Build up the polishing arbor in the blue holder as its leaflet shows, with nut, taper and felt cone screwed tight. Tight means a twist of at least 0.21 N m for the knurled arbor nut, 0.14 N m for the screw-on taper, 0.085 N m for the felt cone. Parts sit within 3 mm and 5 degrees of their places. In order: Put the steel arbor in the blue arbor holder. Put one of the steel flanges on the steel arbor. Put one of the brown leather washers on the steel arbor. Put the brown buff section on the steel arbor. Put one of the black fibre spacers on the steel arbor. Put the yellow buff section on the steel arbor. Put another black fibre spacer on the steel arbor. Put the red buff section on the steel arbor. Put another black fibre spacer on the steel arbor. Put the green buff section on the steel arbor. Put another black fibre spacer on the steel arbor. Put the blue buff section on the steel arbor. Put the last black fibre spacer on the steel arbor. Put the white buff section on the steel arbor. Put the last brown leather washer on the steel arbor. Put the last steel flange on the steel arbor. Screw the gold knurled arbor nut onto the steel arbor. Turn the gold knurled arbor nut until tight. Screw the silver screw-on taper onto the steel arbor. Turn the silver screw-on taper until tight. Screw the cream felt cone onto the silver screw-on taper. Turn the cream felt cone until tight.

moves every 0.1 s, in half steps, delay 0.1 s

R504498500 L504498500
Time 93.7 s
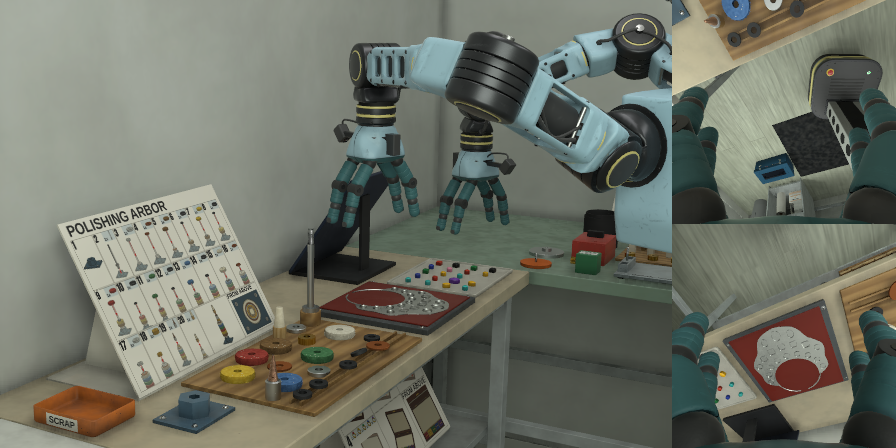C513 R567599701500600500421500439112t519434631i519566631m481566631r481434631e640519706 L516579621500600500579500561112t519566631i519434631m481434631r481566631e548523552

R504494500 L504494500
R502480500e498484498 L504480500e498484502
R502462500e498468498 L504462500e498466500
R502446500e498452498 L504446500e498452502
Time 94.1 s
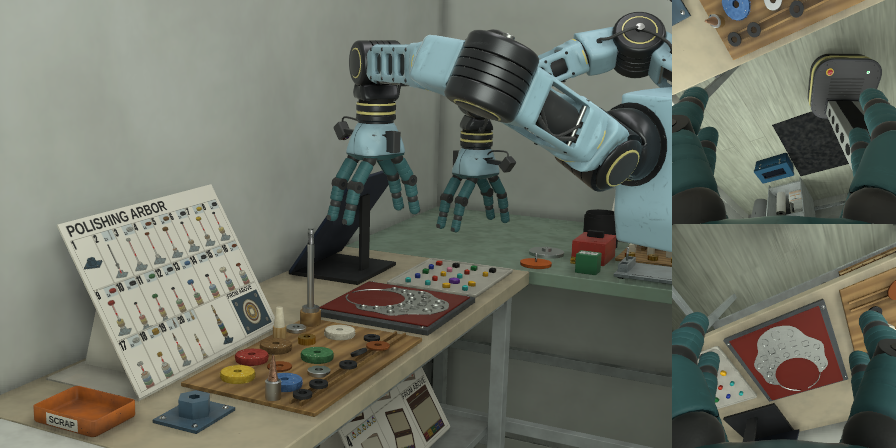C513 R567598701500600500421500438112t519434631i519566631m481566631r481434631e640519706 L516577622500600500579500561112t519566631i519434631m481434631r481566631e548523552

R504440500e500448500 L504438500e498448502
R504440500e500448500 L504440498e498448502
R504444500e498450500 L502444498e498450502
R504448500e498450498 L502446500e498450502
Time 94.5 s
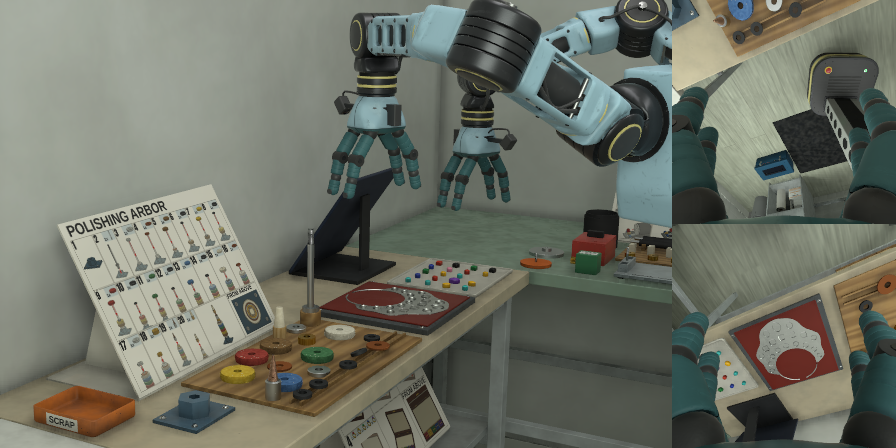C513 R567587701500600500421500438112t519434631i519566631m481566631r481434631e640509705 L517567621500600500579500561112t519566631i519434631m481434631r481566631e548514552

R504454500e496454500 L502454500e498452502
R504468500e494464501 L504468500e498458500
L504484500
hold
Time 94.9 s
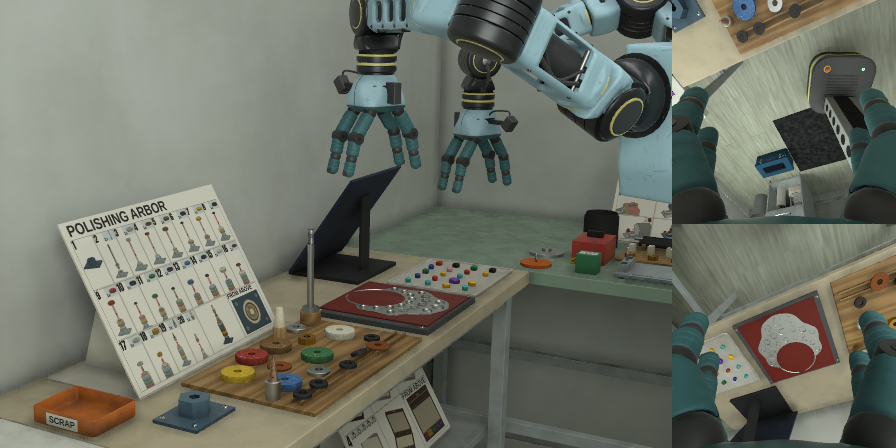C513 R567580701500600500421500438112t519434631i519566631m481566631r481434631e640501706 L516560621500600500579500561112t519566631i519434631m481434631r481566631e548505552

hold
hold
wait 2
B501502502
B503507509
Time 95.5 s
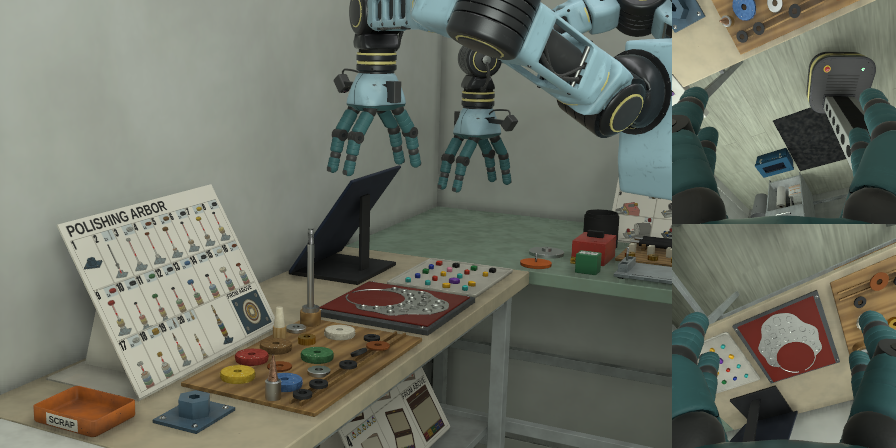C513 R567580701500600500421500438112t519434631i519566631m481566631r481434631e640500706 L516560621500600500579500561112t519566631i519434631m481434631r481566631e548504552

B505515520
B508524531
B510532540
B512538549
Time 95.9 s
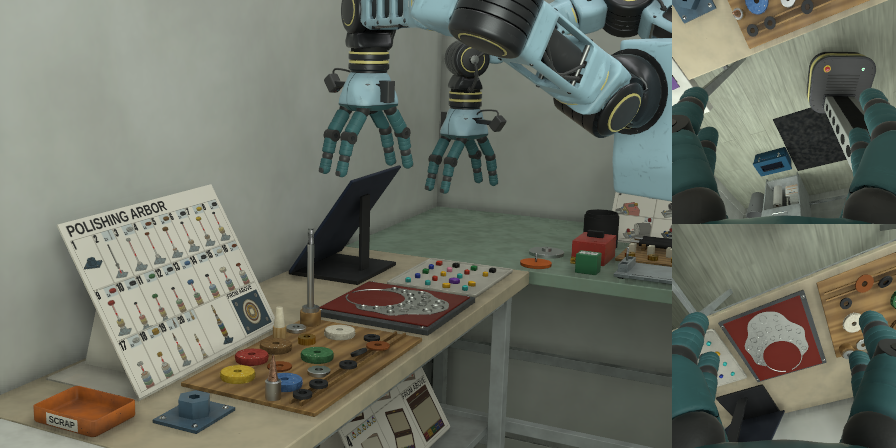C513 R558580695500600500425499434112t519434631i519566631m481566631r481434631e629500703 L512559613500600500576500565112t519566631i519434631m481434631r481566631e546504544

B514544557
B516550564
B517554569
B517557573
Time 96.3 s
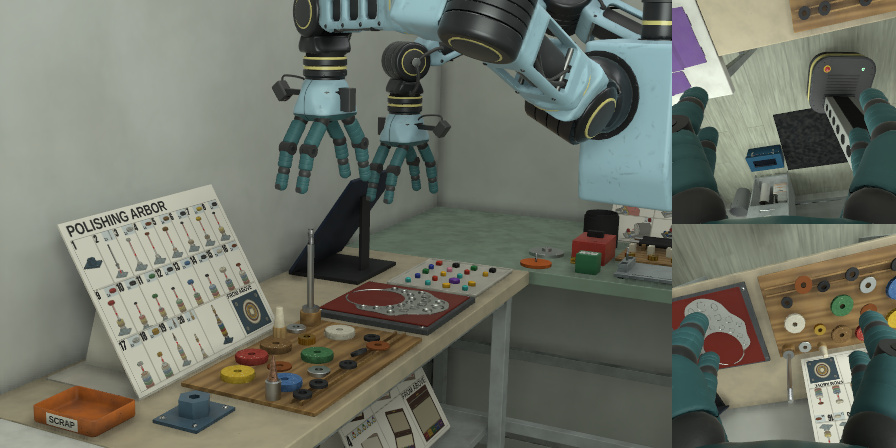C513 R527580670500600500436500423112t519434631i519566631m481566631r481434631e597500691 L495560582500600500564500577112t519566631i519434631m481434631r481566631e542504521

B517558575
B517559576
B517559575
B517557573
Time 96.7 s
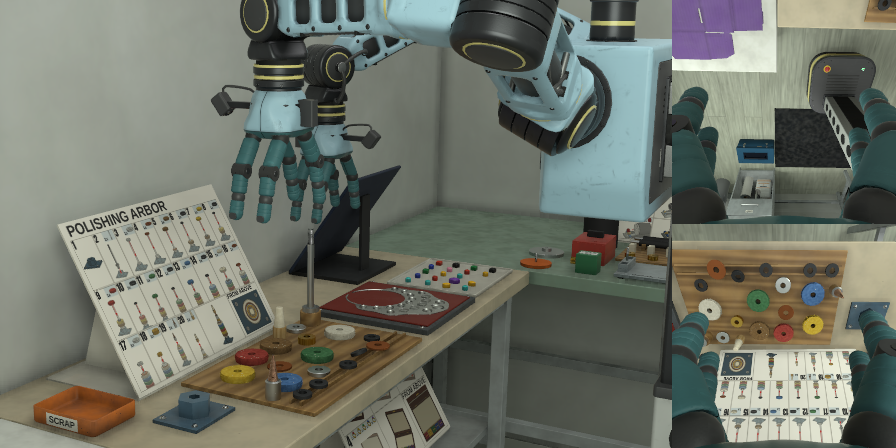C513 R495580631500600500455500411112t519434631i519566631m481566631r481434631e559500666 L483560538500600500545500589112t519566631i519434631m481434631r481566631e542504488

B516553569
B515549563
B514544556
B512538549
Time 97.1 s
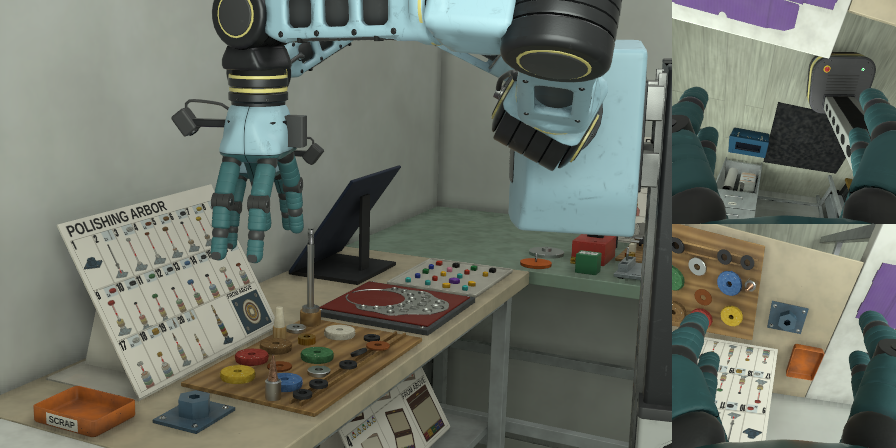C513 R473580588500600500474500403112t519434631i519566631m481566631r481434631e528500637 L481560495500600500526500597112t519566631i519434631m481434631r481566631e549504459

B510531540
B508523530
B505515520
B502507510
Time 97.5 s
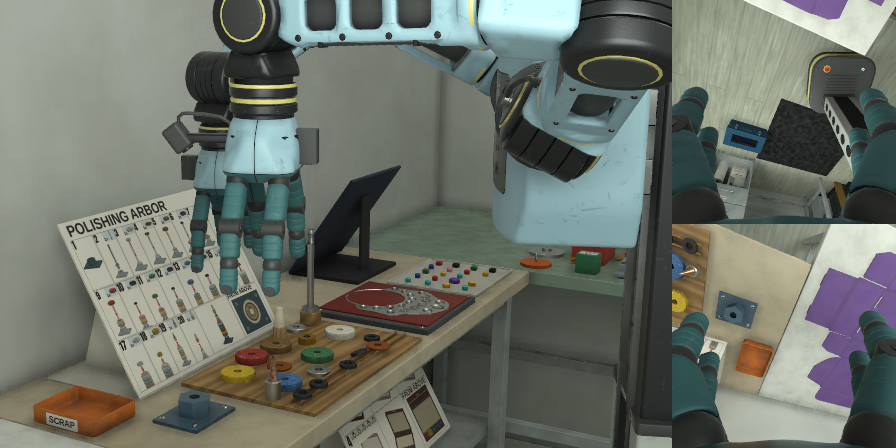C513 R465580563500600500486500401112t519434631i519566631m481566631r481434631e513500617 L484560471500600500515500599112t519566631i519434631m481434631r481566631e556504442

hold
hold
hold
hold
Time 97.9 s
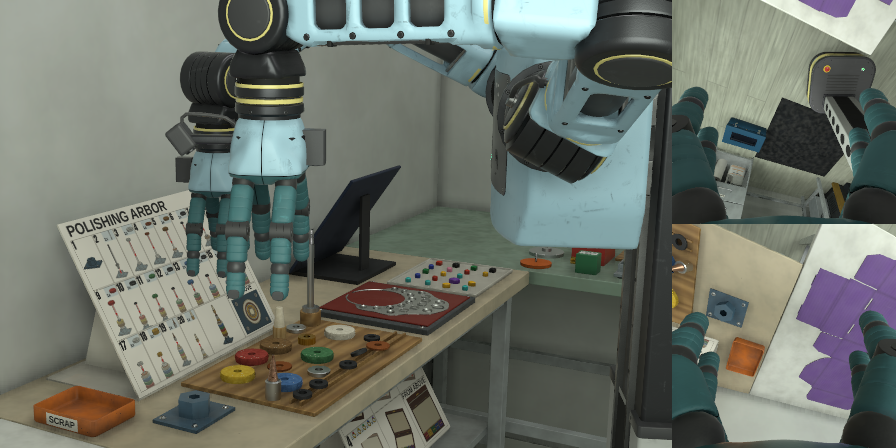C513 R464580559500600500488500401112t519434631i519566631m481566631r481434631e512500614 L485559467500600500512500599112t519566631i519434631m481434631r481566631e557504440

hold
hold
hold
hold
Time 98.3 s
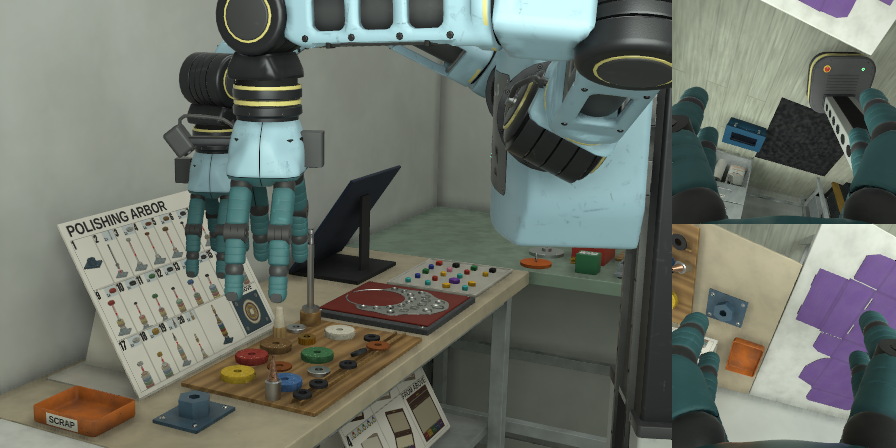C513 R464580558500600500488500401112t519434631i519566631m481566631r481434631e512500613 L485560466500600500512500599112t519566631i519434631m481434631r481566631e557504440

E496500
E480501
E455502
E423504
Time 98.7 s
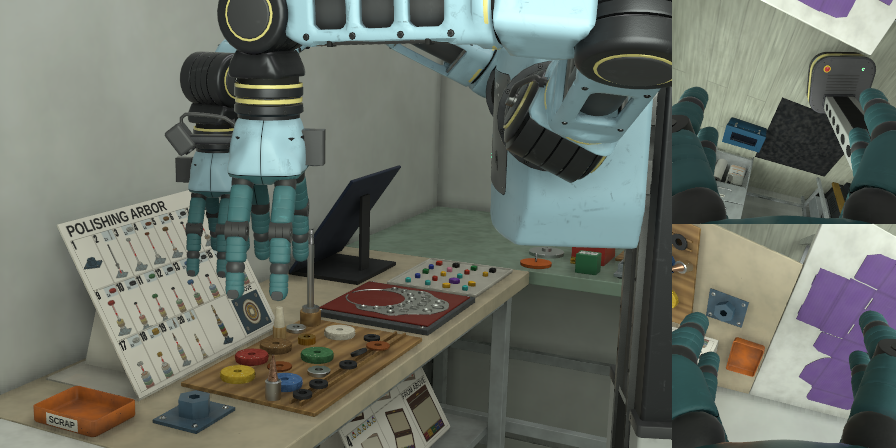C513 R464580558500600500488500401112t519434631i519566631m481566631r481434631e512500613 L485560467500600500512500599112t519566631i519434631m481434631r481566631e557504440

E393505
E368507
E350507
E341508
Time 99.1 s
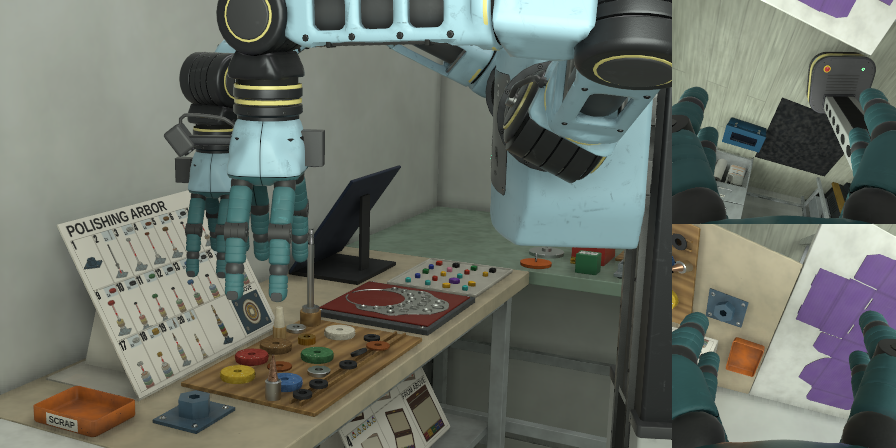C513 R464580558500600500488500401112t519434631i519566631m481566631r481434631e512500613 L485560467500600500512500599112t519566631i519434631m481434631r481566631e557504440

E339508
E347508
E362507
E386506
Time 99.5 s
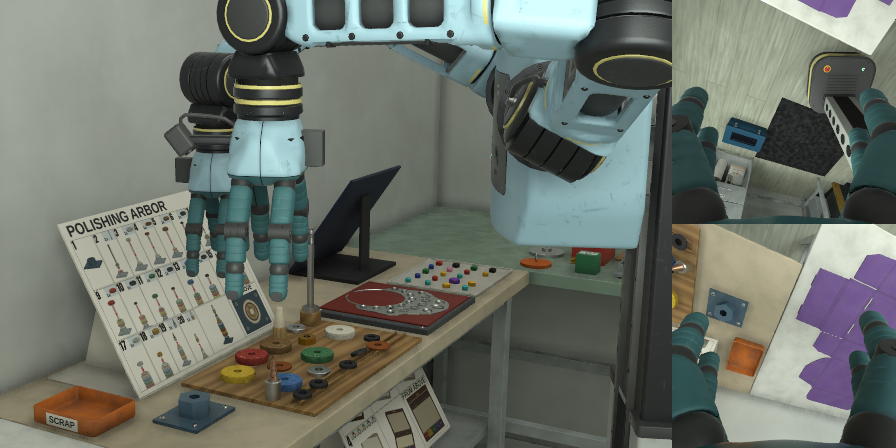C513 R464580558500600500488500401112t519434631i519566631m481566631r481434631e512500613 L485560467500600500512500599112t519566631i519434631m481434631r481566631e557504440

E416504
E449502
hold
hold
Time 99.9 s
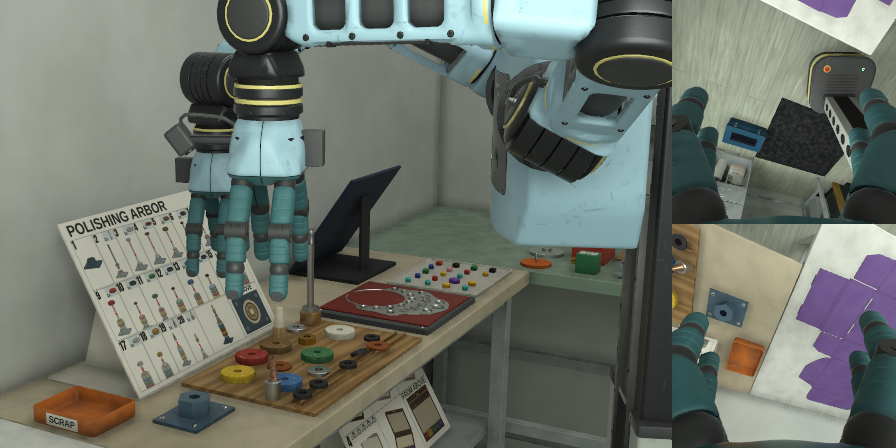C513 R464580558500600500488500401112t519434631i519566631m481566631r481434631e512500613 L485560467500600500512500599112t519566631i519434631m481434631r481566631e557504440

hold
hold
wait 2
R503500505t500504500i500496500m500496500r500504500
R504500508t500512500i500488500m500488500r500512500
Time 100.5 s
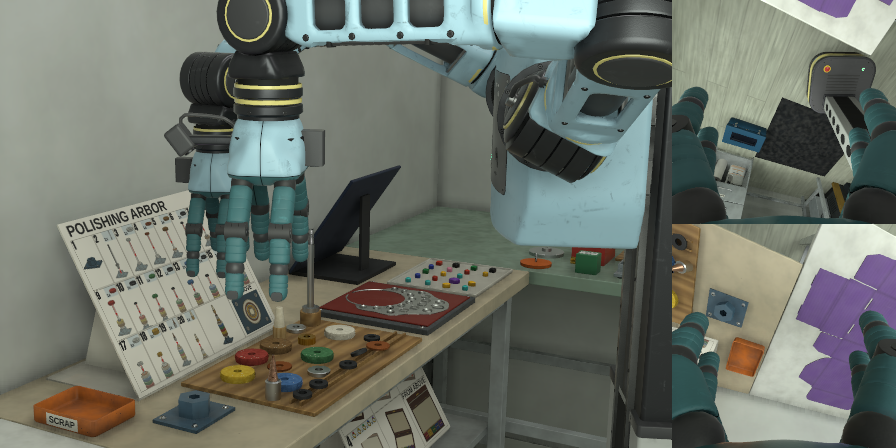C513 R464580558500600500488500401112t519434631i519566631m481566631r481434631e512500613 L485560467500600500512500599112t519566631i519434631m481434631r481566631e557504440

Rt500512500
R505498507t500511500i500489500m500489500r500511500
Rt500511500i500490500m500490500r500510500
R503498503t500511500i500489500m500489500r500511500
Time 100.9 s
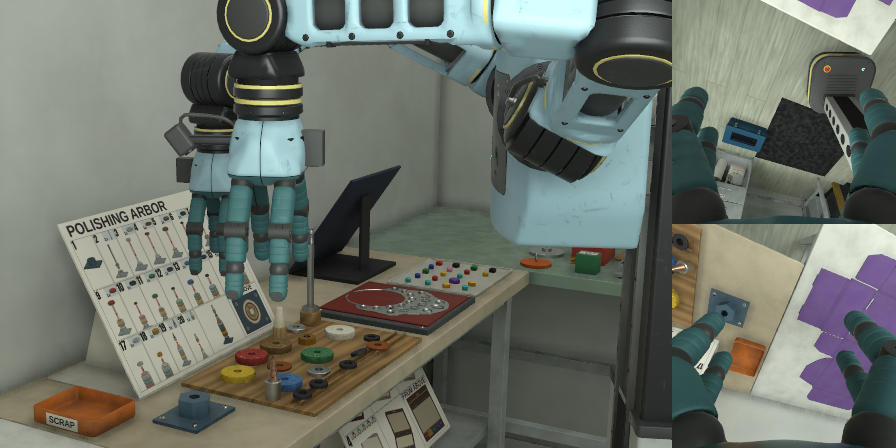C513 R464580559500600500488500401089t519448631i519553631m481553631r481447631e512500614 L485560467500600500512500599112t519566631i519434631m481434631r481566631e557504440

Rt500511500i500489500m500489500r500511500
Rt500511500i500490500m500490500r500510500
R503500503500498500500t500511500i500489500m500489500r500511500
R502498507497492497500t500511500i500489500m500489500r500511500
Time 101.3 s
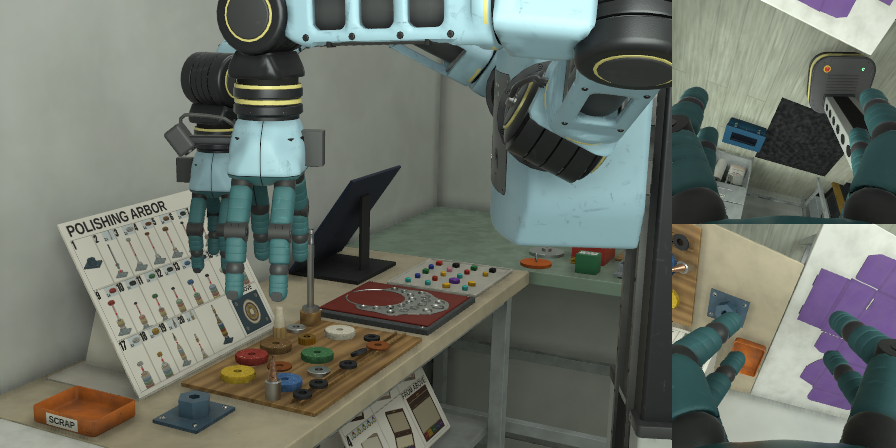C513 R464580559500600500488500401063t519462631i519541632m481541632r481459632e512500614 L485560467500600500512500599112t519566631i519434631m481434631r481566631e557504440

R500496513491484495500t500512500i500489500m500489500r500511500e490516528
R495494525485472493500t500511499i500488499m500488499r500512499e484530554
R490492541478460492500t500506499i500489499m500489499r500511499e483544579
R482492563471450494500t500504500i500494500m500494500r500506500e485558601
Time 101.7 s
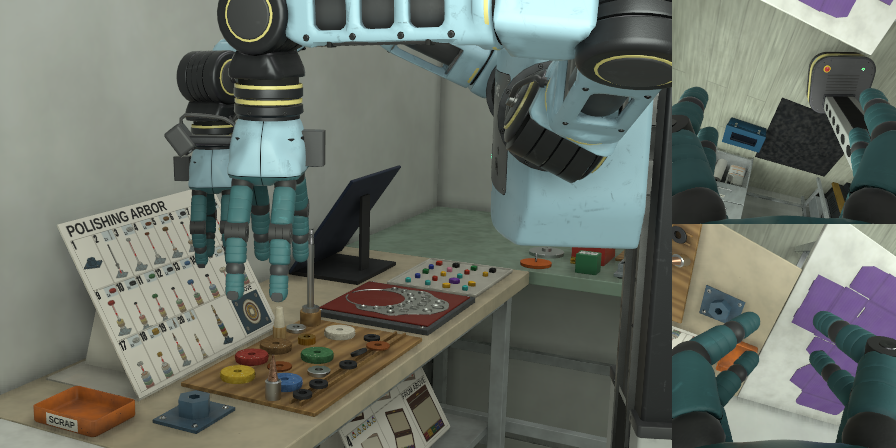C513 R464579561504600495500495400037t519476631i519528631m481528631r481472631e510502619 L485560466500600500512500599112t519566631i519434631m481434631r481566631e557504440

R474494589467442499500t500500501i500498500m500498500r500502500e492572620
R466500622465438505500t500504499i500495499m500495499r500505499e505586633
R462508657466438513500t500501500i500498500m500498500r500502500e523594640
R465520698471442520500e549600646
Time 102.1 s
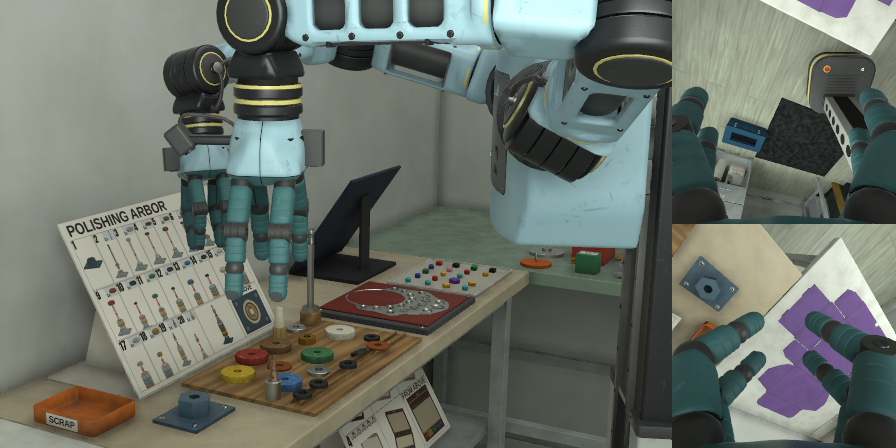C513 R458579577509597477534475409028t519479631i519523631m481523631r481477631e509513639 L485560467500600500512500599112t519566631i519434631m481434631r481566631e557504440

R476532738480446528500e570602645
R495542772490452531500e597596638 Le497494500
R525548796504456529500e616578623
R557550807517460527500e630564606
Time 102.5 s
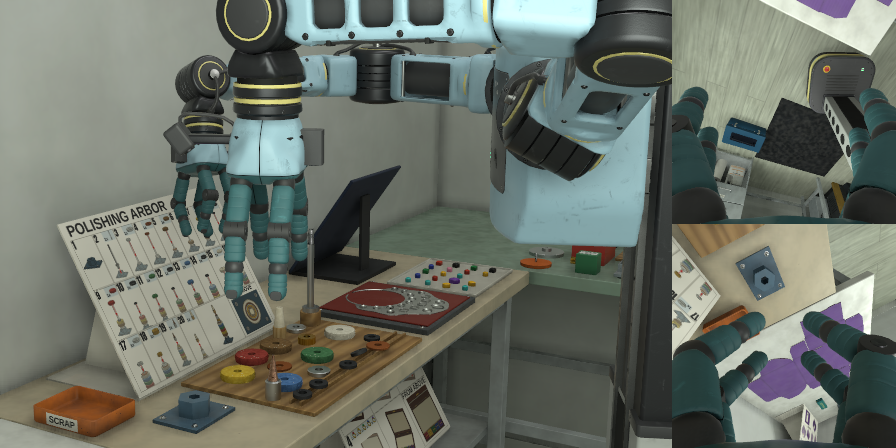C513 R453584618502594467565473429028t519478631i519522631m481522631r481478631e520530665 L485560467500600500512500599112t519566631i519434631m481434631r481566631e557504440

R588538801528464520500e633540587
R610524783534468512500e632518569
R621506751537472505500e619504550
R621492709535474498500e603492535
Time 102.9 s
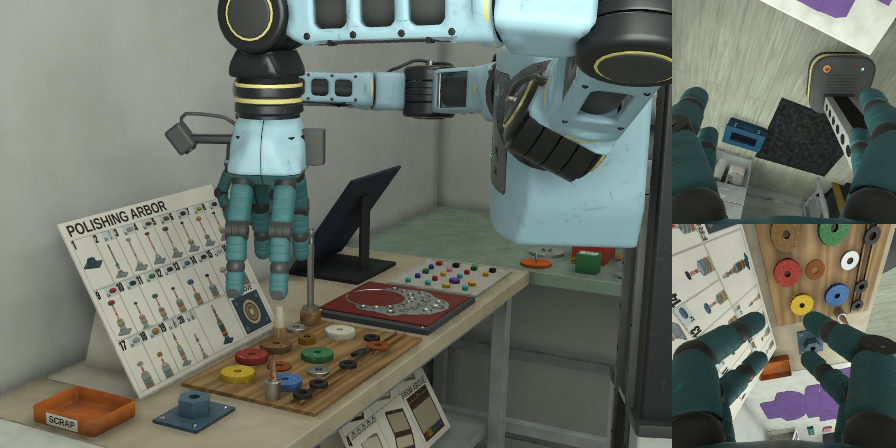C513 R467591671496598481581492442028t519478631i519522631m481522631r481478631e543539682 L485560467500600500512500599112t519566631i519434631m481434631r481566631e557504440

R606484664532480495500e580492522
R582482615525484495500
R553486569517490495500
R524492530
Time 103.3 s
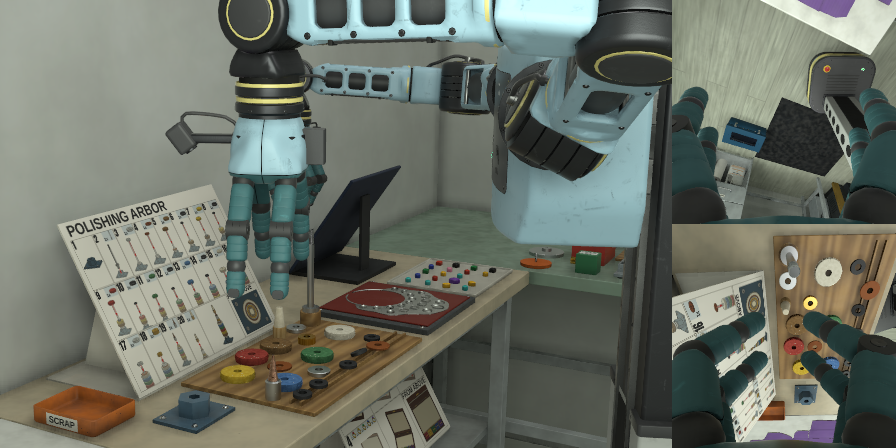C513 R485588700499600498587500451028t519478631i519522631m481522631r481478631e560537688 L485559467500600500512500599112t519566631i519434631m481434631r481566631e557504440

hold
R501498498501500498500
hold
hold
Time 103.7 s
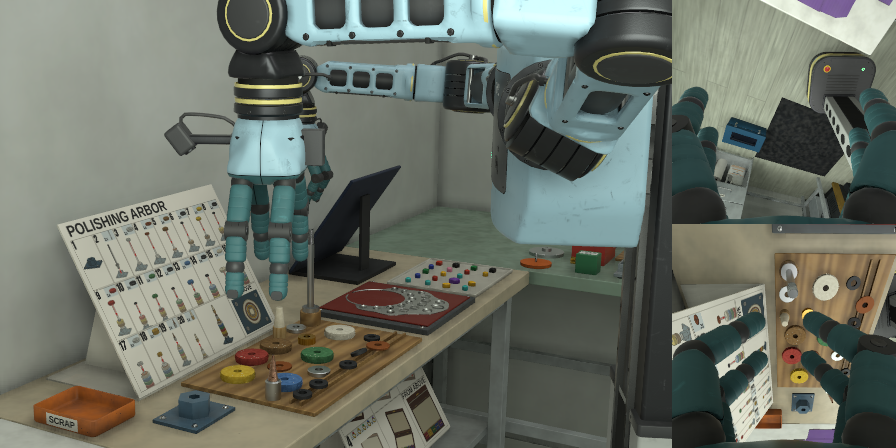C513 R486588702500600500588500453028t519478631i519522631m481522631r481478631e562537688 L485560467500600500512500599112t519566631i519434631m481434631r481566631e557504440

hold
hold
R503498497
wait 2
R504502498
R508520499
R514540499
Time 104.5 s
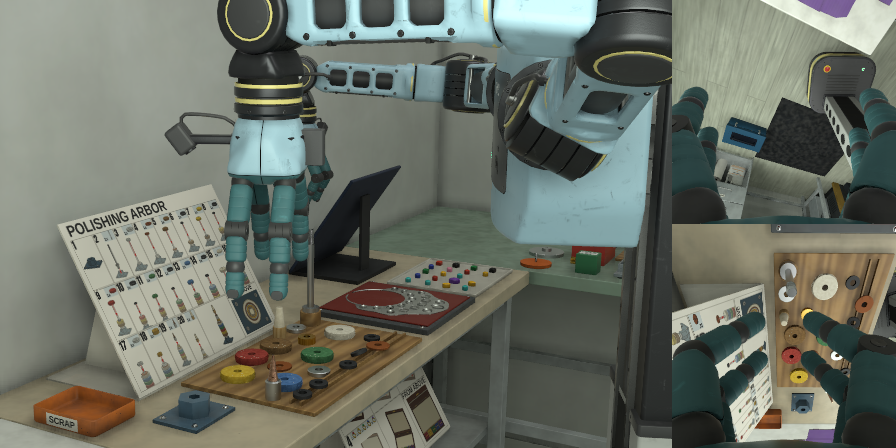C513 R486588702500600500588500453028t519478631i519522631m481522631r481478631e562536688 L485560467500600500512500599112t519566631i519434631m481434631r481566631e557504440

R516558500
R516566500
R513572500
R507570501
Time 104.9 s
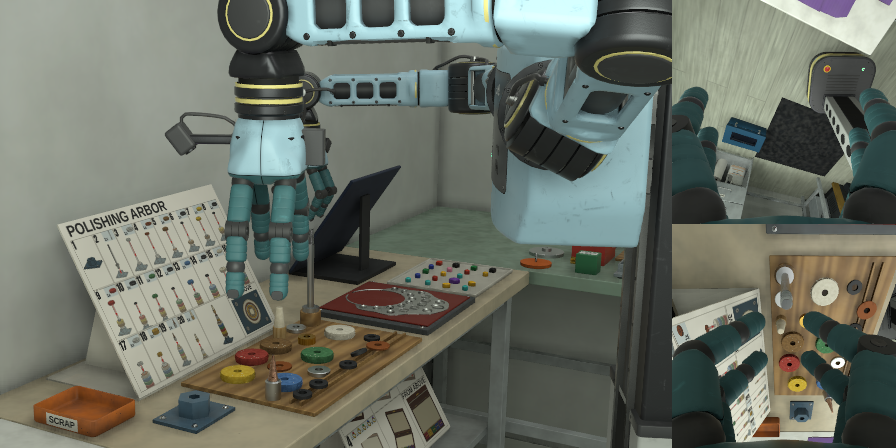C513 R488597702500600500588500453028t519478631i519522631m481522631r481478631e564537688 L485560467500600500512500599112t519566631i519434631m481434631r481566631e557504440

R503566500
R503558500
R504538498
hold
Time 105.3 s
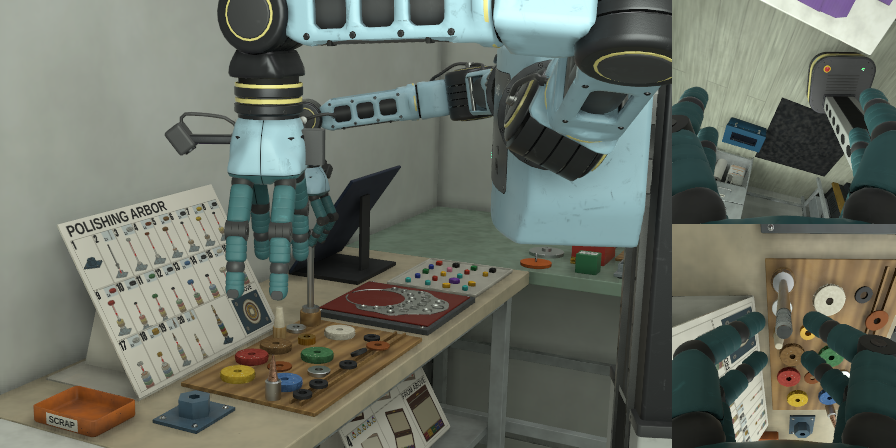C513 R489609702500600500588500453028t519478631i519522631m481522631r481478631e563540688 L485560467500600500512500599112t519566631i519434631m481434631r481566631e557504440

R501504498
hold
hold
Rt500505500i500495500m500495500r500505500
hold
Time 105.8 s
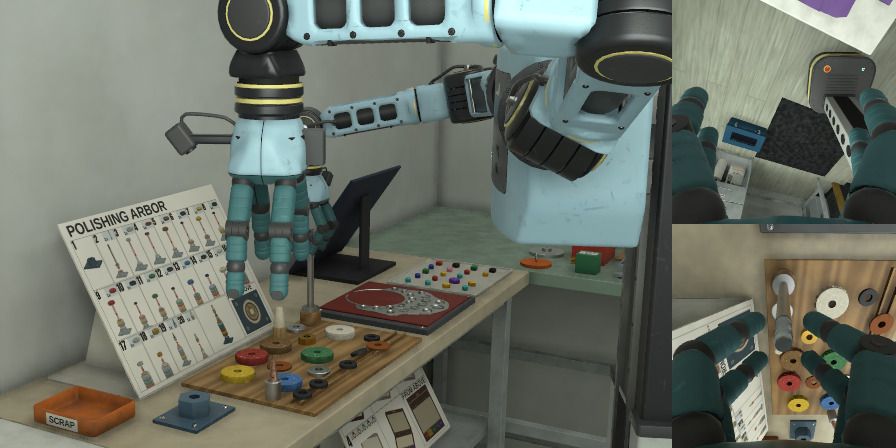C513 R489611702500600500588500453028t519478631i519522631m481522631r481478631e563540688 L485560467500600500512500599112t519566631i519434631m481434631r481566631e557504440

Rt500505500i500495500m500495500r500505500
Rt500505500i500495500m500495500r500505500
Rt500505500i500495500m500495500r500505500
Rt500505500i500495500m500495500r500505500
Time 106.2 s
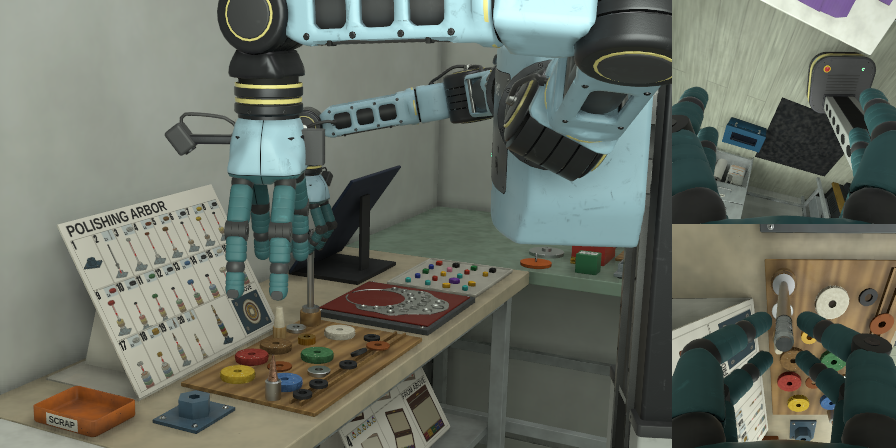C513 R489611702500600500588500453017t519484631i519517631m481517631r481483631e563540688 L485560467500600500512500599112t519566631i519434631m481434631r481566631e557504440

Rt500504500i500495500m500495500r500505500
Rt500503498i500496498m500496498r500504498
Rt500507496i500489495m500490495r500510495
Rt500512494i500482491m500484492r500516492
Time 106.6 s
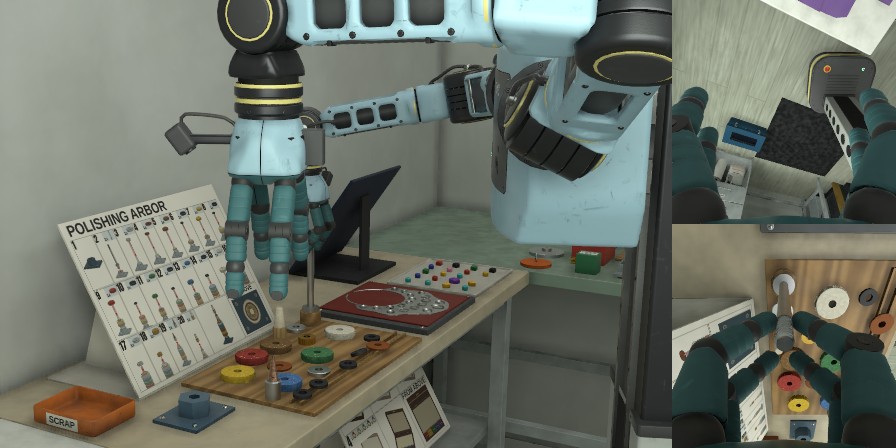C513 R489611702500600500588500453010t519488632i519514632m481512631r481488631e563540688 L485560467500600500512500599112t519566631i519434631m481434631r481566631e557504440

R503496500i500482491m500486493r500514493
R503488500t500512495i500482492
R504476498m500489495r500511495
R503458497
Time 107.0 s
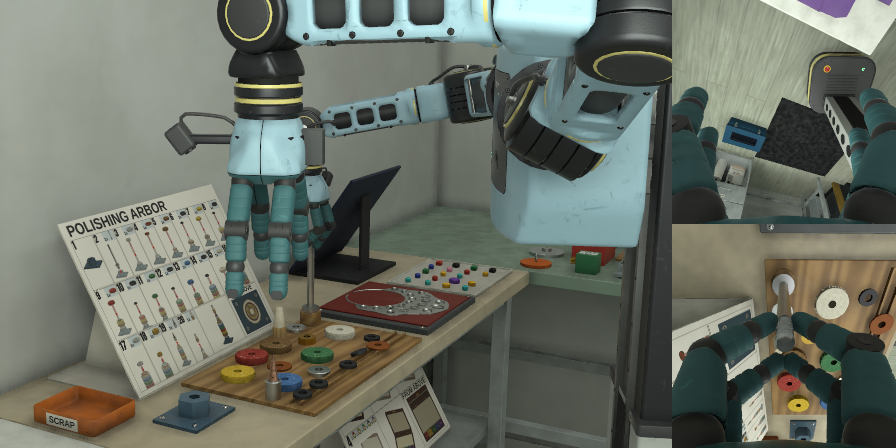C513 R489611702500600500588500453007t519489630i519512630m481506628r481494628e563540688 L485560467500600500512500599112t519566631i519434631m481434631r481566631e557504440

R501442498
R499422494
R497408487
R488408464
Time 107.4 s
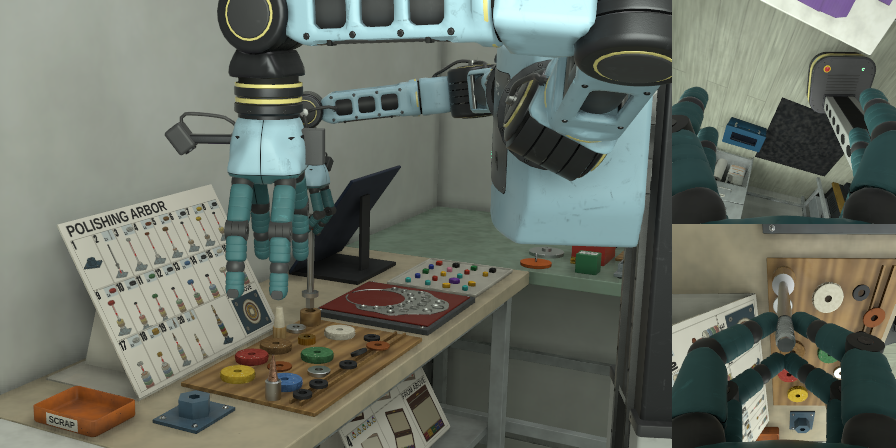C513 R489602702500600500588500453007t519489630i519512631m481506628r481494628e564538688 L485560467500600500512500599112t519566631i519434631m481434631r481566631e557504440

R476420437
R465446407
R456472387
R451488373
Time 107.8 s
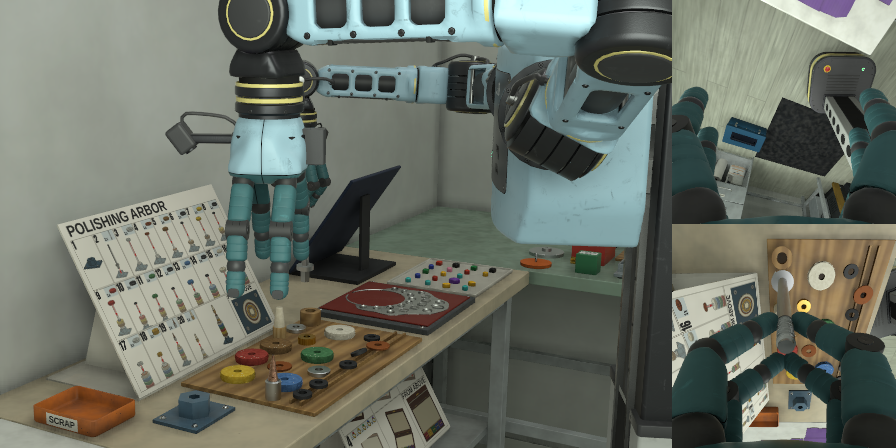C513 R485588693500600500588501453007t519489630i519512631m481506628r481494628e562537688 L485559467500600500512500599112t519566631i519434631m481434631r481566631e557504440

R448494370e434518483
R451498370
R451498370
R451498370
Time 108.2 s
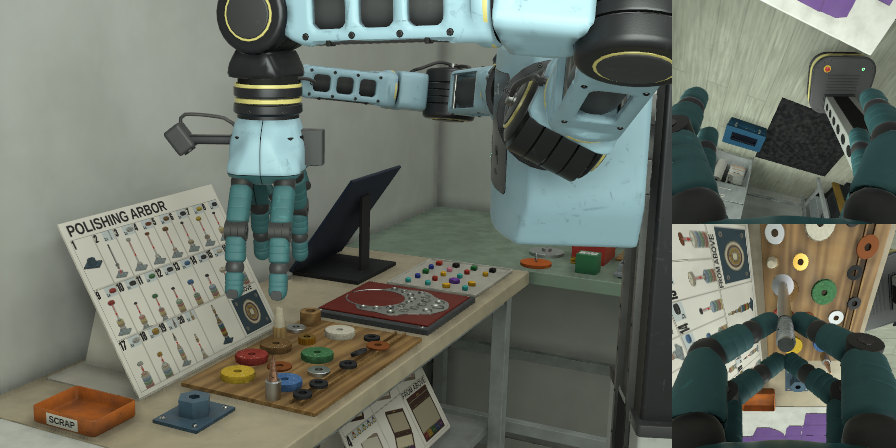C513 R477587670500600500588500452007t519489630i519512631m481506628r481494628e551540685 L485560467500600500512500599112t519566631i519434631m481434631r481566631e557504440

R451498370
R453496371
R451496373
R453498371i500481491
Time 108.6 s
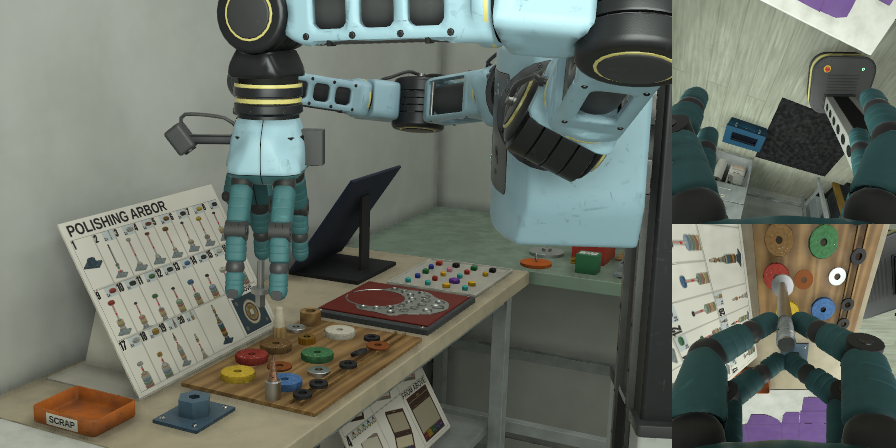C513 R468587647500600500588500452007t519489630i519512631m481506628r481494628e537544678 L485560467500600500512500599112t519566631i519434631m481434631r481566631e557504440

R450498372
R451498370
R451496373
R451498373
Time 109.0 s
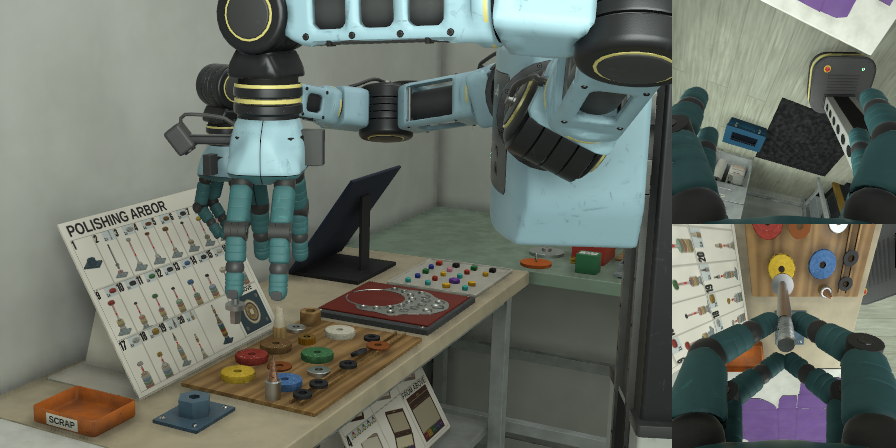C513 R459587625501600500588500453007t519489630i519512631m481506628r481494628e522546665 L485560467500600500512500599112t519566631i519434631m481434631r481566631e557504440

R454500375
R459512389
R466528405
R476548434
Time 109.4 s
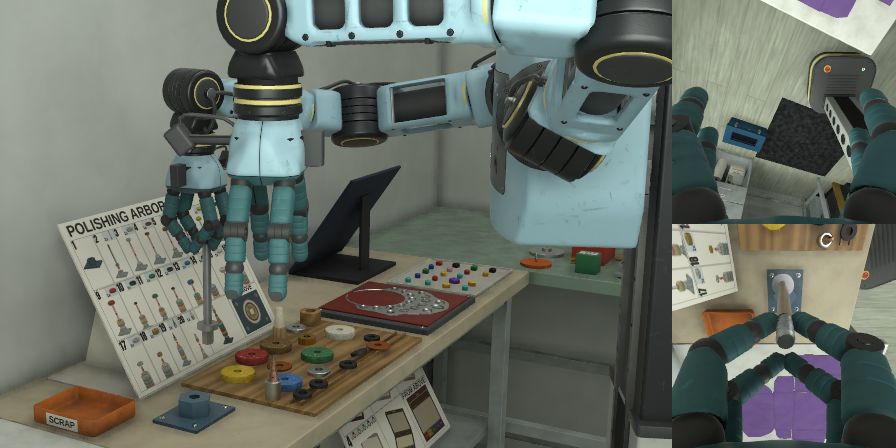C513 R450588603501600500588499453005t519490630i519511630m481506628r481494628e511546648 L485560467500600500512500599112t519566631i519434631m481434631r481566631e557504440

R486562460
R494564482
R498556496
R503538503
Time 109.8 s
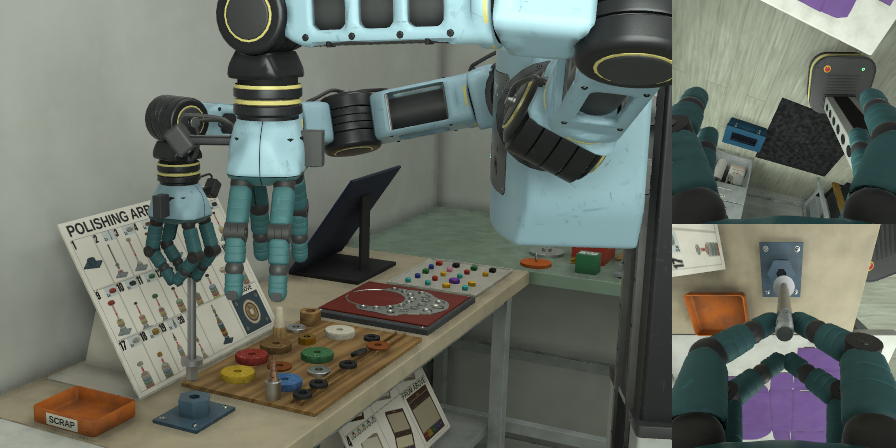C513 R447598593501600500588499452005t519490630i519511630m481506628r481494628e508548639 L485560466500600500512500599112t519566631i519434631m481434631r481566631e557504440

hold
hold
hold
hold
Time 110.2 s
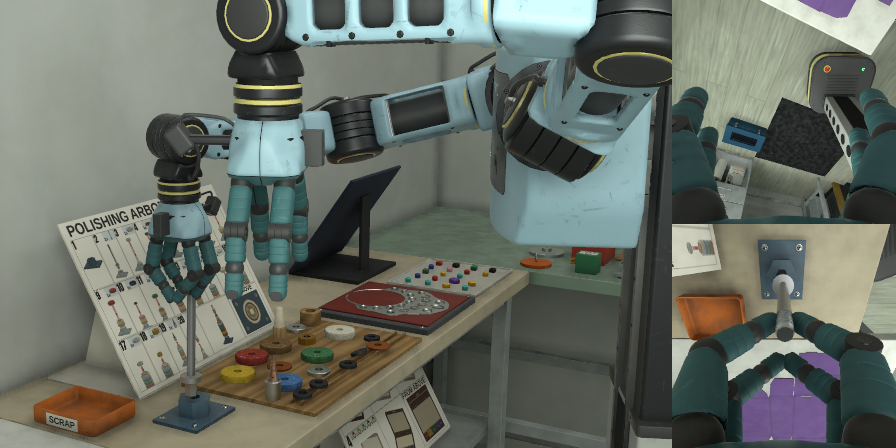C513 R447603593500600500588500453005t519490630i519511630m481506628r481494628e509550638 L485560467500600500512500599112t519566631i519434631m481434631r481566631e557504440

hold
hold
R503496505
hold
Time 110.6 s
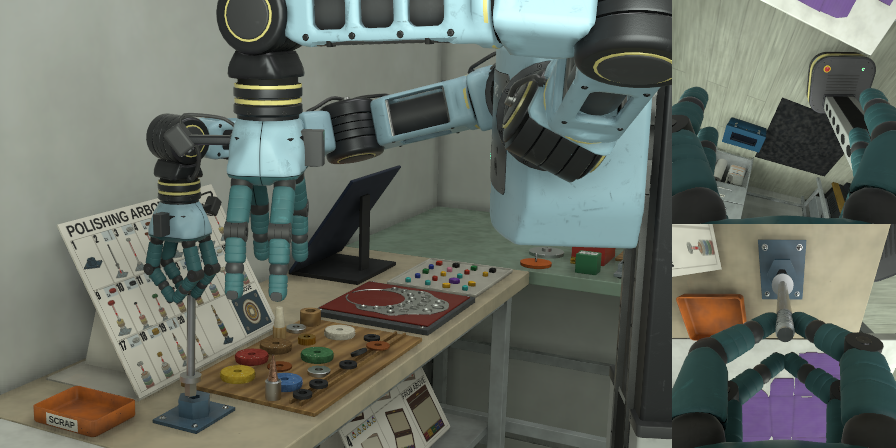C513 R447603593500600500588500453005t519490630i519511630m481506628r481494628e509550638 L485560467500600500512500599112t519566631i519434631m481434631r481566631e557504440

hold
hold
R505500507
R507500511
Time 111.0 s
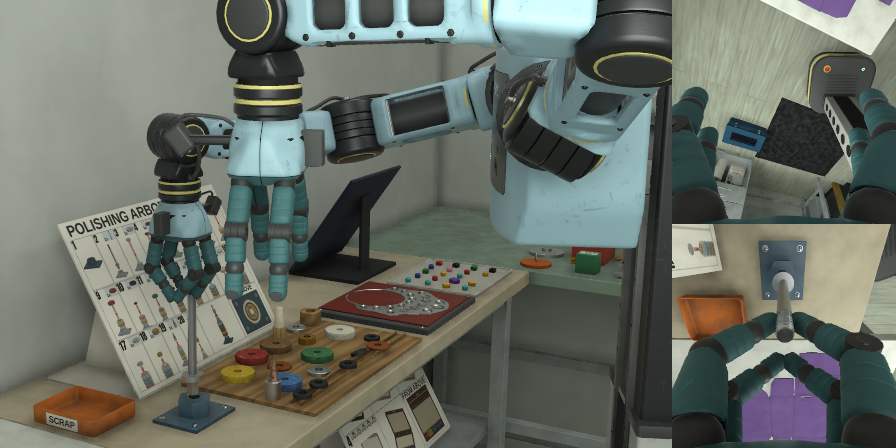C513 R447603593500600500588500453005t519490630i519511630m481506628r481494628e509550639 L485560467500600500512500599112t519566631i519434631m481434631r481566631e557504440

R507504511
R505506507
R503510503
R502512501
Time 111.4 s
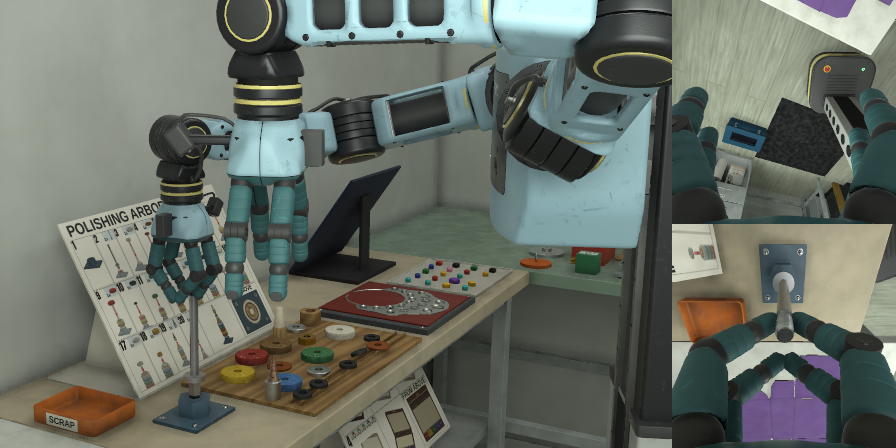C513 R447604595500600500588500453005t519490630i519511630m481506628r481494628e509551640 L485560467500600500512500599112t519566631i519434631m481434631r481566631e557504440

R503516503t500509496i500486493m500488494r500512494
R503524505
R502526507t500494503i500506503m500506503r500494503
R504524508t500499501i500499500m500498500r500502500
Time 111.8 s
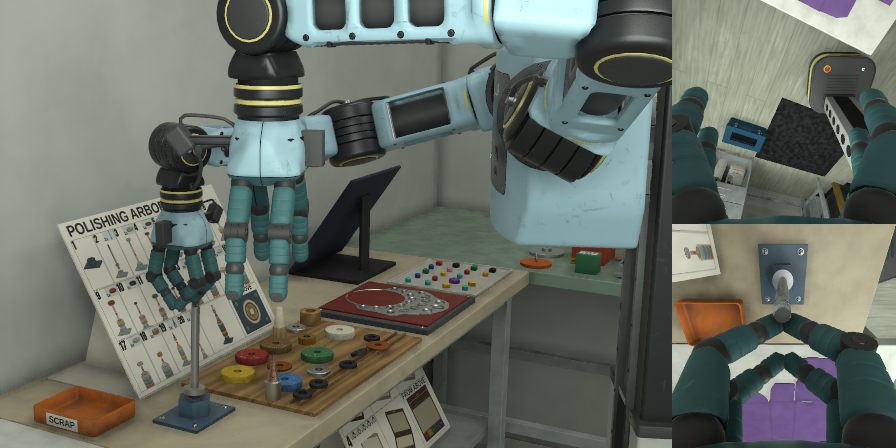C513 R447607594500600500588500453000t518494628i519505628m481506628r481494628e509552640 L485560466500600500512500599112t519566631i519434631m481434631r481566631e557504440

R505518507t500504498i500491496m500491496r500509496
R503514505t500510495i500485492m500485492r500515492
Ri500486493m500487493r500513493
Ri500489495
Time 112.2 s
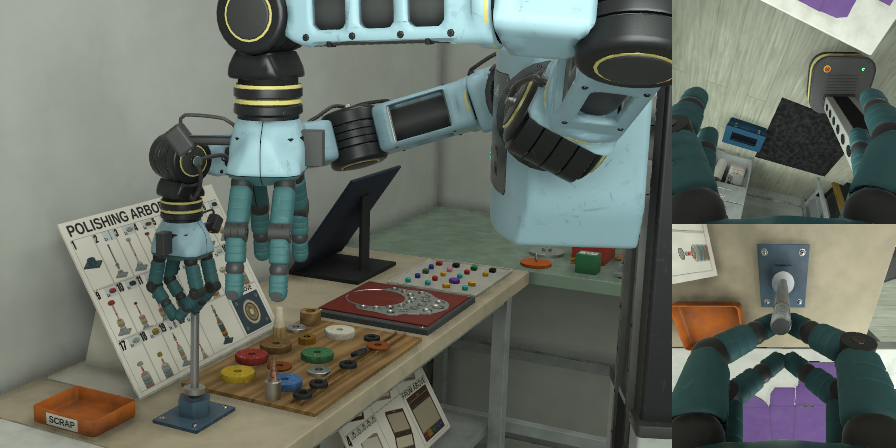C513 R447610594500600500588500453000t518494629i519504628m481506629r481494629e510553639 L485560466500600500512500599112t519566631i519434631m481434631r481566631e557504440

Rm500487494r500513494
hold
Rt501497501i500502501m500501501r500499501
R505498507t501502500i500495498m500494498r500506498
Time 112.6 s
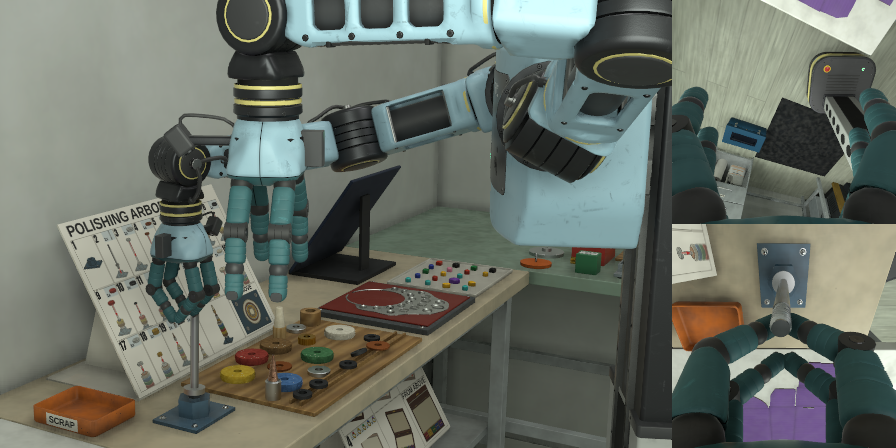C513 R447611594500600500588500453000t518493629i519505629m481506629r481494629e510554639 L485560466500600500512500599112t519566631i519434631m481434631r481566631e557504440

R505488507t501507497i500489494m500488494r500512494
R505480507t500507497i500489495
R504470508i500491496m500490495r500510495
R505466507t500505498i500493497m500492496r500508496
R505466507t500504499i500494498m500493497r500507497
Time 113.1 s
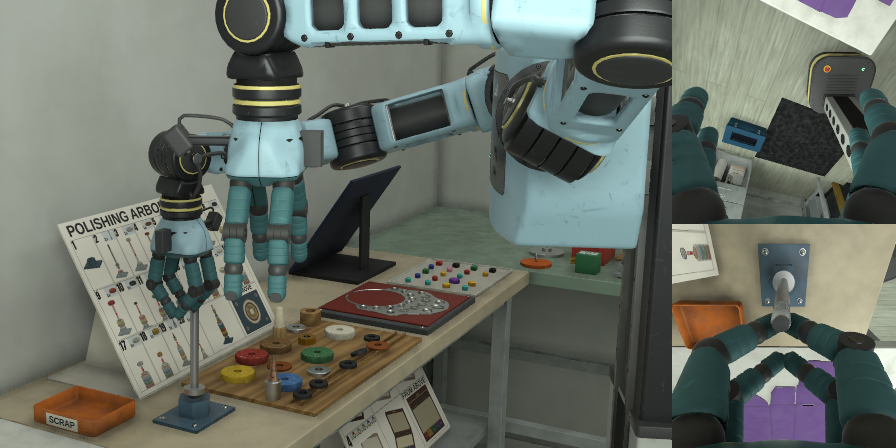C513 R447608595500600500588500453000t518493629i519505629m481506629r481494629e510553640 L485560466500600500512500599112t519566631i519434631m481434631r481566631e557504440

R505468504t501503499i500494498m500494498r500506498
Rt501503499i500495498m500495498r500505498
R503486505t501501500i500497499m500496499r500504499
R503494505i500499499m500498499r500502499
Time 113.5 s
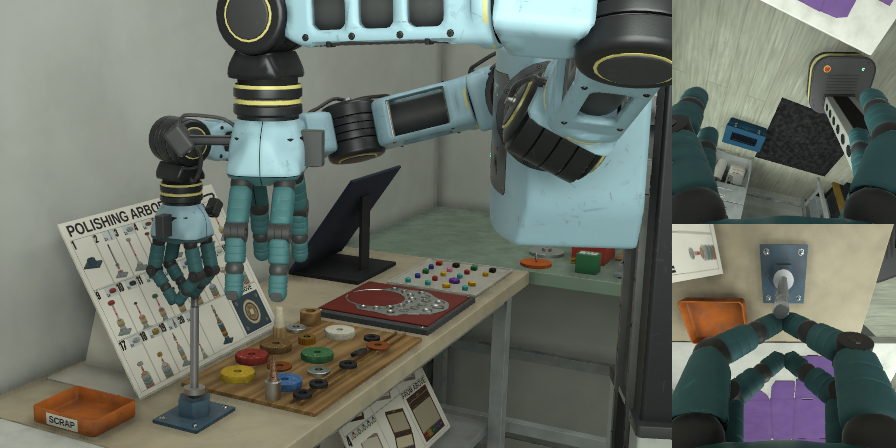C513 R447604595500600500588500453000t518493630i519505629m481506630r481494630e509551640 L485560466500600500512500599112t519566631i519434631m481434631r481566631e557504440

Rt500501500i500499500m500499500r500501500
Rt501500500i500500501m500499500r500501500
Rt500499500m500499500r500501500
Rt500496500i500504500m500503500r500497500
Rt500490501i500511501m500510501r500490501
R503500503t500487501i500516501m500515501r500485501
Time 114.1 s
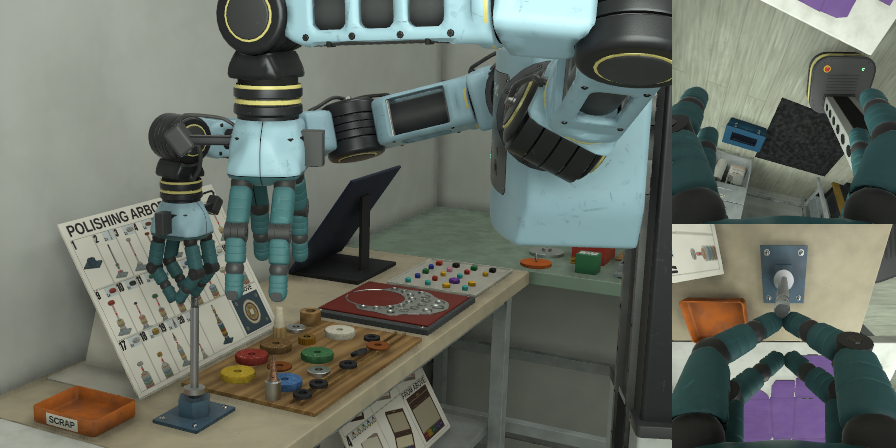C513 R447603595500600500588500453000t518491630i519507631m481508630r481493630e509551640 L485560466500600500512500599112t519566631i519434631m481434631r481566631e557504440

Rt500489500i500514500r500487500
Rr500491500
Rm500504500
Rt500499500i500501500r500498500
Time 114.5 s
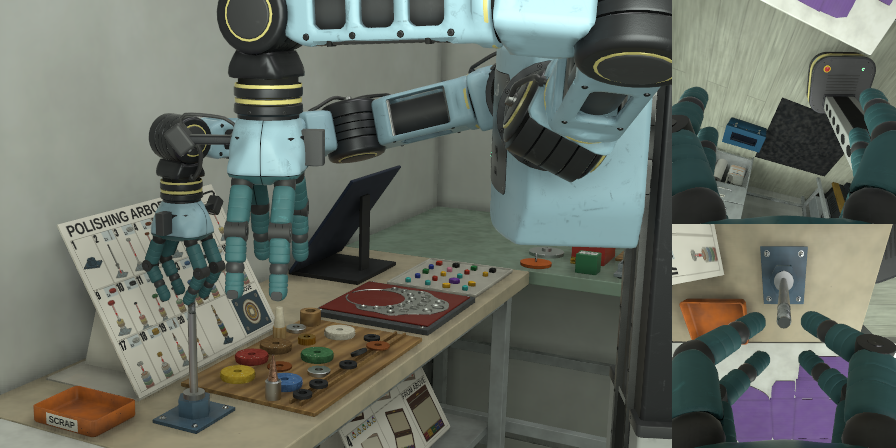C513 R447603595500600500588500453028t518478631i519522631m481521632r481479631e509551640 L485560467500600500512500599112t519566631i519434631m481434631r481566631e557504440

hold
hold
hold
Rt500494500i500506500m500506499r500494500
hold
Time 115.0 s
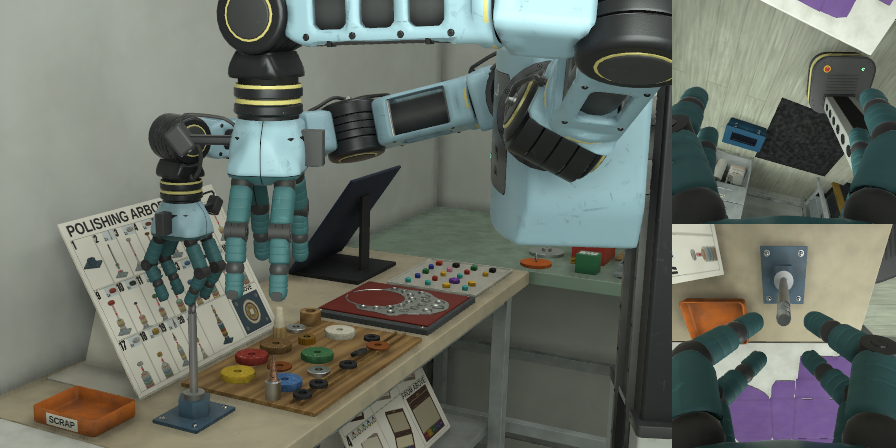C513 R447603595500600500588500453030t518477631i519523631m481523632r481477631e509551640 L485560467500600500512500599112t519566631i519434631m481434631r481566631e557504440

R503498503m500505500
hold
R505496507499498502500
R513494519494490501500
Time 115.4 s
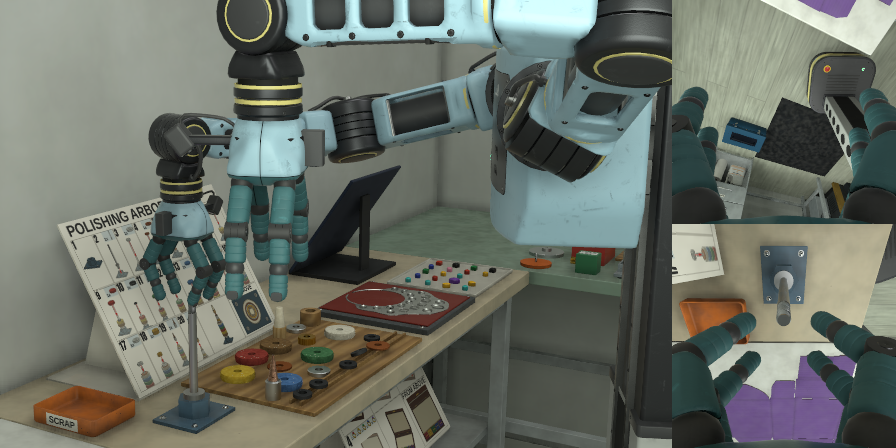C513 R447603595500600500588500453041t518471631i519529631m481528631r481471631e509551640 L485560467500600500512500599112t519566631i519434631m481434631r481566631e557504440

R524498537487478503500
R538516562479464504500
R549538579473452504500
R556552589471446504500
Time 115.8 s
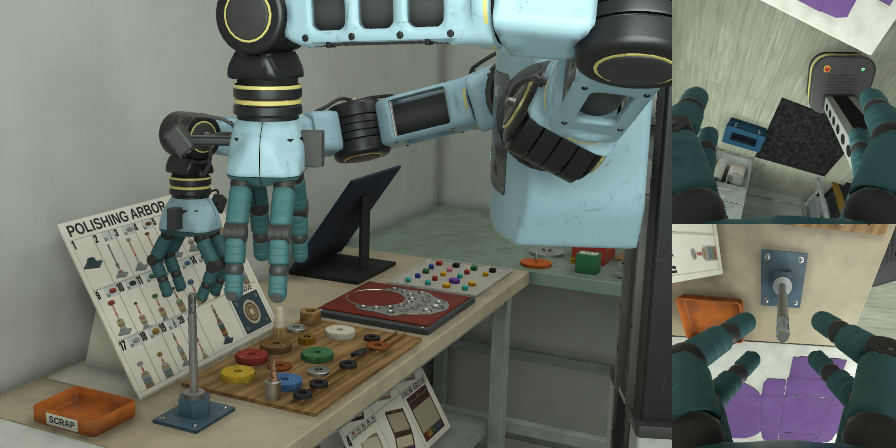C513 R450603600499600494593499463042t518471631i519529631m481529631r481471631e513552649 L485560466500600500512500599112t519566631i519434631m481434631r481566631e557504440

R559558592471444504500
R562558589469444503500
R567558583469444503500
R573558575469444500500
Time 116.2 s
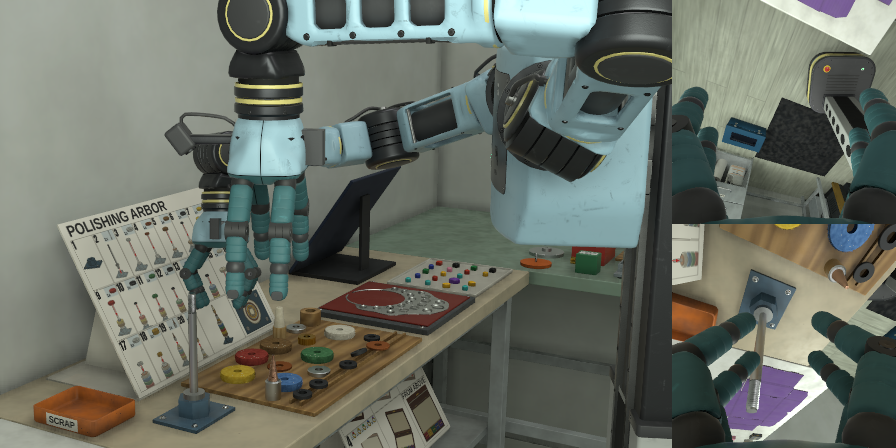C513 R460613615501597476600498496042t518471631i519529631m481529631r481471631e526557665 L485560467500600500512500599112t519566631i519434631m481434631r481566631e557504440

R577558567470444496500
R583558560472444490500
R588560551472444487500
R591560543473442486500
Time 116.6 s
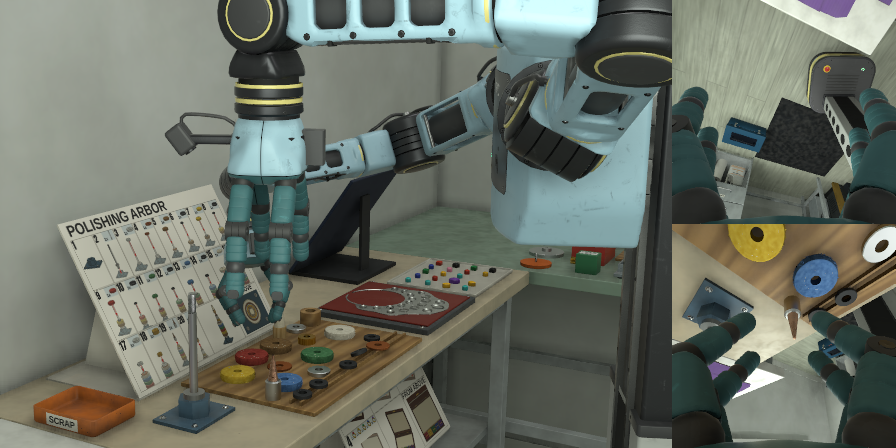C513 R473623627514591461595498530042t518471631i519529631m481529631r481471631e537560672 L485560467500600500512500599112t519566631i519434631m481434631r481566631e557504440

R588556538471442484500
R579552533473442486500
R570550528476448485500
R558550524484464492500
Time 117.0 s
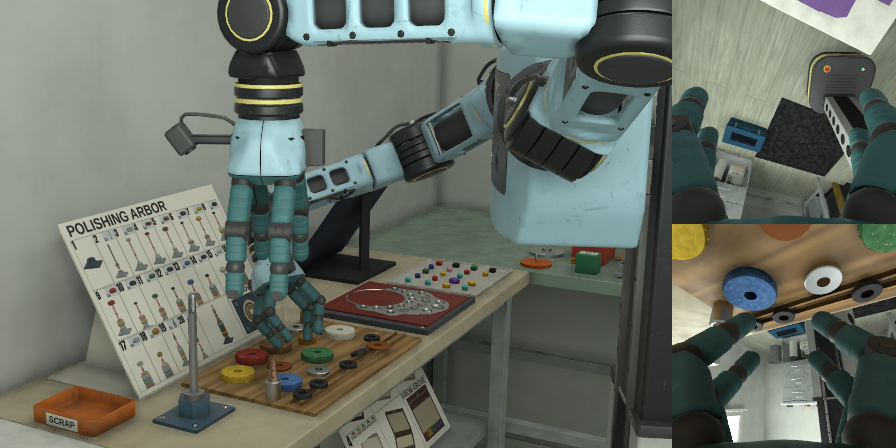C513 R488633634536582455579498561042t518471631i519529631m481529631r481471631e540563672 L485560467500600500512500599112t519566631i519434631m481434631r481566631e557504440

R546546517
R528530510498494499500
R515514504
hold
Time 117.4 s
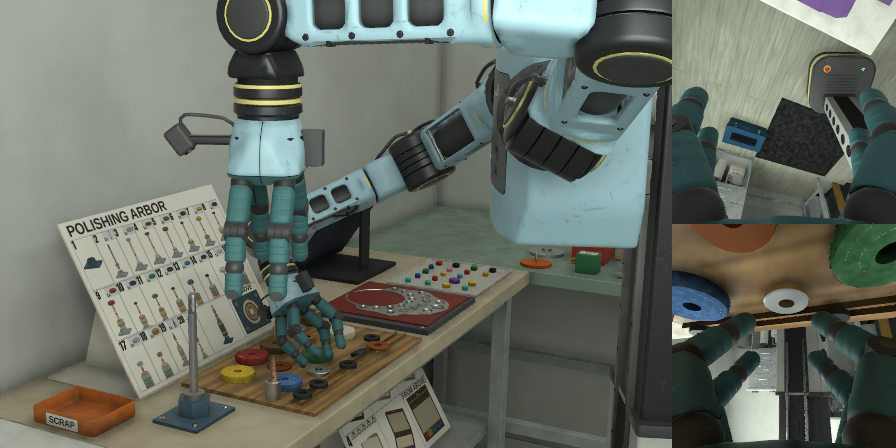C513 R497641638547577456569500573042t518471631i519529631m481529631r481471631e540566670 L485560467500600500512500599112t519566631i519434631m481434631r481566631e557504440

hold
hold
hold
hold
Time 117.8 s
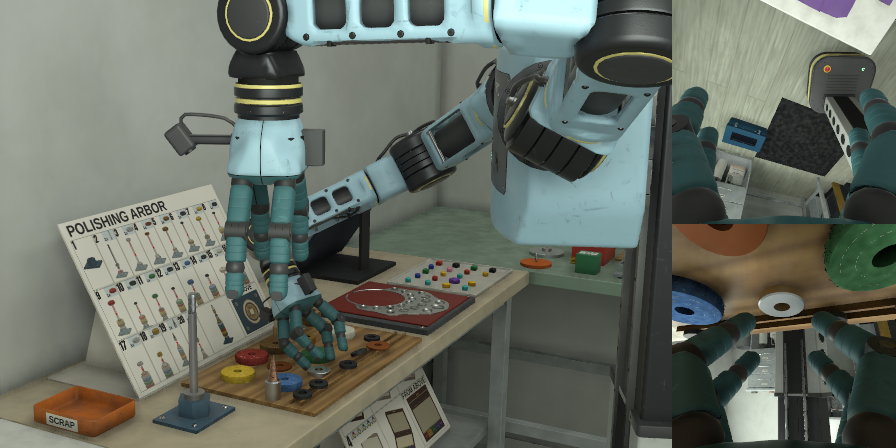C513 R497642638547577456568500573042t518471631i519529631m481529631r481471631e540566670 L485560467500600500512500599112t519566631i519434631m481434631r481566631e557504440

R501500498
hold
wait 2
R501508498
R501514498
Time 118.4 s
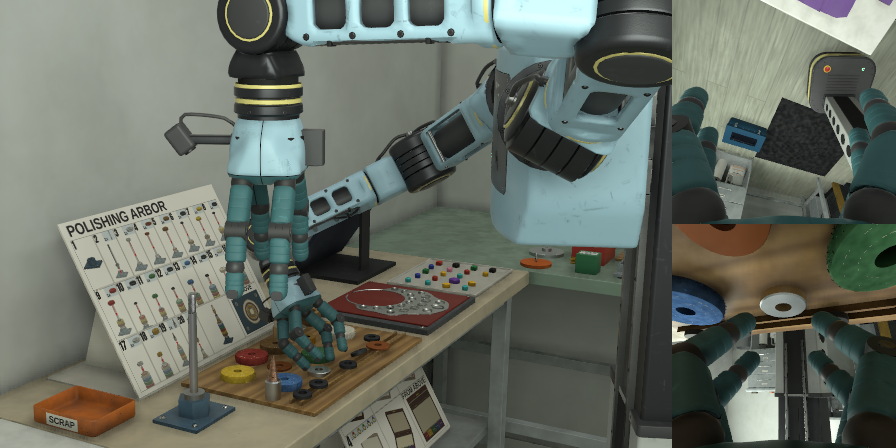C513 R497642638547577456568500573042t518471631i519529631m481529631r481471631e540567670 L485560467500600500512500599112t519566631i519434631m481434631r481566631e557504440

R503514500
R502508501
hold
hold
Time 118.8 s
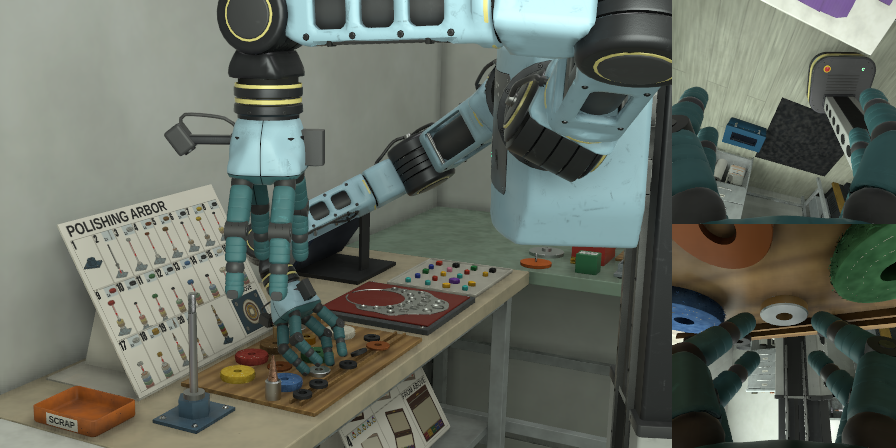C513 R497644637547577456568500573042t518471631i519529631m481529631r481471631e539567669 L485560467500600500512500599112t519566631i519434631m481434631r481566631e557504440

hold
Rt500511500i500488500m500488500r500512500
hold
Rt500512500i500488500m500487500r500512500
Rt500501500i500496499m500497499r500502499
Rt500502498i500492496m500496497r500504497
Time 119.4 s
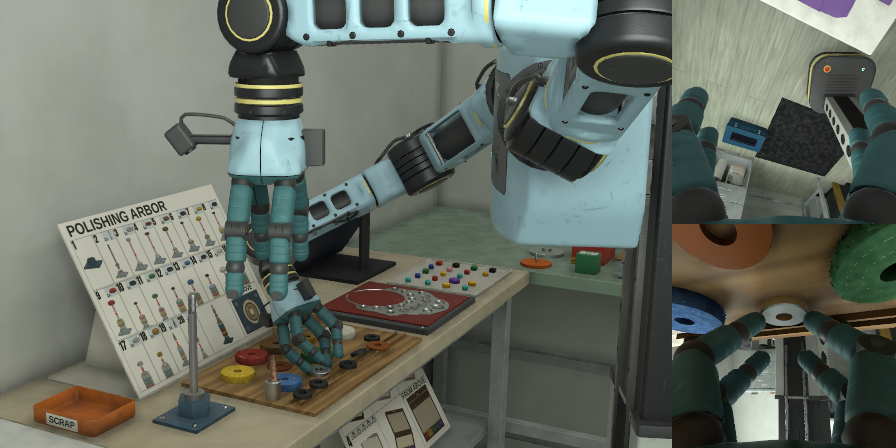C513 R497644638547577456568500573027t518479631i519522632m481518631r481481631e539567669 L485560467500600500512500599112t519566631i519434631m481434631r481566631e557504440

Rt500508498i500486496m500491497r500509497
R503496500t500509498i500486496m500489497r500511497
R503486500t500508498i500488497m500490497r500510498
R497468495500502500500t500509498i500486496m500493498r500507498
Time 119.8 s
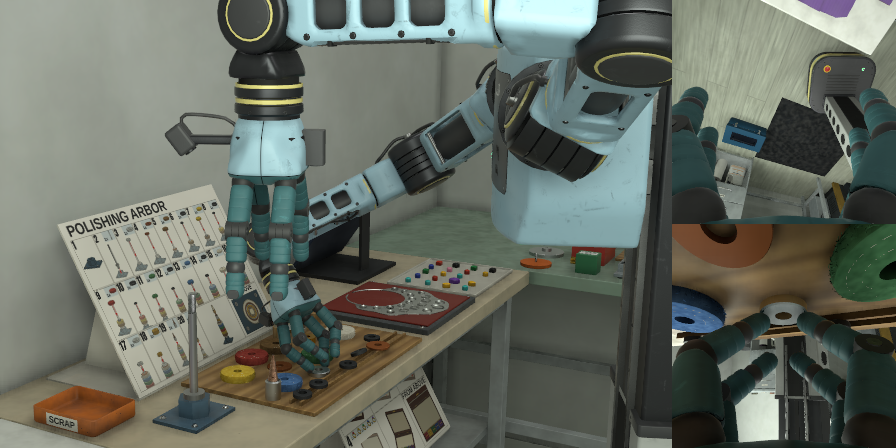C513 R497644638547577456568500573019t518482631i519518631m481511629r481489629e539567669 L485560467500600500512500599112t519566631i519434631m481434631r481566631e557504440

R486446486500508500500t500509497i500486495m500496498
R469430472500522500500t500506498i500491497m500502500r500498500
R455424461498542499500m500502501
R441420449497556500500t500507498i500489496m500499500r500501500
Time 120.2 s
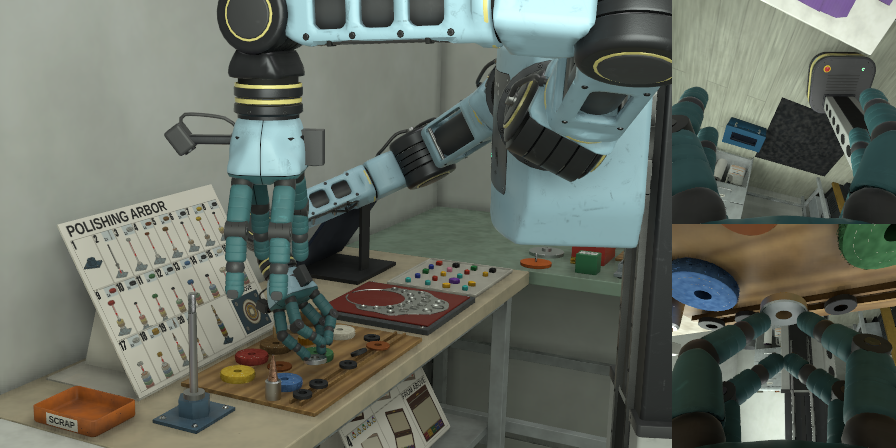C513 R494636635544577454572499569019t518482631i519518631m481507628r481493628e540565671 L485560467500600500512500599112t519566631i519434631m481434631r481566631e557504440

R433416443497562500500t500508497i500486495m500497499r500503499
R428412439499564502500t500509497i500484494m500495498r500505498
R426412435498564499500t500511496i500483493m500494497r500506497
R426412435498564499500t500512495i500481492m500492496r500508496
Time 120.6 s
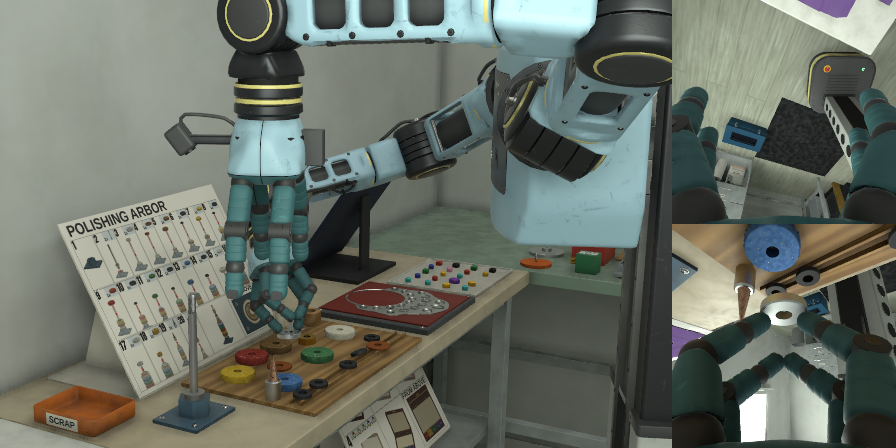C513 R482622625526577442591500541019t518482631i519518631m481507628r481493628e541562674 L485560467500600500512500599112t519566631i519434631m481434631r481566631e557504440

R424410435497564500500t500513495i500480491m500492496
R425412437499566502500
R428416439499566502500
R428426439499564502500
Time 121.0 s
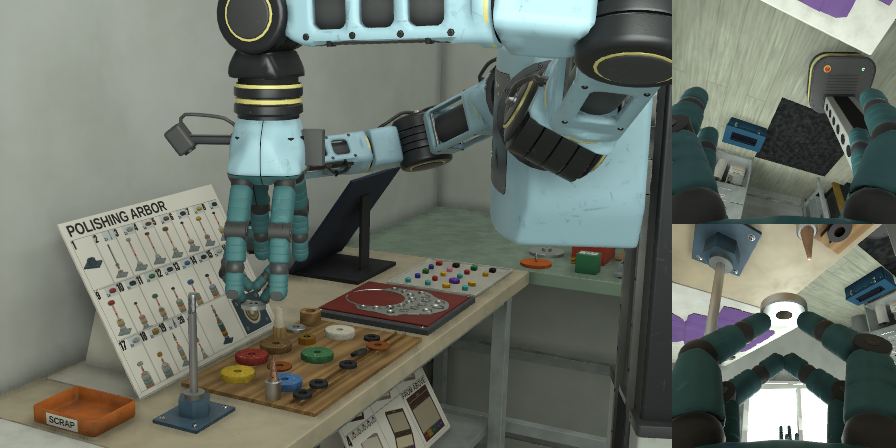C513 R469607614502577436600500503019t518483631i519518631m481506627r481494627e540559674 L485560467500600500512500599112t519566631i519434631m481434631r481566631e557504440

R427436438499560502500
R427454438499554502500
R431474442499546502500
R448490456499534502500
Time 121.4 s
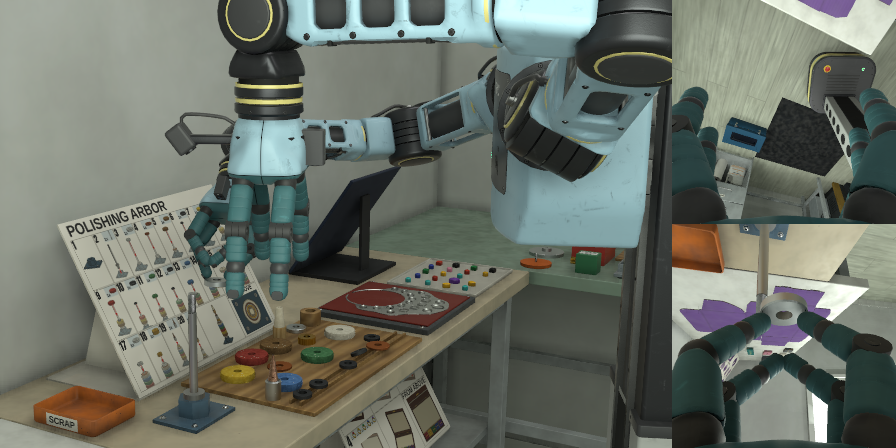C513 R455595603479577440594500467019t518483631i519518631m481506627r481494627e534557672 L485560467500600500512500599112t519566631i519434631m481434631r481566631e557504440

R471496476499520502500
hold
Rt501511496i500482493m500495498r500505498
Rt501507498i500488496m500501500r500499500
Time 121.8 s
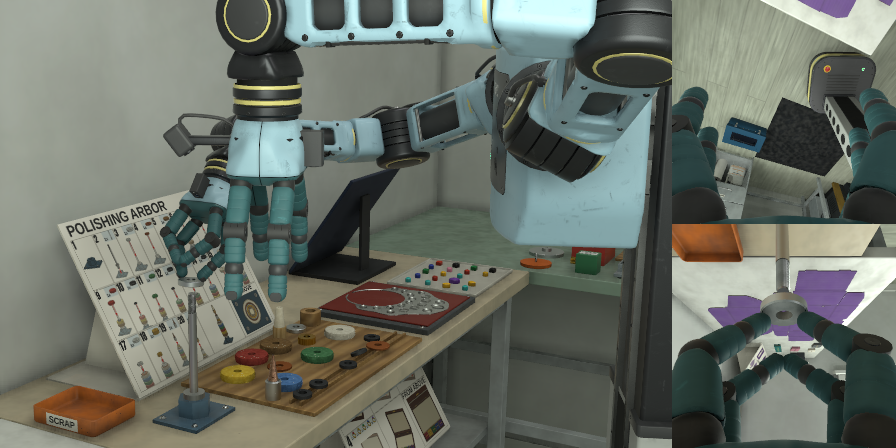C513 R448594597470577443588499453019t518483631i519518631m481506627r481494627e530557668 L485560467500600500512500599112t519566631i519434631m481434631r481566631e557504440

Rt500505498i500490497m500503501r500497501
Rm500502501
R503500500
R504500501
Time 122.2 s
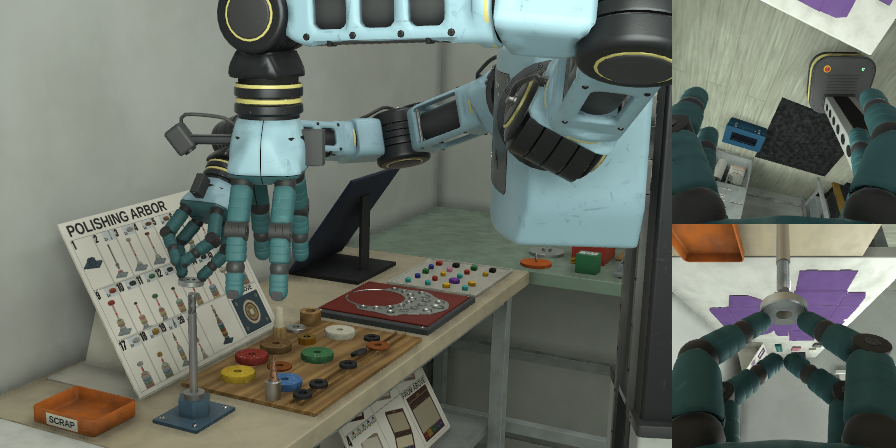C513 R448594597470577443588500453019t518482631i519518631m481508628r481491628e530557668 L485560467500600500512500599112t519566631i519434631m481434631r481566631e557504440

R503500503
R503500503
hold
hold
R503506503
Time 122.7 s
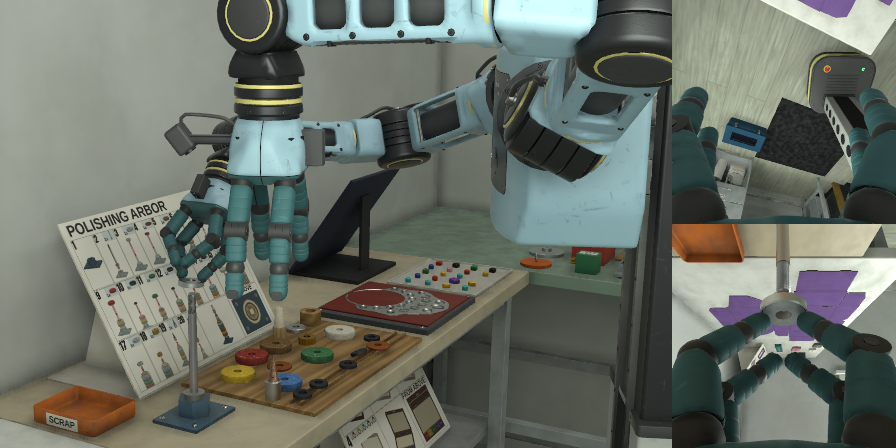C513 R448594597470577443588500453019t518482631i519518631m481508628r481491628e530557668 L485560467500600500512500599112t519566631i519434631m481434631r481566631e557504440

R503514503
R503522503
R503526503
R506532505495500503500
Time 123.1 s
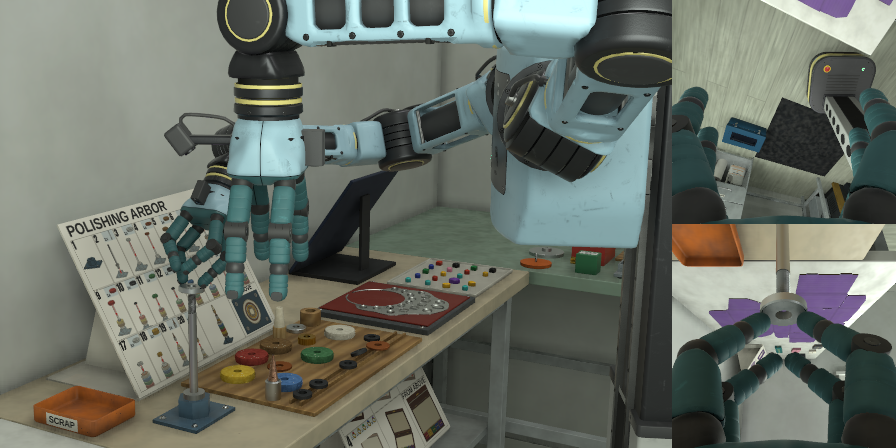C513 R448597598470577443588500453019t518482631i519518631m481508628r481491628e531558668 L485560467500600500512500599112t519566631i519434631m481434631r481566631e557504440

R508538509491500505500
R506544508
R503550505
R501566498
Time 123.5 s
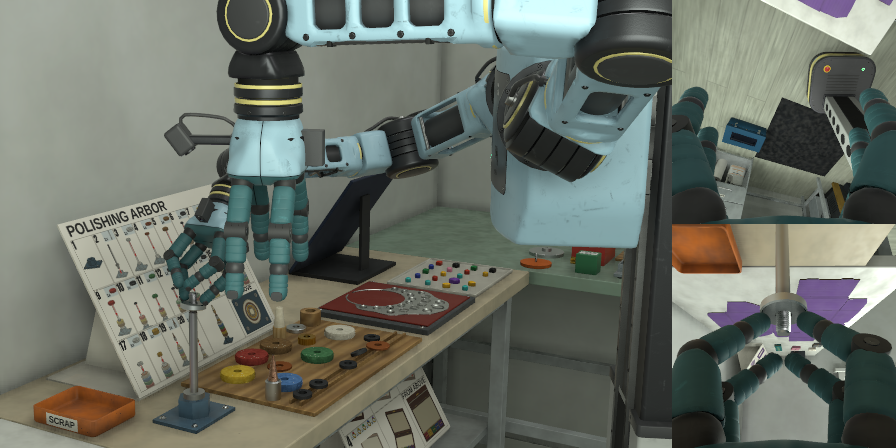C513 R449604599469574440588499453019t518482631i519518631m481508628r481491628e533561669 L485560467500600500512500599112t519566631i519434631m481434631r481566631e557504440

R501584496503500500500t500506498i500490496m500499499r500501500
R500596497t500508498i500488496m500497499r500503499
R501600498t500509497i500486494m500495497r500505498
R503602500t500510497i500484494m500494498r500506498
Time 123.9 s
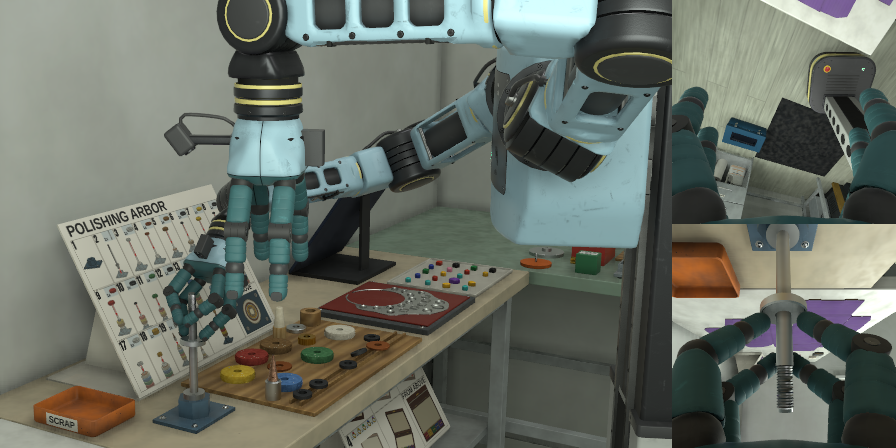C513 R448619598469574440588499453019t518482631i519518631m481507628r481492628e533566666 L485560467500600500512500599112t519566631i519434631m481434631r481566631e557504440

R504596501t500512496i500482493m500493497r500507497
R504570501t500513495i500480491m500492496r500508496
R503540500
R502514501
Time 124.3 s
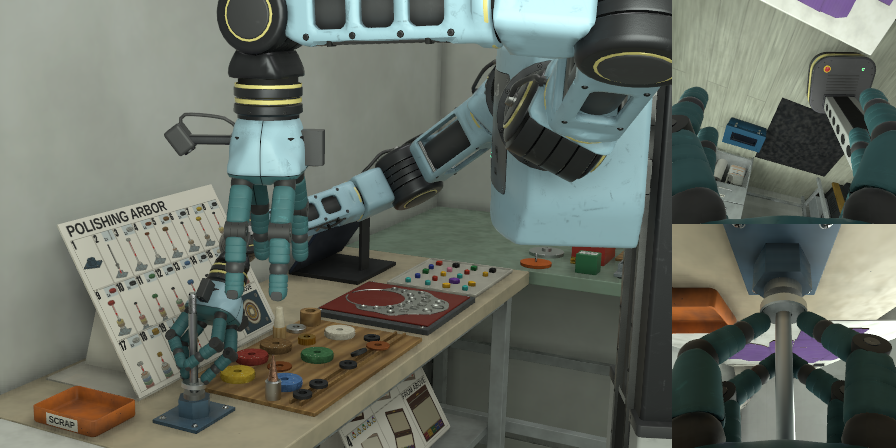C513 R449634598469574440588499453019t518482631i519518631m481505627r481493627e533572660 L485560467500600500512500599112t519566631i519434631m481434631r481566631e557504440

Rt500511496i500483493m500495498r500505498
Rt500507498i500489496m500501500r500499500
Rt500506498i500491497m500503501r500497501
Rr500498501
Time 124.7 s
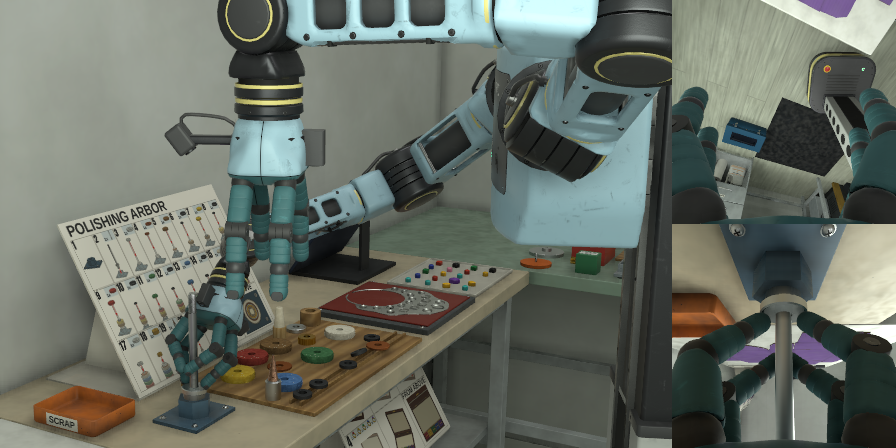C513 R449635598469574441588500453019t518482631i519518631m481506627r481492628e533573660 L485560467500600500512500599112t519566631i519434631m481434631r481566631e557504440

Rt500505499
Rt500501499i500496498m500506501r500495501
Rt500494500i500505500m500515503r500486503
Rt500489500i500511500m500520503r500481503
Rt500489501i500513500m500517502r500483502
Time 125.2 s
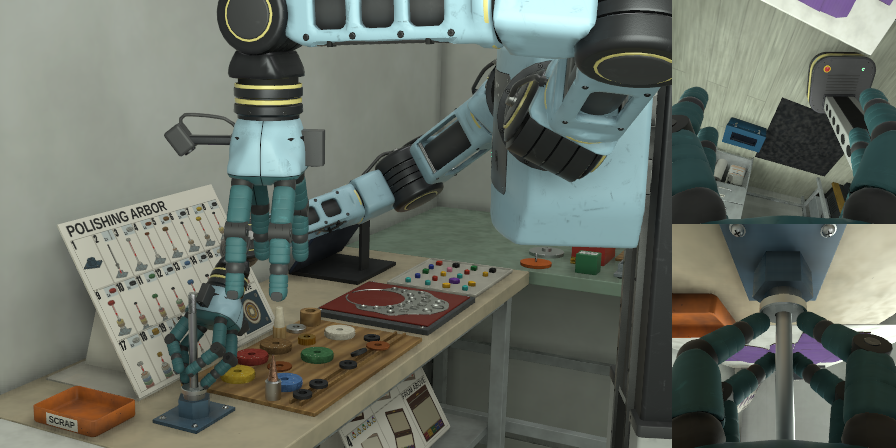C513 R449635598469574441588500453020t518481630i519518631m481513629r481487629e533573660 L485560467500600500512500599112t519566631i519434631m481434631r481566631e557504440

Ri500509500
Rr500495500
hold
R505496504
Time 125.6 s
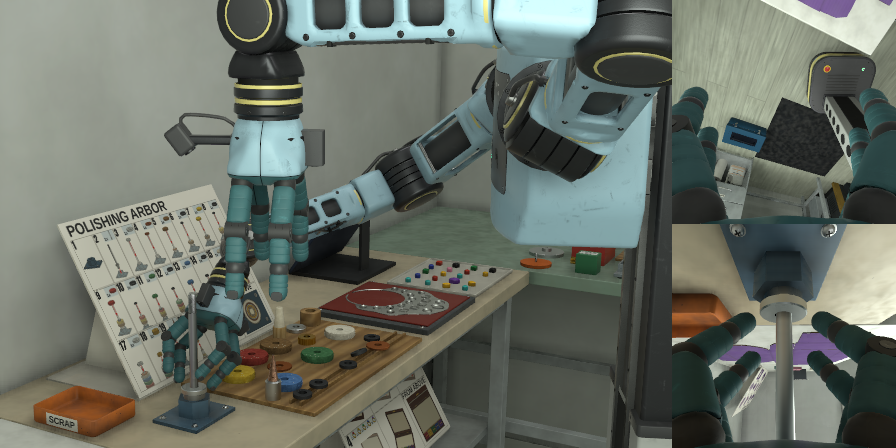C513 R449635598469574441588500453042t518471631i519529631m481529631r481471631e533573660 L485560467500600500512500599112t519566631i519434631m481434631r481566631e557504440

R514490524
R529484550
R545480575
R556482592501500498500
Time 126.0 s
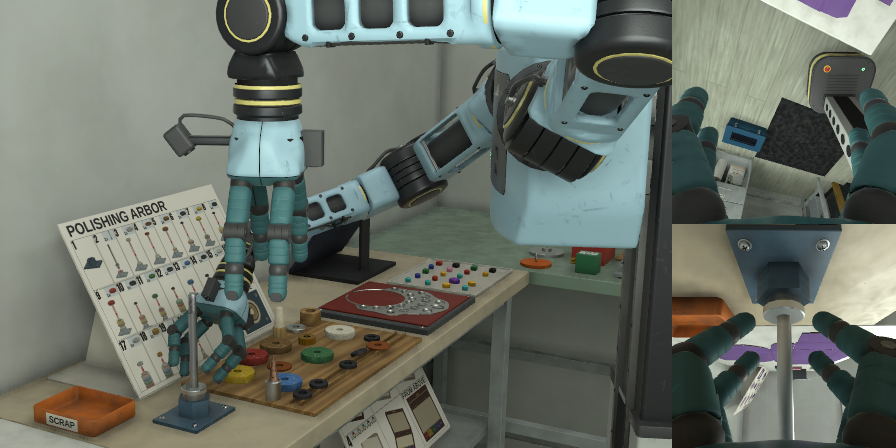C513 R451634603469574441588500453043t518471631i519530631m481529631r481471631e536572663 L485560466500600500512500599112t519566631i519434631m481434631r481566631e557504440

R564490601504498498500
R569500605504496498500
R574508606505494497500
R574510606
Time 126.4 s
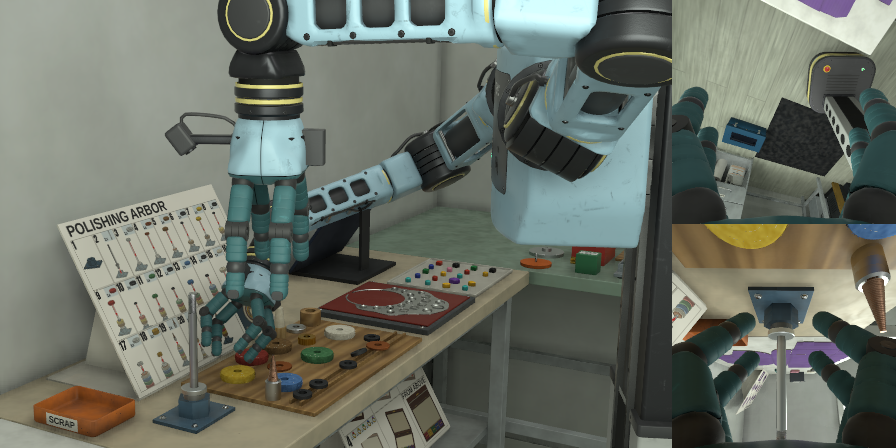C513 R462632621469576443589500454043t518471631i519530631m481529631r481471631e547567673 L485560467500600500512500599112t519566631i519434631m481434631r481566631e557504440

R576510606505496497500
R580508601505496497500
R588510595507496495500
R594510587505496497500
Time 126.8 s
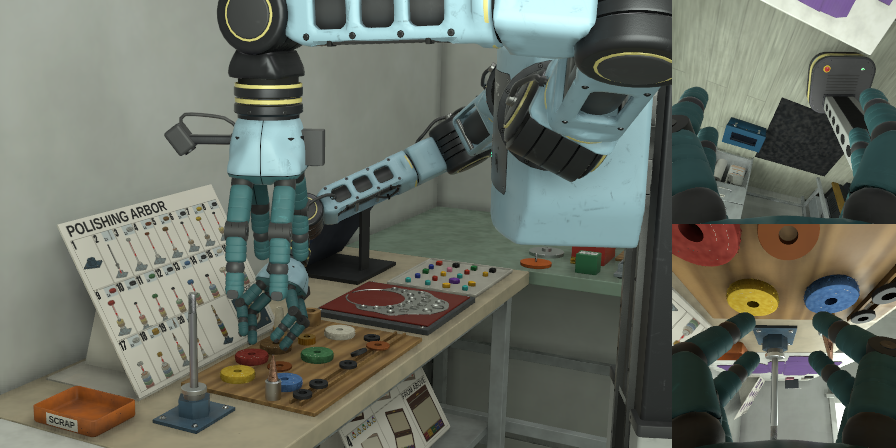C513 R475634639472578444590500455043t518471631i519530631m481529631r481471631e558560681 L485560467500600500512500599112t519566631i519434631m481434631r481566631e557504440

R603510579505494497500
R608508570505494497500
R614510562507496495500
R618510555507496495500
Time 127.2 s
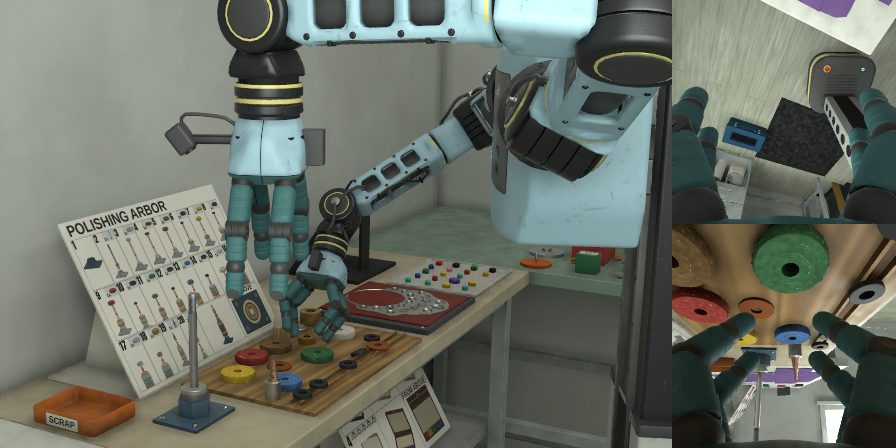C513 R493636653475581447591501458043t518471631i519530631m481529631r481471631e569550686 L485560467500600500512500599112t519566631i519434631m481434631r481566631e557504440

R619512550507496495500
R615514549505494497500
R598520541504496498500
R576524533
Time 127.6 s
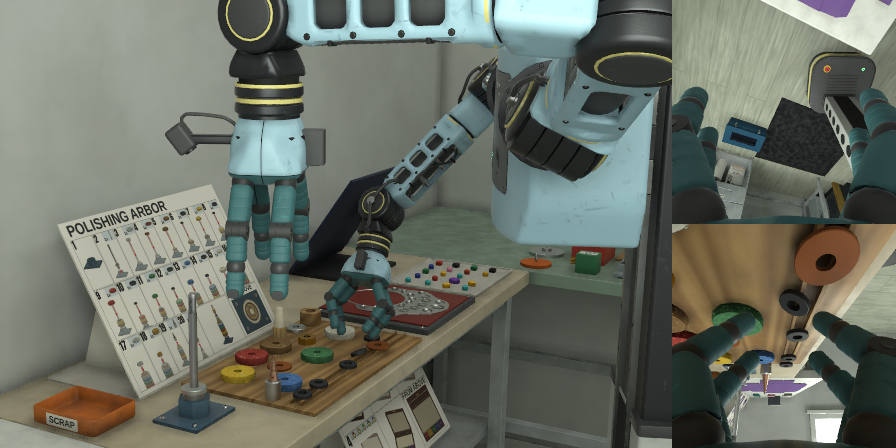C513 R513638662478583449592500460043t518471631i519530631m481529631r481471631e576536689 L485560467500600500512500599112t519566631i519434631m481434631r481566631e557504440

R546520519
R521510509501500498500
hold
hold
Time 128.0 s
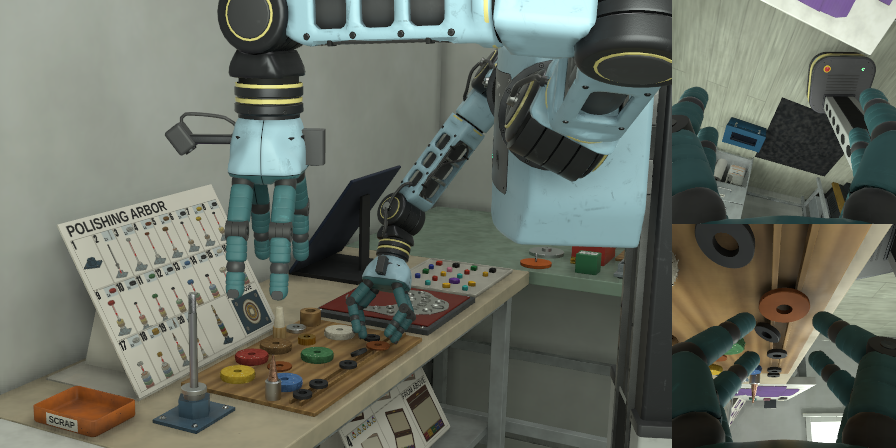C513 R520642666478584450592500460043t518471631i519530631m481529631r481471631e577533689 L485560467500600500512500599112t519566631i519434631m481434631r481566631e557504440

hold
hold
hold
R503498497
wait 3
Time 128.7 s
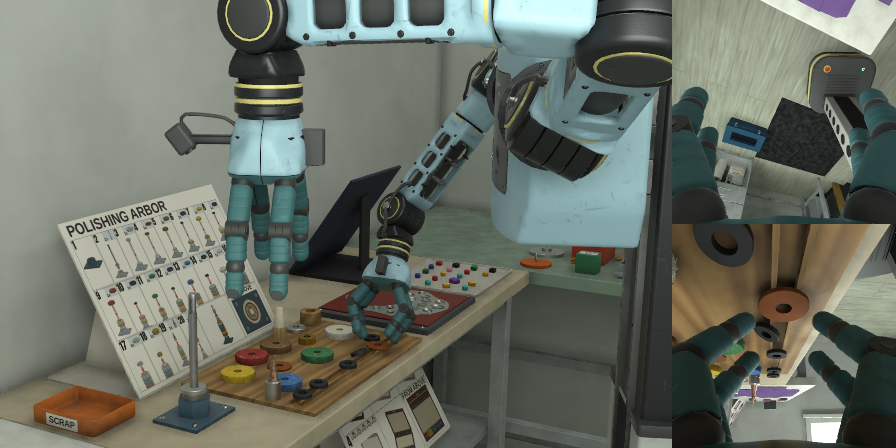C513 R521641666478584450592500460043t518471631i519530631m481529631r481471631e577533689 L485560467500600500512500599112t519566631i519434631m481434631r481566631e557504440

R501506498
R501512498
hold
hold
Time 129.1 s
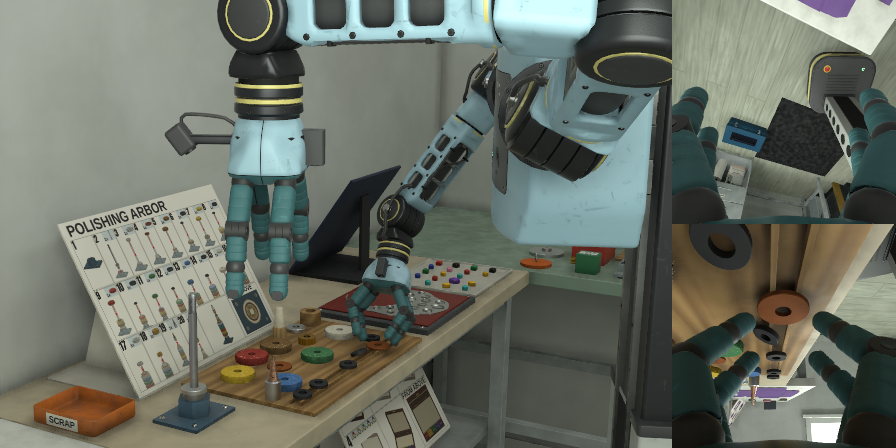C513 R520643665478584450592500460043t518471631i519530631m481529631r481471631e577534689 L485560467500600500512500599112t519566631i519434631m481434631r481566631e557504440

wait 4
R502500501
hold
hold
hold
Rt500512500i500488500m500488500r500512500
hold
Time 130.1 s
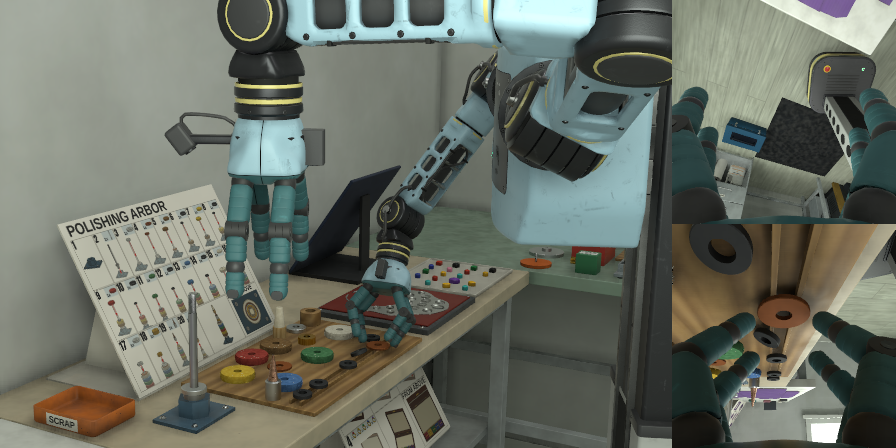C513 R520643666478584450592500460043t518471631i519530631m481529631r481471631e577535689 L485560467500600500512500599112t519566631i519434631m481434631r481566631e557504440

Rt500511500i500488500m500488500r500512500
Rt500505499i500494499m500495499r500506499
Rt500508497i500488496m500489496r500511496
Rt500513494i500481492m500484493r500516493
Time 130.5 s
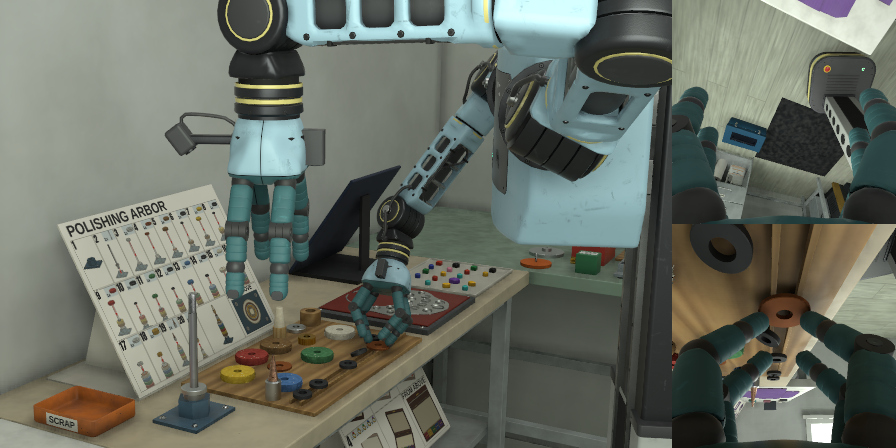C513 R520643666478584450592500460023t518481632i519520631m481517631r481483631e577535689 L485560467500600500512500599112t519566631i519434631m481434631r481566631e557504440

R503494500t500510496i500485495m500490496r500510496
R503486500t501507498i500491497m500501500r500499500
R492468491i500490497
R476448475m500504502
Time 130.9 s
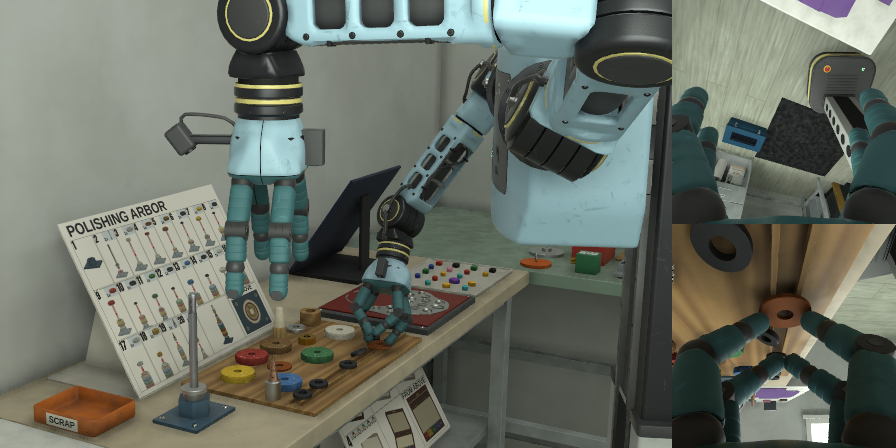C513 R521642666479584450592500460023t518481631i519520631m481507627r481493627e577534689 L485560467500600500512500599112t519566631i519434631m481434631r481566631e557504440

R454436455t500506498
R434434436500502500500
R420438424
R413440417
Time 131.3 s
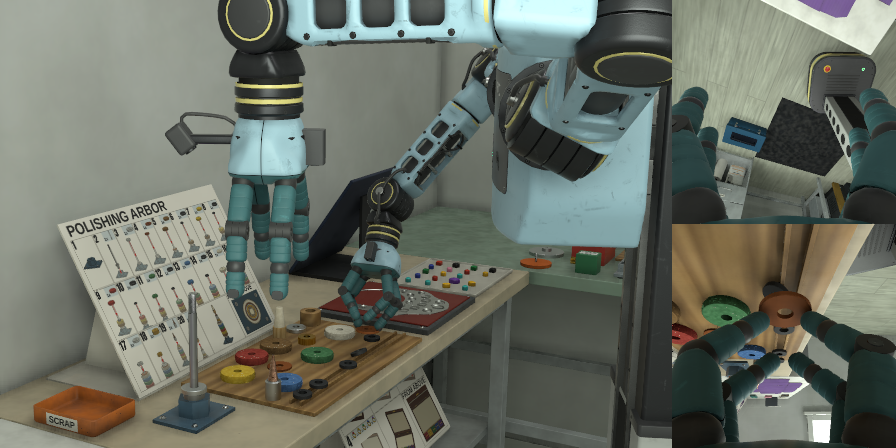C513 R514633659478584451592500460023t519482631i519521631m481511629r481489628e577529689 L485560467500600500512500599112t519566631i519434631m481434631r481566631e557504440

R412442415499504502500
R412440415
R412440415499504502500
R410440417499504502500e453580488
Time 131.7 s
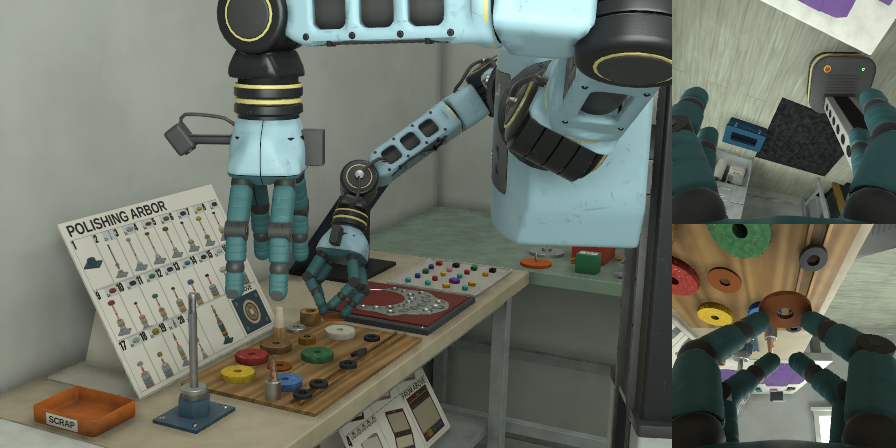C513 R498622644478584451591500459023t519482631i519521631m481512629r481489628e574537689 L485560467500600500512500599112t519566631i519434631m481434631r481566631e557504440

R410440417
R410440417500504500500
R412440415500504500500
R412440415
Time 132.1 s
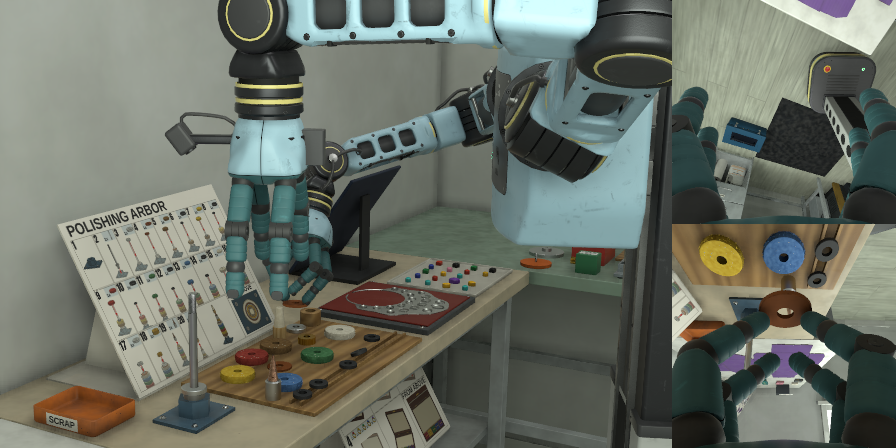C513 R482612630477584451590500457023t519482631i519521631m481512629r481489628e565551686 L485560467500600500512500599112t519566631i519434631m481434631r481566631e557504440

R413442417500504500500
R413442417502504501500
R412446415500504503500t500507498i500488496m500497499r500502500
R410452414500504503500t500509497i500486495m500495498r500504499
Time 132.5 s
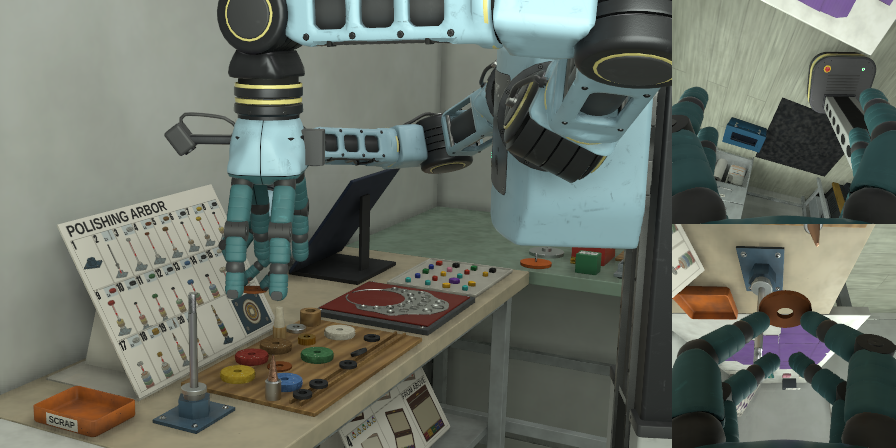C513 R467602615477584452589499455023t519482631i519521631m481512629r481489628e547561677 L485560467500600500512500599112t519566631i519434631m481434631r481566631e557504440

R415466418t500510496i500484494m500494497r500506498
R429480429499504502500t500511496i500482493m500494497r500507497
R451494450t500513495i500480492m500494497r500507497
R475500474i500479492m500494498r500506497
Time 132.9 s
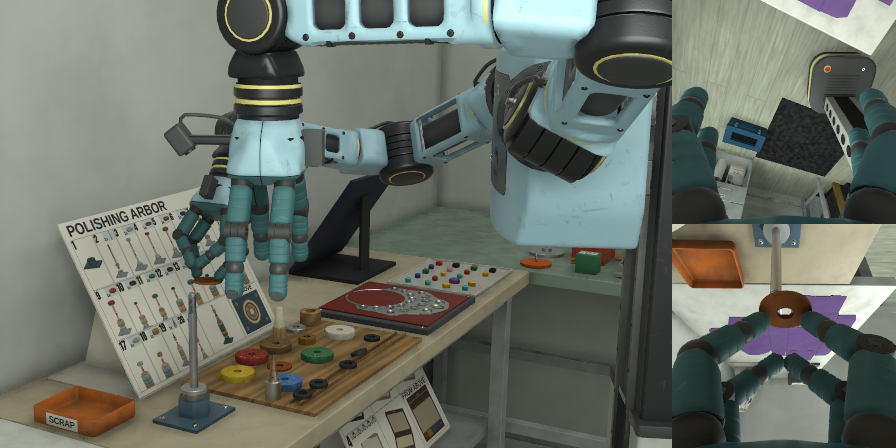C513 R451595600476584452589499454023t519482631i519521631m481507627r481493627e530563665 L485560467500600500512500599112t519566631i519434631m481434631r481566631e557504440

hold
Rt500511496i500482493m500497499r500503499
Rt500507498i500488496m500503501r500497501
Rt500506499i500490497m500505502r500495502
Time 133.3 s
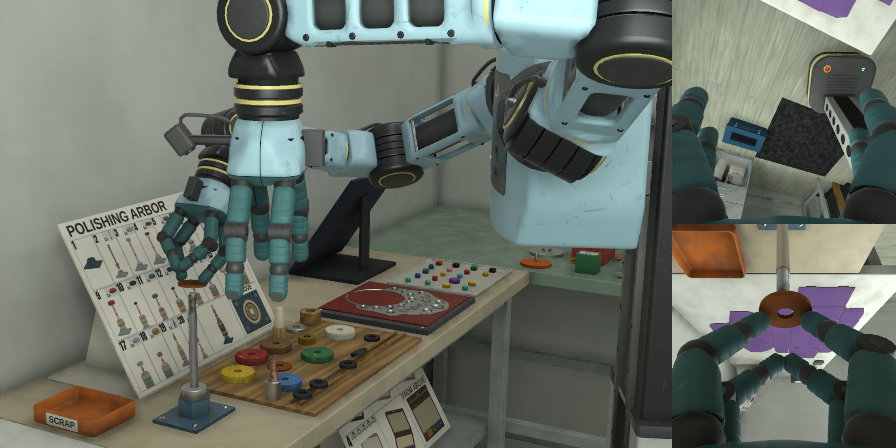C513 R448595597475584452588500453023t519482631i519521631m481506627r481494627e527563661 L485560467500600500512500599112t519566631i519434631m481434631r481566631e557504440

hold
Rt500506498
hold
hold
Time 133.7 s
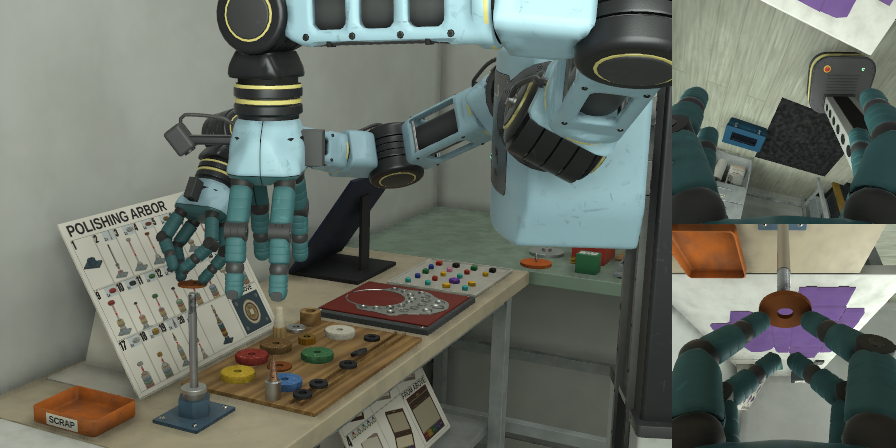C513 R448595597475584452588500453023t519482631i519521631m481511628r481490628e527563661 L485560467500600500512500599112t519566631i519434631m481434631r481566631e557504440

R502506504
R501514506
R502522504
R503526503
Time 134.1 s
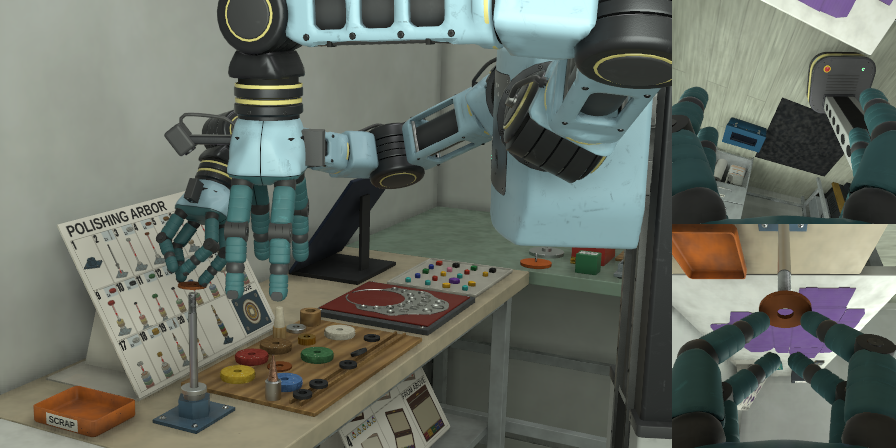C513 R448596597474584452588500453023t519482631i519521631m481511629r481489629e527564661 L485560467500600500512500599112t519566631i519434631m481434631r481566631e557504440

R505532507493500505500
R507536511488500508500
R508542509488500508500
R506548508491500505500t500507498i500489496m500499499r500501499
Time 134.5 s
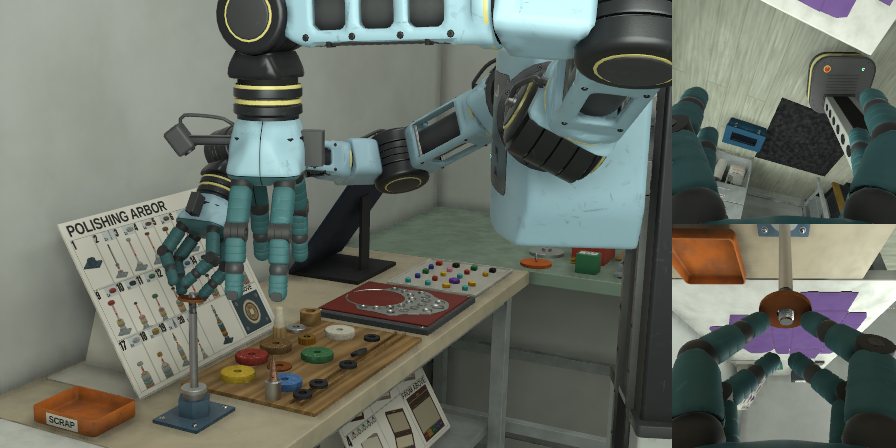C513 R448602598473582449588500453023t519482631i519521631m481511629r481489629e530566662 L485560466500600500512500599112t519566631i519434631m481434631r481566631e557504440

R505564504489500507500t500506498i500490497m500500499
R502580501485500509500
R502592501487500507500t500507498i500489496
R503594503t500508498i500487496m500498500r500502500
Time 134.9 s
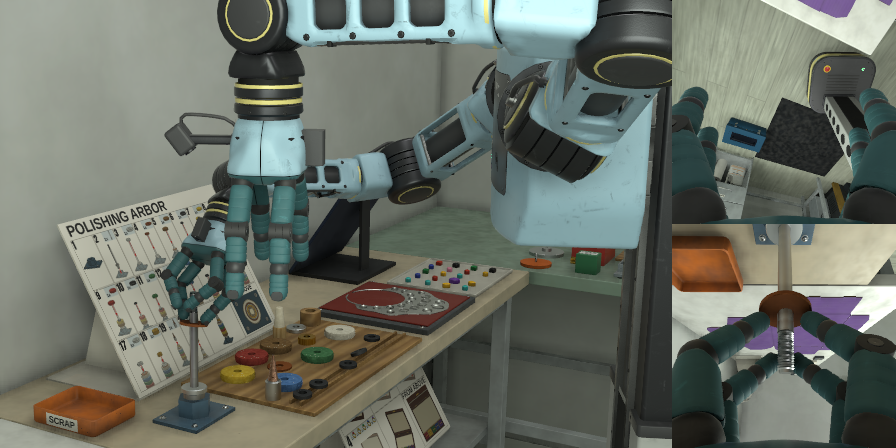C513 R448612598470577443588500453023t519482631i519521631m481511628r481490628e534571662 L485560467500600500512500599112t519566631i519434631m481434631r481566631e557504440

R503594503t500509497i500485495m500496499r500504499
R504590501t500511496i500483494m500494498r500506498
R504566501502502501500t500512495i500481492m500493497r500506497
R504538501t500513495i500479492m500493497r500506497
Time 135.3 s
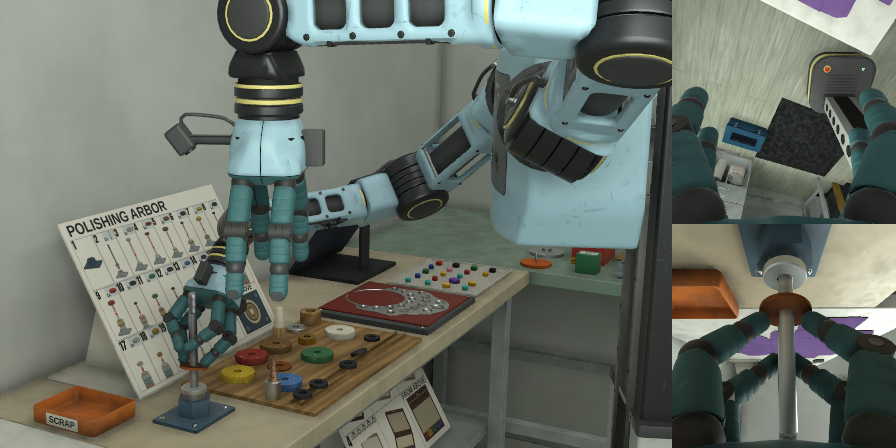C513 R448629598469574440589499453023t519482631i519521631m481508627r481493627e536576658 L485560467500600500512500599112t519566631i519434631m481434631r481566631e557504440

R503514503
hold
Rt500509497i500485495m500501500r500499500
R502500501t500511496i500483493m500498499r500502499
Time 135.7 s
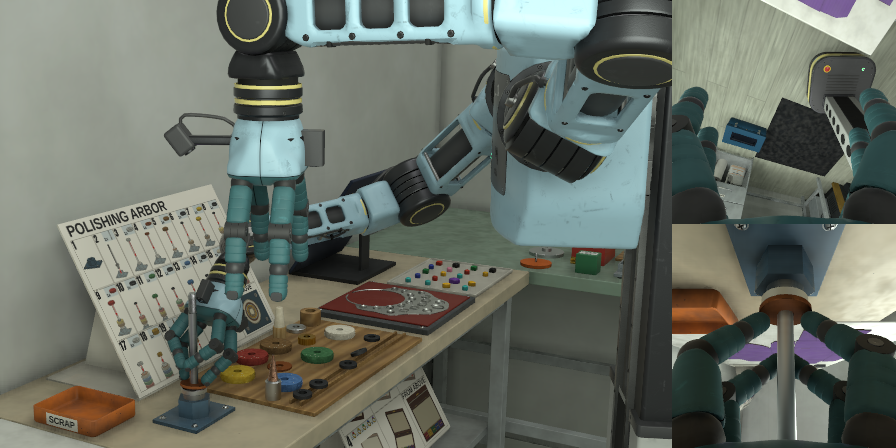C513 R448634598468574441588500453023t518482631i519521631m481506627r481494627e536578657 L485560467500600500512500599112t519566631i519434631m481434631r481566631e557504440

Rt500512496i500481493m500496499r500504499
Ri500480492m500495498r500505498
Rt500504498i500489496m500504501r500496501
Rt500489500i500506499m500521504r500479504
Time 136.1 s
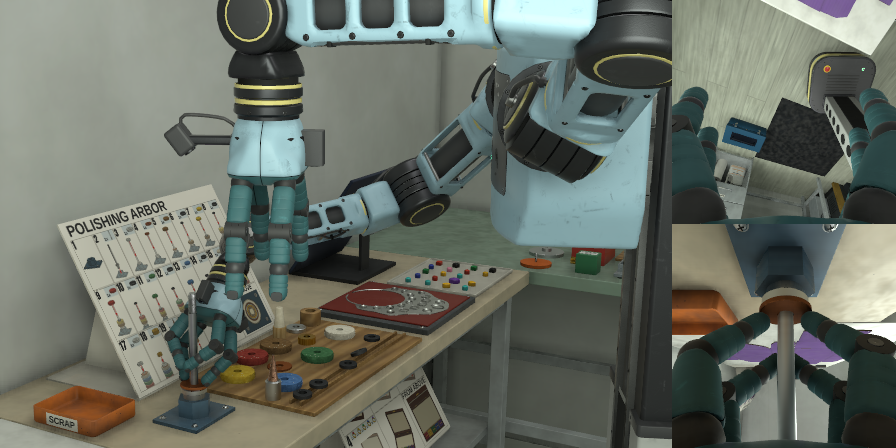C513 R448634598468574441588500453023t518482631i519521631m481507627r481494627e536578657 L485560467500600500512500599112t519566631i519434631m481434631r481566631e557504440

Rt500479500i500518500m500532504r500468504
Rt500478500i500522500m500529503r500470503
Rt500486500i500517500m500519501
Ri500508500
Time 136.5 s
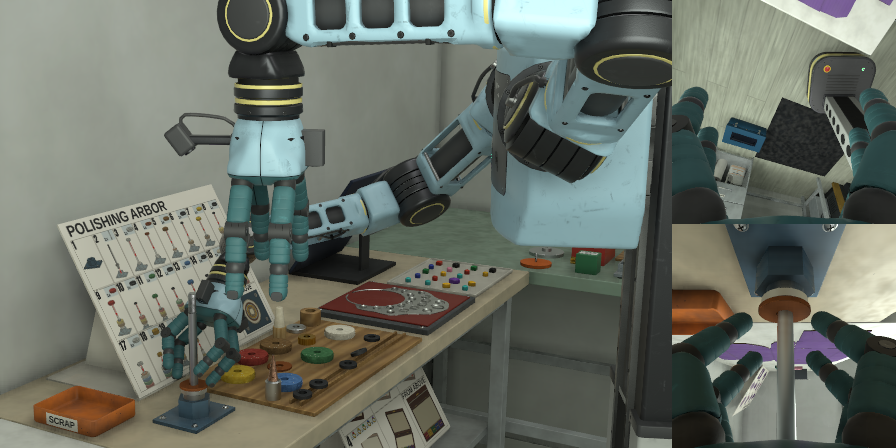C513 R448634598468574441588500453052t518465631i519533631m481532631r481468631e536578657 L485560467500600500512500599112t519566631i519434631m481434631r481566631e557504440

hold
R505496507
R517490527
R531482554
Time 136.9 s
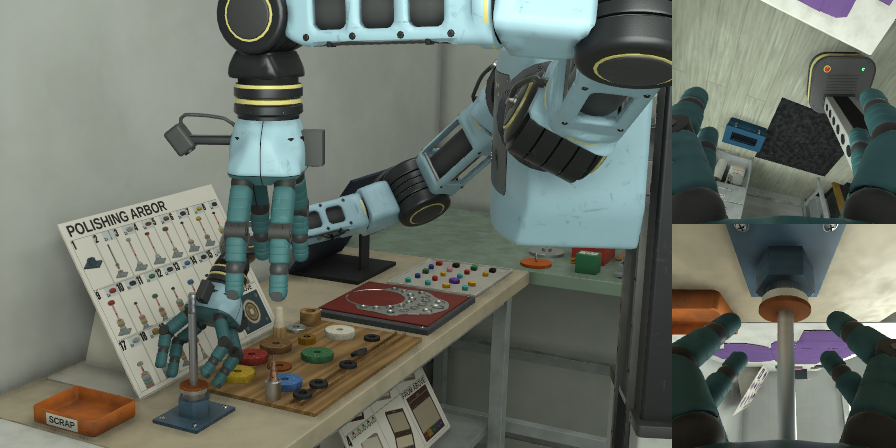C513 R448634598468574441588500453065t518459631i519541631m481540631r481460631e536578657 L485560467500600500512500599112t519566631i519434631m481434631r481566631e557504440

R544482585501498498500
R551486606
R553498618505496497500
R551508624507494495500
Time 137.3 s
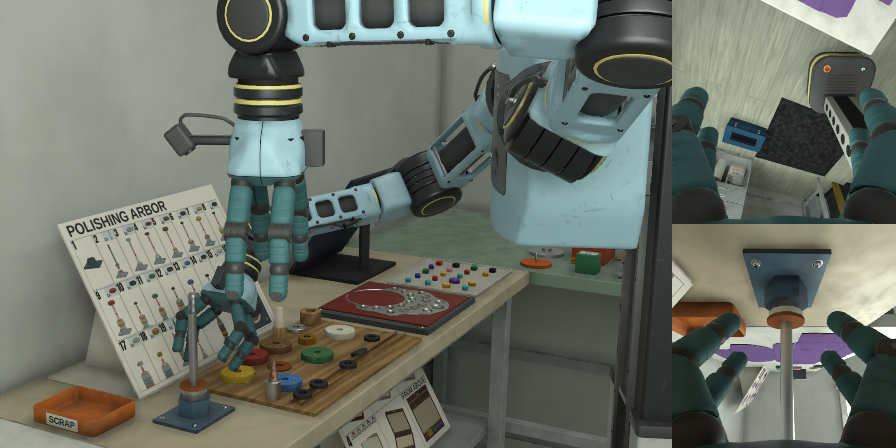C513 R454631611469575442588500453065t518459631i519541631m481540631r481460631e544575665 L485560467500600500512500599112t519566631i519434631m481434631r481566631e557504440

R550516628509494495500
R550518628509494495500
R550518628509494495500
R550518628509494495500
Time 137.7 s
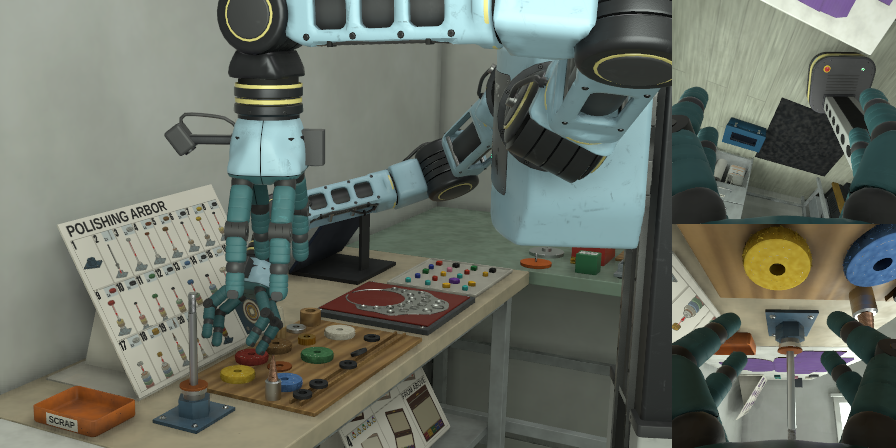C513 R463633633472578445590500456065t518459631i519541631m481540631r481459631e552570673 L485560467500600500512500599112t519566631i519434631m481434631r481566631e557504440

R549518627509494495500
R550522623509494495500
R542526604508494496500
R532530581507496498500
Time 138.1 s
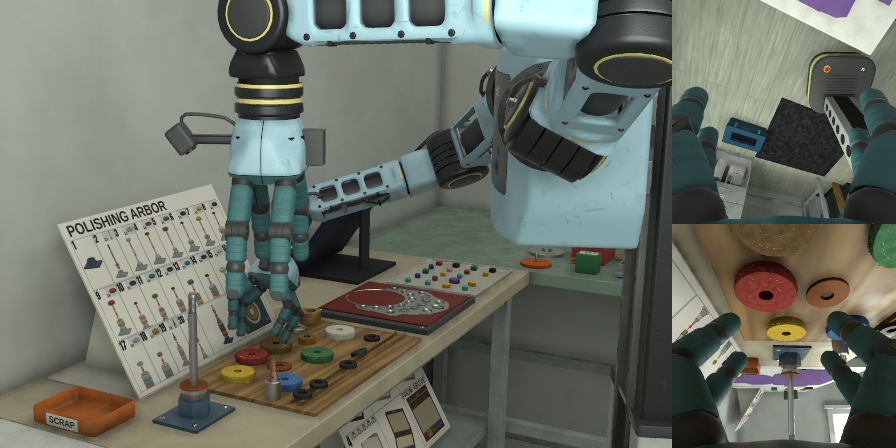C513 R471637655476582448591500459065t518459631i519541631m481540631r481459631e556566678 L485560467500600500512500599112t519566631i519434631m481434631r481566631e557504440

R519522546504498498500
R511512522
hold
hold
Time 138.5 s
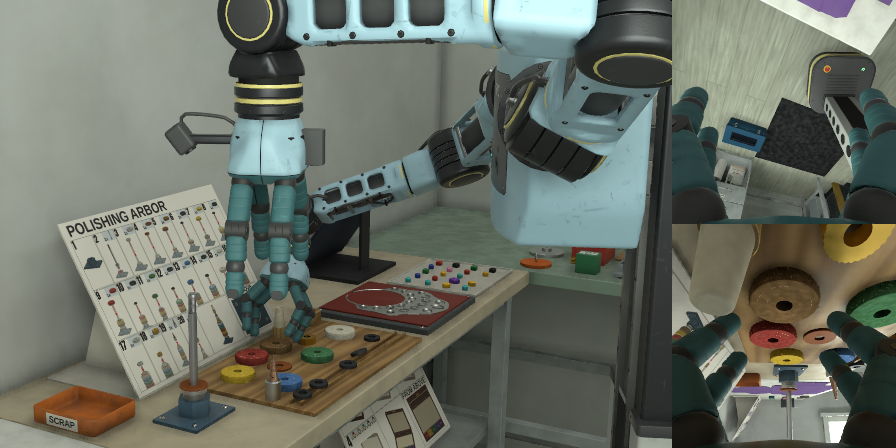C513 R475641666478584449592500461065t518459631i519541631m481540631r481459631e556566678 L485560467500600500512500599112t519566631i519434631m481434631r481566631e557504440

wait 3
R501498498
R500498497
hold
hold
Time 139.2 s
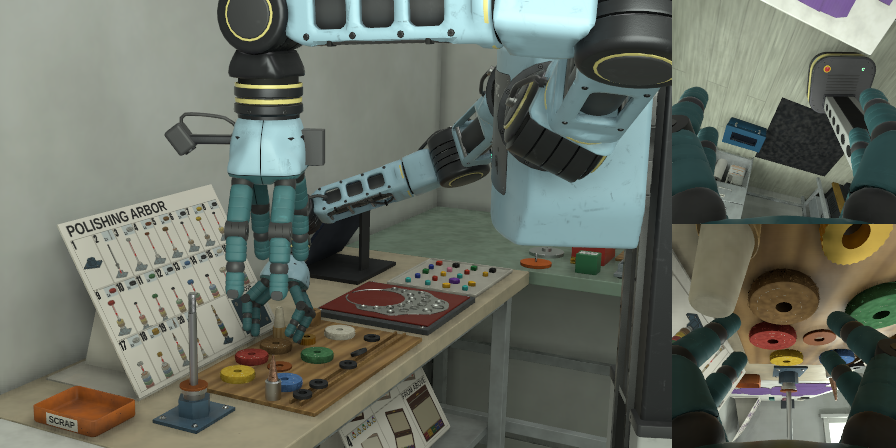C513 R475641666479584450592500461065t518459631i519541631m481540631r481459631e556566678 L485560467500600500512500599112t519566631i519434631m481434631r481566631e557504440

hold
R503512500
R503524500
R503524500
hold
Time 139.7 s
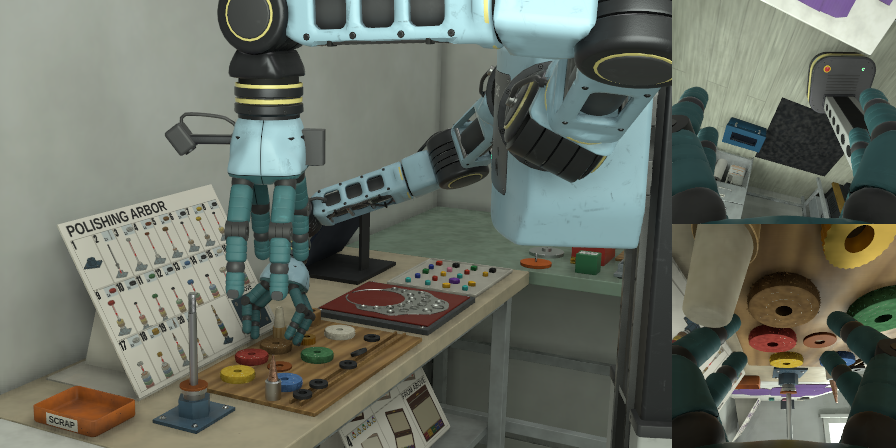C513 R475643666479584450592500461065t518459631i519541631m481540631r481459631e556567677 L485560467500600500512500599112t519566631i519434631m481434631r481566631e557504440

hold
hold
hold
Rt500512500i500488500m500488500r500512500
hold
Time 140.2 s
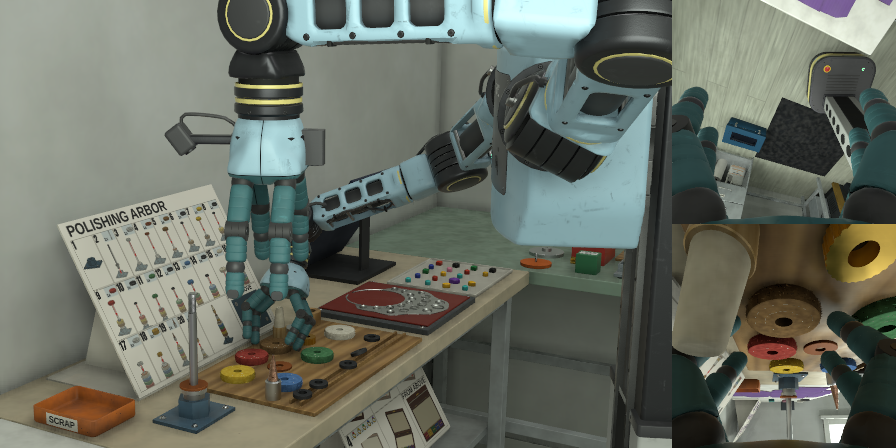C513 R475645666479584450592500461065t518459631i519541631m481540631r481459631e555568676 L485560467500600500512500599112t519566631i519434631m481434631r481566631e557504440

Rt500511500i500488500m500489500r500511500
Rt500502499i500495499m500497499r500504499
Rt500507499i500486498m500492498r500509498
Rt500512497i500479495m500485496r500515496
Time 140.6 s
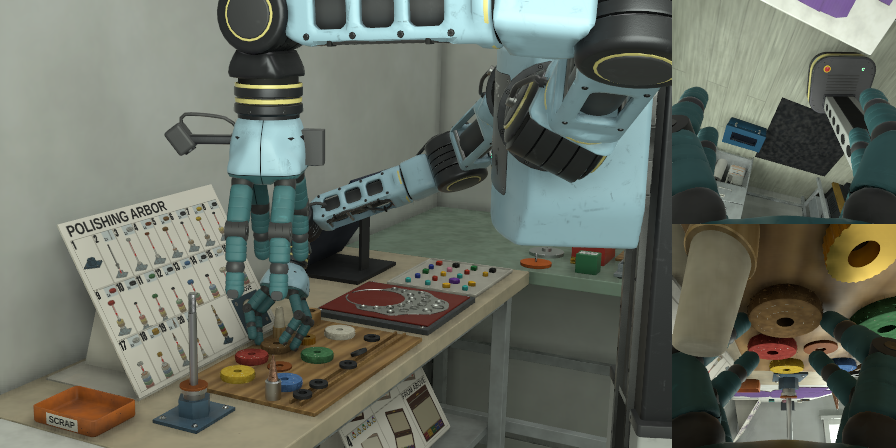C513 R475645666479584450592500461052t518467631i519535632m481529631r481471631e555568676 L485560467500600500512500599112t519566631i519434631m481434631r481566631e557504440

R503494500i500479495
R503484500t500517497i500476494m500486496r500514496
R498464490r500508498
R488442470i500476494m500495499
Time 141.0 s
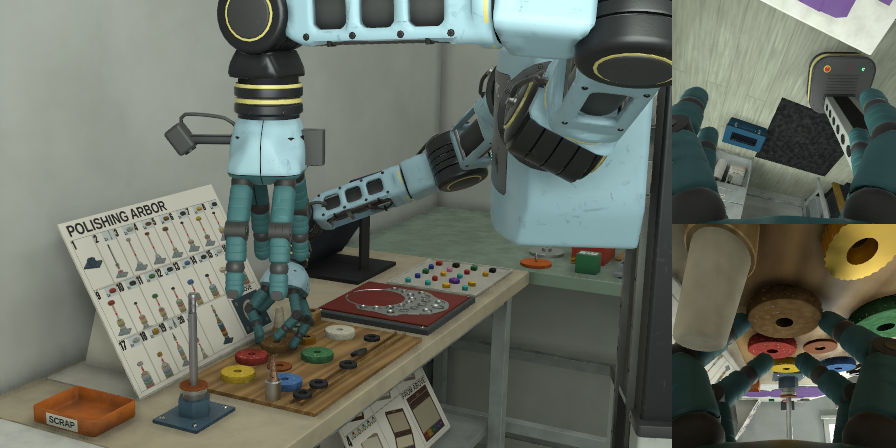C513 R475644666479584450592500461050t518467631i519534631m481515628r481485627e556567677 L485560467500600500512500599112t519566631i519434631m481434631r481566631e557504440

R479426444500502500500m500499500r500501500
R469420418
R463418400500504500500t500515497i500477495m500502501r500498501
R459420395t500514497i500478495r500497501
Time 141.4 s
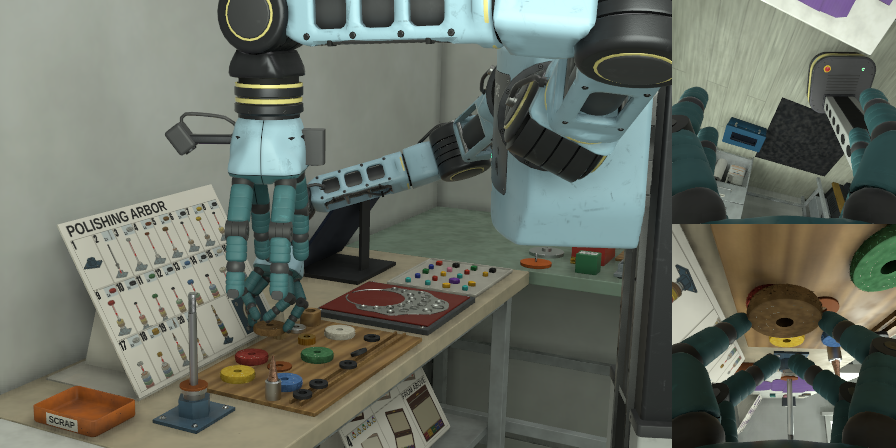C513 R472633658478584451592500460050t518468631i519534631m481511627r481489626e557563679 L485560467500600500512500599112t519566631i519434631m481434631r481566631e557504440

R458418393497504500500i500479496m500503501
R458420393497504500500t500513498
R459420392497504500500t500514497i500478495m500501500
R459420395499504502500t500515497i500476494m500499499r500501499
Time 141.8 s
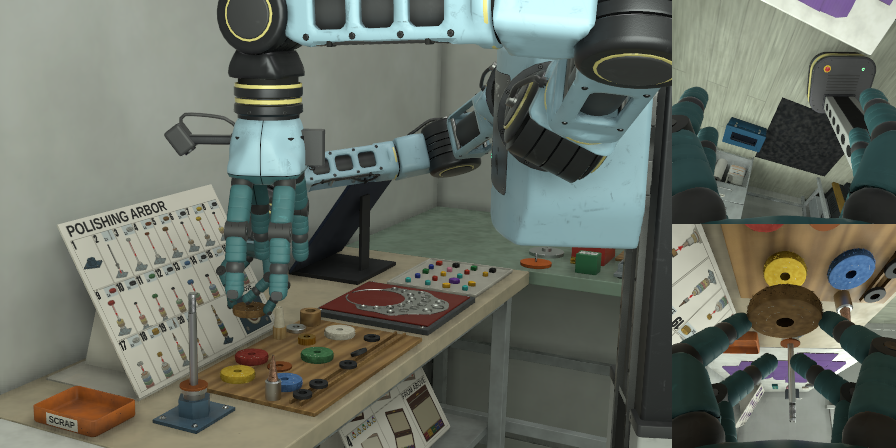C513 R464619639477584451591500458050t518468631i519534631m481513627r481487627e552562679 L485560467500600500512500599112t519566631i519434631m481434631r481566631e557504440

R459420395499504502500
R459420395i500475494m500498499r500503499
R457426391500504500500r500502500
R457434388500504500500
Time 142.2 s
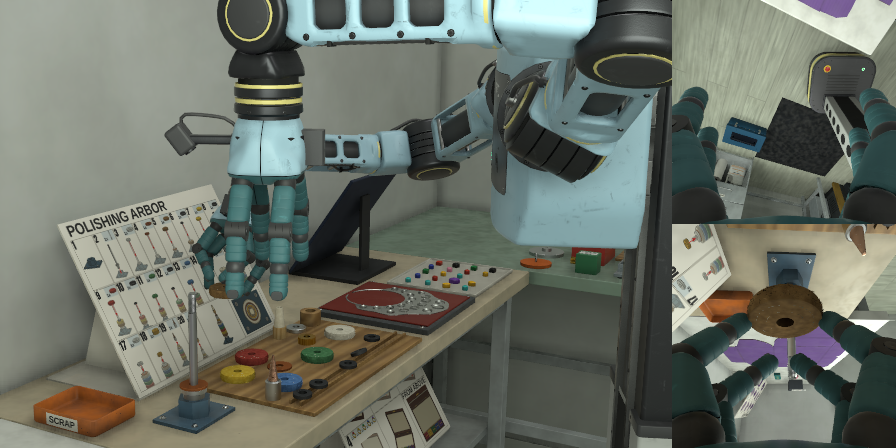C513 R457605620476584451589500455050t518468631i519534631m481513627r481488626e542563674 L485560467500600500512500599112t519566631i519434631m481434631r481566631e557504440

R459450392499504502500
R465472404
R476488431499502502500i500477494m500501500r500499500
R487496461
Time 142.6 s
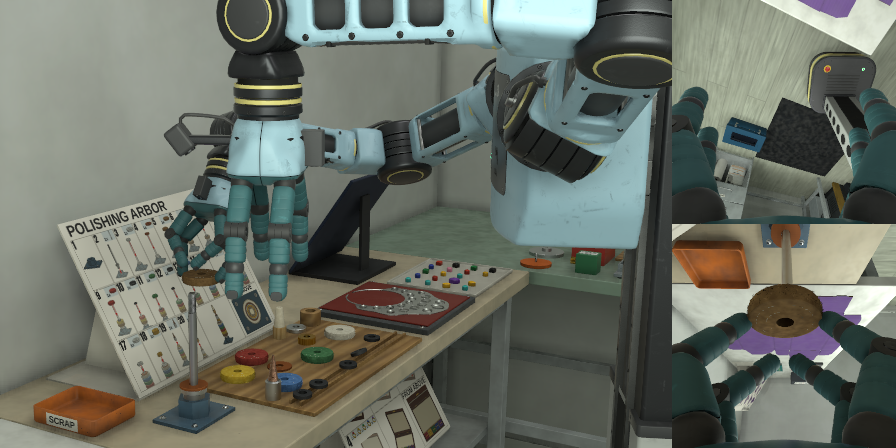C513 R449596601475584452588500453050t518468631i519534631m481512626r481489627e530563664 L485560467500600500512500599112t519566631i519434631m481434631r481566631e557504440

R497498487t500514498i500478495m500502501r500498501
Rm500501501
Rt500515497i500476494m500499500r500500501
Rr500501500
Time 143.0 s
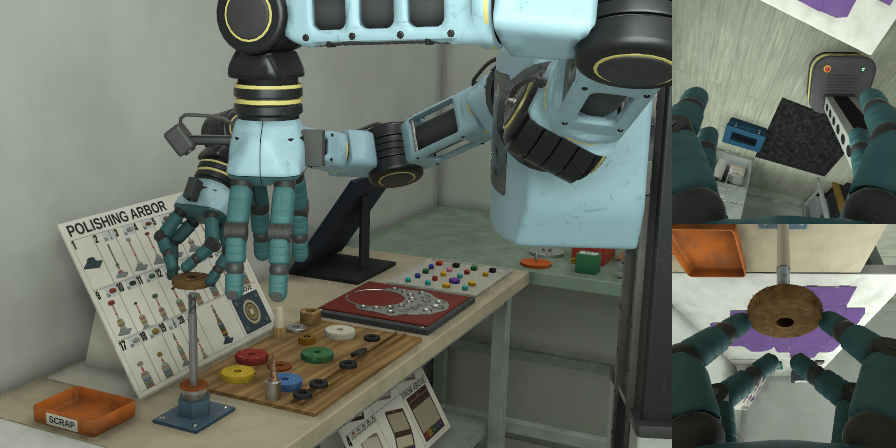C513 R448596596474584452588500453050t518468631i519534631m481513627r481488627e527563661 L485560467500600500512500599112t519566631i519434631m481434631r481566631e557504440

hold
Rt500514497i500478495m500501500r500499500
R503500503
Rt500513498i500479496m500503501r500497501
Rm500502501r500498500
Ri500478495m500500501r500500499
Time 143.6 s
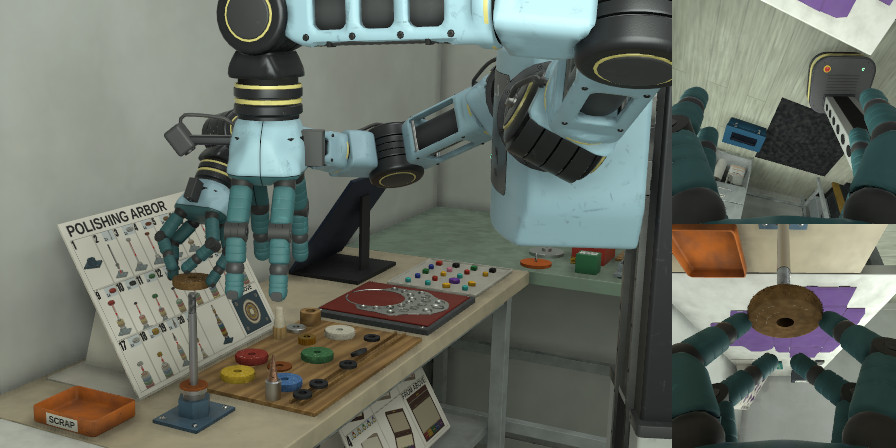C513 R448596596474584452588500453050t518468631i519534631m481513627r481487628e527563661 L485560467500600500512500599112t519566631i519434631m481434631r481566631e557504440

Rt500515497i500476494m500498499r500502499
Ri500475494m500497499r500503499
hold
R502506501
R500514503i500477494m500501500r500499500
R500522503t500514498i500478495r500498501
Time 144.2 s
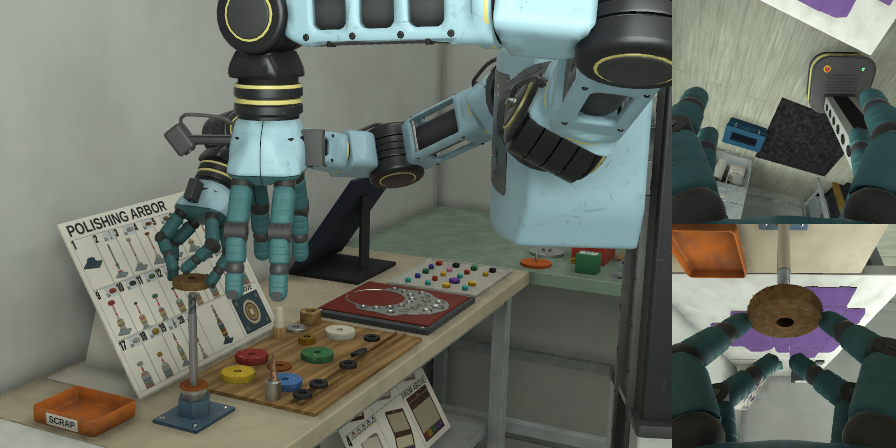C513 R448596596474584452588500453050t518468631i519534631m481512627r481488627e527563661 L485560467500600500512500599112t519566631i519434631m481434631r481566631e557504440

R502526504t500513498i500479496m500503501r500497501
R505530504495500503500
R506536508489500507500i500479495m500501500r500499500
R506542508489500507500t500514497i500477495m500499500r500501500
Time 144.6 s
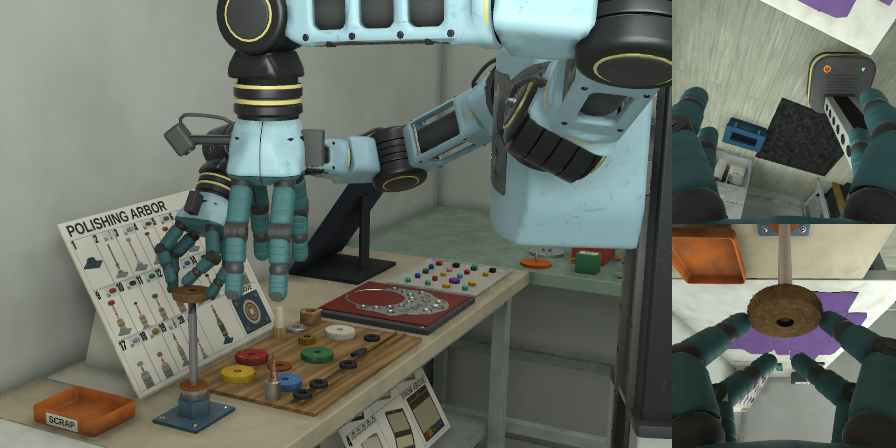C513 R448601597474583451588500453050t518468631i519534631m481514627r481486628e528565661 L485560467500600500512500599112t519566631i519434631m481434631r481566631e557504440

R506548505492500504500t500515497i500475494m500497499r500503499
R505562504488500506500
R503576503482500509500
R503586503485502509500i500477495m500501500r500499500
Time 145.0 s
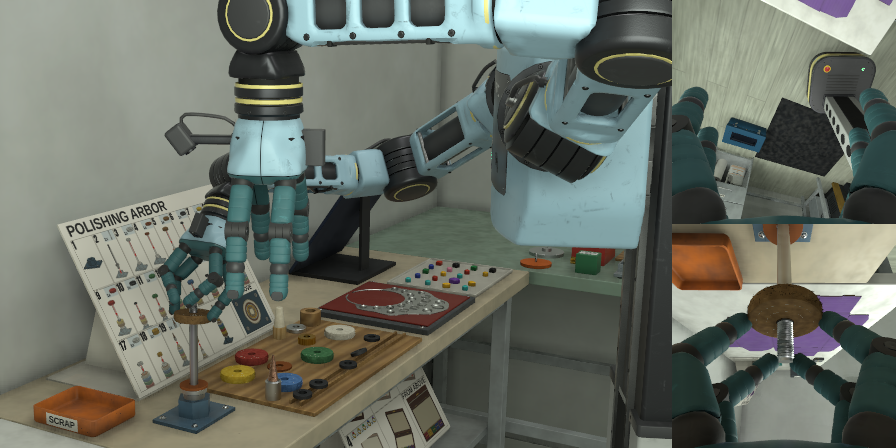C513 R448611597471578445588500453050t518468631i519534631m481512627r481488627e532569662 L485560467500600500512500599112t519566631i519434631m481434631r481566631e557504440

R503590503t501514497i500478495m500502501r500498501
R503590503t501513497i500479495m500503501r500497501
R502586501t500513498r500497501
R502564501r500499500
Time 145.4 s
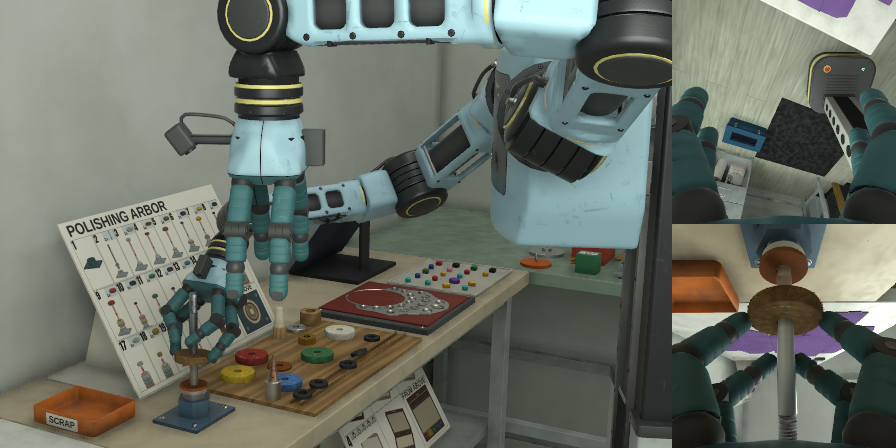C513 R448626597469574441588500453050t519468631i519534631m481514627r481487627e536575659 L485560467500600500512500599112t519566631i519434631m481434631r481566631e557504440

R502538501t500514497i500477494m500499499r500501499
Rt500515497i500475494m500497499r500503499
R503504503
hold
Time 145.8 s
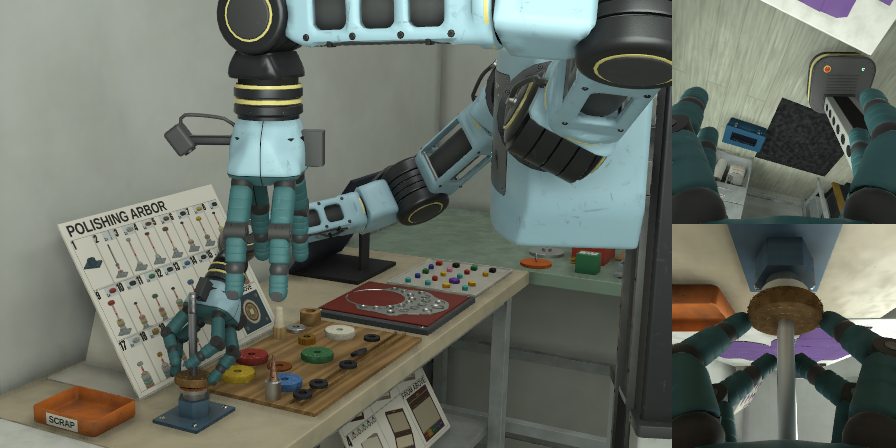C513 R448633597468574441588500453050t518468631i519534631m481513627r481487627e536577657 L485560466500600500512500599112t519566631i519434631m481434631r481566631e557504440

hold
Rt500508499i500487498
Rt501500500i500500501m500501500r500499500
Rt500498500i500502500m500503500r500497500
Rt500496500i500504500m500505501r500495501
Rt500490500i500509499m500518503r500482503
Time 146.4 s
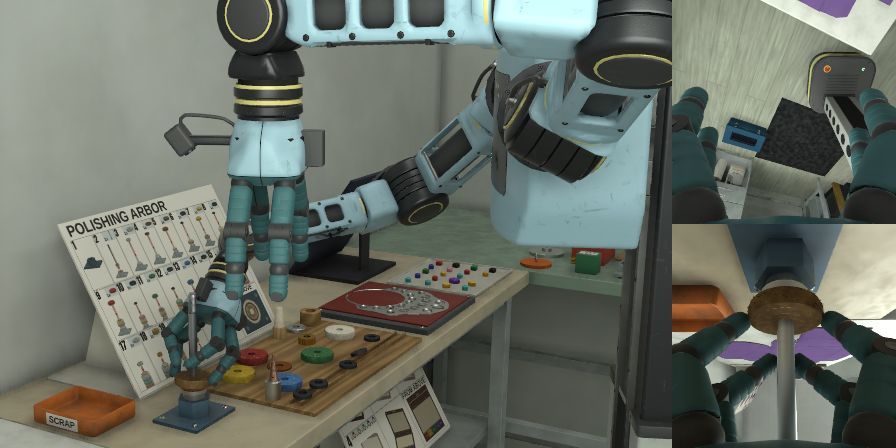C513 R448633597468574441588500453054t519467631i519536632m481512627r481488627e536577657 L485560467500600500512500599112t519566631i519434631m481434631r481566631e557504440

Rm500522504r500478504
Rt500497500i500503500m500520503r500480503
Rt500502500i500497500m500513502r500487502
R508494512
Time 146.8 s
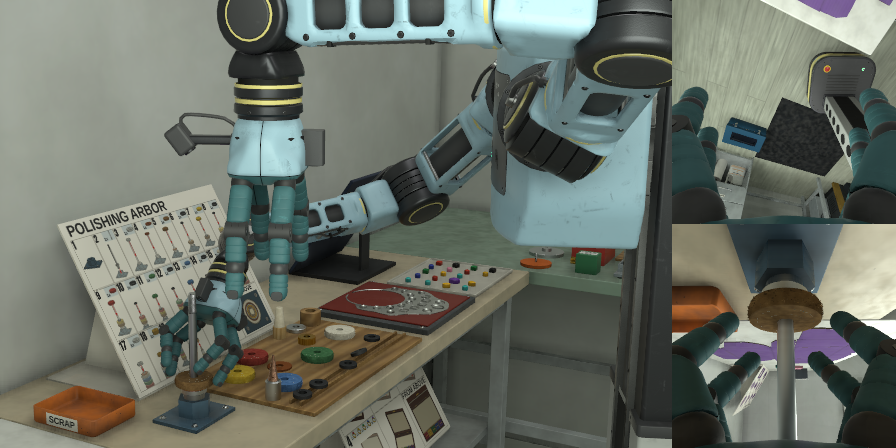C513 R448633598468574441588500453069t519458631i519543631m481531630r481469630e536577657 L485560467500600500512500599112t519566631i519434631m481434631r481566631e557504440

R521486535m500504500r500496500
R538482562
R551480583500498500500
R561488596m500501500
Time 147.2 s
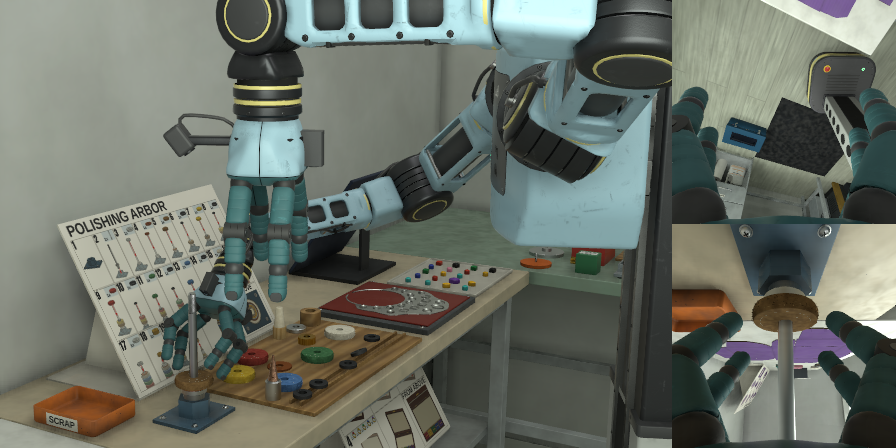C513 R451631602468575441588500452063t519461631i519540631m481538631r481462631e539576661 L485560466500600500512500599112t519566631i519434631m481434631r481566631e557504440

R569500602500496500500
R576510603501494498500
R583516598501494498500
R592518590501494498500
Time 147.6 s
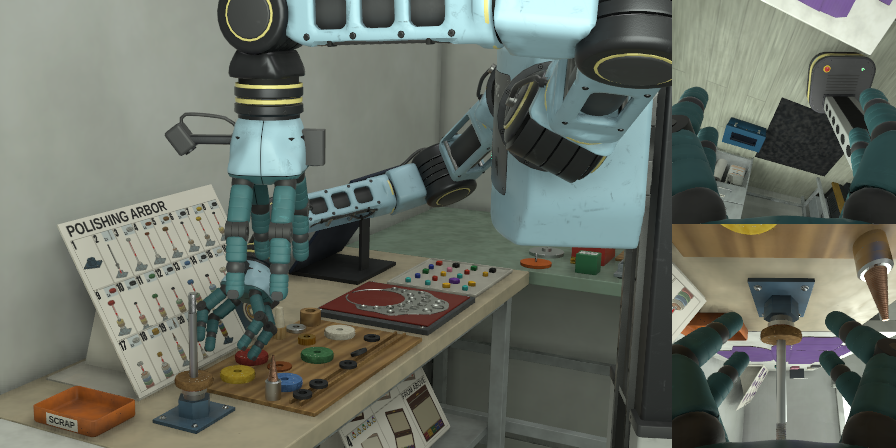C513 R462631620469575441589501454063t519461631i519540631m481539631r481461631e551572672 L485560467500600500512500599112t519566631i519434631m481434631r481566631e557504440

R601518579501494498500
R610516564501494498500
R617516549501494498500
R622516537501494498500
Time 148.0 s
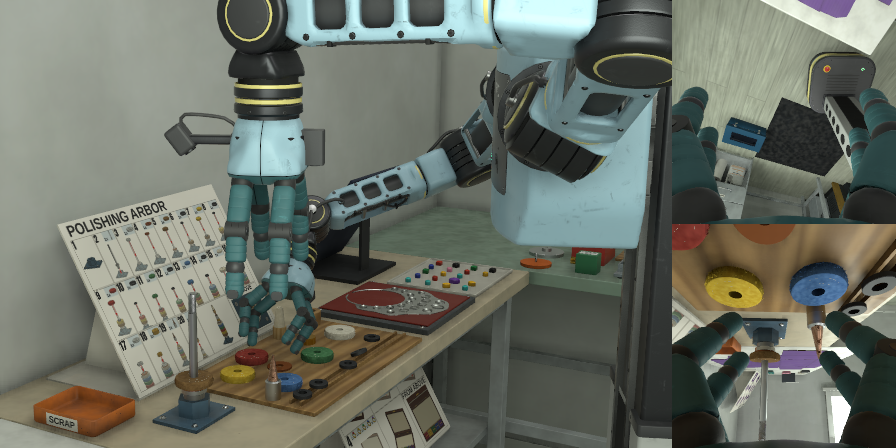C513 R478634634471576441590501456063t519461631i519540631m481539631r481461631e564564680 L485560467500600500512500599112t519566631i519434631m481434631r481566631e557504440

R624518528501492498500
R613522522
R593528516
R564526510
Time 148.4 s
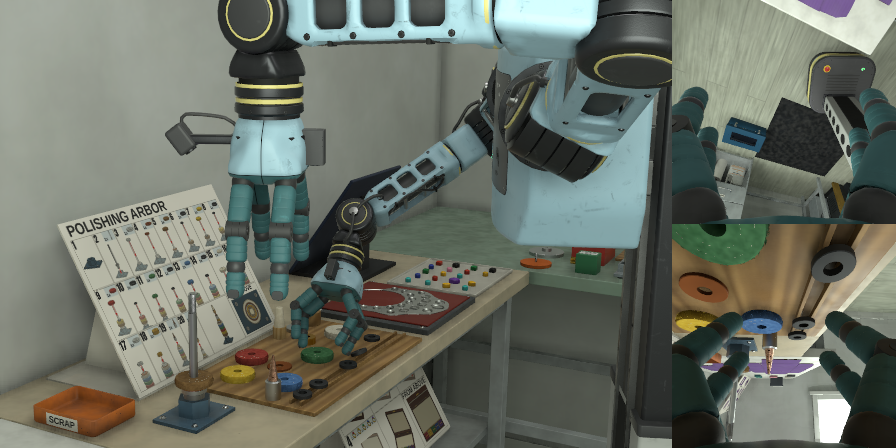C513 R499637640473576441591501460063t519461631i519540631m481539631r481461631e575551686 L485560467500600500512500599112t519566631i519434631m481434631r481566631e557504440

R535516505
R513506503501498498500
hold
hold
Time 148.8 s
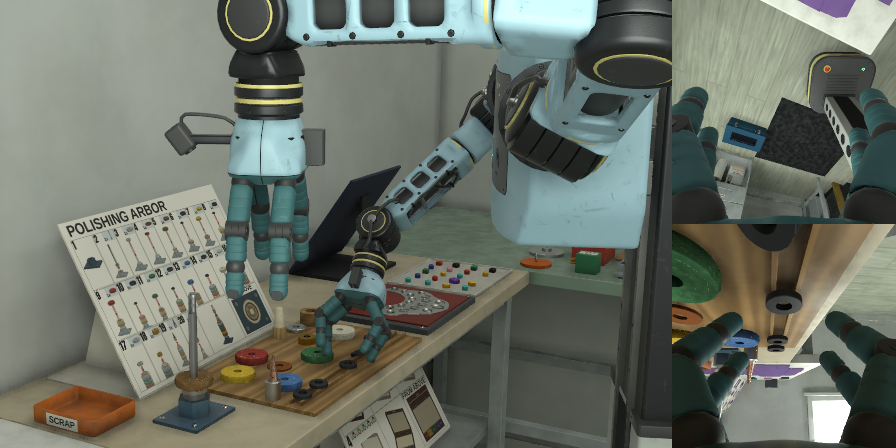C513 R507640642474577441592500460063t519461631i519540631m481539631r481461631e577547687 L485560467500600500512500599112t519566631i519434631m481434631r481566631e557504440

hold
R503506497t500512500i500488500m500488500r500512500
R501512496
Rt500512500i500488500m500488500r500512500
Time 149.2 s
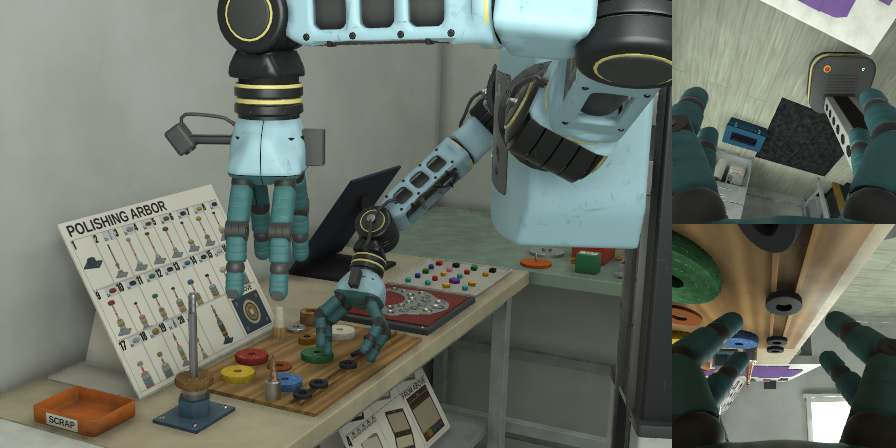C513 R507641642475577441592500461059t519463631i519538631m481537631r481463631e577548687 L485560467500600500512500599112t519566631i519434631m481434631r481566631e557504440

R501506498t500502500i500497500m500497500r500503500
Rt500507498i500490498m500491498r500509498
Rt500503499i500496499m500497499r500503499
Rt500507499i500489498m500490498r500510498
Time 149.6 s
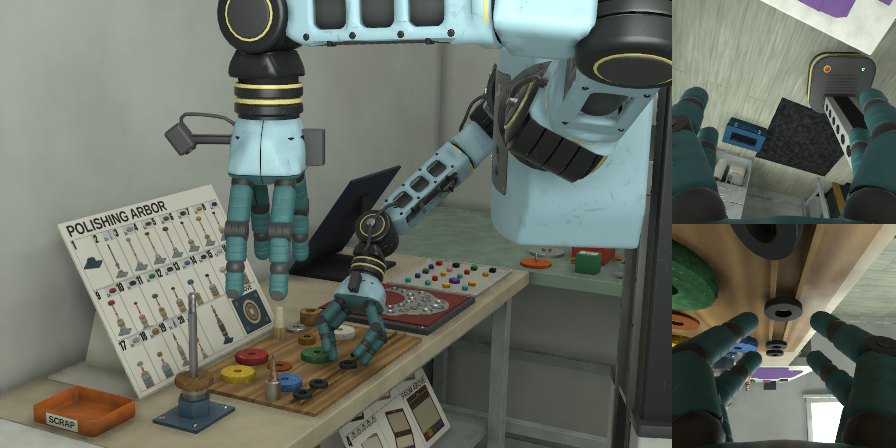C513 R507642641475577441592500461038t519473631i519527631m481527631r481473631e577549687 L485560467500600500512500599112t519566631i519434631m481434631r481566631e557504440

Rt500500501i500499500m500499500r500501500
Rt500502501i500497501m500498501r500502501
Rt500510501i500491501m500491501r500509501
Rt500511500
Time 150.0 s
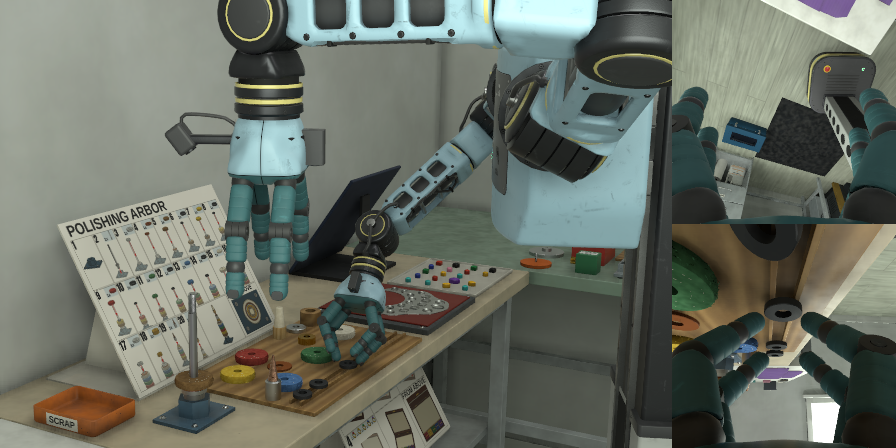C513 R507642641475577441592500461027t519478631i519521630m481521630r481479630e577549687 L485560467500600500512500599112t519566631i519434631m481434631r481566631e557504440

Rt500502500i500497500m500498500r500502500
Rt500507497i500489496m500490497r500509497
Rt500510496i500484493m500485494r500515494
Rt500507498i500490497m500491497r500509497
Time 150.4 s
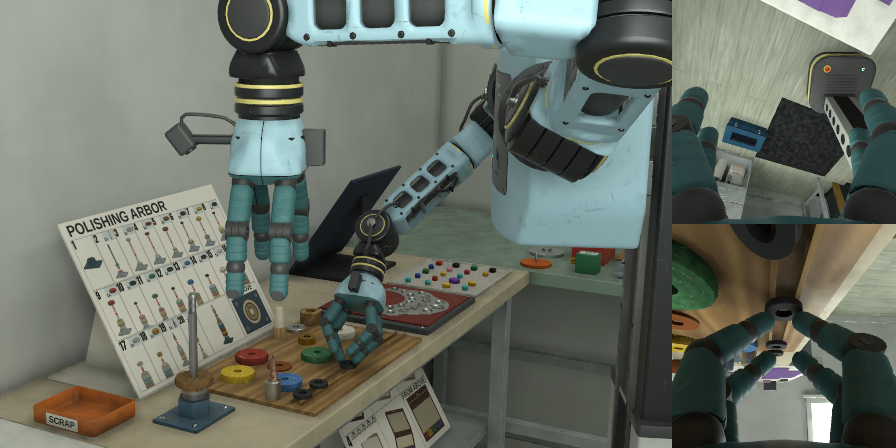C513 R507642641475577441592500461012t519486631i519514631m481514630r481486630e577549687 L485560467500600500512500599112t519566631i519434631m481434631r481566631e557504440

R502498501
R503490500r500501500
R500478497m500499500r500501500
R484454487
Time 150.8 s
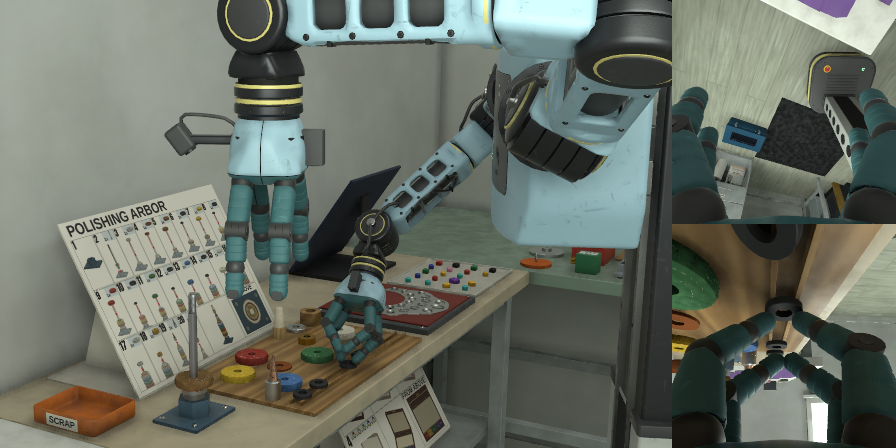C513 R507642641475577441592500461012t518486631i519514631m481507628r481493628e577549687 L485560467500600500512500599112t519566631i519434631m481434631r481566631e557504440

R466434475500502500500
R443424456
R425422444499504502500
R414422435
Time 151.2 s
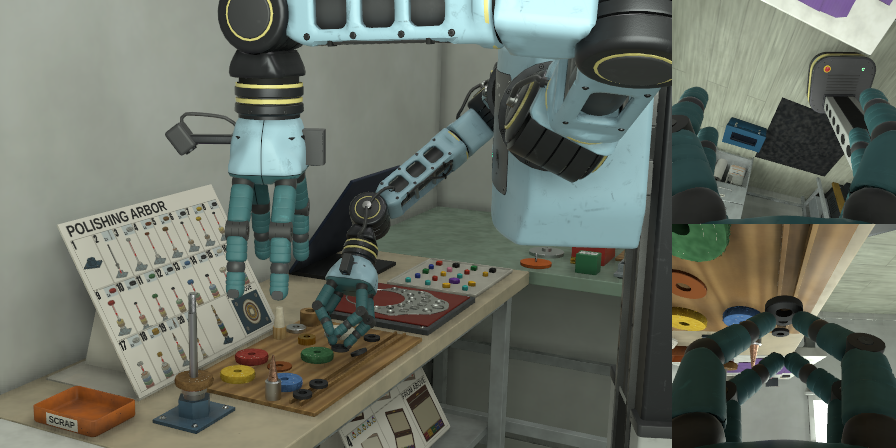C513 R502632637475577442592500460012t518486631i519514631m481507628r481493628e575545688 L485560467500600500512500599112t519566631i519434631m481434631r481566631e557504440

R411420432499504502500
R409422431499504502500
R411422432500504500500
R411422432500504500500
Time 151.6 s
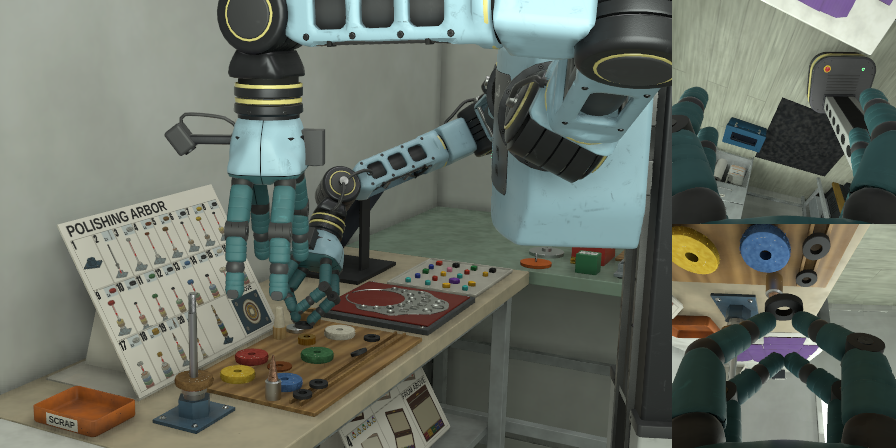C513 R486619626473577442591500458011t518486631i519514631m481507628r481493628e569555685 L485560467500600500512500599112t519566631i519434631m481434631r481566631e557504440

R411422432500504500500t500504499i500493498m500495499r500505499
R411424432499506502500t500496502i500505503m500505503r500495503
R409424431t500500501i500500501m500500501r500500501
R407432430499504502500t500497502i500505502m500504502r500496502
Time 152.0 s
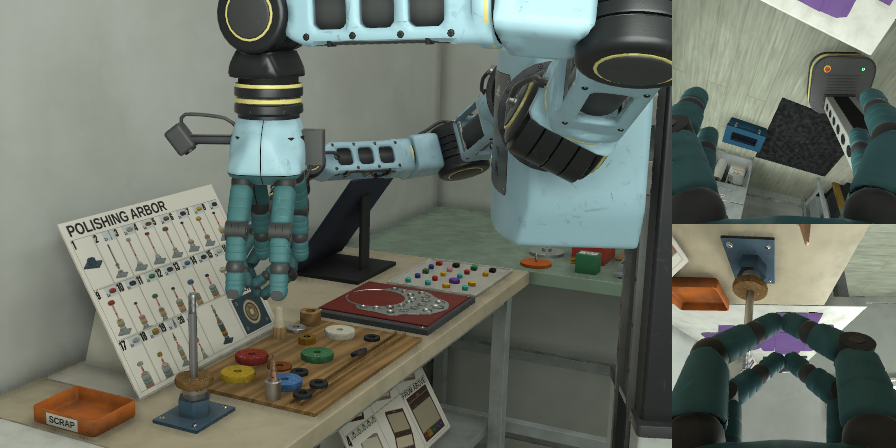C513 R470605614472577442590500456000t518491630i519506629m481507629r481493629e555564678 L485560467500600500512500599112t519566631i519434631m481434631r481566631e557504440

R407442430502504501500t500499501i500504501
R435464450502504501500
R467482474
hold
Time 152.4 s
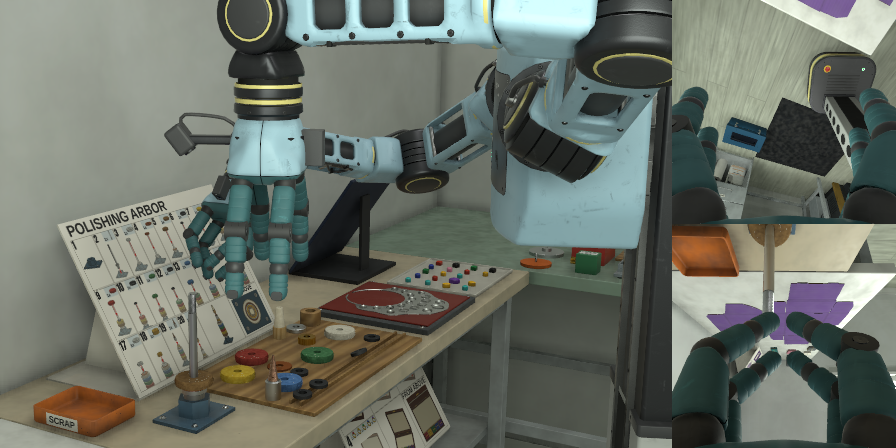C513 R454595602471577443589499454005t518489631i519510631m481510631r481490631e537567668 L485560467500600500512500599112t519566631i519434631m481434631r481566631e557504440

hold
hold
hold
hold
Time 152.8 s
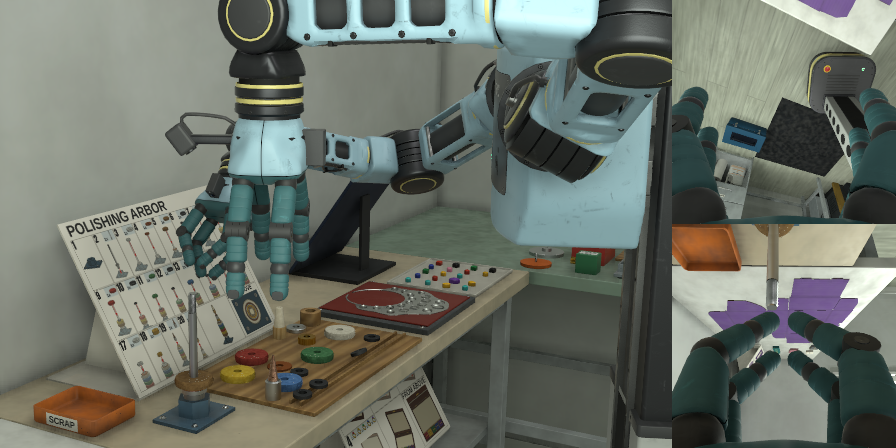C513 R453595601470577444589500453006t518489631i519511631m481511631r481489631e536567667 L485560467500600500512500599112t519566631i519434631m481434631r481566631e557504440

R512514510500492500500t500493500i500507500m500507500r500493500
R527528524503482500500t500487500i500513500m500513500r500487500
R542548540503472500500
R554562551506464499500
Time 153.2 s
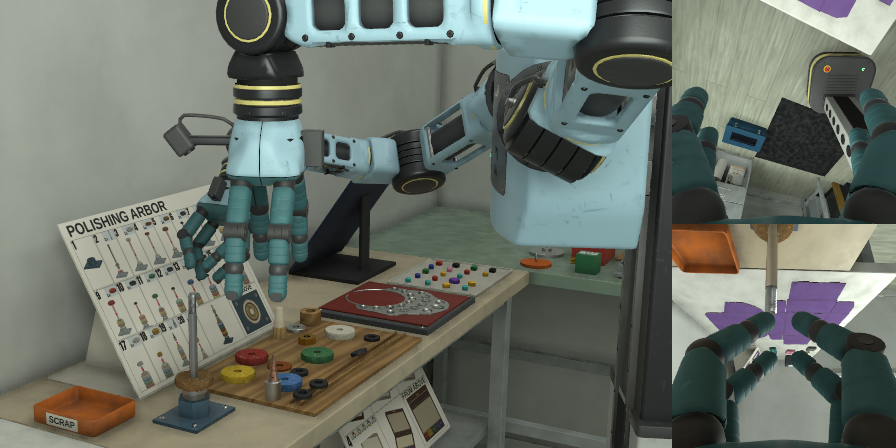C513 R455597602473577443590500457016t518483631i519516631m481516631r481484631e538567668 L485560466500600500512500599112t519566631i519434631m481434631r481566631e557504440

R560572559506460499500m500504500
R562576560506456499500
R563576559506456499500
R563576559506456499500
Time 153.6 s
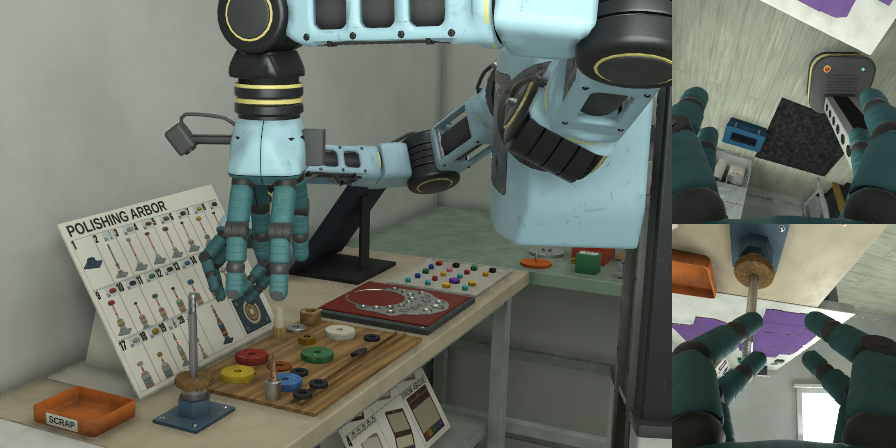C513 R464609612486579440598502479031t518476631i519524631m481524631r481476631e544568672 L485560467500600500512500599112t519566631i519434631m481434631r481566631e557504440

R563576559506456499500
R562576560507456498500
R560574559508456499500
R560572556508458499500
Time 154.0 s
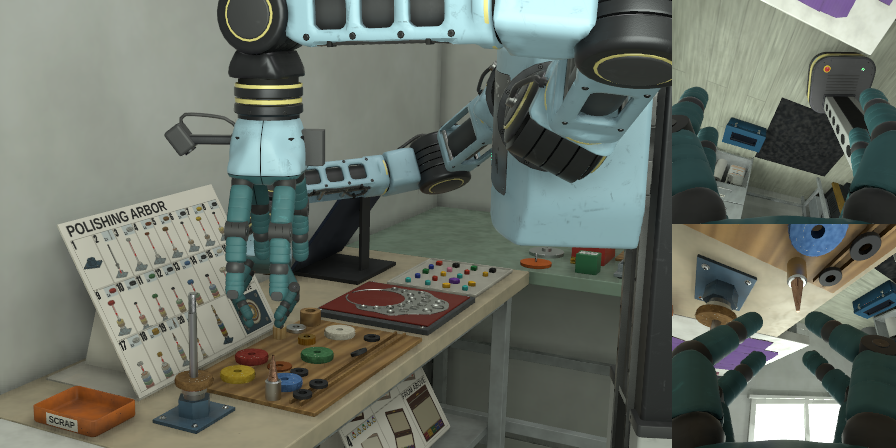C513 R475622622502581441600502506031t518476631i519524631m481524631r481476631e548568673 L485560467500600500512500599112t519566631i519434631m481434631r481566631e557504440

R554566551507458501500
R547560543506460499500
R538556536504470498500
R530554530
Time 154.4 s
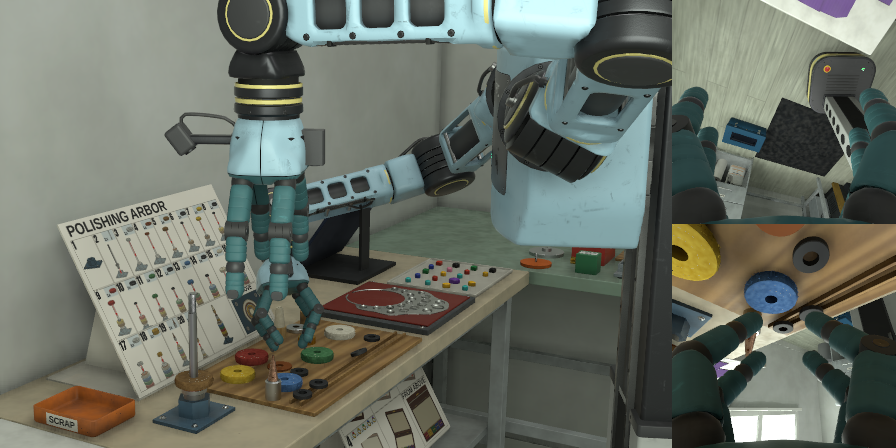C513 R484633631515583446596501528031t518476631i519524631m481524631r481476631e549569673 L485560467500600500512500599112t519566631i519434631m481434631r481566631e557504440

R522538518
R511518509502500501500
hold
hold
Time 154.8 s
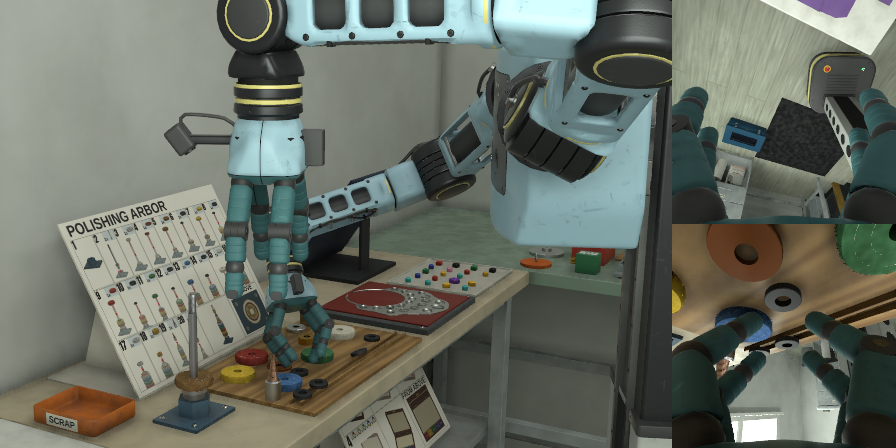C513 R489642636521583449593500537031t518476631i519524631m481524631r481476631e549570672 L485560467500600500512500599112t519566631i519434631m481434631r481566631e557504440

hold
hold
hold
R501500498
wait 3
R500506503
R499514504
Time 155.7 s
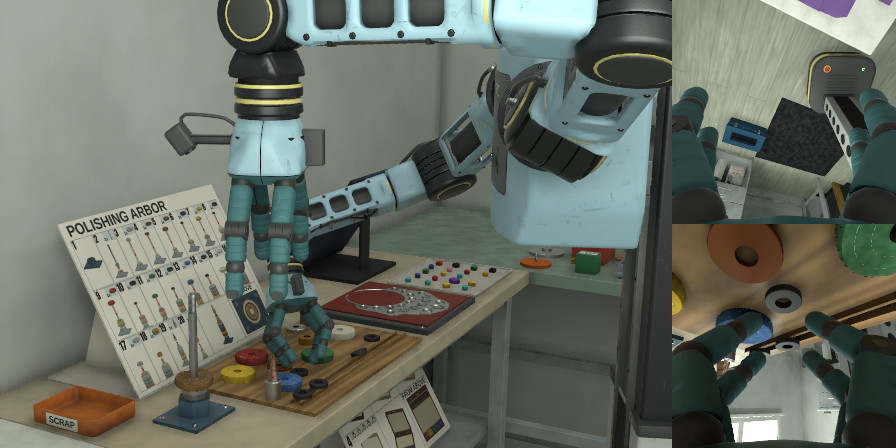C513 R489642635520584449593500537031t518476631i519524631m481524631r481476631e549570672 L485560467500600500512500599112t519566631i519434631m481434631r481566631e557504440

R499514504
hold
hold
R503500500
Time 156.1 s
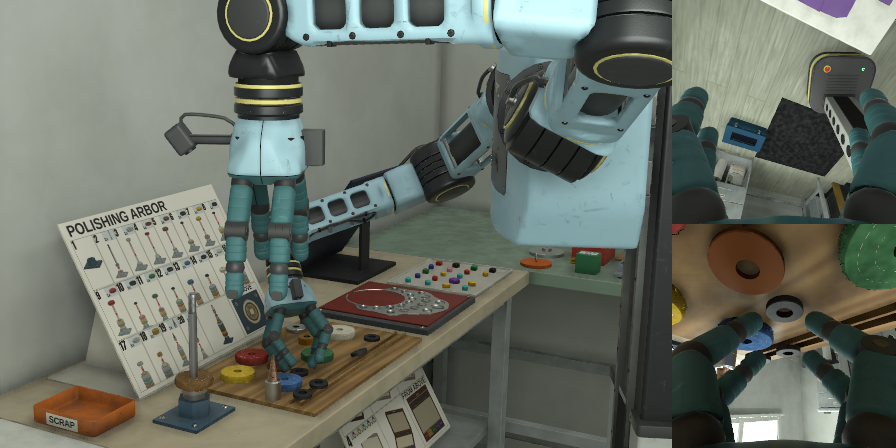C513 R488644636520584449593500537031t518476631i519524631m481524631r481476631e549571671 L485560467500600500512500599112t519566631i519434631m481434631r481566631e557504440

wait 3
Rt500513500i500488500m500488500r500512500
hold
Rt500509500i500491500m500491500r500509500
Rt500505498i500493498m500492498r500507498
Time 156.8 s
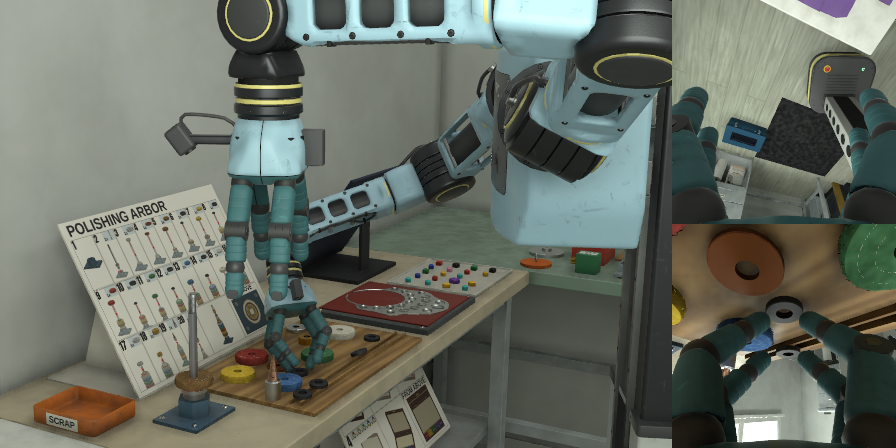C513 R488644636520584449593500537016t518485632i519517631m481517631r481483631e549571671 L485560467500600500512500599112t519566631i519434631m481434631r481566631e557504440

Rt500507496i500488495m500488495r500511495
Rt500509495i500485493m500487494r500513494
R502494501t500507497i500488495m500493497r500507497
R502486501t500506498i500490496m500499500r500501500
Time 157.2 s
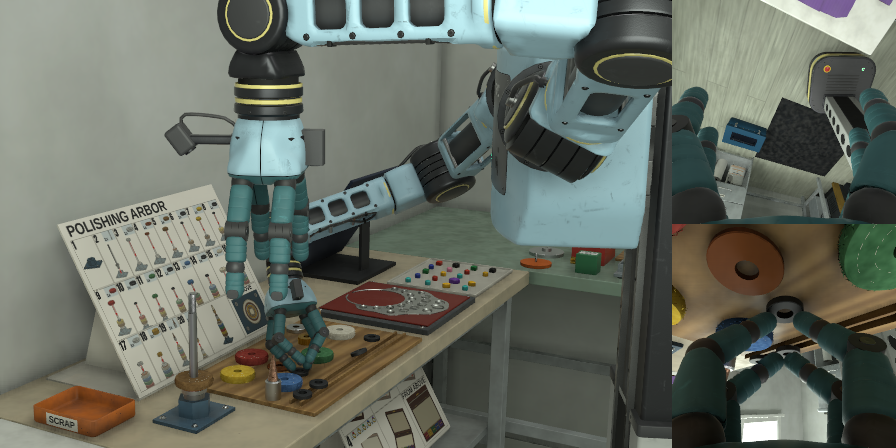C513 R488644636520584449593500537012t518487631i519515631m481506628r481493628e549571671 L485560467500600500512500599112t519566631i519434631m481434631r481566631e557504440

R498470496
R490448487500504500500
R476432475500512500500
R463424463500526500500
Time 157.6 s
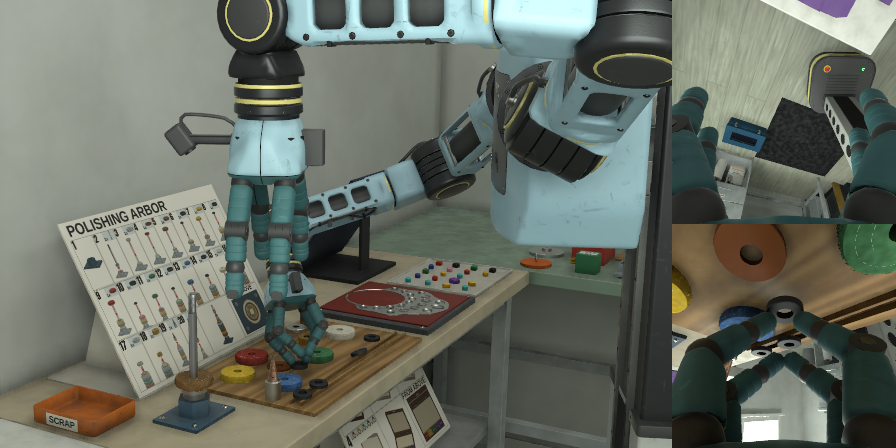C513 R488640635520584449593500536012t518487631i519515631m481507629r481493629e549570673 L485560467500600500512500599112t519566631i519434631m481434631r481566631e557504440

R452422451500536500500
R443418443500542500500
R438414440497542500500t500507497i500488495m500496498r500504498
R438412437497544500500t500507498i500489496m500497499r500503499
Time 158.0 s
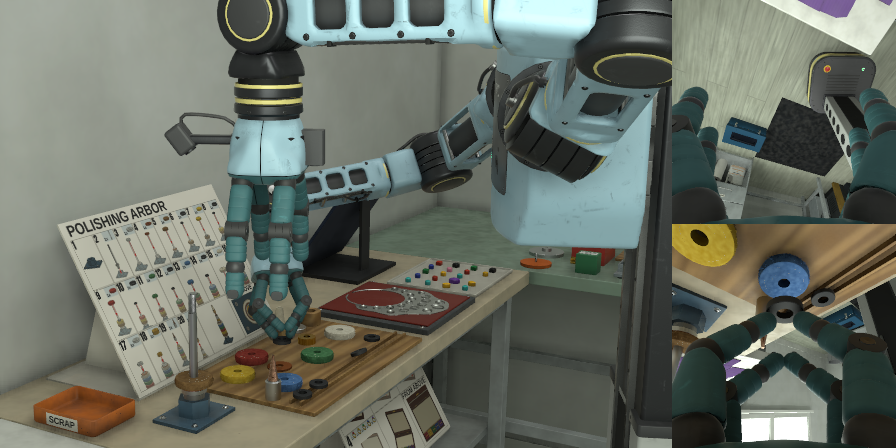C513 R480626628510584447598500518012t518487631i519515631m481507629r481493629e548567674 L485560467500600500512500599112t519566631i519434631m481434631r481566631e557504440

R438410437497544500500
R436410435500544500500t500506498i500490496m500499499r500501499
R438412437500542500500t500507498i500489496m500498499r500502499
R438418440499544502500t500506498i500490496m500499499
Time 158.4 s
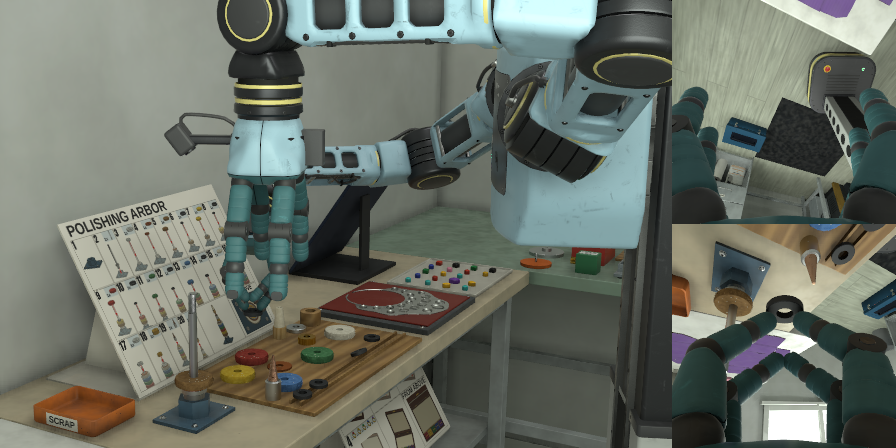C513 R468611616496584446600500492012t518487631i519515631m481507629r481493629e542566672 L485560467500600500512500599112t519566631i519434631m481434631r481566631e557504440

R438428440499542502500
R435438437499540502500t500507497i500489496m500498499
R438456437499536502500
R444476442499532502500
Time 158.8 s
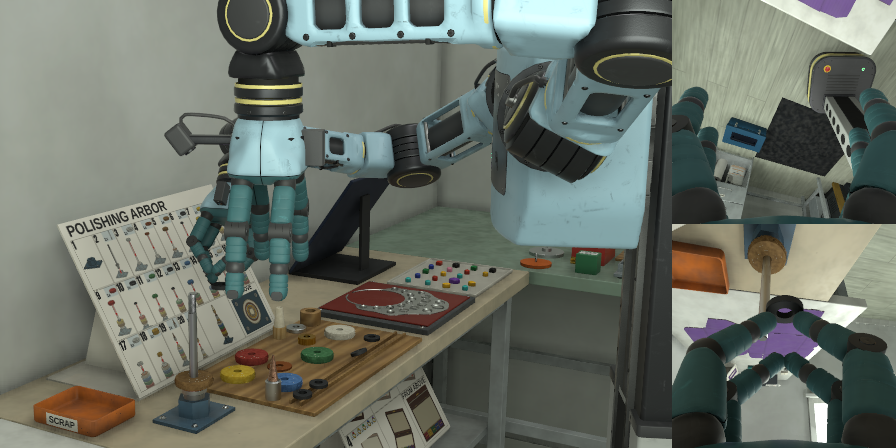C513 R456598605482584449594500467012t518487631i519515631m481507628r481493628e534564667 L485560467500600500512500599112t519566631i519434631m481434631r481566631e557504440

R458492456499522502500t500508497i500487495m500495498r500504498
R478498477t500509496i500485494m500494497r500506497
R494500492t500510496i500483493m500492497r500508497
R502500501502502501500t500509497i500485494m500494498r500506498
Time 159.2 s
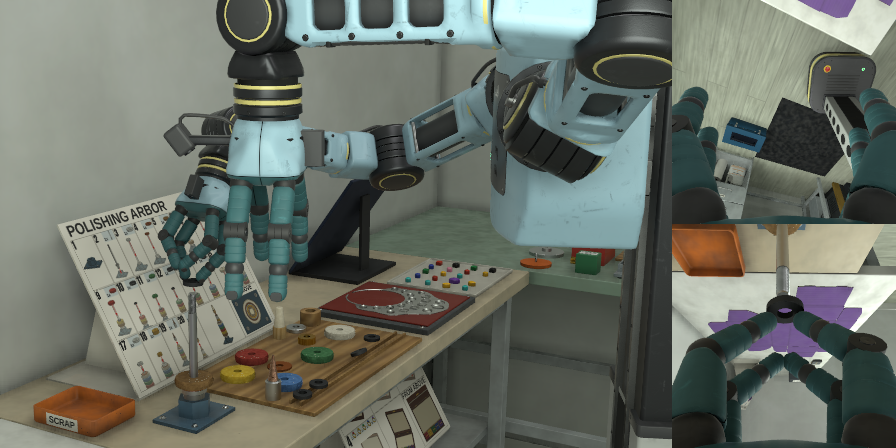C513 R448595596475584451589500454012t518487631i519515631m481506628r481493628e527564661 L485560466500600500512500599112t519566631i519434631m481434631r481566631e557504440

Rt500506498i500490496m500499500r500501500
hold
hold
hold
R503500503
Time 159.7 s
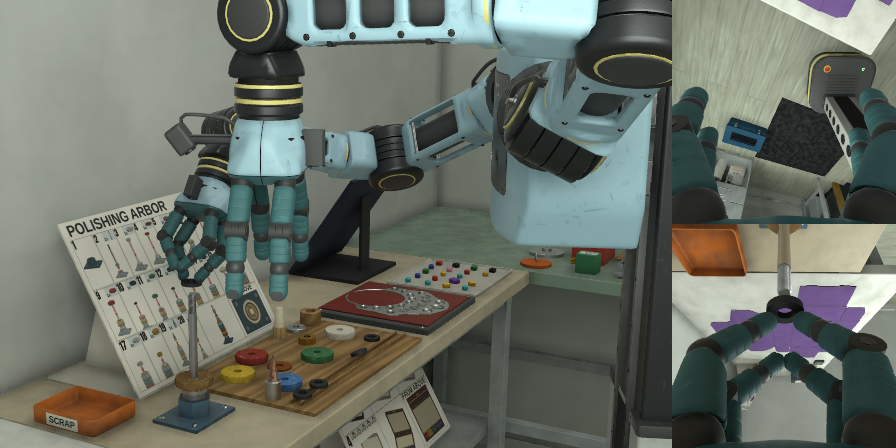C513 R448595596474584452588500453012t518487631i519515631m481507629r481493629e527564660 L485560467500600500512500599112t519566631i519434631m481434631r481566631e557504440

R505500504
hold
hold
hold
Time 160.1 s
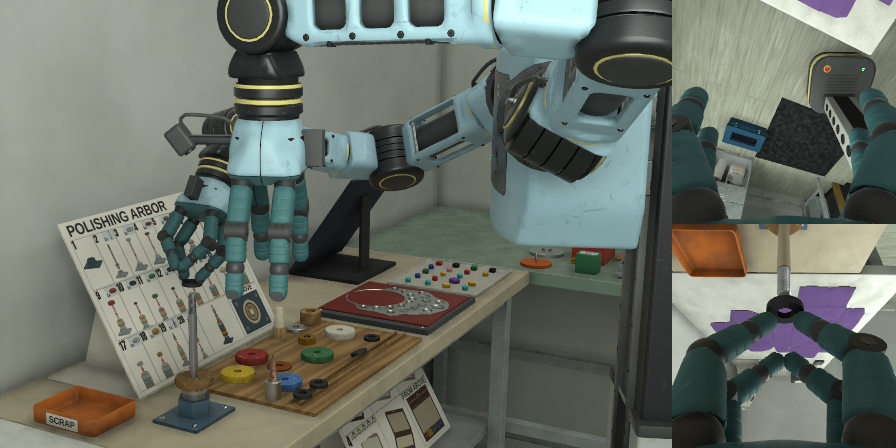C513 R448595597474584452588500453012t518487631i519515631m481507629r481493629e527564661 L485560467500600500512500599112t519566631i519434631m481434631r481566631e557504440

R500508503
R502516504
R502522504
R503524503497500500500
R505530507488500506500
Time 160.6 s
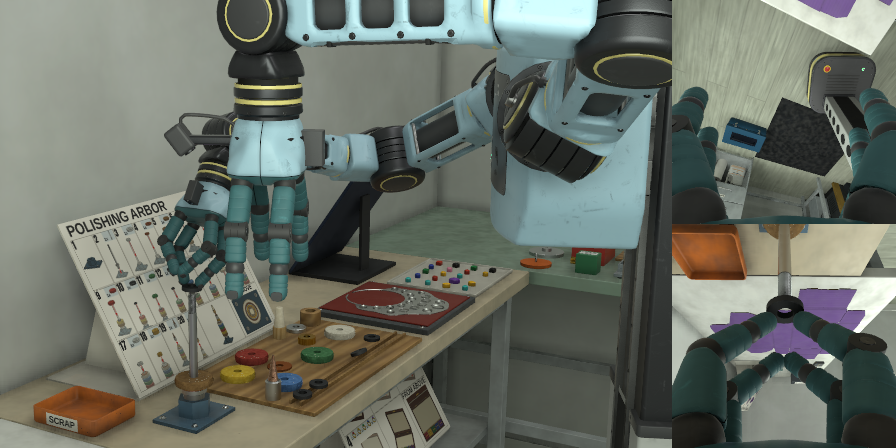C513 R448597597474584452588500453012t518487631i519515631m481507629r481493629e528565661 L485560467500600500512500599112t519566631i519434631m481434631r481566631e557504440

R508536512478500511500
R508542512481502510500
R506548508488502508500i500489496m500498499r500502499
R503558503492500506500i500490496
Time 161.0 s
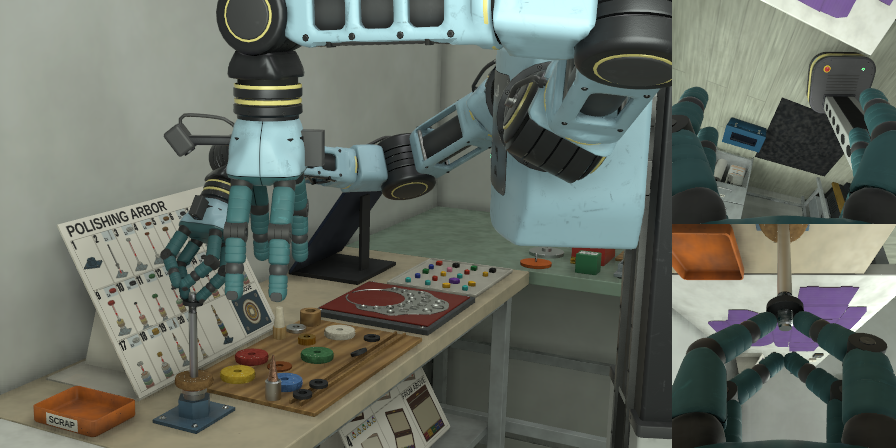C513 R448603598471578445588499453012t518487631i519515631m481507629r481493629e533569662 L485560467500600500512500599112t519566631i519434631m481434631r481566631e557504440

R500570500493500505500
R501576498495500503500i500489496
R503580500t500508497i500487495m500496498r500504498
R502580501t500509496i500485494m500494497r500506497
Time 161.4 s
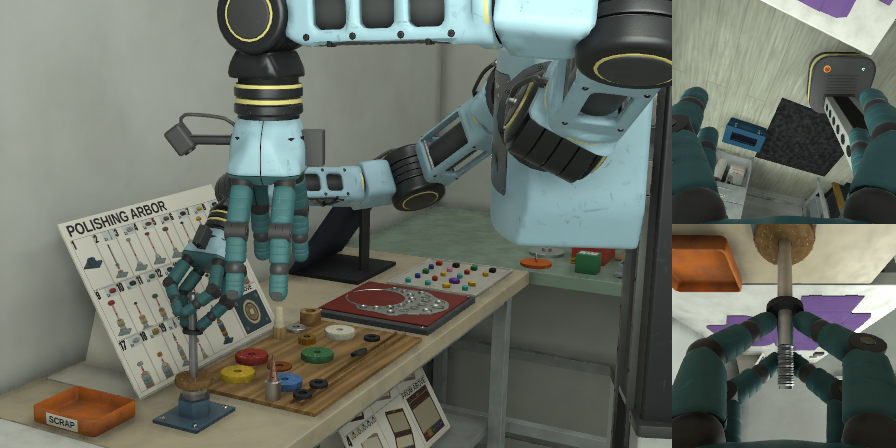C513 R448615598469575441588500453012t518487631i519515631m481507629r481493629e536573661 L485560467500600500512500599112t519566631i519434631m481434631r481566631e557504440

R502576501t500510496i500483493m500492496r500508496
R503556503t500512495i500481492m500491495r500509495
R504532501t500513494i500479490m500489494r500511494
R502512501t500511495i500482492m500492496r500508496
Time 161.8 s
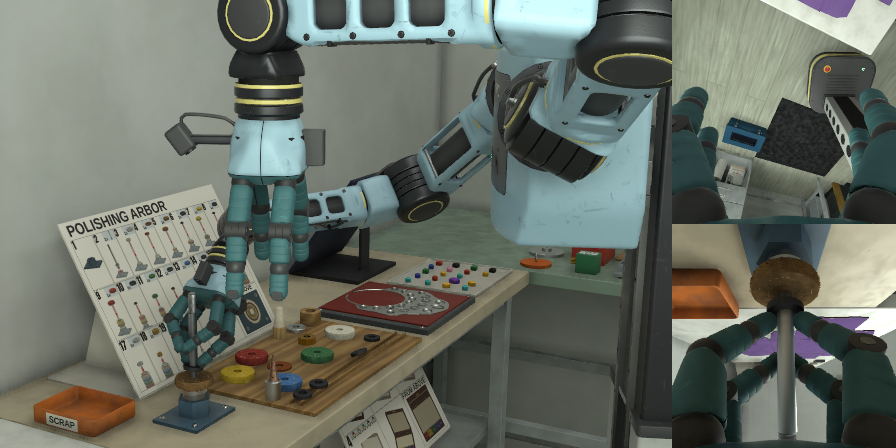C513 R448628598469574441588500453012t518487631i519515631m481506628r481494628e536577658 L485560467500600500512500599112t519566631i519434631m481434631r481566631e557504440

Rt500507497i500488495m500498499r500502499
Rt500506498i500490496m500499500r500500501
Rm500499500
Rr500501500
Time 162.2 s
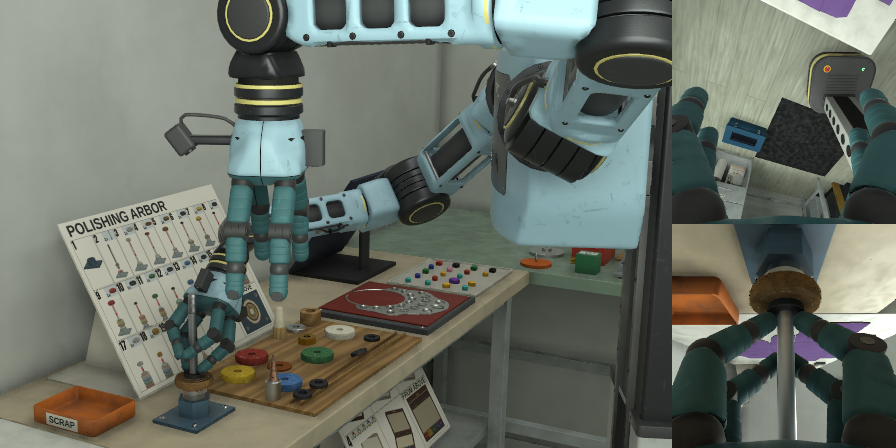C513 R448630598469574441588500453012t518487631i519515631m481506628r481493628e537578657 L485560467500600500512500599112t519566631i519434631m481434631r481566631e557504440

Rt500505498m500499499
Rt500498500i500498498m500507501r500493501
Rt500483501i500514500m500522503r500478503
Rt500474500i500524500m500531502r500469502
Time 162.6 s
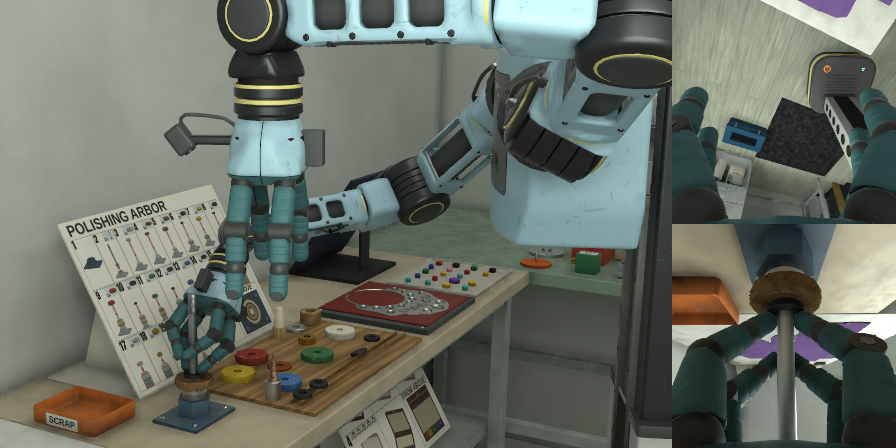C513 R448630598469575441588500453012t518487631i519515631m481508629r481492629e536578657 L485560467500600500512500599112t519566631i519434631m481434631r481566631e557504440

Rt500476500i500524500m500528501r500473501
Ri500516500
hold
Rm500503500
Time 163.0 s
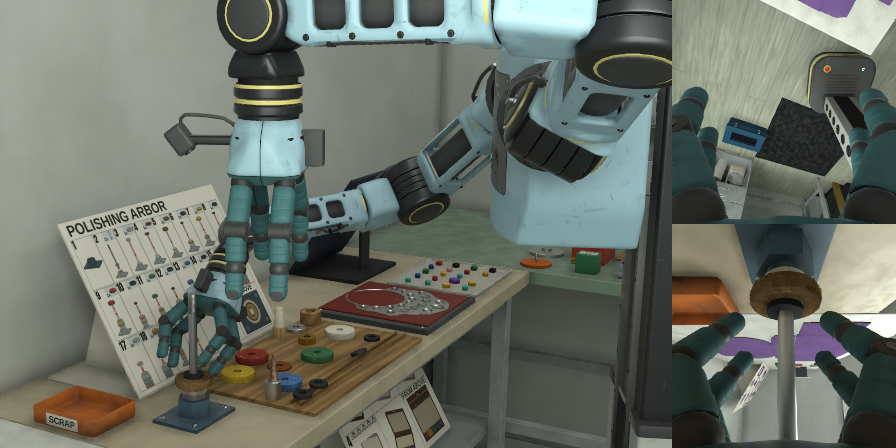C513 R448630598469575441588500453060t518461631i519537631m481537631r481463631e536578657 L485560467500600500512500599112t519566631i519434631m481434631r481566631e557504440

R505496504
R515490523r500499500
R527486546
R538486570501496498500e540492540
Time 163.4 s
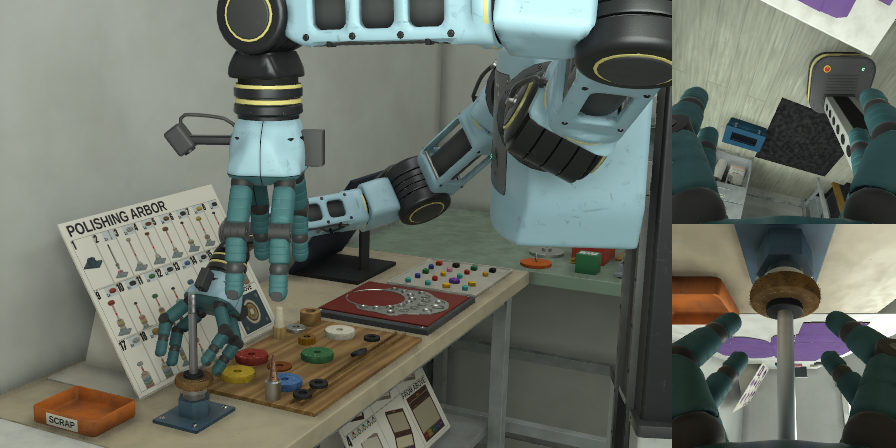C513 R449629599468575441588500453064t518460631i519540631m481540631r481460631e537577658 L485560467500600500512500599112t519566631i519434631m481434631r481566631e557504440

R545494588504490498500
R543514597508482496500
R539534598515472494500
R534548592518466491500
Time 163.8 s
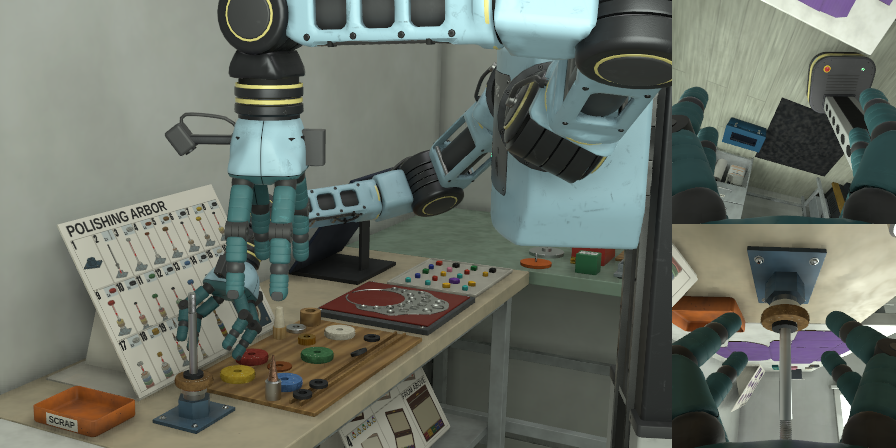C513 R455628613472576442590501457064t518460631i519540631m481540631r481460631e544575666 L485560467500600500512500599112t519566631i519434631m481434631r481566631e557504440

R528550582519466492500
R522550565515476494500
R518546548510486498500
R513530529504494498500
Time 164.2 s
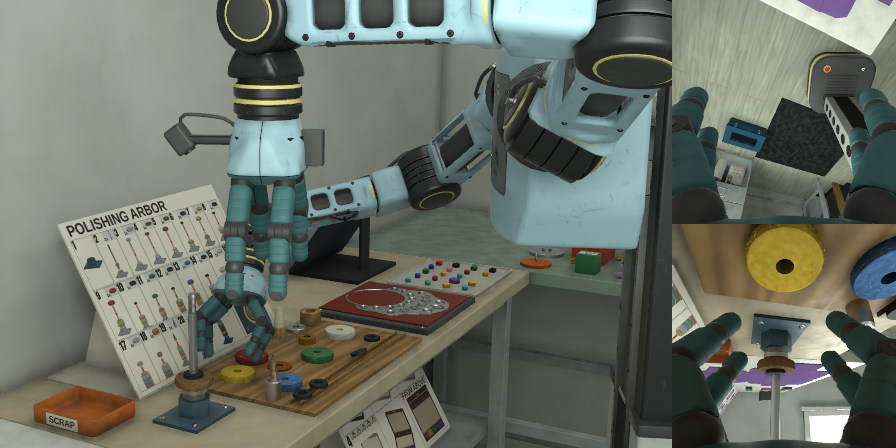C513 R460637627486583446597500475064t518460631i519540631m481540631r481460631e542573666 L485560467500600500512500599112t519566631i519434631m481434631r481566631e557504440

hold
hold
hold
hold
hold
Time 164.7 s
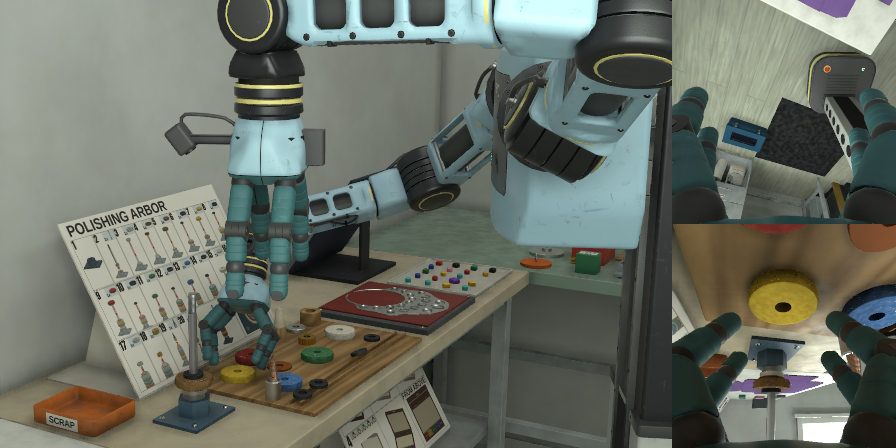C513 R462641631488584447597500477064t518460631i519540631m481540631r481460631e542574666 L485560467500600500512500599112t519566631i519434631m481434631r481566631e557504440

hold
R500498500
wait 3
R503514500
R503526500
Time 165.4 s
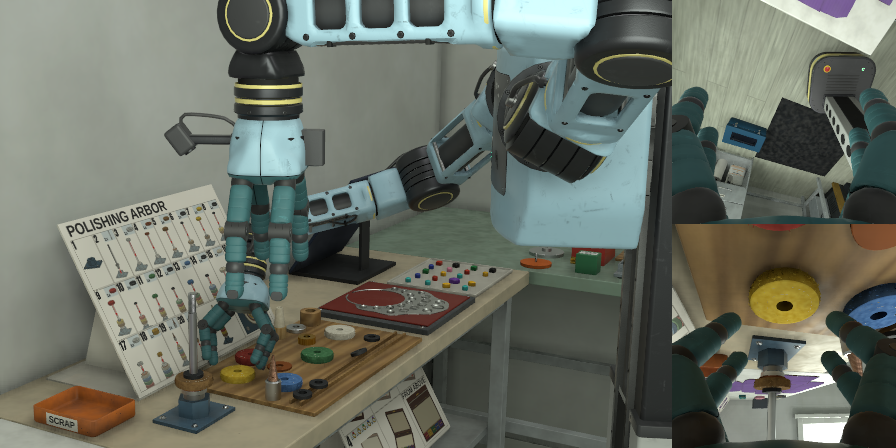C513 R461641631488584447597500477064t518460631i519540631m481540631r481460631e542574666 L485560467500600500512500599112t519566631i519434631m481434631r481566631e557504440

R504526498
R503512500
hold
hold
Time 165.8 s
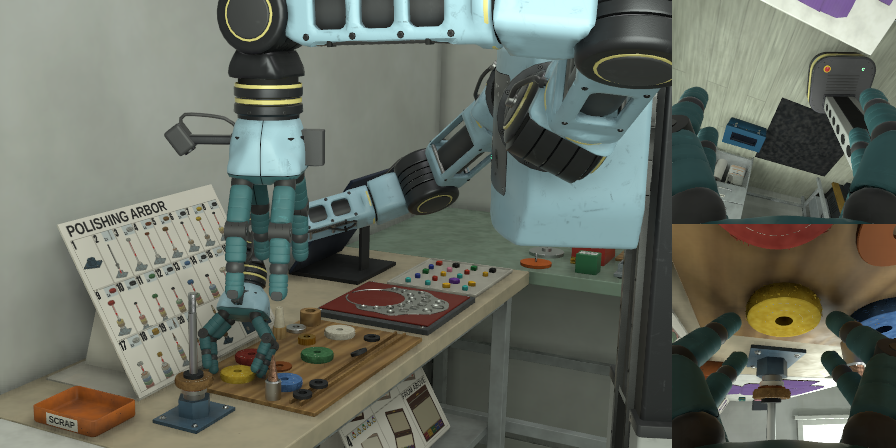C513 R462645631488584447597500477064t518460631i519540631m481540631r481460631e541575664 L485560467500600500512500599112t519566631i519434631m481434631r481566631e557504440

R503500503
hold
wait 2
Rt500506500i500494500m500494500r500506500
Rt500512500i500488500m500488500r500512500
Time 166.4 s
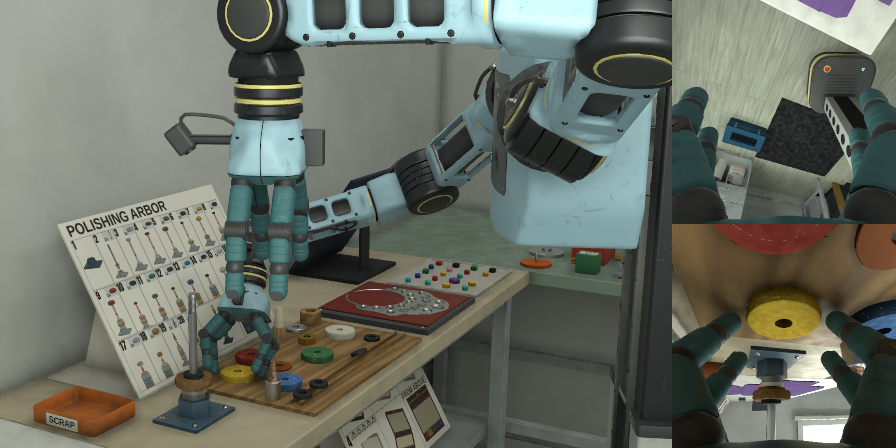C513 R462645631488584447597500477064t518460631i519540631m481540631r481460631e541575664 L485560467500600500512500599112t519566631i519434631m481434631r481566631e557504440

Rt500512500m500488500r500512500
Rt500503499i500495499m500495499r500505499
Rt500506498i500487497m500491498r500509498
Rt500511497i500479495m500485496r500515496
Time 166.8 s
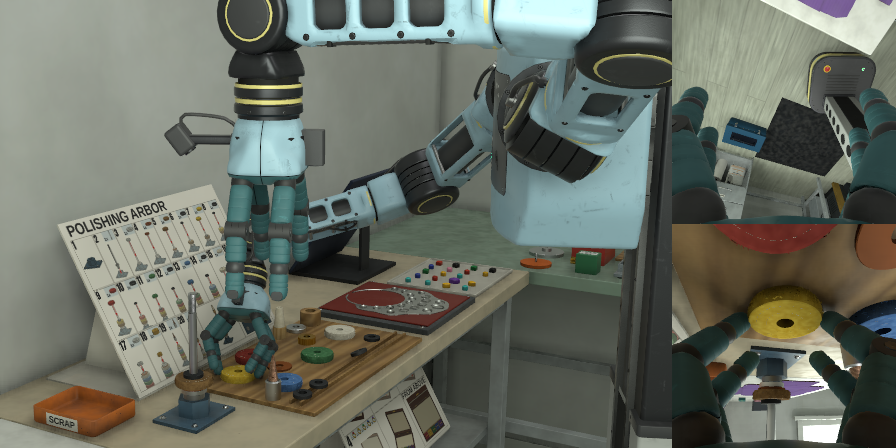C513 R462645631488584447597500477052t518466631i519535631m481530631r481470631e541575664 L485560467500600500512500599112t519566631i519434631m481434631r481566631e557504440

R503496500t500512498m500485497
R503488500t500516497i500477494m500486496r500514496
R501476498i500477495m500492498r500508498
R498450490500502500500
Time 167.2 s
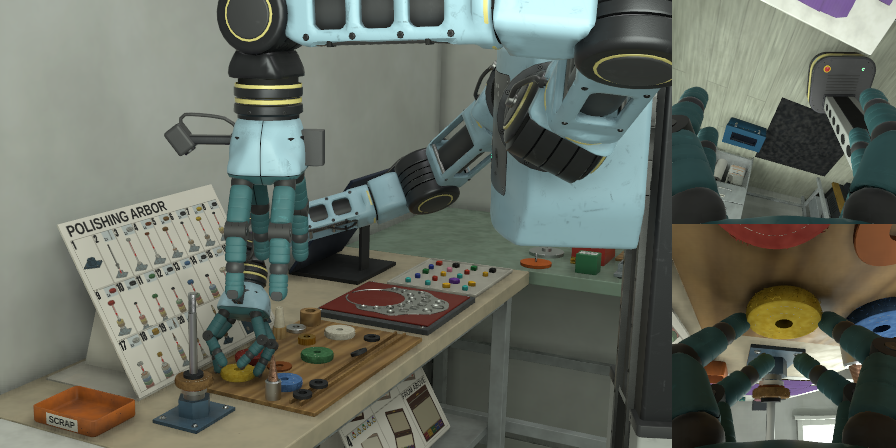C513 R462644631488584447597500477050t518467630i519533631m481514627r481486627e542575665 L485560467500600500512500599112t519566631i519434631m481434631r481566631e557504440

R492422478500506500500i500476495
R486400460500510500500
R480388448500514500500
R478384438498516499500
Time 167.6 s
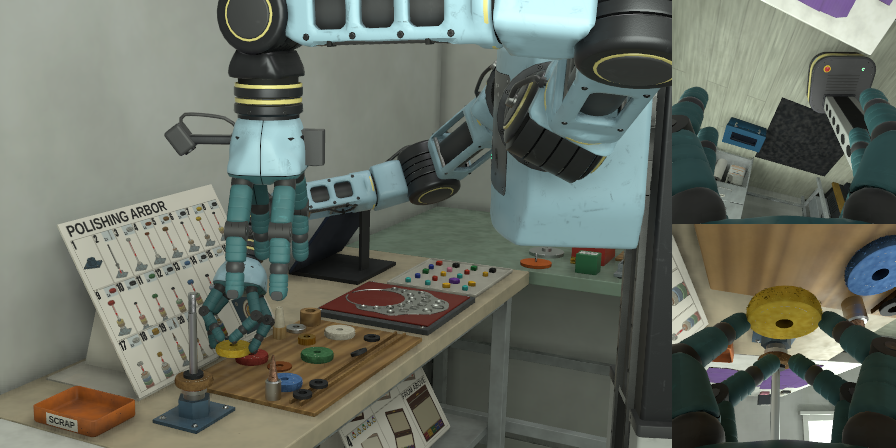C513 R460630626485584448596500473050t518467630i519534631m481511626r481489626e542571668 L485560467500600500512500599112t519566631i519434631m481434631r481566631e557504440

R476382437497516500500
R475384436497516500500
R475386433499516502500
R471394425500516500500
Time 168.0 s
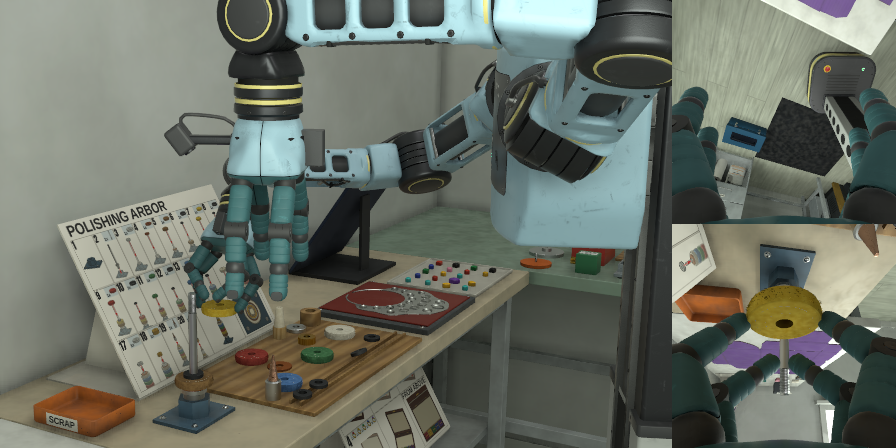C513 R455610615480584450593500463050t518467630i519534631m481511626r481489626e539567669 L485560467500600500512500599112t519566631i519434631m481434631r481566631e557504440

R469410418500516500500
R469442418498514499500
R472472426499512502500
R484492451
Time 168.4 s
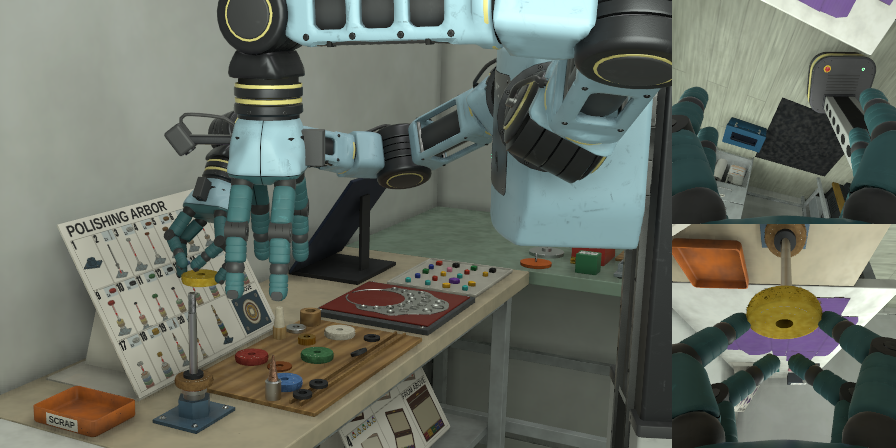C513 R450596601476584452589500455050t518467630i519534631m481511626r481489626e531564664 L485560467500600500512500599112t519566631i519434631m481434631r481566631e557504440

hold
R501498496
hold
hold
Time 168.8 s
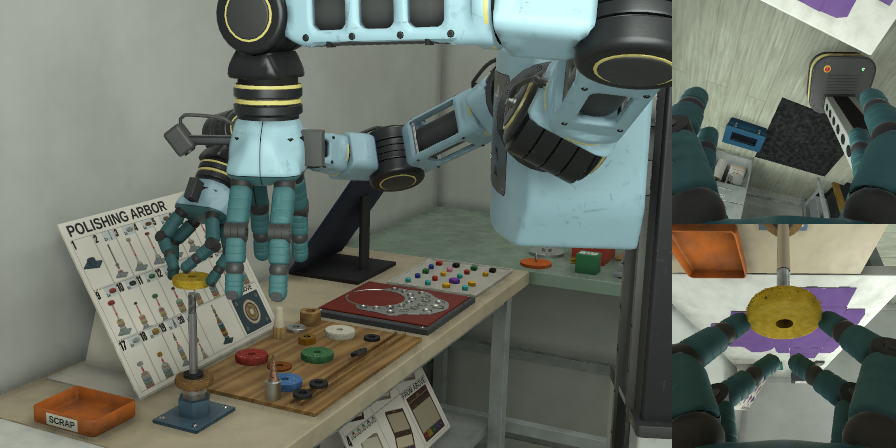C513 R448596597474584452588500453050t518467630i519534631m481511626r481489626e527565661 L485560467500600500512500599112t519566631i519434631m481434631r481566631e557504440

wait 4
R503500503
hold
hold
hold
R502506501
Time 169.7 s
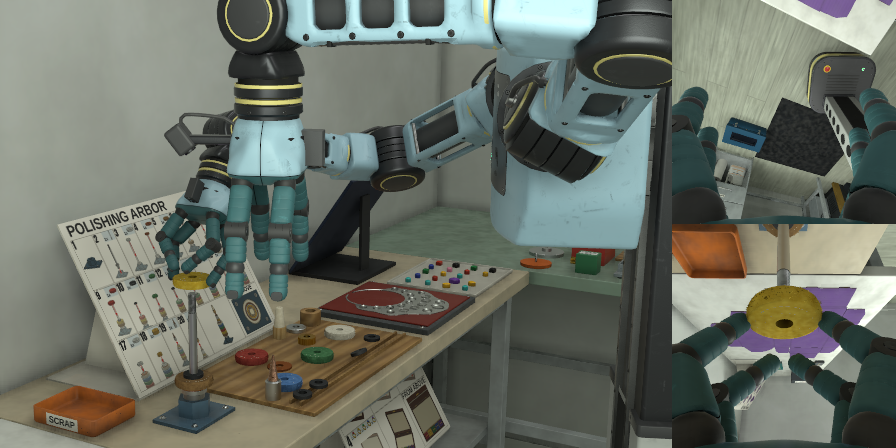C513 R448596597474584452588500453050t518467630i519534631m481511626r481489626e527565661 L485560467500600500512500599112t519566631i519434631m481434631r481566631e557504440

R500516500
R500522500
R502526501
R506530505493500502500
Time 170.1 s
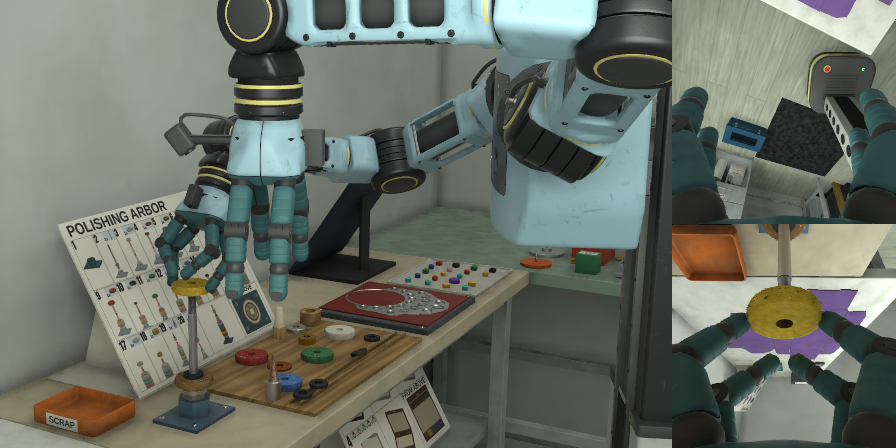C513 R448599597474584452588500453050t518467630i519534631m481511626r481489626e528565660 L485560467500600500512500599112t519566631i519434631m481434631r481566631e557504440

R506536508488500506500
R506542508489500507500
R505550504493500505500
R503570503491500505500
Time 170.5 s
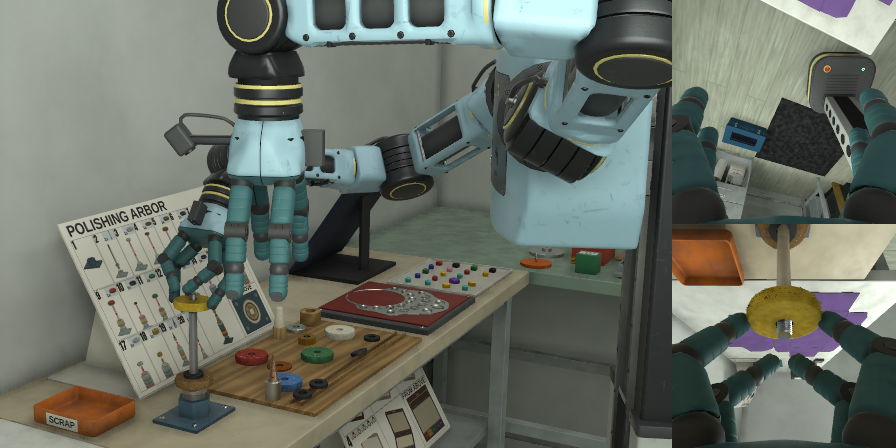C513 R448605597472580448588500453050t518467630i519534631m481511626r481489626e531568661 L485560467500600500512500599112t519566631i519434631m481434631r481566631e557504440

R502590501487500507500
R502606501488502508500
R503606503493502505500
R503578503
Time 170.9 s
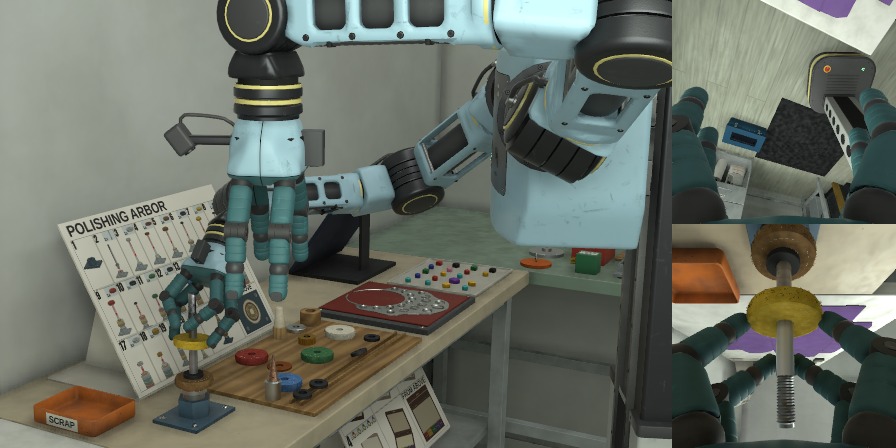C513 R448621597470576442588500453050t518467630i519534631m481511626r481489626e535574660 L485560467500600500512500599112t519566631i519434631m481434631r481566631e557504440

R504544501
hold
hold
R503500503
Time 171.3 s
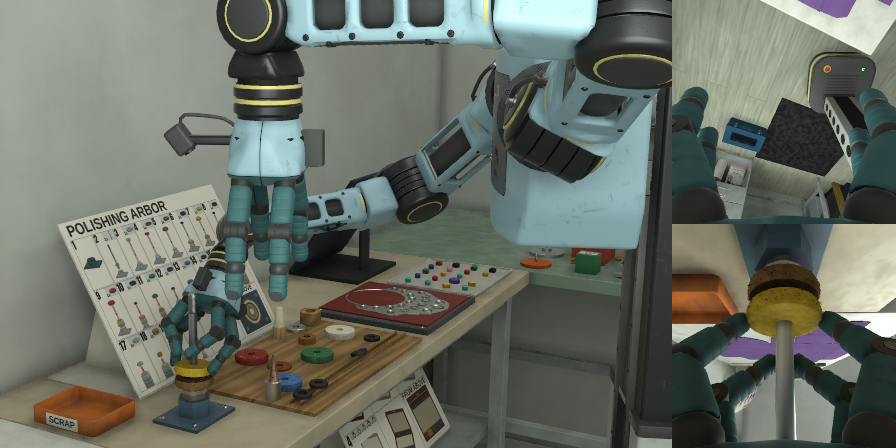C513 R448629597469575442588500453050t518467630i519534631m481511626r481489626e536577657 L485560467500600500512500599112t519566631i519434631m481434631r481566631e557504440

hold
hold
Rt500508499i500488498
Rt500499500i500499500
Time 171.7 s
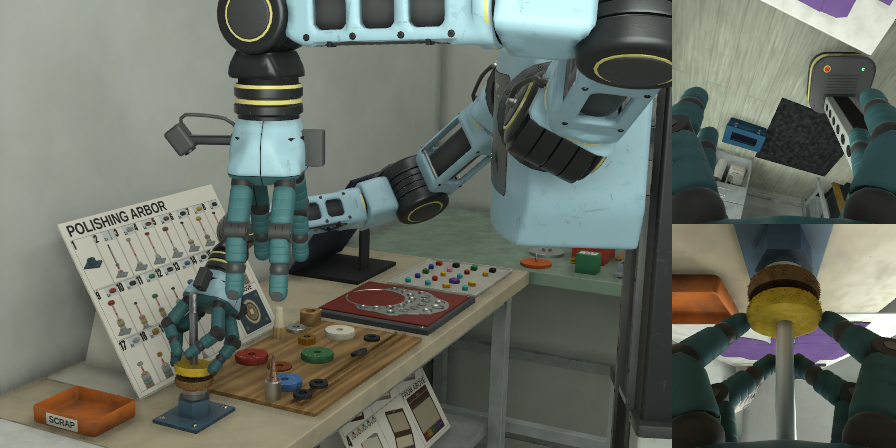C513 R448629597469576442588500453050t518467630i519534631m481511626r481489626e536577657 L485560467500600500512500599112t519566631i519434631m481434631r481566631e557504440

R502498501t500498500i500502500m500502500r500498500
Rt500496500i500504500m500505501r500495501
Rt500491500i500509500m500518503r500482503
Rt500491501i500509500m500522504r500478504
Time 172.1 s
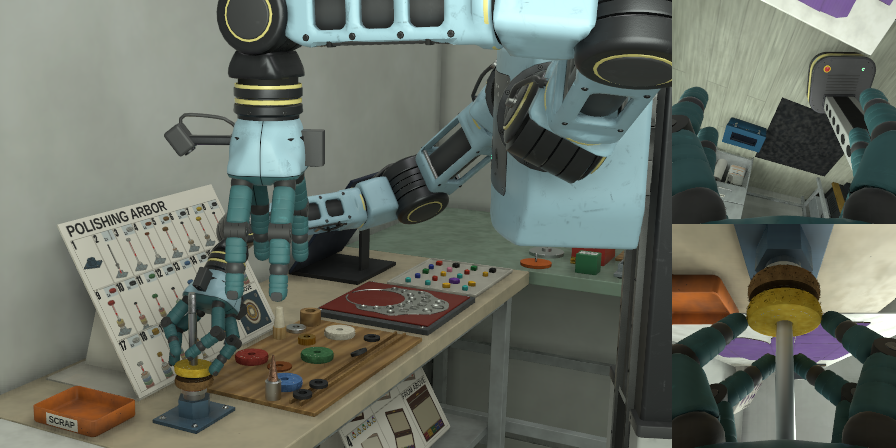C513 R448629597469576442588500453057t518464631i519537631m481514627r481486627e536577657 L485560467500600500512500599112t519566631i519434631m481434631r481566631e557504440

Rt500497500i500503499m500520503r500479503
Rt500502500i500498500m500514502r500486502
R508496512i500496500r500492501
R520488532m500505501
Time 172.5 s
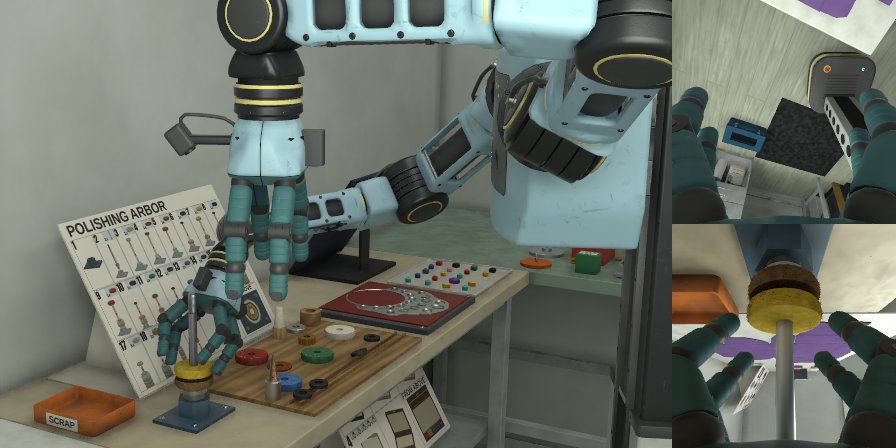C513 R448629597469576442588500453066t518459631i519541631m481535631r481464631e536577657 L485560467500600500512500599112t519566631i519434631m481434631r481566631e557504440

R538480554500502500500
R555474568500504500500
R575474566503512497500r500499500e575482563
R592478554504524495500
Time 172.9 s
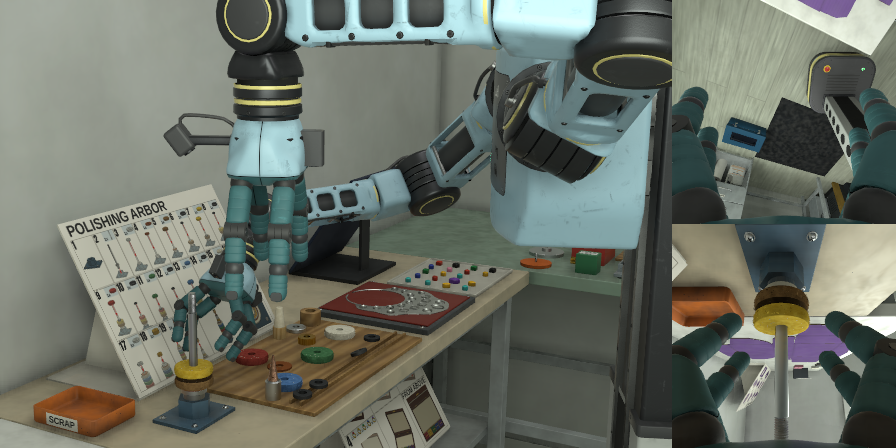C513 R455626606468576443587500451063t518460631i519539631m481539631r481462631e542575664 L485560467500600500512500599112t519566631i519434631m481434631r481566631e557504440

R607488540507532495500
R611502531508536494500
R611520526506538492500
R603540522505538491500
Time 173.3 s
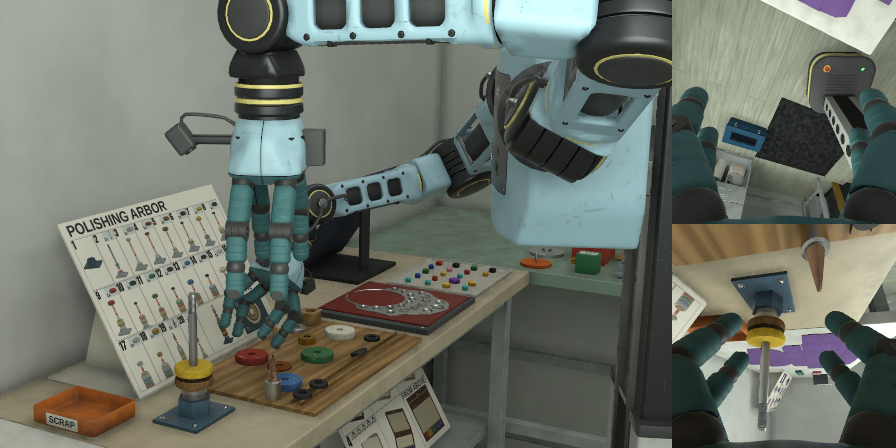C513 R472624614460579454576501435063t518460631i519539631m481539631r481461631e558570676 L485560467500600500512500599112t519566631i519434631m481434631r481566631e557504440

R594556520505538491500
R584562520506538492500
R569560517506532492500
R554558513504522495500
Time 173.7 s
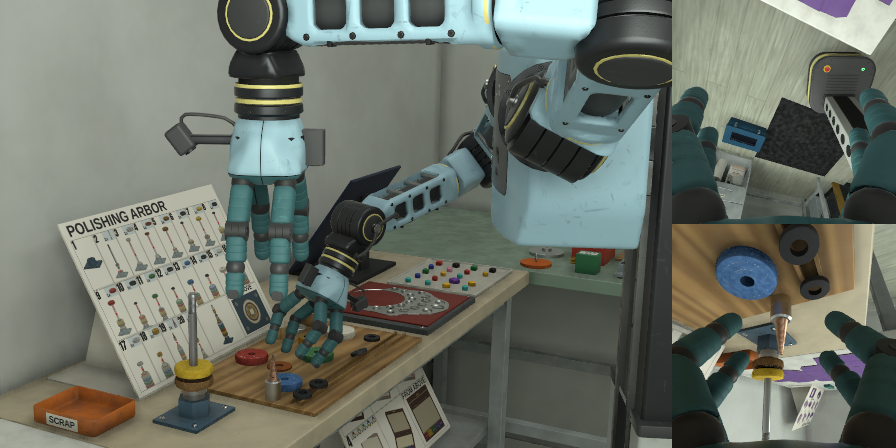C513 R488634619454583467558500419063t518460631i519539631m481539631r481461631e571566680 L485560467500600500512500599112t519566631i519434631m481434631r481566631e557504440

R536544509
R519526505
R509510502
hold
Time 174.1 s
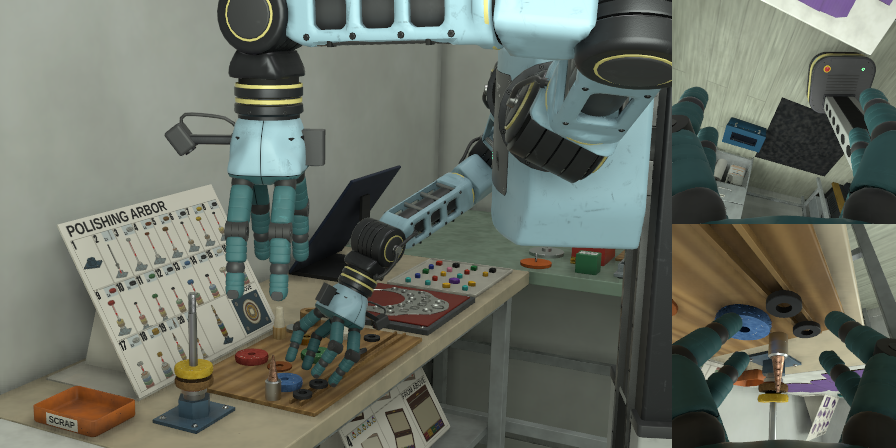C513 R493641620453584471553500415063t518460631i519539631m481539631r481461631e575567680 L485560467500600500512500599112t519566631i519434631m481434631r481566631e557504440

hold
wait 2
R500504500t500506500i500494500m500494500r500506500
R497508500t500512500i500488500m500488500r500512500
R497508500t500512500i500488500r500512500
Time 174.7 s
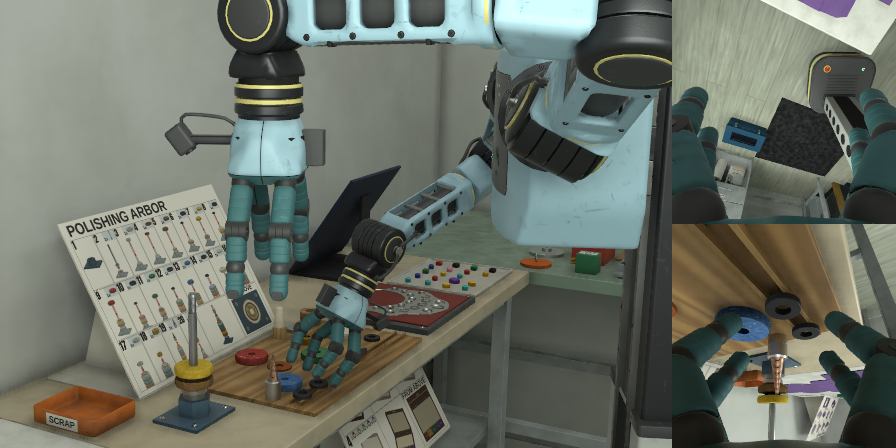C513 R494641620454584471553500415061t518461631i519538631m481538631r481462631e576567679 L485560467500600500512500599112t519566631i519434631m481434631r481566631e557504440

Rt500505500i500496500m500496500r500504500
Rt500504500i500493499m500493499r500507499
Rt500504500i500495500m500495500r500504500
R503500500t500504499i500492498m500492498r500507499
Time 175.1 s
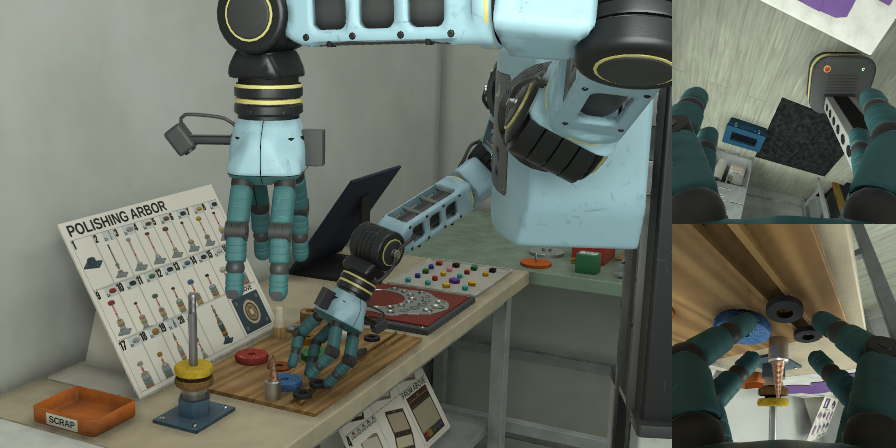C513 R493642620454584471553500415041t518472631i519529631m481529631r481472631e575568679 L485560467500600500512500599112t519566631i519434631m481434631r481566631e557504440

Rt501500500i500499500m500499500r500500501
Rt500504499i500494499m500494499r500506499
Rt500505501i500495501m500495501r500505501
Rt500511500i500489500m500489500r500512500
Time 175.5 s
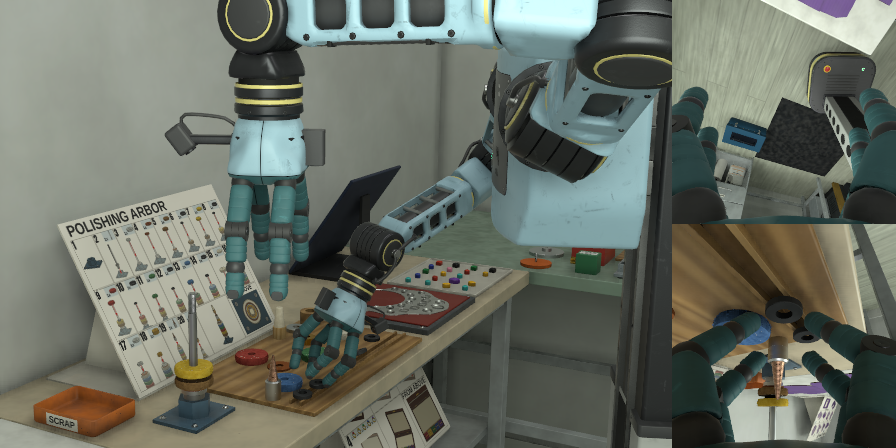C513 R493642620454584471553500415032t519475631i519523631m481523631r481476631e575568679 L485560467500600500512500599112t519566631i519434631m481434631r481566631e557504440

Rt500510501i500490501m500490501
Rt500503499i500495498m500495498r500505498
Rt500508497i500487495m500487495r500513495
Rt500511495i500483492m500484492r500517492
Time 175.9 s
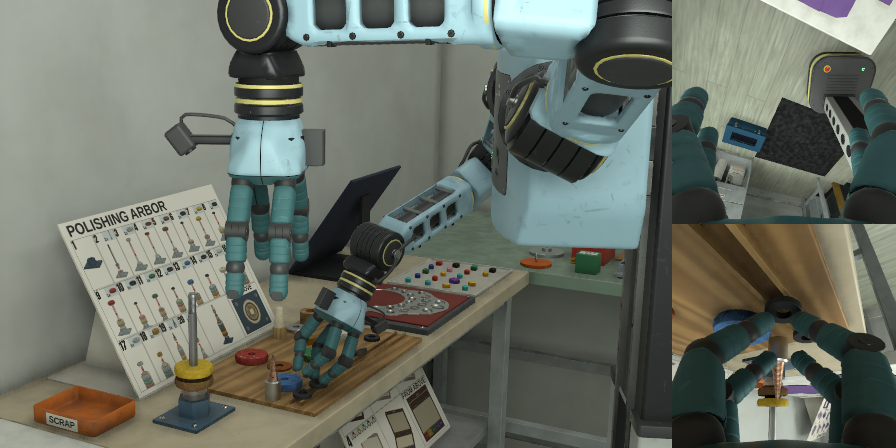C513 R493642620454584471553500415012t518485631i519514631m481513631r481487631e575568679 L485560467500600500512500599112t519566631i519434631m481434631r481566631e557504440

Rt500509497i500486495m500488496r500512496
R502494501t500506498i500492497m500499500r500501500
R502486501i500491497
R494466498500498500500
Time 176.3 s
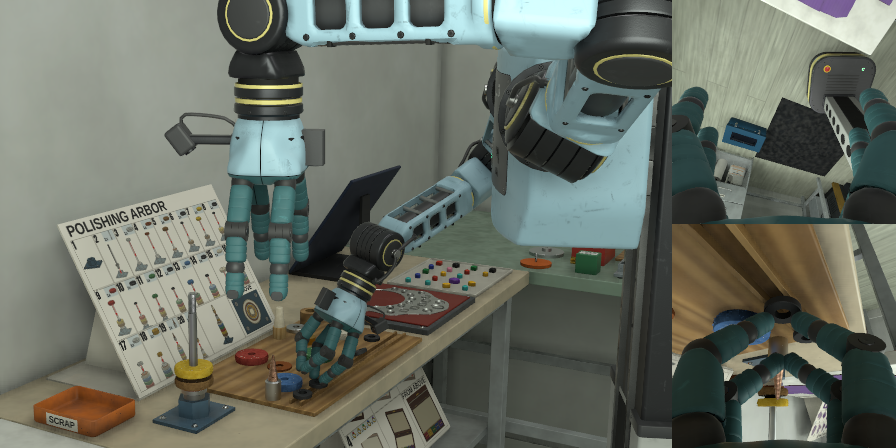C513 R493642620454584471553500415012t518485630i519513631m481506628r481494628e575568679 L485560467500600500512500599112t519566631i519434631m481434631r481566631e557504440

R482442490500496500500
R461422481500488500500
R443412472500478500500
R431408464500472500500e434508493
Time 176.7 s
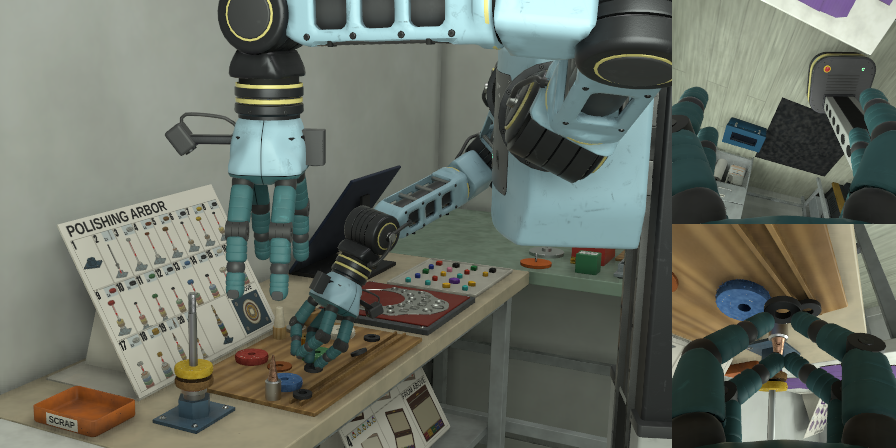C513 R490634619454584470555500416012t518485630i519513631m481507628r481493628e573566680 L485560467500600500512500599112t519566631i519434631m481434631r481566631e557504440

R425406462500470500500e425512485
R423404461500470500500
R423404461500470500500
R422406460499472502500
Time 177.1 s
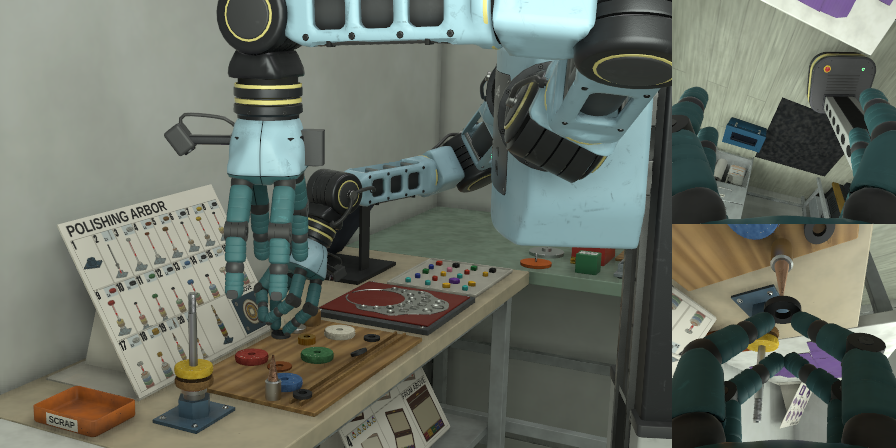C513 R477618612460584463568500427012t518485630i519513631m481507628r481493628e561568678 L485560467500600500512500599112t519566631i519434631m481434631r481566631e557504440

R421408461499472502500
R418414459499470502500
R412424457500470500500
R413446458500474500500
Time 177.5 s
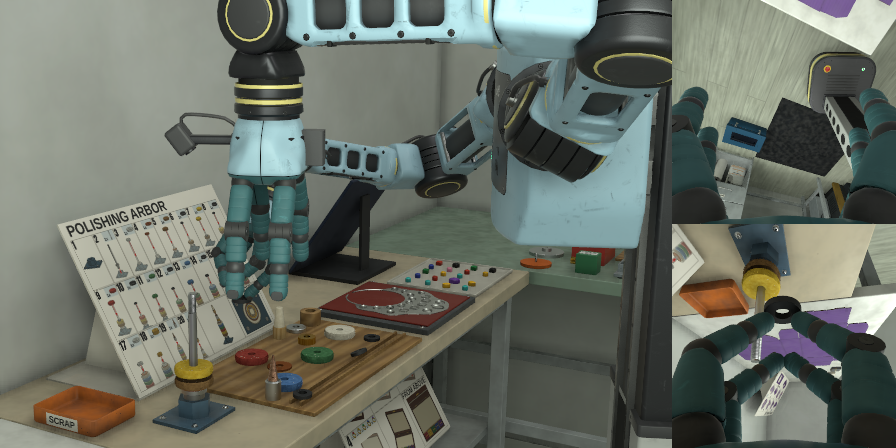C513 R463602605468584457580500440012t518485630i519513631m481507628r481493628e544569670 L485560467500600500512500599112t519566631i519434631m481434631r481566631e557504440

R422472463500480500500
R446490474500488503500t500507498i500489496m500496499r500504499
R474498487500494503500t500508498i500487495m500494498r500506498
R494500498t500509497i500485494m500493497r500508497
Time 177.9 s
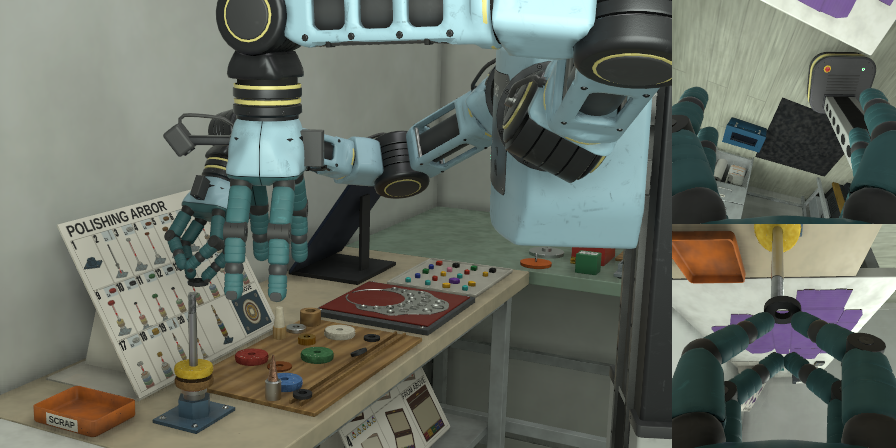C513 R449595598475584452588499452012t518485630i519513631m481507628r481493628e529567660 L485560467500600500512500599112t519566631i519434631m481434631r481566631e557504440

Rt500508497i500487495m500495498r500505498
Rt500505498i500491497m500499499r500501499
hold
R502504501
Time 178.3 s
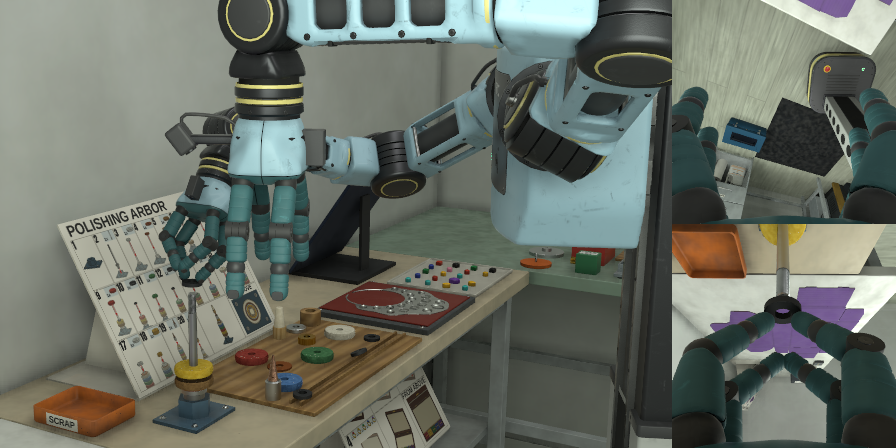C513 R448595597474584452588500453012t518485631i519513631m481506629r481494629e528567659 L485560467500600500512500599112t519566631i519434631m481434631r481566631e557504440

R502512501
R503520500
R504524501
R506530505492500504500
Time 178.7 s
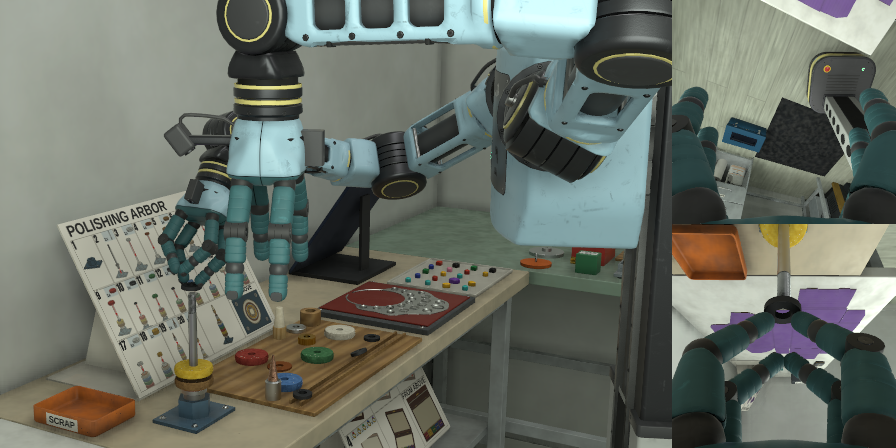C513 R448597597474584452588500453012t518485631i519513631m481507628r481493628e528568659 L485560467500600500512500599112t519566631i519434631m481434631r481566631e557504440

R507534511481500510500
R507540513480500512500
R508544509485500509500t500506498i500490496m500497499r500503499
R503558503499500502500
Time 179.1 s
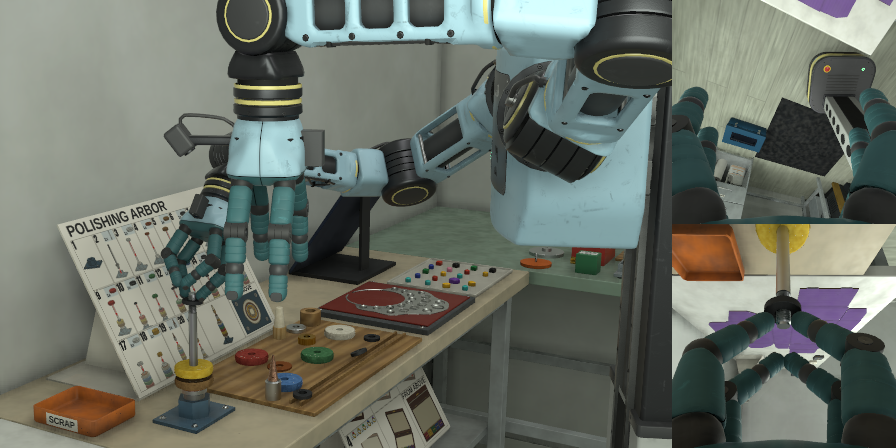C513 R448603598471579446588500453012t518485631i519513631m481507628r481493628e533571661 L485560467500600500512500599112t519566631i519434631m481434631r481566631e557504440

R499574494509500495500t500505498i500491496m500498499r500502499
R496586492512500494500
R498592496t500507498i500489496m500496499r500504499
R502576501504502498500t500508497i500487495m500494498r500506498
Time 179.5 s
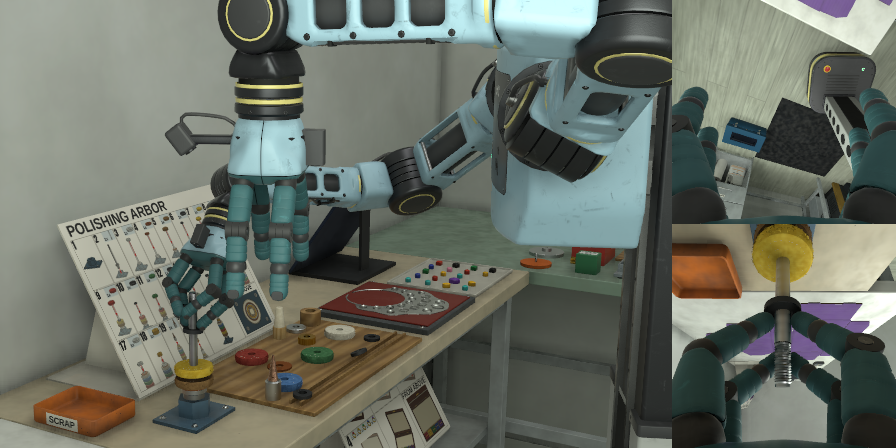C513 R448615597472580447588500453012t518485631i519513631m481507628r481493628e533574658 L485560467500600500512500599112t519566631i519434631m481434631r481566631e557504440

R504548501t500509497i500485494m500493497r500507497
R503522503t500510496i500483493m500491496r500509496
Rt500506498i500489496m500497499r500503499
Rt500505498i500491496m500499499r500501499
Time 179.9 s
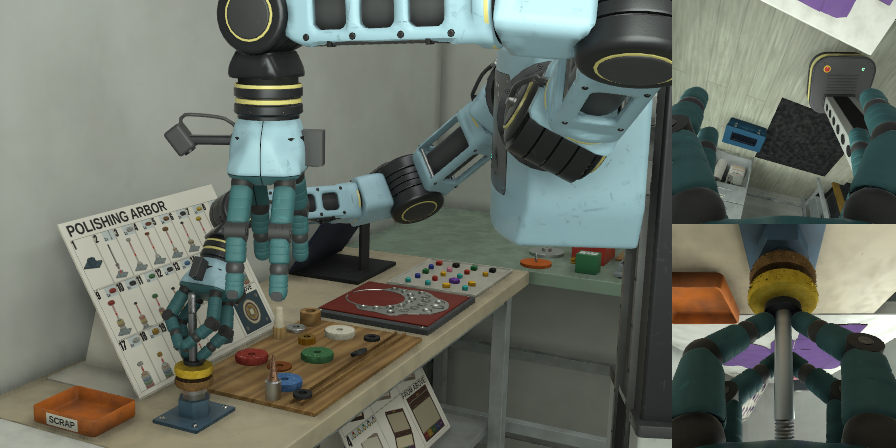C513 R448625597473581449588500453012t518486631i519513631m481506628r481494628e534577656 L485560467500600500512500599112t519566631i519434631m481434631r481566631e557504440

hold
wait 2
Rt500502499i500495498m500502501r500498501
R503498503t500490501i500509500m500516503r500484503
Rt500478501i500523501m500529503r500471503
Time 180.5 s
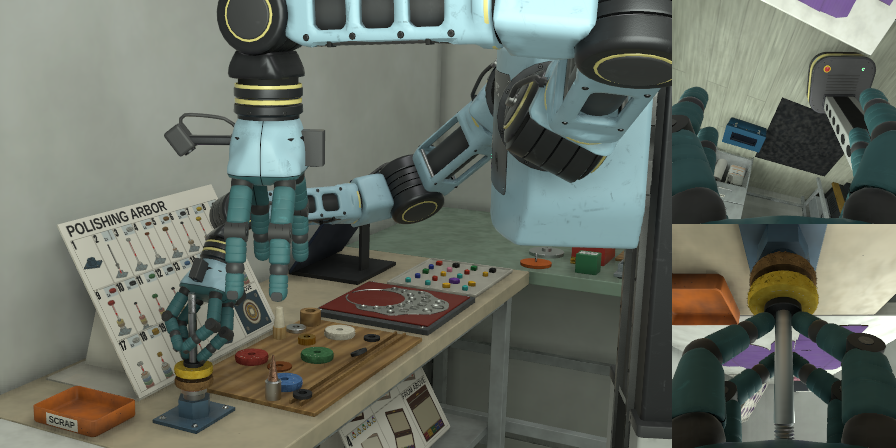C513 R448626597473581449588500453012t518485631i519513631m481507628r481493628e534577655 L485560467500600500512500599112t519566631i519434631m481434631r481566631e557504440

Rt500475501i500527501m500531502r500469502
Rr500478500
Ri500511499
hold
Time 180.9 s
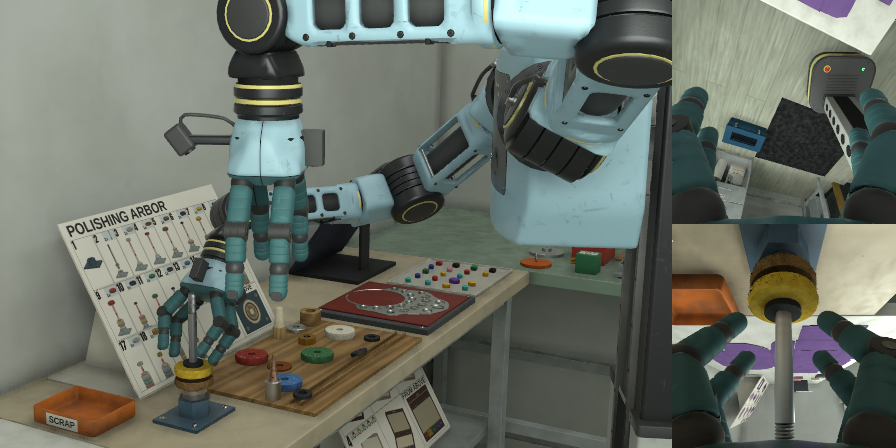C513 R448626597472581449588500453058t518462632i519536632m481536632r481464632e534577656 L485560467500600500512500599112t519566631i519434631m481434631r481566631e557504440

hold
R509494515
R521488535
R535484562500498500500
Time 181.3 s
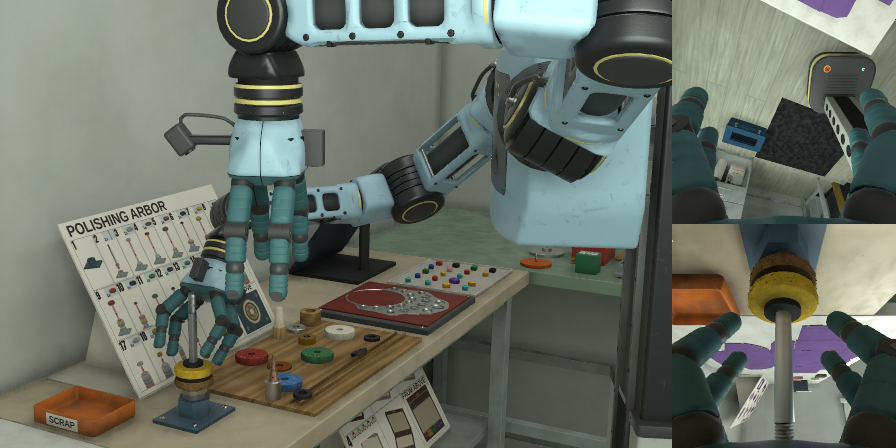C513 R448625598472581449588500453065t518460632i519540631m481540631r481459631e534577656 L485560467500600500512500599112t519566631i519434631m481434631r481566631e557504440

R544486582500494500500
R544498598500484500500
R541516608501474498500
R536532611501464498500
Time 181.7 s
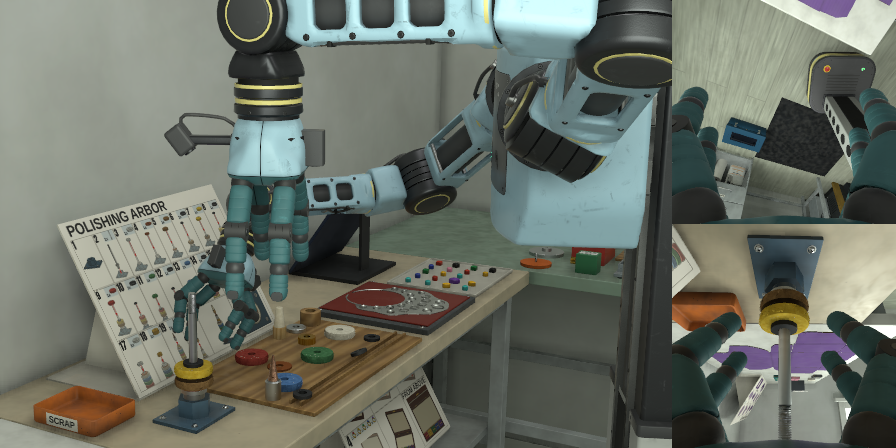C513 R455623610474582448590501455065t518459632i519541631m481540631r481459631e541574665 L485560467500600500512500599112t519566631i519434631m481434631r481566631e557504440

R534540610504460498500
R533542609504460498500
R534542610504460498500
R532540603503460500500
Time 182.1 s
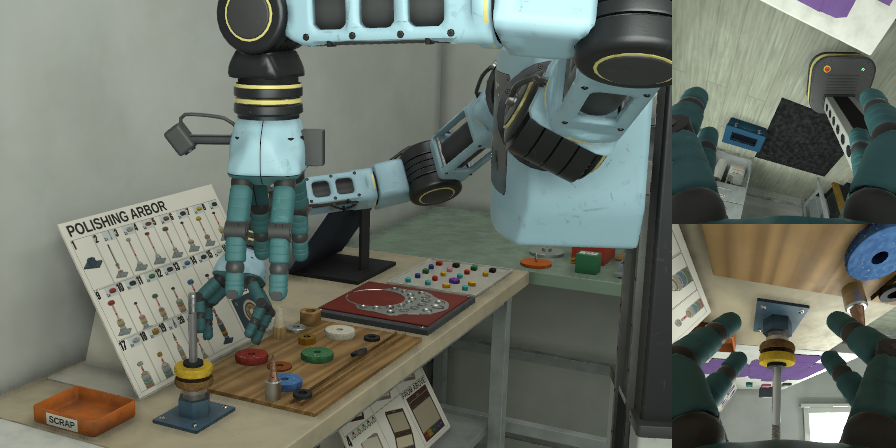C513 R461630630487583445597500477065t518459632i519541631m481541631r481459631e543572668 L485560467500600500512500599112t519566631i519434631m481434631r481566631e557504440

R531540592504460501500
R523540576504468501500
R519540559504480498500
R514532540
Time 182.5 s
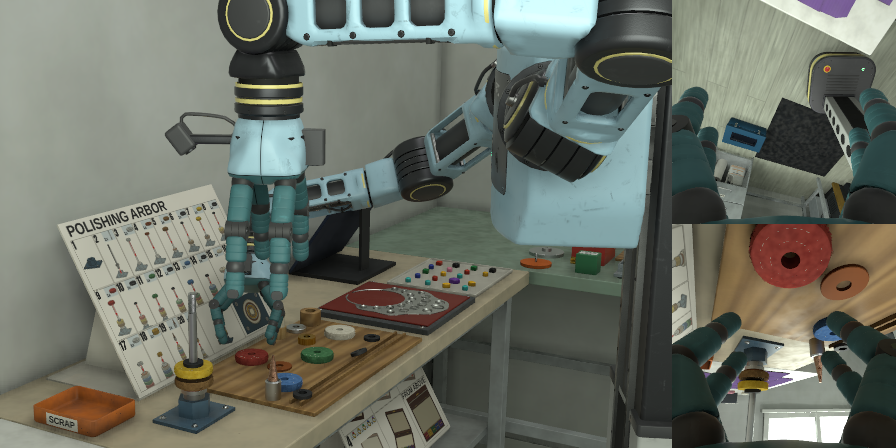C513 R466637647499583444600501500065t518459632i519541631m481540631r481459631e539570667 L485560467500600500512500599112t519566631i519434631m481434631r481566631e557504440

R509518520503498500500
hold
hold
R502500501
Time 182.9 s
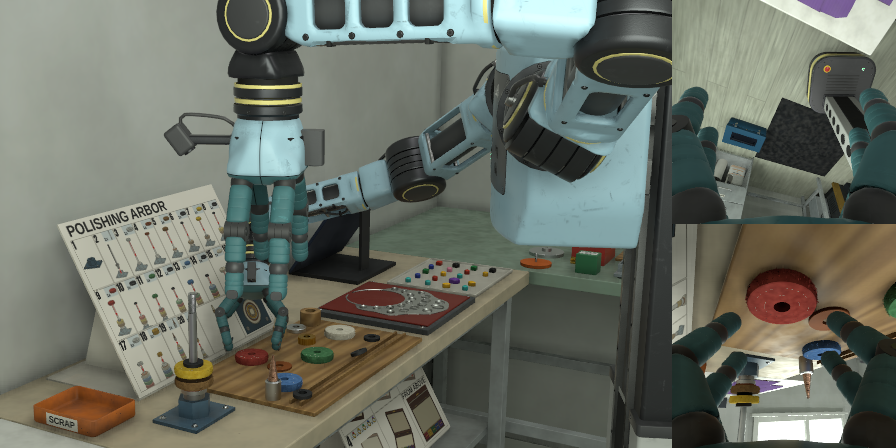C513 R467641652502584445600500503065t518459632i519541631m481540631r481459631e537570665 L485560467500600500512500599112t519566631i519434631m481434631r481566631e557504440

hold
hold
R501500498
R501512498
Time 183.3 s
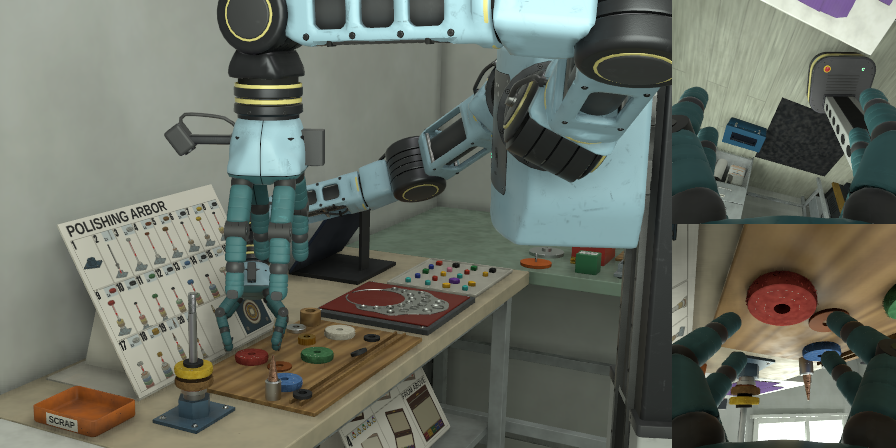C513 R467641652502584446600500503065t518459632i519541631m481540631r481459631e537570665 L485560467500600500512500599112t519566631i519434631m481434631r481566631e557504440

R500522497
R498522499
hold
hold
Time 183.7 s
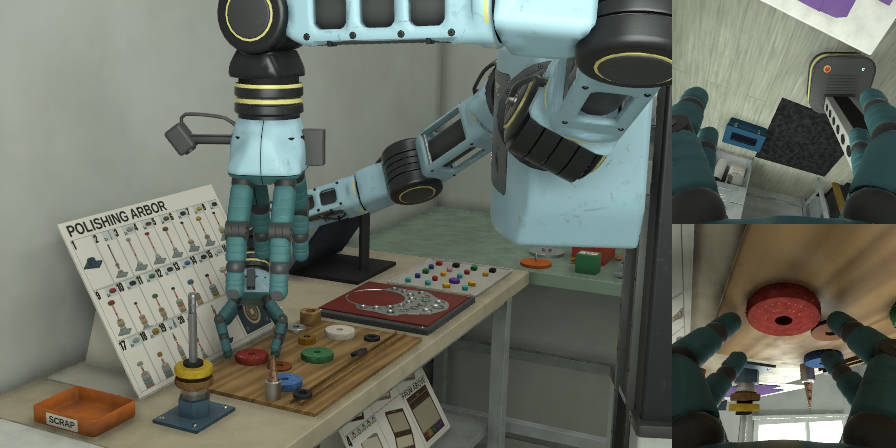C513 R467645652502584445600500503065t518459632i519541631m481540631r481459631e535570663 L485560467500600500512500599112t519566631i519434631m481434631r481566631e557504440

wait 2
R503498500
Rt500505500i500494500m500494500r500506500
Rt500511500i500488500m500488500r500512500
Rt500511500i500488500r500512500
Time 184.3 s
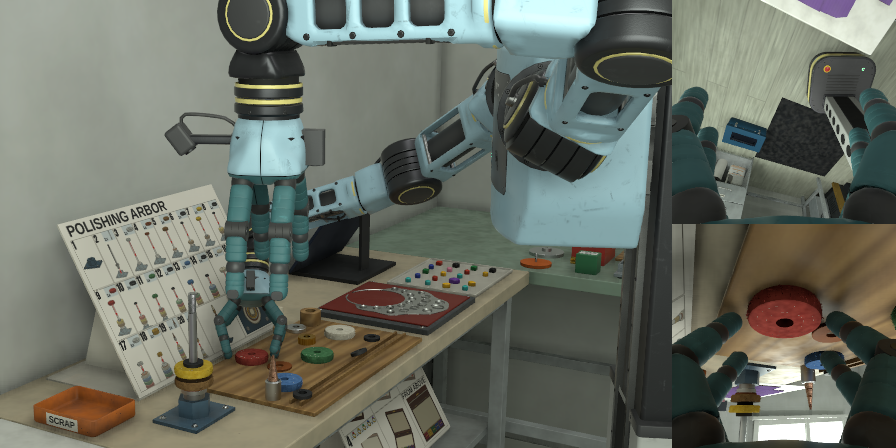C513 R467645652502584446600500503060t518462632i519538631m481538631r481461631e535570663 L485560467500600500512500599112t519566631i519434631m481434631r481566631e557504440

Rt500502500i500496500m500497500r500504500
Rt500505498i500489498m500492498r500508498
Rt500510497i500481496m500486496r500514496
R503496500t500513497i500479495m500483495r500517496
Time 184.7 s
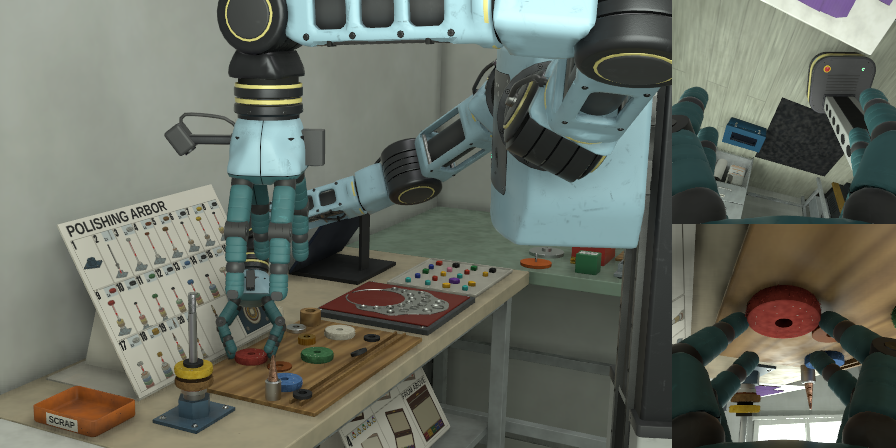C513 R467645652502584446600500503052t518466631i519534631m481529631r481472630e535570663 L485560467500600500512500599112t519566631i519434631m481434631r481566631e557504440

R503488500t500516497i500476495m500484496r500515496
R501476496t500516497
R497452482500504500500i500476494m500495499r500505499
R489428463500510500500
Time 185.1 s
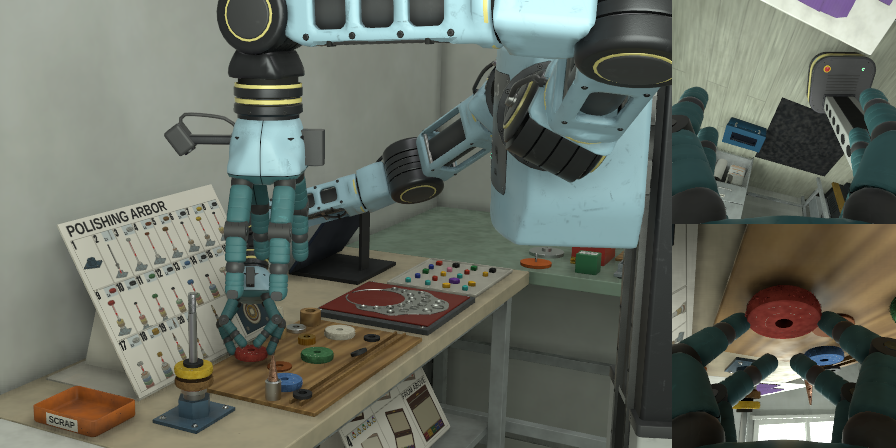C513 R466642651502584446600500503050t518467631i519533631m481512626r481488626e535570664 L485560467500600500512500599112t519566631i519434631m481434631r481566631e557504440

R481412438500518500500
R475406420499522502500
R472404408497526500500e511496512
R470404404497528500500
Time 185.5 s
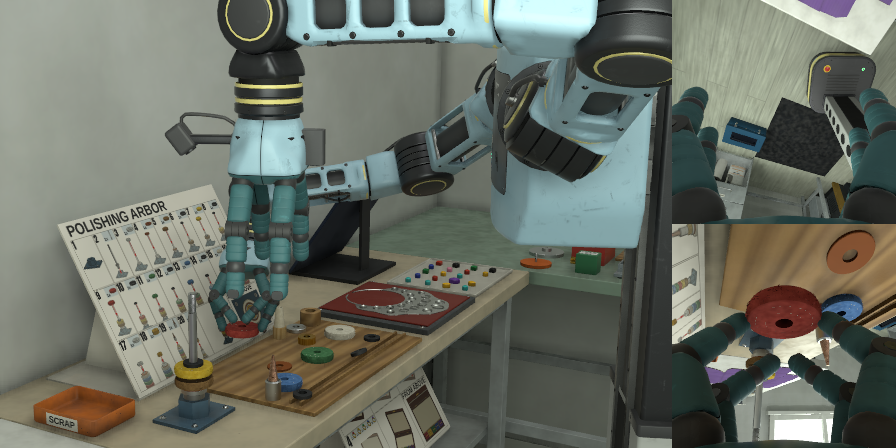C513 R463628640495584447600501492050t518467631i519533631m481511626r481489626e540568669 L485560467500600500512500599112t519566631i519434631m481434631r481566631e557504440

R470404404497528500500
R469406405497528500500
R467406404497528500500
R469408402497528500500
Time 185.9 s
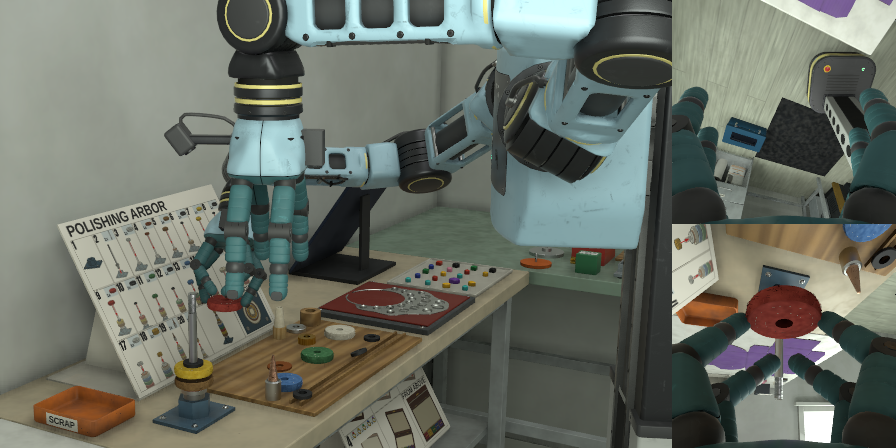C513 R457611624486584448597500475050t518467631i519533631m481511626r481489626e540567670 L485560467500600500512500599112t519566631i519434631m481434631r481566631e557504440

R467414398497528500500
R466428395498528499500
R469454402500524500500
R473478416499518502500
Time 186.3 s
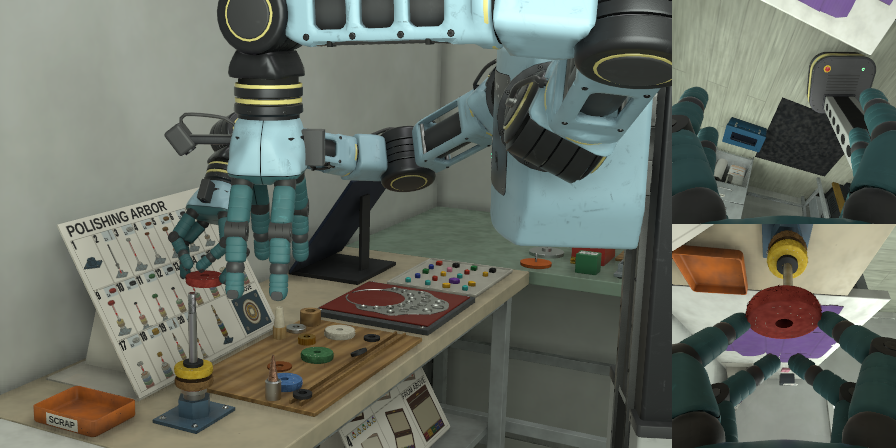C513 R451597605478584450591500459050t518467631i519533631m481511626r481489626e532566665 L485560467500600500512500599112t519566631i519434631m481434631r481566631e557504440

R484492446499512502500
hold
hold
hold
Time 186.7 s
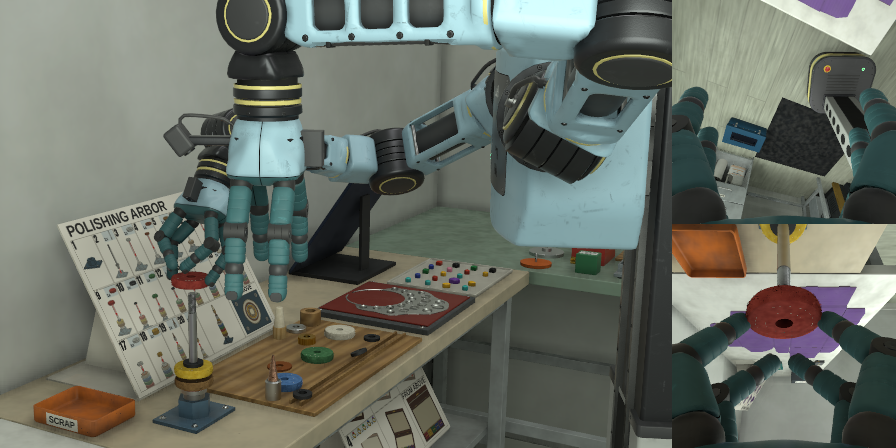C513 R448596596474584452588500453050t518467631i519533631m481511626r481489626e527566660 L485560466500600500512500599112t519566631i519434631m481434631r481566631e557504440

hold
R502510504
R502520504
R503526503
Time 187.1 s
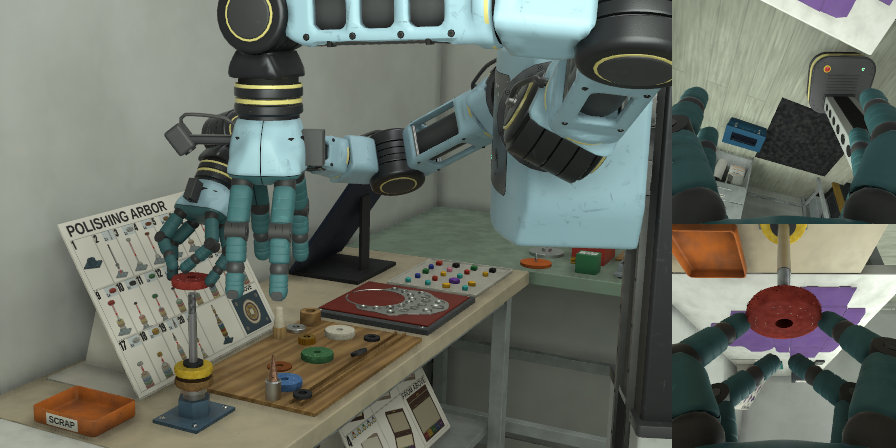C513 R448596597474584452588500453050t518467631i519533631m481511626r481489626e527566660 L485560467500600500512500599112t519566631i519434631m481434631r481566631e557504440

R503528503499500502500
R506530505493500505500
R506536508488500508500
R506542508489500507500
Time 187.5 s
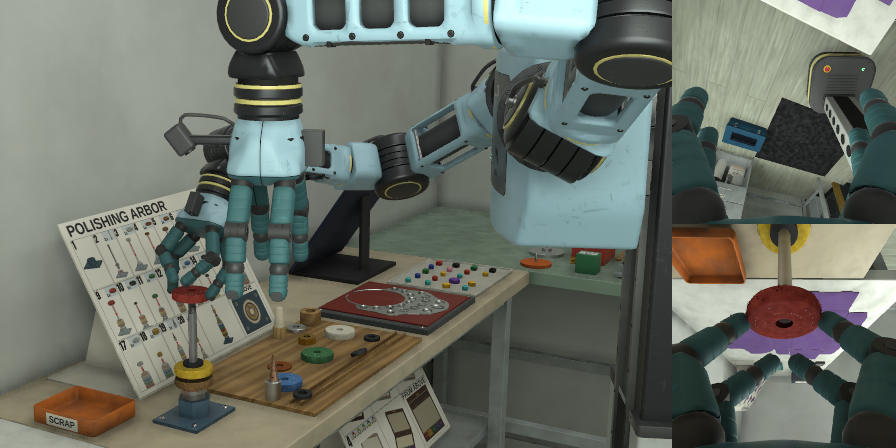C513 R448602597473582450588500453050t518467631i519533631m481511626r481489626e529568660 L485560467500600500512500599112t519566631i519434631m481434631r481566631e557504440

R505548507
R502562501501500498500
R500574497505500497500
R498584496505500497500
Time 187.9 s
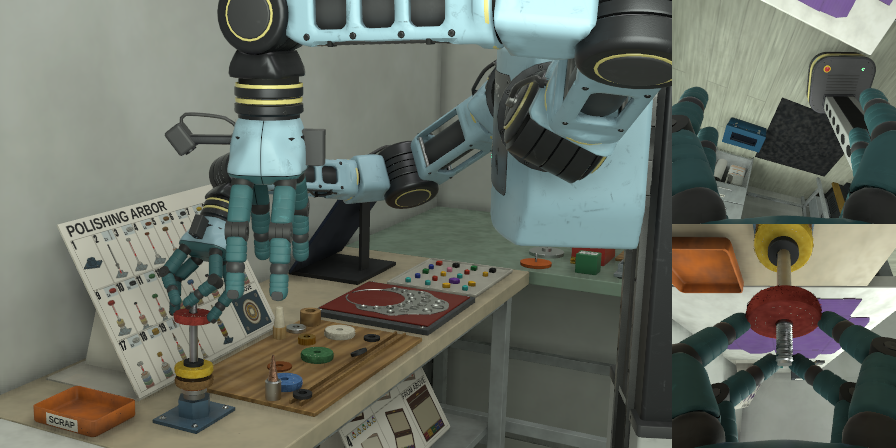C513 R448611597472580448588500453050t518467631i519533631m481511626r481489626e532571660 L485560467500600500512500599112t519566631i519434631m481434631r481566631e557504440

R501582498
R502560501
R503534503
hold
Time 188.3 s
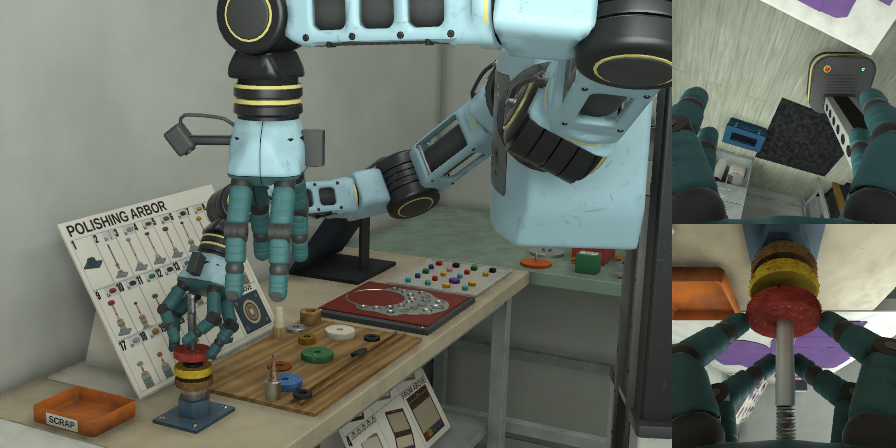C513 R448624597473582449588499453050t518467631i519533631m481511626r481489626e532575656 L485560467500600500512500599112t519566631i519434631m481434631r481566631e557504440

hold
hold
Rt500511498i500482496m500501500r500499500
Rt500504500i500494499m500501500r500499500
R502498501t500499500i500501500
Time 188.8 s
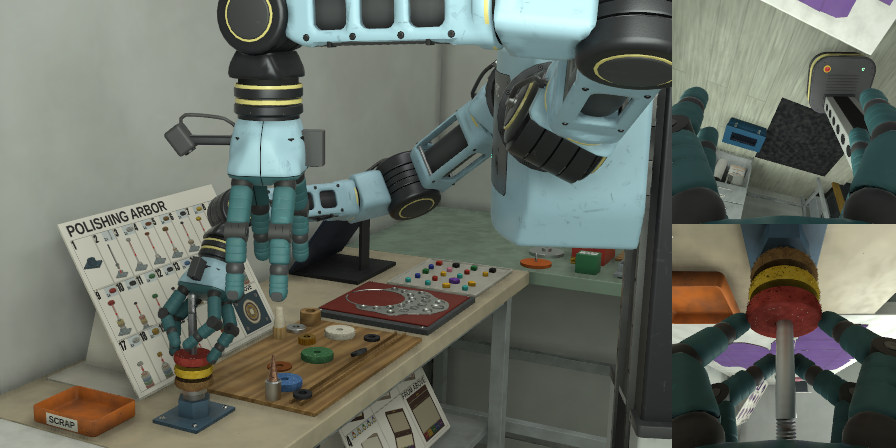C513 R448625597473582449588500453050t518467631i519534631m481511626r481489626e533575656 L485560466500600500512500599112t519566631i519434631m481434631r481566631e557504440

Rt500497500i500503500m500503500r500497500
Rt500495500i500504500m500505501r500495501
Rt500490500i500509500m500521504r500478504
Rt500493500i500507500m500522504r500477504
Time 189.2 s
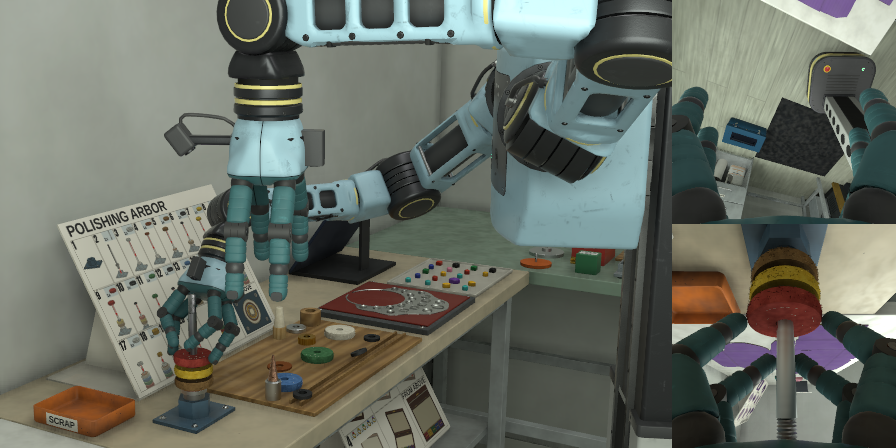C513 R448625597473582449588500453058t518463631i519537631m481515627r481485627e533575656 L485560467500600500512500599112t519566631i519434631m481434631r481566631e557504440

Rt500499500i500501500m500520503r500480503
Rm500512501r500489501
Ri500497500r500494500
R505498507r500497500
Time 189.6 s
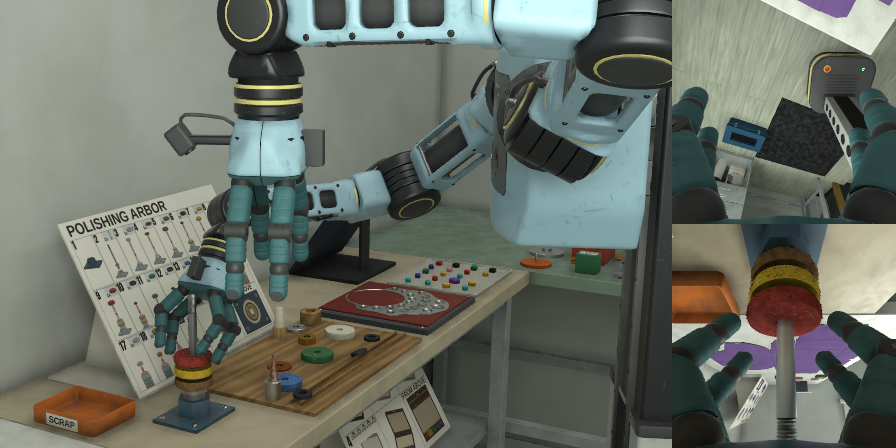C513 R448625597473582449588500453065t518460631i519541631m481536631r481464631e533575656 L485560467500600500512500599112t519566631i519434631m481434631r481566631e557504440

R515492525
R529484550i500499500
R548482575500496500500m500501500
R562486589500488500500
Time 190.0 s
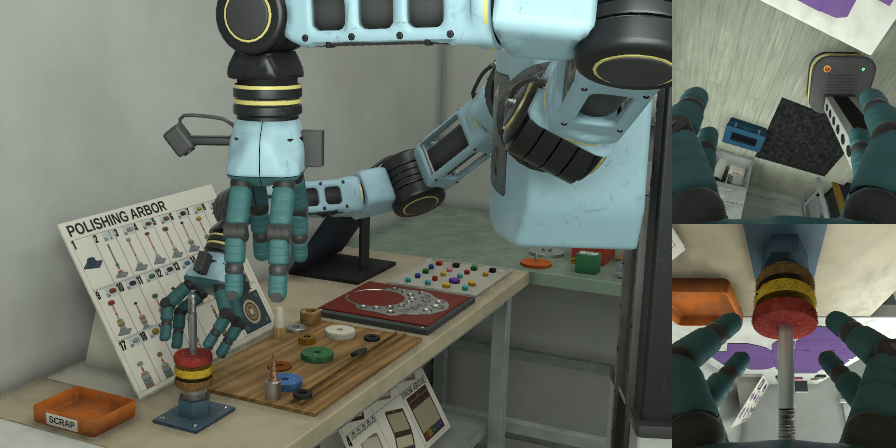C513 R450623602473582449588500453063t518460631i519540631m481538631r481462631e535575659 L485560466500600500512500599112t519566631i519434631m481434631r481566631e557504440

R574498596500478500500
R584512597501468498500
R590522596501462498500
R591524594501458498500
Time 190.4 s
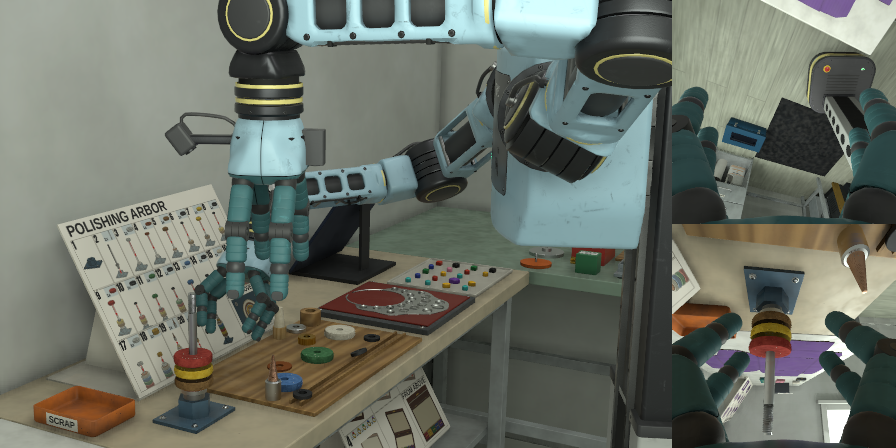C513 R463623618479582447594501465063t518460631i519539631m481539631r481462631e546571670 L485560467500600500512500599112t519566631i519434631m481434631r481566631e557504440

R591524594501458498500
R591524594501458498500
R591524594501460498500
R591524594500460500500
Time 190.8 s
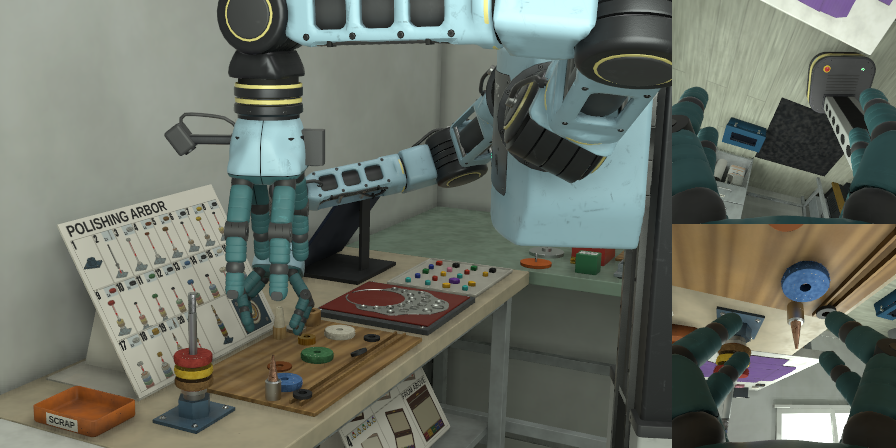C513 R479628635493583445599501489063t518460631i519539631m481539631r481462631e555566678 L485560467500600500512500599112t519566631i519434631m481434631r481566631e557504440

R589524593500458500500
R591526594501458498500
R589526593501458498500
R591524594501460498500
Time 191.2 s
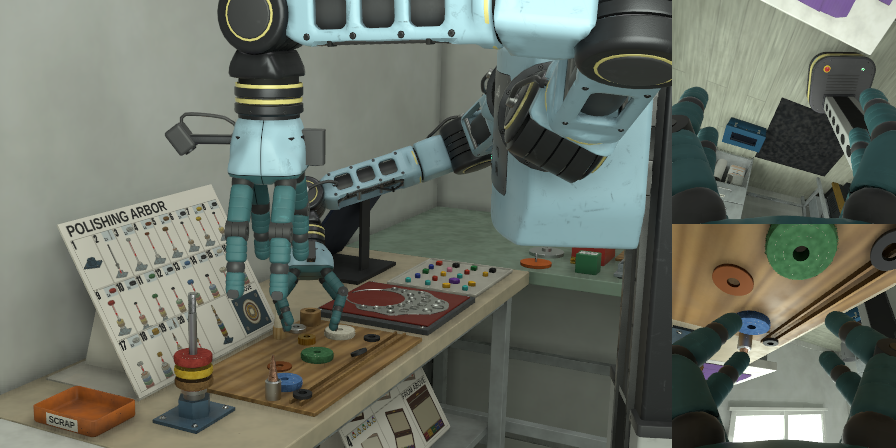C513 R494632652506583445599501513063t518460631i519539631m481539631r481462631e562561682 L485560467500600500512500599112t519566631i519434631m481434631r481566631e557504440

R589524593501460498500
R589524593501460498500
R585526589501458498500
R578526582501458498500
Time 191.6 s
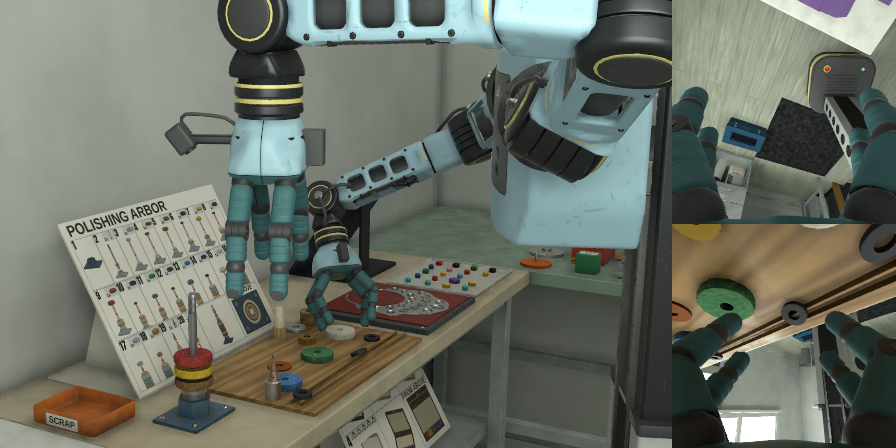C513 R509637668519583448593501536063t518460631i519539631m481539631r481462631e566557684 L485560467500600500512500599112t519566631i519434631m481434631r481566631e557504440

R565530566501468498500
R551532552503480500500
R532524531
hold
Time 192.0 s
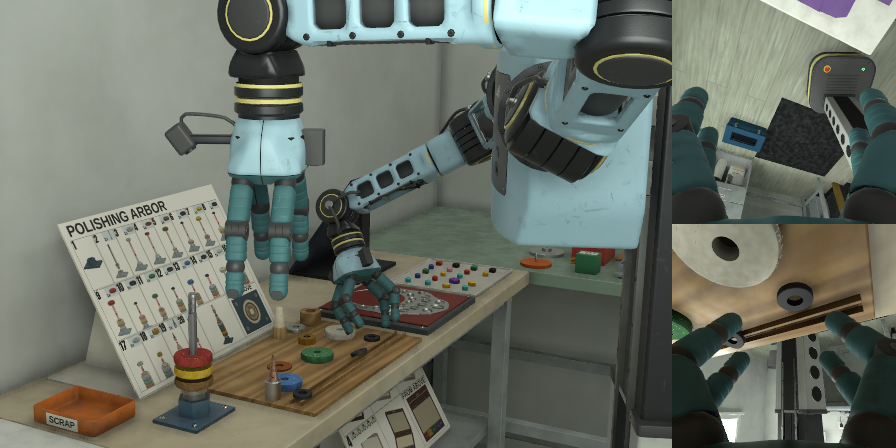C513 R520642680528584453585501552063t518460631i519539631m481539631r481462631e567557684 L485560467500600500512500599112t519566631i519434631m481434631r481566631e557504440

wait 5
R501500498
hold
hold
R503504497t500512500i500488500m500488500r500512500
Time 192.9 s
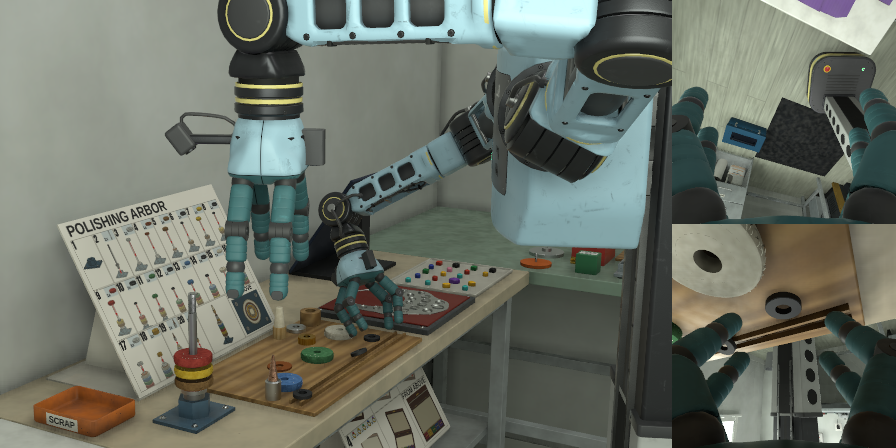C513 R521643681528584454585500553063t518460631i519539631m481539631r481462631e567557684 L485560467500600500512500599112t519566631i519434631m481434631r481566631e557504440

R502508494
R504508495t500512500i500488500m500488500r500512500
Rt500502500i500497500m500497500r500503500
Rt500506499i500490498m500490498r500510498
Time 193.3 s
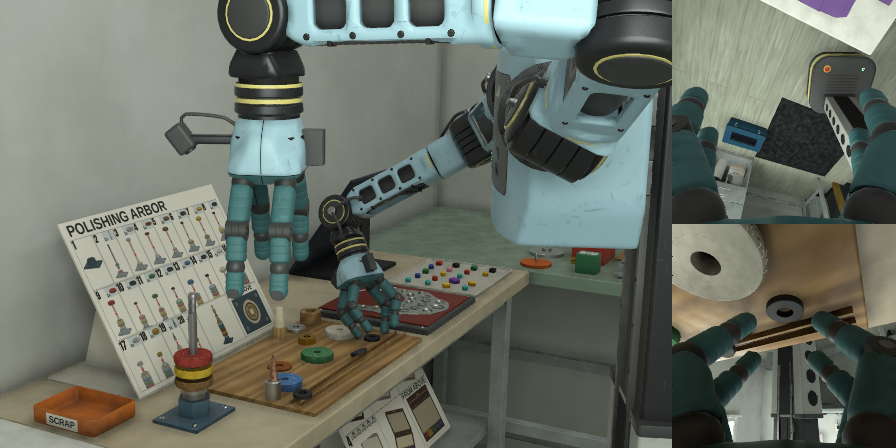C513 R521644680528584454585500553039t518473631i519528631m481528631r481473631e567558684 L485560467500600500512500599112t519566631i519434631m481434631r481566631e557504440

Rt500502500i500496499m500497500r500503500
R500500500t500507499i500489498m500490498r500510498
Rt500501500i500498500m500498500r500502500
Rt500506499i500490498m500491498r500509498
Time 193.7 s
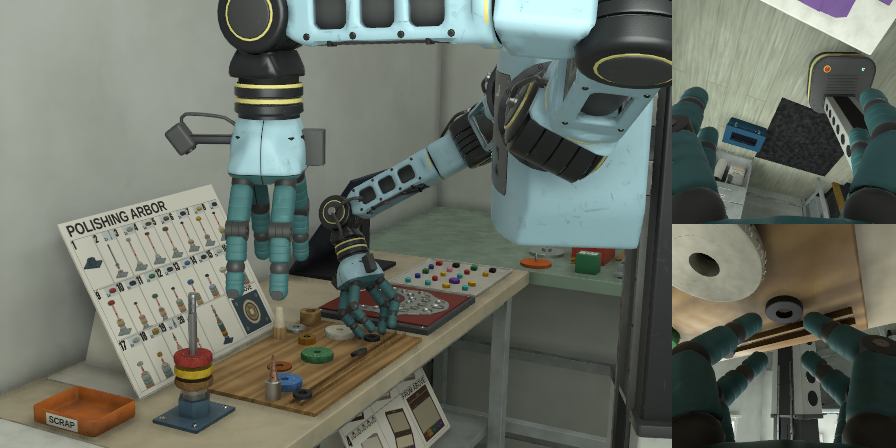C513 R521644680528584454585500553028t518477630i519521630m481521630r481479630e567558684 L485560467500600500512500599112t519566631i519434631m481434631r481566631e557504440

Rt500504501i500497501m500498501r500503501
Rt500510500i500492501m500492501r500508501
Rt500509501i500499502m500494502r500501502
Rt500504500i500497501m500497501r500503501
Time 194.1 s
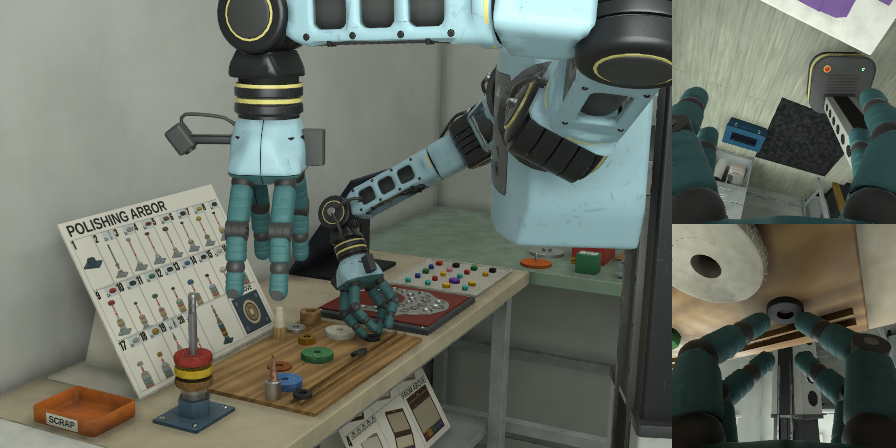C513 R521644680528584454585500553014t518484631i519515631m481515630r481485630e567558684 L485560467500600500512500599112t519566631i519434631m481434631r481566631e557504440

Rt500499500i500499500m500501500r500500501
Rt500503498i500492497m500495497r500507497
Rt500510496i500484493m500486494r500515493
Rt500512495i500482492m500484493r500516492
R503498500t500508498i500488496m500494498r500506498
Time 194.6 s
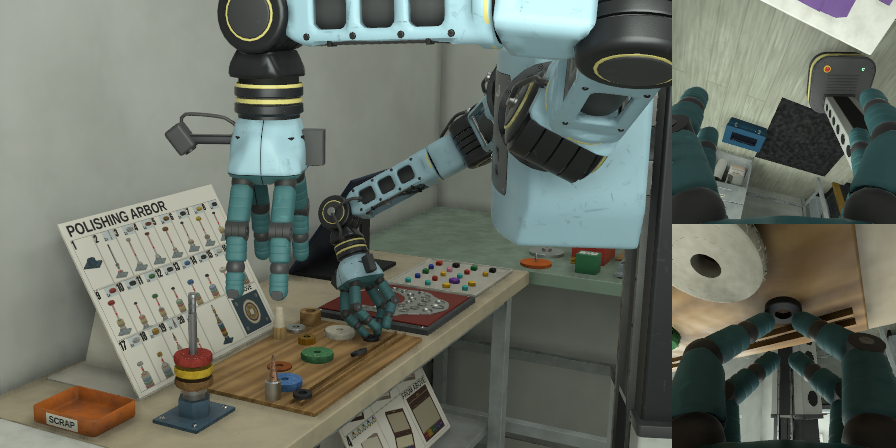C513 R521644680528584454585500553012t518486631i519514631m481509629r481491629e567558684 L485560467500600500512500599112t519566631i519434631m481434631r481566631e557504440

R503490500t500506498i500490496m500499500r500501500
R501478496
R488460483500504500500
R472444464500510500500
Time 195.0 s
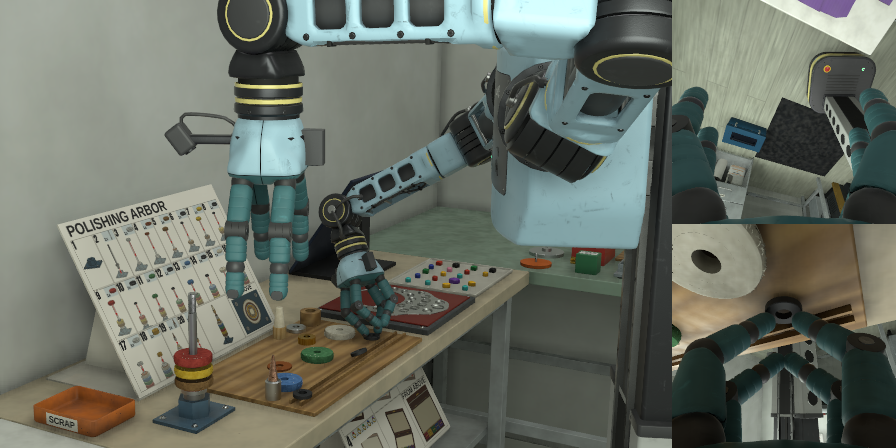C513 R521643680528584454585500553012t518486631i519514631m481507629r481493628e567557684 L485560467500600500512500599112t519566631i519434631m481434631r481566631e557504440

R450438441498520499500
R434440423498528499500t501508497i500488495m500496498r500504498
R425442411498534499500t501509497i500486495m500494498r500506498
R421444407499536502500t500510496i500484494m500493497r500508497
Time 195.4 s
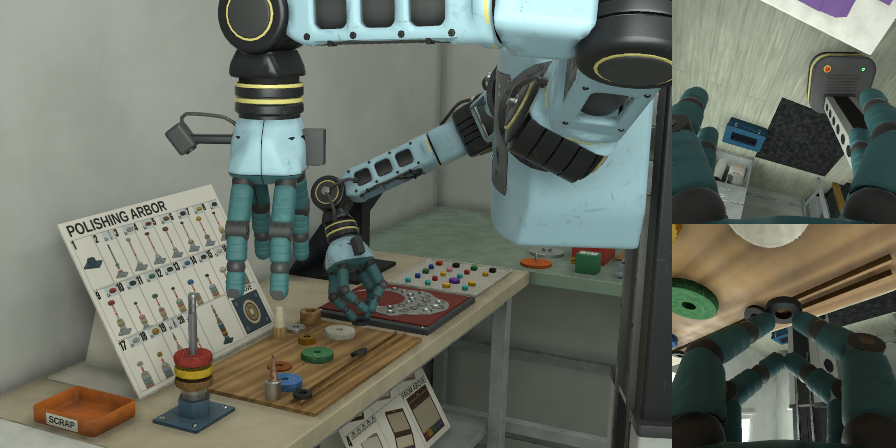C513 R513633671524584452590500544012t518486631i519514631m481507629r481493628e568553685 L485560467500600500512500599112t519566631i519434631m481434631r481566631e557504440

R421444407499536502500t500512495i500482492m500491496r500509496
R421444407499534502500t500513495i500480491m500489495r500511495
R421444407499534502500t500513494i500479490m500489494r500511494
R422446406499534502500m500489494
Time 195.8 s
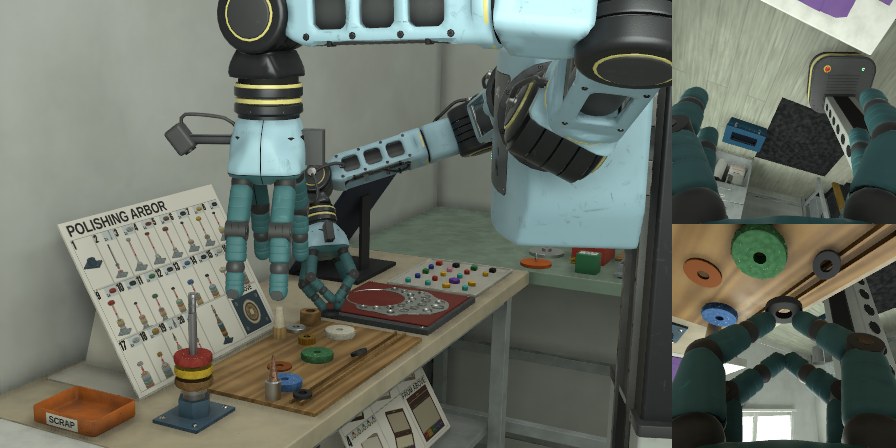C513 R499624655513584448597500524012t518486631i519514631m481506628r481494628e565554685 L485560467500600500512500599112t519566631i519434631m481434631r481566631e557504440

R421446407499534502500
R419444406497534500500e455534476
R421444407497534500500
R421444407499536502500
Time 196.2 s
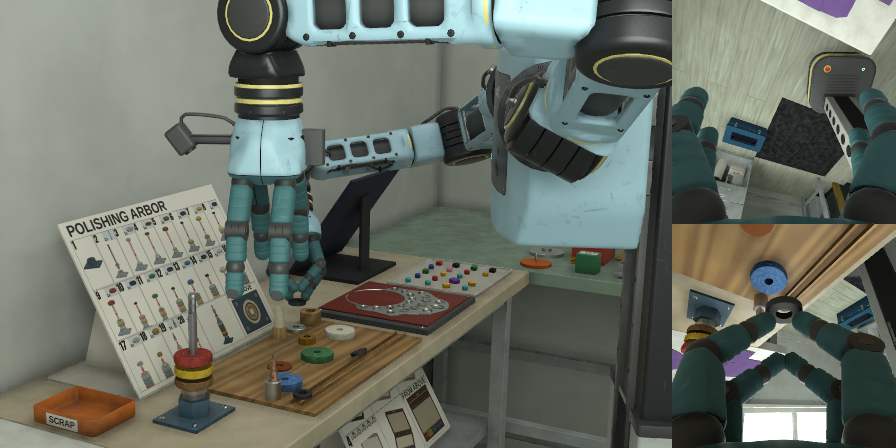C513 R485614638502584446600500504012t518486631i519514631m481506628r481495628e558559682 L485560467500600500512500599112t519566631i519434631m481434631r481566631e557504440

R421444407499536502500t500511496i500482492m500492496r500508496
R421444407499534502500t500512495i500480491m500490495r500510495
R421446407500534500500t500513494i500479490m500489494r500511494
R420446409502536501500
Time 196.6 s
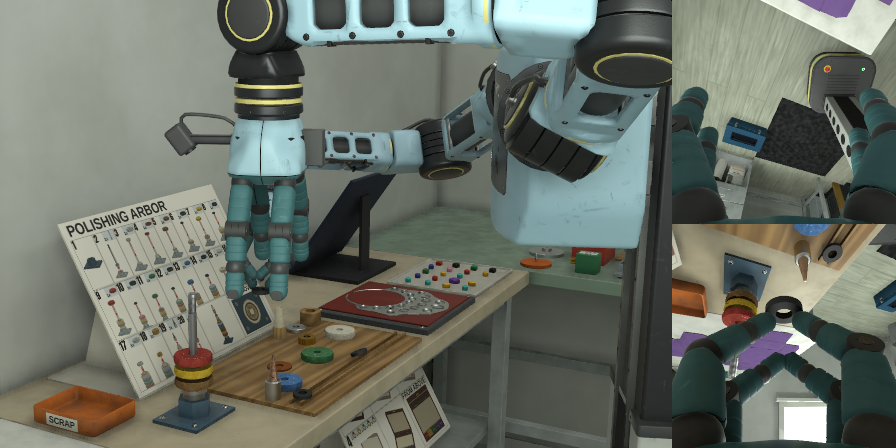C513 R470605622491584446599499483012t518486631i519514631m481506628r481495628e548563676 L485560467500600500512500599112t519566631i519434631m481434631r481566631e557504440

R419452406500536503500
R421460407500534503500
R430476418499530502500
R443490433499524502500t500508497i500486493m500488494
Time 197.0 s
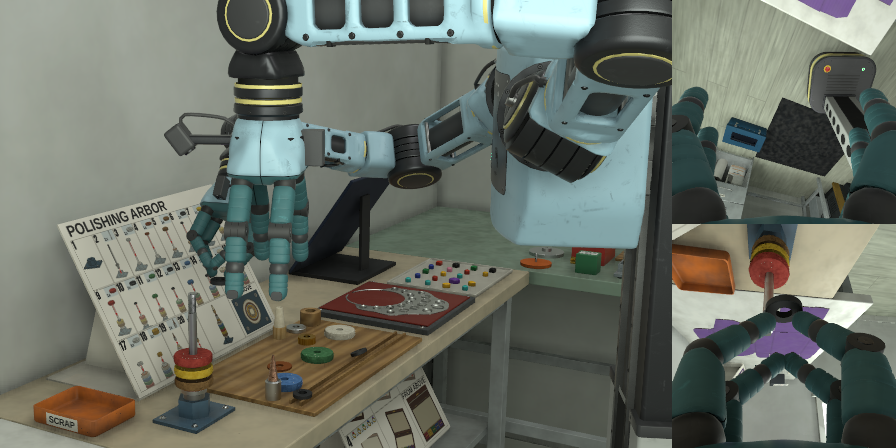C513 R456596605480584450593500463000t518491628i519508629m481506628r481495628e534565667 L485560467500600500512500599112t519566631i519434631m481434631r481566631e557504440

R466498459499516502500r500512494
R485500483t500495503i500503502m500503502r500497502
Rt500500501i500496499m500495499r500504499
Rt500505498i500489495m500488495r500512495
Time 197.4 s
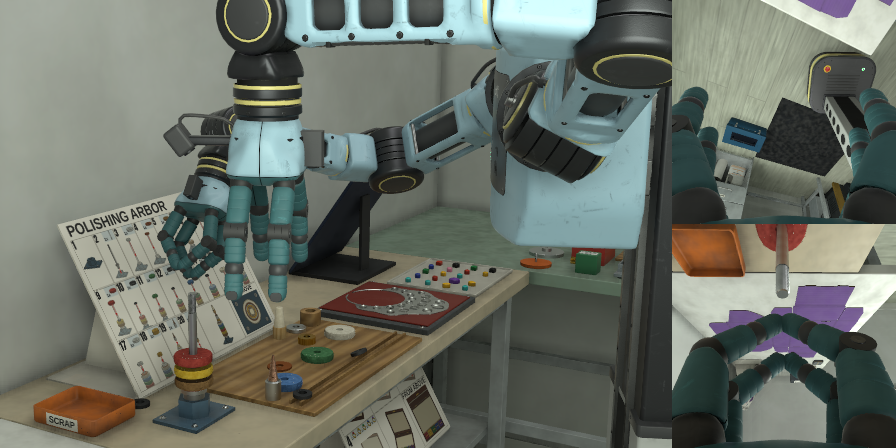C513 R448595596475584452588500453000t518493628i519505628m481506629r481494628e527565660 L485560466500600500512500599112t519566631i519434631m481434631r481566631e557504440

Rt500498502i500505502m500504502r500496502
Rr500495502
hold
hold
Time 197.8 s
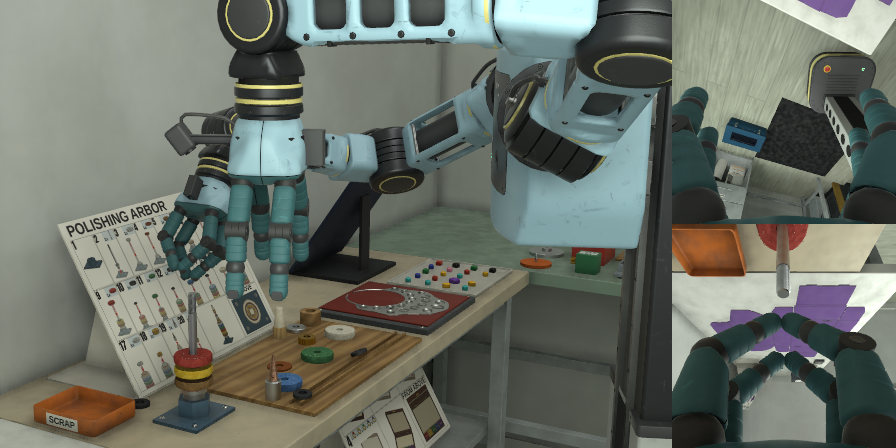C513 R448595596474584452588500453001t518490631i519507630m481508630r481492630e527565660 L485560467500600500512500599112t519566631i519434631m481434631r481566631e557504440

R519504518504500498500t500497500i500505501m500504500r500496501
R535508539505500497500t500487500i500514501m500514500r500486501
R558514565511500493500m500513500r500487500
R574520583515500491500i500510500
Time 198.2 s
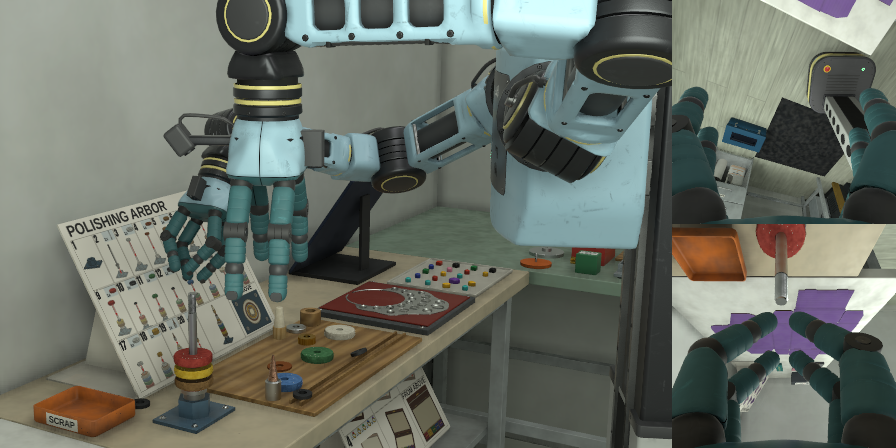C513 R450596599475585453588500453012t518485631i519514631m481514631r481486631e529565662 L485560466500600500512500599112t519566631i519434631m481434631r481566631e557504440

R585522595518500491500
R589526600519500490500
R590526602517498488500
R590526602517498488500
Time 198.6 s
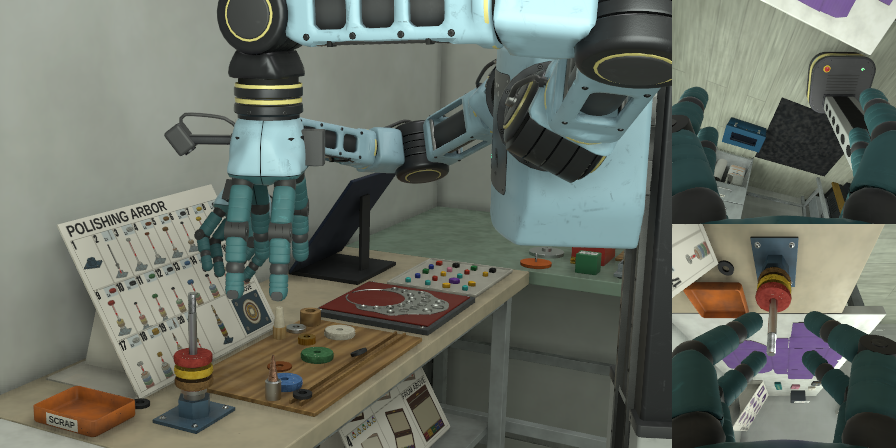C513 R463599614478590462588501452031t518476631i519523631m481524631r481477631e541563673 L485560467500600500512500599112t519566631i519434631m481434631r481566631e557504440

R591526600519498487500
R593526601519500487500
R592526603519500487500
R590526602517500488500
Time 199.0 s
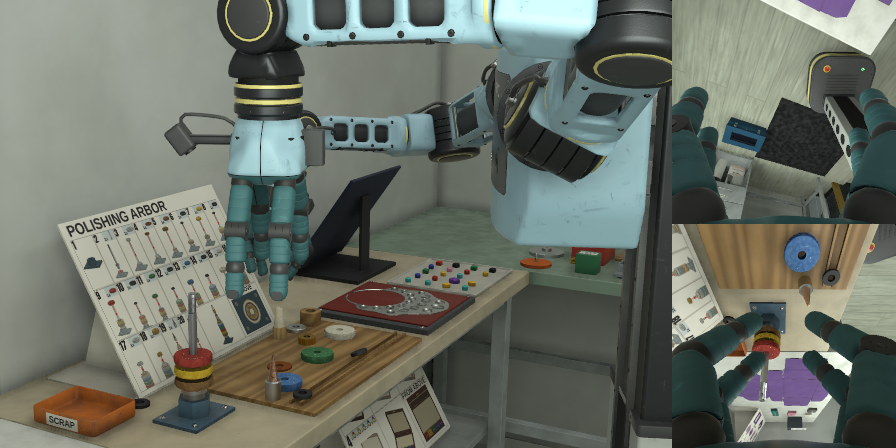C513 R478604632484595472588501452032t518476631i519524631m481524631r481476631e555555683 L485560467500600500512500599112t519566631i519434631m481434631r481566631e557504440

R590526602519500490500
R590524602520500488500
R591524600520498488500
R591524600519498487500
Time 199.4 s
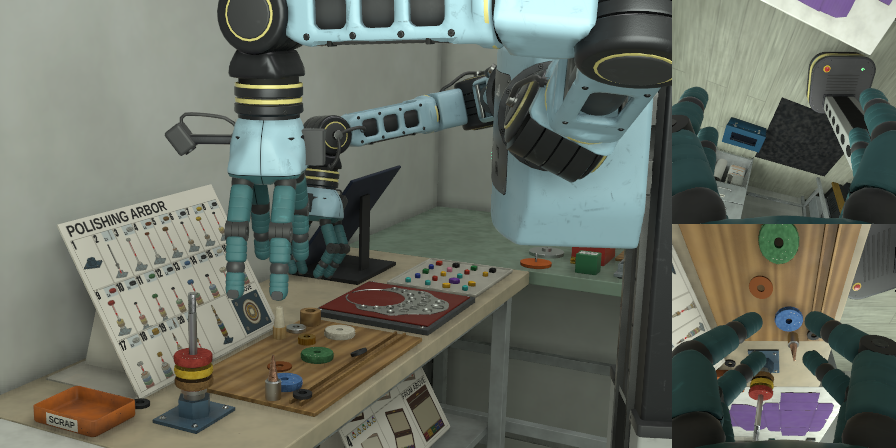C513 R494609651490598483588501452032t518476631i519524631m481524631r481476631e569541688 L485560467500600500512500599112t519566631i519434631m481434631r481566631e557504440

R591526600520500488500
R587526599520500488500
R579522587518500491500
R566518571512500492500
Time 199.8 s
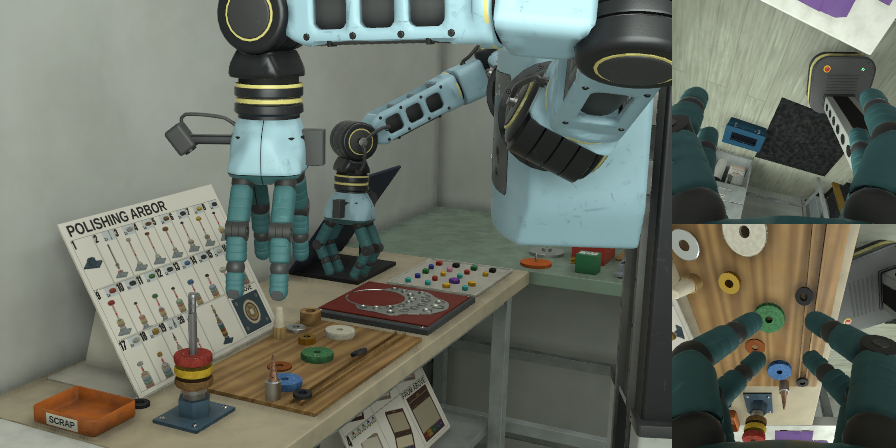C513 R509614669497600494588500453032t518476631i519524631m481524631r481476631e578525688 L485560467500600500512500599112t519566631i519434631m481434631r481566631e557504440

R542512544
R521506522
hold
hold
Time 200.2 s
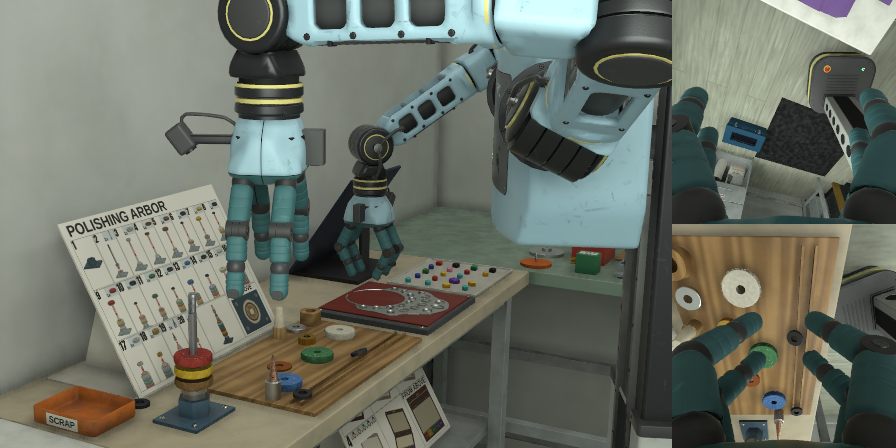C513 R517617678500600499588500453032t518476631i519524631m481524631r481476631e580519687 L485560467500600500512500599112t519566631i519434631m481434631r481566631e557504440

hold
R485492480502500501500
R468484461
R442476435
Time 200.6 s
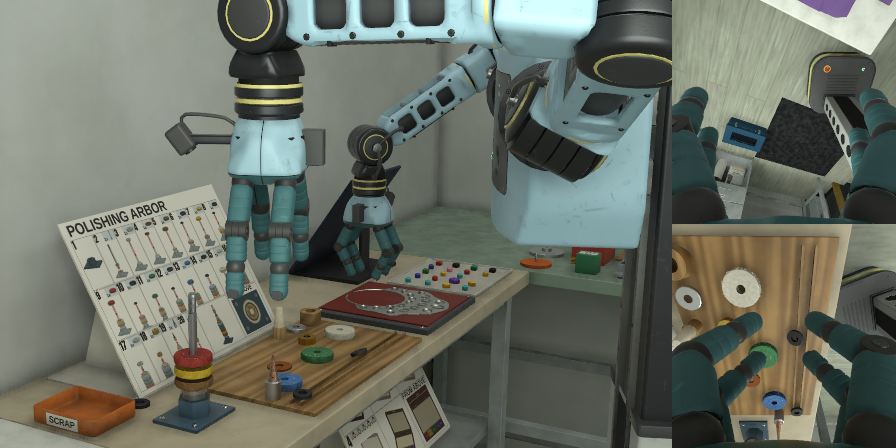C513 R516616677500600500588500453032t518476631i519524631m481524631r481476631e580519687 L485560467500600500512500599112t519566631i519434631m481434631r481566631e557504440

R424470415
R413466404
R411464400
R410462398e408630477
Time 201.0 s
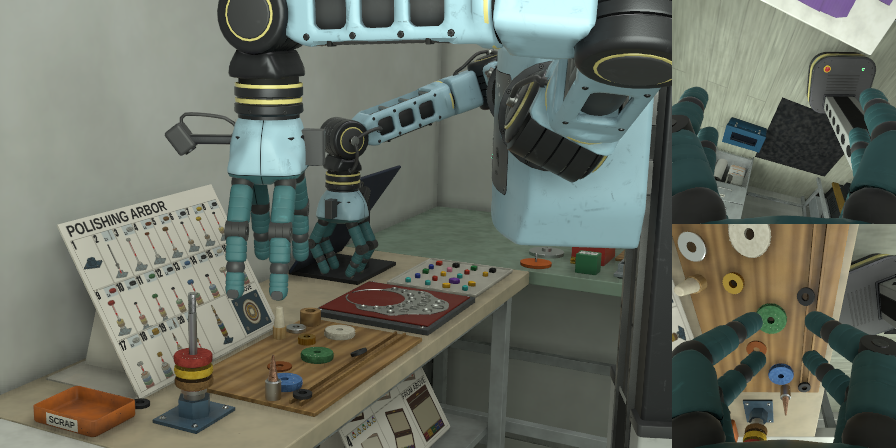C513 R503611662500600500588500453032t518476631i519524631m481524631r481476631e574533689 L485560467500600500512500599112t519566631i519434631m481434631r481566631e557504440

R410462398e392614461
R410462398
R411462397
R411464397
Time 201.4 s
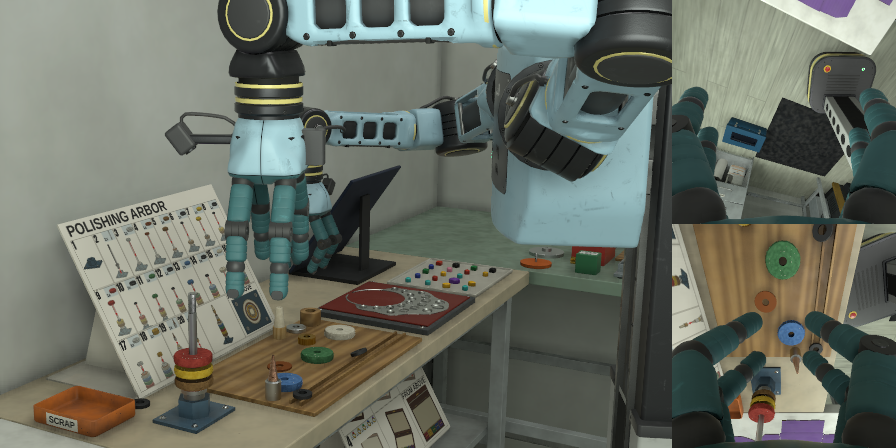C513 R487604645500600500588500452032t518476631i519524631m481524631r481476631e557554683 L485560467500600500512500599112t519566631i519434631m481434631r481566631e557504440

R411464397e378518432
R410464398e381486434
R411462400e387464434
R412462402e396460425
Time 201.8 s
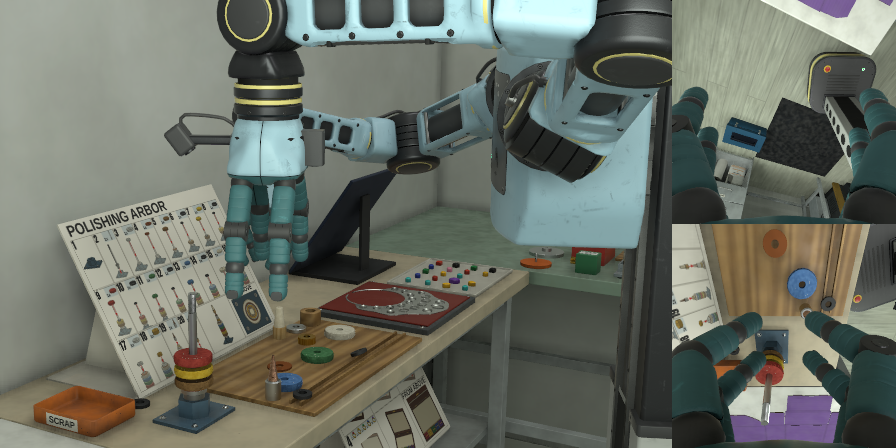C513 R471598627501600500588499453032t518476631i519524631m481524631r481476631e535560671 L485560467500600500512500599112t519566631i519434631m481434631r481566631e557504440

R415462405e406464416
R423468414
R439474430
R463484457
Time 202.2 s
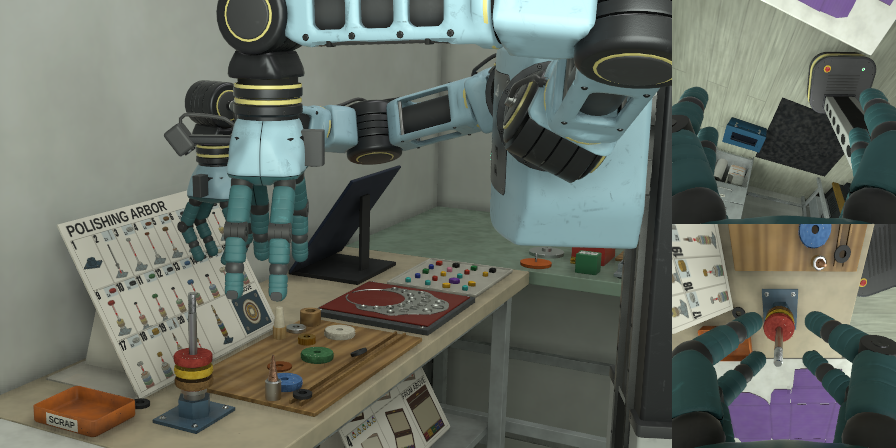C513 R457592610501600500588499453032t518476631i519524631m481524631r481476631e518553657 L485560467500600500512500599112t519566631i519434631m481434631r481566631e557504440

R484492482
hold
hold
hold
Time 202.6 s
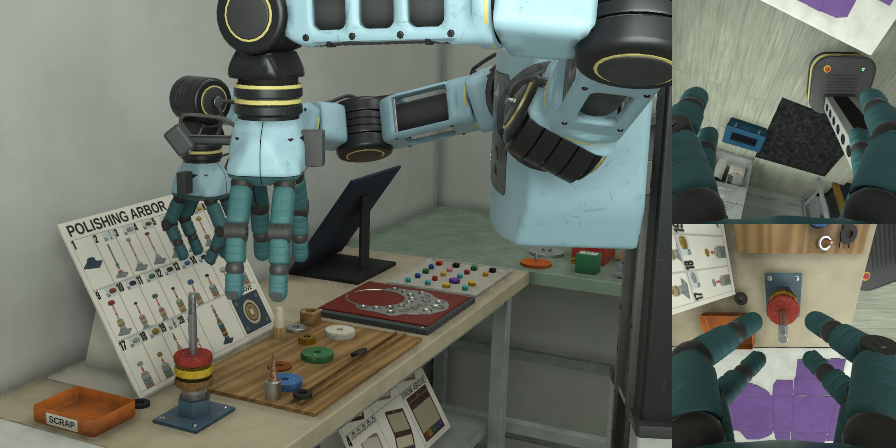C513 R453591606500600500588500453032t518476631i519524631m481524631r481476631e514551650 L485560467500600500512500599112t519566631i519434631m481434631r481566631e557504440

hold
hold
hold
R502500504
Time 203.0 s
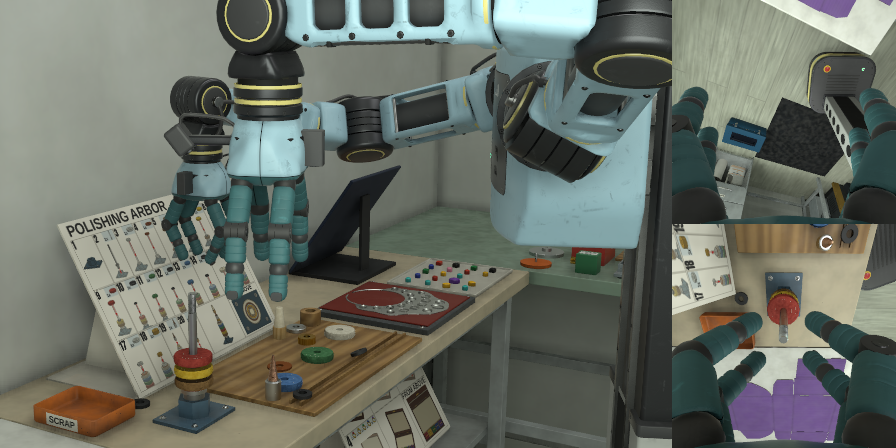C513 R453591606500600500588500453032t518476631i519524631m481524631r481476631e514551651 L485560466500600500512500599112t519566631i519434631m481434631r481566631e557504440

hold
hold
hold
R495500516499494507500t500495500i500506500m500505500r500494500
R483500533496488515500t500483500i500518500m500517500r500483500
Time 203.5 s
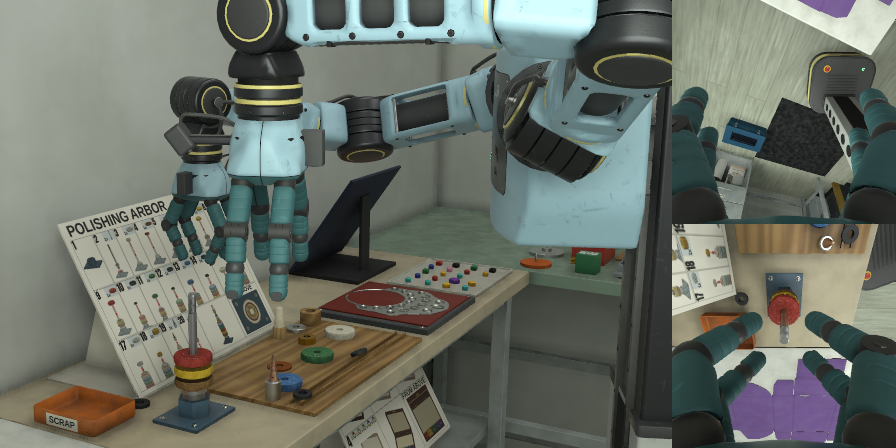C513 R453591606500600500588500453032t518476631i519524631m481524631r481476631e514551651 L485560467500600500512500599112t519566631i519434631m481434631r481566631e557504440

R473500553494480523500t500472500i500529500m500528500r500471500
R465502565493476531500t500472500i500529500m500529500r500471500
R463508565493474533500t500481499m500521499
R465514556492474535500
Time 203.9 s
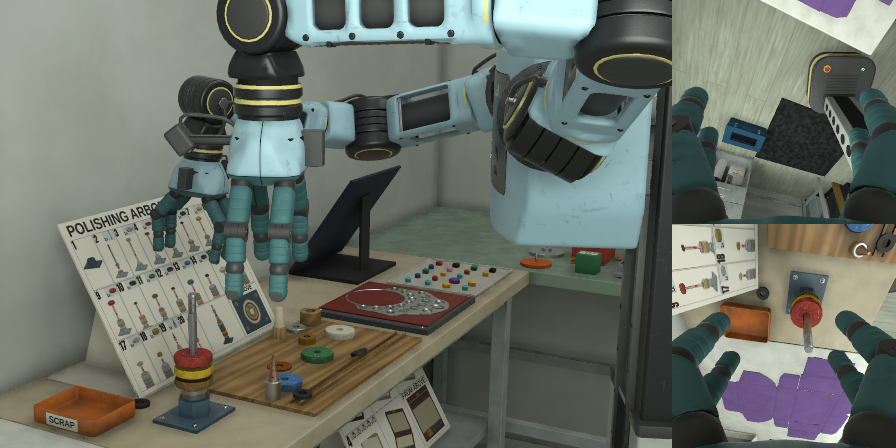C513 R447591615486599496592512463088t518447632i519551632m481551632r481449632e518552657 L485560467500600500512500599112t519566631i519434631m481434631r481566631e557504440

R469524542492472535500
R472532529491472536500
R475544515491472536500
R479552504491474536500
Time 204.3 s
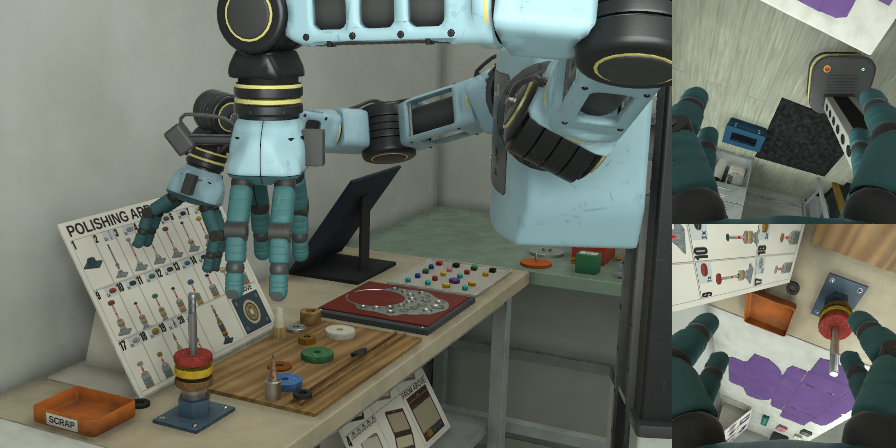C513 R441596621467594487593529478099t518442631i519558632m481558631r481443631e524554664 L485560467500600500512500599112t519566631i519434631m481434631r481566631e557504440

R484562495492474535500
R486566486492472535500
R487572484492472535500
R487574484491472536500
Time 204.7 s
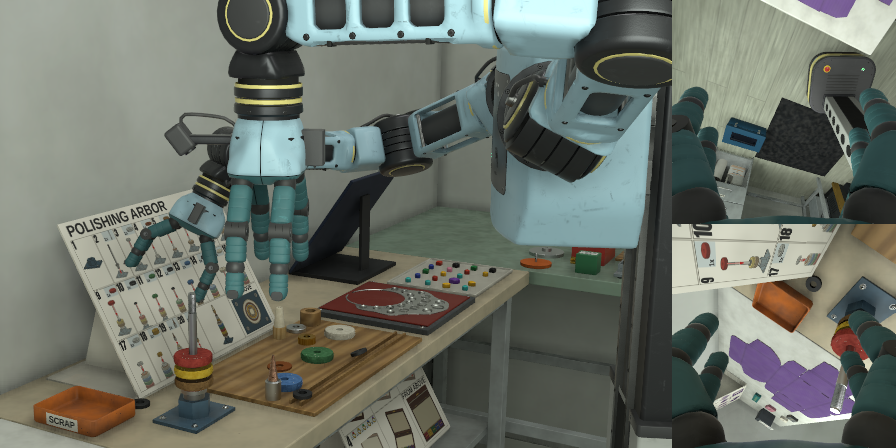C513 R437606620452584476588547492100t518442631i519558632m481558631r481442631e531560667 L485560467500600500512500599112t519566631i519434631m481434631r481566631e557504440

R488574483491474536500
R488572483491474536500
R486566479492476532500
R482558478493480528500
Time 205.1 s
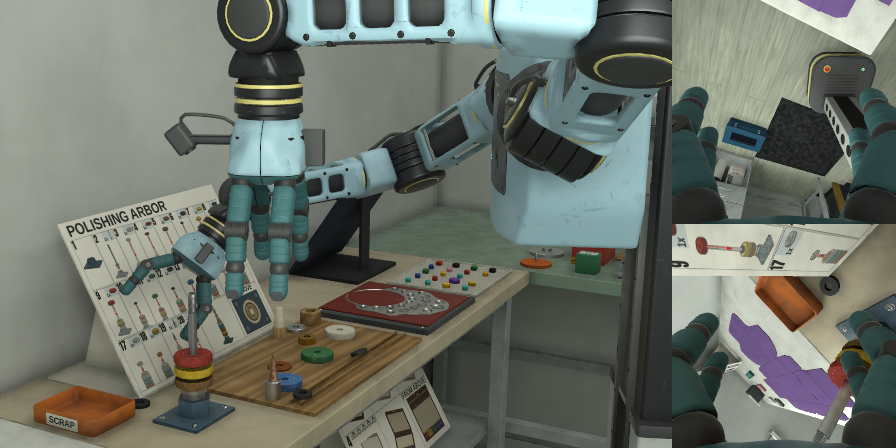C513 R434619617441572463576564502100t518442631i519558632m481558631r481442631e536567667 L485560467500600500512500599112t519566631i519434631m481434631r481566631e557504440

R475548474496488517500
R469542472
R464536468
R462532464
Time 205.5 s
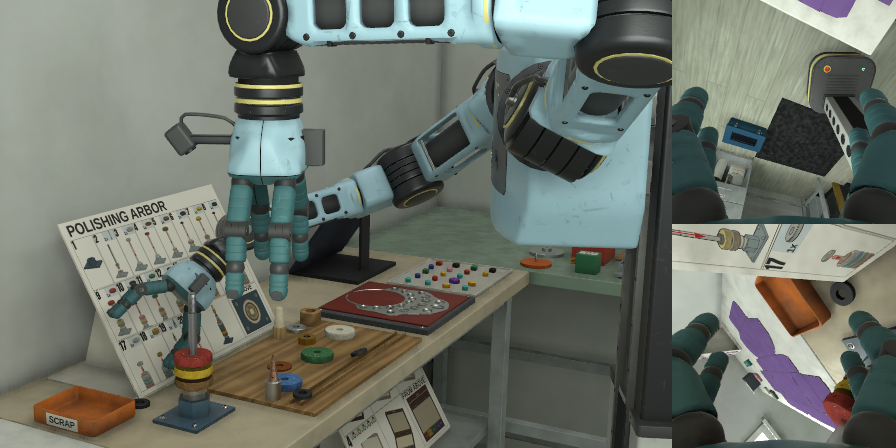C513 R428627612437565456569572506100t518442631i519558632m481558631r481442631e534572661 L485560467500600500512500599112t519566631i519434631m481434631r481566631e557504440

R461526463
R464522465
R478516477
hold
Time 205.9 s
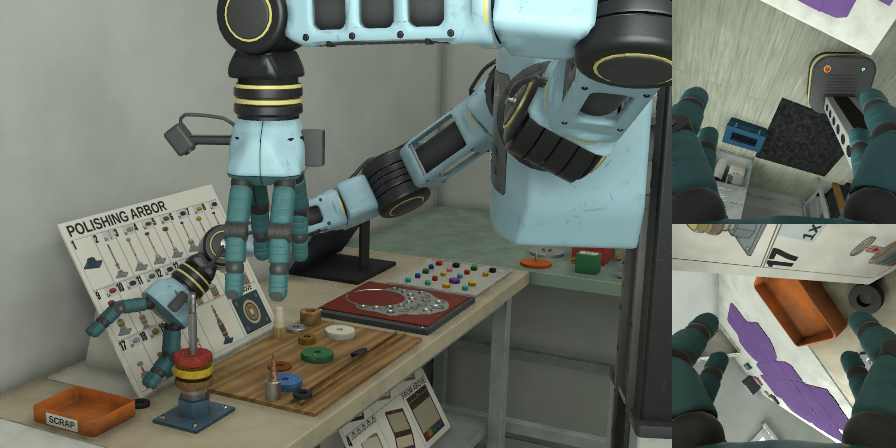C513 R422632606437565456569572506100t518442631i519558632m481558631r481442631e527573652 L485560467500600500512500599112t519566631i519434631m481434631r481566631e557504440

R498502499
hold
hold
R498508499
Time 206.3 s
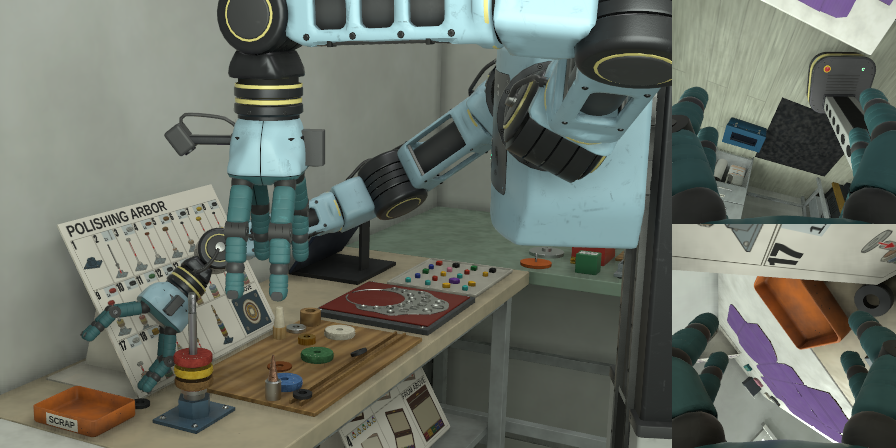C513 R421633605437565457569572506100t518442631i519558632m481558631r481442631e526574649 L485560467500600500512500599112t519566631i519434631m481434631r481566631e557504440

R496518499
R496522499
R498520499
R502516501
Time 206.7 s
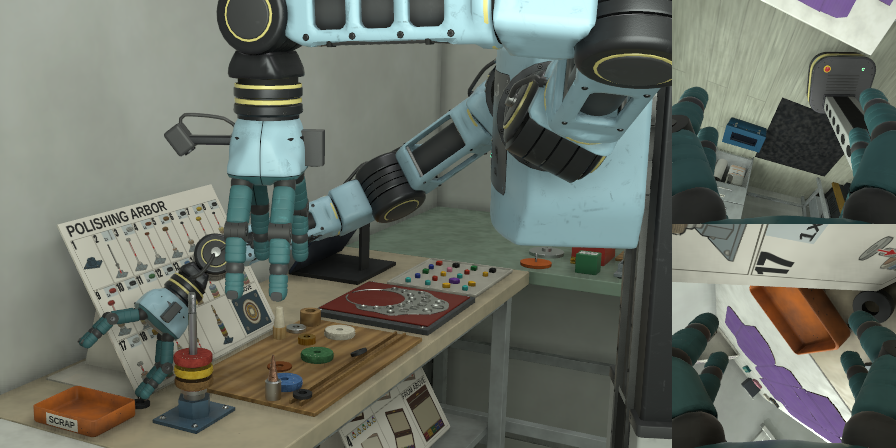C513 R420636605437565457570572506100t518442631i519558632m481558631r481442631e525574646 L485560467500600500512500599112t519566631i519434631m481434631r481566631e557504440

R502510501
hold
hold
Ri500501499
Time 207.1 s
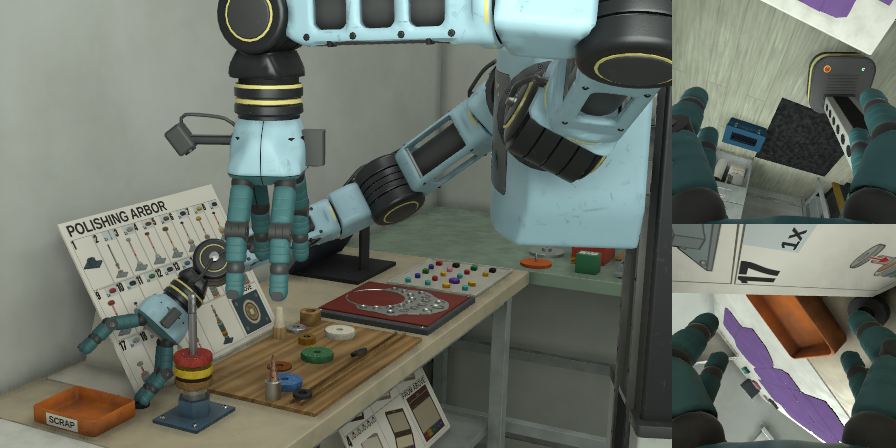C513 R420637605437565457570572506099t518442631i519557632m481558631r481442631e524575644 L485560467500600500512500599112t519566631i519434631m481434631r481566631e557504440

hold
R504500501
hold
Ri500502500
hold
R504500501
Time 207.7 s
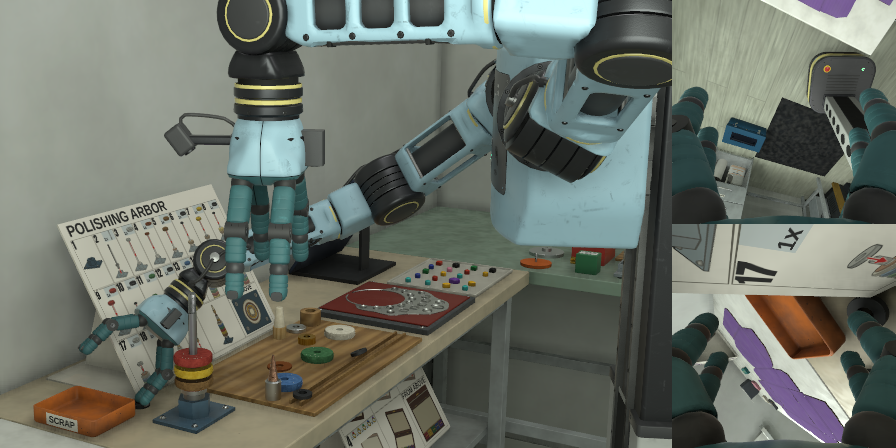C513 R420638605437565457570572506099t518442631i519557631m481558631r481442631e524575645 L485560467500600500512500599112t519566631i519434631m481434631r481566631e557504440

R507500501
R512500502i500503499
R516500505i500504499
R520498511
R522498518i500505499
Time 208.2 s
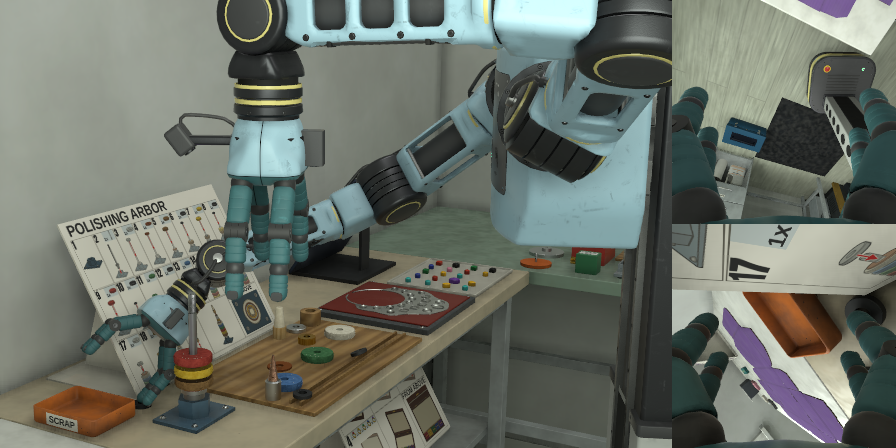C513 R421638605437565457570572506098t518442631i519556631m481558631r481442631e526575646 L485560467500600500512500599112t519566631i519434631m481434631r481566631e557504440

R524498522i500501500
R525498526i500499500
R527498527i500498500
R527498530
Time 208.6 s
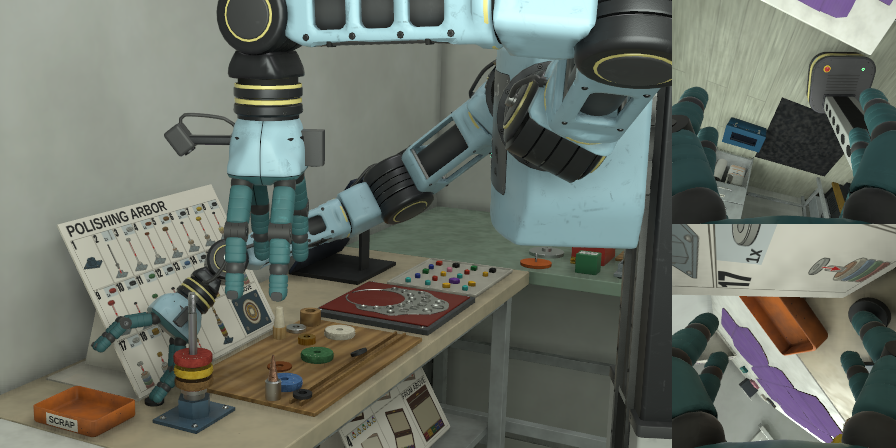C513 R424638608437565457570572506102t518442631i519560631m481558631r481442631e529576651 L485560467500600500512500599112t519566631i519434631m481434631r481566631e557504440

R529498528
R528498526
R526500521
R522500518
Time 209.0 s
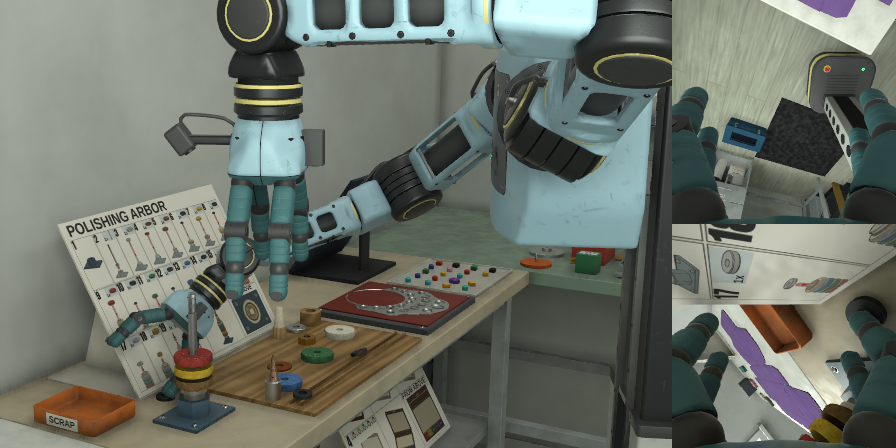C513 R429638613437565457569572506100t518442631i519558631m481558631r481442631e533576656 L485560467500600500512500599112t519566631i519434631m481434631r481566631e557504440

R516498513
R511498509
hold
hold
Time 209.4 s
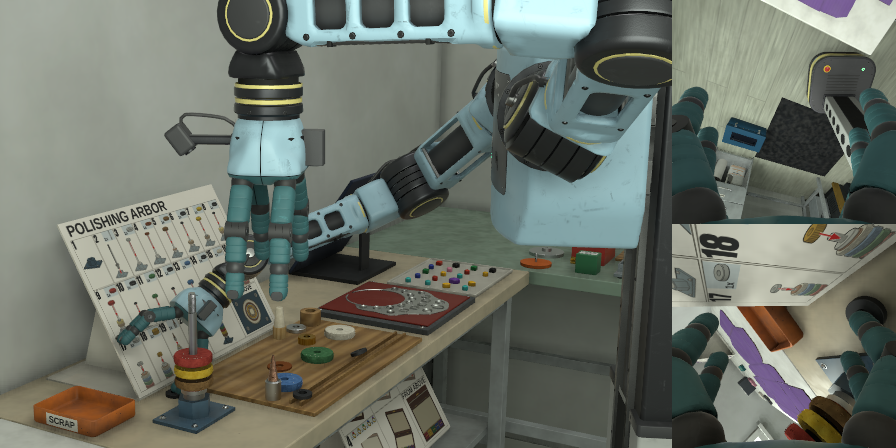C513 R432638616437565457569572506100t518442631i519558631m481558631r481442631e536575659 L485560467500600500512500599112t519566631i519434631m481434631r481566631e557504440

hold
R503492503t500508500i500491500m500491500r500508500
R506482505498502499500t500512500i500487500m500487500r500512500
R516478513495504496500t500512500i500487500m500488500r500512500
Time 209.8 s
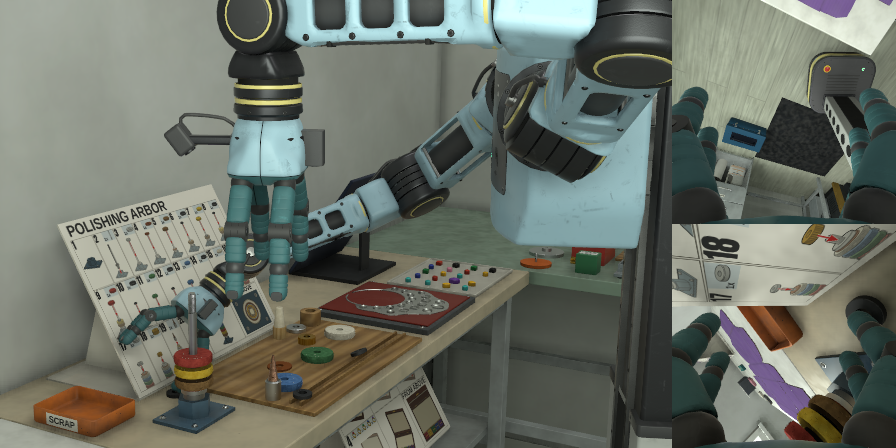C513 R432637616437565457570572506092t518446631i519554631m481554631r481446631e536575659 L485560467500600500512500599112t519566631i519434631m481434631r481566631e557504440

R523480516494508492500t500512500i500488500m500488500r500511500
R526486519492512488500t500512500i500488500m500488500r500511500
R524490515490516484500t500512500i500488500m500488500r500511500
R521496509488520480500t500512500i500488500m500488500r500511500
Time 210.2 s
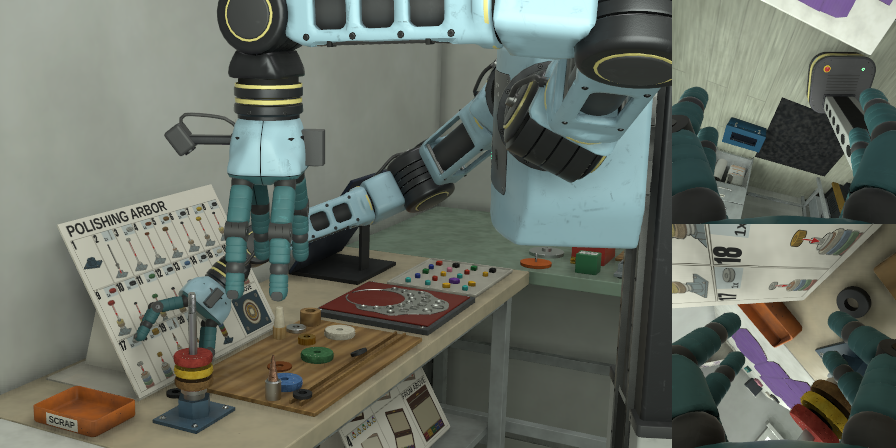C513 R435634619438566458573568499062t518461631i519540631m481540631r481459631e539574663 L485560467500600500512500599112t519566631i519434631m481434631r481566631e557504440

R518500507486522479500t500512500i500488500m500488500r500512500
R516500503486522479500t500511500i500488500m500488500r500512500
R516502503486522479500t500505500i500495500m500495500r500511500
R515502504486520479500t500504500i500495500m500495500r500506500
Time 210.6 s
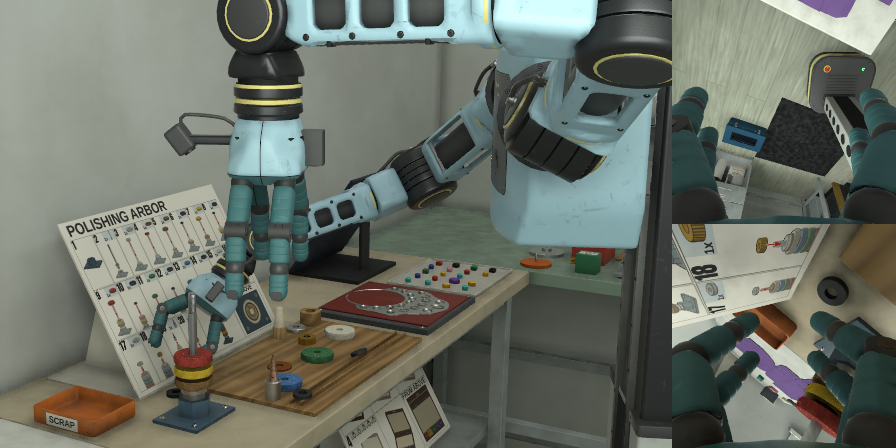C513 R438634620442571460580557484035t518475631i519526631m481527631r481472631e540573665 L485560467500600500512500599112t519566631i519434631m481434631r481566631e557504440

R515504504486522479500r500502499
R515504504486522479500t500506499i500491498m500491498r500507498
R515504504485522477500t500503499i500496499m500496499r500505499
R513504503485522477500t500499500i500499500m500499500r500501500
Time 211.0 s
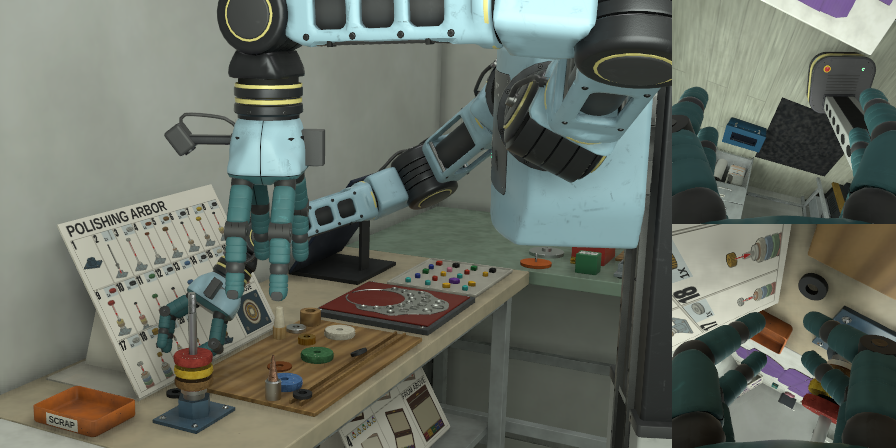C513 R441635621446575462584545469025t518479631i519521630m481521631r481478630e540573665 L485560467500600500512500599112t519566631i519434631m481434631r481566631e557504440

R513504503486522479500t500498501i500502501
R509504502486522479500
R506506502486522479500
R503508500486522479500
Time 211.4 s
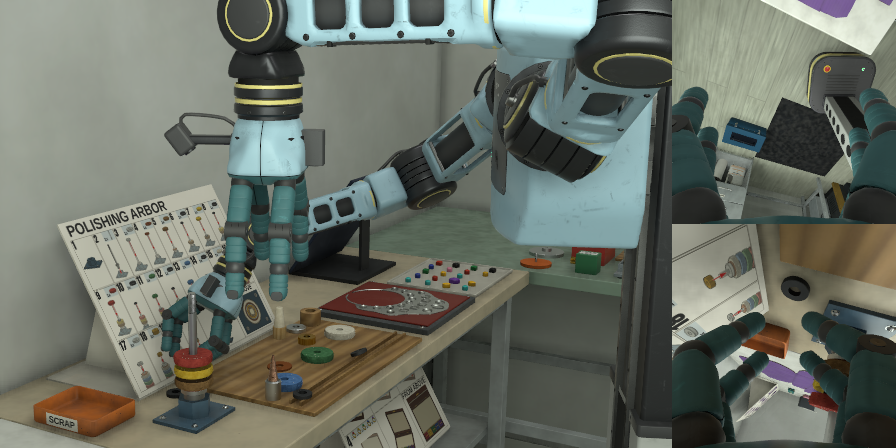C513 R442636621451579462584530454027t518478631i519521631m481521631r481479631e540573665 L485560467500600500512500599112t519566631i519434631m481434631r481566631e557504440

R501510498486522479500
R495512496486520479500
R489512491488518480500
R483514489490518481500
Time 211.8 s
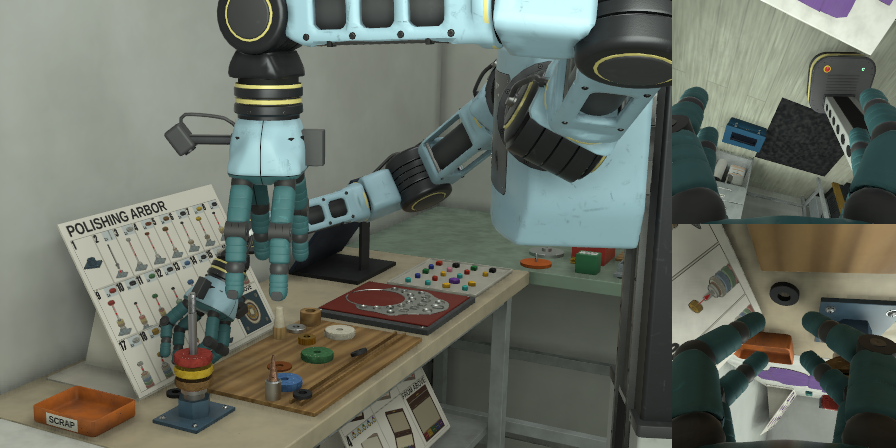C513 R442638621457582461580514442027t518478632i519522631m481522631r481478631e538573663 L485560467500600500512500599112t519566631i519434631m481434631r481566631e557504440

R483514489491518482500
R484514492491516485500
R488514496493512489500
R493518497495508493500
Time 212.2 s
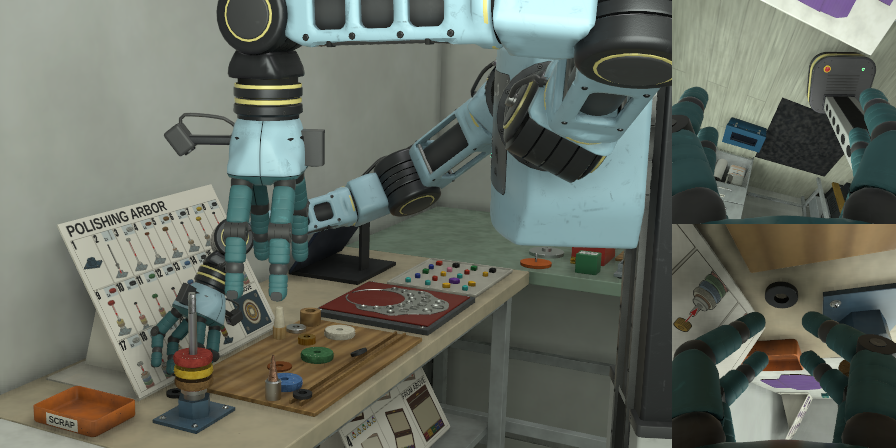C513 R439641619462584461574502433027t518478632i519522631m481522631r481478631e533574657 L485560467500600500512500599112t519566631i519434631m481434631r481566631e557504440

R497520497
hold
R502508501
hold
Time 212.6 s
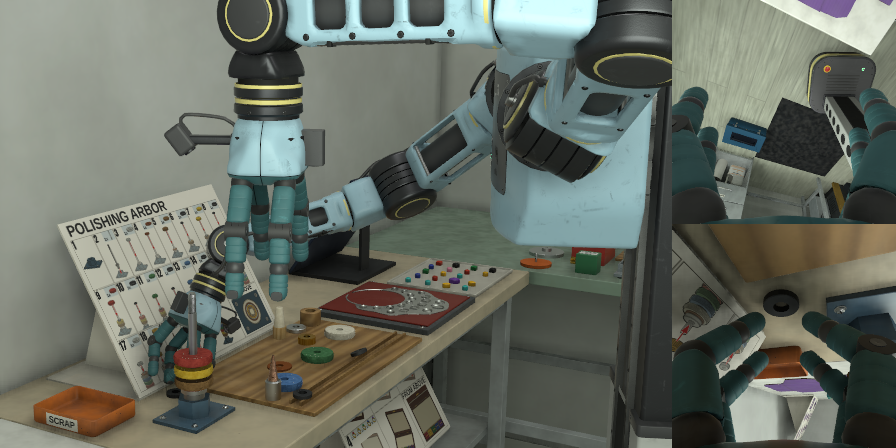C513 R438644618463584460573500431027t518478632i519522631m481522631r481478631e530575654 L485560467500600500512500599112t519566631i519434631m481434631r481566631e557504440

hold
hold
R500504500
R497510500
hold
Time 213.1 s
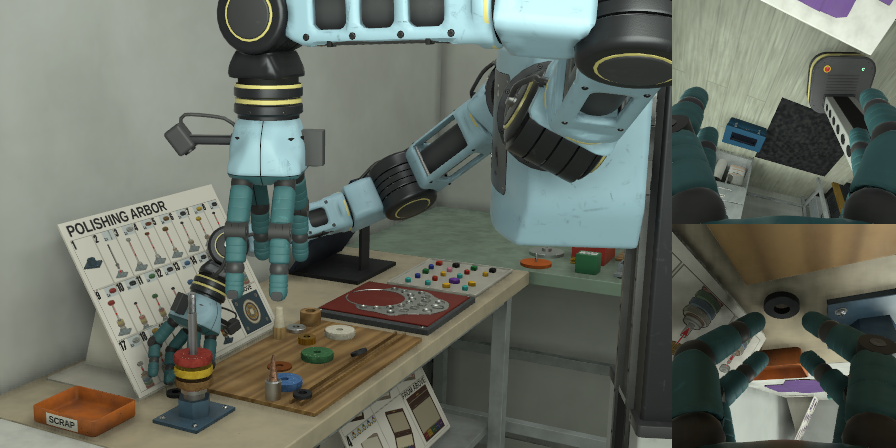C513 R438645618463584460573500431027t518478632i519522631m481522631r481478631e530575654 L485560467500600500512500599112t519566631i519434631m481434631r481566631e557504440

R500504500
hold
hold
Rt500506499i500490500m500490500r500511500
hold
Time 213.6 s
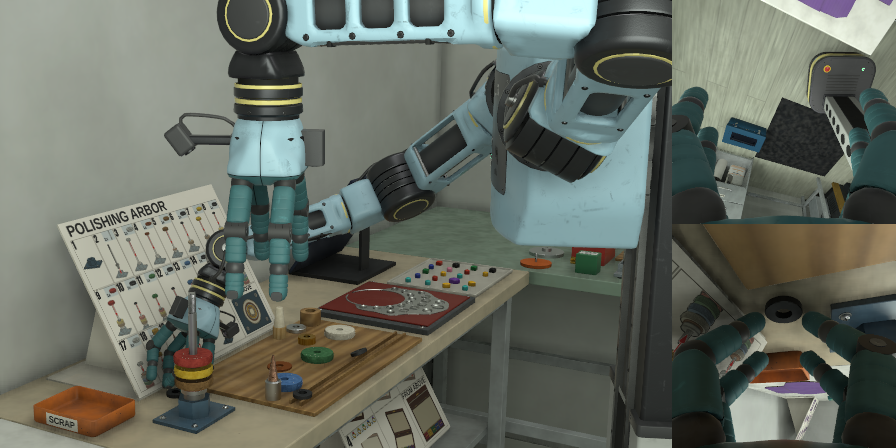C513 R437646618463584460573500431027t518478632i519521631m481521631r481478631e530575652 L485560467500600500512500599112t519566631i519434631m481434631r481566631e557504440

Rt500506500i500495500m500495500r500507500
Rt500505500i500495500m500495500r500504500
Rt500504500
Rt500502499i500496499m500497499r500503499
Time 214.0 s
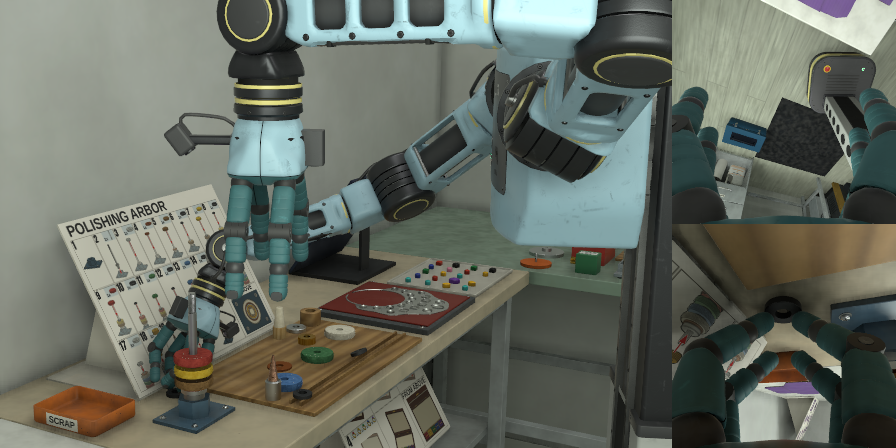C513 R437646618463584460573500431012t518485631i519514631m481513631r481488631e530575652 L485560467500600500512500599112t519566631i519434631m481434631r481566631e557504440

Rt500506497i500489495m500491496r500510496
Rt500511496i500482492m500485493r500516493
Rt500513495i500479490m500484492r500516492
hold
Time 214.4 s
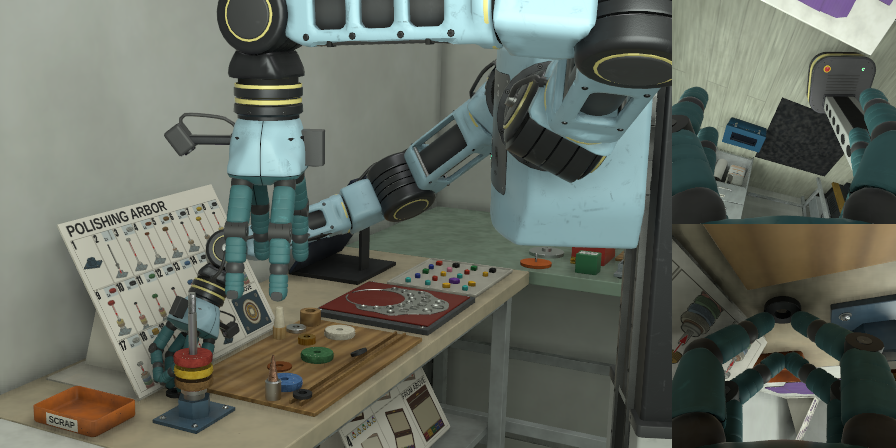C513 R437646618463584460573500431012t518485631i519513631m481506629r481495628e530575652 L485560467500600500512500599112t519566631i519434631m481434631r481566631e557504440

R502494501
R502484501
R499462504500498500500
R492432509500496500500
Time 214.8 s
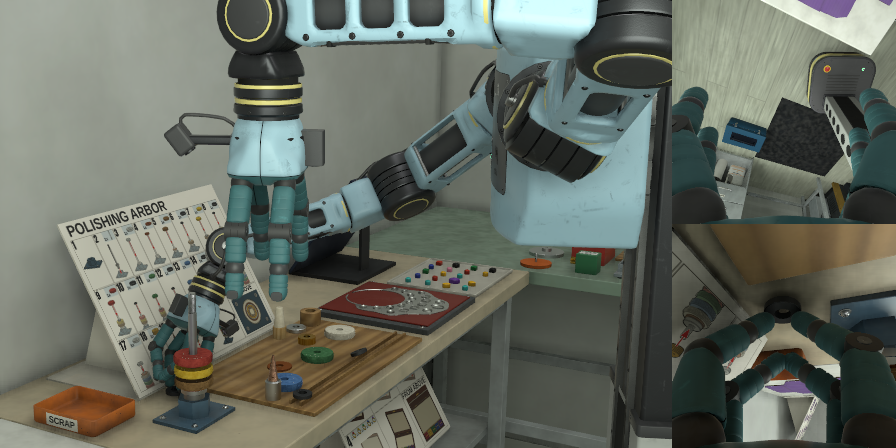C513 R437645618463584460573500431012t518485631i519513631m481506628r481495628e530575653 L485560467500600500512500599112t519566631i519434631m481434631r481566631e557504440

R487404513500492500500
R483382515500488500500
R490374502500484500500
R504370483500482500500
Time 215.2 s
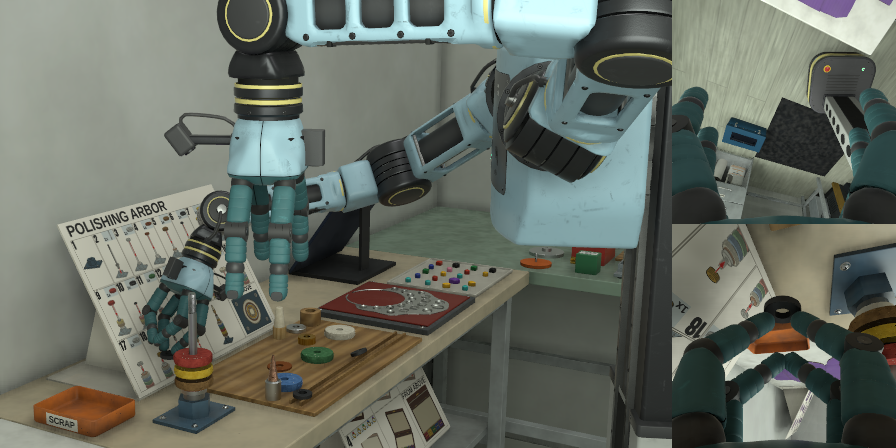C513 R435628620464584459576500435012t518485631i519513631m481506628r481495628e529570658 L485560467500600500512500599112t519566631i519434631m481434631r481566631e557504440

R522374464498482499500
R536380447498482499500
R546390434498482499500
R550402422498480499500
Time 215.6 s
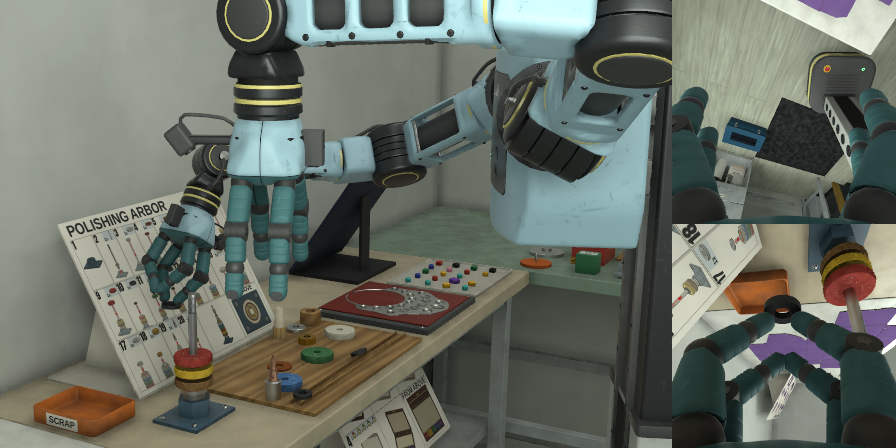C513 R438607614469584456582501443011t518485631i519513631m481506628r481495628e528563663 L485560467500600500512500599112t519566631i519434631m481434631r481566631e557504440

R548426418498482499500
R544458420498486499500
R534484440498490499500
R521496465
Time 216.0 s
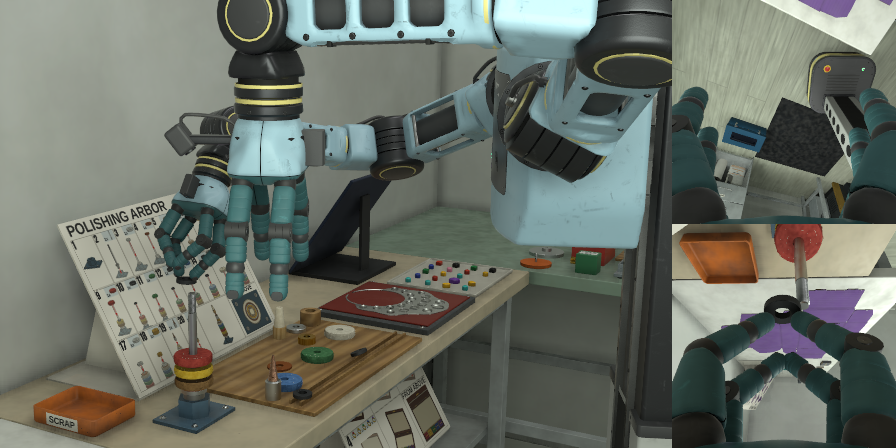C513 R446595600473584453587501451011t518485631i519513631m481506628r481495628e527561664 L485560467500600500512500599112t519566631i519434631m481434631r481566631e557504440

hold
hold
hold
R503506500
R504514498
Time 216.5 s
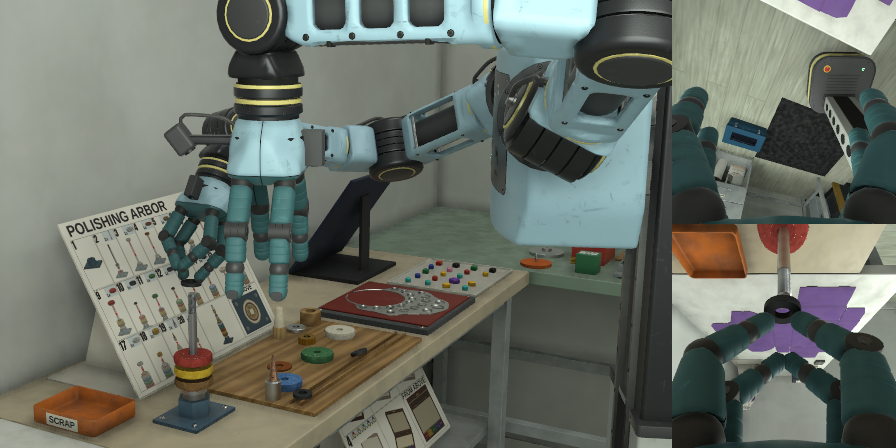C513 R448595597474584452588500452011t518485631i519513631m481506628r481495628e527561663 L485560467500600500512500599112t519566631i519434631m481434631r481566631e557504440

R506522499
R504526501499500502500
R506532508493500505500
R507536511485500509500
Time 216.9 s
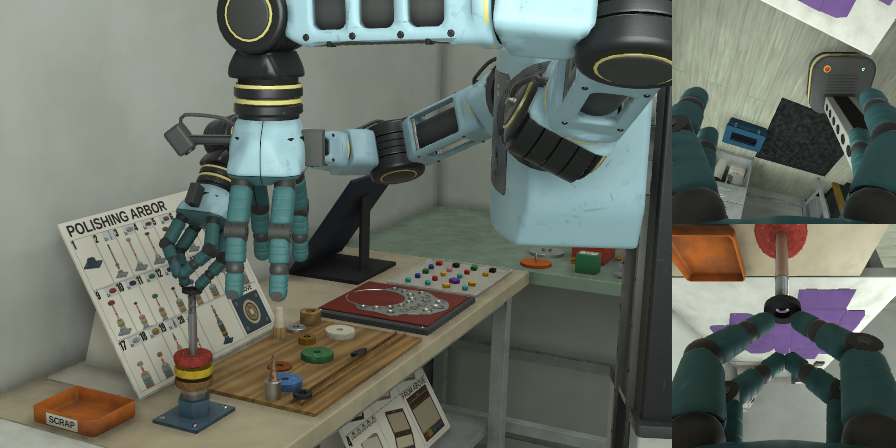C513 R448598597474584452588500453011t518485631i519513631m481506628r481495628e528562663 L485560467500600500512500599112t519566631i519434631m481434631r481566631e557504440

R508542509
R506548505
R501556498504500498500
R498564493512500494500
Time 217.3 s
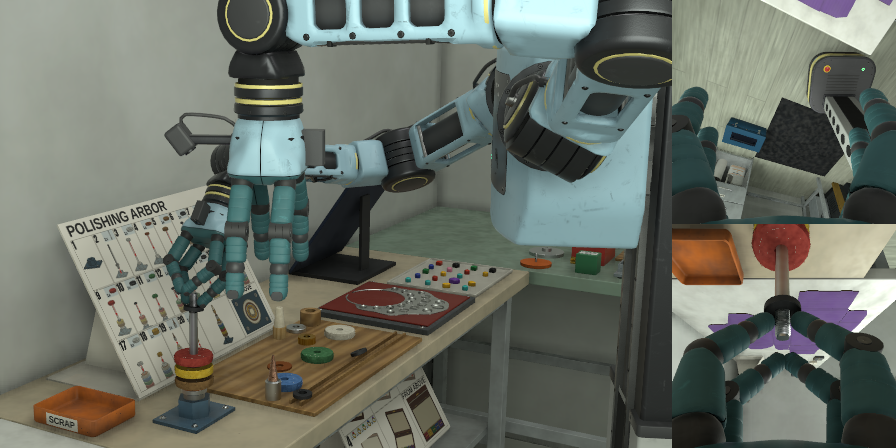C513 R449605598472580446588500453011t518485631i519513631m481506628r481495628e532566664 L485560467500600500512500599112t519566631i519434631m481434631r481566631e557504440

R498566493512500494500
R500566497
R503548500
R503528503
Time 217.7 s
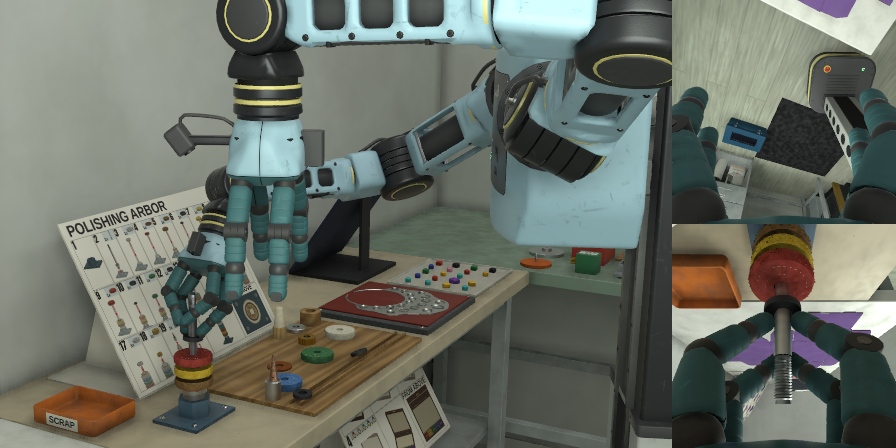C513 R448617597474583451588500453011t518485631i519513631m481506628r481495628e530569660 L485560466500600500512500599112t519566631i519434631m481434631r481566631e557504440

R503512503
hold
hold
hold
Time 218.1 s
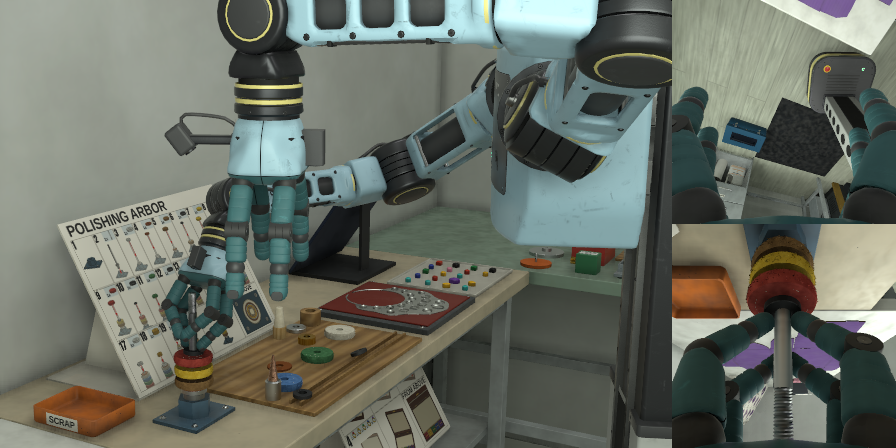C513 R448621597474583451588500453011t518485631i519513631m481506628r481495628e530570659 L485560467500600500512500599112t519566631i519434631m481434631r481566631e557504440

Rt500510496i500484492m500492496r500508496
Rt500496499i500501498m500508501r500491501
Rt500480500i500520500m500527503r500472503
Rt500475500i500528500m500533502r500466502
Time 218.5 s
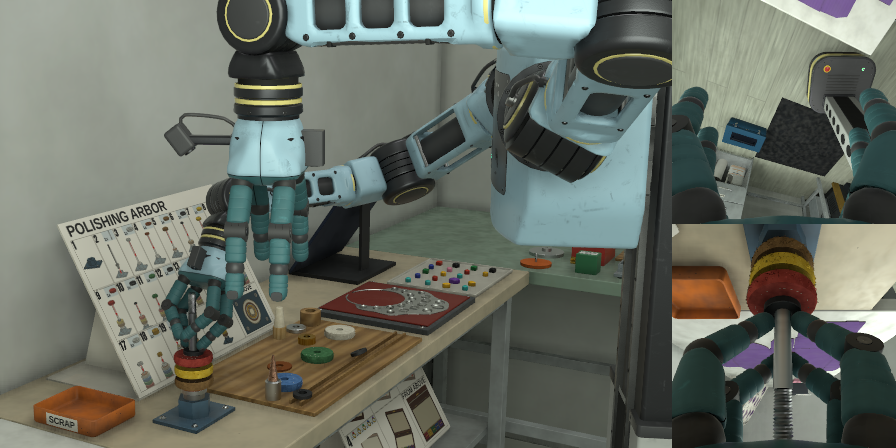C513 R448621597474583451588500453012t518485631i519513631m481507629r481494628e530570659 L485560467500600500512500599112t519566631i519434631m481434631r481566631e557504440

R502496501t500479501r500472502
Rm500516500
Rm500507500
hold
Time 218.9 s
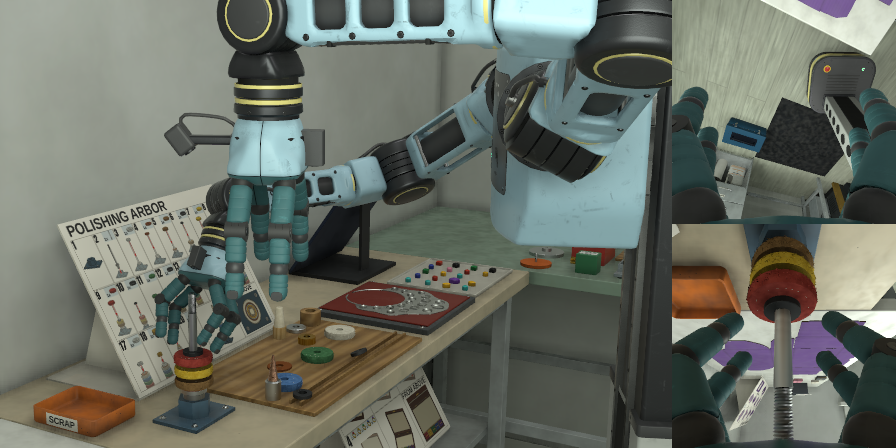C513 R448621597474583451588500453062t518461631i519538631m481538631r481462631e530570659 L485560467500600500512500599112t519566631i519434631m481434631r481566631e557504440

R510496513i500501500
R522490536
R538486562
R551484580
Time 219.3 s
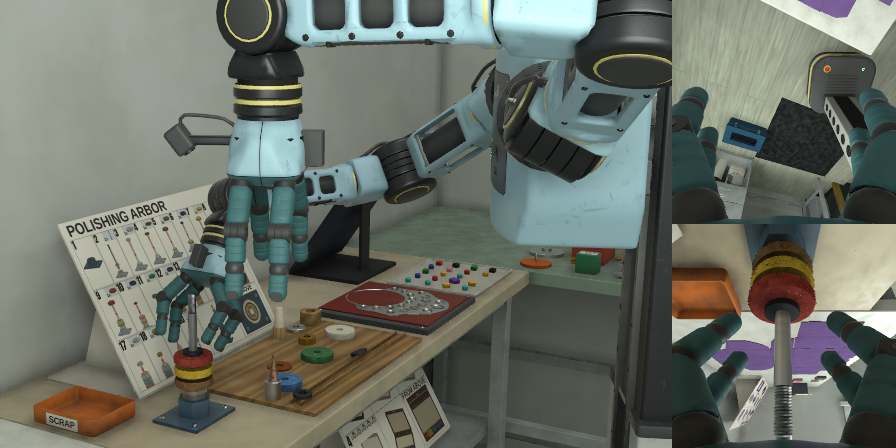C513 R449620599474583452588500453065t518460632i519540631m481540631r481460631e532569661 L485560466500600500512500599112t519566631i519434631m481434631r481566631e557504440

R562496592
R571514594
R576530593
R580540591
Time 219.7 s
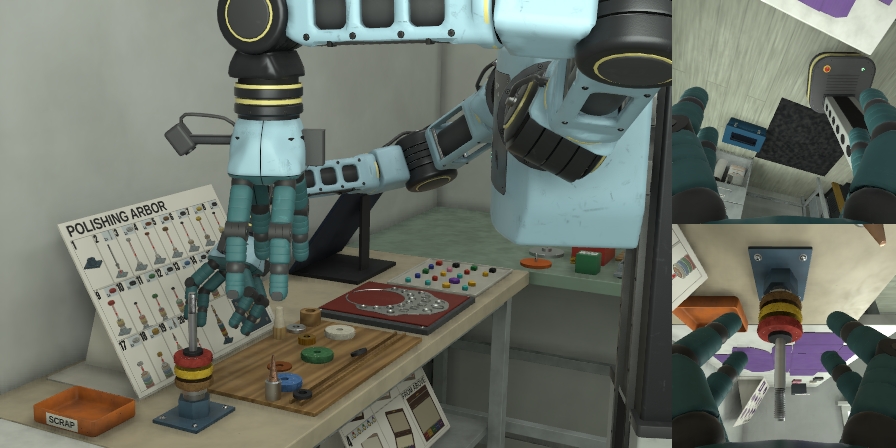C513 R459619614473583452588501452065t518460632i519541631m481540631r481460631e543566672 L485560467500600500512500599112t519566631i519434631m481434631r481566631e557504440

R580542591
R580542591
R578542592
R579540590
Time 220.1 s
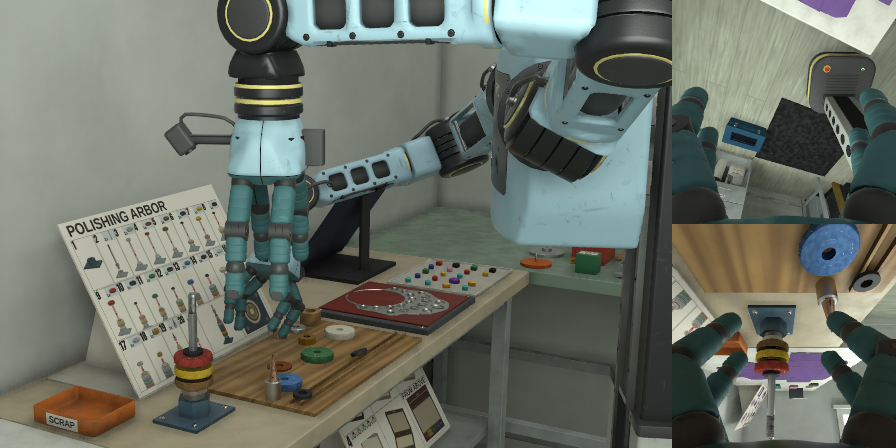C513 R472627630473583451588500452065t518460632i519541631m481540631r481460631e557561681 L485560467500600500512500599112t519566631i519434631m481434631r481566631e557504440

R579542590501500498500
R579544590
R569546580
R556546564
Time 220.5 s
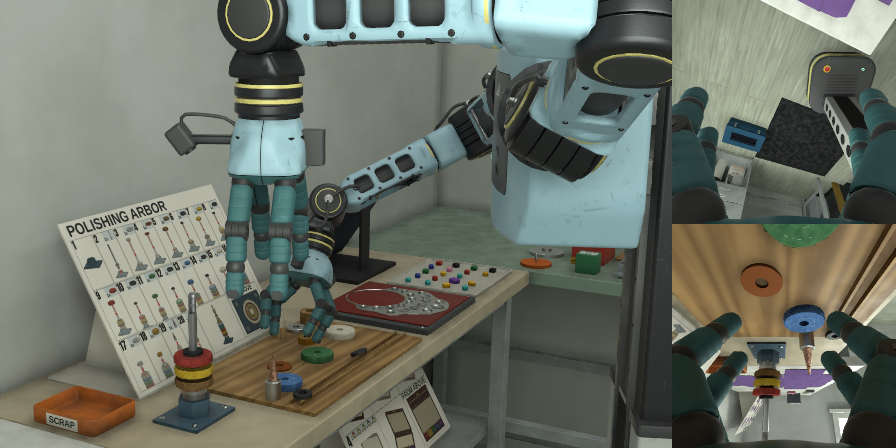C513 R486634646474583452588500452065t518460632i519541631m481540631r481460631e567554685 L485560467500600500512500599112t519566631i519434631m481434631r481566631e557504440

R537536540
R519522521
hold
hold
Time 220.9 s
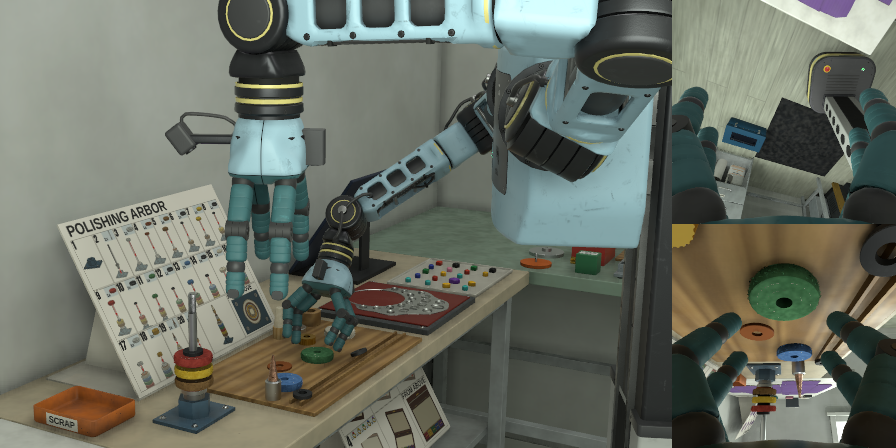C513 R493641655474583452588500453065t518460632i519541631m481540631r481460631e571552686 L485560467500600500512500599112t519566631i519434631m481434631r481566631e557504440

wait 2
R503498500
R503500500
R503514500
R503524497
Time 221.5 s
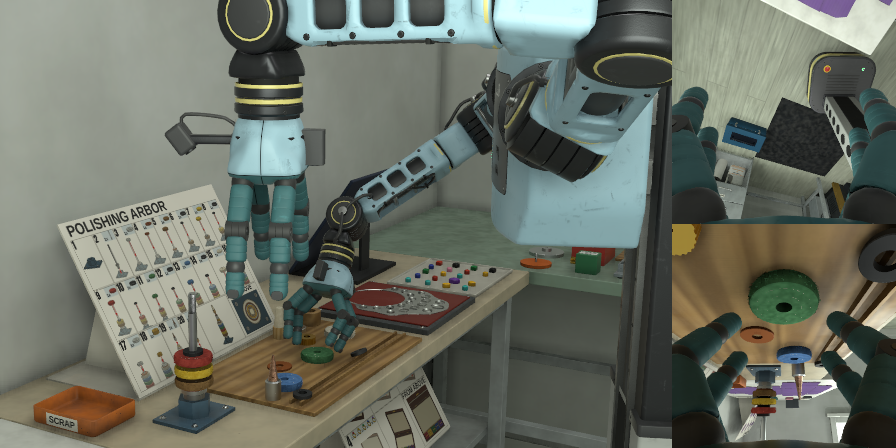C513 R493641655474584452588500453065t518460632i519541631m481540631r481460631e571552686 L485560467500600500512500599112t519566631i519434631m481434631r481566631e557504440

R503522497
R501512498
hold
hold
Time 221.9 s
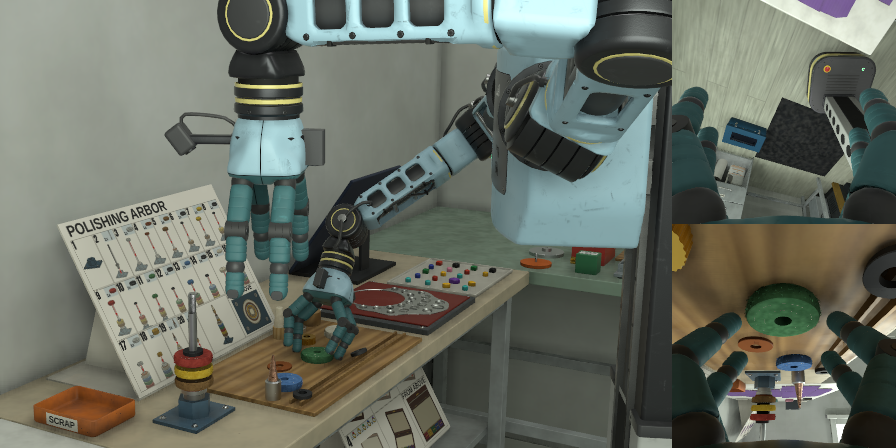C513 R493645655474584452588500453065t518460632i519541631m481540631r481460631e570554685 L485560467500600500512500599112t519566631i519434631m481434631r481566631e557504440

hold
hold
hold
R501498498
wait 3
Rt500511500i500488500m500488500r500511500
hold
Rt500511500i500489500m500489500r500511500
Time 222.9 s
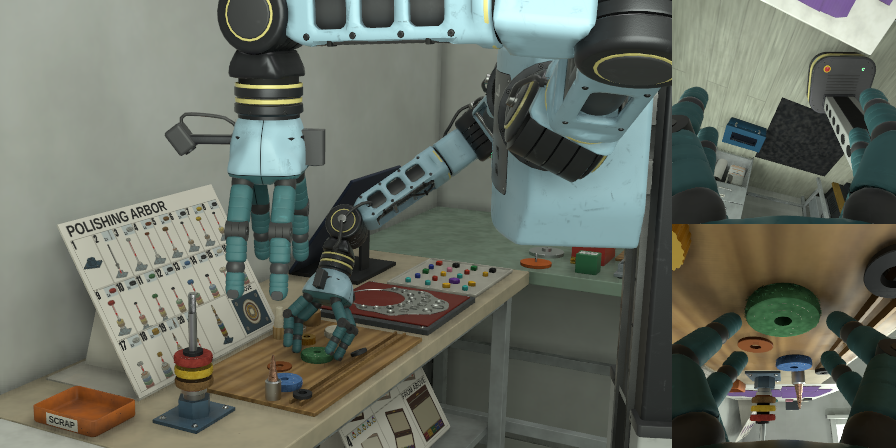C513 R493645655474584452588500453061t518461632i519539631m481539631r481461631e570554685 L485560467500600500512500599112t519566631i519434631m481434631r481566631e557504440

Rt500502499i500495499m500496499r500504499
Rt500506498i500486498m500491498r500509498
Rt500511497i500478495m500485496r500515496
R503494500i500480495
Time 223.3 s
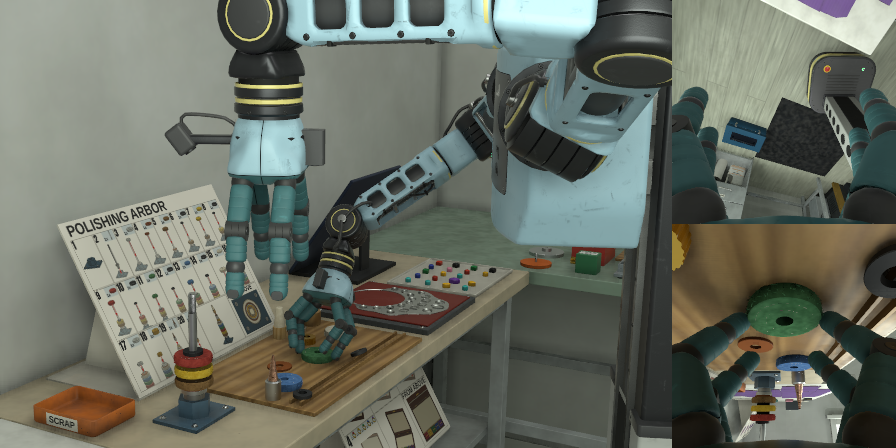C513 R493645655474584452588500453052t518466631i519534631m481528631r481472631e570554685 L485560467500600500512500599112t519566631i519434631m481434631r481566631e557504440

R503484500t500517497i500476494m500486496r500514496
R495466491m500492498
R482442475r500505499
R464426453m500499500
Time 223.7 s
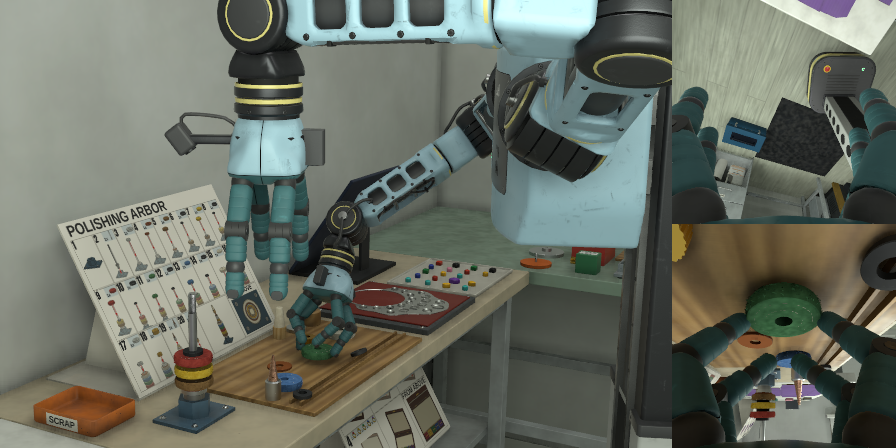C513 R493642654474584452588500452050t518467631i519533631m481512627r481488627e570553686 L485560467500600500512500599112t519566631i519434631m481434631r481566631e557504440

R446418433
R436418420
R431420413t501516497i500477495m500501500r500499500
R430420412
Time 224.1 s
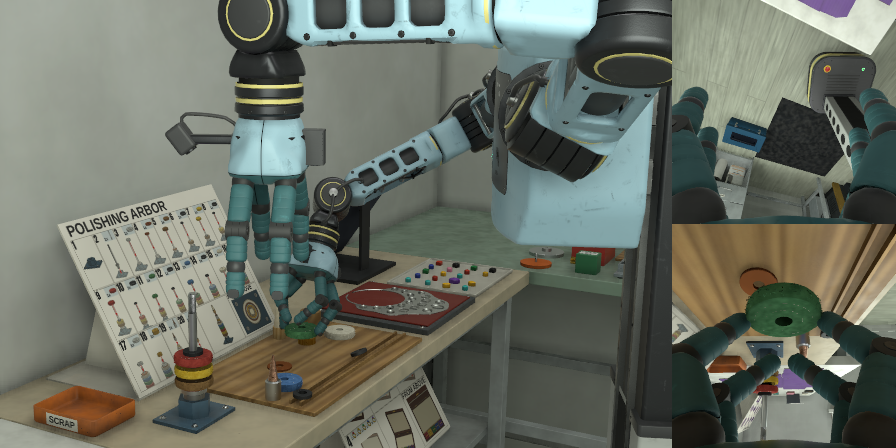C513 R485629644474584452588500452050t518467631i519533631m481511627r481489627e567552686 L485560467500600500512500599112t519566631i519434631m481434631r481566631e557504440

R430420412t500515497i500478495m500502500r500498500
R431418410
R431420410
R431420410t500516497i500476494m500499500r500501500
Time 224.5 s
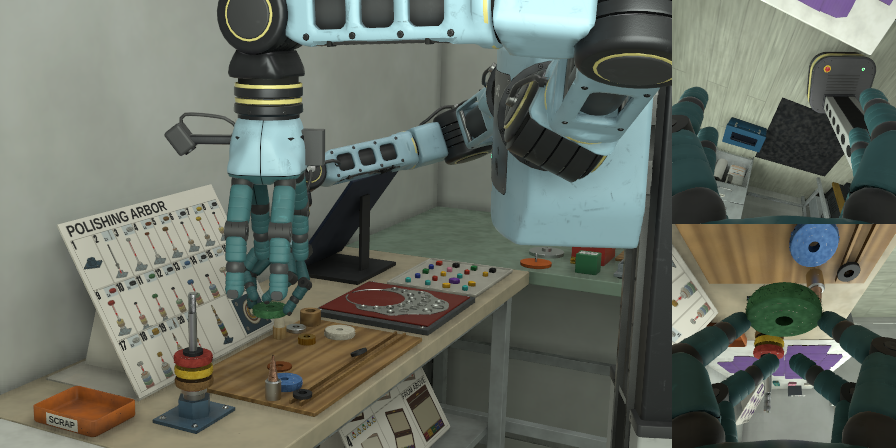C513 R473615628474584452588500453050t518467631i519534631m481512627r481488627e557558682 L485560467500600500512500599112t519566631i519434631m481434631r481566631e557504440

R430420412499500502500
R429426409m500498500
R426434407
R431450410
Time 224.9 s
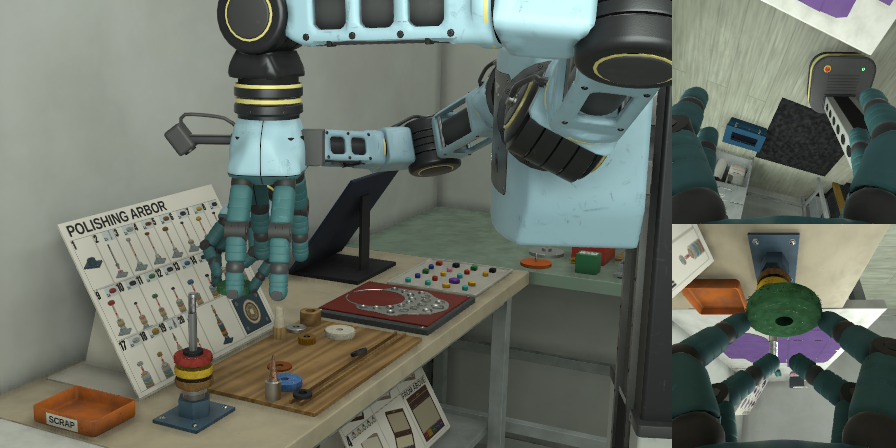C513 R460602612474584452588500453050t518467631i519533631m481512627r481489627e542562674 L485560467500600500512500599112t519566631i519434631m481434631r481566631e557504440

R439472420t500515497m500501500r500499500
R457488442i500477494
R478498470
R495500491i500478495m500502501r500498501
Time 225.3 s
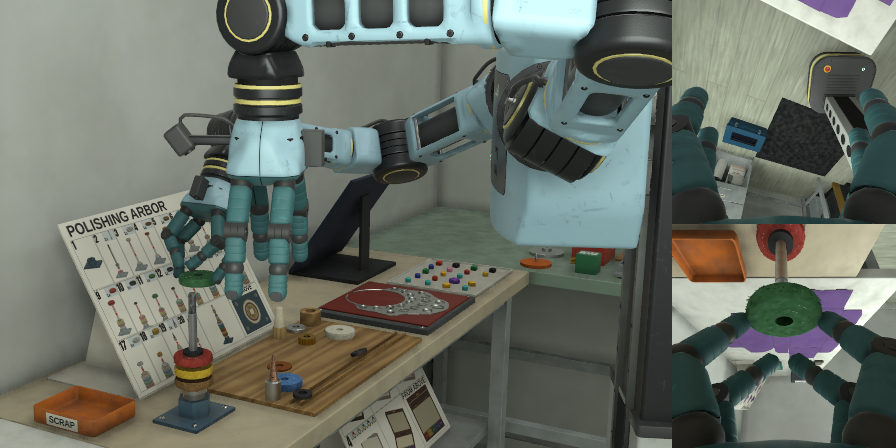C513 R449595598475584452588499453050t518467631i519533631m481511627r481488627e528562663 L485560467500600500512500599112t519566631i519434631m481434631r481566631e557504440

R502500501i500476494m500500501r500501500
Rt500516497m500499500
hold
hold
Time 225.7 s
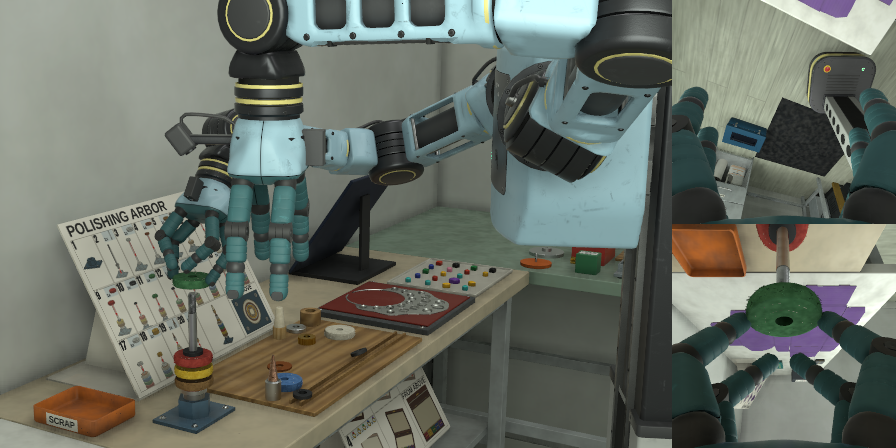C513 R448595596474584452588500453050t518467631i519533631m481512627r481488627e527562662 L485560467500600500512500599112t519566631i519434631m481434631r481566631e557504440

Rt500515497i500477495m500501500r500499500
R503500503
hold
Rt500514497i500478495r500499500
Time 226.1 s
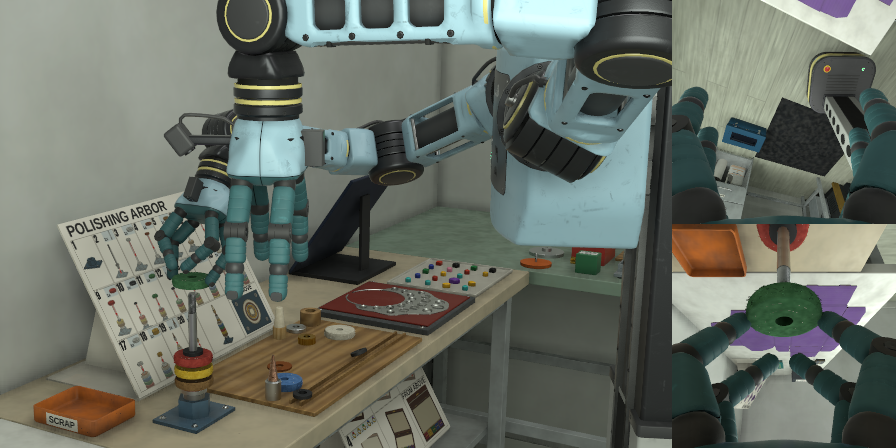C513 R448596596474584452588500452050t518467631i519534631m481512627r481488627e527562662 L485560467500600500512500599112t519566631i519434631m481434631r481566631e557504440

Rt500515497i500477494
Ri500476494m500499500r500501500
Rt500516497m500498499
R502500501i500475494
R502506501
R502516501t500515497i501476494m500501500
R502522501
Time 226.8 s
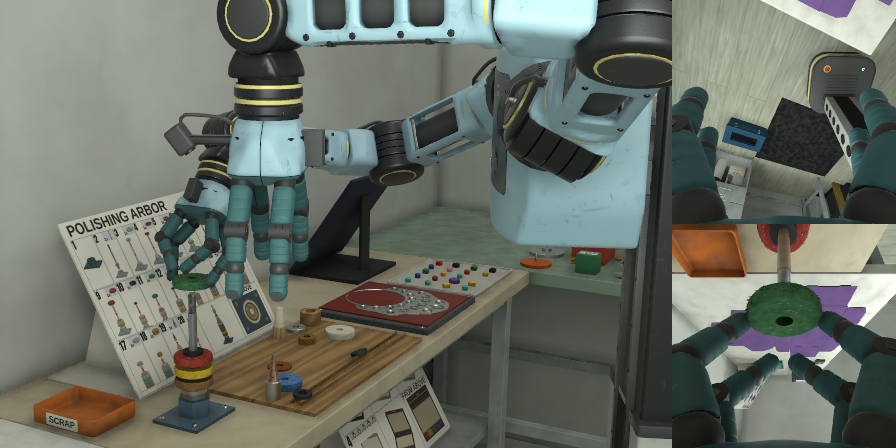C513 R448596597474583452588500452050t518467631i519534631m481511626r481488627e527563662 L485560467500600500512500599112t519566631i519434631m481434631r481566631e557504440

R502526501t500514498i501477495m500502501r500499501
R505530504495500503500
R508536506489500507500
R508542506t500515497i501476494m500499500r500500499
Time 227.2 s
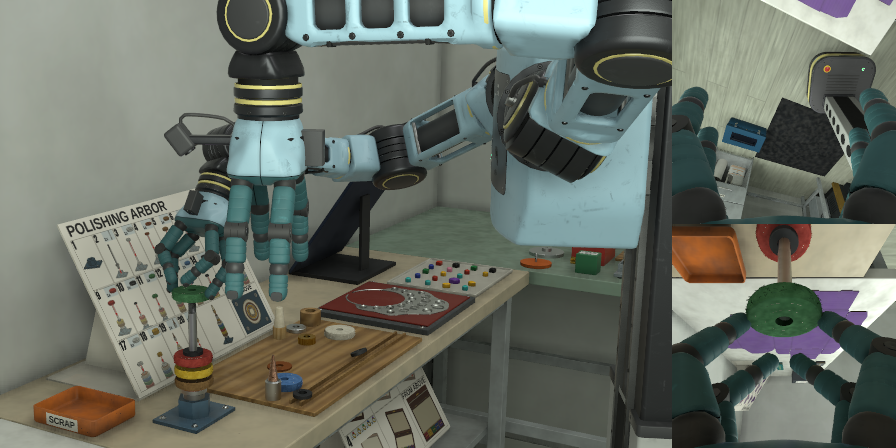C513 R448601597473583450588500453050t518467631i519534631m481513627r481487628e528564662 L485560467500600500512500599112t519566631i519434631m481434631r481566631e557504440

R505546507
R500552500503500500500i501477494m500499500
R498558496508500496500
R498560496508500496500
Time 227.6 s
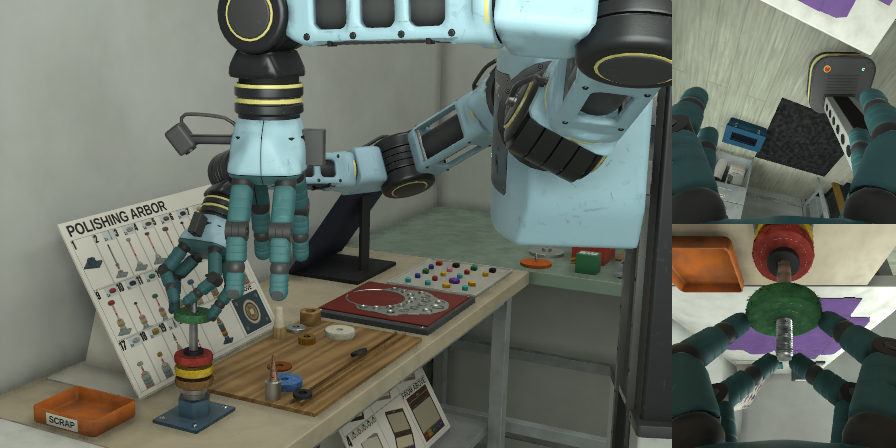C513 R448610597472581448588500453050t518467631i519534631m481512627r481488627e531568662 L485560467500600500512500599112t519566631i519434631m481434631r481566631e557504440

R501556498
R504542501
R504526501
hold
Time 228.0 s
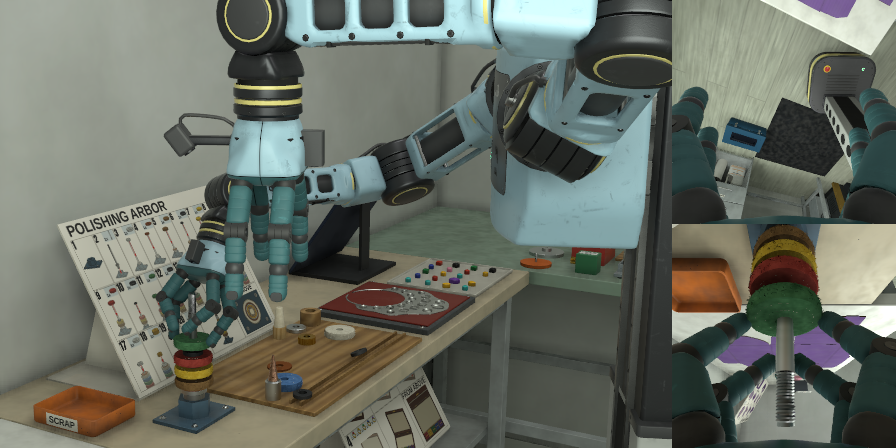C513 R448619596474583451588500453050t518467631i519534631m481512627r481488627e530570659 L485560467500600500512500599112t519566631i519434631m481434631r481566631e557504440

hold
R502500501
hold
hold
Rt500507499i500488498
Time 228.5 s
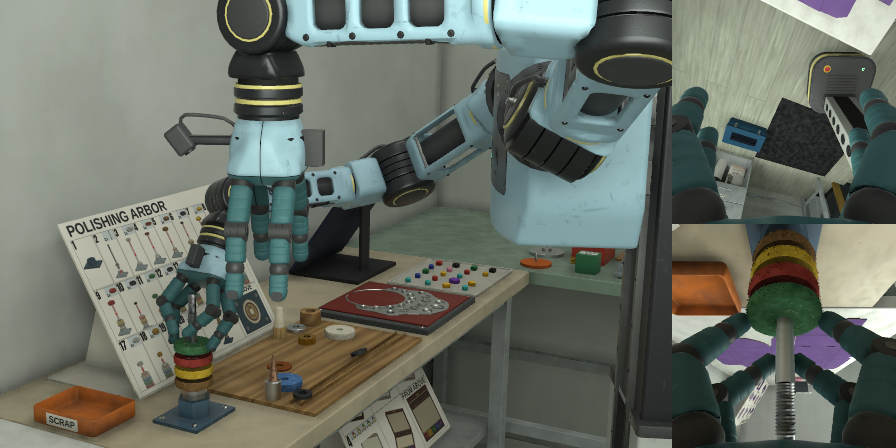C513 R447620596473583451588500453051t518467631i519534631m481512627r481488627e530571659 L485560467500600500512500599112t519566631i519434631m481434631r481566631e557504440

Rt500499500i500499500
R503496503t500498500i500502500m500502500r500498500
Rt500496500i500504500m500505500r500495500
Rt500491500i500509500m500518503r500482503
Rt500491500i500509500m500522504r500479504
Rt500497500i500504500m500520503r500481504
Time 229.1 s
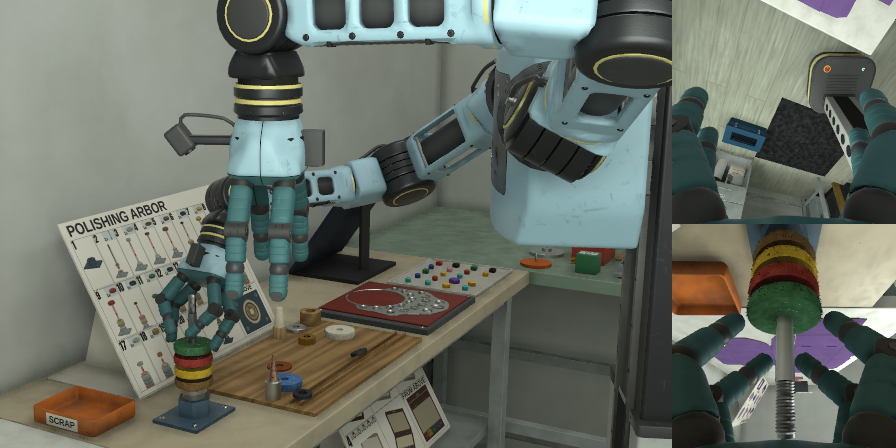C513 R448620597473583451588500453063t518460631i519540631m481521629r481479628e531570659 L485560467500600500512500599112t519566631i519434631m481434631r481566631e557504440

Rt500502500i500498500m500513502r500487502
R509496515i500496500m500507501
R524488540m500504500r500496500
R542482560501494498500
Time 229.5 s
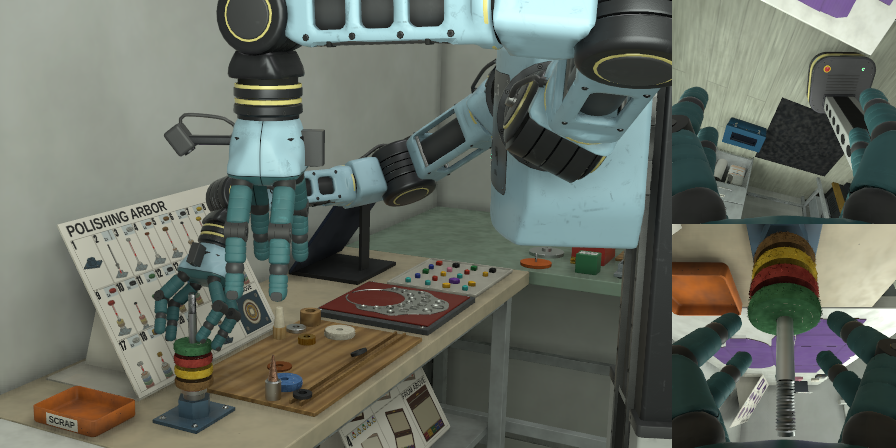C513 R448620598473583451588500453064t518460631i519540631m481537631r481463631e531570659 L485560467500600500512500599112t519566631i519434631m481434631r481566631e557504440

R559480564503484497500
R569484551505468497500m500501500r500499500
R575492528510450498500
R578504509511436496500
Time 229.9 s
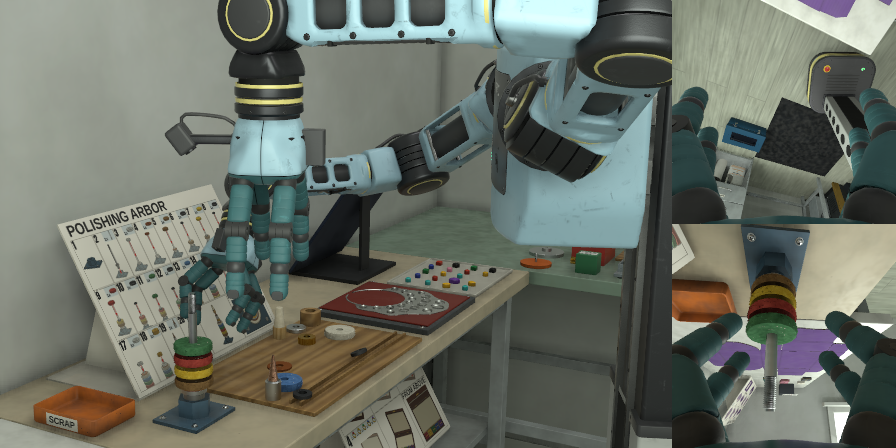C513 R458616608479584450593501463063t518460631i519539631m481539631r481462631e538568668 L485560467500600500512500599112t519566631i519434631m481434631r481566631e557504440

R579516497512430494500
R576526495513430497500
R571532496513430500500
R567538497513430503500
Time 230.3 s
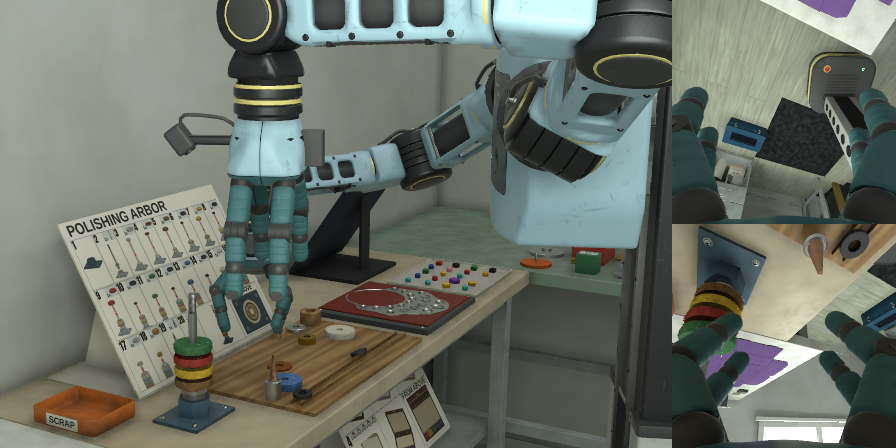C513 R472620608500588453600501503063t518460631i519539631m481539631r481461631e539566670 L485560467500600500512500599112t519566631i519434631m481434631r481566631e557504440

R561544498513430503500
R557548500513430506500
R554552500513430506500
R550552499513430506500
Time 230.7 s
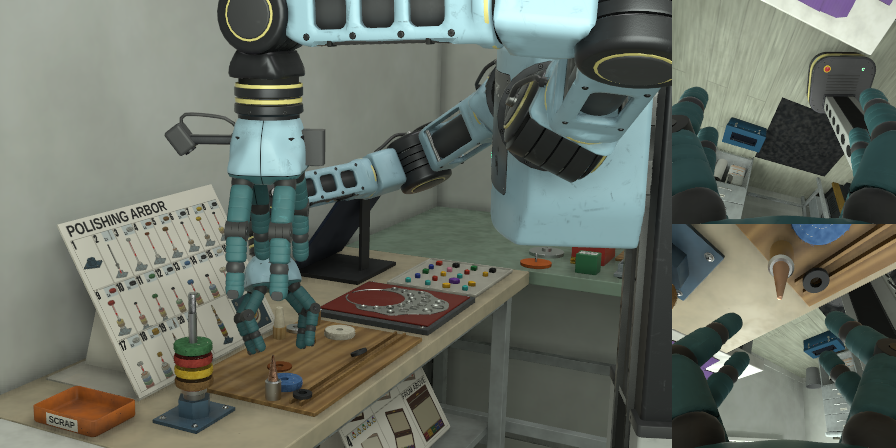C513 R482628608515592464590502544063t518460631i519539631m481539631r481461631e538567668 L485560467500600500512500599112t519566631i519434631m481434631r481566631e557504440

R546548501512432504500
R540548502509442505500
R536552503507460503500
R529546503
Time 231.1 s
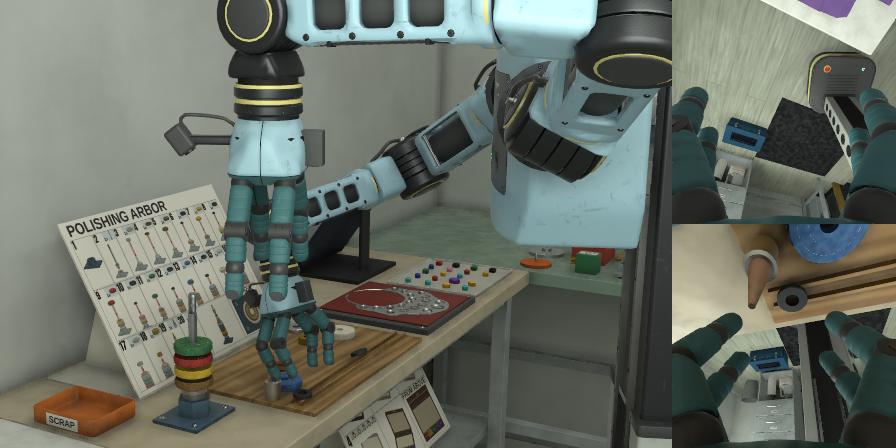C513 R490637608524595478566501575063t518460631i519539631m481539631r481461631e537569666 L485560467500600500512500599112t519566631i519434631m481434631r481566631e557504440

R517528501502492501500
hold
R503502500
hold
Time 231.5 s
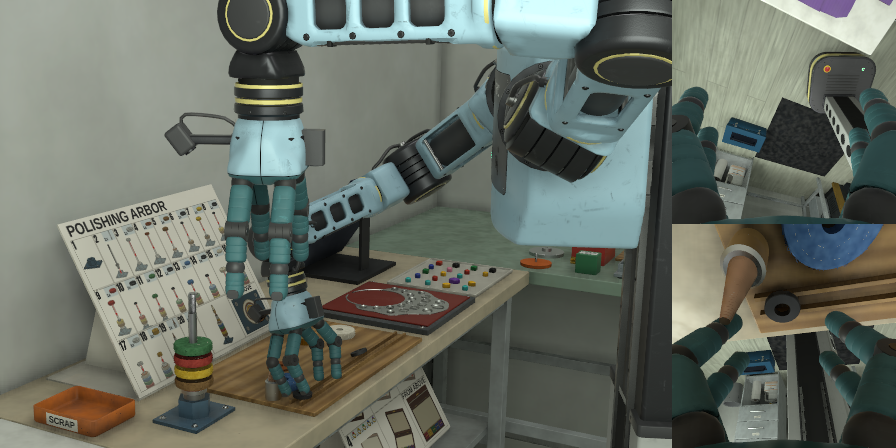C513 R492642608525595481562500579063t518460631i519539631m481539631r481461631e537570665 L485560467500600500512500599112t519566631i519434631m481434631r481566631e557504440

hold
R500506500t501512500i500488500m500488500r500512500
R500512500
Rt500512500i500488500m500488500r500512500
Rt500502499i500496499m500496499r500504499
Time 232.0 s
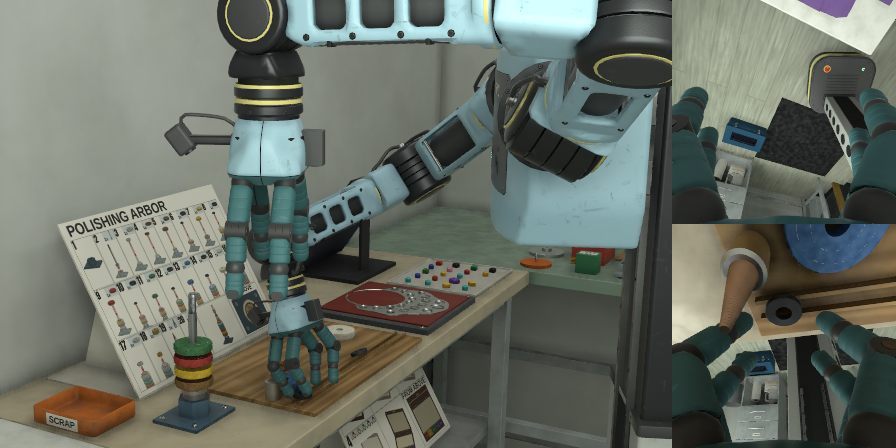C513 R492643608525595481562500579044t519470631i519531631m481530631r481470631e537571665 L485560467500600500512500599112t519566631i519434631m481434631r481566631e557504440

Rt500507499i500490498m500490498r500510498
Rt500502499i500496499m500497499r500503499
Rt500507499i500490498m500490498r500509498
Rt500501500i500499500m500499500r500500501
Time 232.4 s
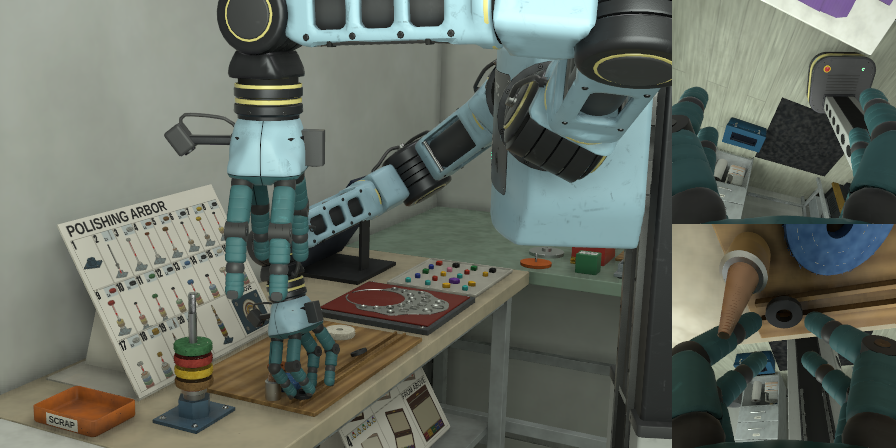C513 R492643608525595481562500579031t519476630i519523630m481523630r481477630e537571664 L485560467500600500512500599112t519566631i519434631m481434631r481566631e557504440

Rt500503501i500498501m500498501r500502501
Rt500510501i500491501m500491501r500508501
Rm500491501r500510501
Rt500502499i500496499m500497499r500504499
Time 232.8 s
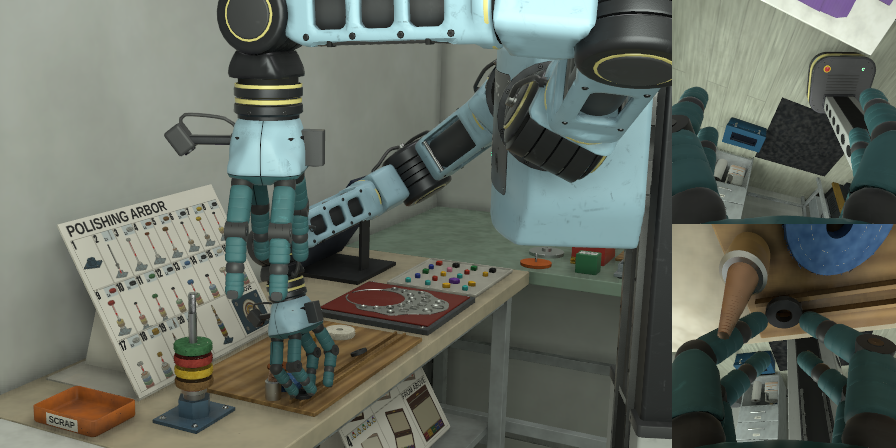C513 R492643608525595481562500579018t519483631i519517631m481517631r481482631e537571664 L485560467500600500512500599112t519566631i519434631m481434631r481566631e557504440

Rt500507497i500488496m500489496r500512496
Rt500512495i500482492m500482492r500518492
Rt500514495i500481492m500481492r500518492
Rm500488495r500512495
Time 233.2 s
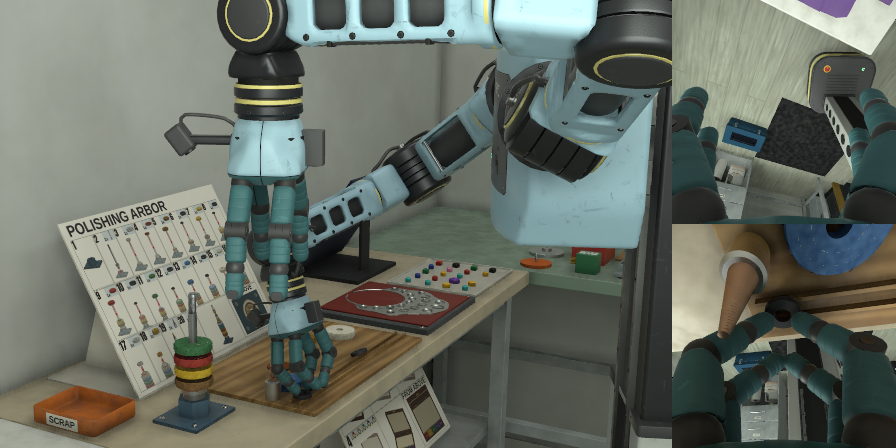C513 R492643608524595481562500579012t519486630i519514630m481506627r481494628e537571665 L485560467500600500512500599112t519566631i519434631m481434631r481566631e557504440

R502490501
R501478498
R496456492500506500500
R491436480500516500500
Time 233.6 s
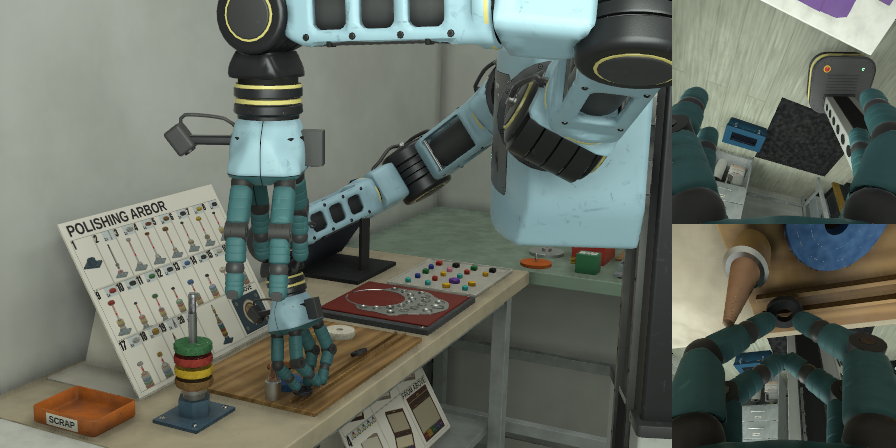C513 R492641608524595481562500579012t519487630i519515631m481506628r481494628e537570665 L485560467500600500512500599112t519566631i519434631m481434631r481566631e557504440

R484424466500534500500
R475420454500550500500
R465416451500562500500
R458412453498566499500
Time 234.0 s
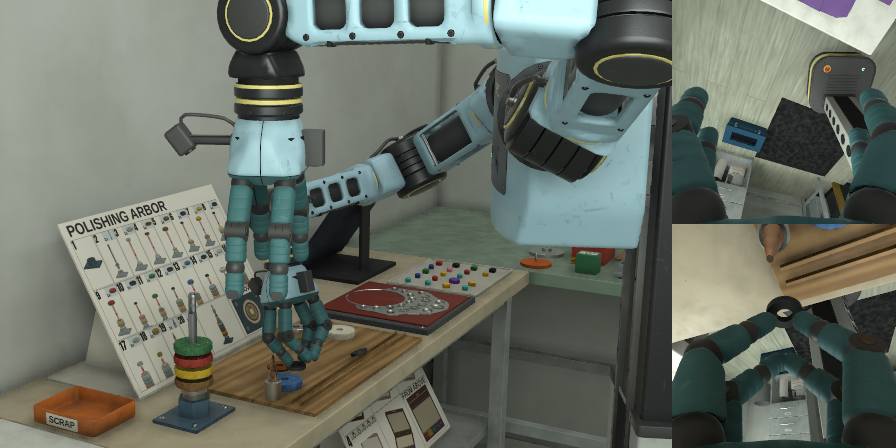C513 R489628602519595476578500563012t519487630i519515631m481506628r481494628e535568666 L485560467500600500512500599112t519566631i519434631m481434631r481566631e557504440

R449412464498568499500
R439414476498568499500
R430418494500568500500
R424422505500568500500
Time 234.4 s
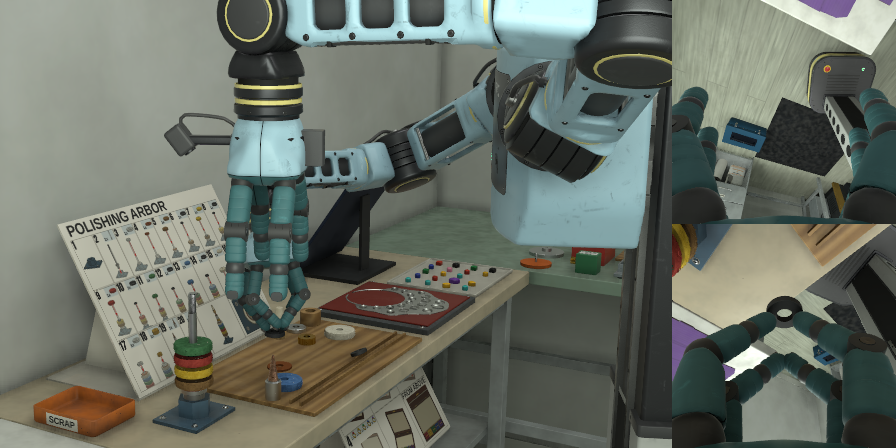C513 R479613595509595470596500527012t519487630i519515631m481506628r481494628e531566664 L485560467500600500512500599112t519566631i519434631m481434631r481566631e557504440

R420428512500568500500
R419434514499568502500
R413444512499566502500
R407452507499562502500
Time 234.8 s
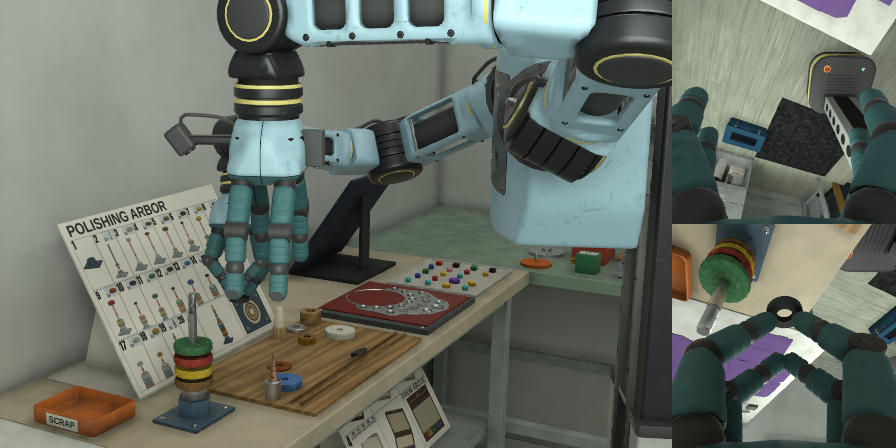C513 R464600597496595469599500485012t519487630i519515631m481506628r481494628e526562661 L485560467500600500512500599112t519566631i519434631m481434631r481566631e557504440

R413470499502554501500
R427486492502544501500
R455498492500528503500
R480500496
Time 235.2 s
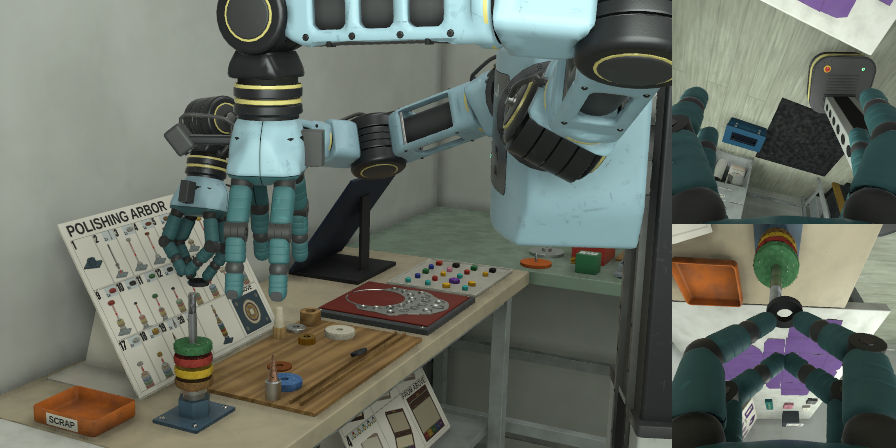C513 R449596596487595472590499456012t519487630i519515631m481506628r481494628e519559655 L485560467500600500512500599112t519566631i519434631m481434631r481566631e557504440

hold
hold
hold
R503508503
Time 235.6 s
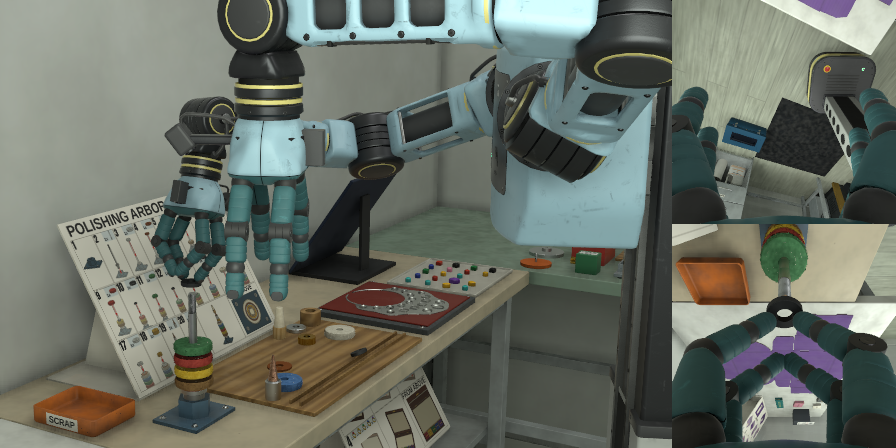C513 R447596596485595472588500453012t519487630i519515631m481506628r481494628e518558653 L485560467500600500512500599112t519566631i519434631m481434631r481566631e557504440

R505516504
R503524505
R505526507499500502500
R507530511487500507500
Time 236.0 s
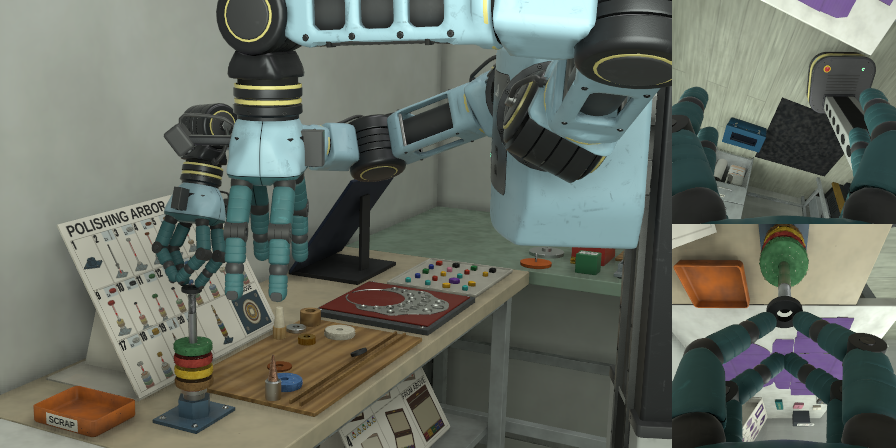C513 R447599596485595472588500453012t519487630i519515631m481506628r481494628e519559653 L485560467500600500512500599112t519566631i519434631m481434631r481566631e557504440

R510534513476500514500
R510542513477500512500
R506548508489500507500
R501562498503500500500
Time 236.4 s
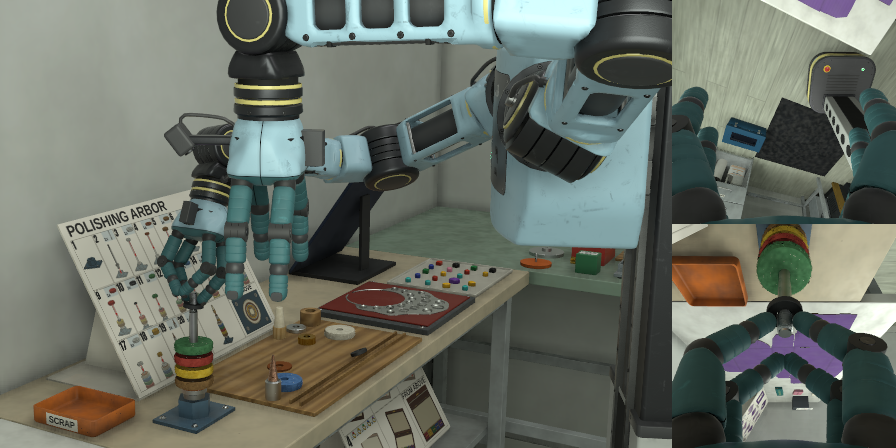C513 R448605598480590462588500453012t519487630i519515631m481506628r481494628e524564658 L485560467500600500512500599112t519566631i519434631m481434631r481566631e557504440

R496572492512500494500
R498560493
R500534497
R503512503
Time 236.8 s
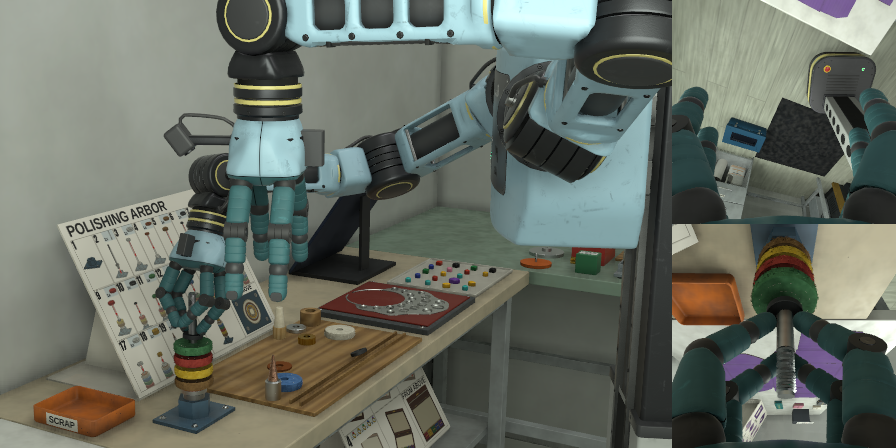C513 R447616597482592466588500453012t519487630i519515631m481506628r481494628e524567654 L485560466500600500512500599112t519566631i519434631m481434631r481566631e557504440

R503502503500500500500
R503500503
hold
hold
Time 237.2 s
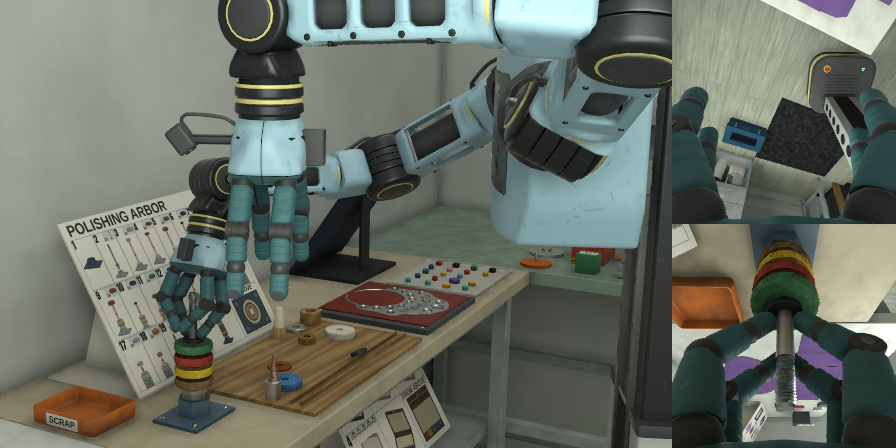C513 R448617597482592466588500453012t519487630i519515631m481506628r481494628e524567654 L485560467500600500512500599112t519566631i519434631m481434631r481566631e557504440

Rt500508497i500483493m500493497r500507497
Rt500494500i500500498m500509502r500491502
Rt500479501i500519500m500528503r500472503
Rt500474501i500526501m500534503r500466503
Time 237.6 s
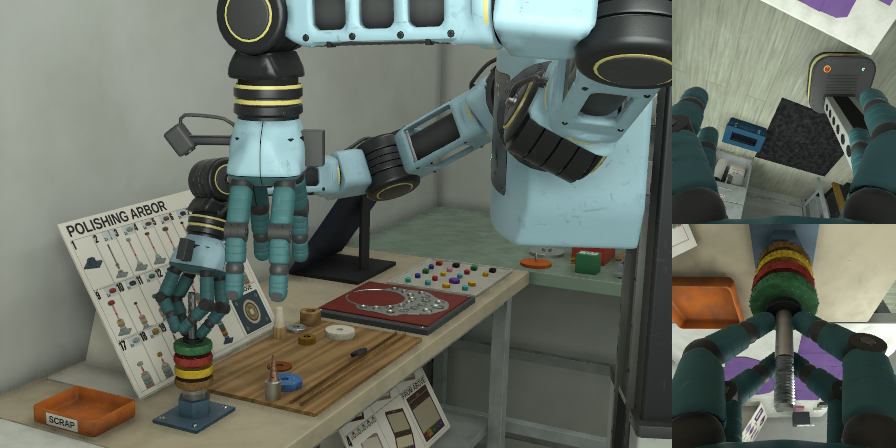C513 R448617597482592466588500453013t519484630i519514630m481509629r481491629e524567654 L485560467500600500512500599112t519566631i519434631m481434631r481566631e557504440

Rt500478500i500526500
Rt500489500i500515500
Ri500506500
hold
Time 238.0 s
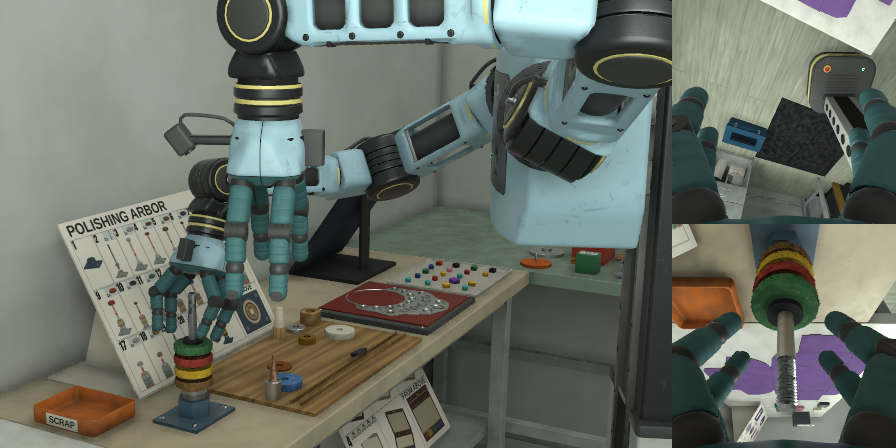C513 R448617597482592466588500453064t519460631i519540631m481539631r481461631e524567654 L485560467500600500512500599112t519566631i519434631m481434631r481566631e557504440

R511494514
R524488540
R537486569503498500500
R545490591504494498500
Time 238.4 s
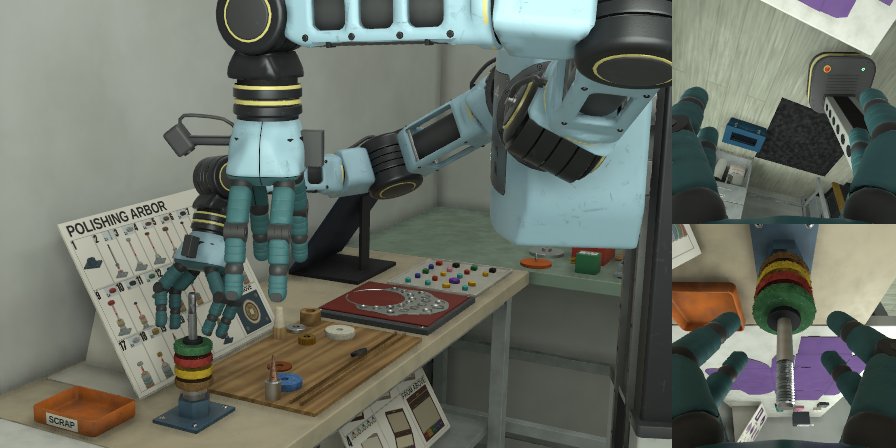C513 R450616600482593467588500453066t519459631i519541632m481540631r481460631e525567656 L485560466500600500512500599112t519566631i519434631m481434631r481566631e557504440

R546508602509484495500
R544534605516474493500
R541556598523466490500
R546566586526464490500
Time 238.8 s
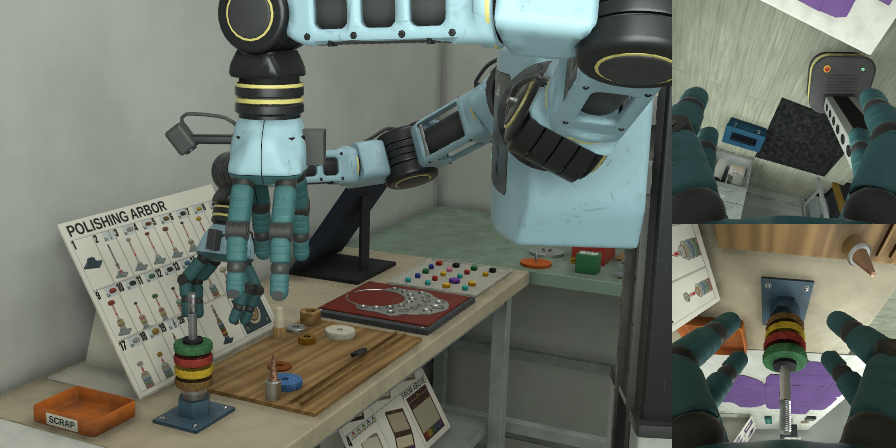C513 R456618616486594470592501460065t519459631i519541632m481541631r481460631e533565666 L485560467500600500512500599112t519566631i519434631m481434631r481566631e557504440

R559568566528462491500
R574566545529462493500
R584564527528462494500
R586562511529462496500
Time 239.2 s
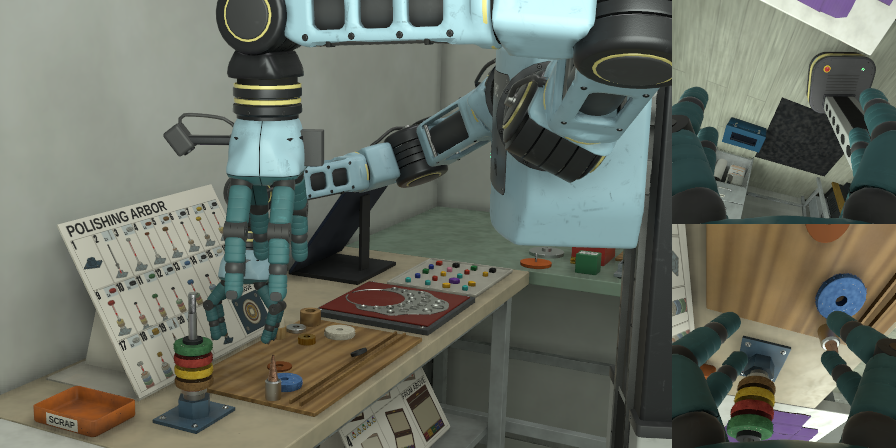C513 R467631629497599486599501485065t519459631i519541632m481541631r481460631e537565669 L485560467500600500512500599112t519566631i519434631m481434631r481566631e557504440

R578558502524468496500
R562556499517478498500
R544544500
R524526499
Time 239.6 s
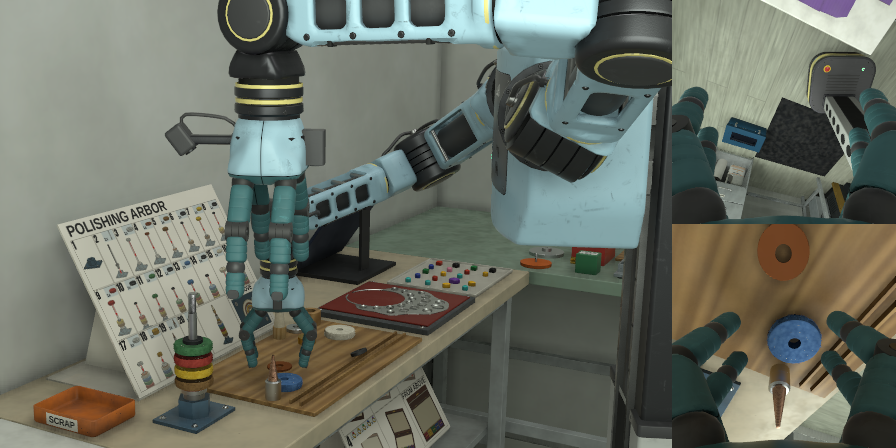C513 R480641630499600499600501502065t519459631i519541632m481541631r481460631e542566672 L485560467500600500512500599112t519566631i519434631m481434631r481566631e557504440

R510510500
hold
hold
hold
R500512500
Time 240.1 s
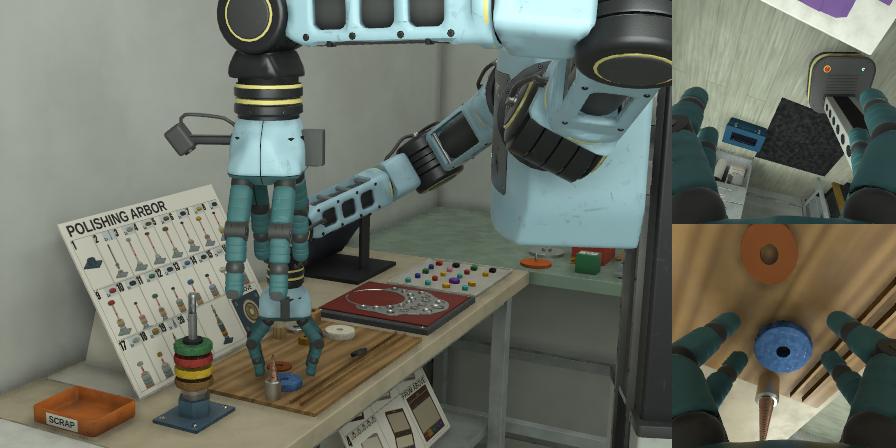C513 R482644630500600500600500503065t519459631i519541632m481541631r481460631e543567672 L485560467500600500512500599112t519566631i519434631m481434631r481566631e557504440

R500522500
R500522500
hold
hold
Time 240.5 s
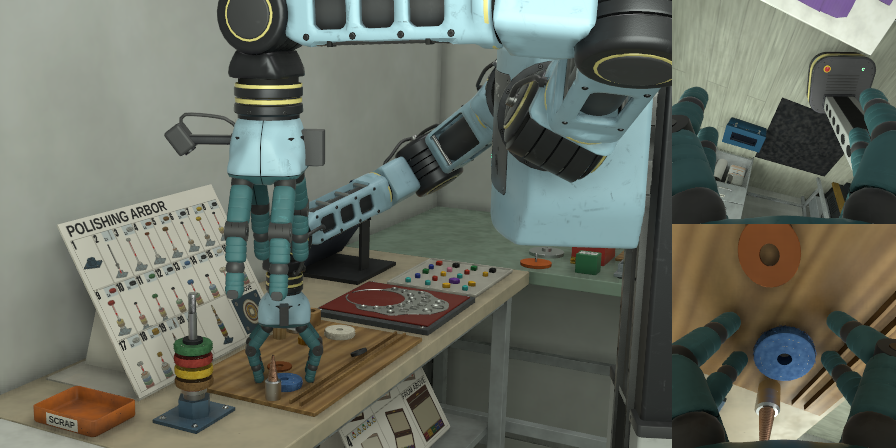C513 R482647630500600500600500503065t519459631i519541632m481541631r481460631e543568671 L485560467500600500512500599112t519566631i519434631m481434631r481566631e557504440

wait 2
Rt500511500i500489500m500488500r500511500
hold
Rt500511500i500489500m500489500r500511500
Rt500500499i500498499m500497499r500503499
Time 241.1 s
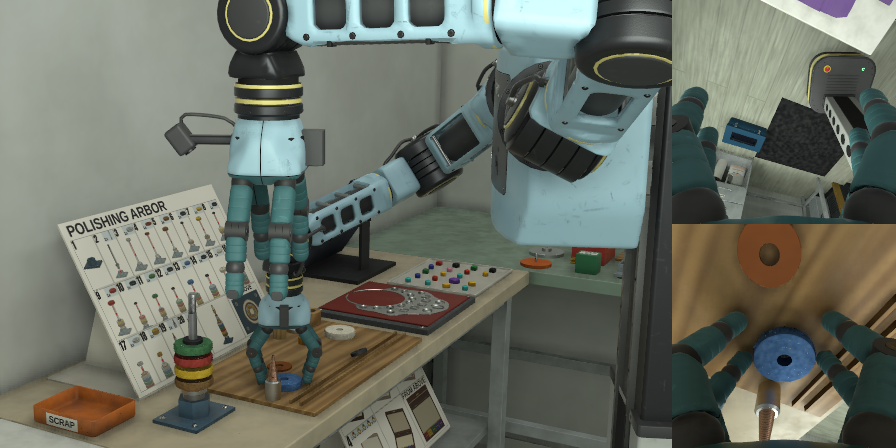C513 R482647630500600500600500503051t519467632i519534632m481534632r481465632e543568671 L485560467500600500512500599112t519566631i519434631m481434631r481566631e557504440

Rt500502499i500494498m500491498r500510498
Rt500506498i500488497m500483496r500517496
Rt500510498i500485496m500480495r500520495
hold
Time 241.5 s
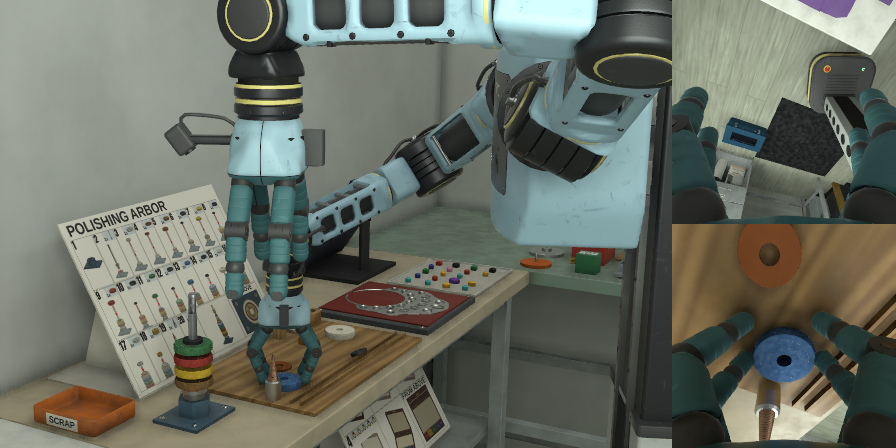C513 R482647630500600500600500503039t519471630i519527630m481534631r481466631e543568671 L485560467500600500512500599112t519566631i519434631m481434631r481566631e557504440

Rt500503499
Rt500495502i500510503m500494500r500506500
R503496500m500493500r500507500
R503488500m500491500r500509500
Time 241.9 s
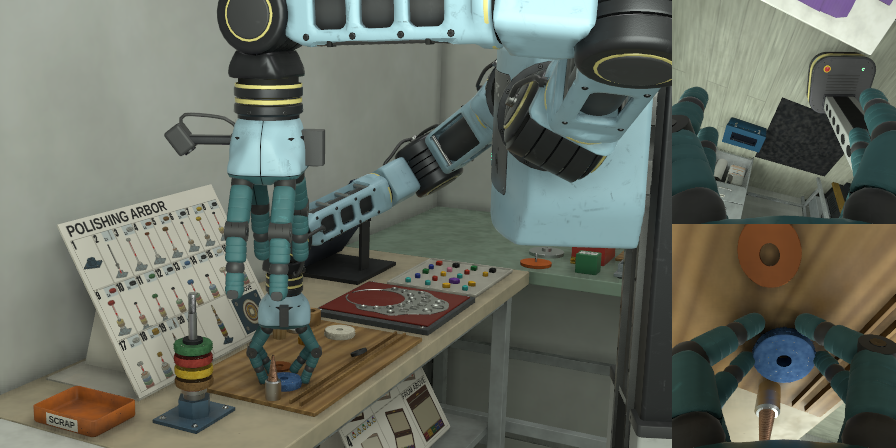C513 R482647630500600500600500503024t519477629i519517628m481533631r481466631e543568671 L485560467500600500512500599112t519566631i519434631m481434631r481566631e557504440

R494470501m500490499r500511499
R480448502500504500500m500488499r500512499
R460428501500510500500m500487499r500513499
R436418502500520500500m500486498r500514498
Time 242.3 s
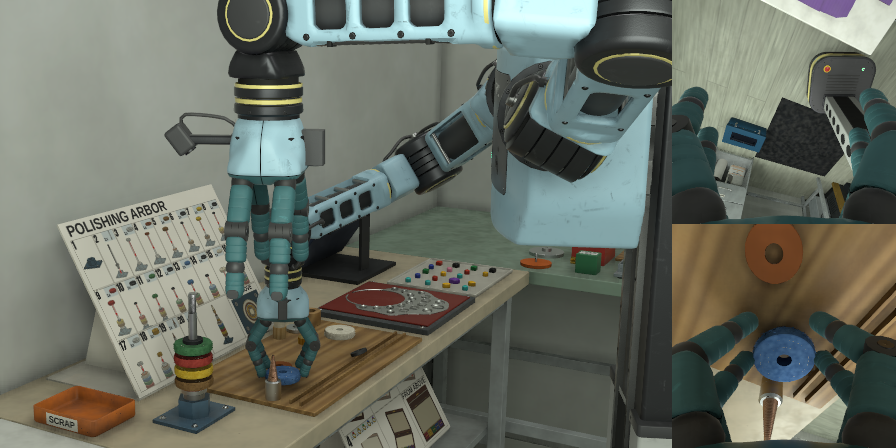C513 R480643630500600500600500502038t519473631i519527631m481534632r481466632e542567671 L485560467500600500512500599112t519566631i519434631m481434631r481566631e557504440

R424414495501526498500m500485498r500515498
R425408485501528498500m500484497r500516497
R436402468500528500500m500483497r500517497
R451396455500530500500m500482496r500518496
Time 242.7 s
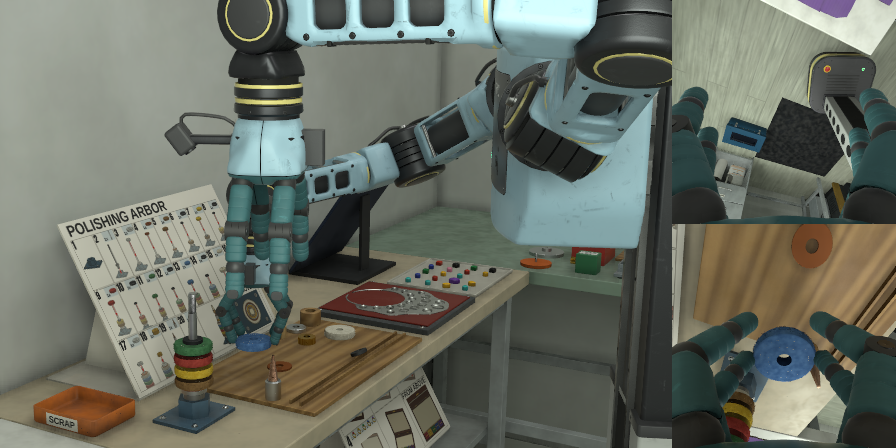C513 R468628629500600500599500489039t519473631i519527631m481534632r481467632e534564668 L485560467500600500512500599112t519566631i519434631m481434631r481566631e557504440

R467396442500530500500m500481496r500519496
R479396434500530500500m500480496r500520496
R478404425500528500500m500479495r500521495
R470414419500528500500m500478495r500522495
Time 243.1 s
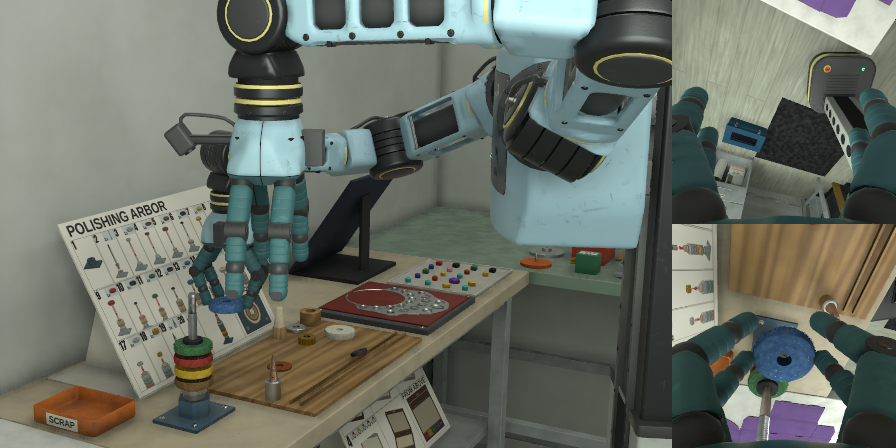C513 R461610620500600500596500471039t519473631i519527631m481533632r481467632e525560662 L485560467500600500512500599112t519566631i519434631m481434631r481566631e557504440

R459438423500526500500m500477494r500523494
R452466435500522500500m500476494r500524494
R460488457502516501500m500475493r500525493
R478498480m500474493r500526493
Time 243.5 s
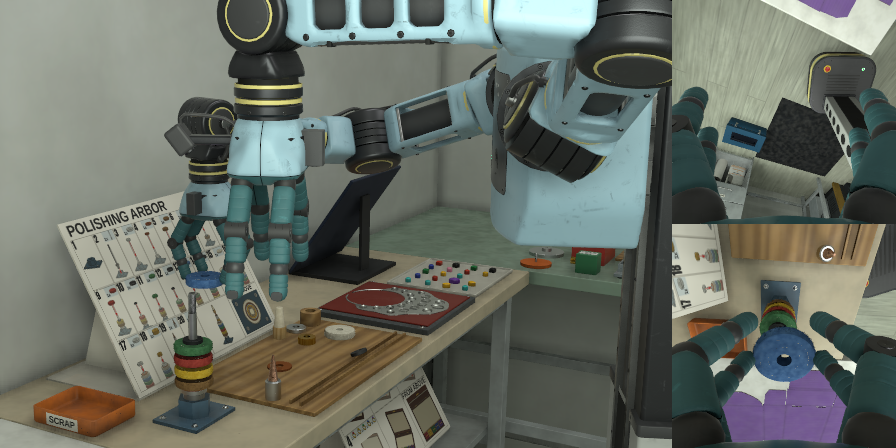C513 R454598606501600500590499456039t519473631i519527631m481533632r481467632e516556651 L485560467500600500512500599112t519566631i519434631m481434631r481566631e557504440

Rm500473492r500527492
R502498501499500502500m500472492r500528492
Rm500471491r500529491
Rm500470491
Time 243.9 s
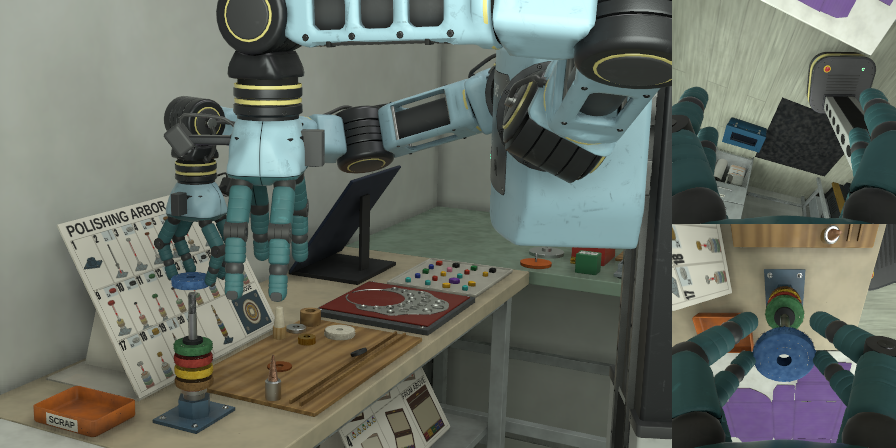C513 R451598604500600500588500453039t519473631i519527631m481533632r481467632e513555647 L485560467500600500512500599112t519566631i519434631m481434631r481566631e557504440

R502500501r500530490
R502506501m500468490r500531490
R503514503499500502500r500532489
R505520504m500467489r500533489
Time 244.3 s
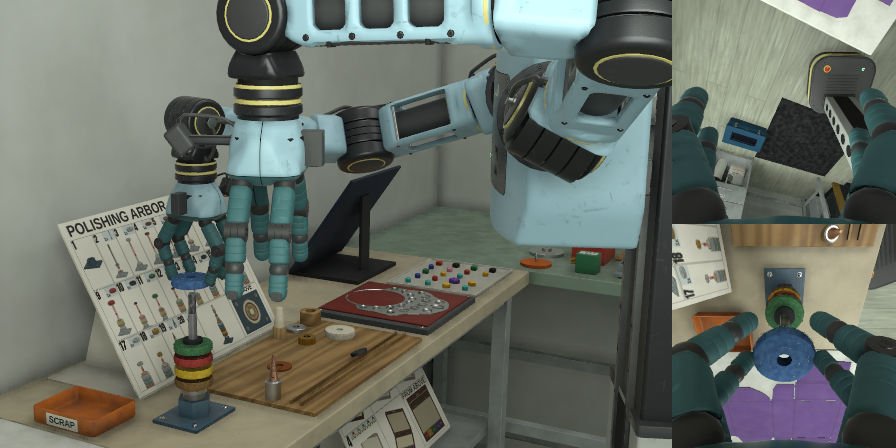C513 R451598603500600500588500453039t519473631i519527631m481533632r481467632e513555647 L485560466500600500512500599112t519566631i519434631m481434631r481566631e557504440

R505524504m500466488r500533488
R503530505495500503500m500465488r500534488
R505538507488500506500m500464487r500535487
R505544507487500507500m500463487r500536487
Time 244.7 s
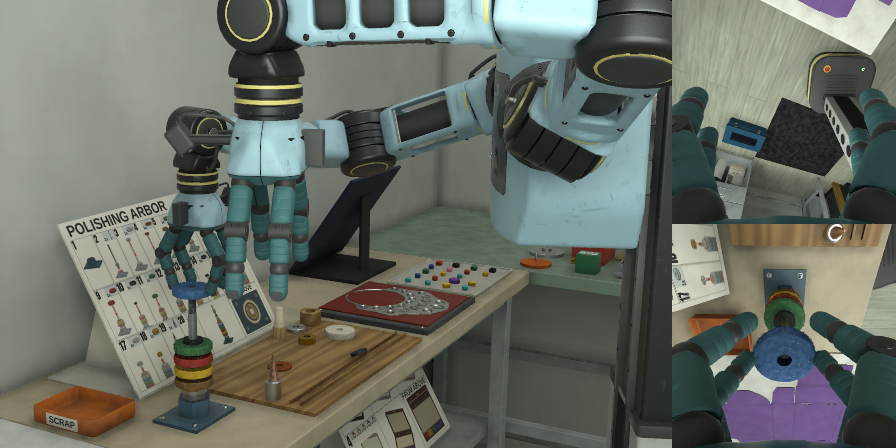C513 R451602604499600499588500453039t519473631i519527631m481533632r481467632e514557648 L485560467500600500512500599112t519566631i519434631m481434631r481566631e557504440

R506548505m500463486r500536486
R503554503500500500500m500462486r500537486
R500560497508500496500m500461485r500538485
R498556496509500495500m500460484r500539485
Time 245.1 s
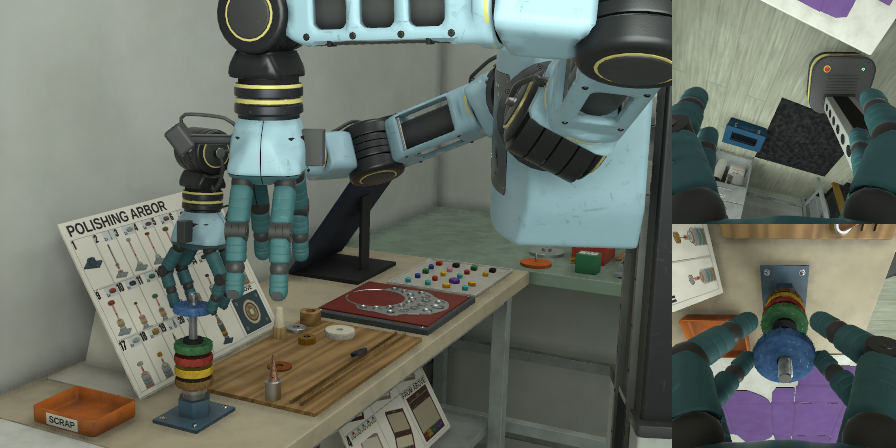C513 R452610604497600493588500453039t519473631i519527631m481533632r481467631e517561650 L485560467500600500512500599112t519566631i519434631m481434631r481566631e557504440

R500534497
R503514500m500459484r500540484
hold
Rm500458483r500541484
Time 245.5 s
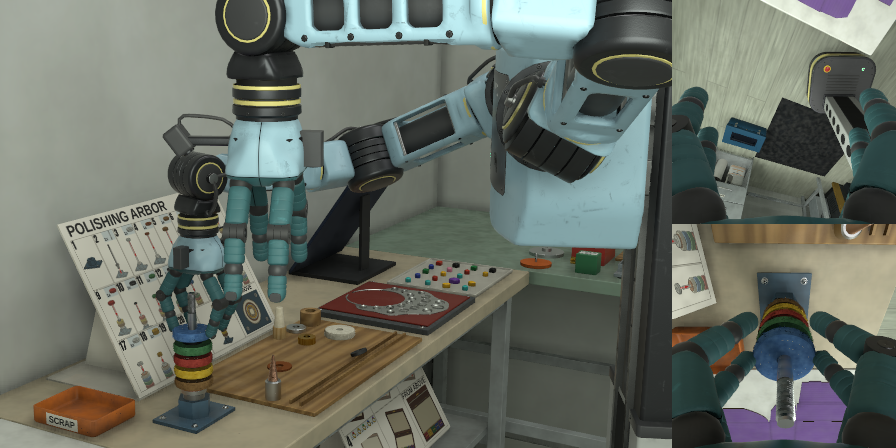C513 R451618603499600498588499453039t519473631i519527631m481533632r481468631e517562646 L485560466500600500512500599112t519566631i519434631m481434631r481566631e557504440

R503500503m500457483
Rr500542483
Rt500496500i500504500m500460484r500540484
Rt500488500i500512500m500467488r500533488
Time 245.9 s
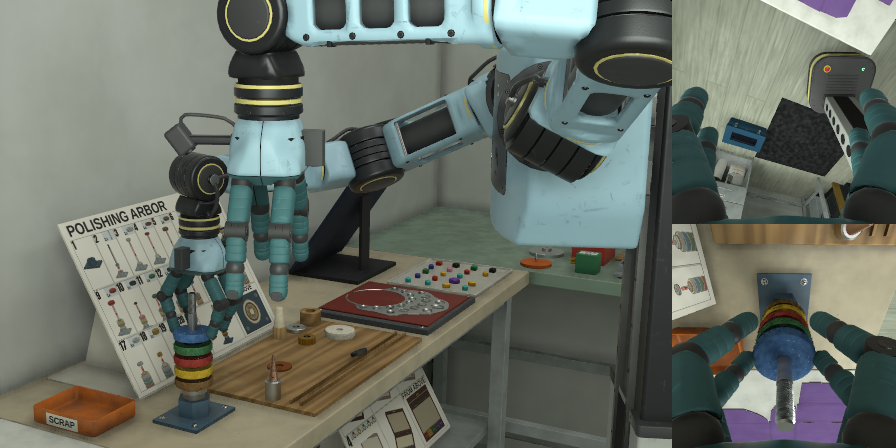C513 R451618603499600498588500453039t519473631i519527631m481533632r481468632e517563646 L485560467500600500512500599112t519566631i519434631m481434631r481566631e557504440

Ri500511500m500468489r500532489
Rm500469489r500531490
R502498501m500470490r500530490
Rm500471490r500528490
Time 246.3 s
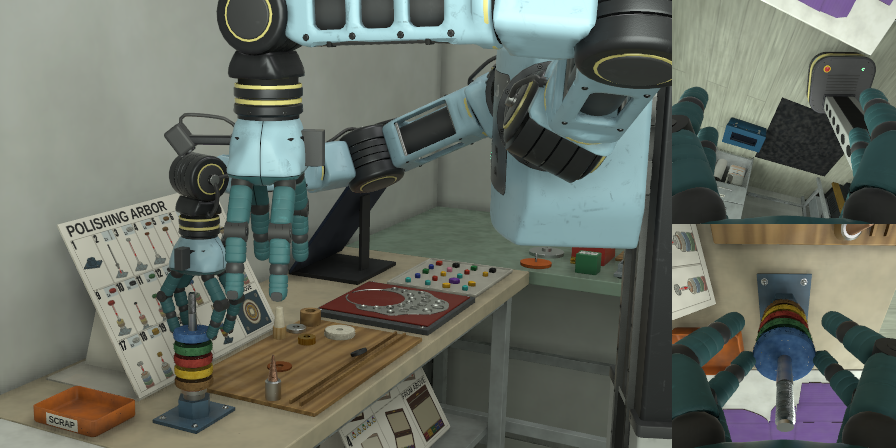C513 R452618604499600498588500453060t519462631i519537631m481533632r481467631e517563647 L485560467500600500512500599112t519566631i519434631m481434631r481566631e557504440

Rm500472491r500527491
Rm500473491r500526491
R503498503m500474492r500525492
Rm500475492r500524493
Rm500476493r500523494
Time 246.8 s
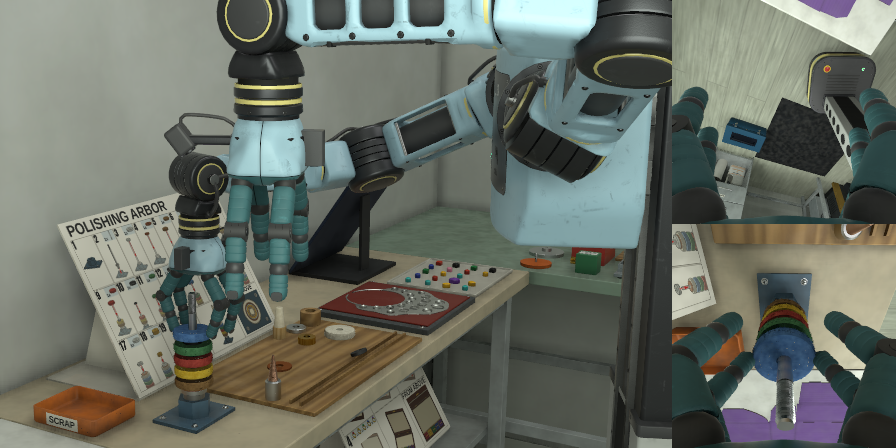C513 R451618603499600498588500453062t519461631i519539631m481533631r481467631e517563646 L485560467500600500512500599112t519566631i519434631m481434631r481566631e557504440

R510494519m500477493r500522494
R523488542m500478494
R541484567500502500500m500479495r500520495
R556484589500506500500m500480495
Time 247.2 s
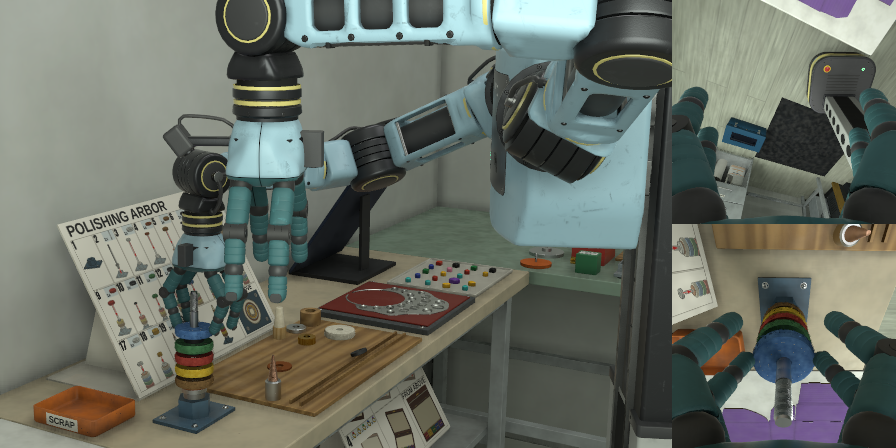C513 R453617606499600498588500453062t519461631i519539631m481532630r481467630e518563649 L485560466500600500512500599112t519566631i519434631m481434631r481566631e557504440

R566494593499522502500m500496499r500504499
R571512584499542504500m500517504r500483504
R573526572499558504500m500522504r500478504
R574534568499566504500m500518503r500482503
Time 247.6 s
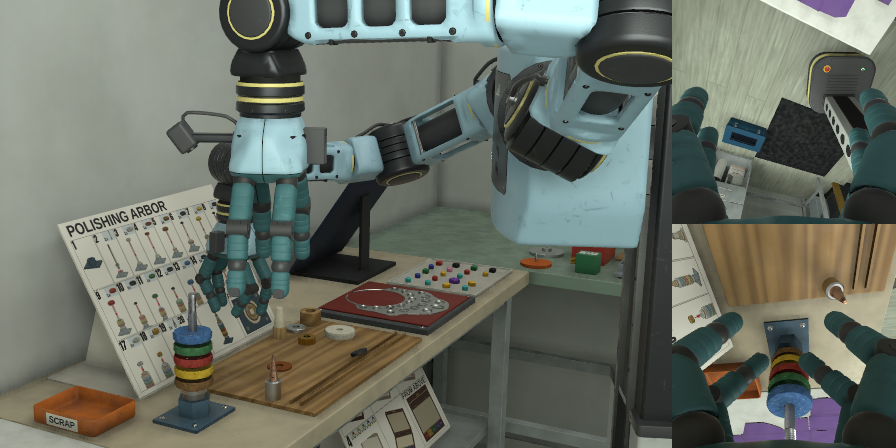C513 R464617622496600498579502439062t519461631i519539631m481524629r481475629e529563663 L485559467500600500512500599112t519566631i519434631m481434631r481566631e557504440

R577536567496568505500m500511501
R580536570496568505500
R581536571498568506500
R581538571498566506500
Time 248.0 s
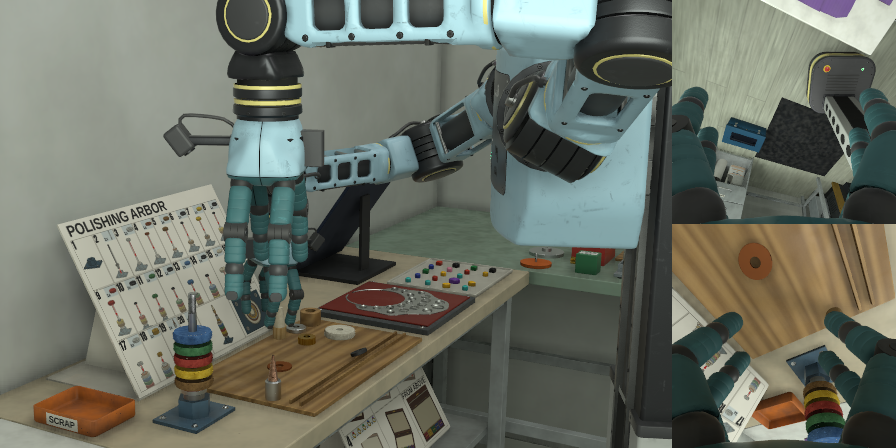C513 R477623634492600498548503412062t519461631i519539631m481538631r481462631e544563675 L485560467500600500512500599112t519566631i519434631m481434631r481566631e557504440

R581538568498566506500
R583538570496566505500
R581536568496568505500
R581536568497568503500
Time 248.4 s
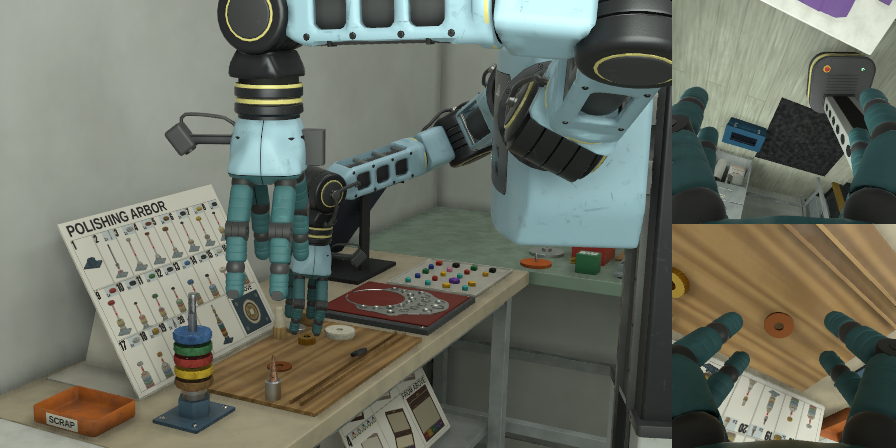C513 R490630647487599501509502400062t519461631i519539631m481539631r481462631e560558683 L485560467500600500512500599112t519566631i519434631m481434631r481566631e557504440

R574534561499568504500
R567532554499566504500
R557532544499550504500
R548536539500530503500
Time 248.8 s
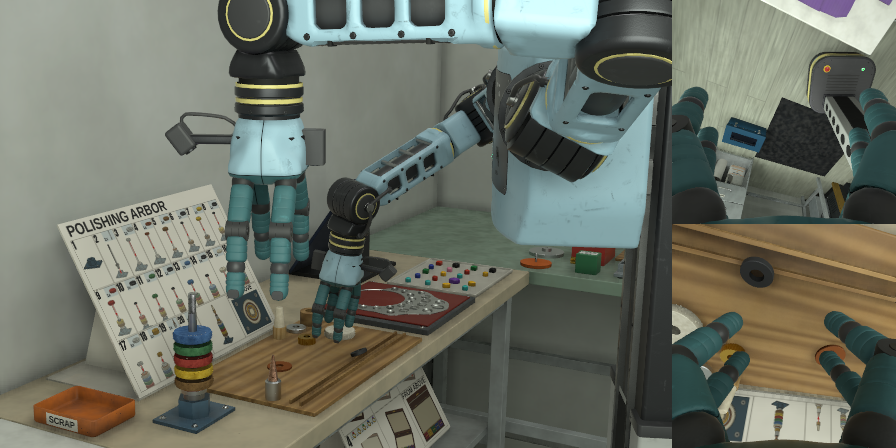C513 R503636657486599505469501405062t519461631i519539631m481539631r481462631e570548687 L485560467500600500512500599112t519566631i519434631m481434631r481566631e557504440

R535530526499512502500
R520518514
hold
hold
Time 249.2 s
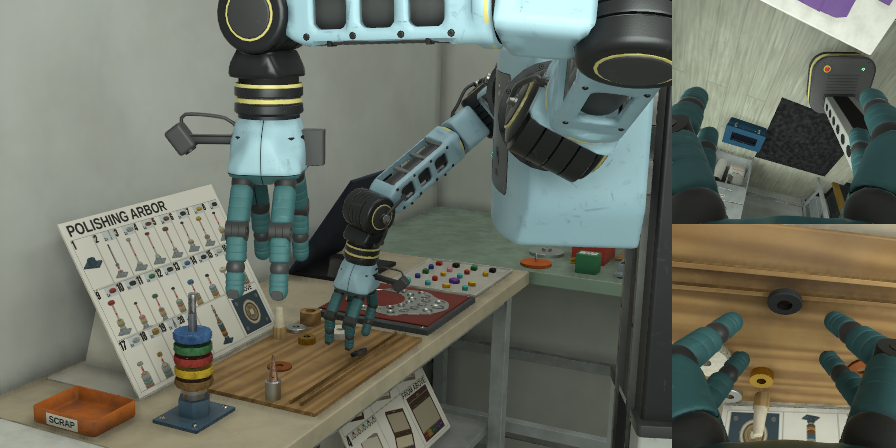C513 R508641662485599506460500408062t519461631i519539631m481539631r481462631e573545688 L485560467500600500512500599112t519566631i519434631m481434631r481566631e557504440

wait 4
R501498498
hold
hold
hold
R501514498t500508500i500492500m500492500r500508500
R501524498t500512500i500488500m500488500r500512500
R503522500t500512500i500488500m500488500r500512500
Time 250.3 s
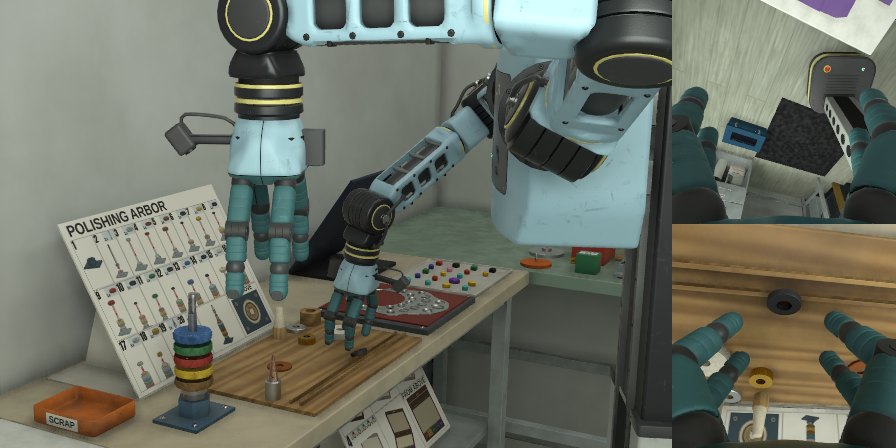C513 R508641661485599506461500408059t519462631i519538631m481538631r481462631e573545688 L485560467500600500512500599112t519566631i519434631m481434631r481566631e557504440

Rt500501500i500498500m500498500r500502500
R503502500t500506499i500491498m500491498r500509498
Rt500502500i500498500m500497500r500503500
R501500498t500508499i500490498m500490498r500510498
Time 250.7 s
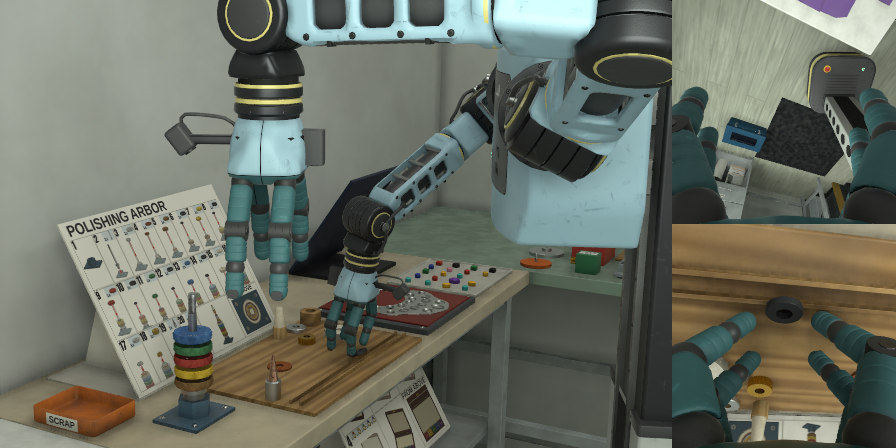C513 R508644661485599506461500408041t519471631i519528631m481528631r481472631e572547687 L485560467500600500512500599112t519566631i519434631m481434631r481566631e557504440

Rt500504501i500496501m500496501r500503501
Rt500511500i500490500m500489500r500511500
Rt500511500i500490501m500490501r500510501
Rt500503499i500497499m500497499r500503499
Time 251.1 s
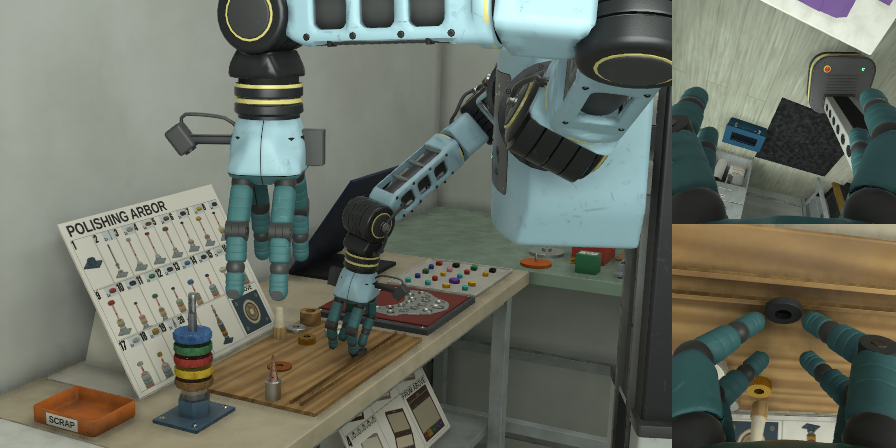C513 R508644661485599506461500408025t519479631i519520631m481520631r481480631e572547687 L485560467500600500512500599112t519566631i519434631m481434631r481566631e557504440

Rt500506498i500491497m500491497r500509497
Rt500508497i500487495m500487495r500513495
Rt500510497i500485495m500485495r500515495
Rt500510497r500511496
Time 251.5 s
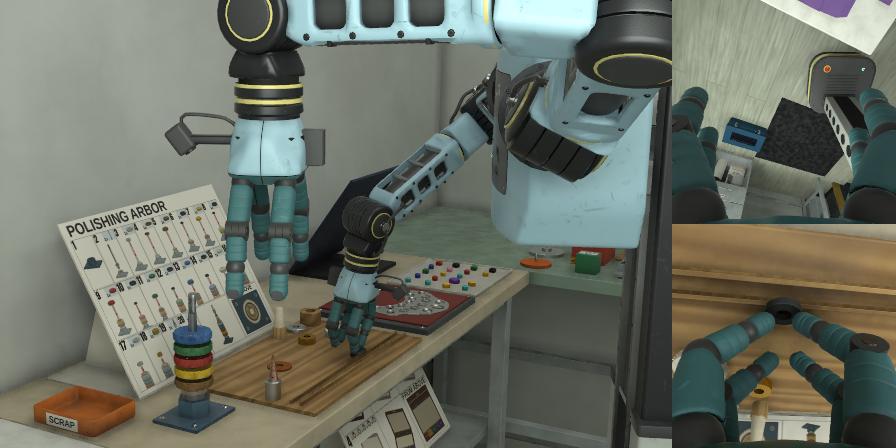C513 R508644661485599506461500408012t519486630i519514630m481510629r481490629e572547687 L485560467500600500512500599112t519566631i519434631m481434631r481566631e557504440

Rt500511496i500485494m500493497
R502494501m500493496
R503486500i500484493m500492496r500508496
R494468492502496501500
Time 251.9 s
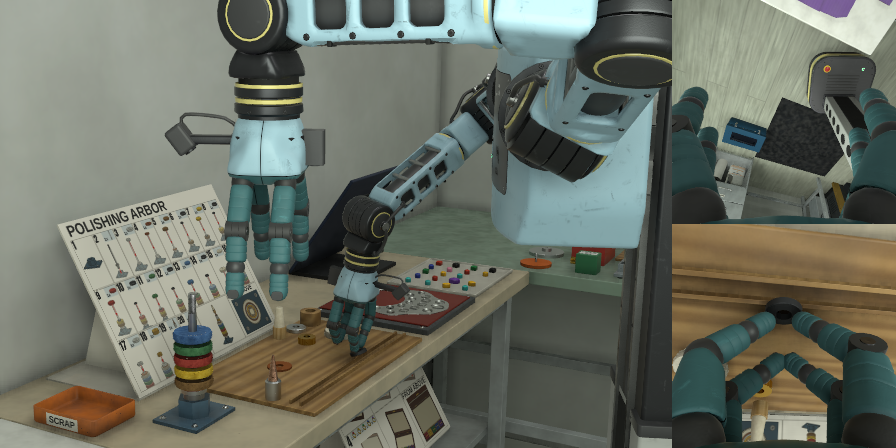C513 R508644661485599506461500408012t519486631i519514630m481506628r481494628e572547687 L485560467500600500512500599112t519566631i519434631m481434631r481566631e557504440

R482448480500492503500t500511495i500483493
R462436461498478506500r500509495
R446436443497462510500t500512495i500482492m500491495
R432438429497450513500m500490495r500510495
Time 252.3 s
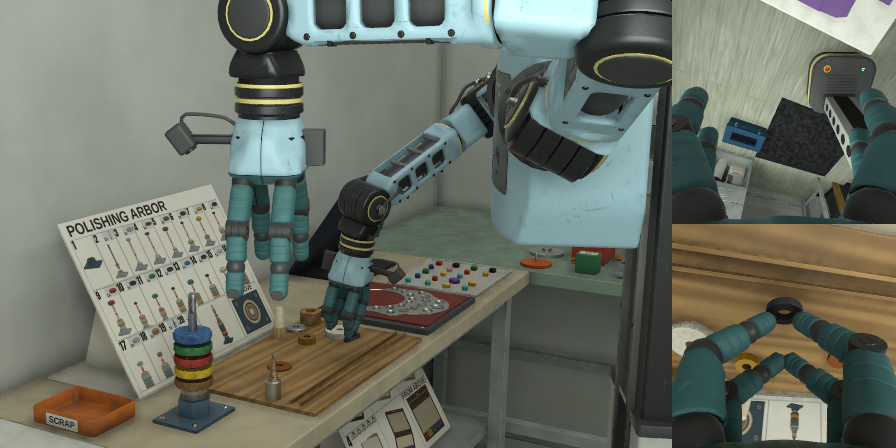C513 R504635657483598504468499405012t519487630i519515631m481506628r481494628e572545688 L485560467500600500512500599112t519566631i519434631m481434631r481566631e557504440

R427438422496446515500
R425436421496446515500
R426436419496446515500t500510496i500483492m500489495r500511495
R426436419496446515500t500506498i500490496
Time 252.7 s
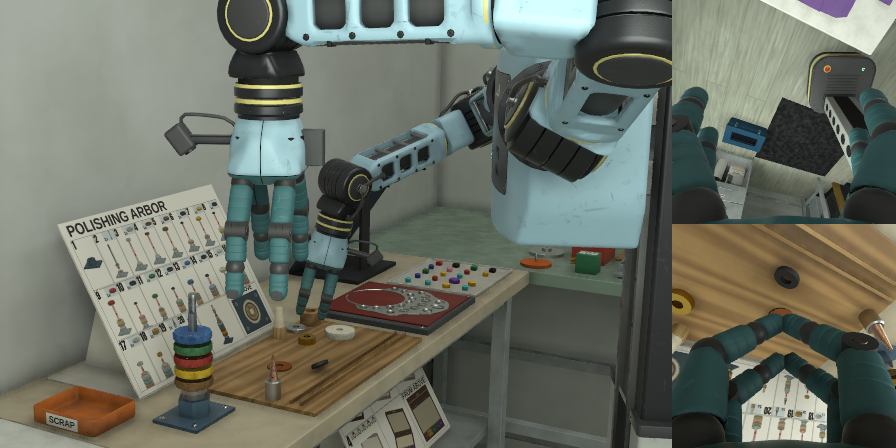C513 R491624643475597496500495400000t519493628i519505627m481506628r481494628e568550686 L485560467500600500512500599112t519566631i519434631m481434631r481566631e557504440

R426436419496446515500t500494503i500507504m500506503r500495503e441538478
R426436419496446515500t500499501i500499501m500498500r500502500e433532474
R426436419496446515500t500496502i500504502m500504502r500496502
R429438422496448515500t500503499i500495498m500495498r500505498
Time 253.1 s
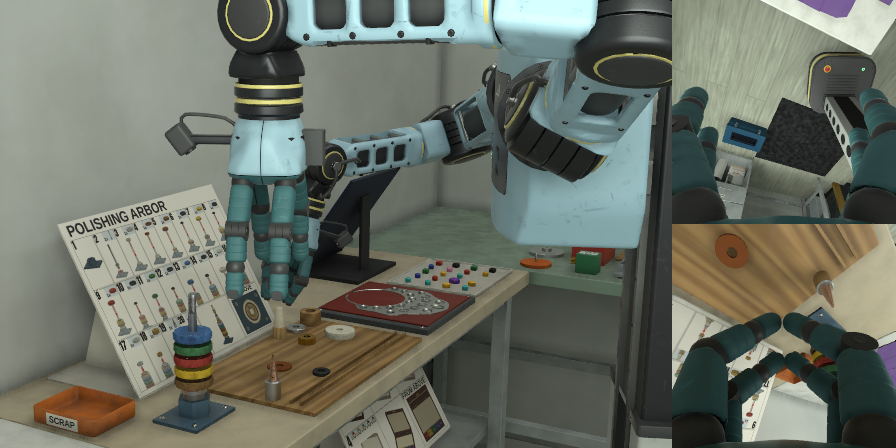C513 R477613629471594484533495406000t519491630i519507629m481507629r481493629e558557682 L485560467500600500512500599112t519566631i519434631m481434631r481566631e557504440

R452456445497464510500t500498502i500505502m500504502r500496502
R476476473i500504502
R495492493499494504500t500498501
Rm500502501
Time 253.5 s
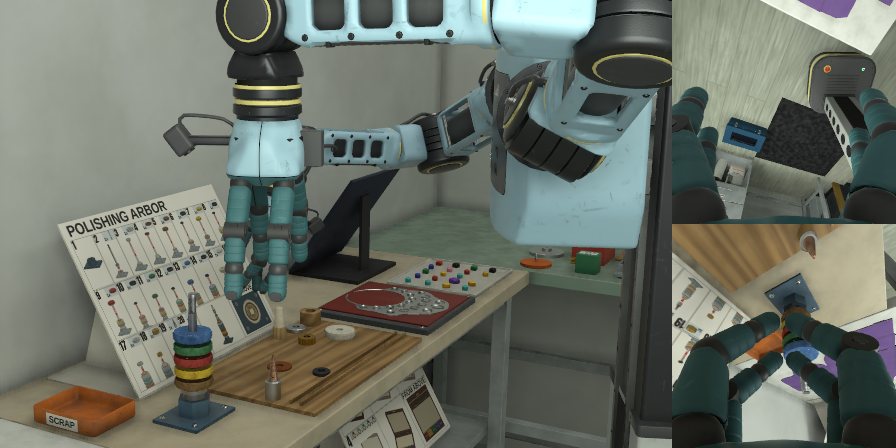C513 R469606620470592477551495414004t519489631i519509631m481510631r481490631e548561678 L485560467500600500512500599112t519566631i519434631m481434631r481566631e557504440

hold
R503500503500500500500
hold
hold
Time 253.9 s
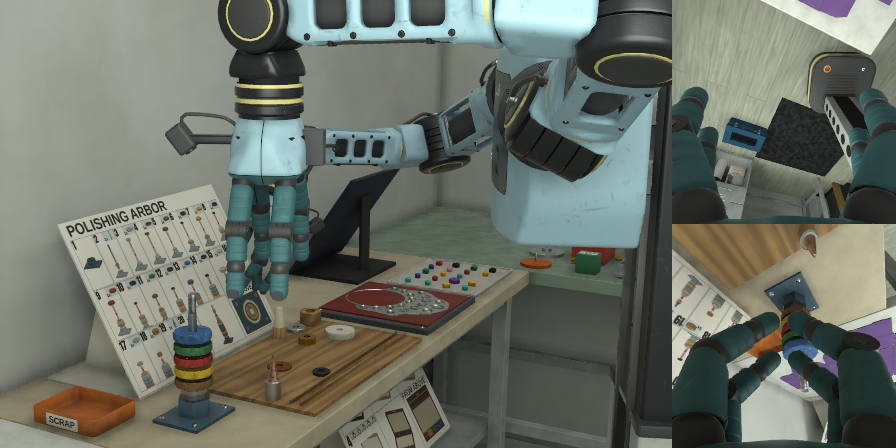C513 R469606620469592476552496415005t519489631i519510631m481511631r481489631e548561678 L485560467500600500512500599112t519566631i519434631m481434631r481566631e557504440

R515514507497492503500t500491500i500509500m500508500r500491500
R530532517496484505500t500487500i500514500m500513500r500487500
R548556529495474509500i500512500r500488500
R559570538494468511500
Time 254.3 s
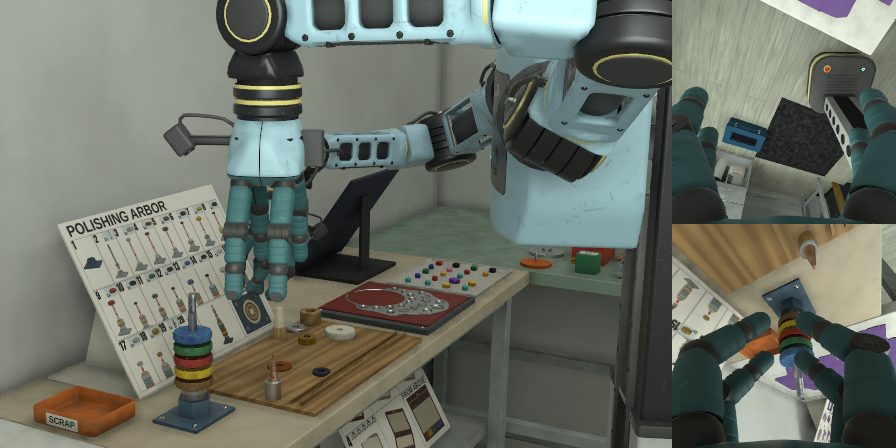C513 R472609621469591473557496418023t519480631i519519631m481519631r481481631e551560679 L485560467500600500512500599112t519566631i519434631m481434631r481566631e557504440

R566580543493464512500
R570582544491462511500
R568582543494462511500
R564578542494462511500
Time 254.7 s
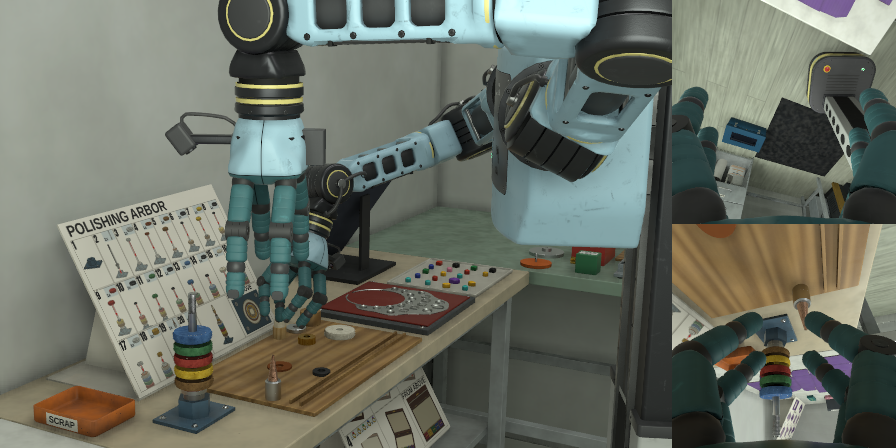C513 R483623628470588463574497433031t519476631i519524631m481524631r481476631e563555684 L485560467500600500512500599112t519566631i519434631m481434631r481566631e557504440

R557570538493464512500
R550564533494466511500
R540560527497476507500
R530554520
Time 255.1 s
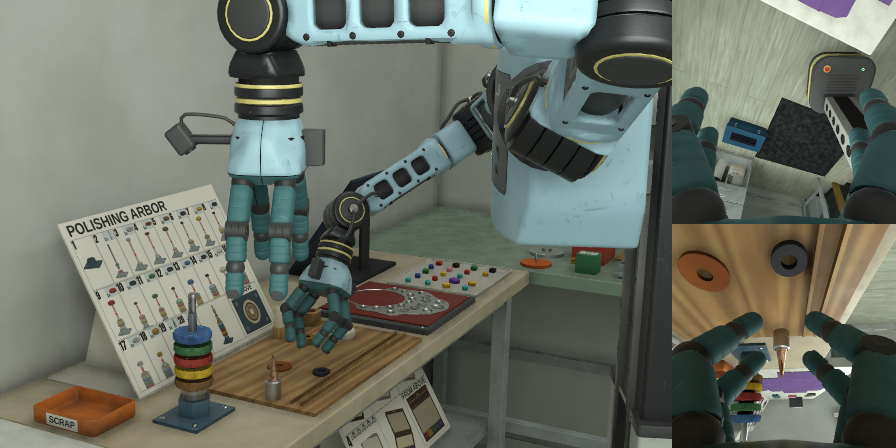C513 R493636634474584453587499450031t519476631i519524631m481524631r481476631e569552686 L485560467500600500512500599112t519566631i519434631m481434631r481566631e557504440

R520538511
hold
hold
hold
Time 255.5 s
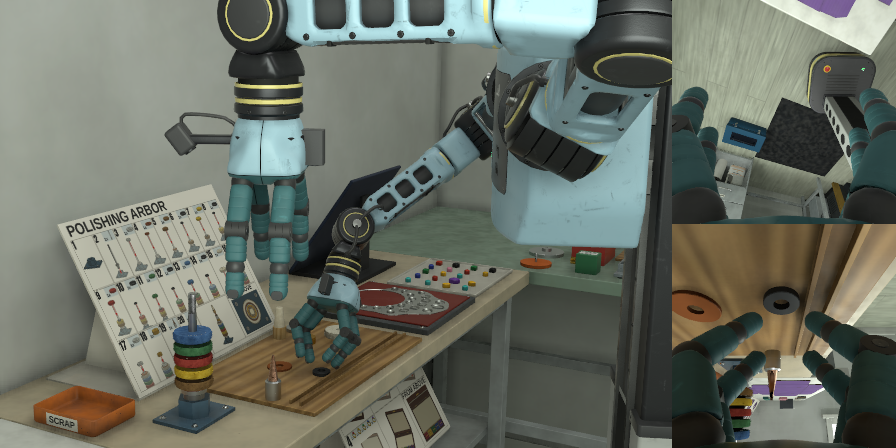C513 R496642636474584452588500453031t519476631i519524631m481524631r481476631e570554685 L485560467500600500512500599112t519566631i519434631m481434631r481566631e557504440

hold
R500506503
R499514504
hold
hold
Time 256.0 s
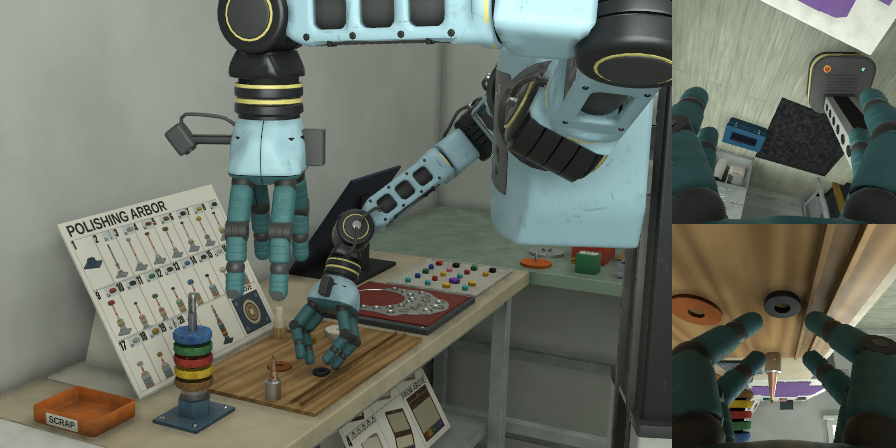C513 R495643637474584452588500453031t519476631i519524631m481524631r481476631e570555685 L485560467500600500512500599112t519566631i519434631m481434631r481566631e557504440

R502502501
hold
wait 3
Rt500511500i500488500m500488500r500513500
hold
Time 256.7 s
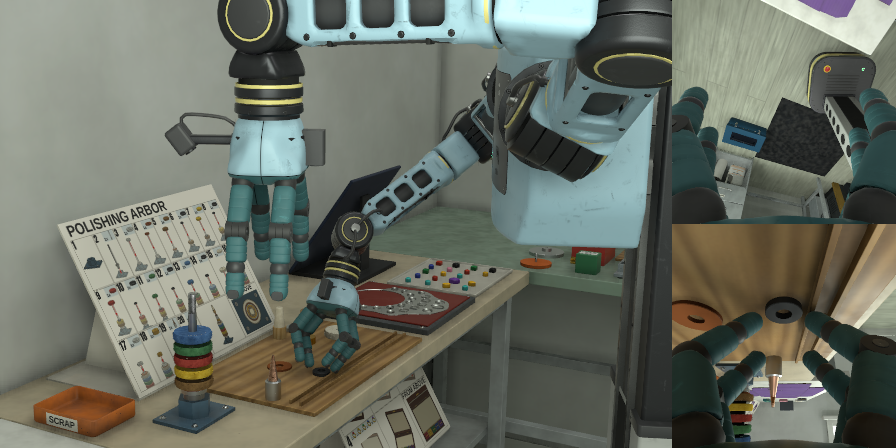C513 R495644637474584452588500453031t519476631i519524631m481524631r481476631e569555685 L485560467500600500512500599112t519566631i519434631m481434631r481566631e557504440

Rt500511500i500488500m500489500
Rt500498499i500495497m500499498r500501498
Rt500500498i500489495m500495496r500505496
Rt500504496i500483491m500489493r500511493
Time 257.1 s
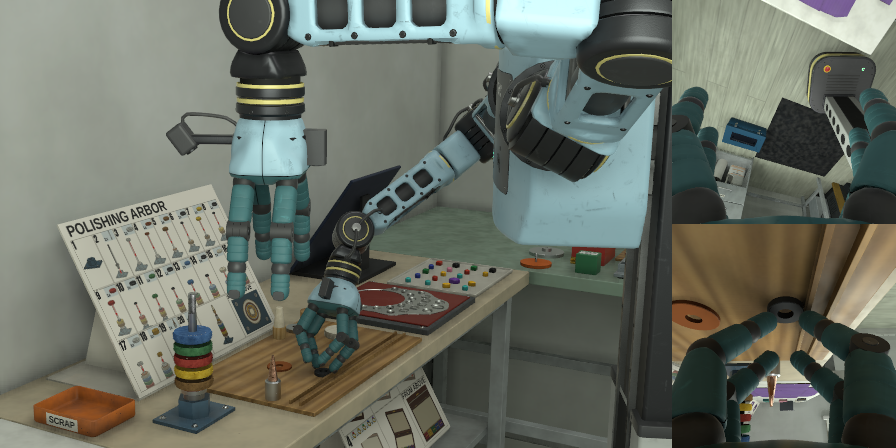C513 R496644637475584452588500453016t519487631i519519633m481513631r481488631e569555685 L485560467500600500512500599112t519566631i519434631m481434631r481566631e557504440

Rt500507497i500482492m500488494r500512494
Rt500507497r500508496
Rm500495498
hold
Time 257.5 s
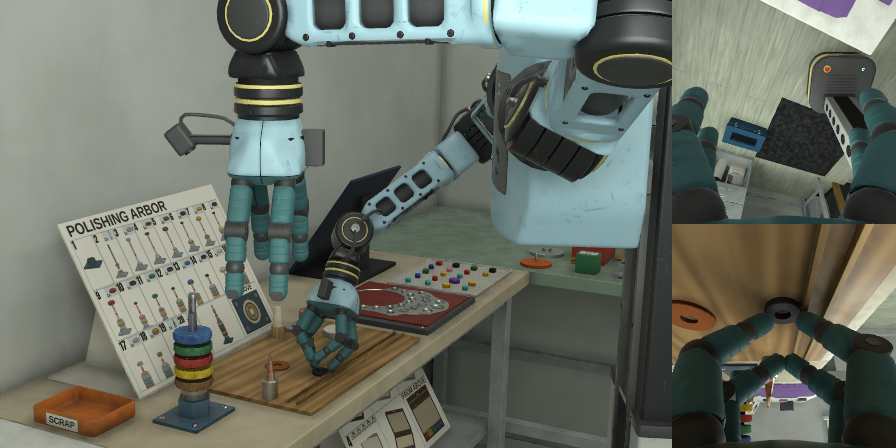C513 R495644637475584452588500453016t519485629i519517630m481507626r481494627e569555685 L485560467500600500512500599112t519566631i519434631m481434631r481566631e557504440

hold
hold
Rm500496498r500504498
hold
hold
hold
Rr500503498
hold
Rm500497498
hold
hold
hold
hold
hold
hold
hold
hold
hold
hold
Rr500503498
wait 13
Rm500498498
hold
hold
Rr500502499
Rm500497499
hold
hold
R502494501
R502488501r500503499
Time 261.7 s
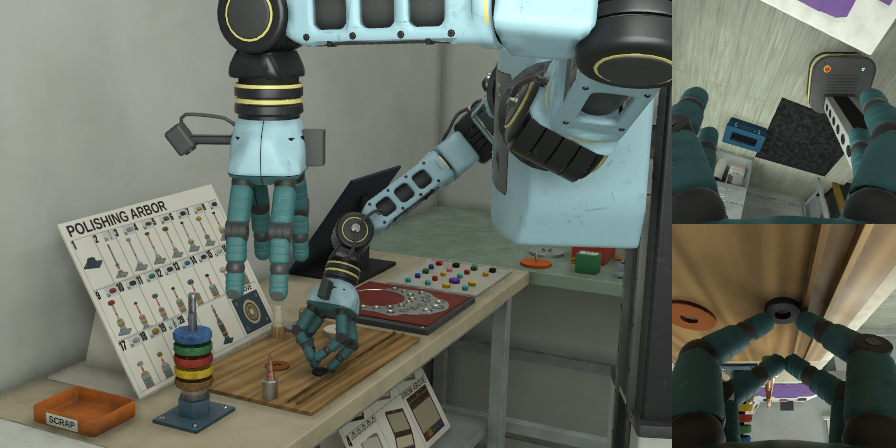C513 R495644637474584452588500453016t519485629i519517630m481507626r481494626e569555685 L485560467500600500512500599112t519566631i519434631m481434631r481566631e557504440

R495470496
R486446486
R470428470t500505499i500491497m500493498r500506498
R450418457t500496504i500507506m500508505r500493505
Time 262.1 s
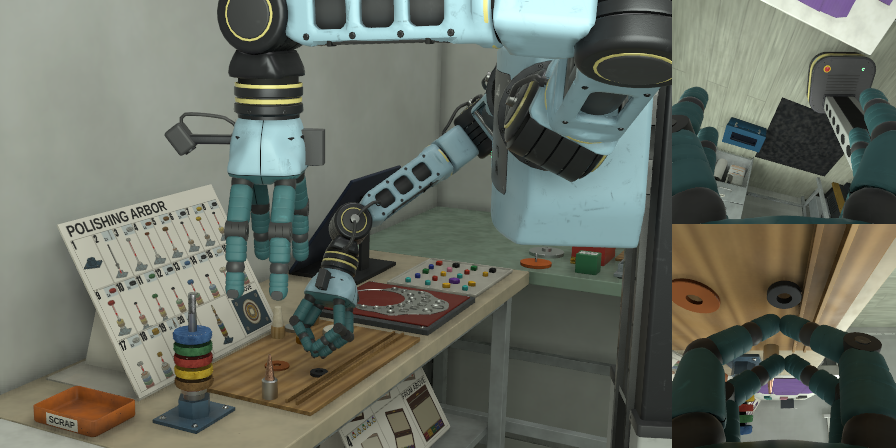C513 R494638636474584452588500453000t519491627i519504625m481507626r481494626e570553685 L485560467500600500512500599112t519566631i519434631m481434631r481566631e557504440

R436418445t500497504m500507505
R430418440t500497503i500509504m500508504r500492504
R427416438t500502499i500497499m500498499r500502499
R427416438t500501500i500501501m500499501r500500501
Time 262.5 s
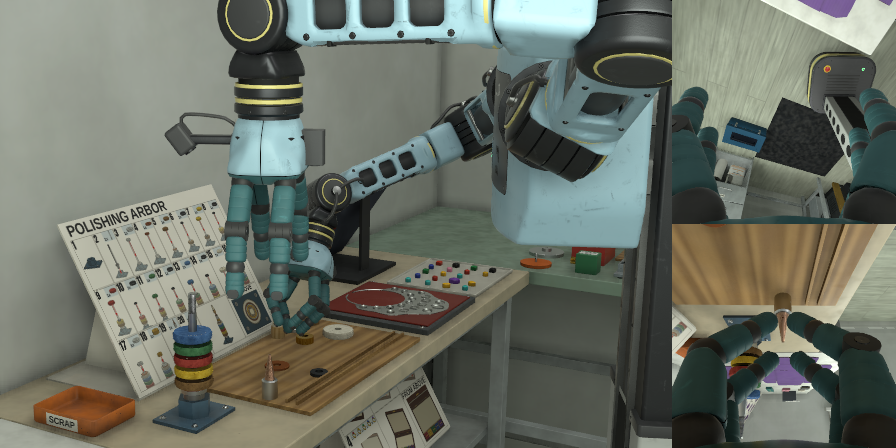C513 R483624626475584452588500453007t519488631i519511630m481513630r481487630e564555684 L485560467500600500512500599112t519566631i519434631m481434631r481566631e557504440

R428416439t500504499i500495499m500496499r500504499
R428416439t500507497i500490496m500491496r500510496
R428418439t500499501i500502501m500501501r500499501
R426418439t500501500i500497499m500497499r500503499
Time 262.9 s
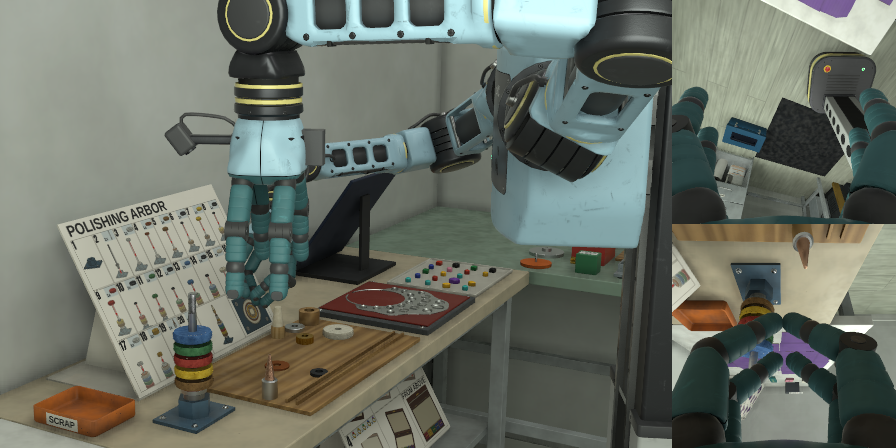C513 R470609615475584452588500453000t519492629i519505629m481508628r481493628e553560680 L485560467500600500512500599112t519566631i519434631m481434631r481566631e557504440

R424424435t500497502i500505502m500503503r500496503
R421434433m500502502
R424454435
R433476443
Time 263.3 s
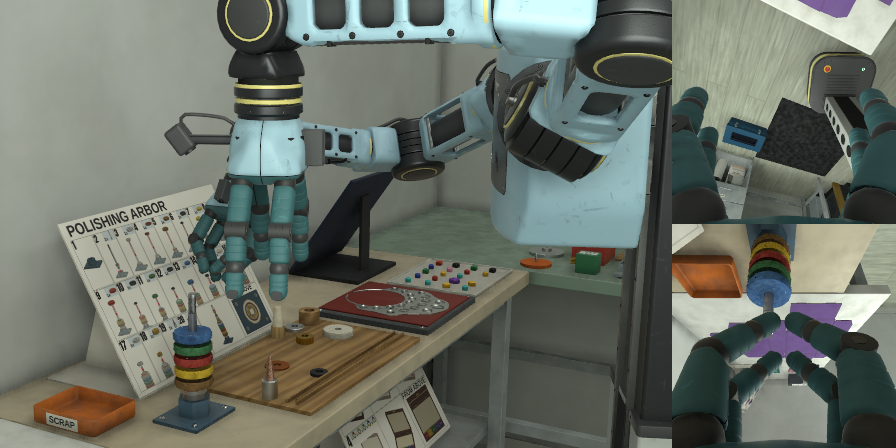C513 R456597604475584452588500453003t519490631i519509630m481510631r481490631e537562671 L485560467500600500512500599112t519566631i519434631m481434631r481566631e557504440

R453490459r500499500
R476498478i500501500
hold
hold
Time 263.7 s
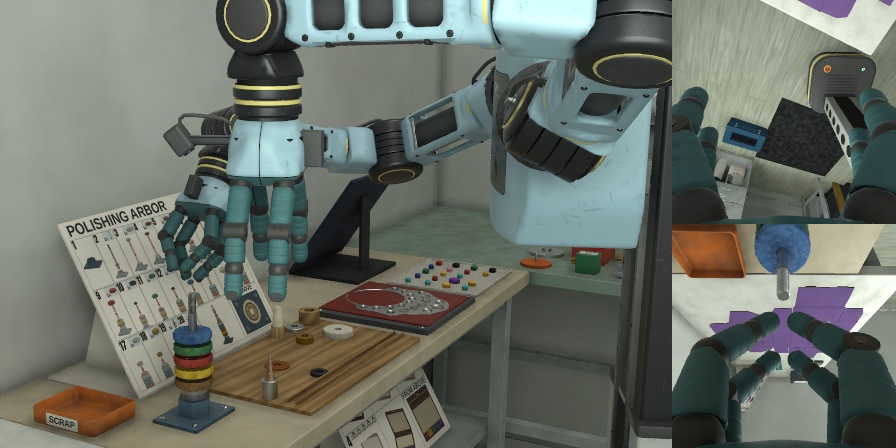C513 R448595597475584452588500453005t519489631i519511631m481511631r481489631e527562662 L485560466500600500512500599112t519566631i519434631m481434631r481566631e557504440

hold
hold
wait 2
R503500503
hold
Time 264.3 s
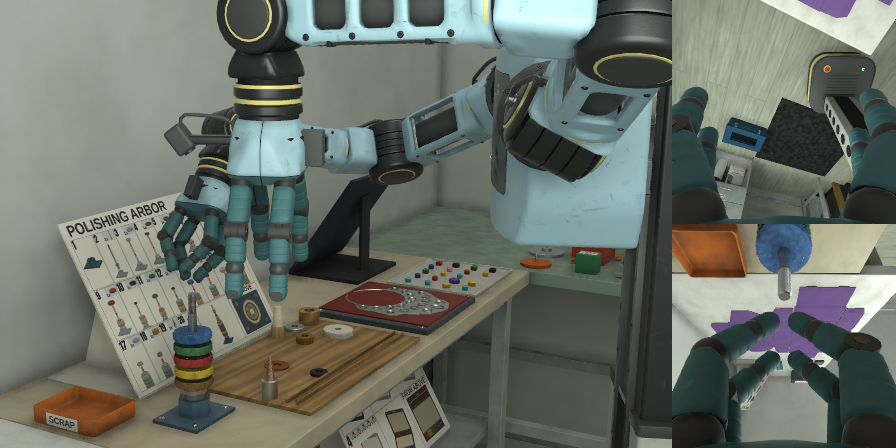C513 R448595597474584452588500453005t519489631i519511631m481511631r481489631e527562662 L485560467500600500512500599112t519566631i519434631m481434631r481566631e557504440

hold
hold
R514514521t500494500i500506500m500506500r500494500
R524528543t500487500i500513500m500513500r500487500
R538548567
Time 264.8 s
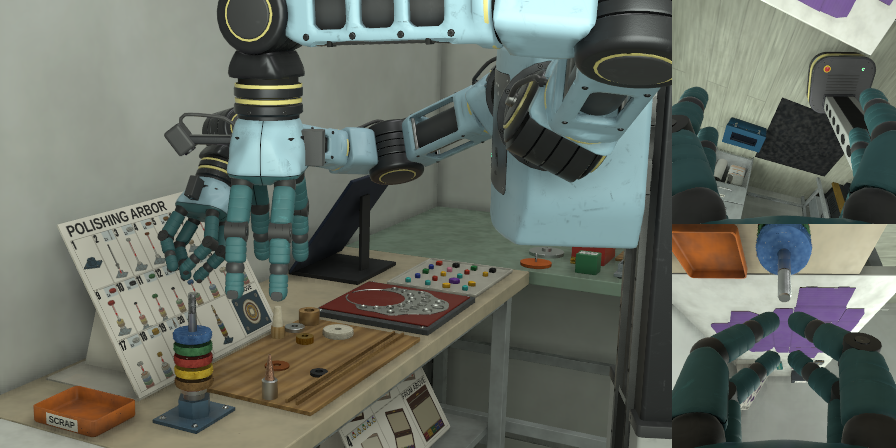C513 R448596598474584452588500453007t519488631i519512631m481512631r481488631e528562663 L485560467500600500512500599112t519566631i519434631m481434631r481566631e557504440

R547558582
R553568590
R558570591t500499500m500502500
R563572585
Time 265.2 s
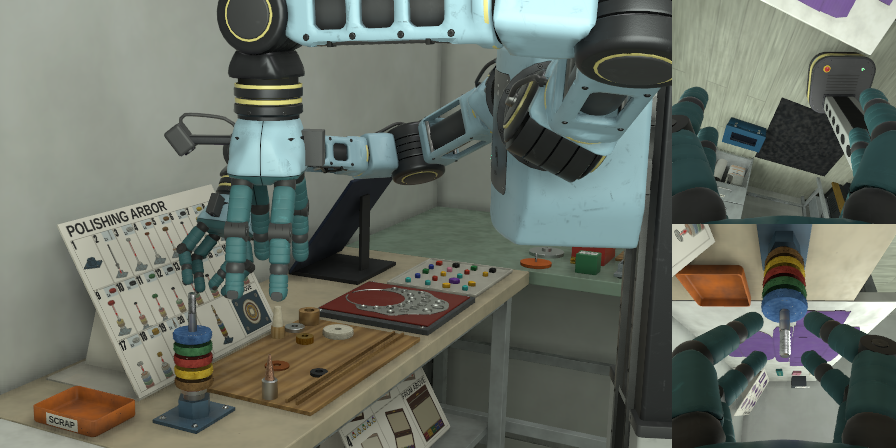C513 R455605611474584452588500453031t519477631i519523631m481523631r481477631e538564671 L485560467500600500512500599112t519566631i519434631m481434631r481566631e557504440

R569572577
R579572567
R587572558
R596572547
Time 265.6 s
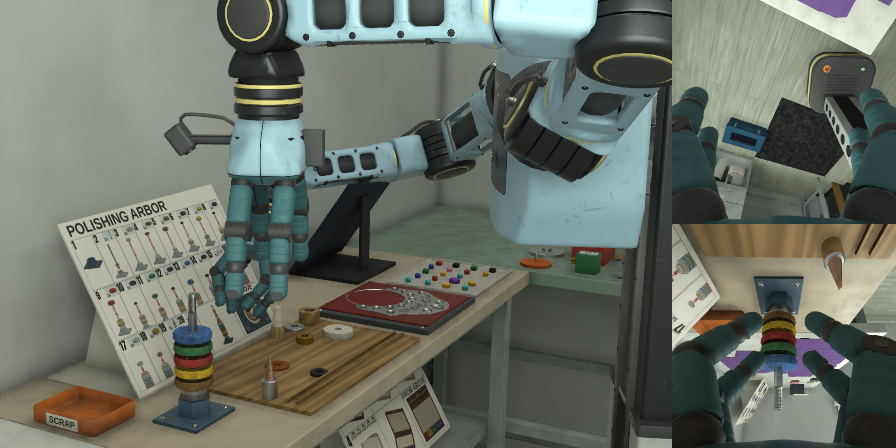C513 R466618625474584452588500453031t519476631i519524631m481524631r481476631e552563678 L485560467500600500512500599112t519566631i519434631m481434631r481566631e557504440

R601572538
R600572532
R595572529
R579566523
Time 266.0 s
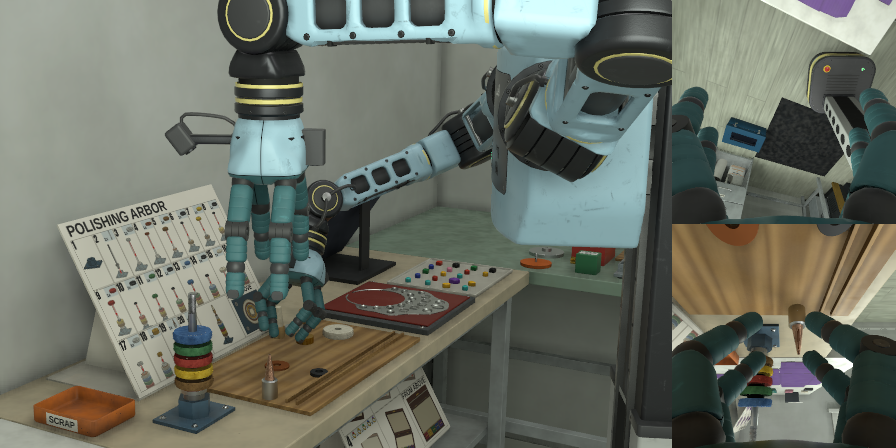C513 R483631632474584452588501453031t519476631i519524631m481524631r481476631e565558684 L485560467500600500512500599112t519566631i519434631m481434631r481566631e557504440

R559556517
R535536511
R517518504
hold
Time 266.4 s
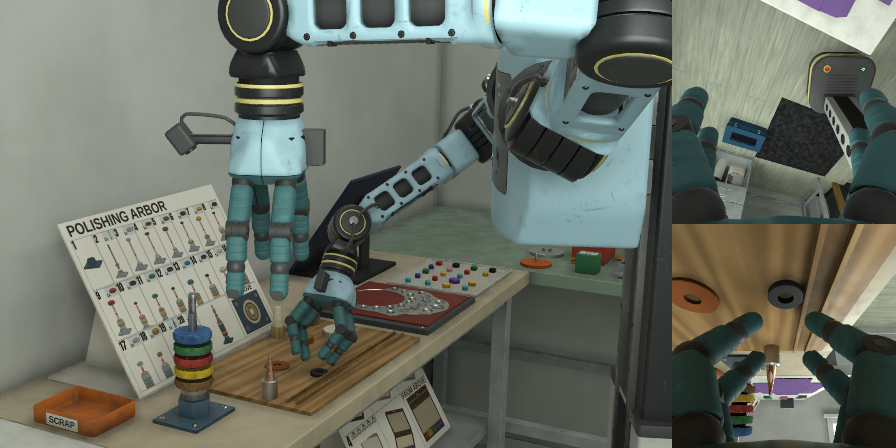C513 R494641636474584452588500453031t519476631i519524631m481524631r481476631e570555685 L485560467500600500512500599112t519566631i519434631m481434631r481566631e557504440

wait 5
R501498498
hold
hold
hold
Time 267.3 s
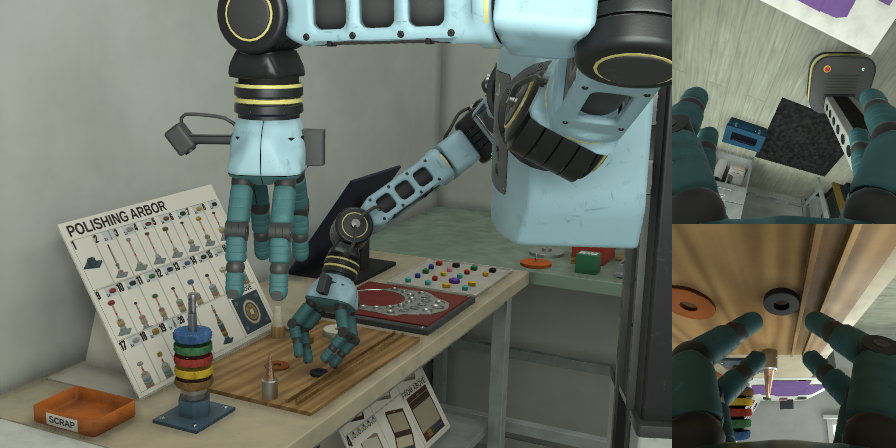C513 R495642636474584452588500453031t519476631i519524631m481524631r481476631e570555685 L485560467500600500512500599112t519566631i519434631m481434631r481566631e557504440

R500508500
R497516500
R497516500
R500508500
hold
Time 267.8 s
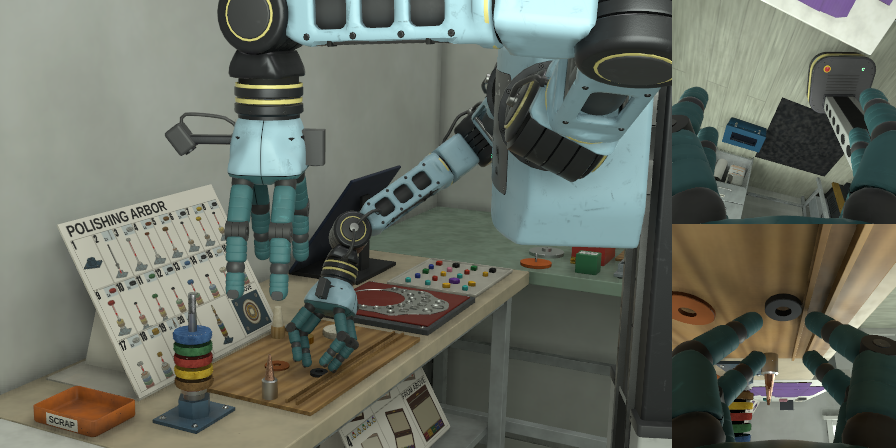C513 R494644636474584452588500453031t519476631i519524631m481524631r481476631e570557684 L485560467500600500512500599112t519566631i519434631m481434631r481566631e557504440

hold
hold
Rt500512500i500489500m500488500r500512500
Ri500488500
Rt500511500i500489500m500489500r500511500
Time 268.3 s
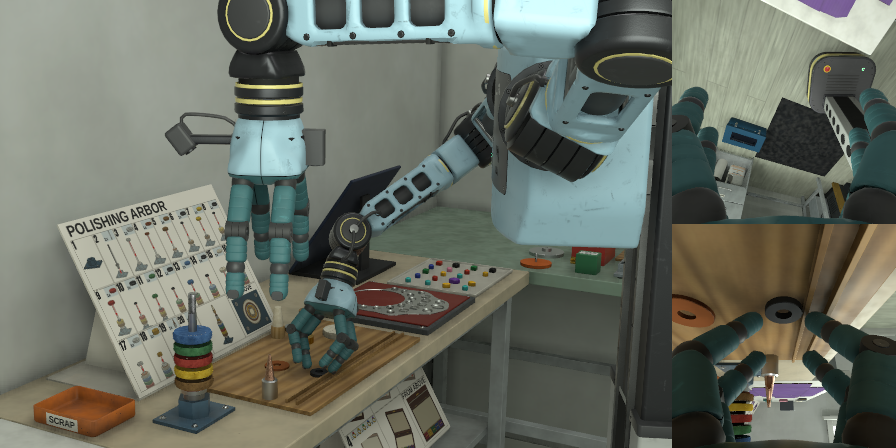C513 R494644636474584452588500453028t519478631i519522631m481522631r481478631e570557684 L485560467500600500512500599112t519566631i519434631m481434631r481566631e557504440

Rt500504498i500494498m500494498r500506498
Rt500507496i500487495m500490495r500510495
Rt500511494i500480491m500485492r500515492
R500496500t500512495i500479491m500486493r500514493
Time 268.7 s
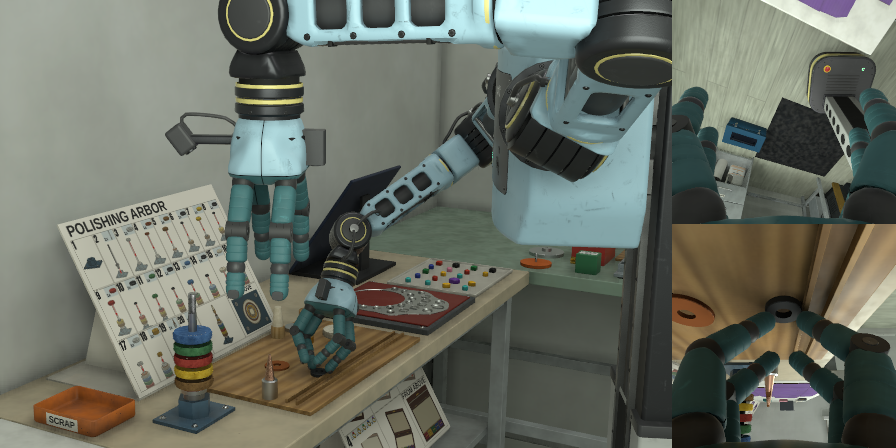C513 R494644636475584452588500453015t519486631i519518632m481510630r481490630e570557684 L485560467500600500512500599112t519566631i519434631m481434631r481566631e557504440

R500488500
R495470496m500491496r500509496
R486448489m500492496r500508496
R473430473t500507497i500487494m500490495r500510495
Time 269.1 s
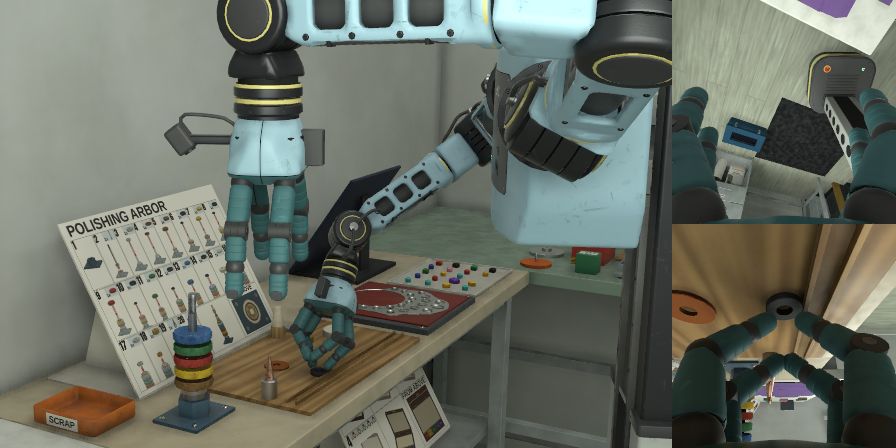C513 R494642636474584452588500453000t519492628i519508628m481506627r481494627e570556684 L485560467500600500512500599112t519566631i519434631m481434631r481566631e557504440

R452420458t500500501i500499500m500498500r500502500
R438416447t500494503i500506503m500506503r500494503
R430416443t500496502i500503502m500504502r500496502e450520488
R430416440t500496502i500506503m500506503r500494503
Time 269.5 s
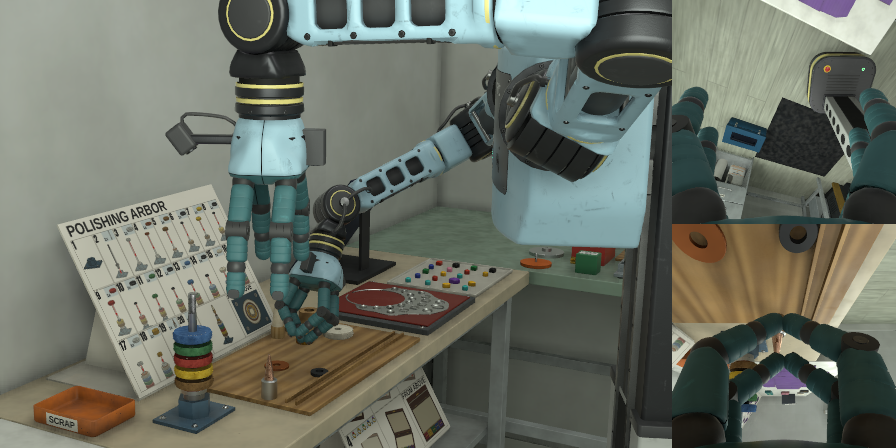C513 R487629630474584452588500453000t519492629i519507628m481507629r481493629e566556684 L485560467500600500512500599112t519566631i519434631m481434631r481566631e557504440

R430416440t500503499i500497499m500497499r500503499
R430416440t500508497i500490496m500489495r500511495
R429416442t500512495i500483492m500483492r500517492
R429416442t500497502i500504502m500504502r500496502
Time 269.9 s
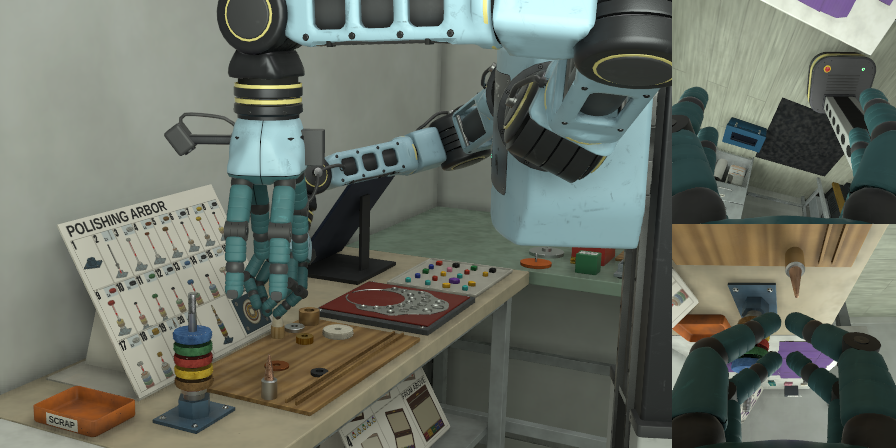C513 R474615619475584452588500453000t519492629i519507629m481507629r481493629e556560681 L485560467500600500512500599112t519566631i519434631m481434631r481566631e557504440

R427418441t500495502i500506503m500506503r500494503
R427424438
R422434434
R426452435
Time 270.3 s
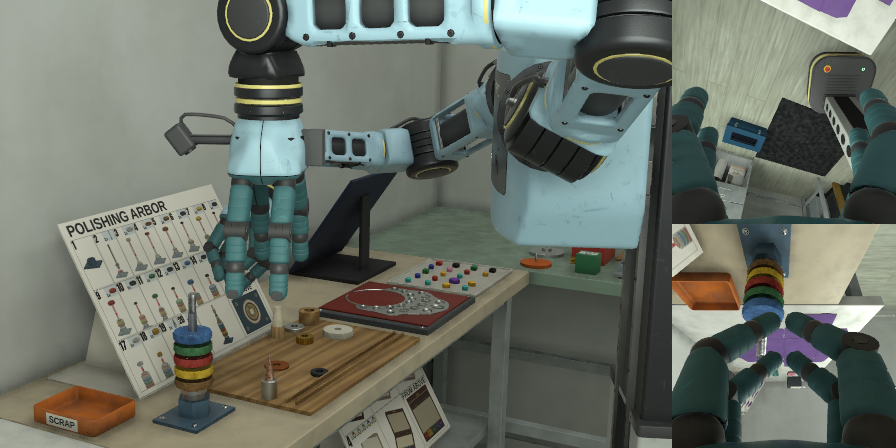C513 R461601608475584452588500453004t519489631i519510631m481510631r481490631e541562673 L485560467500600500512500599112t519566631i519434631m481434631r481566631e557504440

R436474443
R453492459m500499500
hold
hold
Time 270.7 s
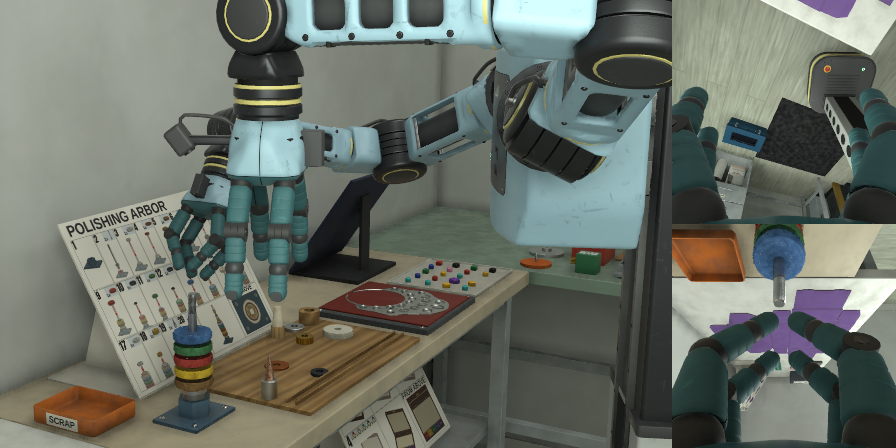C513 R449595598475584452588499453006t519488631i519511631m481512631r481489631e528562663 L485560467500600500512500599112t519566631i519434631m481434631r481566631e557504440

R502500501
hold
hold
R512514520t500488500i500512500m500513500r500488500
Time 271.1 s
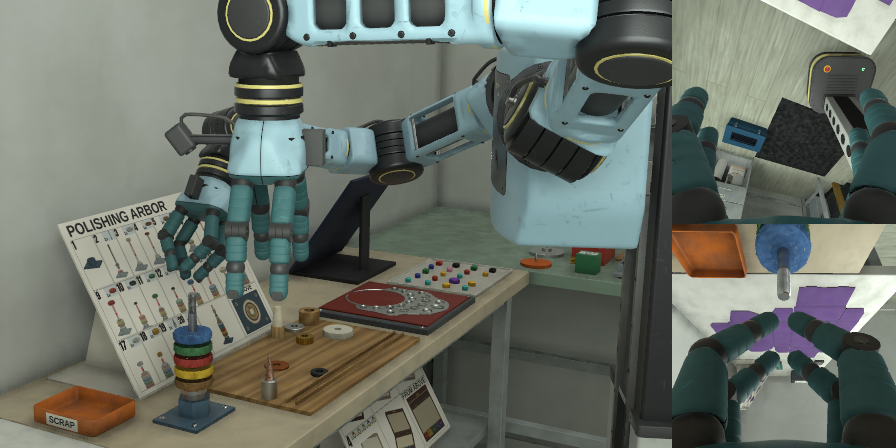C513 R448595597475584452588500453006t519488631i519511631m481511631r481489631e527562662 L485560467500600500512500599112t519566631i519434631m481434631r481566631e557504440

R523530542i500513500r500487500
R538548567m500512500
R548560583t500496500
R555568591
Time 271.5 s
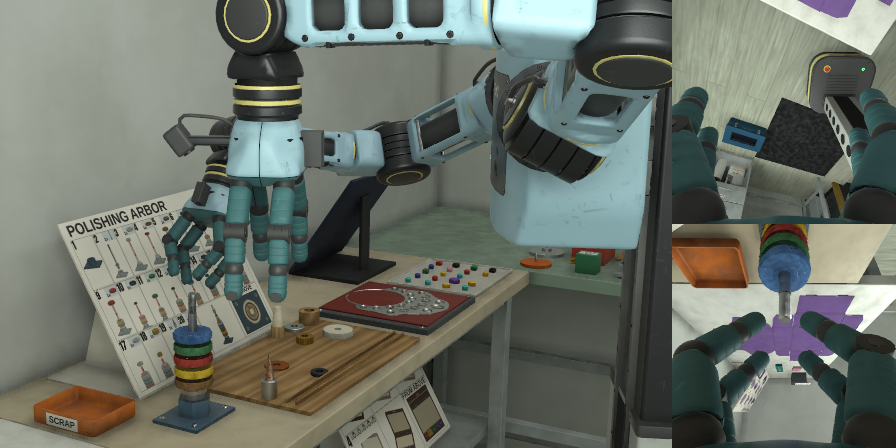C513 R451599603474584452588500453028t519478631i519521631m481522631r481478631e532563666 L485560466500600500512500599112t519566631i519434631m481434631r481566631e557504440

R556570592
R561572586
R571572578
R579574567
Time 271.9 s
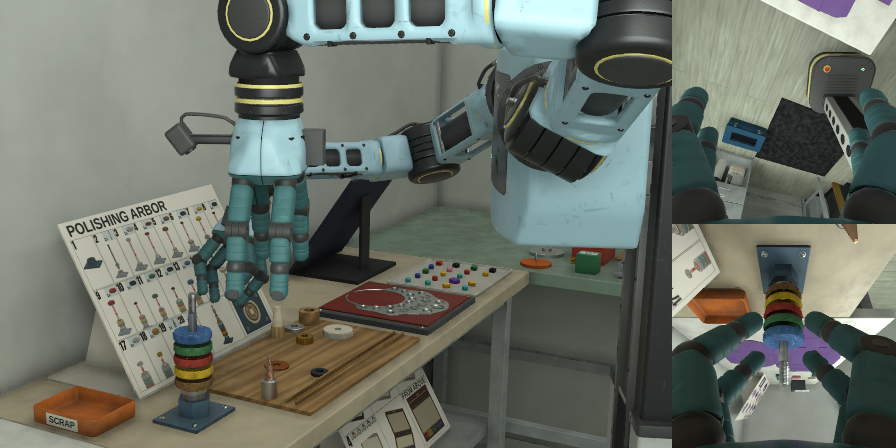C513 R460612618474584452588500453031t519476631i519524631m481524631r481476631e545564675 L485560467500600500512500599112t519566631i519434631m481434631r481566631e557504440

R587574558
R593572547
R599572540
R602572534
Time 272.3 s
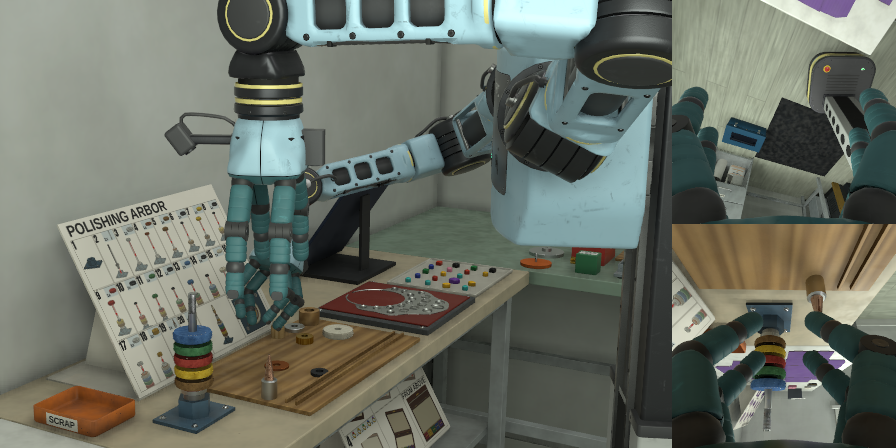C513 R474625629474584452588500453031t519476631i519524631m481524631r481476631e559561681 L485560467500600500512500599112t519566631i519434631m481434631r481566631e557504440

R597572530
R579566523
R560558518
R535538511
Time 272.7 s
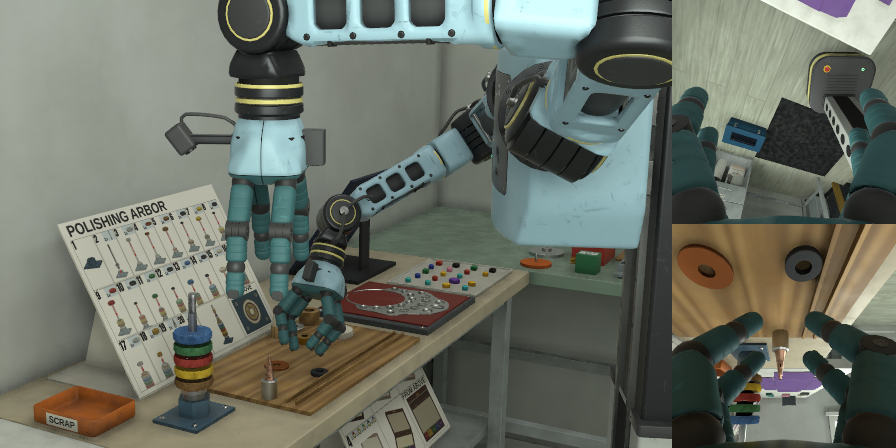C513 R491637635474584452588500453031t519476631i519524631m481524631r481476631e569556685 L485560467500600500512500599112t519566631i519434631m481434631r481566631e557504440

hold
hold
hold
hold
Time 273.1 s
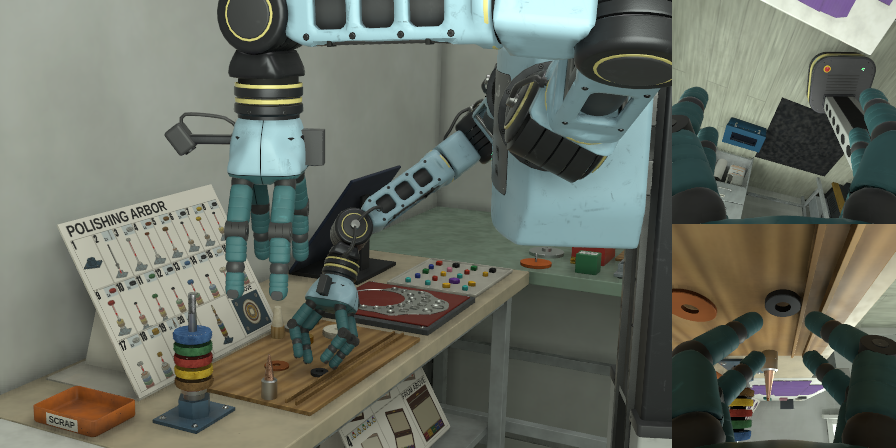C513 R495642636474584452588500453031t519476631i519524631m481524631r481476631e570555685 L485560467500600500512500599112t519566631i519434631m481434631r481566631e557504440

R501506498
R500514497
hold
hold
hold
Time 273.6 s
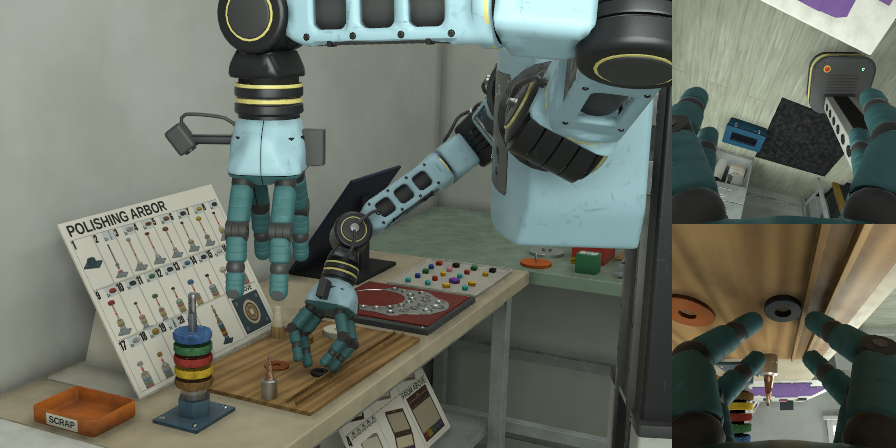C513 R495644636474584452588500453031t519476631i519524631m481524631r481476631e570557684 L485560467500600500512500599112t519566631i519434631m481434631r481566631e557504440

R502500501
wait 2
Rt500506500i500494500m500493500r500506500
Rt500512500i500488500m500487500r500512500
Ri500488500r500512500
Rt500503499i500493498m500494498r500506498
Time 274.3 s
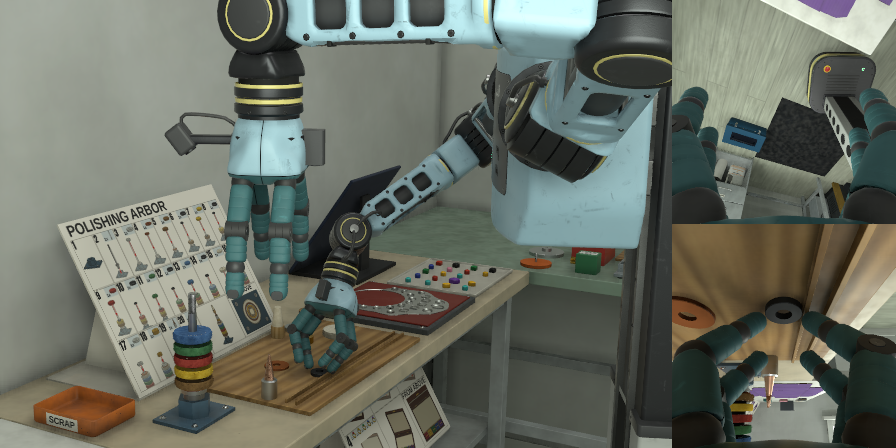C513 R495644636474584452588500453022t519481631i519520631m481519631r481480631e570557684 L485560467500600500512500599112t519566631i519434631m481434631r481566631e557504440

Rt500507497i500487495m500489495r500511495
Rt500512494i500480491m500484492r500516492
Rt500513495i500479491m500484493r500516493
Rm500490496r500510496
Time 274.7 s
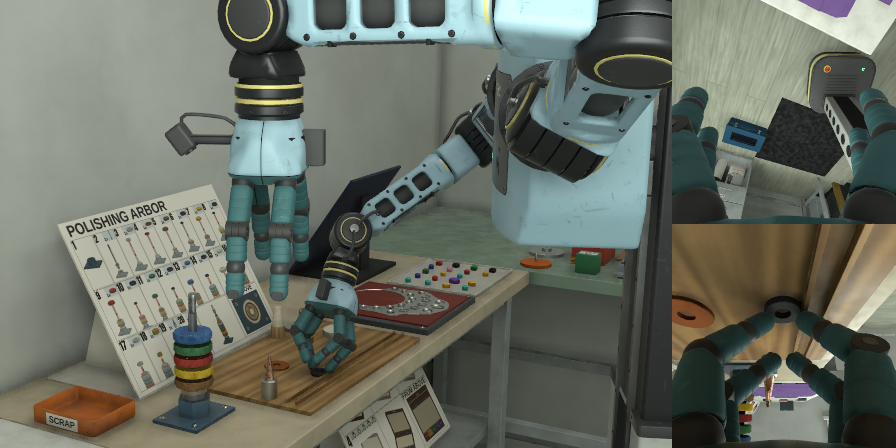C513 R495644636475584452588500453015t519485631i519517631m481507628r481493628e570557684 L485560467500600500512500599112t519566631i519434631m481434631r481566631e557504440

Rm500491496r500509496
hold
Rm500492495
Rr500508495
hold
Rm500493496
Rm500493496r500507496
hold
Rr500506496
Rm500494496
hold
hold
Rm500495497r500506497
Rr500505497
hold
Rm500495497
hold
Rr500505497
Rm500496497
Rr500504497
Rr500504498
hold
Rm500496498
hold
hold
Rr500503498
Rm500497498
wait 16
R500492500
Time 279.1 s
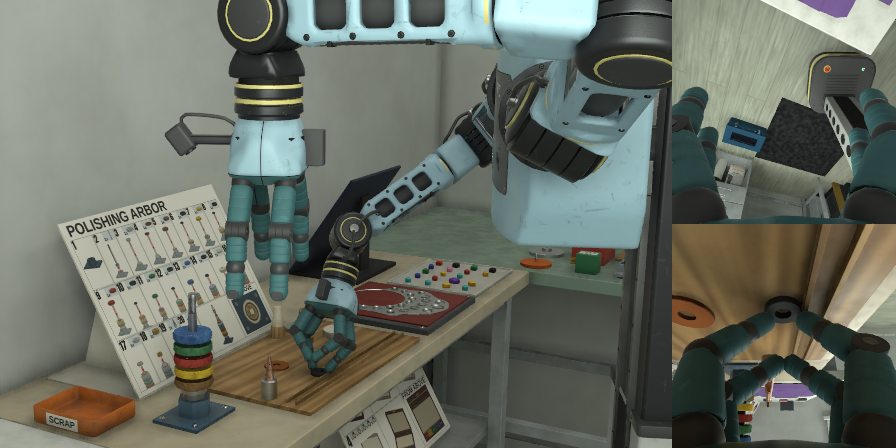C513 R495644636475584452588500453015t518486631i519517632m481506625r481493625e570557684 L485560467500600500512500599112t519566631i519434631m481434631r481566631e557504440

R498482499
R491458492i500478490m500497498r500502498
R480436481
R461424466t500502499i500494497m500501500r500499500
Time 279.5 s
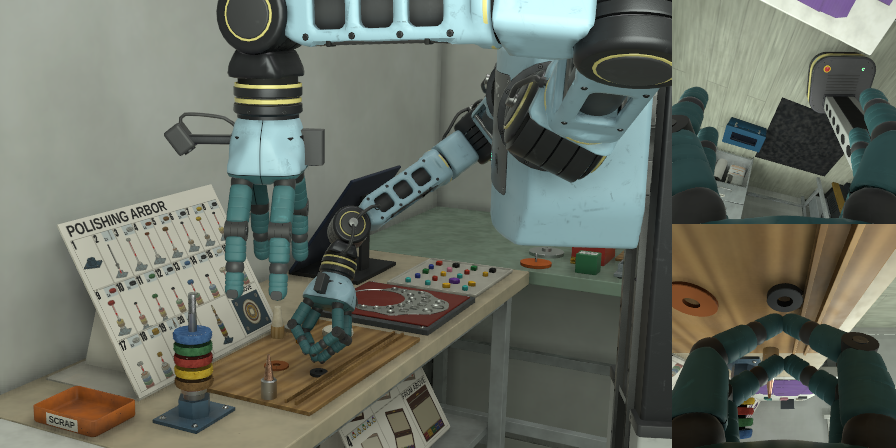C513 R493640635474584452588500453000t519493628i519505627m481506625r481493625e570556685 L485560467500600500512500599112t519566631i519434631m481434631r481566631e557504440

R444418452t500495503i500507504m500514506r500486506
R433416443
R430416440m500510505r500489505
R428416439r500496502
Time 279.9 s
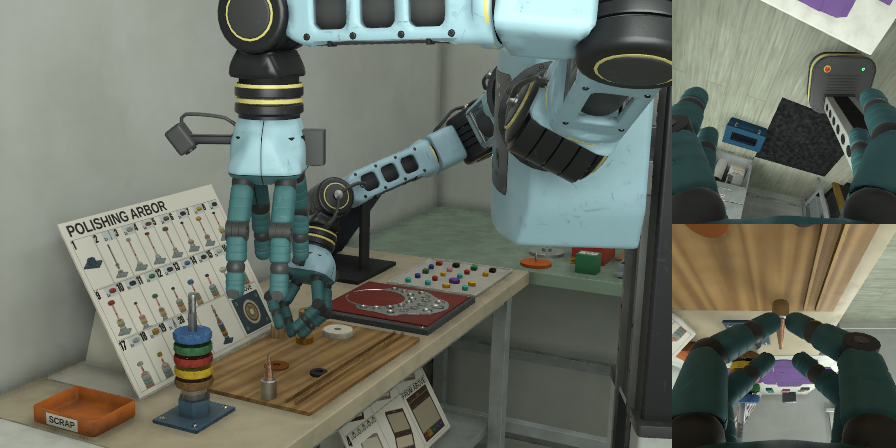C513 R485628628474584452588500453002t518490630i519509630m481515629r481485629e565556684 L485560467500600500512500599112t519566631i519434631m481434631r481566631e557504440

R428416439r500503501
R430416440m500499500r500501500
R430416440t500502499i500496498m500499499
R428418439t500507497i500489495m500491496r500507496
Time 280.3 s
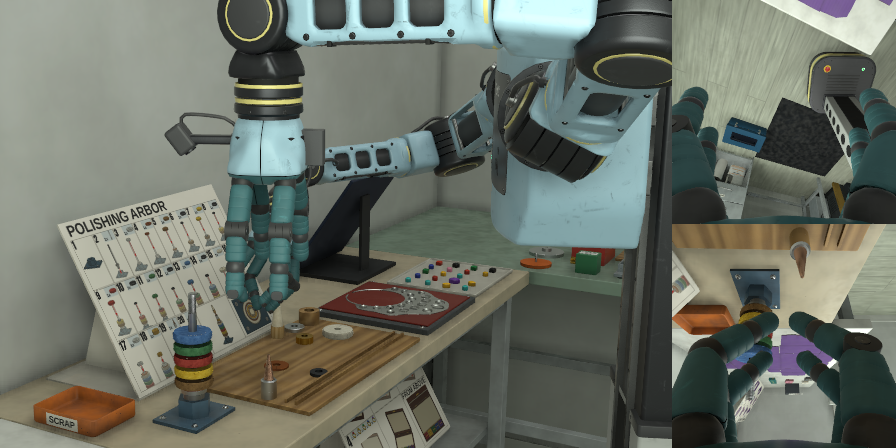C513 R473613618475584452588500453007t518489631i519512631m481519631r481482631e554562680 L485560467500600500512500599112t519566631i519434631m481434631r481566631e557504440

R427420438t500500501i500500501m500498500r500503500
R424430435t500498501i500503502m500499501r500502501
R422442434m500501502
R428464439m500499501r500502501
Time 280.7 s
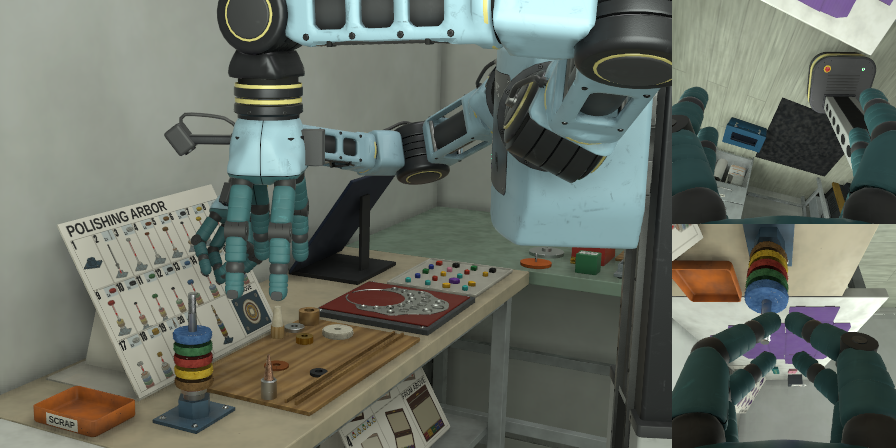C513 R458598605475584452588500453004t518490631i519509631m481515630r481485630e539564671 L485560467500600500512500599112t519566631i519434631m481434631r481566631e557504440

R442484451i500501500m500497500r500503500
R466496469m500501500r500502500
Rt500505498i500492496m500493497r500507497
Rt500500501i500501500m500497500r500502500
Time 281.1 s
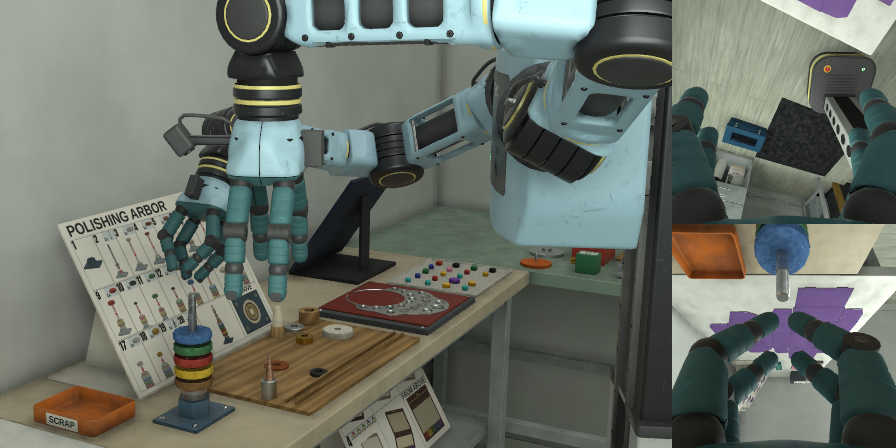C513 R448595597475584452588499453006t518489631i519511631m481514631r481487631e527563662 L485560466500600500512500599112t519566631i519434631m481434631r481566631e557504440

Rt500503499i500495498m500495499r500505498
Rt500506497i500490496m500490496r500510496
Rt500498500i500503501m500501501r500499501
hold
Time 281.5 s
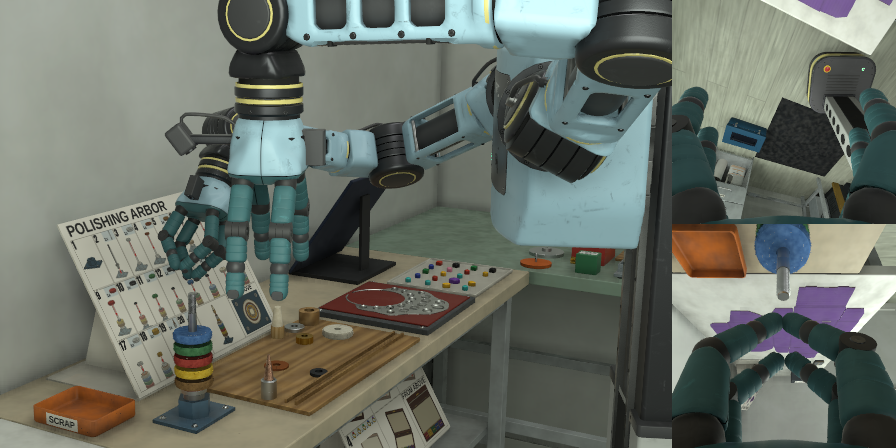C513 R448595597475584452588500453000t518493629i519505629m481507628r481494628e527563661 L485560467500600500512500599112t519566631i519434631m481434631r481566631e557504440

hold
Rt500499501
R502498504
hold
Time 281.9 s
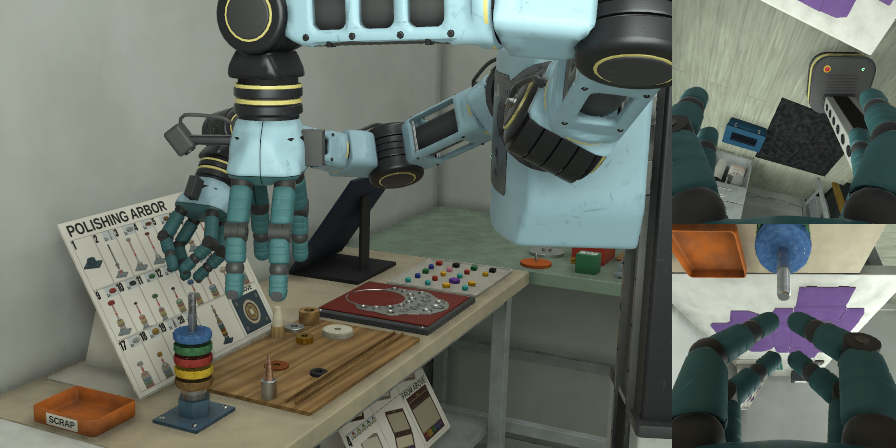C513 R448595597474584452588500453006t518489631i519511631m481511631r481490631e527563661 L485560467500600500512500599112t519566631i519434631m481434631r481566631e557504440

hold
R502500501
hold
R514506509500492500500t500488500i500512500m500512500r500487500
R535514523503478500500t500487500i500513500m500513500r500486500
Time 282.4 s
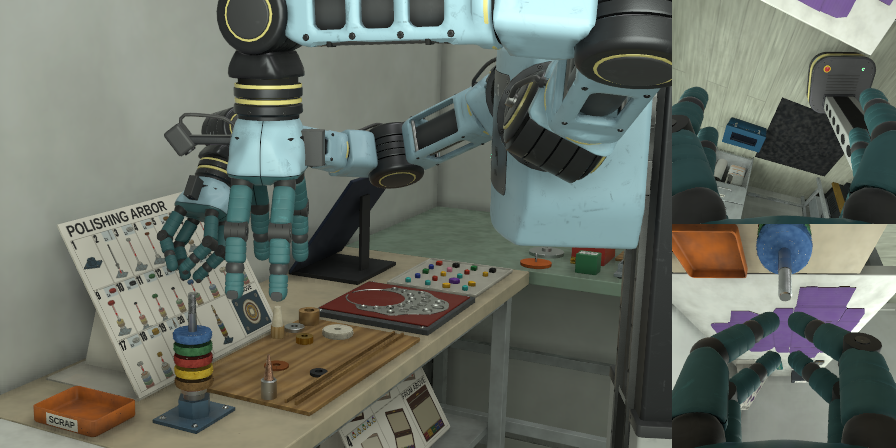C513 R448595597474584452588500453006t518489631i519511631m481511631r481490631e527563661 L485560467500600500512500599112t519566631i519434631m481434631r481566631e557504440

R558528542507460498500m500511500
R580540560510446498500
R591550569513436497500r500498500
R596556573513432497500
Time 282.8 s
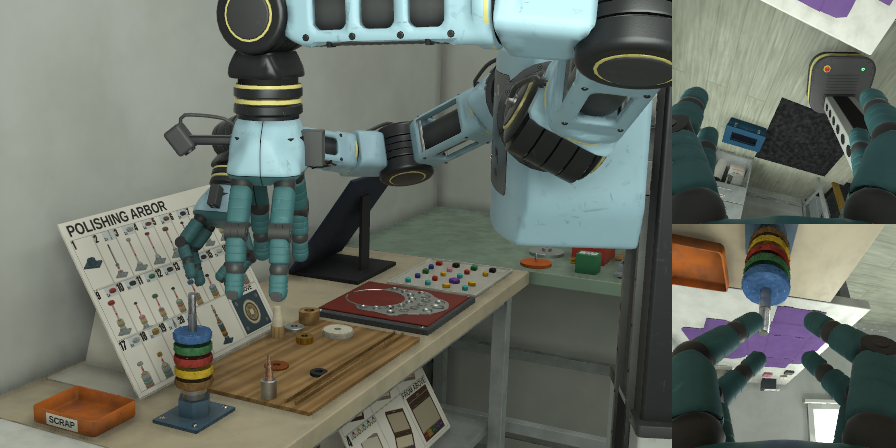C513 R458600605487586451597501476031t518476631i519523631m481523631r481476631e532563666 L485560467500600500512500599112t519566631i519434631m481434631r481566631e557504440

R594562569513430497500
R592570567511428499500
R588576563512428502500
R586584562513430503500
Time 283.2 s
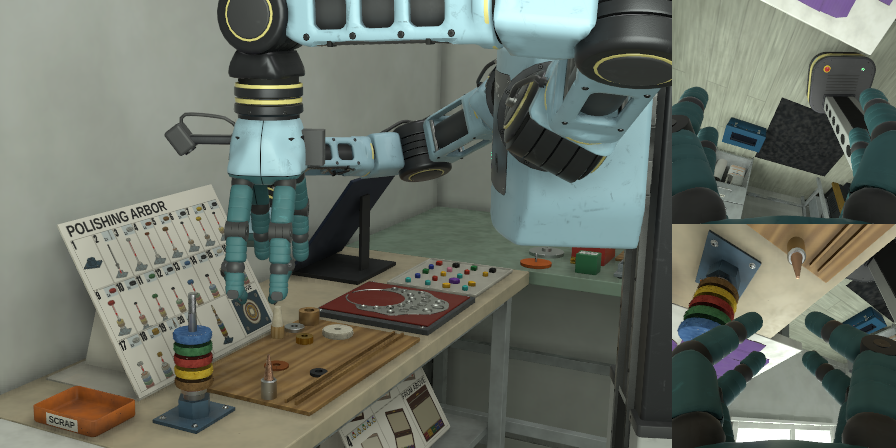C513 R472610615504589455599502512032t518476631i519524631m481524631r481476631e540563672 L485560467500600500512500599112t519566631i519434631m481434631r481566631e557504440

R582588561513430506500
R580592560513430506500
R572588554512430504500
R566582549512430504500
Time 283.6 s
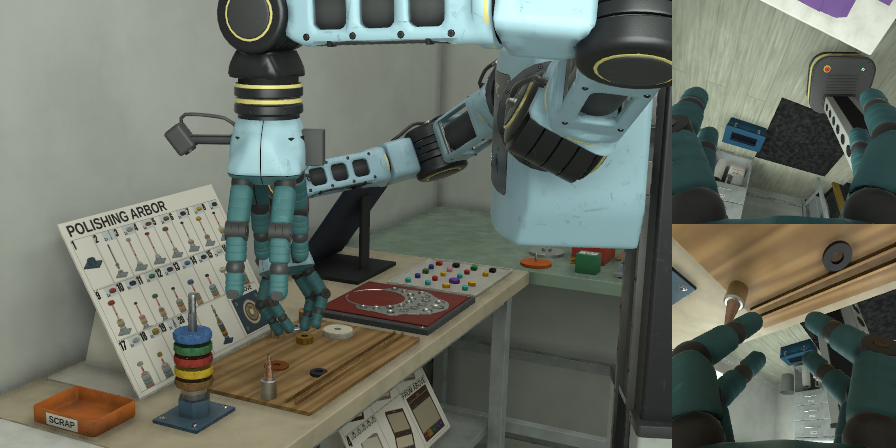C513 R488628628519593469582502557032t518476631i519524631m481524631r481476631e546563676 L485560467500600500512500599112t519566631i519434631m481434631r481566631e557504440

R554574541511442506500
R543570535507464503500
R529554524
R518532512
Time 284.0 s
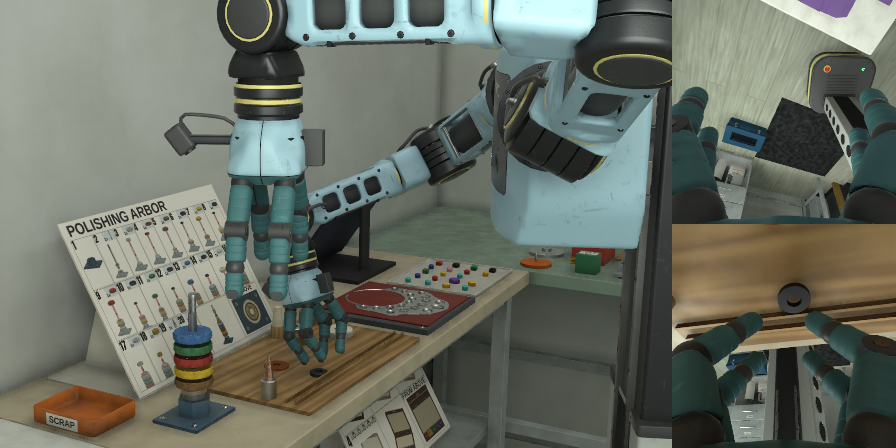C513 R497641635525595481561500579032t518476631i519524631m481524631r481476631e549565676 L485560467500600500512500599112t519566631i519434631m481434631r481566631e557504440

hold
hold
hold
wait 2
R500504500
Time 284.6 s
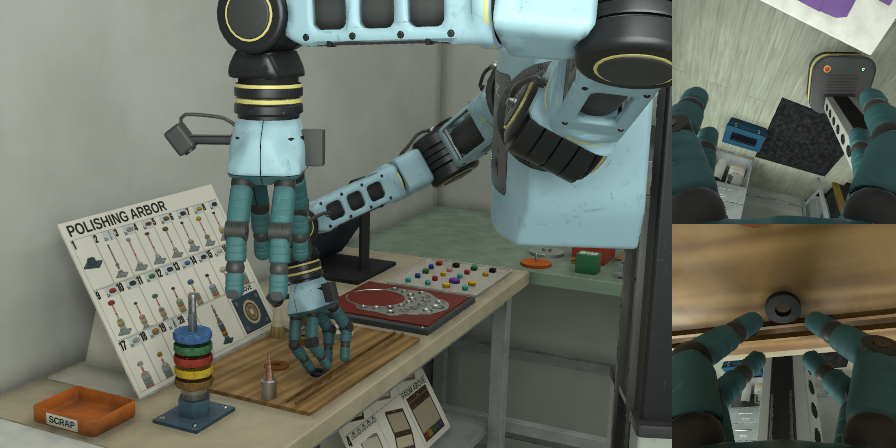C513 R499644636525595481560500580032t518476631i519524631m481524631r481476631e550565676 L485560467500600500512500599112t519566631i519434631m481434631r481566631e557504440

R500510500
hold
hold
hold
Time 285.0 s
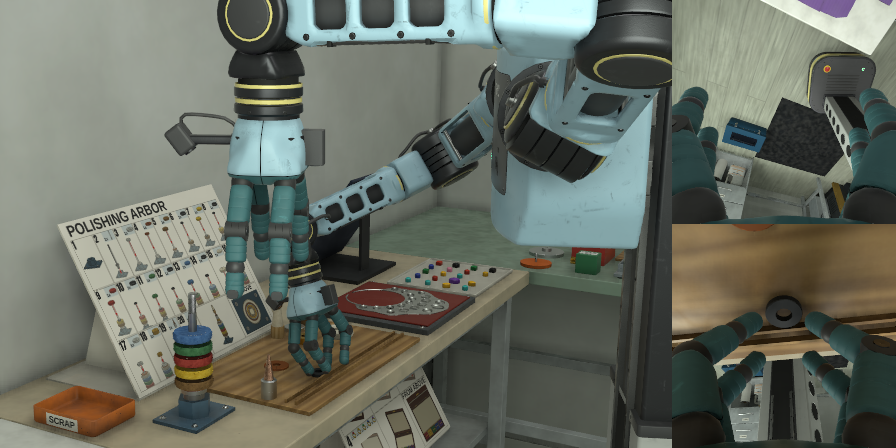C513 R498645636525595481560500580032t518476631i519524631m481524631r481476631e550566676 L485560467500600500512500599112t519566631i519434631m481434631r481566631e557504440

hold
Rt500512500i500489500m500489500r500511500
hold
Rt500511500i500489500m500489500r500511500
Rt500504499i500495499m500495499r500505499
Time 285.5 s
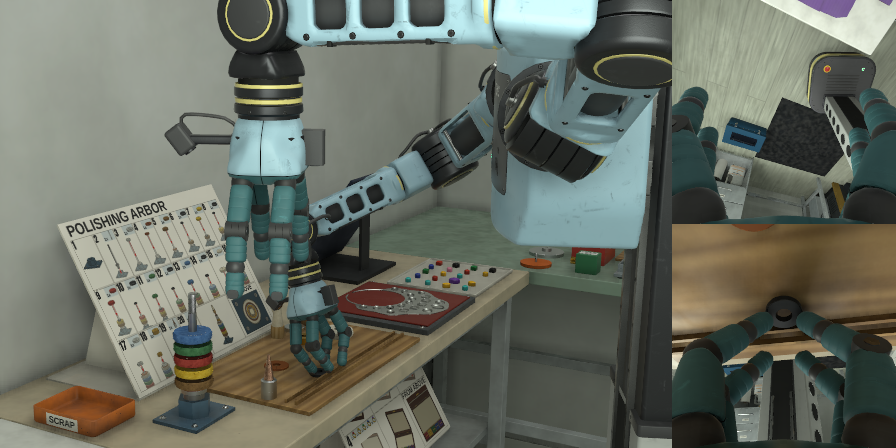C513 R498645636525595481560500580013t518486631i519516631m481516631r481484631e550566676 L485560467500600500512500599112t519566631i519434631m481434631r481566631e557504440

Rt500501500i500501500m500497500r500503500
Rt500505498i500493497m500495498r500505498
Rt500510496i500485494m500488495r500512495
Rt500514494i500479491m500483492r500517492
R502498501
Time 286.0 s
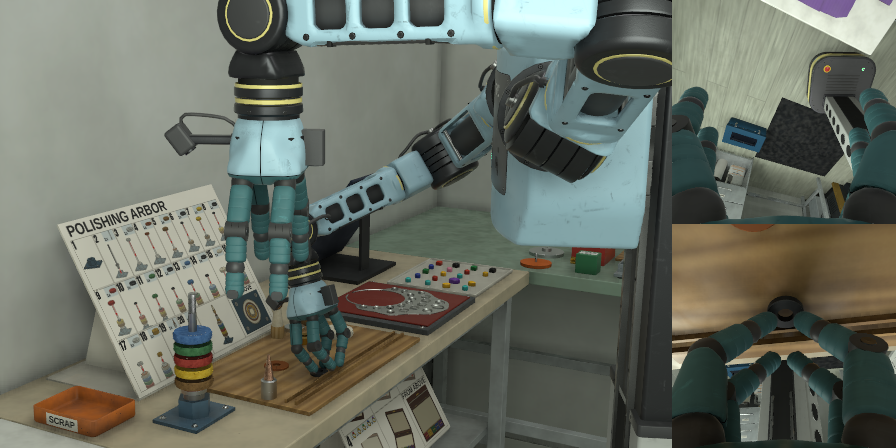C513 R498645636525595481560500580012t518487631i519515631m481508629r481491629e550566676 L485560467500600500512500599112t519566631i519434631m481434631r481566631e557504440

R502496501m500489495r500511495
R502490501
R503486500
R503484500500498500500
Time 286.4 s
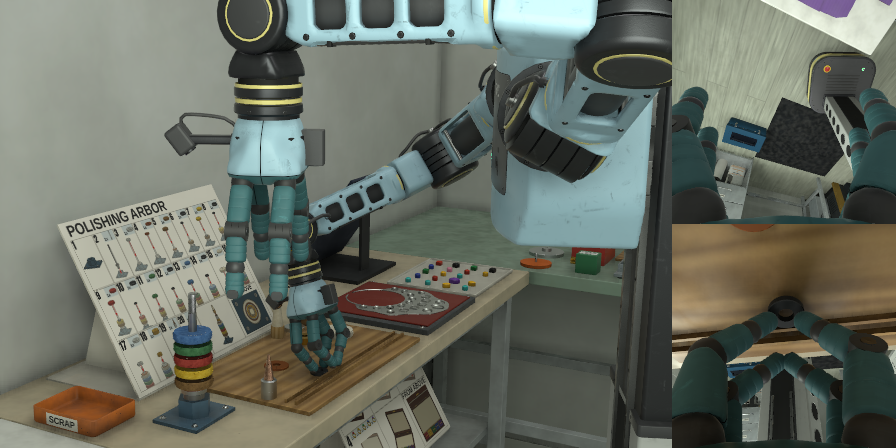C513 R498644636525595481560500580012t518488631i519516631m481506628r481494628e550566676 L485560467500600500512500599112t519566631i519434631m481434631r481566631e557504440

R503482500
R500484500
hold
hold
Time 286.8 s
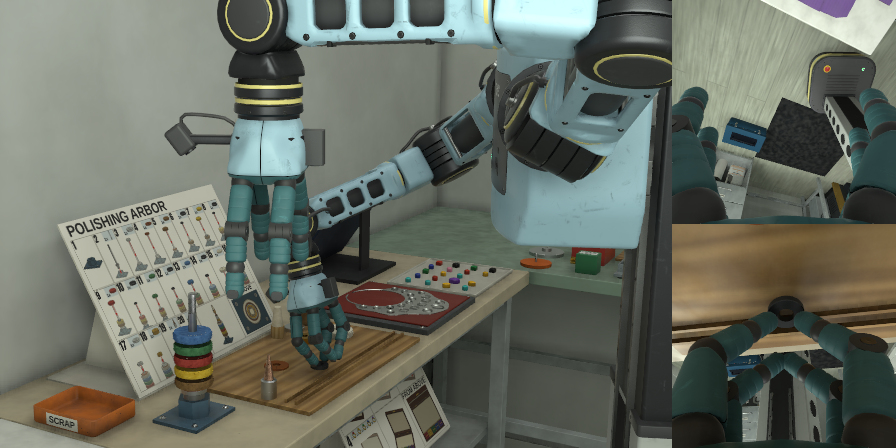C513 R498642636525595482560500580012t518488631i519516631m481506628r481494628e550565677 L485560467500600500512500599112t519566631i519434631m481434631r481566631e557504440

R503498500
hold
hold
R500476500
R495454496500502500500
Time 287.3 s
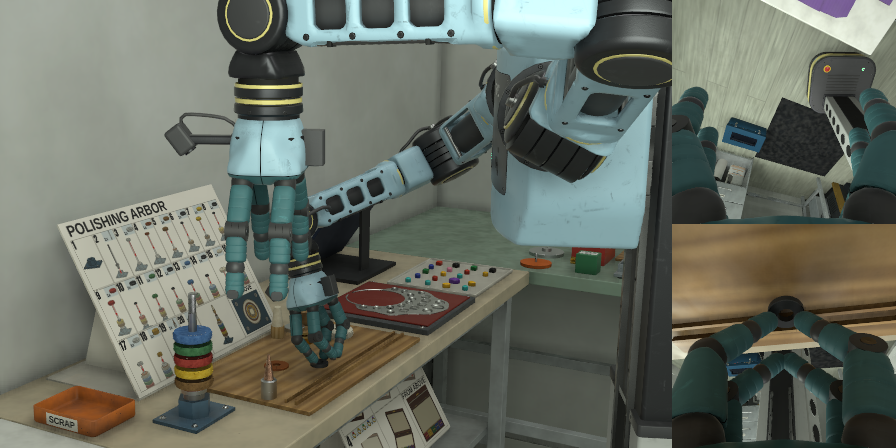C513 R498641636525595482560500580012t518488631i519516631m481506628r481494628e550564677 L485560467500600500512500599112t519566631i519434631m481434631r481566631e557504440

R484444487500512500500
R473448476500522500500
R464452468500534500500
R456452462500540500500t500513494i500480491m500491495r500509495
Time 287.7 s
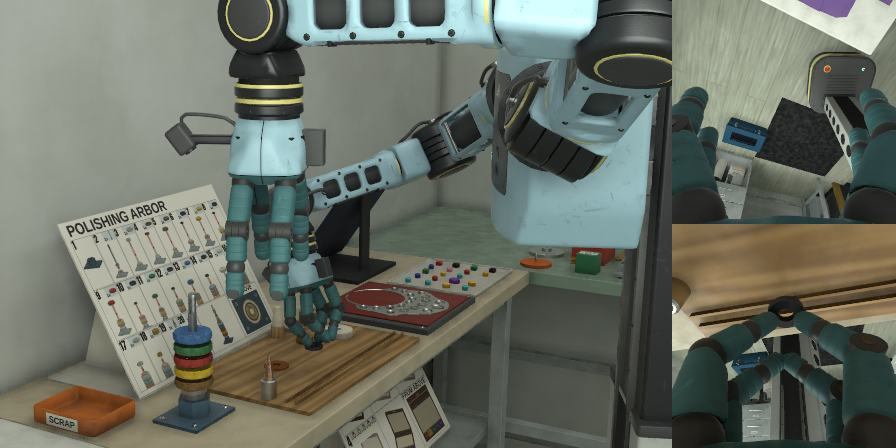C513 R495632633523595480566500575012t518488631i519516631m481506628r481494628e550562678 L485560467500600500512500599112t519566631i519434631m481434631r481566631e557504440

R452450458500546500500
R448448456500546500500
R449446456500548500500i500479491m500490495r500510495
R446444456499548502500
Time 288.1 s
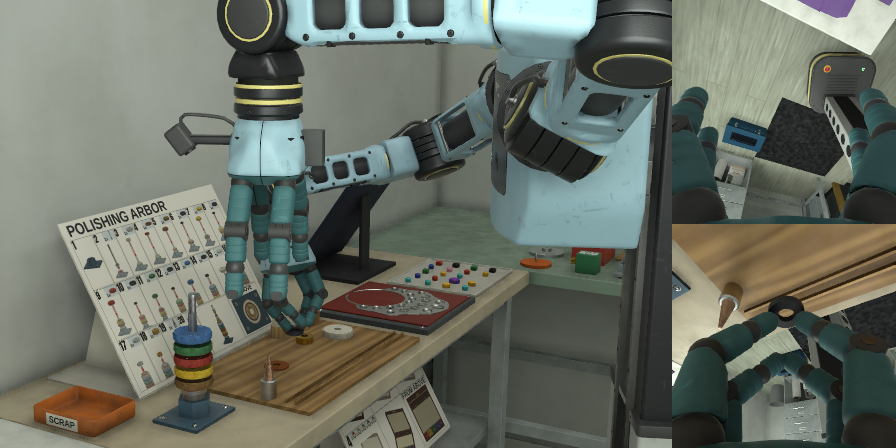C513 R486623626517595475584499554012t519488631i519516631m481506628r481494628e545563675 L485560467500600500512500599112t519566631i519434631m481434631r481566631e557504440

R446446456499548502500
R446446456499546502500
R447446457500546500500
R447446457500546500500
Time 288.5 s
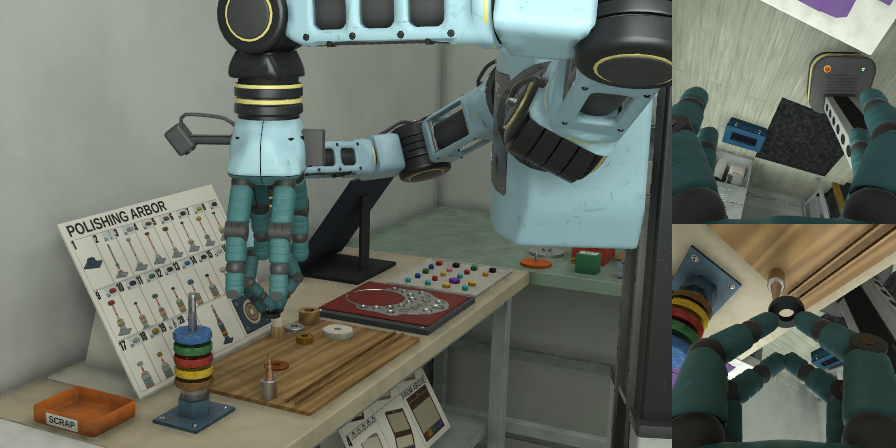C513 R476614618509595470596500528012t519488631i519516632m481506628r481494628e539563672 L485560467500600500512500599112t519566631i519434631m481434631r481566631e557504440

R446446459500548500500
R446446459499548502500
R448450460499548502500
R449454461499546502500
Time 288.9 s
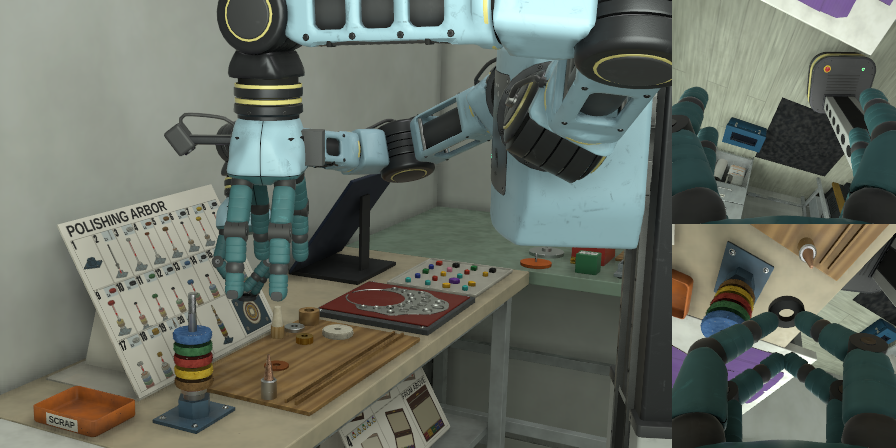C513 R466604610500595469600499499012t519488631i519516632m481506628r481494628e532562667 L485560467500600500512500599112t519566631i519434631m481434631r481566631e557504440

R448458460500546500500
R444462457502546501500
R443472456502544501500
R444482457500538503500
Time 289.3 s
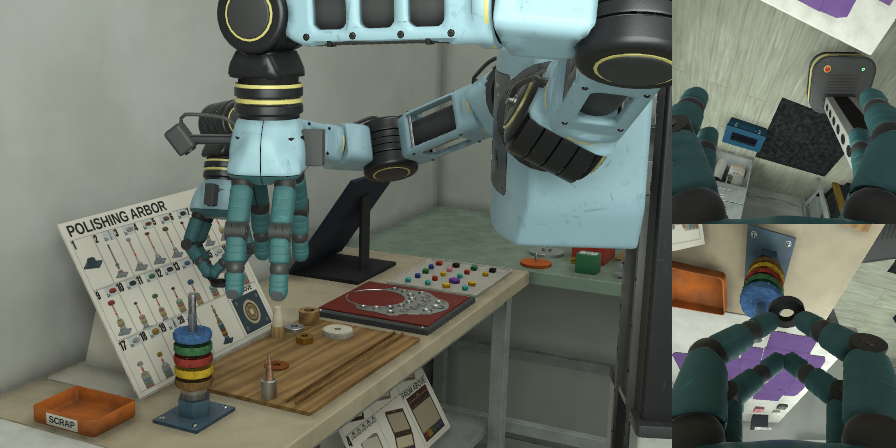C513 R456597603492595471596499472012t519488631i519516632m481506628r481494628e525561661 L485560467500600500512500599112t519566631i519434631m481434631r481566631e557504440

R454492465500532503500
R466496475500524503500
R483500486499514502500
hold
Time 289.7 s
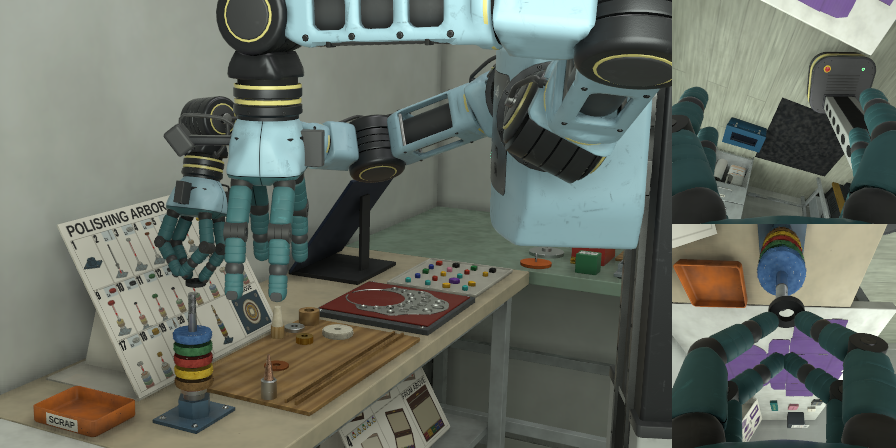C513 R448596596486595473589500454012t519488631i519516632m481506628r481494628e519559653 L485560466500600500512500599112t519566631i519434631m481434631r481566631e557504440

R500500500
hold
hold
R502506504
R501514506
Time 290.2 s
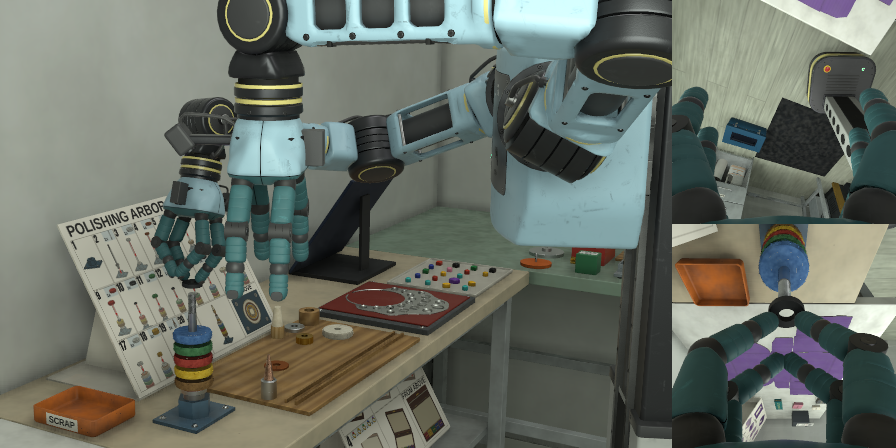C513 R447596596486595472588500453012t519488631i519516632m481506628r481494628e518559652 L485560467500600500512500599112t519566631i519434631m481434631r481566631e557504440

R501520506
R503524505497500503500
R506528508485500509500
R510534513476500514500
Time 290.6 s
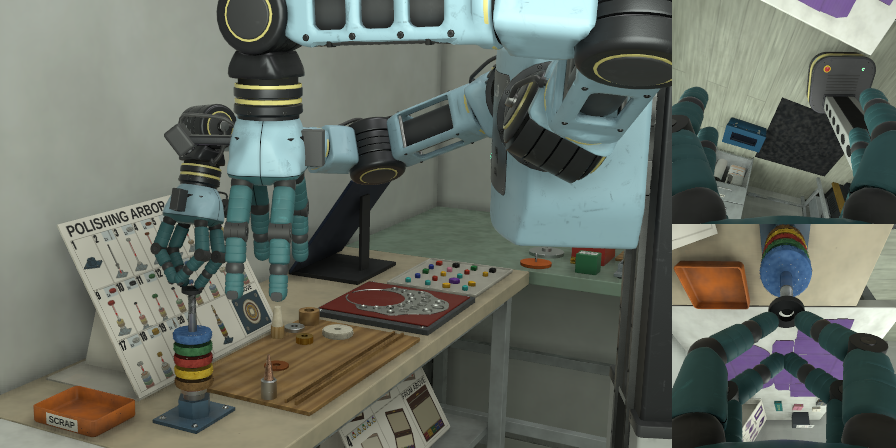C513 R447599596485595472588500453012t519488631i519516632m481506628r481494628e519561652 L485560467500600500512500599112t519566631i519434631m481434631r481566631e557504440

R510540513477500512500
R508546509
R502546501503500500500
R497542495512502494500
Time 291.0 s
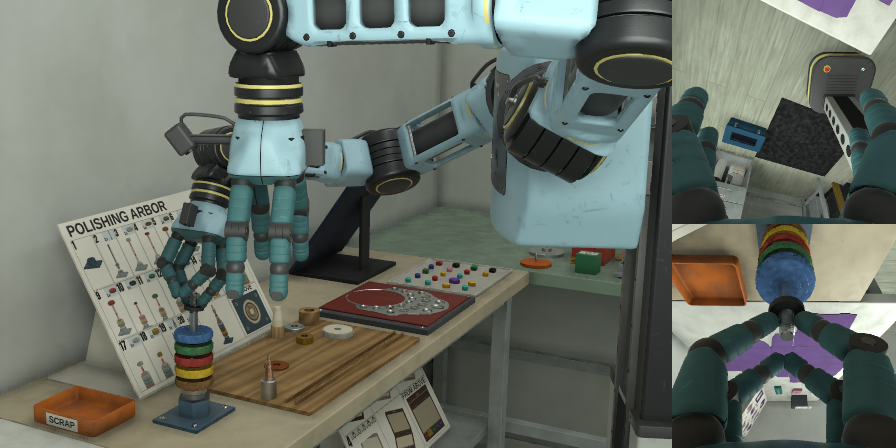C513 R448606598480590461588500453012t518488631i519516632m481506628r481494628e525566657 L485560467500600500512500599112t519566631i519434631m481434631r481566631e557504440

R496530492
R501518496
R503508500
hold
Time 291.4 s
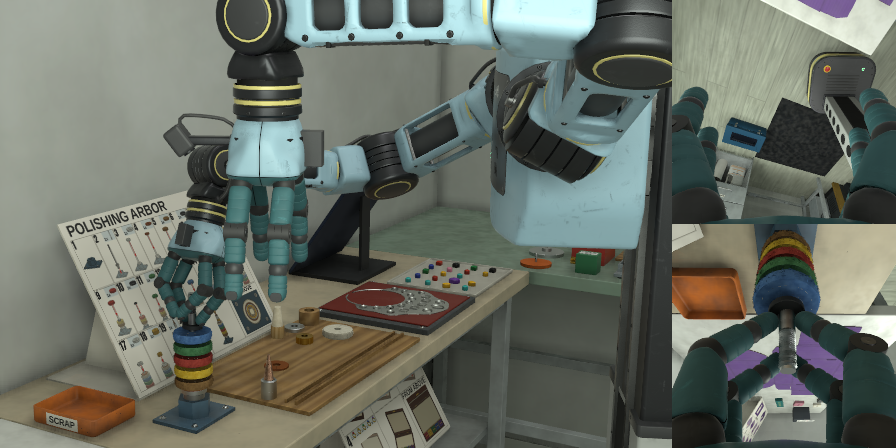C513 R447612597482592466588500453012t518488631i519516632m481506628r481494628e524567654 L485560466500600500512500599112t519566631i519434631m481434631r481566631e557504440

hold
hold
hold
Rt500509495i500482492m500493496r500507496
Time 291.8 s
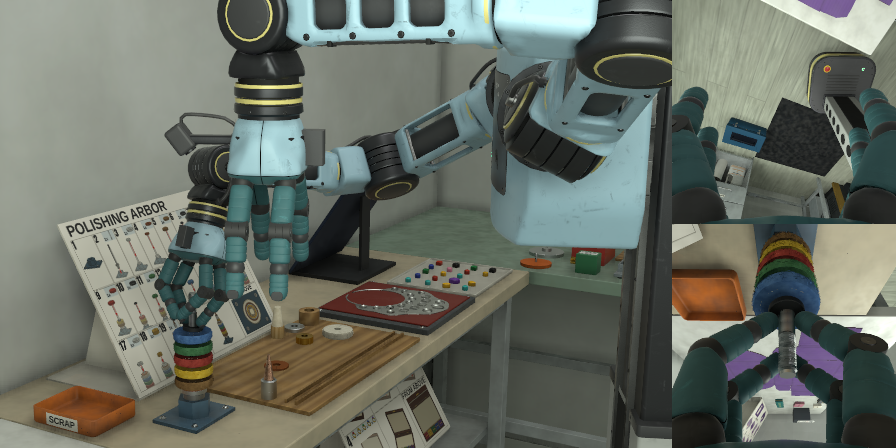C513 R447613597482592466588500453012t518488631i519516632m481506628r481494628e524567654 L485560467500600500512500599112t519566631i519434631m481434631r481566631e557504440

R503498503t500494500i500498498m500509502r500491502
Rt500477501i500518500m500528503r500472503
Rt500473501i500525500m500534503r500466503
Rt500477500i500525500
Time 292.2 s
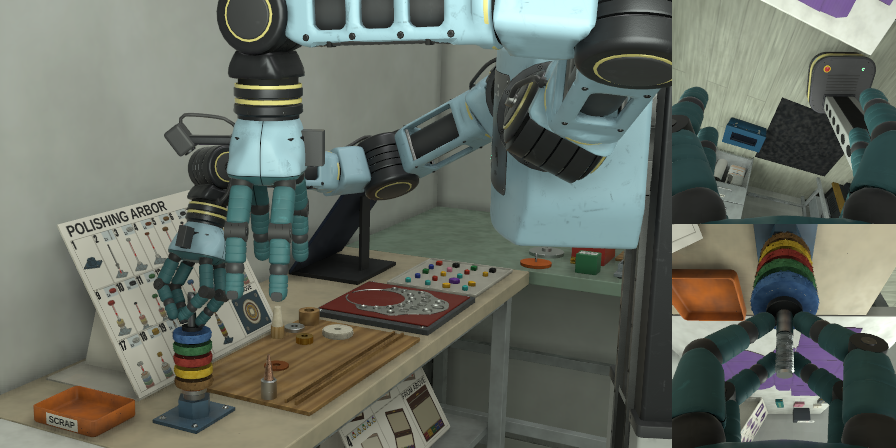C513 R447612597482592466588500453019t518482631i519517631m481513630r481487630e524567654 L485560467500600500512500599112t519566631i519434631m481434631r481566631e557504440

Ri500514500
Rt500496500
Rt500499500i500502500
R510494516
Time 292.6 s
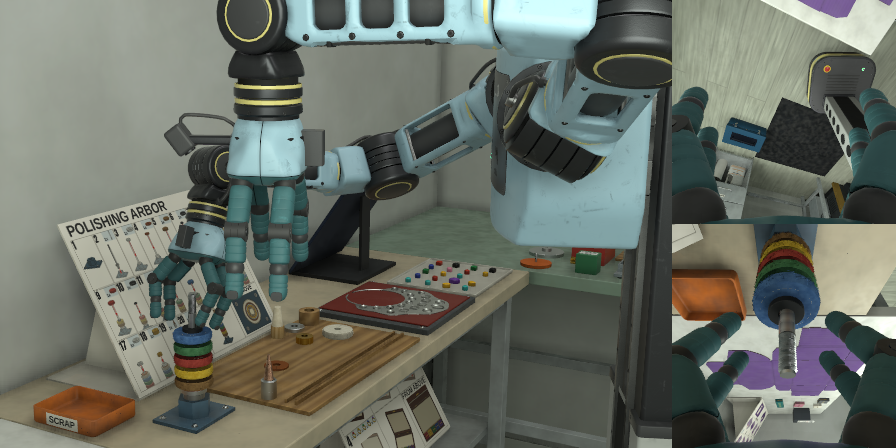C513 R447612597482592466588500453064t518459631i519540631m481539631r481460631e524567654 L485560467500600500512500599112t519566631i519434631m481434631r481566631e557504440

R524488540
R540484568500498500500
R554486593
R564498606498496499500
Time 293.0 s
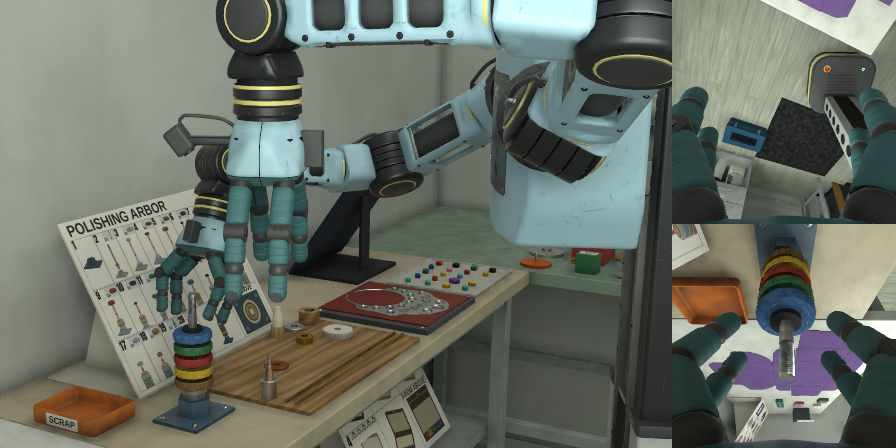C513 R450611602481592466588500453065t518459631i519541631m481540631r481459631e527566659 L485560466500600500512500599112t519566631i519434631m481434631r481566631e557504440

R570518611498494499500
R573534611497494500500
R574542612497492500500
R574544612497492500500
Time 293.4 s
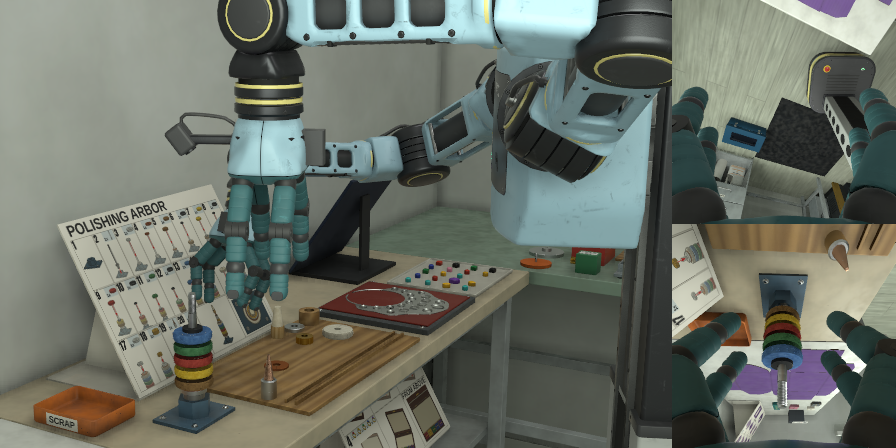C513 R461613621482592465589500455065t518459631i519541631m481540631r481459631e541564672 L485560467500600500512500599112t519566631i519434631m481434631r481566631e557504440

R574542612497492500500
R575542610498492499500
R575542610498492499500
R574544609497492500500
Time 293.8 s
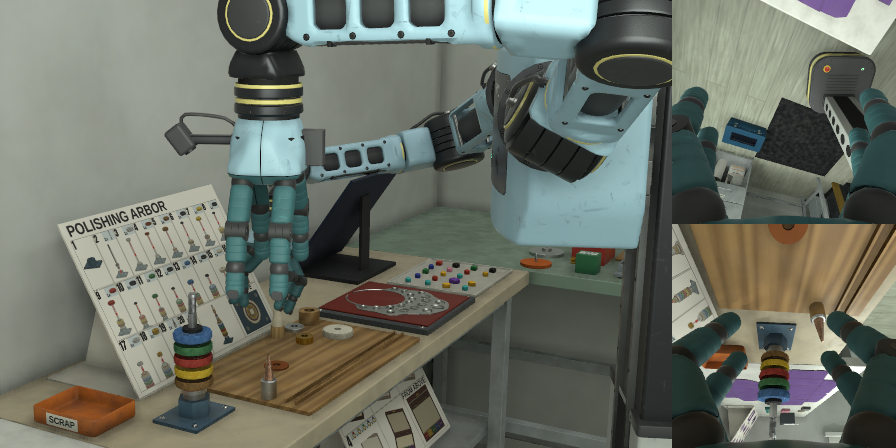C513 R474621640483591463591500459065t518459631i519541631m481540631r481459631e556559681 L485560467500600500512500599112t519566631i519434631m481434631r481566631e557504440

R573544611499494502500
R573542611499494502500
R573542611499494502500
R574542609497492500500
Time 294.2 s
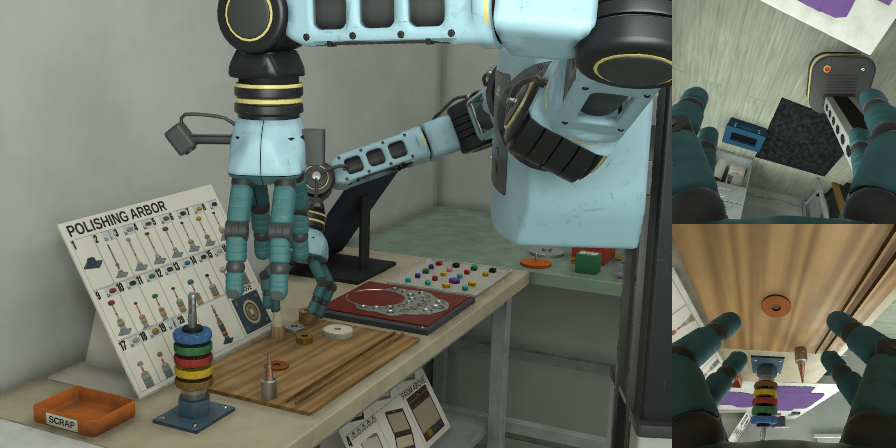C513 R486629660484591461593500463065t518459631i519541631m481540631r481459631e567551686 L485560467500600500512500599112t519566631i519434631m481434631r481566631e557504440

R574546609497492500500
R565546597498492499500
R554548580500494500500
R538538552
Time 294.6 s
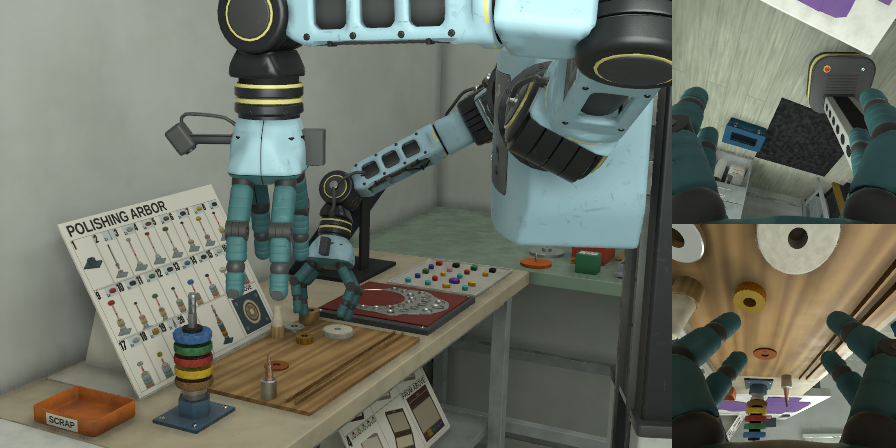C513 R498636679486590458595500468065t518459631i519541631m481540631r481459631e571548687 L485560467500600500512500599112t519566631i519434631m481434631r481566631e557504440

R521524525
R509508508
hold
hold
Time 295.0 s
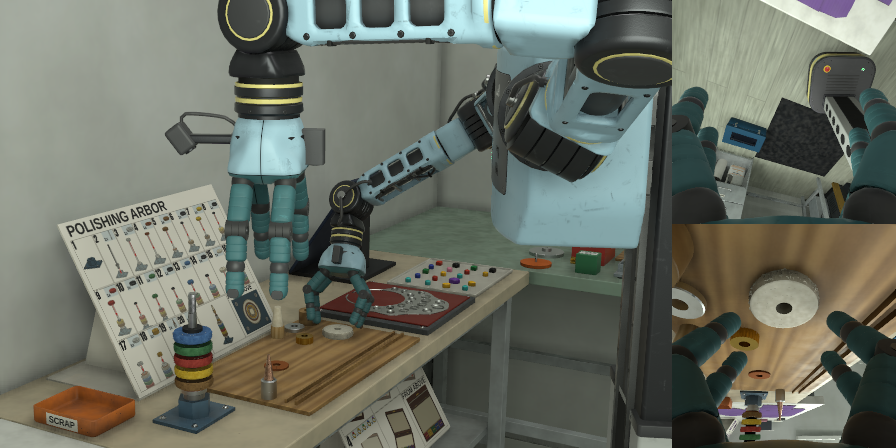C513 R503642686486590458595500469065t518459631i519541631m481540631r481459631e571551686 L485560467500600500512500599112t519566631i519434631m481434631r481566631e557504440

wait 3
R501498498
hold
hold
R501514496
R501526496
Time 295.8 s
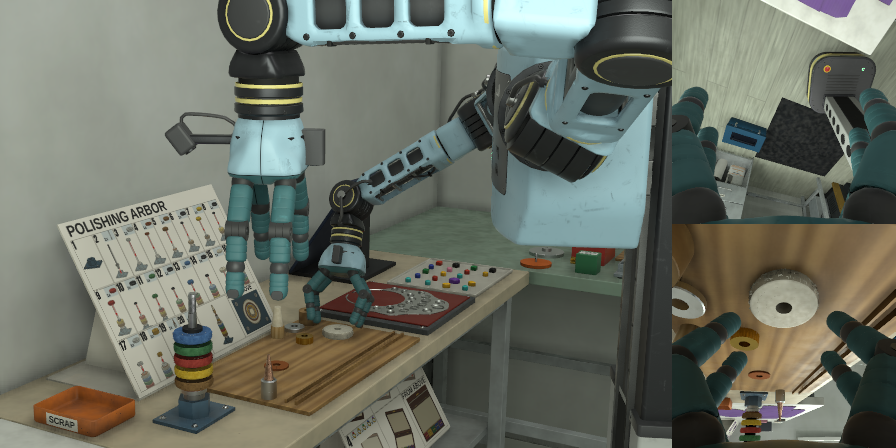C513 R503641686487590458595500469065t518459631i519541631m481540631r481459631e571550686 L485560467500600500512500599112t519566631i519434631m481434631r481566631e557504440

R503524497
R501512498
hold
hold
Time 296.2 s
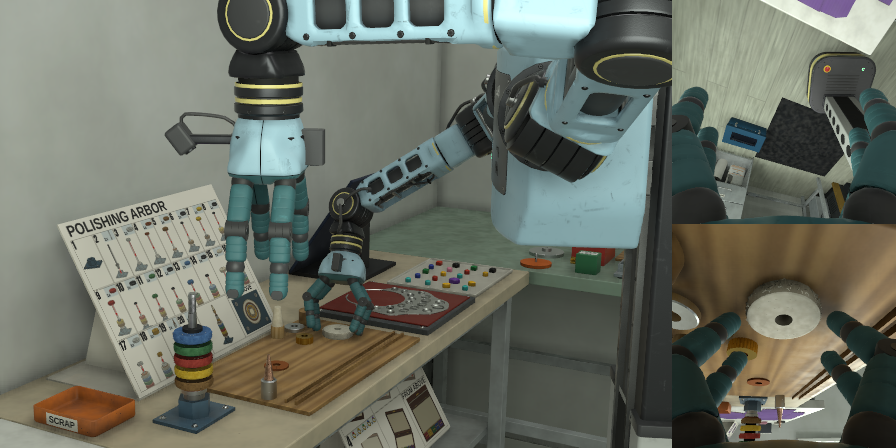C513 R503645685487590458595500469065t518459631i519541631m481540631r481459631e570553686 L485560467500600500512500599112t519566631i519434631m481434631r481566631e557504440

hold
R503500500
R503500503
hold
hold
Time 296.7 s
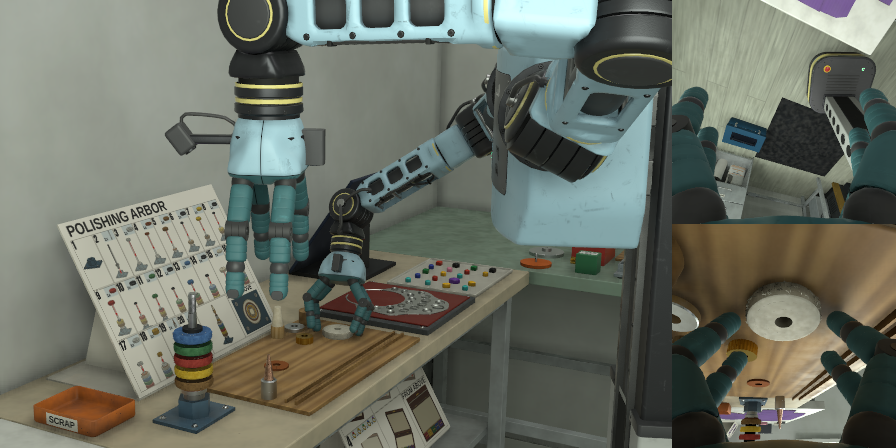C513 R503645685487590458595500469065t518459631i519541631m481540631r481459631e570553686 L485560467500600500512500599112t519566631i519434631m481434631r481566631e557504440

R501498498
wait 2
Rt500506500i500494500m500494500r500506500
Rt500512500i500488500m500488500r500512500
Rt500512500m500488500
Rt500502499i500496499m500496499r500504499
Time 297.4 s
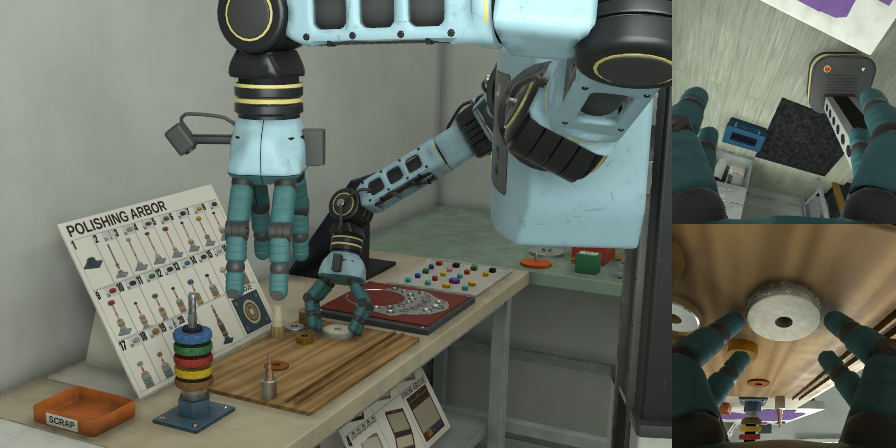C513 R503645685487590458595500469056t518464631i519536631m481536631r481464631e570553686 L485560467500600500512500599112t519566631i519434631m481434631r481566631e557504440

Rt500505499i500489498m500492498r500508498
Rt500510498i500481496m500486497r500514497
Rt500513497i500479495m500484496r500516496
R501490498t500517497i500477495m500485496r500515496
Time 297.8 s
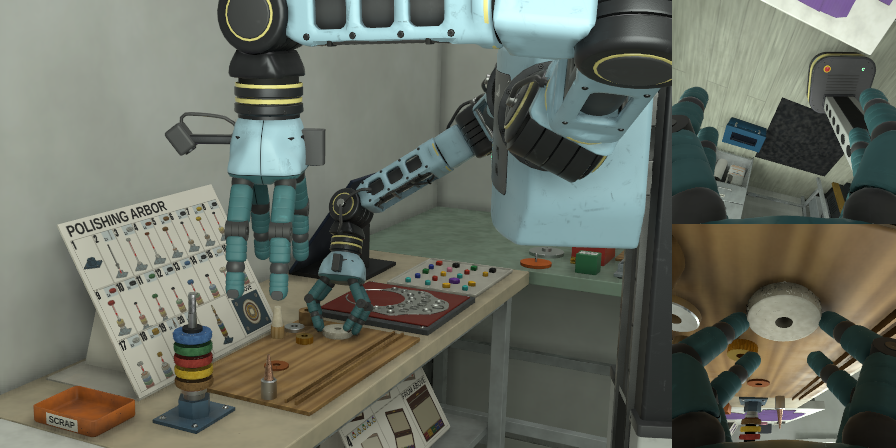C513 R503645685487590458595500469051t518466631i519534631m481525630r481474630e570553686 L485560467500600500512500599112t519566631i519434631m481434631r481566631e557504440

R500478497t500517497i500476495m500490497r500510497
R493460484m500495499
R479444465500502500500r500502500
R462438438500504500500
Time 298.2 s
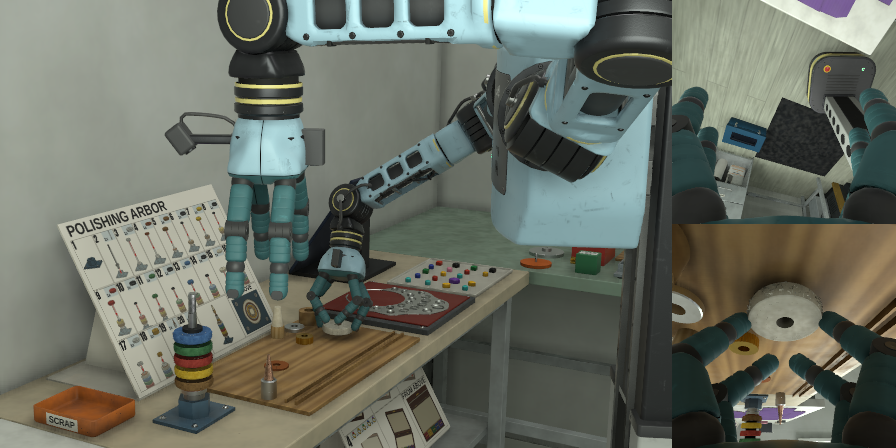C513 R502642685486590458595500469050t518468631i519534631m481511626r481488626e571551686 L485560467500600500512500599112t519566631i519434631m481434631r481566631e557504440

R449438417500504500500
R442442404499504502500t500513498i500477495m500502501r500498501
R440444400499506502500i500478495m500503501r500497501
R440444400499506502500t500512498i500479496m500504501r500496501
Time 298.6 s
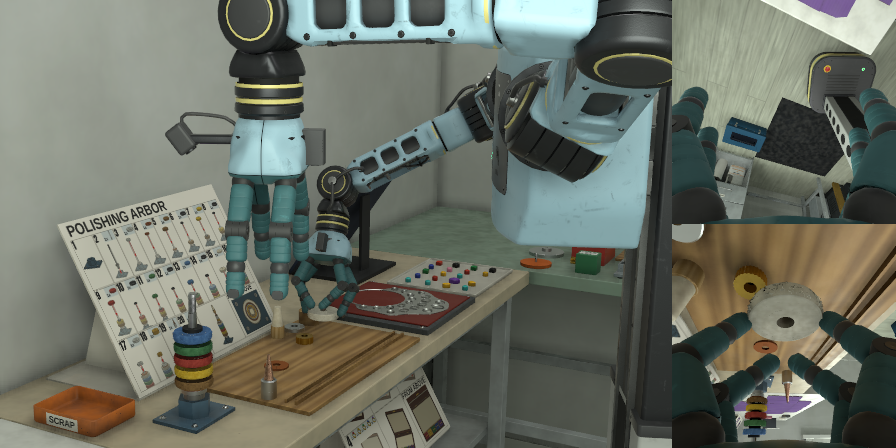C513 R494632672486590459594500467050t518468631i519534631m481511627r481489627e570547687 L485560467500600500512500599112t519566631i519434631m481434631r481566631e557504440

R439444401500506500500i500480496
R439444401500506500500i500478495m500501500r500499500
R437444400t500515497i500475494m500497499r500503499
R438444398499506502500
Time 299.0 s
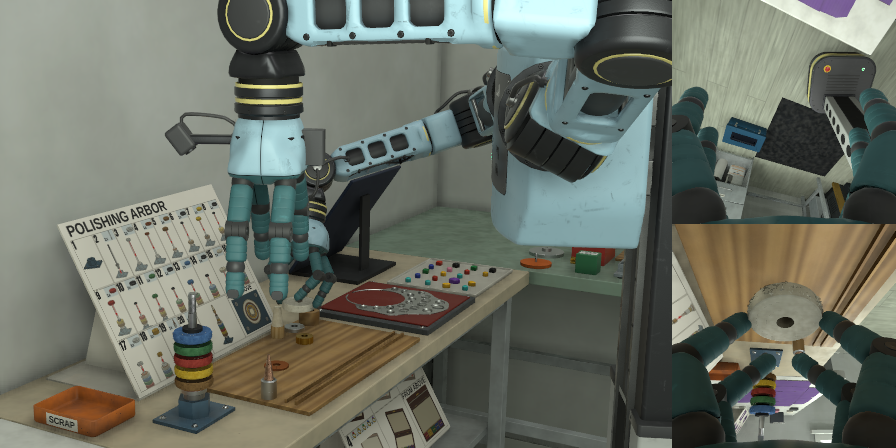C513 R484622655484590460593500463050t518468631i519534631m481514627r481485627e565551686 L485560467500600500512500599112t519566631i519434631m481434631r481566631e557504440

R438444398
R440444400499506502500
R439444401499506502500
R439444401499506502500t500514497i500477494m500501500r500499500
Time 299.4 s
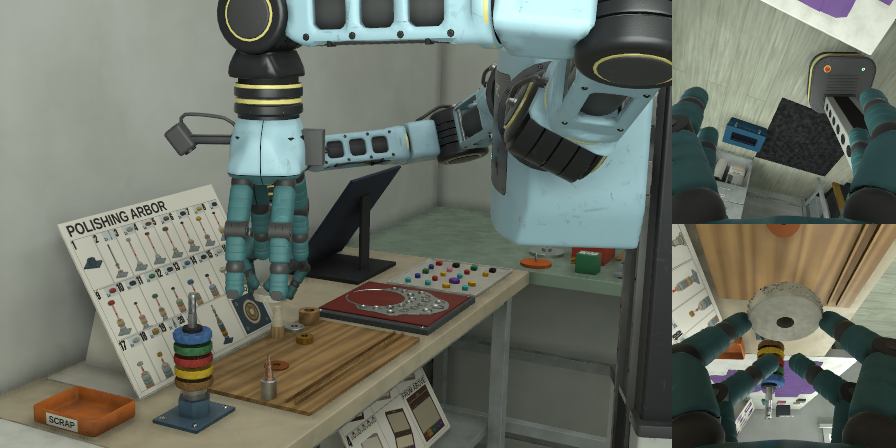C513 R473613637483590460592500460050t518468631i519534631m481512627r481488627e555558682 L485560467500600500512500599112t519566631i519434631m481434631r481566631e557504440

R439444401499506502500
R440446400499506502500t500513498i500478496m500502501r500498501
R440446400500506500500
R438454398500506500500t500515497i500476495m500499500r500501500
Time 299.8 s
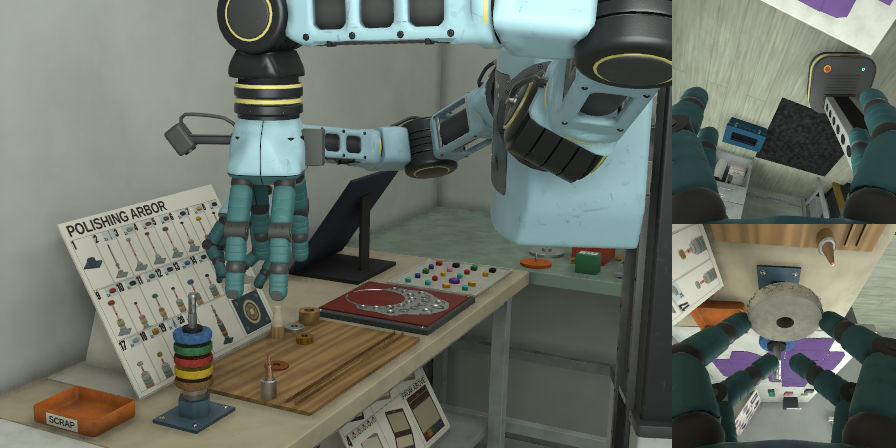C513 R461603619481590461590500457050t518468631i519534631m481512627r481487627e541562673 L485560467500600500512500599112t519566631i519434631m481434631r481566631e557504440

R440460400
R447476410499504502500
R457488429499504502500
R476498457t500514497i500478495m500501500r500499500
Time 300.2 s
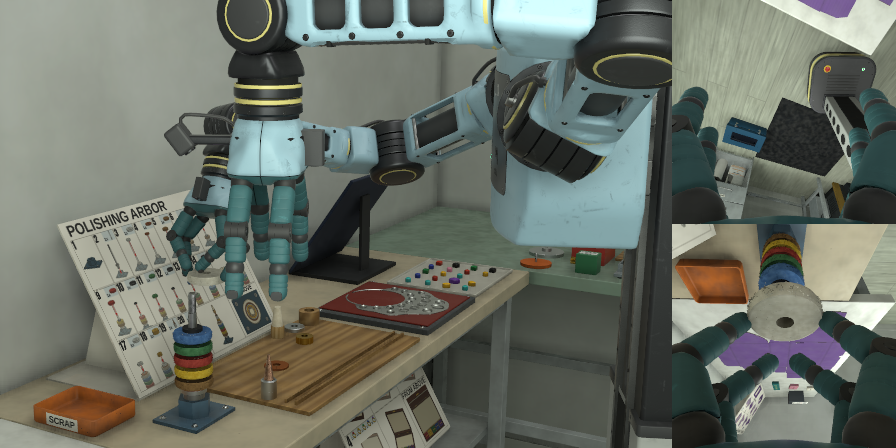C513 R451596601481590461589499454050t518468631i519534631m481512627r481488627e526562661 L485560467500600500512500599112t519566631i519434631m481434631r481566631e557504440

Rt500513498m500502501r500498501
Ri500479496m500503501r500497501
hold
Ri500479495m500501500r500499500
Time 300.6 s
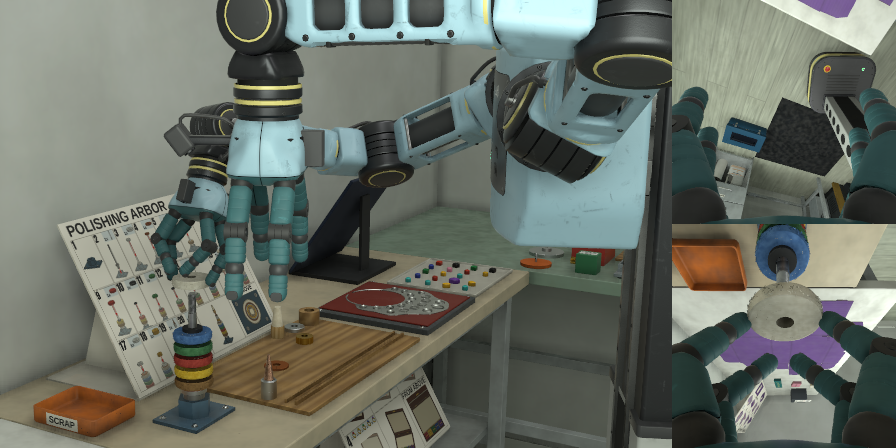C513 R447596596480590461588499453050t518468631i519534631m481513627r481487627e523562657 L485560467500600500512500599112t519566631i519434631m481434631r481566631e557504440

Rt500514497i500477494m500499499r500501499
R502500501502500501500t500515497i500475494m500497499r500503499
R502504501m500497499r500503499
R502512504t500516497
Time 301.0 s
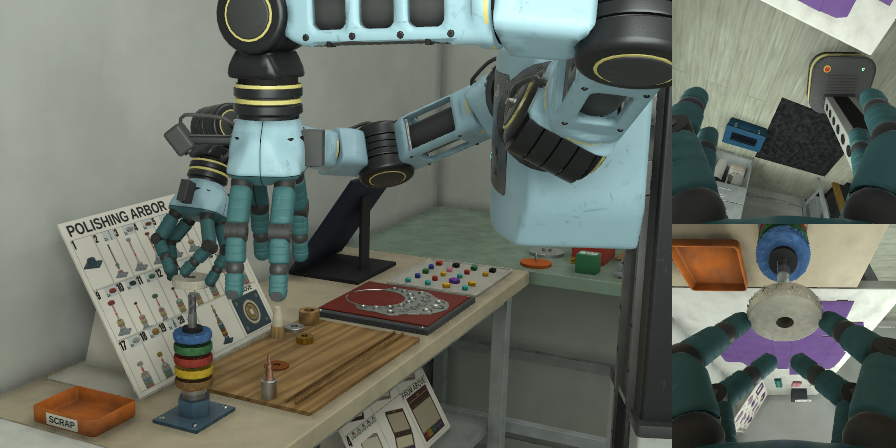C513 R447596596479590461588500453050t518468631i519534631m481513627r481487627e523562657 L485560467500600500512500599112t519566631i519434631m481434631r481566631e557504440

R502520504
R502524504t500515497i500477494m500501500r500499500
R503528505496500502500t500514497i500478495m500502501r500498501
R505532507492500504500t500513498i500479496m500503501r500497501
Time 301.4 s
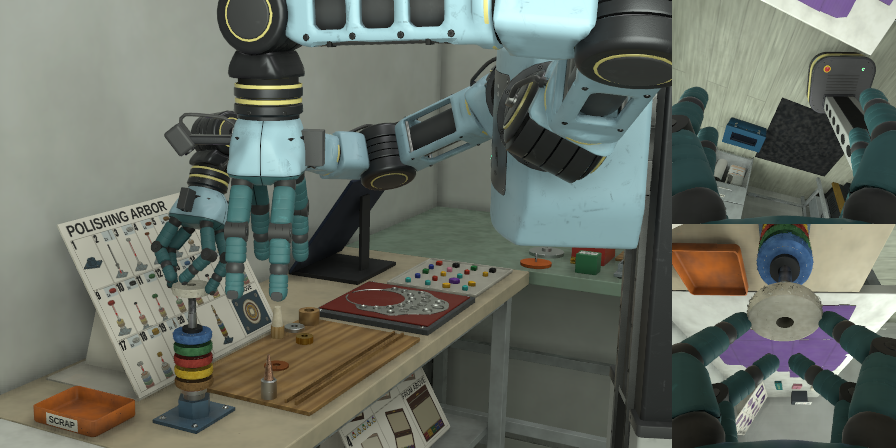C513 R447600596479590462588500453050t518468631i519534631m481512627r481488627e523563657 L485560467500600500512500599112t519566631i519434631m481434631r481566631e557504440

R506538508491500505500
R506544505i500478495m500501500r500499500
R503544503499502502500t500514497i500477494m500499499r500501499
R500536497505502497500t500515497i500475494m500497499r500503499
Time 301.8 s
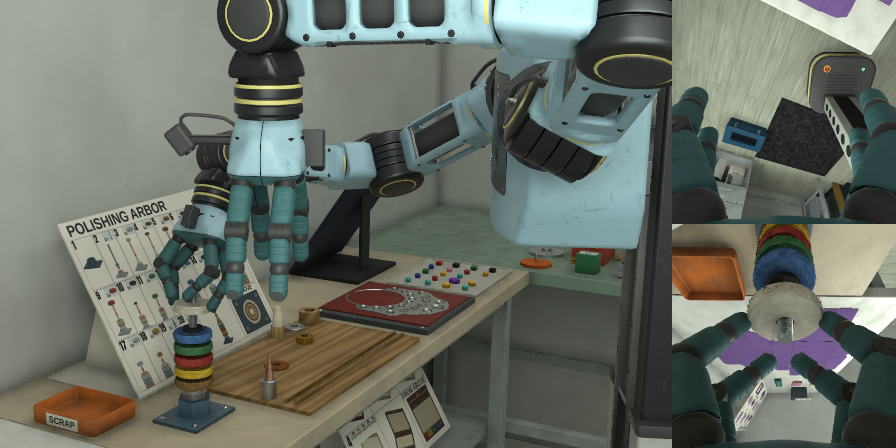C513 R448607597477588458588500453050t518468631i519534631m481514627r481486627e526566658 L485560467500600500512500599112t519566631i519434631m481434631r481566631e557504440

R499528494508500496500t500516497
R500516497
R500510500
Rt500515497i500477494m500501500r500499500
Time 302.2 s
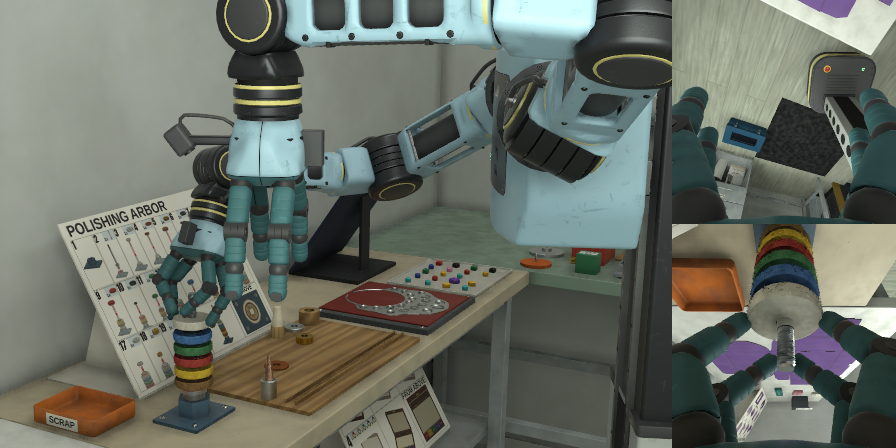C513 R447611596479590461588500453050t518468631i519534631m481511627r481488627e525567656 L485560466500600500512500599112t519566631i519434631m481434631r481566631e557504440

Rt500514497i500478495m500502501r500498501
Rt500513497i500479495m500503501r500497501
Rt500513498i500479496m500503501r500497501
hold
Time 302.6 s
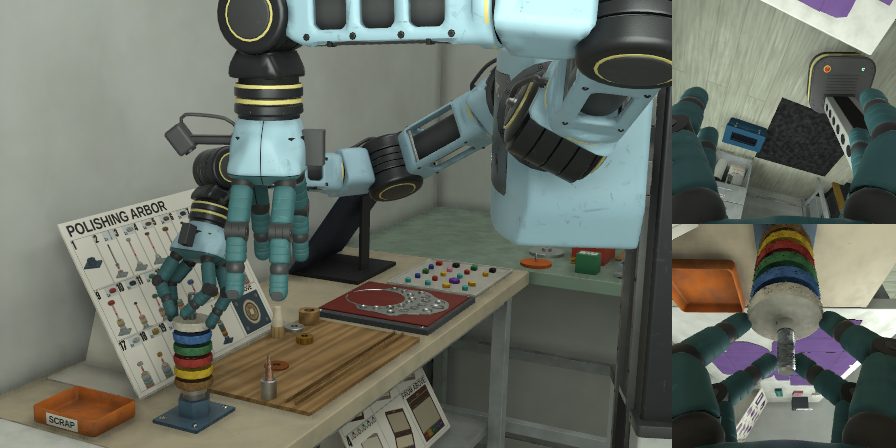C513 R447612596479590461588500453050t518468631i519534631m481513627r481487627e525568656 L485560467500600500512500599112t519566631i519434631m481434631r481566631e557504440

Rt500514498i500477495m500499500r500501500
R503498503t500515497i500475494m500497499r500503499
R505498504
hold
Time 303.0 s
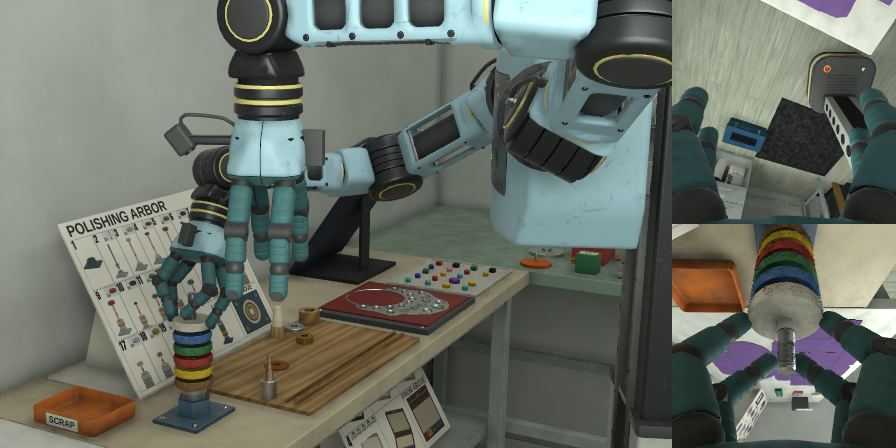C513 R447612596479590461588500453050t518468631i519534631m481512627r481487627e525568656 L485560467500600500512500599112t519566631i519434631m481434631r481566631e557504440

Rt500514497i500477495m500501500r500499500
Rt500513497i500478495m500502501r500498501
R503500503501500498500t500512498i500479496m500503501r500497501
Rm500503501r500497501
Rm500501500r500499500
R502498501t500506499i500490499
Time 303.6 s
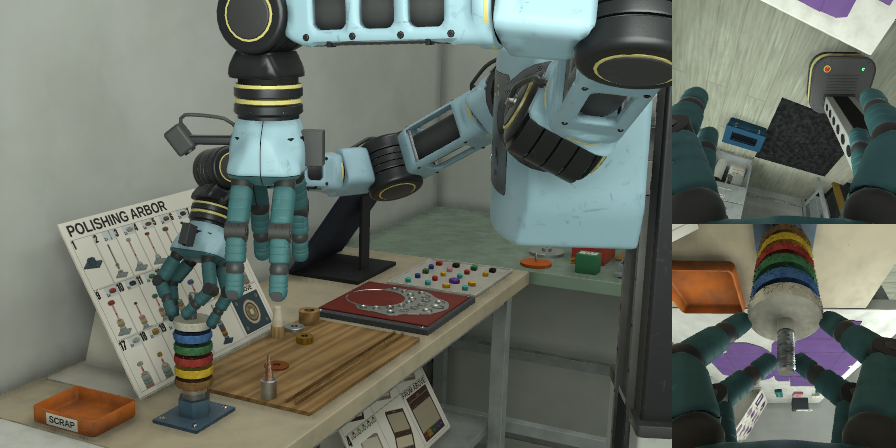C513 R447612596479590461588500453050t518468631i519534631m481514627r481486627e525567656 L485560467500600500512500599112t519566631i519434631m481434631r481566631e557504440

Rt500499500i500501500m500499500r500501500
Rt500498500i500502500m500501500r500499500
Rt500496500i500504500m500504500r500496500
Rt500490500i500509500m500518503r500482503
Rt500491500i500509500m500521503r500479503
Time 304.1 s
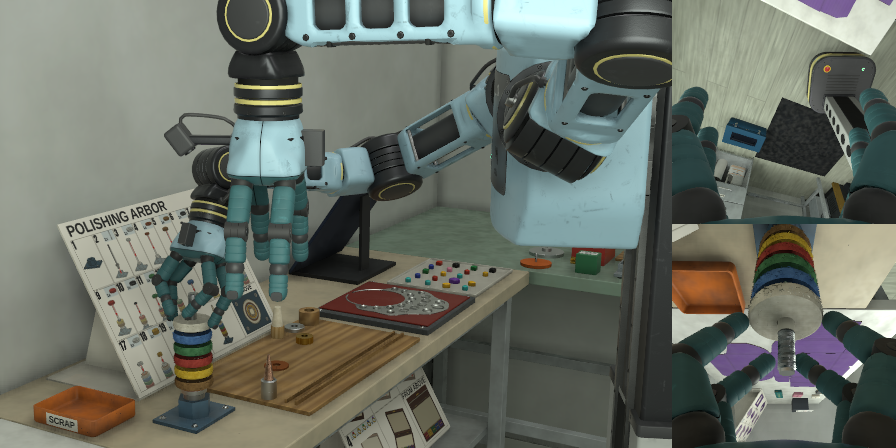C513 R447612596480590461588500453057t518465631i519538631m481516628r481484628e525567656 L485560467500600500512500599112t519566631i519434631m481434631r481566631e557504440

Rt500497500i500503500m500519503r500482503
Rt500502500i500497500m500512501r500489501
R510494516r500494501
R523486539r500496500
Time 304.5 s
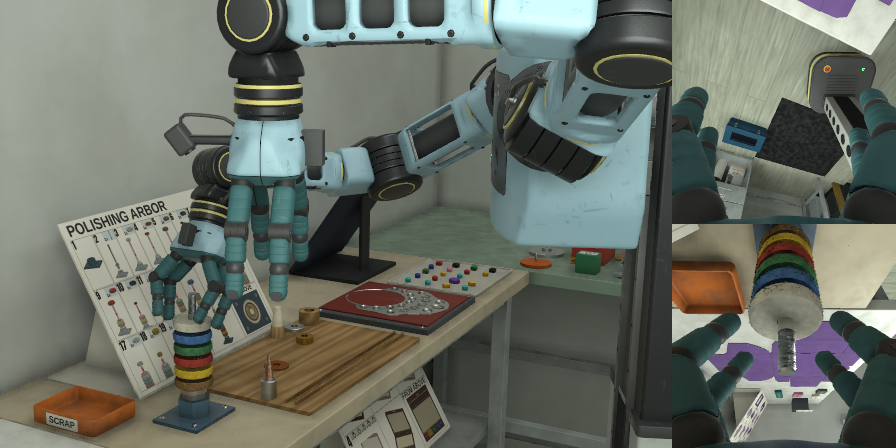C513 R447612597479590461588500453066t518460631i519542632m481536631r481464631e525567656 L485560467500600500512500599112t519566631i519434631m481434631r481566631e557504440

R538486564m500502500
R550492584
R556514592503500497500
R558542594505500497500
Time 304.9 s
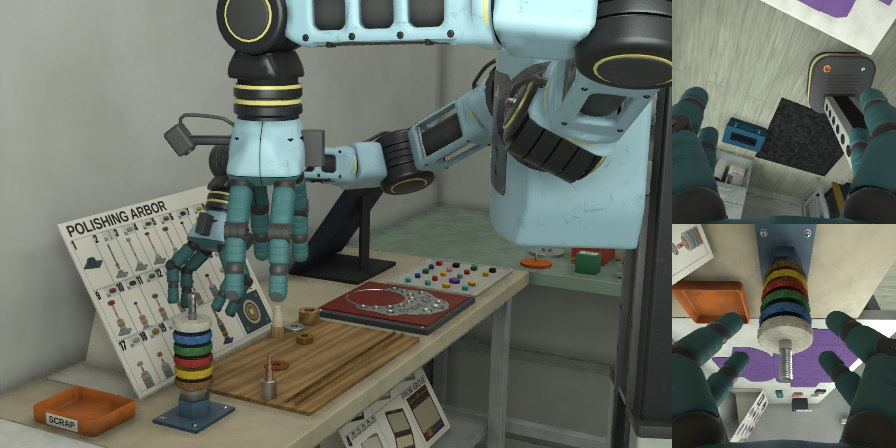C513 R453610608479590462588501453063t518461631i519540632m481538631r481461631e531566663 L485560467500600500512500599112t519566631i519434631m481434631r481566631e557504440

R557566588508500494500
R557578585509500495500
R556580584509500495500
R557580585509500495500
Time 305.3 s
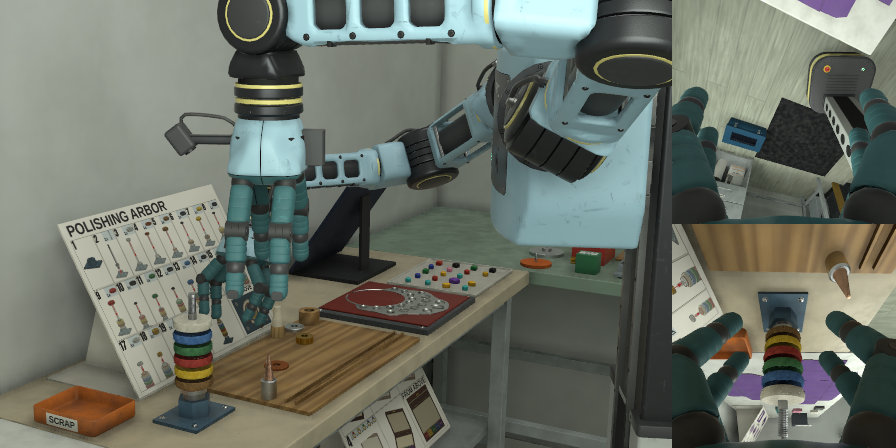C513 R463621623481592466588500453063t518461631i519540632m481538631r481461631e542566672 L485560467500600500512500599112t519566631i519434631m481434631r481566631e557504440

R556580584511500493500
R555582581511500493500
R548578570509500495500
R538570554
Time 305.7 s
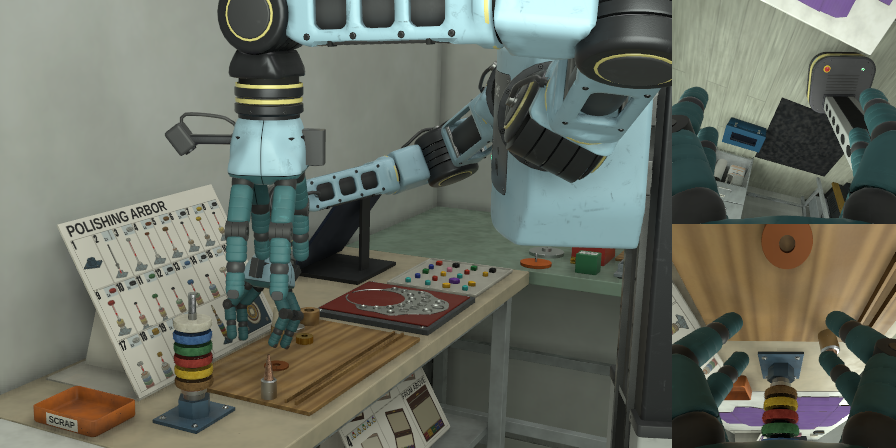C513 R472636638485595471588500453063t518461631i519540632m481538631r481461631e551565676 L485560467500600500512500599112t519566631i519434631m481434631r481566631e557504440

R525550533
R513526519
hold
hold
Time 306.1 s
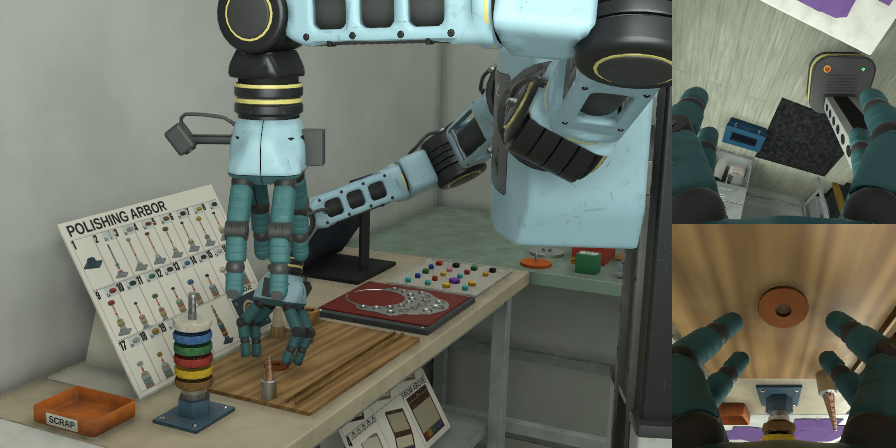C513 R476644644485595473588500453063t518461631i519540632m481538631r481461631e554566677 L485560467500600500512500599112t519566631i519434631m481434631r481566631e557504440

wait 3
R501500498
R500500497
hold
hold
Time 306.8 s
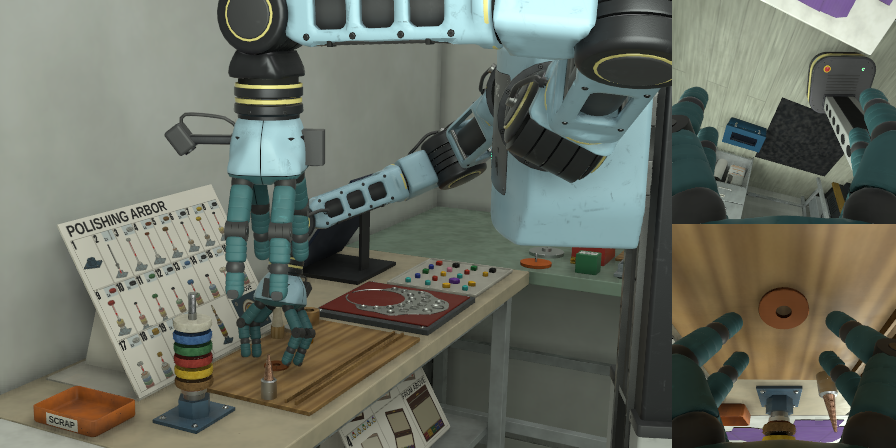C513 R476644644485595473588500453063t518461631i519540632m481538631r481461631e554566677 L485560467500600500512500599112t519566631i519434631m481434631r481566631e557504440

hold
R503504500t500505500i500494499m500495500r500505500
R503508500i500490499
R503508500t500505500i500495500m500495500r500505500
Rt500505500i500495500m500495500r500505500
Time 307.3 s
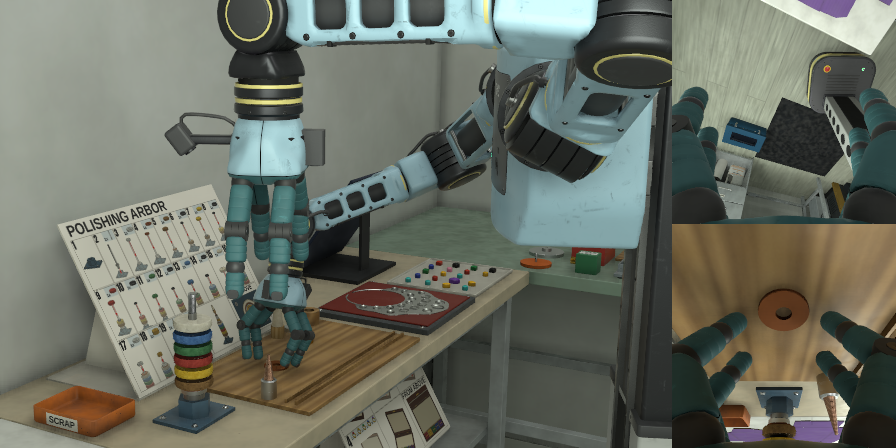C513 R476645644485595473588500453053t518465631i519534631m481535631r481465631e554567677 L485560467500600500512500599112t519566631i519434631m481434631r481566631e557504440

Rt500505500i500496500m500495500r500505500
Rt500502500m500497500r500503500
Rt500506499i500489499m500490499r500510499
Rt500502500i500497500m500497500r500503500
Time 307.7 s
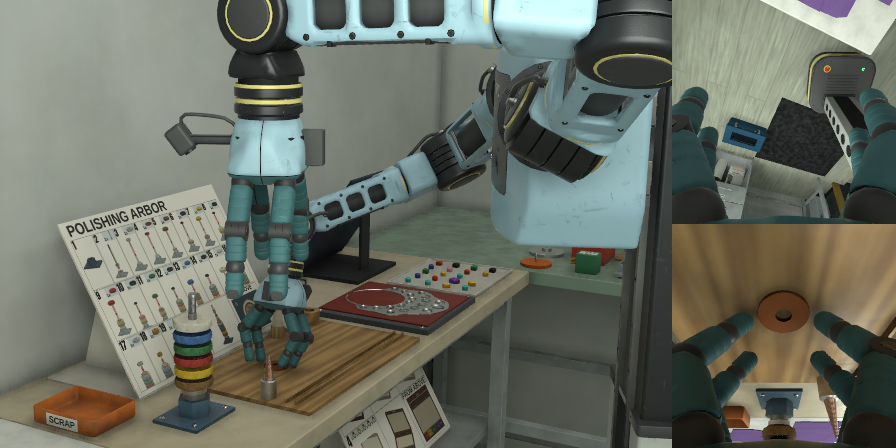C513 R476645644485595473588500453045t518469631i519530631m481531631r481469631e554567676 L485560467500600500512500599112t519566631i519434631m481434631r481566631e557504440

Rt500504500i500496500m500496500r500504500
Rt500512500i500491500m500490500r500511500
hold
Rt500504499i500492499m500493499r500507499
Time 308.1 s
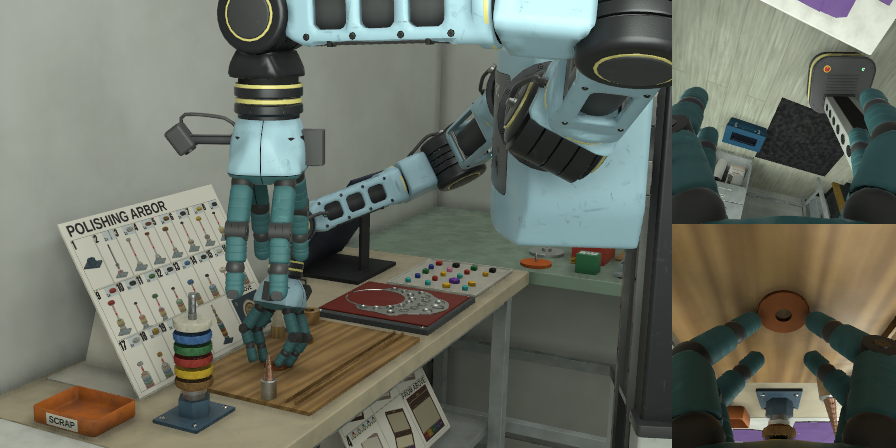C513 R476645644485595473588500453028t518478631i519522631m481523631r481477631e554567676 L485560467500600500512500599112t519566631i519434631m481434631r481566631e557504440

Rt500503500i500497500m500497500r500503500
Rt500504499i500495498m500497499r500504499
Rt500510498i500488496m500490497r500511497
Rt500514495i500481492m500483493r500517493
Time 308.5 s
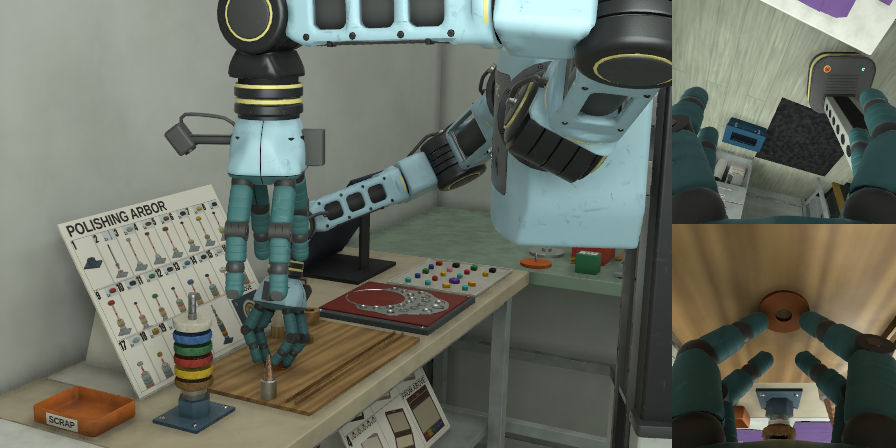C513 R476645644485595473588500453023t518481631i519520631m481517630r481484630e554567676 L485560467500600500512500599112t519566631i519434631m481434631r481566631e557504440

Ri500479492
hold
R502498501m500495498r500505498
R502494501
R502488501
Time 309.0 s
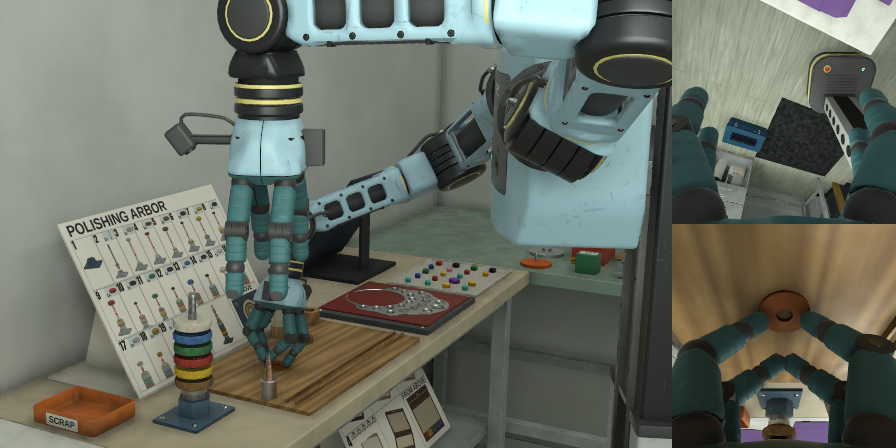C513 R476645644485595473588500453023t518481631i519520631m481506626r481494626e554567677 L485560467500600500512500599112t519566631i519434631m481434631r481566631e557504440

R501484498
R503482500
R502482501
R502486501
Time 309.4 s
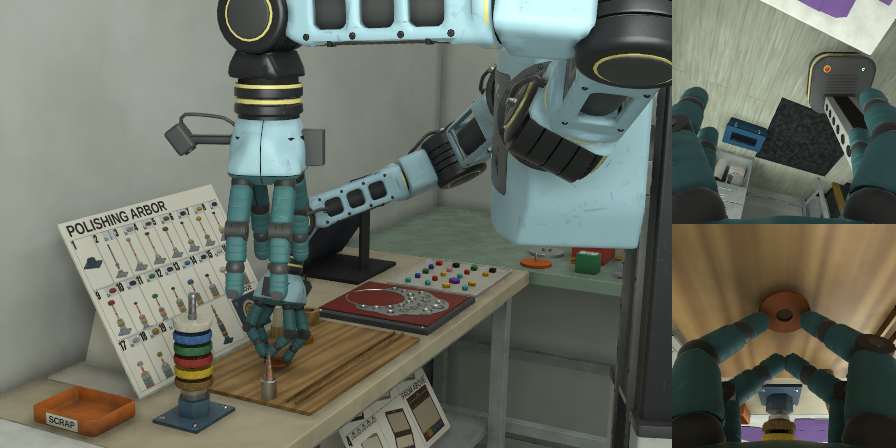C513 R476643644485595473588500453023t518481631i519520631m481507627r481494627e554566677 L485560467500600500512500599112t519566631i519434631m481434631r481566631e557504440

hold
hold
hold
R501478498
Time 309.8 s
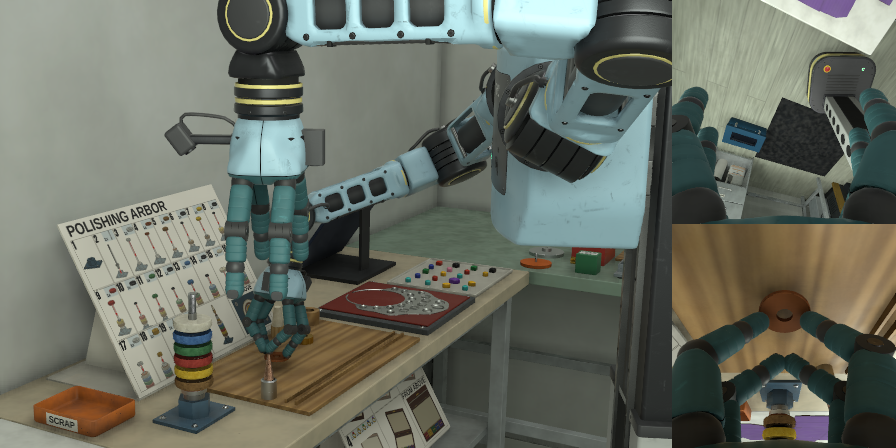C513 R476642644485595473588500453023t518481631i519520631m481507627r481494627e554565678 L485560467500600500512500599112t519566631i519434631m481434631r481566631e557504440

R498454493
R486434476
R474424453
R460418432500500500500
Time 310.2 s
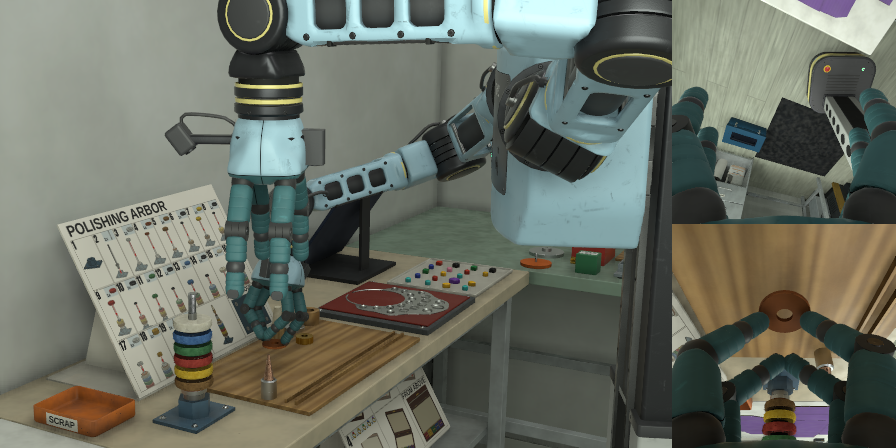C513 R474634641485595473588501453023t518481631i519520631m481507627r481494627e554563679 L485560467500600500512500599112t519566631i519434631m481434631r481566631e557504440

R453414421
R450412416
R450410416
R450410416
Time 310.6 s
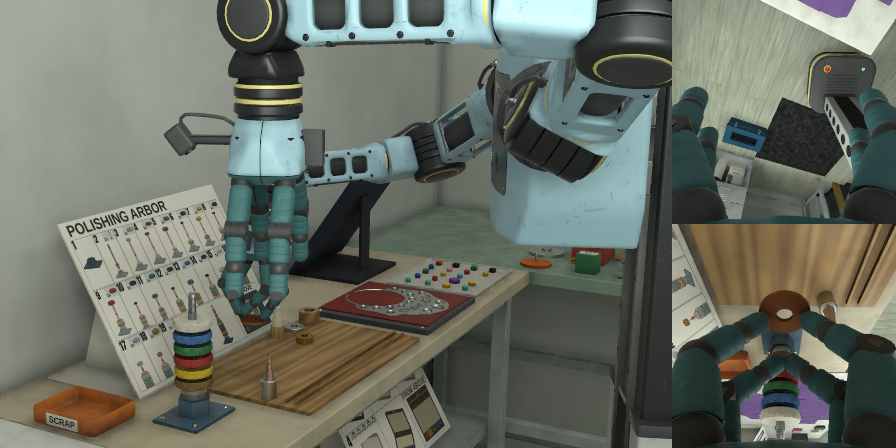C513 R466619628485595473588500453023t518481631i519520631m481507627r481494627e546564675 L485560467500600500512500599112t519566631i519434631m481434631r481566631e557504440

R450412416
R450414416
R448420414
R450436416
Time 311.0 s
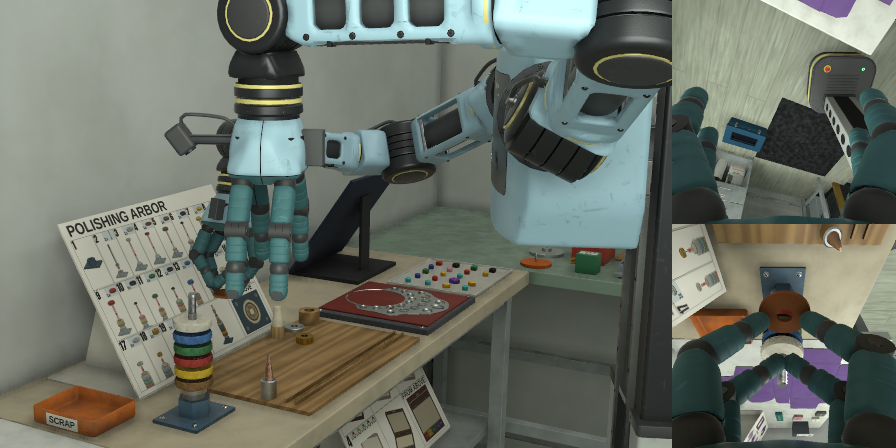C513 R457604613486595473588500453023t518481631i519520631m481507627r481494627e532563667 L485560467500600500512500599112t519566631i519434631m481434631r481566631e557504440

R453456418
R460476432
R470490448
R484496469
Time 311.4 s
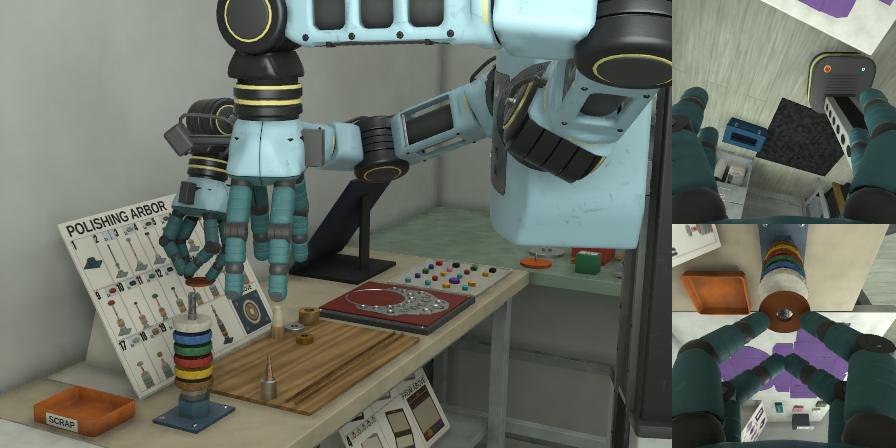C513 R449596599486595473588500453023t518481631i519520631m481507627r481494627e521560656 L485560466500600500512500599112t519566631i519434631m481434631r481566631e557504440

hold
hold
R502500501
hold
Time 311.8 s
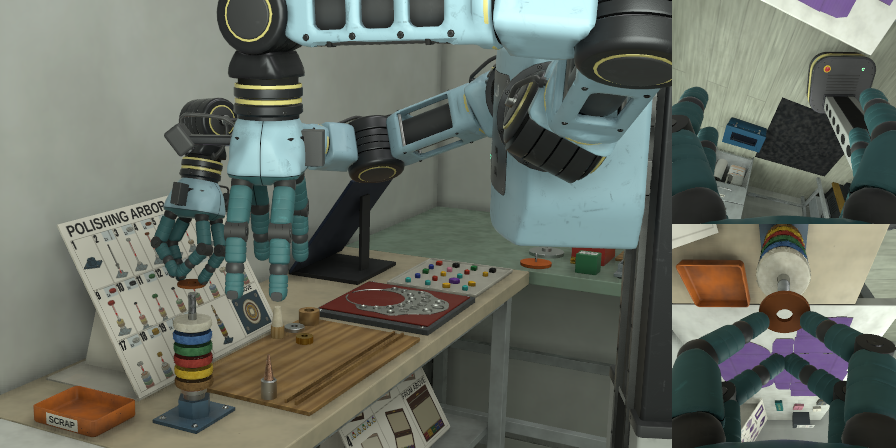C513 R447596596485595473588500453023t518481631i519520631m481507627r481494627e518560652 L485560467500600500512500599112t519566631i519434631m481434631r481566631e557504440

hold
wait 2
R503498505
hold
hold
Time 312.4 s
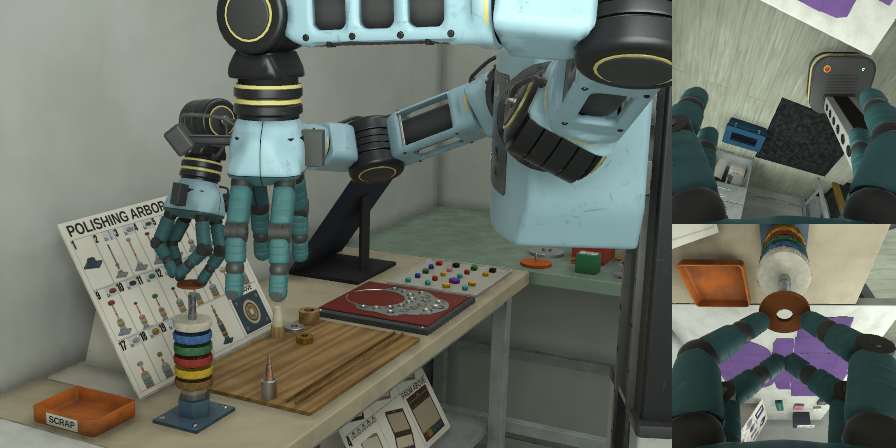C513 R447596596485595473588500453023t518481631i519520631m481507627r481494627e518560652 L485560467500600500512500599112t519566631i519434631m481434631r481566631e557504440

R503500503
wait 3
R503506503
R503514503
R503520503
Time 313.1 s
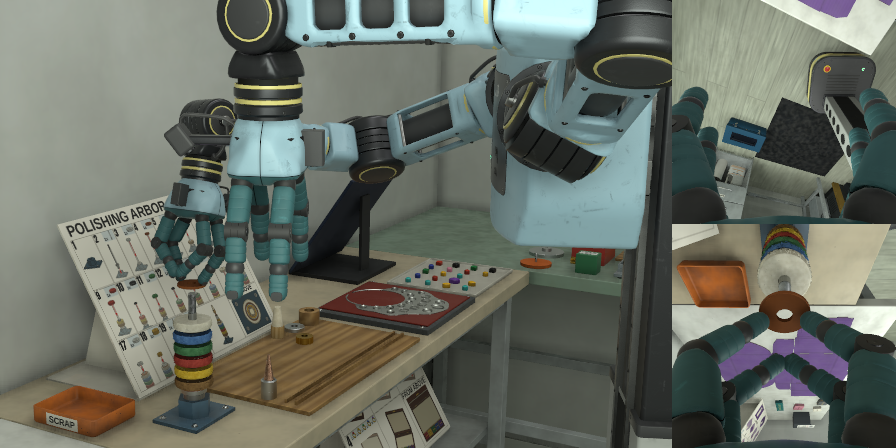C513 R447597596485595473588500453023t518481631i519520631m481507627r481494627e518560652 L485560467500600500512500599112t519566631i519434631m481434631r481566631e557504440

R503524503499500502500
R506528508487500507500
R511534512475500515500
R510538513476500514500
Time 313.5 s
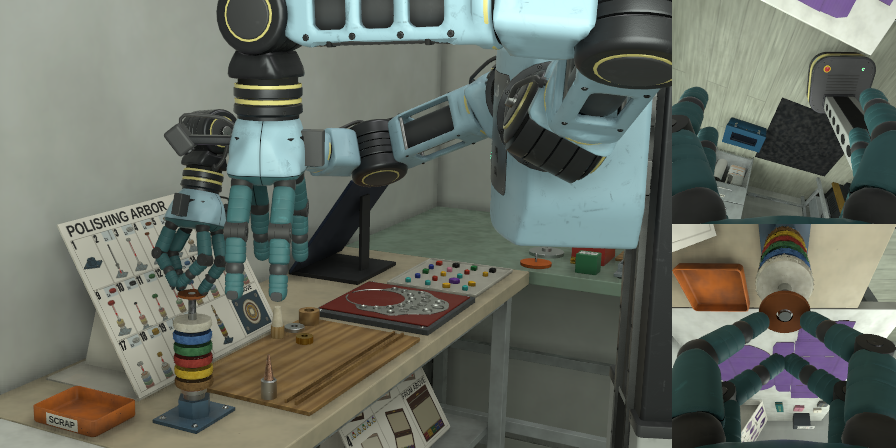C513 R447601596484595471588500453023t518481631i519520631m481507627r481494627e520562653 L485560466500600500512500599112t519566631i519434631m481434631r481566631e557504440

R506540508
R501532498501500498500
R498520493511500493500
R498506493512500494500
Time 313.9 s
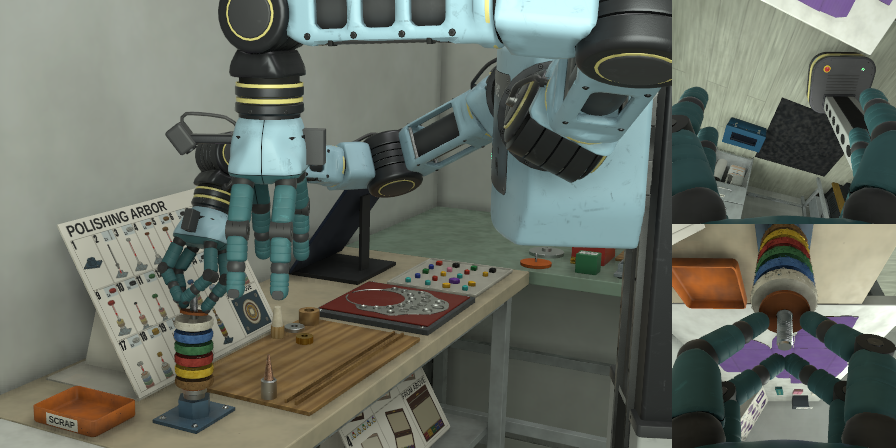C513 R448608598480590462588500453023t518481631i519520631m481507627r481494627e525566657 L485560467500600500512500599112t519566631i519434631m481434631r481566631e557504440

hold
hold
hold
hold
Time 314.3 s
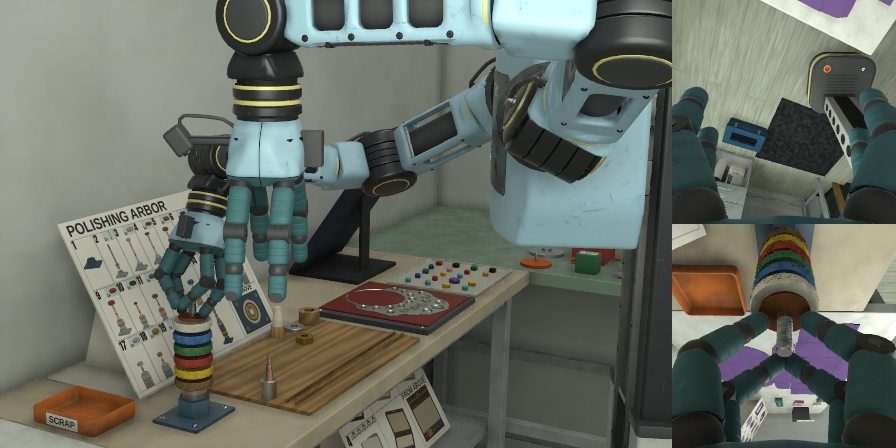C513 R448609597482593467588501453023t518481631i519520631m481507627r481494627e523566655 L485560466500600500512500599112t519566631i519434631m481434631r481566631e557504440

hold
Ri500479492
Rt500510496i500484494m500499499r500501499
Rt500501499i500495498m500509503r500490503
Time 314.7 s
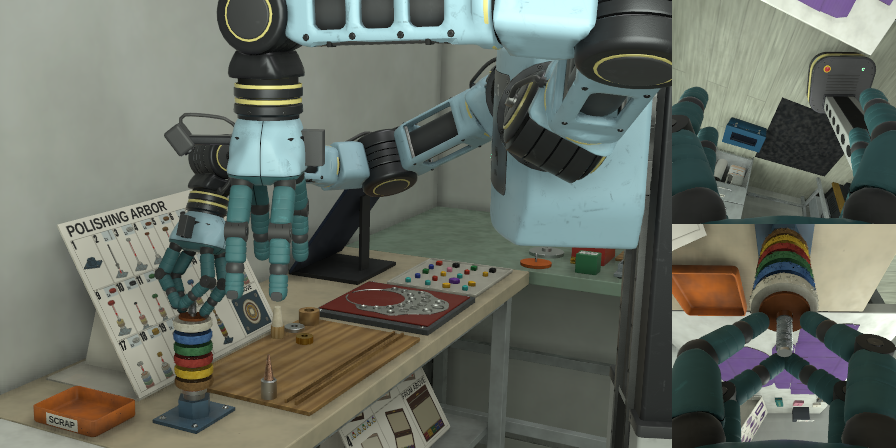C513 R448609597482593467588501453023t518481631i519520631m481507627r481494627e523566655 L485560467500600500512500599112t519566631i519434631m481434631r481566631e557504440

Rt500493500i500505500m500519504r500481504
Rt500491500i500507500m500519504r500480504
R502498501i500509500
R502498501i500505500r500493501
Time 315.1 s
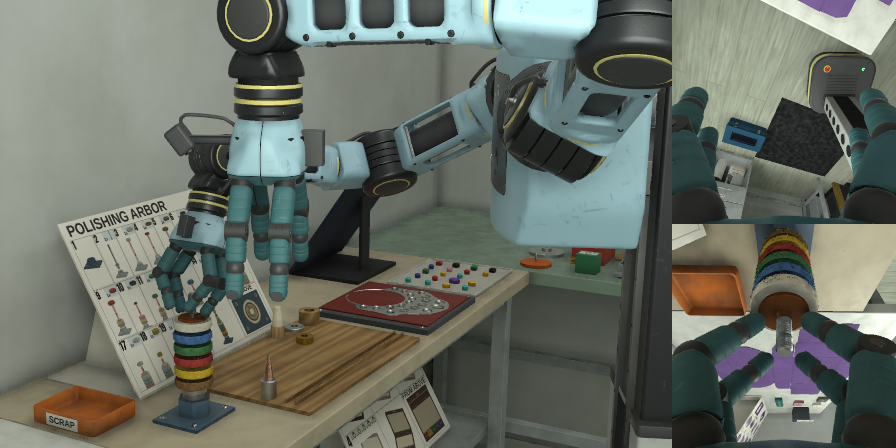C513 R448609597482593467588501453030t518476631i519522631m481520630r481480630e523566655 L485560467500600500512500599112t519566631i519434631m481434631r481566631e557504440

Rt500499500
R503498503
R514494521
R527486546
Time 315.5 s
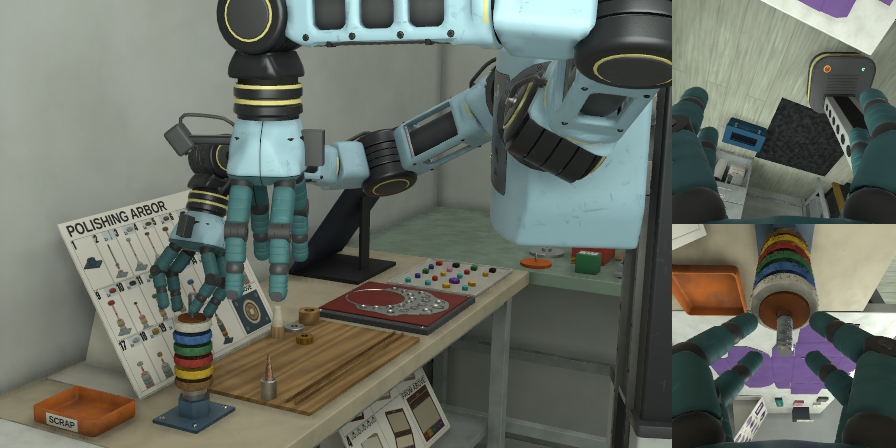C513 R448608597482593467588501453039t518472631i519527631m481526631r481473631e523565655 L485560467500600500512500599112t519566631i519434631m481434631r481566631e557504440

R538484574500502500500
R543484597
R538498611497502500500
R530514622496504502500
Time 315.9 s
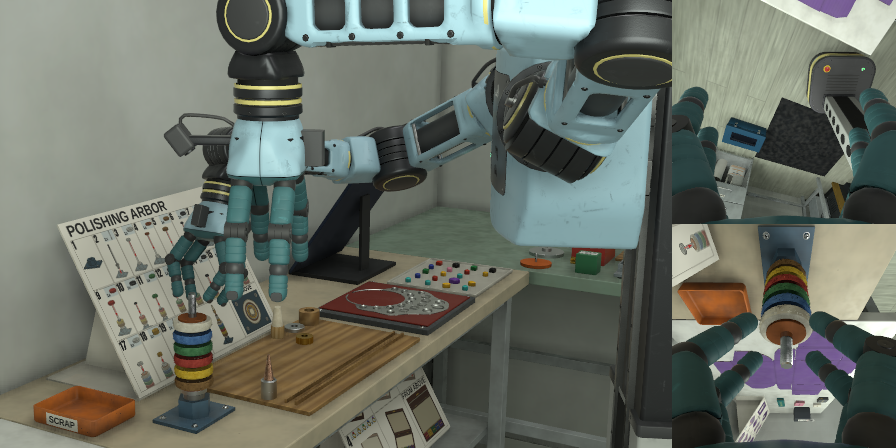C513 R453606607481593467588501452039t518472631i519527631m481527631r481473631e529565663 L485560467500600500512500599112t519566631i519434631m481434631r481566631e557504440

R523528627494506501500
R520534627495506503500
R517534628495506503500
R517534628495506503500
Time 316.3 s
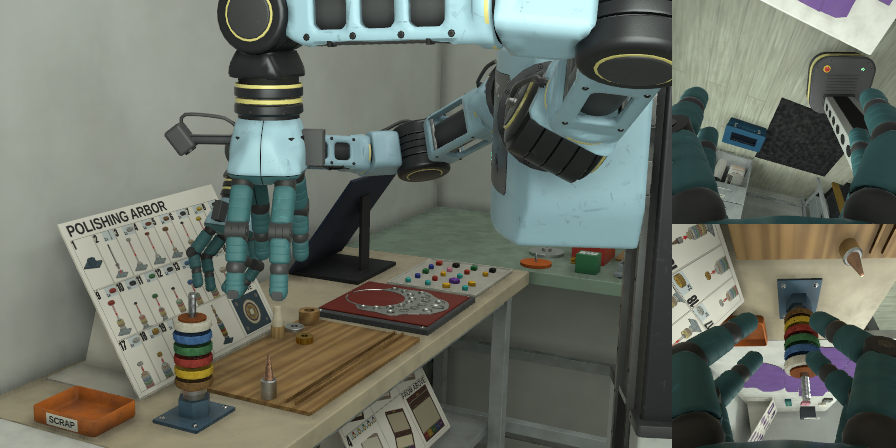C513 R457610629479591465586500449039t518472631i519527631m481527631r481473631e541563673 L485560467500600500512500599112t519566631i519434631m481434631r481566631e557504440

R520534627496508502500
R526536627496508502500
R535538621497508503500
R542540619496508505500
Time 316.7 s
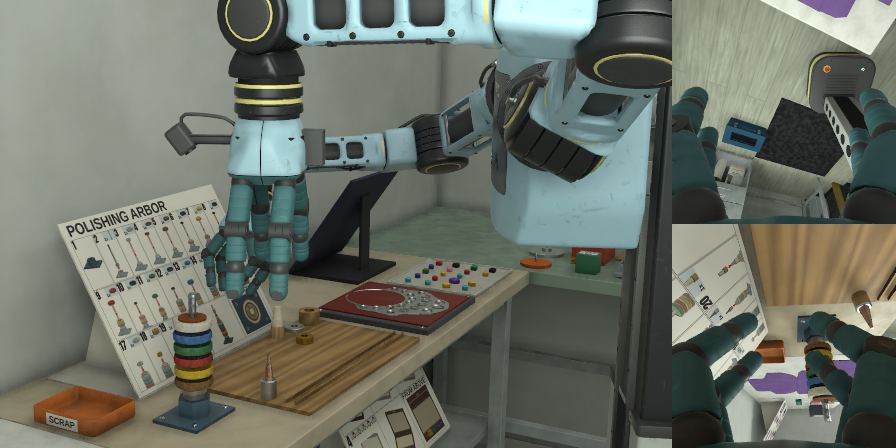C513 R460616651476590463584500446039t518472631i519527631m481527631r481473631e549561678 L485560467500600500512500599112t519566631i519434631m481434631r481566631e557504440

R552542614496508505500
R560544610496508505500
R565544607496508505500
R569546602496506502500
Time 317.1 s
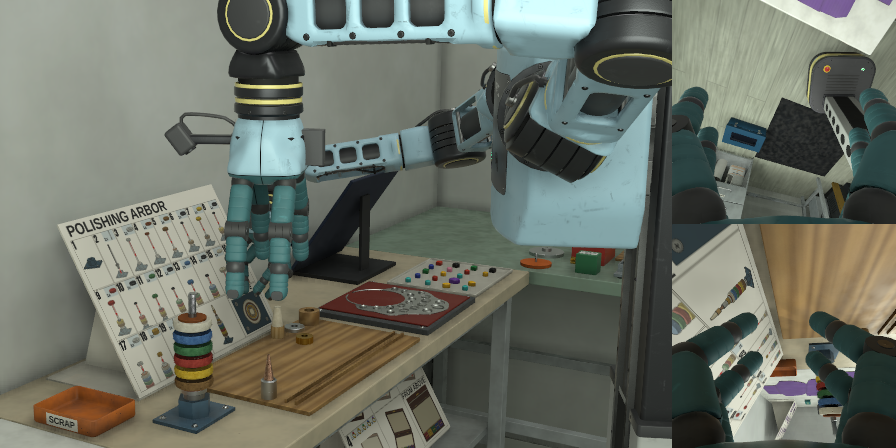C513 R467624671472588461582500442039t518472631i519527631m481527631r481473631e557559682 L485560467500600500512500599112t519566631i519434631m481434631r481566631e557504440

R567554595496506502500
R561562586496506502500
R546568563
R531566541
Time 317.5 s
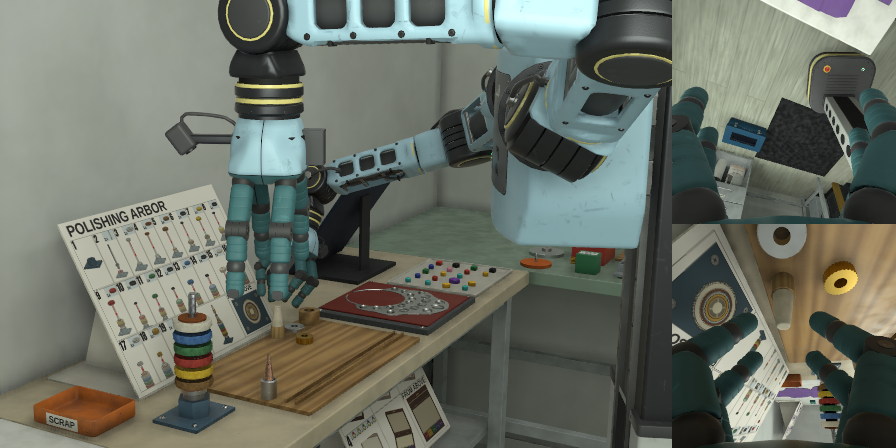C513 R478633689469586460579500439039t518472631i519527631m481527631r481473631e561559682 L485560467500600500512500599112t519566631i519434631m481434631r481566631e557504440

R516550518502502501500
R508526506
hold
hold
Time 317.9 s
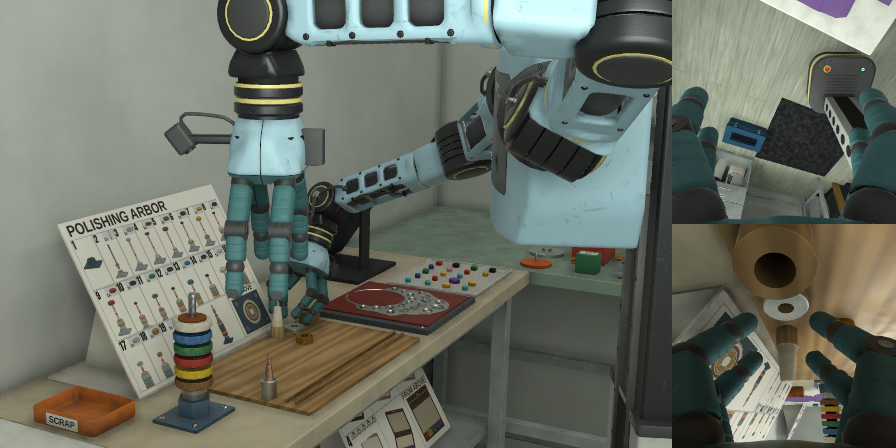C513 R482642694468586460579500438039t518472631i519527631m481527631r481473631e559563680 L485560467500600500512500599112t519566631i519434631m481434631r481566631e557504440

hold
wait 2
R500498497
hold
R500498497
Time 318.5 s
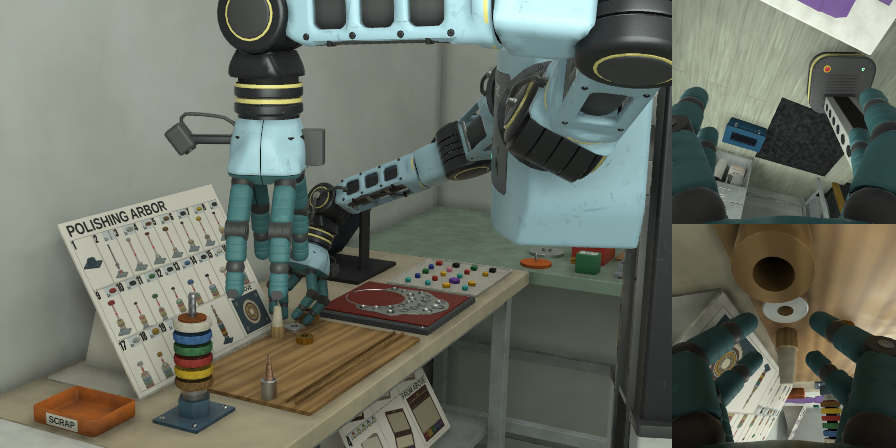C513 R482642694468586460578500438039t518472631i519527631m481527631r481473631e559563680 L485560467500600500512500599112t519566631i519434631m481434631r481566631e557504440

hold
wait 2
R504508498
R505514497498498499500
R505514497
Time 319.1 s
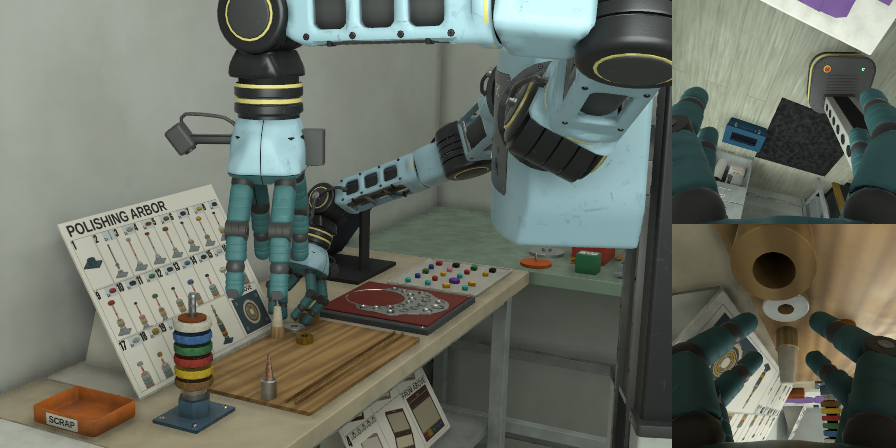C513 R482643694468586460578500438039t518472631i519527631m481527631r481473631e559563680 L485560467500600500512500599112t519566631i519434631m481434631r481566631e557504440

hold
hold
hold
Rt500505500i500494500m500494500r500506500
Rt500512500i500488500m500488500r500512500
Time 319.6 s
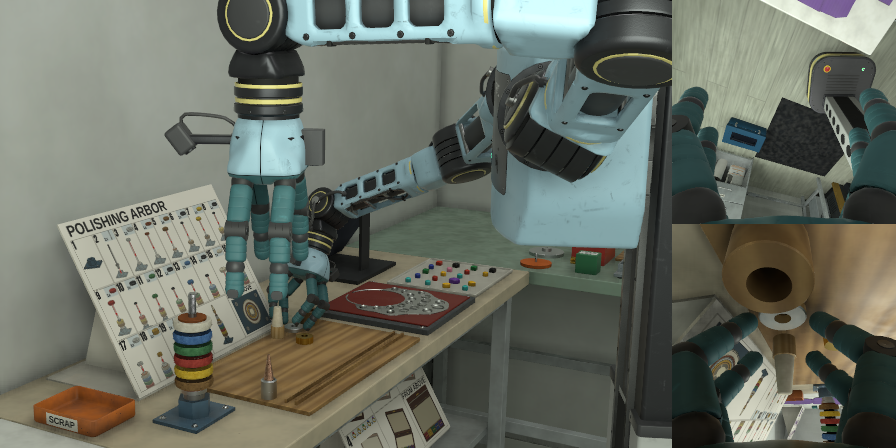C513 R482645694469586459579499439039t518472631i519527631m481527631r481473631e558565679 L485560467500600500512500599112t519566631i519434631m481434631r481566631e557504440

Ri500488500r500512500
Rt500500499i500498499m500499499r500502499
Rt500507498i500488496m500491497r500509497
Rt500508498i500487496m500490497r500510497
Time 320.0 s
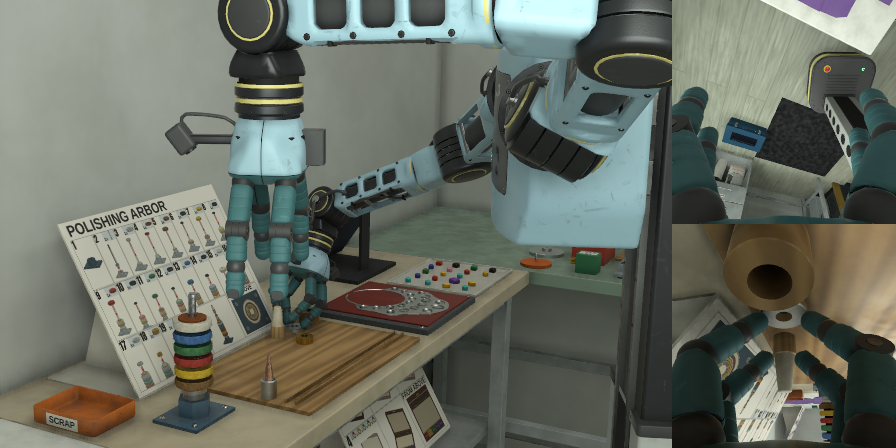C513 R482644694469586459579500439023t518481631i519520632m481517631r481483631e558564679 L485560467500600500512500599112t519566631i519434631m481434631r481566631e557504440

Ri500487496m500489497r500511497
R500500500t501508497i500487496m500492497r500508497
R500496500t501509497i500486495m500494498r500506497
R500492500t500510497i500484495m500495498r500505498
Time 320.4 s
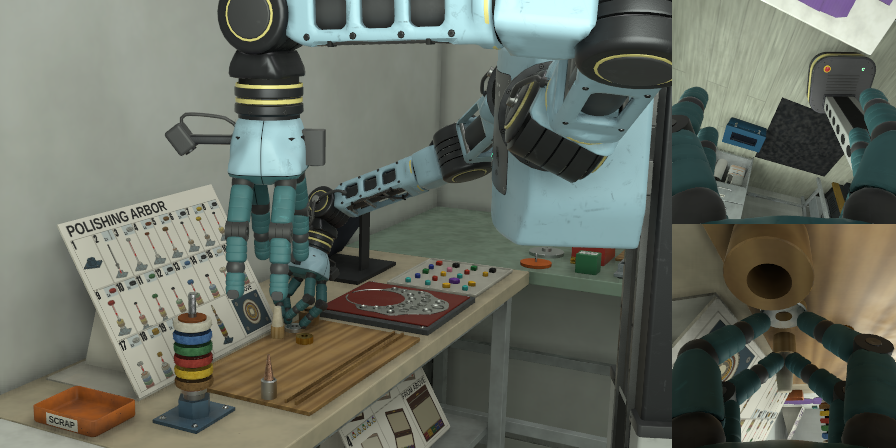C513 R482644694469586459579500439019t518482631i519518631m481508628r481493628e558564679 L485560467500600500512500599112t519566631i519434631m481434631r481566631e557504440

R503486500t500510497i500483494m500495498r500505498
R503480500t500507498i500489496m500501500r500500501
R503478500t500505498i500491497m500502501r500498501
hold
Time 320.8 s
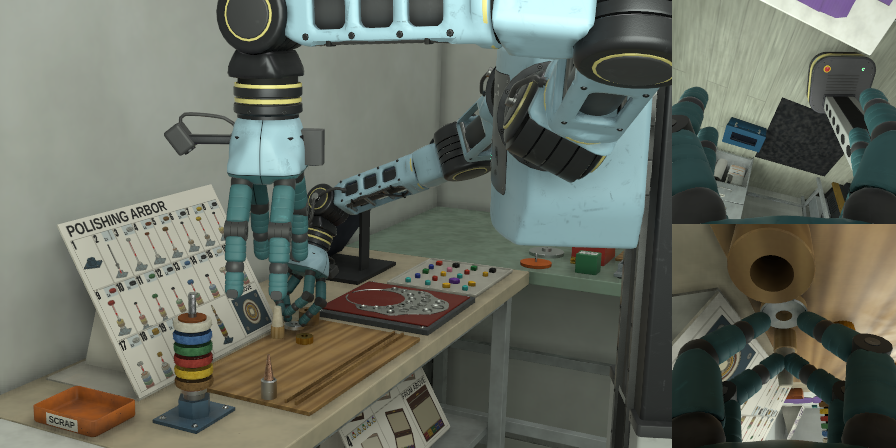C513 R482642694469586459579500439019t519482631i519518631m481507627r481494628e559563680 L485560467500600500512500599112t519566631i519434631m481434631r481566631e557504440

Rt500506498i500490496r500500499
R501496498t500507498i500488496m500498499r500502499
Rt500509497i500486495m500495498r500504498
Rt500510497i500484494m500494497r500506498
Rt500511496i500482493m500493497r500507497
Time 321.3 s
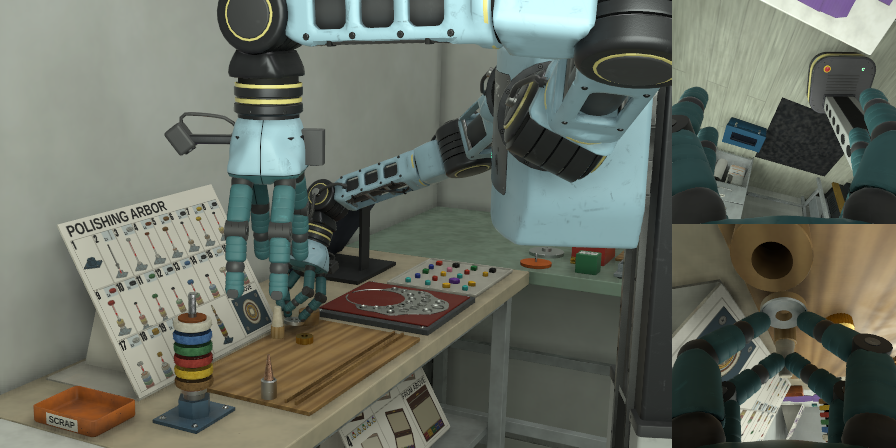C513 R482641694469586459579500439019t519482631i519518631m481507628r481493627e560562681 L485560467500600500512500599112t519566631i519434631m481434631r481566631e557504440

R503498500t500513496i500480492m500492496r500508496
Rt500513495
R504498501
hold
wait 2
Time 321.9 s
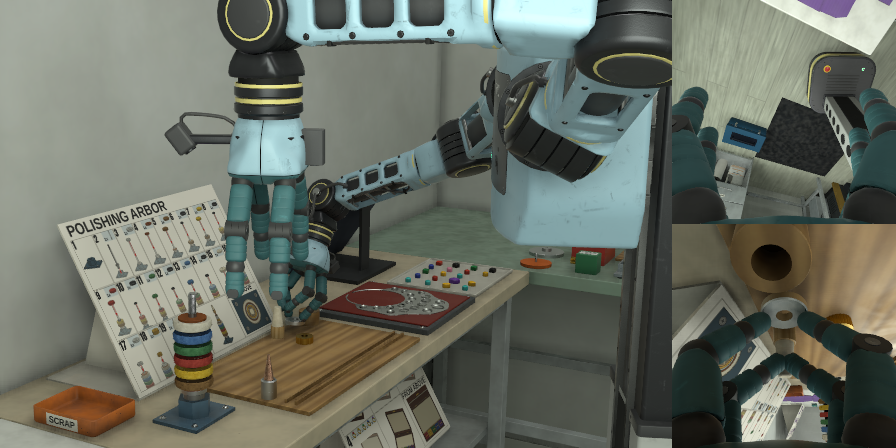C513 R482641694469586459579499439019t519483631i519518631m481506627r481494627e560562681 L485560467500600500512500599112t519566631i519434631m481434631r481566631e557504440

R503476497
R501454496
R495430483
R489420466
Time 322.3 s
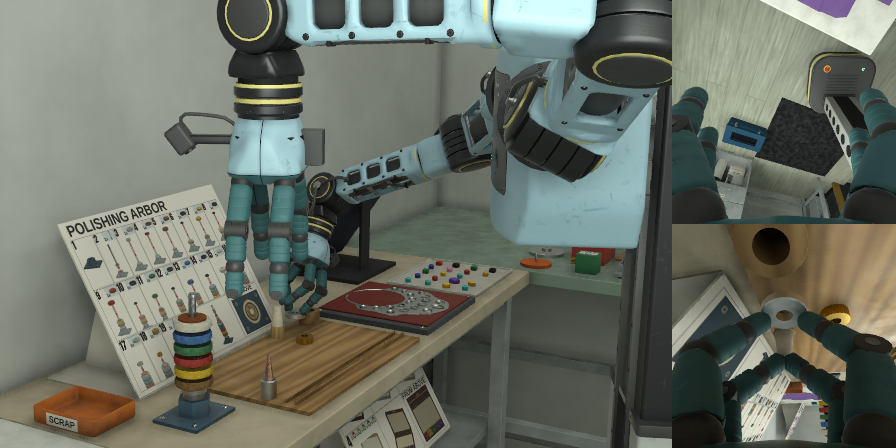C513 R482636694469586459579500439019t519483630i519518631m481506627r481494627e562560682 L485560467500600500512500599112t519566631i519434631m481434631r481566631e557504440

R479424434500496500500
R469434408
R462446392499494502500
R460450385497494500500
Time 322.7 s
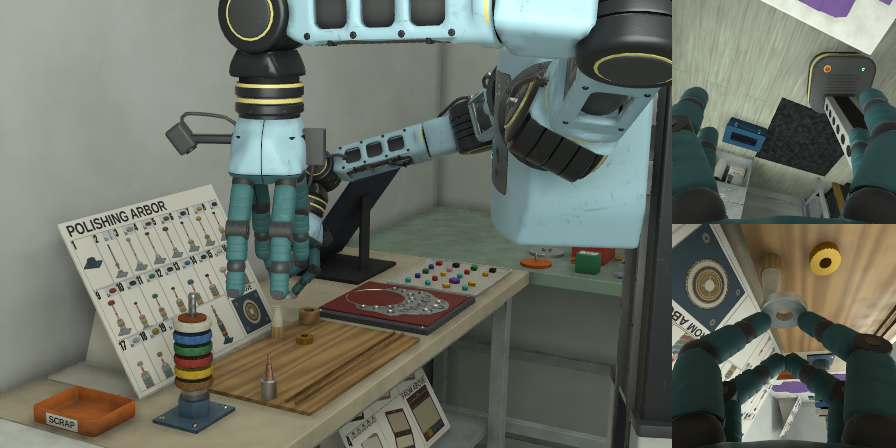C513 R478624682470586460580500440019t519483630i519518631m481506627r481494627e566553685 L485560467500600500512500599112t519566631i519434631m481434631r481566631e557504440

R460452385497492500500
R460452385
R460454385499494502500
R460454385499494502500
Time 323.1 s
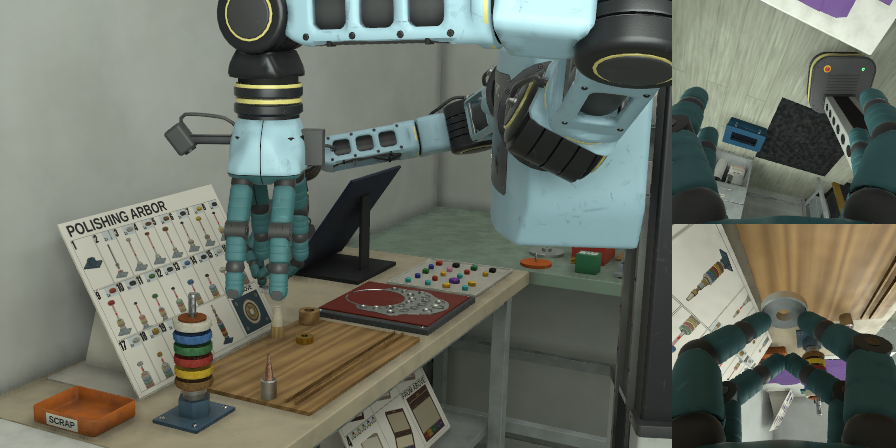C513 R471616662471586458582500443019t519483630i519518631m481506627r481494627e563553685 L485560467500600500512500599112t519566631i519434631m481434631r481566631e557504440

R460454385499492502500
R460452385
R460454385500494500500
R460452385499494502500
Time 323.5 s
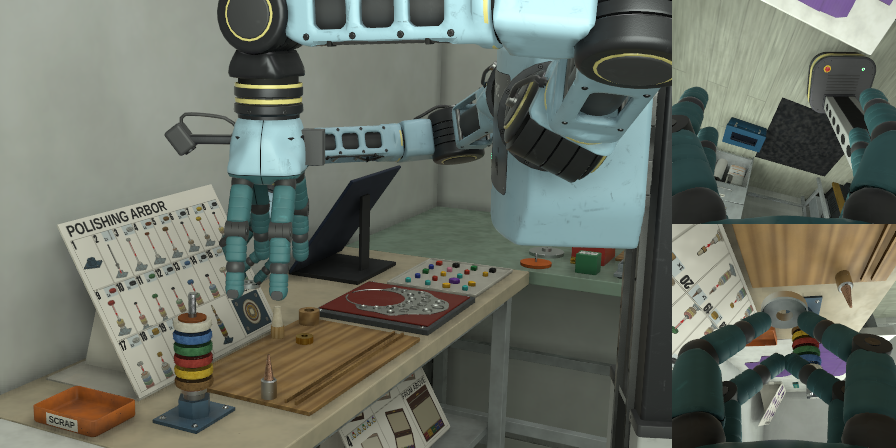C513 R464608642473586457584500446019t519483630i519518631m481506627r481494627e555557682 L485560467500600500512500599112t519566631i519434631m481434631r481566631e557504440

R461454386499494502500
R461454386499494502500
R461456386500494500500
R460458388500494500500
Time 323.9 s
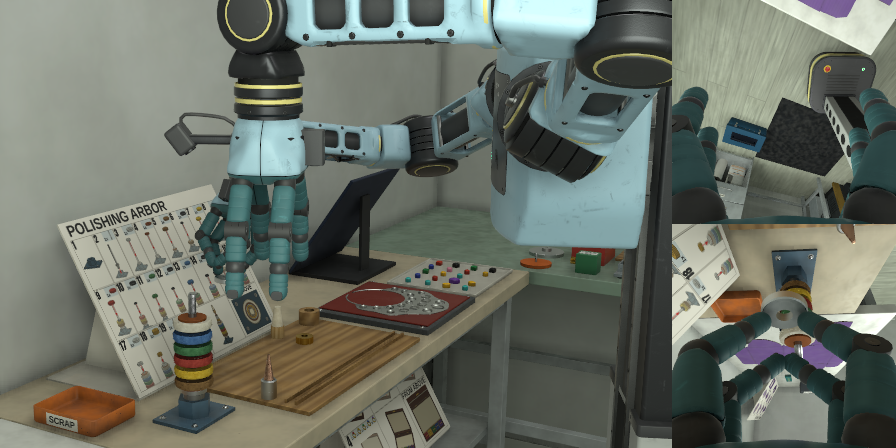C513 R457600621474586456586500449019t519483630i519518631m481506627r481494627e543561675 L485560467500600500512500599112t519566631i519434631m481434631r481566631e557504440

R463468393499494502500
R467478404499494502500
R475488423
R481496444
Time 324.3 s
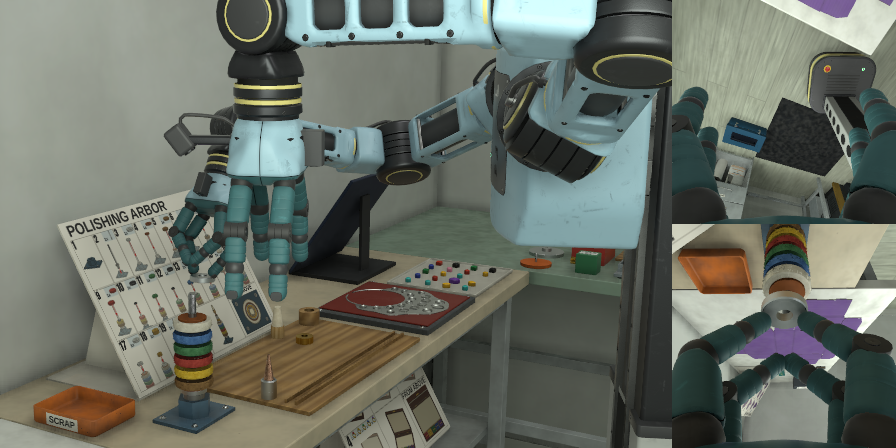C513 R450595603476586455588499452019t519483630i519518631m481506627r481494627e531563665 L485560467500600500512500599112t519566631i519434631m481434631r481566631e557504440

R491498467
hold
Rt500508497i500485494m500498499r500502499
Rt500505499i500490497m500502501r500497501
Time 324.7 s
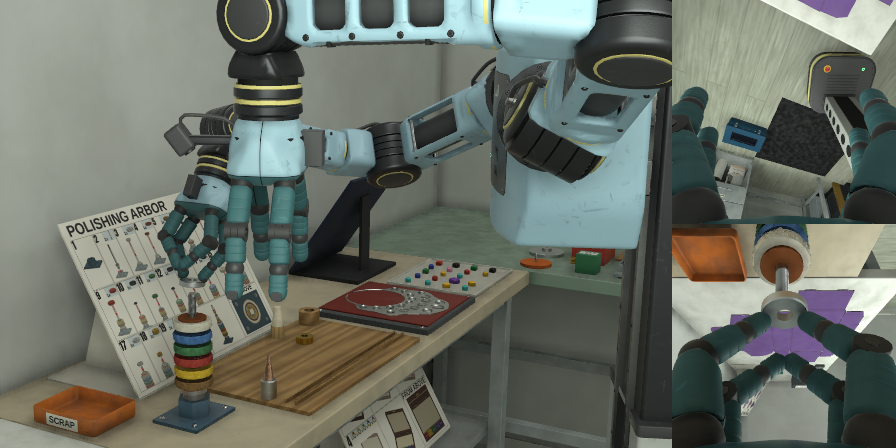C513 R448595597476586455588500453019t519483630i519518631m481507627r481494627e526563660 L485560467500600500512500599112t519566631i519434631m481434631r481566631e557504440

hold
R502500501
hold
R502504501
R500510503
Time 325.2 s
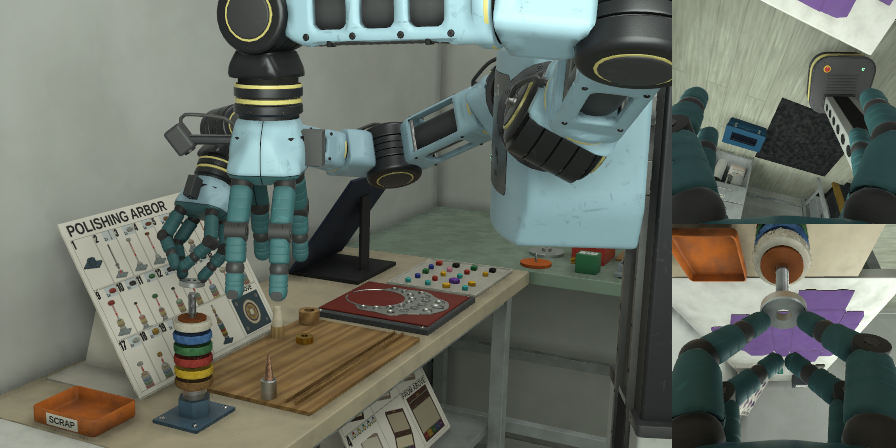C513 R448595597476586454588500452019t519482631i519518631m481508628r481492628e526563660 L485560467500600500512500599112t519566631i519434631m481434631r481566631e557504440

R502518504
R502522504
R503528505499500502500
R506534508495500503500
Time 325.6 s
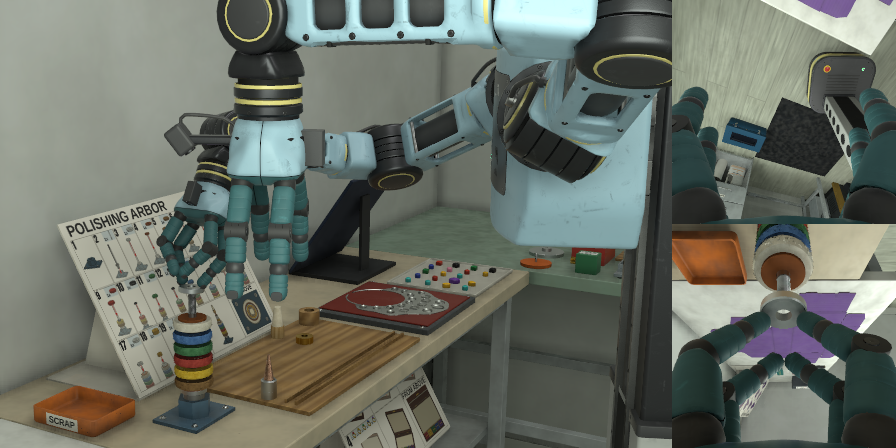C513 R448598597476586454588500452019t519482631i519518631m481508628r481492628e527564660 L485560467500600500512500599112t519566631i519434631m481434631r481566631e557504440

R506536508492500504500
R506536508493500505500
R503528503500500500500
R499520494509500495500
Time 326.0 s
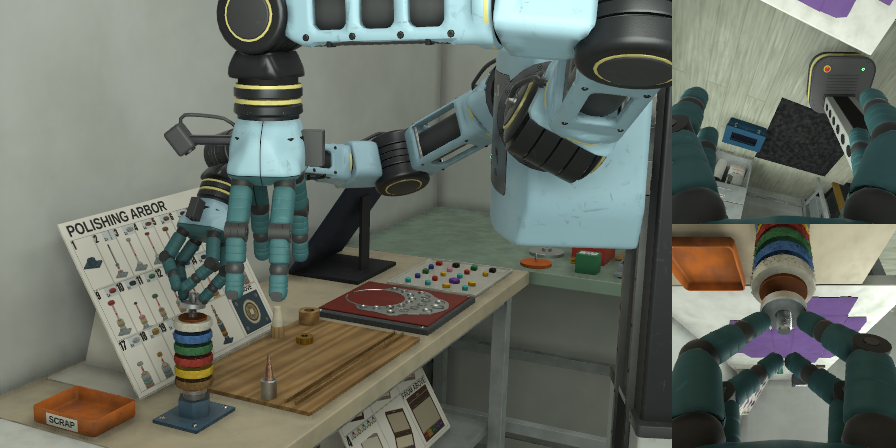C513 R448604598474584451588499453019t519482631i519518631m481508628r481492628e529567661 L485560467500600500512500599112t519566631i519434631m481434631r481566631e557504440

R496508492512500494500
hold
R501500498504500498500
hold
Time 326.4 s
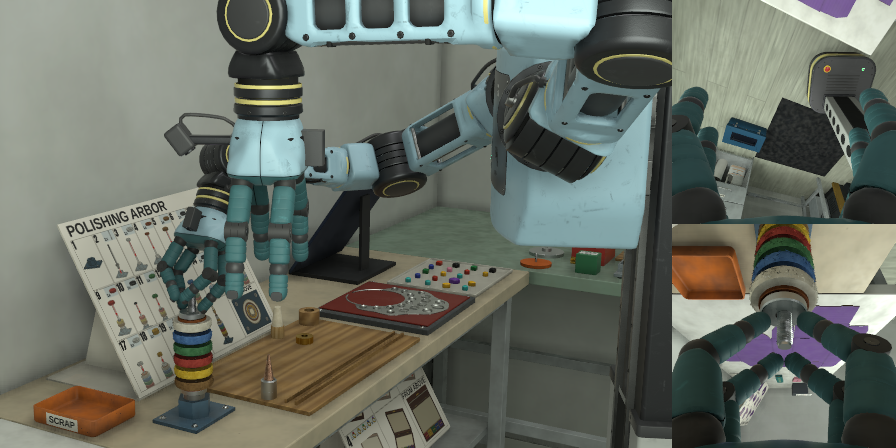C513 R448607597476586456588500453019t519482631i519518631m481508628r481492628e527567659 L485560467500600500512500599112t519566631i519434631m481434631r481566631e557504440

hold
hold
hold
Rt500505498i500491497m500501500
Rt500501499i500496498m500506501r500495501
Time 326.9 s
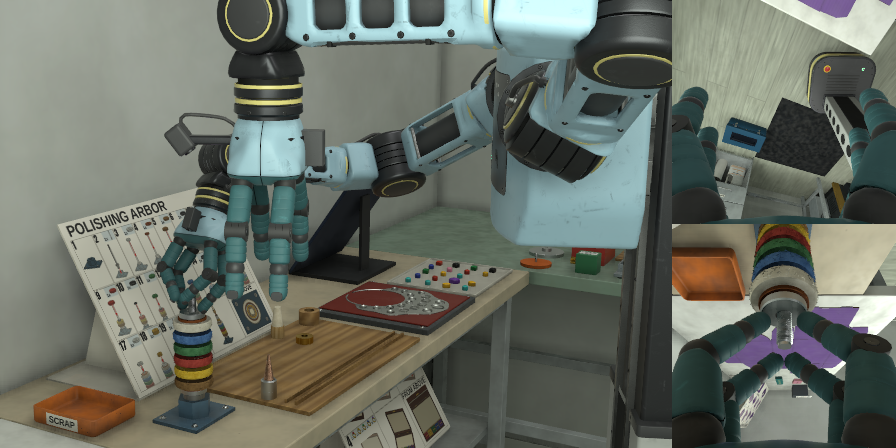C513 R448607597477587456588500453019t519482631i519518631m481508628r481492628e527567659 L485560467500600500512500599112t519566631i519434631m481434631r481566631e557504440

R502498501t500493500i500505500m500515503r500485503
Rt500488500i500512500m500520503r500480503
Ri500514500m500517502r500482502
Ri500510500
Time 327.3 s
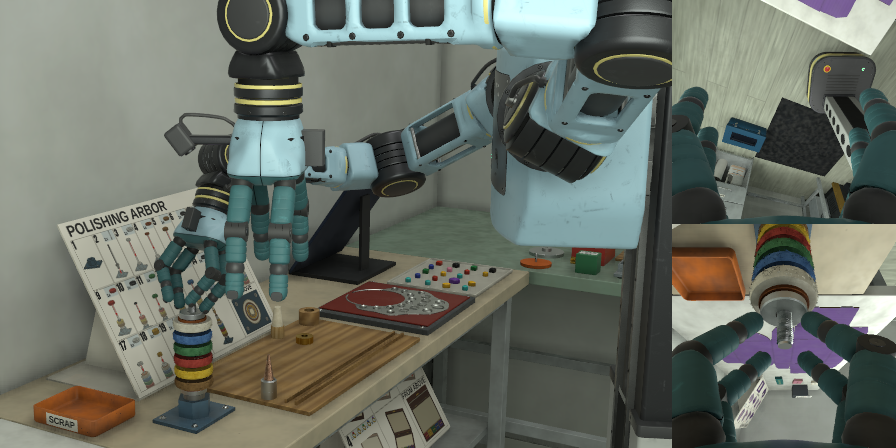C513 R448607597477587456588500453033t519474631i519524631m481523631r481478631e527567659 L485560467500600500512500599112t519566631i519434631m481434631r481566631e557504440

Ri500504500
Rr500498500
R505498507
R517492527
R531486551500498500500
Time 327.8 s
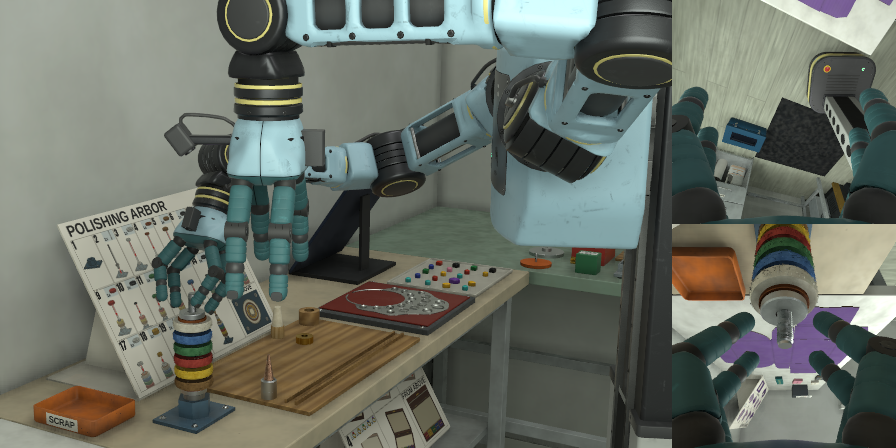C513 R448606597477587456588500453044t519470631i519530631m481530631r481470631e527567659 L485560467500600500512500599112t519566631i519434631m481434631r481566631e557504440

R546486576503490503500
R555494591506476502500
R561514599512452507500
R564536601518430510500
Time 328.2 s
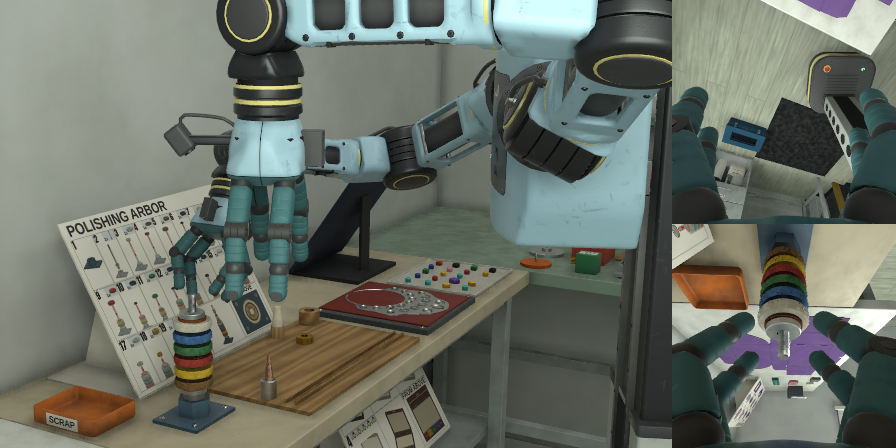C513 R454605608478587457590502457044t519470631i519530631m481530631r481470631e534565667 L485560467500600500512500599112t519566631i519434631m481434631r481566631e557504440

R564552601522418510500
R566556600524414512500
R566556600524412512500
R566556600524412512500
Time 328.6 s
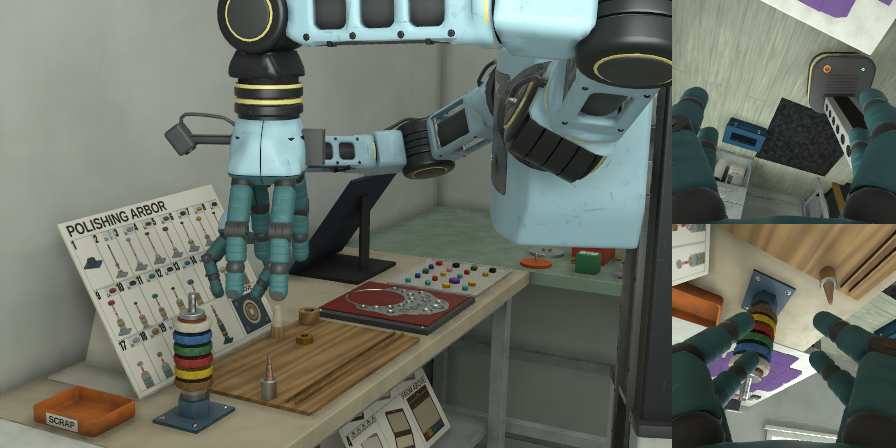C513 R465612626491591460599511501044t519470631i519530631m481530631r481470631e542562674 L485560467500600500512500599112t519566631i519434631m481434631r481566631e557504440

R564556601524414512500
R564556601524416512500
R562556602524416512500
R560554603524416512500
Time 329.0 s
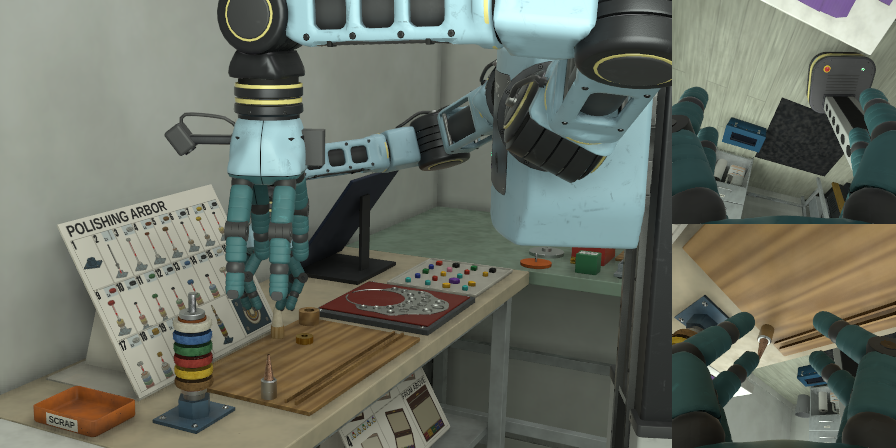C513 R476623644501596472584514553044t519470631i519530631m481530631r481470631e549559679 L485560467500600500512500599112t519566631i519434631m481434631r481566631e557504440

R560556603526416513500
R559554602524416515500
R555552597524414515500
R549550589524416512500
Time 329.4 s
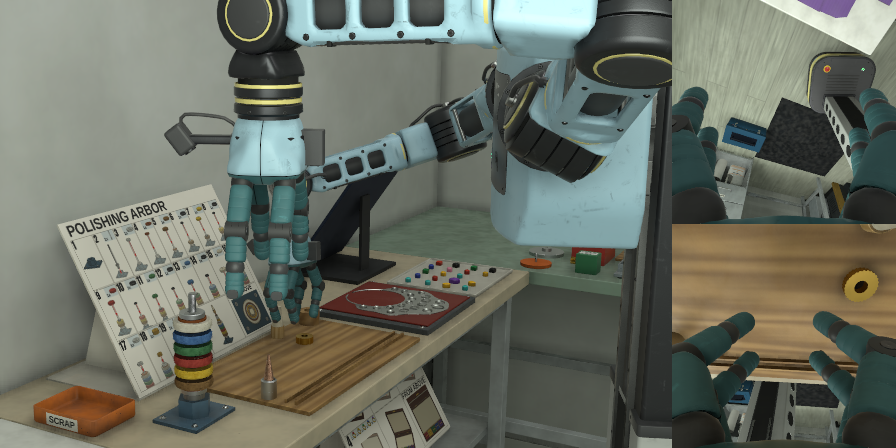C513 R486633662504599488546509588044t519470631i519530631m481530631r481470631e556555683 L485560467500600500512500599112t519566631i519434631m481434631r481566631e557504440

R539548573518438510500
R530546555511464506500
R518532532
hold
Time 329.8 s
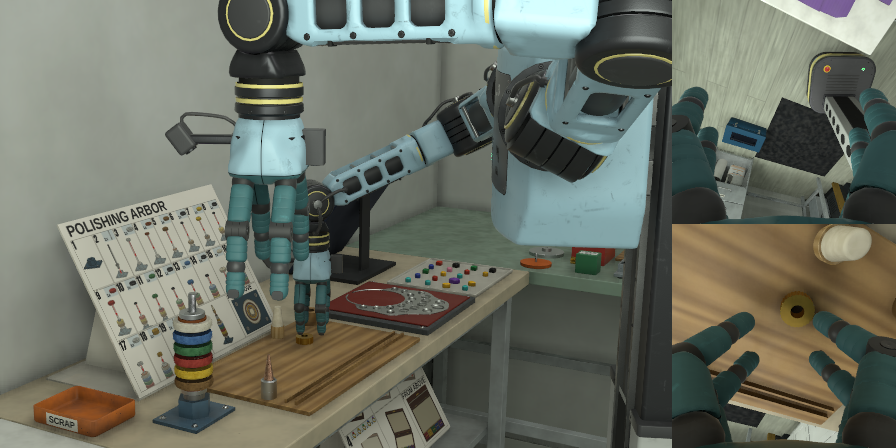C513 R493642676500600499507501600044t519470631i519530631m481530631r481470631e562553685 L485560467500600500512500599112t519566631i519434631m481434631r481566631e557504440

hold
hold
R503498500
R503500500
R500512500
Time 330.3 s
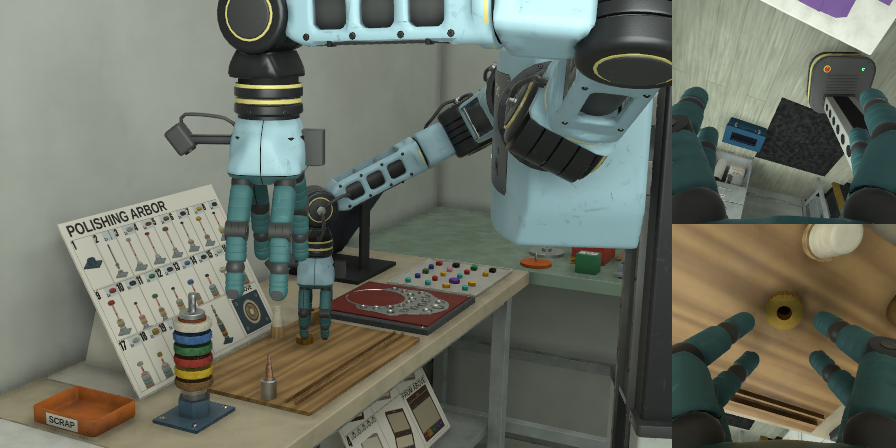C513 R494644678500600500506500600044t519470631i519530631m481530631r481470631e562553685 L485560467500600500512500599112t519566631i519434631m481434631r481566631e557504440

R499522502
R500520500
hold
R501502498
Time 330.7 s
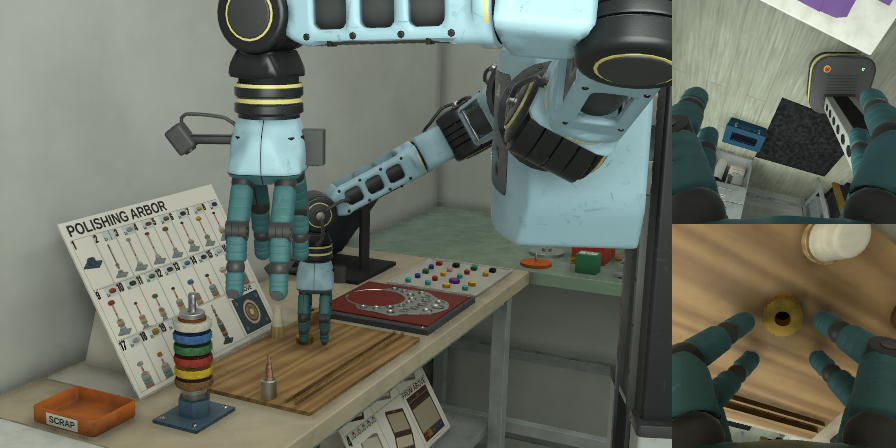C513 R494646679500600500506500600044t519470631i519530631m481530631r481470631e561555684 L485560467500600500512500599112t519566631i519434631m481434631r481566631e557504440

hold
hold
Rt500512500i500488500m500488500r500512500
hold
Rt500511500i500488500m500488500r500512500
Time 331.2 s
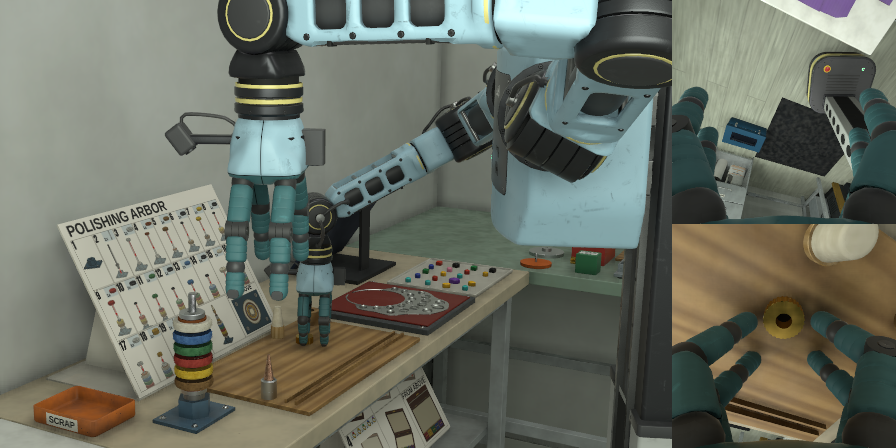C513 R493647678499600500506500600034t519476631i519526631m481525631r481475631e561555684 L485560467500600500512500599112t519566631i519434631m481434631r481566631e557504440

Rt500502499i500495498m500496498r500504498
Rt500506497i500488495m500491496r500508496
Rt500511495i500481492m500486493r500514494
R503494500i500481493r500513495
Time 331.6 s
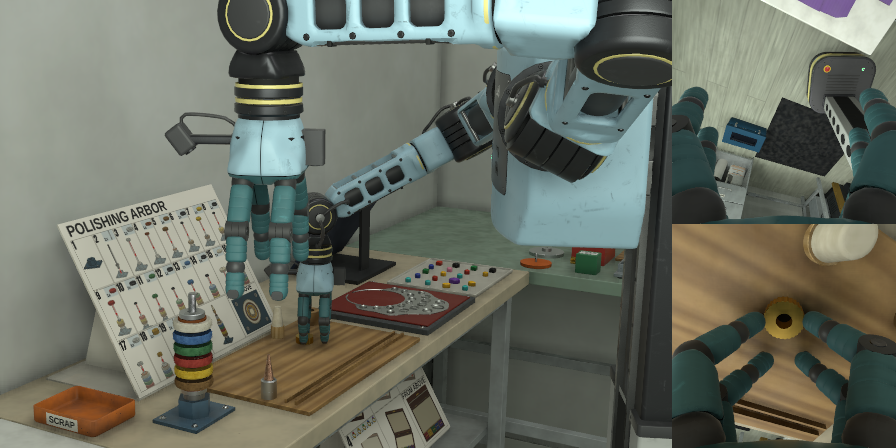C513 R493647678499600500506500600027t519478631i519522631m481515629r481485629e561555684 L485560467500600500512500599112t519566631i519434631m481434631r481566631e557504440

R503486500t500514496i500480493m500489496r500511496
R498470493500496500500t500513496m500495499
R491452480500490500500r500504499
R479438460500474500500
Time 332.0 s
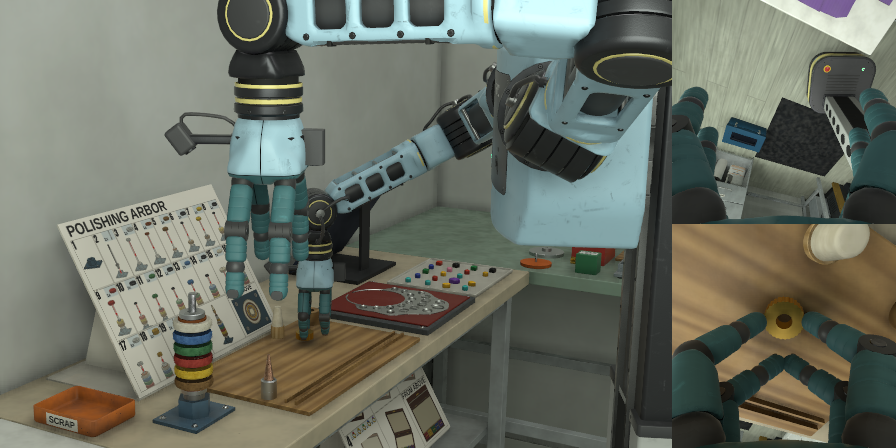C513 R493644678500600500504500600026t519479630i519521631m481506626r481494626e561554684 L485560467500600500512500599112t519566631i519434631m481434631r481566631e557504440

R464434440500450500500
R454436424500432500500
R449436414500426500500
R447438410500426500500
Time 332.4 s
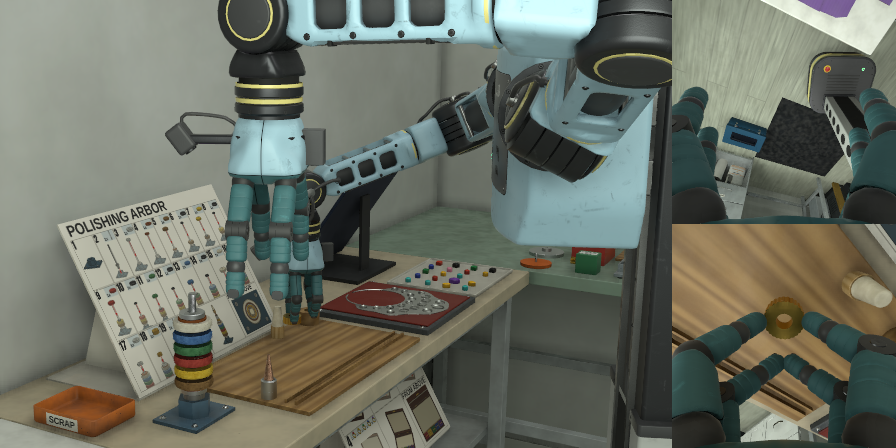C513 R487633667499600500474500597026t519479630i519521631m481506626r481493627e559553684 L485560467500600500512500599112t519566631i519434631m481434631r481566631e557504440

R445438409500426500500
R442438409500426500500
R442436409500428500500
R441436408498428499500
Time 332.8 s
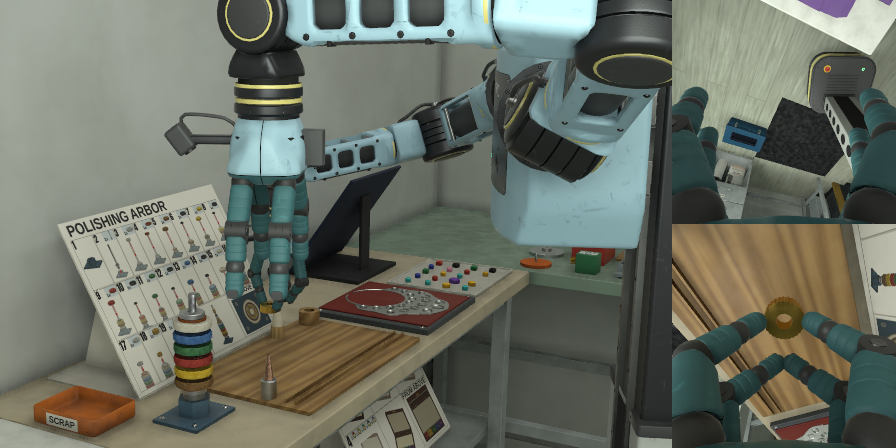C513 R477622651500600500435499576026t519479630i519521631m481506626r481493627e549556680 L485560467500600500512500599112t519566631i519434631m481434631r481566631e557504440

R442438406498428499500
R440438405500426500500
R440438405500428500500
R440438405499428502500
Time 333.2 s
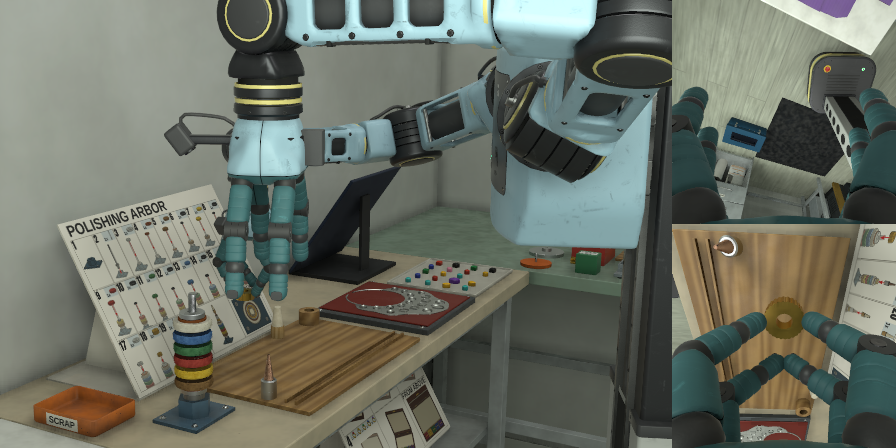C513 R466611635500600500408500540026t519479630i519521631m481506626r481493627e536557673 L485560467500600500512500599112t519566631i519434631m481434631r481566631e557504440

R439440404499426502500
R440446402499426502500
R440454400499430502500
R445468406500438500500
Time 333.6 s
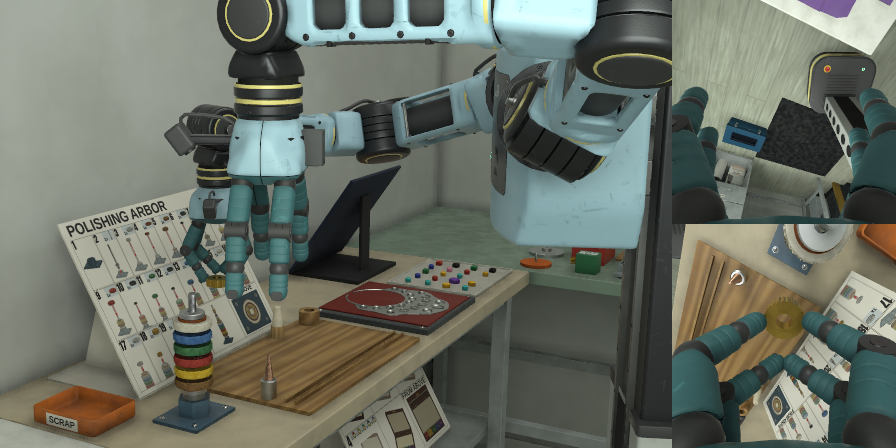C513 R456601618501600500400501496026t519479630i519521631m481506626r481493627e521554661 L485560467500600500512500599112t519566631i519434631m481434631r481566631e557504440

R455484419500450503500
R469494444500464503500
R486500470
hold
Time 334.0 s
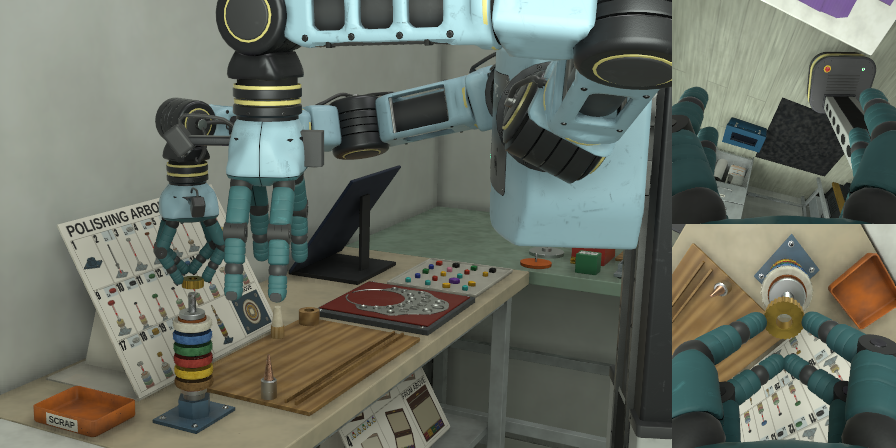C513 R448598604501600500405501468026t519479630i519521631m481506626r481493627e512550647 L485560466500600500512500599112t519566631i519434631m481434631r481566631e557504440

R502500501
hold
hold
R504504501
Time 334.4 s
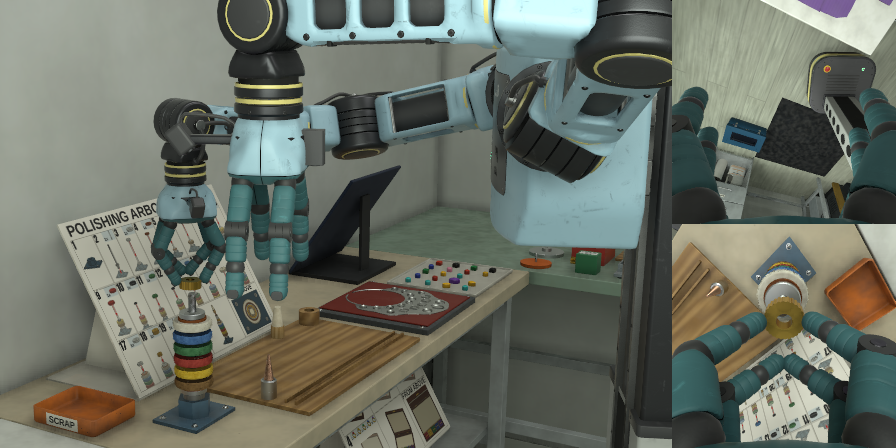C513 R447599603500600500406500467026t519479630i519521631m481506626r481493627e511550646 L485560467500600500512500599112t519566631i519434631m481434631r481566631e557504440

R506510502
R506514502
R505516504
R503524503
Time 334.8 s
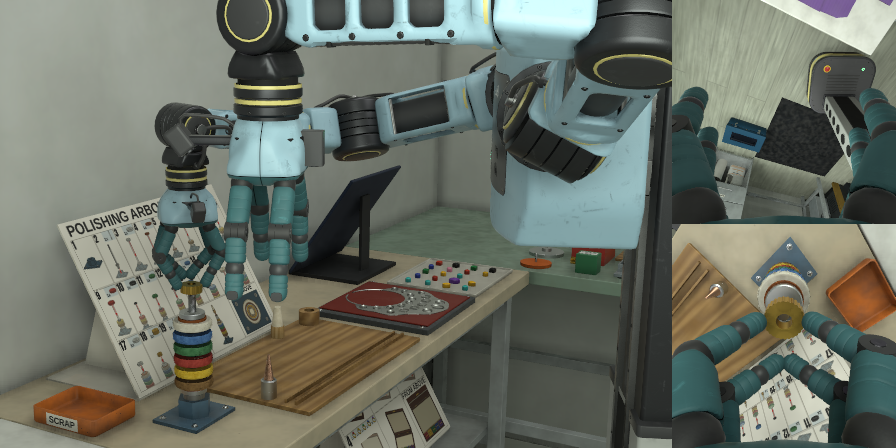C513 R448601603500600500406500467026t519479630i519521631m481506626r481493627e511551646 L485560467500600500512500599112t519566631i519434631m481434631r481566631e557504440

R503530503
R503528503
R503518503
R502508501
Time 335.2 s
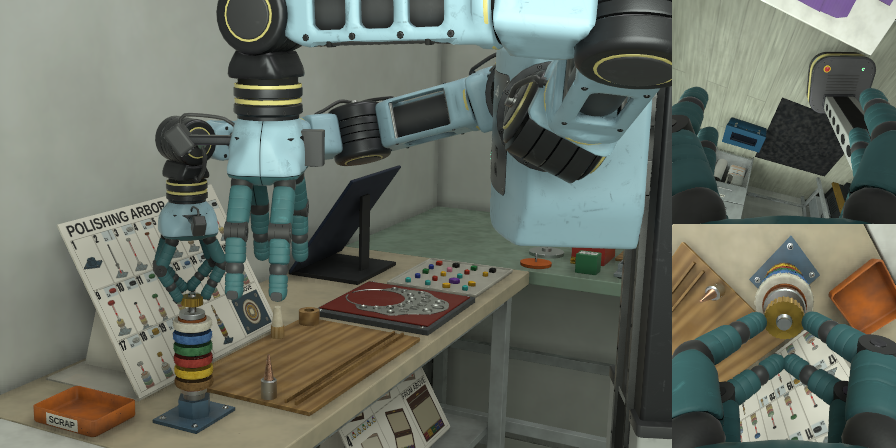C513 R448605604500600500406500467026t519479630i519521631m481506626r481493627e512552646 L485560467500600500512500599112t519566631i519434631m481434631r481566631e557504440

hold
hold
hold
R512502502500546500500
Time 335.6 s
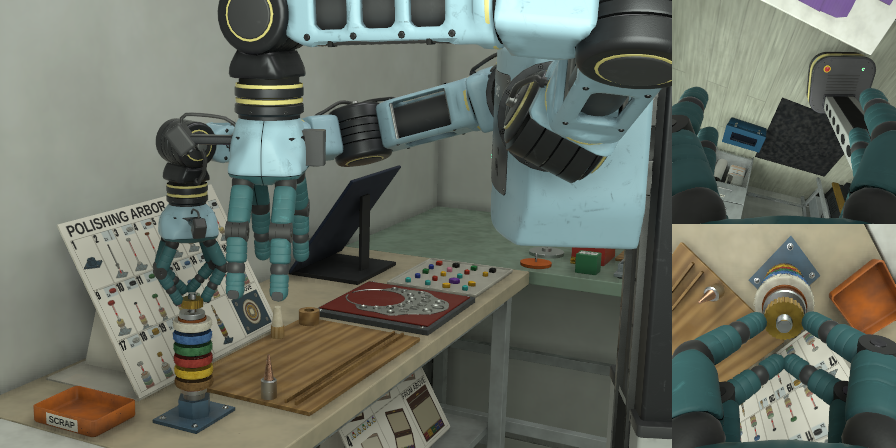C513 R448606603500600500406500467026t519479630i519521631m481506626r481493627e512553646 L485560467500600500512500599112t519566631i519434631m481434631r481566631e557504440

R519502502500594500500
R523502500500630500500e513524506
R524502496500640500500e512526502
R522502492500644500500e511528496
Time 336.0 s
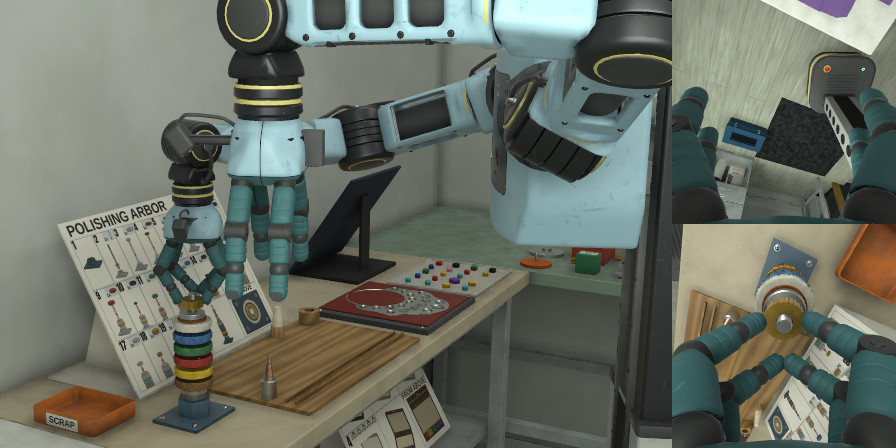C513 R450606603500600500402500520026t519479630i519521631m481506626r481493627e513555647 L485560467500600500512500599112t519566631i519434631m481434631r481566631e557504440

R520502488500644500500e508526494
R518502484500642500500e506526487
R514502480500642500500e504524483
R509502479500642500500e502526476
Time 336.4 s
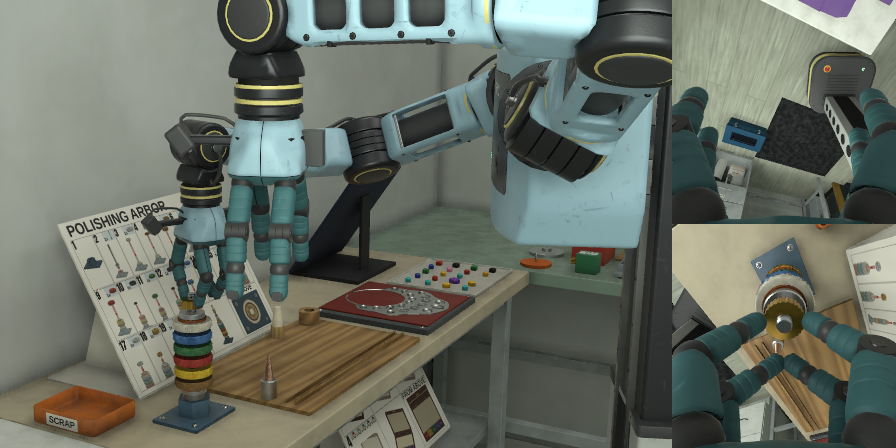C513 R453606601500600500451500587026t519479630i519521631m481506626r481493627e515559647 L485560467500600500512500599112t519566631i519434631m481434631r481566631e557504440

R504502480500644500500
R498500480500644500500
R494502479501642498500
R490502481501642498500
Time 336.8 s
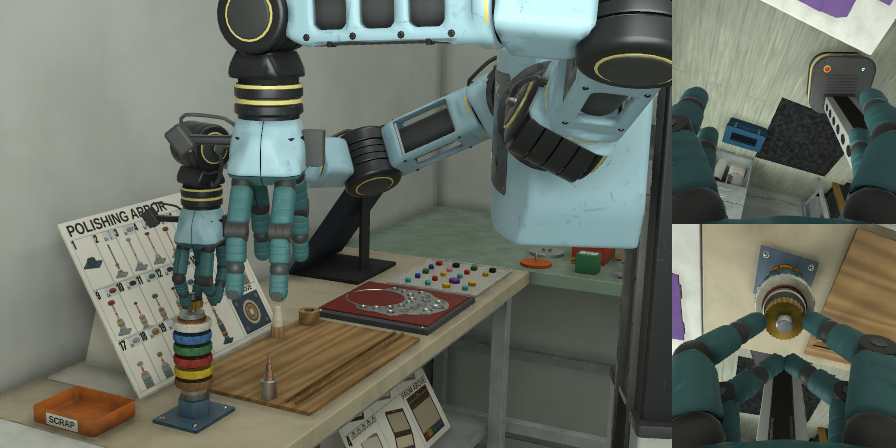C513 R453606597500600500535501594026t519479630i519521631m481506626r481493627e515563642 L485560467500600500512500599112t519566631i519434631m481434631r481566631e557504440

R487502487500642500500e490502468
R485502490502642501500
R482502493502642501500
R480502499500642500500e489492478
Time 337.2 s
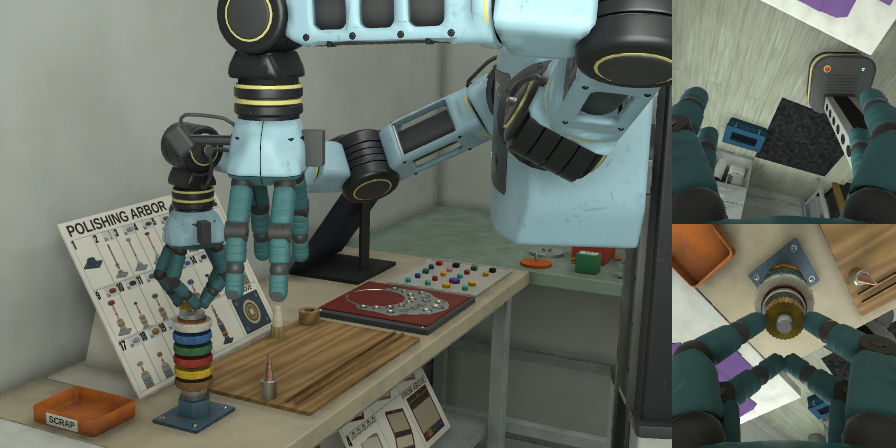C513 R451606595500600500594500535026t519479630i519522631m481506626r481493627e514564637 L485560467500600500512500599112t519566631i519434631m481434631r481566631e557504440

R479500504500642500500
R481500508500640500500e492490488
R483500512500640500500e493492489
R486500517500642503500e497496495
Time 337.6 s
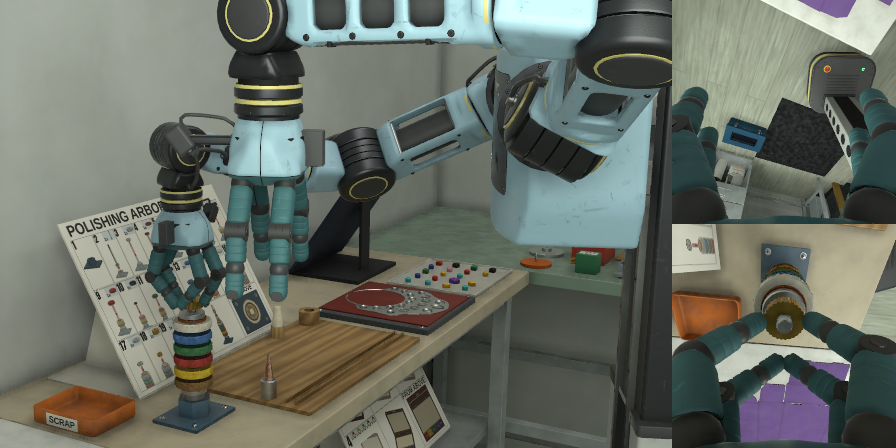C513 R447606595501600500588499452026t519479630i519521631m481506626r481493627e512563633 L485560467500600500512500599112t519566631i519434631m481434631r481566631e557504440

R489500520500642503500e498496499
R495500522500642500500e502500501
R498500524500642500500e501498508
R504502524500642500500e504504511
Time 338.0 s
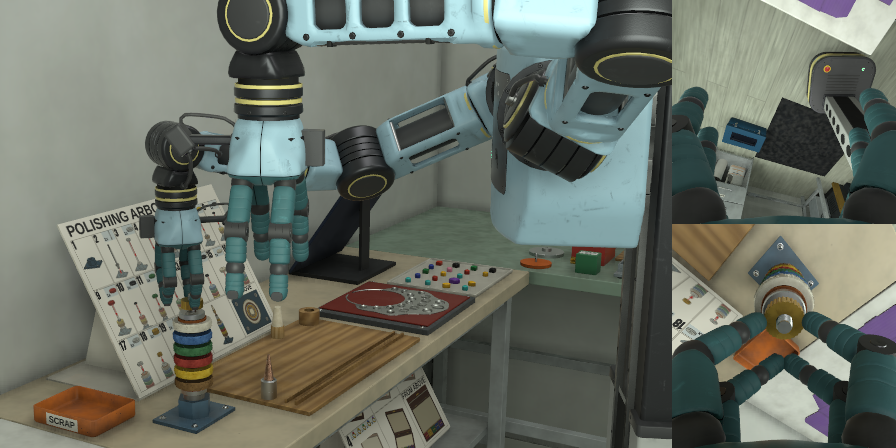C513 R445606598500600500520500402026t519479630i519521631m481506626r481493627e512562633 L485560467500600500512500599112t519566631i519434631m481434631r481566631e557504440

R507500523500640500500
R514500521500640500500
R516500518500634500500e516532493
R513500513500594500500e516530487
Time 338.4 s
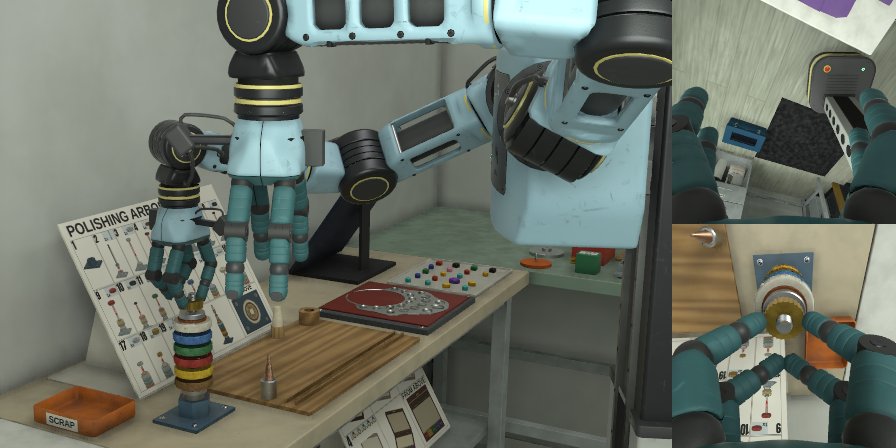C513 R446606602500600500440500420026t519479630i519521631m481506626r481493627e513564635 L485560467500600500512500599112t519566631i519434631m481434631r481566631e557504440

R508500506500548500500
hold
hold
hold
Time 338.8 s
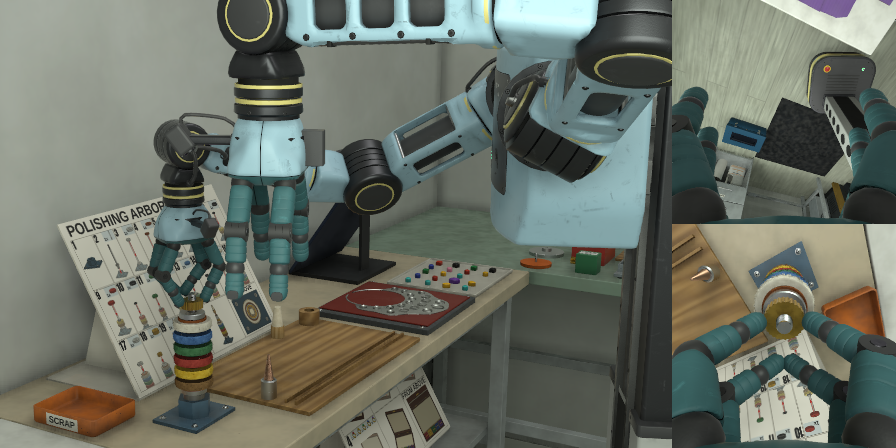C513 R447606603501600500418500443026t519479630i519521631m481506626r481493627e515568633 L485560466500600500512500599112t519566631i519434631m481434631r481566631e557504440

R502500501502496501500t500509498i500484495m500497499r500503499
R500500500502486501500t500503500i500495499m500499500r500501500
R497500495500446500500t500499500i500501500m500501500r500499500
R493502489500402500500t500497500i500503500m500503500r500497500
R490502484499370502500t500495500i500505500m500505500r500495500e482466509
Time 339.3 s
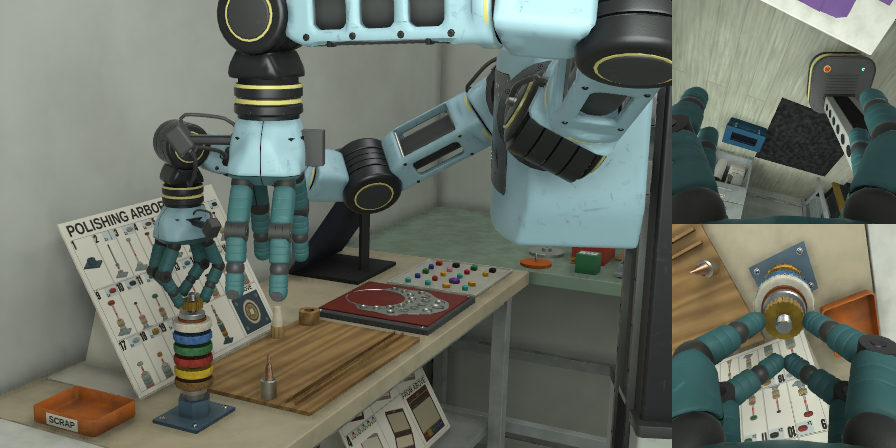C513 R446606603500600500425500434028t519478631i519522631m481507627r481493627e515567633 L485560467500600500512500599112t519566631i519434631m481434631r481566631e557504440

R491500482499360502500e482464509
R497498482498358499500i500501499
R504496480498356499500t500501500i500499500m500509502r500491502
R509496479498356499500t500501500i500499500m500511503r500489503
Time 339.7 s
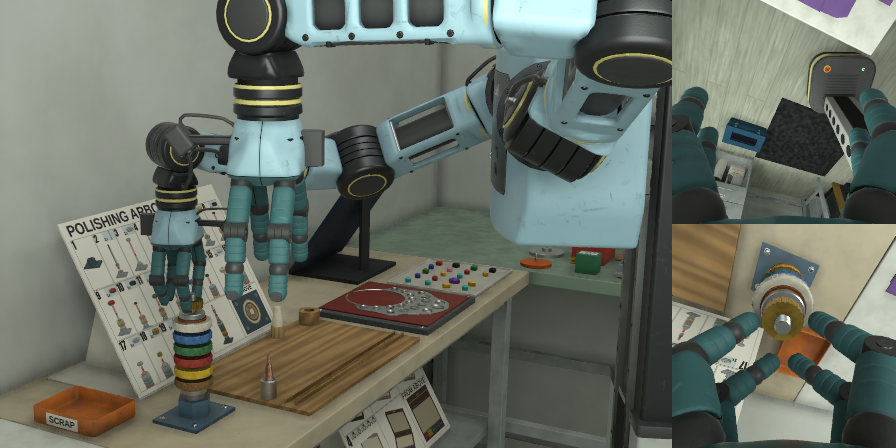C513 R445607599500600500496500400037t519474631i519526631m481511627r481488627e512561635 L485560467500600500512500599112t519566631i519434631m481434631r481566631e557504440

R514498480500356500500m500512503r500489503
R517498485499358502500m500508502r500492502
R520500488500358500500m500505501
R523500493498356499500m500503501r500497501
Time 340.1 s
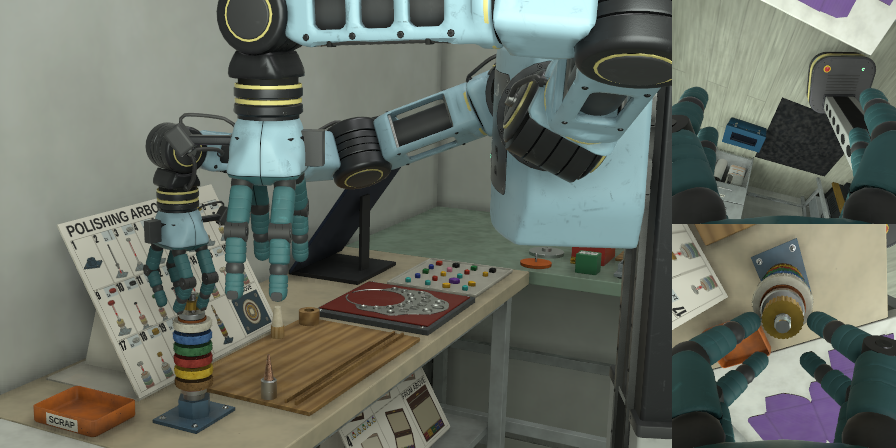C513 R446607595500600501574500433035t519475631i519525631m481523630r481478630e511559636 L485560466500600500512500599112t519566631i519434631m481434631r481566631e557504440

R525498497498356499500t500499500m500502501
R526498503498356499500
R526498506500358500500e507496523
R524500512500358500500r500499500
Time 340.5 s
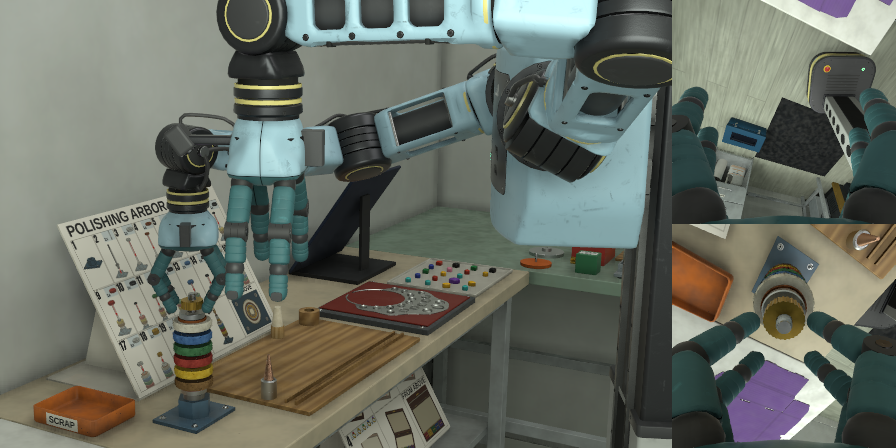C513 R450607594500600500599500514035t519474631i519525631m481525631r481475631e511557640 L485560467500600500512500599112t519566631i519434631m481434631r481566631e557504440

R521500515498356499500
R516498518498356499500
R512498523498356499500
R508500525500358500500
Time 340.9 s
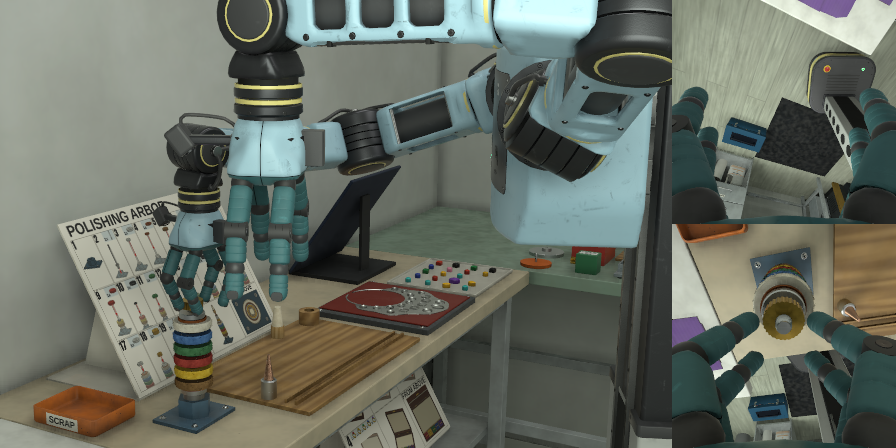C513 R453607596500600500553500585036t519474631i519525631m481526631r481474631e513555645 L485560467500600500512500599112t519566631i519434631m481434631r481566631e557504440

R503498525500358500500
R498500524500356500500
R494498523500356500500
R489498520498356499500
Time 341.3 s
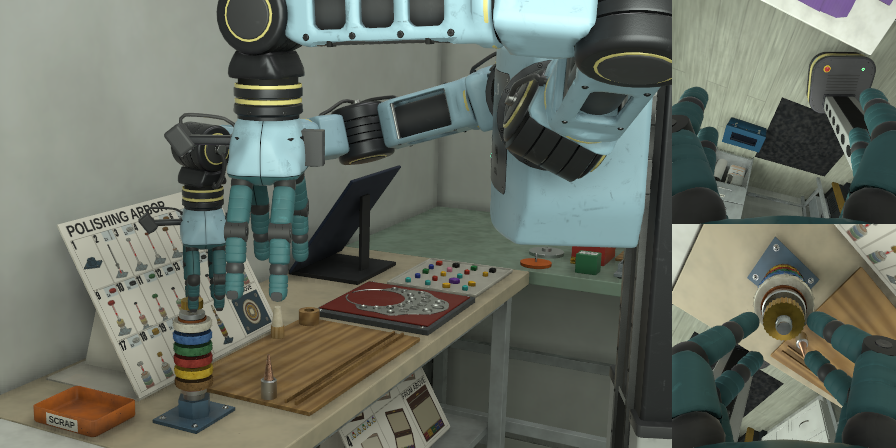C513 R454607600500600500469499595036t519474631i519525631m481526631r481474631e513552649 L485560467500600500512500599112t519566631i519434631m481434631r481566631e557504440

R486498517498358499500
R483498512500356500500
R481500510500356500500e490492487
R481498505500356500500
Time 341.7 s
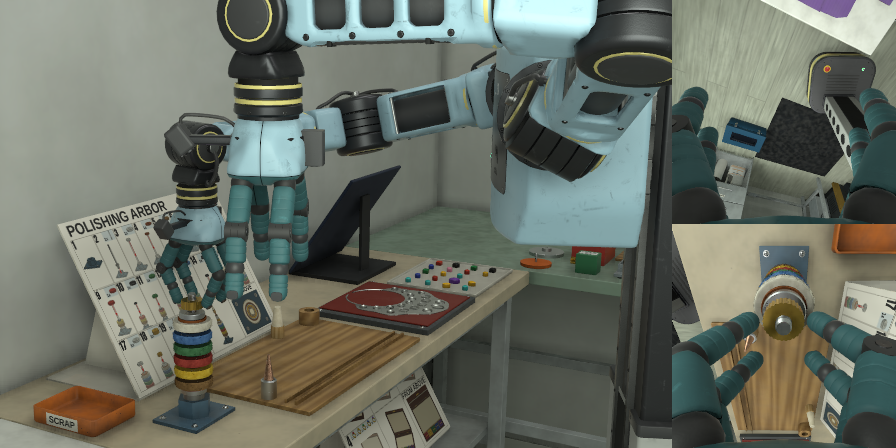C513 R451607603500600500407500538036t519474631i519525631m481526631r481474631e512549649 L485560467500600500512500599112t519566631i519434631m481434631r481566631e557504440

R482500500500364500500
R488498498500406500500
R494498501499452502500
hold
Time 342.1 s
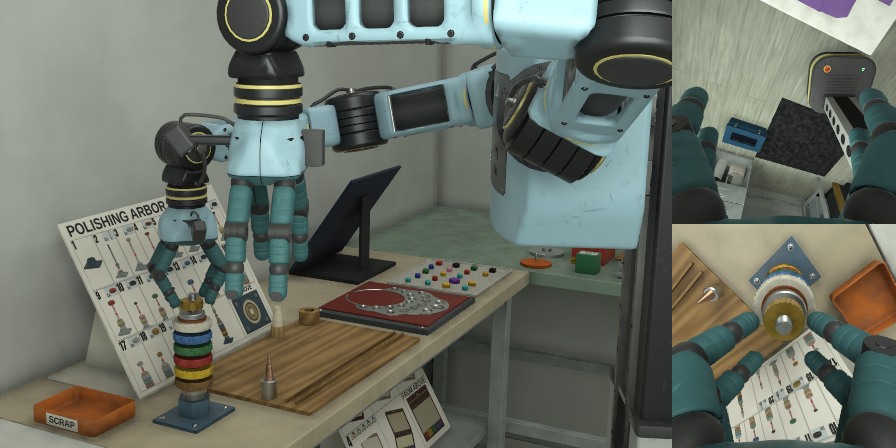C513 R447607603500600500408500461036t519474631i519525631m481526631r481474631e511548647 L485560467500600500512500599112t519566631i519434631m481434631r481566631e557504440

hold
R503500503500500500500
hold
Rt500505500i500496500m500495500r500505500
R503498500500504500500
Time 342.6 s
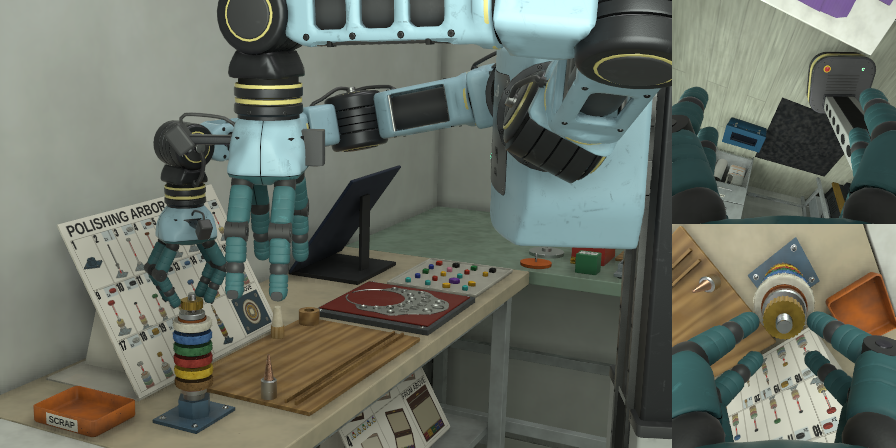C513 R447607603500600500411500455036t519474631i519525631m481526631r481474631e511547647 L485560467500600500512500599112t519566631i519434631m481434631r481566631e557504440

R504498501500508500500i500496500
R506498502500518500500t500501500i500499500m500499500r500501500
R507498503500532500500t500510497i500485495m500486495r500514495
R513500503500568500500t500519492i500471487m500472487r500528487
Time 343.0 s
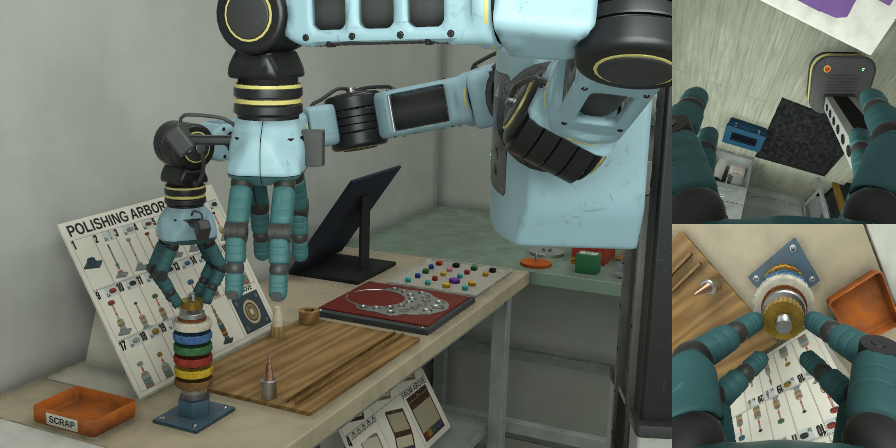C513 R447607603500600500409500459029t519477631i519523631m481521631r481478631e511547647 L485560467500600500512500599112t519566631i519434631m481434631r481566631e557504440

R520500504500606500500t500525488i500462479m500465480r500535480
R524498502500630500500t500523490i500465482m500477487r500523487
R525498497500640500500t500522491i500466483m500485492r500516492
R523498493500642500500t500519493i500469486m500487494r500513494
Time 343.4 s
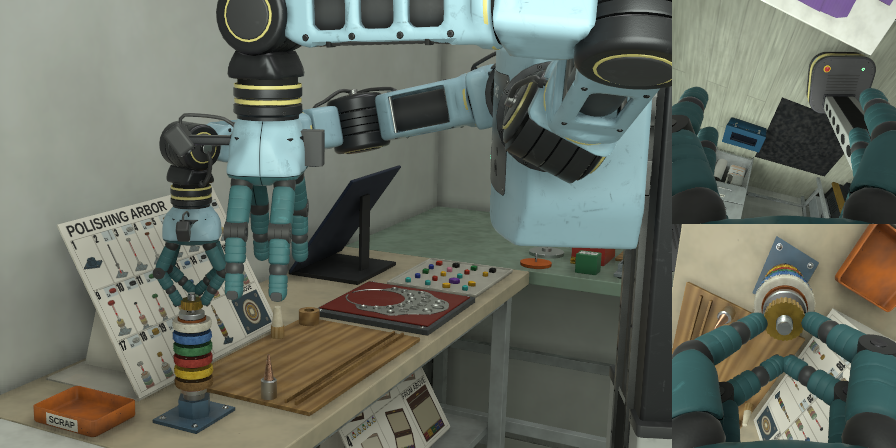C513 R450607604500600500401500511025t518480630i519521630m481505625r481495625e512549649 L485560467500600500512500599112t519566631i519434631m481434631r481566631e557504440

R520498488500642500500t500518493i500471487m500489495r500511495e507522498
R515498484500642500500t500516495i500474489m500491496r500509496
R512498482500642500500t500514495i500477491m500494497r500506497
R509498479500642500500t500513496i500479492m500496498r500504498
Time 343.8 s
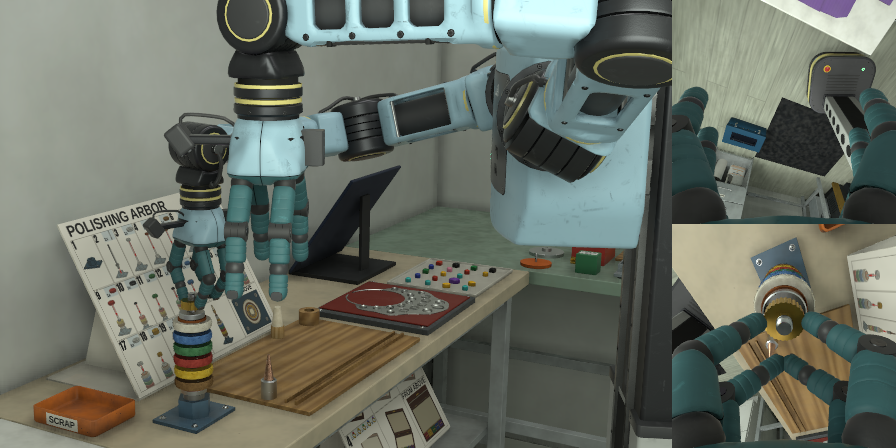C513 R453607602500600500444500583025t518480630i519521631m481505626r481494626e513552649 L485560467500600500512500599112t519566631i519434631m481434631r481566631e557504440

R505498478500642500500t500512497i500481494m500497499r500503499
R499498479500642500500t500511497i500482494m500498499r500502499
R495498481502642501500i500483494m500499500r500501500
R490498484502642501500t500509497i500484495m500501500r500499500
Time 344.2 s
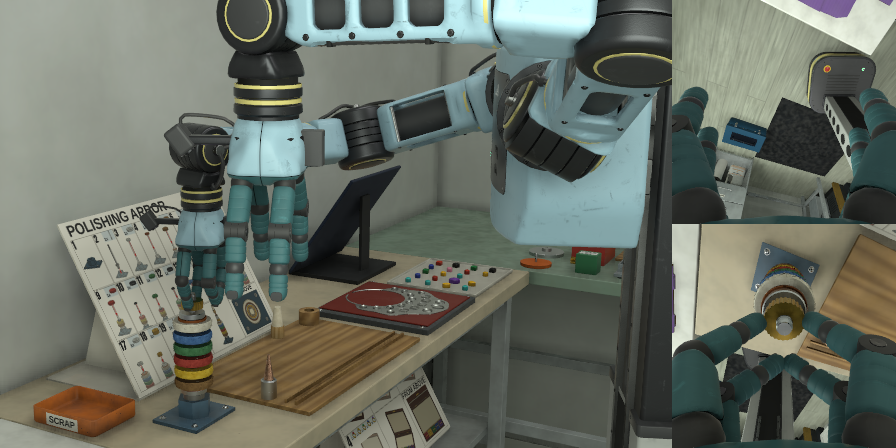C513 R454607598500600500526500596026t518479631i519521631m481506626r481493626e513554646 L485560467500600500512500599112t519566631i519434631m481434631r481566631e557504440

R487500487502642501500t500508498i500486496m500502501r500498501
R485500490500640500500t501507498i500487496m500503501r500497501
R482498493499642502500i500488496r500497501
R480498499502642501500m500503501e497514469
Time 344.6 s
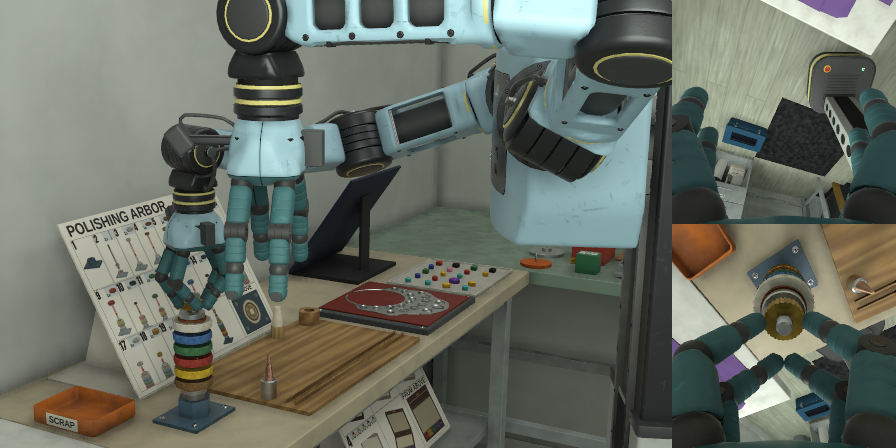C513 R451607595501600500590499543026t518479631i519522631m481508627r481492627e512556642 L485560466500600500512500599112t519566631i519434631m481434631r481566631e557504440

R481498505502642501500m500501501
R482500509502642501500t500508498i500485496m500499500r500502500
R483498512502640501500t500510498i500484495m500496499r500503499
R486498517502640501500
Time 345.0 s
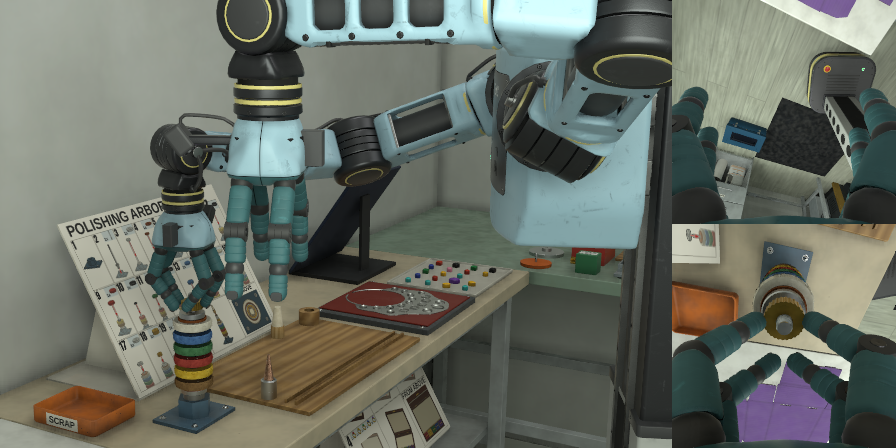C513 R447607595501600500591499459026t519479631i519522631m481510628r481490628e511558637 L485560467500600500512500599112t519566631i519434631m481434631r481566631e557504440

R489498520500642500500t500509497i500485495m500499499r500501499
R495500522500642500500t500507498i500488497m500503501r500497501
R500500523500642500500t500505499i500491498m500506502r500494502
R504498524502642501500t500504499i500493498m500507502r500493502e510520498
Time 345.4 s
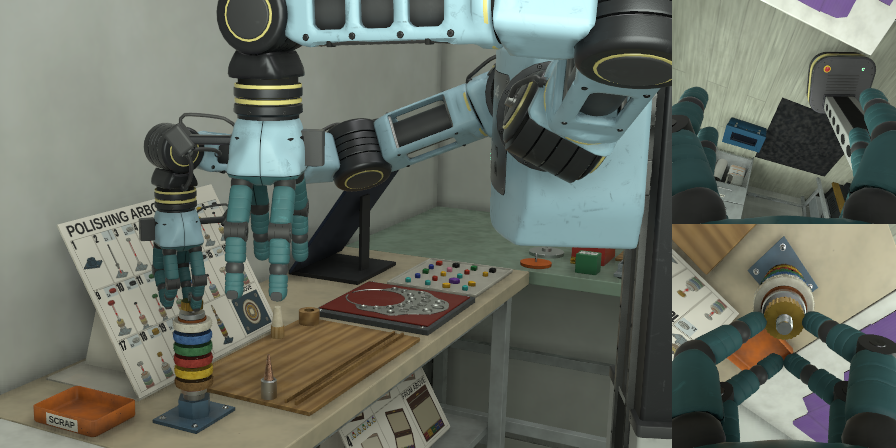C513 R445607598501600500529500404026t519479631i519522631m481508627r481492627e511560635 L485560467500600500512500599112t519566631i519434631m481434631r481566631e557504440

R508498522502638501500t500504499i500494498m500506502r500494502e513524497
R510500519502622501500
R511500514500602500500t500506498i500490497m500499500r500502500
R512498510500588500500t500509497i500485495m500493498r500507498e512526489
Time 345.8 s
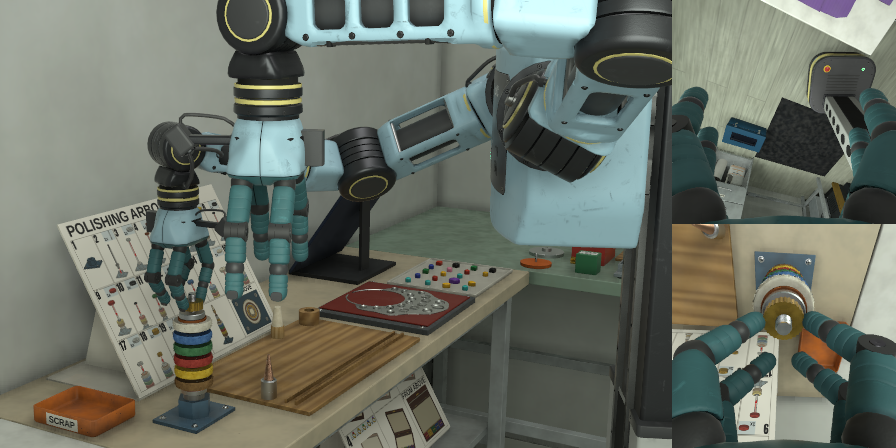C513 R445607601500600500449500414027t519478631i519522631m481514629r481485629e513564635 L485560467500600500512500599112t519566631i519434631m481434631r481566631e557504440

R511498509500566500500t500510497i500484495m500492497r500508497e514534473
R508498506500540500500e511528473
Rt500509497i500486495m500498499r500502499
Rt500507498i500488496m500502501r500498501
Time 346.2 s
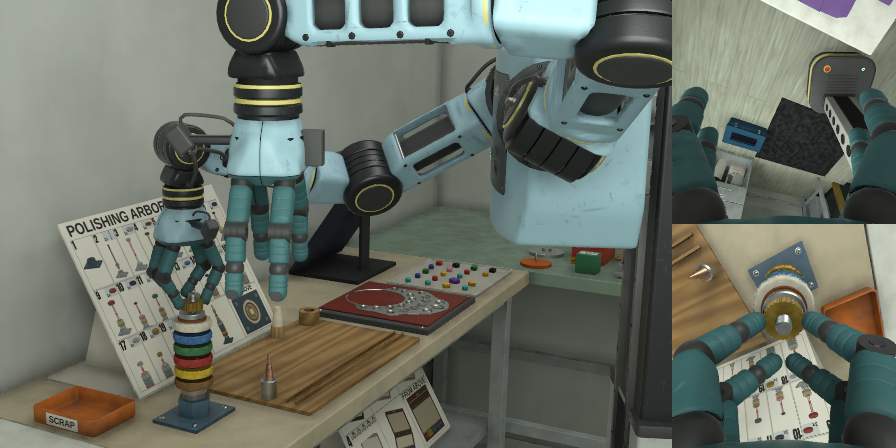C513 R447607603500600499418500443026t519479631i519521631m481508627r481491627e516569633 L485560467500600500512500599112t519566631i519434631m481434631r481566631e557504440

Rt500506499i500490497m500505502r500495502
Rt500505499i500491498m500505502r500495502
Ri500492498m500505502r500496502
Rt500505499i500493498r500497501
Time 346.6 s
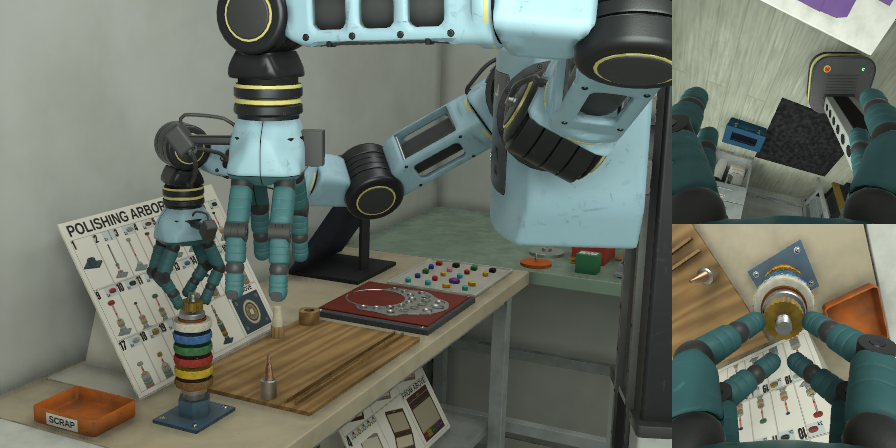C513 R447607603500600500417500445027t518478631i519521631m481511629r481488628e516569632 L485560467500600500512500599112t519566631i519434631m481434631r481566631e557504440

hold
hold
R502500504500496500500t500503499i500495499
R502500501500484500500t500501500i500498500
R495498496500444500500t500499500i500501500m500501500
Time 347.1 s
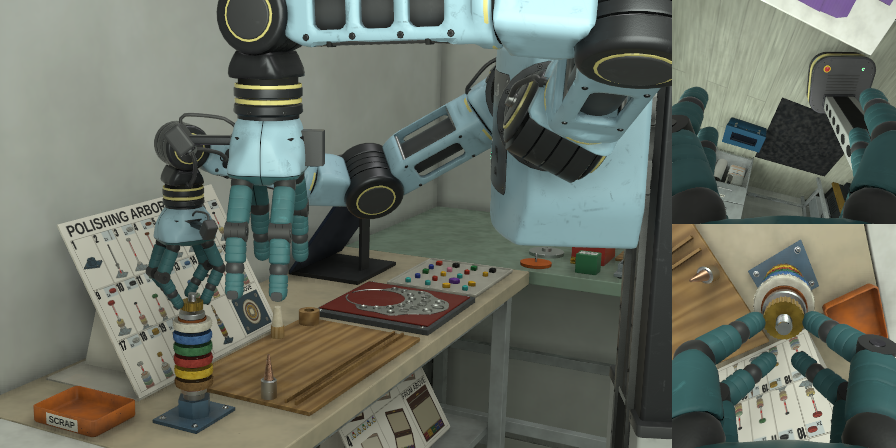C513 R447607603500600500417500444028t518478631i519522631m481514630r481486629e516569632 L485560467500600500512500599112t519566631i519434631m481434631r481566631e557504440

R490498490500402500500t500496500i500503500m500503500r500497500e484466513
R490498484499370502500t500494499i500505499m500507500r500493500
R494500482499360502500m500509501r500491501
R500498482498356499500t500499500i500502500m500509501r500492501
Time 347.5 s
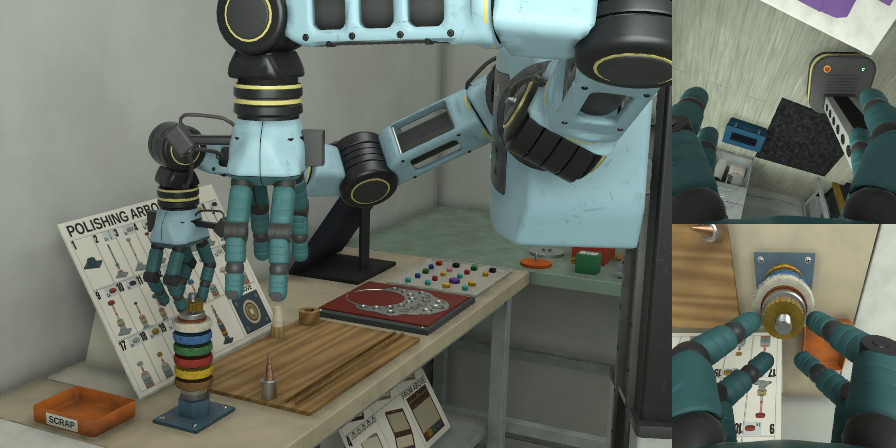C513 R445607601500600500463500407036t519474631i519526631m481518630r481482629e514565634 L485560467500600500512500599112t519566631i519434631m481434631r481566631e557504440

R504498480498356499500r500494501
R508498481500356500500i500499500
R512498482499356502500r500498501
R517498485500356500500
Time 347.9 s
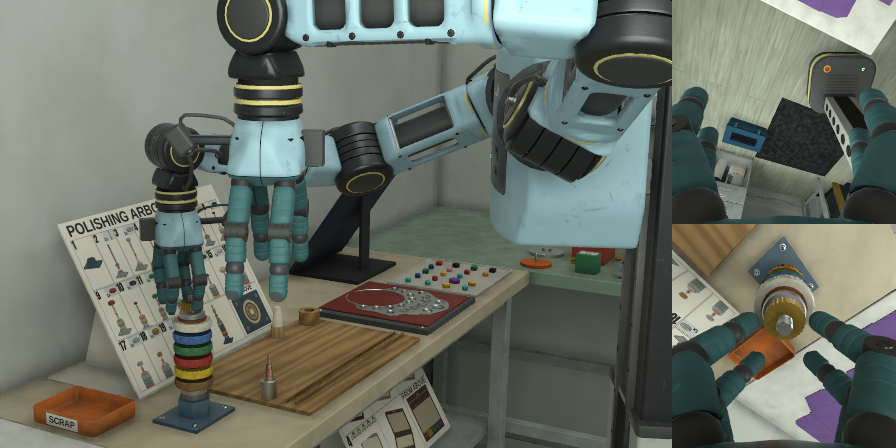C513 R445607597500600501547500412037t519474631i519527631m481525631r481475630e512561634 L485560467500600500512500599112t519566631i519434631m481434631r481566631e557504440

R520498488498356499500
R522498492498356499500m500501500e501496514
R527500496498356499500
R527500501500356500500
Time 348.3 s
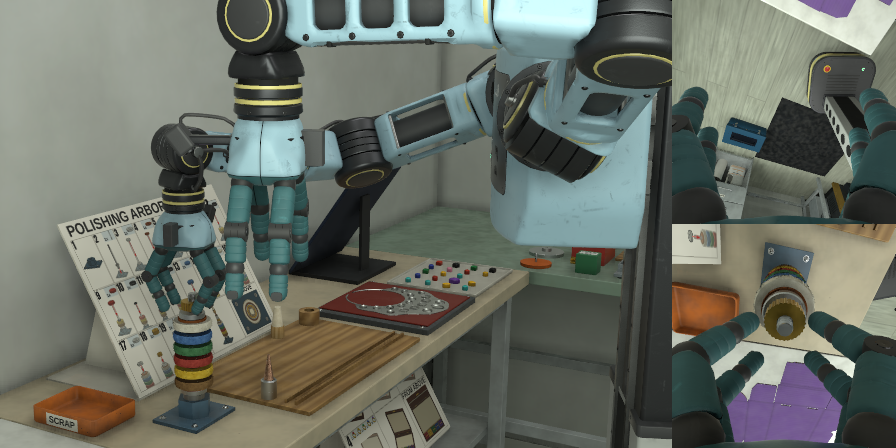C513 R448607595500600500598500480037t519474631i519526631m481525631r481474631e511559637 L485560467500600500512500599112t519566631i519434631m481434631r481566631e557504440

R526500506500356500500
R522498510498358499500
R521498515498358499500
R518498520498356499500
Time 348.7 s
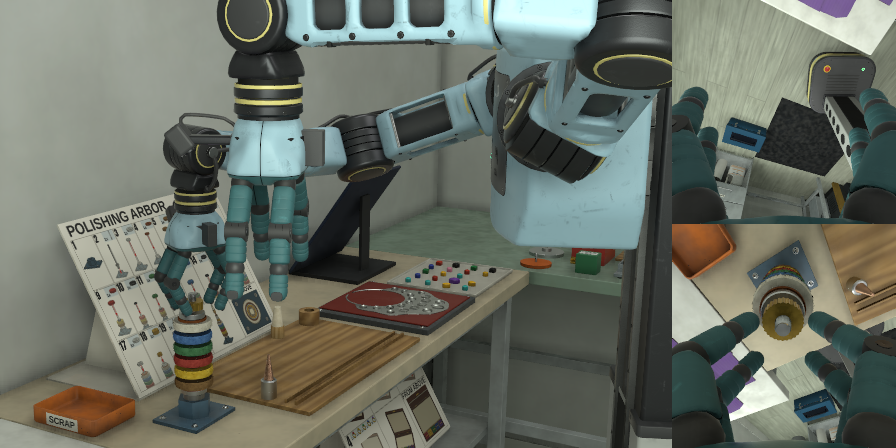C513 R452607596500600500578500562037t519474631i519526631m481526631r481474631e512558642 L485560467500600500512500599112t519566631i519434631m481434631r481566631e557504440

R512500523500356500500
R507500523500356500500
R504500524500356500500
R498498524498356499500
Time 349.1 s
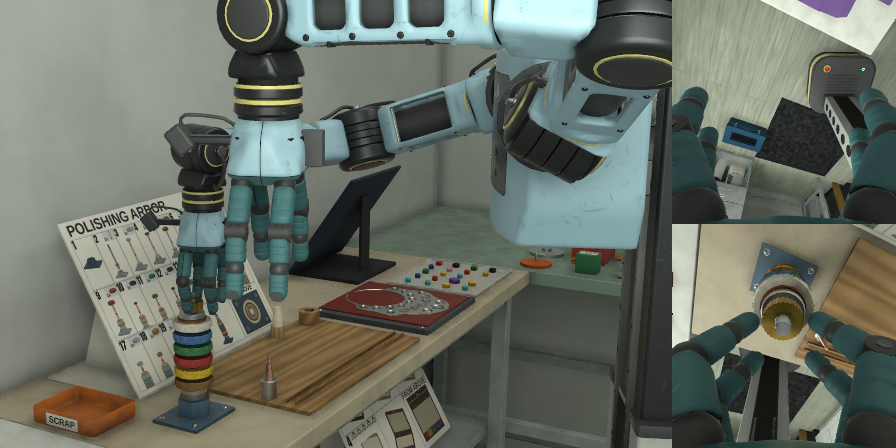C513 R454607599499600500502500600036t519474631i519526631m481526631r481474631e513555647 L485560467500600500512500599112t519566631i519434631m481434631r481566631e557504440

R494498523498356499500
R490498522500356500500e497488503
R485498519500356500500e495490496
R484498513500356500500
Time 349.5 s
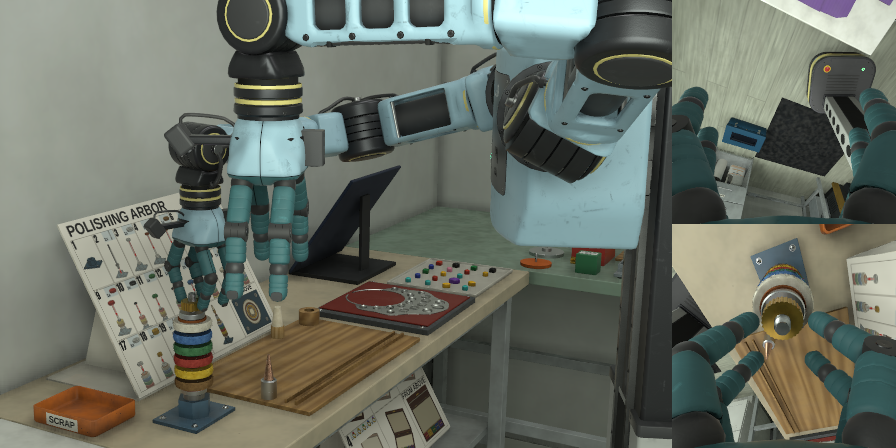C513 R452607603500600500425500566036t519474631i519526631m481526631r481474631e513552650 L485560467500600500512500599112t519566631i519434631m481434631r481566631e557504440

R481498508500356500500
R479498504500356500500
R482500500500364500500
R488498498500404500500
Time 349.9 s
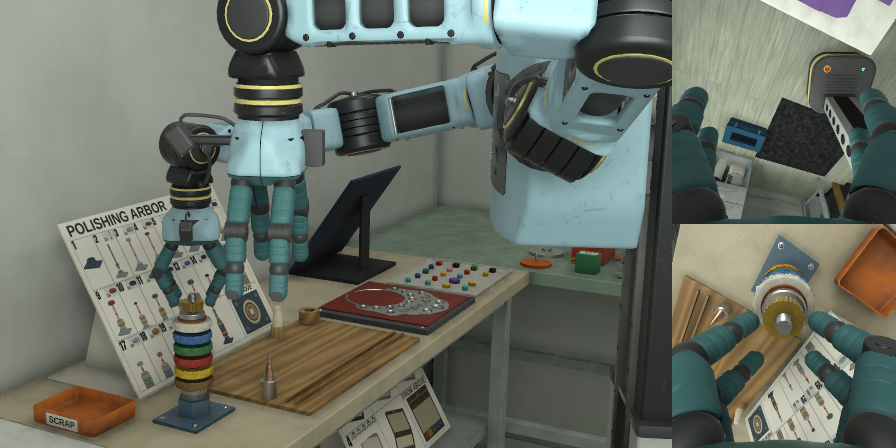C513 R449607604500600500401500484036t519474631i519526631m481526631r481474631e512549648 L485560467500600500512500599112t519566631i519434631m481434631r481566631e557504440

hold
hold
hold
hold
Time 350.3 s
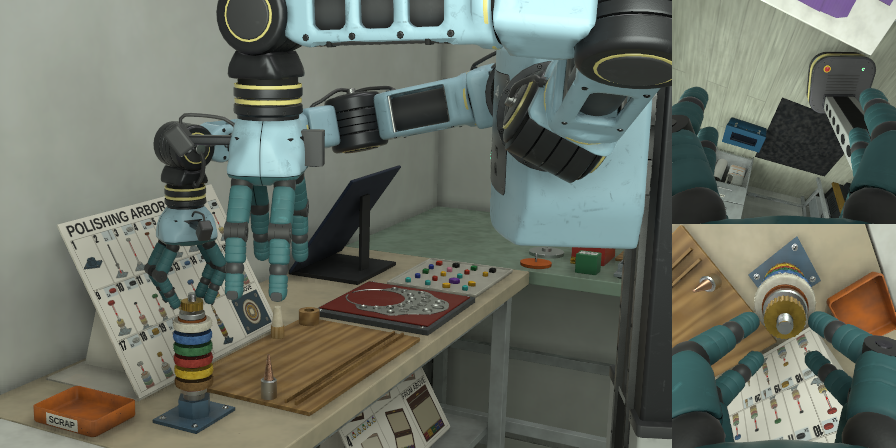C513 R447607603500600500411500454036t519474631i519526631m481526631r481474631e511548647 L485560467500600500512500599112t519566631i519434631m481434631r481566631e557504440

R503500503500504500500t500505500i500495500m500496500r500505500
R503500503500508500500
R505500504500518500500t500505500i500495500m500496500r500505500
R507498503499532502500t500503500i500501500m500496500r500503500
R515498504499568502500t500509497i500486496m500488497r500513496
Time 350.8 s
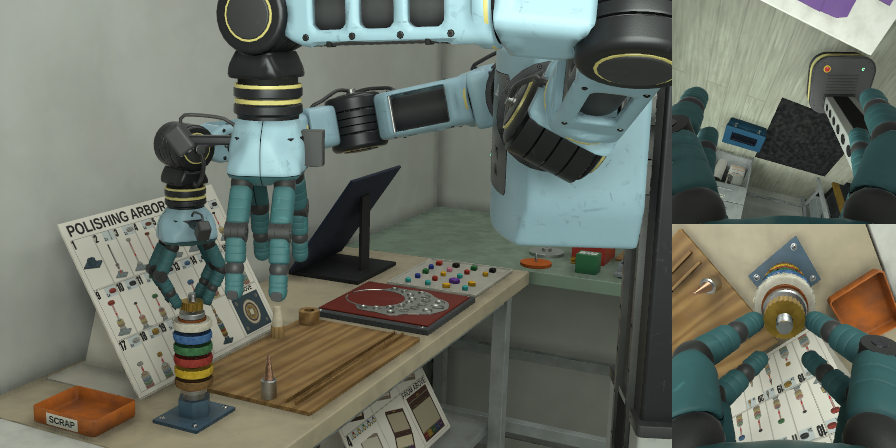C513 R447607604500600500409500459030t518478631i519523631m481523631r481479631e511548647 L485560467500600500512500599112t519566631i519434631m481434631r481566631e557504440

R520500504500604500500t500517493i500474489m500477490r500524489
R523500500500630500500t500520491i500468485m500473487r500528486
R524498496500640500500t500518493i500471487m500482491r500518491
R522498492500642500500t500517494i500474489m500491496r500508496
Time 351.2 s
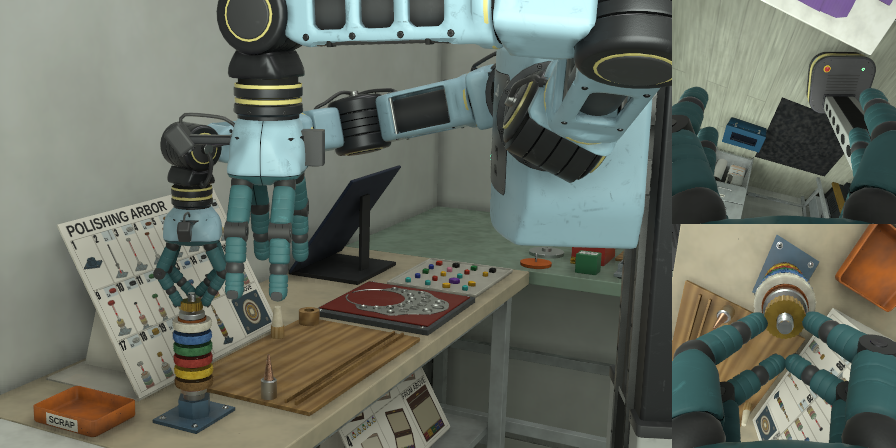C513 R450607604500600500401500511025t518480630i519522631m481507625r481495625e512549649 L485560467500600500512500599112t519566631i519434631m481434631r481566631e557504440

R520498488500642500500t500514496i500477492m500495499r500505499e507522498
R517498485500642500500t500512496i500480493m500497499r500503499
R514498483500642500500t500511497i500482494m500499500r500501500
R508500481500642500500t501509498i500486496m500502501r500498501
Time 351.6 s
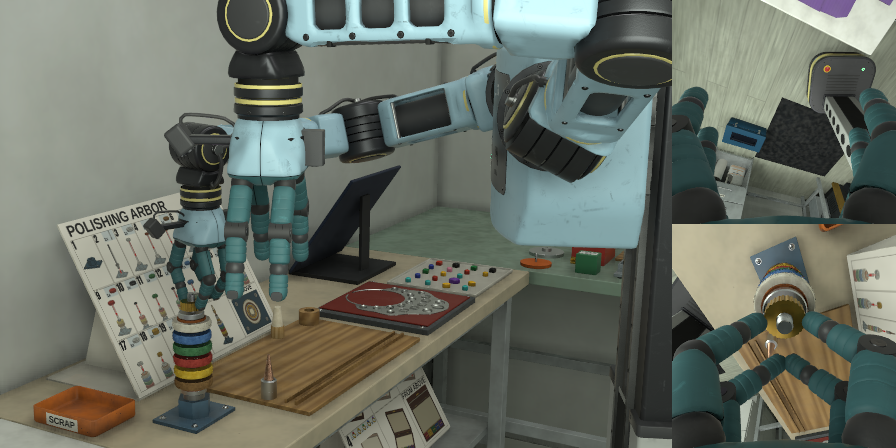C513 R453607602500600500443500582026t518480631i519522631m481507626r481495626e514553649 L485560467500600500512500599112t519566631i519434631m481434631r481566631e557504440

R504500480500642500500t501507498i500489497m500505502r500495502
R499500479500642500500t501506499i500491498m500506503r500494503
R494500482502642501500t500505499i500493499m500507503r500493503
R490500484502642501500i500494499
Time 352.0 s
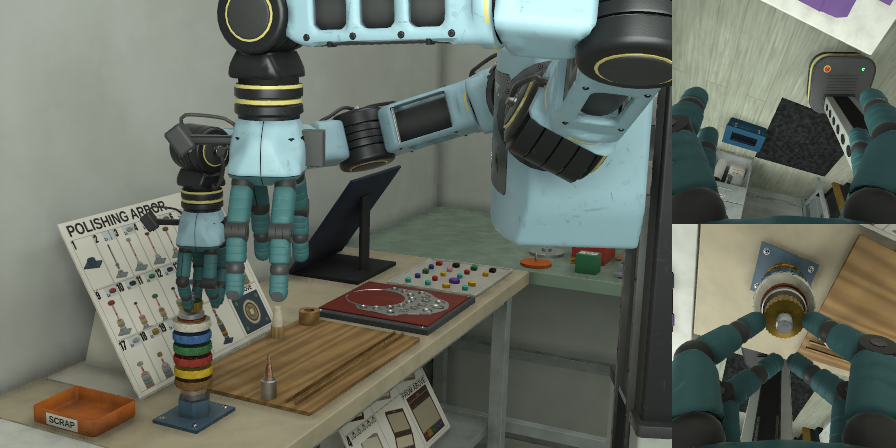C513 R454607598500600500526500597027t519479631i519522631m481511628r481491628e513555646 L485560466500600500512500599112t519566631i519434631m481434631r481566631e557504440

R487500487502642501500t500504499m500504501r500496501e495516468
R485500490499642502500i500495499m500504501r500496501e492518465
R481500495500642500500
R480500499502642501500m500501500r500499500
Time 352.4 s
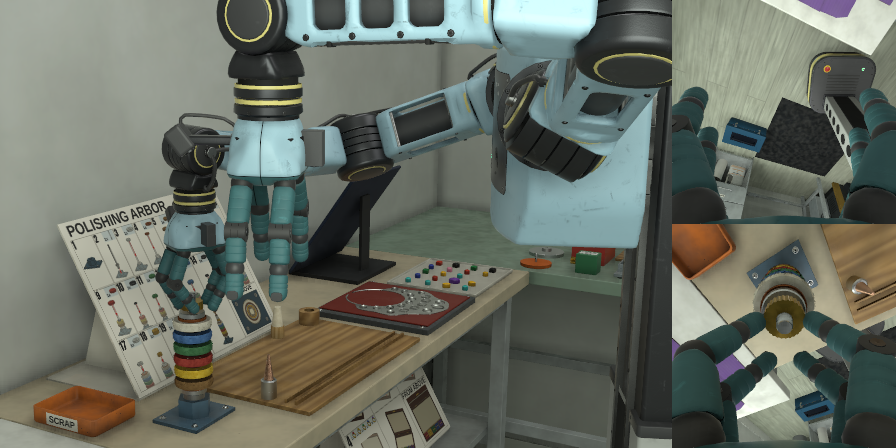C513 R451607595500600500590500543027t518479631i519522632m481516630r481486630e512558641 L485560466500600500512500599112t519566631i519434631m481434631r481566631e557504440

R481500505502642501500t500506499i500492498m500498499r500502499
R482500509502642501500t500507498i500490497m500496498r500504498
R484500513500642500500i500489496m500495498r500505498
R486500517500642500500i500490497m500497499r500503499
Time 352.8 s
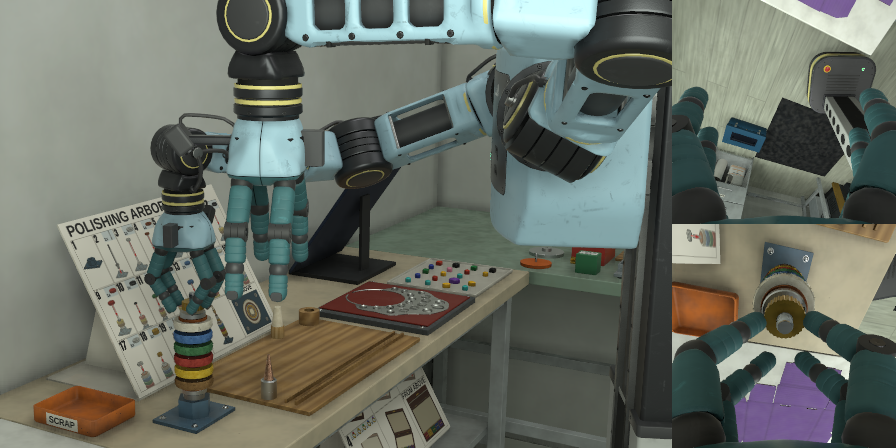C513 R447607595501600500591500460027t518479631i519522632m481516630r481486629e511559637 L485560466500600500512500599112t519566631i519434631m481434631r481566631e557504440

R489500520502642501500t500506498m500499500r500501500
R494498523502642501500e506516489
R500498523500640503500t500505499i500491498m500501501r500499501
R504498524500640503500
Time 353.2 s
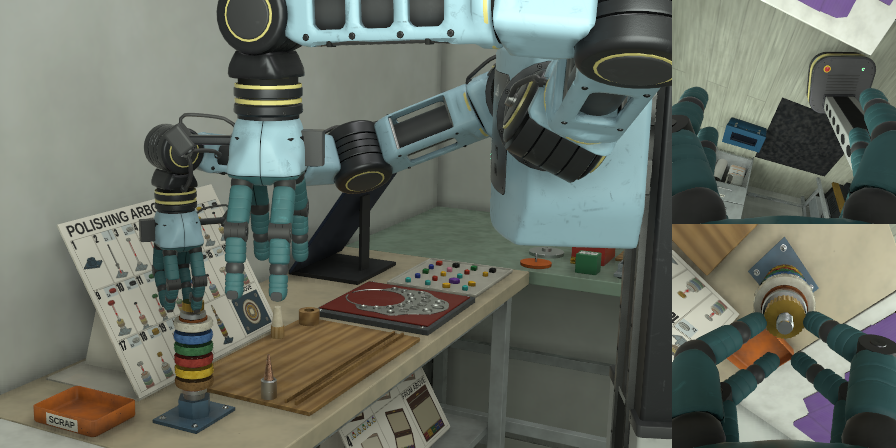C513 R445607598501600500529500404027t518479631i519522631m481514629r481488629e512561635 L485560467500600500512500599112t519566631i519434631m481434631r481566631e557504440

R508498522502642501500
R514500521500642500500i500492498m500501500r500499500
R516500518500634500500t500504499i500493498m500503500r500498500e517534485
R513500513500594500500i500495499r500497501e514530480
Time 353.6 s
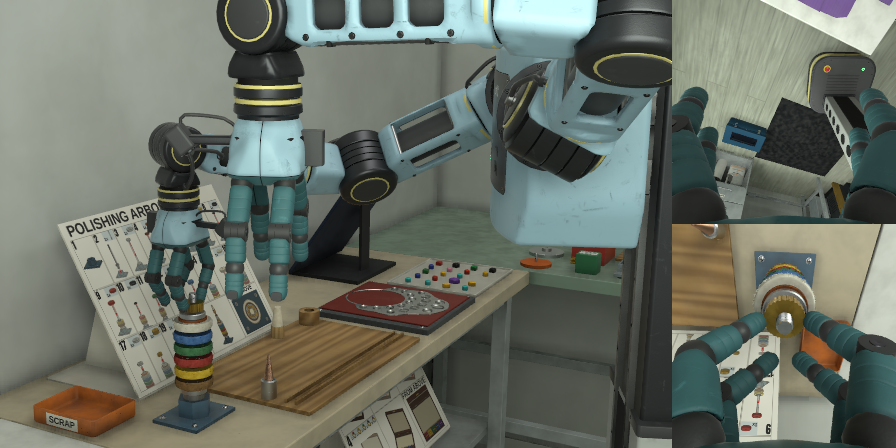C513 R445607602500600500446500416027t518479631i519522631m481515630r481487629e514565635 L485560467500600500512500599112t519566631i519434631m481434631r481566631e557504440

Rt501503499m500504501r500496501
Rt501504499i499493498m500500501r500499500
Ri499492498m500499500
Rt500505499r500501500
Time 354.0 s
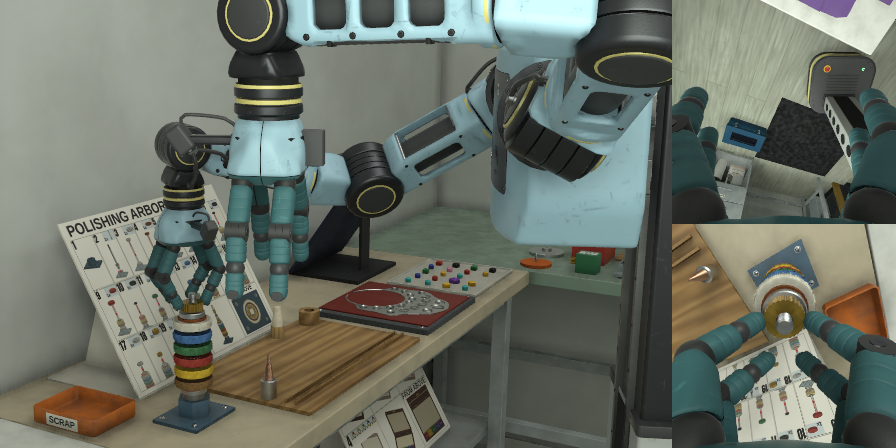C513 R447607603500600500417500444028t519479631i519523632m481518630r481484630e516569633 L485560467500600500512500599112t519566631i519434631m481434631r481566631e557504440

Rt500504499i500495499
R503498500500498500500t500501500i500498500m500501500
R500498500500486500500t500499500i500501500m500502500r500498500
R497498495500446500500t500497500i500503500m500505501r500496500
R493500489500402500500t500495500i500505500m500506501r500494500e484472510
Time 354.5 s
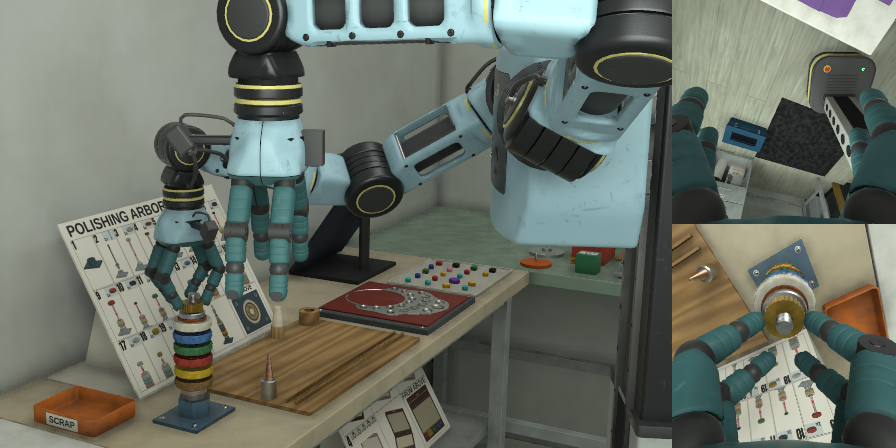C513 R447607603500600500418500442029t519478632i519523632m481517630r481485630e516568633 L485560467500600500512500599112t519566631i519434631m481434631r481566631e557504440

R491498485500372500500e481464510
R494498482500360500500i500502500m500504500r500494500
R500498482498358499500m500503500r500495501
R504500480498356499500t500500499i500499499m500503500r500496501
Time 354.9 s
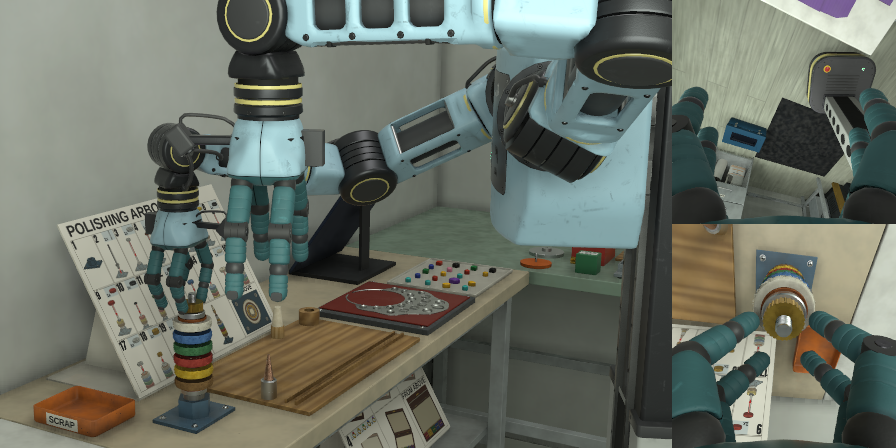C513 R445607600500600501472501404038t519473632i519527632m481523631r481479630e513564634 L485560467500600500512500599112t519566631i519434631m481434631r481566631e557504440

R508498481498356499500r500497501
R512498482497356500500
R517498485497358500500t500501500
R520498488499358502500r500499500
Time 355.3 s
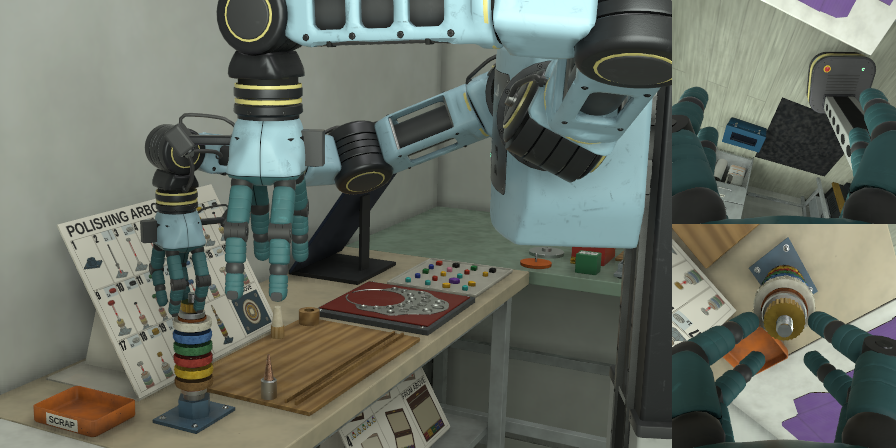C513 R446607597501600500556500417037t519473631i519526631m481525631r481475631e511560635 L485560467500600500512500599112t519566631i519434631m481434631r481566631e557504440

R522498492500358500500
R524500496500358500500e502496517
R524500502498358499500e505496519
R525498505498356499500e507494523
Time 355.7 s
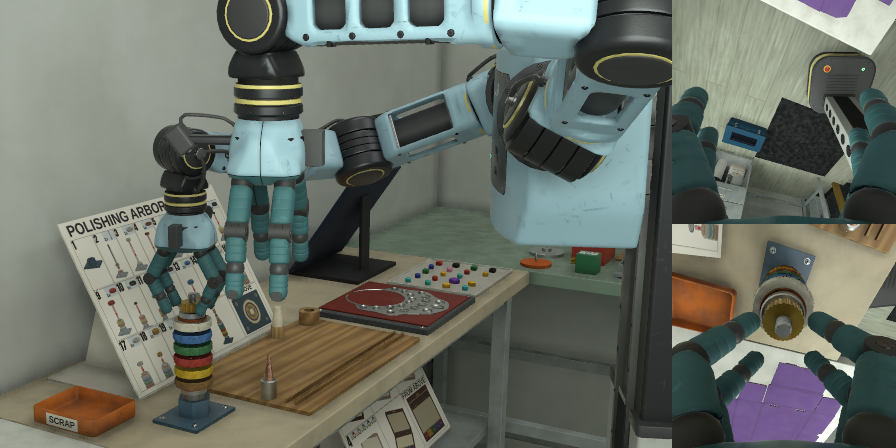C513 R449607595500600501599500489036t519474631i519526631m481525631r481474631e512558639 L485560467500600500512500599112t519566631i519434631m481434631r481566631e557504440

R524498512500356500500
R521498515500356500500
R518500520500358500500
R514500521498358499500
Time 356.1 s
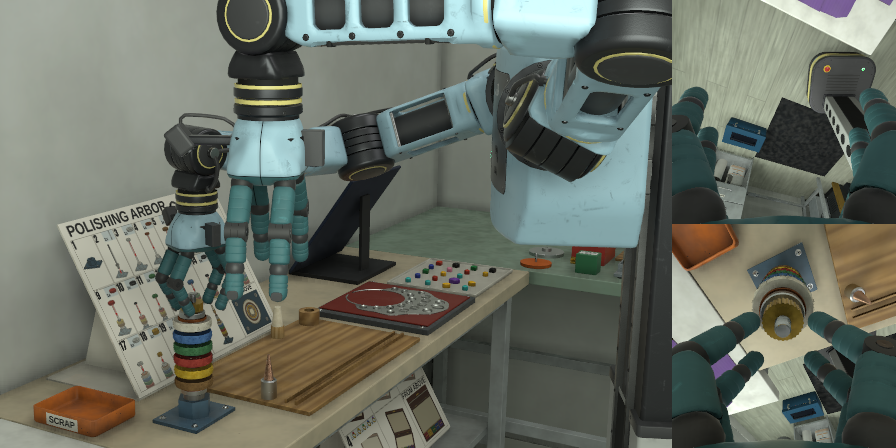C513 R452607596499600501572500569036t519474631i519526631m481525631r481474631e513557644 L485560467500600500512500599112t519566631i519434631m481434631r481566631e557504440

R509500523498358499500
R505498525498358499500
R498498524500358500500
R494498523500356500500
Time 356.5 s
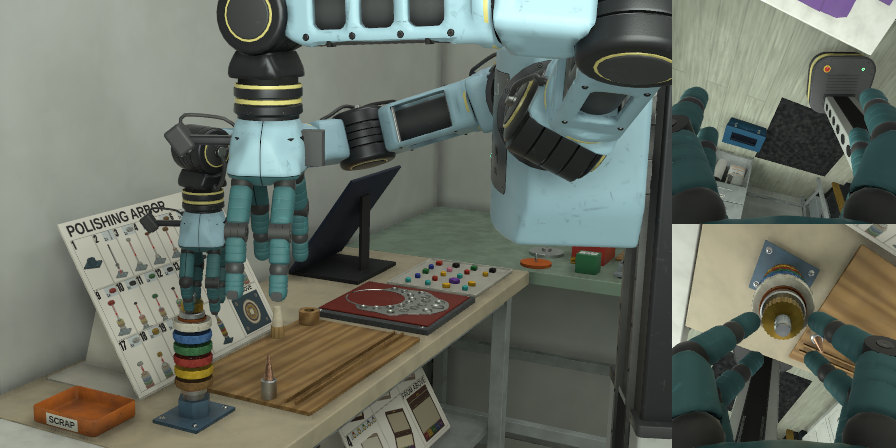C513 R454607600500600500494500600036t519474631i519526631m481525631r481474631e514554648 L485560467500600500512500599112t519566631i519434631m481434631r481566631e557504440

R491500521500356500500
R488498518500356500500e496490499
R483498515500358500500
R481498510500366500500
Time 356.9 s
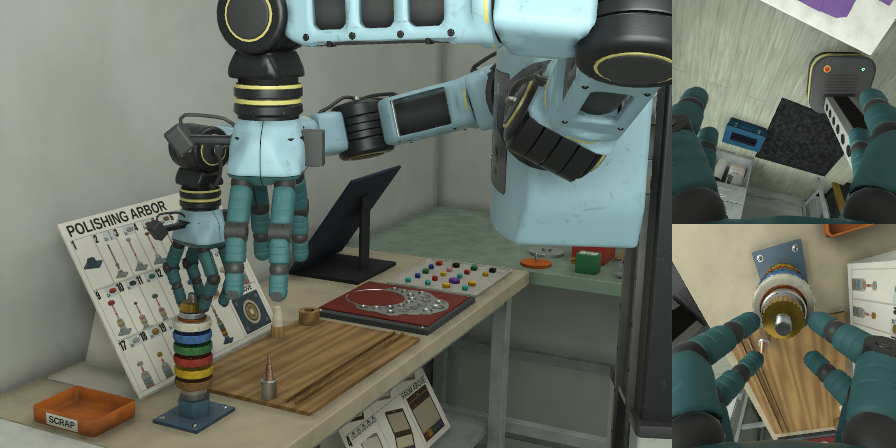C513 R452607603500600500420500560036t519474631i519526631m481525631r481474631e513551650 L485560467500600500512500599112t519566631i519434631m481434631r481566631e557504440

R488498506500406500500
R495500503500450500500
hold
hold
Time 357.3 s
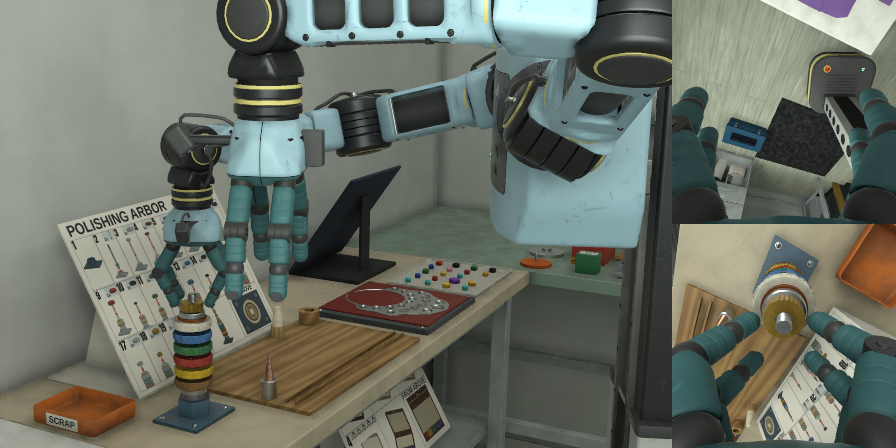C513 R449607604500600500400500502036t519474631i519526631m481525631r481474631e512549649 L485560467500600500512500599112t519566631i519434631m481434631r481566631e557504440

hold
R504498501500506500500t500505500i500496500m500496500r500505500
R504498501500510500500
R506498502500518500500i500496500m500496500r500505500
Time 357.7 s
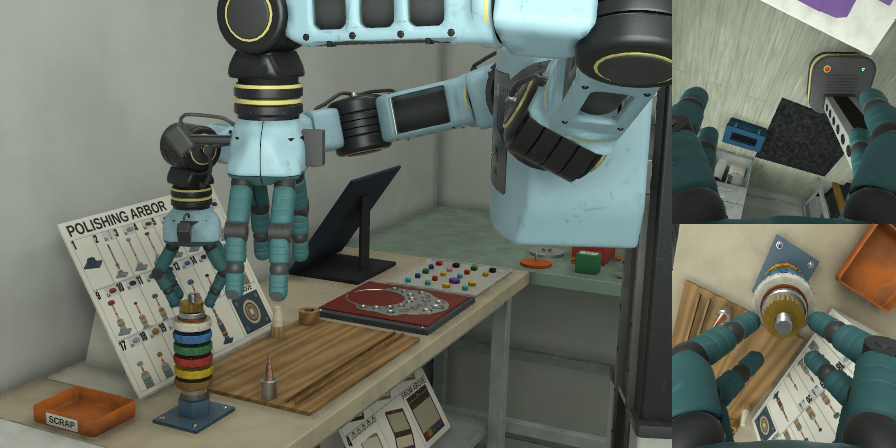C513 R449607604500600500400500501034t519475631i519526631m481525631r481475631e512549648 L485560467500600500512500599112t519566631i519434631m481434631r481566631e557504440

R507498501500532500500t500499500i500496500m500496500r500503500
R514500499500570500500t500509497i500487496m500488496r500513496
R519500495500610500500t500516494i500477491m500478491r500522491
R522500492500636500500t500522491i500470486m500473487r500528486
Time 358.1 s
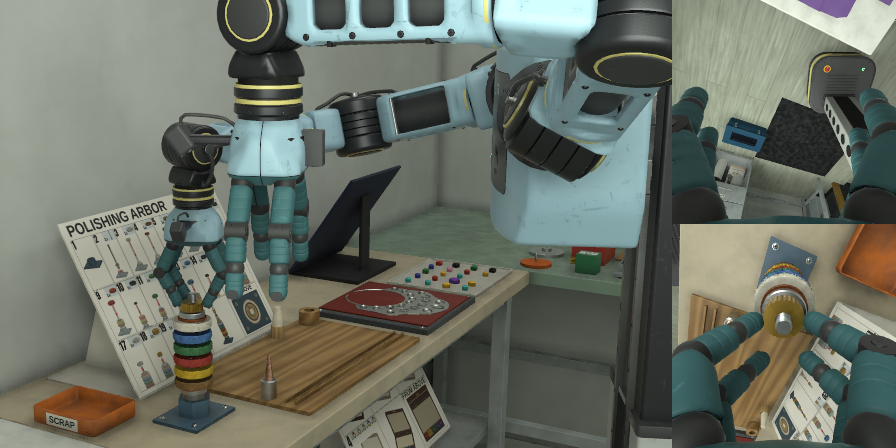C513 R450607604500600500402500521028t519478631i519522631m481519630r481481631e512550649 L485560467500600500512500599112t519566631i519434631m481434631r481566631e557504440

R520498488499644502500t500521491i500469485m500479489
R515498484500646500500t500522491i500468485m500485492r500515492
R511498480500648500500t500519493i500472488m500489495r500511494
R506498479500648500500t500517494i500475490m500492496r500509496e496522479
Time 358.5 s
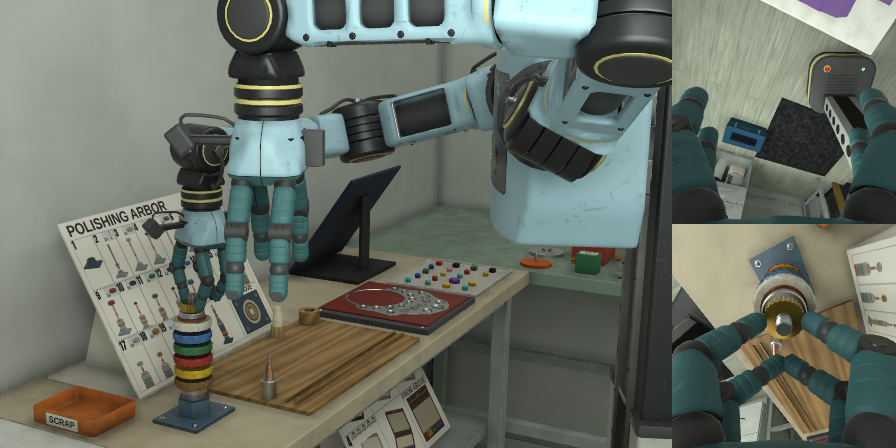C513 R453607602500600500450500587025t518480630i519521630m481506625r481495625e514552650 L485560467500600500512500599112t519566631i519434631m481434631r481566631e557504440

R502498478502648501500t500516495i500478491m500494497r500507497e497524475
R496498479502648501500t500514496i500480492m500495498r500505498
R491498482502648501500t500513496i500481493m500497499r500504498
R487500484500648500500t501512497i500483494m500498500r500502499
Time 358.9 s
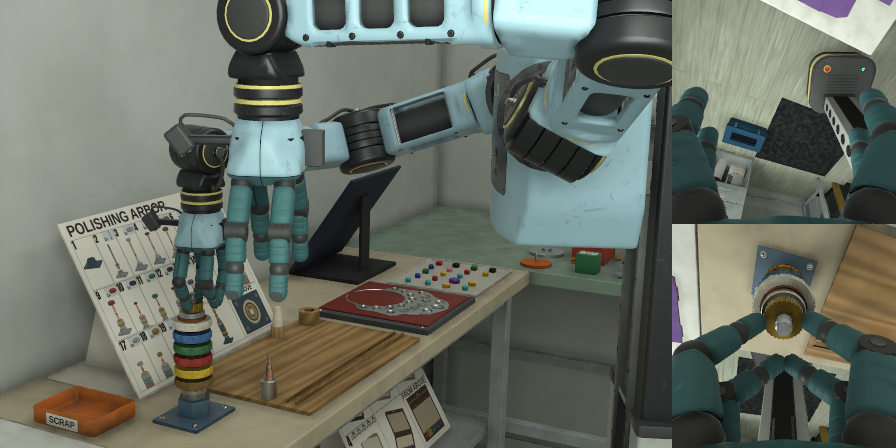C513 R454607597500600500537500593025t518479630i519521631m481506626r481494626e513556646 L485560466500600500512500599112t519566631i519434631m481434631r481566631e557504440

R484500487499648502500t501511497i500485495m500500501r500501500
R482500493502648501500t501510498i500486496m500501501r500499501
R481500498502646501500t500509498i500488496m500502501r500498501
R479500504502646501500t500508498i500489497m500503501r500497501
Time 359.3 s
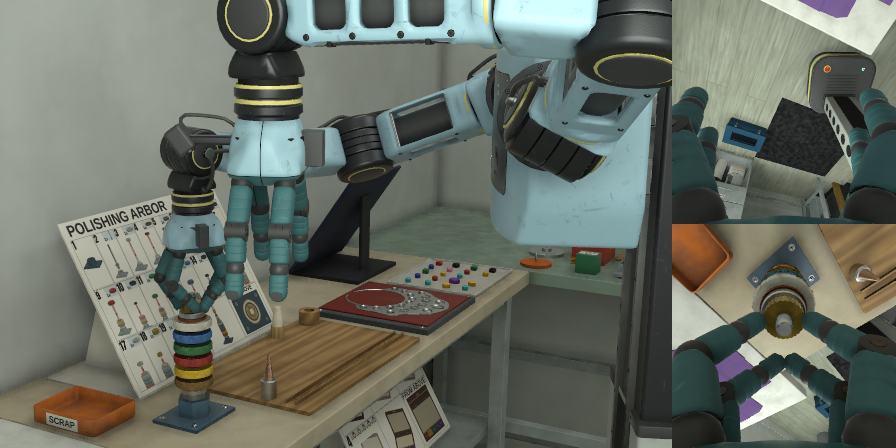C513 R451607595500600500596500529026t519479631i519521631m481508627r481493627e512558641 L485560466500600500512500599112t519566631i519434631m481434631r481566631e557504440

R480500509502646501500t500506499i500492498m500505502r500495502
R481500513500648500500t500505499i500493498m500507502r500494502e499512476
R486498517499648502500t500504499i500495499m500507502r500494502e501516480
R489500520500648503500t500503500i500495499r500494502
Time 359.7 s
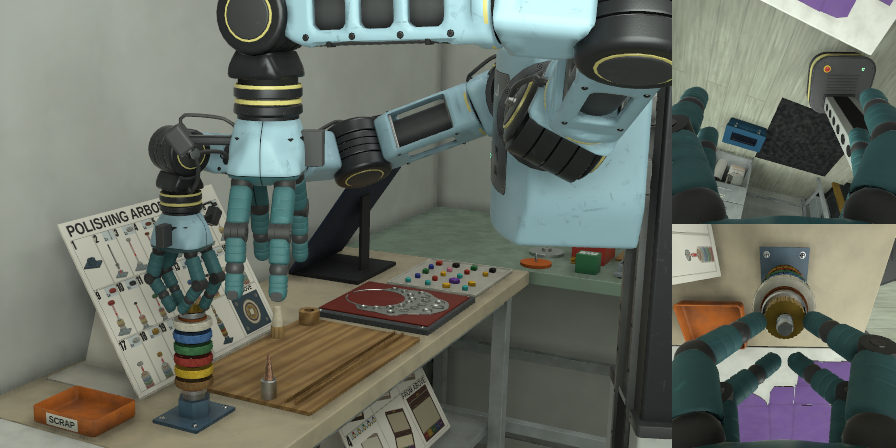C513 R446607596501600500583500444027t519479631i519522631m481512629r481489629e511559636 L485560467500600500512500599112t519566631i519434631m481434631r481566631e557504440

R494500523502646501500t500503499r500497501
R498500524500646500500t500505498i500491497m500498499r500501499
R504500524500646500500
R510500523500648500500t500506499i500489497m500496499r500504499
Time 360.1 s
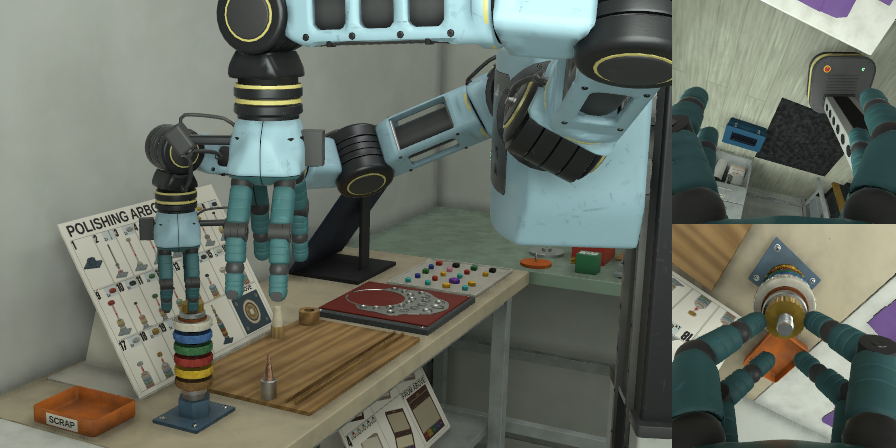C513 R445607599500600500508500400027t518479631i519523631m481516630r481485630e512562635 L485560467500600500512500599112t519566631i519434631m481434631r481566631e557504440

R514500521500640500500t500509497i500485495m500493497r500507497
R510498516500598500500t500513496i500480493m500489496r500511496
R506498508502550501500t500512496i500482494m500492497r500508497
Rt500510497i500484495m500498499r500503499
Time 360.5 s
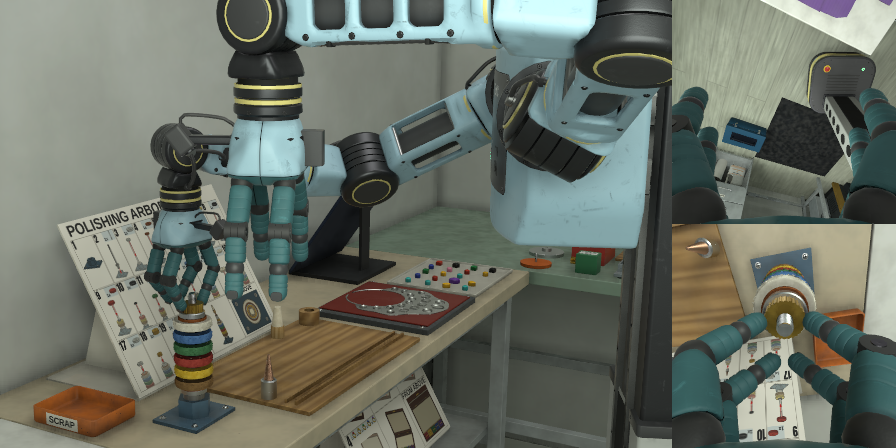C513 R446608603500600499433500426026t518480631i519522631m481509627r481491627e514565635 L485560467500600500512500599112t519566631i519434631m481434631r481566631e557504440

Rt501507498i499487496m500503501r500497501
Rt501506499i499490497m500506502r500495502
Rt500504499i500494498m500504502
R502498501498496499500t500502499i500498499m500499500r500501500
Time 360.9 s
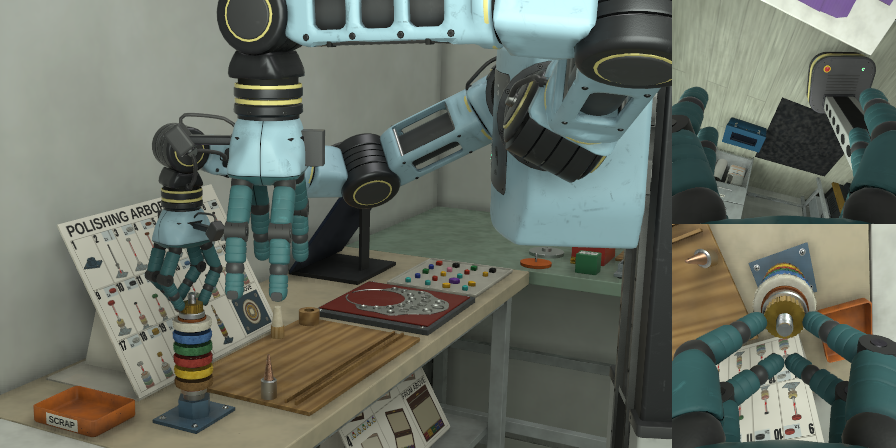C513 R446608603500600500428500430027t519479631i519522631m481509627r481492627e514566635 L485560467500600500512500599112t519566631i519434631m481434631r481566631e557504440

R500500500498486499500t499500500i500501500r500502499
R498500493500448500500t500497500i500503500m500500499r500500499
R496500489500406500500t500495500i500505500m500503500r500497500
R498498483500376500500t500495500i500505500m500512502r500488502e491484495
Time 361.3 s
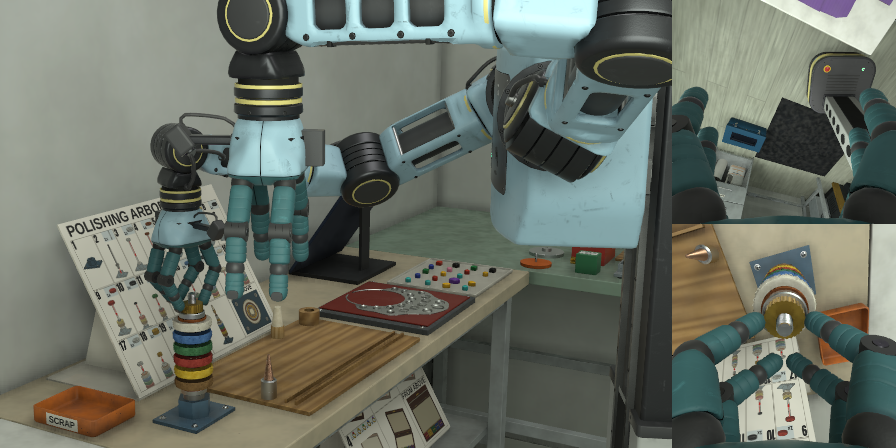C513 R446608602500600500436500423030t518478631i519524631m481509628r481491627e514565635 L485560467500600500512500599112t519566631i519434631m481434631r481566631e557504440

R504498483500366500500t500497500i500502500m500513503r500487503
R508498484499364502500t500499500i500499500m500512503r500488503
R513498487499362502500t500501500r500492502
R516500493498362499500m500504501r500495501
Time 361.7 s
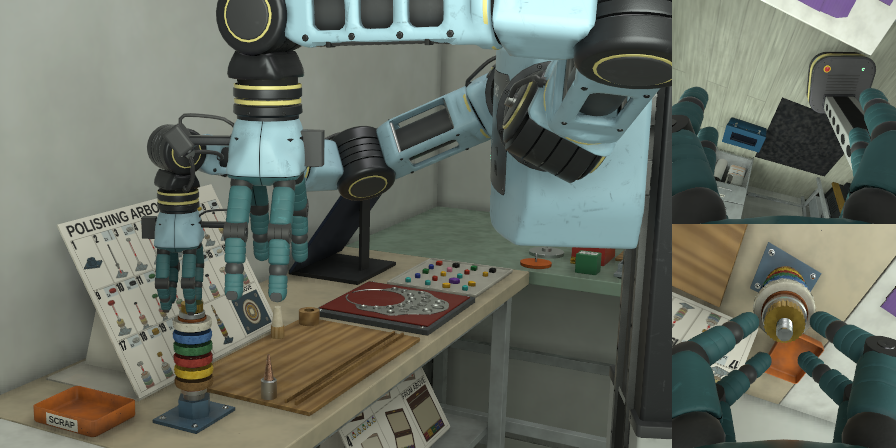C513 R445608599500600500508500400038t518473631i519527631m481521630r481480630e513562635 L485560466500600500512500599112t519566631i519434631m481434631r481566631e557504440

R517500495500364500500
R516500500500364500500m500502500
R515500504500364500500
R513498506500362497500
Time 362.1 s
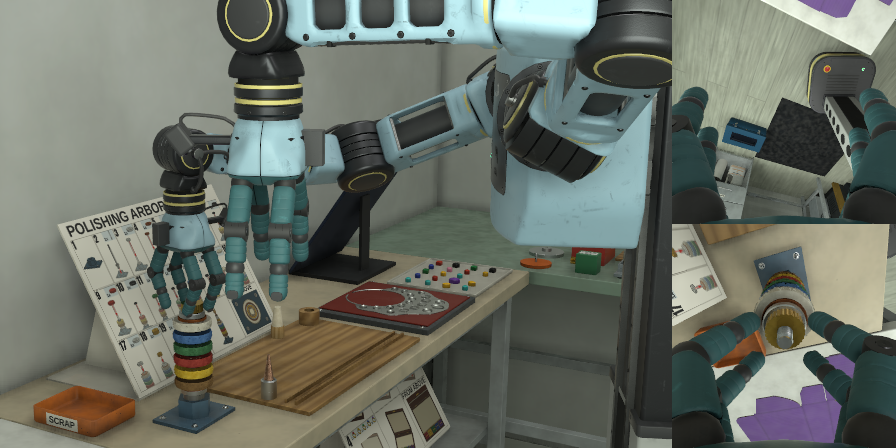C513 R448608598500600500579500439036t518474631i519526631m481525631r481475631e512560639 L485560467500600500512500599112t519566631i519434631m481434631r481566631e557504440

R511498509498362499500
R506498508498362499500e500490510
R504498511500364500500
R502500507500364500500
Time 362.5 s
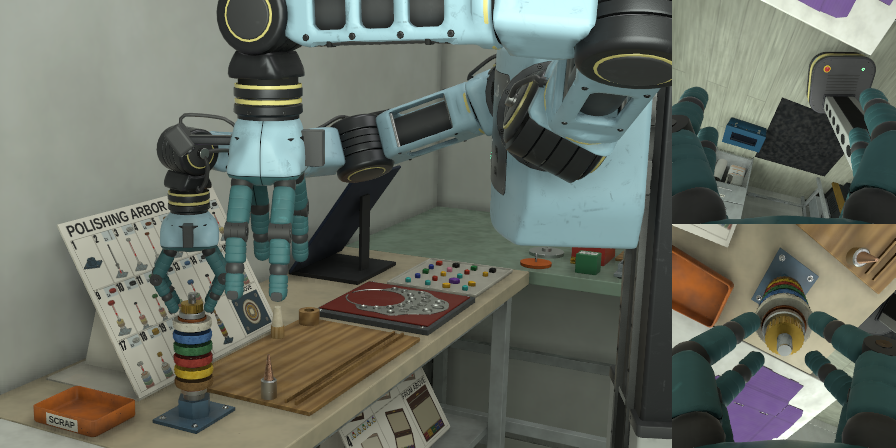C513 R449608599500600500598500518036t518474631i519526631m481526631r481475631e512558642 L485560467500600500512500599112t519566631i519434631m481434631r481566631e557504440

R502500504500364500500
R503498503500364500500
R503498503500364500500
R503498503497362500500
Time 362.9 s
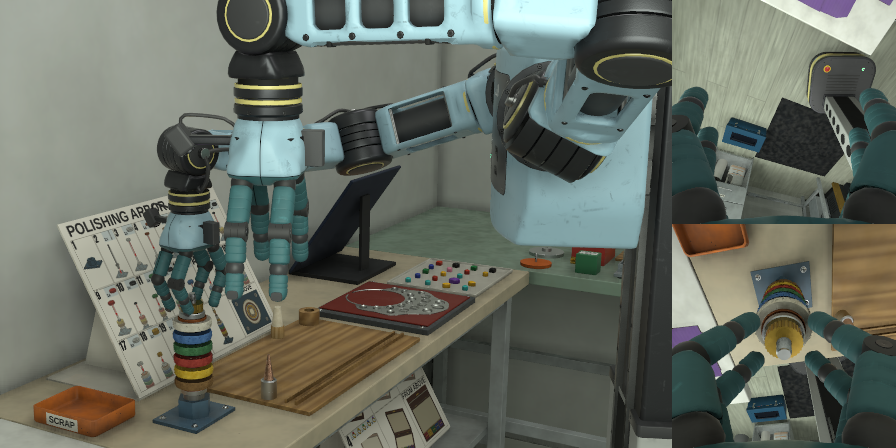C513 R449608599500600501553499585036t518474631i519526631m481526631r481475631e512555643 L485560467500600500512500599112t519566631i519434631m481434631r481566631e557504440

R503500503498362499500
R503500503498362499500
R502498501500364500500
R502498501500364500500
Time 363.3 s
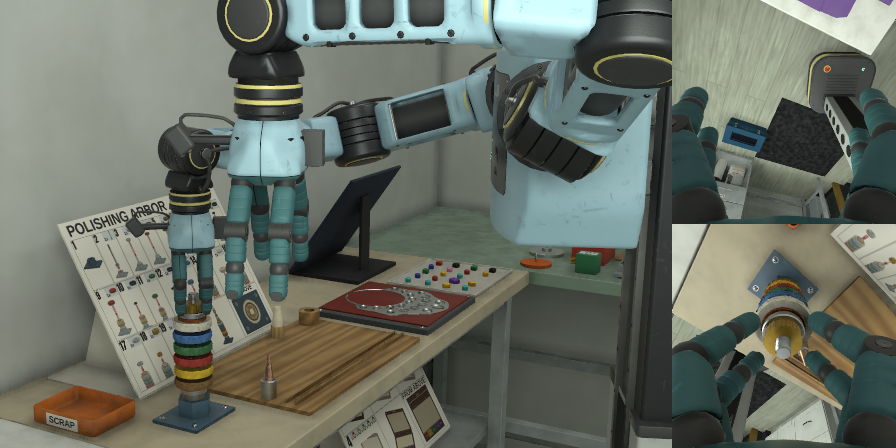C513 R449608599500600500472500596036t518474631i519526631m481526631r481475631e511552645 L485560467500600500512500599112t519566631i519434631m481434631r481566631e557504440

R503498503498364499500
R502498504498364499500
R502500504498370499500e498496499
R500500503499408502500
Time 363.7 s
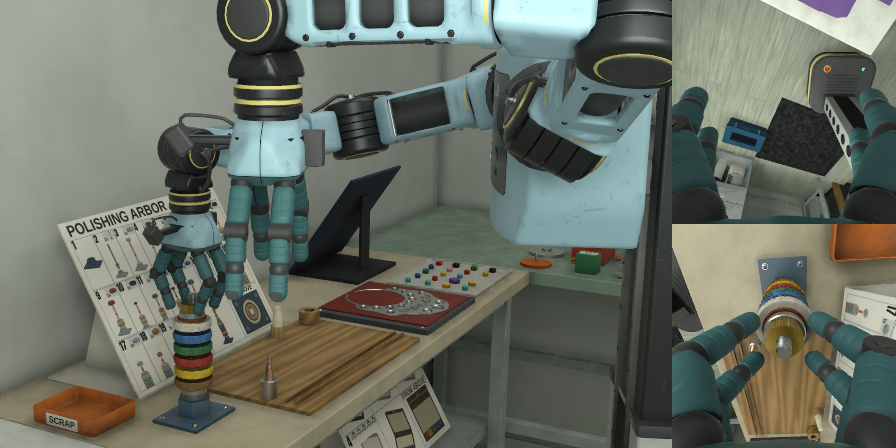C513 R449608599500600500410500544036t518474631i519526631m481526631r481475631e511550645 L485560467500600500512500599112t519566631i519434631m481434631r481566631e557504440

hold
R503498500500486500500
R504498501
hold
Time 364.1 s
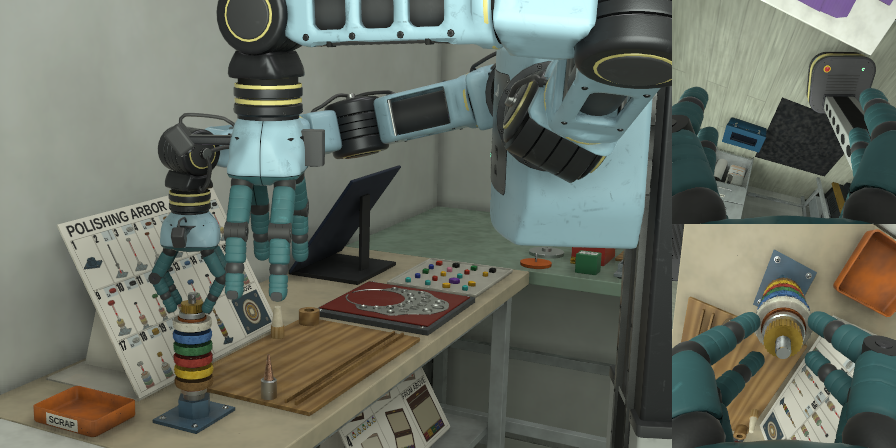C513 R449608599500600500400500505036t518474631i519526631m481526631r481475631e511550645 L485560467500600500512500599112t519566631i519434631m481434631r481566631e557504440

Rt500505500i500495500m500495500r500504500
hold
Rt500505500i500495500
Rt500505500i500495500m500496500r500504500
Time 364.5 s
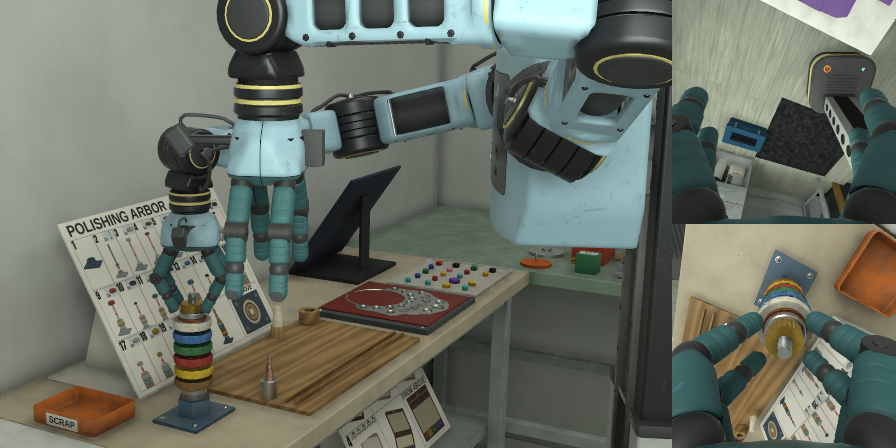C513 R449608599500600500400500505029t518478631i519523631m481523631r481477631e511550645 L485560467500600500512500599112t519566631i519434631m481434631r481566631e557504440

Rt500505500i500495500m500496500r500504500
Rt500505500i500495500m500496500r500504500
Rt500505500i500495500m500496500r500504500
Rt500505500i500495500m500496500r500504500
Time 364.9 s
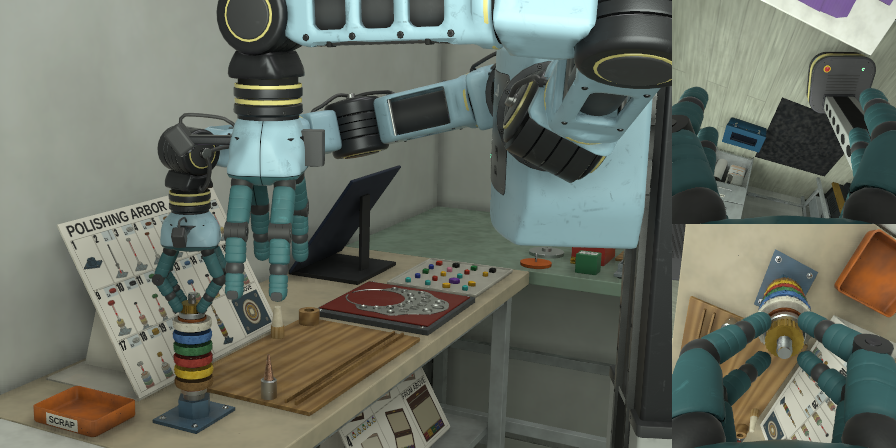C513 R449608599500600500400500506018t518483631i519518631m481519631r481481631e511550645 L485560467500600500512500599112t519566631i519434631m481434631r481566631e557504440

Rt500505500i500495500m500496500r500504500
Rt500500499i500498500m500496500r500504500
Rt500499500i500501500m500496501r500504501
Rm500496500r500504500
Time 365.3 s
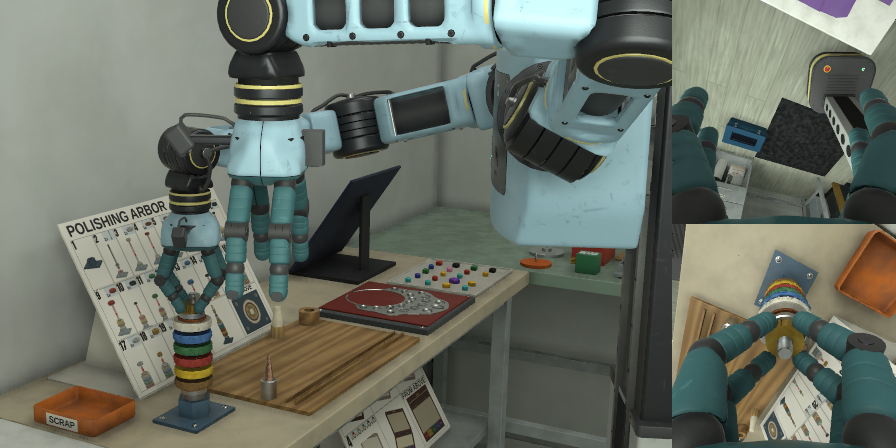C513 R449608599500600500400500506011t518487632i519514631m481515631r481486631e511550645 L485560466500600500512500599112t519566631i519434631m481434631r481566631e557504440

Rt500504499i500495498m500498499r500502499
Rt500508497i500488496m500492496r500508496
R502500501500504500500t500510496i500485495m500489495r500510495
R502498501500524500500i500487495
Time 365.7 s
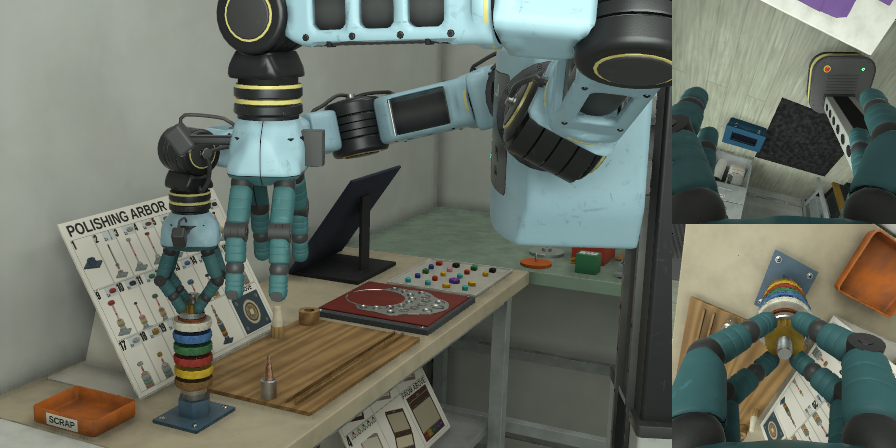C513 R449608599500600500400500506009t519488631i519513631m481512630r481489630e511550645 L485560467500600500512500599112t519566631i519434631m481434631r481566631e557504440

R503498503500552500500i500488495r500510496
R503498503499590502500m500491496r500509496
R503498503499618502500
R503498503500636500500t500508497i500487494m500489495r500511495
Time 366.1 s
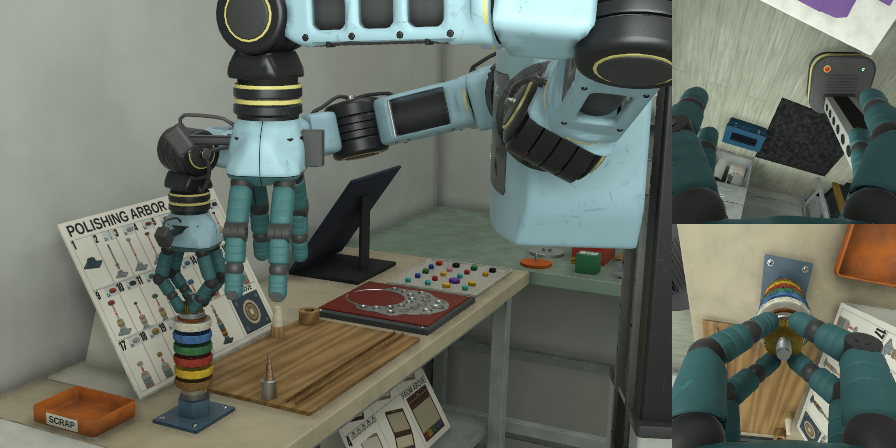C513 R449608599500600500409500541006t519489630i519511630m481510630r481490630e511550645 L485560467500600500512500599112t519566631i519434631m481434631r481566631e557504440

R503498503500642500500t500509496i500485493m500488494r500512494
R502498501502644501500t500510496i500484493m500486494r500514494
R502498501502644501500
R502498501500644500500t499510496i500484493m500487494e503518490
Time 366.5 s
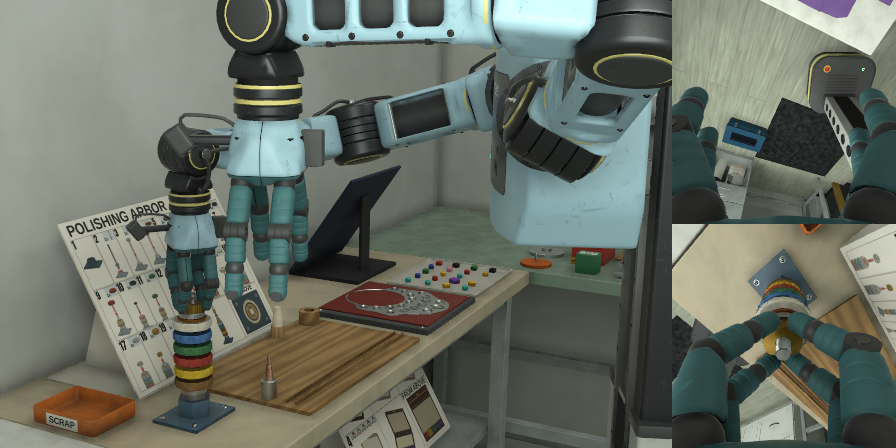C513 R449608599500600500471500596005t519490630i519510630m481509629r481490630e511552645 L485560467500600500512500599112t519566631i519434631m481434631r481566631e557504440

R502498501500642500500
R502498501500642500500
R503498503502642501500
R503498503502644501500
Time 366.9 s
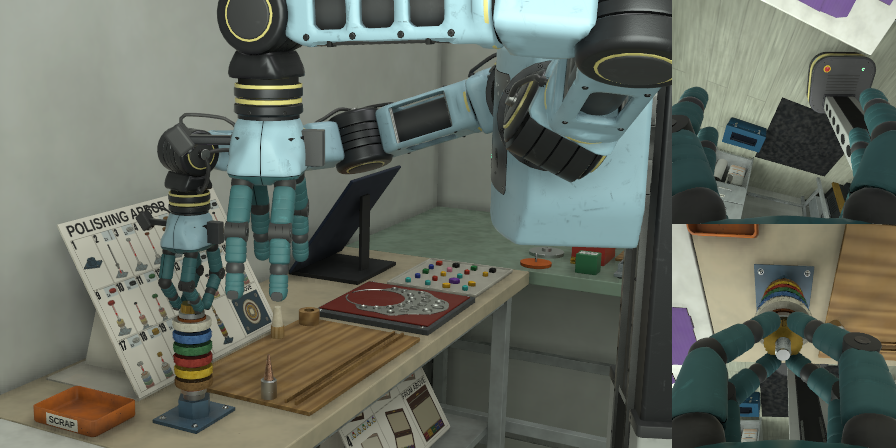C513 R449608599500600500554500584004t519490630i519510630m481509630r481490630e512555644 L485560467500600500512500599112t519566631i519434631m481434631r481566631e557504440

R503498503502644501500
R503498503500644500500
R503498503500644500500t499509496i500487494m500488494r500511495e504522485
R502498501500644500500t500510496i500486493m500486493r500512494
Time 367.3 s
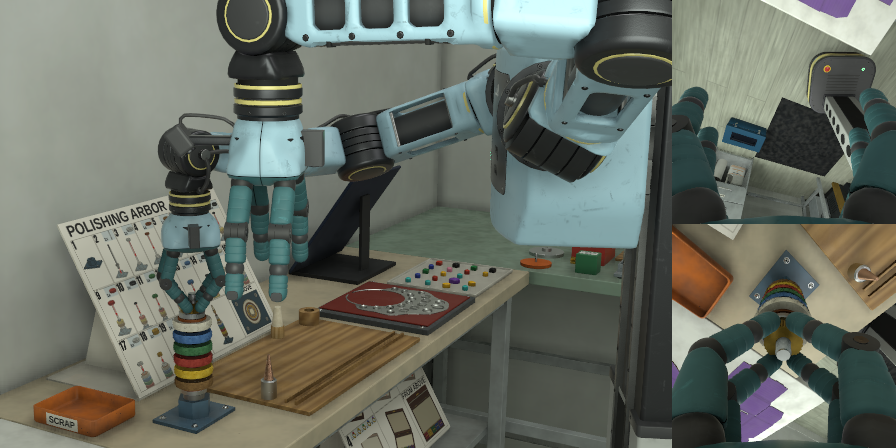C513 R449608599500600500599500513003t519489630i519509630m481510630r481491629e513557643 L485560466500600500512500599112t519566631i519434631m481434631r481566631e557504440

R503498503500642500500i500485493r500513494
R503496503500626500500t499510496
R503496503500608500500
R503496503500594500500
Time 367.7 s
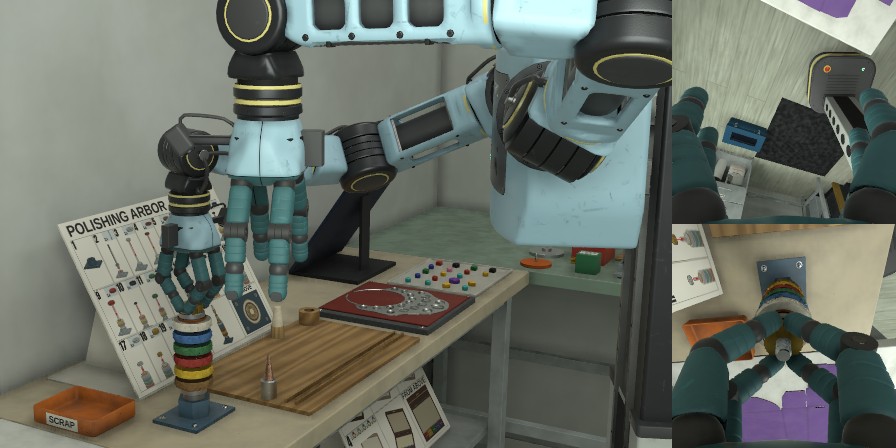C513 R449608599500600500578500438000t520491630i519508630m481509629r481493629e514561641 L485560466500600500512500599112t519566631i519434631m481434631r481566631e557504440

R503496503500586500500
R503496503500560500500
R503496503500534500500
hold
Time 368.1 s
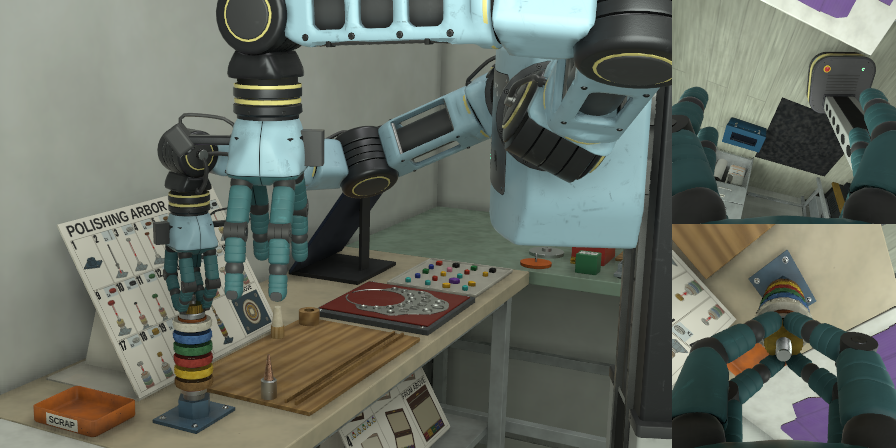C513 R449608599500600500545500411001t519491630i519508630m481509629r481494629e514563640 L485560467500600500512500599112t519566631i519434631m481434631r481566631e557504440

hold
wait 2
Rt499508497i500487494m500487495r500510495
Rt499499499i500498498m500498498r500499499
Rt499487501i500513501m500512501r500485502
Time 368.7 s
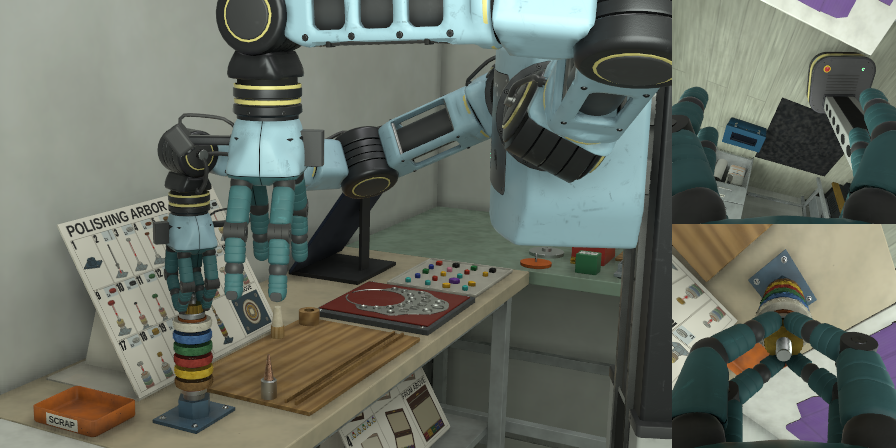C513 R449608599500600500544500410001t519491630i519508630m481509629r481494629e514563640 L485560467500600500512500599112t519566631i519434631m481434631r481566631e557504440

Rt499481501i500521501m500519501r500478502
Rt499481501i500523501m500520501r500475502
Ri500516500m500513501r500482501
Rt500497500i500506500m500505500r500493500
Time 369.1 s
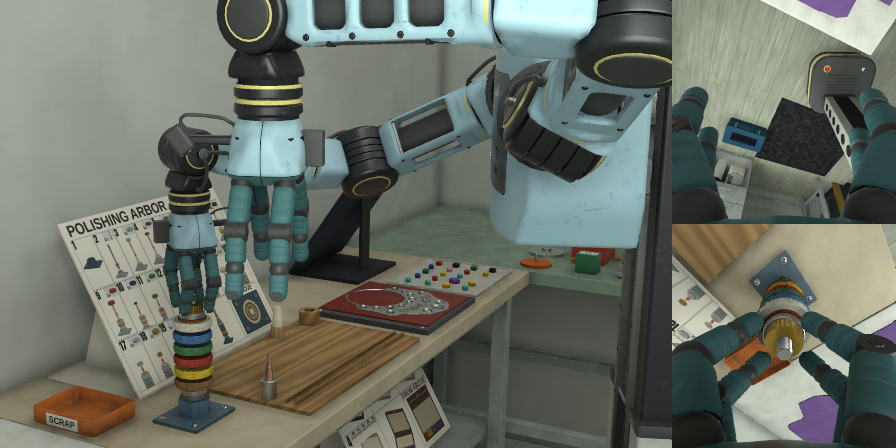C513 R449608599500600500542500409034t518474631i519524631m481524631r481477631e514563640 L485560467500600500512500599112t519566631i519434631m481434631r481566631e557504440

Ri500501500r500499500
R502498501r500502500
Ri500499500
R503488503i500499500
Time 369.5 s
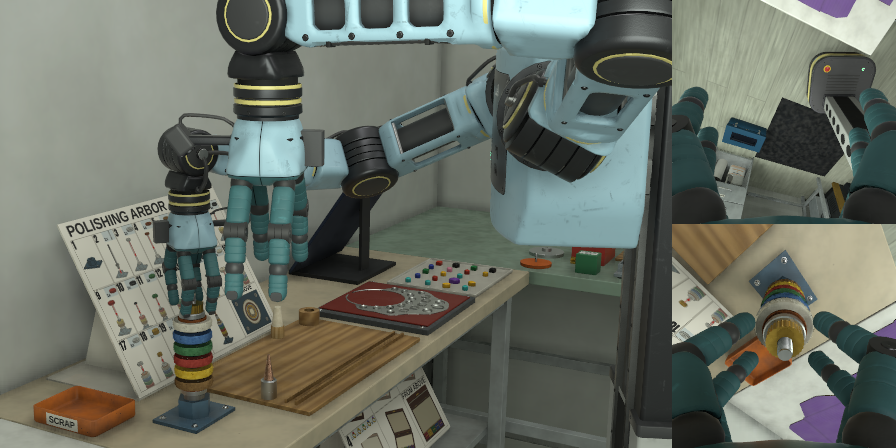C513 R449608599500600500541500409043t518471631i519530631m481529631r481470631e514563639 L485560467500600500512500599112t519566631i519434631m481434631r481566631e557504440

R505464504
R513440506500488500500
R531430510500458500500e498466537
R550438512500428500500e505456561
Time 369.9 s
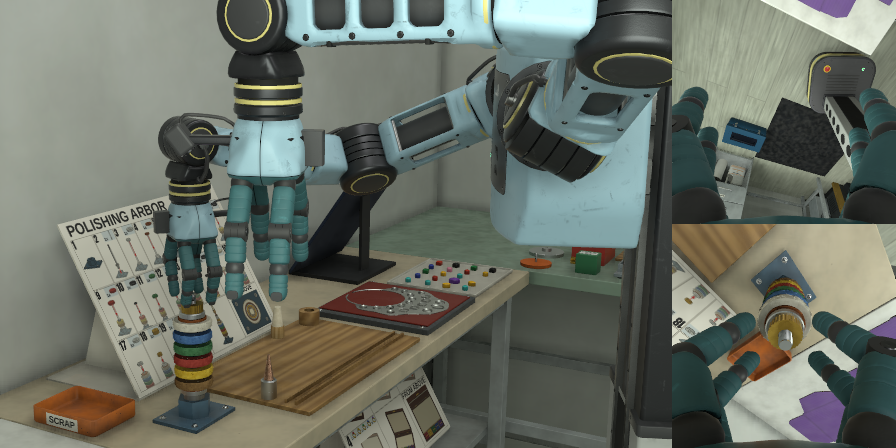C513 R450603600500600500543500410042t518471631i519529631m481529631r481471631e514561640 L485560467500600500512500599112t519566631i519434631m481434631r481566631e557504440

R567460519500404500500e515452577
R573484521500394497500e524468571
R569510520500390497500e529488557
R561532516500388497500e529500544
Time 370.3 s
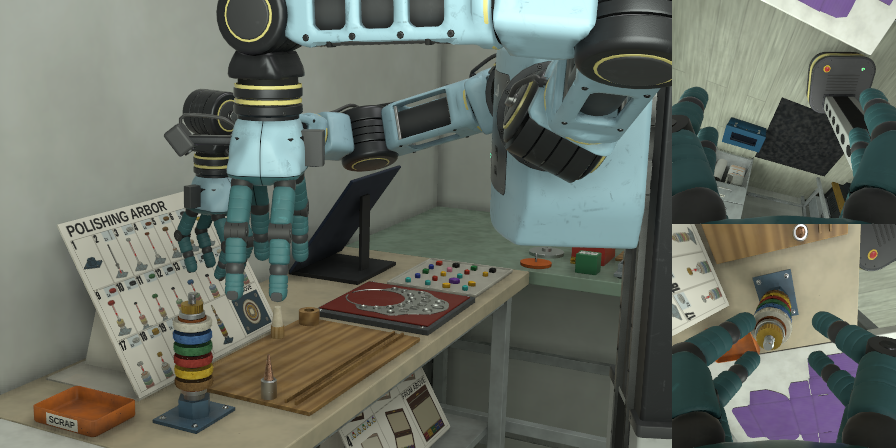C513 R459595602499600501581501441042t518471631i519529631m481529631r481471631e516554652 L485560467500600500512500599112t519566631i519434631m481434631r481566631e557504440

R554550516500388497500
R550560515500388497500
R547570518500390497500
R548574521500390497500
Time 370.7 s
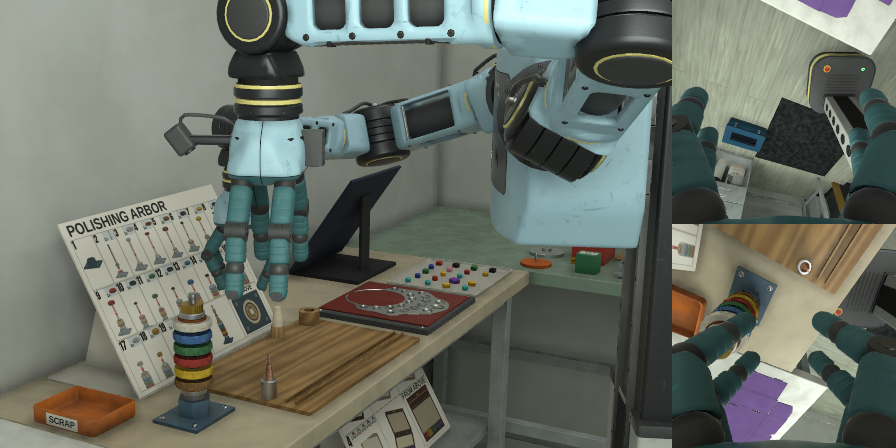C513 R469602605499600500600501505042t518471631i519529631m481529631r481471631e521555660 L485560467500600500512500599112t519566631i519434631m481434631r481566631e557504440

R545574524498390499500
R542572524498390499500
R535564523500390500500
R529562524500404500500
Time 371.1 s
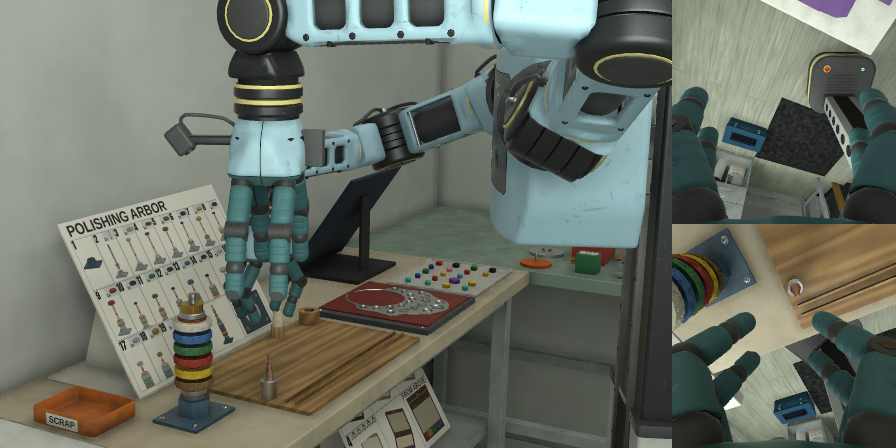C513 R476615608500600500575500566042t518471631i519529631m481529631r481471631e527557665 L485560467500600500512500599112t519566631i519434631m481434631r481566631e557504440

R523562519500438500500
R518558512
R512538507499492502500
R506516502499498502500
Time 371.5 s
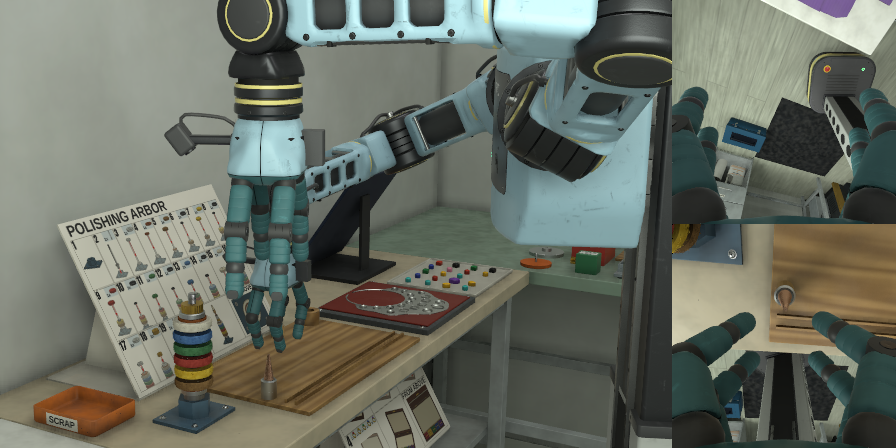C513 R480627612500600501540499592042t518471631i519529631m481529631r481471631e531559668 L485560467500600500512500599112t519566631i519434631m481434631r481566631e557504440

R503504503
hold
hold
hold
R500530500t500502500i500498500m500498500r500502500
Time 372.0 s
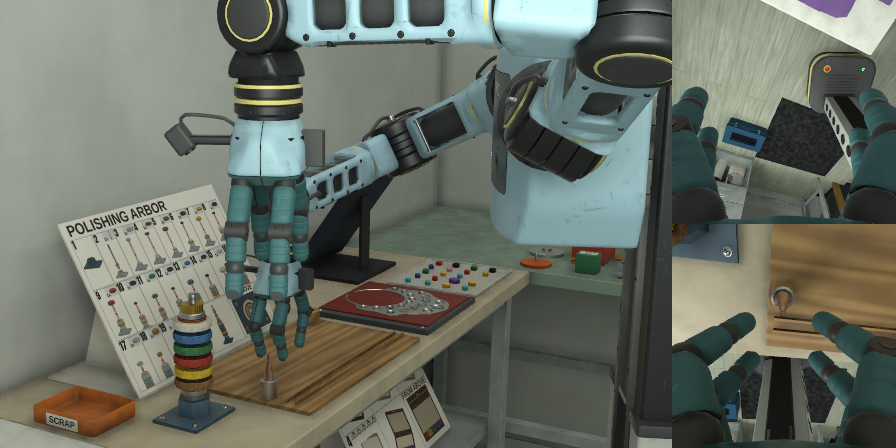C513 R481629612500600500539500592042t518471631i519529631m481529631r481471631e531560668 L485560467500600500512500599112t519566631i519434631m481434631r481566631e557504440

R500560500500502500500t500503499i500495499m500495499r500505499
R501576498t500502500i500498500m500498500r500502500
R501568498t500505499i500493499m500493499r500507499
R502552501t500500501i500501501m500501501r500499501
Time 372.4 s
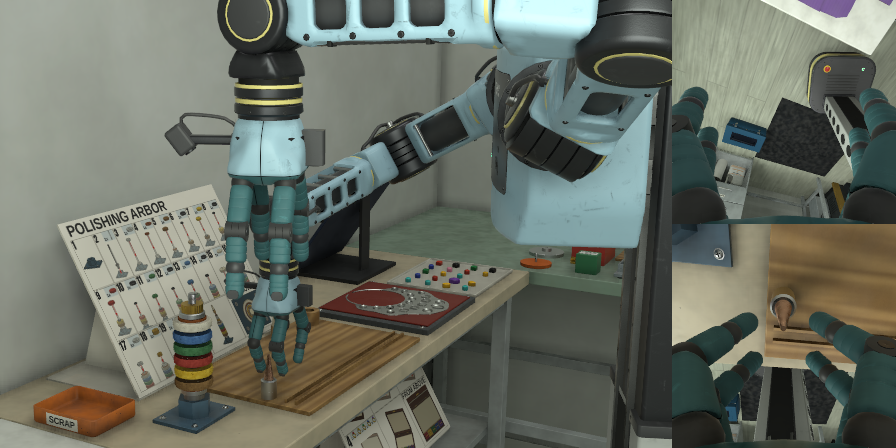C513 R480637612500600500540500592037t518473630i519526630m481526630r481474631e531563666 L485560467500600500512500599112t519566631i519434631m481434631r481566631e557504440

R504536501
R503518503499500502500
R502508501t500499500r500498500
R502502501
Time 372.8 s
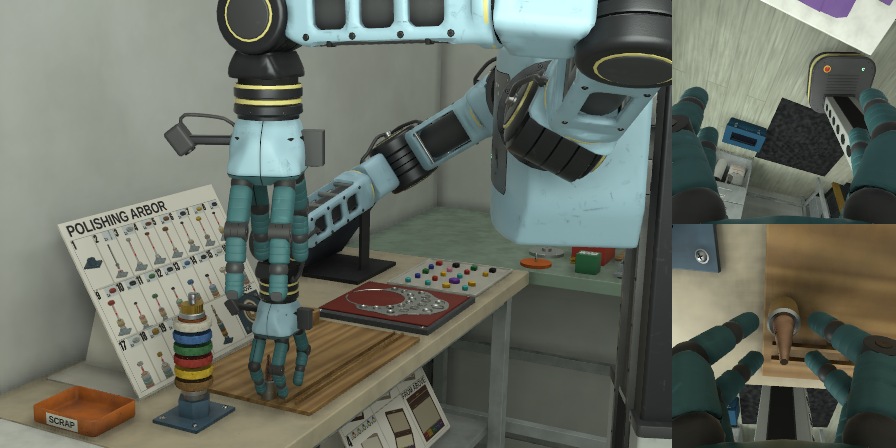C513 R481644612500600500540500592037t518473631i519527631m481526631r481474631e531566664 L485560467500600500512500599112t519566631i519434631m481434631r481566631e557504440

hold
hold
Rt500506500i500493500m500494500r500506500
Rt500512500i500487500m500488500r500512500
Rt500512500m500488500r500512500
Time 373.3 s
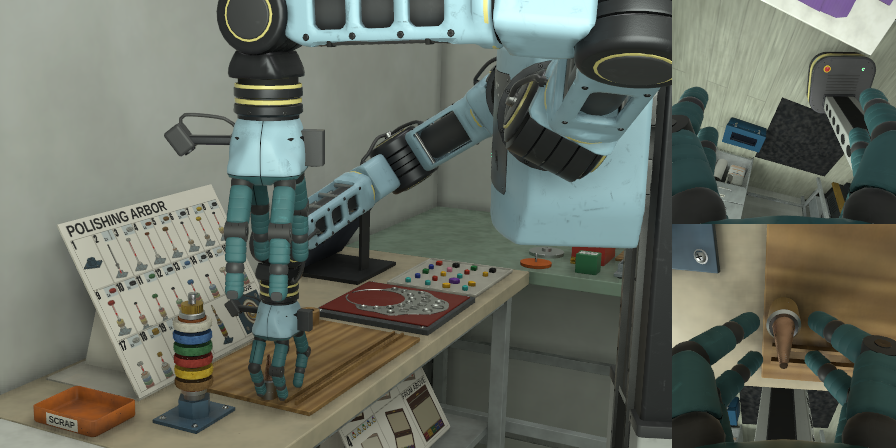C513 R480645612500600500540500592032t518476631i519524631m481525631r481475631e531566664 L485560467500600500512500599112t519566631i519434631m481434631r481566631e557504440

Rt500504499i500494498m500494498r500506498
Rt500506497i500488495m500490496r500510496
Rt500511495i500481492m500485493r500515493
R502496501t500512495i500481492m500485494r500515494
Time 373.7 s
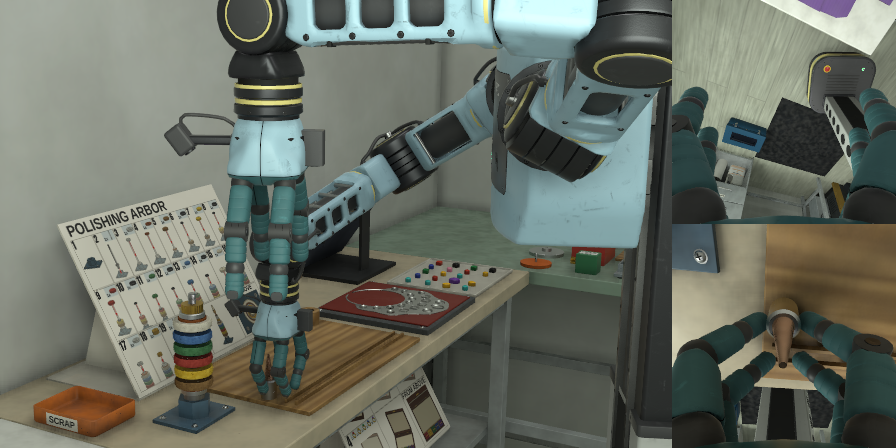C513 R480645612500600500540500592020t518481631i519518631m481513629r481487629e532566664 L485560467500600500512500599112t519566631i519434631m481434631r481566631e557504440

R502488501t500513495i500480492m500489495r500511495
R500476500500498500500m500493497r500507497
R496454499500490500500
R491434498500476500500
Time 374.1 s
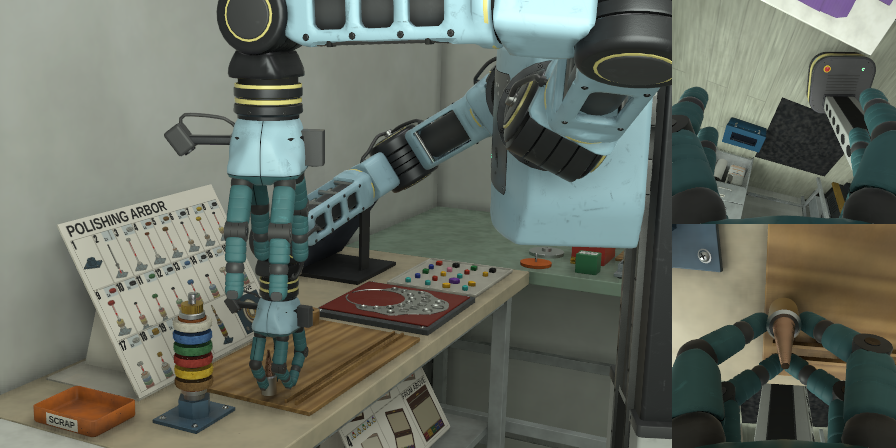C513 R480643612500600500539500592019t518482630i519518631m481506626r481494626e531565664 L485560467500600500512500599112t519566631i519434631m481434631r481566631e557504440

R484424500500446500500
R480424502500416500500
R473422501500396500500
R466416501500388500500
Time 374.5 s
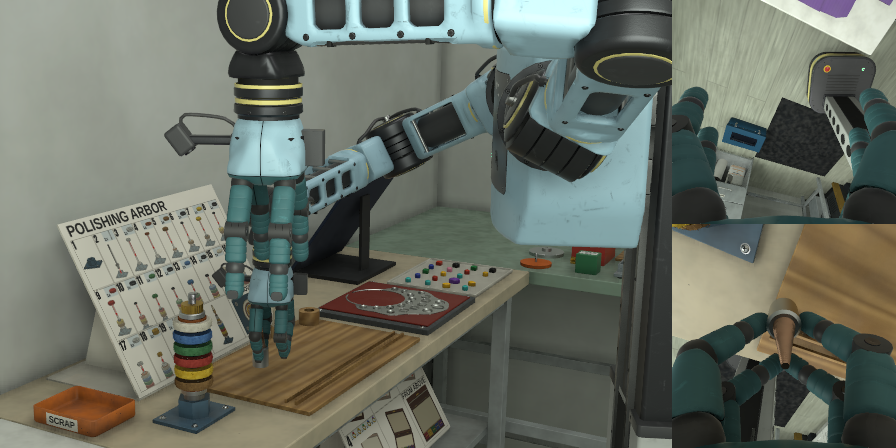C513 R477630612500600500504500600019t518482630i519518631m481506627r481494627e530560666 L485560467500600500512500599112t519566631i519434631m481434631r481566631e557504440

R462412500500386500500
R457410499500386500500
R456412497500386500500
R453414495501386498500
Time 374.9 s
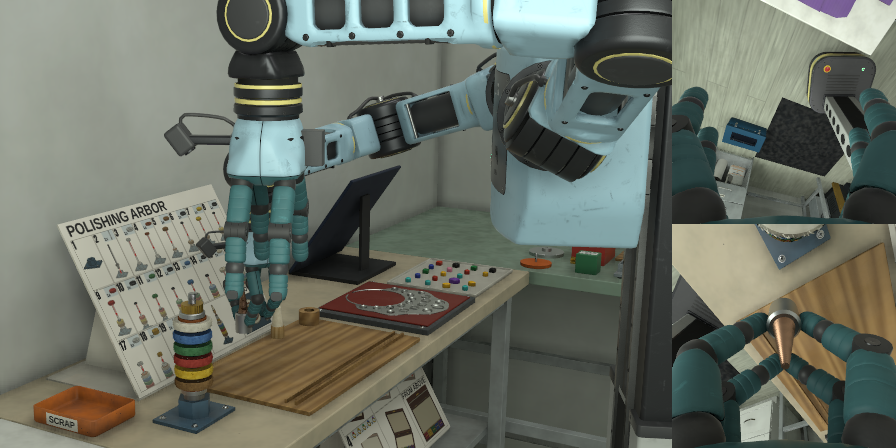C513 R470615611500600500440500580019t518482630i519518631m481506627r481494627e525552666 L485560467500600500512500599112t519566631i519434631m481434631r481566631e557504440

R452422492500386500500
R448430488500386500500
R437440480500386500500
R425450472500390500500
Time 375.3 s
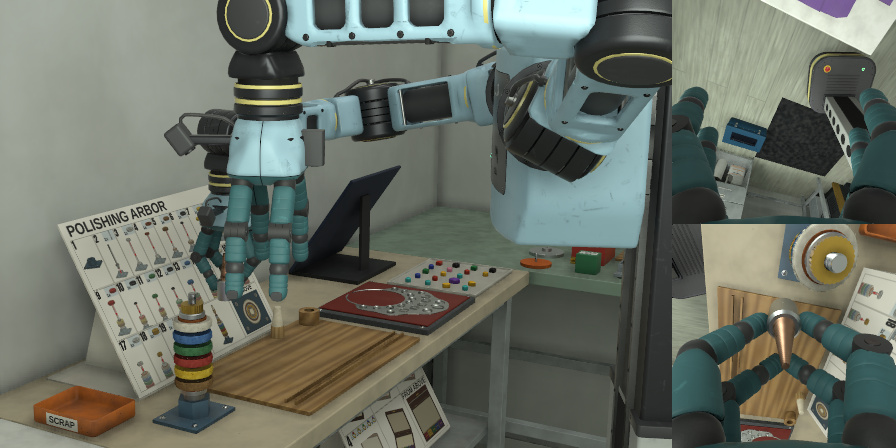C513 R461602610500600500403500523019t518482630i519518631m481506627r481494627e519545662 L485560467500600500512500599112t519566631i519434631m481434631r481566631e557504440

R426468468500404500500
R436484471499424502500
R461494481499454502500
R485498493500478503500
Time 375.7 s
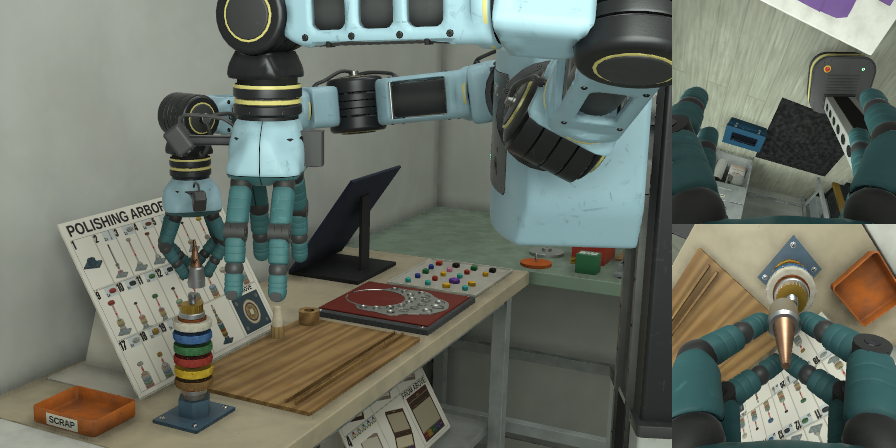C513 R448596604501600500405501468019t518482630i519518631m481506627r481494627e511541650 L485560466500600500512500599112t519566631i519434631m481434631r481566631e557504440

hold
hold
hold
hold
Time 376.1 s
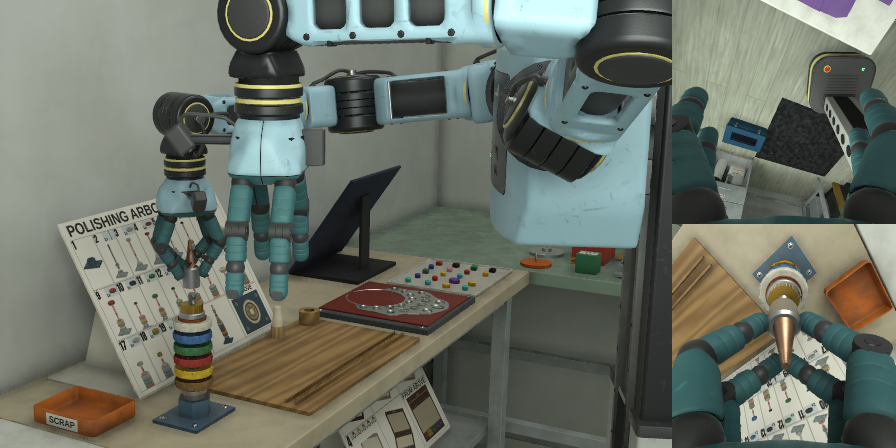C513 R447596604500600501407500463019t518482630i519518631m481506627r481494627e510541648 L485560467500600500512500599112t519566631i519434631m481434631r481566631e557504440

hold
R500500500
hold
hold
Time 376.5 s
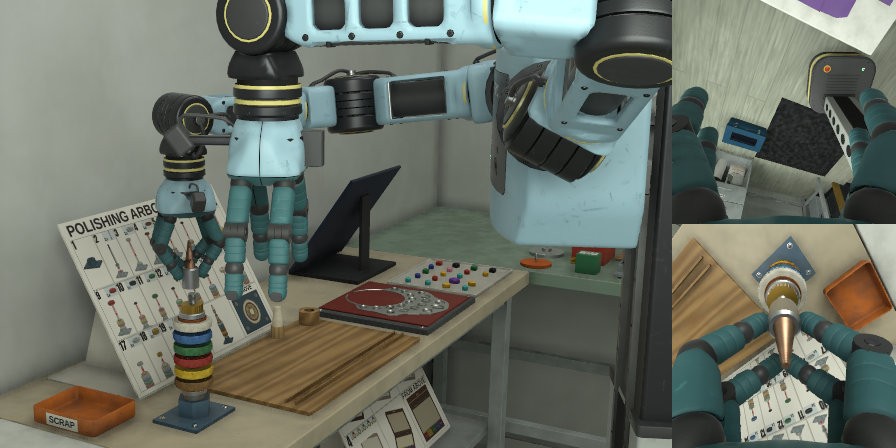C513 R447597603500600501407500463019t518482630i519518631m481506627r481494627e510541648 L485560467500600500512500599112t519566631i519434631m481434631r481566631e557504440

hold
R506502499
R508508499
R507512501
R506514502
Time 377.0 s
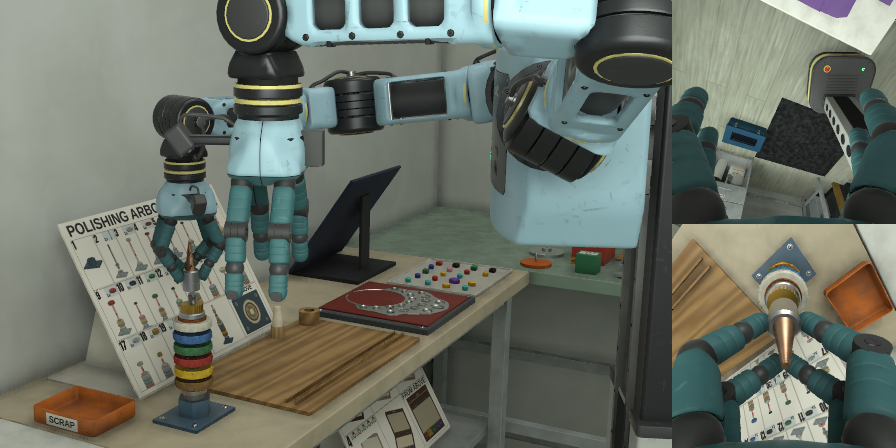C513 R448598603500600501407500463019t518482630i519518631m481506627r481494627e510541648 L485560467500600500512500599112t519566631i519434631m481434631r481566631e557504440

R503510503
R503508503
hold
hold
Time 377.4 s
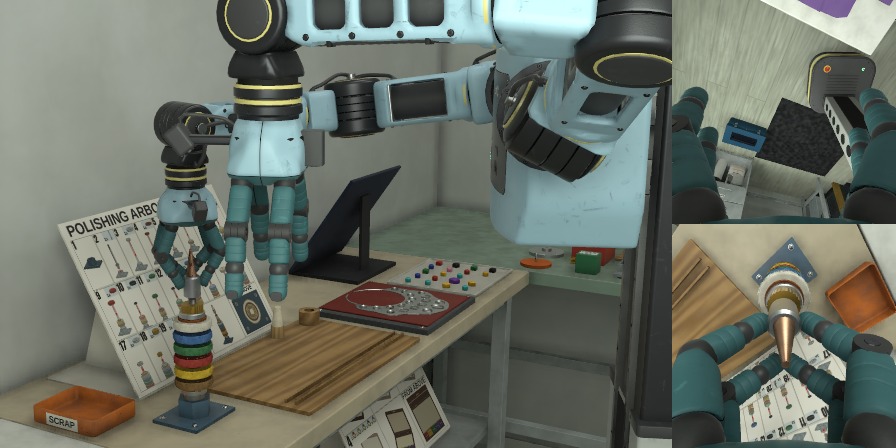C513 R448600603500600501407500463019t518482630i519518631m481506627r481494627e510542648 L485560467500600500512500599112t519566631i519434631m481434631r481566631e557504440

hold
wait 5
R513498503500550500500
R520498504500600500500
R524498502500634500500
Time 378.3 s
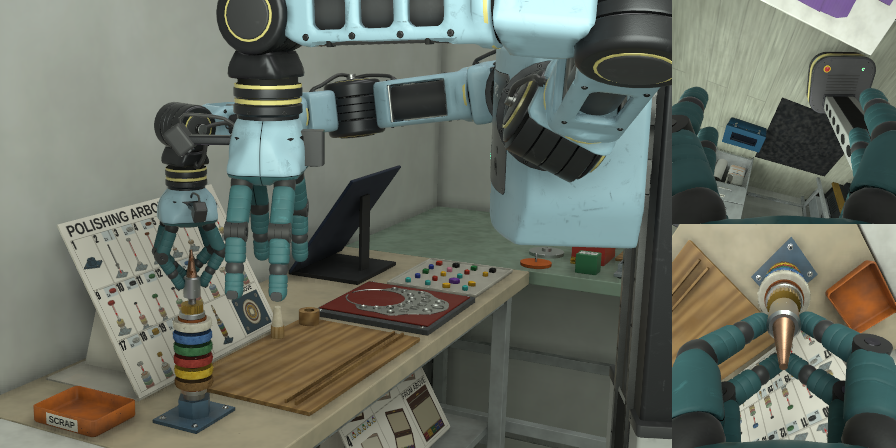C513 R448600603500600501405500470019t518482630i519518631m481506627r481494627e510542648 L485560467500600500512500599112t519566631i519434631m481434631r481566631e557504440

R525498497500644500500
R525498492500646500500
R523498488500648500500
R518498484500648500500
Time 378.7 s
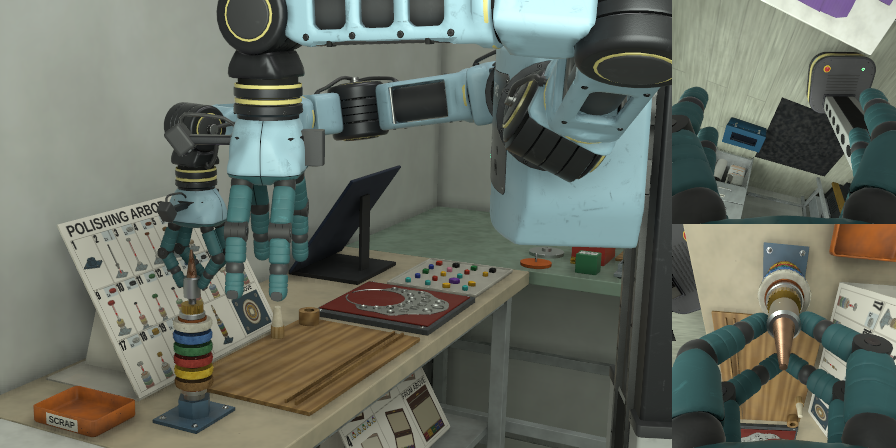C513 R452600603500600501414500550019t518482630i519518631m481506627r481494627e512544651 L485560467500600500512500599112t519566631i519434631m481434631r481566631e557504440

R514498483500646500500
R509498479500646500500
R505498478499646502500
R499498479499648502500
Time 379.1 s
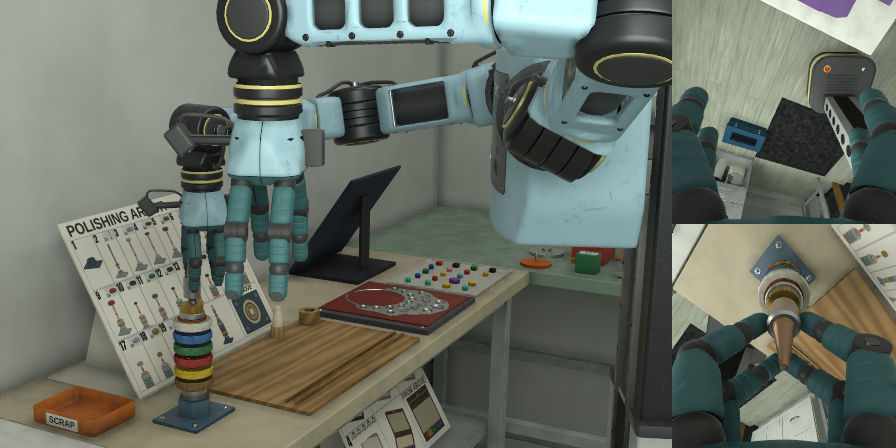C513 R454600600501600500485500599019t518482630i519518631m481506627r481494627e512546650 L485560467500600500512500599112t519566631i519434631m481434631r481566631e557504440

R495498481500648500500
R491498482500648500500
R486498486500646500500t500512496i500479491
R484498492502646501500
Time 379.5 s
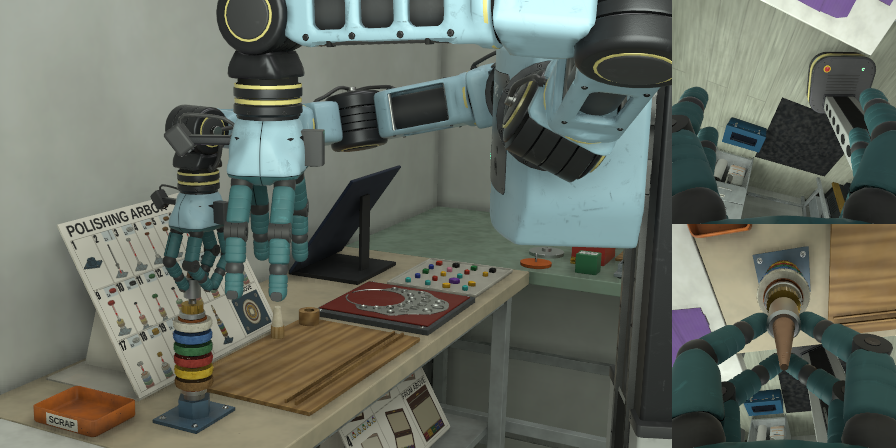C513 R453600596501600500568500573019t518482630i519518631m481506627r481494627e511548646 L485560467500600500512500599112t519566631i519434631m481434631r481566631e557504440

R481498495502646501500
R482498500502648501500
R481498505502648501500
R484498510502648501500e496514479
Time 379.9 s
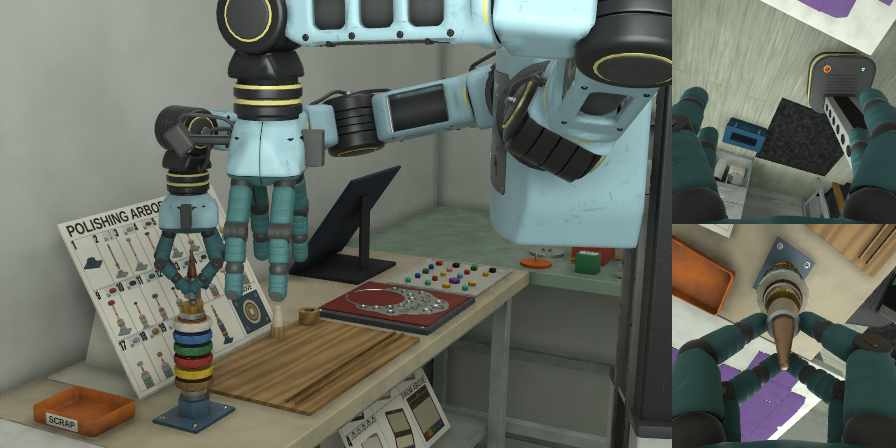C513 R449600594501600500600499493019t518482630i519517631m481506627r481494627e509549642 L485560467500600500512500599112t519566631i519434631m481434631r481566631e557504440

R486496514502648501500
R489498517500646500500
R494498521500646500500
R498498524502646501500
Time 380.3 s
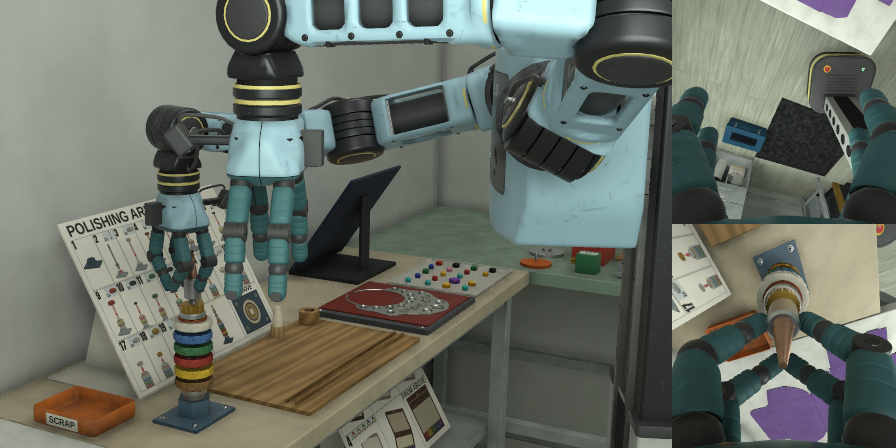C513 R446600596500600500557500418019t518482630i519517631m481506627r481494627e509551640 L485560467500600500512500599112t519566631i519434631m481434631r481566631e557504440

R503496525502648501500
R507496523502648501500
R511498522500640500500
R510498516500598500500
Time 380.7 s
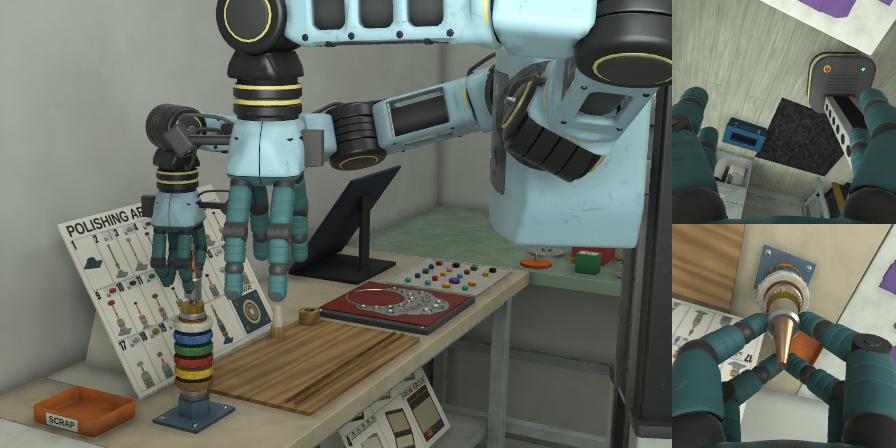C513 R445600600500600500472500404019t518482630i519517631m481506627r481494627e510553641 L485560467500600500512500599112t519566631i519434631m481434631r481566631e557504440

hold
hold
hold
R504496501500500500500
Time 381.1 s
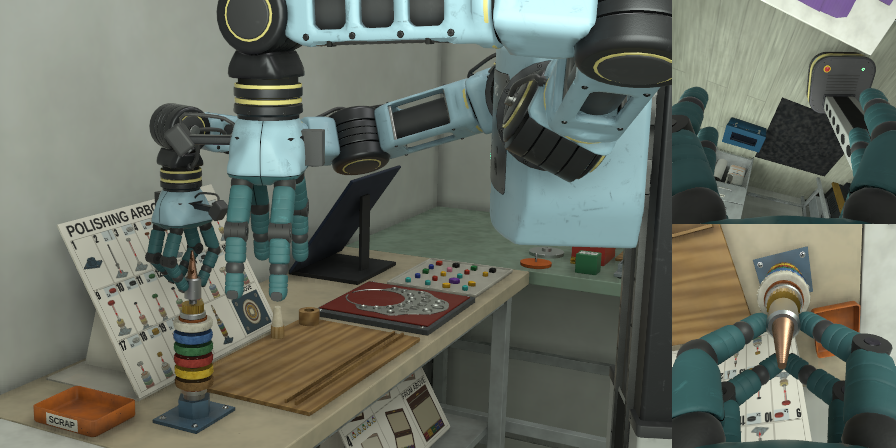C513 R446600602500600500434500425019t518482630i519517631m481506627r481494627e511555642 L485560467500600500512500599112t519566631i519434631m481434631r481566631e557504440

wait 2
R502498501500498500500t501510497i499485494m500495498r500505498
R501498498500486500500t500503499i500495498m500498499r500502499
R499498494500448500500t500499500i500501500m500501500r500499500
R497498487500406500500t500497500i500503500m500503500r500497500
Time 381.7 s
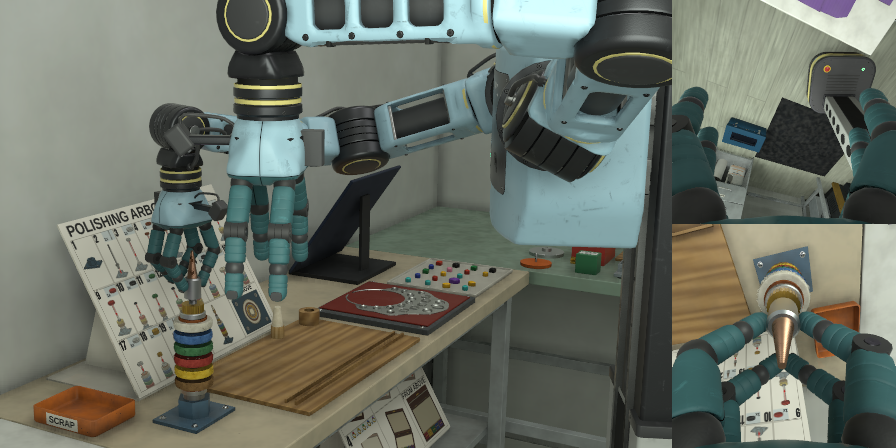C513 R446600602500600501436500423020t518482631i519518631m481506627r481493627e511554642 L485560467500600500512500599112t519566631i519434631m481434631r481566631e557504440

R495498483500376500500t500496500i500504500m500504500r500496500
R500500482498364499500i500503500
R504500480498362499500m500505501r500495501
R508500481500362500500t500501500m500509503r500492503
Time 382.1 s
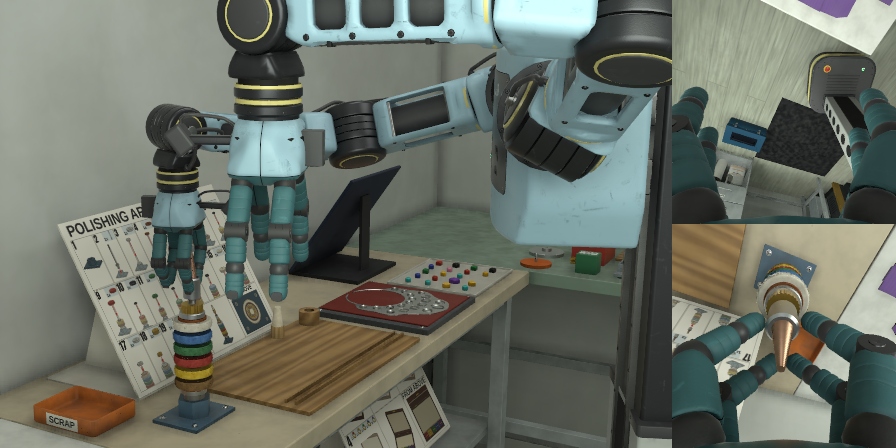C513 R445600599500600500496500400027t518478631i519521631m481510627r481490627e510552640 L485560467500600500512500599112t519566631i519434631m481434631r481566631e557504440

R513498484500362500500t500501500m500510503r500491503
R516498487500362500500t500500501m500509503r500492503
R519498490498362499500
R522500489498362499500t500499500r500496501
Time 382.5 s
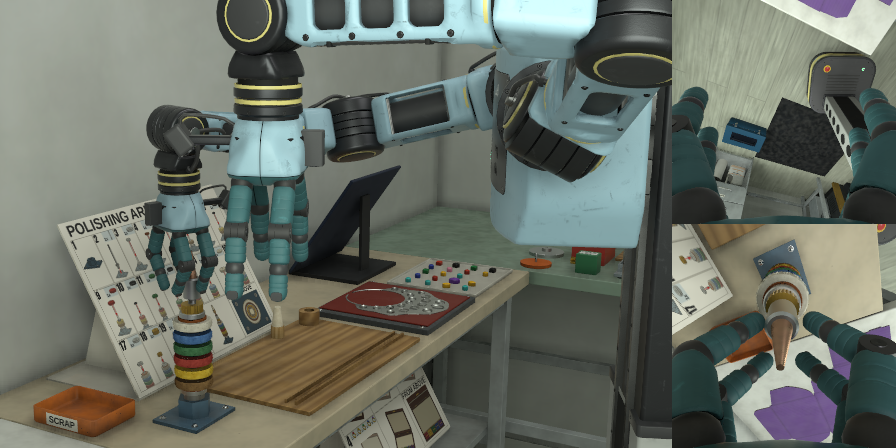C513 R446600596500600501571500430028t518478631i519522631m481519630r481482630e509550640 L485560467500600500512500599112t519566631i519434631m481434631r481566631e557504440

R524500496498362499500m500502501
R524498499499364502500
R523498506499364502500
R524498509500362500500
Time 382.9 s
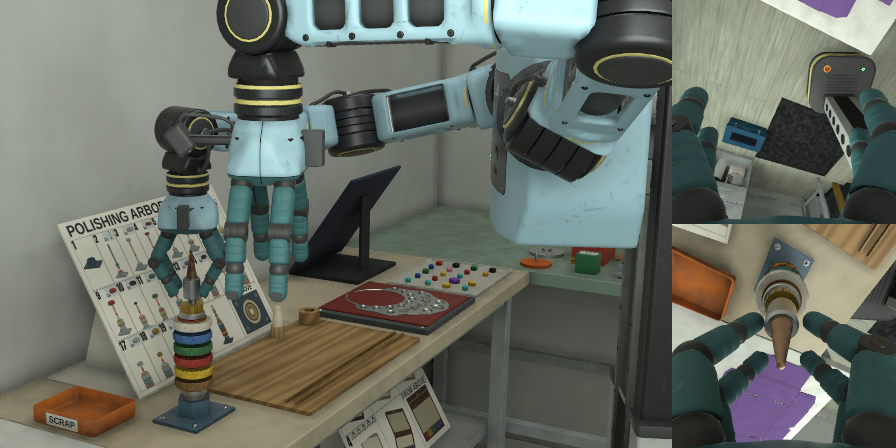C513 R450600594500600500600500506029t518477631i519522631m481522631r481478631e510549643 L485560466500600500512500599112t519566631i519434631m481434631r481566631e557504440

R521500515500362500500
R519500518498362499500e508500519
R515500520498362499500
R511500522500362500500
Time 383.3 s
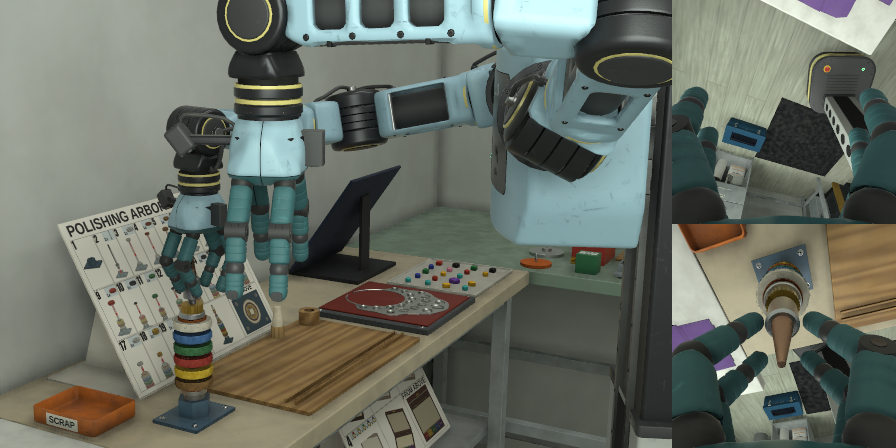C513 R453600596500600500562500578029t518477631i519522631m481522631r481478631e511547647 L485560467500600500512500599112t519566631i519434631m481434631r481566631e557504440

R507498523500362500500
R501498524500364500500
R497498523500364500500
R492500522500362500500
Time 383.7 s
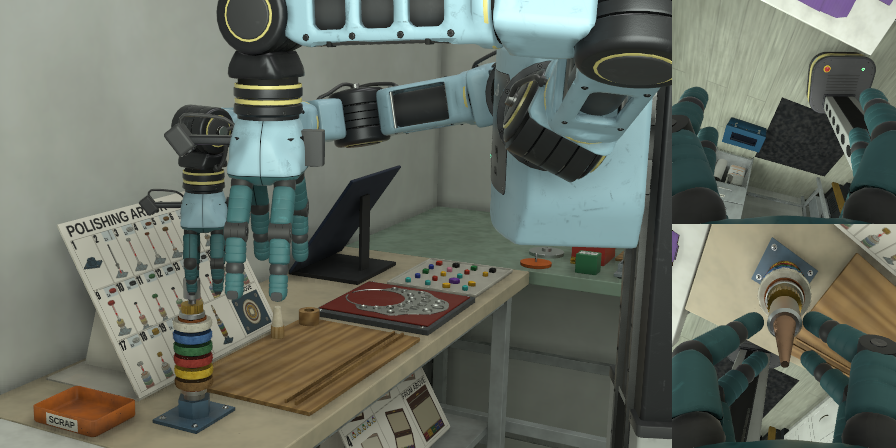C513 R454600600500600500483500599029t518477631i519522631m481522631r481478631e512546650 L485560467500600500512500599112t519566631i519434631m481434631r481566631e557504440

R489500520500362500500
R485500516500362500500
R483500512500362500500
R482498506500362500500
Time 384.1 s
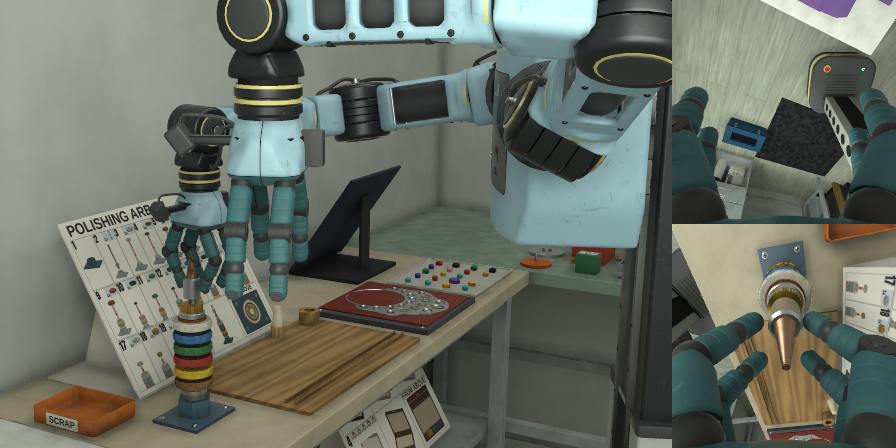C513 R452601603500600500416500554029t518477631i519522631m481522631r481478631e512544651 L485560467500600500512500599112t519566631i519434631m481434631r481566631e557504440

R482498503500362500500
R483498499500370500500
R488498498500408500500
hold
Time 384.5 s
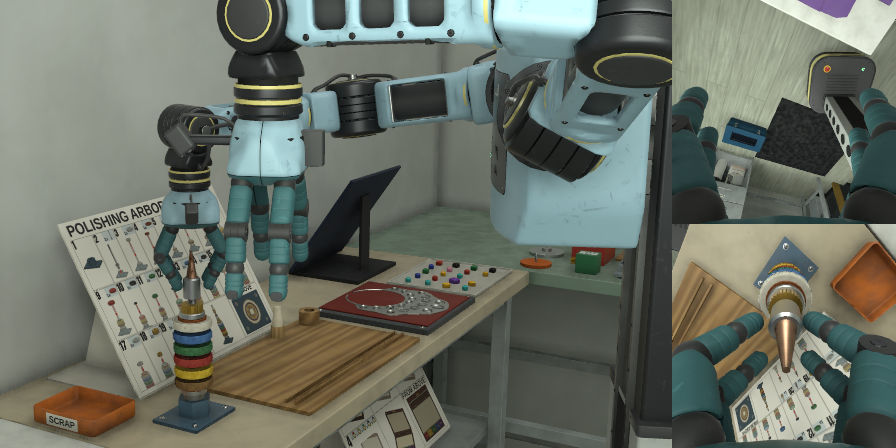C513 R448601603500600500403500474029t518477631i519522631m481522631r481478631e511542649 L485560467500600500512500599112t519566631i519434631m481434631r481566631e557504440

hold
hold
hold
R503500503500504500500t500505500i500495500m500495500r500504500
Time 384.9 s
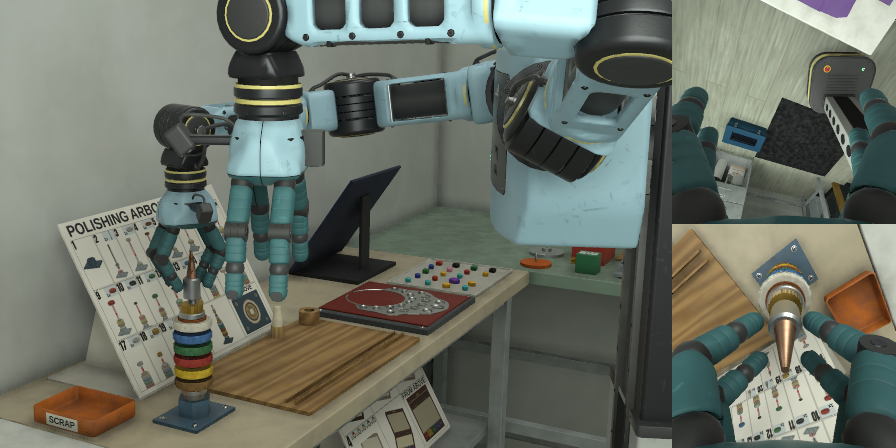C513 R448600603500600500411500455029t518477631i519522631m481522631r481478631e510542648 L485560467500600500512500599112t519566631i519434631m481434631r481566631e557504440

R503500503500508500500
R505500504500518500500i500495500m500495500
R507498503500532500500t500501500i500498499m500498499r500501500
R515498504500566500500t500509496i500484494m500485494r500514495
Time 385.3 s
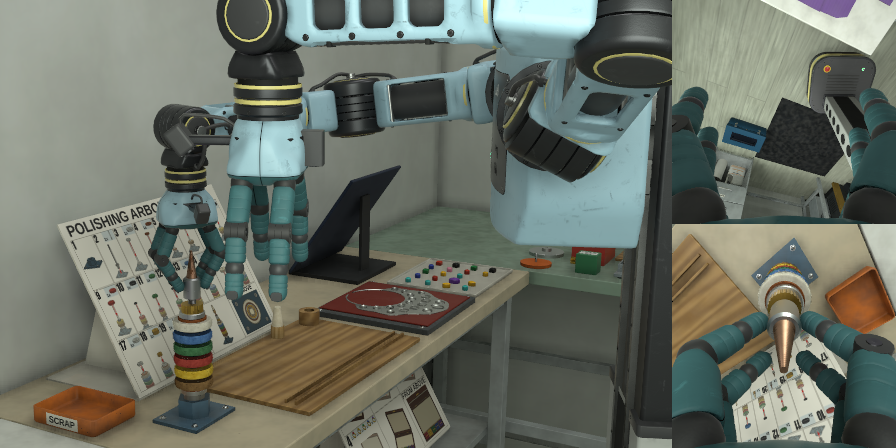C513 R448601603500600500408500461022t518481631i519520631m481518631r481482631e510542648 L485560466500600500512500599112t519566631i519434631m481434631r481566631e557504440

R520500504500602500500t500519492i500471486m500472486r500527487
R524500502499626502500t500524487i500463478m500467479r500533480
R524498499500634500500t500522489i500465479m500478485r500523485
R523498493500636500500t500522490i500466481m500481488r500520488
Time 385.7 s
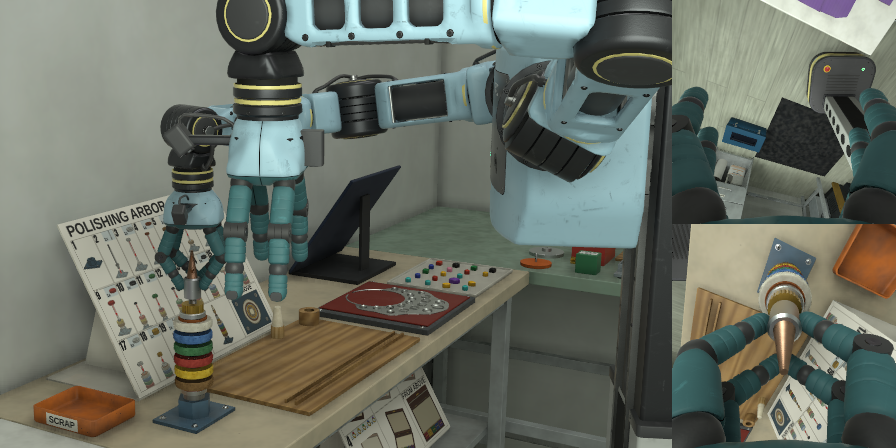C513 R451601603500600500402500520018t518483630i519518631m481504626r481494626e511543650 L485560467500600500512500599112t519566631i519434631m481434631r481566631e557504440

R522498489500638500500t501520491i500467482m500482489r500519489
R519498487500638500500t501520492i500467483m500483490r500518490
R515498484500638500500i500468483
R510498482500636500500t500519492m500483491r500517491
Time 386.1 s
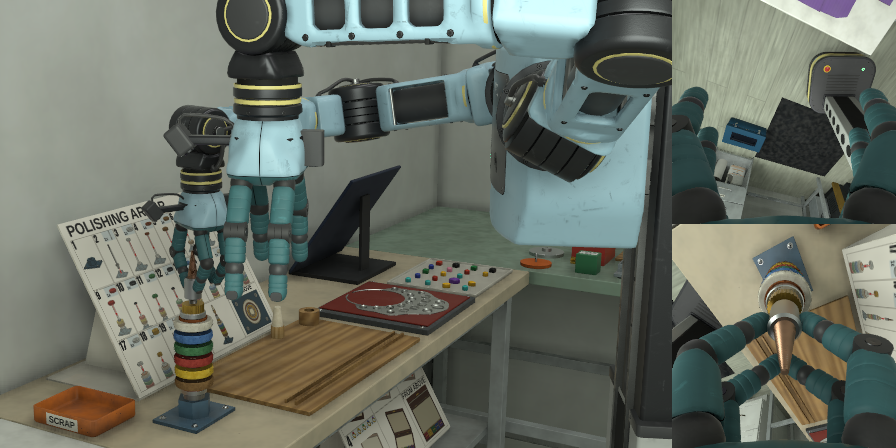C513 R454601601500600500449500586018t519483630i519518631m481504626r481494626e512544651 L485560467500600500512500599112t519566631i519434631m481434631r481566631e557504440

R506498479500636500500i500470484m500484491r500516491
R501498480500636500500t500517493i500471486m500486492r500514492
R498498480500638500500t500516494i500473487m500487493r500513493
R494498482502638501500t500515494i500474488m500489494r500512494e493514477
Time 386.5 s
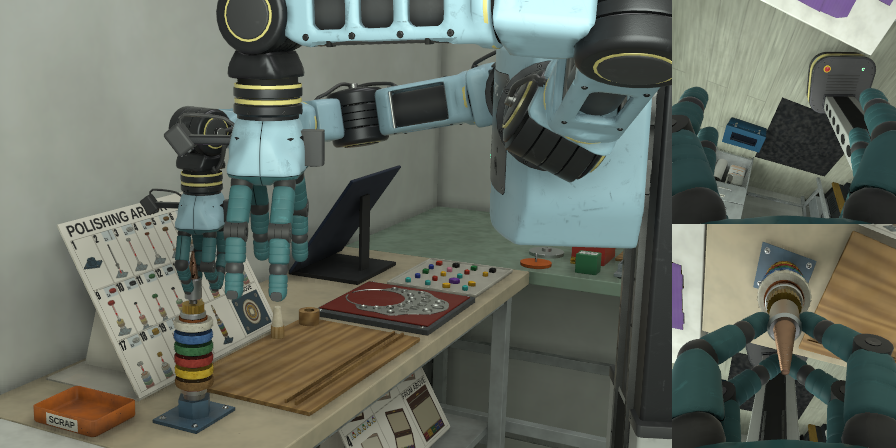C513 R454601598501600500529500596018t519483630i519518631m481504626r481494627e511546649 L485560467500600500512500599112t519566631i519434631m481434631r481566631e557504440

R490498484502638501500i500475489r500511495e493516474
R486498489500636503500t500514495i500476489m500490495r500510495
R484498492499636502500i500476490
R483498496500638500500i500477490m500491495r500510495
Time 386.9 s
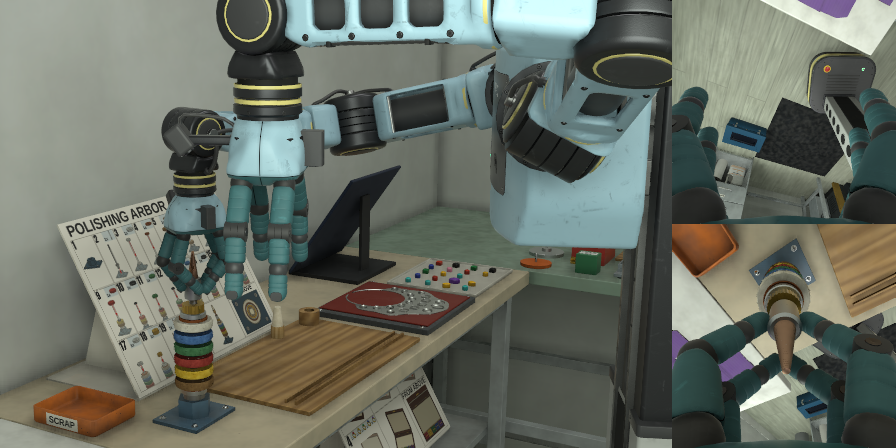C513 R451601595500600500590500543019t519483630i519518631m481505627r481493627e510549645 L485560467500600500512500599112t519566631i519434631m481434631r481566631e557504440

R482498500500638500500t500513496m500492496r500509496
R482498506502638501500i500478491r500508496
R482498509502636501500t500512496m500493496
R486498514502636501500i501480492m500494497r500507497
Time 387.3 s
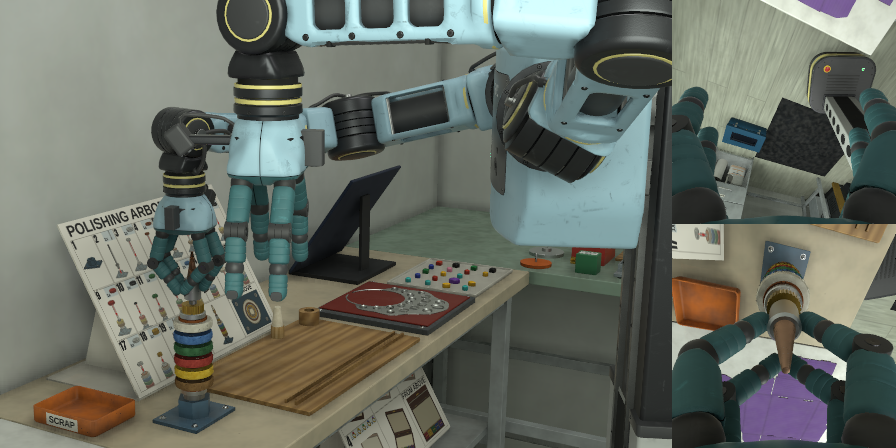C513 R448601595500600500592500461019t519483631i519518631m481505627r481493627e509550641 L485560467500600500512500599112t519566631i519434631m481434631r481566631e557504440

R489498517500636500500t500511497i501481493m500495498r500505498
R492498519500638500500t500510496i501483493m500496498r500504498
R495498522500638500500t500509497i501483494m500497499r500503499
R500500523502638501500t500508497i501485494m500498499r500502499
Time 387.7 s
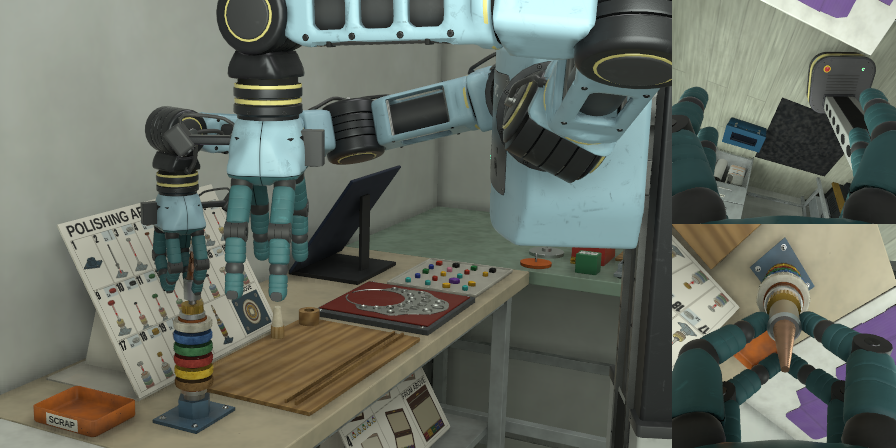C513 R445601597500600500534500406019t519483631i519518631m481505627r481493627e509551640 L485560467500600500512500599112t519566631i519434631m481434631r481566631e557504440

R504500524502636501500i501486495m500499500r500501500
R510498523500636500500i501486495e511522506
R512498520500630500500i501485494m500498499r500502499
R510498513500592500500i501485495
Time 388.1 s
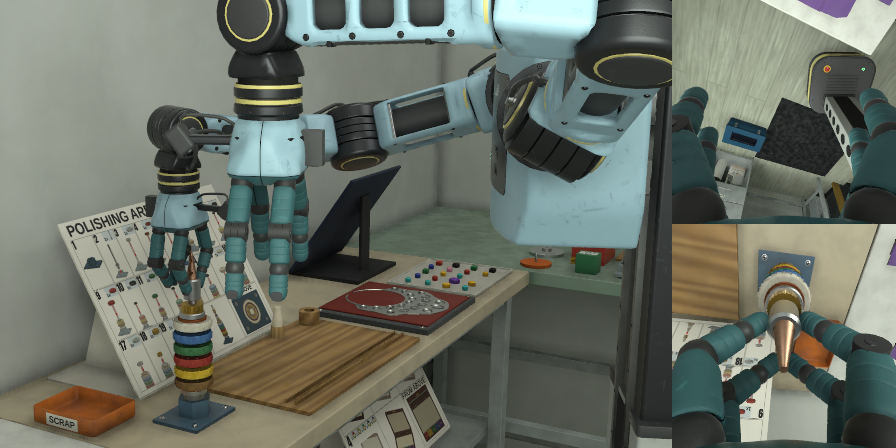C513 R446601601500600500453500412020t519482631i519518631m481506628r481492628e510553641 L485560467500600500512500599112t519566631i519434631m481434631r481566631e557504440

R506498508
hold
hold
Ri501485494
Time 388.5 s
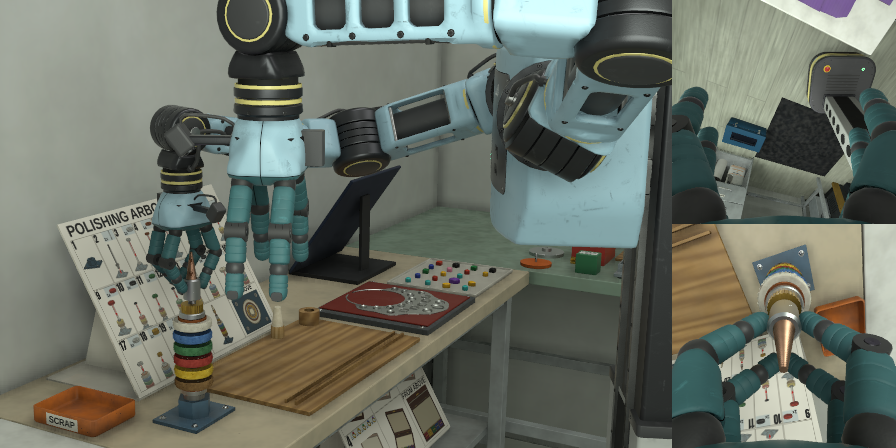C513 R446601602500600500429500430020t519482631i519518631m481506627r481492628e511555642 L485560467500600500512500599112t519566631i519434631m481434631r481566631e557504440

Rt500506498i501489496m500499499
R503498503500496500500t500502500i500496499m500499500r500501500
R502498501500486500500t500499500i500501500m500501500r500499500
R499498494500448500500t500497500i500503500m500503500r500497500
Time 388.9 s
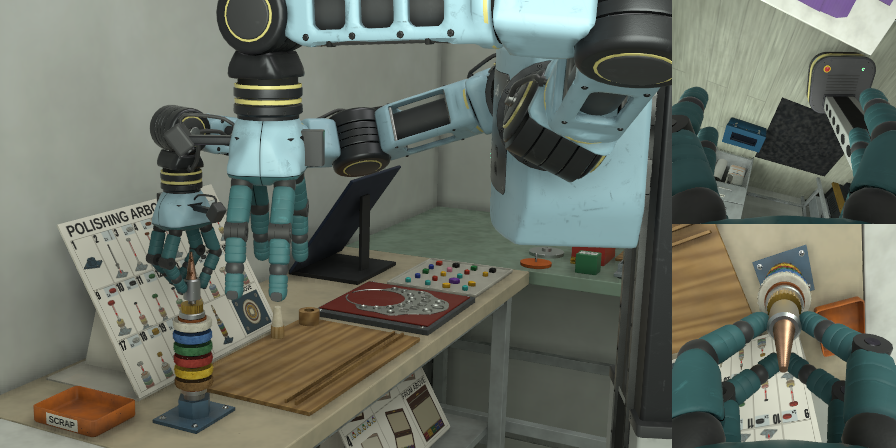C513 R446601602500600500430500428021t519482631i519519631m481506628r481492628e511555642 L485560467500600500512500599112t519566631i519434631m481434631r481566631e557504440

R494500488500404500500t500495500i500504500m500505500r500495500
R494500482500374500500
R498498480499364502500t500499500m500508502r500493502
R504498480498362499500m500509502r500492502
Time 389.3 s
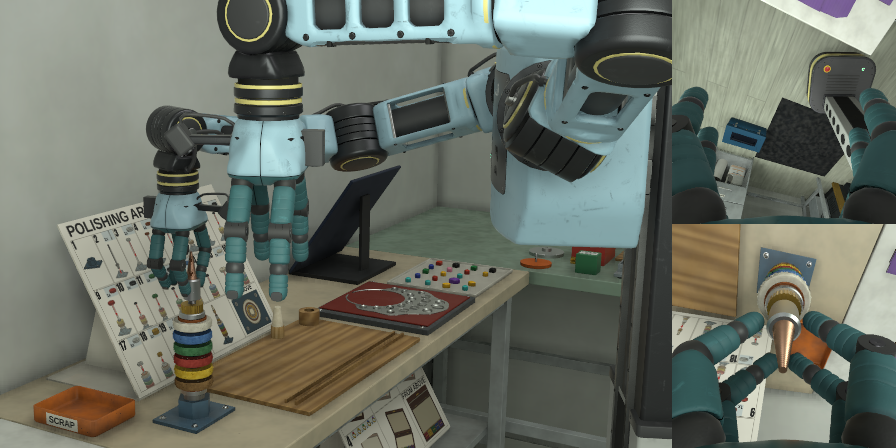C513 R445601600500600501479501402029t519477631i519523632m481511628r481488628e510553640 L485560467500600500512500599112t519566631i519434631m481434631r481566631e557504440

R506498479498360499500m500509503r500492503
R512498482500360500500m500507502r500494502
R515498484499360502500t500499500m500505501r500496501
R517498488499362502500
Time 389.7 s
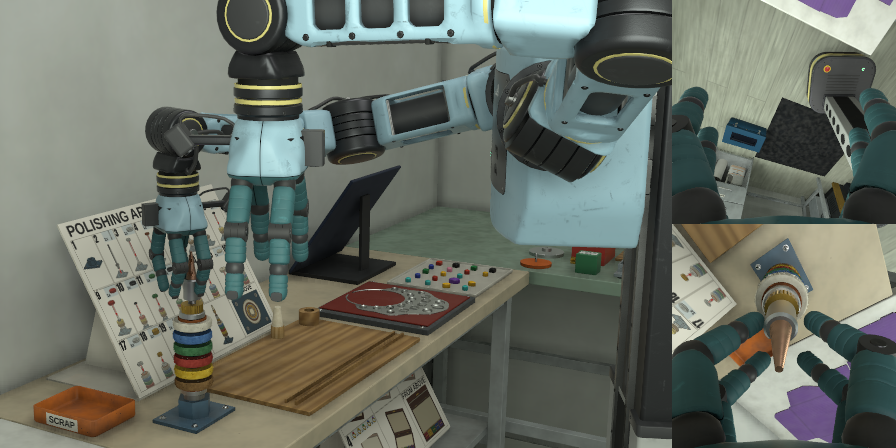C513 R446601596500600500560500420029t519478631i519523632m481520630r481480631e509551640 L485560467500600500512500599112t519566631i519434631m481434631r481566631e557504440

R520500491498362499500r500498500
R524500496500360500500
R526498500500360500500
R525498505500360500500
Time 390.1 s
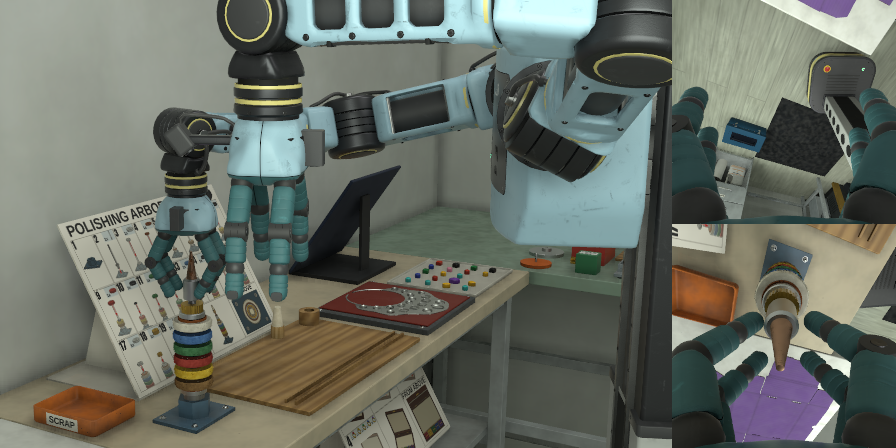C513 R449601594500600500600500492030t519477631i519523632m481522630r481478631e509549642 L485560467500600500512500599112t519566631i519434631m481434631r481566631e557504440

R525498507498362499500
R523500513498362499500
R520500516500362500500
R515500520500360500500
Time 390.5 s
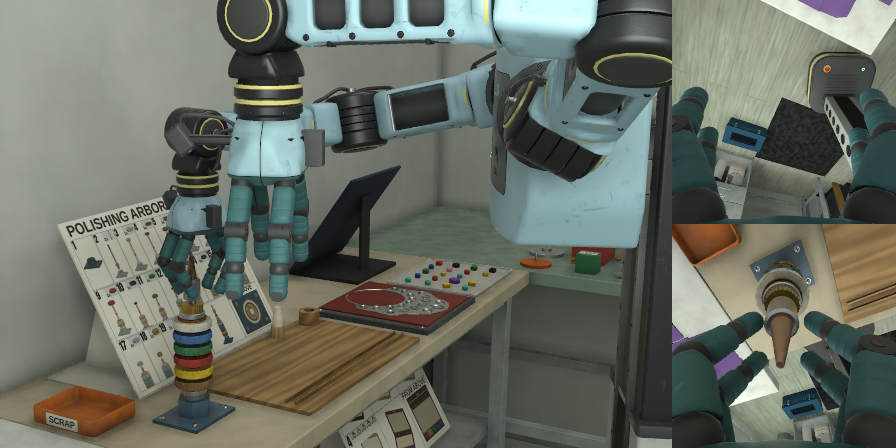C513 R453601596500600500572500569030t519477631i519523632m481522630r481477631e511548646 L485560467500600500512500599112t519566631i519434631m481434631r481566631e557504440

R511498522500360500500
R507498523500360500500
R503498525500362500500
R497498523500362500500
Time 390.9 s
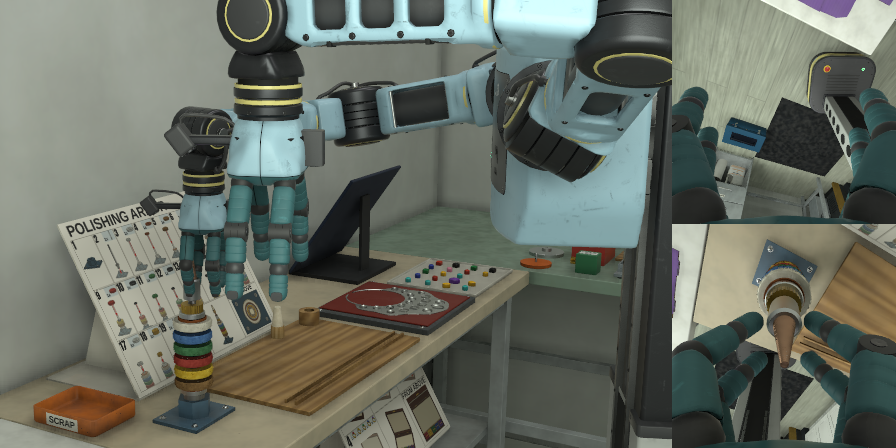C513 R454601599500600500496500600030t519477631i519523632m481522630r481477631e512546650 L485560467500600500512500599112t519566631i519434631m481434631r481566631e557504440

R492498522498360499500
R489500520500360500500
R486500517500360500500
R483500512500362500500
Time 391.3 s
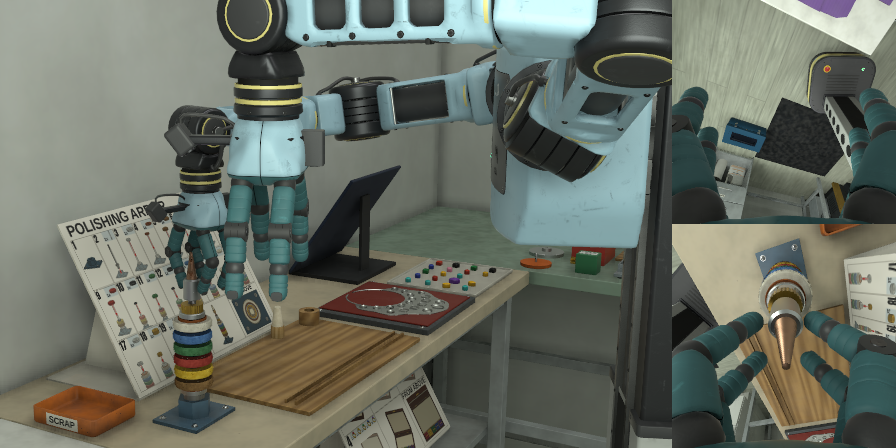C513 R453601603500600500422500563030t519477631i519523632m481522630r481477631e512544651 L485560467500600500512500599112t519566631i519434631m481434631r481566631e557504440

R481498508500360500500
R480498502500360500500
R483498499500368500500
R488498498500408500500
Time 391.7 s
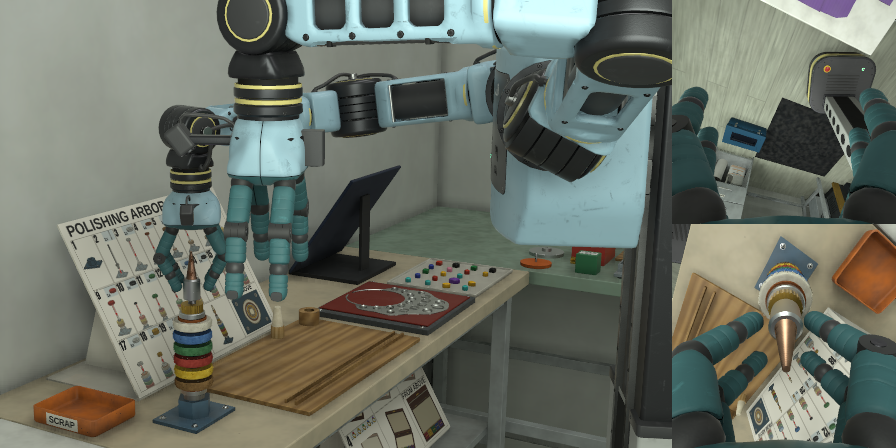C513 R449601603500600500401500484030t519477631i519523632m481522630r481477631e511542649 L485560467500600500512500599112t519566631i519434631m481434631r481566631e557504440

R496498499500452500500
hold
hold
hold
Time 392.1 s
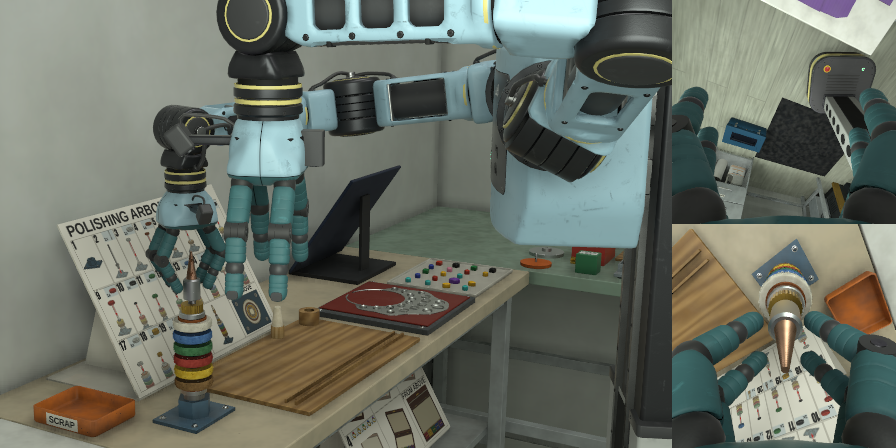C513 R448601603500600500411501455030t519477631i519523632m481522630r481477631e510542648 L485560467500600500512500599112t519566631i519434631m481434631r481566631e557504440

R503498503499506502500t500505500i500494499m500496500r500504500
R503500503500510500500
R505500504500518500500t500505500i500494499r500504500
R507500503500532500500t500504500i500499500m500496501r500504500
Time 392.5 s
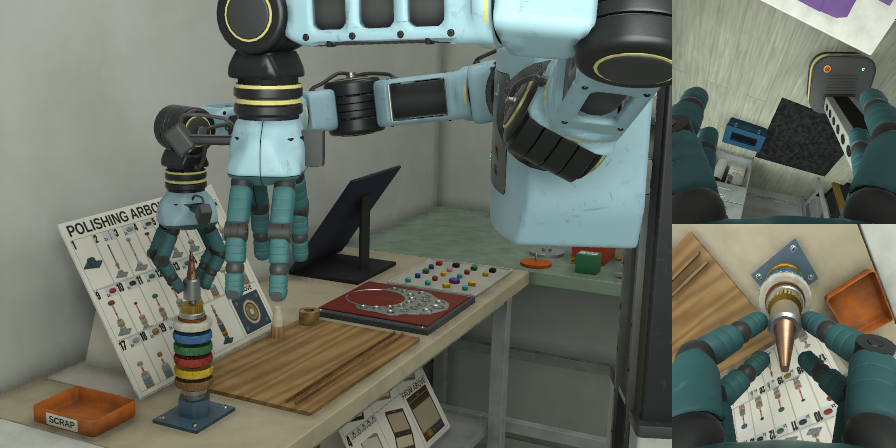C513 R448601603500600500409500458023t519481631i519520631m481519630r481480631e510542648 L485560467500600500512500599112t519566631i519434631m481434631r481566631e557504440

R515498504500570500500t500509497i500485495m500488496r500513496
R522498505500608500500t500518492i500471486m500475488r500526487
R524500502500636500500t500522489i500464480m500470482r500531482
R525498497500644500500t500518491i500469483m500482489r500518489e510514513
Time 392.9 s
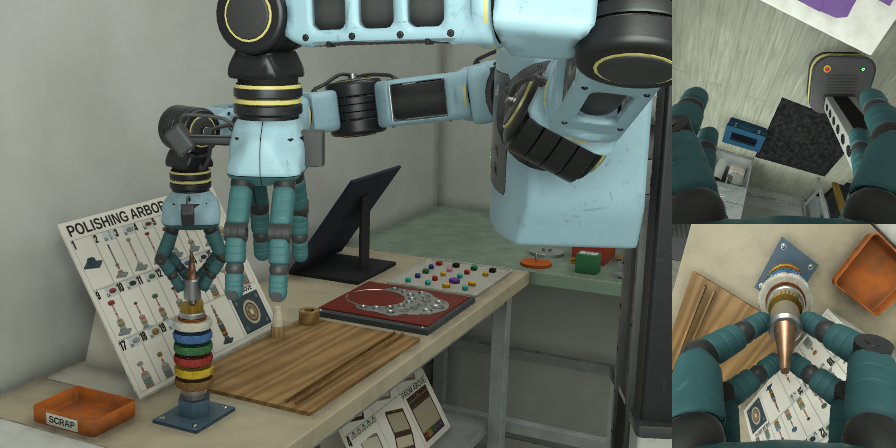C513 R450601603500600500400500502019t519484630i519518631m481506626r481495626e511542649 L485560467500600500512500599112t519566631i519434631m481434631r481566631e557504440

R525498492500648500500t500518493i500470486m500486493r500513493e506518505
R523498488500648500500t500516494i500472488m500488495r500511495
R518498484500648500500t500515494i500473488m500489495
R514498483500648500500t500515494i500475489m500490495r500510495
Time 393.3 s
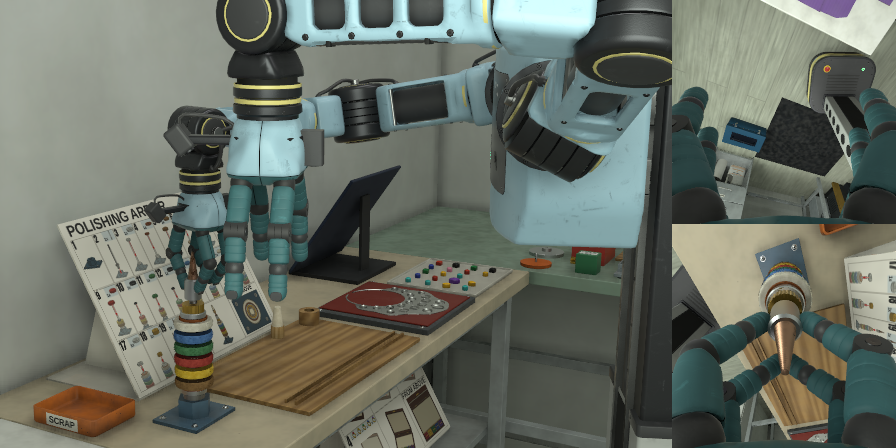C513 R453601602500600500439500579018t519484630i519518631m481506627r481494626e512545651 L485560467500600500512500599112t519566631i519434631m481434631r481566631e557504440

R509498479500648500500t500513495i500478491m500493497r500507497
R505498478500648500500t500511496i500480492m500496498r500505498
R499500479500646500500t500510497i500482494m500497499r500503499
R494498479500646500500t500509497i500483494m500498499r500502499
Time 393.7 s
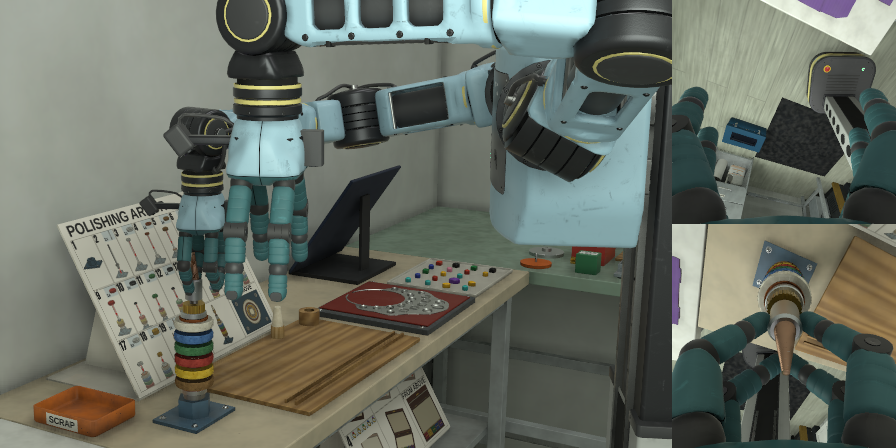C513 R454601598500600500524500597019t519483631i519518631m481506627r481494627e512547649 L485560467500600500512500599112t519566631i519434631m481434631r481566631e557504440

R488498483500648500500i500485495m500499500r500501500
R486500486502648501500t500508498i500486495m500501500r500501500
R482500490502648501500t500507498i500487496r500499501
R481500495502648501500i500488496m500501500
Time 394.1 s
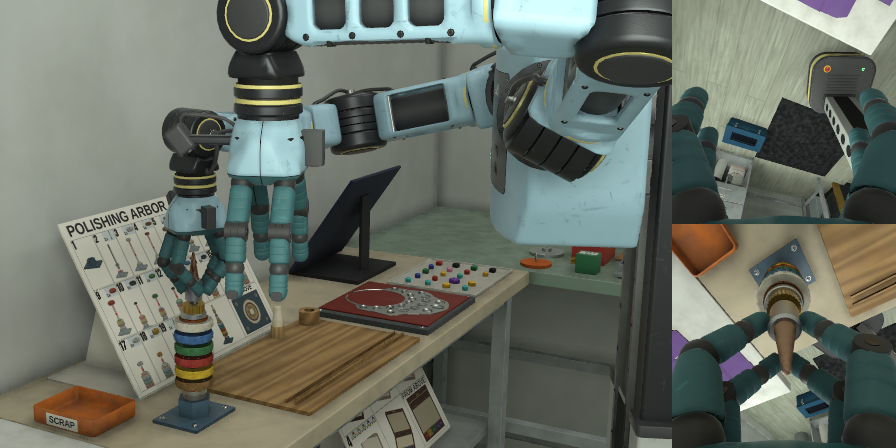C513 R452601595500600500591500542019t519483631i519518631m481507628r481493628e510548645 L485560467500600500512500599112t519566631i519434631m481434631r481566631e557504440

R480500502500648500500t500506499i500489497m500502501r500498501
R481498508499648502500t500506498
R483500512499648502500i500490497m500502501r500498501
R485500516502648501500t500505499i500491497m500503501r500497501
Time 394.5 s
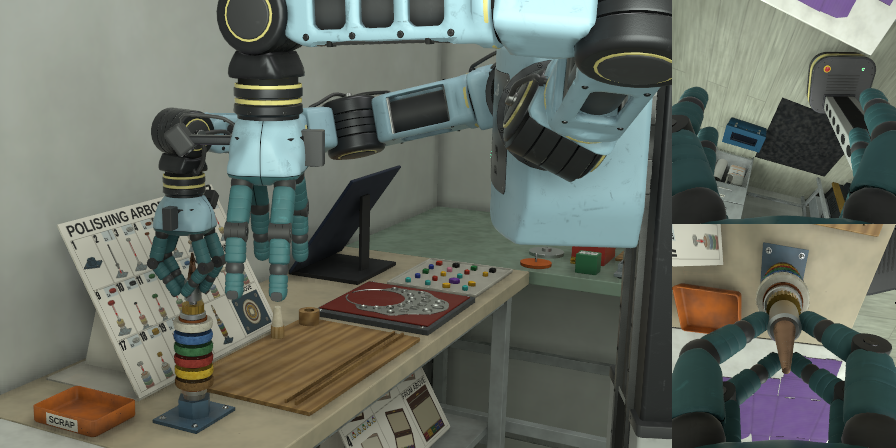C513 R448601595500600500589500455020t519482631i519518632m481509628r481492628e509549641 L485560467500600500512500599112t519566631i519434631m481434631r481566631e557504440

R488500518500646500500t500504499i500492497m500503501r500496501
R492500522500646500500m500503501
R498500524500646500500i500493498e506518499
R503498525502648501500t500506498i500491497m500499500r500501500
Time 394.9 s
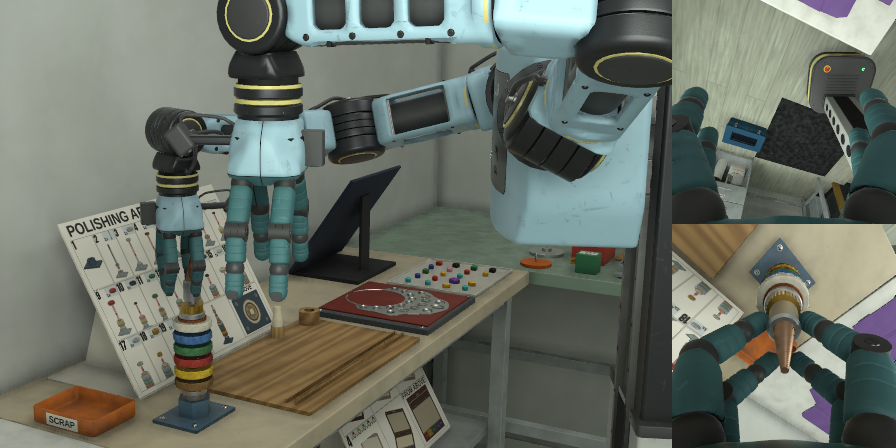C513 R445601598500600500521500402020t519482631i519518631m481512629r481488629e509551640 L485560467500600500512500599112t519566631i519434631m481434631r481566631e557504440

R508500525500648500500t500508498i500488496m500496499r500504499
R511498522500640500500t500508497m500496498r500505498
R510500516500598500500
Rt500506498i500490497m500501500r500500499
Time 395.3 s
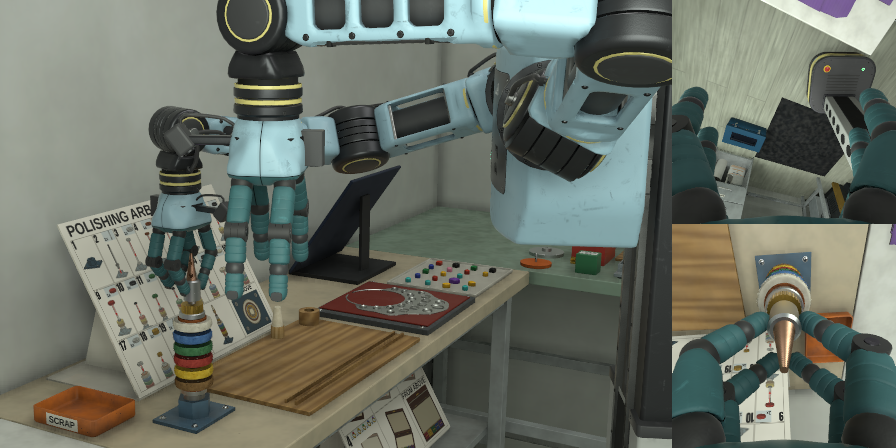C513 R446601602500600500439500421020t519483631i519518632m481509628r481491628e511554642 L485560467500600500512500599112t519566631i519434631m481434631r481566631e557504440

R505498504500516500500t500505499i500491497r500497501
Ri500490497r500498501
Rt500507498i500488496m500499500r500501500
Rt500506498i500491497r500501500
R502500501500496500500t500502499i500497499m500499500
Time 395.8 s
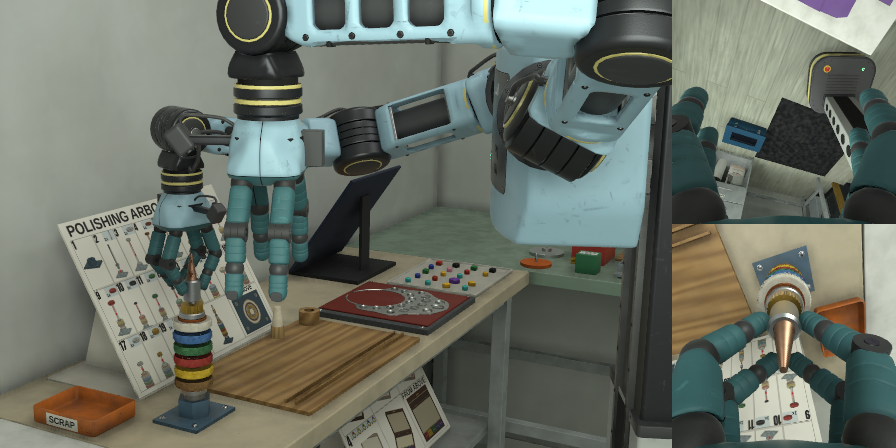C513 R446601602500600500429500429020t519482631i519518632m481510628r481491628e511555642 L485560467500600500512500599112t519566631i519434631m481434631r481566631e557504440

R500498500500484500500t500499500i500501500m500502500r500498500
R497498495500446500500t500496500i500503500m500504500r500496500
R494498488500404500500t500495500i500505500m500506500r500494500
R495500483499376502500
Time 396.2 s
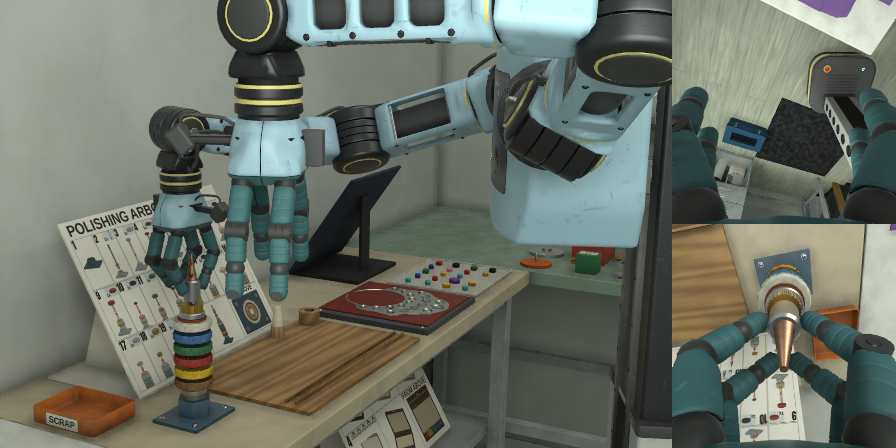C513 R446601601500600500444500417025t519480631i519521632m481511628r481489628e511554642 L485560467500600500512500599112t519566631i519434631m481434631r481566631e557504440

R498498480499364502500i500502500m500506501r500493501
R504500480500362500500m500507502r500493502
R508498481500360500500m500506502r500493502
R512498482500360500500m500505502
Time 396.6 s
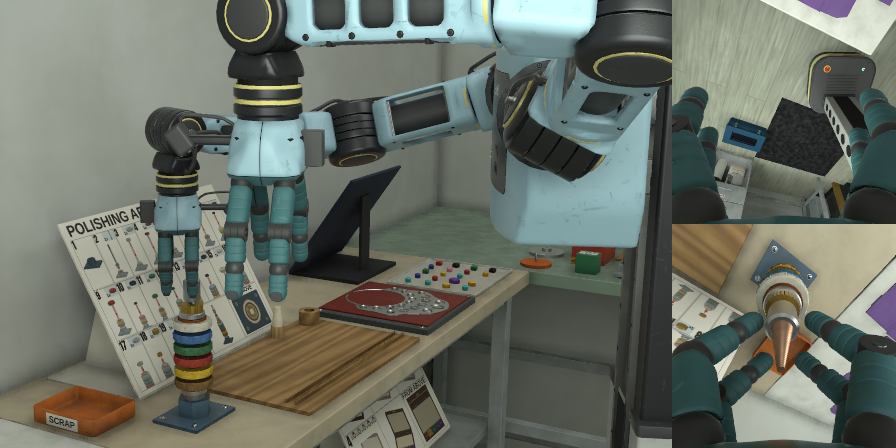C513 R445601598500600500522500402031t519477631i519524632m481518629r481482630e510552640 L485560467500600500512500599112t519566631i519434631m481434631r481566631e557504440

R515498484500360500500t500501500i500499499r500497501
R517498488500362500500m500502501
R520500491498362499500
R524500496498362499500m500501500
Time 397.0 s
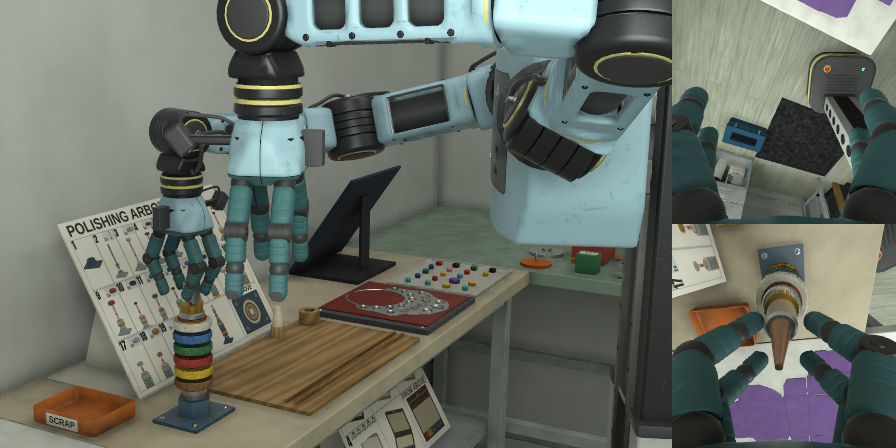C513 R447601595500600501587500452029t519477631i519523631m481522631r481478631e509550641 L485560467500600500512500599112t519566631i519434631m481434631r481566631e557504440

R524498499498360499500
R525498505500360500500r500499500
R525498507500362500500
R523500513500362500500
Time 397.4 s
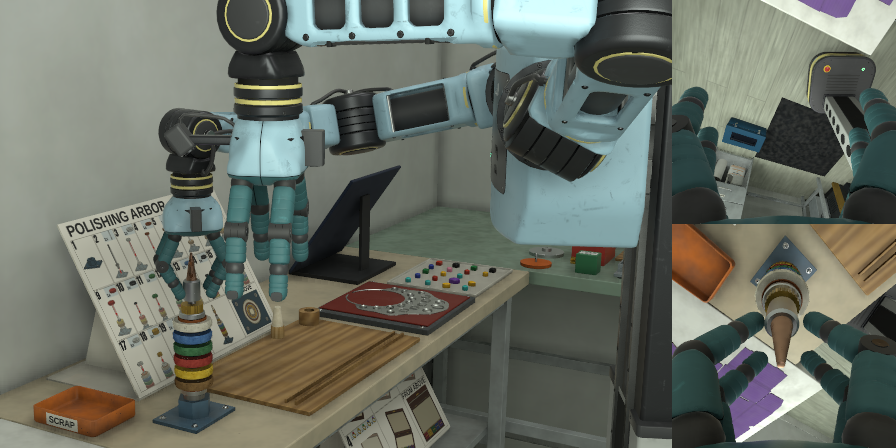C513 R451601595500600500594500534029t519478631i519523631m481522631r481478631e510548644 L485560467500600500512500599112t519566631i519434631m481434631r481566631e557504440

R520500516498362499500
R514498521498360499500
R511498522498360499500
R507498523500360500500
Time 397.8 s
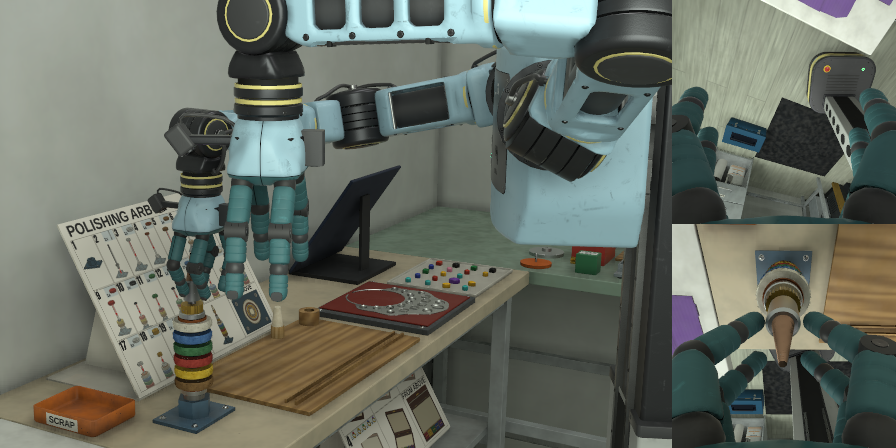C513 R454601597500600500537500593029t519478631i519523631m481522631r481477631e511547648 L485560467500600500512500599112t519566631i519434631m481434631r481566631e557504440

R504500524500362500500
R498498524500362500500
R492498522498362499500
R488498518498360499500
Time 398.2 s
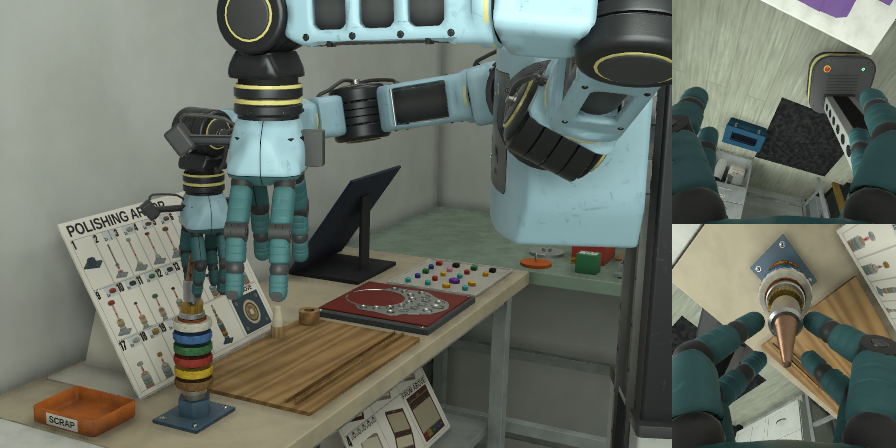C513 R454601601500600500455500589029t519478631i519523631m481522631r481477631e512545651 L485560467500600500512500599112t519566631i519434631m481434631r481566631e557504440

R486500517500360500500
R483500512500360500500
R481498508500362500500
R480498502500362500500
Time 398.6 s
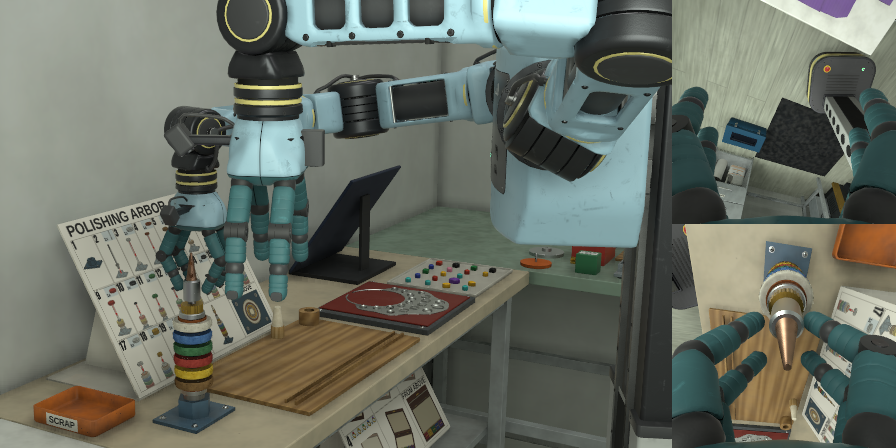C513 R451601603500600500403500526029t519478631i519523631m481522631r481477631e512543651 L485560467500600500512500599112t519566631i519434631m481434631r481566631e557504440

R483500499500368500500
R487498500499408502500
R494498501499452502500
hold
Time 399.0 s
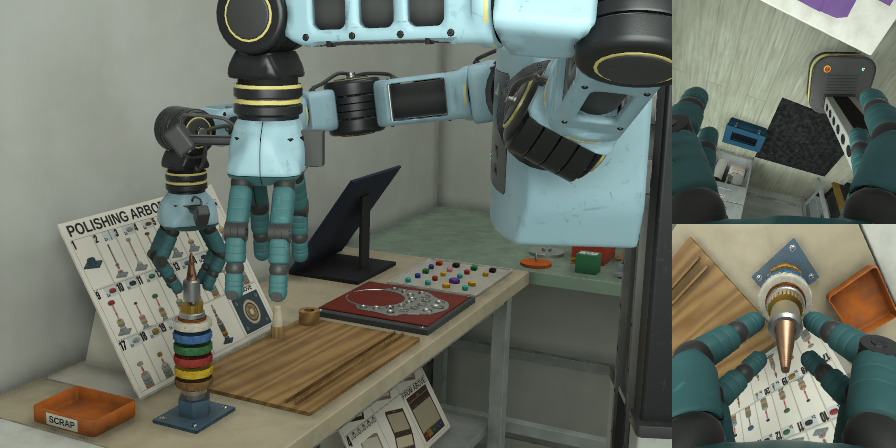C513 R448601603500600500409500458029t519478631i519523631m481522631r481477631e510542648 L485560466500600500512500599112t519566631i519434631m481434631r481566631e557504440

hold
hold
R504500501500504500500t500506500i500496500m500495500r500505500
R504500501500510500500
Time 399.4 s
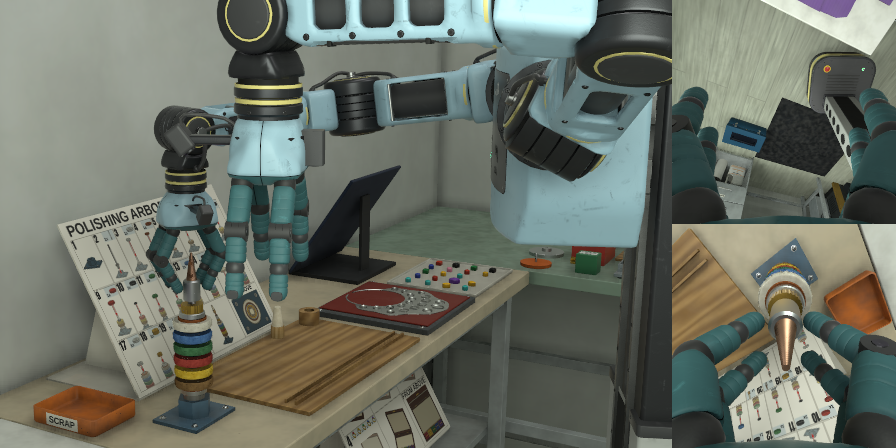C513 R447601603500600500411500455029t519478631i519523631m481522631r481477631e510542648 L485560467500600500512500599112t519566631i519434631m481434631r481566631e557504440

R506498502500518500500i500496500
R509498505500534500500t500501500i500499500m500499500r500501500
R515498504500570500500t500510496i500485495m500486495r500514495
R520500504500608500500t500519491i500472487m500474487r500526487
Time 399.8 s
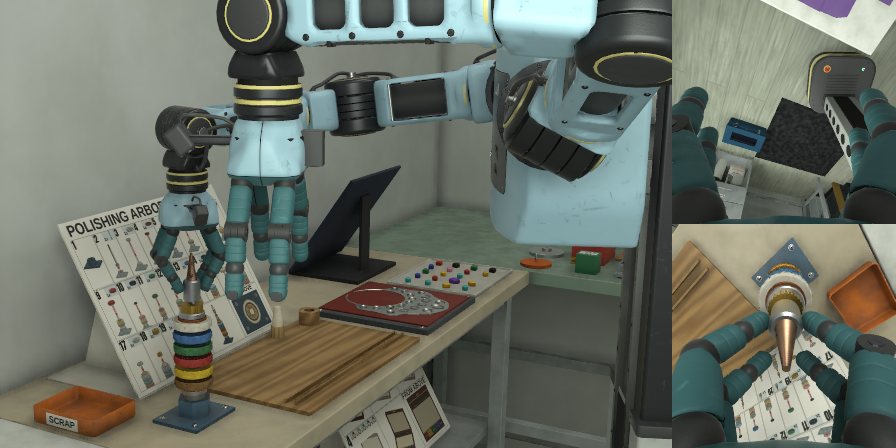C513 R448601603500600500405500468022t519482632i519521631m481518631r481482631e510542648 L485560467500600500512500599112t519566631i519434631m481434631r481566631e557504440

R524500502500634500500t500521490i500468484m500472485r500528485e508516512
R525498497500644500500t500517492i500472486m500484491r500515491
R525498492500648500500t500517493i500474488m500488494r500511494
R521498486500648500500t500515494i500476490m500490496r500510496
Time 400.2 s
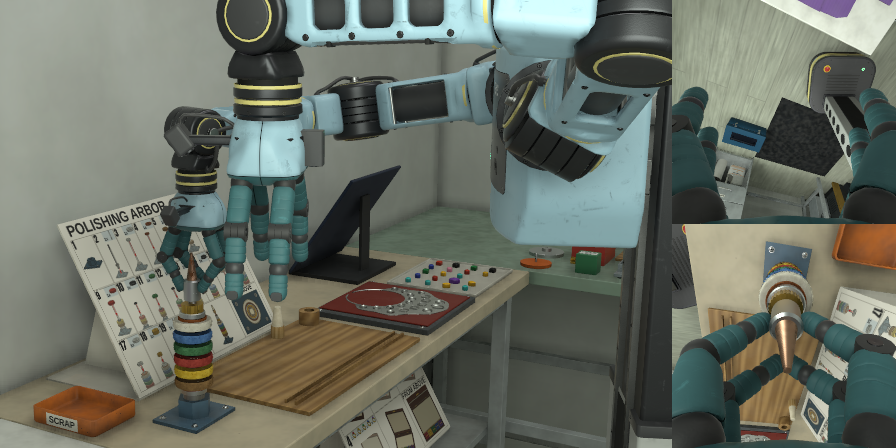C513 R452601603500600500411500545019t518484630i519519631m481505626r481494626e512544651 L485560467500600500512500599112t519566631i519434631m481434631r481566631e557504440

R518498484500648500500t500514495i500477491m500491497r500508497
R512498482500646500500t500513495i500478491m500492496r500507497
R508498481500646500500i500480492m500494497r500506497
R504498480500648500500t500511496i500482493m500496498r500504498
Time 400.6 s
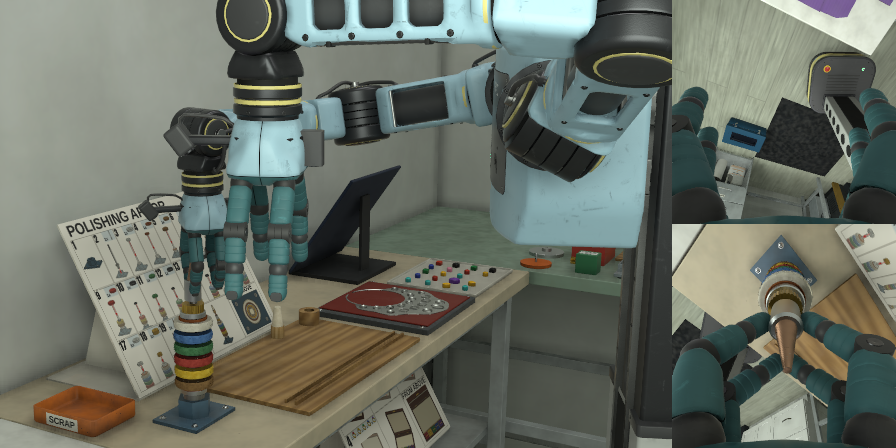C513 R454601600500600500479500598019t518484631i519519631m481505627r481494627e512546651 L485560466500600500512500599112t519566631i519434631m481434631r481566631e557504440

R499498479500648500500t500510497i500484494m500498499r500502499
R495498481500648500500t500509497i500485495m500499499
R490498484502648501500i500486496m500499500r500501500
R486498486502648501500t500509497i500487496m500499500
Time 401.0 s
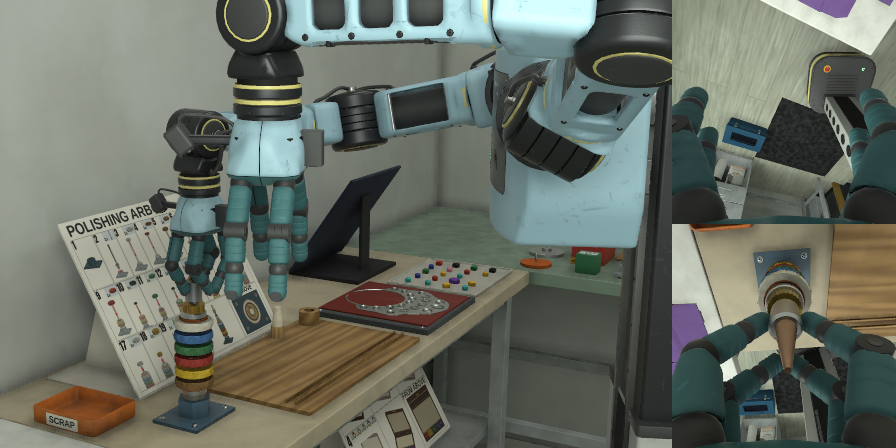C513 R453601596501600500563500577019t518484631i519519631m481506627r481493627e511547647 L485560467500600500512500599112t519566631i519434631m481434631r481566631e557504440

R484500492502648501500t500508498m500499500r500500501
R483500496500646503500i500488496m500501500
R480498502500646503500t500507498i500489496r500499500
R479500506500648500500t500506498i500491497m500503501r500497501
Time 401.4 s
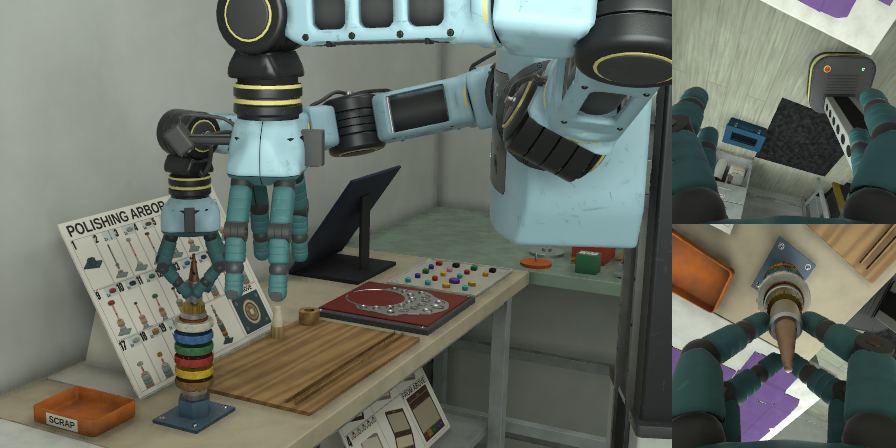C513 R450601594500600500600500499020t518483631i519519631m481507628r481492628e510549643 L485560467500600500512500599112t519566631i519434631m481434631r481566631e557504440

R481500510500648500500t500505499i500493498m500504502r500495502
R485500516500648500500t500504499i500494498m500505502
R489498520502646501500i500493498r500497501e502514491
R492500522502646501500r500498500
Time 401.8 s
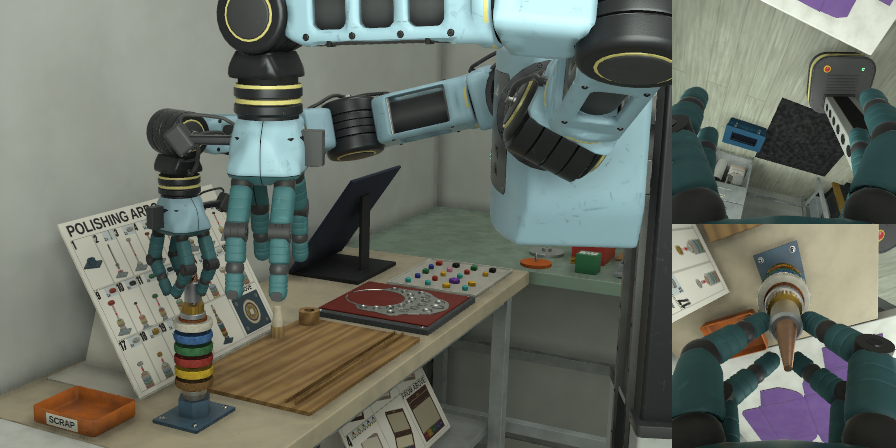C513 R446601596500600500562500421021t518483631i519520631m481511629r481488630e509550640 L485560467500600500512500599112t519566631i519434631m481434631r481566631e557504440

R498500524500648500500
R503498525499648502500t500505498i500492497m500499499r500501499
R508498525500648500500t500506498i500490497m500497499r500503499
R511498522502638501500t500507497i500488496m500495498r500504498
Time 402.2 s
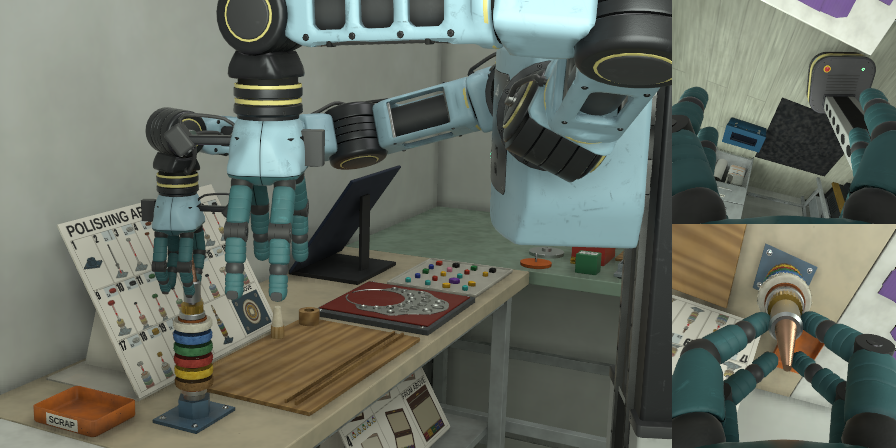C513 R445602600500600500477500403021t518483631i519520631m481512629r481487629e510553641 L485560467500600500512500599112t519566631i519434631m481434631r481566631e557504440

R509500515500598500500t501509497i500485495m500493498r500506498
R506498508m500495498r500505498
R505498504500516500500
Rt500508498i499487496m500500499r500501500
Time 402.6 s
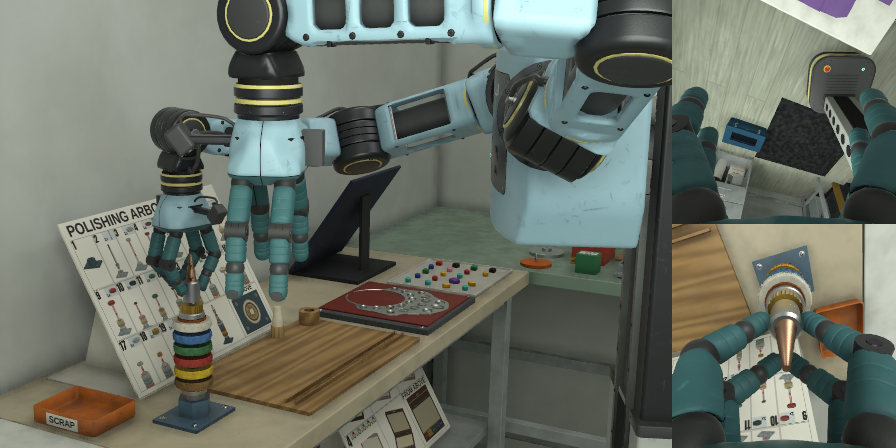C513 R446602602500600500430500428020t519483631i519519631m481507628r481492627e511555642 L485560467500600500512500599112t519566631i519434631m481434631r481566631e557504440

Rt500507498i499489496m500501500r500499500
Rt500505498i500492497
R502498501500496500500t500502499i500497499
R501498498500486500500t500499500i500501500
R499498494500450500500t500497500i500503500m500503500r500497500
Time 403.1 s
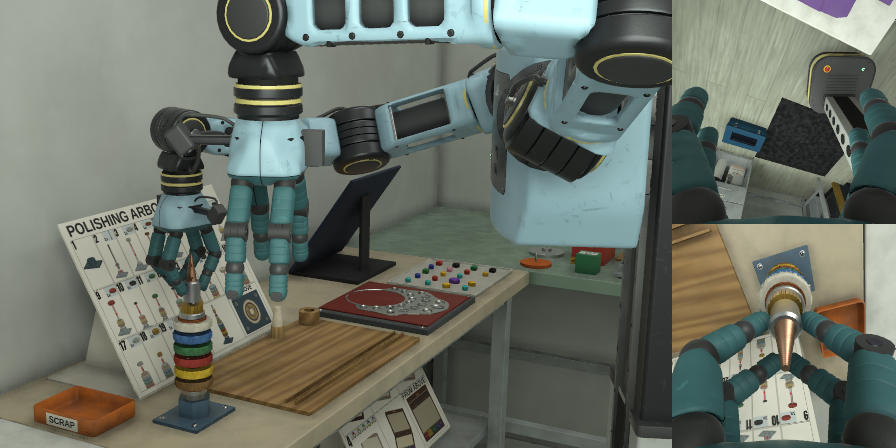C513 R446602602500600500431500428021t519482631i519520631m481507627r481491628e511555642 L485560467500600500512500599112t519566631i519434631m481434631r481566631e557504440

R497500487500412500500t500495500i500505500m500505501r500495501
R499500486500384500500
R503500484498374499500t500498500i500501500m500507501r500494501
R508498484497372500500i500499500m500509502r500493502
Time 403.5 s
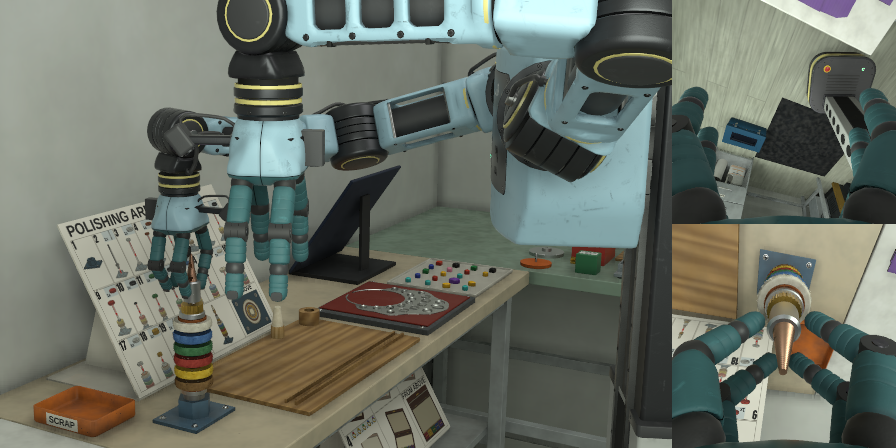C513 R446602600500600501476501403030t519478631i519524631m481511628r481487628e510553641 L485560466500600500512500599112t519566631i519434631m481434631r481566631e557504440

R513498487498372499500m500509502r500492502
R515498491500372500500m500507502
R515500494500372500500r500496502
R515500497499372502500r500497501
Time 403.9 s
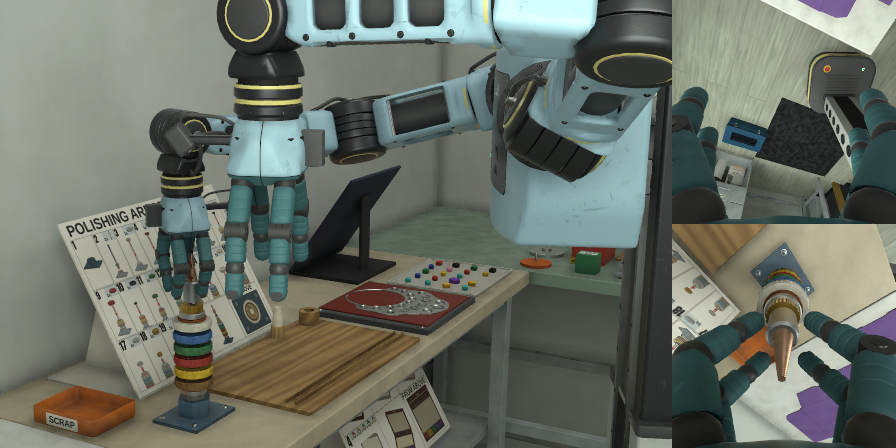C513 R447602598500600500552500414029t519478631i519523631m481520630r481480630e510551642 L485560467500600500512500599112t519566631i519434631m481434631r481566631e557504440

R514500501500372500500
R513500506500372500500
R512500507498372499500
R508500509498372499500
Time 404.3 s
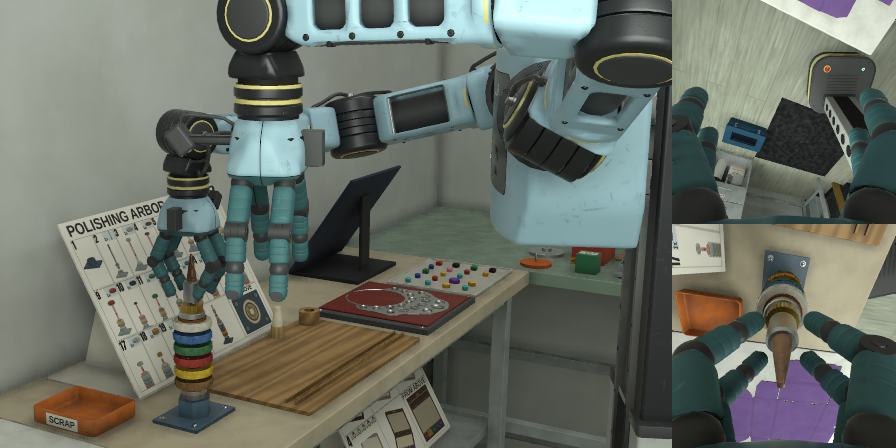C513 R449602598500600500597500476029t519478631i519523631m481522631r481478631e510550644 L485560467500600500512500599112t519566631i519434631m481434631r481566631e557504440

R506498508500370500500
R504498508509372505500
R503500505515372510500
R505500504517372517500
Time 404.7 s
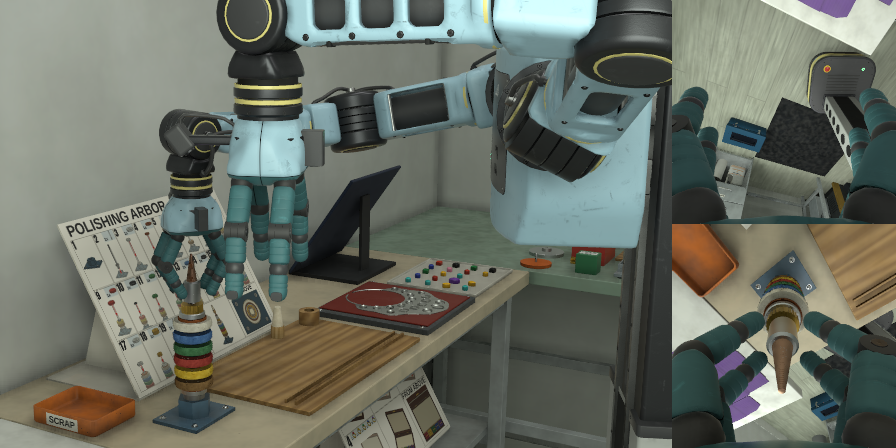C513 R450602599498600502586501551029t519478631i519523631m481522631r481478631e511548646 L485560467500600500512500599112t519566631i519434631m481434631r481566631e557504440

R506500502515372520500
R507500503512372523500
R507500503508372525500
R506500505503372525500
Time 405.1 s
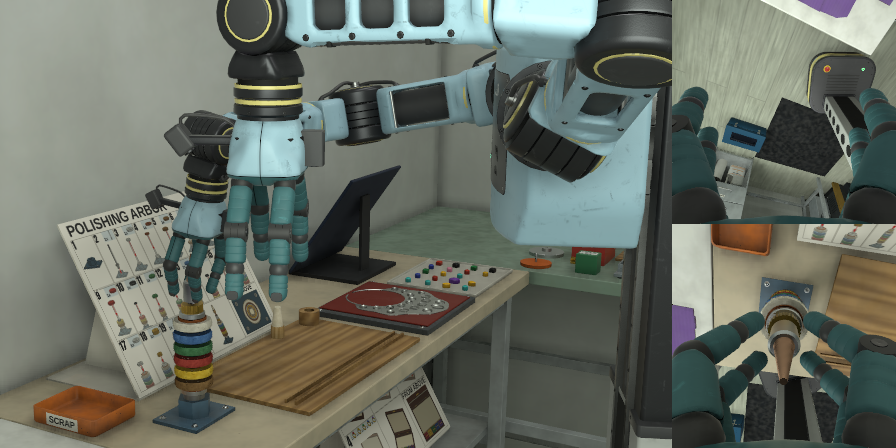C513 R450602599482598504525500597029t519478631i519523631m481522631r481478631e512546651 L485560466500600500512500599112t519566631i519434631m481434631r481566631e557504440

R505500507495372525500
R504500508490372525500
R502500510484372523500
R501500508481372520500
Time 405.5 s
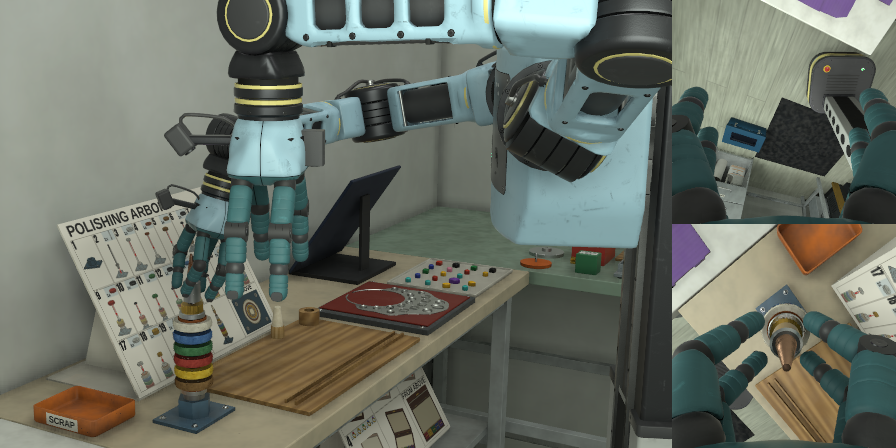C513 R450602599472594483449500586029t519478631i519523631m481522631r481478631e519546661 L485560467500600500512500599112t519566631i519434631m481434631r481566631e557504440

R498500509478372518500
R495502509474372513500
R494500508472380509500
R496498502479416504500
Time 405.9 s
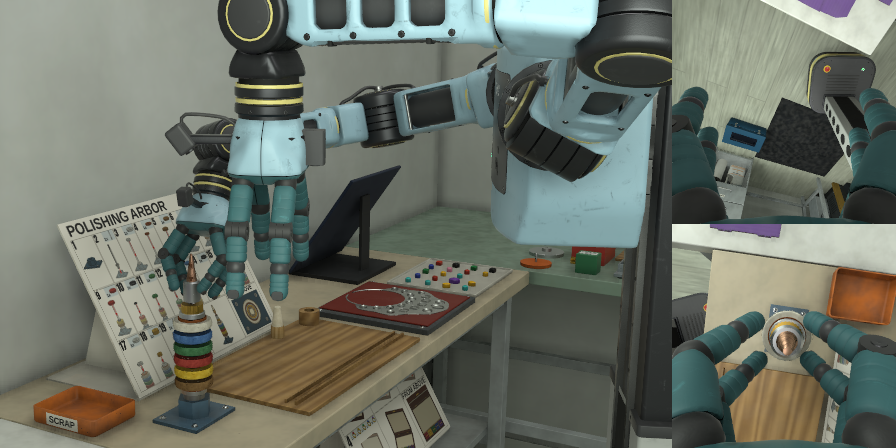C513 R450603600489588455403501526029t519478631i519523631m481522631r481478631e523548665 L485560467500600500512500599112t519566631i519434631m481434631r481566631e557504440

R500498500487456503500m500501500
hold
hold
R504498501
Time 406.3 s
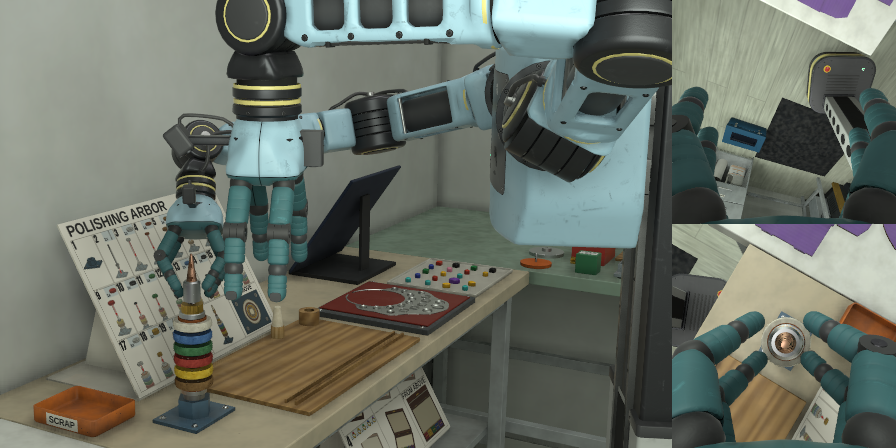C513 R450602600502585447400501498029t519478631i519523631m481522631r481478631e519550660 L485560467500600500512500599112t519566631i519434631m481434631r481566631e557504440

Rt500505500i500495500m500496500r500505500
hold
Rt500505500i500495500r500505500
Rt500505500i500495500m500496500r500505500
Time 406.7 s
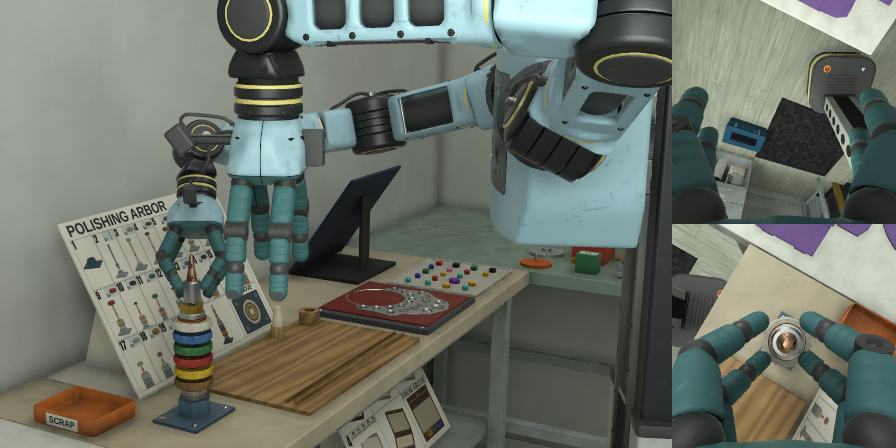C513 R450602600502585447400501498021t519482631i519519631m481520631r481481631e519550660 L485560467500600500512500599112t519566631i519434631m481434631r481566631e557504440

Rt500505500i500495500m500496500r500505500
Rt500505500i500495500r500505500
Rt500505500i500495500m500496501r500505500
Ri500496500m500496501r500504500
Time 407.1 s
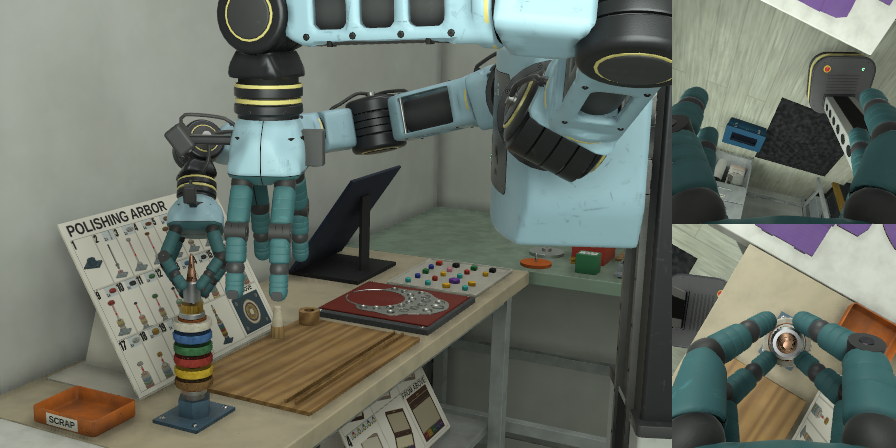C513 R450602600502585447400501498010t519488631i519514631m481516631r481486631e519550660 L485560467500600500512500599112t519566631i519434631m481434631r481566631e557504440

Ri500499500m500496500
Rt500503499i500496499m500496499r500503499
Rt500508497i500488495m500489495r500511495
Rt500511494i500482491m500484492r500516492
R502500501500502500500t500508496i500486494m500487494r500513494
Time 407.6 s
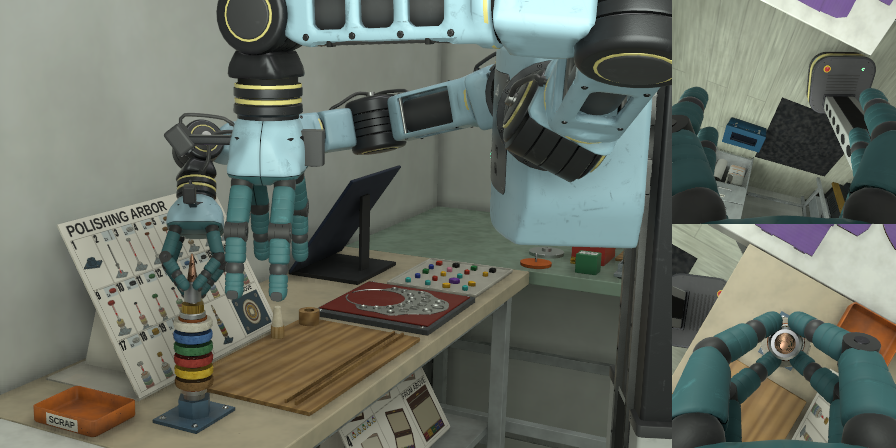C513 R450602600502585447400501498002t519492631i519510631m481511630r481491630e519550660 L485560467500600500512500599112t519566631i519434631m481434631r481566631e557504440

R504498501500516500500t500505497i500490495m500491496r500509496
R504498501500532500500m500490496r500510496
R507498501500542500500t499506497i500488494m500489495r500511495
R507498501499546502500t499507497i500487494m500487494r500513494
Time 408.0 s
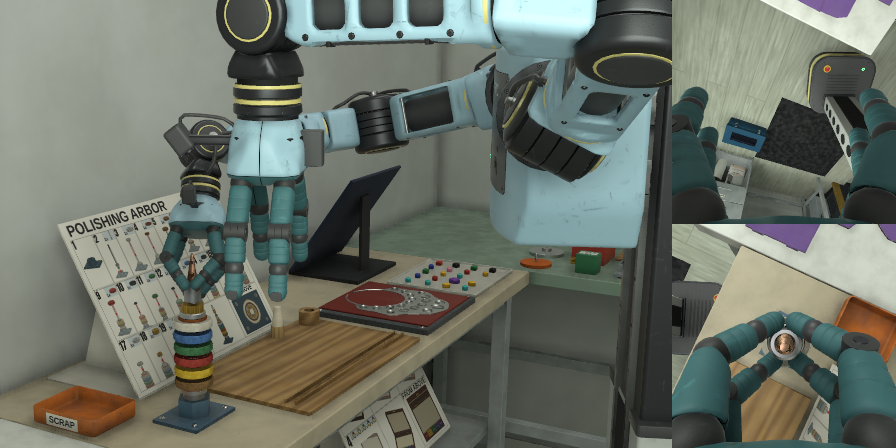C513 R450602600496585448400501510000t519493630i519509630m481511630r481491630e521550662 L485560467500600500512500599112t519566631i519434631m481434631r481566631e557504440

R506498499499548502500t499508496i500485493m500486493r500514493
R506498499499548502500t500509496m500485493r500515493
R506498499499548502500
R506498499497546500500t500507497
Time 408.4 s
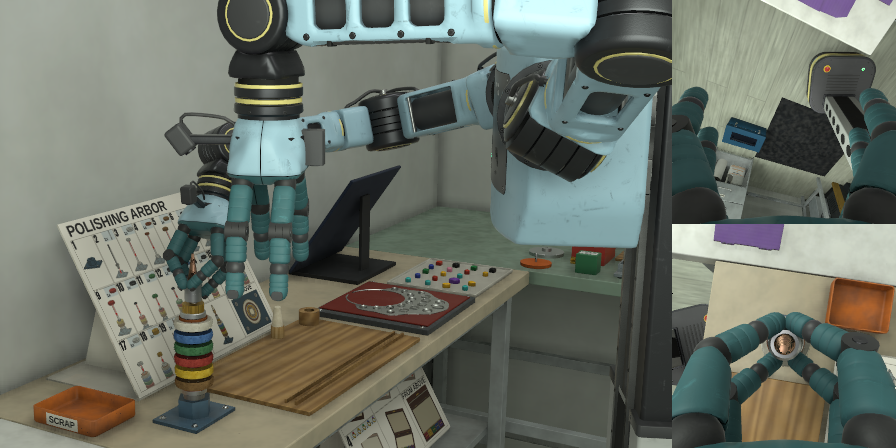C513 R450602600481585452407500538000t519494629i519509630m481511630r481491630e525550667 L485560467500600500512500599112t519566631i519434631m481434631r481566631e557504440

R506498499497546500500m500486494r500514493
R506498499497548500500
R504498498499548502500t499506497i500487494m500488495r500513494
R504498498499548502500
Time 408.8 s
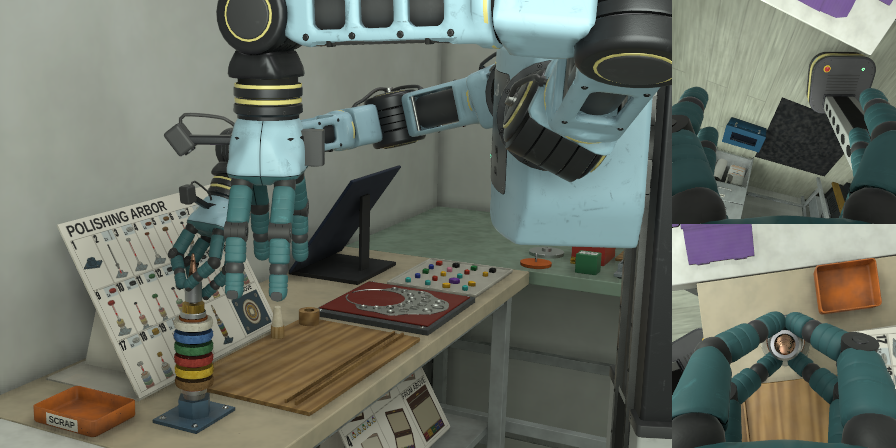C513 R450602600468585459422500562000t519494629i519508630m481511630r481491630e528549670 L485560467500600500512500599112t519566631i519434631m481434631r481566631e557504440

R504498498499548502500i500488494r500512494
R504498498499548502500m500489495
R505498497499546502500i500489494
R505498497499546502500r500512495
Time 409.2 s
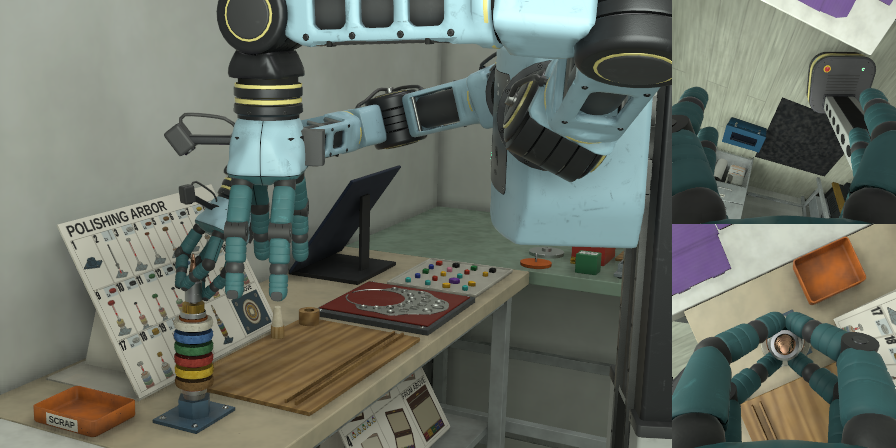C513 R450602600457585470443500582000t519494629i519509630m481511630r481491630e528549670 L485560467500600500512500599112t519566631i519434631m481434631r481566631e557504440

R504498498499548502500
R504498498499548502500i500487494m500488494r500513494
R504498498499548502500t499507497m500487494r500514494
R503498497502548501500
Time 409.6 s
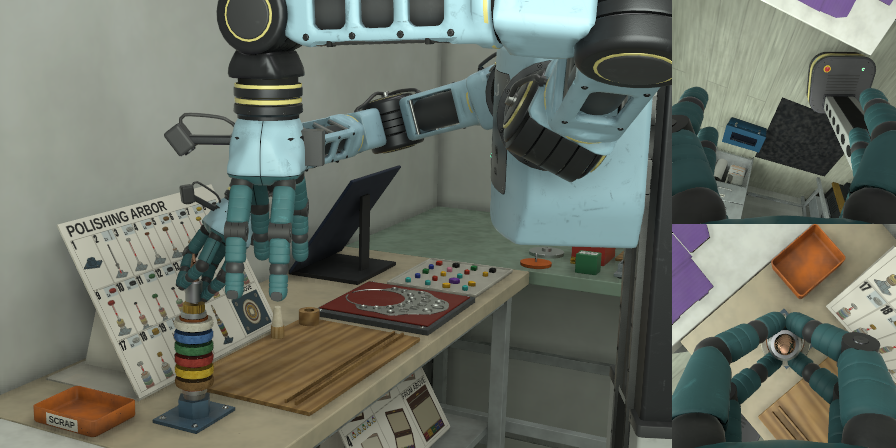C513 R450602599450585483469501595000t519494629i519509630m481511630r481491630e527551668 L485560467500600500512500599112t519566631i519434631m481434631r481566631e557504440

R503498497502548501500
R503498497500548503500
R503498497500548503500
R503498497500548503500t499506497i500488494m500488495r500512494
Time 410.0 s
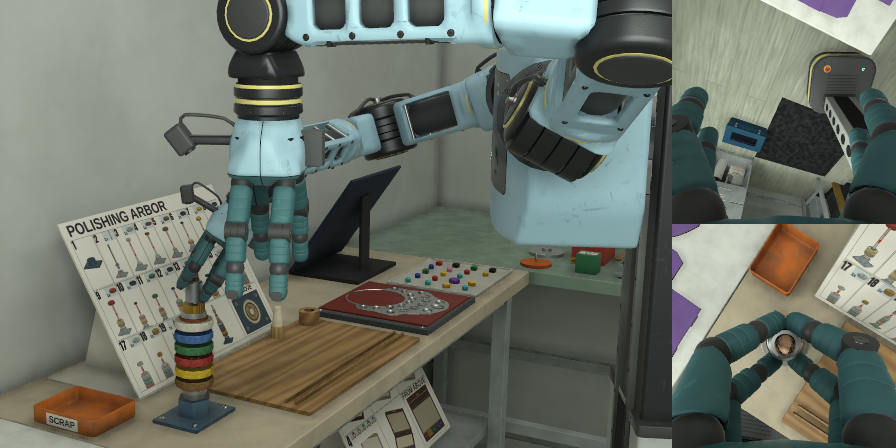C513 R450602599448585498497500600000t519494630i519509630m481511630r481491630e523553664 L485560467500600500512500599112t519566631i519434631m481434631r481566631e557504440

R503498497500548500500m500489495r500512495
R503498497500548500500i500489495r500511495
R501498498502548501500
R501498498500548503500i500488494
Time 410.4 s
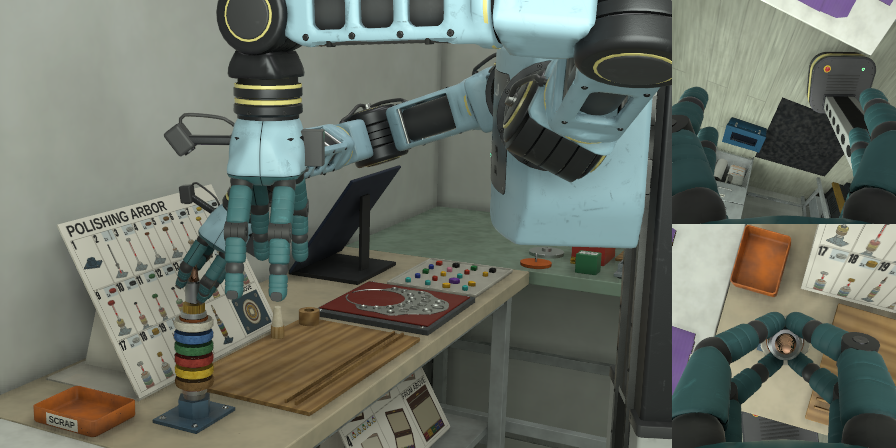C513 R450603599450586513526500597000t519493630i519509630m481511630r481492630e519555657 L485560467500600500512500599112t519566631i519434631m481434631r481566631e557504440

R503498500500548503500
R501498498500548503500t500507497i500487494m500487495r500512495
R501498498502548501500e474492456
R501498498502546501500m500487494r500511495e472478459
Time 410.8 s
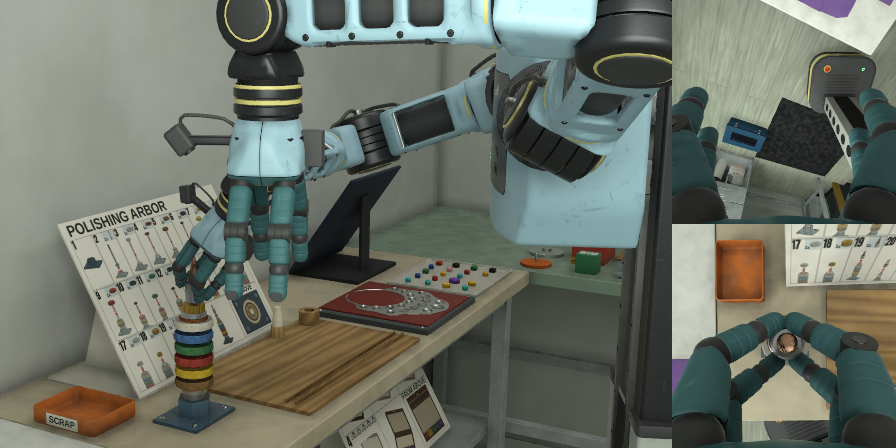C513 R450603598456586527552500585000t519493630i519508630m481511630r481493629e515556650 L485560466500600500512500599112t519566631i519434631m481434631r481566631e557504440

R502498501503532503500
R503498503t500506497i500489494m500488495r500509496
R503498503502506504500t499505497m500489495
Rt499505498i500490495r500508497
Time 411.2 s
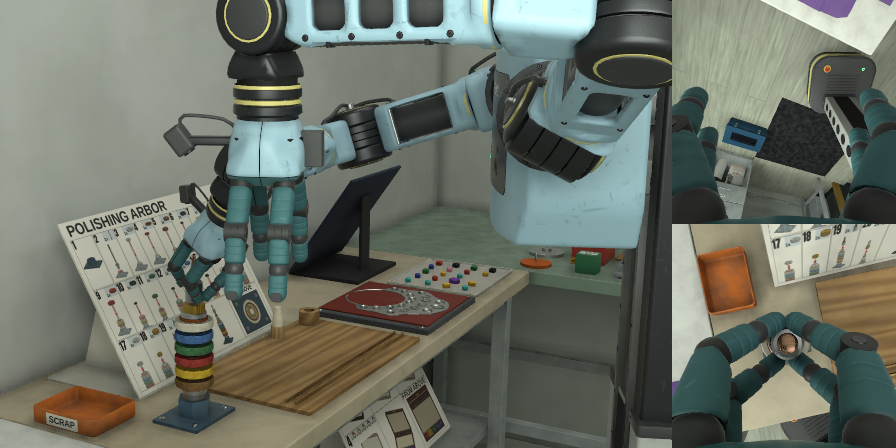C513 R450603598461586534566500575000t519494629i519509631m481511630r481493629e512554645 L485560466500600500512500599112t519566631i519434631m481434631r481566631e557504440

Rm500490496
Rt500505498
Rt500499499i500496497m500495497r500502499
R503498503t500488501i500509500m500507500r500490502
Rt500481501i500517500m500515501r500481502
Rt500482501i500520501m500516501r500480502
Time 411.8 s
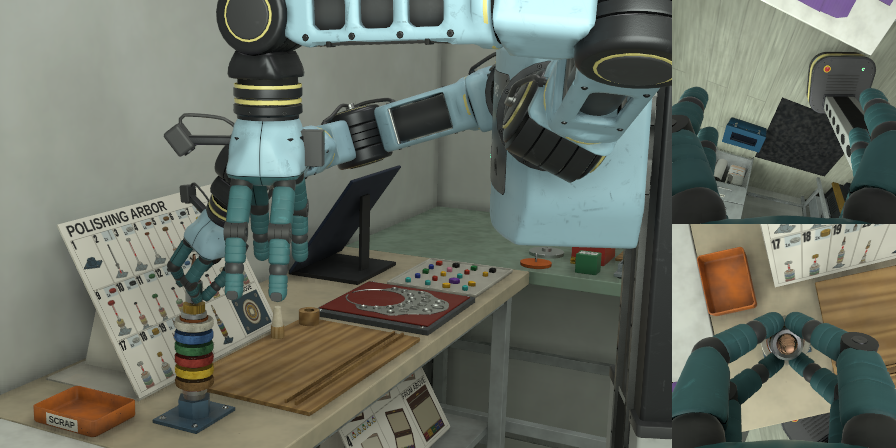C513 R450602598461585534566500575002t519491630i519509630m481512630r481492629e512554645 L485560467500600500512500599112t519566631i519434631m481434631r481566631e557504440

Rr500485501
Ri500506500m500505500r500494500
hold
hold
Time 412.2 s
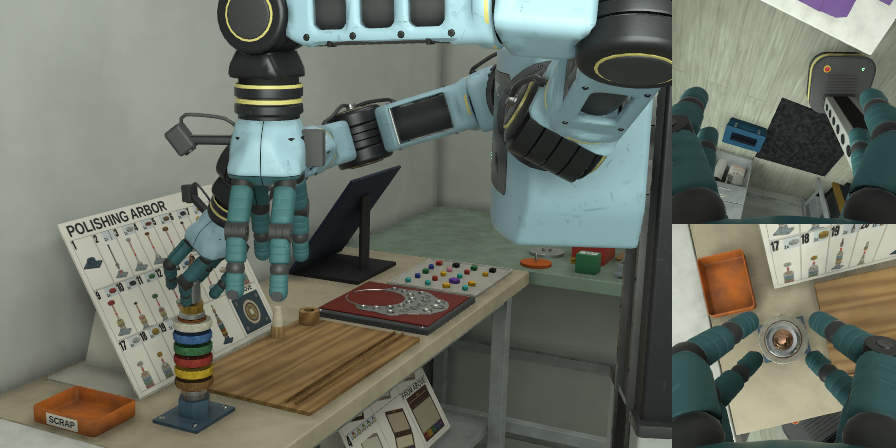C513 R450602598460585535567500575038t519473631i519527631m481527631r481473631e512554645 L485560467500600500512500599112t519566631i519434631m481434631r481566631e557504440

R503498503
R503492503
R503470503e493478502
R503440503e488454506
R503414505e488442511
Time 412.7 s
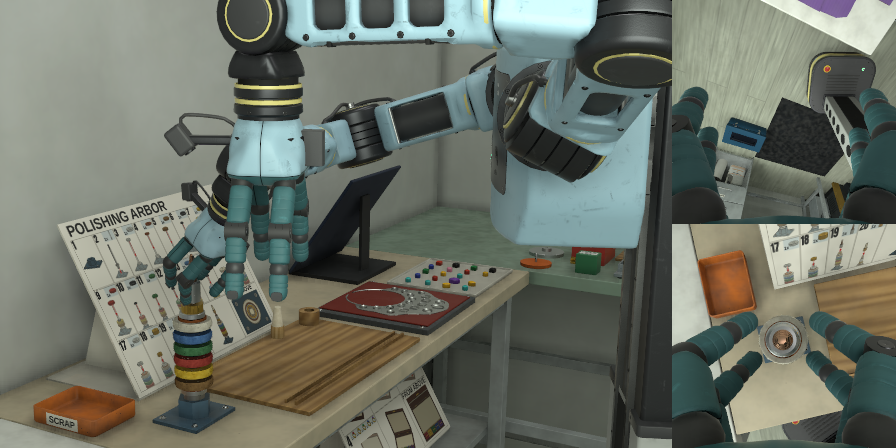C513 R450601598460585535567500575038t519473631i519527631m481527631r481473631e512553645 L485560467500600500512500599112t519566631i519434631m481434631r481566631e557504440

R506400512498498499500
R517406542496486492500
R530418574494472488500
R542436607493460484500
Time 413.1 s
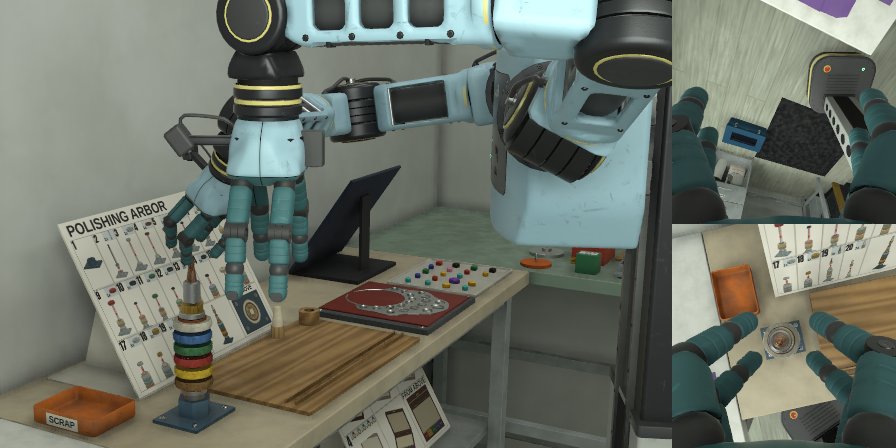C513 R451585600460585534565500576038t519473631i519527631m481527631r481473631e511543649 L485560466500600500512500599112t519566631i519434631m481434631r481566631e557504440

R548450622491456482500
R550458628491454480500
R549462630491452480500
R548472632491450480500
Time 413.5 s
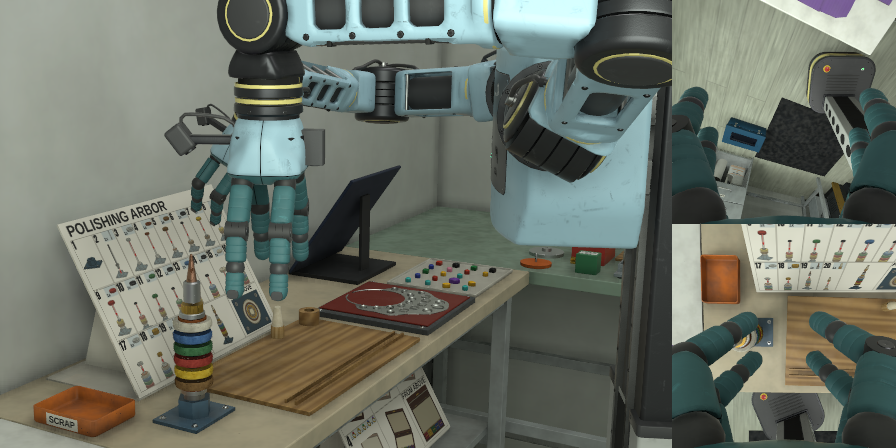C513 R458576620462590520544499590038t519473631i519527631m481527631r481473631e524538669 L485560467500600500512500599112t519566631i519434631m481434631r481566631e557504440

R549484633492450478500
R548506632495450478500
R546524630499450476500
R543544625502450476500
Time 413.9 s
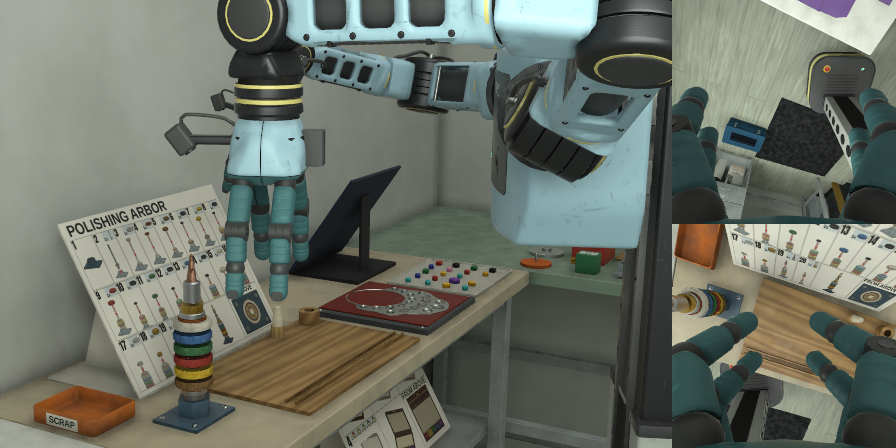C513 R466573642470595505514499599038t519473631i519527631m481527631r481473631e544536683 L485560467500600500512500599112t519566631i519434631m481434631r481566631e557504440

R541558618503450477500
R537568613505450478500
R537574610505450478500
R535578609506450479500
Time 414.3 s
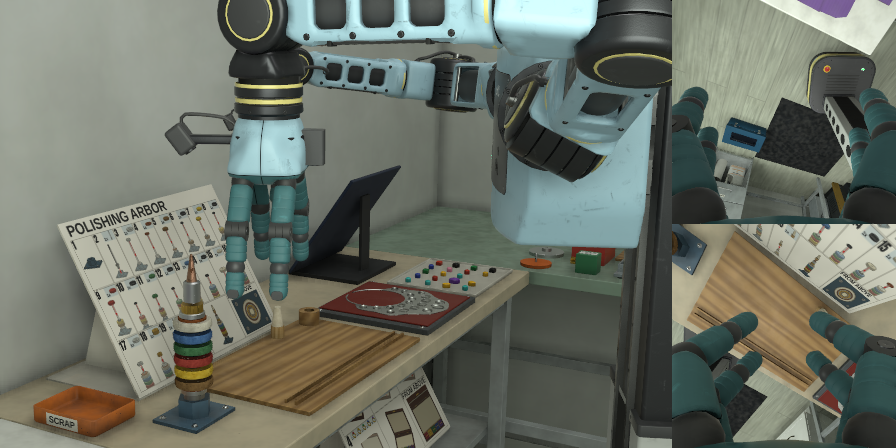C513 R473582663483599499484498599038t519473631i519527631m481527631r481473631e555536687 L485560467500600500512500599112t519566631i519434631m481434631r481566631e557504440

R533584602506450479500
R527592587505458481500
R523598570504466485500
R516604547
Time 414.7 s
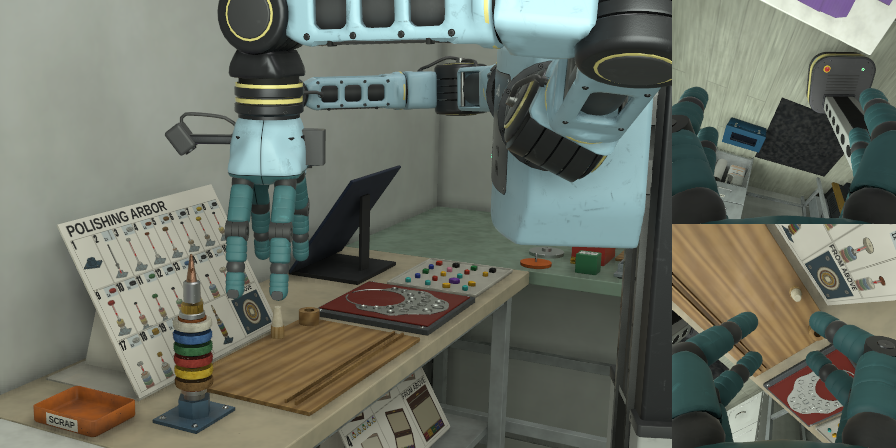C513 R479597681496600499456500590038t519473631i519527631m481527631r481473631e557538687 L485560467500600500512500599112t519566631i519434631m481434631r481566631e557504440

R512608530503490497500
R507610513
R505608504
R503598500
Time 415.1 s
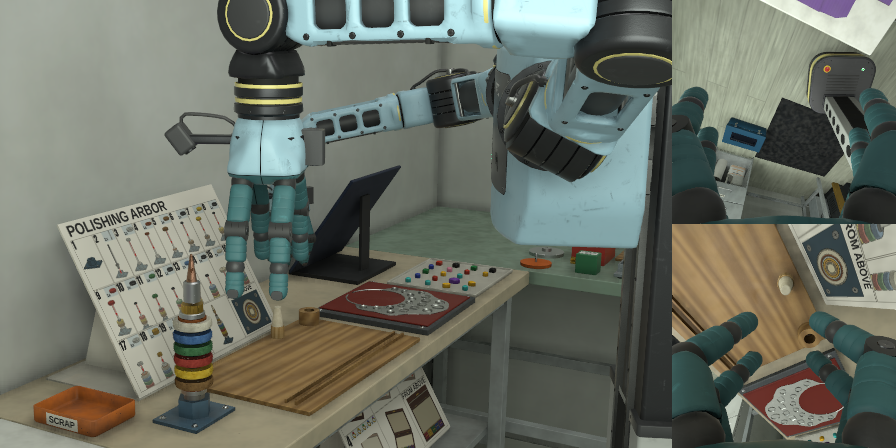C513 R481616688501600499448501585038t519473631i519527631m481527631r481473631e555543686 L485560467500600500512500599112t519566631i519434631m481434631r481566631e557504440

R503582497
R501550496
R501522496
hold
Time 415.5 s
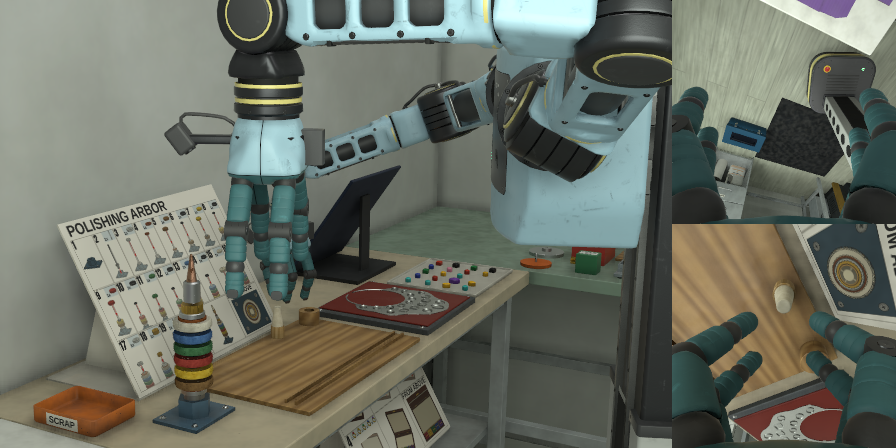C513 R481631689501600499448501585038t519473631i519527631m481527631r481473631e552548684 L485560467500600500512500599112t519566631i519434631m481434631r481566631e557504440

R501500498
hold
R500504500
R498526499
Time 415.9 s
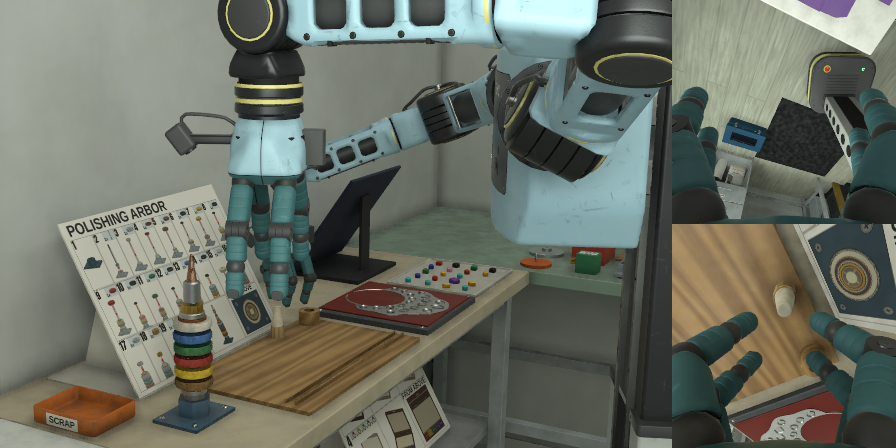C513 R481632689500600500448500585038t519473631i519527631m481527631r481473631e552548684 L485560467500600500512500599112t519566631i519434631m481434631r481566631e557504440

R497550497
R497564497
R498560499
R501546498
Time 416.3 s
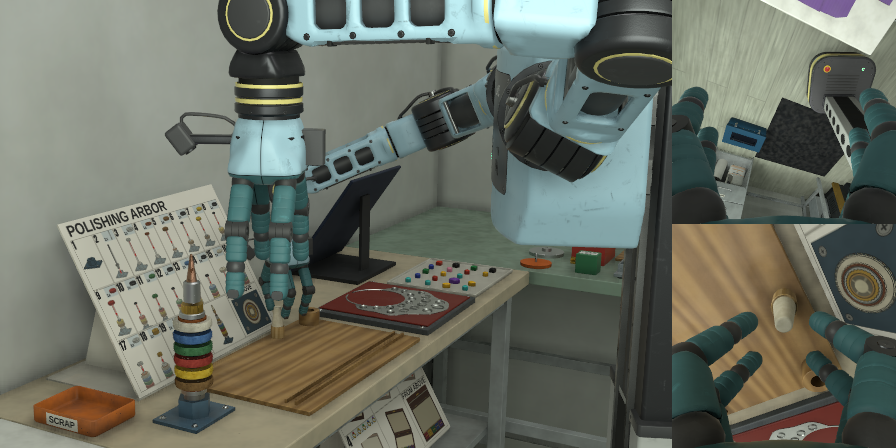C513 R480639688501600499448501585038t519473631i519527631m481527631r481473631e549551682 L485560467500600500512500599112t519566631i519434631m481434631r481566631e557504440

R503530500
R503516500
hold
hold
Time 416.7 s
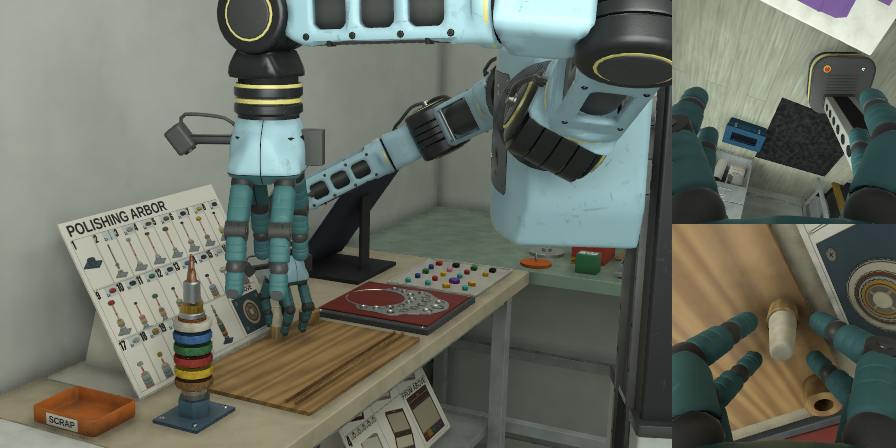C513 R480645688500600500448501585038t519473631i519527631m481527631r481473631e547554680 L485560467500600500512500599112t519566631i519434631m481434631r481566631e557504440

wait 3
R501498498
hold
hold
Rt500511500i500489500m500489500r500511500
hold
Rt500511500i500488500m500489500r500512500
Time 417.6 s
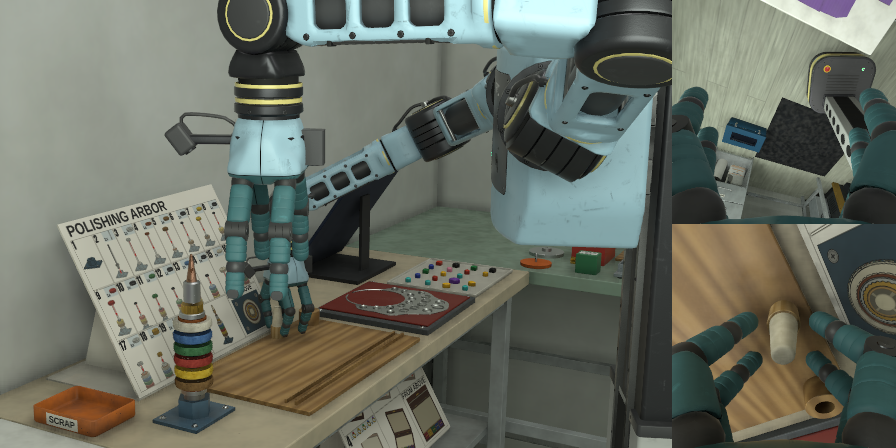C513 R480646688500600500448500585035t519475631i519526631m481526631r481474631e547555680 L485560467500600500512500599112t519566631i519434631m481434631r481566631e557504440

Rt500502500i500496499m500496499r500504499
Rt500505498i500490496m500492497r500508497
Rt500510496i500483493m500486494r500514494
R501494498t500512495i500482492m500485493r500515493
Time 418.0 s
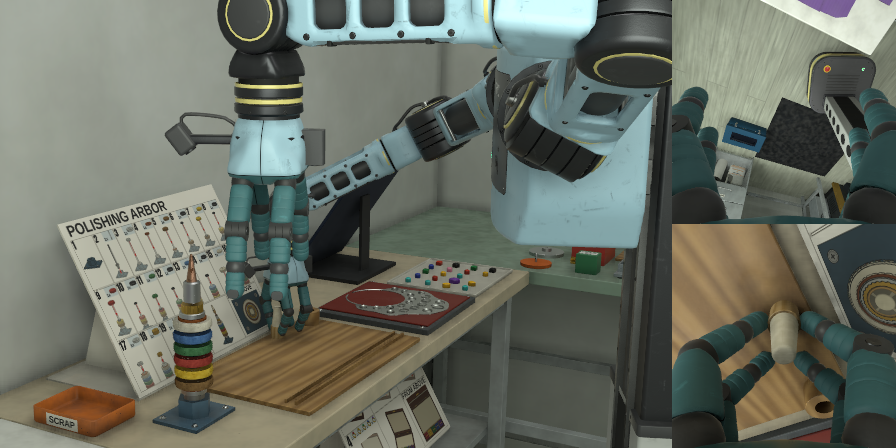C513 R480646688500600500448500585021t519481631i519519631m481515630r481485630e547555680 L485560467500600500512500599112t519566631i519434631m481434631r481566631e557504440

R501484498t500513495i500480492m500487494r500513494
R498466490500496500500m500492497r500508497
R492444475500490500500r500507497
R482428449500478500500
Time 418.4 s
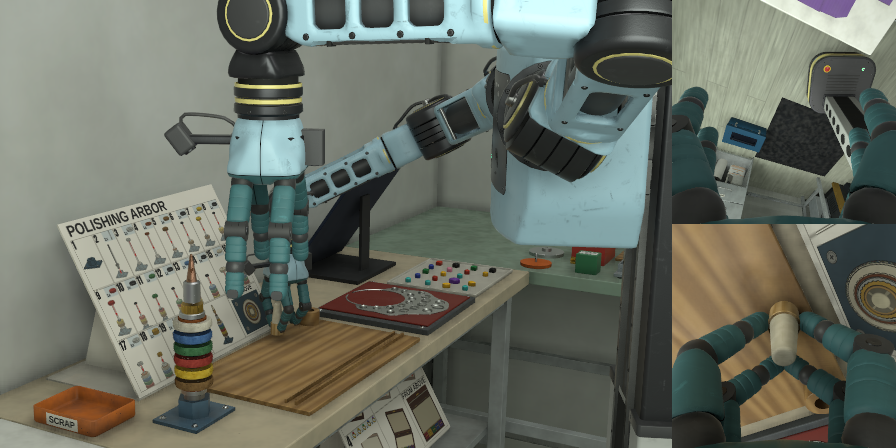C513 R480643688500600500447500585019t519483630i519518631m481506626r481494626e548554681 L485560467500600500512500599112t519566631i519434631m481434631r481566631e557504440

R472420426500464500500
R465418410500452500500
R461418402500448500500
R460418398498448499500
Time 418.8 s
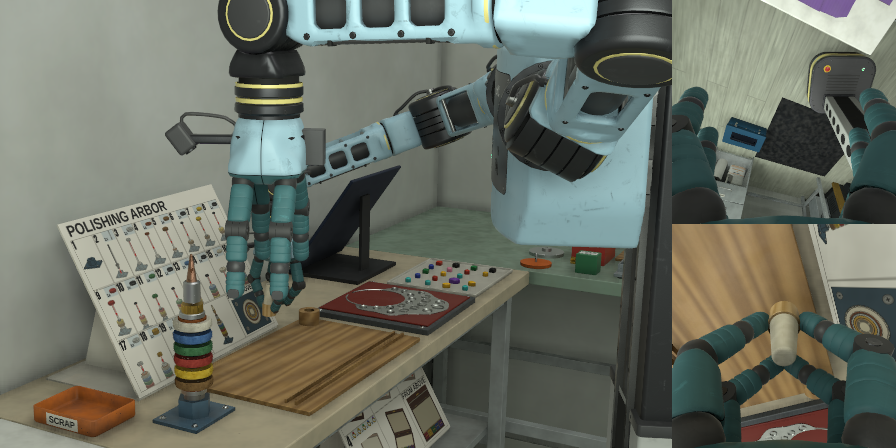C513 R476630677500600500432500574019t519483630i519518631m481506627r481494627e548550682 L485560467500600500512500599112t519566631i519434631m481434631r481566631e557504440

R460418398498448499500
R461418396498450499500e448484478
R461420396500450500500
R461420396500450500500
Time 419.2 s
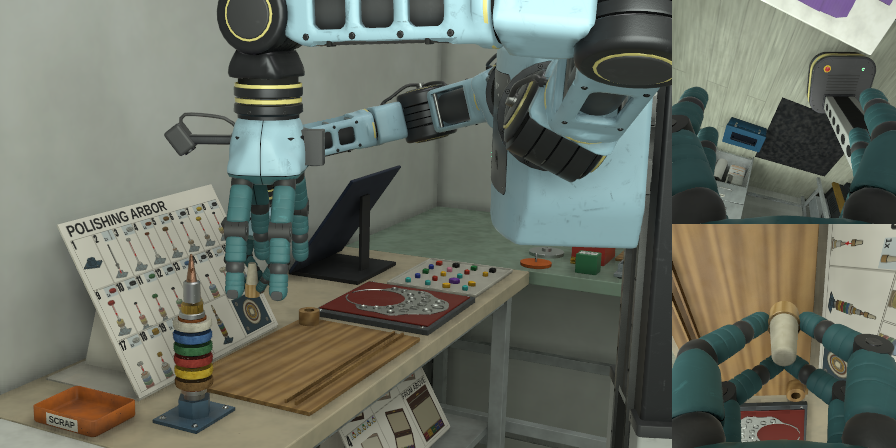C513 R468616659500600500413500549019t519483630i519518631m481506627r481494627e541547680 L485560467500600500512500599112t519566631i519434631m481434631r481566631e557504440

R458420396500450500500
R458420396498450499500
R460420398498450499500
R461422396500450500500
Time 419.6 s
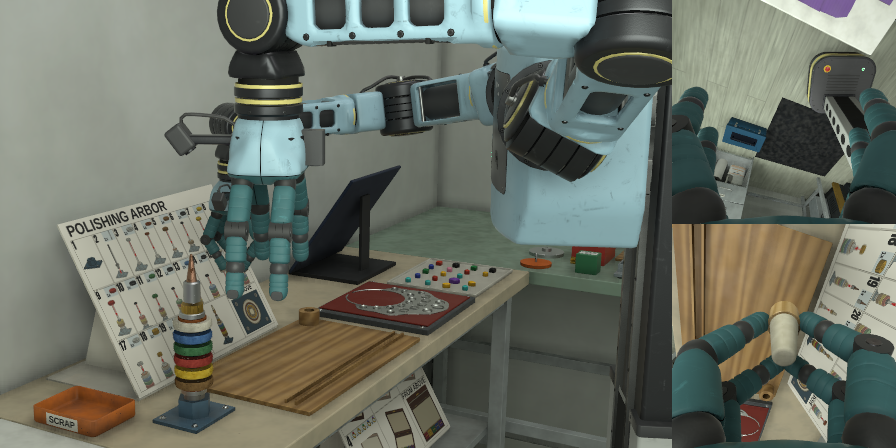C513 R461602640500600500402500520019t519483630i519518631m481506627r481494627e530545673 L485560467500600500512500599112t519566631i519434631m481434631r481566631e557504440

R461422396500448500500
R459428392500448500500
R459436389499450502500
R462454392499456502500
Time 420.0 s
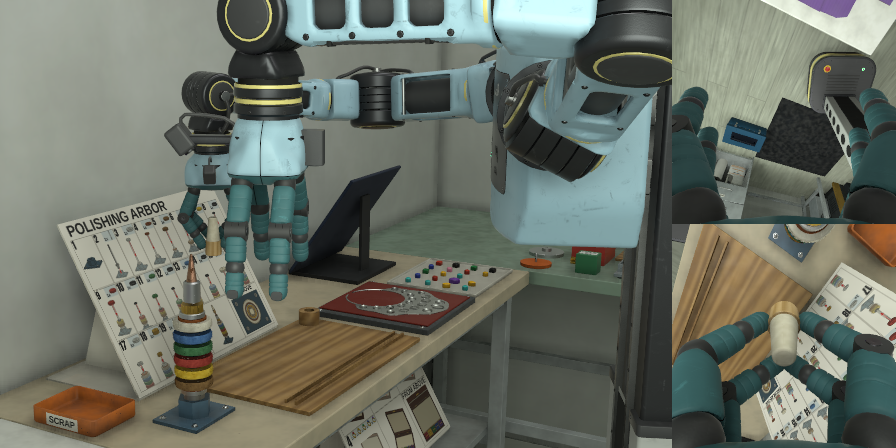C513 R454589622500600501401501489019t519483630i519518631m481506627r481494627e518540662 L485560467500600500512500599112t519566631i519434631m481434631r481566631e557504440

R466474405499462502500
R477490433499472502500
R489498466
hold
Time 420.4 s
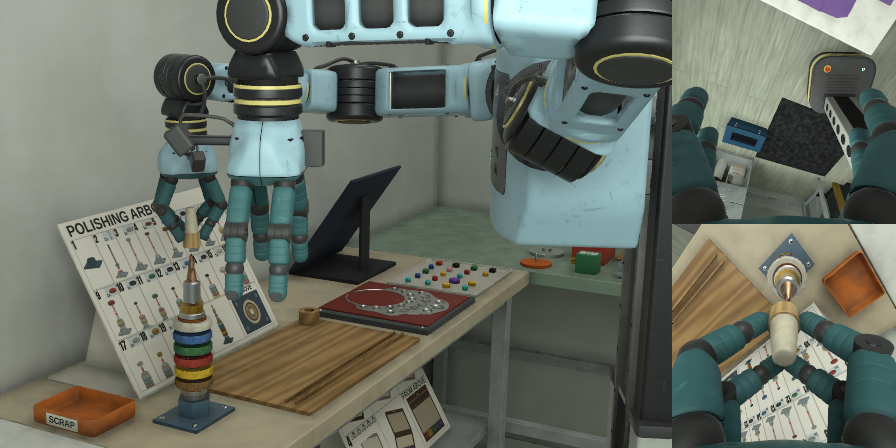C513 R447583604501600500406501465019t519483630i519518631m481506627r481494627e510537648 L485560466500600500512500599112t519566631i519434631m481434631r481566631e557504440

R502500501t500509497i500486495m500498499r500502499
Rt500505499i500491498m500503502r500497502
hold
R504502501m500502501r500498501
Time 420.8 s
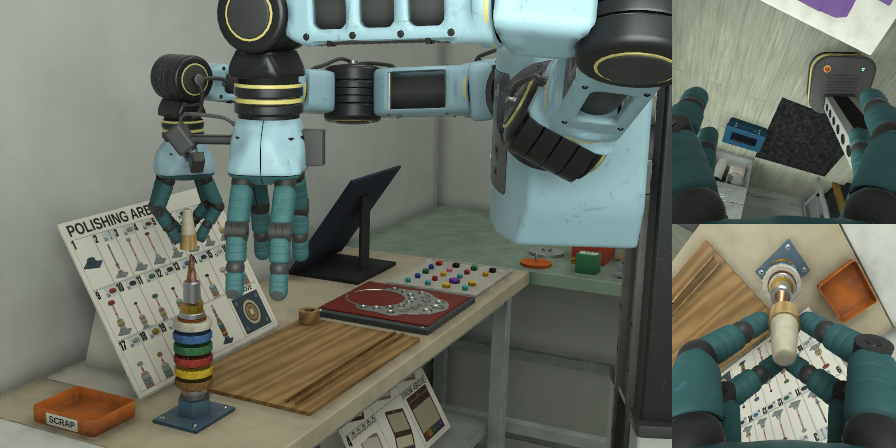C513 R447583603500600500407500463020t519482630i519518631m481507627r481493627e509537647 L485560467500600500512500599112t519566631i519434631m481434631r481566631e557504440

R507506501i500490497
R509510502
R507514503
R506518502
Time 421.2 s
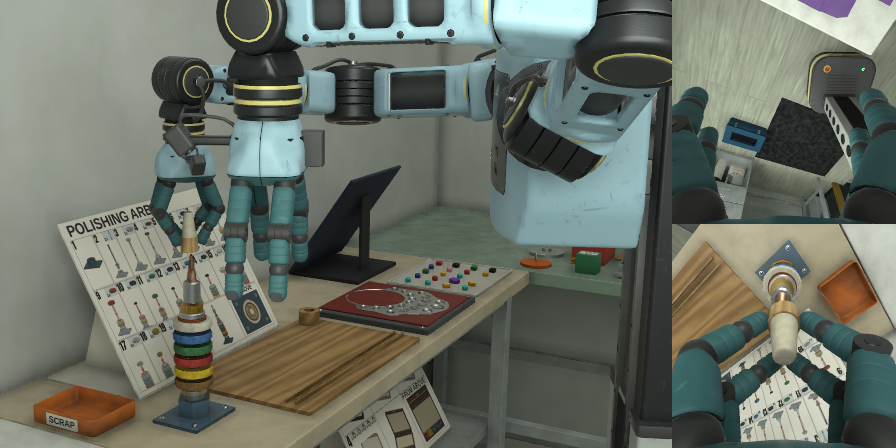C513 R447584603500600500407500463020t519482631i519518631m481509628r481491628e509537648 L485560466500600500512500599112t519566631i519434631m481434631r481566631e557504440

R504524501
R504524501
R503520503
hold
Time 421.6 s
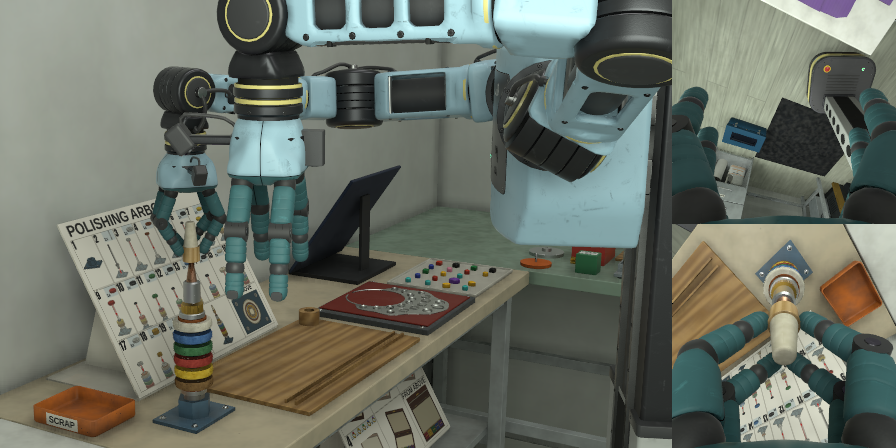C513 R448588603500600500407500463020t519482631i519518631m481509628r481491628e510539648 L485560467500600500512500599112t519566631i519434631m481434631r481566631e557504440

R503504503
Rt500507498i500489496m500499499r500501499
Rt500508498i500487496m500497499r500503499
R502502501t500510497i500485495m500496498r500505498
Rt500511496i500484493m500494497r500506497
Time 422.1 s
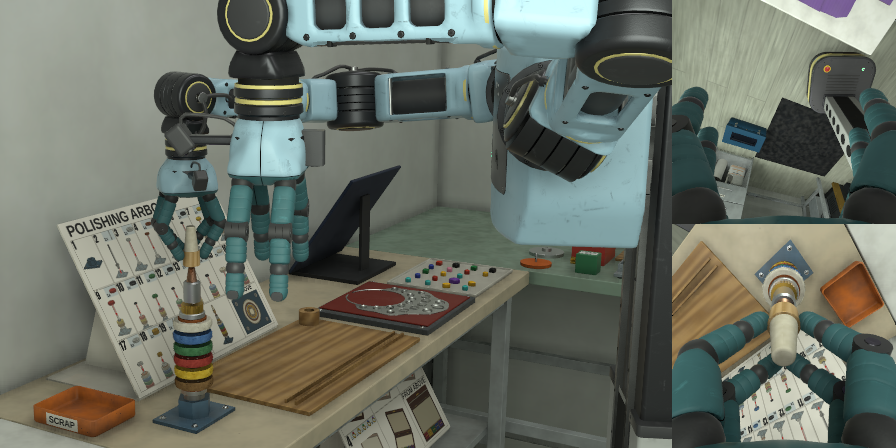C513 R448589603500600500407500463020t519482631i519518631m481507628r481492628e510540648 L485560467500600500512500599112t519566631i519434631m481434631r481566631e557504440

R506502502500526500500t500512495i500481492m500492496r500508496
R513502503500574500500t500513495i500480492r500508496
R519502502500616500500
R523502500501640498500
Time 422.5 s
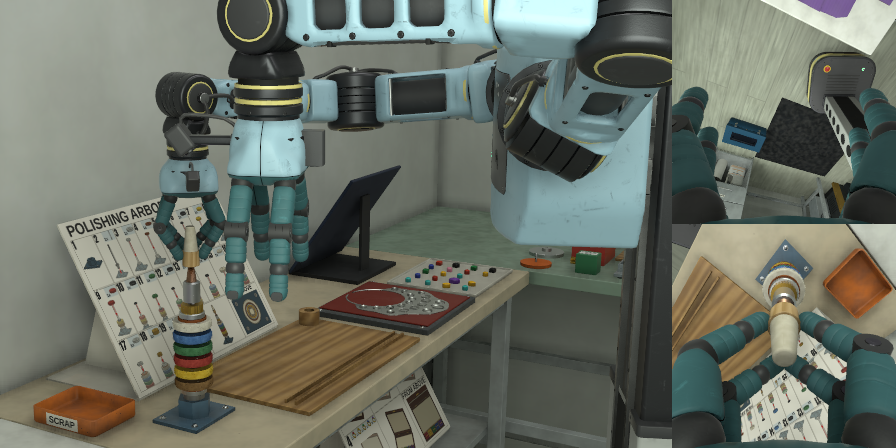C513 R449589603500600500401500487019t519483630i519518631m481506627r481494627e510540649 L485560467500600500512500599112t519566631i519434631m481434631r481566631e557504440

R524502496501646498500
R522502492500648500500
R519502487500648500500
R514502483500648500500
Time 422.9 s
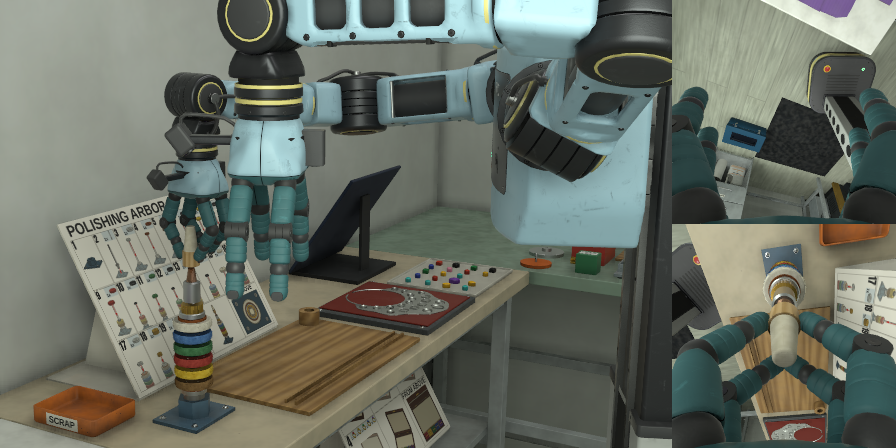C513 R452589602500600500426500568019t519483630i519518631m481506627r481494627e511542650 L485560467500600500512500599112t519566631i519434631m481434631r481566631e557504440

R511502480500648500500
R506500479500648500500
R501500480500648500500
R497502482500648500500
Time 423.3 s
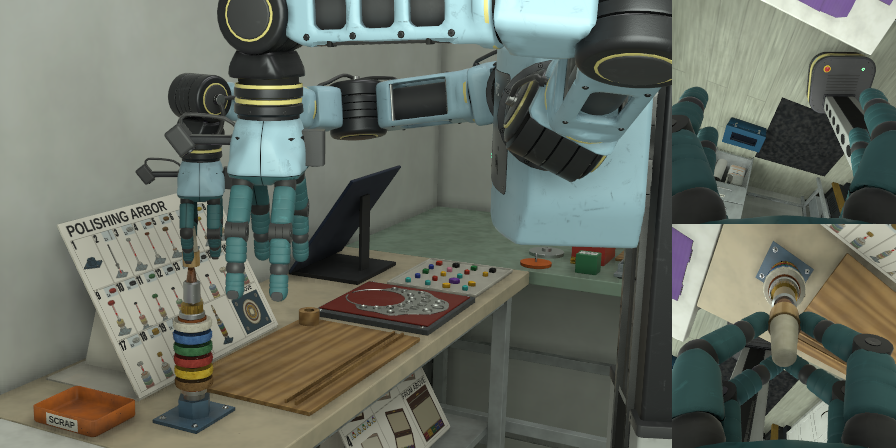C513 R453589598500600500507500600019t519483630i519518631m481506627r481494627e511543649 L485560467500600500512500599112t519566631i519434631m481434631r481566631e557504440

R493502484500648500500
R489502486500648500500
R486500489500648500500
R482502493500646500500
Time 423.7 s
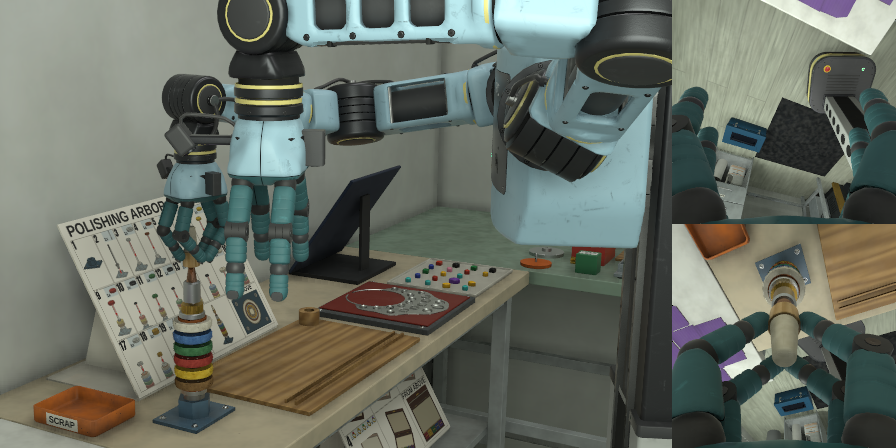C513 R452589595500600500582500557019t519483630i519518631m481506627r481494627e510545645 L485560467500600500512500599112t519566631i519434631m481434631r481566631e557504440

R481502498500646500500
R482500503499646502500e495514478
R484500507499646502500
R484502513500648500500
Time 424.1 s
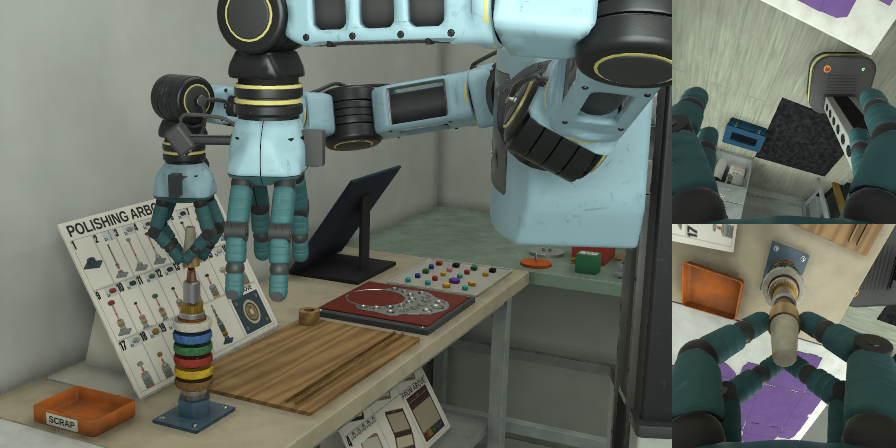C513 R448589595500600500596500472019t519483630i519518631m481506627r481494627e508546641 L485560467500600500512500599112t519566631i519434631m481434631r481566631e557504440

R486502514500648500500
R490502518502646501500
R495502522502646501500
R500500523502646501500
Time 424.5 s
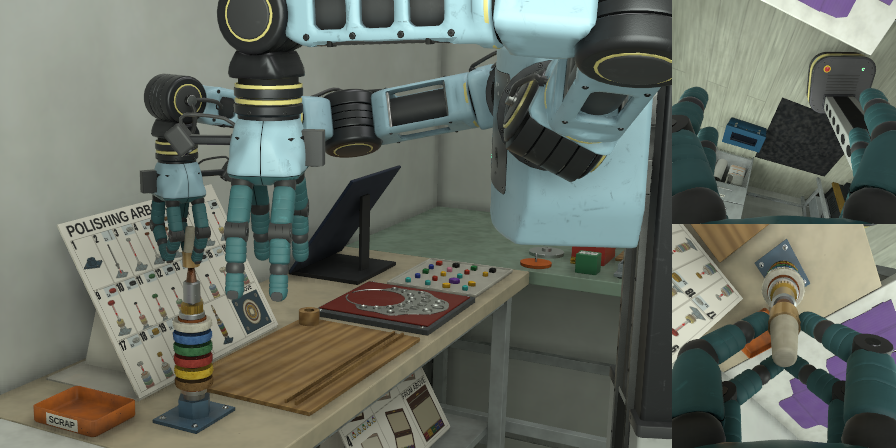C513 R445590597500600500539500408019t519483630i519518631m481506627r481494627e508548639 L485560467500600500512500599112t519566631i519434631m481434631r481566631e557504440

R502500523499648502500
R508502522499648502500
R510502519500620500500
R508500512500572500500
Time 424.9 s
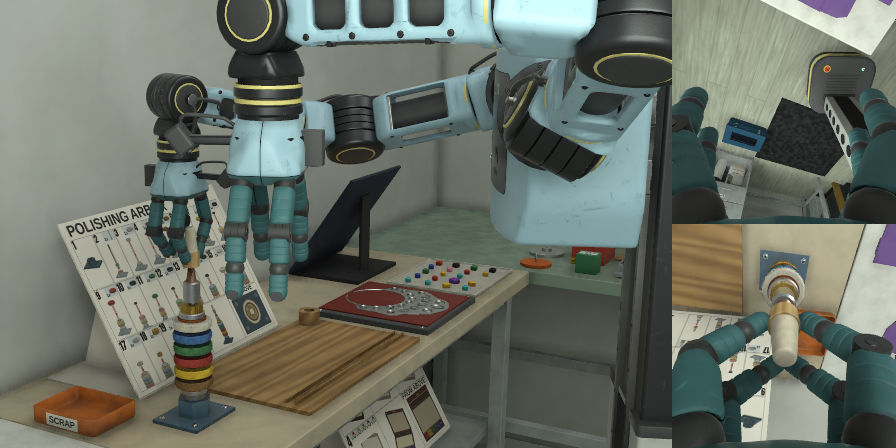C513 R446590601500600500453500412019t519483630i519518631m481506627r481494627e509550640 L485560467500600500512500599112t519566631i519434631m481434631r481566631e557504440

R503500505500530500500
hold
hold
hold
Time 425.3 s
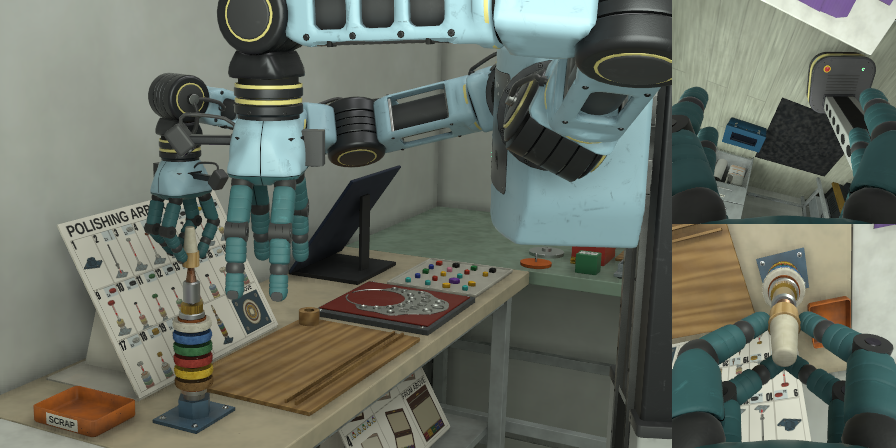C513 R446590602500600500435500424019t519483630i519518631m481506627r481494627e510551641 L485560467500600500512500599112t519566631i519434631m481434631r481566631e557504440

R502502501500496500500t500506498i500489496m500496498r500504498
R502502501500484500500t500499500i500499500m500501500r500501500
R499500494500446500500t500498500i500502500m500502500r500498500
R496500489500406500500t500496500i500505500m500504500r500496500
R495500483499376502500r500496500
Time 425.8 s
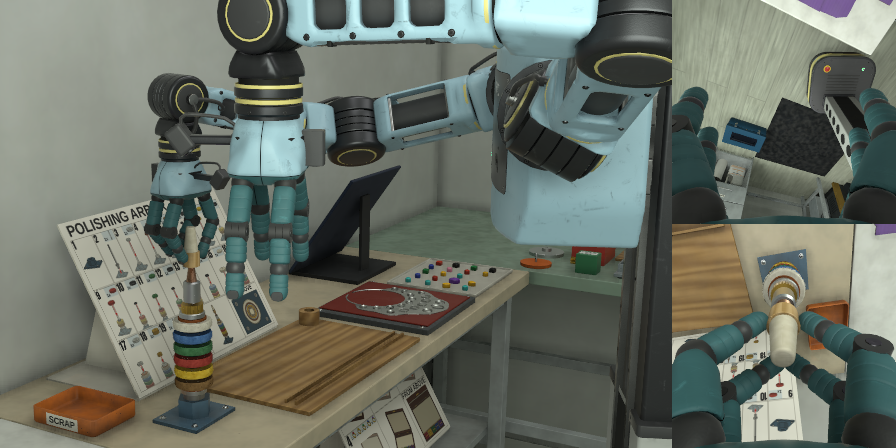C513 R446590601500600500444500417022t519481631i519519631m481508627r481493627e510551641 L485560467500600500512500599112t519566631i519434631m481434631r481566631e557504440

R498500483499366502500m500503500e493490489
R504498483499362502500t500499500i500501500r500498500
R507498482500362500500t500501500m500508502r500492502
R511498483500362500500t500500501m500509503r500490503
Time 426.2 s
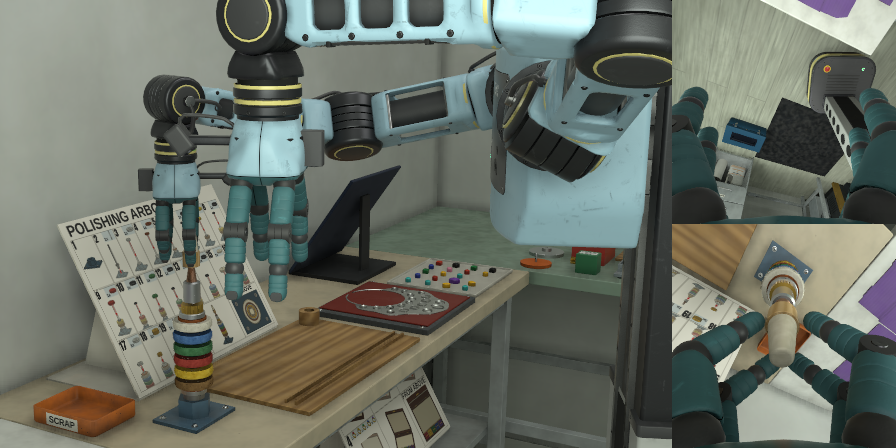C513 R445590598500600500518500402029t519478631i519523631m481511627r481490627e508549639 L485560467500600500512500599112t519566631i519434631m481434631r481566631e557504440

R514500486500364500500m500509503r500490503
R520500488500364500500m500506502r500493502
R522500492500362500500m500504501
R524498496500362500500
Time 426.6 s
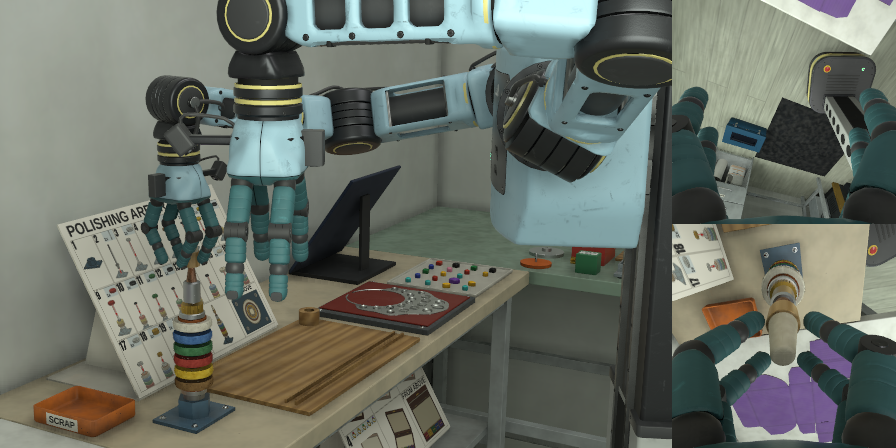C513 R447590595500600500585500447029t519478631i519523631m481520630r481480630e508547640 L485560467500600500512500599112t519566631i519434631m481434631r481566631e557504440

R524498499498362499500
R523498506498364499500
R524500509498364499500
R520500514498362499500
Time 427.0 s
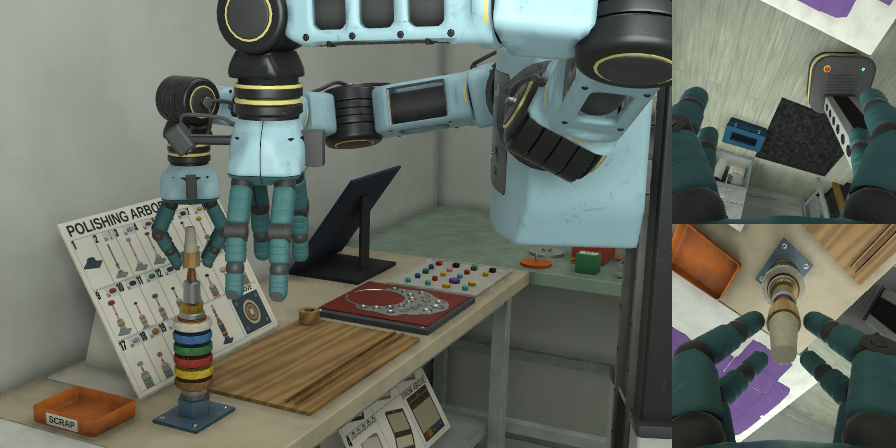C513 R451590594500600500596500528029t519478631i519523631m481522631r481478631e509545643 L485560467500600500512500599112t519566631i519434631m481434631r481566631e557504440

R517500517500362500500
R514498521500362500500
R511498522498364499500
R507500523498364499500
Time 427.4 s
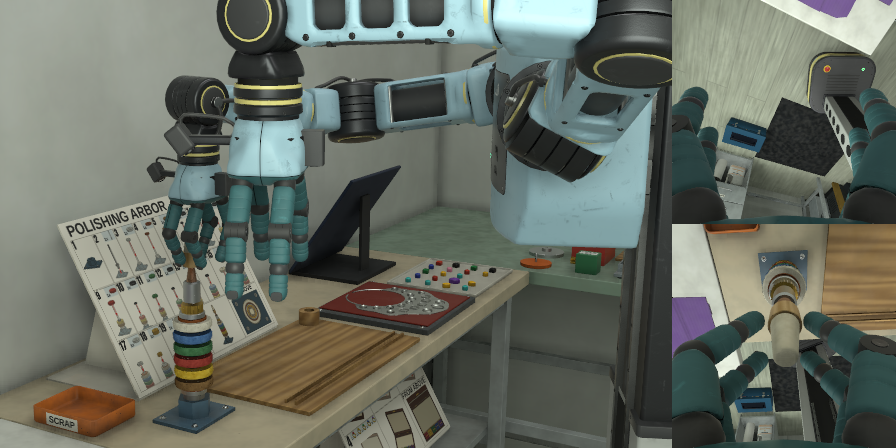C513 R453590597500600500544500590029t519478631i519523631m481522631r481478631e510544648 L485560467500600500512500599112t519566631i519434631m481434631r481566631e557504440

R502500523498362499500
R497500523500362500500
R492498522500362500500
R489498520500362500500
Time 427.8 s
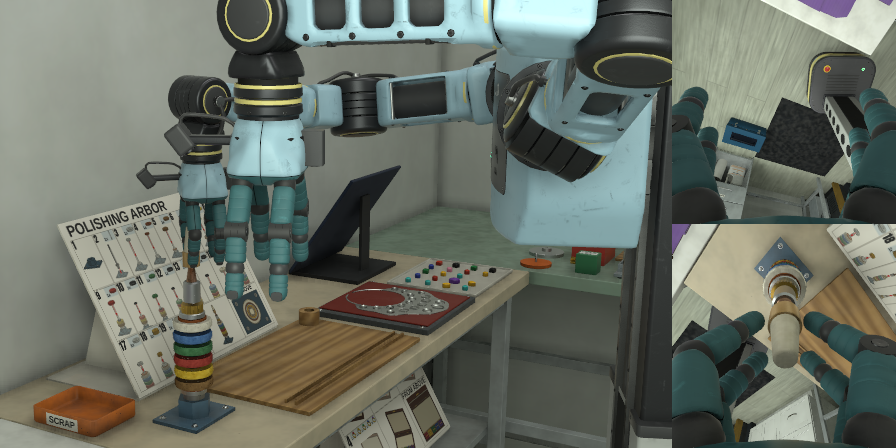C513 R453590601500600500463500593029t519478631i519523631m481522631r481478631e511542650 L485560467500600500512500599112t519566631i519434631m481434631r481566631e557504440

R487500516498362499500
R483500512498364499500
R481498508500364500500
R480498502499362502500
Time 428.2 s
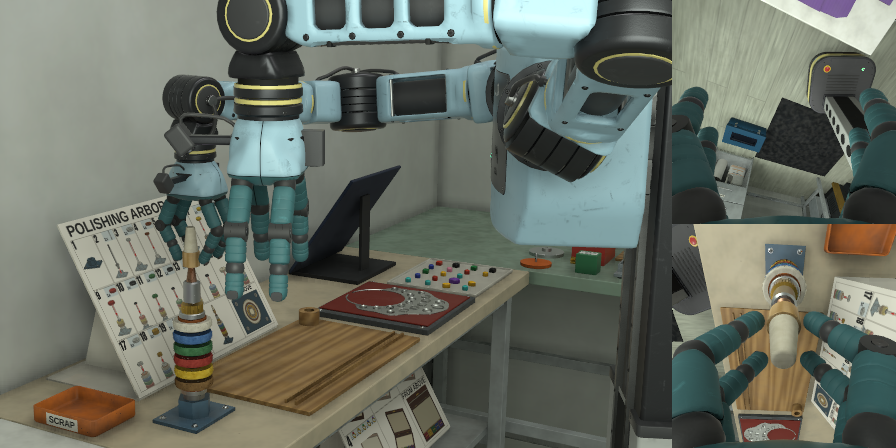C513 R451590603501600500406500534029t519478631i519523631m481522631r481478631e511540650 L485560467500600500512500599112t519566631i519434631m481434631r481566631e557504440

R483498499499370502500
R488498498499408502500
hold
hold
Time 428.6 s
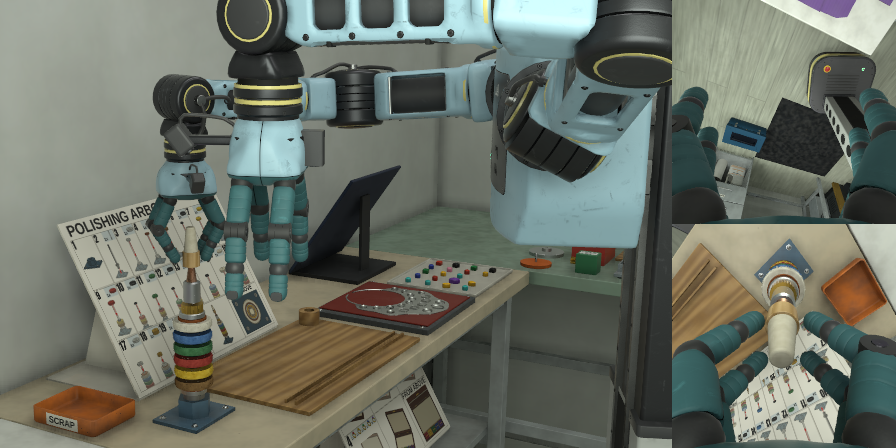C513 R447590603500600500408500461029t519478631i519523631m481522631r481478631e510539648 L485560467500600500512500599112t519566631i519434631m481434631r481566631e557504440

R503500503500498500500
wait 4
R503500503
R503500505
hold
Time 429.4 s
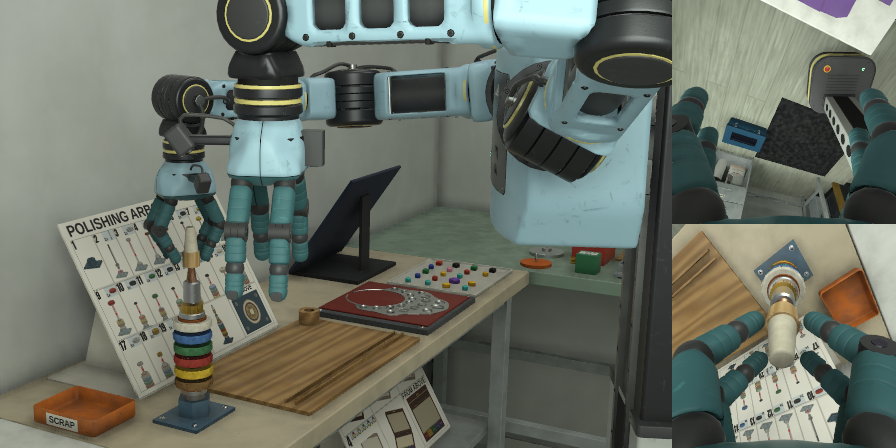C513 R447590603500600500411500455029t519478631i519523631m481522631r481478631e510539648 L485560467500600500512500599112t519566631i519434631m481434631r481566631e557504440

hold
hold
hold
R504498501500504500500t500506499i500495500m500496500r500504500
R504498501500508500500
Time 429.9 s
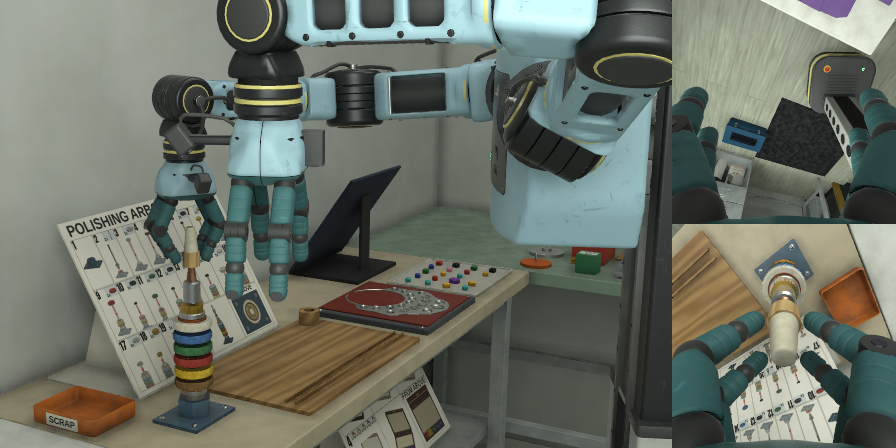C513 R447590603500600500411500455029t519478631i519523631m481522631r481478631e510539648 L485560467500600500512500599112t519566631i519434631m481434631r481566631e557504440

R506498502500518500500
R507500503500532500500t500501500i500499500m500499500r500501500
R515500504500570500500t500510496i500484494m500486495r500514495e505512507
R520500504500608500500t500519492i500471486m500473487r500527487e507516511
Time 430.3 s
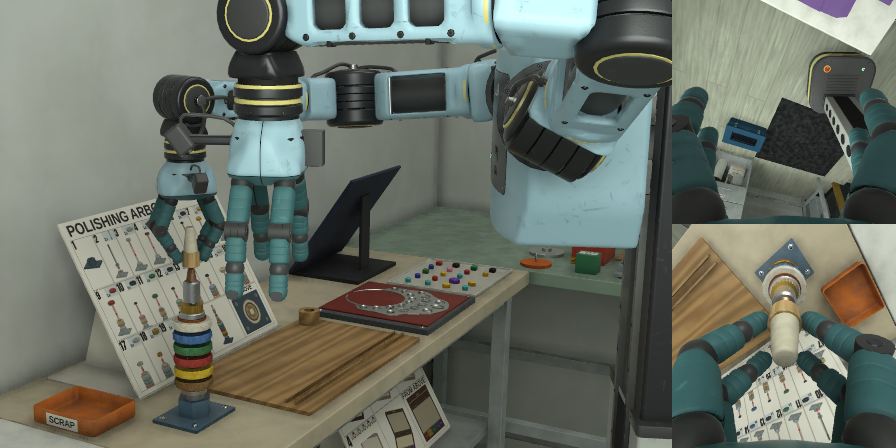C513 R448590603500600500407500464022t519481631i519520631m481518631r481482631e510539648 L485560467500600500512500599112t519566631i519434631m481434631r481566631e557504440

R523498500500634500500t500525487i500463478m500466480r500534480
R525498497500644500500t500523489i500465480m500478486r500522486
R523498491500646500500i500466482m500481489r500518489
R521498486500646500500t500521491i500468483m500483490r500517490
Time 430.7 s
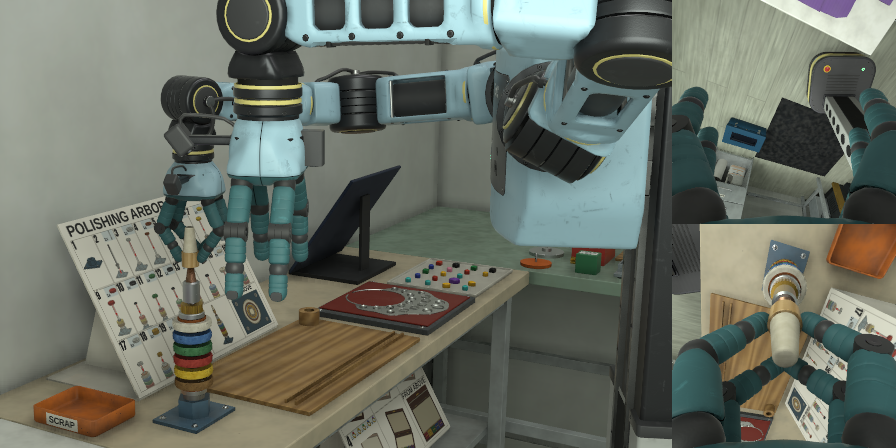C513 R451590603500600500406500534018t519484630i519518631m481505626r481495626e511541651 L485560467500600500512500599112t519566631i519434631m481434631r481566631e557504440

R517498483500646500500t500520492i500469485m500485492r500515492
R512498482500646500500t500519492i500470485r500514492
R508498481500646500500t500518493i500471486m500486493r500513493
R504498480500648500500t500517493i500473487m500488494r500512494
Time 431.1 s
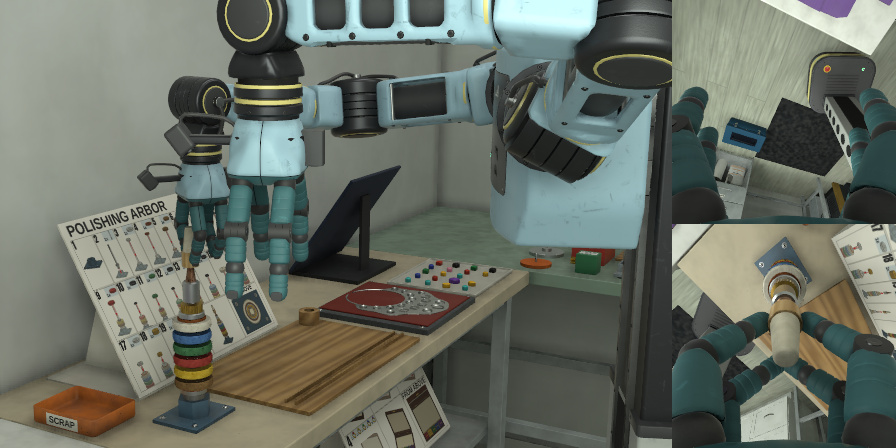C513 R454590600500600500467500595018t519484630i519518631m481505626r481495626e511543650 L485560467500600500512500599112t519566631i519434631m481434631r481566631e557504440

R498498480500648500500t500516494i500475489m500490495r500510495
R492498481500646500500t500515495i500476490m500491496r500509496
R488498483502646501500t500514495i500477490m500492496r500508496
R486498486502646501500t500513495i500478491m500493497r500507497e491514470
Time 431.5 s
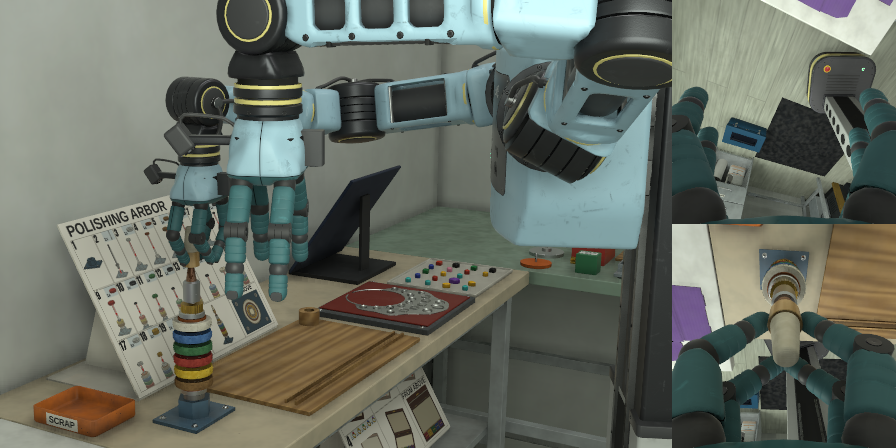C513 R453590597501600500553500585019t519483630i519518631m481506627r481494627e510544647 L485560467500600500512500599112t519566631i519434631m481434631r481566631e557504440

R484498492502646501500t500512496i500480492m500495498r500505498
R481498495502646501500t500511496i500482493m500497498r500504498
R480500502502648501500t500510497i500483494m500497499r500503499
R482498506502646501500t500509497i500484494m500498499r500502499
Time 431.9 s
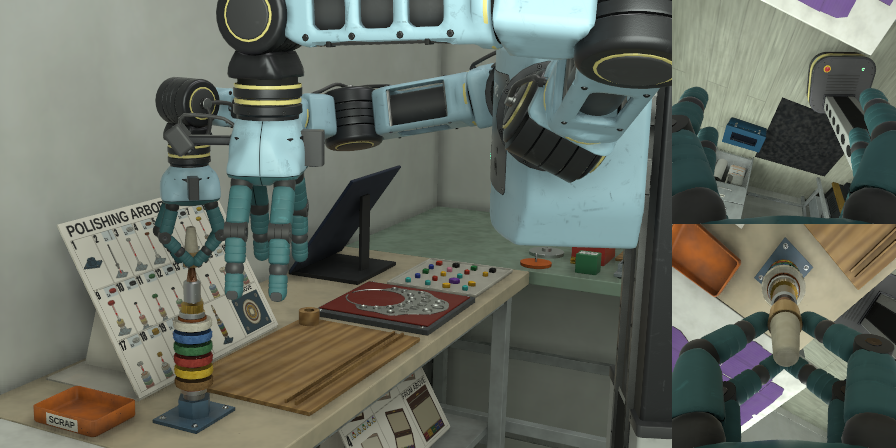C513 R450590595501600500599499512019t519483631i519519631m481506627r481494627e509546642 L485560467500600500512500599112t519566631i519434631m481434631r481566631e557504440

R483498512500646503500m500499499r500501499
R485498516499646502500i500485495r500501500
R489498520499646502500t500508498i500486495m500499500r500501500
R492500522500646500500t500509497i500485494m500498499
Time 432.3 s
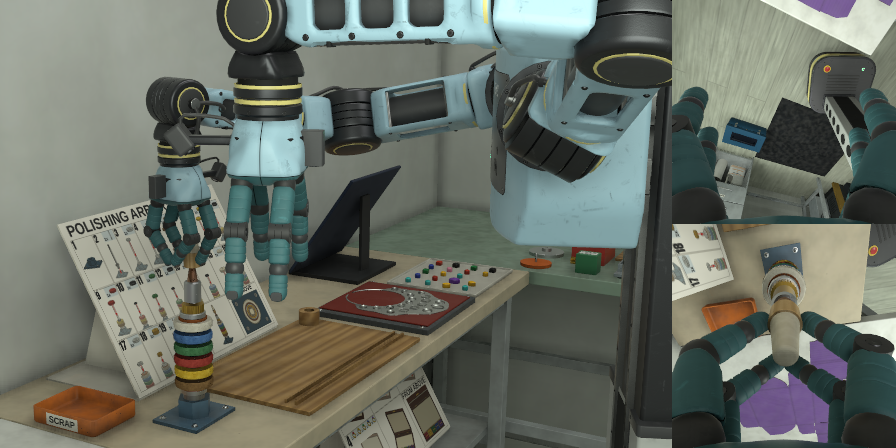C513 R446590595500600500579500439020t519483631i519519631m481507627r481493627e508547640 L485560467500600500512500599112t519566631i519434631m481434631r481566631e557504440

R498500524500646500500i500484494r500502499
R501500524500648500500i500485495m500499499r500501499
R508498525500648500500t500508497i500486495e507524503
R511498522500638500500e507524503
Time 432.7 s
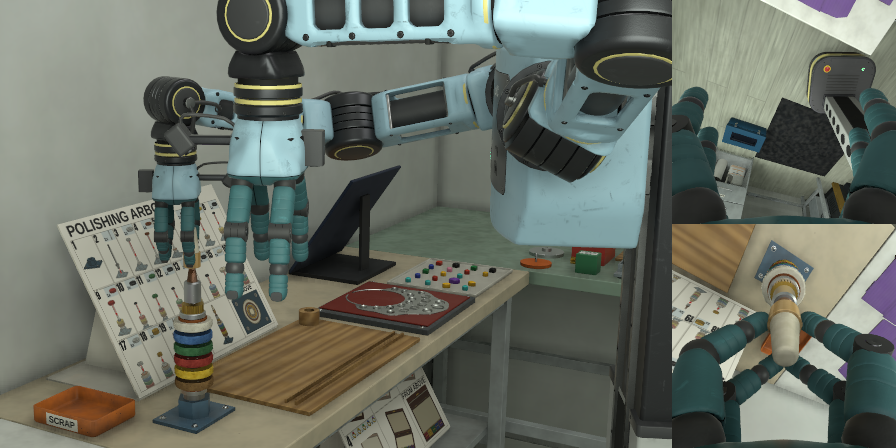C513 R445591599500600500491500400020t519483631i519519631m481507627r481493627e509549640 L485560467500600500512500599112t519566631i519434631m481434631r481566631e557504440

R510498516500596500500t500509497m500499500
R506498508500550500500t500510497i500483494m500497499r500503499
Rt500511496i500481493m500495498r500505498
Rt500508497i500486495m500499500r500500501
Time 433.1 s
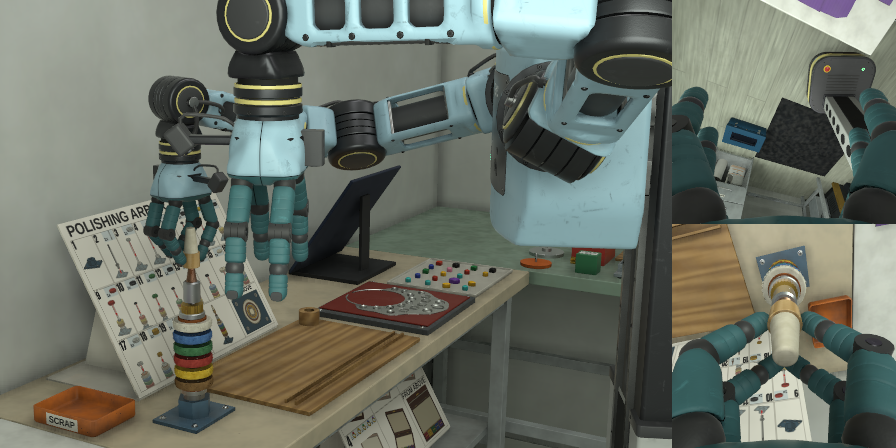C513 R446591602500600500433500425020t519483631i519519631m481507627r481493627e510552641 L485560467500600500512500599112t519566631i519434631m481434631r481566631e557504440

Rt500505499i500492497m500505502r500495502
Rt500504499i500494498m500504501r500496501
R502498501500496500500t500501500i500498500m500501500r500500499
R502500501500484500500t500499500i500501500m500498499
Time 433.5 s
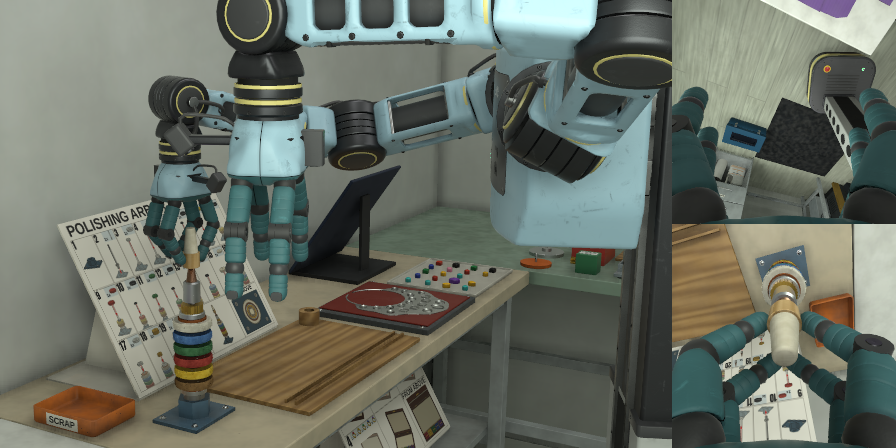C513 R446591602500600500432500426021t519482631i519519631m481509628r481490628e510552641 L485560467500600500512500599112t519566631i519434631m481434631r481566631e557504440

R499500494500446500500t500497500i500503500m500500499r500500499
R496500486500404500500t500496500i500504500m500503500r500497500
R495498481500376500500
R498498480500366500500i500501500m500507502r500493502
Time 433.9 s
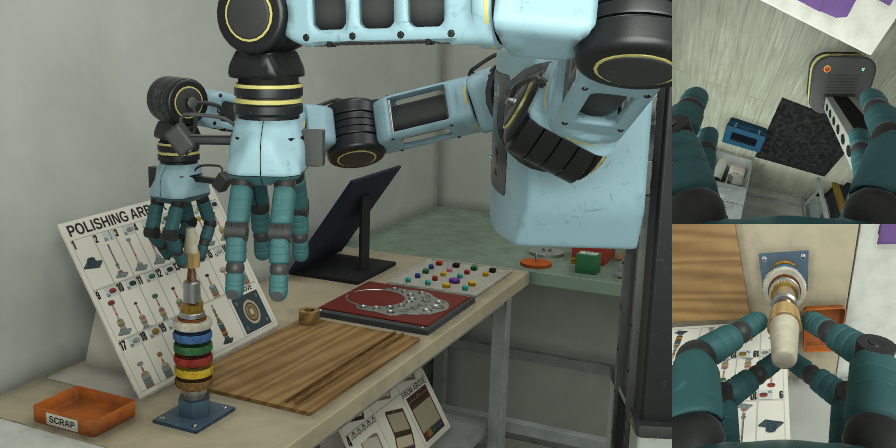C513 R445591601500600500455500411026t519479631i519522631m481509627r481491627e509551640 L485560467500600500512500599112t519566631i519434631m481434631r481566631e557504440

R504498483500362500500m500508503r500491503
R508498484499362502500m500509503r500491503
R513498484499362502500m500507502r500493502
R515498484500362500500m500505501
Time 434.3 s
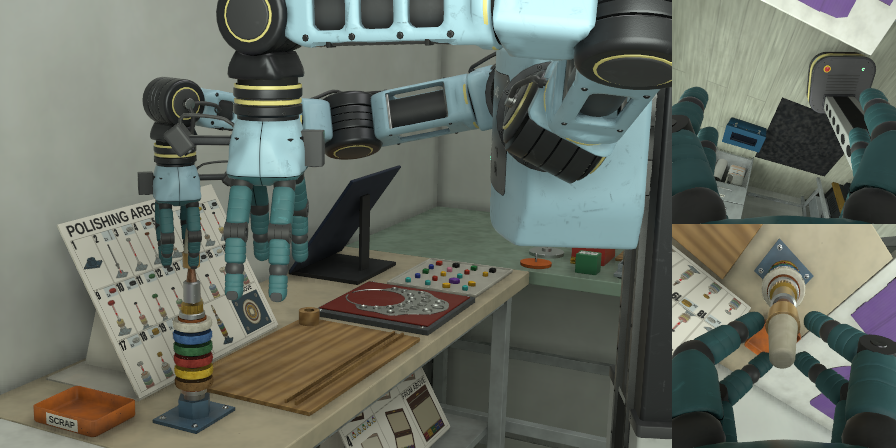C513 R445591597500600500535500406029t519477631i519523631m481517630r481482630e508548639 L485560466500600500512500599112t519566631i519434631m481434631r481566631e557504440

R519500487500362500500r500497501
R522500489498362499500
R524498496498362499500
R526498500500362500500
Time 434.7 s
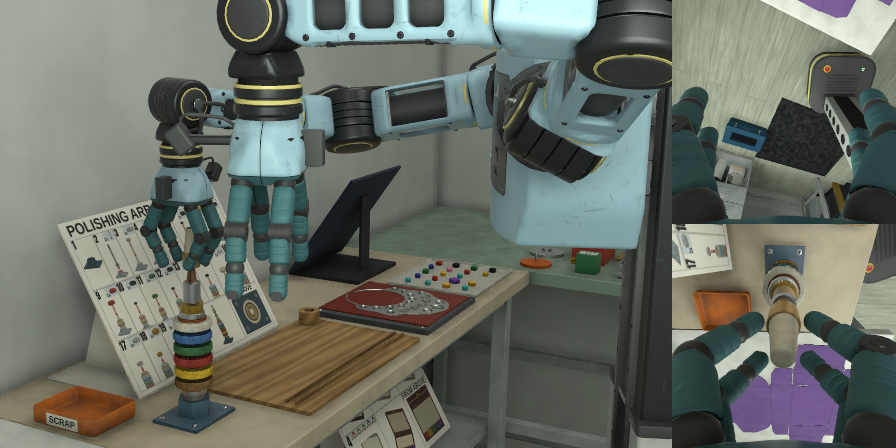C513 R448591595500600500593500464029t519477631i519523631m481522631r481478631e508546641 L485560467500600500512500599112t519566631i519434631m481434631r481566631e557504440

R525498507500362500500
R524500509500362500500
R521500515498362499500
R519498515498362499500
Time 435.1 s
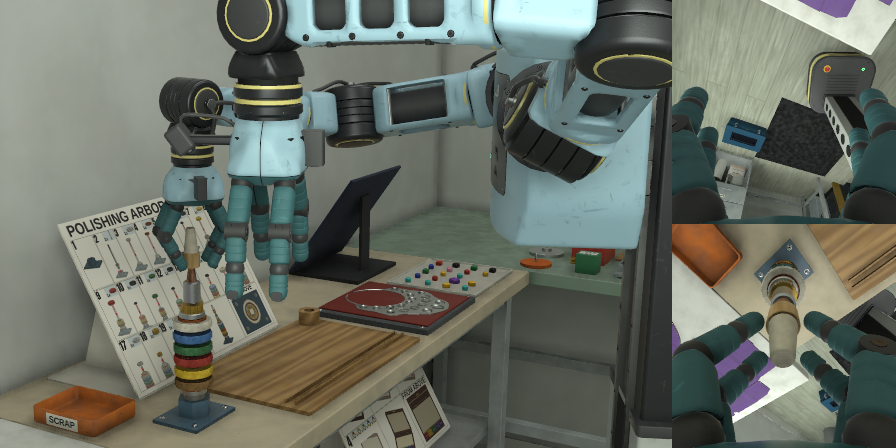C513 R451591595500600500589500545029t519477631i519523631m481522631r481478631e509545645 L485560467500600500512500599112t519566631i519434631m481434631r481566631e557504440

R515498520500362500500
R511498522500362500500e507498516
R507500523500362500500
R503500525498362499500
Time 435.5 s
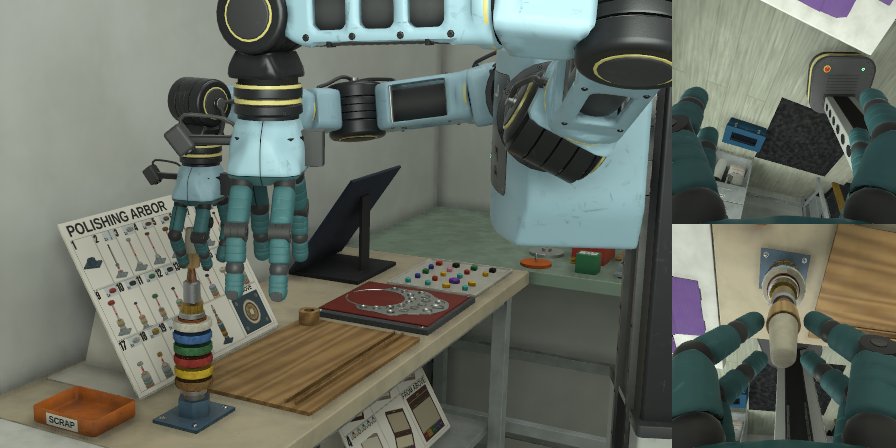C513 R454590598500600500526500597029t519477631i519523631m481522631r481478631e511544649 L485560467500600500512500599112t519566631i519434631m481434631r481566631e557504440

R497500523500362500500
R492498522500362500500
R489498520500362500500
R486498517500362500500
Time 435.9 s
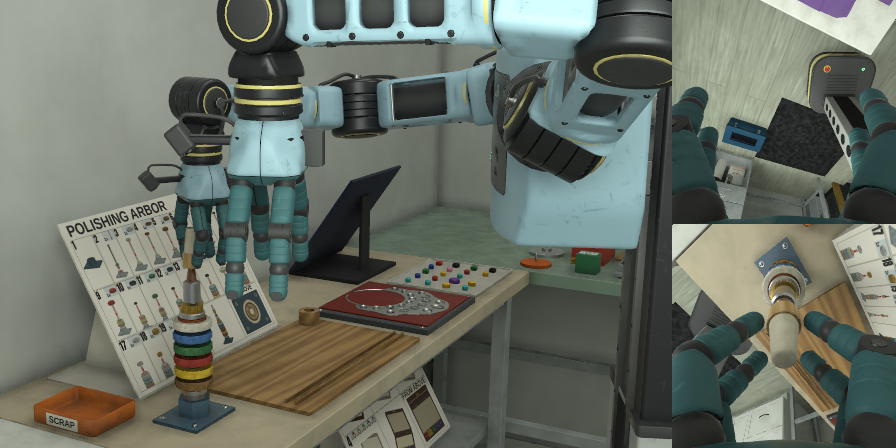C513 R453591602500600500445500584029t519477631i519523631m481522631r481478631e512543651 L485560467500600500512500599112t519566631i519434631m481434631r481566631e557504440

R483500512500360500500
R481498508500360500500
R480498502500360500500
R483498499500370500500
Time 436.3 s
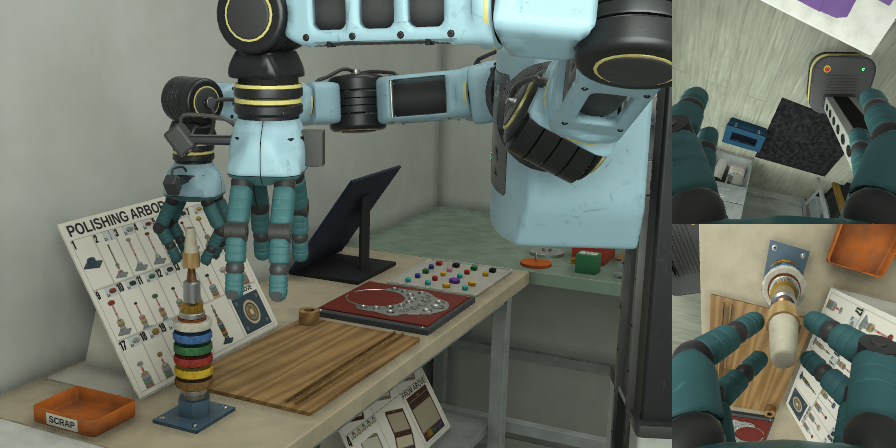C513 R450591604500600500401500514029t519477631i519523631m481522631r481478631e511541650 L485560467500600500512500599112t519566631i519434631m481434631r481566631e557504440

R488500498500408500500
hold
hold
hold
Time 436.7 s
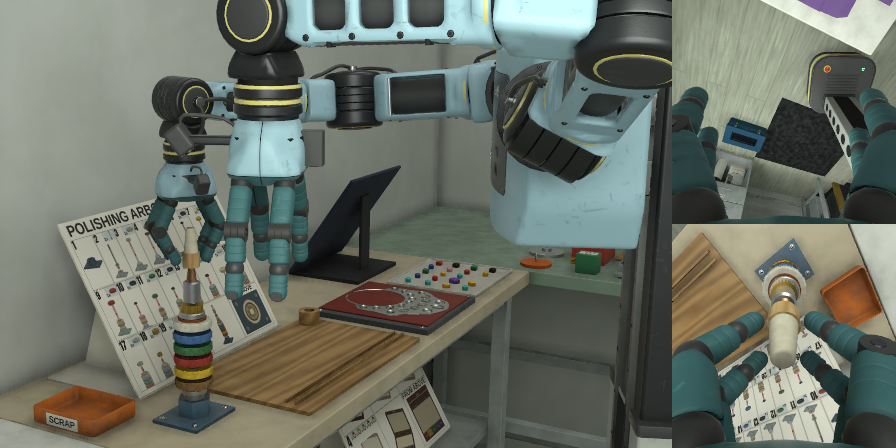C513 R447591603500600500411500455029t519477631i519523631m481522631r481478631e510539648 L485560467500600500512500599112t519566631i519434631m481434631r481566631e557504440

hold
R503498503500504500500t500506500i500494500m500495500r500505500
R505498504500508500500
R505498504500518500500i500494500r500505500
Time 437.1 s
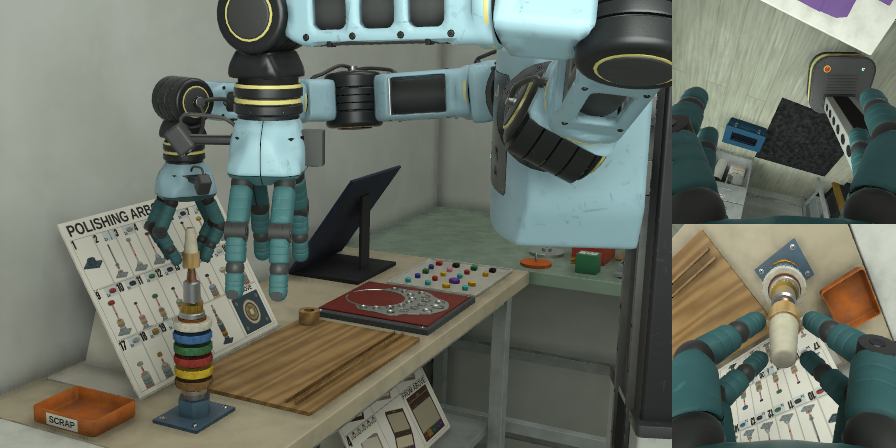C513 R447591603500600500410500455024t519480631i519521631m481520631r481480631e510539648 L485560467500600500512500599112t519566631i519434631m481434631r481566631e557504440

R507500503500534500500t500505498i500493497m500494498r500507497
R515500504499570502500t500514494i500479490m500481492r500520491
R520500504499608502500t500520490i500469484m500473486r500528485
R526498500500634500500t500518492i500472487m500480490r500520490
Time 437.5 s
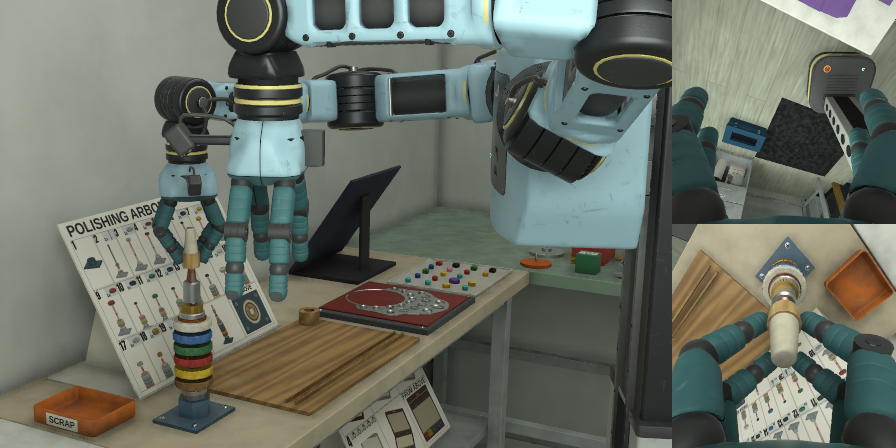C513 R449591604500600500402500482019t519483631i519518631m481508627r481492627e510540649 L485560467500600500512500599112t519566631i519434631m481434631r481566631e557504440

R525498497500644500500m500487494r500513494
R523498491500646500500t500516494i500474489m500489495r500511495
R521498486500648500500i500475489r500510495
R517498483500648500500t500514495i500476490m500491496r500509496
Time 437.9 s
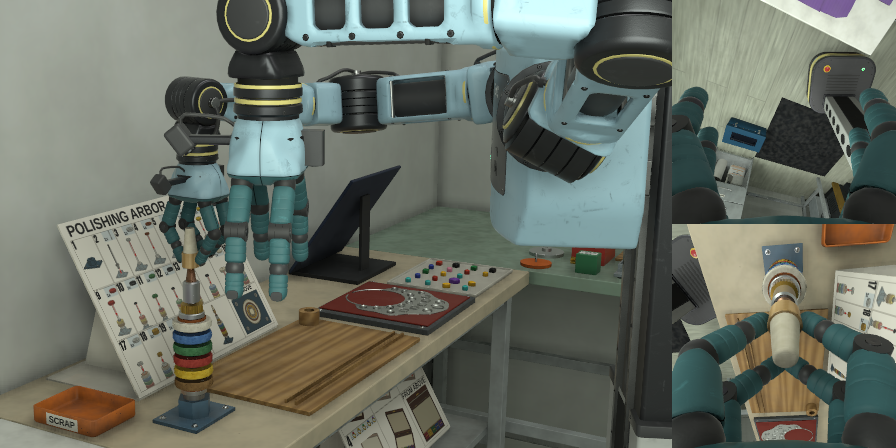C513 R452591603500600500422500563019t518483630i519518631m481506627r481495626e512541651 L485560467500600500512500599112t519566631i519434631m481434631r481566631e557504440

R512498482500648500500t500513495i500479491m500493496r500507497e499520489
R508498481500648500500t500512496i500480492m500494497r500505498e495518483
R504498480500648500500t500511496i500482493m500496498r500504498
R499498479500646500500t500510497i500483494r500503499
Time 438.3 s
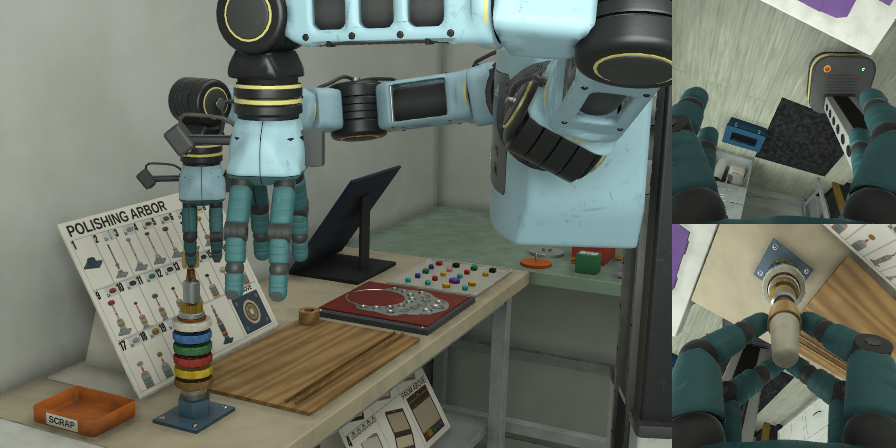C513 R454591599501600500501500600019t518483631i519518631m481507627r481495627e511544650 L485560467500600500512500599112t519566631i519434631m481434631r481566631e557504440

R494498479502646501500i500484494m500497499r500502499
R488498483502646501500
R484498487502648501500t500510497i500485495m500498499r500502499
R482498493500648503500t500509497i500486495m500499499r500501499
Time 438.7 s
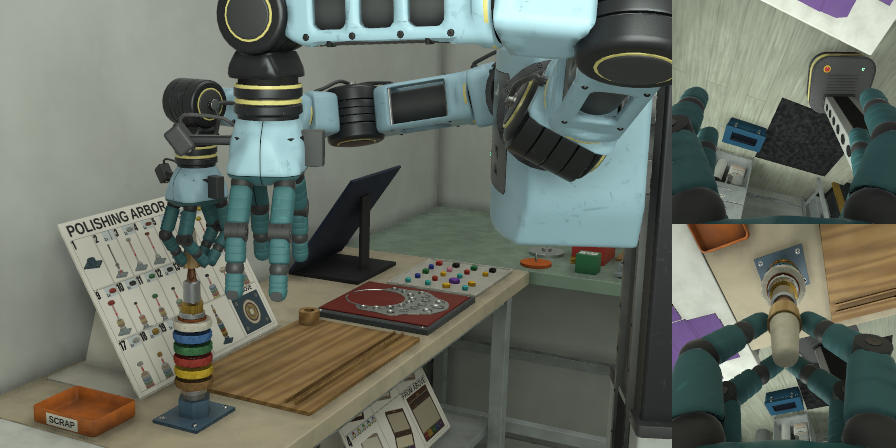C513 R452591595501600500578499562020t518483631i519518631m481507627r481494627e510545646 L485560467500600500512500599112t519566631i519434631m481434631r481566631e557504440

R481498495500648503500m500499500r500501500
R480498502500646503500t501508498i500487496m500500501r500499500
R481498505500646500500
R483498512500646500500t501507498
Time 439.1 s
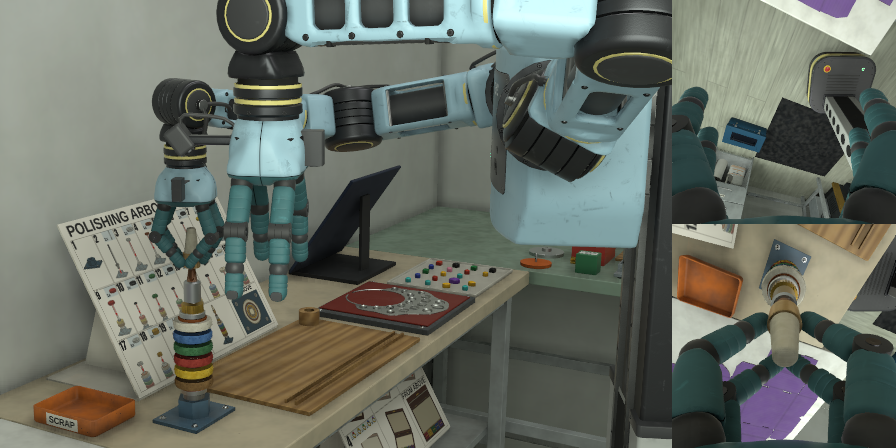C513 R448591595500600500598500478020t518483631i519519631m481508628r481493627e509546642 L485560467500600500512500599112t519566631i519434631m481434631r481566631e557504440

R485498516500648500500i499489497m500501500r500499501
R489500520502648501500t500505498i499491497m500503500r500497501e500514490
R494500523502648501500t500504499i499493498m500505501r500496502
R498500524502646501500t500503499i500494498m500505501r500495502
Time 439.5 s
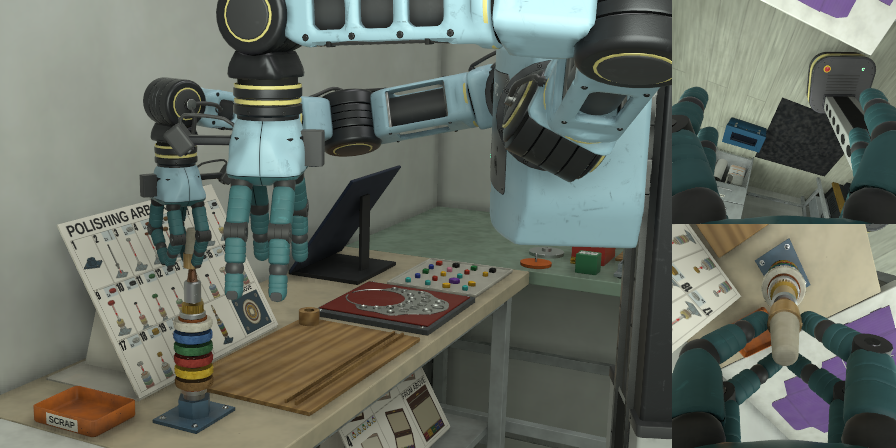C513 R445591597500600500543500410020t519482631i519519632m481509628r481491628e508547640 L485560467500600500512500599112t519566631i519434631m481434631r481566631e557504440

R503498525500646500500t500505498i500491497m500501500r500498500
R508500525500646500500t500508498i500488496m500497499r500503499
R512500523500640500500t500509497i500486495m500494498r500507498
R510498516500598500500t500512496i500482493m500491496r500510496
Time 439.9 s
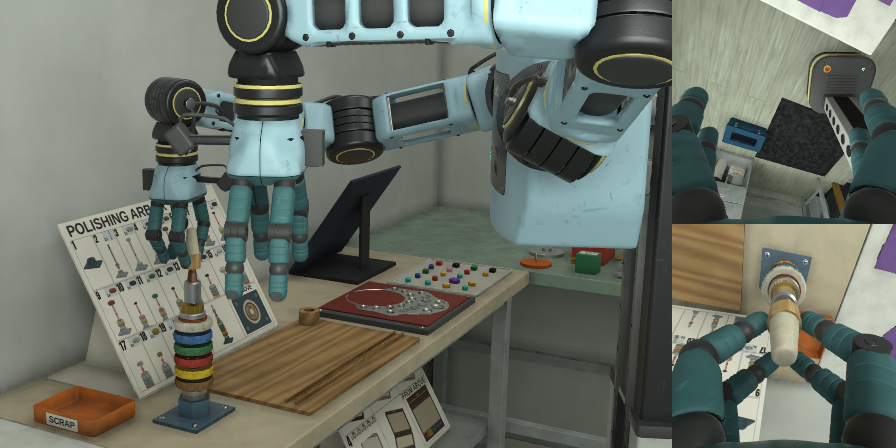C513 R445591601500600500458500409020t519482631i519519631m481511629r481490629e509550640 L485560467500600500512500599112t519566631i519434631m481434631r481566631e557504440

R506498508500550500500t500511496i500483493m500493497r500506497
R503498503t500509497i500485495m500498499r500501499
Rt500506498i500489496m500503501r500497501
Rt500503499i500494498m500506502r500493502
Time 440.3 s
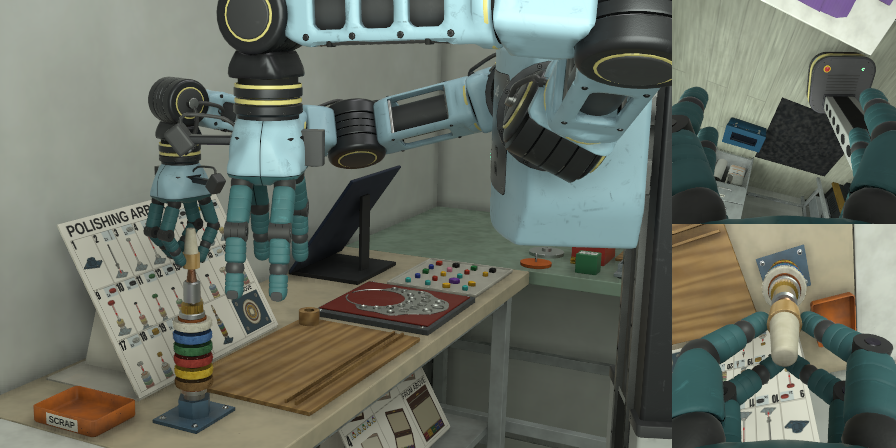C513 R446591602500600500431500428020t519483631i519518631m481507627r481493627e510552641 L485560467500600500512500599112t519566631i519434631m481434631r481566631e557504440

Ri500495499m500504502r500496502
R503498503500496500500t500501500i500498500m500499500r500501500
R503498500500486500500t500499500i500501500m500497499r500503499
R499498494500450500500t500497500i500503500m500500499r500500499
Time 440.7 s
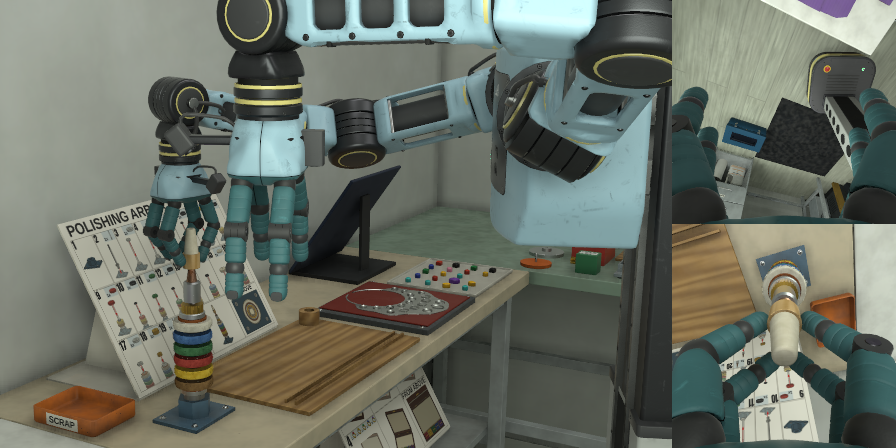C513 R446591602500600500432500427022t519482631i519520632m481510629r481490629e510552641 L485560467500600500512500599112t519566631i519434631m481434631r481566631e557504440

R497500487500412500500t500495499i500505499m500503499r500497499
R498500483499384502500t500496500
R504500483500374500500t500498500i500501500m500507501r500492501
R509498486500372500500m500508502r500491502
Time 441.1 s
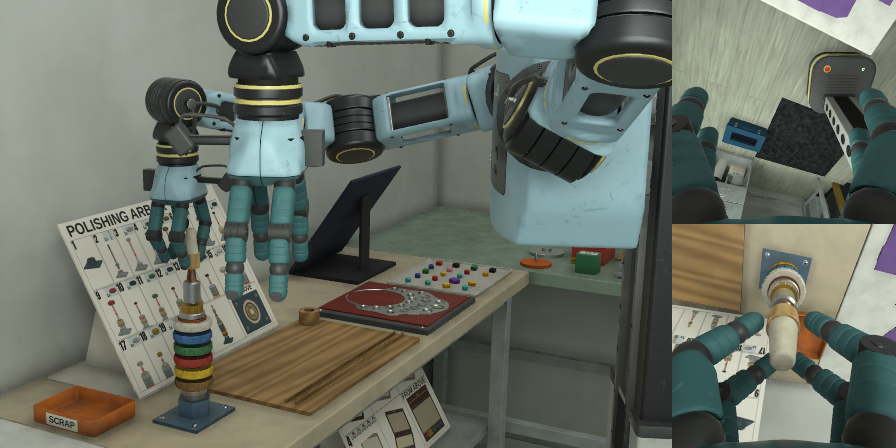C513 R445591600500600500478500403031t519477631i519524631m481512628r481489628e509550641 L485560466500600500512500599112t519566631i519434631m481434631r481566631e557504440

R512498489500372500500i500499500m500508503r500491503
R515500491500372500500m500506502
R515500494498372499500m500504502r500496502
R517498498498372499500m500503501
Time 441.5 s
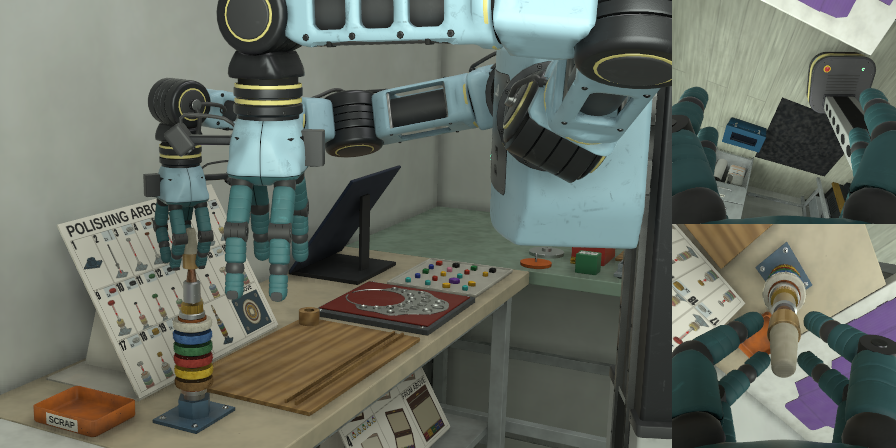C513 R447591598500600501553501415030t519477631i519523631m481520630r481480630e509548641 L485560467500600500512500599112t519566631i519434631m481434631r481566631e557504440

R516498503498372499500
R515498504500372500500r500499500
R511500506500372500500e502498507
R508500509500372500500
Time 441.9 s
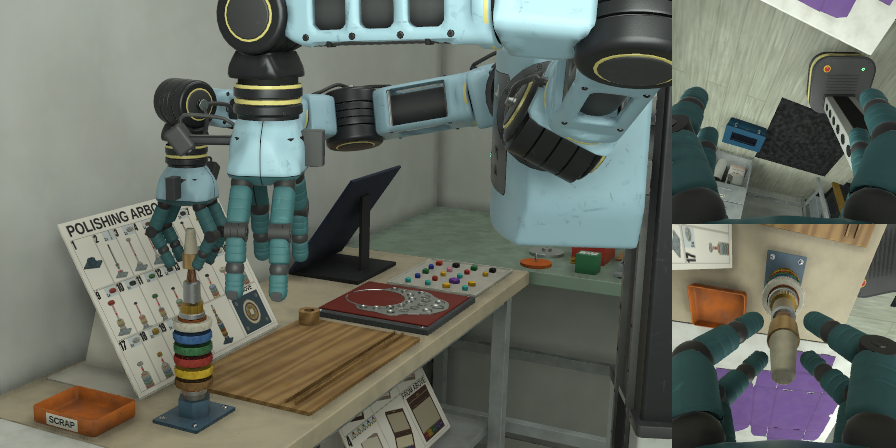C513 R449591598500600500597500477030t519477631i519523631m481522631r481478631e509546644 L485560467500600500512500599112t519566631i519434631m481434631r481566631e557504440

R505500509500372500500
R504498508507372503500
R503498505515372510500
R505500504517372517500
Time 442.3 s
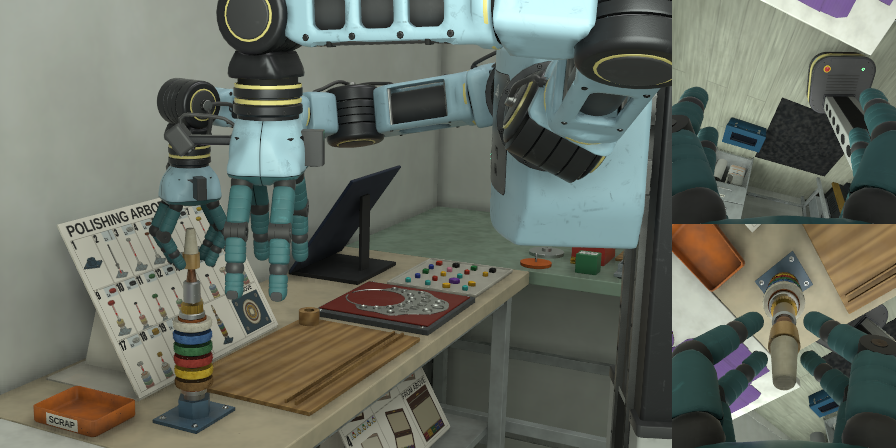C513 R449591599499600501590500543030t519477631i519523631m481522631r481478631e510545645 L485560467500600500512500599112t519566631i519434631m481434631r481566631e557504440

R506500502516374521500
R507500503511374524500
R509500505507372526500
R508500506501372527500
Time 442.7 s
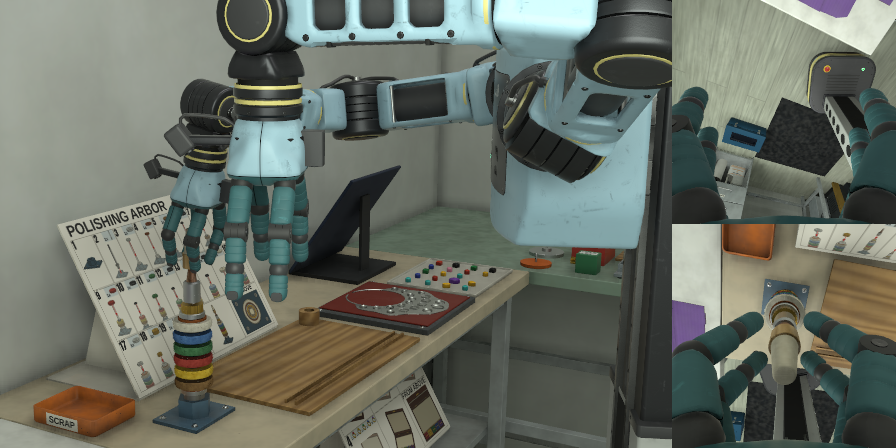C513 R450591599481598504525501597030t519477631i519523631m481522631r481478631e512544651 L485560466500600500512500599112t519566631i519434631m481434631r481566631e557504440

R506502508497372526500
R504502508491372524500
R501500508485372524500
R501500508481372520500
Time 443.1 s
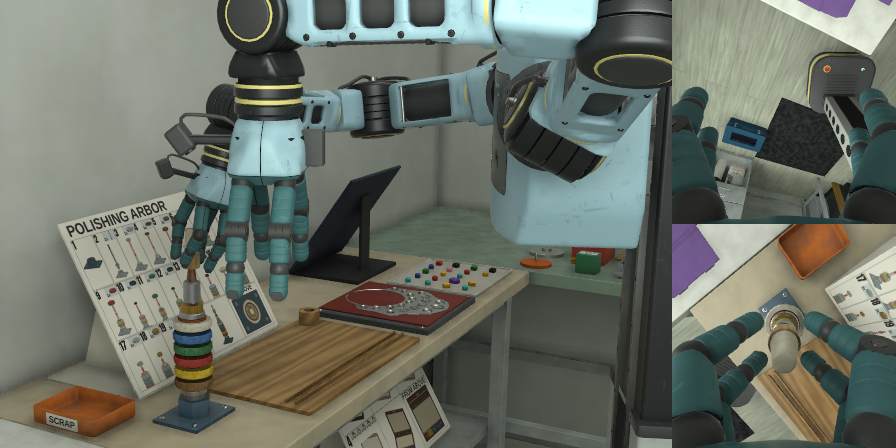C513 R450591599471594483449500586030t519477631i519523631m481522631r481478631e519544662 L485560467500600500512500599112t519566631i519434631m481434631r481566631e557504440

R498500509476374517500
R495500509473374511500
R492498506472380509500
R495498503478414505500
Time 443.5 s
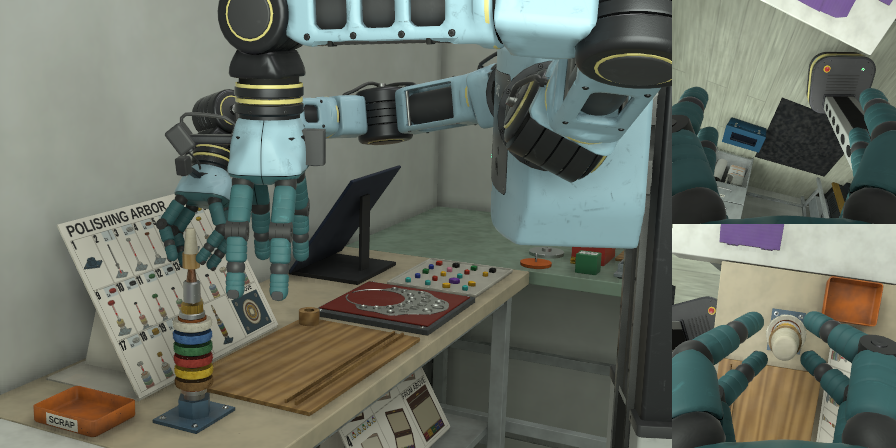C513 R450592600489588453403501526030t519477631i519523631m481522631r481478631e523547665 L485560467500600500512500599112t519566631i519434631m481434631r481566631e557504440

R500498500
R503498500496486502500
hold
hold
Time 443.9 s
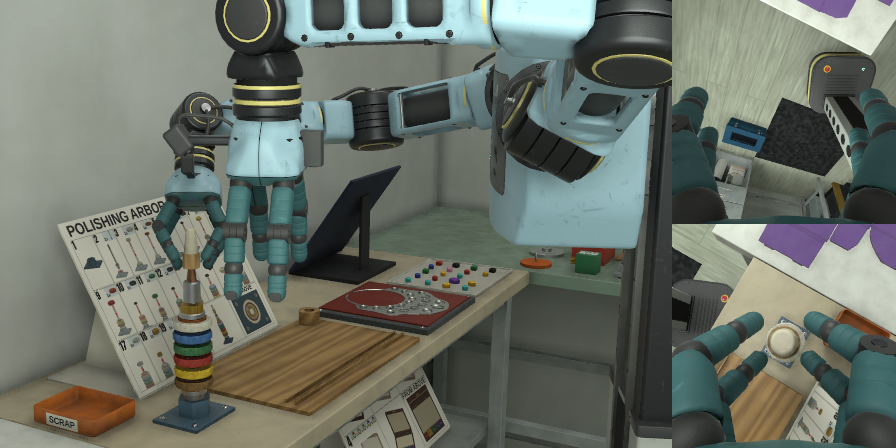C513 R449591600502584445400501498030t519477631i519523631m481522631r481478631e519549660 L485560467500600500512500599112t519566631i519434631m481434631r481566631e557504440

Rt500505500i500495500m500495500r500505500
R502500501
Rt500505500i500495500r500505500
Rt500505500i500495500m500495500r500505500
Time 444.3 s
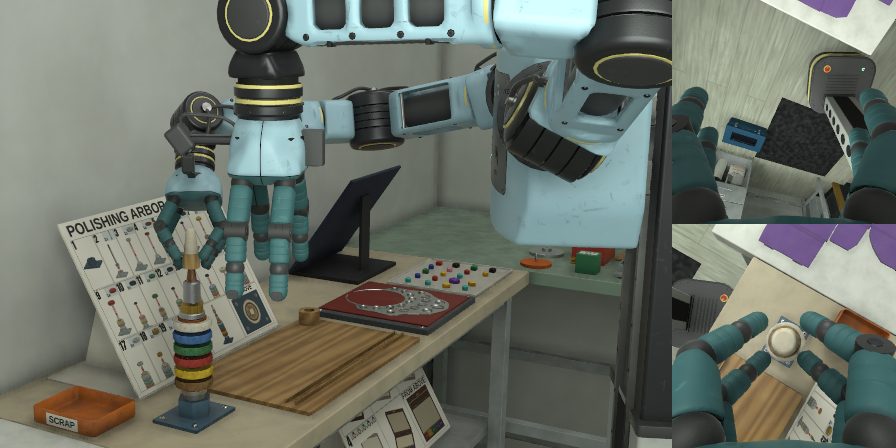C513 R449591600502584446400500498022t519481631i519519631m481519631r481481631e519549660 L485560467500600500512500599112t519566631i519434631m481434631r481566631e557504440

Rt500505500i500495500m500495500r500505500
Rt500505500i500495500r500505500
Rt500505500i500495500m500495500r500505500
Rt500501500i500499500m500499500r500501500
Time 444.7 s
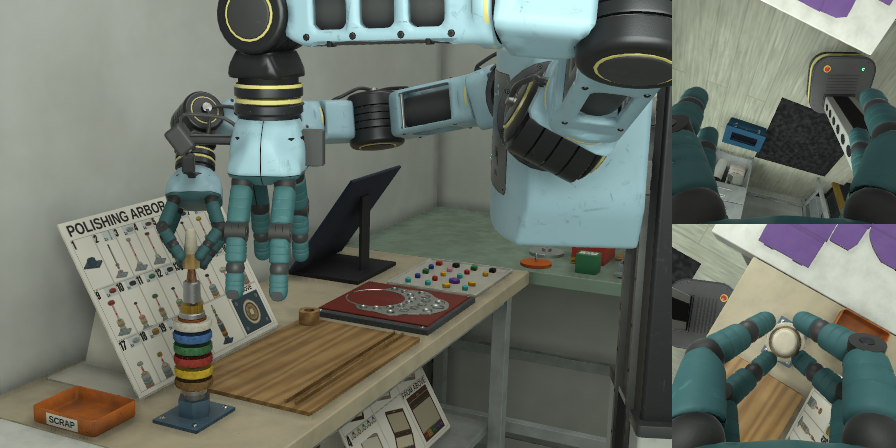C513 R449591600502584446400500498011t519487631i519514631m481514631r481487631e519549660 L485560467500600500512500599112t519566631i519434631m481434631r481566631e557504440

Rt500505498i500492497m500492497r500507497
Rt500509495i500485493m500486493r500514493
R504500501500502500500t500507497i500489495m500489495r500510495
R504498501500516500500t500507497i500489495m500490496r500510496
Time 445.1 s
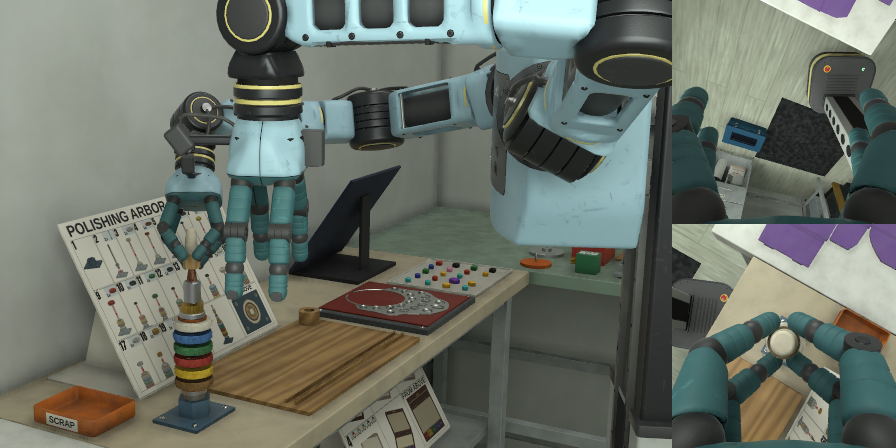C513 R449592600502584446400501498004t519490630i519510630m481508629r481492629e519549660 L485560467500600500512500599112t519566631i519434631m481434631r481566631e557504440

R504498501500532500500t500508496i500487493m500491496r500509496
R506498502500544500500t500509496i500486493m500490496r500510496
R507498501499548502500t499509496i500485493m500490496r500510496
R507498501499548502500
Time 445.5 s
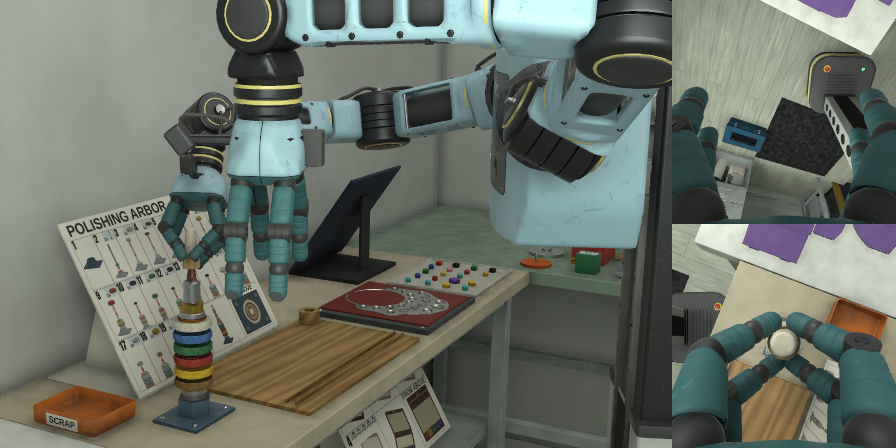C513 R449592600491584447401500517002t519491629i519509630m481507628r481493628e522549664 L485560467500600500512500599112t519566631i519434631m481434631r481566631e557504440

R507498501497548500500
R506498499497548500500
R506498499497548500500
R507498498499548502500
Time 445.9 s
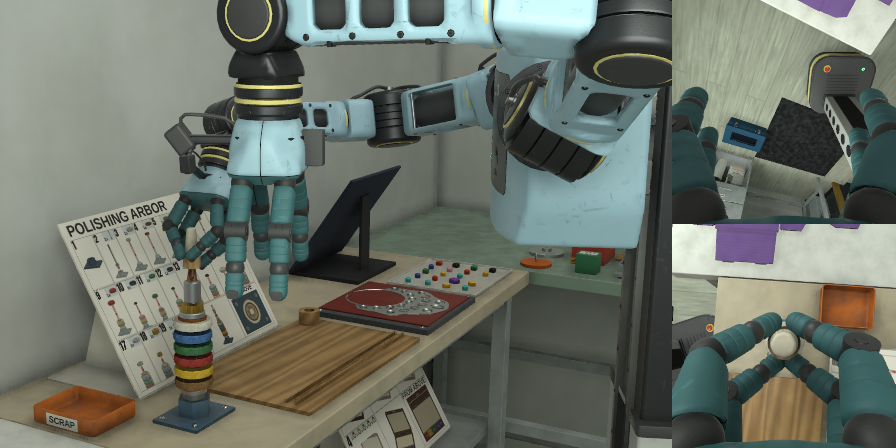C513 R450592600476584452411500545002t519491629i519509630m481507629r481494628e526549669 L485560467500600500512500599112t519566631i519434631m481434631r481566631e557504440

R507498498499548502500
R506498499499548502500
R504498498497548500500
R504498498497548500500
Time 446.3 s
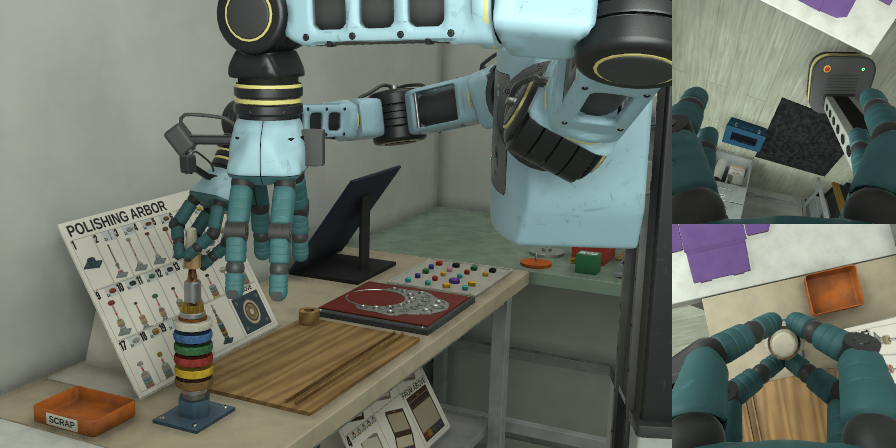C513 R450592600463584461428500569002t519491629i519509630m481507629r481494628e529548671 L485560467500600500512500599112t519566631i519434631m481434631r481566631e557504440

R505498497499548502500
R505498497499548502500
R505498497499548502500
R504498498499548502500
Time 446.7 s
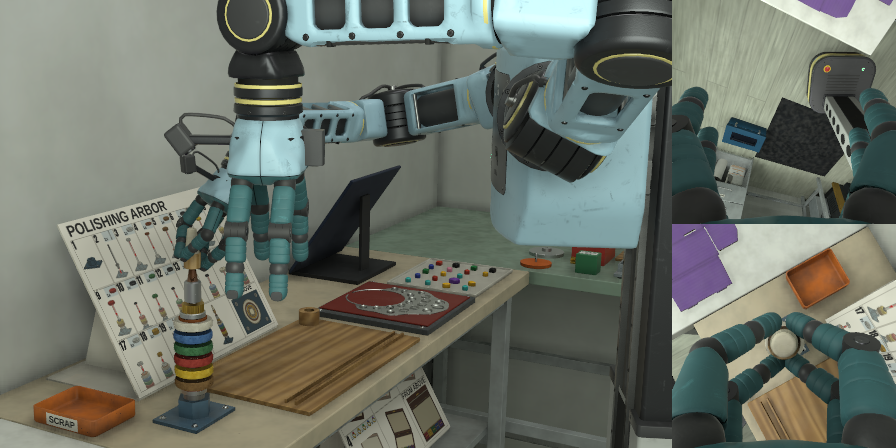C513 R450592600453584473450500587002t519491629i519509630m481507629r481494628e529549671 L485560467500600500512500599112t519566631i519434631m481434631r481566631e557504440

R504498498500548500500t500510496i500484492m500488495r500510496
R503498497500548500500t500512495i500482490m500486493r500512494
R503498497499548502500t500513494i500480489m500483492r500514493
R503498497500548503500i500480489m500481489r500518490
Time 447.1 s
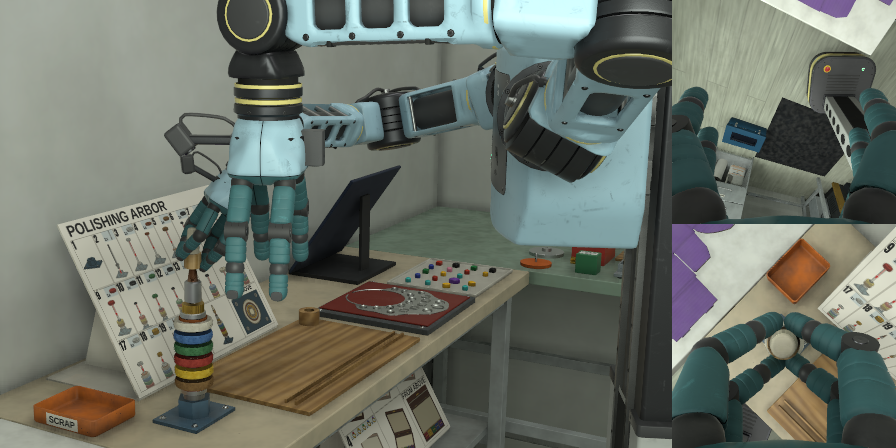C513 R450592599448585488477500597000t519492629i519508630m481507629r481494628e526550668 L485560467500600500512500599112t519566631i519434631m481434631r481566631e557504440

R503498497500550503500t499513493i500479488m500480489r500518490
R503498497500550503500
R503498497500550503500
R501498498500548503500
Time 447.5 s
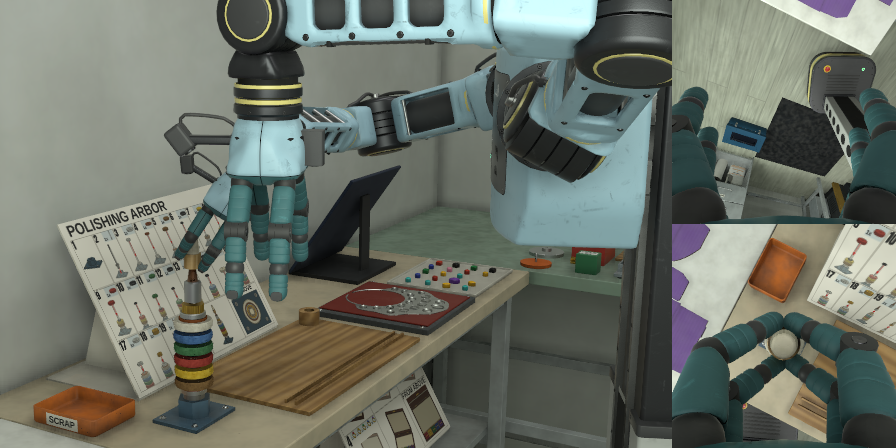C513 R450592599447585503507500600000t519493629i519507630m481507629r481495628e521551662 L485560467500600500512500599112t519566631i519434631m481434631r481566631e557504440

R501496498500548503500
R501496498500548503500
R501496498502550504500
R501496498502550504500t499512495i500481489m500484492r500514493e470488455
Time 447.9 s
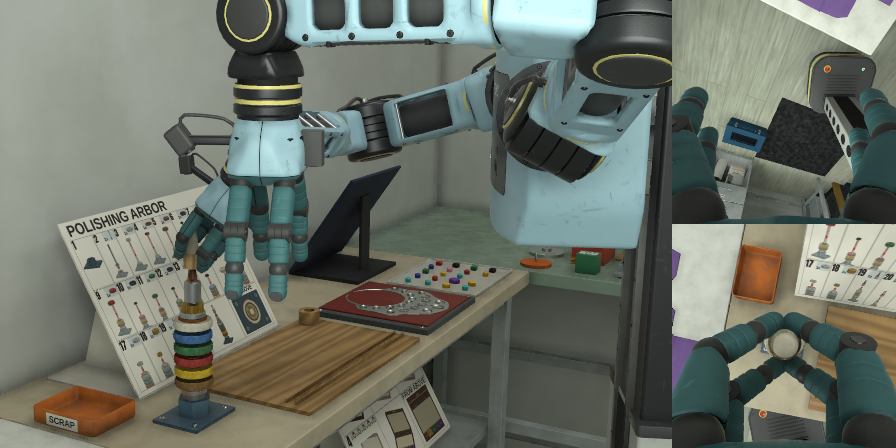C513 R450592599451585518534500594000t519492629i519507630m481505628r481498627e517553655 L485560467500600500512500599112t519566631i519434631m481434631r481566631e557504440

R501494498501548506500e470474460
R503494500501536506500
Rt499512495i500482490m500483491r500510495
Rt499510495i500485491m500485492r500506497
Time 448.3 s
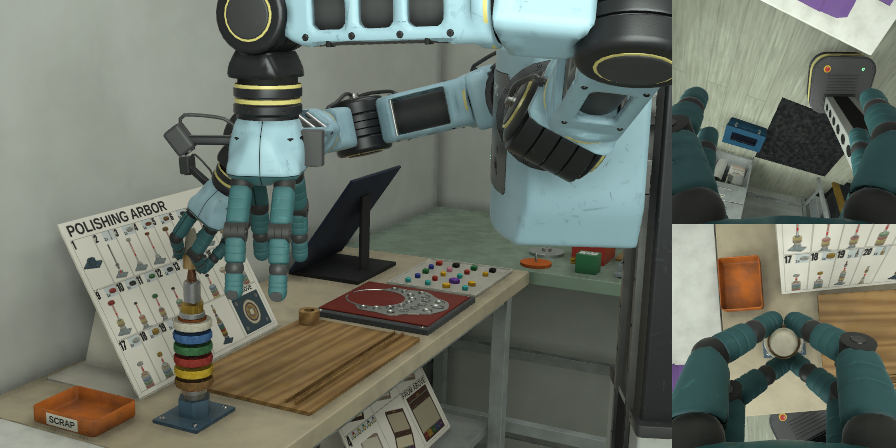C513 R450592599456585530556500583000t519491630i519508631m481508630r481499626e513550649 L485560466500600500512500599112t519566631i519434631m481434631r481566631e557504440

Rt499508496i500487493m500487493r500503499
Rt499507497i500489494m500489495r500501500
Rt499505498i500492496m500492496r500500501
Rt500502499i500497499m500497499r500501500
R502492501t500499500i500501500m500501500r500499500
Rt500498500i500503500m500502500r500497500
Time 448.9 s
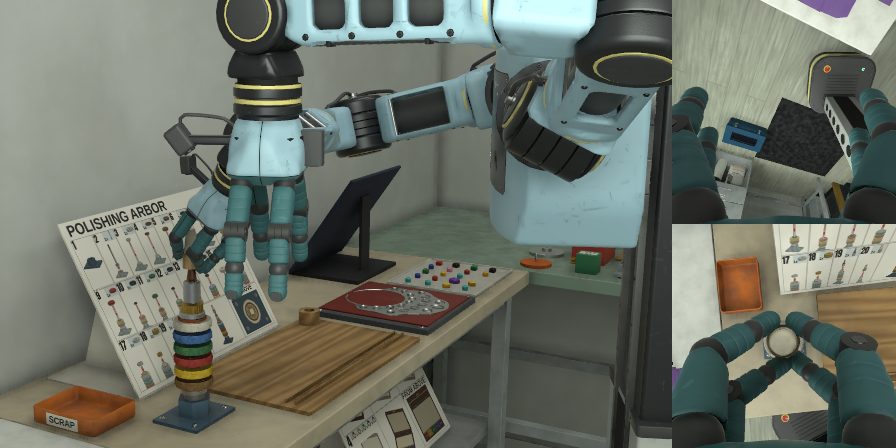C513 R450592599456585531557500582004t520489630i519509631m481511631r481499626e512550649 L485560467500600500512500599112t519566631i519434631m481434631r481566631e557504440

Rt500496499i500505499m500504499r500495500
Rt499484500i500518499m500515500r500477503
Rt499469498i500530499m500526500r500458502
Rt498465497i500528500m500527501r500449500
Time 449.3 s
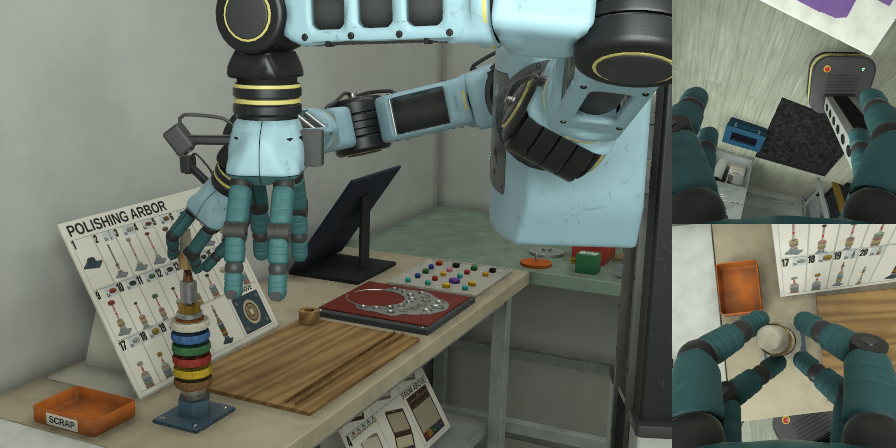C513 R450591599456584531558500582026t520478631i519520631m481519631r481489628e512550648 L485560467500600500512500599112t519566631i519434631m481434631r481566631e557504440

Rt499480499r500468500
Rt500496501r500490501
Rt500505502i500503500r500503502
Rr500506501
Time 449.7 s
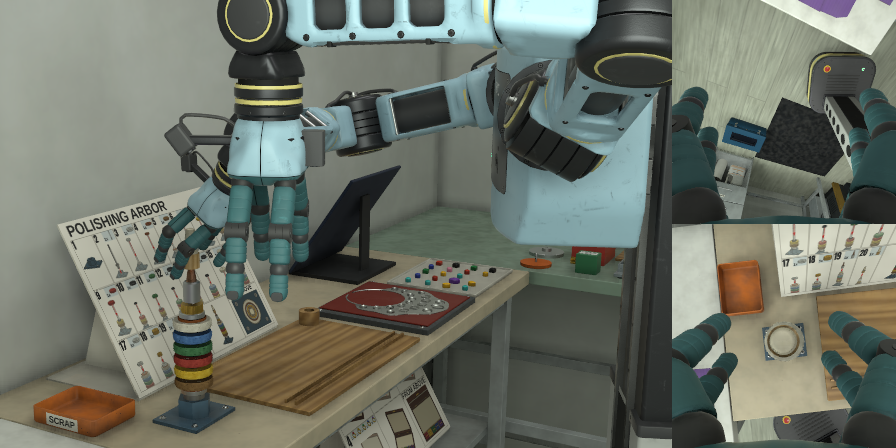C513 R450591599455584531558500582073t518453630i519542631m481541632r481452630e512549648 L485560467500600500512500599112t519566631i519434631m481434631r481566631e557504440

hold
Rr500502500
hold
R503498503
R503492503
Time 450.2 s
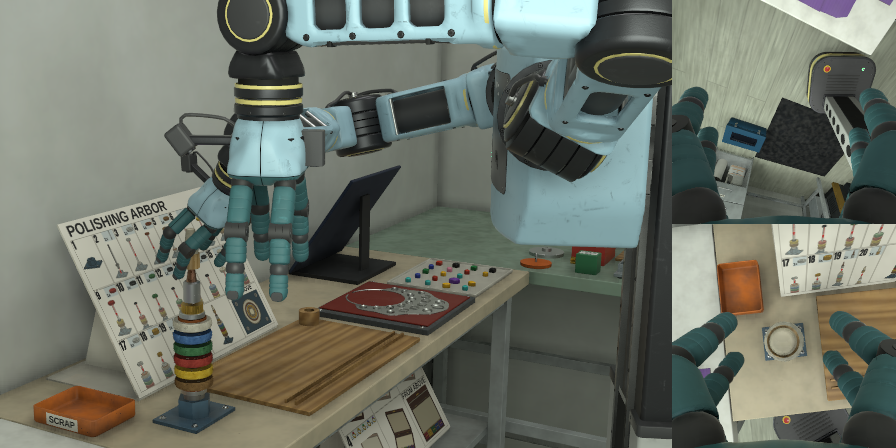C513 R450591599456584531558500582070t518457631i519543631m481542632r481457631e512549648 L485560467500600500512500599112t519566631i519434631m481434631r481566631e557504440

R503468503e494480501
R503442503e491452505
R505416504e491442508
R510402513e496434515
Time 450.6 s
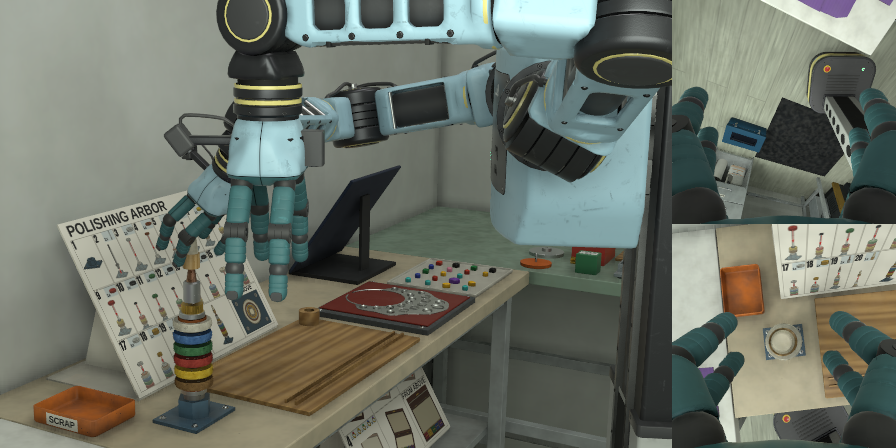C513 R450585599455584531558500582070t518457631i519543631m481542632r481457631e511546649 L485560467500600500512500599112t519566631i519434631m481434631r481566631e557504440

R531410541e514434543
R552426573e536436570
R570446598e560450595
R575458607e575466597
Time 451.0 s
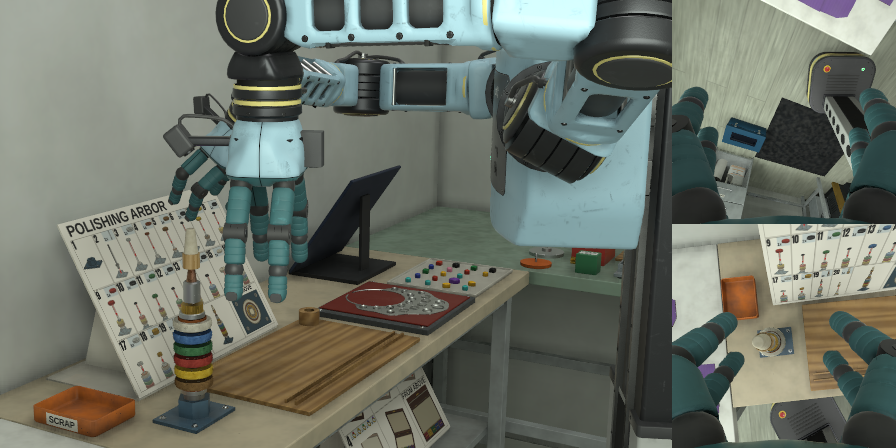C513 R455570606455584531557501582070t518457631i519543631m481542632r481457631e513535655 L485560466500600500512500599112t519566631i519434631m481434631r481566631e557504440

R570470595
R555478575
R533488545
R516494521
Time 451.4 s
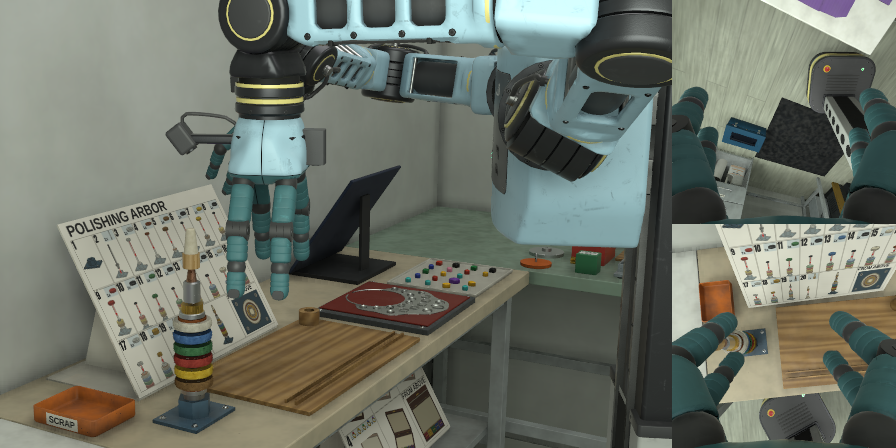C513 R466565622454584531557501582070t518457631i519543631m481542632r481457631e526530671 L485560467500600500512500599112t519566631i519434631m481434631r481566631e557504440

hold
hold
hold
R503500503
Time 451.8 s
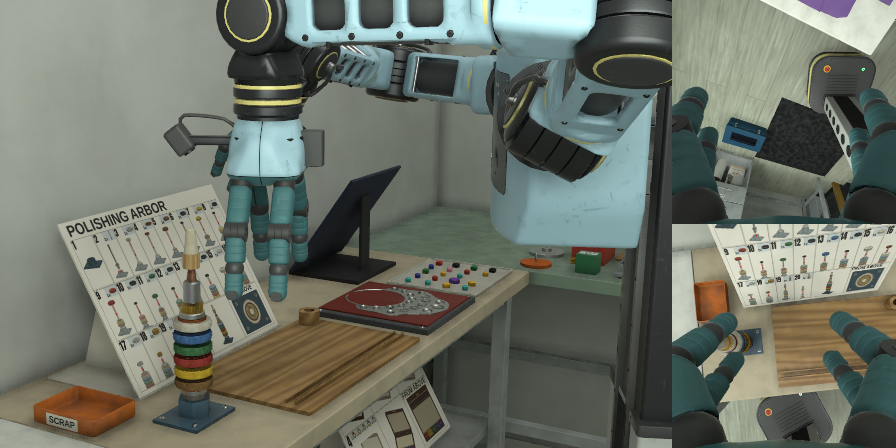C513 R467565623455584531558500582070t518457631i519543631m481542632r481457631e528530673 L485560467500600500512500599112t519566631i519434631m481434631r481566631e557504440

hold
hold
hold
hold
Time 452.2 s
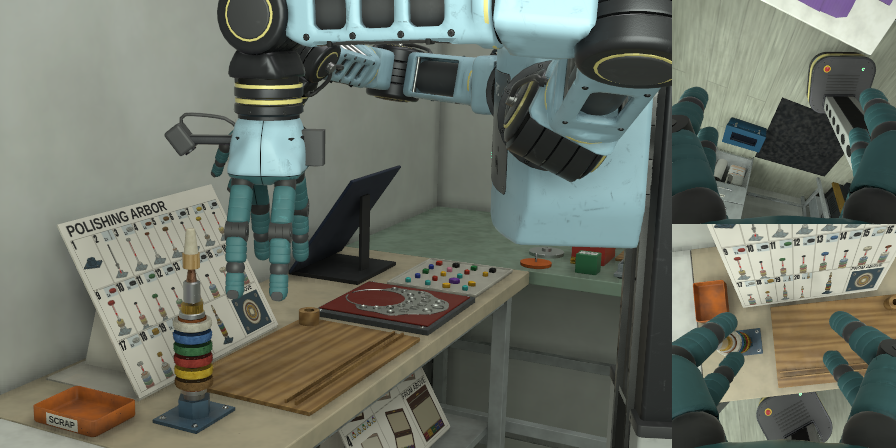C513 R467565623455584531558500582070t518457631i519543631m481542632r481457631e528530673 L485560467500600500512500599112t519566631i519434631m481434631r481566631e557504440

hold
hold
hold
hold
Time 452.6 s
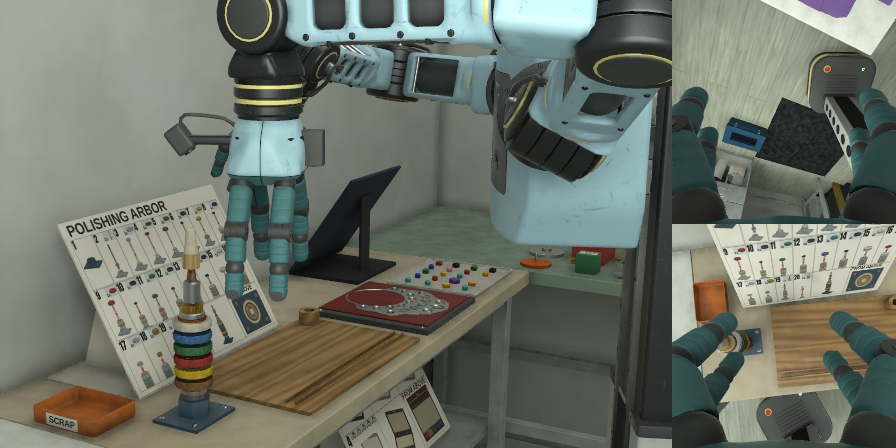C513 R467565623455584531558500582070t518457631i519543631m481542632r481457631e528530673 L485560467500600500512500599112t519566631i519434631m481434631r481566631e557504440

done
